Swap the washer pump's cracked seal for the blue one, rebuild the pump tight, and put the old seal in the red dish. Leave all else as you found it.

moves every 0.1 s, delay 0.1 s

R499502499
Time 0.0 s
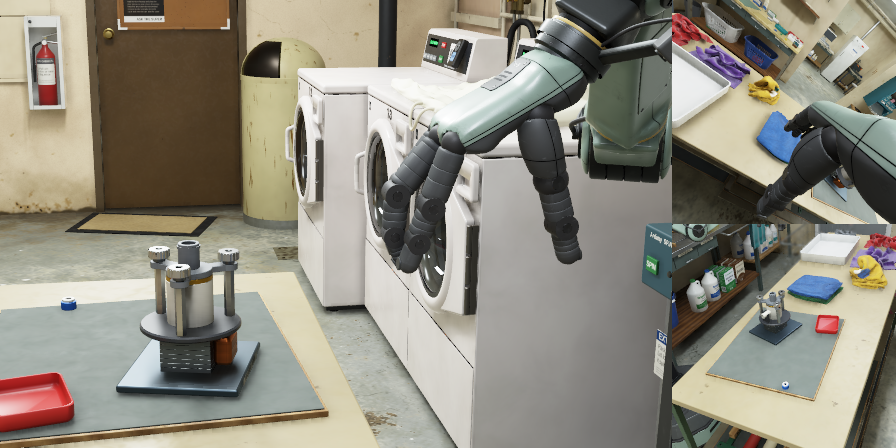C514 R527561455500600500401500486115t519487648i527625649m505626650r484626645e574550533

Rm500498500
Ri497500500m500477498r500488501
Ri495500500m501448482r500451492
Ri494500499m502437455r502431465
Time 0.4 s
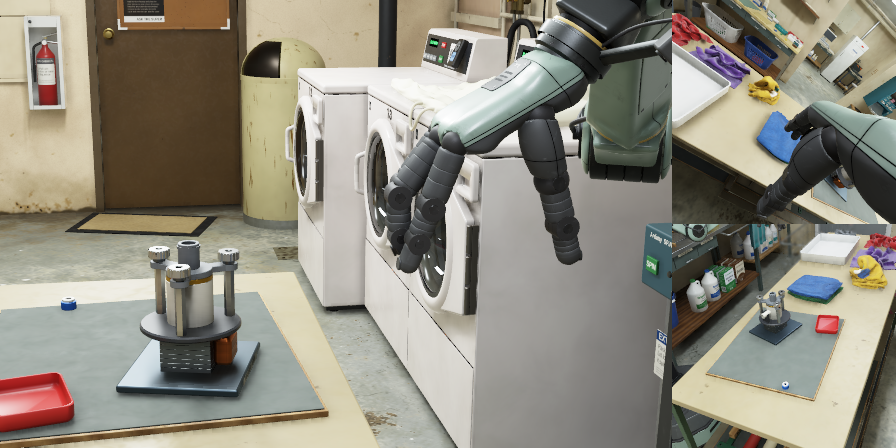C514 R527561455500600500401500486111t519487648i525625649m505609649r484616646e574550533

Ri495500499m502456451r503443438
Rm502482467r504475447
Rm501496487
Rm500499493r500500492
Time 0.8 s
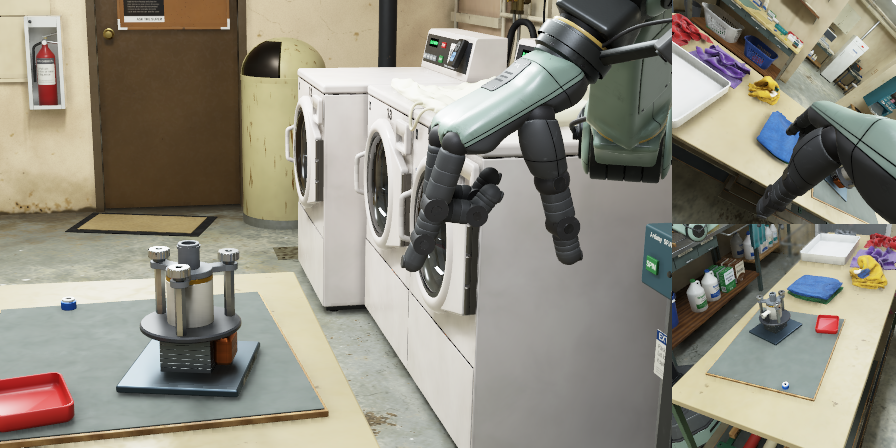C514 R527561455500600500401500486080t520487647i520620650m508553596r487548584e574550533

Rm500500494
R498499499
R499493499e506493499
R499485500e506485500
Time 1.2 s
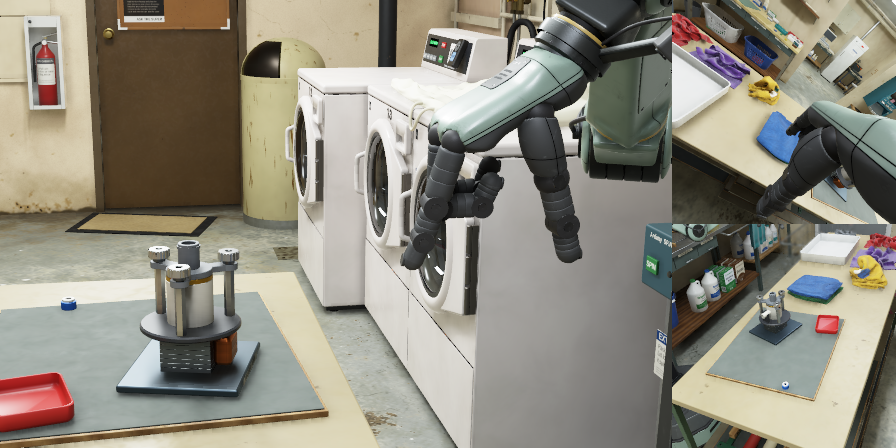C514 R527560455500600500401500486080t520487647i520620650m508553590r487548580e574550533

R499479500e506480499
R499477500e506479498
R498478499e506479498
R498480499e506480499
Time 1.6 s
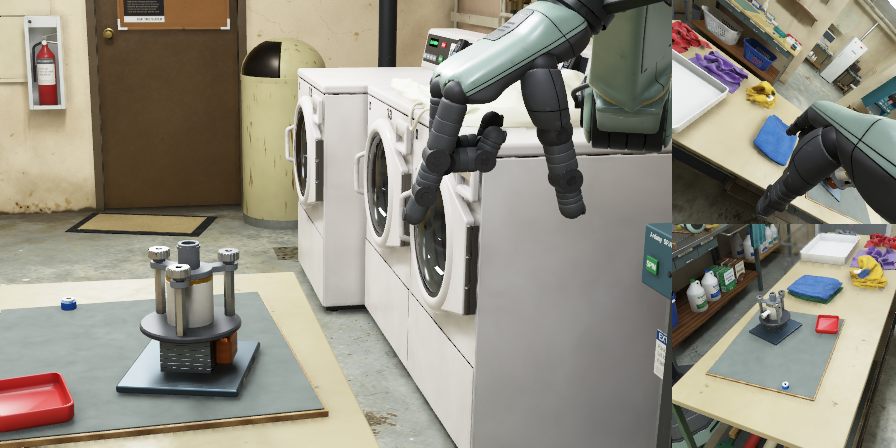C514 R527548456500600500401500486080t520487647i520620650m508553590r487548580e574539533

R499482499e507481499
R499483499e507482500
R499482499e507481499
R499483499e507482500
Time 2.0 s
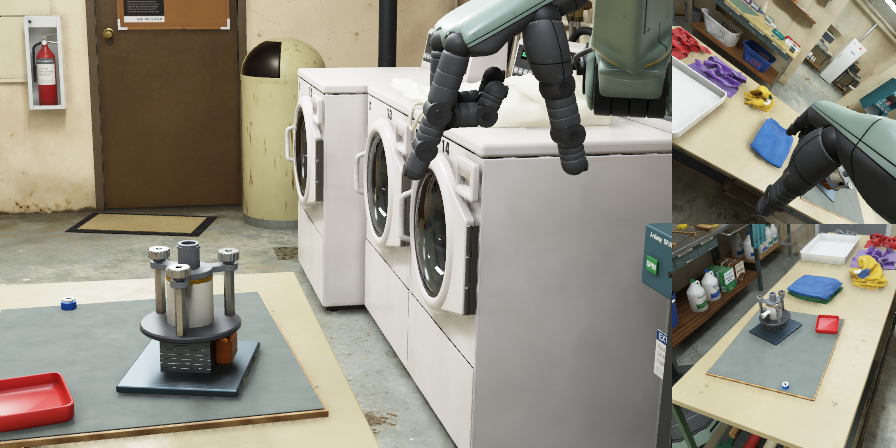C514 R527541455500600500401500486080t520487647i520620650m508553590r487548580e574532533

R498490499e507486502
R498498499
hold
R499502499
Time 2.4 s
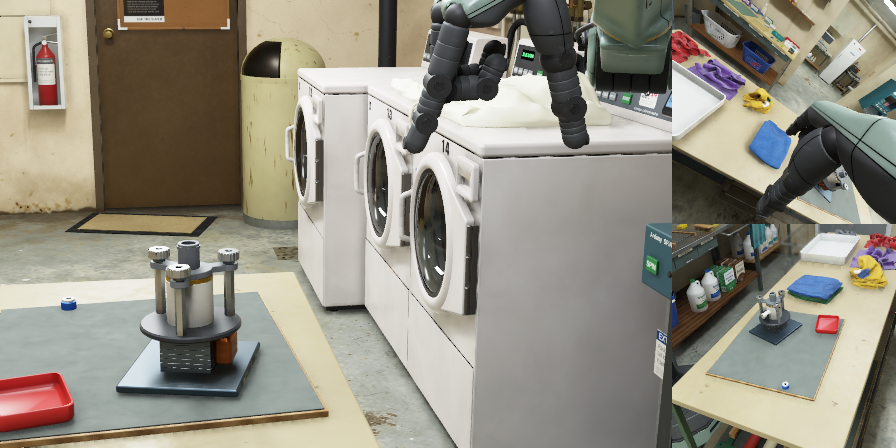C514 R527536455500600500401500486080t520487647i520620650m508553590r487548580e574526533

hold
hold
B500500499
B501500495
B503500488
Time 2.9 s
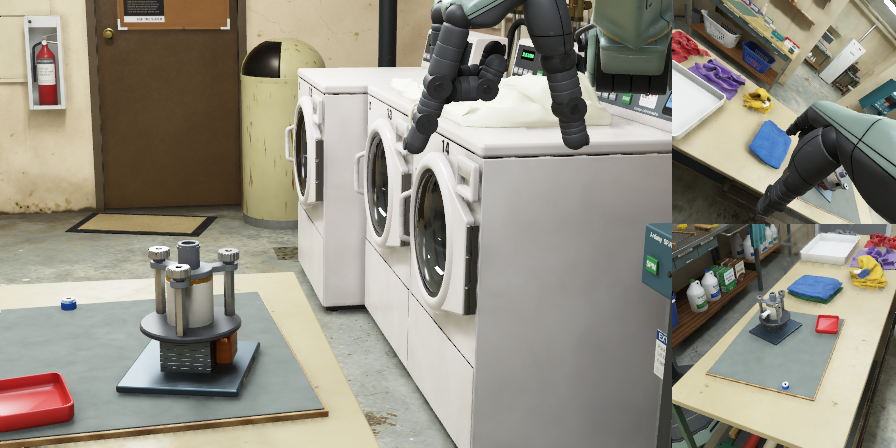C514 R527536456500600500401500486080t520487647i520620650m508553590r487548580e574526533

B505500479
R496502500 B507500472
B509500465
B511500459
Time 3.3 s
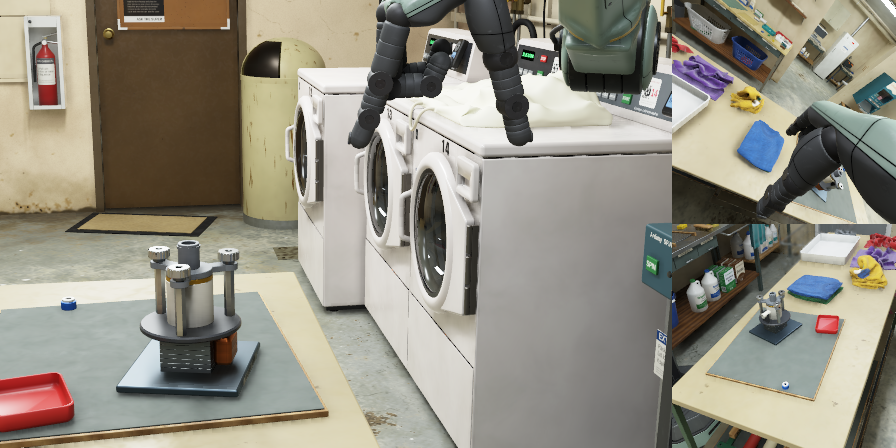C514 R514536462500600500400500493080t520487647i520620650m508553590r487548580e567526536

B513499450
R501499500 B515499445
B514499444
B514499442
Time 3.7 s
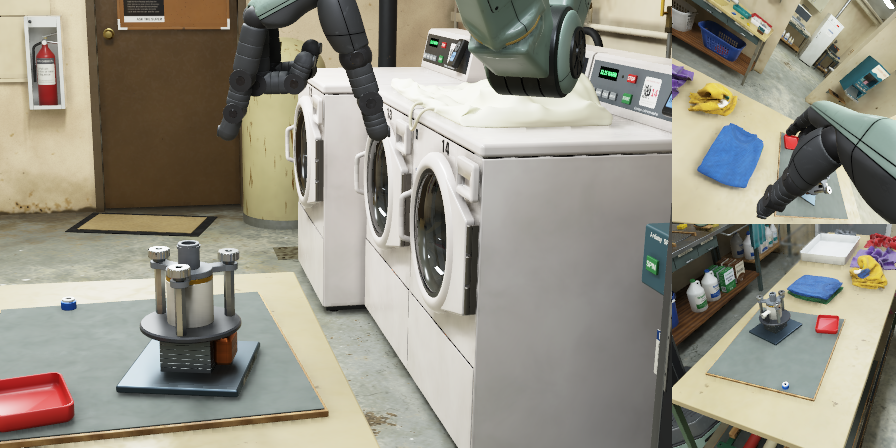C514 R484538479501600500400501508080t520487647i520620650m508552590r487548580e553526543

B514499439
R499501501 B515499437
B516499435
B517499434
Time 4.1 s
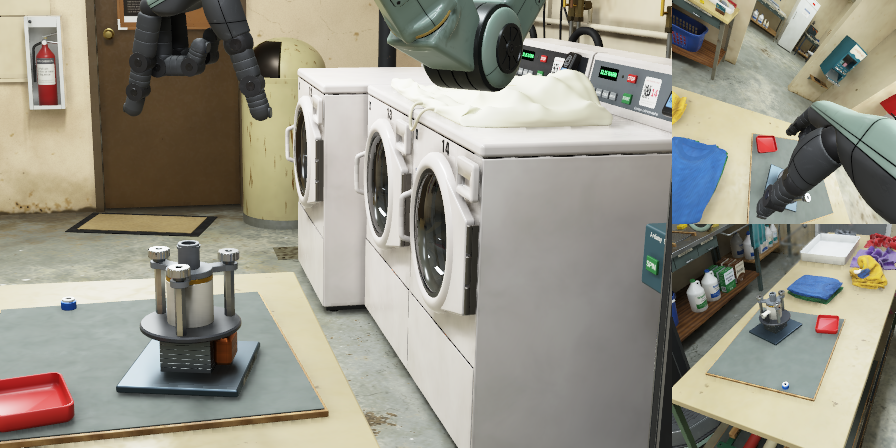C514 R453537510500600500405500530080t520487647i520620650m508552590r487548580e531527560

B516499435
B516499437
B515499440
B514499444
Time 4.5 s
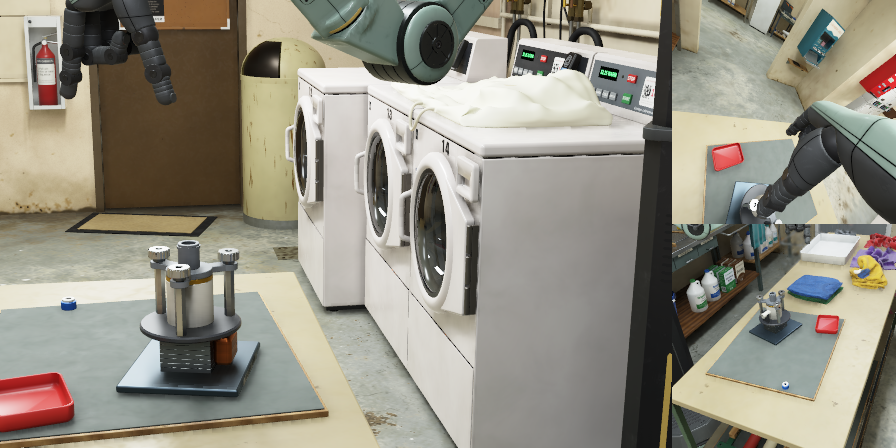C514 R432537540500600500411500546080t520487647i520620650m508552590r487548580e518527573

B513499448
B512499453
R501499500 B510499459
B509499465
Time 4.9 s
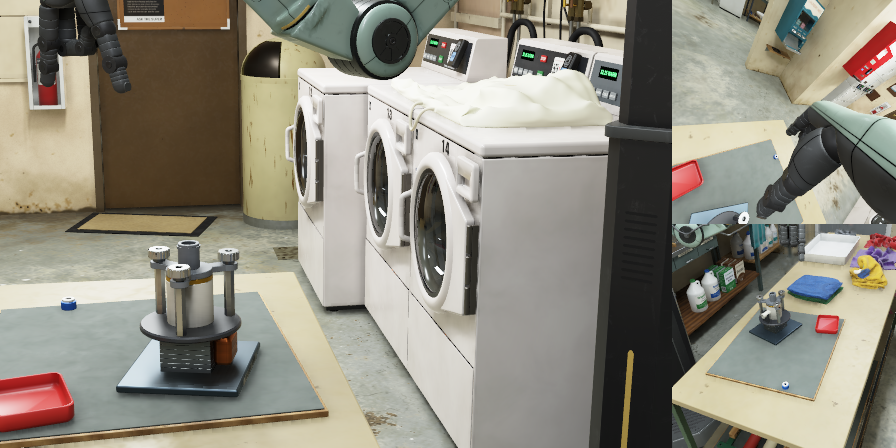C514 R416537570500600500419501559080t520487647i520620650m508552590r487548580e508527589

B508500470
R509498491 B505500479
B502500487
R505499495 B501500494
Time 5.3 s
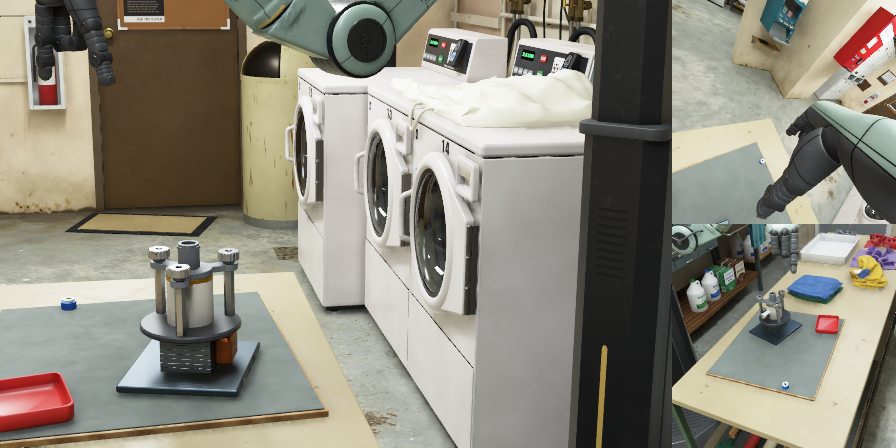C514 R412536586500600500425500566080t520487647i520620650m508552590r487548580e504527598

hold
R497502502
hold
hold
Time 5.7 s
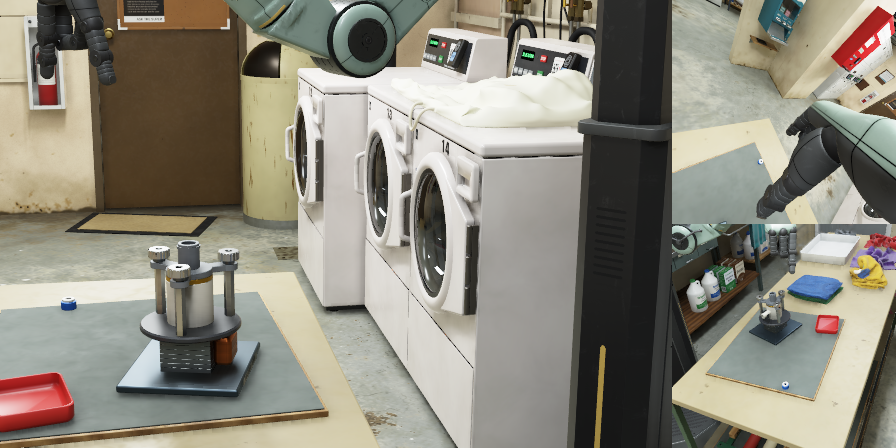C514 R411537587500600500425500566080t520487647i520620650m508552590r487548580e504527598

hold
hold
hold
hold
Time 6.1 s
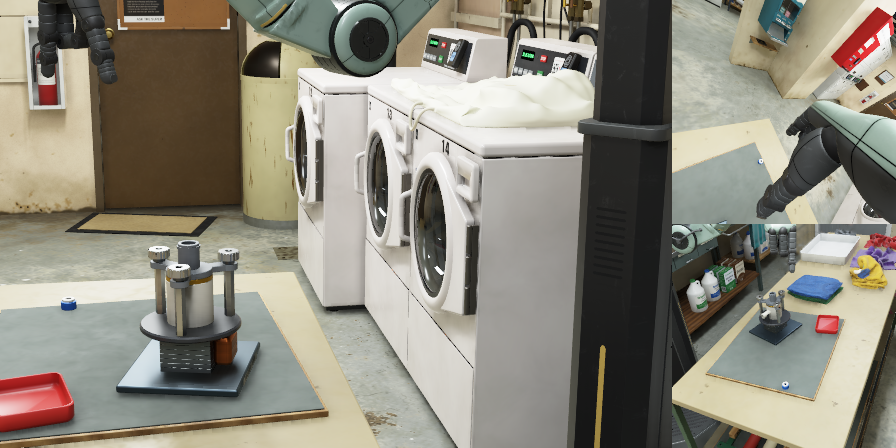C514 R411536586500600500425500566080t520487647i520620650m508552590r487548580e504527598

hold
R511508490500501500500t500501500i500501500
R520517480500502501500t500504501i500497500
R527523473501503501500t500507501i500494500
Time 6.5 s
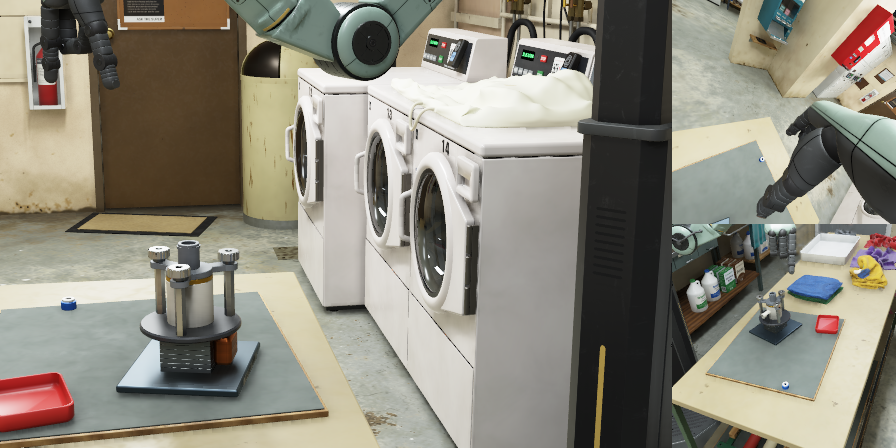C514 R415540583499600499426500567078t520489648i520619650m508553590r487548580e507530597

R531527469501504500500t500509501i500491500
R532530467501504500500t500510500i500491499
R531530466501503500500t500510500i500490500
R532530467501503500500t500511500i500490500
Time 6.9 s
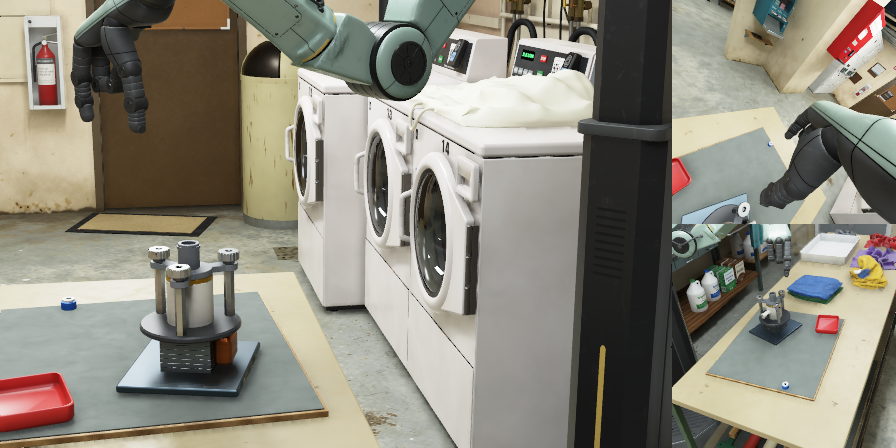C514 R427551570499600501430498571061t520500649i520608650m508553590r487548580e515534593

R532529467500504500500t500511500i500490500
R532529467500504500500t500511500i500490500
R532529468501504500500t500511500i500490500
R529527470501503500500t500510500i500489500
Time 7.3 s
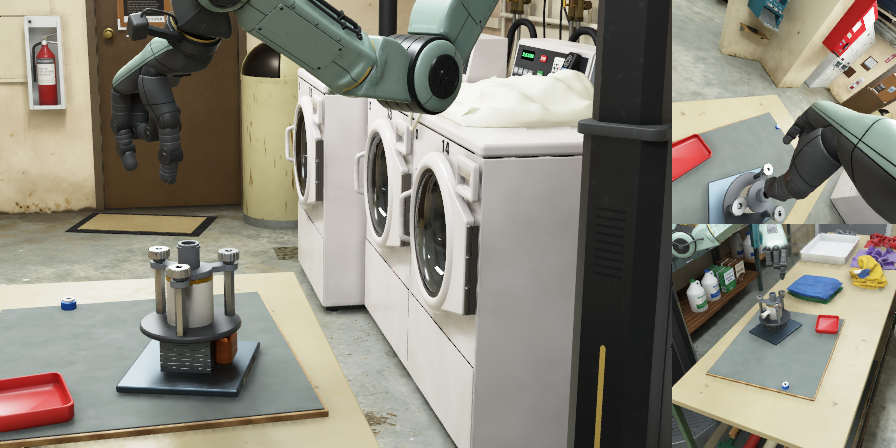C514 R441564556498600502434497575041t520513649i520595650m508553590r487548580e525538588

R525524473500503500500t499510500i500489500
R519522480t500510500i500495500
R513518487500501500500t500501500
R507511493t501512498i502485497m500500499r500500498
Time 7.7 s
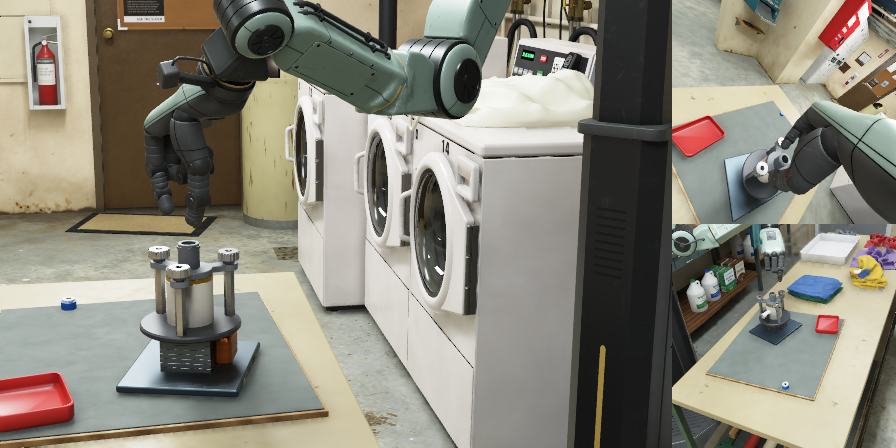C514 R450574546498600503437496577023t519526649i520584650m508552589r487548580e531539584

Rt500501500i500498500m500500501r500501500
Rt500502500m500500501r500500501
Rt500499501r500500501
Rt500501500
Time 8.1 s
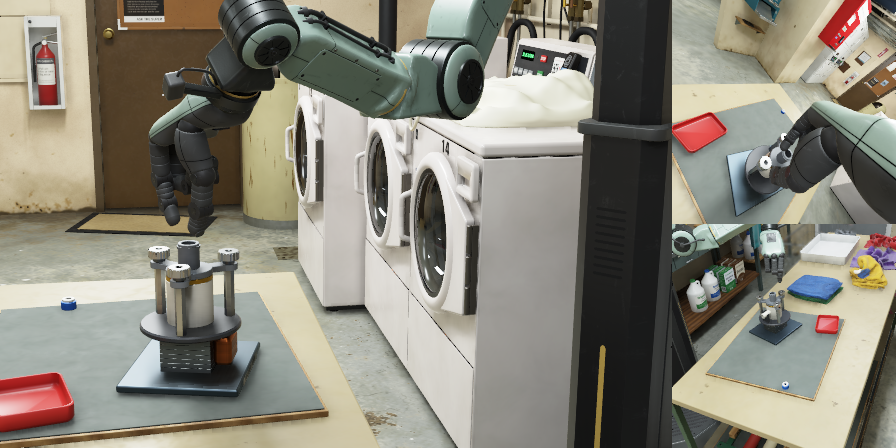C514 R451575545498600503437496578019t520529649i520582650m508552590r487548580e532540584

hold
R501501499
hold
R501501498
hold
R501501499
hold
R499507500
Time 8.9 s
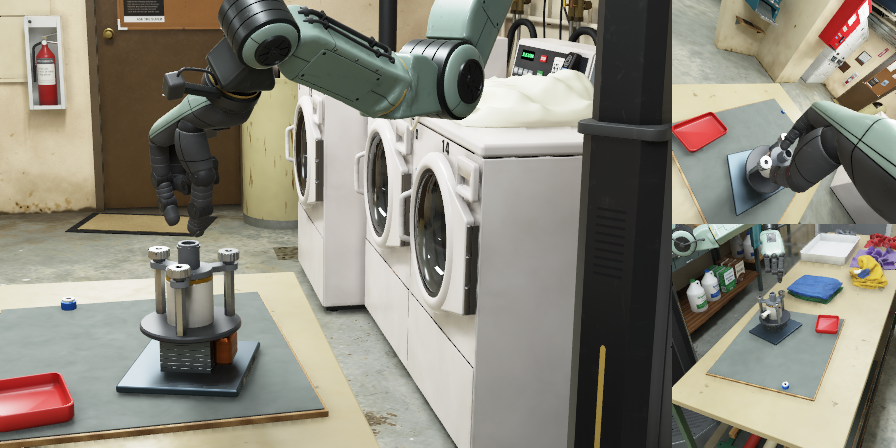C514 R451576545498600503437496578018t520530649i520582650m508552590r487548580e532540584

R496516502
R495522503
R496523502
R498521500
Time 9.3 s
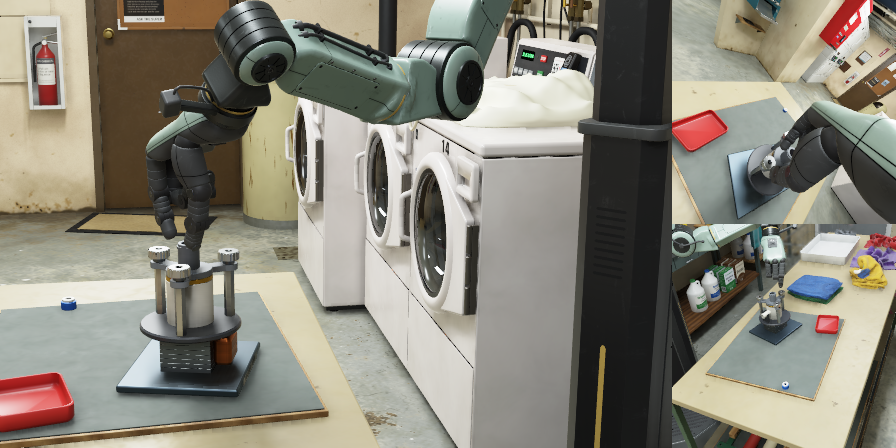C514 R450581546498600503437496578018t520530649i520582650m508552590r487548580e532540585

R500518499
R501515499
R501511500
R501507500
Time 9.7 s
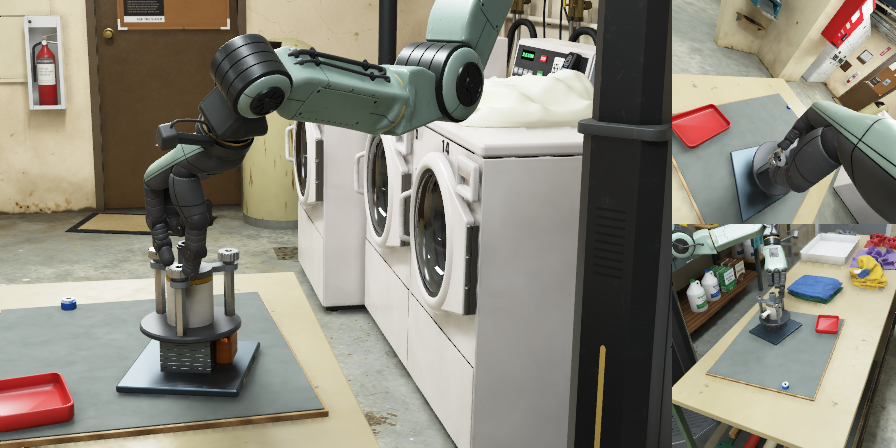C514 R449589546498600503437496578018t520530649i520582650m508552590r487548580e532541586

hold
hold
Rt500501500i500498500
Rt500505500i501495500
hold
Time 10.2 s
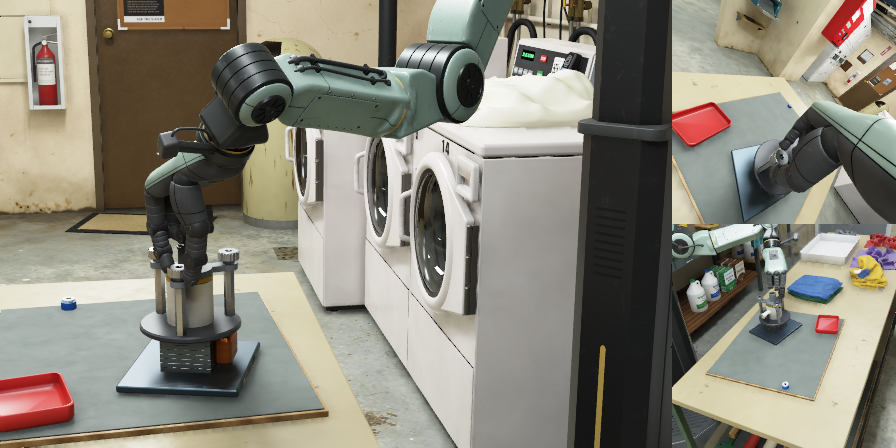C514 R449591546498600503437496578018t520530649i520582650m508552590r487548580e532541586

Ri500495500
Rt500499500i500495500
R500501499t499500500i500499500
Rt500510498i501491498m500500498r500500498
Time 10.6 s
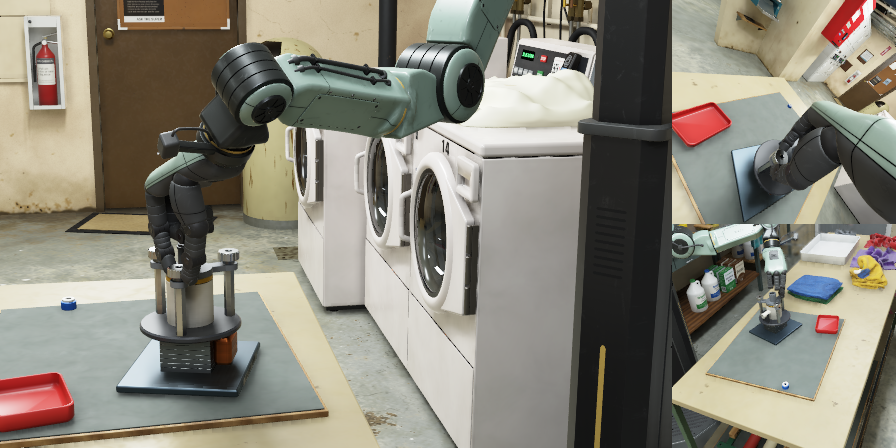C514 R449591546498600503437496578012t519533649i521576650m508552590r487548580e532541586

Rt502520495i503483494m500499496r500500496
R501501499500499500500t503526492i504476491
R501501499500493500500i504477491m500500496r500500496
R501500499500487500500t503526491i504476491m500500496r500500497
R501500499500484500500m500500496r500500497
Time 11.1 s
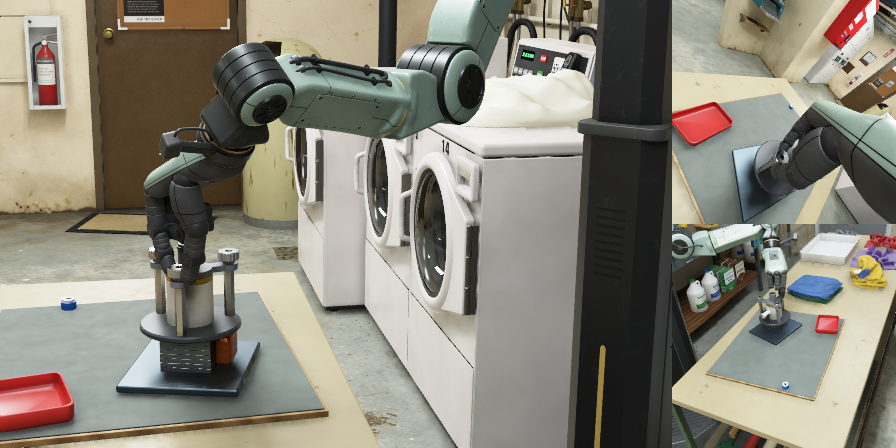C514 R449591546498600503433497575008t519536648i521574650m508552586r487548575e533542587

R501501499500484500500t502525492m500500496r500500497
R501500500500484501500
R500500500500483501500m500500496r500501497
R500501499500483500500
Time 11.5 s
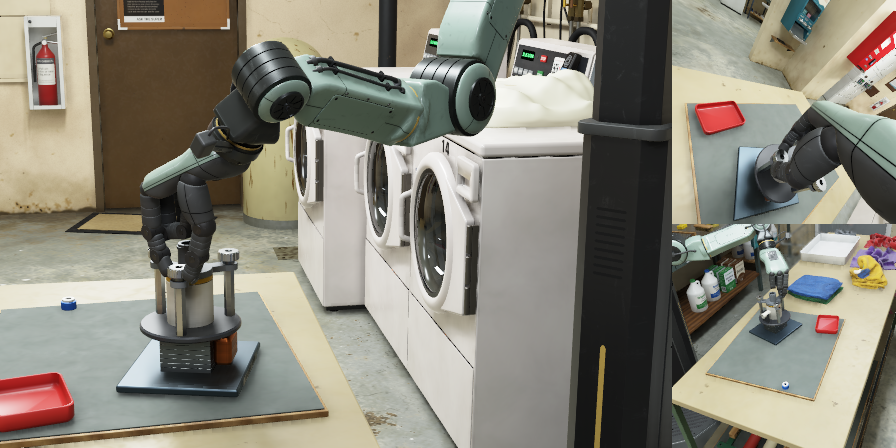C514 R449591546497600502417496556008t521536648i522574650m508552581r487549572e537547593

R500501499500484500500
R501501499499484500500m500501498r500501498
R501501499499484500500
R500501499500484500500
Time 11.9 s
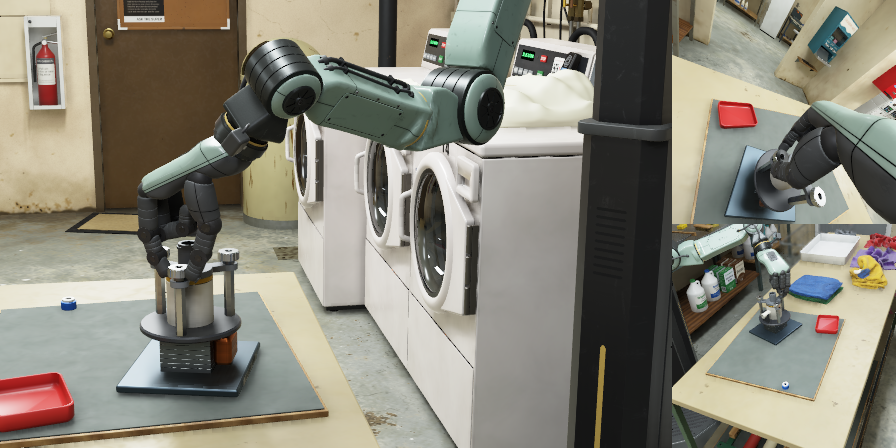C514 R449591546497600501405497530008t521536648i522574650m508553577r487550568e542551600

R500501499500485500500m500501499r499502499
R500500499500490501500
hold
R500501499500500500500
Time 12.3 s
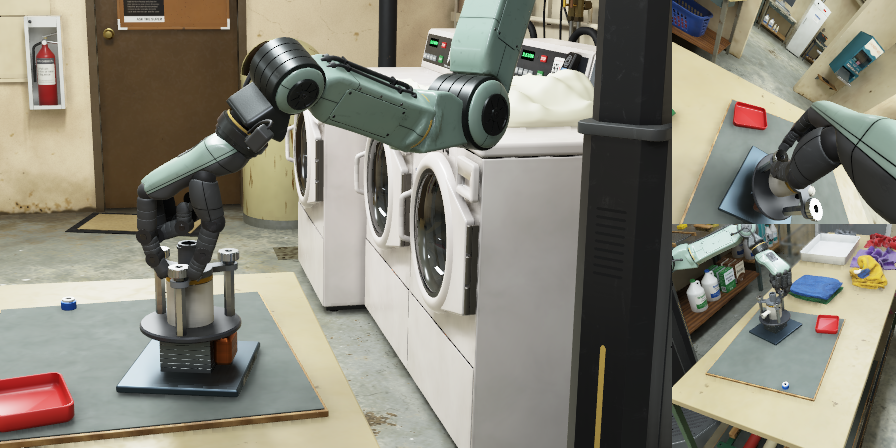C514 R449591546496600501401496513008t521536648i522574650m508554576r486552567e544553603

hold
Rt501519494i503482494
Rt500506498i501494498
Rt500499500i499500500
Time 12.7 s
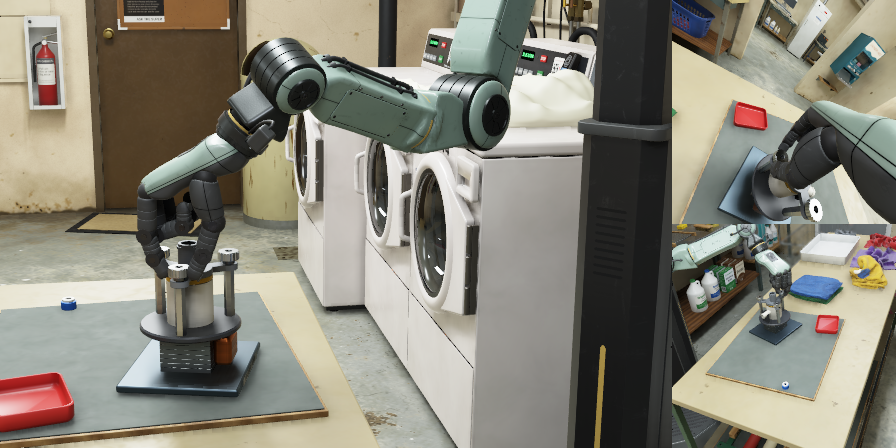C514 R449591546496600501401496512009t521536648i522574650m508554576r486552567e544553603

Ri500501500
R501501499i500501500
Rt500501500i500501500
Rt500498500i500503500
Rt500495500i499506500m500499504r500498503
Rt499495500m500499507r501497507
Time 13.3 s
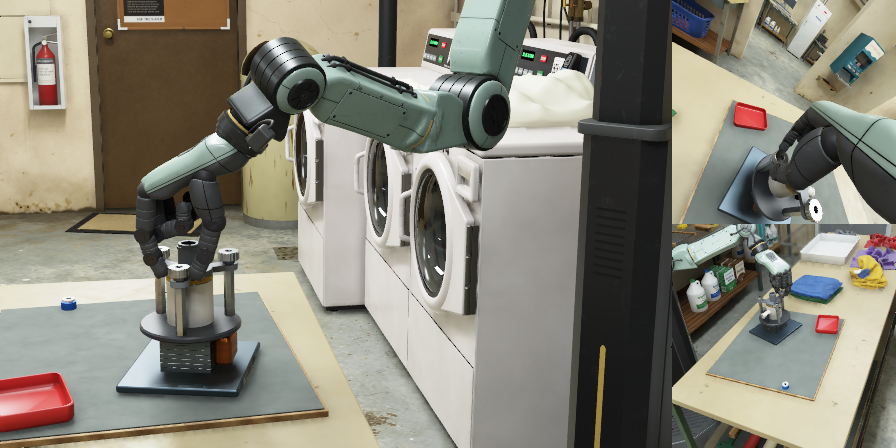C514 R449591546496600501401496513016t521531649i521579650m508553577r486551568e544553603

Rt499498500m500500507r501497508
R501500499500500499500i499501500m500500507r500499507
R502498499499500492500m500500506r500500505
R504495499498500486500m500499504
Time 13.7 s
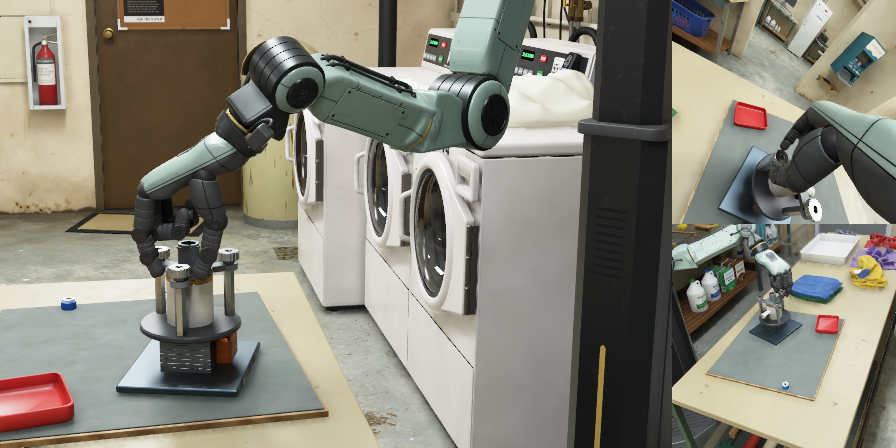C514 R449591546499600500401499512019t520529649i520582650m508553585r486549577e543553603

R504496499499500490500m500500503r500500502
R505499498
R506501493500502499500
R506501488500503500500
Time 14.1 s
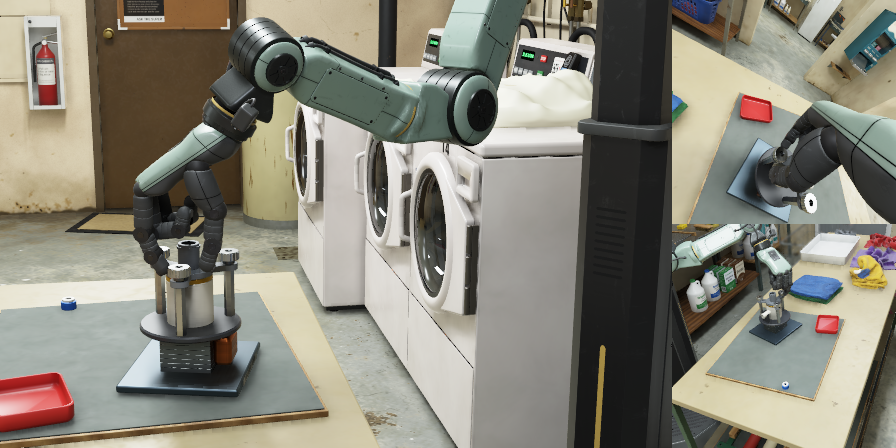C514 R451589545510599499401510513020t520529649i520585650m508552589r487549579e539551601

R507501487500503500500
R510501489500504500500i501494499
R513501492500504500500i501492499
R514501496501504500500i501491498
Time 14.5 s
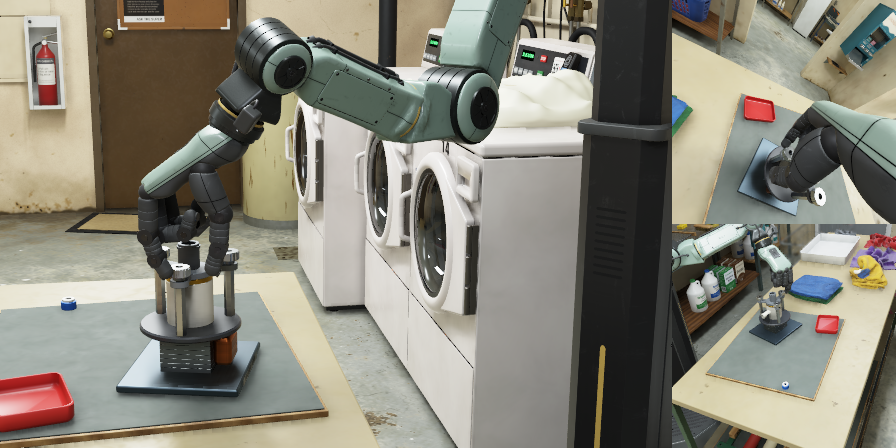C514 R454589540510599498402510519021t520529649i520586651m508553589r486549579e540550598

R514502501501504500500i500492498
R513502505500504500500i500495499
R510502509500504500500i499498500
R506501509500504500500i499501501
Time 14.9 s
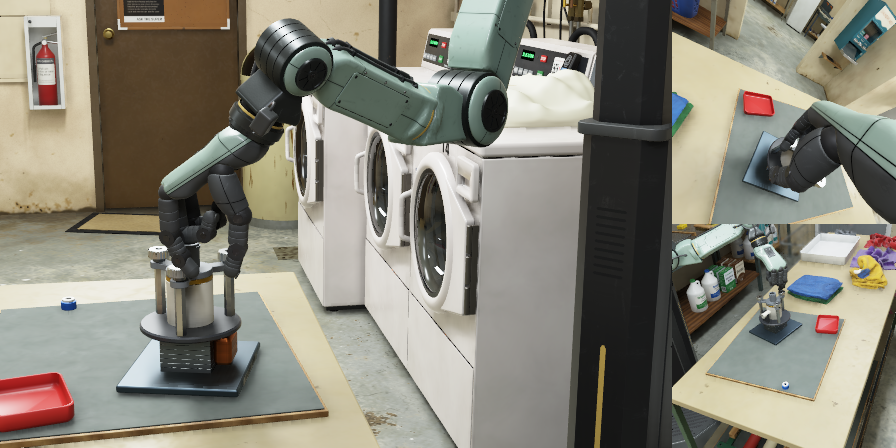C514 R460589542510600497404510524017t520529649i521578649m508553589r486549579e543551600

R502501509500504499500i499504501
R498501510500504500500
R495501509501504500500i499505501
R492502507501504500500i499506501
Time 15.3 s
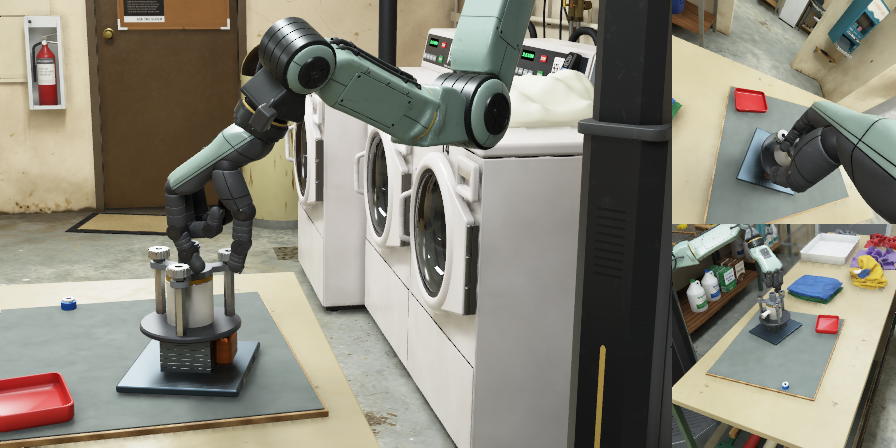C514 R460589546510599496405510530017t520529649i520578649m508553589r486549579e543552601

R488502504500504500500i499507501
R486502500500504500500
R486502495500504500500i499507501
R488501491500504500500i499505500
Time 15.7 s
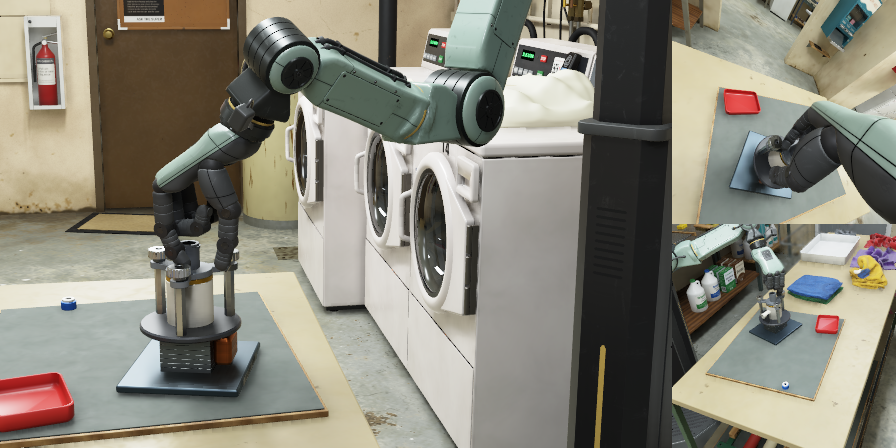C514 R455589548510599496407510536020t520529649i520584650m508553589r486549579e541551601

R491500488500503500500
R495500486500503500500i500499500
R499500486500504500500i500497500
R503501486500504500500i501495499
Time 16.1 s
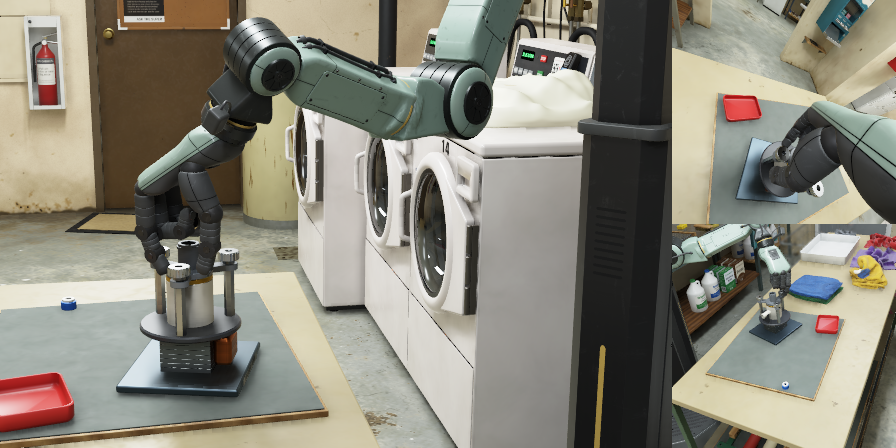C514 R451589544510599496409511541022t520529649i519588651m508553589r486549579e536548596

R506501488500504501500i501494499
R510501489500504501500i501493499
R513501492500503500500i501492499
R514501497500503499500i500491499
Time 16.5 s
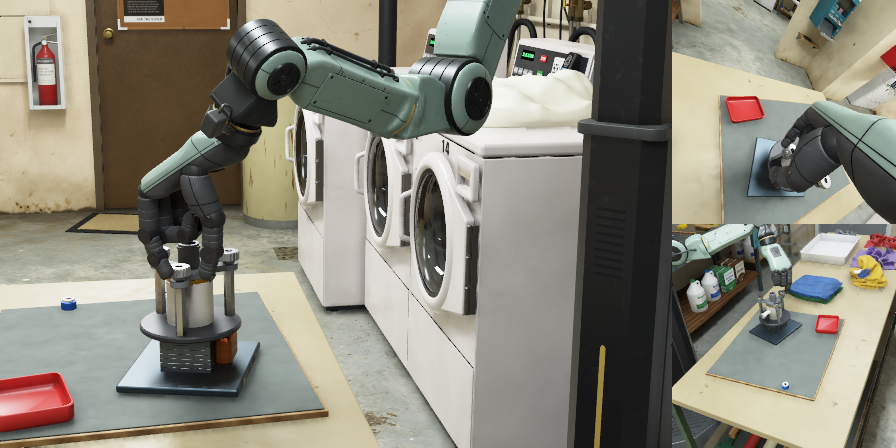C514 R454589538509599495412510547020t520529649i521585650m508553589r486549579e536546592

R514501501500504499500i500493499
R513501505501505500500i499496499
R509501508501504500500i499500500
R506502509500504500500i499503501
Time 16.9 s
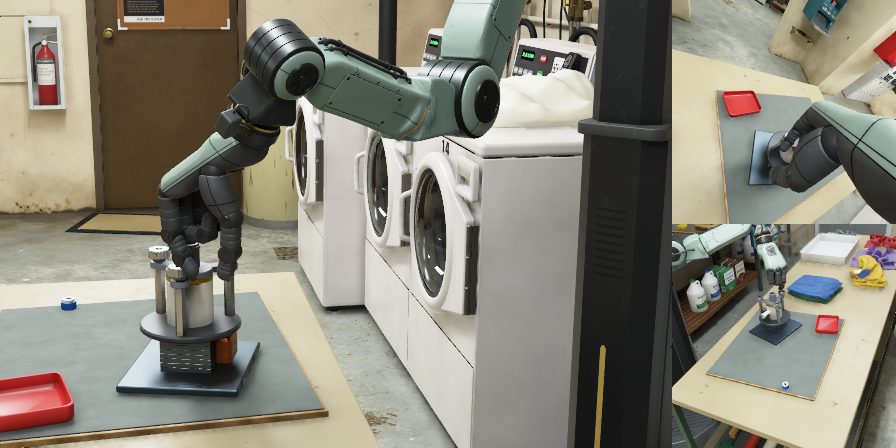C514 R459589540509599495415510552017t520529649i521578649m508553589r486549579e539547593

R502502510500504500500i499504501
R498501510500504500500i499505501
R494501509500504499500i499505501
R491502508500504499500i499506501
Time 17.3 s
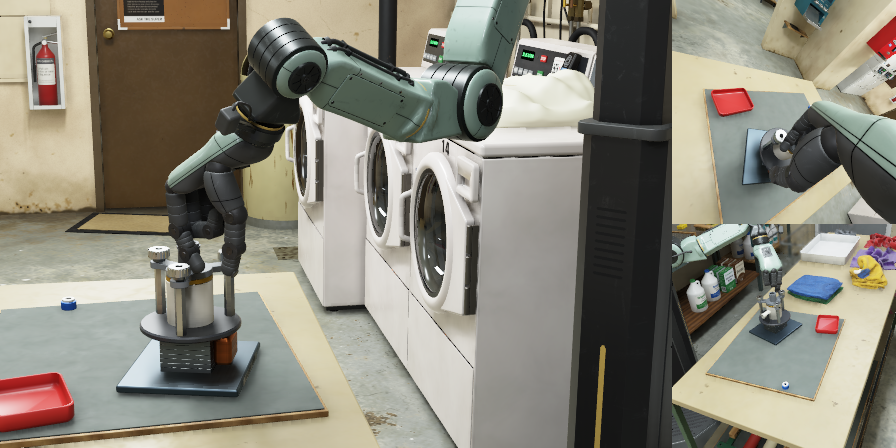C514 R459589544508599494418510556017t520529649i520578650m508553589r486549579e540548595

R488502505500504500500i499508501
R486502501501503500500i499508501
R485501495500503500500i499507500
R487501491500504501500
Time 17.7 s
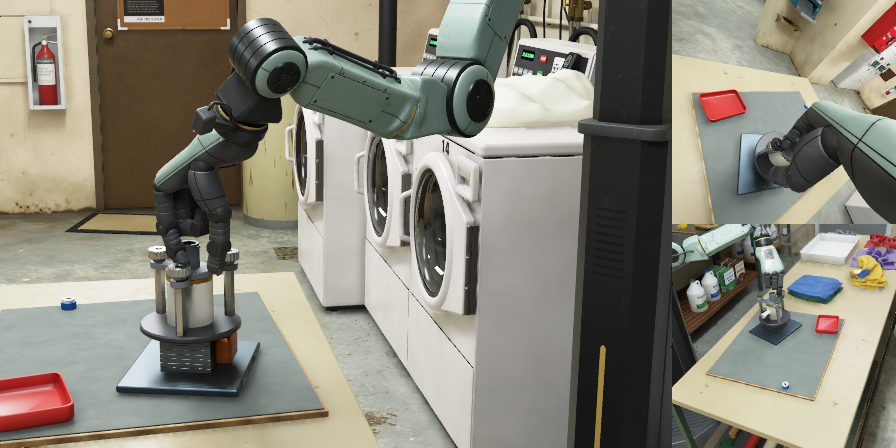C514 R454589547509599494422511561021t520529649i519586651m508553589r486549579e537547594

R492501489500504501500i500500499
R496500487500503500500i500497500
R499500486500503500500i501495500
R502501487500504500500i501494500
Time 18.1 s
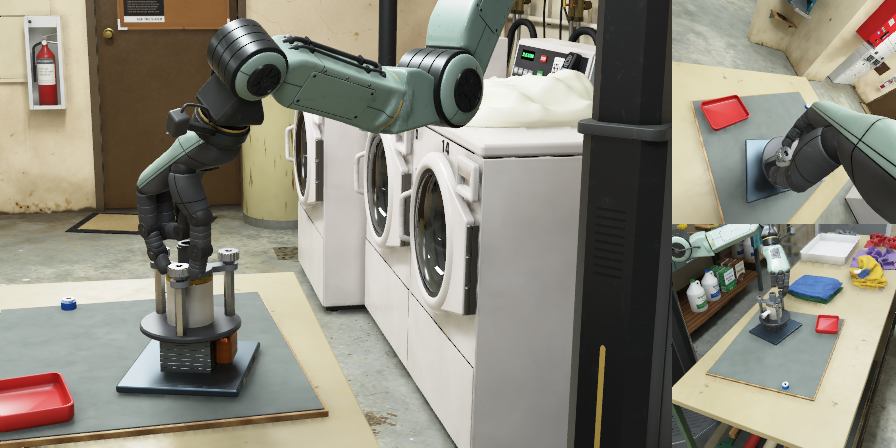C514 R450589542508599493425510566022t520529649i519589650m508553589r486549579e532543589

R506501488i501492499
R510501489i501491499
R513501493i500490499
R515501497i500492499
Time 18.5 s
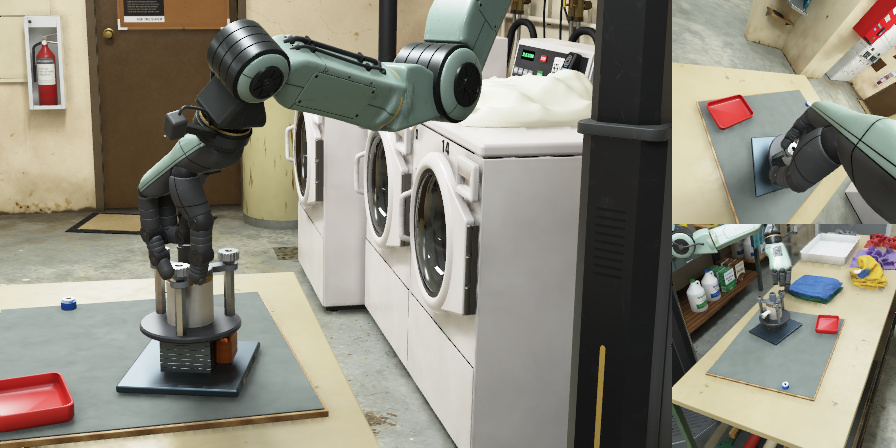C514 R452589537508599493427510568020t520529649i521584650m508553589r486549579e531541586

R515501502
R513501506
R509501508i499503500
R506501509i499504501
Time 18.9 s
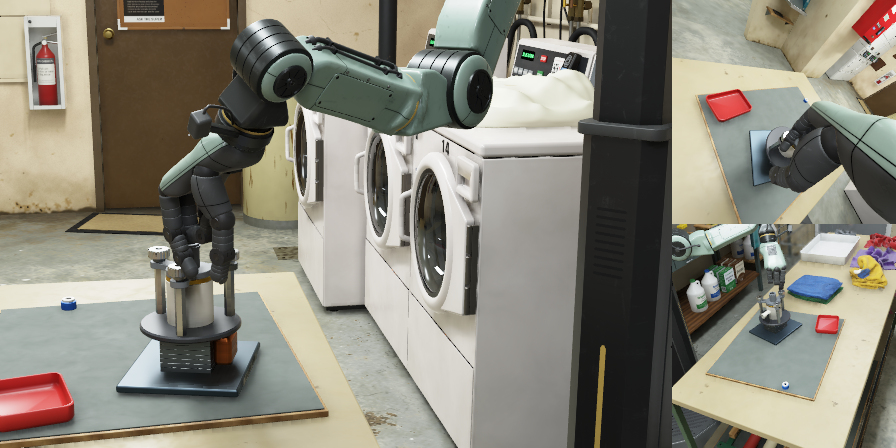C514 R458589538507599493427510568017t520529649i521578649m508553589r486549579e535543587

R502502511i499505501
R499501511
R495502511i499506501
R491502509i499507501
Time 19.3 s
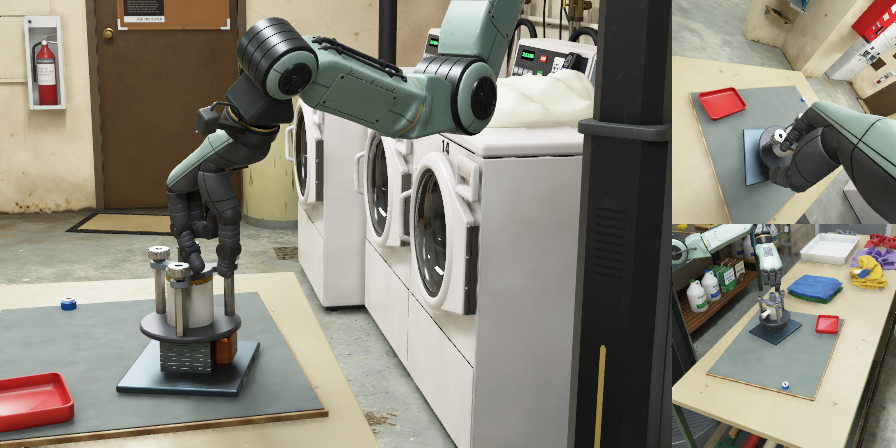C514 R459589543508599493427511568017t520529649i520578650m508553589r486549579e537546591

R493502505i499508501
Ri499508500
hold
hold
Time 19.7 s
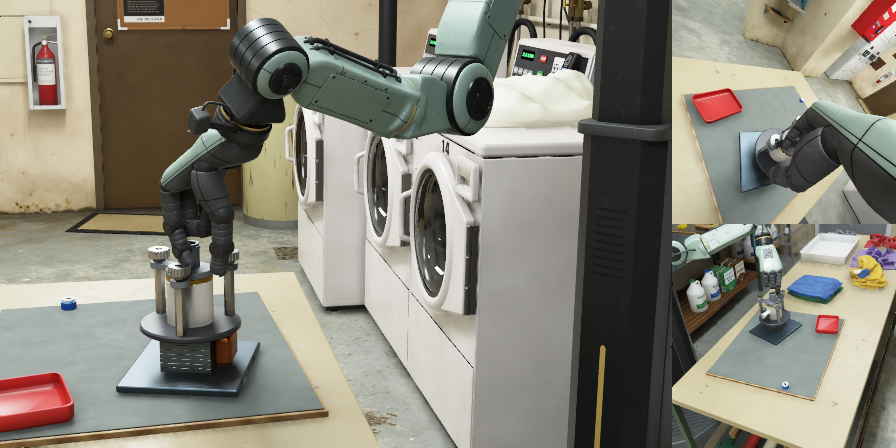C514 R456589546508599493427511568020t520529649i519586650m508553589r486549579e536546592

R494500499i500501500
R489500499i500499500
R487501496
R488501493i500497500
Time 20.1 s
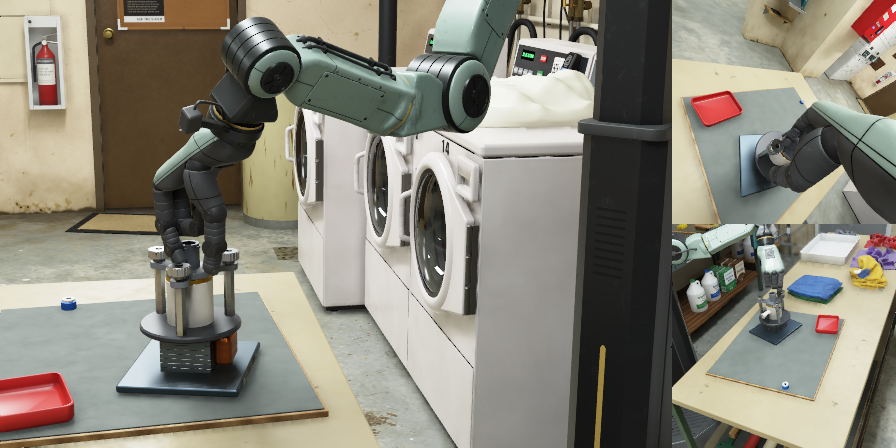C514 R453589545508599493427511568021t520529649i519587650m508553589r486549579e534544591

R492501490i500496500
R496501488i501495500
R500501487i501495500
R503500486i501493500
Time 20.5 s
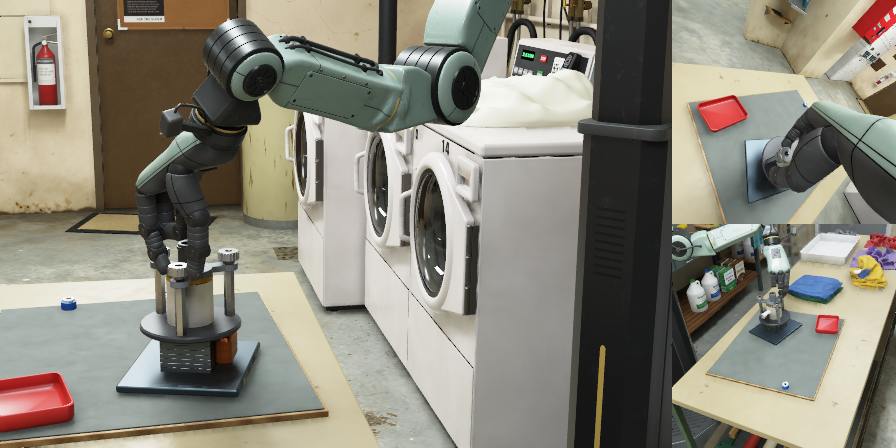C514 R450589541508599493427510568022t520529649i520588651m508553589r486549579e531541587

R507501488i501492499
R510501490i500491499
R514501493i500492498
R515501497
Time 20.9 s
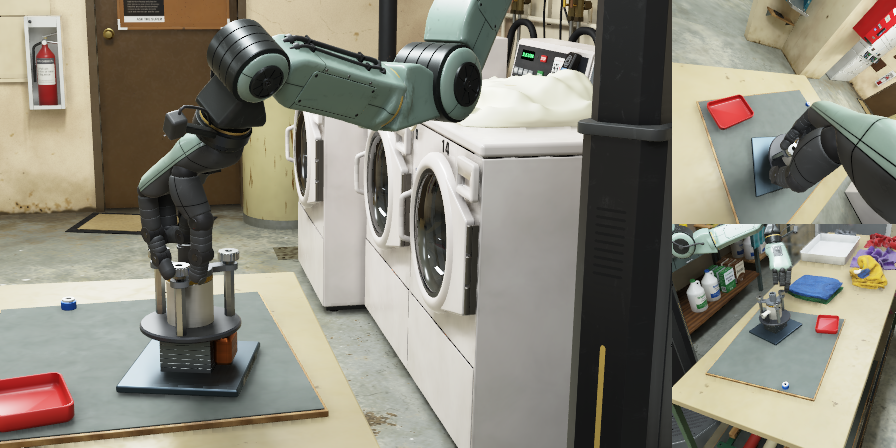C514 R452589537508599493427510568018t520529649i521581650m508553589r486549579e531541586

R514501503i500499500
R512501506i499503501
R509501507i499504501
R506501509i499505500
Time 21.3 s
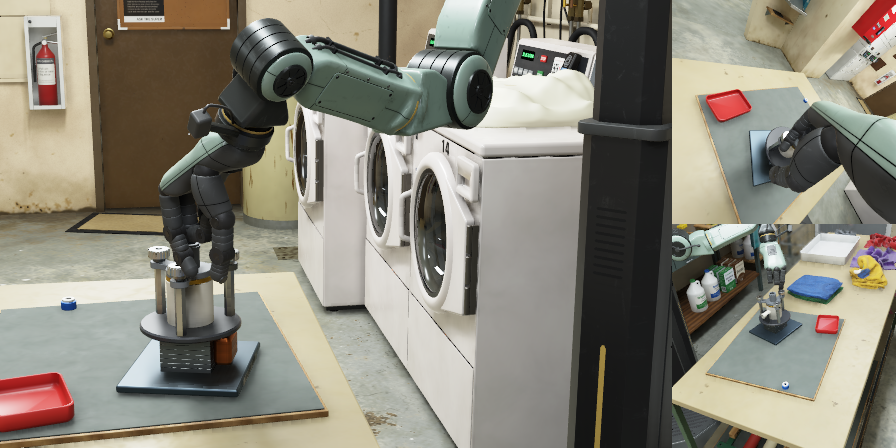C514 R458589539507599493427510568017t520529649i520579650m508553589r486549579e535543587

R502502511
R499502512i499506501
R495502511i499507501
R490502509i499507501
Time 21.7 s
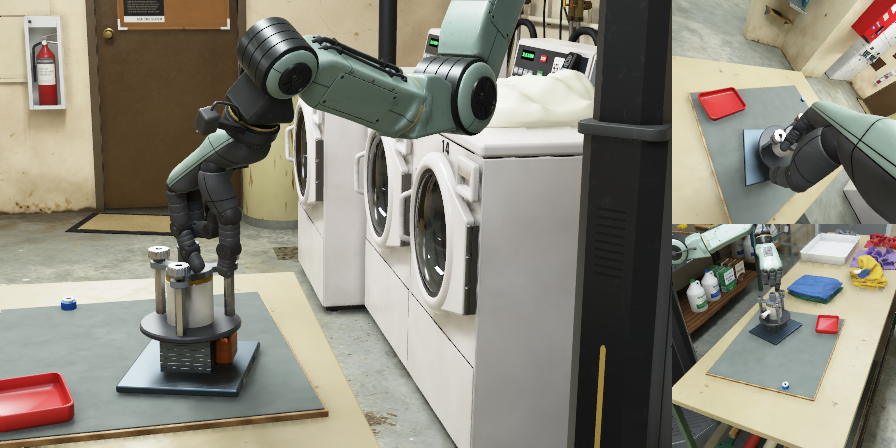C514 R459588543508599493427511568017t520529649i520579650m508553589r486549579e537546591

R487502505i499507501
R486501501i499506501
R487500496
R488500492
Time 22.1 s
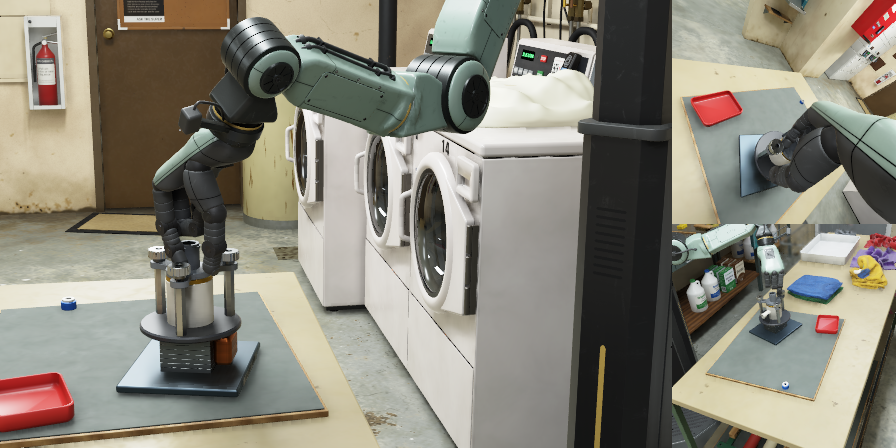C514 R453589546508599493427511568021t520529649i519587651m508553589r486549579e535545592

R492501490i500498500
R496501488i500497499
R500501487i501496499
R502500487i501495499
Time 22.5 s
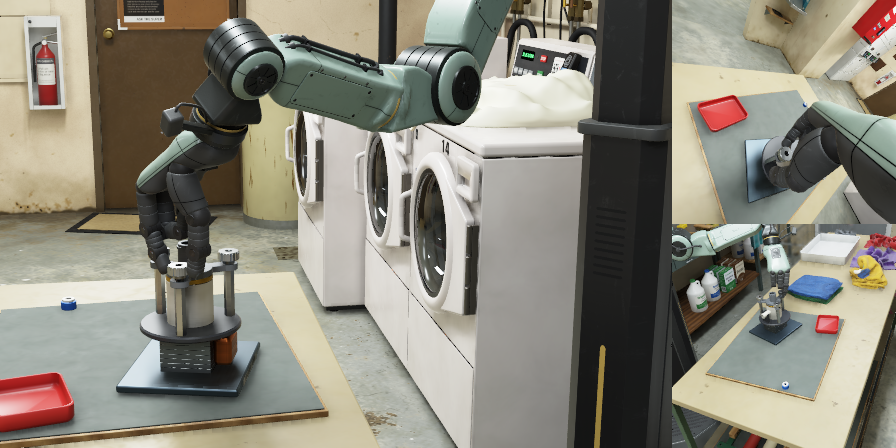C514 R450589542508599493427511568022t520529649i519588651m508553589r486549579e531542588

R507501488i501493499
R510501489i501492499
R513501493i500491499
R515501498i500492499
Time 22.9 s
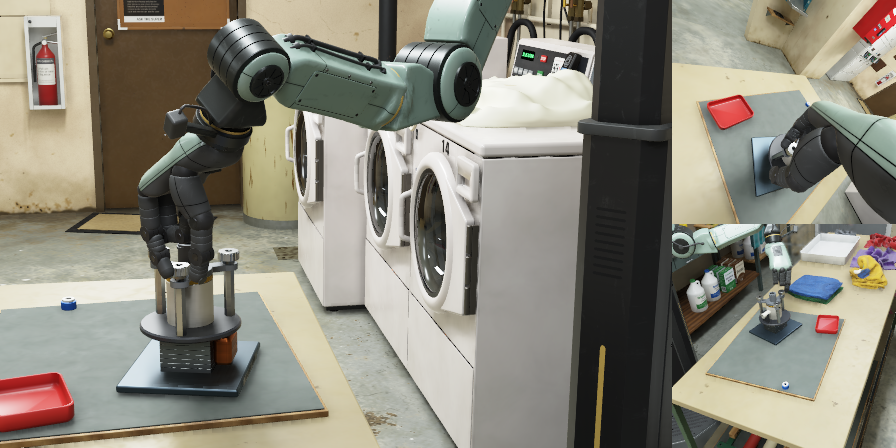C514 R452589537508599493427510568020t520529649i521584650m508553589r486549579e531541586

R514501503
R512501506500501500500i499500500
R509501508i499504501
R506501509
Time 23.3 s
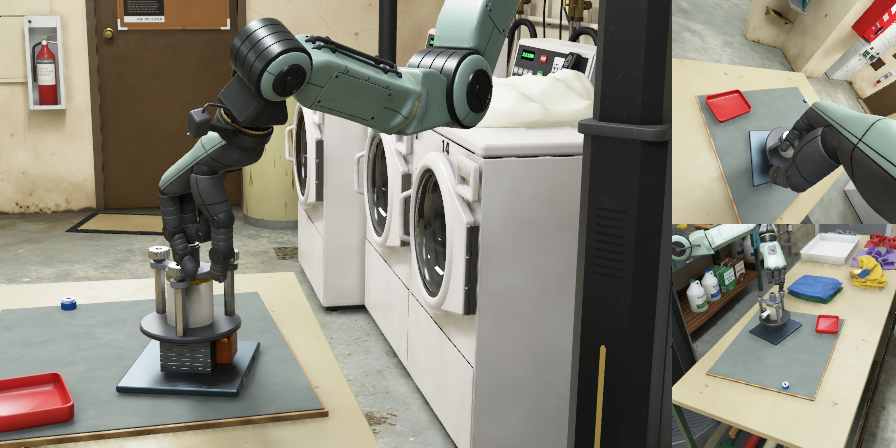C514 R458588539507599493427510568017t520529649i520579649m508553589r486549579e535543587

R503501510i499504501
R499502512i499505501
R494502511i499506501
R490502509i499506500
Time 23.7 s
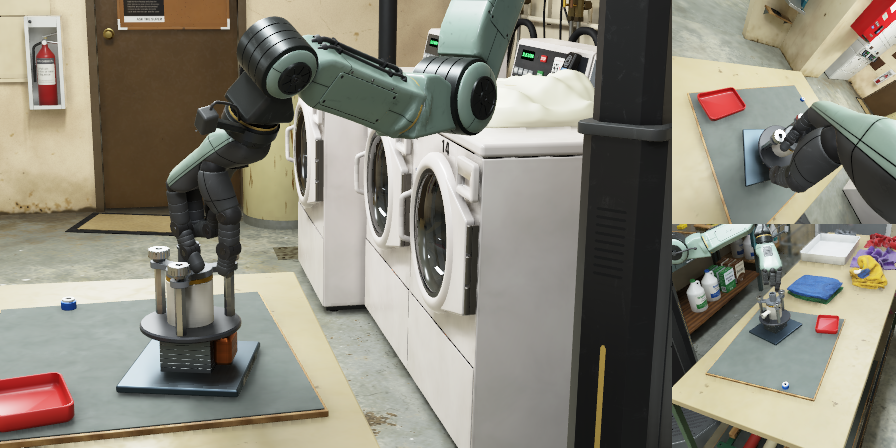C514 R458588544508599493427511568017t520529649i520579650m508553589r486549579e537546591

R487502505i499507500
R486501501i499507500
R487500496
R489501492
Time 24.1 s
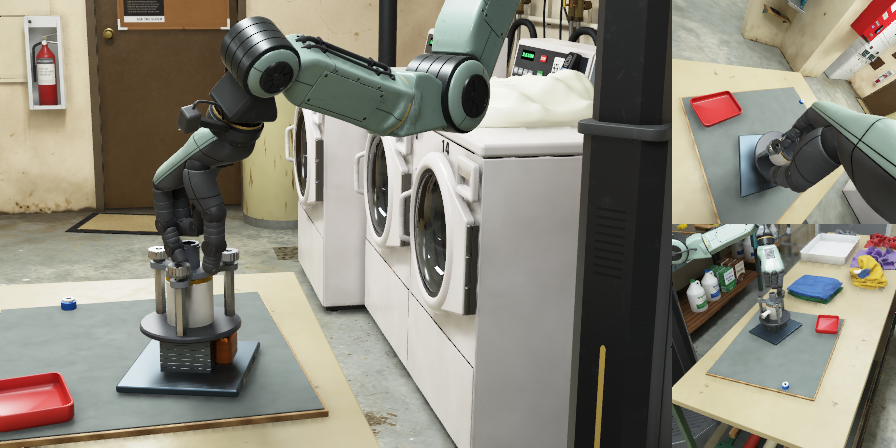C514 R453588546508599493428511568021t520529649i519587650m508553589r486549579e535545592

R492501490i500498500
R495500488i500497500
R499500487i501495500
R503500487i501494500
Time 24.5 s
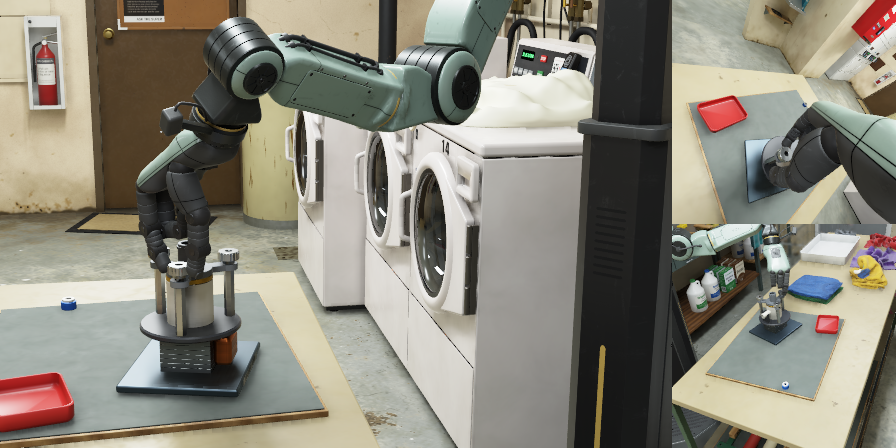C514 R450588542508599493428510568022t520529649i519588650m508553589r486549579e531542588

R507501488i501493500
R510501490i501491499
R513502493i500491499
R515501497i500493499
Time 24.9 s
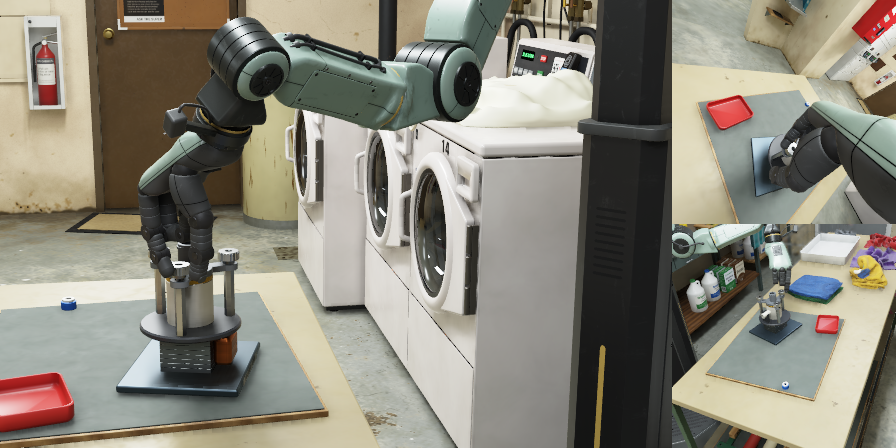C514 R452588537507599493427510568020t520529649i521583650m508553589r486549579e531540586

R514501503i499496499
R512501506i499501500
R509501508i499503500
R506501509i499504501
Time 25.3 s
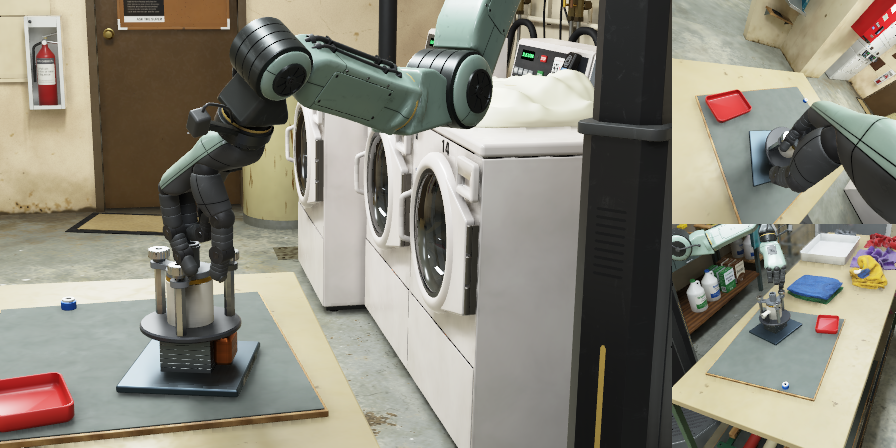C514 R458588539507599493427510568017t520529649i520579650m508553589r486549579e535543587

R502502510i499504500
R499502511
R495502512i499506501
R492502510i499508501
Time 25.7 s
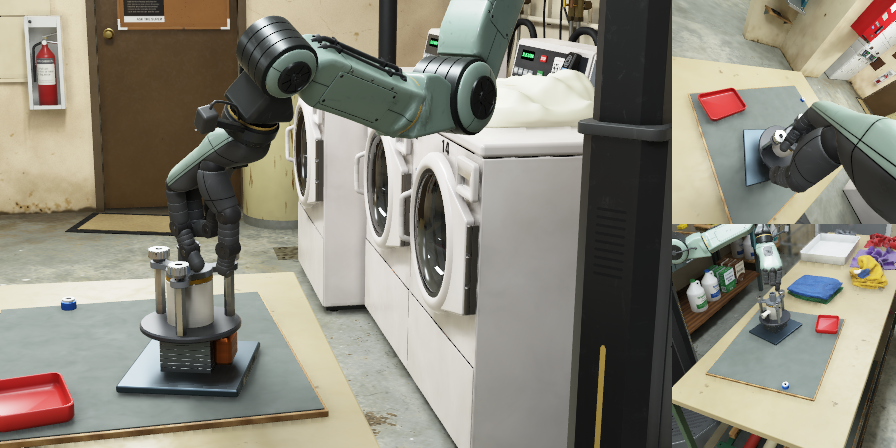C514 R458588544508599493427510568017t520529649i521578649m508553589r486549579e537546591

R493502505
Ri499508501
hold
hold
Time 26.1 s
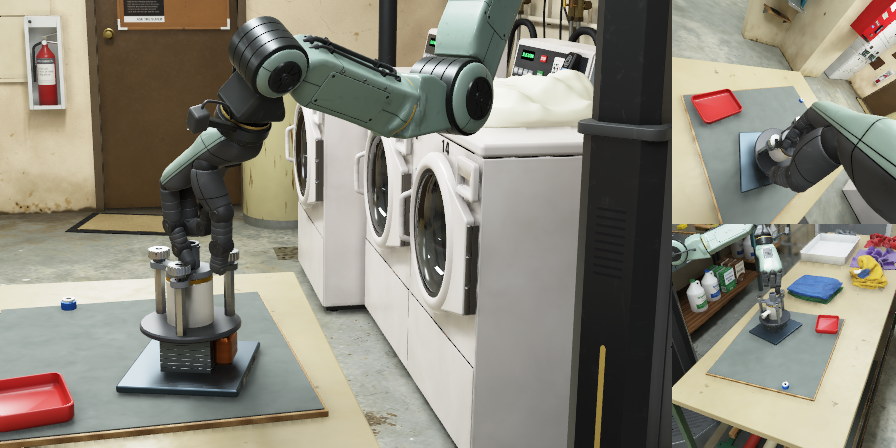C514 R456588546508599493428511568020t520529649i519586650m508553589r486549579e536546592

R494500499
R489501499i500500501
R487501496i500499500
R489502494i500496500
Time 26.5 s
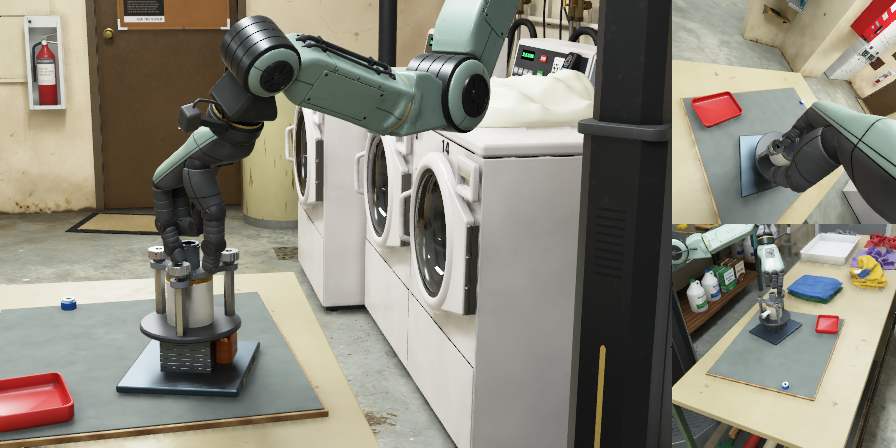C514 R453588546508599493428511568022t520529649i519588651m508553589r486549579e535545591

R492501490
R496500488i501495499
R500500487i501495499
R503500486i501493499
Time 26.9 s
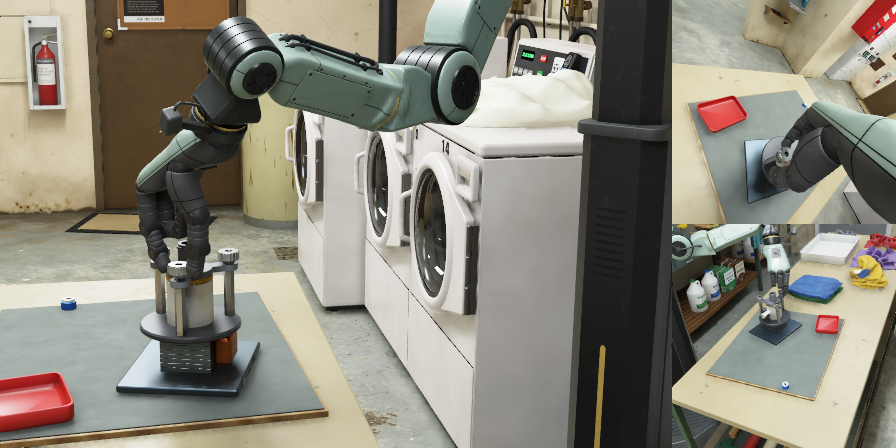C514 R450588542508599493428510568022t520529649i519588651m508553589r486549579e531542588

R507501487i501492499
R511501490i501491498
R514501494i500492498
R515501498
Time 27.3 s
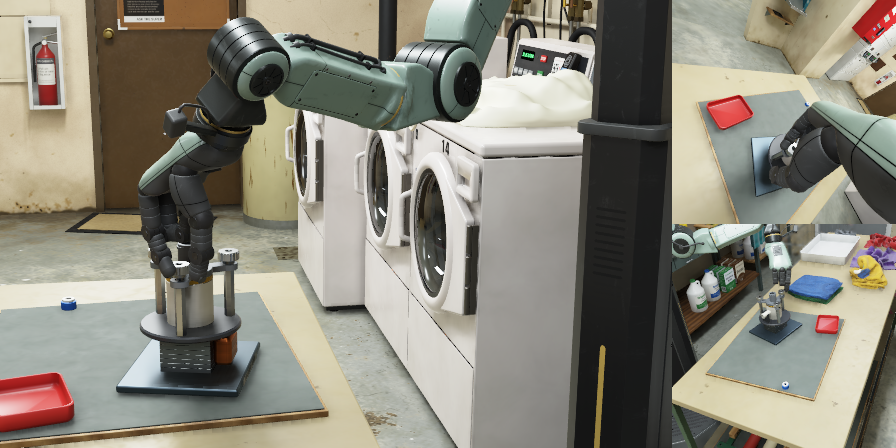C514 R452588537508599493427510568018t520529649i521581650m508553589r486549579e531540586

R514501502
R511501505i499503501
R509501507i499504501
R506501509i499504501
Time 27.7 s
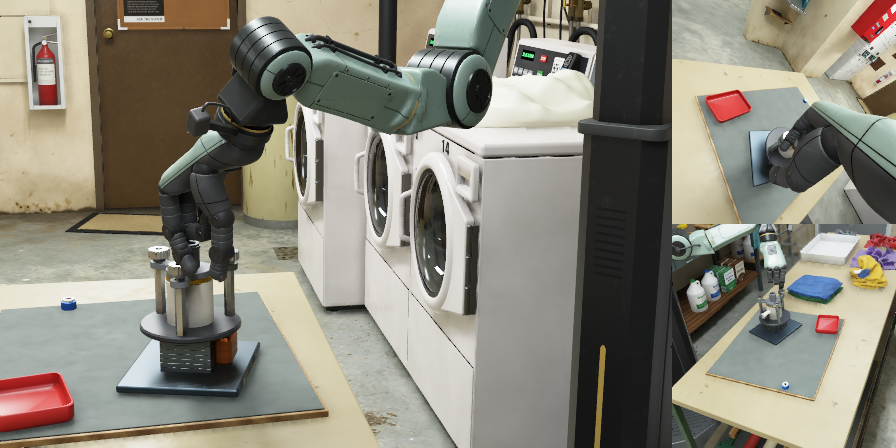C514 R458588538507599493427510568017t520529649i520579649m508553589r486549579e535543587

R503502511i499504501
R499502512i499505501
R495502512i499506501
R490502510i499507501
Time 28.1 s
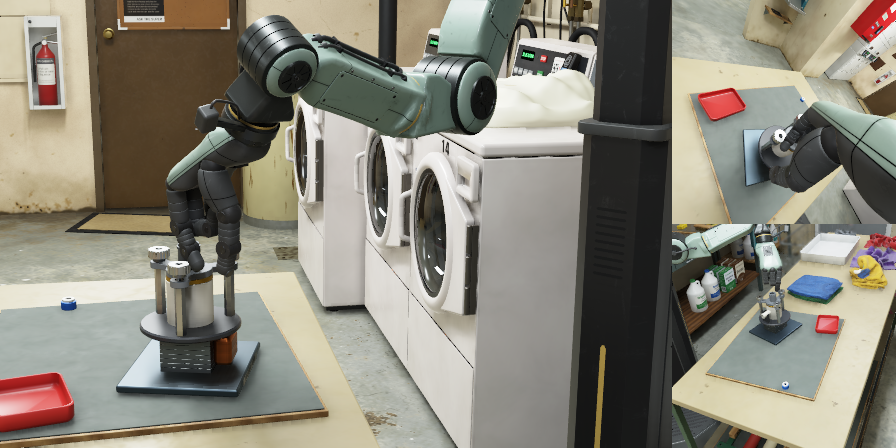C514 R458588544508599493427510568017t520529649i520579650m508553589r486549579e537546591

R487502505i499507501
R486502500i499506501
R487501496
R489500493
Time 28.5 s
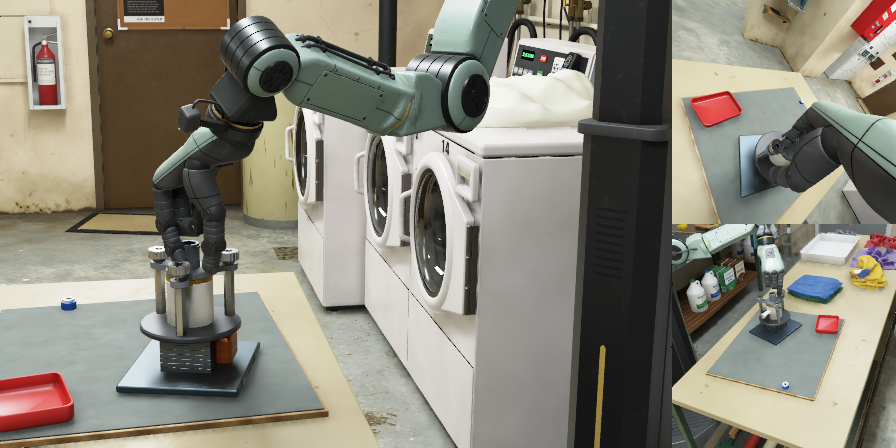C514 R453588546508599493428511568021t520529649i519587651m508553589r486549579e535545592

R492500490i500498499
R495501488i500497499
R499501487i501496499
R503500487i501495499
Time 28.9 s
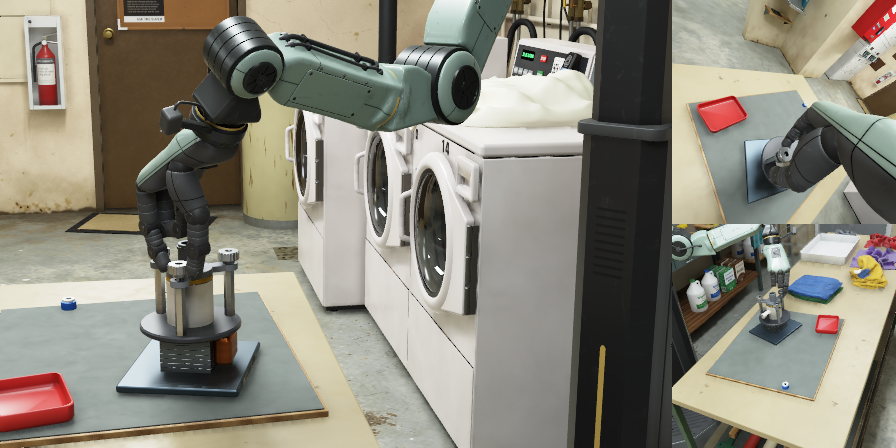C514 R450588542508599493428510568022t520529649i519588650m508553589r486549579e531542588

R507501488i501494499
R510501489i500492499
R513501493i500492499
R514501497i500493499
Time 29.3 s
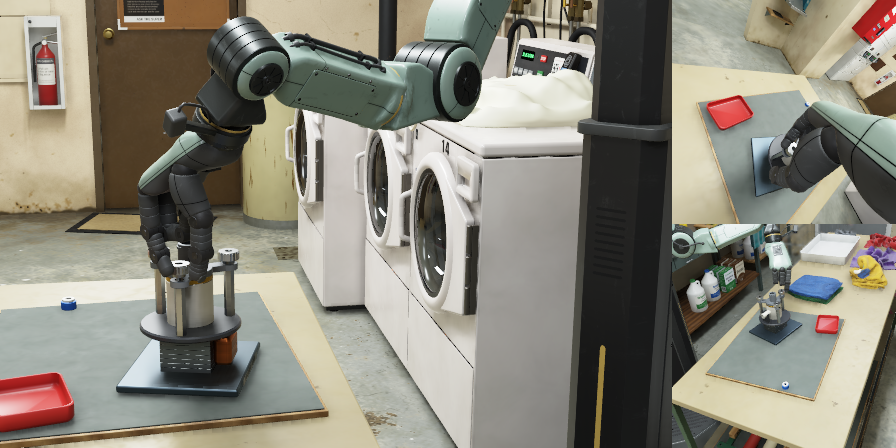C514 R452588537508599493427510568020t520529649i520584650m508553589r486549579e531540586

R510501500
hold
Ri499502501
Ri499503501
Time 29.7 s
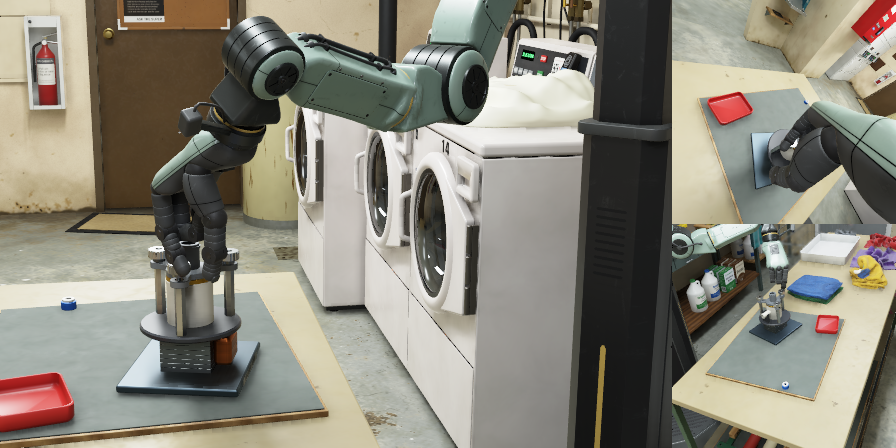C514 R455588537507599493427510568017t520529649i520579649m508553589r486549579e533542586

Ri499504501
hold
R503501501i499504500
R508501504i499505500
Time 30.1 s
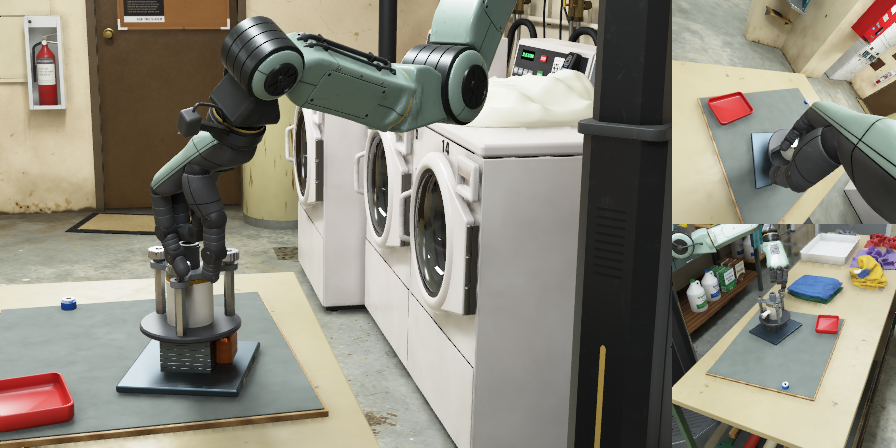C514 R456588537508599493427510568018t520529649i520580650m508553589r486549579e533542586

R510502507
R508502510i499505501
R505502512i499506501
R501502513
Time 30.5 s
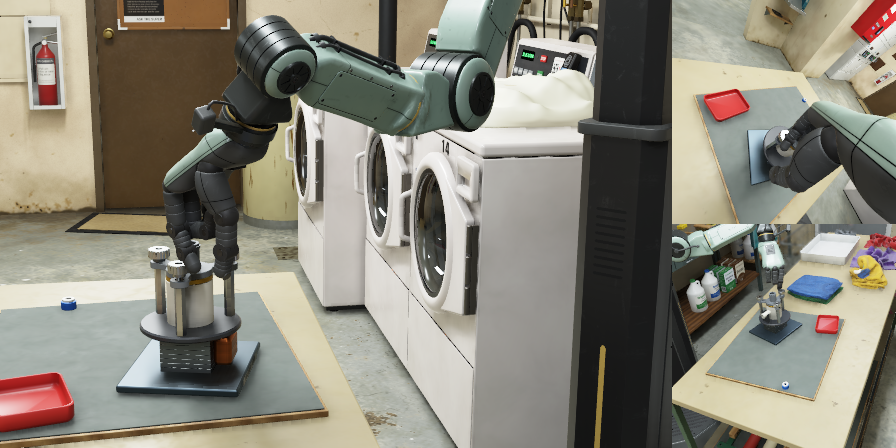C514 R459588540507599493427510568018t520529649i520580650m508553589r486549579e536544588

R498502510i499507501
hold
Ri499508501
hold
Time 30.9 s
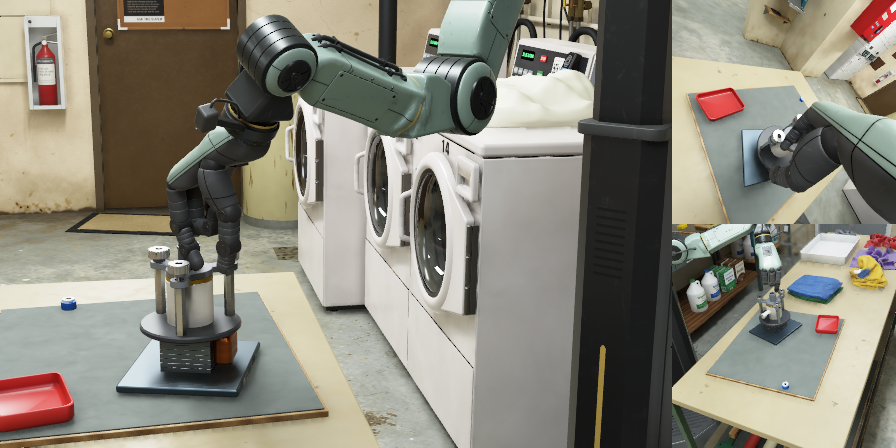C514 R459588543508599493427510568019t520529649i520582650m508553589r486549579e537546591

hold
hold
hold
hold
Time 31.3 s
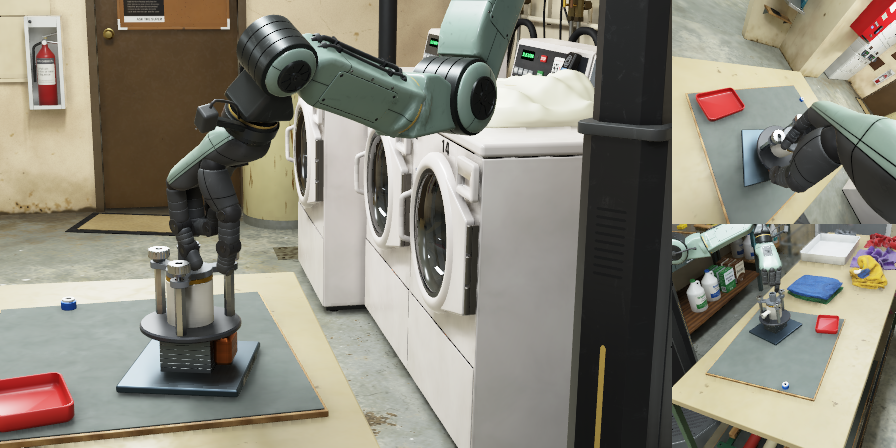C514 R459588543508599493428510568020t520529649i520584650m508553589r486549579e537546591

hold
Ri499504500
hold
R501500502
R501499504i499503501
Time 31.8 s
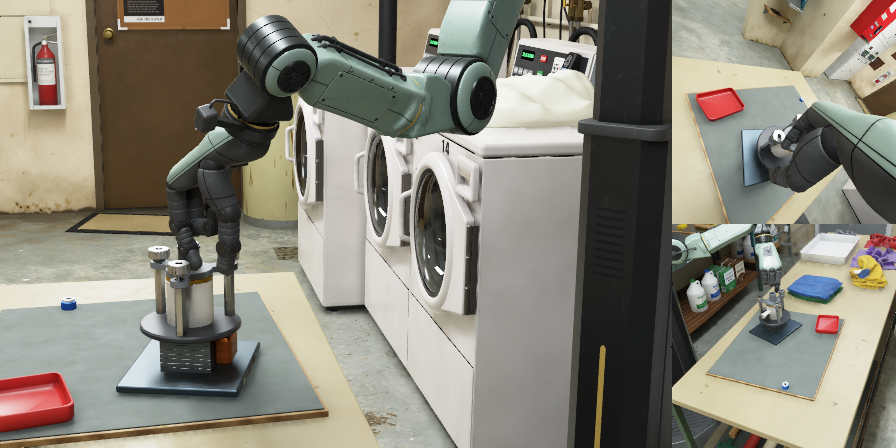C514 R459588543508599493428510568020t520529649i520585650m508553589r486549579e537546591

R496497506501503501500i500500501
R491497507501505501500i501496500
R488499504501506501500
R486501500502506502500i500497499
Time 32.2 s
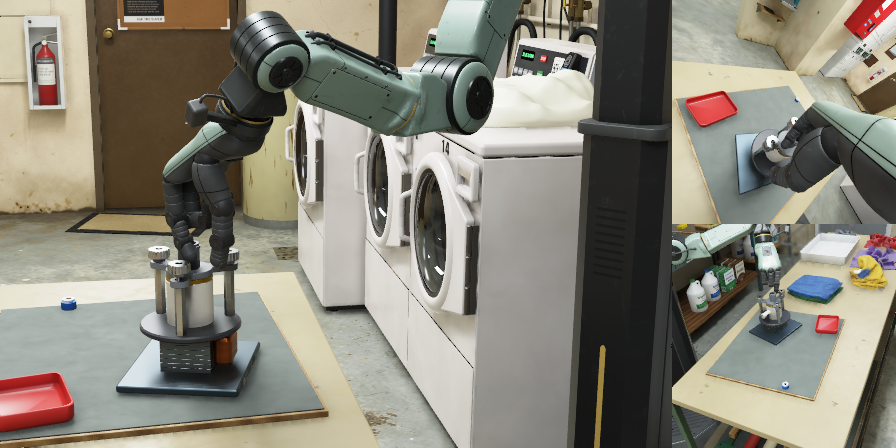C514 R455586547506600494432509573020t520529649i520584651m508553589r486549579e535545591

R485501496502506502500
R487502494502505502500t500501500i500498500
R493507497504503503500i500499500
R498510500505501504500
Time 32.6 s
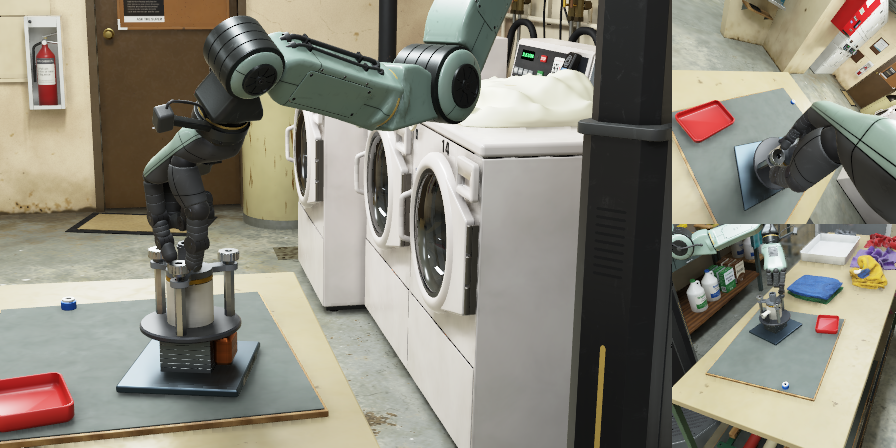C514 R450587546503600497437505578019t520530649i520583650m508553589r486549579e531541587

R500507500
hold
hold
Rt499502500i500498500
Rt499505500i500495500
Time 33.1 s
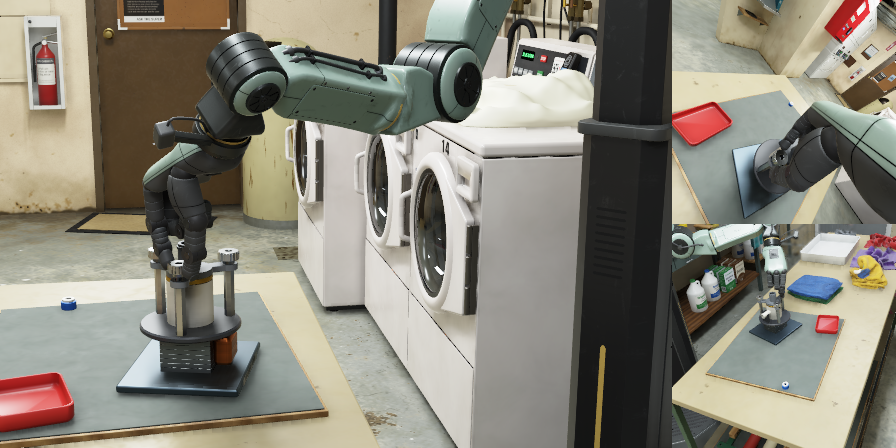C514 R449589546500600500437500578018t520530649i520582650m508553589r486549579e531541586

hold
Rt500505500i501495500
Rt500505500i500495500
Rt500499500i500495500
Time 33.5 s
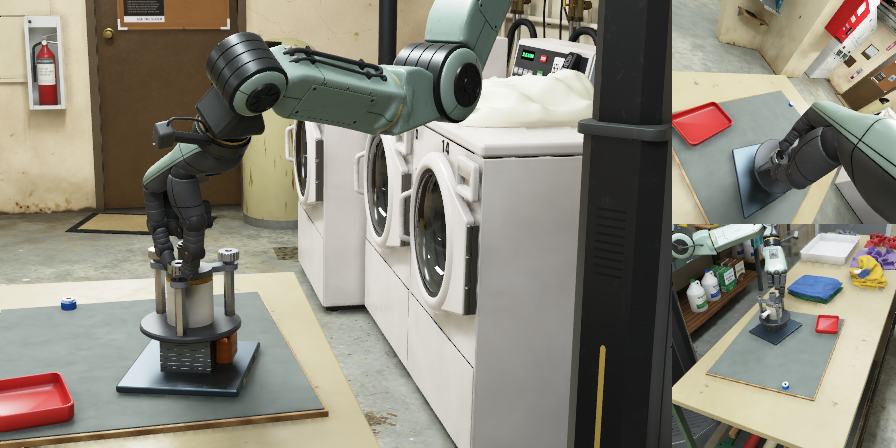C514 R449589546500600500437500578011t519535649i521577650m508553589r486549579e531541586

Rt500503499i500497499
Rt501508498i501494498m500500498r500500498
Rt501512497i501491497m500500496r500500496
hold
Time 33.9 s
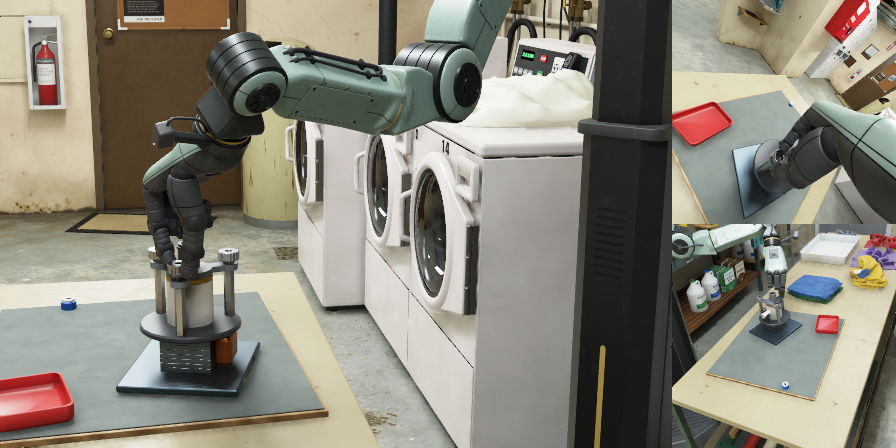C514 R449589546500600500437500578010t519535649i521575650m508553588r487549578e531541586

R500501499500496500500t501511497i502490497m500500496r500500497
R500501499500481500500m500500496r500500497
R501501499500466500500m500500496r500500497
R501501499500461501500m500500496r500501497
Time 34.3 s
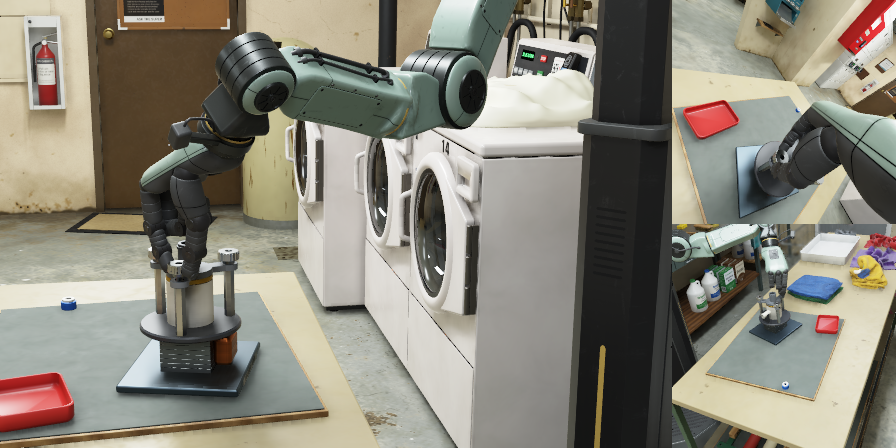C514 R449590546501600500418500558009t519536648i521575650m508553582r487549573e536546592

R501501500500462501500m500500496r500501497
R500501499499463500500
R500501499499464500500m500500497r500501497
R501501499499466500500
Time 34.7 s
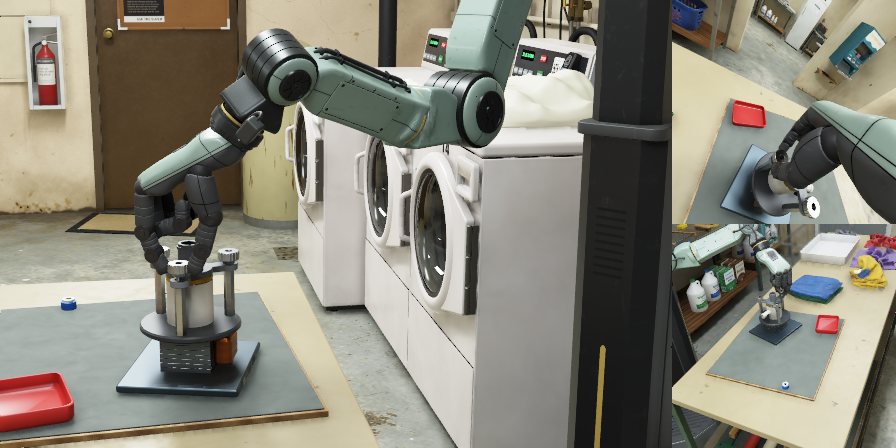C514 R449589546500600500400500504009t520536648i521575650m509553578r486550570e543553604

R501501499500467500500m500501498r500501498
R501501499500467500500
R501501499499468500500
R501501500499468500500
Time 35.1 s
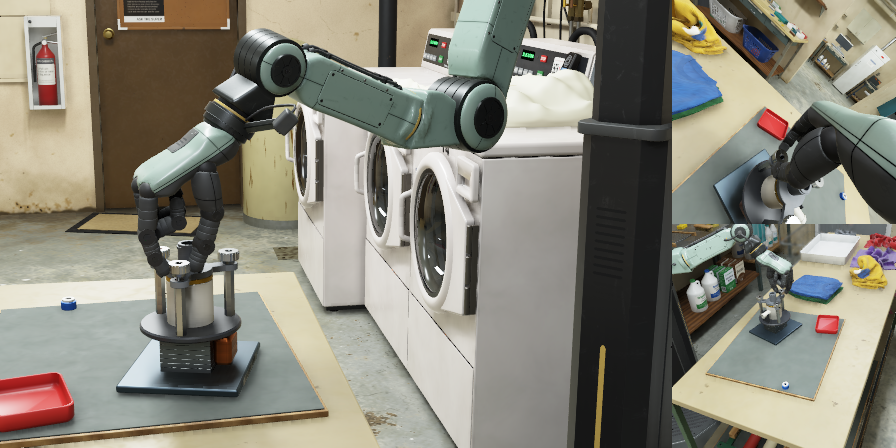C514 R449589546500600500411500455009t519536648i521575650m509554576r486551568e543555611

R501501500500471500500
R500499499500483500500
R501498499
hold
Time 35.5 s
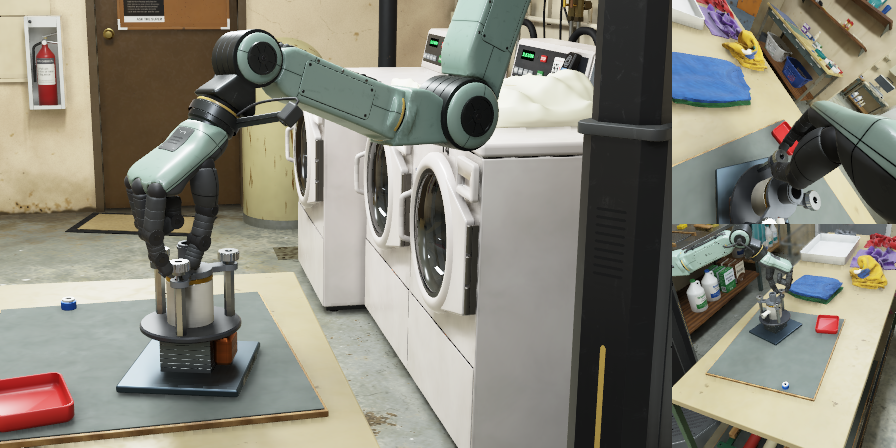C514 R449589546499600500427500432009t519536648i521575650m509554576r486551568e541554612

hold
hold
hold
R500495499
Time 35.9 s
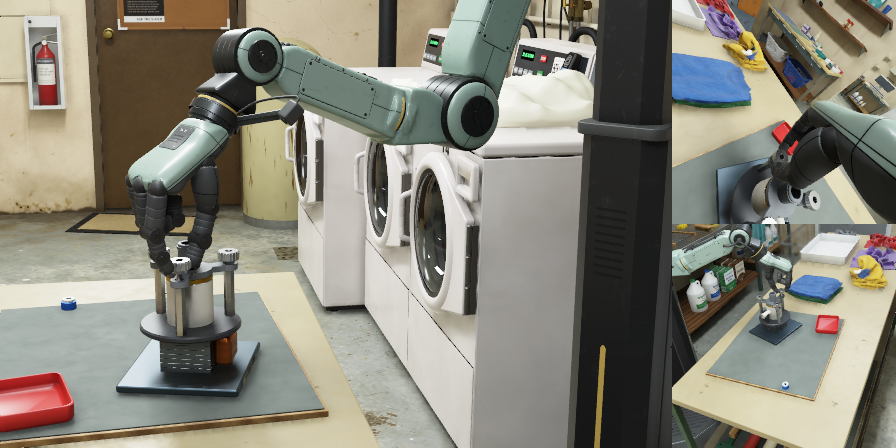C514 R449589546500600500427500432009t519536648i521575650m509554576r486551568e541554612

R502490499
R513492498500498500500
R525499497500497500500
R532513496500496500500
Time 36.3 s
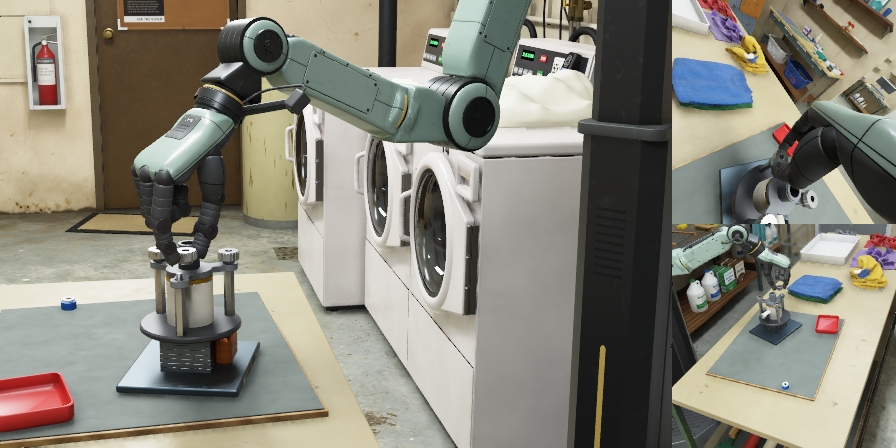C514 R453586546500600500428500431009t519536648i521575650m509554576r486551568e541554612

R534527496500495500500
R532537496500496500500t503510498r500501500
R528540496500497500500
R526542496500496500500
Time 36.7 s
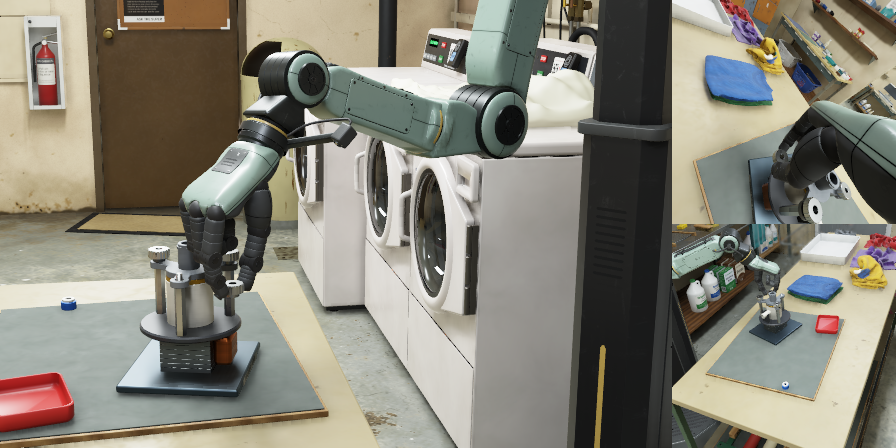C514 R467598544499600500432500426009t520536649i521575650m509554576r486552568e552558617

R523542497500497500500
R520539498500498500500
R517535498500498500500
R513530498500498500500
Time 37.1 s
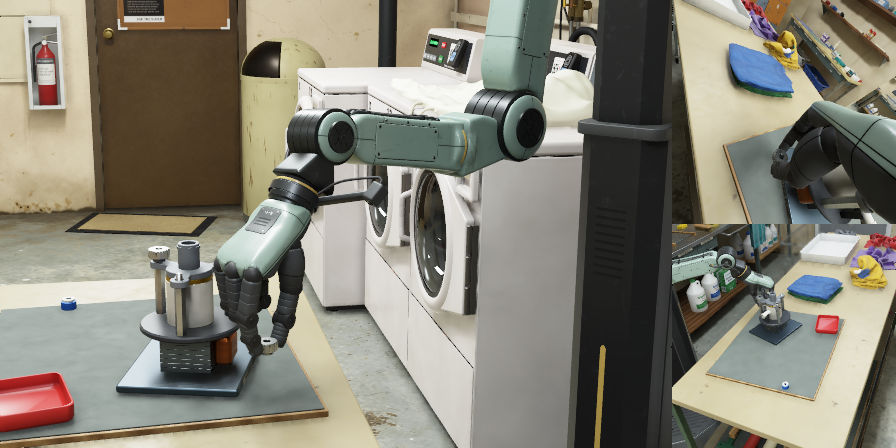C514 R476615543499600500436500424009t520536649i521575650m509554576r486552568e560560622

R508524498
R504517499
R502512499
R501506499
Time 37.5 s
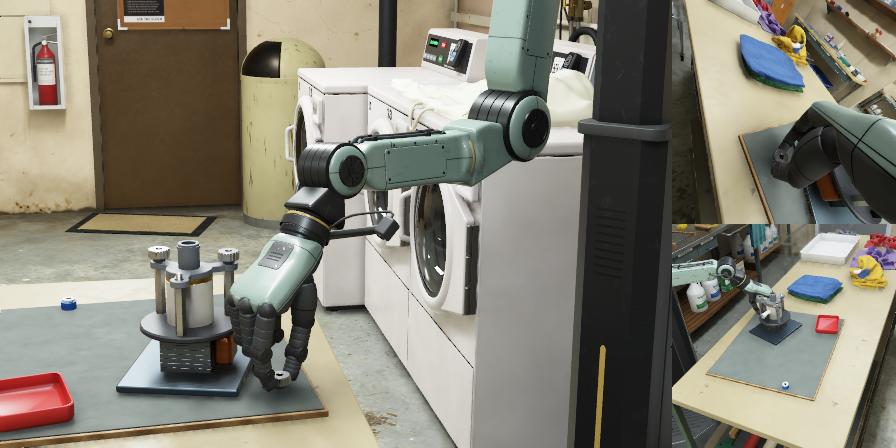C514 R479624543499600500437500423009t520536649i521575650m509554576r486552568e562560623

Rt501508498i501493498
Rt500503499i500497499
Rt500499500i500501500
hold
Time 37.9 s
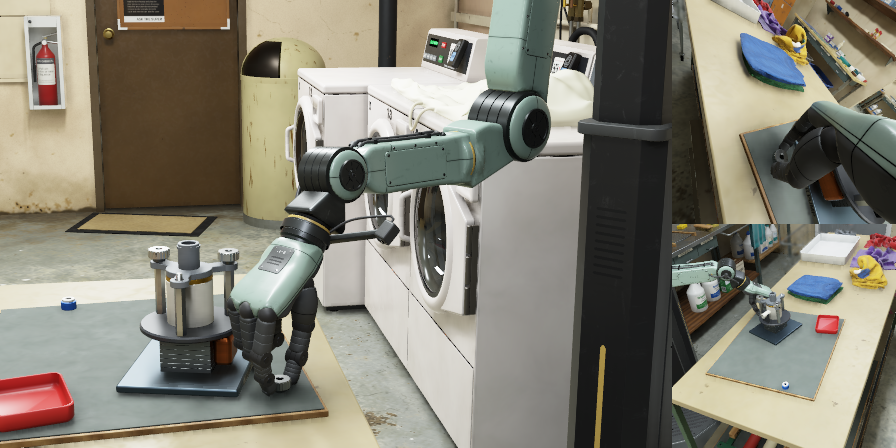C514 R479625543499600500437500423010t520536649i521576650m509554576r486552568e562560623

Rt500499500i500501500
hold
Rt501497500i500503500
Rt500495500i499505500m500499504r500498503
Rm500499507r500499506
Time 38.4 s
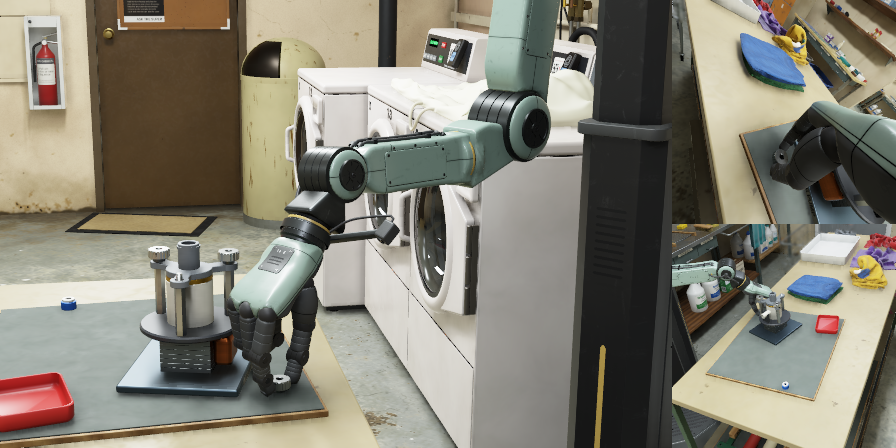C514 R479625543499600500437500423015t520533649i521579650m509554576r486552568e562560623

Rm500500507r500499506
Rm499500507r500499506
Rm499500503r500498505
Rm500500503r500498505
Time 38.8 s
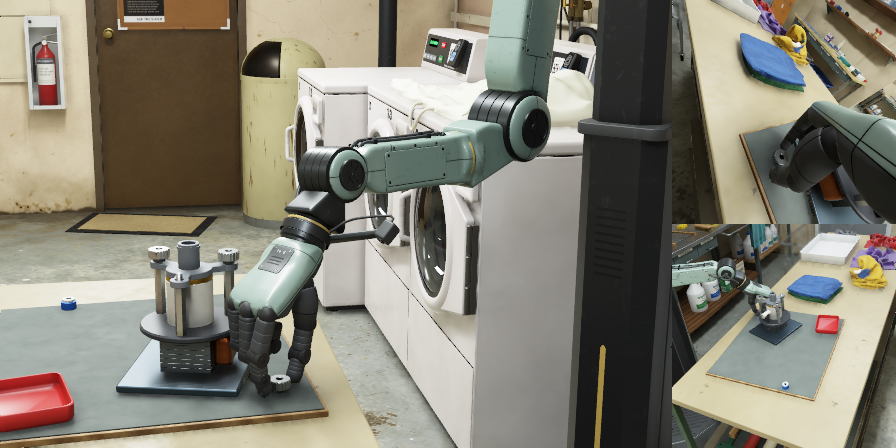C514 R479625543499600500437500423019t520530649i520583650m508553585r487550576e562560623

Rm500500503r500499503
hold
R500499499t500501500m500500502
R499488501500499500500m500500502
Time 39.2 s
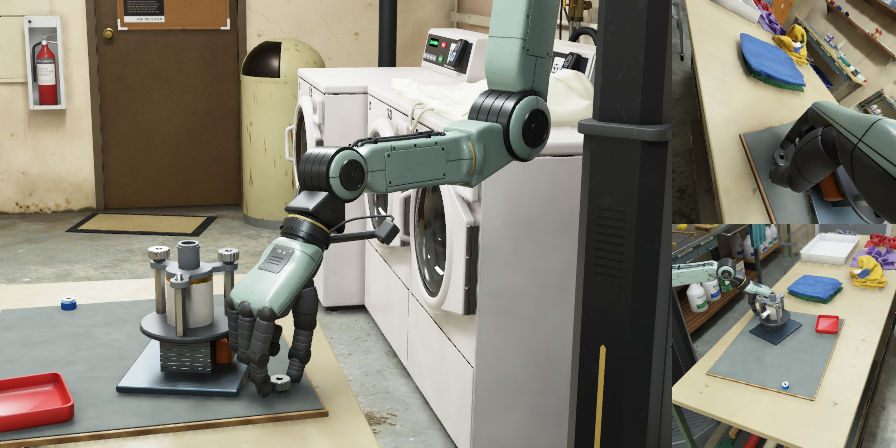C514 R479625543499600500437500423019t520529649i520583650m508553588r487548580e562560623

R498474503
R494463507499499500500
R490458512499498500500
R487457516500496500500
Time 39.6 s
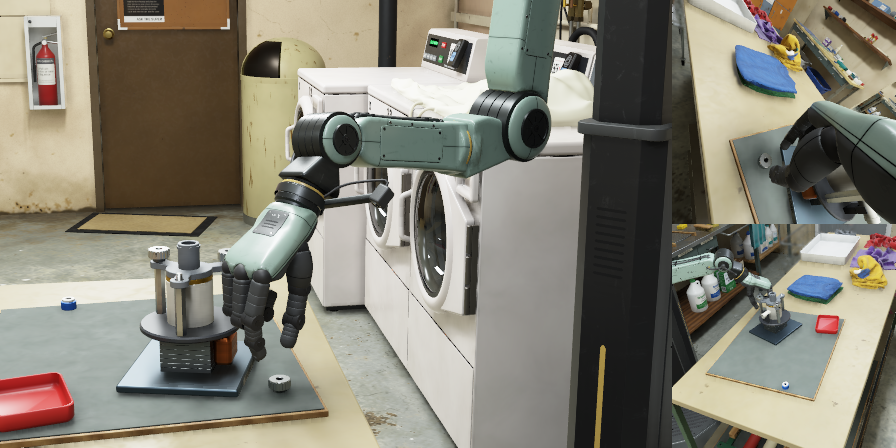C514 R477612546499600499438498422018t520530649i520583650m508552590r487548580e562560624

R485457518500496500500
R483458519500496500500
R483460520500496500500
R483465520500496500500
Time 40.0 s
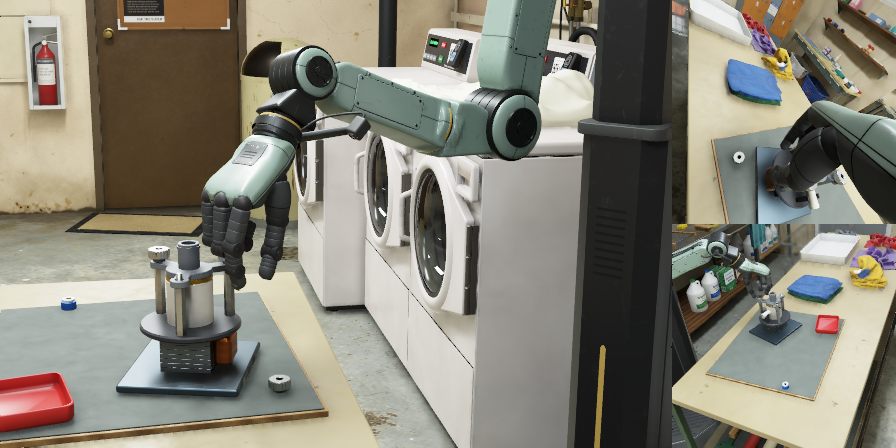C514 R469590556498600497443497418018t520530649i520583650m508552590r487548580e557559623

R484471519500496500500
R486483516500497500500
R489494513500497500500
R494500507
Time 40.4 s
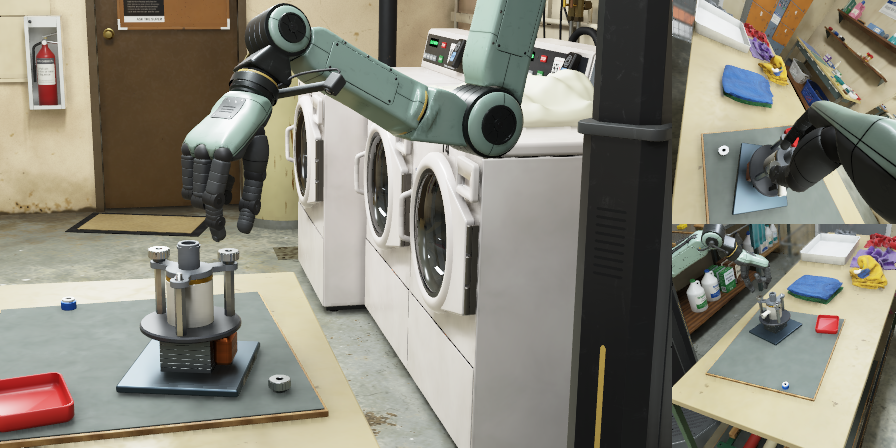C514 R463582563498600496447496415018t520530649i520583650m508552590r487548580e551559623

hold
hold
hold
R501509498
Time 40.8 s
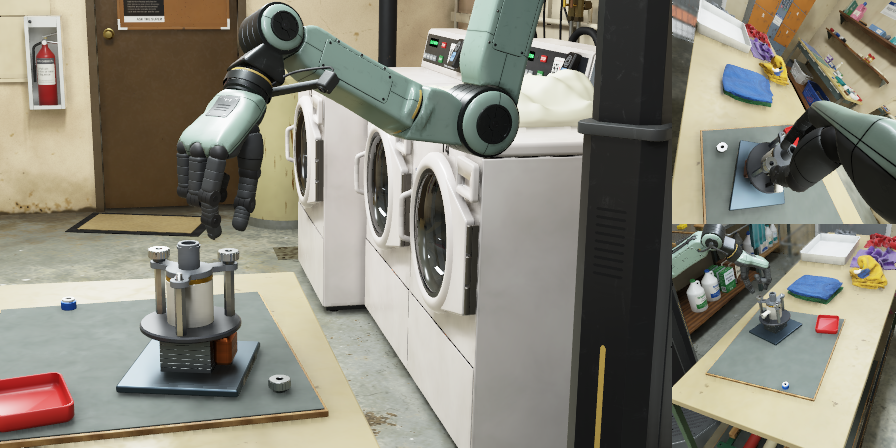C514 R462582564498600497448496414018t520530649i520583650m508552590r487548580e550558623

R501517498501500500500
R501518499
R501515499
R502512499
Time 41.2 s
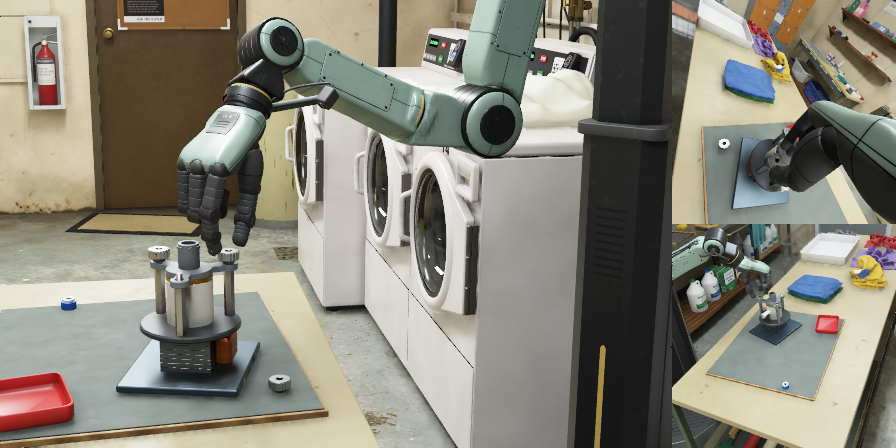C514 R462588564498600498449497414018t520530649i520583650m508552590r487548580e551559623

R502509499
R501505499
hold
hold
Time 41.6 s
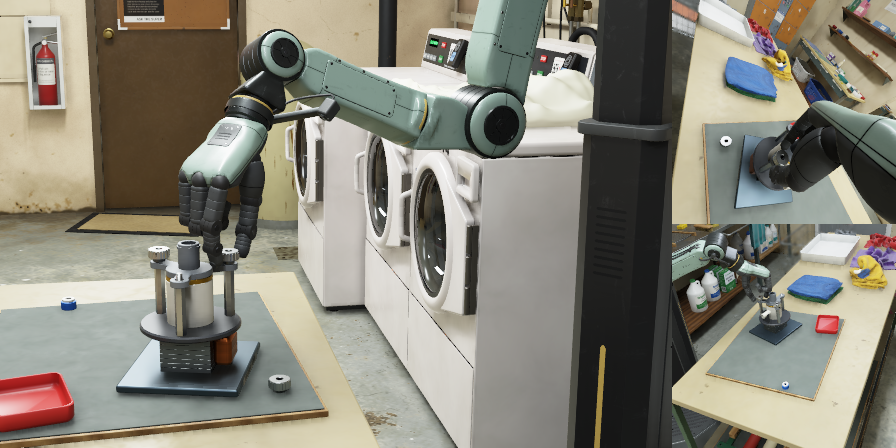C514 R462591564498600497448497414018t520530649i520583650m508552590r487548580e553559624

Rt499503500i500496500
Rt499505500i500495500
Ri500495500
Rt500505500i500494500
Rt500504500i500494500
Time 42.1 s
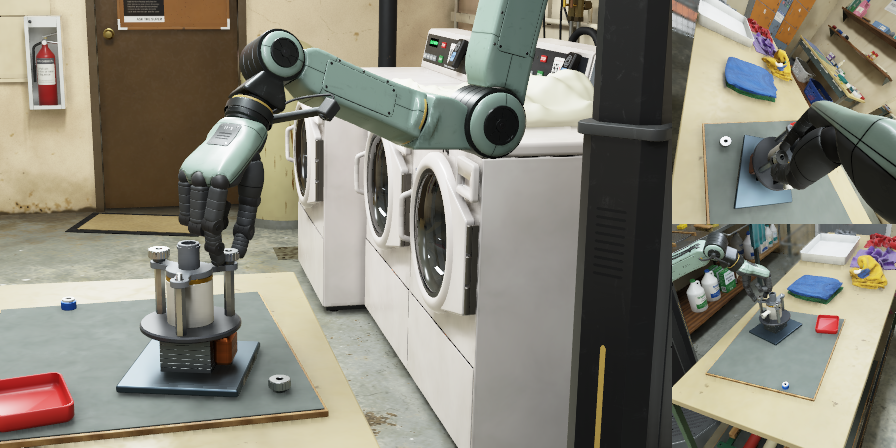C514 R462591564498600497448497414011t519535649i520578650m508553590r487548580e553559624

Rt500499500i501494500
Rt501509497i502491497m500500499r500500499
Rt502519494i503483493m500499496r500500496
Rt503527491i504476490
Rm500500496r500500496
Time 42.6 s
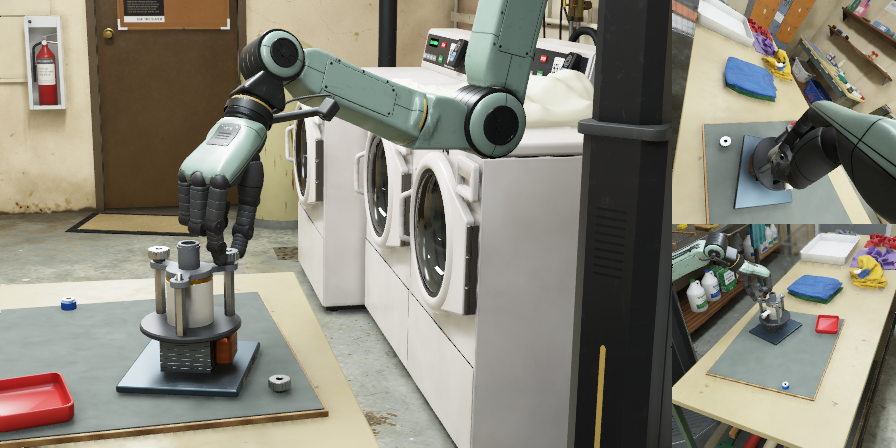C514 R462591564498600497448497414007t519536648i521574650m508552587r487548577e553559624

R501500499500497500500t503525492m500500496r500500497
R501500499500490500500m500500496r500500497
R501500499500485500500m500500496r500501497
R501500499500483500500
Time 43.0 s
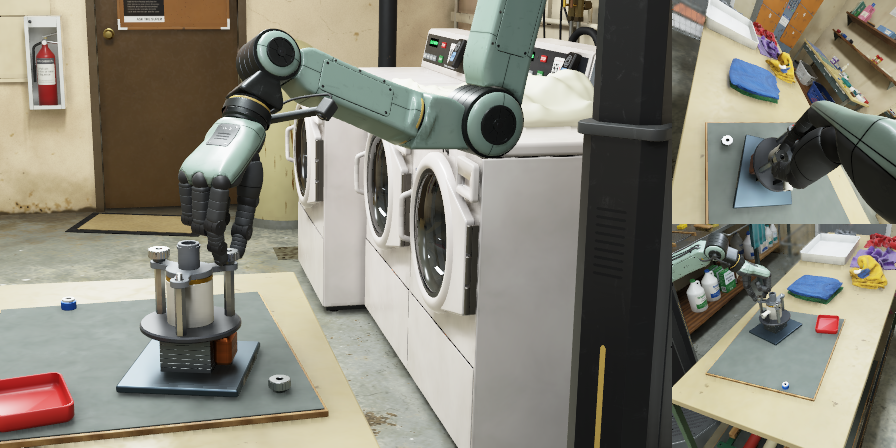C514 R462591564498600497455497411007t519537648i521574650m508552583r487548573e551559623

R501500498500483500500m500500496r500501497
R501501499500484500500
R501500499500484500500m500501497r500501497
R501500498500483500500
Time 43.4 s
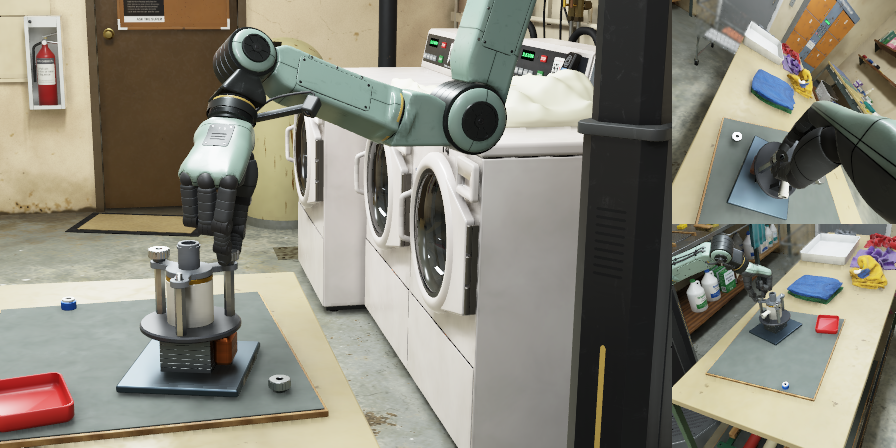C514 R462591564499600497482497402007t520537648i521574650m508552578r487550569e543556622

R501501498500483500500
R501501499500484500500m500501499r500501499
R501500498500484500500
R501500498500484499500
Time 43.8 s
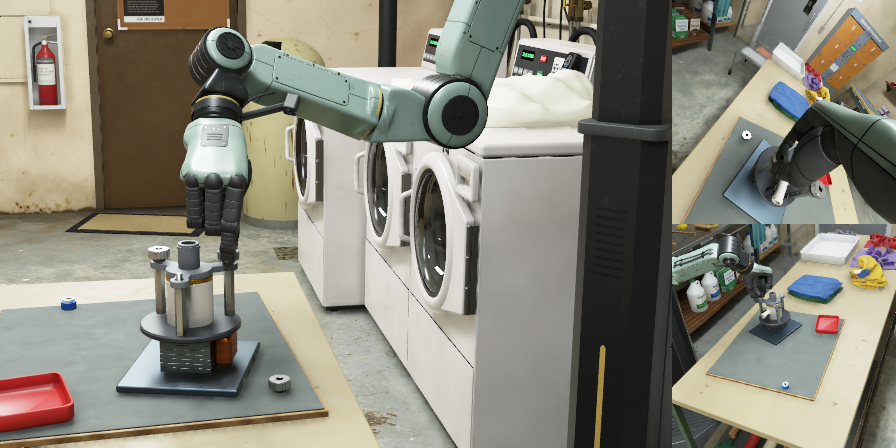C514 R462591564499600497508497400008t520537648i521574650m508554576r486551567e536554620

R501500499500487499500
hold
hold
hold
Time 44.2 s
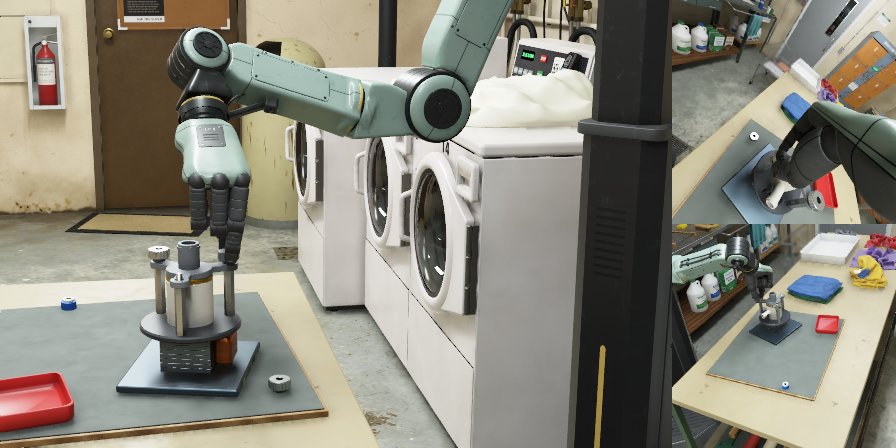C514 R462591564501600497522496403008t520537648i521574650m508554576r486551567e532552619

hold
Rt501513497i502488497
Rt500499500i500499500
Ri500501500
hold
Rt500500499
Ri500501500
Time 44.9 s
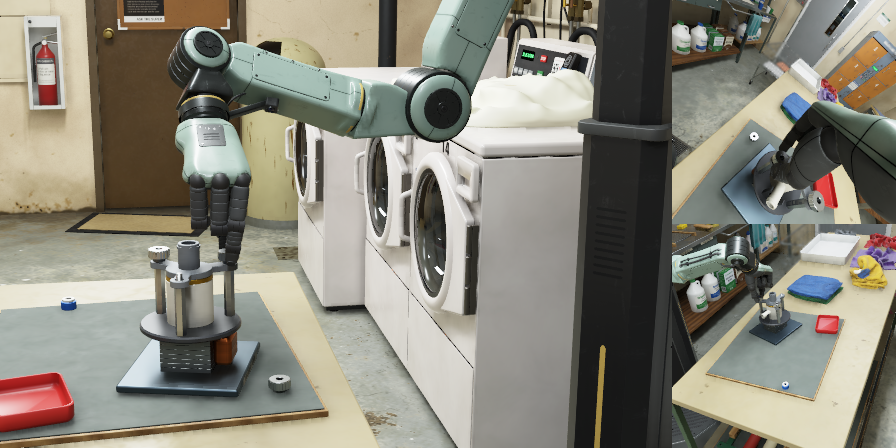C514 R462590564501600497522496403012t519534649i521576650m508554576r486551567e532552619

Rt500496500i499505500m500500501r500500501
Rt500494500i499507499m500501504r500498506
Rt500495501i499505500m500499508r500499506
Rt500499500m500496507r500499507
R500500499504500501500m500499507r500499506
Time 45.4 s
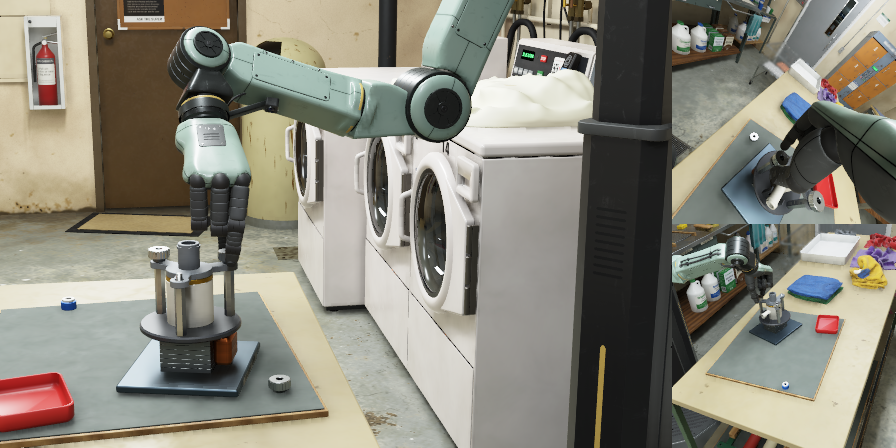C514 R462590564501600496522496402020t519529649i520583650m508553582r487550573e532552619

R500497501512500503500m500500506r500499505
R500495502513500503500m500500503r500499503
R500497503m499500502
R503500505r500500501
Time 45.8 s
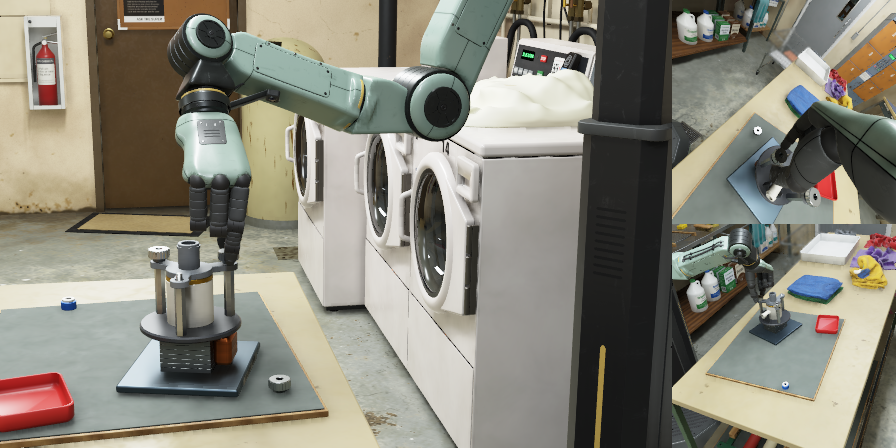C514 R462589565498599510522510403019t519530648i520583650m508552588r487548579e531551616

R508501506500502500500
R510501508500504500500
R509501510500504500500i501495499
R506502512501504500500
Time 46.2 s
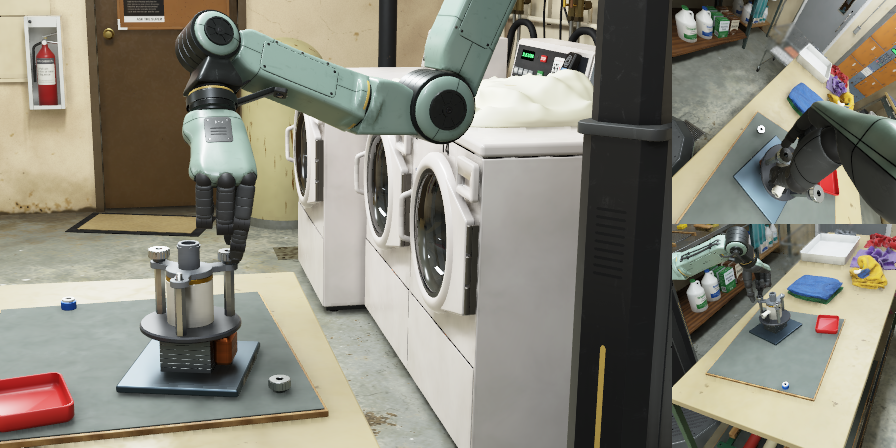C514 R464589568498599510519510402021t519530648i519587651m508552589r487549580e534553618

R501502513501504500500i501493499
R496501512500504500500
R493501510500504500500i500494499
R490501506500504500500i499497499
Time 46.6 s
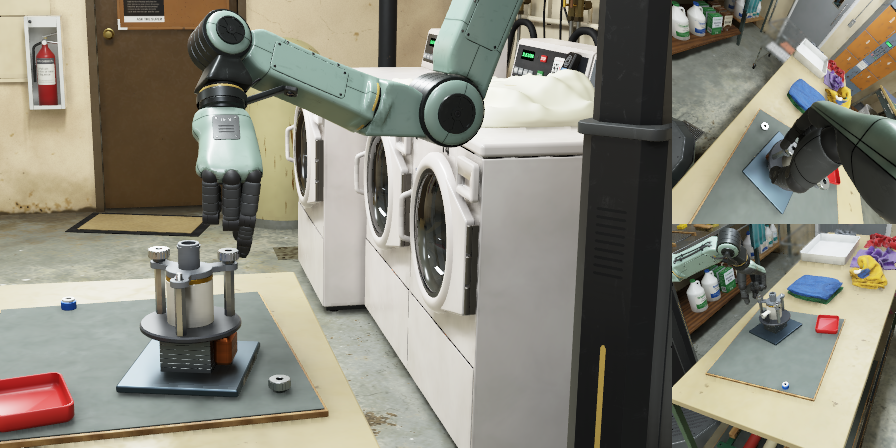C514 R465589573498599510513511401018t519530648i521582650m508552589r487549580e537554620

R488501502500504500500
R489501498500504500500i499502500
R491501495500504501500i499504501
R493501492501504501500i499505501
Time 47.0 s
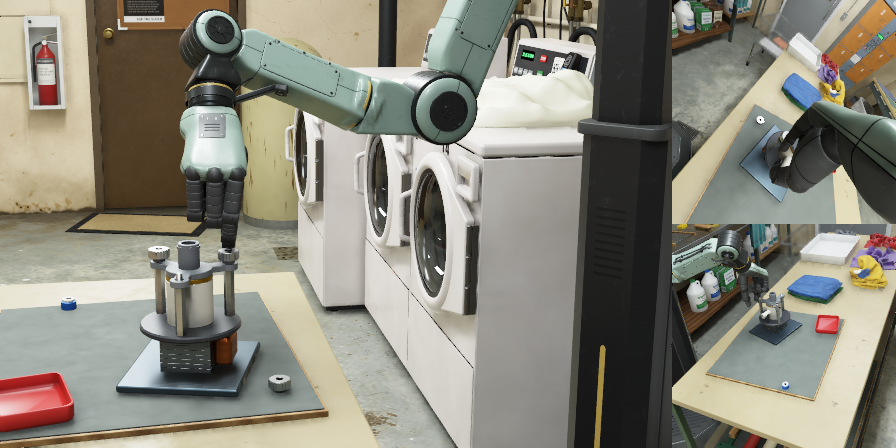C514 R460589575499599510508510401016t519530648i521578649m508552589r487549580e534553621

R495501489501504500500i499505501
R498501486500504500500i499506501
R502502485500504500500i499507501
R507502486500504500500i499508502
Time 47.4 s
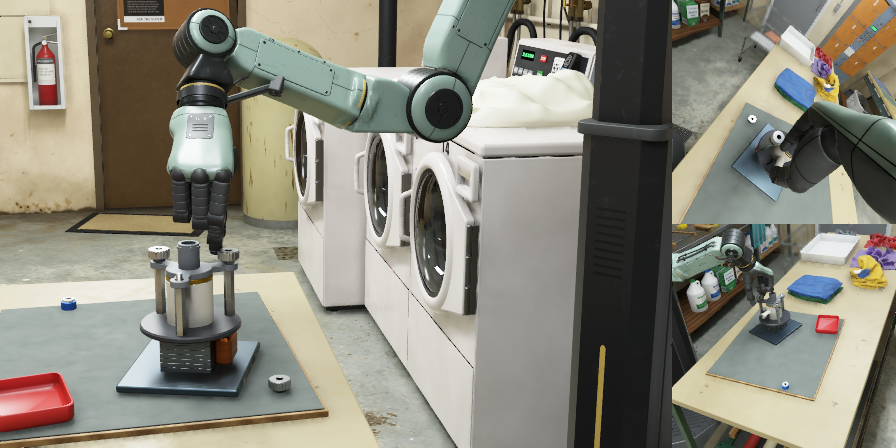C514 R457589572500599511501511401016t519530648i520579649m508552589r487549580e533552619

R512502488500504500500
R515501491500503500500i499504501
R516501496500503500500i499500500
R514501500500504500500i500498499
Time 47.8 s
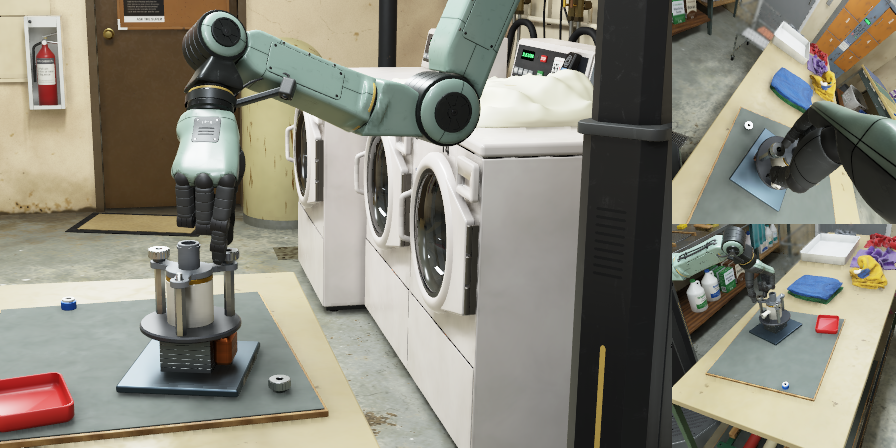C514 R461589567500599511495511401021t519530648i519587651m508552589r487549580e536554618

R513501503500504500500i500497499
R511501506500503500500i500495499
R509502509500503500500
R505501511500504500500i501493499
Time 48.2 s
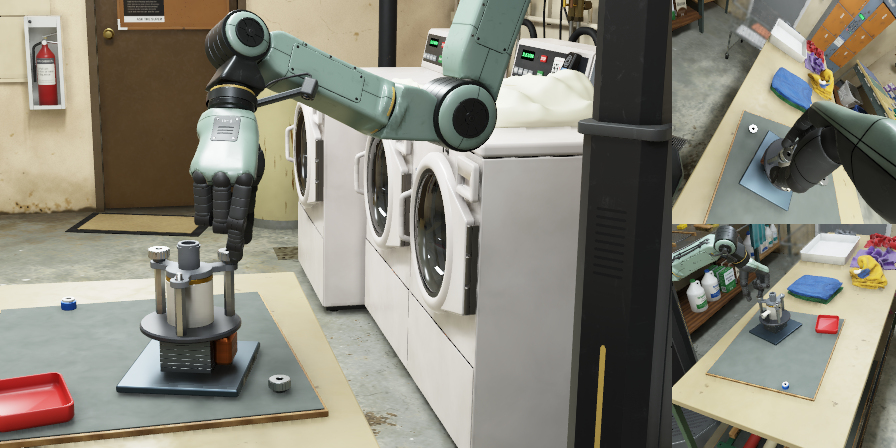C514 R466589568501599510490511401021t519530648i519588651m508552589r487549580e542556620

R501501513500504500500
R496501512501504500500i501492499
R492501509501504500500i500494499
R489501506500504500500
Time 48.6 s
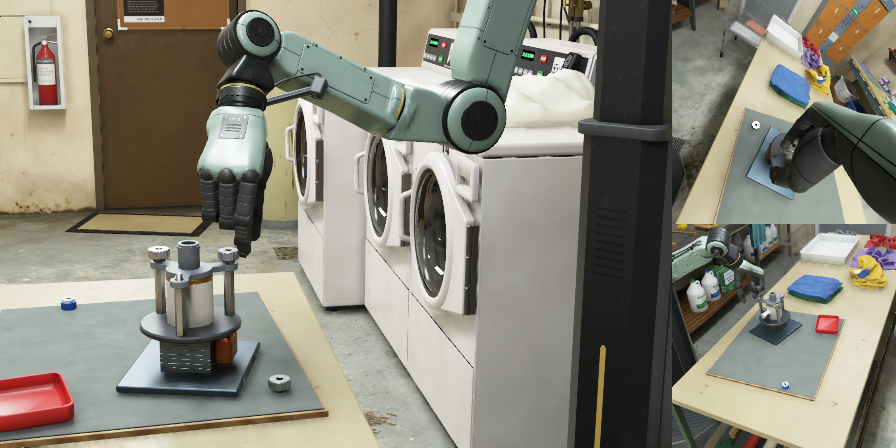C514 R467589573501599510484511402018t519530648i521582650m508552589r487549580e545557622

R488501503500504500500i499500500
R490501498501504500500i499502500
R491501494501504500500i499503501
R492501491500504501500i499504501
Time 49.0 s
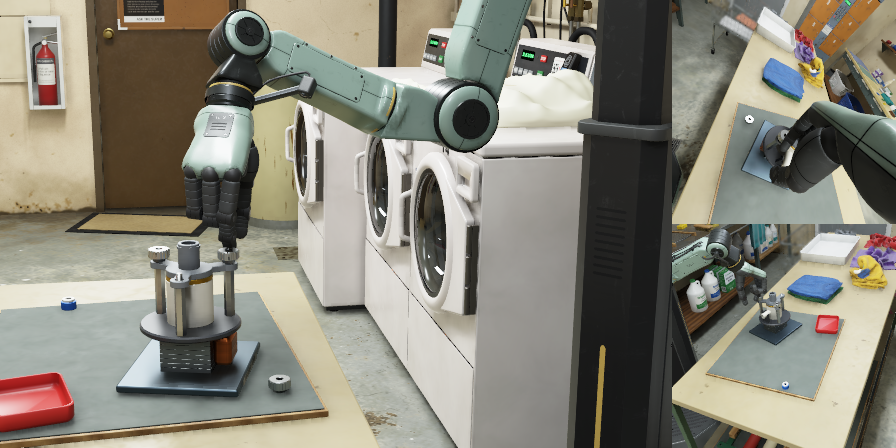C514 R462589575502599511478511403016t519530648i521578649m508552589r487549580e542556622

R494501488500504501500i498505501
R498501486500504500500i498507501
R503502485500504500500i498508501
R507502485500503500500i498508501
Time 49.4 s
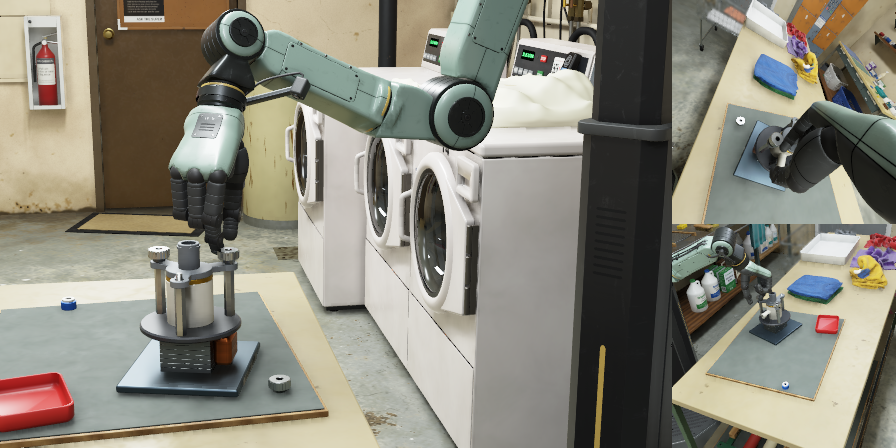C514 R459589572503599510472511405016t520530648i521578649m508552589r487549580e540555621

R512501487500503500500i498506500
R514500491500504500500i499502500
R515501496500504500500i499499500
R514501500500503500500i500498500
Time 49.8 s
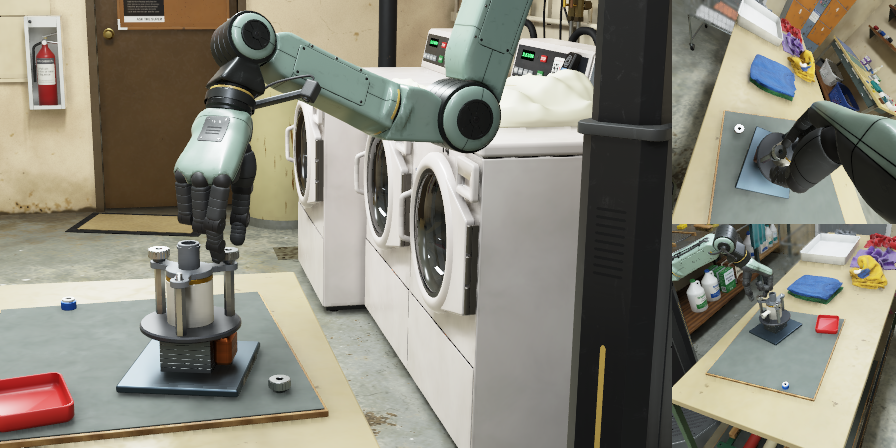C514 R463589566503599510466511407021t520530648i519587650m508552589r487549580e544556620

R513501503500503500500i500496499
R511502506500504500500i500495499
R508501509500504500500i500493499
R505501512500503500500i500492499
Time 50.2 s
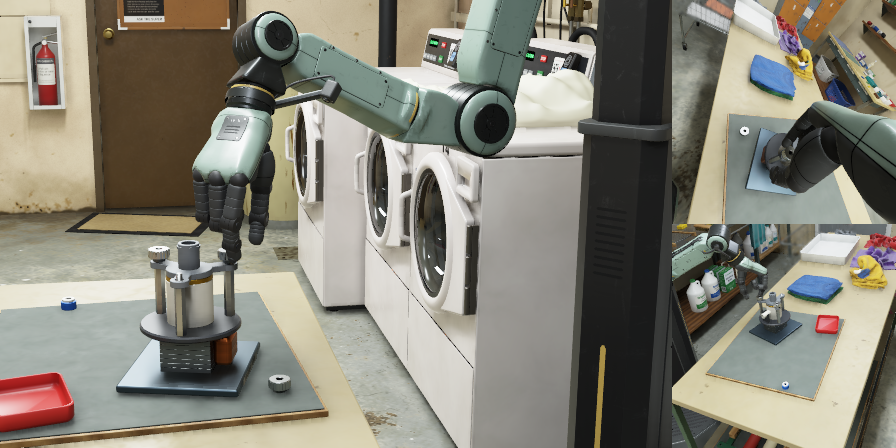C514 R468589567504599510461510408022t519530648i519589650m508552589r487549580e549558622

R501501513501502500500i500491499
R495501512501502500500i500493499
R491501510i500496500
R489501506
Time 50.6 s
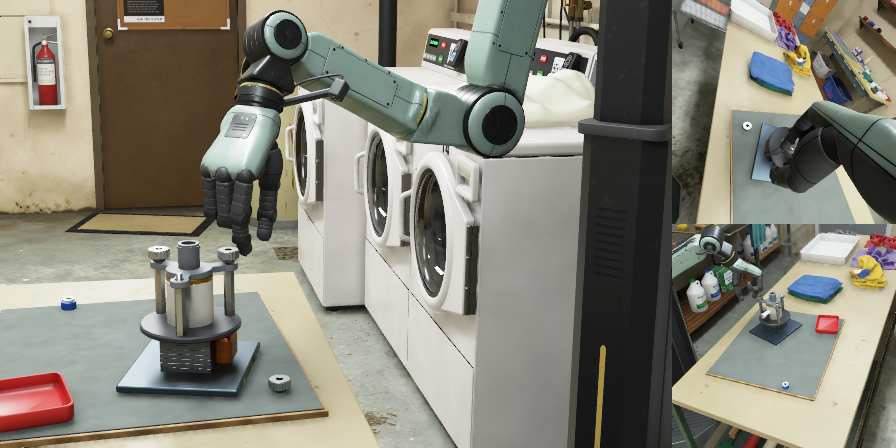C514 R468589573504599510458511410017t519530648i520580649m508552589r487549580e551559624

R489501502i499502500
R489501498i499504500
R489501495i499505500
R491501492i499506501
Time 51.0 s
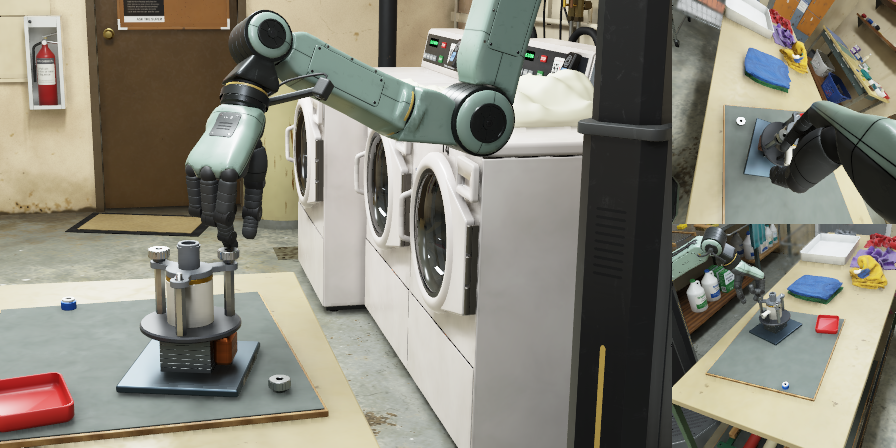C514 R464589575504599510458511410016t519530648i521578649m508552589r487549580e548558623

R493501488i499507501
R496501488i499508501
R500502492i499508501
Ri499507501
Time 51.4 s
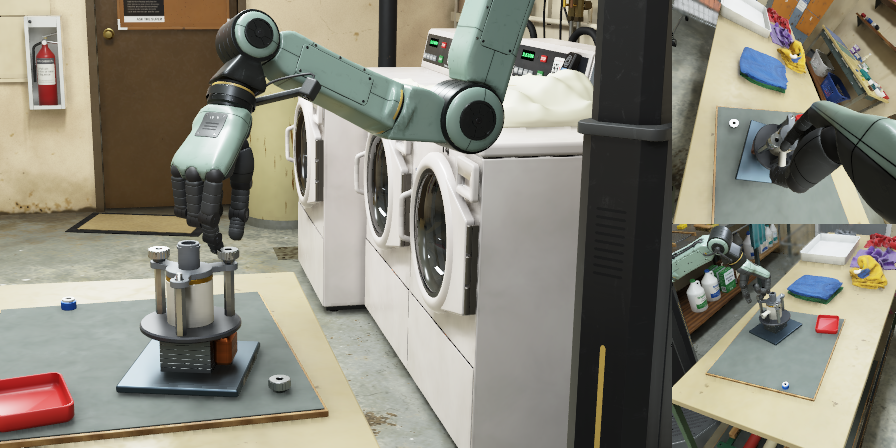C514 R460588572504599510457511410017t520530648i520581649m508552589r487549580e544557621

Ri499504501
hold
R503501495i500500501
R504501490i500499500
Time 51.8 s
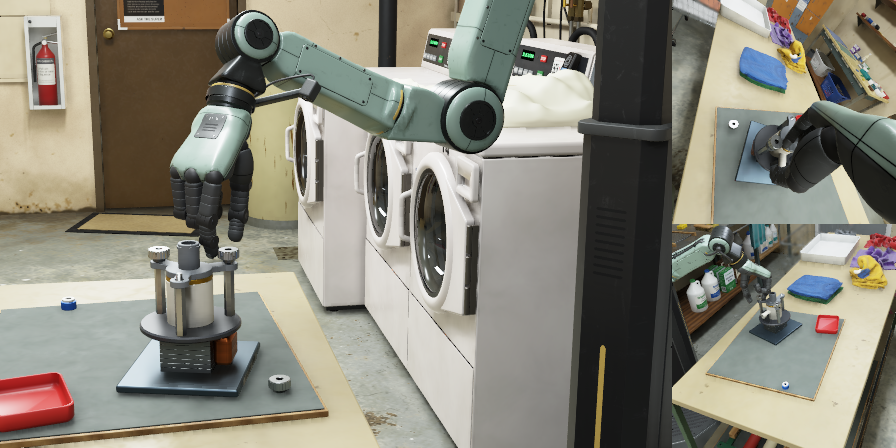C514 R460589571504599510457511410021t520530648i519587651m508552589r487549580e544557621

R506501488i500498499
R509501488i500497499
R512501492i500496499
R514500496
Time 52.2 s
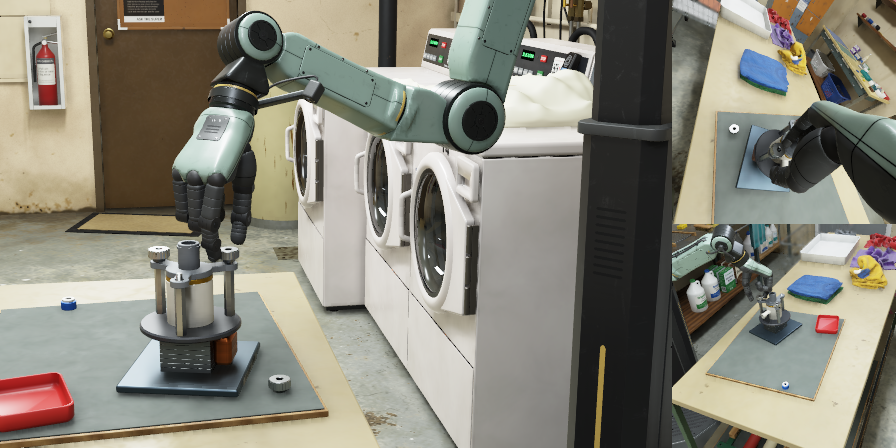C514 R462589567504599510457511410021t519530648i519587650m508552589r487549580e545557620

R514501500i500495499
R513501504i501494499
R511501507i501493499
R508501510i501492499
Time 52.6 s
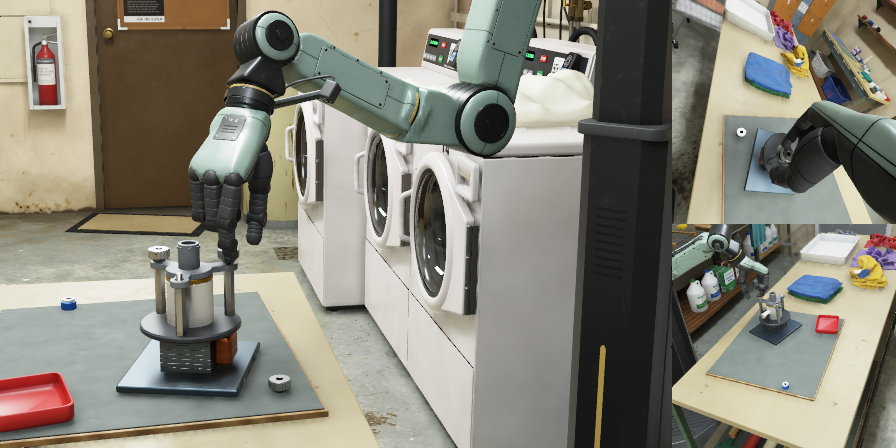C514 R467588566504599510458511410021t519530648i519587650m508552589r487549580e549558621

R504501512
R500501513i500494499
R496501512i499497500
R492502510i499499500
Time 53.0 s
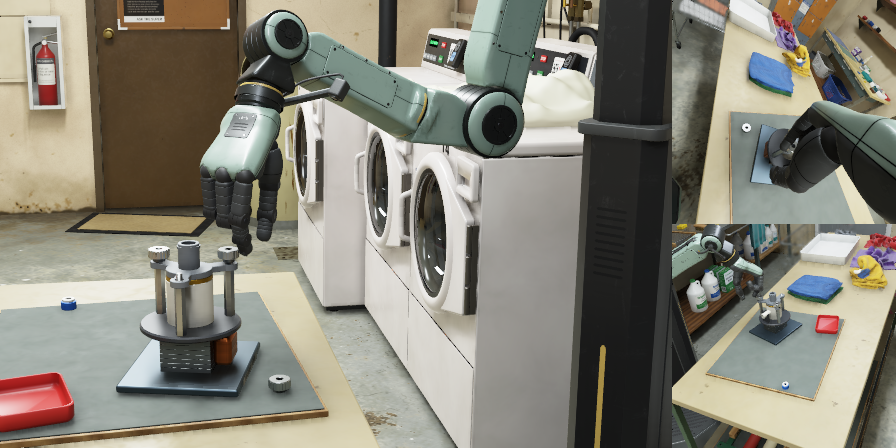C514 R470588571504599510458511410017t519530648i521580649m508552589r487549580e552559623

R490502506i499502500
R489501502i499504500
R489500498i499505501
R489501494i499505501
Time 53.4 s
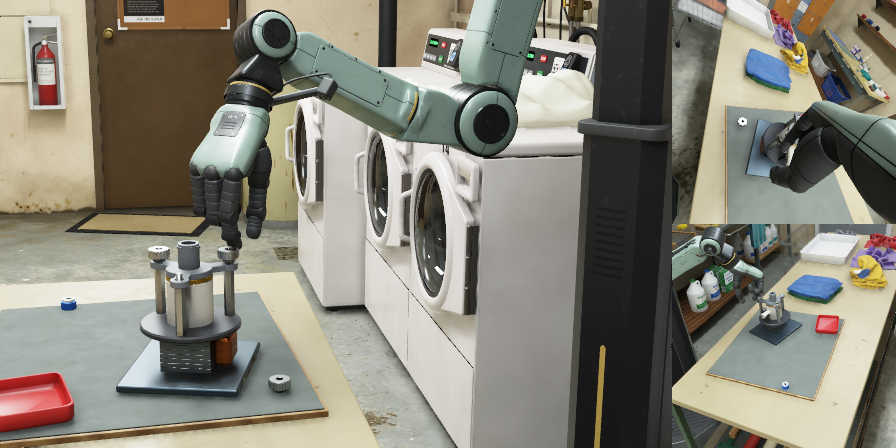C514 R465588575504599510458511410017t519530648i520579649m508552589r487549580e549558624

R491501491i499506501
R493502488i499508501
R497502485
R502502485i499508501
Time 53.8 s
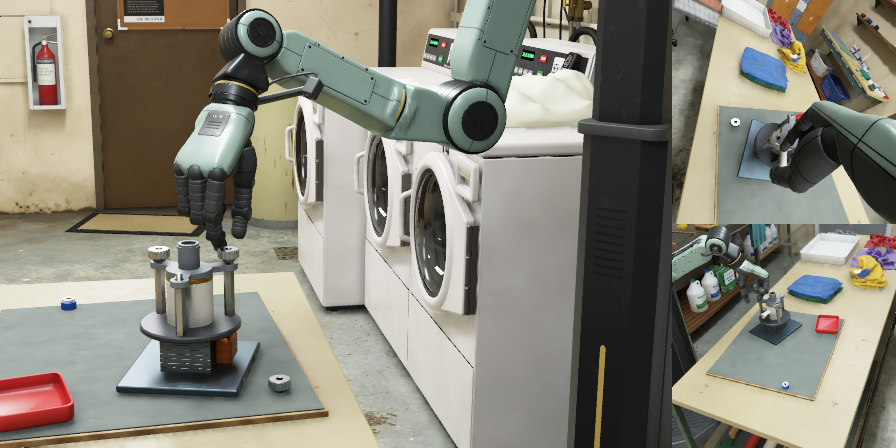C514 R460588572504599510457511410017t519530648i520580649m508552589r487549580e544557621

R507501485i499506501
R511500487
R512500492i500499500
R513501496i500496499
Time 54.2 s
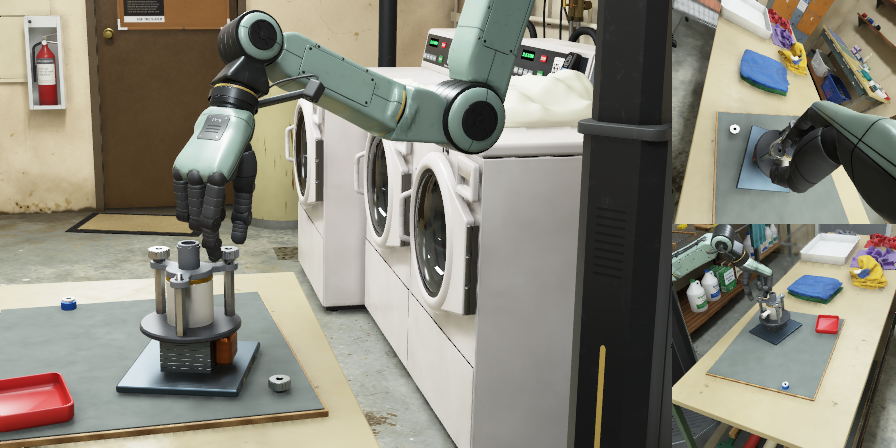C514 R462588567504599510457511410021t520530648i519588651m508552589r487549580e545557620

R513502500i501495499
R512501503i501494499
R510501506i501493499
R508501510i500492499
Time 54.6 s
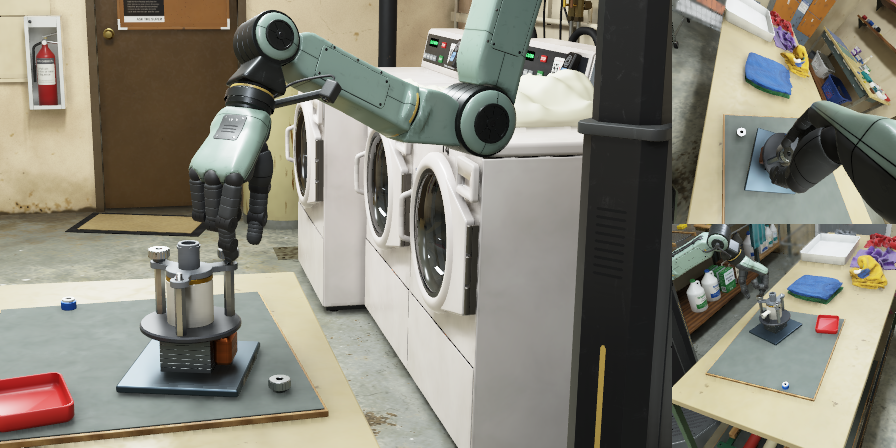C514 R467588567504599510458511410021t519530648i520588650m508552589r487549580e549558621

R504501513
R500501513i500493499
R496501511
R492501509i499498500
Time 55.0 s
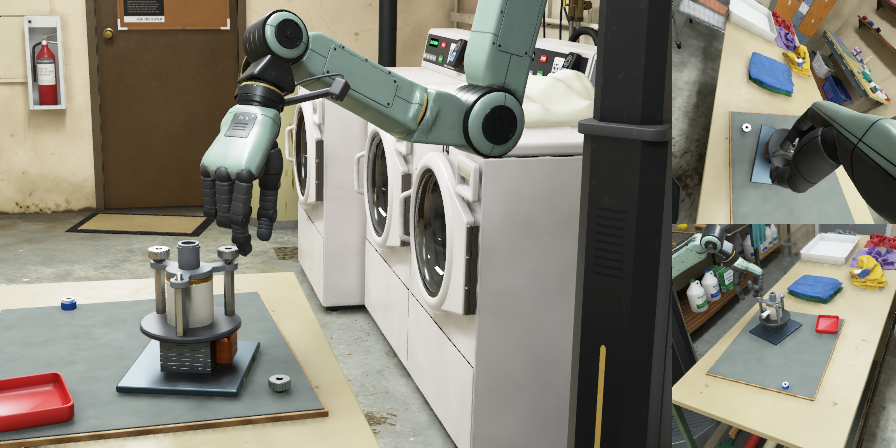C514 R470588571504599510458511410017t519530648i521580649m508552589r487549580e552559624

R490501506i499502500
R489501503i499503500
R489501499i499505501
R489501494i499505501
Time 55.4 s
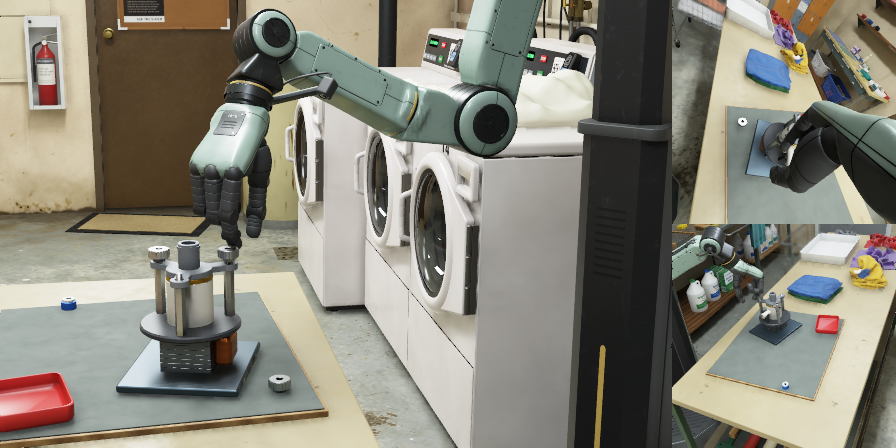C514 R465588575504599510458511410017t519530648i520579649m508552589r487549580e548558623

R491501491
R493501487i499507501
R497502485i499508501
R502502485i499508501
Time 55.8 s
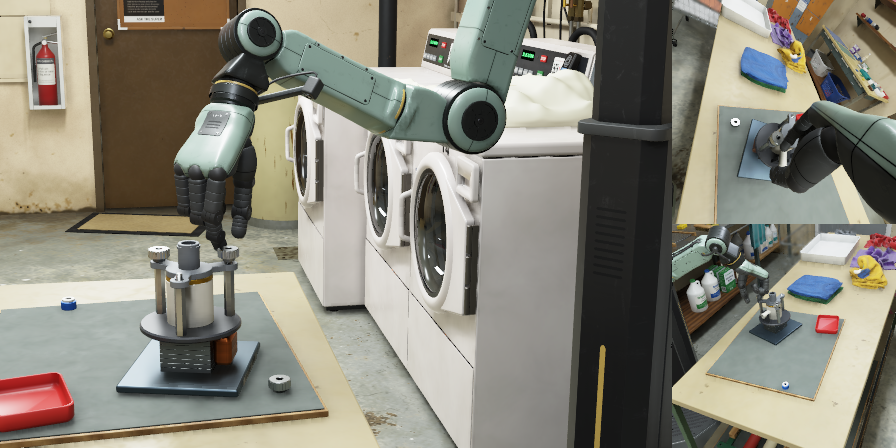C514 R460588572504599510457511410017t519530648i520580650m508552589r487549580e544557621

R507501486i499506501
R511500488
R512501492i500499500
R513501495i500497500
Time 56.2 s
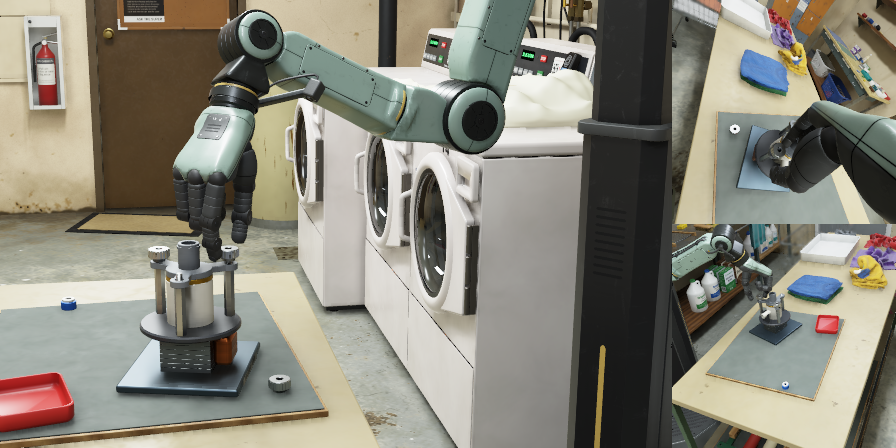C514 R463588567504599510458511410021t520530648i519589651m508552589r487549580e546557620

R513501499i500495499
R512501503i500495499
R510501507i501494499
R508501510i501493499
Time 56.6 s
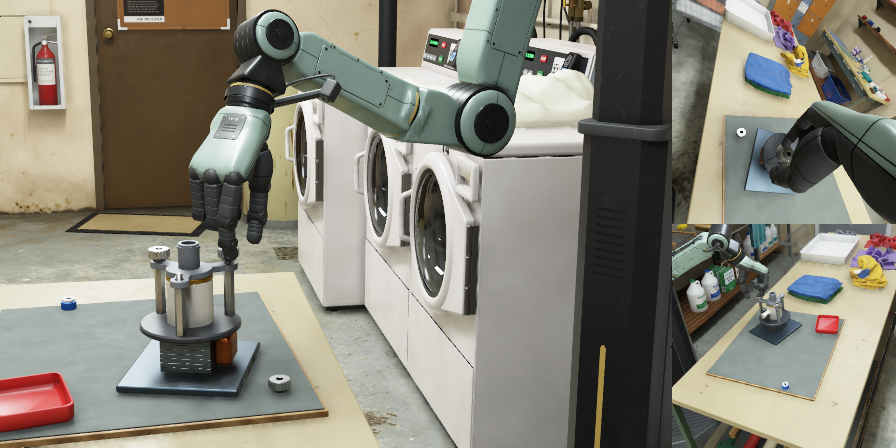C514 R467588566504599510458511410021t519530648i519588651m508552589r487549580e549558621

R504501512i501492499
R500501513i500493499
R496501512i499495499
R492501509
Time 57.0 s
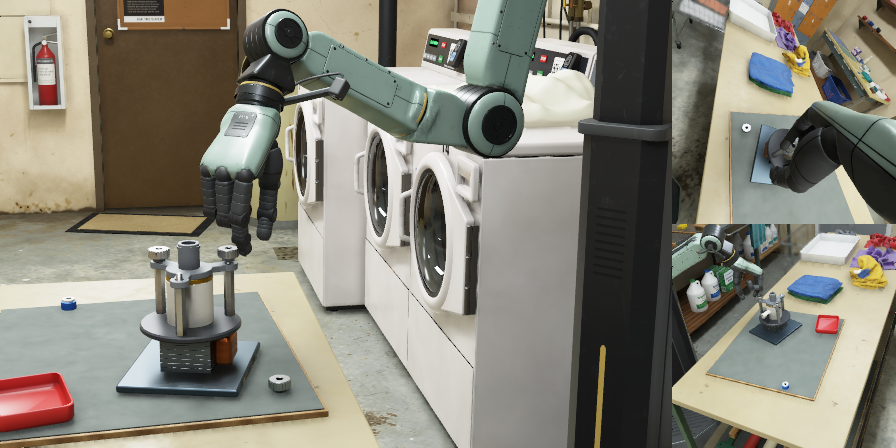C514 R469588572504599510458511410017t519530648i521580650m508552589r487549580e552559624

R490501505i499501500
R489501502i499503500
R488501499i499505501
R489501495i499505501
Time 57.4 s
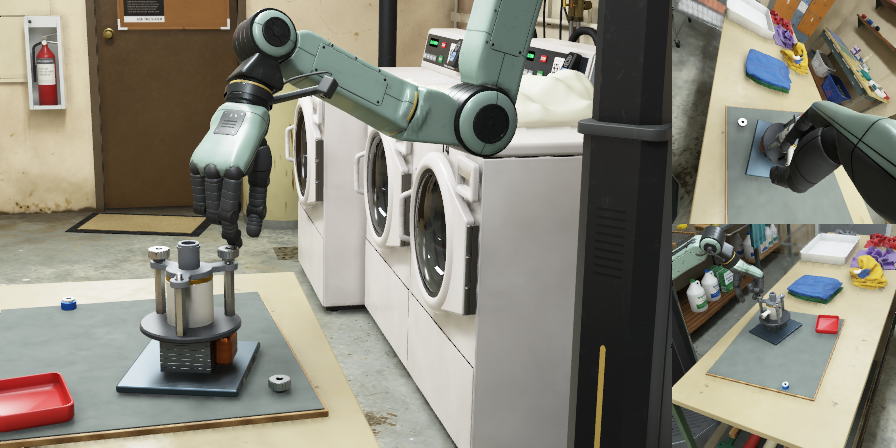C514 R465588575504599510458511410017t519530648i520579649m508552589r487549580e549558624

R491501491
R493502487i499506501
R497502488i499507501
Ri499508501
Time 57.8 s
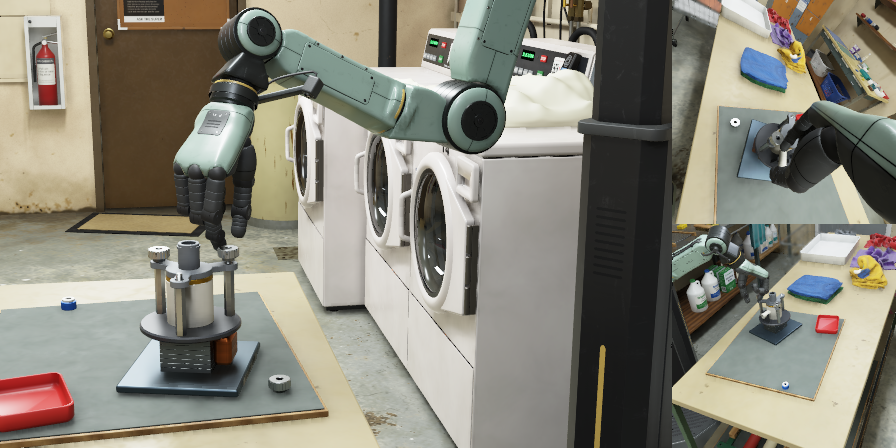C514 R461588572504599510457511410017t519530648i520579649m508552589r487549580e545557622

Ri499506501
hold
hold
hold
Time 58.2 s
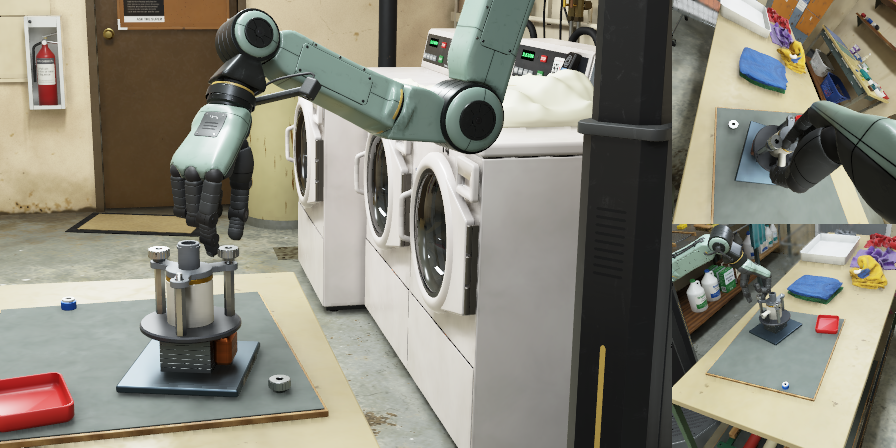C514 R460588571504599510457511410020t520530648i519586651m508552589r487549580e544557621

R503501492i500499500
R505501487
R508501487i500498500
R511500490i500497499
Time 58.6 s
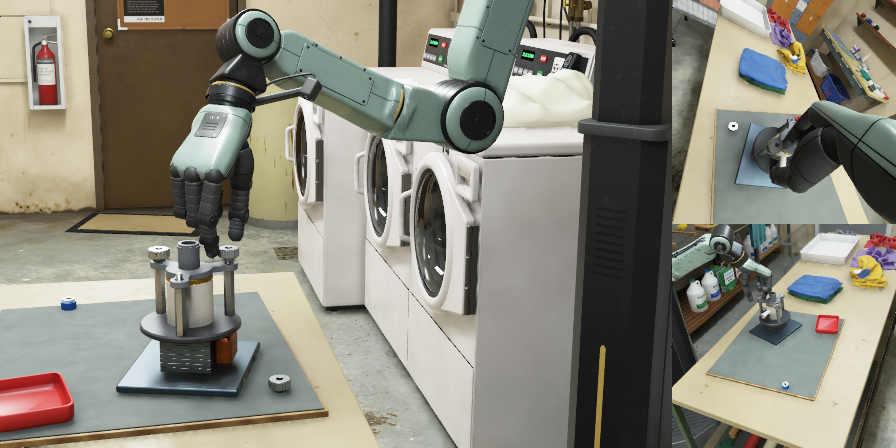C514 R461588568504599510457511410020t519530648i519587651m508552589r487549580e545557620

R514500494i501496499
R515501497i501495499
R513502502i501494499
R512502506i500493499
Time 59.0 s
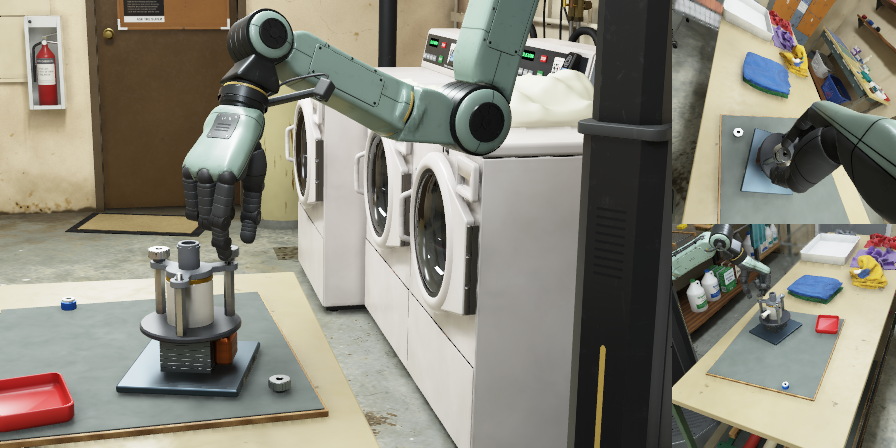C514 R465588566504599510457511410021t519530648i520587650m508552589r487549580e547557621

R510501509i500492499
R507501511
R502501513i500493499
R498501513
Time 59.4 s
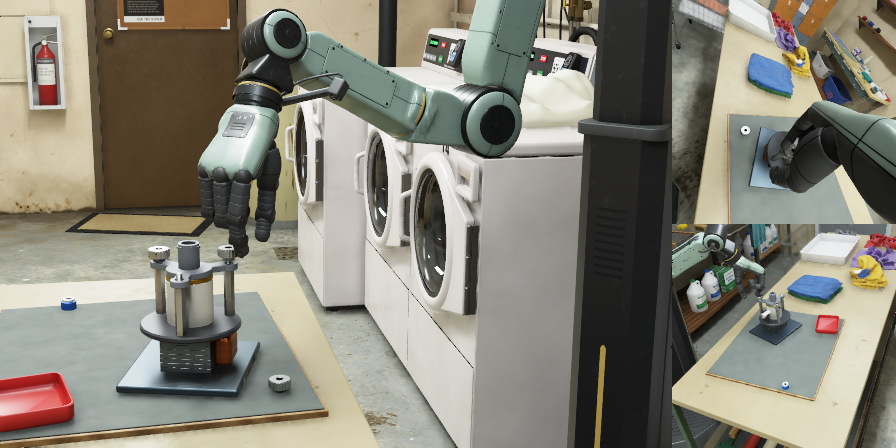C514 R469588569504599510458511410018t519530648i520582650m508552589r487549580e551558623

R494502511
R491502507i500502500
R490501503i499503500
R489500501i499505501
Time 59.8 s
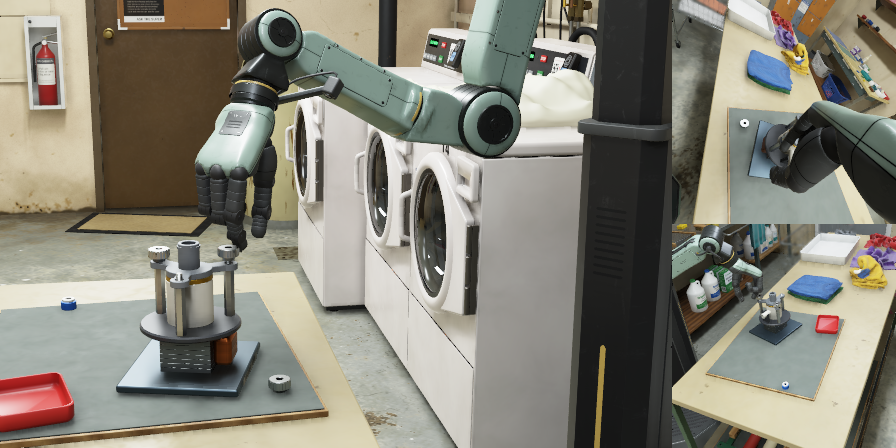C514 R467588575504599510458511410016t519530648i521578649m508552589r487549580e550558624

R488501497i499506501
R489501493i499505501
R492501489i499506501
R495501487i499507501
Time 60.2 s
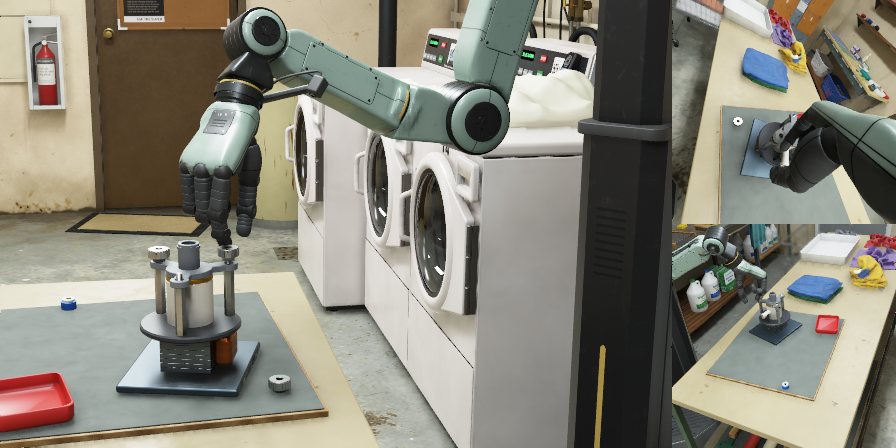C514 R462588574504599510458511410017t520530648i521579649m508552589r487549580e546557623

R499502490i499507501
Ri499507501
hold
hold
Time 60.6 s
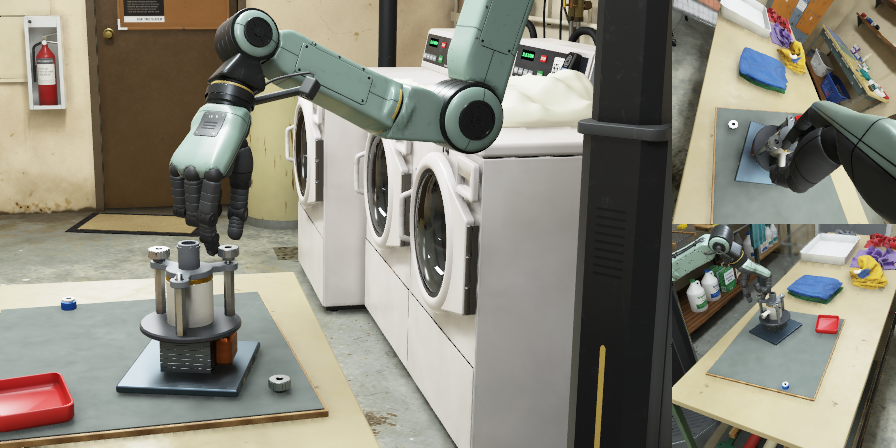C514 R460588571504599510457511410020t520530648i520585650m508552589r487549580e544557621

R499499498i499500500
R497498496i500499500
R499497491499503501500i500498500
R503497487497506501500i500497499
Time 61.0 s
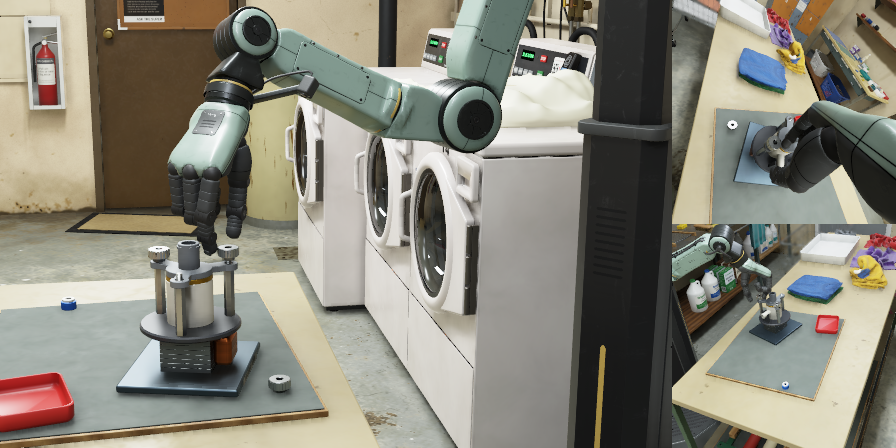C514 R459587571504599510458511410020t519530648i519586651m508552589r487549580e543556621

R509499487497506501500i500497499
R511502489497506502500i500497499
R507507492496504503500t500502500i500496500
R502511495495501503500t500500501i500499500
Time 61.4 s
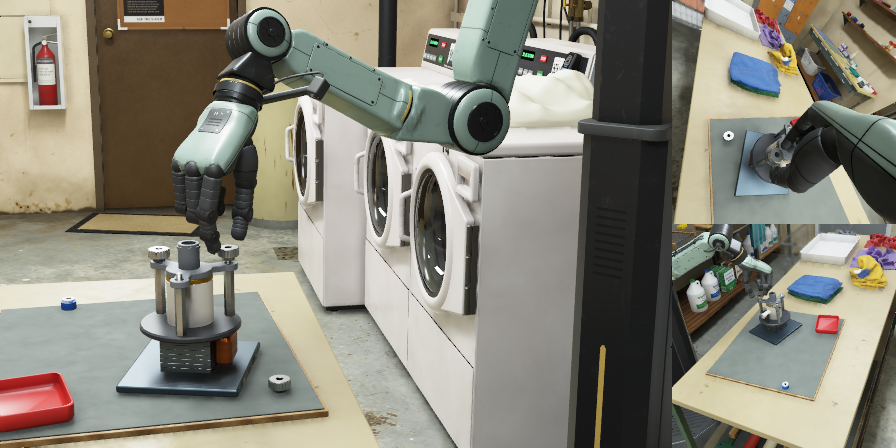C514 R462587565502600505449505414019t519530648i520583650m508552589r487549580e549558622

R500509497t500502500i500499500
R500504499499500501500t500499500
hold
Rt500502500i500499500
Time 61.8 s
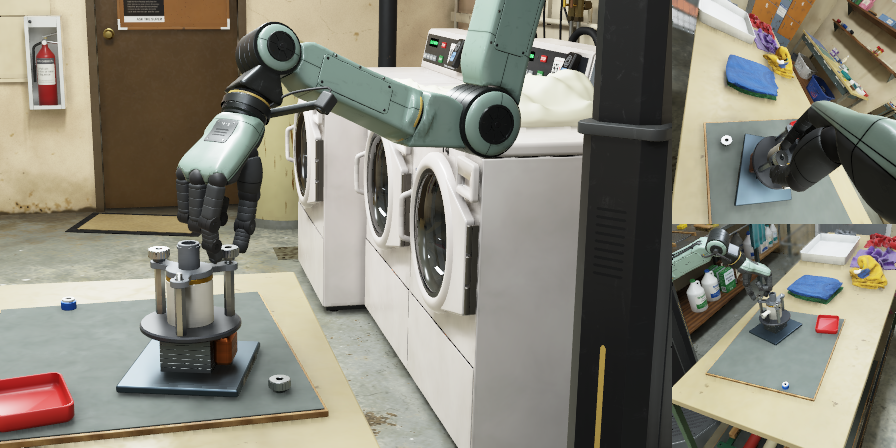C514 R462589564500600501448501414017t520531649i520582650m508552589r487549580e551558623

Rt500505500i500496500
hold
Rt500504500i501496500
Rt500504500i501496500
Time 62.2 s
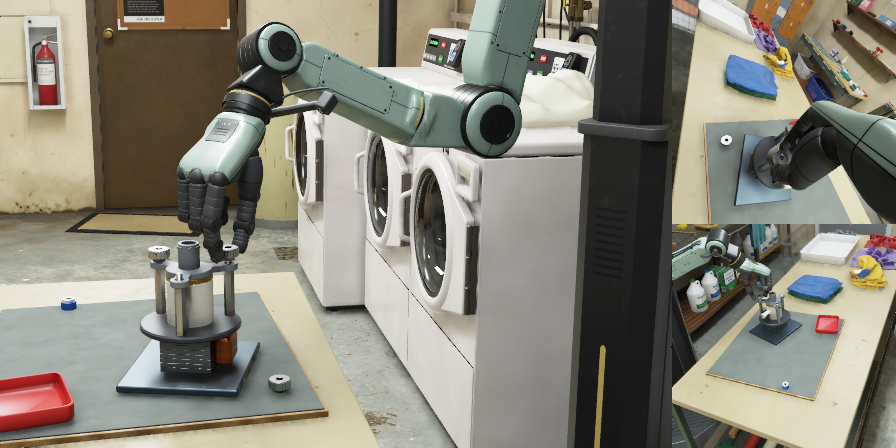C514 R462589564500600501448500414012t520534649i520579650m508552589r487549580e551558623

Rt500499500i501496500
Ri500496500
Rt500504499i500498499
Rt500508498i500495498m500500498r500500498
Rt501512497i501491497m501500496r500500496
R501500499500498500500
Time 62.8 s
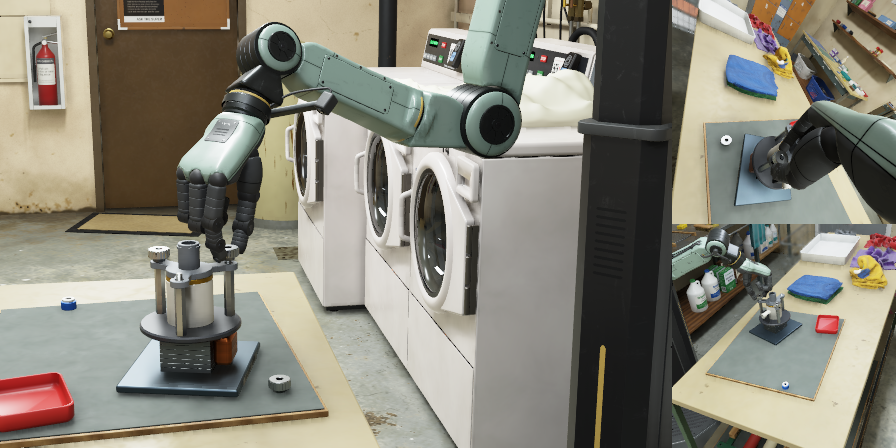C514 R462589564500600501448500414009t519536648i521575650m508552588r487549578e551558623

R501500498500484500500m500500496r500500496
R500501498500470500500m500500496r500500497
R500501499500464500500m500500496r500500497
R500500499500461500500t500510498m500500496r500501497
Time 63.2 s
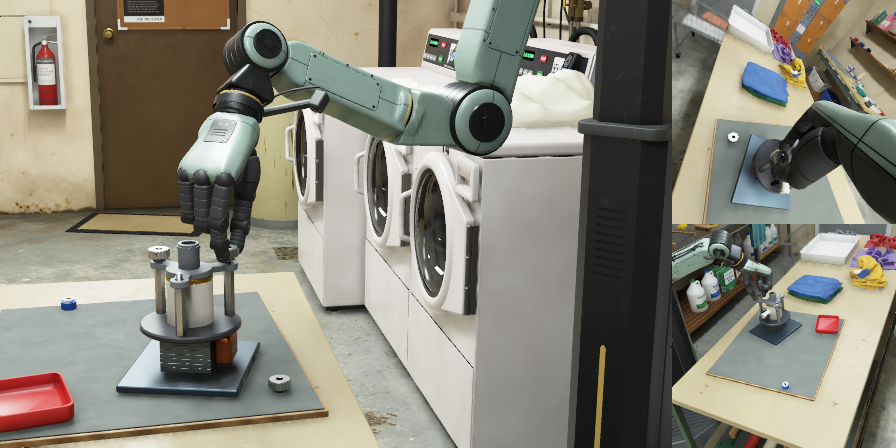C514 R462589564499600501470500405008t520536648i521575649m508552583r487549574e546557622

R500500499500460499500
R500500499500463499500t499510498m500500496r500501497
R500500499500476500500
R500500498500491500500m500501497r500501497
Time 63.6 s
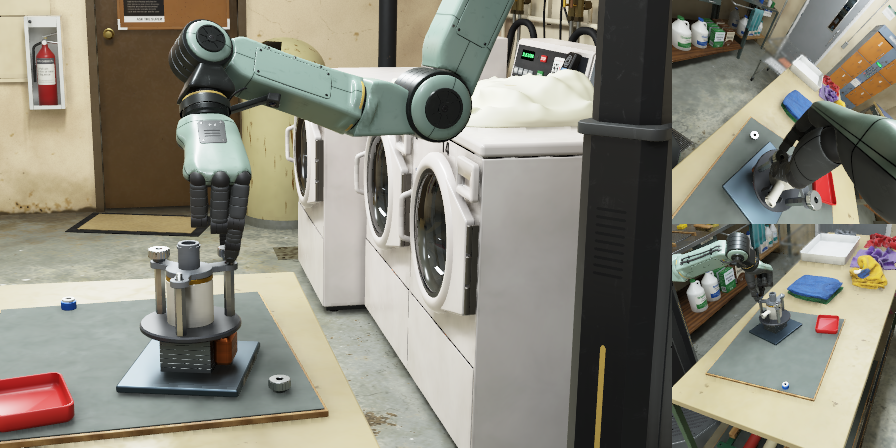C514 R462589564499600500528500404008t521536649i521575649m508552579r487550570e530551617

hold
hold
Rt499505499i501495499
Rt500501500i500499500m500500501r500500501
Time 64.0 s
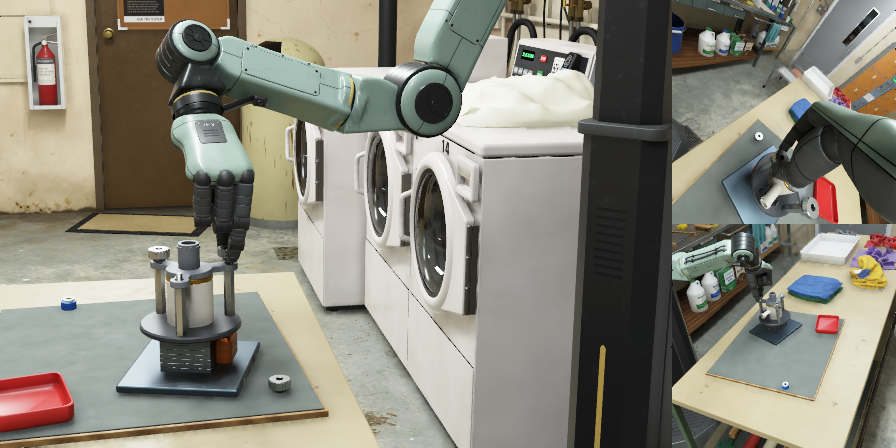C514 R462589564499600500535500406009t521536649i521575650m508553576r487551568e528550617

Rt500499500i500501500
R501501499
Rt500499500i500501500
Ri500501500
Rt500496500i499504500
hold
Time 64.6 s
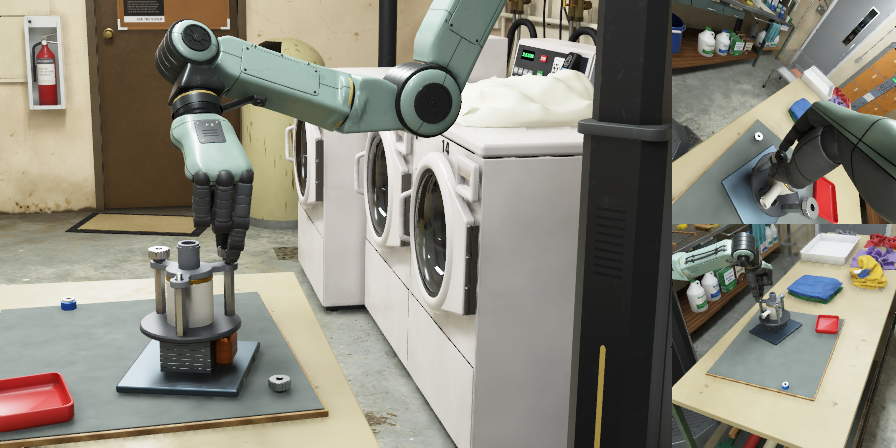C514 R462589564499600500535500406012t521534649i521577650m508553577r486551569e528550617

Rm500499503r500499503
Rt499499500i500501500m500499507r500499506
Ri500501500m500498506r500498507
Ri500501500m500500508r500499506
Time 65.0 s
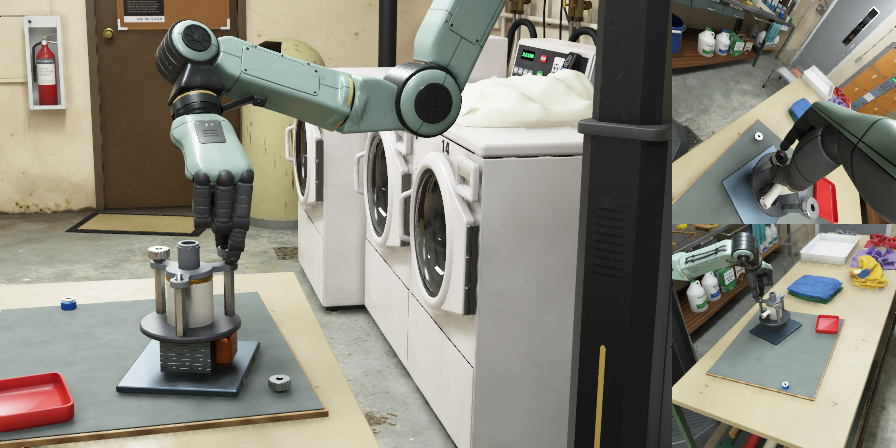C514 R462589564499600500535500406017t521530649i520581650m508552582r487550573e528550617

R501501499500508500500r500499505
R501501499501523500500
R502501499501535500500m499501502
R502500499500539500500
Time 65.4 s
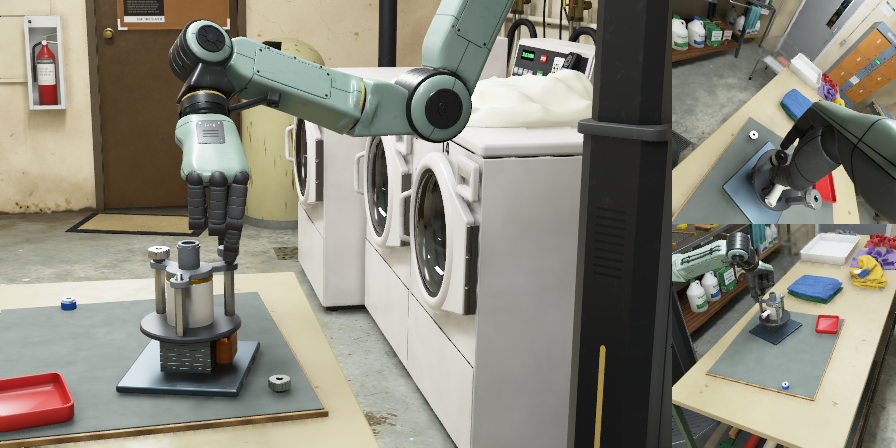C514 R462589564500600501512501401018t520530649i520582650m508552588r487548579e532552618

R502500499500539501500
R501501498500538501500m500500501
R500501498500531501500
R501501498500517501500
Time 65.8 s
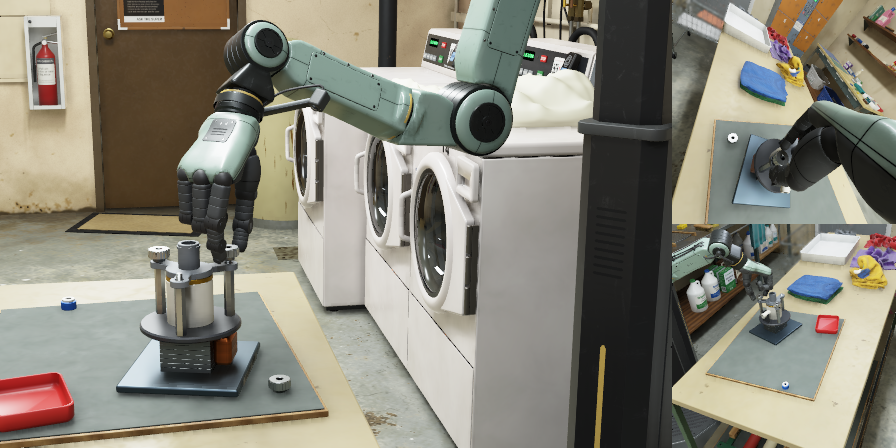C514 R462589564501600501456501410018t520530649i520582650m508552589r487548579e547558622

R501501499
hold
Rt499504499i500498500
Rt499507499i500496500
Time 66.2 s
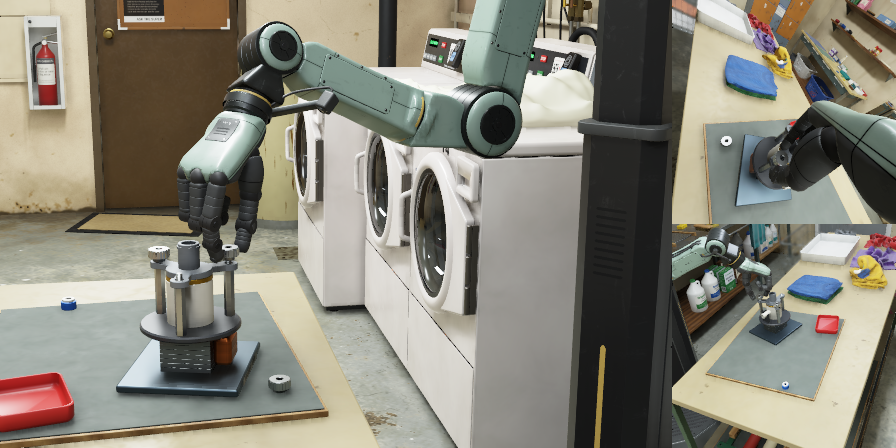C514 R462589564500600500448500415017t520531649i520582650m508552589r487548579e551558623

Ri500496500
Rt500504500i500496500
Rt500498500i500496500
Ri500495500
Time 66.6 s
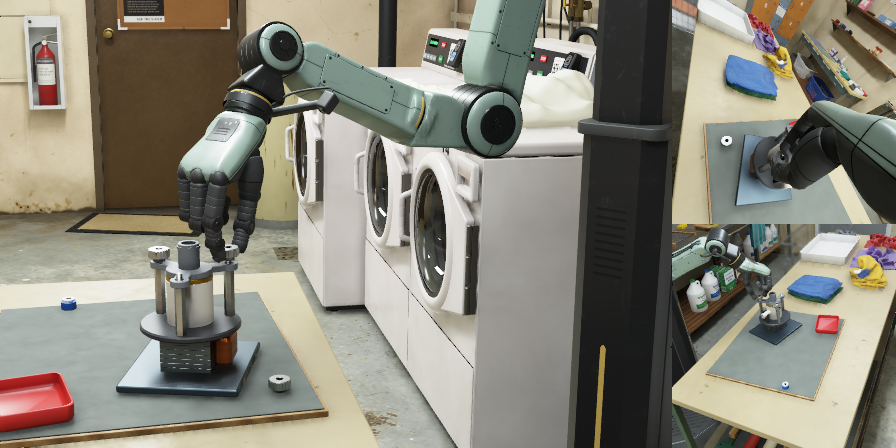C514 R462589564500600501448500415011t519535649i521578650m508552589r487548579e551558623

Ri500498500
Rt501505499i501497499
Rt501509499i501494498m500500496r500501497
Rt501507499i501496499r500500496
R501501499500494500500i500496499m500500496
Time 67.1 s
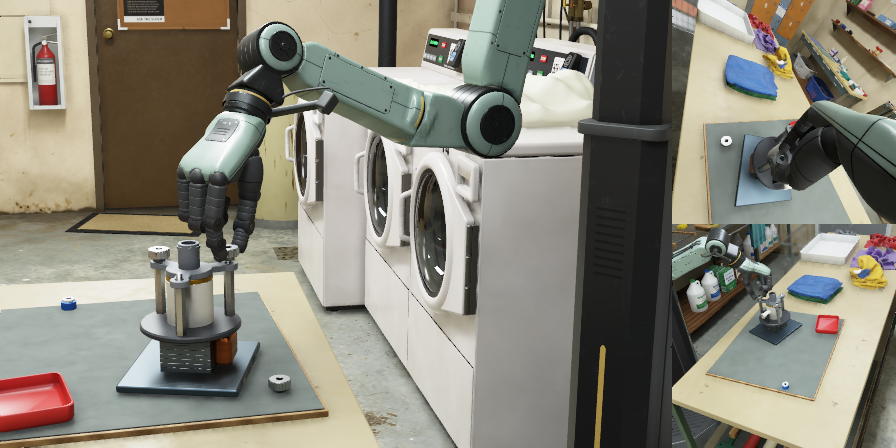C514 R462589564500600501448500415010t519535648i521575650m508553588r487548578e551558623

R501501498500479500500i500495499m500500496r500500497
R501501498500467500500m500500496r500500497
R500501499500462500500t500506498i501494498m500500496r500500497
R500501499500461500500t499507498i501493498m500500496r500501497
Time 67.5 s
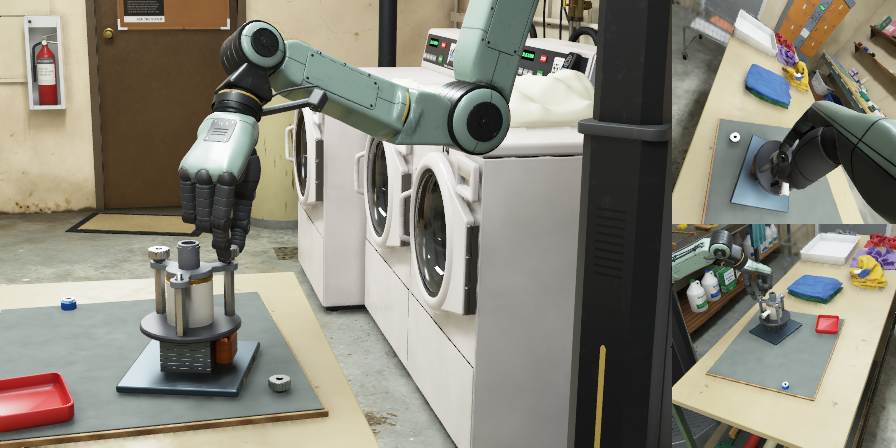C514 R463589564499600500474500403009t520535649i521575650m508553583r487549574e545557621

R500501499500461499500t499509498i501492498m500500496r500501497
R500500499500466499500t499510498m500500497r500501497
R500498499500481500500m500501497
R500498498r500501498
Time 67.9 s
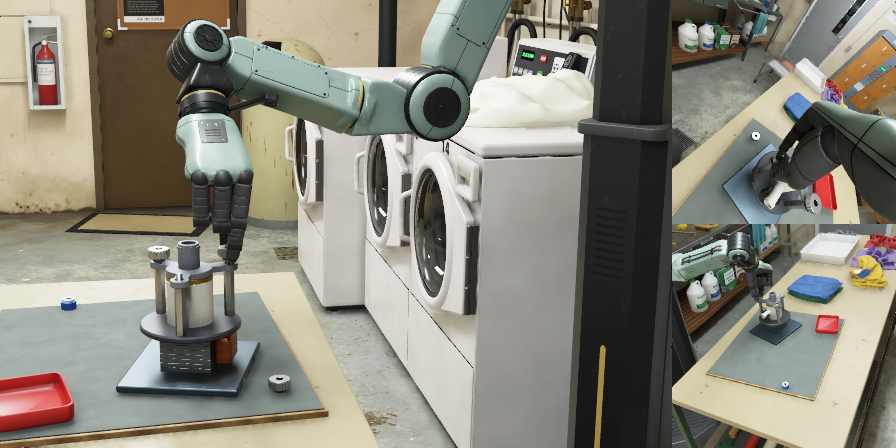C514 R463589564499600500530500405009t521536648i521574650m508553578r487550570e530551617

R500498498501499500500i501491497r500502499
hold
hold
hold
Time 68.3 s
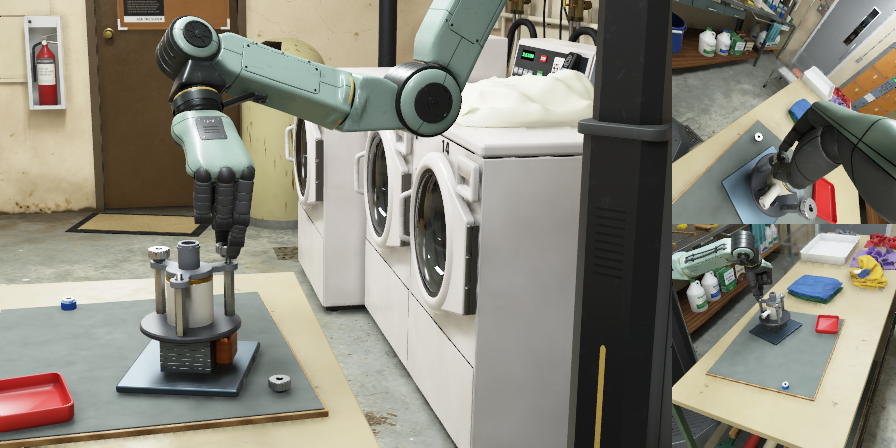C514 R462588564499600500536500407009t519536648i521575650m508554576r487551568e528550616

R501496499
R502490501500501500500
R502487506500507500500
R503490512500513500500
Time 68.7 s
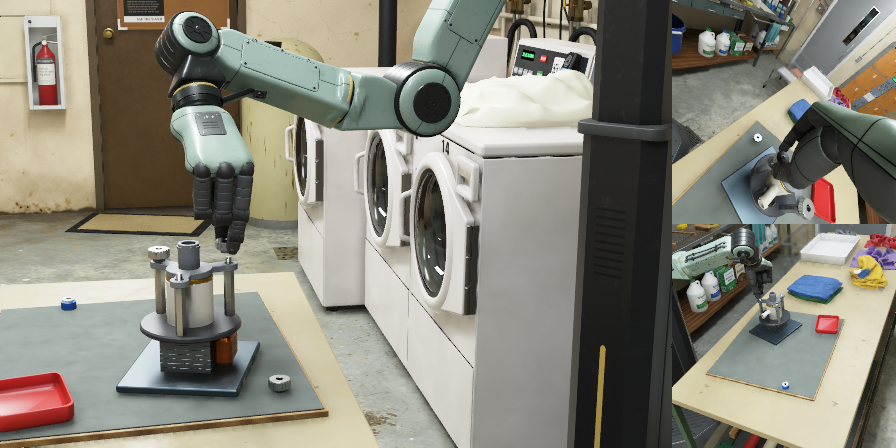C514 R462585564499600500533500406009t519536648i521575650m508554576r487552568e529550617

R504498516500516500500
R504505517500517500500
R503511517500517500500
R503514517501517500500
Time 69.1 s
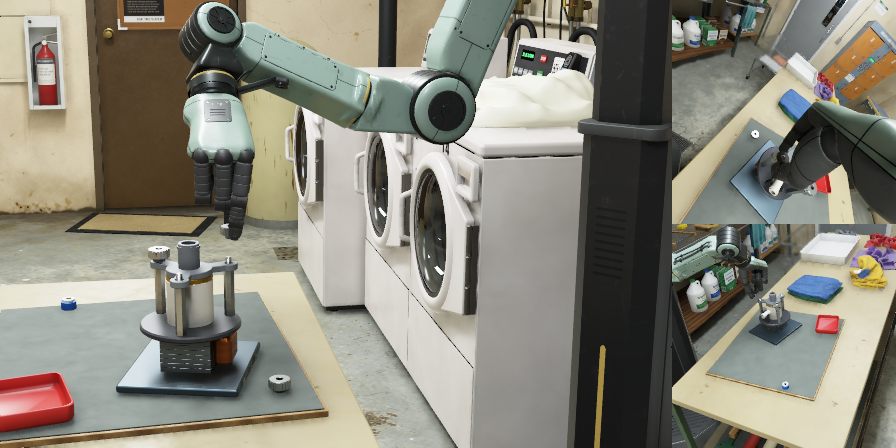C514 R463584571499600500513500401009t519536648i521575650m508554576r487552568e535554621

R503519517501517500500
R503523517500517501500
R504528517500518501500
R504531517501518501500
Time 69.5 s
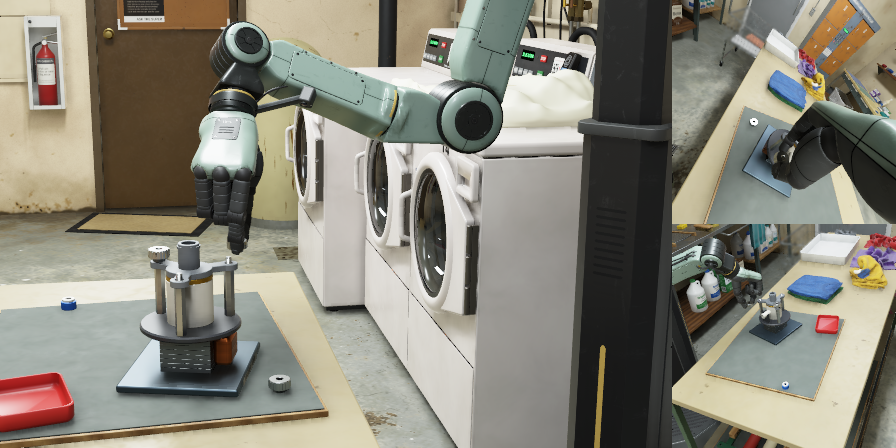C514 R464593580499600500482500402009t519536648i521575650m508554576r487552568e550559627

R504536517501517501500
R503539517501517501500
R503540516500516500500
R503538514500515501500
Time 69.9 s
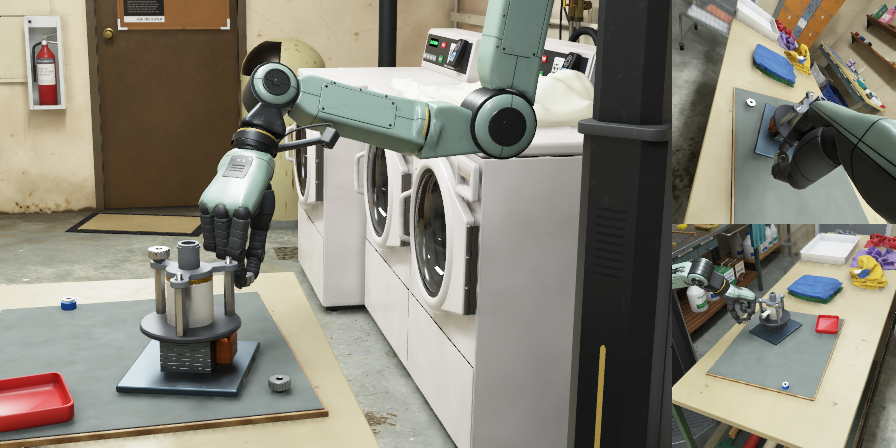C514 R466607587500600501459501409009t519536648i521575650m508554576r487552568e560560630

R503533510501511501500
R503528506501506501500
R501520502500503501500
R501513500
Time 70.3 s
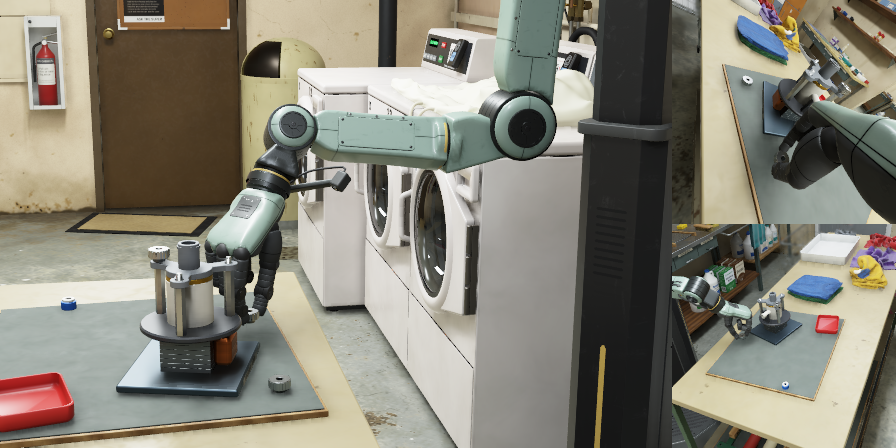C514 R467622592500600501445501417009t519536648i521575650m508554576r487552568e566561631

R500506499
R501502499t501507498i501494498r500500499
Rt500502500i500498500r500500499
Rt500499500i500501500r500500501
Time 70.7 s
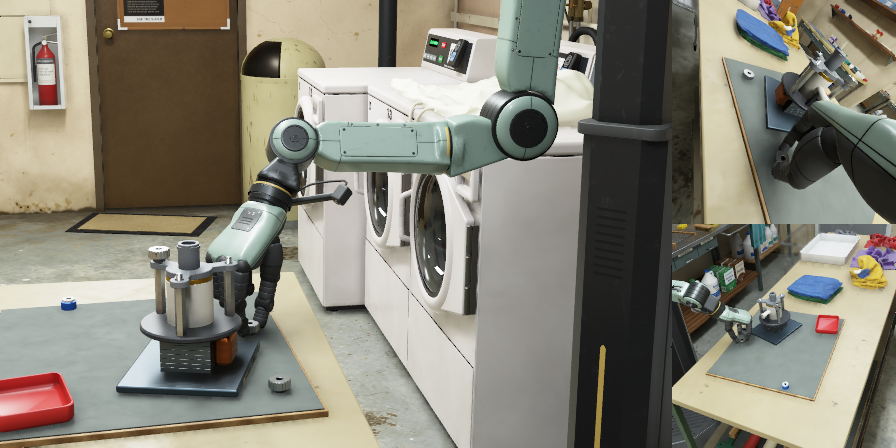C514 R467625593499600501444500417009t519536648i521575650m508554576r487552568e567561631

Rr500500501
Rt500499500
Rt500499500i500501500
Rt500497500i499503500
Rt500495500i499505500m500499503r500499503
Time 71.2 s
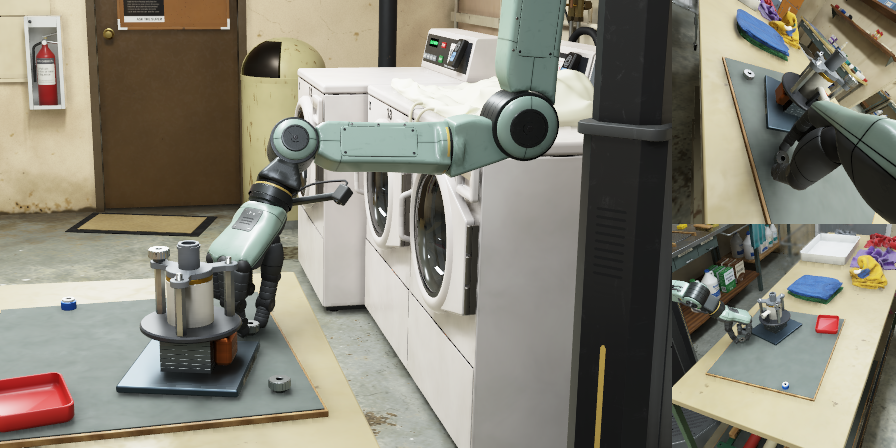C514 R467625593499600501444500417013t518534649i521577650m508554576r487552568e567561631

Rt501496500m500497505r500498507
Rt501498500i500503500m500499508r500497508
Rr500499506
Ri500501500m500500504r500499504
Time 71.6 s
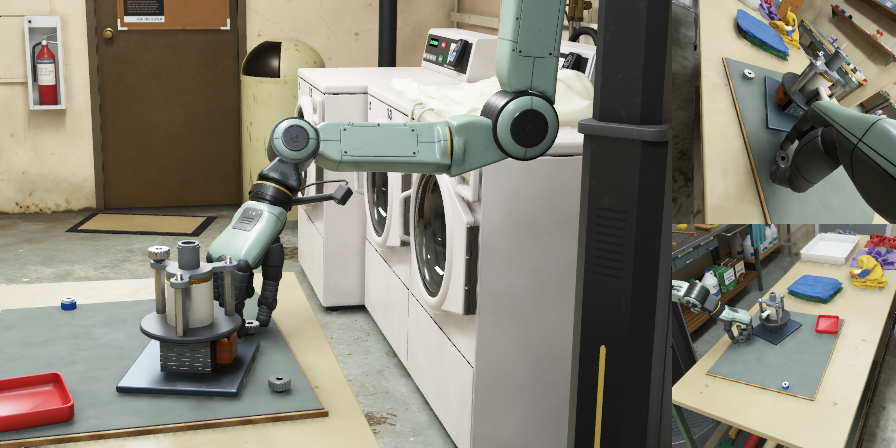C514 R467625593499600501444500417018t519530649i520582650m508552583r487549576e567561631

Rm500500503
Rm500500503r500500502
Rm500500503r500500501
R500499499500501500500t500501500m500501503
R499487498500502500500t501504499i500497499
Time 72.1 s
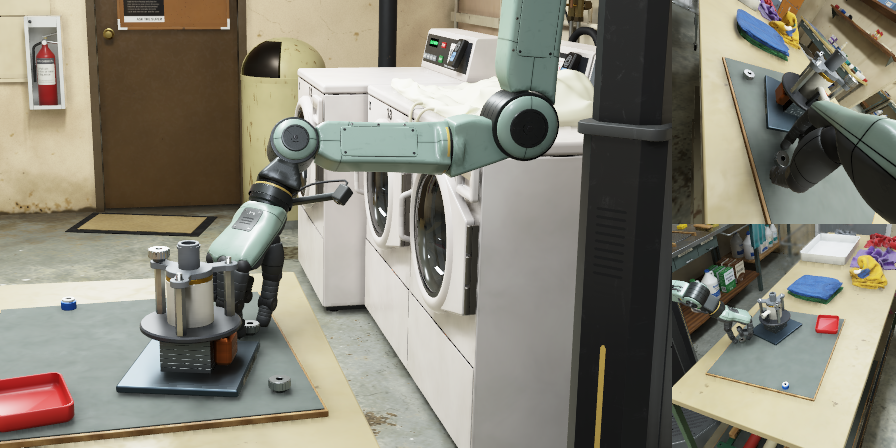C514 R467625593499600501444500417019t519529649i520583650m508552588r487548580e567561631

R498472495501503500500t500501500i499499500
R493461490500508500500t500499500
R488457486500513500500i500501501
R485457484500516500500
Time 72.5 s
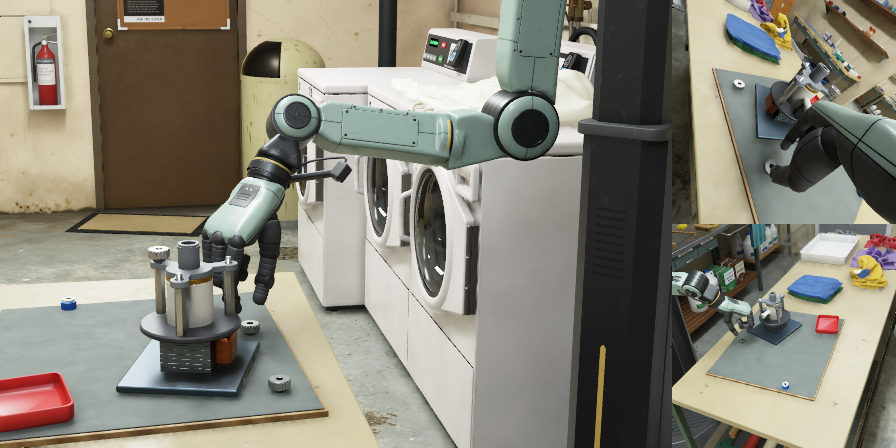C514 R465614591499600501438500422017t519531648i520582650m508553589r487548580e567561631

R483460482500517501500
R483465481499518501500
R483470481499518500500
R483474481500518500500
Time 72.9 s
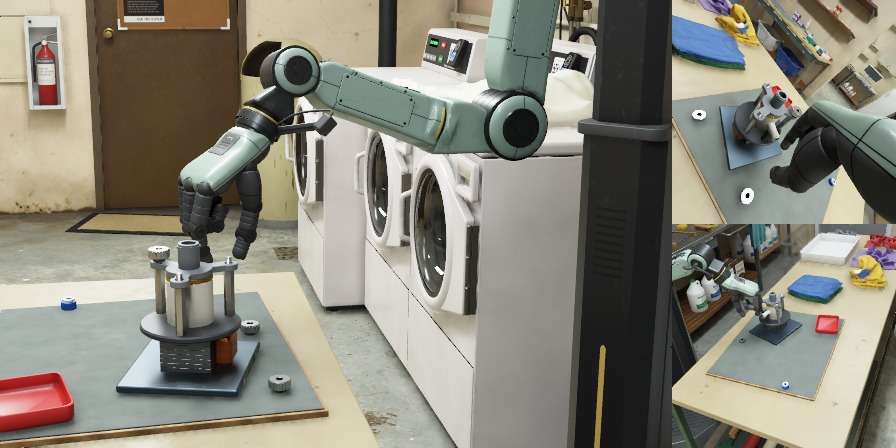C514 R457595584498600501420499440019t519530648i520583650m508553589r487548580e561560628

R483477481500518501500
R483480481499518501500
R484484481499518501500
R483488481500518501500
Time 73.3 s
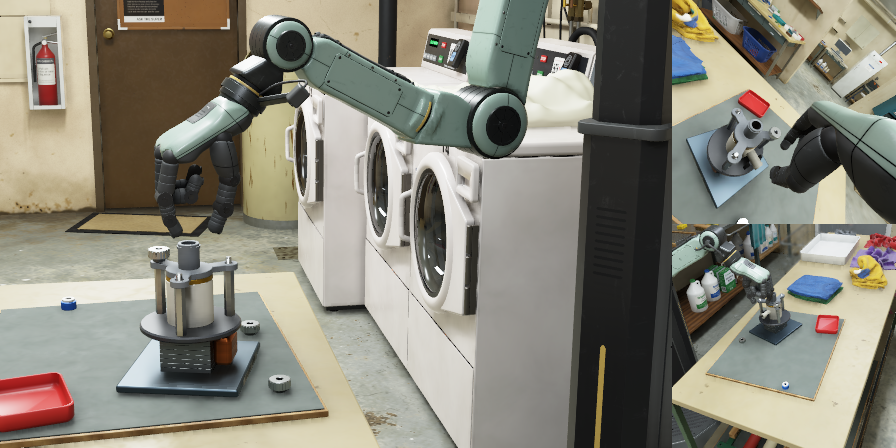C514 R449584576498600500406498465019t519530648i520583650m508553589r487548580e552559622

R483492482500518501500
R485499483500517501500
R488504486500514501500
R494503491500508501500
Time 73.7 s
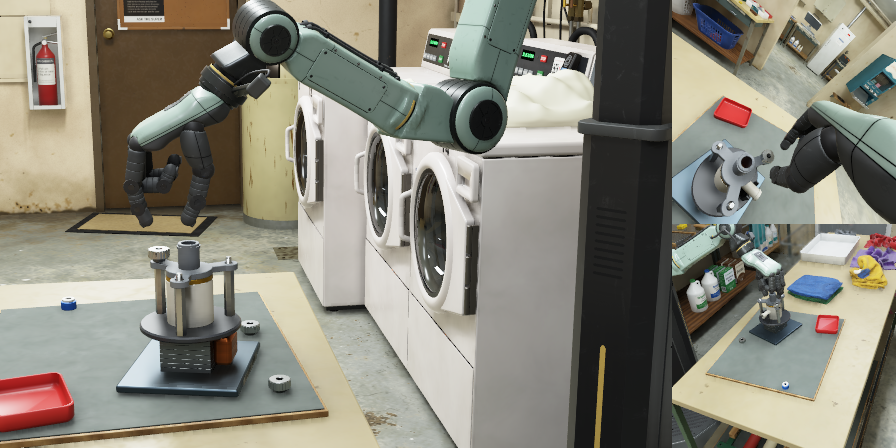C514 R442581568497600500400497492019t519530648i520583650m508553589r487548580e544556615

R499501497
hold
hold
R501510499500499500500
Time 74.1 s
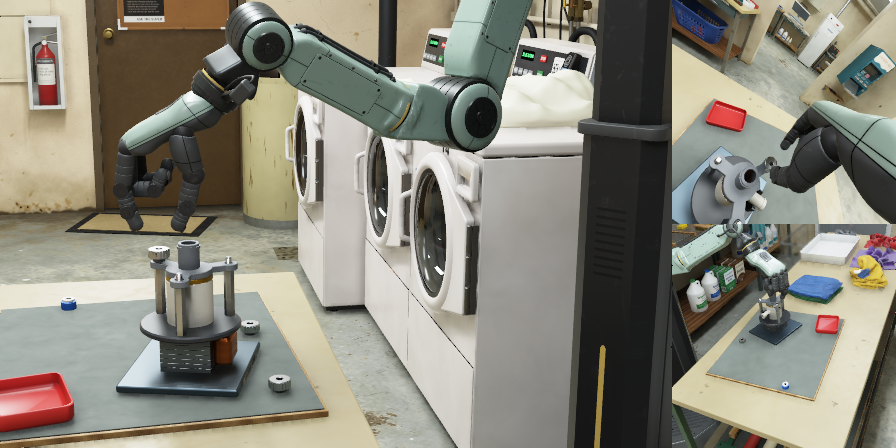C514 R440581566497600501400497499019t519530648i520583650m508553589r487548580e542555612

R500518499
R500519500
R501516499
R502512499
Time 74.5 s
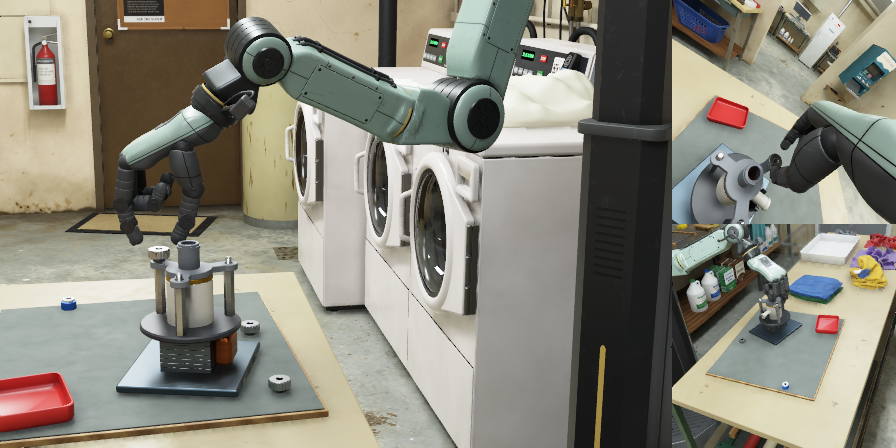C514 R439587567497600501400497499019t519530648i520583650m508553589r487548580e543555613

R502509499
hold
R500502499
hold
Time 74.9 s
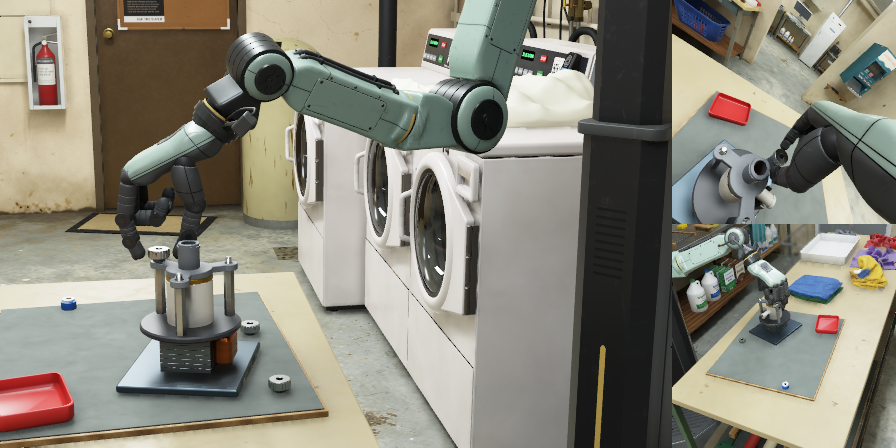C514 R440591567497600500400497499019t519530648i520583650m508553589r487548580e544556614

Rt500503500i500495499
Rt500504500i500493499
Rt500504500
Rt500504500i500496500
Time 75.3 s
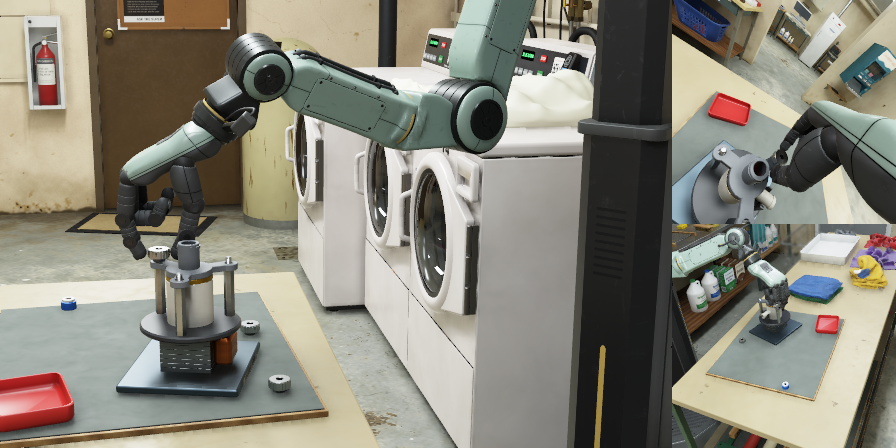C514 R440591567497600500400497499014t519532648i520579650m508553589r487548580e544556614

Ri500501500
Ri500497499
Rt501511497i502488497m500500498r500500498
Rt502517495i503483495m500500496r500500496
R501501499499496500500
R501500499499489500500t502517495i502483495m500500496r500500496
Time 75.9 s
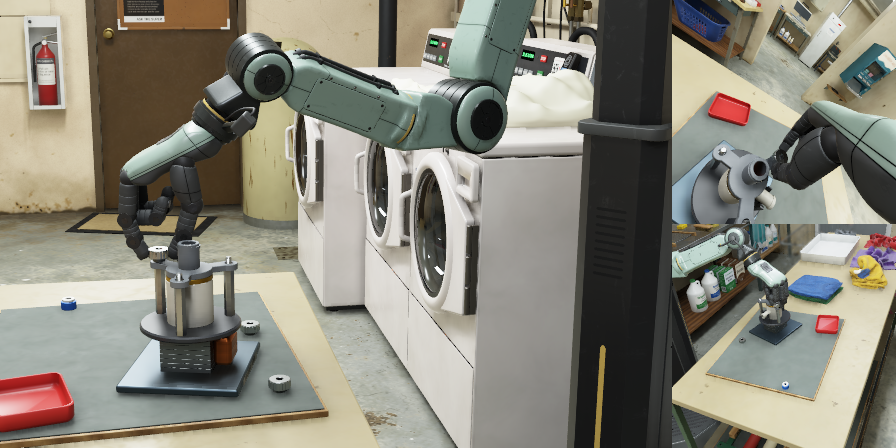C514 R440591567497600500400497499009t519536648i521575649m508553587r487548577e544556614

R501500499500485500500t502517495m500500496r500500497
R501501499500484500500m500500496r500500497
R501501498500483500500m500500496r500501497
R501501498500483500500
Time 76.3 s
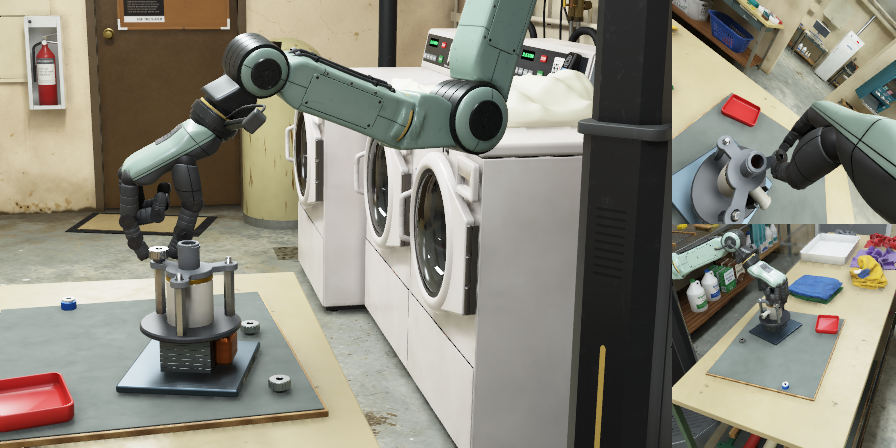C514 R440591567497600499402497478008t520536648i521575650m508553582r487548573e545556617

R501501498500483500500t500517495m500500497r500501497
R501501499500484500500m500500497r500501497
R501500499500484500500
R501501499500484500500m500501498r500501498
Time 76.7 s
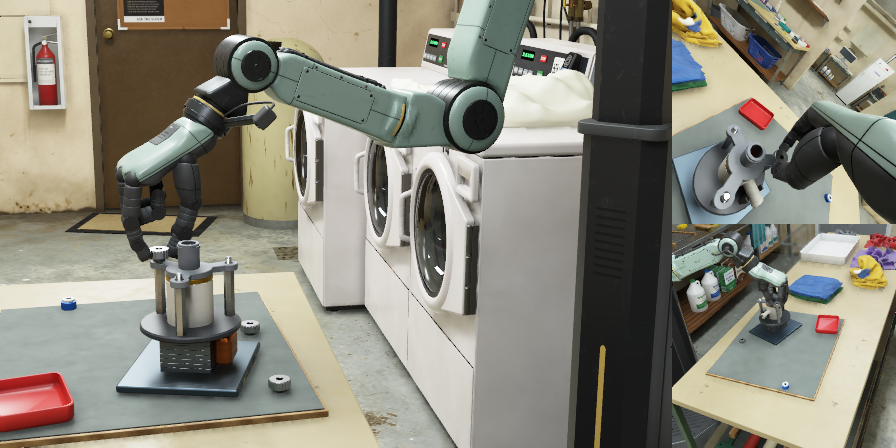C514 R439591567497600499411497454008t520537648i521575650m508553578r487550569e544556619

R501501499500484500500
R501501499500483500500
R501501499500487499500
hold
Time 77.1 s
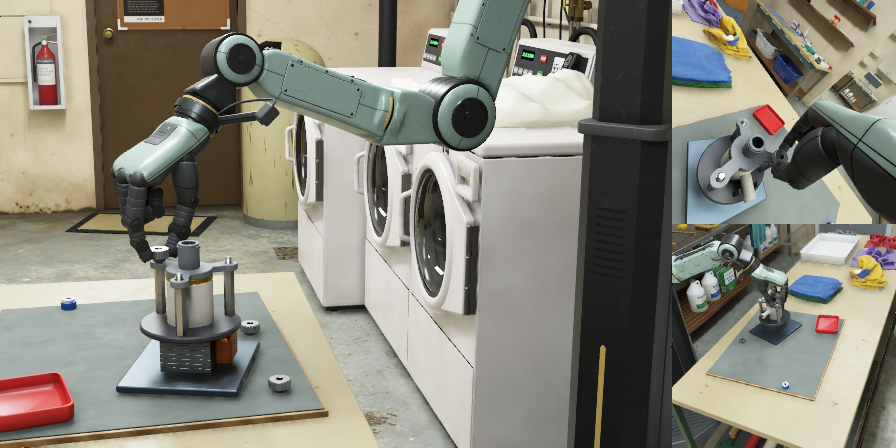C514 R439591566497600498426496433009t520537648i521575650m509554576r487551567e540555620

R501501499500499500500
hold
hold
Rt500508498i501491498
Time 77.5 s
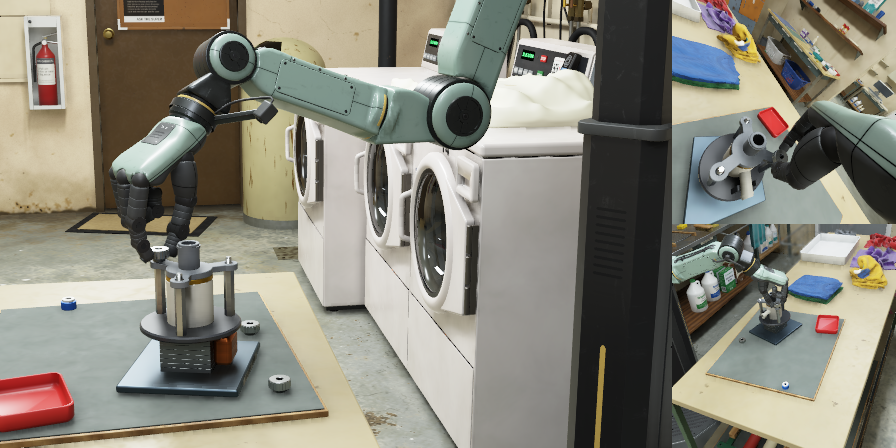C514 R439591566497600498429496429009t520537648i521575650m509554576r487551567e539555620

Rt500499500i500499500
Ri500501500
hold
R501501499t500499500
Ri500501500
Rt500495500i499505500m500500501r500500501
Ri499506499m500501504r500498506
Ri500504500m500499508r500497508
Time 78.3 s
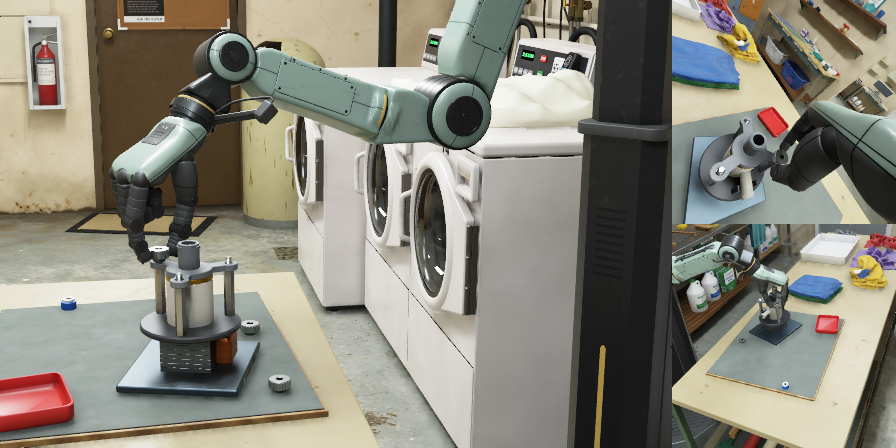C514 R440591566497600498429497429016t520532648i520580650m509554577r487551568e539555620

Ri500502500m500499505r500498508
R501499499503500497500m499499507r500500506
R502496500508500492500m499498505
R503495501509500491500m500499505r500500502
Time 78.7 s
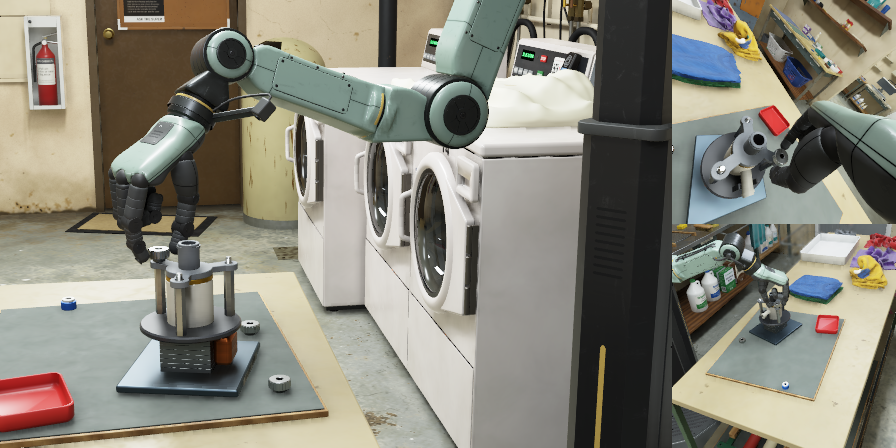C514 R440590567501600501429502429019t520530648i520583650m508553585r487548578e538554619

R504497502m500500503
R507500500501501499500r500500501
R511500497500502500500i500498500
R514500497500503500500i500496500
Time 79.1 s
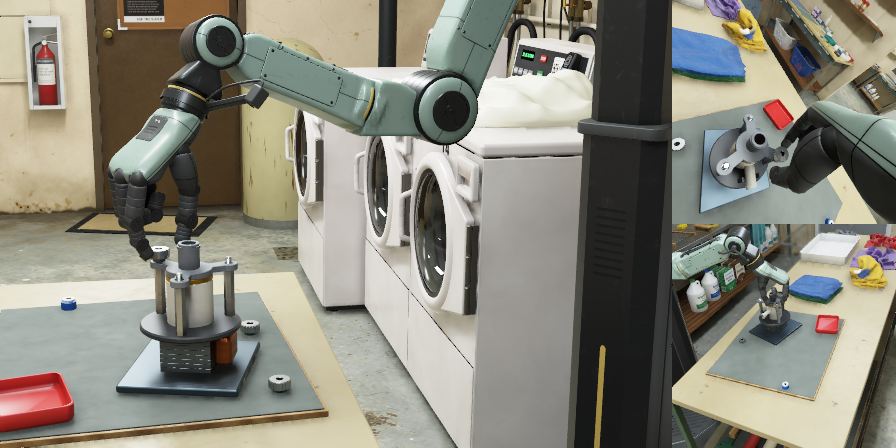C514 R443589567507599507429510431021t520530648i520587650m508552589r487548580e535553617

R514501499500504500500
R514502502501504499500i501492499
R513502506501504499500i501490499
R509501509500504500500i500490498
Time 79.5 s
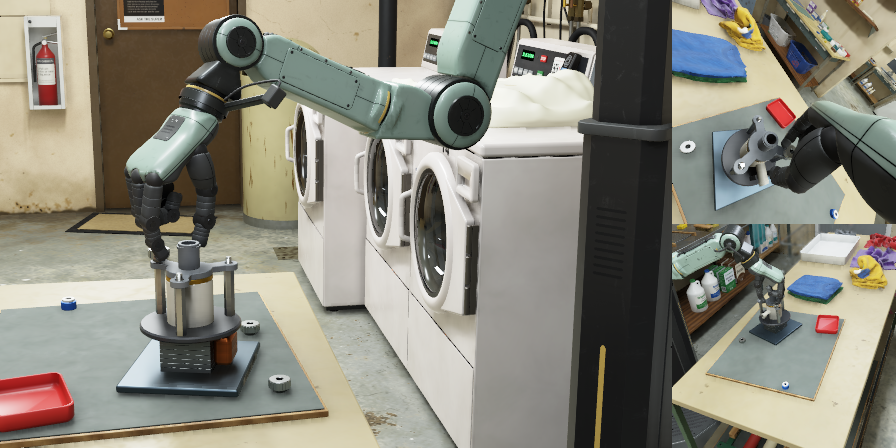C514 R448589567508599507425511434021t520529648i520586651m508552589r487548580e539554617

R505501512500504500500
R501501512500504500500i499497499
R498501510500504500500i500502500
R495501508501504500500i500504501
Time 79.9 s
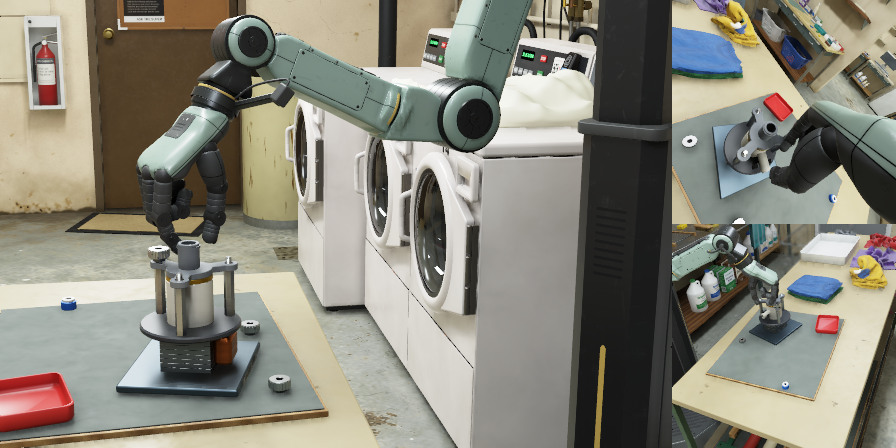C514 R449589572509599506421510439017t520529648i521578649m508552589r487548580e543556620

R492501505501504500500
R490501502500504500500i499503501
R489501499500504500500i499505501
R489501495500504500500i498506501
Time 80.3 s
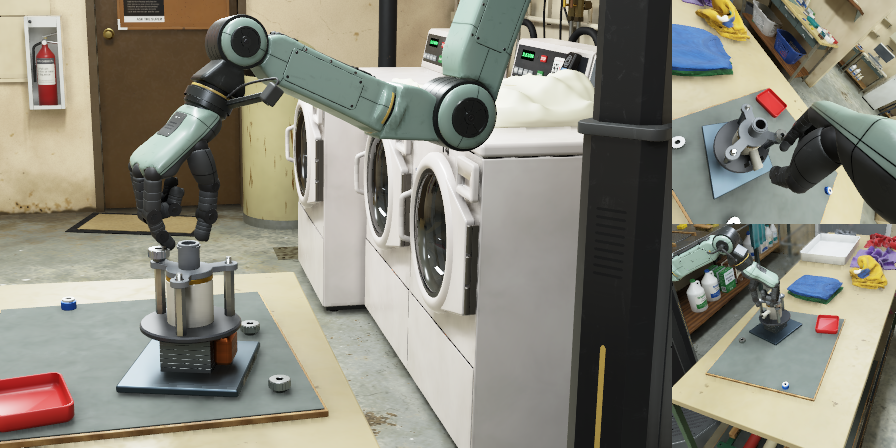C514 R446589575509599506418511444017t520530648i521579650m508552589r487548580e541556620

R490501490500504501500
R493502486500503501500i499507501
R497502485500503500500
R502501484500504500500i499504500
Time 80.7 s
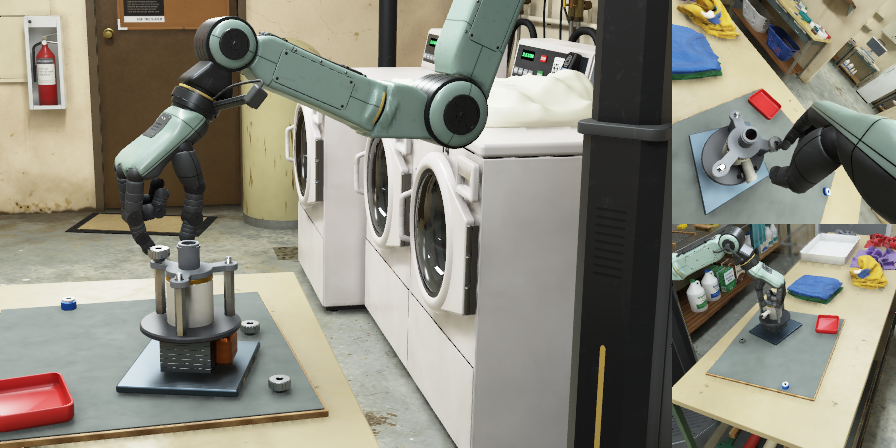C514 R441589571509599505414510450020t520530648i519586651m508552589r487548580e537554617

R506501484500504500500
R509501487501503500500i500498499
R511500491500503500500i500496499
R513501494500504500500
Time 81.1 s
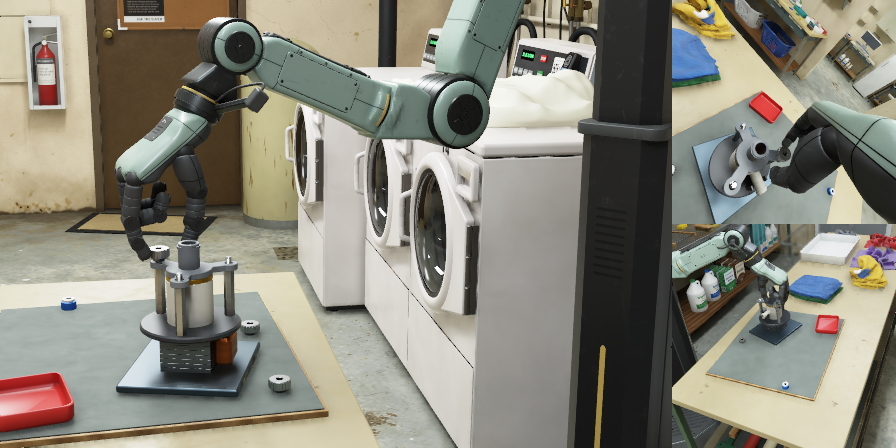C514 R443589566510599505412511454022t520530648i519588650m508552589r487548580e538554615

R514501498500504500500i501494500
R514501502500504500500i501492500
R513501506500504500500i501491499
R510501510501504500500i500491499
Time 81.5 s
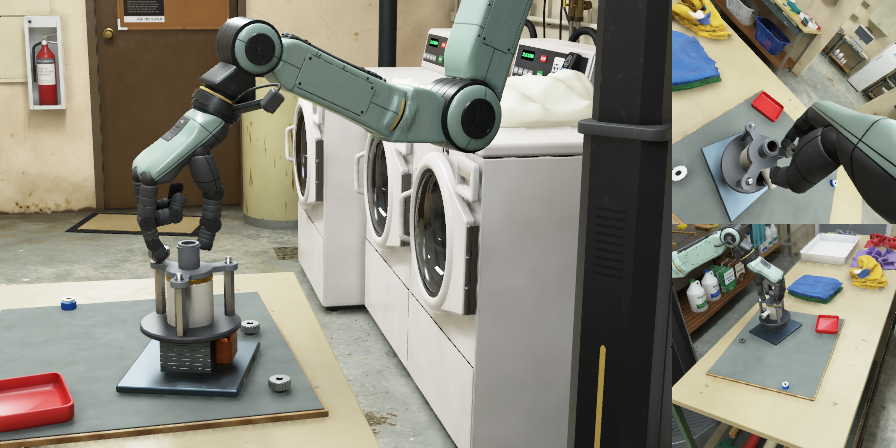C514 R449589565509599504409510460020t520529648i520586651m508552589r487548580e542555616

R505501512501504500500
R501502512500504499500
R497502510500504499500i499501500
R494501508500504500500i500503500
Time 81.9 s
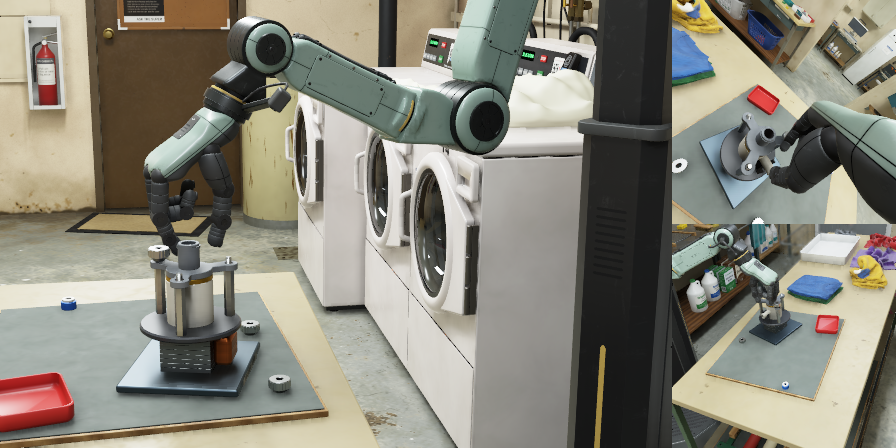C514 R450589571510599503407511465017t520529648i520578650m508552589r487548580e546557618

R492500505501504500500i499505500
R490500502501503500500i499505500
R488501499500502500500i499506501
R488502495i499507501
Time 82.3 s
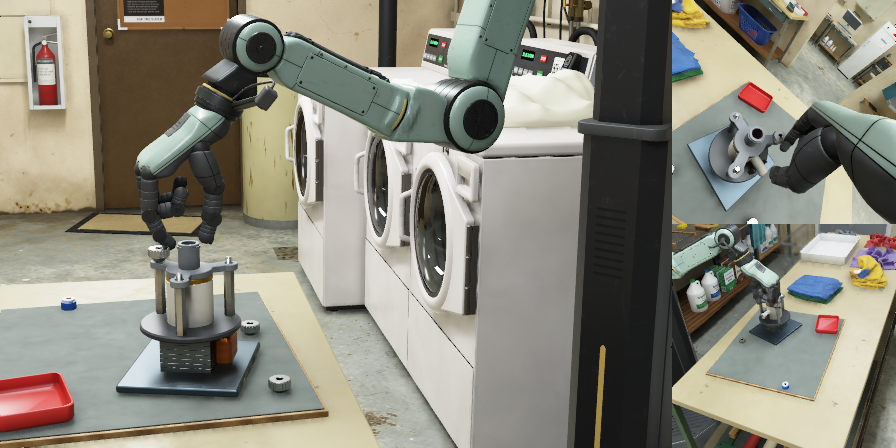C514 R446589573511599503405511470016t520530648i521578649m508552589r487548580e544556618

R489502491500501501500i499508501
R492502488i499508501
R497501485
R501500484
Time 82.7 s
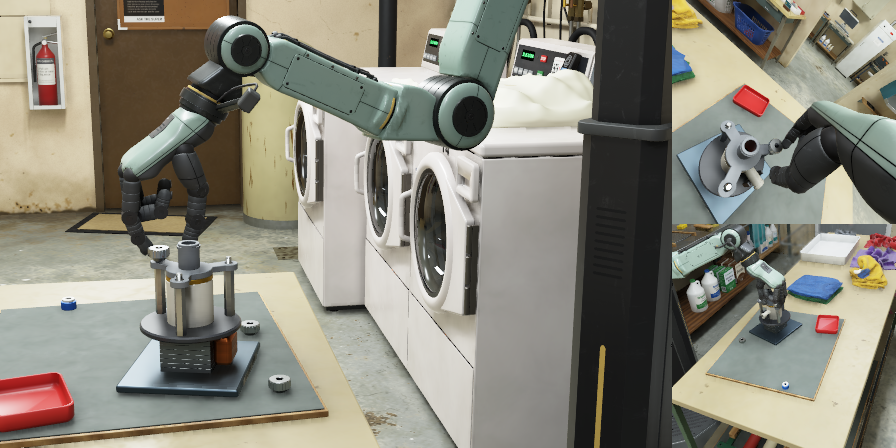C514 R442589569510599503405510471021t520530648i519587650m508552589r487548580e539554615

R505500486
R508501490i500498500
R511501493i500496500
R512501495i500495500
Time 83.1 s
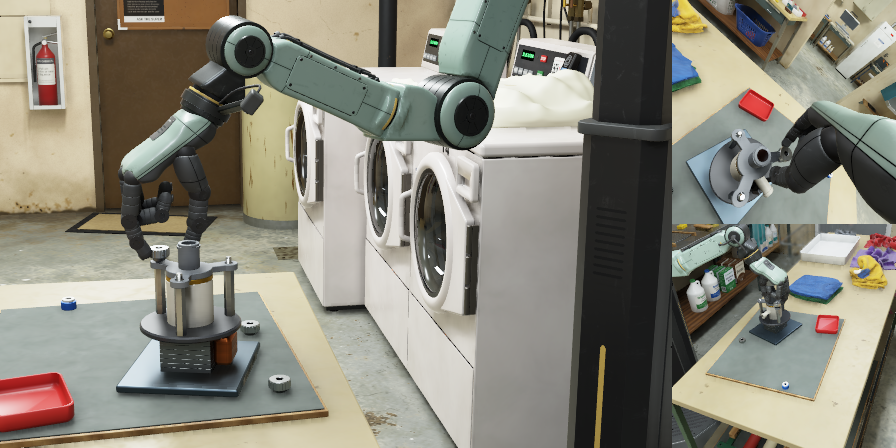C514 R444589565510600503405510471022t520529648i519590651m508552589r487548580e540554614

R514501498i501492500
R514501502i501491499
R513502507i501489499
R510501511i500491498
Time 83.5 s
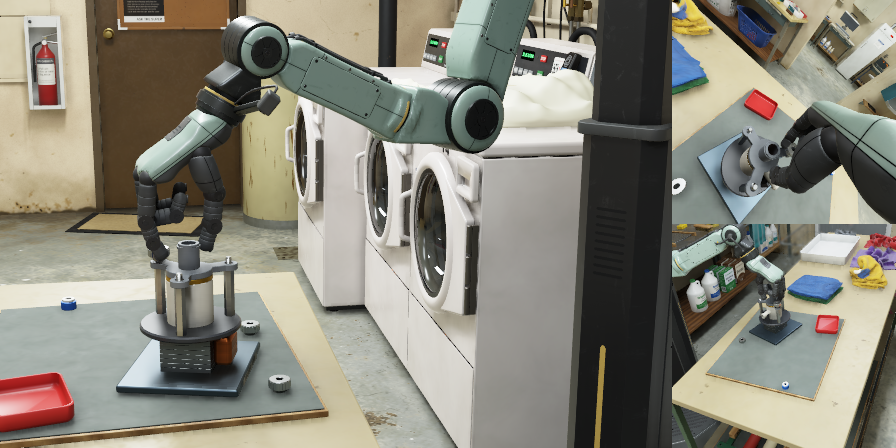C514 R449589564509600503405510471020t520529648i521585651m508552589r487548580e543555615

R505501513i499495499
R501501512i499500499
R497501511i500503500
R494501508i500504500
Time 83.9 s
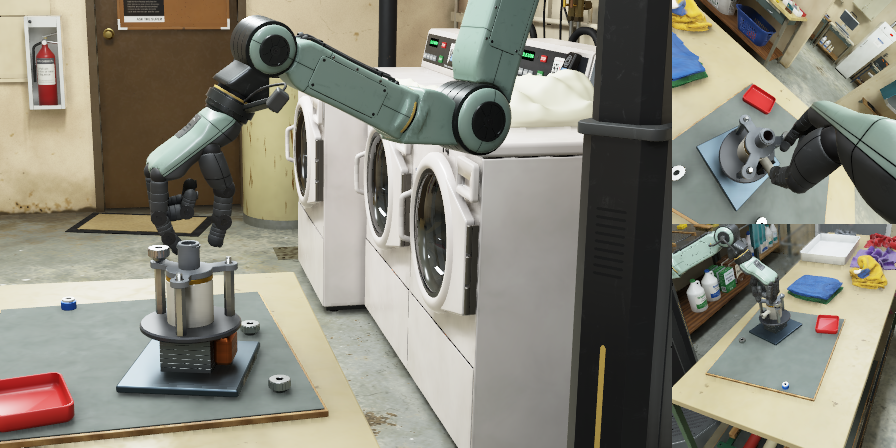C514 R450589570510599502405510471017t520529648i520578649m508552589r487548580e546557618

R491501506i499504501
R489501503i499505501
R488501500i499507501
R490502497i499507501
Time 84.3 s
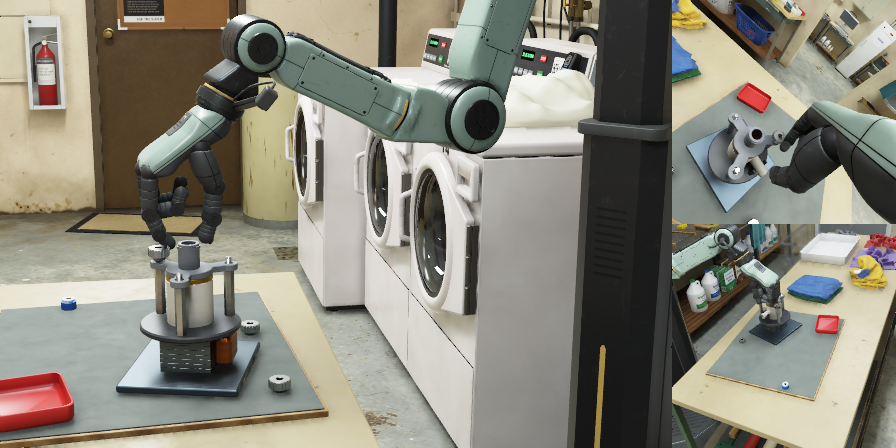C514 R446588573510599503405510471016t520530648i521578649m508552589r487548580e544556618

R495502496i499508501
Ri499507501
R501501498i499505501
hold
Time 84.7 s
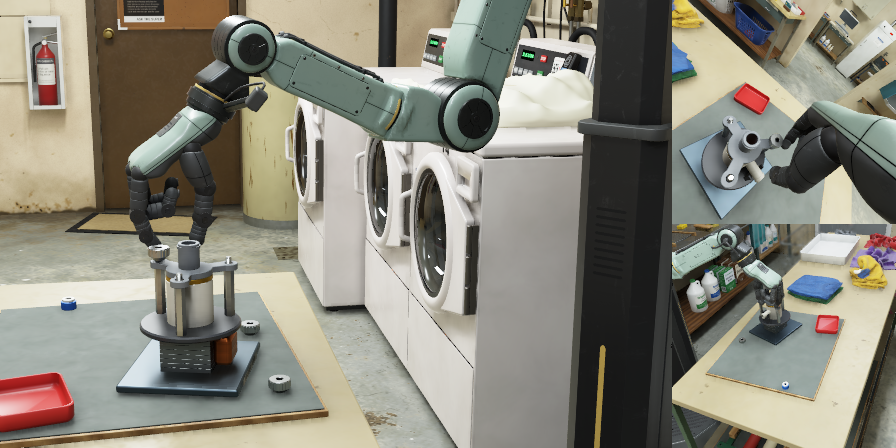C514 R444589573510599503405510471020t520530648i519586650m508552589r487548580e542555617

R499501496
R495501492i500499500
R494501488
R496501486i500498500
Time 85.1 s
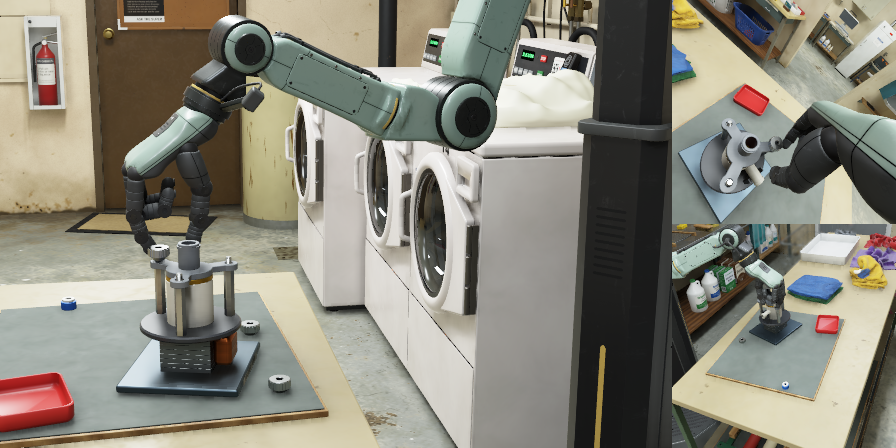C514 R442589571510599503405510471021t520530648i519586651m508552589r487548580e540555616

R501501485i500497500
R505500486i500496500
R508501489i501495499
R511501492i501494499
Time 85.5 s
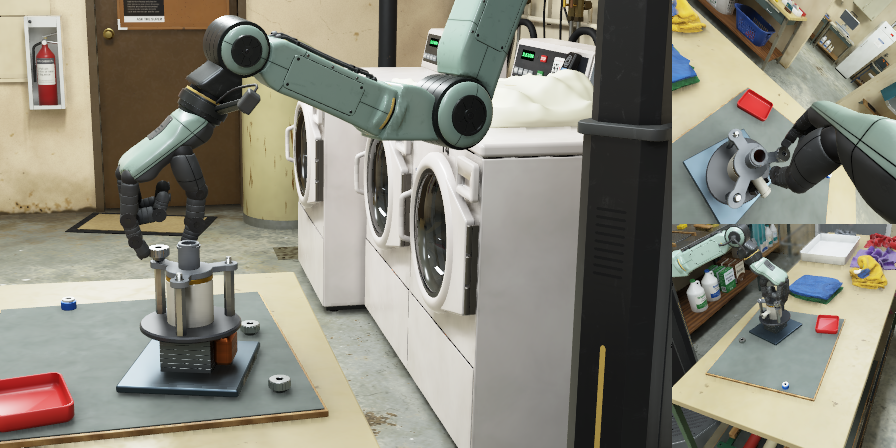C514 R443589566510599503405510471021t520529648i519587651m508552589r487548580e539554614

R514501495i501493499
R514501499i500493499
R513501503i500492498
R512501507
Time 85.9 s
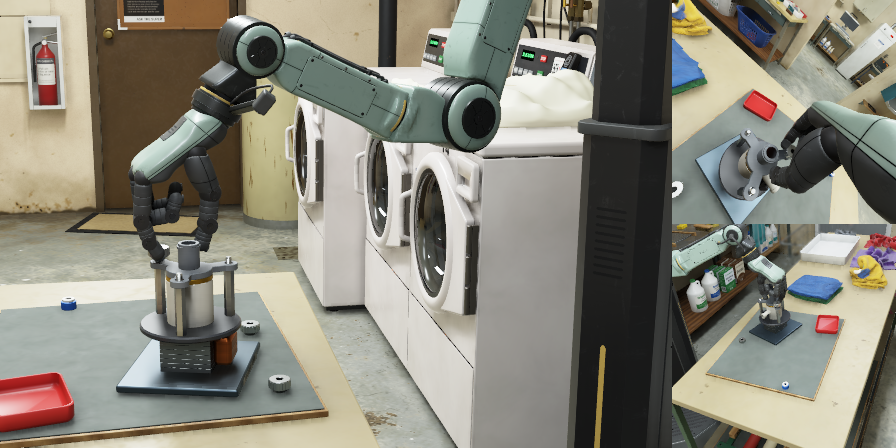C514 R447589564509600503405510471020t520529648i520584651m508552589r487548580e542555614

R509501510i500495499
R506501512
R502501513i499500500
R497501511i499503501
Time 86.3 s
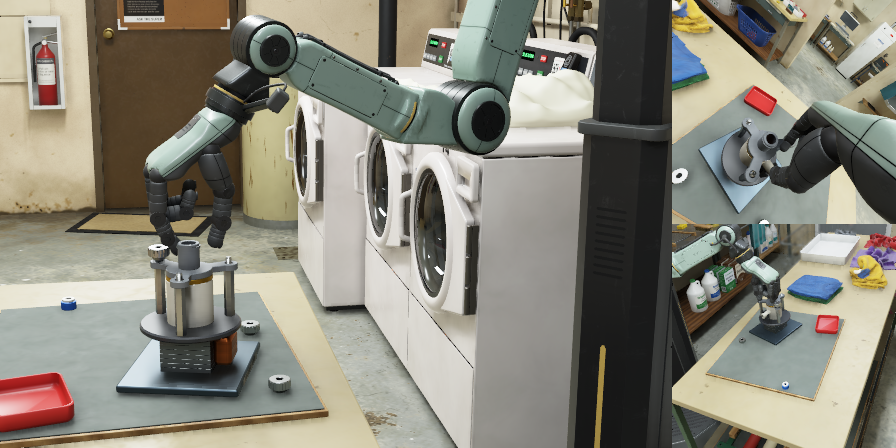C514 R451589568510599503405510471017t520529648i521578649m508552589r487548580e546556617

R494501509i500504501
R491501507i499505501
R489501503
R488501499i499506501
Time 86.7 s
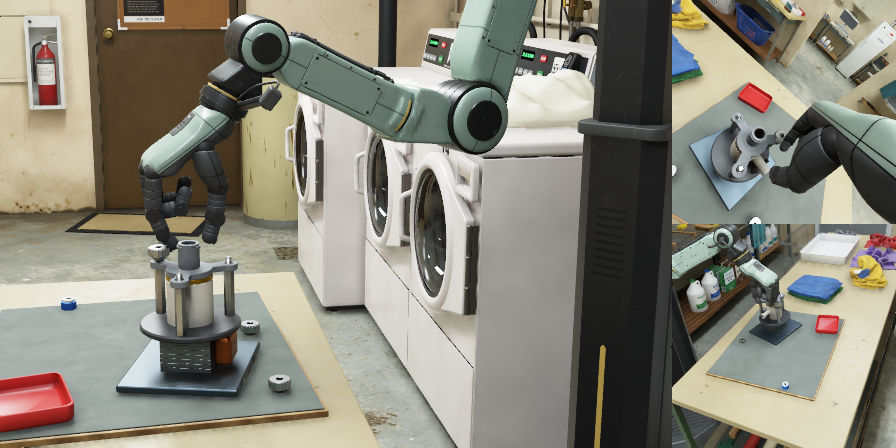C514 R448588573510599503405510471017t520530648i521579650m508552589r487548580e545556618

R488502495i499507501
R489502490i499508501
R492502487
R496501485i499504500
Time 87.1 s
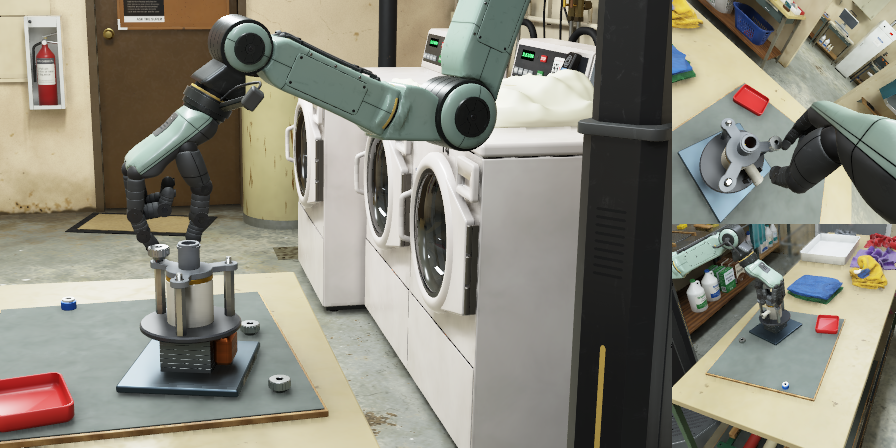C514 R442588571510599503405510471020t520530648i520585650m508552589r487548580e541555617

R501501485
R505500486i500499500
R509500489i500498500
R511501492i501496500
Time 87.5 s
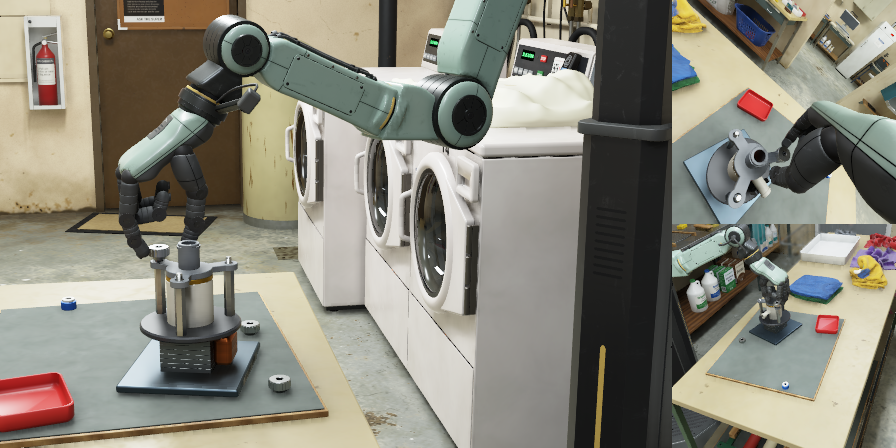C514 R443588565510599503405510471021t520530648i519588651m508552589r487548580e539554614

R512502495i501495499
R513501499i501493499
R513501503i500492499
R513501507i500492499
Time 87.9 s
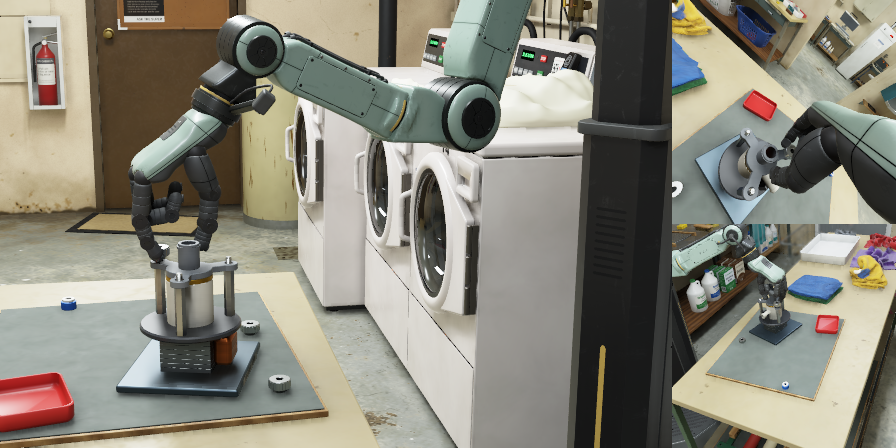C514 R447588564509600503405510471021t520529648i520587651m508552589r487548580e542555614

R510501510i500493499
R505501512i499496499
R501501513
R497501511i500502500
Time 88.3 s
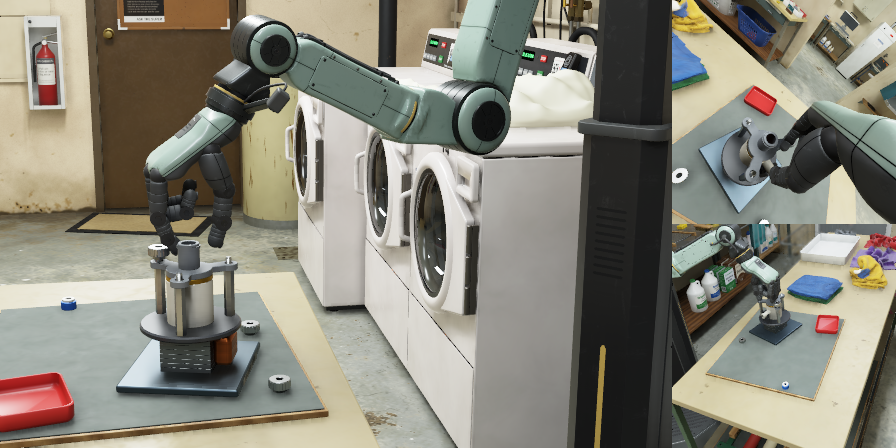C514 R451588569510600503405510471017t520529648i520579649m508552589r487548580e546556617

R494501508i499503501
R491501506i499505501
R489501503i499505501
R487501500i499507501
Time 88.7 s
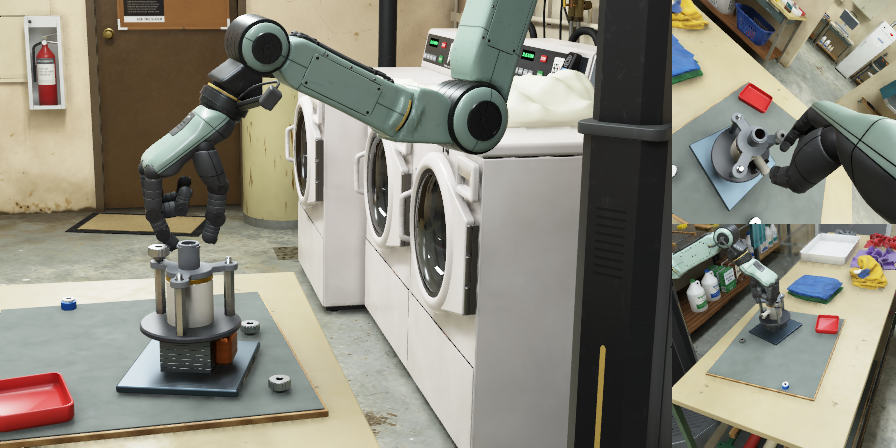C514 R448588573510599503405510471016t520530648i521578649m508552589r487548580e545556618

R487501495
R489502490i499508501
R493502487i499507501
R497501485
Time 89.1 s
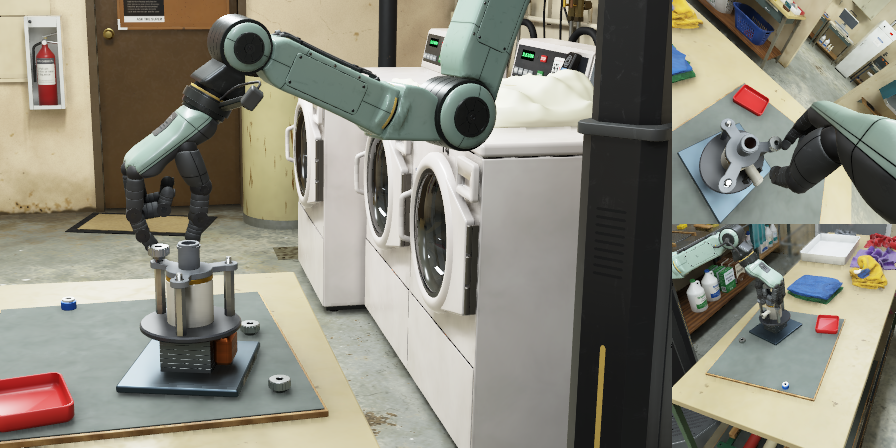C514 R442588571510599503405510471020t520530648i520585650m508552589r487548580e541555617

R501500485
R505500487i500499500
R508501489i500498500
R511501492i500496499
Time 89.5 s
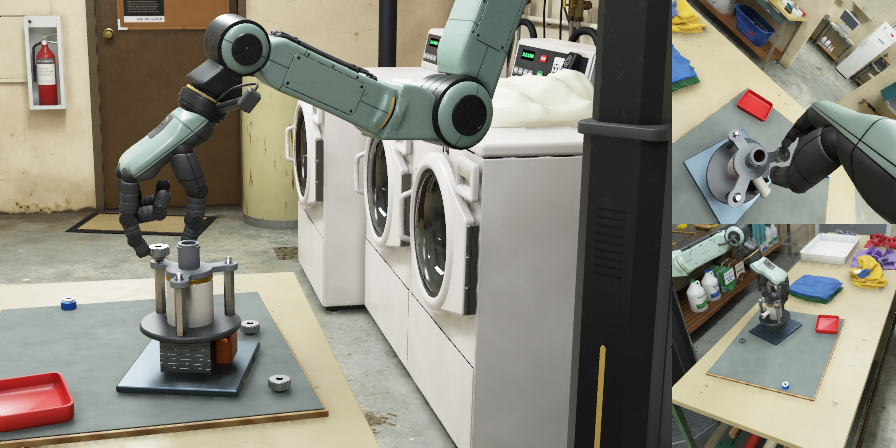C514 R443588565510599503405510471022t520530648i519588651m508552589r487548580e539554614

R512501495i500495499
R513501498i501493499
R514501502i501492499
R513501507i501491499
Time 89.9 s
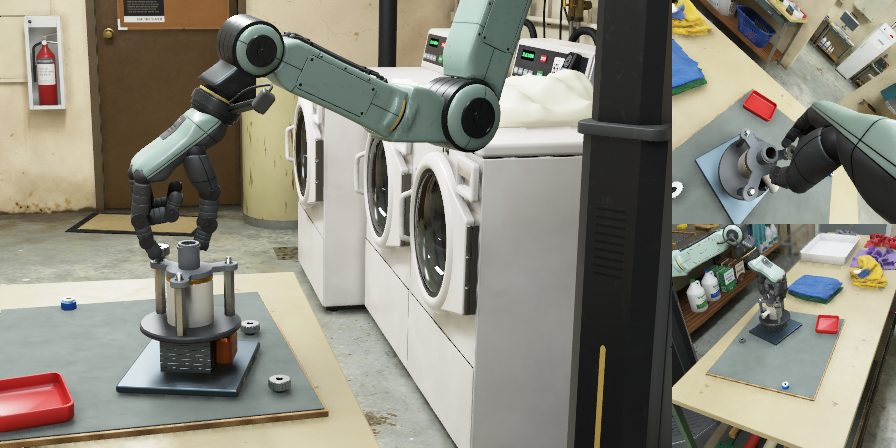C514 R448588564509600503405510471021t520529648i520586650m508552589r487548580e543555615

R509501511i500492499
R505501512
R501501512
R497501511i499502500
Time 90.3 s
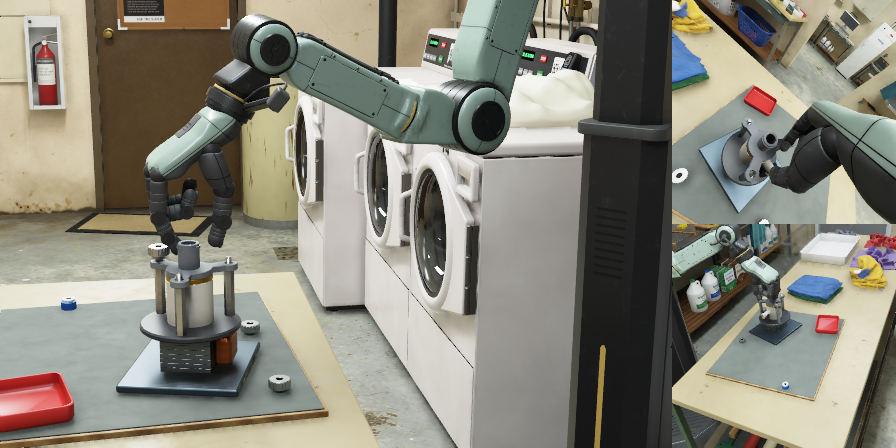C514 R451588569510599503405510471017t520529648i520579649m508552589r487548580e546557618

R494501509i500503500
R491501507i499505501
R489501503i499506501
R488501499
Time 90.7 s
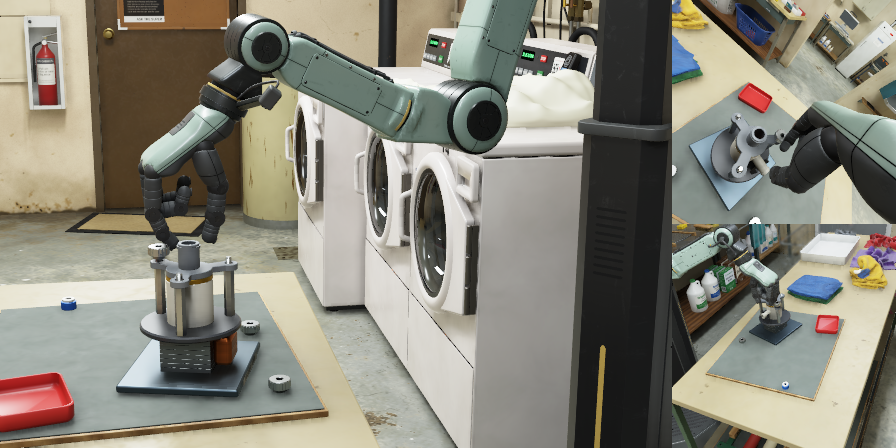C514 R448588573510599503405510471016t520530648i521578649m508552589r487548580e545556618

R490501497i499508501
Ri499508501
Ri499507501
Ri499506501
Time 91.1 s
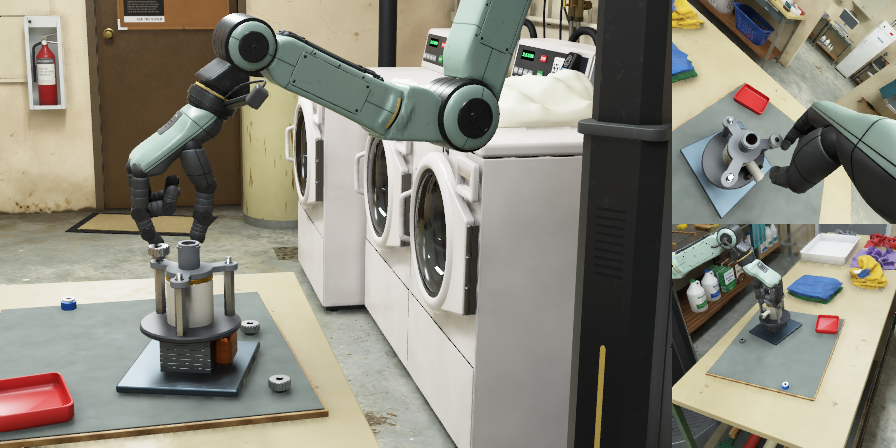C514 R444588573510599503405510471019t520530648i520584650m508552589r487548580e542555617

R501501498i499504501
R498501496i500502500
R494501492i500499500
R494501488
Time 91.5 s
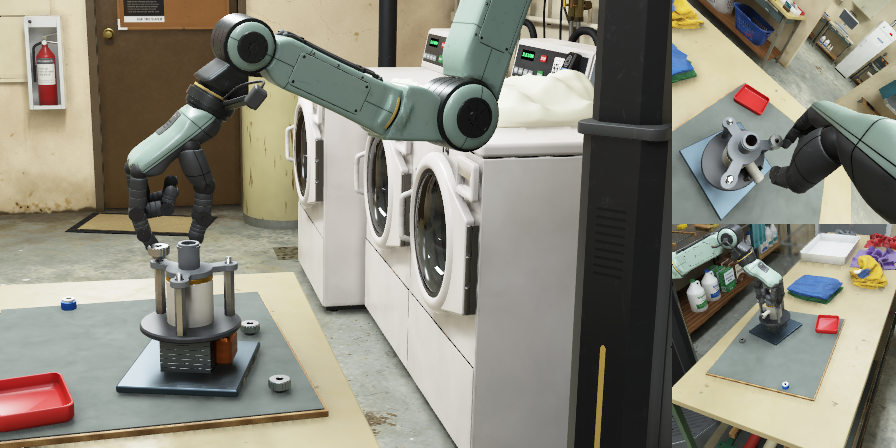C514 R443588572510599503405510471021t520530648i519587651m508552589r487548580e541555617

R497501486i500498500
R501501486
R505500487i501496499
R509501489i501495499
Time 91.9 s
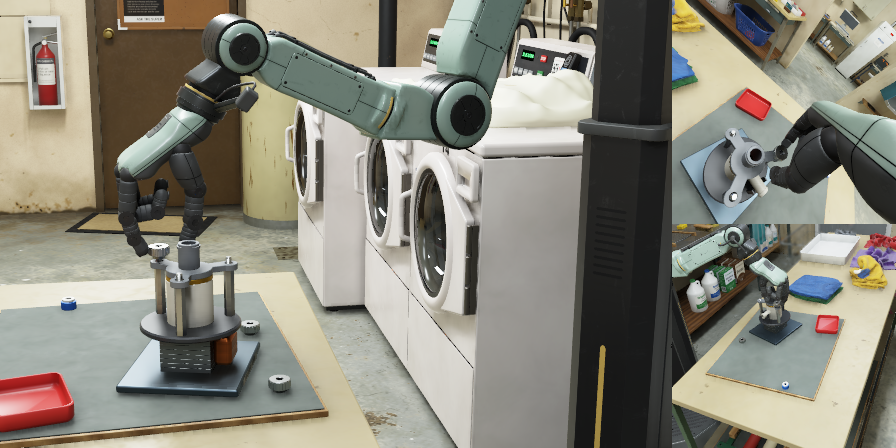C514 R442588567510599503405510471021t520529648i519587651m508552589r487548580e539554615

R511501492i501495499
R513501495i500494499
R514501499i500493499
R514501503i500493499
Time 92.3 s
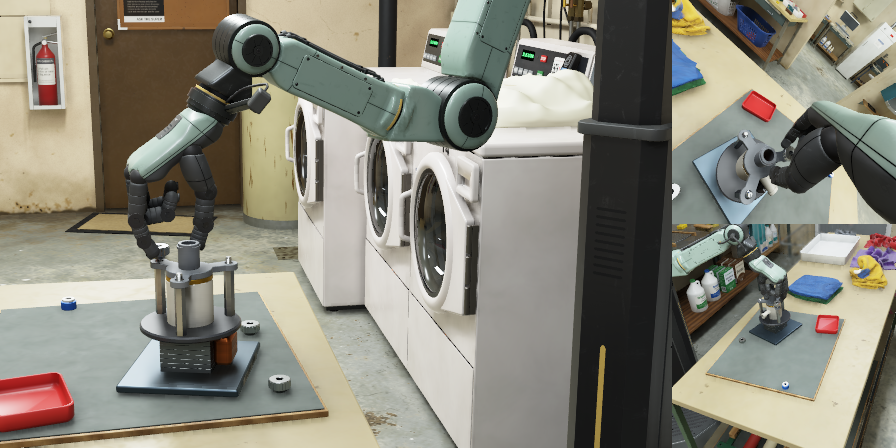C514 R446588564509600503405510471020t520529648i520586650m508552589r487548580e541555614

R512502507i500493499
R509501510i500495499
R505501513
R501501512i500502500
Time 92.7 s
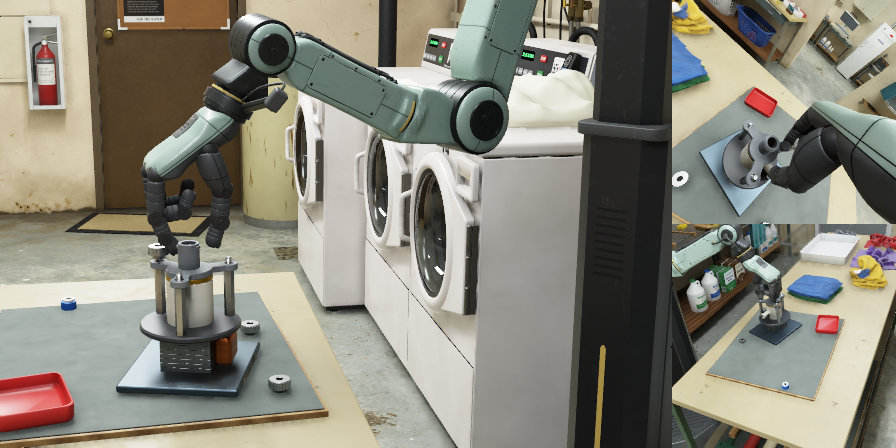C514 R450588567509600503405510471017t520529648i520579649m508552589r487548580e545556616

R497501510i500504501
R494501508i499504501
R491501507i499505501
R488501504i498506501
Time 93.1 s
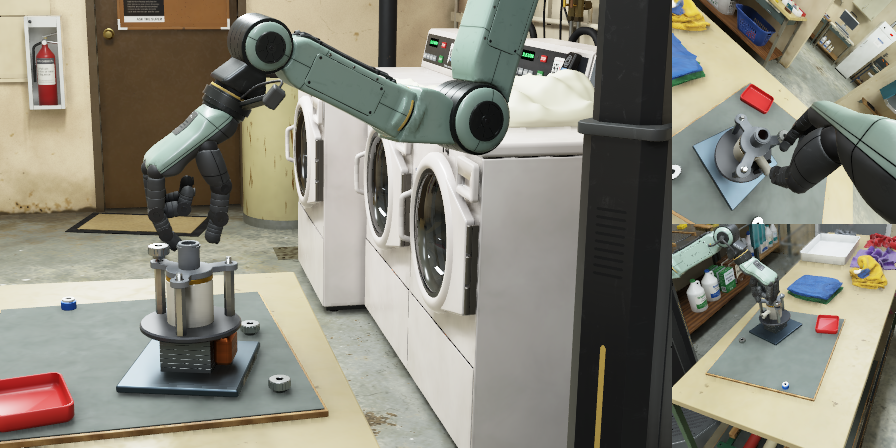C514 R449588572510599503405510471016t520530648i521578649m508552589r487548580e545557618

R487502500i498507501
R487502495i498508501
R489502490i498509501
R493501487
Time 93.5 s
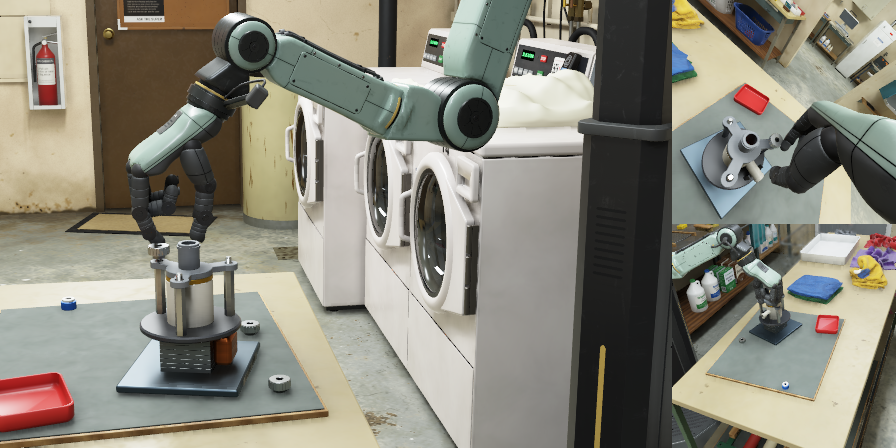C514 R444588572510599503405510471018t520530648i520582650m508552589r487548580e542555617

R497501485i499504501
R501501485
R504500487i500498500
R505500491i501495499
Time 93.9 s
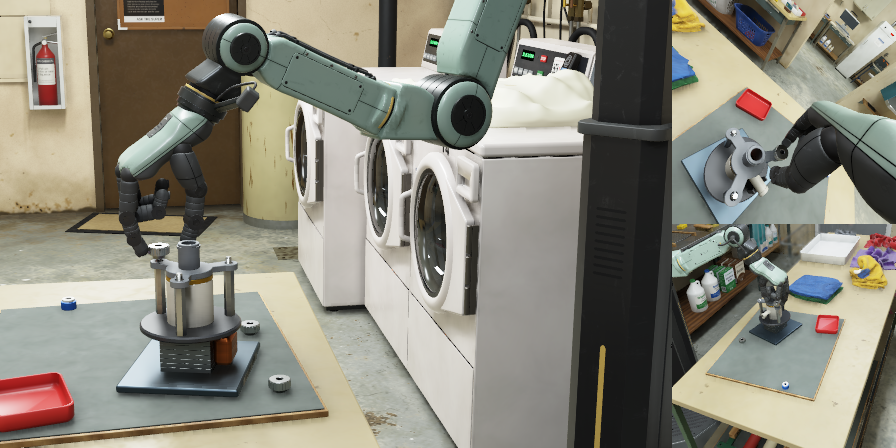C514 R442588567510599503405510471022t520530648i519589651m508552589r487548580e539554615

Ri501494499
Ri501494499
Ri501494499
Ri500494499
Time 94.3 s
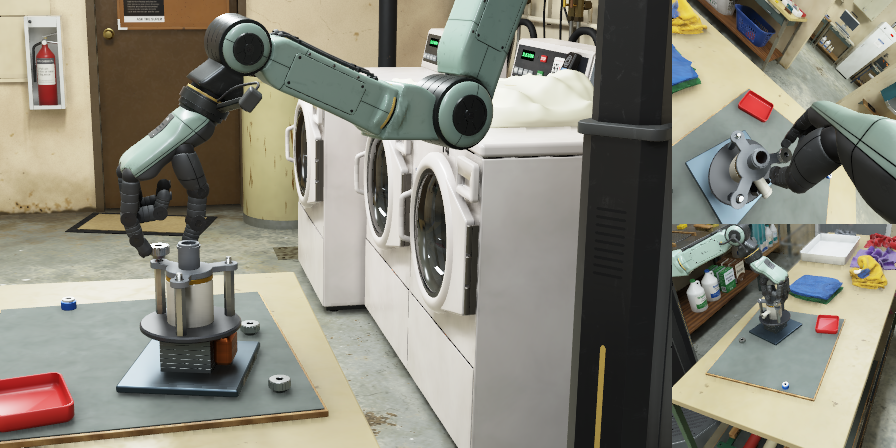C514 R443588565510599503405510471020t520529648i520586650m508552589r487548580e539554614

R501500498i500493499
R498499496
R496498496500503500500
R497496499500507501500i500495499
R498497502500511502500
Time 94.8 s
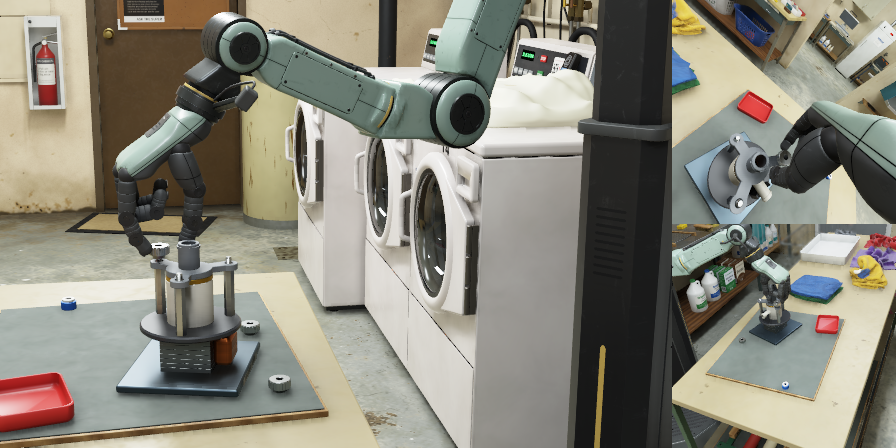C514 R442587564510599502404510473018t520529648i520581650m508552589r487548580e538553613

R499499503500512503500i500502500
R500501503500512503500i500504501
R500502503500512502500
R500505502500509503500
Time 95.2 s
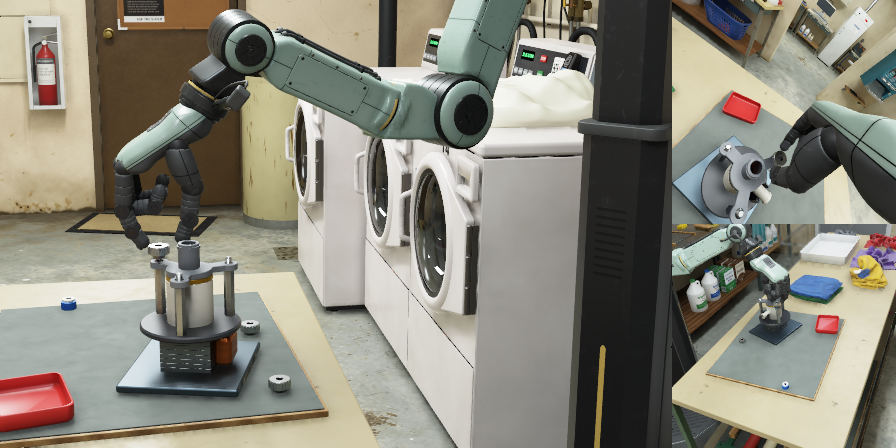C514 R441586566507600500401507490018t520530648i521581650m508552589r487548580e539554612

R499510500500504505500
R499510499500501505500
hold
hold
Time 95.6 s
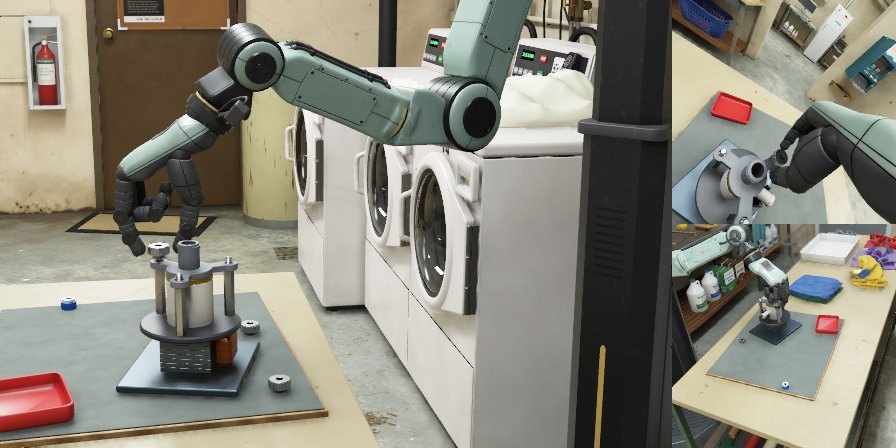C514 R440589566501600500400501499018t520530648i521582650m508552589r487548580e542555613

hold
Rt500503501i500496500
Rt500504501i500494500
R501501499t500505500i500494500
Rt499506500i500494500
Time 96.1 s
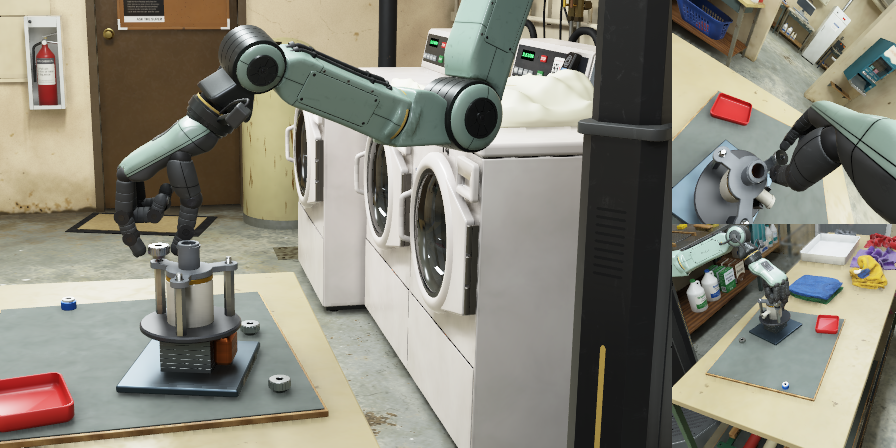C514 R440589566500600500400500498015t520532649i521579650m508552589r487548580e542555613

Rt500505500i501494500
Rt500501499i500497499
Rt500504498i501494498m500500499r500500499
Rt500508497i501491497m500500496r500500496
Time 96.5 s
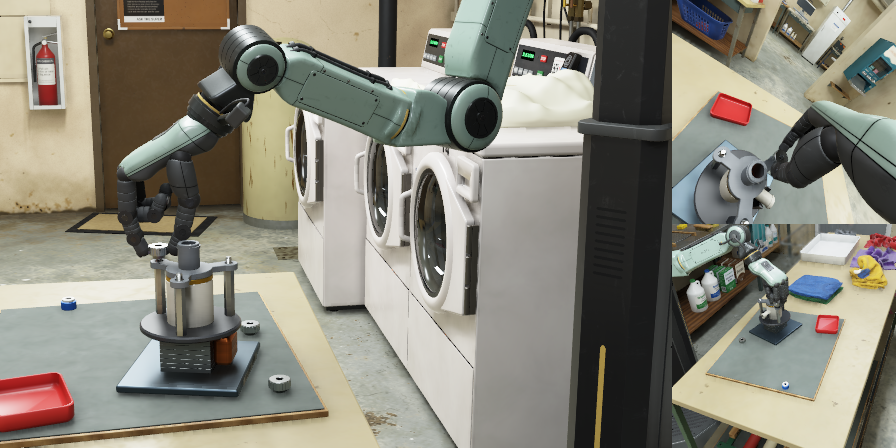C514 R439589566500600500400500498010t520535649i521576651m508552589r487548580e542555613

Rt501510498i502489497
Rt501510498m500500496r500500496
R501501499500492500500m500500496r500500497
R501501499500479500500m500500496r500500497
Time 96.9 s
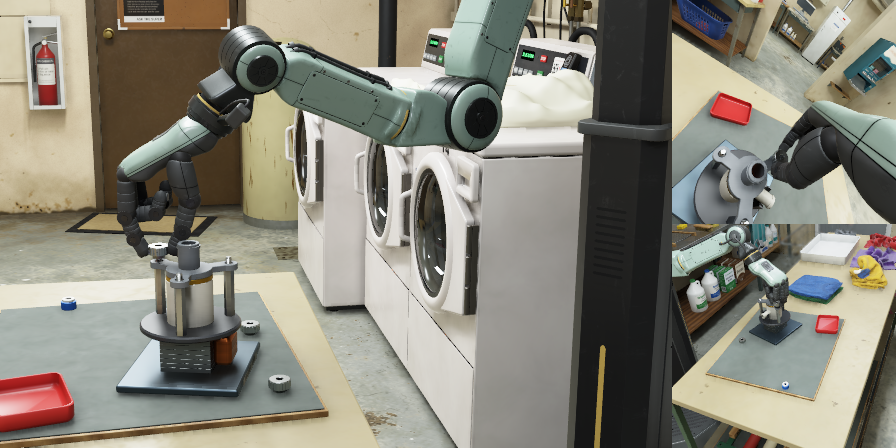C514 R439590566500600500400500497009t520536648i521575650m508553585r487549575e542555613

R501501499500471500500m500500496r500501497
R501501499500468500500
R501501499500468500500m500500496r500501497
R501501499500468500500
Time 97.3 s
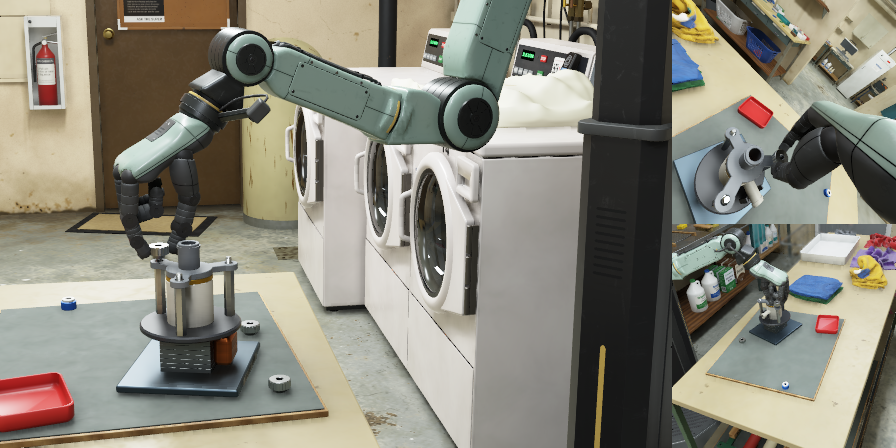C514 R439590566500600500411500454009t520536648i521575650m508553580r487550571e542555617

R501501499500467500500m500501497r500501497
R501501499499467500500
R501501500499466499500
R501501500500464499500m500501499r500501499
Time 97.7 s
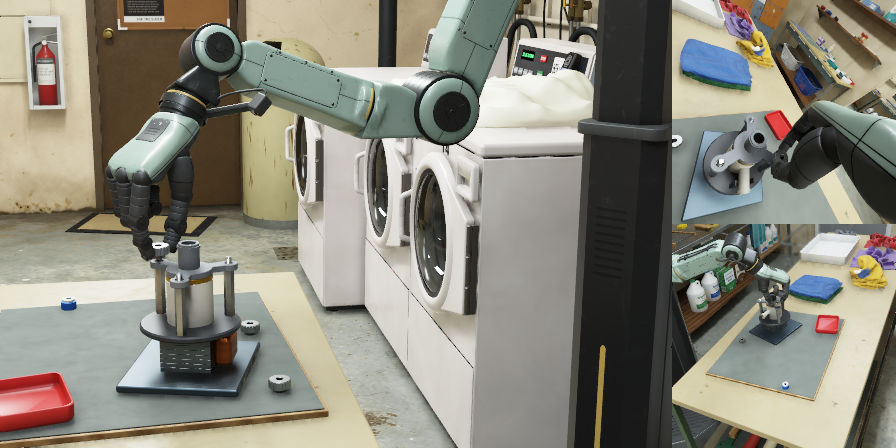C514 R439590566500600500450500413009t520536648i521575650m508554577r487551568e532552619

R501501499500463500500
R501501500500462500500
R501500500500466500500
R500499500501481499500
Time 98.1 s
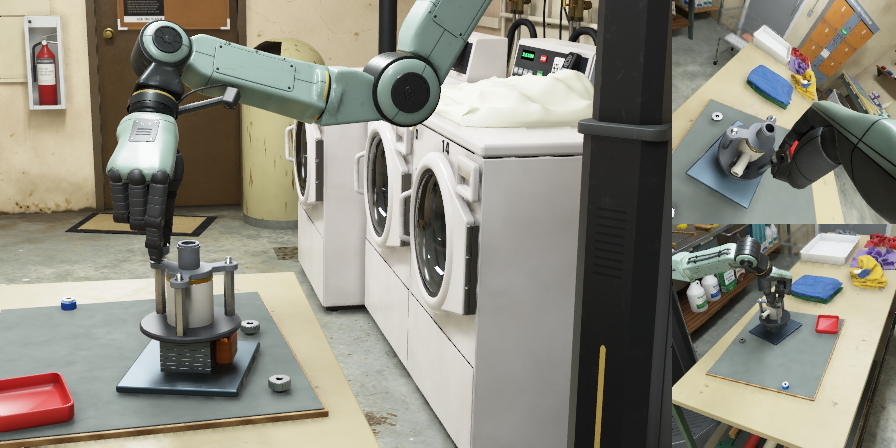C514 R440590566499600499498499400009t520536648i521575650m508555576r487551567e521546618

R501497500
hold
R501498500
hold
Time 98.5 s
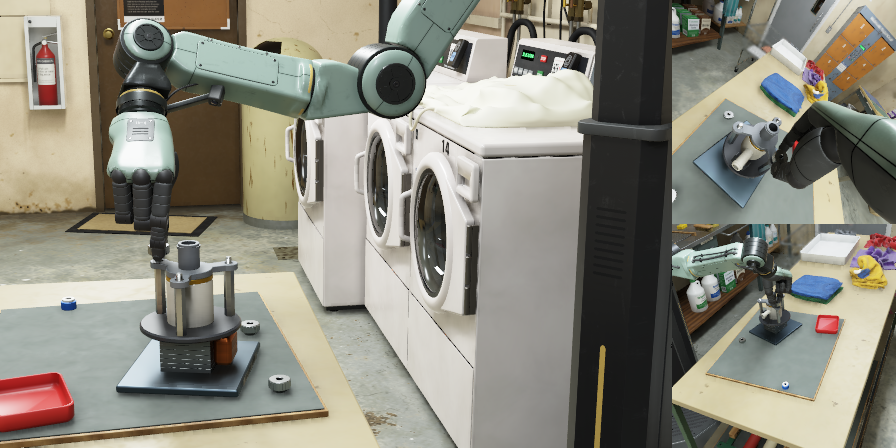C514 R440589566500600500509500400009t520536649i521575650m508555576r487551567e516543617

hold
R501500499
R502502498t500506498i501491497
Rt500502499i500497499
Rt500501500i500501500
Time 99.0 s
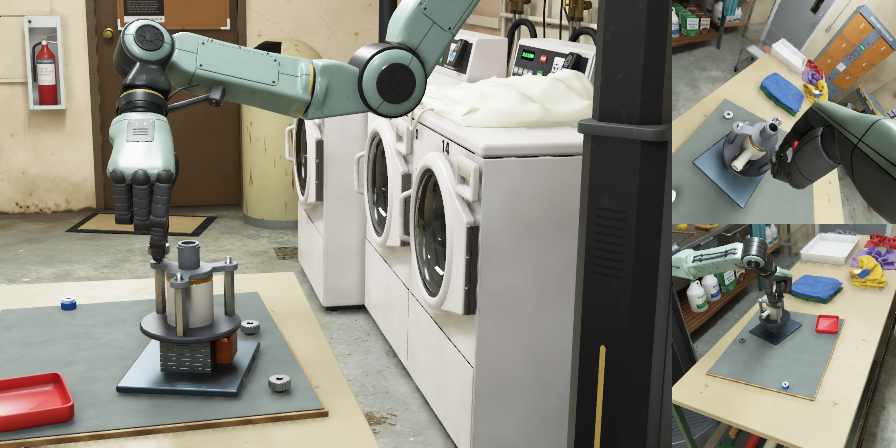C514 R440589566500600500509500400010t520535648i521575650m508555576r487551567e516543616

R501501499t501500500i500501500
Rt501500500i500501500
Rt500499500i500501500
Rt500497500i500503500
Rt499494500i499506500m500498503r500499503
Rt499496500m500499504r500499506
Rt499499500m500500507r500499506
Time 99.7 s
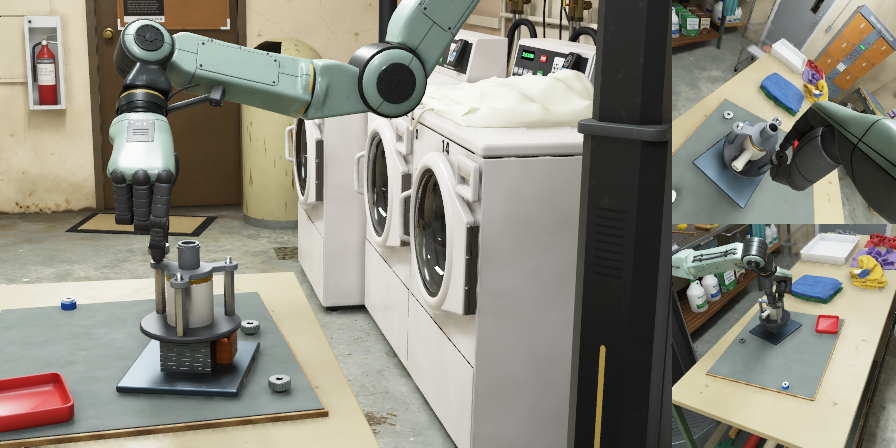C514 R440589566500600500509500400016t520531649i521580650m508554577r487551568e516543616

R501501499500503500500m500501506r500499507
R501501499500517500500i500499500m500500505r500499506
R502501499500532500500r500499505
R502500499500538501500m500500503
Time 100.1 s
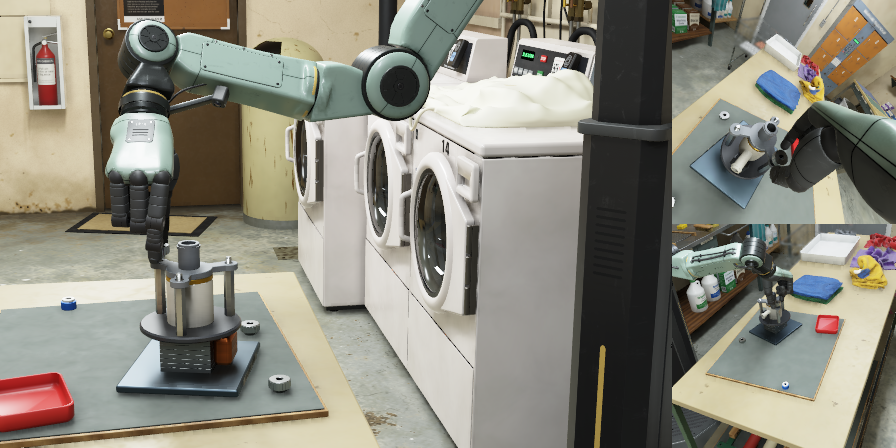C514 R439590566501600500497500400019t519530649i520583650m508554584r487549577e519545617

R502500499500537501500
R501501499500536501500m500500503
R500501499500535501500
R500501499501533501500
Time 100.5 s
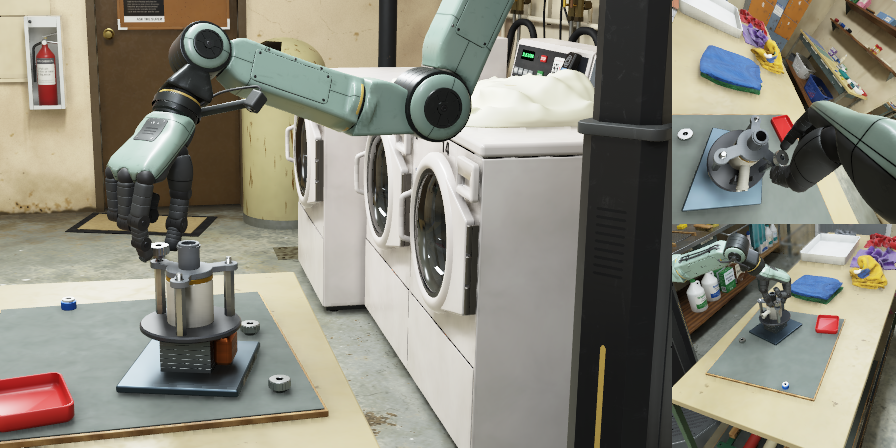C514 R440589566501600500443500418018t519530649i520582650m508553587r487549580e533553619

R501501498501524500500m500499502
R501500498500510501500
R501500499500502501500
Ri500498500
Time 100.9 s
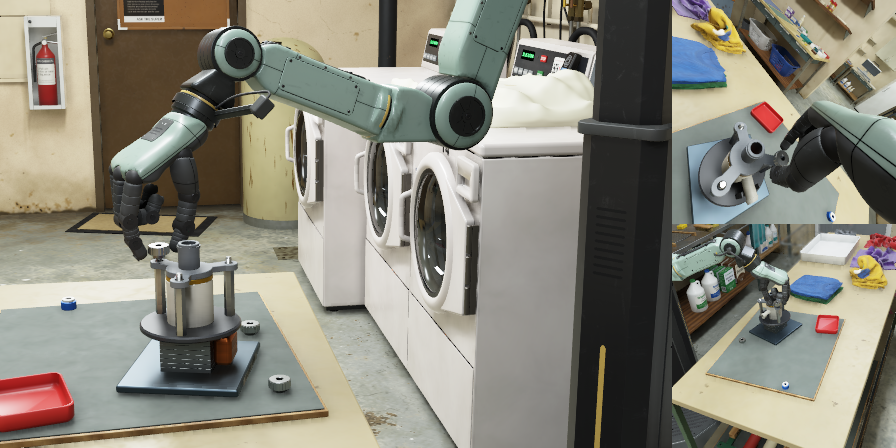C514 R440589566500600500419500442018t519530649i520582650m508552590r487549580e540555618

Rt500504500i500495500
Rt500505500i500493500
Rt500505500i501493500
Rt500504500i501493500
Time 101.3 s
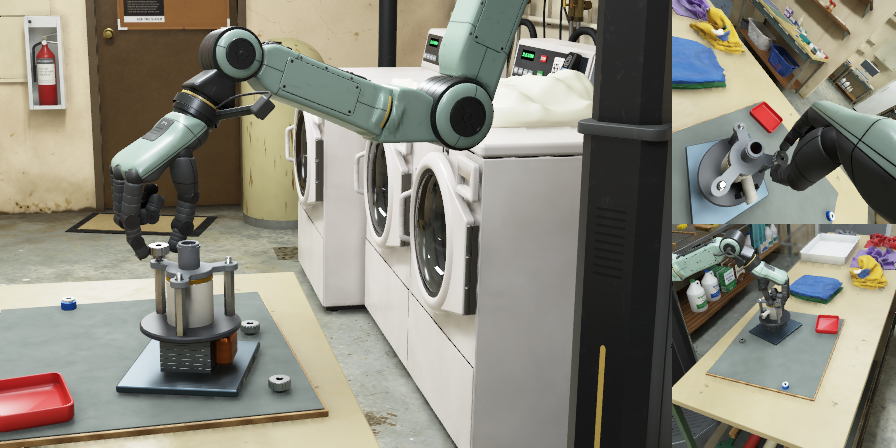C514 R440589566500600500419500442011t519534649i521577651m508552590r487549580e540555618

Rt500501500i500497499
Rt501504499i501494498m500500498r500500499
Rt501508498i502491497m500499496r500500496
Rt501510497i502489497
R501501499500491500500m500500496r500500496
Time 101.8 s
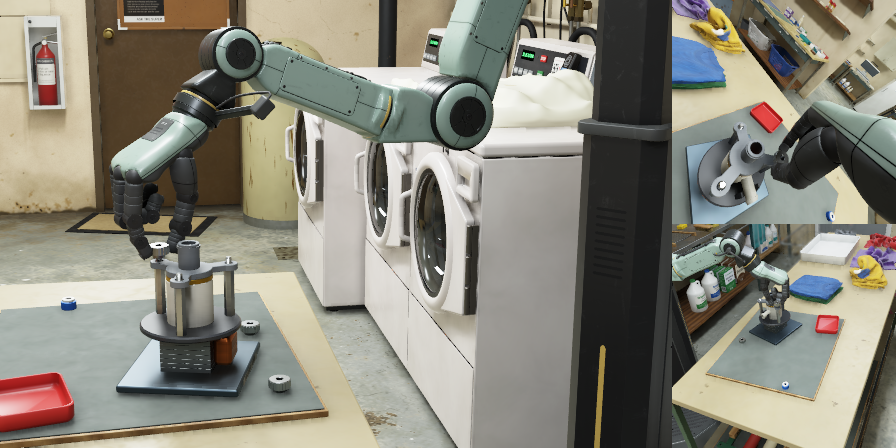C514 R440589566500600500419500442009t519535649i521574650m508552588r487549578e540555618

R501501499500477500500t501510498i501489497m500500496r500500497
R501501499500469500500t501510498m500500496r500500497
R501501499500466500500m500500496r500501497
R501501499500465499500
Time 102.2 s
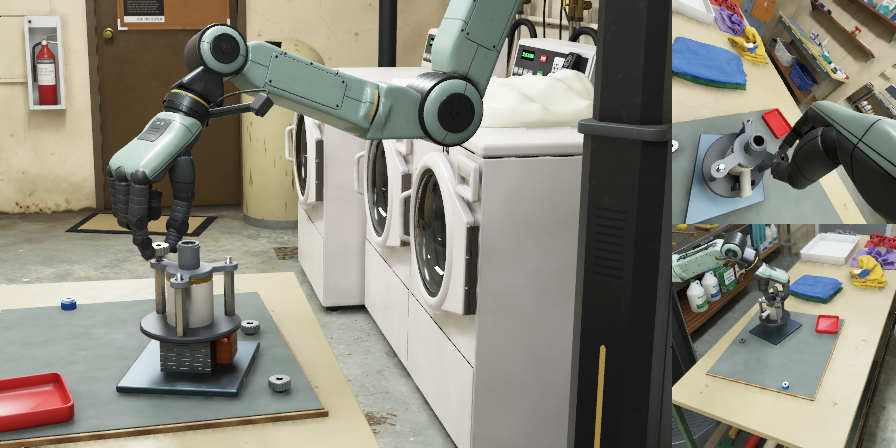C514 R440590566500600500445500417008t520536649i521574650m508552582r487549573e532552619

R500501499500464499500m500500496r500501497
R500501499500462500500
R501500499500465500500m500501497r500501497
R501499499500480500500
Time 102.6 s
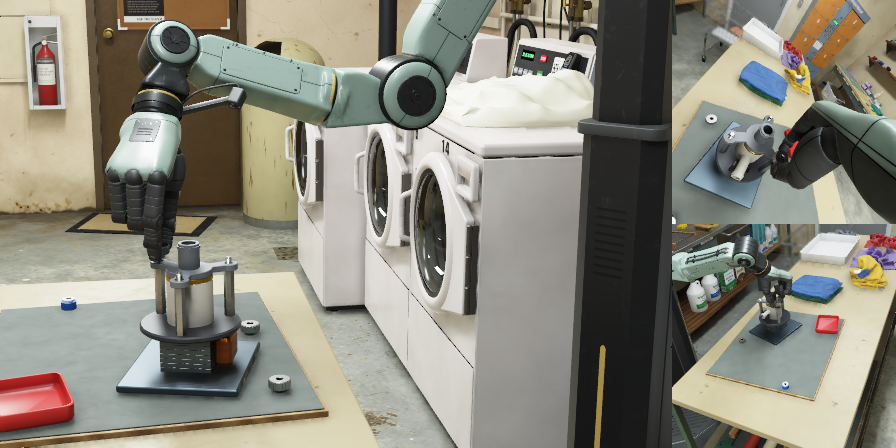C514 R440589566500600500491500400008t520535649i521574650m509552578r487550570e521546617

R500498499
Rt499510497m500501499r500501499
R501498499
hold
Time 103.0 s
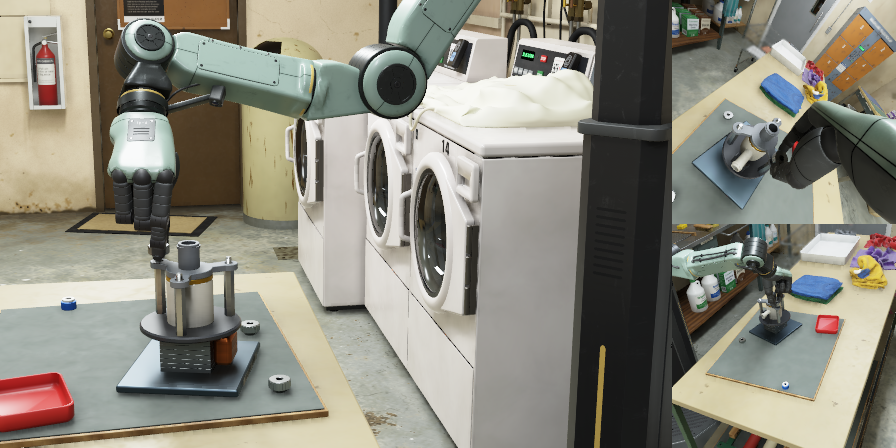C514 R440589566500600500509500400009t521535649i521574650m509553576r487551568e516543616

hold
R501500499
R501502499t499508498i501492498
Rt500503499i501497499
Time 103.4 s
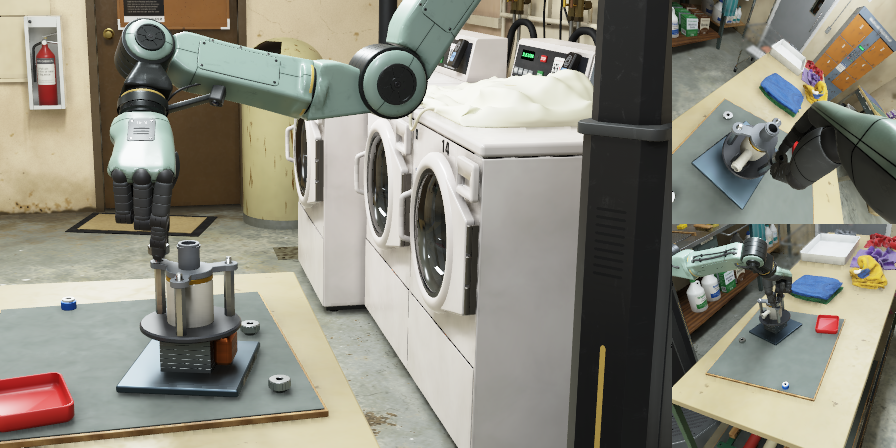C514 R440589566500600500509500400009t521535649i521574650m509554576r487552567e516543616

Rt500499500i500501500
hold
Rt500499500i500501500
hold
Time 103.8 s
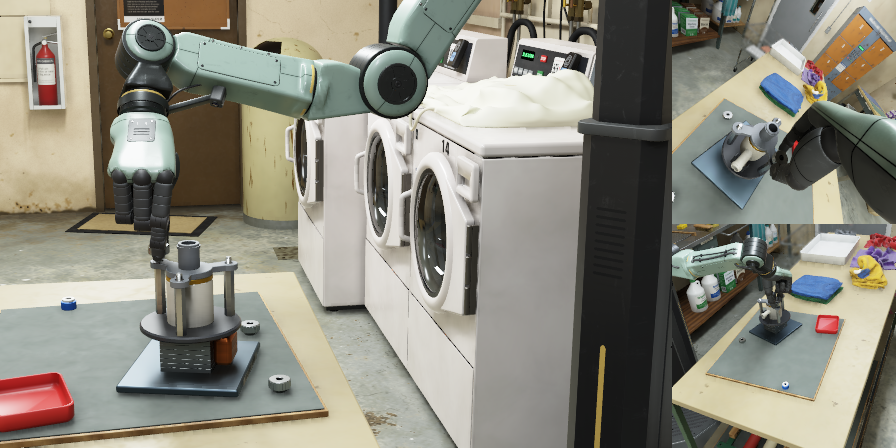C514 R440589566500600500509500400012t521533649i521575650m509554576r487552567e516543616

Rt500497500i499503500
Rt500495500i499507500m500499503r500498503
Rt499496500m500500505r500497507
Rt499499500m500497507r500497508
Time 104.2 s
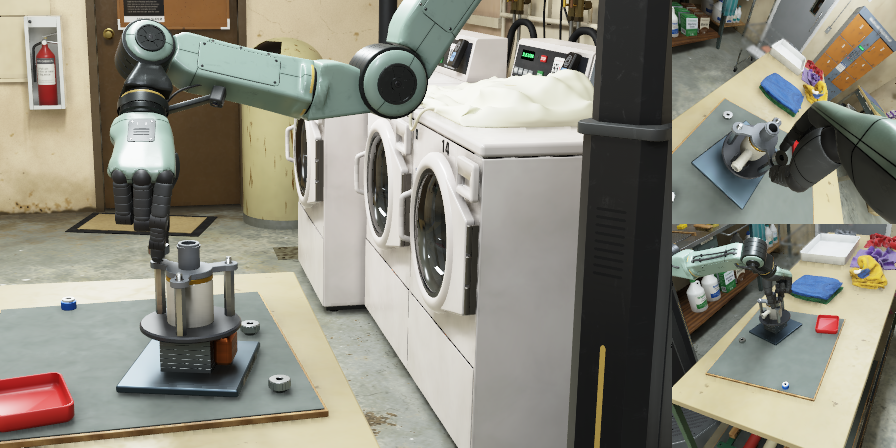C514 R440589566500600500509500400018t521529649i520580650m509553578r487550569e516543616

R501501500500503500500t499501500m499499508r500499507
R501501500501517500500m499501505r500500505
R501501499501532500500m500502504
R502501499500538500500m500500503r500500502
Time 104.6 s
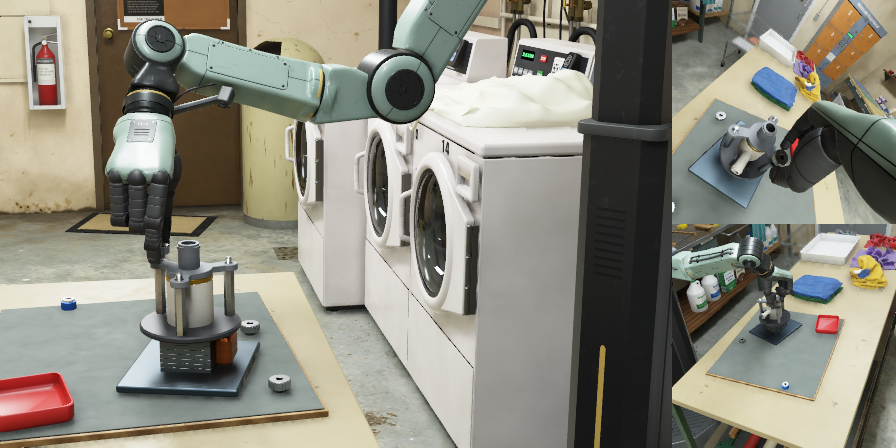C514 R439590566500600501490501400019t520530649i520583650m508552586r487549578e519545617

R502500499500538501500m500500503
R501500499500536501500
R501501498500535501500
R500502498500534501500
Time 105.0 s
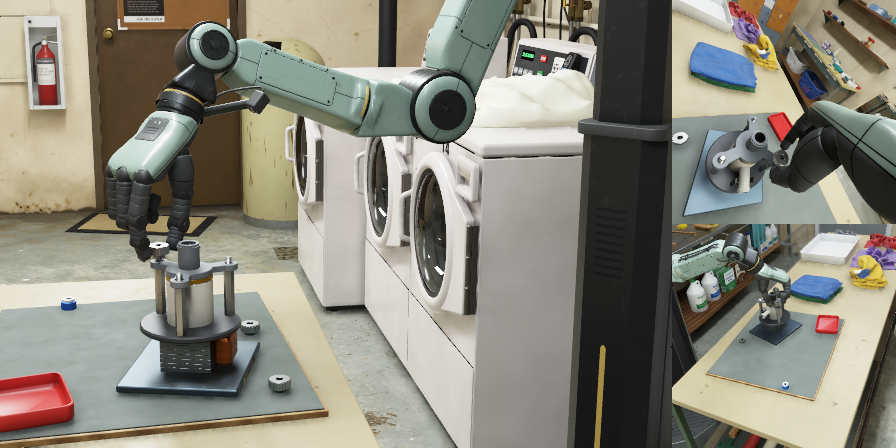C514 R440589566501600500438500421019t520530649i520583650m508552589r487548579e533553619

R501501498500532500500
R501500499500531500500
R501500499501521501500
hold
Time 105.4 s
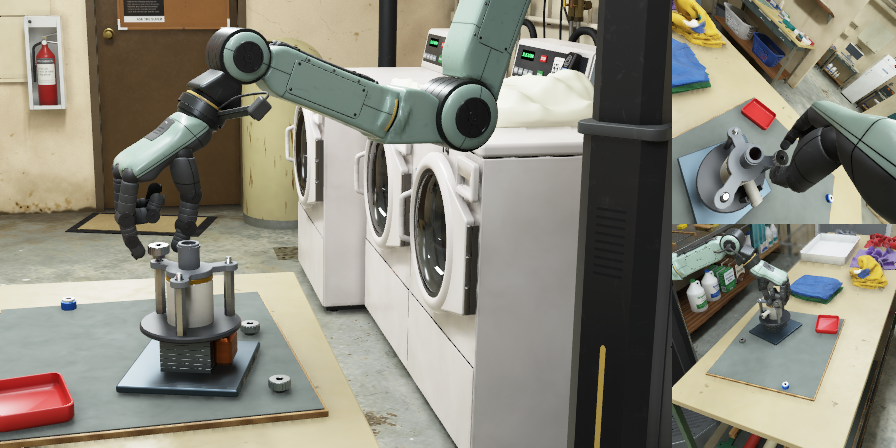C514 R440589566501600499409500459019t520530649i520583650m508552589r487548579e541555617

hold
Rt500501500i500497500
Rt500505500i500494500
Ri501493500
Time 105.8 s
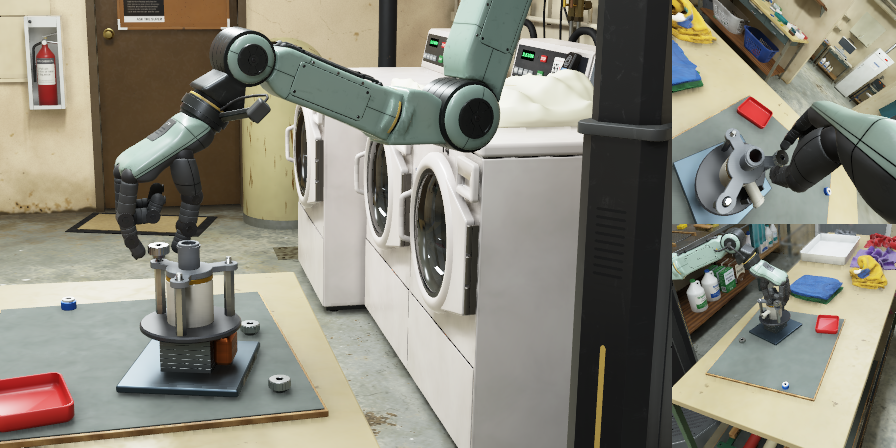C514 R440589566500600500408500461017t520530649i520581651m508553589r487548579e542555617

Rt500505500i501493500
Rt500504500
Rt500500499
Rt500504499i501493498m500500499r500500499
Rt500508498i501489497m500500496r500500497
R501501499500499500500t501510498i502488496r500500496
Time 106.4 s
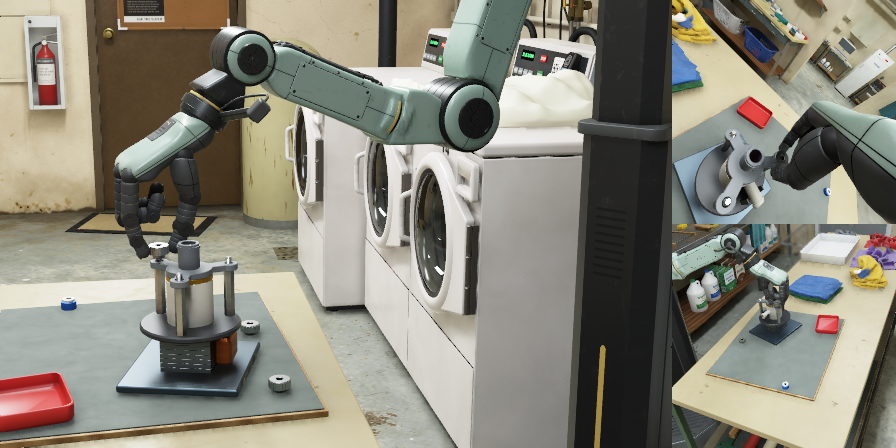C514 R440589566500600500408500461011t520534648i521576651m508553589r487548579e542555617

R501501499500489500500m500500496
R501501499500476500500m500500496r500500497
R501501499500469500500m500500496r500500497
R501501500500466500500i501490497m500500496r500500497
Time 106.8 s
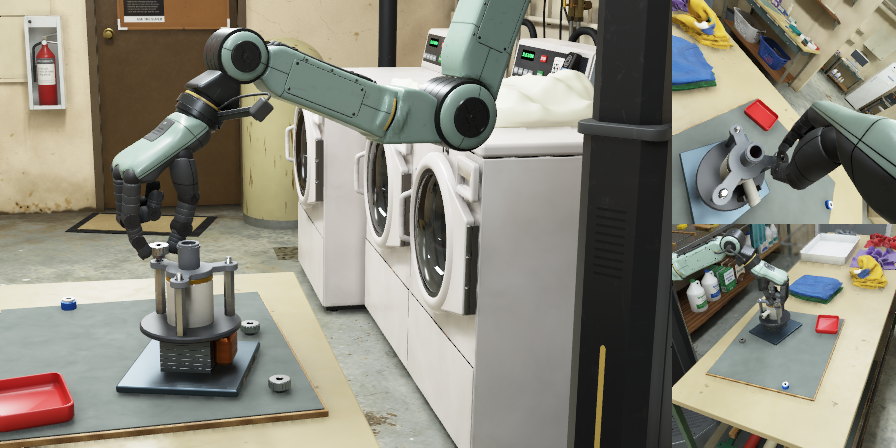C514 R440589566500600500420500440010t520535649i522574650m508553583r487549574e539554618

R501501500500466500500m500500496r500501497
R501501499500465499500
R501501499500464499500m500500497r500501497
R500501500500462499500
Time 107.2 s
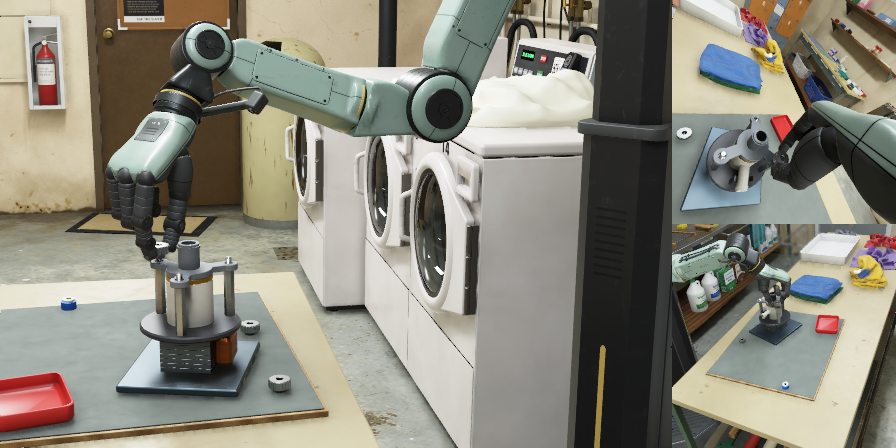C514 R440589566500600501462501407010t520535649i521574650m508553578r487550571e527550618

R500501500500461499500t501510497m500501498r500501498
R500499499499472499500
R500497499500488500500r500502499
hold
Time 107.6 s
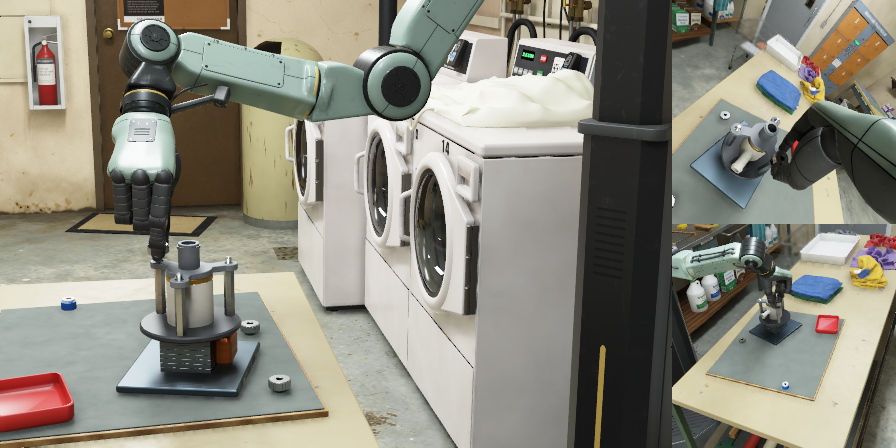C514 R440589566500600500509500400010t520535648i521574650m508554576r487551568e516543616

Rt501509498i501491498
Rt501506499i500494499
Rt501504499i500496499m500500501r500499501
Rm500499503r500499502
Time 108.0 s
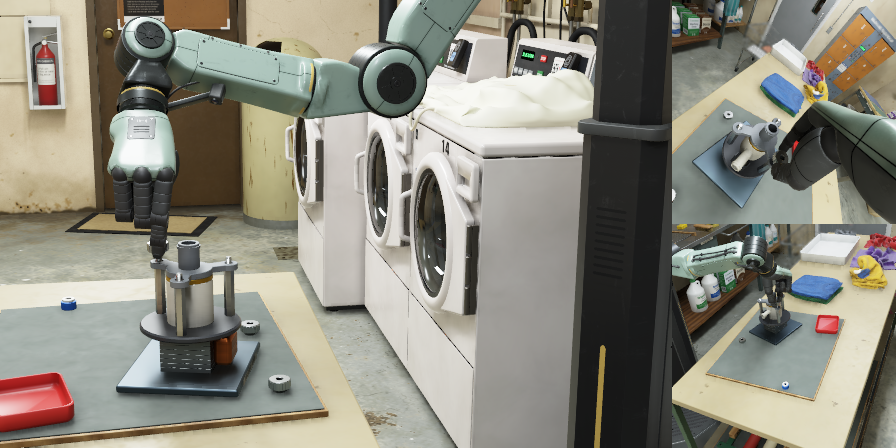C514 R440589566500600500509500400010t519535648i521575650m508554576r487552568e516543616

R501496499r500499503
R502490500m500500503r500499502
R498490508500503500500
R494495520500508499500
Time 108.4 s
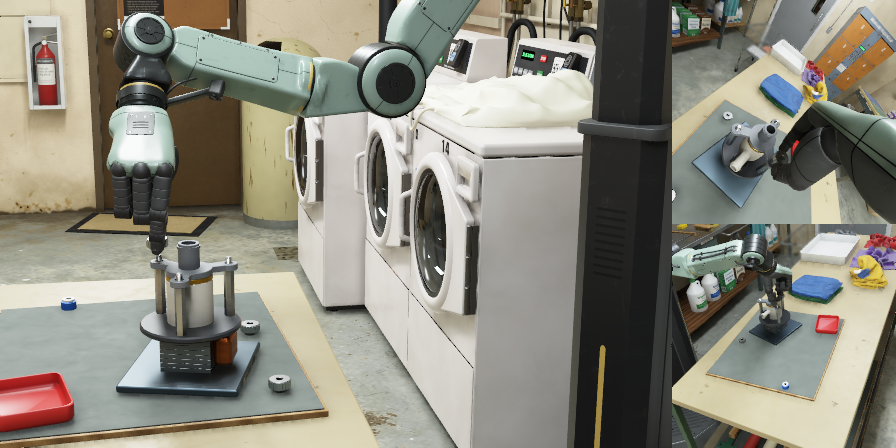C514 R439586566499600500509500400010t519535648i521575650m508553579r487551571e516543616

R491508528500510500500
R489524531500511500500
R490535529500510500500r500500501
R492539525501509500500t502505499i501494498
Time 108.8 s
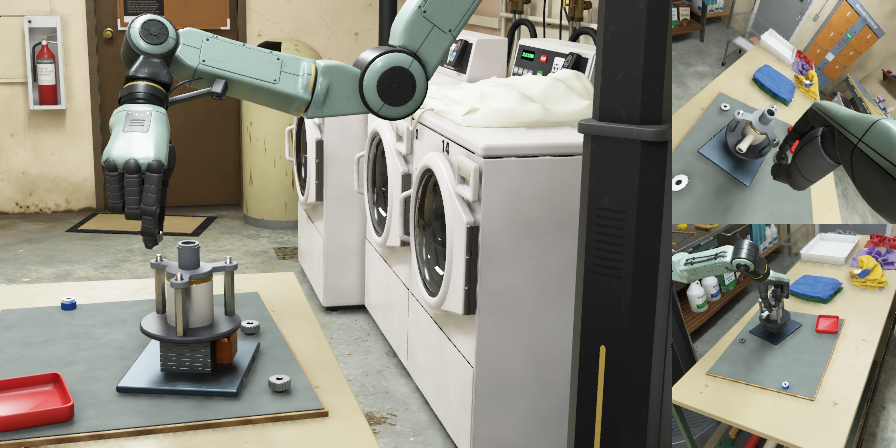C514 R435592579500600500493500400010t519535648i521575650m508553580r487550571e518545623

R493542523501509501500t502506499i501493498r499500500
R492542523500508501500t501508499i501492498m500500498r500500498
R493539521500507501500t501509498i501492498m500500497r500501497
R494535518501507501500t501510498i501491498
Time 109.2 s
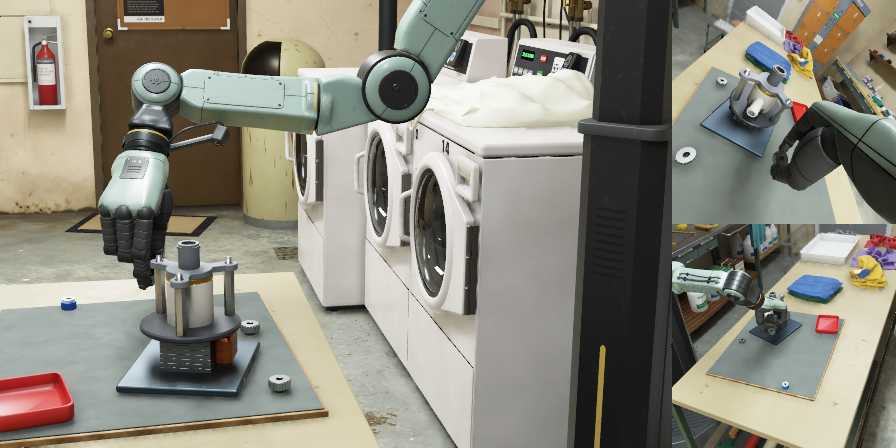C514 R431608589501600500482500402010t520534648i521574650m508553580r486550571e519546626

R496530513501505501500i501490497m500500498r500501498
R498525508501503501500
R500519503
R501513501
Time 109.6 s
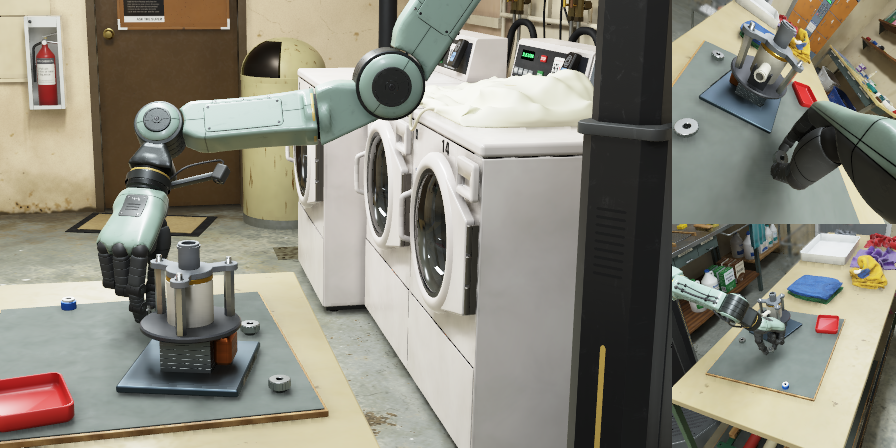C514 R429622595501600500474501403010t520535649i521574650m508554577r486551568e517545629

R502506500i501492498m500501499
R502502499t501507499i501495499
Rt500503499i500498499m500499500
Rt500500499i500500499m500499501
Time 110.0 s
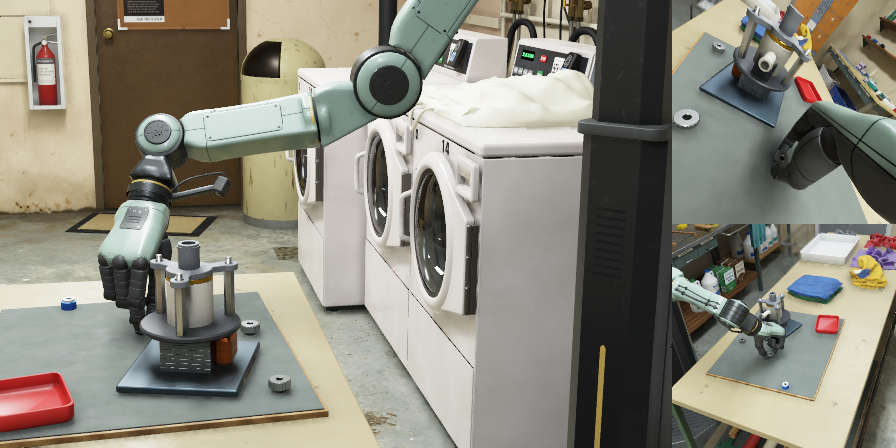C514 R429625596500600501474501403010t520535649i521574650m508554576r486552568e517545629

Rt500499500i500501500
hold
Rt501500500i500501500
Rt500499500i499503500
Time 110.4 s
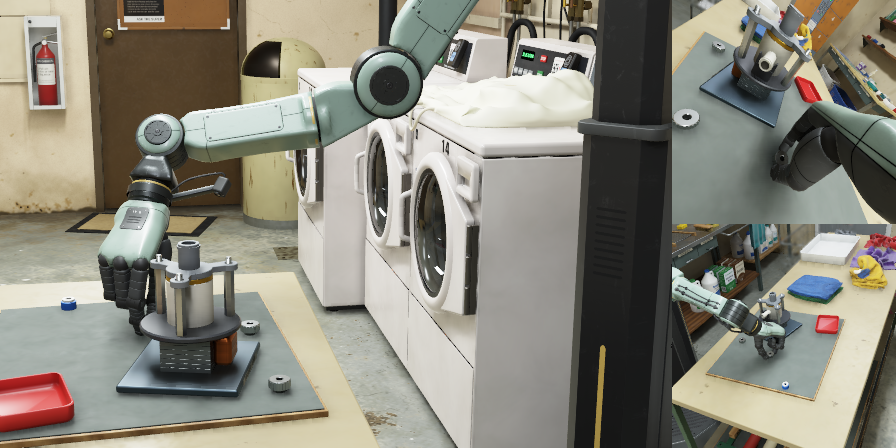C514 R429625596500600501474501403012t519532649i521575650m508553576r486552568e517545629

Rt501495500i499508500m500500502r500499502
Rt500495500i499509501m500499506r500498506
Rt500498500i499509501m500499504r500499506
Rt500501500i499507501m499500509r500499507
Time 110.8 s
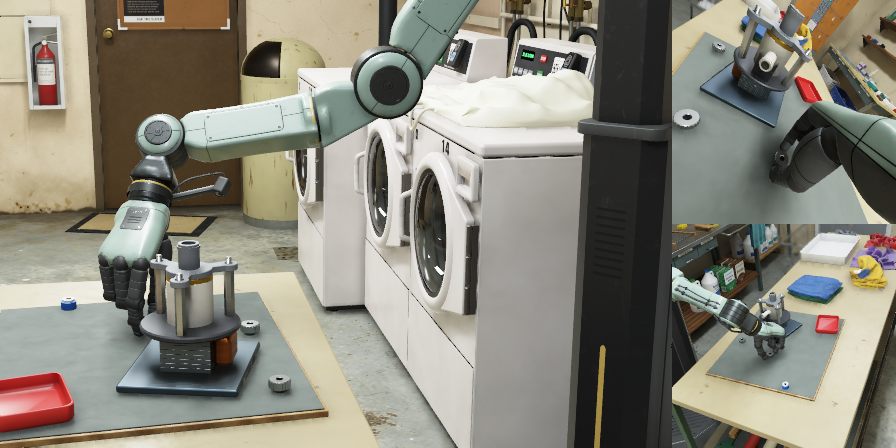C514 R429625596500600501474501403019t520529649i520580650m508553579r486550570e517545629

Ri499505500r500499506
Ri499504500m500500506
Ri499502500r500499502
Rr500500501
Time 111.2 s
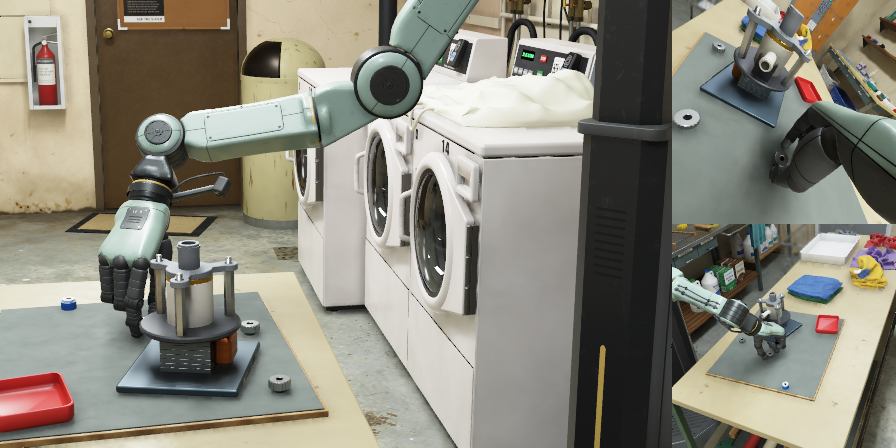C514 R429625596500600501474501403020t520529649i520585650m508552588r486549578e517545629

R501500499t499498500i499503500r500500501
R502490498500501500500t499496500i499505500
R503477496i500502500
R506467490500503500500t500498500i500499500m500500501
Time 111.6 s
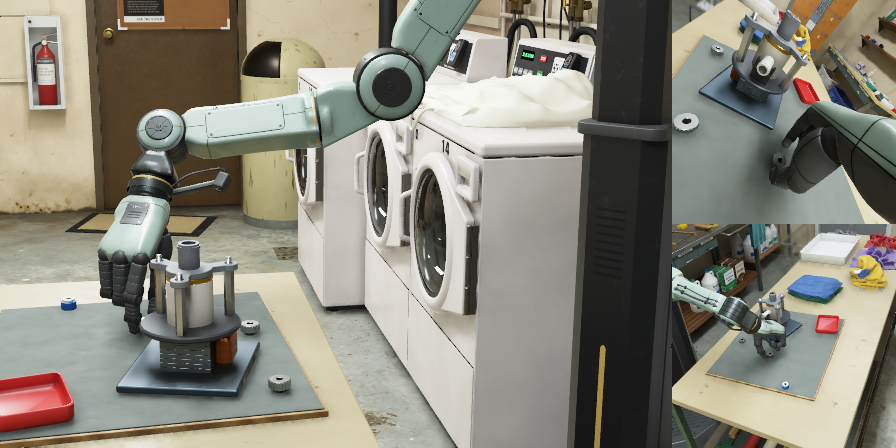C514 R429622595500600501473500404025t519527649i519589650m508552589r486549580e518546629

R510461484500504500500
R513459480500505500500i500498500
R514458476499506500500
R515458474499507500500
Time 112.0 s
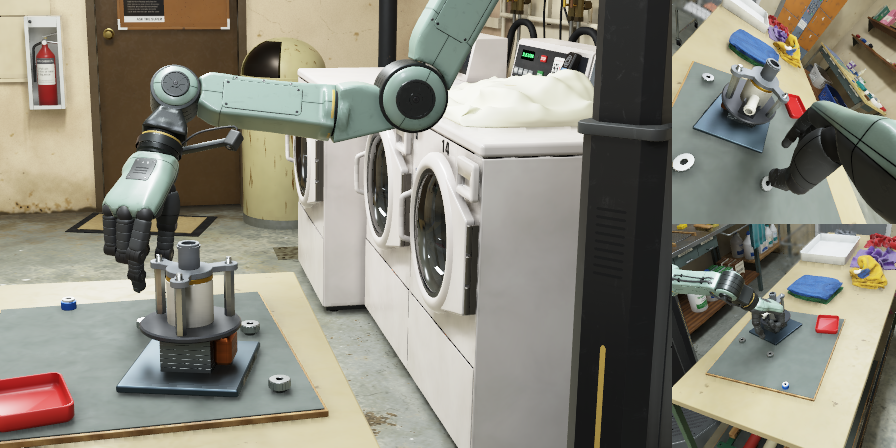C514 R433604588499600500467500406025t519526649i519588650m508552590r486549580e526550627

R516459473499507500500
R518463470499508499500
R520469464499510499500
R522476462499510500500
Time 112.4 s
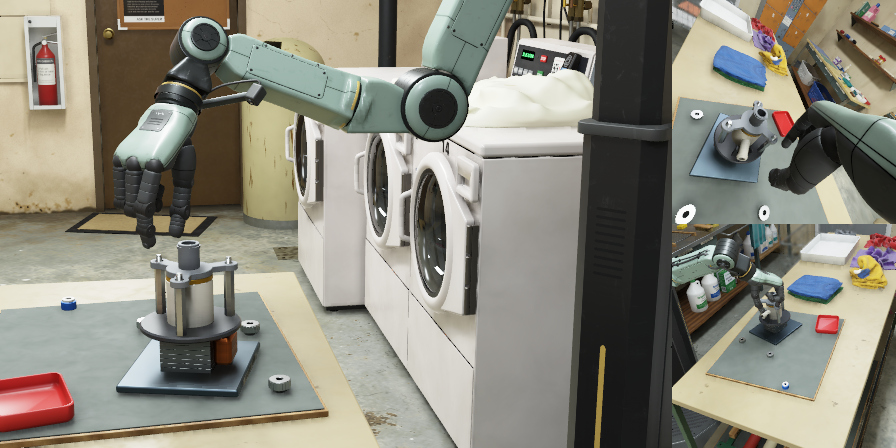C514 R442585574499600499453498412025t519526649i519587650m508552590r486549580e534553622

R521482464499509500500
R518489470499508500500
R514496476499506500500
R509500484499504500500
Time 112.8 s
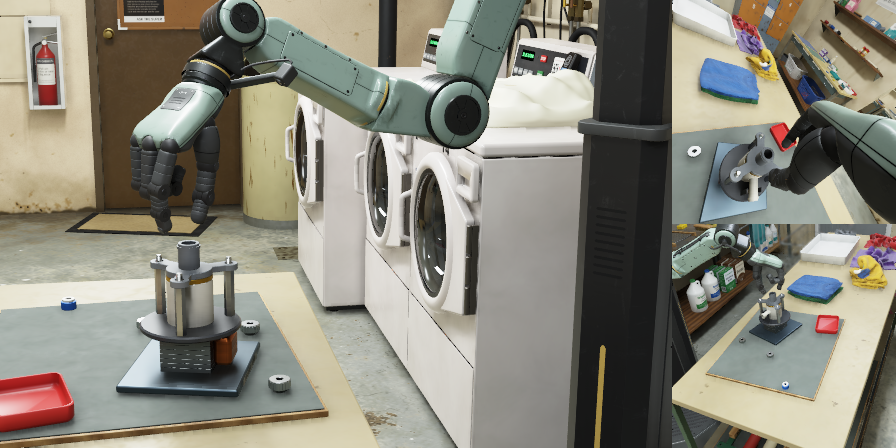C514 R449579561498600498443497418025t519526649i519587650m508552590r486549580e538554619

R504501493
hold
hold
R501509500
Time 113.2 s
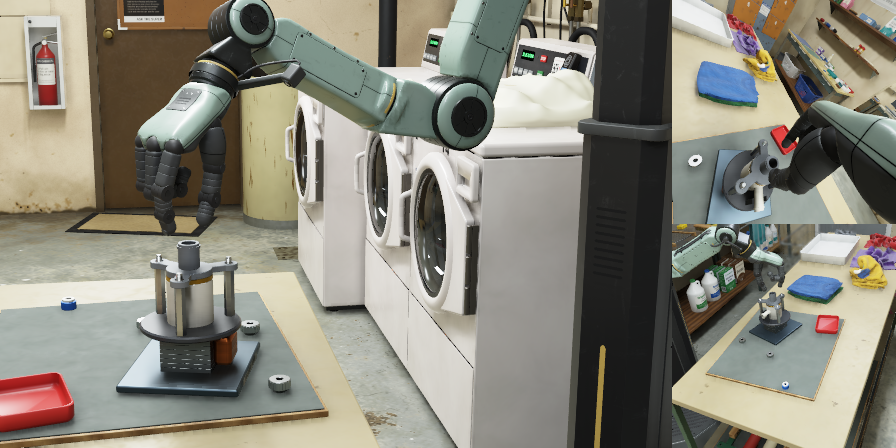C514 R450579559498600497441497419025t519526649i519587650m508552590r486549580e540555618

R501517500
R501518500
R501514499
R501511499
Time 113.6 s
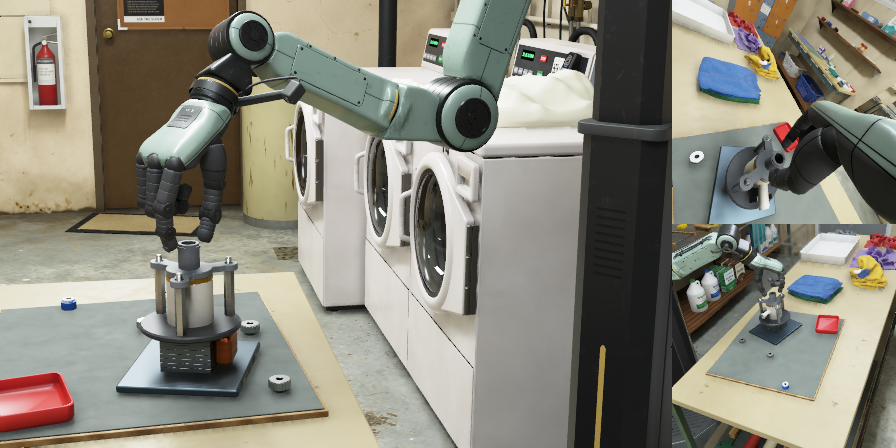C514 R450585559498600497441497419025t519526649i519587650m508552590r486549580e542556619

R501509499
hold
hold
Rt500502500i500498500
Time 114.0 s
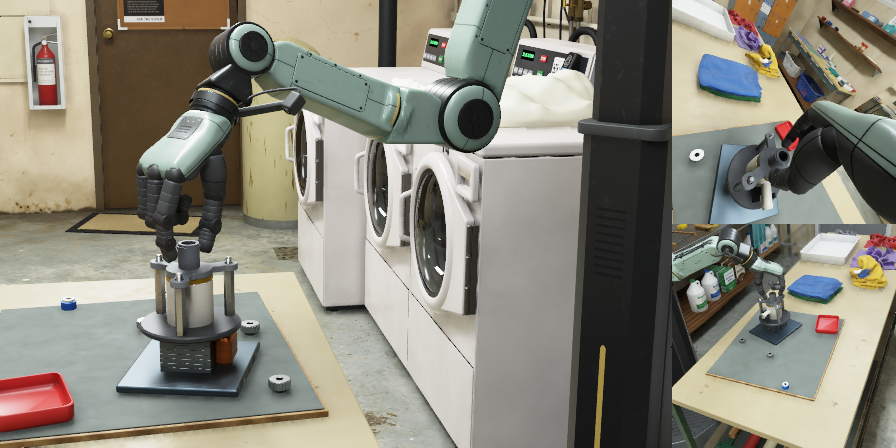C514 R450588559498600497441497419024t519526649i519587650m508552590r486549580e543556619

Rt500505500i500495500
Rt500505500
Rt500505500i501495500
Rt500504500i501495500
Rt500504500i501495500
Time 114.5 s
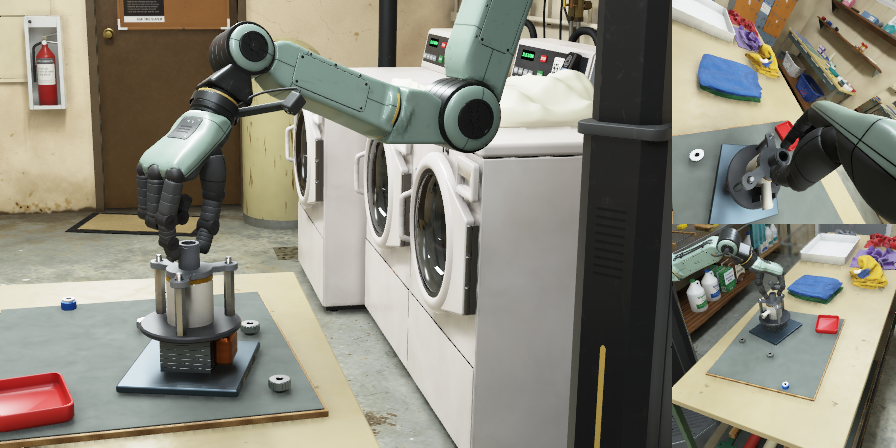C514 R450588559498600497441497419016t519532649i520581650m508552590r486549580e543556619

Rt500504500i500495500
Rt500504500i500495500
Rt500501500i500495500
Rt500503499i500496499m500500499
Rt500508498i501493498m500500497r500500497
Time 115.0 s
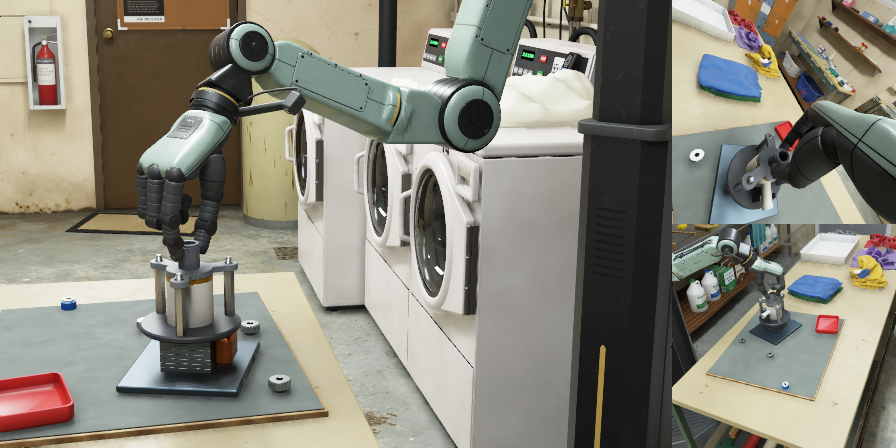C514 R450588559498600497441497419010t519535649i521576651m508552590r486549580e543556619

Rt501512497i502490497m500499496r500500496
Rm500500496
Rt501513497i502489497m500500496r500500497
Rm500500496r500500497
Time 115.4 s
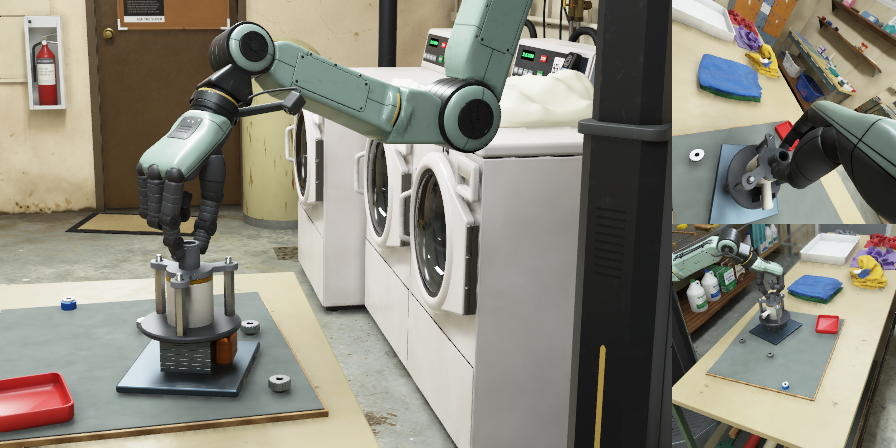C514 R450588559498600497441497419008t519536649i521575650m508552585r486549576e543556619

Rt501512497m500500496r500500497
Rm500500496r500501497
R501499499
R501487499m500500496r500501497
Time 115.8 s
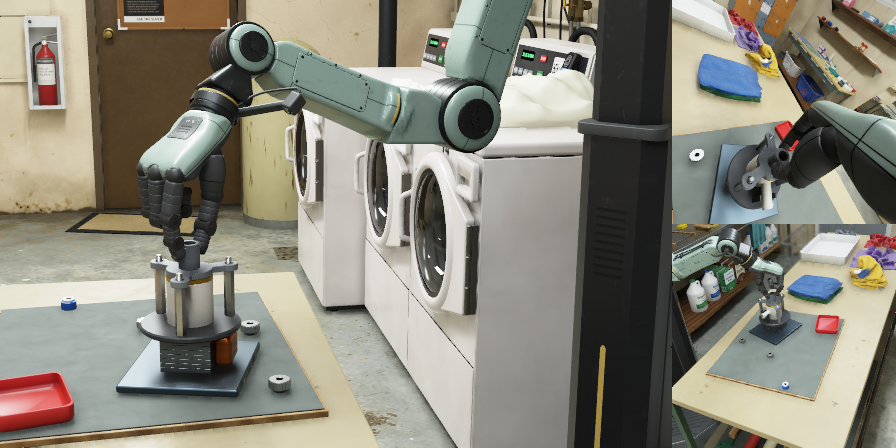C514 R450587559498600497441497419008t520536649i521575650m508552580r486549571e543556619

R501475501
R501477513m500501498r500501497
R501488527
R502501539m500502499r500501498
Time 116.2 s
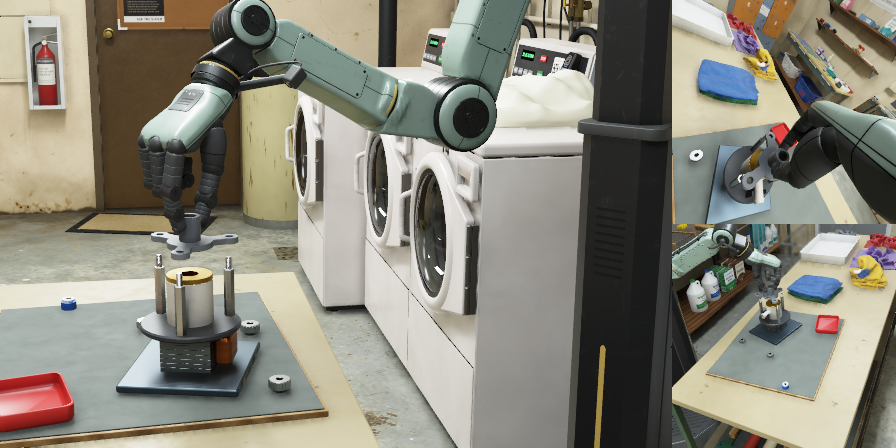C514 R450579563498600497441496419008t520536649i521575650m508553577r486550568e541555619

R503511545
R503517546
R502519544
R502526540
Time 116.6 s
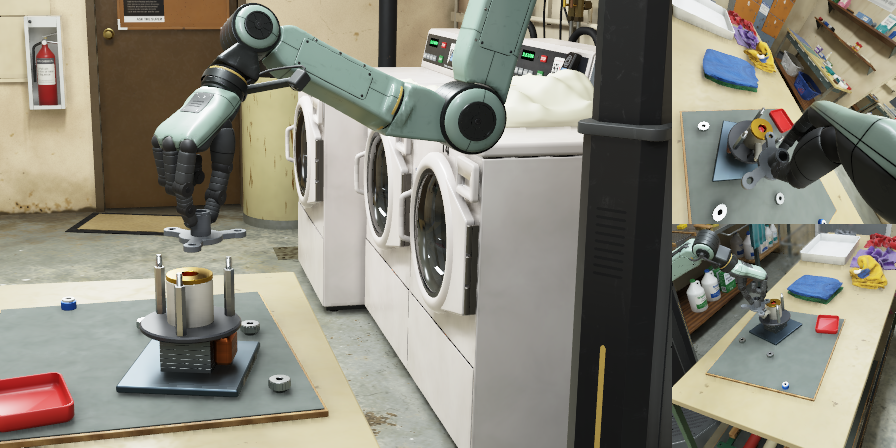C514 R451584583498600496442496419009t520536649i521575650m509554576r486551567e546558626

R502534533
R502541524
R501546517
R501545513
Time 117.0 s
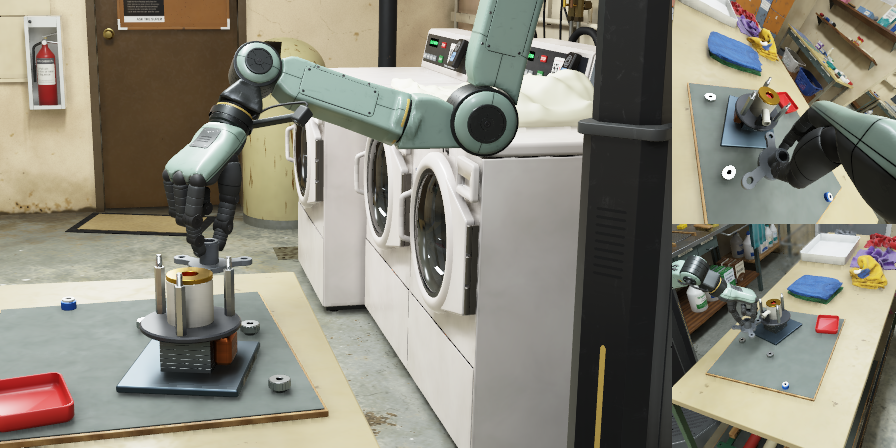C514 R452602598498600496442496419009t520536649i521575650m509554576r486551567e553559631

R501540510
R501533507
R501526504
R501518501
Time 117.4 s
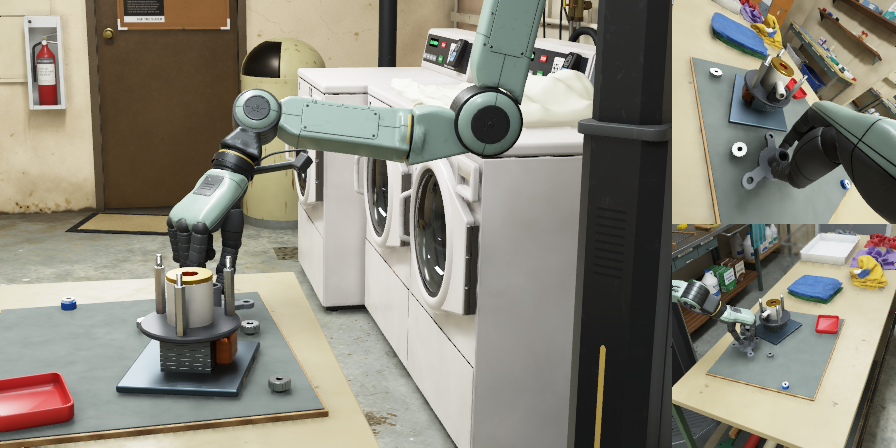C514 R452616602499600497441497419009t520536649i521575650m509554576r486551567e554559631

R501512499
R501506499
Rt502509498i501491498
Rt500503499i500497499
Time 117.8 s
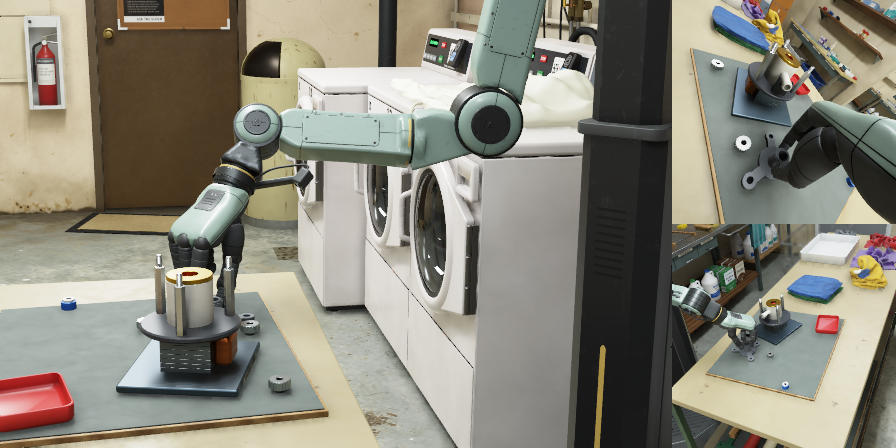C514 R452620602498600497441496419009t520536649i521575650m509554576r486551567e554559631

Rt500499500i500501500
hold
Rt500499500
Rt500499500i500501500
Rt500497500i500503500
Rt500494500i499507500m500499504r500499504
Rt500493500i499508500m500498508r500497507
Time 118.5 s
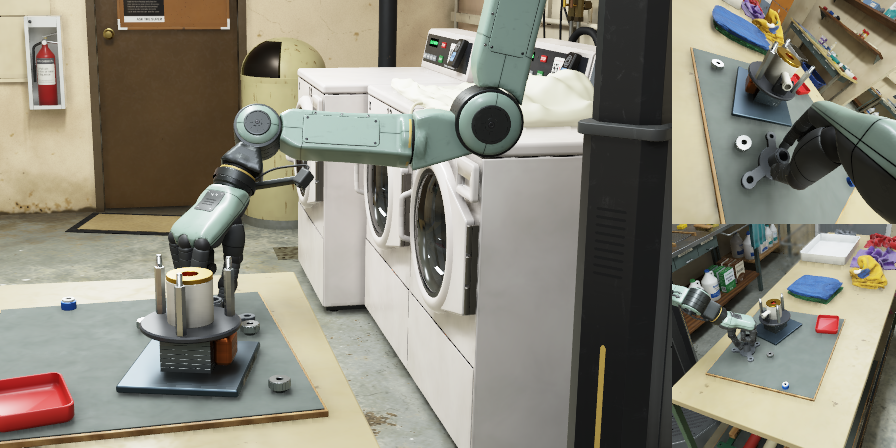C514 R452620602498600497441497419015t519533649i521579650m509554576r486551567e554560631

Rm500498509r500498509
Rm499500507r500499507
Ri499500500m499500505r500500505
hold
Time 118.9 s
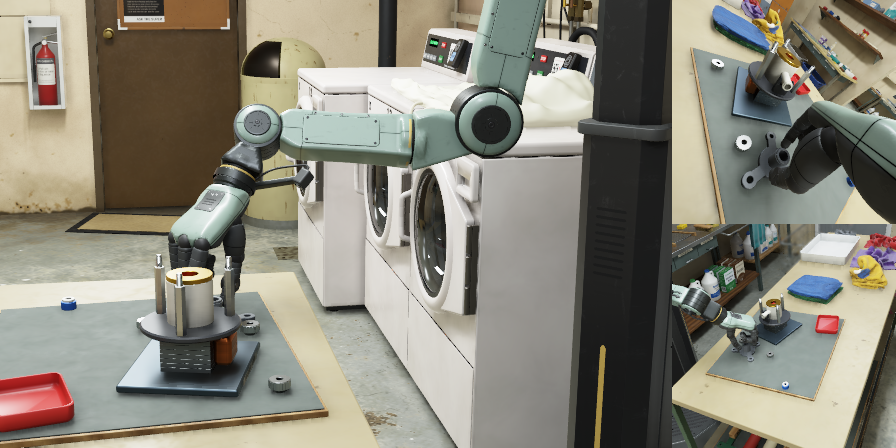C514 R452620602498600497441497419023t519527649i520586650m508552585r486548577e554560631

Rm500500503
Rr500500501
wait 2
R501488497t500497500i500502499
R501474494t500494500i500505499
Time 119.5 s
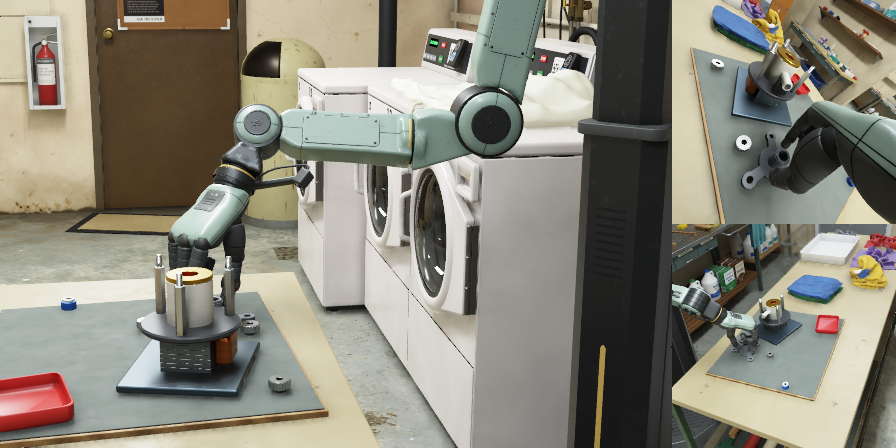C514 R452620602498600497441497419023t519527649i520586651m508552589r486548580e554560631

R500466486t500491500i500509500
R500464478t500490500i500510500
R499464471t500492500i500508500
R499466466t500495500
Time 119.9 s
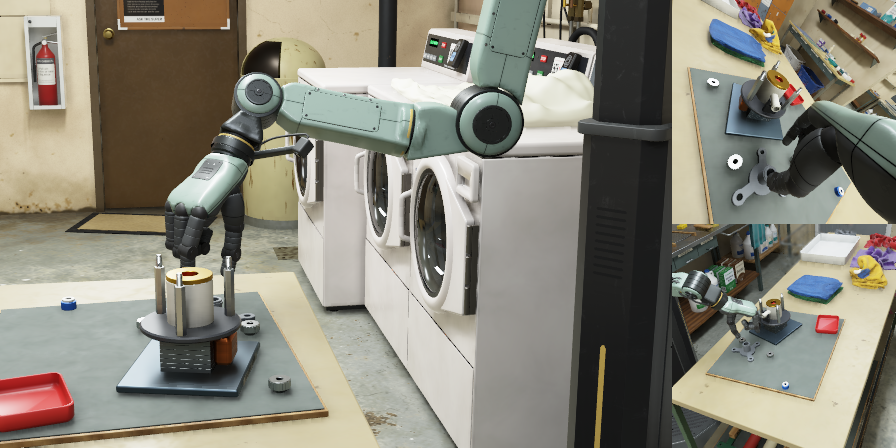C514 R452606597498600497441496419037t519518649i520595650m508552590r486548580e554559630

R500467465
R500467464
R499474461
R499483459
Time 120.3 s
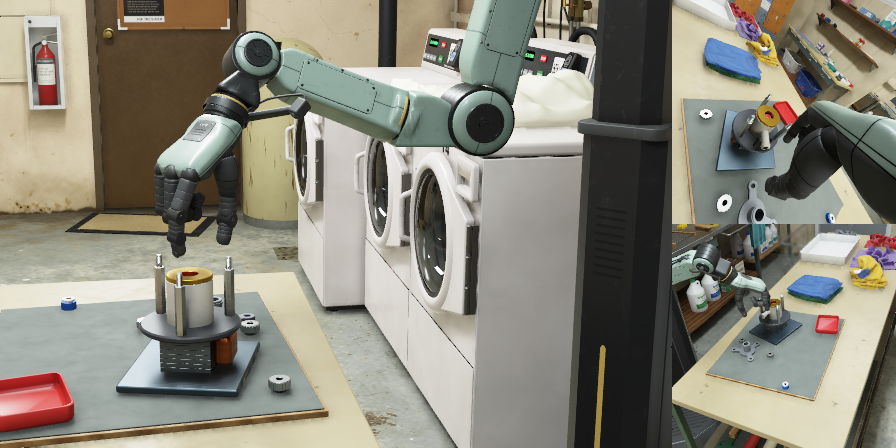C514 R451591582498600497441497419044t519513649i520599650m508552590r486548580e549558627

R500492460
R499499463
R500505471
R500506479
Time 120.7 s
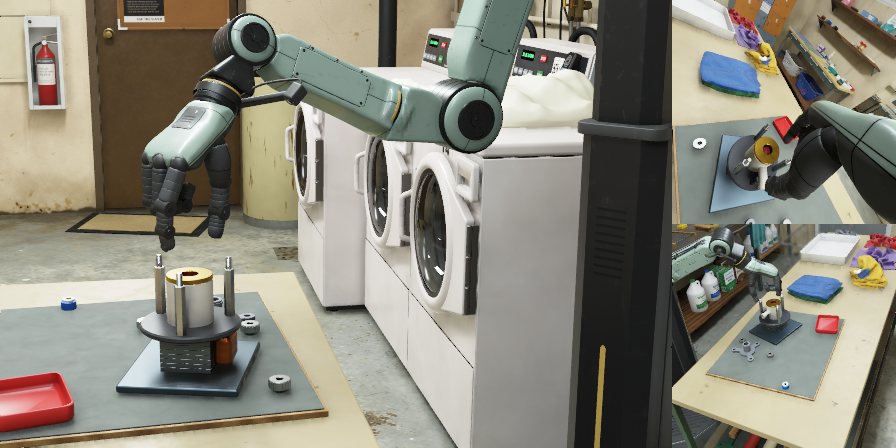C514 R450586564498600498441497419044t519513649i520599650m508552590r486548580e543556621

R501505489
hold
hold
hold
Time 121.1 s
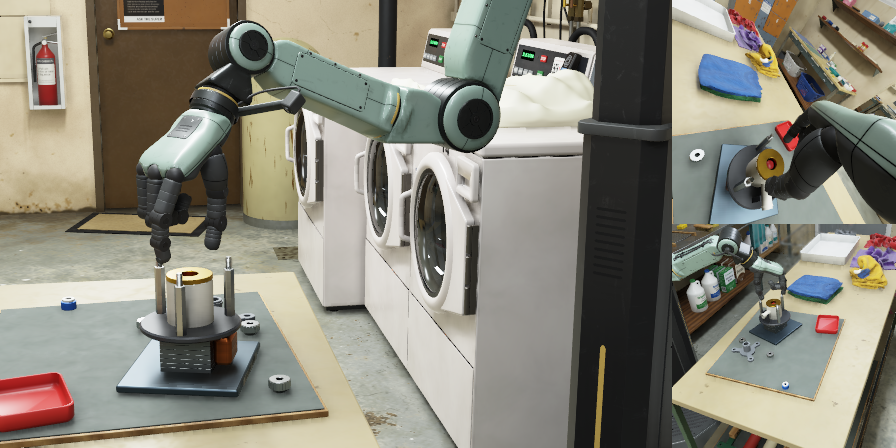C514 R450588559498600497441497419044t519513649i520599650m508552590r486548580e542556619

R501511499500501501500
R501521499
R501522499
R501518499
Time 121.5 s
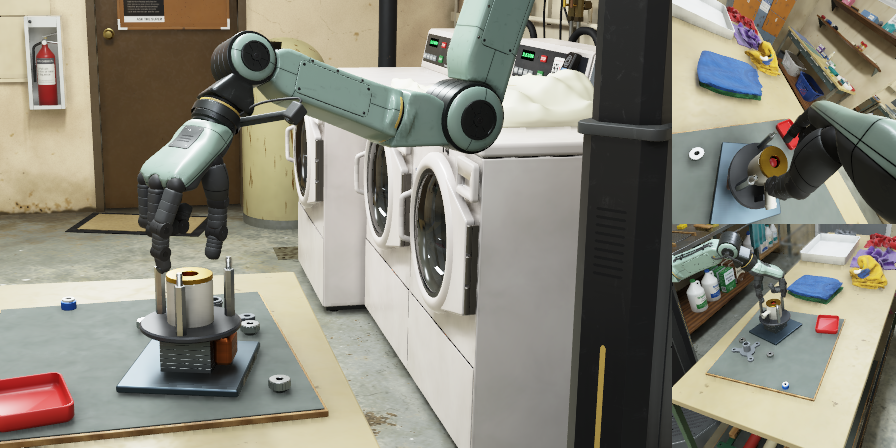C514 R450593559498600497441496419044t519513649i520599650m508552590r486548580e544556620

R501514499
R501510499
R501506499
hold
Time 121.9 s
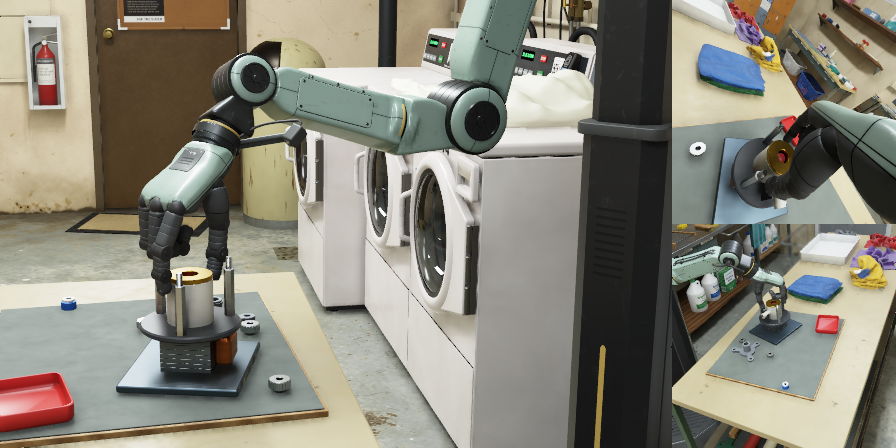C514 R450598559498600497441496420044t519513649i520599650m508552590r486548580e545557620

hold
Rt500503500i500498500
Rt500506500i500495500
Ri500495500
Rt500505500i500495500
Rt500504500i500495500
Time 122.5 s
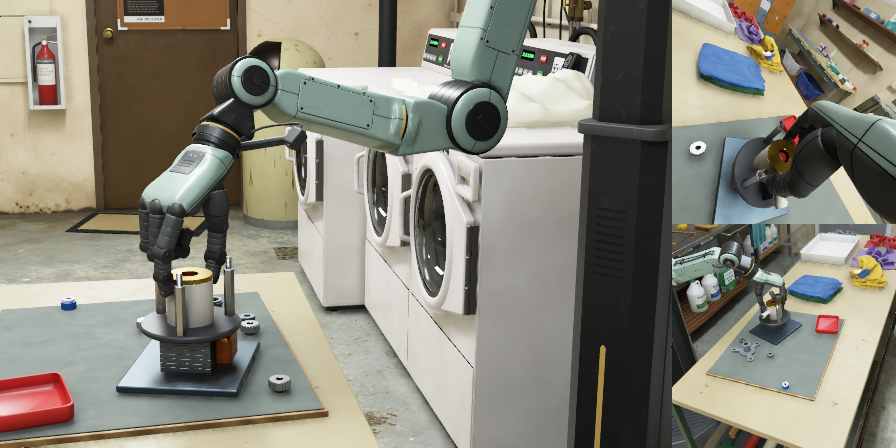C514 R450598559497600497441496420037t519518649i520595650m508552590r486548580e545557620

Rt500499500i500495500
Rt500502500i500497500
Rt501511499i501490499m500500497r500500497
Rt502519497i502484497m500499496r500500496
Rt502520497i502483497m500500496
Rt501521496i502481496m500500496r500500497
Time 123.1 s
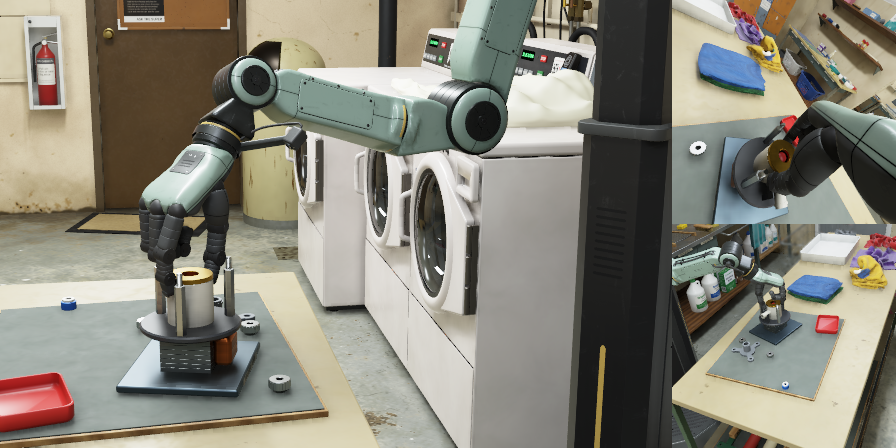C514 R450599559497600497441496420032t519520649i520591650m508552586r486548576e545557620

Rm500500496r500500497
Rm500500496r500500497
Rm500500496r500501497
Rm500500496r500501497
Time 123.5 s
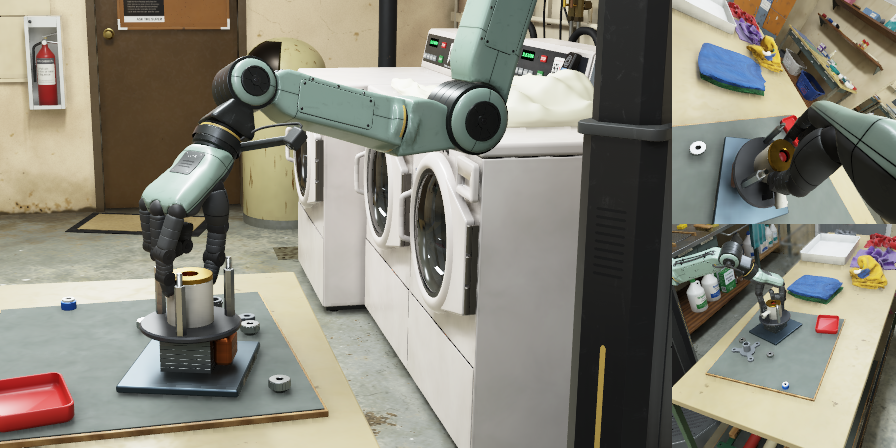C514 R450599559498600497441496420032t519521649i519591650m508552581r487549573e545557620

R501498499
R501486499m500501497r500501497
R500473499
R500466499
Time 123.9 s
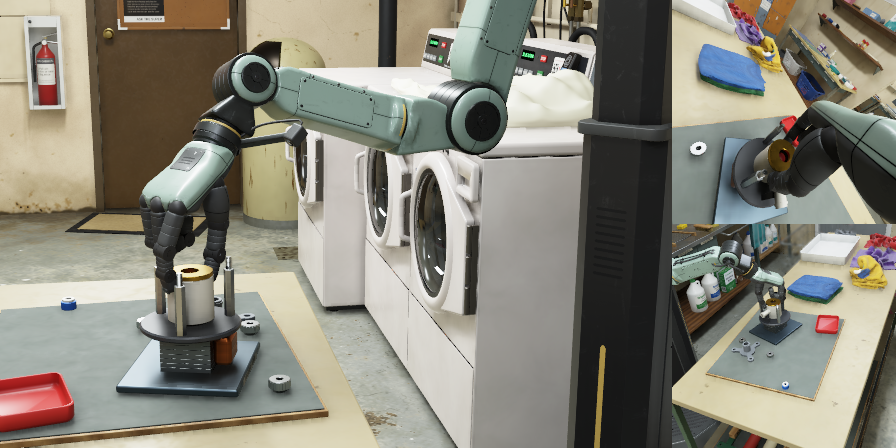C514 R450596559497600497441496420032t519521649i519591650m508552578r486550570e545557620

R500466499m500501499r500502499
R495466500
R487468502
R472477505
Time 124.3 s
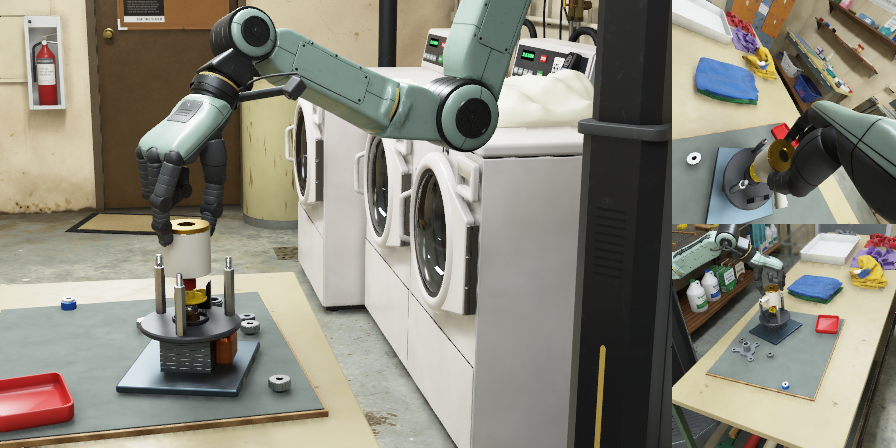C514 R449581559497600497441496420033t519521649i519591650m508554576r486552568e541555618

R460490507
R458506507
R464521506
R474535505
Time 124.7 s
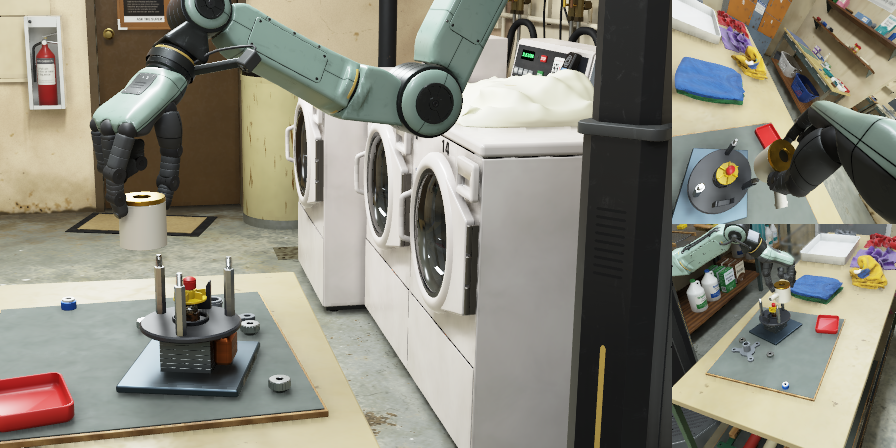C514 R434576562498600497441496419033t519521649i519591650m508554576r486552568e527549616

R482543504
R486546503
R487547503
R488545502
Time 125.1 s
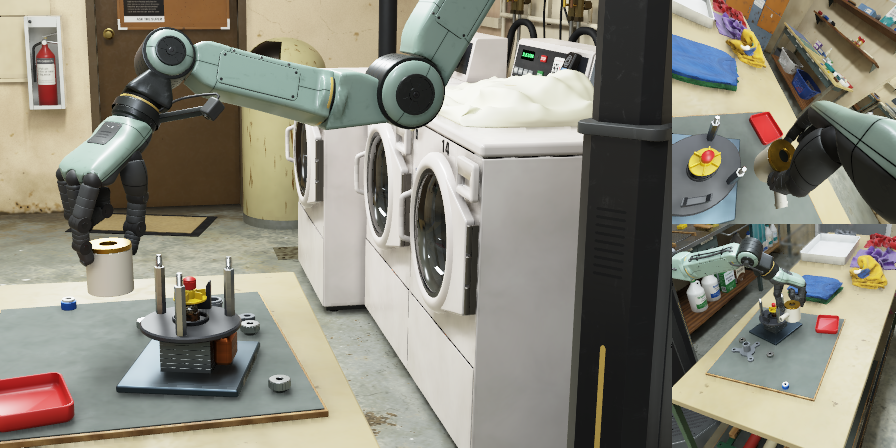C514 R423593564498600497441497419033t519521649i519591650m508554576r486552568e522547616

R490539501
R493533501
R497526501
R501518500
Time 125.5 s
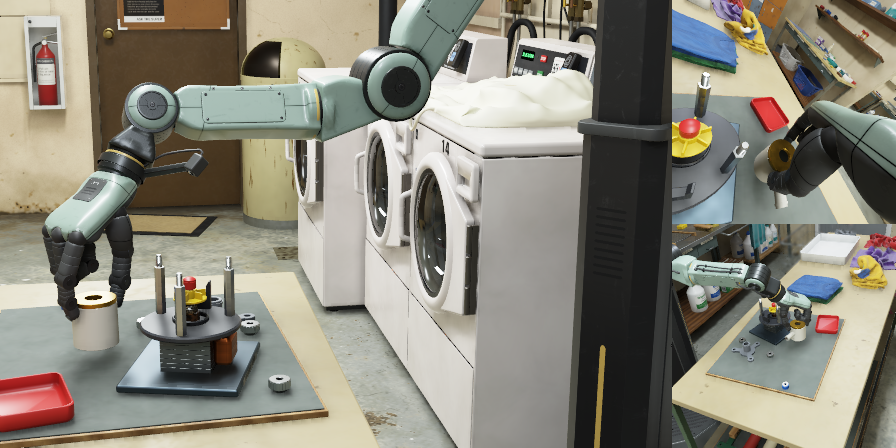C514 R418612566498600497441497419033t519521649i519591650m508554576r486552568e516543616

R502512499
R502506499500500501500
Rt501515498i502485498
Rt500505500i500495500
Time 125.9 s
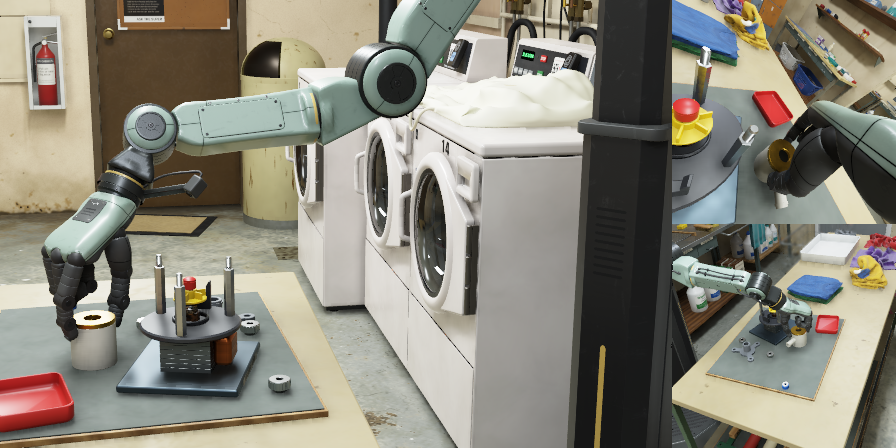C514 R417616566497600497441496420033t519521649i519591650m508554576r486552568e516543616

Rt500499500i500501500
hold
Rt500499500
Ri500501500
Rt500497500i500503500
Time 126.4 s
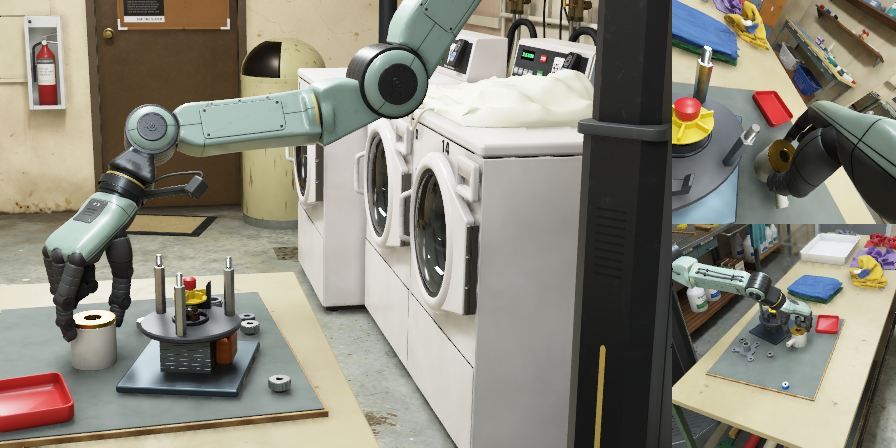C514 R418616566497600497441496420036t519518649i519593650m508554576r486552568e516543616

Rt500494500i500506500m500499504r500498503
Rt500495500m500499507r500497507
Ri500502500m500500507r500497508
Rm500500507r500499507
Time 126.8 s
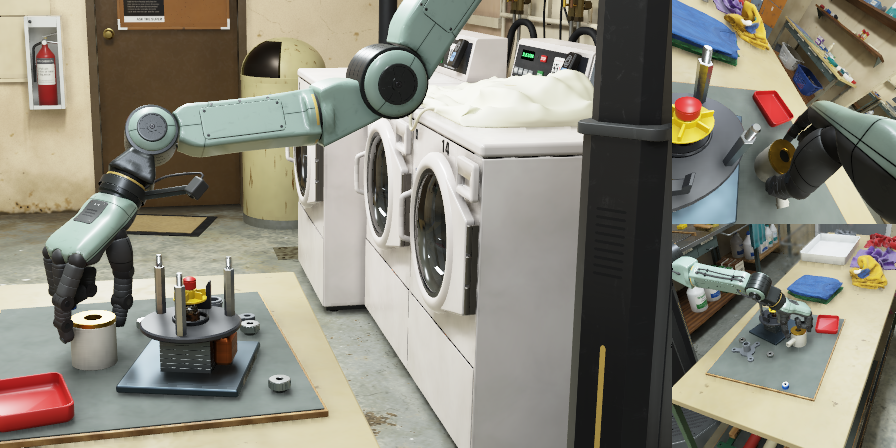C514 R418616566497600497441496420043t519513649i519599650m508553581r487549573e516543616

Rm500500506r500500505
Rt500501500m500499505r500500503
hold
hold
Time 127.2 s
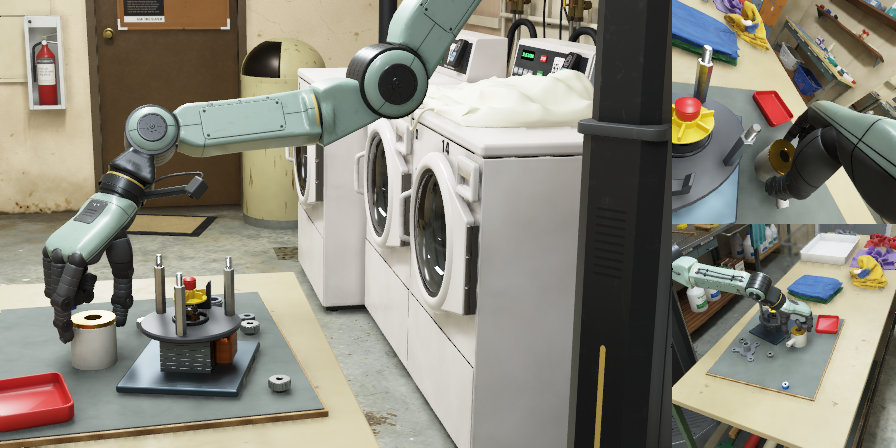C514 R418616566497600497441496420043t519513649i519599650m508552589r487549579e516543616

R502487499t500503500i500496500m500500501
R504472499t500507500i500493500
R510463497t500510500i500490500
R516460496t501511500i501489500
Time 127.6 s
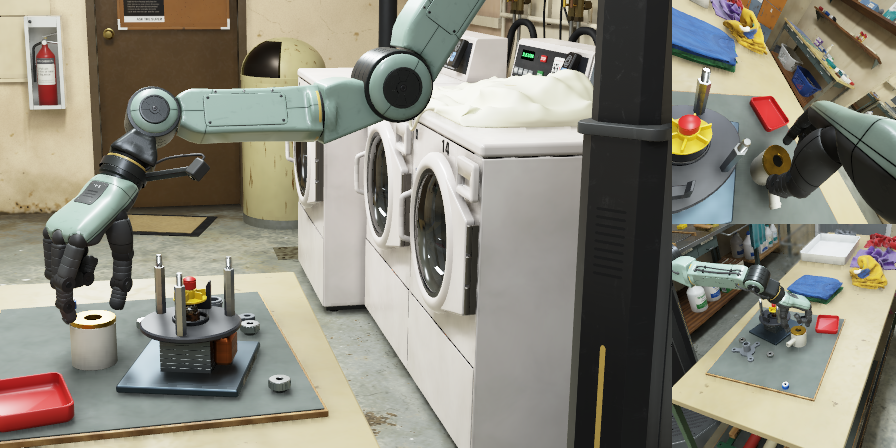C514 R419608566497600497441496420035t519518649i519593650m508552590r487549579e518544616

R523459494t501510500i501489500
R528460493t500510500i501490500
R534467492t500508500i500496500
R540476491t500503500i500496500
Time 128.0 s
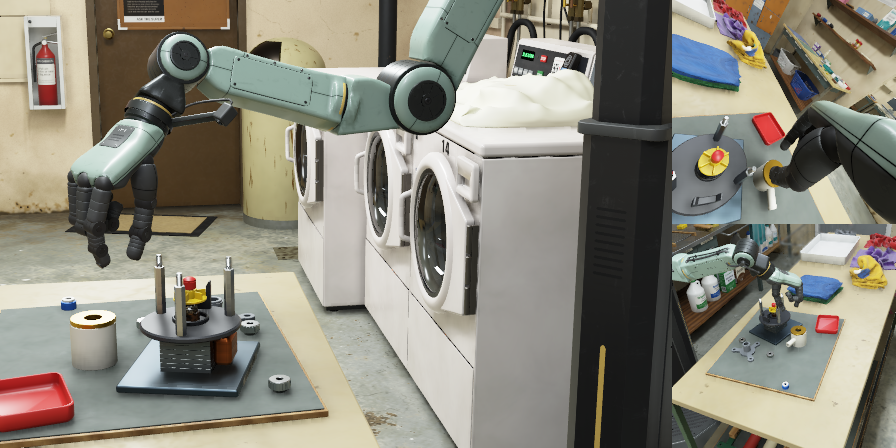C514 R431588563496600497441495420015t519532649i520580650m508552590r487549579e529550617

R542489491i500499500
R539500491t500506498i501492498m500500498r500500499
R531507492t500501500i499500500m500501500r500500501
R521511494t500506499i500495499m500500499r500500499
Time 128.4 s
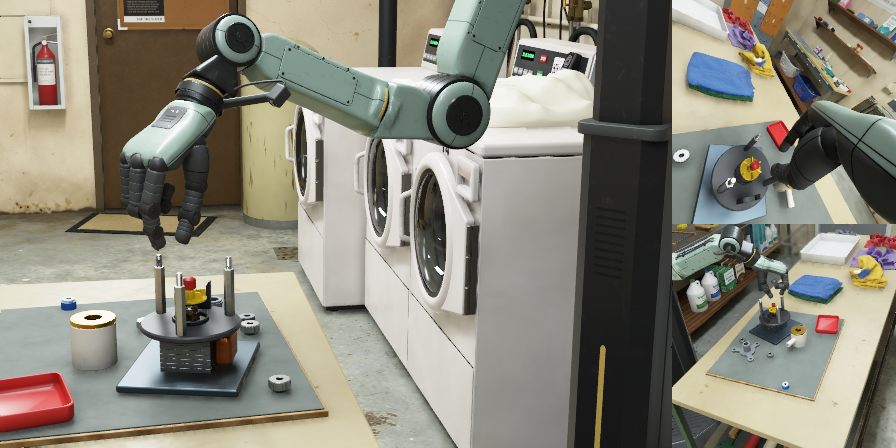C514 R447586560496600497441495420009t520536648i521575649m508552589r487549579e541555619

R511509497t501512497i502490497m500500496r500500496
R504504498t500499500i500501500m500500501r500500501
Rt500494501i499506502
Rt499492502
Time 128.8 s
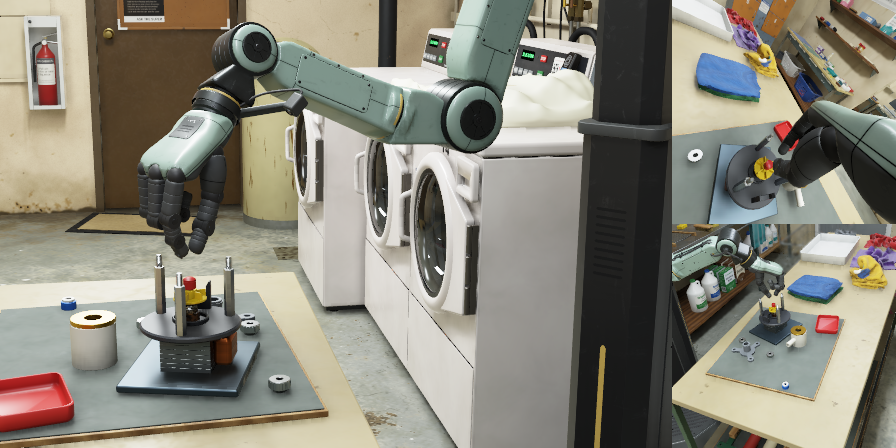C514 R450588559497600497441496420003t520540647i522573649m508552588r487548578e543556619

R501502500
R501510500500499499500
R500519500
R500522500
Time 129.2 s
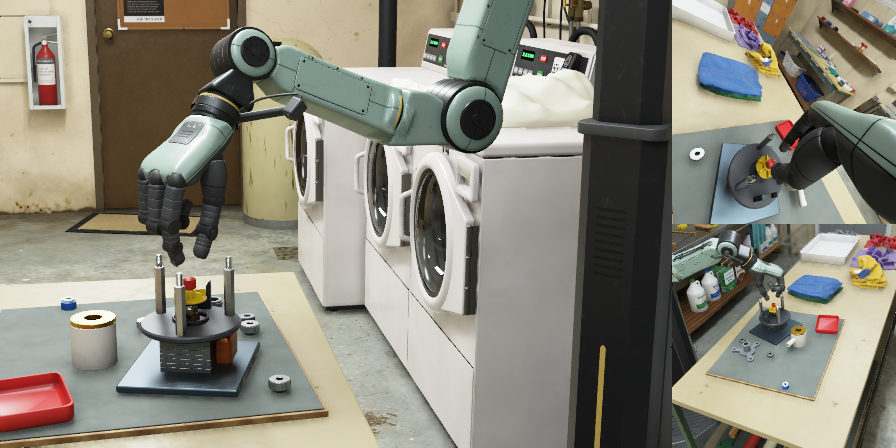C514 R450590559498600497441496419011t519535649i521577650m508552590r487549580e543556619

R501519499
R501515499500499500500
R501511499
R501506499
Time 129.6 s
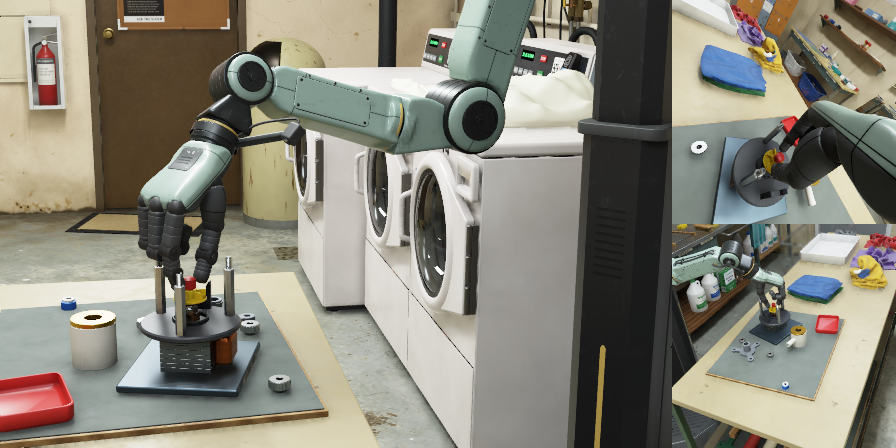C514 R450598559499600497442497418011t519535649i521577650m508552590r487549580e544557620

hold
hold
Rt500504500i500497500
Rt500506500i500495500
Ri500495500
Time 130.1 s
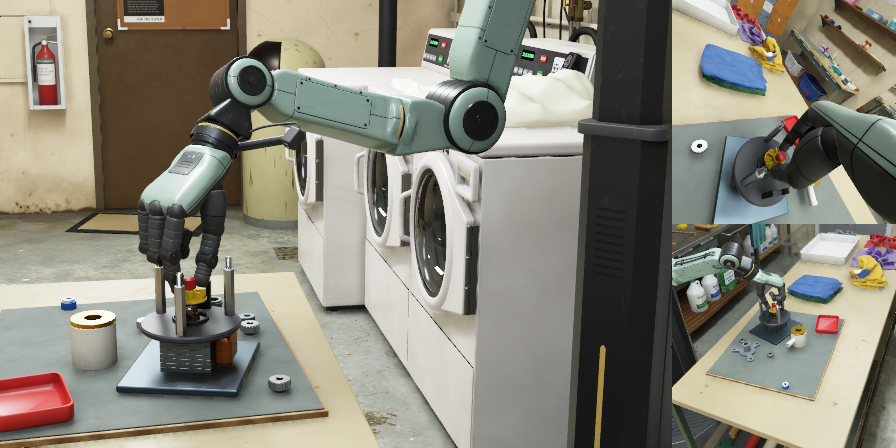C514 R450599559498600497442497418010t519535649i521577650m508552590r487549580e545557620

Rt500505500i501495500
Rt500504500
Rt500502500i500500499
Rt500503499i500495499m500500499r500500499
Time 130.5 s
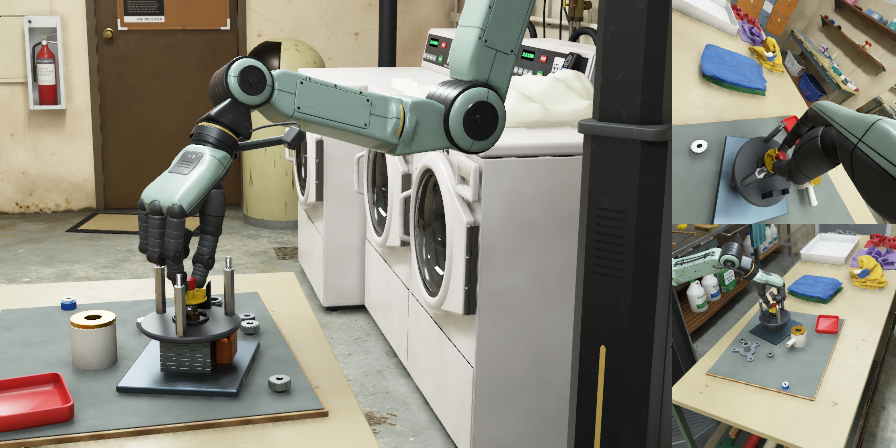C514 R450599559498600497442496418002t519541649i521573650m508552590r487549580e545557620

Rt501506498i501492498m500499496r500500496
hold
Rt500506498i501492498m500500496r500500496
Rm500500496r500500497
Rm500500496r500500497
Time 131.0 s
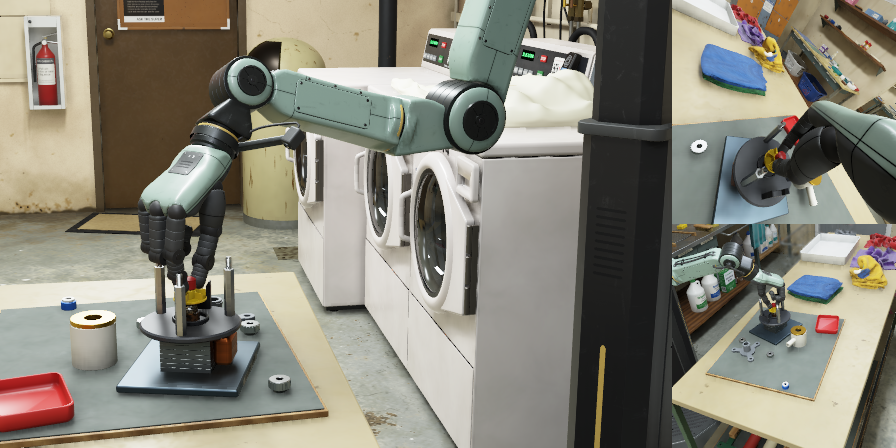C514 R450599559498600497442496418001t520542649i521571651m508552585r487549575e545557620

Rm500500496r500500497
Rt501513496i502486495r500501497
Rt502524491i504476490m500501498
Rt503526490i505474489m500501497r500501498
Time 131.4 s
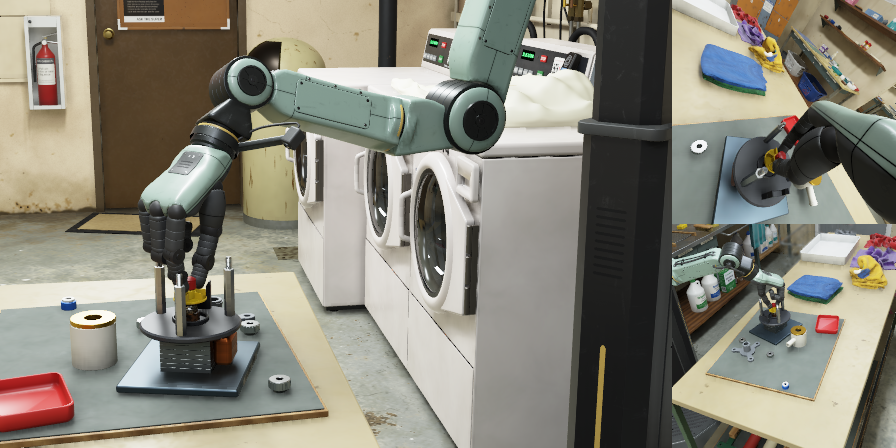C514 R450599559498600497442496419000t520542648i521571650m508552580r487549571e545557620

Rt503526490i505474489r500501498
Rm500501497r500501498
Rt503529489i503471487r500501498
Rt504532486i506468485r500501498
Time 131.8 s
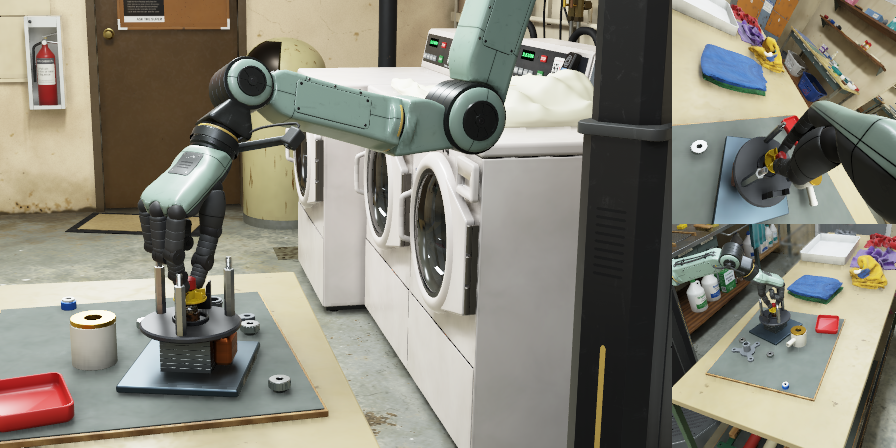C514 R450599559498600497442496419000t519543648i521570650m508554577r486551569e545557620

R500499500t505532486m500500499
R500496500
R501494499
R501492499
R501490499
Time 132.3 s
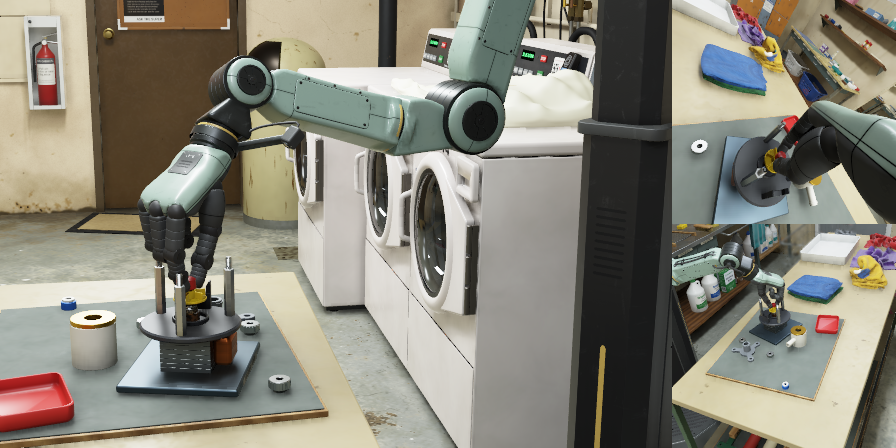C514 R450599559499600497442497419000t519543648i522570650m508554576r486552567e545557620

R501493500
R501497499
hold
hold
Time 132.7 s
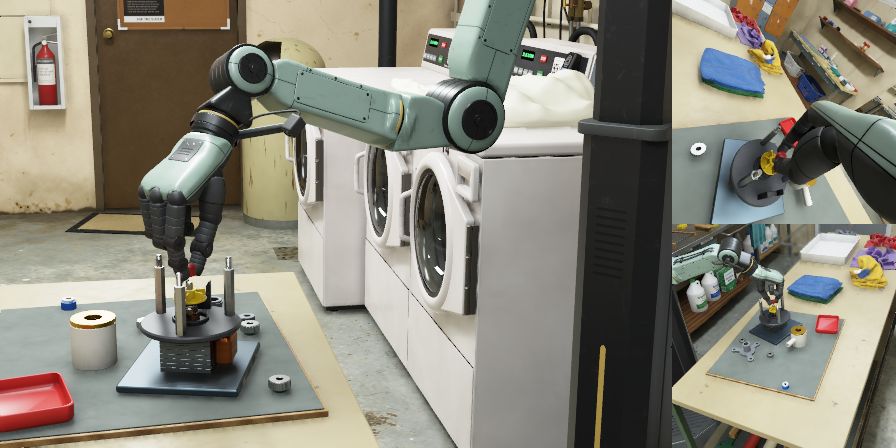C514 R450595559498600497442496419000t518544648i522570650m508554576r486552567e544556620

R501501499
hold
R499495501t506526490i504473489
R493484505t505519493i502480492
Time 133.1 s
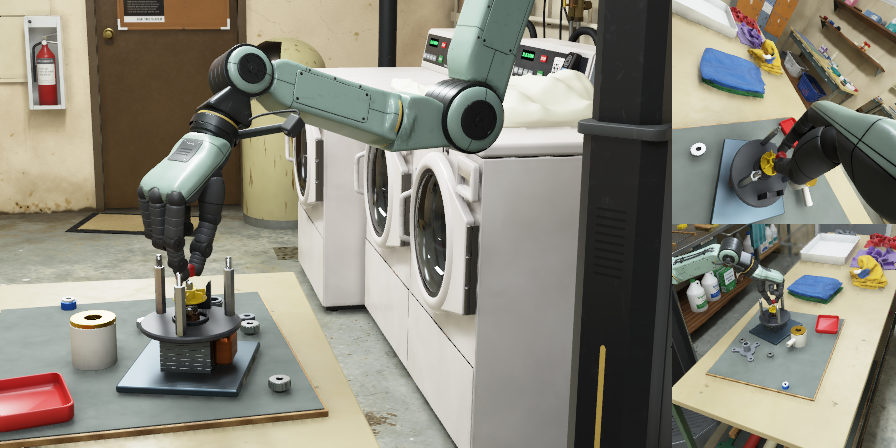C514 R450595559498600497442496418000t518544648i522570650m508554576r486552567e544556620

R485477512t505514495i502484494
R474478522t503511497i502487496
R467490528501501500500t502510497i502489496
R467511528t500509498i501491497
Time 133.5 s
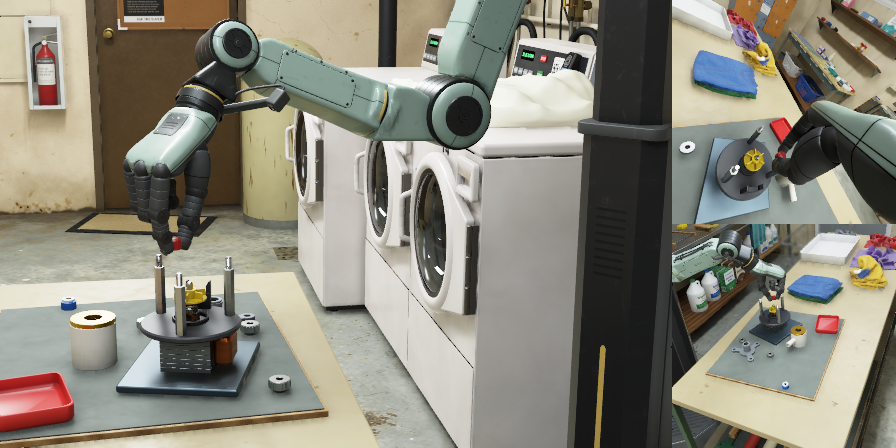C514 R443586565498600497442496418001t522542648i521570650m508554576r486552567e538554620

R469528526t500508498i501492498
R471536524500500500500t500507498i501493498
R473538523
R474539523500501501500t500506498i501493498m500500501r500500501
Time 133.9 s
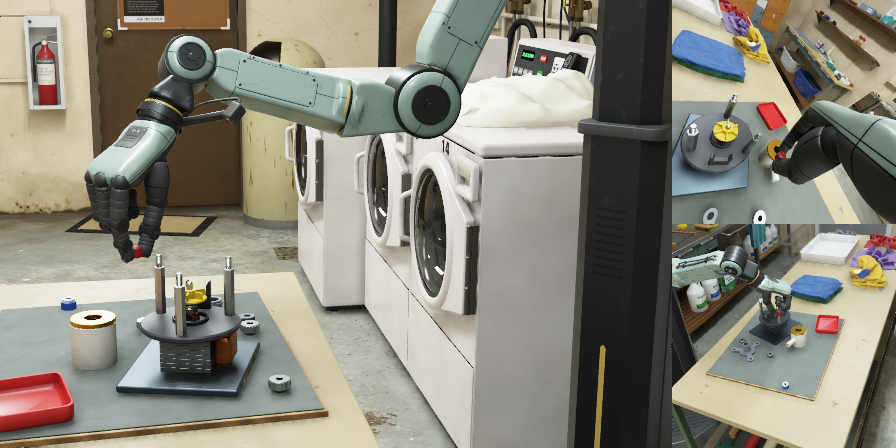C514 R429596577499600497442497419001t521542649i521571650m508554576r486552567e528551622

R476539521m500500502
R480537518i501494498r500499502
R485534513t501506499m500499502
R491531508
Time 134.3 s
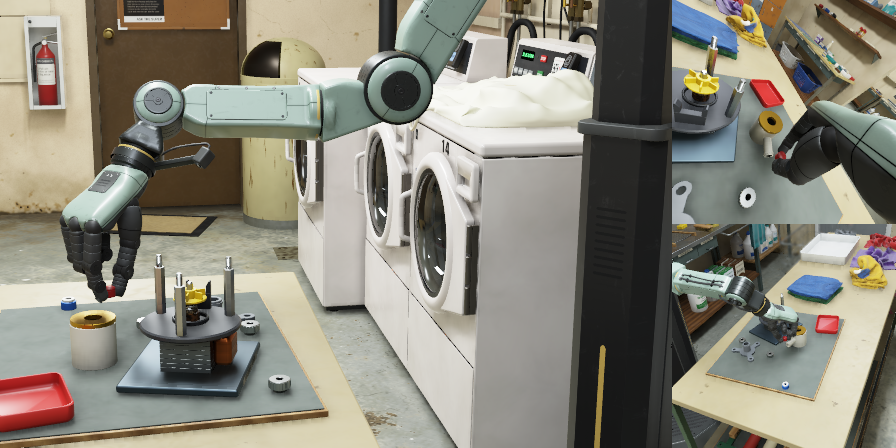C514 R417614588499600497441497419002t520542649i521571650m508554577r486551569e516544626

R497527504r500500501
R501519501m500500501
R502511499t500506498
hold
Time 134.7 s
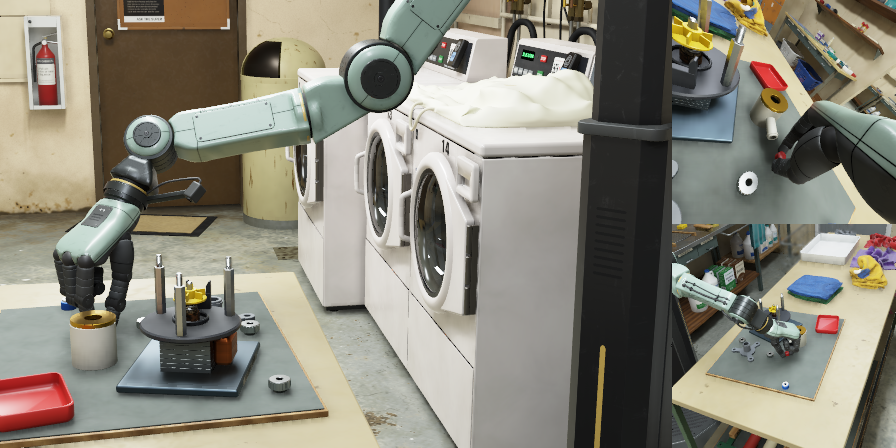C514 R415624590499600497441497419001t521541649i521571650m508553579r486551570e513542626

R502501499t500504499i500496499
Rt500501500i500499500
Rt500499500i500501500
hold
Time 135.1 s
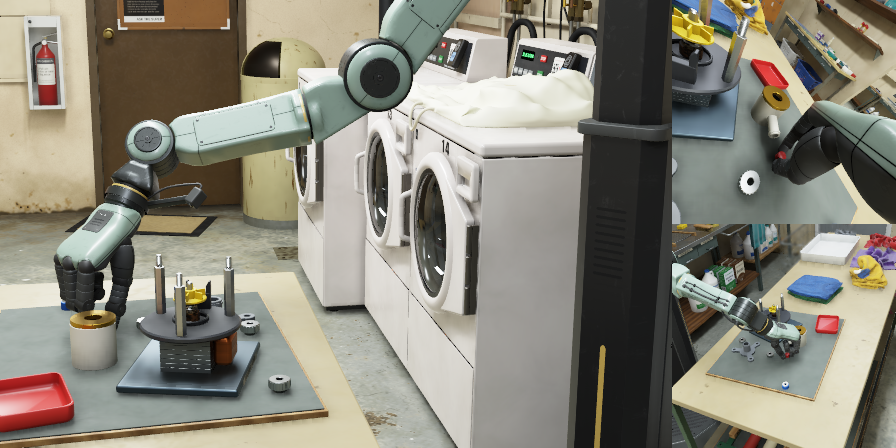C514 R415625590498600497441497419002t520541649i521572650m508553579r486551570e513542626

Rt500498500i500500499
Ri500501499
Rt500495501i499504500
Rt500492500i499506500m500500502r500499503
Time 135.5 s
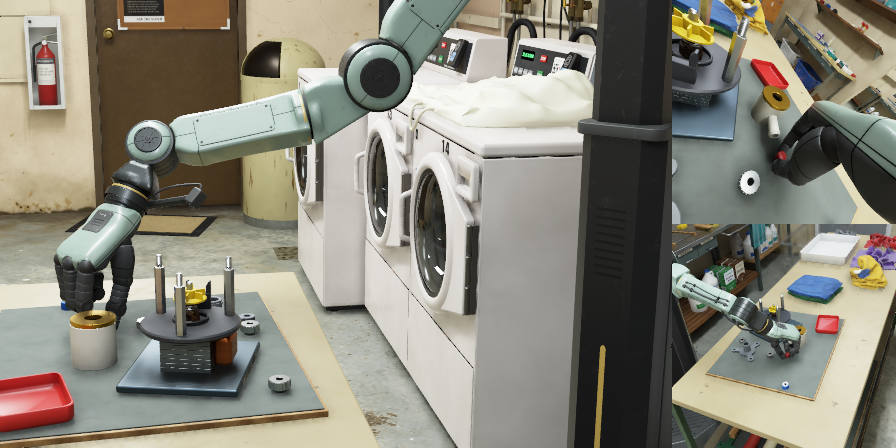C514 R415625590498600497441497419004t520540649i521574650m508553579r486551570e513542626

Rt500491500m500501504r500499506
Rt499492500i500501500m500501505r500499506
Rm499501504r500499505
Rr500499504
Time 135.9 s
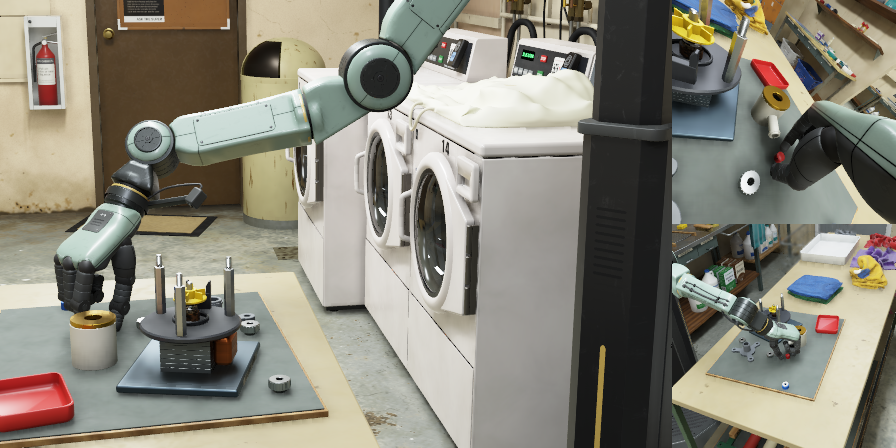C514 R415625590498600497441497419014t520533648i521578650m508554584r487549576e513542626

Rm500500503
Rt499499500
Rm500500502
R501496499t500501500m500499503
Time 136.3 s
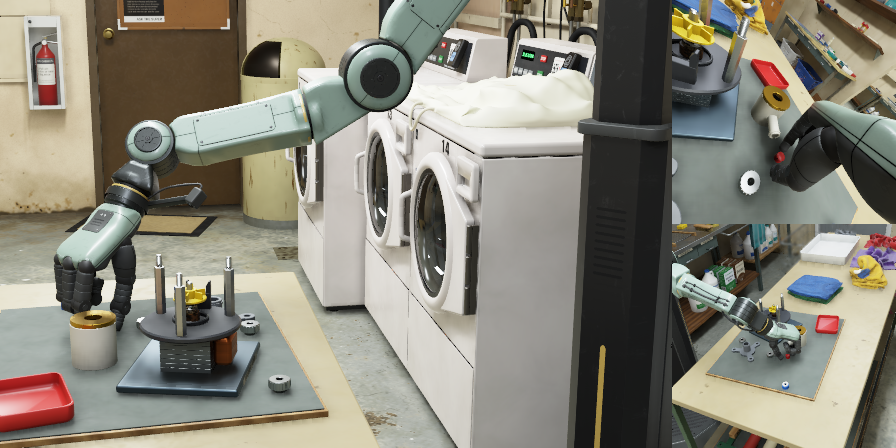C514 R415625590498600497441497419014t520532648i521578650m508554587r487548579e513542626

R502483498i500498500m500499502
R505471496t500505499i500495499m500499498r500500497
R511468491t500499500i499500500m500499500r500500499
R517468486t500499500i500501500m500500501r500500501
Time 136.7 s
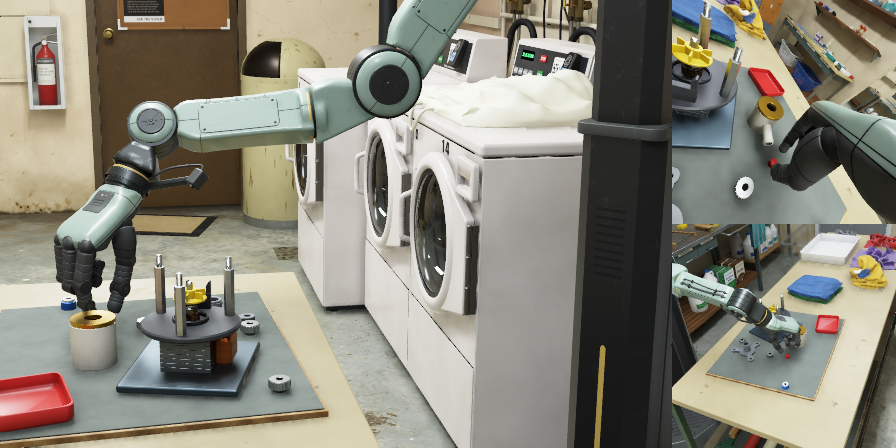C514 R416616589498600497441496419010t520535648i521575650m508553588r487549578e516544626

R523468480t500502500i500498500m500500501r500500501
R527467475t500504499i500496499m500500497r500501497
R530467473t500499500i500502500m500500499r500500499
R531467473t500499501m500500502r500500502
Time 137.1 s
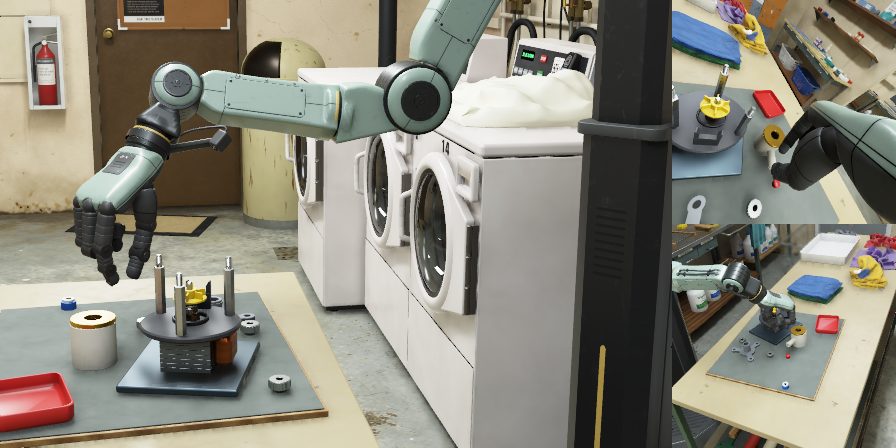C514 R428599579498600497441496419008t520536648i521574649m508552587r487549577e529551623

R532469472
R533472471499500500500
R533480471
R531490472
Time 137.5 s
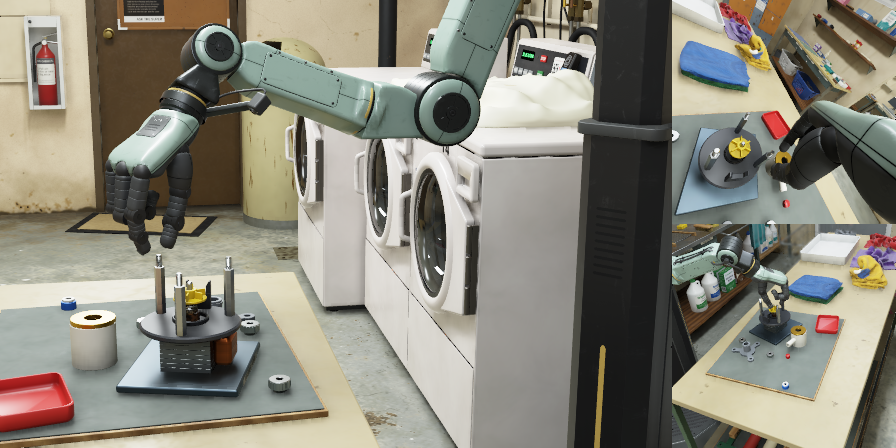C514 R440588568497600496441495420011t520535649i521577650m508552590r487549580e536554621

R526499476
R520505482
R512506489
hold
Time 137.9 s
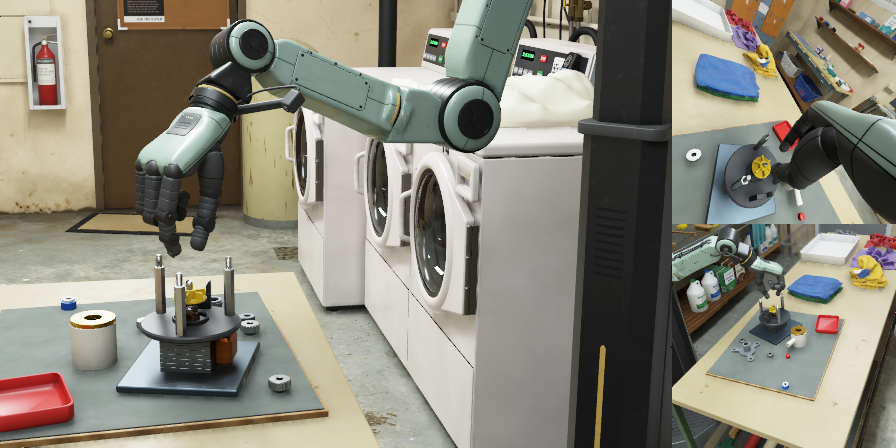C514 R450587559497600497441496420011t520535649i521577650m508552590r487549580e543556619

hold
R500512499500499500500
R499523498500497500500
R499526498
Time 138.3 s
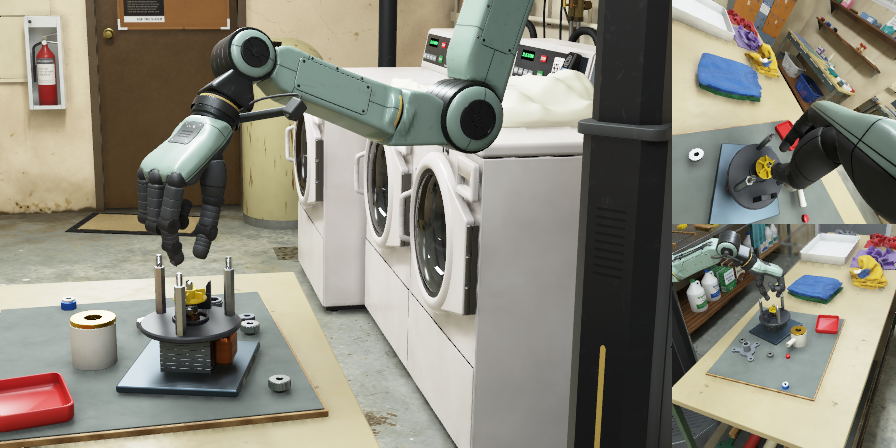C514 R450592559498600496442496418011t520535649i521577650m508552590r487549580e544556620

R500521499
R501517499
R501513499
R501510499
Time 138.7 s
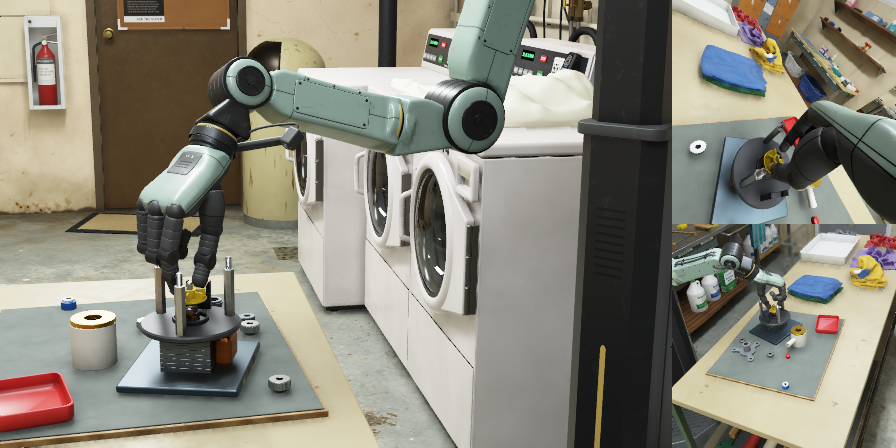C514 R450599559498600496443496418011t520535649i521577650m508552590r487549580e544557620

R501507499
R501507499
R501508499
Rt500501500
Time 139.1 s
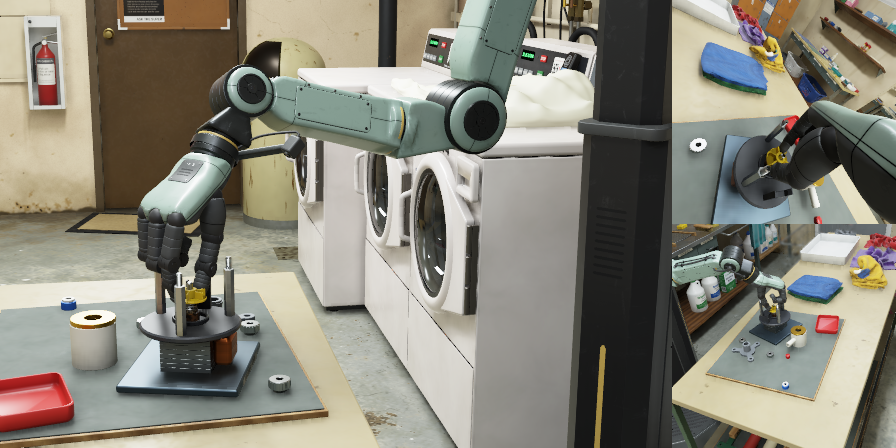C514 R450601559497600496443495418011t520535649i521578650m508552590r487549580e545557620

R501507499500500500500i500496500
hold
Ri500496500
Ri501495500
Ri501494500
R501508499i501493500
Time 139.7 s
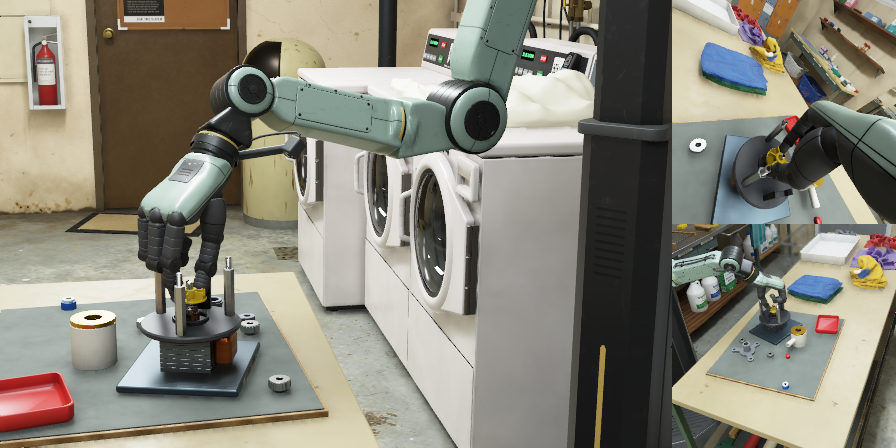C514 R450601559497600496443495418010t520534649i521576651m508552590r487549580e545557620

R501508499t500501500i501492499
Ri501491499
Ri501491499
Rt500509498i501489497m500500499
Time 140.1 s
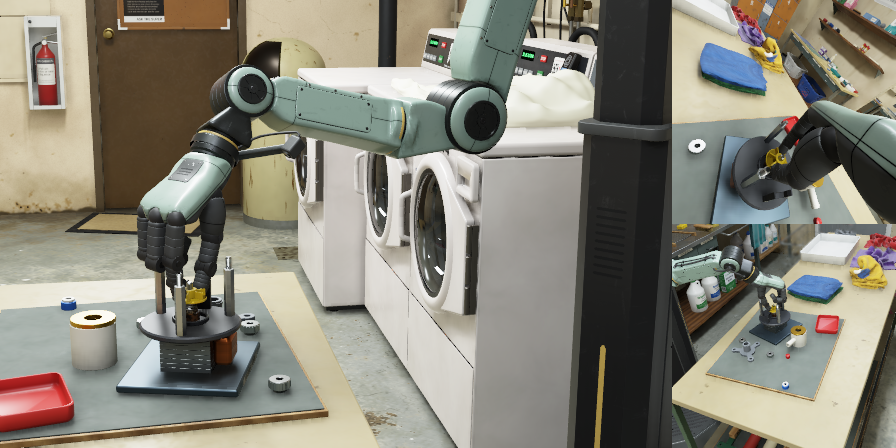C514 R450601558497600495443494418010t520533649i521572651m508552590r487549580e545557620

Rt502527492i504474489m500500497r500500497
Rt504541483i508460478m500499496r500500496
Rt505544480i510455474m500500496
Rm500500496r500500497
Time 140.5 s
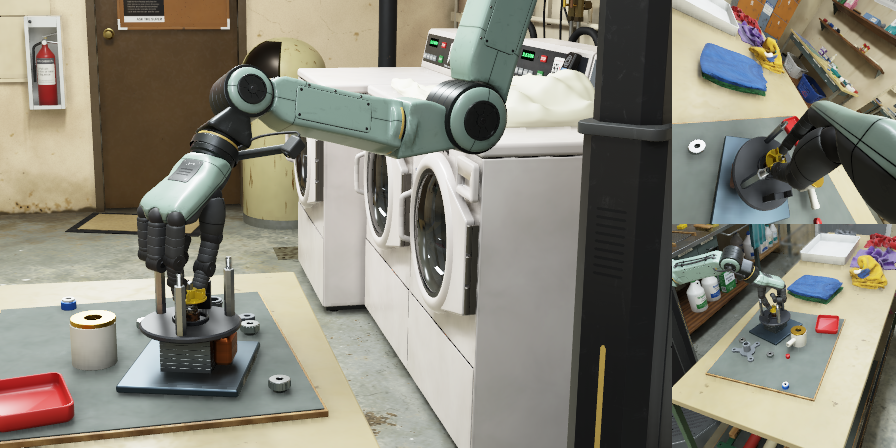C514 R450601558497600495443494418006t520536648i521571651m508552587r487549577e545557620

Rm500500496r500500497
Rm500500496r500500497
Rm500500496r500501497
hold
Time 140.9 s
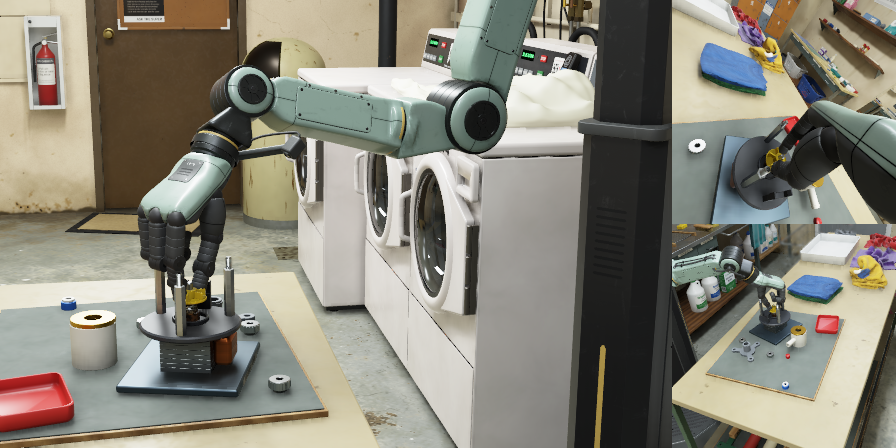C514 R450601558497600495443494418005t520537648i521571651m508552582r487549573e545557620

Rm500500496r500501497
R501505500
R501503500m500501498r500501497
R501501499
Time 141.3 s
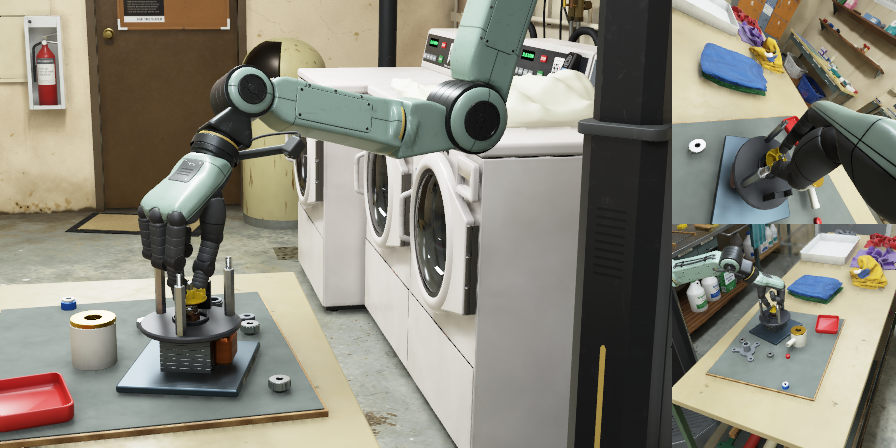C514 R450601559497600495443494418005t520538648i521572652m508553577r487550570e545557620

R501499499
R501498499
R501497499
R501496499
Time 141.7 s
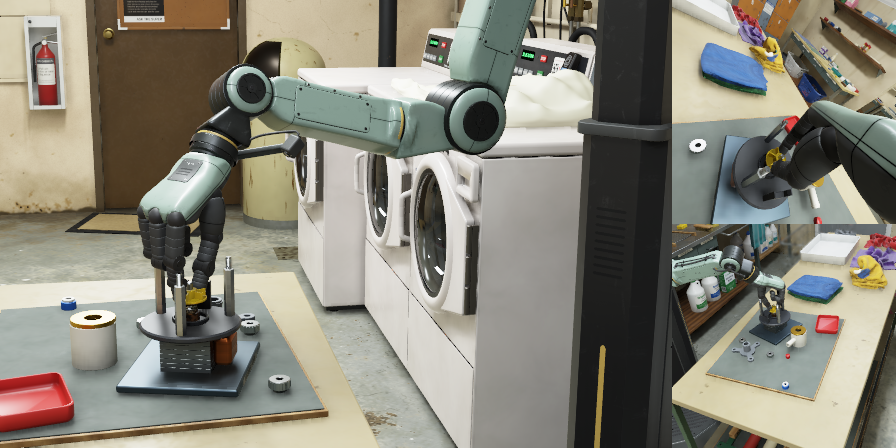C514 R450601559498600496443495418006t520537648i521571652m508553577r486551568e545557620

R501497500i509458476m500501499r500501499
R501496500
hold
R501495500
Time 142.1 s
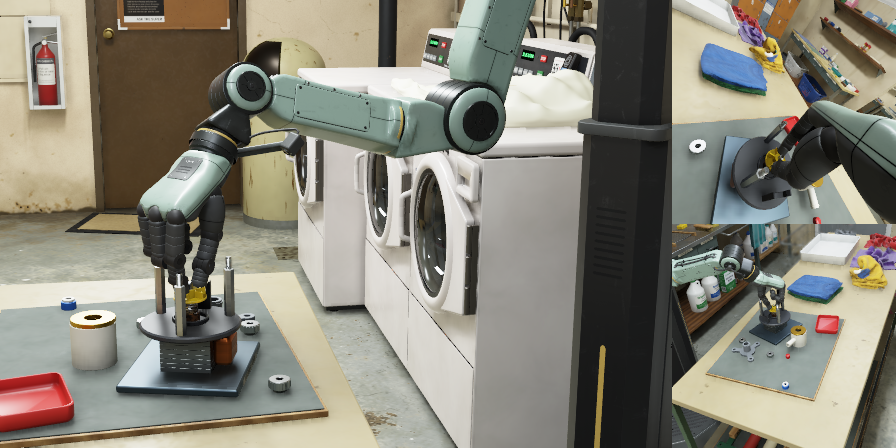C514 R450600559498600496443495418005t520537648i522568650m508554576r486552567e545557620

R501494500
hold
R501495499
hold
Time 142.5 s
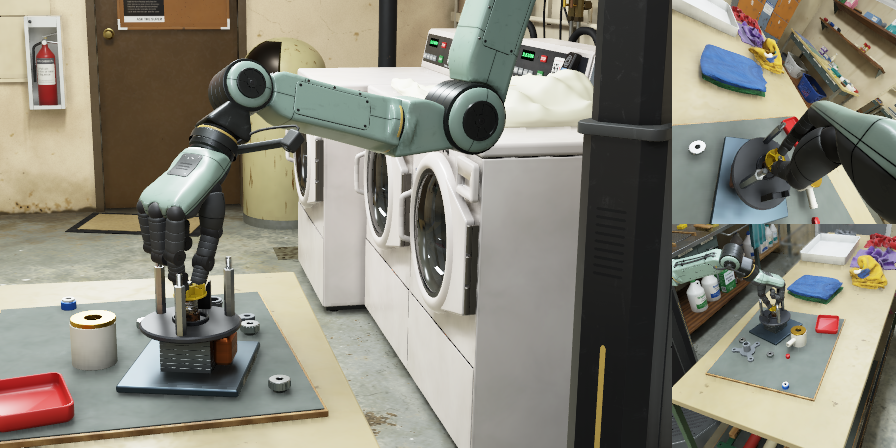C514 R450599559497600496443495418005t520537648i522568650m508554576r486552567e545557620

R502496500
R502500502t505536483i507467479
R501500501
R501499501
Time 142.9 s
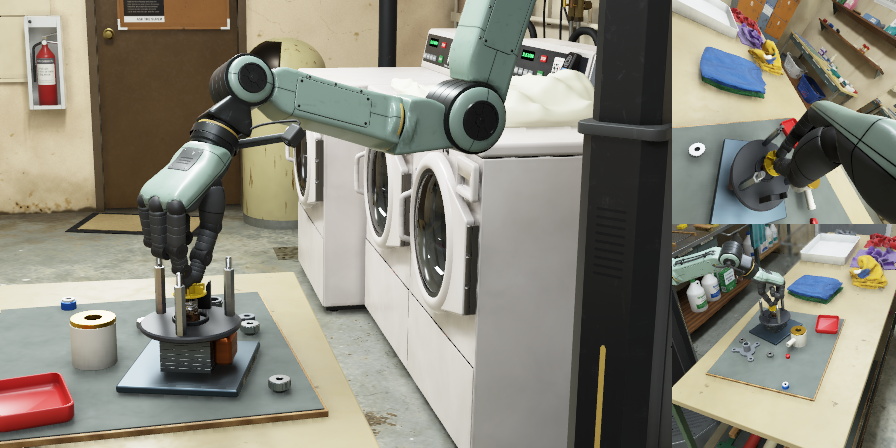C514 R450597558497600496443495418000t519543647i523561649m508554576r486552567e545557620

R501498501
R502498500
R502497500
hold
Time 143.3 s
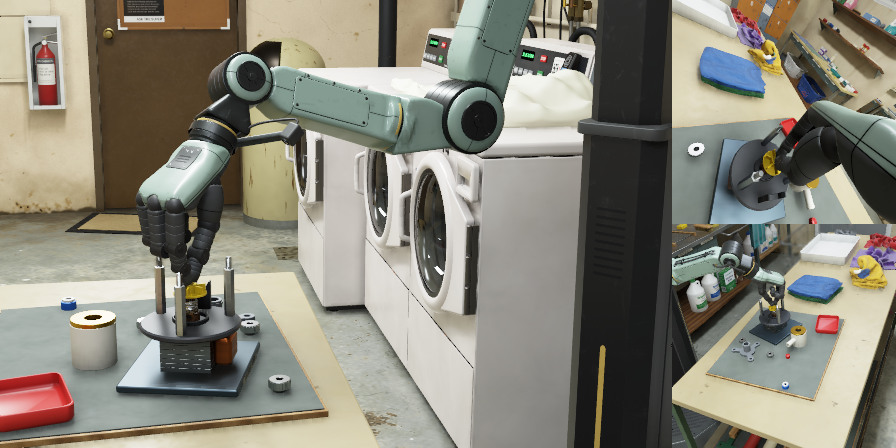C514 R449597558497600496443495418000t520547646i523560648m508554576r486552567e544557620

R502496500
R502496500
R502496500t505530484i507467479
R502498500t506533483i507464478
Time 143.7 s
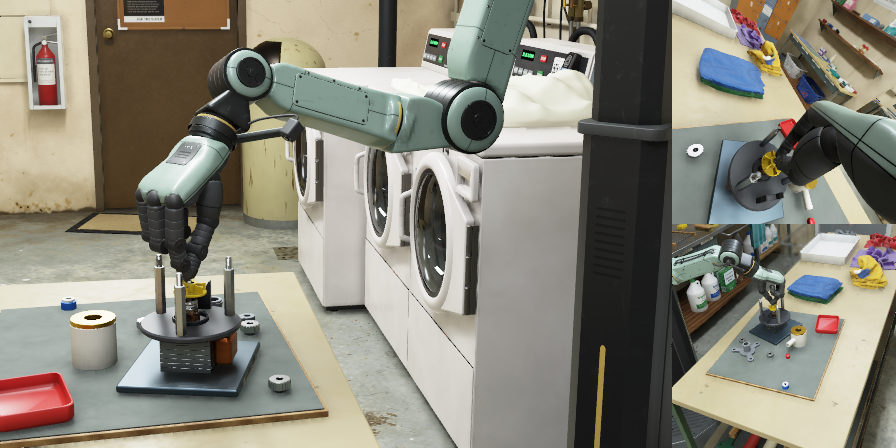C514 R449595559497600496443495418000t518548645i523559648m508554576r486552567e544556620

R501497499t501497504i499505503m500498514r500496513
Rt501499504i499503503
Rt501501502
R501500499t502504499i500497499
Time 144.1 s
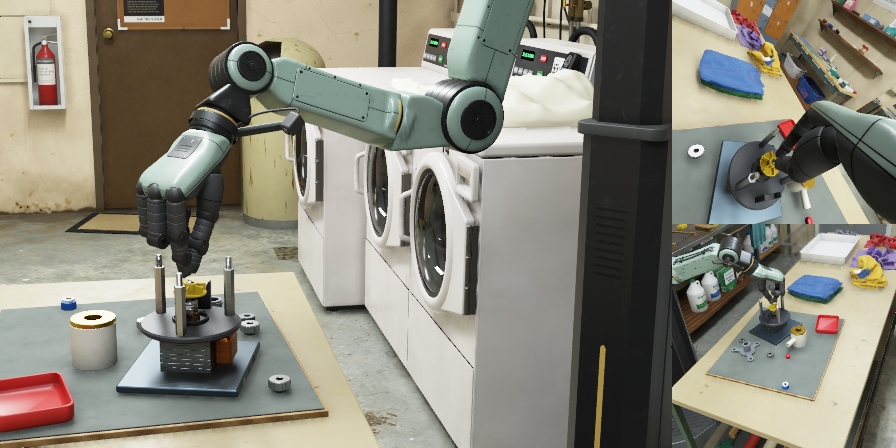C514 R449594559497600496443495418000t518547649i522563651m508552588r487548579e544556620

Rt502501499i500499499
Rt501494500i499506500
Rt501489500i498513500
Rt500489500i498513500
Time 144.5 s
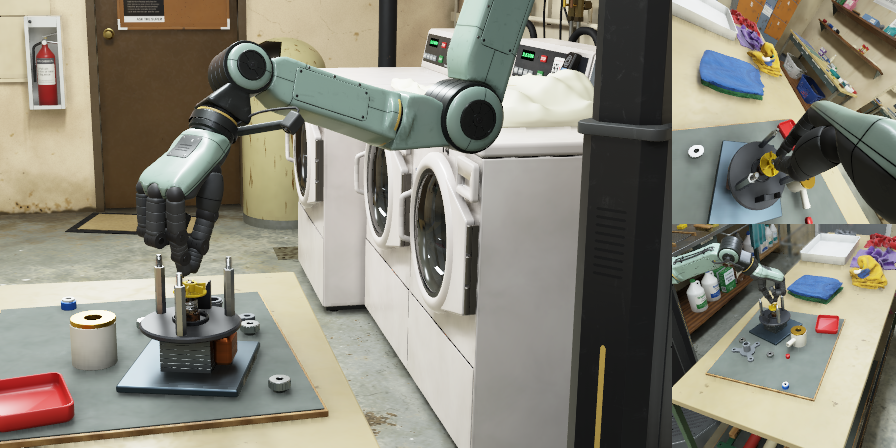C514 R450593559497600496443495418000t519546648i522564650m508552590r487548580e544556620

Rt500493500
hold
Ri500501500
hold
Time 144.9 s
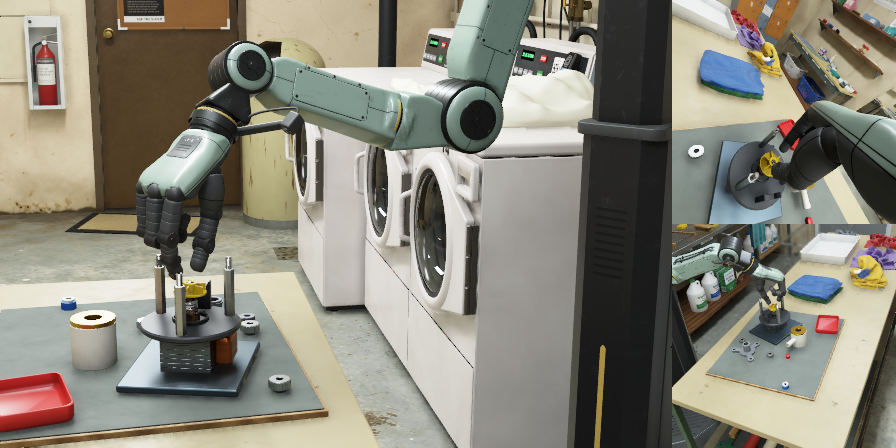C514 R450594559497600496443495418010t519535648i521577650m508552590r487548580e544556620

R502496499501501500500
R503490499501502500500
R503487498501502500500
R502488498
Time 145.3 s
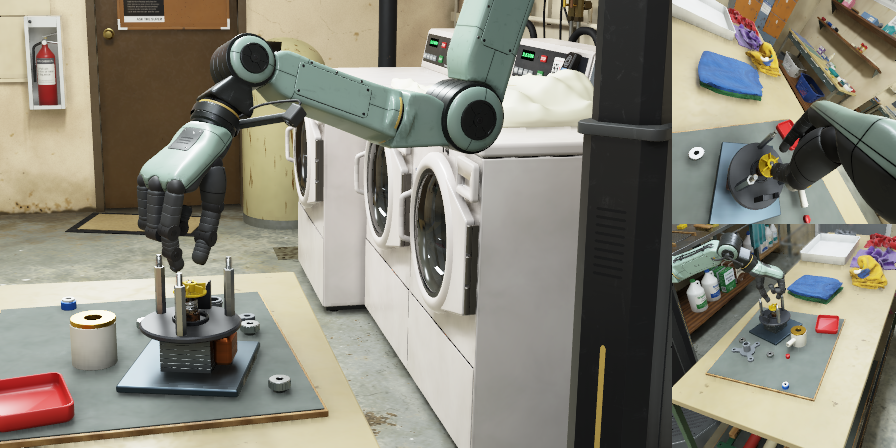C514 R450591559497600497441496419010t519535648i521577650m508552590r487548580e544556619

R501492499
hold
hold
R501494499t500499500i500501500
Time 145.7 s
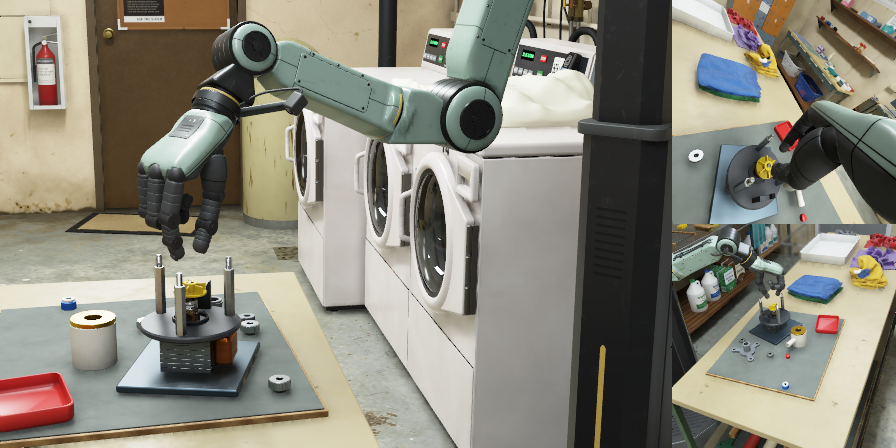C514 R450587559497600497441496419010t519535648i521577650m508552590r487548580e543556619

R501488499t500496500i499505500
R501491499t500492500i499508500
Rt500492500i499508500
hold
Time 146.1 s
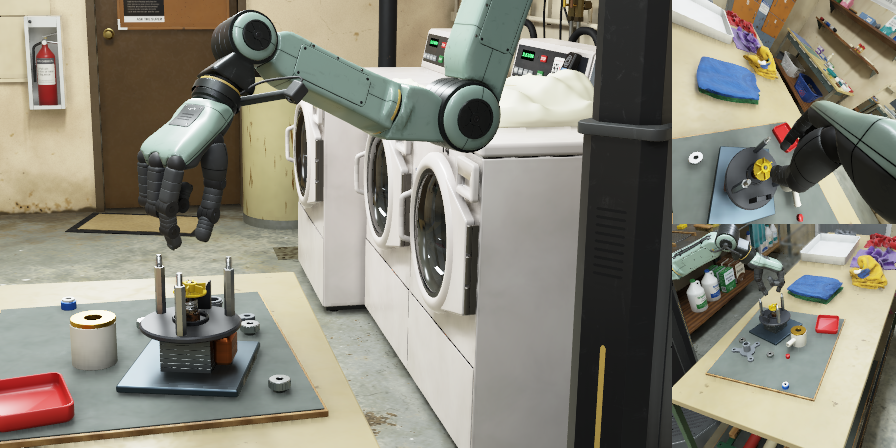C514 R450584559497600497441496419019t519529648i520583650m508552590r487548580e542556619

hold
Ri500501500
Rt500495501i500506501m499500505
Rt500484502i502518502m498503523
Rt500471501i505529501m498528548
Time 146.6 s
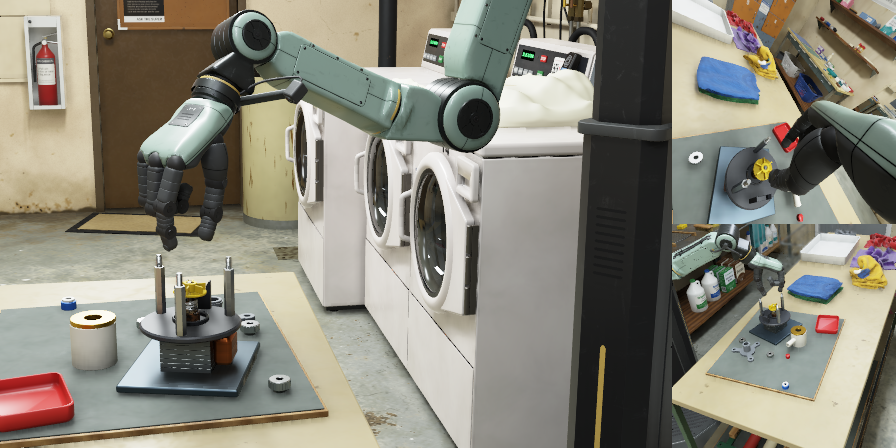C514 R450584559497600497441496419029t519523649i520591651m508552594r487548580e542556619

Rt501469498i509529498m499565551
Rt501478497i508518497m502561531
Ri505509498m502542508
Rt500496499i502503499m501517500
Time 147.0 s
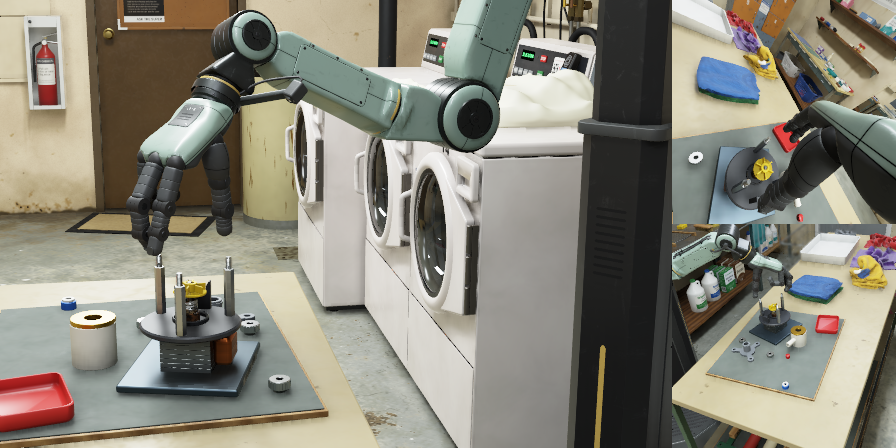C514 R450584559497600497441496419111t520489648i529623650m507614650r487548580e542556619

hold
hold
hold
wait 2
R500501499501502499500t500507501i501500500m500498500
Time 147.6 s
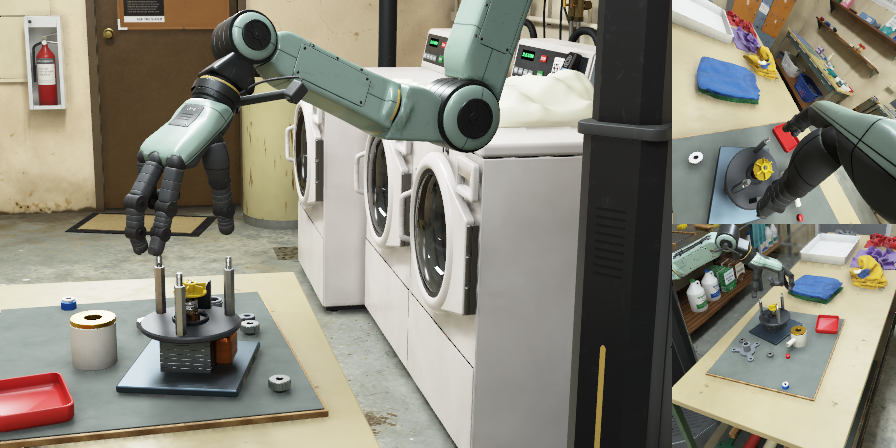C514 R450584559497600497441496419115t520487647i530622650m508625650r487548580e542556619

R500502499501503499500t500510501i501496500m500494500
R500508499t500512501i500493500m500491500
R501513499500501500500t500511500i500493499m500490500
R501510499t500510500i500496498m500490500
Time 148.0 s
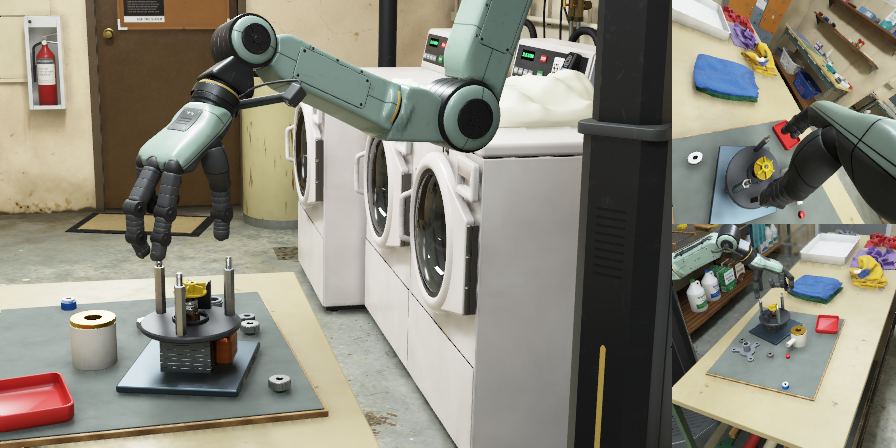C514 R450586559498600498439498421097t520499649i530614652m508618650r487548580e542556618

Rt499510500i500496499m500490500
Rt499510500i500493499m501490500
Rt500511500i500490500m501489500
Rt500510500i500490500m500489500
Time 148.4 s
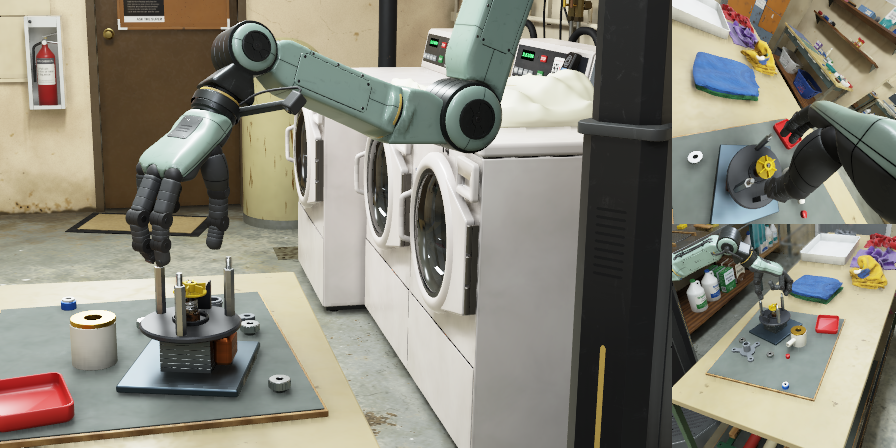C514 R450587559498600498438497421074t519512649i530606650m508604650r487548580e543556619

Rt500509500i500490500m500489500
Rt500508500i500490500m500490500
Rt500501500i500489500m500495500
Rt500502500i500495500m500495500
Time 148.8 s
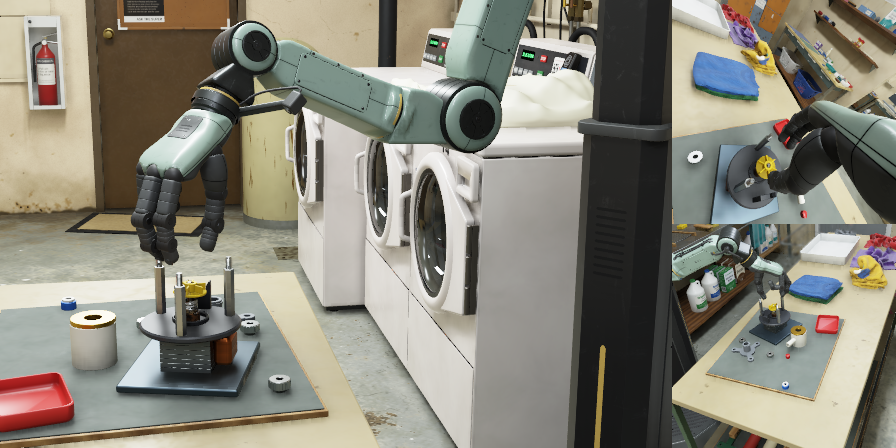C514 R450587559498600498438497421049t519523649i530592650m508591650r487548580e543556619

Rt500498500i501500500m500499500
Rt501512498i500495499m500494498r500501498
Rt500501500i500498500m500499500r500501500
Rt500505500i500497500m500497500
Rt500497501i500501500m500501501r500500501
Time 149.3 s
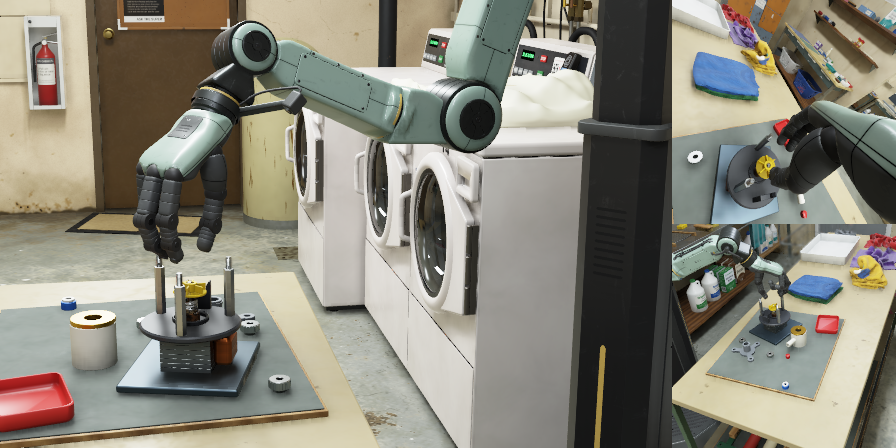C514 R450587559498600498438497421038t520529648i531586650m508586649r486549579e543556619

Rt500498500
hold
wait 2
R501512500500497500500
R501523501500495500500
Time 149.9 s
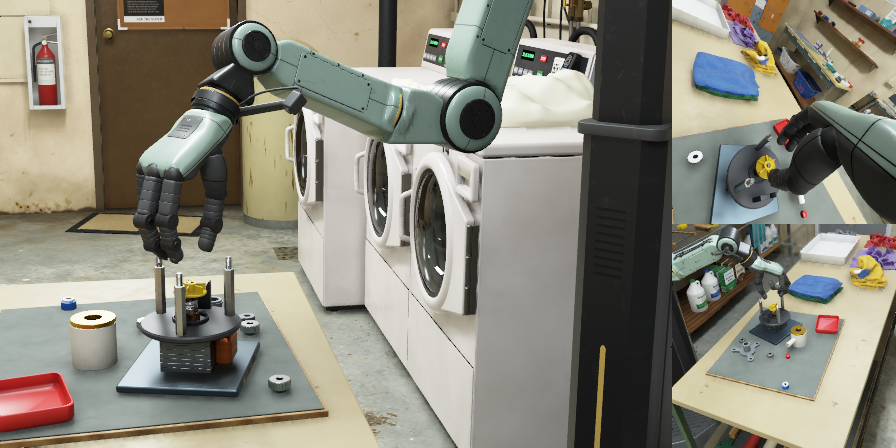C514 R450587559498600498438497421042t519525648i531587650m508586650r486549580e543556619

R500525501500496500500
R500521500
R501516500
R501511499
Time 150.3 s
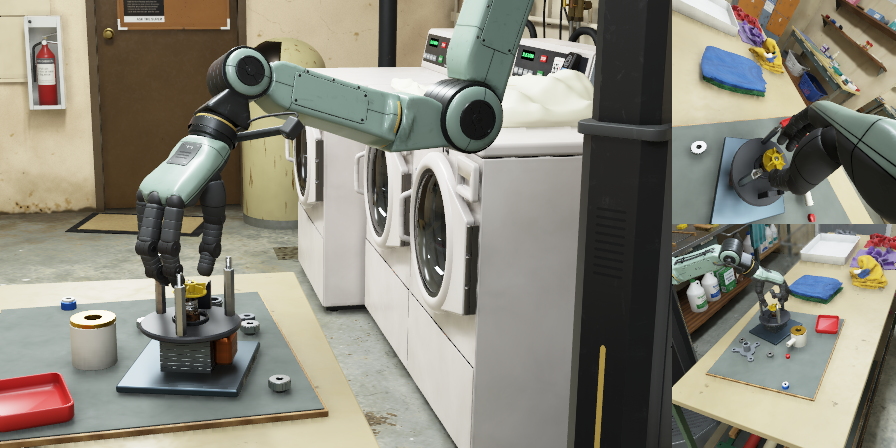C514 R450598560499600498443498418042t519525648i531587650m508586650r486549580e544556620

hold
R501502499
hold
Rt500503500i500498500m500497500
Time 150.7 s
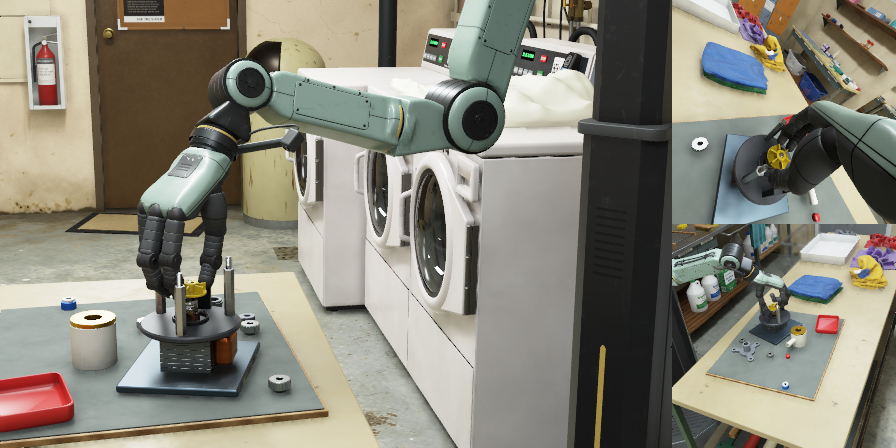C514 R450600560499600498443497418042t519525648i531587650m508586650r486549580e544557620

Rt500505500i500496500m500495500
Rm500495500
Rt500504500i500496500m500495500
Rt500503500i500501500m500501500
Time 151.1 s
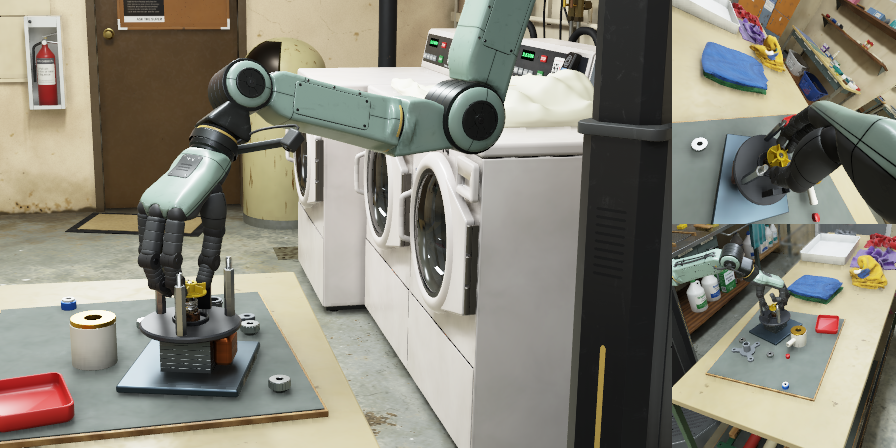C514 R450600560499600498443497418033t520530648i531583650m508582650r486549580e544557620

Rt500503500
Rt500504500
Rt500505499i500497500m500496499
Rt501517495i499490498m499489496r500500497
Rt502523492i499487497m499486495r500500496
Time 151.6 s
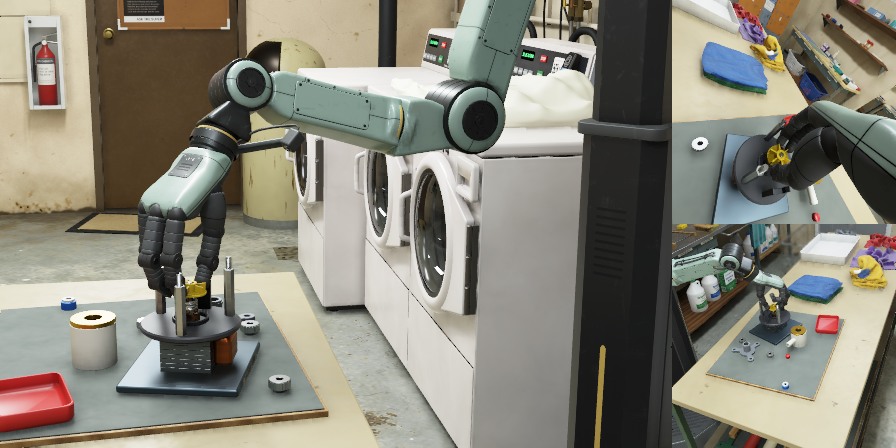C514 R450600560499600498443497418029t520535648i531584650m508583650r486549580e544557620

Rt502524492i498486497m499486495
Rt502524491i498487496m500488496r500500497
Rt502523491r500500497
Rt503524490i499490497m500488495r500500497
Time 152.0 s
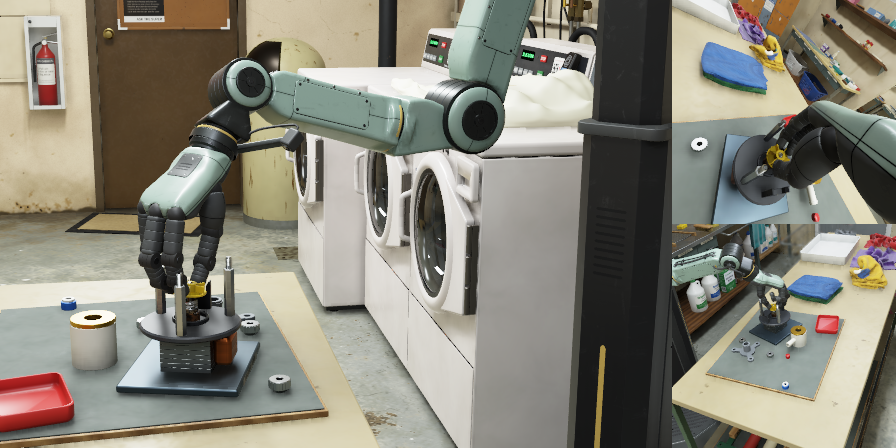C514 R450600560499600498442497418018t520541647i530578649m507578649r487549575e544557620

R501502498501500500500t503522491i499491497m500489495r500501497
Rt503526489i499489496m500487494r500501497
Rt504529487i499487496m500485493r500501497
R501500498t504531486i498486496m499484493r500501497
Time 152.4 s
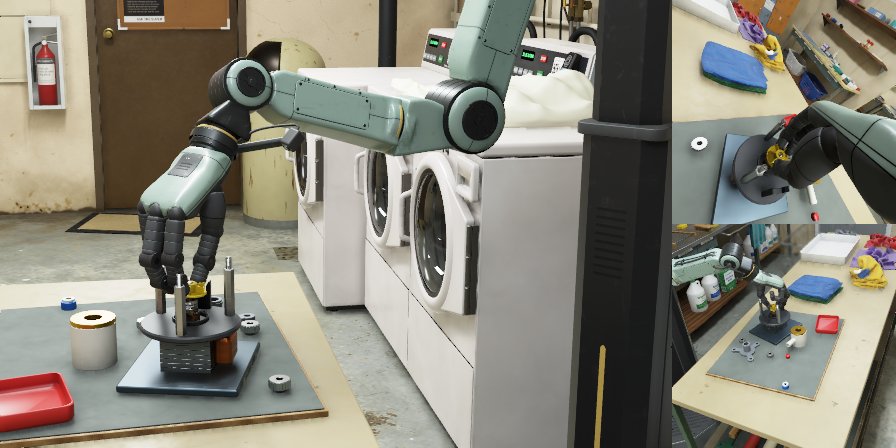C514 R450600560498600498442498418018t520541647i530578648m508578649r486550571e544557620

R501498498m499484493r500501497
R501496498r500501498
R501495498r500501499
R501493498
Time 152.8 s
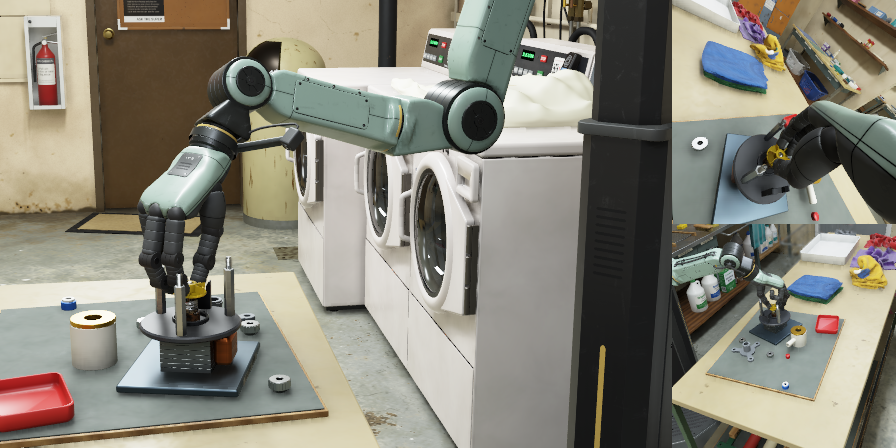C514 R450599560499600498443498418017t521542646i529578649m507578649r486551568e544557620

R501492498
R501492498
R501492498
R501490498
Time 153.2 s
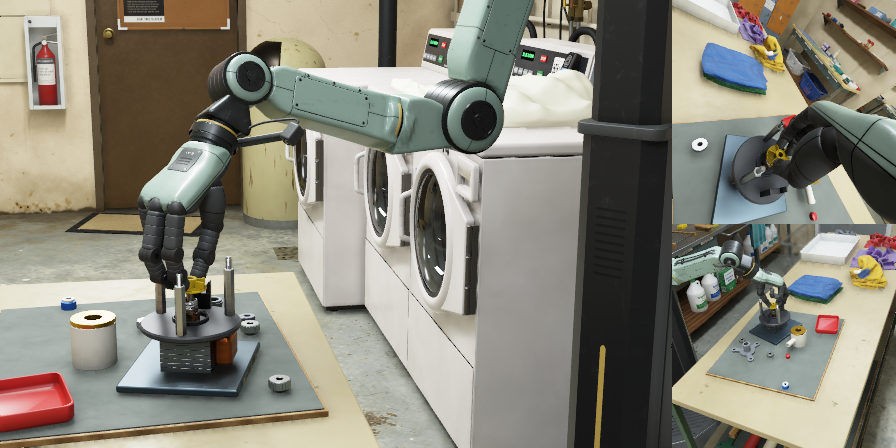C514 R450598560499600499443498418017t521542646i529578649m507578649r486552567e544556620

R501490498t504535484i499481494m500479491
R501492498
R502497500
R501499500
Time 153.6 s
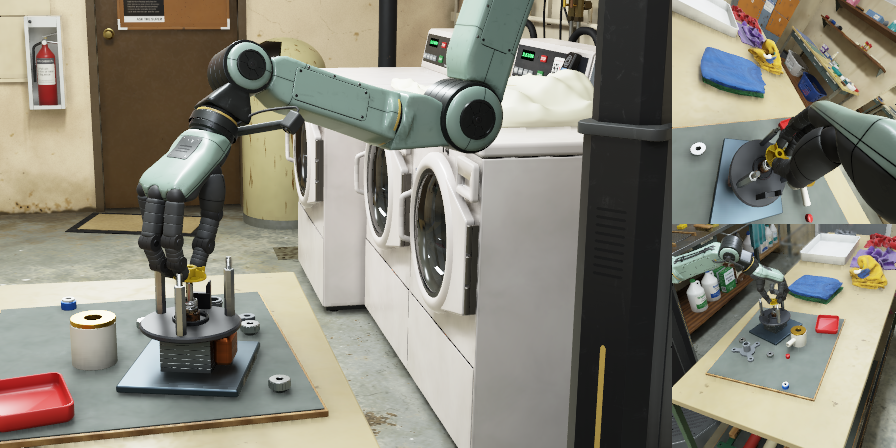C514 R450594559498600498443497418016t522543647i531579649m507577650r486552567e543556619

R500500500
Rt502533485i497478493m499483492
R501504499t502516492m500493498
Rt497480509i501506503m501510507r500497512
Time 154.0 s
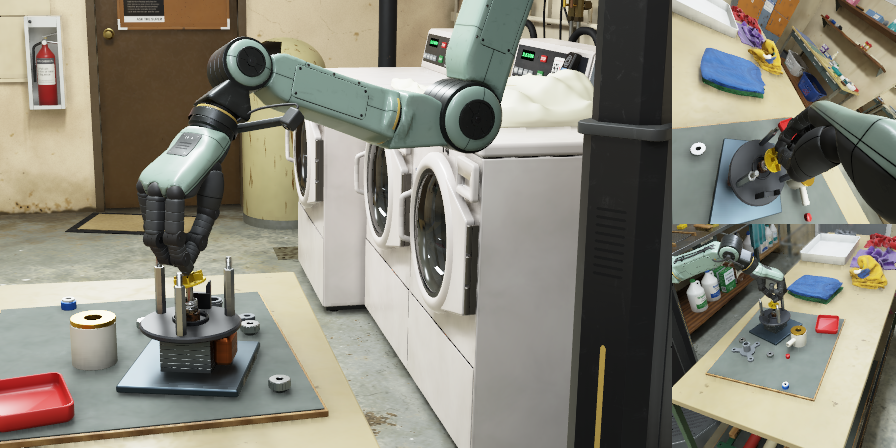C514 R450593560498600498443498418000t523561640i530570647m507561643r486552567e543556619

Rt497483508i500503502m501508506
Rt497488507i500500502m501504505
Rt498497503i500496501r500500503
R501501499t499501501i500495500m500496500
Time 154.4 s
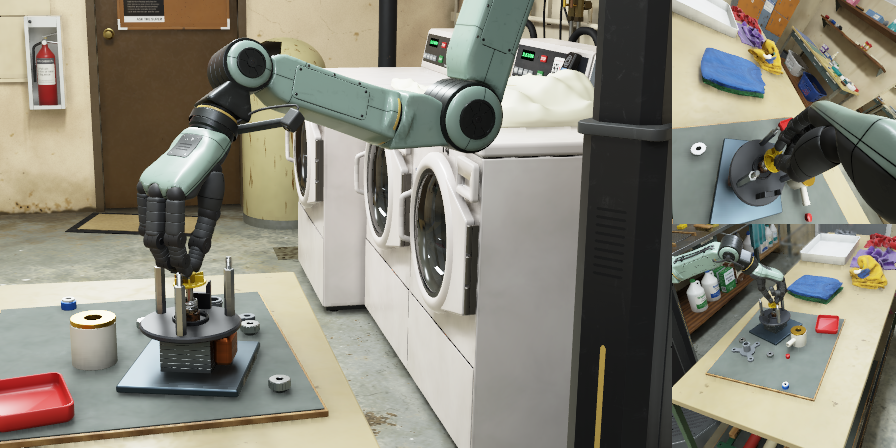C514 R450593559498600498443497418003t521548648i531573650m508567649r486549579e543556619

Rt499502500i500493499m500496500
Ri500494500
Ri500495500
R501501499t500506498i499497499m499496498
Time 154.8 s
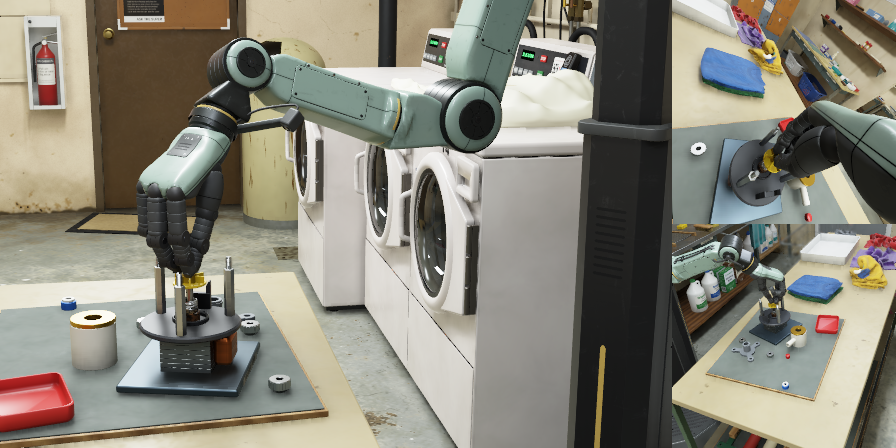C514 R450593559499600498442498418000t520550649i531566650m509563650r487549580e543556619

Rt501510497i499497498m499494497r500500499
Rt500499499i500505500m500503499
Rt500483501i502516501m500517501r500499500
Rt500475501i501520500m500521500r500500501
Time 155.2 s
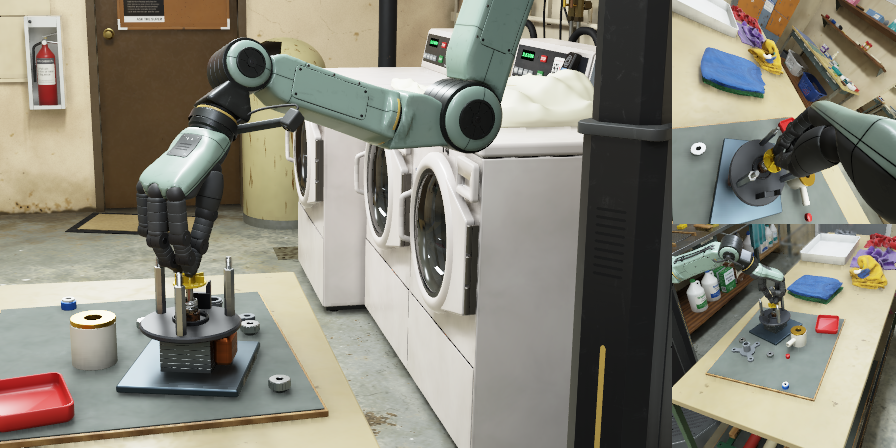C514 R450593559499600498443498418000t520551648i530565650m508563649r487549579e543556619

Rt500479501i501519500m500519500
Ri499510500
Ri499503500m500504500
hold
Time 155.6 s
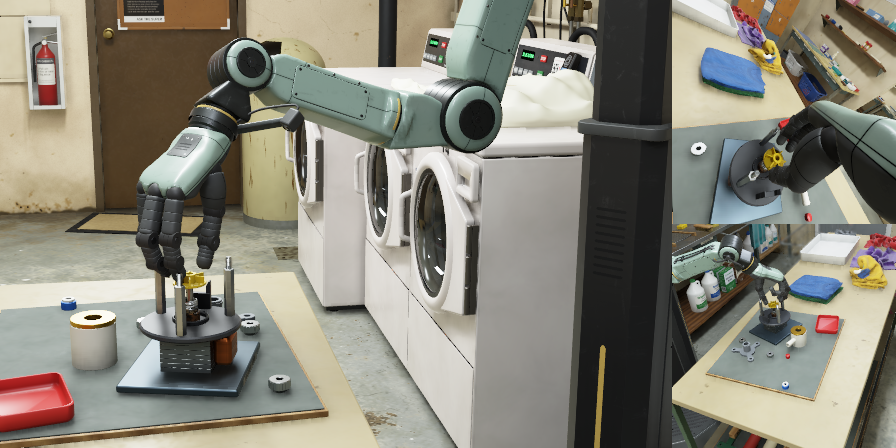C514 R450593559499600498443498418040t520527649i531587650m508586650r487548580e543556619

hold
hold
R501499499
R502494497499501501500
R502489496499502501500
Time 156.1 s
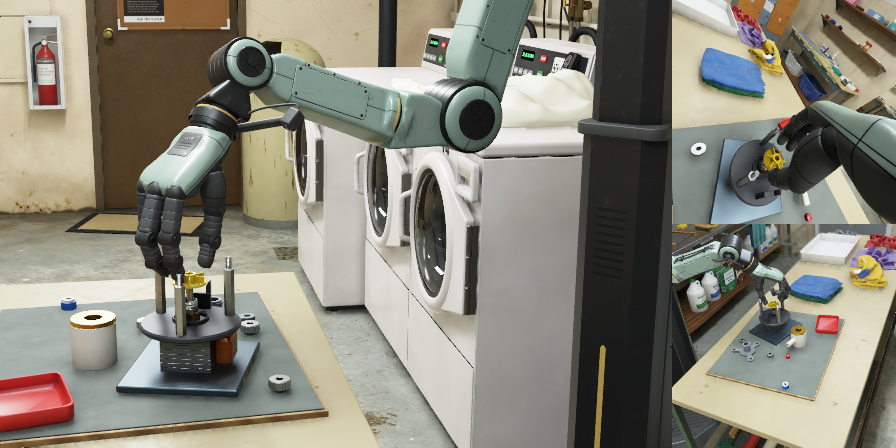C514 R450593559498600498442497418042t520526649i531587650m508587650r487548580e543556619

R502488497
R501490499
R500496499
hold
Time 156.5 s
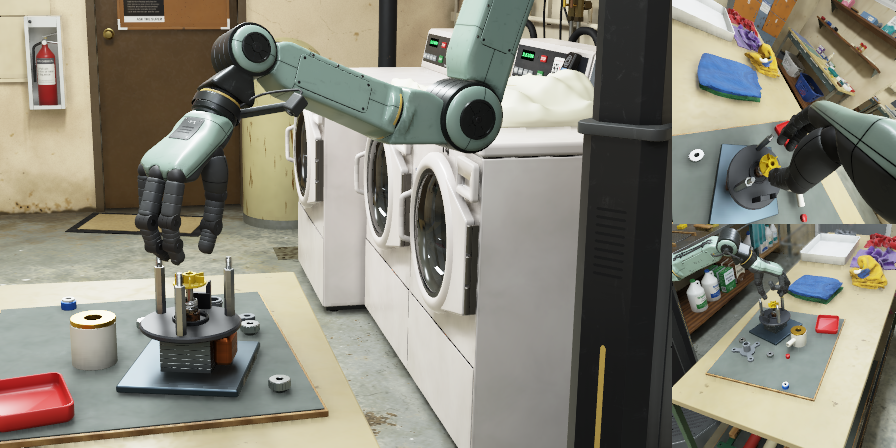C514 R450588559497600497441496419042t520526649i531587650m508587650r487548580e543556619

R501501499
hold
R501500499500498500500
R501499499500493500500
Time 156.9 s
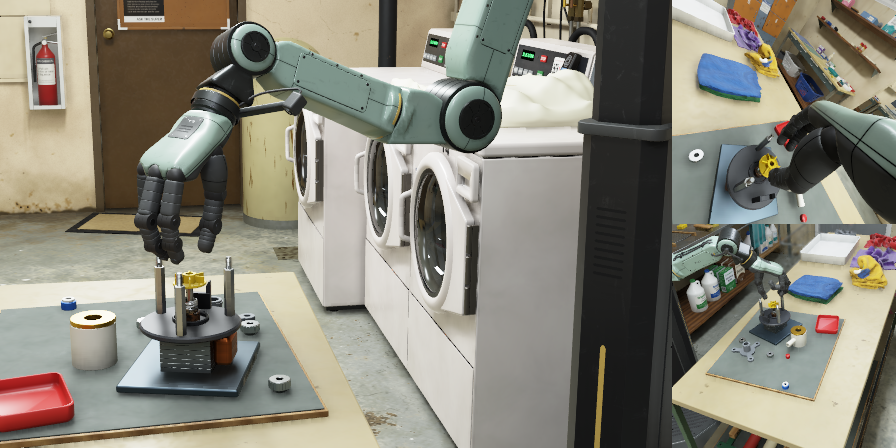C514 R450588559498600497441496419042t520526649i531587650m508587650r487548580e543556619

R501499500500488500500
R500499500500486500500
R500497499501487499500
R501495499501490499500
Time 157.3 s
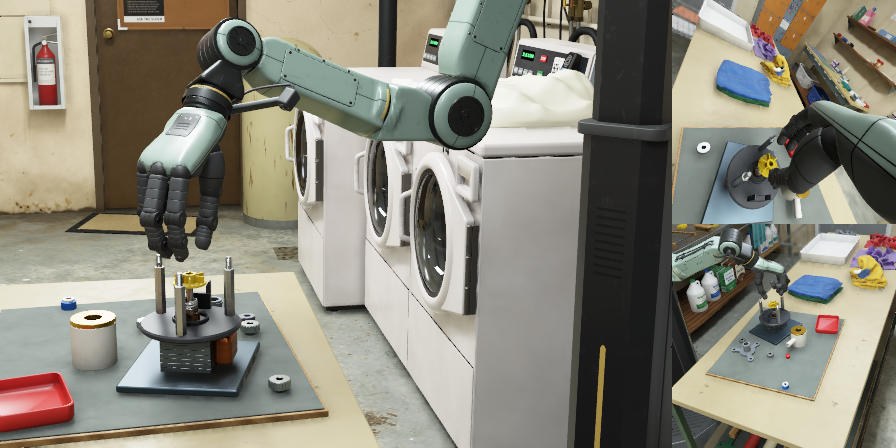C514 R450587559498600497457496410042t520526649i531587650m508587650r487548580e540555619

R501495499500494500500
hold
R501500499
R501500499
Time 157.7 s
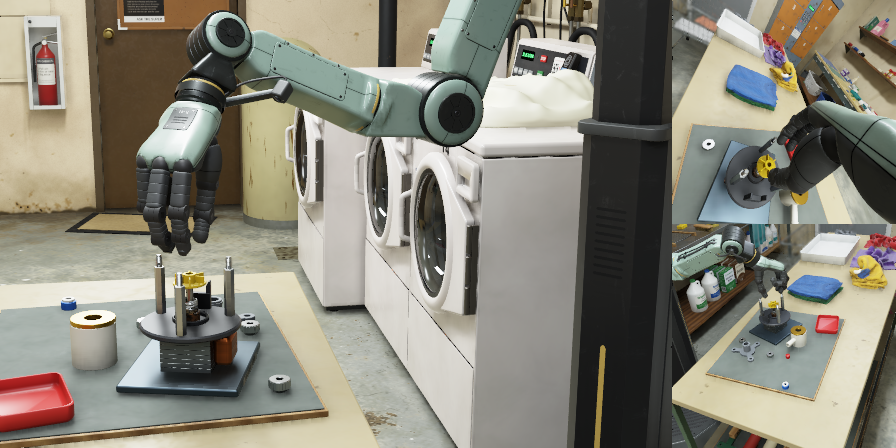C514 R450585559499600497464497407042t520526649i531587650m508587650r487548580e536554618

hold
Rt500499500
Rt500494501i499507502m499493496
Rt499481502i495521503m498479482
Rt499470500i494530500m499467458
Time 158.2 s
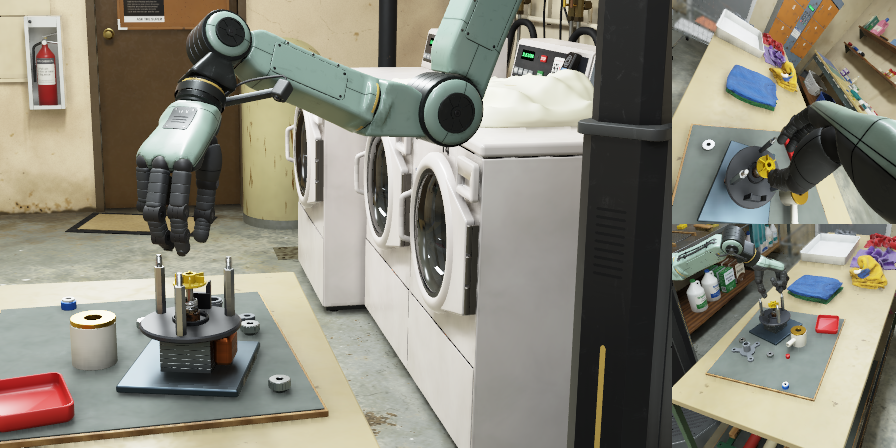C514 R450585559499600497464497407050t519518650i529597653m507576642r487548580e536554618

Rt500470497i493528496m501477456
Rt500480497i493516496m501489468
Rm501499483
Rm500500490
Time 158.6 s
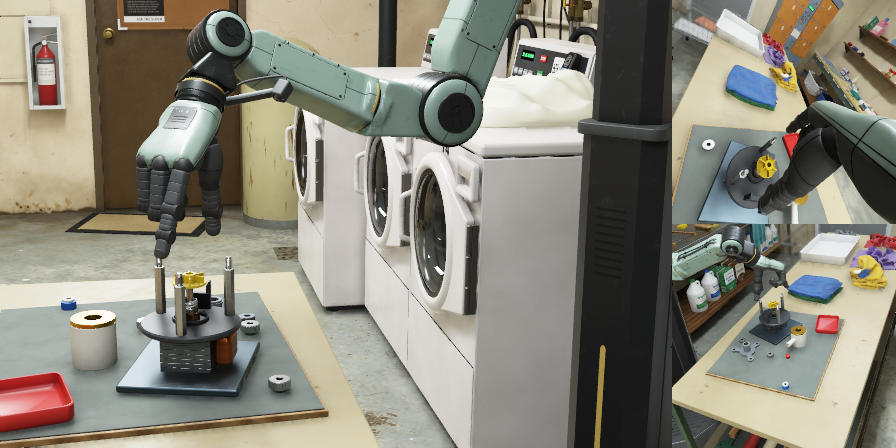C514 R450585559499600497464497407081t519489648i521625649m507552597r487548580e536554618

Rt501499500
Rm500500498
hold
R501502499t500503501i500497501
R501507499t500506501i500494501
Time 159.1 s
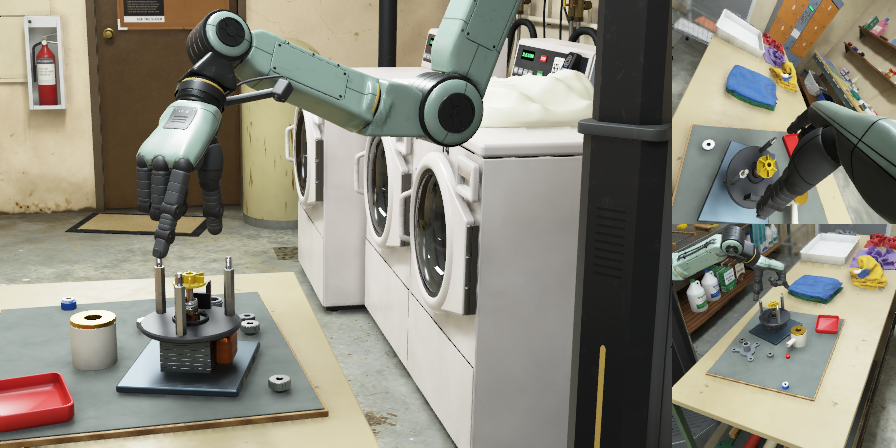C514 R450585559499600497464497407081t520487648i519623649m508553589r487548580e536554618

R501510499t500509501i500491501
Rt500510500i500491500
Rt500510500i500491500
R501501499t500510500i500490500
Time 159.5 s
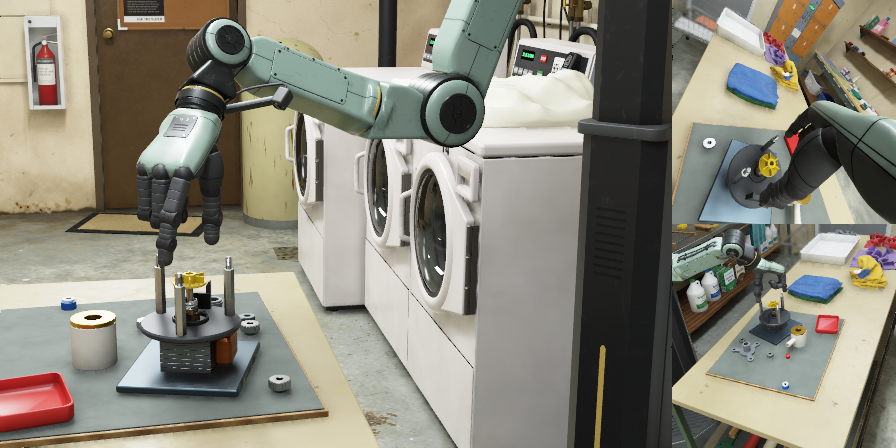C514 R450587559499600497464497407065t520498649i520612650m508553589r487548580e537554618

Rt500510500i500490500
Rt500510500i500490500
Rt500511500i500490500
Rt500511500i500489500
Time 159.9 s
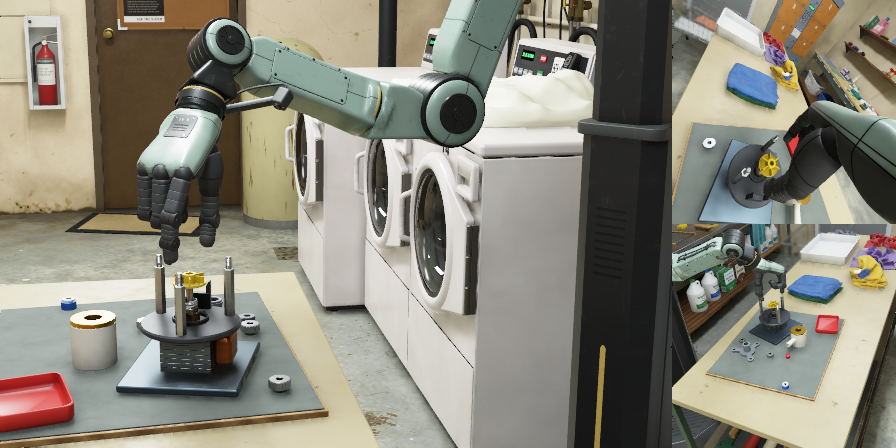C514 R450587559499600497464497407045t520511649i520599650m508553589r487548580e537554618

Rt500510500i500489500
Rt499509500i500489500
Rt500509500i500494500
Rt500510500i501494500
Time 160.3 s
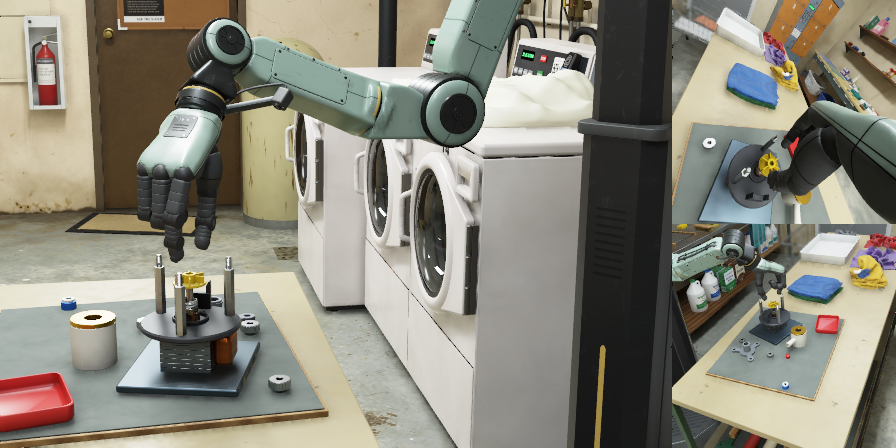C514 R450587559499600497464497407026t519524649i520585650m508553589r487548580e537554618

Rt500501499i500495499
Rt501512497i502482496m500500498r500500497
Rt500501500i500498500m500500501r500500499
Rt500501501m500500501r500500501
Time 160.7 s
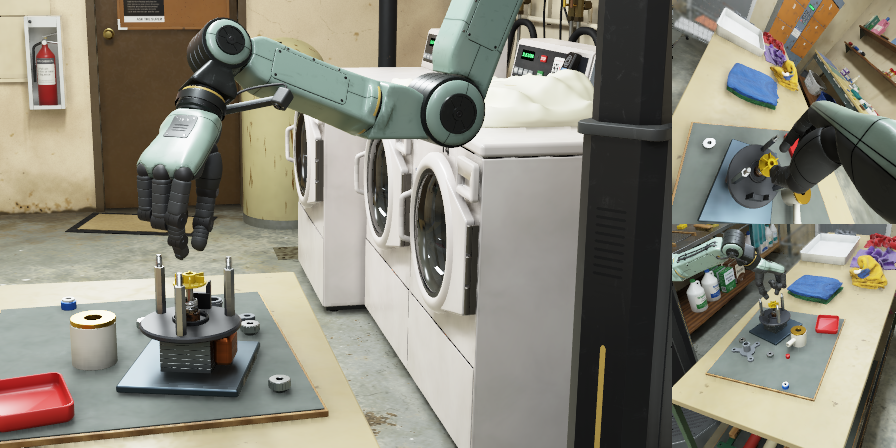C514 R450587559499600497464497407009t520534647i521572648m508553588r487549578e537554618

Rt500505499i500497499m501500500r500500501
Rt500500501i500503500m500499500r500500501
R500508498i499504501m499500500
R500516498m499500501
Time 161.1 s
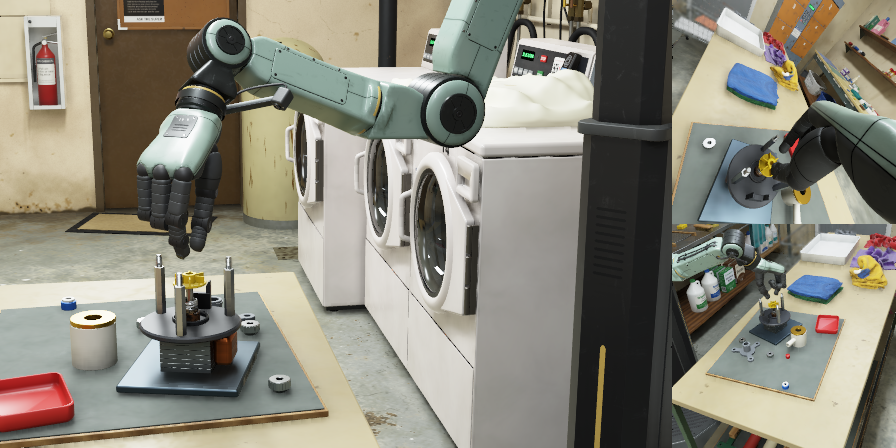C514 R450588559499600497464497407012t520533649i521578650m508552589r487548580e537554618

R500517498t500499500
R501515498
R501511499
R501508499
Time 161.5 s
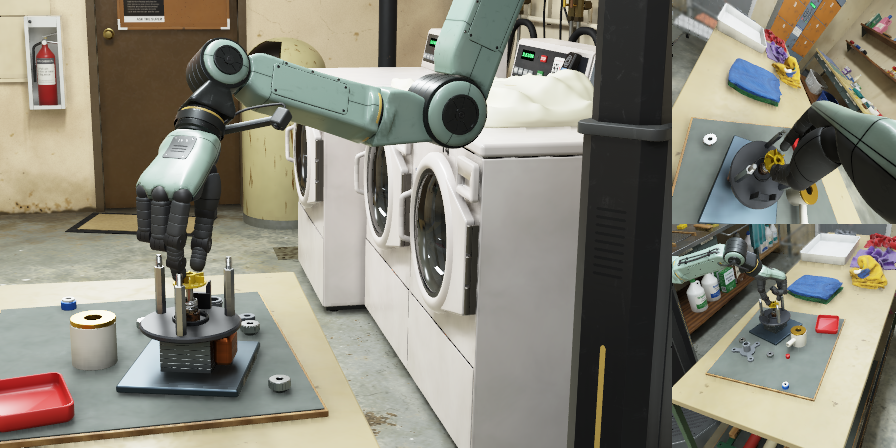C514 R450594559499600497464497407014t520533649i520580650m507552590r487548580e538554619

R501504499
R501502499
hold
Rt500503500i501496500
Rt500506500i501494500
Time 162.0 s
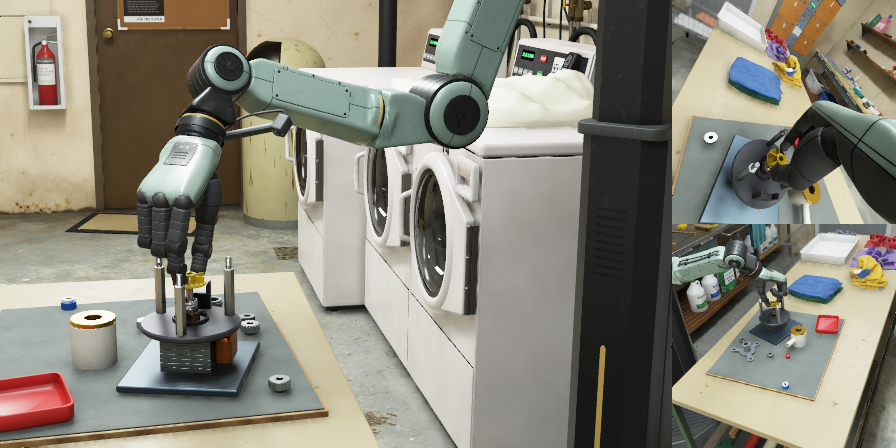C514 R450596559499600497464497407014t520533649i520580650m507552590r487548580e538554619

Ri501494500
Rt500505500i500494500
Rt500506500i500499500
Rt500507499
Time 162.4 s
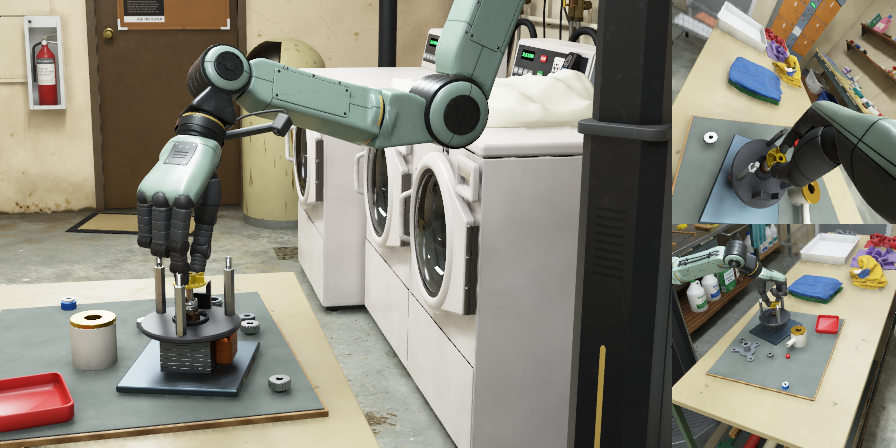C514 R450596559499600497464497407008t520536649i521574651m507552590r487548580e538554619

Rt500508499
Rt500506498i501493498m500500499r500500499
Rt500508498i501490498m501499496r500500496
hold
Rt500508498m500500496r500500496
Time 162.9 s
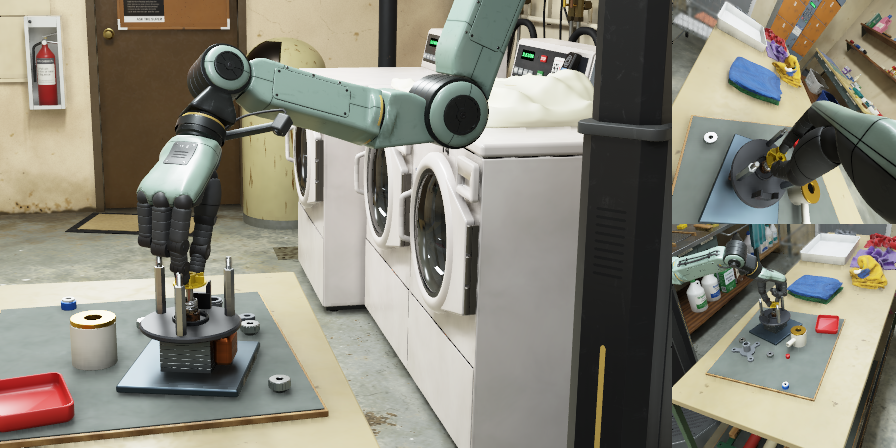C514 R450596559499600497464497407006t520537649i521573651m508552588r487549577e538554619

Ri501493498m500500496r500500497
Rm500500496r500500497
Rm500500496r500501497
hold
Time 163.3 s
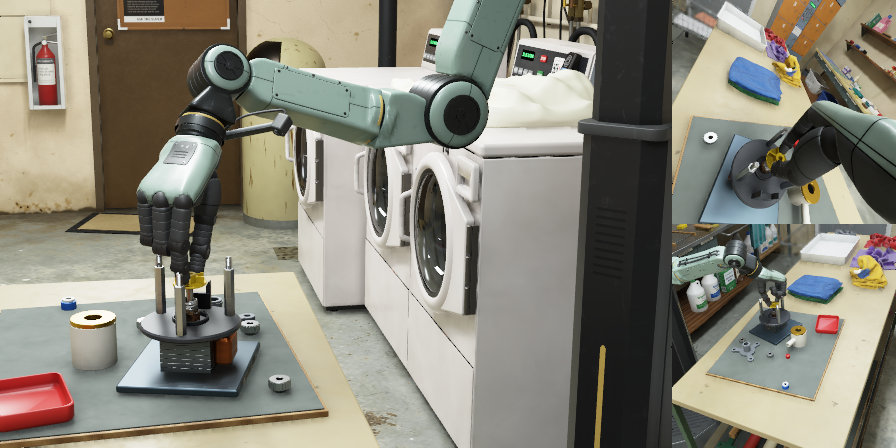C514 R450596559499600497464497407006t520537649i521572651m508552583r487549573e538554619

Rm500501497r500501498
R501500499
R501499499
R501497499
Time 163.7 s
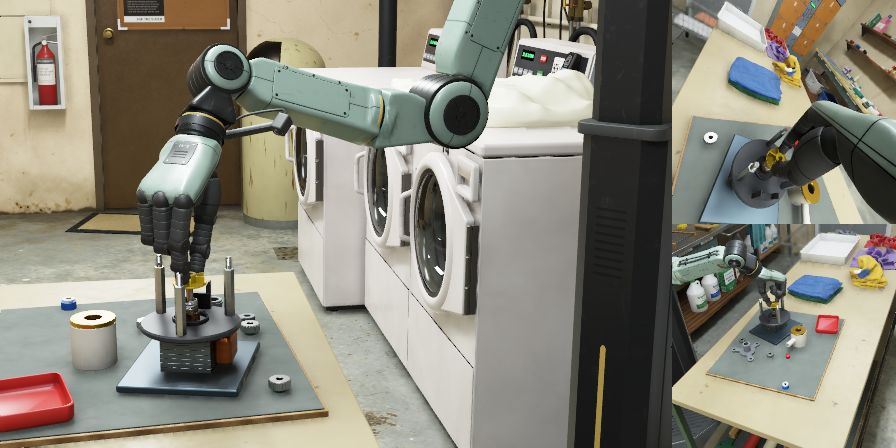C514 R450595559499600497464497407006t520538649i521572651m508553579r487550571e538554619

R501495499
R501494499
R501496499t501505499r500501499
Rr500501500
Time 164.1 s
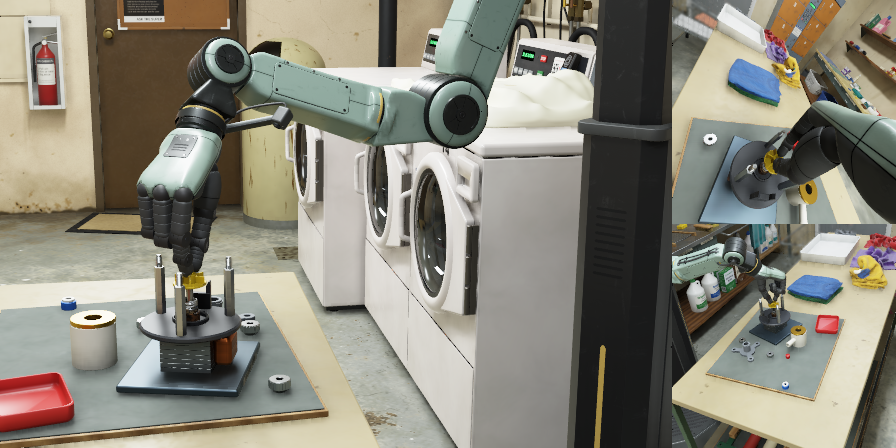C514 R450593559499600497464497407000t520544648i522566649m508553579r487550571e538554619

Ri500499500
Rt499498501i499503501m500499511r500498510
Rt499502501i500500502
Ri500499501
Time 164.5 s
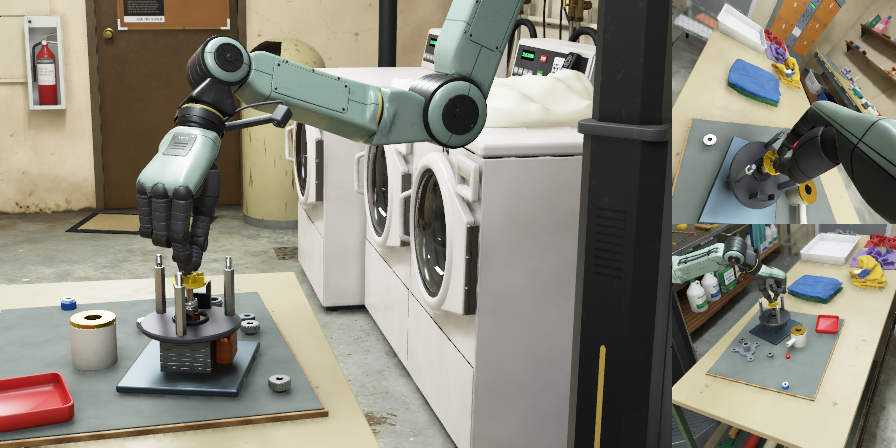C514 R450593559499600497464497407000t520544648i522567650m508552586r487549576e538554619

Rt500505500i501495500
R501500499t500498500i500502500
R501499499499500500500t500494500i499506500
R501497498t500490500i499510500
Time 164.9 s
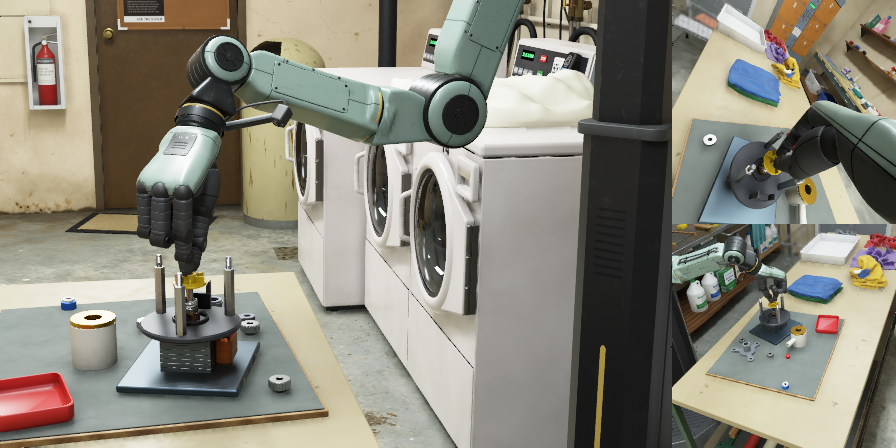C514 R450593559499600497464497407000t520546649i522566650m508552590r487549580e538554619

Rt500490500i499510500
hold
hold
hold
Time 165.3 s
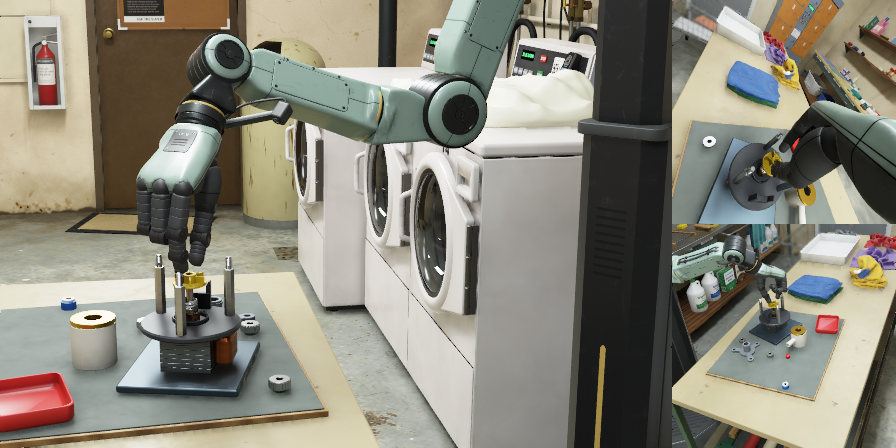C514 R450592558499600496464496407010t520535649i521577650m508552590r487549580e538554619

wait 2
R500505500499500501500
R500509500
R500510500
R500508499
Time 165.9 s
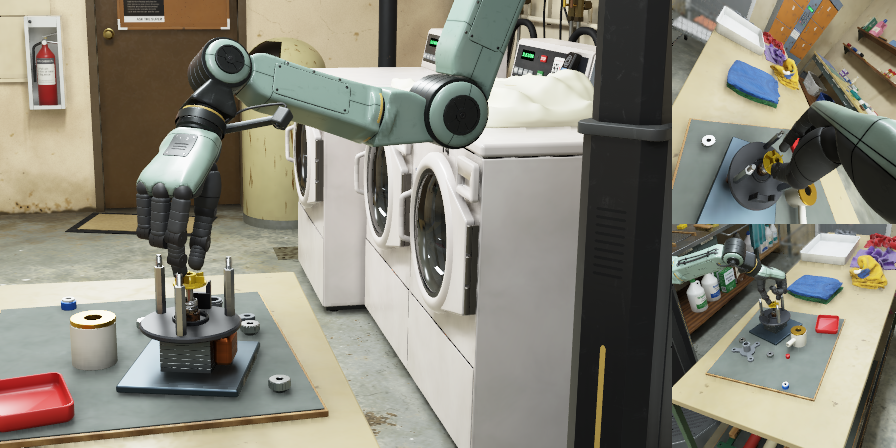C514 R450594559498600495464495407010t520535649i521577650m508552590r487549580e538555619

R501506499
R501506499
R501506499
R501506499
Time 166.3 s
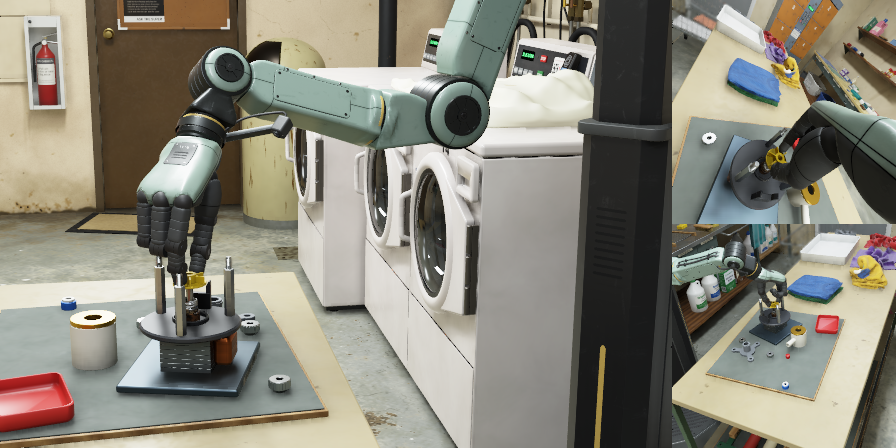C514 R450596559498600495464495407011t520535649i521577650m508552590r487549580e539555619

Rt499501500
hold
Ri500497500
Ri500494500
hold
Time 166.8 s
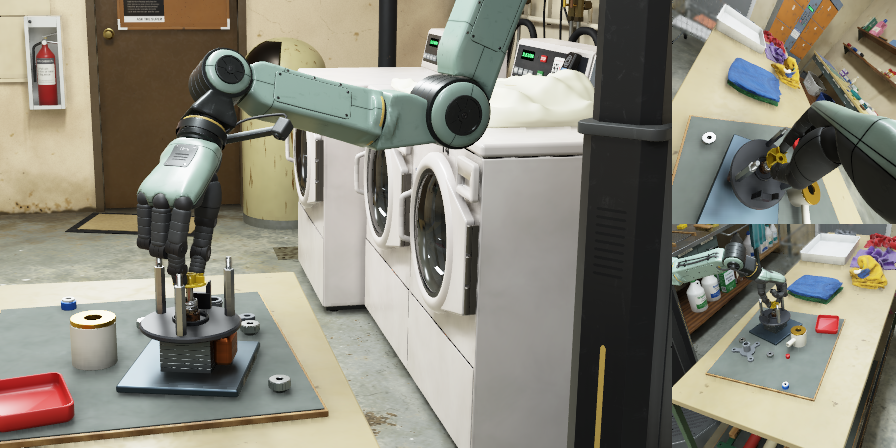C514 R450596559498600495464495407011t520534649i521577651m508552590r487549580e539555619

Rt500501500i501492500
Ri501491499
Ri501490499
Ri501492499
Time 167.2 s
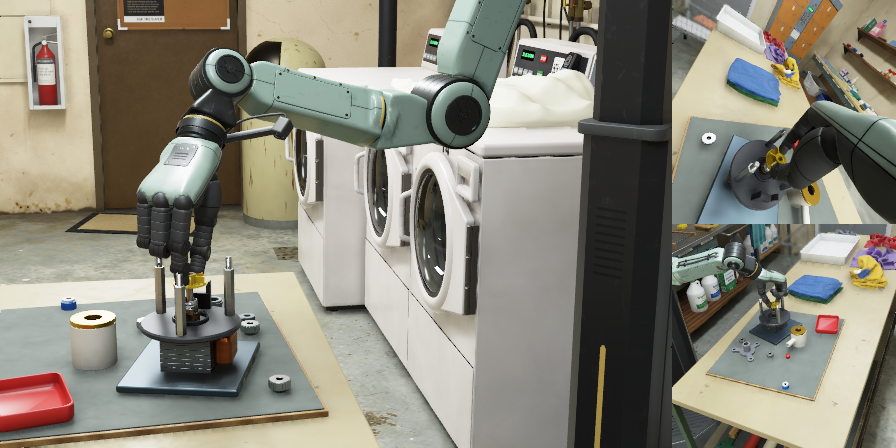C514 R450596558498600495464494407009t520534649i521572651m508552590r487549580e539555619

Rt501518495i503480493m500500498r500500498
Rt503534488i506466484m500499496r500500496
Rt505545480i510454473
Rm500500496r500500496
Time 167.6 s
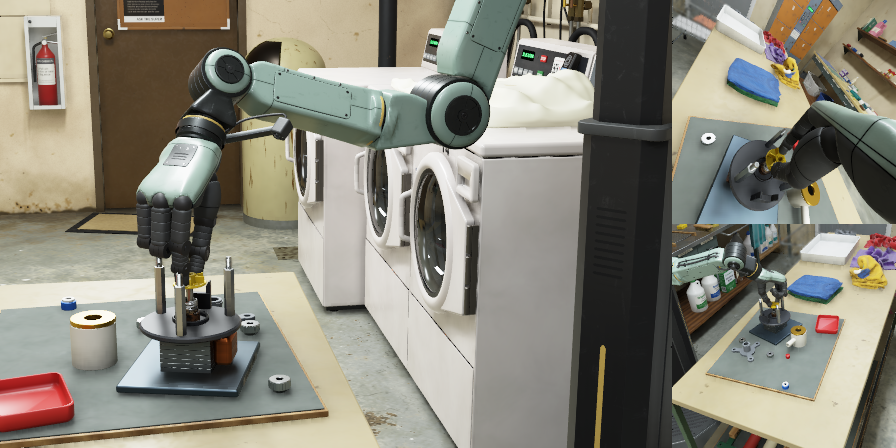C514 R450596558497600495464494407005t520537648i522571652m508552587r487549577e539555619

Ri509454473m500500496r500500497
Rm500500496r500500497
Rm500500496r500501497
hold
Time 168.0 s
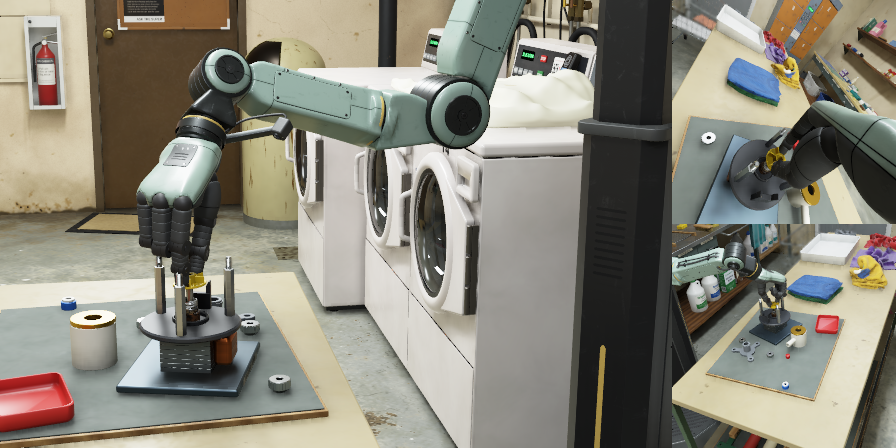C514 R450596559498600495464494407005t520538648i521571652m508552582r487549573e539555619

Rm500500496r500501497
R501504499
R501502499m500501497r500501497
R501500500
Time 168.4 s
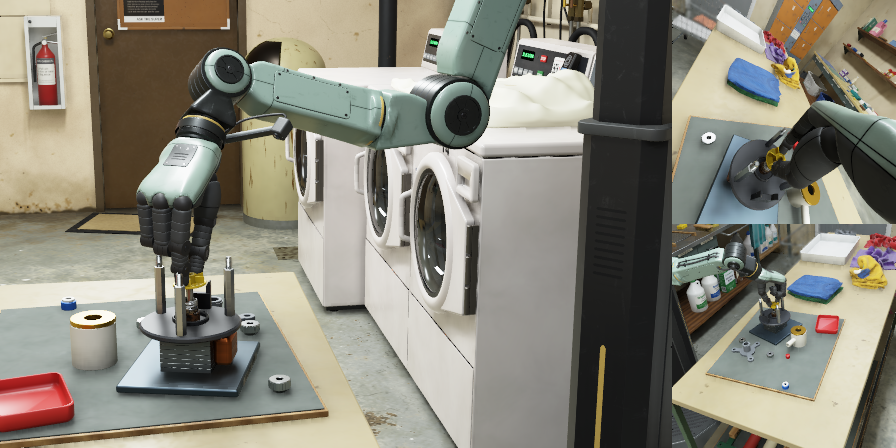C514 R450596559498600495464495407005t520538648i521571652m508552578r487550570e539555619

R501499500
R501498499t504537484i509457477m500502499r500501499
R501497499t505541480i510453473
Rm500501499
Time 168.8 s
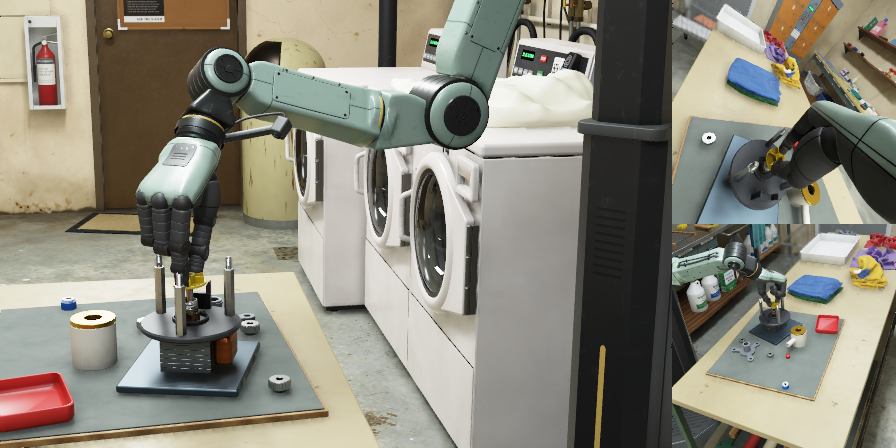C514 R450596558498600495464495407004t520538648i522568651m508554576r486552568e539555619

R502497500t504538483i508461479
R502495500t505542480i509458475
R501493500
hold
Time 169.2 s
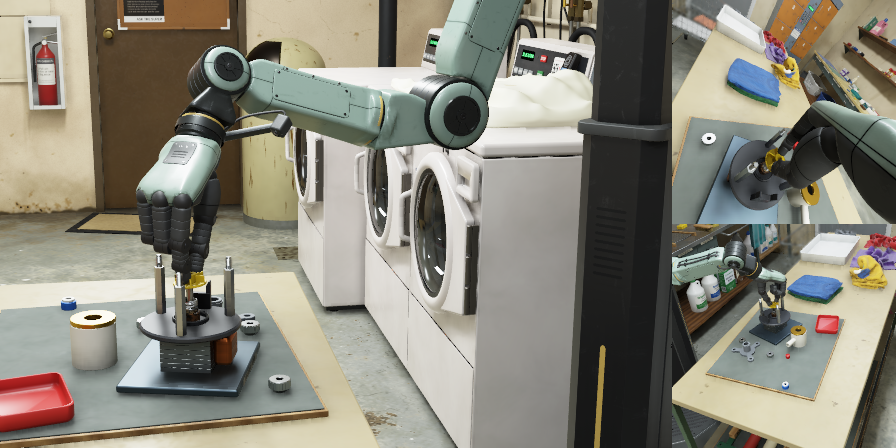C514 R450594558498600495464495407000t520544647i523560648m508554575r486552567e538555619

R501498500t505537482i508464478
hold
hold
hold
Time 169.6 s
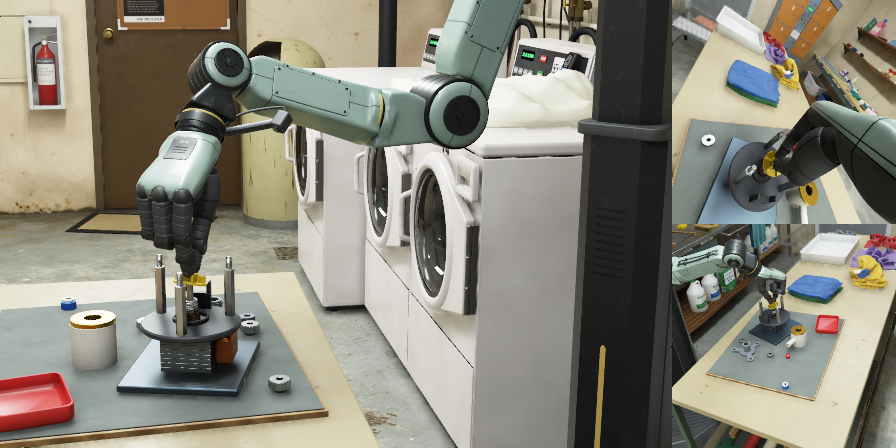C514 R450594558498600495464495407000t520544647i523558648m508554575r486552567e538555619

R501498500
hold
R501497500
hold
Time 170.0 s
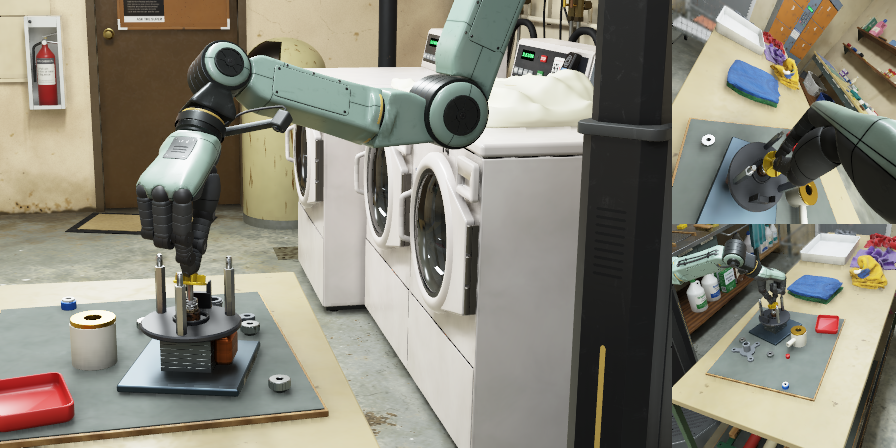C514 R450594559498600495464495407000t520544647i523559648m508554575r486552567e538555619

hold
hold
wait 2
R501497499
hold
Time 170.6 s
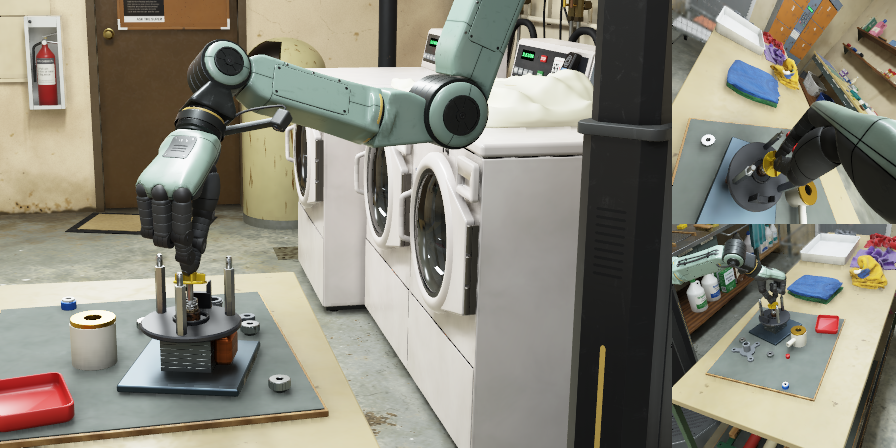C514 R450593559498600495464495407000t519545647i523558648m508554575r486552567e538554619

R502497499
R502499500t506537481i508464478
Rt501499503i499507503m499498514r500497512
R501501499t501502502i499505502
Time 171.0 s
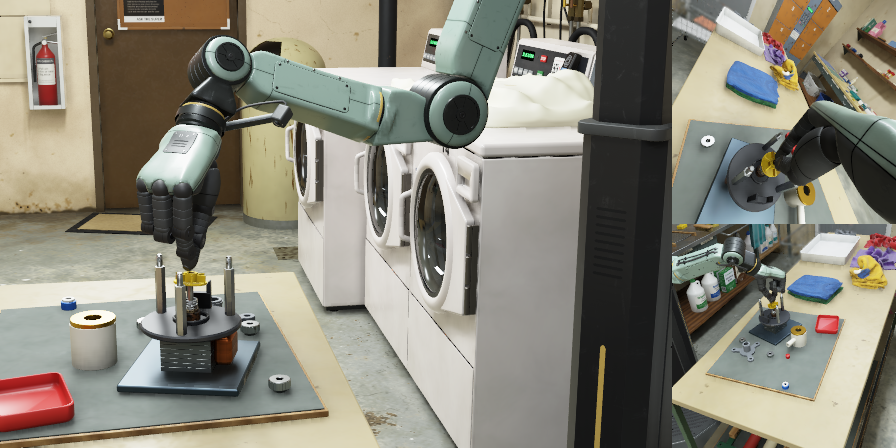C514 R450592559498600495464495407000t518546647i523557648m508554576r487551568e538554619

Rt501504502i499504502
Rt502511497i501491497m500501502r500500502
R501500499t504527488i505473488m501500497r500500497
R501498499t506539480i508461479m501500496
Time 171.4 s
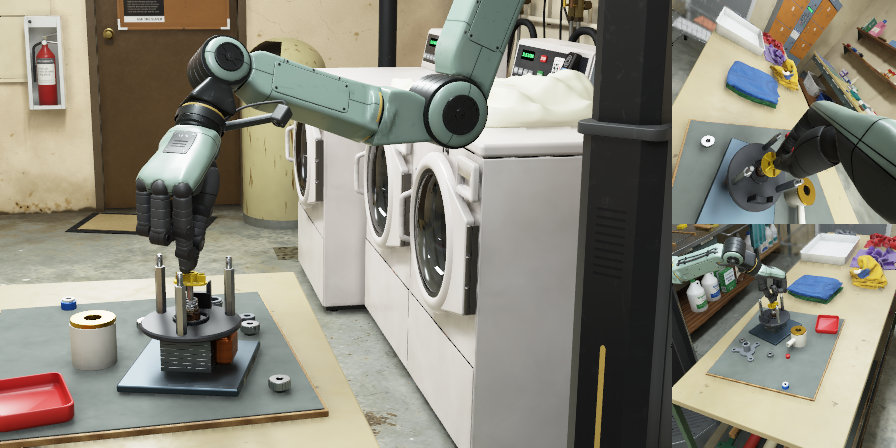C514 R450592559498600495464495407000t518548649i522561650m508553589r487549579e538554619

R501494499t506532485i507469484r500500497
R501494499500505500500t505524488i505477488m500500499r500500499
R501495499501511500500t503504496i501498497m500500502r500500502
R502497499501514499500t502485500i499519501m499500504r500500504
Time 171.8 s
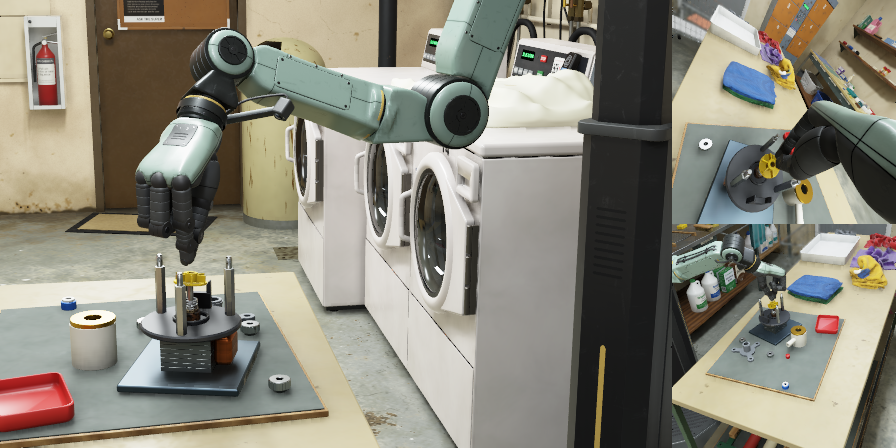C514 R450589559498600496456495410000t517548647i523560649m508552586r487549576e539555619

R503497499501515499500t501480501i498523502
R503497499501516500500t501483502i498519502m500500502
R502497499501515500500
R502495499501511499500t500499500
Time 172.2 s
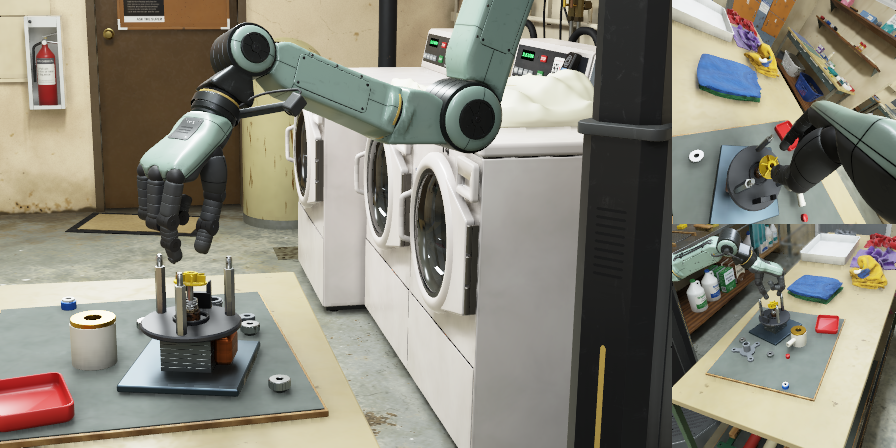C514 R450588559498600497438496421018t519530648i521582651m508552589r487549579e543556619

R501491499501505500500i499501500
R501493499t500501500
hold
hold
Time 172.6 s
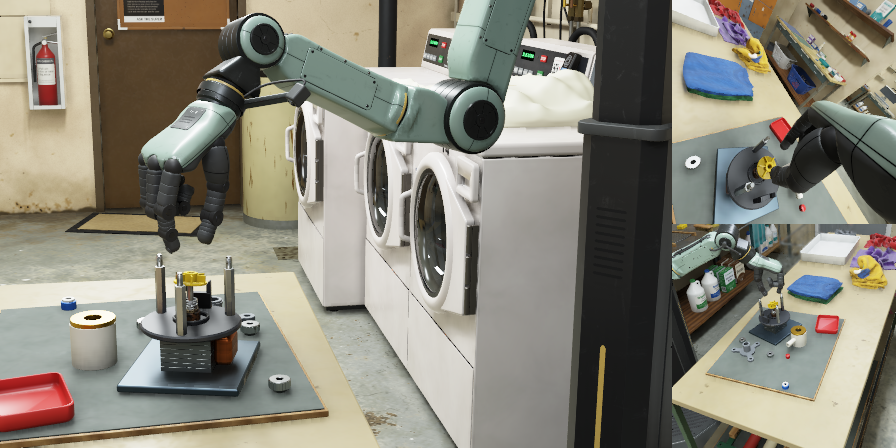C514 R451585559498600498433497426018t519530648i520583651m508552589r487549579e544556618

Rt501501500
Rt501498501i500504501m500500502
Rt500487502i501516502m499501517
Rt500472502i505531501m497522544
Rt500464499i505533498m498555554
Rt501470497i507525495m501567537
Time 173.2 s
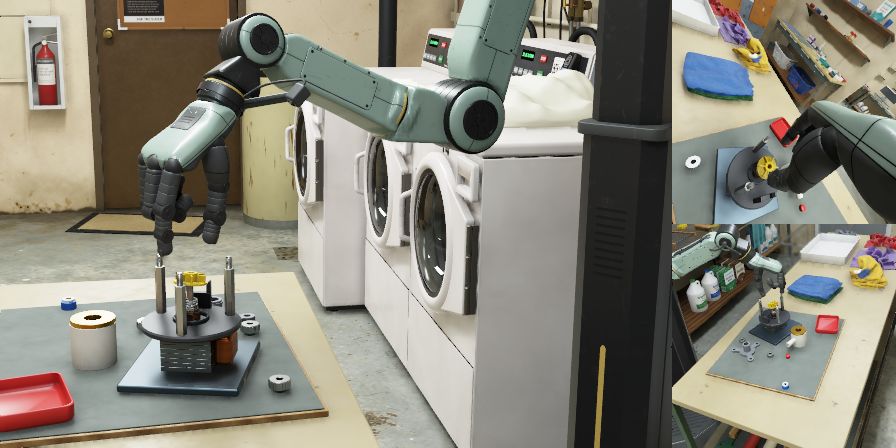C514 R451585559498600498433497426043t519516651i522602653m507555613r487549579e544556618

Ri506512497m503544512
Rm502523500
Rm501509500
Ri501500500
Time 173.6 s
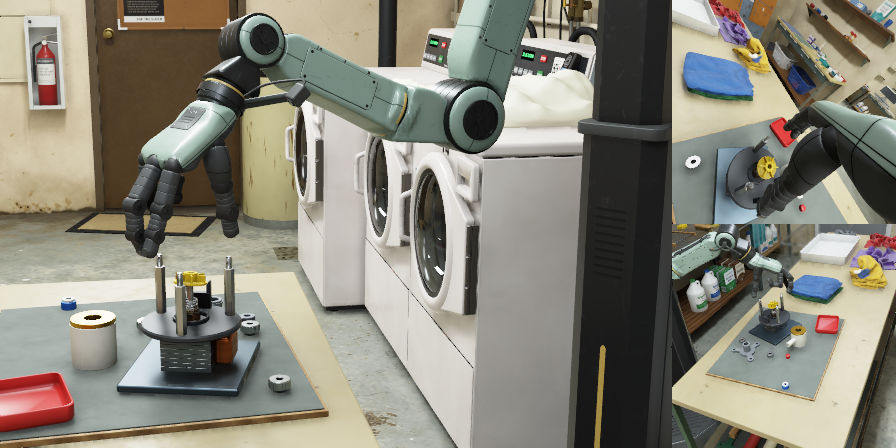C514 R451585559498600498433497426115t520487648i530626649m508621649r487549579e544556618

hold
Rt500505501i500497501m500499500
R501504499t500509501i500493501m500496500
R501509499t499511501i500490501m500492500
R501508499t499510500i500490500m500490500
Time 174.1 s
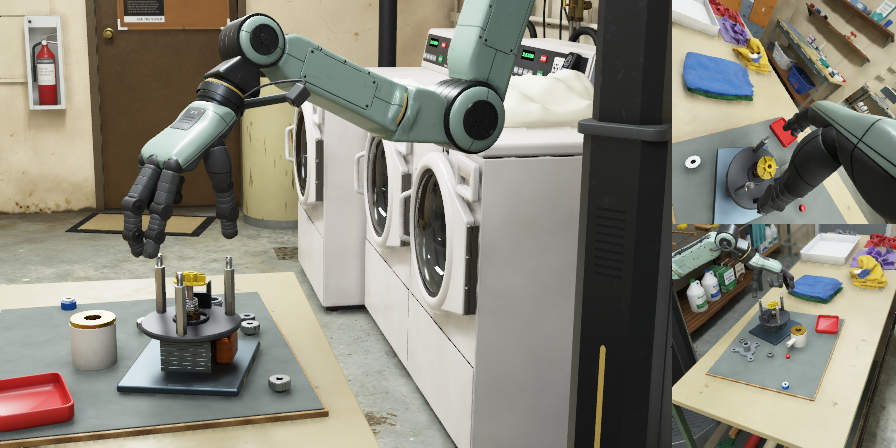C514 R451585559498600498433497426112t520492648i530622650m508624650r487549579e544556619

R501504499t500510500i500491500m500490500
Rt500510500i500491500m500490500
Rt500511500i500490500m500490500
Rt500511500i500490500m500489500
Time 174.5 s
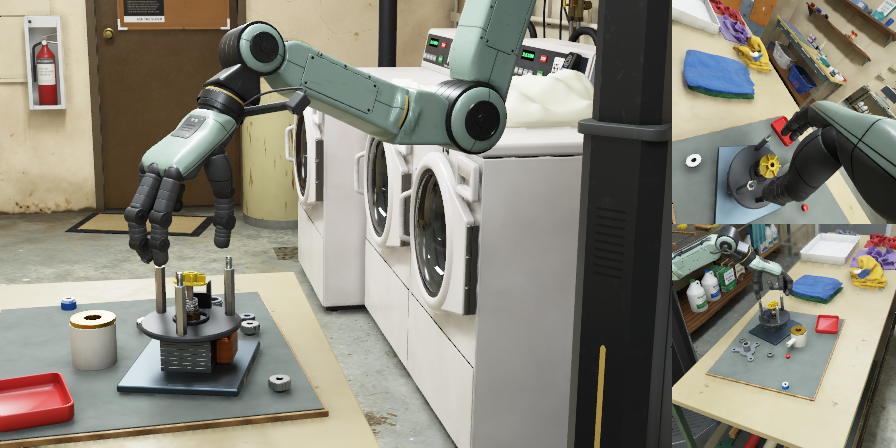C514 R451587559498600498433498426085t520505649i530609650m508611650r487549579e545556619

Rt500511500i500490500m500489500
Rt500510500i500490500m500489500
Rt500508500i500490500m500489500
Rt500501500i500495500m500495500
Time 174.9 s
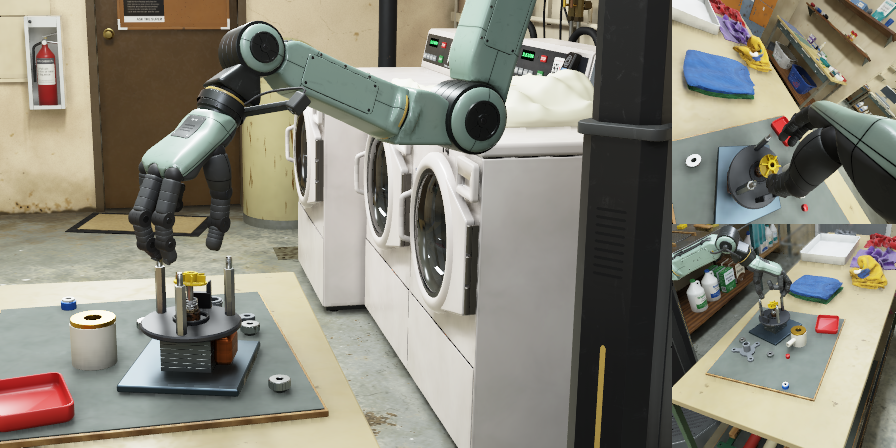C514 R451587559498600498433497426055t519521649i530594650m508595650r487549579e545556619

Rt500502500i500496500m500495500
Rt500507499i500495499m500496499r500500499
Rt500501500i500499500m500498500r500500501
Rt500499500r500500501
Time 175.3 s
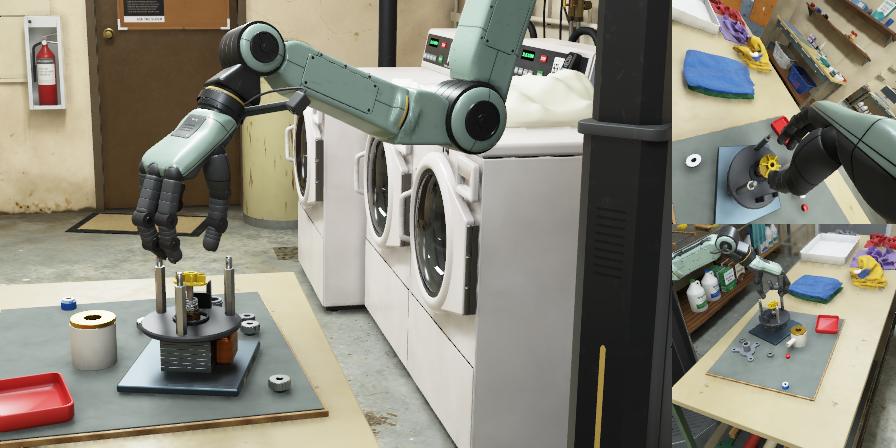C514 R451587559498600498433497426045t519524649i530588650m508589650r487549579e545556619

Rt500498500
hold
Rm500499500
hold
R500503499
R500510499
R501517500
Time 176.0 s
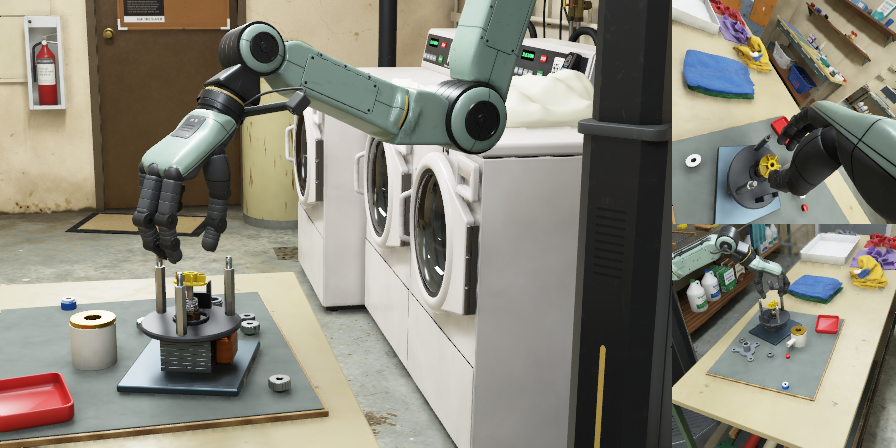C514 R450588559498600498433497426045t519524648i530588650m508588650r487549580e545557619

R501520500
R500520500
R501519500
R502516499
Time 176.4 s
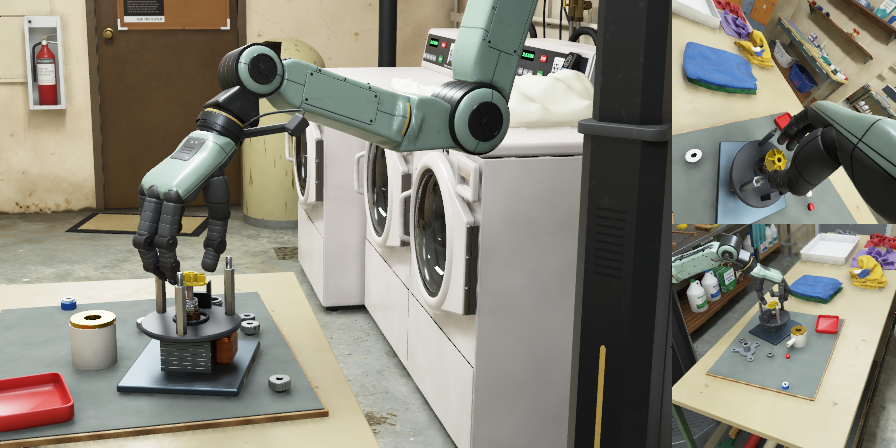C514 R450597559498600498433498426045t519524648i530588650m508588650r487549580e547557620

R501512499
R501509499
hold
hold
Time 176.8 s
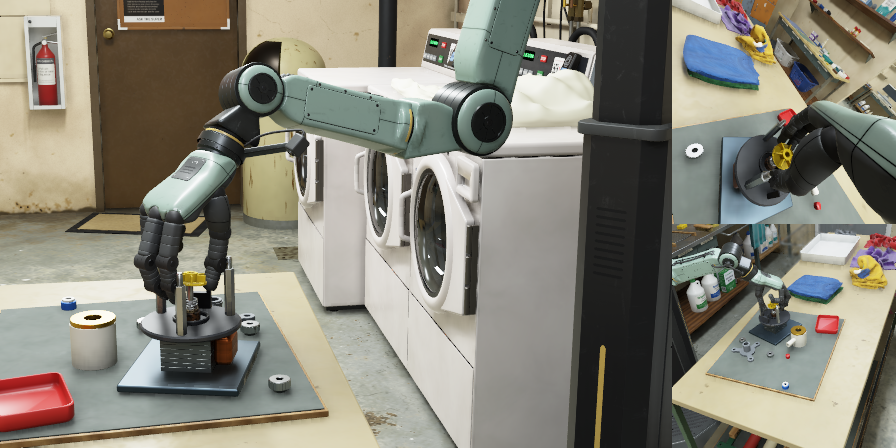C514 R450601560498600498433498426045t519524648i530588650m508588650r487549580e547557620

Ri500498500m500499500
Rt500503500i500495500m500496500
Rt500504500i500494500m500495500
Rt500504500i500495500m500495500
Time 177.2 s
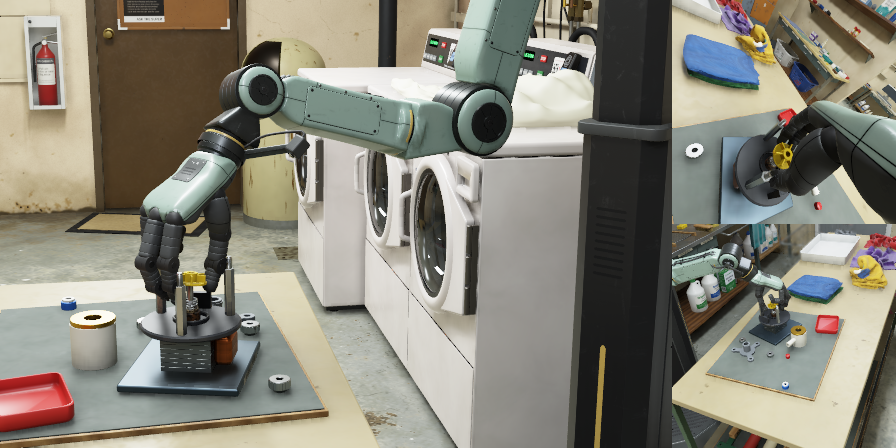C514 R450601559498600498433497426040t520526648i530585650m508585650r487549580e547557620

Rt500503500
Rt500503500
Rt500503499i500497499m500498499r500500499
Rt501513497i500491498m500493498r500500497
Rt502522494i499487496m500489496r500500496
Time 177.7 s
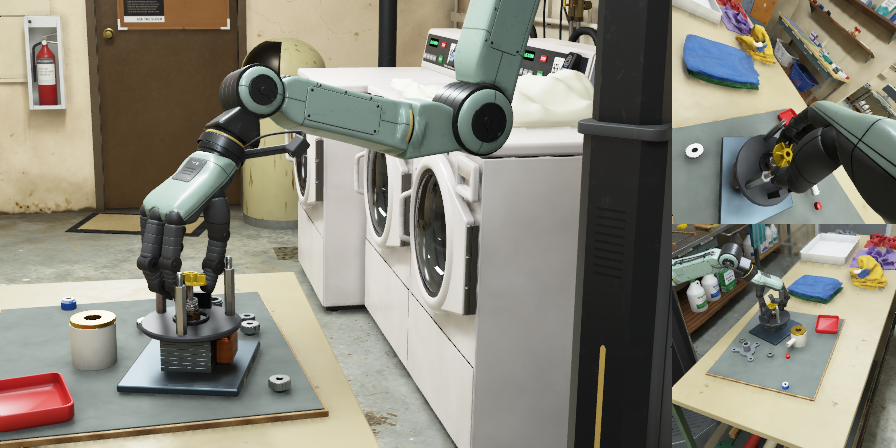C514 R450601559498600498433497426032t520529648i530580650m508581650r487549580e547557620

Rt502523494m499490497r500500496
Rt501514497i499494499m500496499r500500497
Rt500504499i500500501m500503502r500500497
Rt499501500i500501501m500505502r500500497
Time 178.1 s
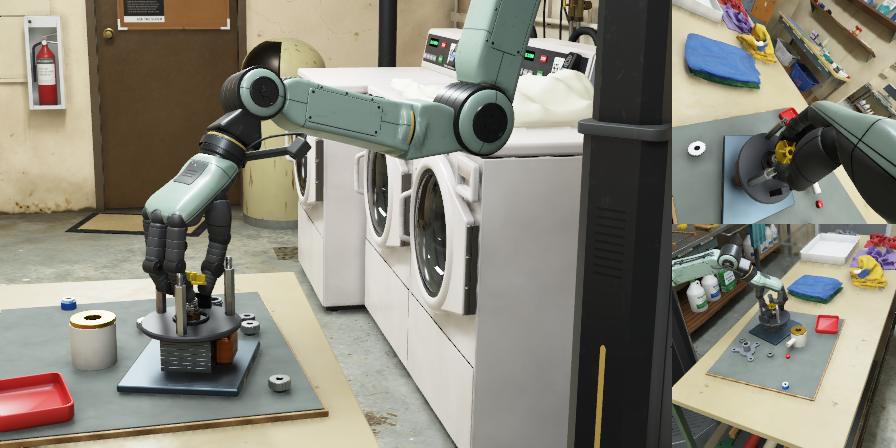C514 R451602560499600498433498426016t520537647i530573648m508571647r487549575e548557620

Rt499499500i500502501m500505502r500501497
R499498498t499499500r500501497
R499497498i500502500r500501499
R500497498t500500501m500501500r500500501
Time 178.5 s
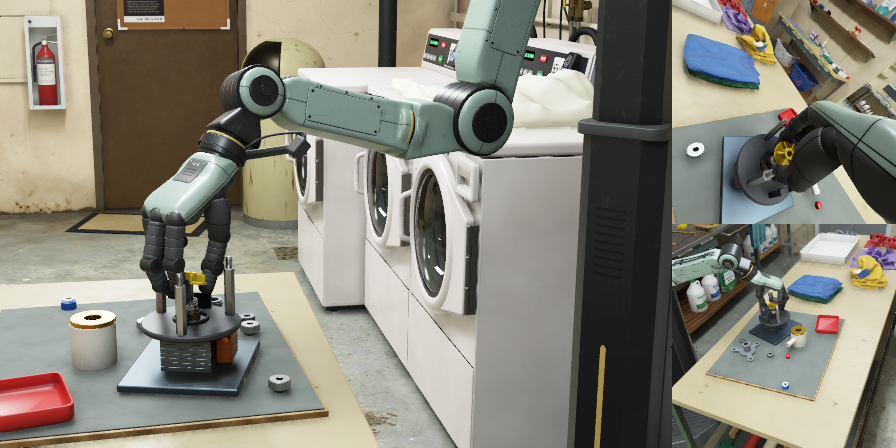C514 R451601560498600498433498426025t520532648i530575650m508577649r487550571e547557620

Rm500501500r500500503
R500498499t500501500m500501500r500499503
R500497499r500499503
R501497499
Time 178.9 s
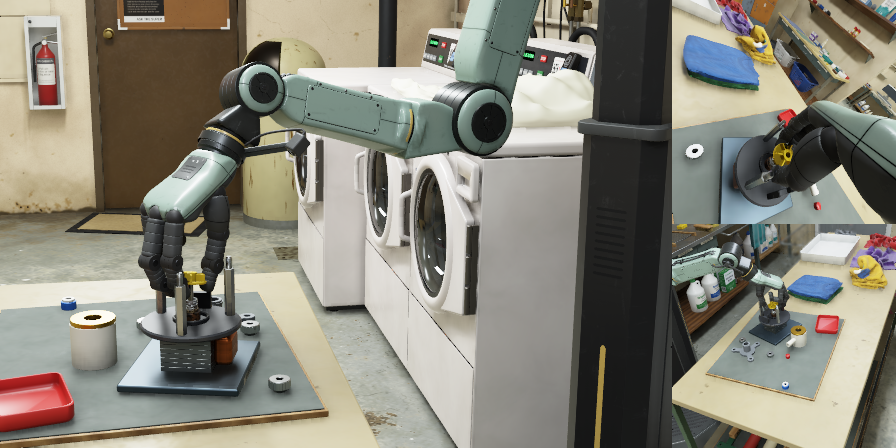C514 R450600559498600498433498426029t520529649i530577649m508579650r487549574e547557620

R501497499r500500502
R501498499i500503500m500502500
R501498499
R501497499r500500501
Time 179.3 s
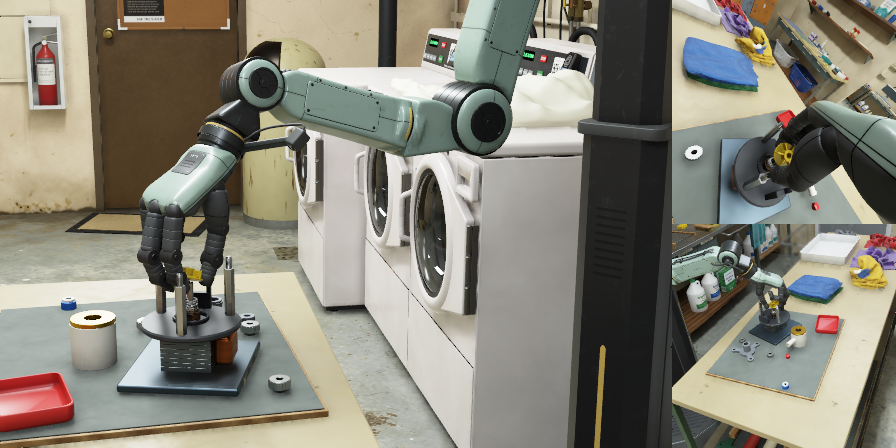C514 R450599559498600498433497426028t520531649i530578649m508579649r487549576e547557620

R501496499
R501495499
R501494499
R501496499
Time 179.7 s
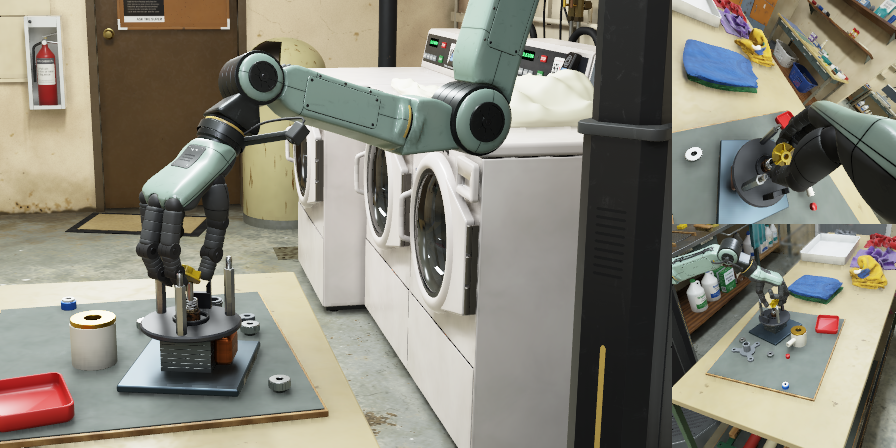C514 R450596559498600498433497426030t520531649i530580649m508581649r487549577e547557620

R501499499i500501500m500501500r500500503
hold
hold
hold
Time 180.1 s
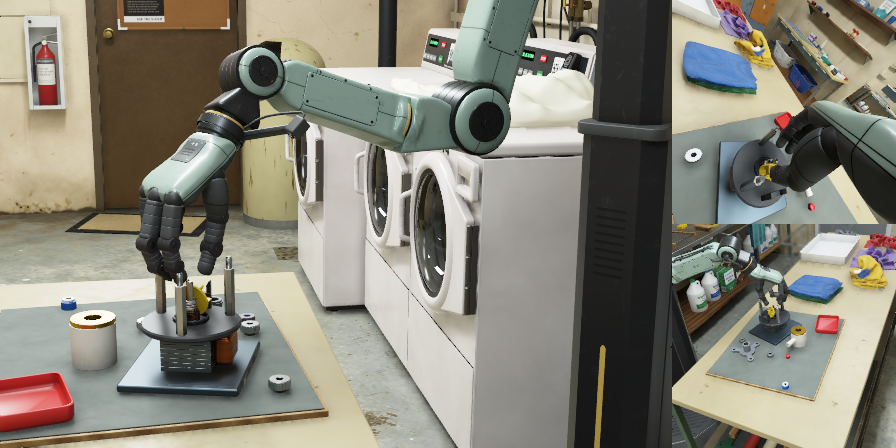C514 R450595559498600498433497426031t520531649i530581649m508581650r487549579e546557620

hold
R501492499t500496500i500504500m500504500
R501484499t500493500i500507500m500507500
R500482499
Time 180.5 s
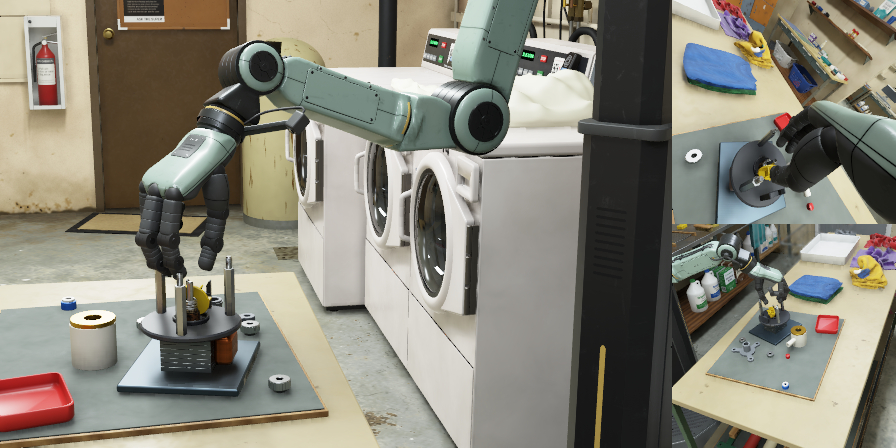C514 R450592559498600498433497426035t520529649i530583649m508584650r487549580e546557620

R501484499
R501485499
R501489499
R500494499
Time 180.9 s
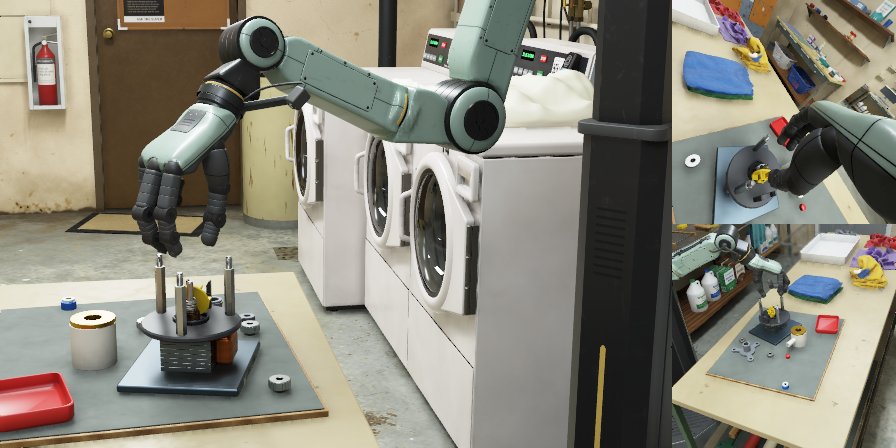C514 R450585559498600498433497426044t519524649i530588649m508588650r487549580e544556619

hold
R501501499
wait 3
Rt500499500i500502501m500499500
Rt500491502i498511503m499490496
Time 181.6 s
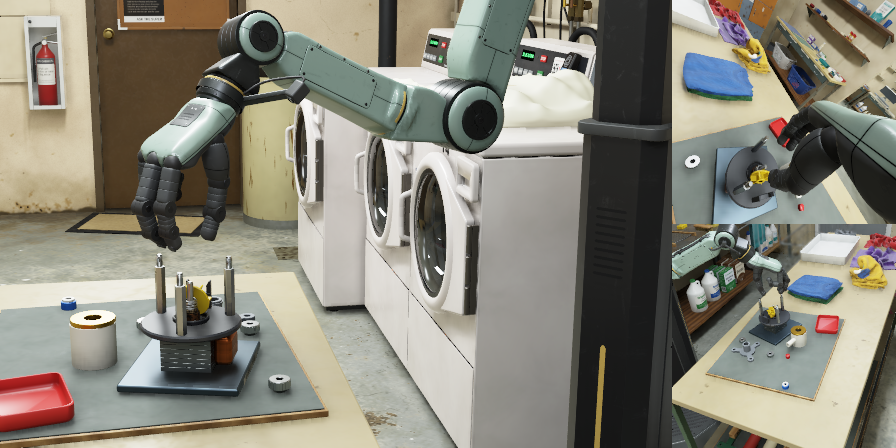C514 R450584559498600498433497426044t519524649i530588649m508588650r487549580e544556619

Rt500478502i495524502m498474476
Rt500469499i494530498m499467454
Rt500473497i493524496m502478450
Ri494512497
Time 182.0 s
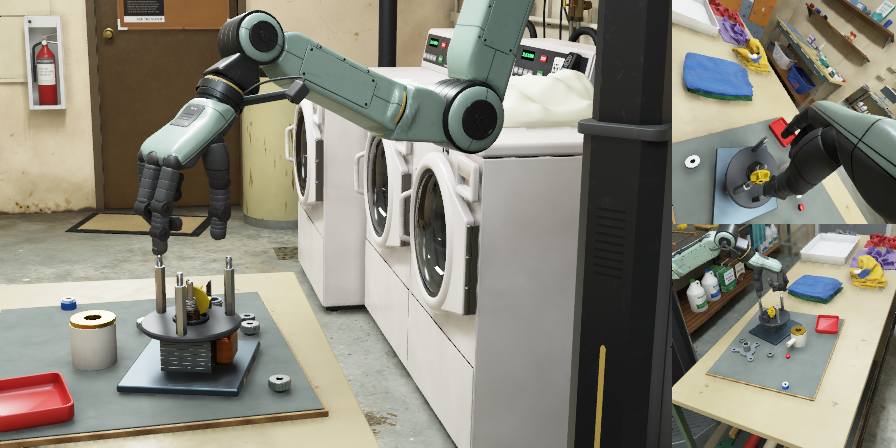C514 R450584560498600498433497426070t519497650i525617651m507555612r487549580e544556619

Rm501499488
Ri498500500m500500496
hold
R501501499502503501500t500508501i499497501
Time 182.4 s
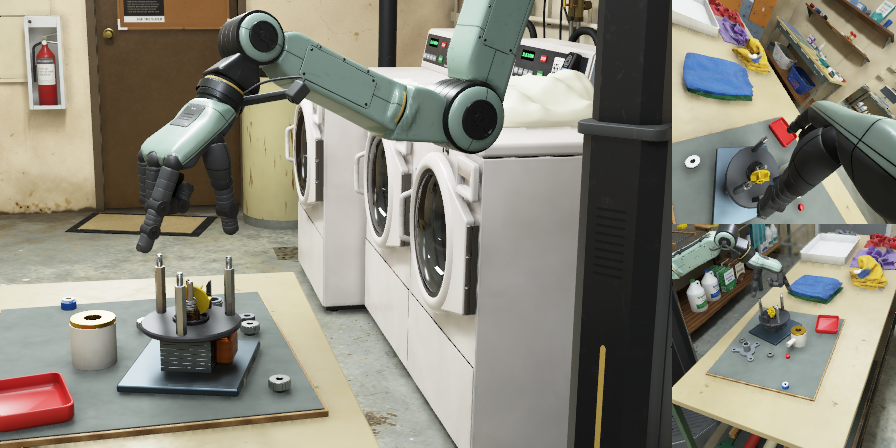C514 R450584560498600498433497426082t519487647i520625649m508552590r487549580e544556619

R501502498506509502500t500511501i500495501
R502502498509513503500t500512501i500492501
R502501498511514503500t500511500i500491500
R502501498511515503500t500511500i500490500
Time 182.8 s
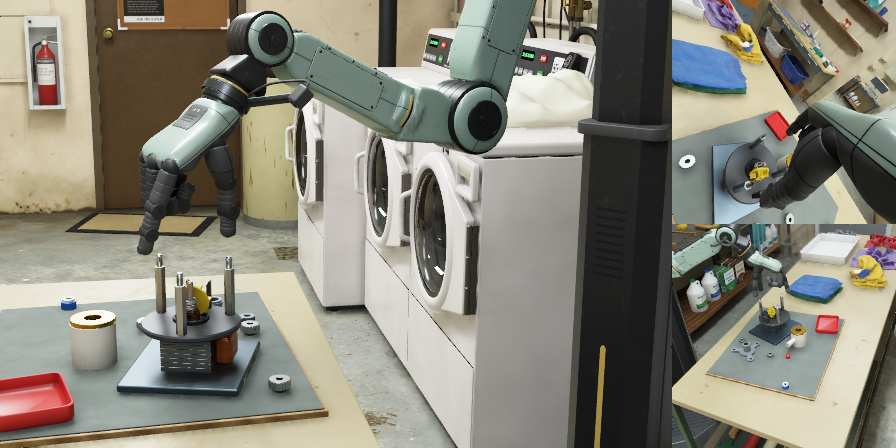C514 R451584560496600509423502436065t520499649i520616650m508552589r487549580e545556616

R501501498510515504500t500511500i500490500
R501502499510514504500t500511500i500490500
R501502499510514503500t500511500i500490500
R502501499510514503500t500510500i500490500
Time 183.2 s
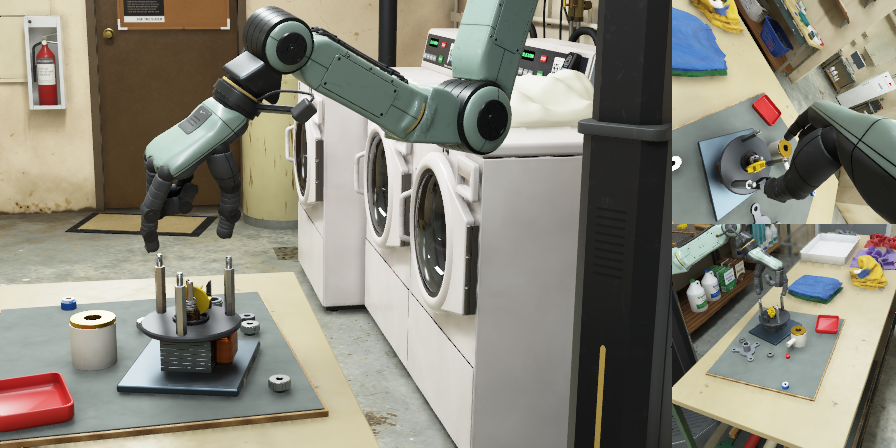C514 R451585561495597525410506456045t519514649i520603650m508552589r487549580e545555610

R501502499511514503500t500509500i500490500
R501502498511514503500t500509500i500489500
R501502498510514503500t500509500i500489500
R500502499510514503500t500509500i501489500
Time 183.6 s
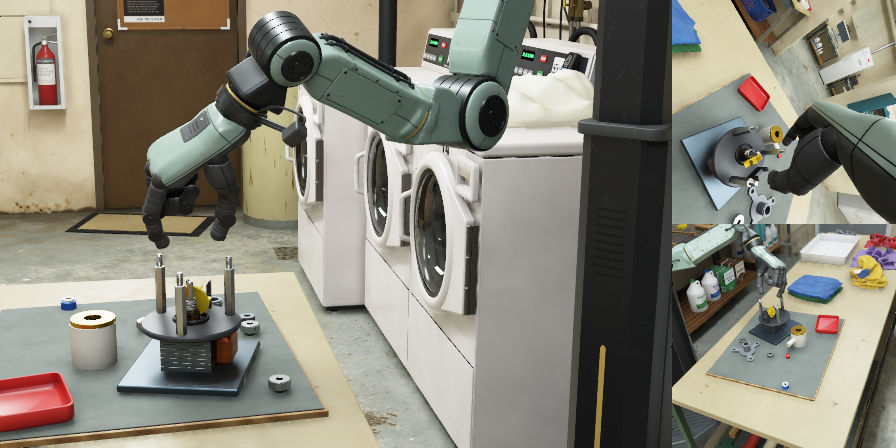C514 R451585561497592539403507476028t519524649i520591650m508552589r487549580e543553605

R500502499510514503500t500502499i500496499
R501502499510514503500t501512497i502486497m500500497r500500497
R501503499510514503500t500501500i500498500m500500501r500499500
R500503499510514503500t500502500i500498500m500500501
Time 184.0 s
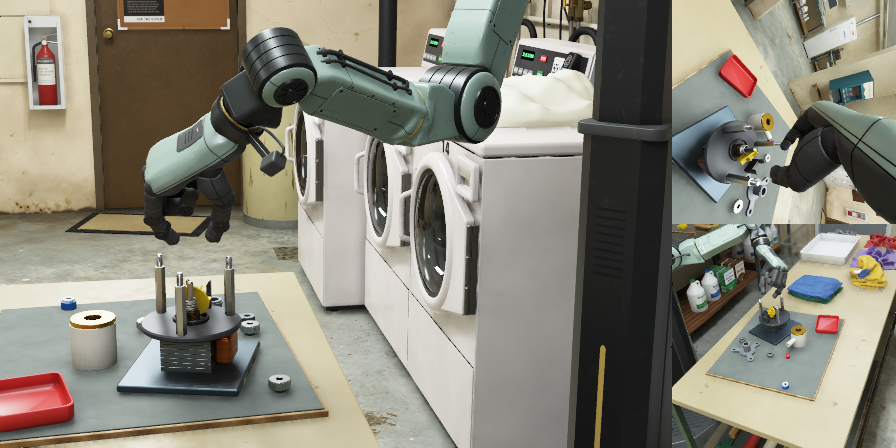C514 R451585562503585552400505499014t520533648i521579649m508552588r487549579e539549596

R500502499510514503500t501512497i502488497m500500498r500500498
R500501499508510502500t500499500i500501500m500501501r500500501
R500501499504504501500t500495502i499506502r500500501
R501501500
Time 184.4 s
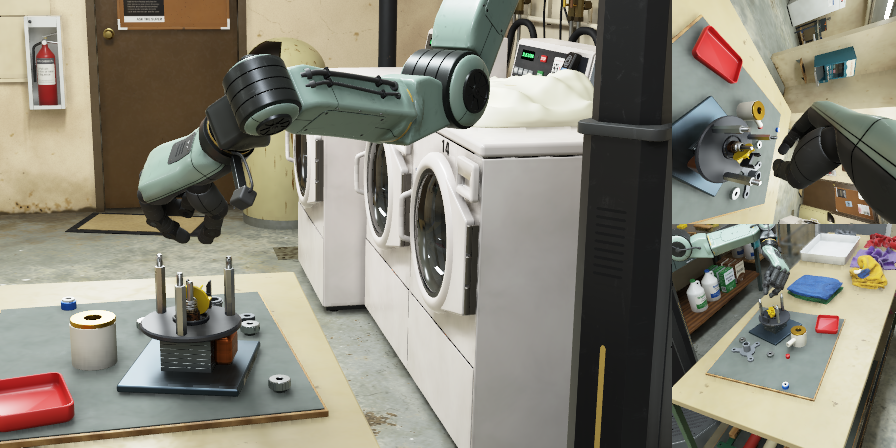C514 R451585562511577562402499519001t520541646i522571648m508552588r487548578e534543587

hold
Rt500499500
R500506499500501500500t500498500i500502500
R500515499
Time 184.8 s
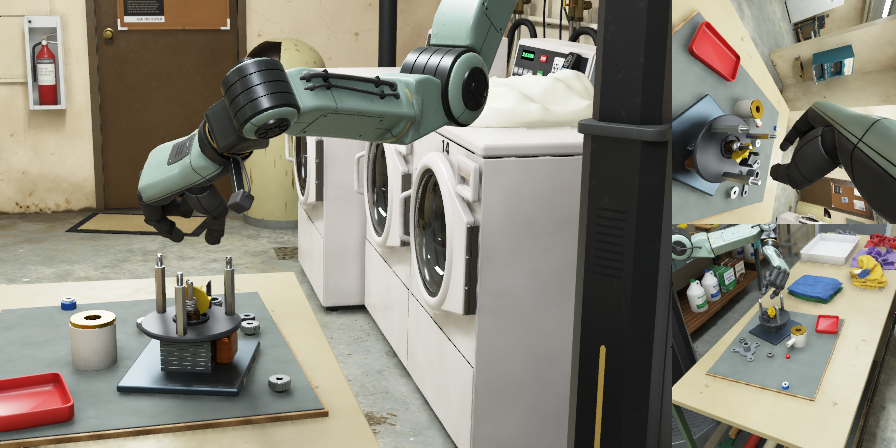C514 R451585563511577563402499519014t520533649i521580650m508553590r487548580e534542587

R500520499500501500500
R501522499500502500500i499500500
R501520500
R501519500
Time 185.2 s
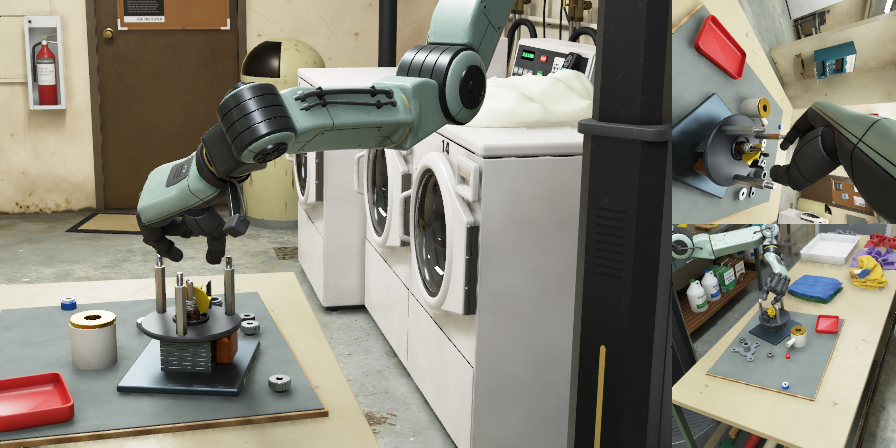C514 R451593563513577563402499522016t520531649i520581650m508553590r487548580e533541586

R501517499500500500500
R501514499
R500510498
R501508499
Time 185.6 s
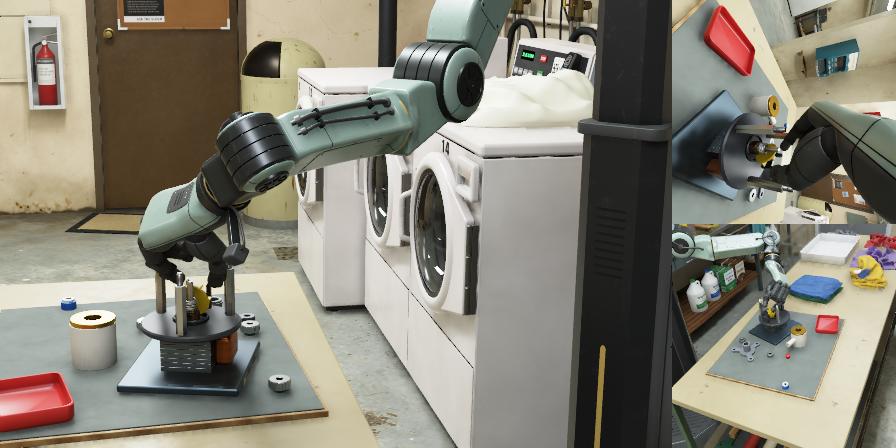C514 R451601563514576563403499522016t520531649i520581650m508553590r487548580e532540585

R501505499
hold
hold
hold
R500501498500501501500
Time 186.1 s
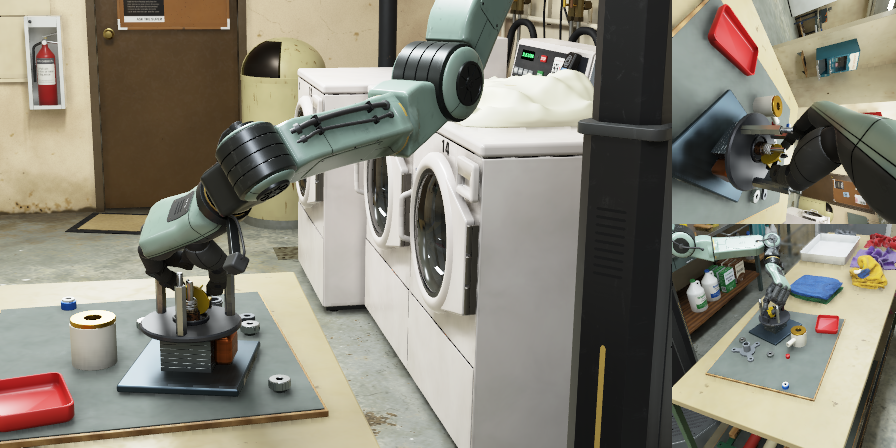C514 R451602563514577563403499522016t520531649i520581650m508553590r487548580e532540585

R500501498501502502500
R500501498
hold
hold
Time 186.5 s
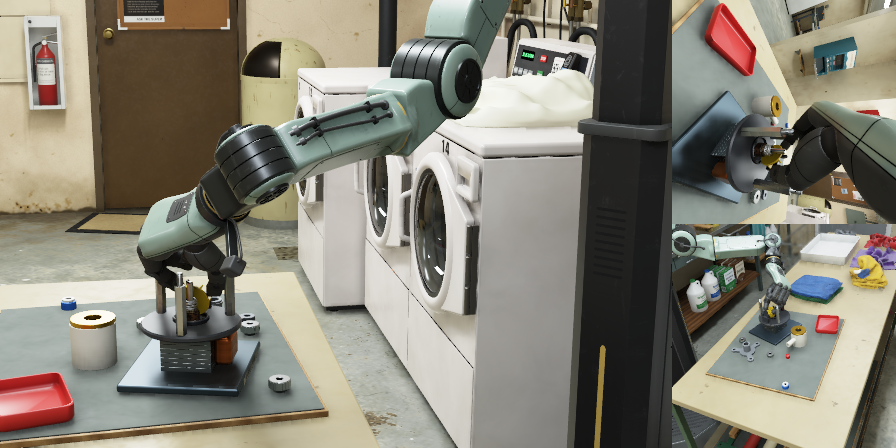C514 R451602562513576563403497524016t520531649i520581650m508553590r487548580e531539584

Rt500503500i501497500
Rt500506500i501494500
R501501499t500506500i501494500
Rt500505500i501494500
Rt500505500i501494500
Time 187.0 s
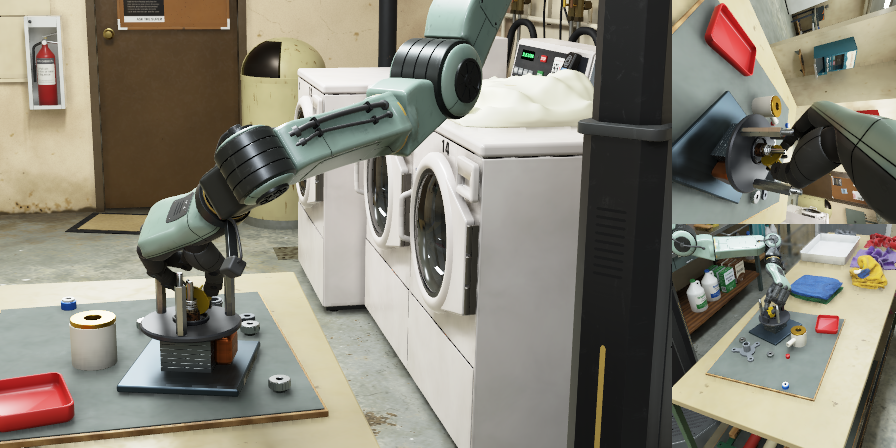C514 R451602562513576563403497524008t520537649i521576651m508553590r487548580e531539584

Rt500506500i500493500
Rt500502499i500496499
Rt501506498i501493498m500499498r500500498
Rt501505498i501495498m500499496r500500496
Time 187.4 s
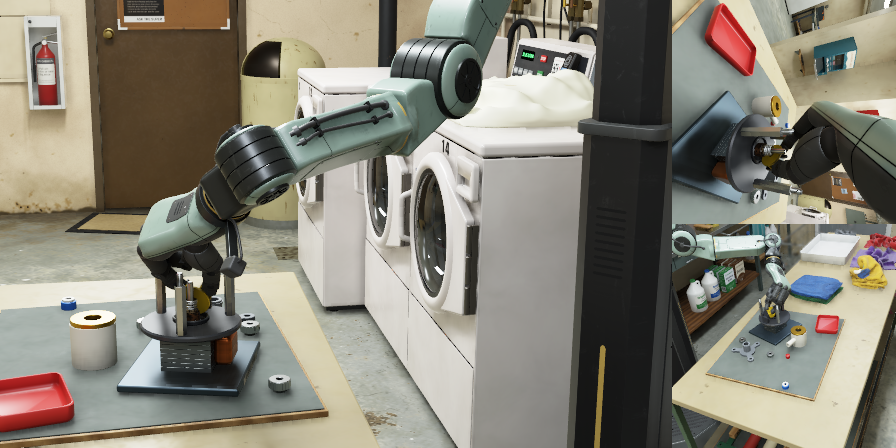C514 R451602562513576563403497524005t519539650i521573651m508553590r487548580e531539584

hold
Rm500500496r500501497
Rm500500497r500501498
Rm500500497r500501498
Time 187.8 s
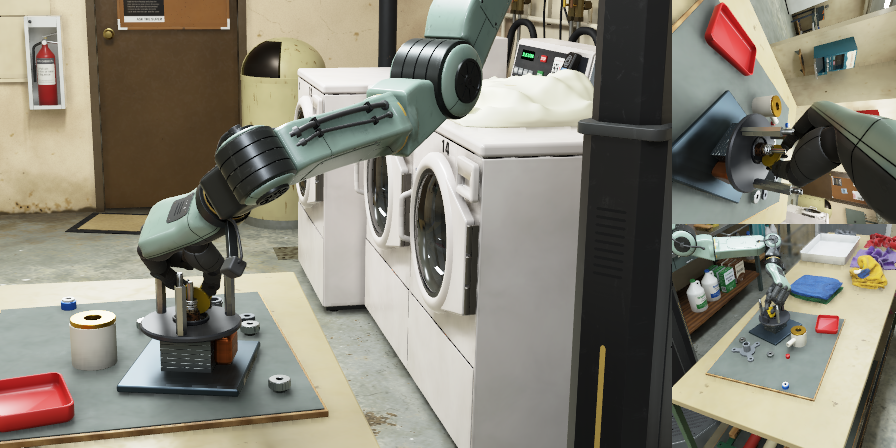C514 R451602563513576563403497524004t519539649i521572650m508552586r487548575e531539584

hold
R501500499
R501499500t501505499m500501499r500500499
R501498500t501504499m500501498
R501497501i500496499m500500499
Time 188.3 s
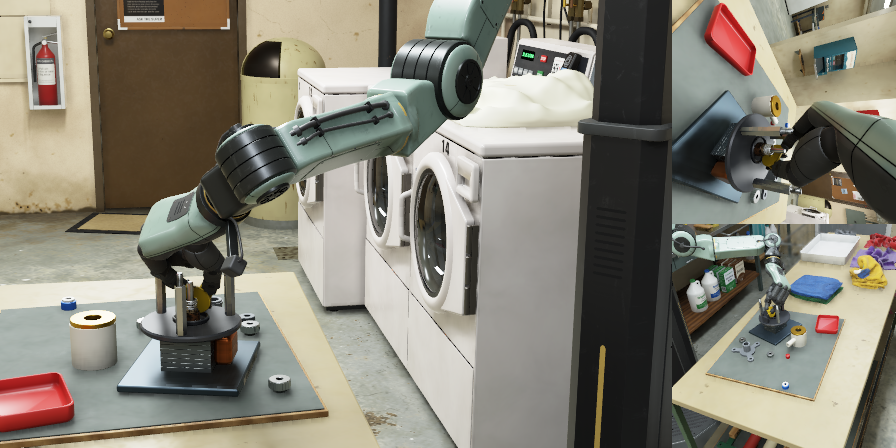C514 R451602563513576563403497524004t519539649i521572650m508553582r486549573e531540584

R501496501
R501495500t500504499
R501493499
R501492499
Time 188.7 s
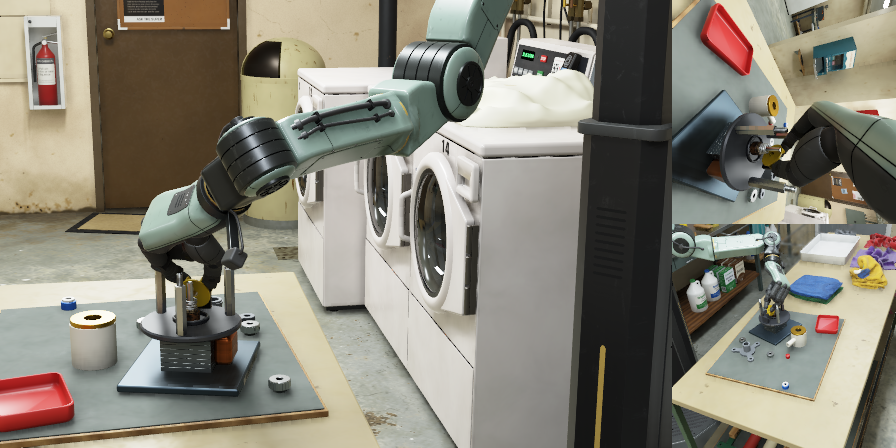C514 R451599563513576563403497524004t519539649i521572650m508553582r486549573e532541585

R501495499
hold
hold
R500492499
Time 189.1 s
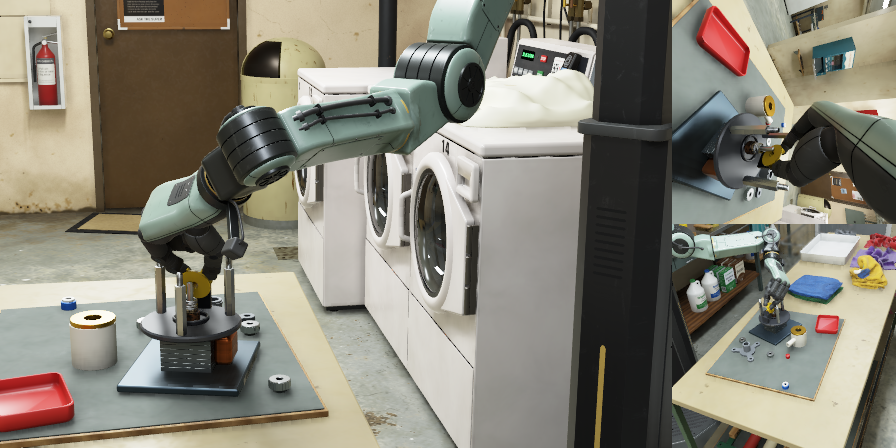C514 R452597563513576563403497524004t519539649i521572650m508553582r486549573e532541585

R500482499
R501475499
R501472501
R497479511502495500500
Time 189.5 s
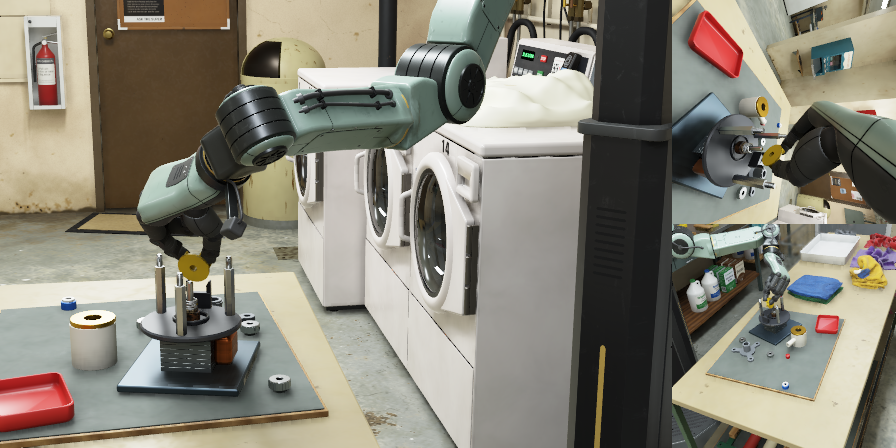C514 R451588563513577563403497524004t519539649i521572650m508553582r486549573e533541586

R493491522505490501500
R491505530506486501500
R491514534507484501500t500506499i501494498
R491518536507484501500m500500499r500501499
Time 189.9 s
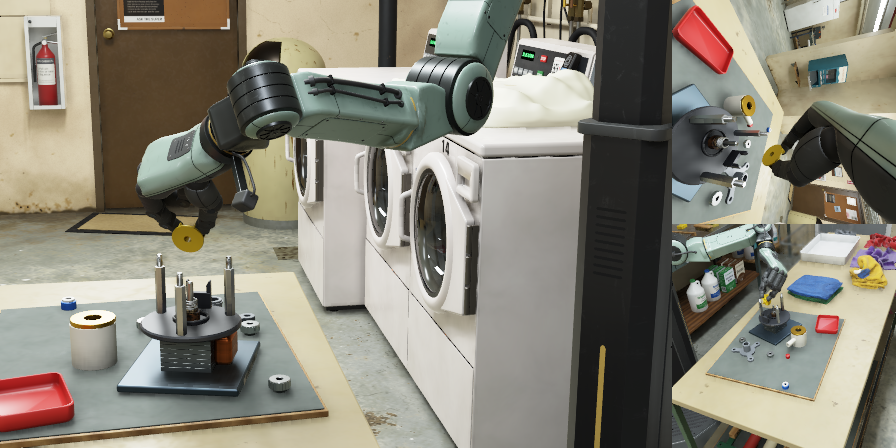C514 R448585572504573568401496510004t519539649i521572650m508553582r486549573e537547594

R490518535507484501500t501507498i501493498m500500498r500501498
R490518535507484502500m500501497r500501498
R490519535506484502500r500501498
R490519535506484501500
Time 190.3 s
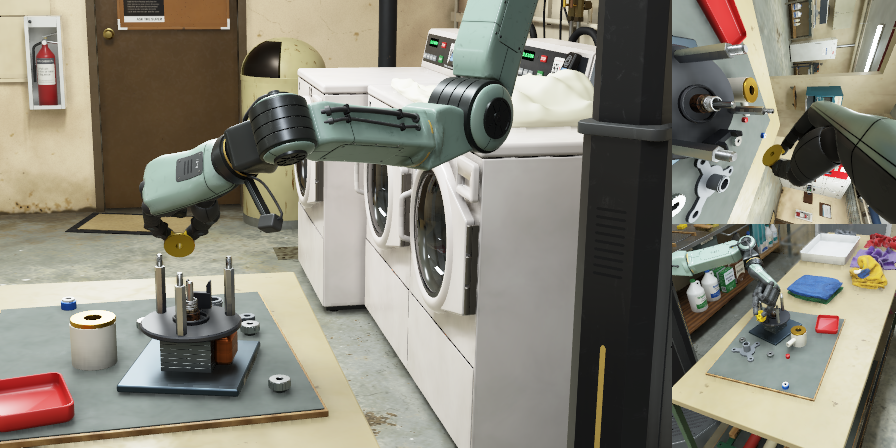C514 R443592588485566574401495485003t519540648i521571650m508553580r486550571e547555609

R490519536507484501500
R491518536506484502500
R491518536506483502500
R490519536506483501500
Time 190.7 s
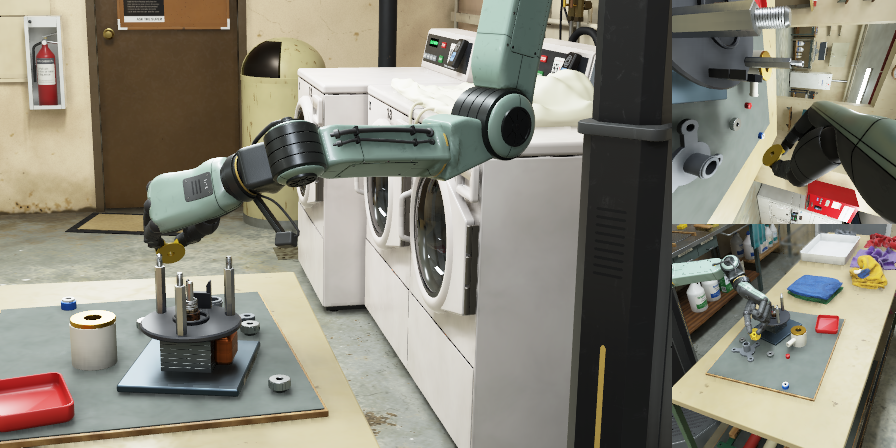C514 R437599605467558574408496462003t519540648i521571650m508554579r486551570e557559622

R491521535506484501500
R493527528505487502500
R495533519504491501500
R497531509502495500500
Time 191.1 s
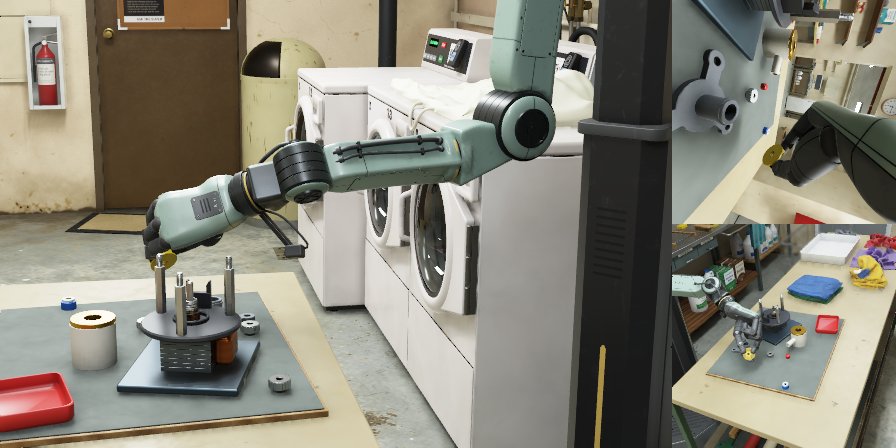C514 R432608620449551569419499441003t519540648i521571650m508554579r486551570e565561629

R499527502
R501520499
R501513499t501504499i501496499
R501507499t500503499m500499501r500499501
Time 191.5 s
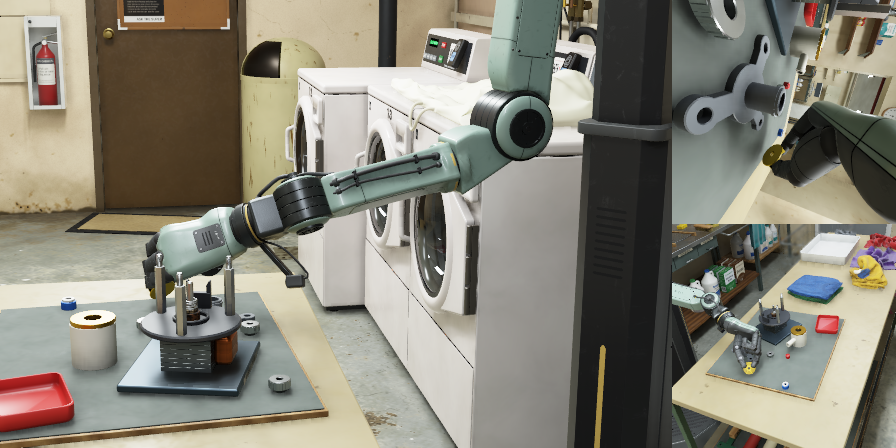C514 R431620622446550568422500438003t519540648i521571650m508554579r486551570e563561629

Rm500499502r500499502
Rt500504499m500499502r500499502
Rm500500502r500499502
hold
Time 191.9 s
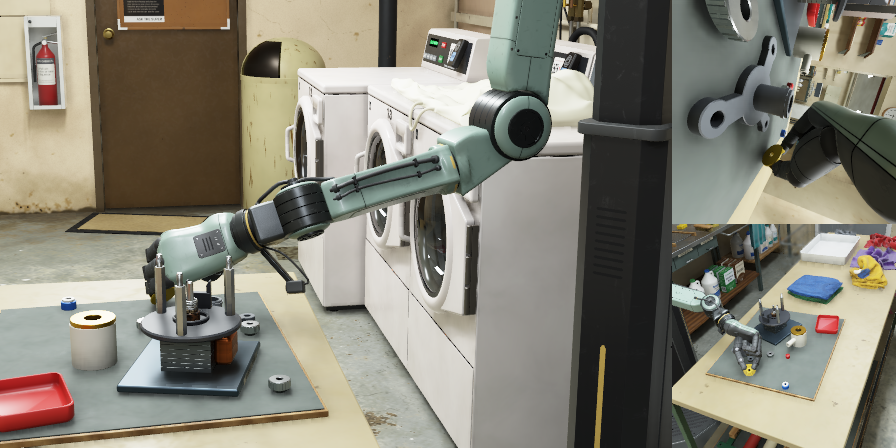C514 R431621622446550568422500438003t519539648i522571650m508553581r486550572e563561629

hold
Rt500502500i500498500
Rt500499500i500499500m500500499r500500499
Ri500501500
hold
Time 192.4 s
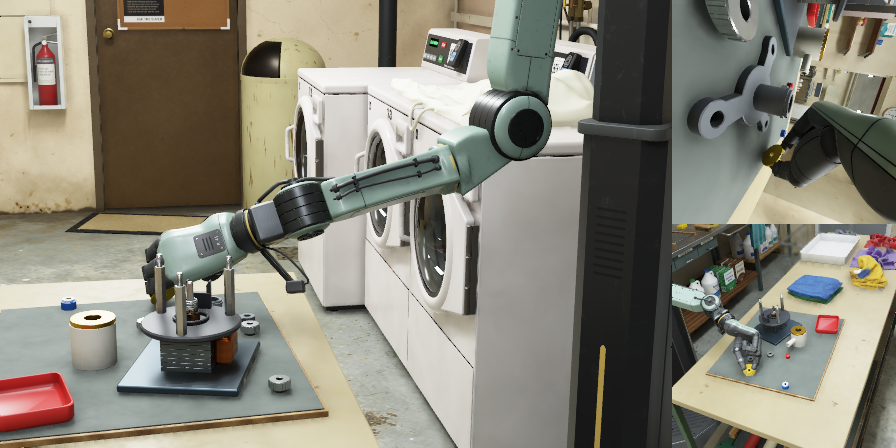C514 R431621622446550568422500438005t519538649i522572650m508553581r487549572e563561629

Rt500499500i500502500
hold
Rt500494500i499506500m500500501r500500501
Rt501491500i499509499m500500503r500500504
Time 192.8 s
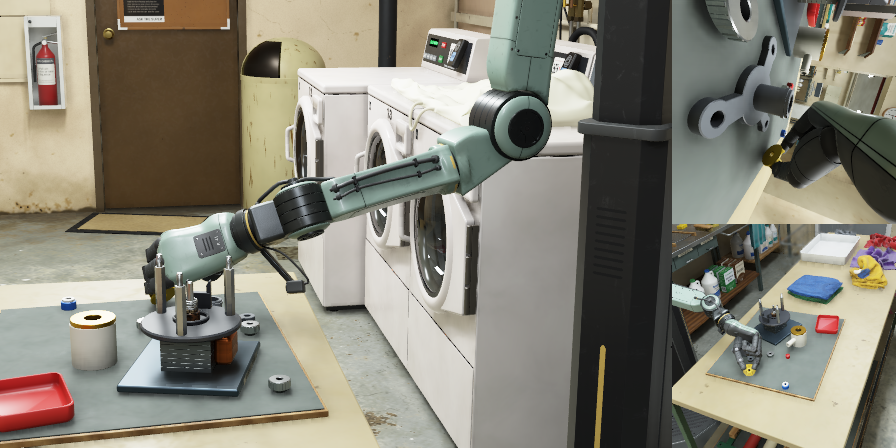C514 R431621622446550568422500438007t519537648i522573650m508553581r487549572e563561629

Rt501494500i499506500m500501504r500499506
Rt500499500i499503500m500501504r500499505
Rr500500503
Rm499500503r500500502
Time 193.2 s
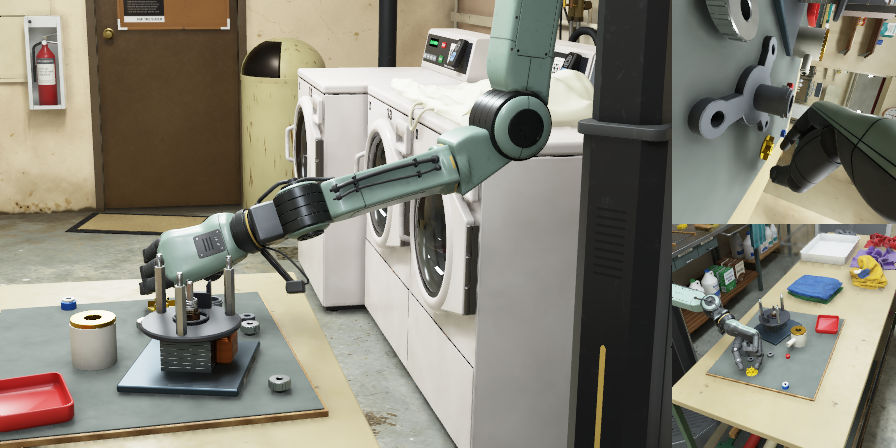C514 R431621622446550568422500438017t519531648i520581650m508554585r487548578e563561629

hold
Rm500500502
Rm500500502
R501495495499500499500m500499502
R503484490497499497500
R506477483495498495500
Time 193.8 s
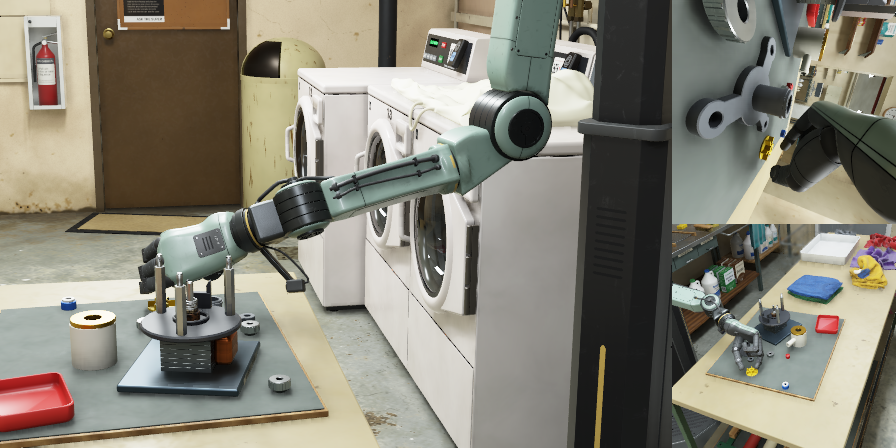C514 R431619621447552567422500438016t519531648i520581650m508553589r487548579e564561629

R507478477492497493500
R508480474491497492500
R509479471490497490500
R510477467489496488500
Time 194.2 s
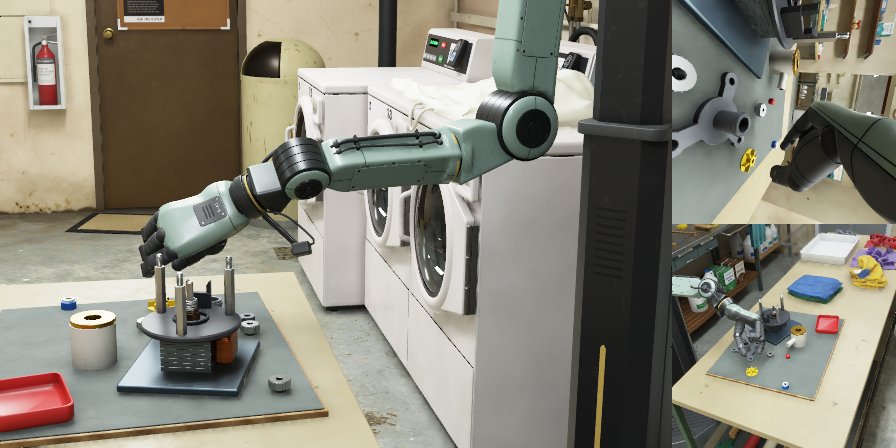C514 R435609611451565558425501434016t519531648i520581650m508552590r487548579e565561629

R510475464488495488500
R510475463487496488500
R510475464487496487500
R510475465488496487500
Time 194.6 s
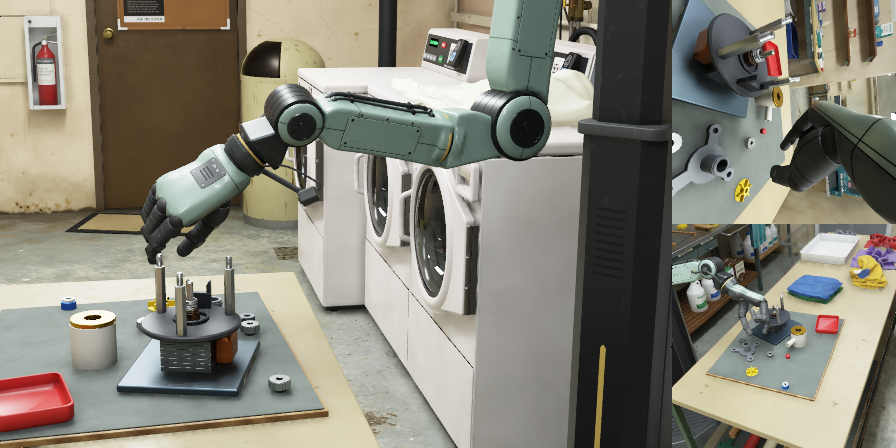C514 R439600597459580543429501430016t519531648i520581650m508552590r487548579e562560628

R509475465488496487500
R509476465487496487500
R509479465487496487500
R510484465488496487500
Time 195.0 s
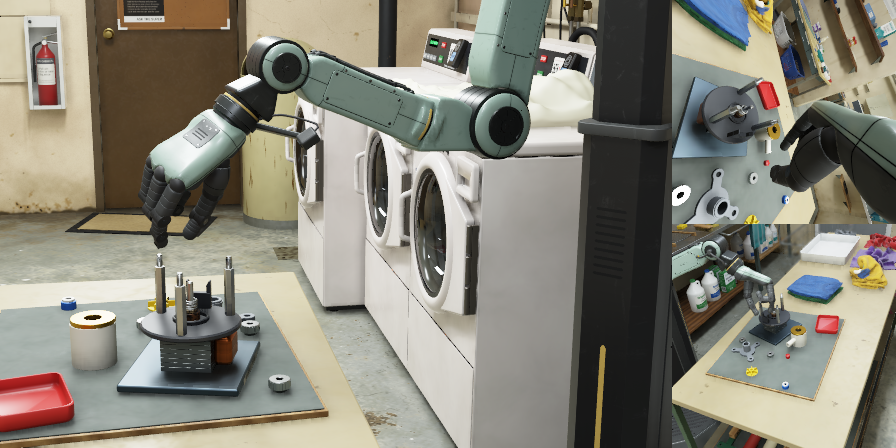C514 R444588579475594522435500424016t519531648i520581650m508552590r487548579e551558623

R509491465488496487500
R509499467488496487500
R507506472489497489500
R505510479492498492500
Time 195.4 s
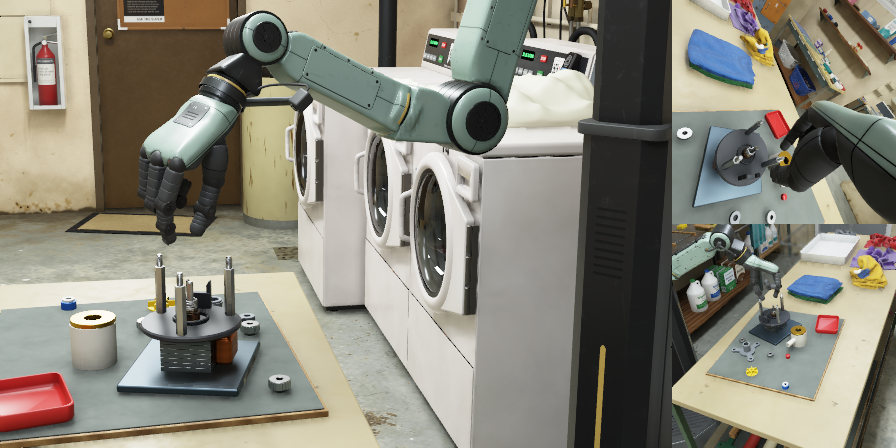C514 R448585565490599506440498420016t519531648i520581650m508552590r487548579e545557620

R503508487495499495500
R502505495
R501502499
hold
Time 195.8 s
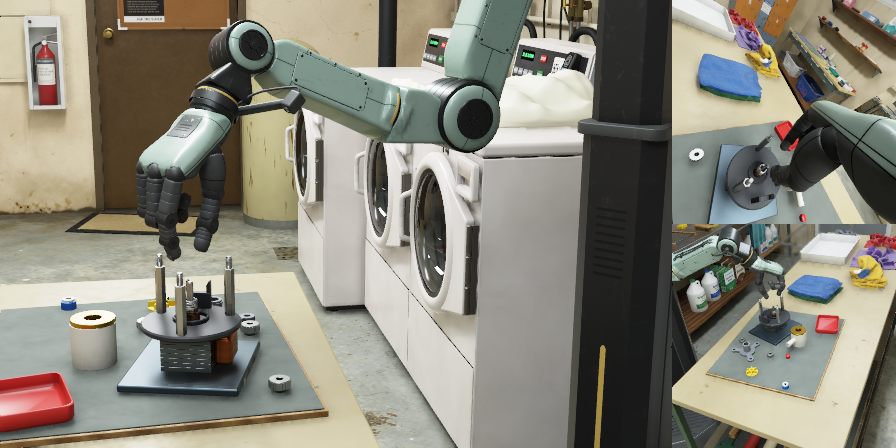C514 R450587559498600497442497419016t519531648i520581650m508552590r487548579e543556619

hold
R501509499
R501520499
R501526499
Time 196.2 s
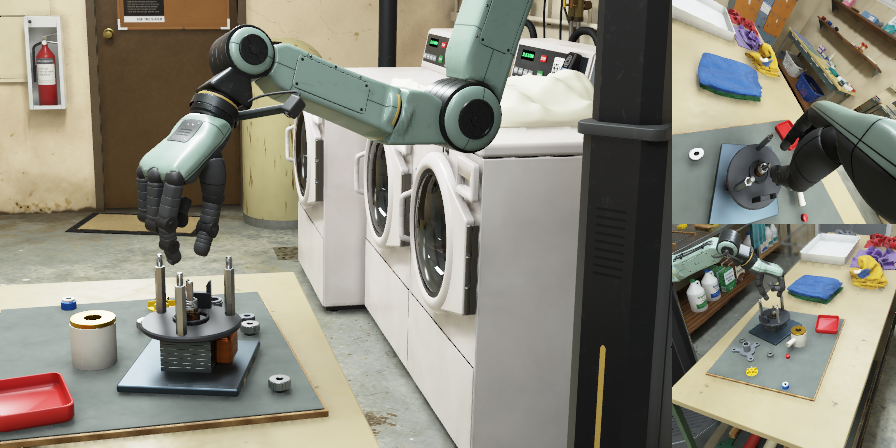C514 R450590559498600497441497419016t519531648i520581650m508552590r487548579e543556619

R501526499
R501523500
R501519500
R501514499
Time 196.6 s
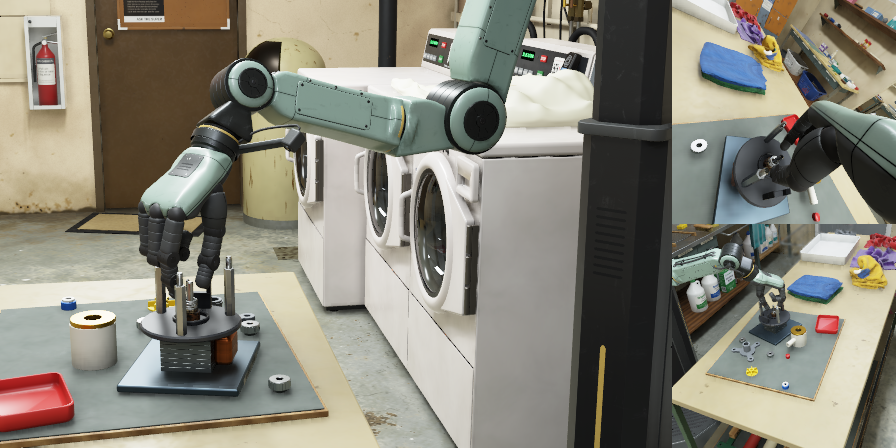C514 R450602559498600497441497419016t519531648i520581650m508552590r487548579e545557620

R501511498
R501507499
R501503499
hold
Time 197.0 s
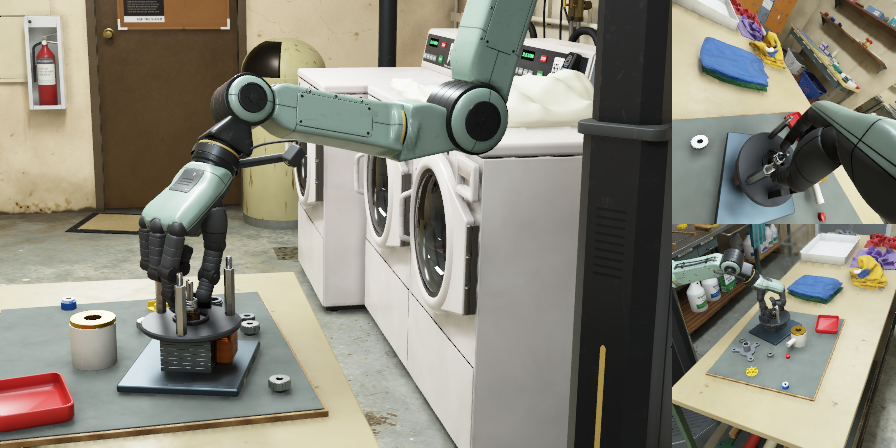C514 R450604559498600497441497419016t519531648i520581650m508552590r487548579e545557620

Rt500502500i500497500
Rt500504500i500495500
Rt500504500i500495500
Rt500504500i501494500
Rt500503500i501494500
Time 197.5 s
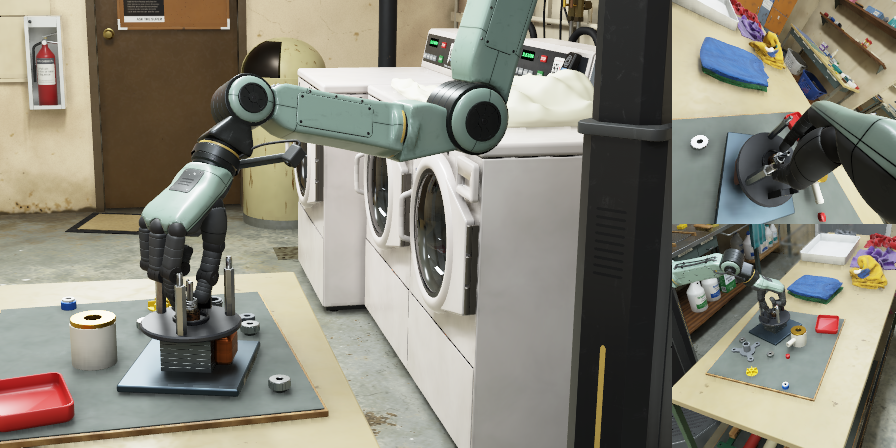C514 R450604559498600497441497419010t519535648i521576650m508552589r487548579e546557620

Rt500503500i501494500
Rt500504500i500495500
Rt500499500i500498500
Rt500502499i500496498m500500498r500500499
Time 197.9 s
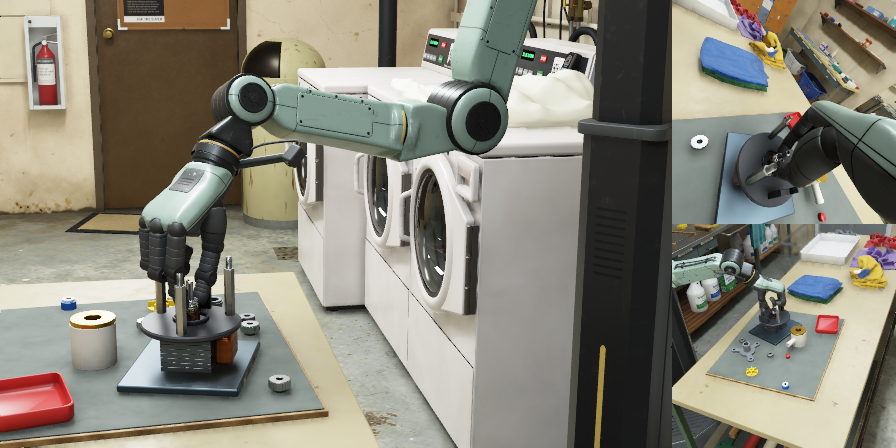C514 R450604559498600497441496419005t519537649i521571651m508552589r487548579e546557620

Rm500500497r500500497
Rt501505499i501495499m500500496
Rm500500497r500501497
Rm500500497
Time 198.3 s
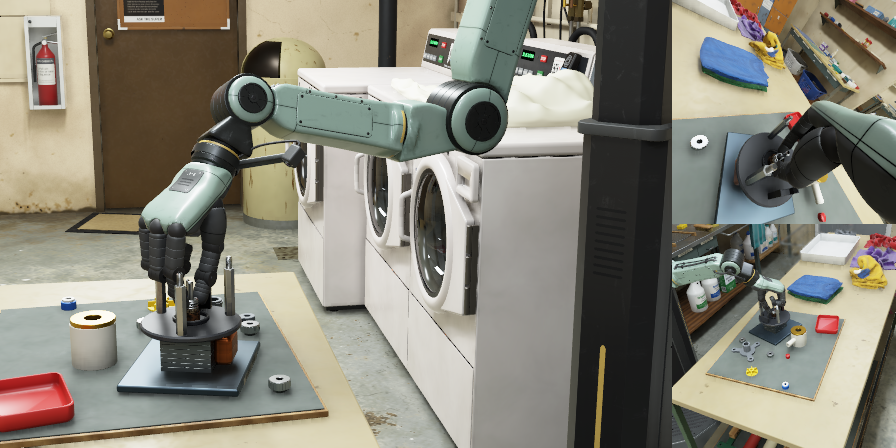C514 R450604559498600497441497419004t520538648i521571650m508553586r487548577e546557620

Rt500504500
Rr500500499
R501498499
R501487499
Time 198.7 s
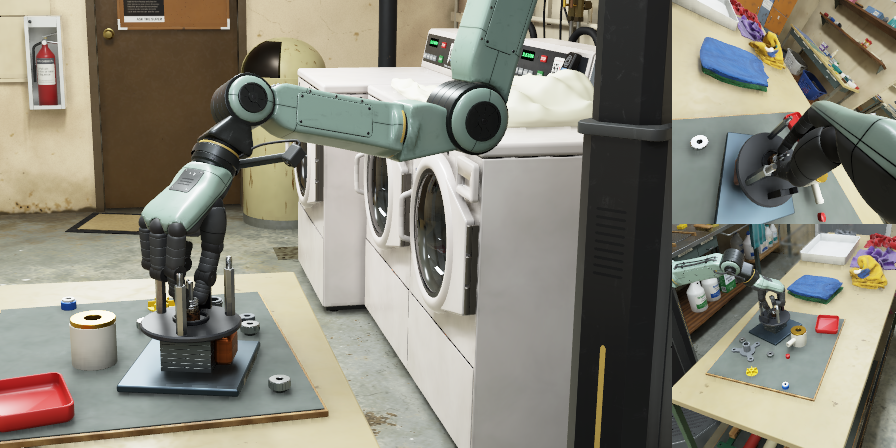C514 R450604559498600497441497419004t519538649i522571651m508553584r487549575e546557620

R501477499
R501474499
R502476504
R502484518
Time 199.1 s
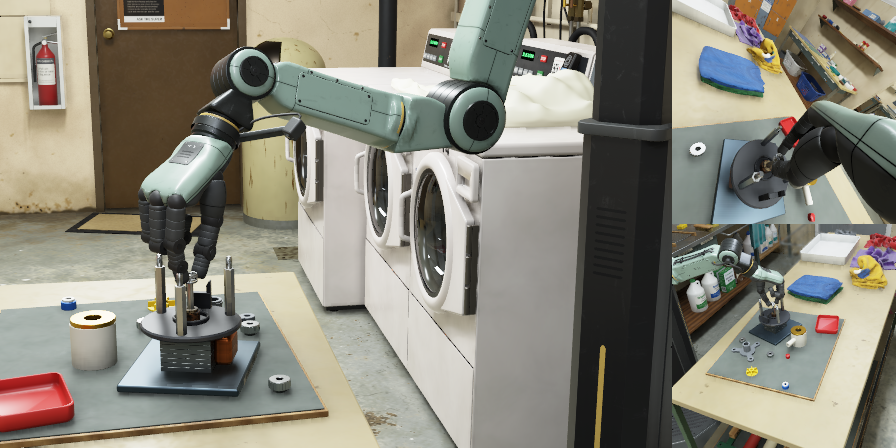C514 R450594559498600497441496419004t519538649i522571651m508553584r487549574e545557620

R502494532
R502506543
R503516547
R503522548
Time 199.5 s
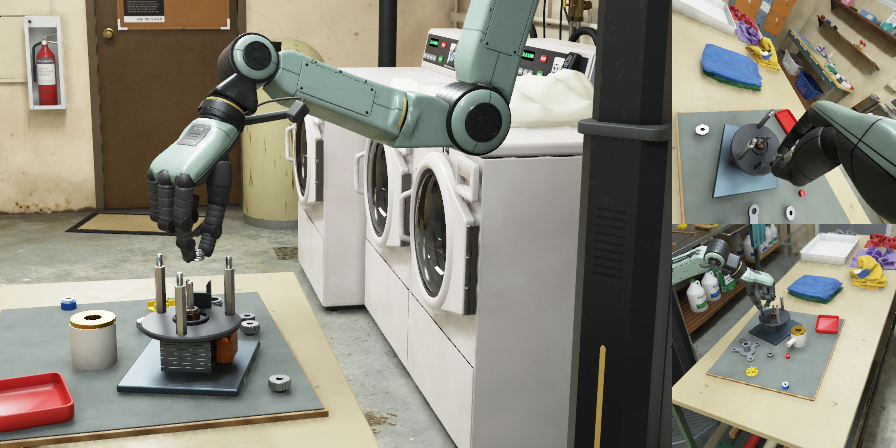C514 R451593575498600497441496419004t519538649i522570651m508553584r487549574e547558624

R503524546
R503525545
R502525545
R503526546
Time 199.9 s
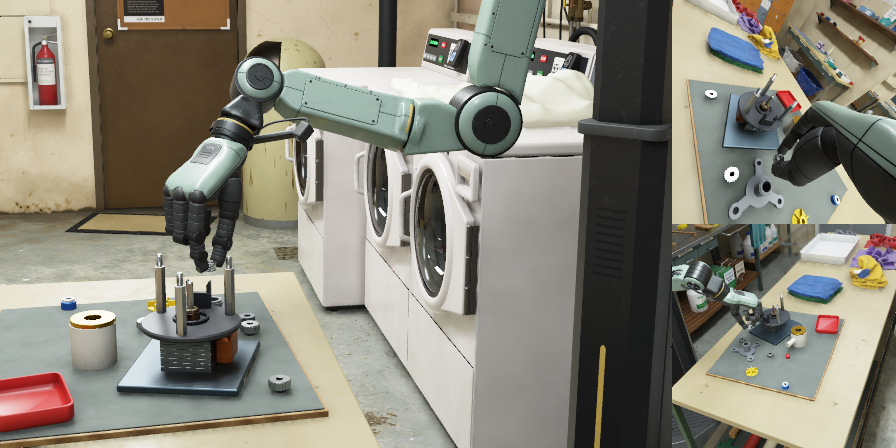C514 R452603596498600496441496419004t519538649i522570651m508553584r487549574e553559630

R503527544
R502528539
R502528532
R501526522
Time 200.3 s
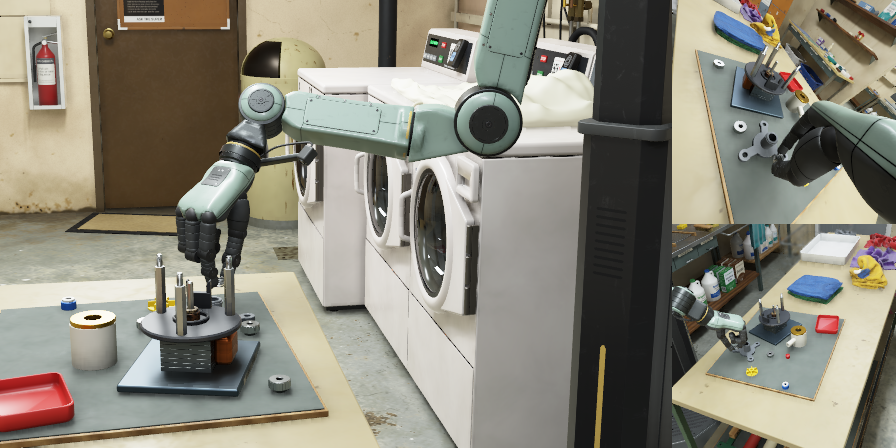C514 R453615616498600496441496419004t519538649i522570651m508553584r487549574e555560633

R501523513
R501518505
R501512501
R501505499
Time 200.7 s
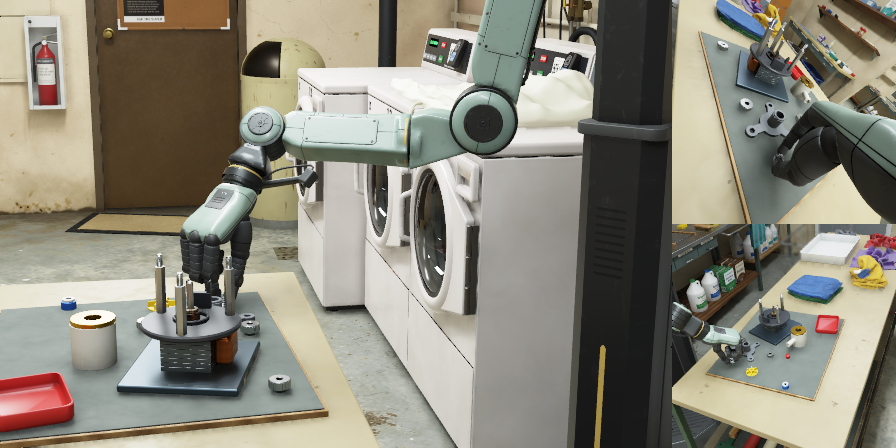C514 R453625621498600497441496419004t519538649i522570651m508553584r487549574e554559635

Rt500503499i500497499
Rt500501500i500499500
Rt500499500i500501500
hold
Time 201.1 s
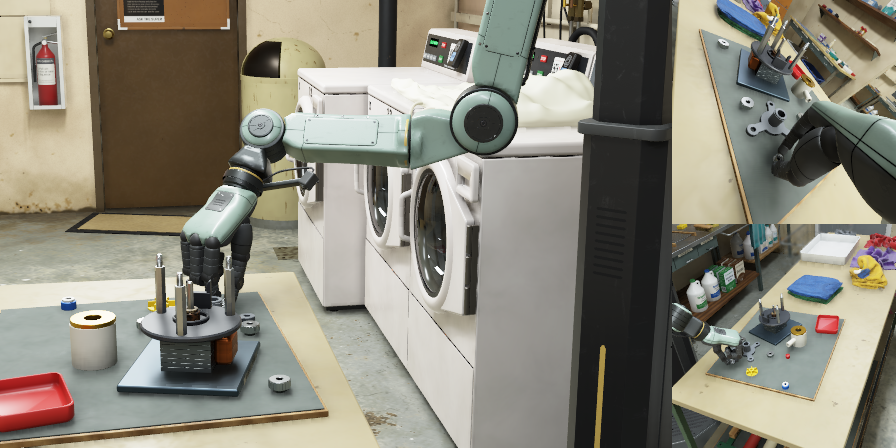C514 R453625621498600497441497419005t520538649i521571651m508553584r487549574e554559635

Rt500498500i500501500
Rt500498500
Rt500495500i500504499
Rt500491500i499509499m500500502r500500502
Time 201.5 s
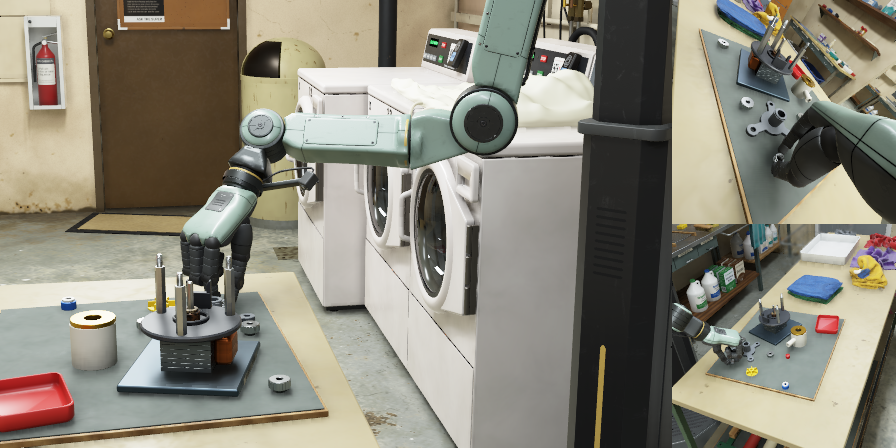C514 R453625621498600497441497419006t519537649i521573651m508553584r487549574e554559635

Rt500490500i499507499m500500503r500499504
Rt500492500i499504500
Rt500494500m500500503r500500503
Rt500497500
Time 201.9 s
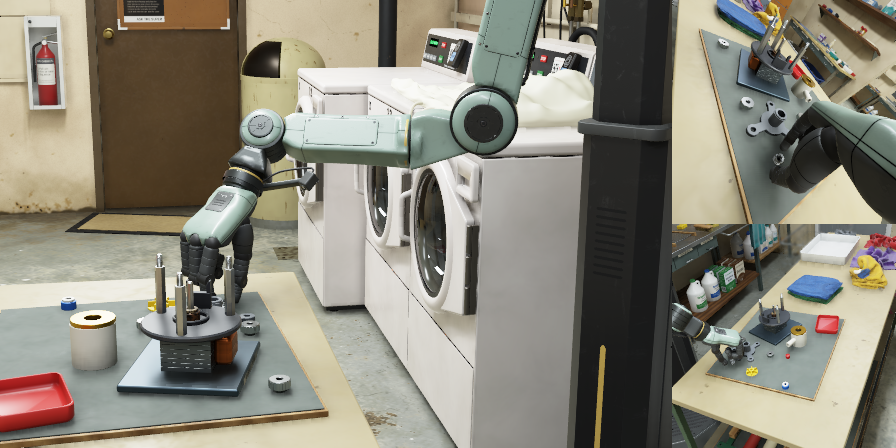C514 R453625621498600497441497419019t519528648i520580650m508552588r487549579e554559635

Rm500500502r500500501
Rt500499500
Rt500500501i500499500m500500501
R500497498t500501500i500497500
R500485496t500505500i500495500
R500474490t500506500i500495500
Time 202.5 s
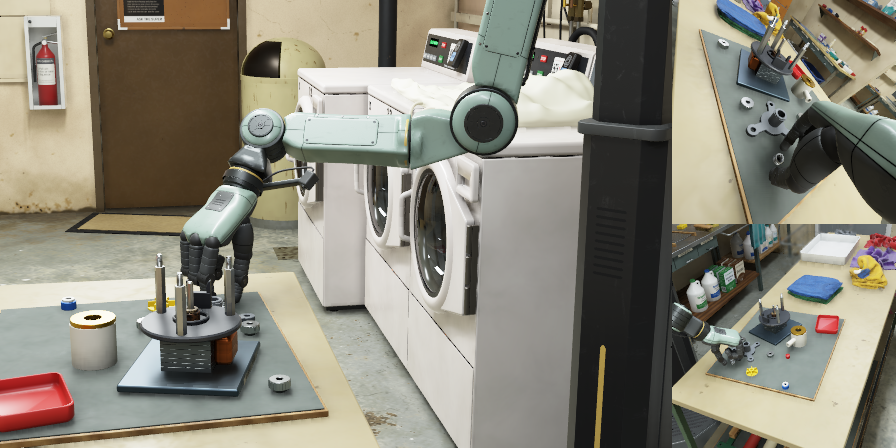C514 R453624621498600497441497419018t519528649i521579650m508552589r487549580e555560634

R500469477
R500470466t500504500i500499500
R499473459t500505500
R499476455t500503499i500497499m500500499r500500499
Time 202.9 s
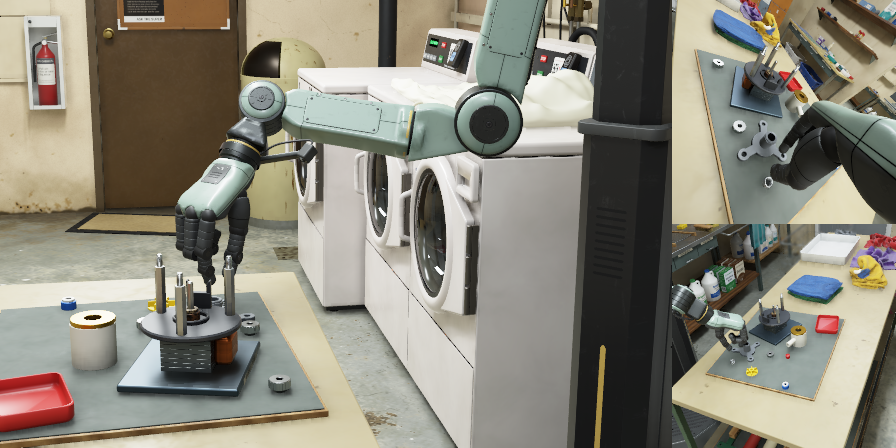C514 R453610610498600498441497419010t520535649i521575650m508552589r487549580e555560632

R498477455t499500500i500500499m500500501r500500501
R498477455t500501500i500501500m500500501r500500501
R499478454
R499479454
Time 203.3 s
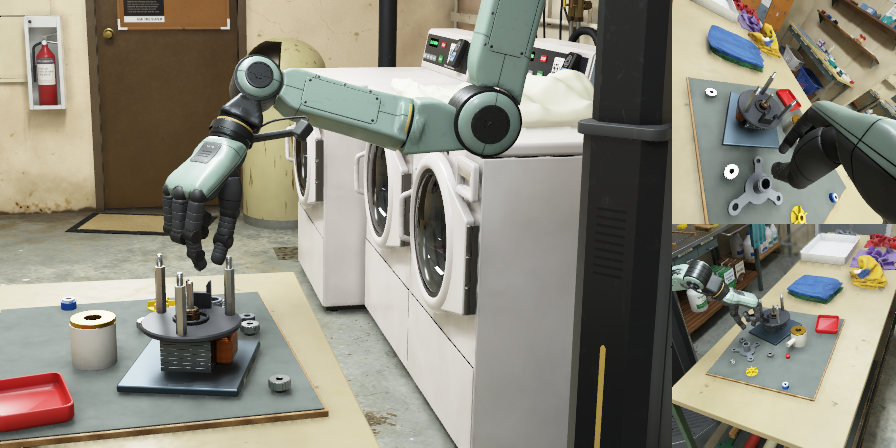C514 R452600592498600498441497419008t519536648i521574650m508552590r487548580e553559629

R499480455
R499481456
R499483459
R499488464
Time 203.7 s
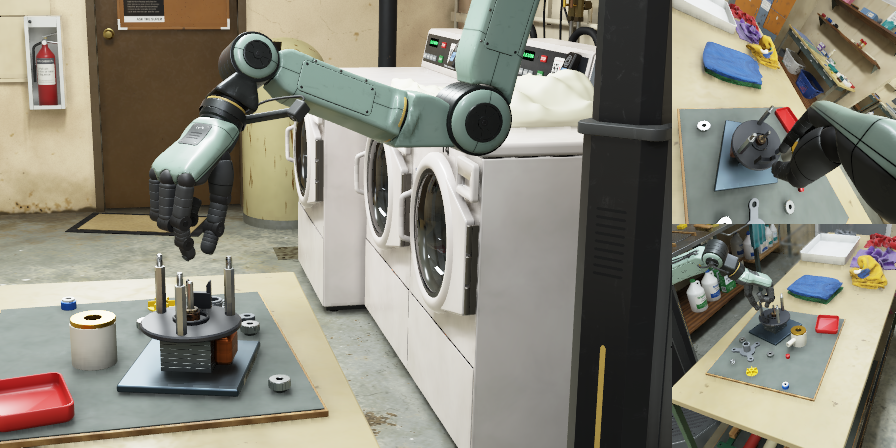C514 R451591572498600498441497419007t520538648i521575650m508552590r487549580e547558624

R499494472
R500499480
R501501490
hold
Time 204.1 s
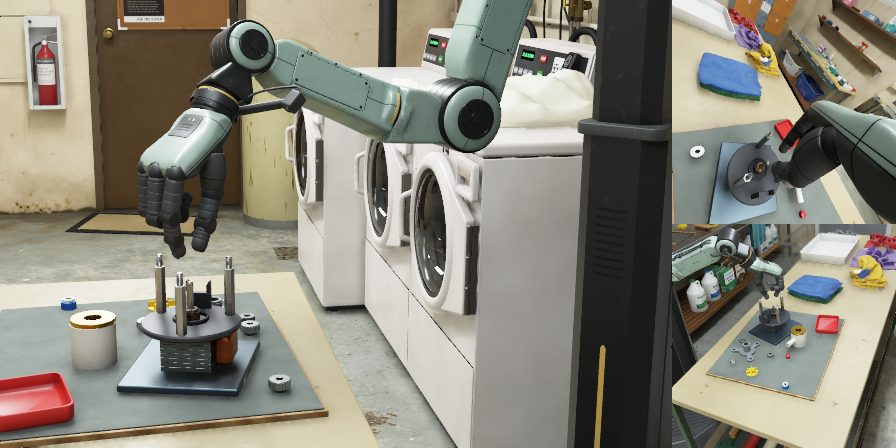C514 R450587560498600498441497419007t520538648i521575650m508552590r487549580e543556619

hold
hold
R501513499501500500500
R500524498502500499500
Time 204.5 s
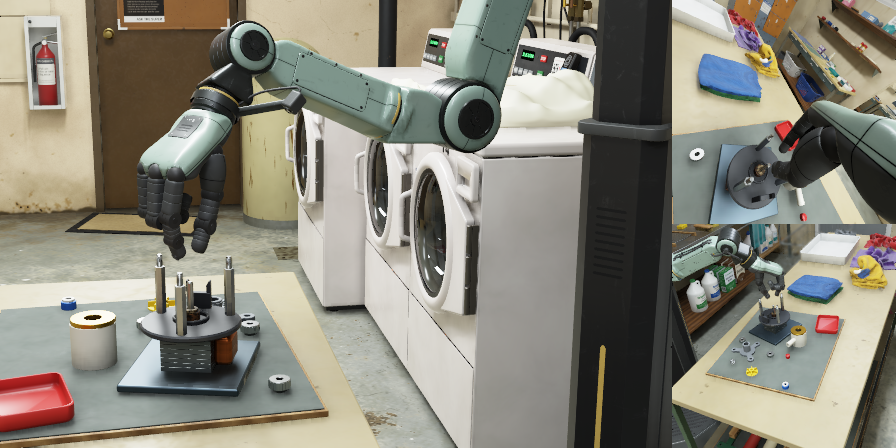C514 R450588559498600497441497419007t520538648i521575650m508552590r487549580e543556619

R501527498502500498500
R500525499
R501523500501501500500
R501519500
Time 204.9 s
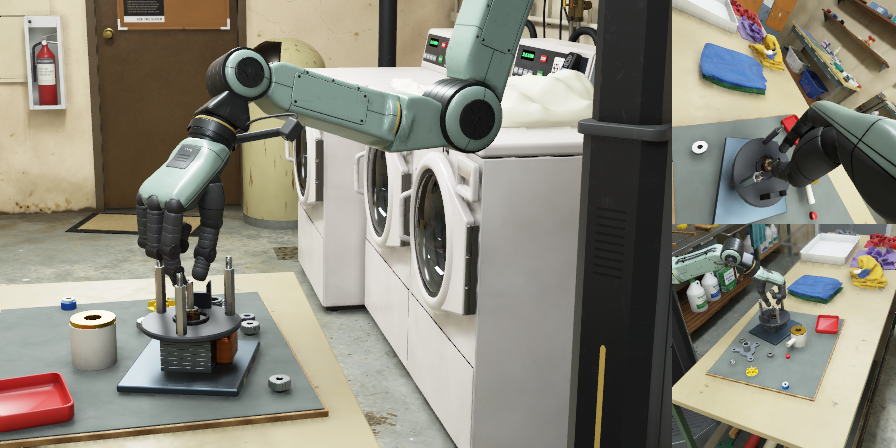C514 R450598559500600500441500419007t520538648i521575650m508552590r487549580e543556619

R501515499
R501513499
R501510499
R501507499
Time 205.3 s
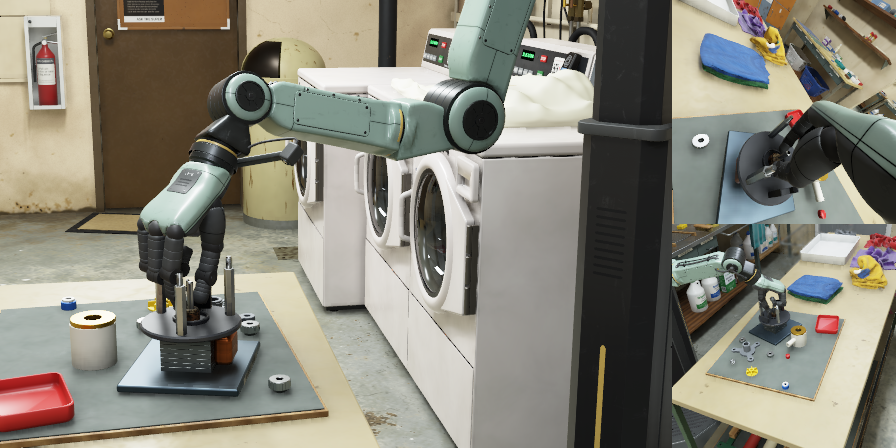C514 R450606559500600500441500419007t520538648i521575650m508552590r487549580e544556620

R501504499
hold
R501502499
Rt500501500i500499500
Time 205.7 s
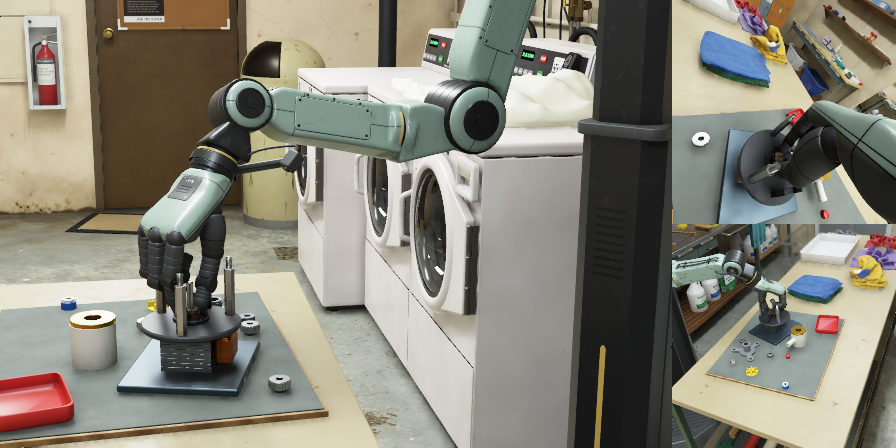C514 R450607559500600500441500419007t520538648i521575650m508552590r487549580e545557620

Rt500504500i500496500
hold
Rt500499500i501495500
Rt500503499i500497499m500500499r500500499
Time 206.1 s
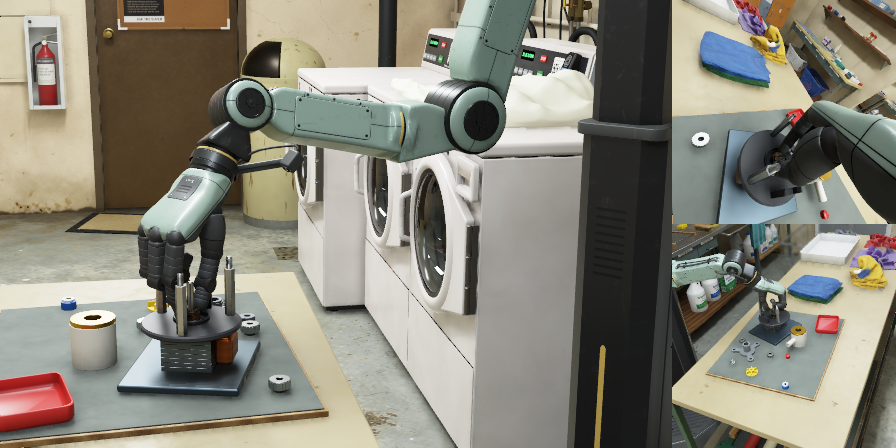C514 R450607559500600500441500419005t519539649i521573650m508552590r487549580e545557620

Rt501506498i501495498m500499496r500500496
Rt501507498
Rt501508499i501495499m500500496r500500496
Rt501506499m500500496r500500497
Rm500500496r500500497
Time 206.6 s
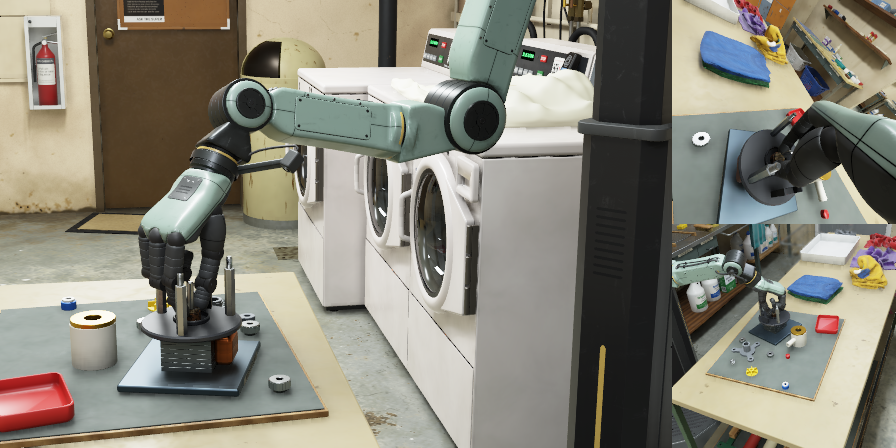C514 R450607559500600500441500419003t520540648i521572650m508552586r487549576e545557620

Rm500500496r500500497
hold
R500501499m500501497r500501498
R501500499
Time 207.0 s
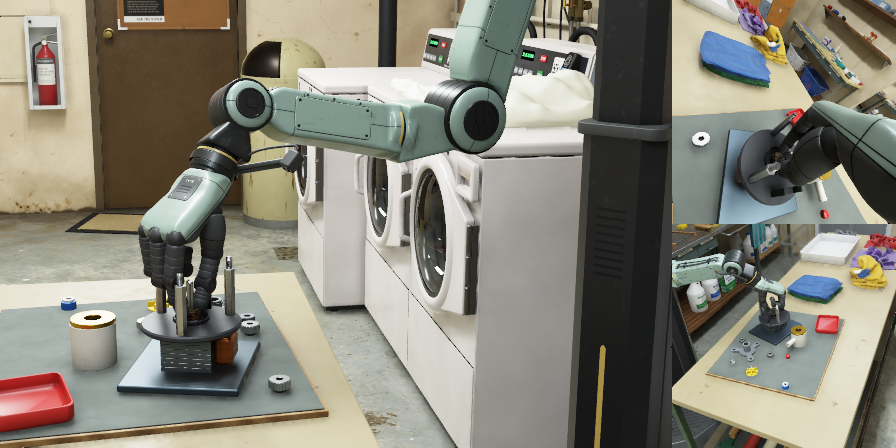C514 R450607559500600500441500419003t520540649i521572650m508552581r487549572e545557620

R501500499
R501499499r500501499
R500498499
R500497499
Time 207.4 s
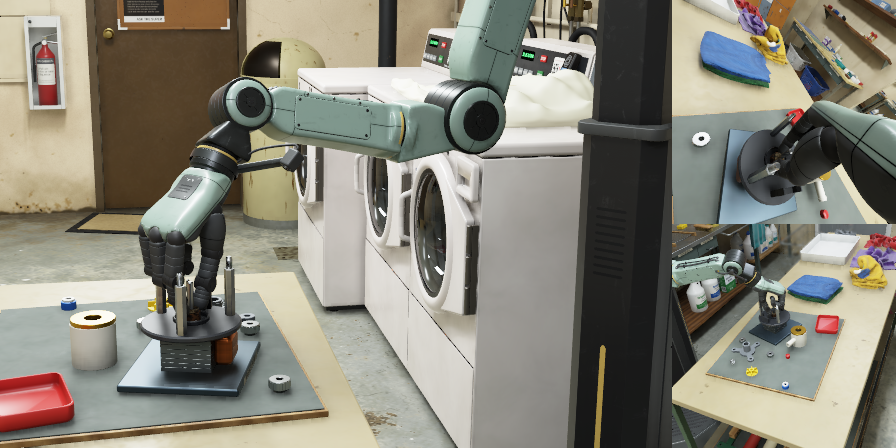C514 R450606559500600500441500419003t520540649i521572650m508553579r487550571e545557620

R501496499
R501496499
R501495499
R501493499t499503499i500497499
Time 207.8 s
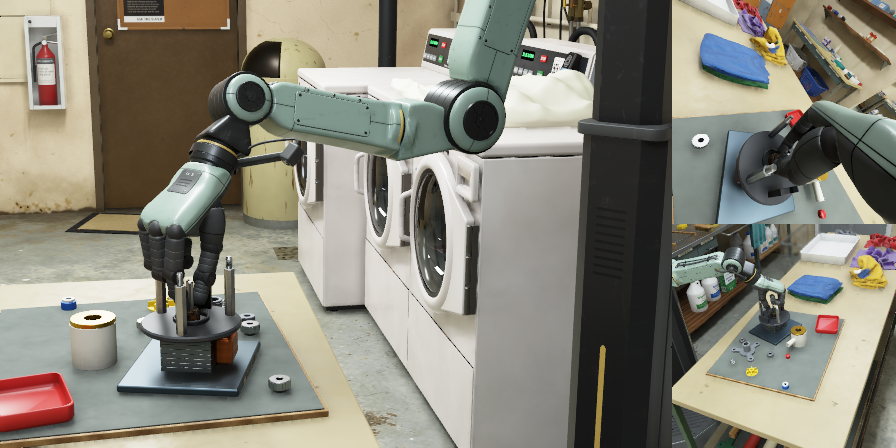C514 R450604559500600500441500419000t520543648i522569650m508553579r487550570e544556620

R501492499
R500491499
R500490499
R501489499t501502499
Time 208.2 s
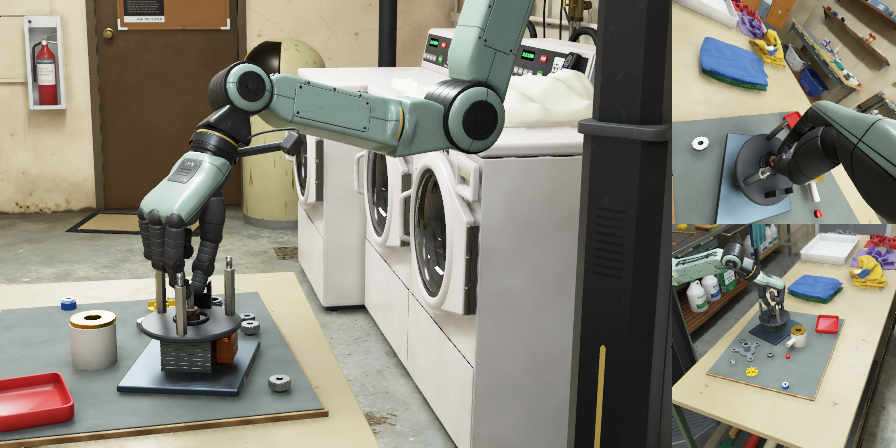C514 R450601559500600500441500419000t520544648i522568649m508553579r487550570e544556619

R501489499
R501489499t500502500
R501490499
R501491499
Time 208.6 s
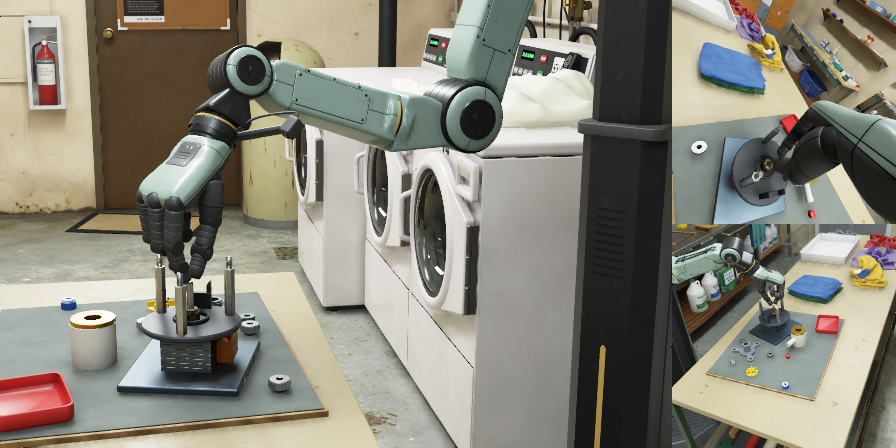C514 R450595559500600500441500419000t520546647i522566649m508553579r487550570e543556619

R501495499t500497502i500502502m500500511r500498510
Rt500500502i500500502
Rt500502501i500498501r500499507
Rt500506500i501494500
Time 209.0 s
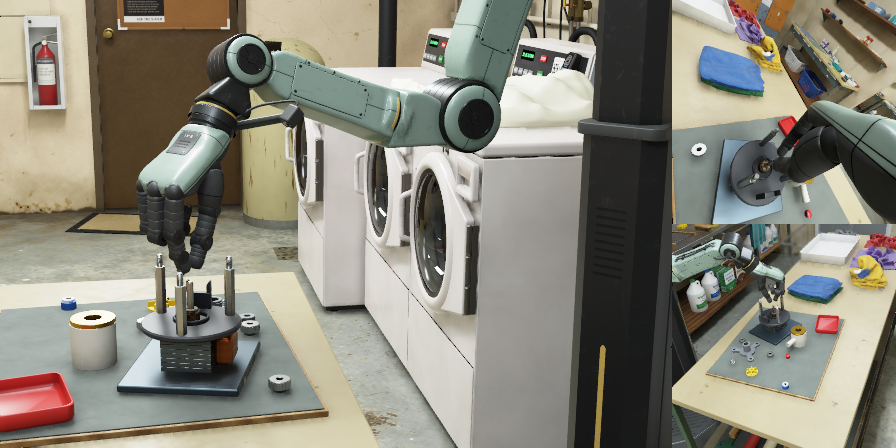C514 R450593559500600500441500420000t520545649i522568651m508552588r487548578e543556619

hold
Rt500499500i500501500
Rt500492500i499507500
Rt500490499i498510499
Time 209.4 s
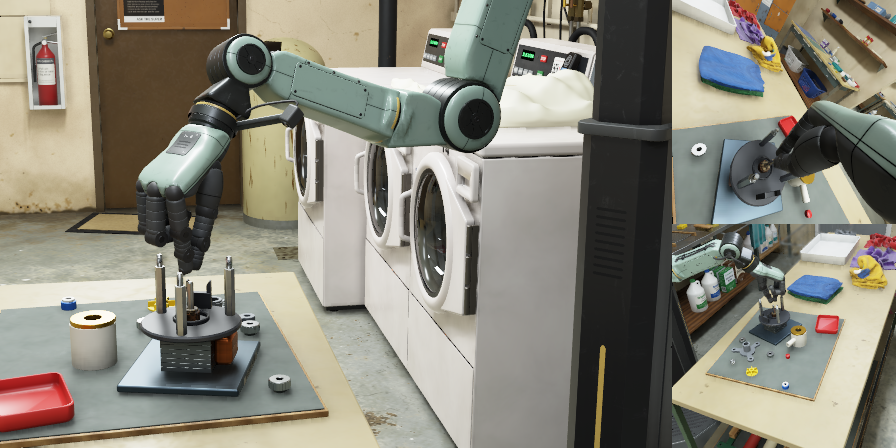C514 R450593559500600500441500419000t520548649i523564651m508553590r487548580e543556619

Ri498512500
Ri499507499
hold
R501500499
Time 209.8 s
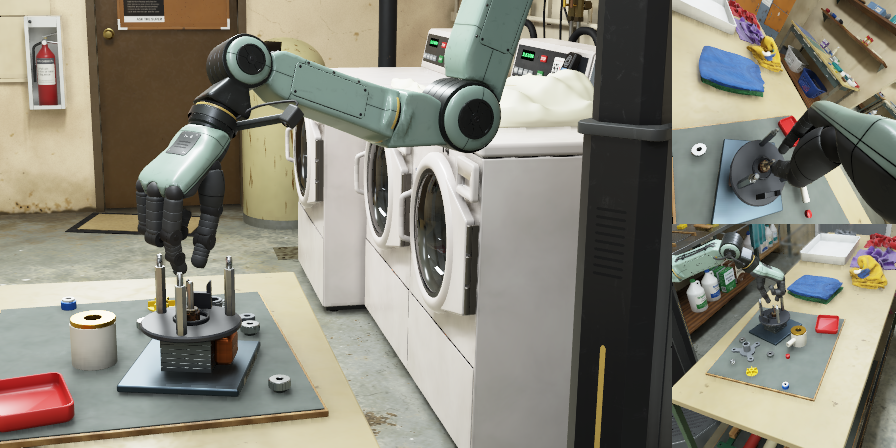C514 R450593559500600500441500419006t519538648i521574651m508553590r487548580e543556619

R501499499
R501494499498500501500
R502490499497499502500
R502490499
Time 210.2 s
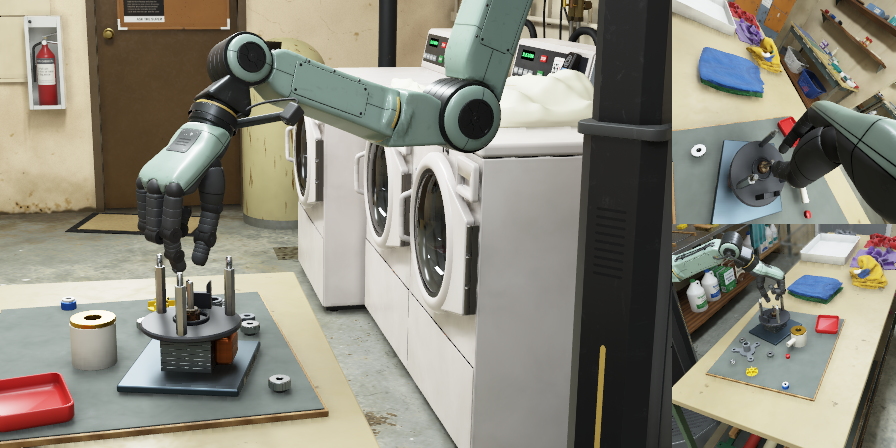C514 R450590559499600498441498419007t520538648i521575651m508553590r487548580e543556619

R501492499
hold
hold
R501513498501500499500
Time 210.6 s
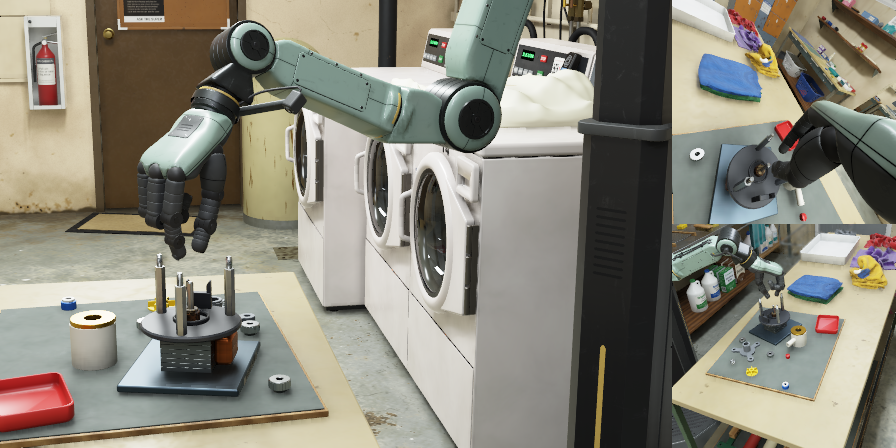C514 R450587559498600497441497419007t520538648i521575651m508553590r487548580e543556619

R501524498502500499500
R501527498502500499500
R501525498
R501523499501501500500
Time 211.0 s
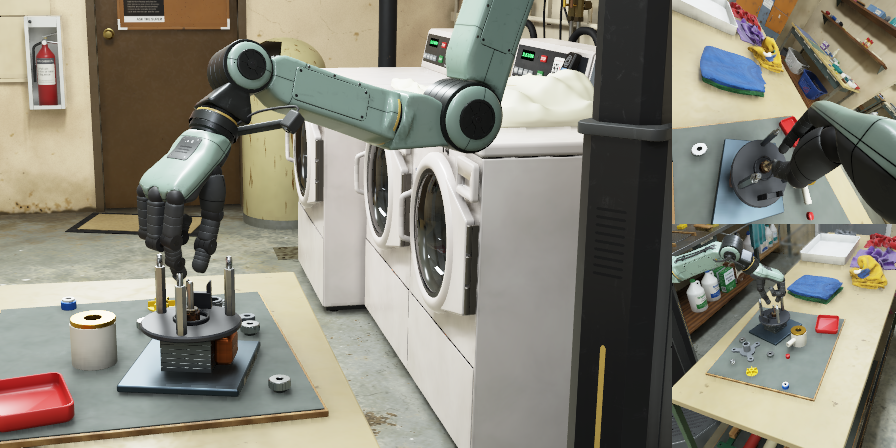C514 R450597559500600500441500419007t520538648i521575651m508553590r487548580e543556619

R501520499
R501516499500500500500
R501513499
R501510499
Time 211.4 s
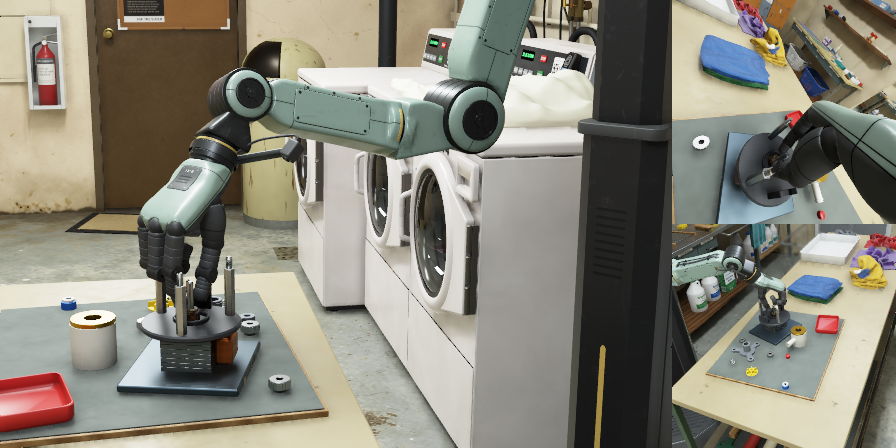C514 R450604559500600500441500419007t520538648i521575651m508553590r487548580e544556619

R501507499
hold
R501503500
Rt500501500i501497499
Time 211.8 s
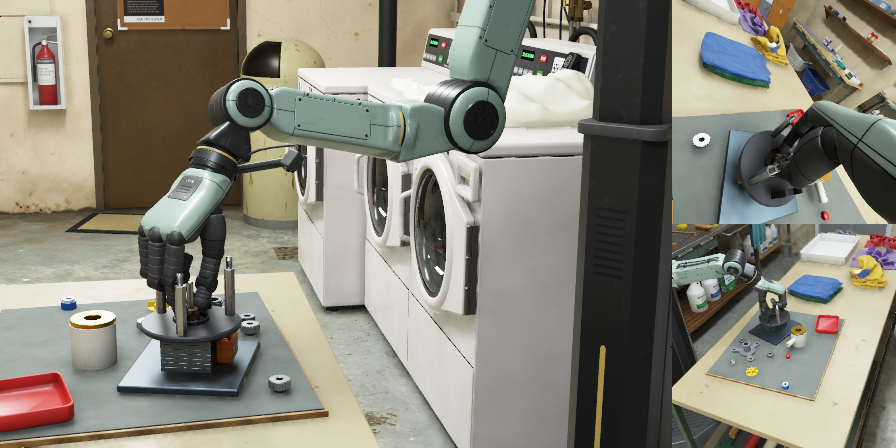C514 R450607559500600500441500419007t520538648i521574651m508553590r487548580e544556619

Rt500504501i501494500
Rt500504500
Rt500501499i500499499
Rt500505498i500496498m500499498r500500498
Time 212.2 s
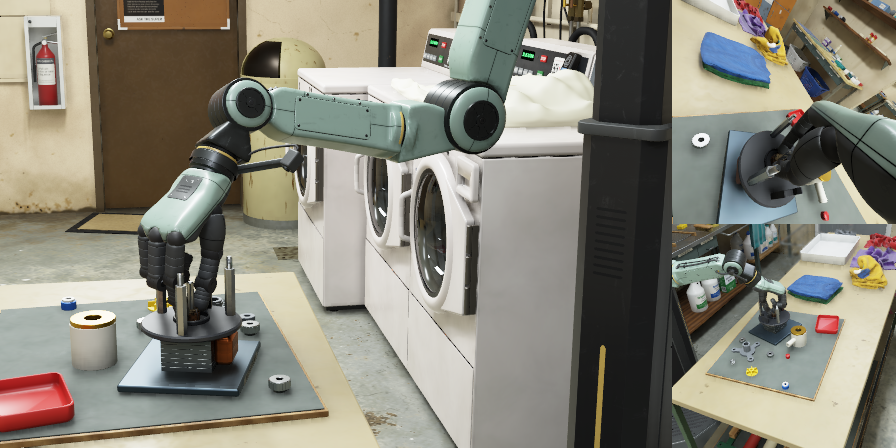C514 R450606559500600500441500419005t520538649i521572651m508553590r487548580e544556619

Rt501506498i501494498m500499496r500500496
hold
Rm500500496r500500496
Rm500500496r500500497
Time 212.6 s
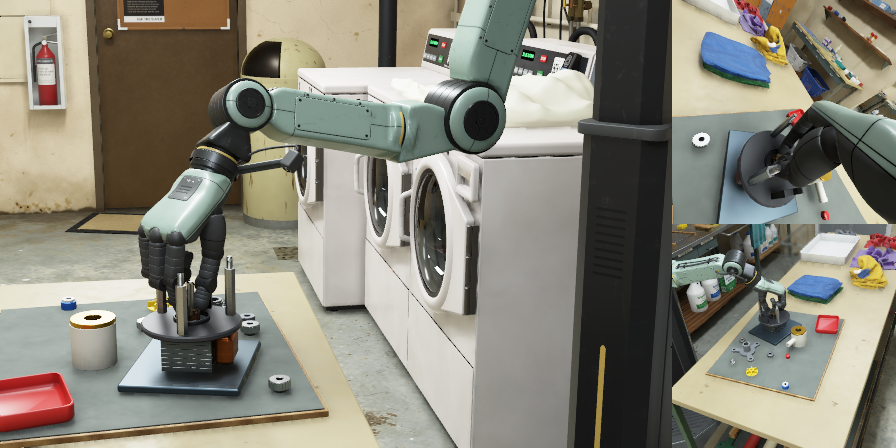C514 R450607559500600500441500419004t520539648i521571650m508552586r487548576e545557620

Rt500506499m500500496r500500497
Rm500500496r500501497
hold
R501502499m500501497r500501498
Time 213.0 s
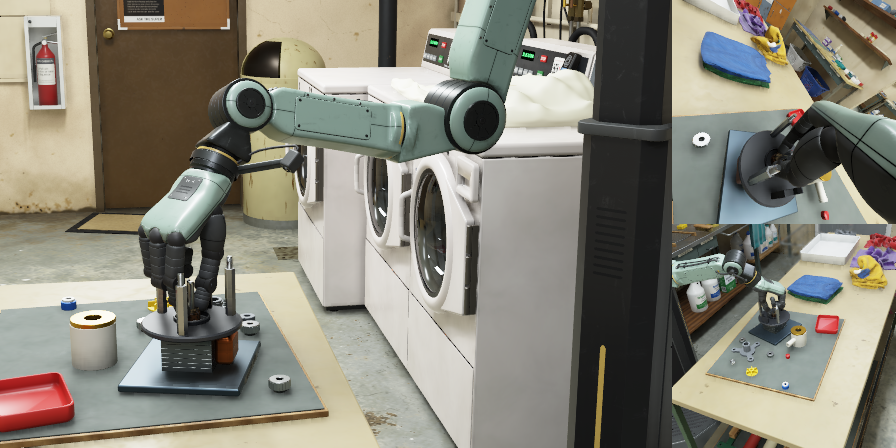C514 R450607559500600500441500419004t519539649i521571650m508552581r487549572e545557619

R501501499
R501500499
R501499499
R500498499
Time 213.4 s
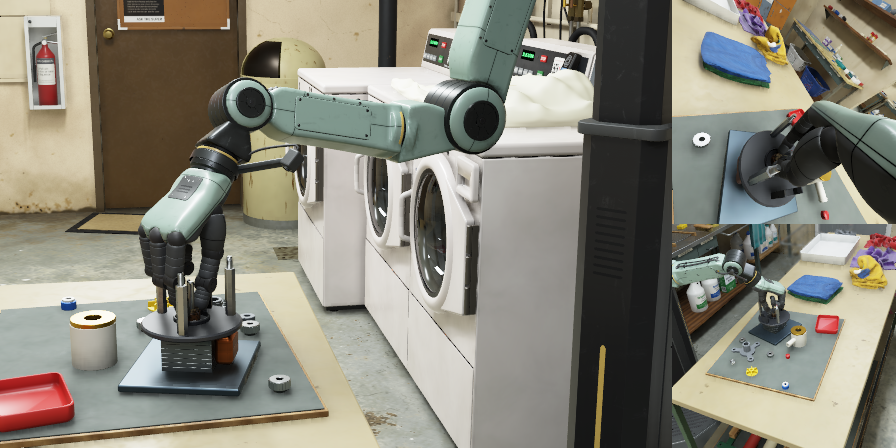C514 R450607559500600500441500419004t519539649i521572650m508553579r487550570e545557619

R500497499
R501496499
R501497499t501505499i500496499r500501500
R500495498
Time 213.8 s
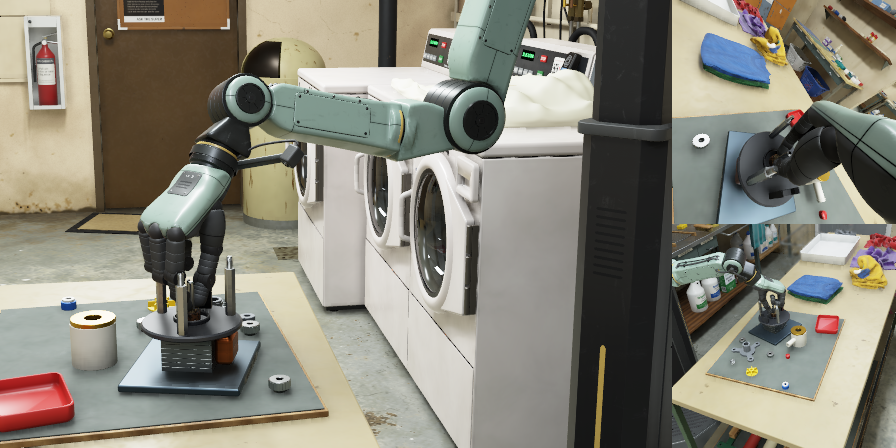C514 R450605559500600500441500419000t520543648i522568649m508553579r487550570e544556619

R500493498t500502500
R501491499i500499500m500500502r500500501
R501491499r500499502
R501490499m500499503
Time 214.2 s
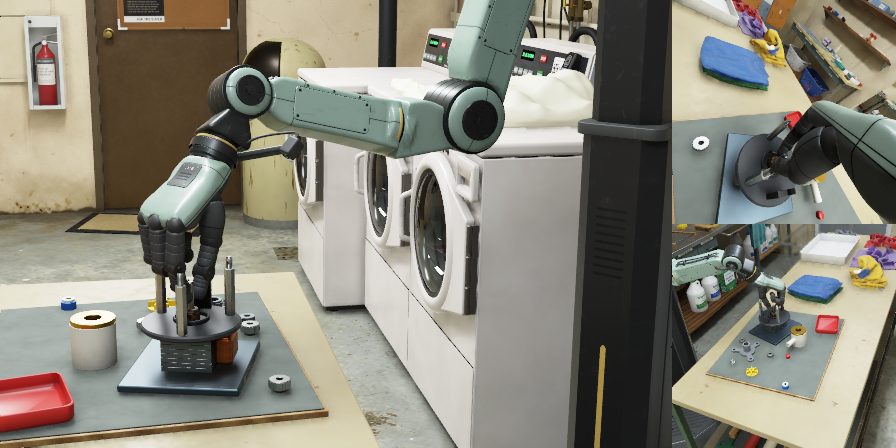C514 R450602559500600500441500419000t520543648i522567649m508553579r487551571e544556619

R501489499t500503499i501498499
R500489499r500500501
R500490499
R501490499t500502500i500499500
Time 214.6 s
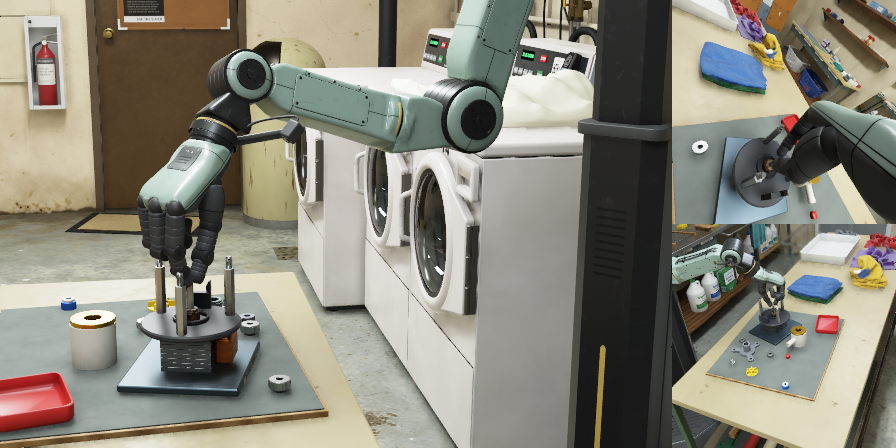C514 R450596559500600500441500419000t520545648i523565649m508552582r487550573e543556619

R501491499t500502500i500498500m500501499r500500499
R501495499t500499501i499503501m499500508r500499507
Rt499502501i499500502
hold
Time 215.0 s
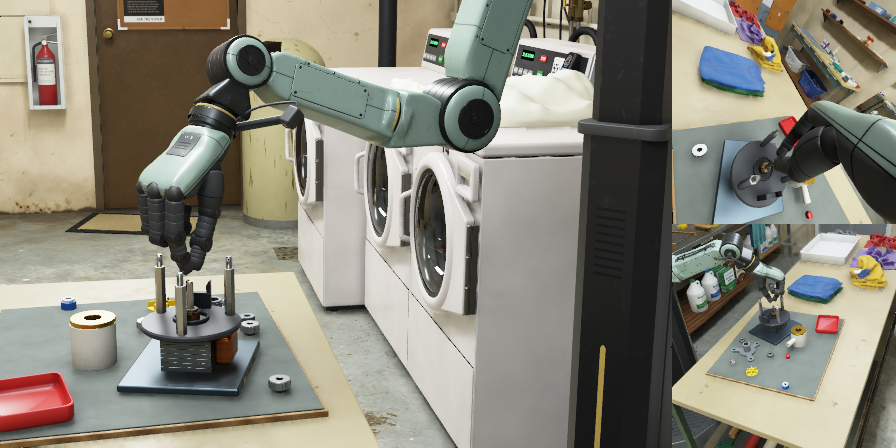C514 R450593559500600500441500419000t520546648i522565649m508552584r487549574e542556619

Rt500499500i500499500
Rt500493500i499505499
Rt500490500i499509499
hold
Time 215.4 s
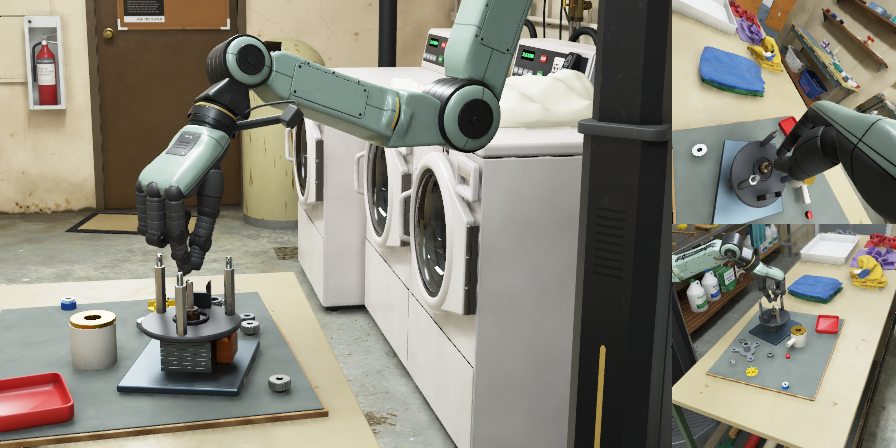C514 R450593559500600500441500419000t519543649i522568650m508552590r487549580e542556618

hold
hold
R501500499
R501496499499500501500
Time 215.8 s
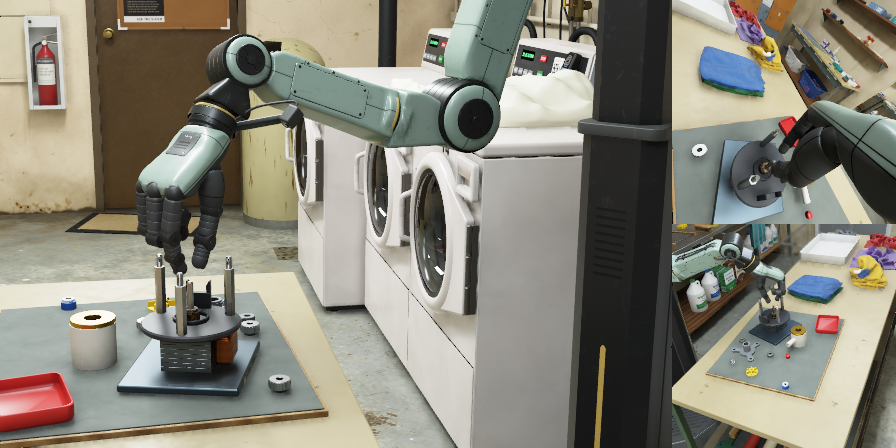C514 R450593559500600500441500419006t519538649i521574650m508552590r487549580e542556618

R502492500497500502500
R502490500
R501490499
R500494498
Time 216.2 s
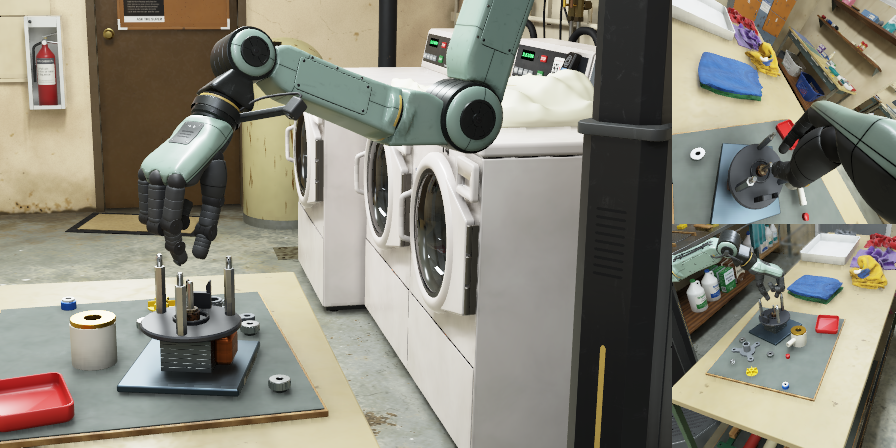C514 R450588559498600497441497419006t519538649i521574650m508552590r487549580e543556619

R501499499500500500500
hold
R501501499
hold
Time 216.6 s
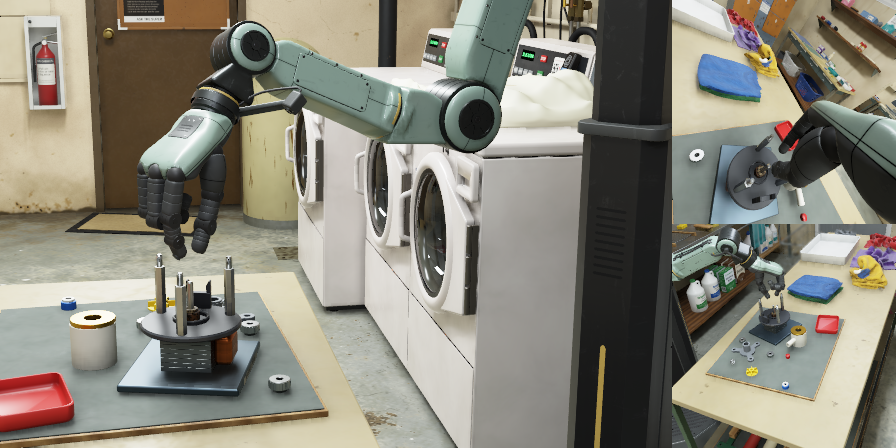C514 R450587559498600497441496419006t519538649i521574650m508552590r487549580e543556619

R501509499501500500500
R500521499502500499500
R500527499
R500526499
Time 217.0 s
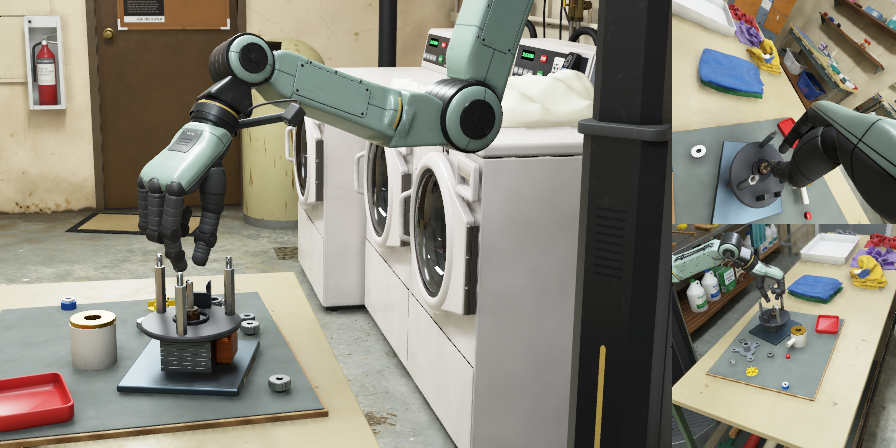C514 R450593559499600499441498419006t519538649i521574650m508552590r487549580e543556619

R501523499501500500500
R501520499
R501517499
R501514499
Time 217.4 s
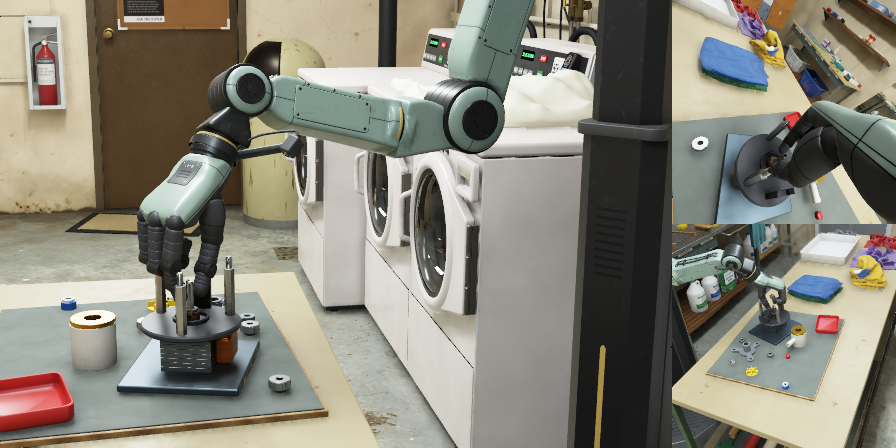C514 R450603559500600500441500419006t519538649i521574650m508552590r487549580e544556619

R501510499
R501508499
R501505499
hold
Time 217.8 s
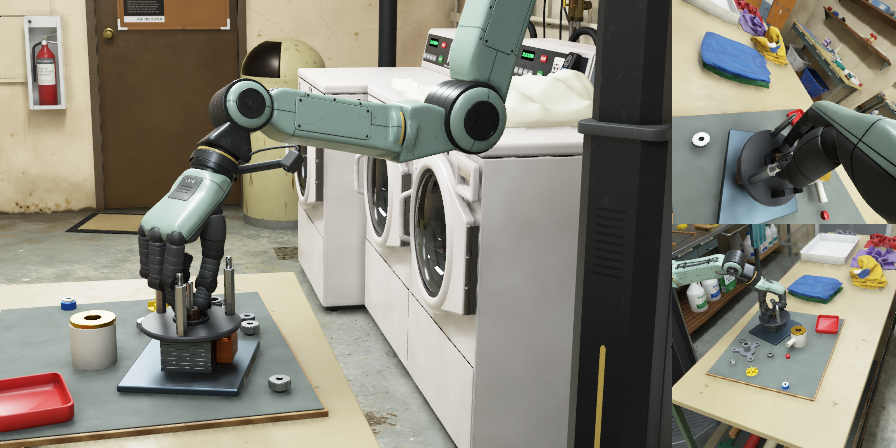C514 R450607559499600500441499419006t519538649i521574650m508552590r487549580e545557620

Rt500503500i500499500
Rt500505500i500497500
Rt500505500
Rt500502499i500499499
R500503499t501505498i501495498m500500497r500500497
Rm500499496r500500496
Rt501506499m500500496
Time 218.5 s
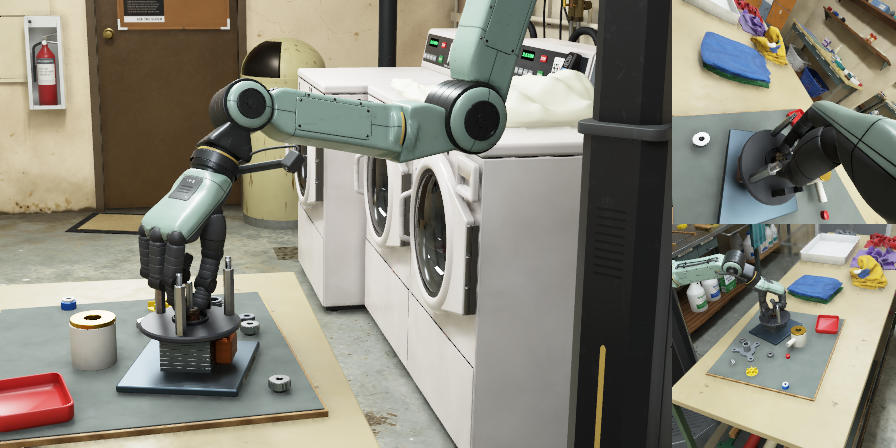C514 R450607559499600500441499419004t519539649i521573649m508553589r487549579e545557620

Rm500500496r500500497
Rm500500496r500500497
Rm500500496r500500497
Rm500500496r500501497
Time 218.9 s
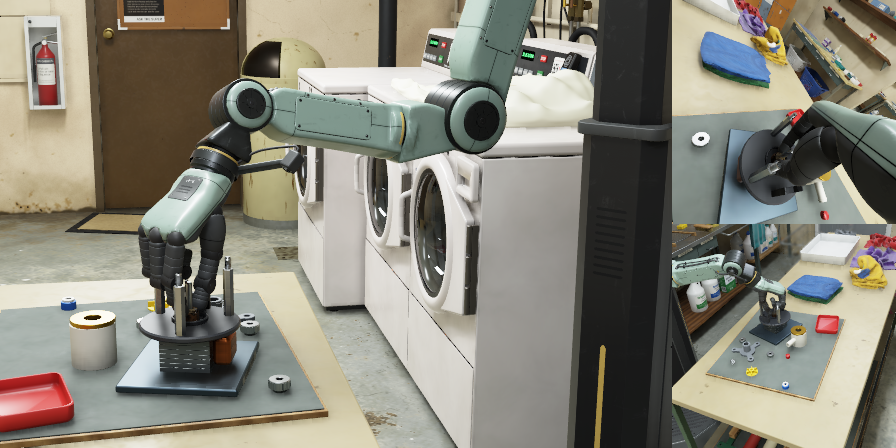C514 R450607559499600500441499419003t519540649i521573649m508552584r487549574e545557620

R501502499
R501501499
Rm500501499r500501498
R501500499
R501499499
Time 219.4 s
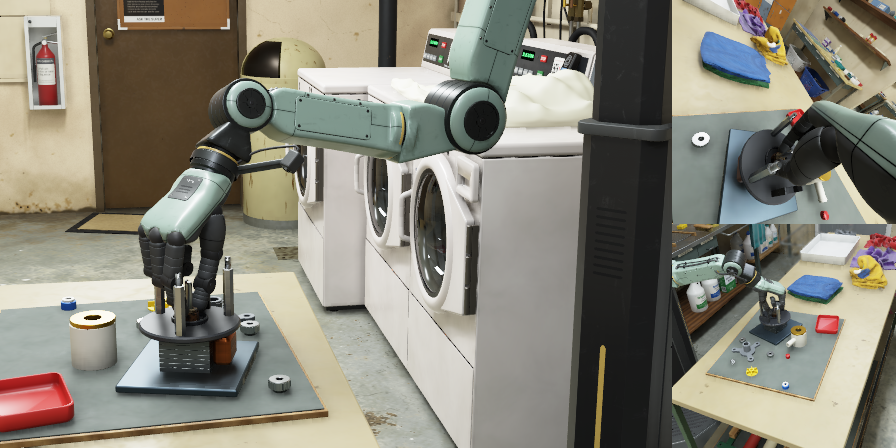C514 R450607559499600500441499419003t519540649i521573649m508553579r487550570e545557620

R501498499
R501497499
R501496499
R501495499
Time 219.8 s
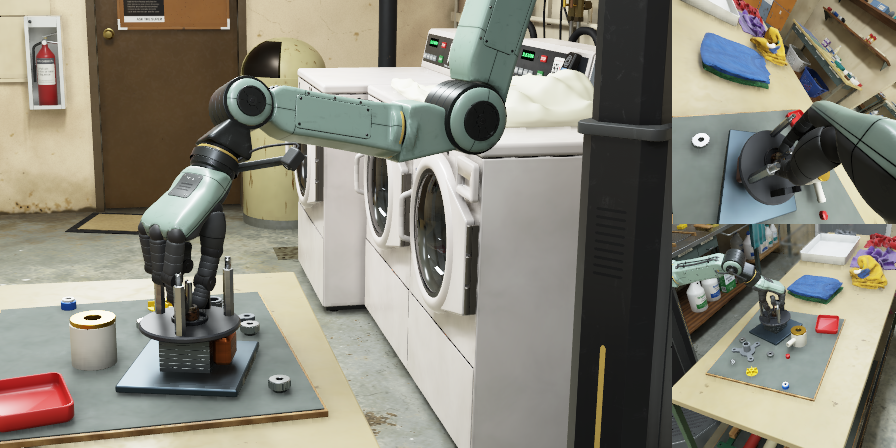C514 R450606559499600500441499419003t519541649i521573649m508553579r487551570e545557620

R500494499
R500493499
R501492499
R501491499
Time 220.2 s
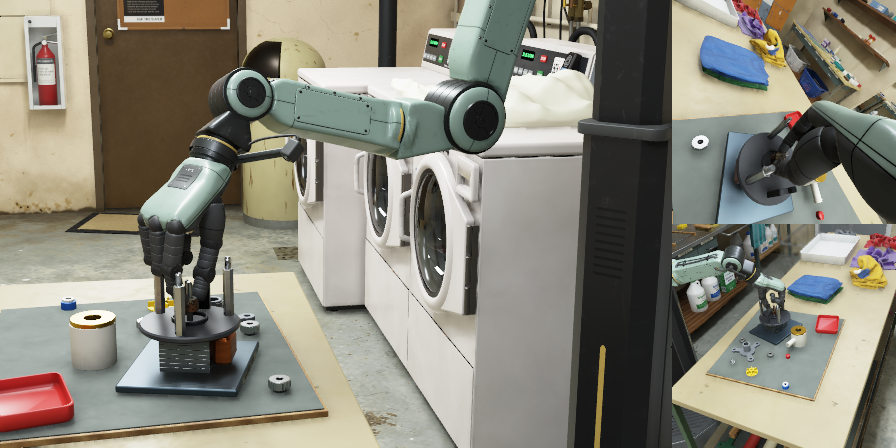C514 R450603559499600500441499419003t519540649i521573649m508553579r487551570e544556620

R501490499
R501490499
R501489499
R501489499
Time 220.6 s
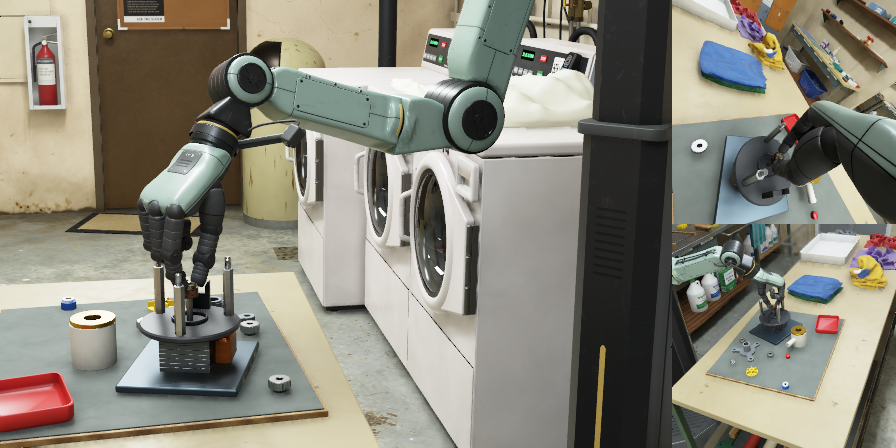C514 R450597559499600500441499419003t520541649i521573649m508553579r487551570e544556619

R501489499
R501492499
R500496499
hold
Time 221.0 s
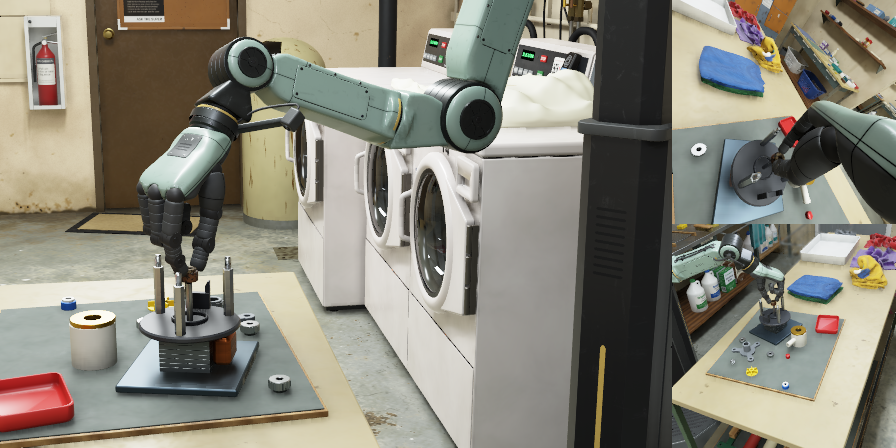C514 R450593559499600500441499419003t520541649i521573649m508553579r487551570e543556619

R501501499
hold
hold
R501500499
Re493505500
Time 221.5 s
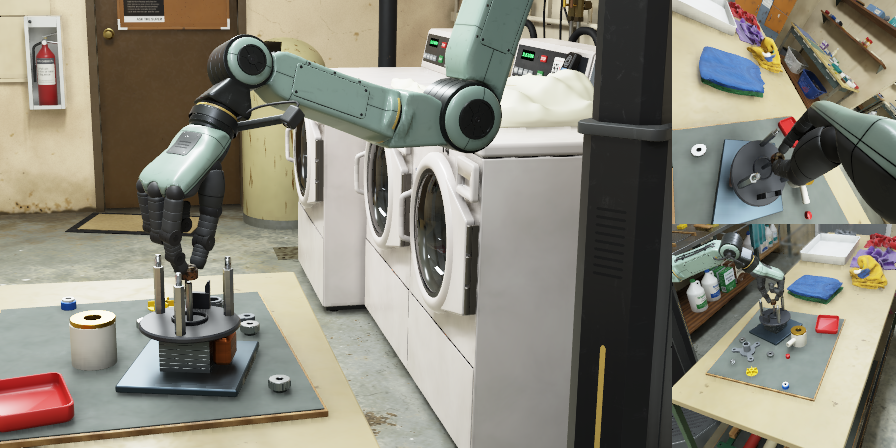C514 R450593559499600500441499419003t520541649i521573649m508554579r487551570e543556619

Re491510500
Re490513499
Re490514499
Re489515499
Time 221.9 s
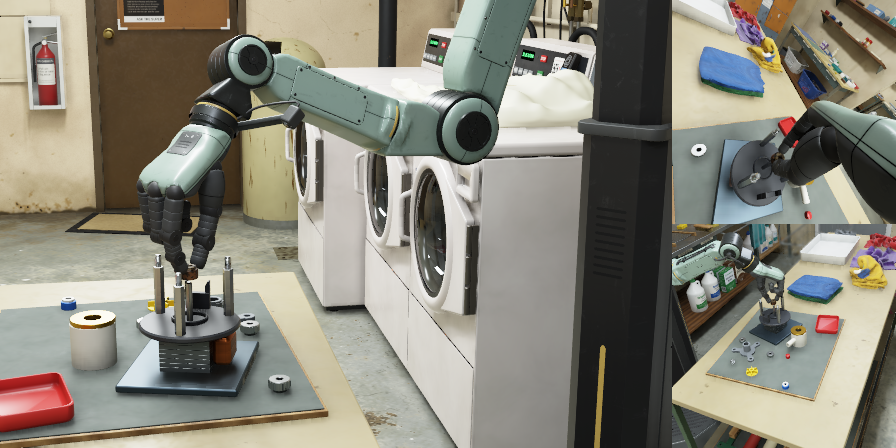C514 R450593559499600500441499419003t520541649i521573649m508554579r487551570e542560618

Re489514499
Re489514499
Re489513499
Re490510499
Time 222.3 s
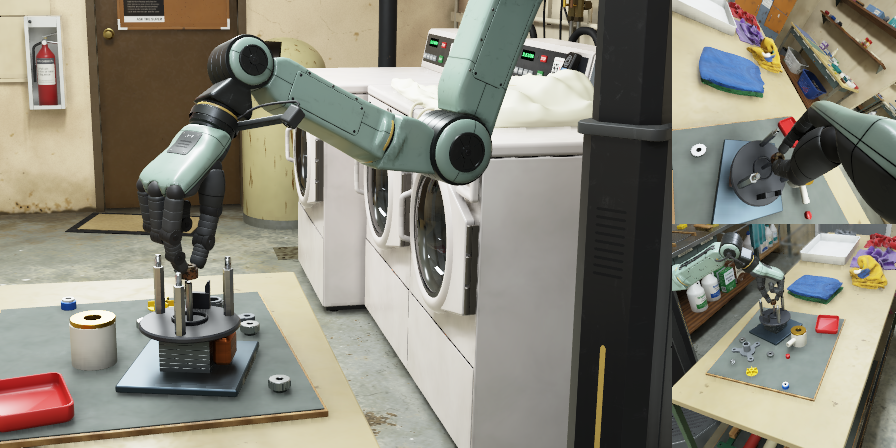C514 R450592559499600500441499419003t520541649i521573649m508554579r487551570e540567617

R500501499e491507500
Re492504501
R501502499
hold
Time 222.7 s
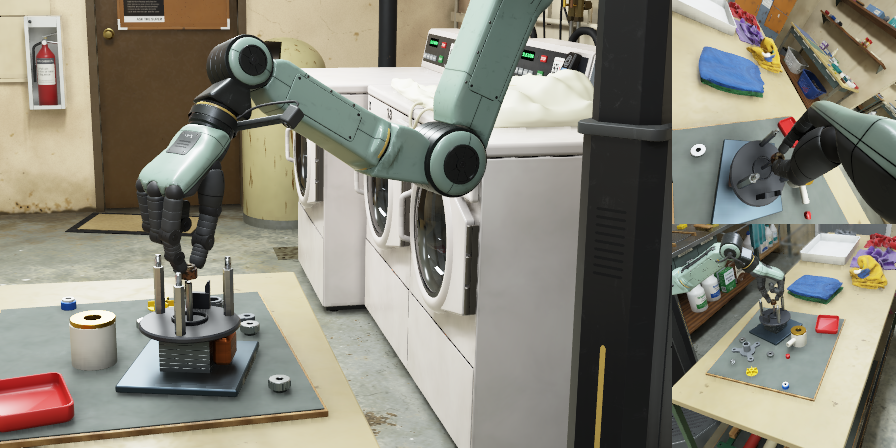C514 R450592559499600500441499419003t520541649i521573649m508554579r487551570e538572616

hold
R500501498
R493499494500501500500
R483498489500503500500
R474505484499505500500
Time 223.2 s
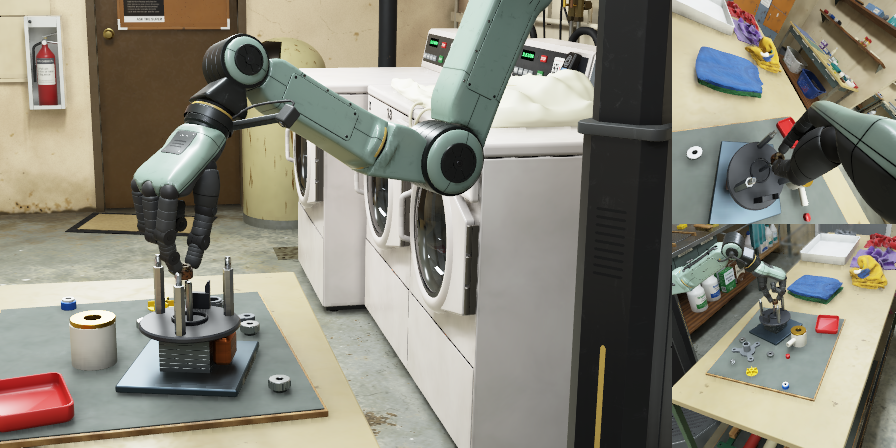C514 R446592557499600500439499421003t520541649i521573649m508554579r487551570e534570615

R468514480499507500500
R465519478500507501500
R464519477500507502500
R464519477499508502500
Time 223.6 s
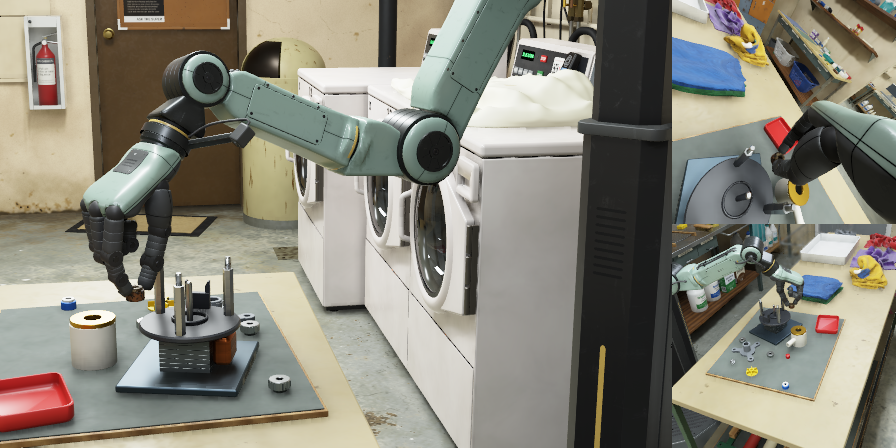C514 R433598549500600499433499426003t520541649i521573649m508554579r487551570e527566610

R465519478499508502500
R467518479499507502500
R469516480499506502500
R472515483499506502500
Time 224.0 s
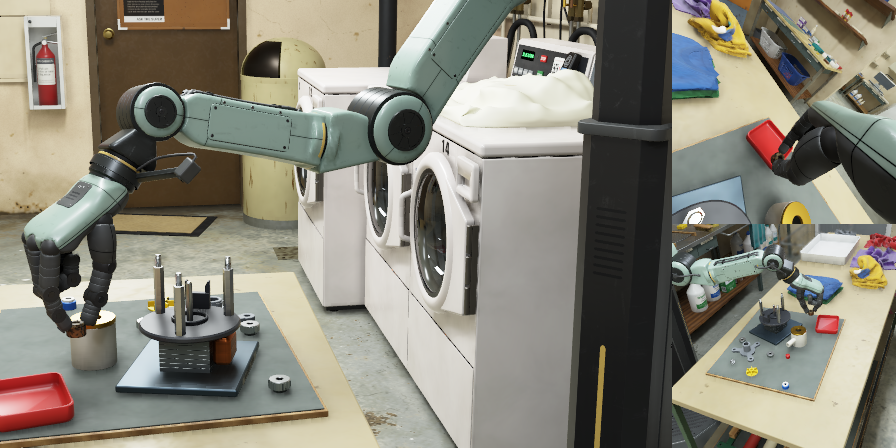C514 R417606540499600499425498434003t520541649i521573649m508554579r487551570e517557603

R476514485499505502500
R480513487499504501500
R485513490499504501500
R491511493
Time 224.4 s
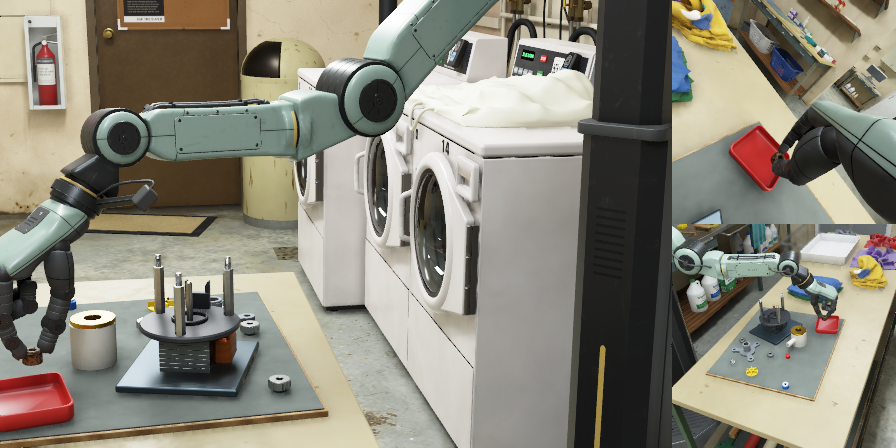C514 R405613533499600498420498440003t520541649i521573649m508554579r487551570e505544595

R498506497
R501502499
hold
hold
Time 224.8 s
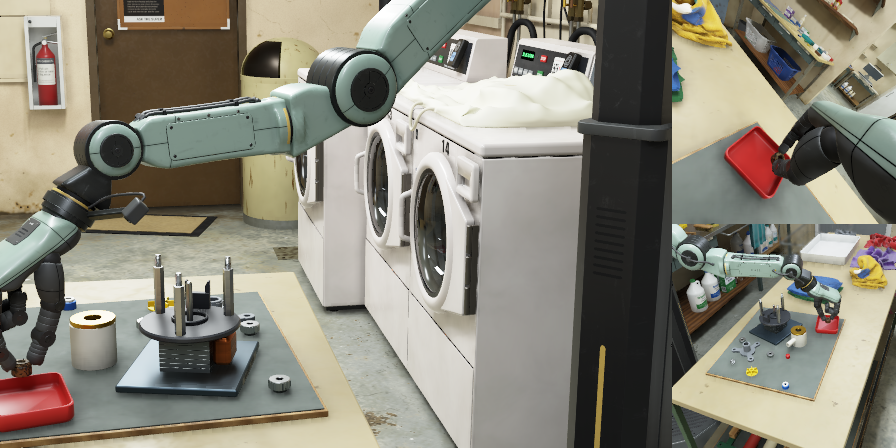C514 R404614533498600497420497441003t520541649i521573649m508554579r487551570e504543595

hold
hold
hold
R502500500
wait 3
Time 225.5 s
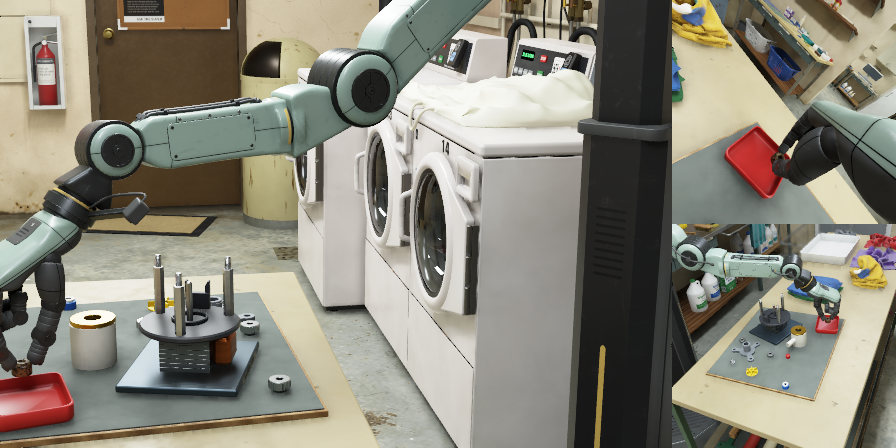C514 R404614533498600497420497441003t520541649i521573649m508554579r487551570e504543595

R503509498501501501500
R504516497
R503517497
R501514498
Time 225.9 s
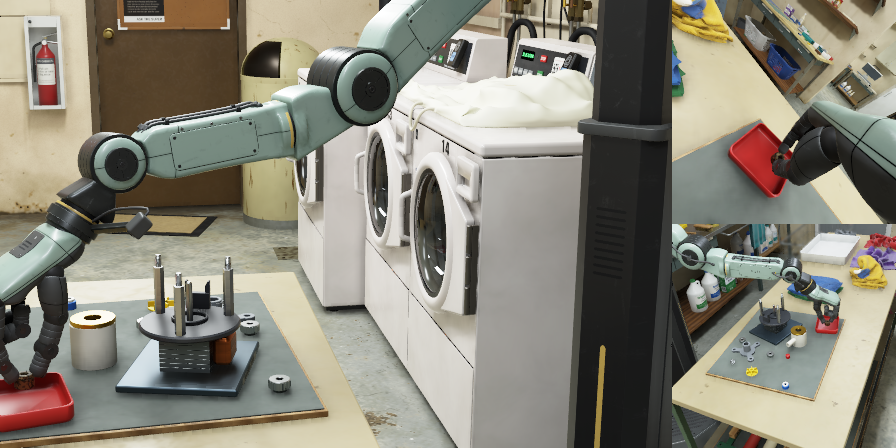C514 R405619532497600498419497441003t520541649i521573649m508554579r487551570e503542593

R502511500
R503506501
R503502500
R502501500t500504499i500497500
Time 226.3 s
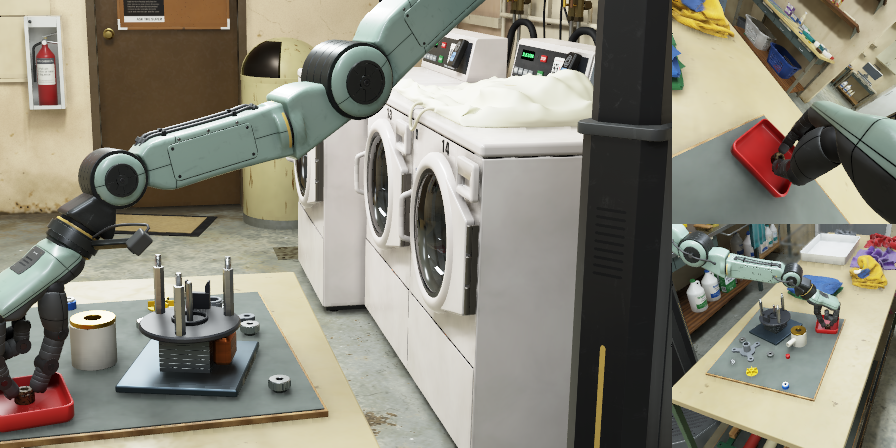C514 R405623532497600498419496441003t520541649i521573649m508554579r487551570e502540593

Rt500501500i500499500
Rt500499500i500500499
Ri500500499
Rt500499500i500501500
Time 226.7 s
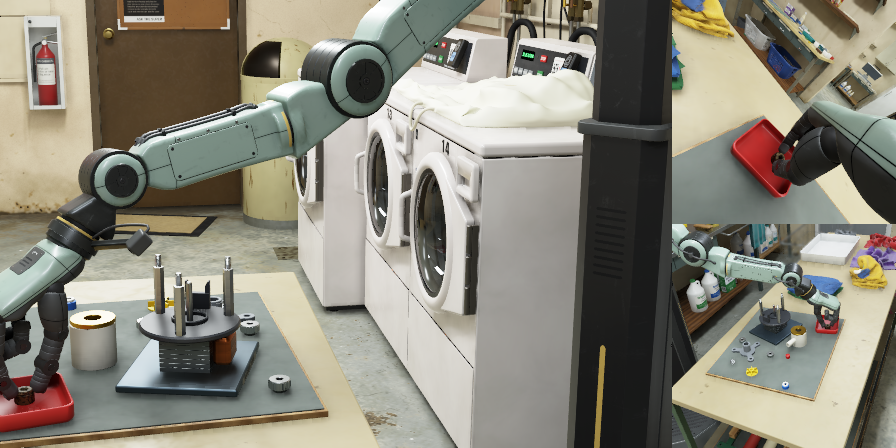C514 R405623532497600498419496441005t519539649i521574649m508554579r487551570e502540593

Rt500499500i500501500
Rt500497500i499503500
Rt500492500i499507500m500500502r500499503
Rt500494500m500499506r500499506
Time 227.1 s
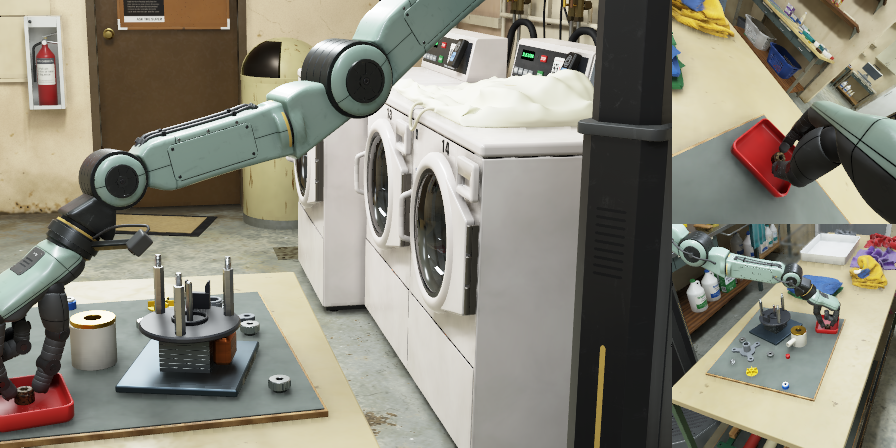C514 R405623532497600498419496441011t519536649i521578649m508554580r487550570e502540593

Ri499503501m500500505r500499506
Ri500500501m500501504r500499506
Rm500500503
Rm500500503r500499503
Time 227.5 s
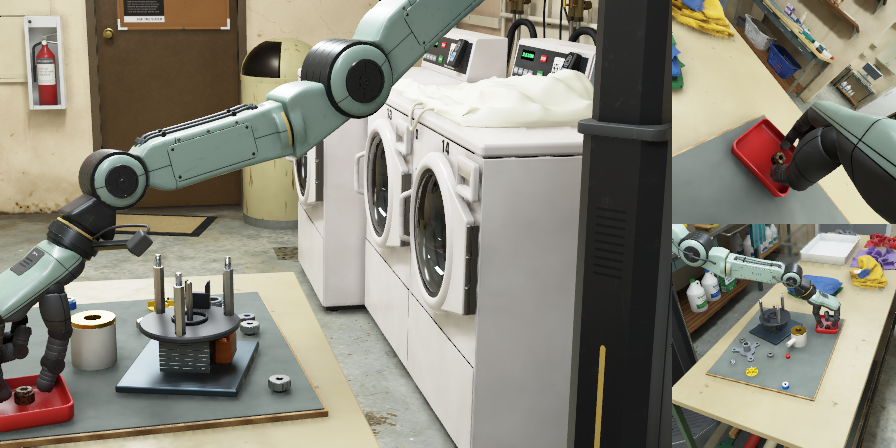C514 R405623532497600498419496441016t519532649i520581651m508553585r487549578e502540593

hold
Rm500500502
R502498499m500500502
R502488499
R502478502t501499500m500500501
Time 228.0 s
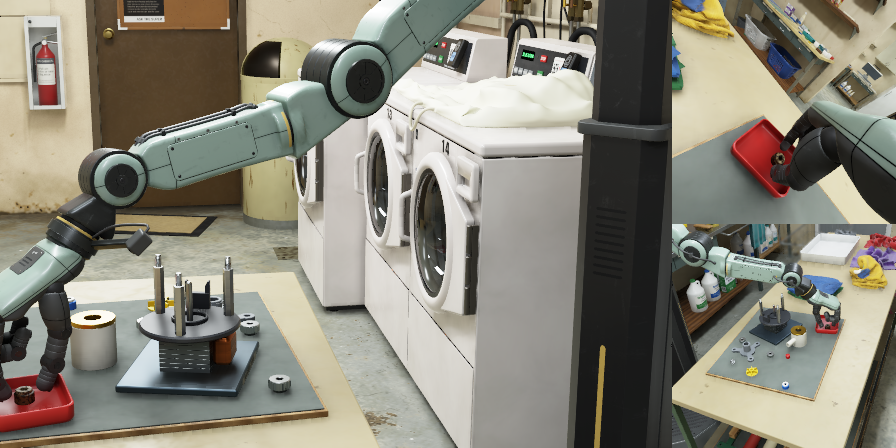C514 R405621532497600498419496441016t519532649i521581651m508553589r487548580e503541593

R501474514500499500500t500497500i499502500
R499476527500498500500t500498500
R497483539500497500500
R495489548501497499500
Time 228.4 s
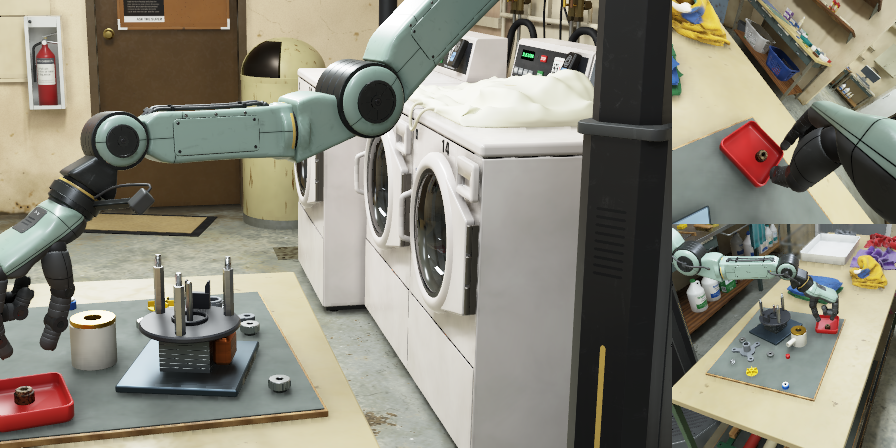C514 R404611540496600498420496440019t519530649i520582651m508553589r487548580e506547598

R494493552501497499500
R494495552500496500500
R496500552500496499500
R495503551500497499500
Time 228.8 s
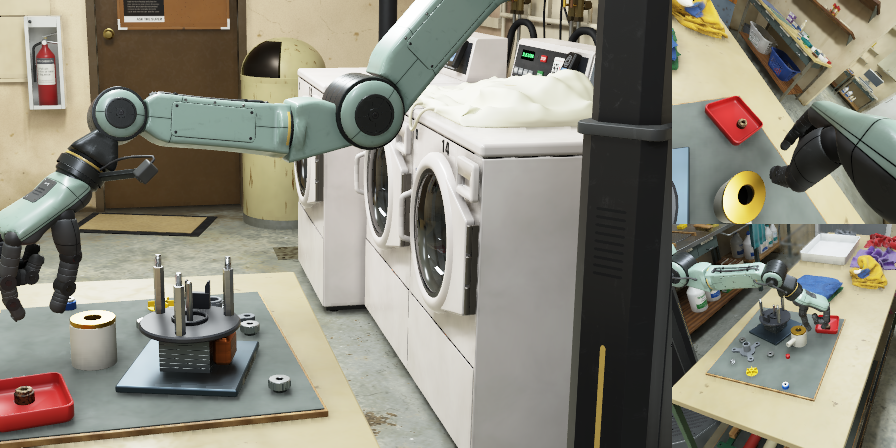C514 R401608563496600498424496436019t519530649i520582651m508553589r487548580e508553610

R495506551501497500500
R495506551501496500500
R495507550500496500500
R495507550500497500500
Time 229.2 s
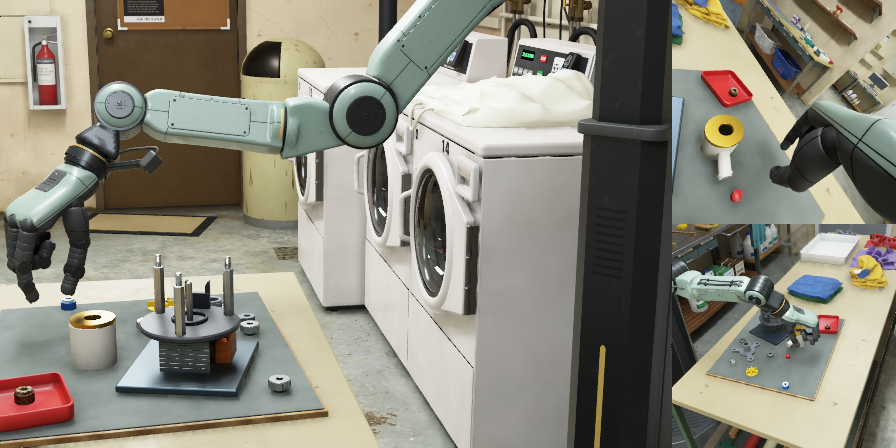C514 R399610589497600498428496431019t519530649i520582651m508553589r487548580e506555624

R495507551501497499500
R495506549501497499500
R496506545500497500500
R498506539500497500500
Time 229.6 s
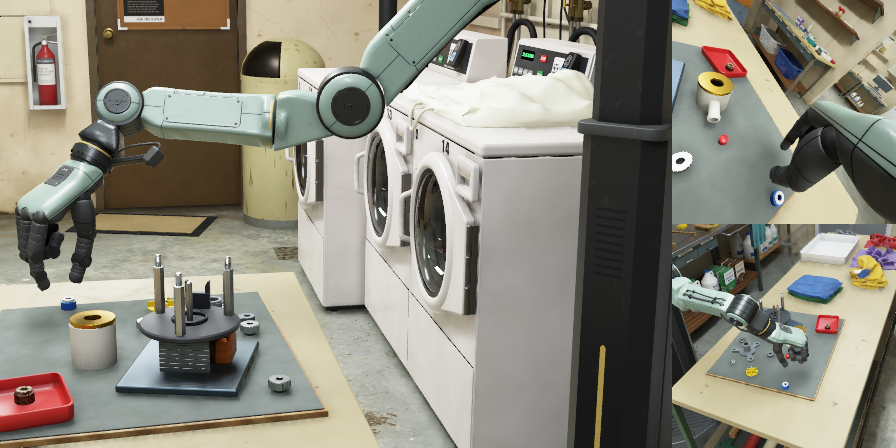C514 R396613609497600498431497428019t519530649i520582651m508553589r487548580e504553631

R498507531
R499509521501499500500
R501506510
hold
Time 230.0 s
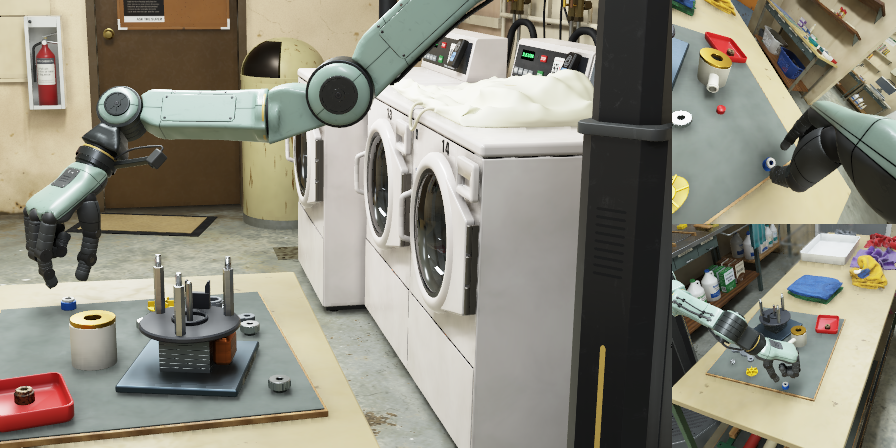C514 R395616622497600498433497426019t519530649i520582651m508553589r487548580e500549639

R502500498
hold
hold
hold
hold
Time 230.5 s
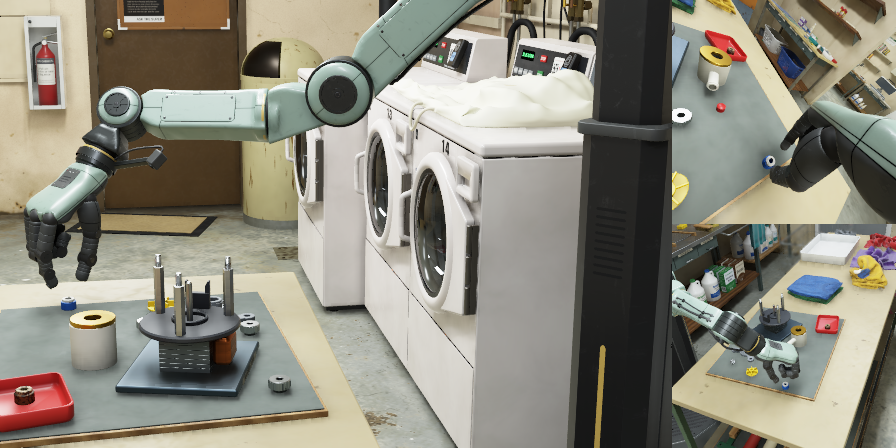C514 R395616621497600498433497426019t519530649i520582651m508553589r487548580e500549639

R501499498
hold
hold
hold
R504507498499499500500
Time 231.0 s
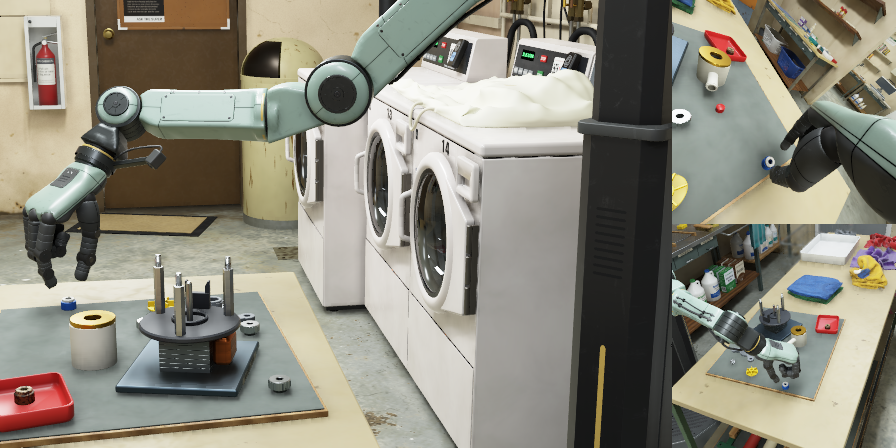C514 R395616621497600498433497426019t519530649i520582651m508553589r487548580e500549638

R505514496
R504515497
R503512498
R503509499
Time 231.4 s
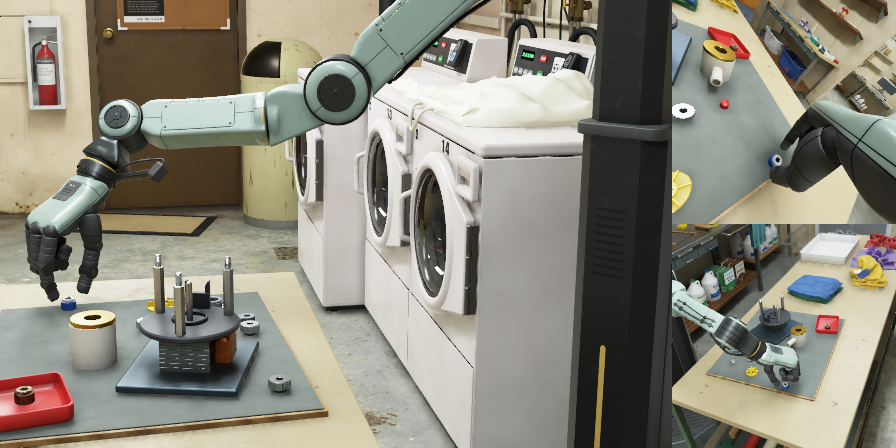C514 R395622620498600497433496425019t519530649i520582651m508553589r487548580e499548638

R503506499
R502503499
hold
hold
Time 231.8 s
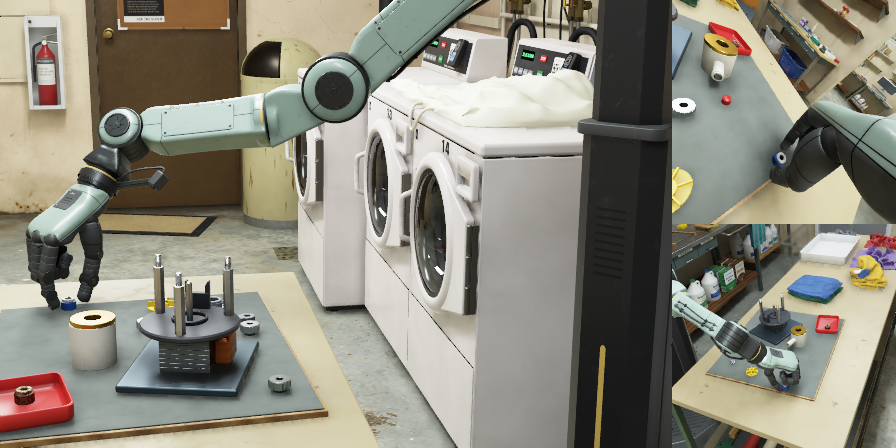C514 R395624620497600497433496426019t519530649i520582651m508553589r487548580e499548639

Rt500503500i500496500
Rt500506500i501493500
Rt500506500i501492500
Rt500505500i501492500
Rt500504500i501493500
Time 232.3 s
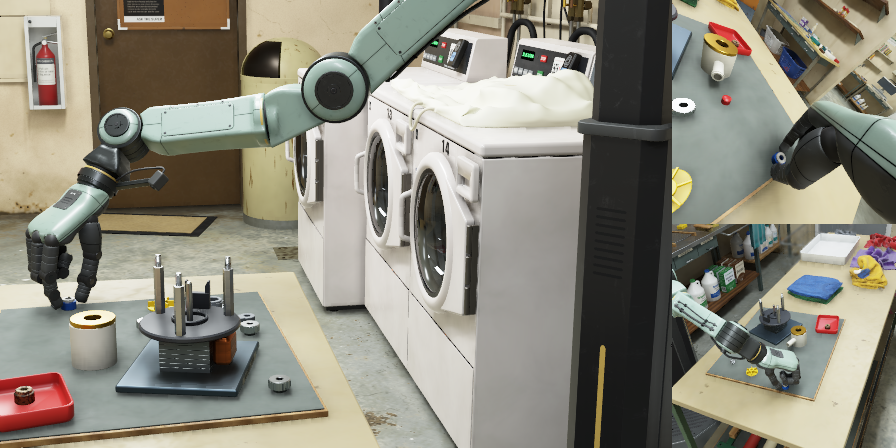C514 R395624620497600497433496426010t519535649i521576651m508553589r487548580e499548639

Rt500500499i500497499
Rt501503499i501495498m500500499r500500499
Rm500500497r500501497
Rt500506499m500500496r500500497
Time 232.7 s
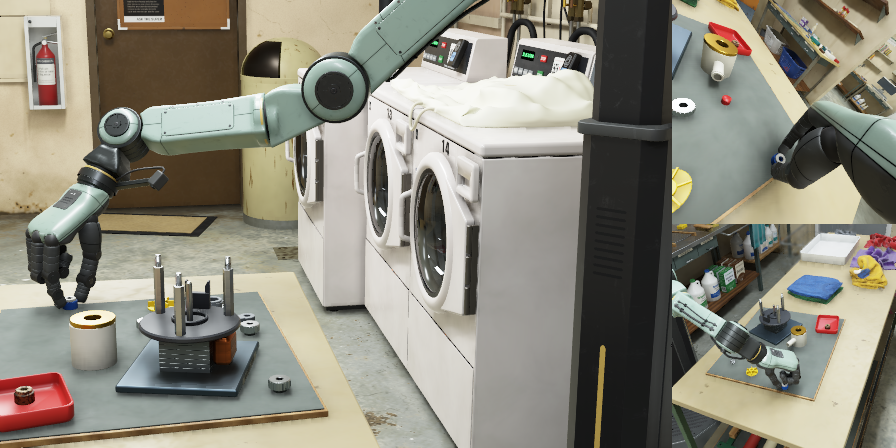C514 R395624620497600497433496426008t519535649i521572650m508553589r487548580e499548639

Rt500505499m500500496r500500497
hold
hold
R503497499r500501499
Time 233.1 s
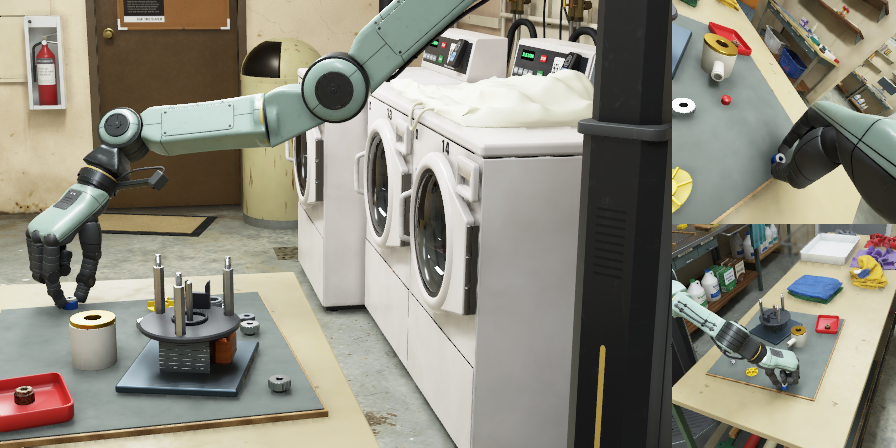C514 R395624620497600497433496426007t519536649i521572650m508553585r487548576e499548639

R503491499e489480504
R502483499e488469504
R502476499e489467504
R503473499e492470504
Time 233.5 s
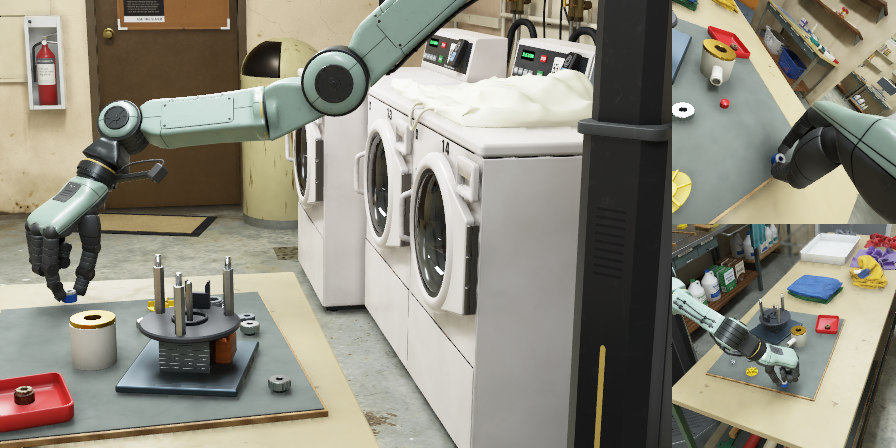C514 R395620620497600497433496426007t519536649i521572650m508553584r487549575e499544639

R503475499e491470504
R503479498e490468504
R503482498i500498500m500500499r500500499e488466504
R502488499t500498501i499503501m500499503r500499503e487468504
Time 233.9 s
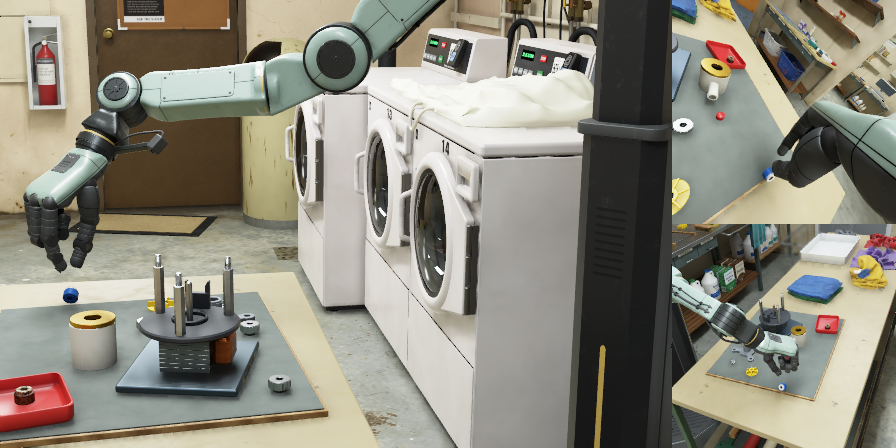C514 R396609620497600497433496425002t520540648i522568649m508553584r487549575e500535638

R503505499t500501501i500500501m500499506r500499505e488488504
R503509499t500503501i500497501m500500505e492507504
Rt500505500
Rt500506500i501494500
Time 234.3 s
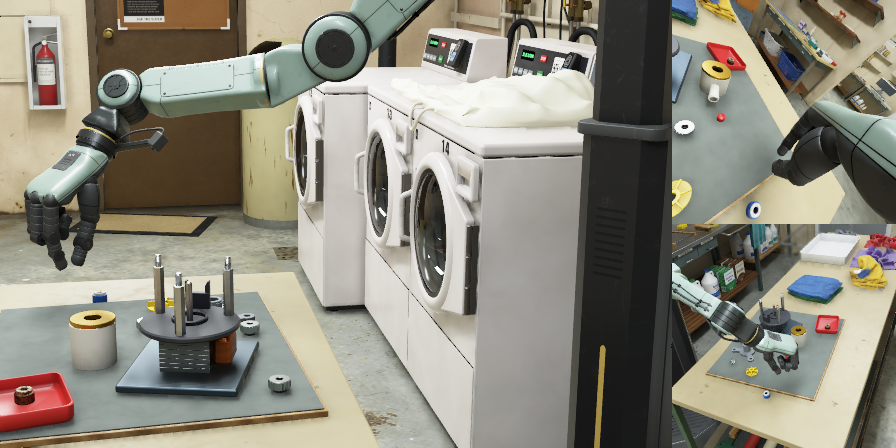C514 R396610620498600497433496426001t520540649i522568651m508552589r487548579e499534638

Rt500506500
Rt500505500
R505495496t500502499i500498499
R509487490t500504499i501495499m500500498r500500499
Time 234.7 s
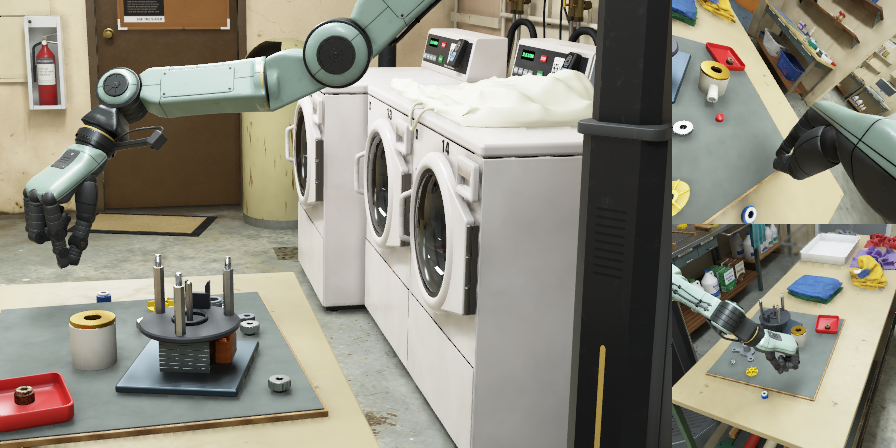C514 R396609620497600497433496425000t520547649i523564651m508553590r487548579e500535638

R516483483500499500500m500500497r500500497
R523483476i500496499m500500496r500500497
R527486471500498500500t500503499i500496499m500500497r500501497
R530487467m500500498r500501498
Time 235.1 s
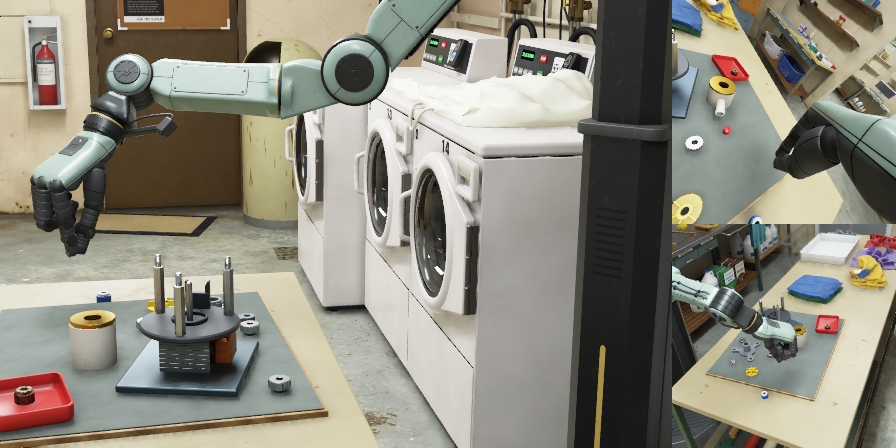C514 R401602614497600497434496425000t520547649i523563651m508553586r487548577e508542635

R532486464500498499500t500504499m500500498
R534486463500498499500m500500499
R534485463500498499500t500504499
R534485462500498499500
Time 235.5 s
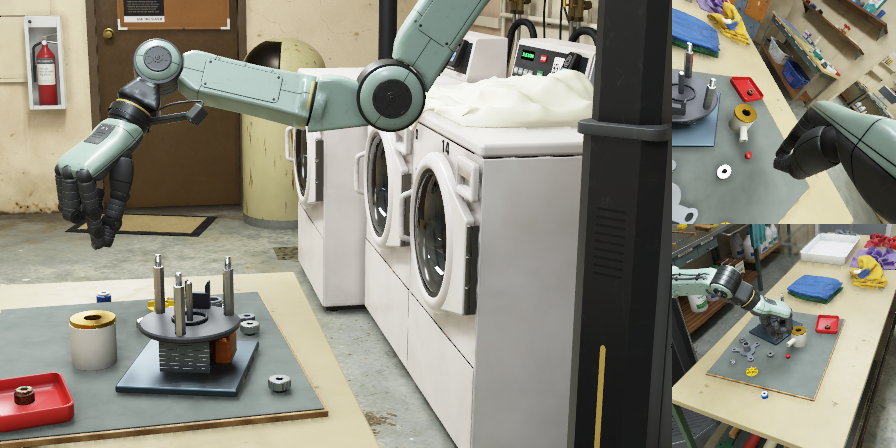C514 R415596599497600497436496423000t519547649i522562650m508553584r487549575e520551629

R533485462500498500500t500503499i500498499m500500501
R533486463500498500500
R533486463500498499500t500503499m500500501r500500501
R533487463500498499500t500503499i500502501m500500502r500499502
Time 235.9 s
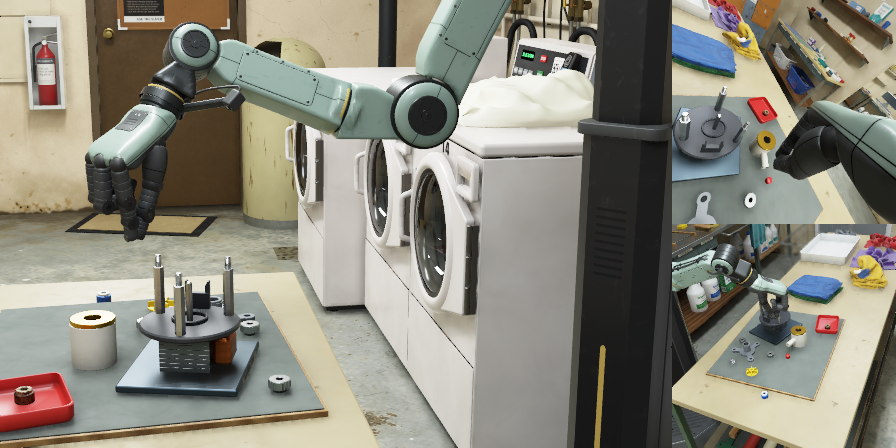C514 R430588582496600497438496422000t519546649i523561650m508553585r487549575e530556624

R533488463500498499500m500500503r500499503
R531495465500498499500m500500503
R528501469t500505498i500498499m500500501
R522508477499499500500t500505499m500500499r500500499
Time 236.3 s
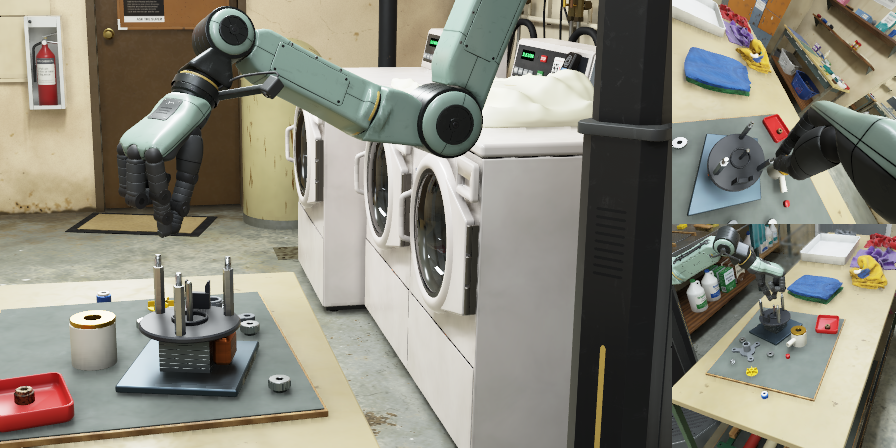C514 R444583567497600498440496420000t519546649i523562650m508553588r487548578e537558620

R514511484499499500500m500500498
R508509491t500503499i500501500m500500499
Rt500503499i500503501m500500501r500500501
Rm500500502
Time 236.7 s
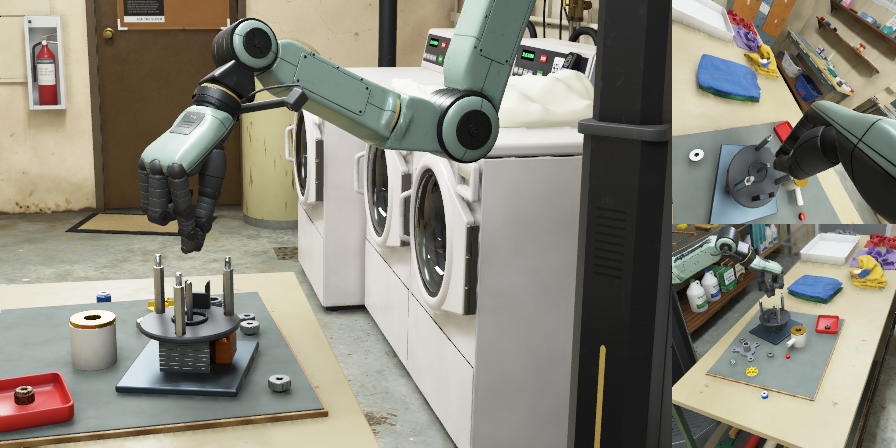C514 R451587559497600497441496419000t519546649i523560650m508553586r487548577e542560619

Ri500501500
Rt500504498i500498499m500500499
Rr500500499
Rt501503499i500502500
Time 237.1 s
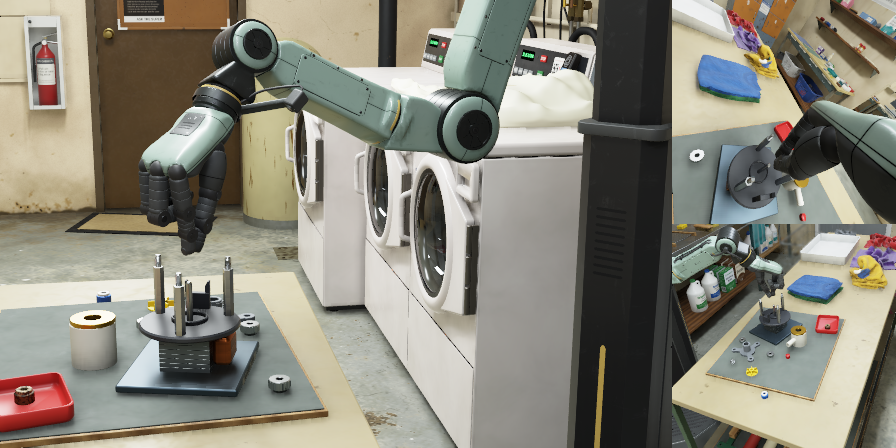C514 R451587559497600497441496419000t519546649i523561650m508553588r487548578e542560619

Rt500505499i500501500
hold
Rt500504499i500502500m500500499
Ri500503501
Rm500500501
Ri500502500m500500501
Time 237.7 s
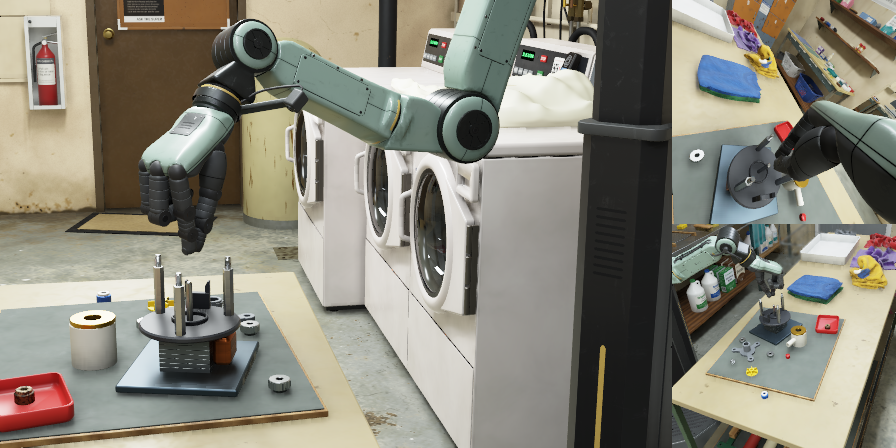C514 R451587559497600497441496419000t519546649i523561650m508553586r487548577e542560619

Rt501504499i500499500m500500499r500500499
Rt501503499i500501500m500500499
Rt501496500i499508501m500500501r500500501
Rt500485500i498517501m500500503r500500503
Rt500482500i497520500m500500503r500500503
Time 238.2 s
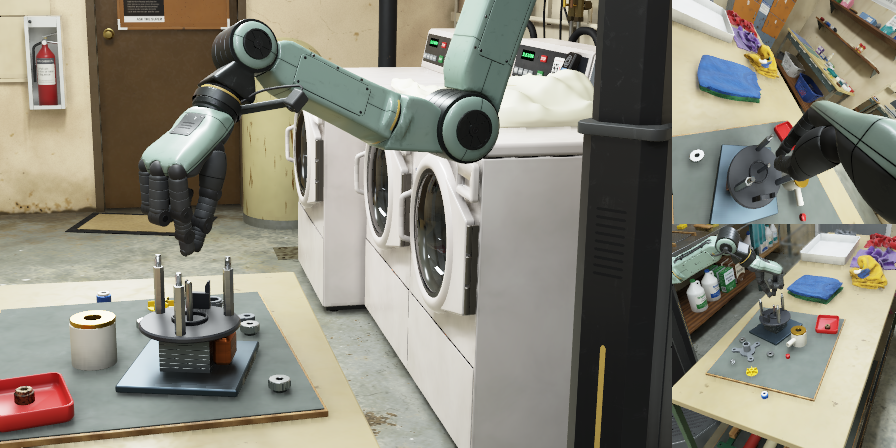C514 R451587559497600497441496419000t519545648i523567651m508552587r487548577e542560619

Ri498514499m500500502
hold
hold
hold
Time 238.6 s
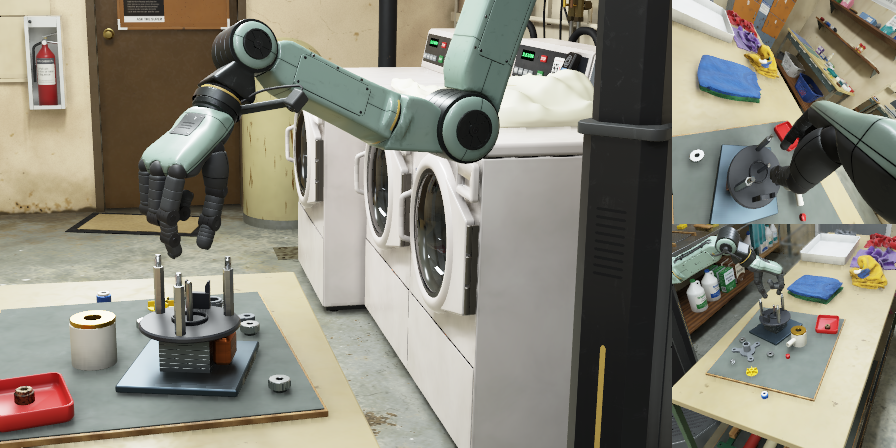C514 R451587559497600497441496419020t519529648i520583650m508552589r487548579e542560619

R499498502
R494492510500502500500t500501500
R488490521500504500500
R481497532501506500500
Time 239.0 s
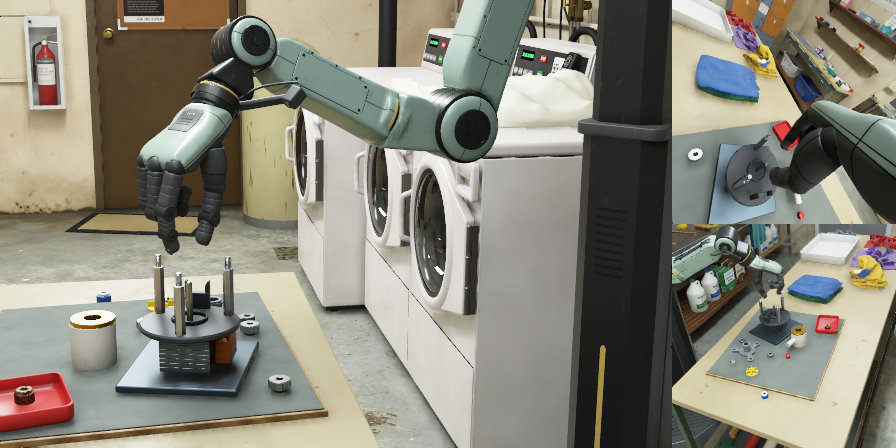C514 R449585561497600497440496420020t519529648i520584650m508552589r487548579e541560619

R477506538501508500500
R476514540500509500500
R477519539500508500500
R478521539501508500500
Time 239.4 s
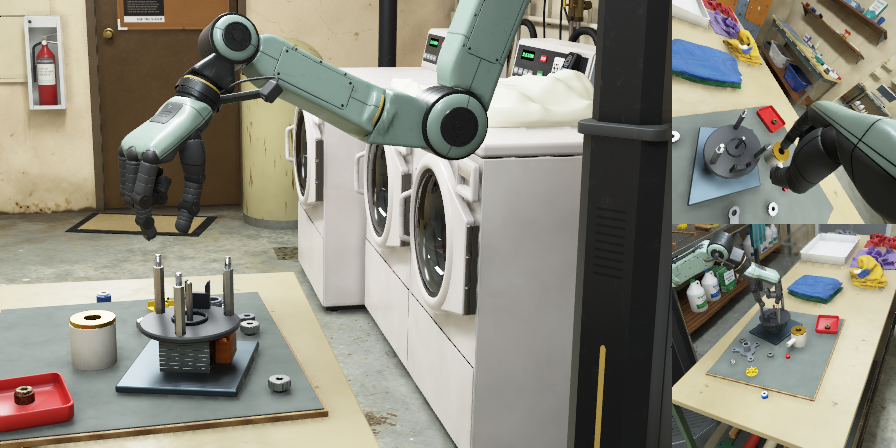C514 R438587580497600497430496428020t519529648i520584650m508552589r487548579e538559624

R477521538501508501500
R478521538501508501500
R478522538501508500500
R477521538500508501500
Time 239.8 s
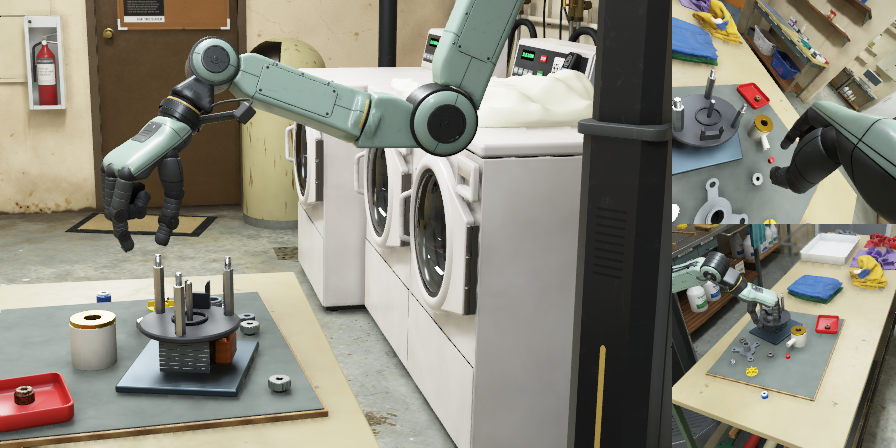C514 R428597598498600498422497437020t519529648i520584650m508552589r487548579e535558629

R477521538500508501500
R478521538501508501500
R477520538501508501500
R478521538501508500500
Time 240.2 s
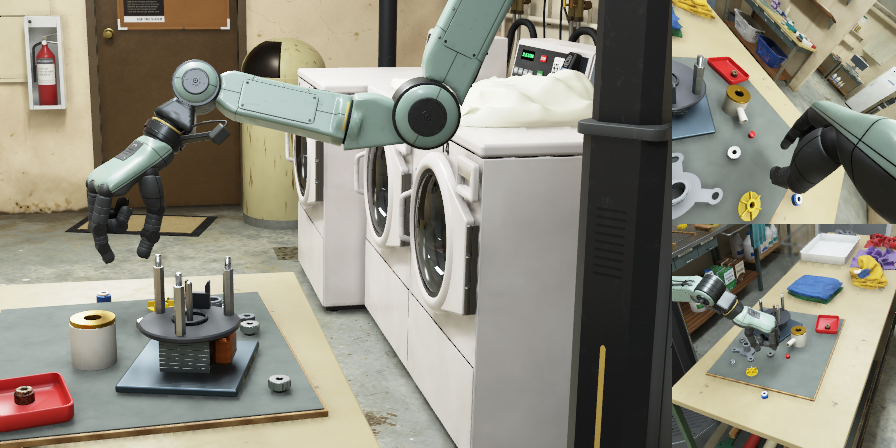C514 R419605613497600498416496446020t519529648i520584650m508552589r487548579e531556632

R479520536501508501500
R481518532501507501500
R484517527501506501500
R488515519501504501500
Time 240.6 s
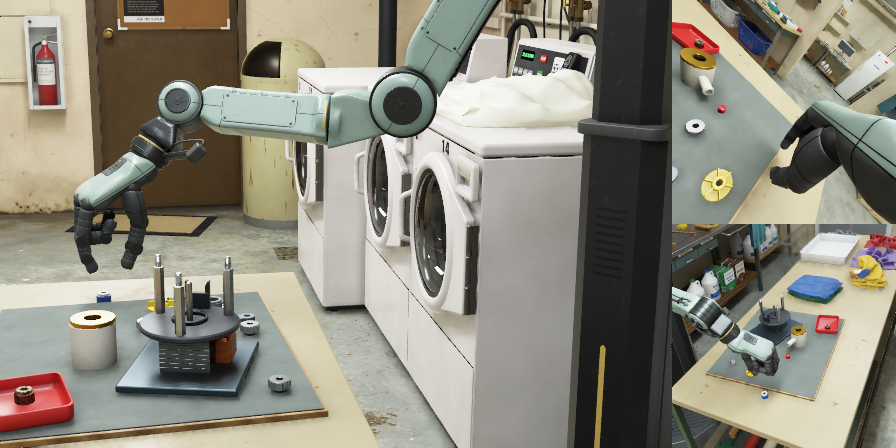C514 R409614630497600498410497456020t519529648i520584650m508552589r487548579e523552637

R494512511501503501500
R498506504
hold
hold
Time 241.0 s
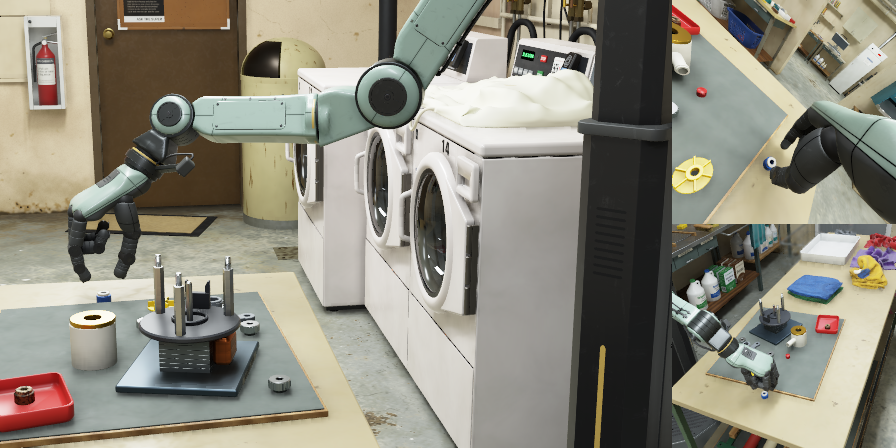C514 R405619636497600499408496460020t519529648i520584650m508552589r487548579e519550639

hold
R501507498
R501514497
R502515497
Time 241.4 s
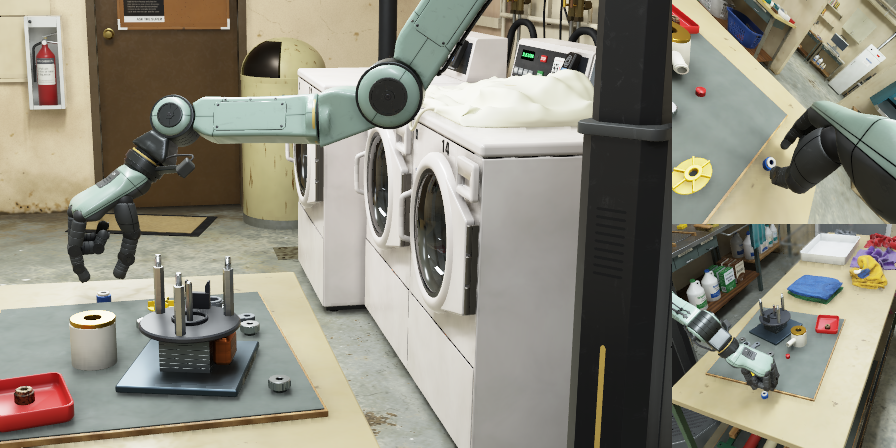C514 R405620636496600499408496460020t519529648i520584650m508552589r487548579e519550639

R502512498
R502509499500500500500
R501506499
R501504499
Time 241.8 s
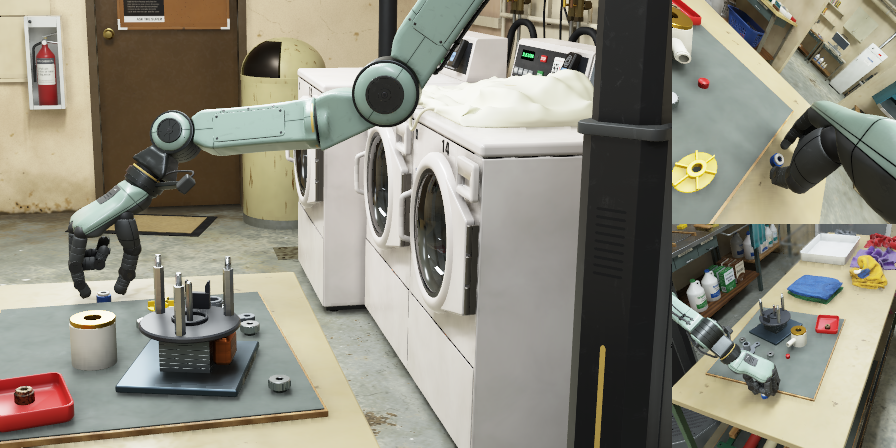C514 R405626636497600499408496460020t519529648i520584650m508552589r487548579e518549639

hold
hold
Ri499499500
Rt500504500i500496500
hold
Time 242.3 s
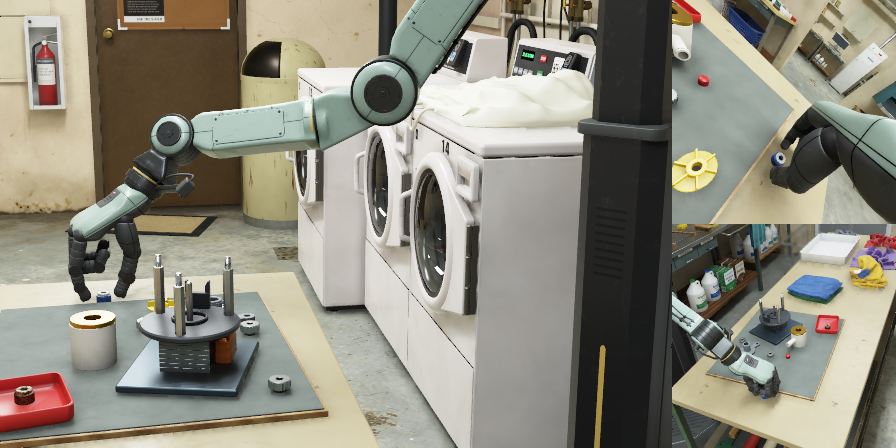C514 R405627636497600499408496460019t519530648i520583650m508552589r487548579e518549639

Ri500496500
Rt500503500i500496500
Ri500496500
Rt500503500i500496500
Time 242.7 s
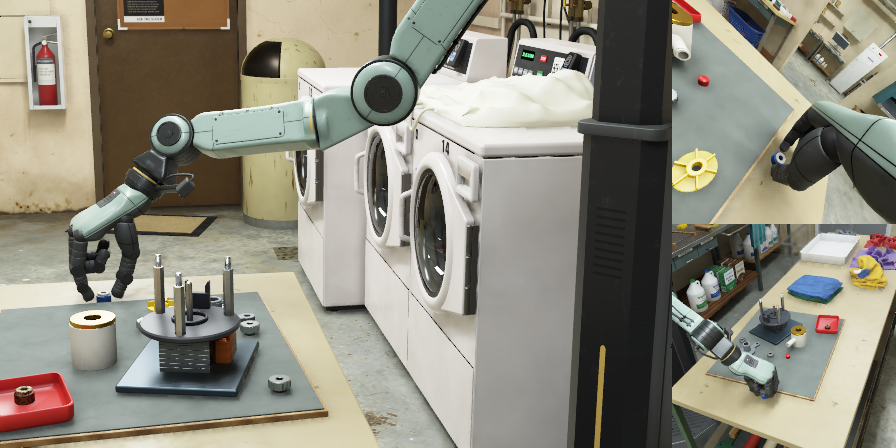C514 R405627636497600499408496460012t519534648i520578650m508552589r487548579e518549639

Rt500503500i500496500
Rt500503500i501496500
Rt500499500i500499500
Rt500502499i500496498m500500499r500500499
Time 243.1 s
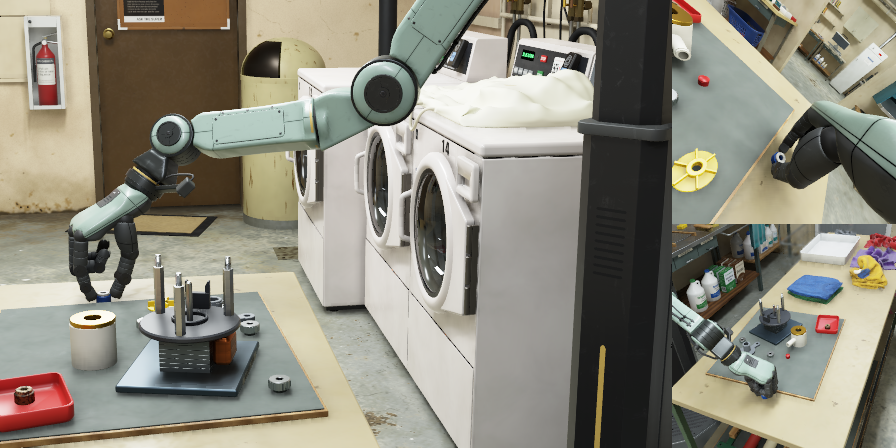C514 R405627636497600499408496460008t519536648i521575651m508552589r487548579e518549639

Rt501504499i501495498m500500496r500500496
Rt501505499
Rm500500496r500500496
Rm500500496r500500497
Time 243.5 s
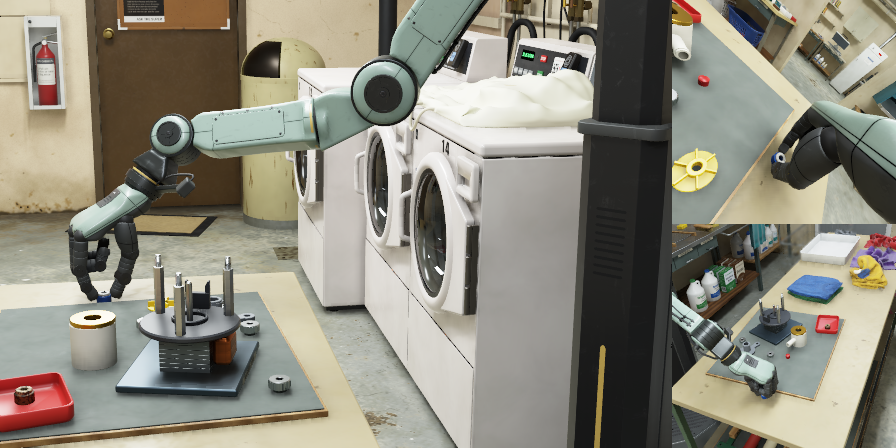C514 R405627636497600499408496460007t520536648i521573650m508553586r487548576e518549639

Rt500504499m500500496r500501497
Rm500500497
hold
R502498499m500500499r500501499
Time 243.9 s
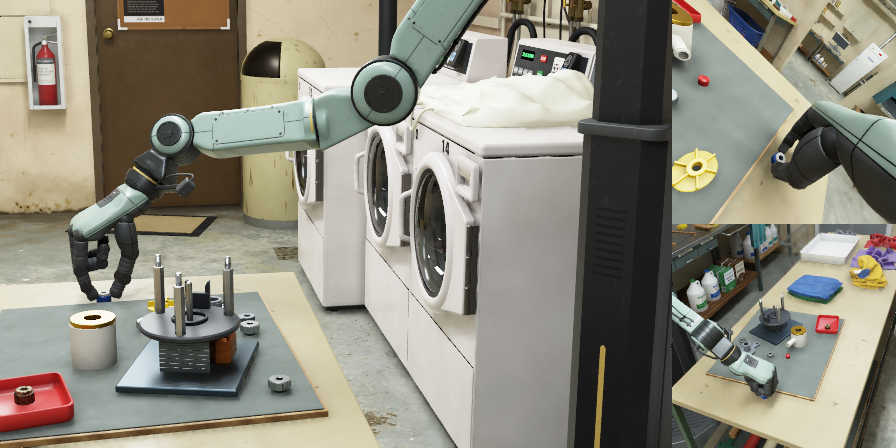C514 R405627636497600499408496460007t520537648i522573650m508553581r487549572e518549639

R502496499
R501493499m500500499
R501490499
R501487499
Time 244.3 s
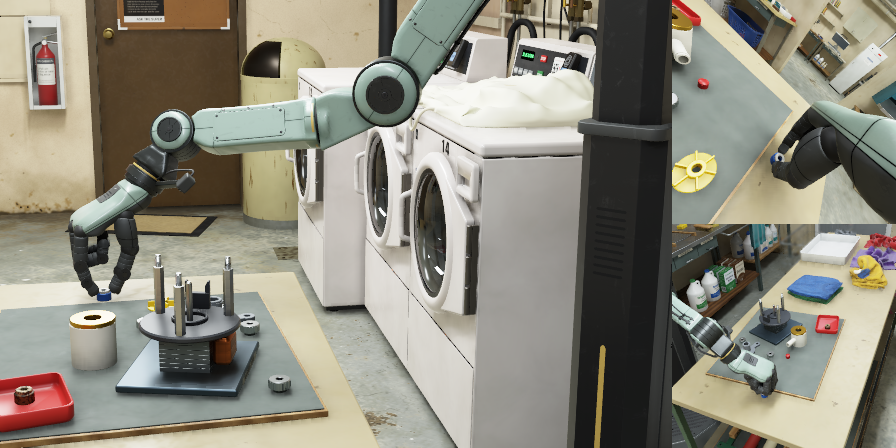C514 R405625636496600499408496461005t520538648i522572649m508553580r487550572e518549639

R502484498
R505479492500498500500
R509477484500497500500
R516478473500495500500
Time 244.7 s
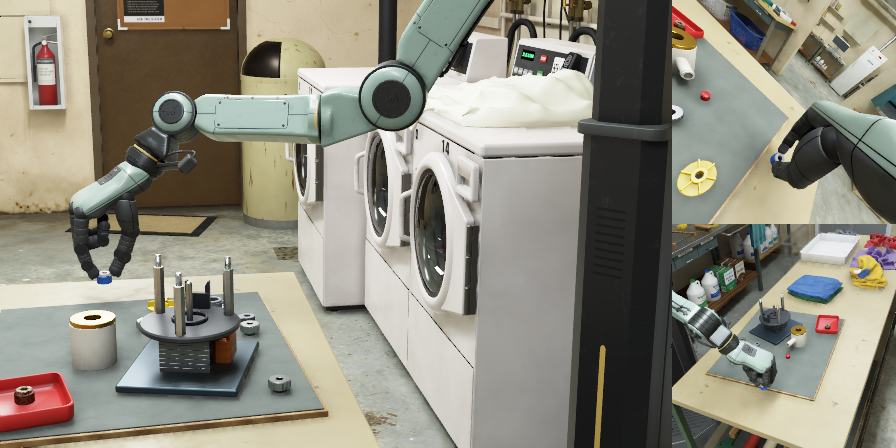C514 R407615632496600499409496458005t520538648i522572649m508553580r487550572e522552638

R521480464500493499500
R524481460500492499500
R524480459499492499500
R524480459499492499500
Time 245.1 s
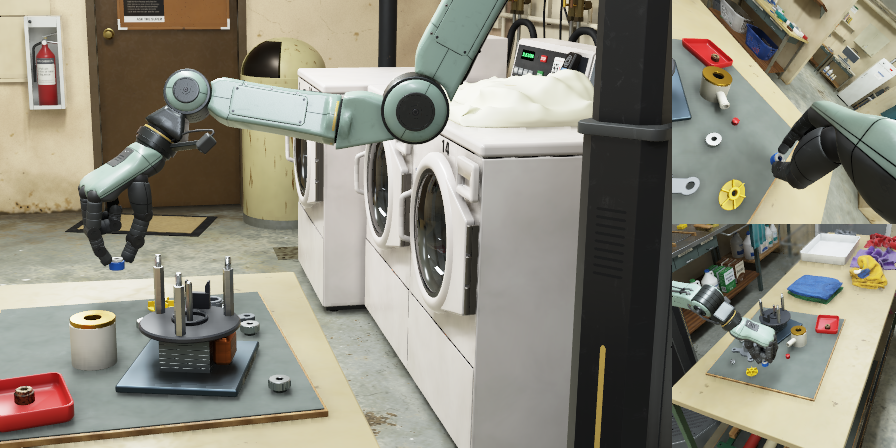C514 R415607618497600499414496450005t520538648i522572649m508553580r487550572e528555634

R524481459499492499500t501503500
R524481459499491499500i500498500
R524481459500491499500
R524481459500492499500i500497499
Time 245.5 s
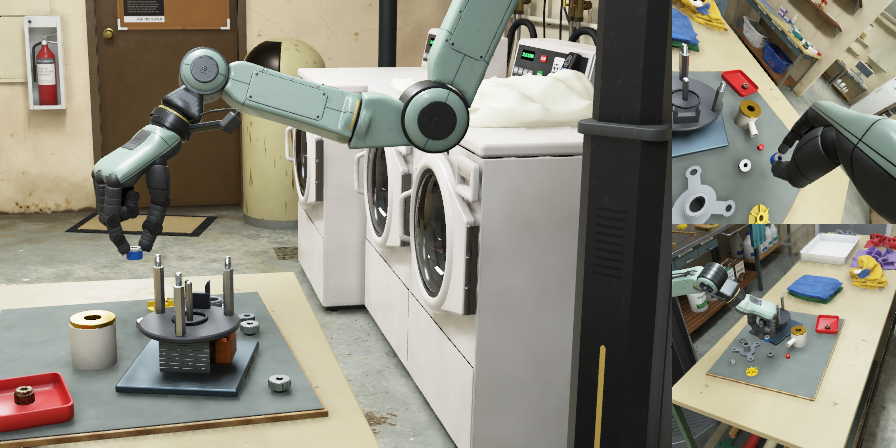C514 R426597600497600498421496439005t520539648i522572650m508553580r487550572e534558629

R524481458499492499500t500503499i500496499
R524480458499492499500
R524481459499492499500
R524484458499492499500
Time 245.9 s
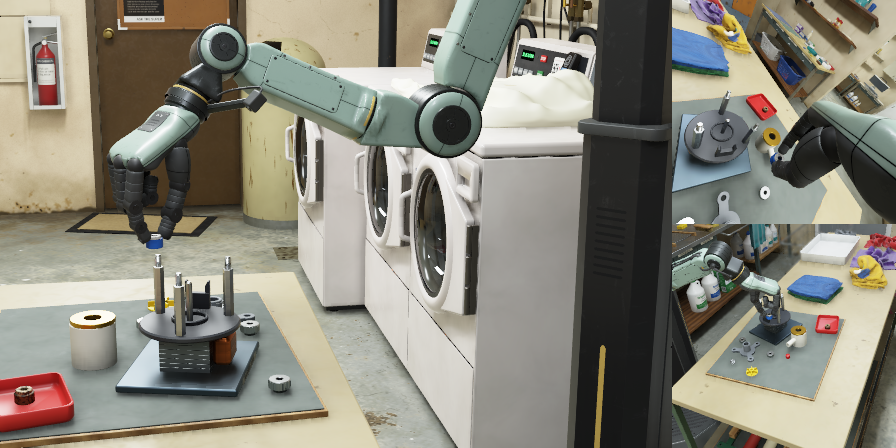C514 R436588582498600497428497430004t520539648i521572650m508553580r487550572e537559625

R524488458499492499500
R523495461500492500500
R520501466500493500500
R515507474499495499500
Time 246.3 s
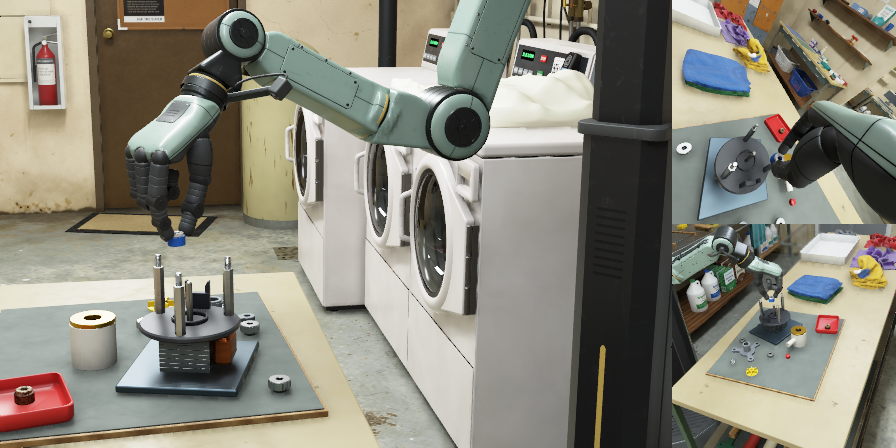C514 R446584565498600497437497422004t520539648i521572650m508553580r487550572e539559620

R511510482499496499500
R506507491
R502503497
hold
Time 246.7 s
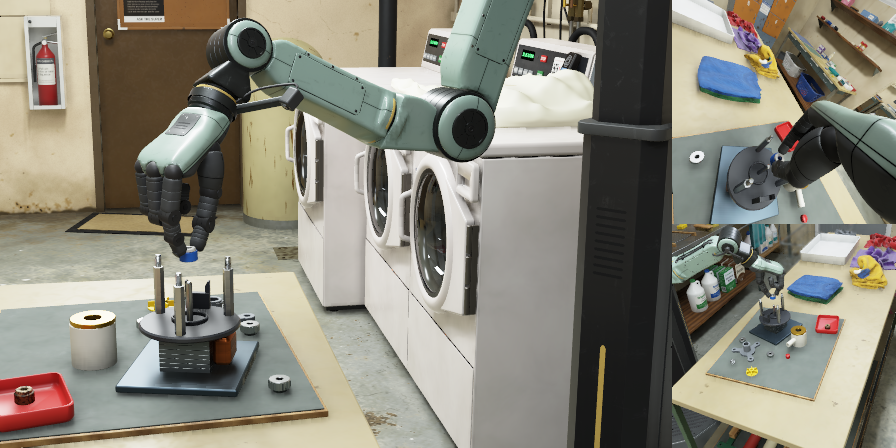C514 R450587559499600496441497419004t520539648i521572650m508553580r487550572e541559618

R501501499
R501502499
R500510499
R500518500
R500518500
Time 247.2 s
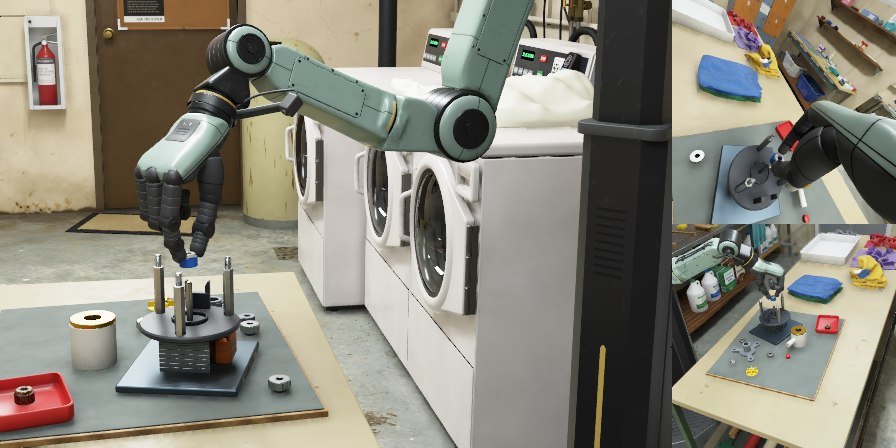C514 R450590559500600496441497419004t520539648i521572650m508553580r487550572e541559618

R501514499
R501512499
R501512499
R501515499
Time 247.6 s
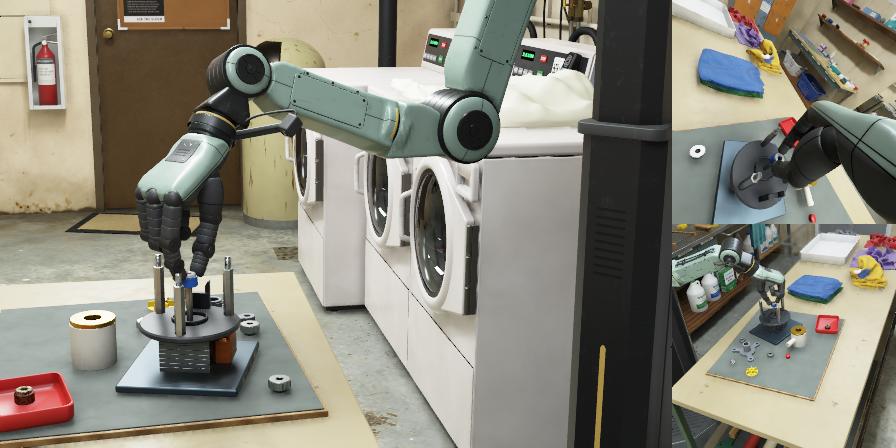C514 R450596559500600496441497419004t520539648i521572650m508553580r487550572e543560619

R501516499
R501516499
R501514499
R501512499
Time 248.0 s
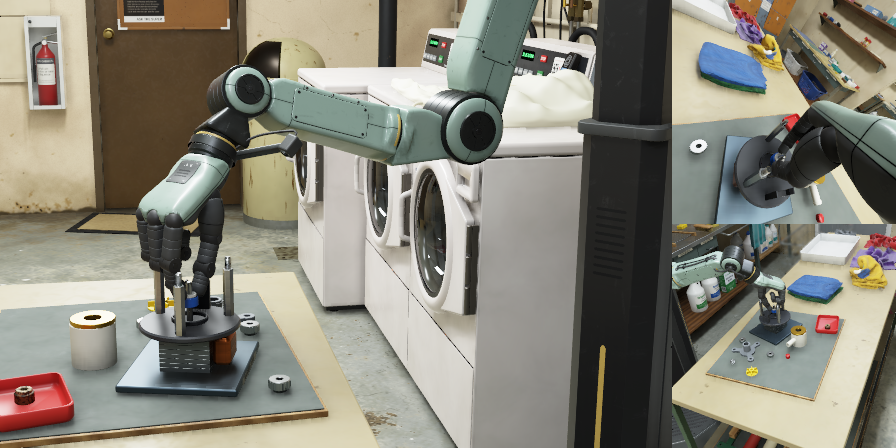C514 R450602559500600496441497419004t520539648i521572650m508553580r487550572e544560620

R501509499
R501507499
R501506499
R500504499
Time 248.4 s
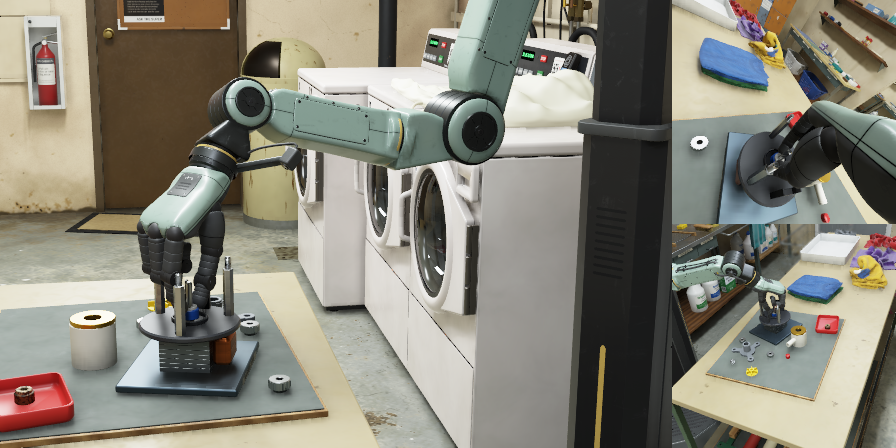C514 R450606559500600496441497419004t520539648i521572650m508553580r487550572e544561620

Ri500497500
Rt500501500i500499500
Rt500499500i500500499
Ri500501500
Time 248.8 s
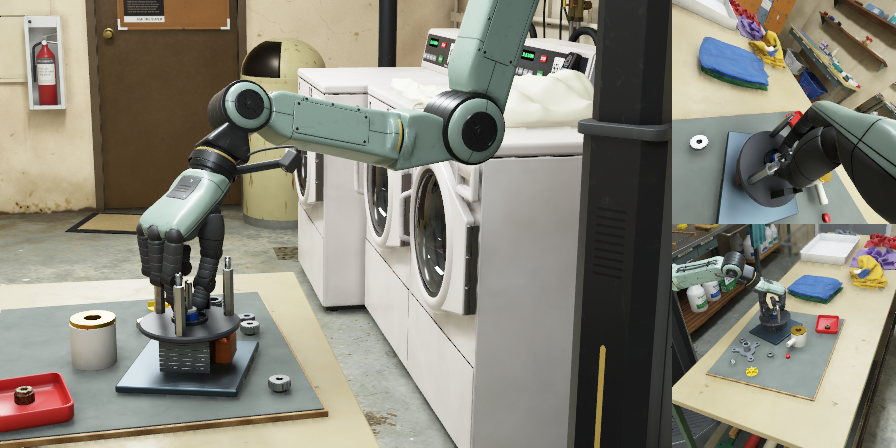C514 R450606559500600496441497419005t520538648i521572650m508553580r487550572e544561620

Rt500499500
Rt500499500i500502500
Rt500497500i499503500
Ri499504500m500500501r500500501
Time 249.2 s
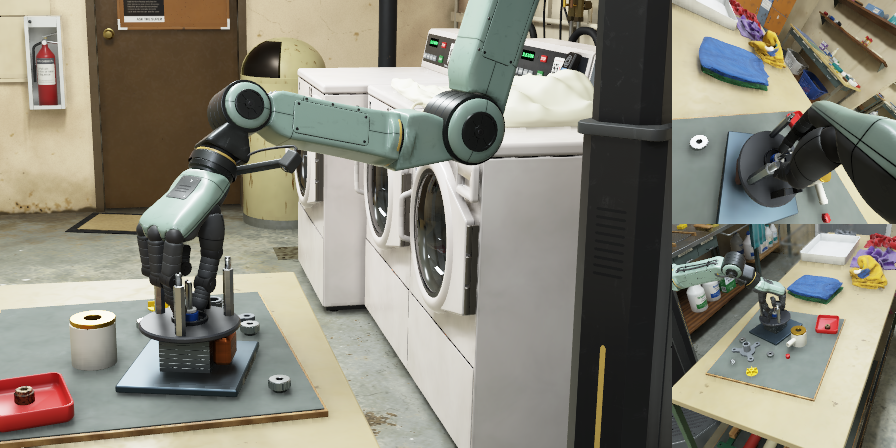C514 R450606559499600496441497419007t520537648i521573650m508553580r487550572e544561620

Ri500504500m500499504r500499504
Ri500503500m500500506r500499506
Rt500499500m500500506r500499505
Rm499500505r500499504
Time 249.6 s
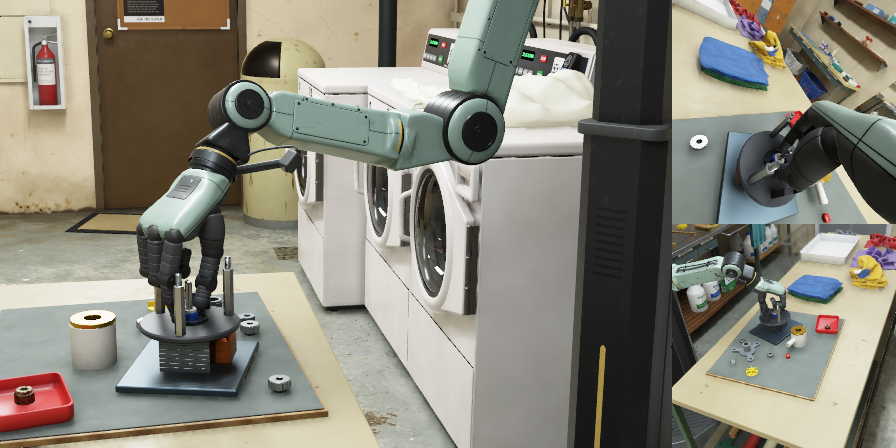C514 R450606559500600496441497419012t520535648i521578650m508552586r487549577e544561620

hold
Rm500500502
hold
R501499499
R501491499
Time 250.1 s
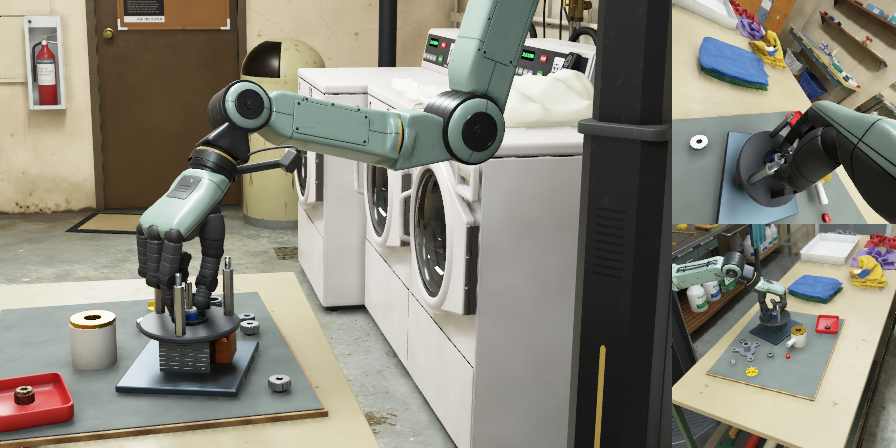C514 R450606559500600496441497419012t520534648i521579650m508552589r487548579e544561620

R501482499
R501477499
R501477501t499498501i499502500
R502481513501500500500
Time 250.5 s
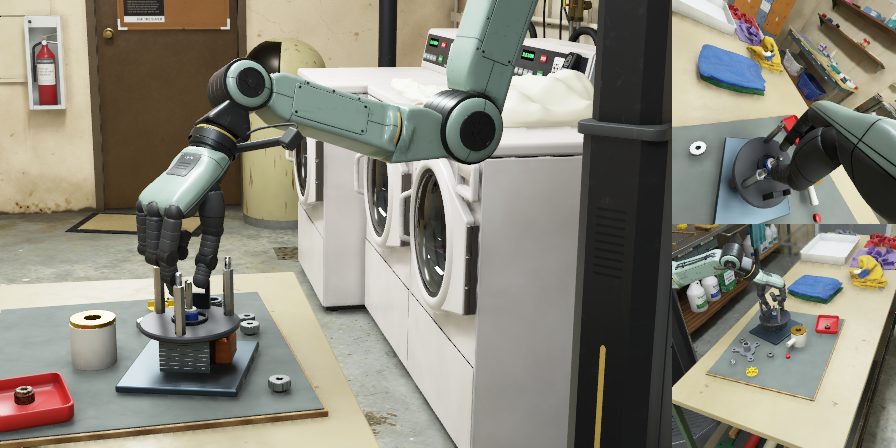C514 R450598559499600496441496419012t520534648i521579650m508552589r487548579e544560620

R503487528t500498500
R503497541
R503507548
R504515548
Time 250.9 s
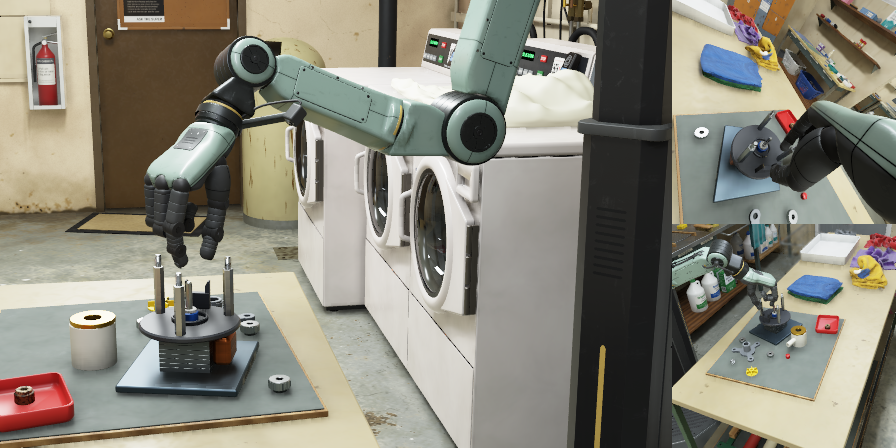C514 R451594573499600496441496419015t519532648i520580650m508552589r487548579e546561623

R504519546501500500500
R503523546502500500500
R503524545
R503523545
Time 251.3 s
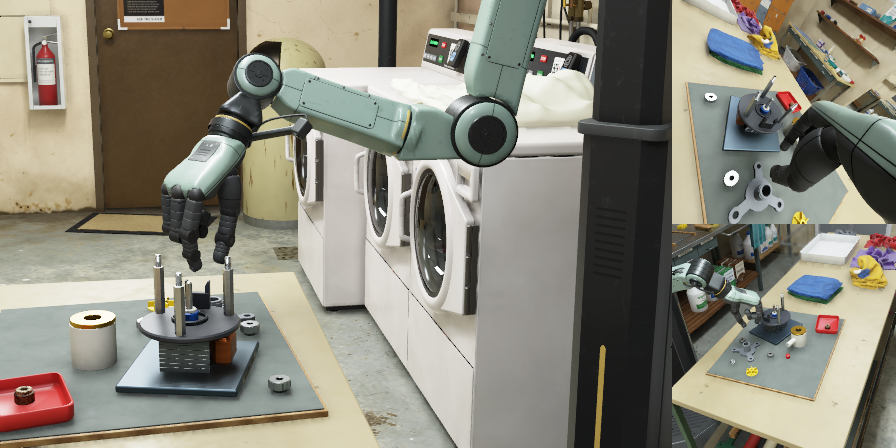C514 R452602595499600497441497419016t520531648i520580650m508552589r487548579e552563629

R504523544
R504522540502500500500
R503520535
R502518526
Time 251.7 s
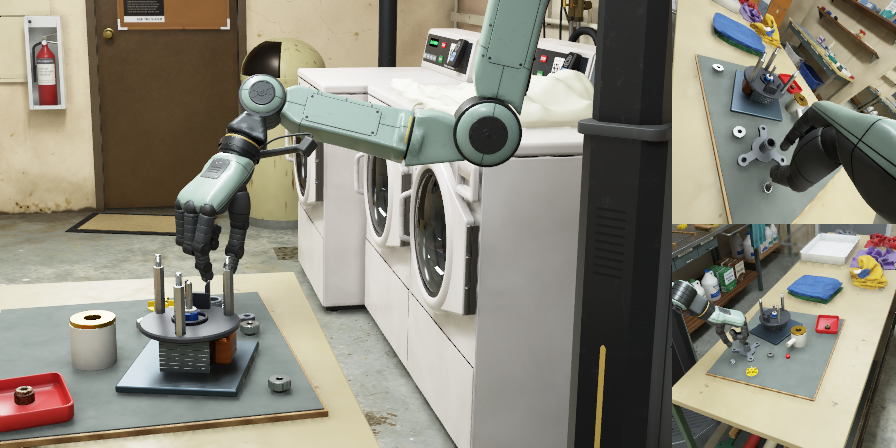C514 R454613616499600498441498419016t520531648i520580650m508552589r487548579e555564634

R501516516
R501509507
R501503502
R501501499
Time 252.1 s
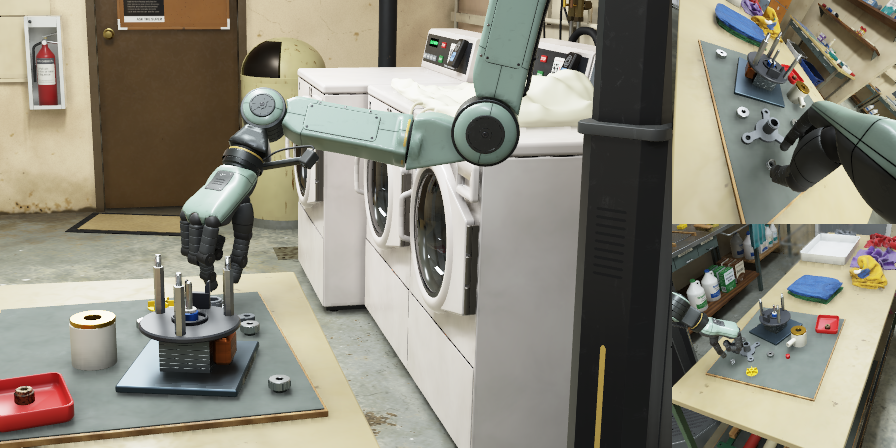C514 R454617621499600498441498419016t520531648i520580650m508552589r487548579e555564634

hold
hold
hold
R499508499
R499515499
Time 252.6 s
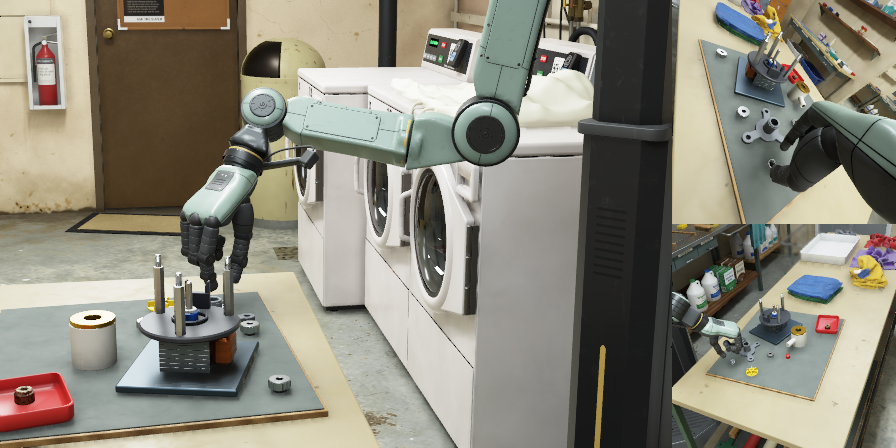C514 R454617621499600499441498419016t520531648i520580650m508552589r487548579e555564634

R500515499
R500512499
R500510499
R501508499
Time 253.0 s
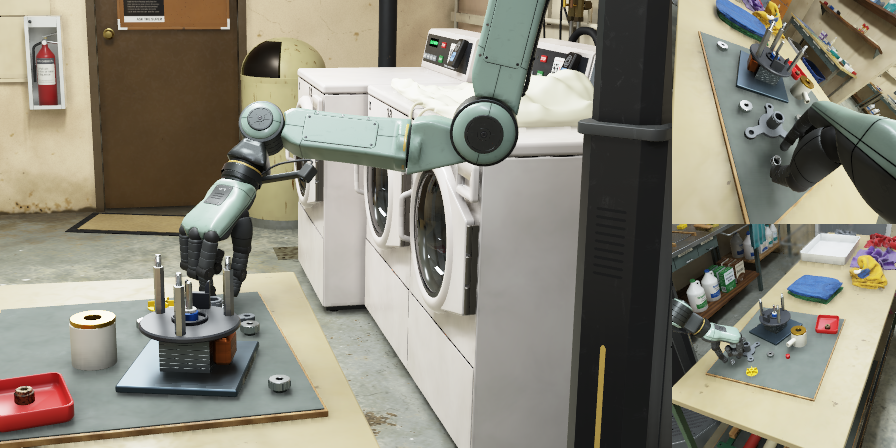C514 R453624621499600499441498419016t520531648i520580650m508552589r487548579e554563634

R501504499
hold
hold
Rt500503500i500496500
Rt500505500i501495500
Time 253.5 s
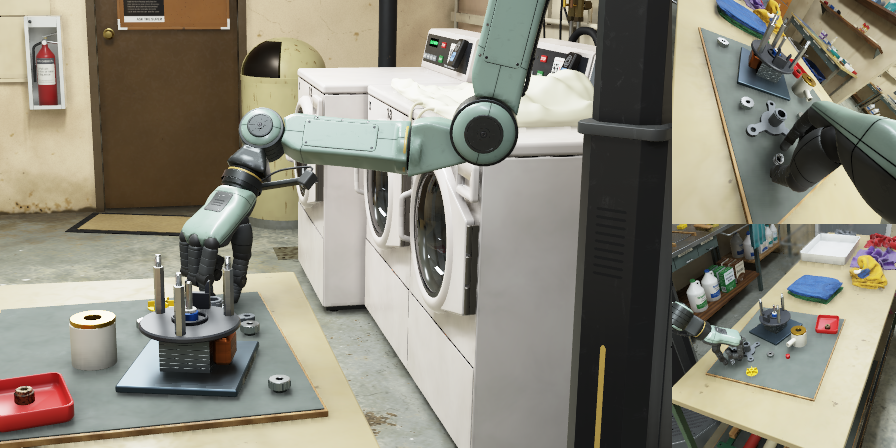C514 R453625621499600499441498419016t520531648i520580650m508552589r487548579e555563634

Ri501495500
Rt500504500i501495500
Rt500503500i500495500
Rt500503500i500495500
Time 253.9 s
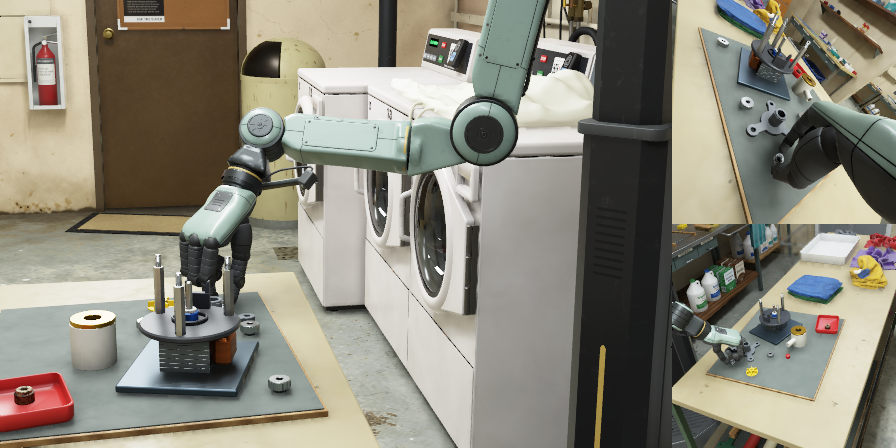C514 R453625621499600499441498419008t520536648i521574650m508552589r487548579e555563634

Rt500504500i501495500
Rt500501499i501498499
Rt500502499i500497498m500500498r500500498
Rt500504499i500496499m500500497r500500497
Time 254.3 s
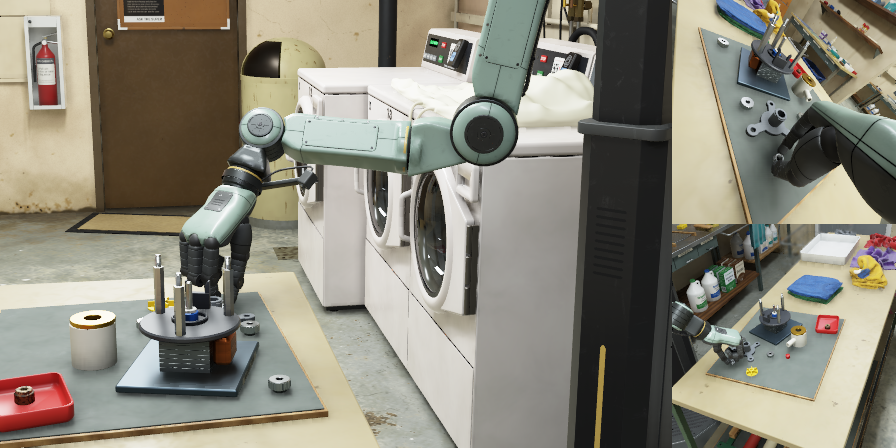C514 R453625621499600499441498419005t520538648i522571650m508552589r487548579e555563634

Rm500500496r500500497
Rm500500497r500501497
hold
hold
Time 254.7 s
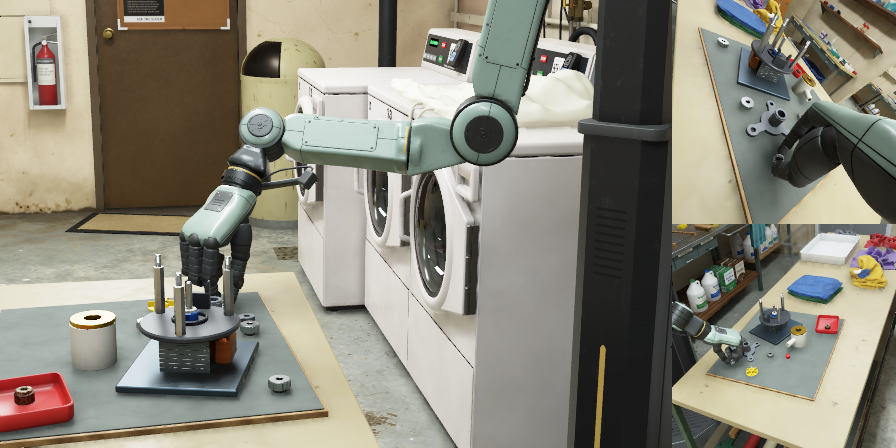C514 R453625621499600499441498419004t520538648i521571651m508552585r487549576e555563634

R500499499
R500495498
R501486494
R501477487
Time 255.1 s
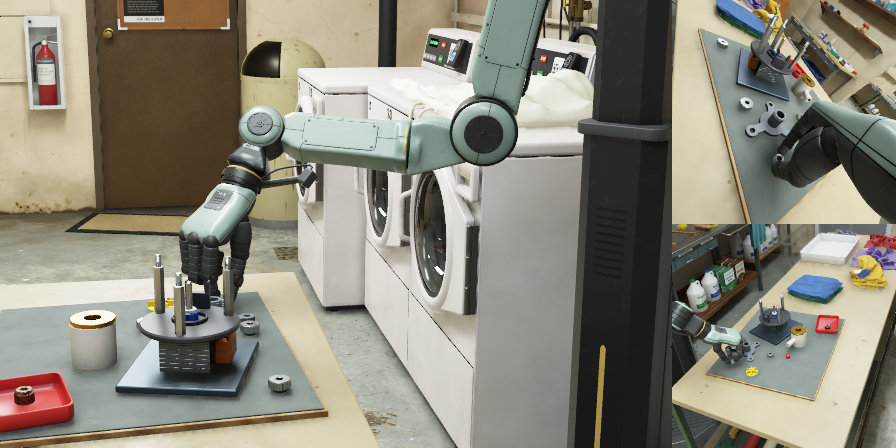C514 R453623620499600499441498419004t520538649i521571651m508552585r487549575e555564634

R499472476
R499471466
R498474460
R498477456
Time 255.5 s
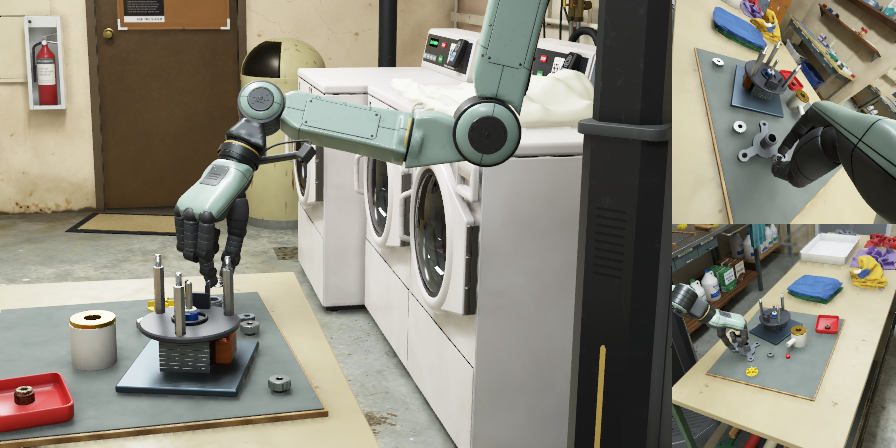C514 R453612611499600499441498419004t520538649i521571651m508552585r487549575e555564633

R498479455
R499479455
R499479455
R498479455
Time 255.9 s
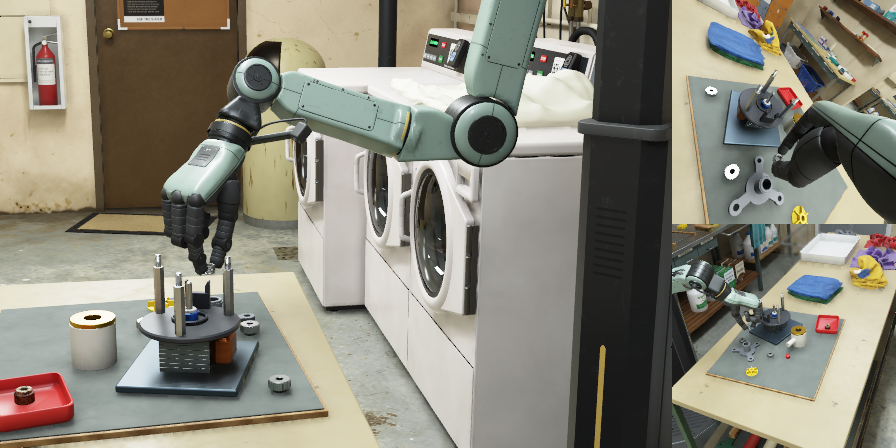C514 R452602592499600499441499419004t520538649i521571651m508552585r487549575e551563629

R498479456
R498480457
R499482460
R499485465
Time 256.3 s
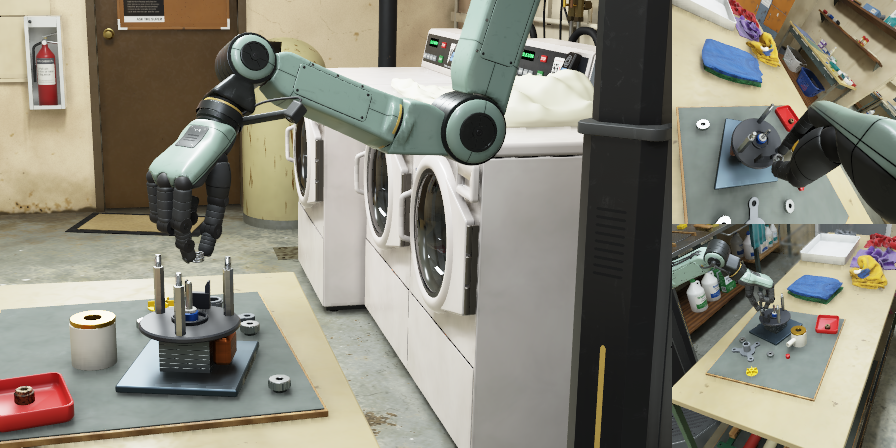C514 R450592572499600499441499419004t520538649i521571651m508552585r487549575e545561623

R500491472
R500497479
R500500488
hold
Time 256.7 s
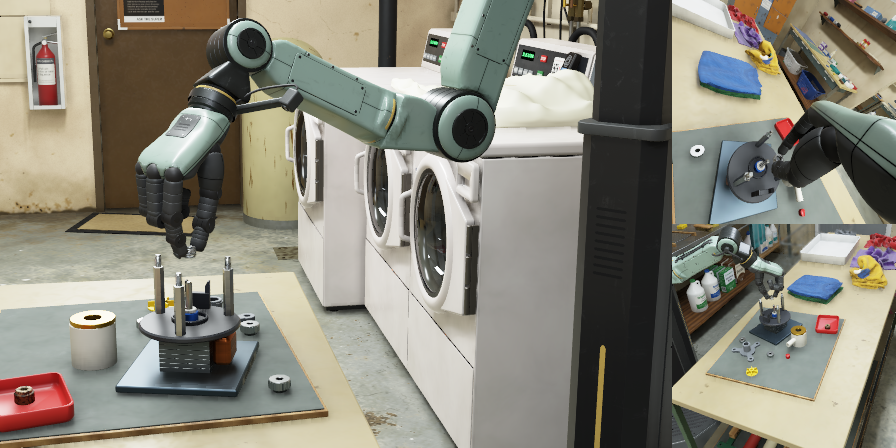C514 R450587559499600499441499419004t520538649i521571651m508552585r487549575e540559618

R501501500
hold
hold
hold
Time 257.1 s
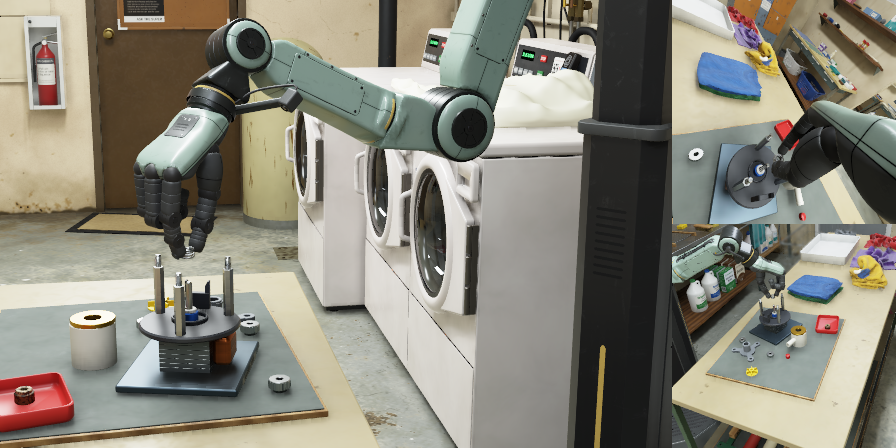C514 R450587559499600499441498419004t520538649i521571651m508552585r487549575e540559618

R501502499
hold
hold
hold
R501508499
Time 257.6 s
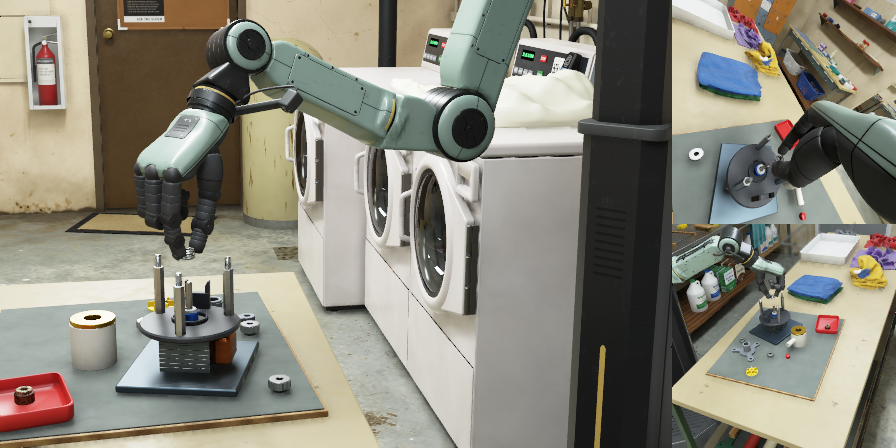C514 R450587559499600499441498419004t520538649i521571651m508552585r487549575e540559618

R501515498499500501500
R501516498
R501513499
R501510499
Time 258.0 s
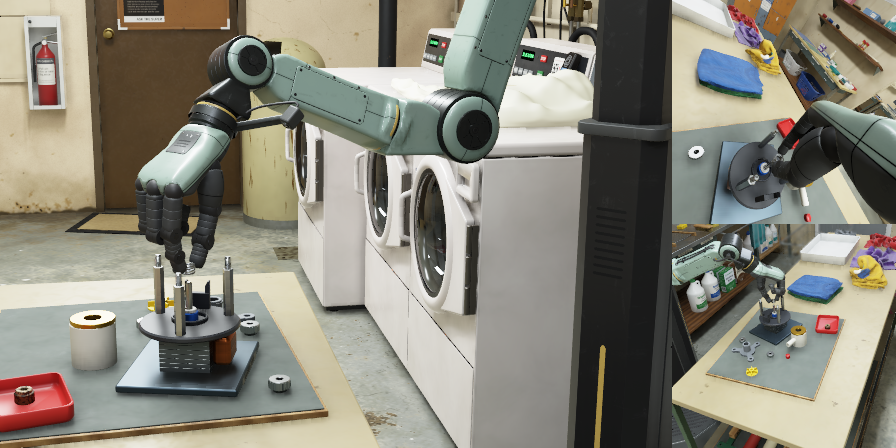C514 R450593559498600498441497419004t520538649i521571651m508552585r487549575e542560619

R501508499
R501509499
R501512499
R501513499
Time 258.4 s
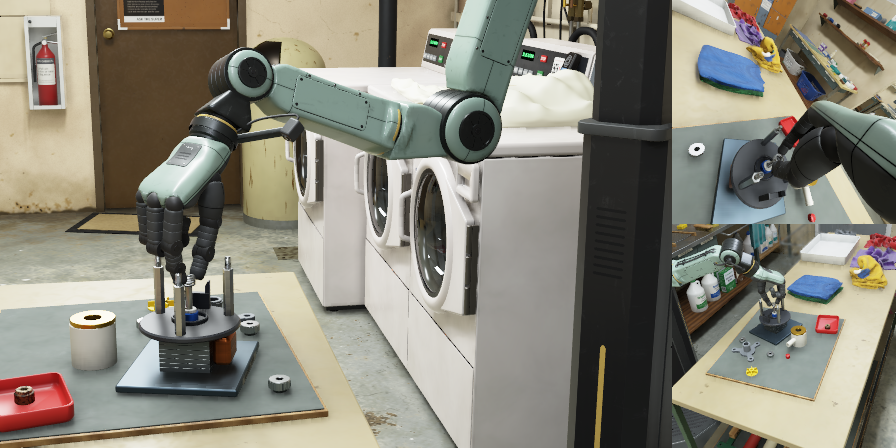C514 R450598559498600498441497419004t520538649i521571651m508552585r487549575e543560619

R501513499
R501512499
R500510499
R500508499
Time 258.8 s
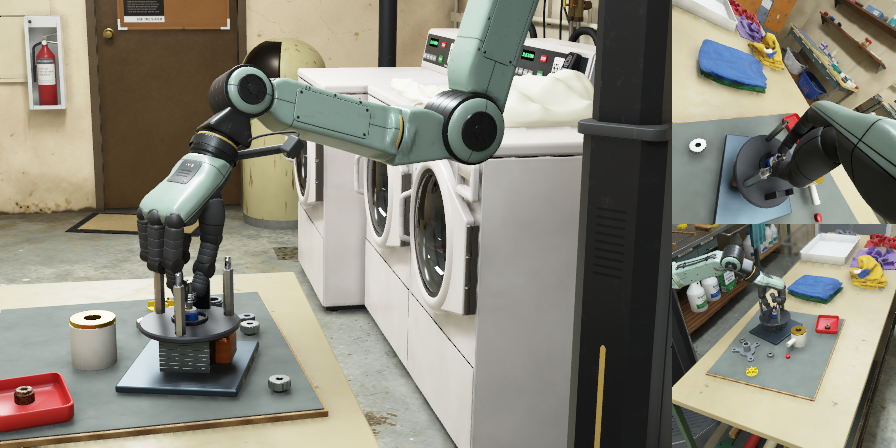C514 R450602559498600498441497419004t520538649i521571651m508552585r487549575e544560620

R501506499
R501503499
Rt501503500m500500499
Rt500501500i500499500
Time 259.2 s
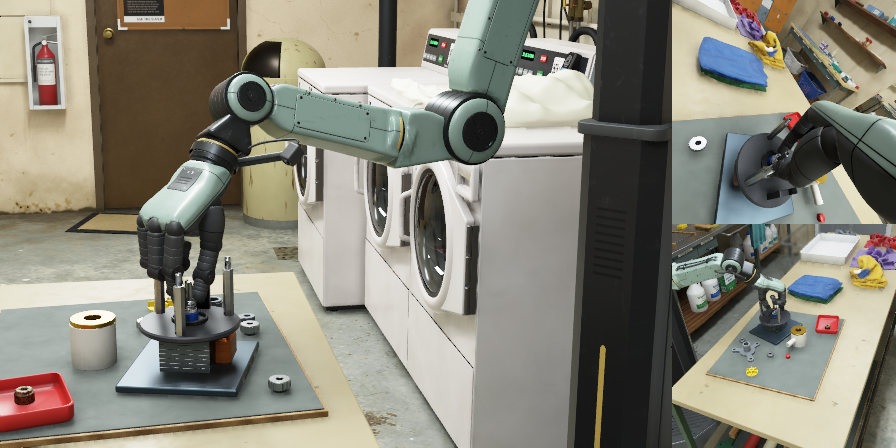C514 R450604559498600498441497419004t520538649i521571651m508552585r487549575e544560620

Rt500499500i500501500m500500501
Rm500500501
Rt500499500i500501500
Rt500499500i500501500
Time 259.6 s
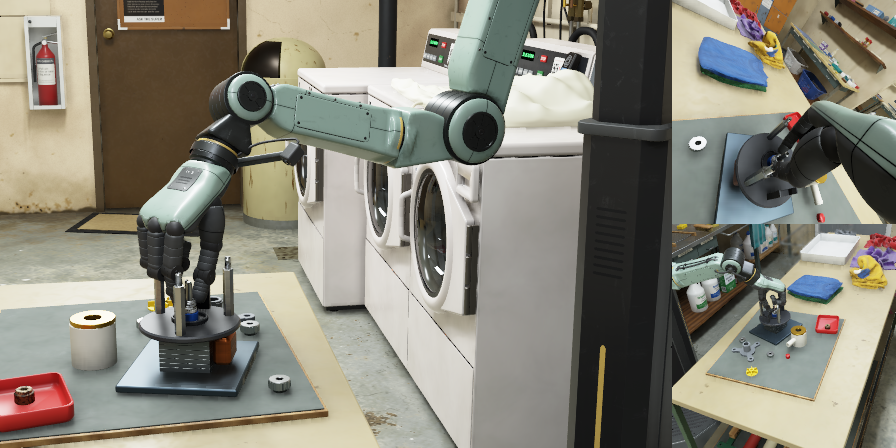C514 R450604559498600498441497419006t520537649i521572651m508552585r487549575e544560620

Rt500497500i499503500
Rt500494500i499508500m500500501r500500502
Rt500496500m500500502r500499503
Ri500504500m500500503r500499504
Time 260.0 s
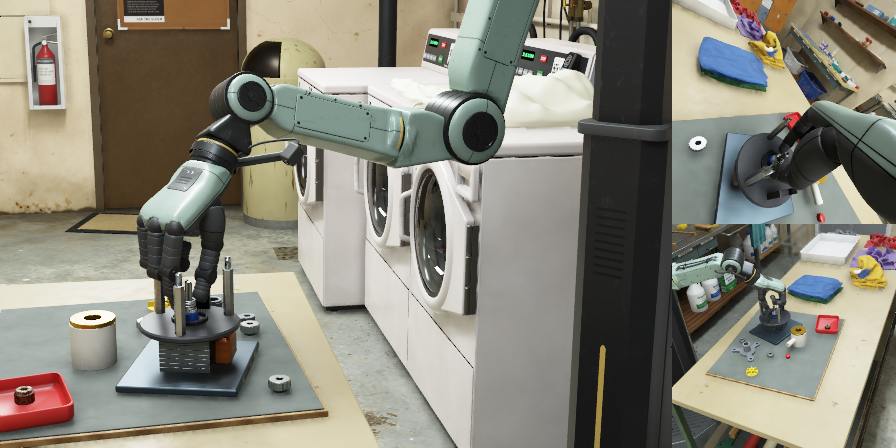C514 R450604559498600498441497419013t519533649i520577651m508552586r487549576e544561620

Rt500501500
Ri500500499m499500502
Rr500500501
Rm500500501
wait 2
R501487499t500496500i499504500
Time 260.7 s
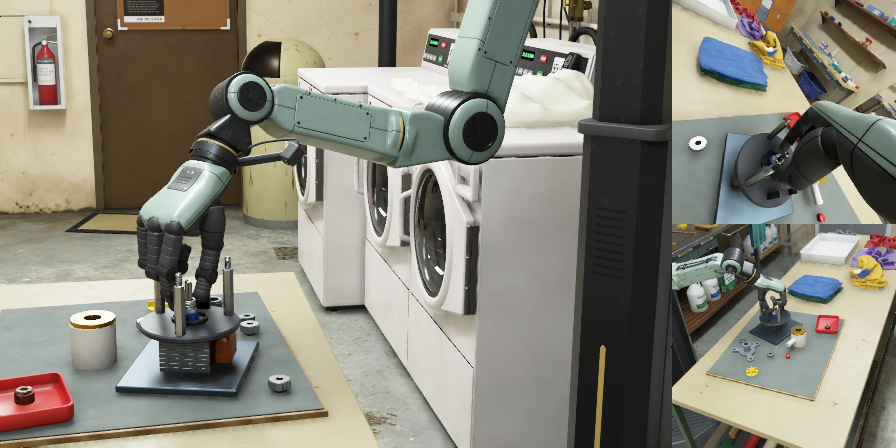C514 R450604559498600498441497419014t519533649i521579650m508552589r487548580e544561620

R500473501t500495500i499505500
R497464510500501500500
R494464521500503500500
R491473532501504499500i500501500
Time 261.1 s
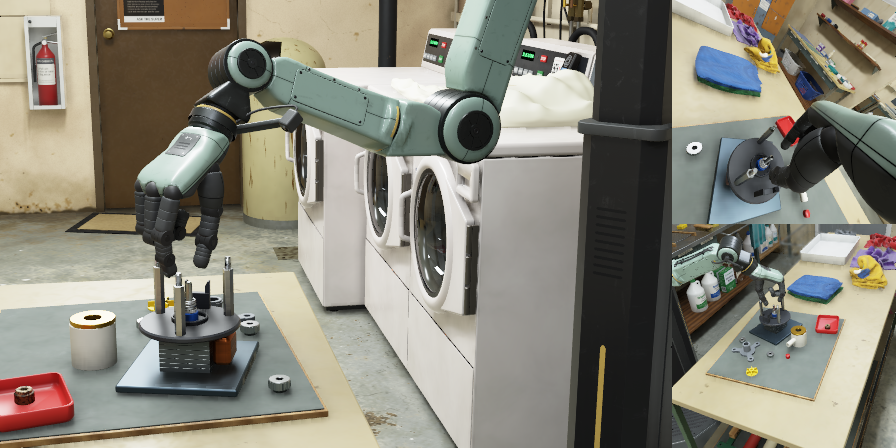C514 R448591562497600497440496420021t519528649i520584650m508552589r487548580e543560620

R488486540501505499500
R486504542500505500500
R487520542500505500500
R488527541501506500500
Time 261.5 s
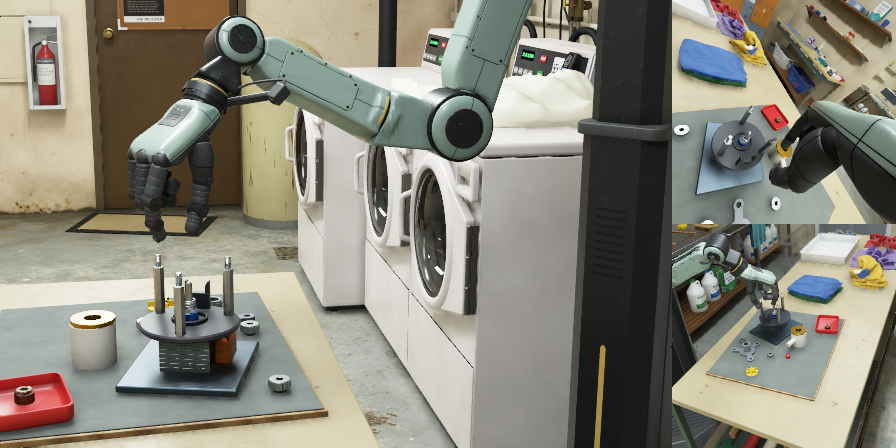C514 R443588580498600497434496425021t519528649i520584650m508552589r487548580e541560624

R488528540501506500500
R488528539501505500500
R488528540501505500500
R488528540500505500500
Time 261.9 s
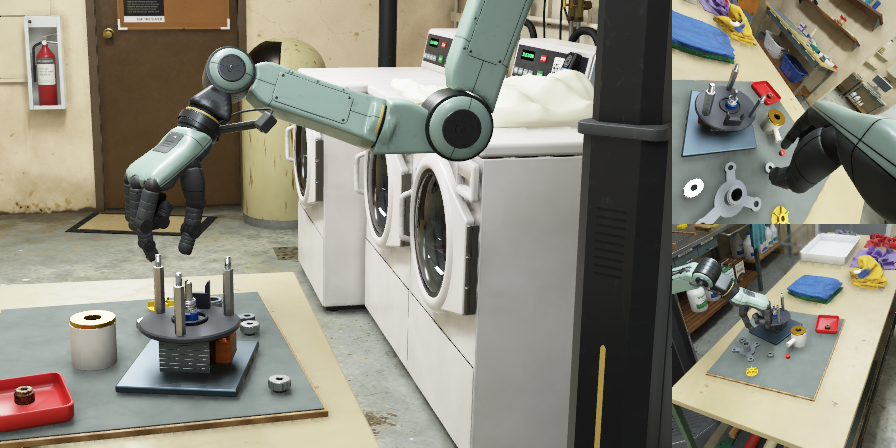C514 R437600598498600498428497430021t519528649i520584650m508552589r487548580e543561629

R488527539500505501500
R489525535501505501500
R491522529501504501500
R494520522501503501500
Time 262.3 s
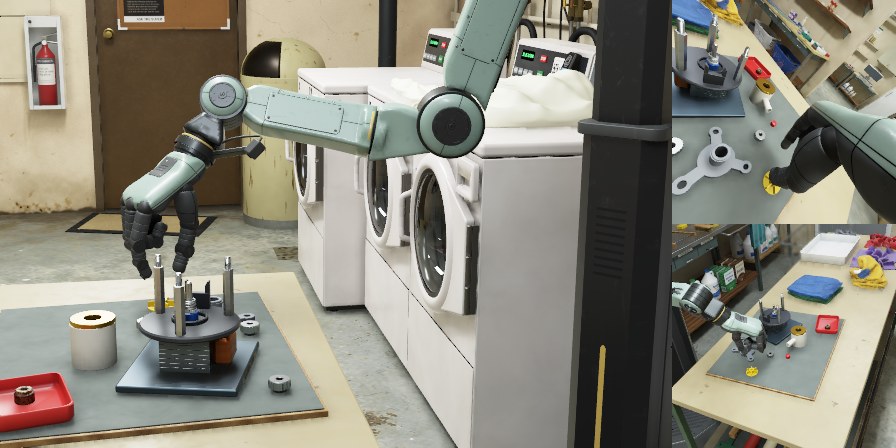C514 R431613617498600498423497436021t519528649i520584650m508552589r487548580e541560634

R496517514501502500500
R499510506
R500503501
R501500499
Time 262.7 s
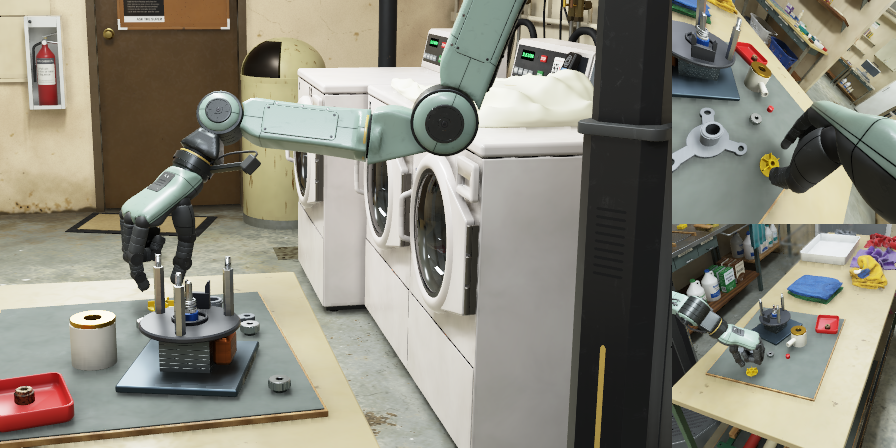C514 R430618621498600498422497438021t519528649i520584650m508552589r487548580e539560635

hold
hold
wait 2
R500500498
hold
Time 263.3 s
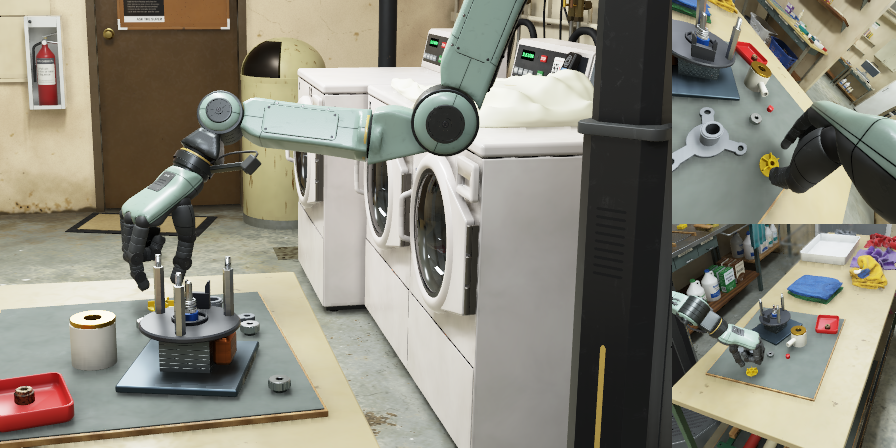C514 R430617621498600498422497438021t519528649i520584650m508552589r487548580e540560635

R501500499
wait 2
R501507499
R501515499
R501516499
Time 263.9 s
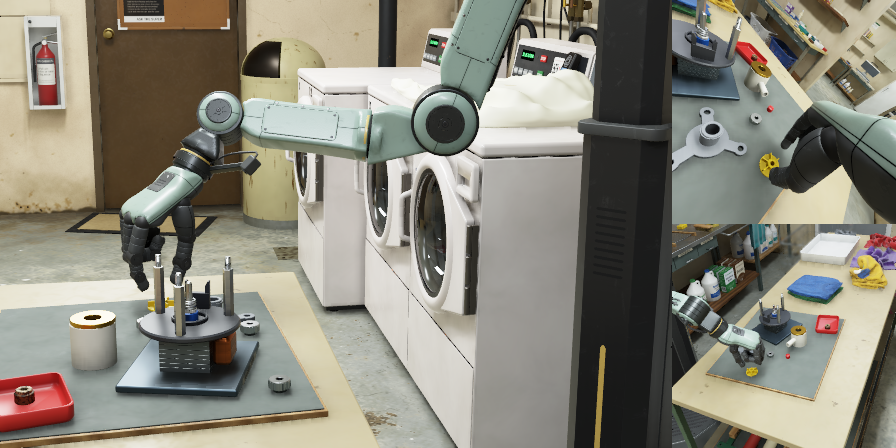C514 R430619621498600498422497438021t519528649i520584650m508552589r487548580e539560635

R500513500
R501510500
R501507499
hold
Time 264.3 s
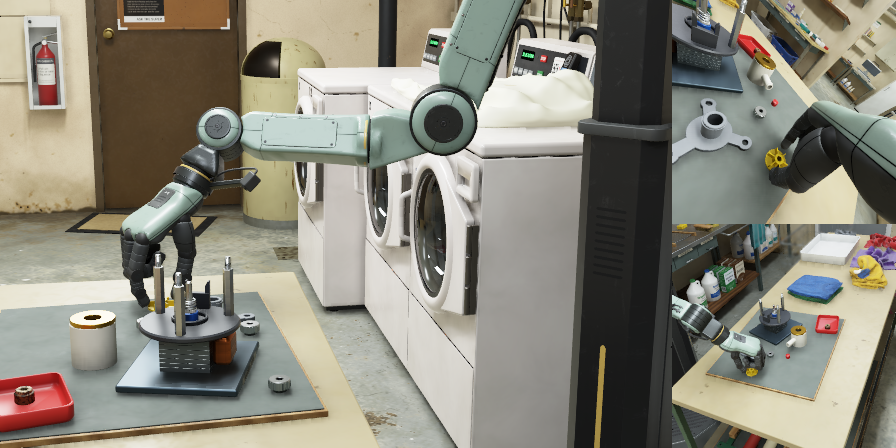C514 R430624621498600498422497438021t519528649i520584650m508552589r487548580e539560635

hold
R501501499t500503500i500499500
Rt500506500i500496500
hold
Rt500506500i500496500
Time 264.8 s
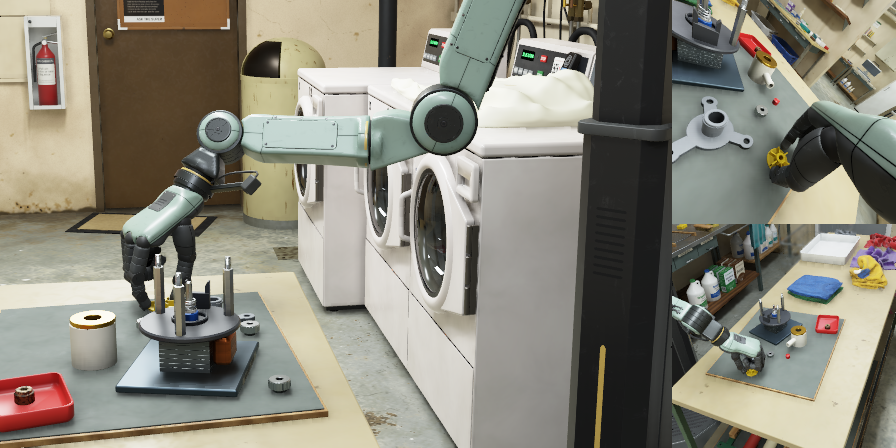C514 R430625621498600498422497438017t519531649i520582650m508552589r487548580e539560635

Rt500505499i500496500
Rt500505499i500496500
Rt500505500i500496500
Ri501496500
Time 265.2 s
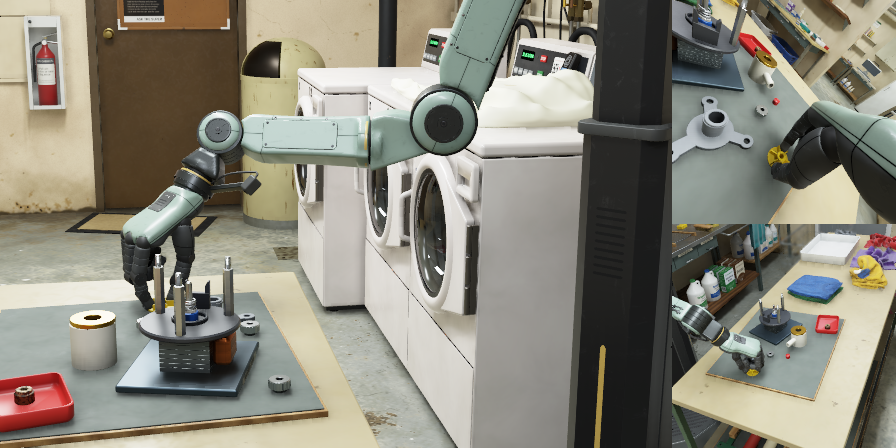C514 R430625621498600498422497438009t519537649i520578650m508552589r487548580e539560635

Rt500504500i500499500
Rt500502499i500497499
Rt501504498i501494498m500500497r500500497
Rt500503499m500499496r500500496
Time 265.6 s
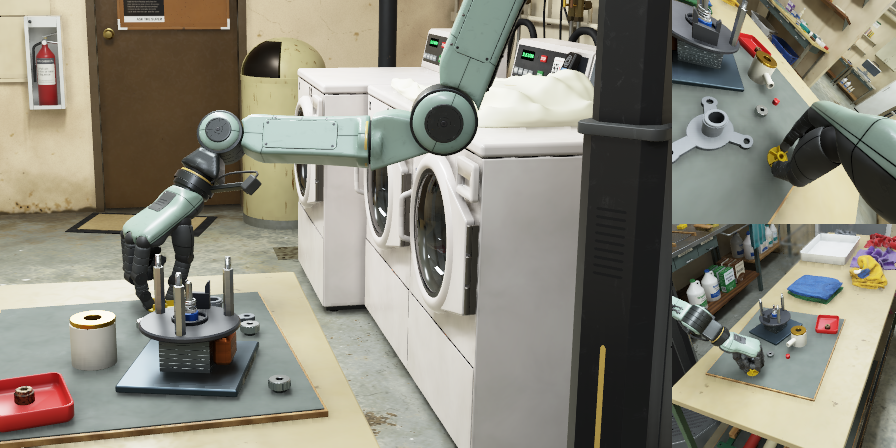C514 R430625621498600498422497438008t519538649i520577650m508552589r487548580e539560635

Rm500500496
Rt500504499m500500496r500500497
Rm500500496r500500497
Rm500500496r500501497
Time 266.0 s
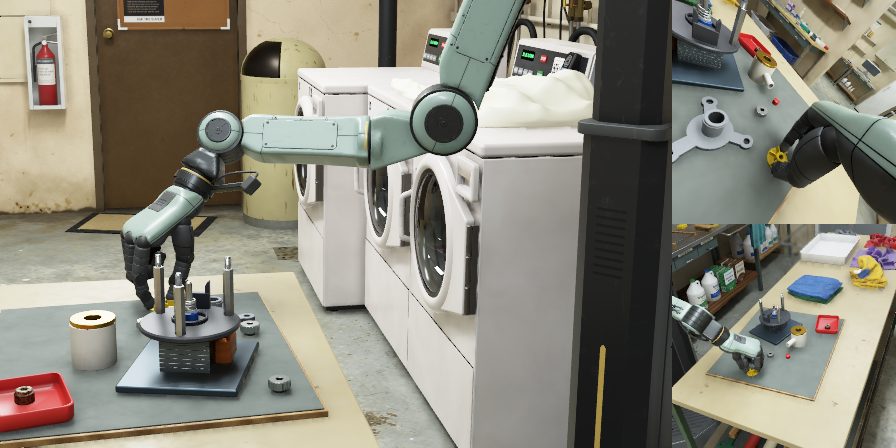C514 R430625621498600498422497438008t520537648i521576650m508552584r487548575e539560635

R500500499
R500499499
Rm500501499r500501499
R501500499
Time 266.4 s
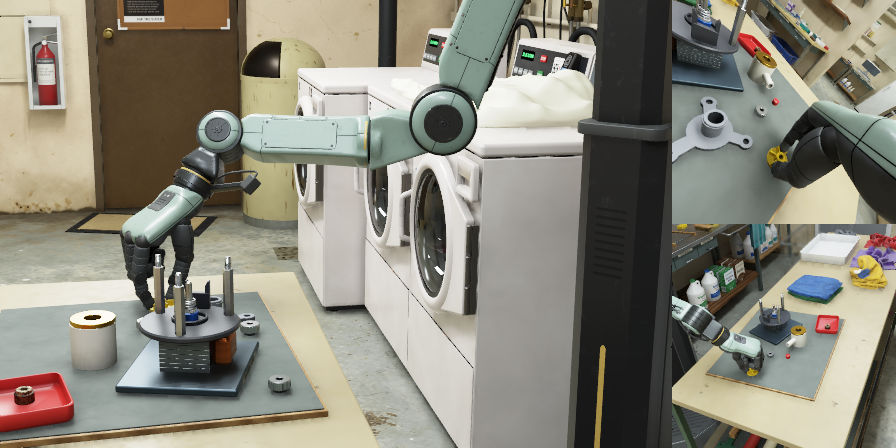C514 R430625621498600498422497438008t520537648i521576650m508552581r487549572e539560635

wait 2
R501498499
R501495498
R503486492
R506477484500498500500
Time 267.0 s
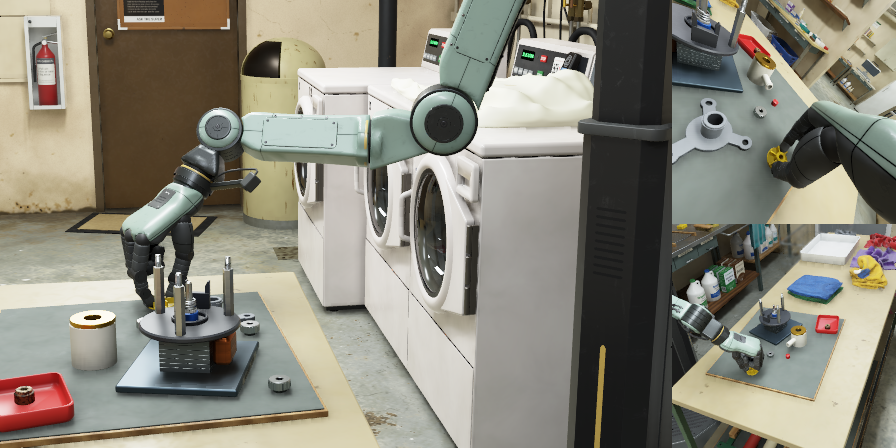C514 R430624621498600498422497438008t520537648i521576650m508553580r487550572e539560635

R510472473500497500500
R513471463501496500500
R513470459501495500500
R513470458500494499500
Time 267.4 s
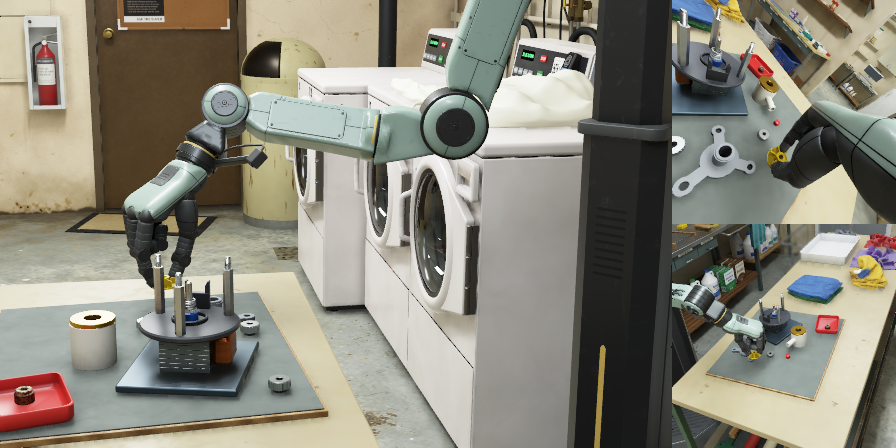C514 R434610608497600499425497434008t520537648i521576650m508553580r487550572e543561631

R514471458500494499500
R514470458500495500500
R514470458500495499500
R514471458499495499500
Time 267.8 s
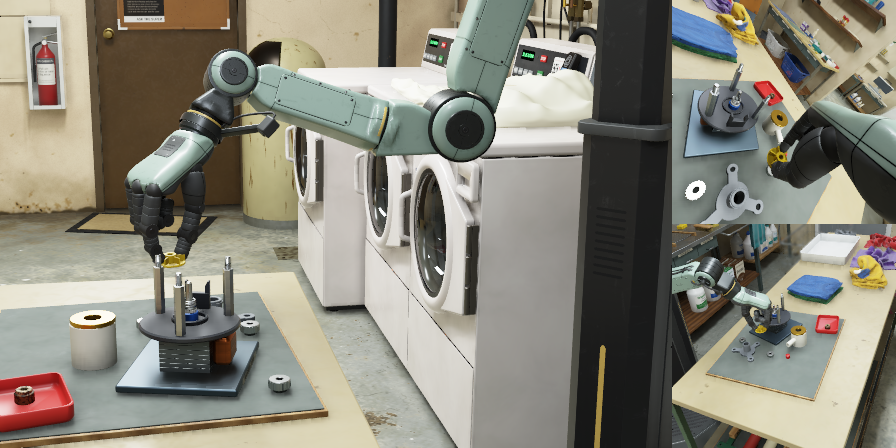C514 R440596590497600500431498428008t520537648i521576650m508553580r487550572e543561626

R513472457500495500500
R514476457500494500500
R514487458500494499500
R513499461500495499500
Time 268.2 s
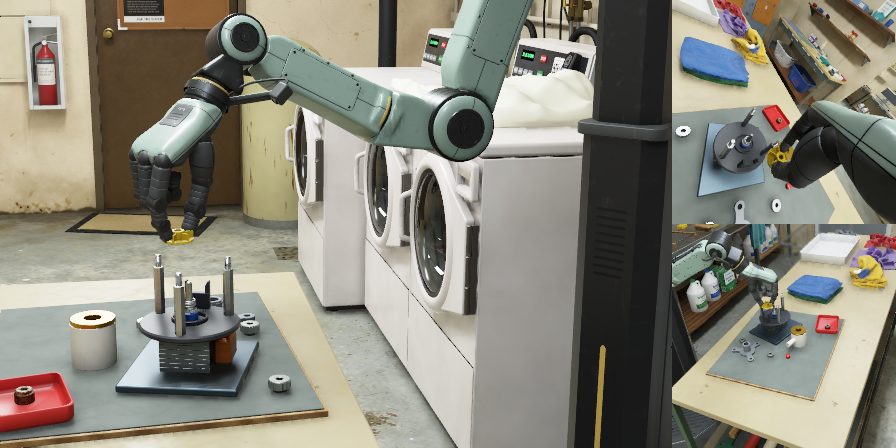C514 R445585573498600500436498423008t520537648i521576650m508553580r487550572e541560622

R510508470499496500500
R507511479499498500500
R504508490
R501503497
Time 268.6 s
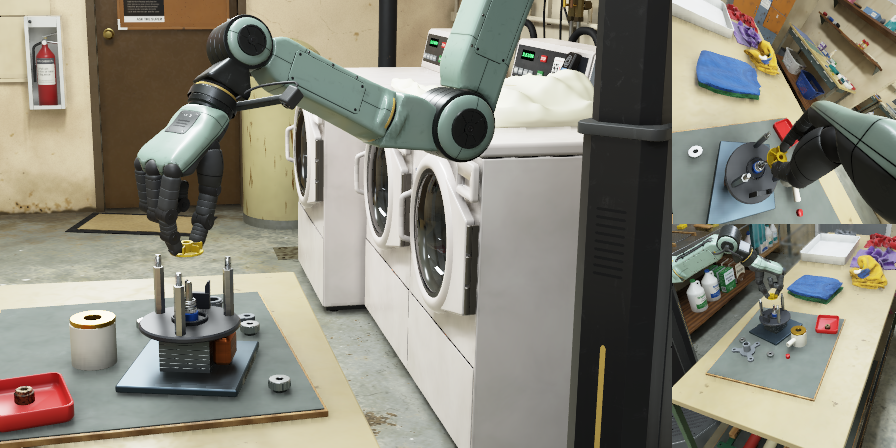C514 R450587560498600500441499419008t520537648i521576650m508553580r487550572e541559618

R501502500
hold
hold
hold
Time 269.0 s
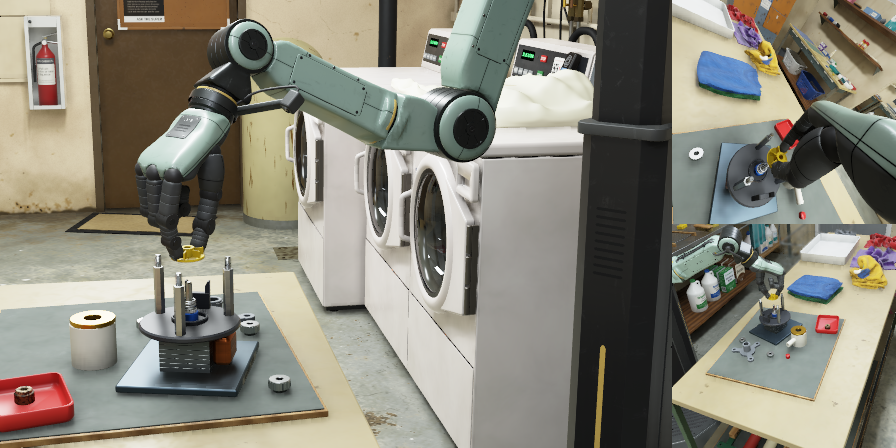C514 R450587559498600499441498419008t520537648i521576650m508553580r487550572e541559618

R501508499
R501515499
R501516499
R501513499500500501500
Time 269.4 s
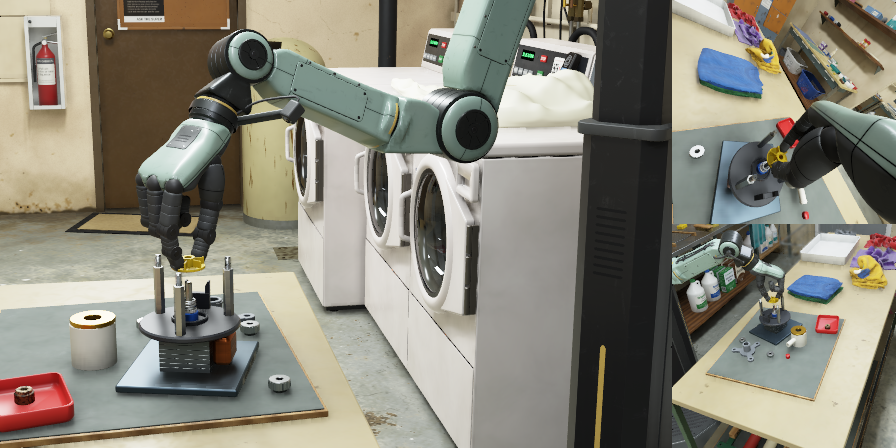C514 R450591559499600499441499419008t520537648i521576650m508553580r487550572e542560618

R501511499
R501508499
R501505499
R501505499
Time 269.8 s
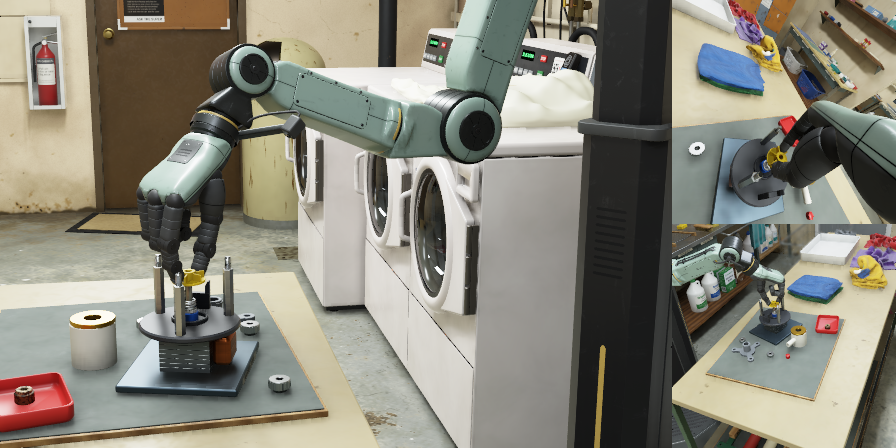C514 R450595559498600499441498419008t520537648i521576650m508553580r487550572e543560619

R501505499
R501506499
R501509499
R501512499
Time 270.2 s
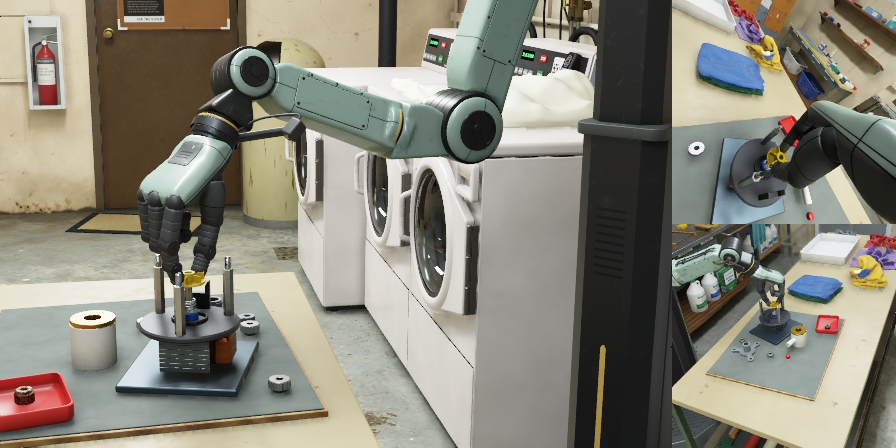C514 R450596559497600499441497419009t520537648i521576650m508553580r487550572e543560619

R501515499
R501516499
R501516500
R501516500
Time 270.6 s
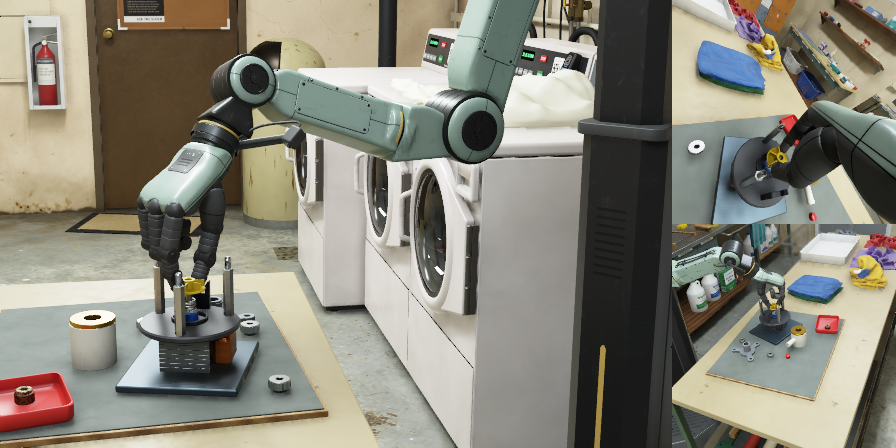C514 R450599559497600499441497419009t520537648i521576649m508553580r487550572e544560619

R501516499
R501515499
R501514500
R501514500
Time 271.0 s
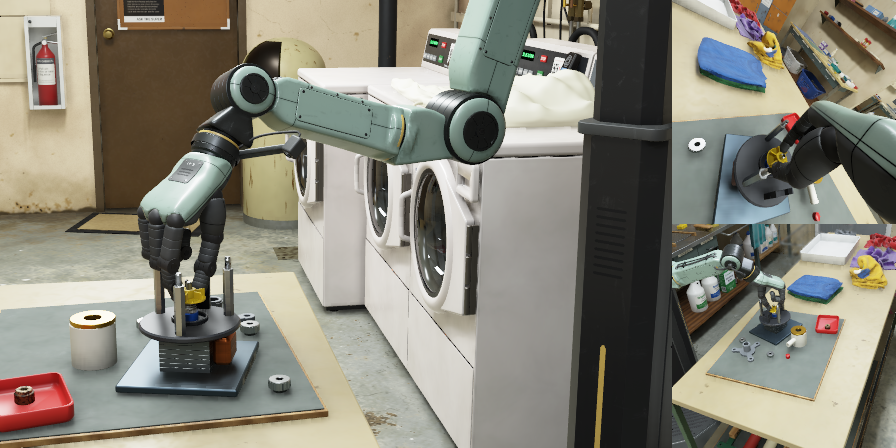C514 R450601559497600499441497419009t520537648i521576649m508553580r487550572e544560619

hold
hold
R501514499
hold
hold
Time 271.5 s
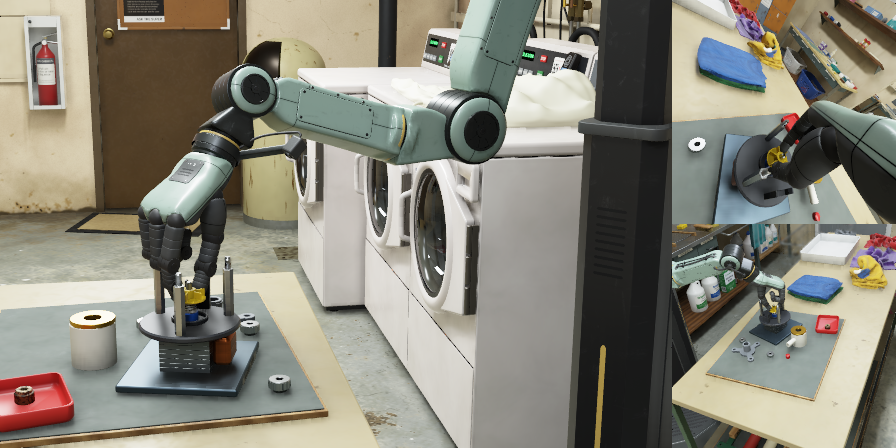C514 R450601559497600499441497420009t520537648i521576649m508553580r487550572e544560619

R501509499
R501505499
R501502499
R501499499i500496499
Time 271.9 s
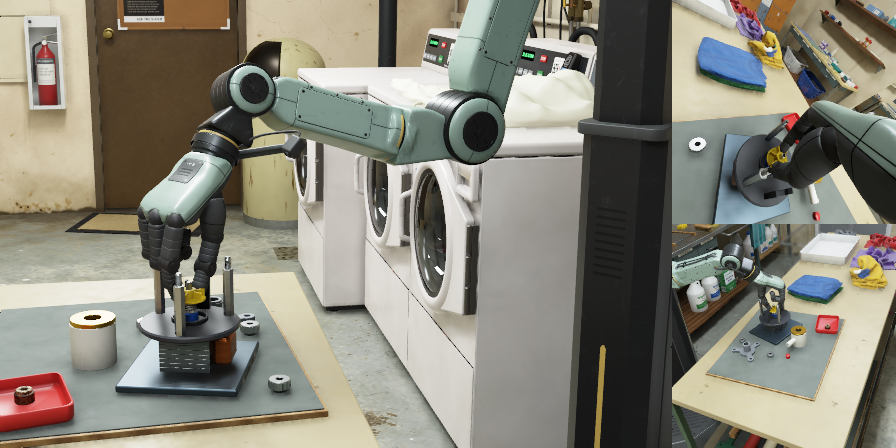C514 R450601559498600499441498419009t520537648i521576650m508553580r487550572e544560619

R501498499t500501500i500499500m500500502r500499501
Rt500494500i499505500m500498505r500499505
Rt500490500i499509500m500500504r500499507
Rt500490500m500500503r500499506
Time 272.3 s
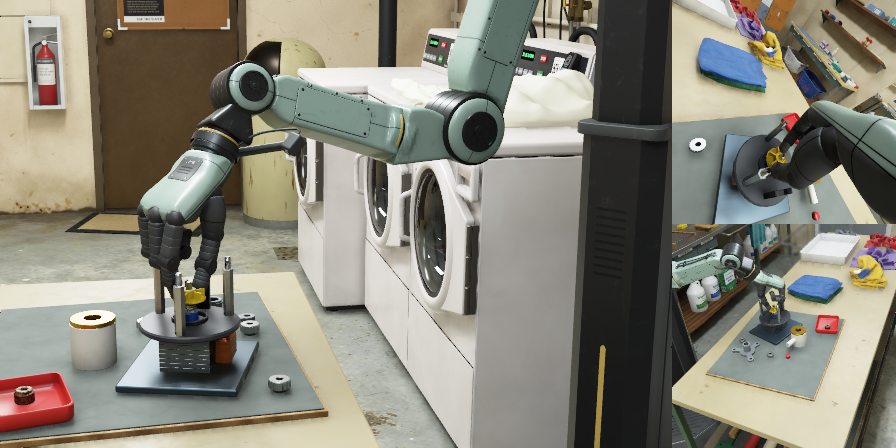C514 R450600559498600499441498419012t520534648i521579650m508552583r487549575e544560619

Ri499505500m500500503
Rt500498500m499500503
Rm499500503
Rm500500503
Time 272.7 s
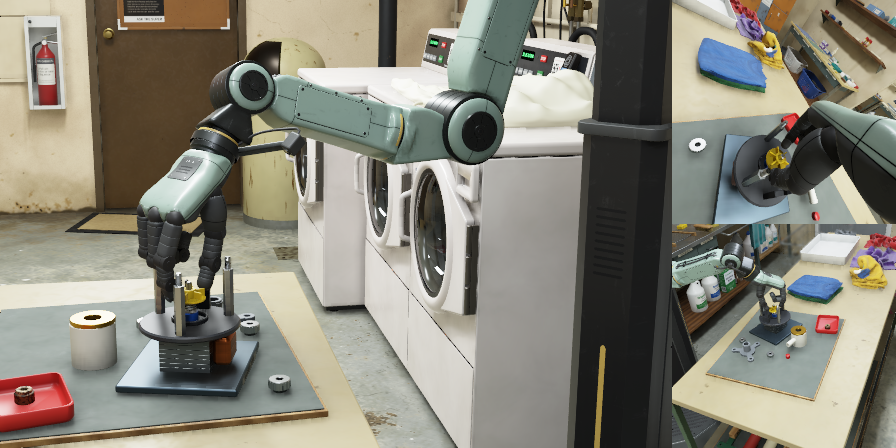C514 R450600559498600499441498419024t519526648i520586650m508552587r487548579e544560619

hold
hold
R499487501t500503500i500498500
R495473504t500504500i500496500
R485469513t500504500
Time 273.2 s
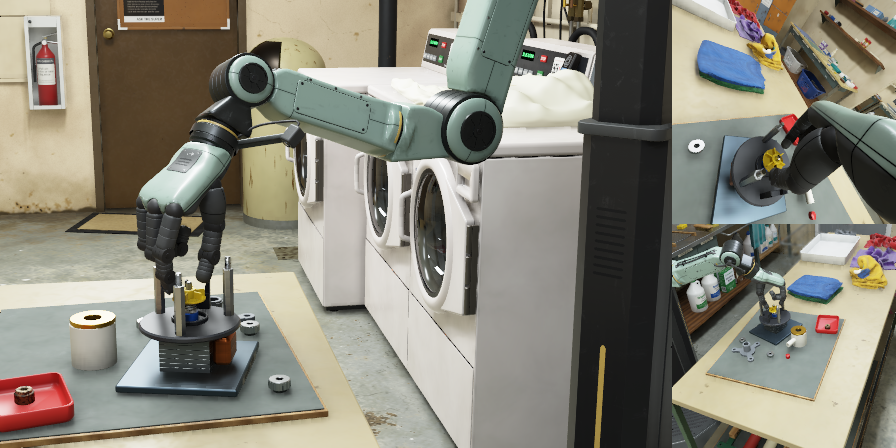C514 R449596560497600499441498419022t519528648i520585650m508552589r487548579e544560619

R476474521t500503500i500496500
R470490526499500500500t500503500i501496500
R468511528t500501500i500499500
R469526526t500504499i500496499m500500497r500501498
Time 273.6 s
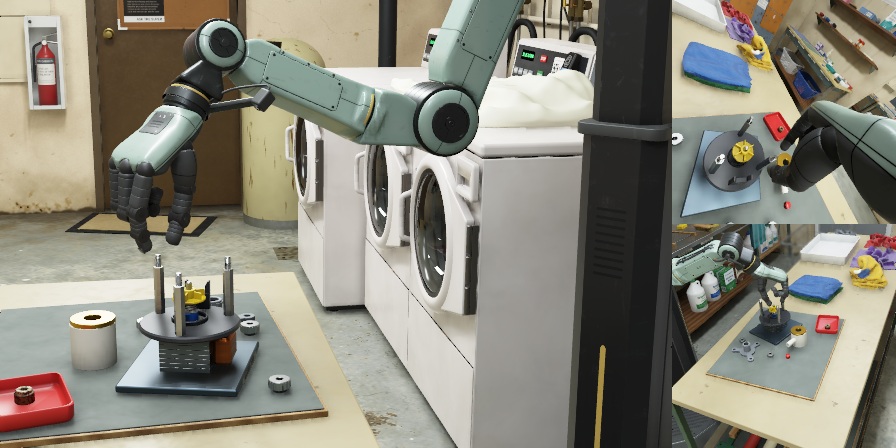C514 R436590571498600498441497419015t520532648i520580650m508552589r487548579e533557621

R471533524500500500500t500501500i500498500m499500500r500500501
R473536524t500501500r500500501
R473536524500500501500t500502500i500498500m500500498r500500498
R475533522t500498500i500501500m500501501r499500500
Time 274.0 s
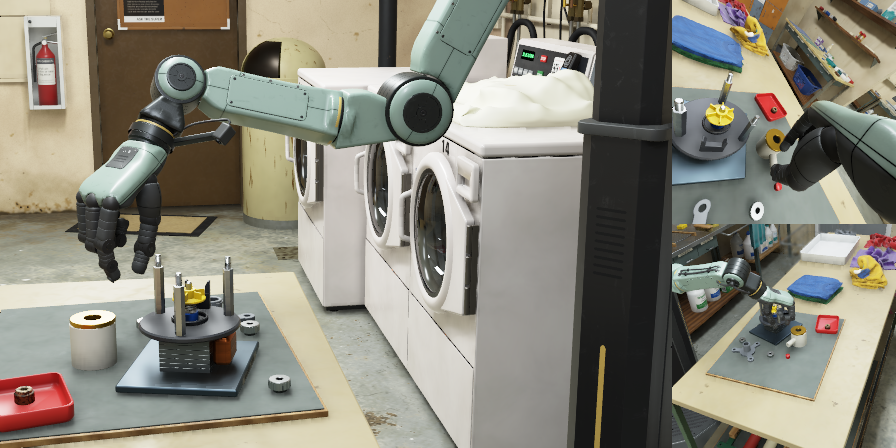C514 R425603581499600498441497419013t520534648i521579650m508552589r487548580e527554623

R479530519t500502500i500497500m500501500r500500499
R485526513500500501500t500499501i500501501m500500502r500500502
R491520508t500502500i500498500r500500501
R497511504t500499500i500501500
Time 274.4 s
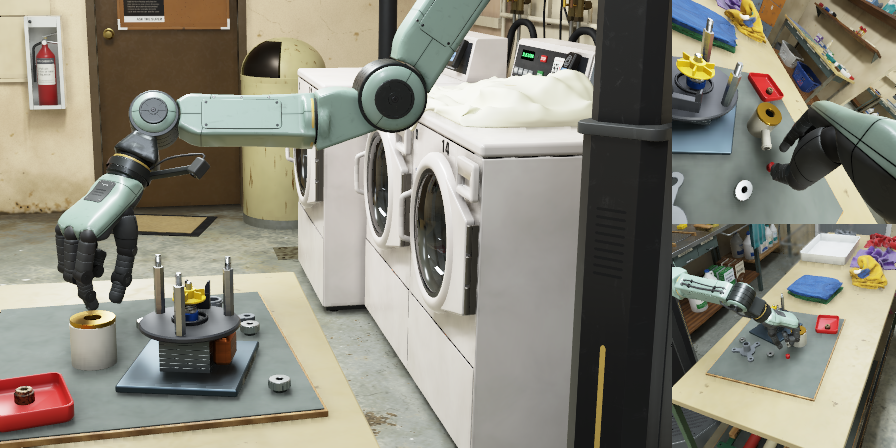C514 R416615589498600497441497419012t520534649i521578650m508552589r487548579e518549626

hold
hold
hold
R500508497
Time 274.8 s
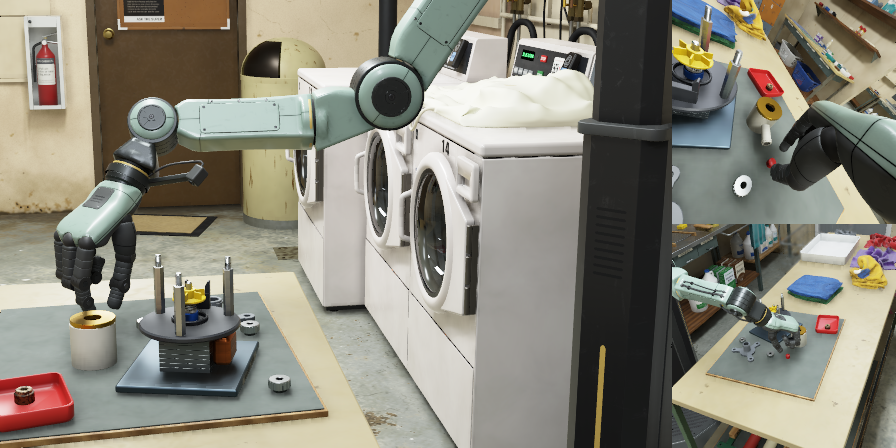C514 R415617590498600497441497419013t520533648i521578650m508552589r486548580e517549626

R498515496
R499515497
R500512499
R502510500
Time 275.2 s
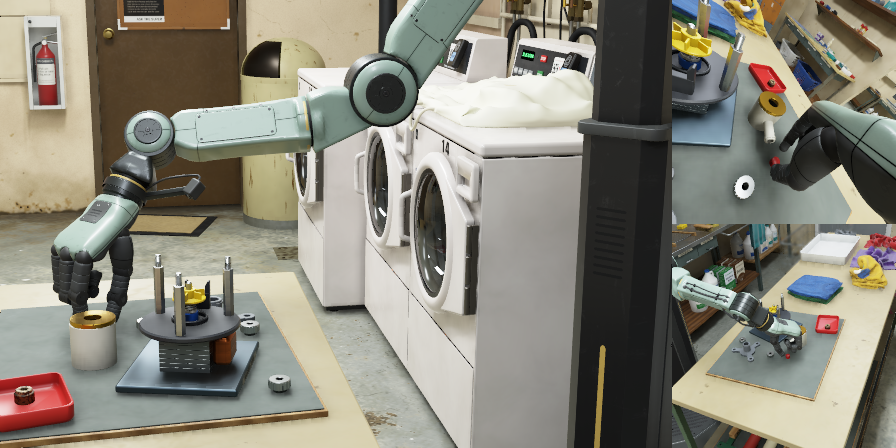C514 R414623589498600497441497419013t520533648i521578650m508552589r486548580e514547625

R502507500
R502504499
hold
hold
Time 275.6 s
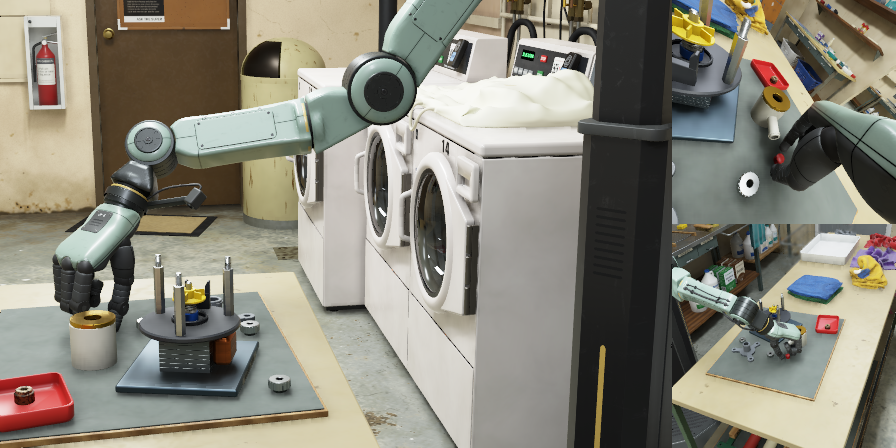C514 R414625589498600497441497419013t520533648i521578650m508552589r486548580e514547625

Rt500501500i500498500
Rt500505500i500495500
Ri500495500
Rt500504500i501495500
Rt500504500i501495500
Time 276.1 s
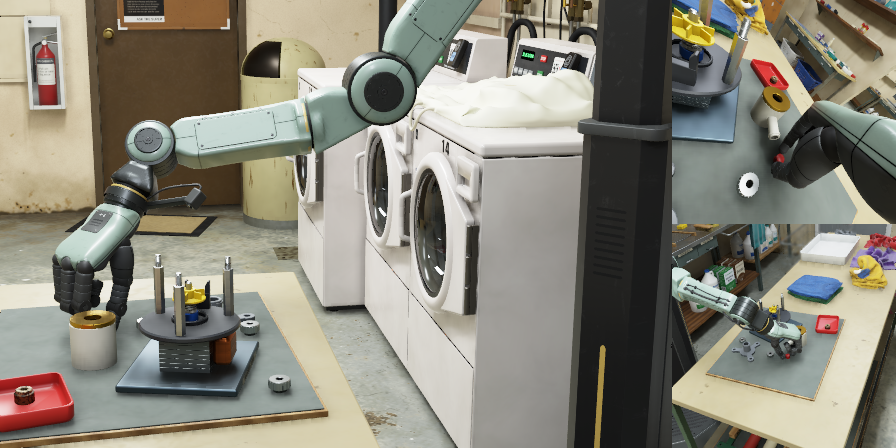C514 R414625589498600497441497419006t520538648i521573650m508552589r486548580e514547625

Ri501495500
Rt500499500i500499500
Rt500503499i500496498m500500499r500500499
Rt500504499m500500496r500500496
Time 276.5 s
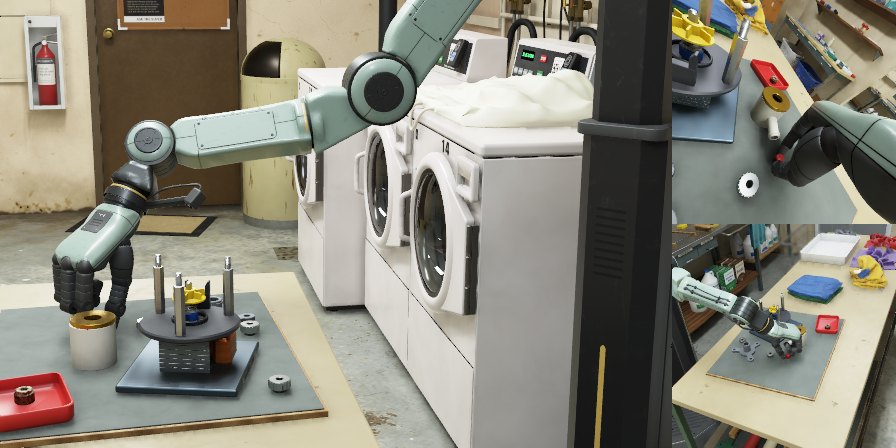C514 R414625589498600497441497419004t520538649i522570650m508552589r486548579e514547625

Rt500506499i500496499
Rm500500496r500500496
Rm500500496r500501497
Rt501504499i501495499
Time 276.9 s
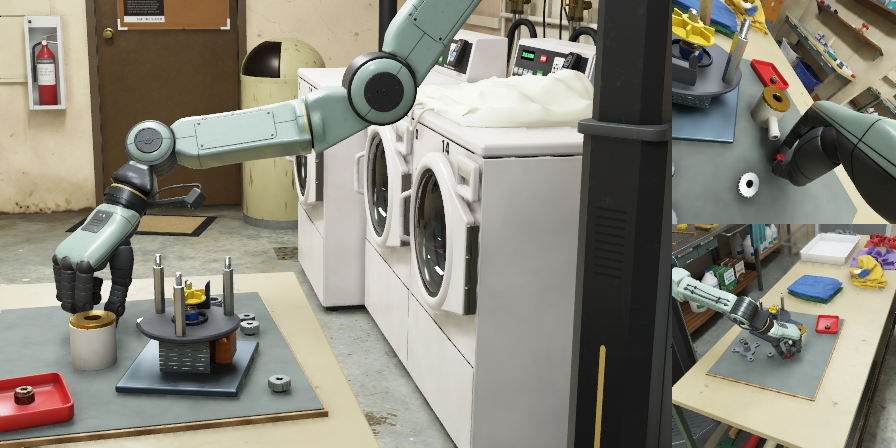C514 R414625589498600497441497419003t519540649i521571650m508553585r486549575e514547625

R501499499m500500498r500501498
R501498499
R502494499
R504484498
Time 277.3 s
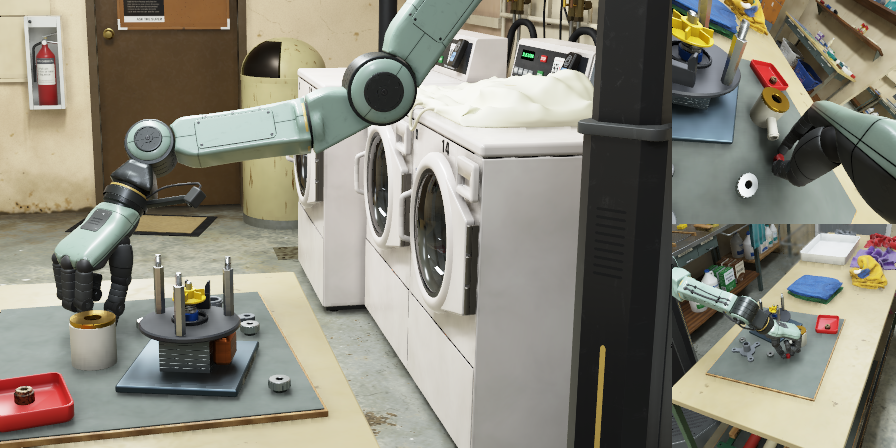C514 R414624589498600497441497419003t520539649i522570650m508553582r486550572e515547625

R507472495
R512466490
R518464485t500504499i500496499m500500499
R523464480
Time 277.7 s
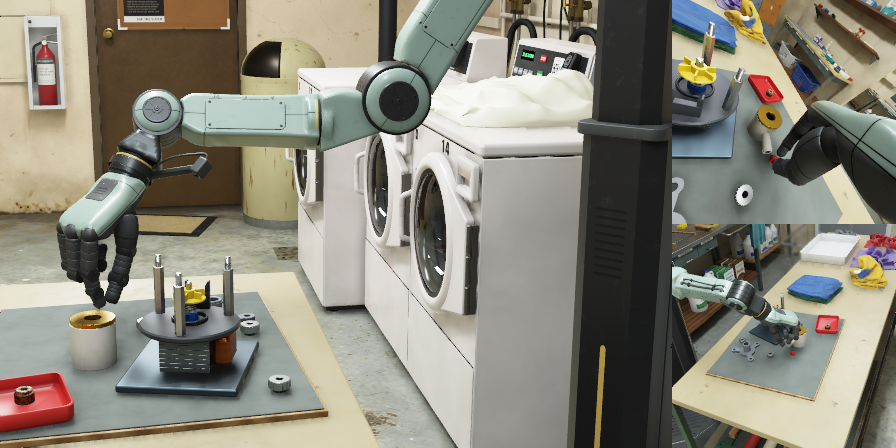C514 R418611586497600497441496419000t520543648i522566649m508553582r486550572e519550625

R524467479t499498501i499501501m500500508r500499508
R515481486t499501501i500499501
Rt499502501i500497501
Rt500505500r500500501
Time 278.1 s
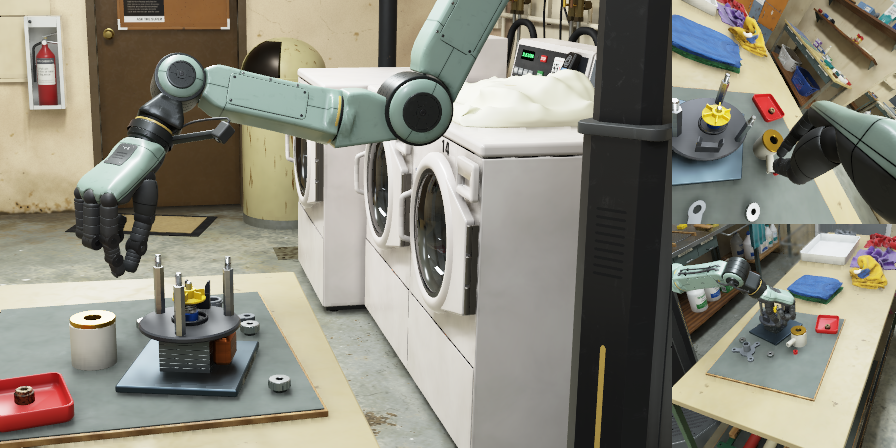C514 R425600580497600498441496419000t519543649i522566650m508552589r486549579e526554623

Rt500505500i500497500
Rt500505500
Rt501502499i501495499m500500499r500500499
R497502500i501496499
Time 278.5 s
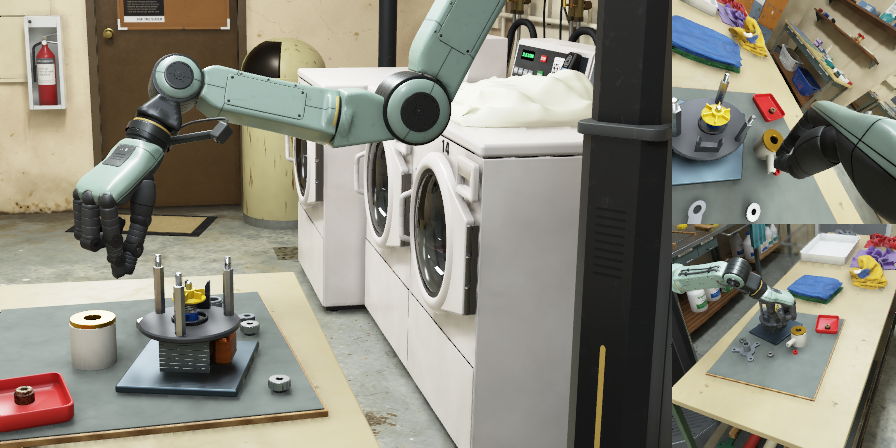C514 R425600580498600497441497419000t519548649i522564651m508553590r486549580e526554623

R487507501499499499500t500496499i500502500
R479513501499498499500t500491500i498512500m500500501r500500501
R478520501499498499500t500490500i497519501
R479525501499498499500i499512499
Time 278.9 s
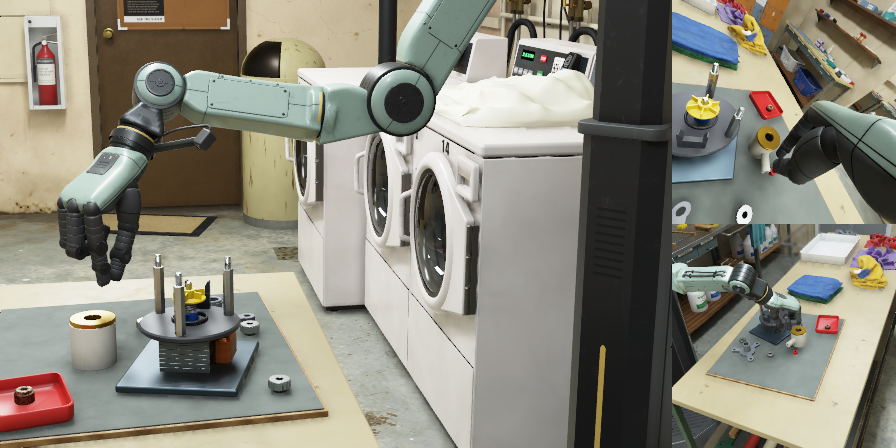C514 R418604580499600496443496418000t520541648i522568651m508553589r486549580e520551623

R484524500499498499500
R489520500
R495512500
R500504500
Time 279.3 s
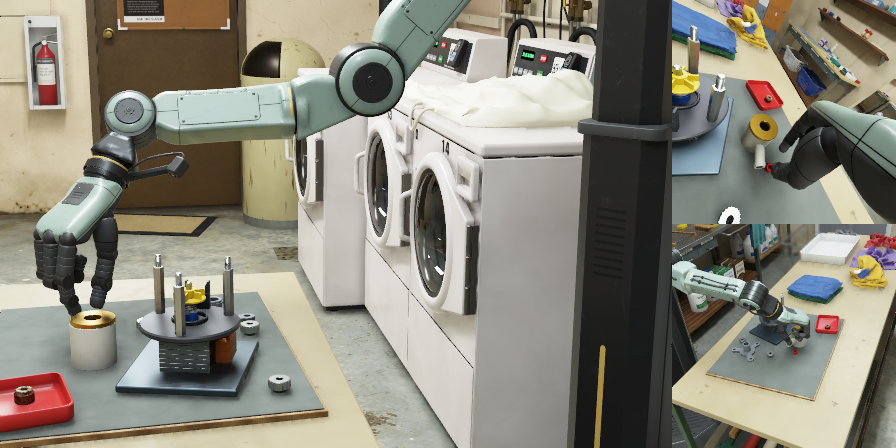C514 R411614581501600495445497417010t520535648i521577650m508553590r486549580e509543622

hold
R502500499
R501501499
R501509499
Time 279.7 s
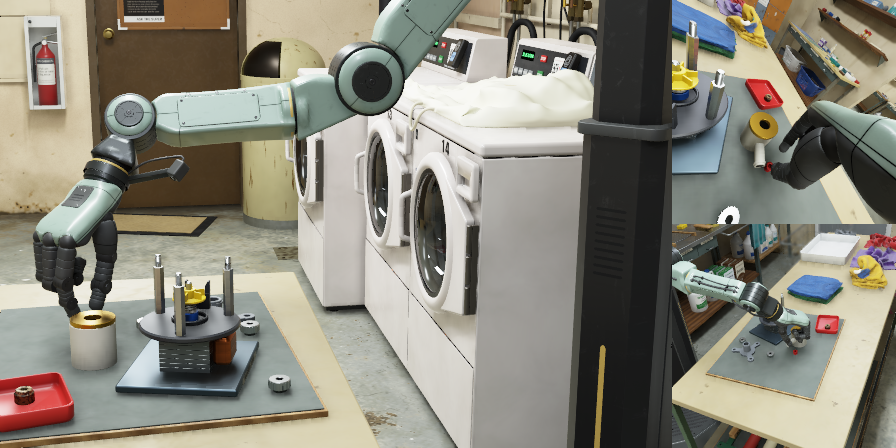C514 R411615581501600495445496417010t520535648i521577650m508553590r486549580e509543622

R501518500
R501520500
R502517500
R503512499
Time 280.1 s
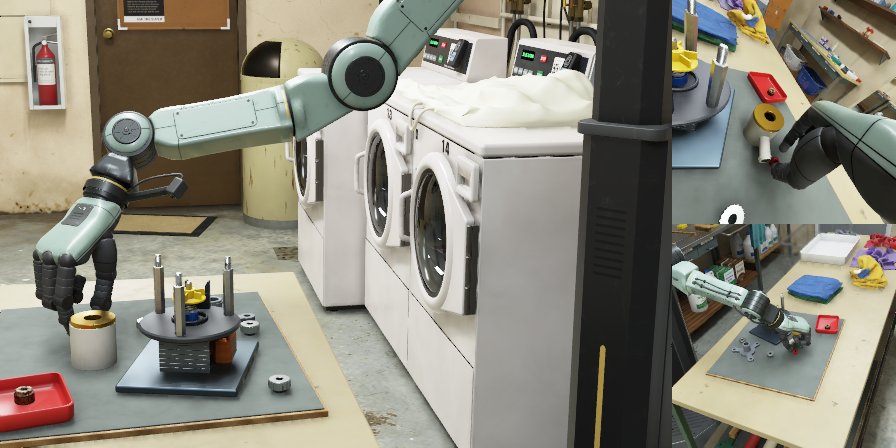C514 R411622581501600495445497417010t520535648i521577650m508553590r486549580e507541622

R503508499
hold
hold
R502500499t500501500i500499500
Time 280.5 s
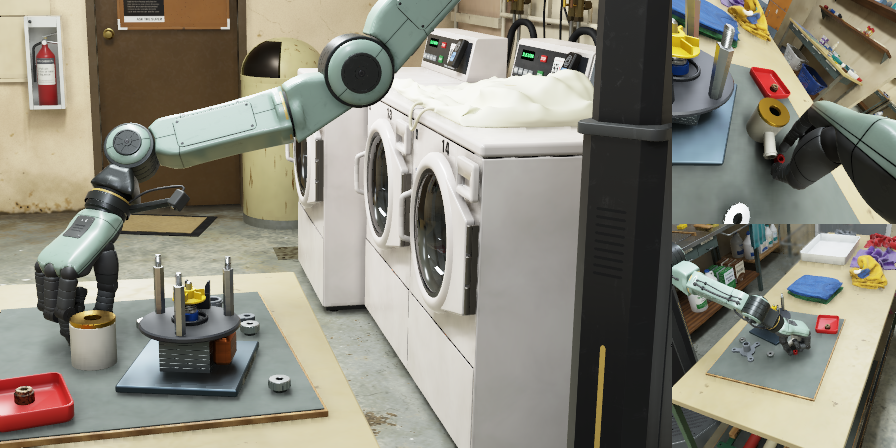C514 R411625581501600495445496417010t520535648i521577650m508553590r486549580e505540622

Rt500504500i500496500
Ri500496500
Rt500504500i500495500
Rt499504500i500495500
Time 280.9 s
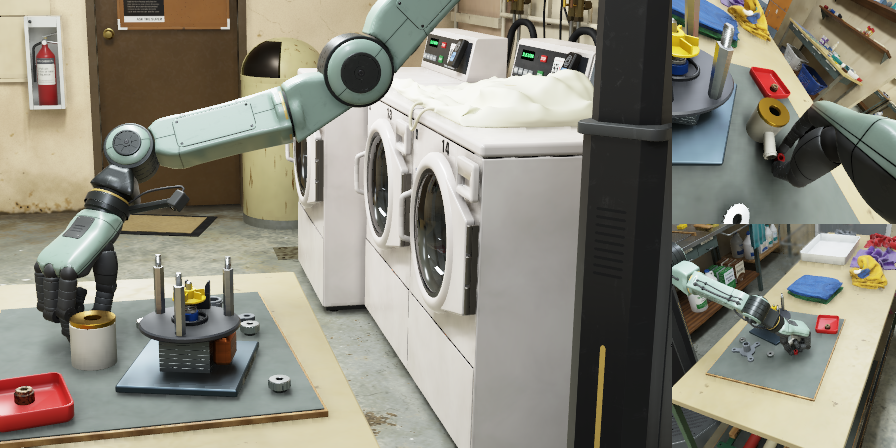C514 R411625581501600495445496417005t520539649i521573650m508553590r486549580e505540622

Rt500504500i501495500
Rt500501499i500498499
Rt501505498i501495498m500500497r500500497
Rm500499496r500500496
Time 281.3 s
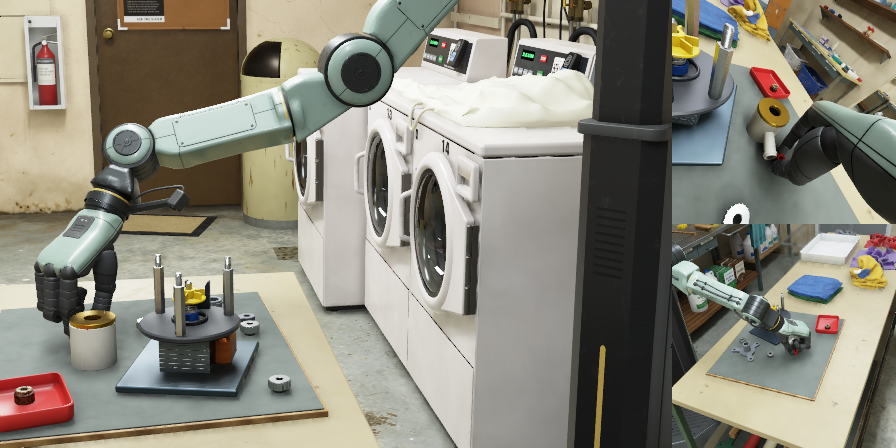C514 R411625581501600495445496417003t519540649i521571650m508553590r486549580e505540622

Rt501506499i501495499
Rm500500496r500500497
Rm500500496r500500497
Rm500500496r500500497
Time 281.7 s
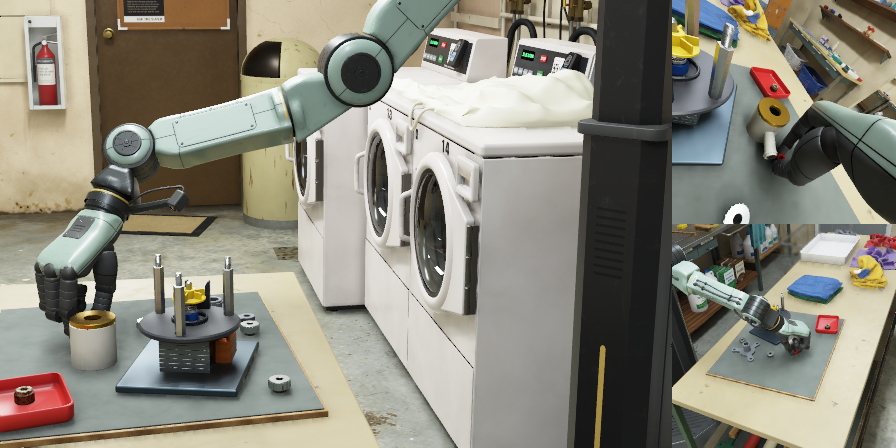C514 R411625581501600495445496417002t520541649i522570650m508552584r486549575e505540622

Rm500500496r500501497
R502498500
R502497500
R502495499m500501499r500501498
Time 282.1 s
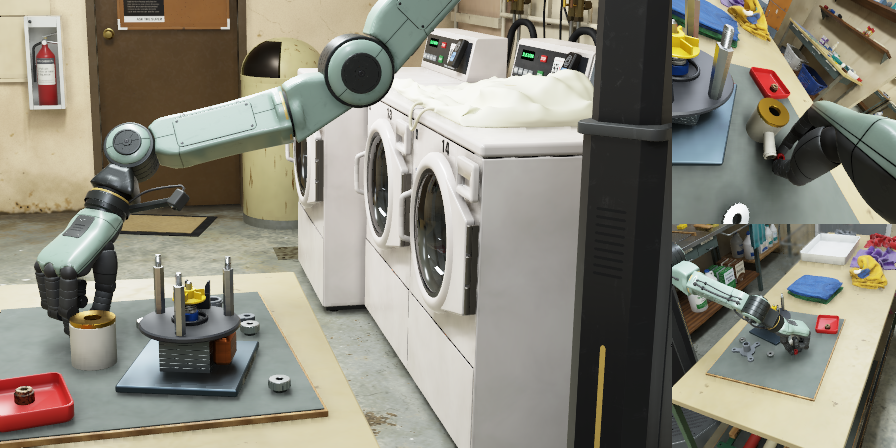C514 R411625581501600495445496417002t520541649i522570650m508552580r486550572e506540622

R502492499
R502490499
R502487499
R502486499
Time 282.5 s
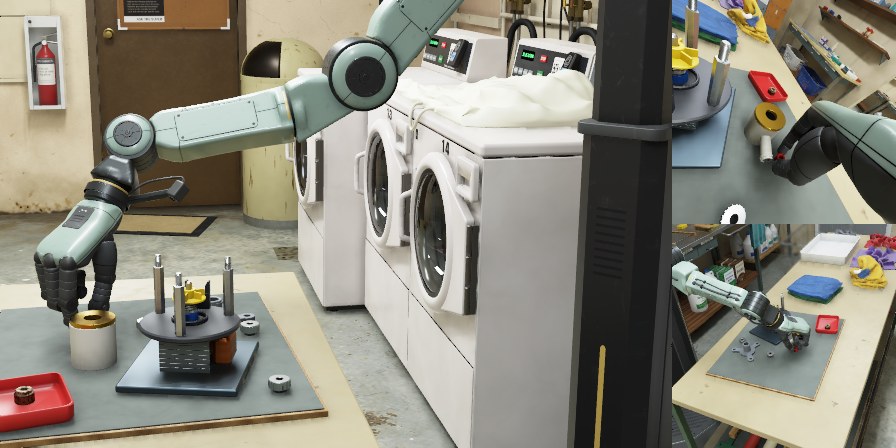C514 R411620581501600495445496417002t520541649i522570650m508553579r486551570e508542622

R502485500
R501486500
R501487499
R501492499
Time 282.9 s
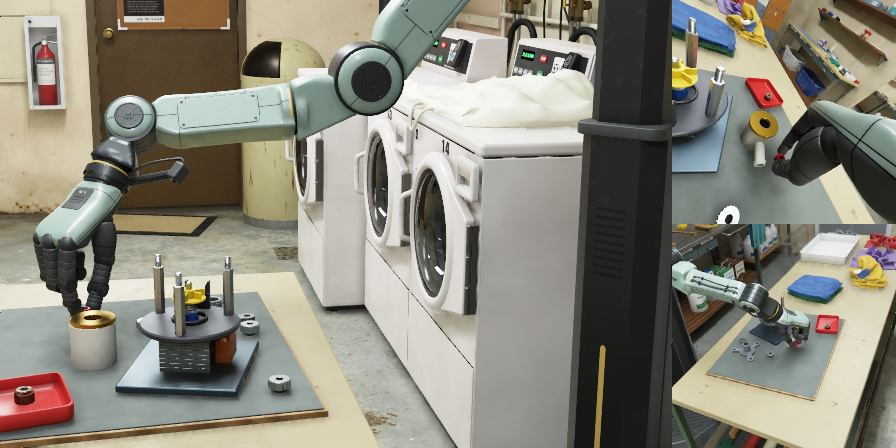C514 R411614581500600495445496417002t520541649i522570650m508553579r486551570e509543622

hold
hold
R504497503506503503500
R508494509512507506500
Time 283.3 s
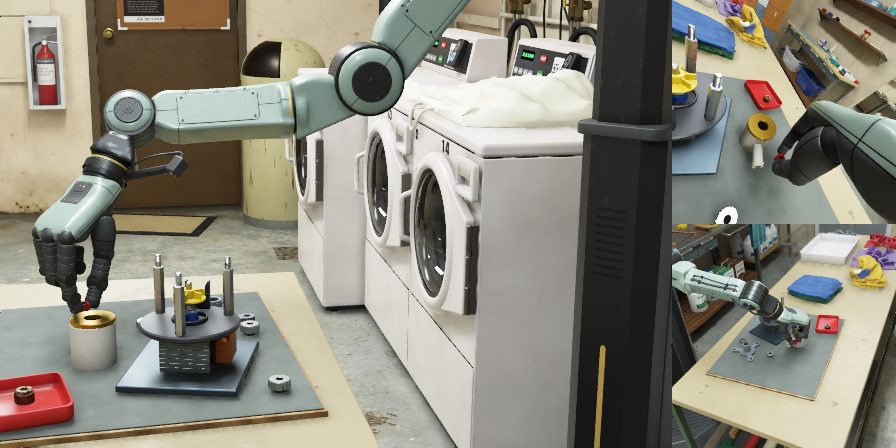C514 R411612582499600499443498418002t520541649i522570650m508553579r486551570e511545622

R514494517514508507500
R517493525514508507500
R519494532514508507500
R520496537515508507500
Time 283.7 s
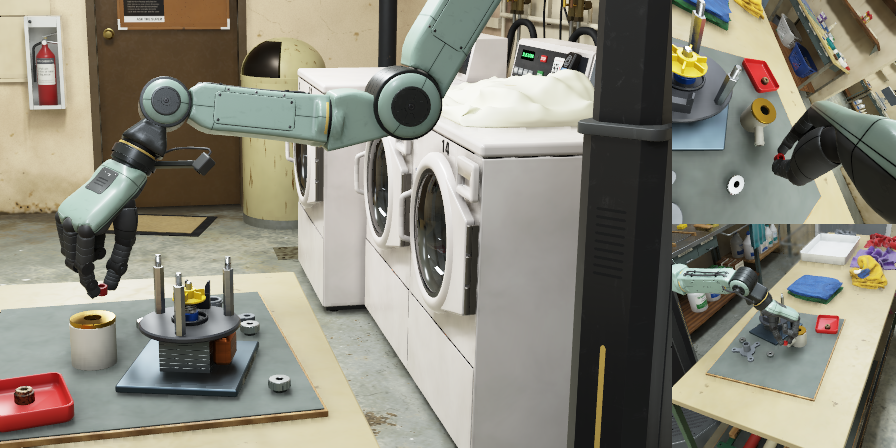C514 R417609594489597520433508426002t520541649i522570650m508553579r486551570e526554623

R521498539515508507500
R521499540514509507500
R520502538514509507500
R519504535515508507500
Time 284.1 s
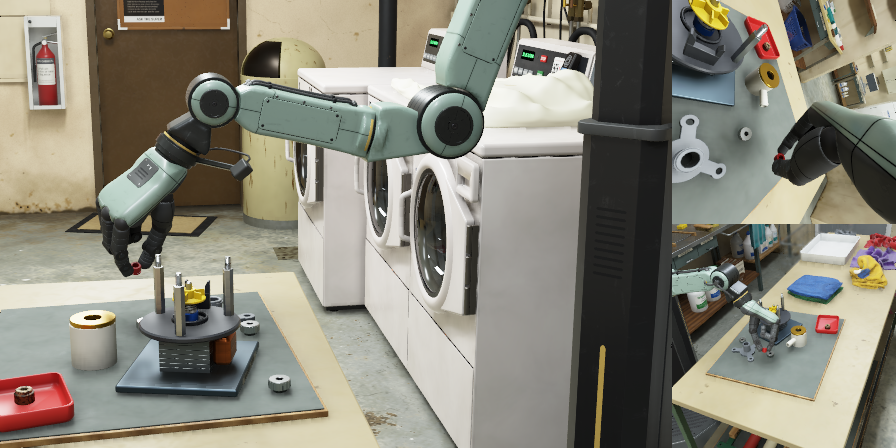C514 R425608610484591539424513437002t520541649i522570650m508553579r486551570e538559625

R516507529515508507500
R512509521515509507500
R507511511515509506500
R503512502515508507500
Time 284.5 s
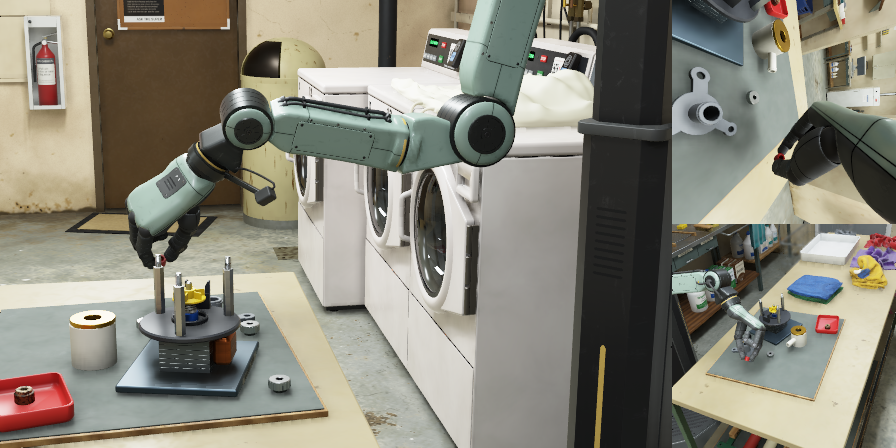C514 R431611623482577562414517453002t520541649i522570650m508553579r486551570e550563626

R502514498515508507500
R501514497515508507500t502505498
R500514497514508507500
R500514496514508507500
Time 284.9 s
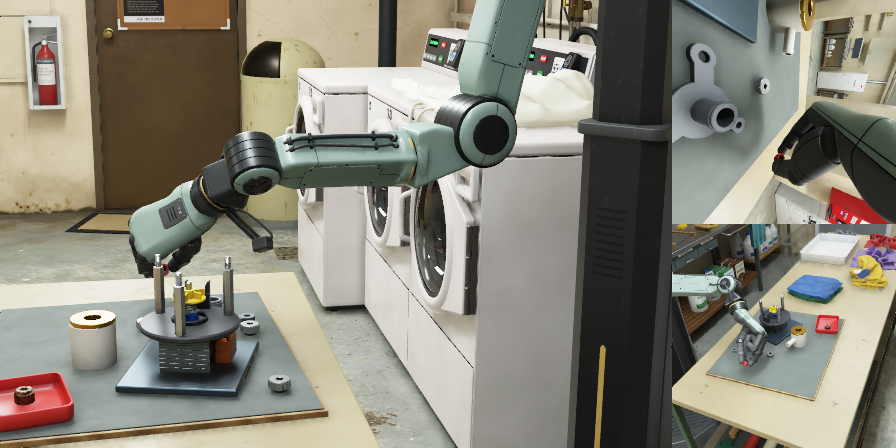C514 R431615624483561577407517466002t520541648i522570650m508553579r486551570e549562623

R501514497514508507500
R500511497513507507500
R500506497508504504500
hold
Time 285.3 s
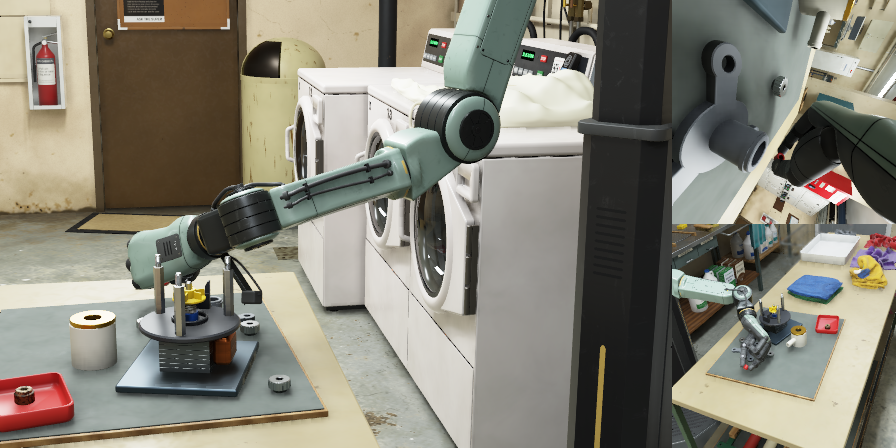C514 R431619623487543590403512480002t521541648i522570650m508553579r486551570e541559616

hold
hold
R501501500
hold
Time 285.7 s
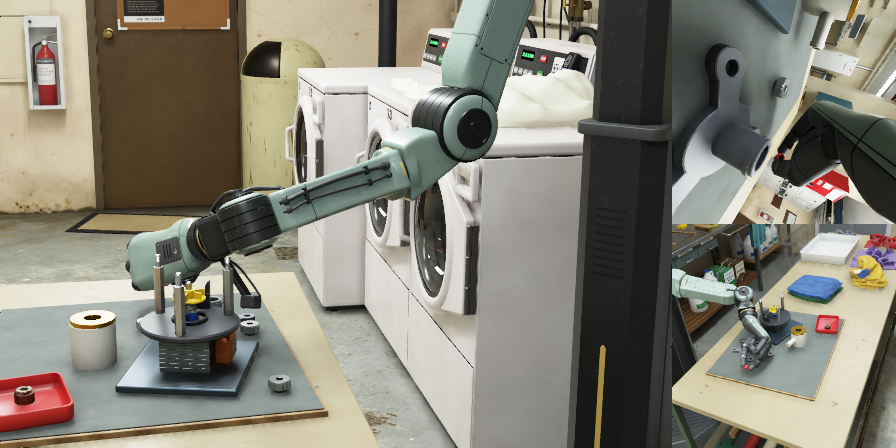C514 R431619623487543590403512480002t521541648i522570650m508553579r486551570e541559616

R500507499
R501512499
R501512499
R501509499
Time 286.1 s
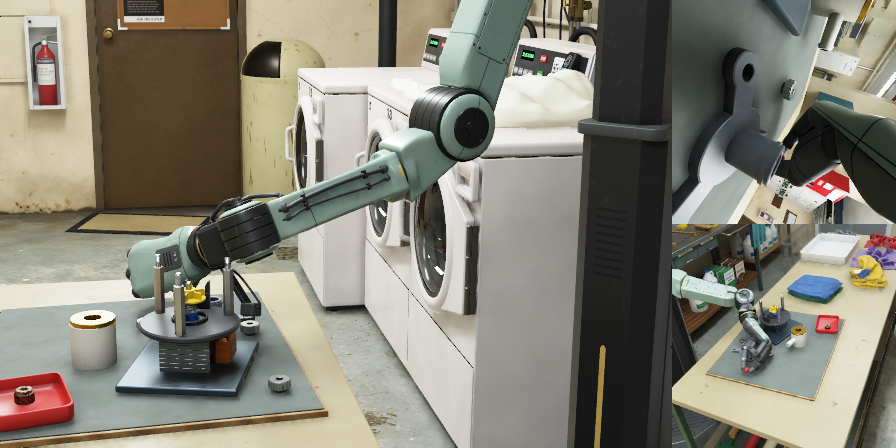C514 R431623623487542590403513480002t521541648i522570650m508553579r486551570e540558615

R501507499
R501506499
R500504499
hold
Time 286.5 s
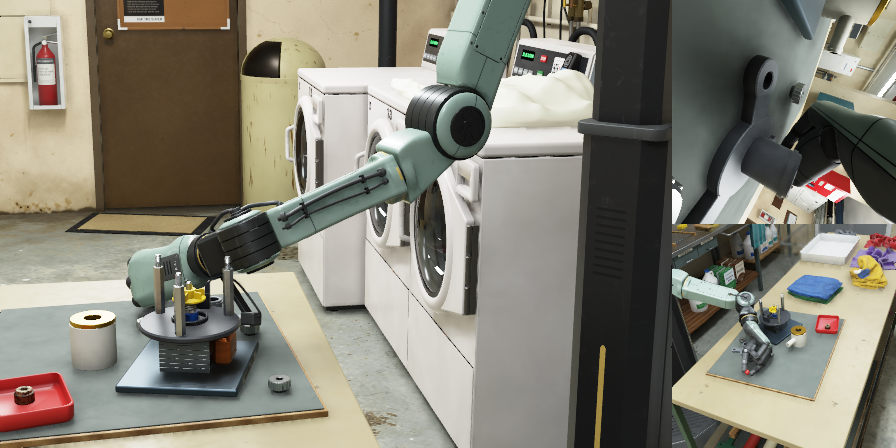C514 R431625623487543590403512480002t521541648i522570650m508553579r486551570e539558614

R501501500t500505499
Rt500503500
Rt500501500i500499500
Rt500500499i500501500
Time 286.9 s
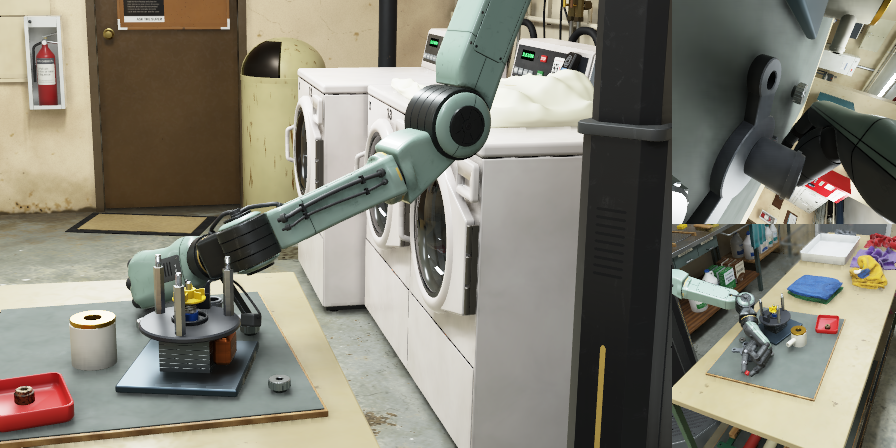C514 R431626623487543590403512480003t521540649i522570650m508553579r486551570e538558614

Rt500500499
Rt500499500i500501500
Ri500501500
Rt500497500i499503500
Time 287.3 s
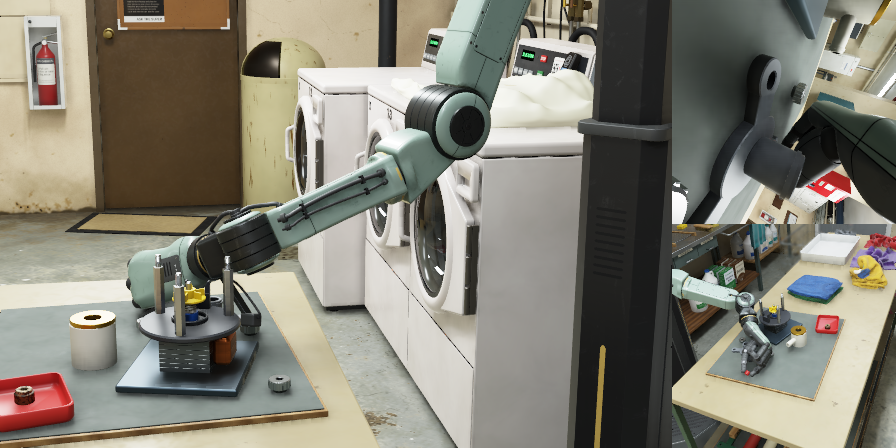C514 R431626623487543590403512480005t521538648i522572651m508553579r486551570e538558614

Rt500495500i499507500m500500502r500499503
Rr500499506
Rt499498501i499503500m500500502r500499506
Rm500498505r500499506
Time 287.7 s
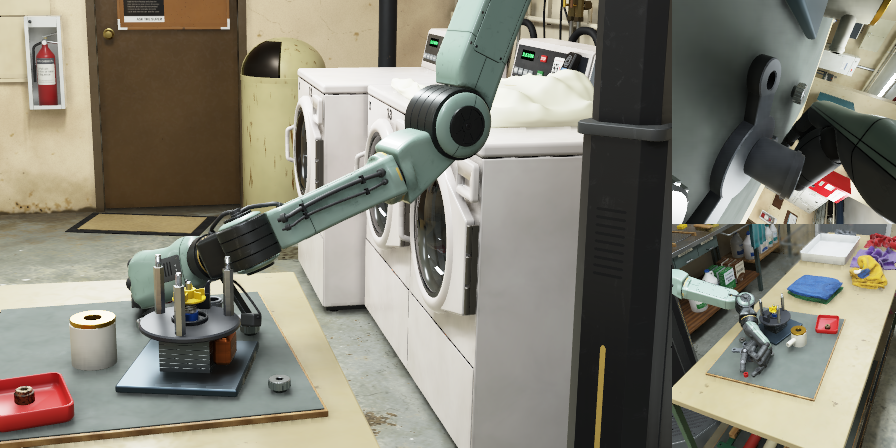C514 R431626623487543590403512480012t520534648i521578651m508553581r486549574e538558614

Rm500498505
Rm500499505
Rr500500501
Rm500500503
R501500499m500501502
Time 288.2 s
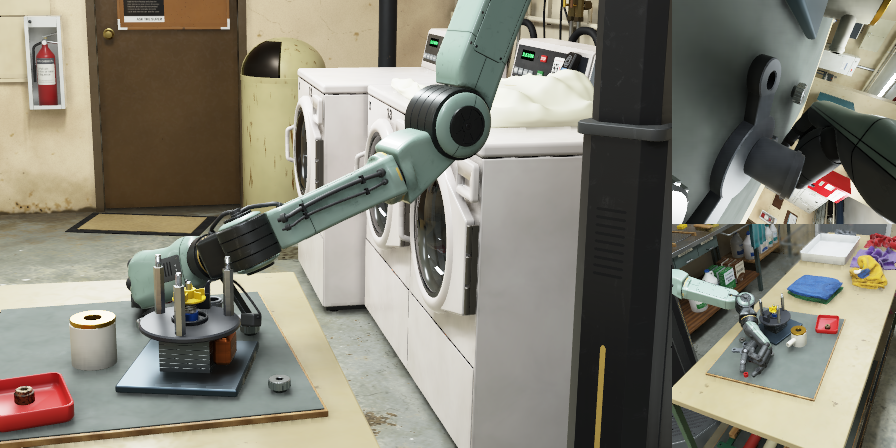C514 R431626623487543590403512480012t520534649i520578651m508551587r486549579e538558614

R501496499
R501491499
R501487499
R501486500499500500500
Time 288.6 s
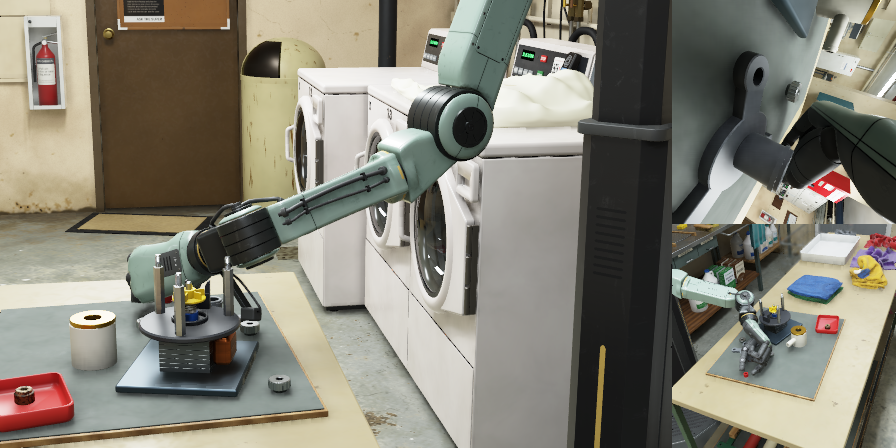C514 R431623623487543589403512480012t520534649i520578651m508552589r486549579e539558615

R500489500493501499500
R500492501486501499500
R500493501482501499500
R500494502482501498500
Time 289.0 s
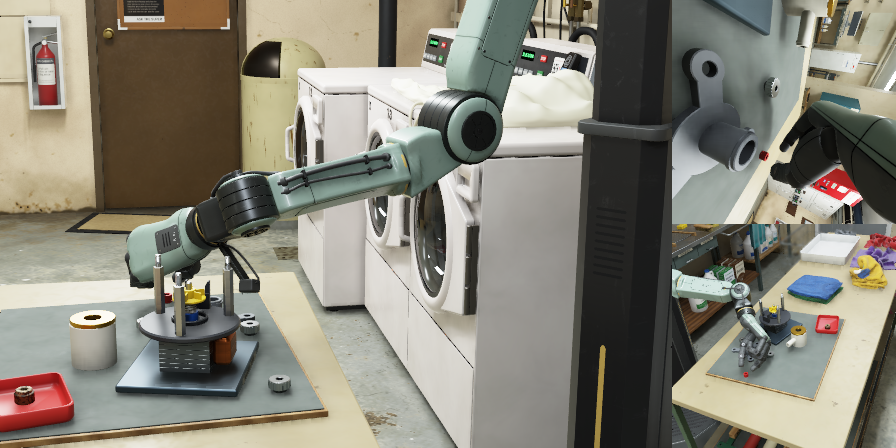C514 R431618624489559580403510479012t520534649i520578651m508552589r486549579e545561619

R500494502482501498500
R500495502482501498500
R500497502482501498500
R500498502482502498500
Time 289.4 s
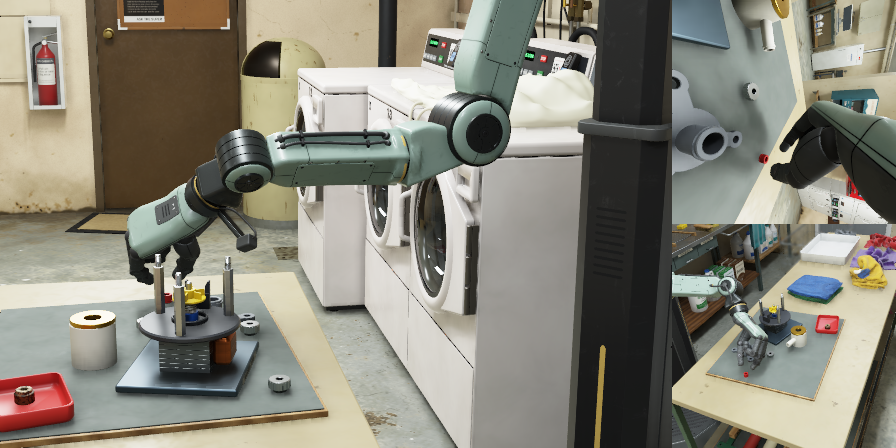C514 R431617624492579560403507478012t520534649i520578651m508552589r486549579e548562624

R501499502483502498500
R501499502483501498500
R500499502482501498500
R500499503482501498500
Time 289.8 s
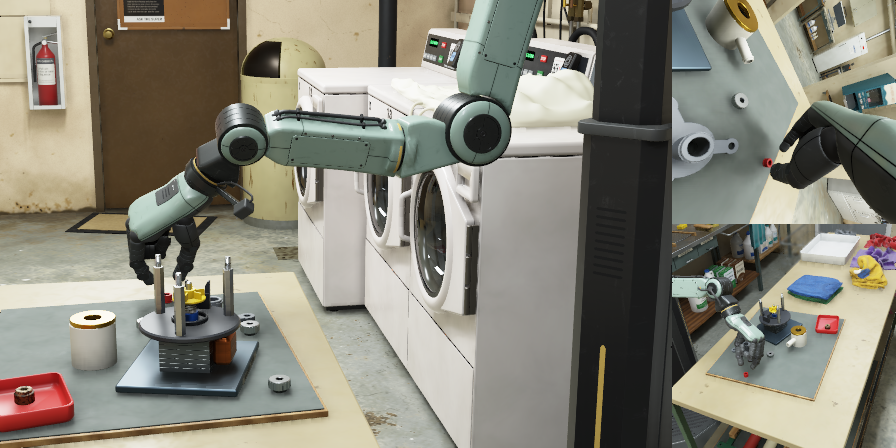C514 R431617624496592540403505478012t520534649i520578651m508552589r486549579e548562627

R500499503482501498500
R500500502482502499500
R500500502482502498500
R501500502483501498500
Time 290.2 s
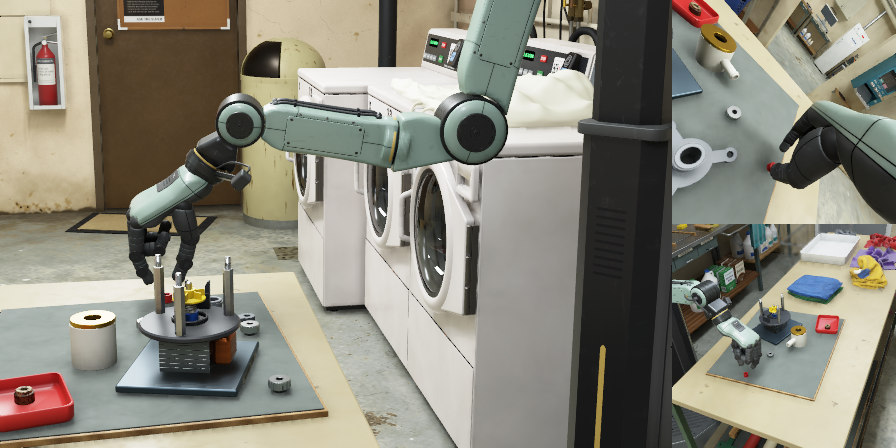C514 R431617624499599513402501480012t520534649i520578651m508552589r486549579e548562630

R500500501489500499500
R501501500
hold
hold
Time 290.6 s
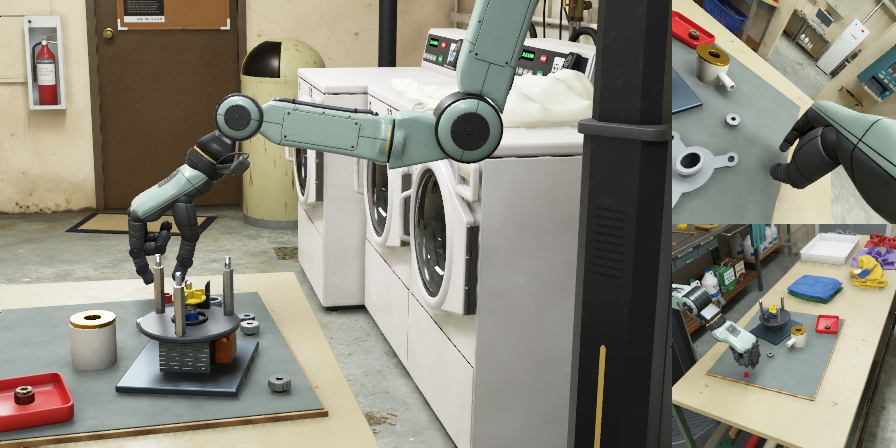C514 R431617624500600500402500480012t520534649i520578651m508552589r486549579e548562632

R501502502494501499500
R500504504487501497500i500501500
R500504506485500496500
R500504506485500497500
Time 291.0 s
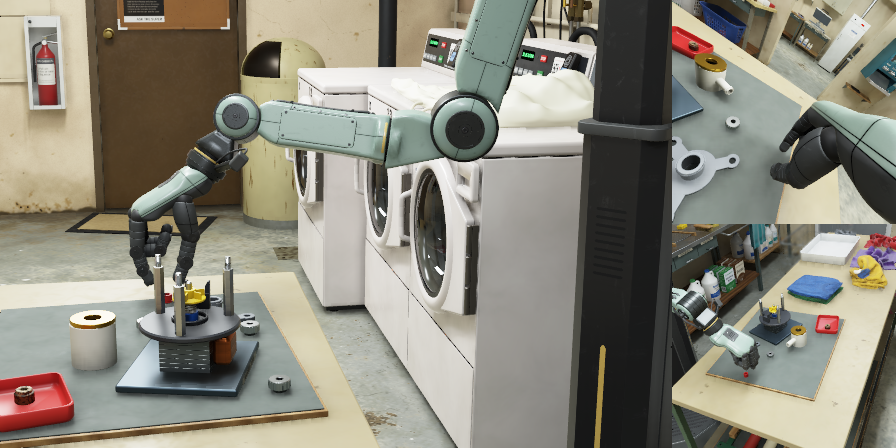C514 R431617625503599487402500480012t520534649i520579651m508552589r486549579e546562634

R500503505485500497500
R501503504485500497500
R501504504485500497500
R500504505484500497500
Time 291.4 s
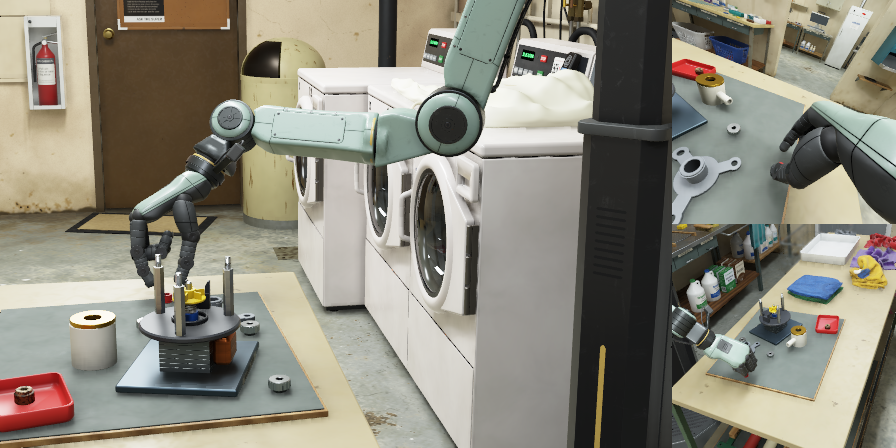C514 R431619627508593464402500480012t520534649i520579651m508552589r486549579e542560638

R500504505485500497500
R500505505485501497500
R501505505485501496500
R501504504486500497500
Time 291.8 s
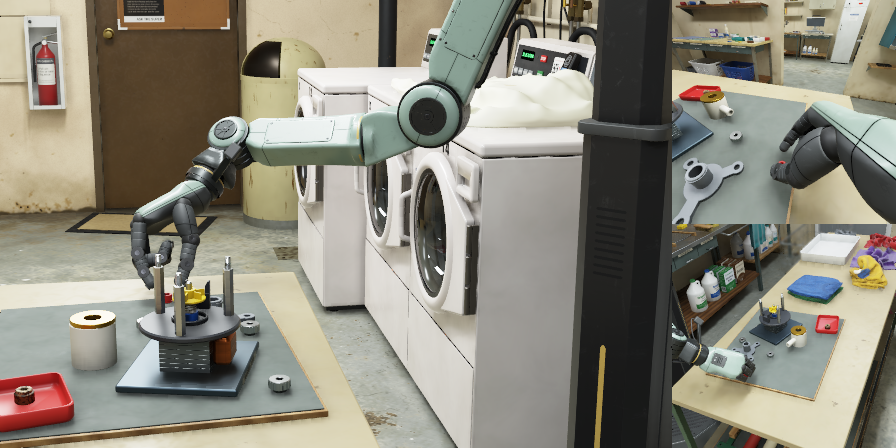C514 R431620629512580441402500481012t520534649i520579651m508552589r486549579e534557644

R501502502492500498500
hold
R501499499500500500500
R501500498
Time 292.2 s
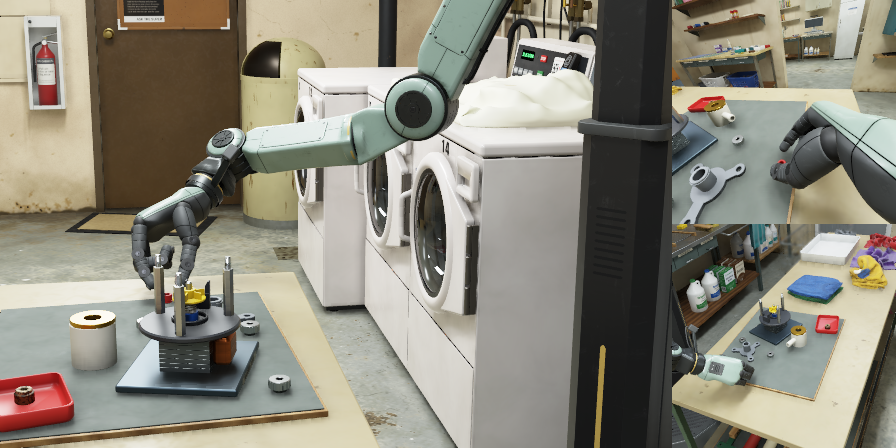C514 R431620629514575435402501480012t520534649i520579651m508552589r486549579e532556646

hold
R500502499
R500507499500500501500
R500512498
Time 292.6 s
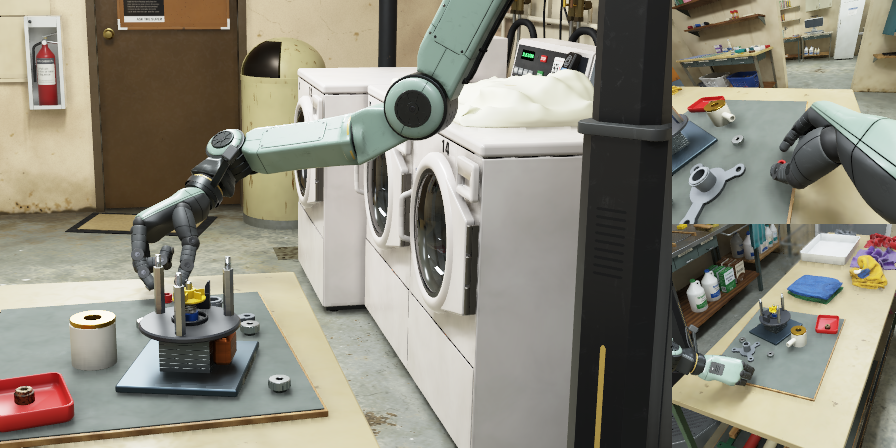C514 R431621629513575435402500480012t520534649i520579651m508552589r486549579e532556646

R501513498
R501509499
R502504499
R502501499500500500500
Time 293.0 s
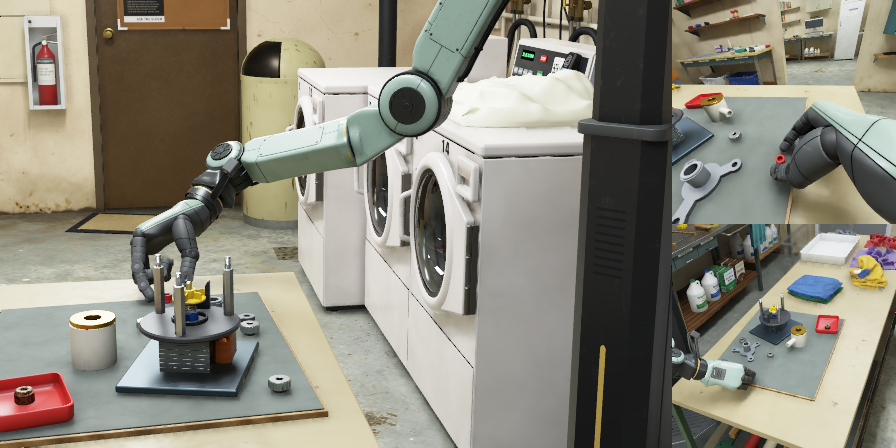C514 R431626629513575435402500480012t520534649i520579651m508552589r486549579e529555647

Rt499503500i500496500
Rt499506500i501493500
Ri501493500
Rt499508499i501493499
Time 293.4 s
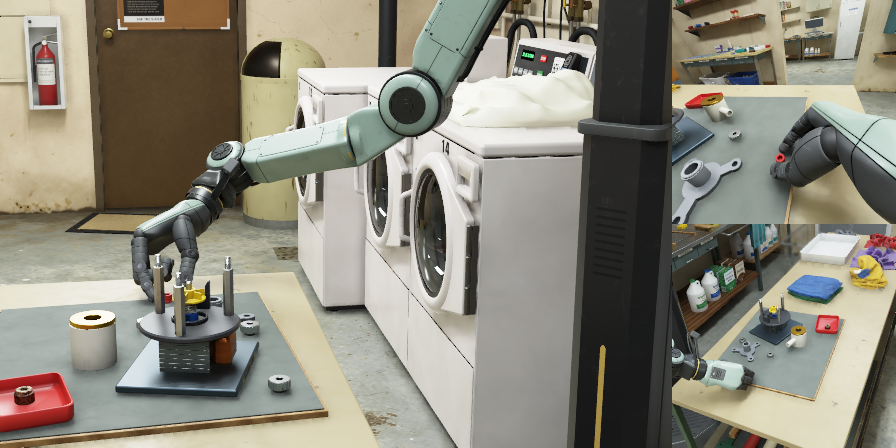C514 R431625629513574434402500480008t521536650i521574651m508552589r486549579e529554647

Rt499508499i501493500
Rt499503499i500498500
Rt499506498i501496498m500500499r500500499
Rt499507498i501495498m500500496r500500496
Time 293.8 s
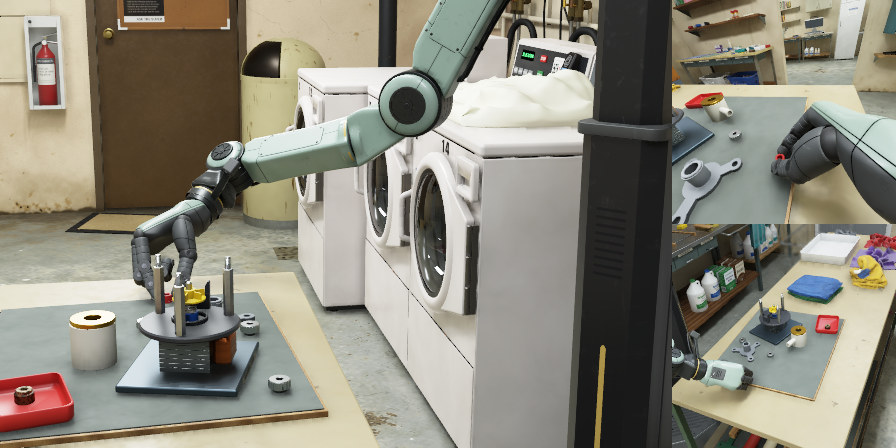C514 R431626629513574434402500480003t521539649i522570651m508552589r486549579e529554647

Rt499508498i501494498
Rm500500496r500500496
Rm500500496r500500497
hold
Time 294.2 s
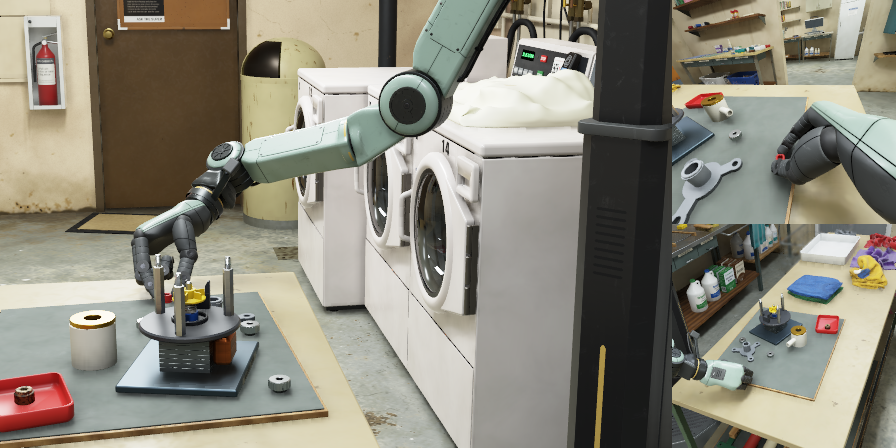C514 R431626629513574434402500480002t521540649i522570650m508552584r486549575e529555647

Rm500500497r500501498
hold
R500499499
R500497498501500501500
R501496497507500502500t500506499r500500499
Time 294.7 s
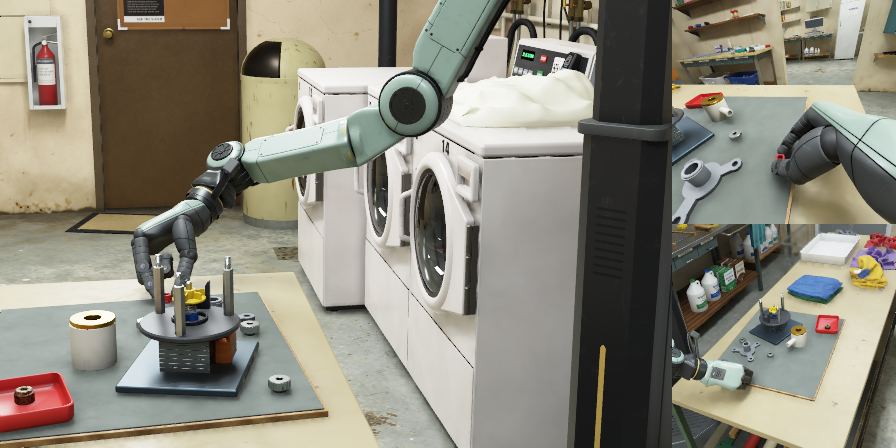C514 R431625629513574434402500480002t520540649i522570650m508553581r486550572e529554647

R502496496514500503500i500495499
R503494495517500503500t502506499m500500501r500500501
R503493495517500504500
R502495495517500504500t502505498
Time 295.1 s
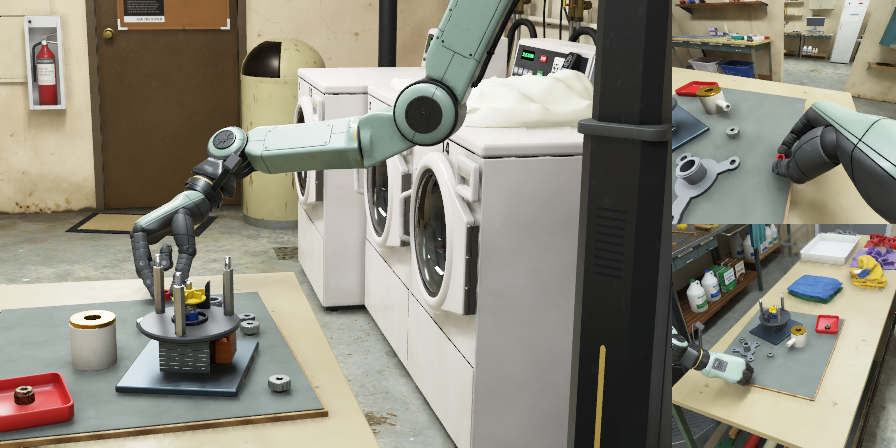C514 R431623629510587452402500480002t520541649i521571651m508552581r486550572e538559641

R501497495517500503500
R502498494517500503500
R503499494517500504500i501493498
R502499494517499504500t500505499i501494498
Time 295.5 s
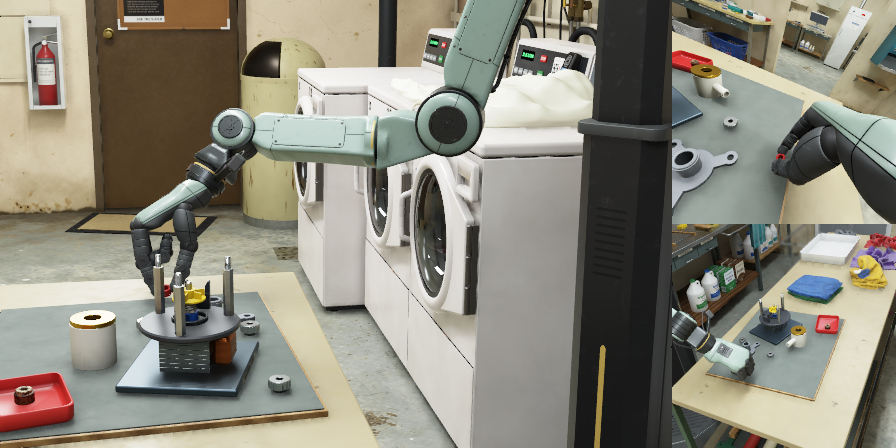C514 R431622628506596473402500480002t521541649i521571651m508553582r486550573e543561637

R502500494517499503500
R502501494517500503500
R503501494517500504500t501506499
R502501494517500504500
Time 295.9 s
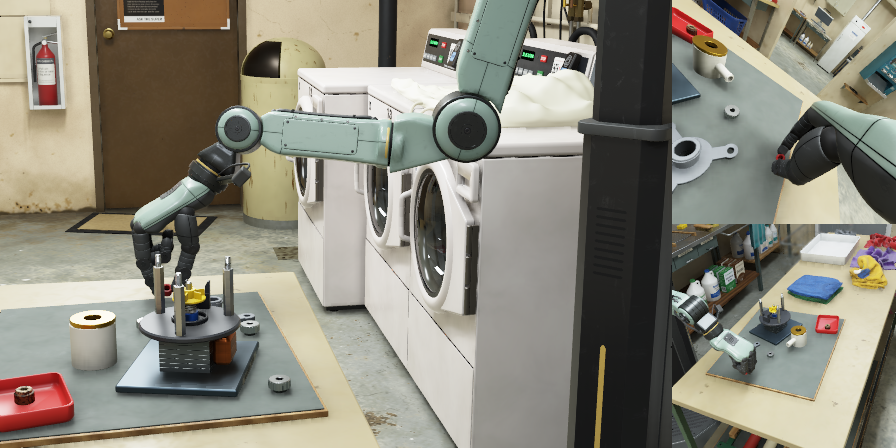C514 R431622627500600499402500480002t520540649i521570650m508553582r486550573e548562633

R502501494517500504500
R503501495517500504500
R503502495517500503500
R501503494518500503500
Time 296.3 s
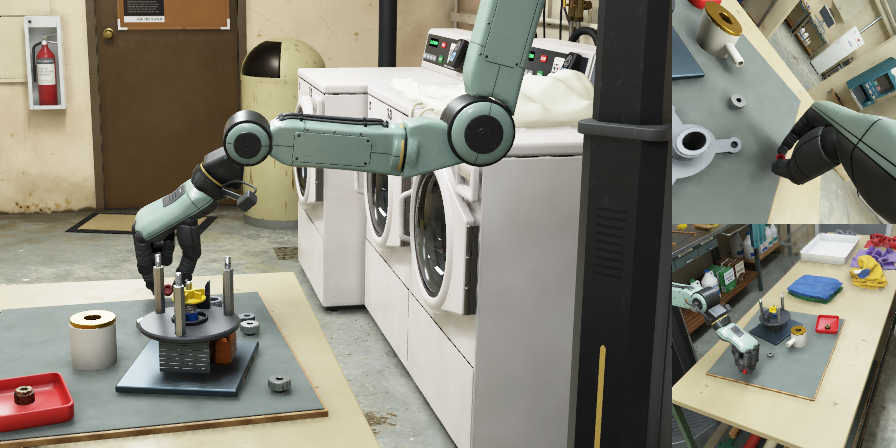C514 R432622626494596528402500480002t520540649i521570650m508553582r486550573e552563629

R501503494518500504500
R502505495517500504500
R502507496517500503500
R502507496517500503500
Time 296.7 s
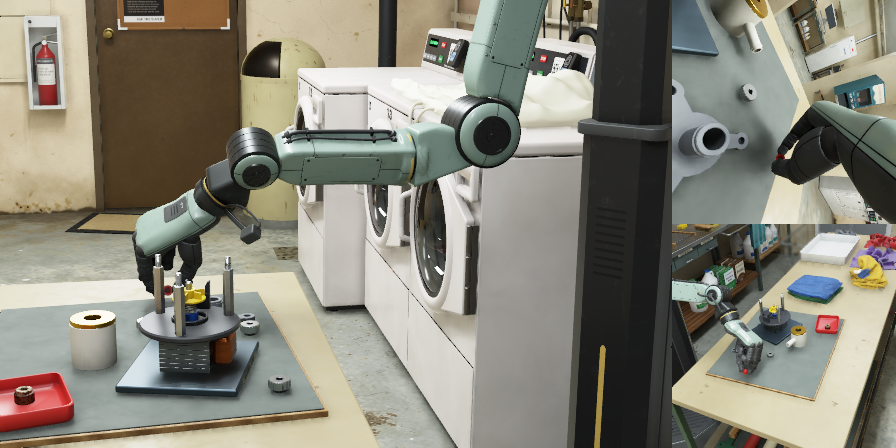C514 R432623625489585552402500480002t520540649i521570650m508553582r486550573e551563626

R502507496516500503500
R501506497510499502500
R500504498
hold
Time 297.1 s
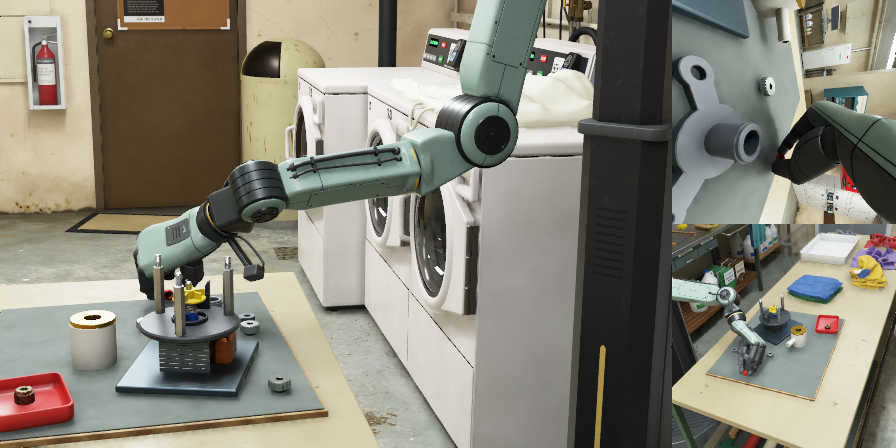C514 R432625625486573567402500480002t520540649i521570650m508553582r486550573e550562624

R501502500
hold
hold
hold
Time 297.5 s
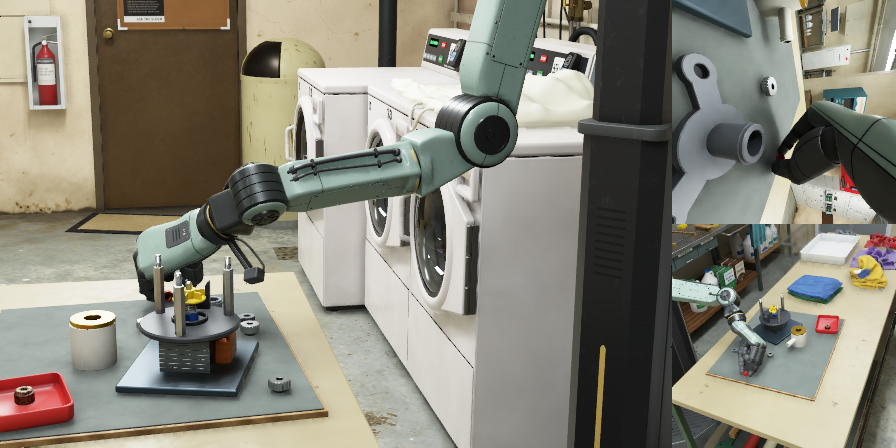C514 R432625625486573567402500479002t520540649i521570650m508553582r486550573e550562624

hold
Rt500503499i500497499
R501501499t500501500i500500501
Rt500499500i500501500
hold
Rt500499500i500502500
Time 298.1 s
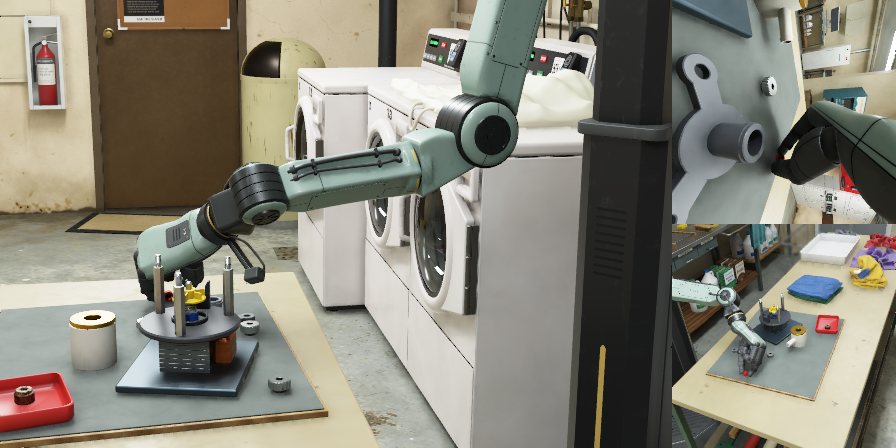C514 R432625625486573567402500479003t520539650i521570651m508553582r486550573e550562624

Rt500499500i500502500
Rt500495500i499506500
Rt500494499i499510499m500500503r500499503
Rt500497499i499510499m500499504r500499505
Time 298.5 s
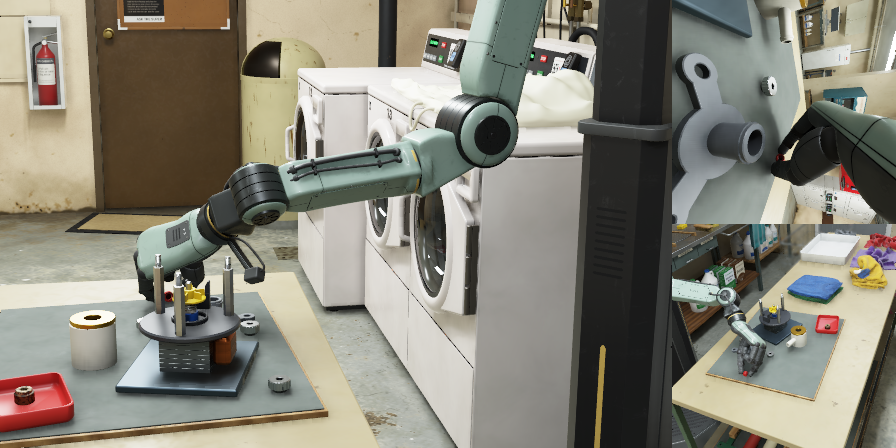C514 R432626625486573567402500479007t520537649i521572650m508553582r486550573e550562624

Ri500505500m500499504r500499505
R501500499i500499501m499499504
Rm499500503r500500502
hold
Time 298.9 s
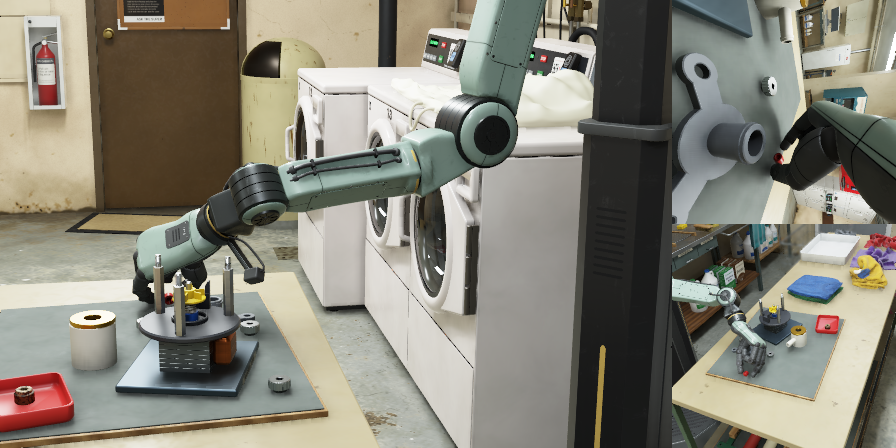C514 R432626625486573567402500479013t520534648i521581650m508551587r486548578e550562624

Rm500501502
hold
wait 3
R501498499
R501496500499500500500
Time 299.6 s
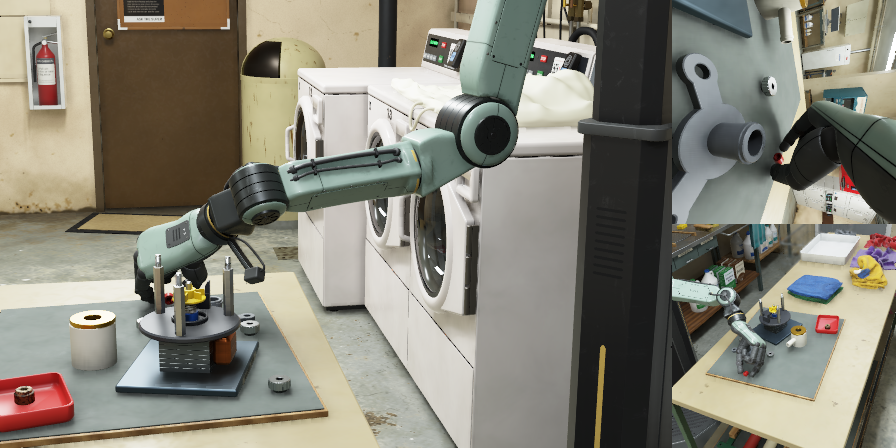C514 R432625625486573567402500479013t520534648i521579651m508552590r486549579e550562624

R500497501493500498500
R500498502486500497500
R500497502483500496500
R500496503483500496500
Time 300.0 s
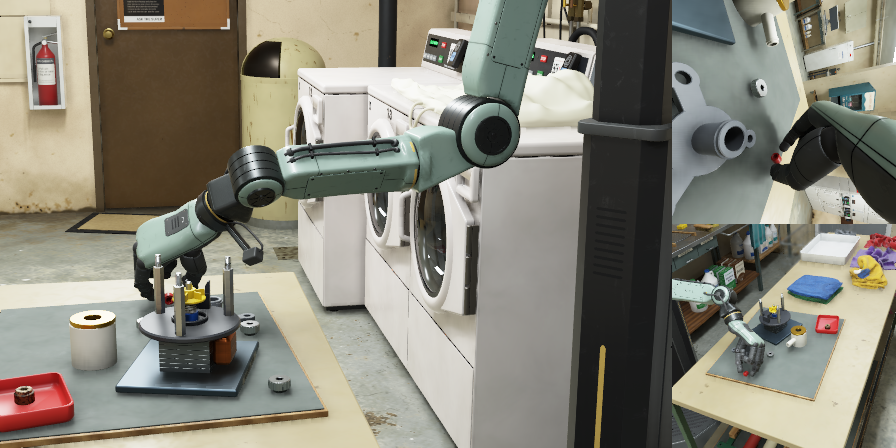C514 R432624625489583555402500479013t520534648i521579651m508552590r486549579e551563625

R500496503483499496500
R500498503483499496500
R499498503483500496500
R499498503482500496500
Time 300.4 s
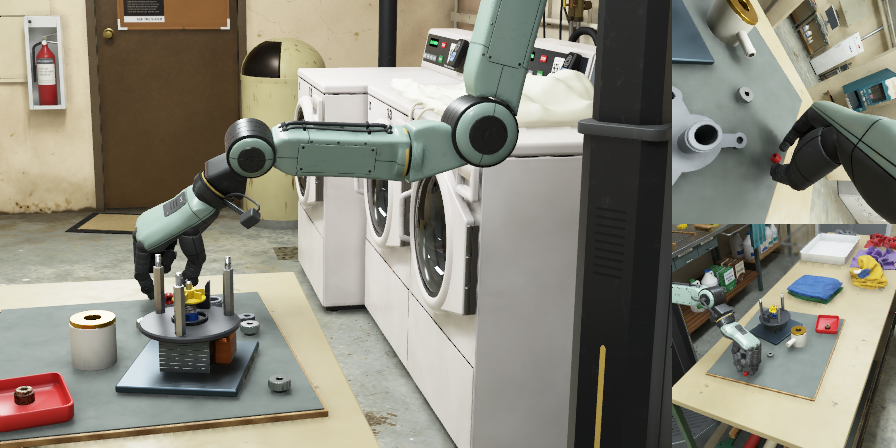C514 R432623626494595532402501478013t520534648i521579651m508552590r486549579e552563629

R500499503482500496500
R500500503483500496500
R500500503483500496500
R500500503483499496500
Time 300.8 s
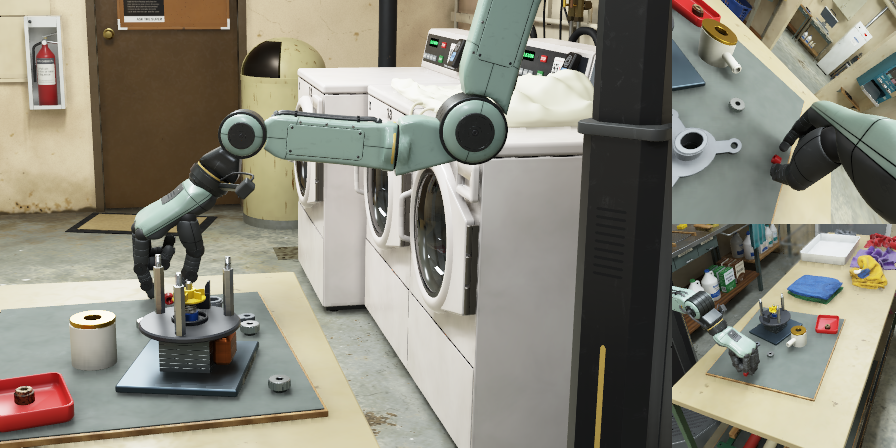C514 R432623627500600505403501478013t520534648i521579651m508552590r486549579e549562632

R500500504483499496500
R499500504483500496500
R500501503482500496500
R500501503482500496500
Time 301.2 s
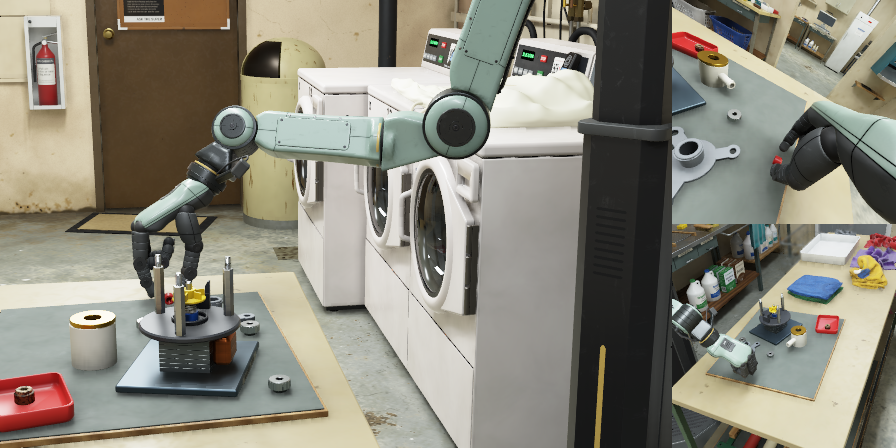C514 R432622627507597475403501476013t520534648i521579651m508552590r486549579e543561637

R500501503483500496500
R500501503483499495500
R500502503483499495500
R500502502483500496500
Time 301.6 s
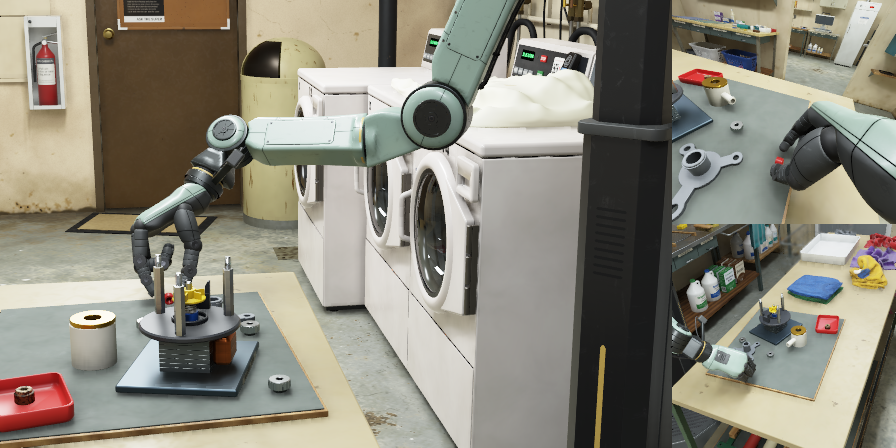C514 R432622628513587453403501475013t520534648i521579651m508552590r486549579e537559641

R500503502483500496500
R500503502484500496500
R501502502486500497500
R502502501489499497500
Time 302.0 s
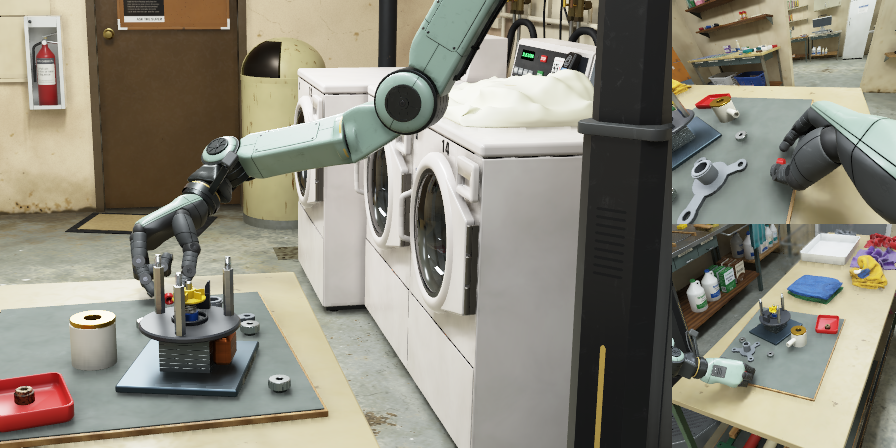C514 R431623628517572432403500475013t520534648i521579651m508552590r486549579e528554648

R502501500490499497500
R502499499493500499500
hold
R503499498500500500500
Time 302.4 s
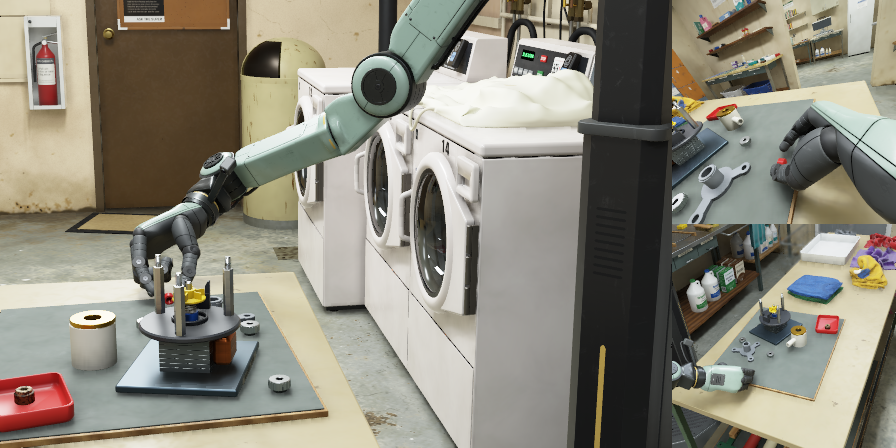C514 R431623629520561424403499474013t520534648i521579651m508552590r486549579e519548653

hold
hold
hold
hold
R502501499500500499500
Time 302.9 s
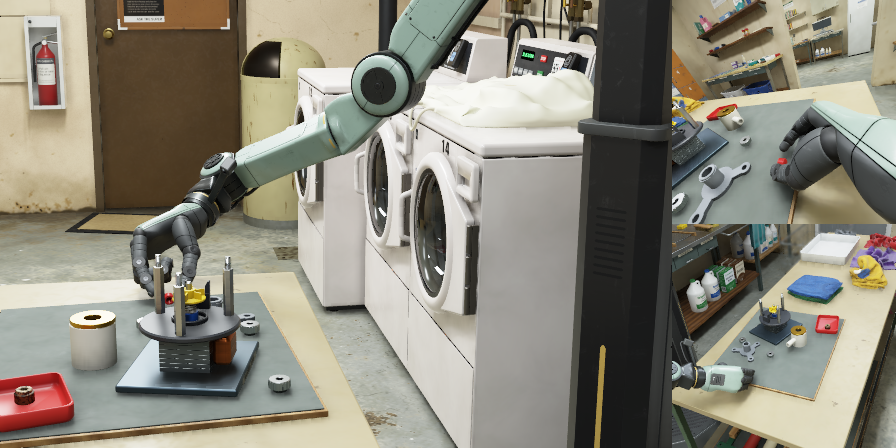C514 R432623629520562424403499474013t520534648i521579651m508552590r486549579e519548653

R503504500
R503504500
R503503499
R504500498
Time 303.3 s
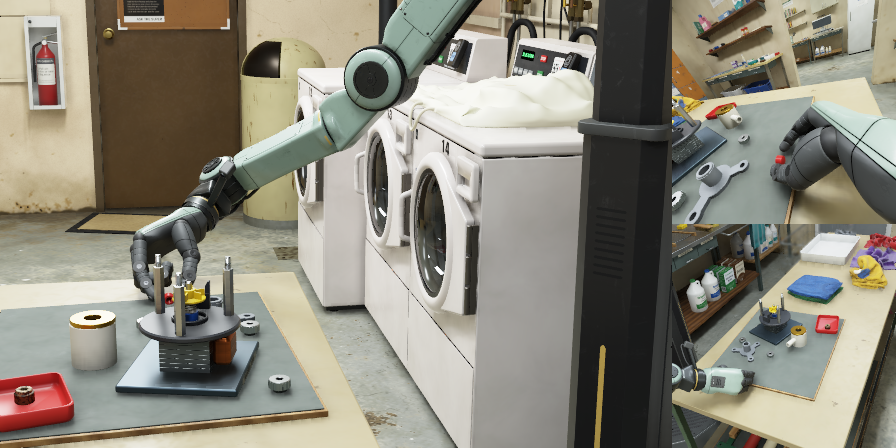C514 R431625629520561424403500474013t520534648i521579651m508552590r486549579e516545655

hold
Rt499501500
Ri500496499
Rt499504500i500493499
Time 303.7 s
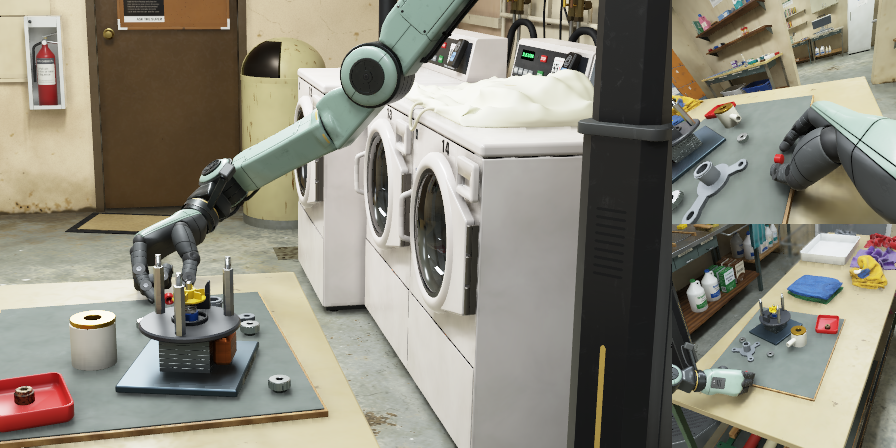C514 R431626629520561424403500474012t520534648i521579651m508552590r486549579e515544655

Ri500494500
Rt499505500i500496500
R504497497500500500500t499505500i500496500
Rt499505500i501495500
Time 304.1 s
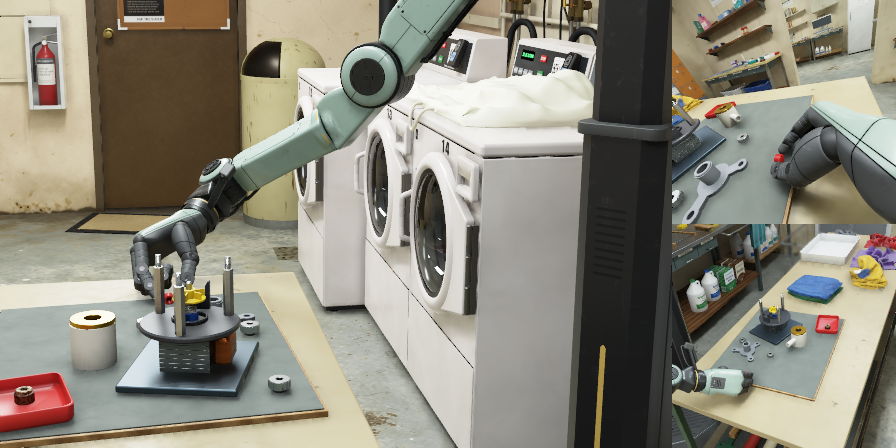C514 R431626629521561424403500474006t520537649i521572650m508552590r486549579e515544655

Rt499506500
Rt499503499i500498499
Rt499506498i500496498m500500497r500500498
Rm500499496r500500496
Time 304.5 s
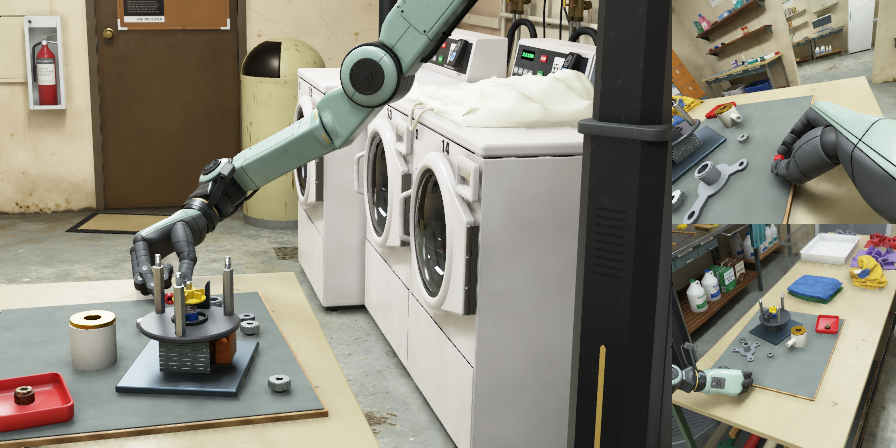C514 R432626629521561424403500474003t520539649i521570650m508552590r486549579e515544655

Rt500506498i501495499m500500496
Rm500500496r500500497
Rr500501498
Rm500500498r500501498
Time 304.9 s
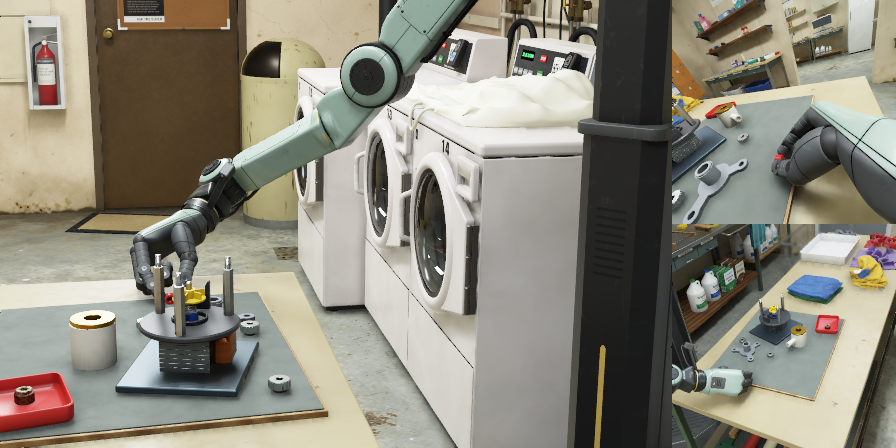C514 R431626629521561424403500474002t520540649i522569650m508552584r486549575e515544655

R503496498
R503495498501500500500
R503495498504500501500
R503496497506500502500
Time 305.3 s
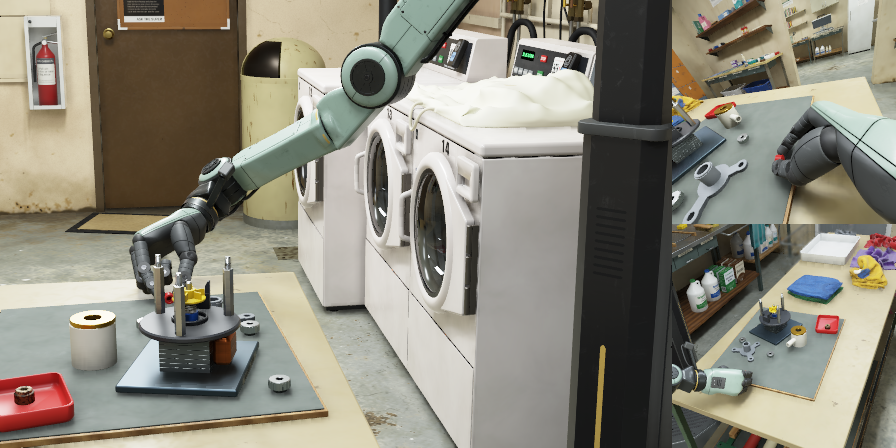C514 R431625629521561424403500474001t520540649i522569650m508552583r486550573e516545655

R503497496507500503500
R502498497508500503500
R502499497508499503500
R501497497511499504500
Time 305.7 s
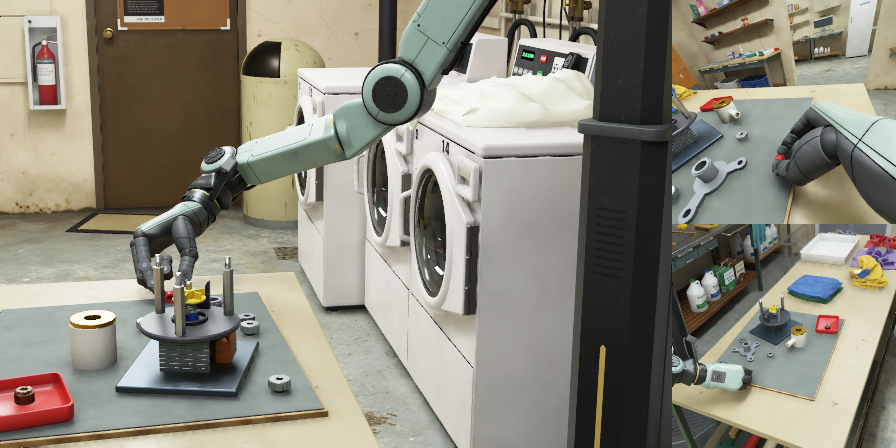C514 R432625629518570431403500474001t520540649i522569650m508552583r486550573e524551650

R501495496514499504500
R502495494515499505500
R502496494516499506500
R502497493517499506500
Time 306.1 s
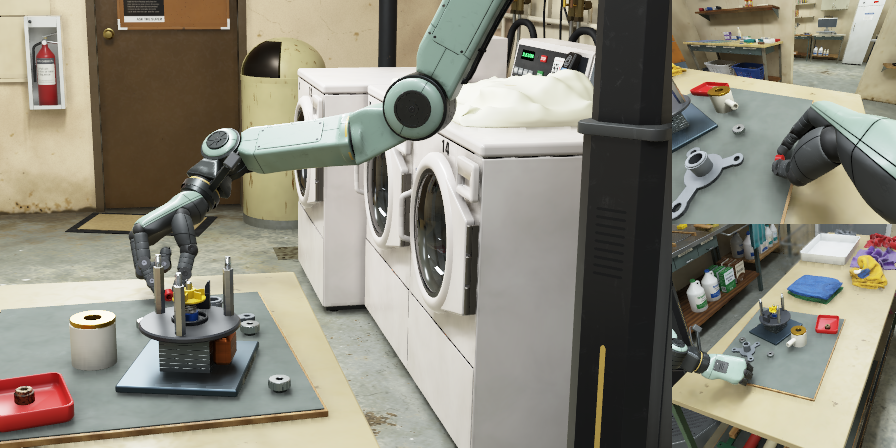C514 R431624628514585449404499472001t520540648i522569650m508552583r486550573e535557643

R501498493517499506500
R501499493517499506500
R502500492518499506500
R502500492518498506500
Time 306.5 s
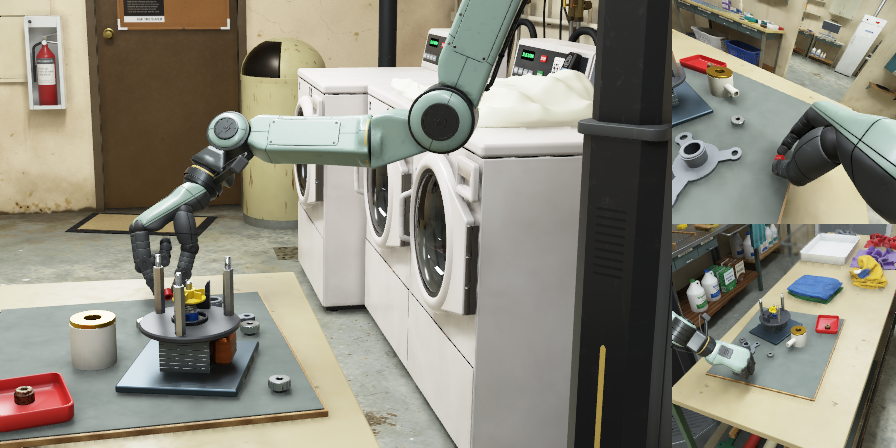C514 R431623627507595471405498470001t520540648i522569650m508552583r486550573e541560638

R502500492517498506500
R502500492517499506500
R502500492517499507500
R502501493517499506500
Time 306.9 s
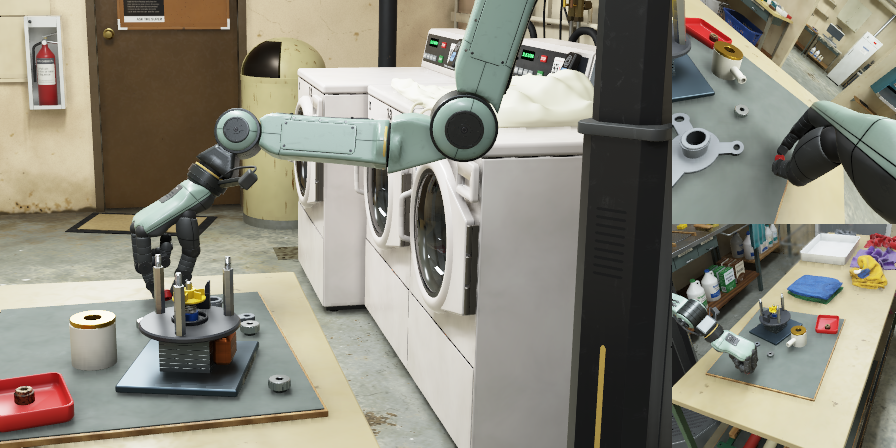C514 R431623625497600501405498467001t520540648i522569650m508552583r486550573e549562632

R501501493518499506500
R502502492518498506500
R502503493517498506500
R502504494517499506500
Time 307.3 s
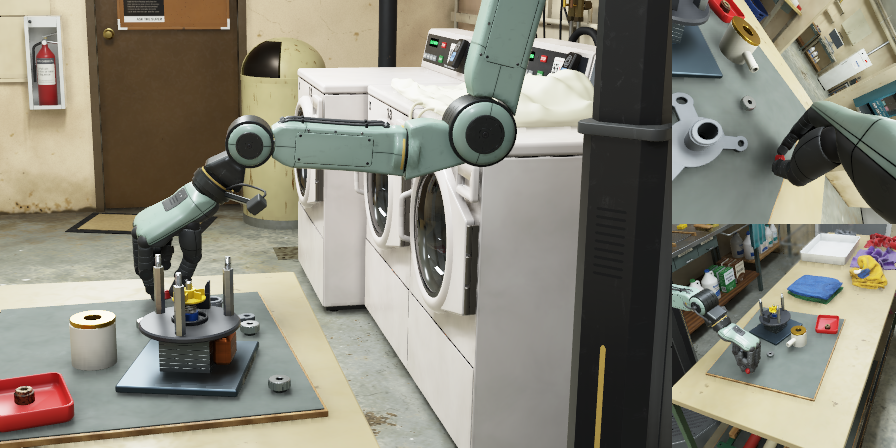C514 R431623623489596524406498465001t520540648i522569650m508552583r486550573e552563630

R502505494518499506500
R502506494518499506500
R502506495517499506500
R501504497511499504500
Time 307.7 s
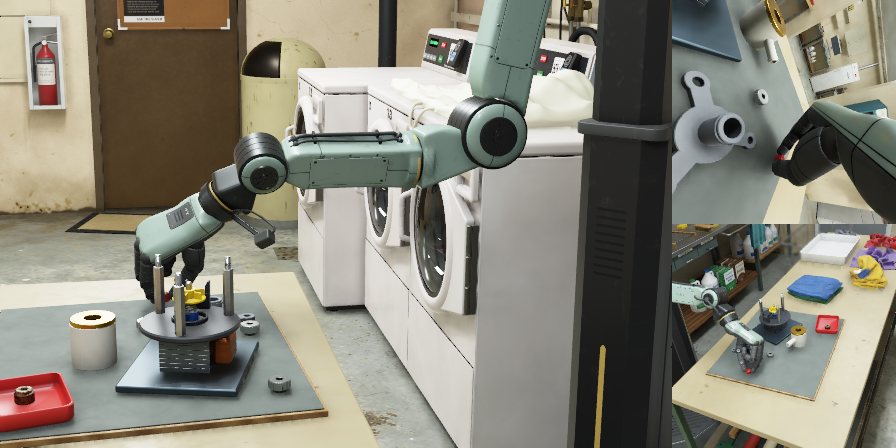C514 R431624622480585549407499463001t520540648i522569650m508552583r486550573e555563628

R501503498504499502500
hold
hold
hold
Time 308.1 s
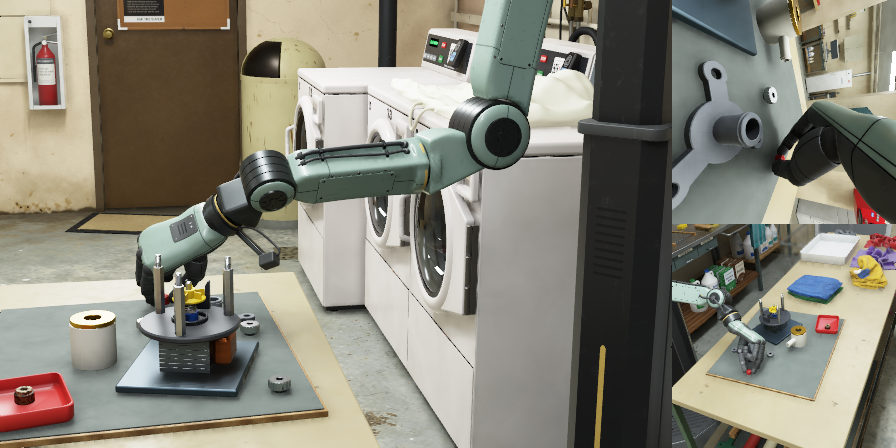C514 R431625622476579557407499462001t520540648i522569650m508552583r486550573e555564627

R500502499
Rt501504499i500497499
R501502500t500501500i500499500
Rt500499500i500501500
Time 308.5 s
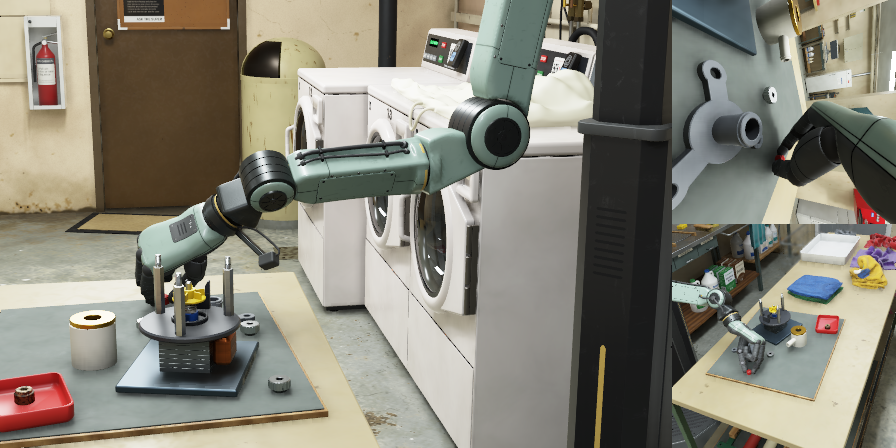C514 R431625622476579557407499462001t520540649i522569650m508552583r486550573e555563627

Ri500501500
Ri500502500
Rt500499500
Rt500497500i499504500
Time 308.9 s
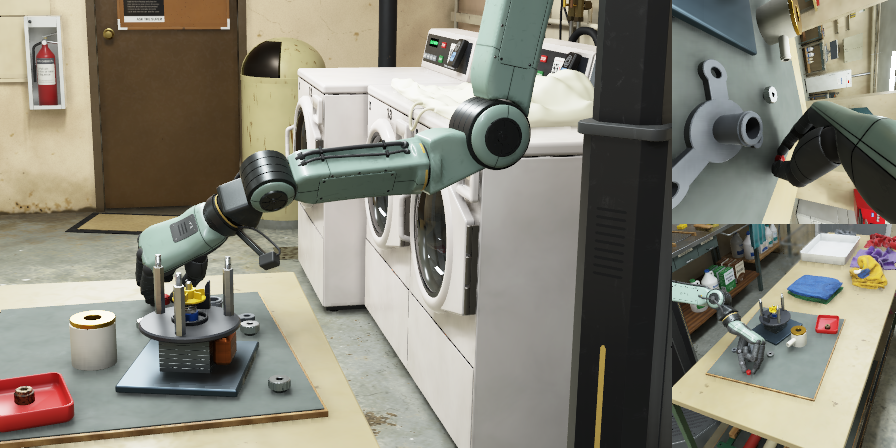C514 R431625622476579556408499462003t519538649i522569650m508552583r486550573e555564627

Rt500493500i499511500m500500502r500500502
Rt500495500i498512500m500500503r500499504
Rt500498500i498511500m500499504r500499505
Ri499507500m500500503
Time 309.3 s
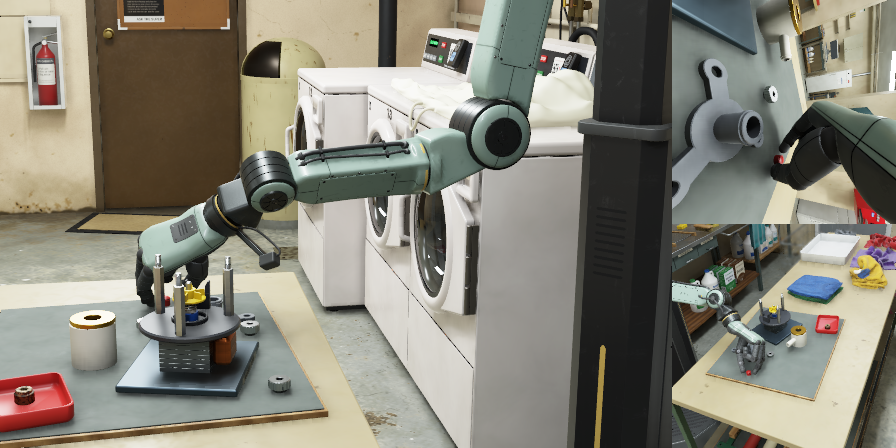C514 R431626622476579556407499462014t519533649i520580650m508552585r486549576e555564627

Ri500499500m500500503r500500502
Ri500496500m500501502
Rr500500501
hold
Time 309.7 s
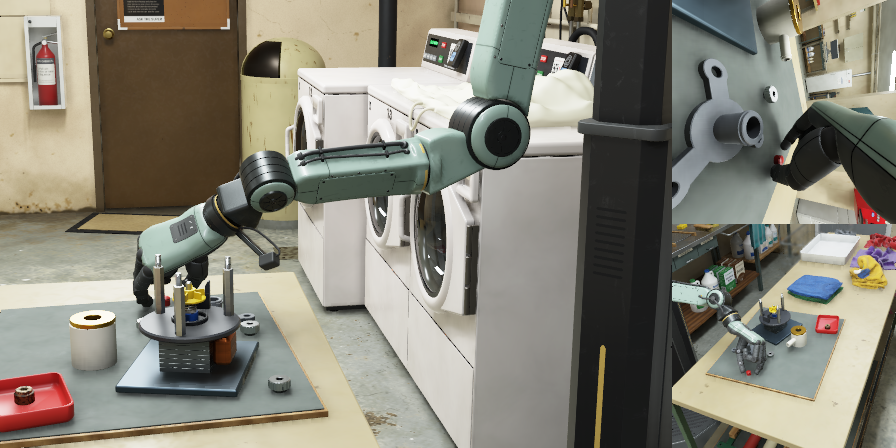C514 R431626622476579557407499462015t519532649i520580650m508552589r486549579e555563627

R501500499500500499500i500499500
R501499500496496496500t501501500
R500496502491491494500
R500496503489490493500t500501500
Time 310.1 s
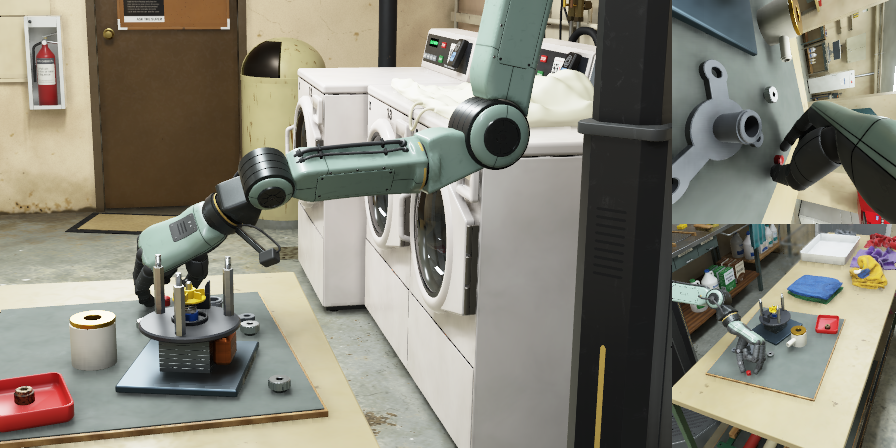C514 R432625622477581554408501460014t519533649i520579650m508552589r486549580e555564627

R500497503489489493500
R499498503489489492500
R499498502489489492500
R499498502489489492500
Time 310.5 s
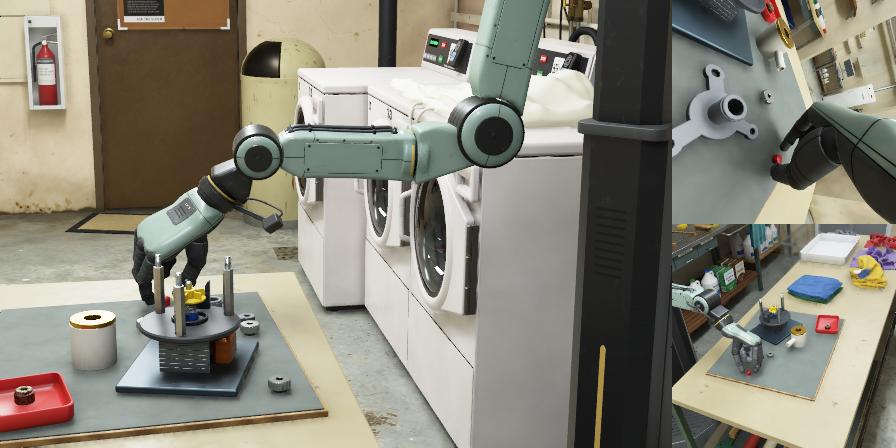C514 R431624623480592533418503443013t519534649i520579650m508552589r486549580e552563631

R500499503489489492500
R500499503489490492500
R500499502489490491500
R499499502488489491500
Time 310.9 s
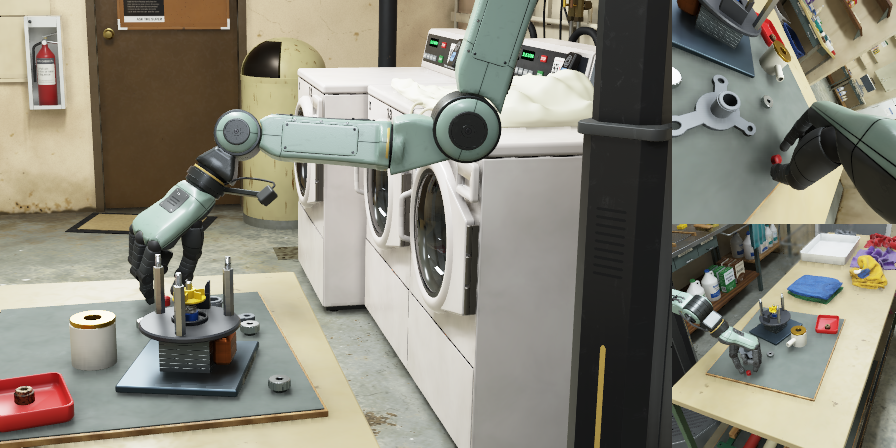C514 R431624624486598517427501431013t519534649i520579650m508552589r486549580e546562633

R498498502489489492500
R499497502492492494500
R500496501494495496500
R502497500
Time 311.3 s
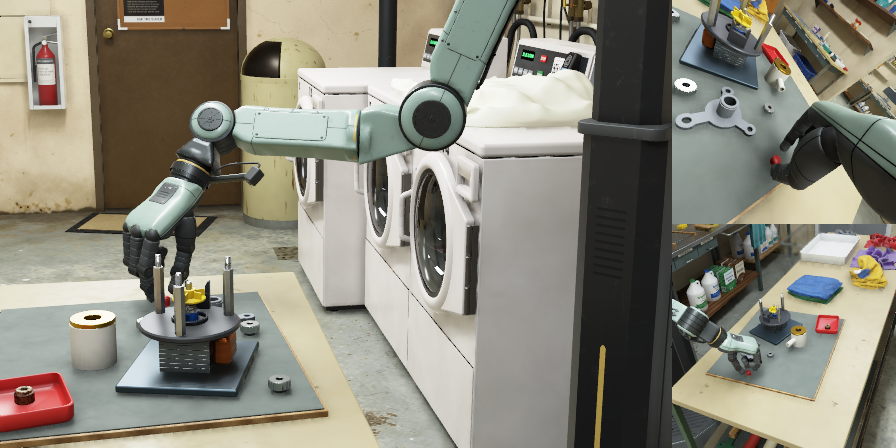C514 R431622624496600500439497421013t519534649i520579650m508552589r486549580e535558637

hold
hold
hold
R499505498500499499500
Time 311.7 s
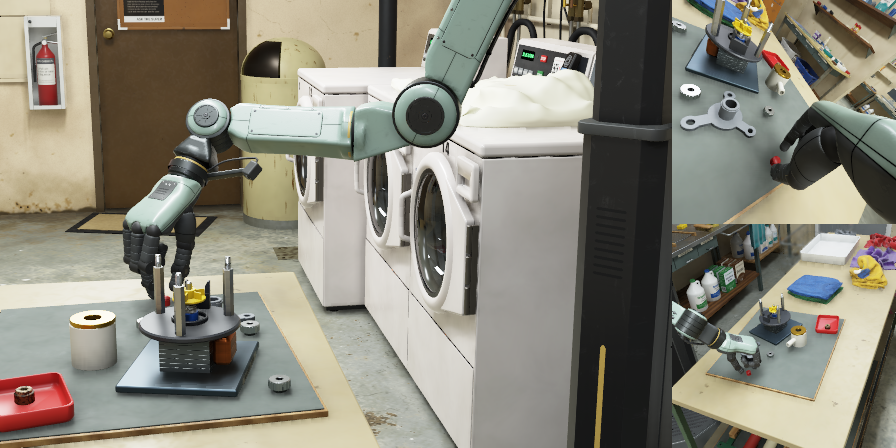C514 R431622625497600497440496420013t519534649i520579650m508552589r486549580e533557638

R499509498
R500508498
R502507499
hold
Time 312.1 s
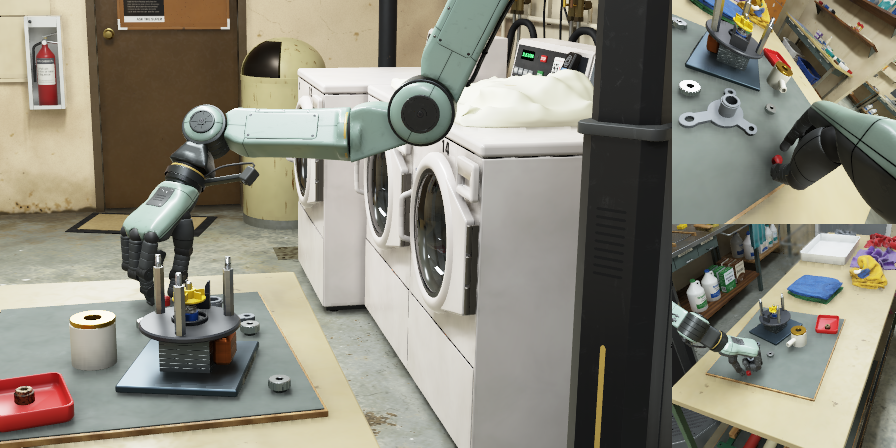C514 R430625624498600497441497419013t519534649i520579650m508552589r486549580e532556638

R501501499
hold
Rt500503500i500497500
Rt500505500i500496500
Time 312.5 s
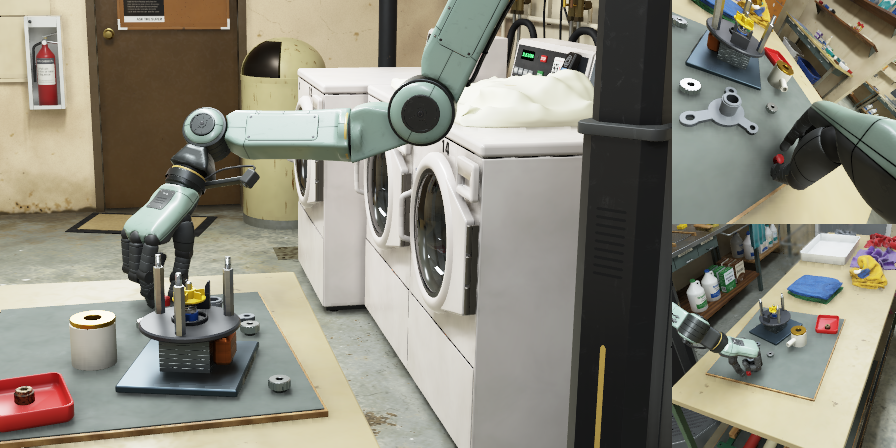C514 R431625624498600497441497419013t519534649i520579650m508552589r486549580e531556638

Ri501496500
Rt500506500i501496500
Rt500506499i500496500
Rt500506499i500496500
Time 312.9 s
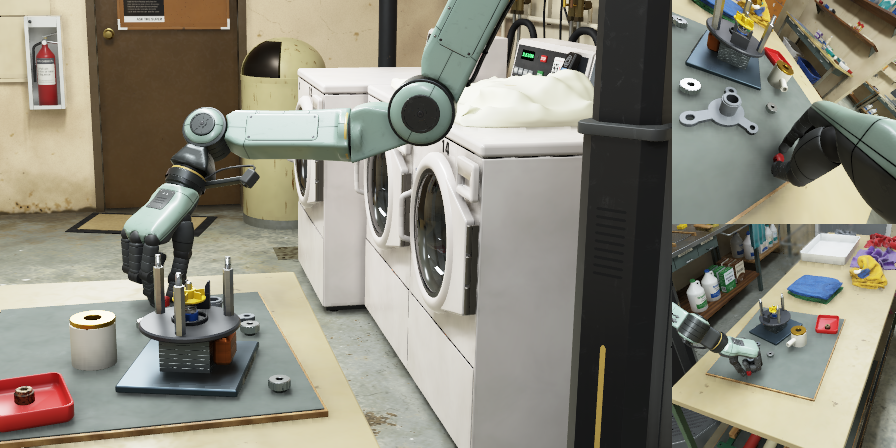C514 R431625624498600497441497419004t519540649i521573650m508553589r486549580e531556638

Rt500501500i500498500
Rt500503499i500497499m500500499r500500499
Rt501505498i501496498m500500496r500500496
Rt501506499i501495499
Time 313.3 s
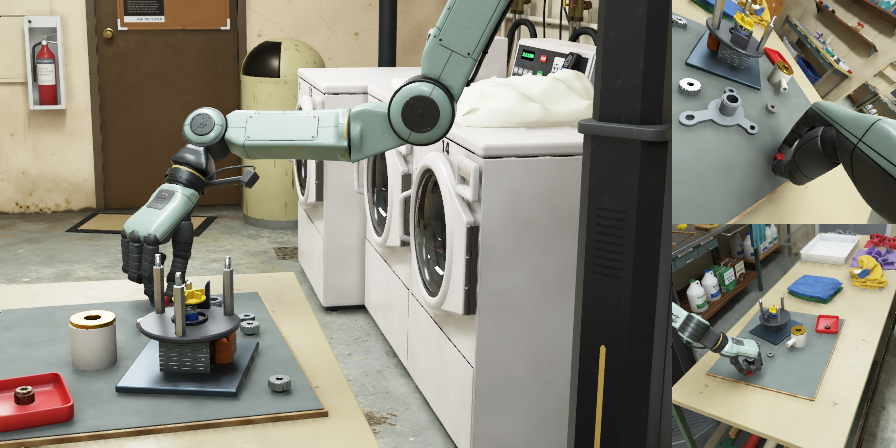C514 R431625624498600497441497419003t519540649i521572650m508553589r486549579e531556638

Rm500500496r500500496
Rt500505499m500500496r500500497
Rm500500496r500501497
hold
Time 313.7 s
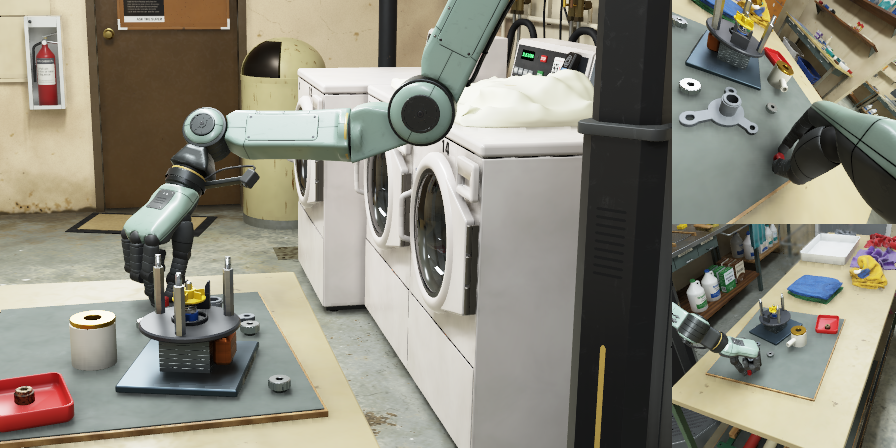C514 R431625624498600497441497419002t520541649i521572650m508553583r486549574e532556638

hold
R501499499m500500499r500501499
R501495498
R503486491
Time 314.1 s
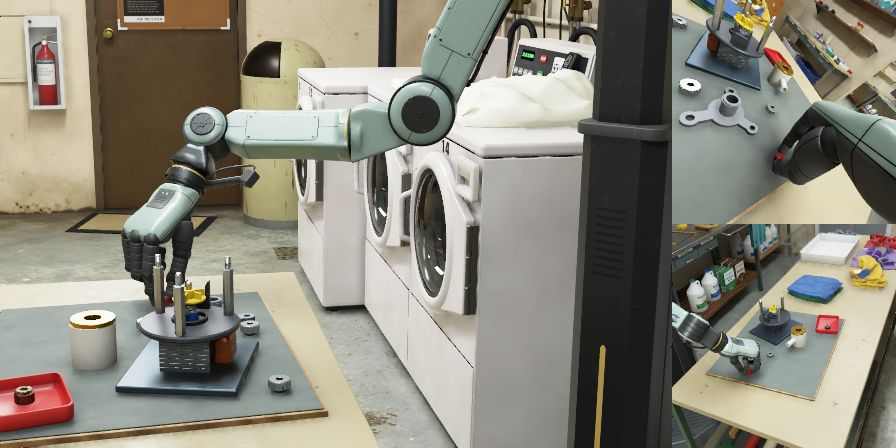C514 R431624624498600497441496419002t519541649i521572650m508553581r486550572e532557638

R506477483
R510473471
R512472461
R513472457
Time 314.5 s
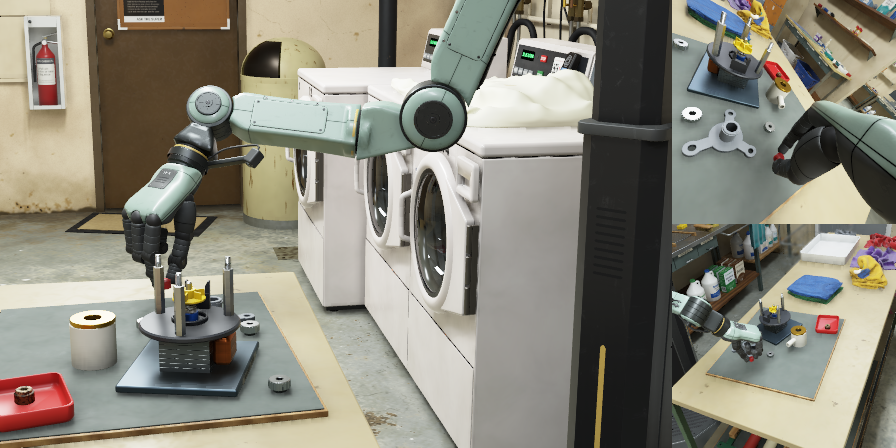C514 R434614615498600497441496419002t519541649i521572650m508553581r486550572e535558636

R513472456
R513473457
R513473457
R513473456
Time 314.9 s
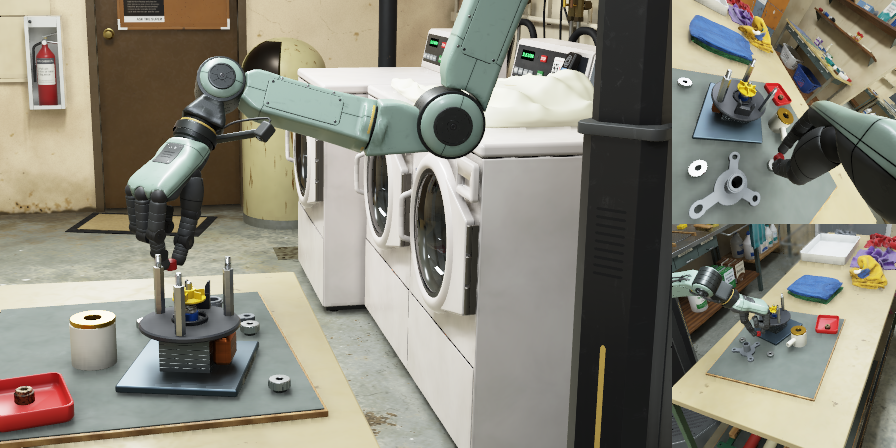C514 R439601596498600498441497419002t519541649i521572650m508553581r486550572e540560630

R514473456
R513474455
R513477455
R513485457
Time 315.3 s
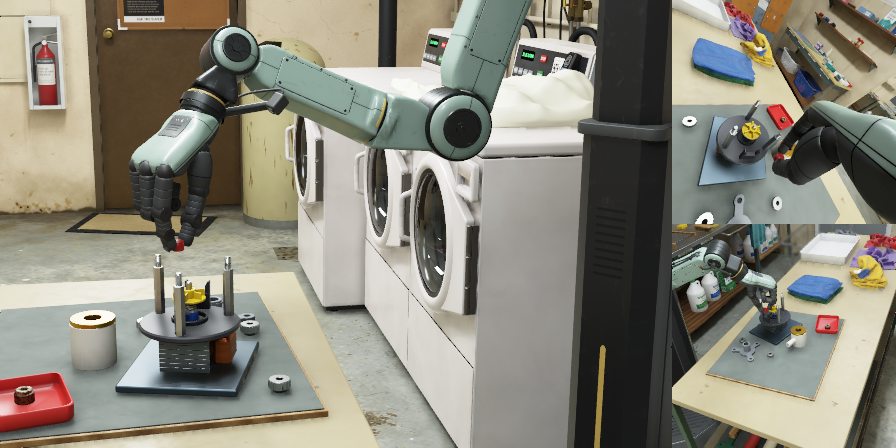C514 R444589576498600497441497419002t519541649i521572650m508553581r486550572e541560624

R512494460
R510502468
R507506477
R504505488
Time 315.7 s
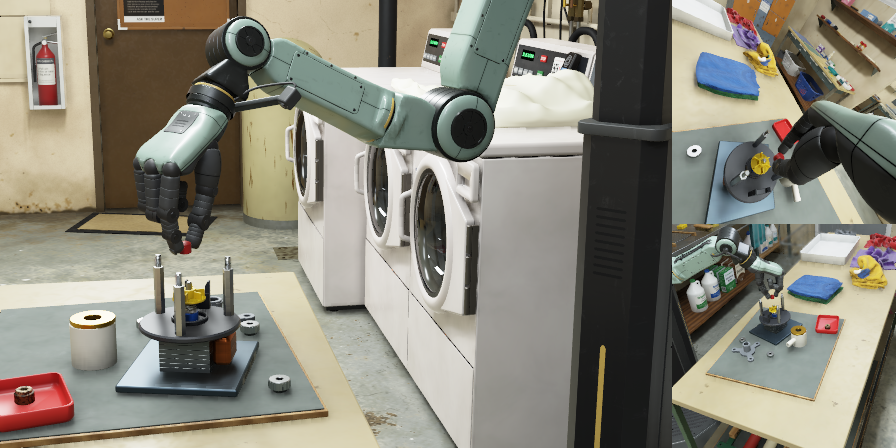C514 R449587560498600498441497419002t519541649i521572650m508553581r486550572e541559619

hold
hold
hold
R501501499
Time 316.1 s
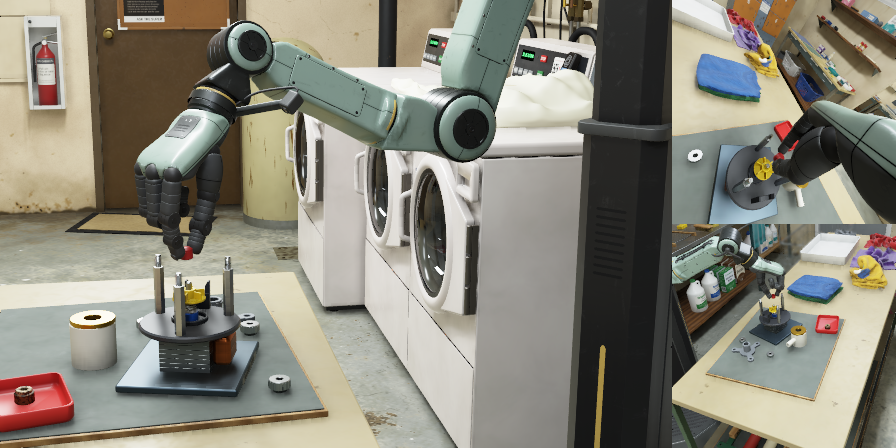C514 R449587559498600497441497419002t519541649i521572650m508553581r486550572e541559618

hold
R501505499
R502512500
R502516500499500500500
R502514500
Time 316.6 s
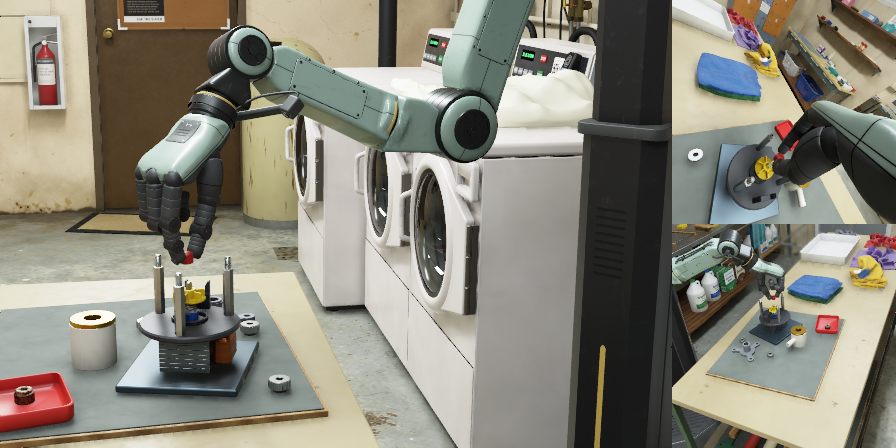C514 R450590559498600497441497419002t519541649i521572650m508553581r486550572e542560619

R502512500
R501510499
R500507499
R501506499
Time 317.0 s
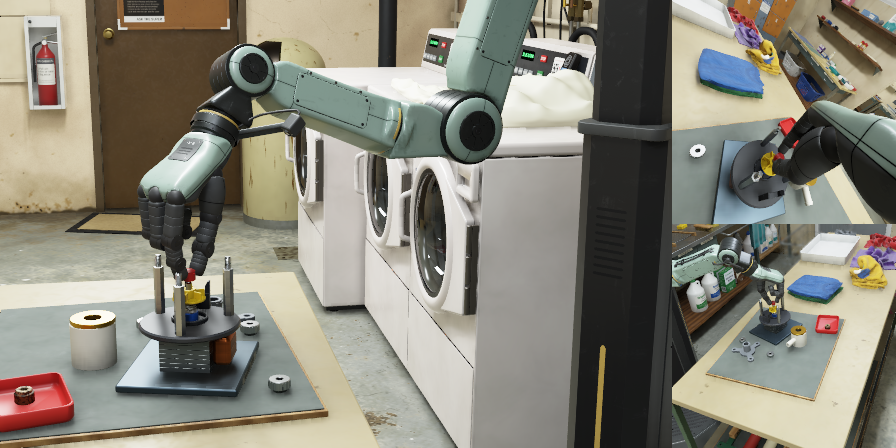C514 R450595559498600496441496419002t519541649i521572650m508553581r486550572e543560620

R501505499
R501504499
R501503499
hold
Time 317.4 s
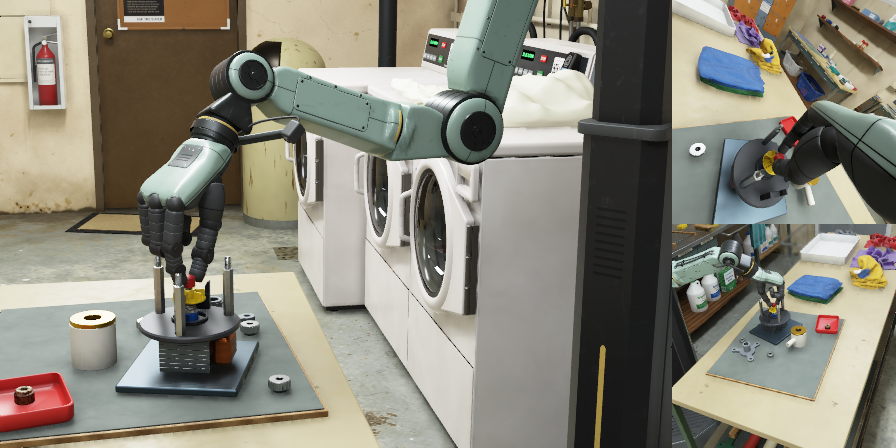C514 R450597559498600496441496419002t519541649i521572650m508553581r486550572e544560620

Rt500502499i500497499
Rt500501500i500501500
Rt500499500
Ri500501500
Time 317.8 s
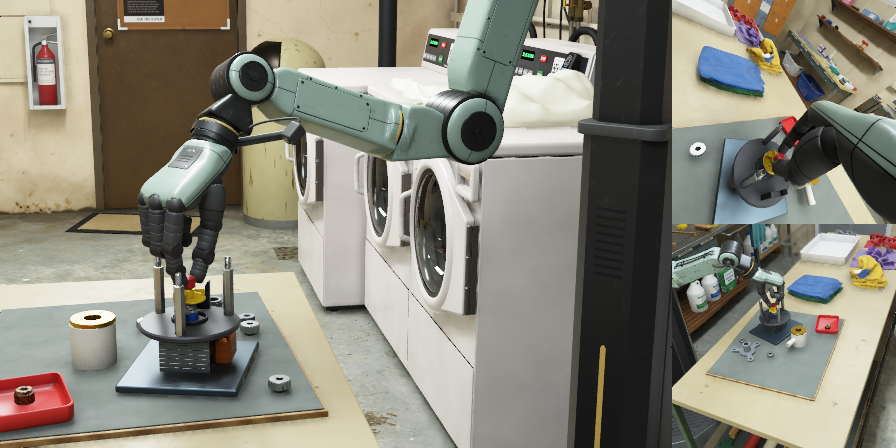C514 R450597559498600496441496419003t519540649i521573650m508553581r486550572e544560620

Rt500499500i500501500
Rt500499500i500501500
Rt500495500i499505500m500500501
Ri499504500m500499504r500499504
Rm500498505r500499506
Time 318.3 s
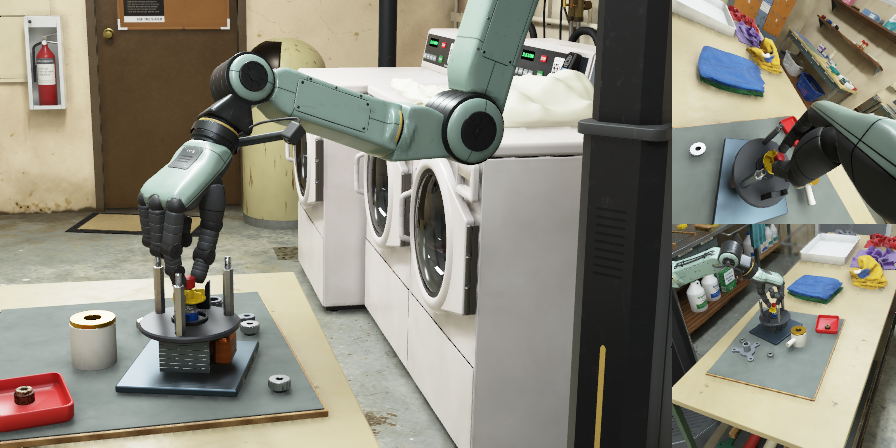C514 R450597559498600496441496419009t519537649i521577650m508553581r486550572e544560620

Rm500499504r500499506
Rm500500503r500499504
Rm500500503
Rm500501502
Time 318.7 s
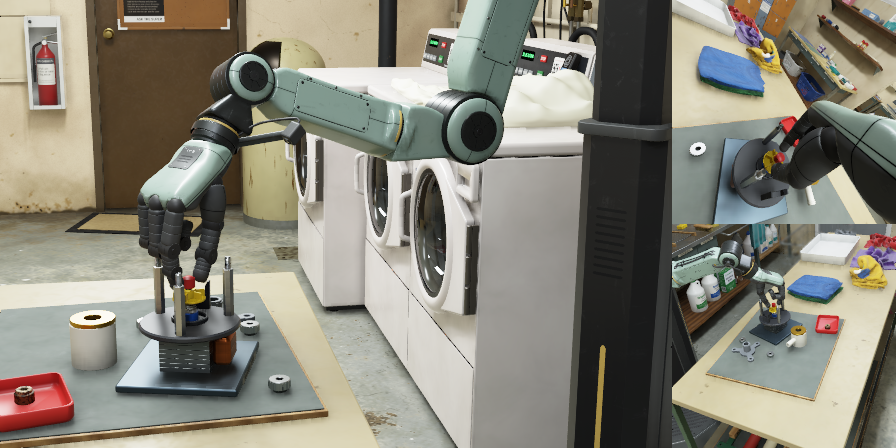C514 R450597559498600496441496419011t519535649i521578651m508551587r487549579e544560620

Rm500501502
hold
R501498498
R501493498501500500500
R501490499502500500500
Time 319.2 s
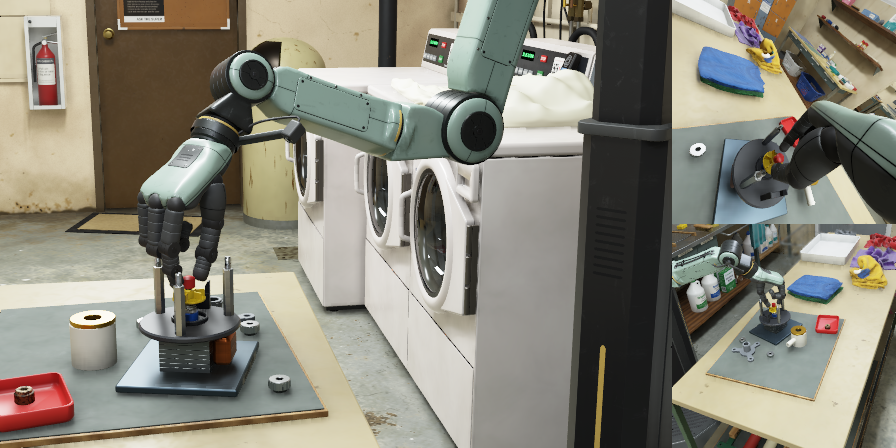C514 R450596559498600496441496419011t519535649i521578651m508552589r487548579e544560620

R501490499
R497493494
R489497485
R488500484
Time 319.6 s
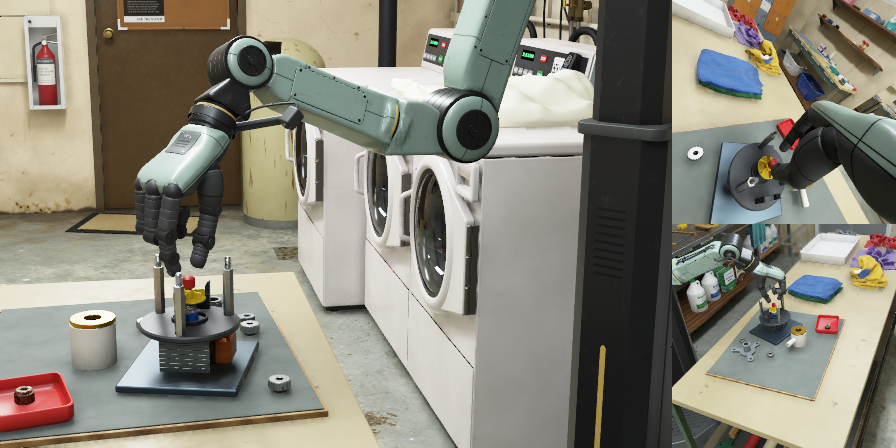C514 R448592556498600498441497419011t519535649i521578651m508552589r487548579e540559617

R494503491
R500505497
R502506500
R502508500
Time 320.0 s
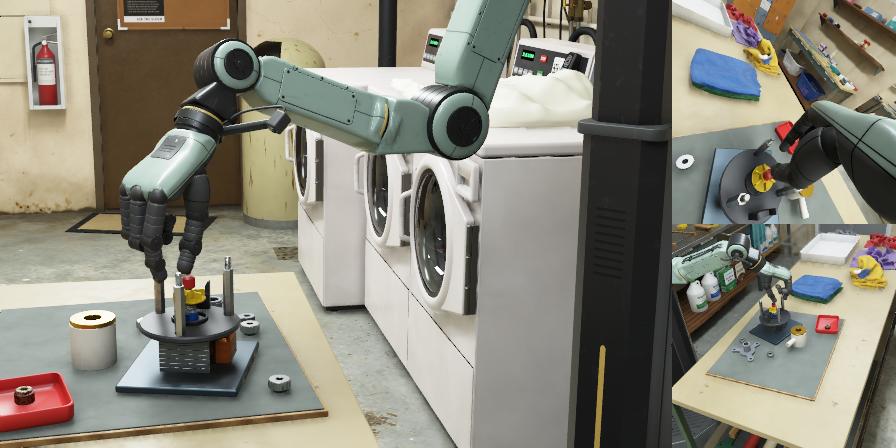C514 R446593554499600498441497419011t519535649i521578651m508552589r487548579e538558616

R501508499
R501511499
R500514499
R501516499
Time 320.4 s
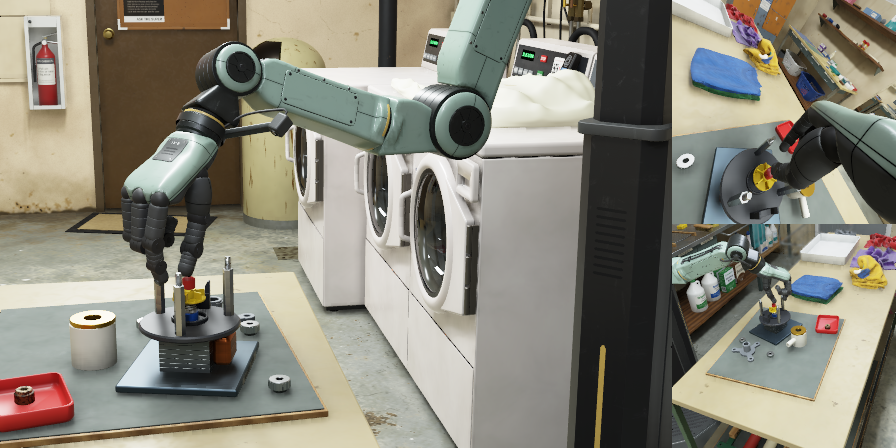C514 R446594554498600498441497419010t520536648i521578651m508552589r487548579e538558616

R501517499t499498501
hold
R501518499
Rt499496501
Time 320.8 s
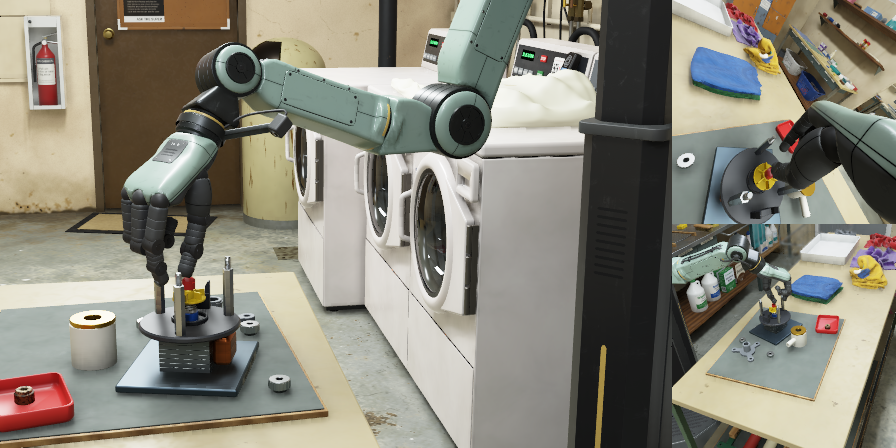C514 R446594554498600498441497419009t520537648i521578651m508552589r487548579e538558616

hold
hold
R500503499t500495502
R498489500t500493502i500501500
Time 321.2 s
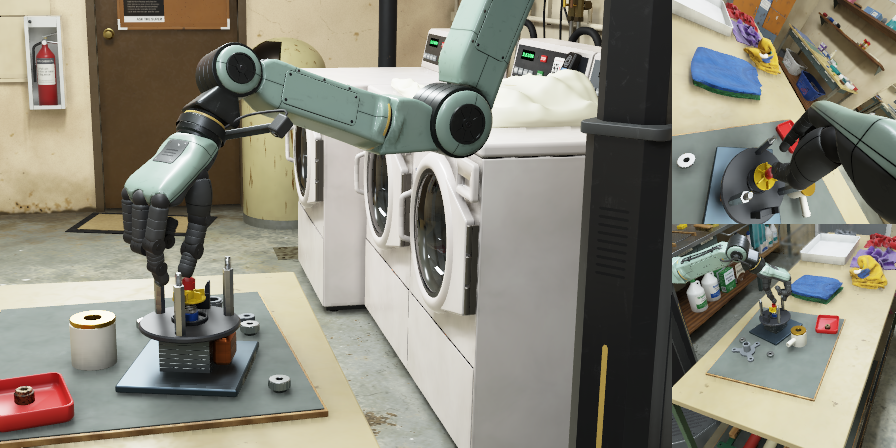C514 R447594555499600498441498419010t519536648i521578651m508552589r487548579e537558616

R487478502t500489501i499505499
R477475508i499508499
R469484514t500493499i499510500
R463499516500501500500t500492499i499511500
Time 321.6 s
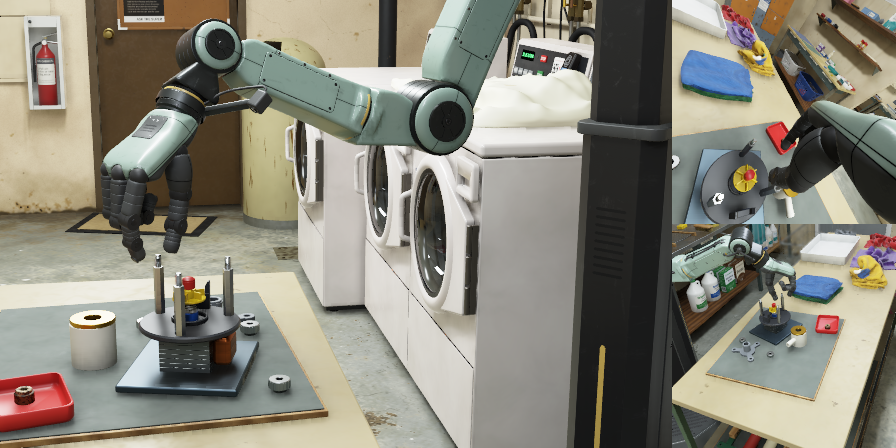C514 R436586558498600498441497419025t519525649i520586650m508552589r487548579e530554615

R463520513t501490499i500511500
R468536509t500490500i500510500
R475540508500501501500
R481535508t500497500
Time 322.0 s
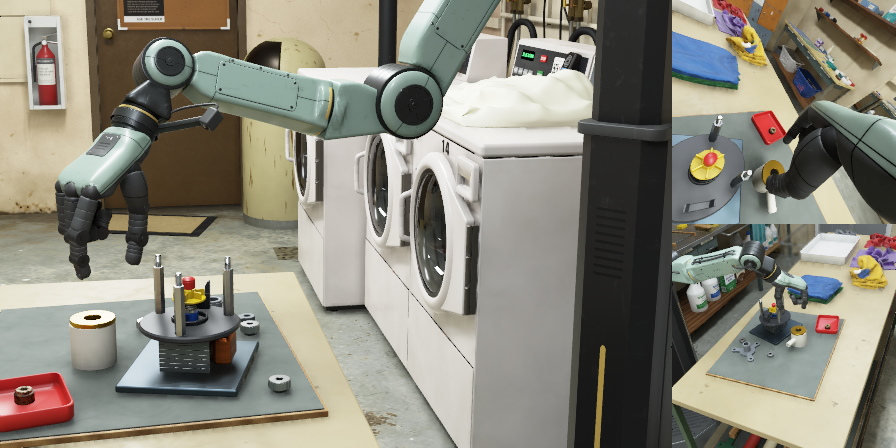C514 R423596563500600498440498420042t519514649i519598650m508552589r487548579e522550615

R488527506
R493522504
R496513501
R499505499
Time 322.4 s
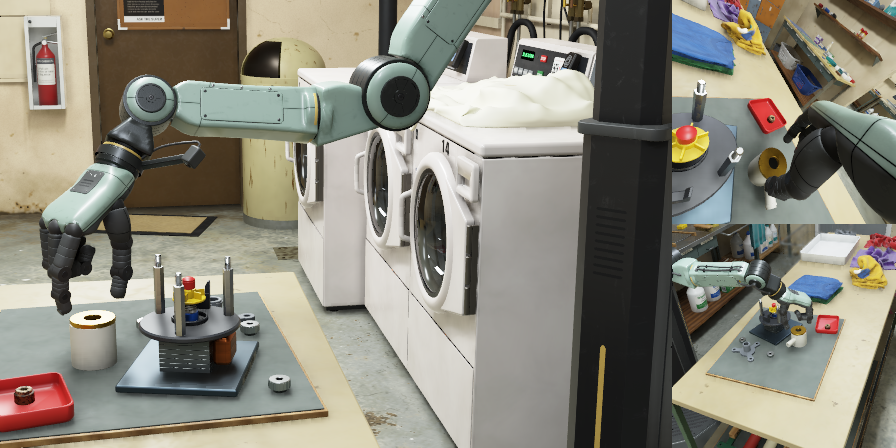C514 R417607566499600498440497420044t520513649i519600650m508552589r487548579e517548616

hold
R503501499
hold
hold
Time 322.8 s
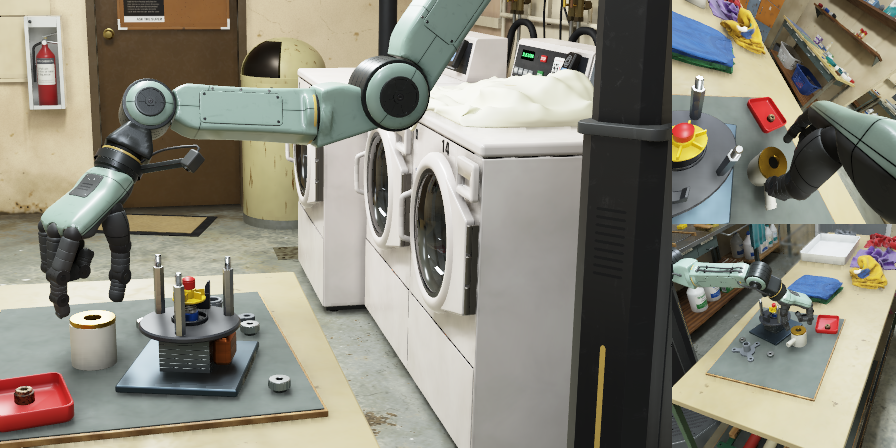C514 R417607566498600498440497420044t520513649i519600650m508552589r487548579e517548616

hold
hold
hold
R502501499
hold
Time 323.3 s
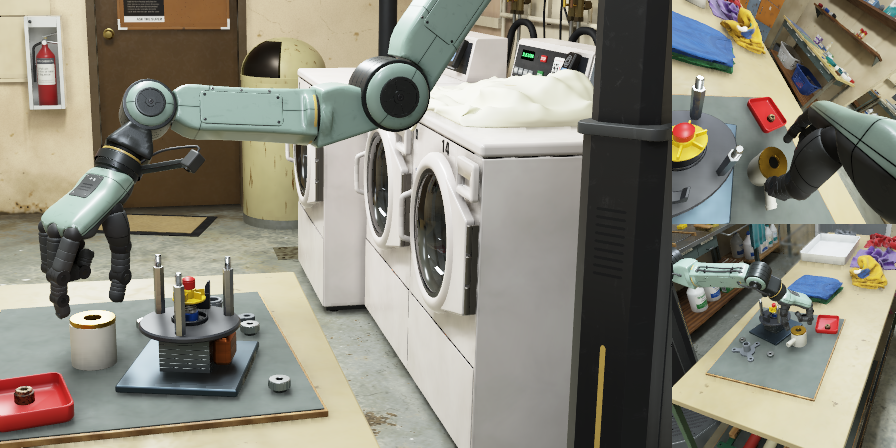C514 R417608565498600498440497420044t520513649i519600650m508552589r487548579e517548616

hold
R501507500
R501514500500500501500
R501515500
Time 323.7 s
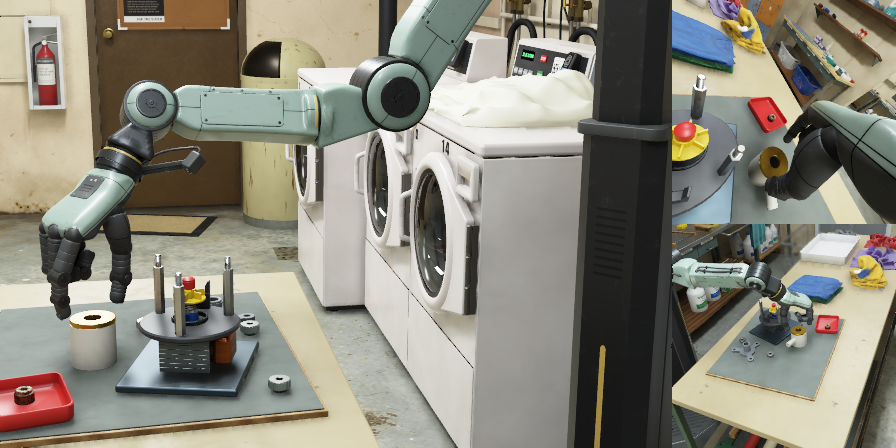C514 R417609566498600498440497420044t520513649i519600650m508552589r487548579e517548616

R502513499
R501510499
R501507499
R501503499
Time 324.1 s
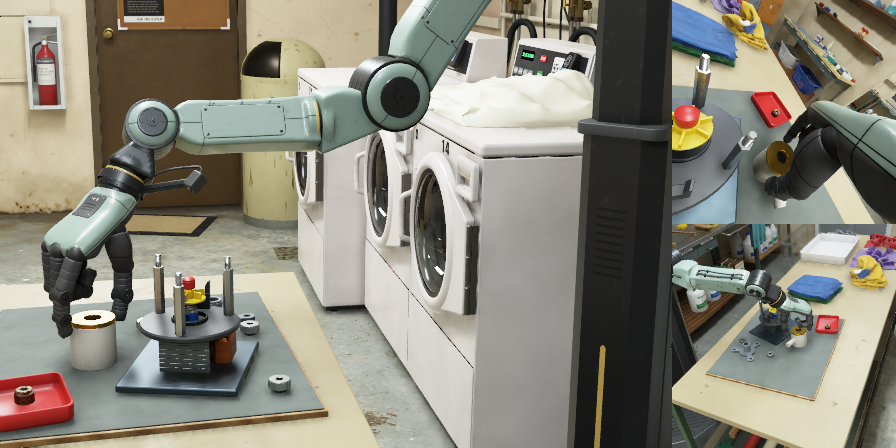C514 R417615566498600498440497420044t520513649i519600650m508552589r487548579e517548616

hold
Rt500503500i500498500
Rt500506500i500495500
hold
Rt500505500i500495500
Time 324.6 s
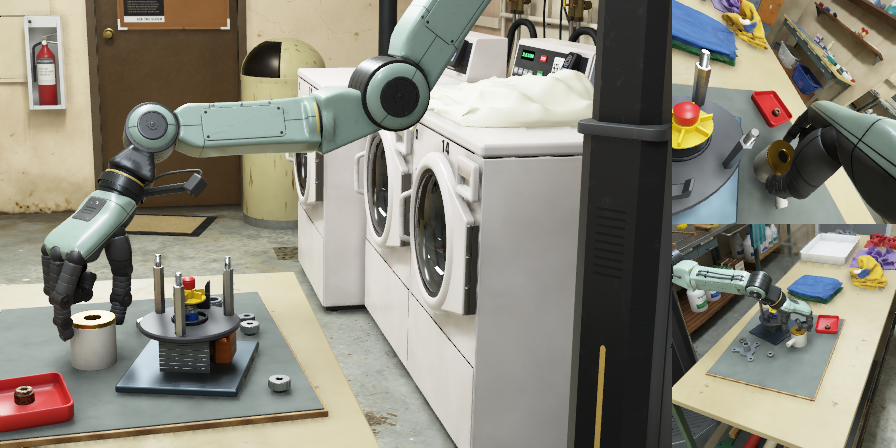C514 R417615566498600497440496420037t520518649i519595650m508552589r487548579e517548616

Rt500504500i500495500
Ri500495500
hold
Rt501510499i502490499m500500497r500500498
Rt501517497i502483497m500500496r500500496
Rt501519497i502482497m500500496
Rt501520496i502480496m500500496r500500497
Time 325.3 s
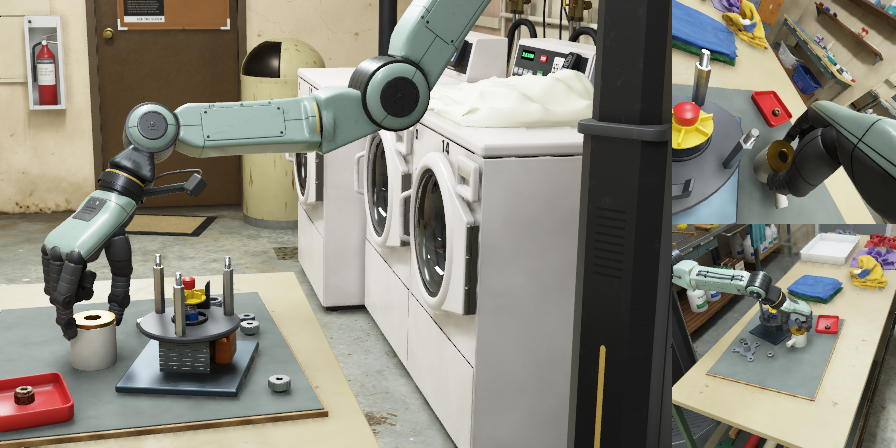C514 R417615566498600497440497420032t520520649i520591650m508552586r487548577e517548616

Rt501520497m500500496r500500497
Rm500500496r500500497
Rm500500496r500501497
Rm500500496r500501497
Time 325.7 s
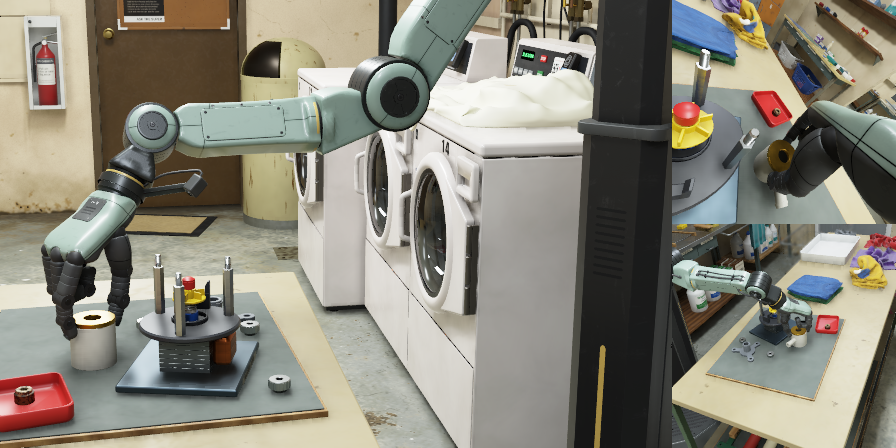C514 R417615566498600497440497420032t519521649i519591650m508552581r487549573e517548616

R502499499
R504487499m500501498r500501497
R506473498
R510462497500501500500
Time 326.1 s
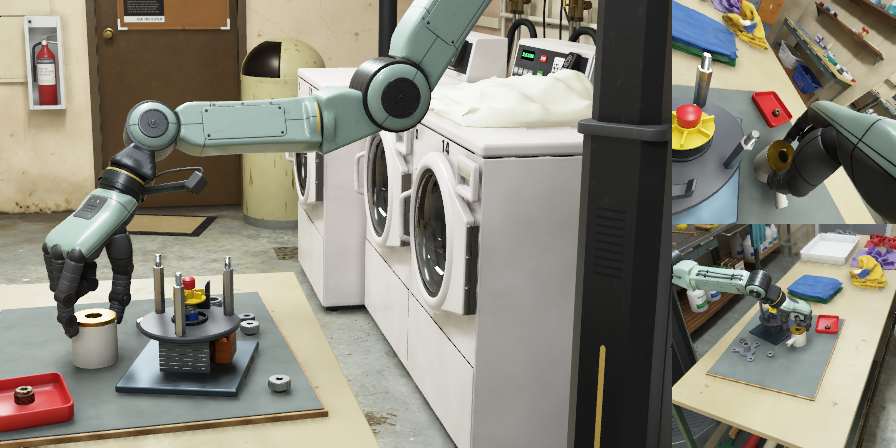C514 R418611565498600497440496420032t519521649i519591650m508553577r486550569e519549616

R514456497m500501499r500502499
R516453496
R516453496
R517454496500501499500
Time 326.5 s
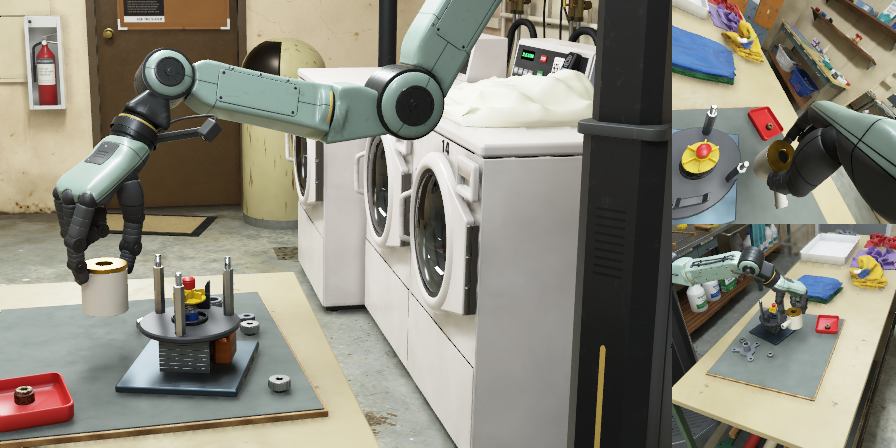C514 R423594564497600497439496421033t519521649i519591650m508554576r486552568e523551616

R519455495
R529466493500501500500
R539479491501502500500
R542492491501502499500
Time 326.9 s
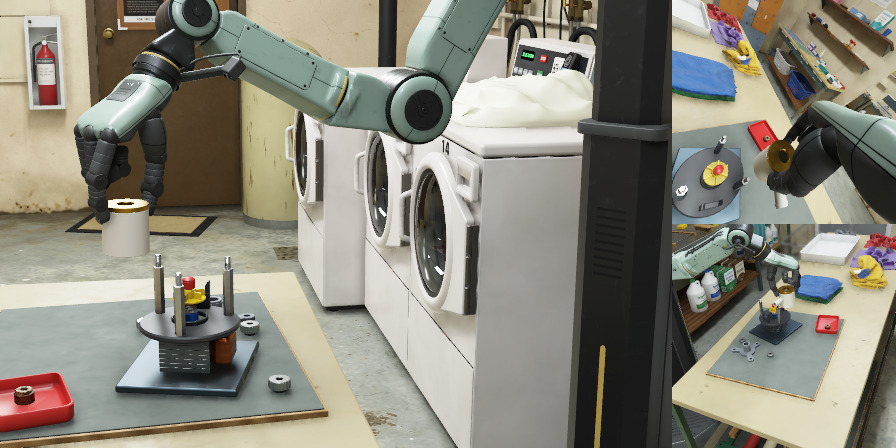C514 R432576563497600497438495422033t519521649i519591650m508554576r486552568e526553616

R537501491
R527510493500501499500
R517514496
R509510498
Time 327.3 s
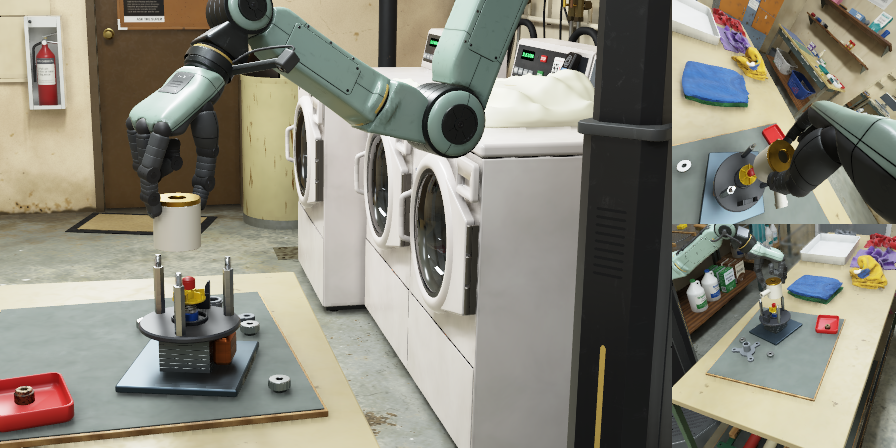C514 R448575559497600497436496424033t519521649i519591650m508554576r486552568e538558616

hold
hold
R500512498501499499500
R500524498501497499500
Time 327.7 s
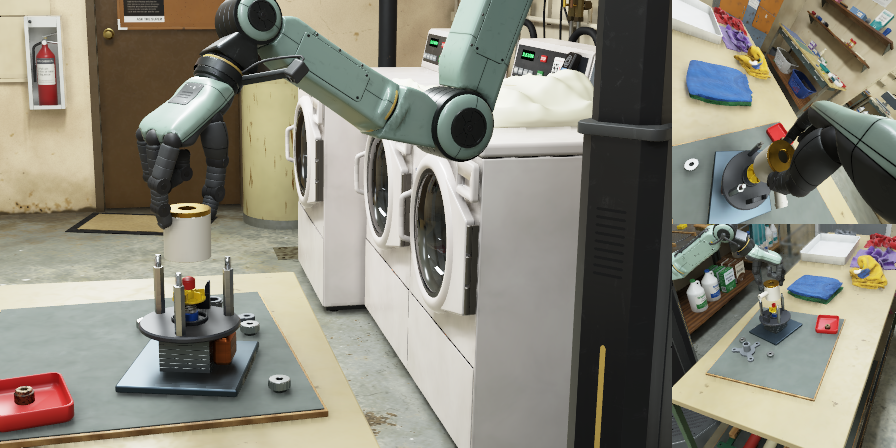C514 R450577559497600497436496424033t519521649i519591650m508554576r486552568e540559617

R501528498
R501527499500498500500
R501525499
R501522499
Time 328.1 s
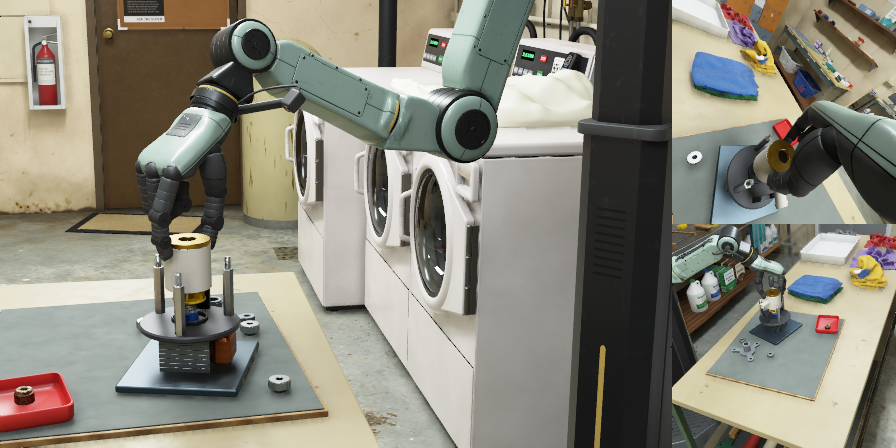C514 R450588559499600498438498421033t519521649i519591650m508554576r486552568e542560618

R501517499
R501513500
R501509500
R501506499
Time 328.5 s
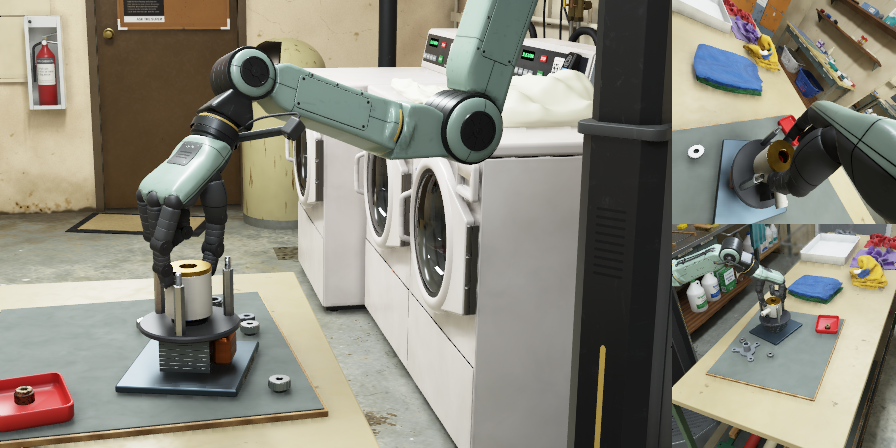C514 R450597559499600498439498421033t519521649i519591650m508554576r486552568e544560619

R501504499
R501503499
R501502499
hold
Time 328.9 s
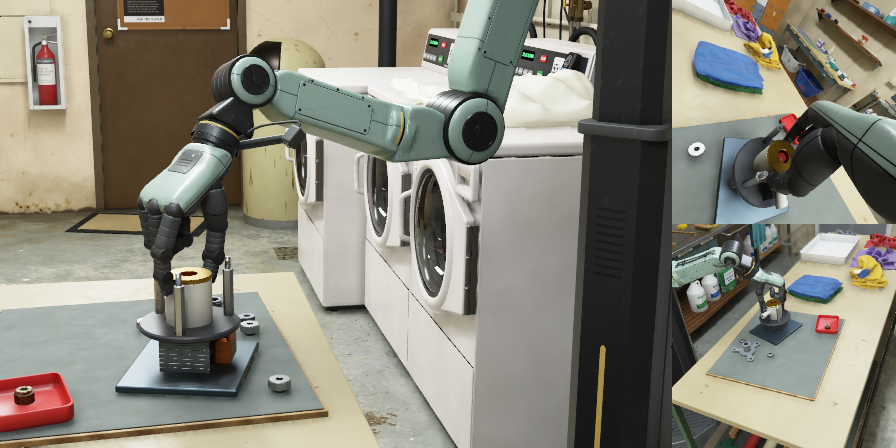C514 R450598559498600498439497421033t519521649i519591650m508554576r486552568e544560619

hold
R501502499t501510499i501490499
Rt501500500i500499500
Rt500499500i500501500
hold
Rt499500500i500501500
Rt500499500
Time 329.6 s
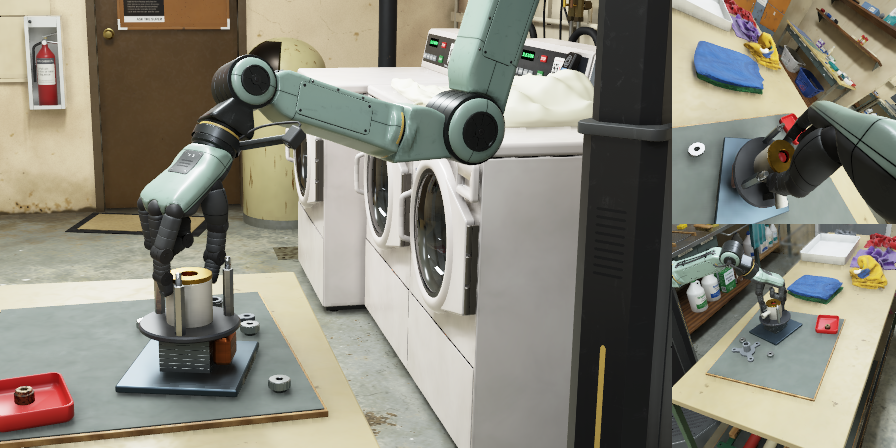C514 R450598559498600498439498421036t520519649i519593650m508554576r486552568e544560619

Rt500495500i500504500m500500501r500500501
Rt500492500i500508500m500499506r500498505
Rt500495500i500506500m500498509r500499506
Ri500502500m500498509r500499506
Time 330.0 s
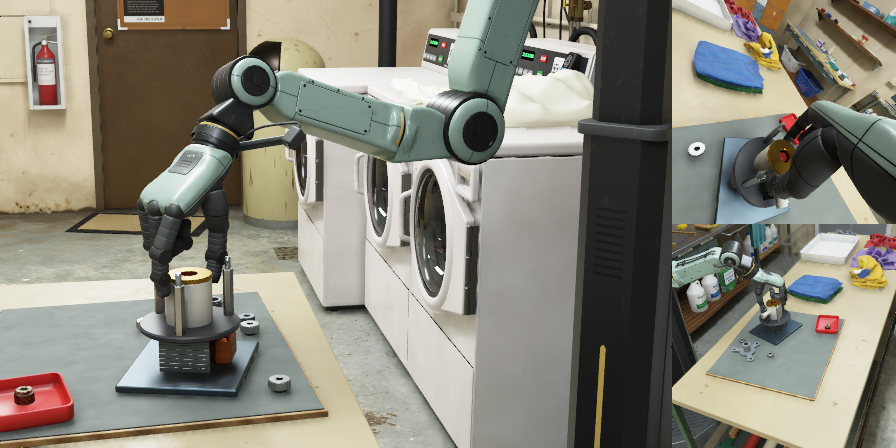C514 R450599559498600498439498421044t519513649i519599650m508553580r487551571e544560619

Rm500500507r500499506
Rr500498505
R501493499t500501500r500498504
R501479499m499500501
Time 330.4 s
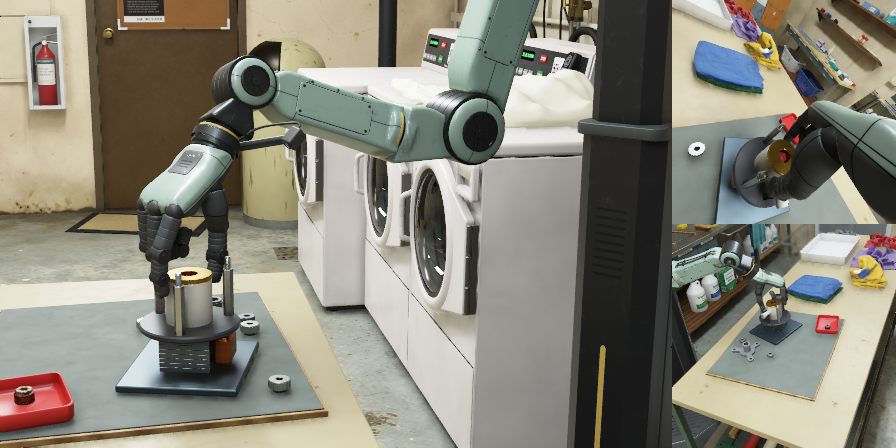C514 R450598559499600498439498421045t519512649i519600650m508553588r487549578e544560619

R501472506t500503500i500496500
R502474519t500507500i500493500m500500501
R502485532500499500500t500509500i500491500
R503498542t500510500i500495500
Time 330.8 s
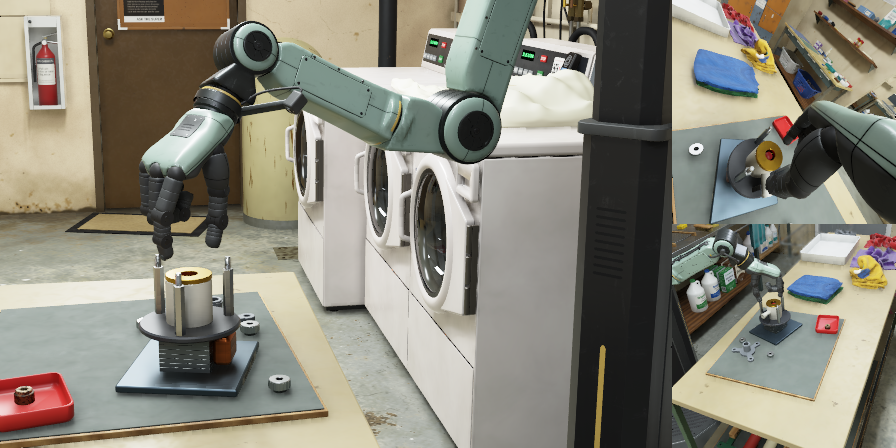C514 R450587565498600498439497421037t519517649i519594650m508553589r487548580e543560620

R503511545t500504500i500495500
R503523542500499500500t500503500i500495500
R503532537t500501500i500498500
R503535535t501508499i501492499m500500498r500500498
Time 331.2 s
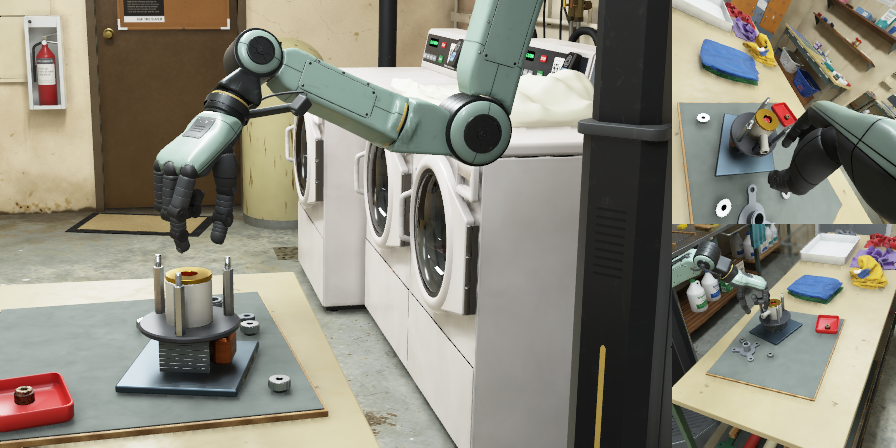C514 R451593584498600497440496420027t519524649i519588650m508553590r487548580e548562627

R502533532501499500500t500502500i500499500m499500500r500501500
R501531529t501505499i501494499m500500499
R502527523t500498500i500502500m500500501r500500501
R502522516500500500500
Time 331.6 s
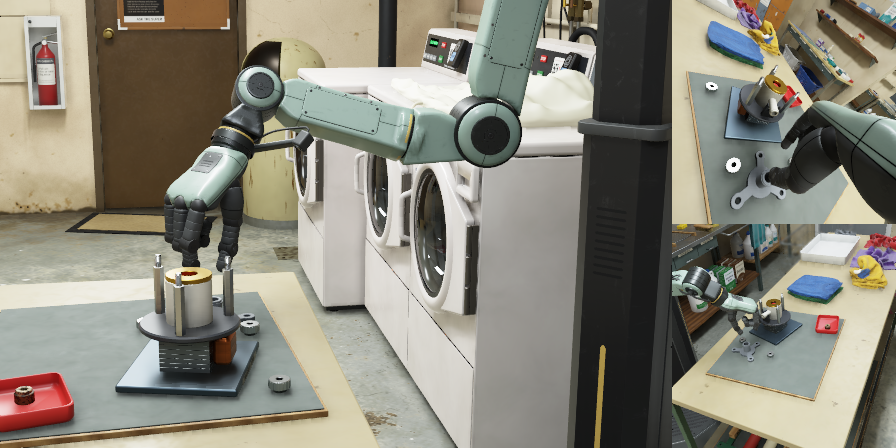C514 R452607598498600497441496420020t520529648i520583649m508552588r487549579e554563630

R501515508
R501507502
R501502499
hold
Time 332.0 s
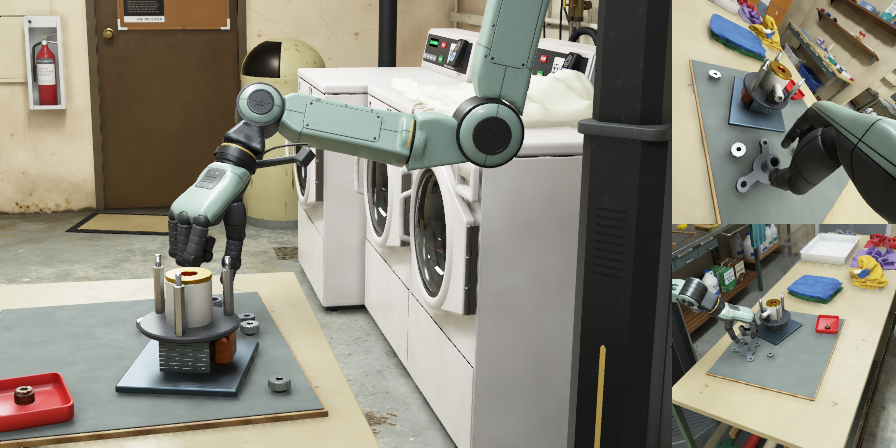C514 R452612602498600497441496420024t520526648i520586650m508552589r487548580e555564631

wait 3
R500501499
hold
hold
R500507499500501500500
R500514499
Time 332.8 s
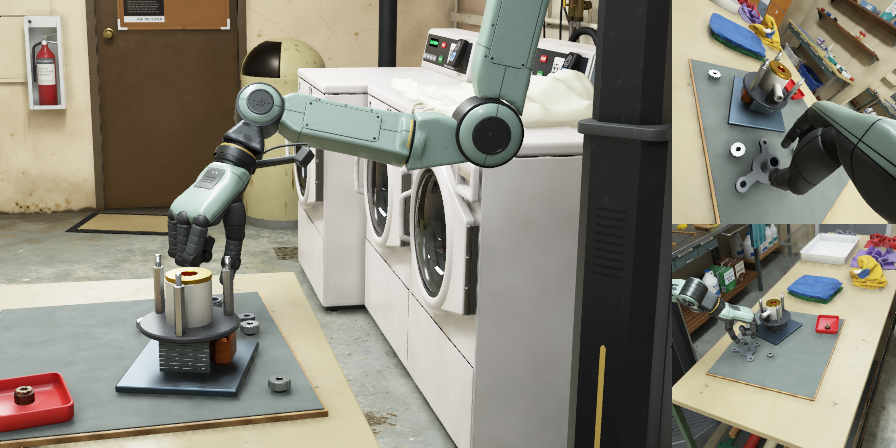C514 R452613602498600497441496420024t520526648i520586650m508552589r487548580e555564631

R501516498500501500500
R501514498
R501510499
R501507499
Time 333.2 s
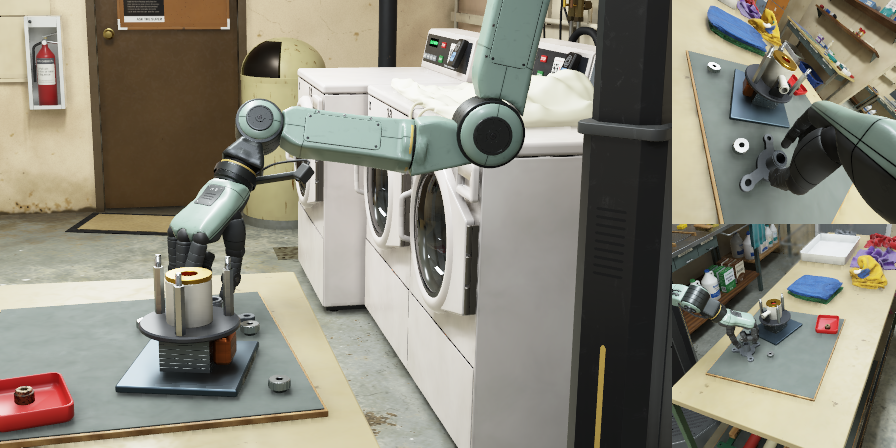C514 R452619602498600497440496420024t520526648i520586650m508552589r487548580e555564631

R501504499
R501502499
hold
Rt500503500i500498500
Rt500505500i500497500
hold
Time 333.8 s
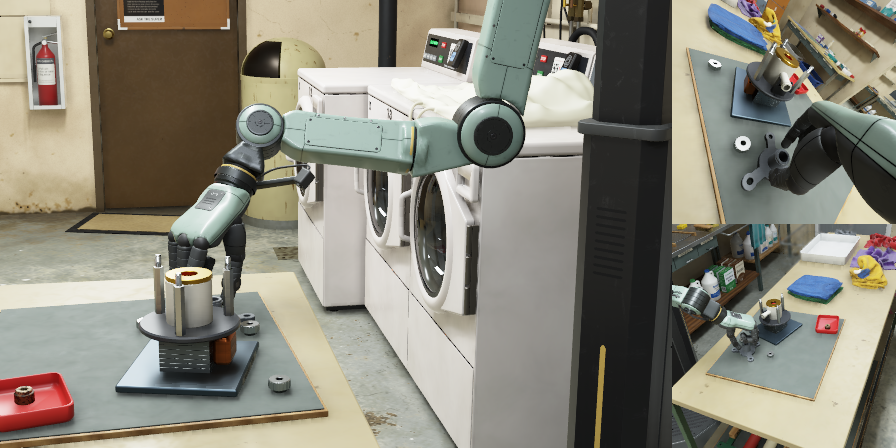C514 R452620602498600497440496420023t520527648i520586650m508552589r487548580e555564631

Rt500504500i500497500
Rt500503500i500497500
Rt500503500i500497500
Rt500503500i500497500
Rt499503500i500497500
Rt499503500i500496500
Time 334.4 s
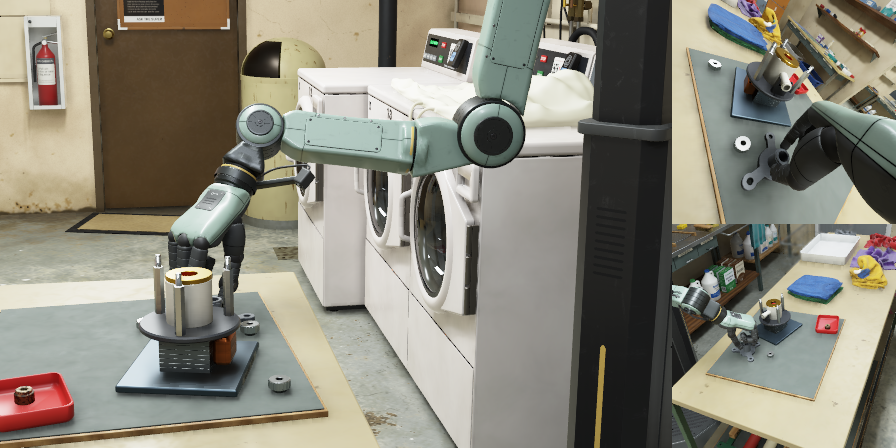C514 R452620602498600497440496420013t520534648i520580650m508552589r487548580e555564631

Rt500503500
Rt500501500i500496500
Rt500502500i500498500
Rt501506498i501494498m500500498r500500498
Rt501511497i501491497m500500496r500500496
Ri501491497
Ri502490498m500500496r500500496
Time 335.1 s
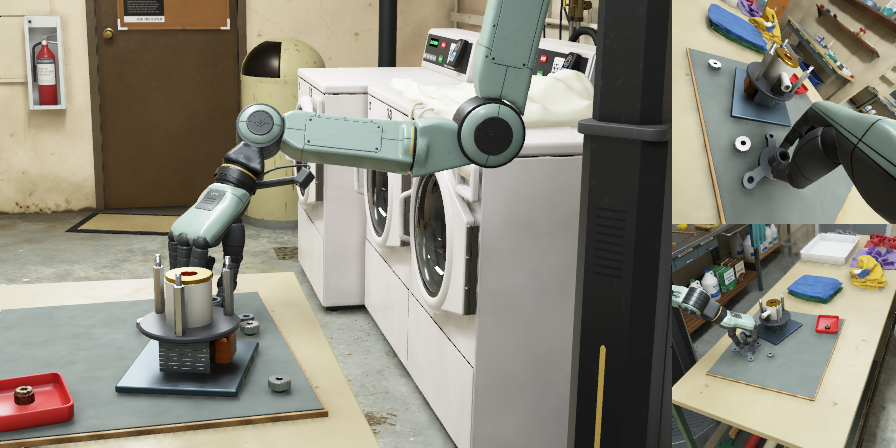C514 R452620602498600497440496420008t520537648i521577649m508553586r487549577e555564631

Rm500500496r500500497
Ri501491498m500500496r500500497
Rt501510497m500500496r500501497
R501500499
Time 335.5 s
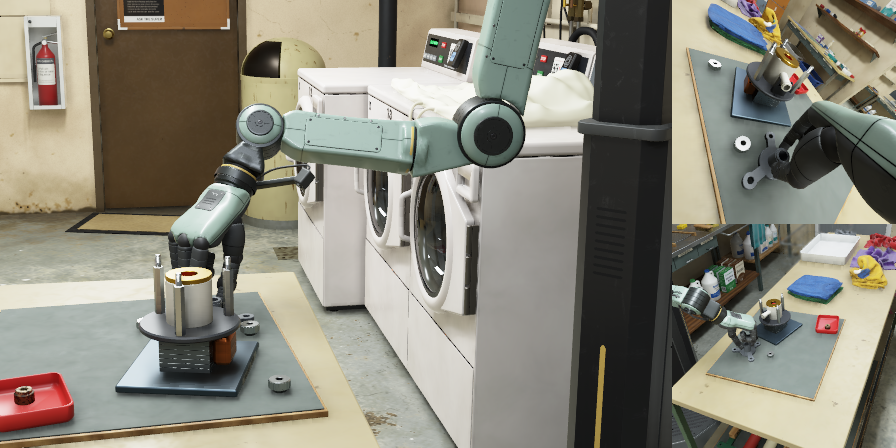C514 R452620602498600497440496420008t520537648i521576650m508553582r487549573e555564631

R501498499m500500496r500501497
R501490498
R500477495m500501497r500501497
R500465491
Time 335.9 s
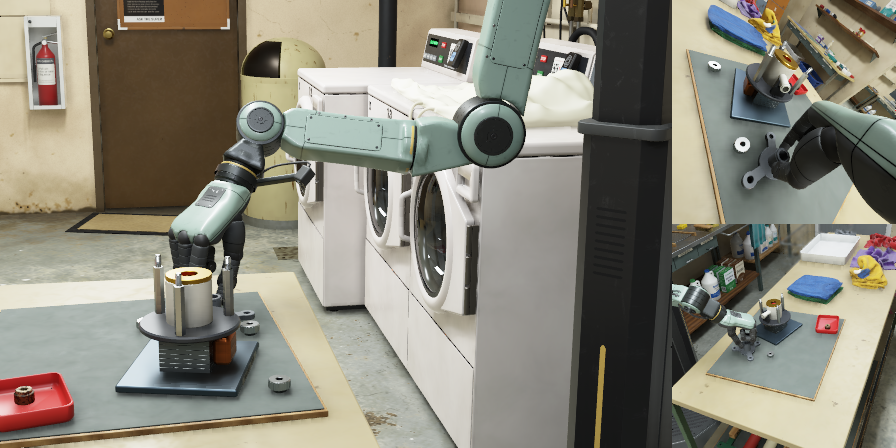C514 R452618602498600497439496421008t520537648i521576650m508553577r487550569e555564631

R500457487
R500453483
R499452479
R499456473
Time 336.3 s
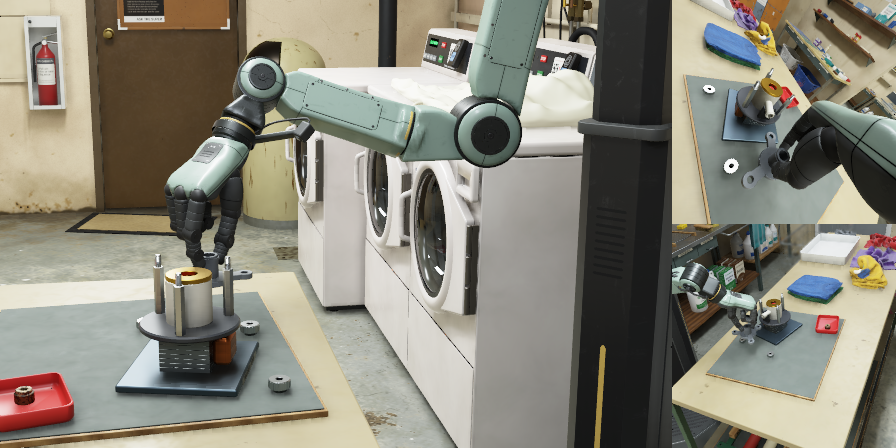C514 R452600597497600497440496420009t520537648i521576650m508554576r487551568e553563630

R499464464500499500500
R499473457
R499482451
R498490450
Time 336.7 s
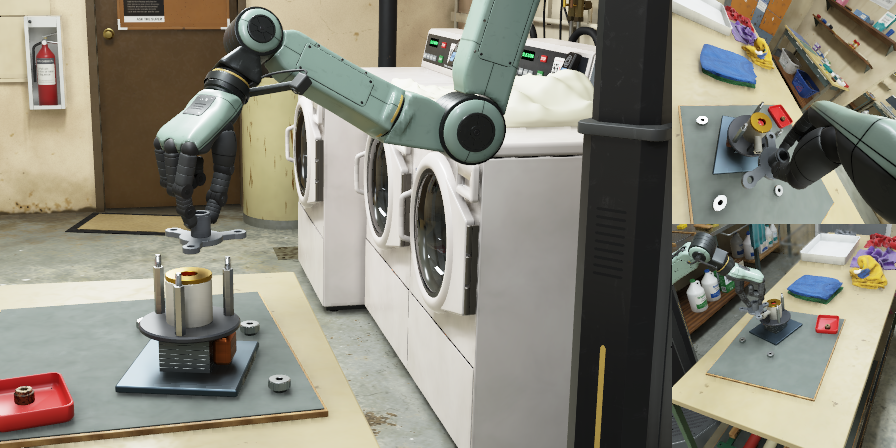C514 R451583582497600497440496420009t520537648i521576650m508554576r487551568e545561626

R498495454500499500500
R499500463499499500500
R500507475
R501509486
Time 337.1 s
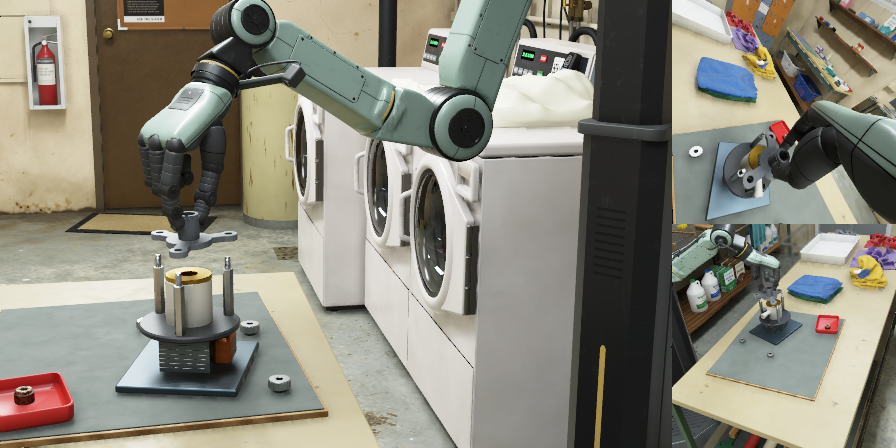C514 R450580561498600497441497420009t520537648i521576650m508554576r487551568e540559618

hold
R501502499
hold
hold
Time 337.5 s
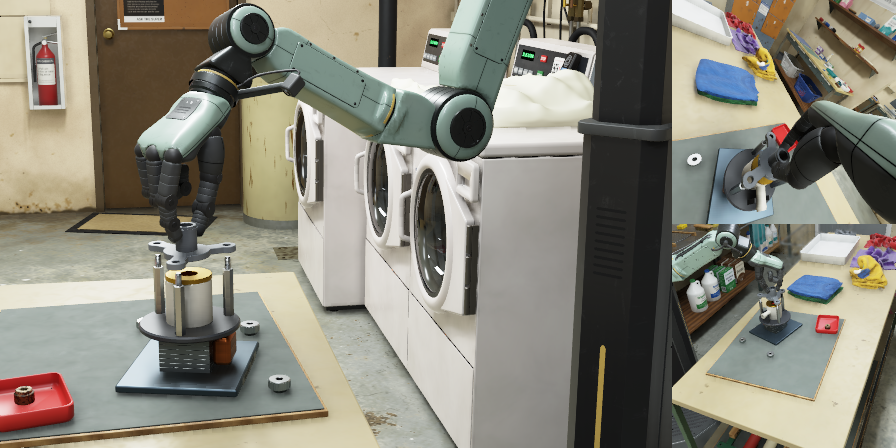C514 R450582559498600497441496420009t520537648i521576650m508554576r487551568e540559618

hold
R502504500500498501500
R502506500499497501500
R502508500
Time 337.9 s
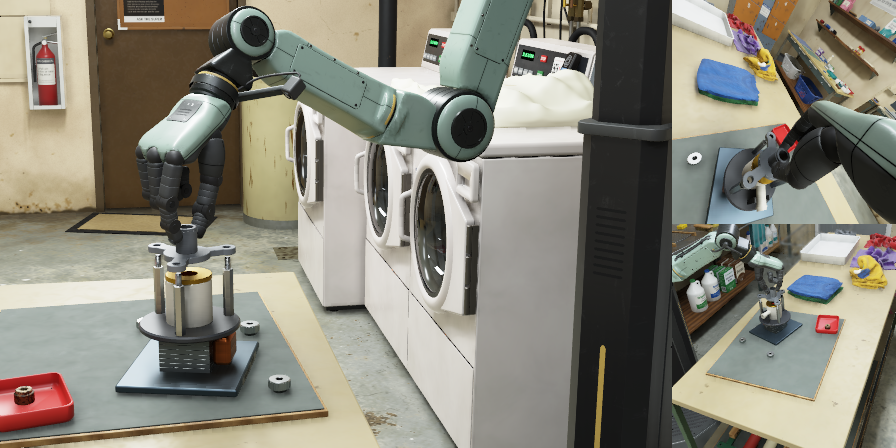C514 R450583559497600496442495418009t520537648i521576650m508554576r487551568e540559618

R501509500
R501509499
R501508498
R501507498
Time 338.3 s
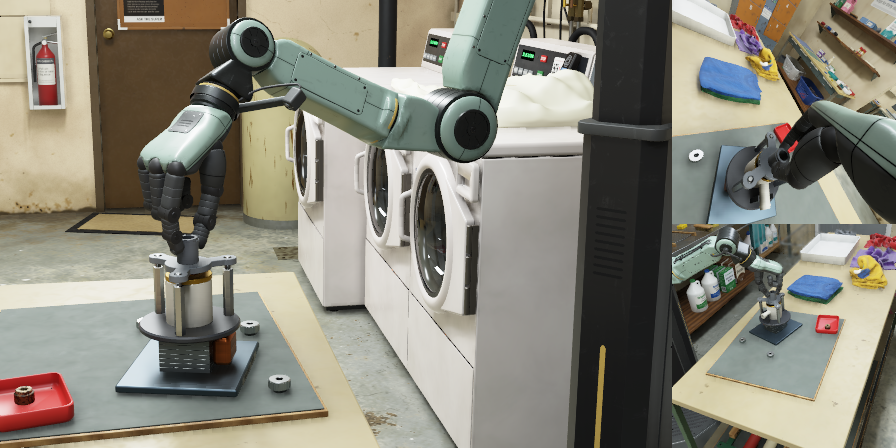C514 R450586559497600496443495418009t520537648i521576650m508554576r487551568e542560619

R501505499
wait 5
R501502499
hold
hold
Rt500505499i501495499r500501500
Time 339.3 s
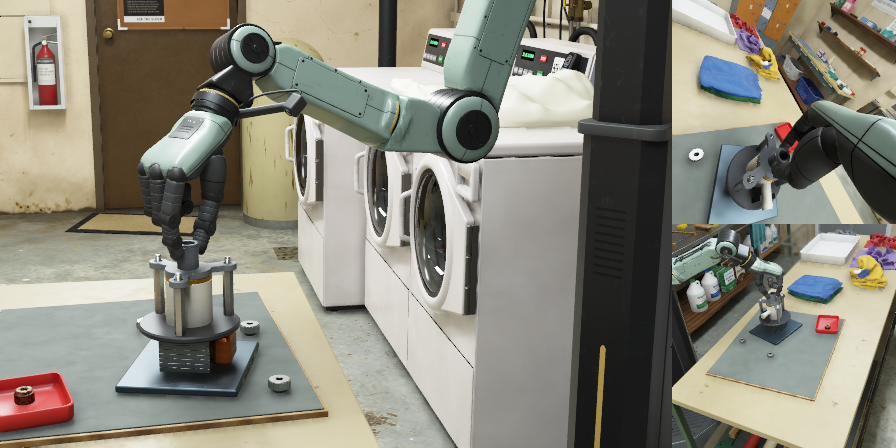C514 R450588559497600495443494418009t520537648i521577650m508554576r487551568e542560619

Rt500499500i500499500r500500501
Ri500501500r500499500
hold
Rt500499500i500501500r500500499
Ri500501500
Rt500495500i499505500m500500501r500500501
Rt500492500i499507500m500499506r500499506
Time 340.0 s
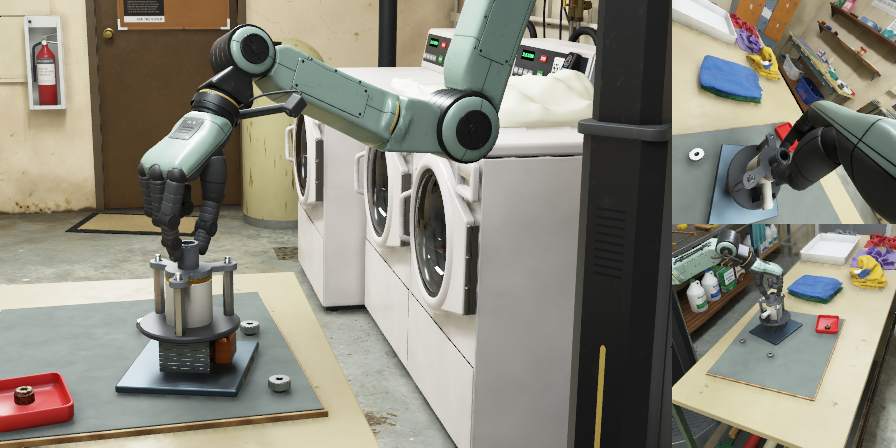C514 R450588559497600495443495418013t519535648i521579650m508554576r487550567e542560619

Rm500500507r500499506
Rm500500507r500499507
Rm500499506r500499506
Rm500498505r500499505
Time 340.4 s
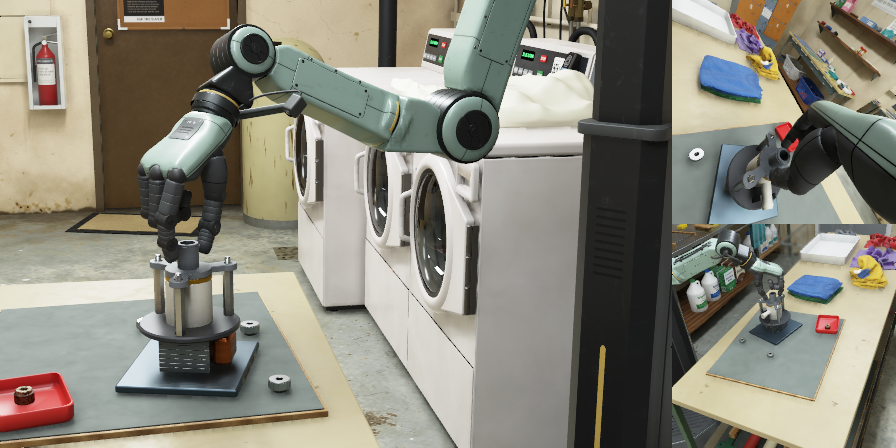C514 R450588559497600495443495418023t519527648i520586650m508553585r487549576e542560619

R500494500t500502500i500497499m500500504r500500503
R499480501t501506500i501494499m500501501r500501500
R494479510500497500500t500499500i499500500m499501502r500500501
R485492526501492500500t500502500i500497500m499500500r500499500
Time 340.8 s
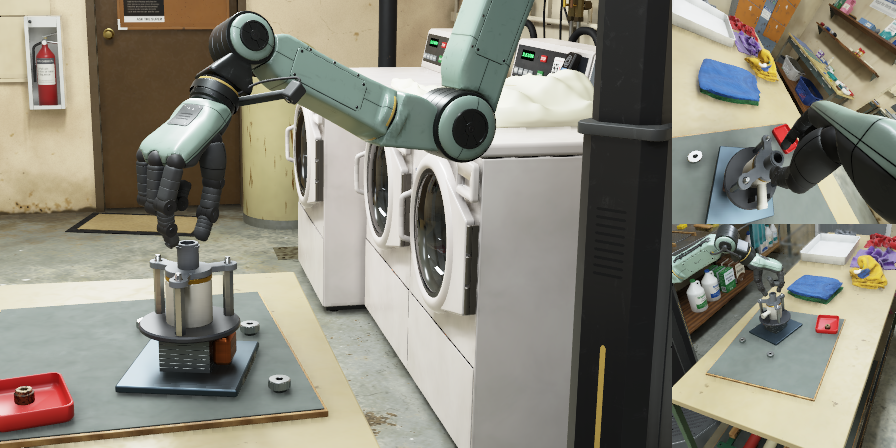C514 R449582560497600495443494418017t520531648i520582649m508552588r487549578e541559619

R478507538501490499500t500498501i500501501m500500501r500500501
R476516540501489499500
R479525537502490500500t500499500i500501500
R483534531502491500500
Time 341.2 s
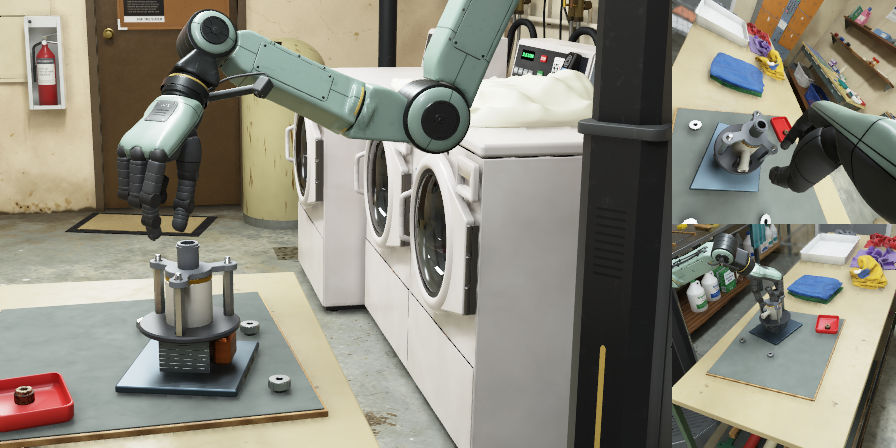C514 R440586577498600496457496410020t520529649i520584650m508552589r487549580e533557623

R485541526501493500500
R486542524501494500500
R487540523501494500500
R488536521501494500500
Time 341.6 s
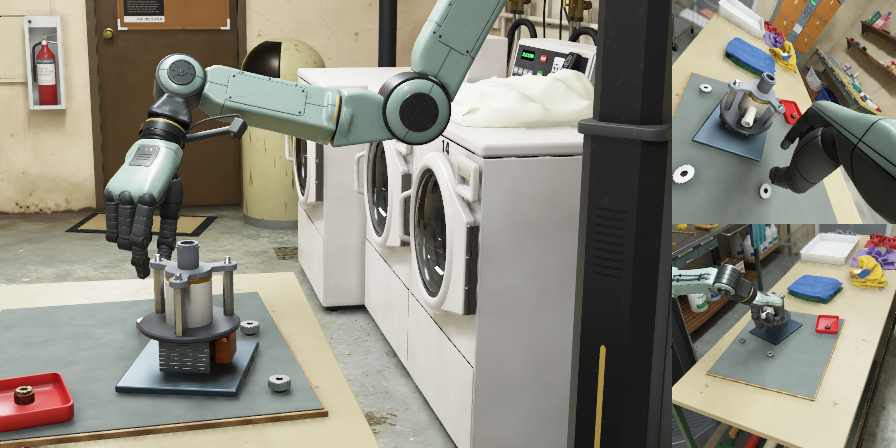C514 R433604589499600497468497405020t520529648i520583650m508552589r487549580e527554627

R492532516501495500500
R495525511501497501500
R498516505
R500507502
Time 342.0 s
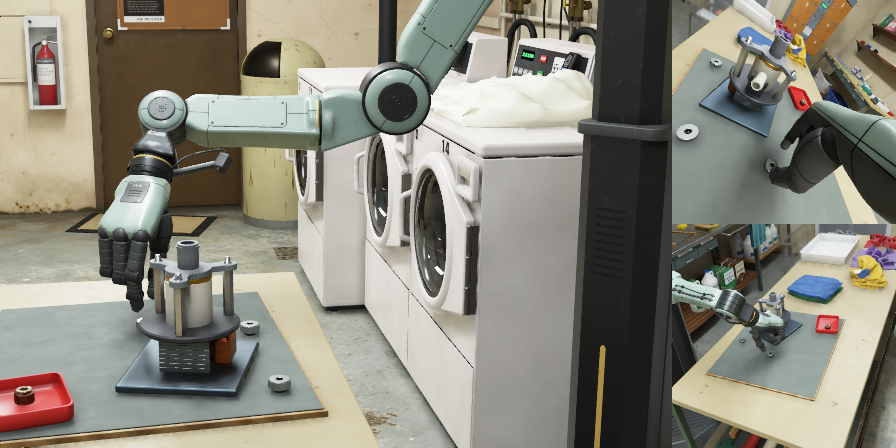C514 R429617596500600498474498403020t520529648i520583650m508552589r487549580e520551629

hold
R501500499
hold
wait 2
R501499499
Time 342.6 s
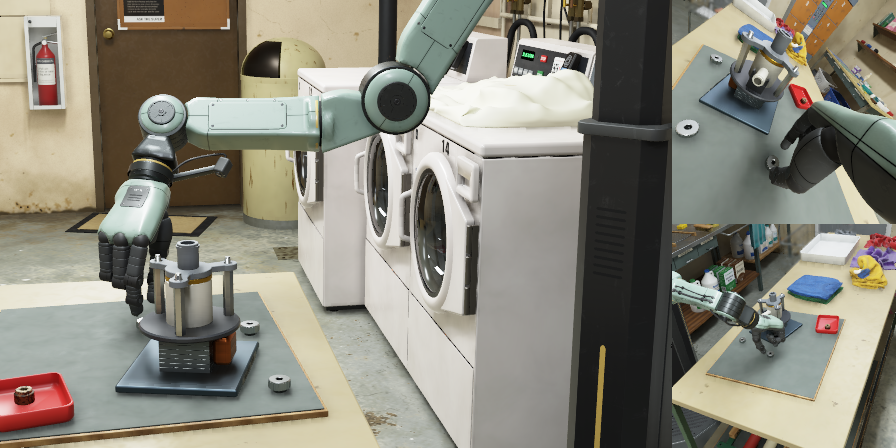C514 R429618596499600498474498404020t520529648i520583650m508552589r487549580e520551630

hold
hold
hold
R501508499
R501515499
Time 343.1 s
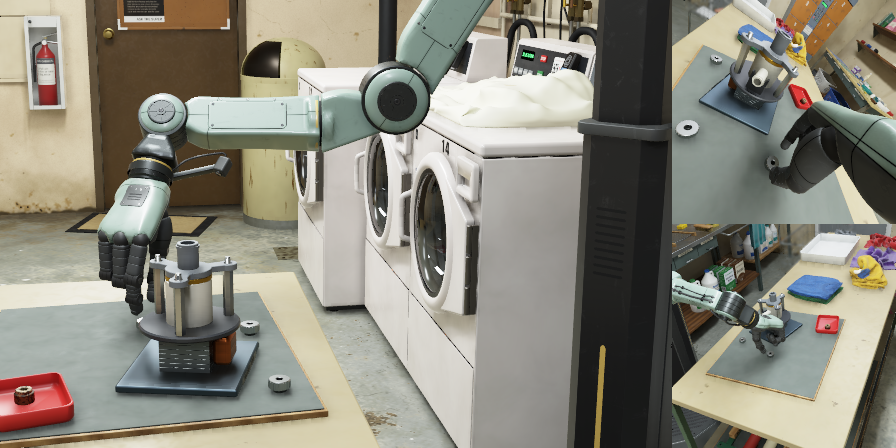C514 R429618596499600498474498404020t520529648i520583650m508552589r487549580e520551629

R502515499
R501512499
R501510499
R501507499
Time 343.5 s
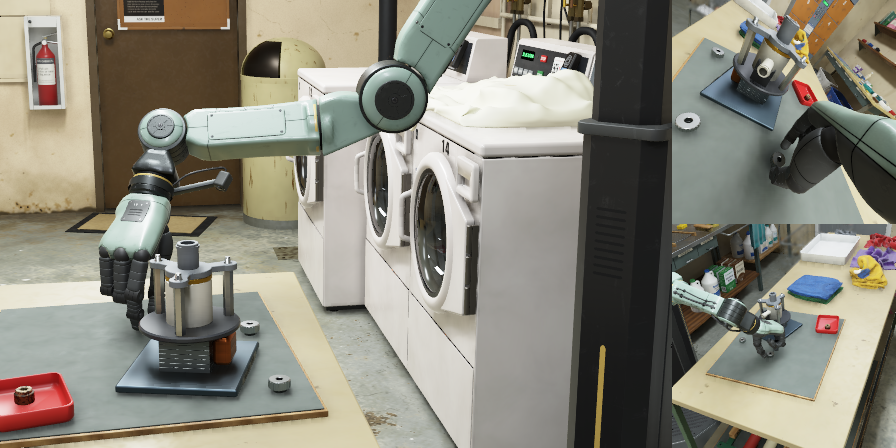C514 R429623596500600498474498404020t520529648i520583650m508552589r487549580e519550629

hold
R501501500
Rt500501500i500499500
Rt500505500i500496500
hold
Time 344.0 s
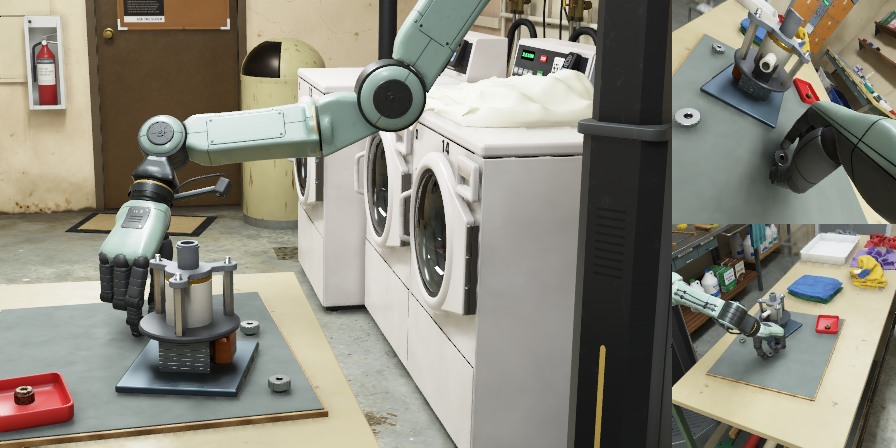C514 R429625596499600498474498404019t520529648i520583650m508552589r487549580e518550629

Rt500504500i500495500
Rt500504500i501495500
Ri501495500
Rt500504500i501495500
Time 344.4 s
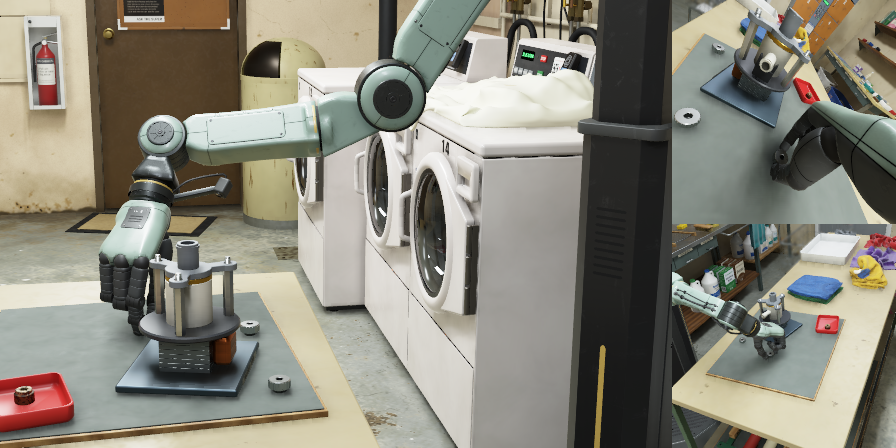C514 R429625596499600498474498404012t520534649i521578650m508552589r487549580e518550629

Rt500501500i500499500
Rt500505499i500496499m500500498r500500498
Rt500507498i500493498m500500496r500500496
hold
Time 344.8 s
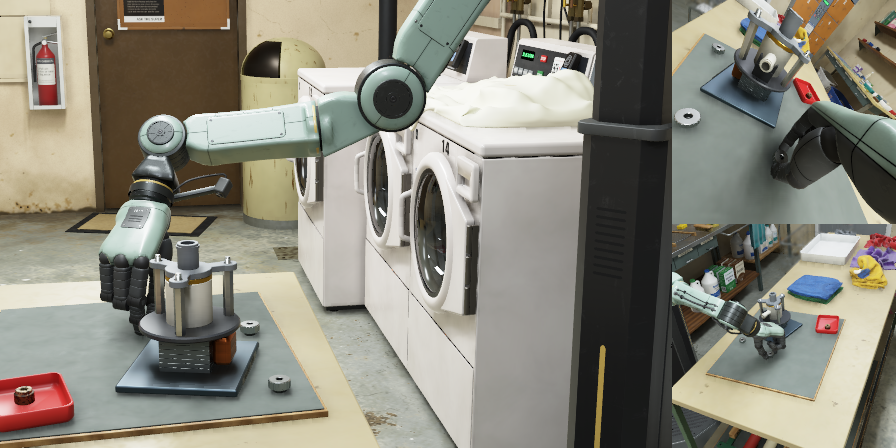C514 R429625596499600498474498404009t519536649i521575650m508553587r487549577e518550629

Rt501508498i501492498m500500496r500500497
Rm500500496r500500497
Rm500500496r500500497
Rm500500496r500501497
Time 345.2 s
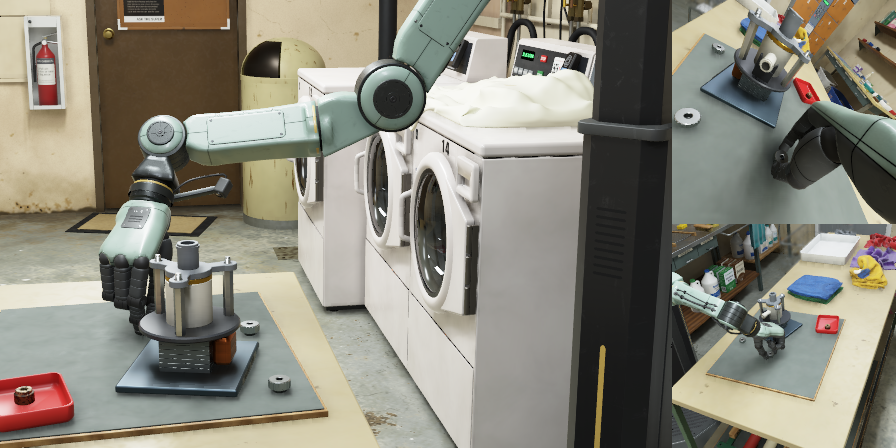C514 R429625596499600498474498404009t519536648i521575650m508553582r487549573e518550629

Rm500500496r500501497
R501498499
R502495498500499500500m500501497r500501497
R503484495500498500500
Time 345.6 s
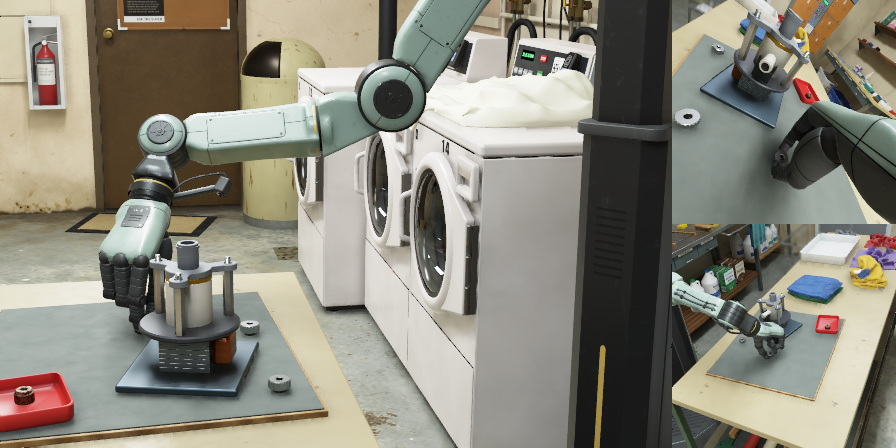C514 R429624596499600498474498404009t519536648i521575650m508553578r487550570e518550629

R504473490500497500500
R506464483500495500500m500500499r500501498
R509459477500493500500
R510457474500492500500
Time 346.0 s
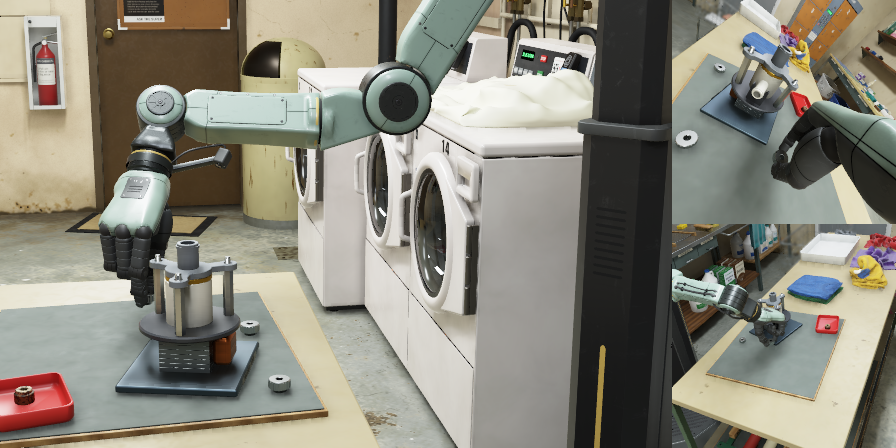C514 R431611591499600498480498402009t519536648i521575650m508554576r487551568e520551628

R511457473500491499500
R510457473500491499500
R510459472500491499500
R510468470500490499500
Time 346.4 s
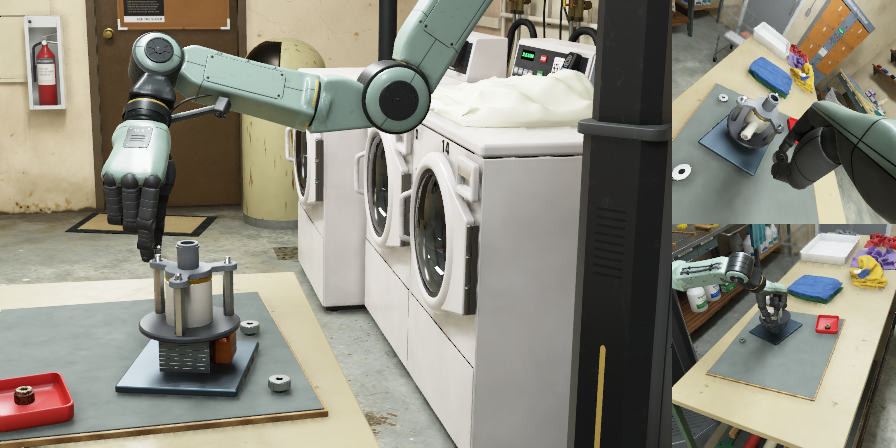C514 R435592579499600498493498400009t519536648i521575650m508554576r487552567e519550624

R511479470500490499500
R509492474500492499500
R507503481499494500500
R504505490499496500500
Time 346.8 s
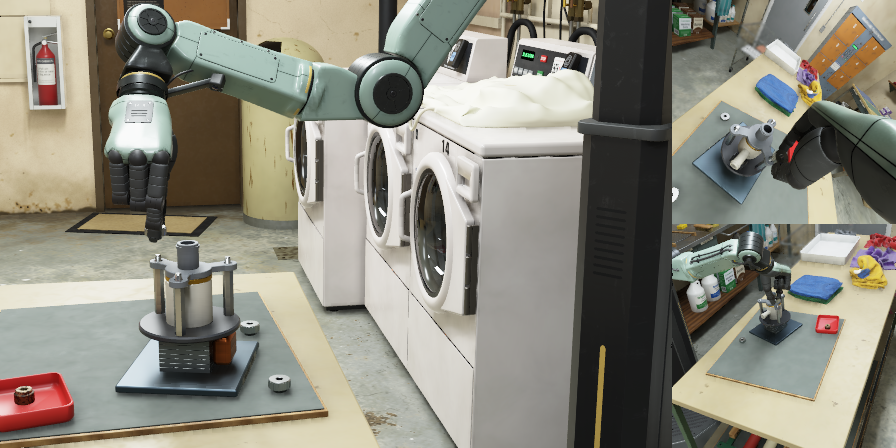C514 R439584568500600499506499400009t519536648i521575650m508554576r487552567e515547618

hold
hold
R501501500
hold
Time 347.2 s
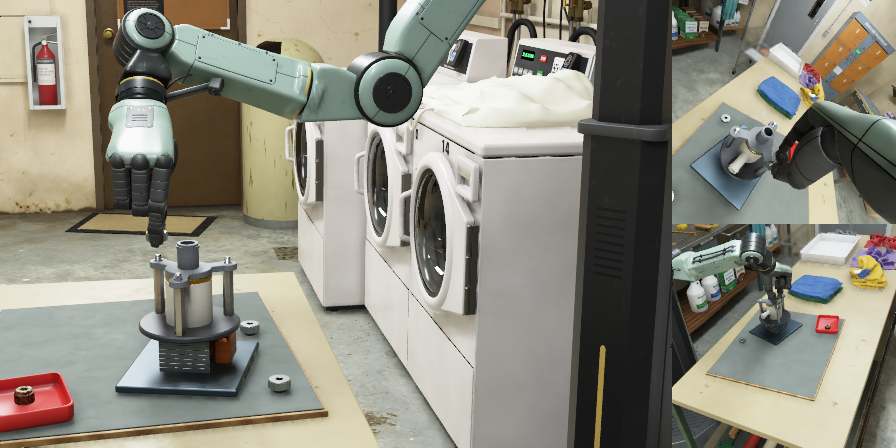C514 R439585566500600498509498400009t519536648i521575650m508554576r487552567e515546617

hold
R501506499t502510498i501490498
R502510499i501490497
R502510499
R501508499
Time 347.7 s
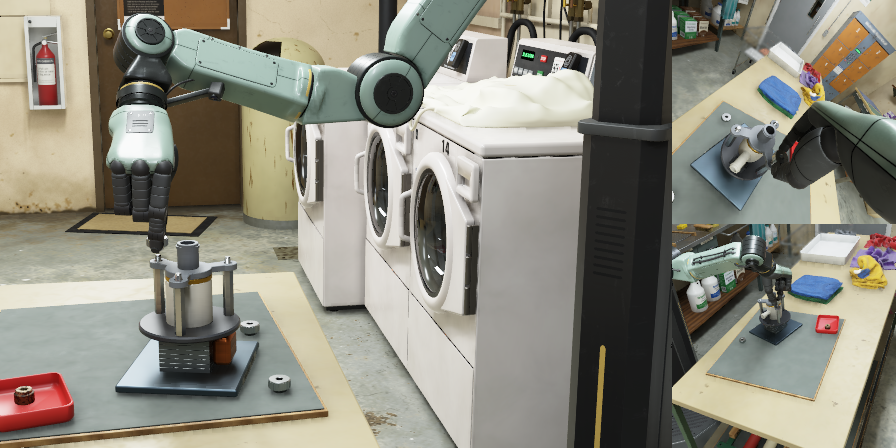C514 R439587566500600498509498400009t520536649i521575650m508554576r487552567e515547617

R501506499t502511497
R501505499500502500500
R501503499500508500500
R501503499500514500500
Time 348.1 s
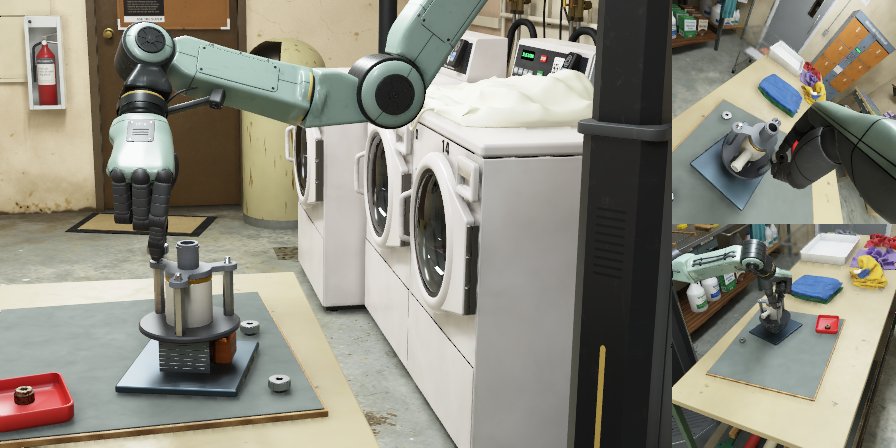C514 R439590566500600498508498400009t520536649i521574650m508554576r487552567e516547617

R501503499500517500500
R501503499500518500500
R501503499500518500500
R501503499500517500500
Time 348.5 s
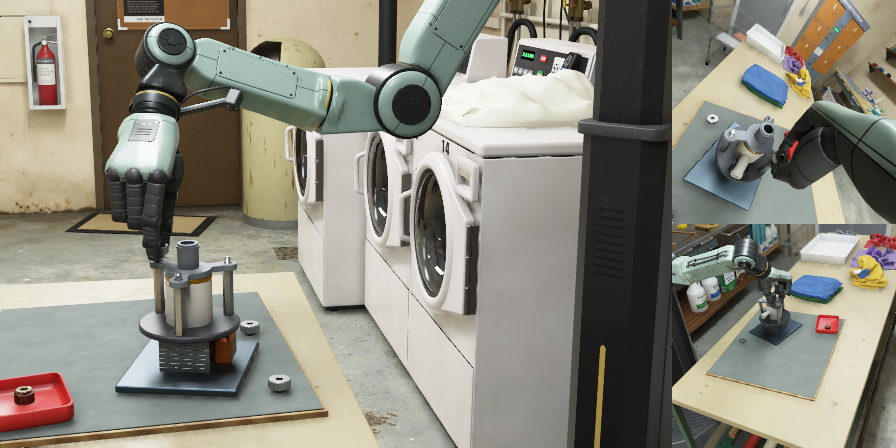C514 R439590566500600497484497401009t520536648i521574650m508554576r487552567e522551618

R501503499500517500500
R501503499500518500500
R501503499500518500500
R501503499501518500500
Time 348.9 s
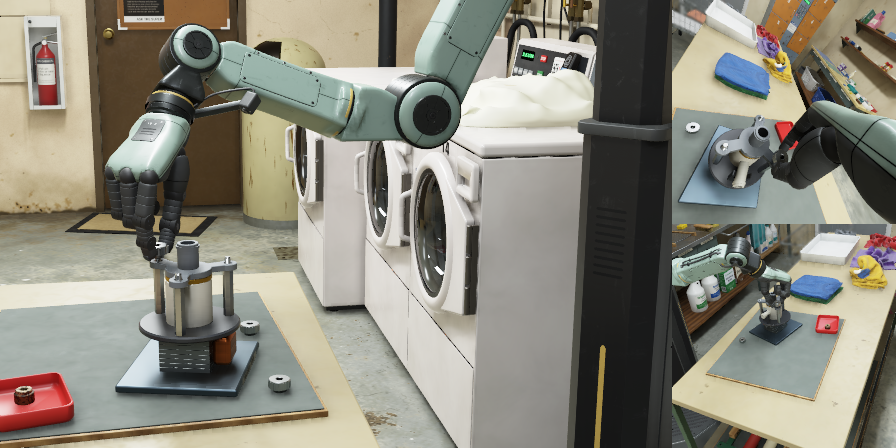C514 R439590566499600497458497409009t519536648i521575650m508554576r487552567e529555619

R501503499501517500500
R501503499500517501500
R501503499500518501500
R501503499500518500500
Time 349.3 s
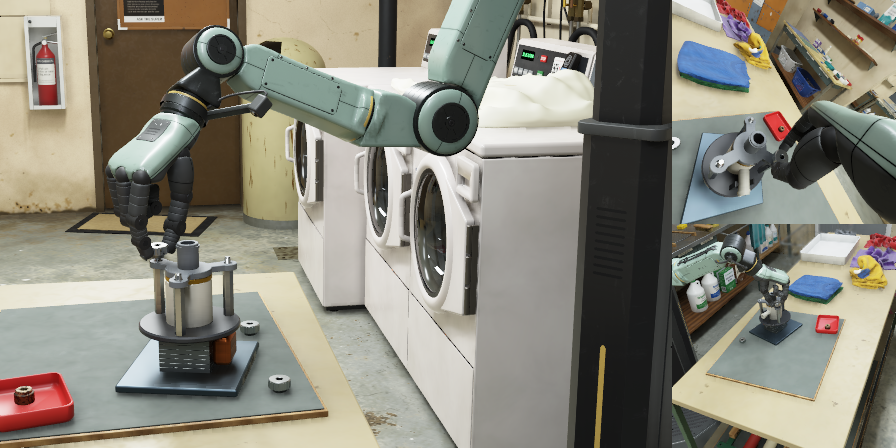C514 R439590566498600498436497423009t519536648i521575650m508554576r487552567e536558619

R501503499500518500500
R500503499501518500500
R501503499501517500500
R501503499500517500500
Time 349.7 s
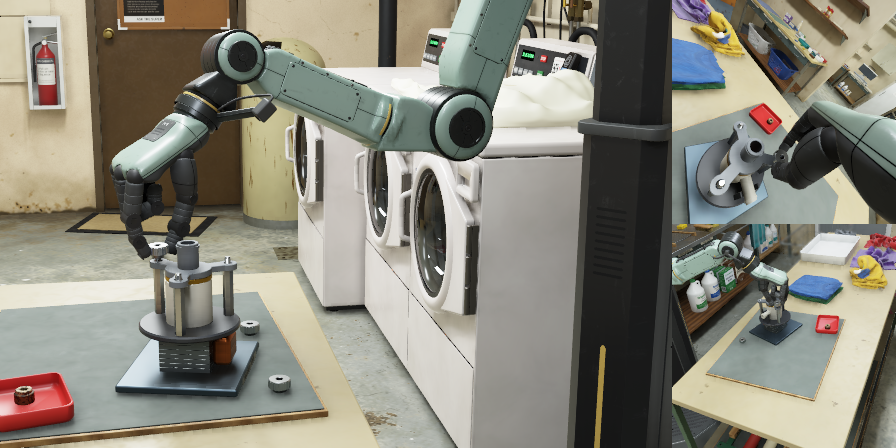C514 R439590566498600498418497443009t520536648i521574650m508554576r487552567e540559618

R500503499500518500500
R501502499501517500500
R501500499501510500500
R500498499
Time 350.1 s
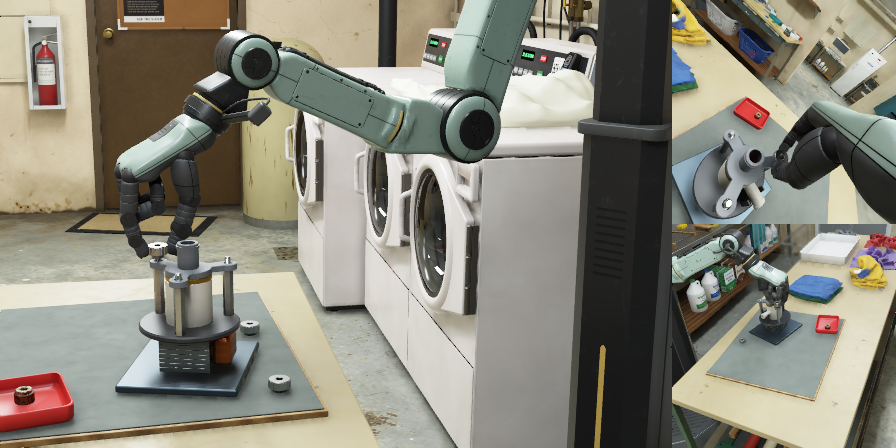C514 R439590566498600499405498468009t520536648i521575650m508554576r487552567e542559616

R500497499
hold
hold
R501500499t502516496i502485496m500500501r500500501
R501502499t502518495i503483495r500500502
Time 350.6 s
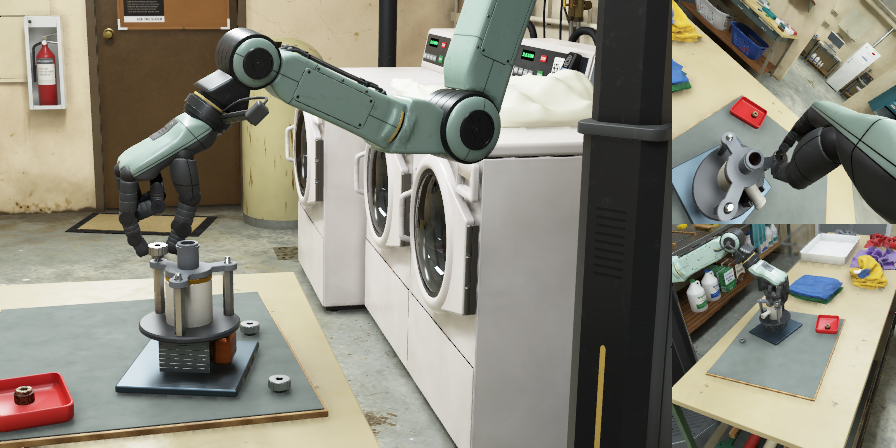C514 R439589566498600499405498469009t520536648i521574650m508554576r487552567e542559616

Rt501506499i501494499r500500501
Rt500499500i500501500m500500499r500500499
Ri500501500m500500499
Rt500499500i499501500
Rt500499500i499501500
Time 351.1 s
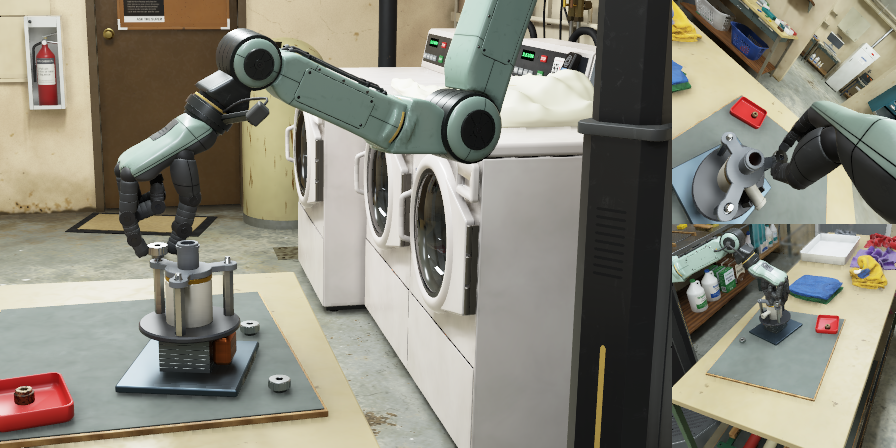C514 R439589566498600499405498469011t520534649i521576650m508554576r487551567e542559616

Rt500497500i499503500
Rt500495499i499506499m500499503r500499503
Rt500496500m500500505r500498506
Rt500498500i500503500m500497507r500499508
R501501499501500499500m499499509r500499507
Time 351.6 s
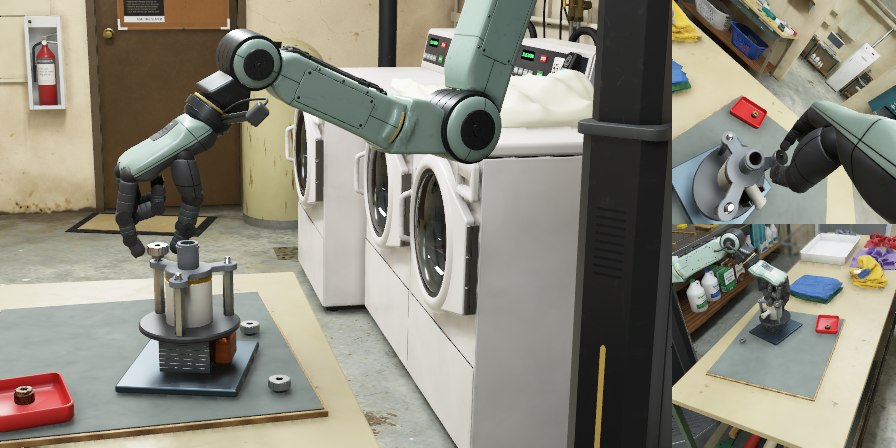C514 R439590567498600499405498469018t519530648i520581650m508553579r487550570e542559616

R502498500502500494500r500499506
R504495500504500489500m500502504r500499504
R505497500503500491500m500501502
R505500501m500501502
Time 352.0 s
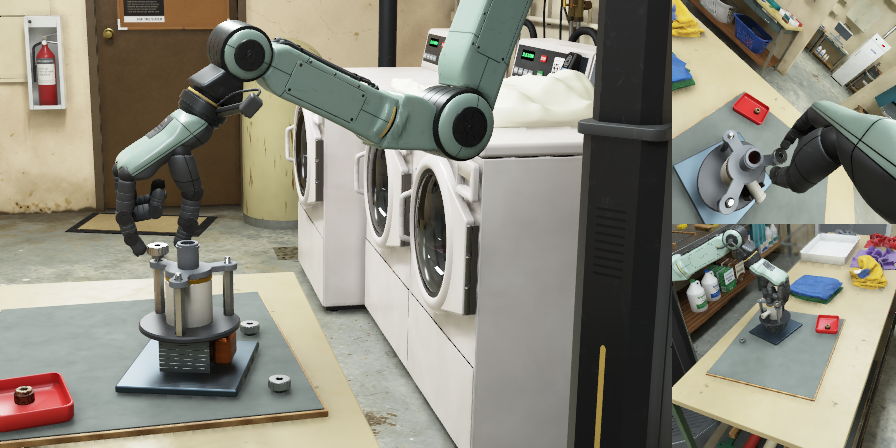C514 R440588567507600502405507469019t519529648i520583650m508552587r487549579e538558614

R504500506501499499500
R504500510501497500500
R505501512500496500500
R508502512500496500500i500494499
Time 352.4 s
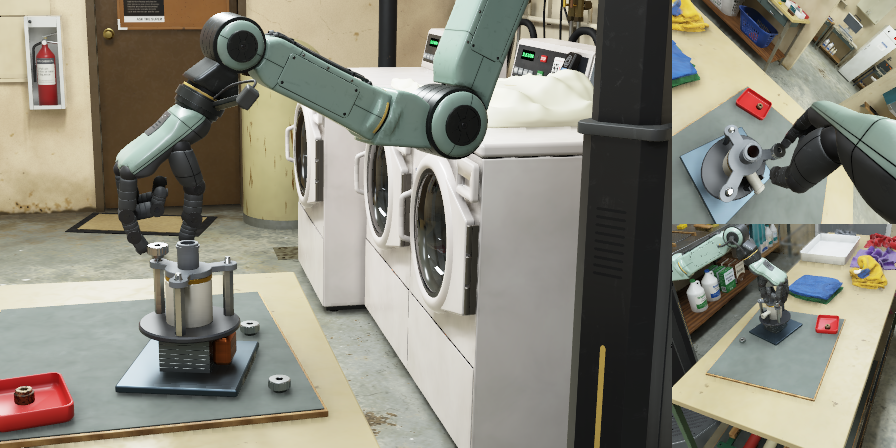C514 R441588569510599504406510467021t519529648i520587651m508553589r487549579e538558615

R511502508500496500500i500493499
R513501504500496500500i500492498
R514501499500496500500
R513502496500496500500
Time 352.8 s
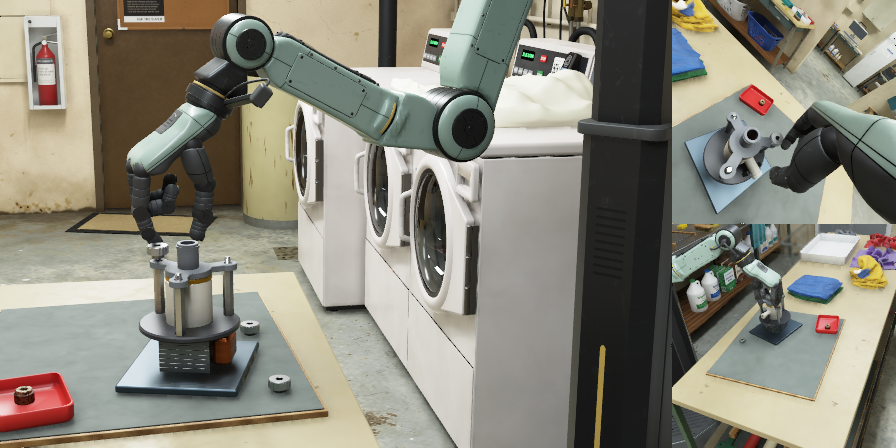C514 R445588574509600504408510462019t519529648i520582650m508553589r487549579e541559618

R510501492500496499500i499499500
R508502490501496499500i499501501
R504501488501496500500i499502501
R501501487500496500500i499504501
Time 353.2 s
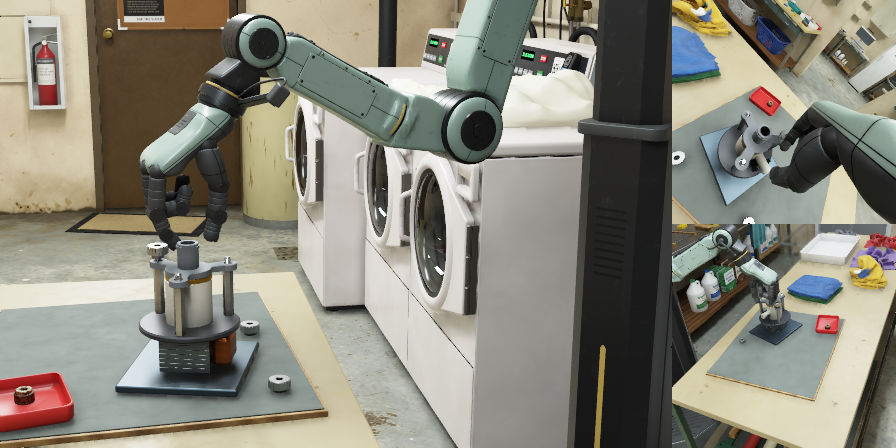C514 R449588572509599505410510457017t519529649i520579649m508553589r487549579e543560618

R497501488500496500500i499505501
R494502490500496500500
R490501492500496500500i499506501
R487501495500496500500i499507501
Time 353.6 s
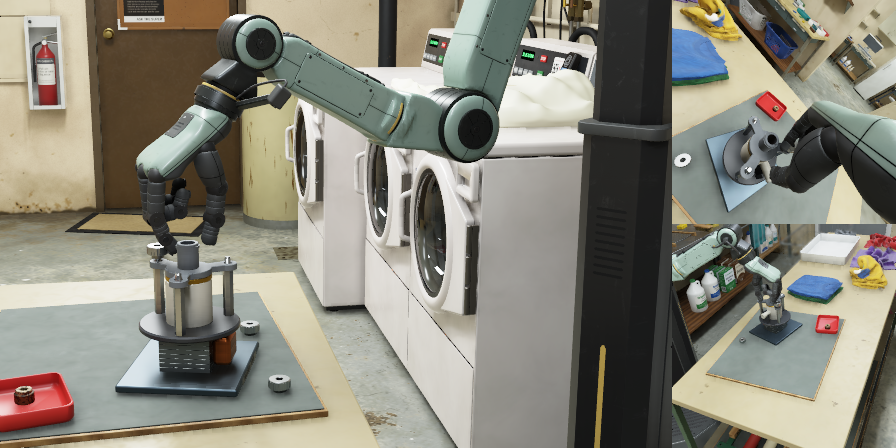C514 R449588567509599506413511451017t519529649i520579650m508553589r487549579e541559616

R485501500500496500500i498508501
R486501504500497501500
R488501509500497501500i498505500
R491501512500497500500
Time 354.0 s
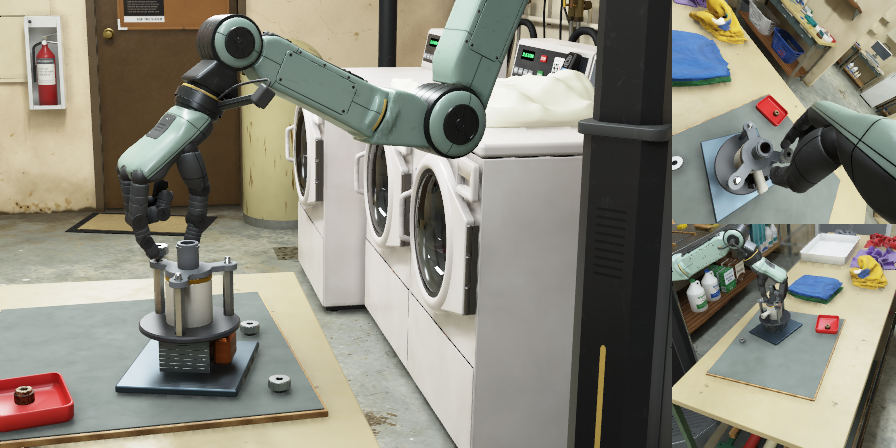C514 R443588566509599506417511445021t519529648i520587651m508553589r487549579e535557615

R496500513500497500500i499498499
R500501512500496500500i500497499
R504502511500496500500
R507501510500497500500i500495500
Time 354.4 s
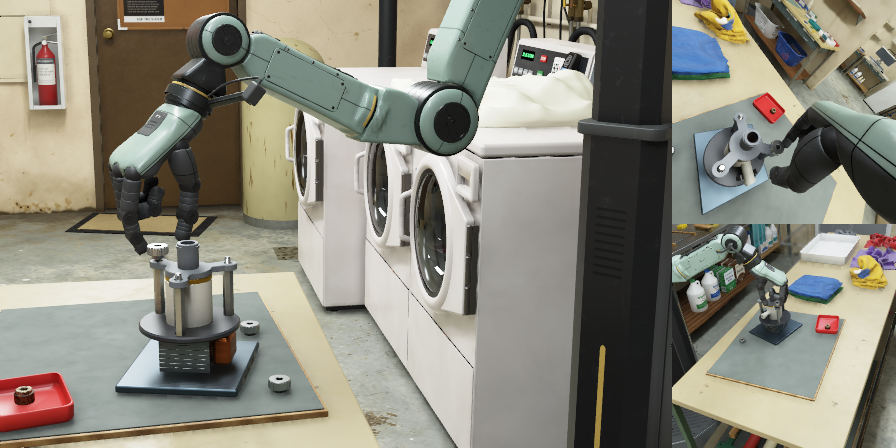C514 R441588572508599506420511440021t519529648i519587650m508553589r487549579e535557618

R510500508500497500500
R513501504500496500500i500493500
R514501499500496500500i500493499
R513501495501496500500i500495499
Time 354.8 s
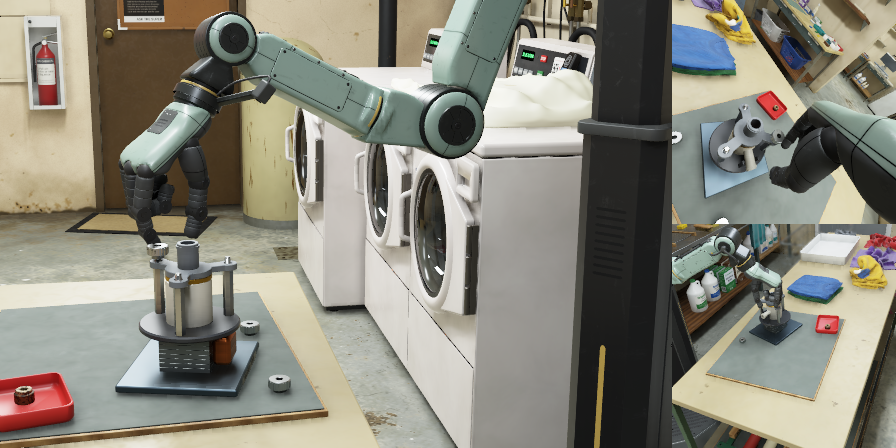C514 R444588576508600506423510436020t519529648i520583650m508553589r487549579e539559620

R511501491501495500500
R508502489500495500500
R504502488500496499500i499502500
R501501488500496499500
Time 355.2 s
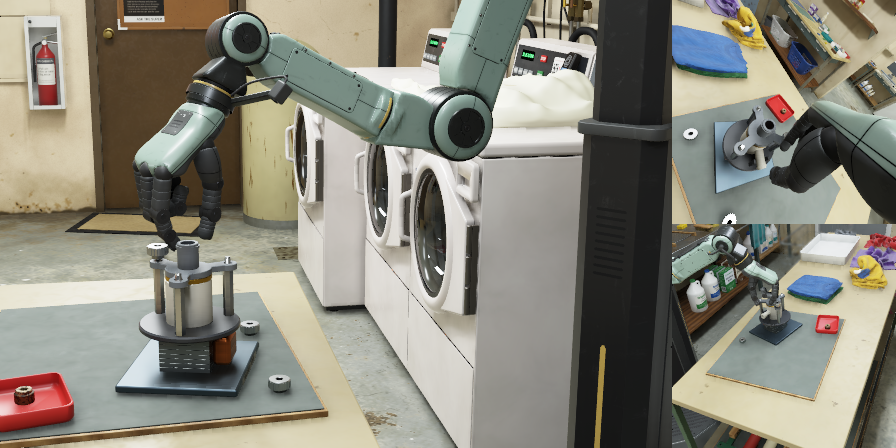C514 R448588573507600507427510432017t519529649i520579649m508553589r487549579e540559620

R496501488500496500500i499505501
R493501489500497500500
R490501491500497500500i499506501
R486501495500496501500i498507501
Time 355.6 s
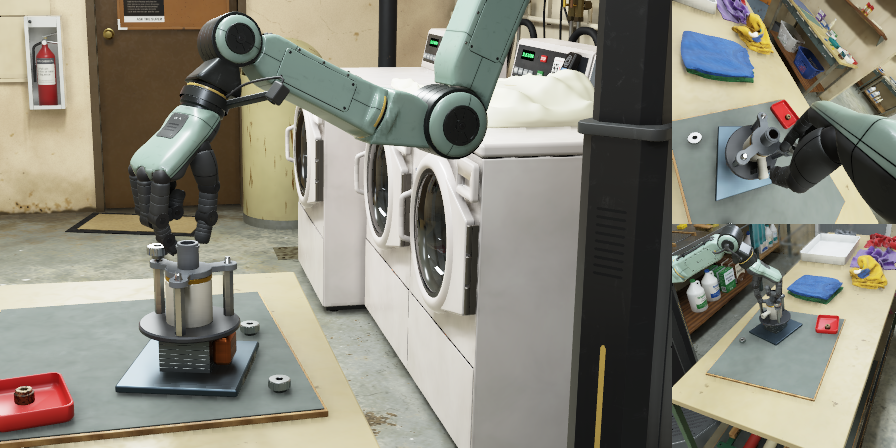C514 R448588568507599508432511428017t519529649i521578649m508553589r487549579e537558617

R485501500500496501500i498507501
R485500505500497500500i498507501
R488501509500497500500
R492501511500497500500i499499500
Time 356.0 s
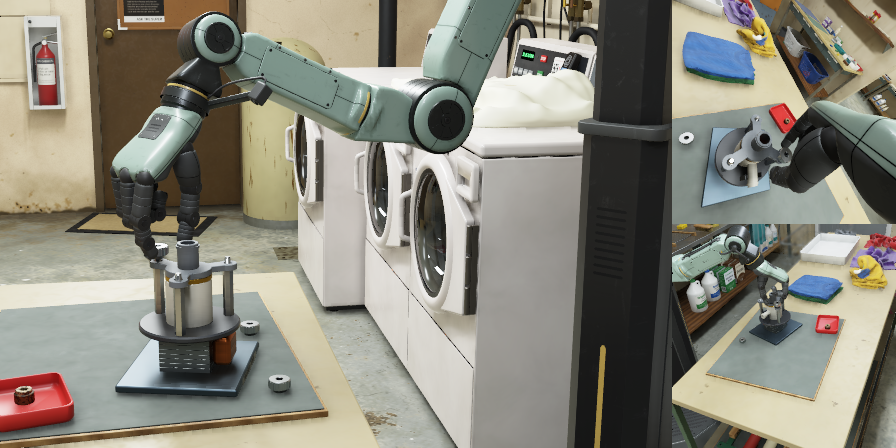C514 R442588567507599508436511424021t519529648i519587651m508553589r487549579e532555616

R497500512500497500500i500498499
R500500512500496501500i500496499
R504501511500496501500i500495499
R507501510500496500500i500494499
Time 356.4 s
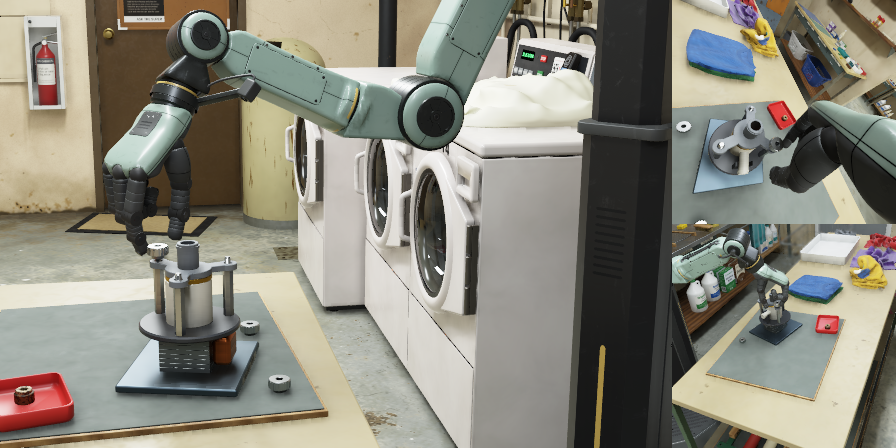C514 R439588573506600508441510420022t519529648i519587650m508553589r487549579e530555618

R510501507500496499500
R513501504501496499500i500493499
R514501499501496500500i500494500
R514501495500496500500
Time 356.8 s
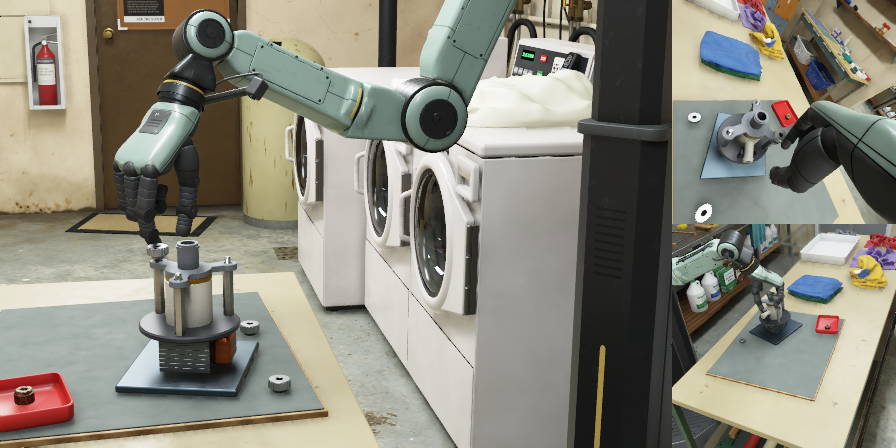C514 R442588577505599508445510417019t519529648i520583650m508553589r487549579e532556620

R512502491500496499500
R508502489500496500500i499501500
R503501488500496500500i499503500
R501501488500496500500i499504500
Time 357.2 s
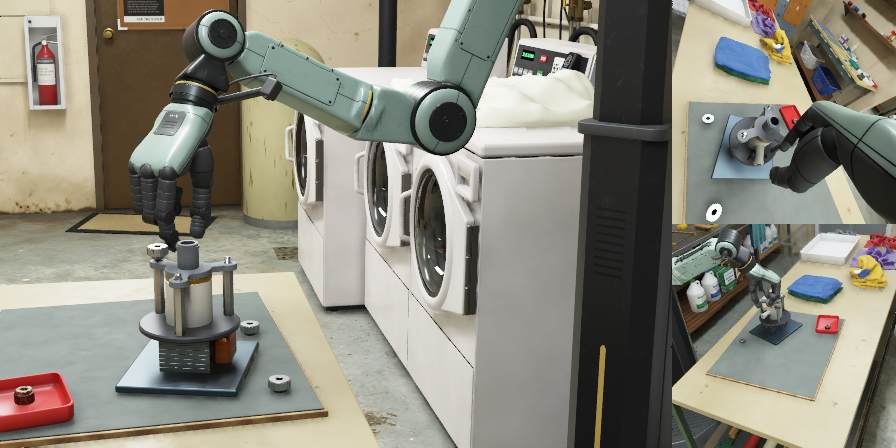C514 R447588574505600509450510414017t519529649i520578650m508553589r487549579e534557620

R500501492i499505500
R500501496i499506501
Ri499507501
Ri499507501
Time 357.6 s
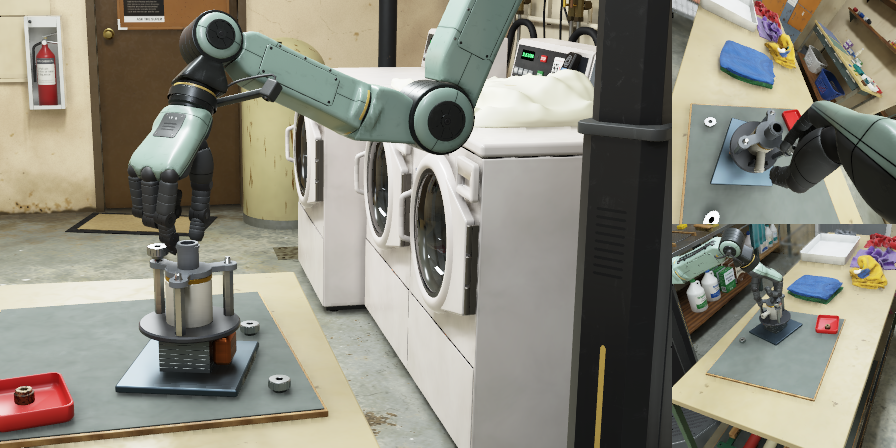C514 R447588571504600509453510412018t519529648i520580650m508553589r487549579e533557619

hold
Ri498506501
hold
Ri498506500
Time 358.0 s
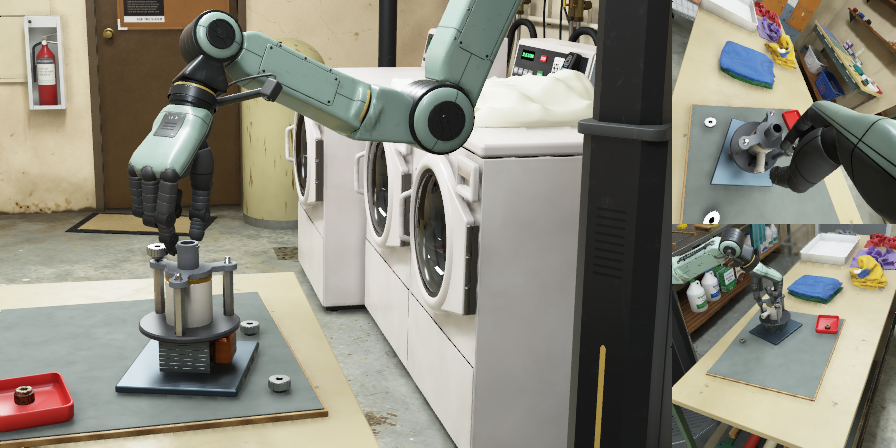C514 R447588571504600509454510412019t519529648i520581650m508553589r487549579e533557619

Ri499506500
hold
R496501496501499500500
R492501492501498500500
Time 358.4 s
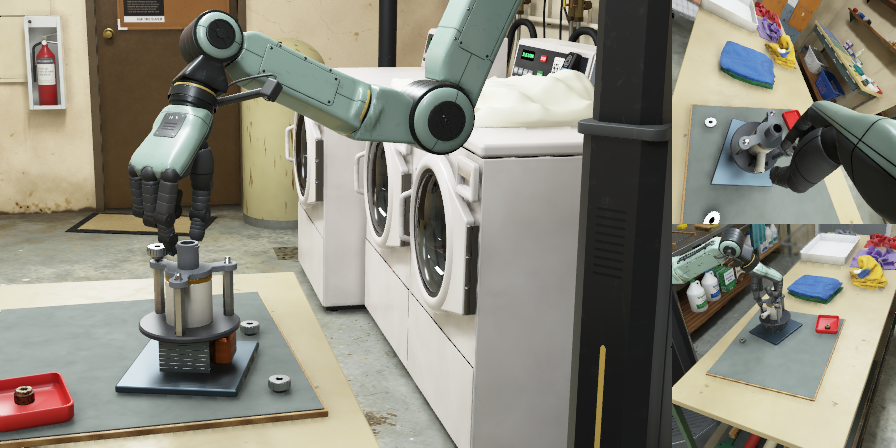C514 R447588571505600509454510412019t519529648i520583650m508553589r487549579e532556618

R489501492500497500500
R487500494500497500500i498504501
R486500499500497500500
R487501503500496501500i499499500
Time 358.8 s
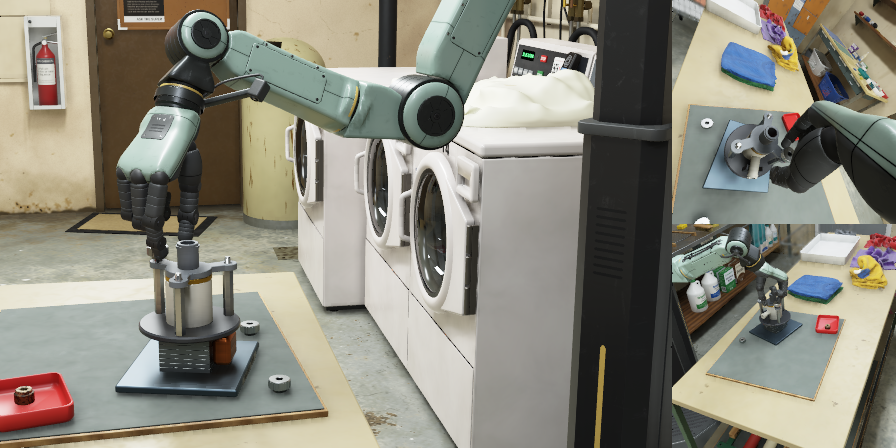C514 R443588568505599510458511410022t519529648i520588650m508553589r487549579e528554617

R490501506500496501500i500496499
R492500508500497500500i500494499
R495501510500497500500i500494499
R498501512500496500500i500494499
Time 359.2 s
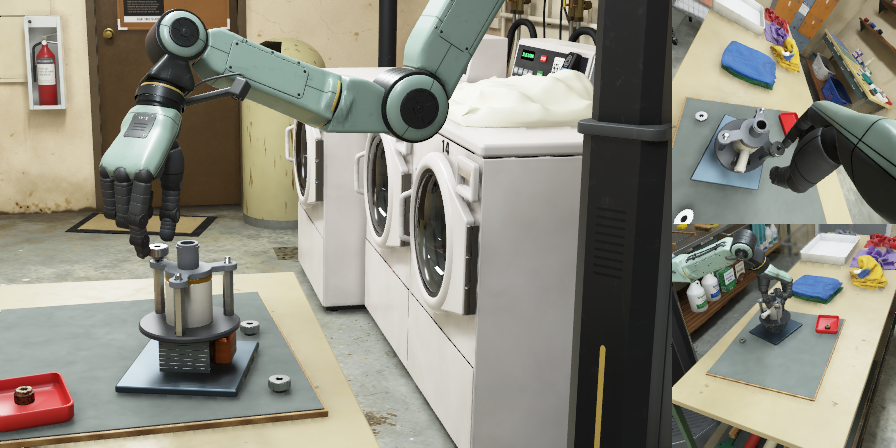C514 R438588571504599510463510408021t519529648i519587650m508553589r487549579e523552617

R503501512500496500500i501493499
R507501511500496500500i501492499
R510500508500496500500
R512500504501496500500i500496500
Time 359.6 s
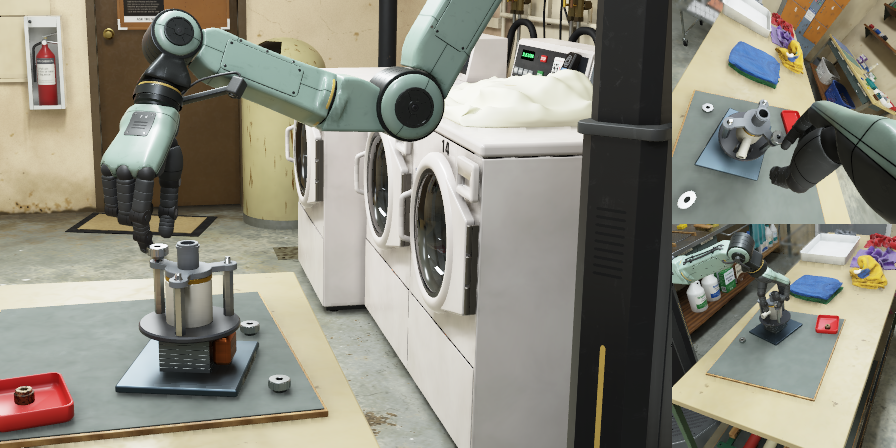C514 R438589576503600509469510406019t519529648i520582650m508553589r487549579e523552619

R514502500501496500500
R512501497500496500500i499502500
R510501493500496500500i499504500
R508501490500496500500i499504500
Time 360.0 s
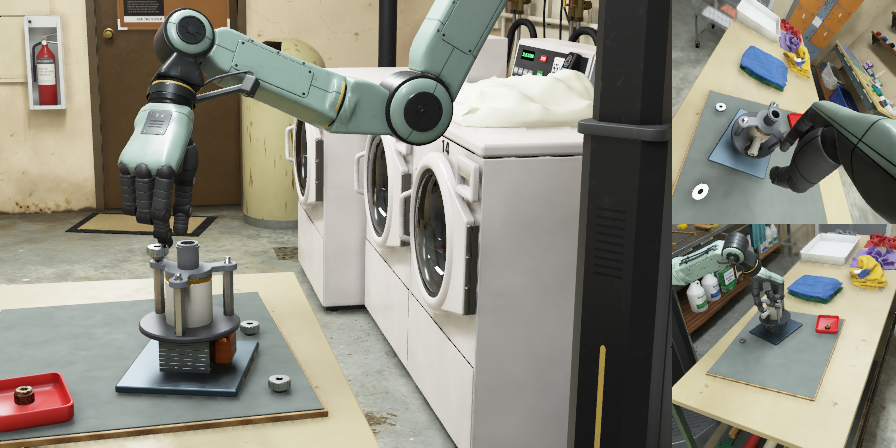C514 R443588577502600510475510404017t519529649i520579649m508553589r487549579e527554620

R505501488500496499500i499505501
R502502487501496499500i499506501
R498502486500496500500i499507501
R493501487500496500500i498509501
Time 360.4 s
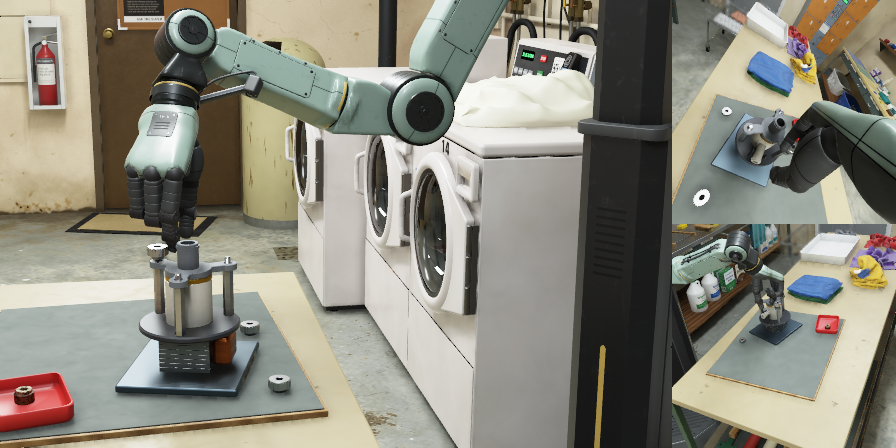C514 R445589572502599510481511402017t519529649i521578649m508553589r487549579e525553618

R489500490500497500500
R486500493500497501500i498508501
R485501498500497501500
R486501502500497500500i499500500
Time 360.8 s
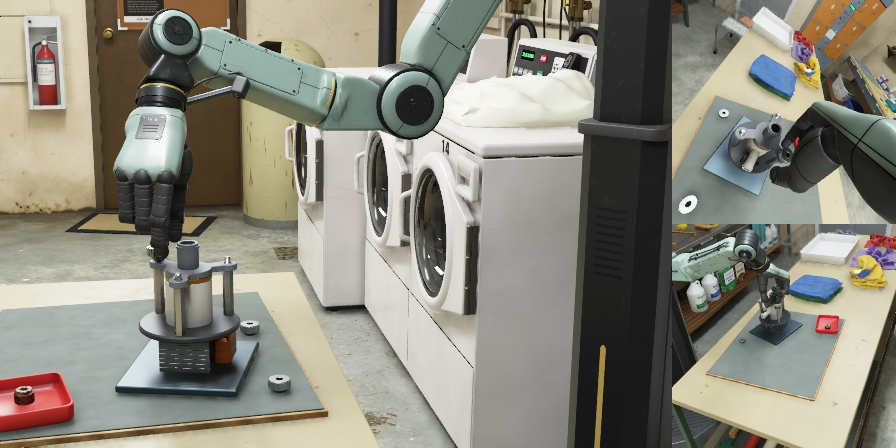C514 R441588569501599510487510401022t519529648i519588650m508553589r487549579e521550616

R489500505500496500500i500496500
R492500508500496500500i501494500
R496500510500497500500i501494499
R499501511500497501500i501494499
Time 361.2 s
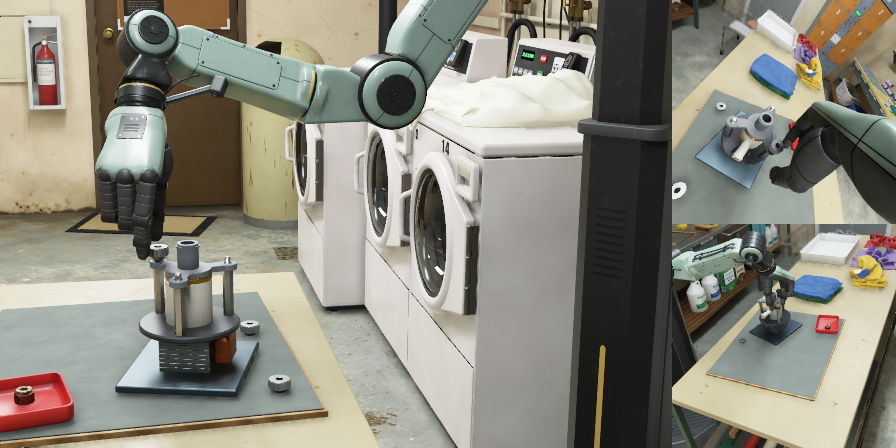C514 R436589571501599510492510401021t519529648i519587651m508553589r487549579e516547616

R502501512500496501500i501492499
R507500512500496500500
R511500509500496499500i501493499
R513501505501496499500
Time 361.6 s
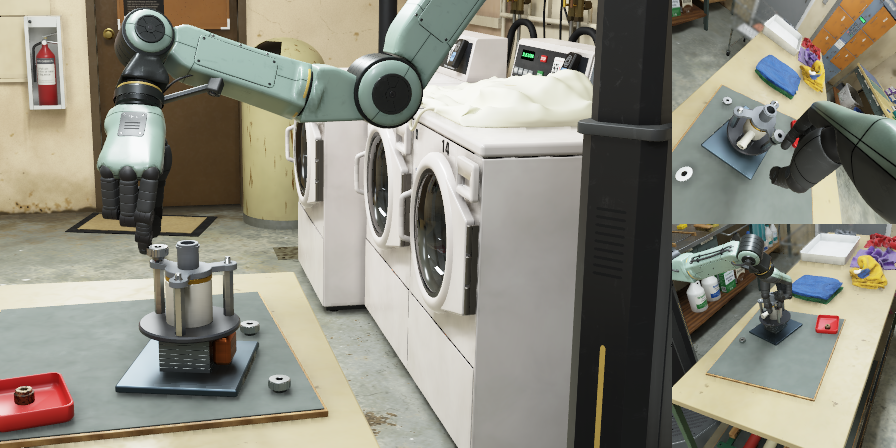C514 R435588576500600510497510401019t519529648i520582650m508553589r487549579e515547618

R513502500501496500500
R512501496500496500500i499502500
R510501493500497500500i499504500
R509501491500498500500i499505501
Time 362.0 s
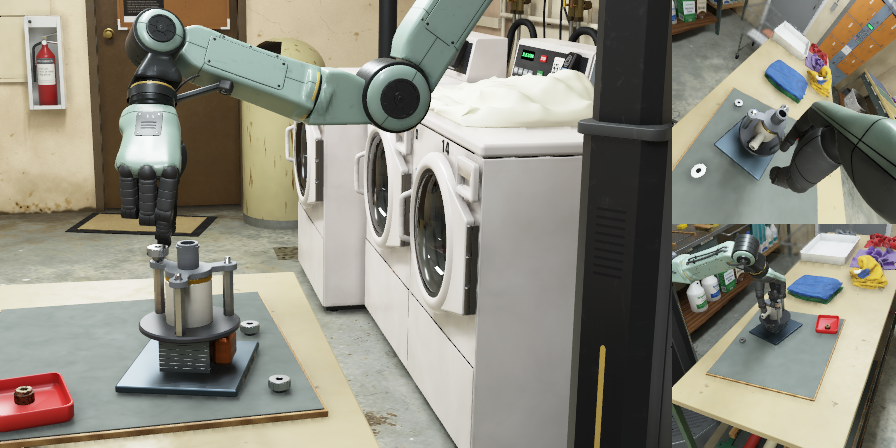C514 R441589577499599510503510401017t519529649i521578649m508553589r487549579e518549619

R507501488i499506501
R503501486i499506501
R498501485i499508501
R493501486
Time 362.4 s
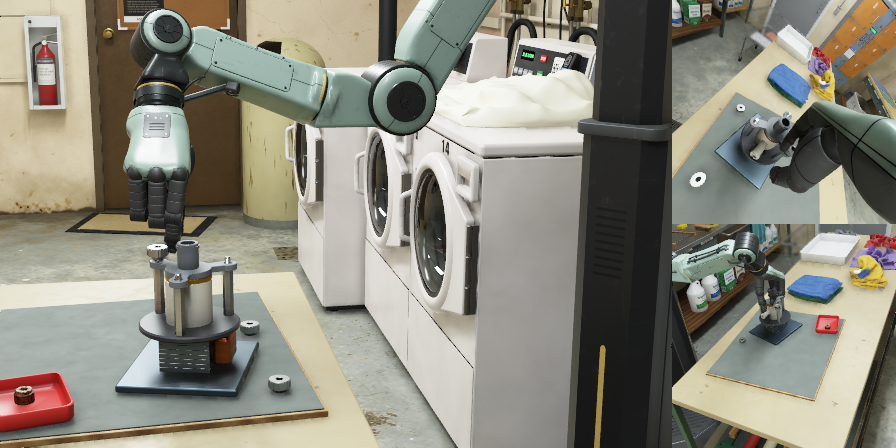C514 R444589573499599510505510401017t519529648i521578649m508553589r487549579e519549617

R490501489i498508501
R487500494i498505501
R487501498
R488501502i499498500
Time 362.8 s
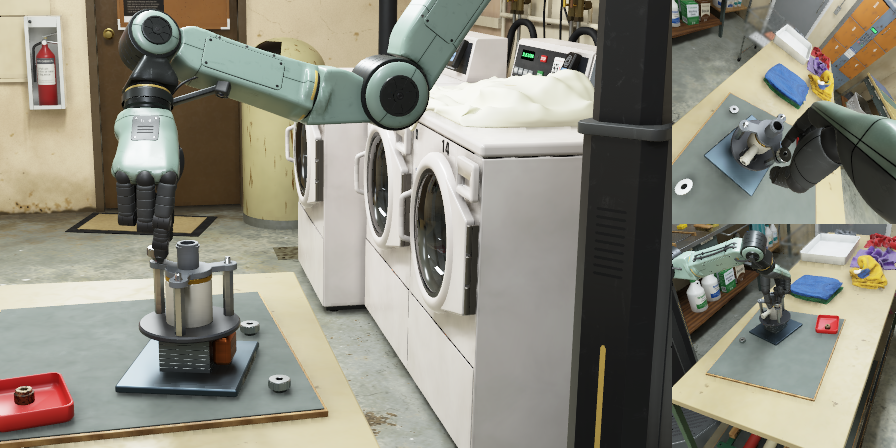C514 R440589569499599510505510401022t519529648i519588650m508553589r487549579e516547615

R491500505i500496500
R493500508i500495499
R496500510i500494499
R499501512
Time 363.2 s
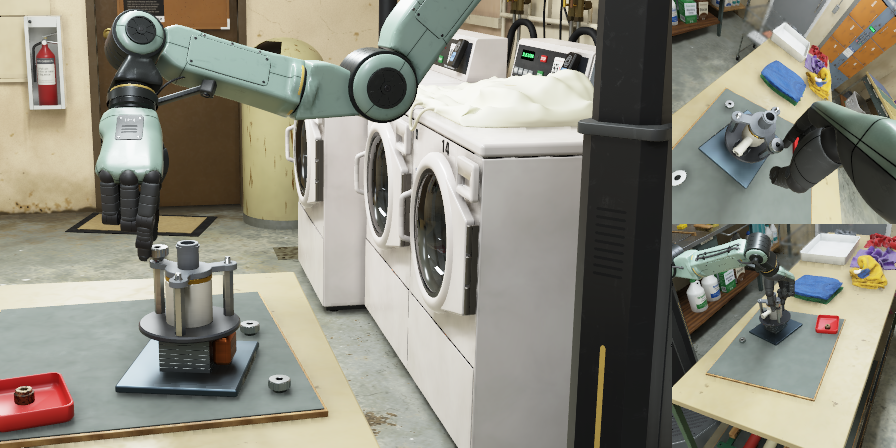C514 R435589571499600510505510401022t519529648i519587651m508553589r487549579e512544616

R504501512i500494499
R508500510i500494499
R512500507
R514501505
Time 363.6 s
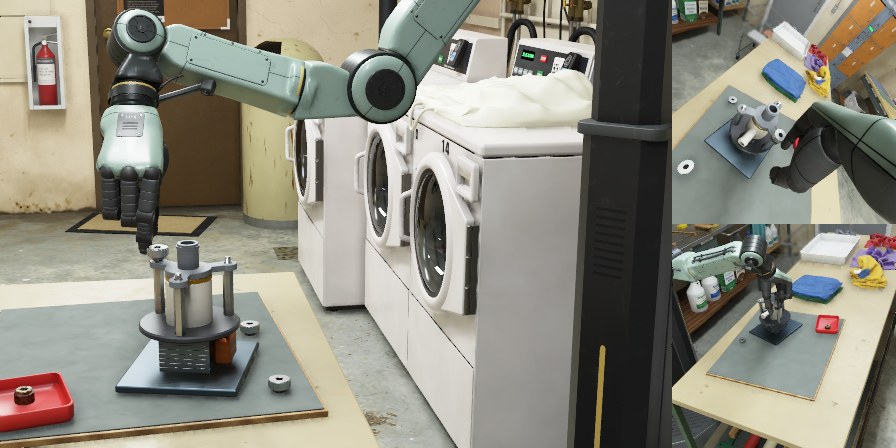C514 R435589576499600510504510401019t519529648i520582650m508553589r487549579e513545618

R515502501i500499500
R514502497i499501500
R511501493i499503500
R509501490i499504501
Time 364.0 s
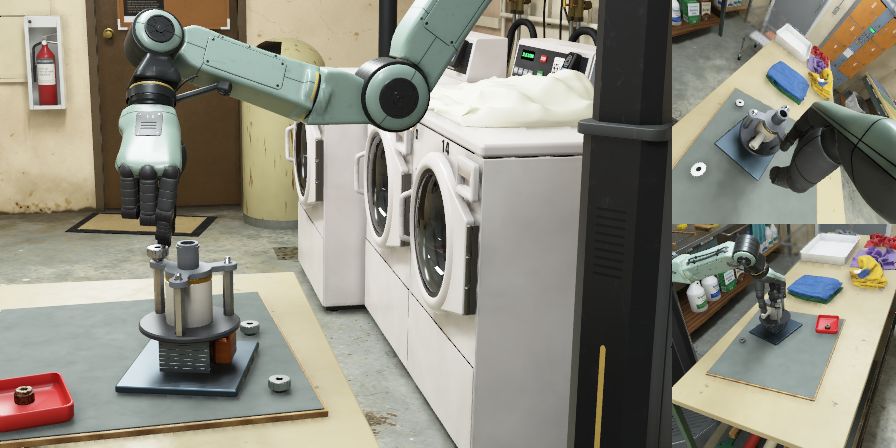C514 R441589577499600510505510401017t519529649i520579649m508553589r487549579e518549619

R506502488i499505501
R503502486i499507501
R501501488i498509501
Ri498510501
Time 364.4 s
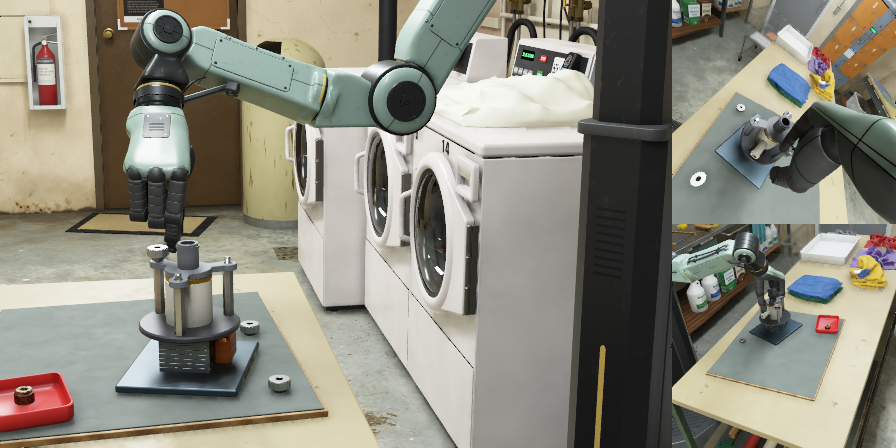C514 R444589573499599510505510401017t519529648i521578649m508553589r487549579e519549617

Ri498508501
Ri498507501
hold
hold
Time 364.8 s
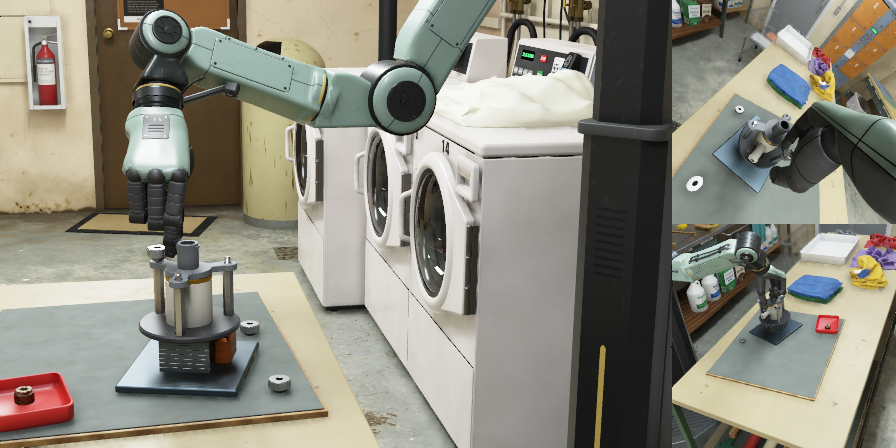C514 R444589572499599510505510401020t519530648i520585650m508553589r487549579e519549617

R497501495
R493501491i499501500
R490501491
R488500494i499499500
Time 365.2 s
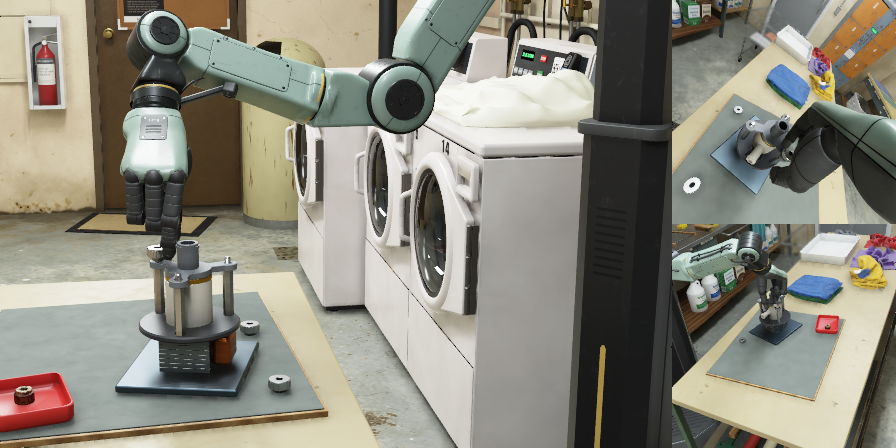C514 R443589570500599510505510401021t519529648i519587650m508553589r487549579e518548616

R487500498i500497500
R488501502i500496500
R490500505i500495500
R493500508i500494499
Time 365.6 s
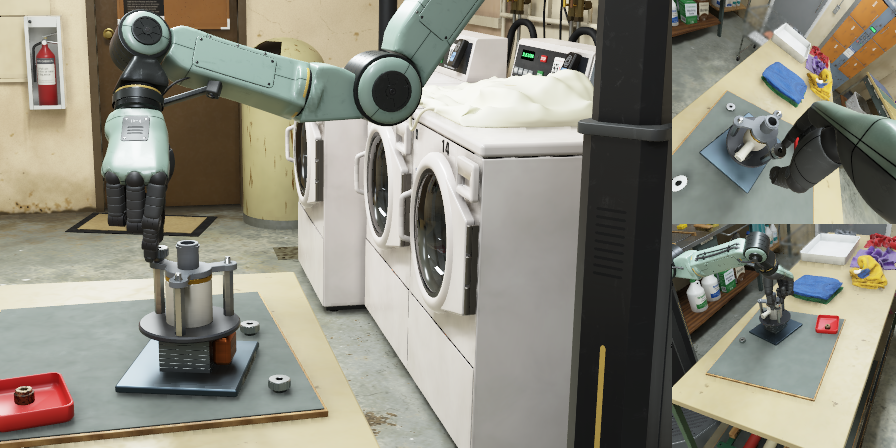C514 R437589569500599510505510401022t519529648i519588651m508553589r487549579e514545615

R496501510i500494499
R499501512i500493499
R504500513i501493499
R508500511i501493499
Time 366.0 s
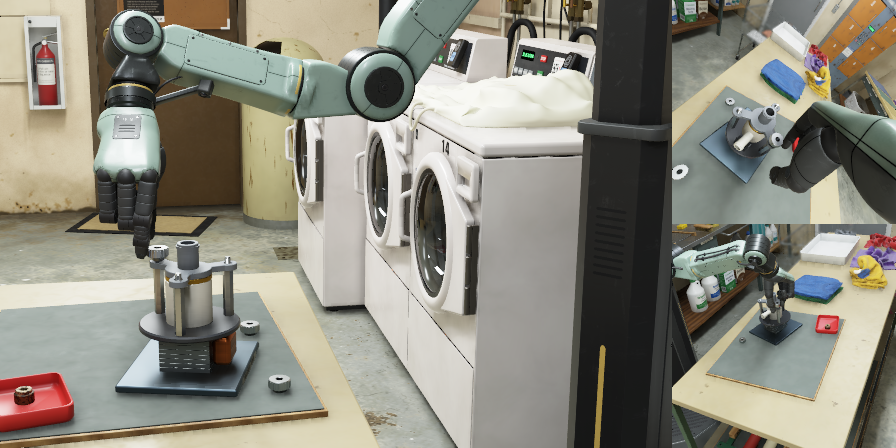C514 R434589573499600510505510401021t519529648i519585651m508553589r487549579e512544617

R512501508
R514501505
R514501500
R512501497i499502500
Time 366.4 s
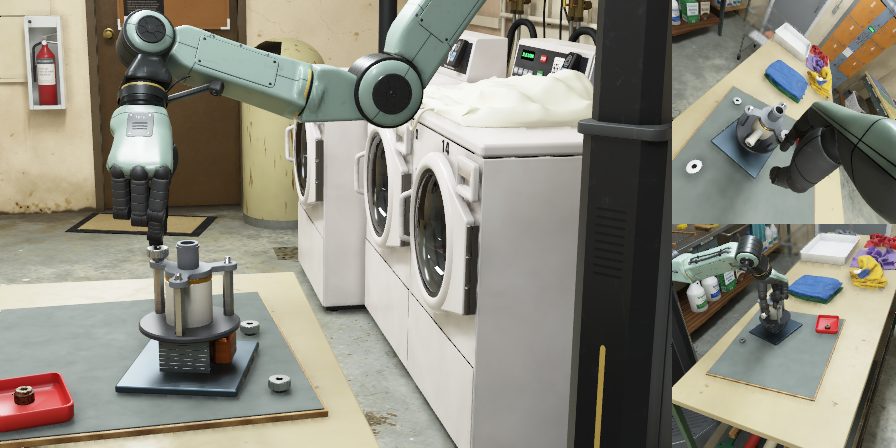C514 R438589578499600510505510401017t519529648i520579650m508553589r487549579e516547619

R511502494i499504500
R509501491
R506501488i499504500
R503501486i499506501
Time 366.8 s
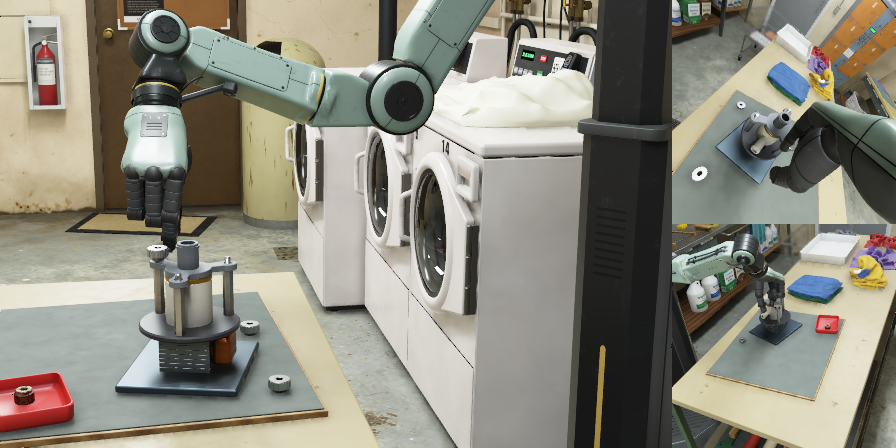C514 R443589575499599510505510401017t519529649i521578649m508553589r487549579e520549618

R499501485i499508501
R494501486i498509502
R490501489i498509502
R486500493
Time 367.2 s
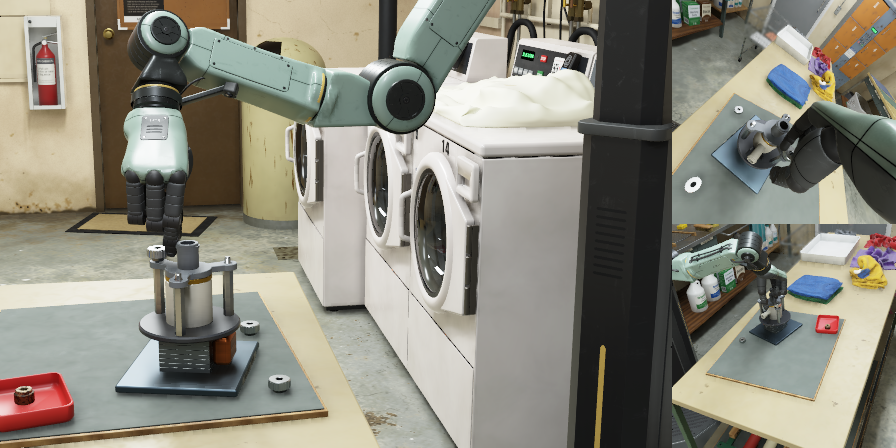C514 R443589570500599510505510401019t519529648i521582650m508553589r487549579e518548616

R486501498
R488501502i499498499
R491500505i500496499
R494500508i500495499
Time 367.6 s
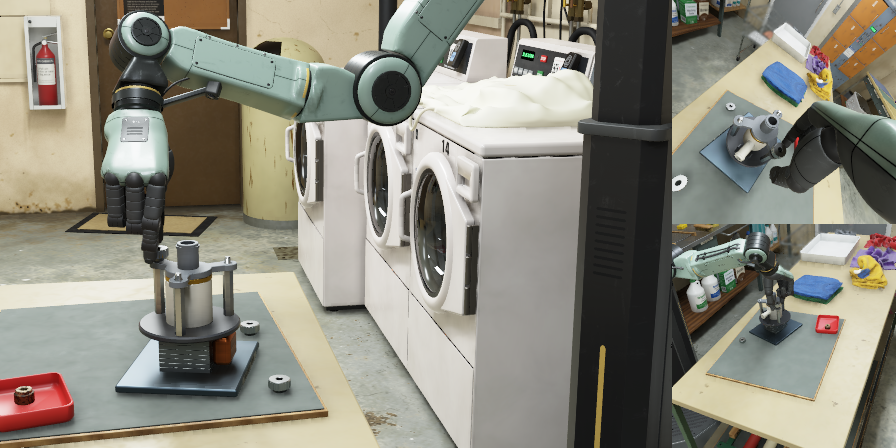C514 R437589569500599510505510401022t519530648i519588651m508553589r487549579e514545615

R496500510i500495499
R499500512i500493499
R503501512i501493499
R508501511i501493499
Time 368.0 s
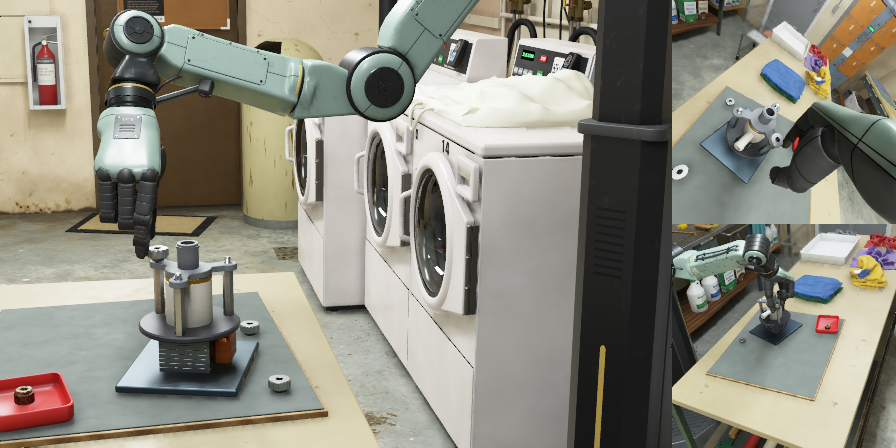C514 R434589573499600510505510401021t519529648i519587650m508553589r487549579e512544617

R512500508i500494499
R515501505
R515502501i500499500
R513501497i499501500
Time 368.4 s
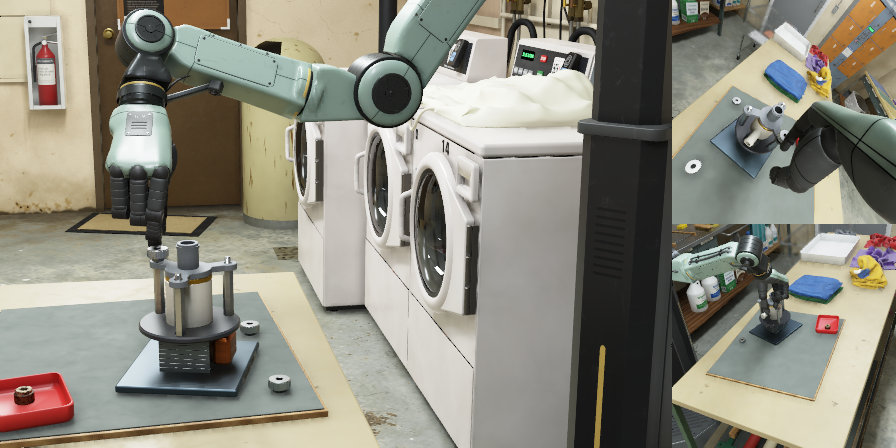C514 R438589578499600510505510401018t519529648i520579649m508553589r487549579e516547619

R510501493i499503501
R509501490i499504501
R507501488i499505501
R503501486i499506501
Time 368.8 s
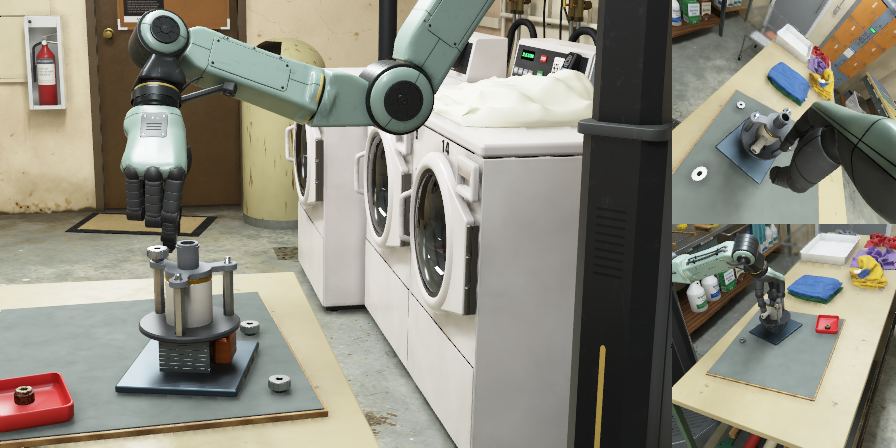C514 R443589575499599510505510401017t519529649i520578649m508553589r487549579e520550618

R498501485i499507501
R494500486i498508501
R490500489i498508501
R486501493
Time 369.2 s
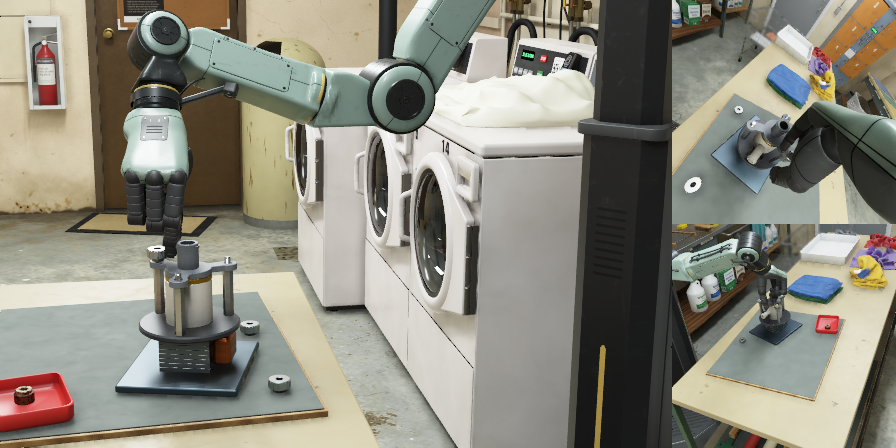C514 R443589570500599510505510401019t519529648i521582650m508553589r487549579e518548616

R486501498
R488500502i499499499
R491500506i500498499
R494500508i500496499
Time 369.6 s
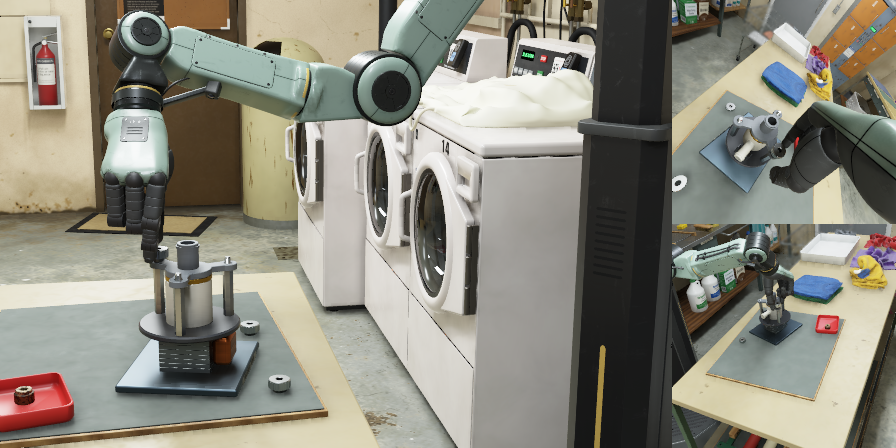C514 R437589569500599510505510401022t519529648i519588651m508553589r487549579e514545615

R496500510i500496500
R499501512i500494499
R503501512i500493499
R508501511i500492499
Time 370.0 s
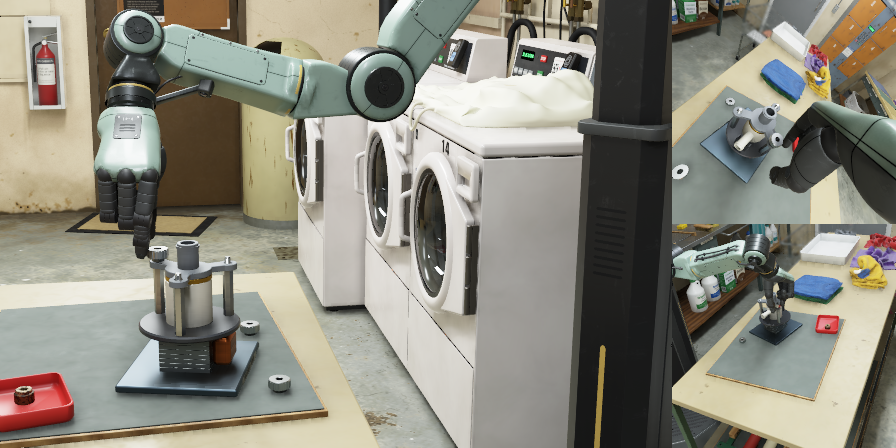C514 R434589574499600510505510401022t519529648i519588650m508553589r487549579e512544617

R512500508i500493499
R514501505i500495500
R511502502
Ri499501500
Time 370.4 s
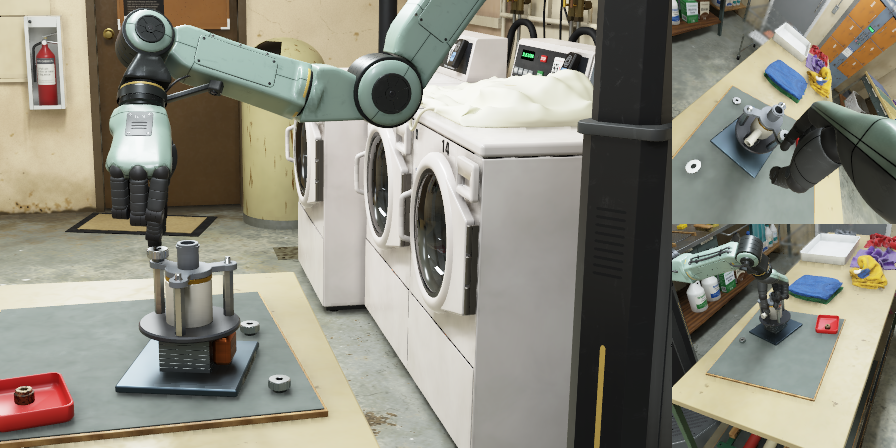C514 R438589578499600510505510401018t519529648i520580649m508553589r487549579e516547619

R501501499i499503500
hold
hold
R505500497i499503500
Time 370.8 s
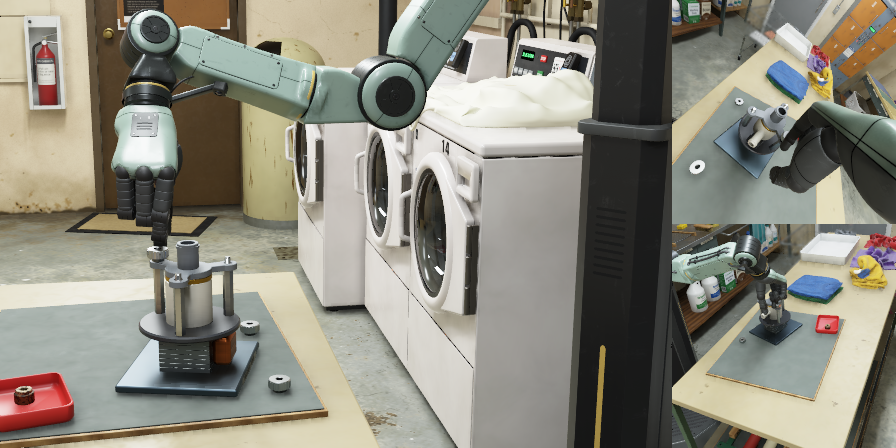C514 R439589578499600510505510401018t519529649i520580650m508553589r487549579e516548619

R510500495
R511501493i499504501
R510502490i499505501
R507501487
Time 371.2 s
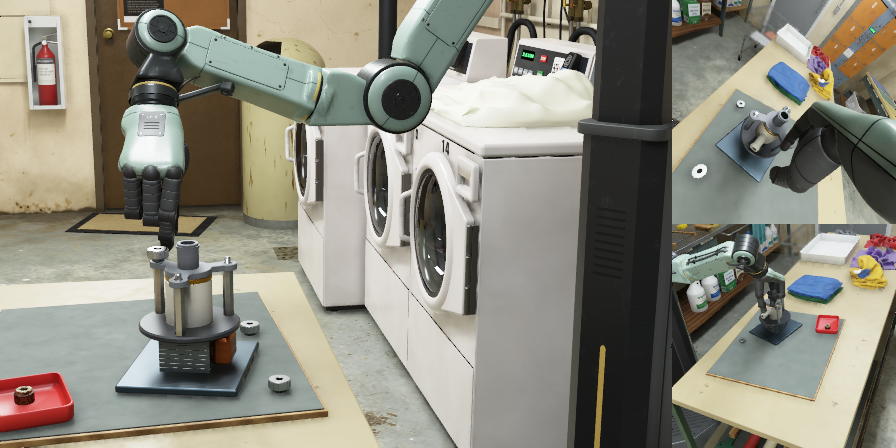C514 R442589577499599510505510401018t519529649i520580649m508553589r487549579e519549619

R503501486i499507501
R500501488
Ri498509501
Ri498510501
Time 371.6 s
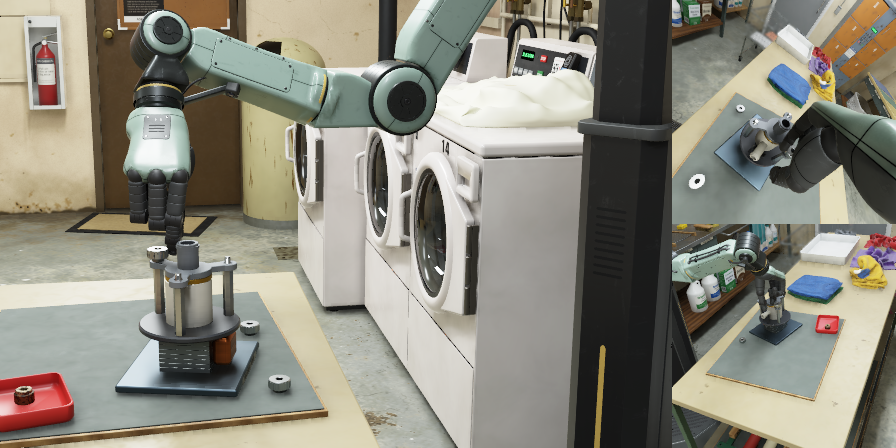C514 R444589573499599510505510401017t519529648i521578649m508553589r487549579e519549617

Ri497511501
Ri497512501
R501500495i497512502
R503498493i497512502
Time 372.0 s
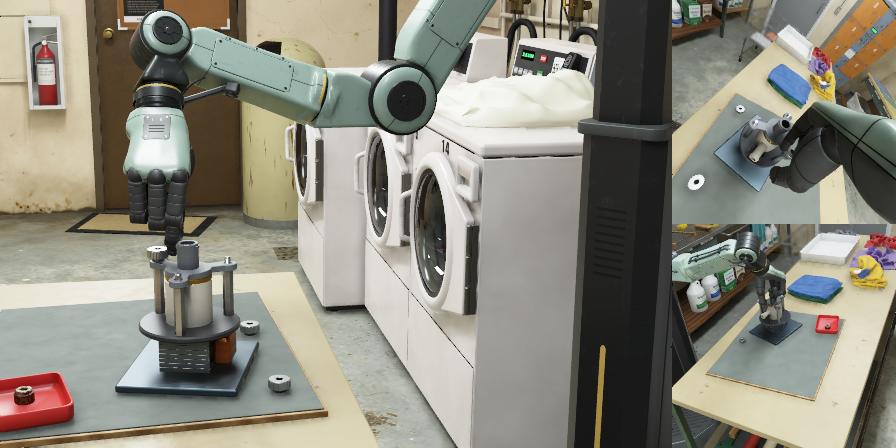C514 R444589573500599510505510401018t519529648i521580649m508553589r487549579e519549617

R500497490499500500500
R495498489498499500500i500499499
R491499490497498500500i500497499
R488500493497497500500i501494499
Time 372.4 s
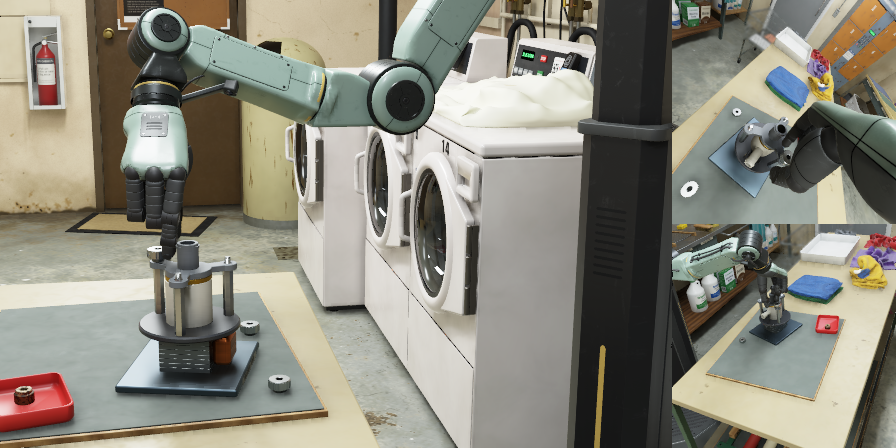C514 R443588569499600508506508401023t519529648i519590651m508553589r487549579e519549616

R491505495496498500500t501502500i501494499
R497511496494500500500t500499500i500498500
R501510497495500500500t500501500i500498500
R502504499498500500500t500508498i501491498m500500498r500500499
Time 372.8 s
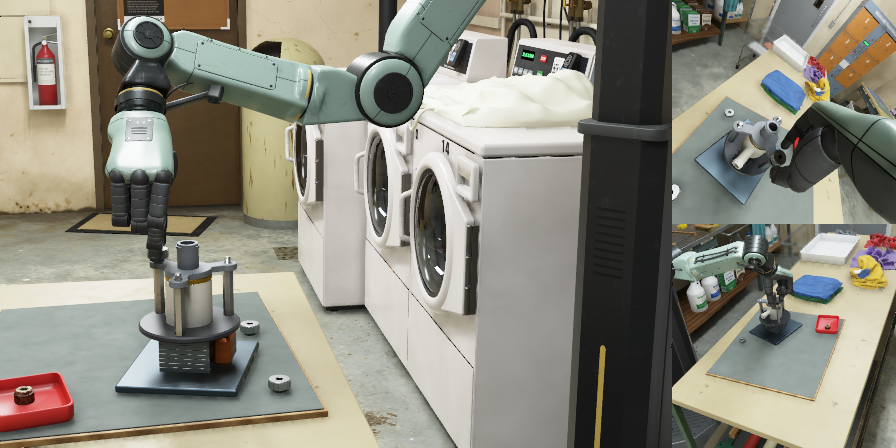C514 R439590566500600502508502400019t520530648i520584650m508553589r487549579e515546616

Rt500501500i500498500m500500501r500500501
Rt501505499i501494499m500500499r500500499
Rt501509498i501490498m500500496r500500496
Rt502518496i503482495m500500496r500500496
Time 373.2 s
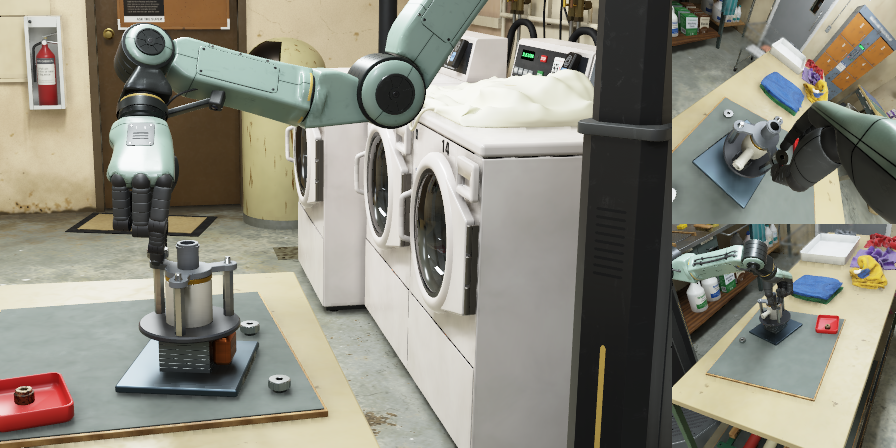C514 R439591566500600500508500400013t520533648i521580650m508553589r487549579e516547616

Rt501517495i502484495m500500496r500500496
Rt501518495i502484495m500500496r500500497
R501500499500505500500i503483495r500500497
R501500499500513500500m500500496r500501497
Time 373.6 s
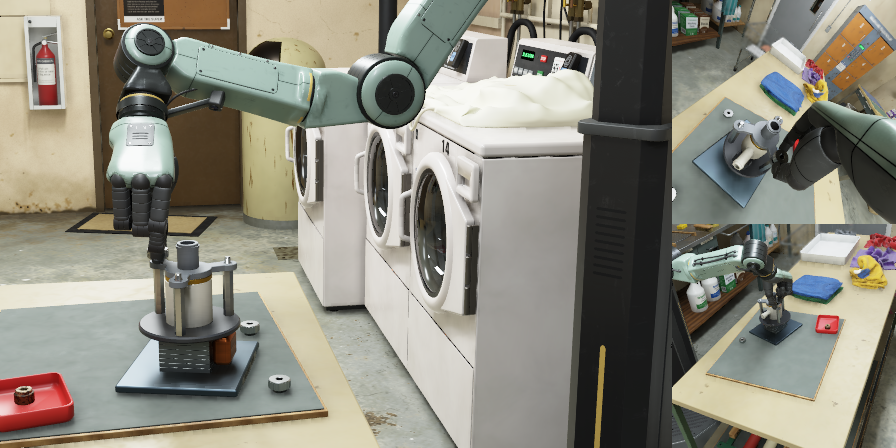C514 R439591566500600500508500400008t520537647i521575649m508553583r487549574e516547616

R501501499500517500500m500500496r500501497
R501501499500518501500
R501501499500518501500t505518495m500501497r500501497
R500501499500518500500
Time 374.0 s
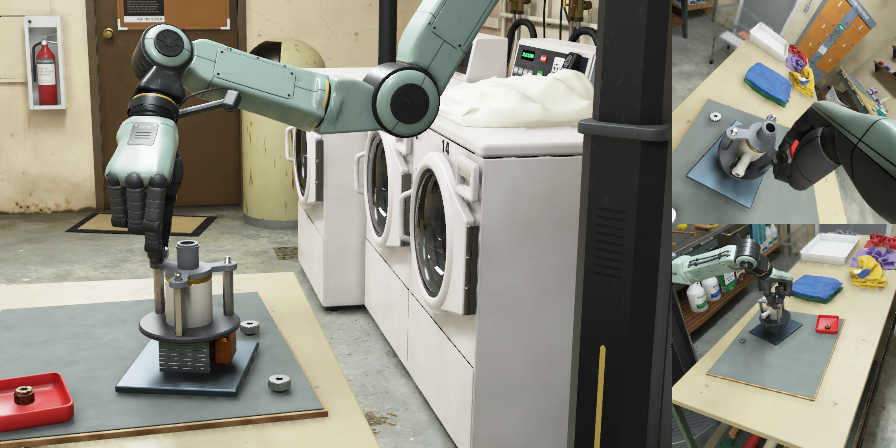C514 R439591566500600500485500401008t517537647i522575649m508553578r487550570e522551618

R500501499500518500500
R500501499500518501500t507519495r500501499
R500501499500518501500
R500501499500518500500
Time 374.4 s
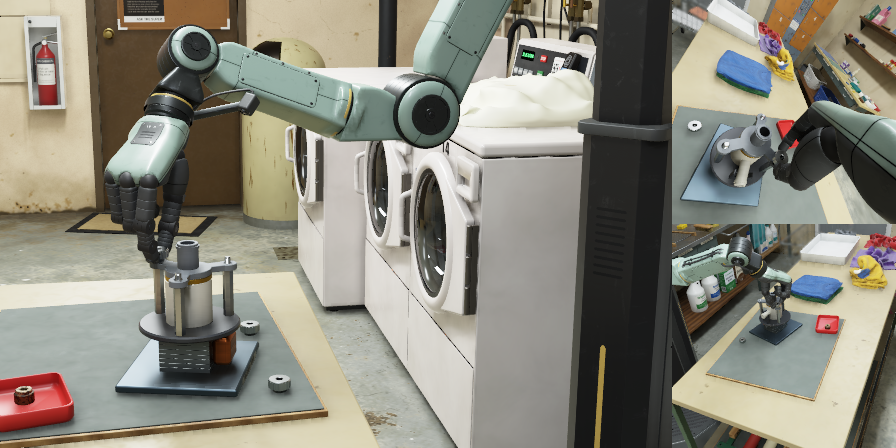C514 R439591566500600499459499409008t516536648i523574649m508554576r487551568e529555619

R500501499501518500500t509519494i501484495
R500501499501518500500
R500501500500518500500
R500501500500518501500
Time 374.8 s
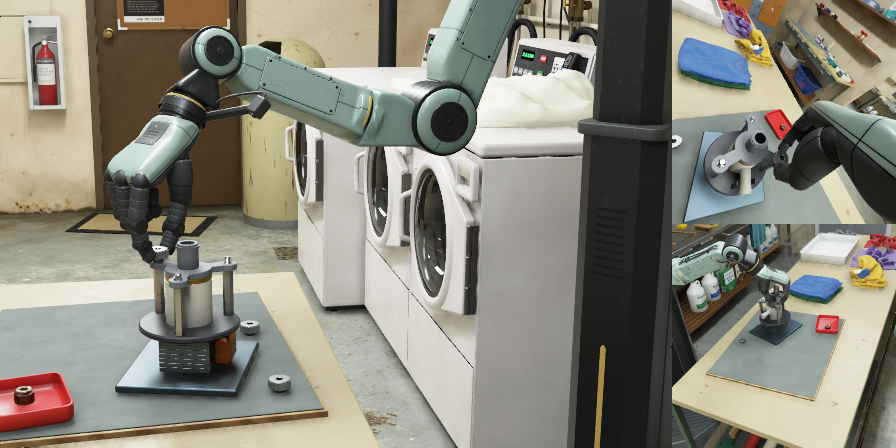C514 R439591566500600500433500426009t515536648i523574649m508554576r487551567e536558618

R500501500500513501500t512520494
R501501499
hold
hold
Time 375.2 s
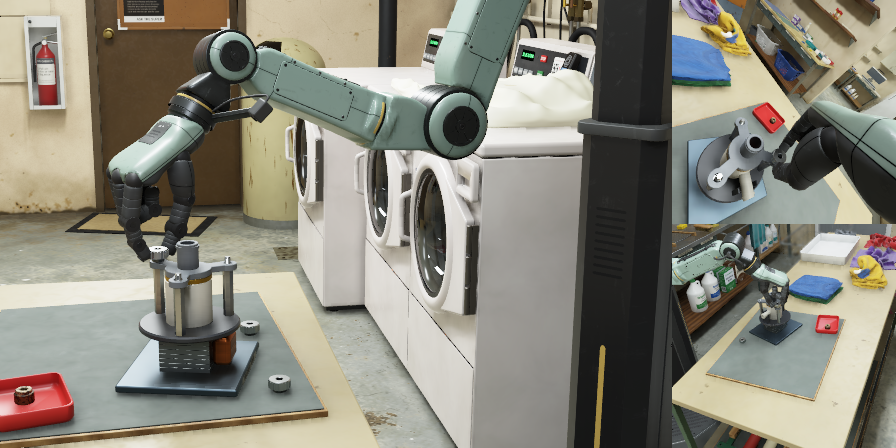C514 R439591567499600499423499437008t518537648i521574649m508554576r487551567e538558618

R501500498
R501500498500500500500
R502501498
hold
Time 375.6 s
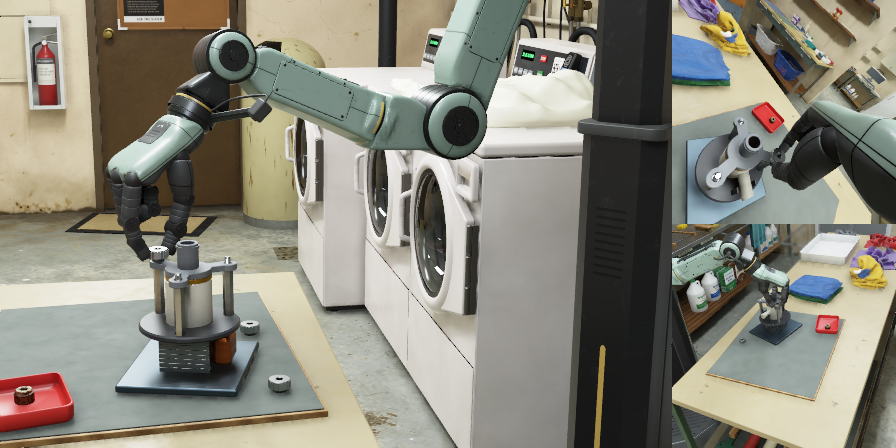C514 R438591567499600500423499437008t520537648i521574649m508554576r487551567e538558618

hold
Rt504510498i501492498
Rt499500500i500499500
Rt500499500i500501500
hold
Rt502500500i500501500
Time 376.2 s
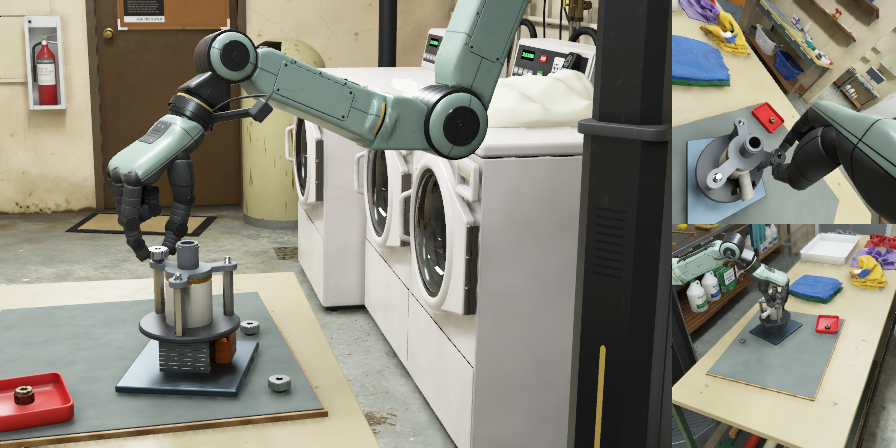C514 R438590567499600499423499437010t518535648i521576650m508554576r487551567e538558618

R501501499t501499500
Rt501498500i500502500
Rt501497499i500502499
Rt501499500
Rt500499500i499502500m500499506r500498505
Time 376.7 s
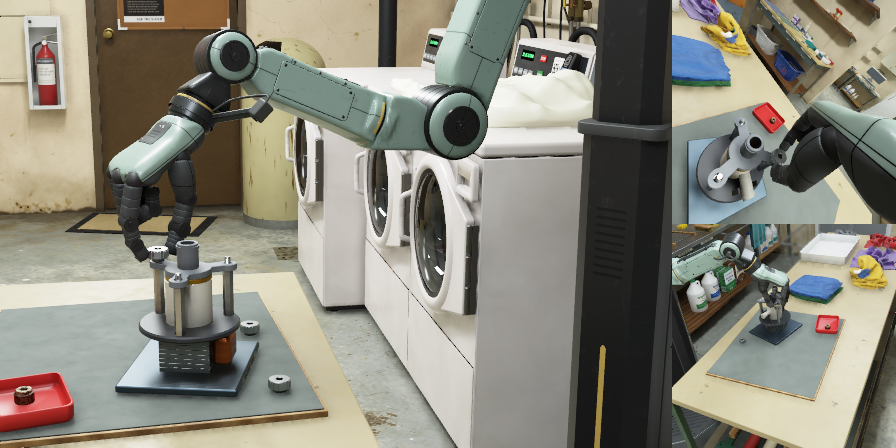C514 R439591567499600499423499436015t520532648i521578649m508554576r487551567e538558618

R501501498501492500500t500499501i499502501m500498509r500497508
R503501496501478500500i499502501m500498509r500497508
R503501496500468500500m500498505r500499506
R501501498500464499500i500501500m500500503r500500504
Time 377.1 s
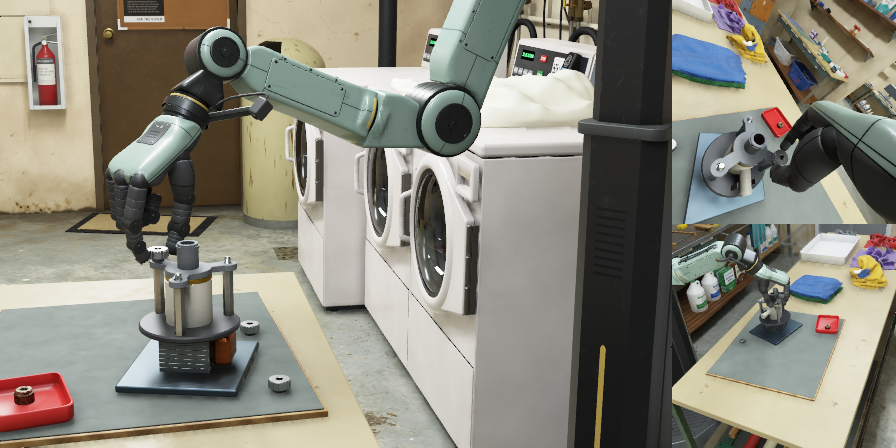C514 R439591566499600500444500417016t520531649i520581650m508551586r487548577e533556619

R500501499500463499500m500501502
R501500499500463500500r500500502
R501500500500467500500m500501502
R501500500500481499500
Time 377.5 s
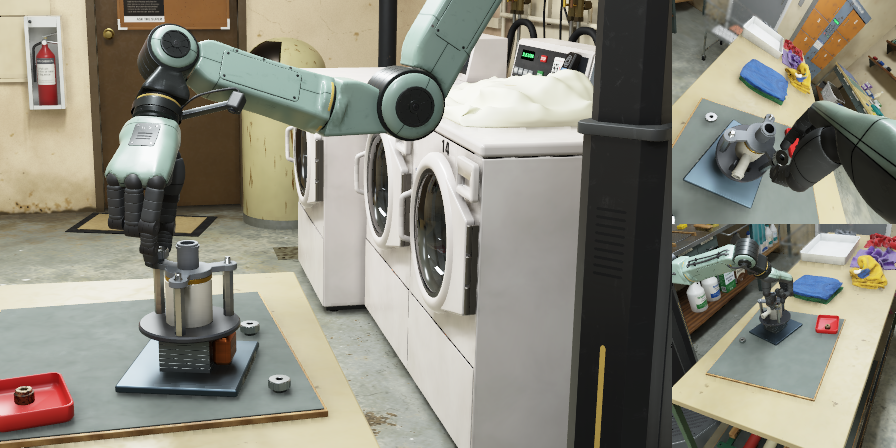C514 R439591566499600500496500400017t520531649i520582650m508552588r487548580e520549617

R501500499
hold
R501500499500500500500t500502500i500498500
Rt500505500i500496500
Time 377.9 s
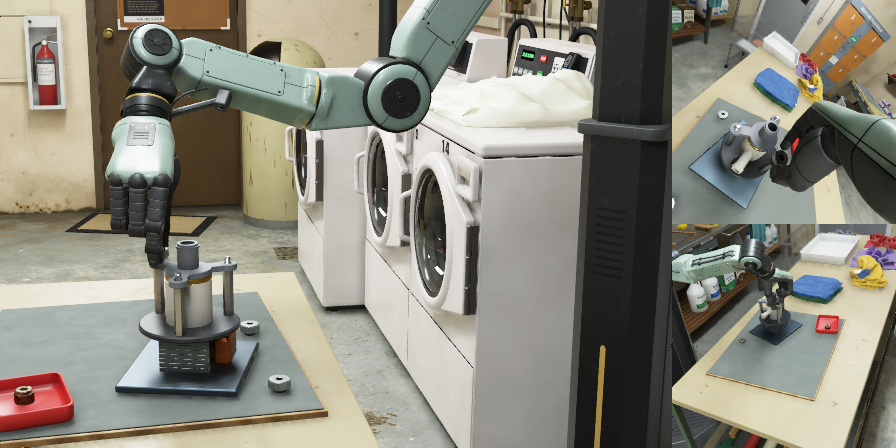C514 R439591566500600500501500400016t520531649i520582650m508552589r487548580e518548617

Ri500496500
Rt499500500i500495500
Ri500495500
R502501499i501495500
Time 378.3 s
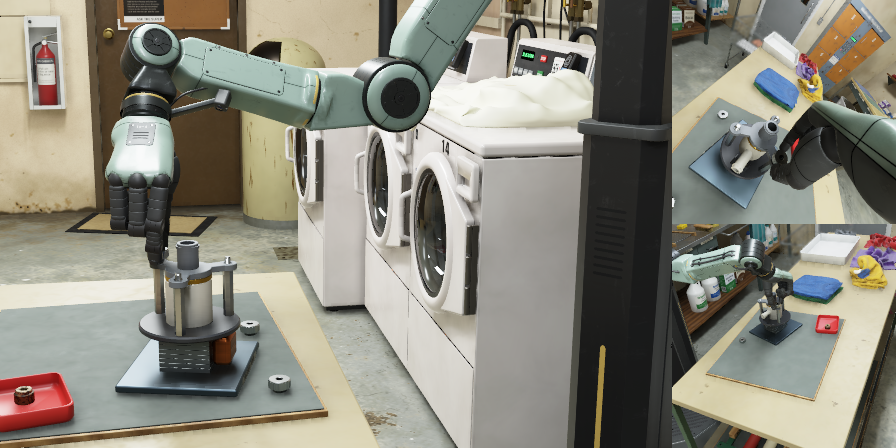C514 R439591566500600500501500400012t520533649i521577650m508552589r487548580e518548617

Rt500502500i500499500
Rt501511497i501491497m500500498r500501498
Rt502519495i503484494m500500496r500500496
Rt502522494i503480493
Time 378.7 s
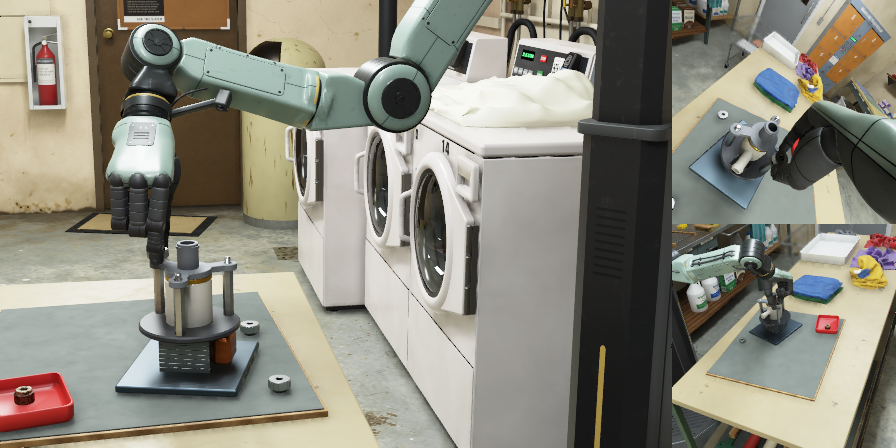C514 R439591566500600500501500400009t520535648i521575650m508552587r487549578e518548617

R501500499500502500500m500500496r500500496
R501500499500510500500i503480493m500500496r500500497
R501500499500516500500m500500496r500500497
R501501499500518501500t502520494m500500496r500501497
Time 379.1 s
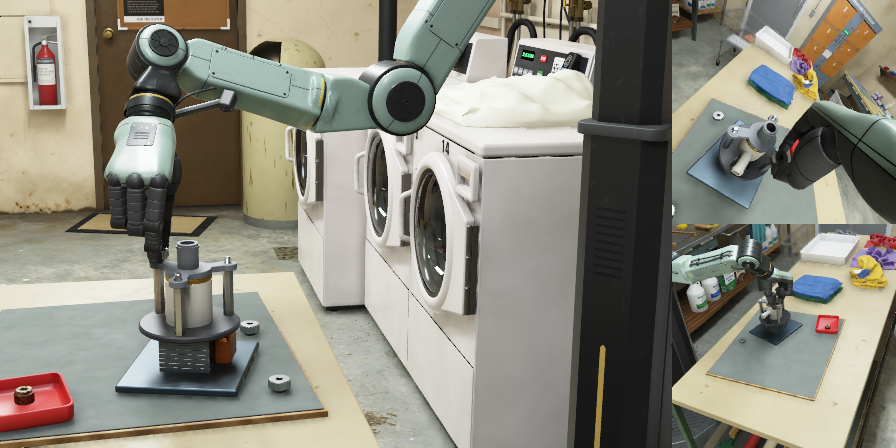C514 R439591566500600500490500400008t519536648i521574650m508552583r487548574e520549617

R500501499500519501500
R501500499500519500500m500500496r500501497
R501501499500519500500
R500501500500519500500t508520494m500501497r500501497
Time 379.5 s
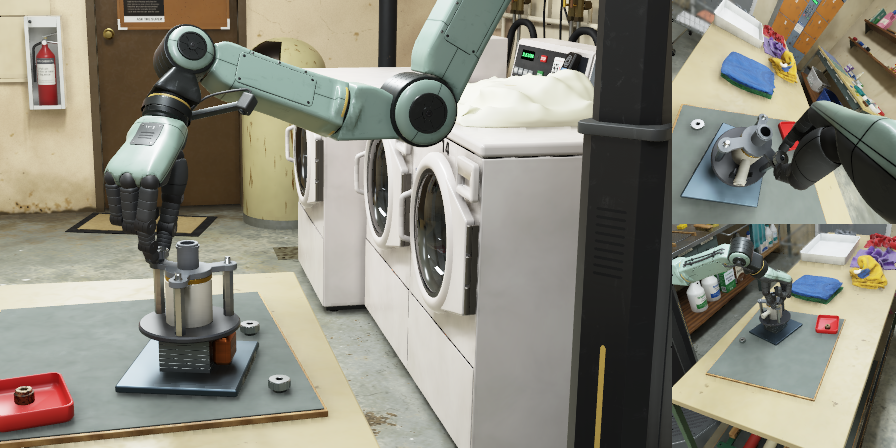C514 R439591566500600500459500409007t515536648i521573649m509553577r487550570e529555618

R501500500500520500500
R501501500501519501500
R501501501501519501500t511520494i503482494m500501500r500501499
R501500501500520500500
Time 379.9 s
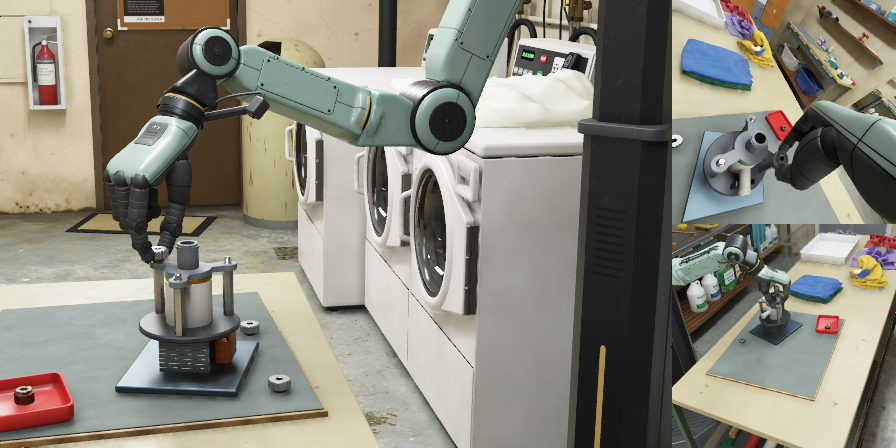C514 R439591566500600500434500425008t512536648i521573649m509554576r487551568e535557618

R501500501500518500500
Rt513520494
R504501497501502500500
hold
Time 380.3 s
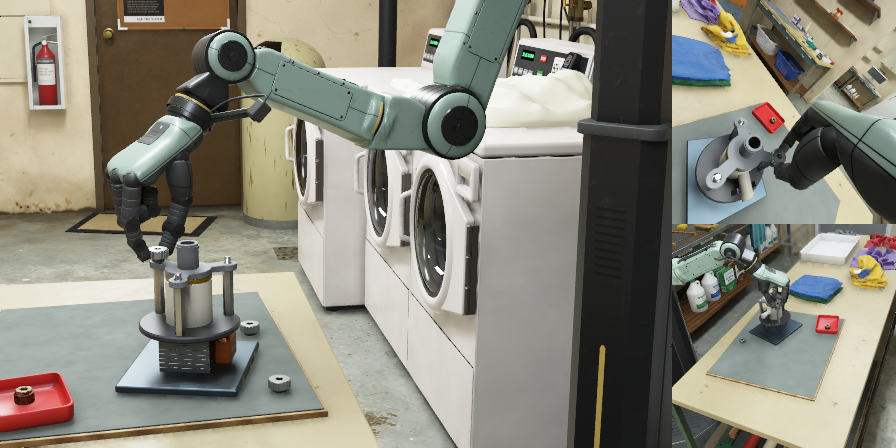C514 R438591567500600500423500437007t516538648i521573650m509554576r487551567e538558618

R504500496500500500500
R502500499500500500500
hold
Rt511518495
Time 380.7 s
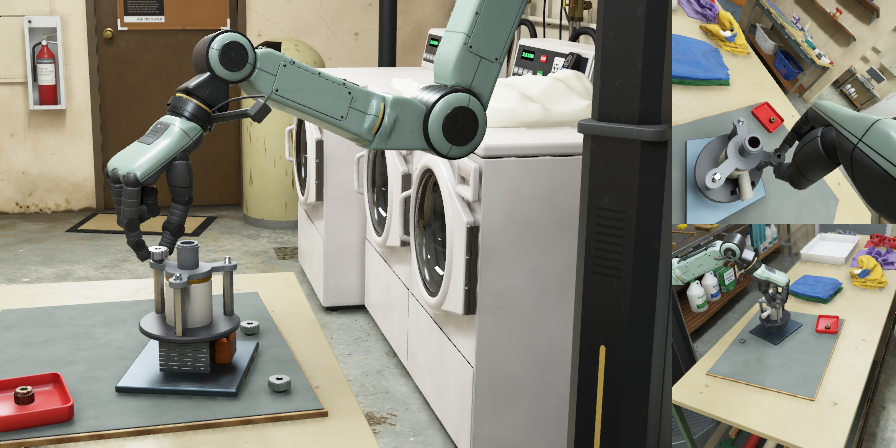C514 R438591567499600500423499437006t517538648i521573649m509554576r487551567e538558618

R503500497
Rt508514496i502487495
Rt502505499i500495499
Rt499500500i500501500
Rt500499500
R502501498
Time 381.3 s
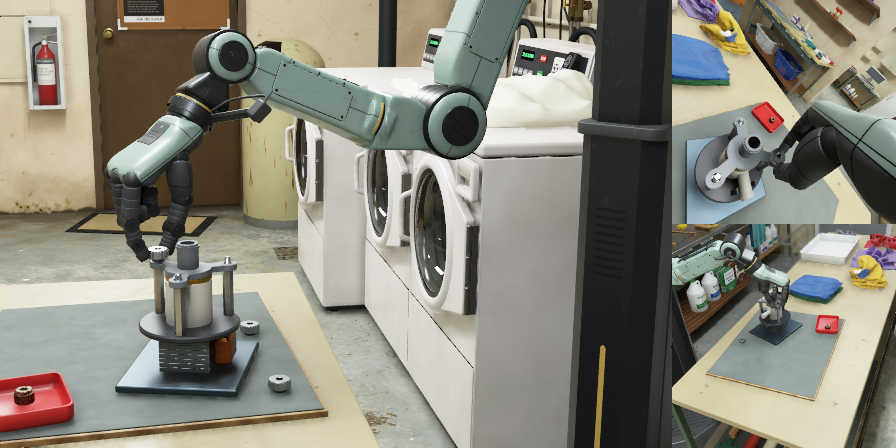C514 R438591567499600500423499437008t516537648i521574650m509554576r487551567e538558618

Rt502499500i500500499
Rt502498500i500502500
Rt502494500i499507500m500499503r500499504
Rt503493500i499507500m500499504r500497507
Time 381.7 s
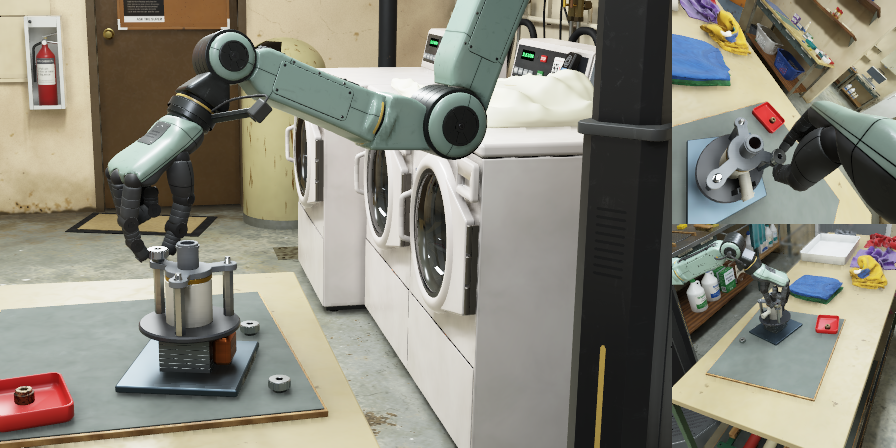C514 R438591567500600500423500437012t517534648i521577649m509554576r487551567e538558618

Rt502496500m499500507r500497508
R501499499t501499500m499500507r500499507
R502492498i500500501m500500504r500500505
R504484498t501500501i500500501m500498505r500500504
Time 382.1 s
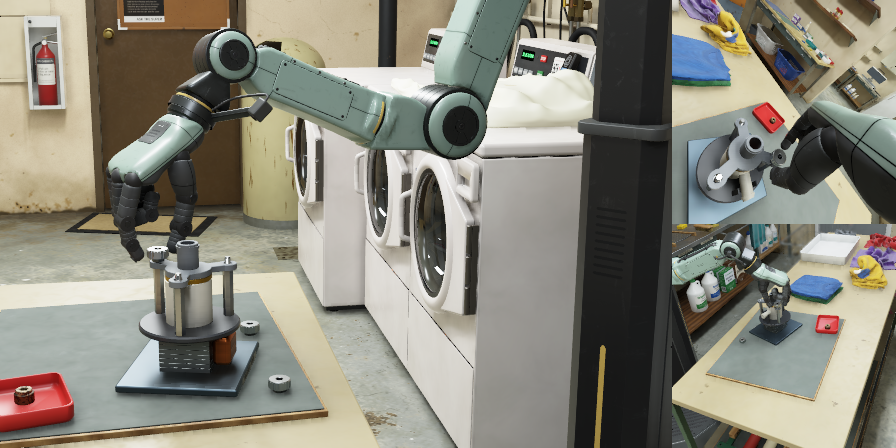C514 R439590567500600500423500437020t519529648i520583649m508553584r487548577e538558618

R509480504500496500500m500499505r500500502
R514481511500492500500
R521492518500488500500m500501502
R526505523500484500500
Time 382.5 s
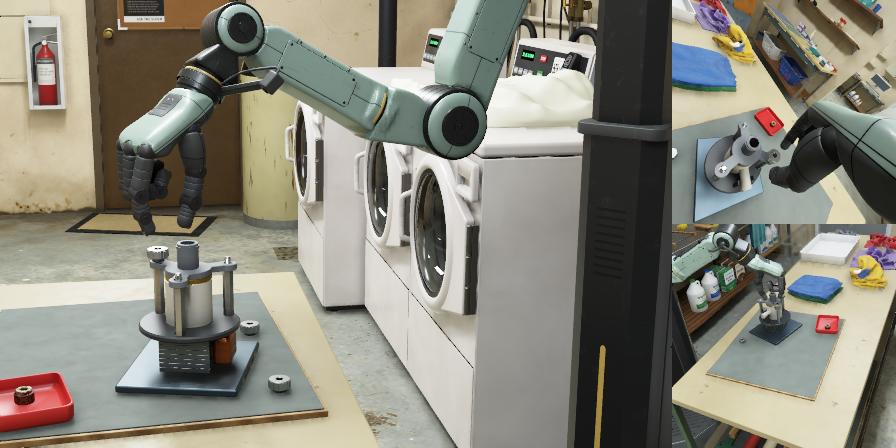C514 R444582571499600500430499428020t520529649i520584650m508552589r487548580e539559620

R527518524500483499500
R526528524500484499500
R526534523500485500500
R524536521500486500500
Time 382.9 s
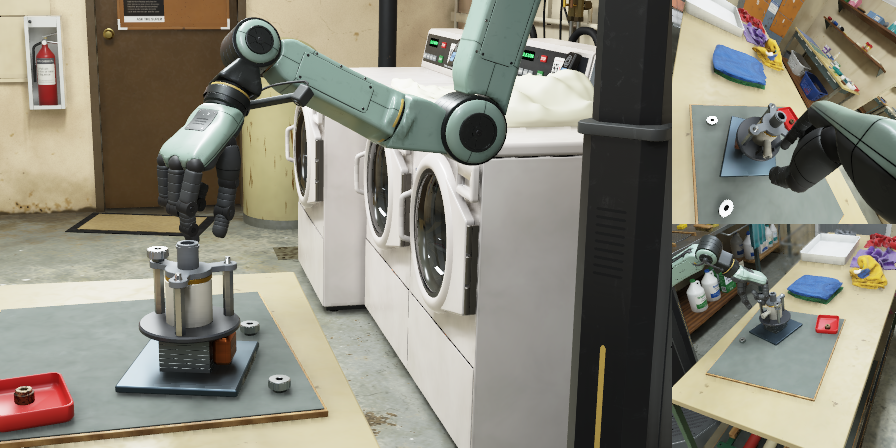C514 R455590581499600499448499415020t520529649i520584650m508552590r487548580e546562625

R521538519500488499500
R518538516500489499500
R515536513500491500500
R512532511500493500500
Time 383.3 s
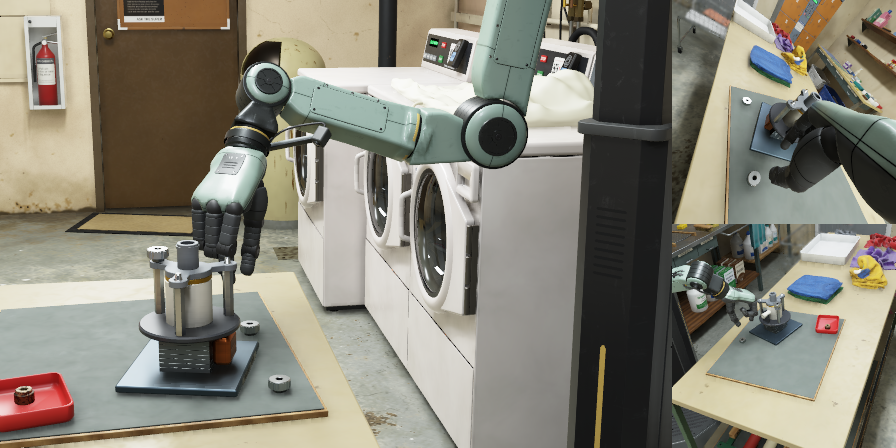C514 R463606589499600498464498407020t520529649i520584650m508552590r487548580e555564629

R509526507500495500500
R506520504501497500500
R503511502501498500500
R502504500
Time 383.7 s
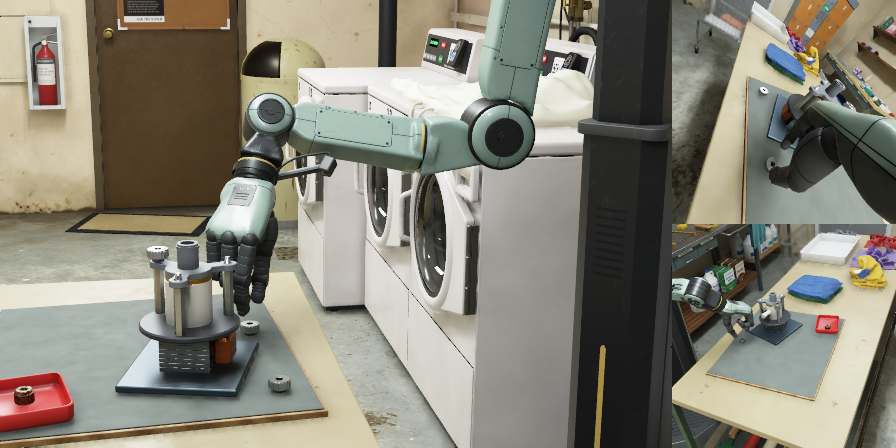C514 R467617593500600498471498404020t520529649i520584650m508552590r487548580e558564630

hold
hold
R499508499
R498515499
R498516499
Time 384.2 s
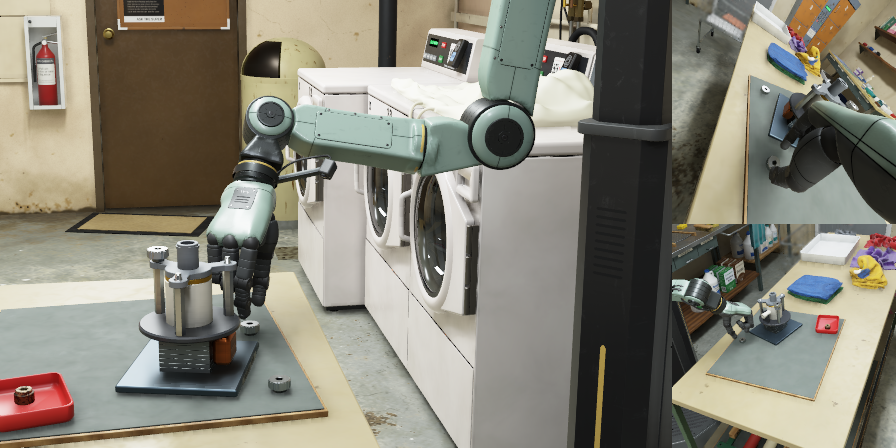C514 R467618593499600498471498404020t520529649i520584650m508552590r487548580e558564630

R499513499
R500510499
R501508499
hold
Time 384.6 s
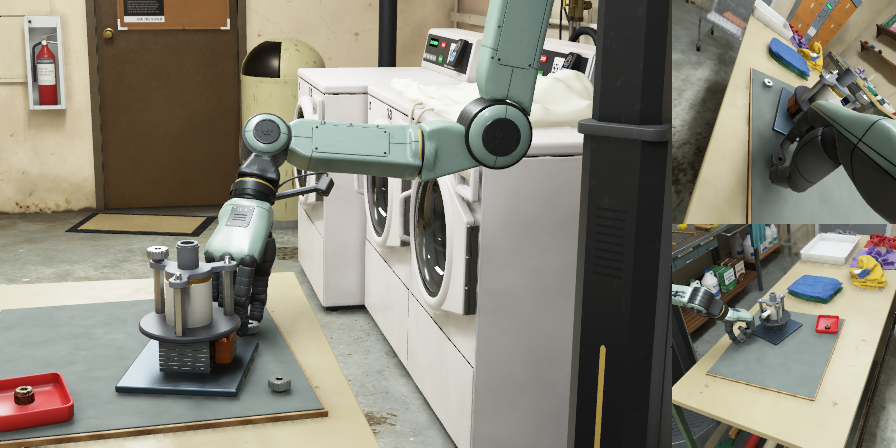C514 R466624593500600498471498404020t520529649i520584650m508552590r487548580e557564630

hold
Rt500503500i500497500
Rt500506500i501493500
hold
Rt500505500i501493500
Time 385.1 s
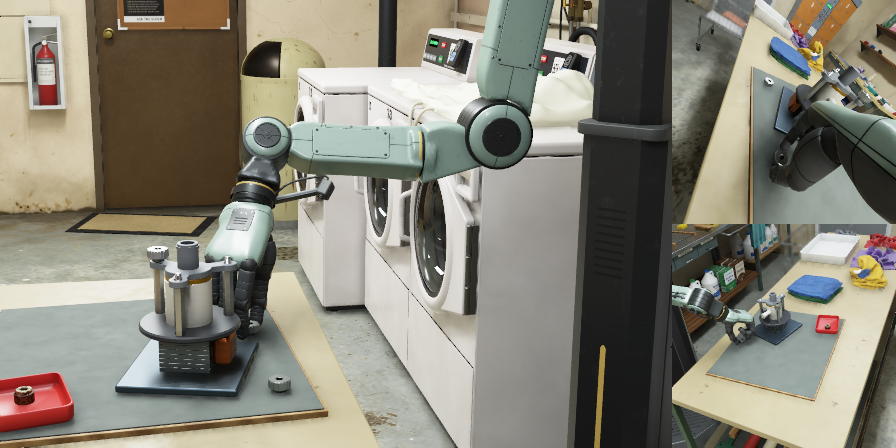C514 R466625593499600498471498404016t520532649i521580651m508552590r487548580e558564630

Rt499505500i500494500
Rt500502499i500497499
Rt501506498i501494498m500500498r500500498
Rt501508497i501492497m500499496r500500496
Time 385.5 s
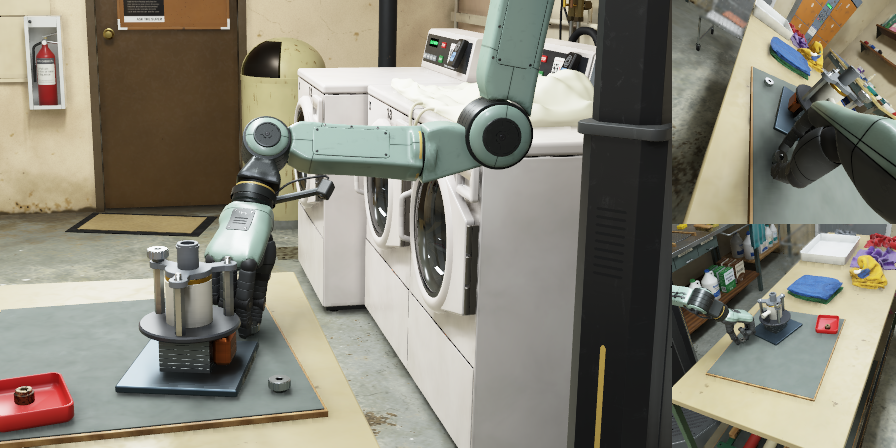C514 R466625593499600498471498404010t519534649i521576651m508553590r487548580e558564630

Ri501493498
Rt502509498i501492498m500500496r500500496
Rm500500496r500500497
Rm500500496r500500497
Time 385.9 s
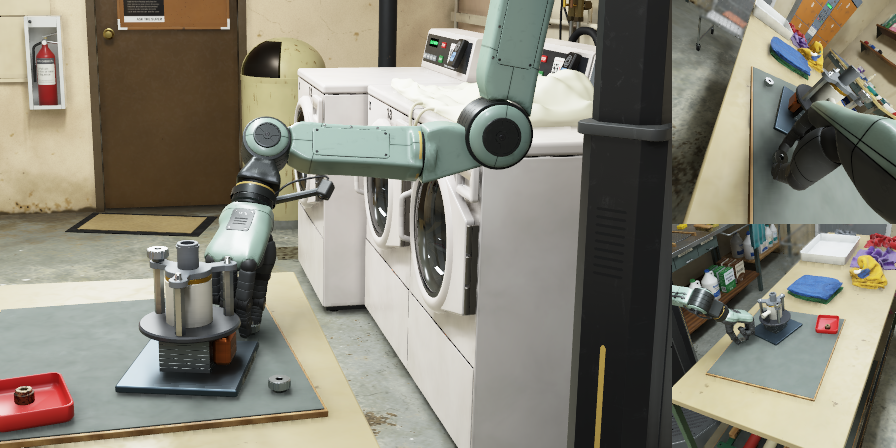C514 R466625593499600498471498404009t519535648i521575650m508552585r487548575e558564630

Rm500500496r500501497
hold
Rm500500496r500501497
hold
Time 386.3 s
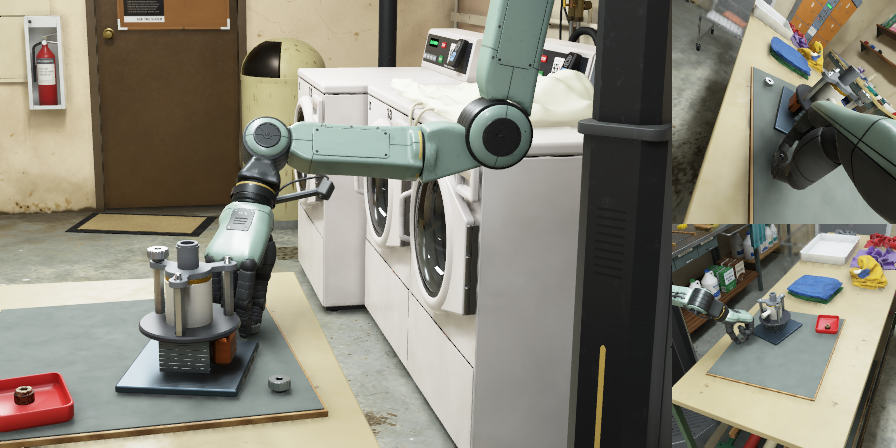C514 R466625593499600498471498404009t520535648i521575650m508552580r487549571e558564630

R500501499t501508499m500501497r500501497
hold
hold
Rm500501499r500502499
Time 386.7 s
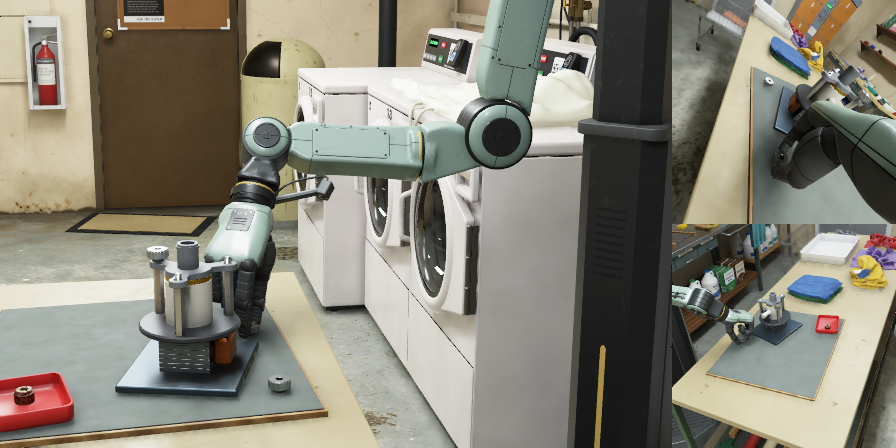C514 R466625593499600498471498404010t519535649i521575650m508553577r487550568e557564630

hold
R501500499
R501498499
R501490497500499500500
R500479494500497500500
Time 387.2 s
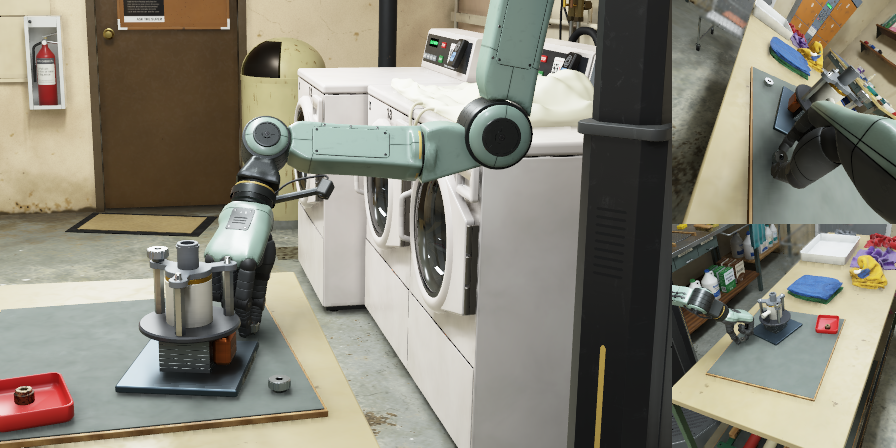C514 R466624593499600498471498404010t519535649i521575650m508554576r487552567e557564630

R498468488500494500500
R498461481500490500500
R497458477500487500500
R496456476500486499500
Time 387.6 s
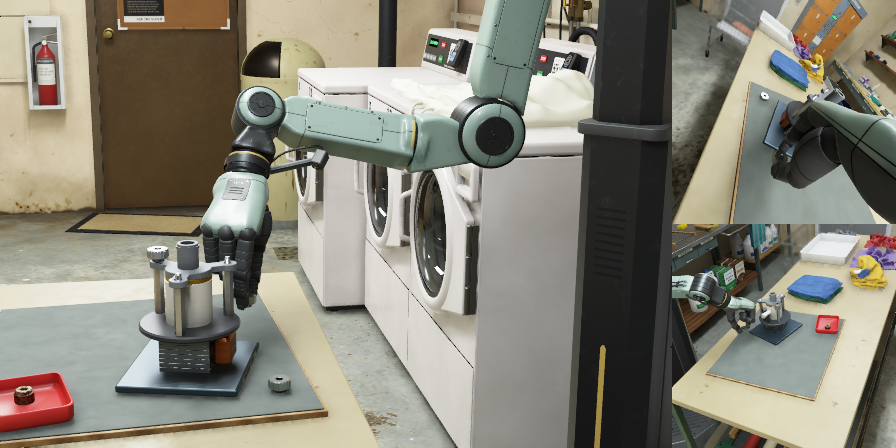C514 R465611588499600498480498402010t519535649i521575650m508554576r487552567e553563629

R497456475500485499500
R497457473500485500500
R496464471500484500500
R496474470500483499500
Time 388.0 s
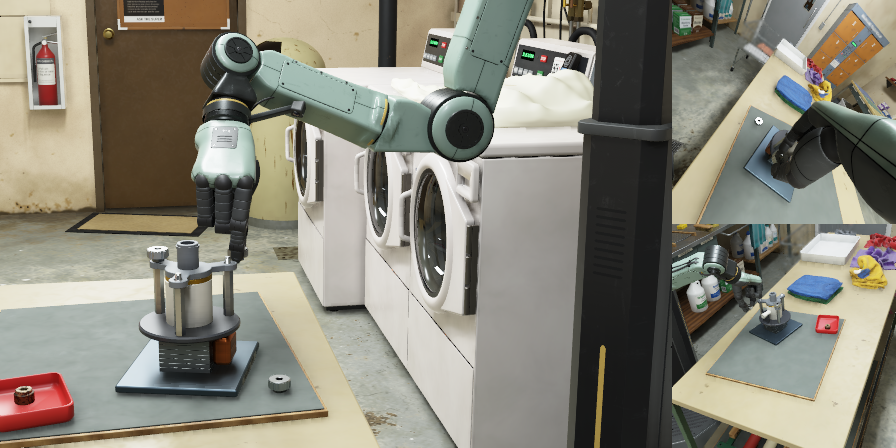C514 R463591577499600498503498400010t519535649i521575650m508554576r487552567e540560625

R496486472500484499500
R497499476500487499500
R499505484500492500500
R500503493499497500500
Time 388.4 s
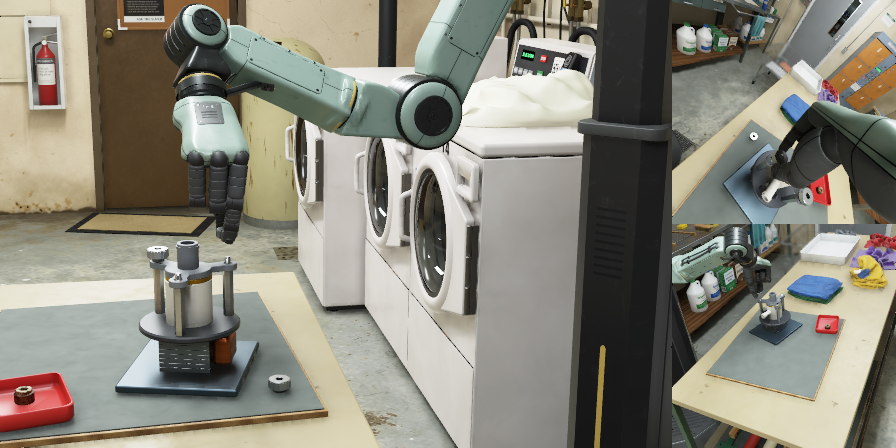C514 R461585565500600499528499404010t519535649i521575650m508554576r487552567e527554617

R501501499499499500500
hold
hold
R502506499t503510497i501490497
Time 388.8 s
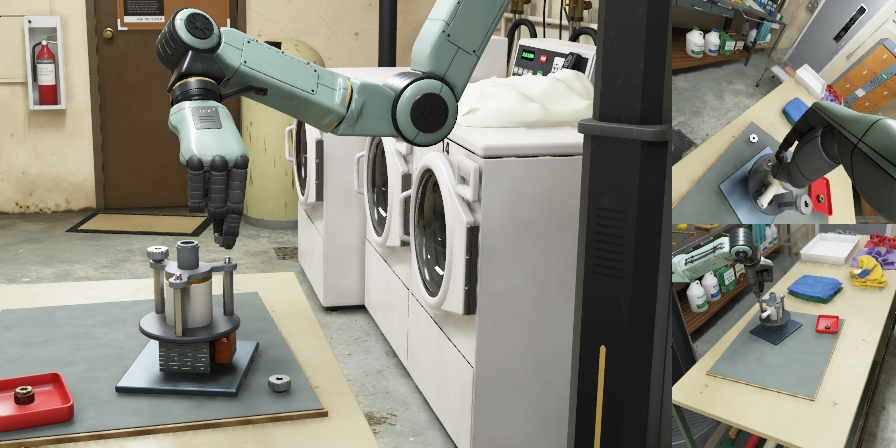C514 R461585564500600498529498404010t519535649i521575650m508554576r487552567e527553617

R503510500t503511497
R503510500
R502508499t501511497
R501506499501500500500
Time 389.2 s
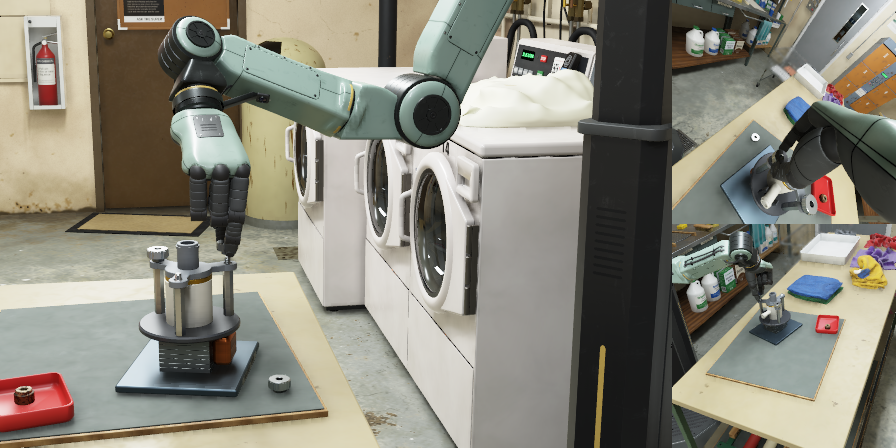C514 R462588564500600498529498404010t520536649i521575650m508554576r487552567e528554617

R501505499501502500500
R500503499500508500500
R501502500500515500500
R501502500500519501500
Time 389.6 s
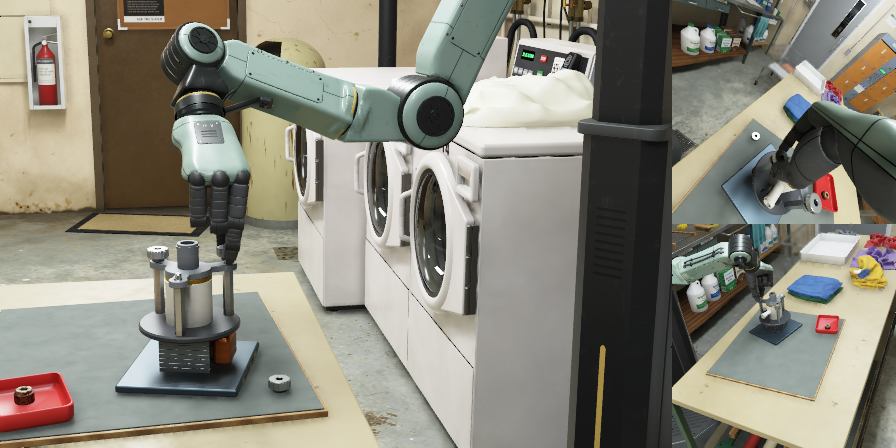C514 R462590564501600498521498402009t520536648i521575650m508554576r487552567e532556618

R500502499500520501500
R500502499500519500500
R500502500500519500500
R500502500500519500500
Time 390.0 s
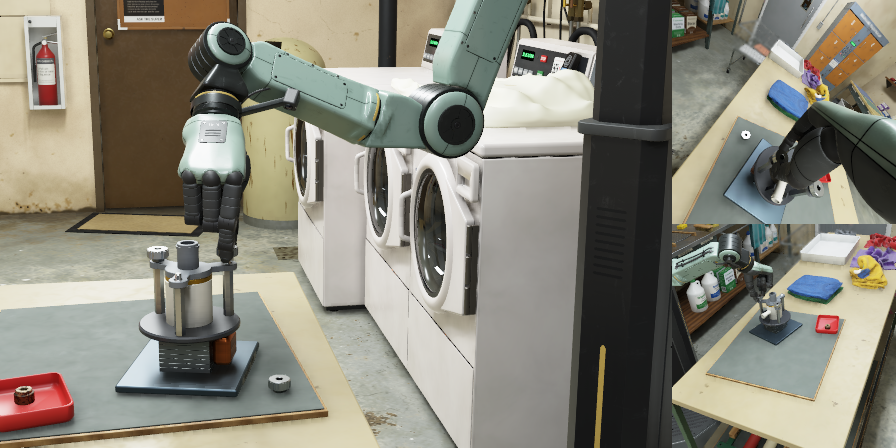C514 R462589564500600498496498400009t519536648i521575650m508554576r487552567e538558620

R500502500501519500500
R500502500501519500500
R500502500500518501500
R500499500500511501500
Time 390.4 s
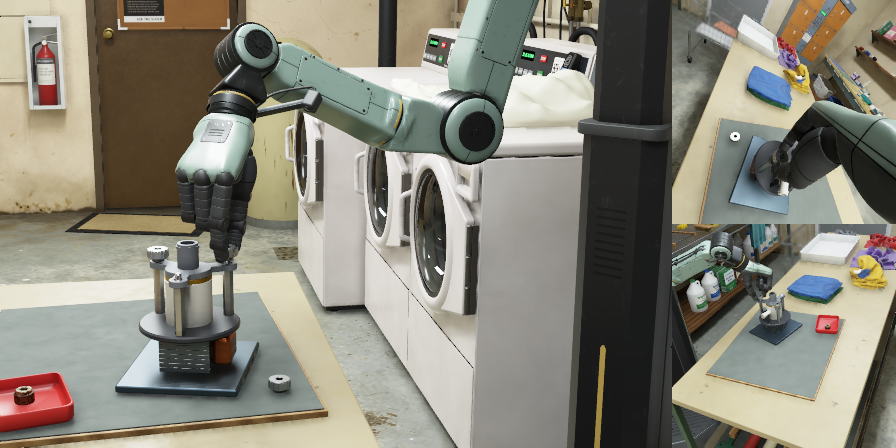C514 R462590564500600499467499406009t520537648i521575650m508554576r487552567e545561622

R500497499
R500497499500501500500
hold
hold
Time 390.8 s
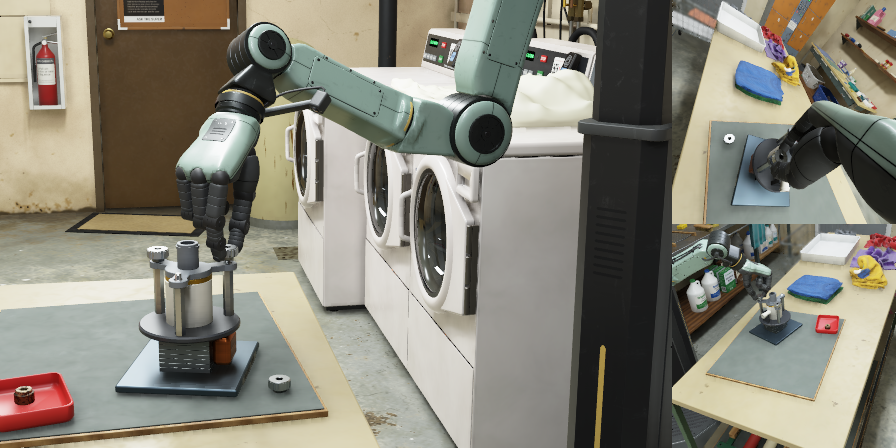C514 R461589564500600499457499410009t520536648i521575650m508554576r487552567e548562622

hold
R501500499t502522493i504476492m500499502r500499502
R501502499t502524492i504475491
R501502499t500508498i501492498m500500501r500500501
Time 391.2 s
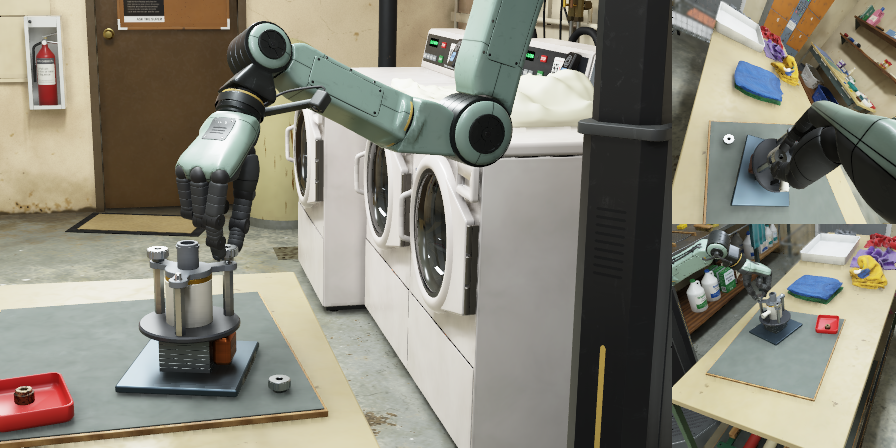C514 R461589564499600499457498410008t521537648i521575650m508554576r487552568e548562622

Rt500499500i500502500m500501499r500501498
Rr500501498
Rt500499500i500501500
Rt500499500i500501500
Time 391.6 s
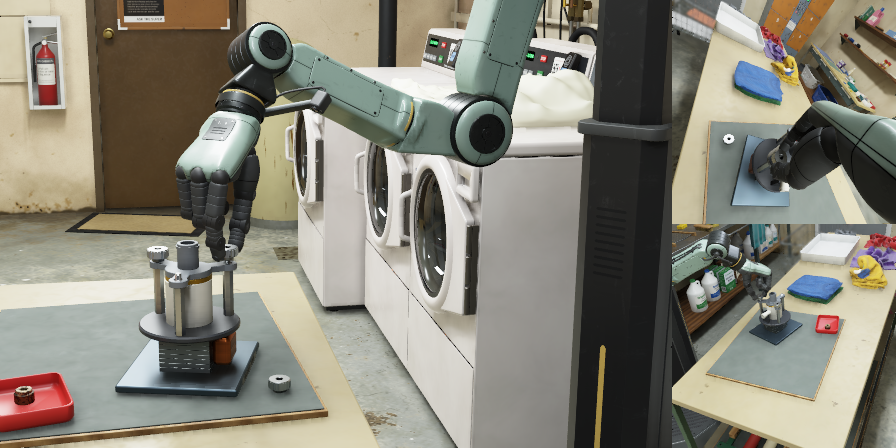C514 R461589565499600498457498410011t521535648i521577650m508554576r487552567e548562622

Rt500497500i499503500
Rt500494500i499506500m500500502r500498504
Rt499495500m500498508r500498506
Rt499498500m500499505r500499506
R501501499501500500500m500497506r500499507
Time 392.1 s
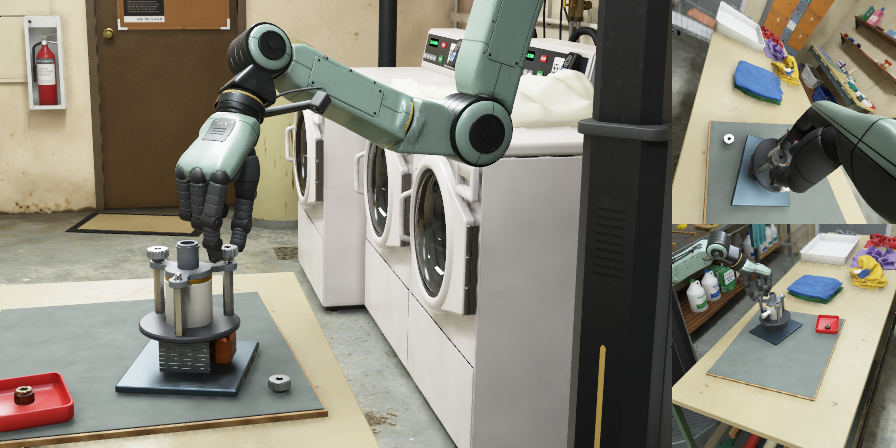C514 R461589564499600499457498410019t520529648i520583650m508552581r487550572e548562622

R502499500506499497500m500498505r500499506
R502496502511499495500r500498505
R502497503508500497500
R502499504m500501502
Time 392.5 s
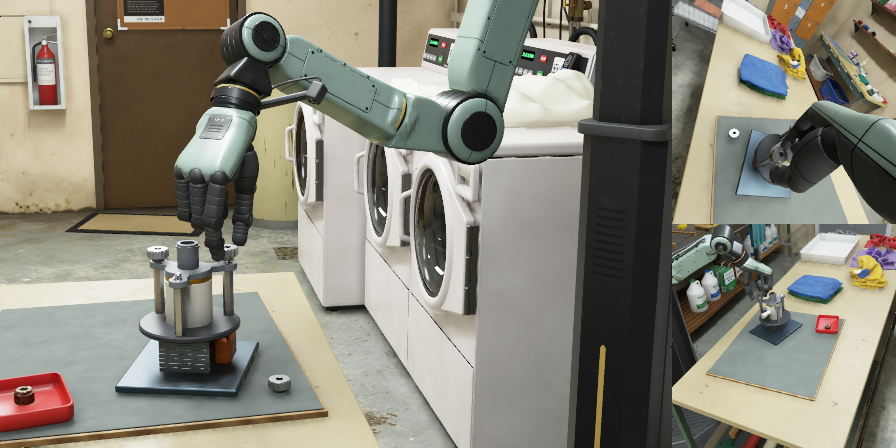C514 R462588566504600508458509410018t520530649i520584650m508550587r487549579e544560620

R498500506500499500500i500498499
R494501509500497500500
R494501511501496500500i501495499m499501501
R496501513501496500500i501493499m499501501
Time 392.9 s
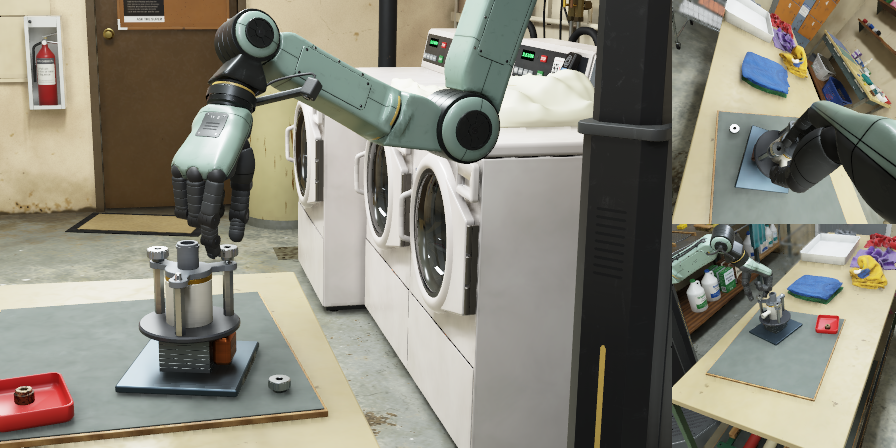C514 R460588569503600509461510409020t520530649i519587650m508551588r487548579e542560620

R501502512500496499500i501492499
R506501511500496500500i501492499m500501501
R510501509500496500500i501494499
R511501506500496500500i500497500
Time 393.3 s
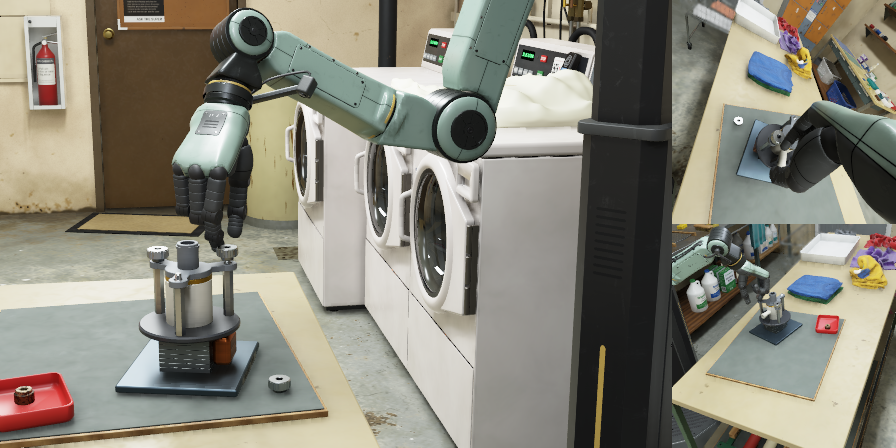C514 R461588574503599510466510406017t520530649i520581649m508552589r487548579e542560622

R512502501500496500500i500499500
R511501498501496500500i499503501
R510501494501496500500
R509501491500496499500i500503500
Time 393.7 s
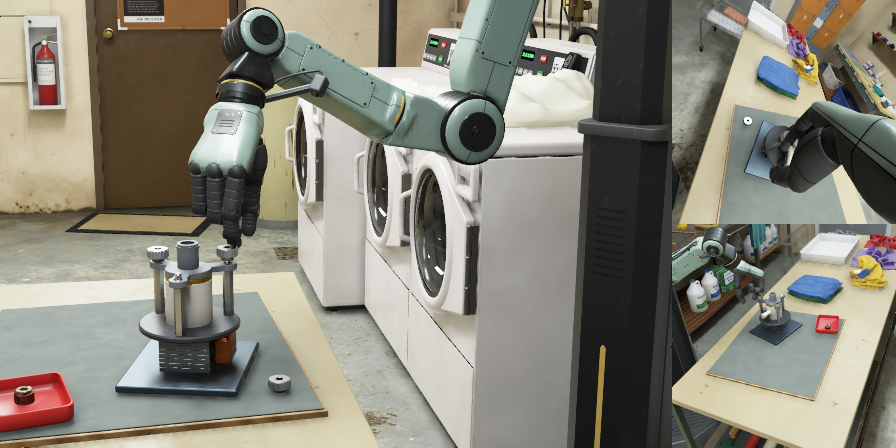C514 R466588575502599510472510405017t520530649i520580650m508552590r487548579e545561623

R506501489500496499500i500503500
R503502487500496500500i499504500
R499502486500496500500i499506501
R495501487500497500500
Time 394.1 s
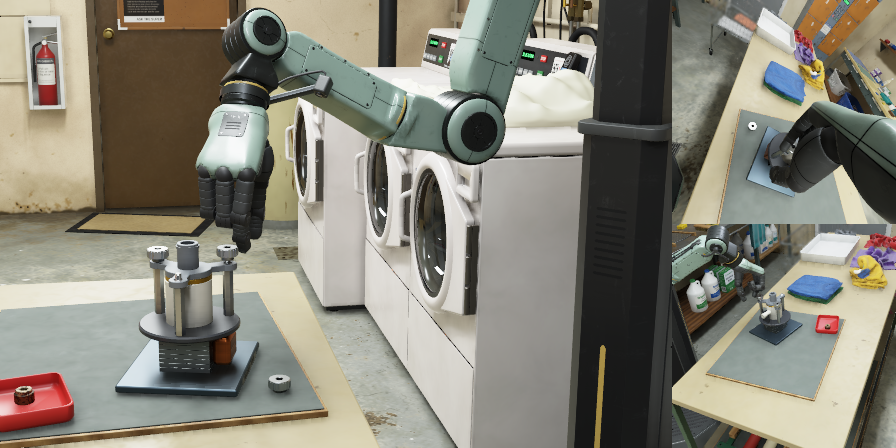C514 R468588571502599510478510403016t520530649i521578649m508553590r487548579e545561622

R490501489500497500500i498508502
R487501492500496500500i498508501
R484501496500497501500
R484501501500497501500i498502500
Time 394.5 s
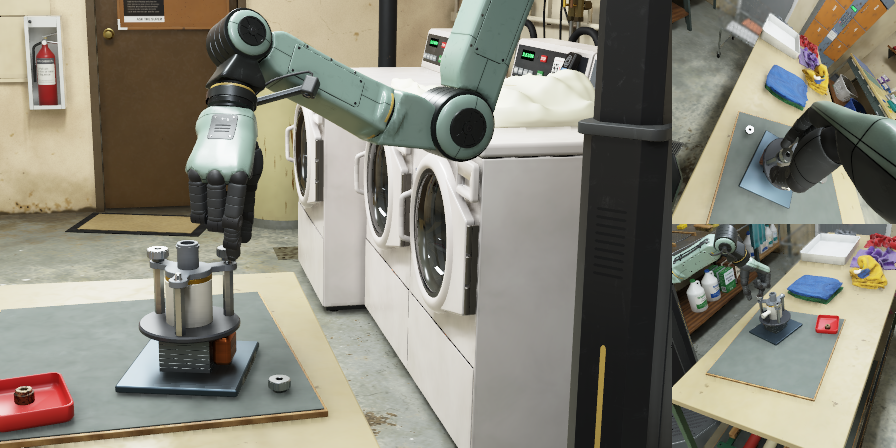C514 R464588567502599510484511402021t520530649i520587651m508553590r487548579e540559619

R487501506500497500500i499498500
R490500508500497500500i500497500
R494500510500496500500i500495499
R498501511500496500500i500494499
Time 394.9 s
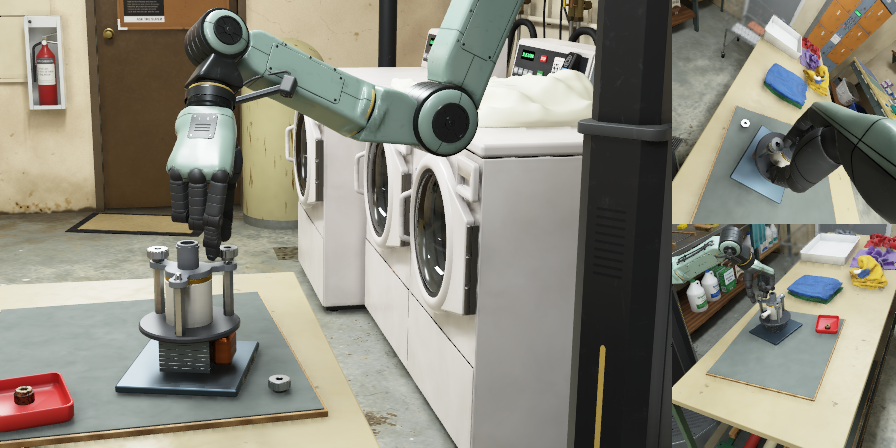C514 R458588570501599510490510401022t520530649i519589651m508553590r487548579e534557619

R501501511500496501500i500493499
R505501510500496500500i500492499
R510501508500496500500i500493499
R512501506501496500500i500494499
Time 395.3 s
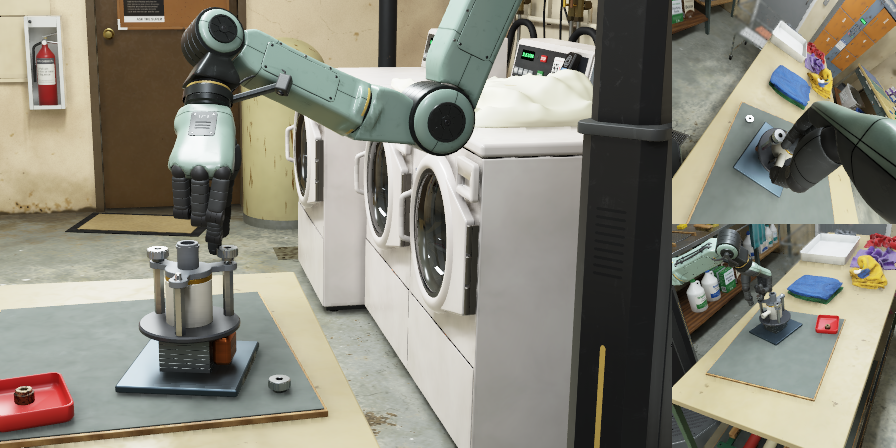C514 R458588575500600510495510401019t520530649i520583650m508552590r487548579e534557620

R514501502501496500500
R513502498500496500500i499500500
R511502494500496500500i500502500
R509501491501496499500i500503500
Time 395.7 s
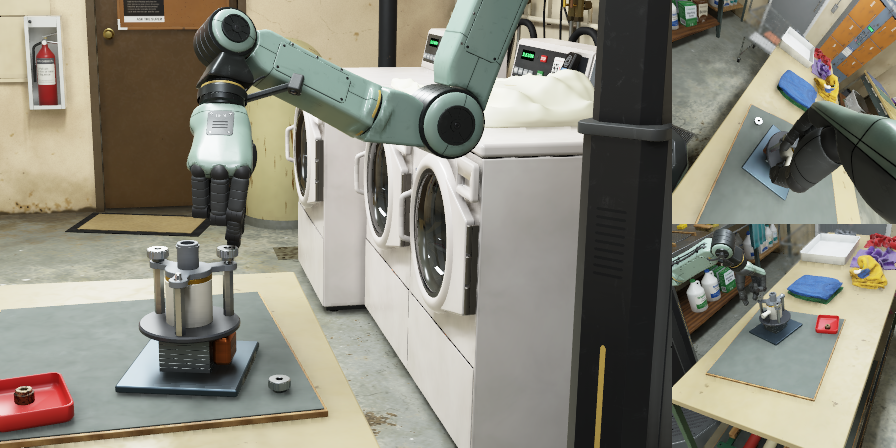C514 R464588575499600510501510400017t520530649i520579649m508552590r487548579e537558621

R506501489501496499500i499504501
R503501487500496500500i499504501
R498501486500496500500
R494501486500496500500i499507501
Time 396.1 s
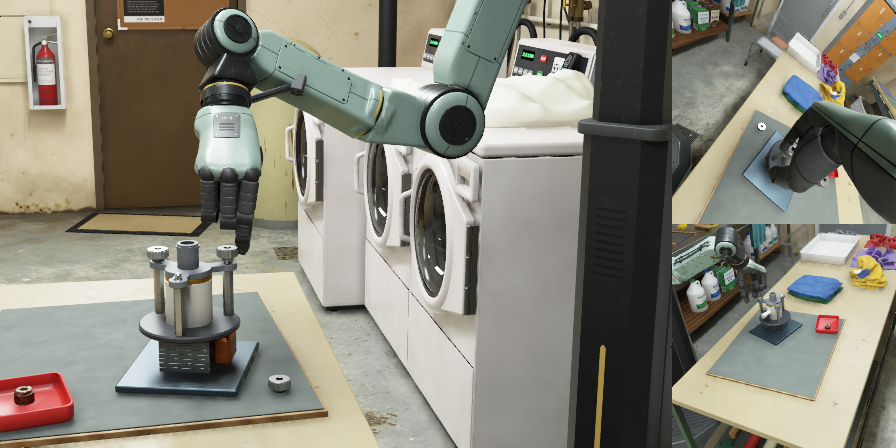C514 R466588571499599511507511401017t520530649i521579650m508553590r487548579e537558620

R490501488500497500500i498507501
R486500491499497501500
R485501496499497501500i498502500
R485501501500497500500
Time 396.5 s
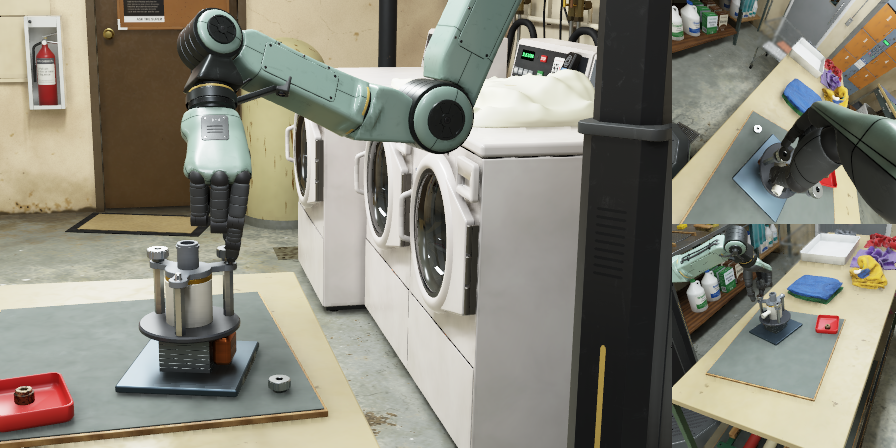C514 R462588567499599510513510401021t520530649i519588651m508553590r487548579e532556617

R488501506i499497499
R492500508i500496499
R496501510i500494499
R498501511i500494499
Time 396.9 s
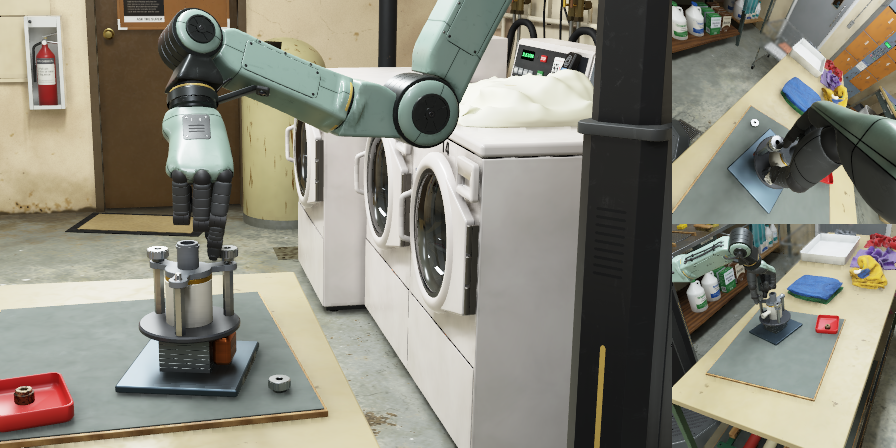C514 R456588569499599510515510402021t520530648i519588650m508553590r487548579e528554617

R502501512i500493499
R507501512i500493499
R511501509i500494499
R513501505i500496500
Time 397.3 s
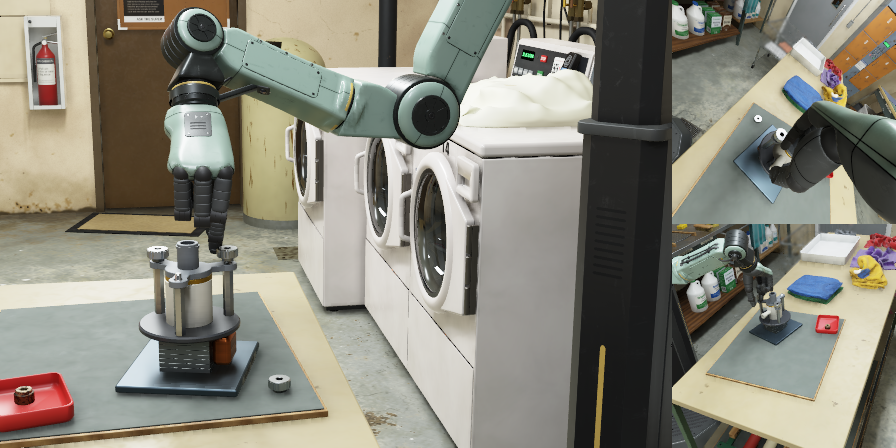C514 R457588575498600510515510402018t520530649i520582650m508553590r487548579e528554619

R514502501
R513501498i500501500
R511501495i500503500
R510501493i499504500
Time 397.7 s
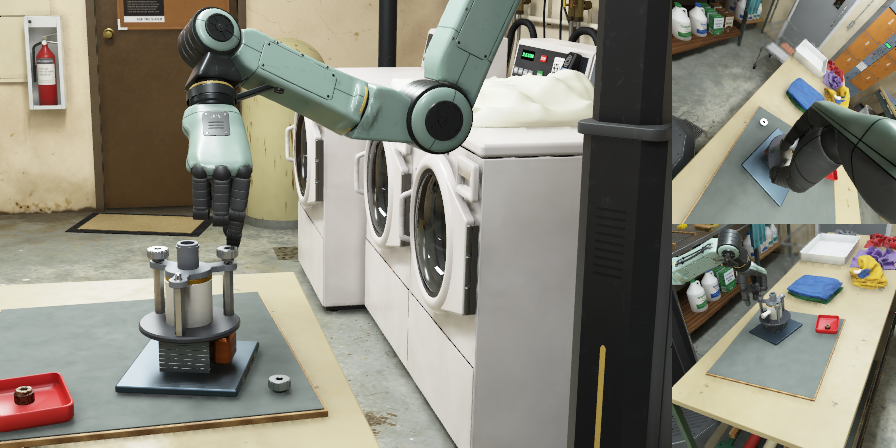C514 R463588575498599510515510402017t520530649i520580650m508553590r487548579e533557620

R506501494
hold
Ri499504501
Ri499505501
R500501497
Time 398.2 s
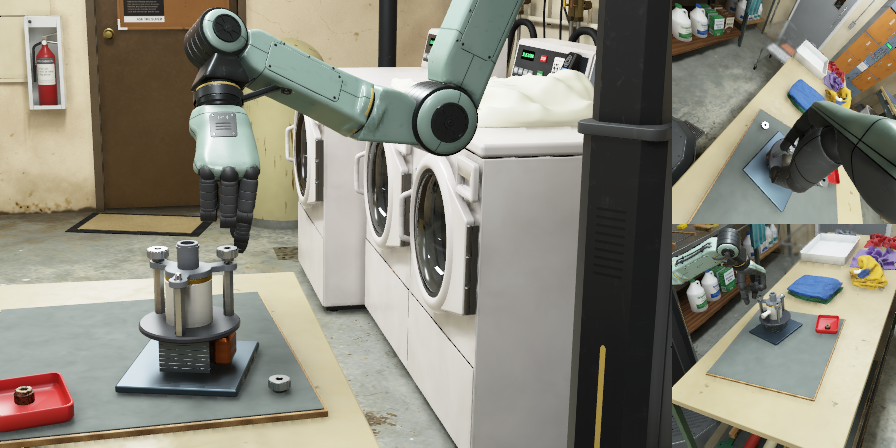C514 R465588574499599510515510402017t520530649i520580649m508553590r487548579e535557620

R501501492i499506501
R502501487i499507501
R499501486
R495501486i498508501
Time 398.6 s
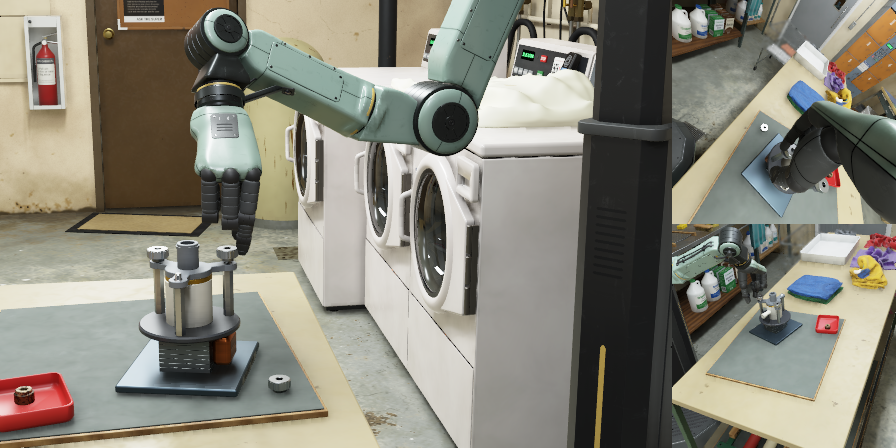C514 R465588571499599510516510402018t520530649i521581650m508553590r487548579e535557619

R491501488
R488501492
R487501498i499499500
R488501502i499498500
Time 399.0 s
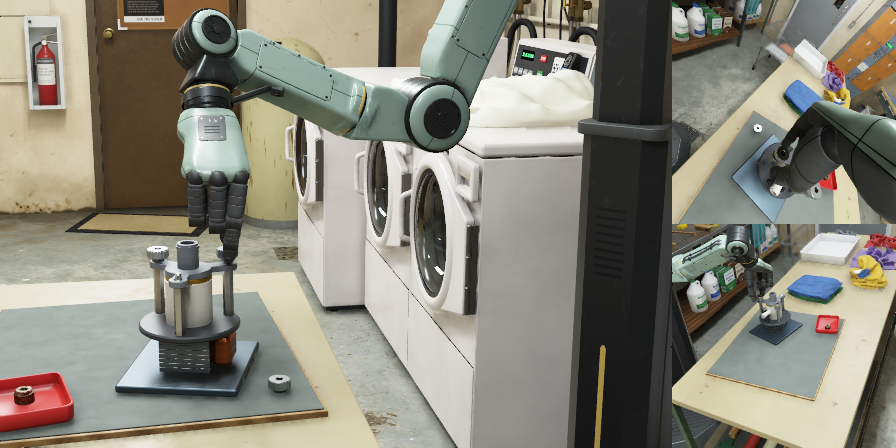C514 R460588567499599510515510402022t520530649i519589651m508553590r487548580e530555616

R490501505i500496500
R492500507i500495499
R496501509i500494499
R499501511i500493499
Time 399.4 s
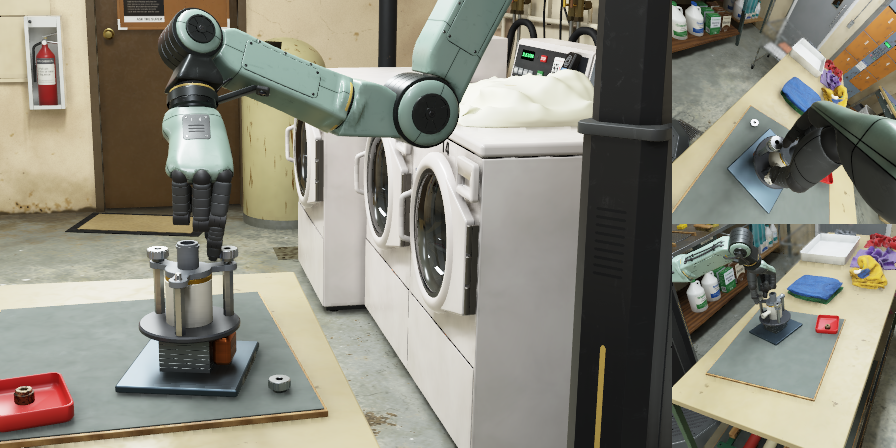C514 R456588569499599510515510402021t520530649i519587651m508553590r487548579e528554617

R503501512i500493499
R507501511
R511501508i500494499
R513501505
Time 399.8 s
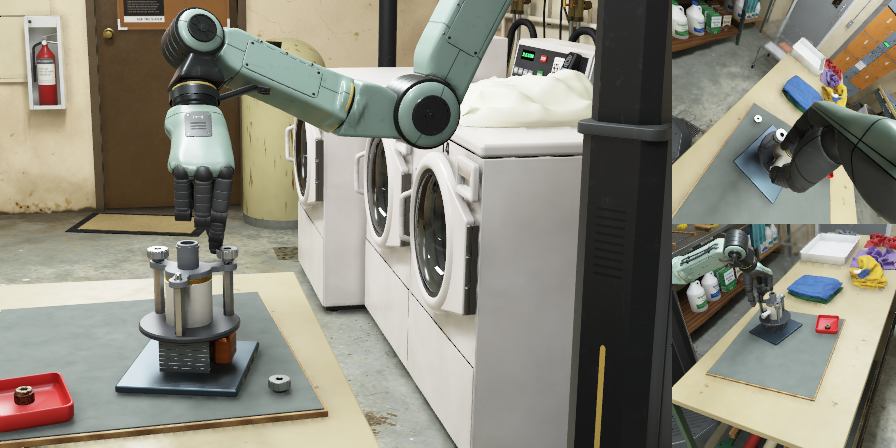C514 R458588575498600510515510402017t520530649i520580650m508553590r487548579e530555619

R514502502
R513502498i500502500
R511501494i500503500
R510501491i499504501
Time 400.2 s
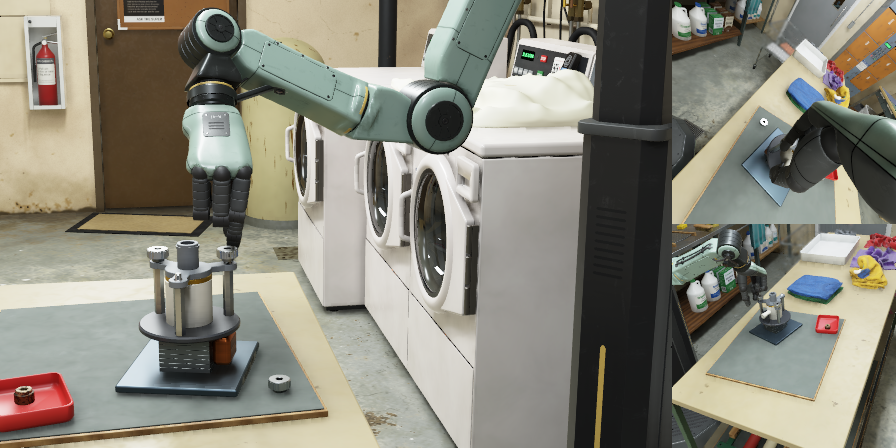C514 R463588575498599510515510402017t520530649i520580649m508553590r487548579e533557620

R507501489i499504501
R503501486
R499501485i499506501
R495501486i498507501
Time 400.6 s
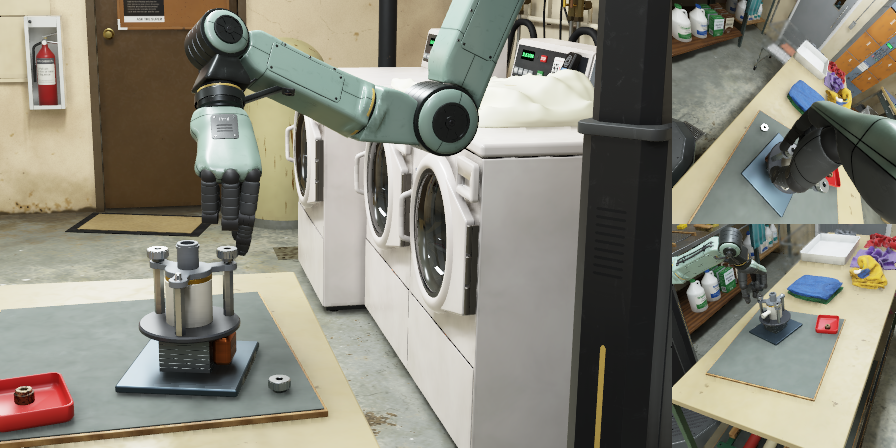C514 R465588571499599510515510402017t520530649i521579650m508553590r487548579e535557619

R491501489i498507501
R487501492i498505500
R485501497
R486501501i499498499
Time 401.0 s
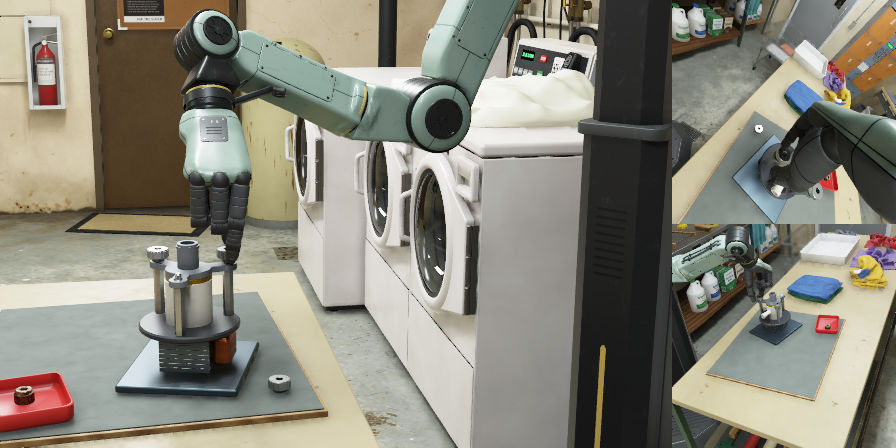C514 R461589567499599510516510402021t520530648i519588650m508553590r487548579e530555616

R489501505i500497499
R492500507i500495499
R495500510i500494500
R498501512i500494500
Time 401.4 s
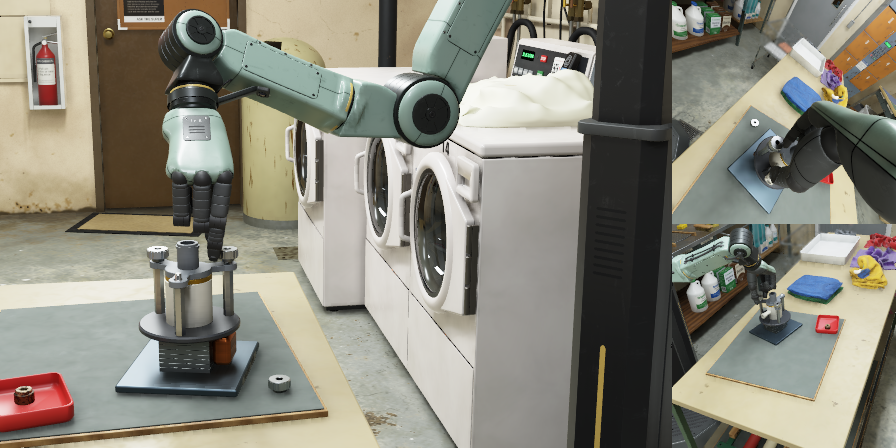C514 R457589569499599510515510402021t520530648i519588650m508553590r487548580e528554617

R502501512i500492499
R507501511i500492499
R511501508
R513501505
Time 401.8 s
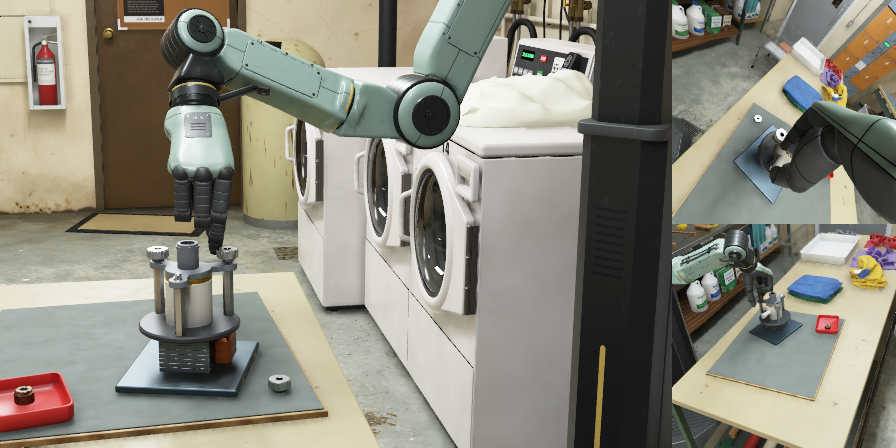C514 R457588575498600510515510402018t520530649i520581650m508552590r487548580e529554619

R514501502
R513501498i500502500
R511501494i500503500
R510502491
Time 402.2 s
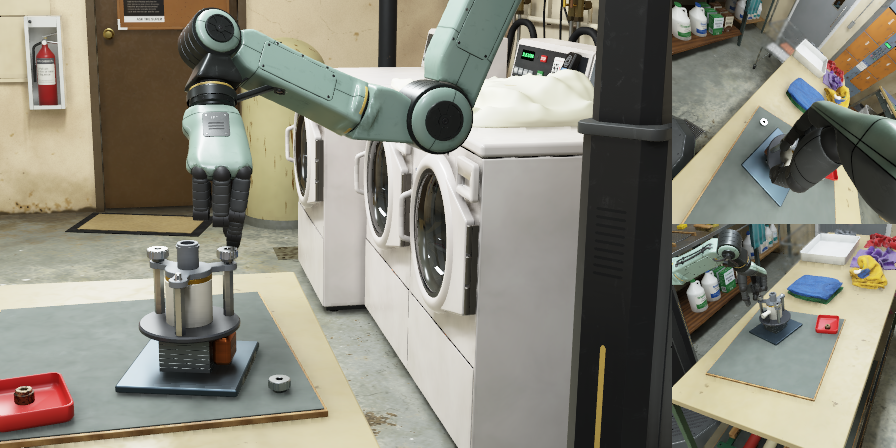C514 R463588575498599510515510402017t520530649i521580649m508553590r487548580e534557620

R507502489i499504501
R504501487i499505501
R499501486i498506501
R495501486i498507501
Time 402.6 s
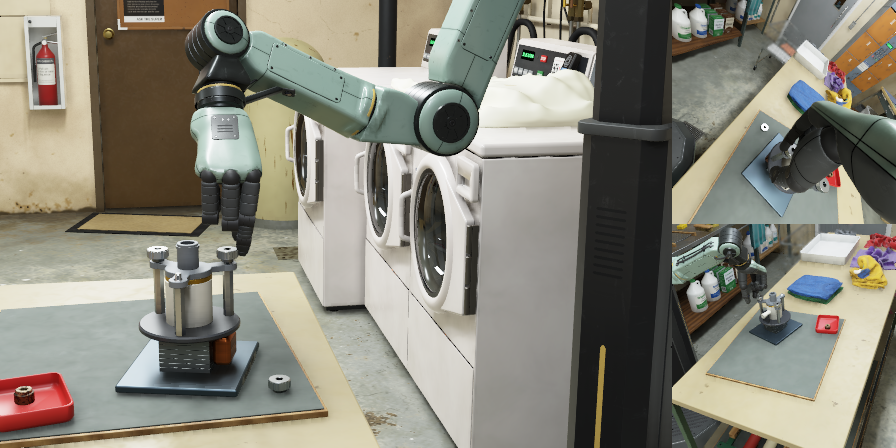C514 R465589571499599510515510402017t520530649i521579650m508553590r487548580e535557619

R491501488i498507501
R486500491
R485501497
R486501501
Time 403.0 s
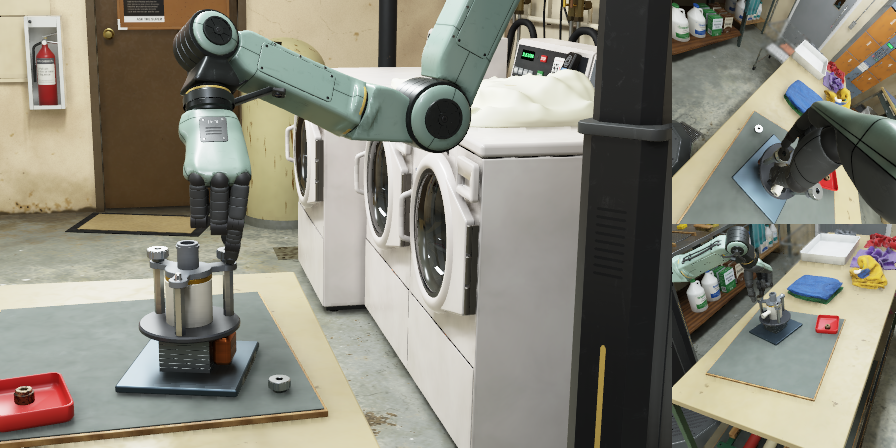C514 R461589567499599510516510402021t520530649i519588651m508553590r487548580e531555617

R490501505i500497499
R492500508i500495499
R495501510i500495499
R498501511i500494499
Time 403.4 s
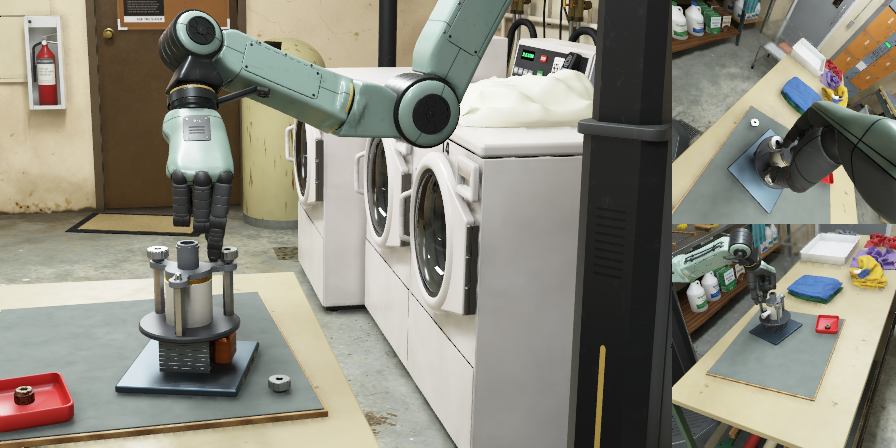C514 R456589569499599510515510402021t520530648i519588650m508553590r487548580e528554617

R502501512i500493499
R507501511i500493499
R511501509i500494499
R514501506i500496500
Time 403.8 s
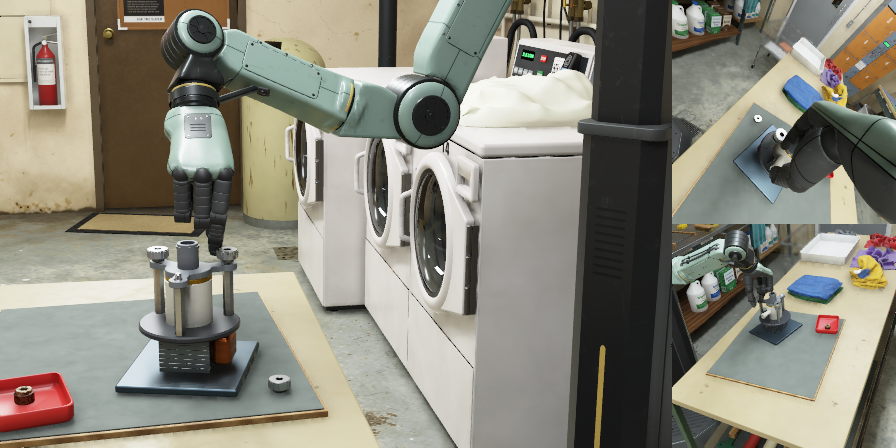C514 R457589574498600510515510402018t520530649i520582650m508553590r487548580e529554619

R514501501
R513501498i499501500
R511501494i500502500
R510502492i499504500
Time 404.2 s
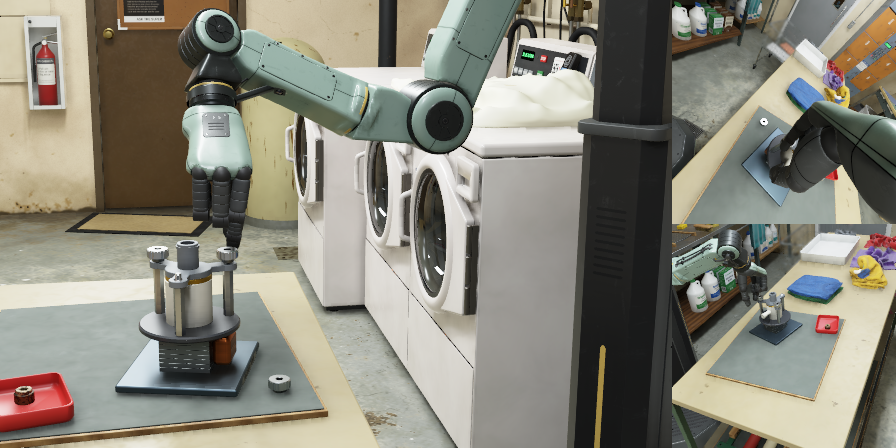C514 R463589575498599510515510402017t520530649i520579649m508553590r487548580e534557620

R506501494i499504501
Ri499505501
Ri499505501
Ri499505501
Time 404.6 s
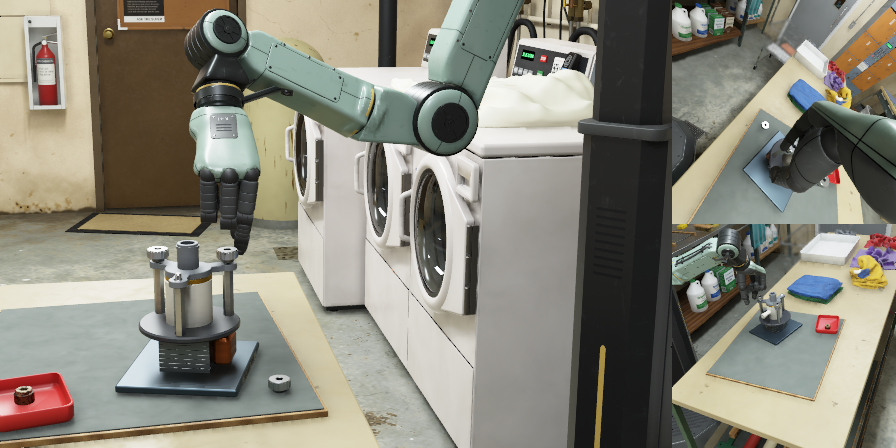C514 R465589574498599510515510402017t520530649i520580650m508553590r487548580e535557620

R500501497i499506501
R501501493
R502501488i499507501
R499501485
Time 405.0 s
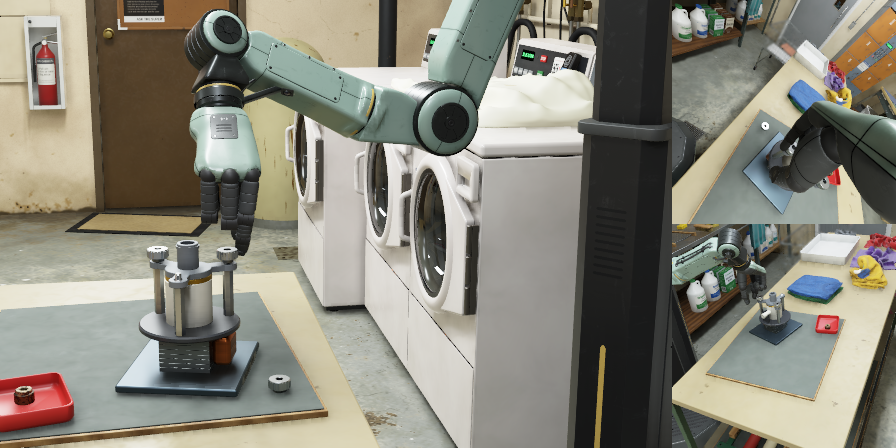C514 R465589572499599510515510402017t520530649i521580650m508553590r487548580e535557619

R494501486i498507500
R491501489
R488501492
R486501497i499499500
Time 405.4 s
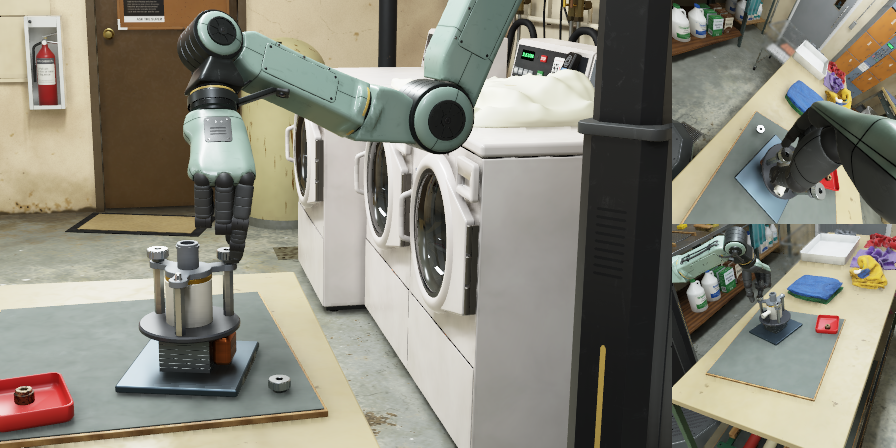C514 R462589567499599510516510402021t520530649i519588650m508553590r487548580e531555617

R488501501i500498500
R490501505i500496500
R492500507i500494499
R496501509i500494499
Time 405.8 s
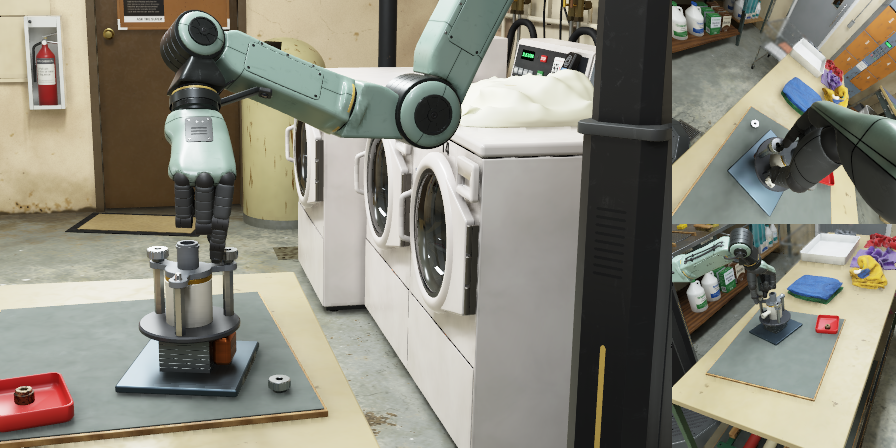C514 R457589569499599510515510402022t520530649i519588651m508553590r487548580e528554617

R498501512i500493499
R503501512i500493499
R507501511i500495500
R511501508i500495500
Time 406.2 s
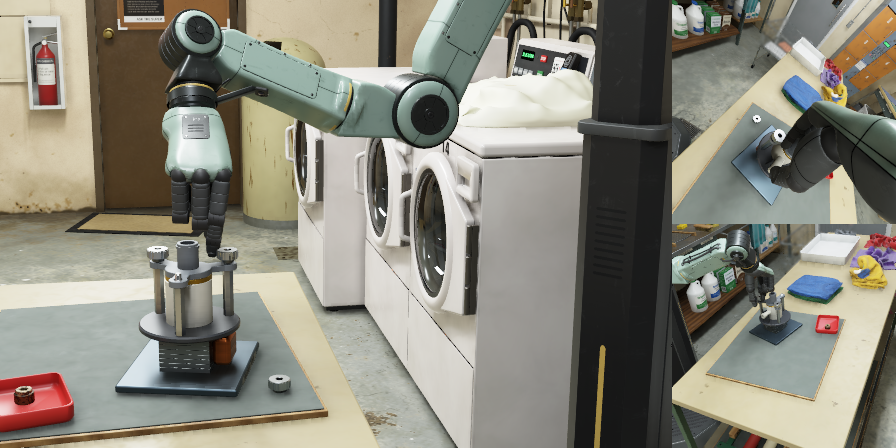C514 R456589573498600510515510402019t520530649i520583650m508552590r487548580e528554618

R513501505
R514501501
R513501498i500502500
R511501494i500503500
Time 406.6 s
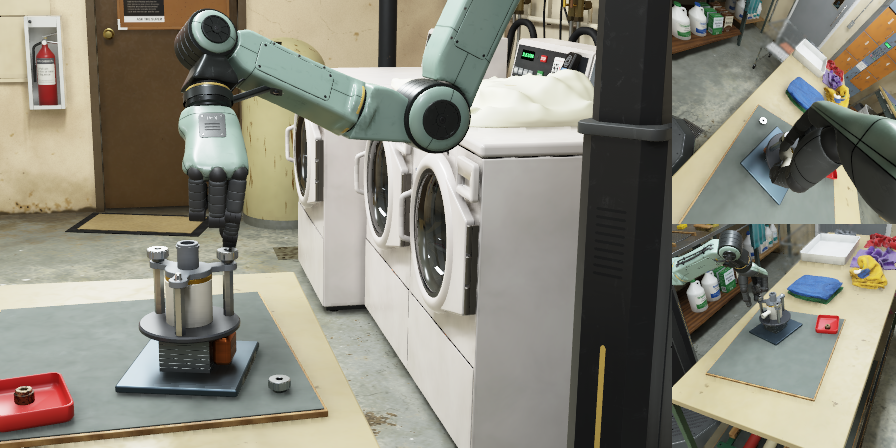C514 R462589575498599510515510402017t520530649i520579650m508553590r487548580e533557620

R510502491i499504500
R507501489
R504501487i499505500
R499501486i499506501
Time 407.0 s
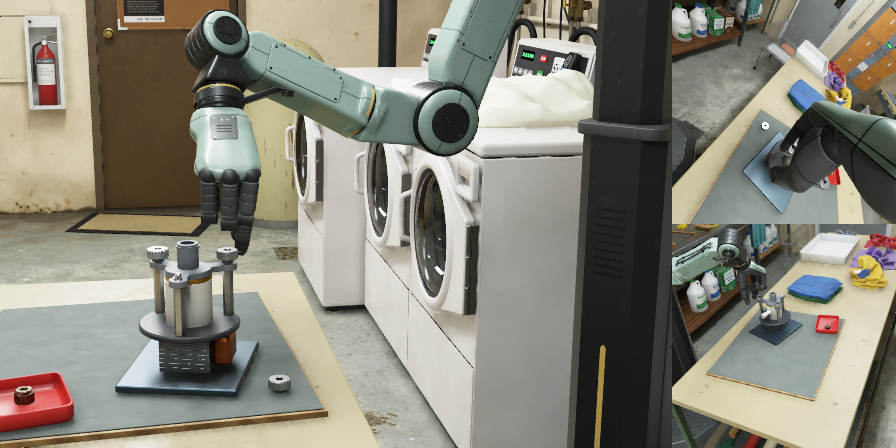C514 R465589572499599510515510402016t520530649i521579649m508553590r487548580e535557620

R494501486i499508501
R491501488i498508501
R487500491
R485501497
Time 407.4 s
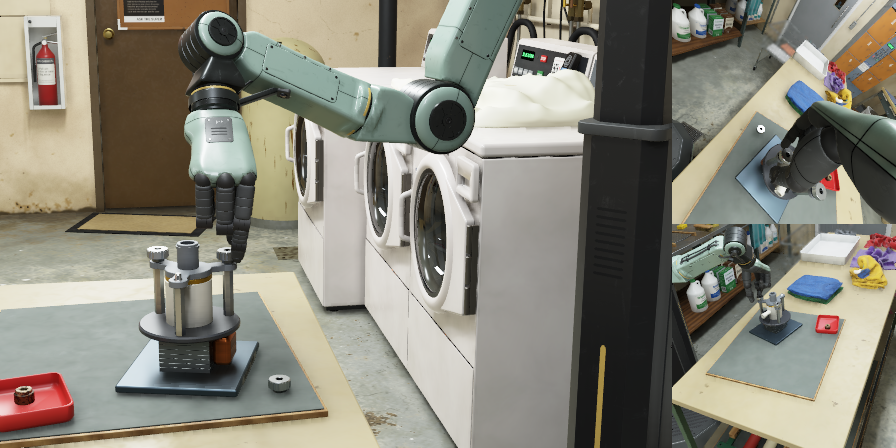C514 R463589567499599510516510402021t520530649i520587650m508553590r487548580e533556617

R486501501i499498500
R490501505i499497500
R492500508i500495500
R496500509i500495500
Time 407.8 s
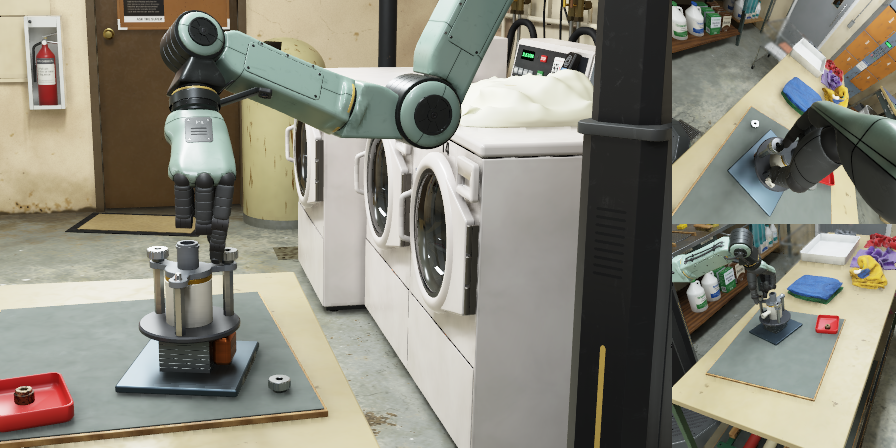C514 R457589568499599510515510402022t520530648i519589651m508553590r487548580e528554616

R498501511i500493499
R502501512i501491499
R507501512i501491499
R511501509i500492499
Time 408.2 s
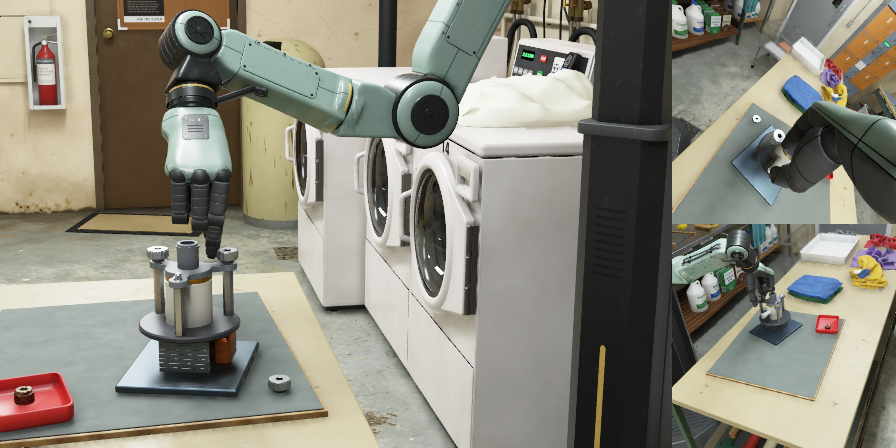C514 R456589573498599510515510402019t520530649i520584650m508552590r487548580e528554618

R513501505
R514501501i500499499
R513501498i500503500
R511501494
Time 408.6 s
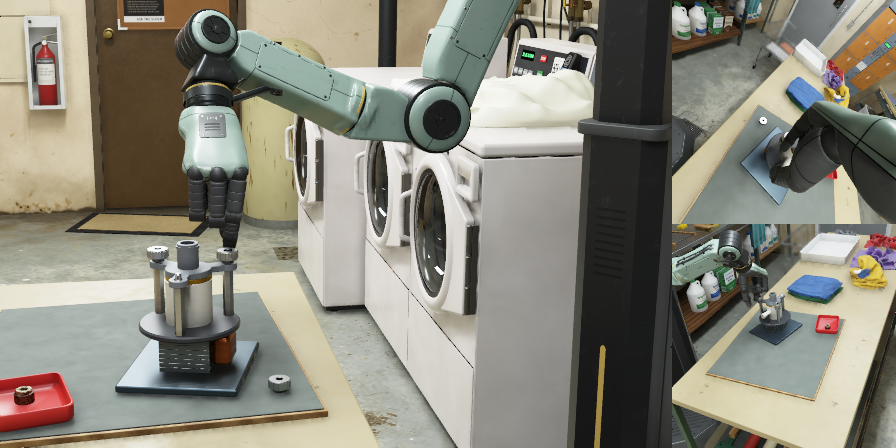C514 R461589576498599510515510402017t520530649i520579649m508553590r487548580e532556620

R509501492
R507501489i499503501
R504501486i499505501
R500501485
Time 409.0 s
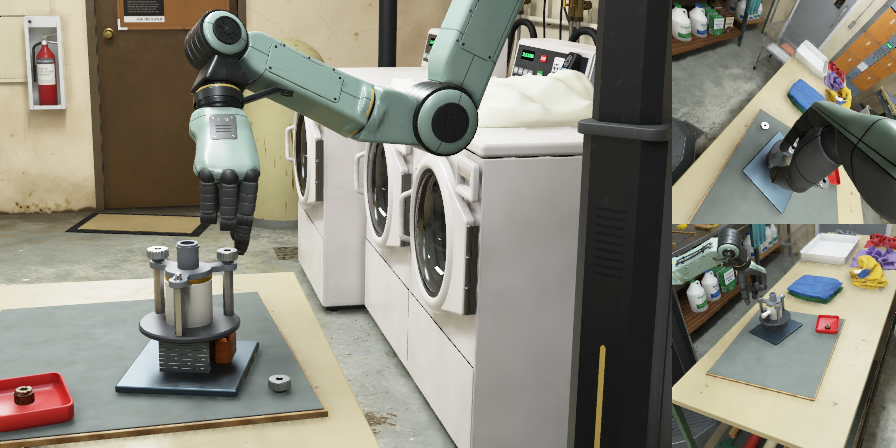C514 R465589572499599510515510402016t520530649i521578649m508553590r487548580e535557619

R495501486i498507501
R491501489i498507501
R487500492i498507500
R485501496i498502500
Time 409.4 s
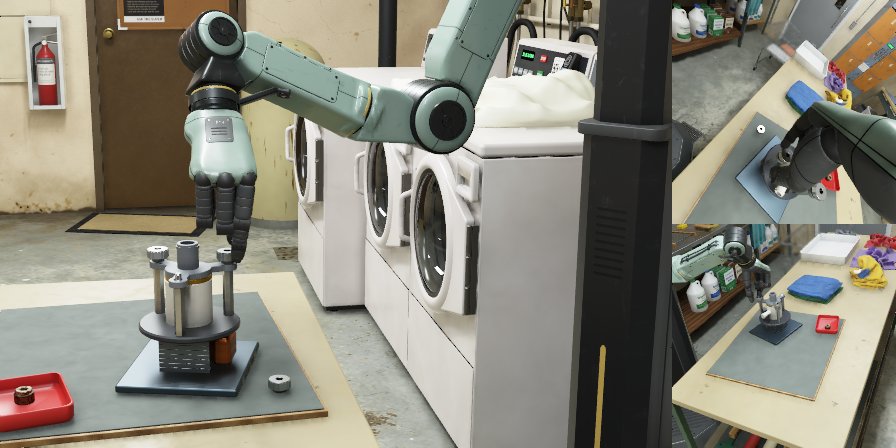C514 R463589567499599510516510402020t520530649i520586651m508553590r487548580e533556617

R486501501
R489501505i499497500
R492500507i500495499
R496500510i500494499
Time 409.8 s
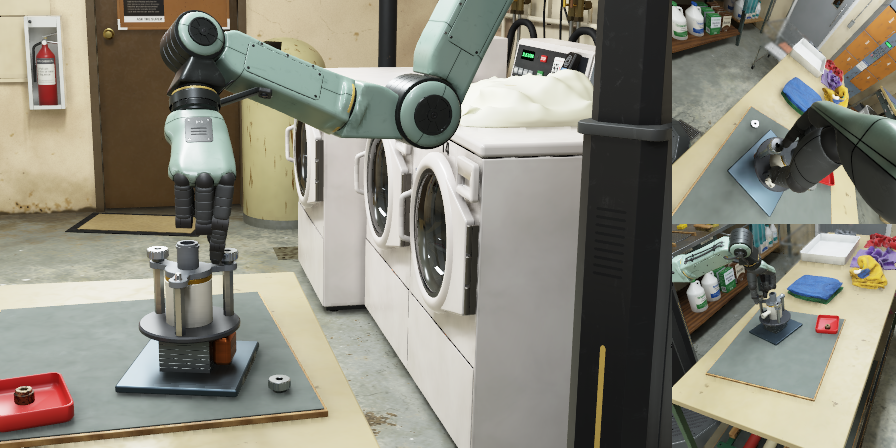C514 R457589568499599510515510402021t520530648i519588651m508553590r487548580e528554616

R498501511i500494499
R500501507i500492499
Ri500492499
Ri500493499
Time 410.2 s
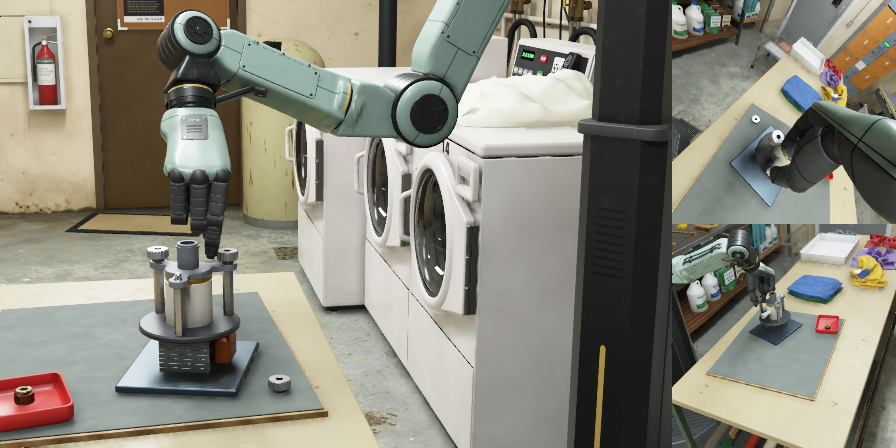C514 R456589572498600510515510402019t520530648i520583650m508552590r487548580e528554618

hold
hold
R504501503i499500500
R506501508i499501500
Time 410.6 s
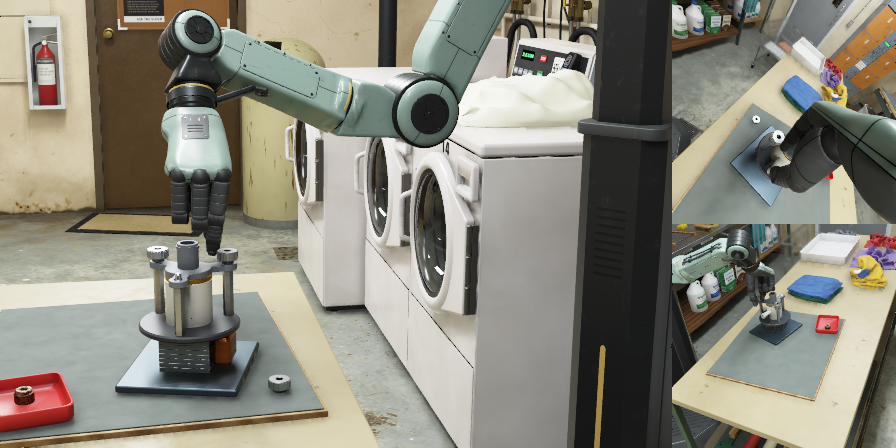C514 R456589572498599510515510402017t520530649i520579649m508553590r487548580e528554618

R509501509i499502500
R511501506i499502500
R513501501i499503500
R513501498
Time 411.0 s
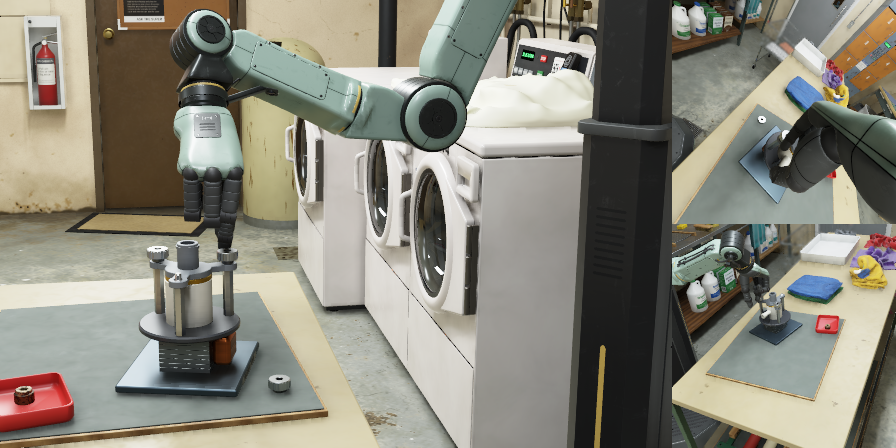C514 R461589576498599510515510402017t520530649i520580649m508553590r487548580e532556620

R511501494
R509502492
R506501494i499504501
hold
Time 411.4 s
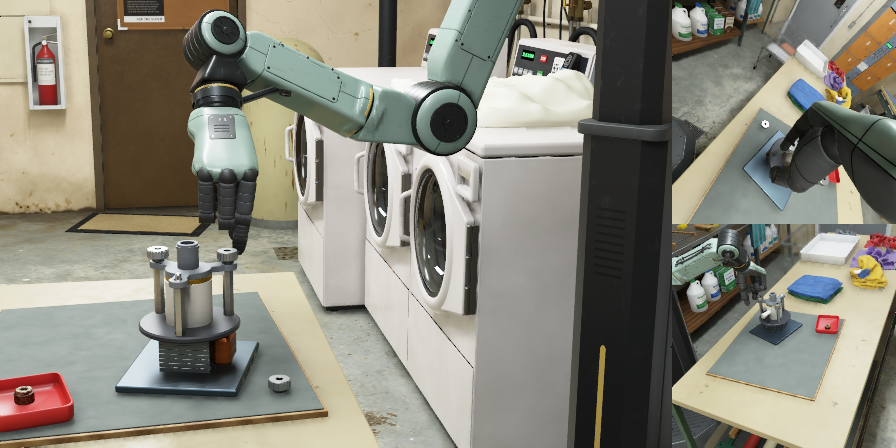C514 R464589574498599510515510402017t520530649i520580649m508553590r487548580e535557620

Ri499505501
Ri499505501
Ri499506501
R503499498
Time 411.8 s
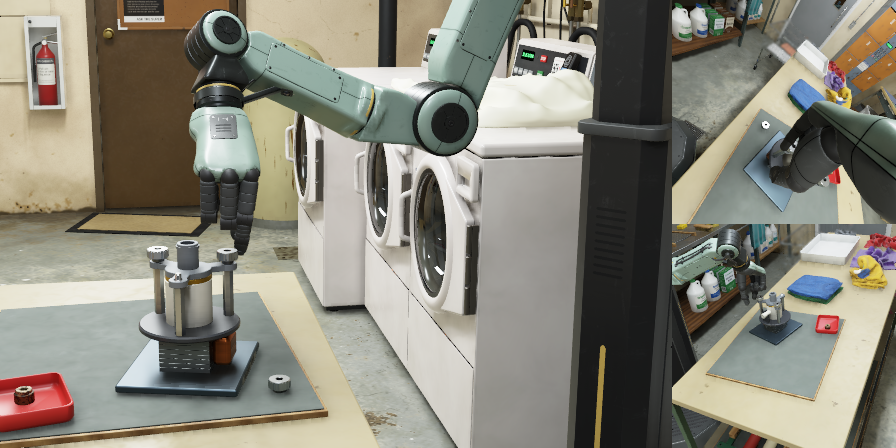C514 R465589574499599510515510402018t520530649i520581650m508553590r487548580e535557620

R505498497i499506501
R504497492499497500500
R502498487498495500500i500499500
R498499485498494500500i500497499
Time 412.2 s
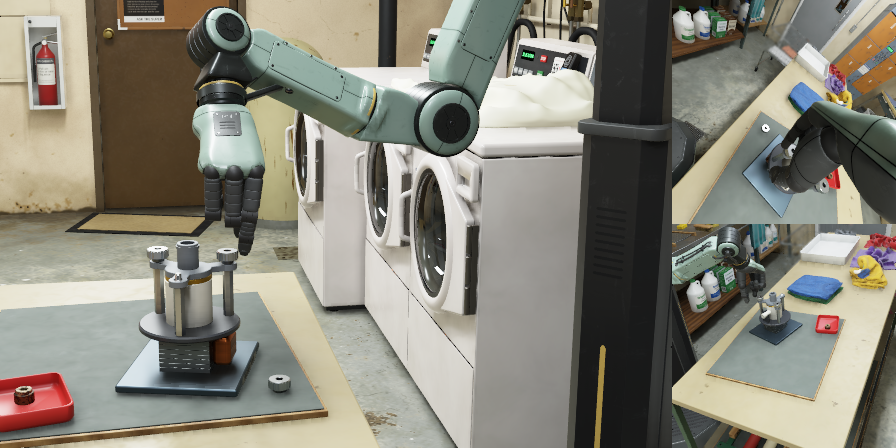C514 R466587572498600509518509402020t520530649i519586651m508553590r487548580e535557619

R494500486498494499500
R491501488498494499500
R489502490497495500500
R493507493496497499500t500505499i500495499m500500499r500500499
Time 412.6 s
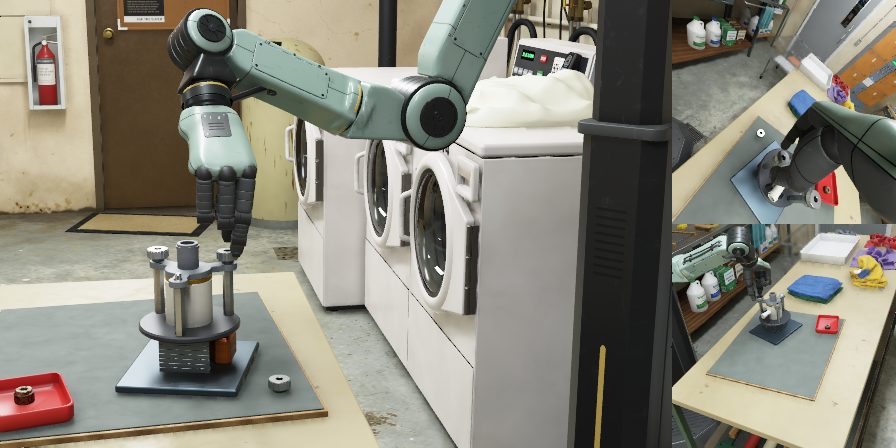C514 R463587566499600506527506404019t520530648i520583650m508553590r487548580e530555617

R499511496495499499500t500501500i500499500m500499500r500501500
R502509498496500499500t500505499i500495499m500500499
Rt500498501i500501501m500500501r500500501
R502501499
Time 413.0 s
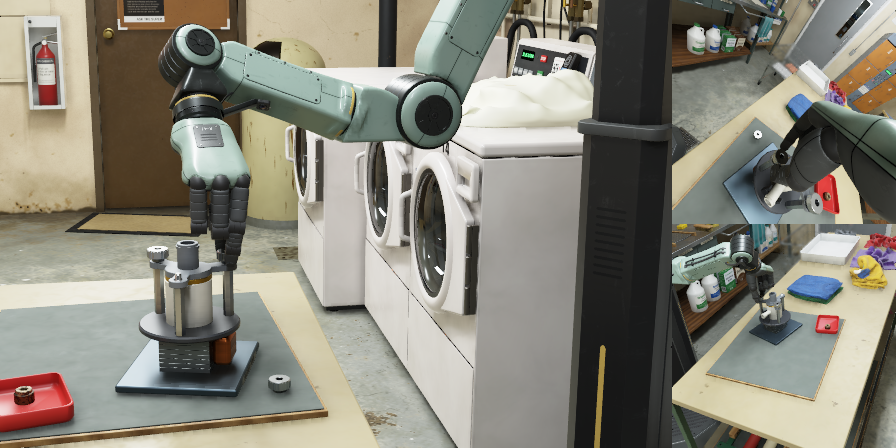C514 R462591564500600500529500404013t520533648i520580649m508552589r487549579e529554617

Rt500499501i500501501m500500501
Rt500504500i500496500
Rt500506500i500493500
Rt500506500i501493500
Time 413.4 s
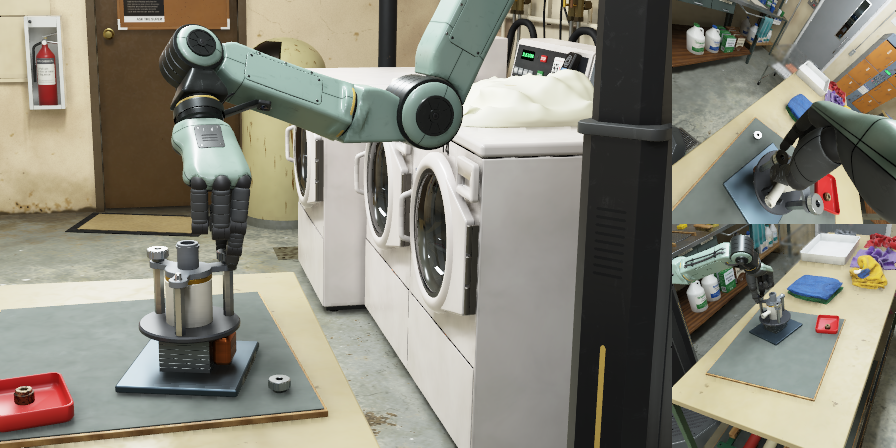C514 R462591564500600500529500404013t520534649i520579650m508552590r487548580e529554617

Rt500505500i501493500
Rt500505498i501494498m500500499r500500499
Rt501513496i502486495m500500497r500500497
Rt502521493i504479492m500499496r500500496
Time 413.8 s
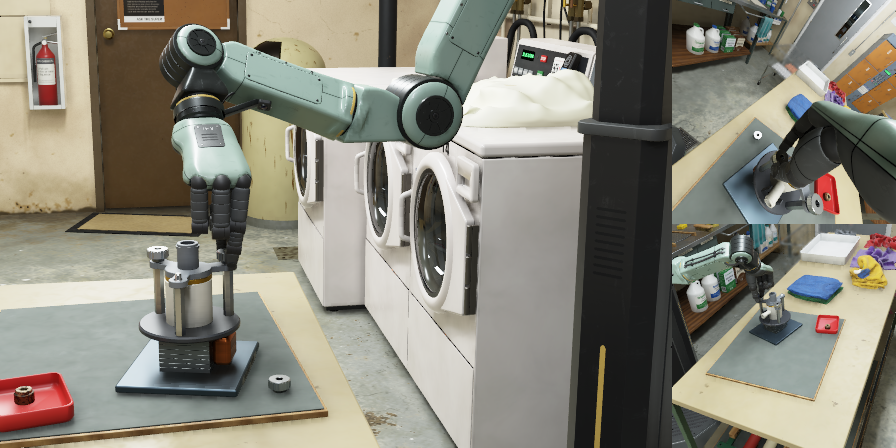C514 R462591564500600500529500404009t520536649i521576650m508552589r487548579e529554617

R500500499500501500500t502522493i504479492m500500496r500500496
R501500499500507500500i503479493m500500496r500500497
R501500500500514501500m500500496r500500497
R501500500500518501500m500500496r500500497
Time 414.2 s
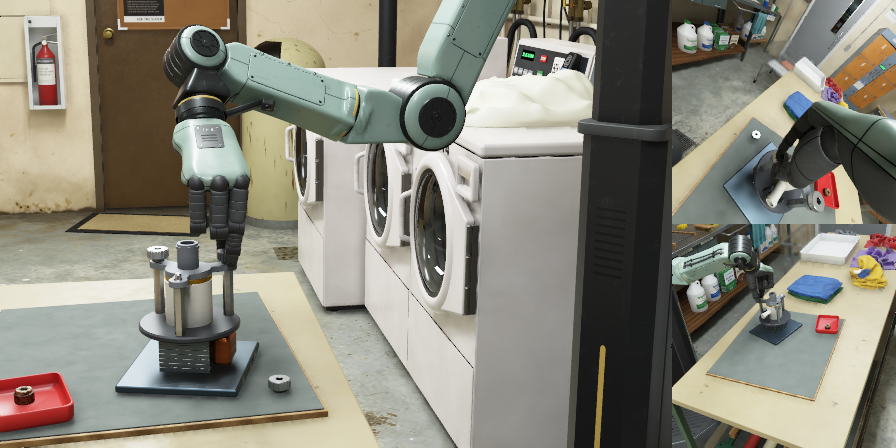C514 R462591564500600500521500402007t519537648i522575650m508552584r487549574e530555618

R500500499500518500500t504521493m500500496r500501497
R500500499500518500500m500500496r500501497
R499500500500518500500
R500500500500518500500m500501497r500501497
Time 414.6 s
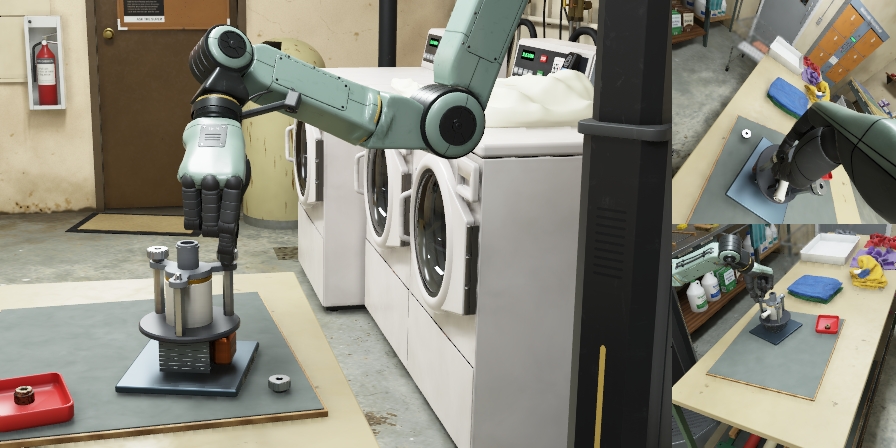C514 R462591564501600500490500401007t519537648i521575650m508552578r487550570e539559620

R500500499500518501500
R500500499500518501500
R501500500500518501500m500501499r500502499
R500500500501518500500
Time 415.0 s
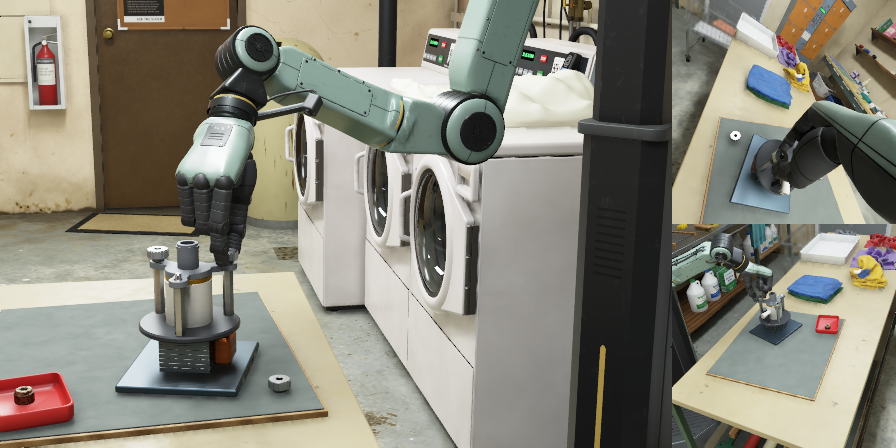C514 R462591564500600499466499406008t519537648i521575650m508553576r487550568e545561622

R500500499501517500500
R500500499500510501500
hold
hold
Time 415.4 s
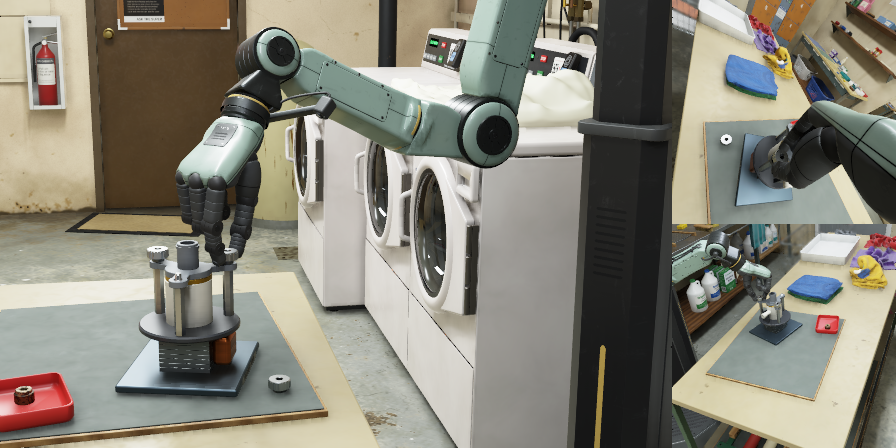C514 R462591564500600499448499415008t520537648i521575650m508554576r487552567e550562623

hold
hold
hold
Rt503520494i503480493
Rt501510497i501490497
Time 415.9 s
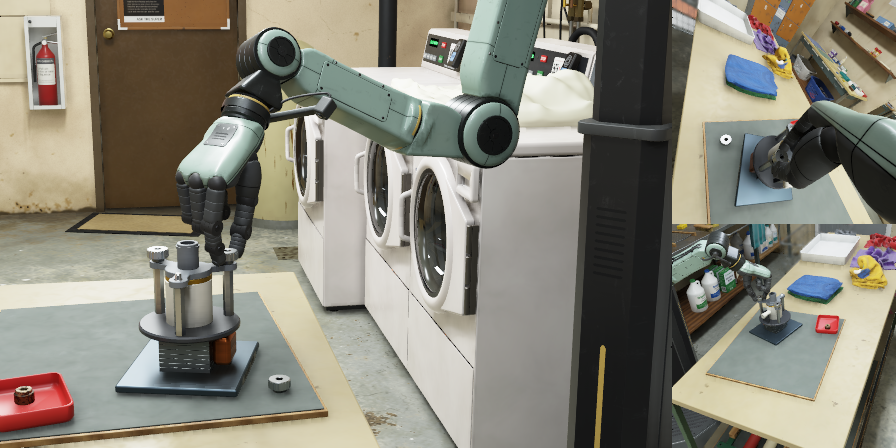C514 R462591564499600499448499415008t520537648i521575650m508554576r487552567e550562623

Rt499500500i501500500
Rt500499500i500501500
hold
R501501499t500500499i499500500
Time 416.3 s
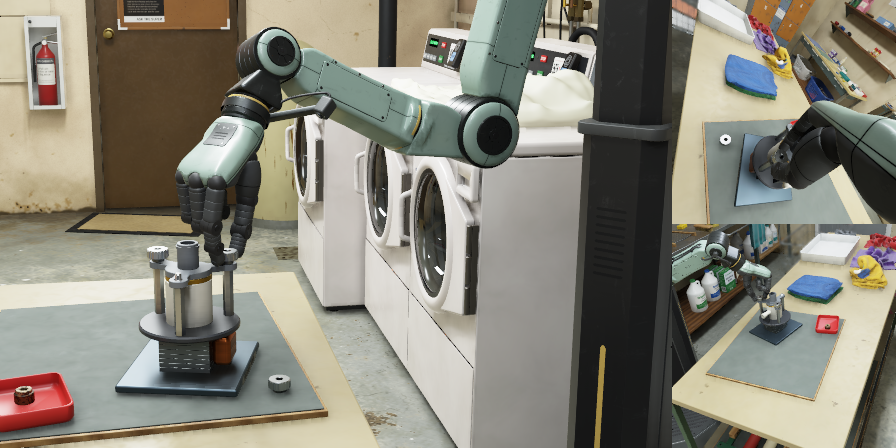C514 R461591564499600499448499414011t520535649i521576650m508554576r487552567e550562623

Rt500499500i500501500
Rt500495500i500506500m500500501r500499501
Rt500495500m500499506r500498506
Rt500497500i499503500m500500507r500497508
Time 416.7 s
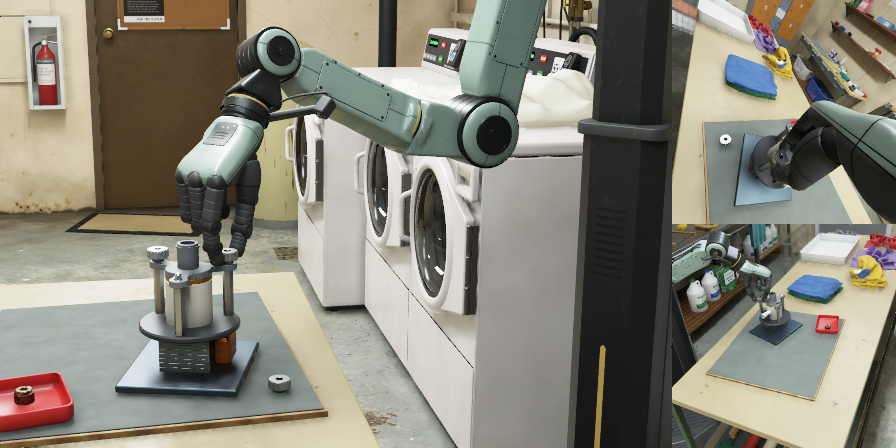C514 R461591565499600499448499414014t520533649i521579650m508554576r487552568e550562623

Rm500500507r500497508
R501501499501490500500m500501505r500499506
R502501498501475500500m500500503
R501501498500467499500m500500503r500500502
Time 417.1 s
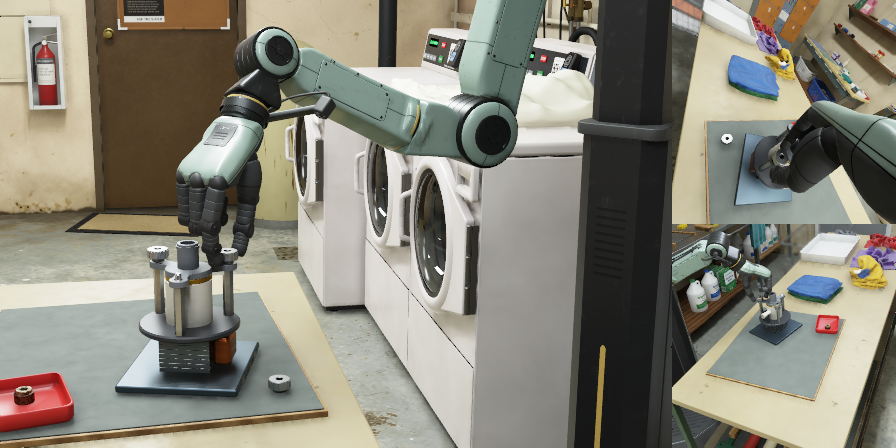C514 R462590564499600500459500409019t519530648i520582650m508554585r487548578e546561622

R500501499500465499500
R500501500500464499500m499500502
R501500499500464499500m499500502
R501500499500473500500
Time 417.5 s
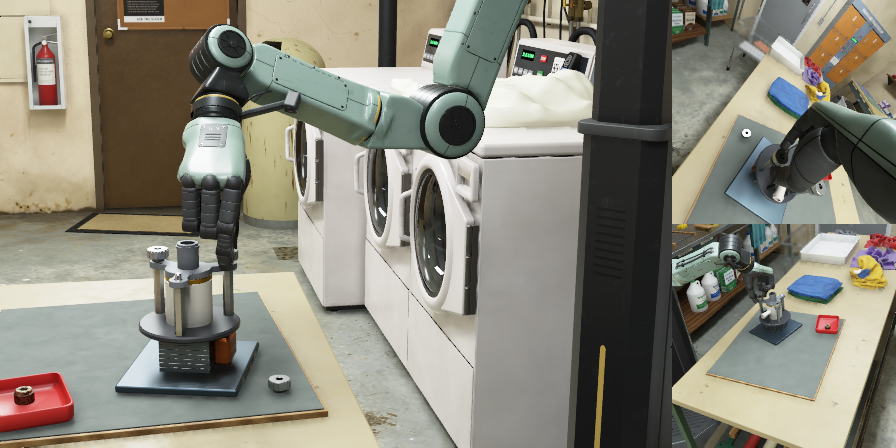C514 R462591564500600500505500400018t519530648i520582650m508553587r487548579e535557619

R501500499500488500500m500499501
Rm500499501
Ri500498499
Rt500503500i501495500
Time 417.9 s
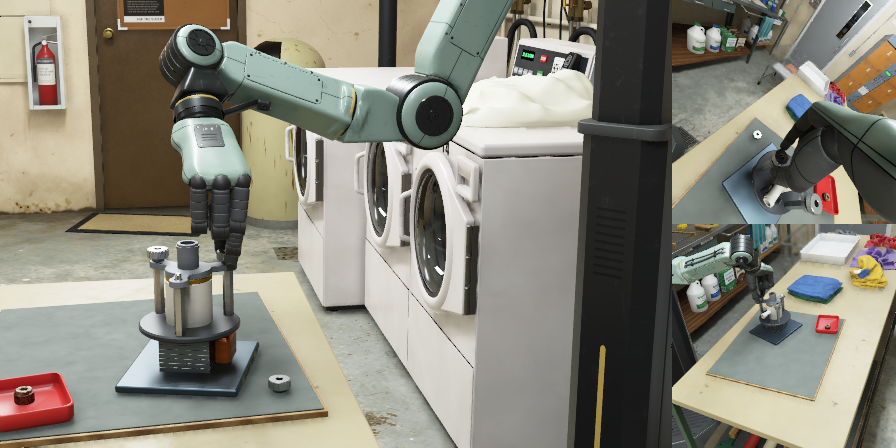C514 R462591564500600500529500404018t519530648i520582650m508552589r487548579e529554617

Rt500505500i501495500
Ri500495500
Rt500504500i500494500
Rt500504500i500499500
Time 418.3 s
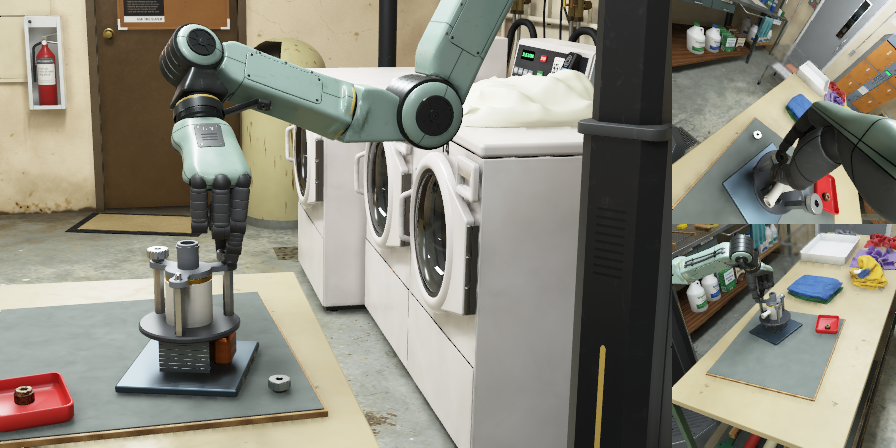C514 R462591564500600500529500404011t520534649i521577650m508552589r487548579e529554617

Rt500501500i500498499
Rt501508498i502490497m500500498r500500499
Rt501516495i503481494m500500496r500500496
Rt502520493i504478492
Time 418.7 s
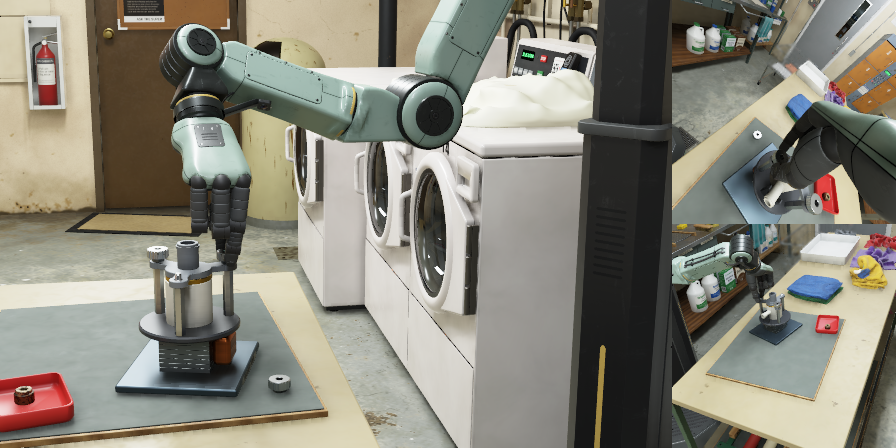C514 R462591564500600500529500404009t520536648i521575650m508552588r487548579e529554617

Rm500500496r500500496
R501501500500505500500t502520494i503478493m500500496r500500497
R501501500500512500500m500500496r500500497
R501500500500517500500m500500496r500501497
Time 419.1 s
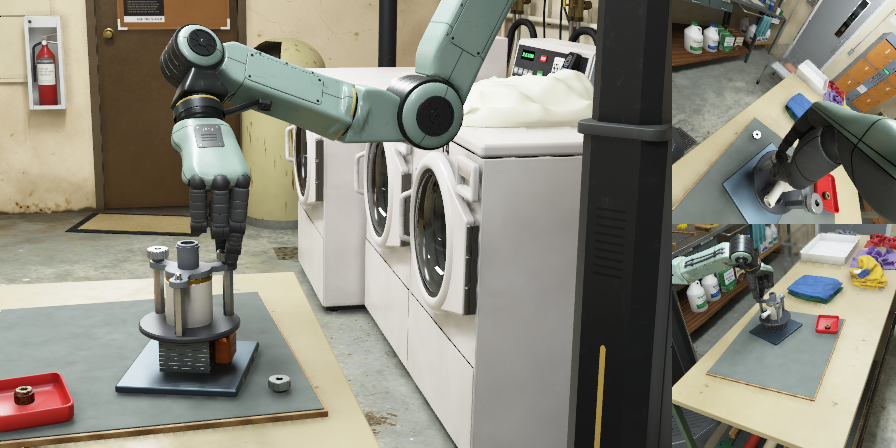C514 R462591564500600500526500403007t519537648i522574650m508553584r487548574e530555617

R500501500500518500500
R500501500500518500500m500500496r500501497
R500501500501518500500
R500501500501518501500t505520494m500501497r500501498
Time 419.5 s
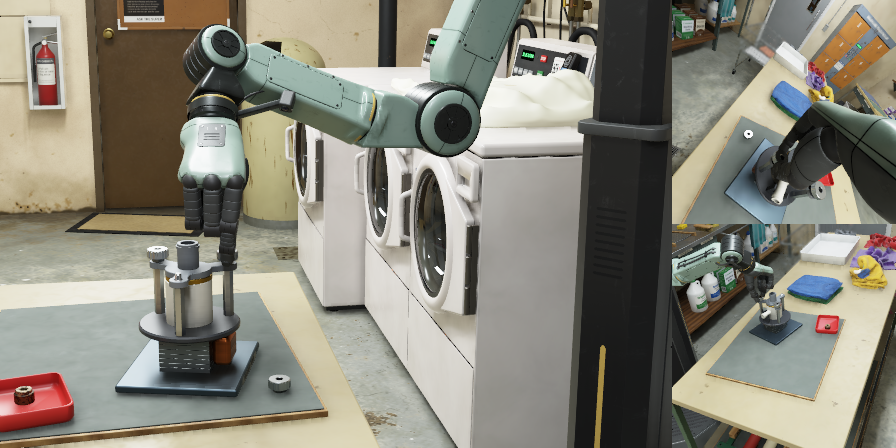C514 R462591564500600499500499400007t518537648i521574650m508553579r487549570e536558620

R500501500500518501500
R501501500500518500500r500502499
R501501500500518500500
R500501500501518501500
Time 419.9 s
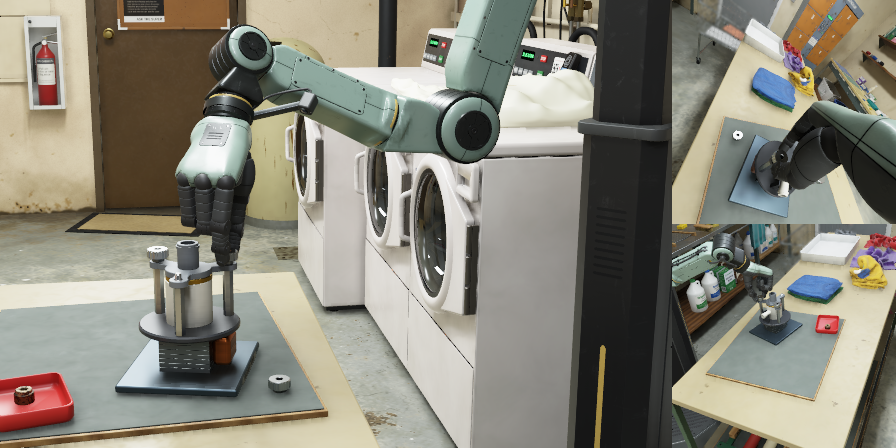C514 R462591564500600499472499404008t519537648i521574650m508554576r487551568e544560621

R501501500501518501500
R501501500500513500500
R501501500500506500500
hold
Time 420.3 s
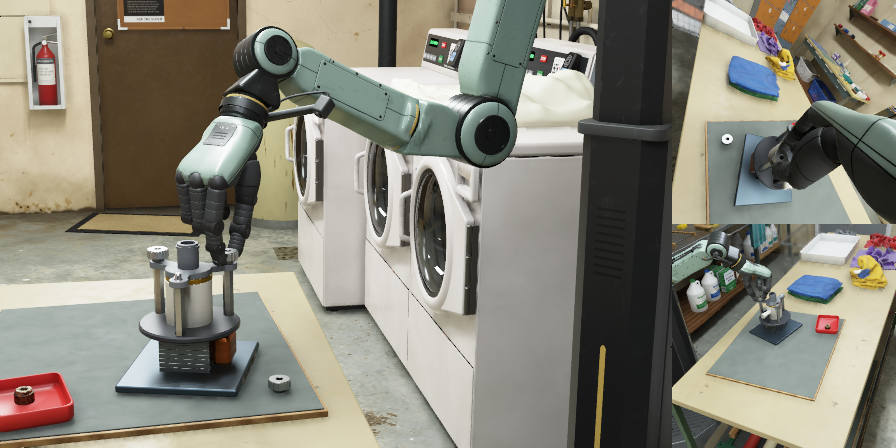C514 R462591564500600499450499414008t519537648i521574650m508554576r487552568e550562622

hold
Rt503514496i502485495
Rt501504499i501496499
Rt500499500i500501500
hold
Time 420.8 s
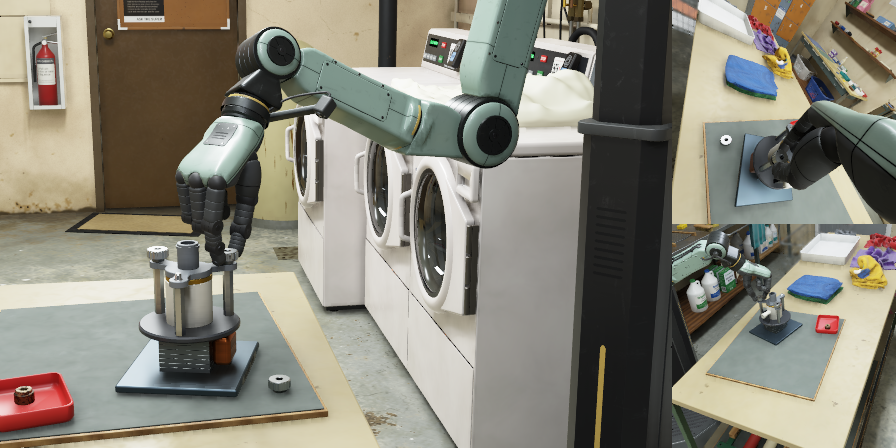C514 R462591564500600499448499414009t518536648i521575651m508554576r487552568e550562623

R500501499t500499500
Ri500500499
Rt500496500i499502500
Rt501493500i499506499m500498503r500498504
Rt501495500m500500505r500499506
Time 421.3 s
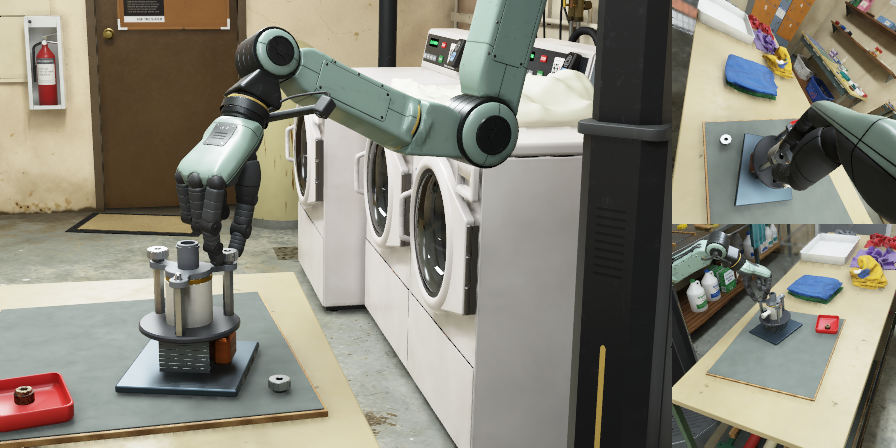C514 R461591565500600500448500414012t518534648i521577650m508554576r487552568e550562623

Rt501499500i500503500m500497507r500499506
R501501499500496500500m500500508r500499506
R502501498500483500500r500498505
R502501498501470500500i500499500m500502504r500499504
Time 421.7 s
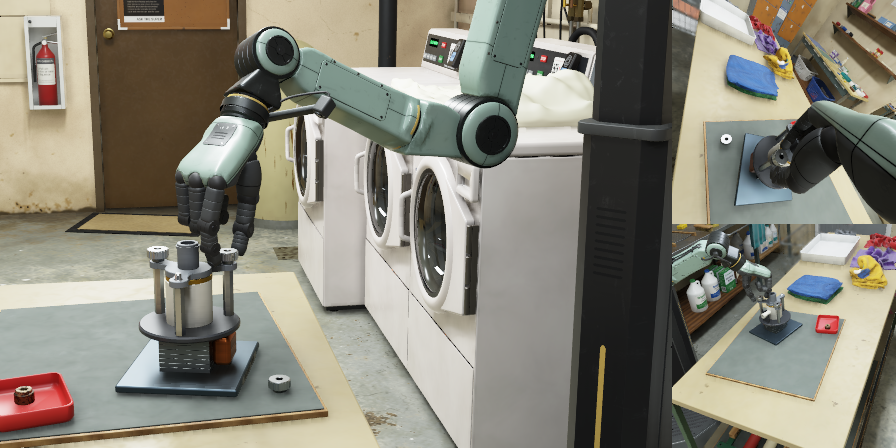C514 R462591564500600500454499411018t519530648i520583650m508551585r487549576e547562622

R500501499500465500500m500500503
R500501499500464499500
R501501499500464499500m500500502
R501500499500467500500
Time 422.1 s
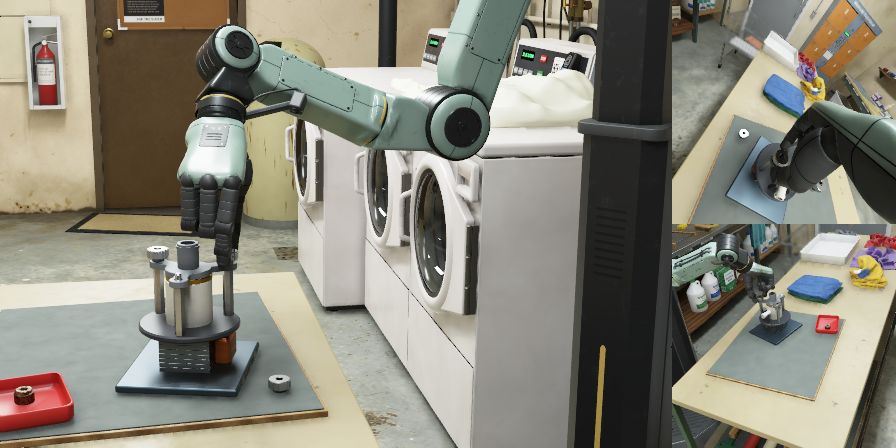C514 R462591564499600500498500400018t519530648i520582650m508552589r487549579e537558620

R501500499500480500500
hold
hold
Ri500497500
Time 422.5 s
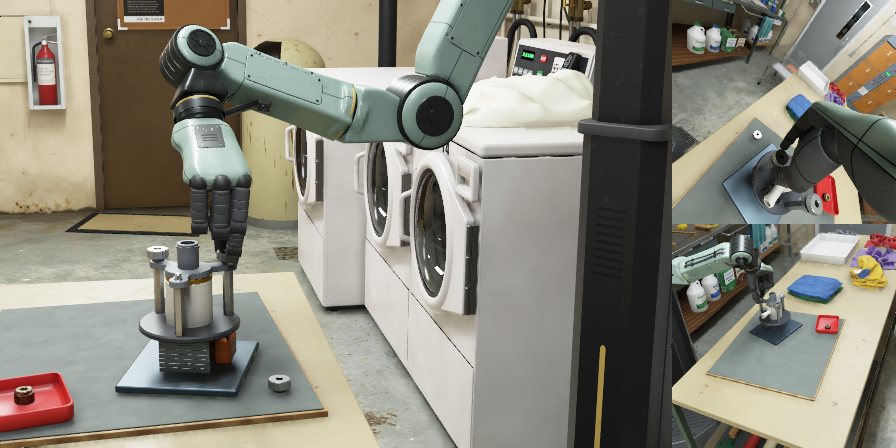C514 R462591564499600499529500404018t519530648i520582650m508552590r487549579e529554617

Rt500504501i500495500
Ri500495500
Rt500504500i500494500
Rt500506500i500494500
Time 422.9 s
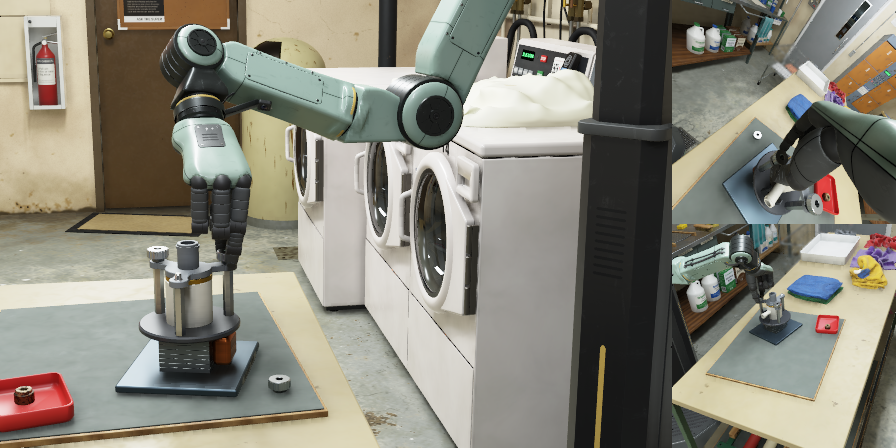C514 R462591564500600499529500404012t519534649i521577650m508552590r487549579e529554617

Ri500497500
Rt501504499i501494499m500500499
Rt501512496i502486495m500500497r500500498
Rt502519493i504479492m500499496r500500496
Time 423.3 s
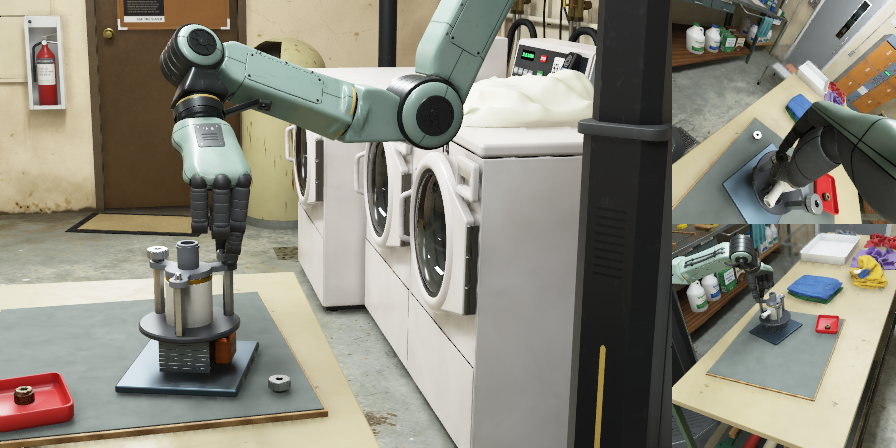C514 R462591564500600499529500404008t519536649i521575651m508552589r487549579e529554617

Rt502521493i504478492m500500496
R501500500500502500500i504478492m500500496r500500497
R501500500500508500500t502521493m500500496r500500497
R501500500500515500500m500500496r500500497
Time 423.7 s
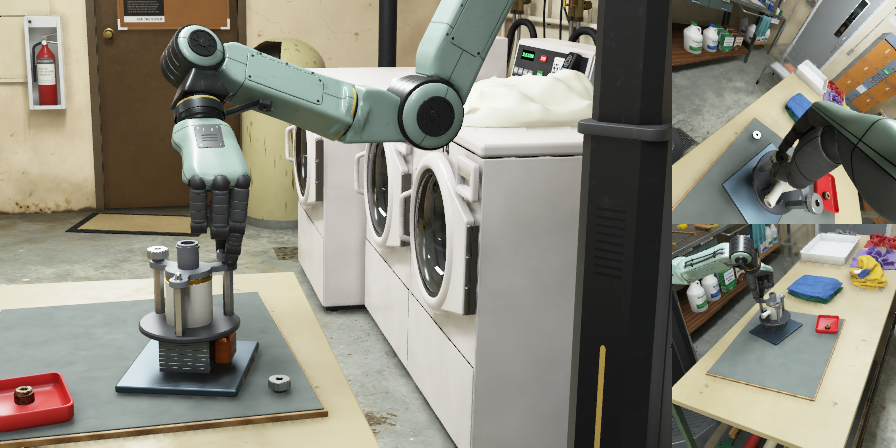C514 R462591564500600499526499403007t519537648i522574650m508552584r487549575e529555617

R501500500500518500500m500500496r500501497
R501500500501518500500m500500496r500501497
R500500500501518500500t506521494m500500496r500501497
R500500500500518501500
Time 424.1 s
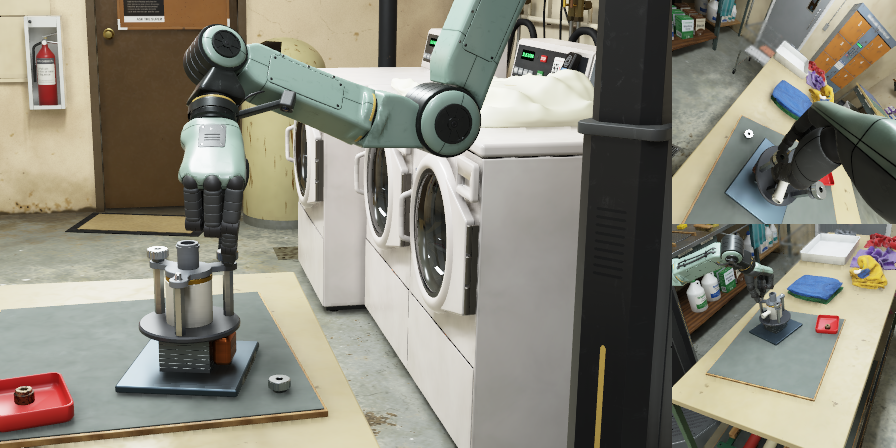C514 R462591564501600500496500400007t516537648i523574650m508552578r487550570e537558620

R500500500500518501500t508521494m500501498r500501498
R500500500500518500500
R500500500500518500500t509521494m500501499r499501498
R500500500500519501500
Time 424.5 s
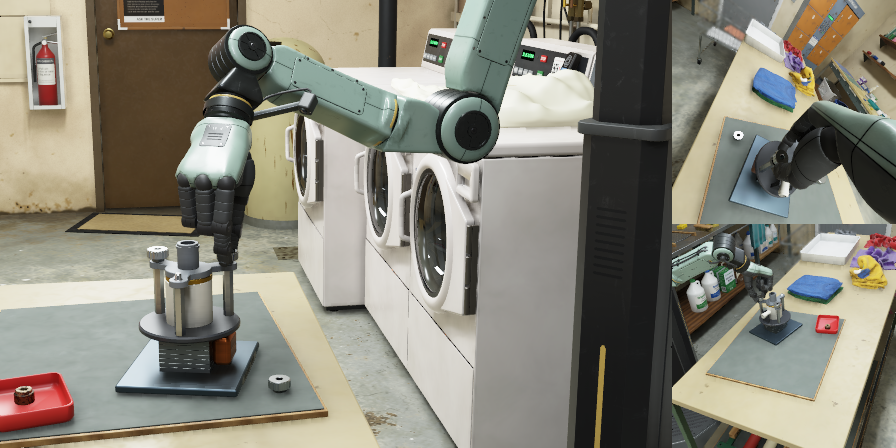C514 R462591564501600499472500404007t516537648i523574650m508553576r487551568e543560621

R500500500501519501500
R500500500501517501500
R500500500500510501500t511521493
hold
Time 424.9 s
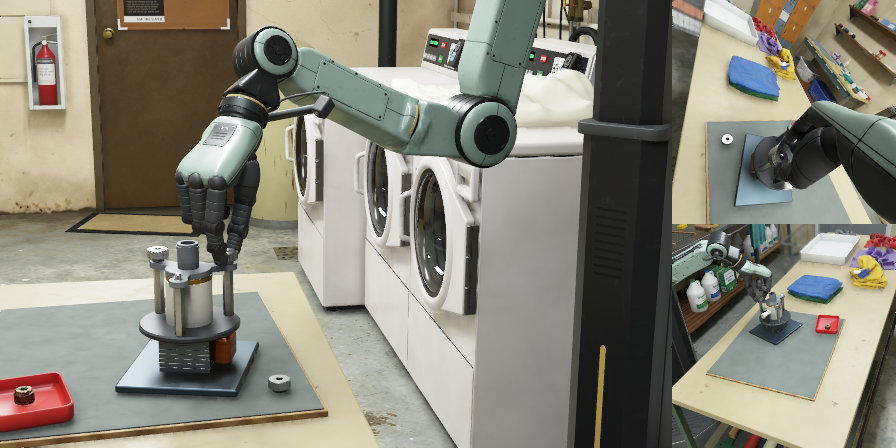C514 R462591564500600500449500414008t515537648i523574650m508554576r486551567e549562622

hold
Rt509515496i501485495
Rt503504499i500496499
Rt500499500i500501500
hold
Rt500499500
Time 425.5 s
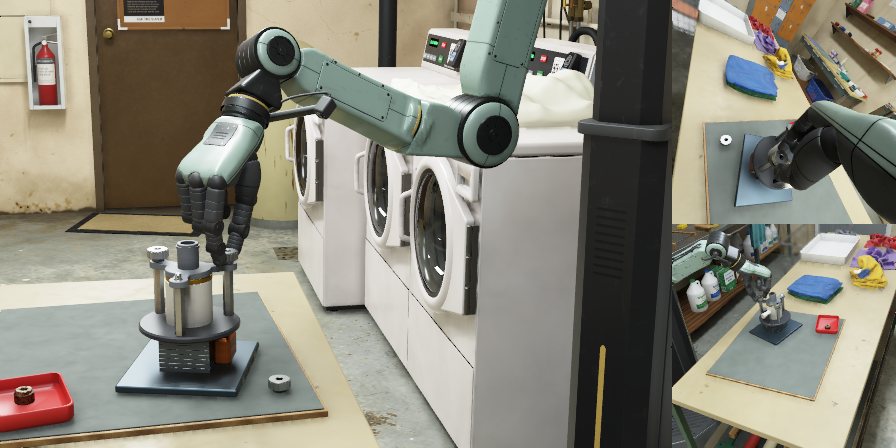C514 R461590564499600499448499414010t515535648i523576651m508554576r486551567e550562623

R501501499i500500499
Rt500497500i500502499
Rt502494500i499506499m500499505r500498504
Rt503495501i497507500m500499507r501497507
Rt503497500i497504500m500500507r501497508
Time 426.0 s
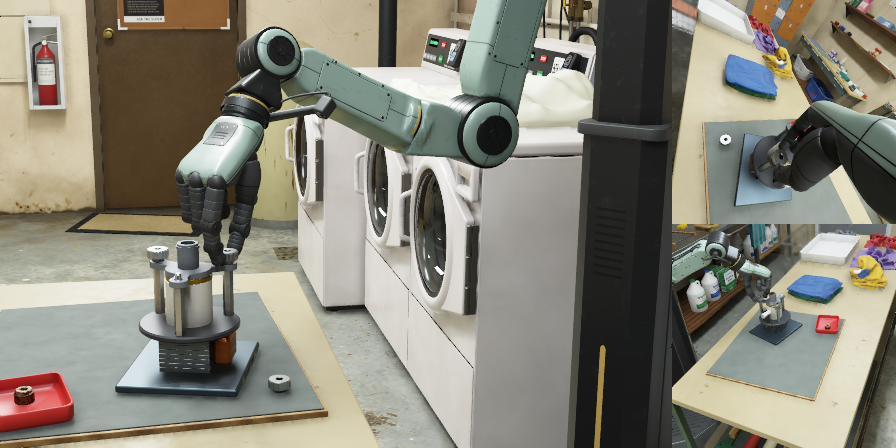C514 R461590564499600499448499414015t515532648i523579650m508553577r486551568e550562623

R501498499t502498500m500500507r500499507
R501486498t502499500m500500506r500500505
R503479495m500499504r500501503
R512491485500503499500m500500503
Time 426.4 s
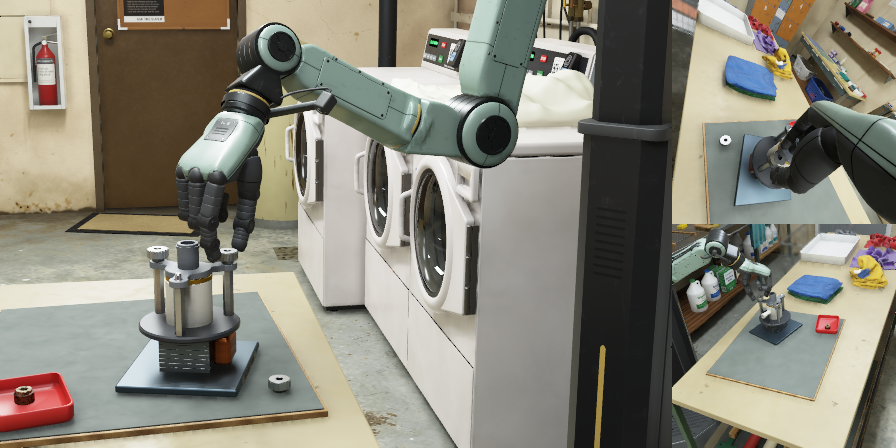C514 R461588564499600499448499414020t518529648i520584650m508552587r486548578e549562622

R521510476500505499500r500500501
R523527474500505500500
R521537474500504501500
R519542477500504501500
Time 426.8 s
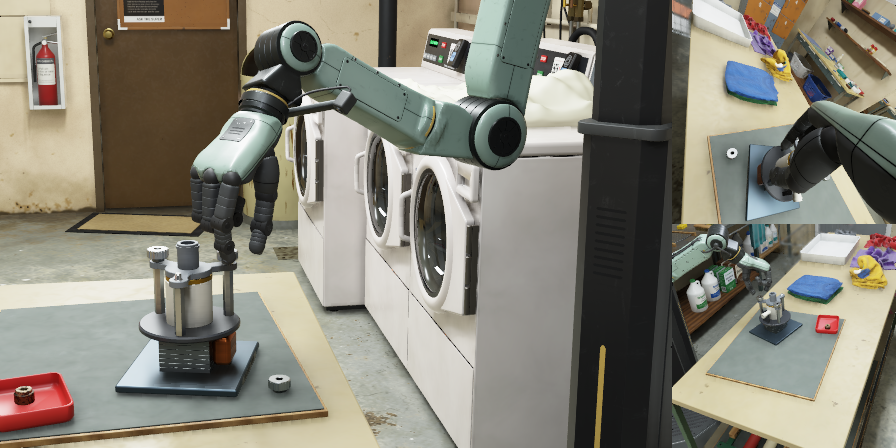C514 R468590556500600499443499418020t519528649i520584650m508552589r487548579e554563622

R517543480499504501500
R515540482499504501500
R513535485499503500500
R510529488499502500500
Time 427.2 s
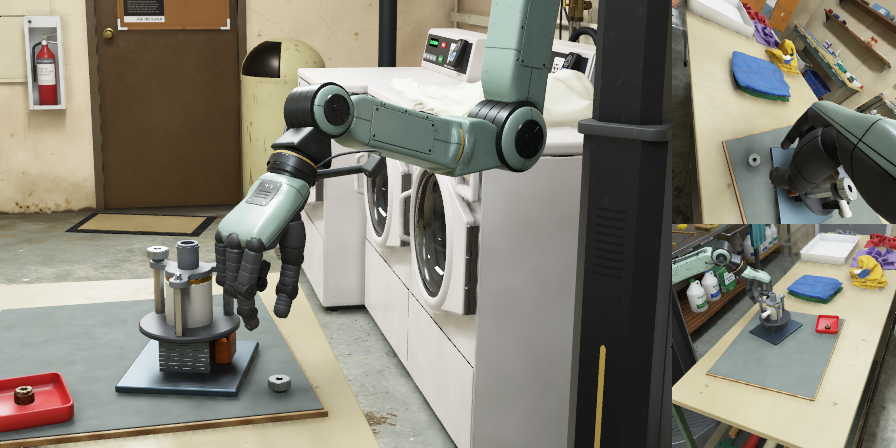C514 R476608547499600499438499421020t519528649i520584650m508552589r487548579e561564623

R507523492
R504513496
hold
hold
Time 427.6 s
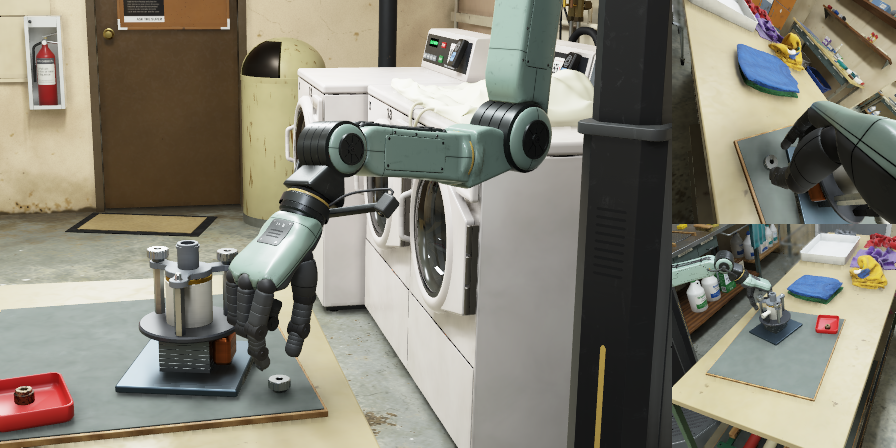C514 R479617543499600499437498422020t519528649i520584650m508552589r487548579e563564624

R501502499
R501508498
R501514497
R501515497
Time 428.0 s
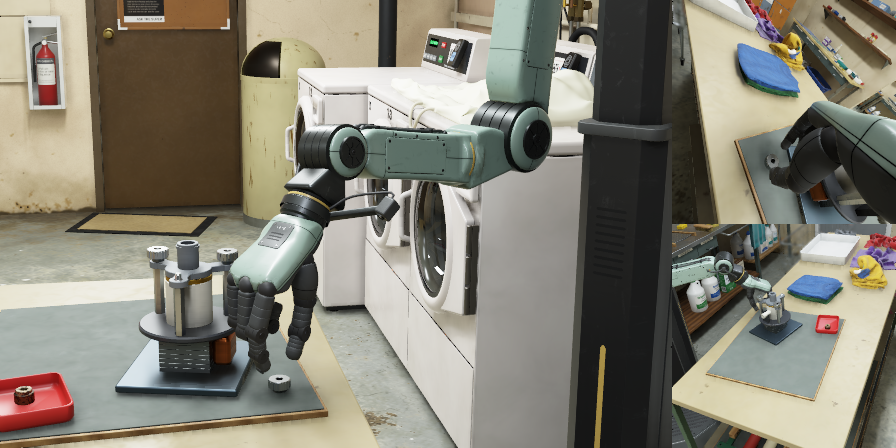C514 R479619543499600499437498422020t519528649i520584650m508552589r487548579e563564624

R501514498
R501511499
R500507499
R501505499
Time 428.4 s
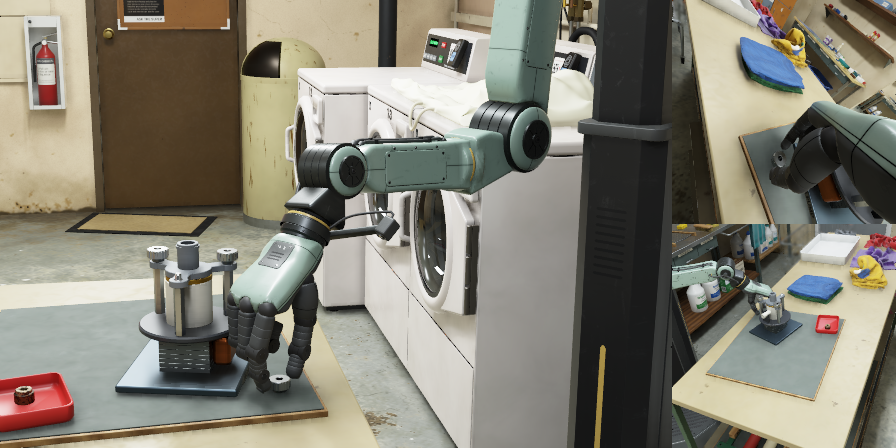C514 R479624543499600499437498422020t519528649i520584650m508552589r487548579e562564624

hold
R501501499
Rt500502500
Rt500505500i500496500
hold
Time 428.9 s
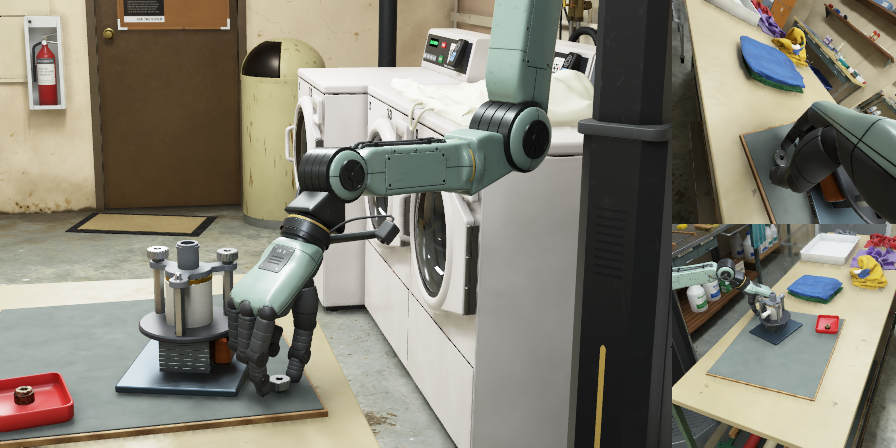C514 R479625543499600498437498422019t519530649i520584650m508552589r487548579e562564624

Rt500504500i500496500
Rt500504500i500496500
Rt500504500i500496500
Rt500504500i500496500
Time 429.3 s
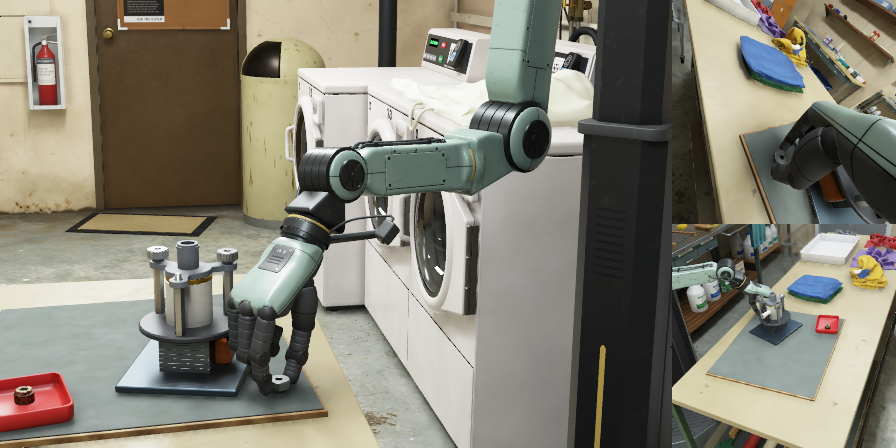C514 R479625543499600498437498422011t519535649i520578650m508552589r487548579e562564624

Rt500499500i500499500
Rt501503499i501496499m500500499r500500499
Rt501507498i501493498m500499496r500500496
hold
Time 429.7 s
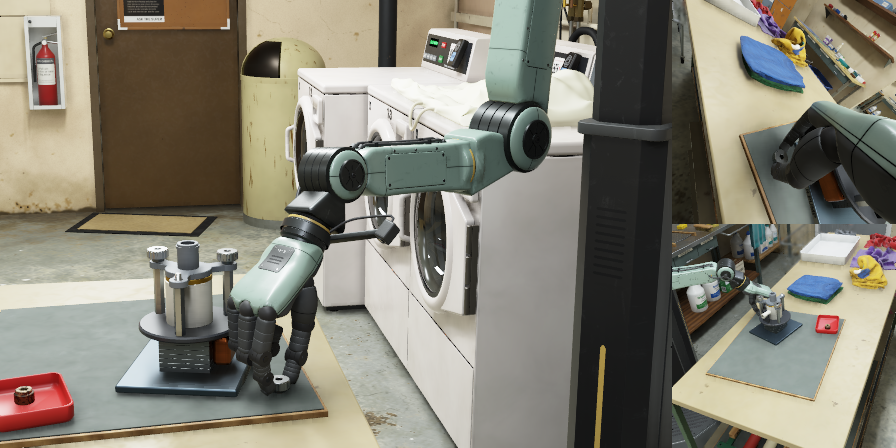C514 R479625543499600498437498422009t520536648i521576650m508552588r487548578e562564624

Rt501508498m500500496r500500496
Rm500500496r500500497
Rm500500496r500500497
Rm500500496r500501497
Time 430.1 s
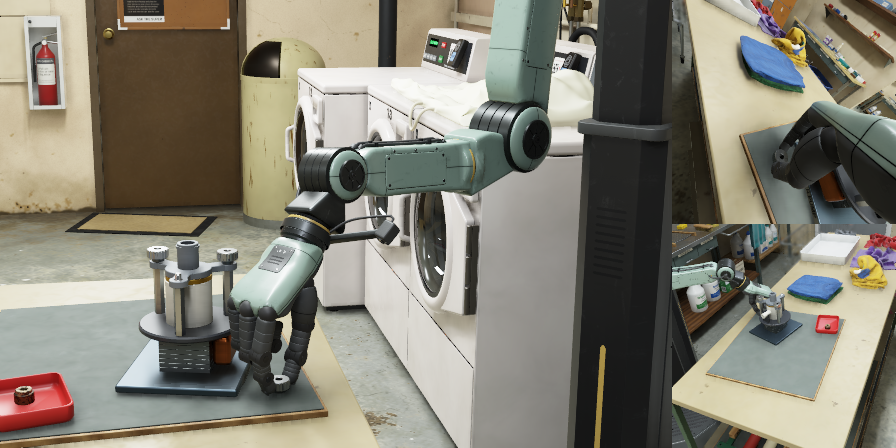C514 R479625543499600498437498422008t520537648i521576650m508552583r487548574e562564624

hold
R500499499m500500496r500501497
R500495499
R498485499500501500500m500501497r500501497
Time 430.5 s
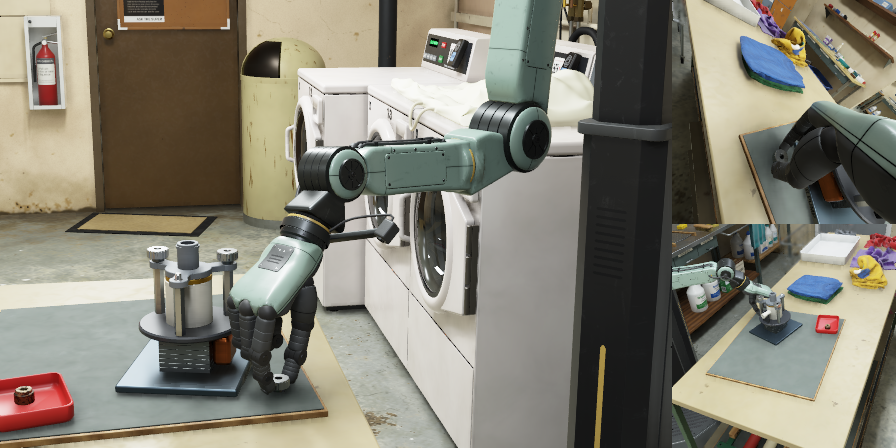C514 R479624543499600498437498422008t520537648i521576650m509552578r487550570e562564624

R494474500
R487464500500502500500
R481459501501503500500t500506499m500501499r500501499
R477457501501503500500
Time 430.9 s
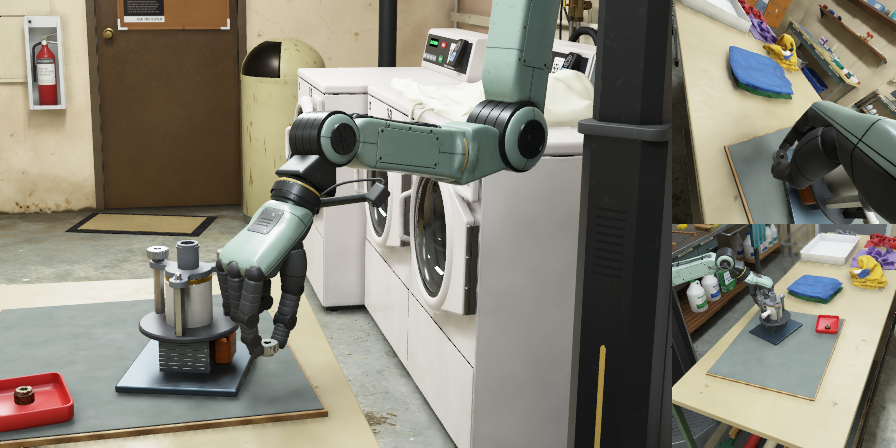C514 R474611543499600498435498424009t520537648i521576650m509553576r487550568e561564623

R475458501500503500500
R471460501500504500500
R468464502501504500500
R468469502501504500500
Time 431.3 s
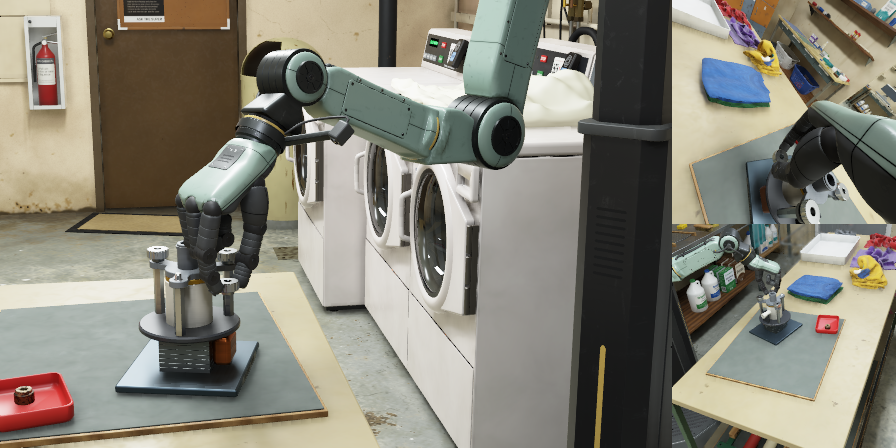C514 R462592545498600498431497428009t519537649i521576650m509554576r487551567e551562617

R471476502500504500500
R478490501500503500500
R484502501501502500500
R492504500
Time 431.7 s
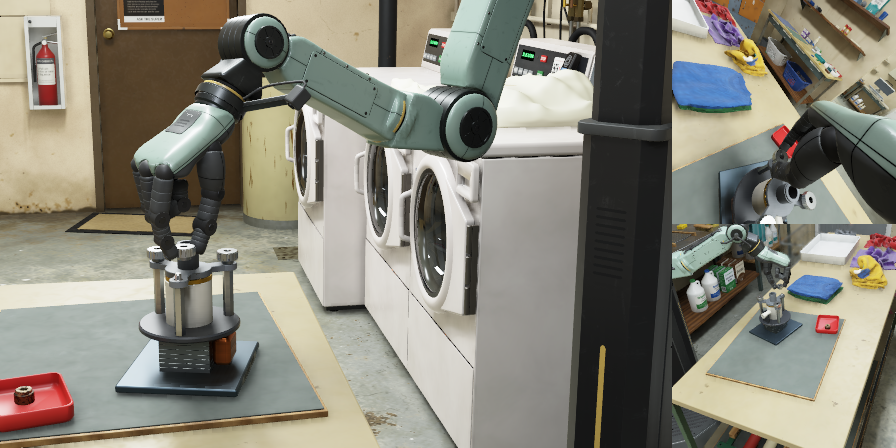C514 R450584546499600499427498431009t519537649i521576650m509554576r487551567e540558612

R498502499500501501500
R501501499
Rt502507498
Rt502508498i501492498
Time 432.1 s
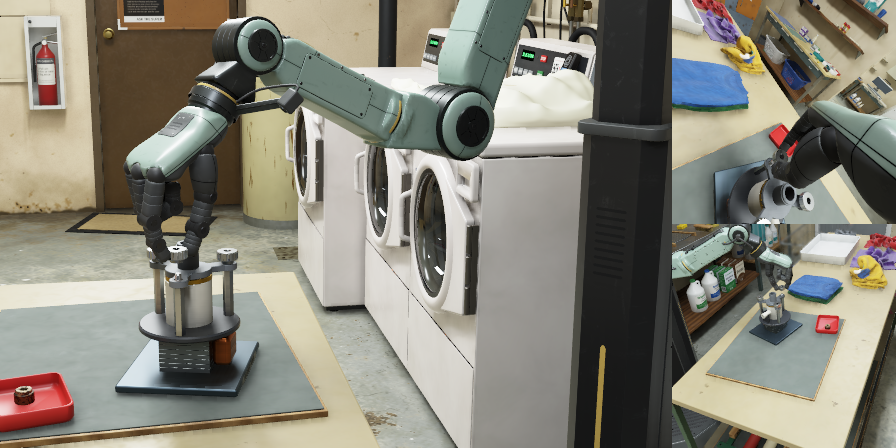C514 R449585546498600499427498432009t519537649i521576650m509554576r487551567e539557611

R502506499t502509498
R502511499i501491498
R502511499t501509498
R501508499499500500500
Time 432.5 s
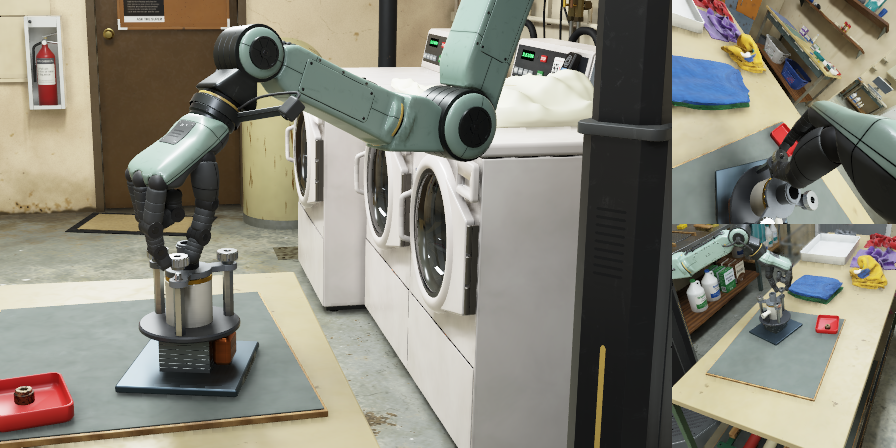C514 R449588546499600499427498432009t520537648i521576650m509554576r487551567e540558612

R501506499
R501505499500501500500
R501503499500507500500
R501503499500514500500
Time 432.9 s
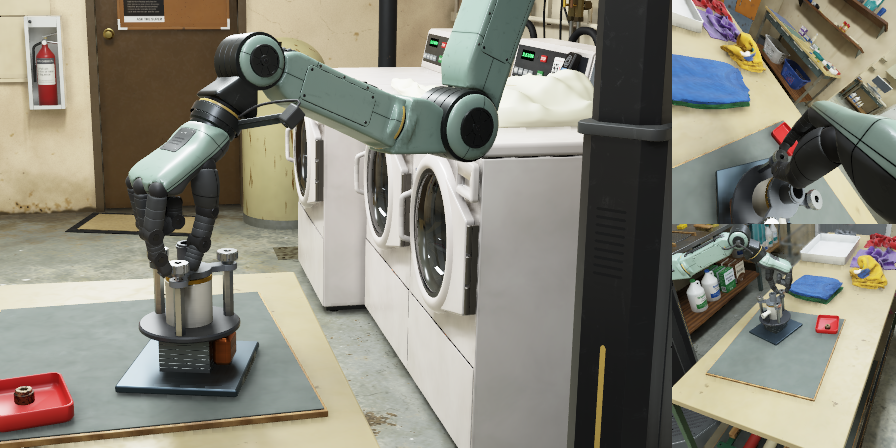C514 R449589546498600498424497436008t519537648i521576650m509554576r487551567e541558612

R501503498501517500500
R501502499501518500500
R501502499500518500500
R501503499500517500500
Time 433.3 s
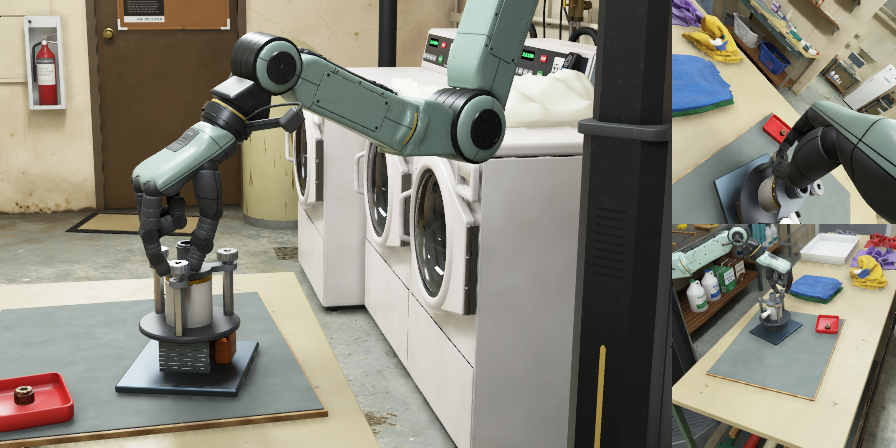C514 R449589546498600498411498455008t519537648i521576650m509554576r487551567e543559611

R501503499500518500500
R501502499501518500500
R501502499501518500500
R501503499501518500500
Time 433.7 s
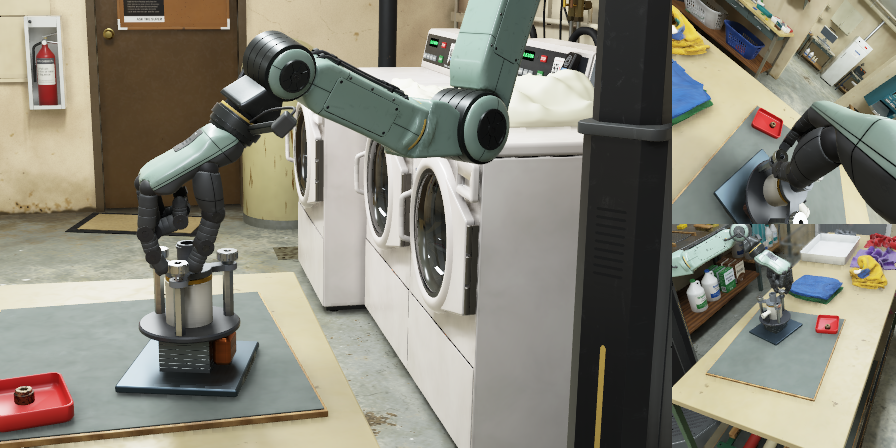C514 R449589546498600499402498480008t519537648i521576650m509554576r487551567e544558609

R501502500500518500500
R501502500500517500500
R500503499501517500500
R501502499501518500500
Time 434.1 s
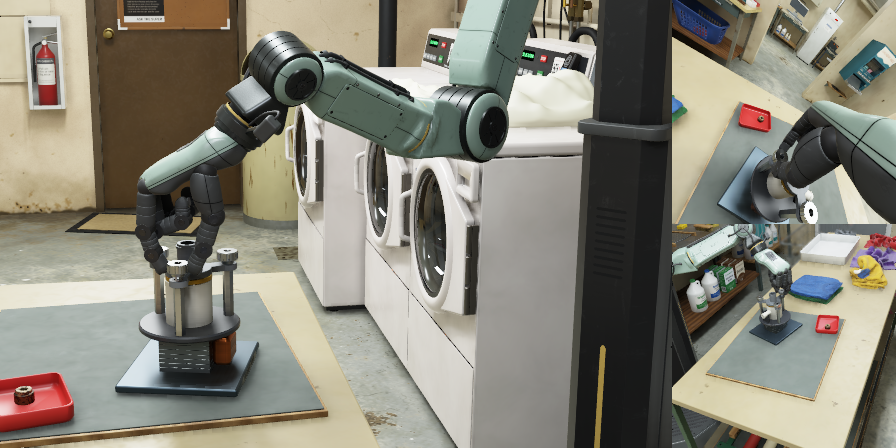C514 R449589546497600499400497507008t519537648i521576650m509554576r487551567e543557605

R501502500501518500500
R501503499500517499500
R501502499500517499500
R501502500501517500500
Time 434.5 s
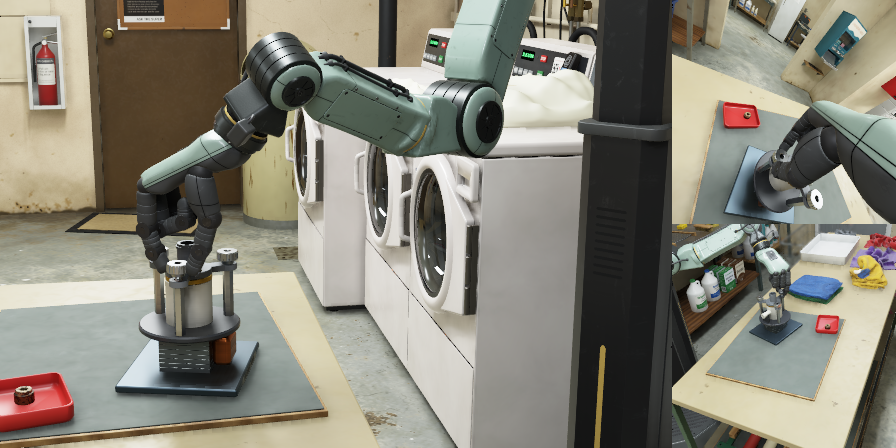C514 R449589546498600500406498533008t519537648i521576650m509554576r487551567e541555599

R501502499501517500500
R501502499500516500500
R501500499500510500500
R501497499t503509498
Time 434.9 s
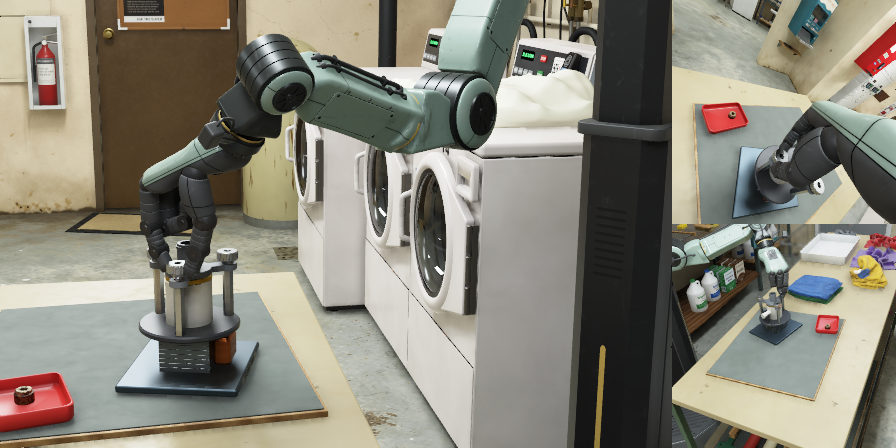C514 R449589546497600500417498555008t519537648i521576650m509554576r487551567e537551594

R501497499
hold
R500498499500500500500
hold
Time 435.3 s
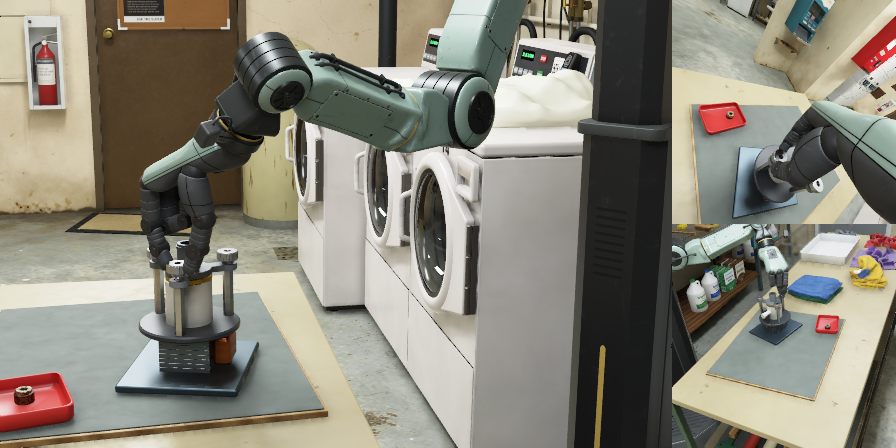C514 R449589546498600501417498556009t520537649i521576650m509554576r487551567e537551593

Rt501515496i502486496m500500501r500500501
R501500499t504532487i506470487m500500503r500499503
R501502499t504531488m500500502r500500502
Rt501510497i501490497m500500499r500500499
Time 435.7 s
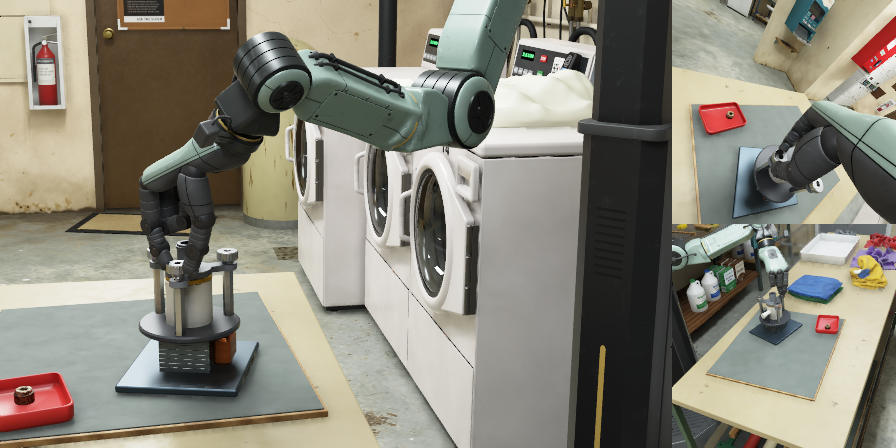C514 R449589546498600501417498556007t520538648i521575650m509554577r487551569e537550593

Rt500499500i500501500
Rt500498500i500502500
hold
Rt501499500i500501500
Rt500497500i499503500
Rt500493500i499506500m500499504r500499503
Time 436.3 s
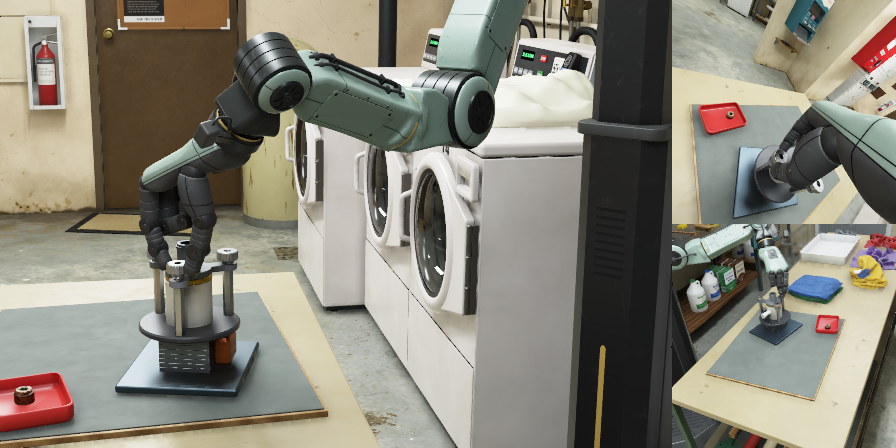C514 R449589546498600501417498556011t520535649i521578650m509554576r487551567e537550593

Rt499495500i499504500m500499508r500499506
Rm499498509r500498509
R501501499500500499500m499500507r500499507
R502499498497500494500m499501505r500499505
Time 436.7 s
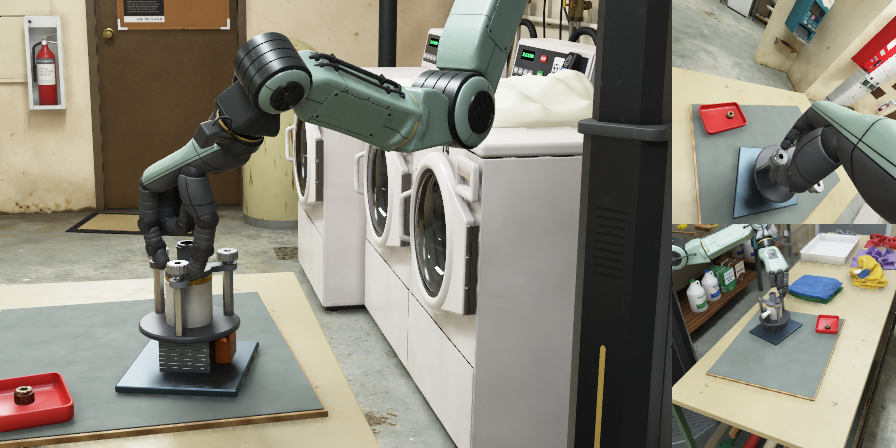C514 R449589546498600501417498556018t520530649i520583650m508552583r487549574e537550593

R503496498494500490500m500500503r500500503
R503497497495500492500m500500503
R505500497
R508501501500498499500m500501501
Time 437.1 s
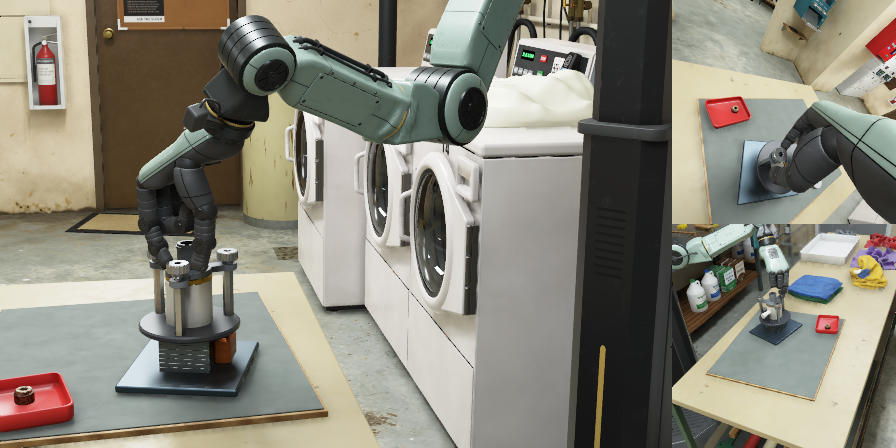C514 R450588545508600494418510556019t520530649i520584650m508552588r487549579e534549593

R512501505500497500500
R514501504500496500500i501495500
R515501501500496500500i501494499
R514501497501496500500i501493499
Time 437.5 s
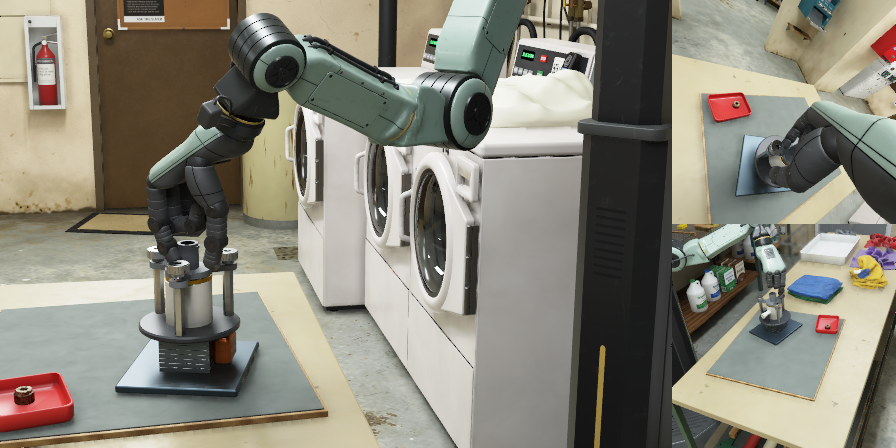C514 R455588547509599494415511552021t520529649i519587651m508552589r487549579e538552596

R512502492501496500500i501492499
R509502489500496500500
R505501488500496500500
R501501487500496500500
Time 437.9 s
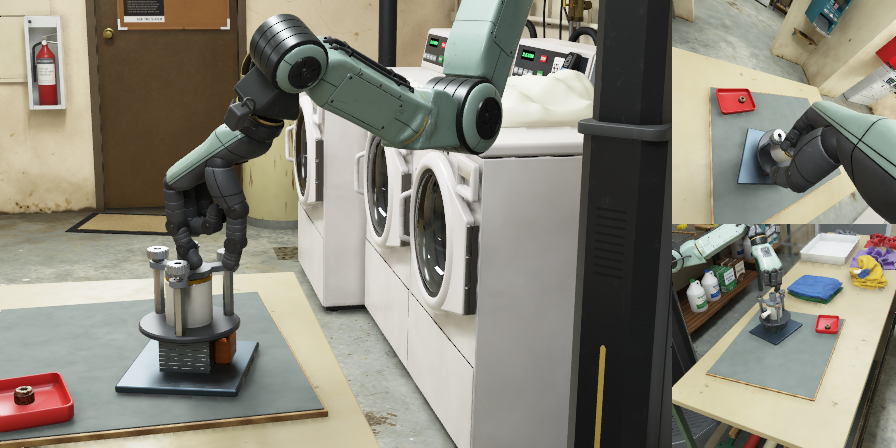C514 R459588545509599495413510548017t520529649i520580650m508552589r487549579e540553596

R498501488500496500500i500502500
R495501491500496500500i499503500
R492501493500496500500
R490501496500497500500i499503501
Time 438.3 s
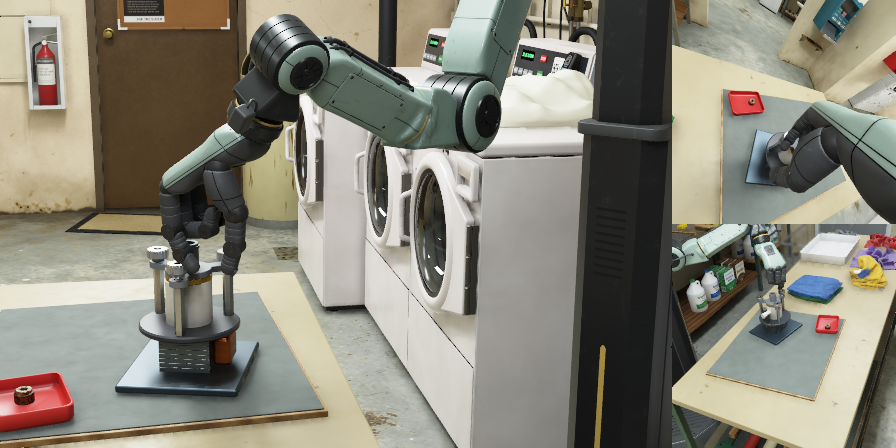C514 R458588540510599496410510542017t520530649i521580649m508552589r487549579e539552594

R488501499500497500500i499504501
R488502503500496500500i499506501
R489502507500496500500i499509501
R492502512500497500500i499510501
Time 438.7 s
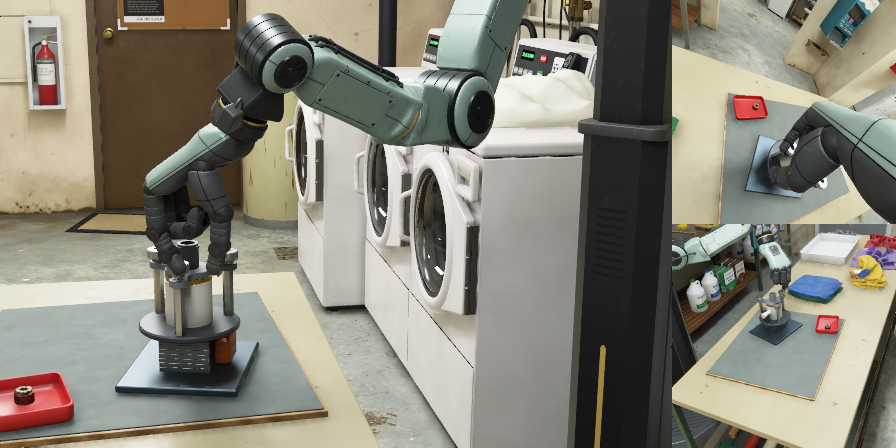C514 R453588539510599497407511536016t520530649i521577649m508552589r487549579e536551594

R496502515500497501500i498511502
R501502517500497500500
R505502516500496500500i498503500
R508501511500496500500i499498500
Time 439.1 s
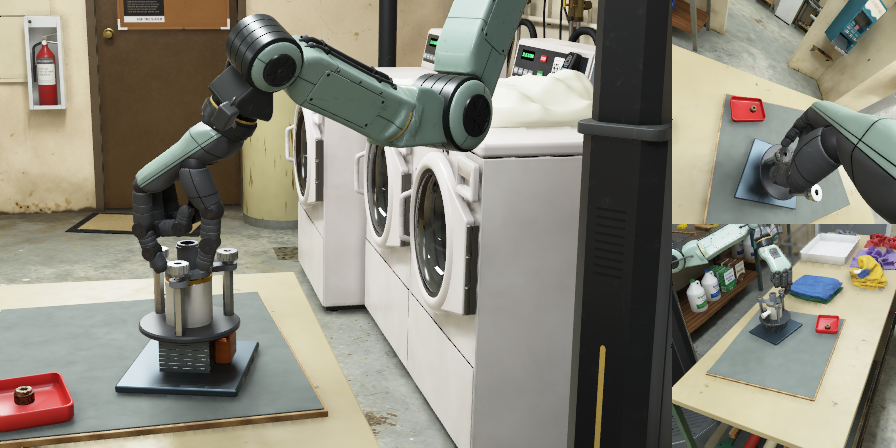C514 R451588545510599497406511531022t520530649i520589651m508553589r487549579e537552597

R511501506501496500500i500495499
R512502503501496500500
R513502501500497500500i501495499
R513501497500497500500i501494499
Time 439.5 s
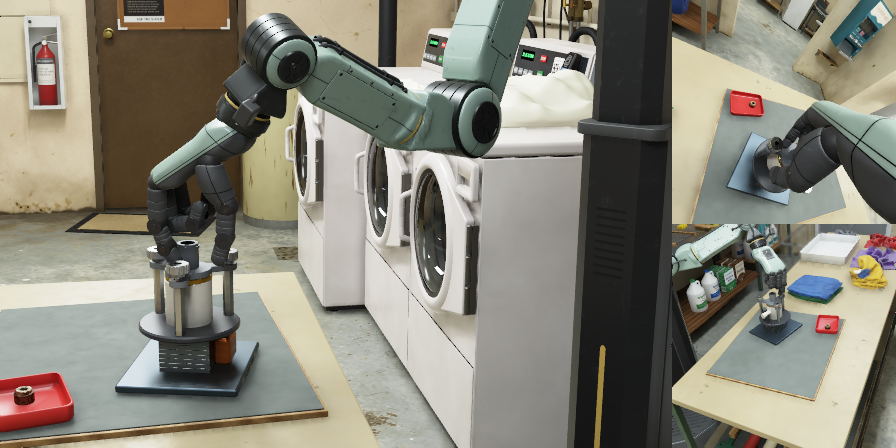C514 R455588549510599498404510525021t520529649i519587650m508552589r487549579e541555601

R512501493500496500500i501494499
R509501489500496500500i501496500
R506502487500496499500i500497500
R501502486500496499500
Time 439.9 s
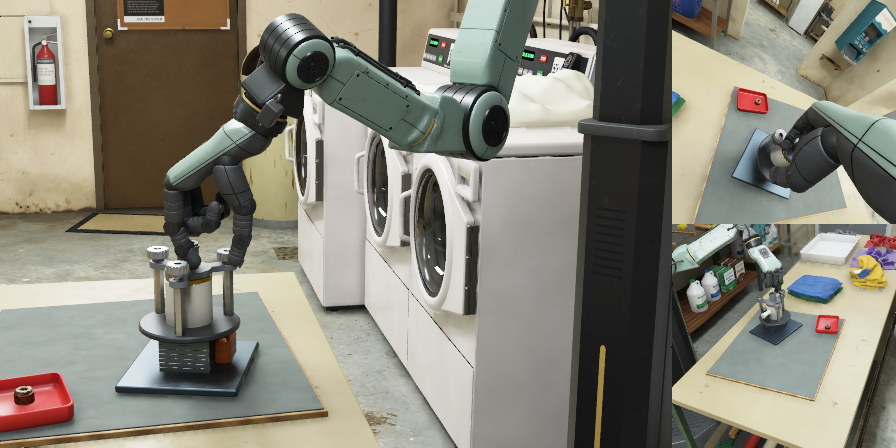C514 R460588547510600498403510520018t520529649i520582650m508552589r487549579e543556602

R497502487500496500500
R494501490500496500500i500502500
R492501493500496500500
R490501496500496500500i499504501
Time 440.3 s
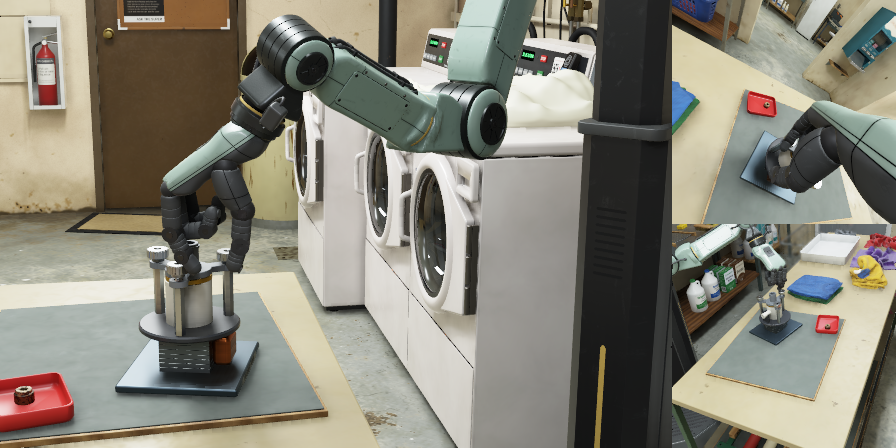C514 R459588542510599499402510514017t520530649i520579649m508552589r487549579e542555600

R488501499500496500500i499505501
R487501504500497501500
R489501508500497501500i499507501
R493502512500496500500i498508501
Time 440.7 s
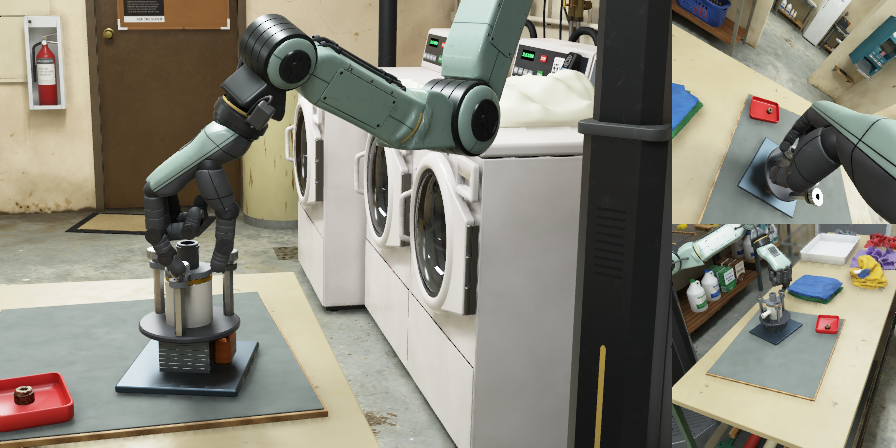C514 R454588541510599500401510508017t520530649i521579649m508552589r487549579e539554599

R495502516500497500500
R500502517500497500500i498503500
R505501514500497500500
R508501510500497500500i499498500
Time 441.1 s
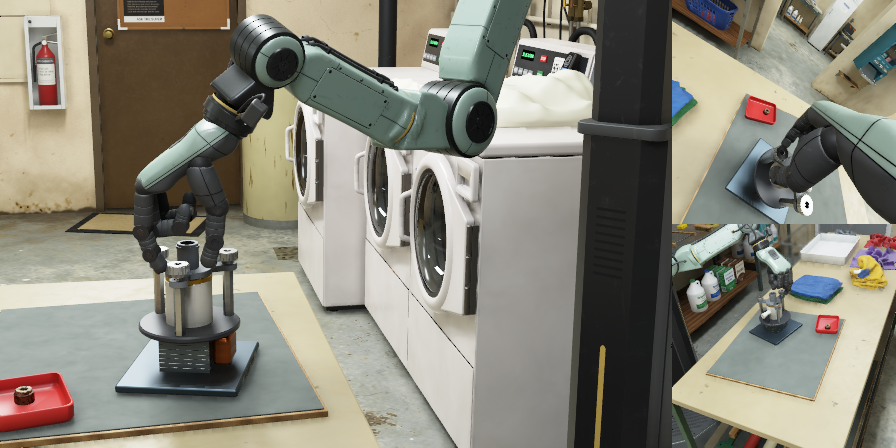C514 R451588547510599500401510502021t520530649i519588651m508553589r487549579e539555603

R510501506500496500500i500497500
R512501503501496500500i500495500
R513501501501496500500
R513501497500496500500i500493499
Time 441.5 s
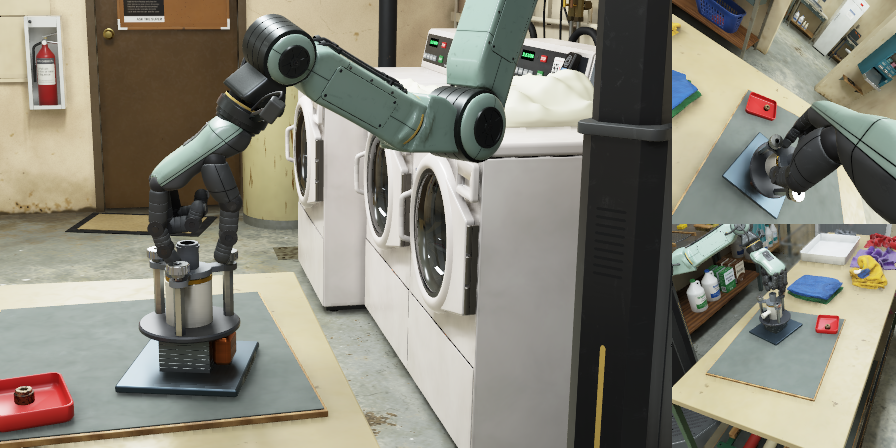C514 R455588551510600500401510496022t520529649i519588651m508552589r487549579e543558607

R512502493500496499500i500492498
R509501489500496499500
R506501486500496500500i500496499
R501502486500496500500
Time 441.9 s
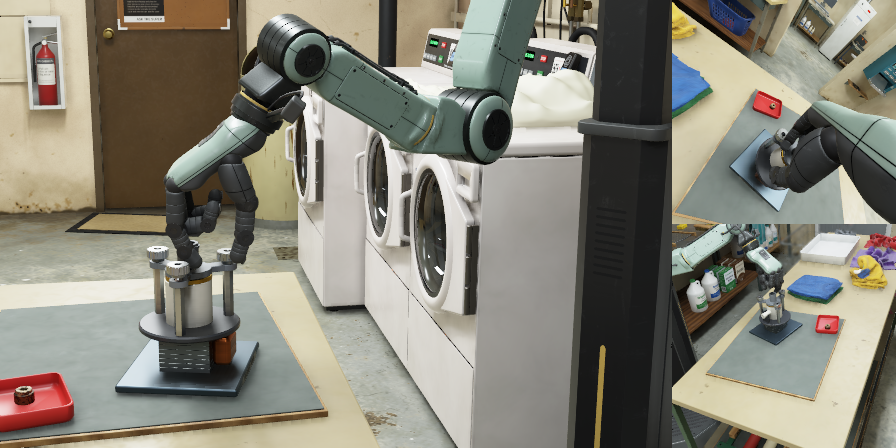C514 R460588549510599501401510491018t520529649i520581649m508552589r487549579e545558608

R497502488500496500500i500501500
R494501490500496500500i499503501
R493501493500496500500i499505501
R495501496
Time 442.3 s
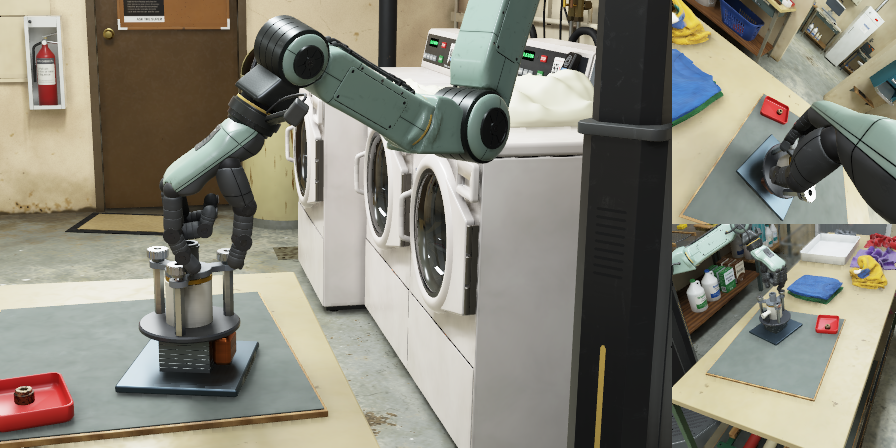C514 R459588544510599502402510485017t520530649i520579649m508552589r487549579e544557605

R497501498i499506501
Ri499507501
hold
Ri499507501
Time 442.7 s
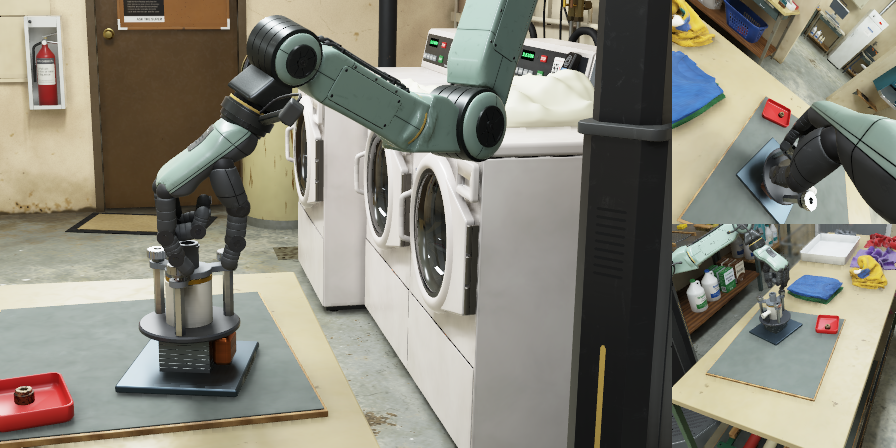C514 R458588543510599502402510482017t520530649i521580650m508552589r487549579e542557605

Ri498507501
Ri498507501
Ri498507501
hold
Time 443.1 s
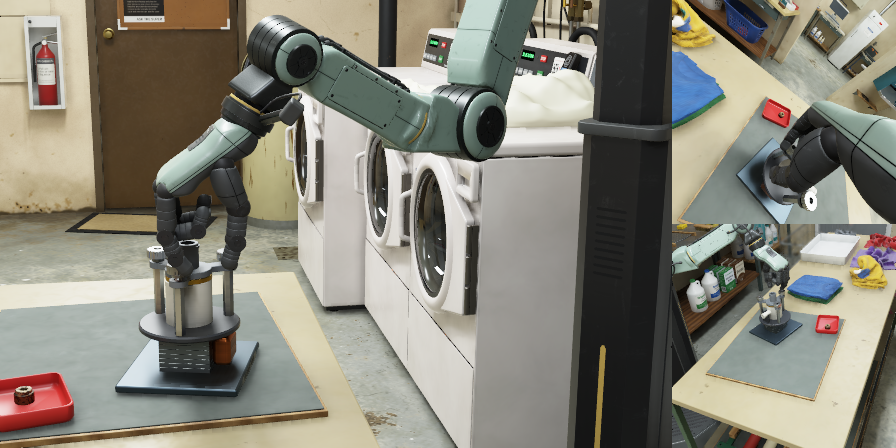C514 R458588543510599502402510482018t520530649i520582650m508553590r487549579e542557605

hold
hold
Ri498507500
R494501501500499500500
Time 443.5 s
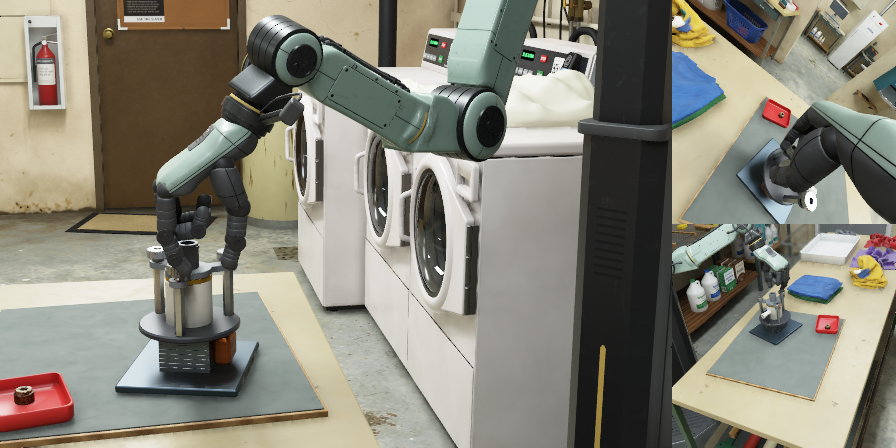C514 R458588543510599502402510482018t520530649i520582650m508553590r487549579e542557605

R488501502500497500500
R487501505500497500500
R488501509501497500500
R492501512501497500500i499501500
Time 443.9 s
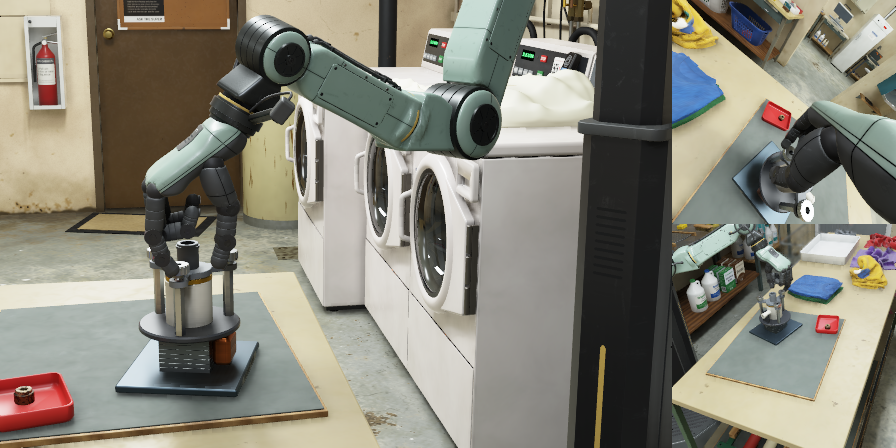C514 R453588544510599502403511477022t520530649i519588650m508553590r487549579e540556605

R496501513500497501500i499498500
R501501512500496501500i500495500
R504501511500496500500i501494499
R507501509500497500500i501493499
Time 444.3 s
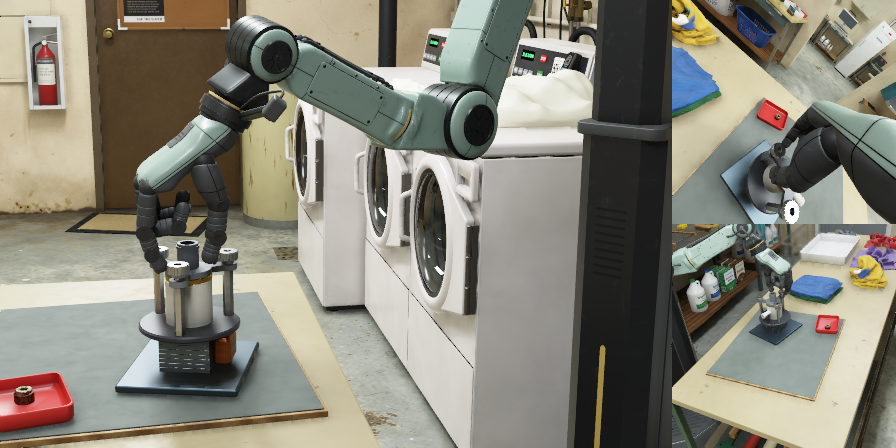C514 R451588550510599503405510472022t520529649i519588651m508552589r487549579e541557608

R509501507500496500500i501493499
R512502505500496499500i501492499
R514501501500496500500i501492499
R514501496500496500500i501493499
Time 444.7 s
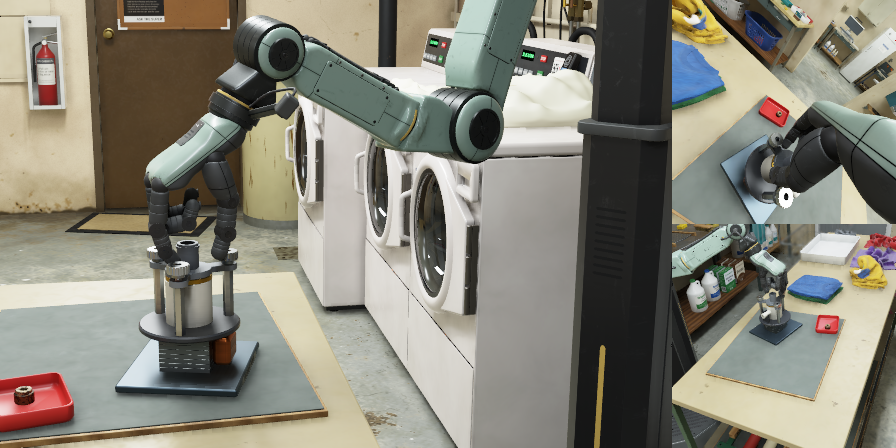C514 R454588553510599503406510467020t520529649i520585650m508552589r487549579e543559611

R513501492500496500500
R508502490501496500500i500501500
R504501488501496499500i500503501
R500501488500496499500i499503501
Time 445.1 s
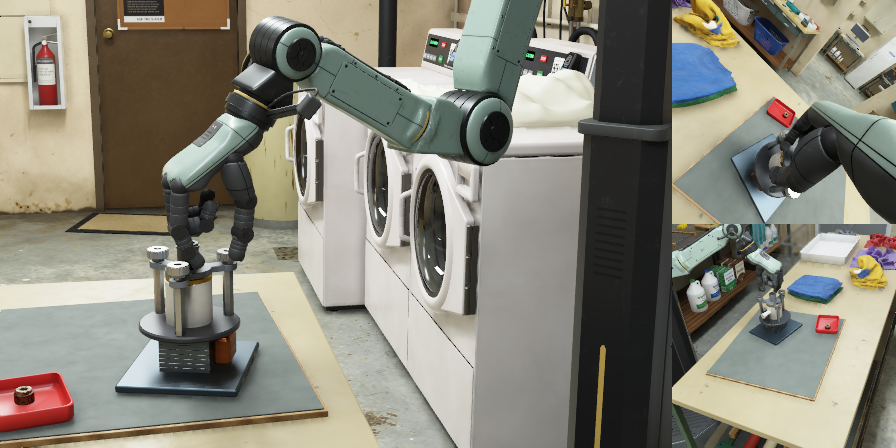C514 R459588550509599504408510461017t520530649i521580649m508552589r487549579e545559611

R497501489500496500500i499503501
R494501490500497500500i499505500
R491501492500497500500
R487501495500496500500i499508501
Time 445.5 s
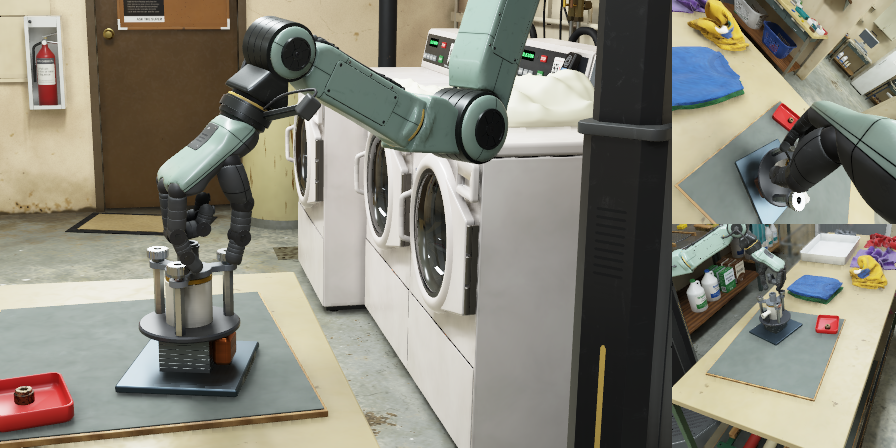C514 R459588546510599505411511457016t520530649i521578649m508552589r487549579e543558609

R485501499499496501500i498509502
R486501504499497501500i498510502
R487501509500497500500
R491501513501497500500i498503500
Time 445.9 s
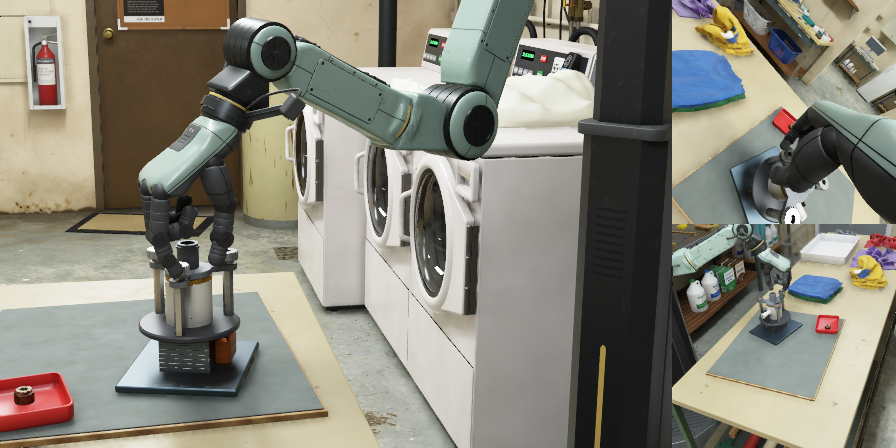C514 R453588545509599505414510451020t520530649i520585651m508553589r487549579e539557608

R495501513500497501500
R500501512500498501500i499497499
R505501510500498500500i500496499
R508501508i500495499
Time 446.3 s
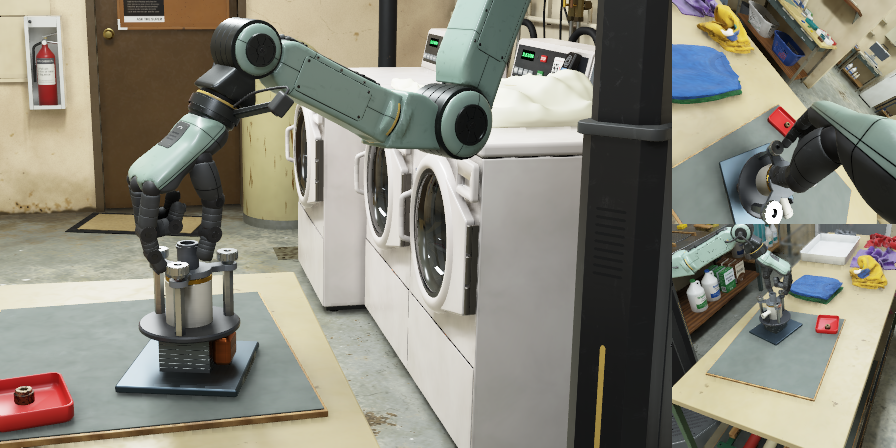C514 R450588551508600505416510447021t520530649i519588651m508553589r487549579e539557610

R510501507i501494499
R512502504i501493499
R514501500i501493500
R515501495
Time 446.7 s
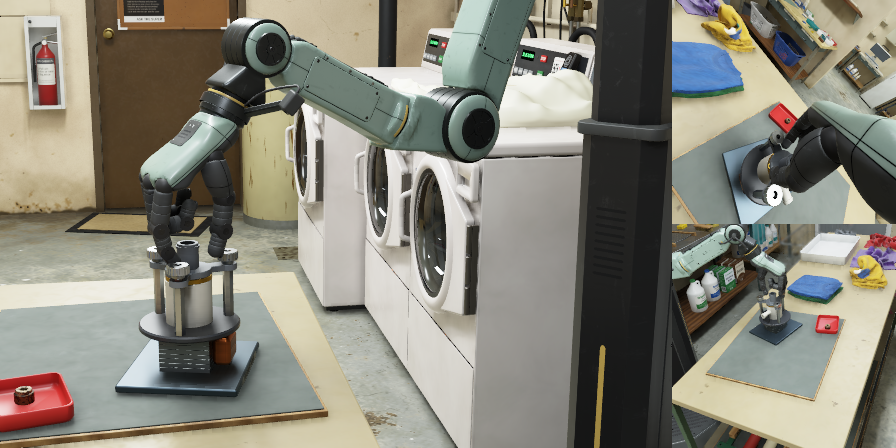C514 R453588555508600505416510446020t520530649i520586650m508552589r487549579e542559613

R513502491i500496500
R509502488i500499500
R505501487i500502500
R501501487
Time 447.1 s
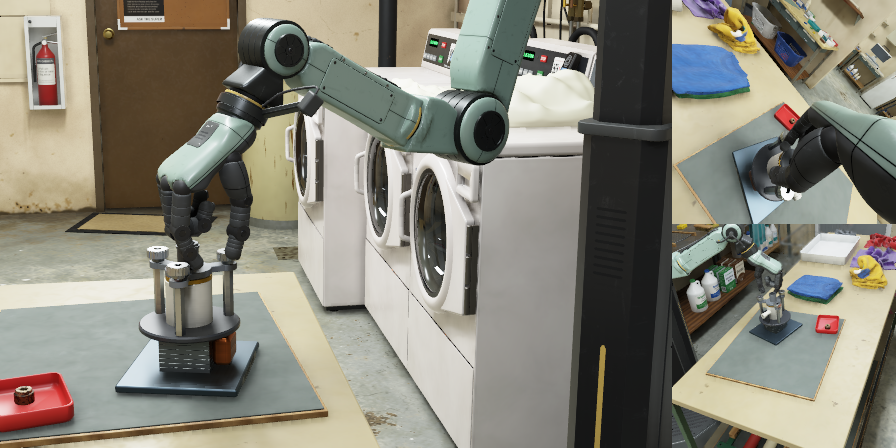C514 R459589551508600505416510446017t520530649i520580650m508552589r487549579e545559612

R498501488
R494501489i499504500
R491501491i499505500
R488501495i499506501
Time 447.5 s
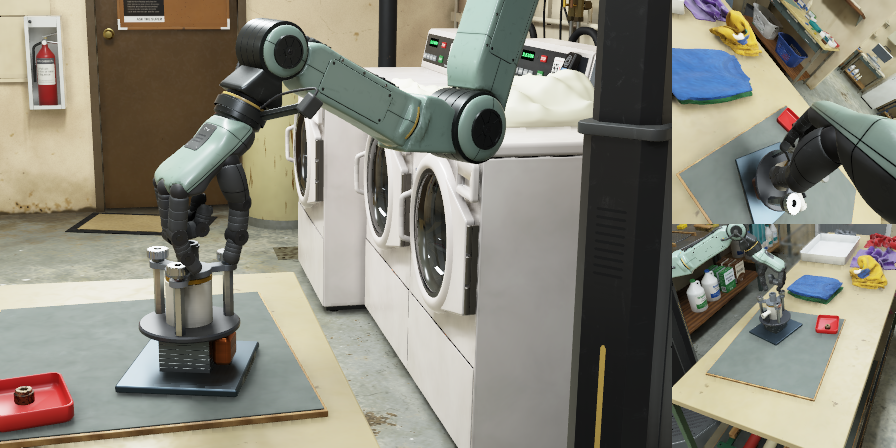C514 R458588547509599505417510446017t520530649i521579649m508552589r487549579e543558610

R487501499i498508501
R487501503i498508501
R487501508i497508501
R491502512
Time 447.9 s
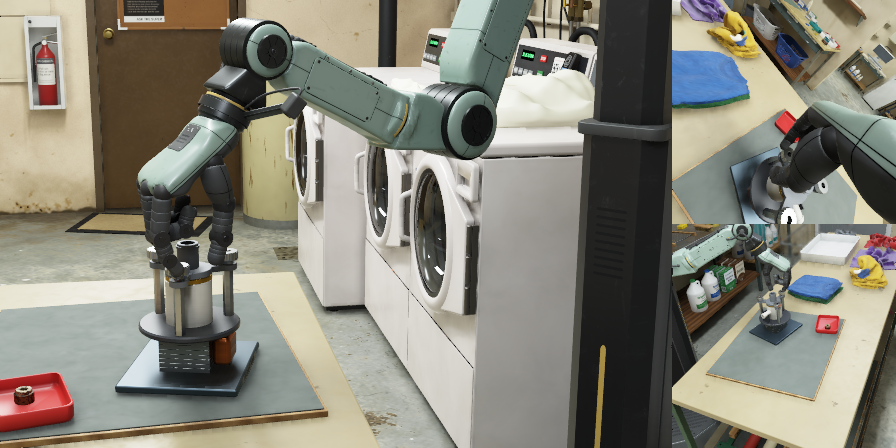C514 R452588546509599505417510446021t520530649i520586650m508553589r487549579e538556608

R495502513
R501501512i499497500
R505500510
R508501508i500495500
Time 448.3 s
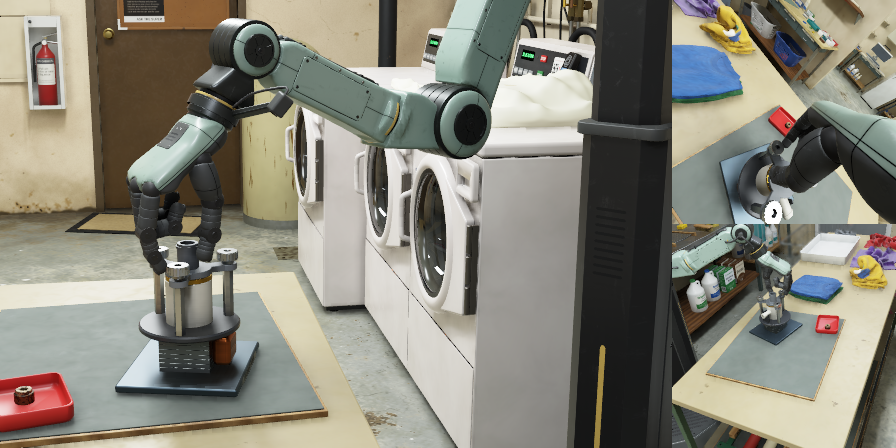C514 R451589552509599505416510446021t520530649i519588651m508552589r487549579e539557611

R510501506
R512502504i500493499
R514502500i500492499
R515501495i500492499
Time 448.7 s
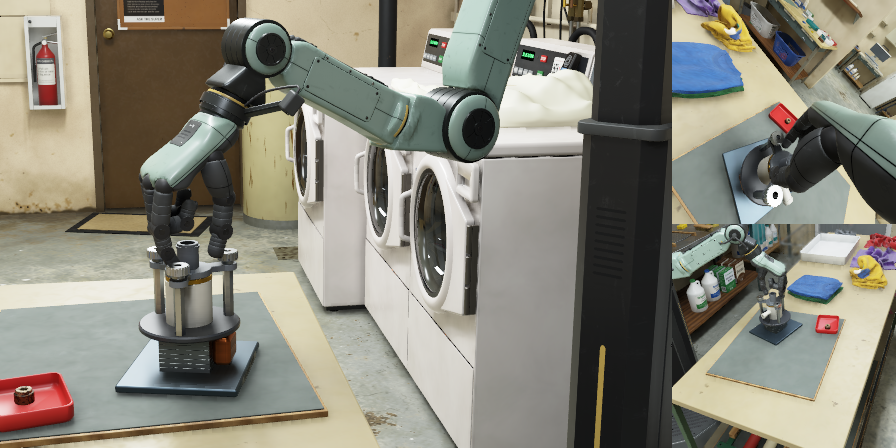C514 R454589555508600505416510446020t520530649i519586651m508552589r487549579e543559613

R513501491i500494499
R509502488
R505502487i500501500
R501501487i500503500
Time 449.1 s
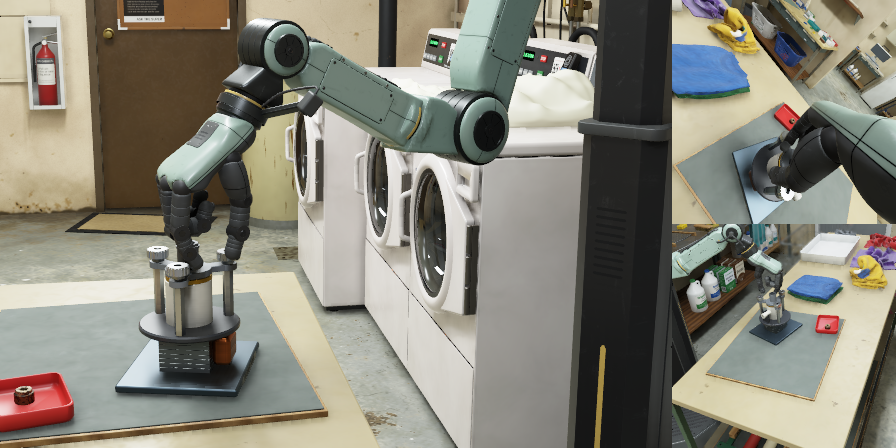C514 R459589552508600505416510446017t520529649i520579650m508552589r487549579e545559613

R498501488i500504500
R495501490i499505500
R492501491i499505501
Ri498507501
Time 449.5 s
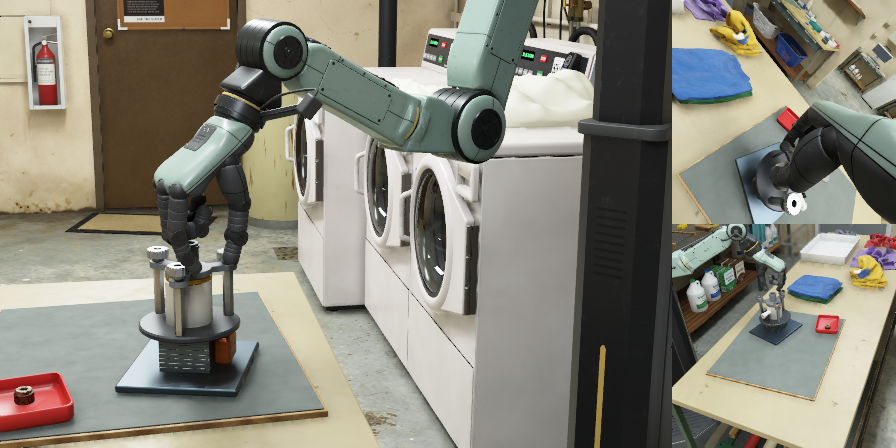C514 R458589547509599506417510446017t520530649i521578649m508553589r487549579e543558610

R497501498i498508501
Ri498507501
Ri499506501
hold
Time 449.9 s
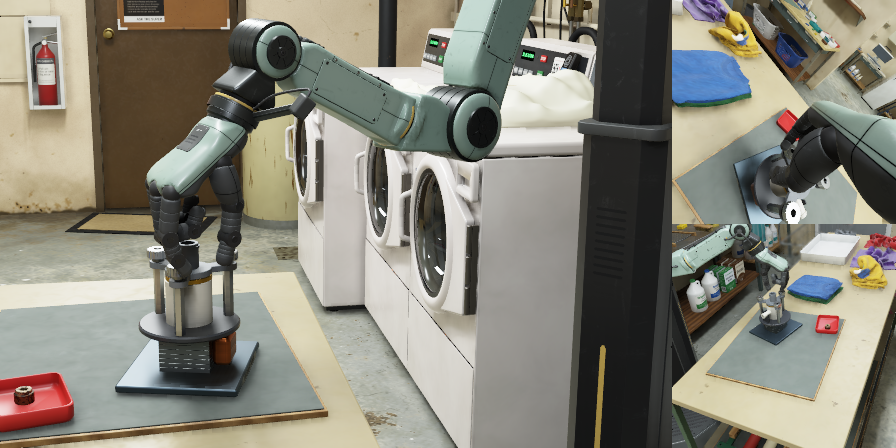C514 R456588545509599505417510446018t520530649i520582650m508553590r487549579e541558609

R498502500
R494502500i498504501
R489501501
R487501504
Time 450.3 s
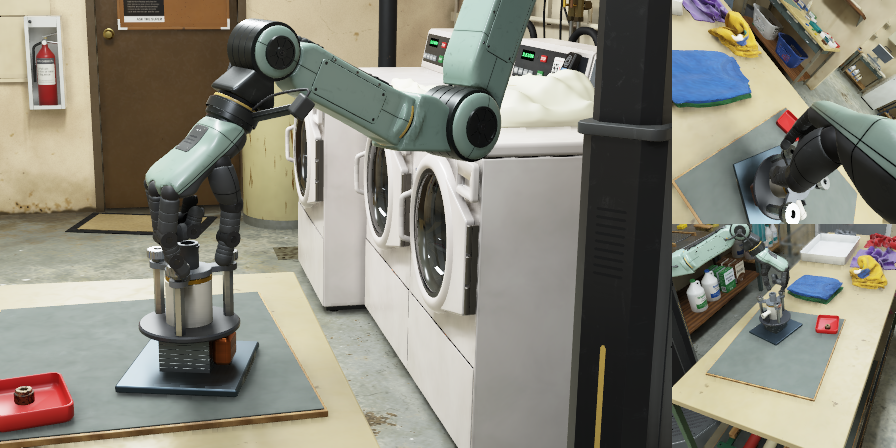C514 R456589545509599505417510446019t520530649i520584650m508553590r487549579e541557609

R488501508i499500500
R492502511i499498499
R496501512i500496499
R502500510i500496499
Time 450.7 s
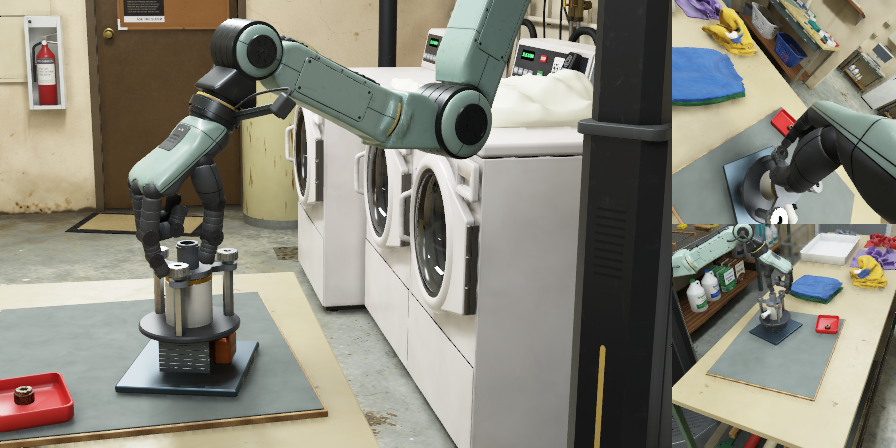C514 R450589548509599505417510446021t520530649i519588651m508553590r487549579e538556609

R505501510i500495499
R508502509i500494499
R510501507i500493499
R513501504i500492499
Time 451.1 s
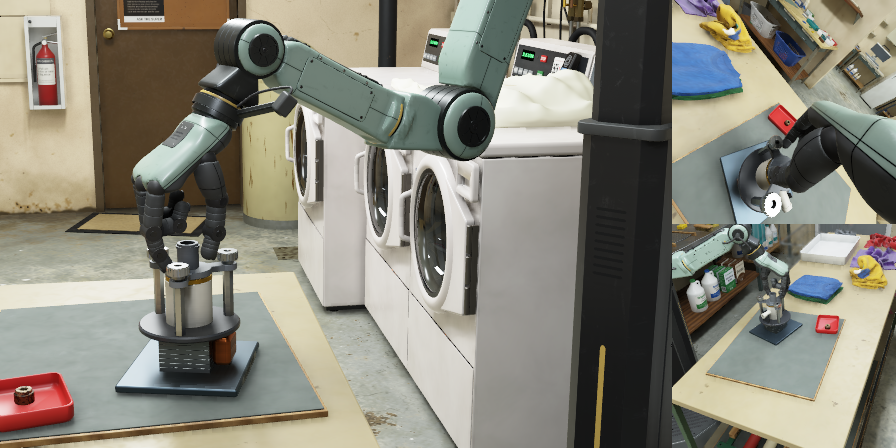C514 R451589553508600505416510446021t520530649i519587650m508553590r487549579e540558612

R515501500
R514501495i500494499
R512501491i500498499
R508501489i500502500
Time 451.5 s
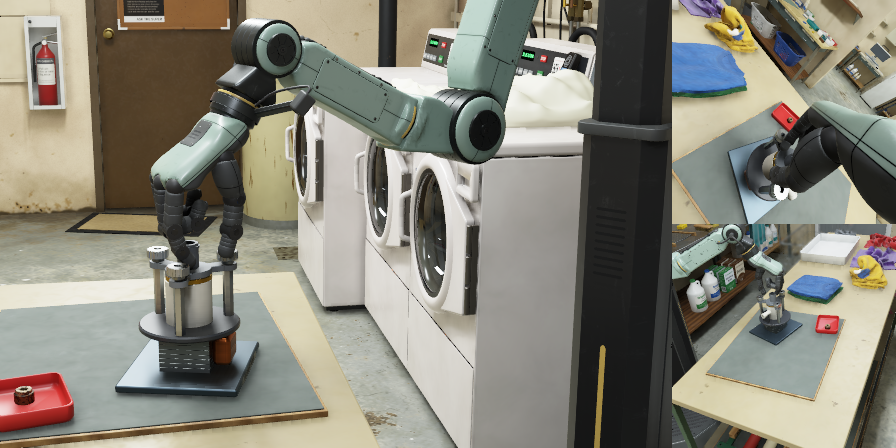C514 R457589554508600505416510446017t520530649i520580650m508552589r487549579e544559613

R505501488
R501501488i500503501
R498501488i499503501
R494502488i499504501
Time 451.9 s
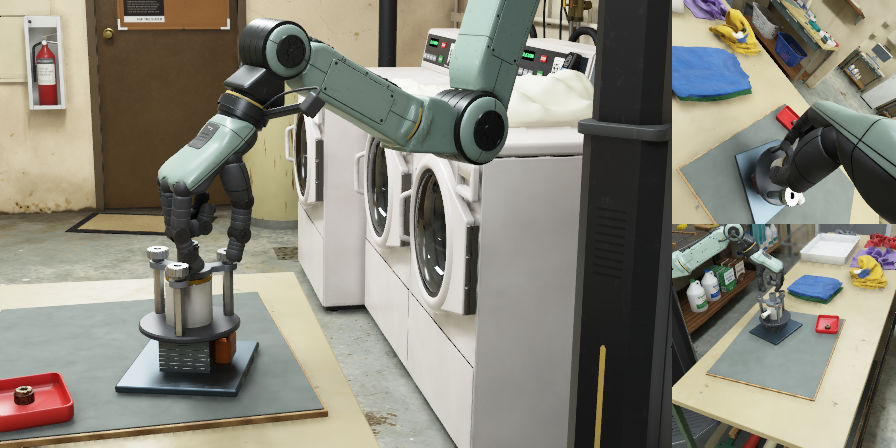C514 R459589549509599505416510446017t520530649i521579649m508552589r487549579e543559611

R491501490i499506501
R488501494i499508501
R486501499i498508501
R487501504i498508501
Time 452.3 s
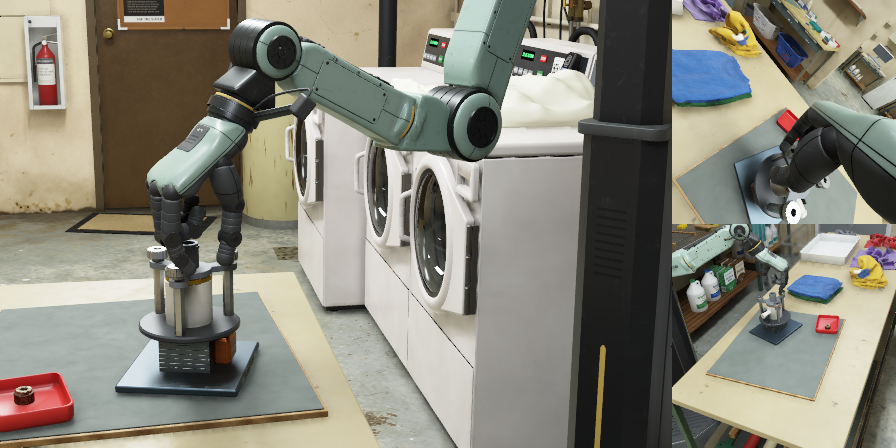C514 R455589545509599505417510446017t520530649i521579650m508553589r487549579e540557608

R488501508i498507501
R491502511i498502500
R495502513i499498499
R500501512i499497499
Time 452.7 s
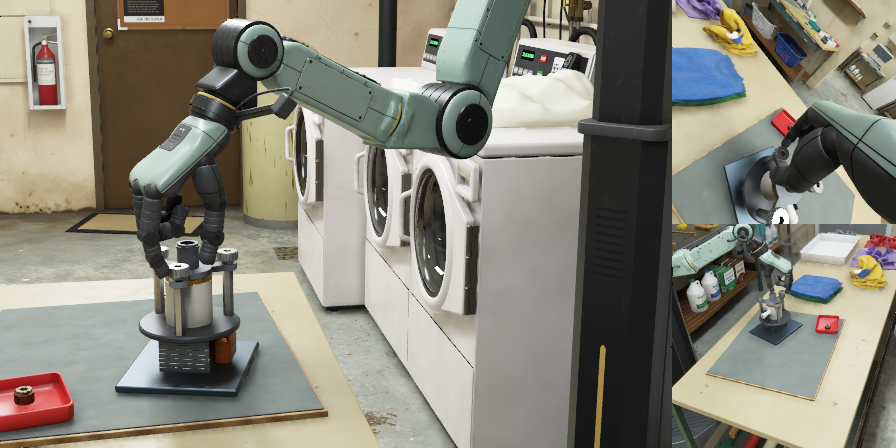C514 R450589549509599505417510446022t520530649i519588651m508553589r487549579e538557609

R505500510i500496499
R508501508i500495500
R510501506i500494500
R513502504i500493499
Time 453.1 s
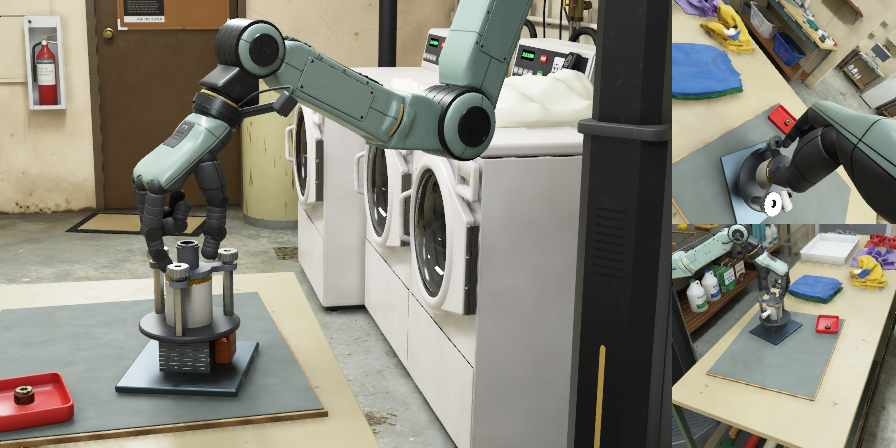C514 R451589553508600505416510446022t520530649i519588650m508553589r487549579e540558612

R514501500i501492499
R514501495
R513501491i500496499
R509502488
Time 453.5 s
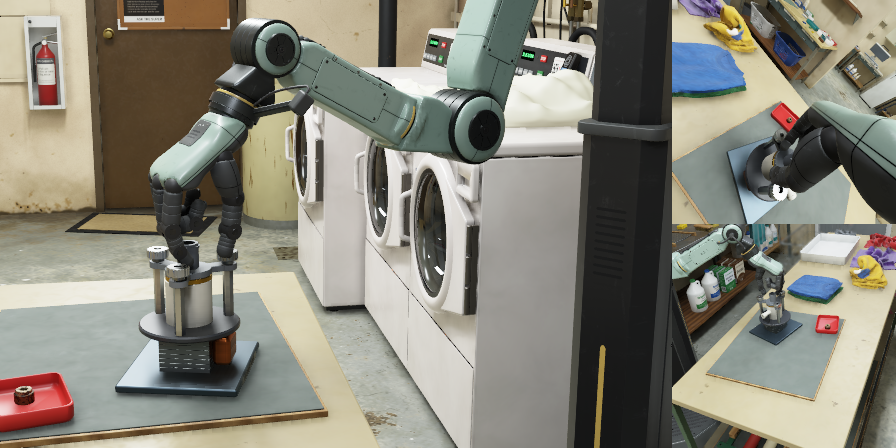C514 R457589554508600505416510446018t520530649i520580650m508552589r487549579e544559613

R505501487i500502500
R501501487
R498501488i500503501
R495501490i499503501
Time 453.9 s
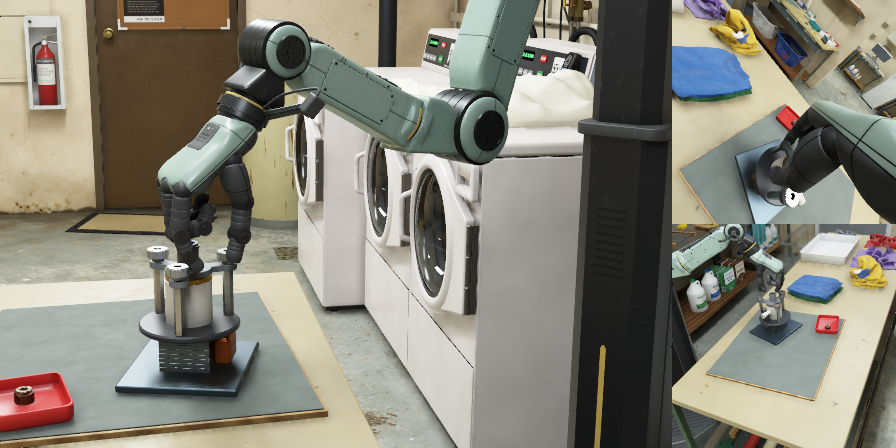C514 R459589549509599505416510446017t520530649i521580649m508552589r487549579e544559611

R491501491i499504501
R488501494i499506501
R486501498i498507501
R487501503i498507501
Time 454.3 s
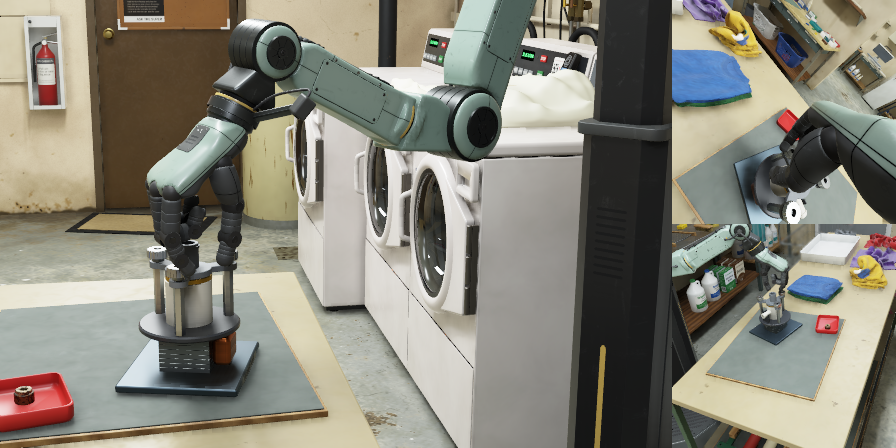C514 R456589545509599506417510446017t520530649i521579650m508552589r487549579e541557609

R487501508i498507501
R491502512i498503500
R496501514i499499499
R501501513i499498499
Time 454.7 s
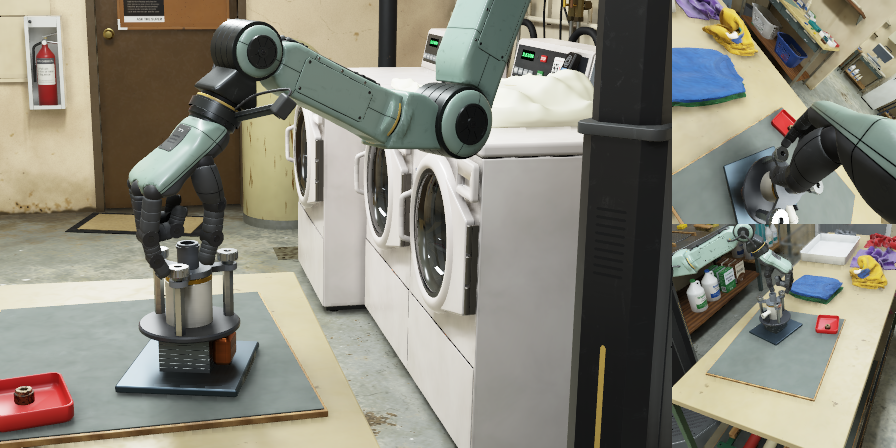C514 R451589548509599505417510446021t520530649i519588651m508553589r487549579e538556609

R505501510i500496499
R508501508i500495500
R510501506i500495500
R513501503i500493499
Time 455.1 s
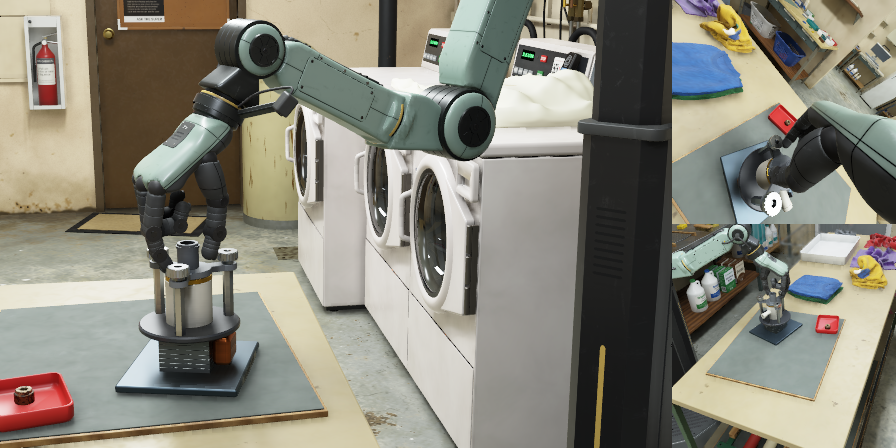C514 R451589553508600505416510446022t520530649i519588650m508553589r487549579e540558612

R514501500i500493499
R514501495i500493499
R512501492
R507502494
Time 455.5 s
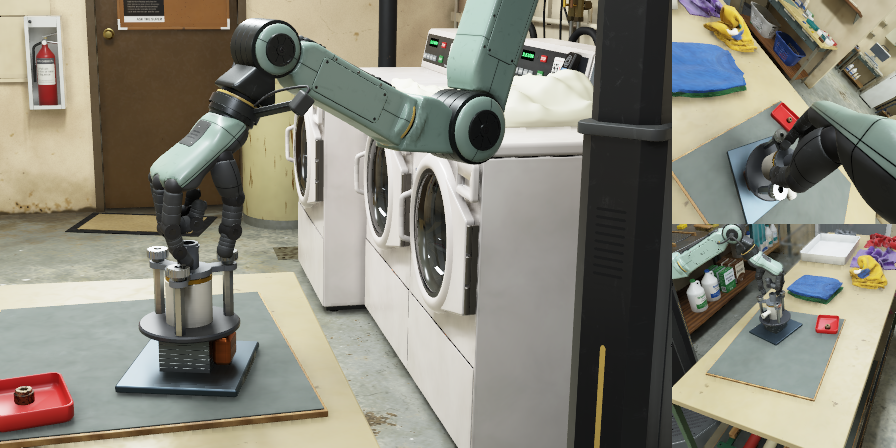C514 R457588554508600505416510446018t520530649i520581650m508552589r487549579e544559613

Ri500501500
Ri500502500
Ri500502500
hold
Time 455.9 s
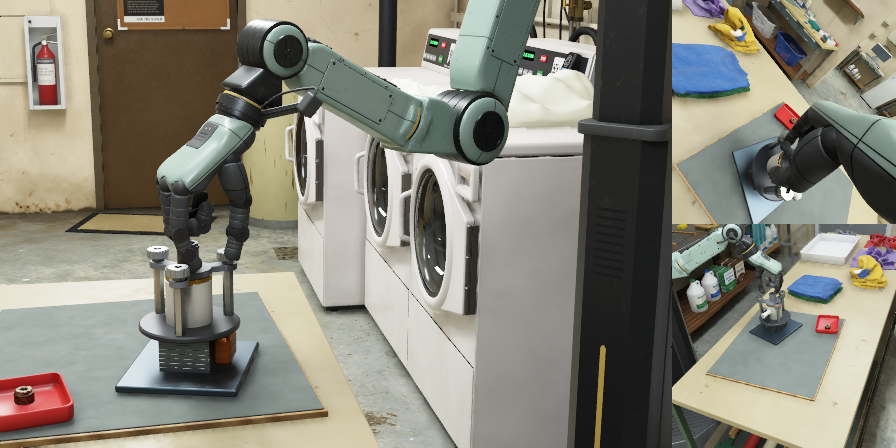C514 R458589553509599505416510446018t520530649i520581650m508552589r487549579e545560613

hold
hold
hold
Ri499501500
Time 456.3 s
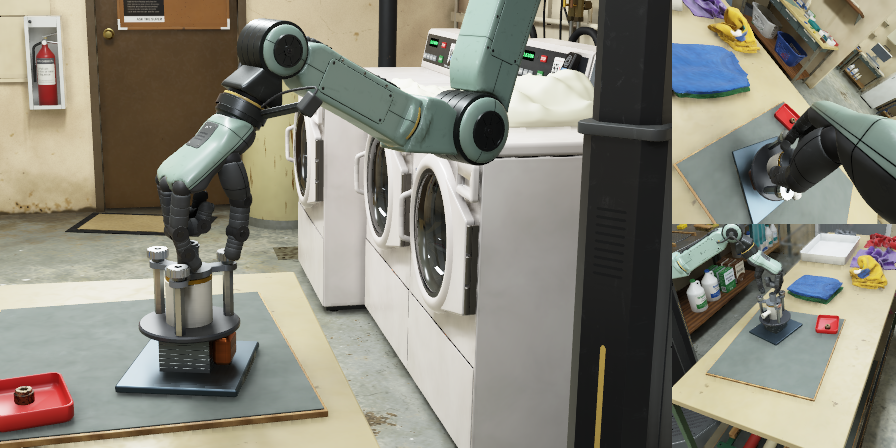C514 R458589553509599505416510446018t520530649i520581650m508553590r487549579e545560613

Ri499502501
hold
R501501498
hold
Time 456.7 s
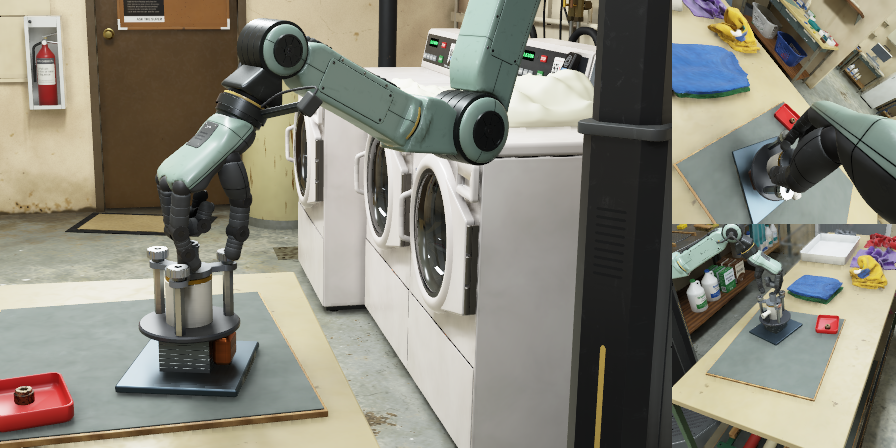C514 R458589553509599505416510446018t520530649i520582650m508552589r487549579e545559613

hold
Ri500502500
hold
hold
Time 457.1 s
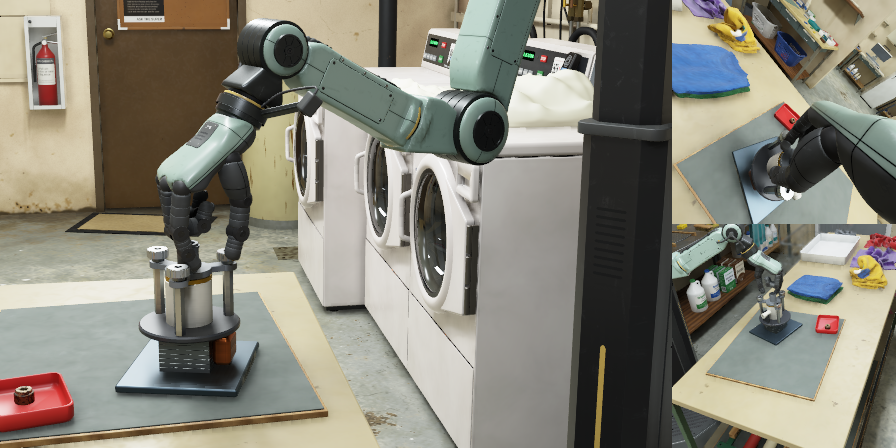C514 R458589553509599505416510446018t520530649i520582650m508552589r487549579e545559613

hold
Ri499503500
hold
hold
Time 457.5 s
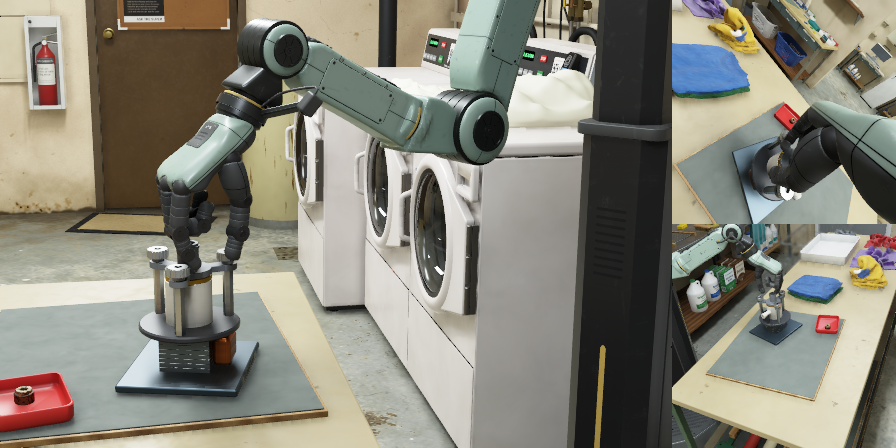C514 R458589553509599505416510446018t520530649i520582650m508552589r487549579e545560613

hold
hold
R502501493i499503500
R503501488
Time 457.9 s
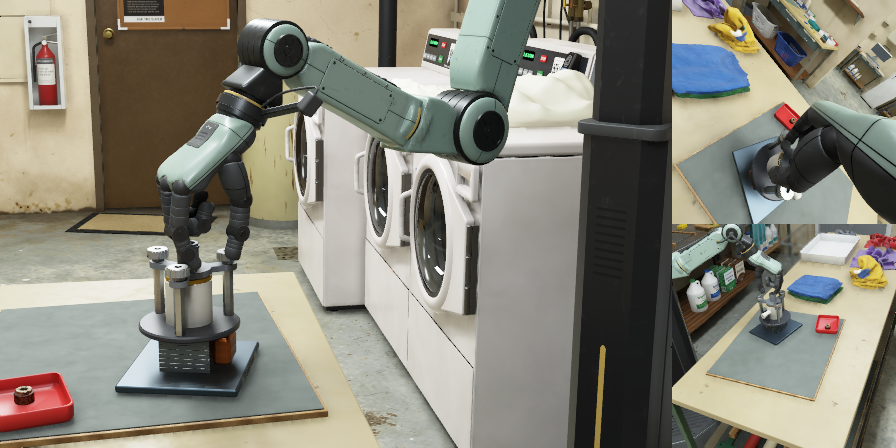C514 R458589553509599505416510446018t520530649i520582650m508553590r487549579e545560613

R501501486
R498502486i499505501
R494502488
R491501490i499508501
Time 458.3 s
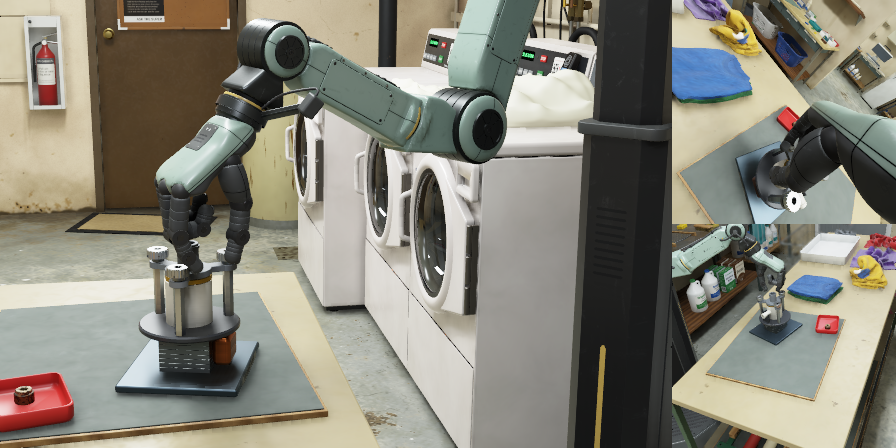C514 R459589548509599506416510446017t520530649i521578649m508552589r487549579e543559611

R488501493i498511502
R487502498i498509501
R490502501
Ri497512502
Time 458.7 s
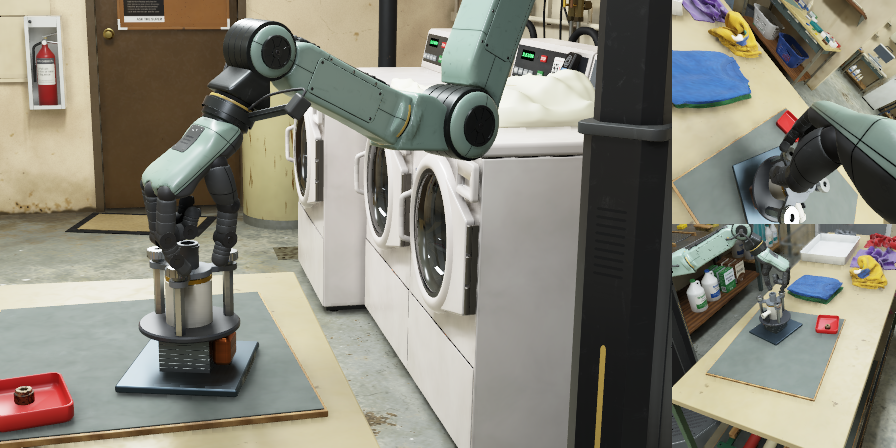C514 R455588545509599505417510445016t520530649i521578649m508553589r487549579e540557608

R495502503i496514502
Ri496515502
hold
Ri496516501
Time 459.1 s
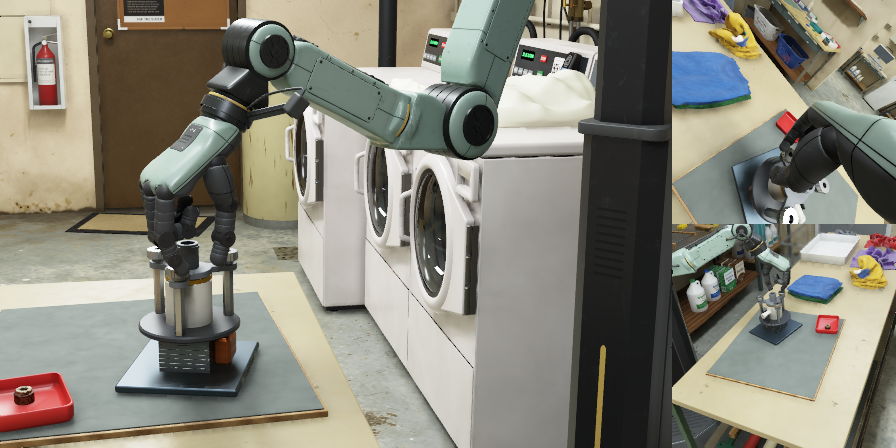C514 R455588545509599505417510445017t520530649i521578649m508553589r487549579e540557608

R493501500i495516501
R492500498i495517501
R492499499500496501500i498505500
R495498501499491502500i501492499
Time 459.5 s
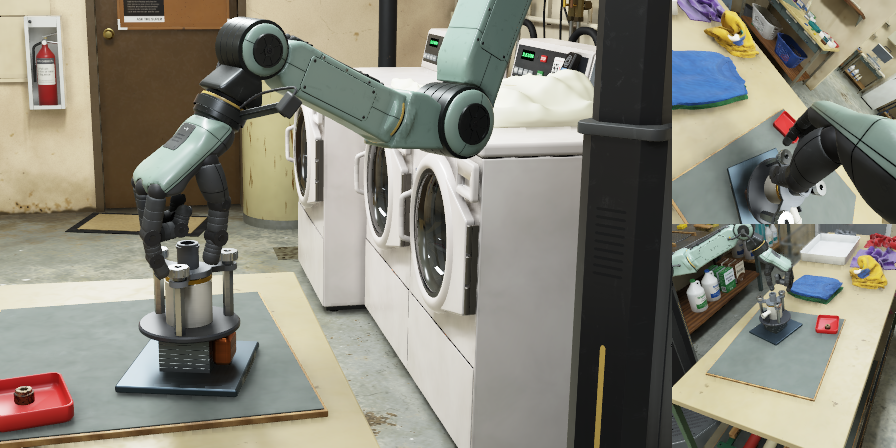C514 R451588545508600505418510443024t520530649i518594651m508553589r487549579e538556608

R496498503498489503500i502489499
R496501505498489503500i501497499
R496507503497494504500i500498500
R497513499496498504500t500499500
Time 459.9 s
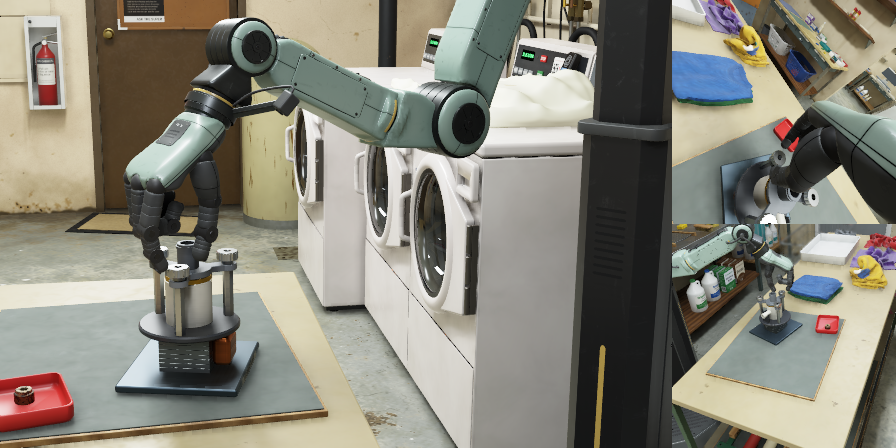C514 R449588547502600503427503432021t520529649i520587650m508552589r487549579e538557610

R500510497497500503500t500504499i500495499m500500499
Rt500501500i500499500m500500501
R502501499t500499500m500500501
Rt500505499i500495499m500500499r500500499
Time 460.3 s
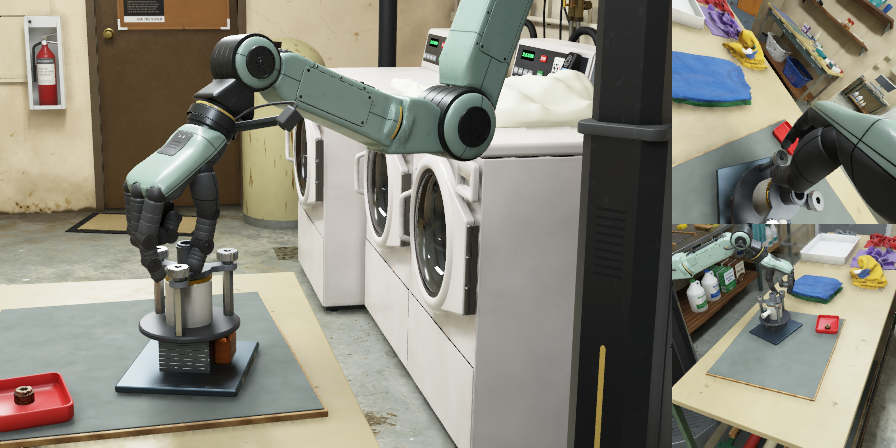C514 R449590546500600500427500432018t520531648i520584650m508552589r487549579e540558612

Rt500500501i500499500m500501500r500500501
Rt500503501i500497501r500500501
Rt500502501i500498501m500500501
R501501500t500505500i501495500
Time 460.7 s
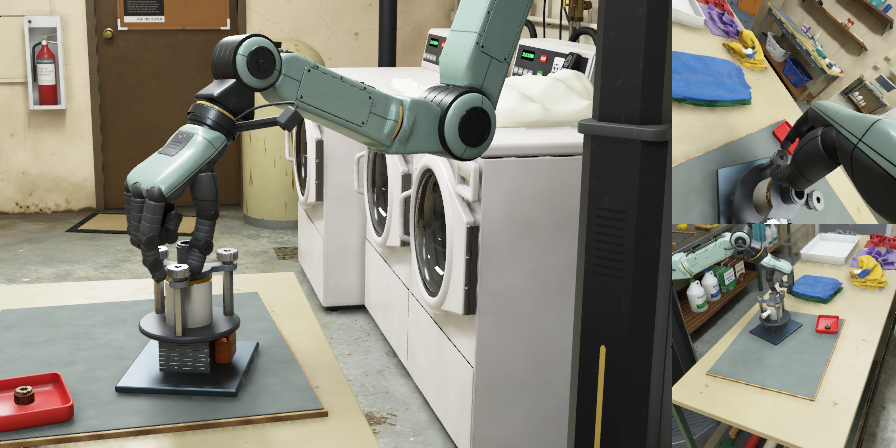C514 R449591546500600500427500432014t520534649i520582650m508553589r487549580e540558612

Rt500505500i501493500
Rt500505500
Rt499500500i500497500
Rt500509497i501492497m500500499r500500498
Rt501517495i502484495m500499496r500500496
R501501499500501500500t502523492i504479492
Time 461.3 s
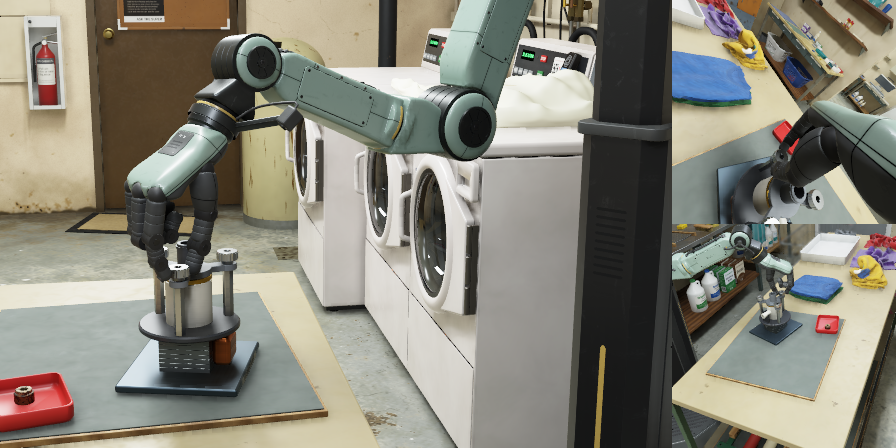C514 R449590546500600500427500432009t520536649i521577650m508552589r487549580e540558612

R501500498500507500500i503480493m500500496r500500496
R501500498500513500500i503479493m500500496r500500497
R501500498500516500500t502522493m500500496r500500497
R500500499500517500500m500500496r500501497
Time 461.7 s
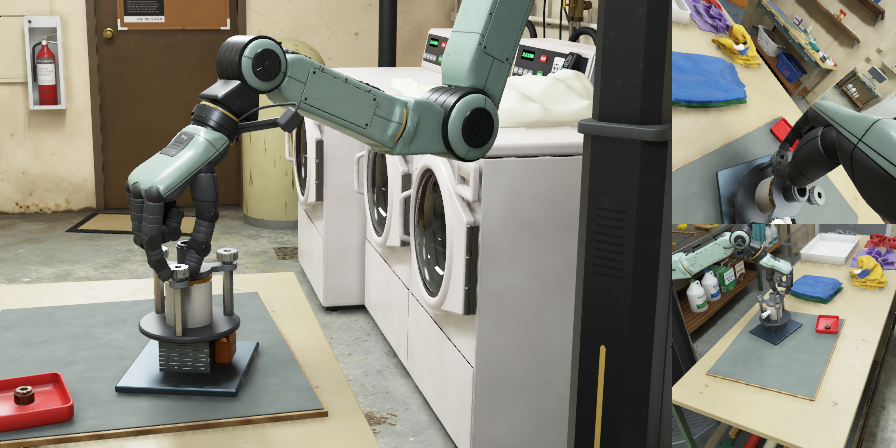C514 R449591546500600500418500443007t518538648i521575650m508552583r487549574e542558611

R500500499501517501500
R500500500501517501500t506522493m500500496r500501497
R500500500500517500500
R500500500500518500500t509522493i503481494m500501497r500501497
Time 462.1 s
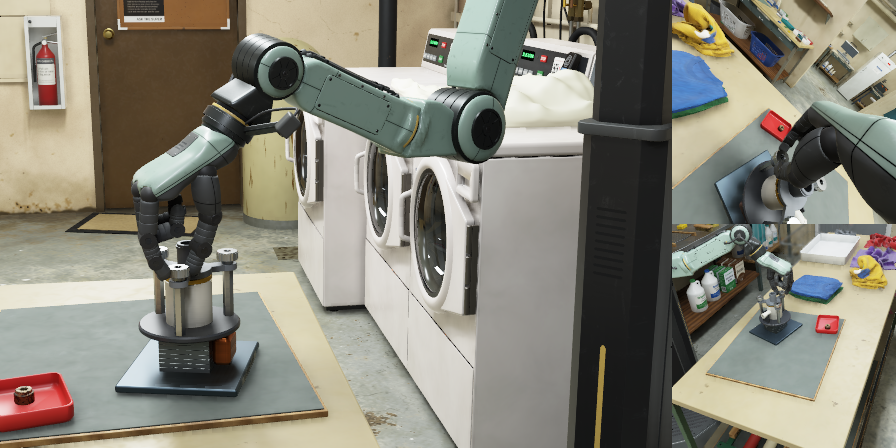C514 R449591546500600500407500463006t515538648i521575650m508552580r487550571e543558610

R500500500501518500500
R501500500501517500500
R501501500500517500500t510523493m500501499r500501499
R501501500500517500500
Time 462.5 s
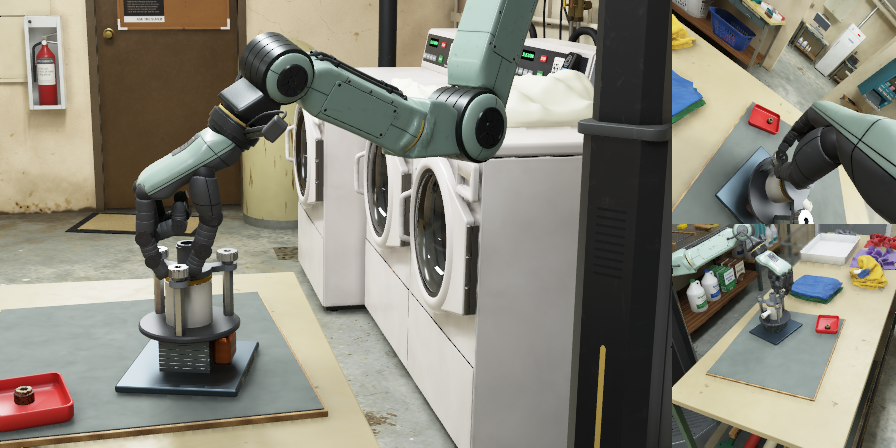C514 R449591546500600500401500489007t515538648i522575650m508553577r487551568e543557606

R501500500501517500500
R501501500501516500500t512523493
R501501500501510500500
Rt514523493
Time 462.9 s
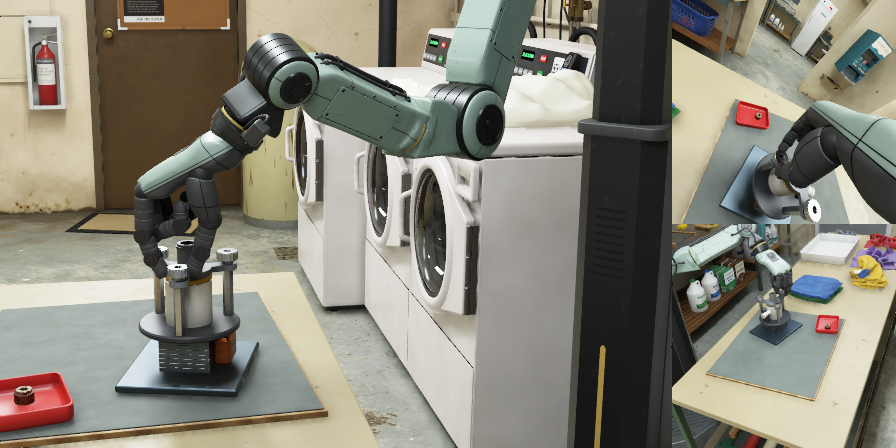C514 R449591546499600500401499516007t514538648i522575650m508554576r487552567e542556602

R501500496500501500500
hold
hold
R500501498500500500500
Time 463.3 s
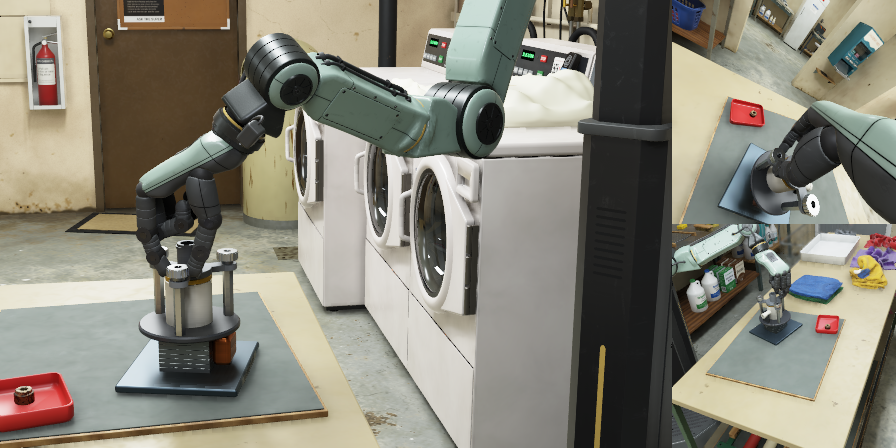C514 R449591547500600501402499518006t518538649i521574650m508554576r487552567e541556602

hold
hold
hold
R500501499500500500500
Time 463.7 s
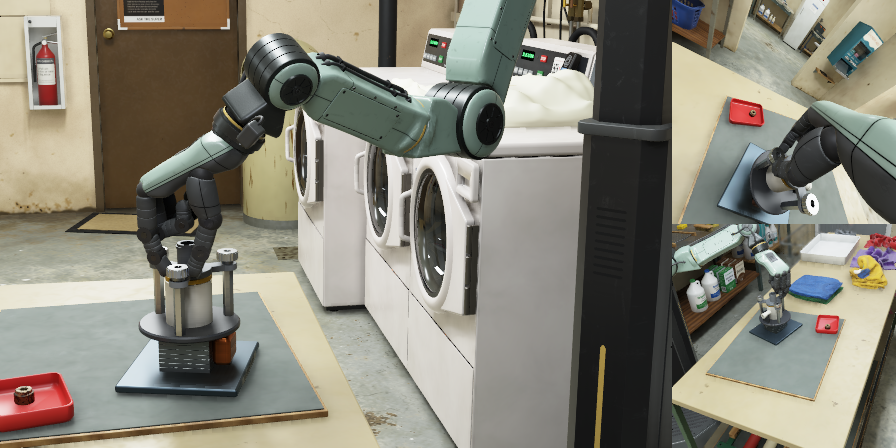C514 R449591548500600501402499518006t519539649i521574650m508554576r487552567e542556602

hold
R500501497
hold
Rt507521493i502484495
Rt503510497i501492498
Rt500499500i501500500
Ri500501500
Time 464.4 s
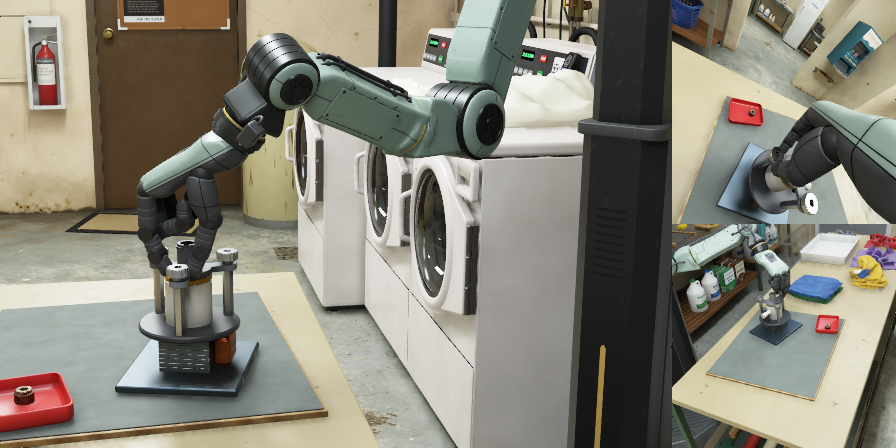C514 R449591548500600501402500519006t521539649i521573650m508554576r487552567e542556602

hold
Rt501500500i500501500
Rt501499500i500501500
Rt501495500i499505500m500500501r500499501
Rt501492500i499507500m500499506r500498506
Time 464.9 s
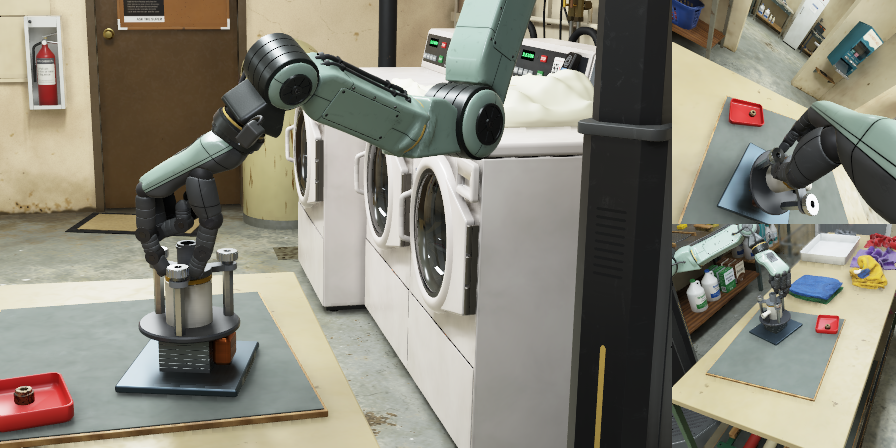C514 R449591548500600501402499518012t520534649i521577650m508554576r487551568e542556602

Rm500499504
Rt499498500m500499508r500499507
Rm500500505r500499506
Rt500502500i500499500m499501505r500499505
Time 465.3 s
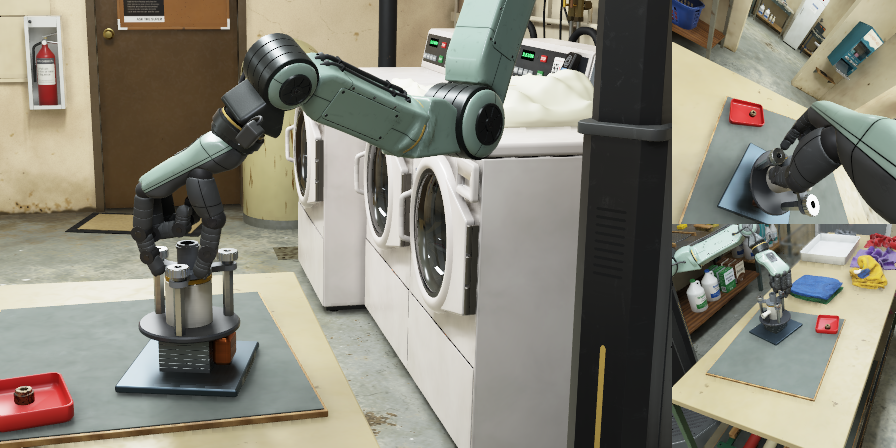C514 R449591548500600501402500518020t520529649i520583650m508552583r487549575e542556602

R501501498500490500500t500502500m500500503r500499503
R500501495499475500500m500500503
R500500495499468500500r500500501
R501500497500466500500m500500502
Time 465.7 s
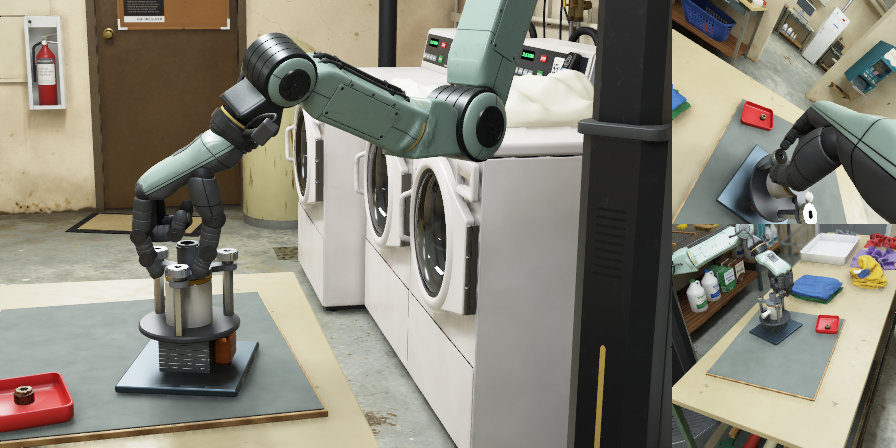C514 R449591546500600500400500494017t520531649i520582650m508553588r487548579e543557605

R500501499500466500500
R500502499499467500500
R501501499499467500500
R501500500500475500500
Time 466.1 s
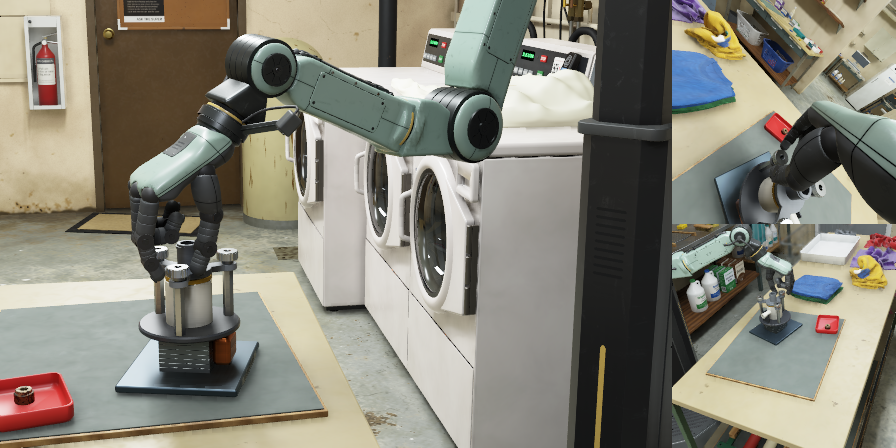C514 R449591546500600500420500440017t520531649i520582650m508552589r487548580e541558611

R500500500500488500500
hold
hold
Rt500504500i500497500
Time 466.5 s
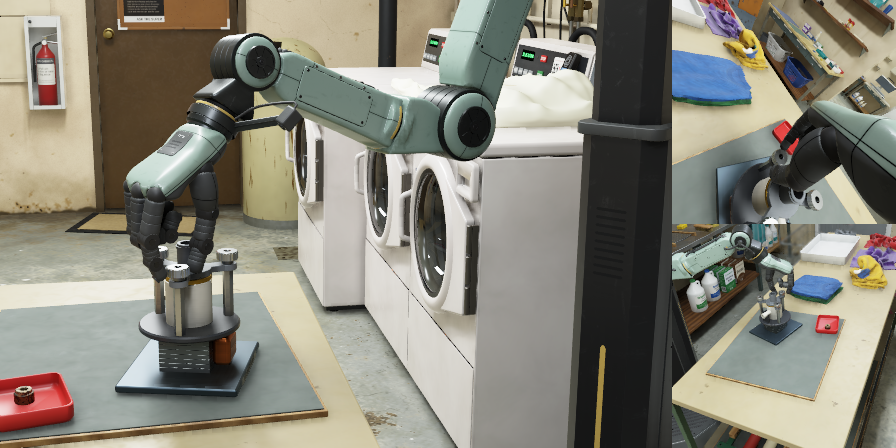C514 R449590546500600500427500432017t520531649i520582650m508552589r487548580e540558612

Rt500506500i500495500
Ri500495500
Rt499502500i500495500
Rt500504499
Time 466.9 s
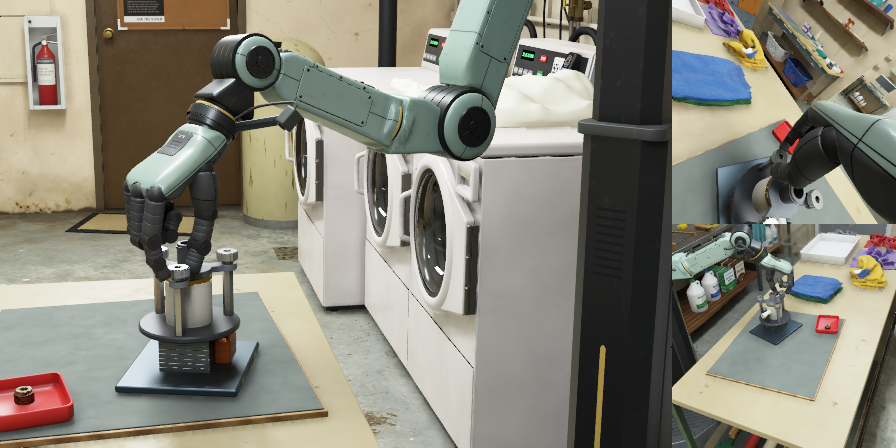C514 R449590546500600500427500432011t520535649i520577651m508552589r487548580e540558612

Rt501512497i502489497m500500498r500500498
Rt502520494i503482494m500500496r500500496
Rt502522493i504479493
R501501499500504500500t502523493i503479493m500500496r500500496
R501501498500512500500m500500496r500500497
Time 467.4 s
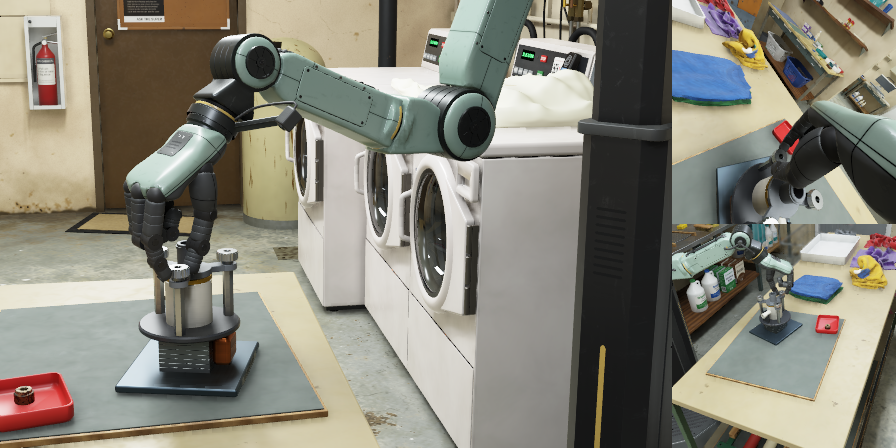C514 R448591546500600500426500433008t520537649i521576650m508553585r487548576e540558612

R501501498500518500500m500500496r500500497
R501501499500519500500t504523493m500500496r500501497
R501501499500519500500t505520494i503483494m500500496r500501497
R501501499500519500500t506521493i503481493m500500496r500501497
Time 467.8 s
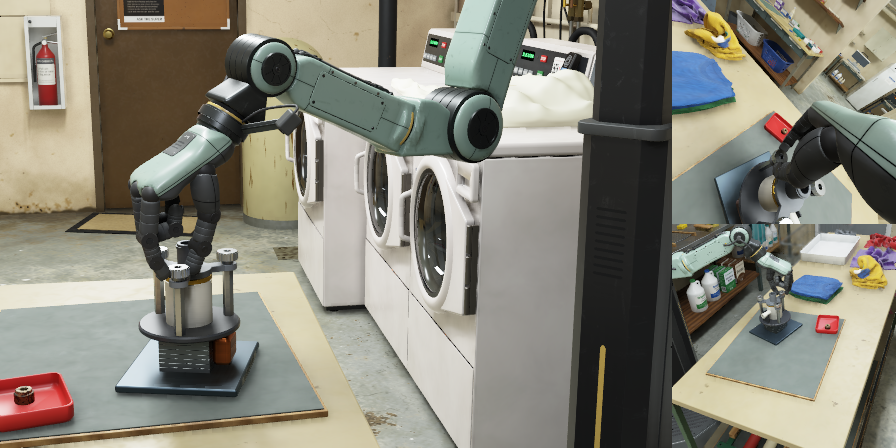C514 R449591546500600500409500457008t517537649i521575650m508553579r487549571e543558610

R501501498501519500500t506522493i503480493r500501497
R501501498501520500500t507522493m500501498
R501500499500519500500r500501498
R501500499500519500500
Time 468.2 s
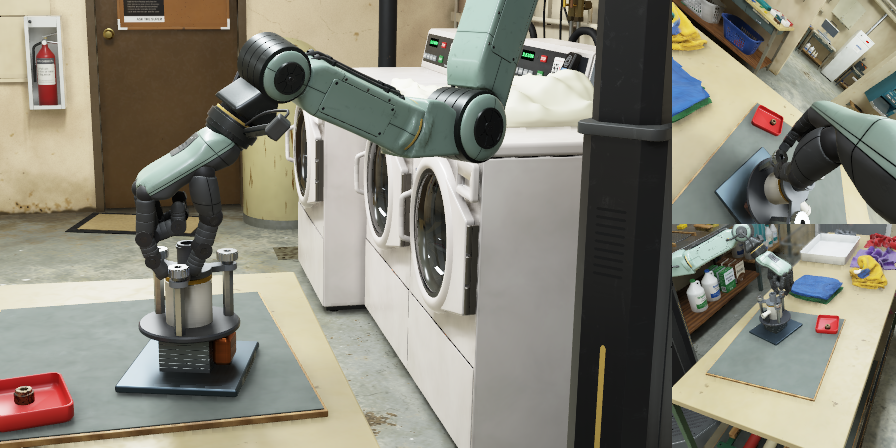C514 R449591546500600500402500482007t515538648i521575650m509553576r487550568e543558608

R501501500501519500500
R501501499501519500500t511522494i503481494r500501500
R501500500501515500500
R501500499500507500500
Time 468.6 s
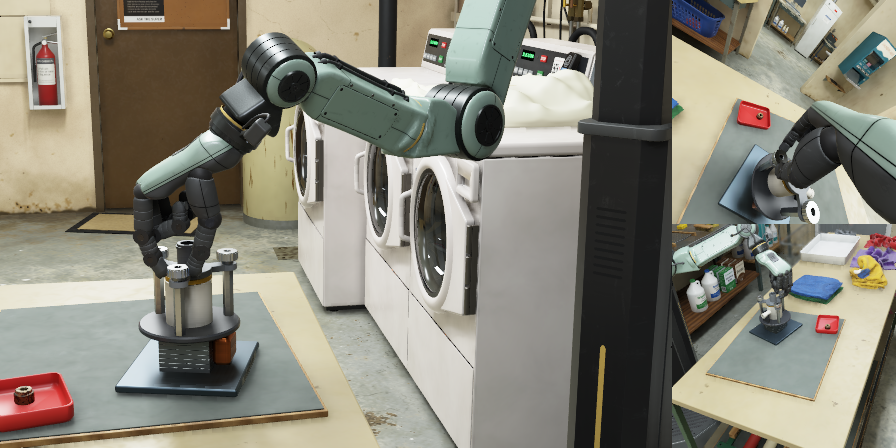C514 R449591547500600500401500511007t514538648i521575650m509554576r487551567e542556603

R500500496500502501500
hold
Rt510521493
R500501498500500500500
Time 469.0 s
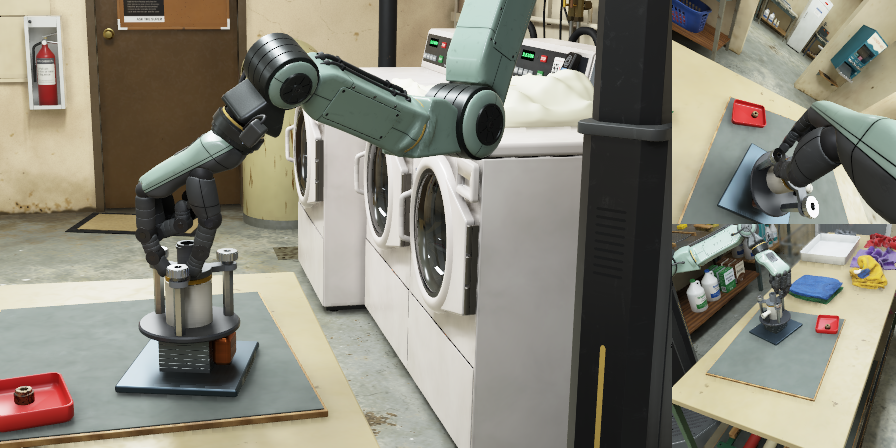C514 R449591547500600500401500515006t516539648i521574650m509554576r487552567e542556602

hold
R500501497
hold
Rt509518494i502484495
Rt504508498i501493498
Rt500499500i500500499
Ri500501500
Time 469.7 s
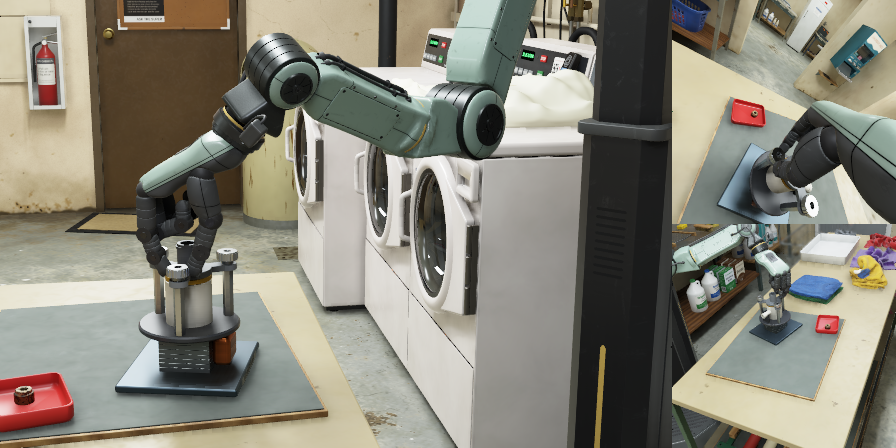C514 R449591548500600500401500515006t517539648i521574650m509554576r487552567e542556603

Rt501500500
Rt501500500i500501500
Rt501499500i500501500
Rt502494500i499505500m500500502r500499502
Rt503492500i499507500m500501505r500498506
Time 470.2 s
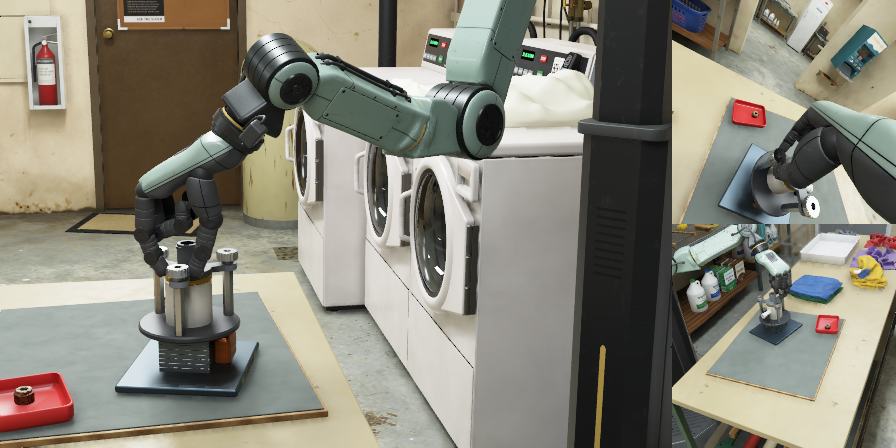C514 R449591547500600500401500515010t516536649i521577650m509554576r487552567e542556602

Ri499505500m500499505r500497508
Rt501498500m499499508r500498508
Rm499500505r500499506
Rm500501504
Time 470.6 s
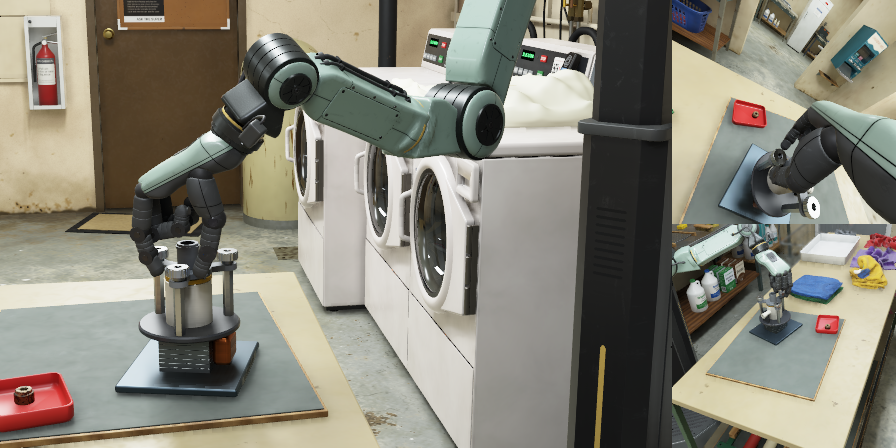C514 R449591547500600500401500515020t519529649i520583650m508553583r487548576e542556602

R501492498500499500500m500500503
R501480496t500499500i500501500m500500503r500500501
R504470498500498500500t500495500i500504500
R510464503500496499500t500492500i500508500m500500502
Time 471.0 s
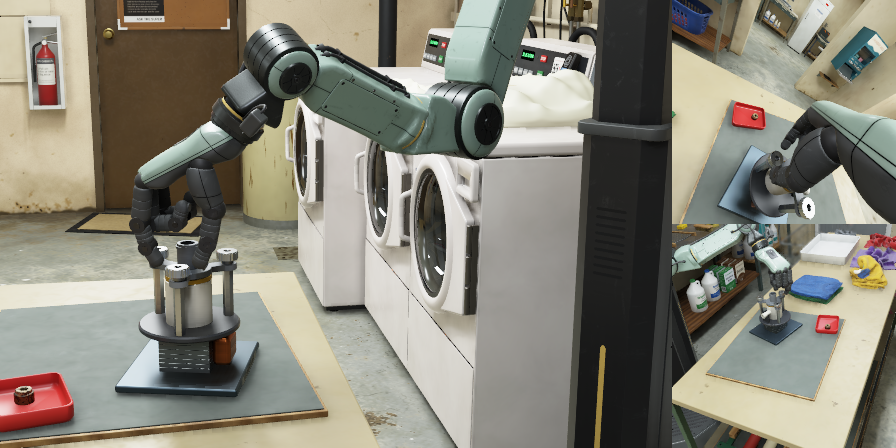C514 R449584546499600500401499514021t519529649i520584650m508553588r487548579e541555601

R519467510500492499500t500490500i499510500
R529474515501488500500t500489500i499510500
R535480519501485500500t500489500i500510500
R537483520500484499500t500489500i500510500
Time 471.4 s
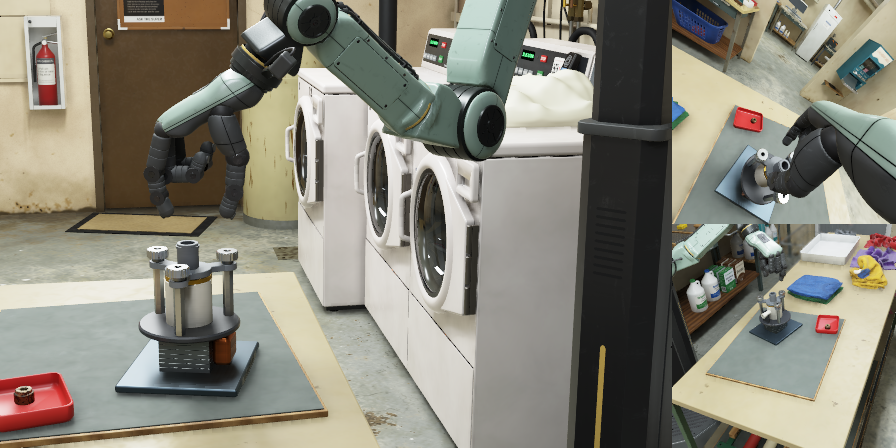C514 R456572551499600500400499502036t519518649i519595650m508553589r487548580e543557604

R535486518500485499500t500492500i500508500
R531488515501487499500
R525490512501489499500
R521492510501491499500
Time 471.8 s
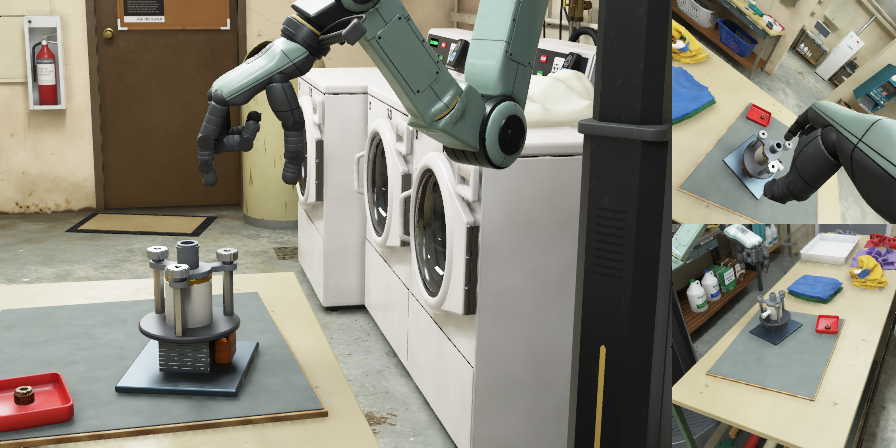C514 R473563560499600500402499478053t519507649i519606650m508553589r487548580e553562614

R514495506501494499500
hold
hold
R500502498500500500500
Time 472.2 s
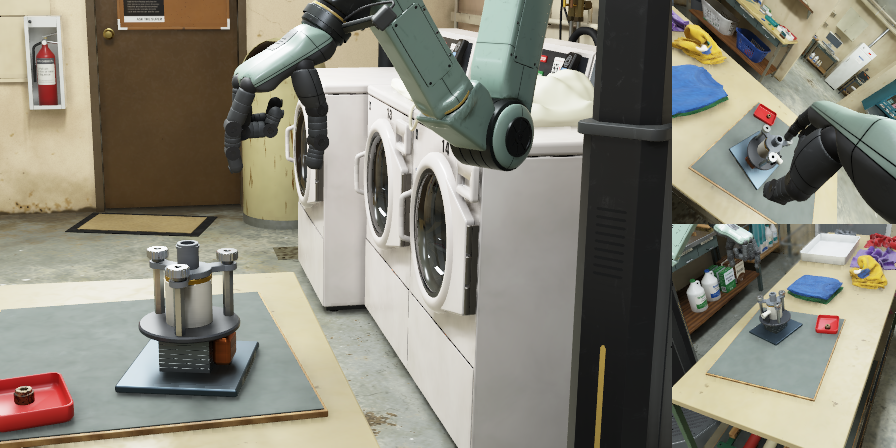C514 R477561562500600500404500471053t519507649i519606650m508553589r487548580e554562616

hold
hold
hold
hold
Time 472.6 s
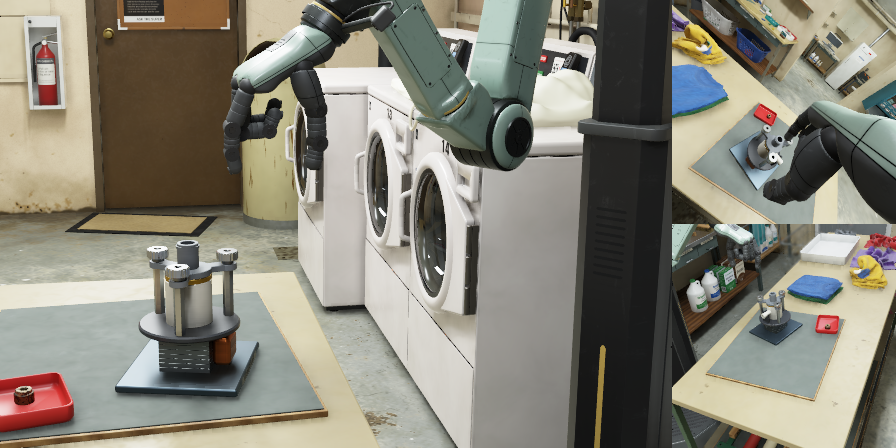C514 R477561562500600500404500471053t519507649i519606650m508553589r487548580e554562616

hold
hold
hold
hold
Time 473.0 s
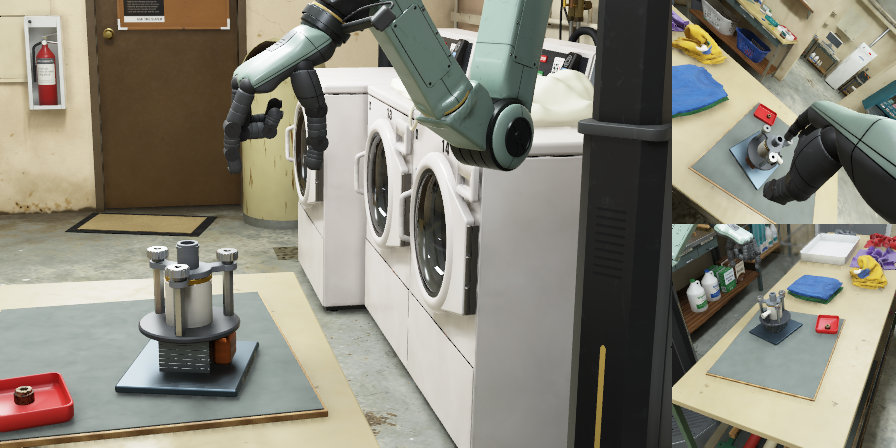C514 R477561562500600500404500471053t519507649i519606650m508553589r487548580e554562616

hold
hold
hold
hold
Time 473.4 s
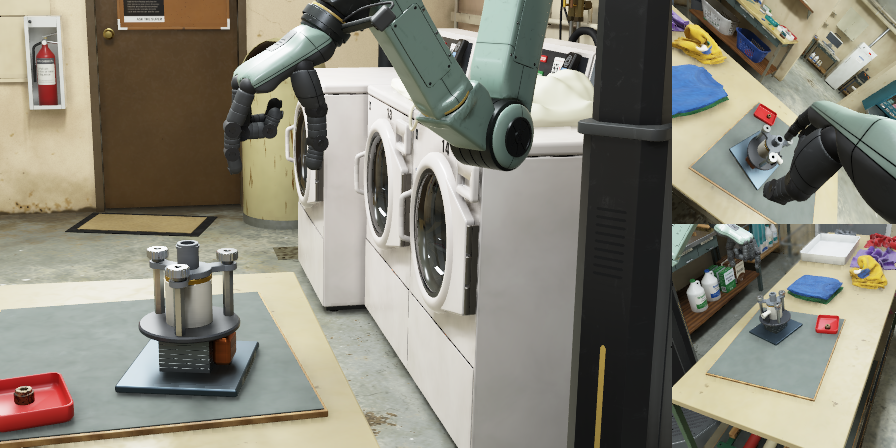C514 R477561562500600500404500471053t519507649i519606650m508553589r487548580e554562616

done
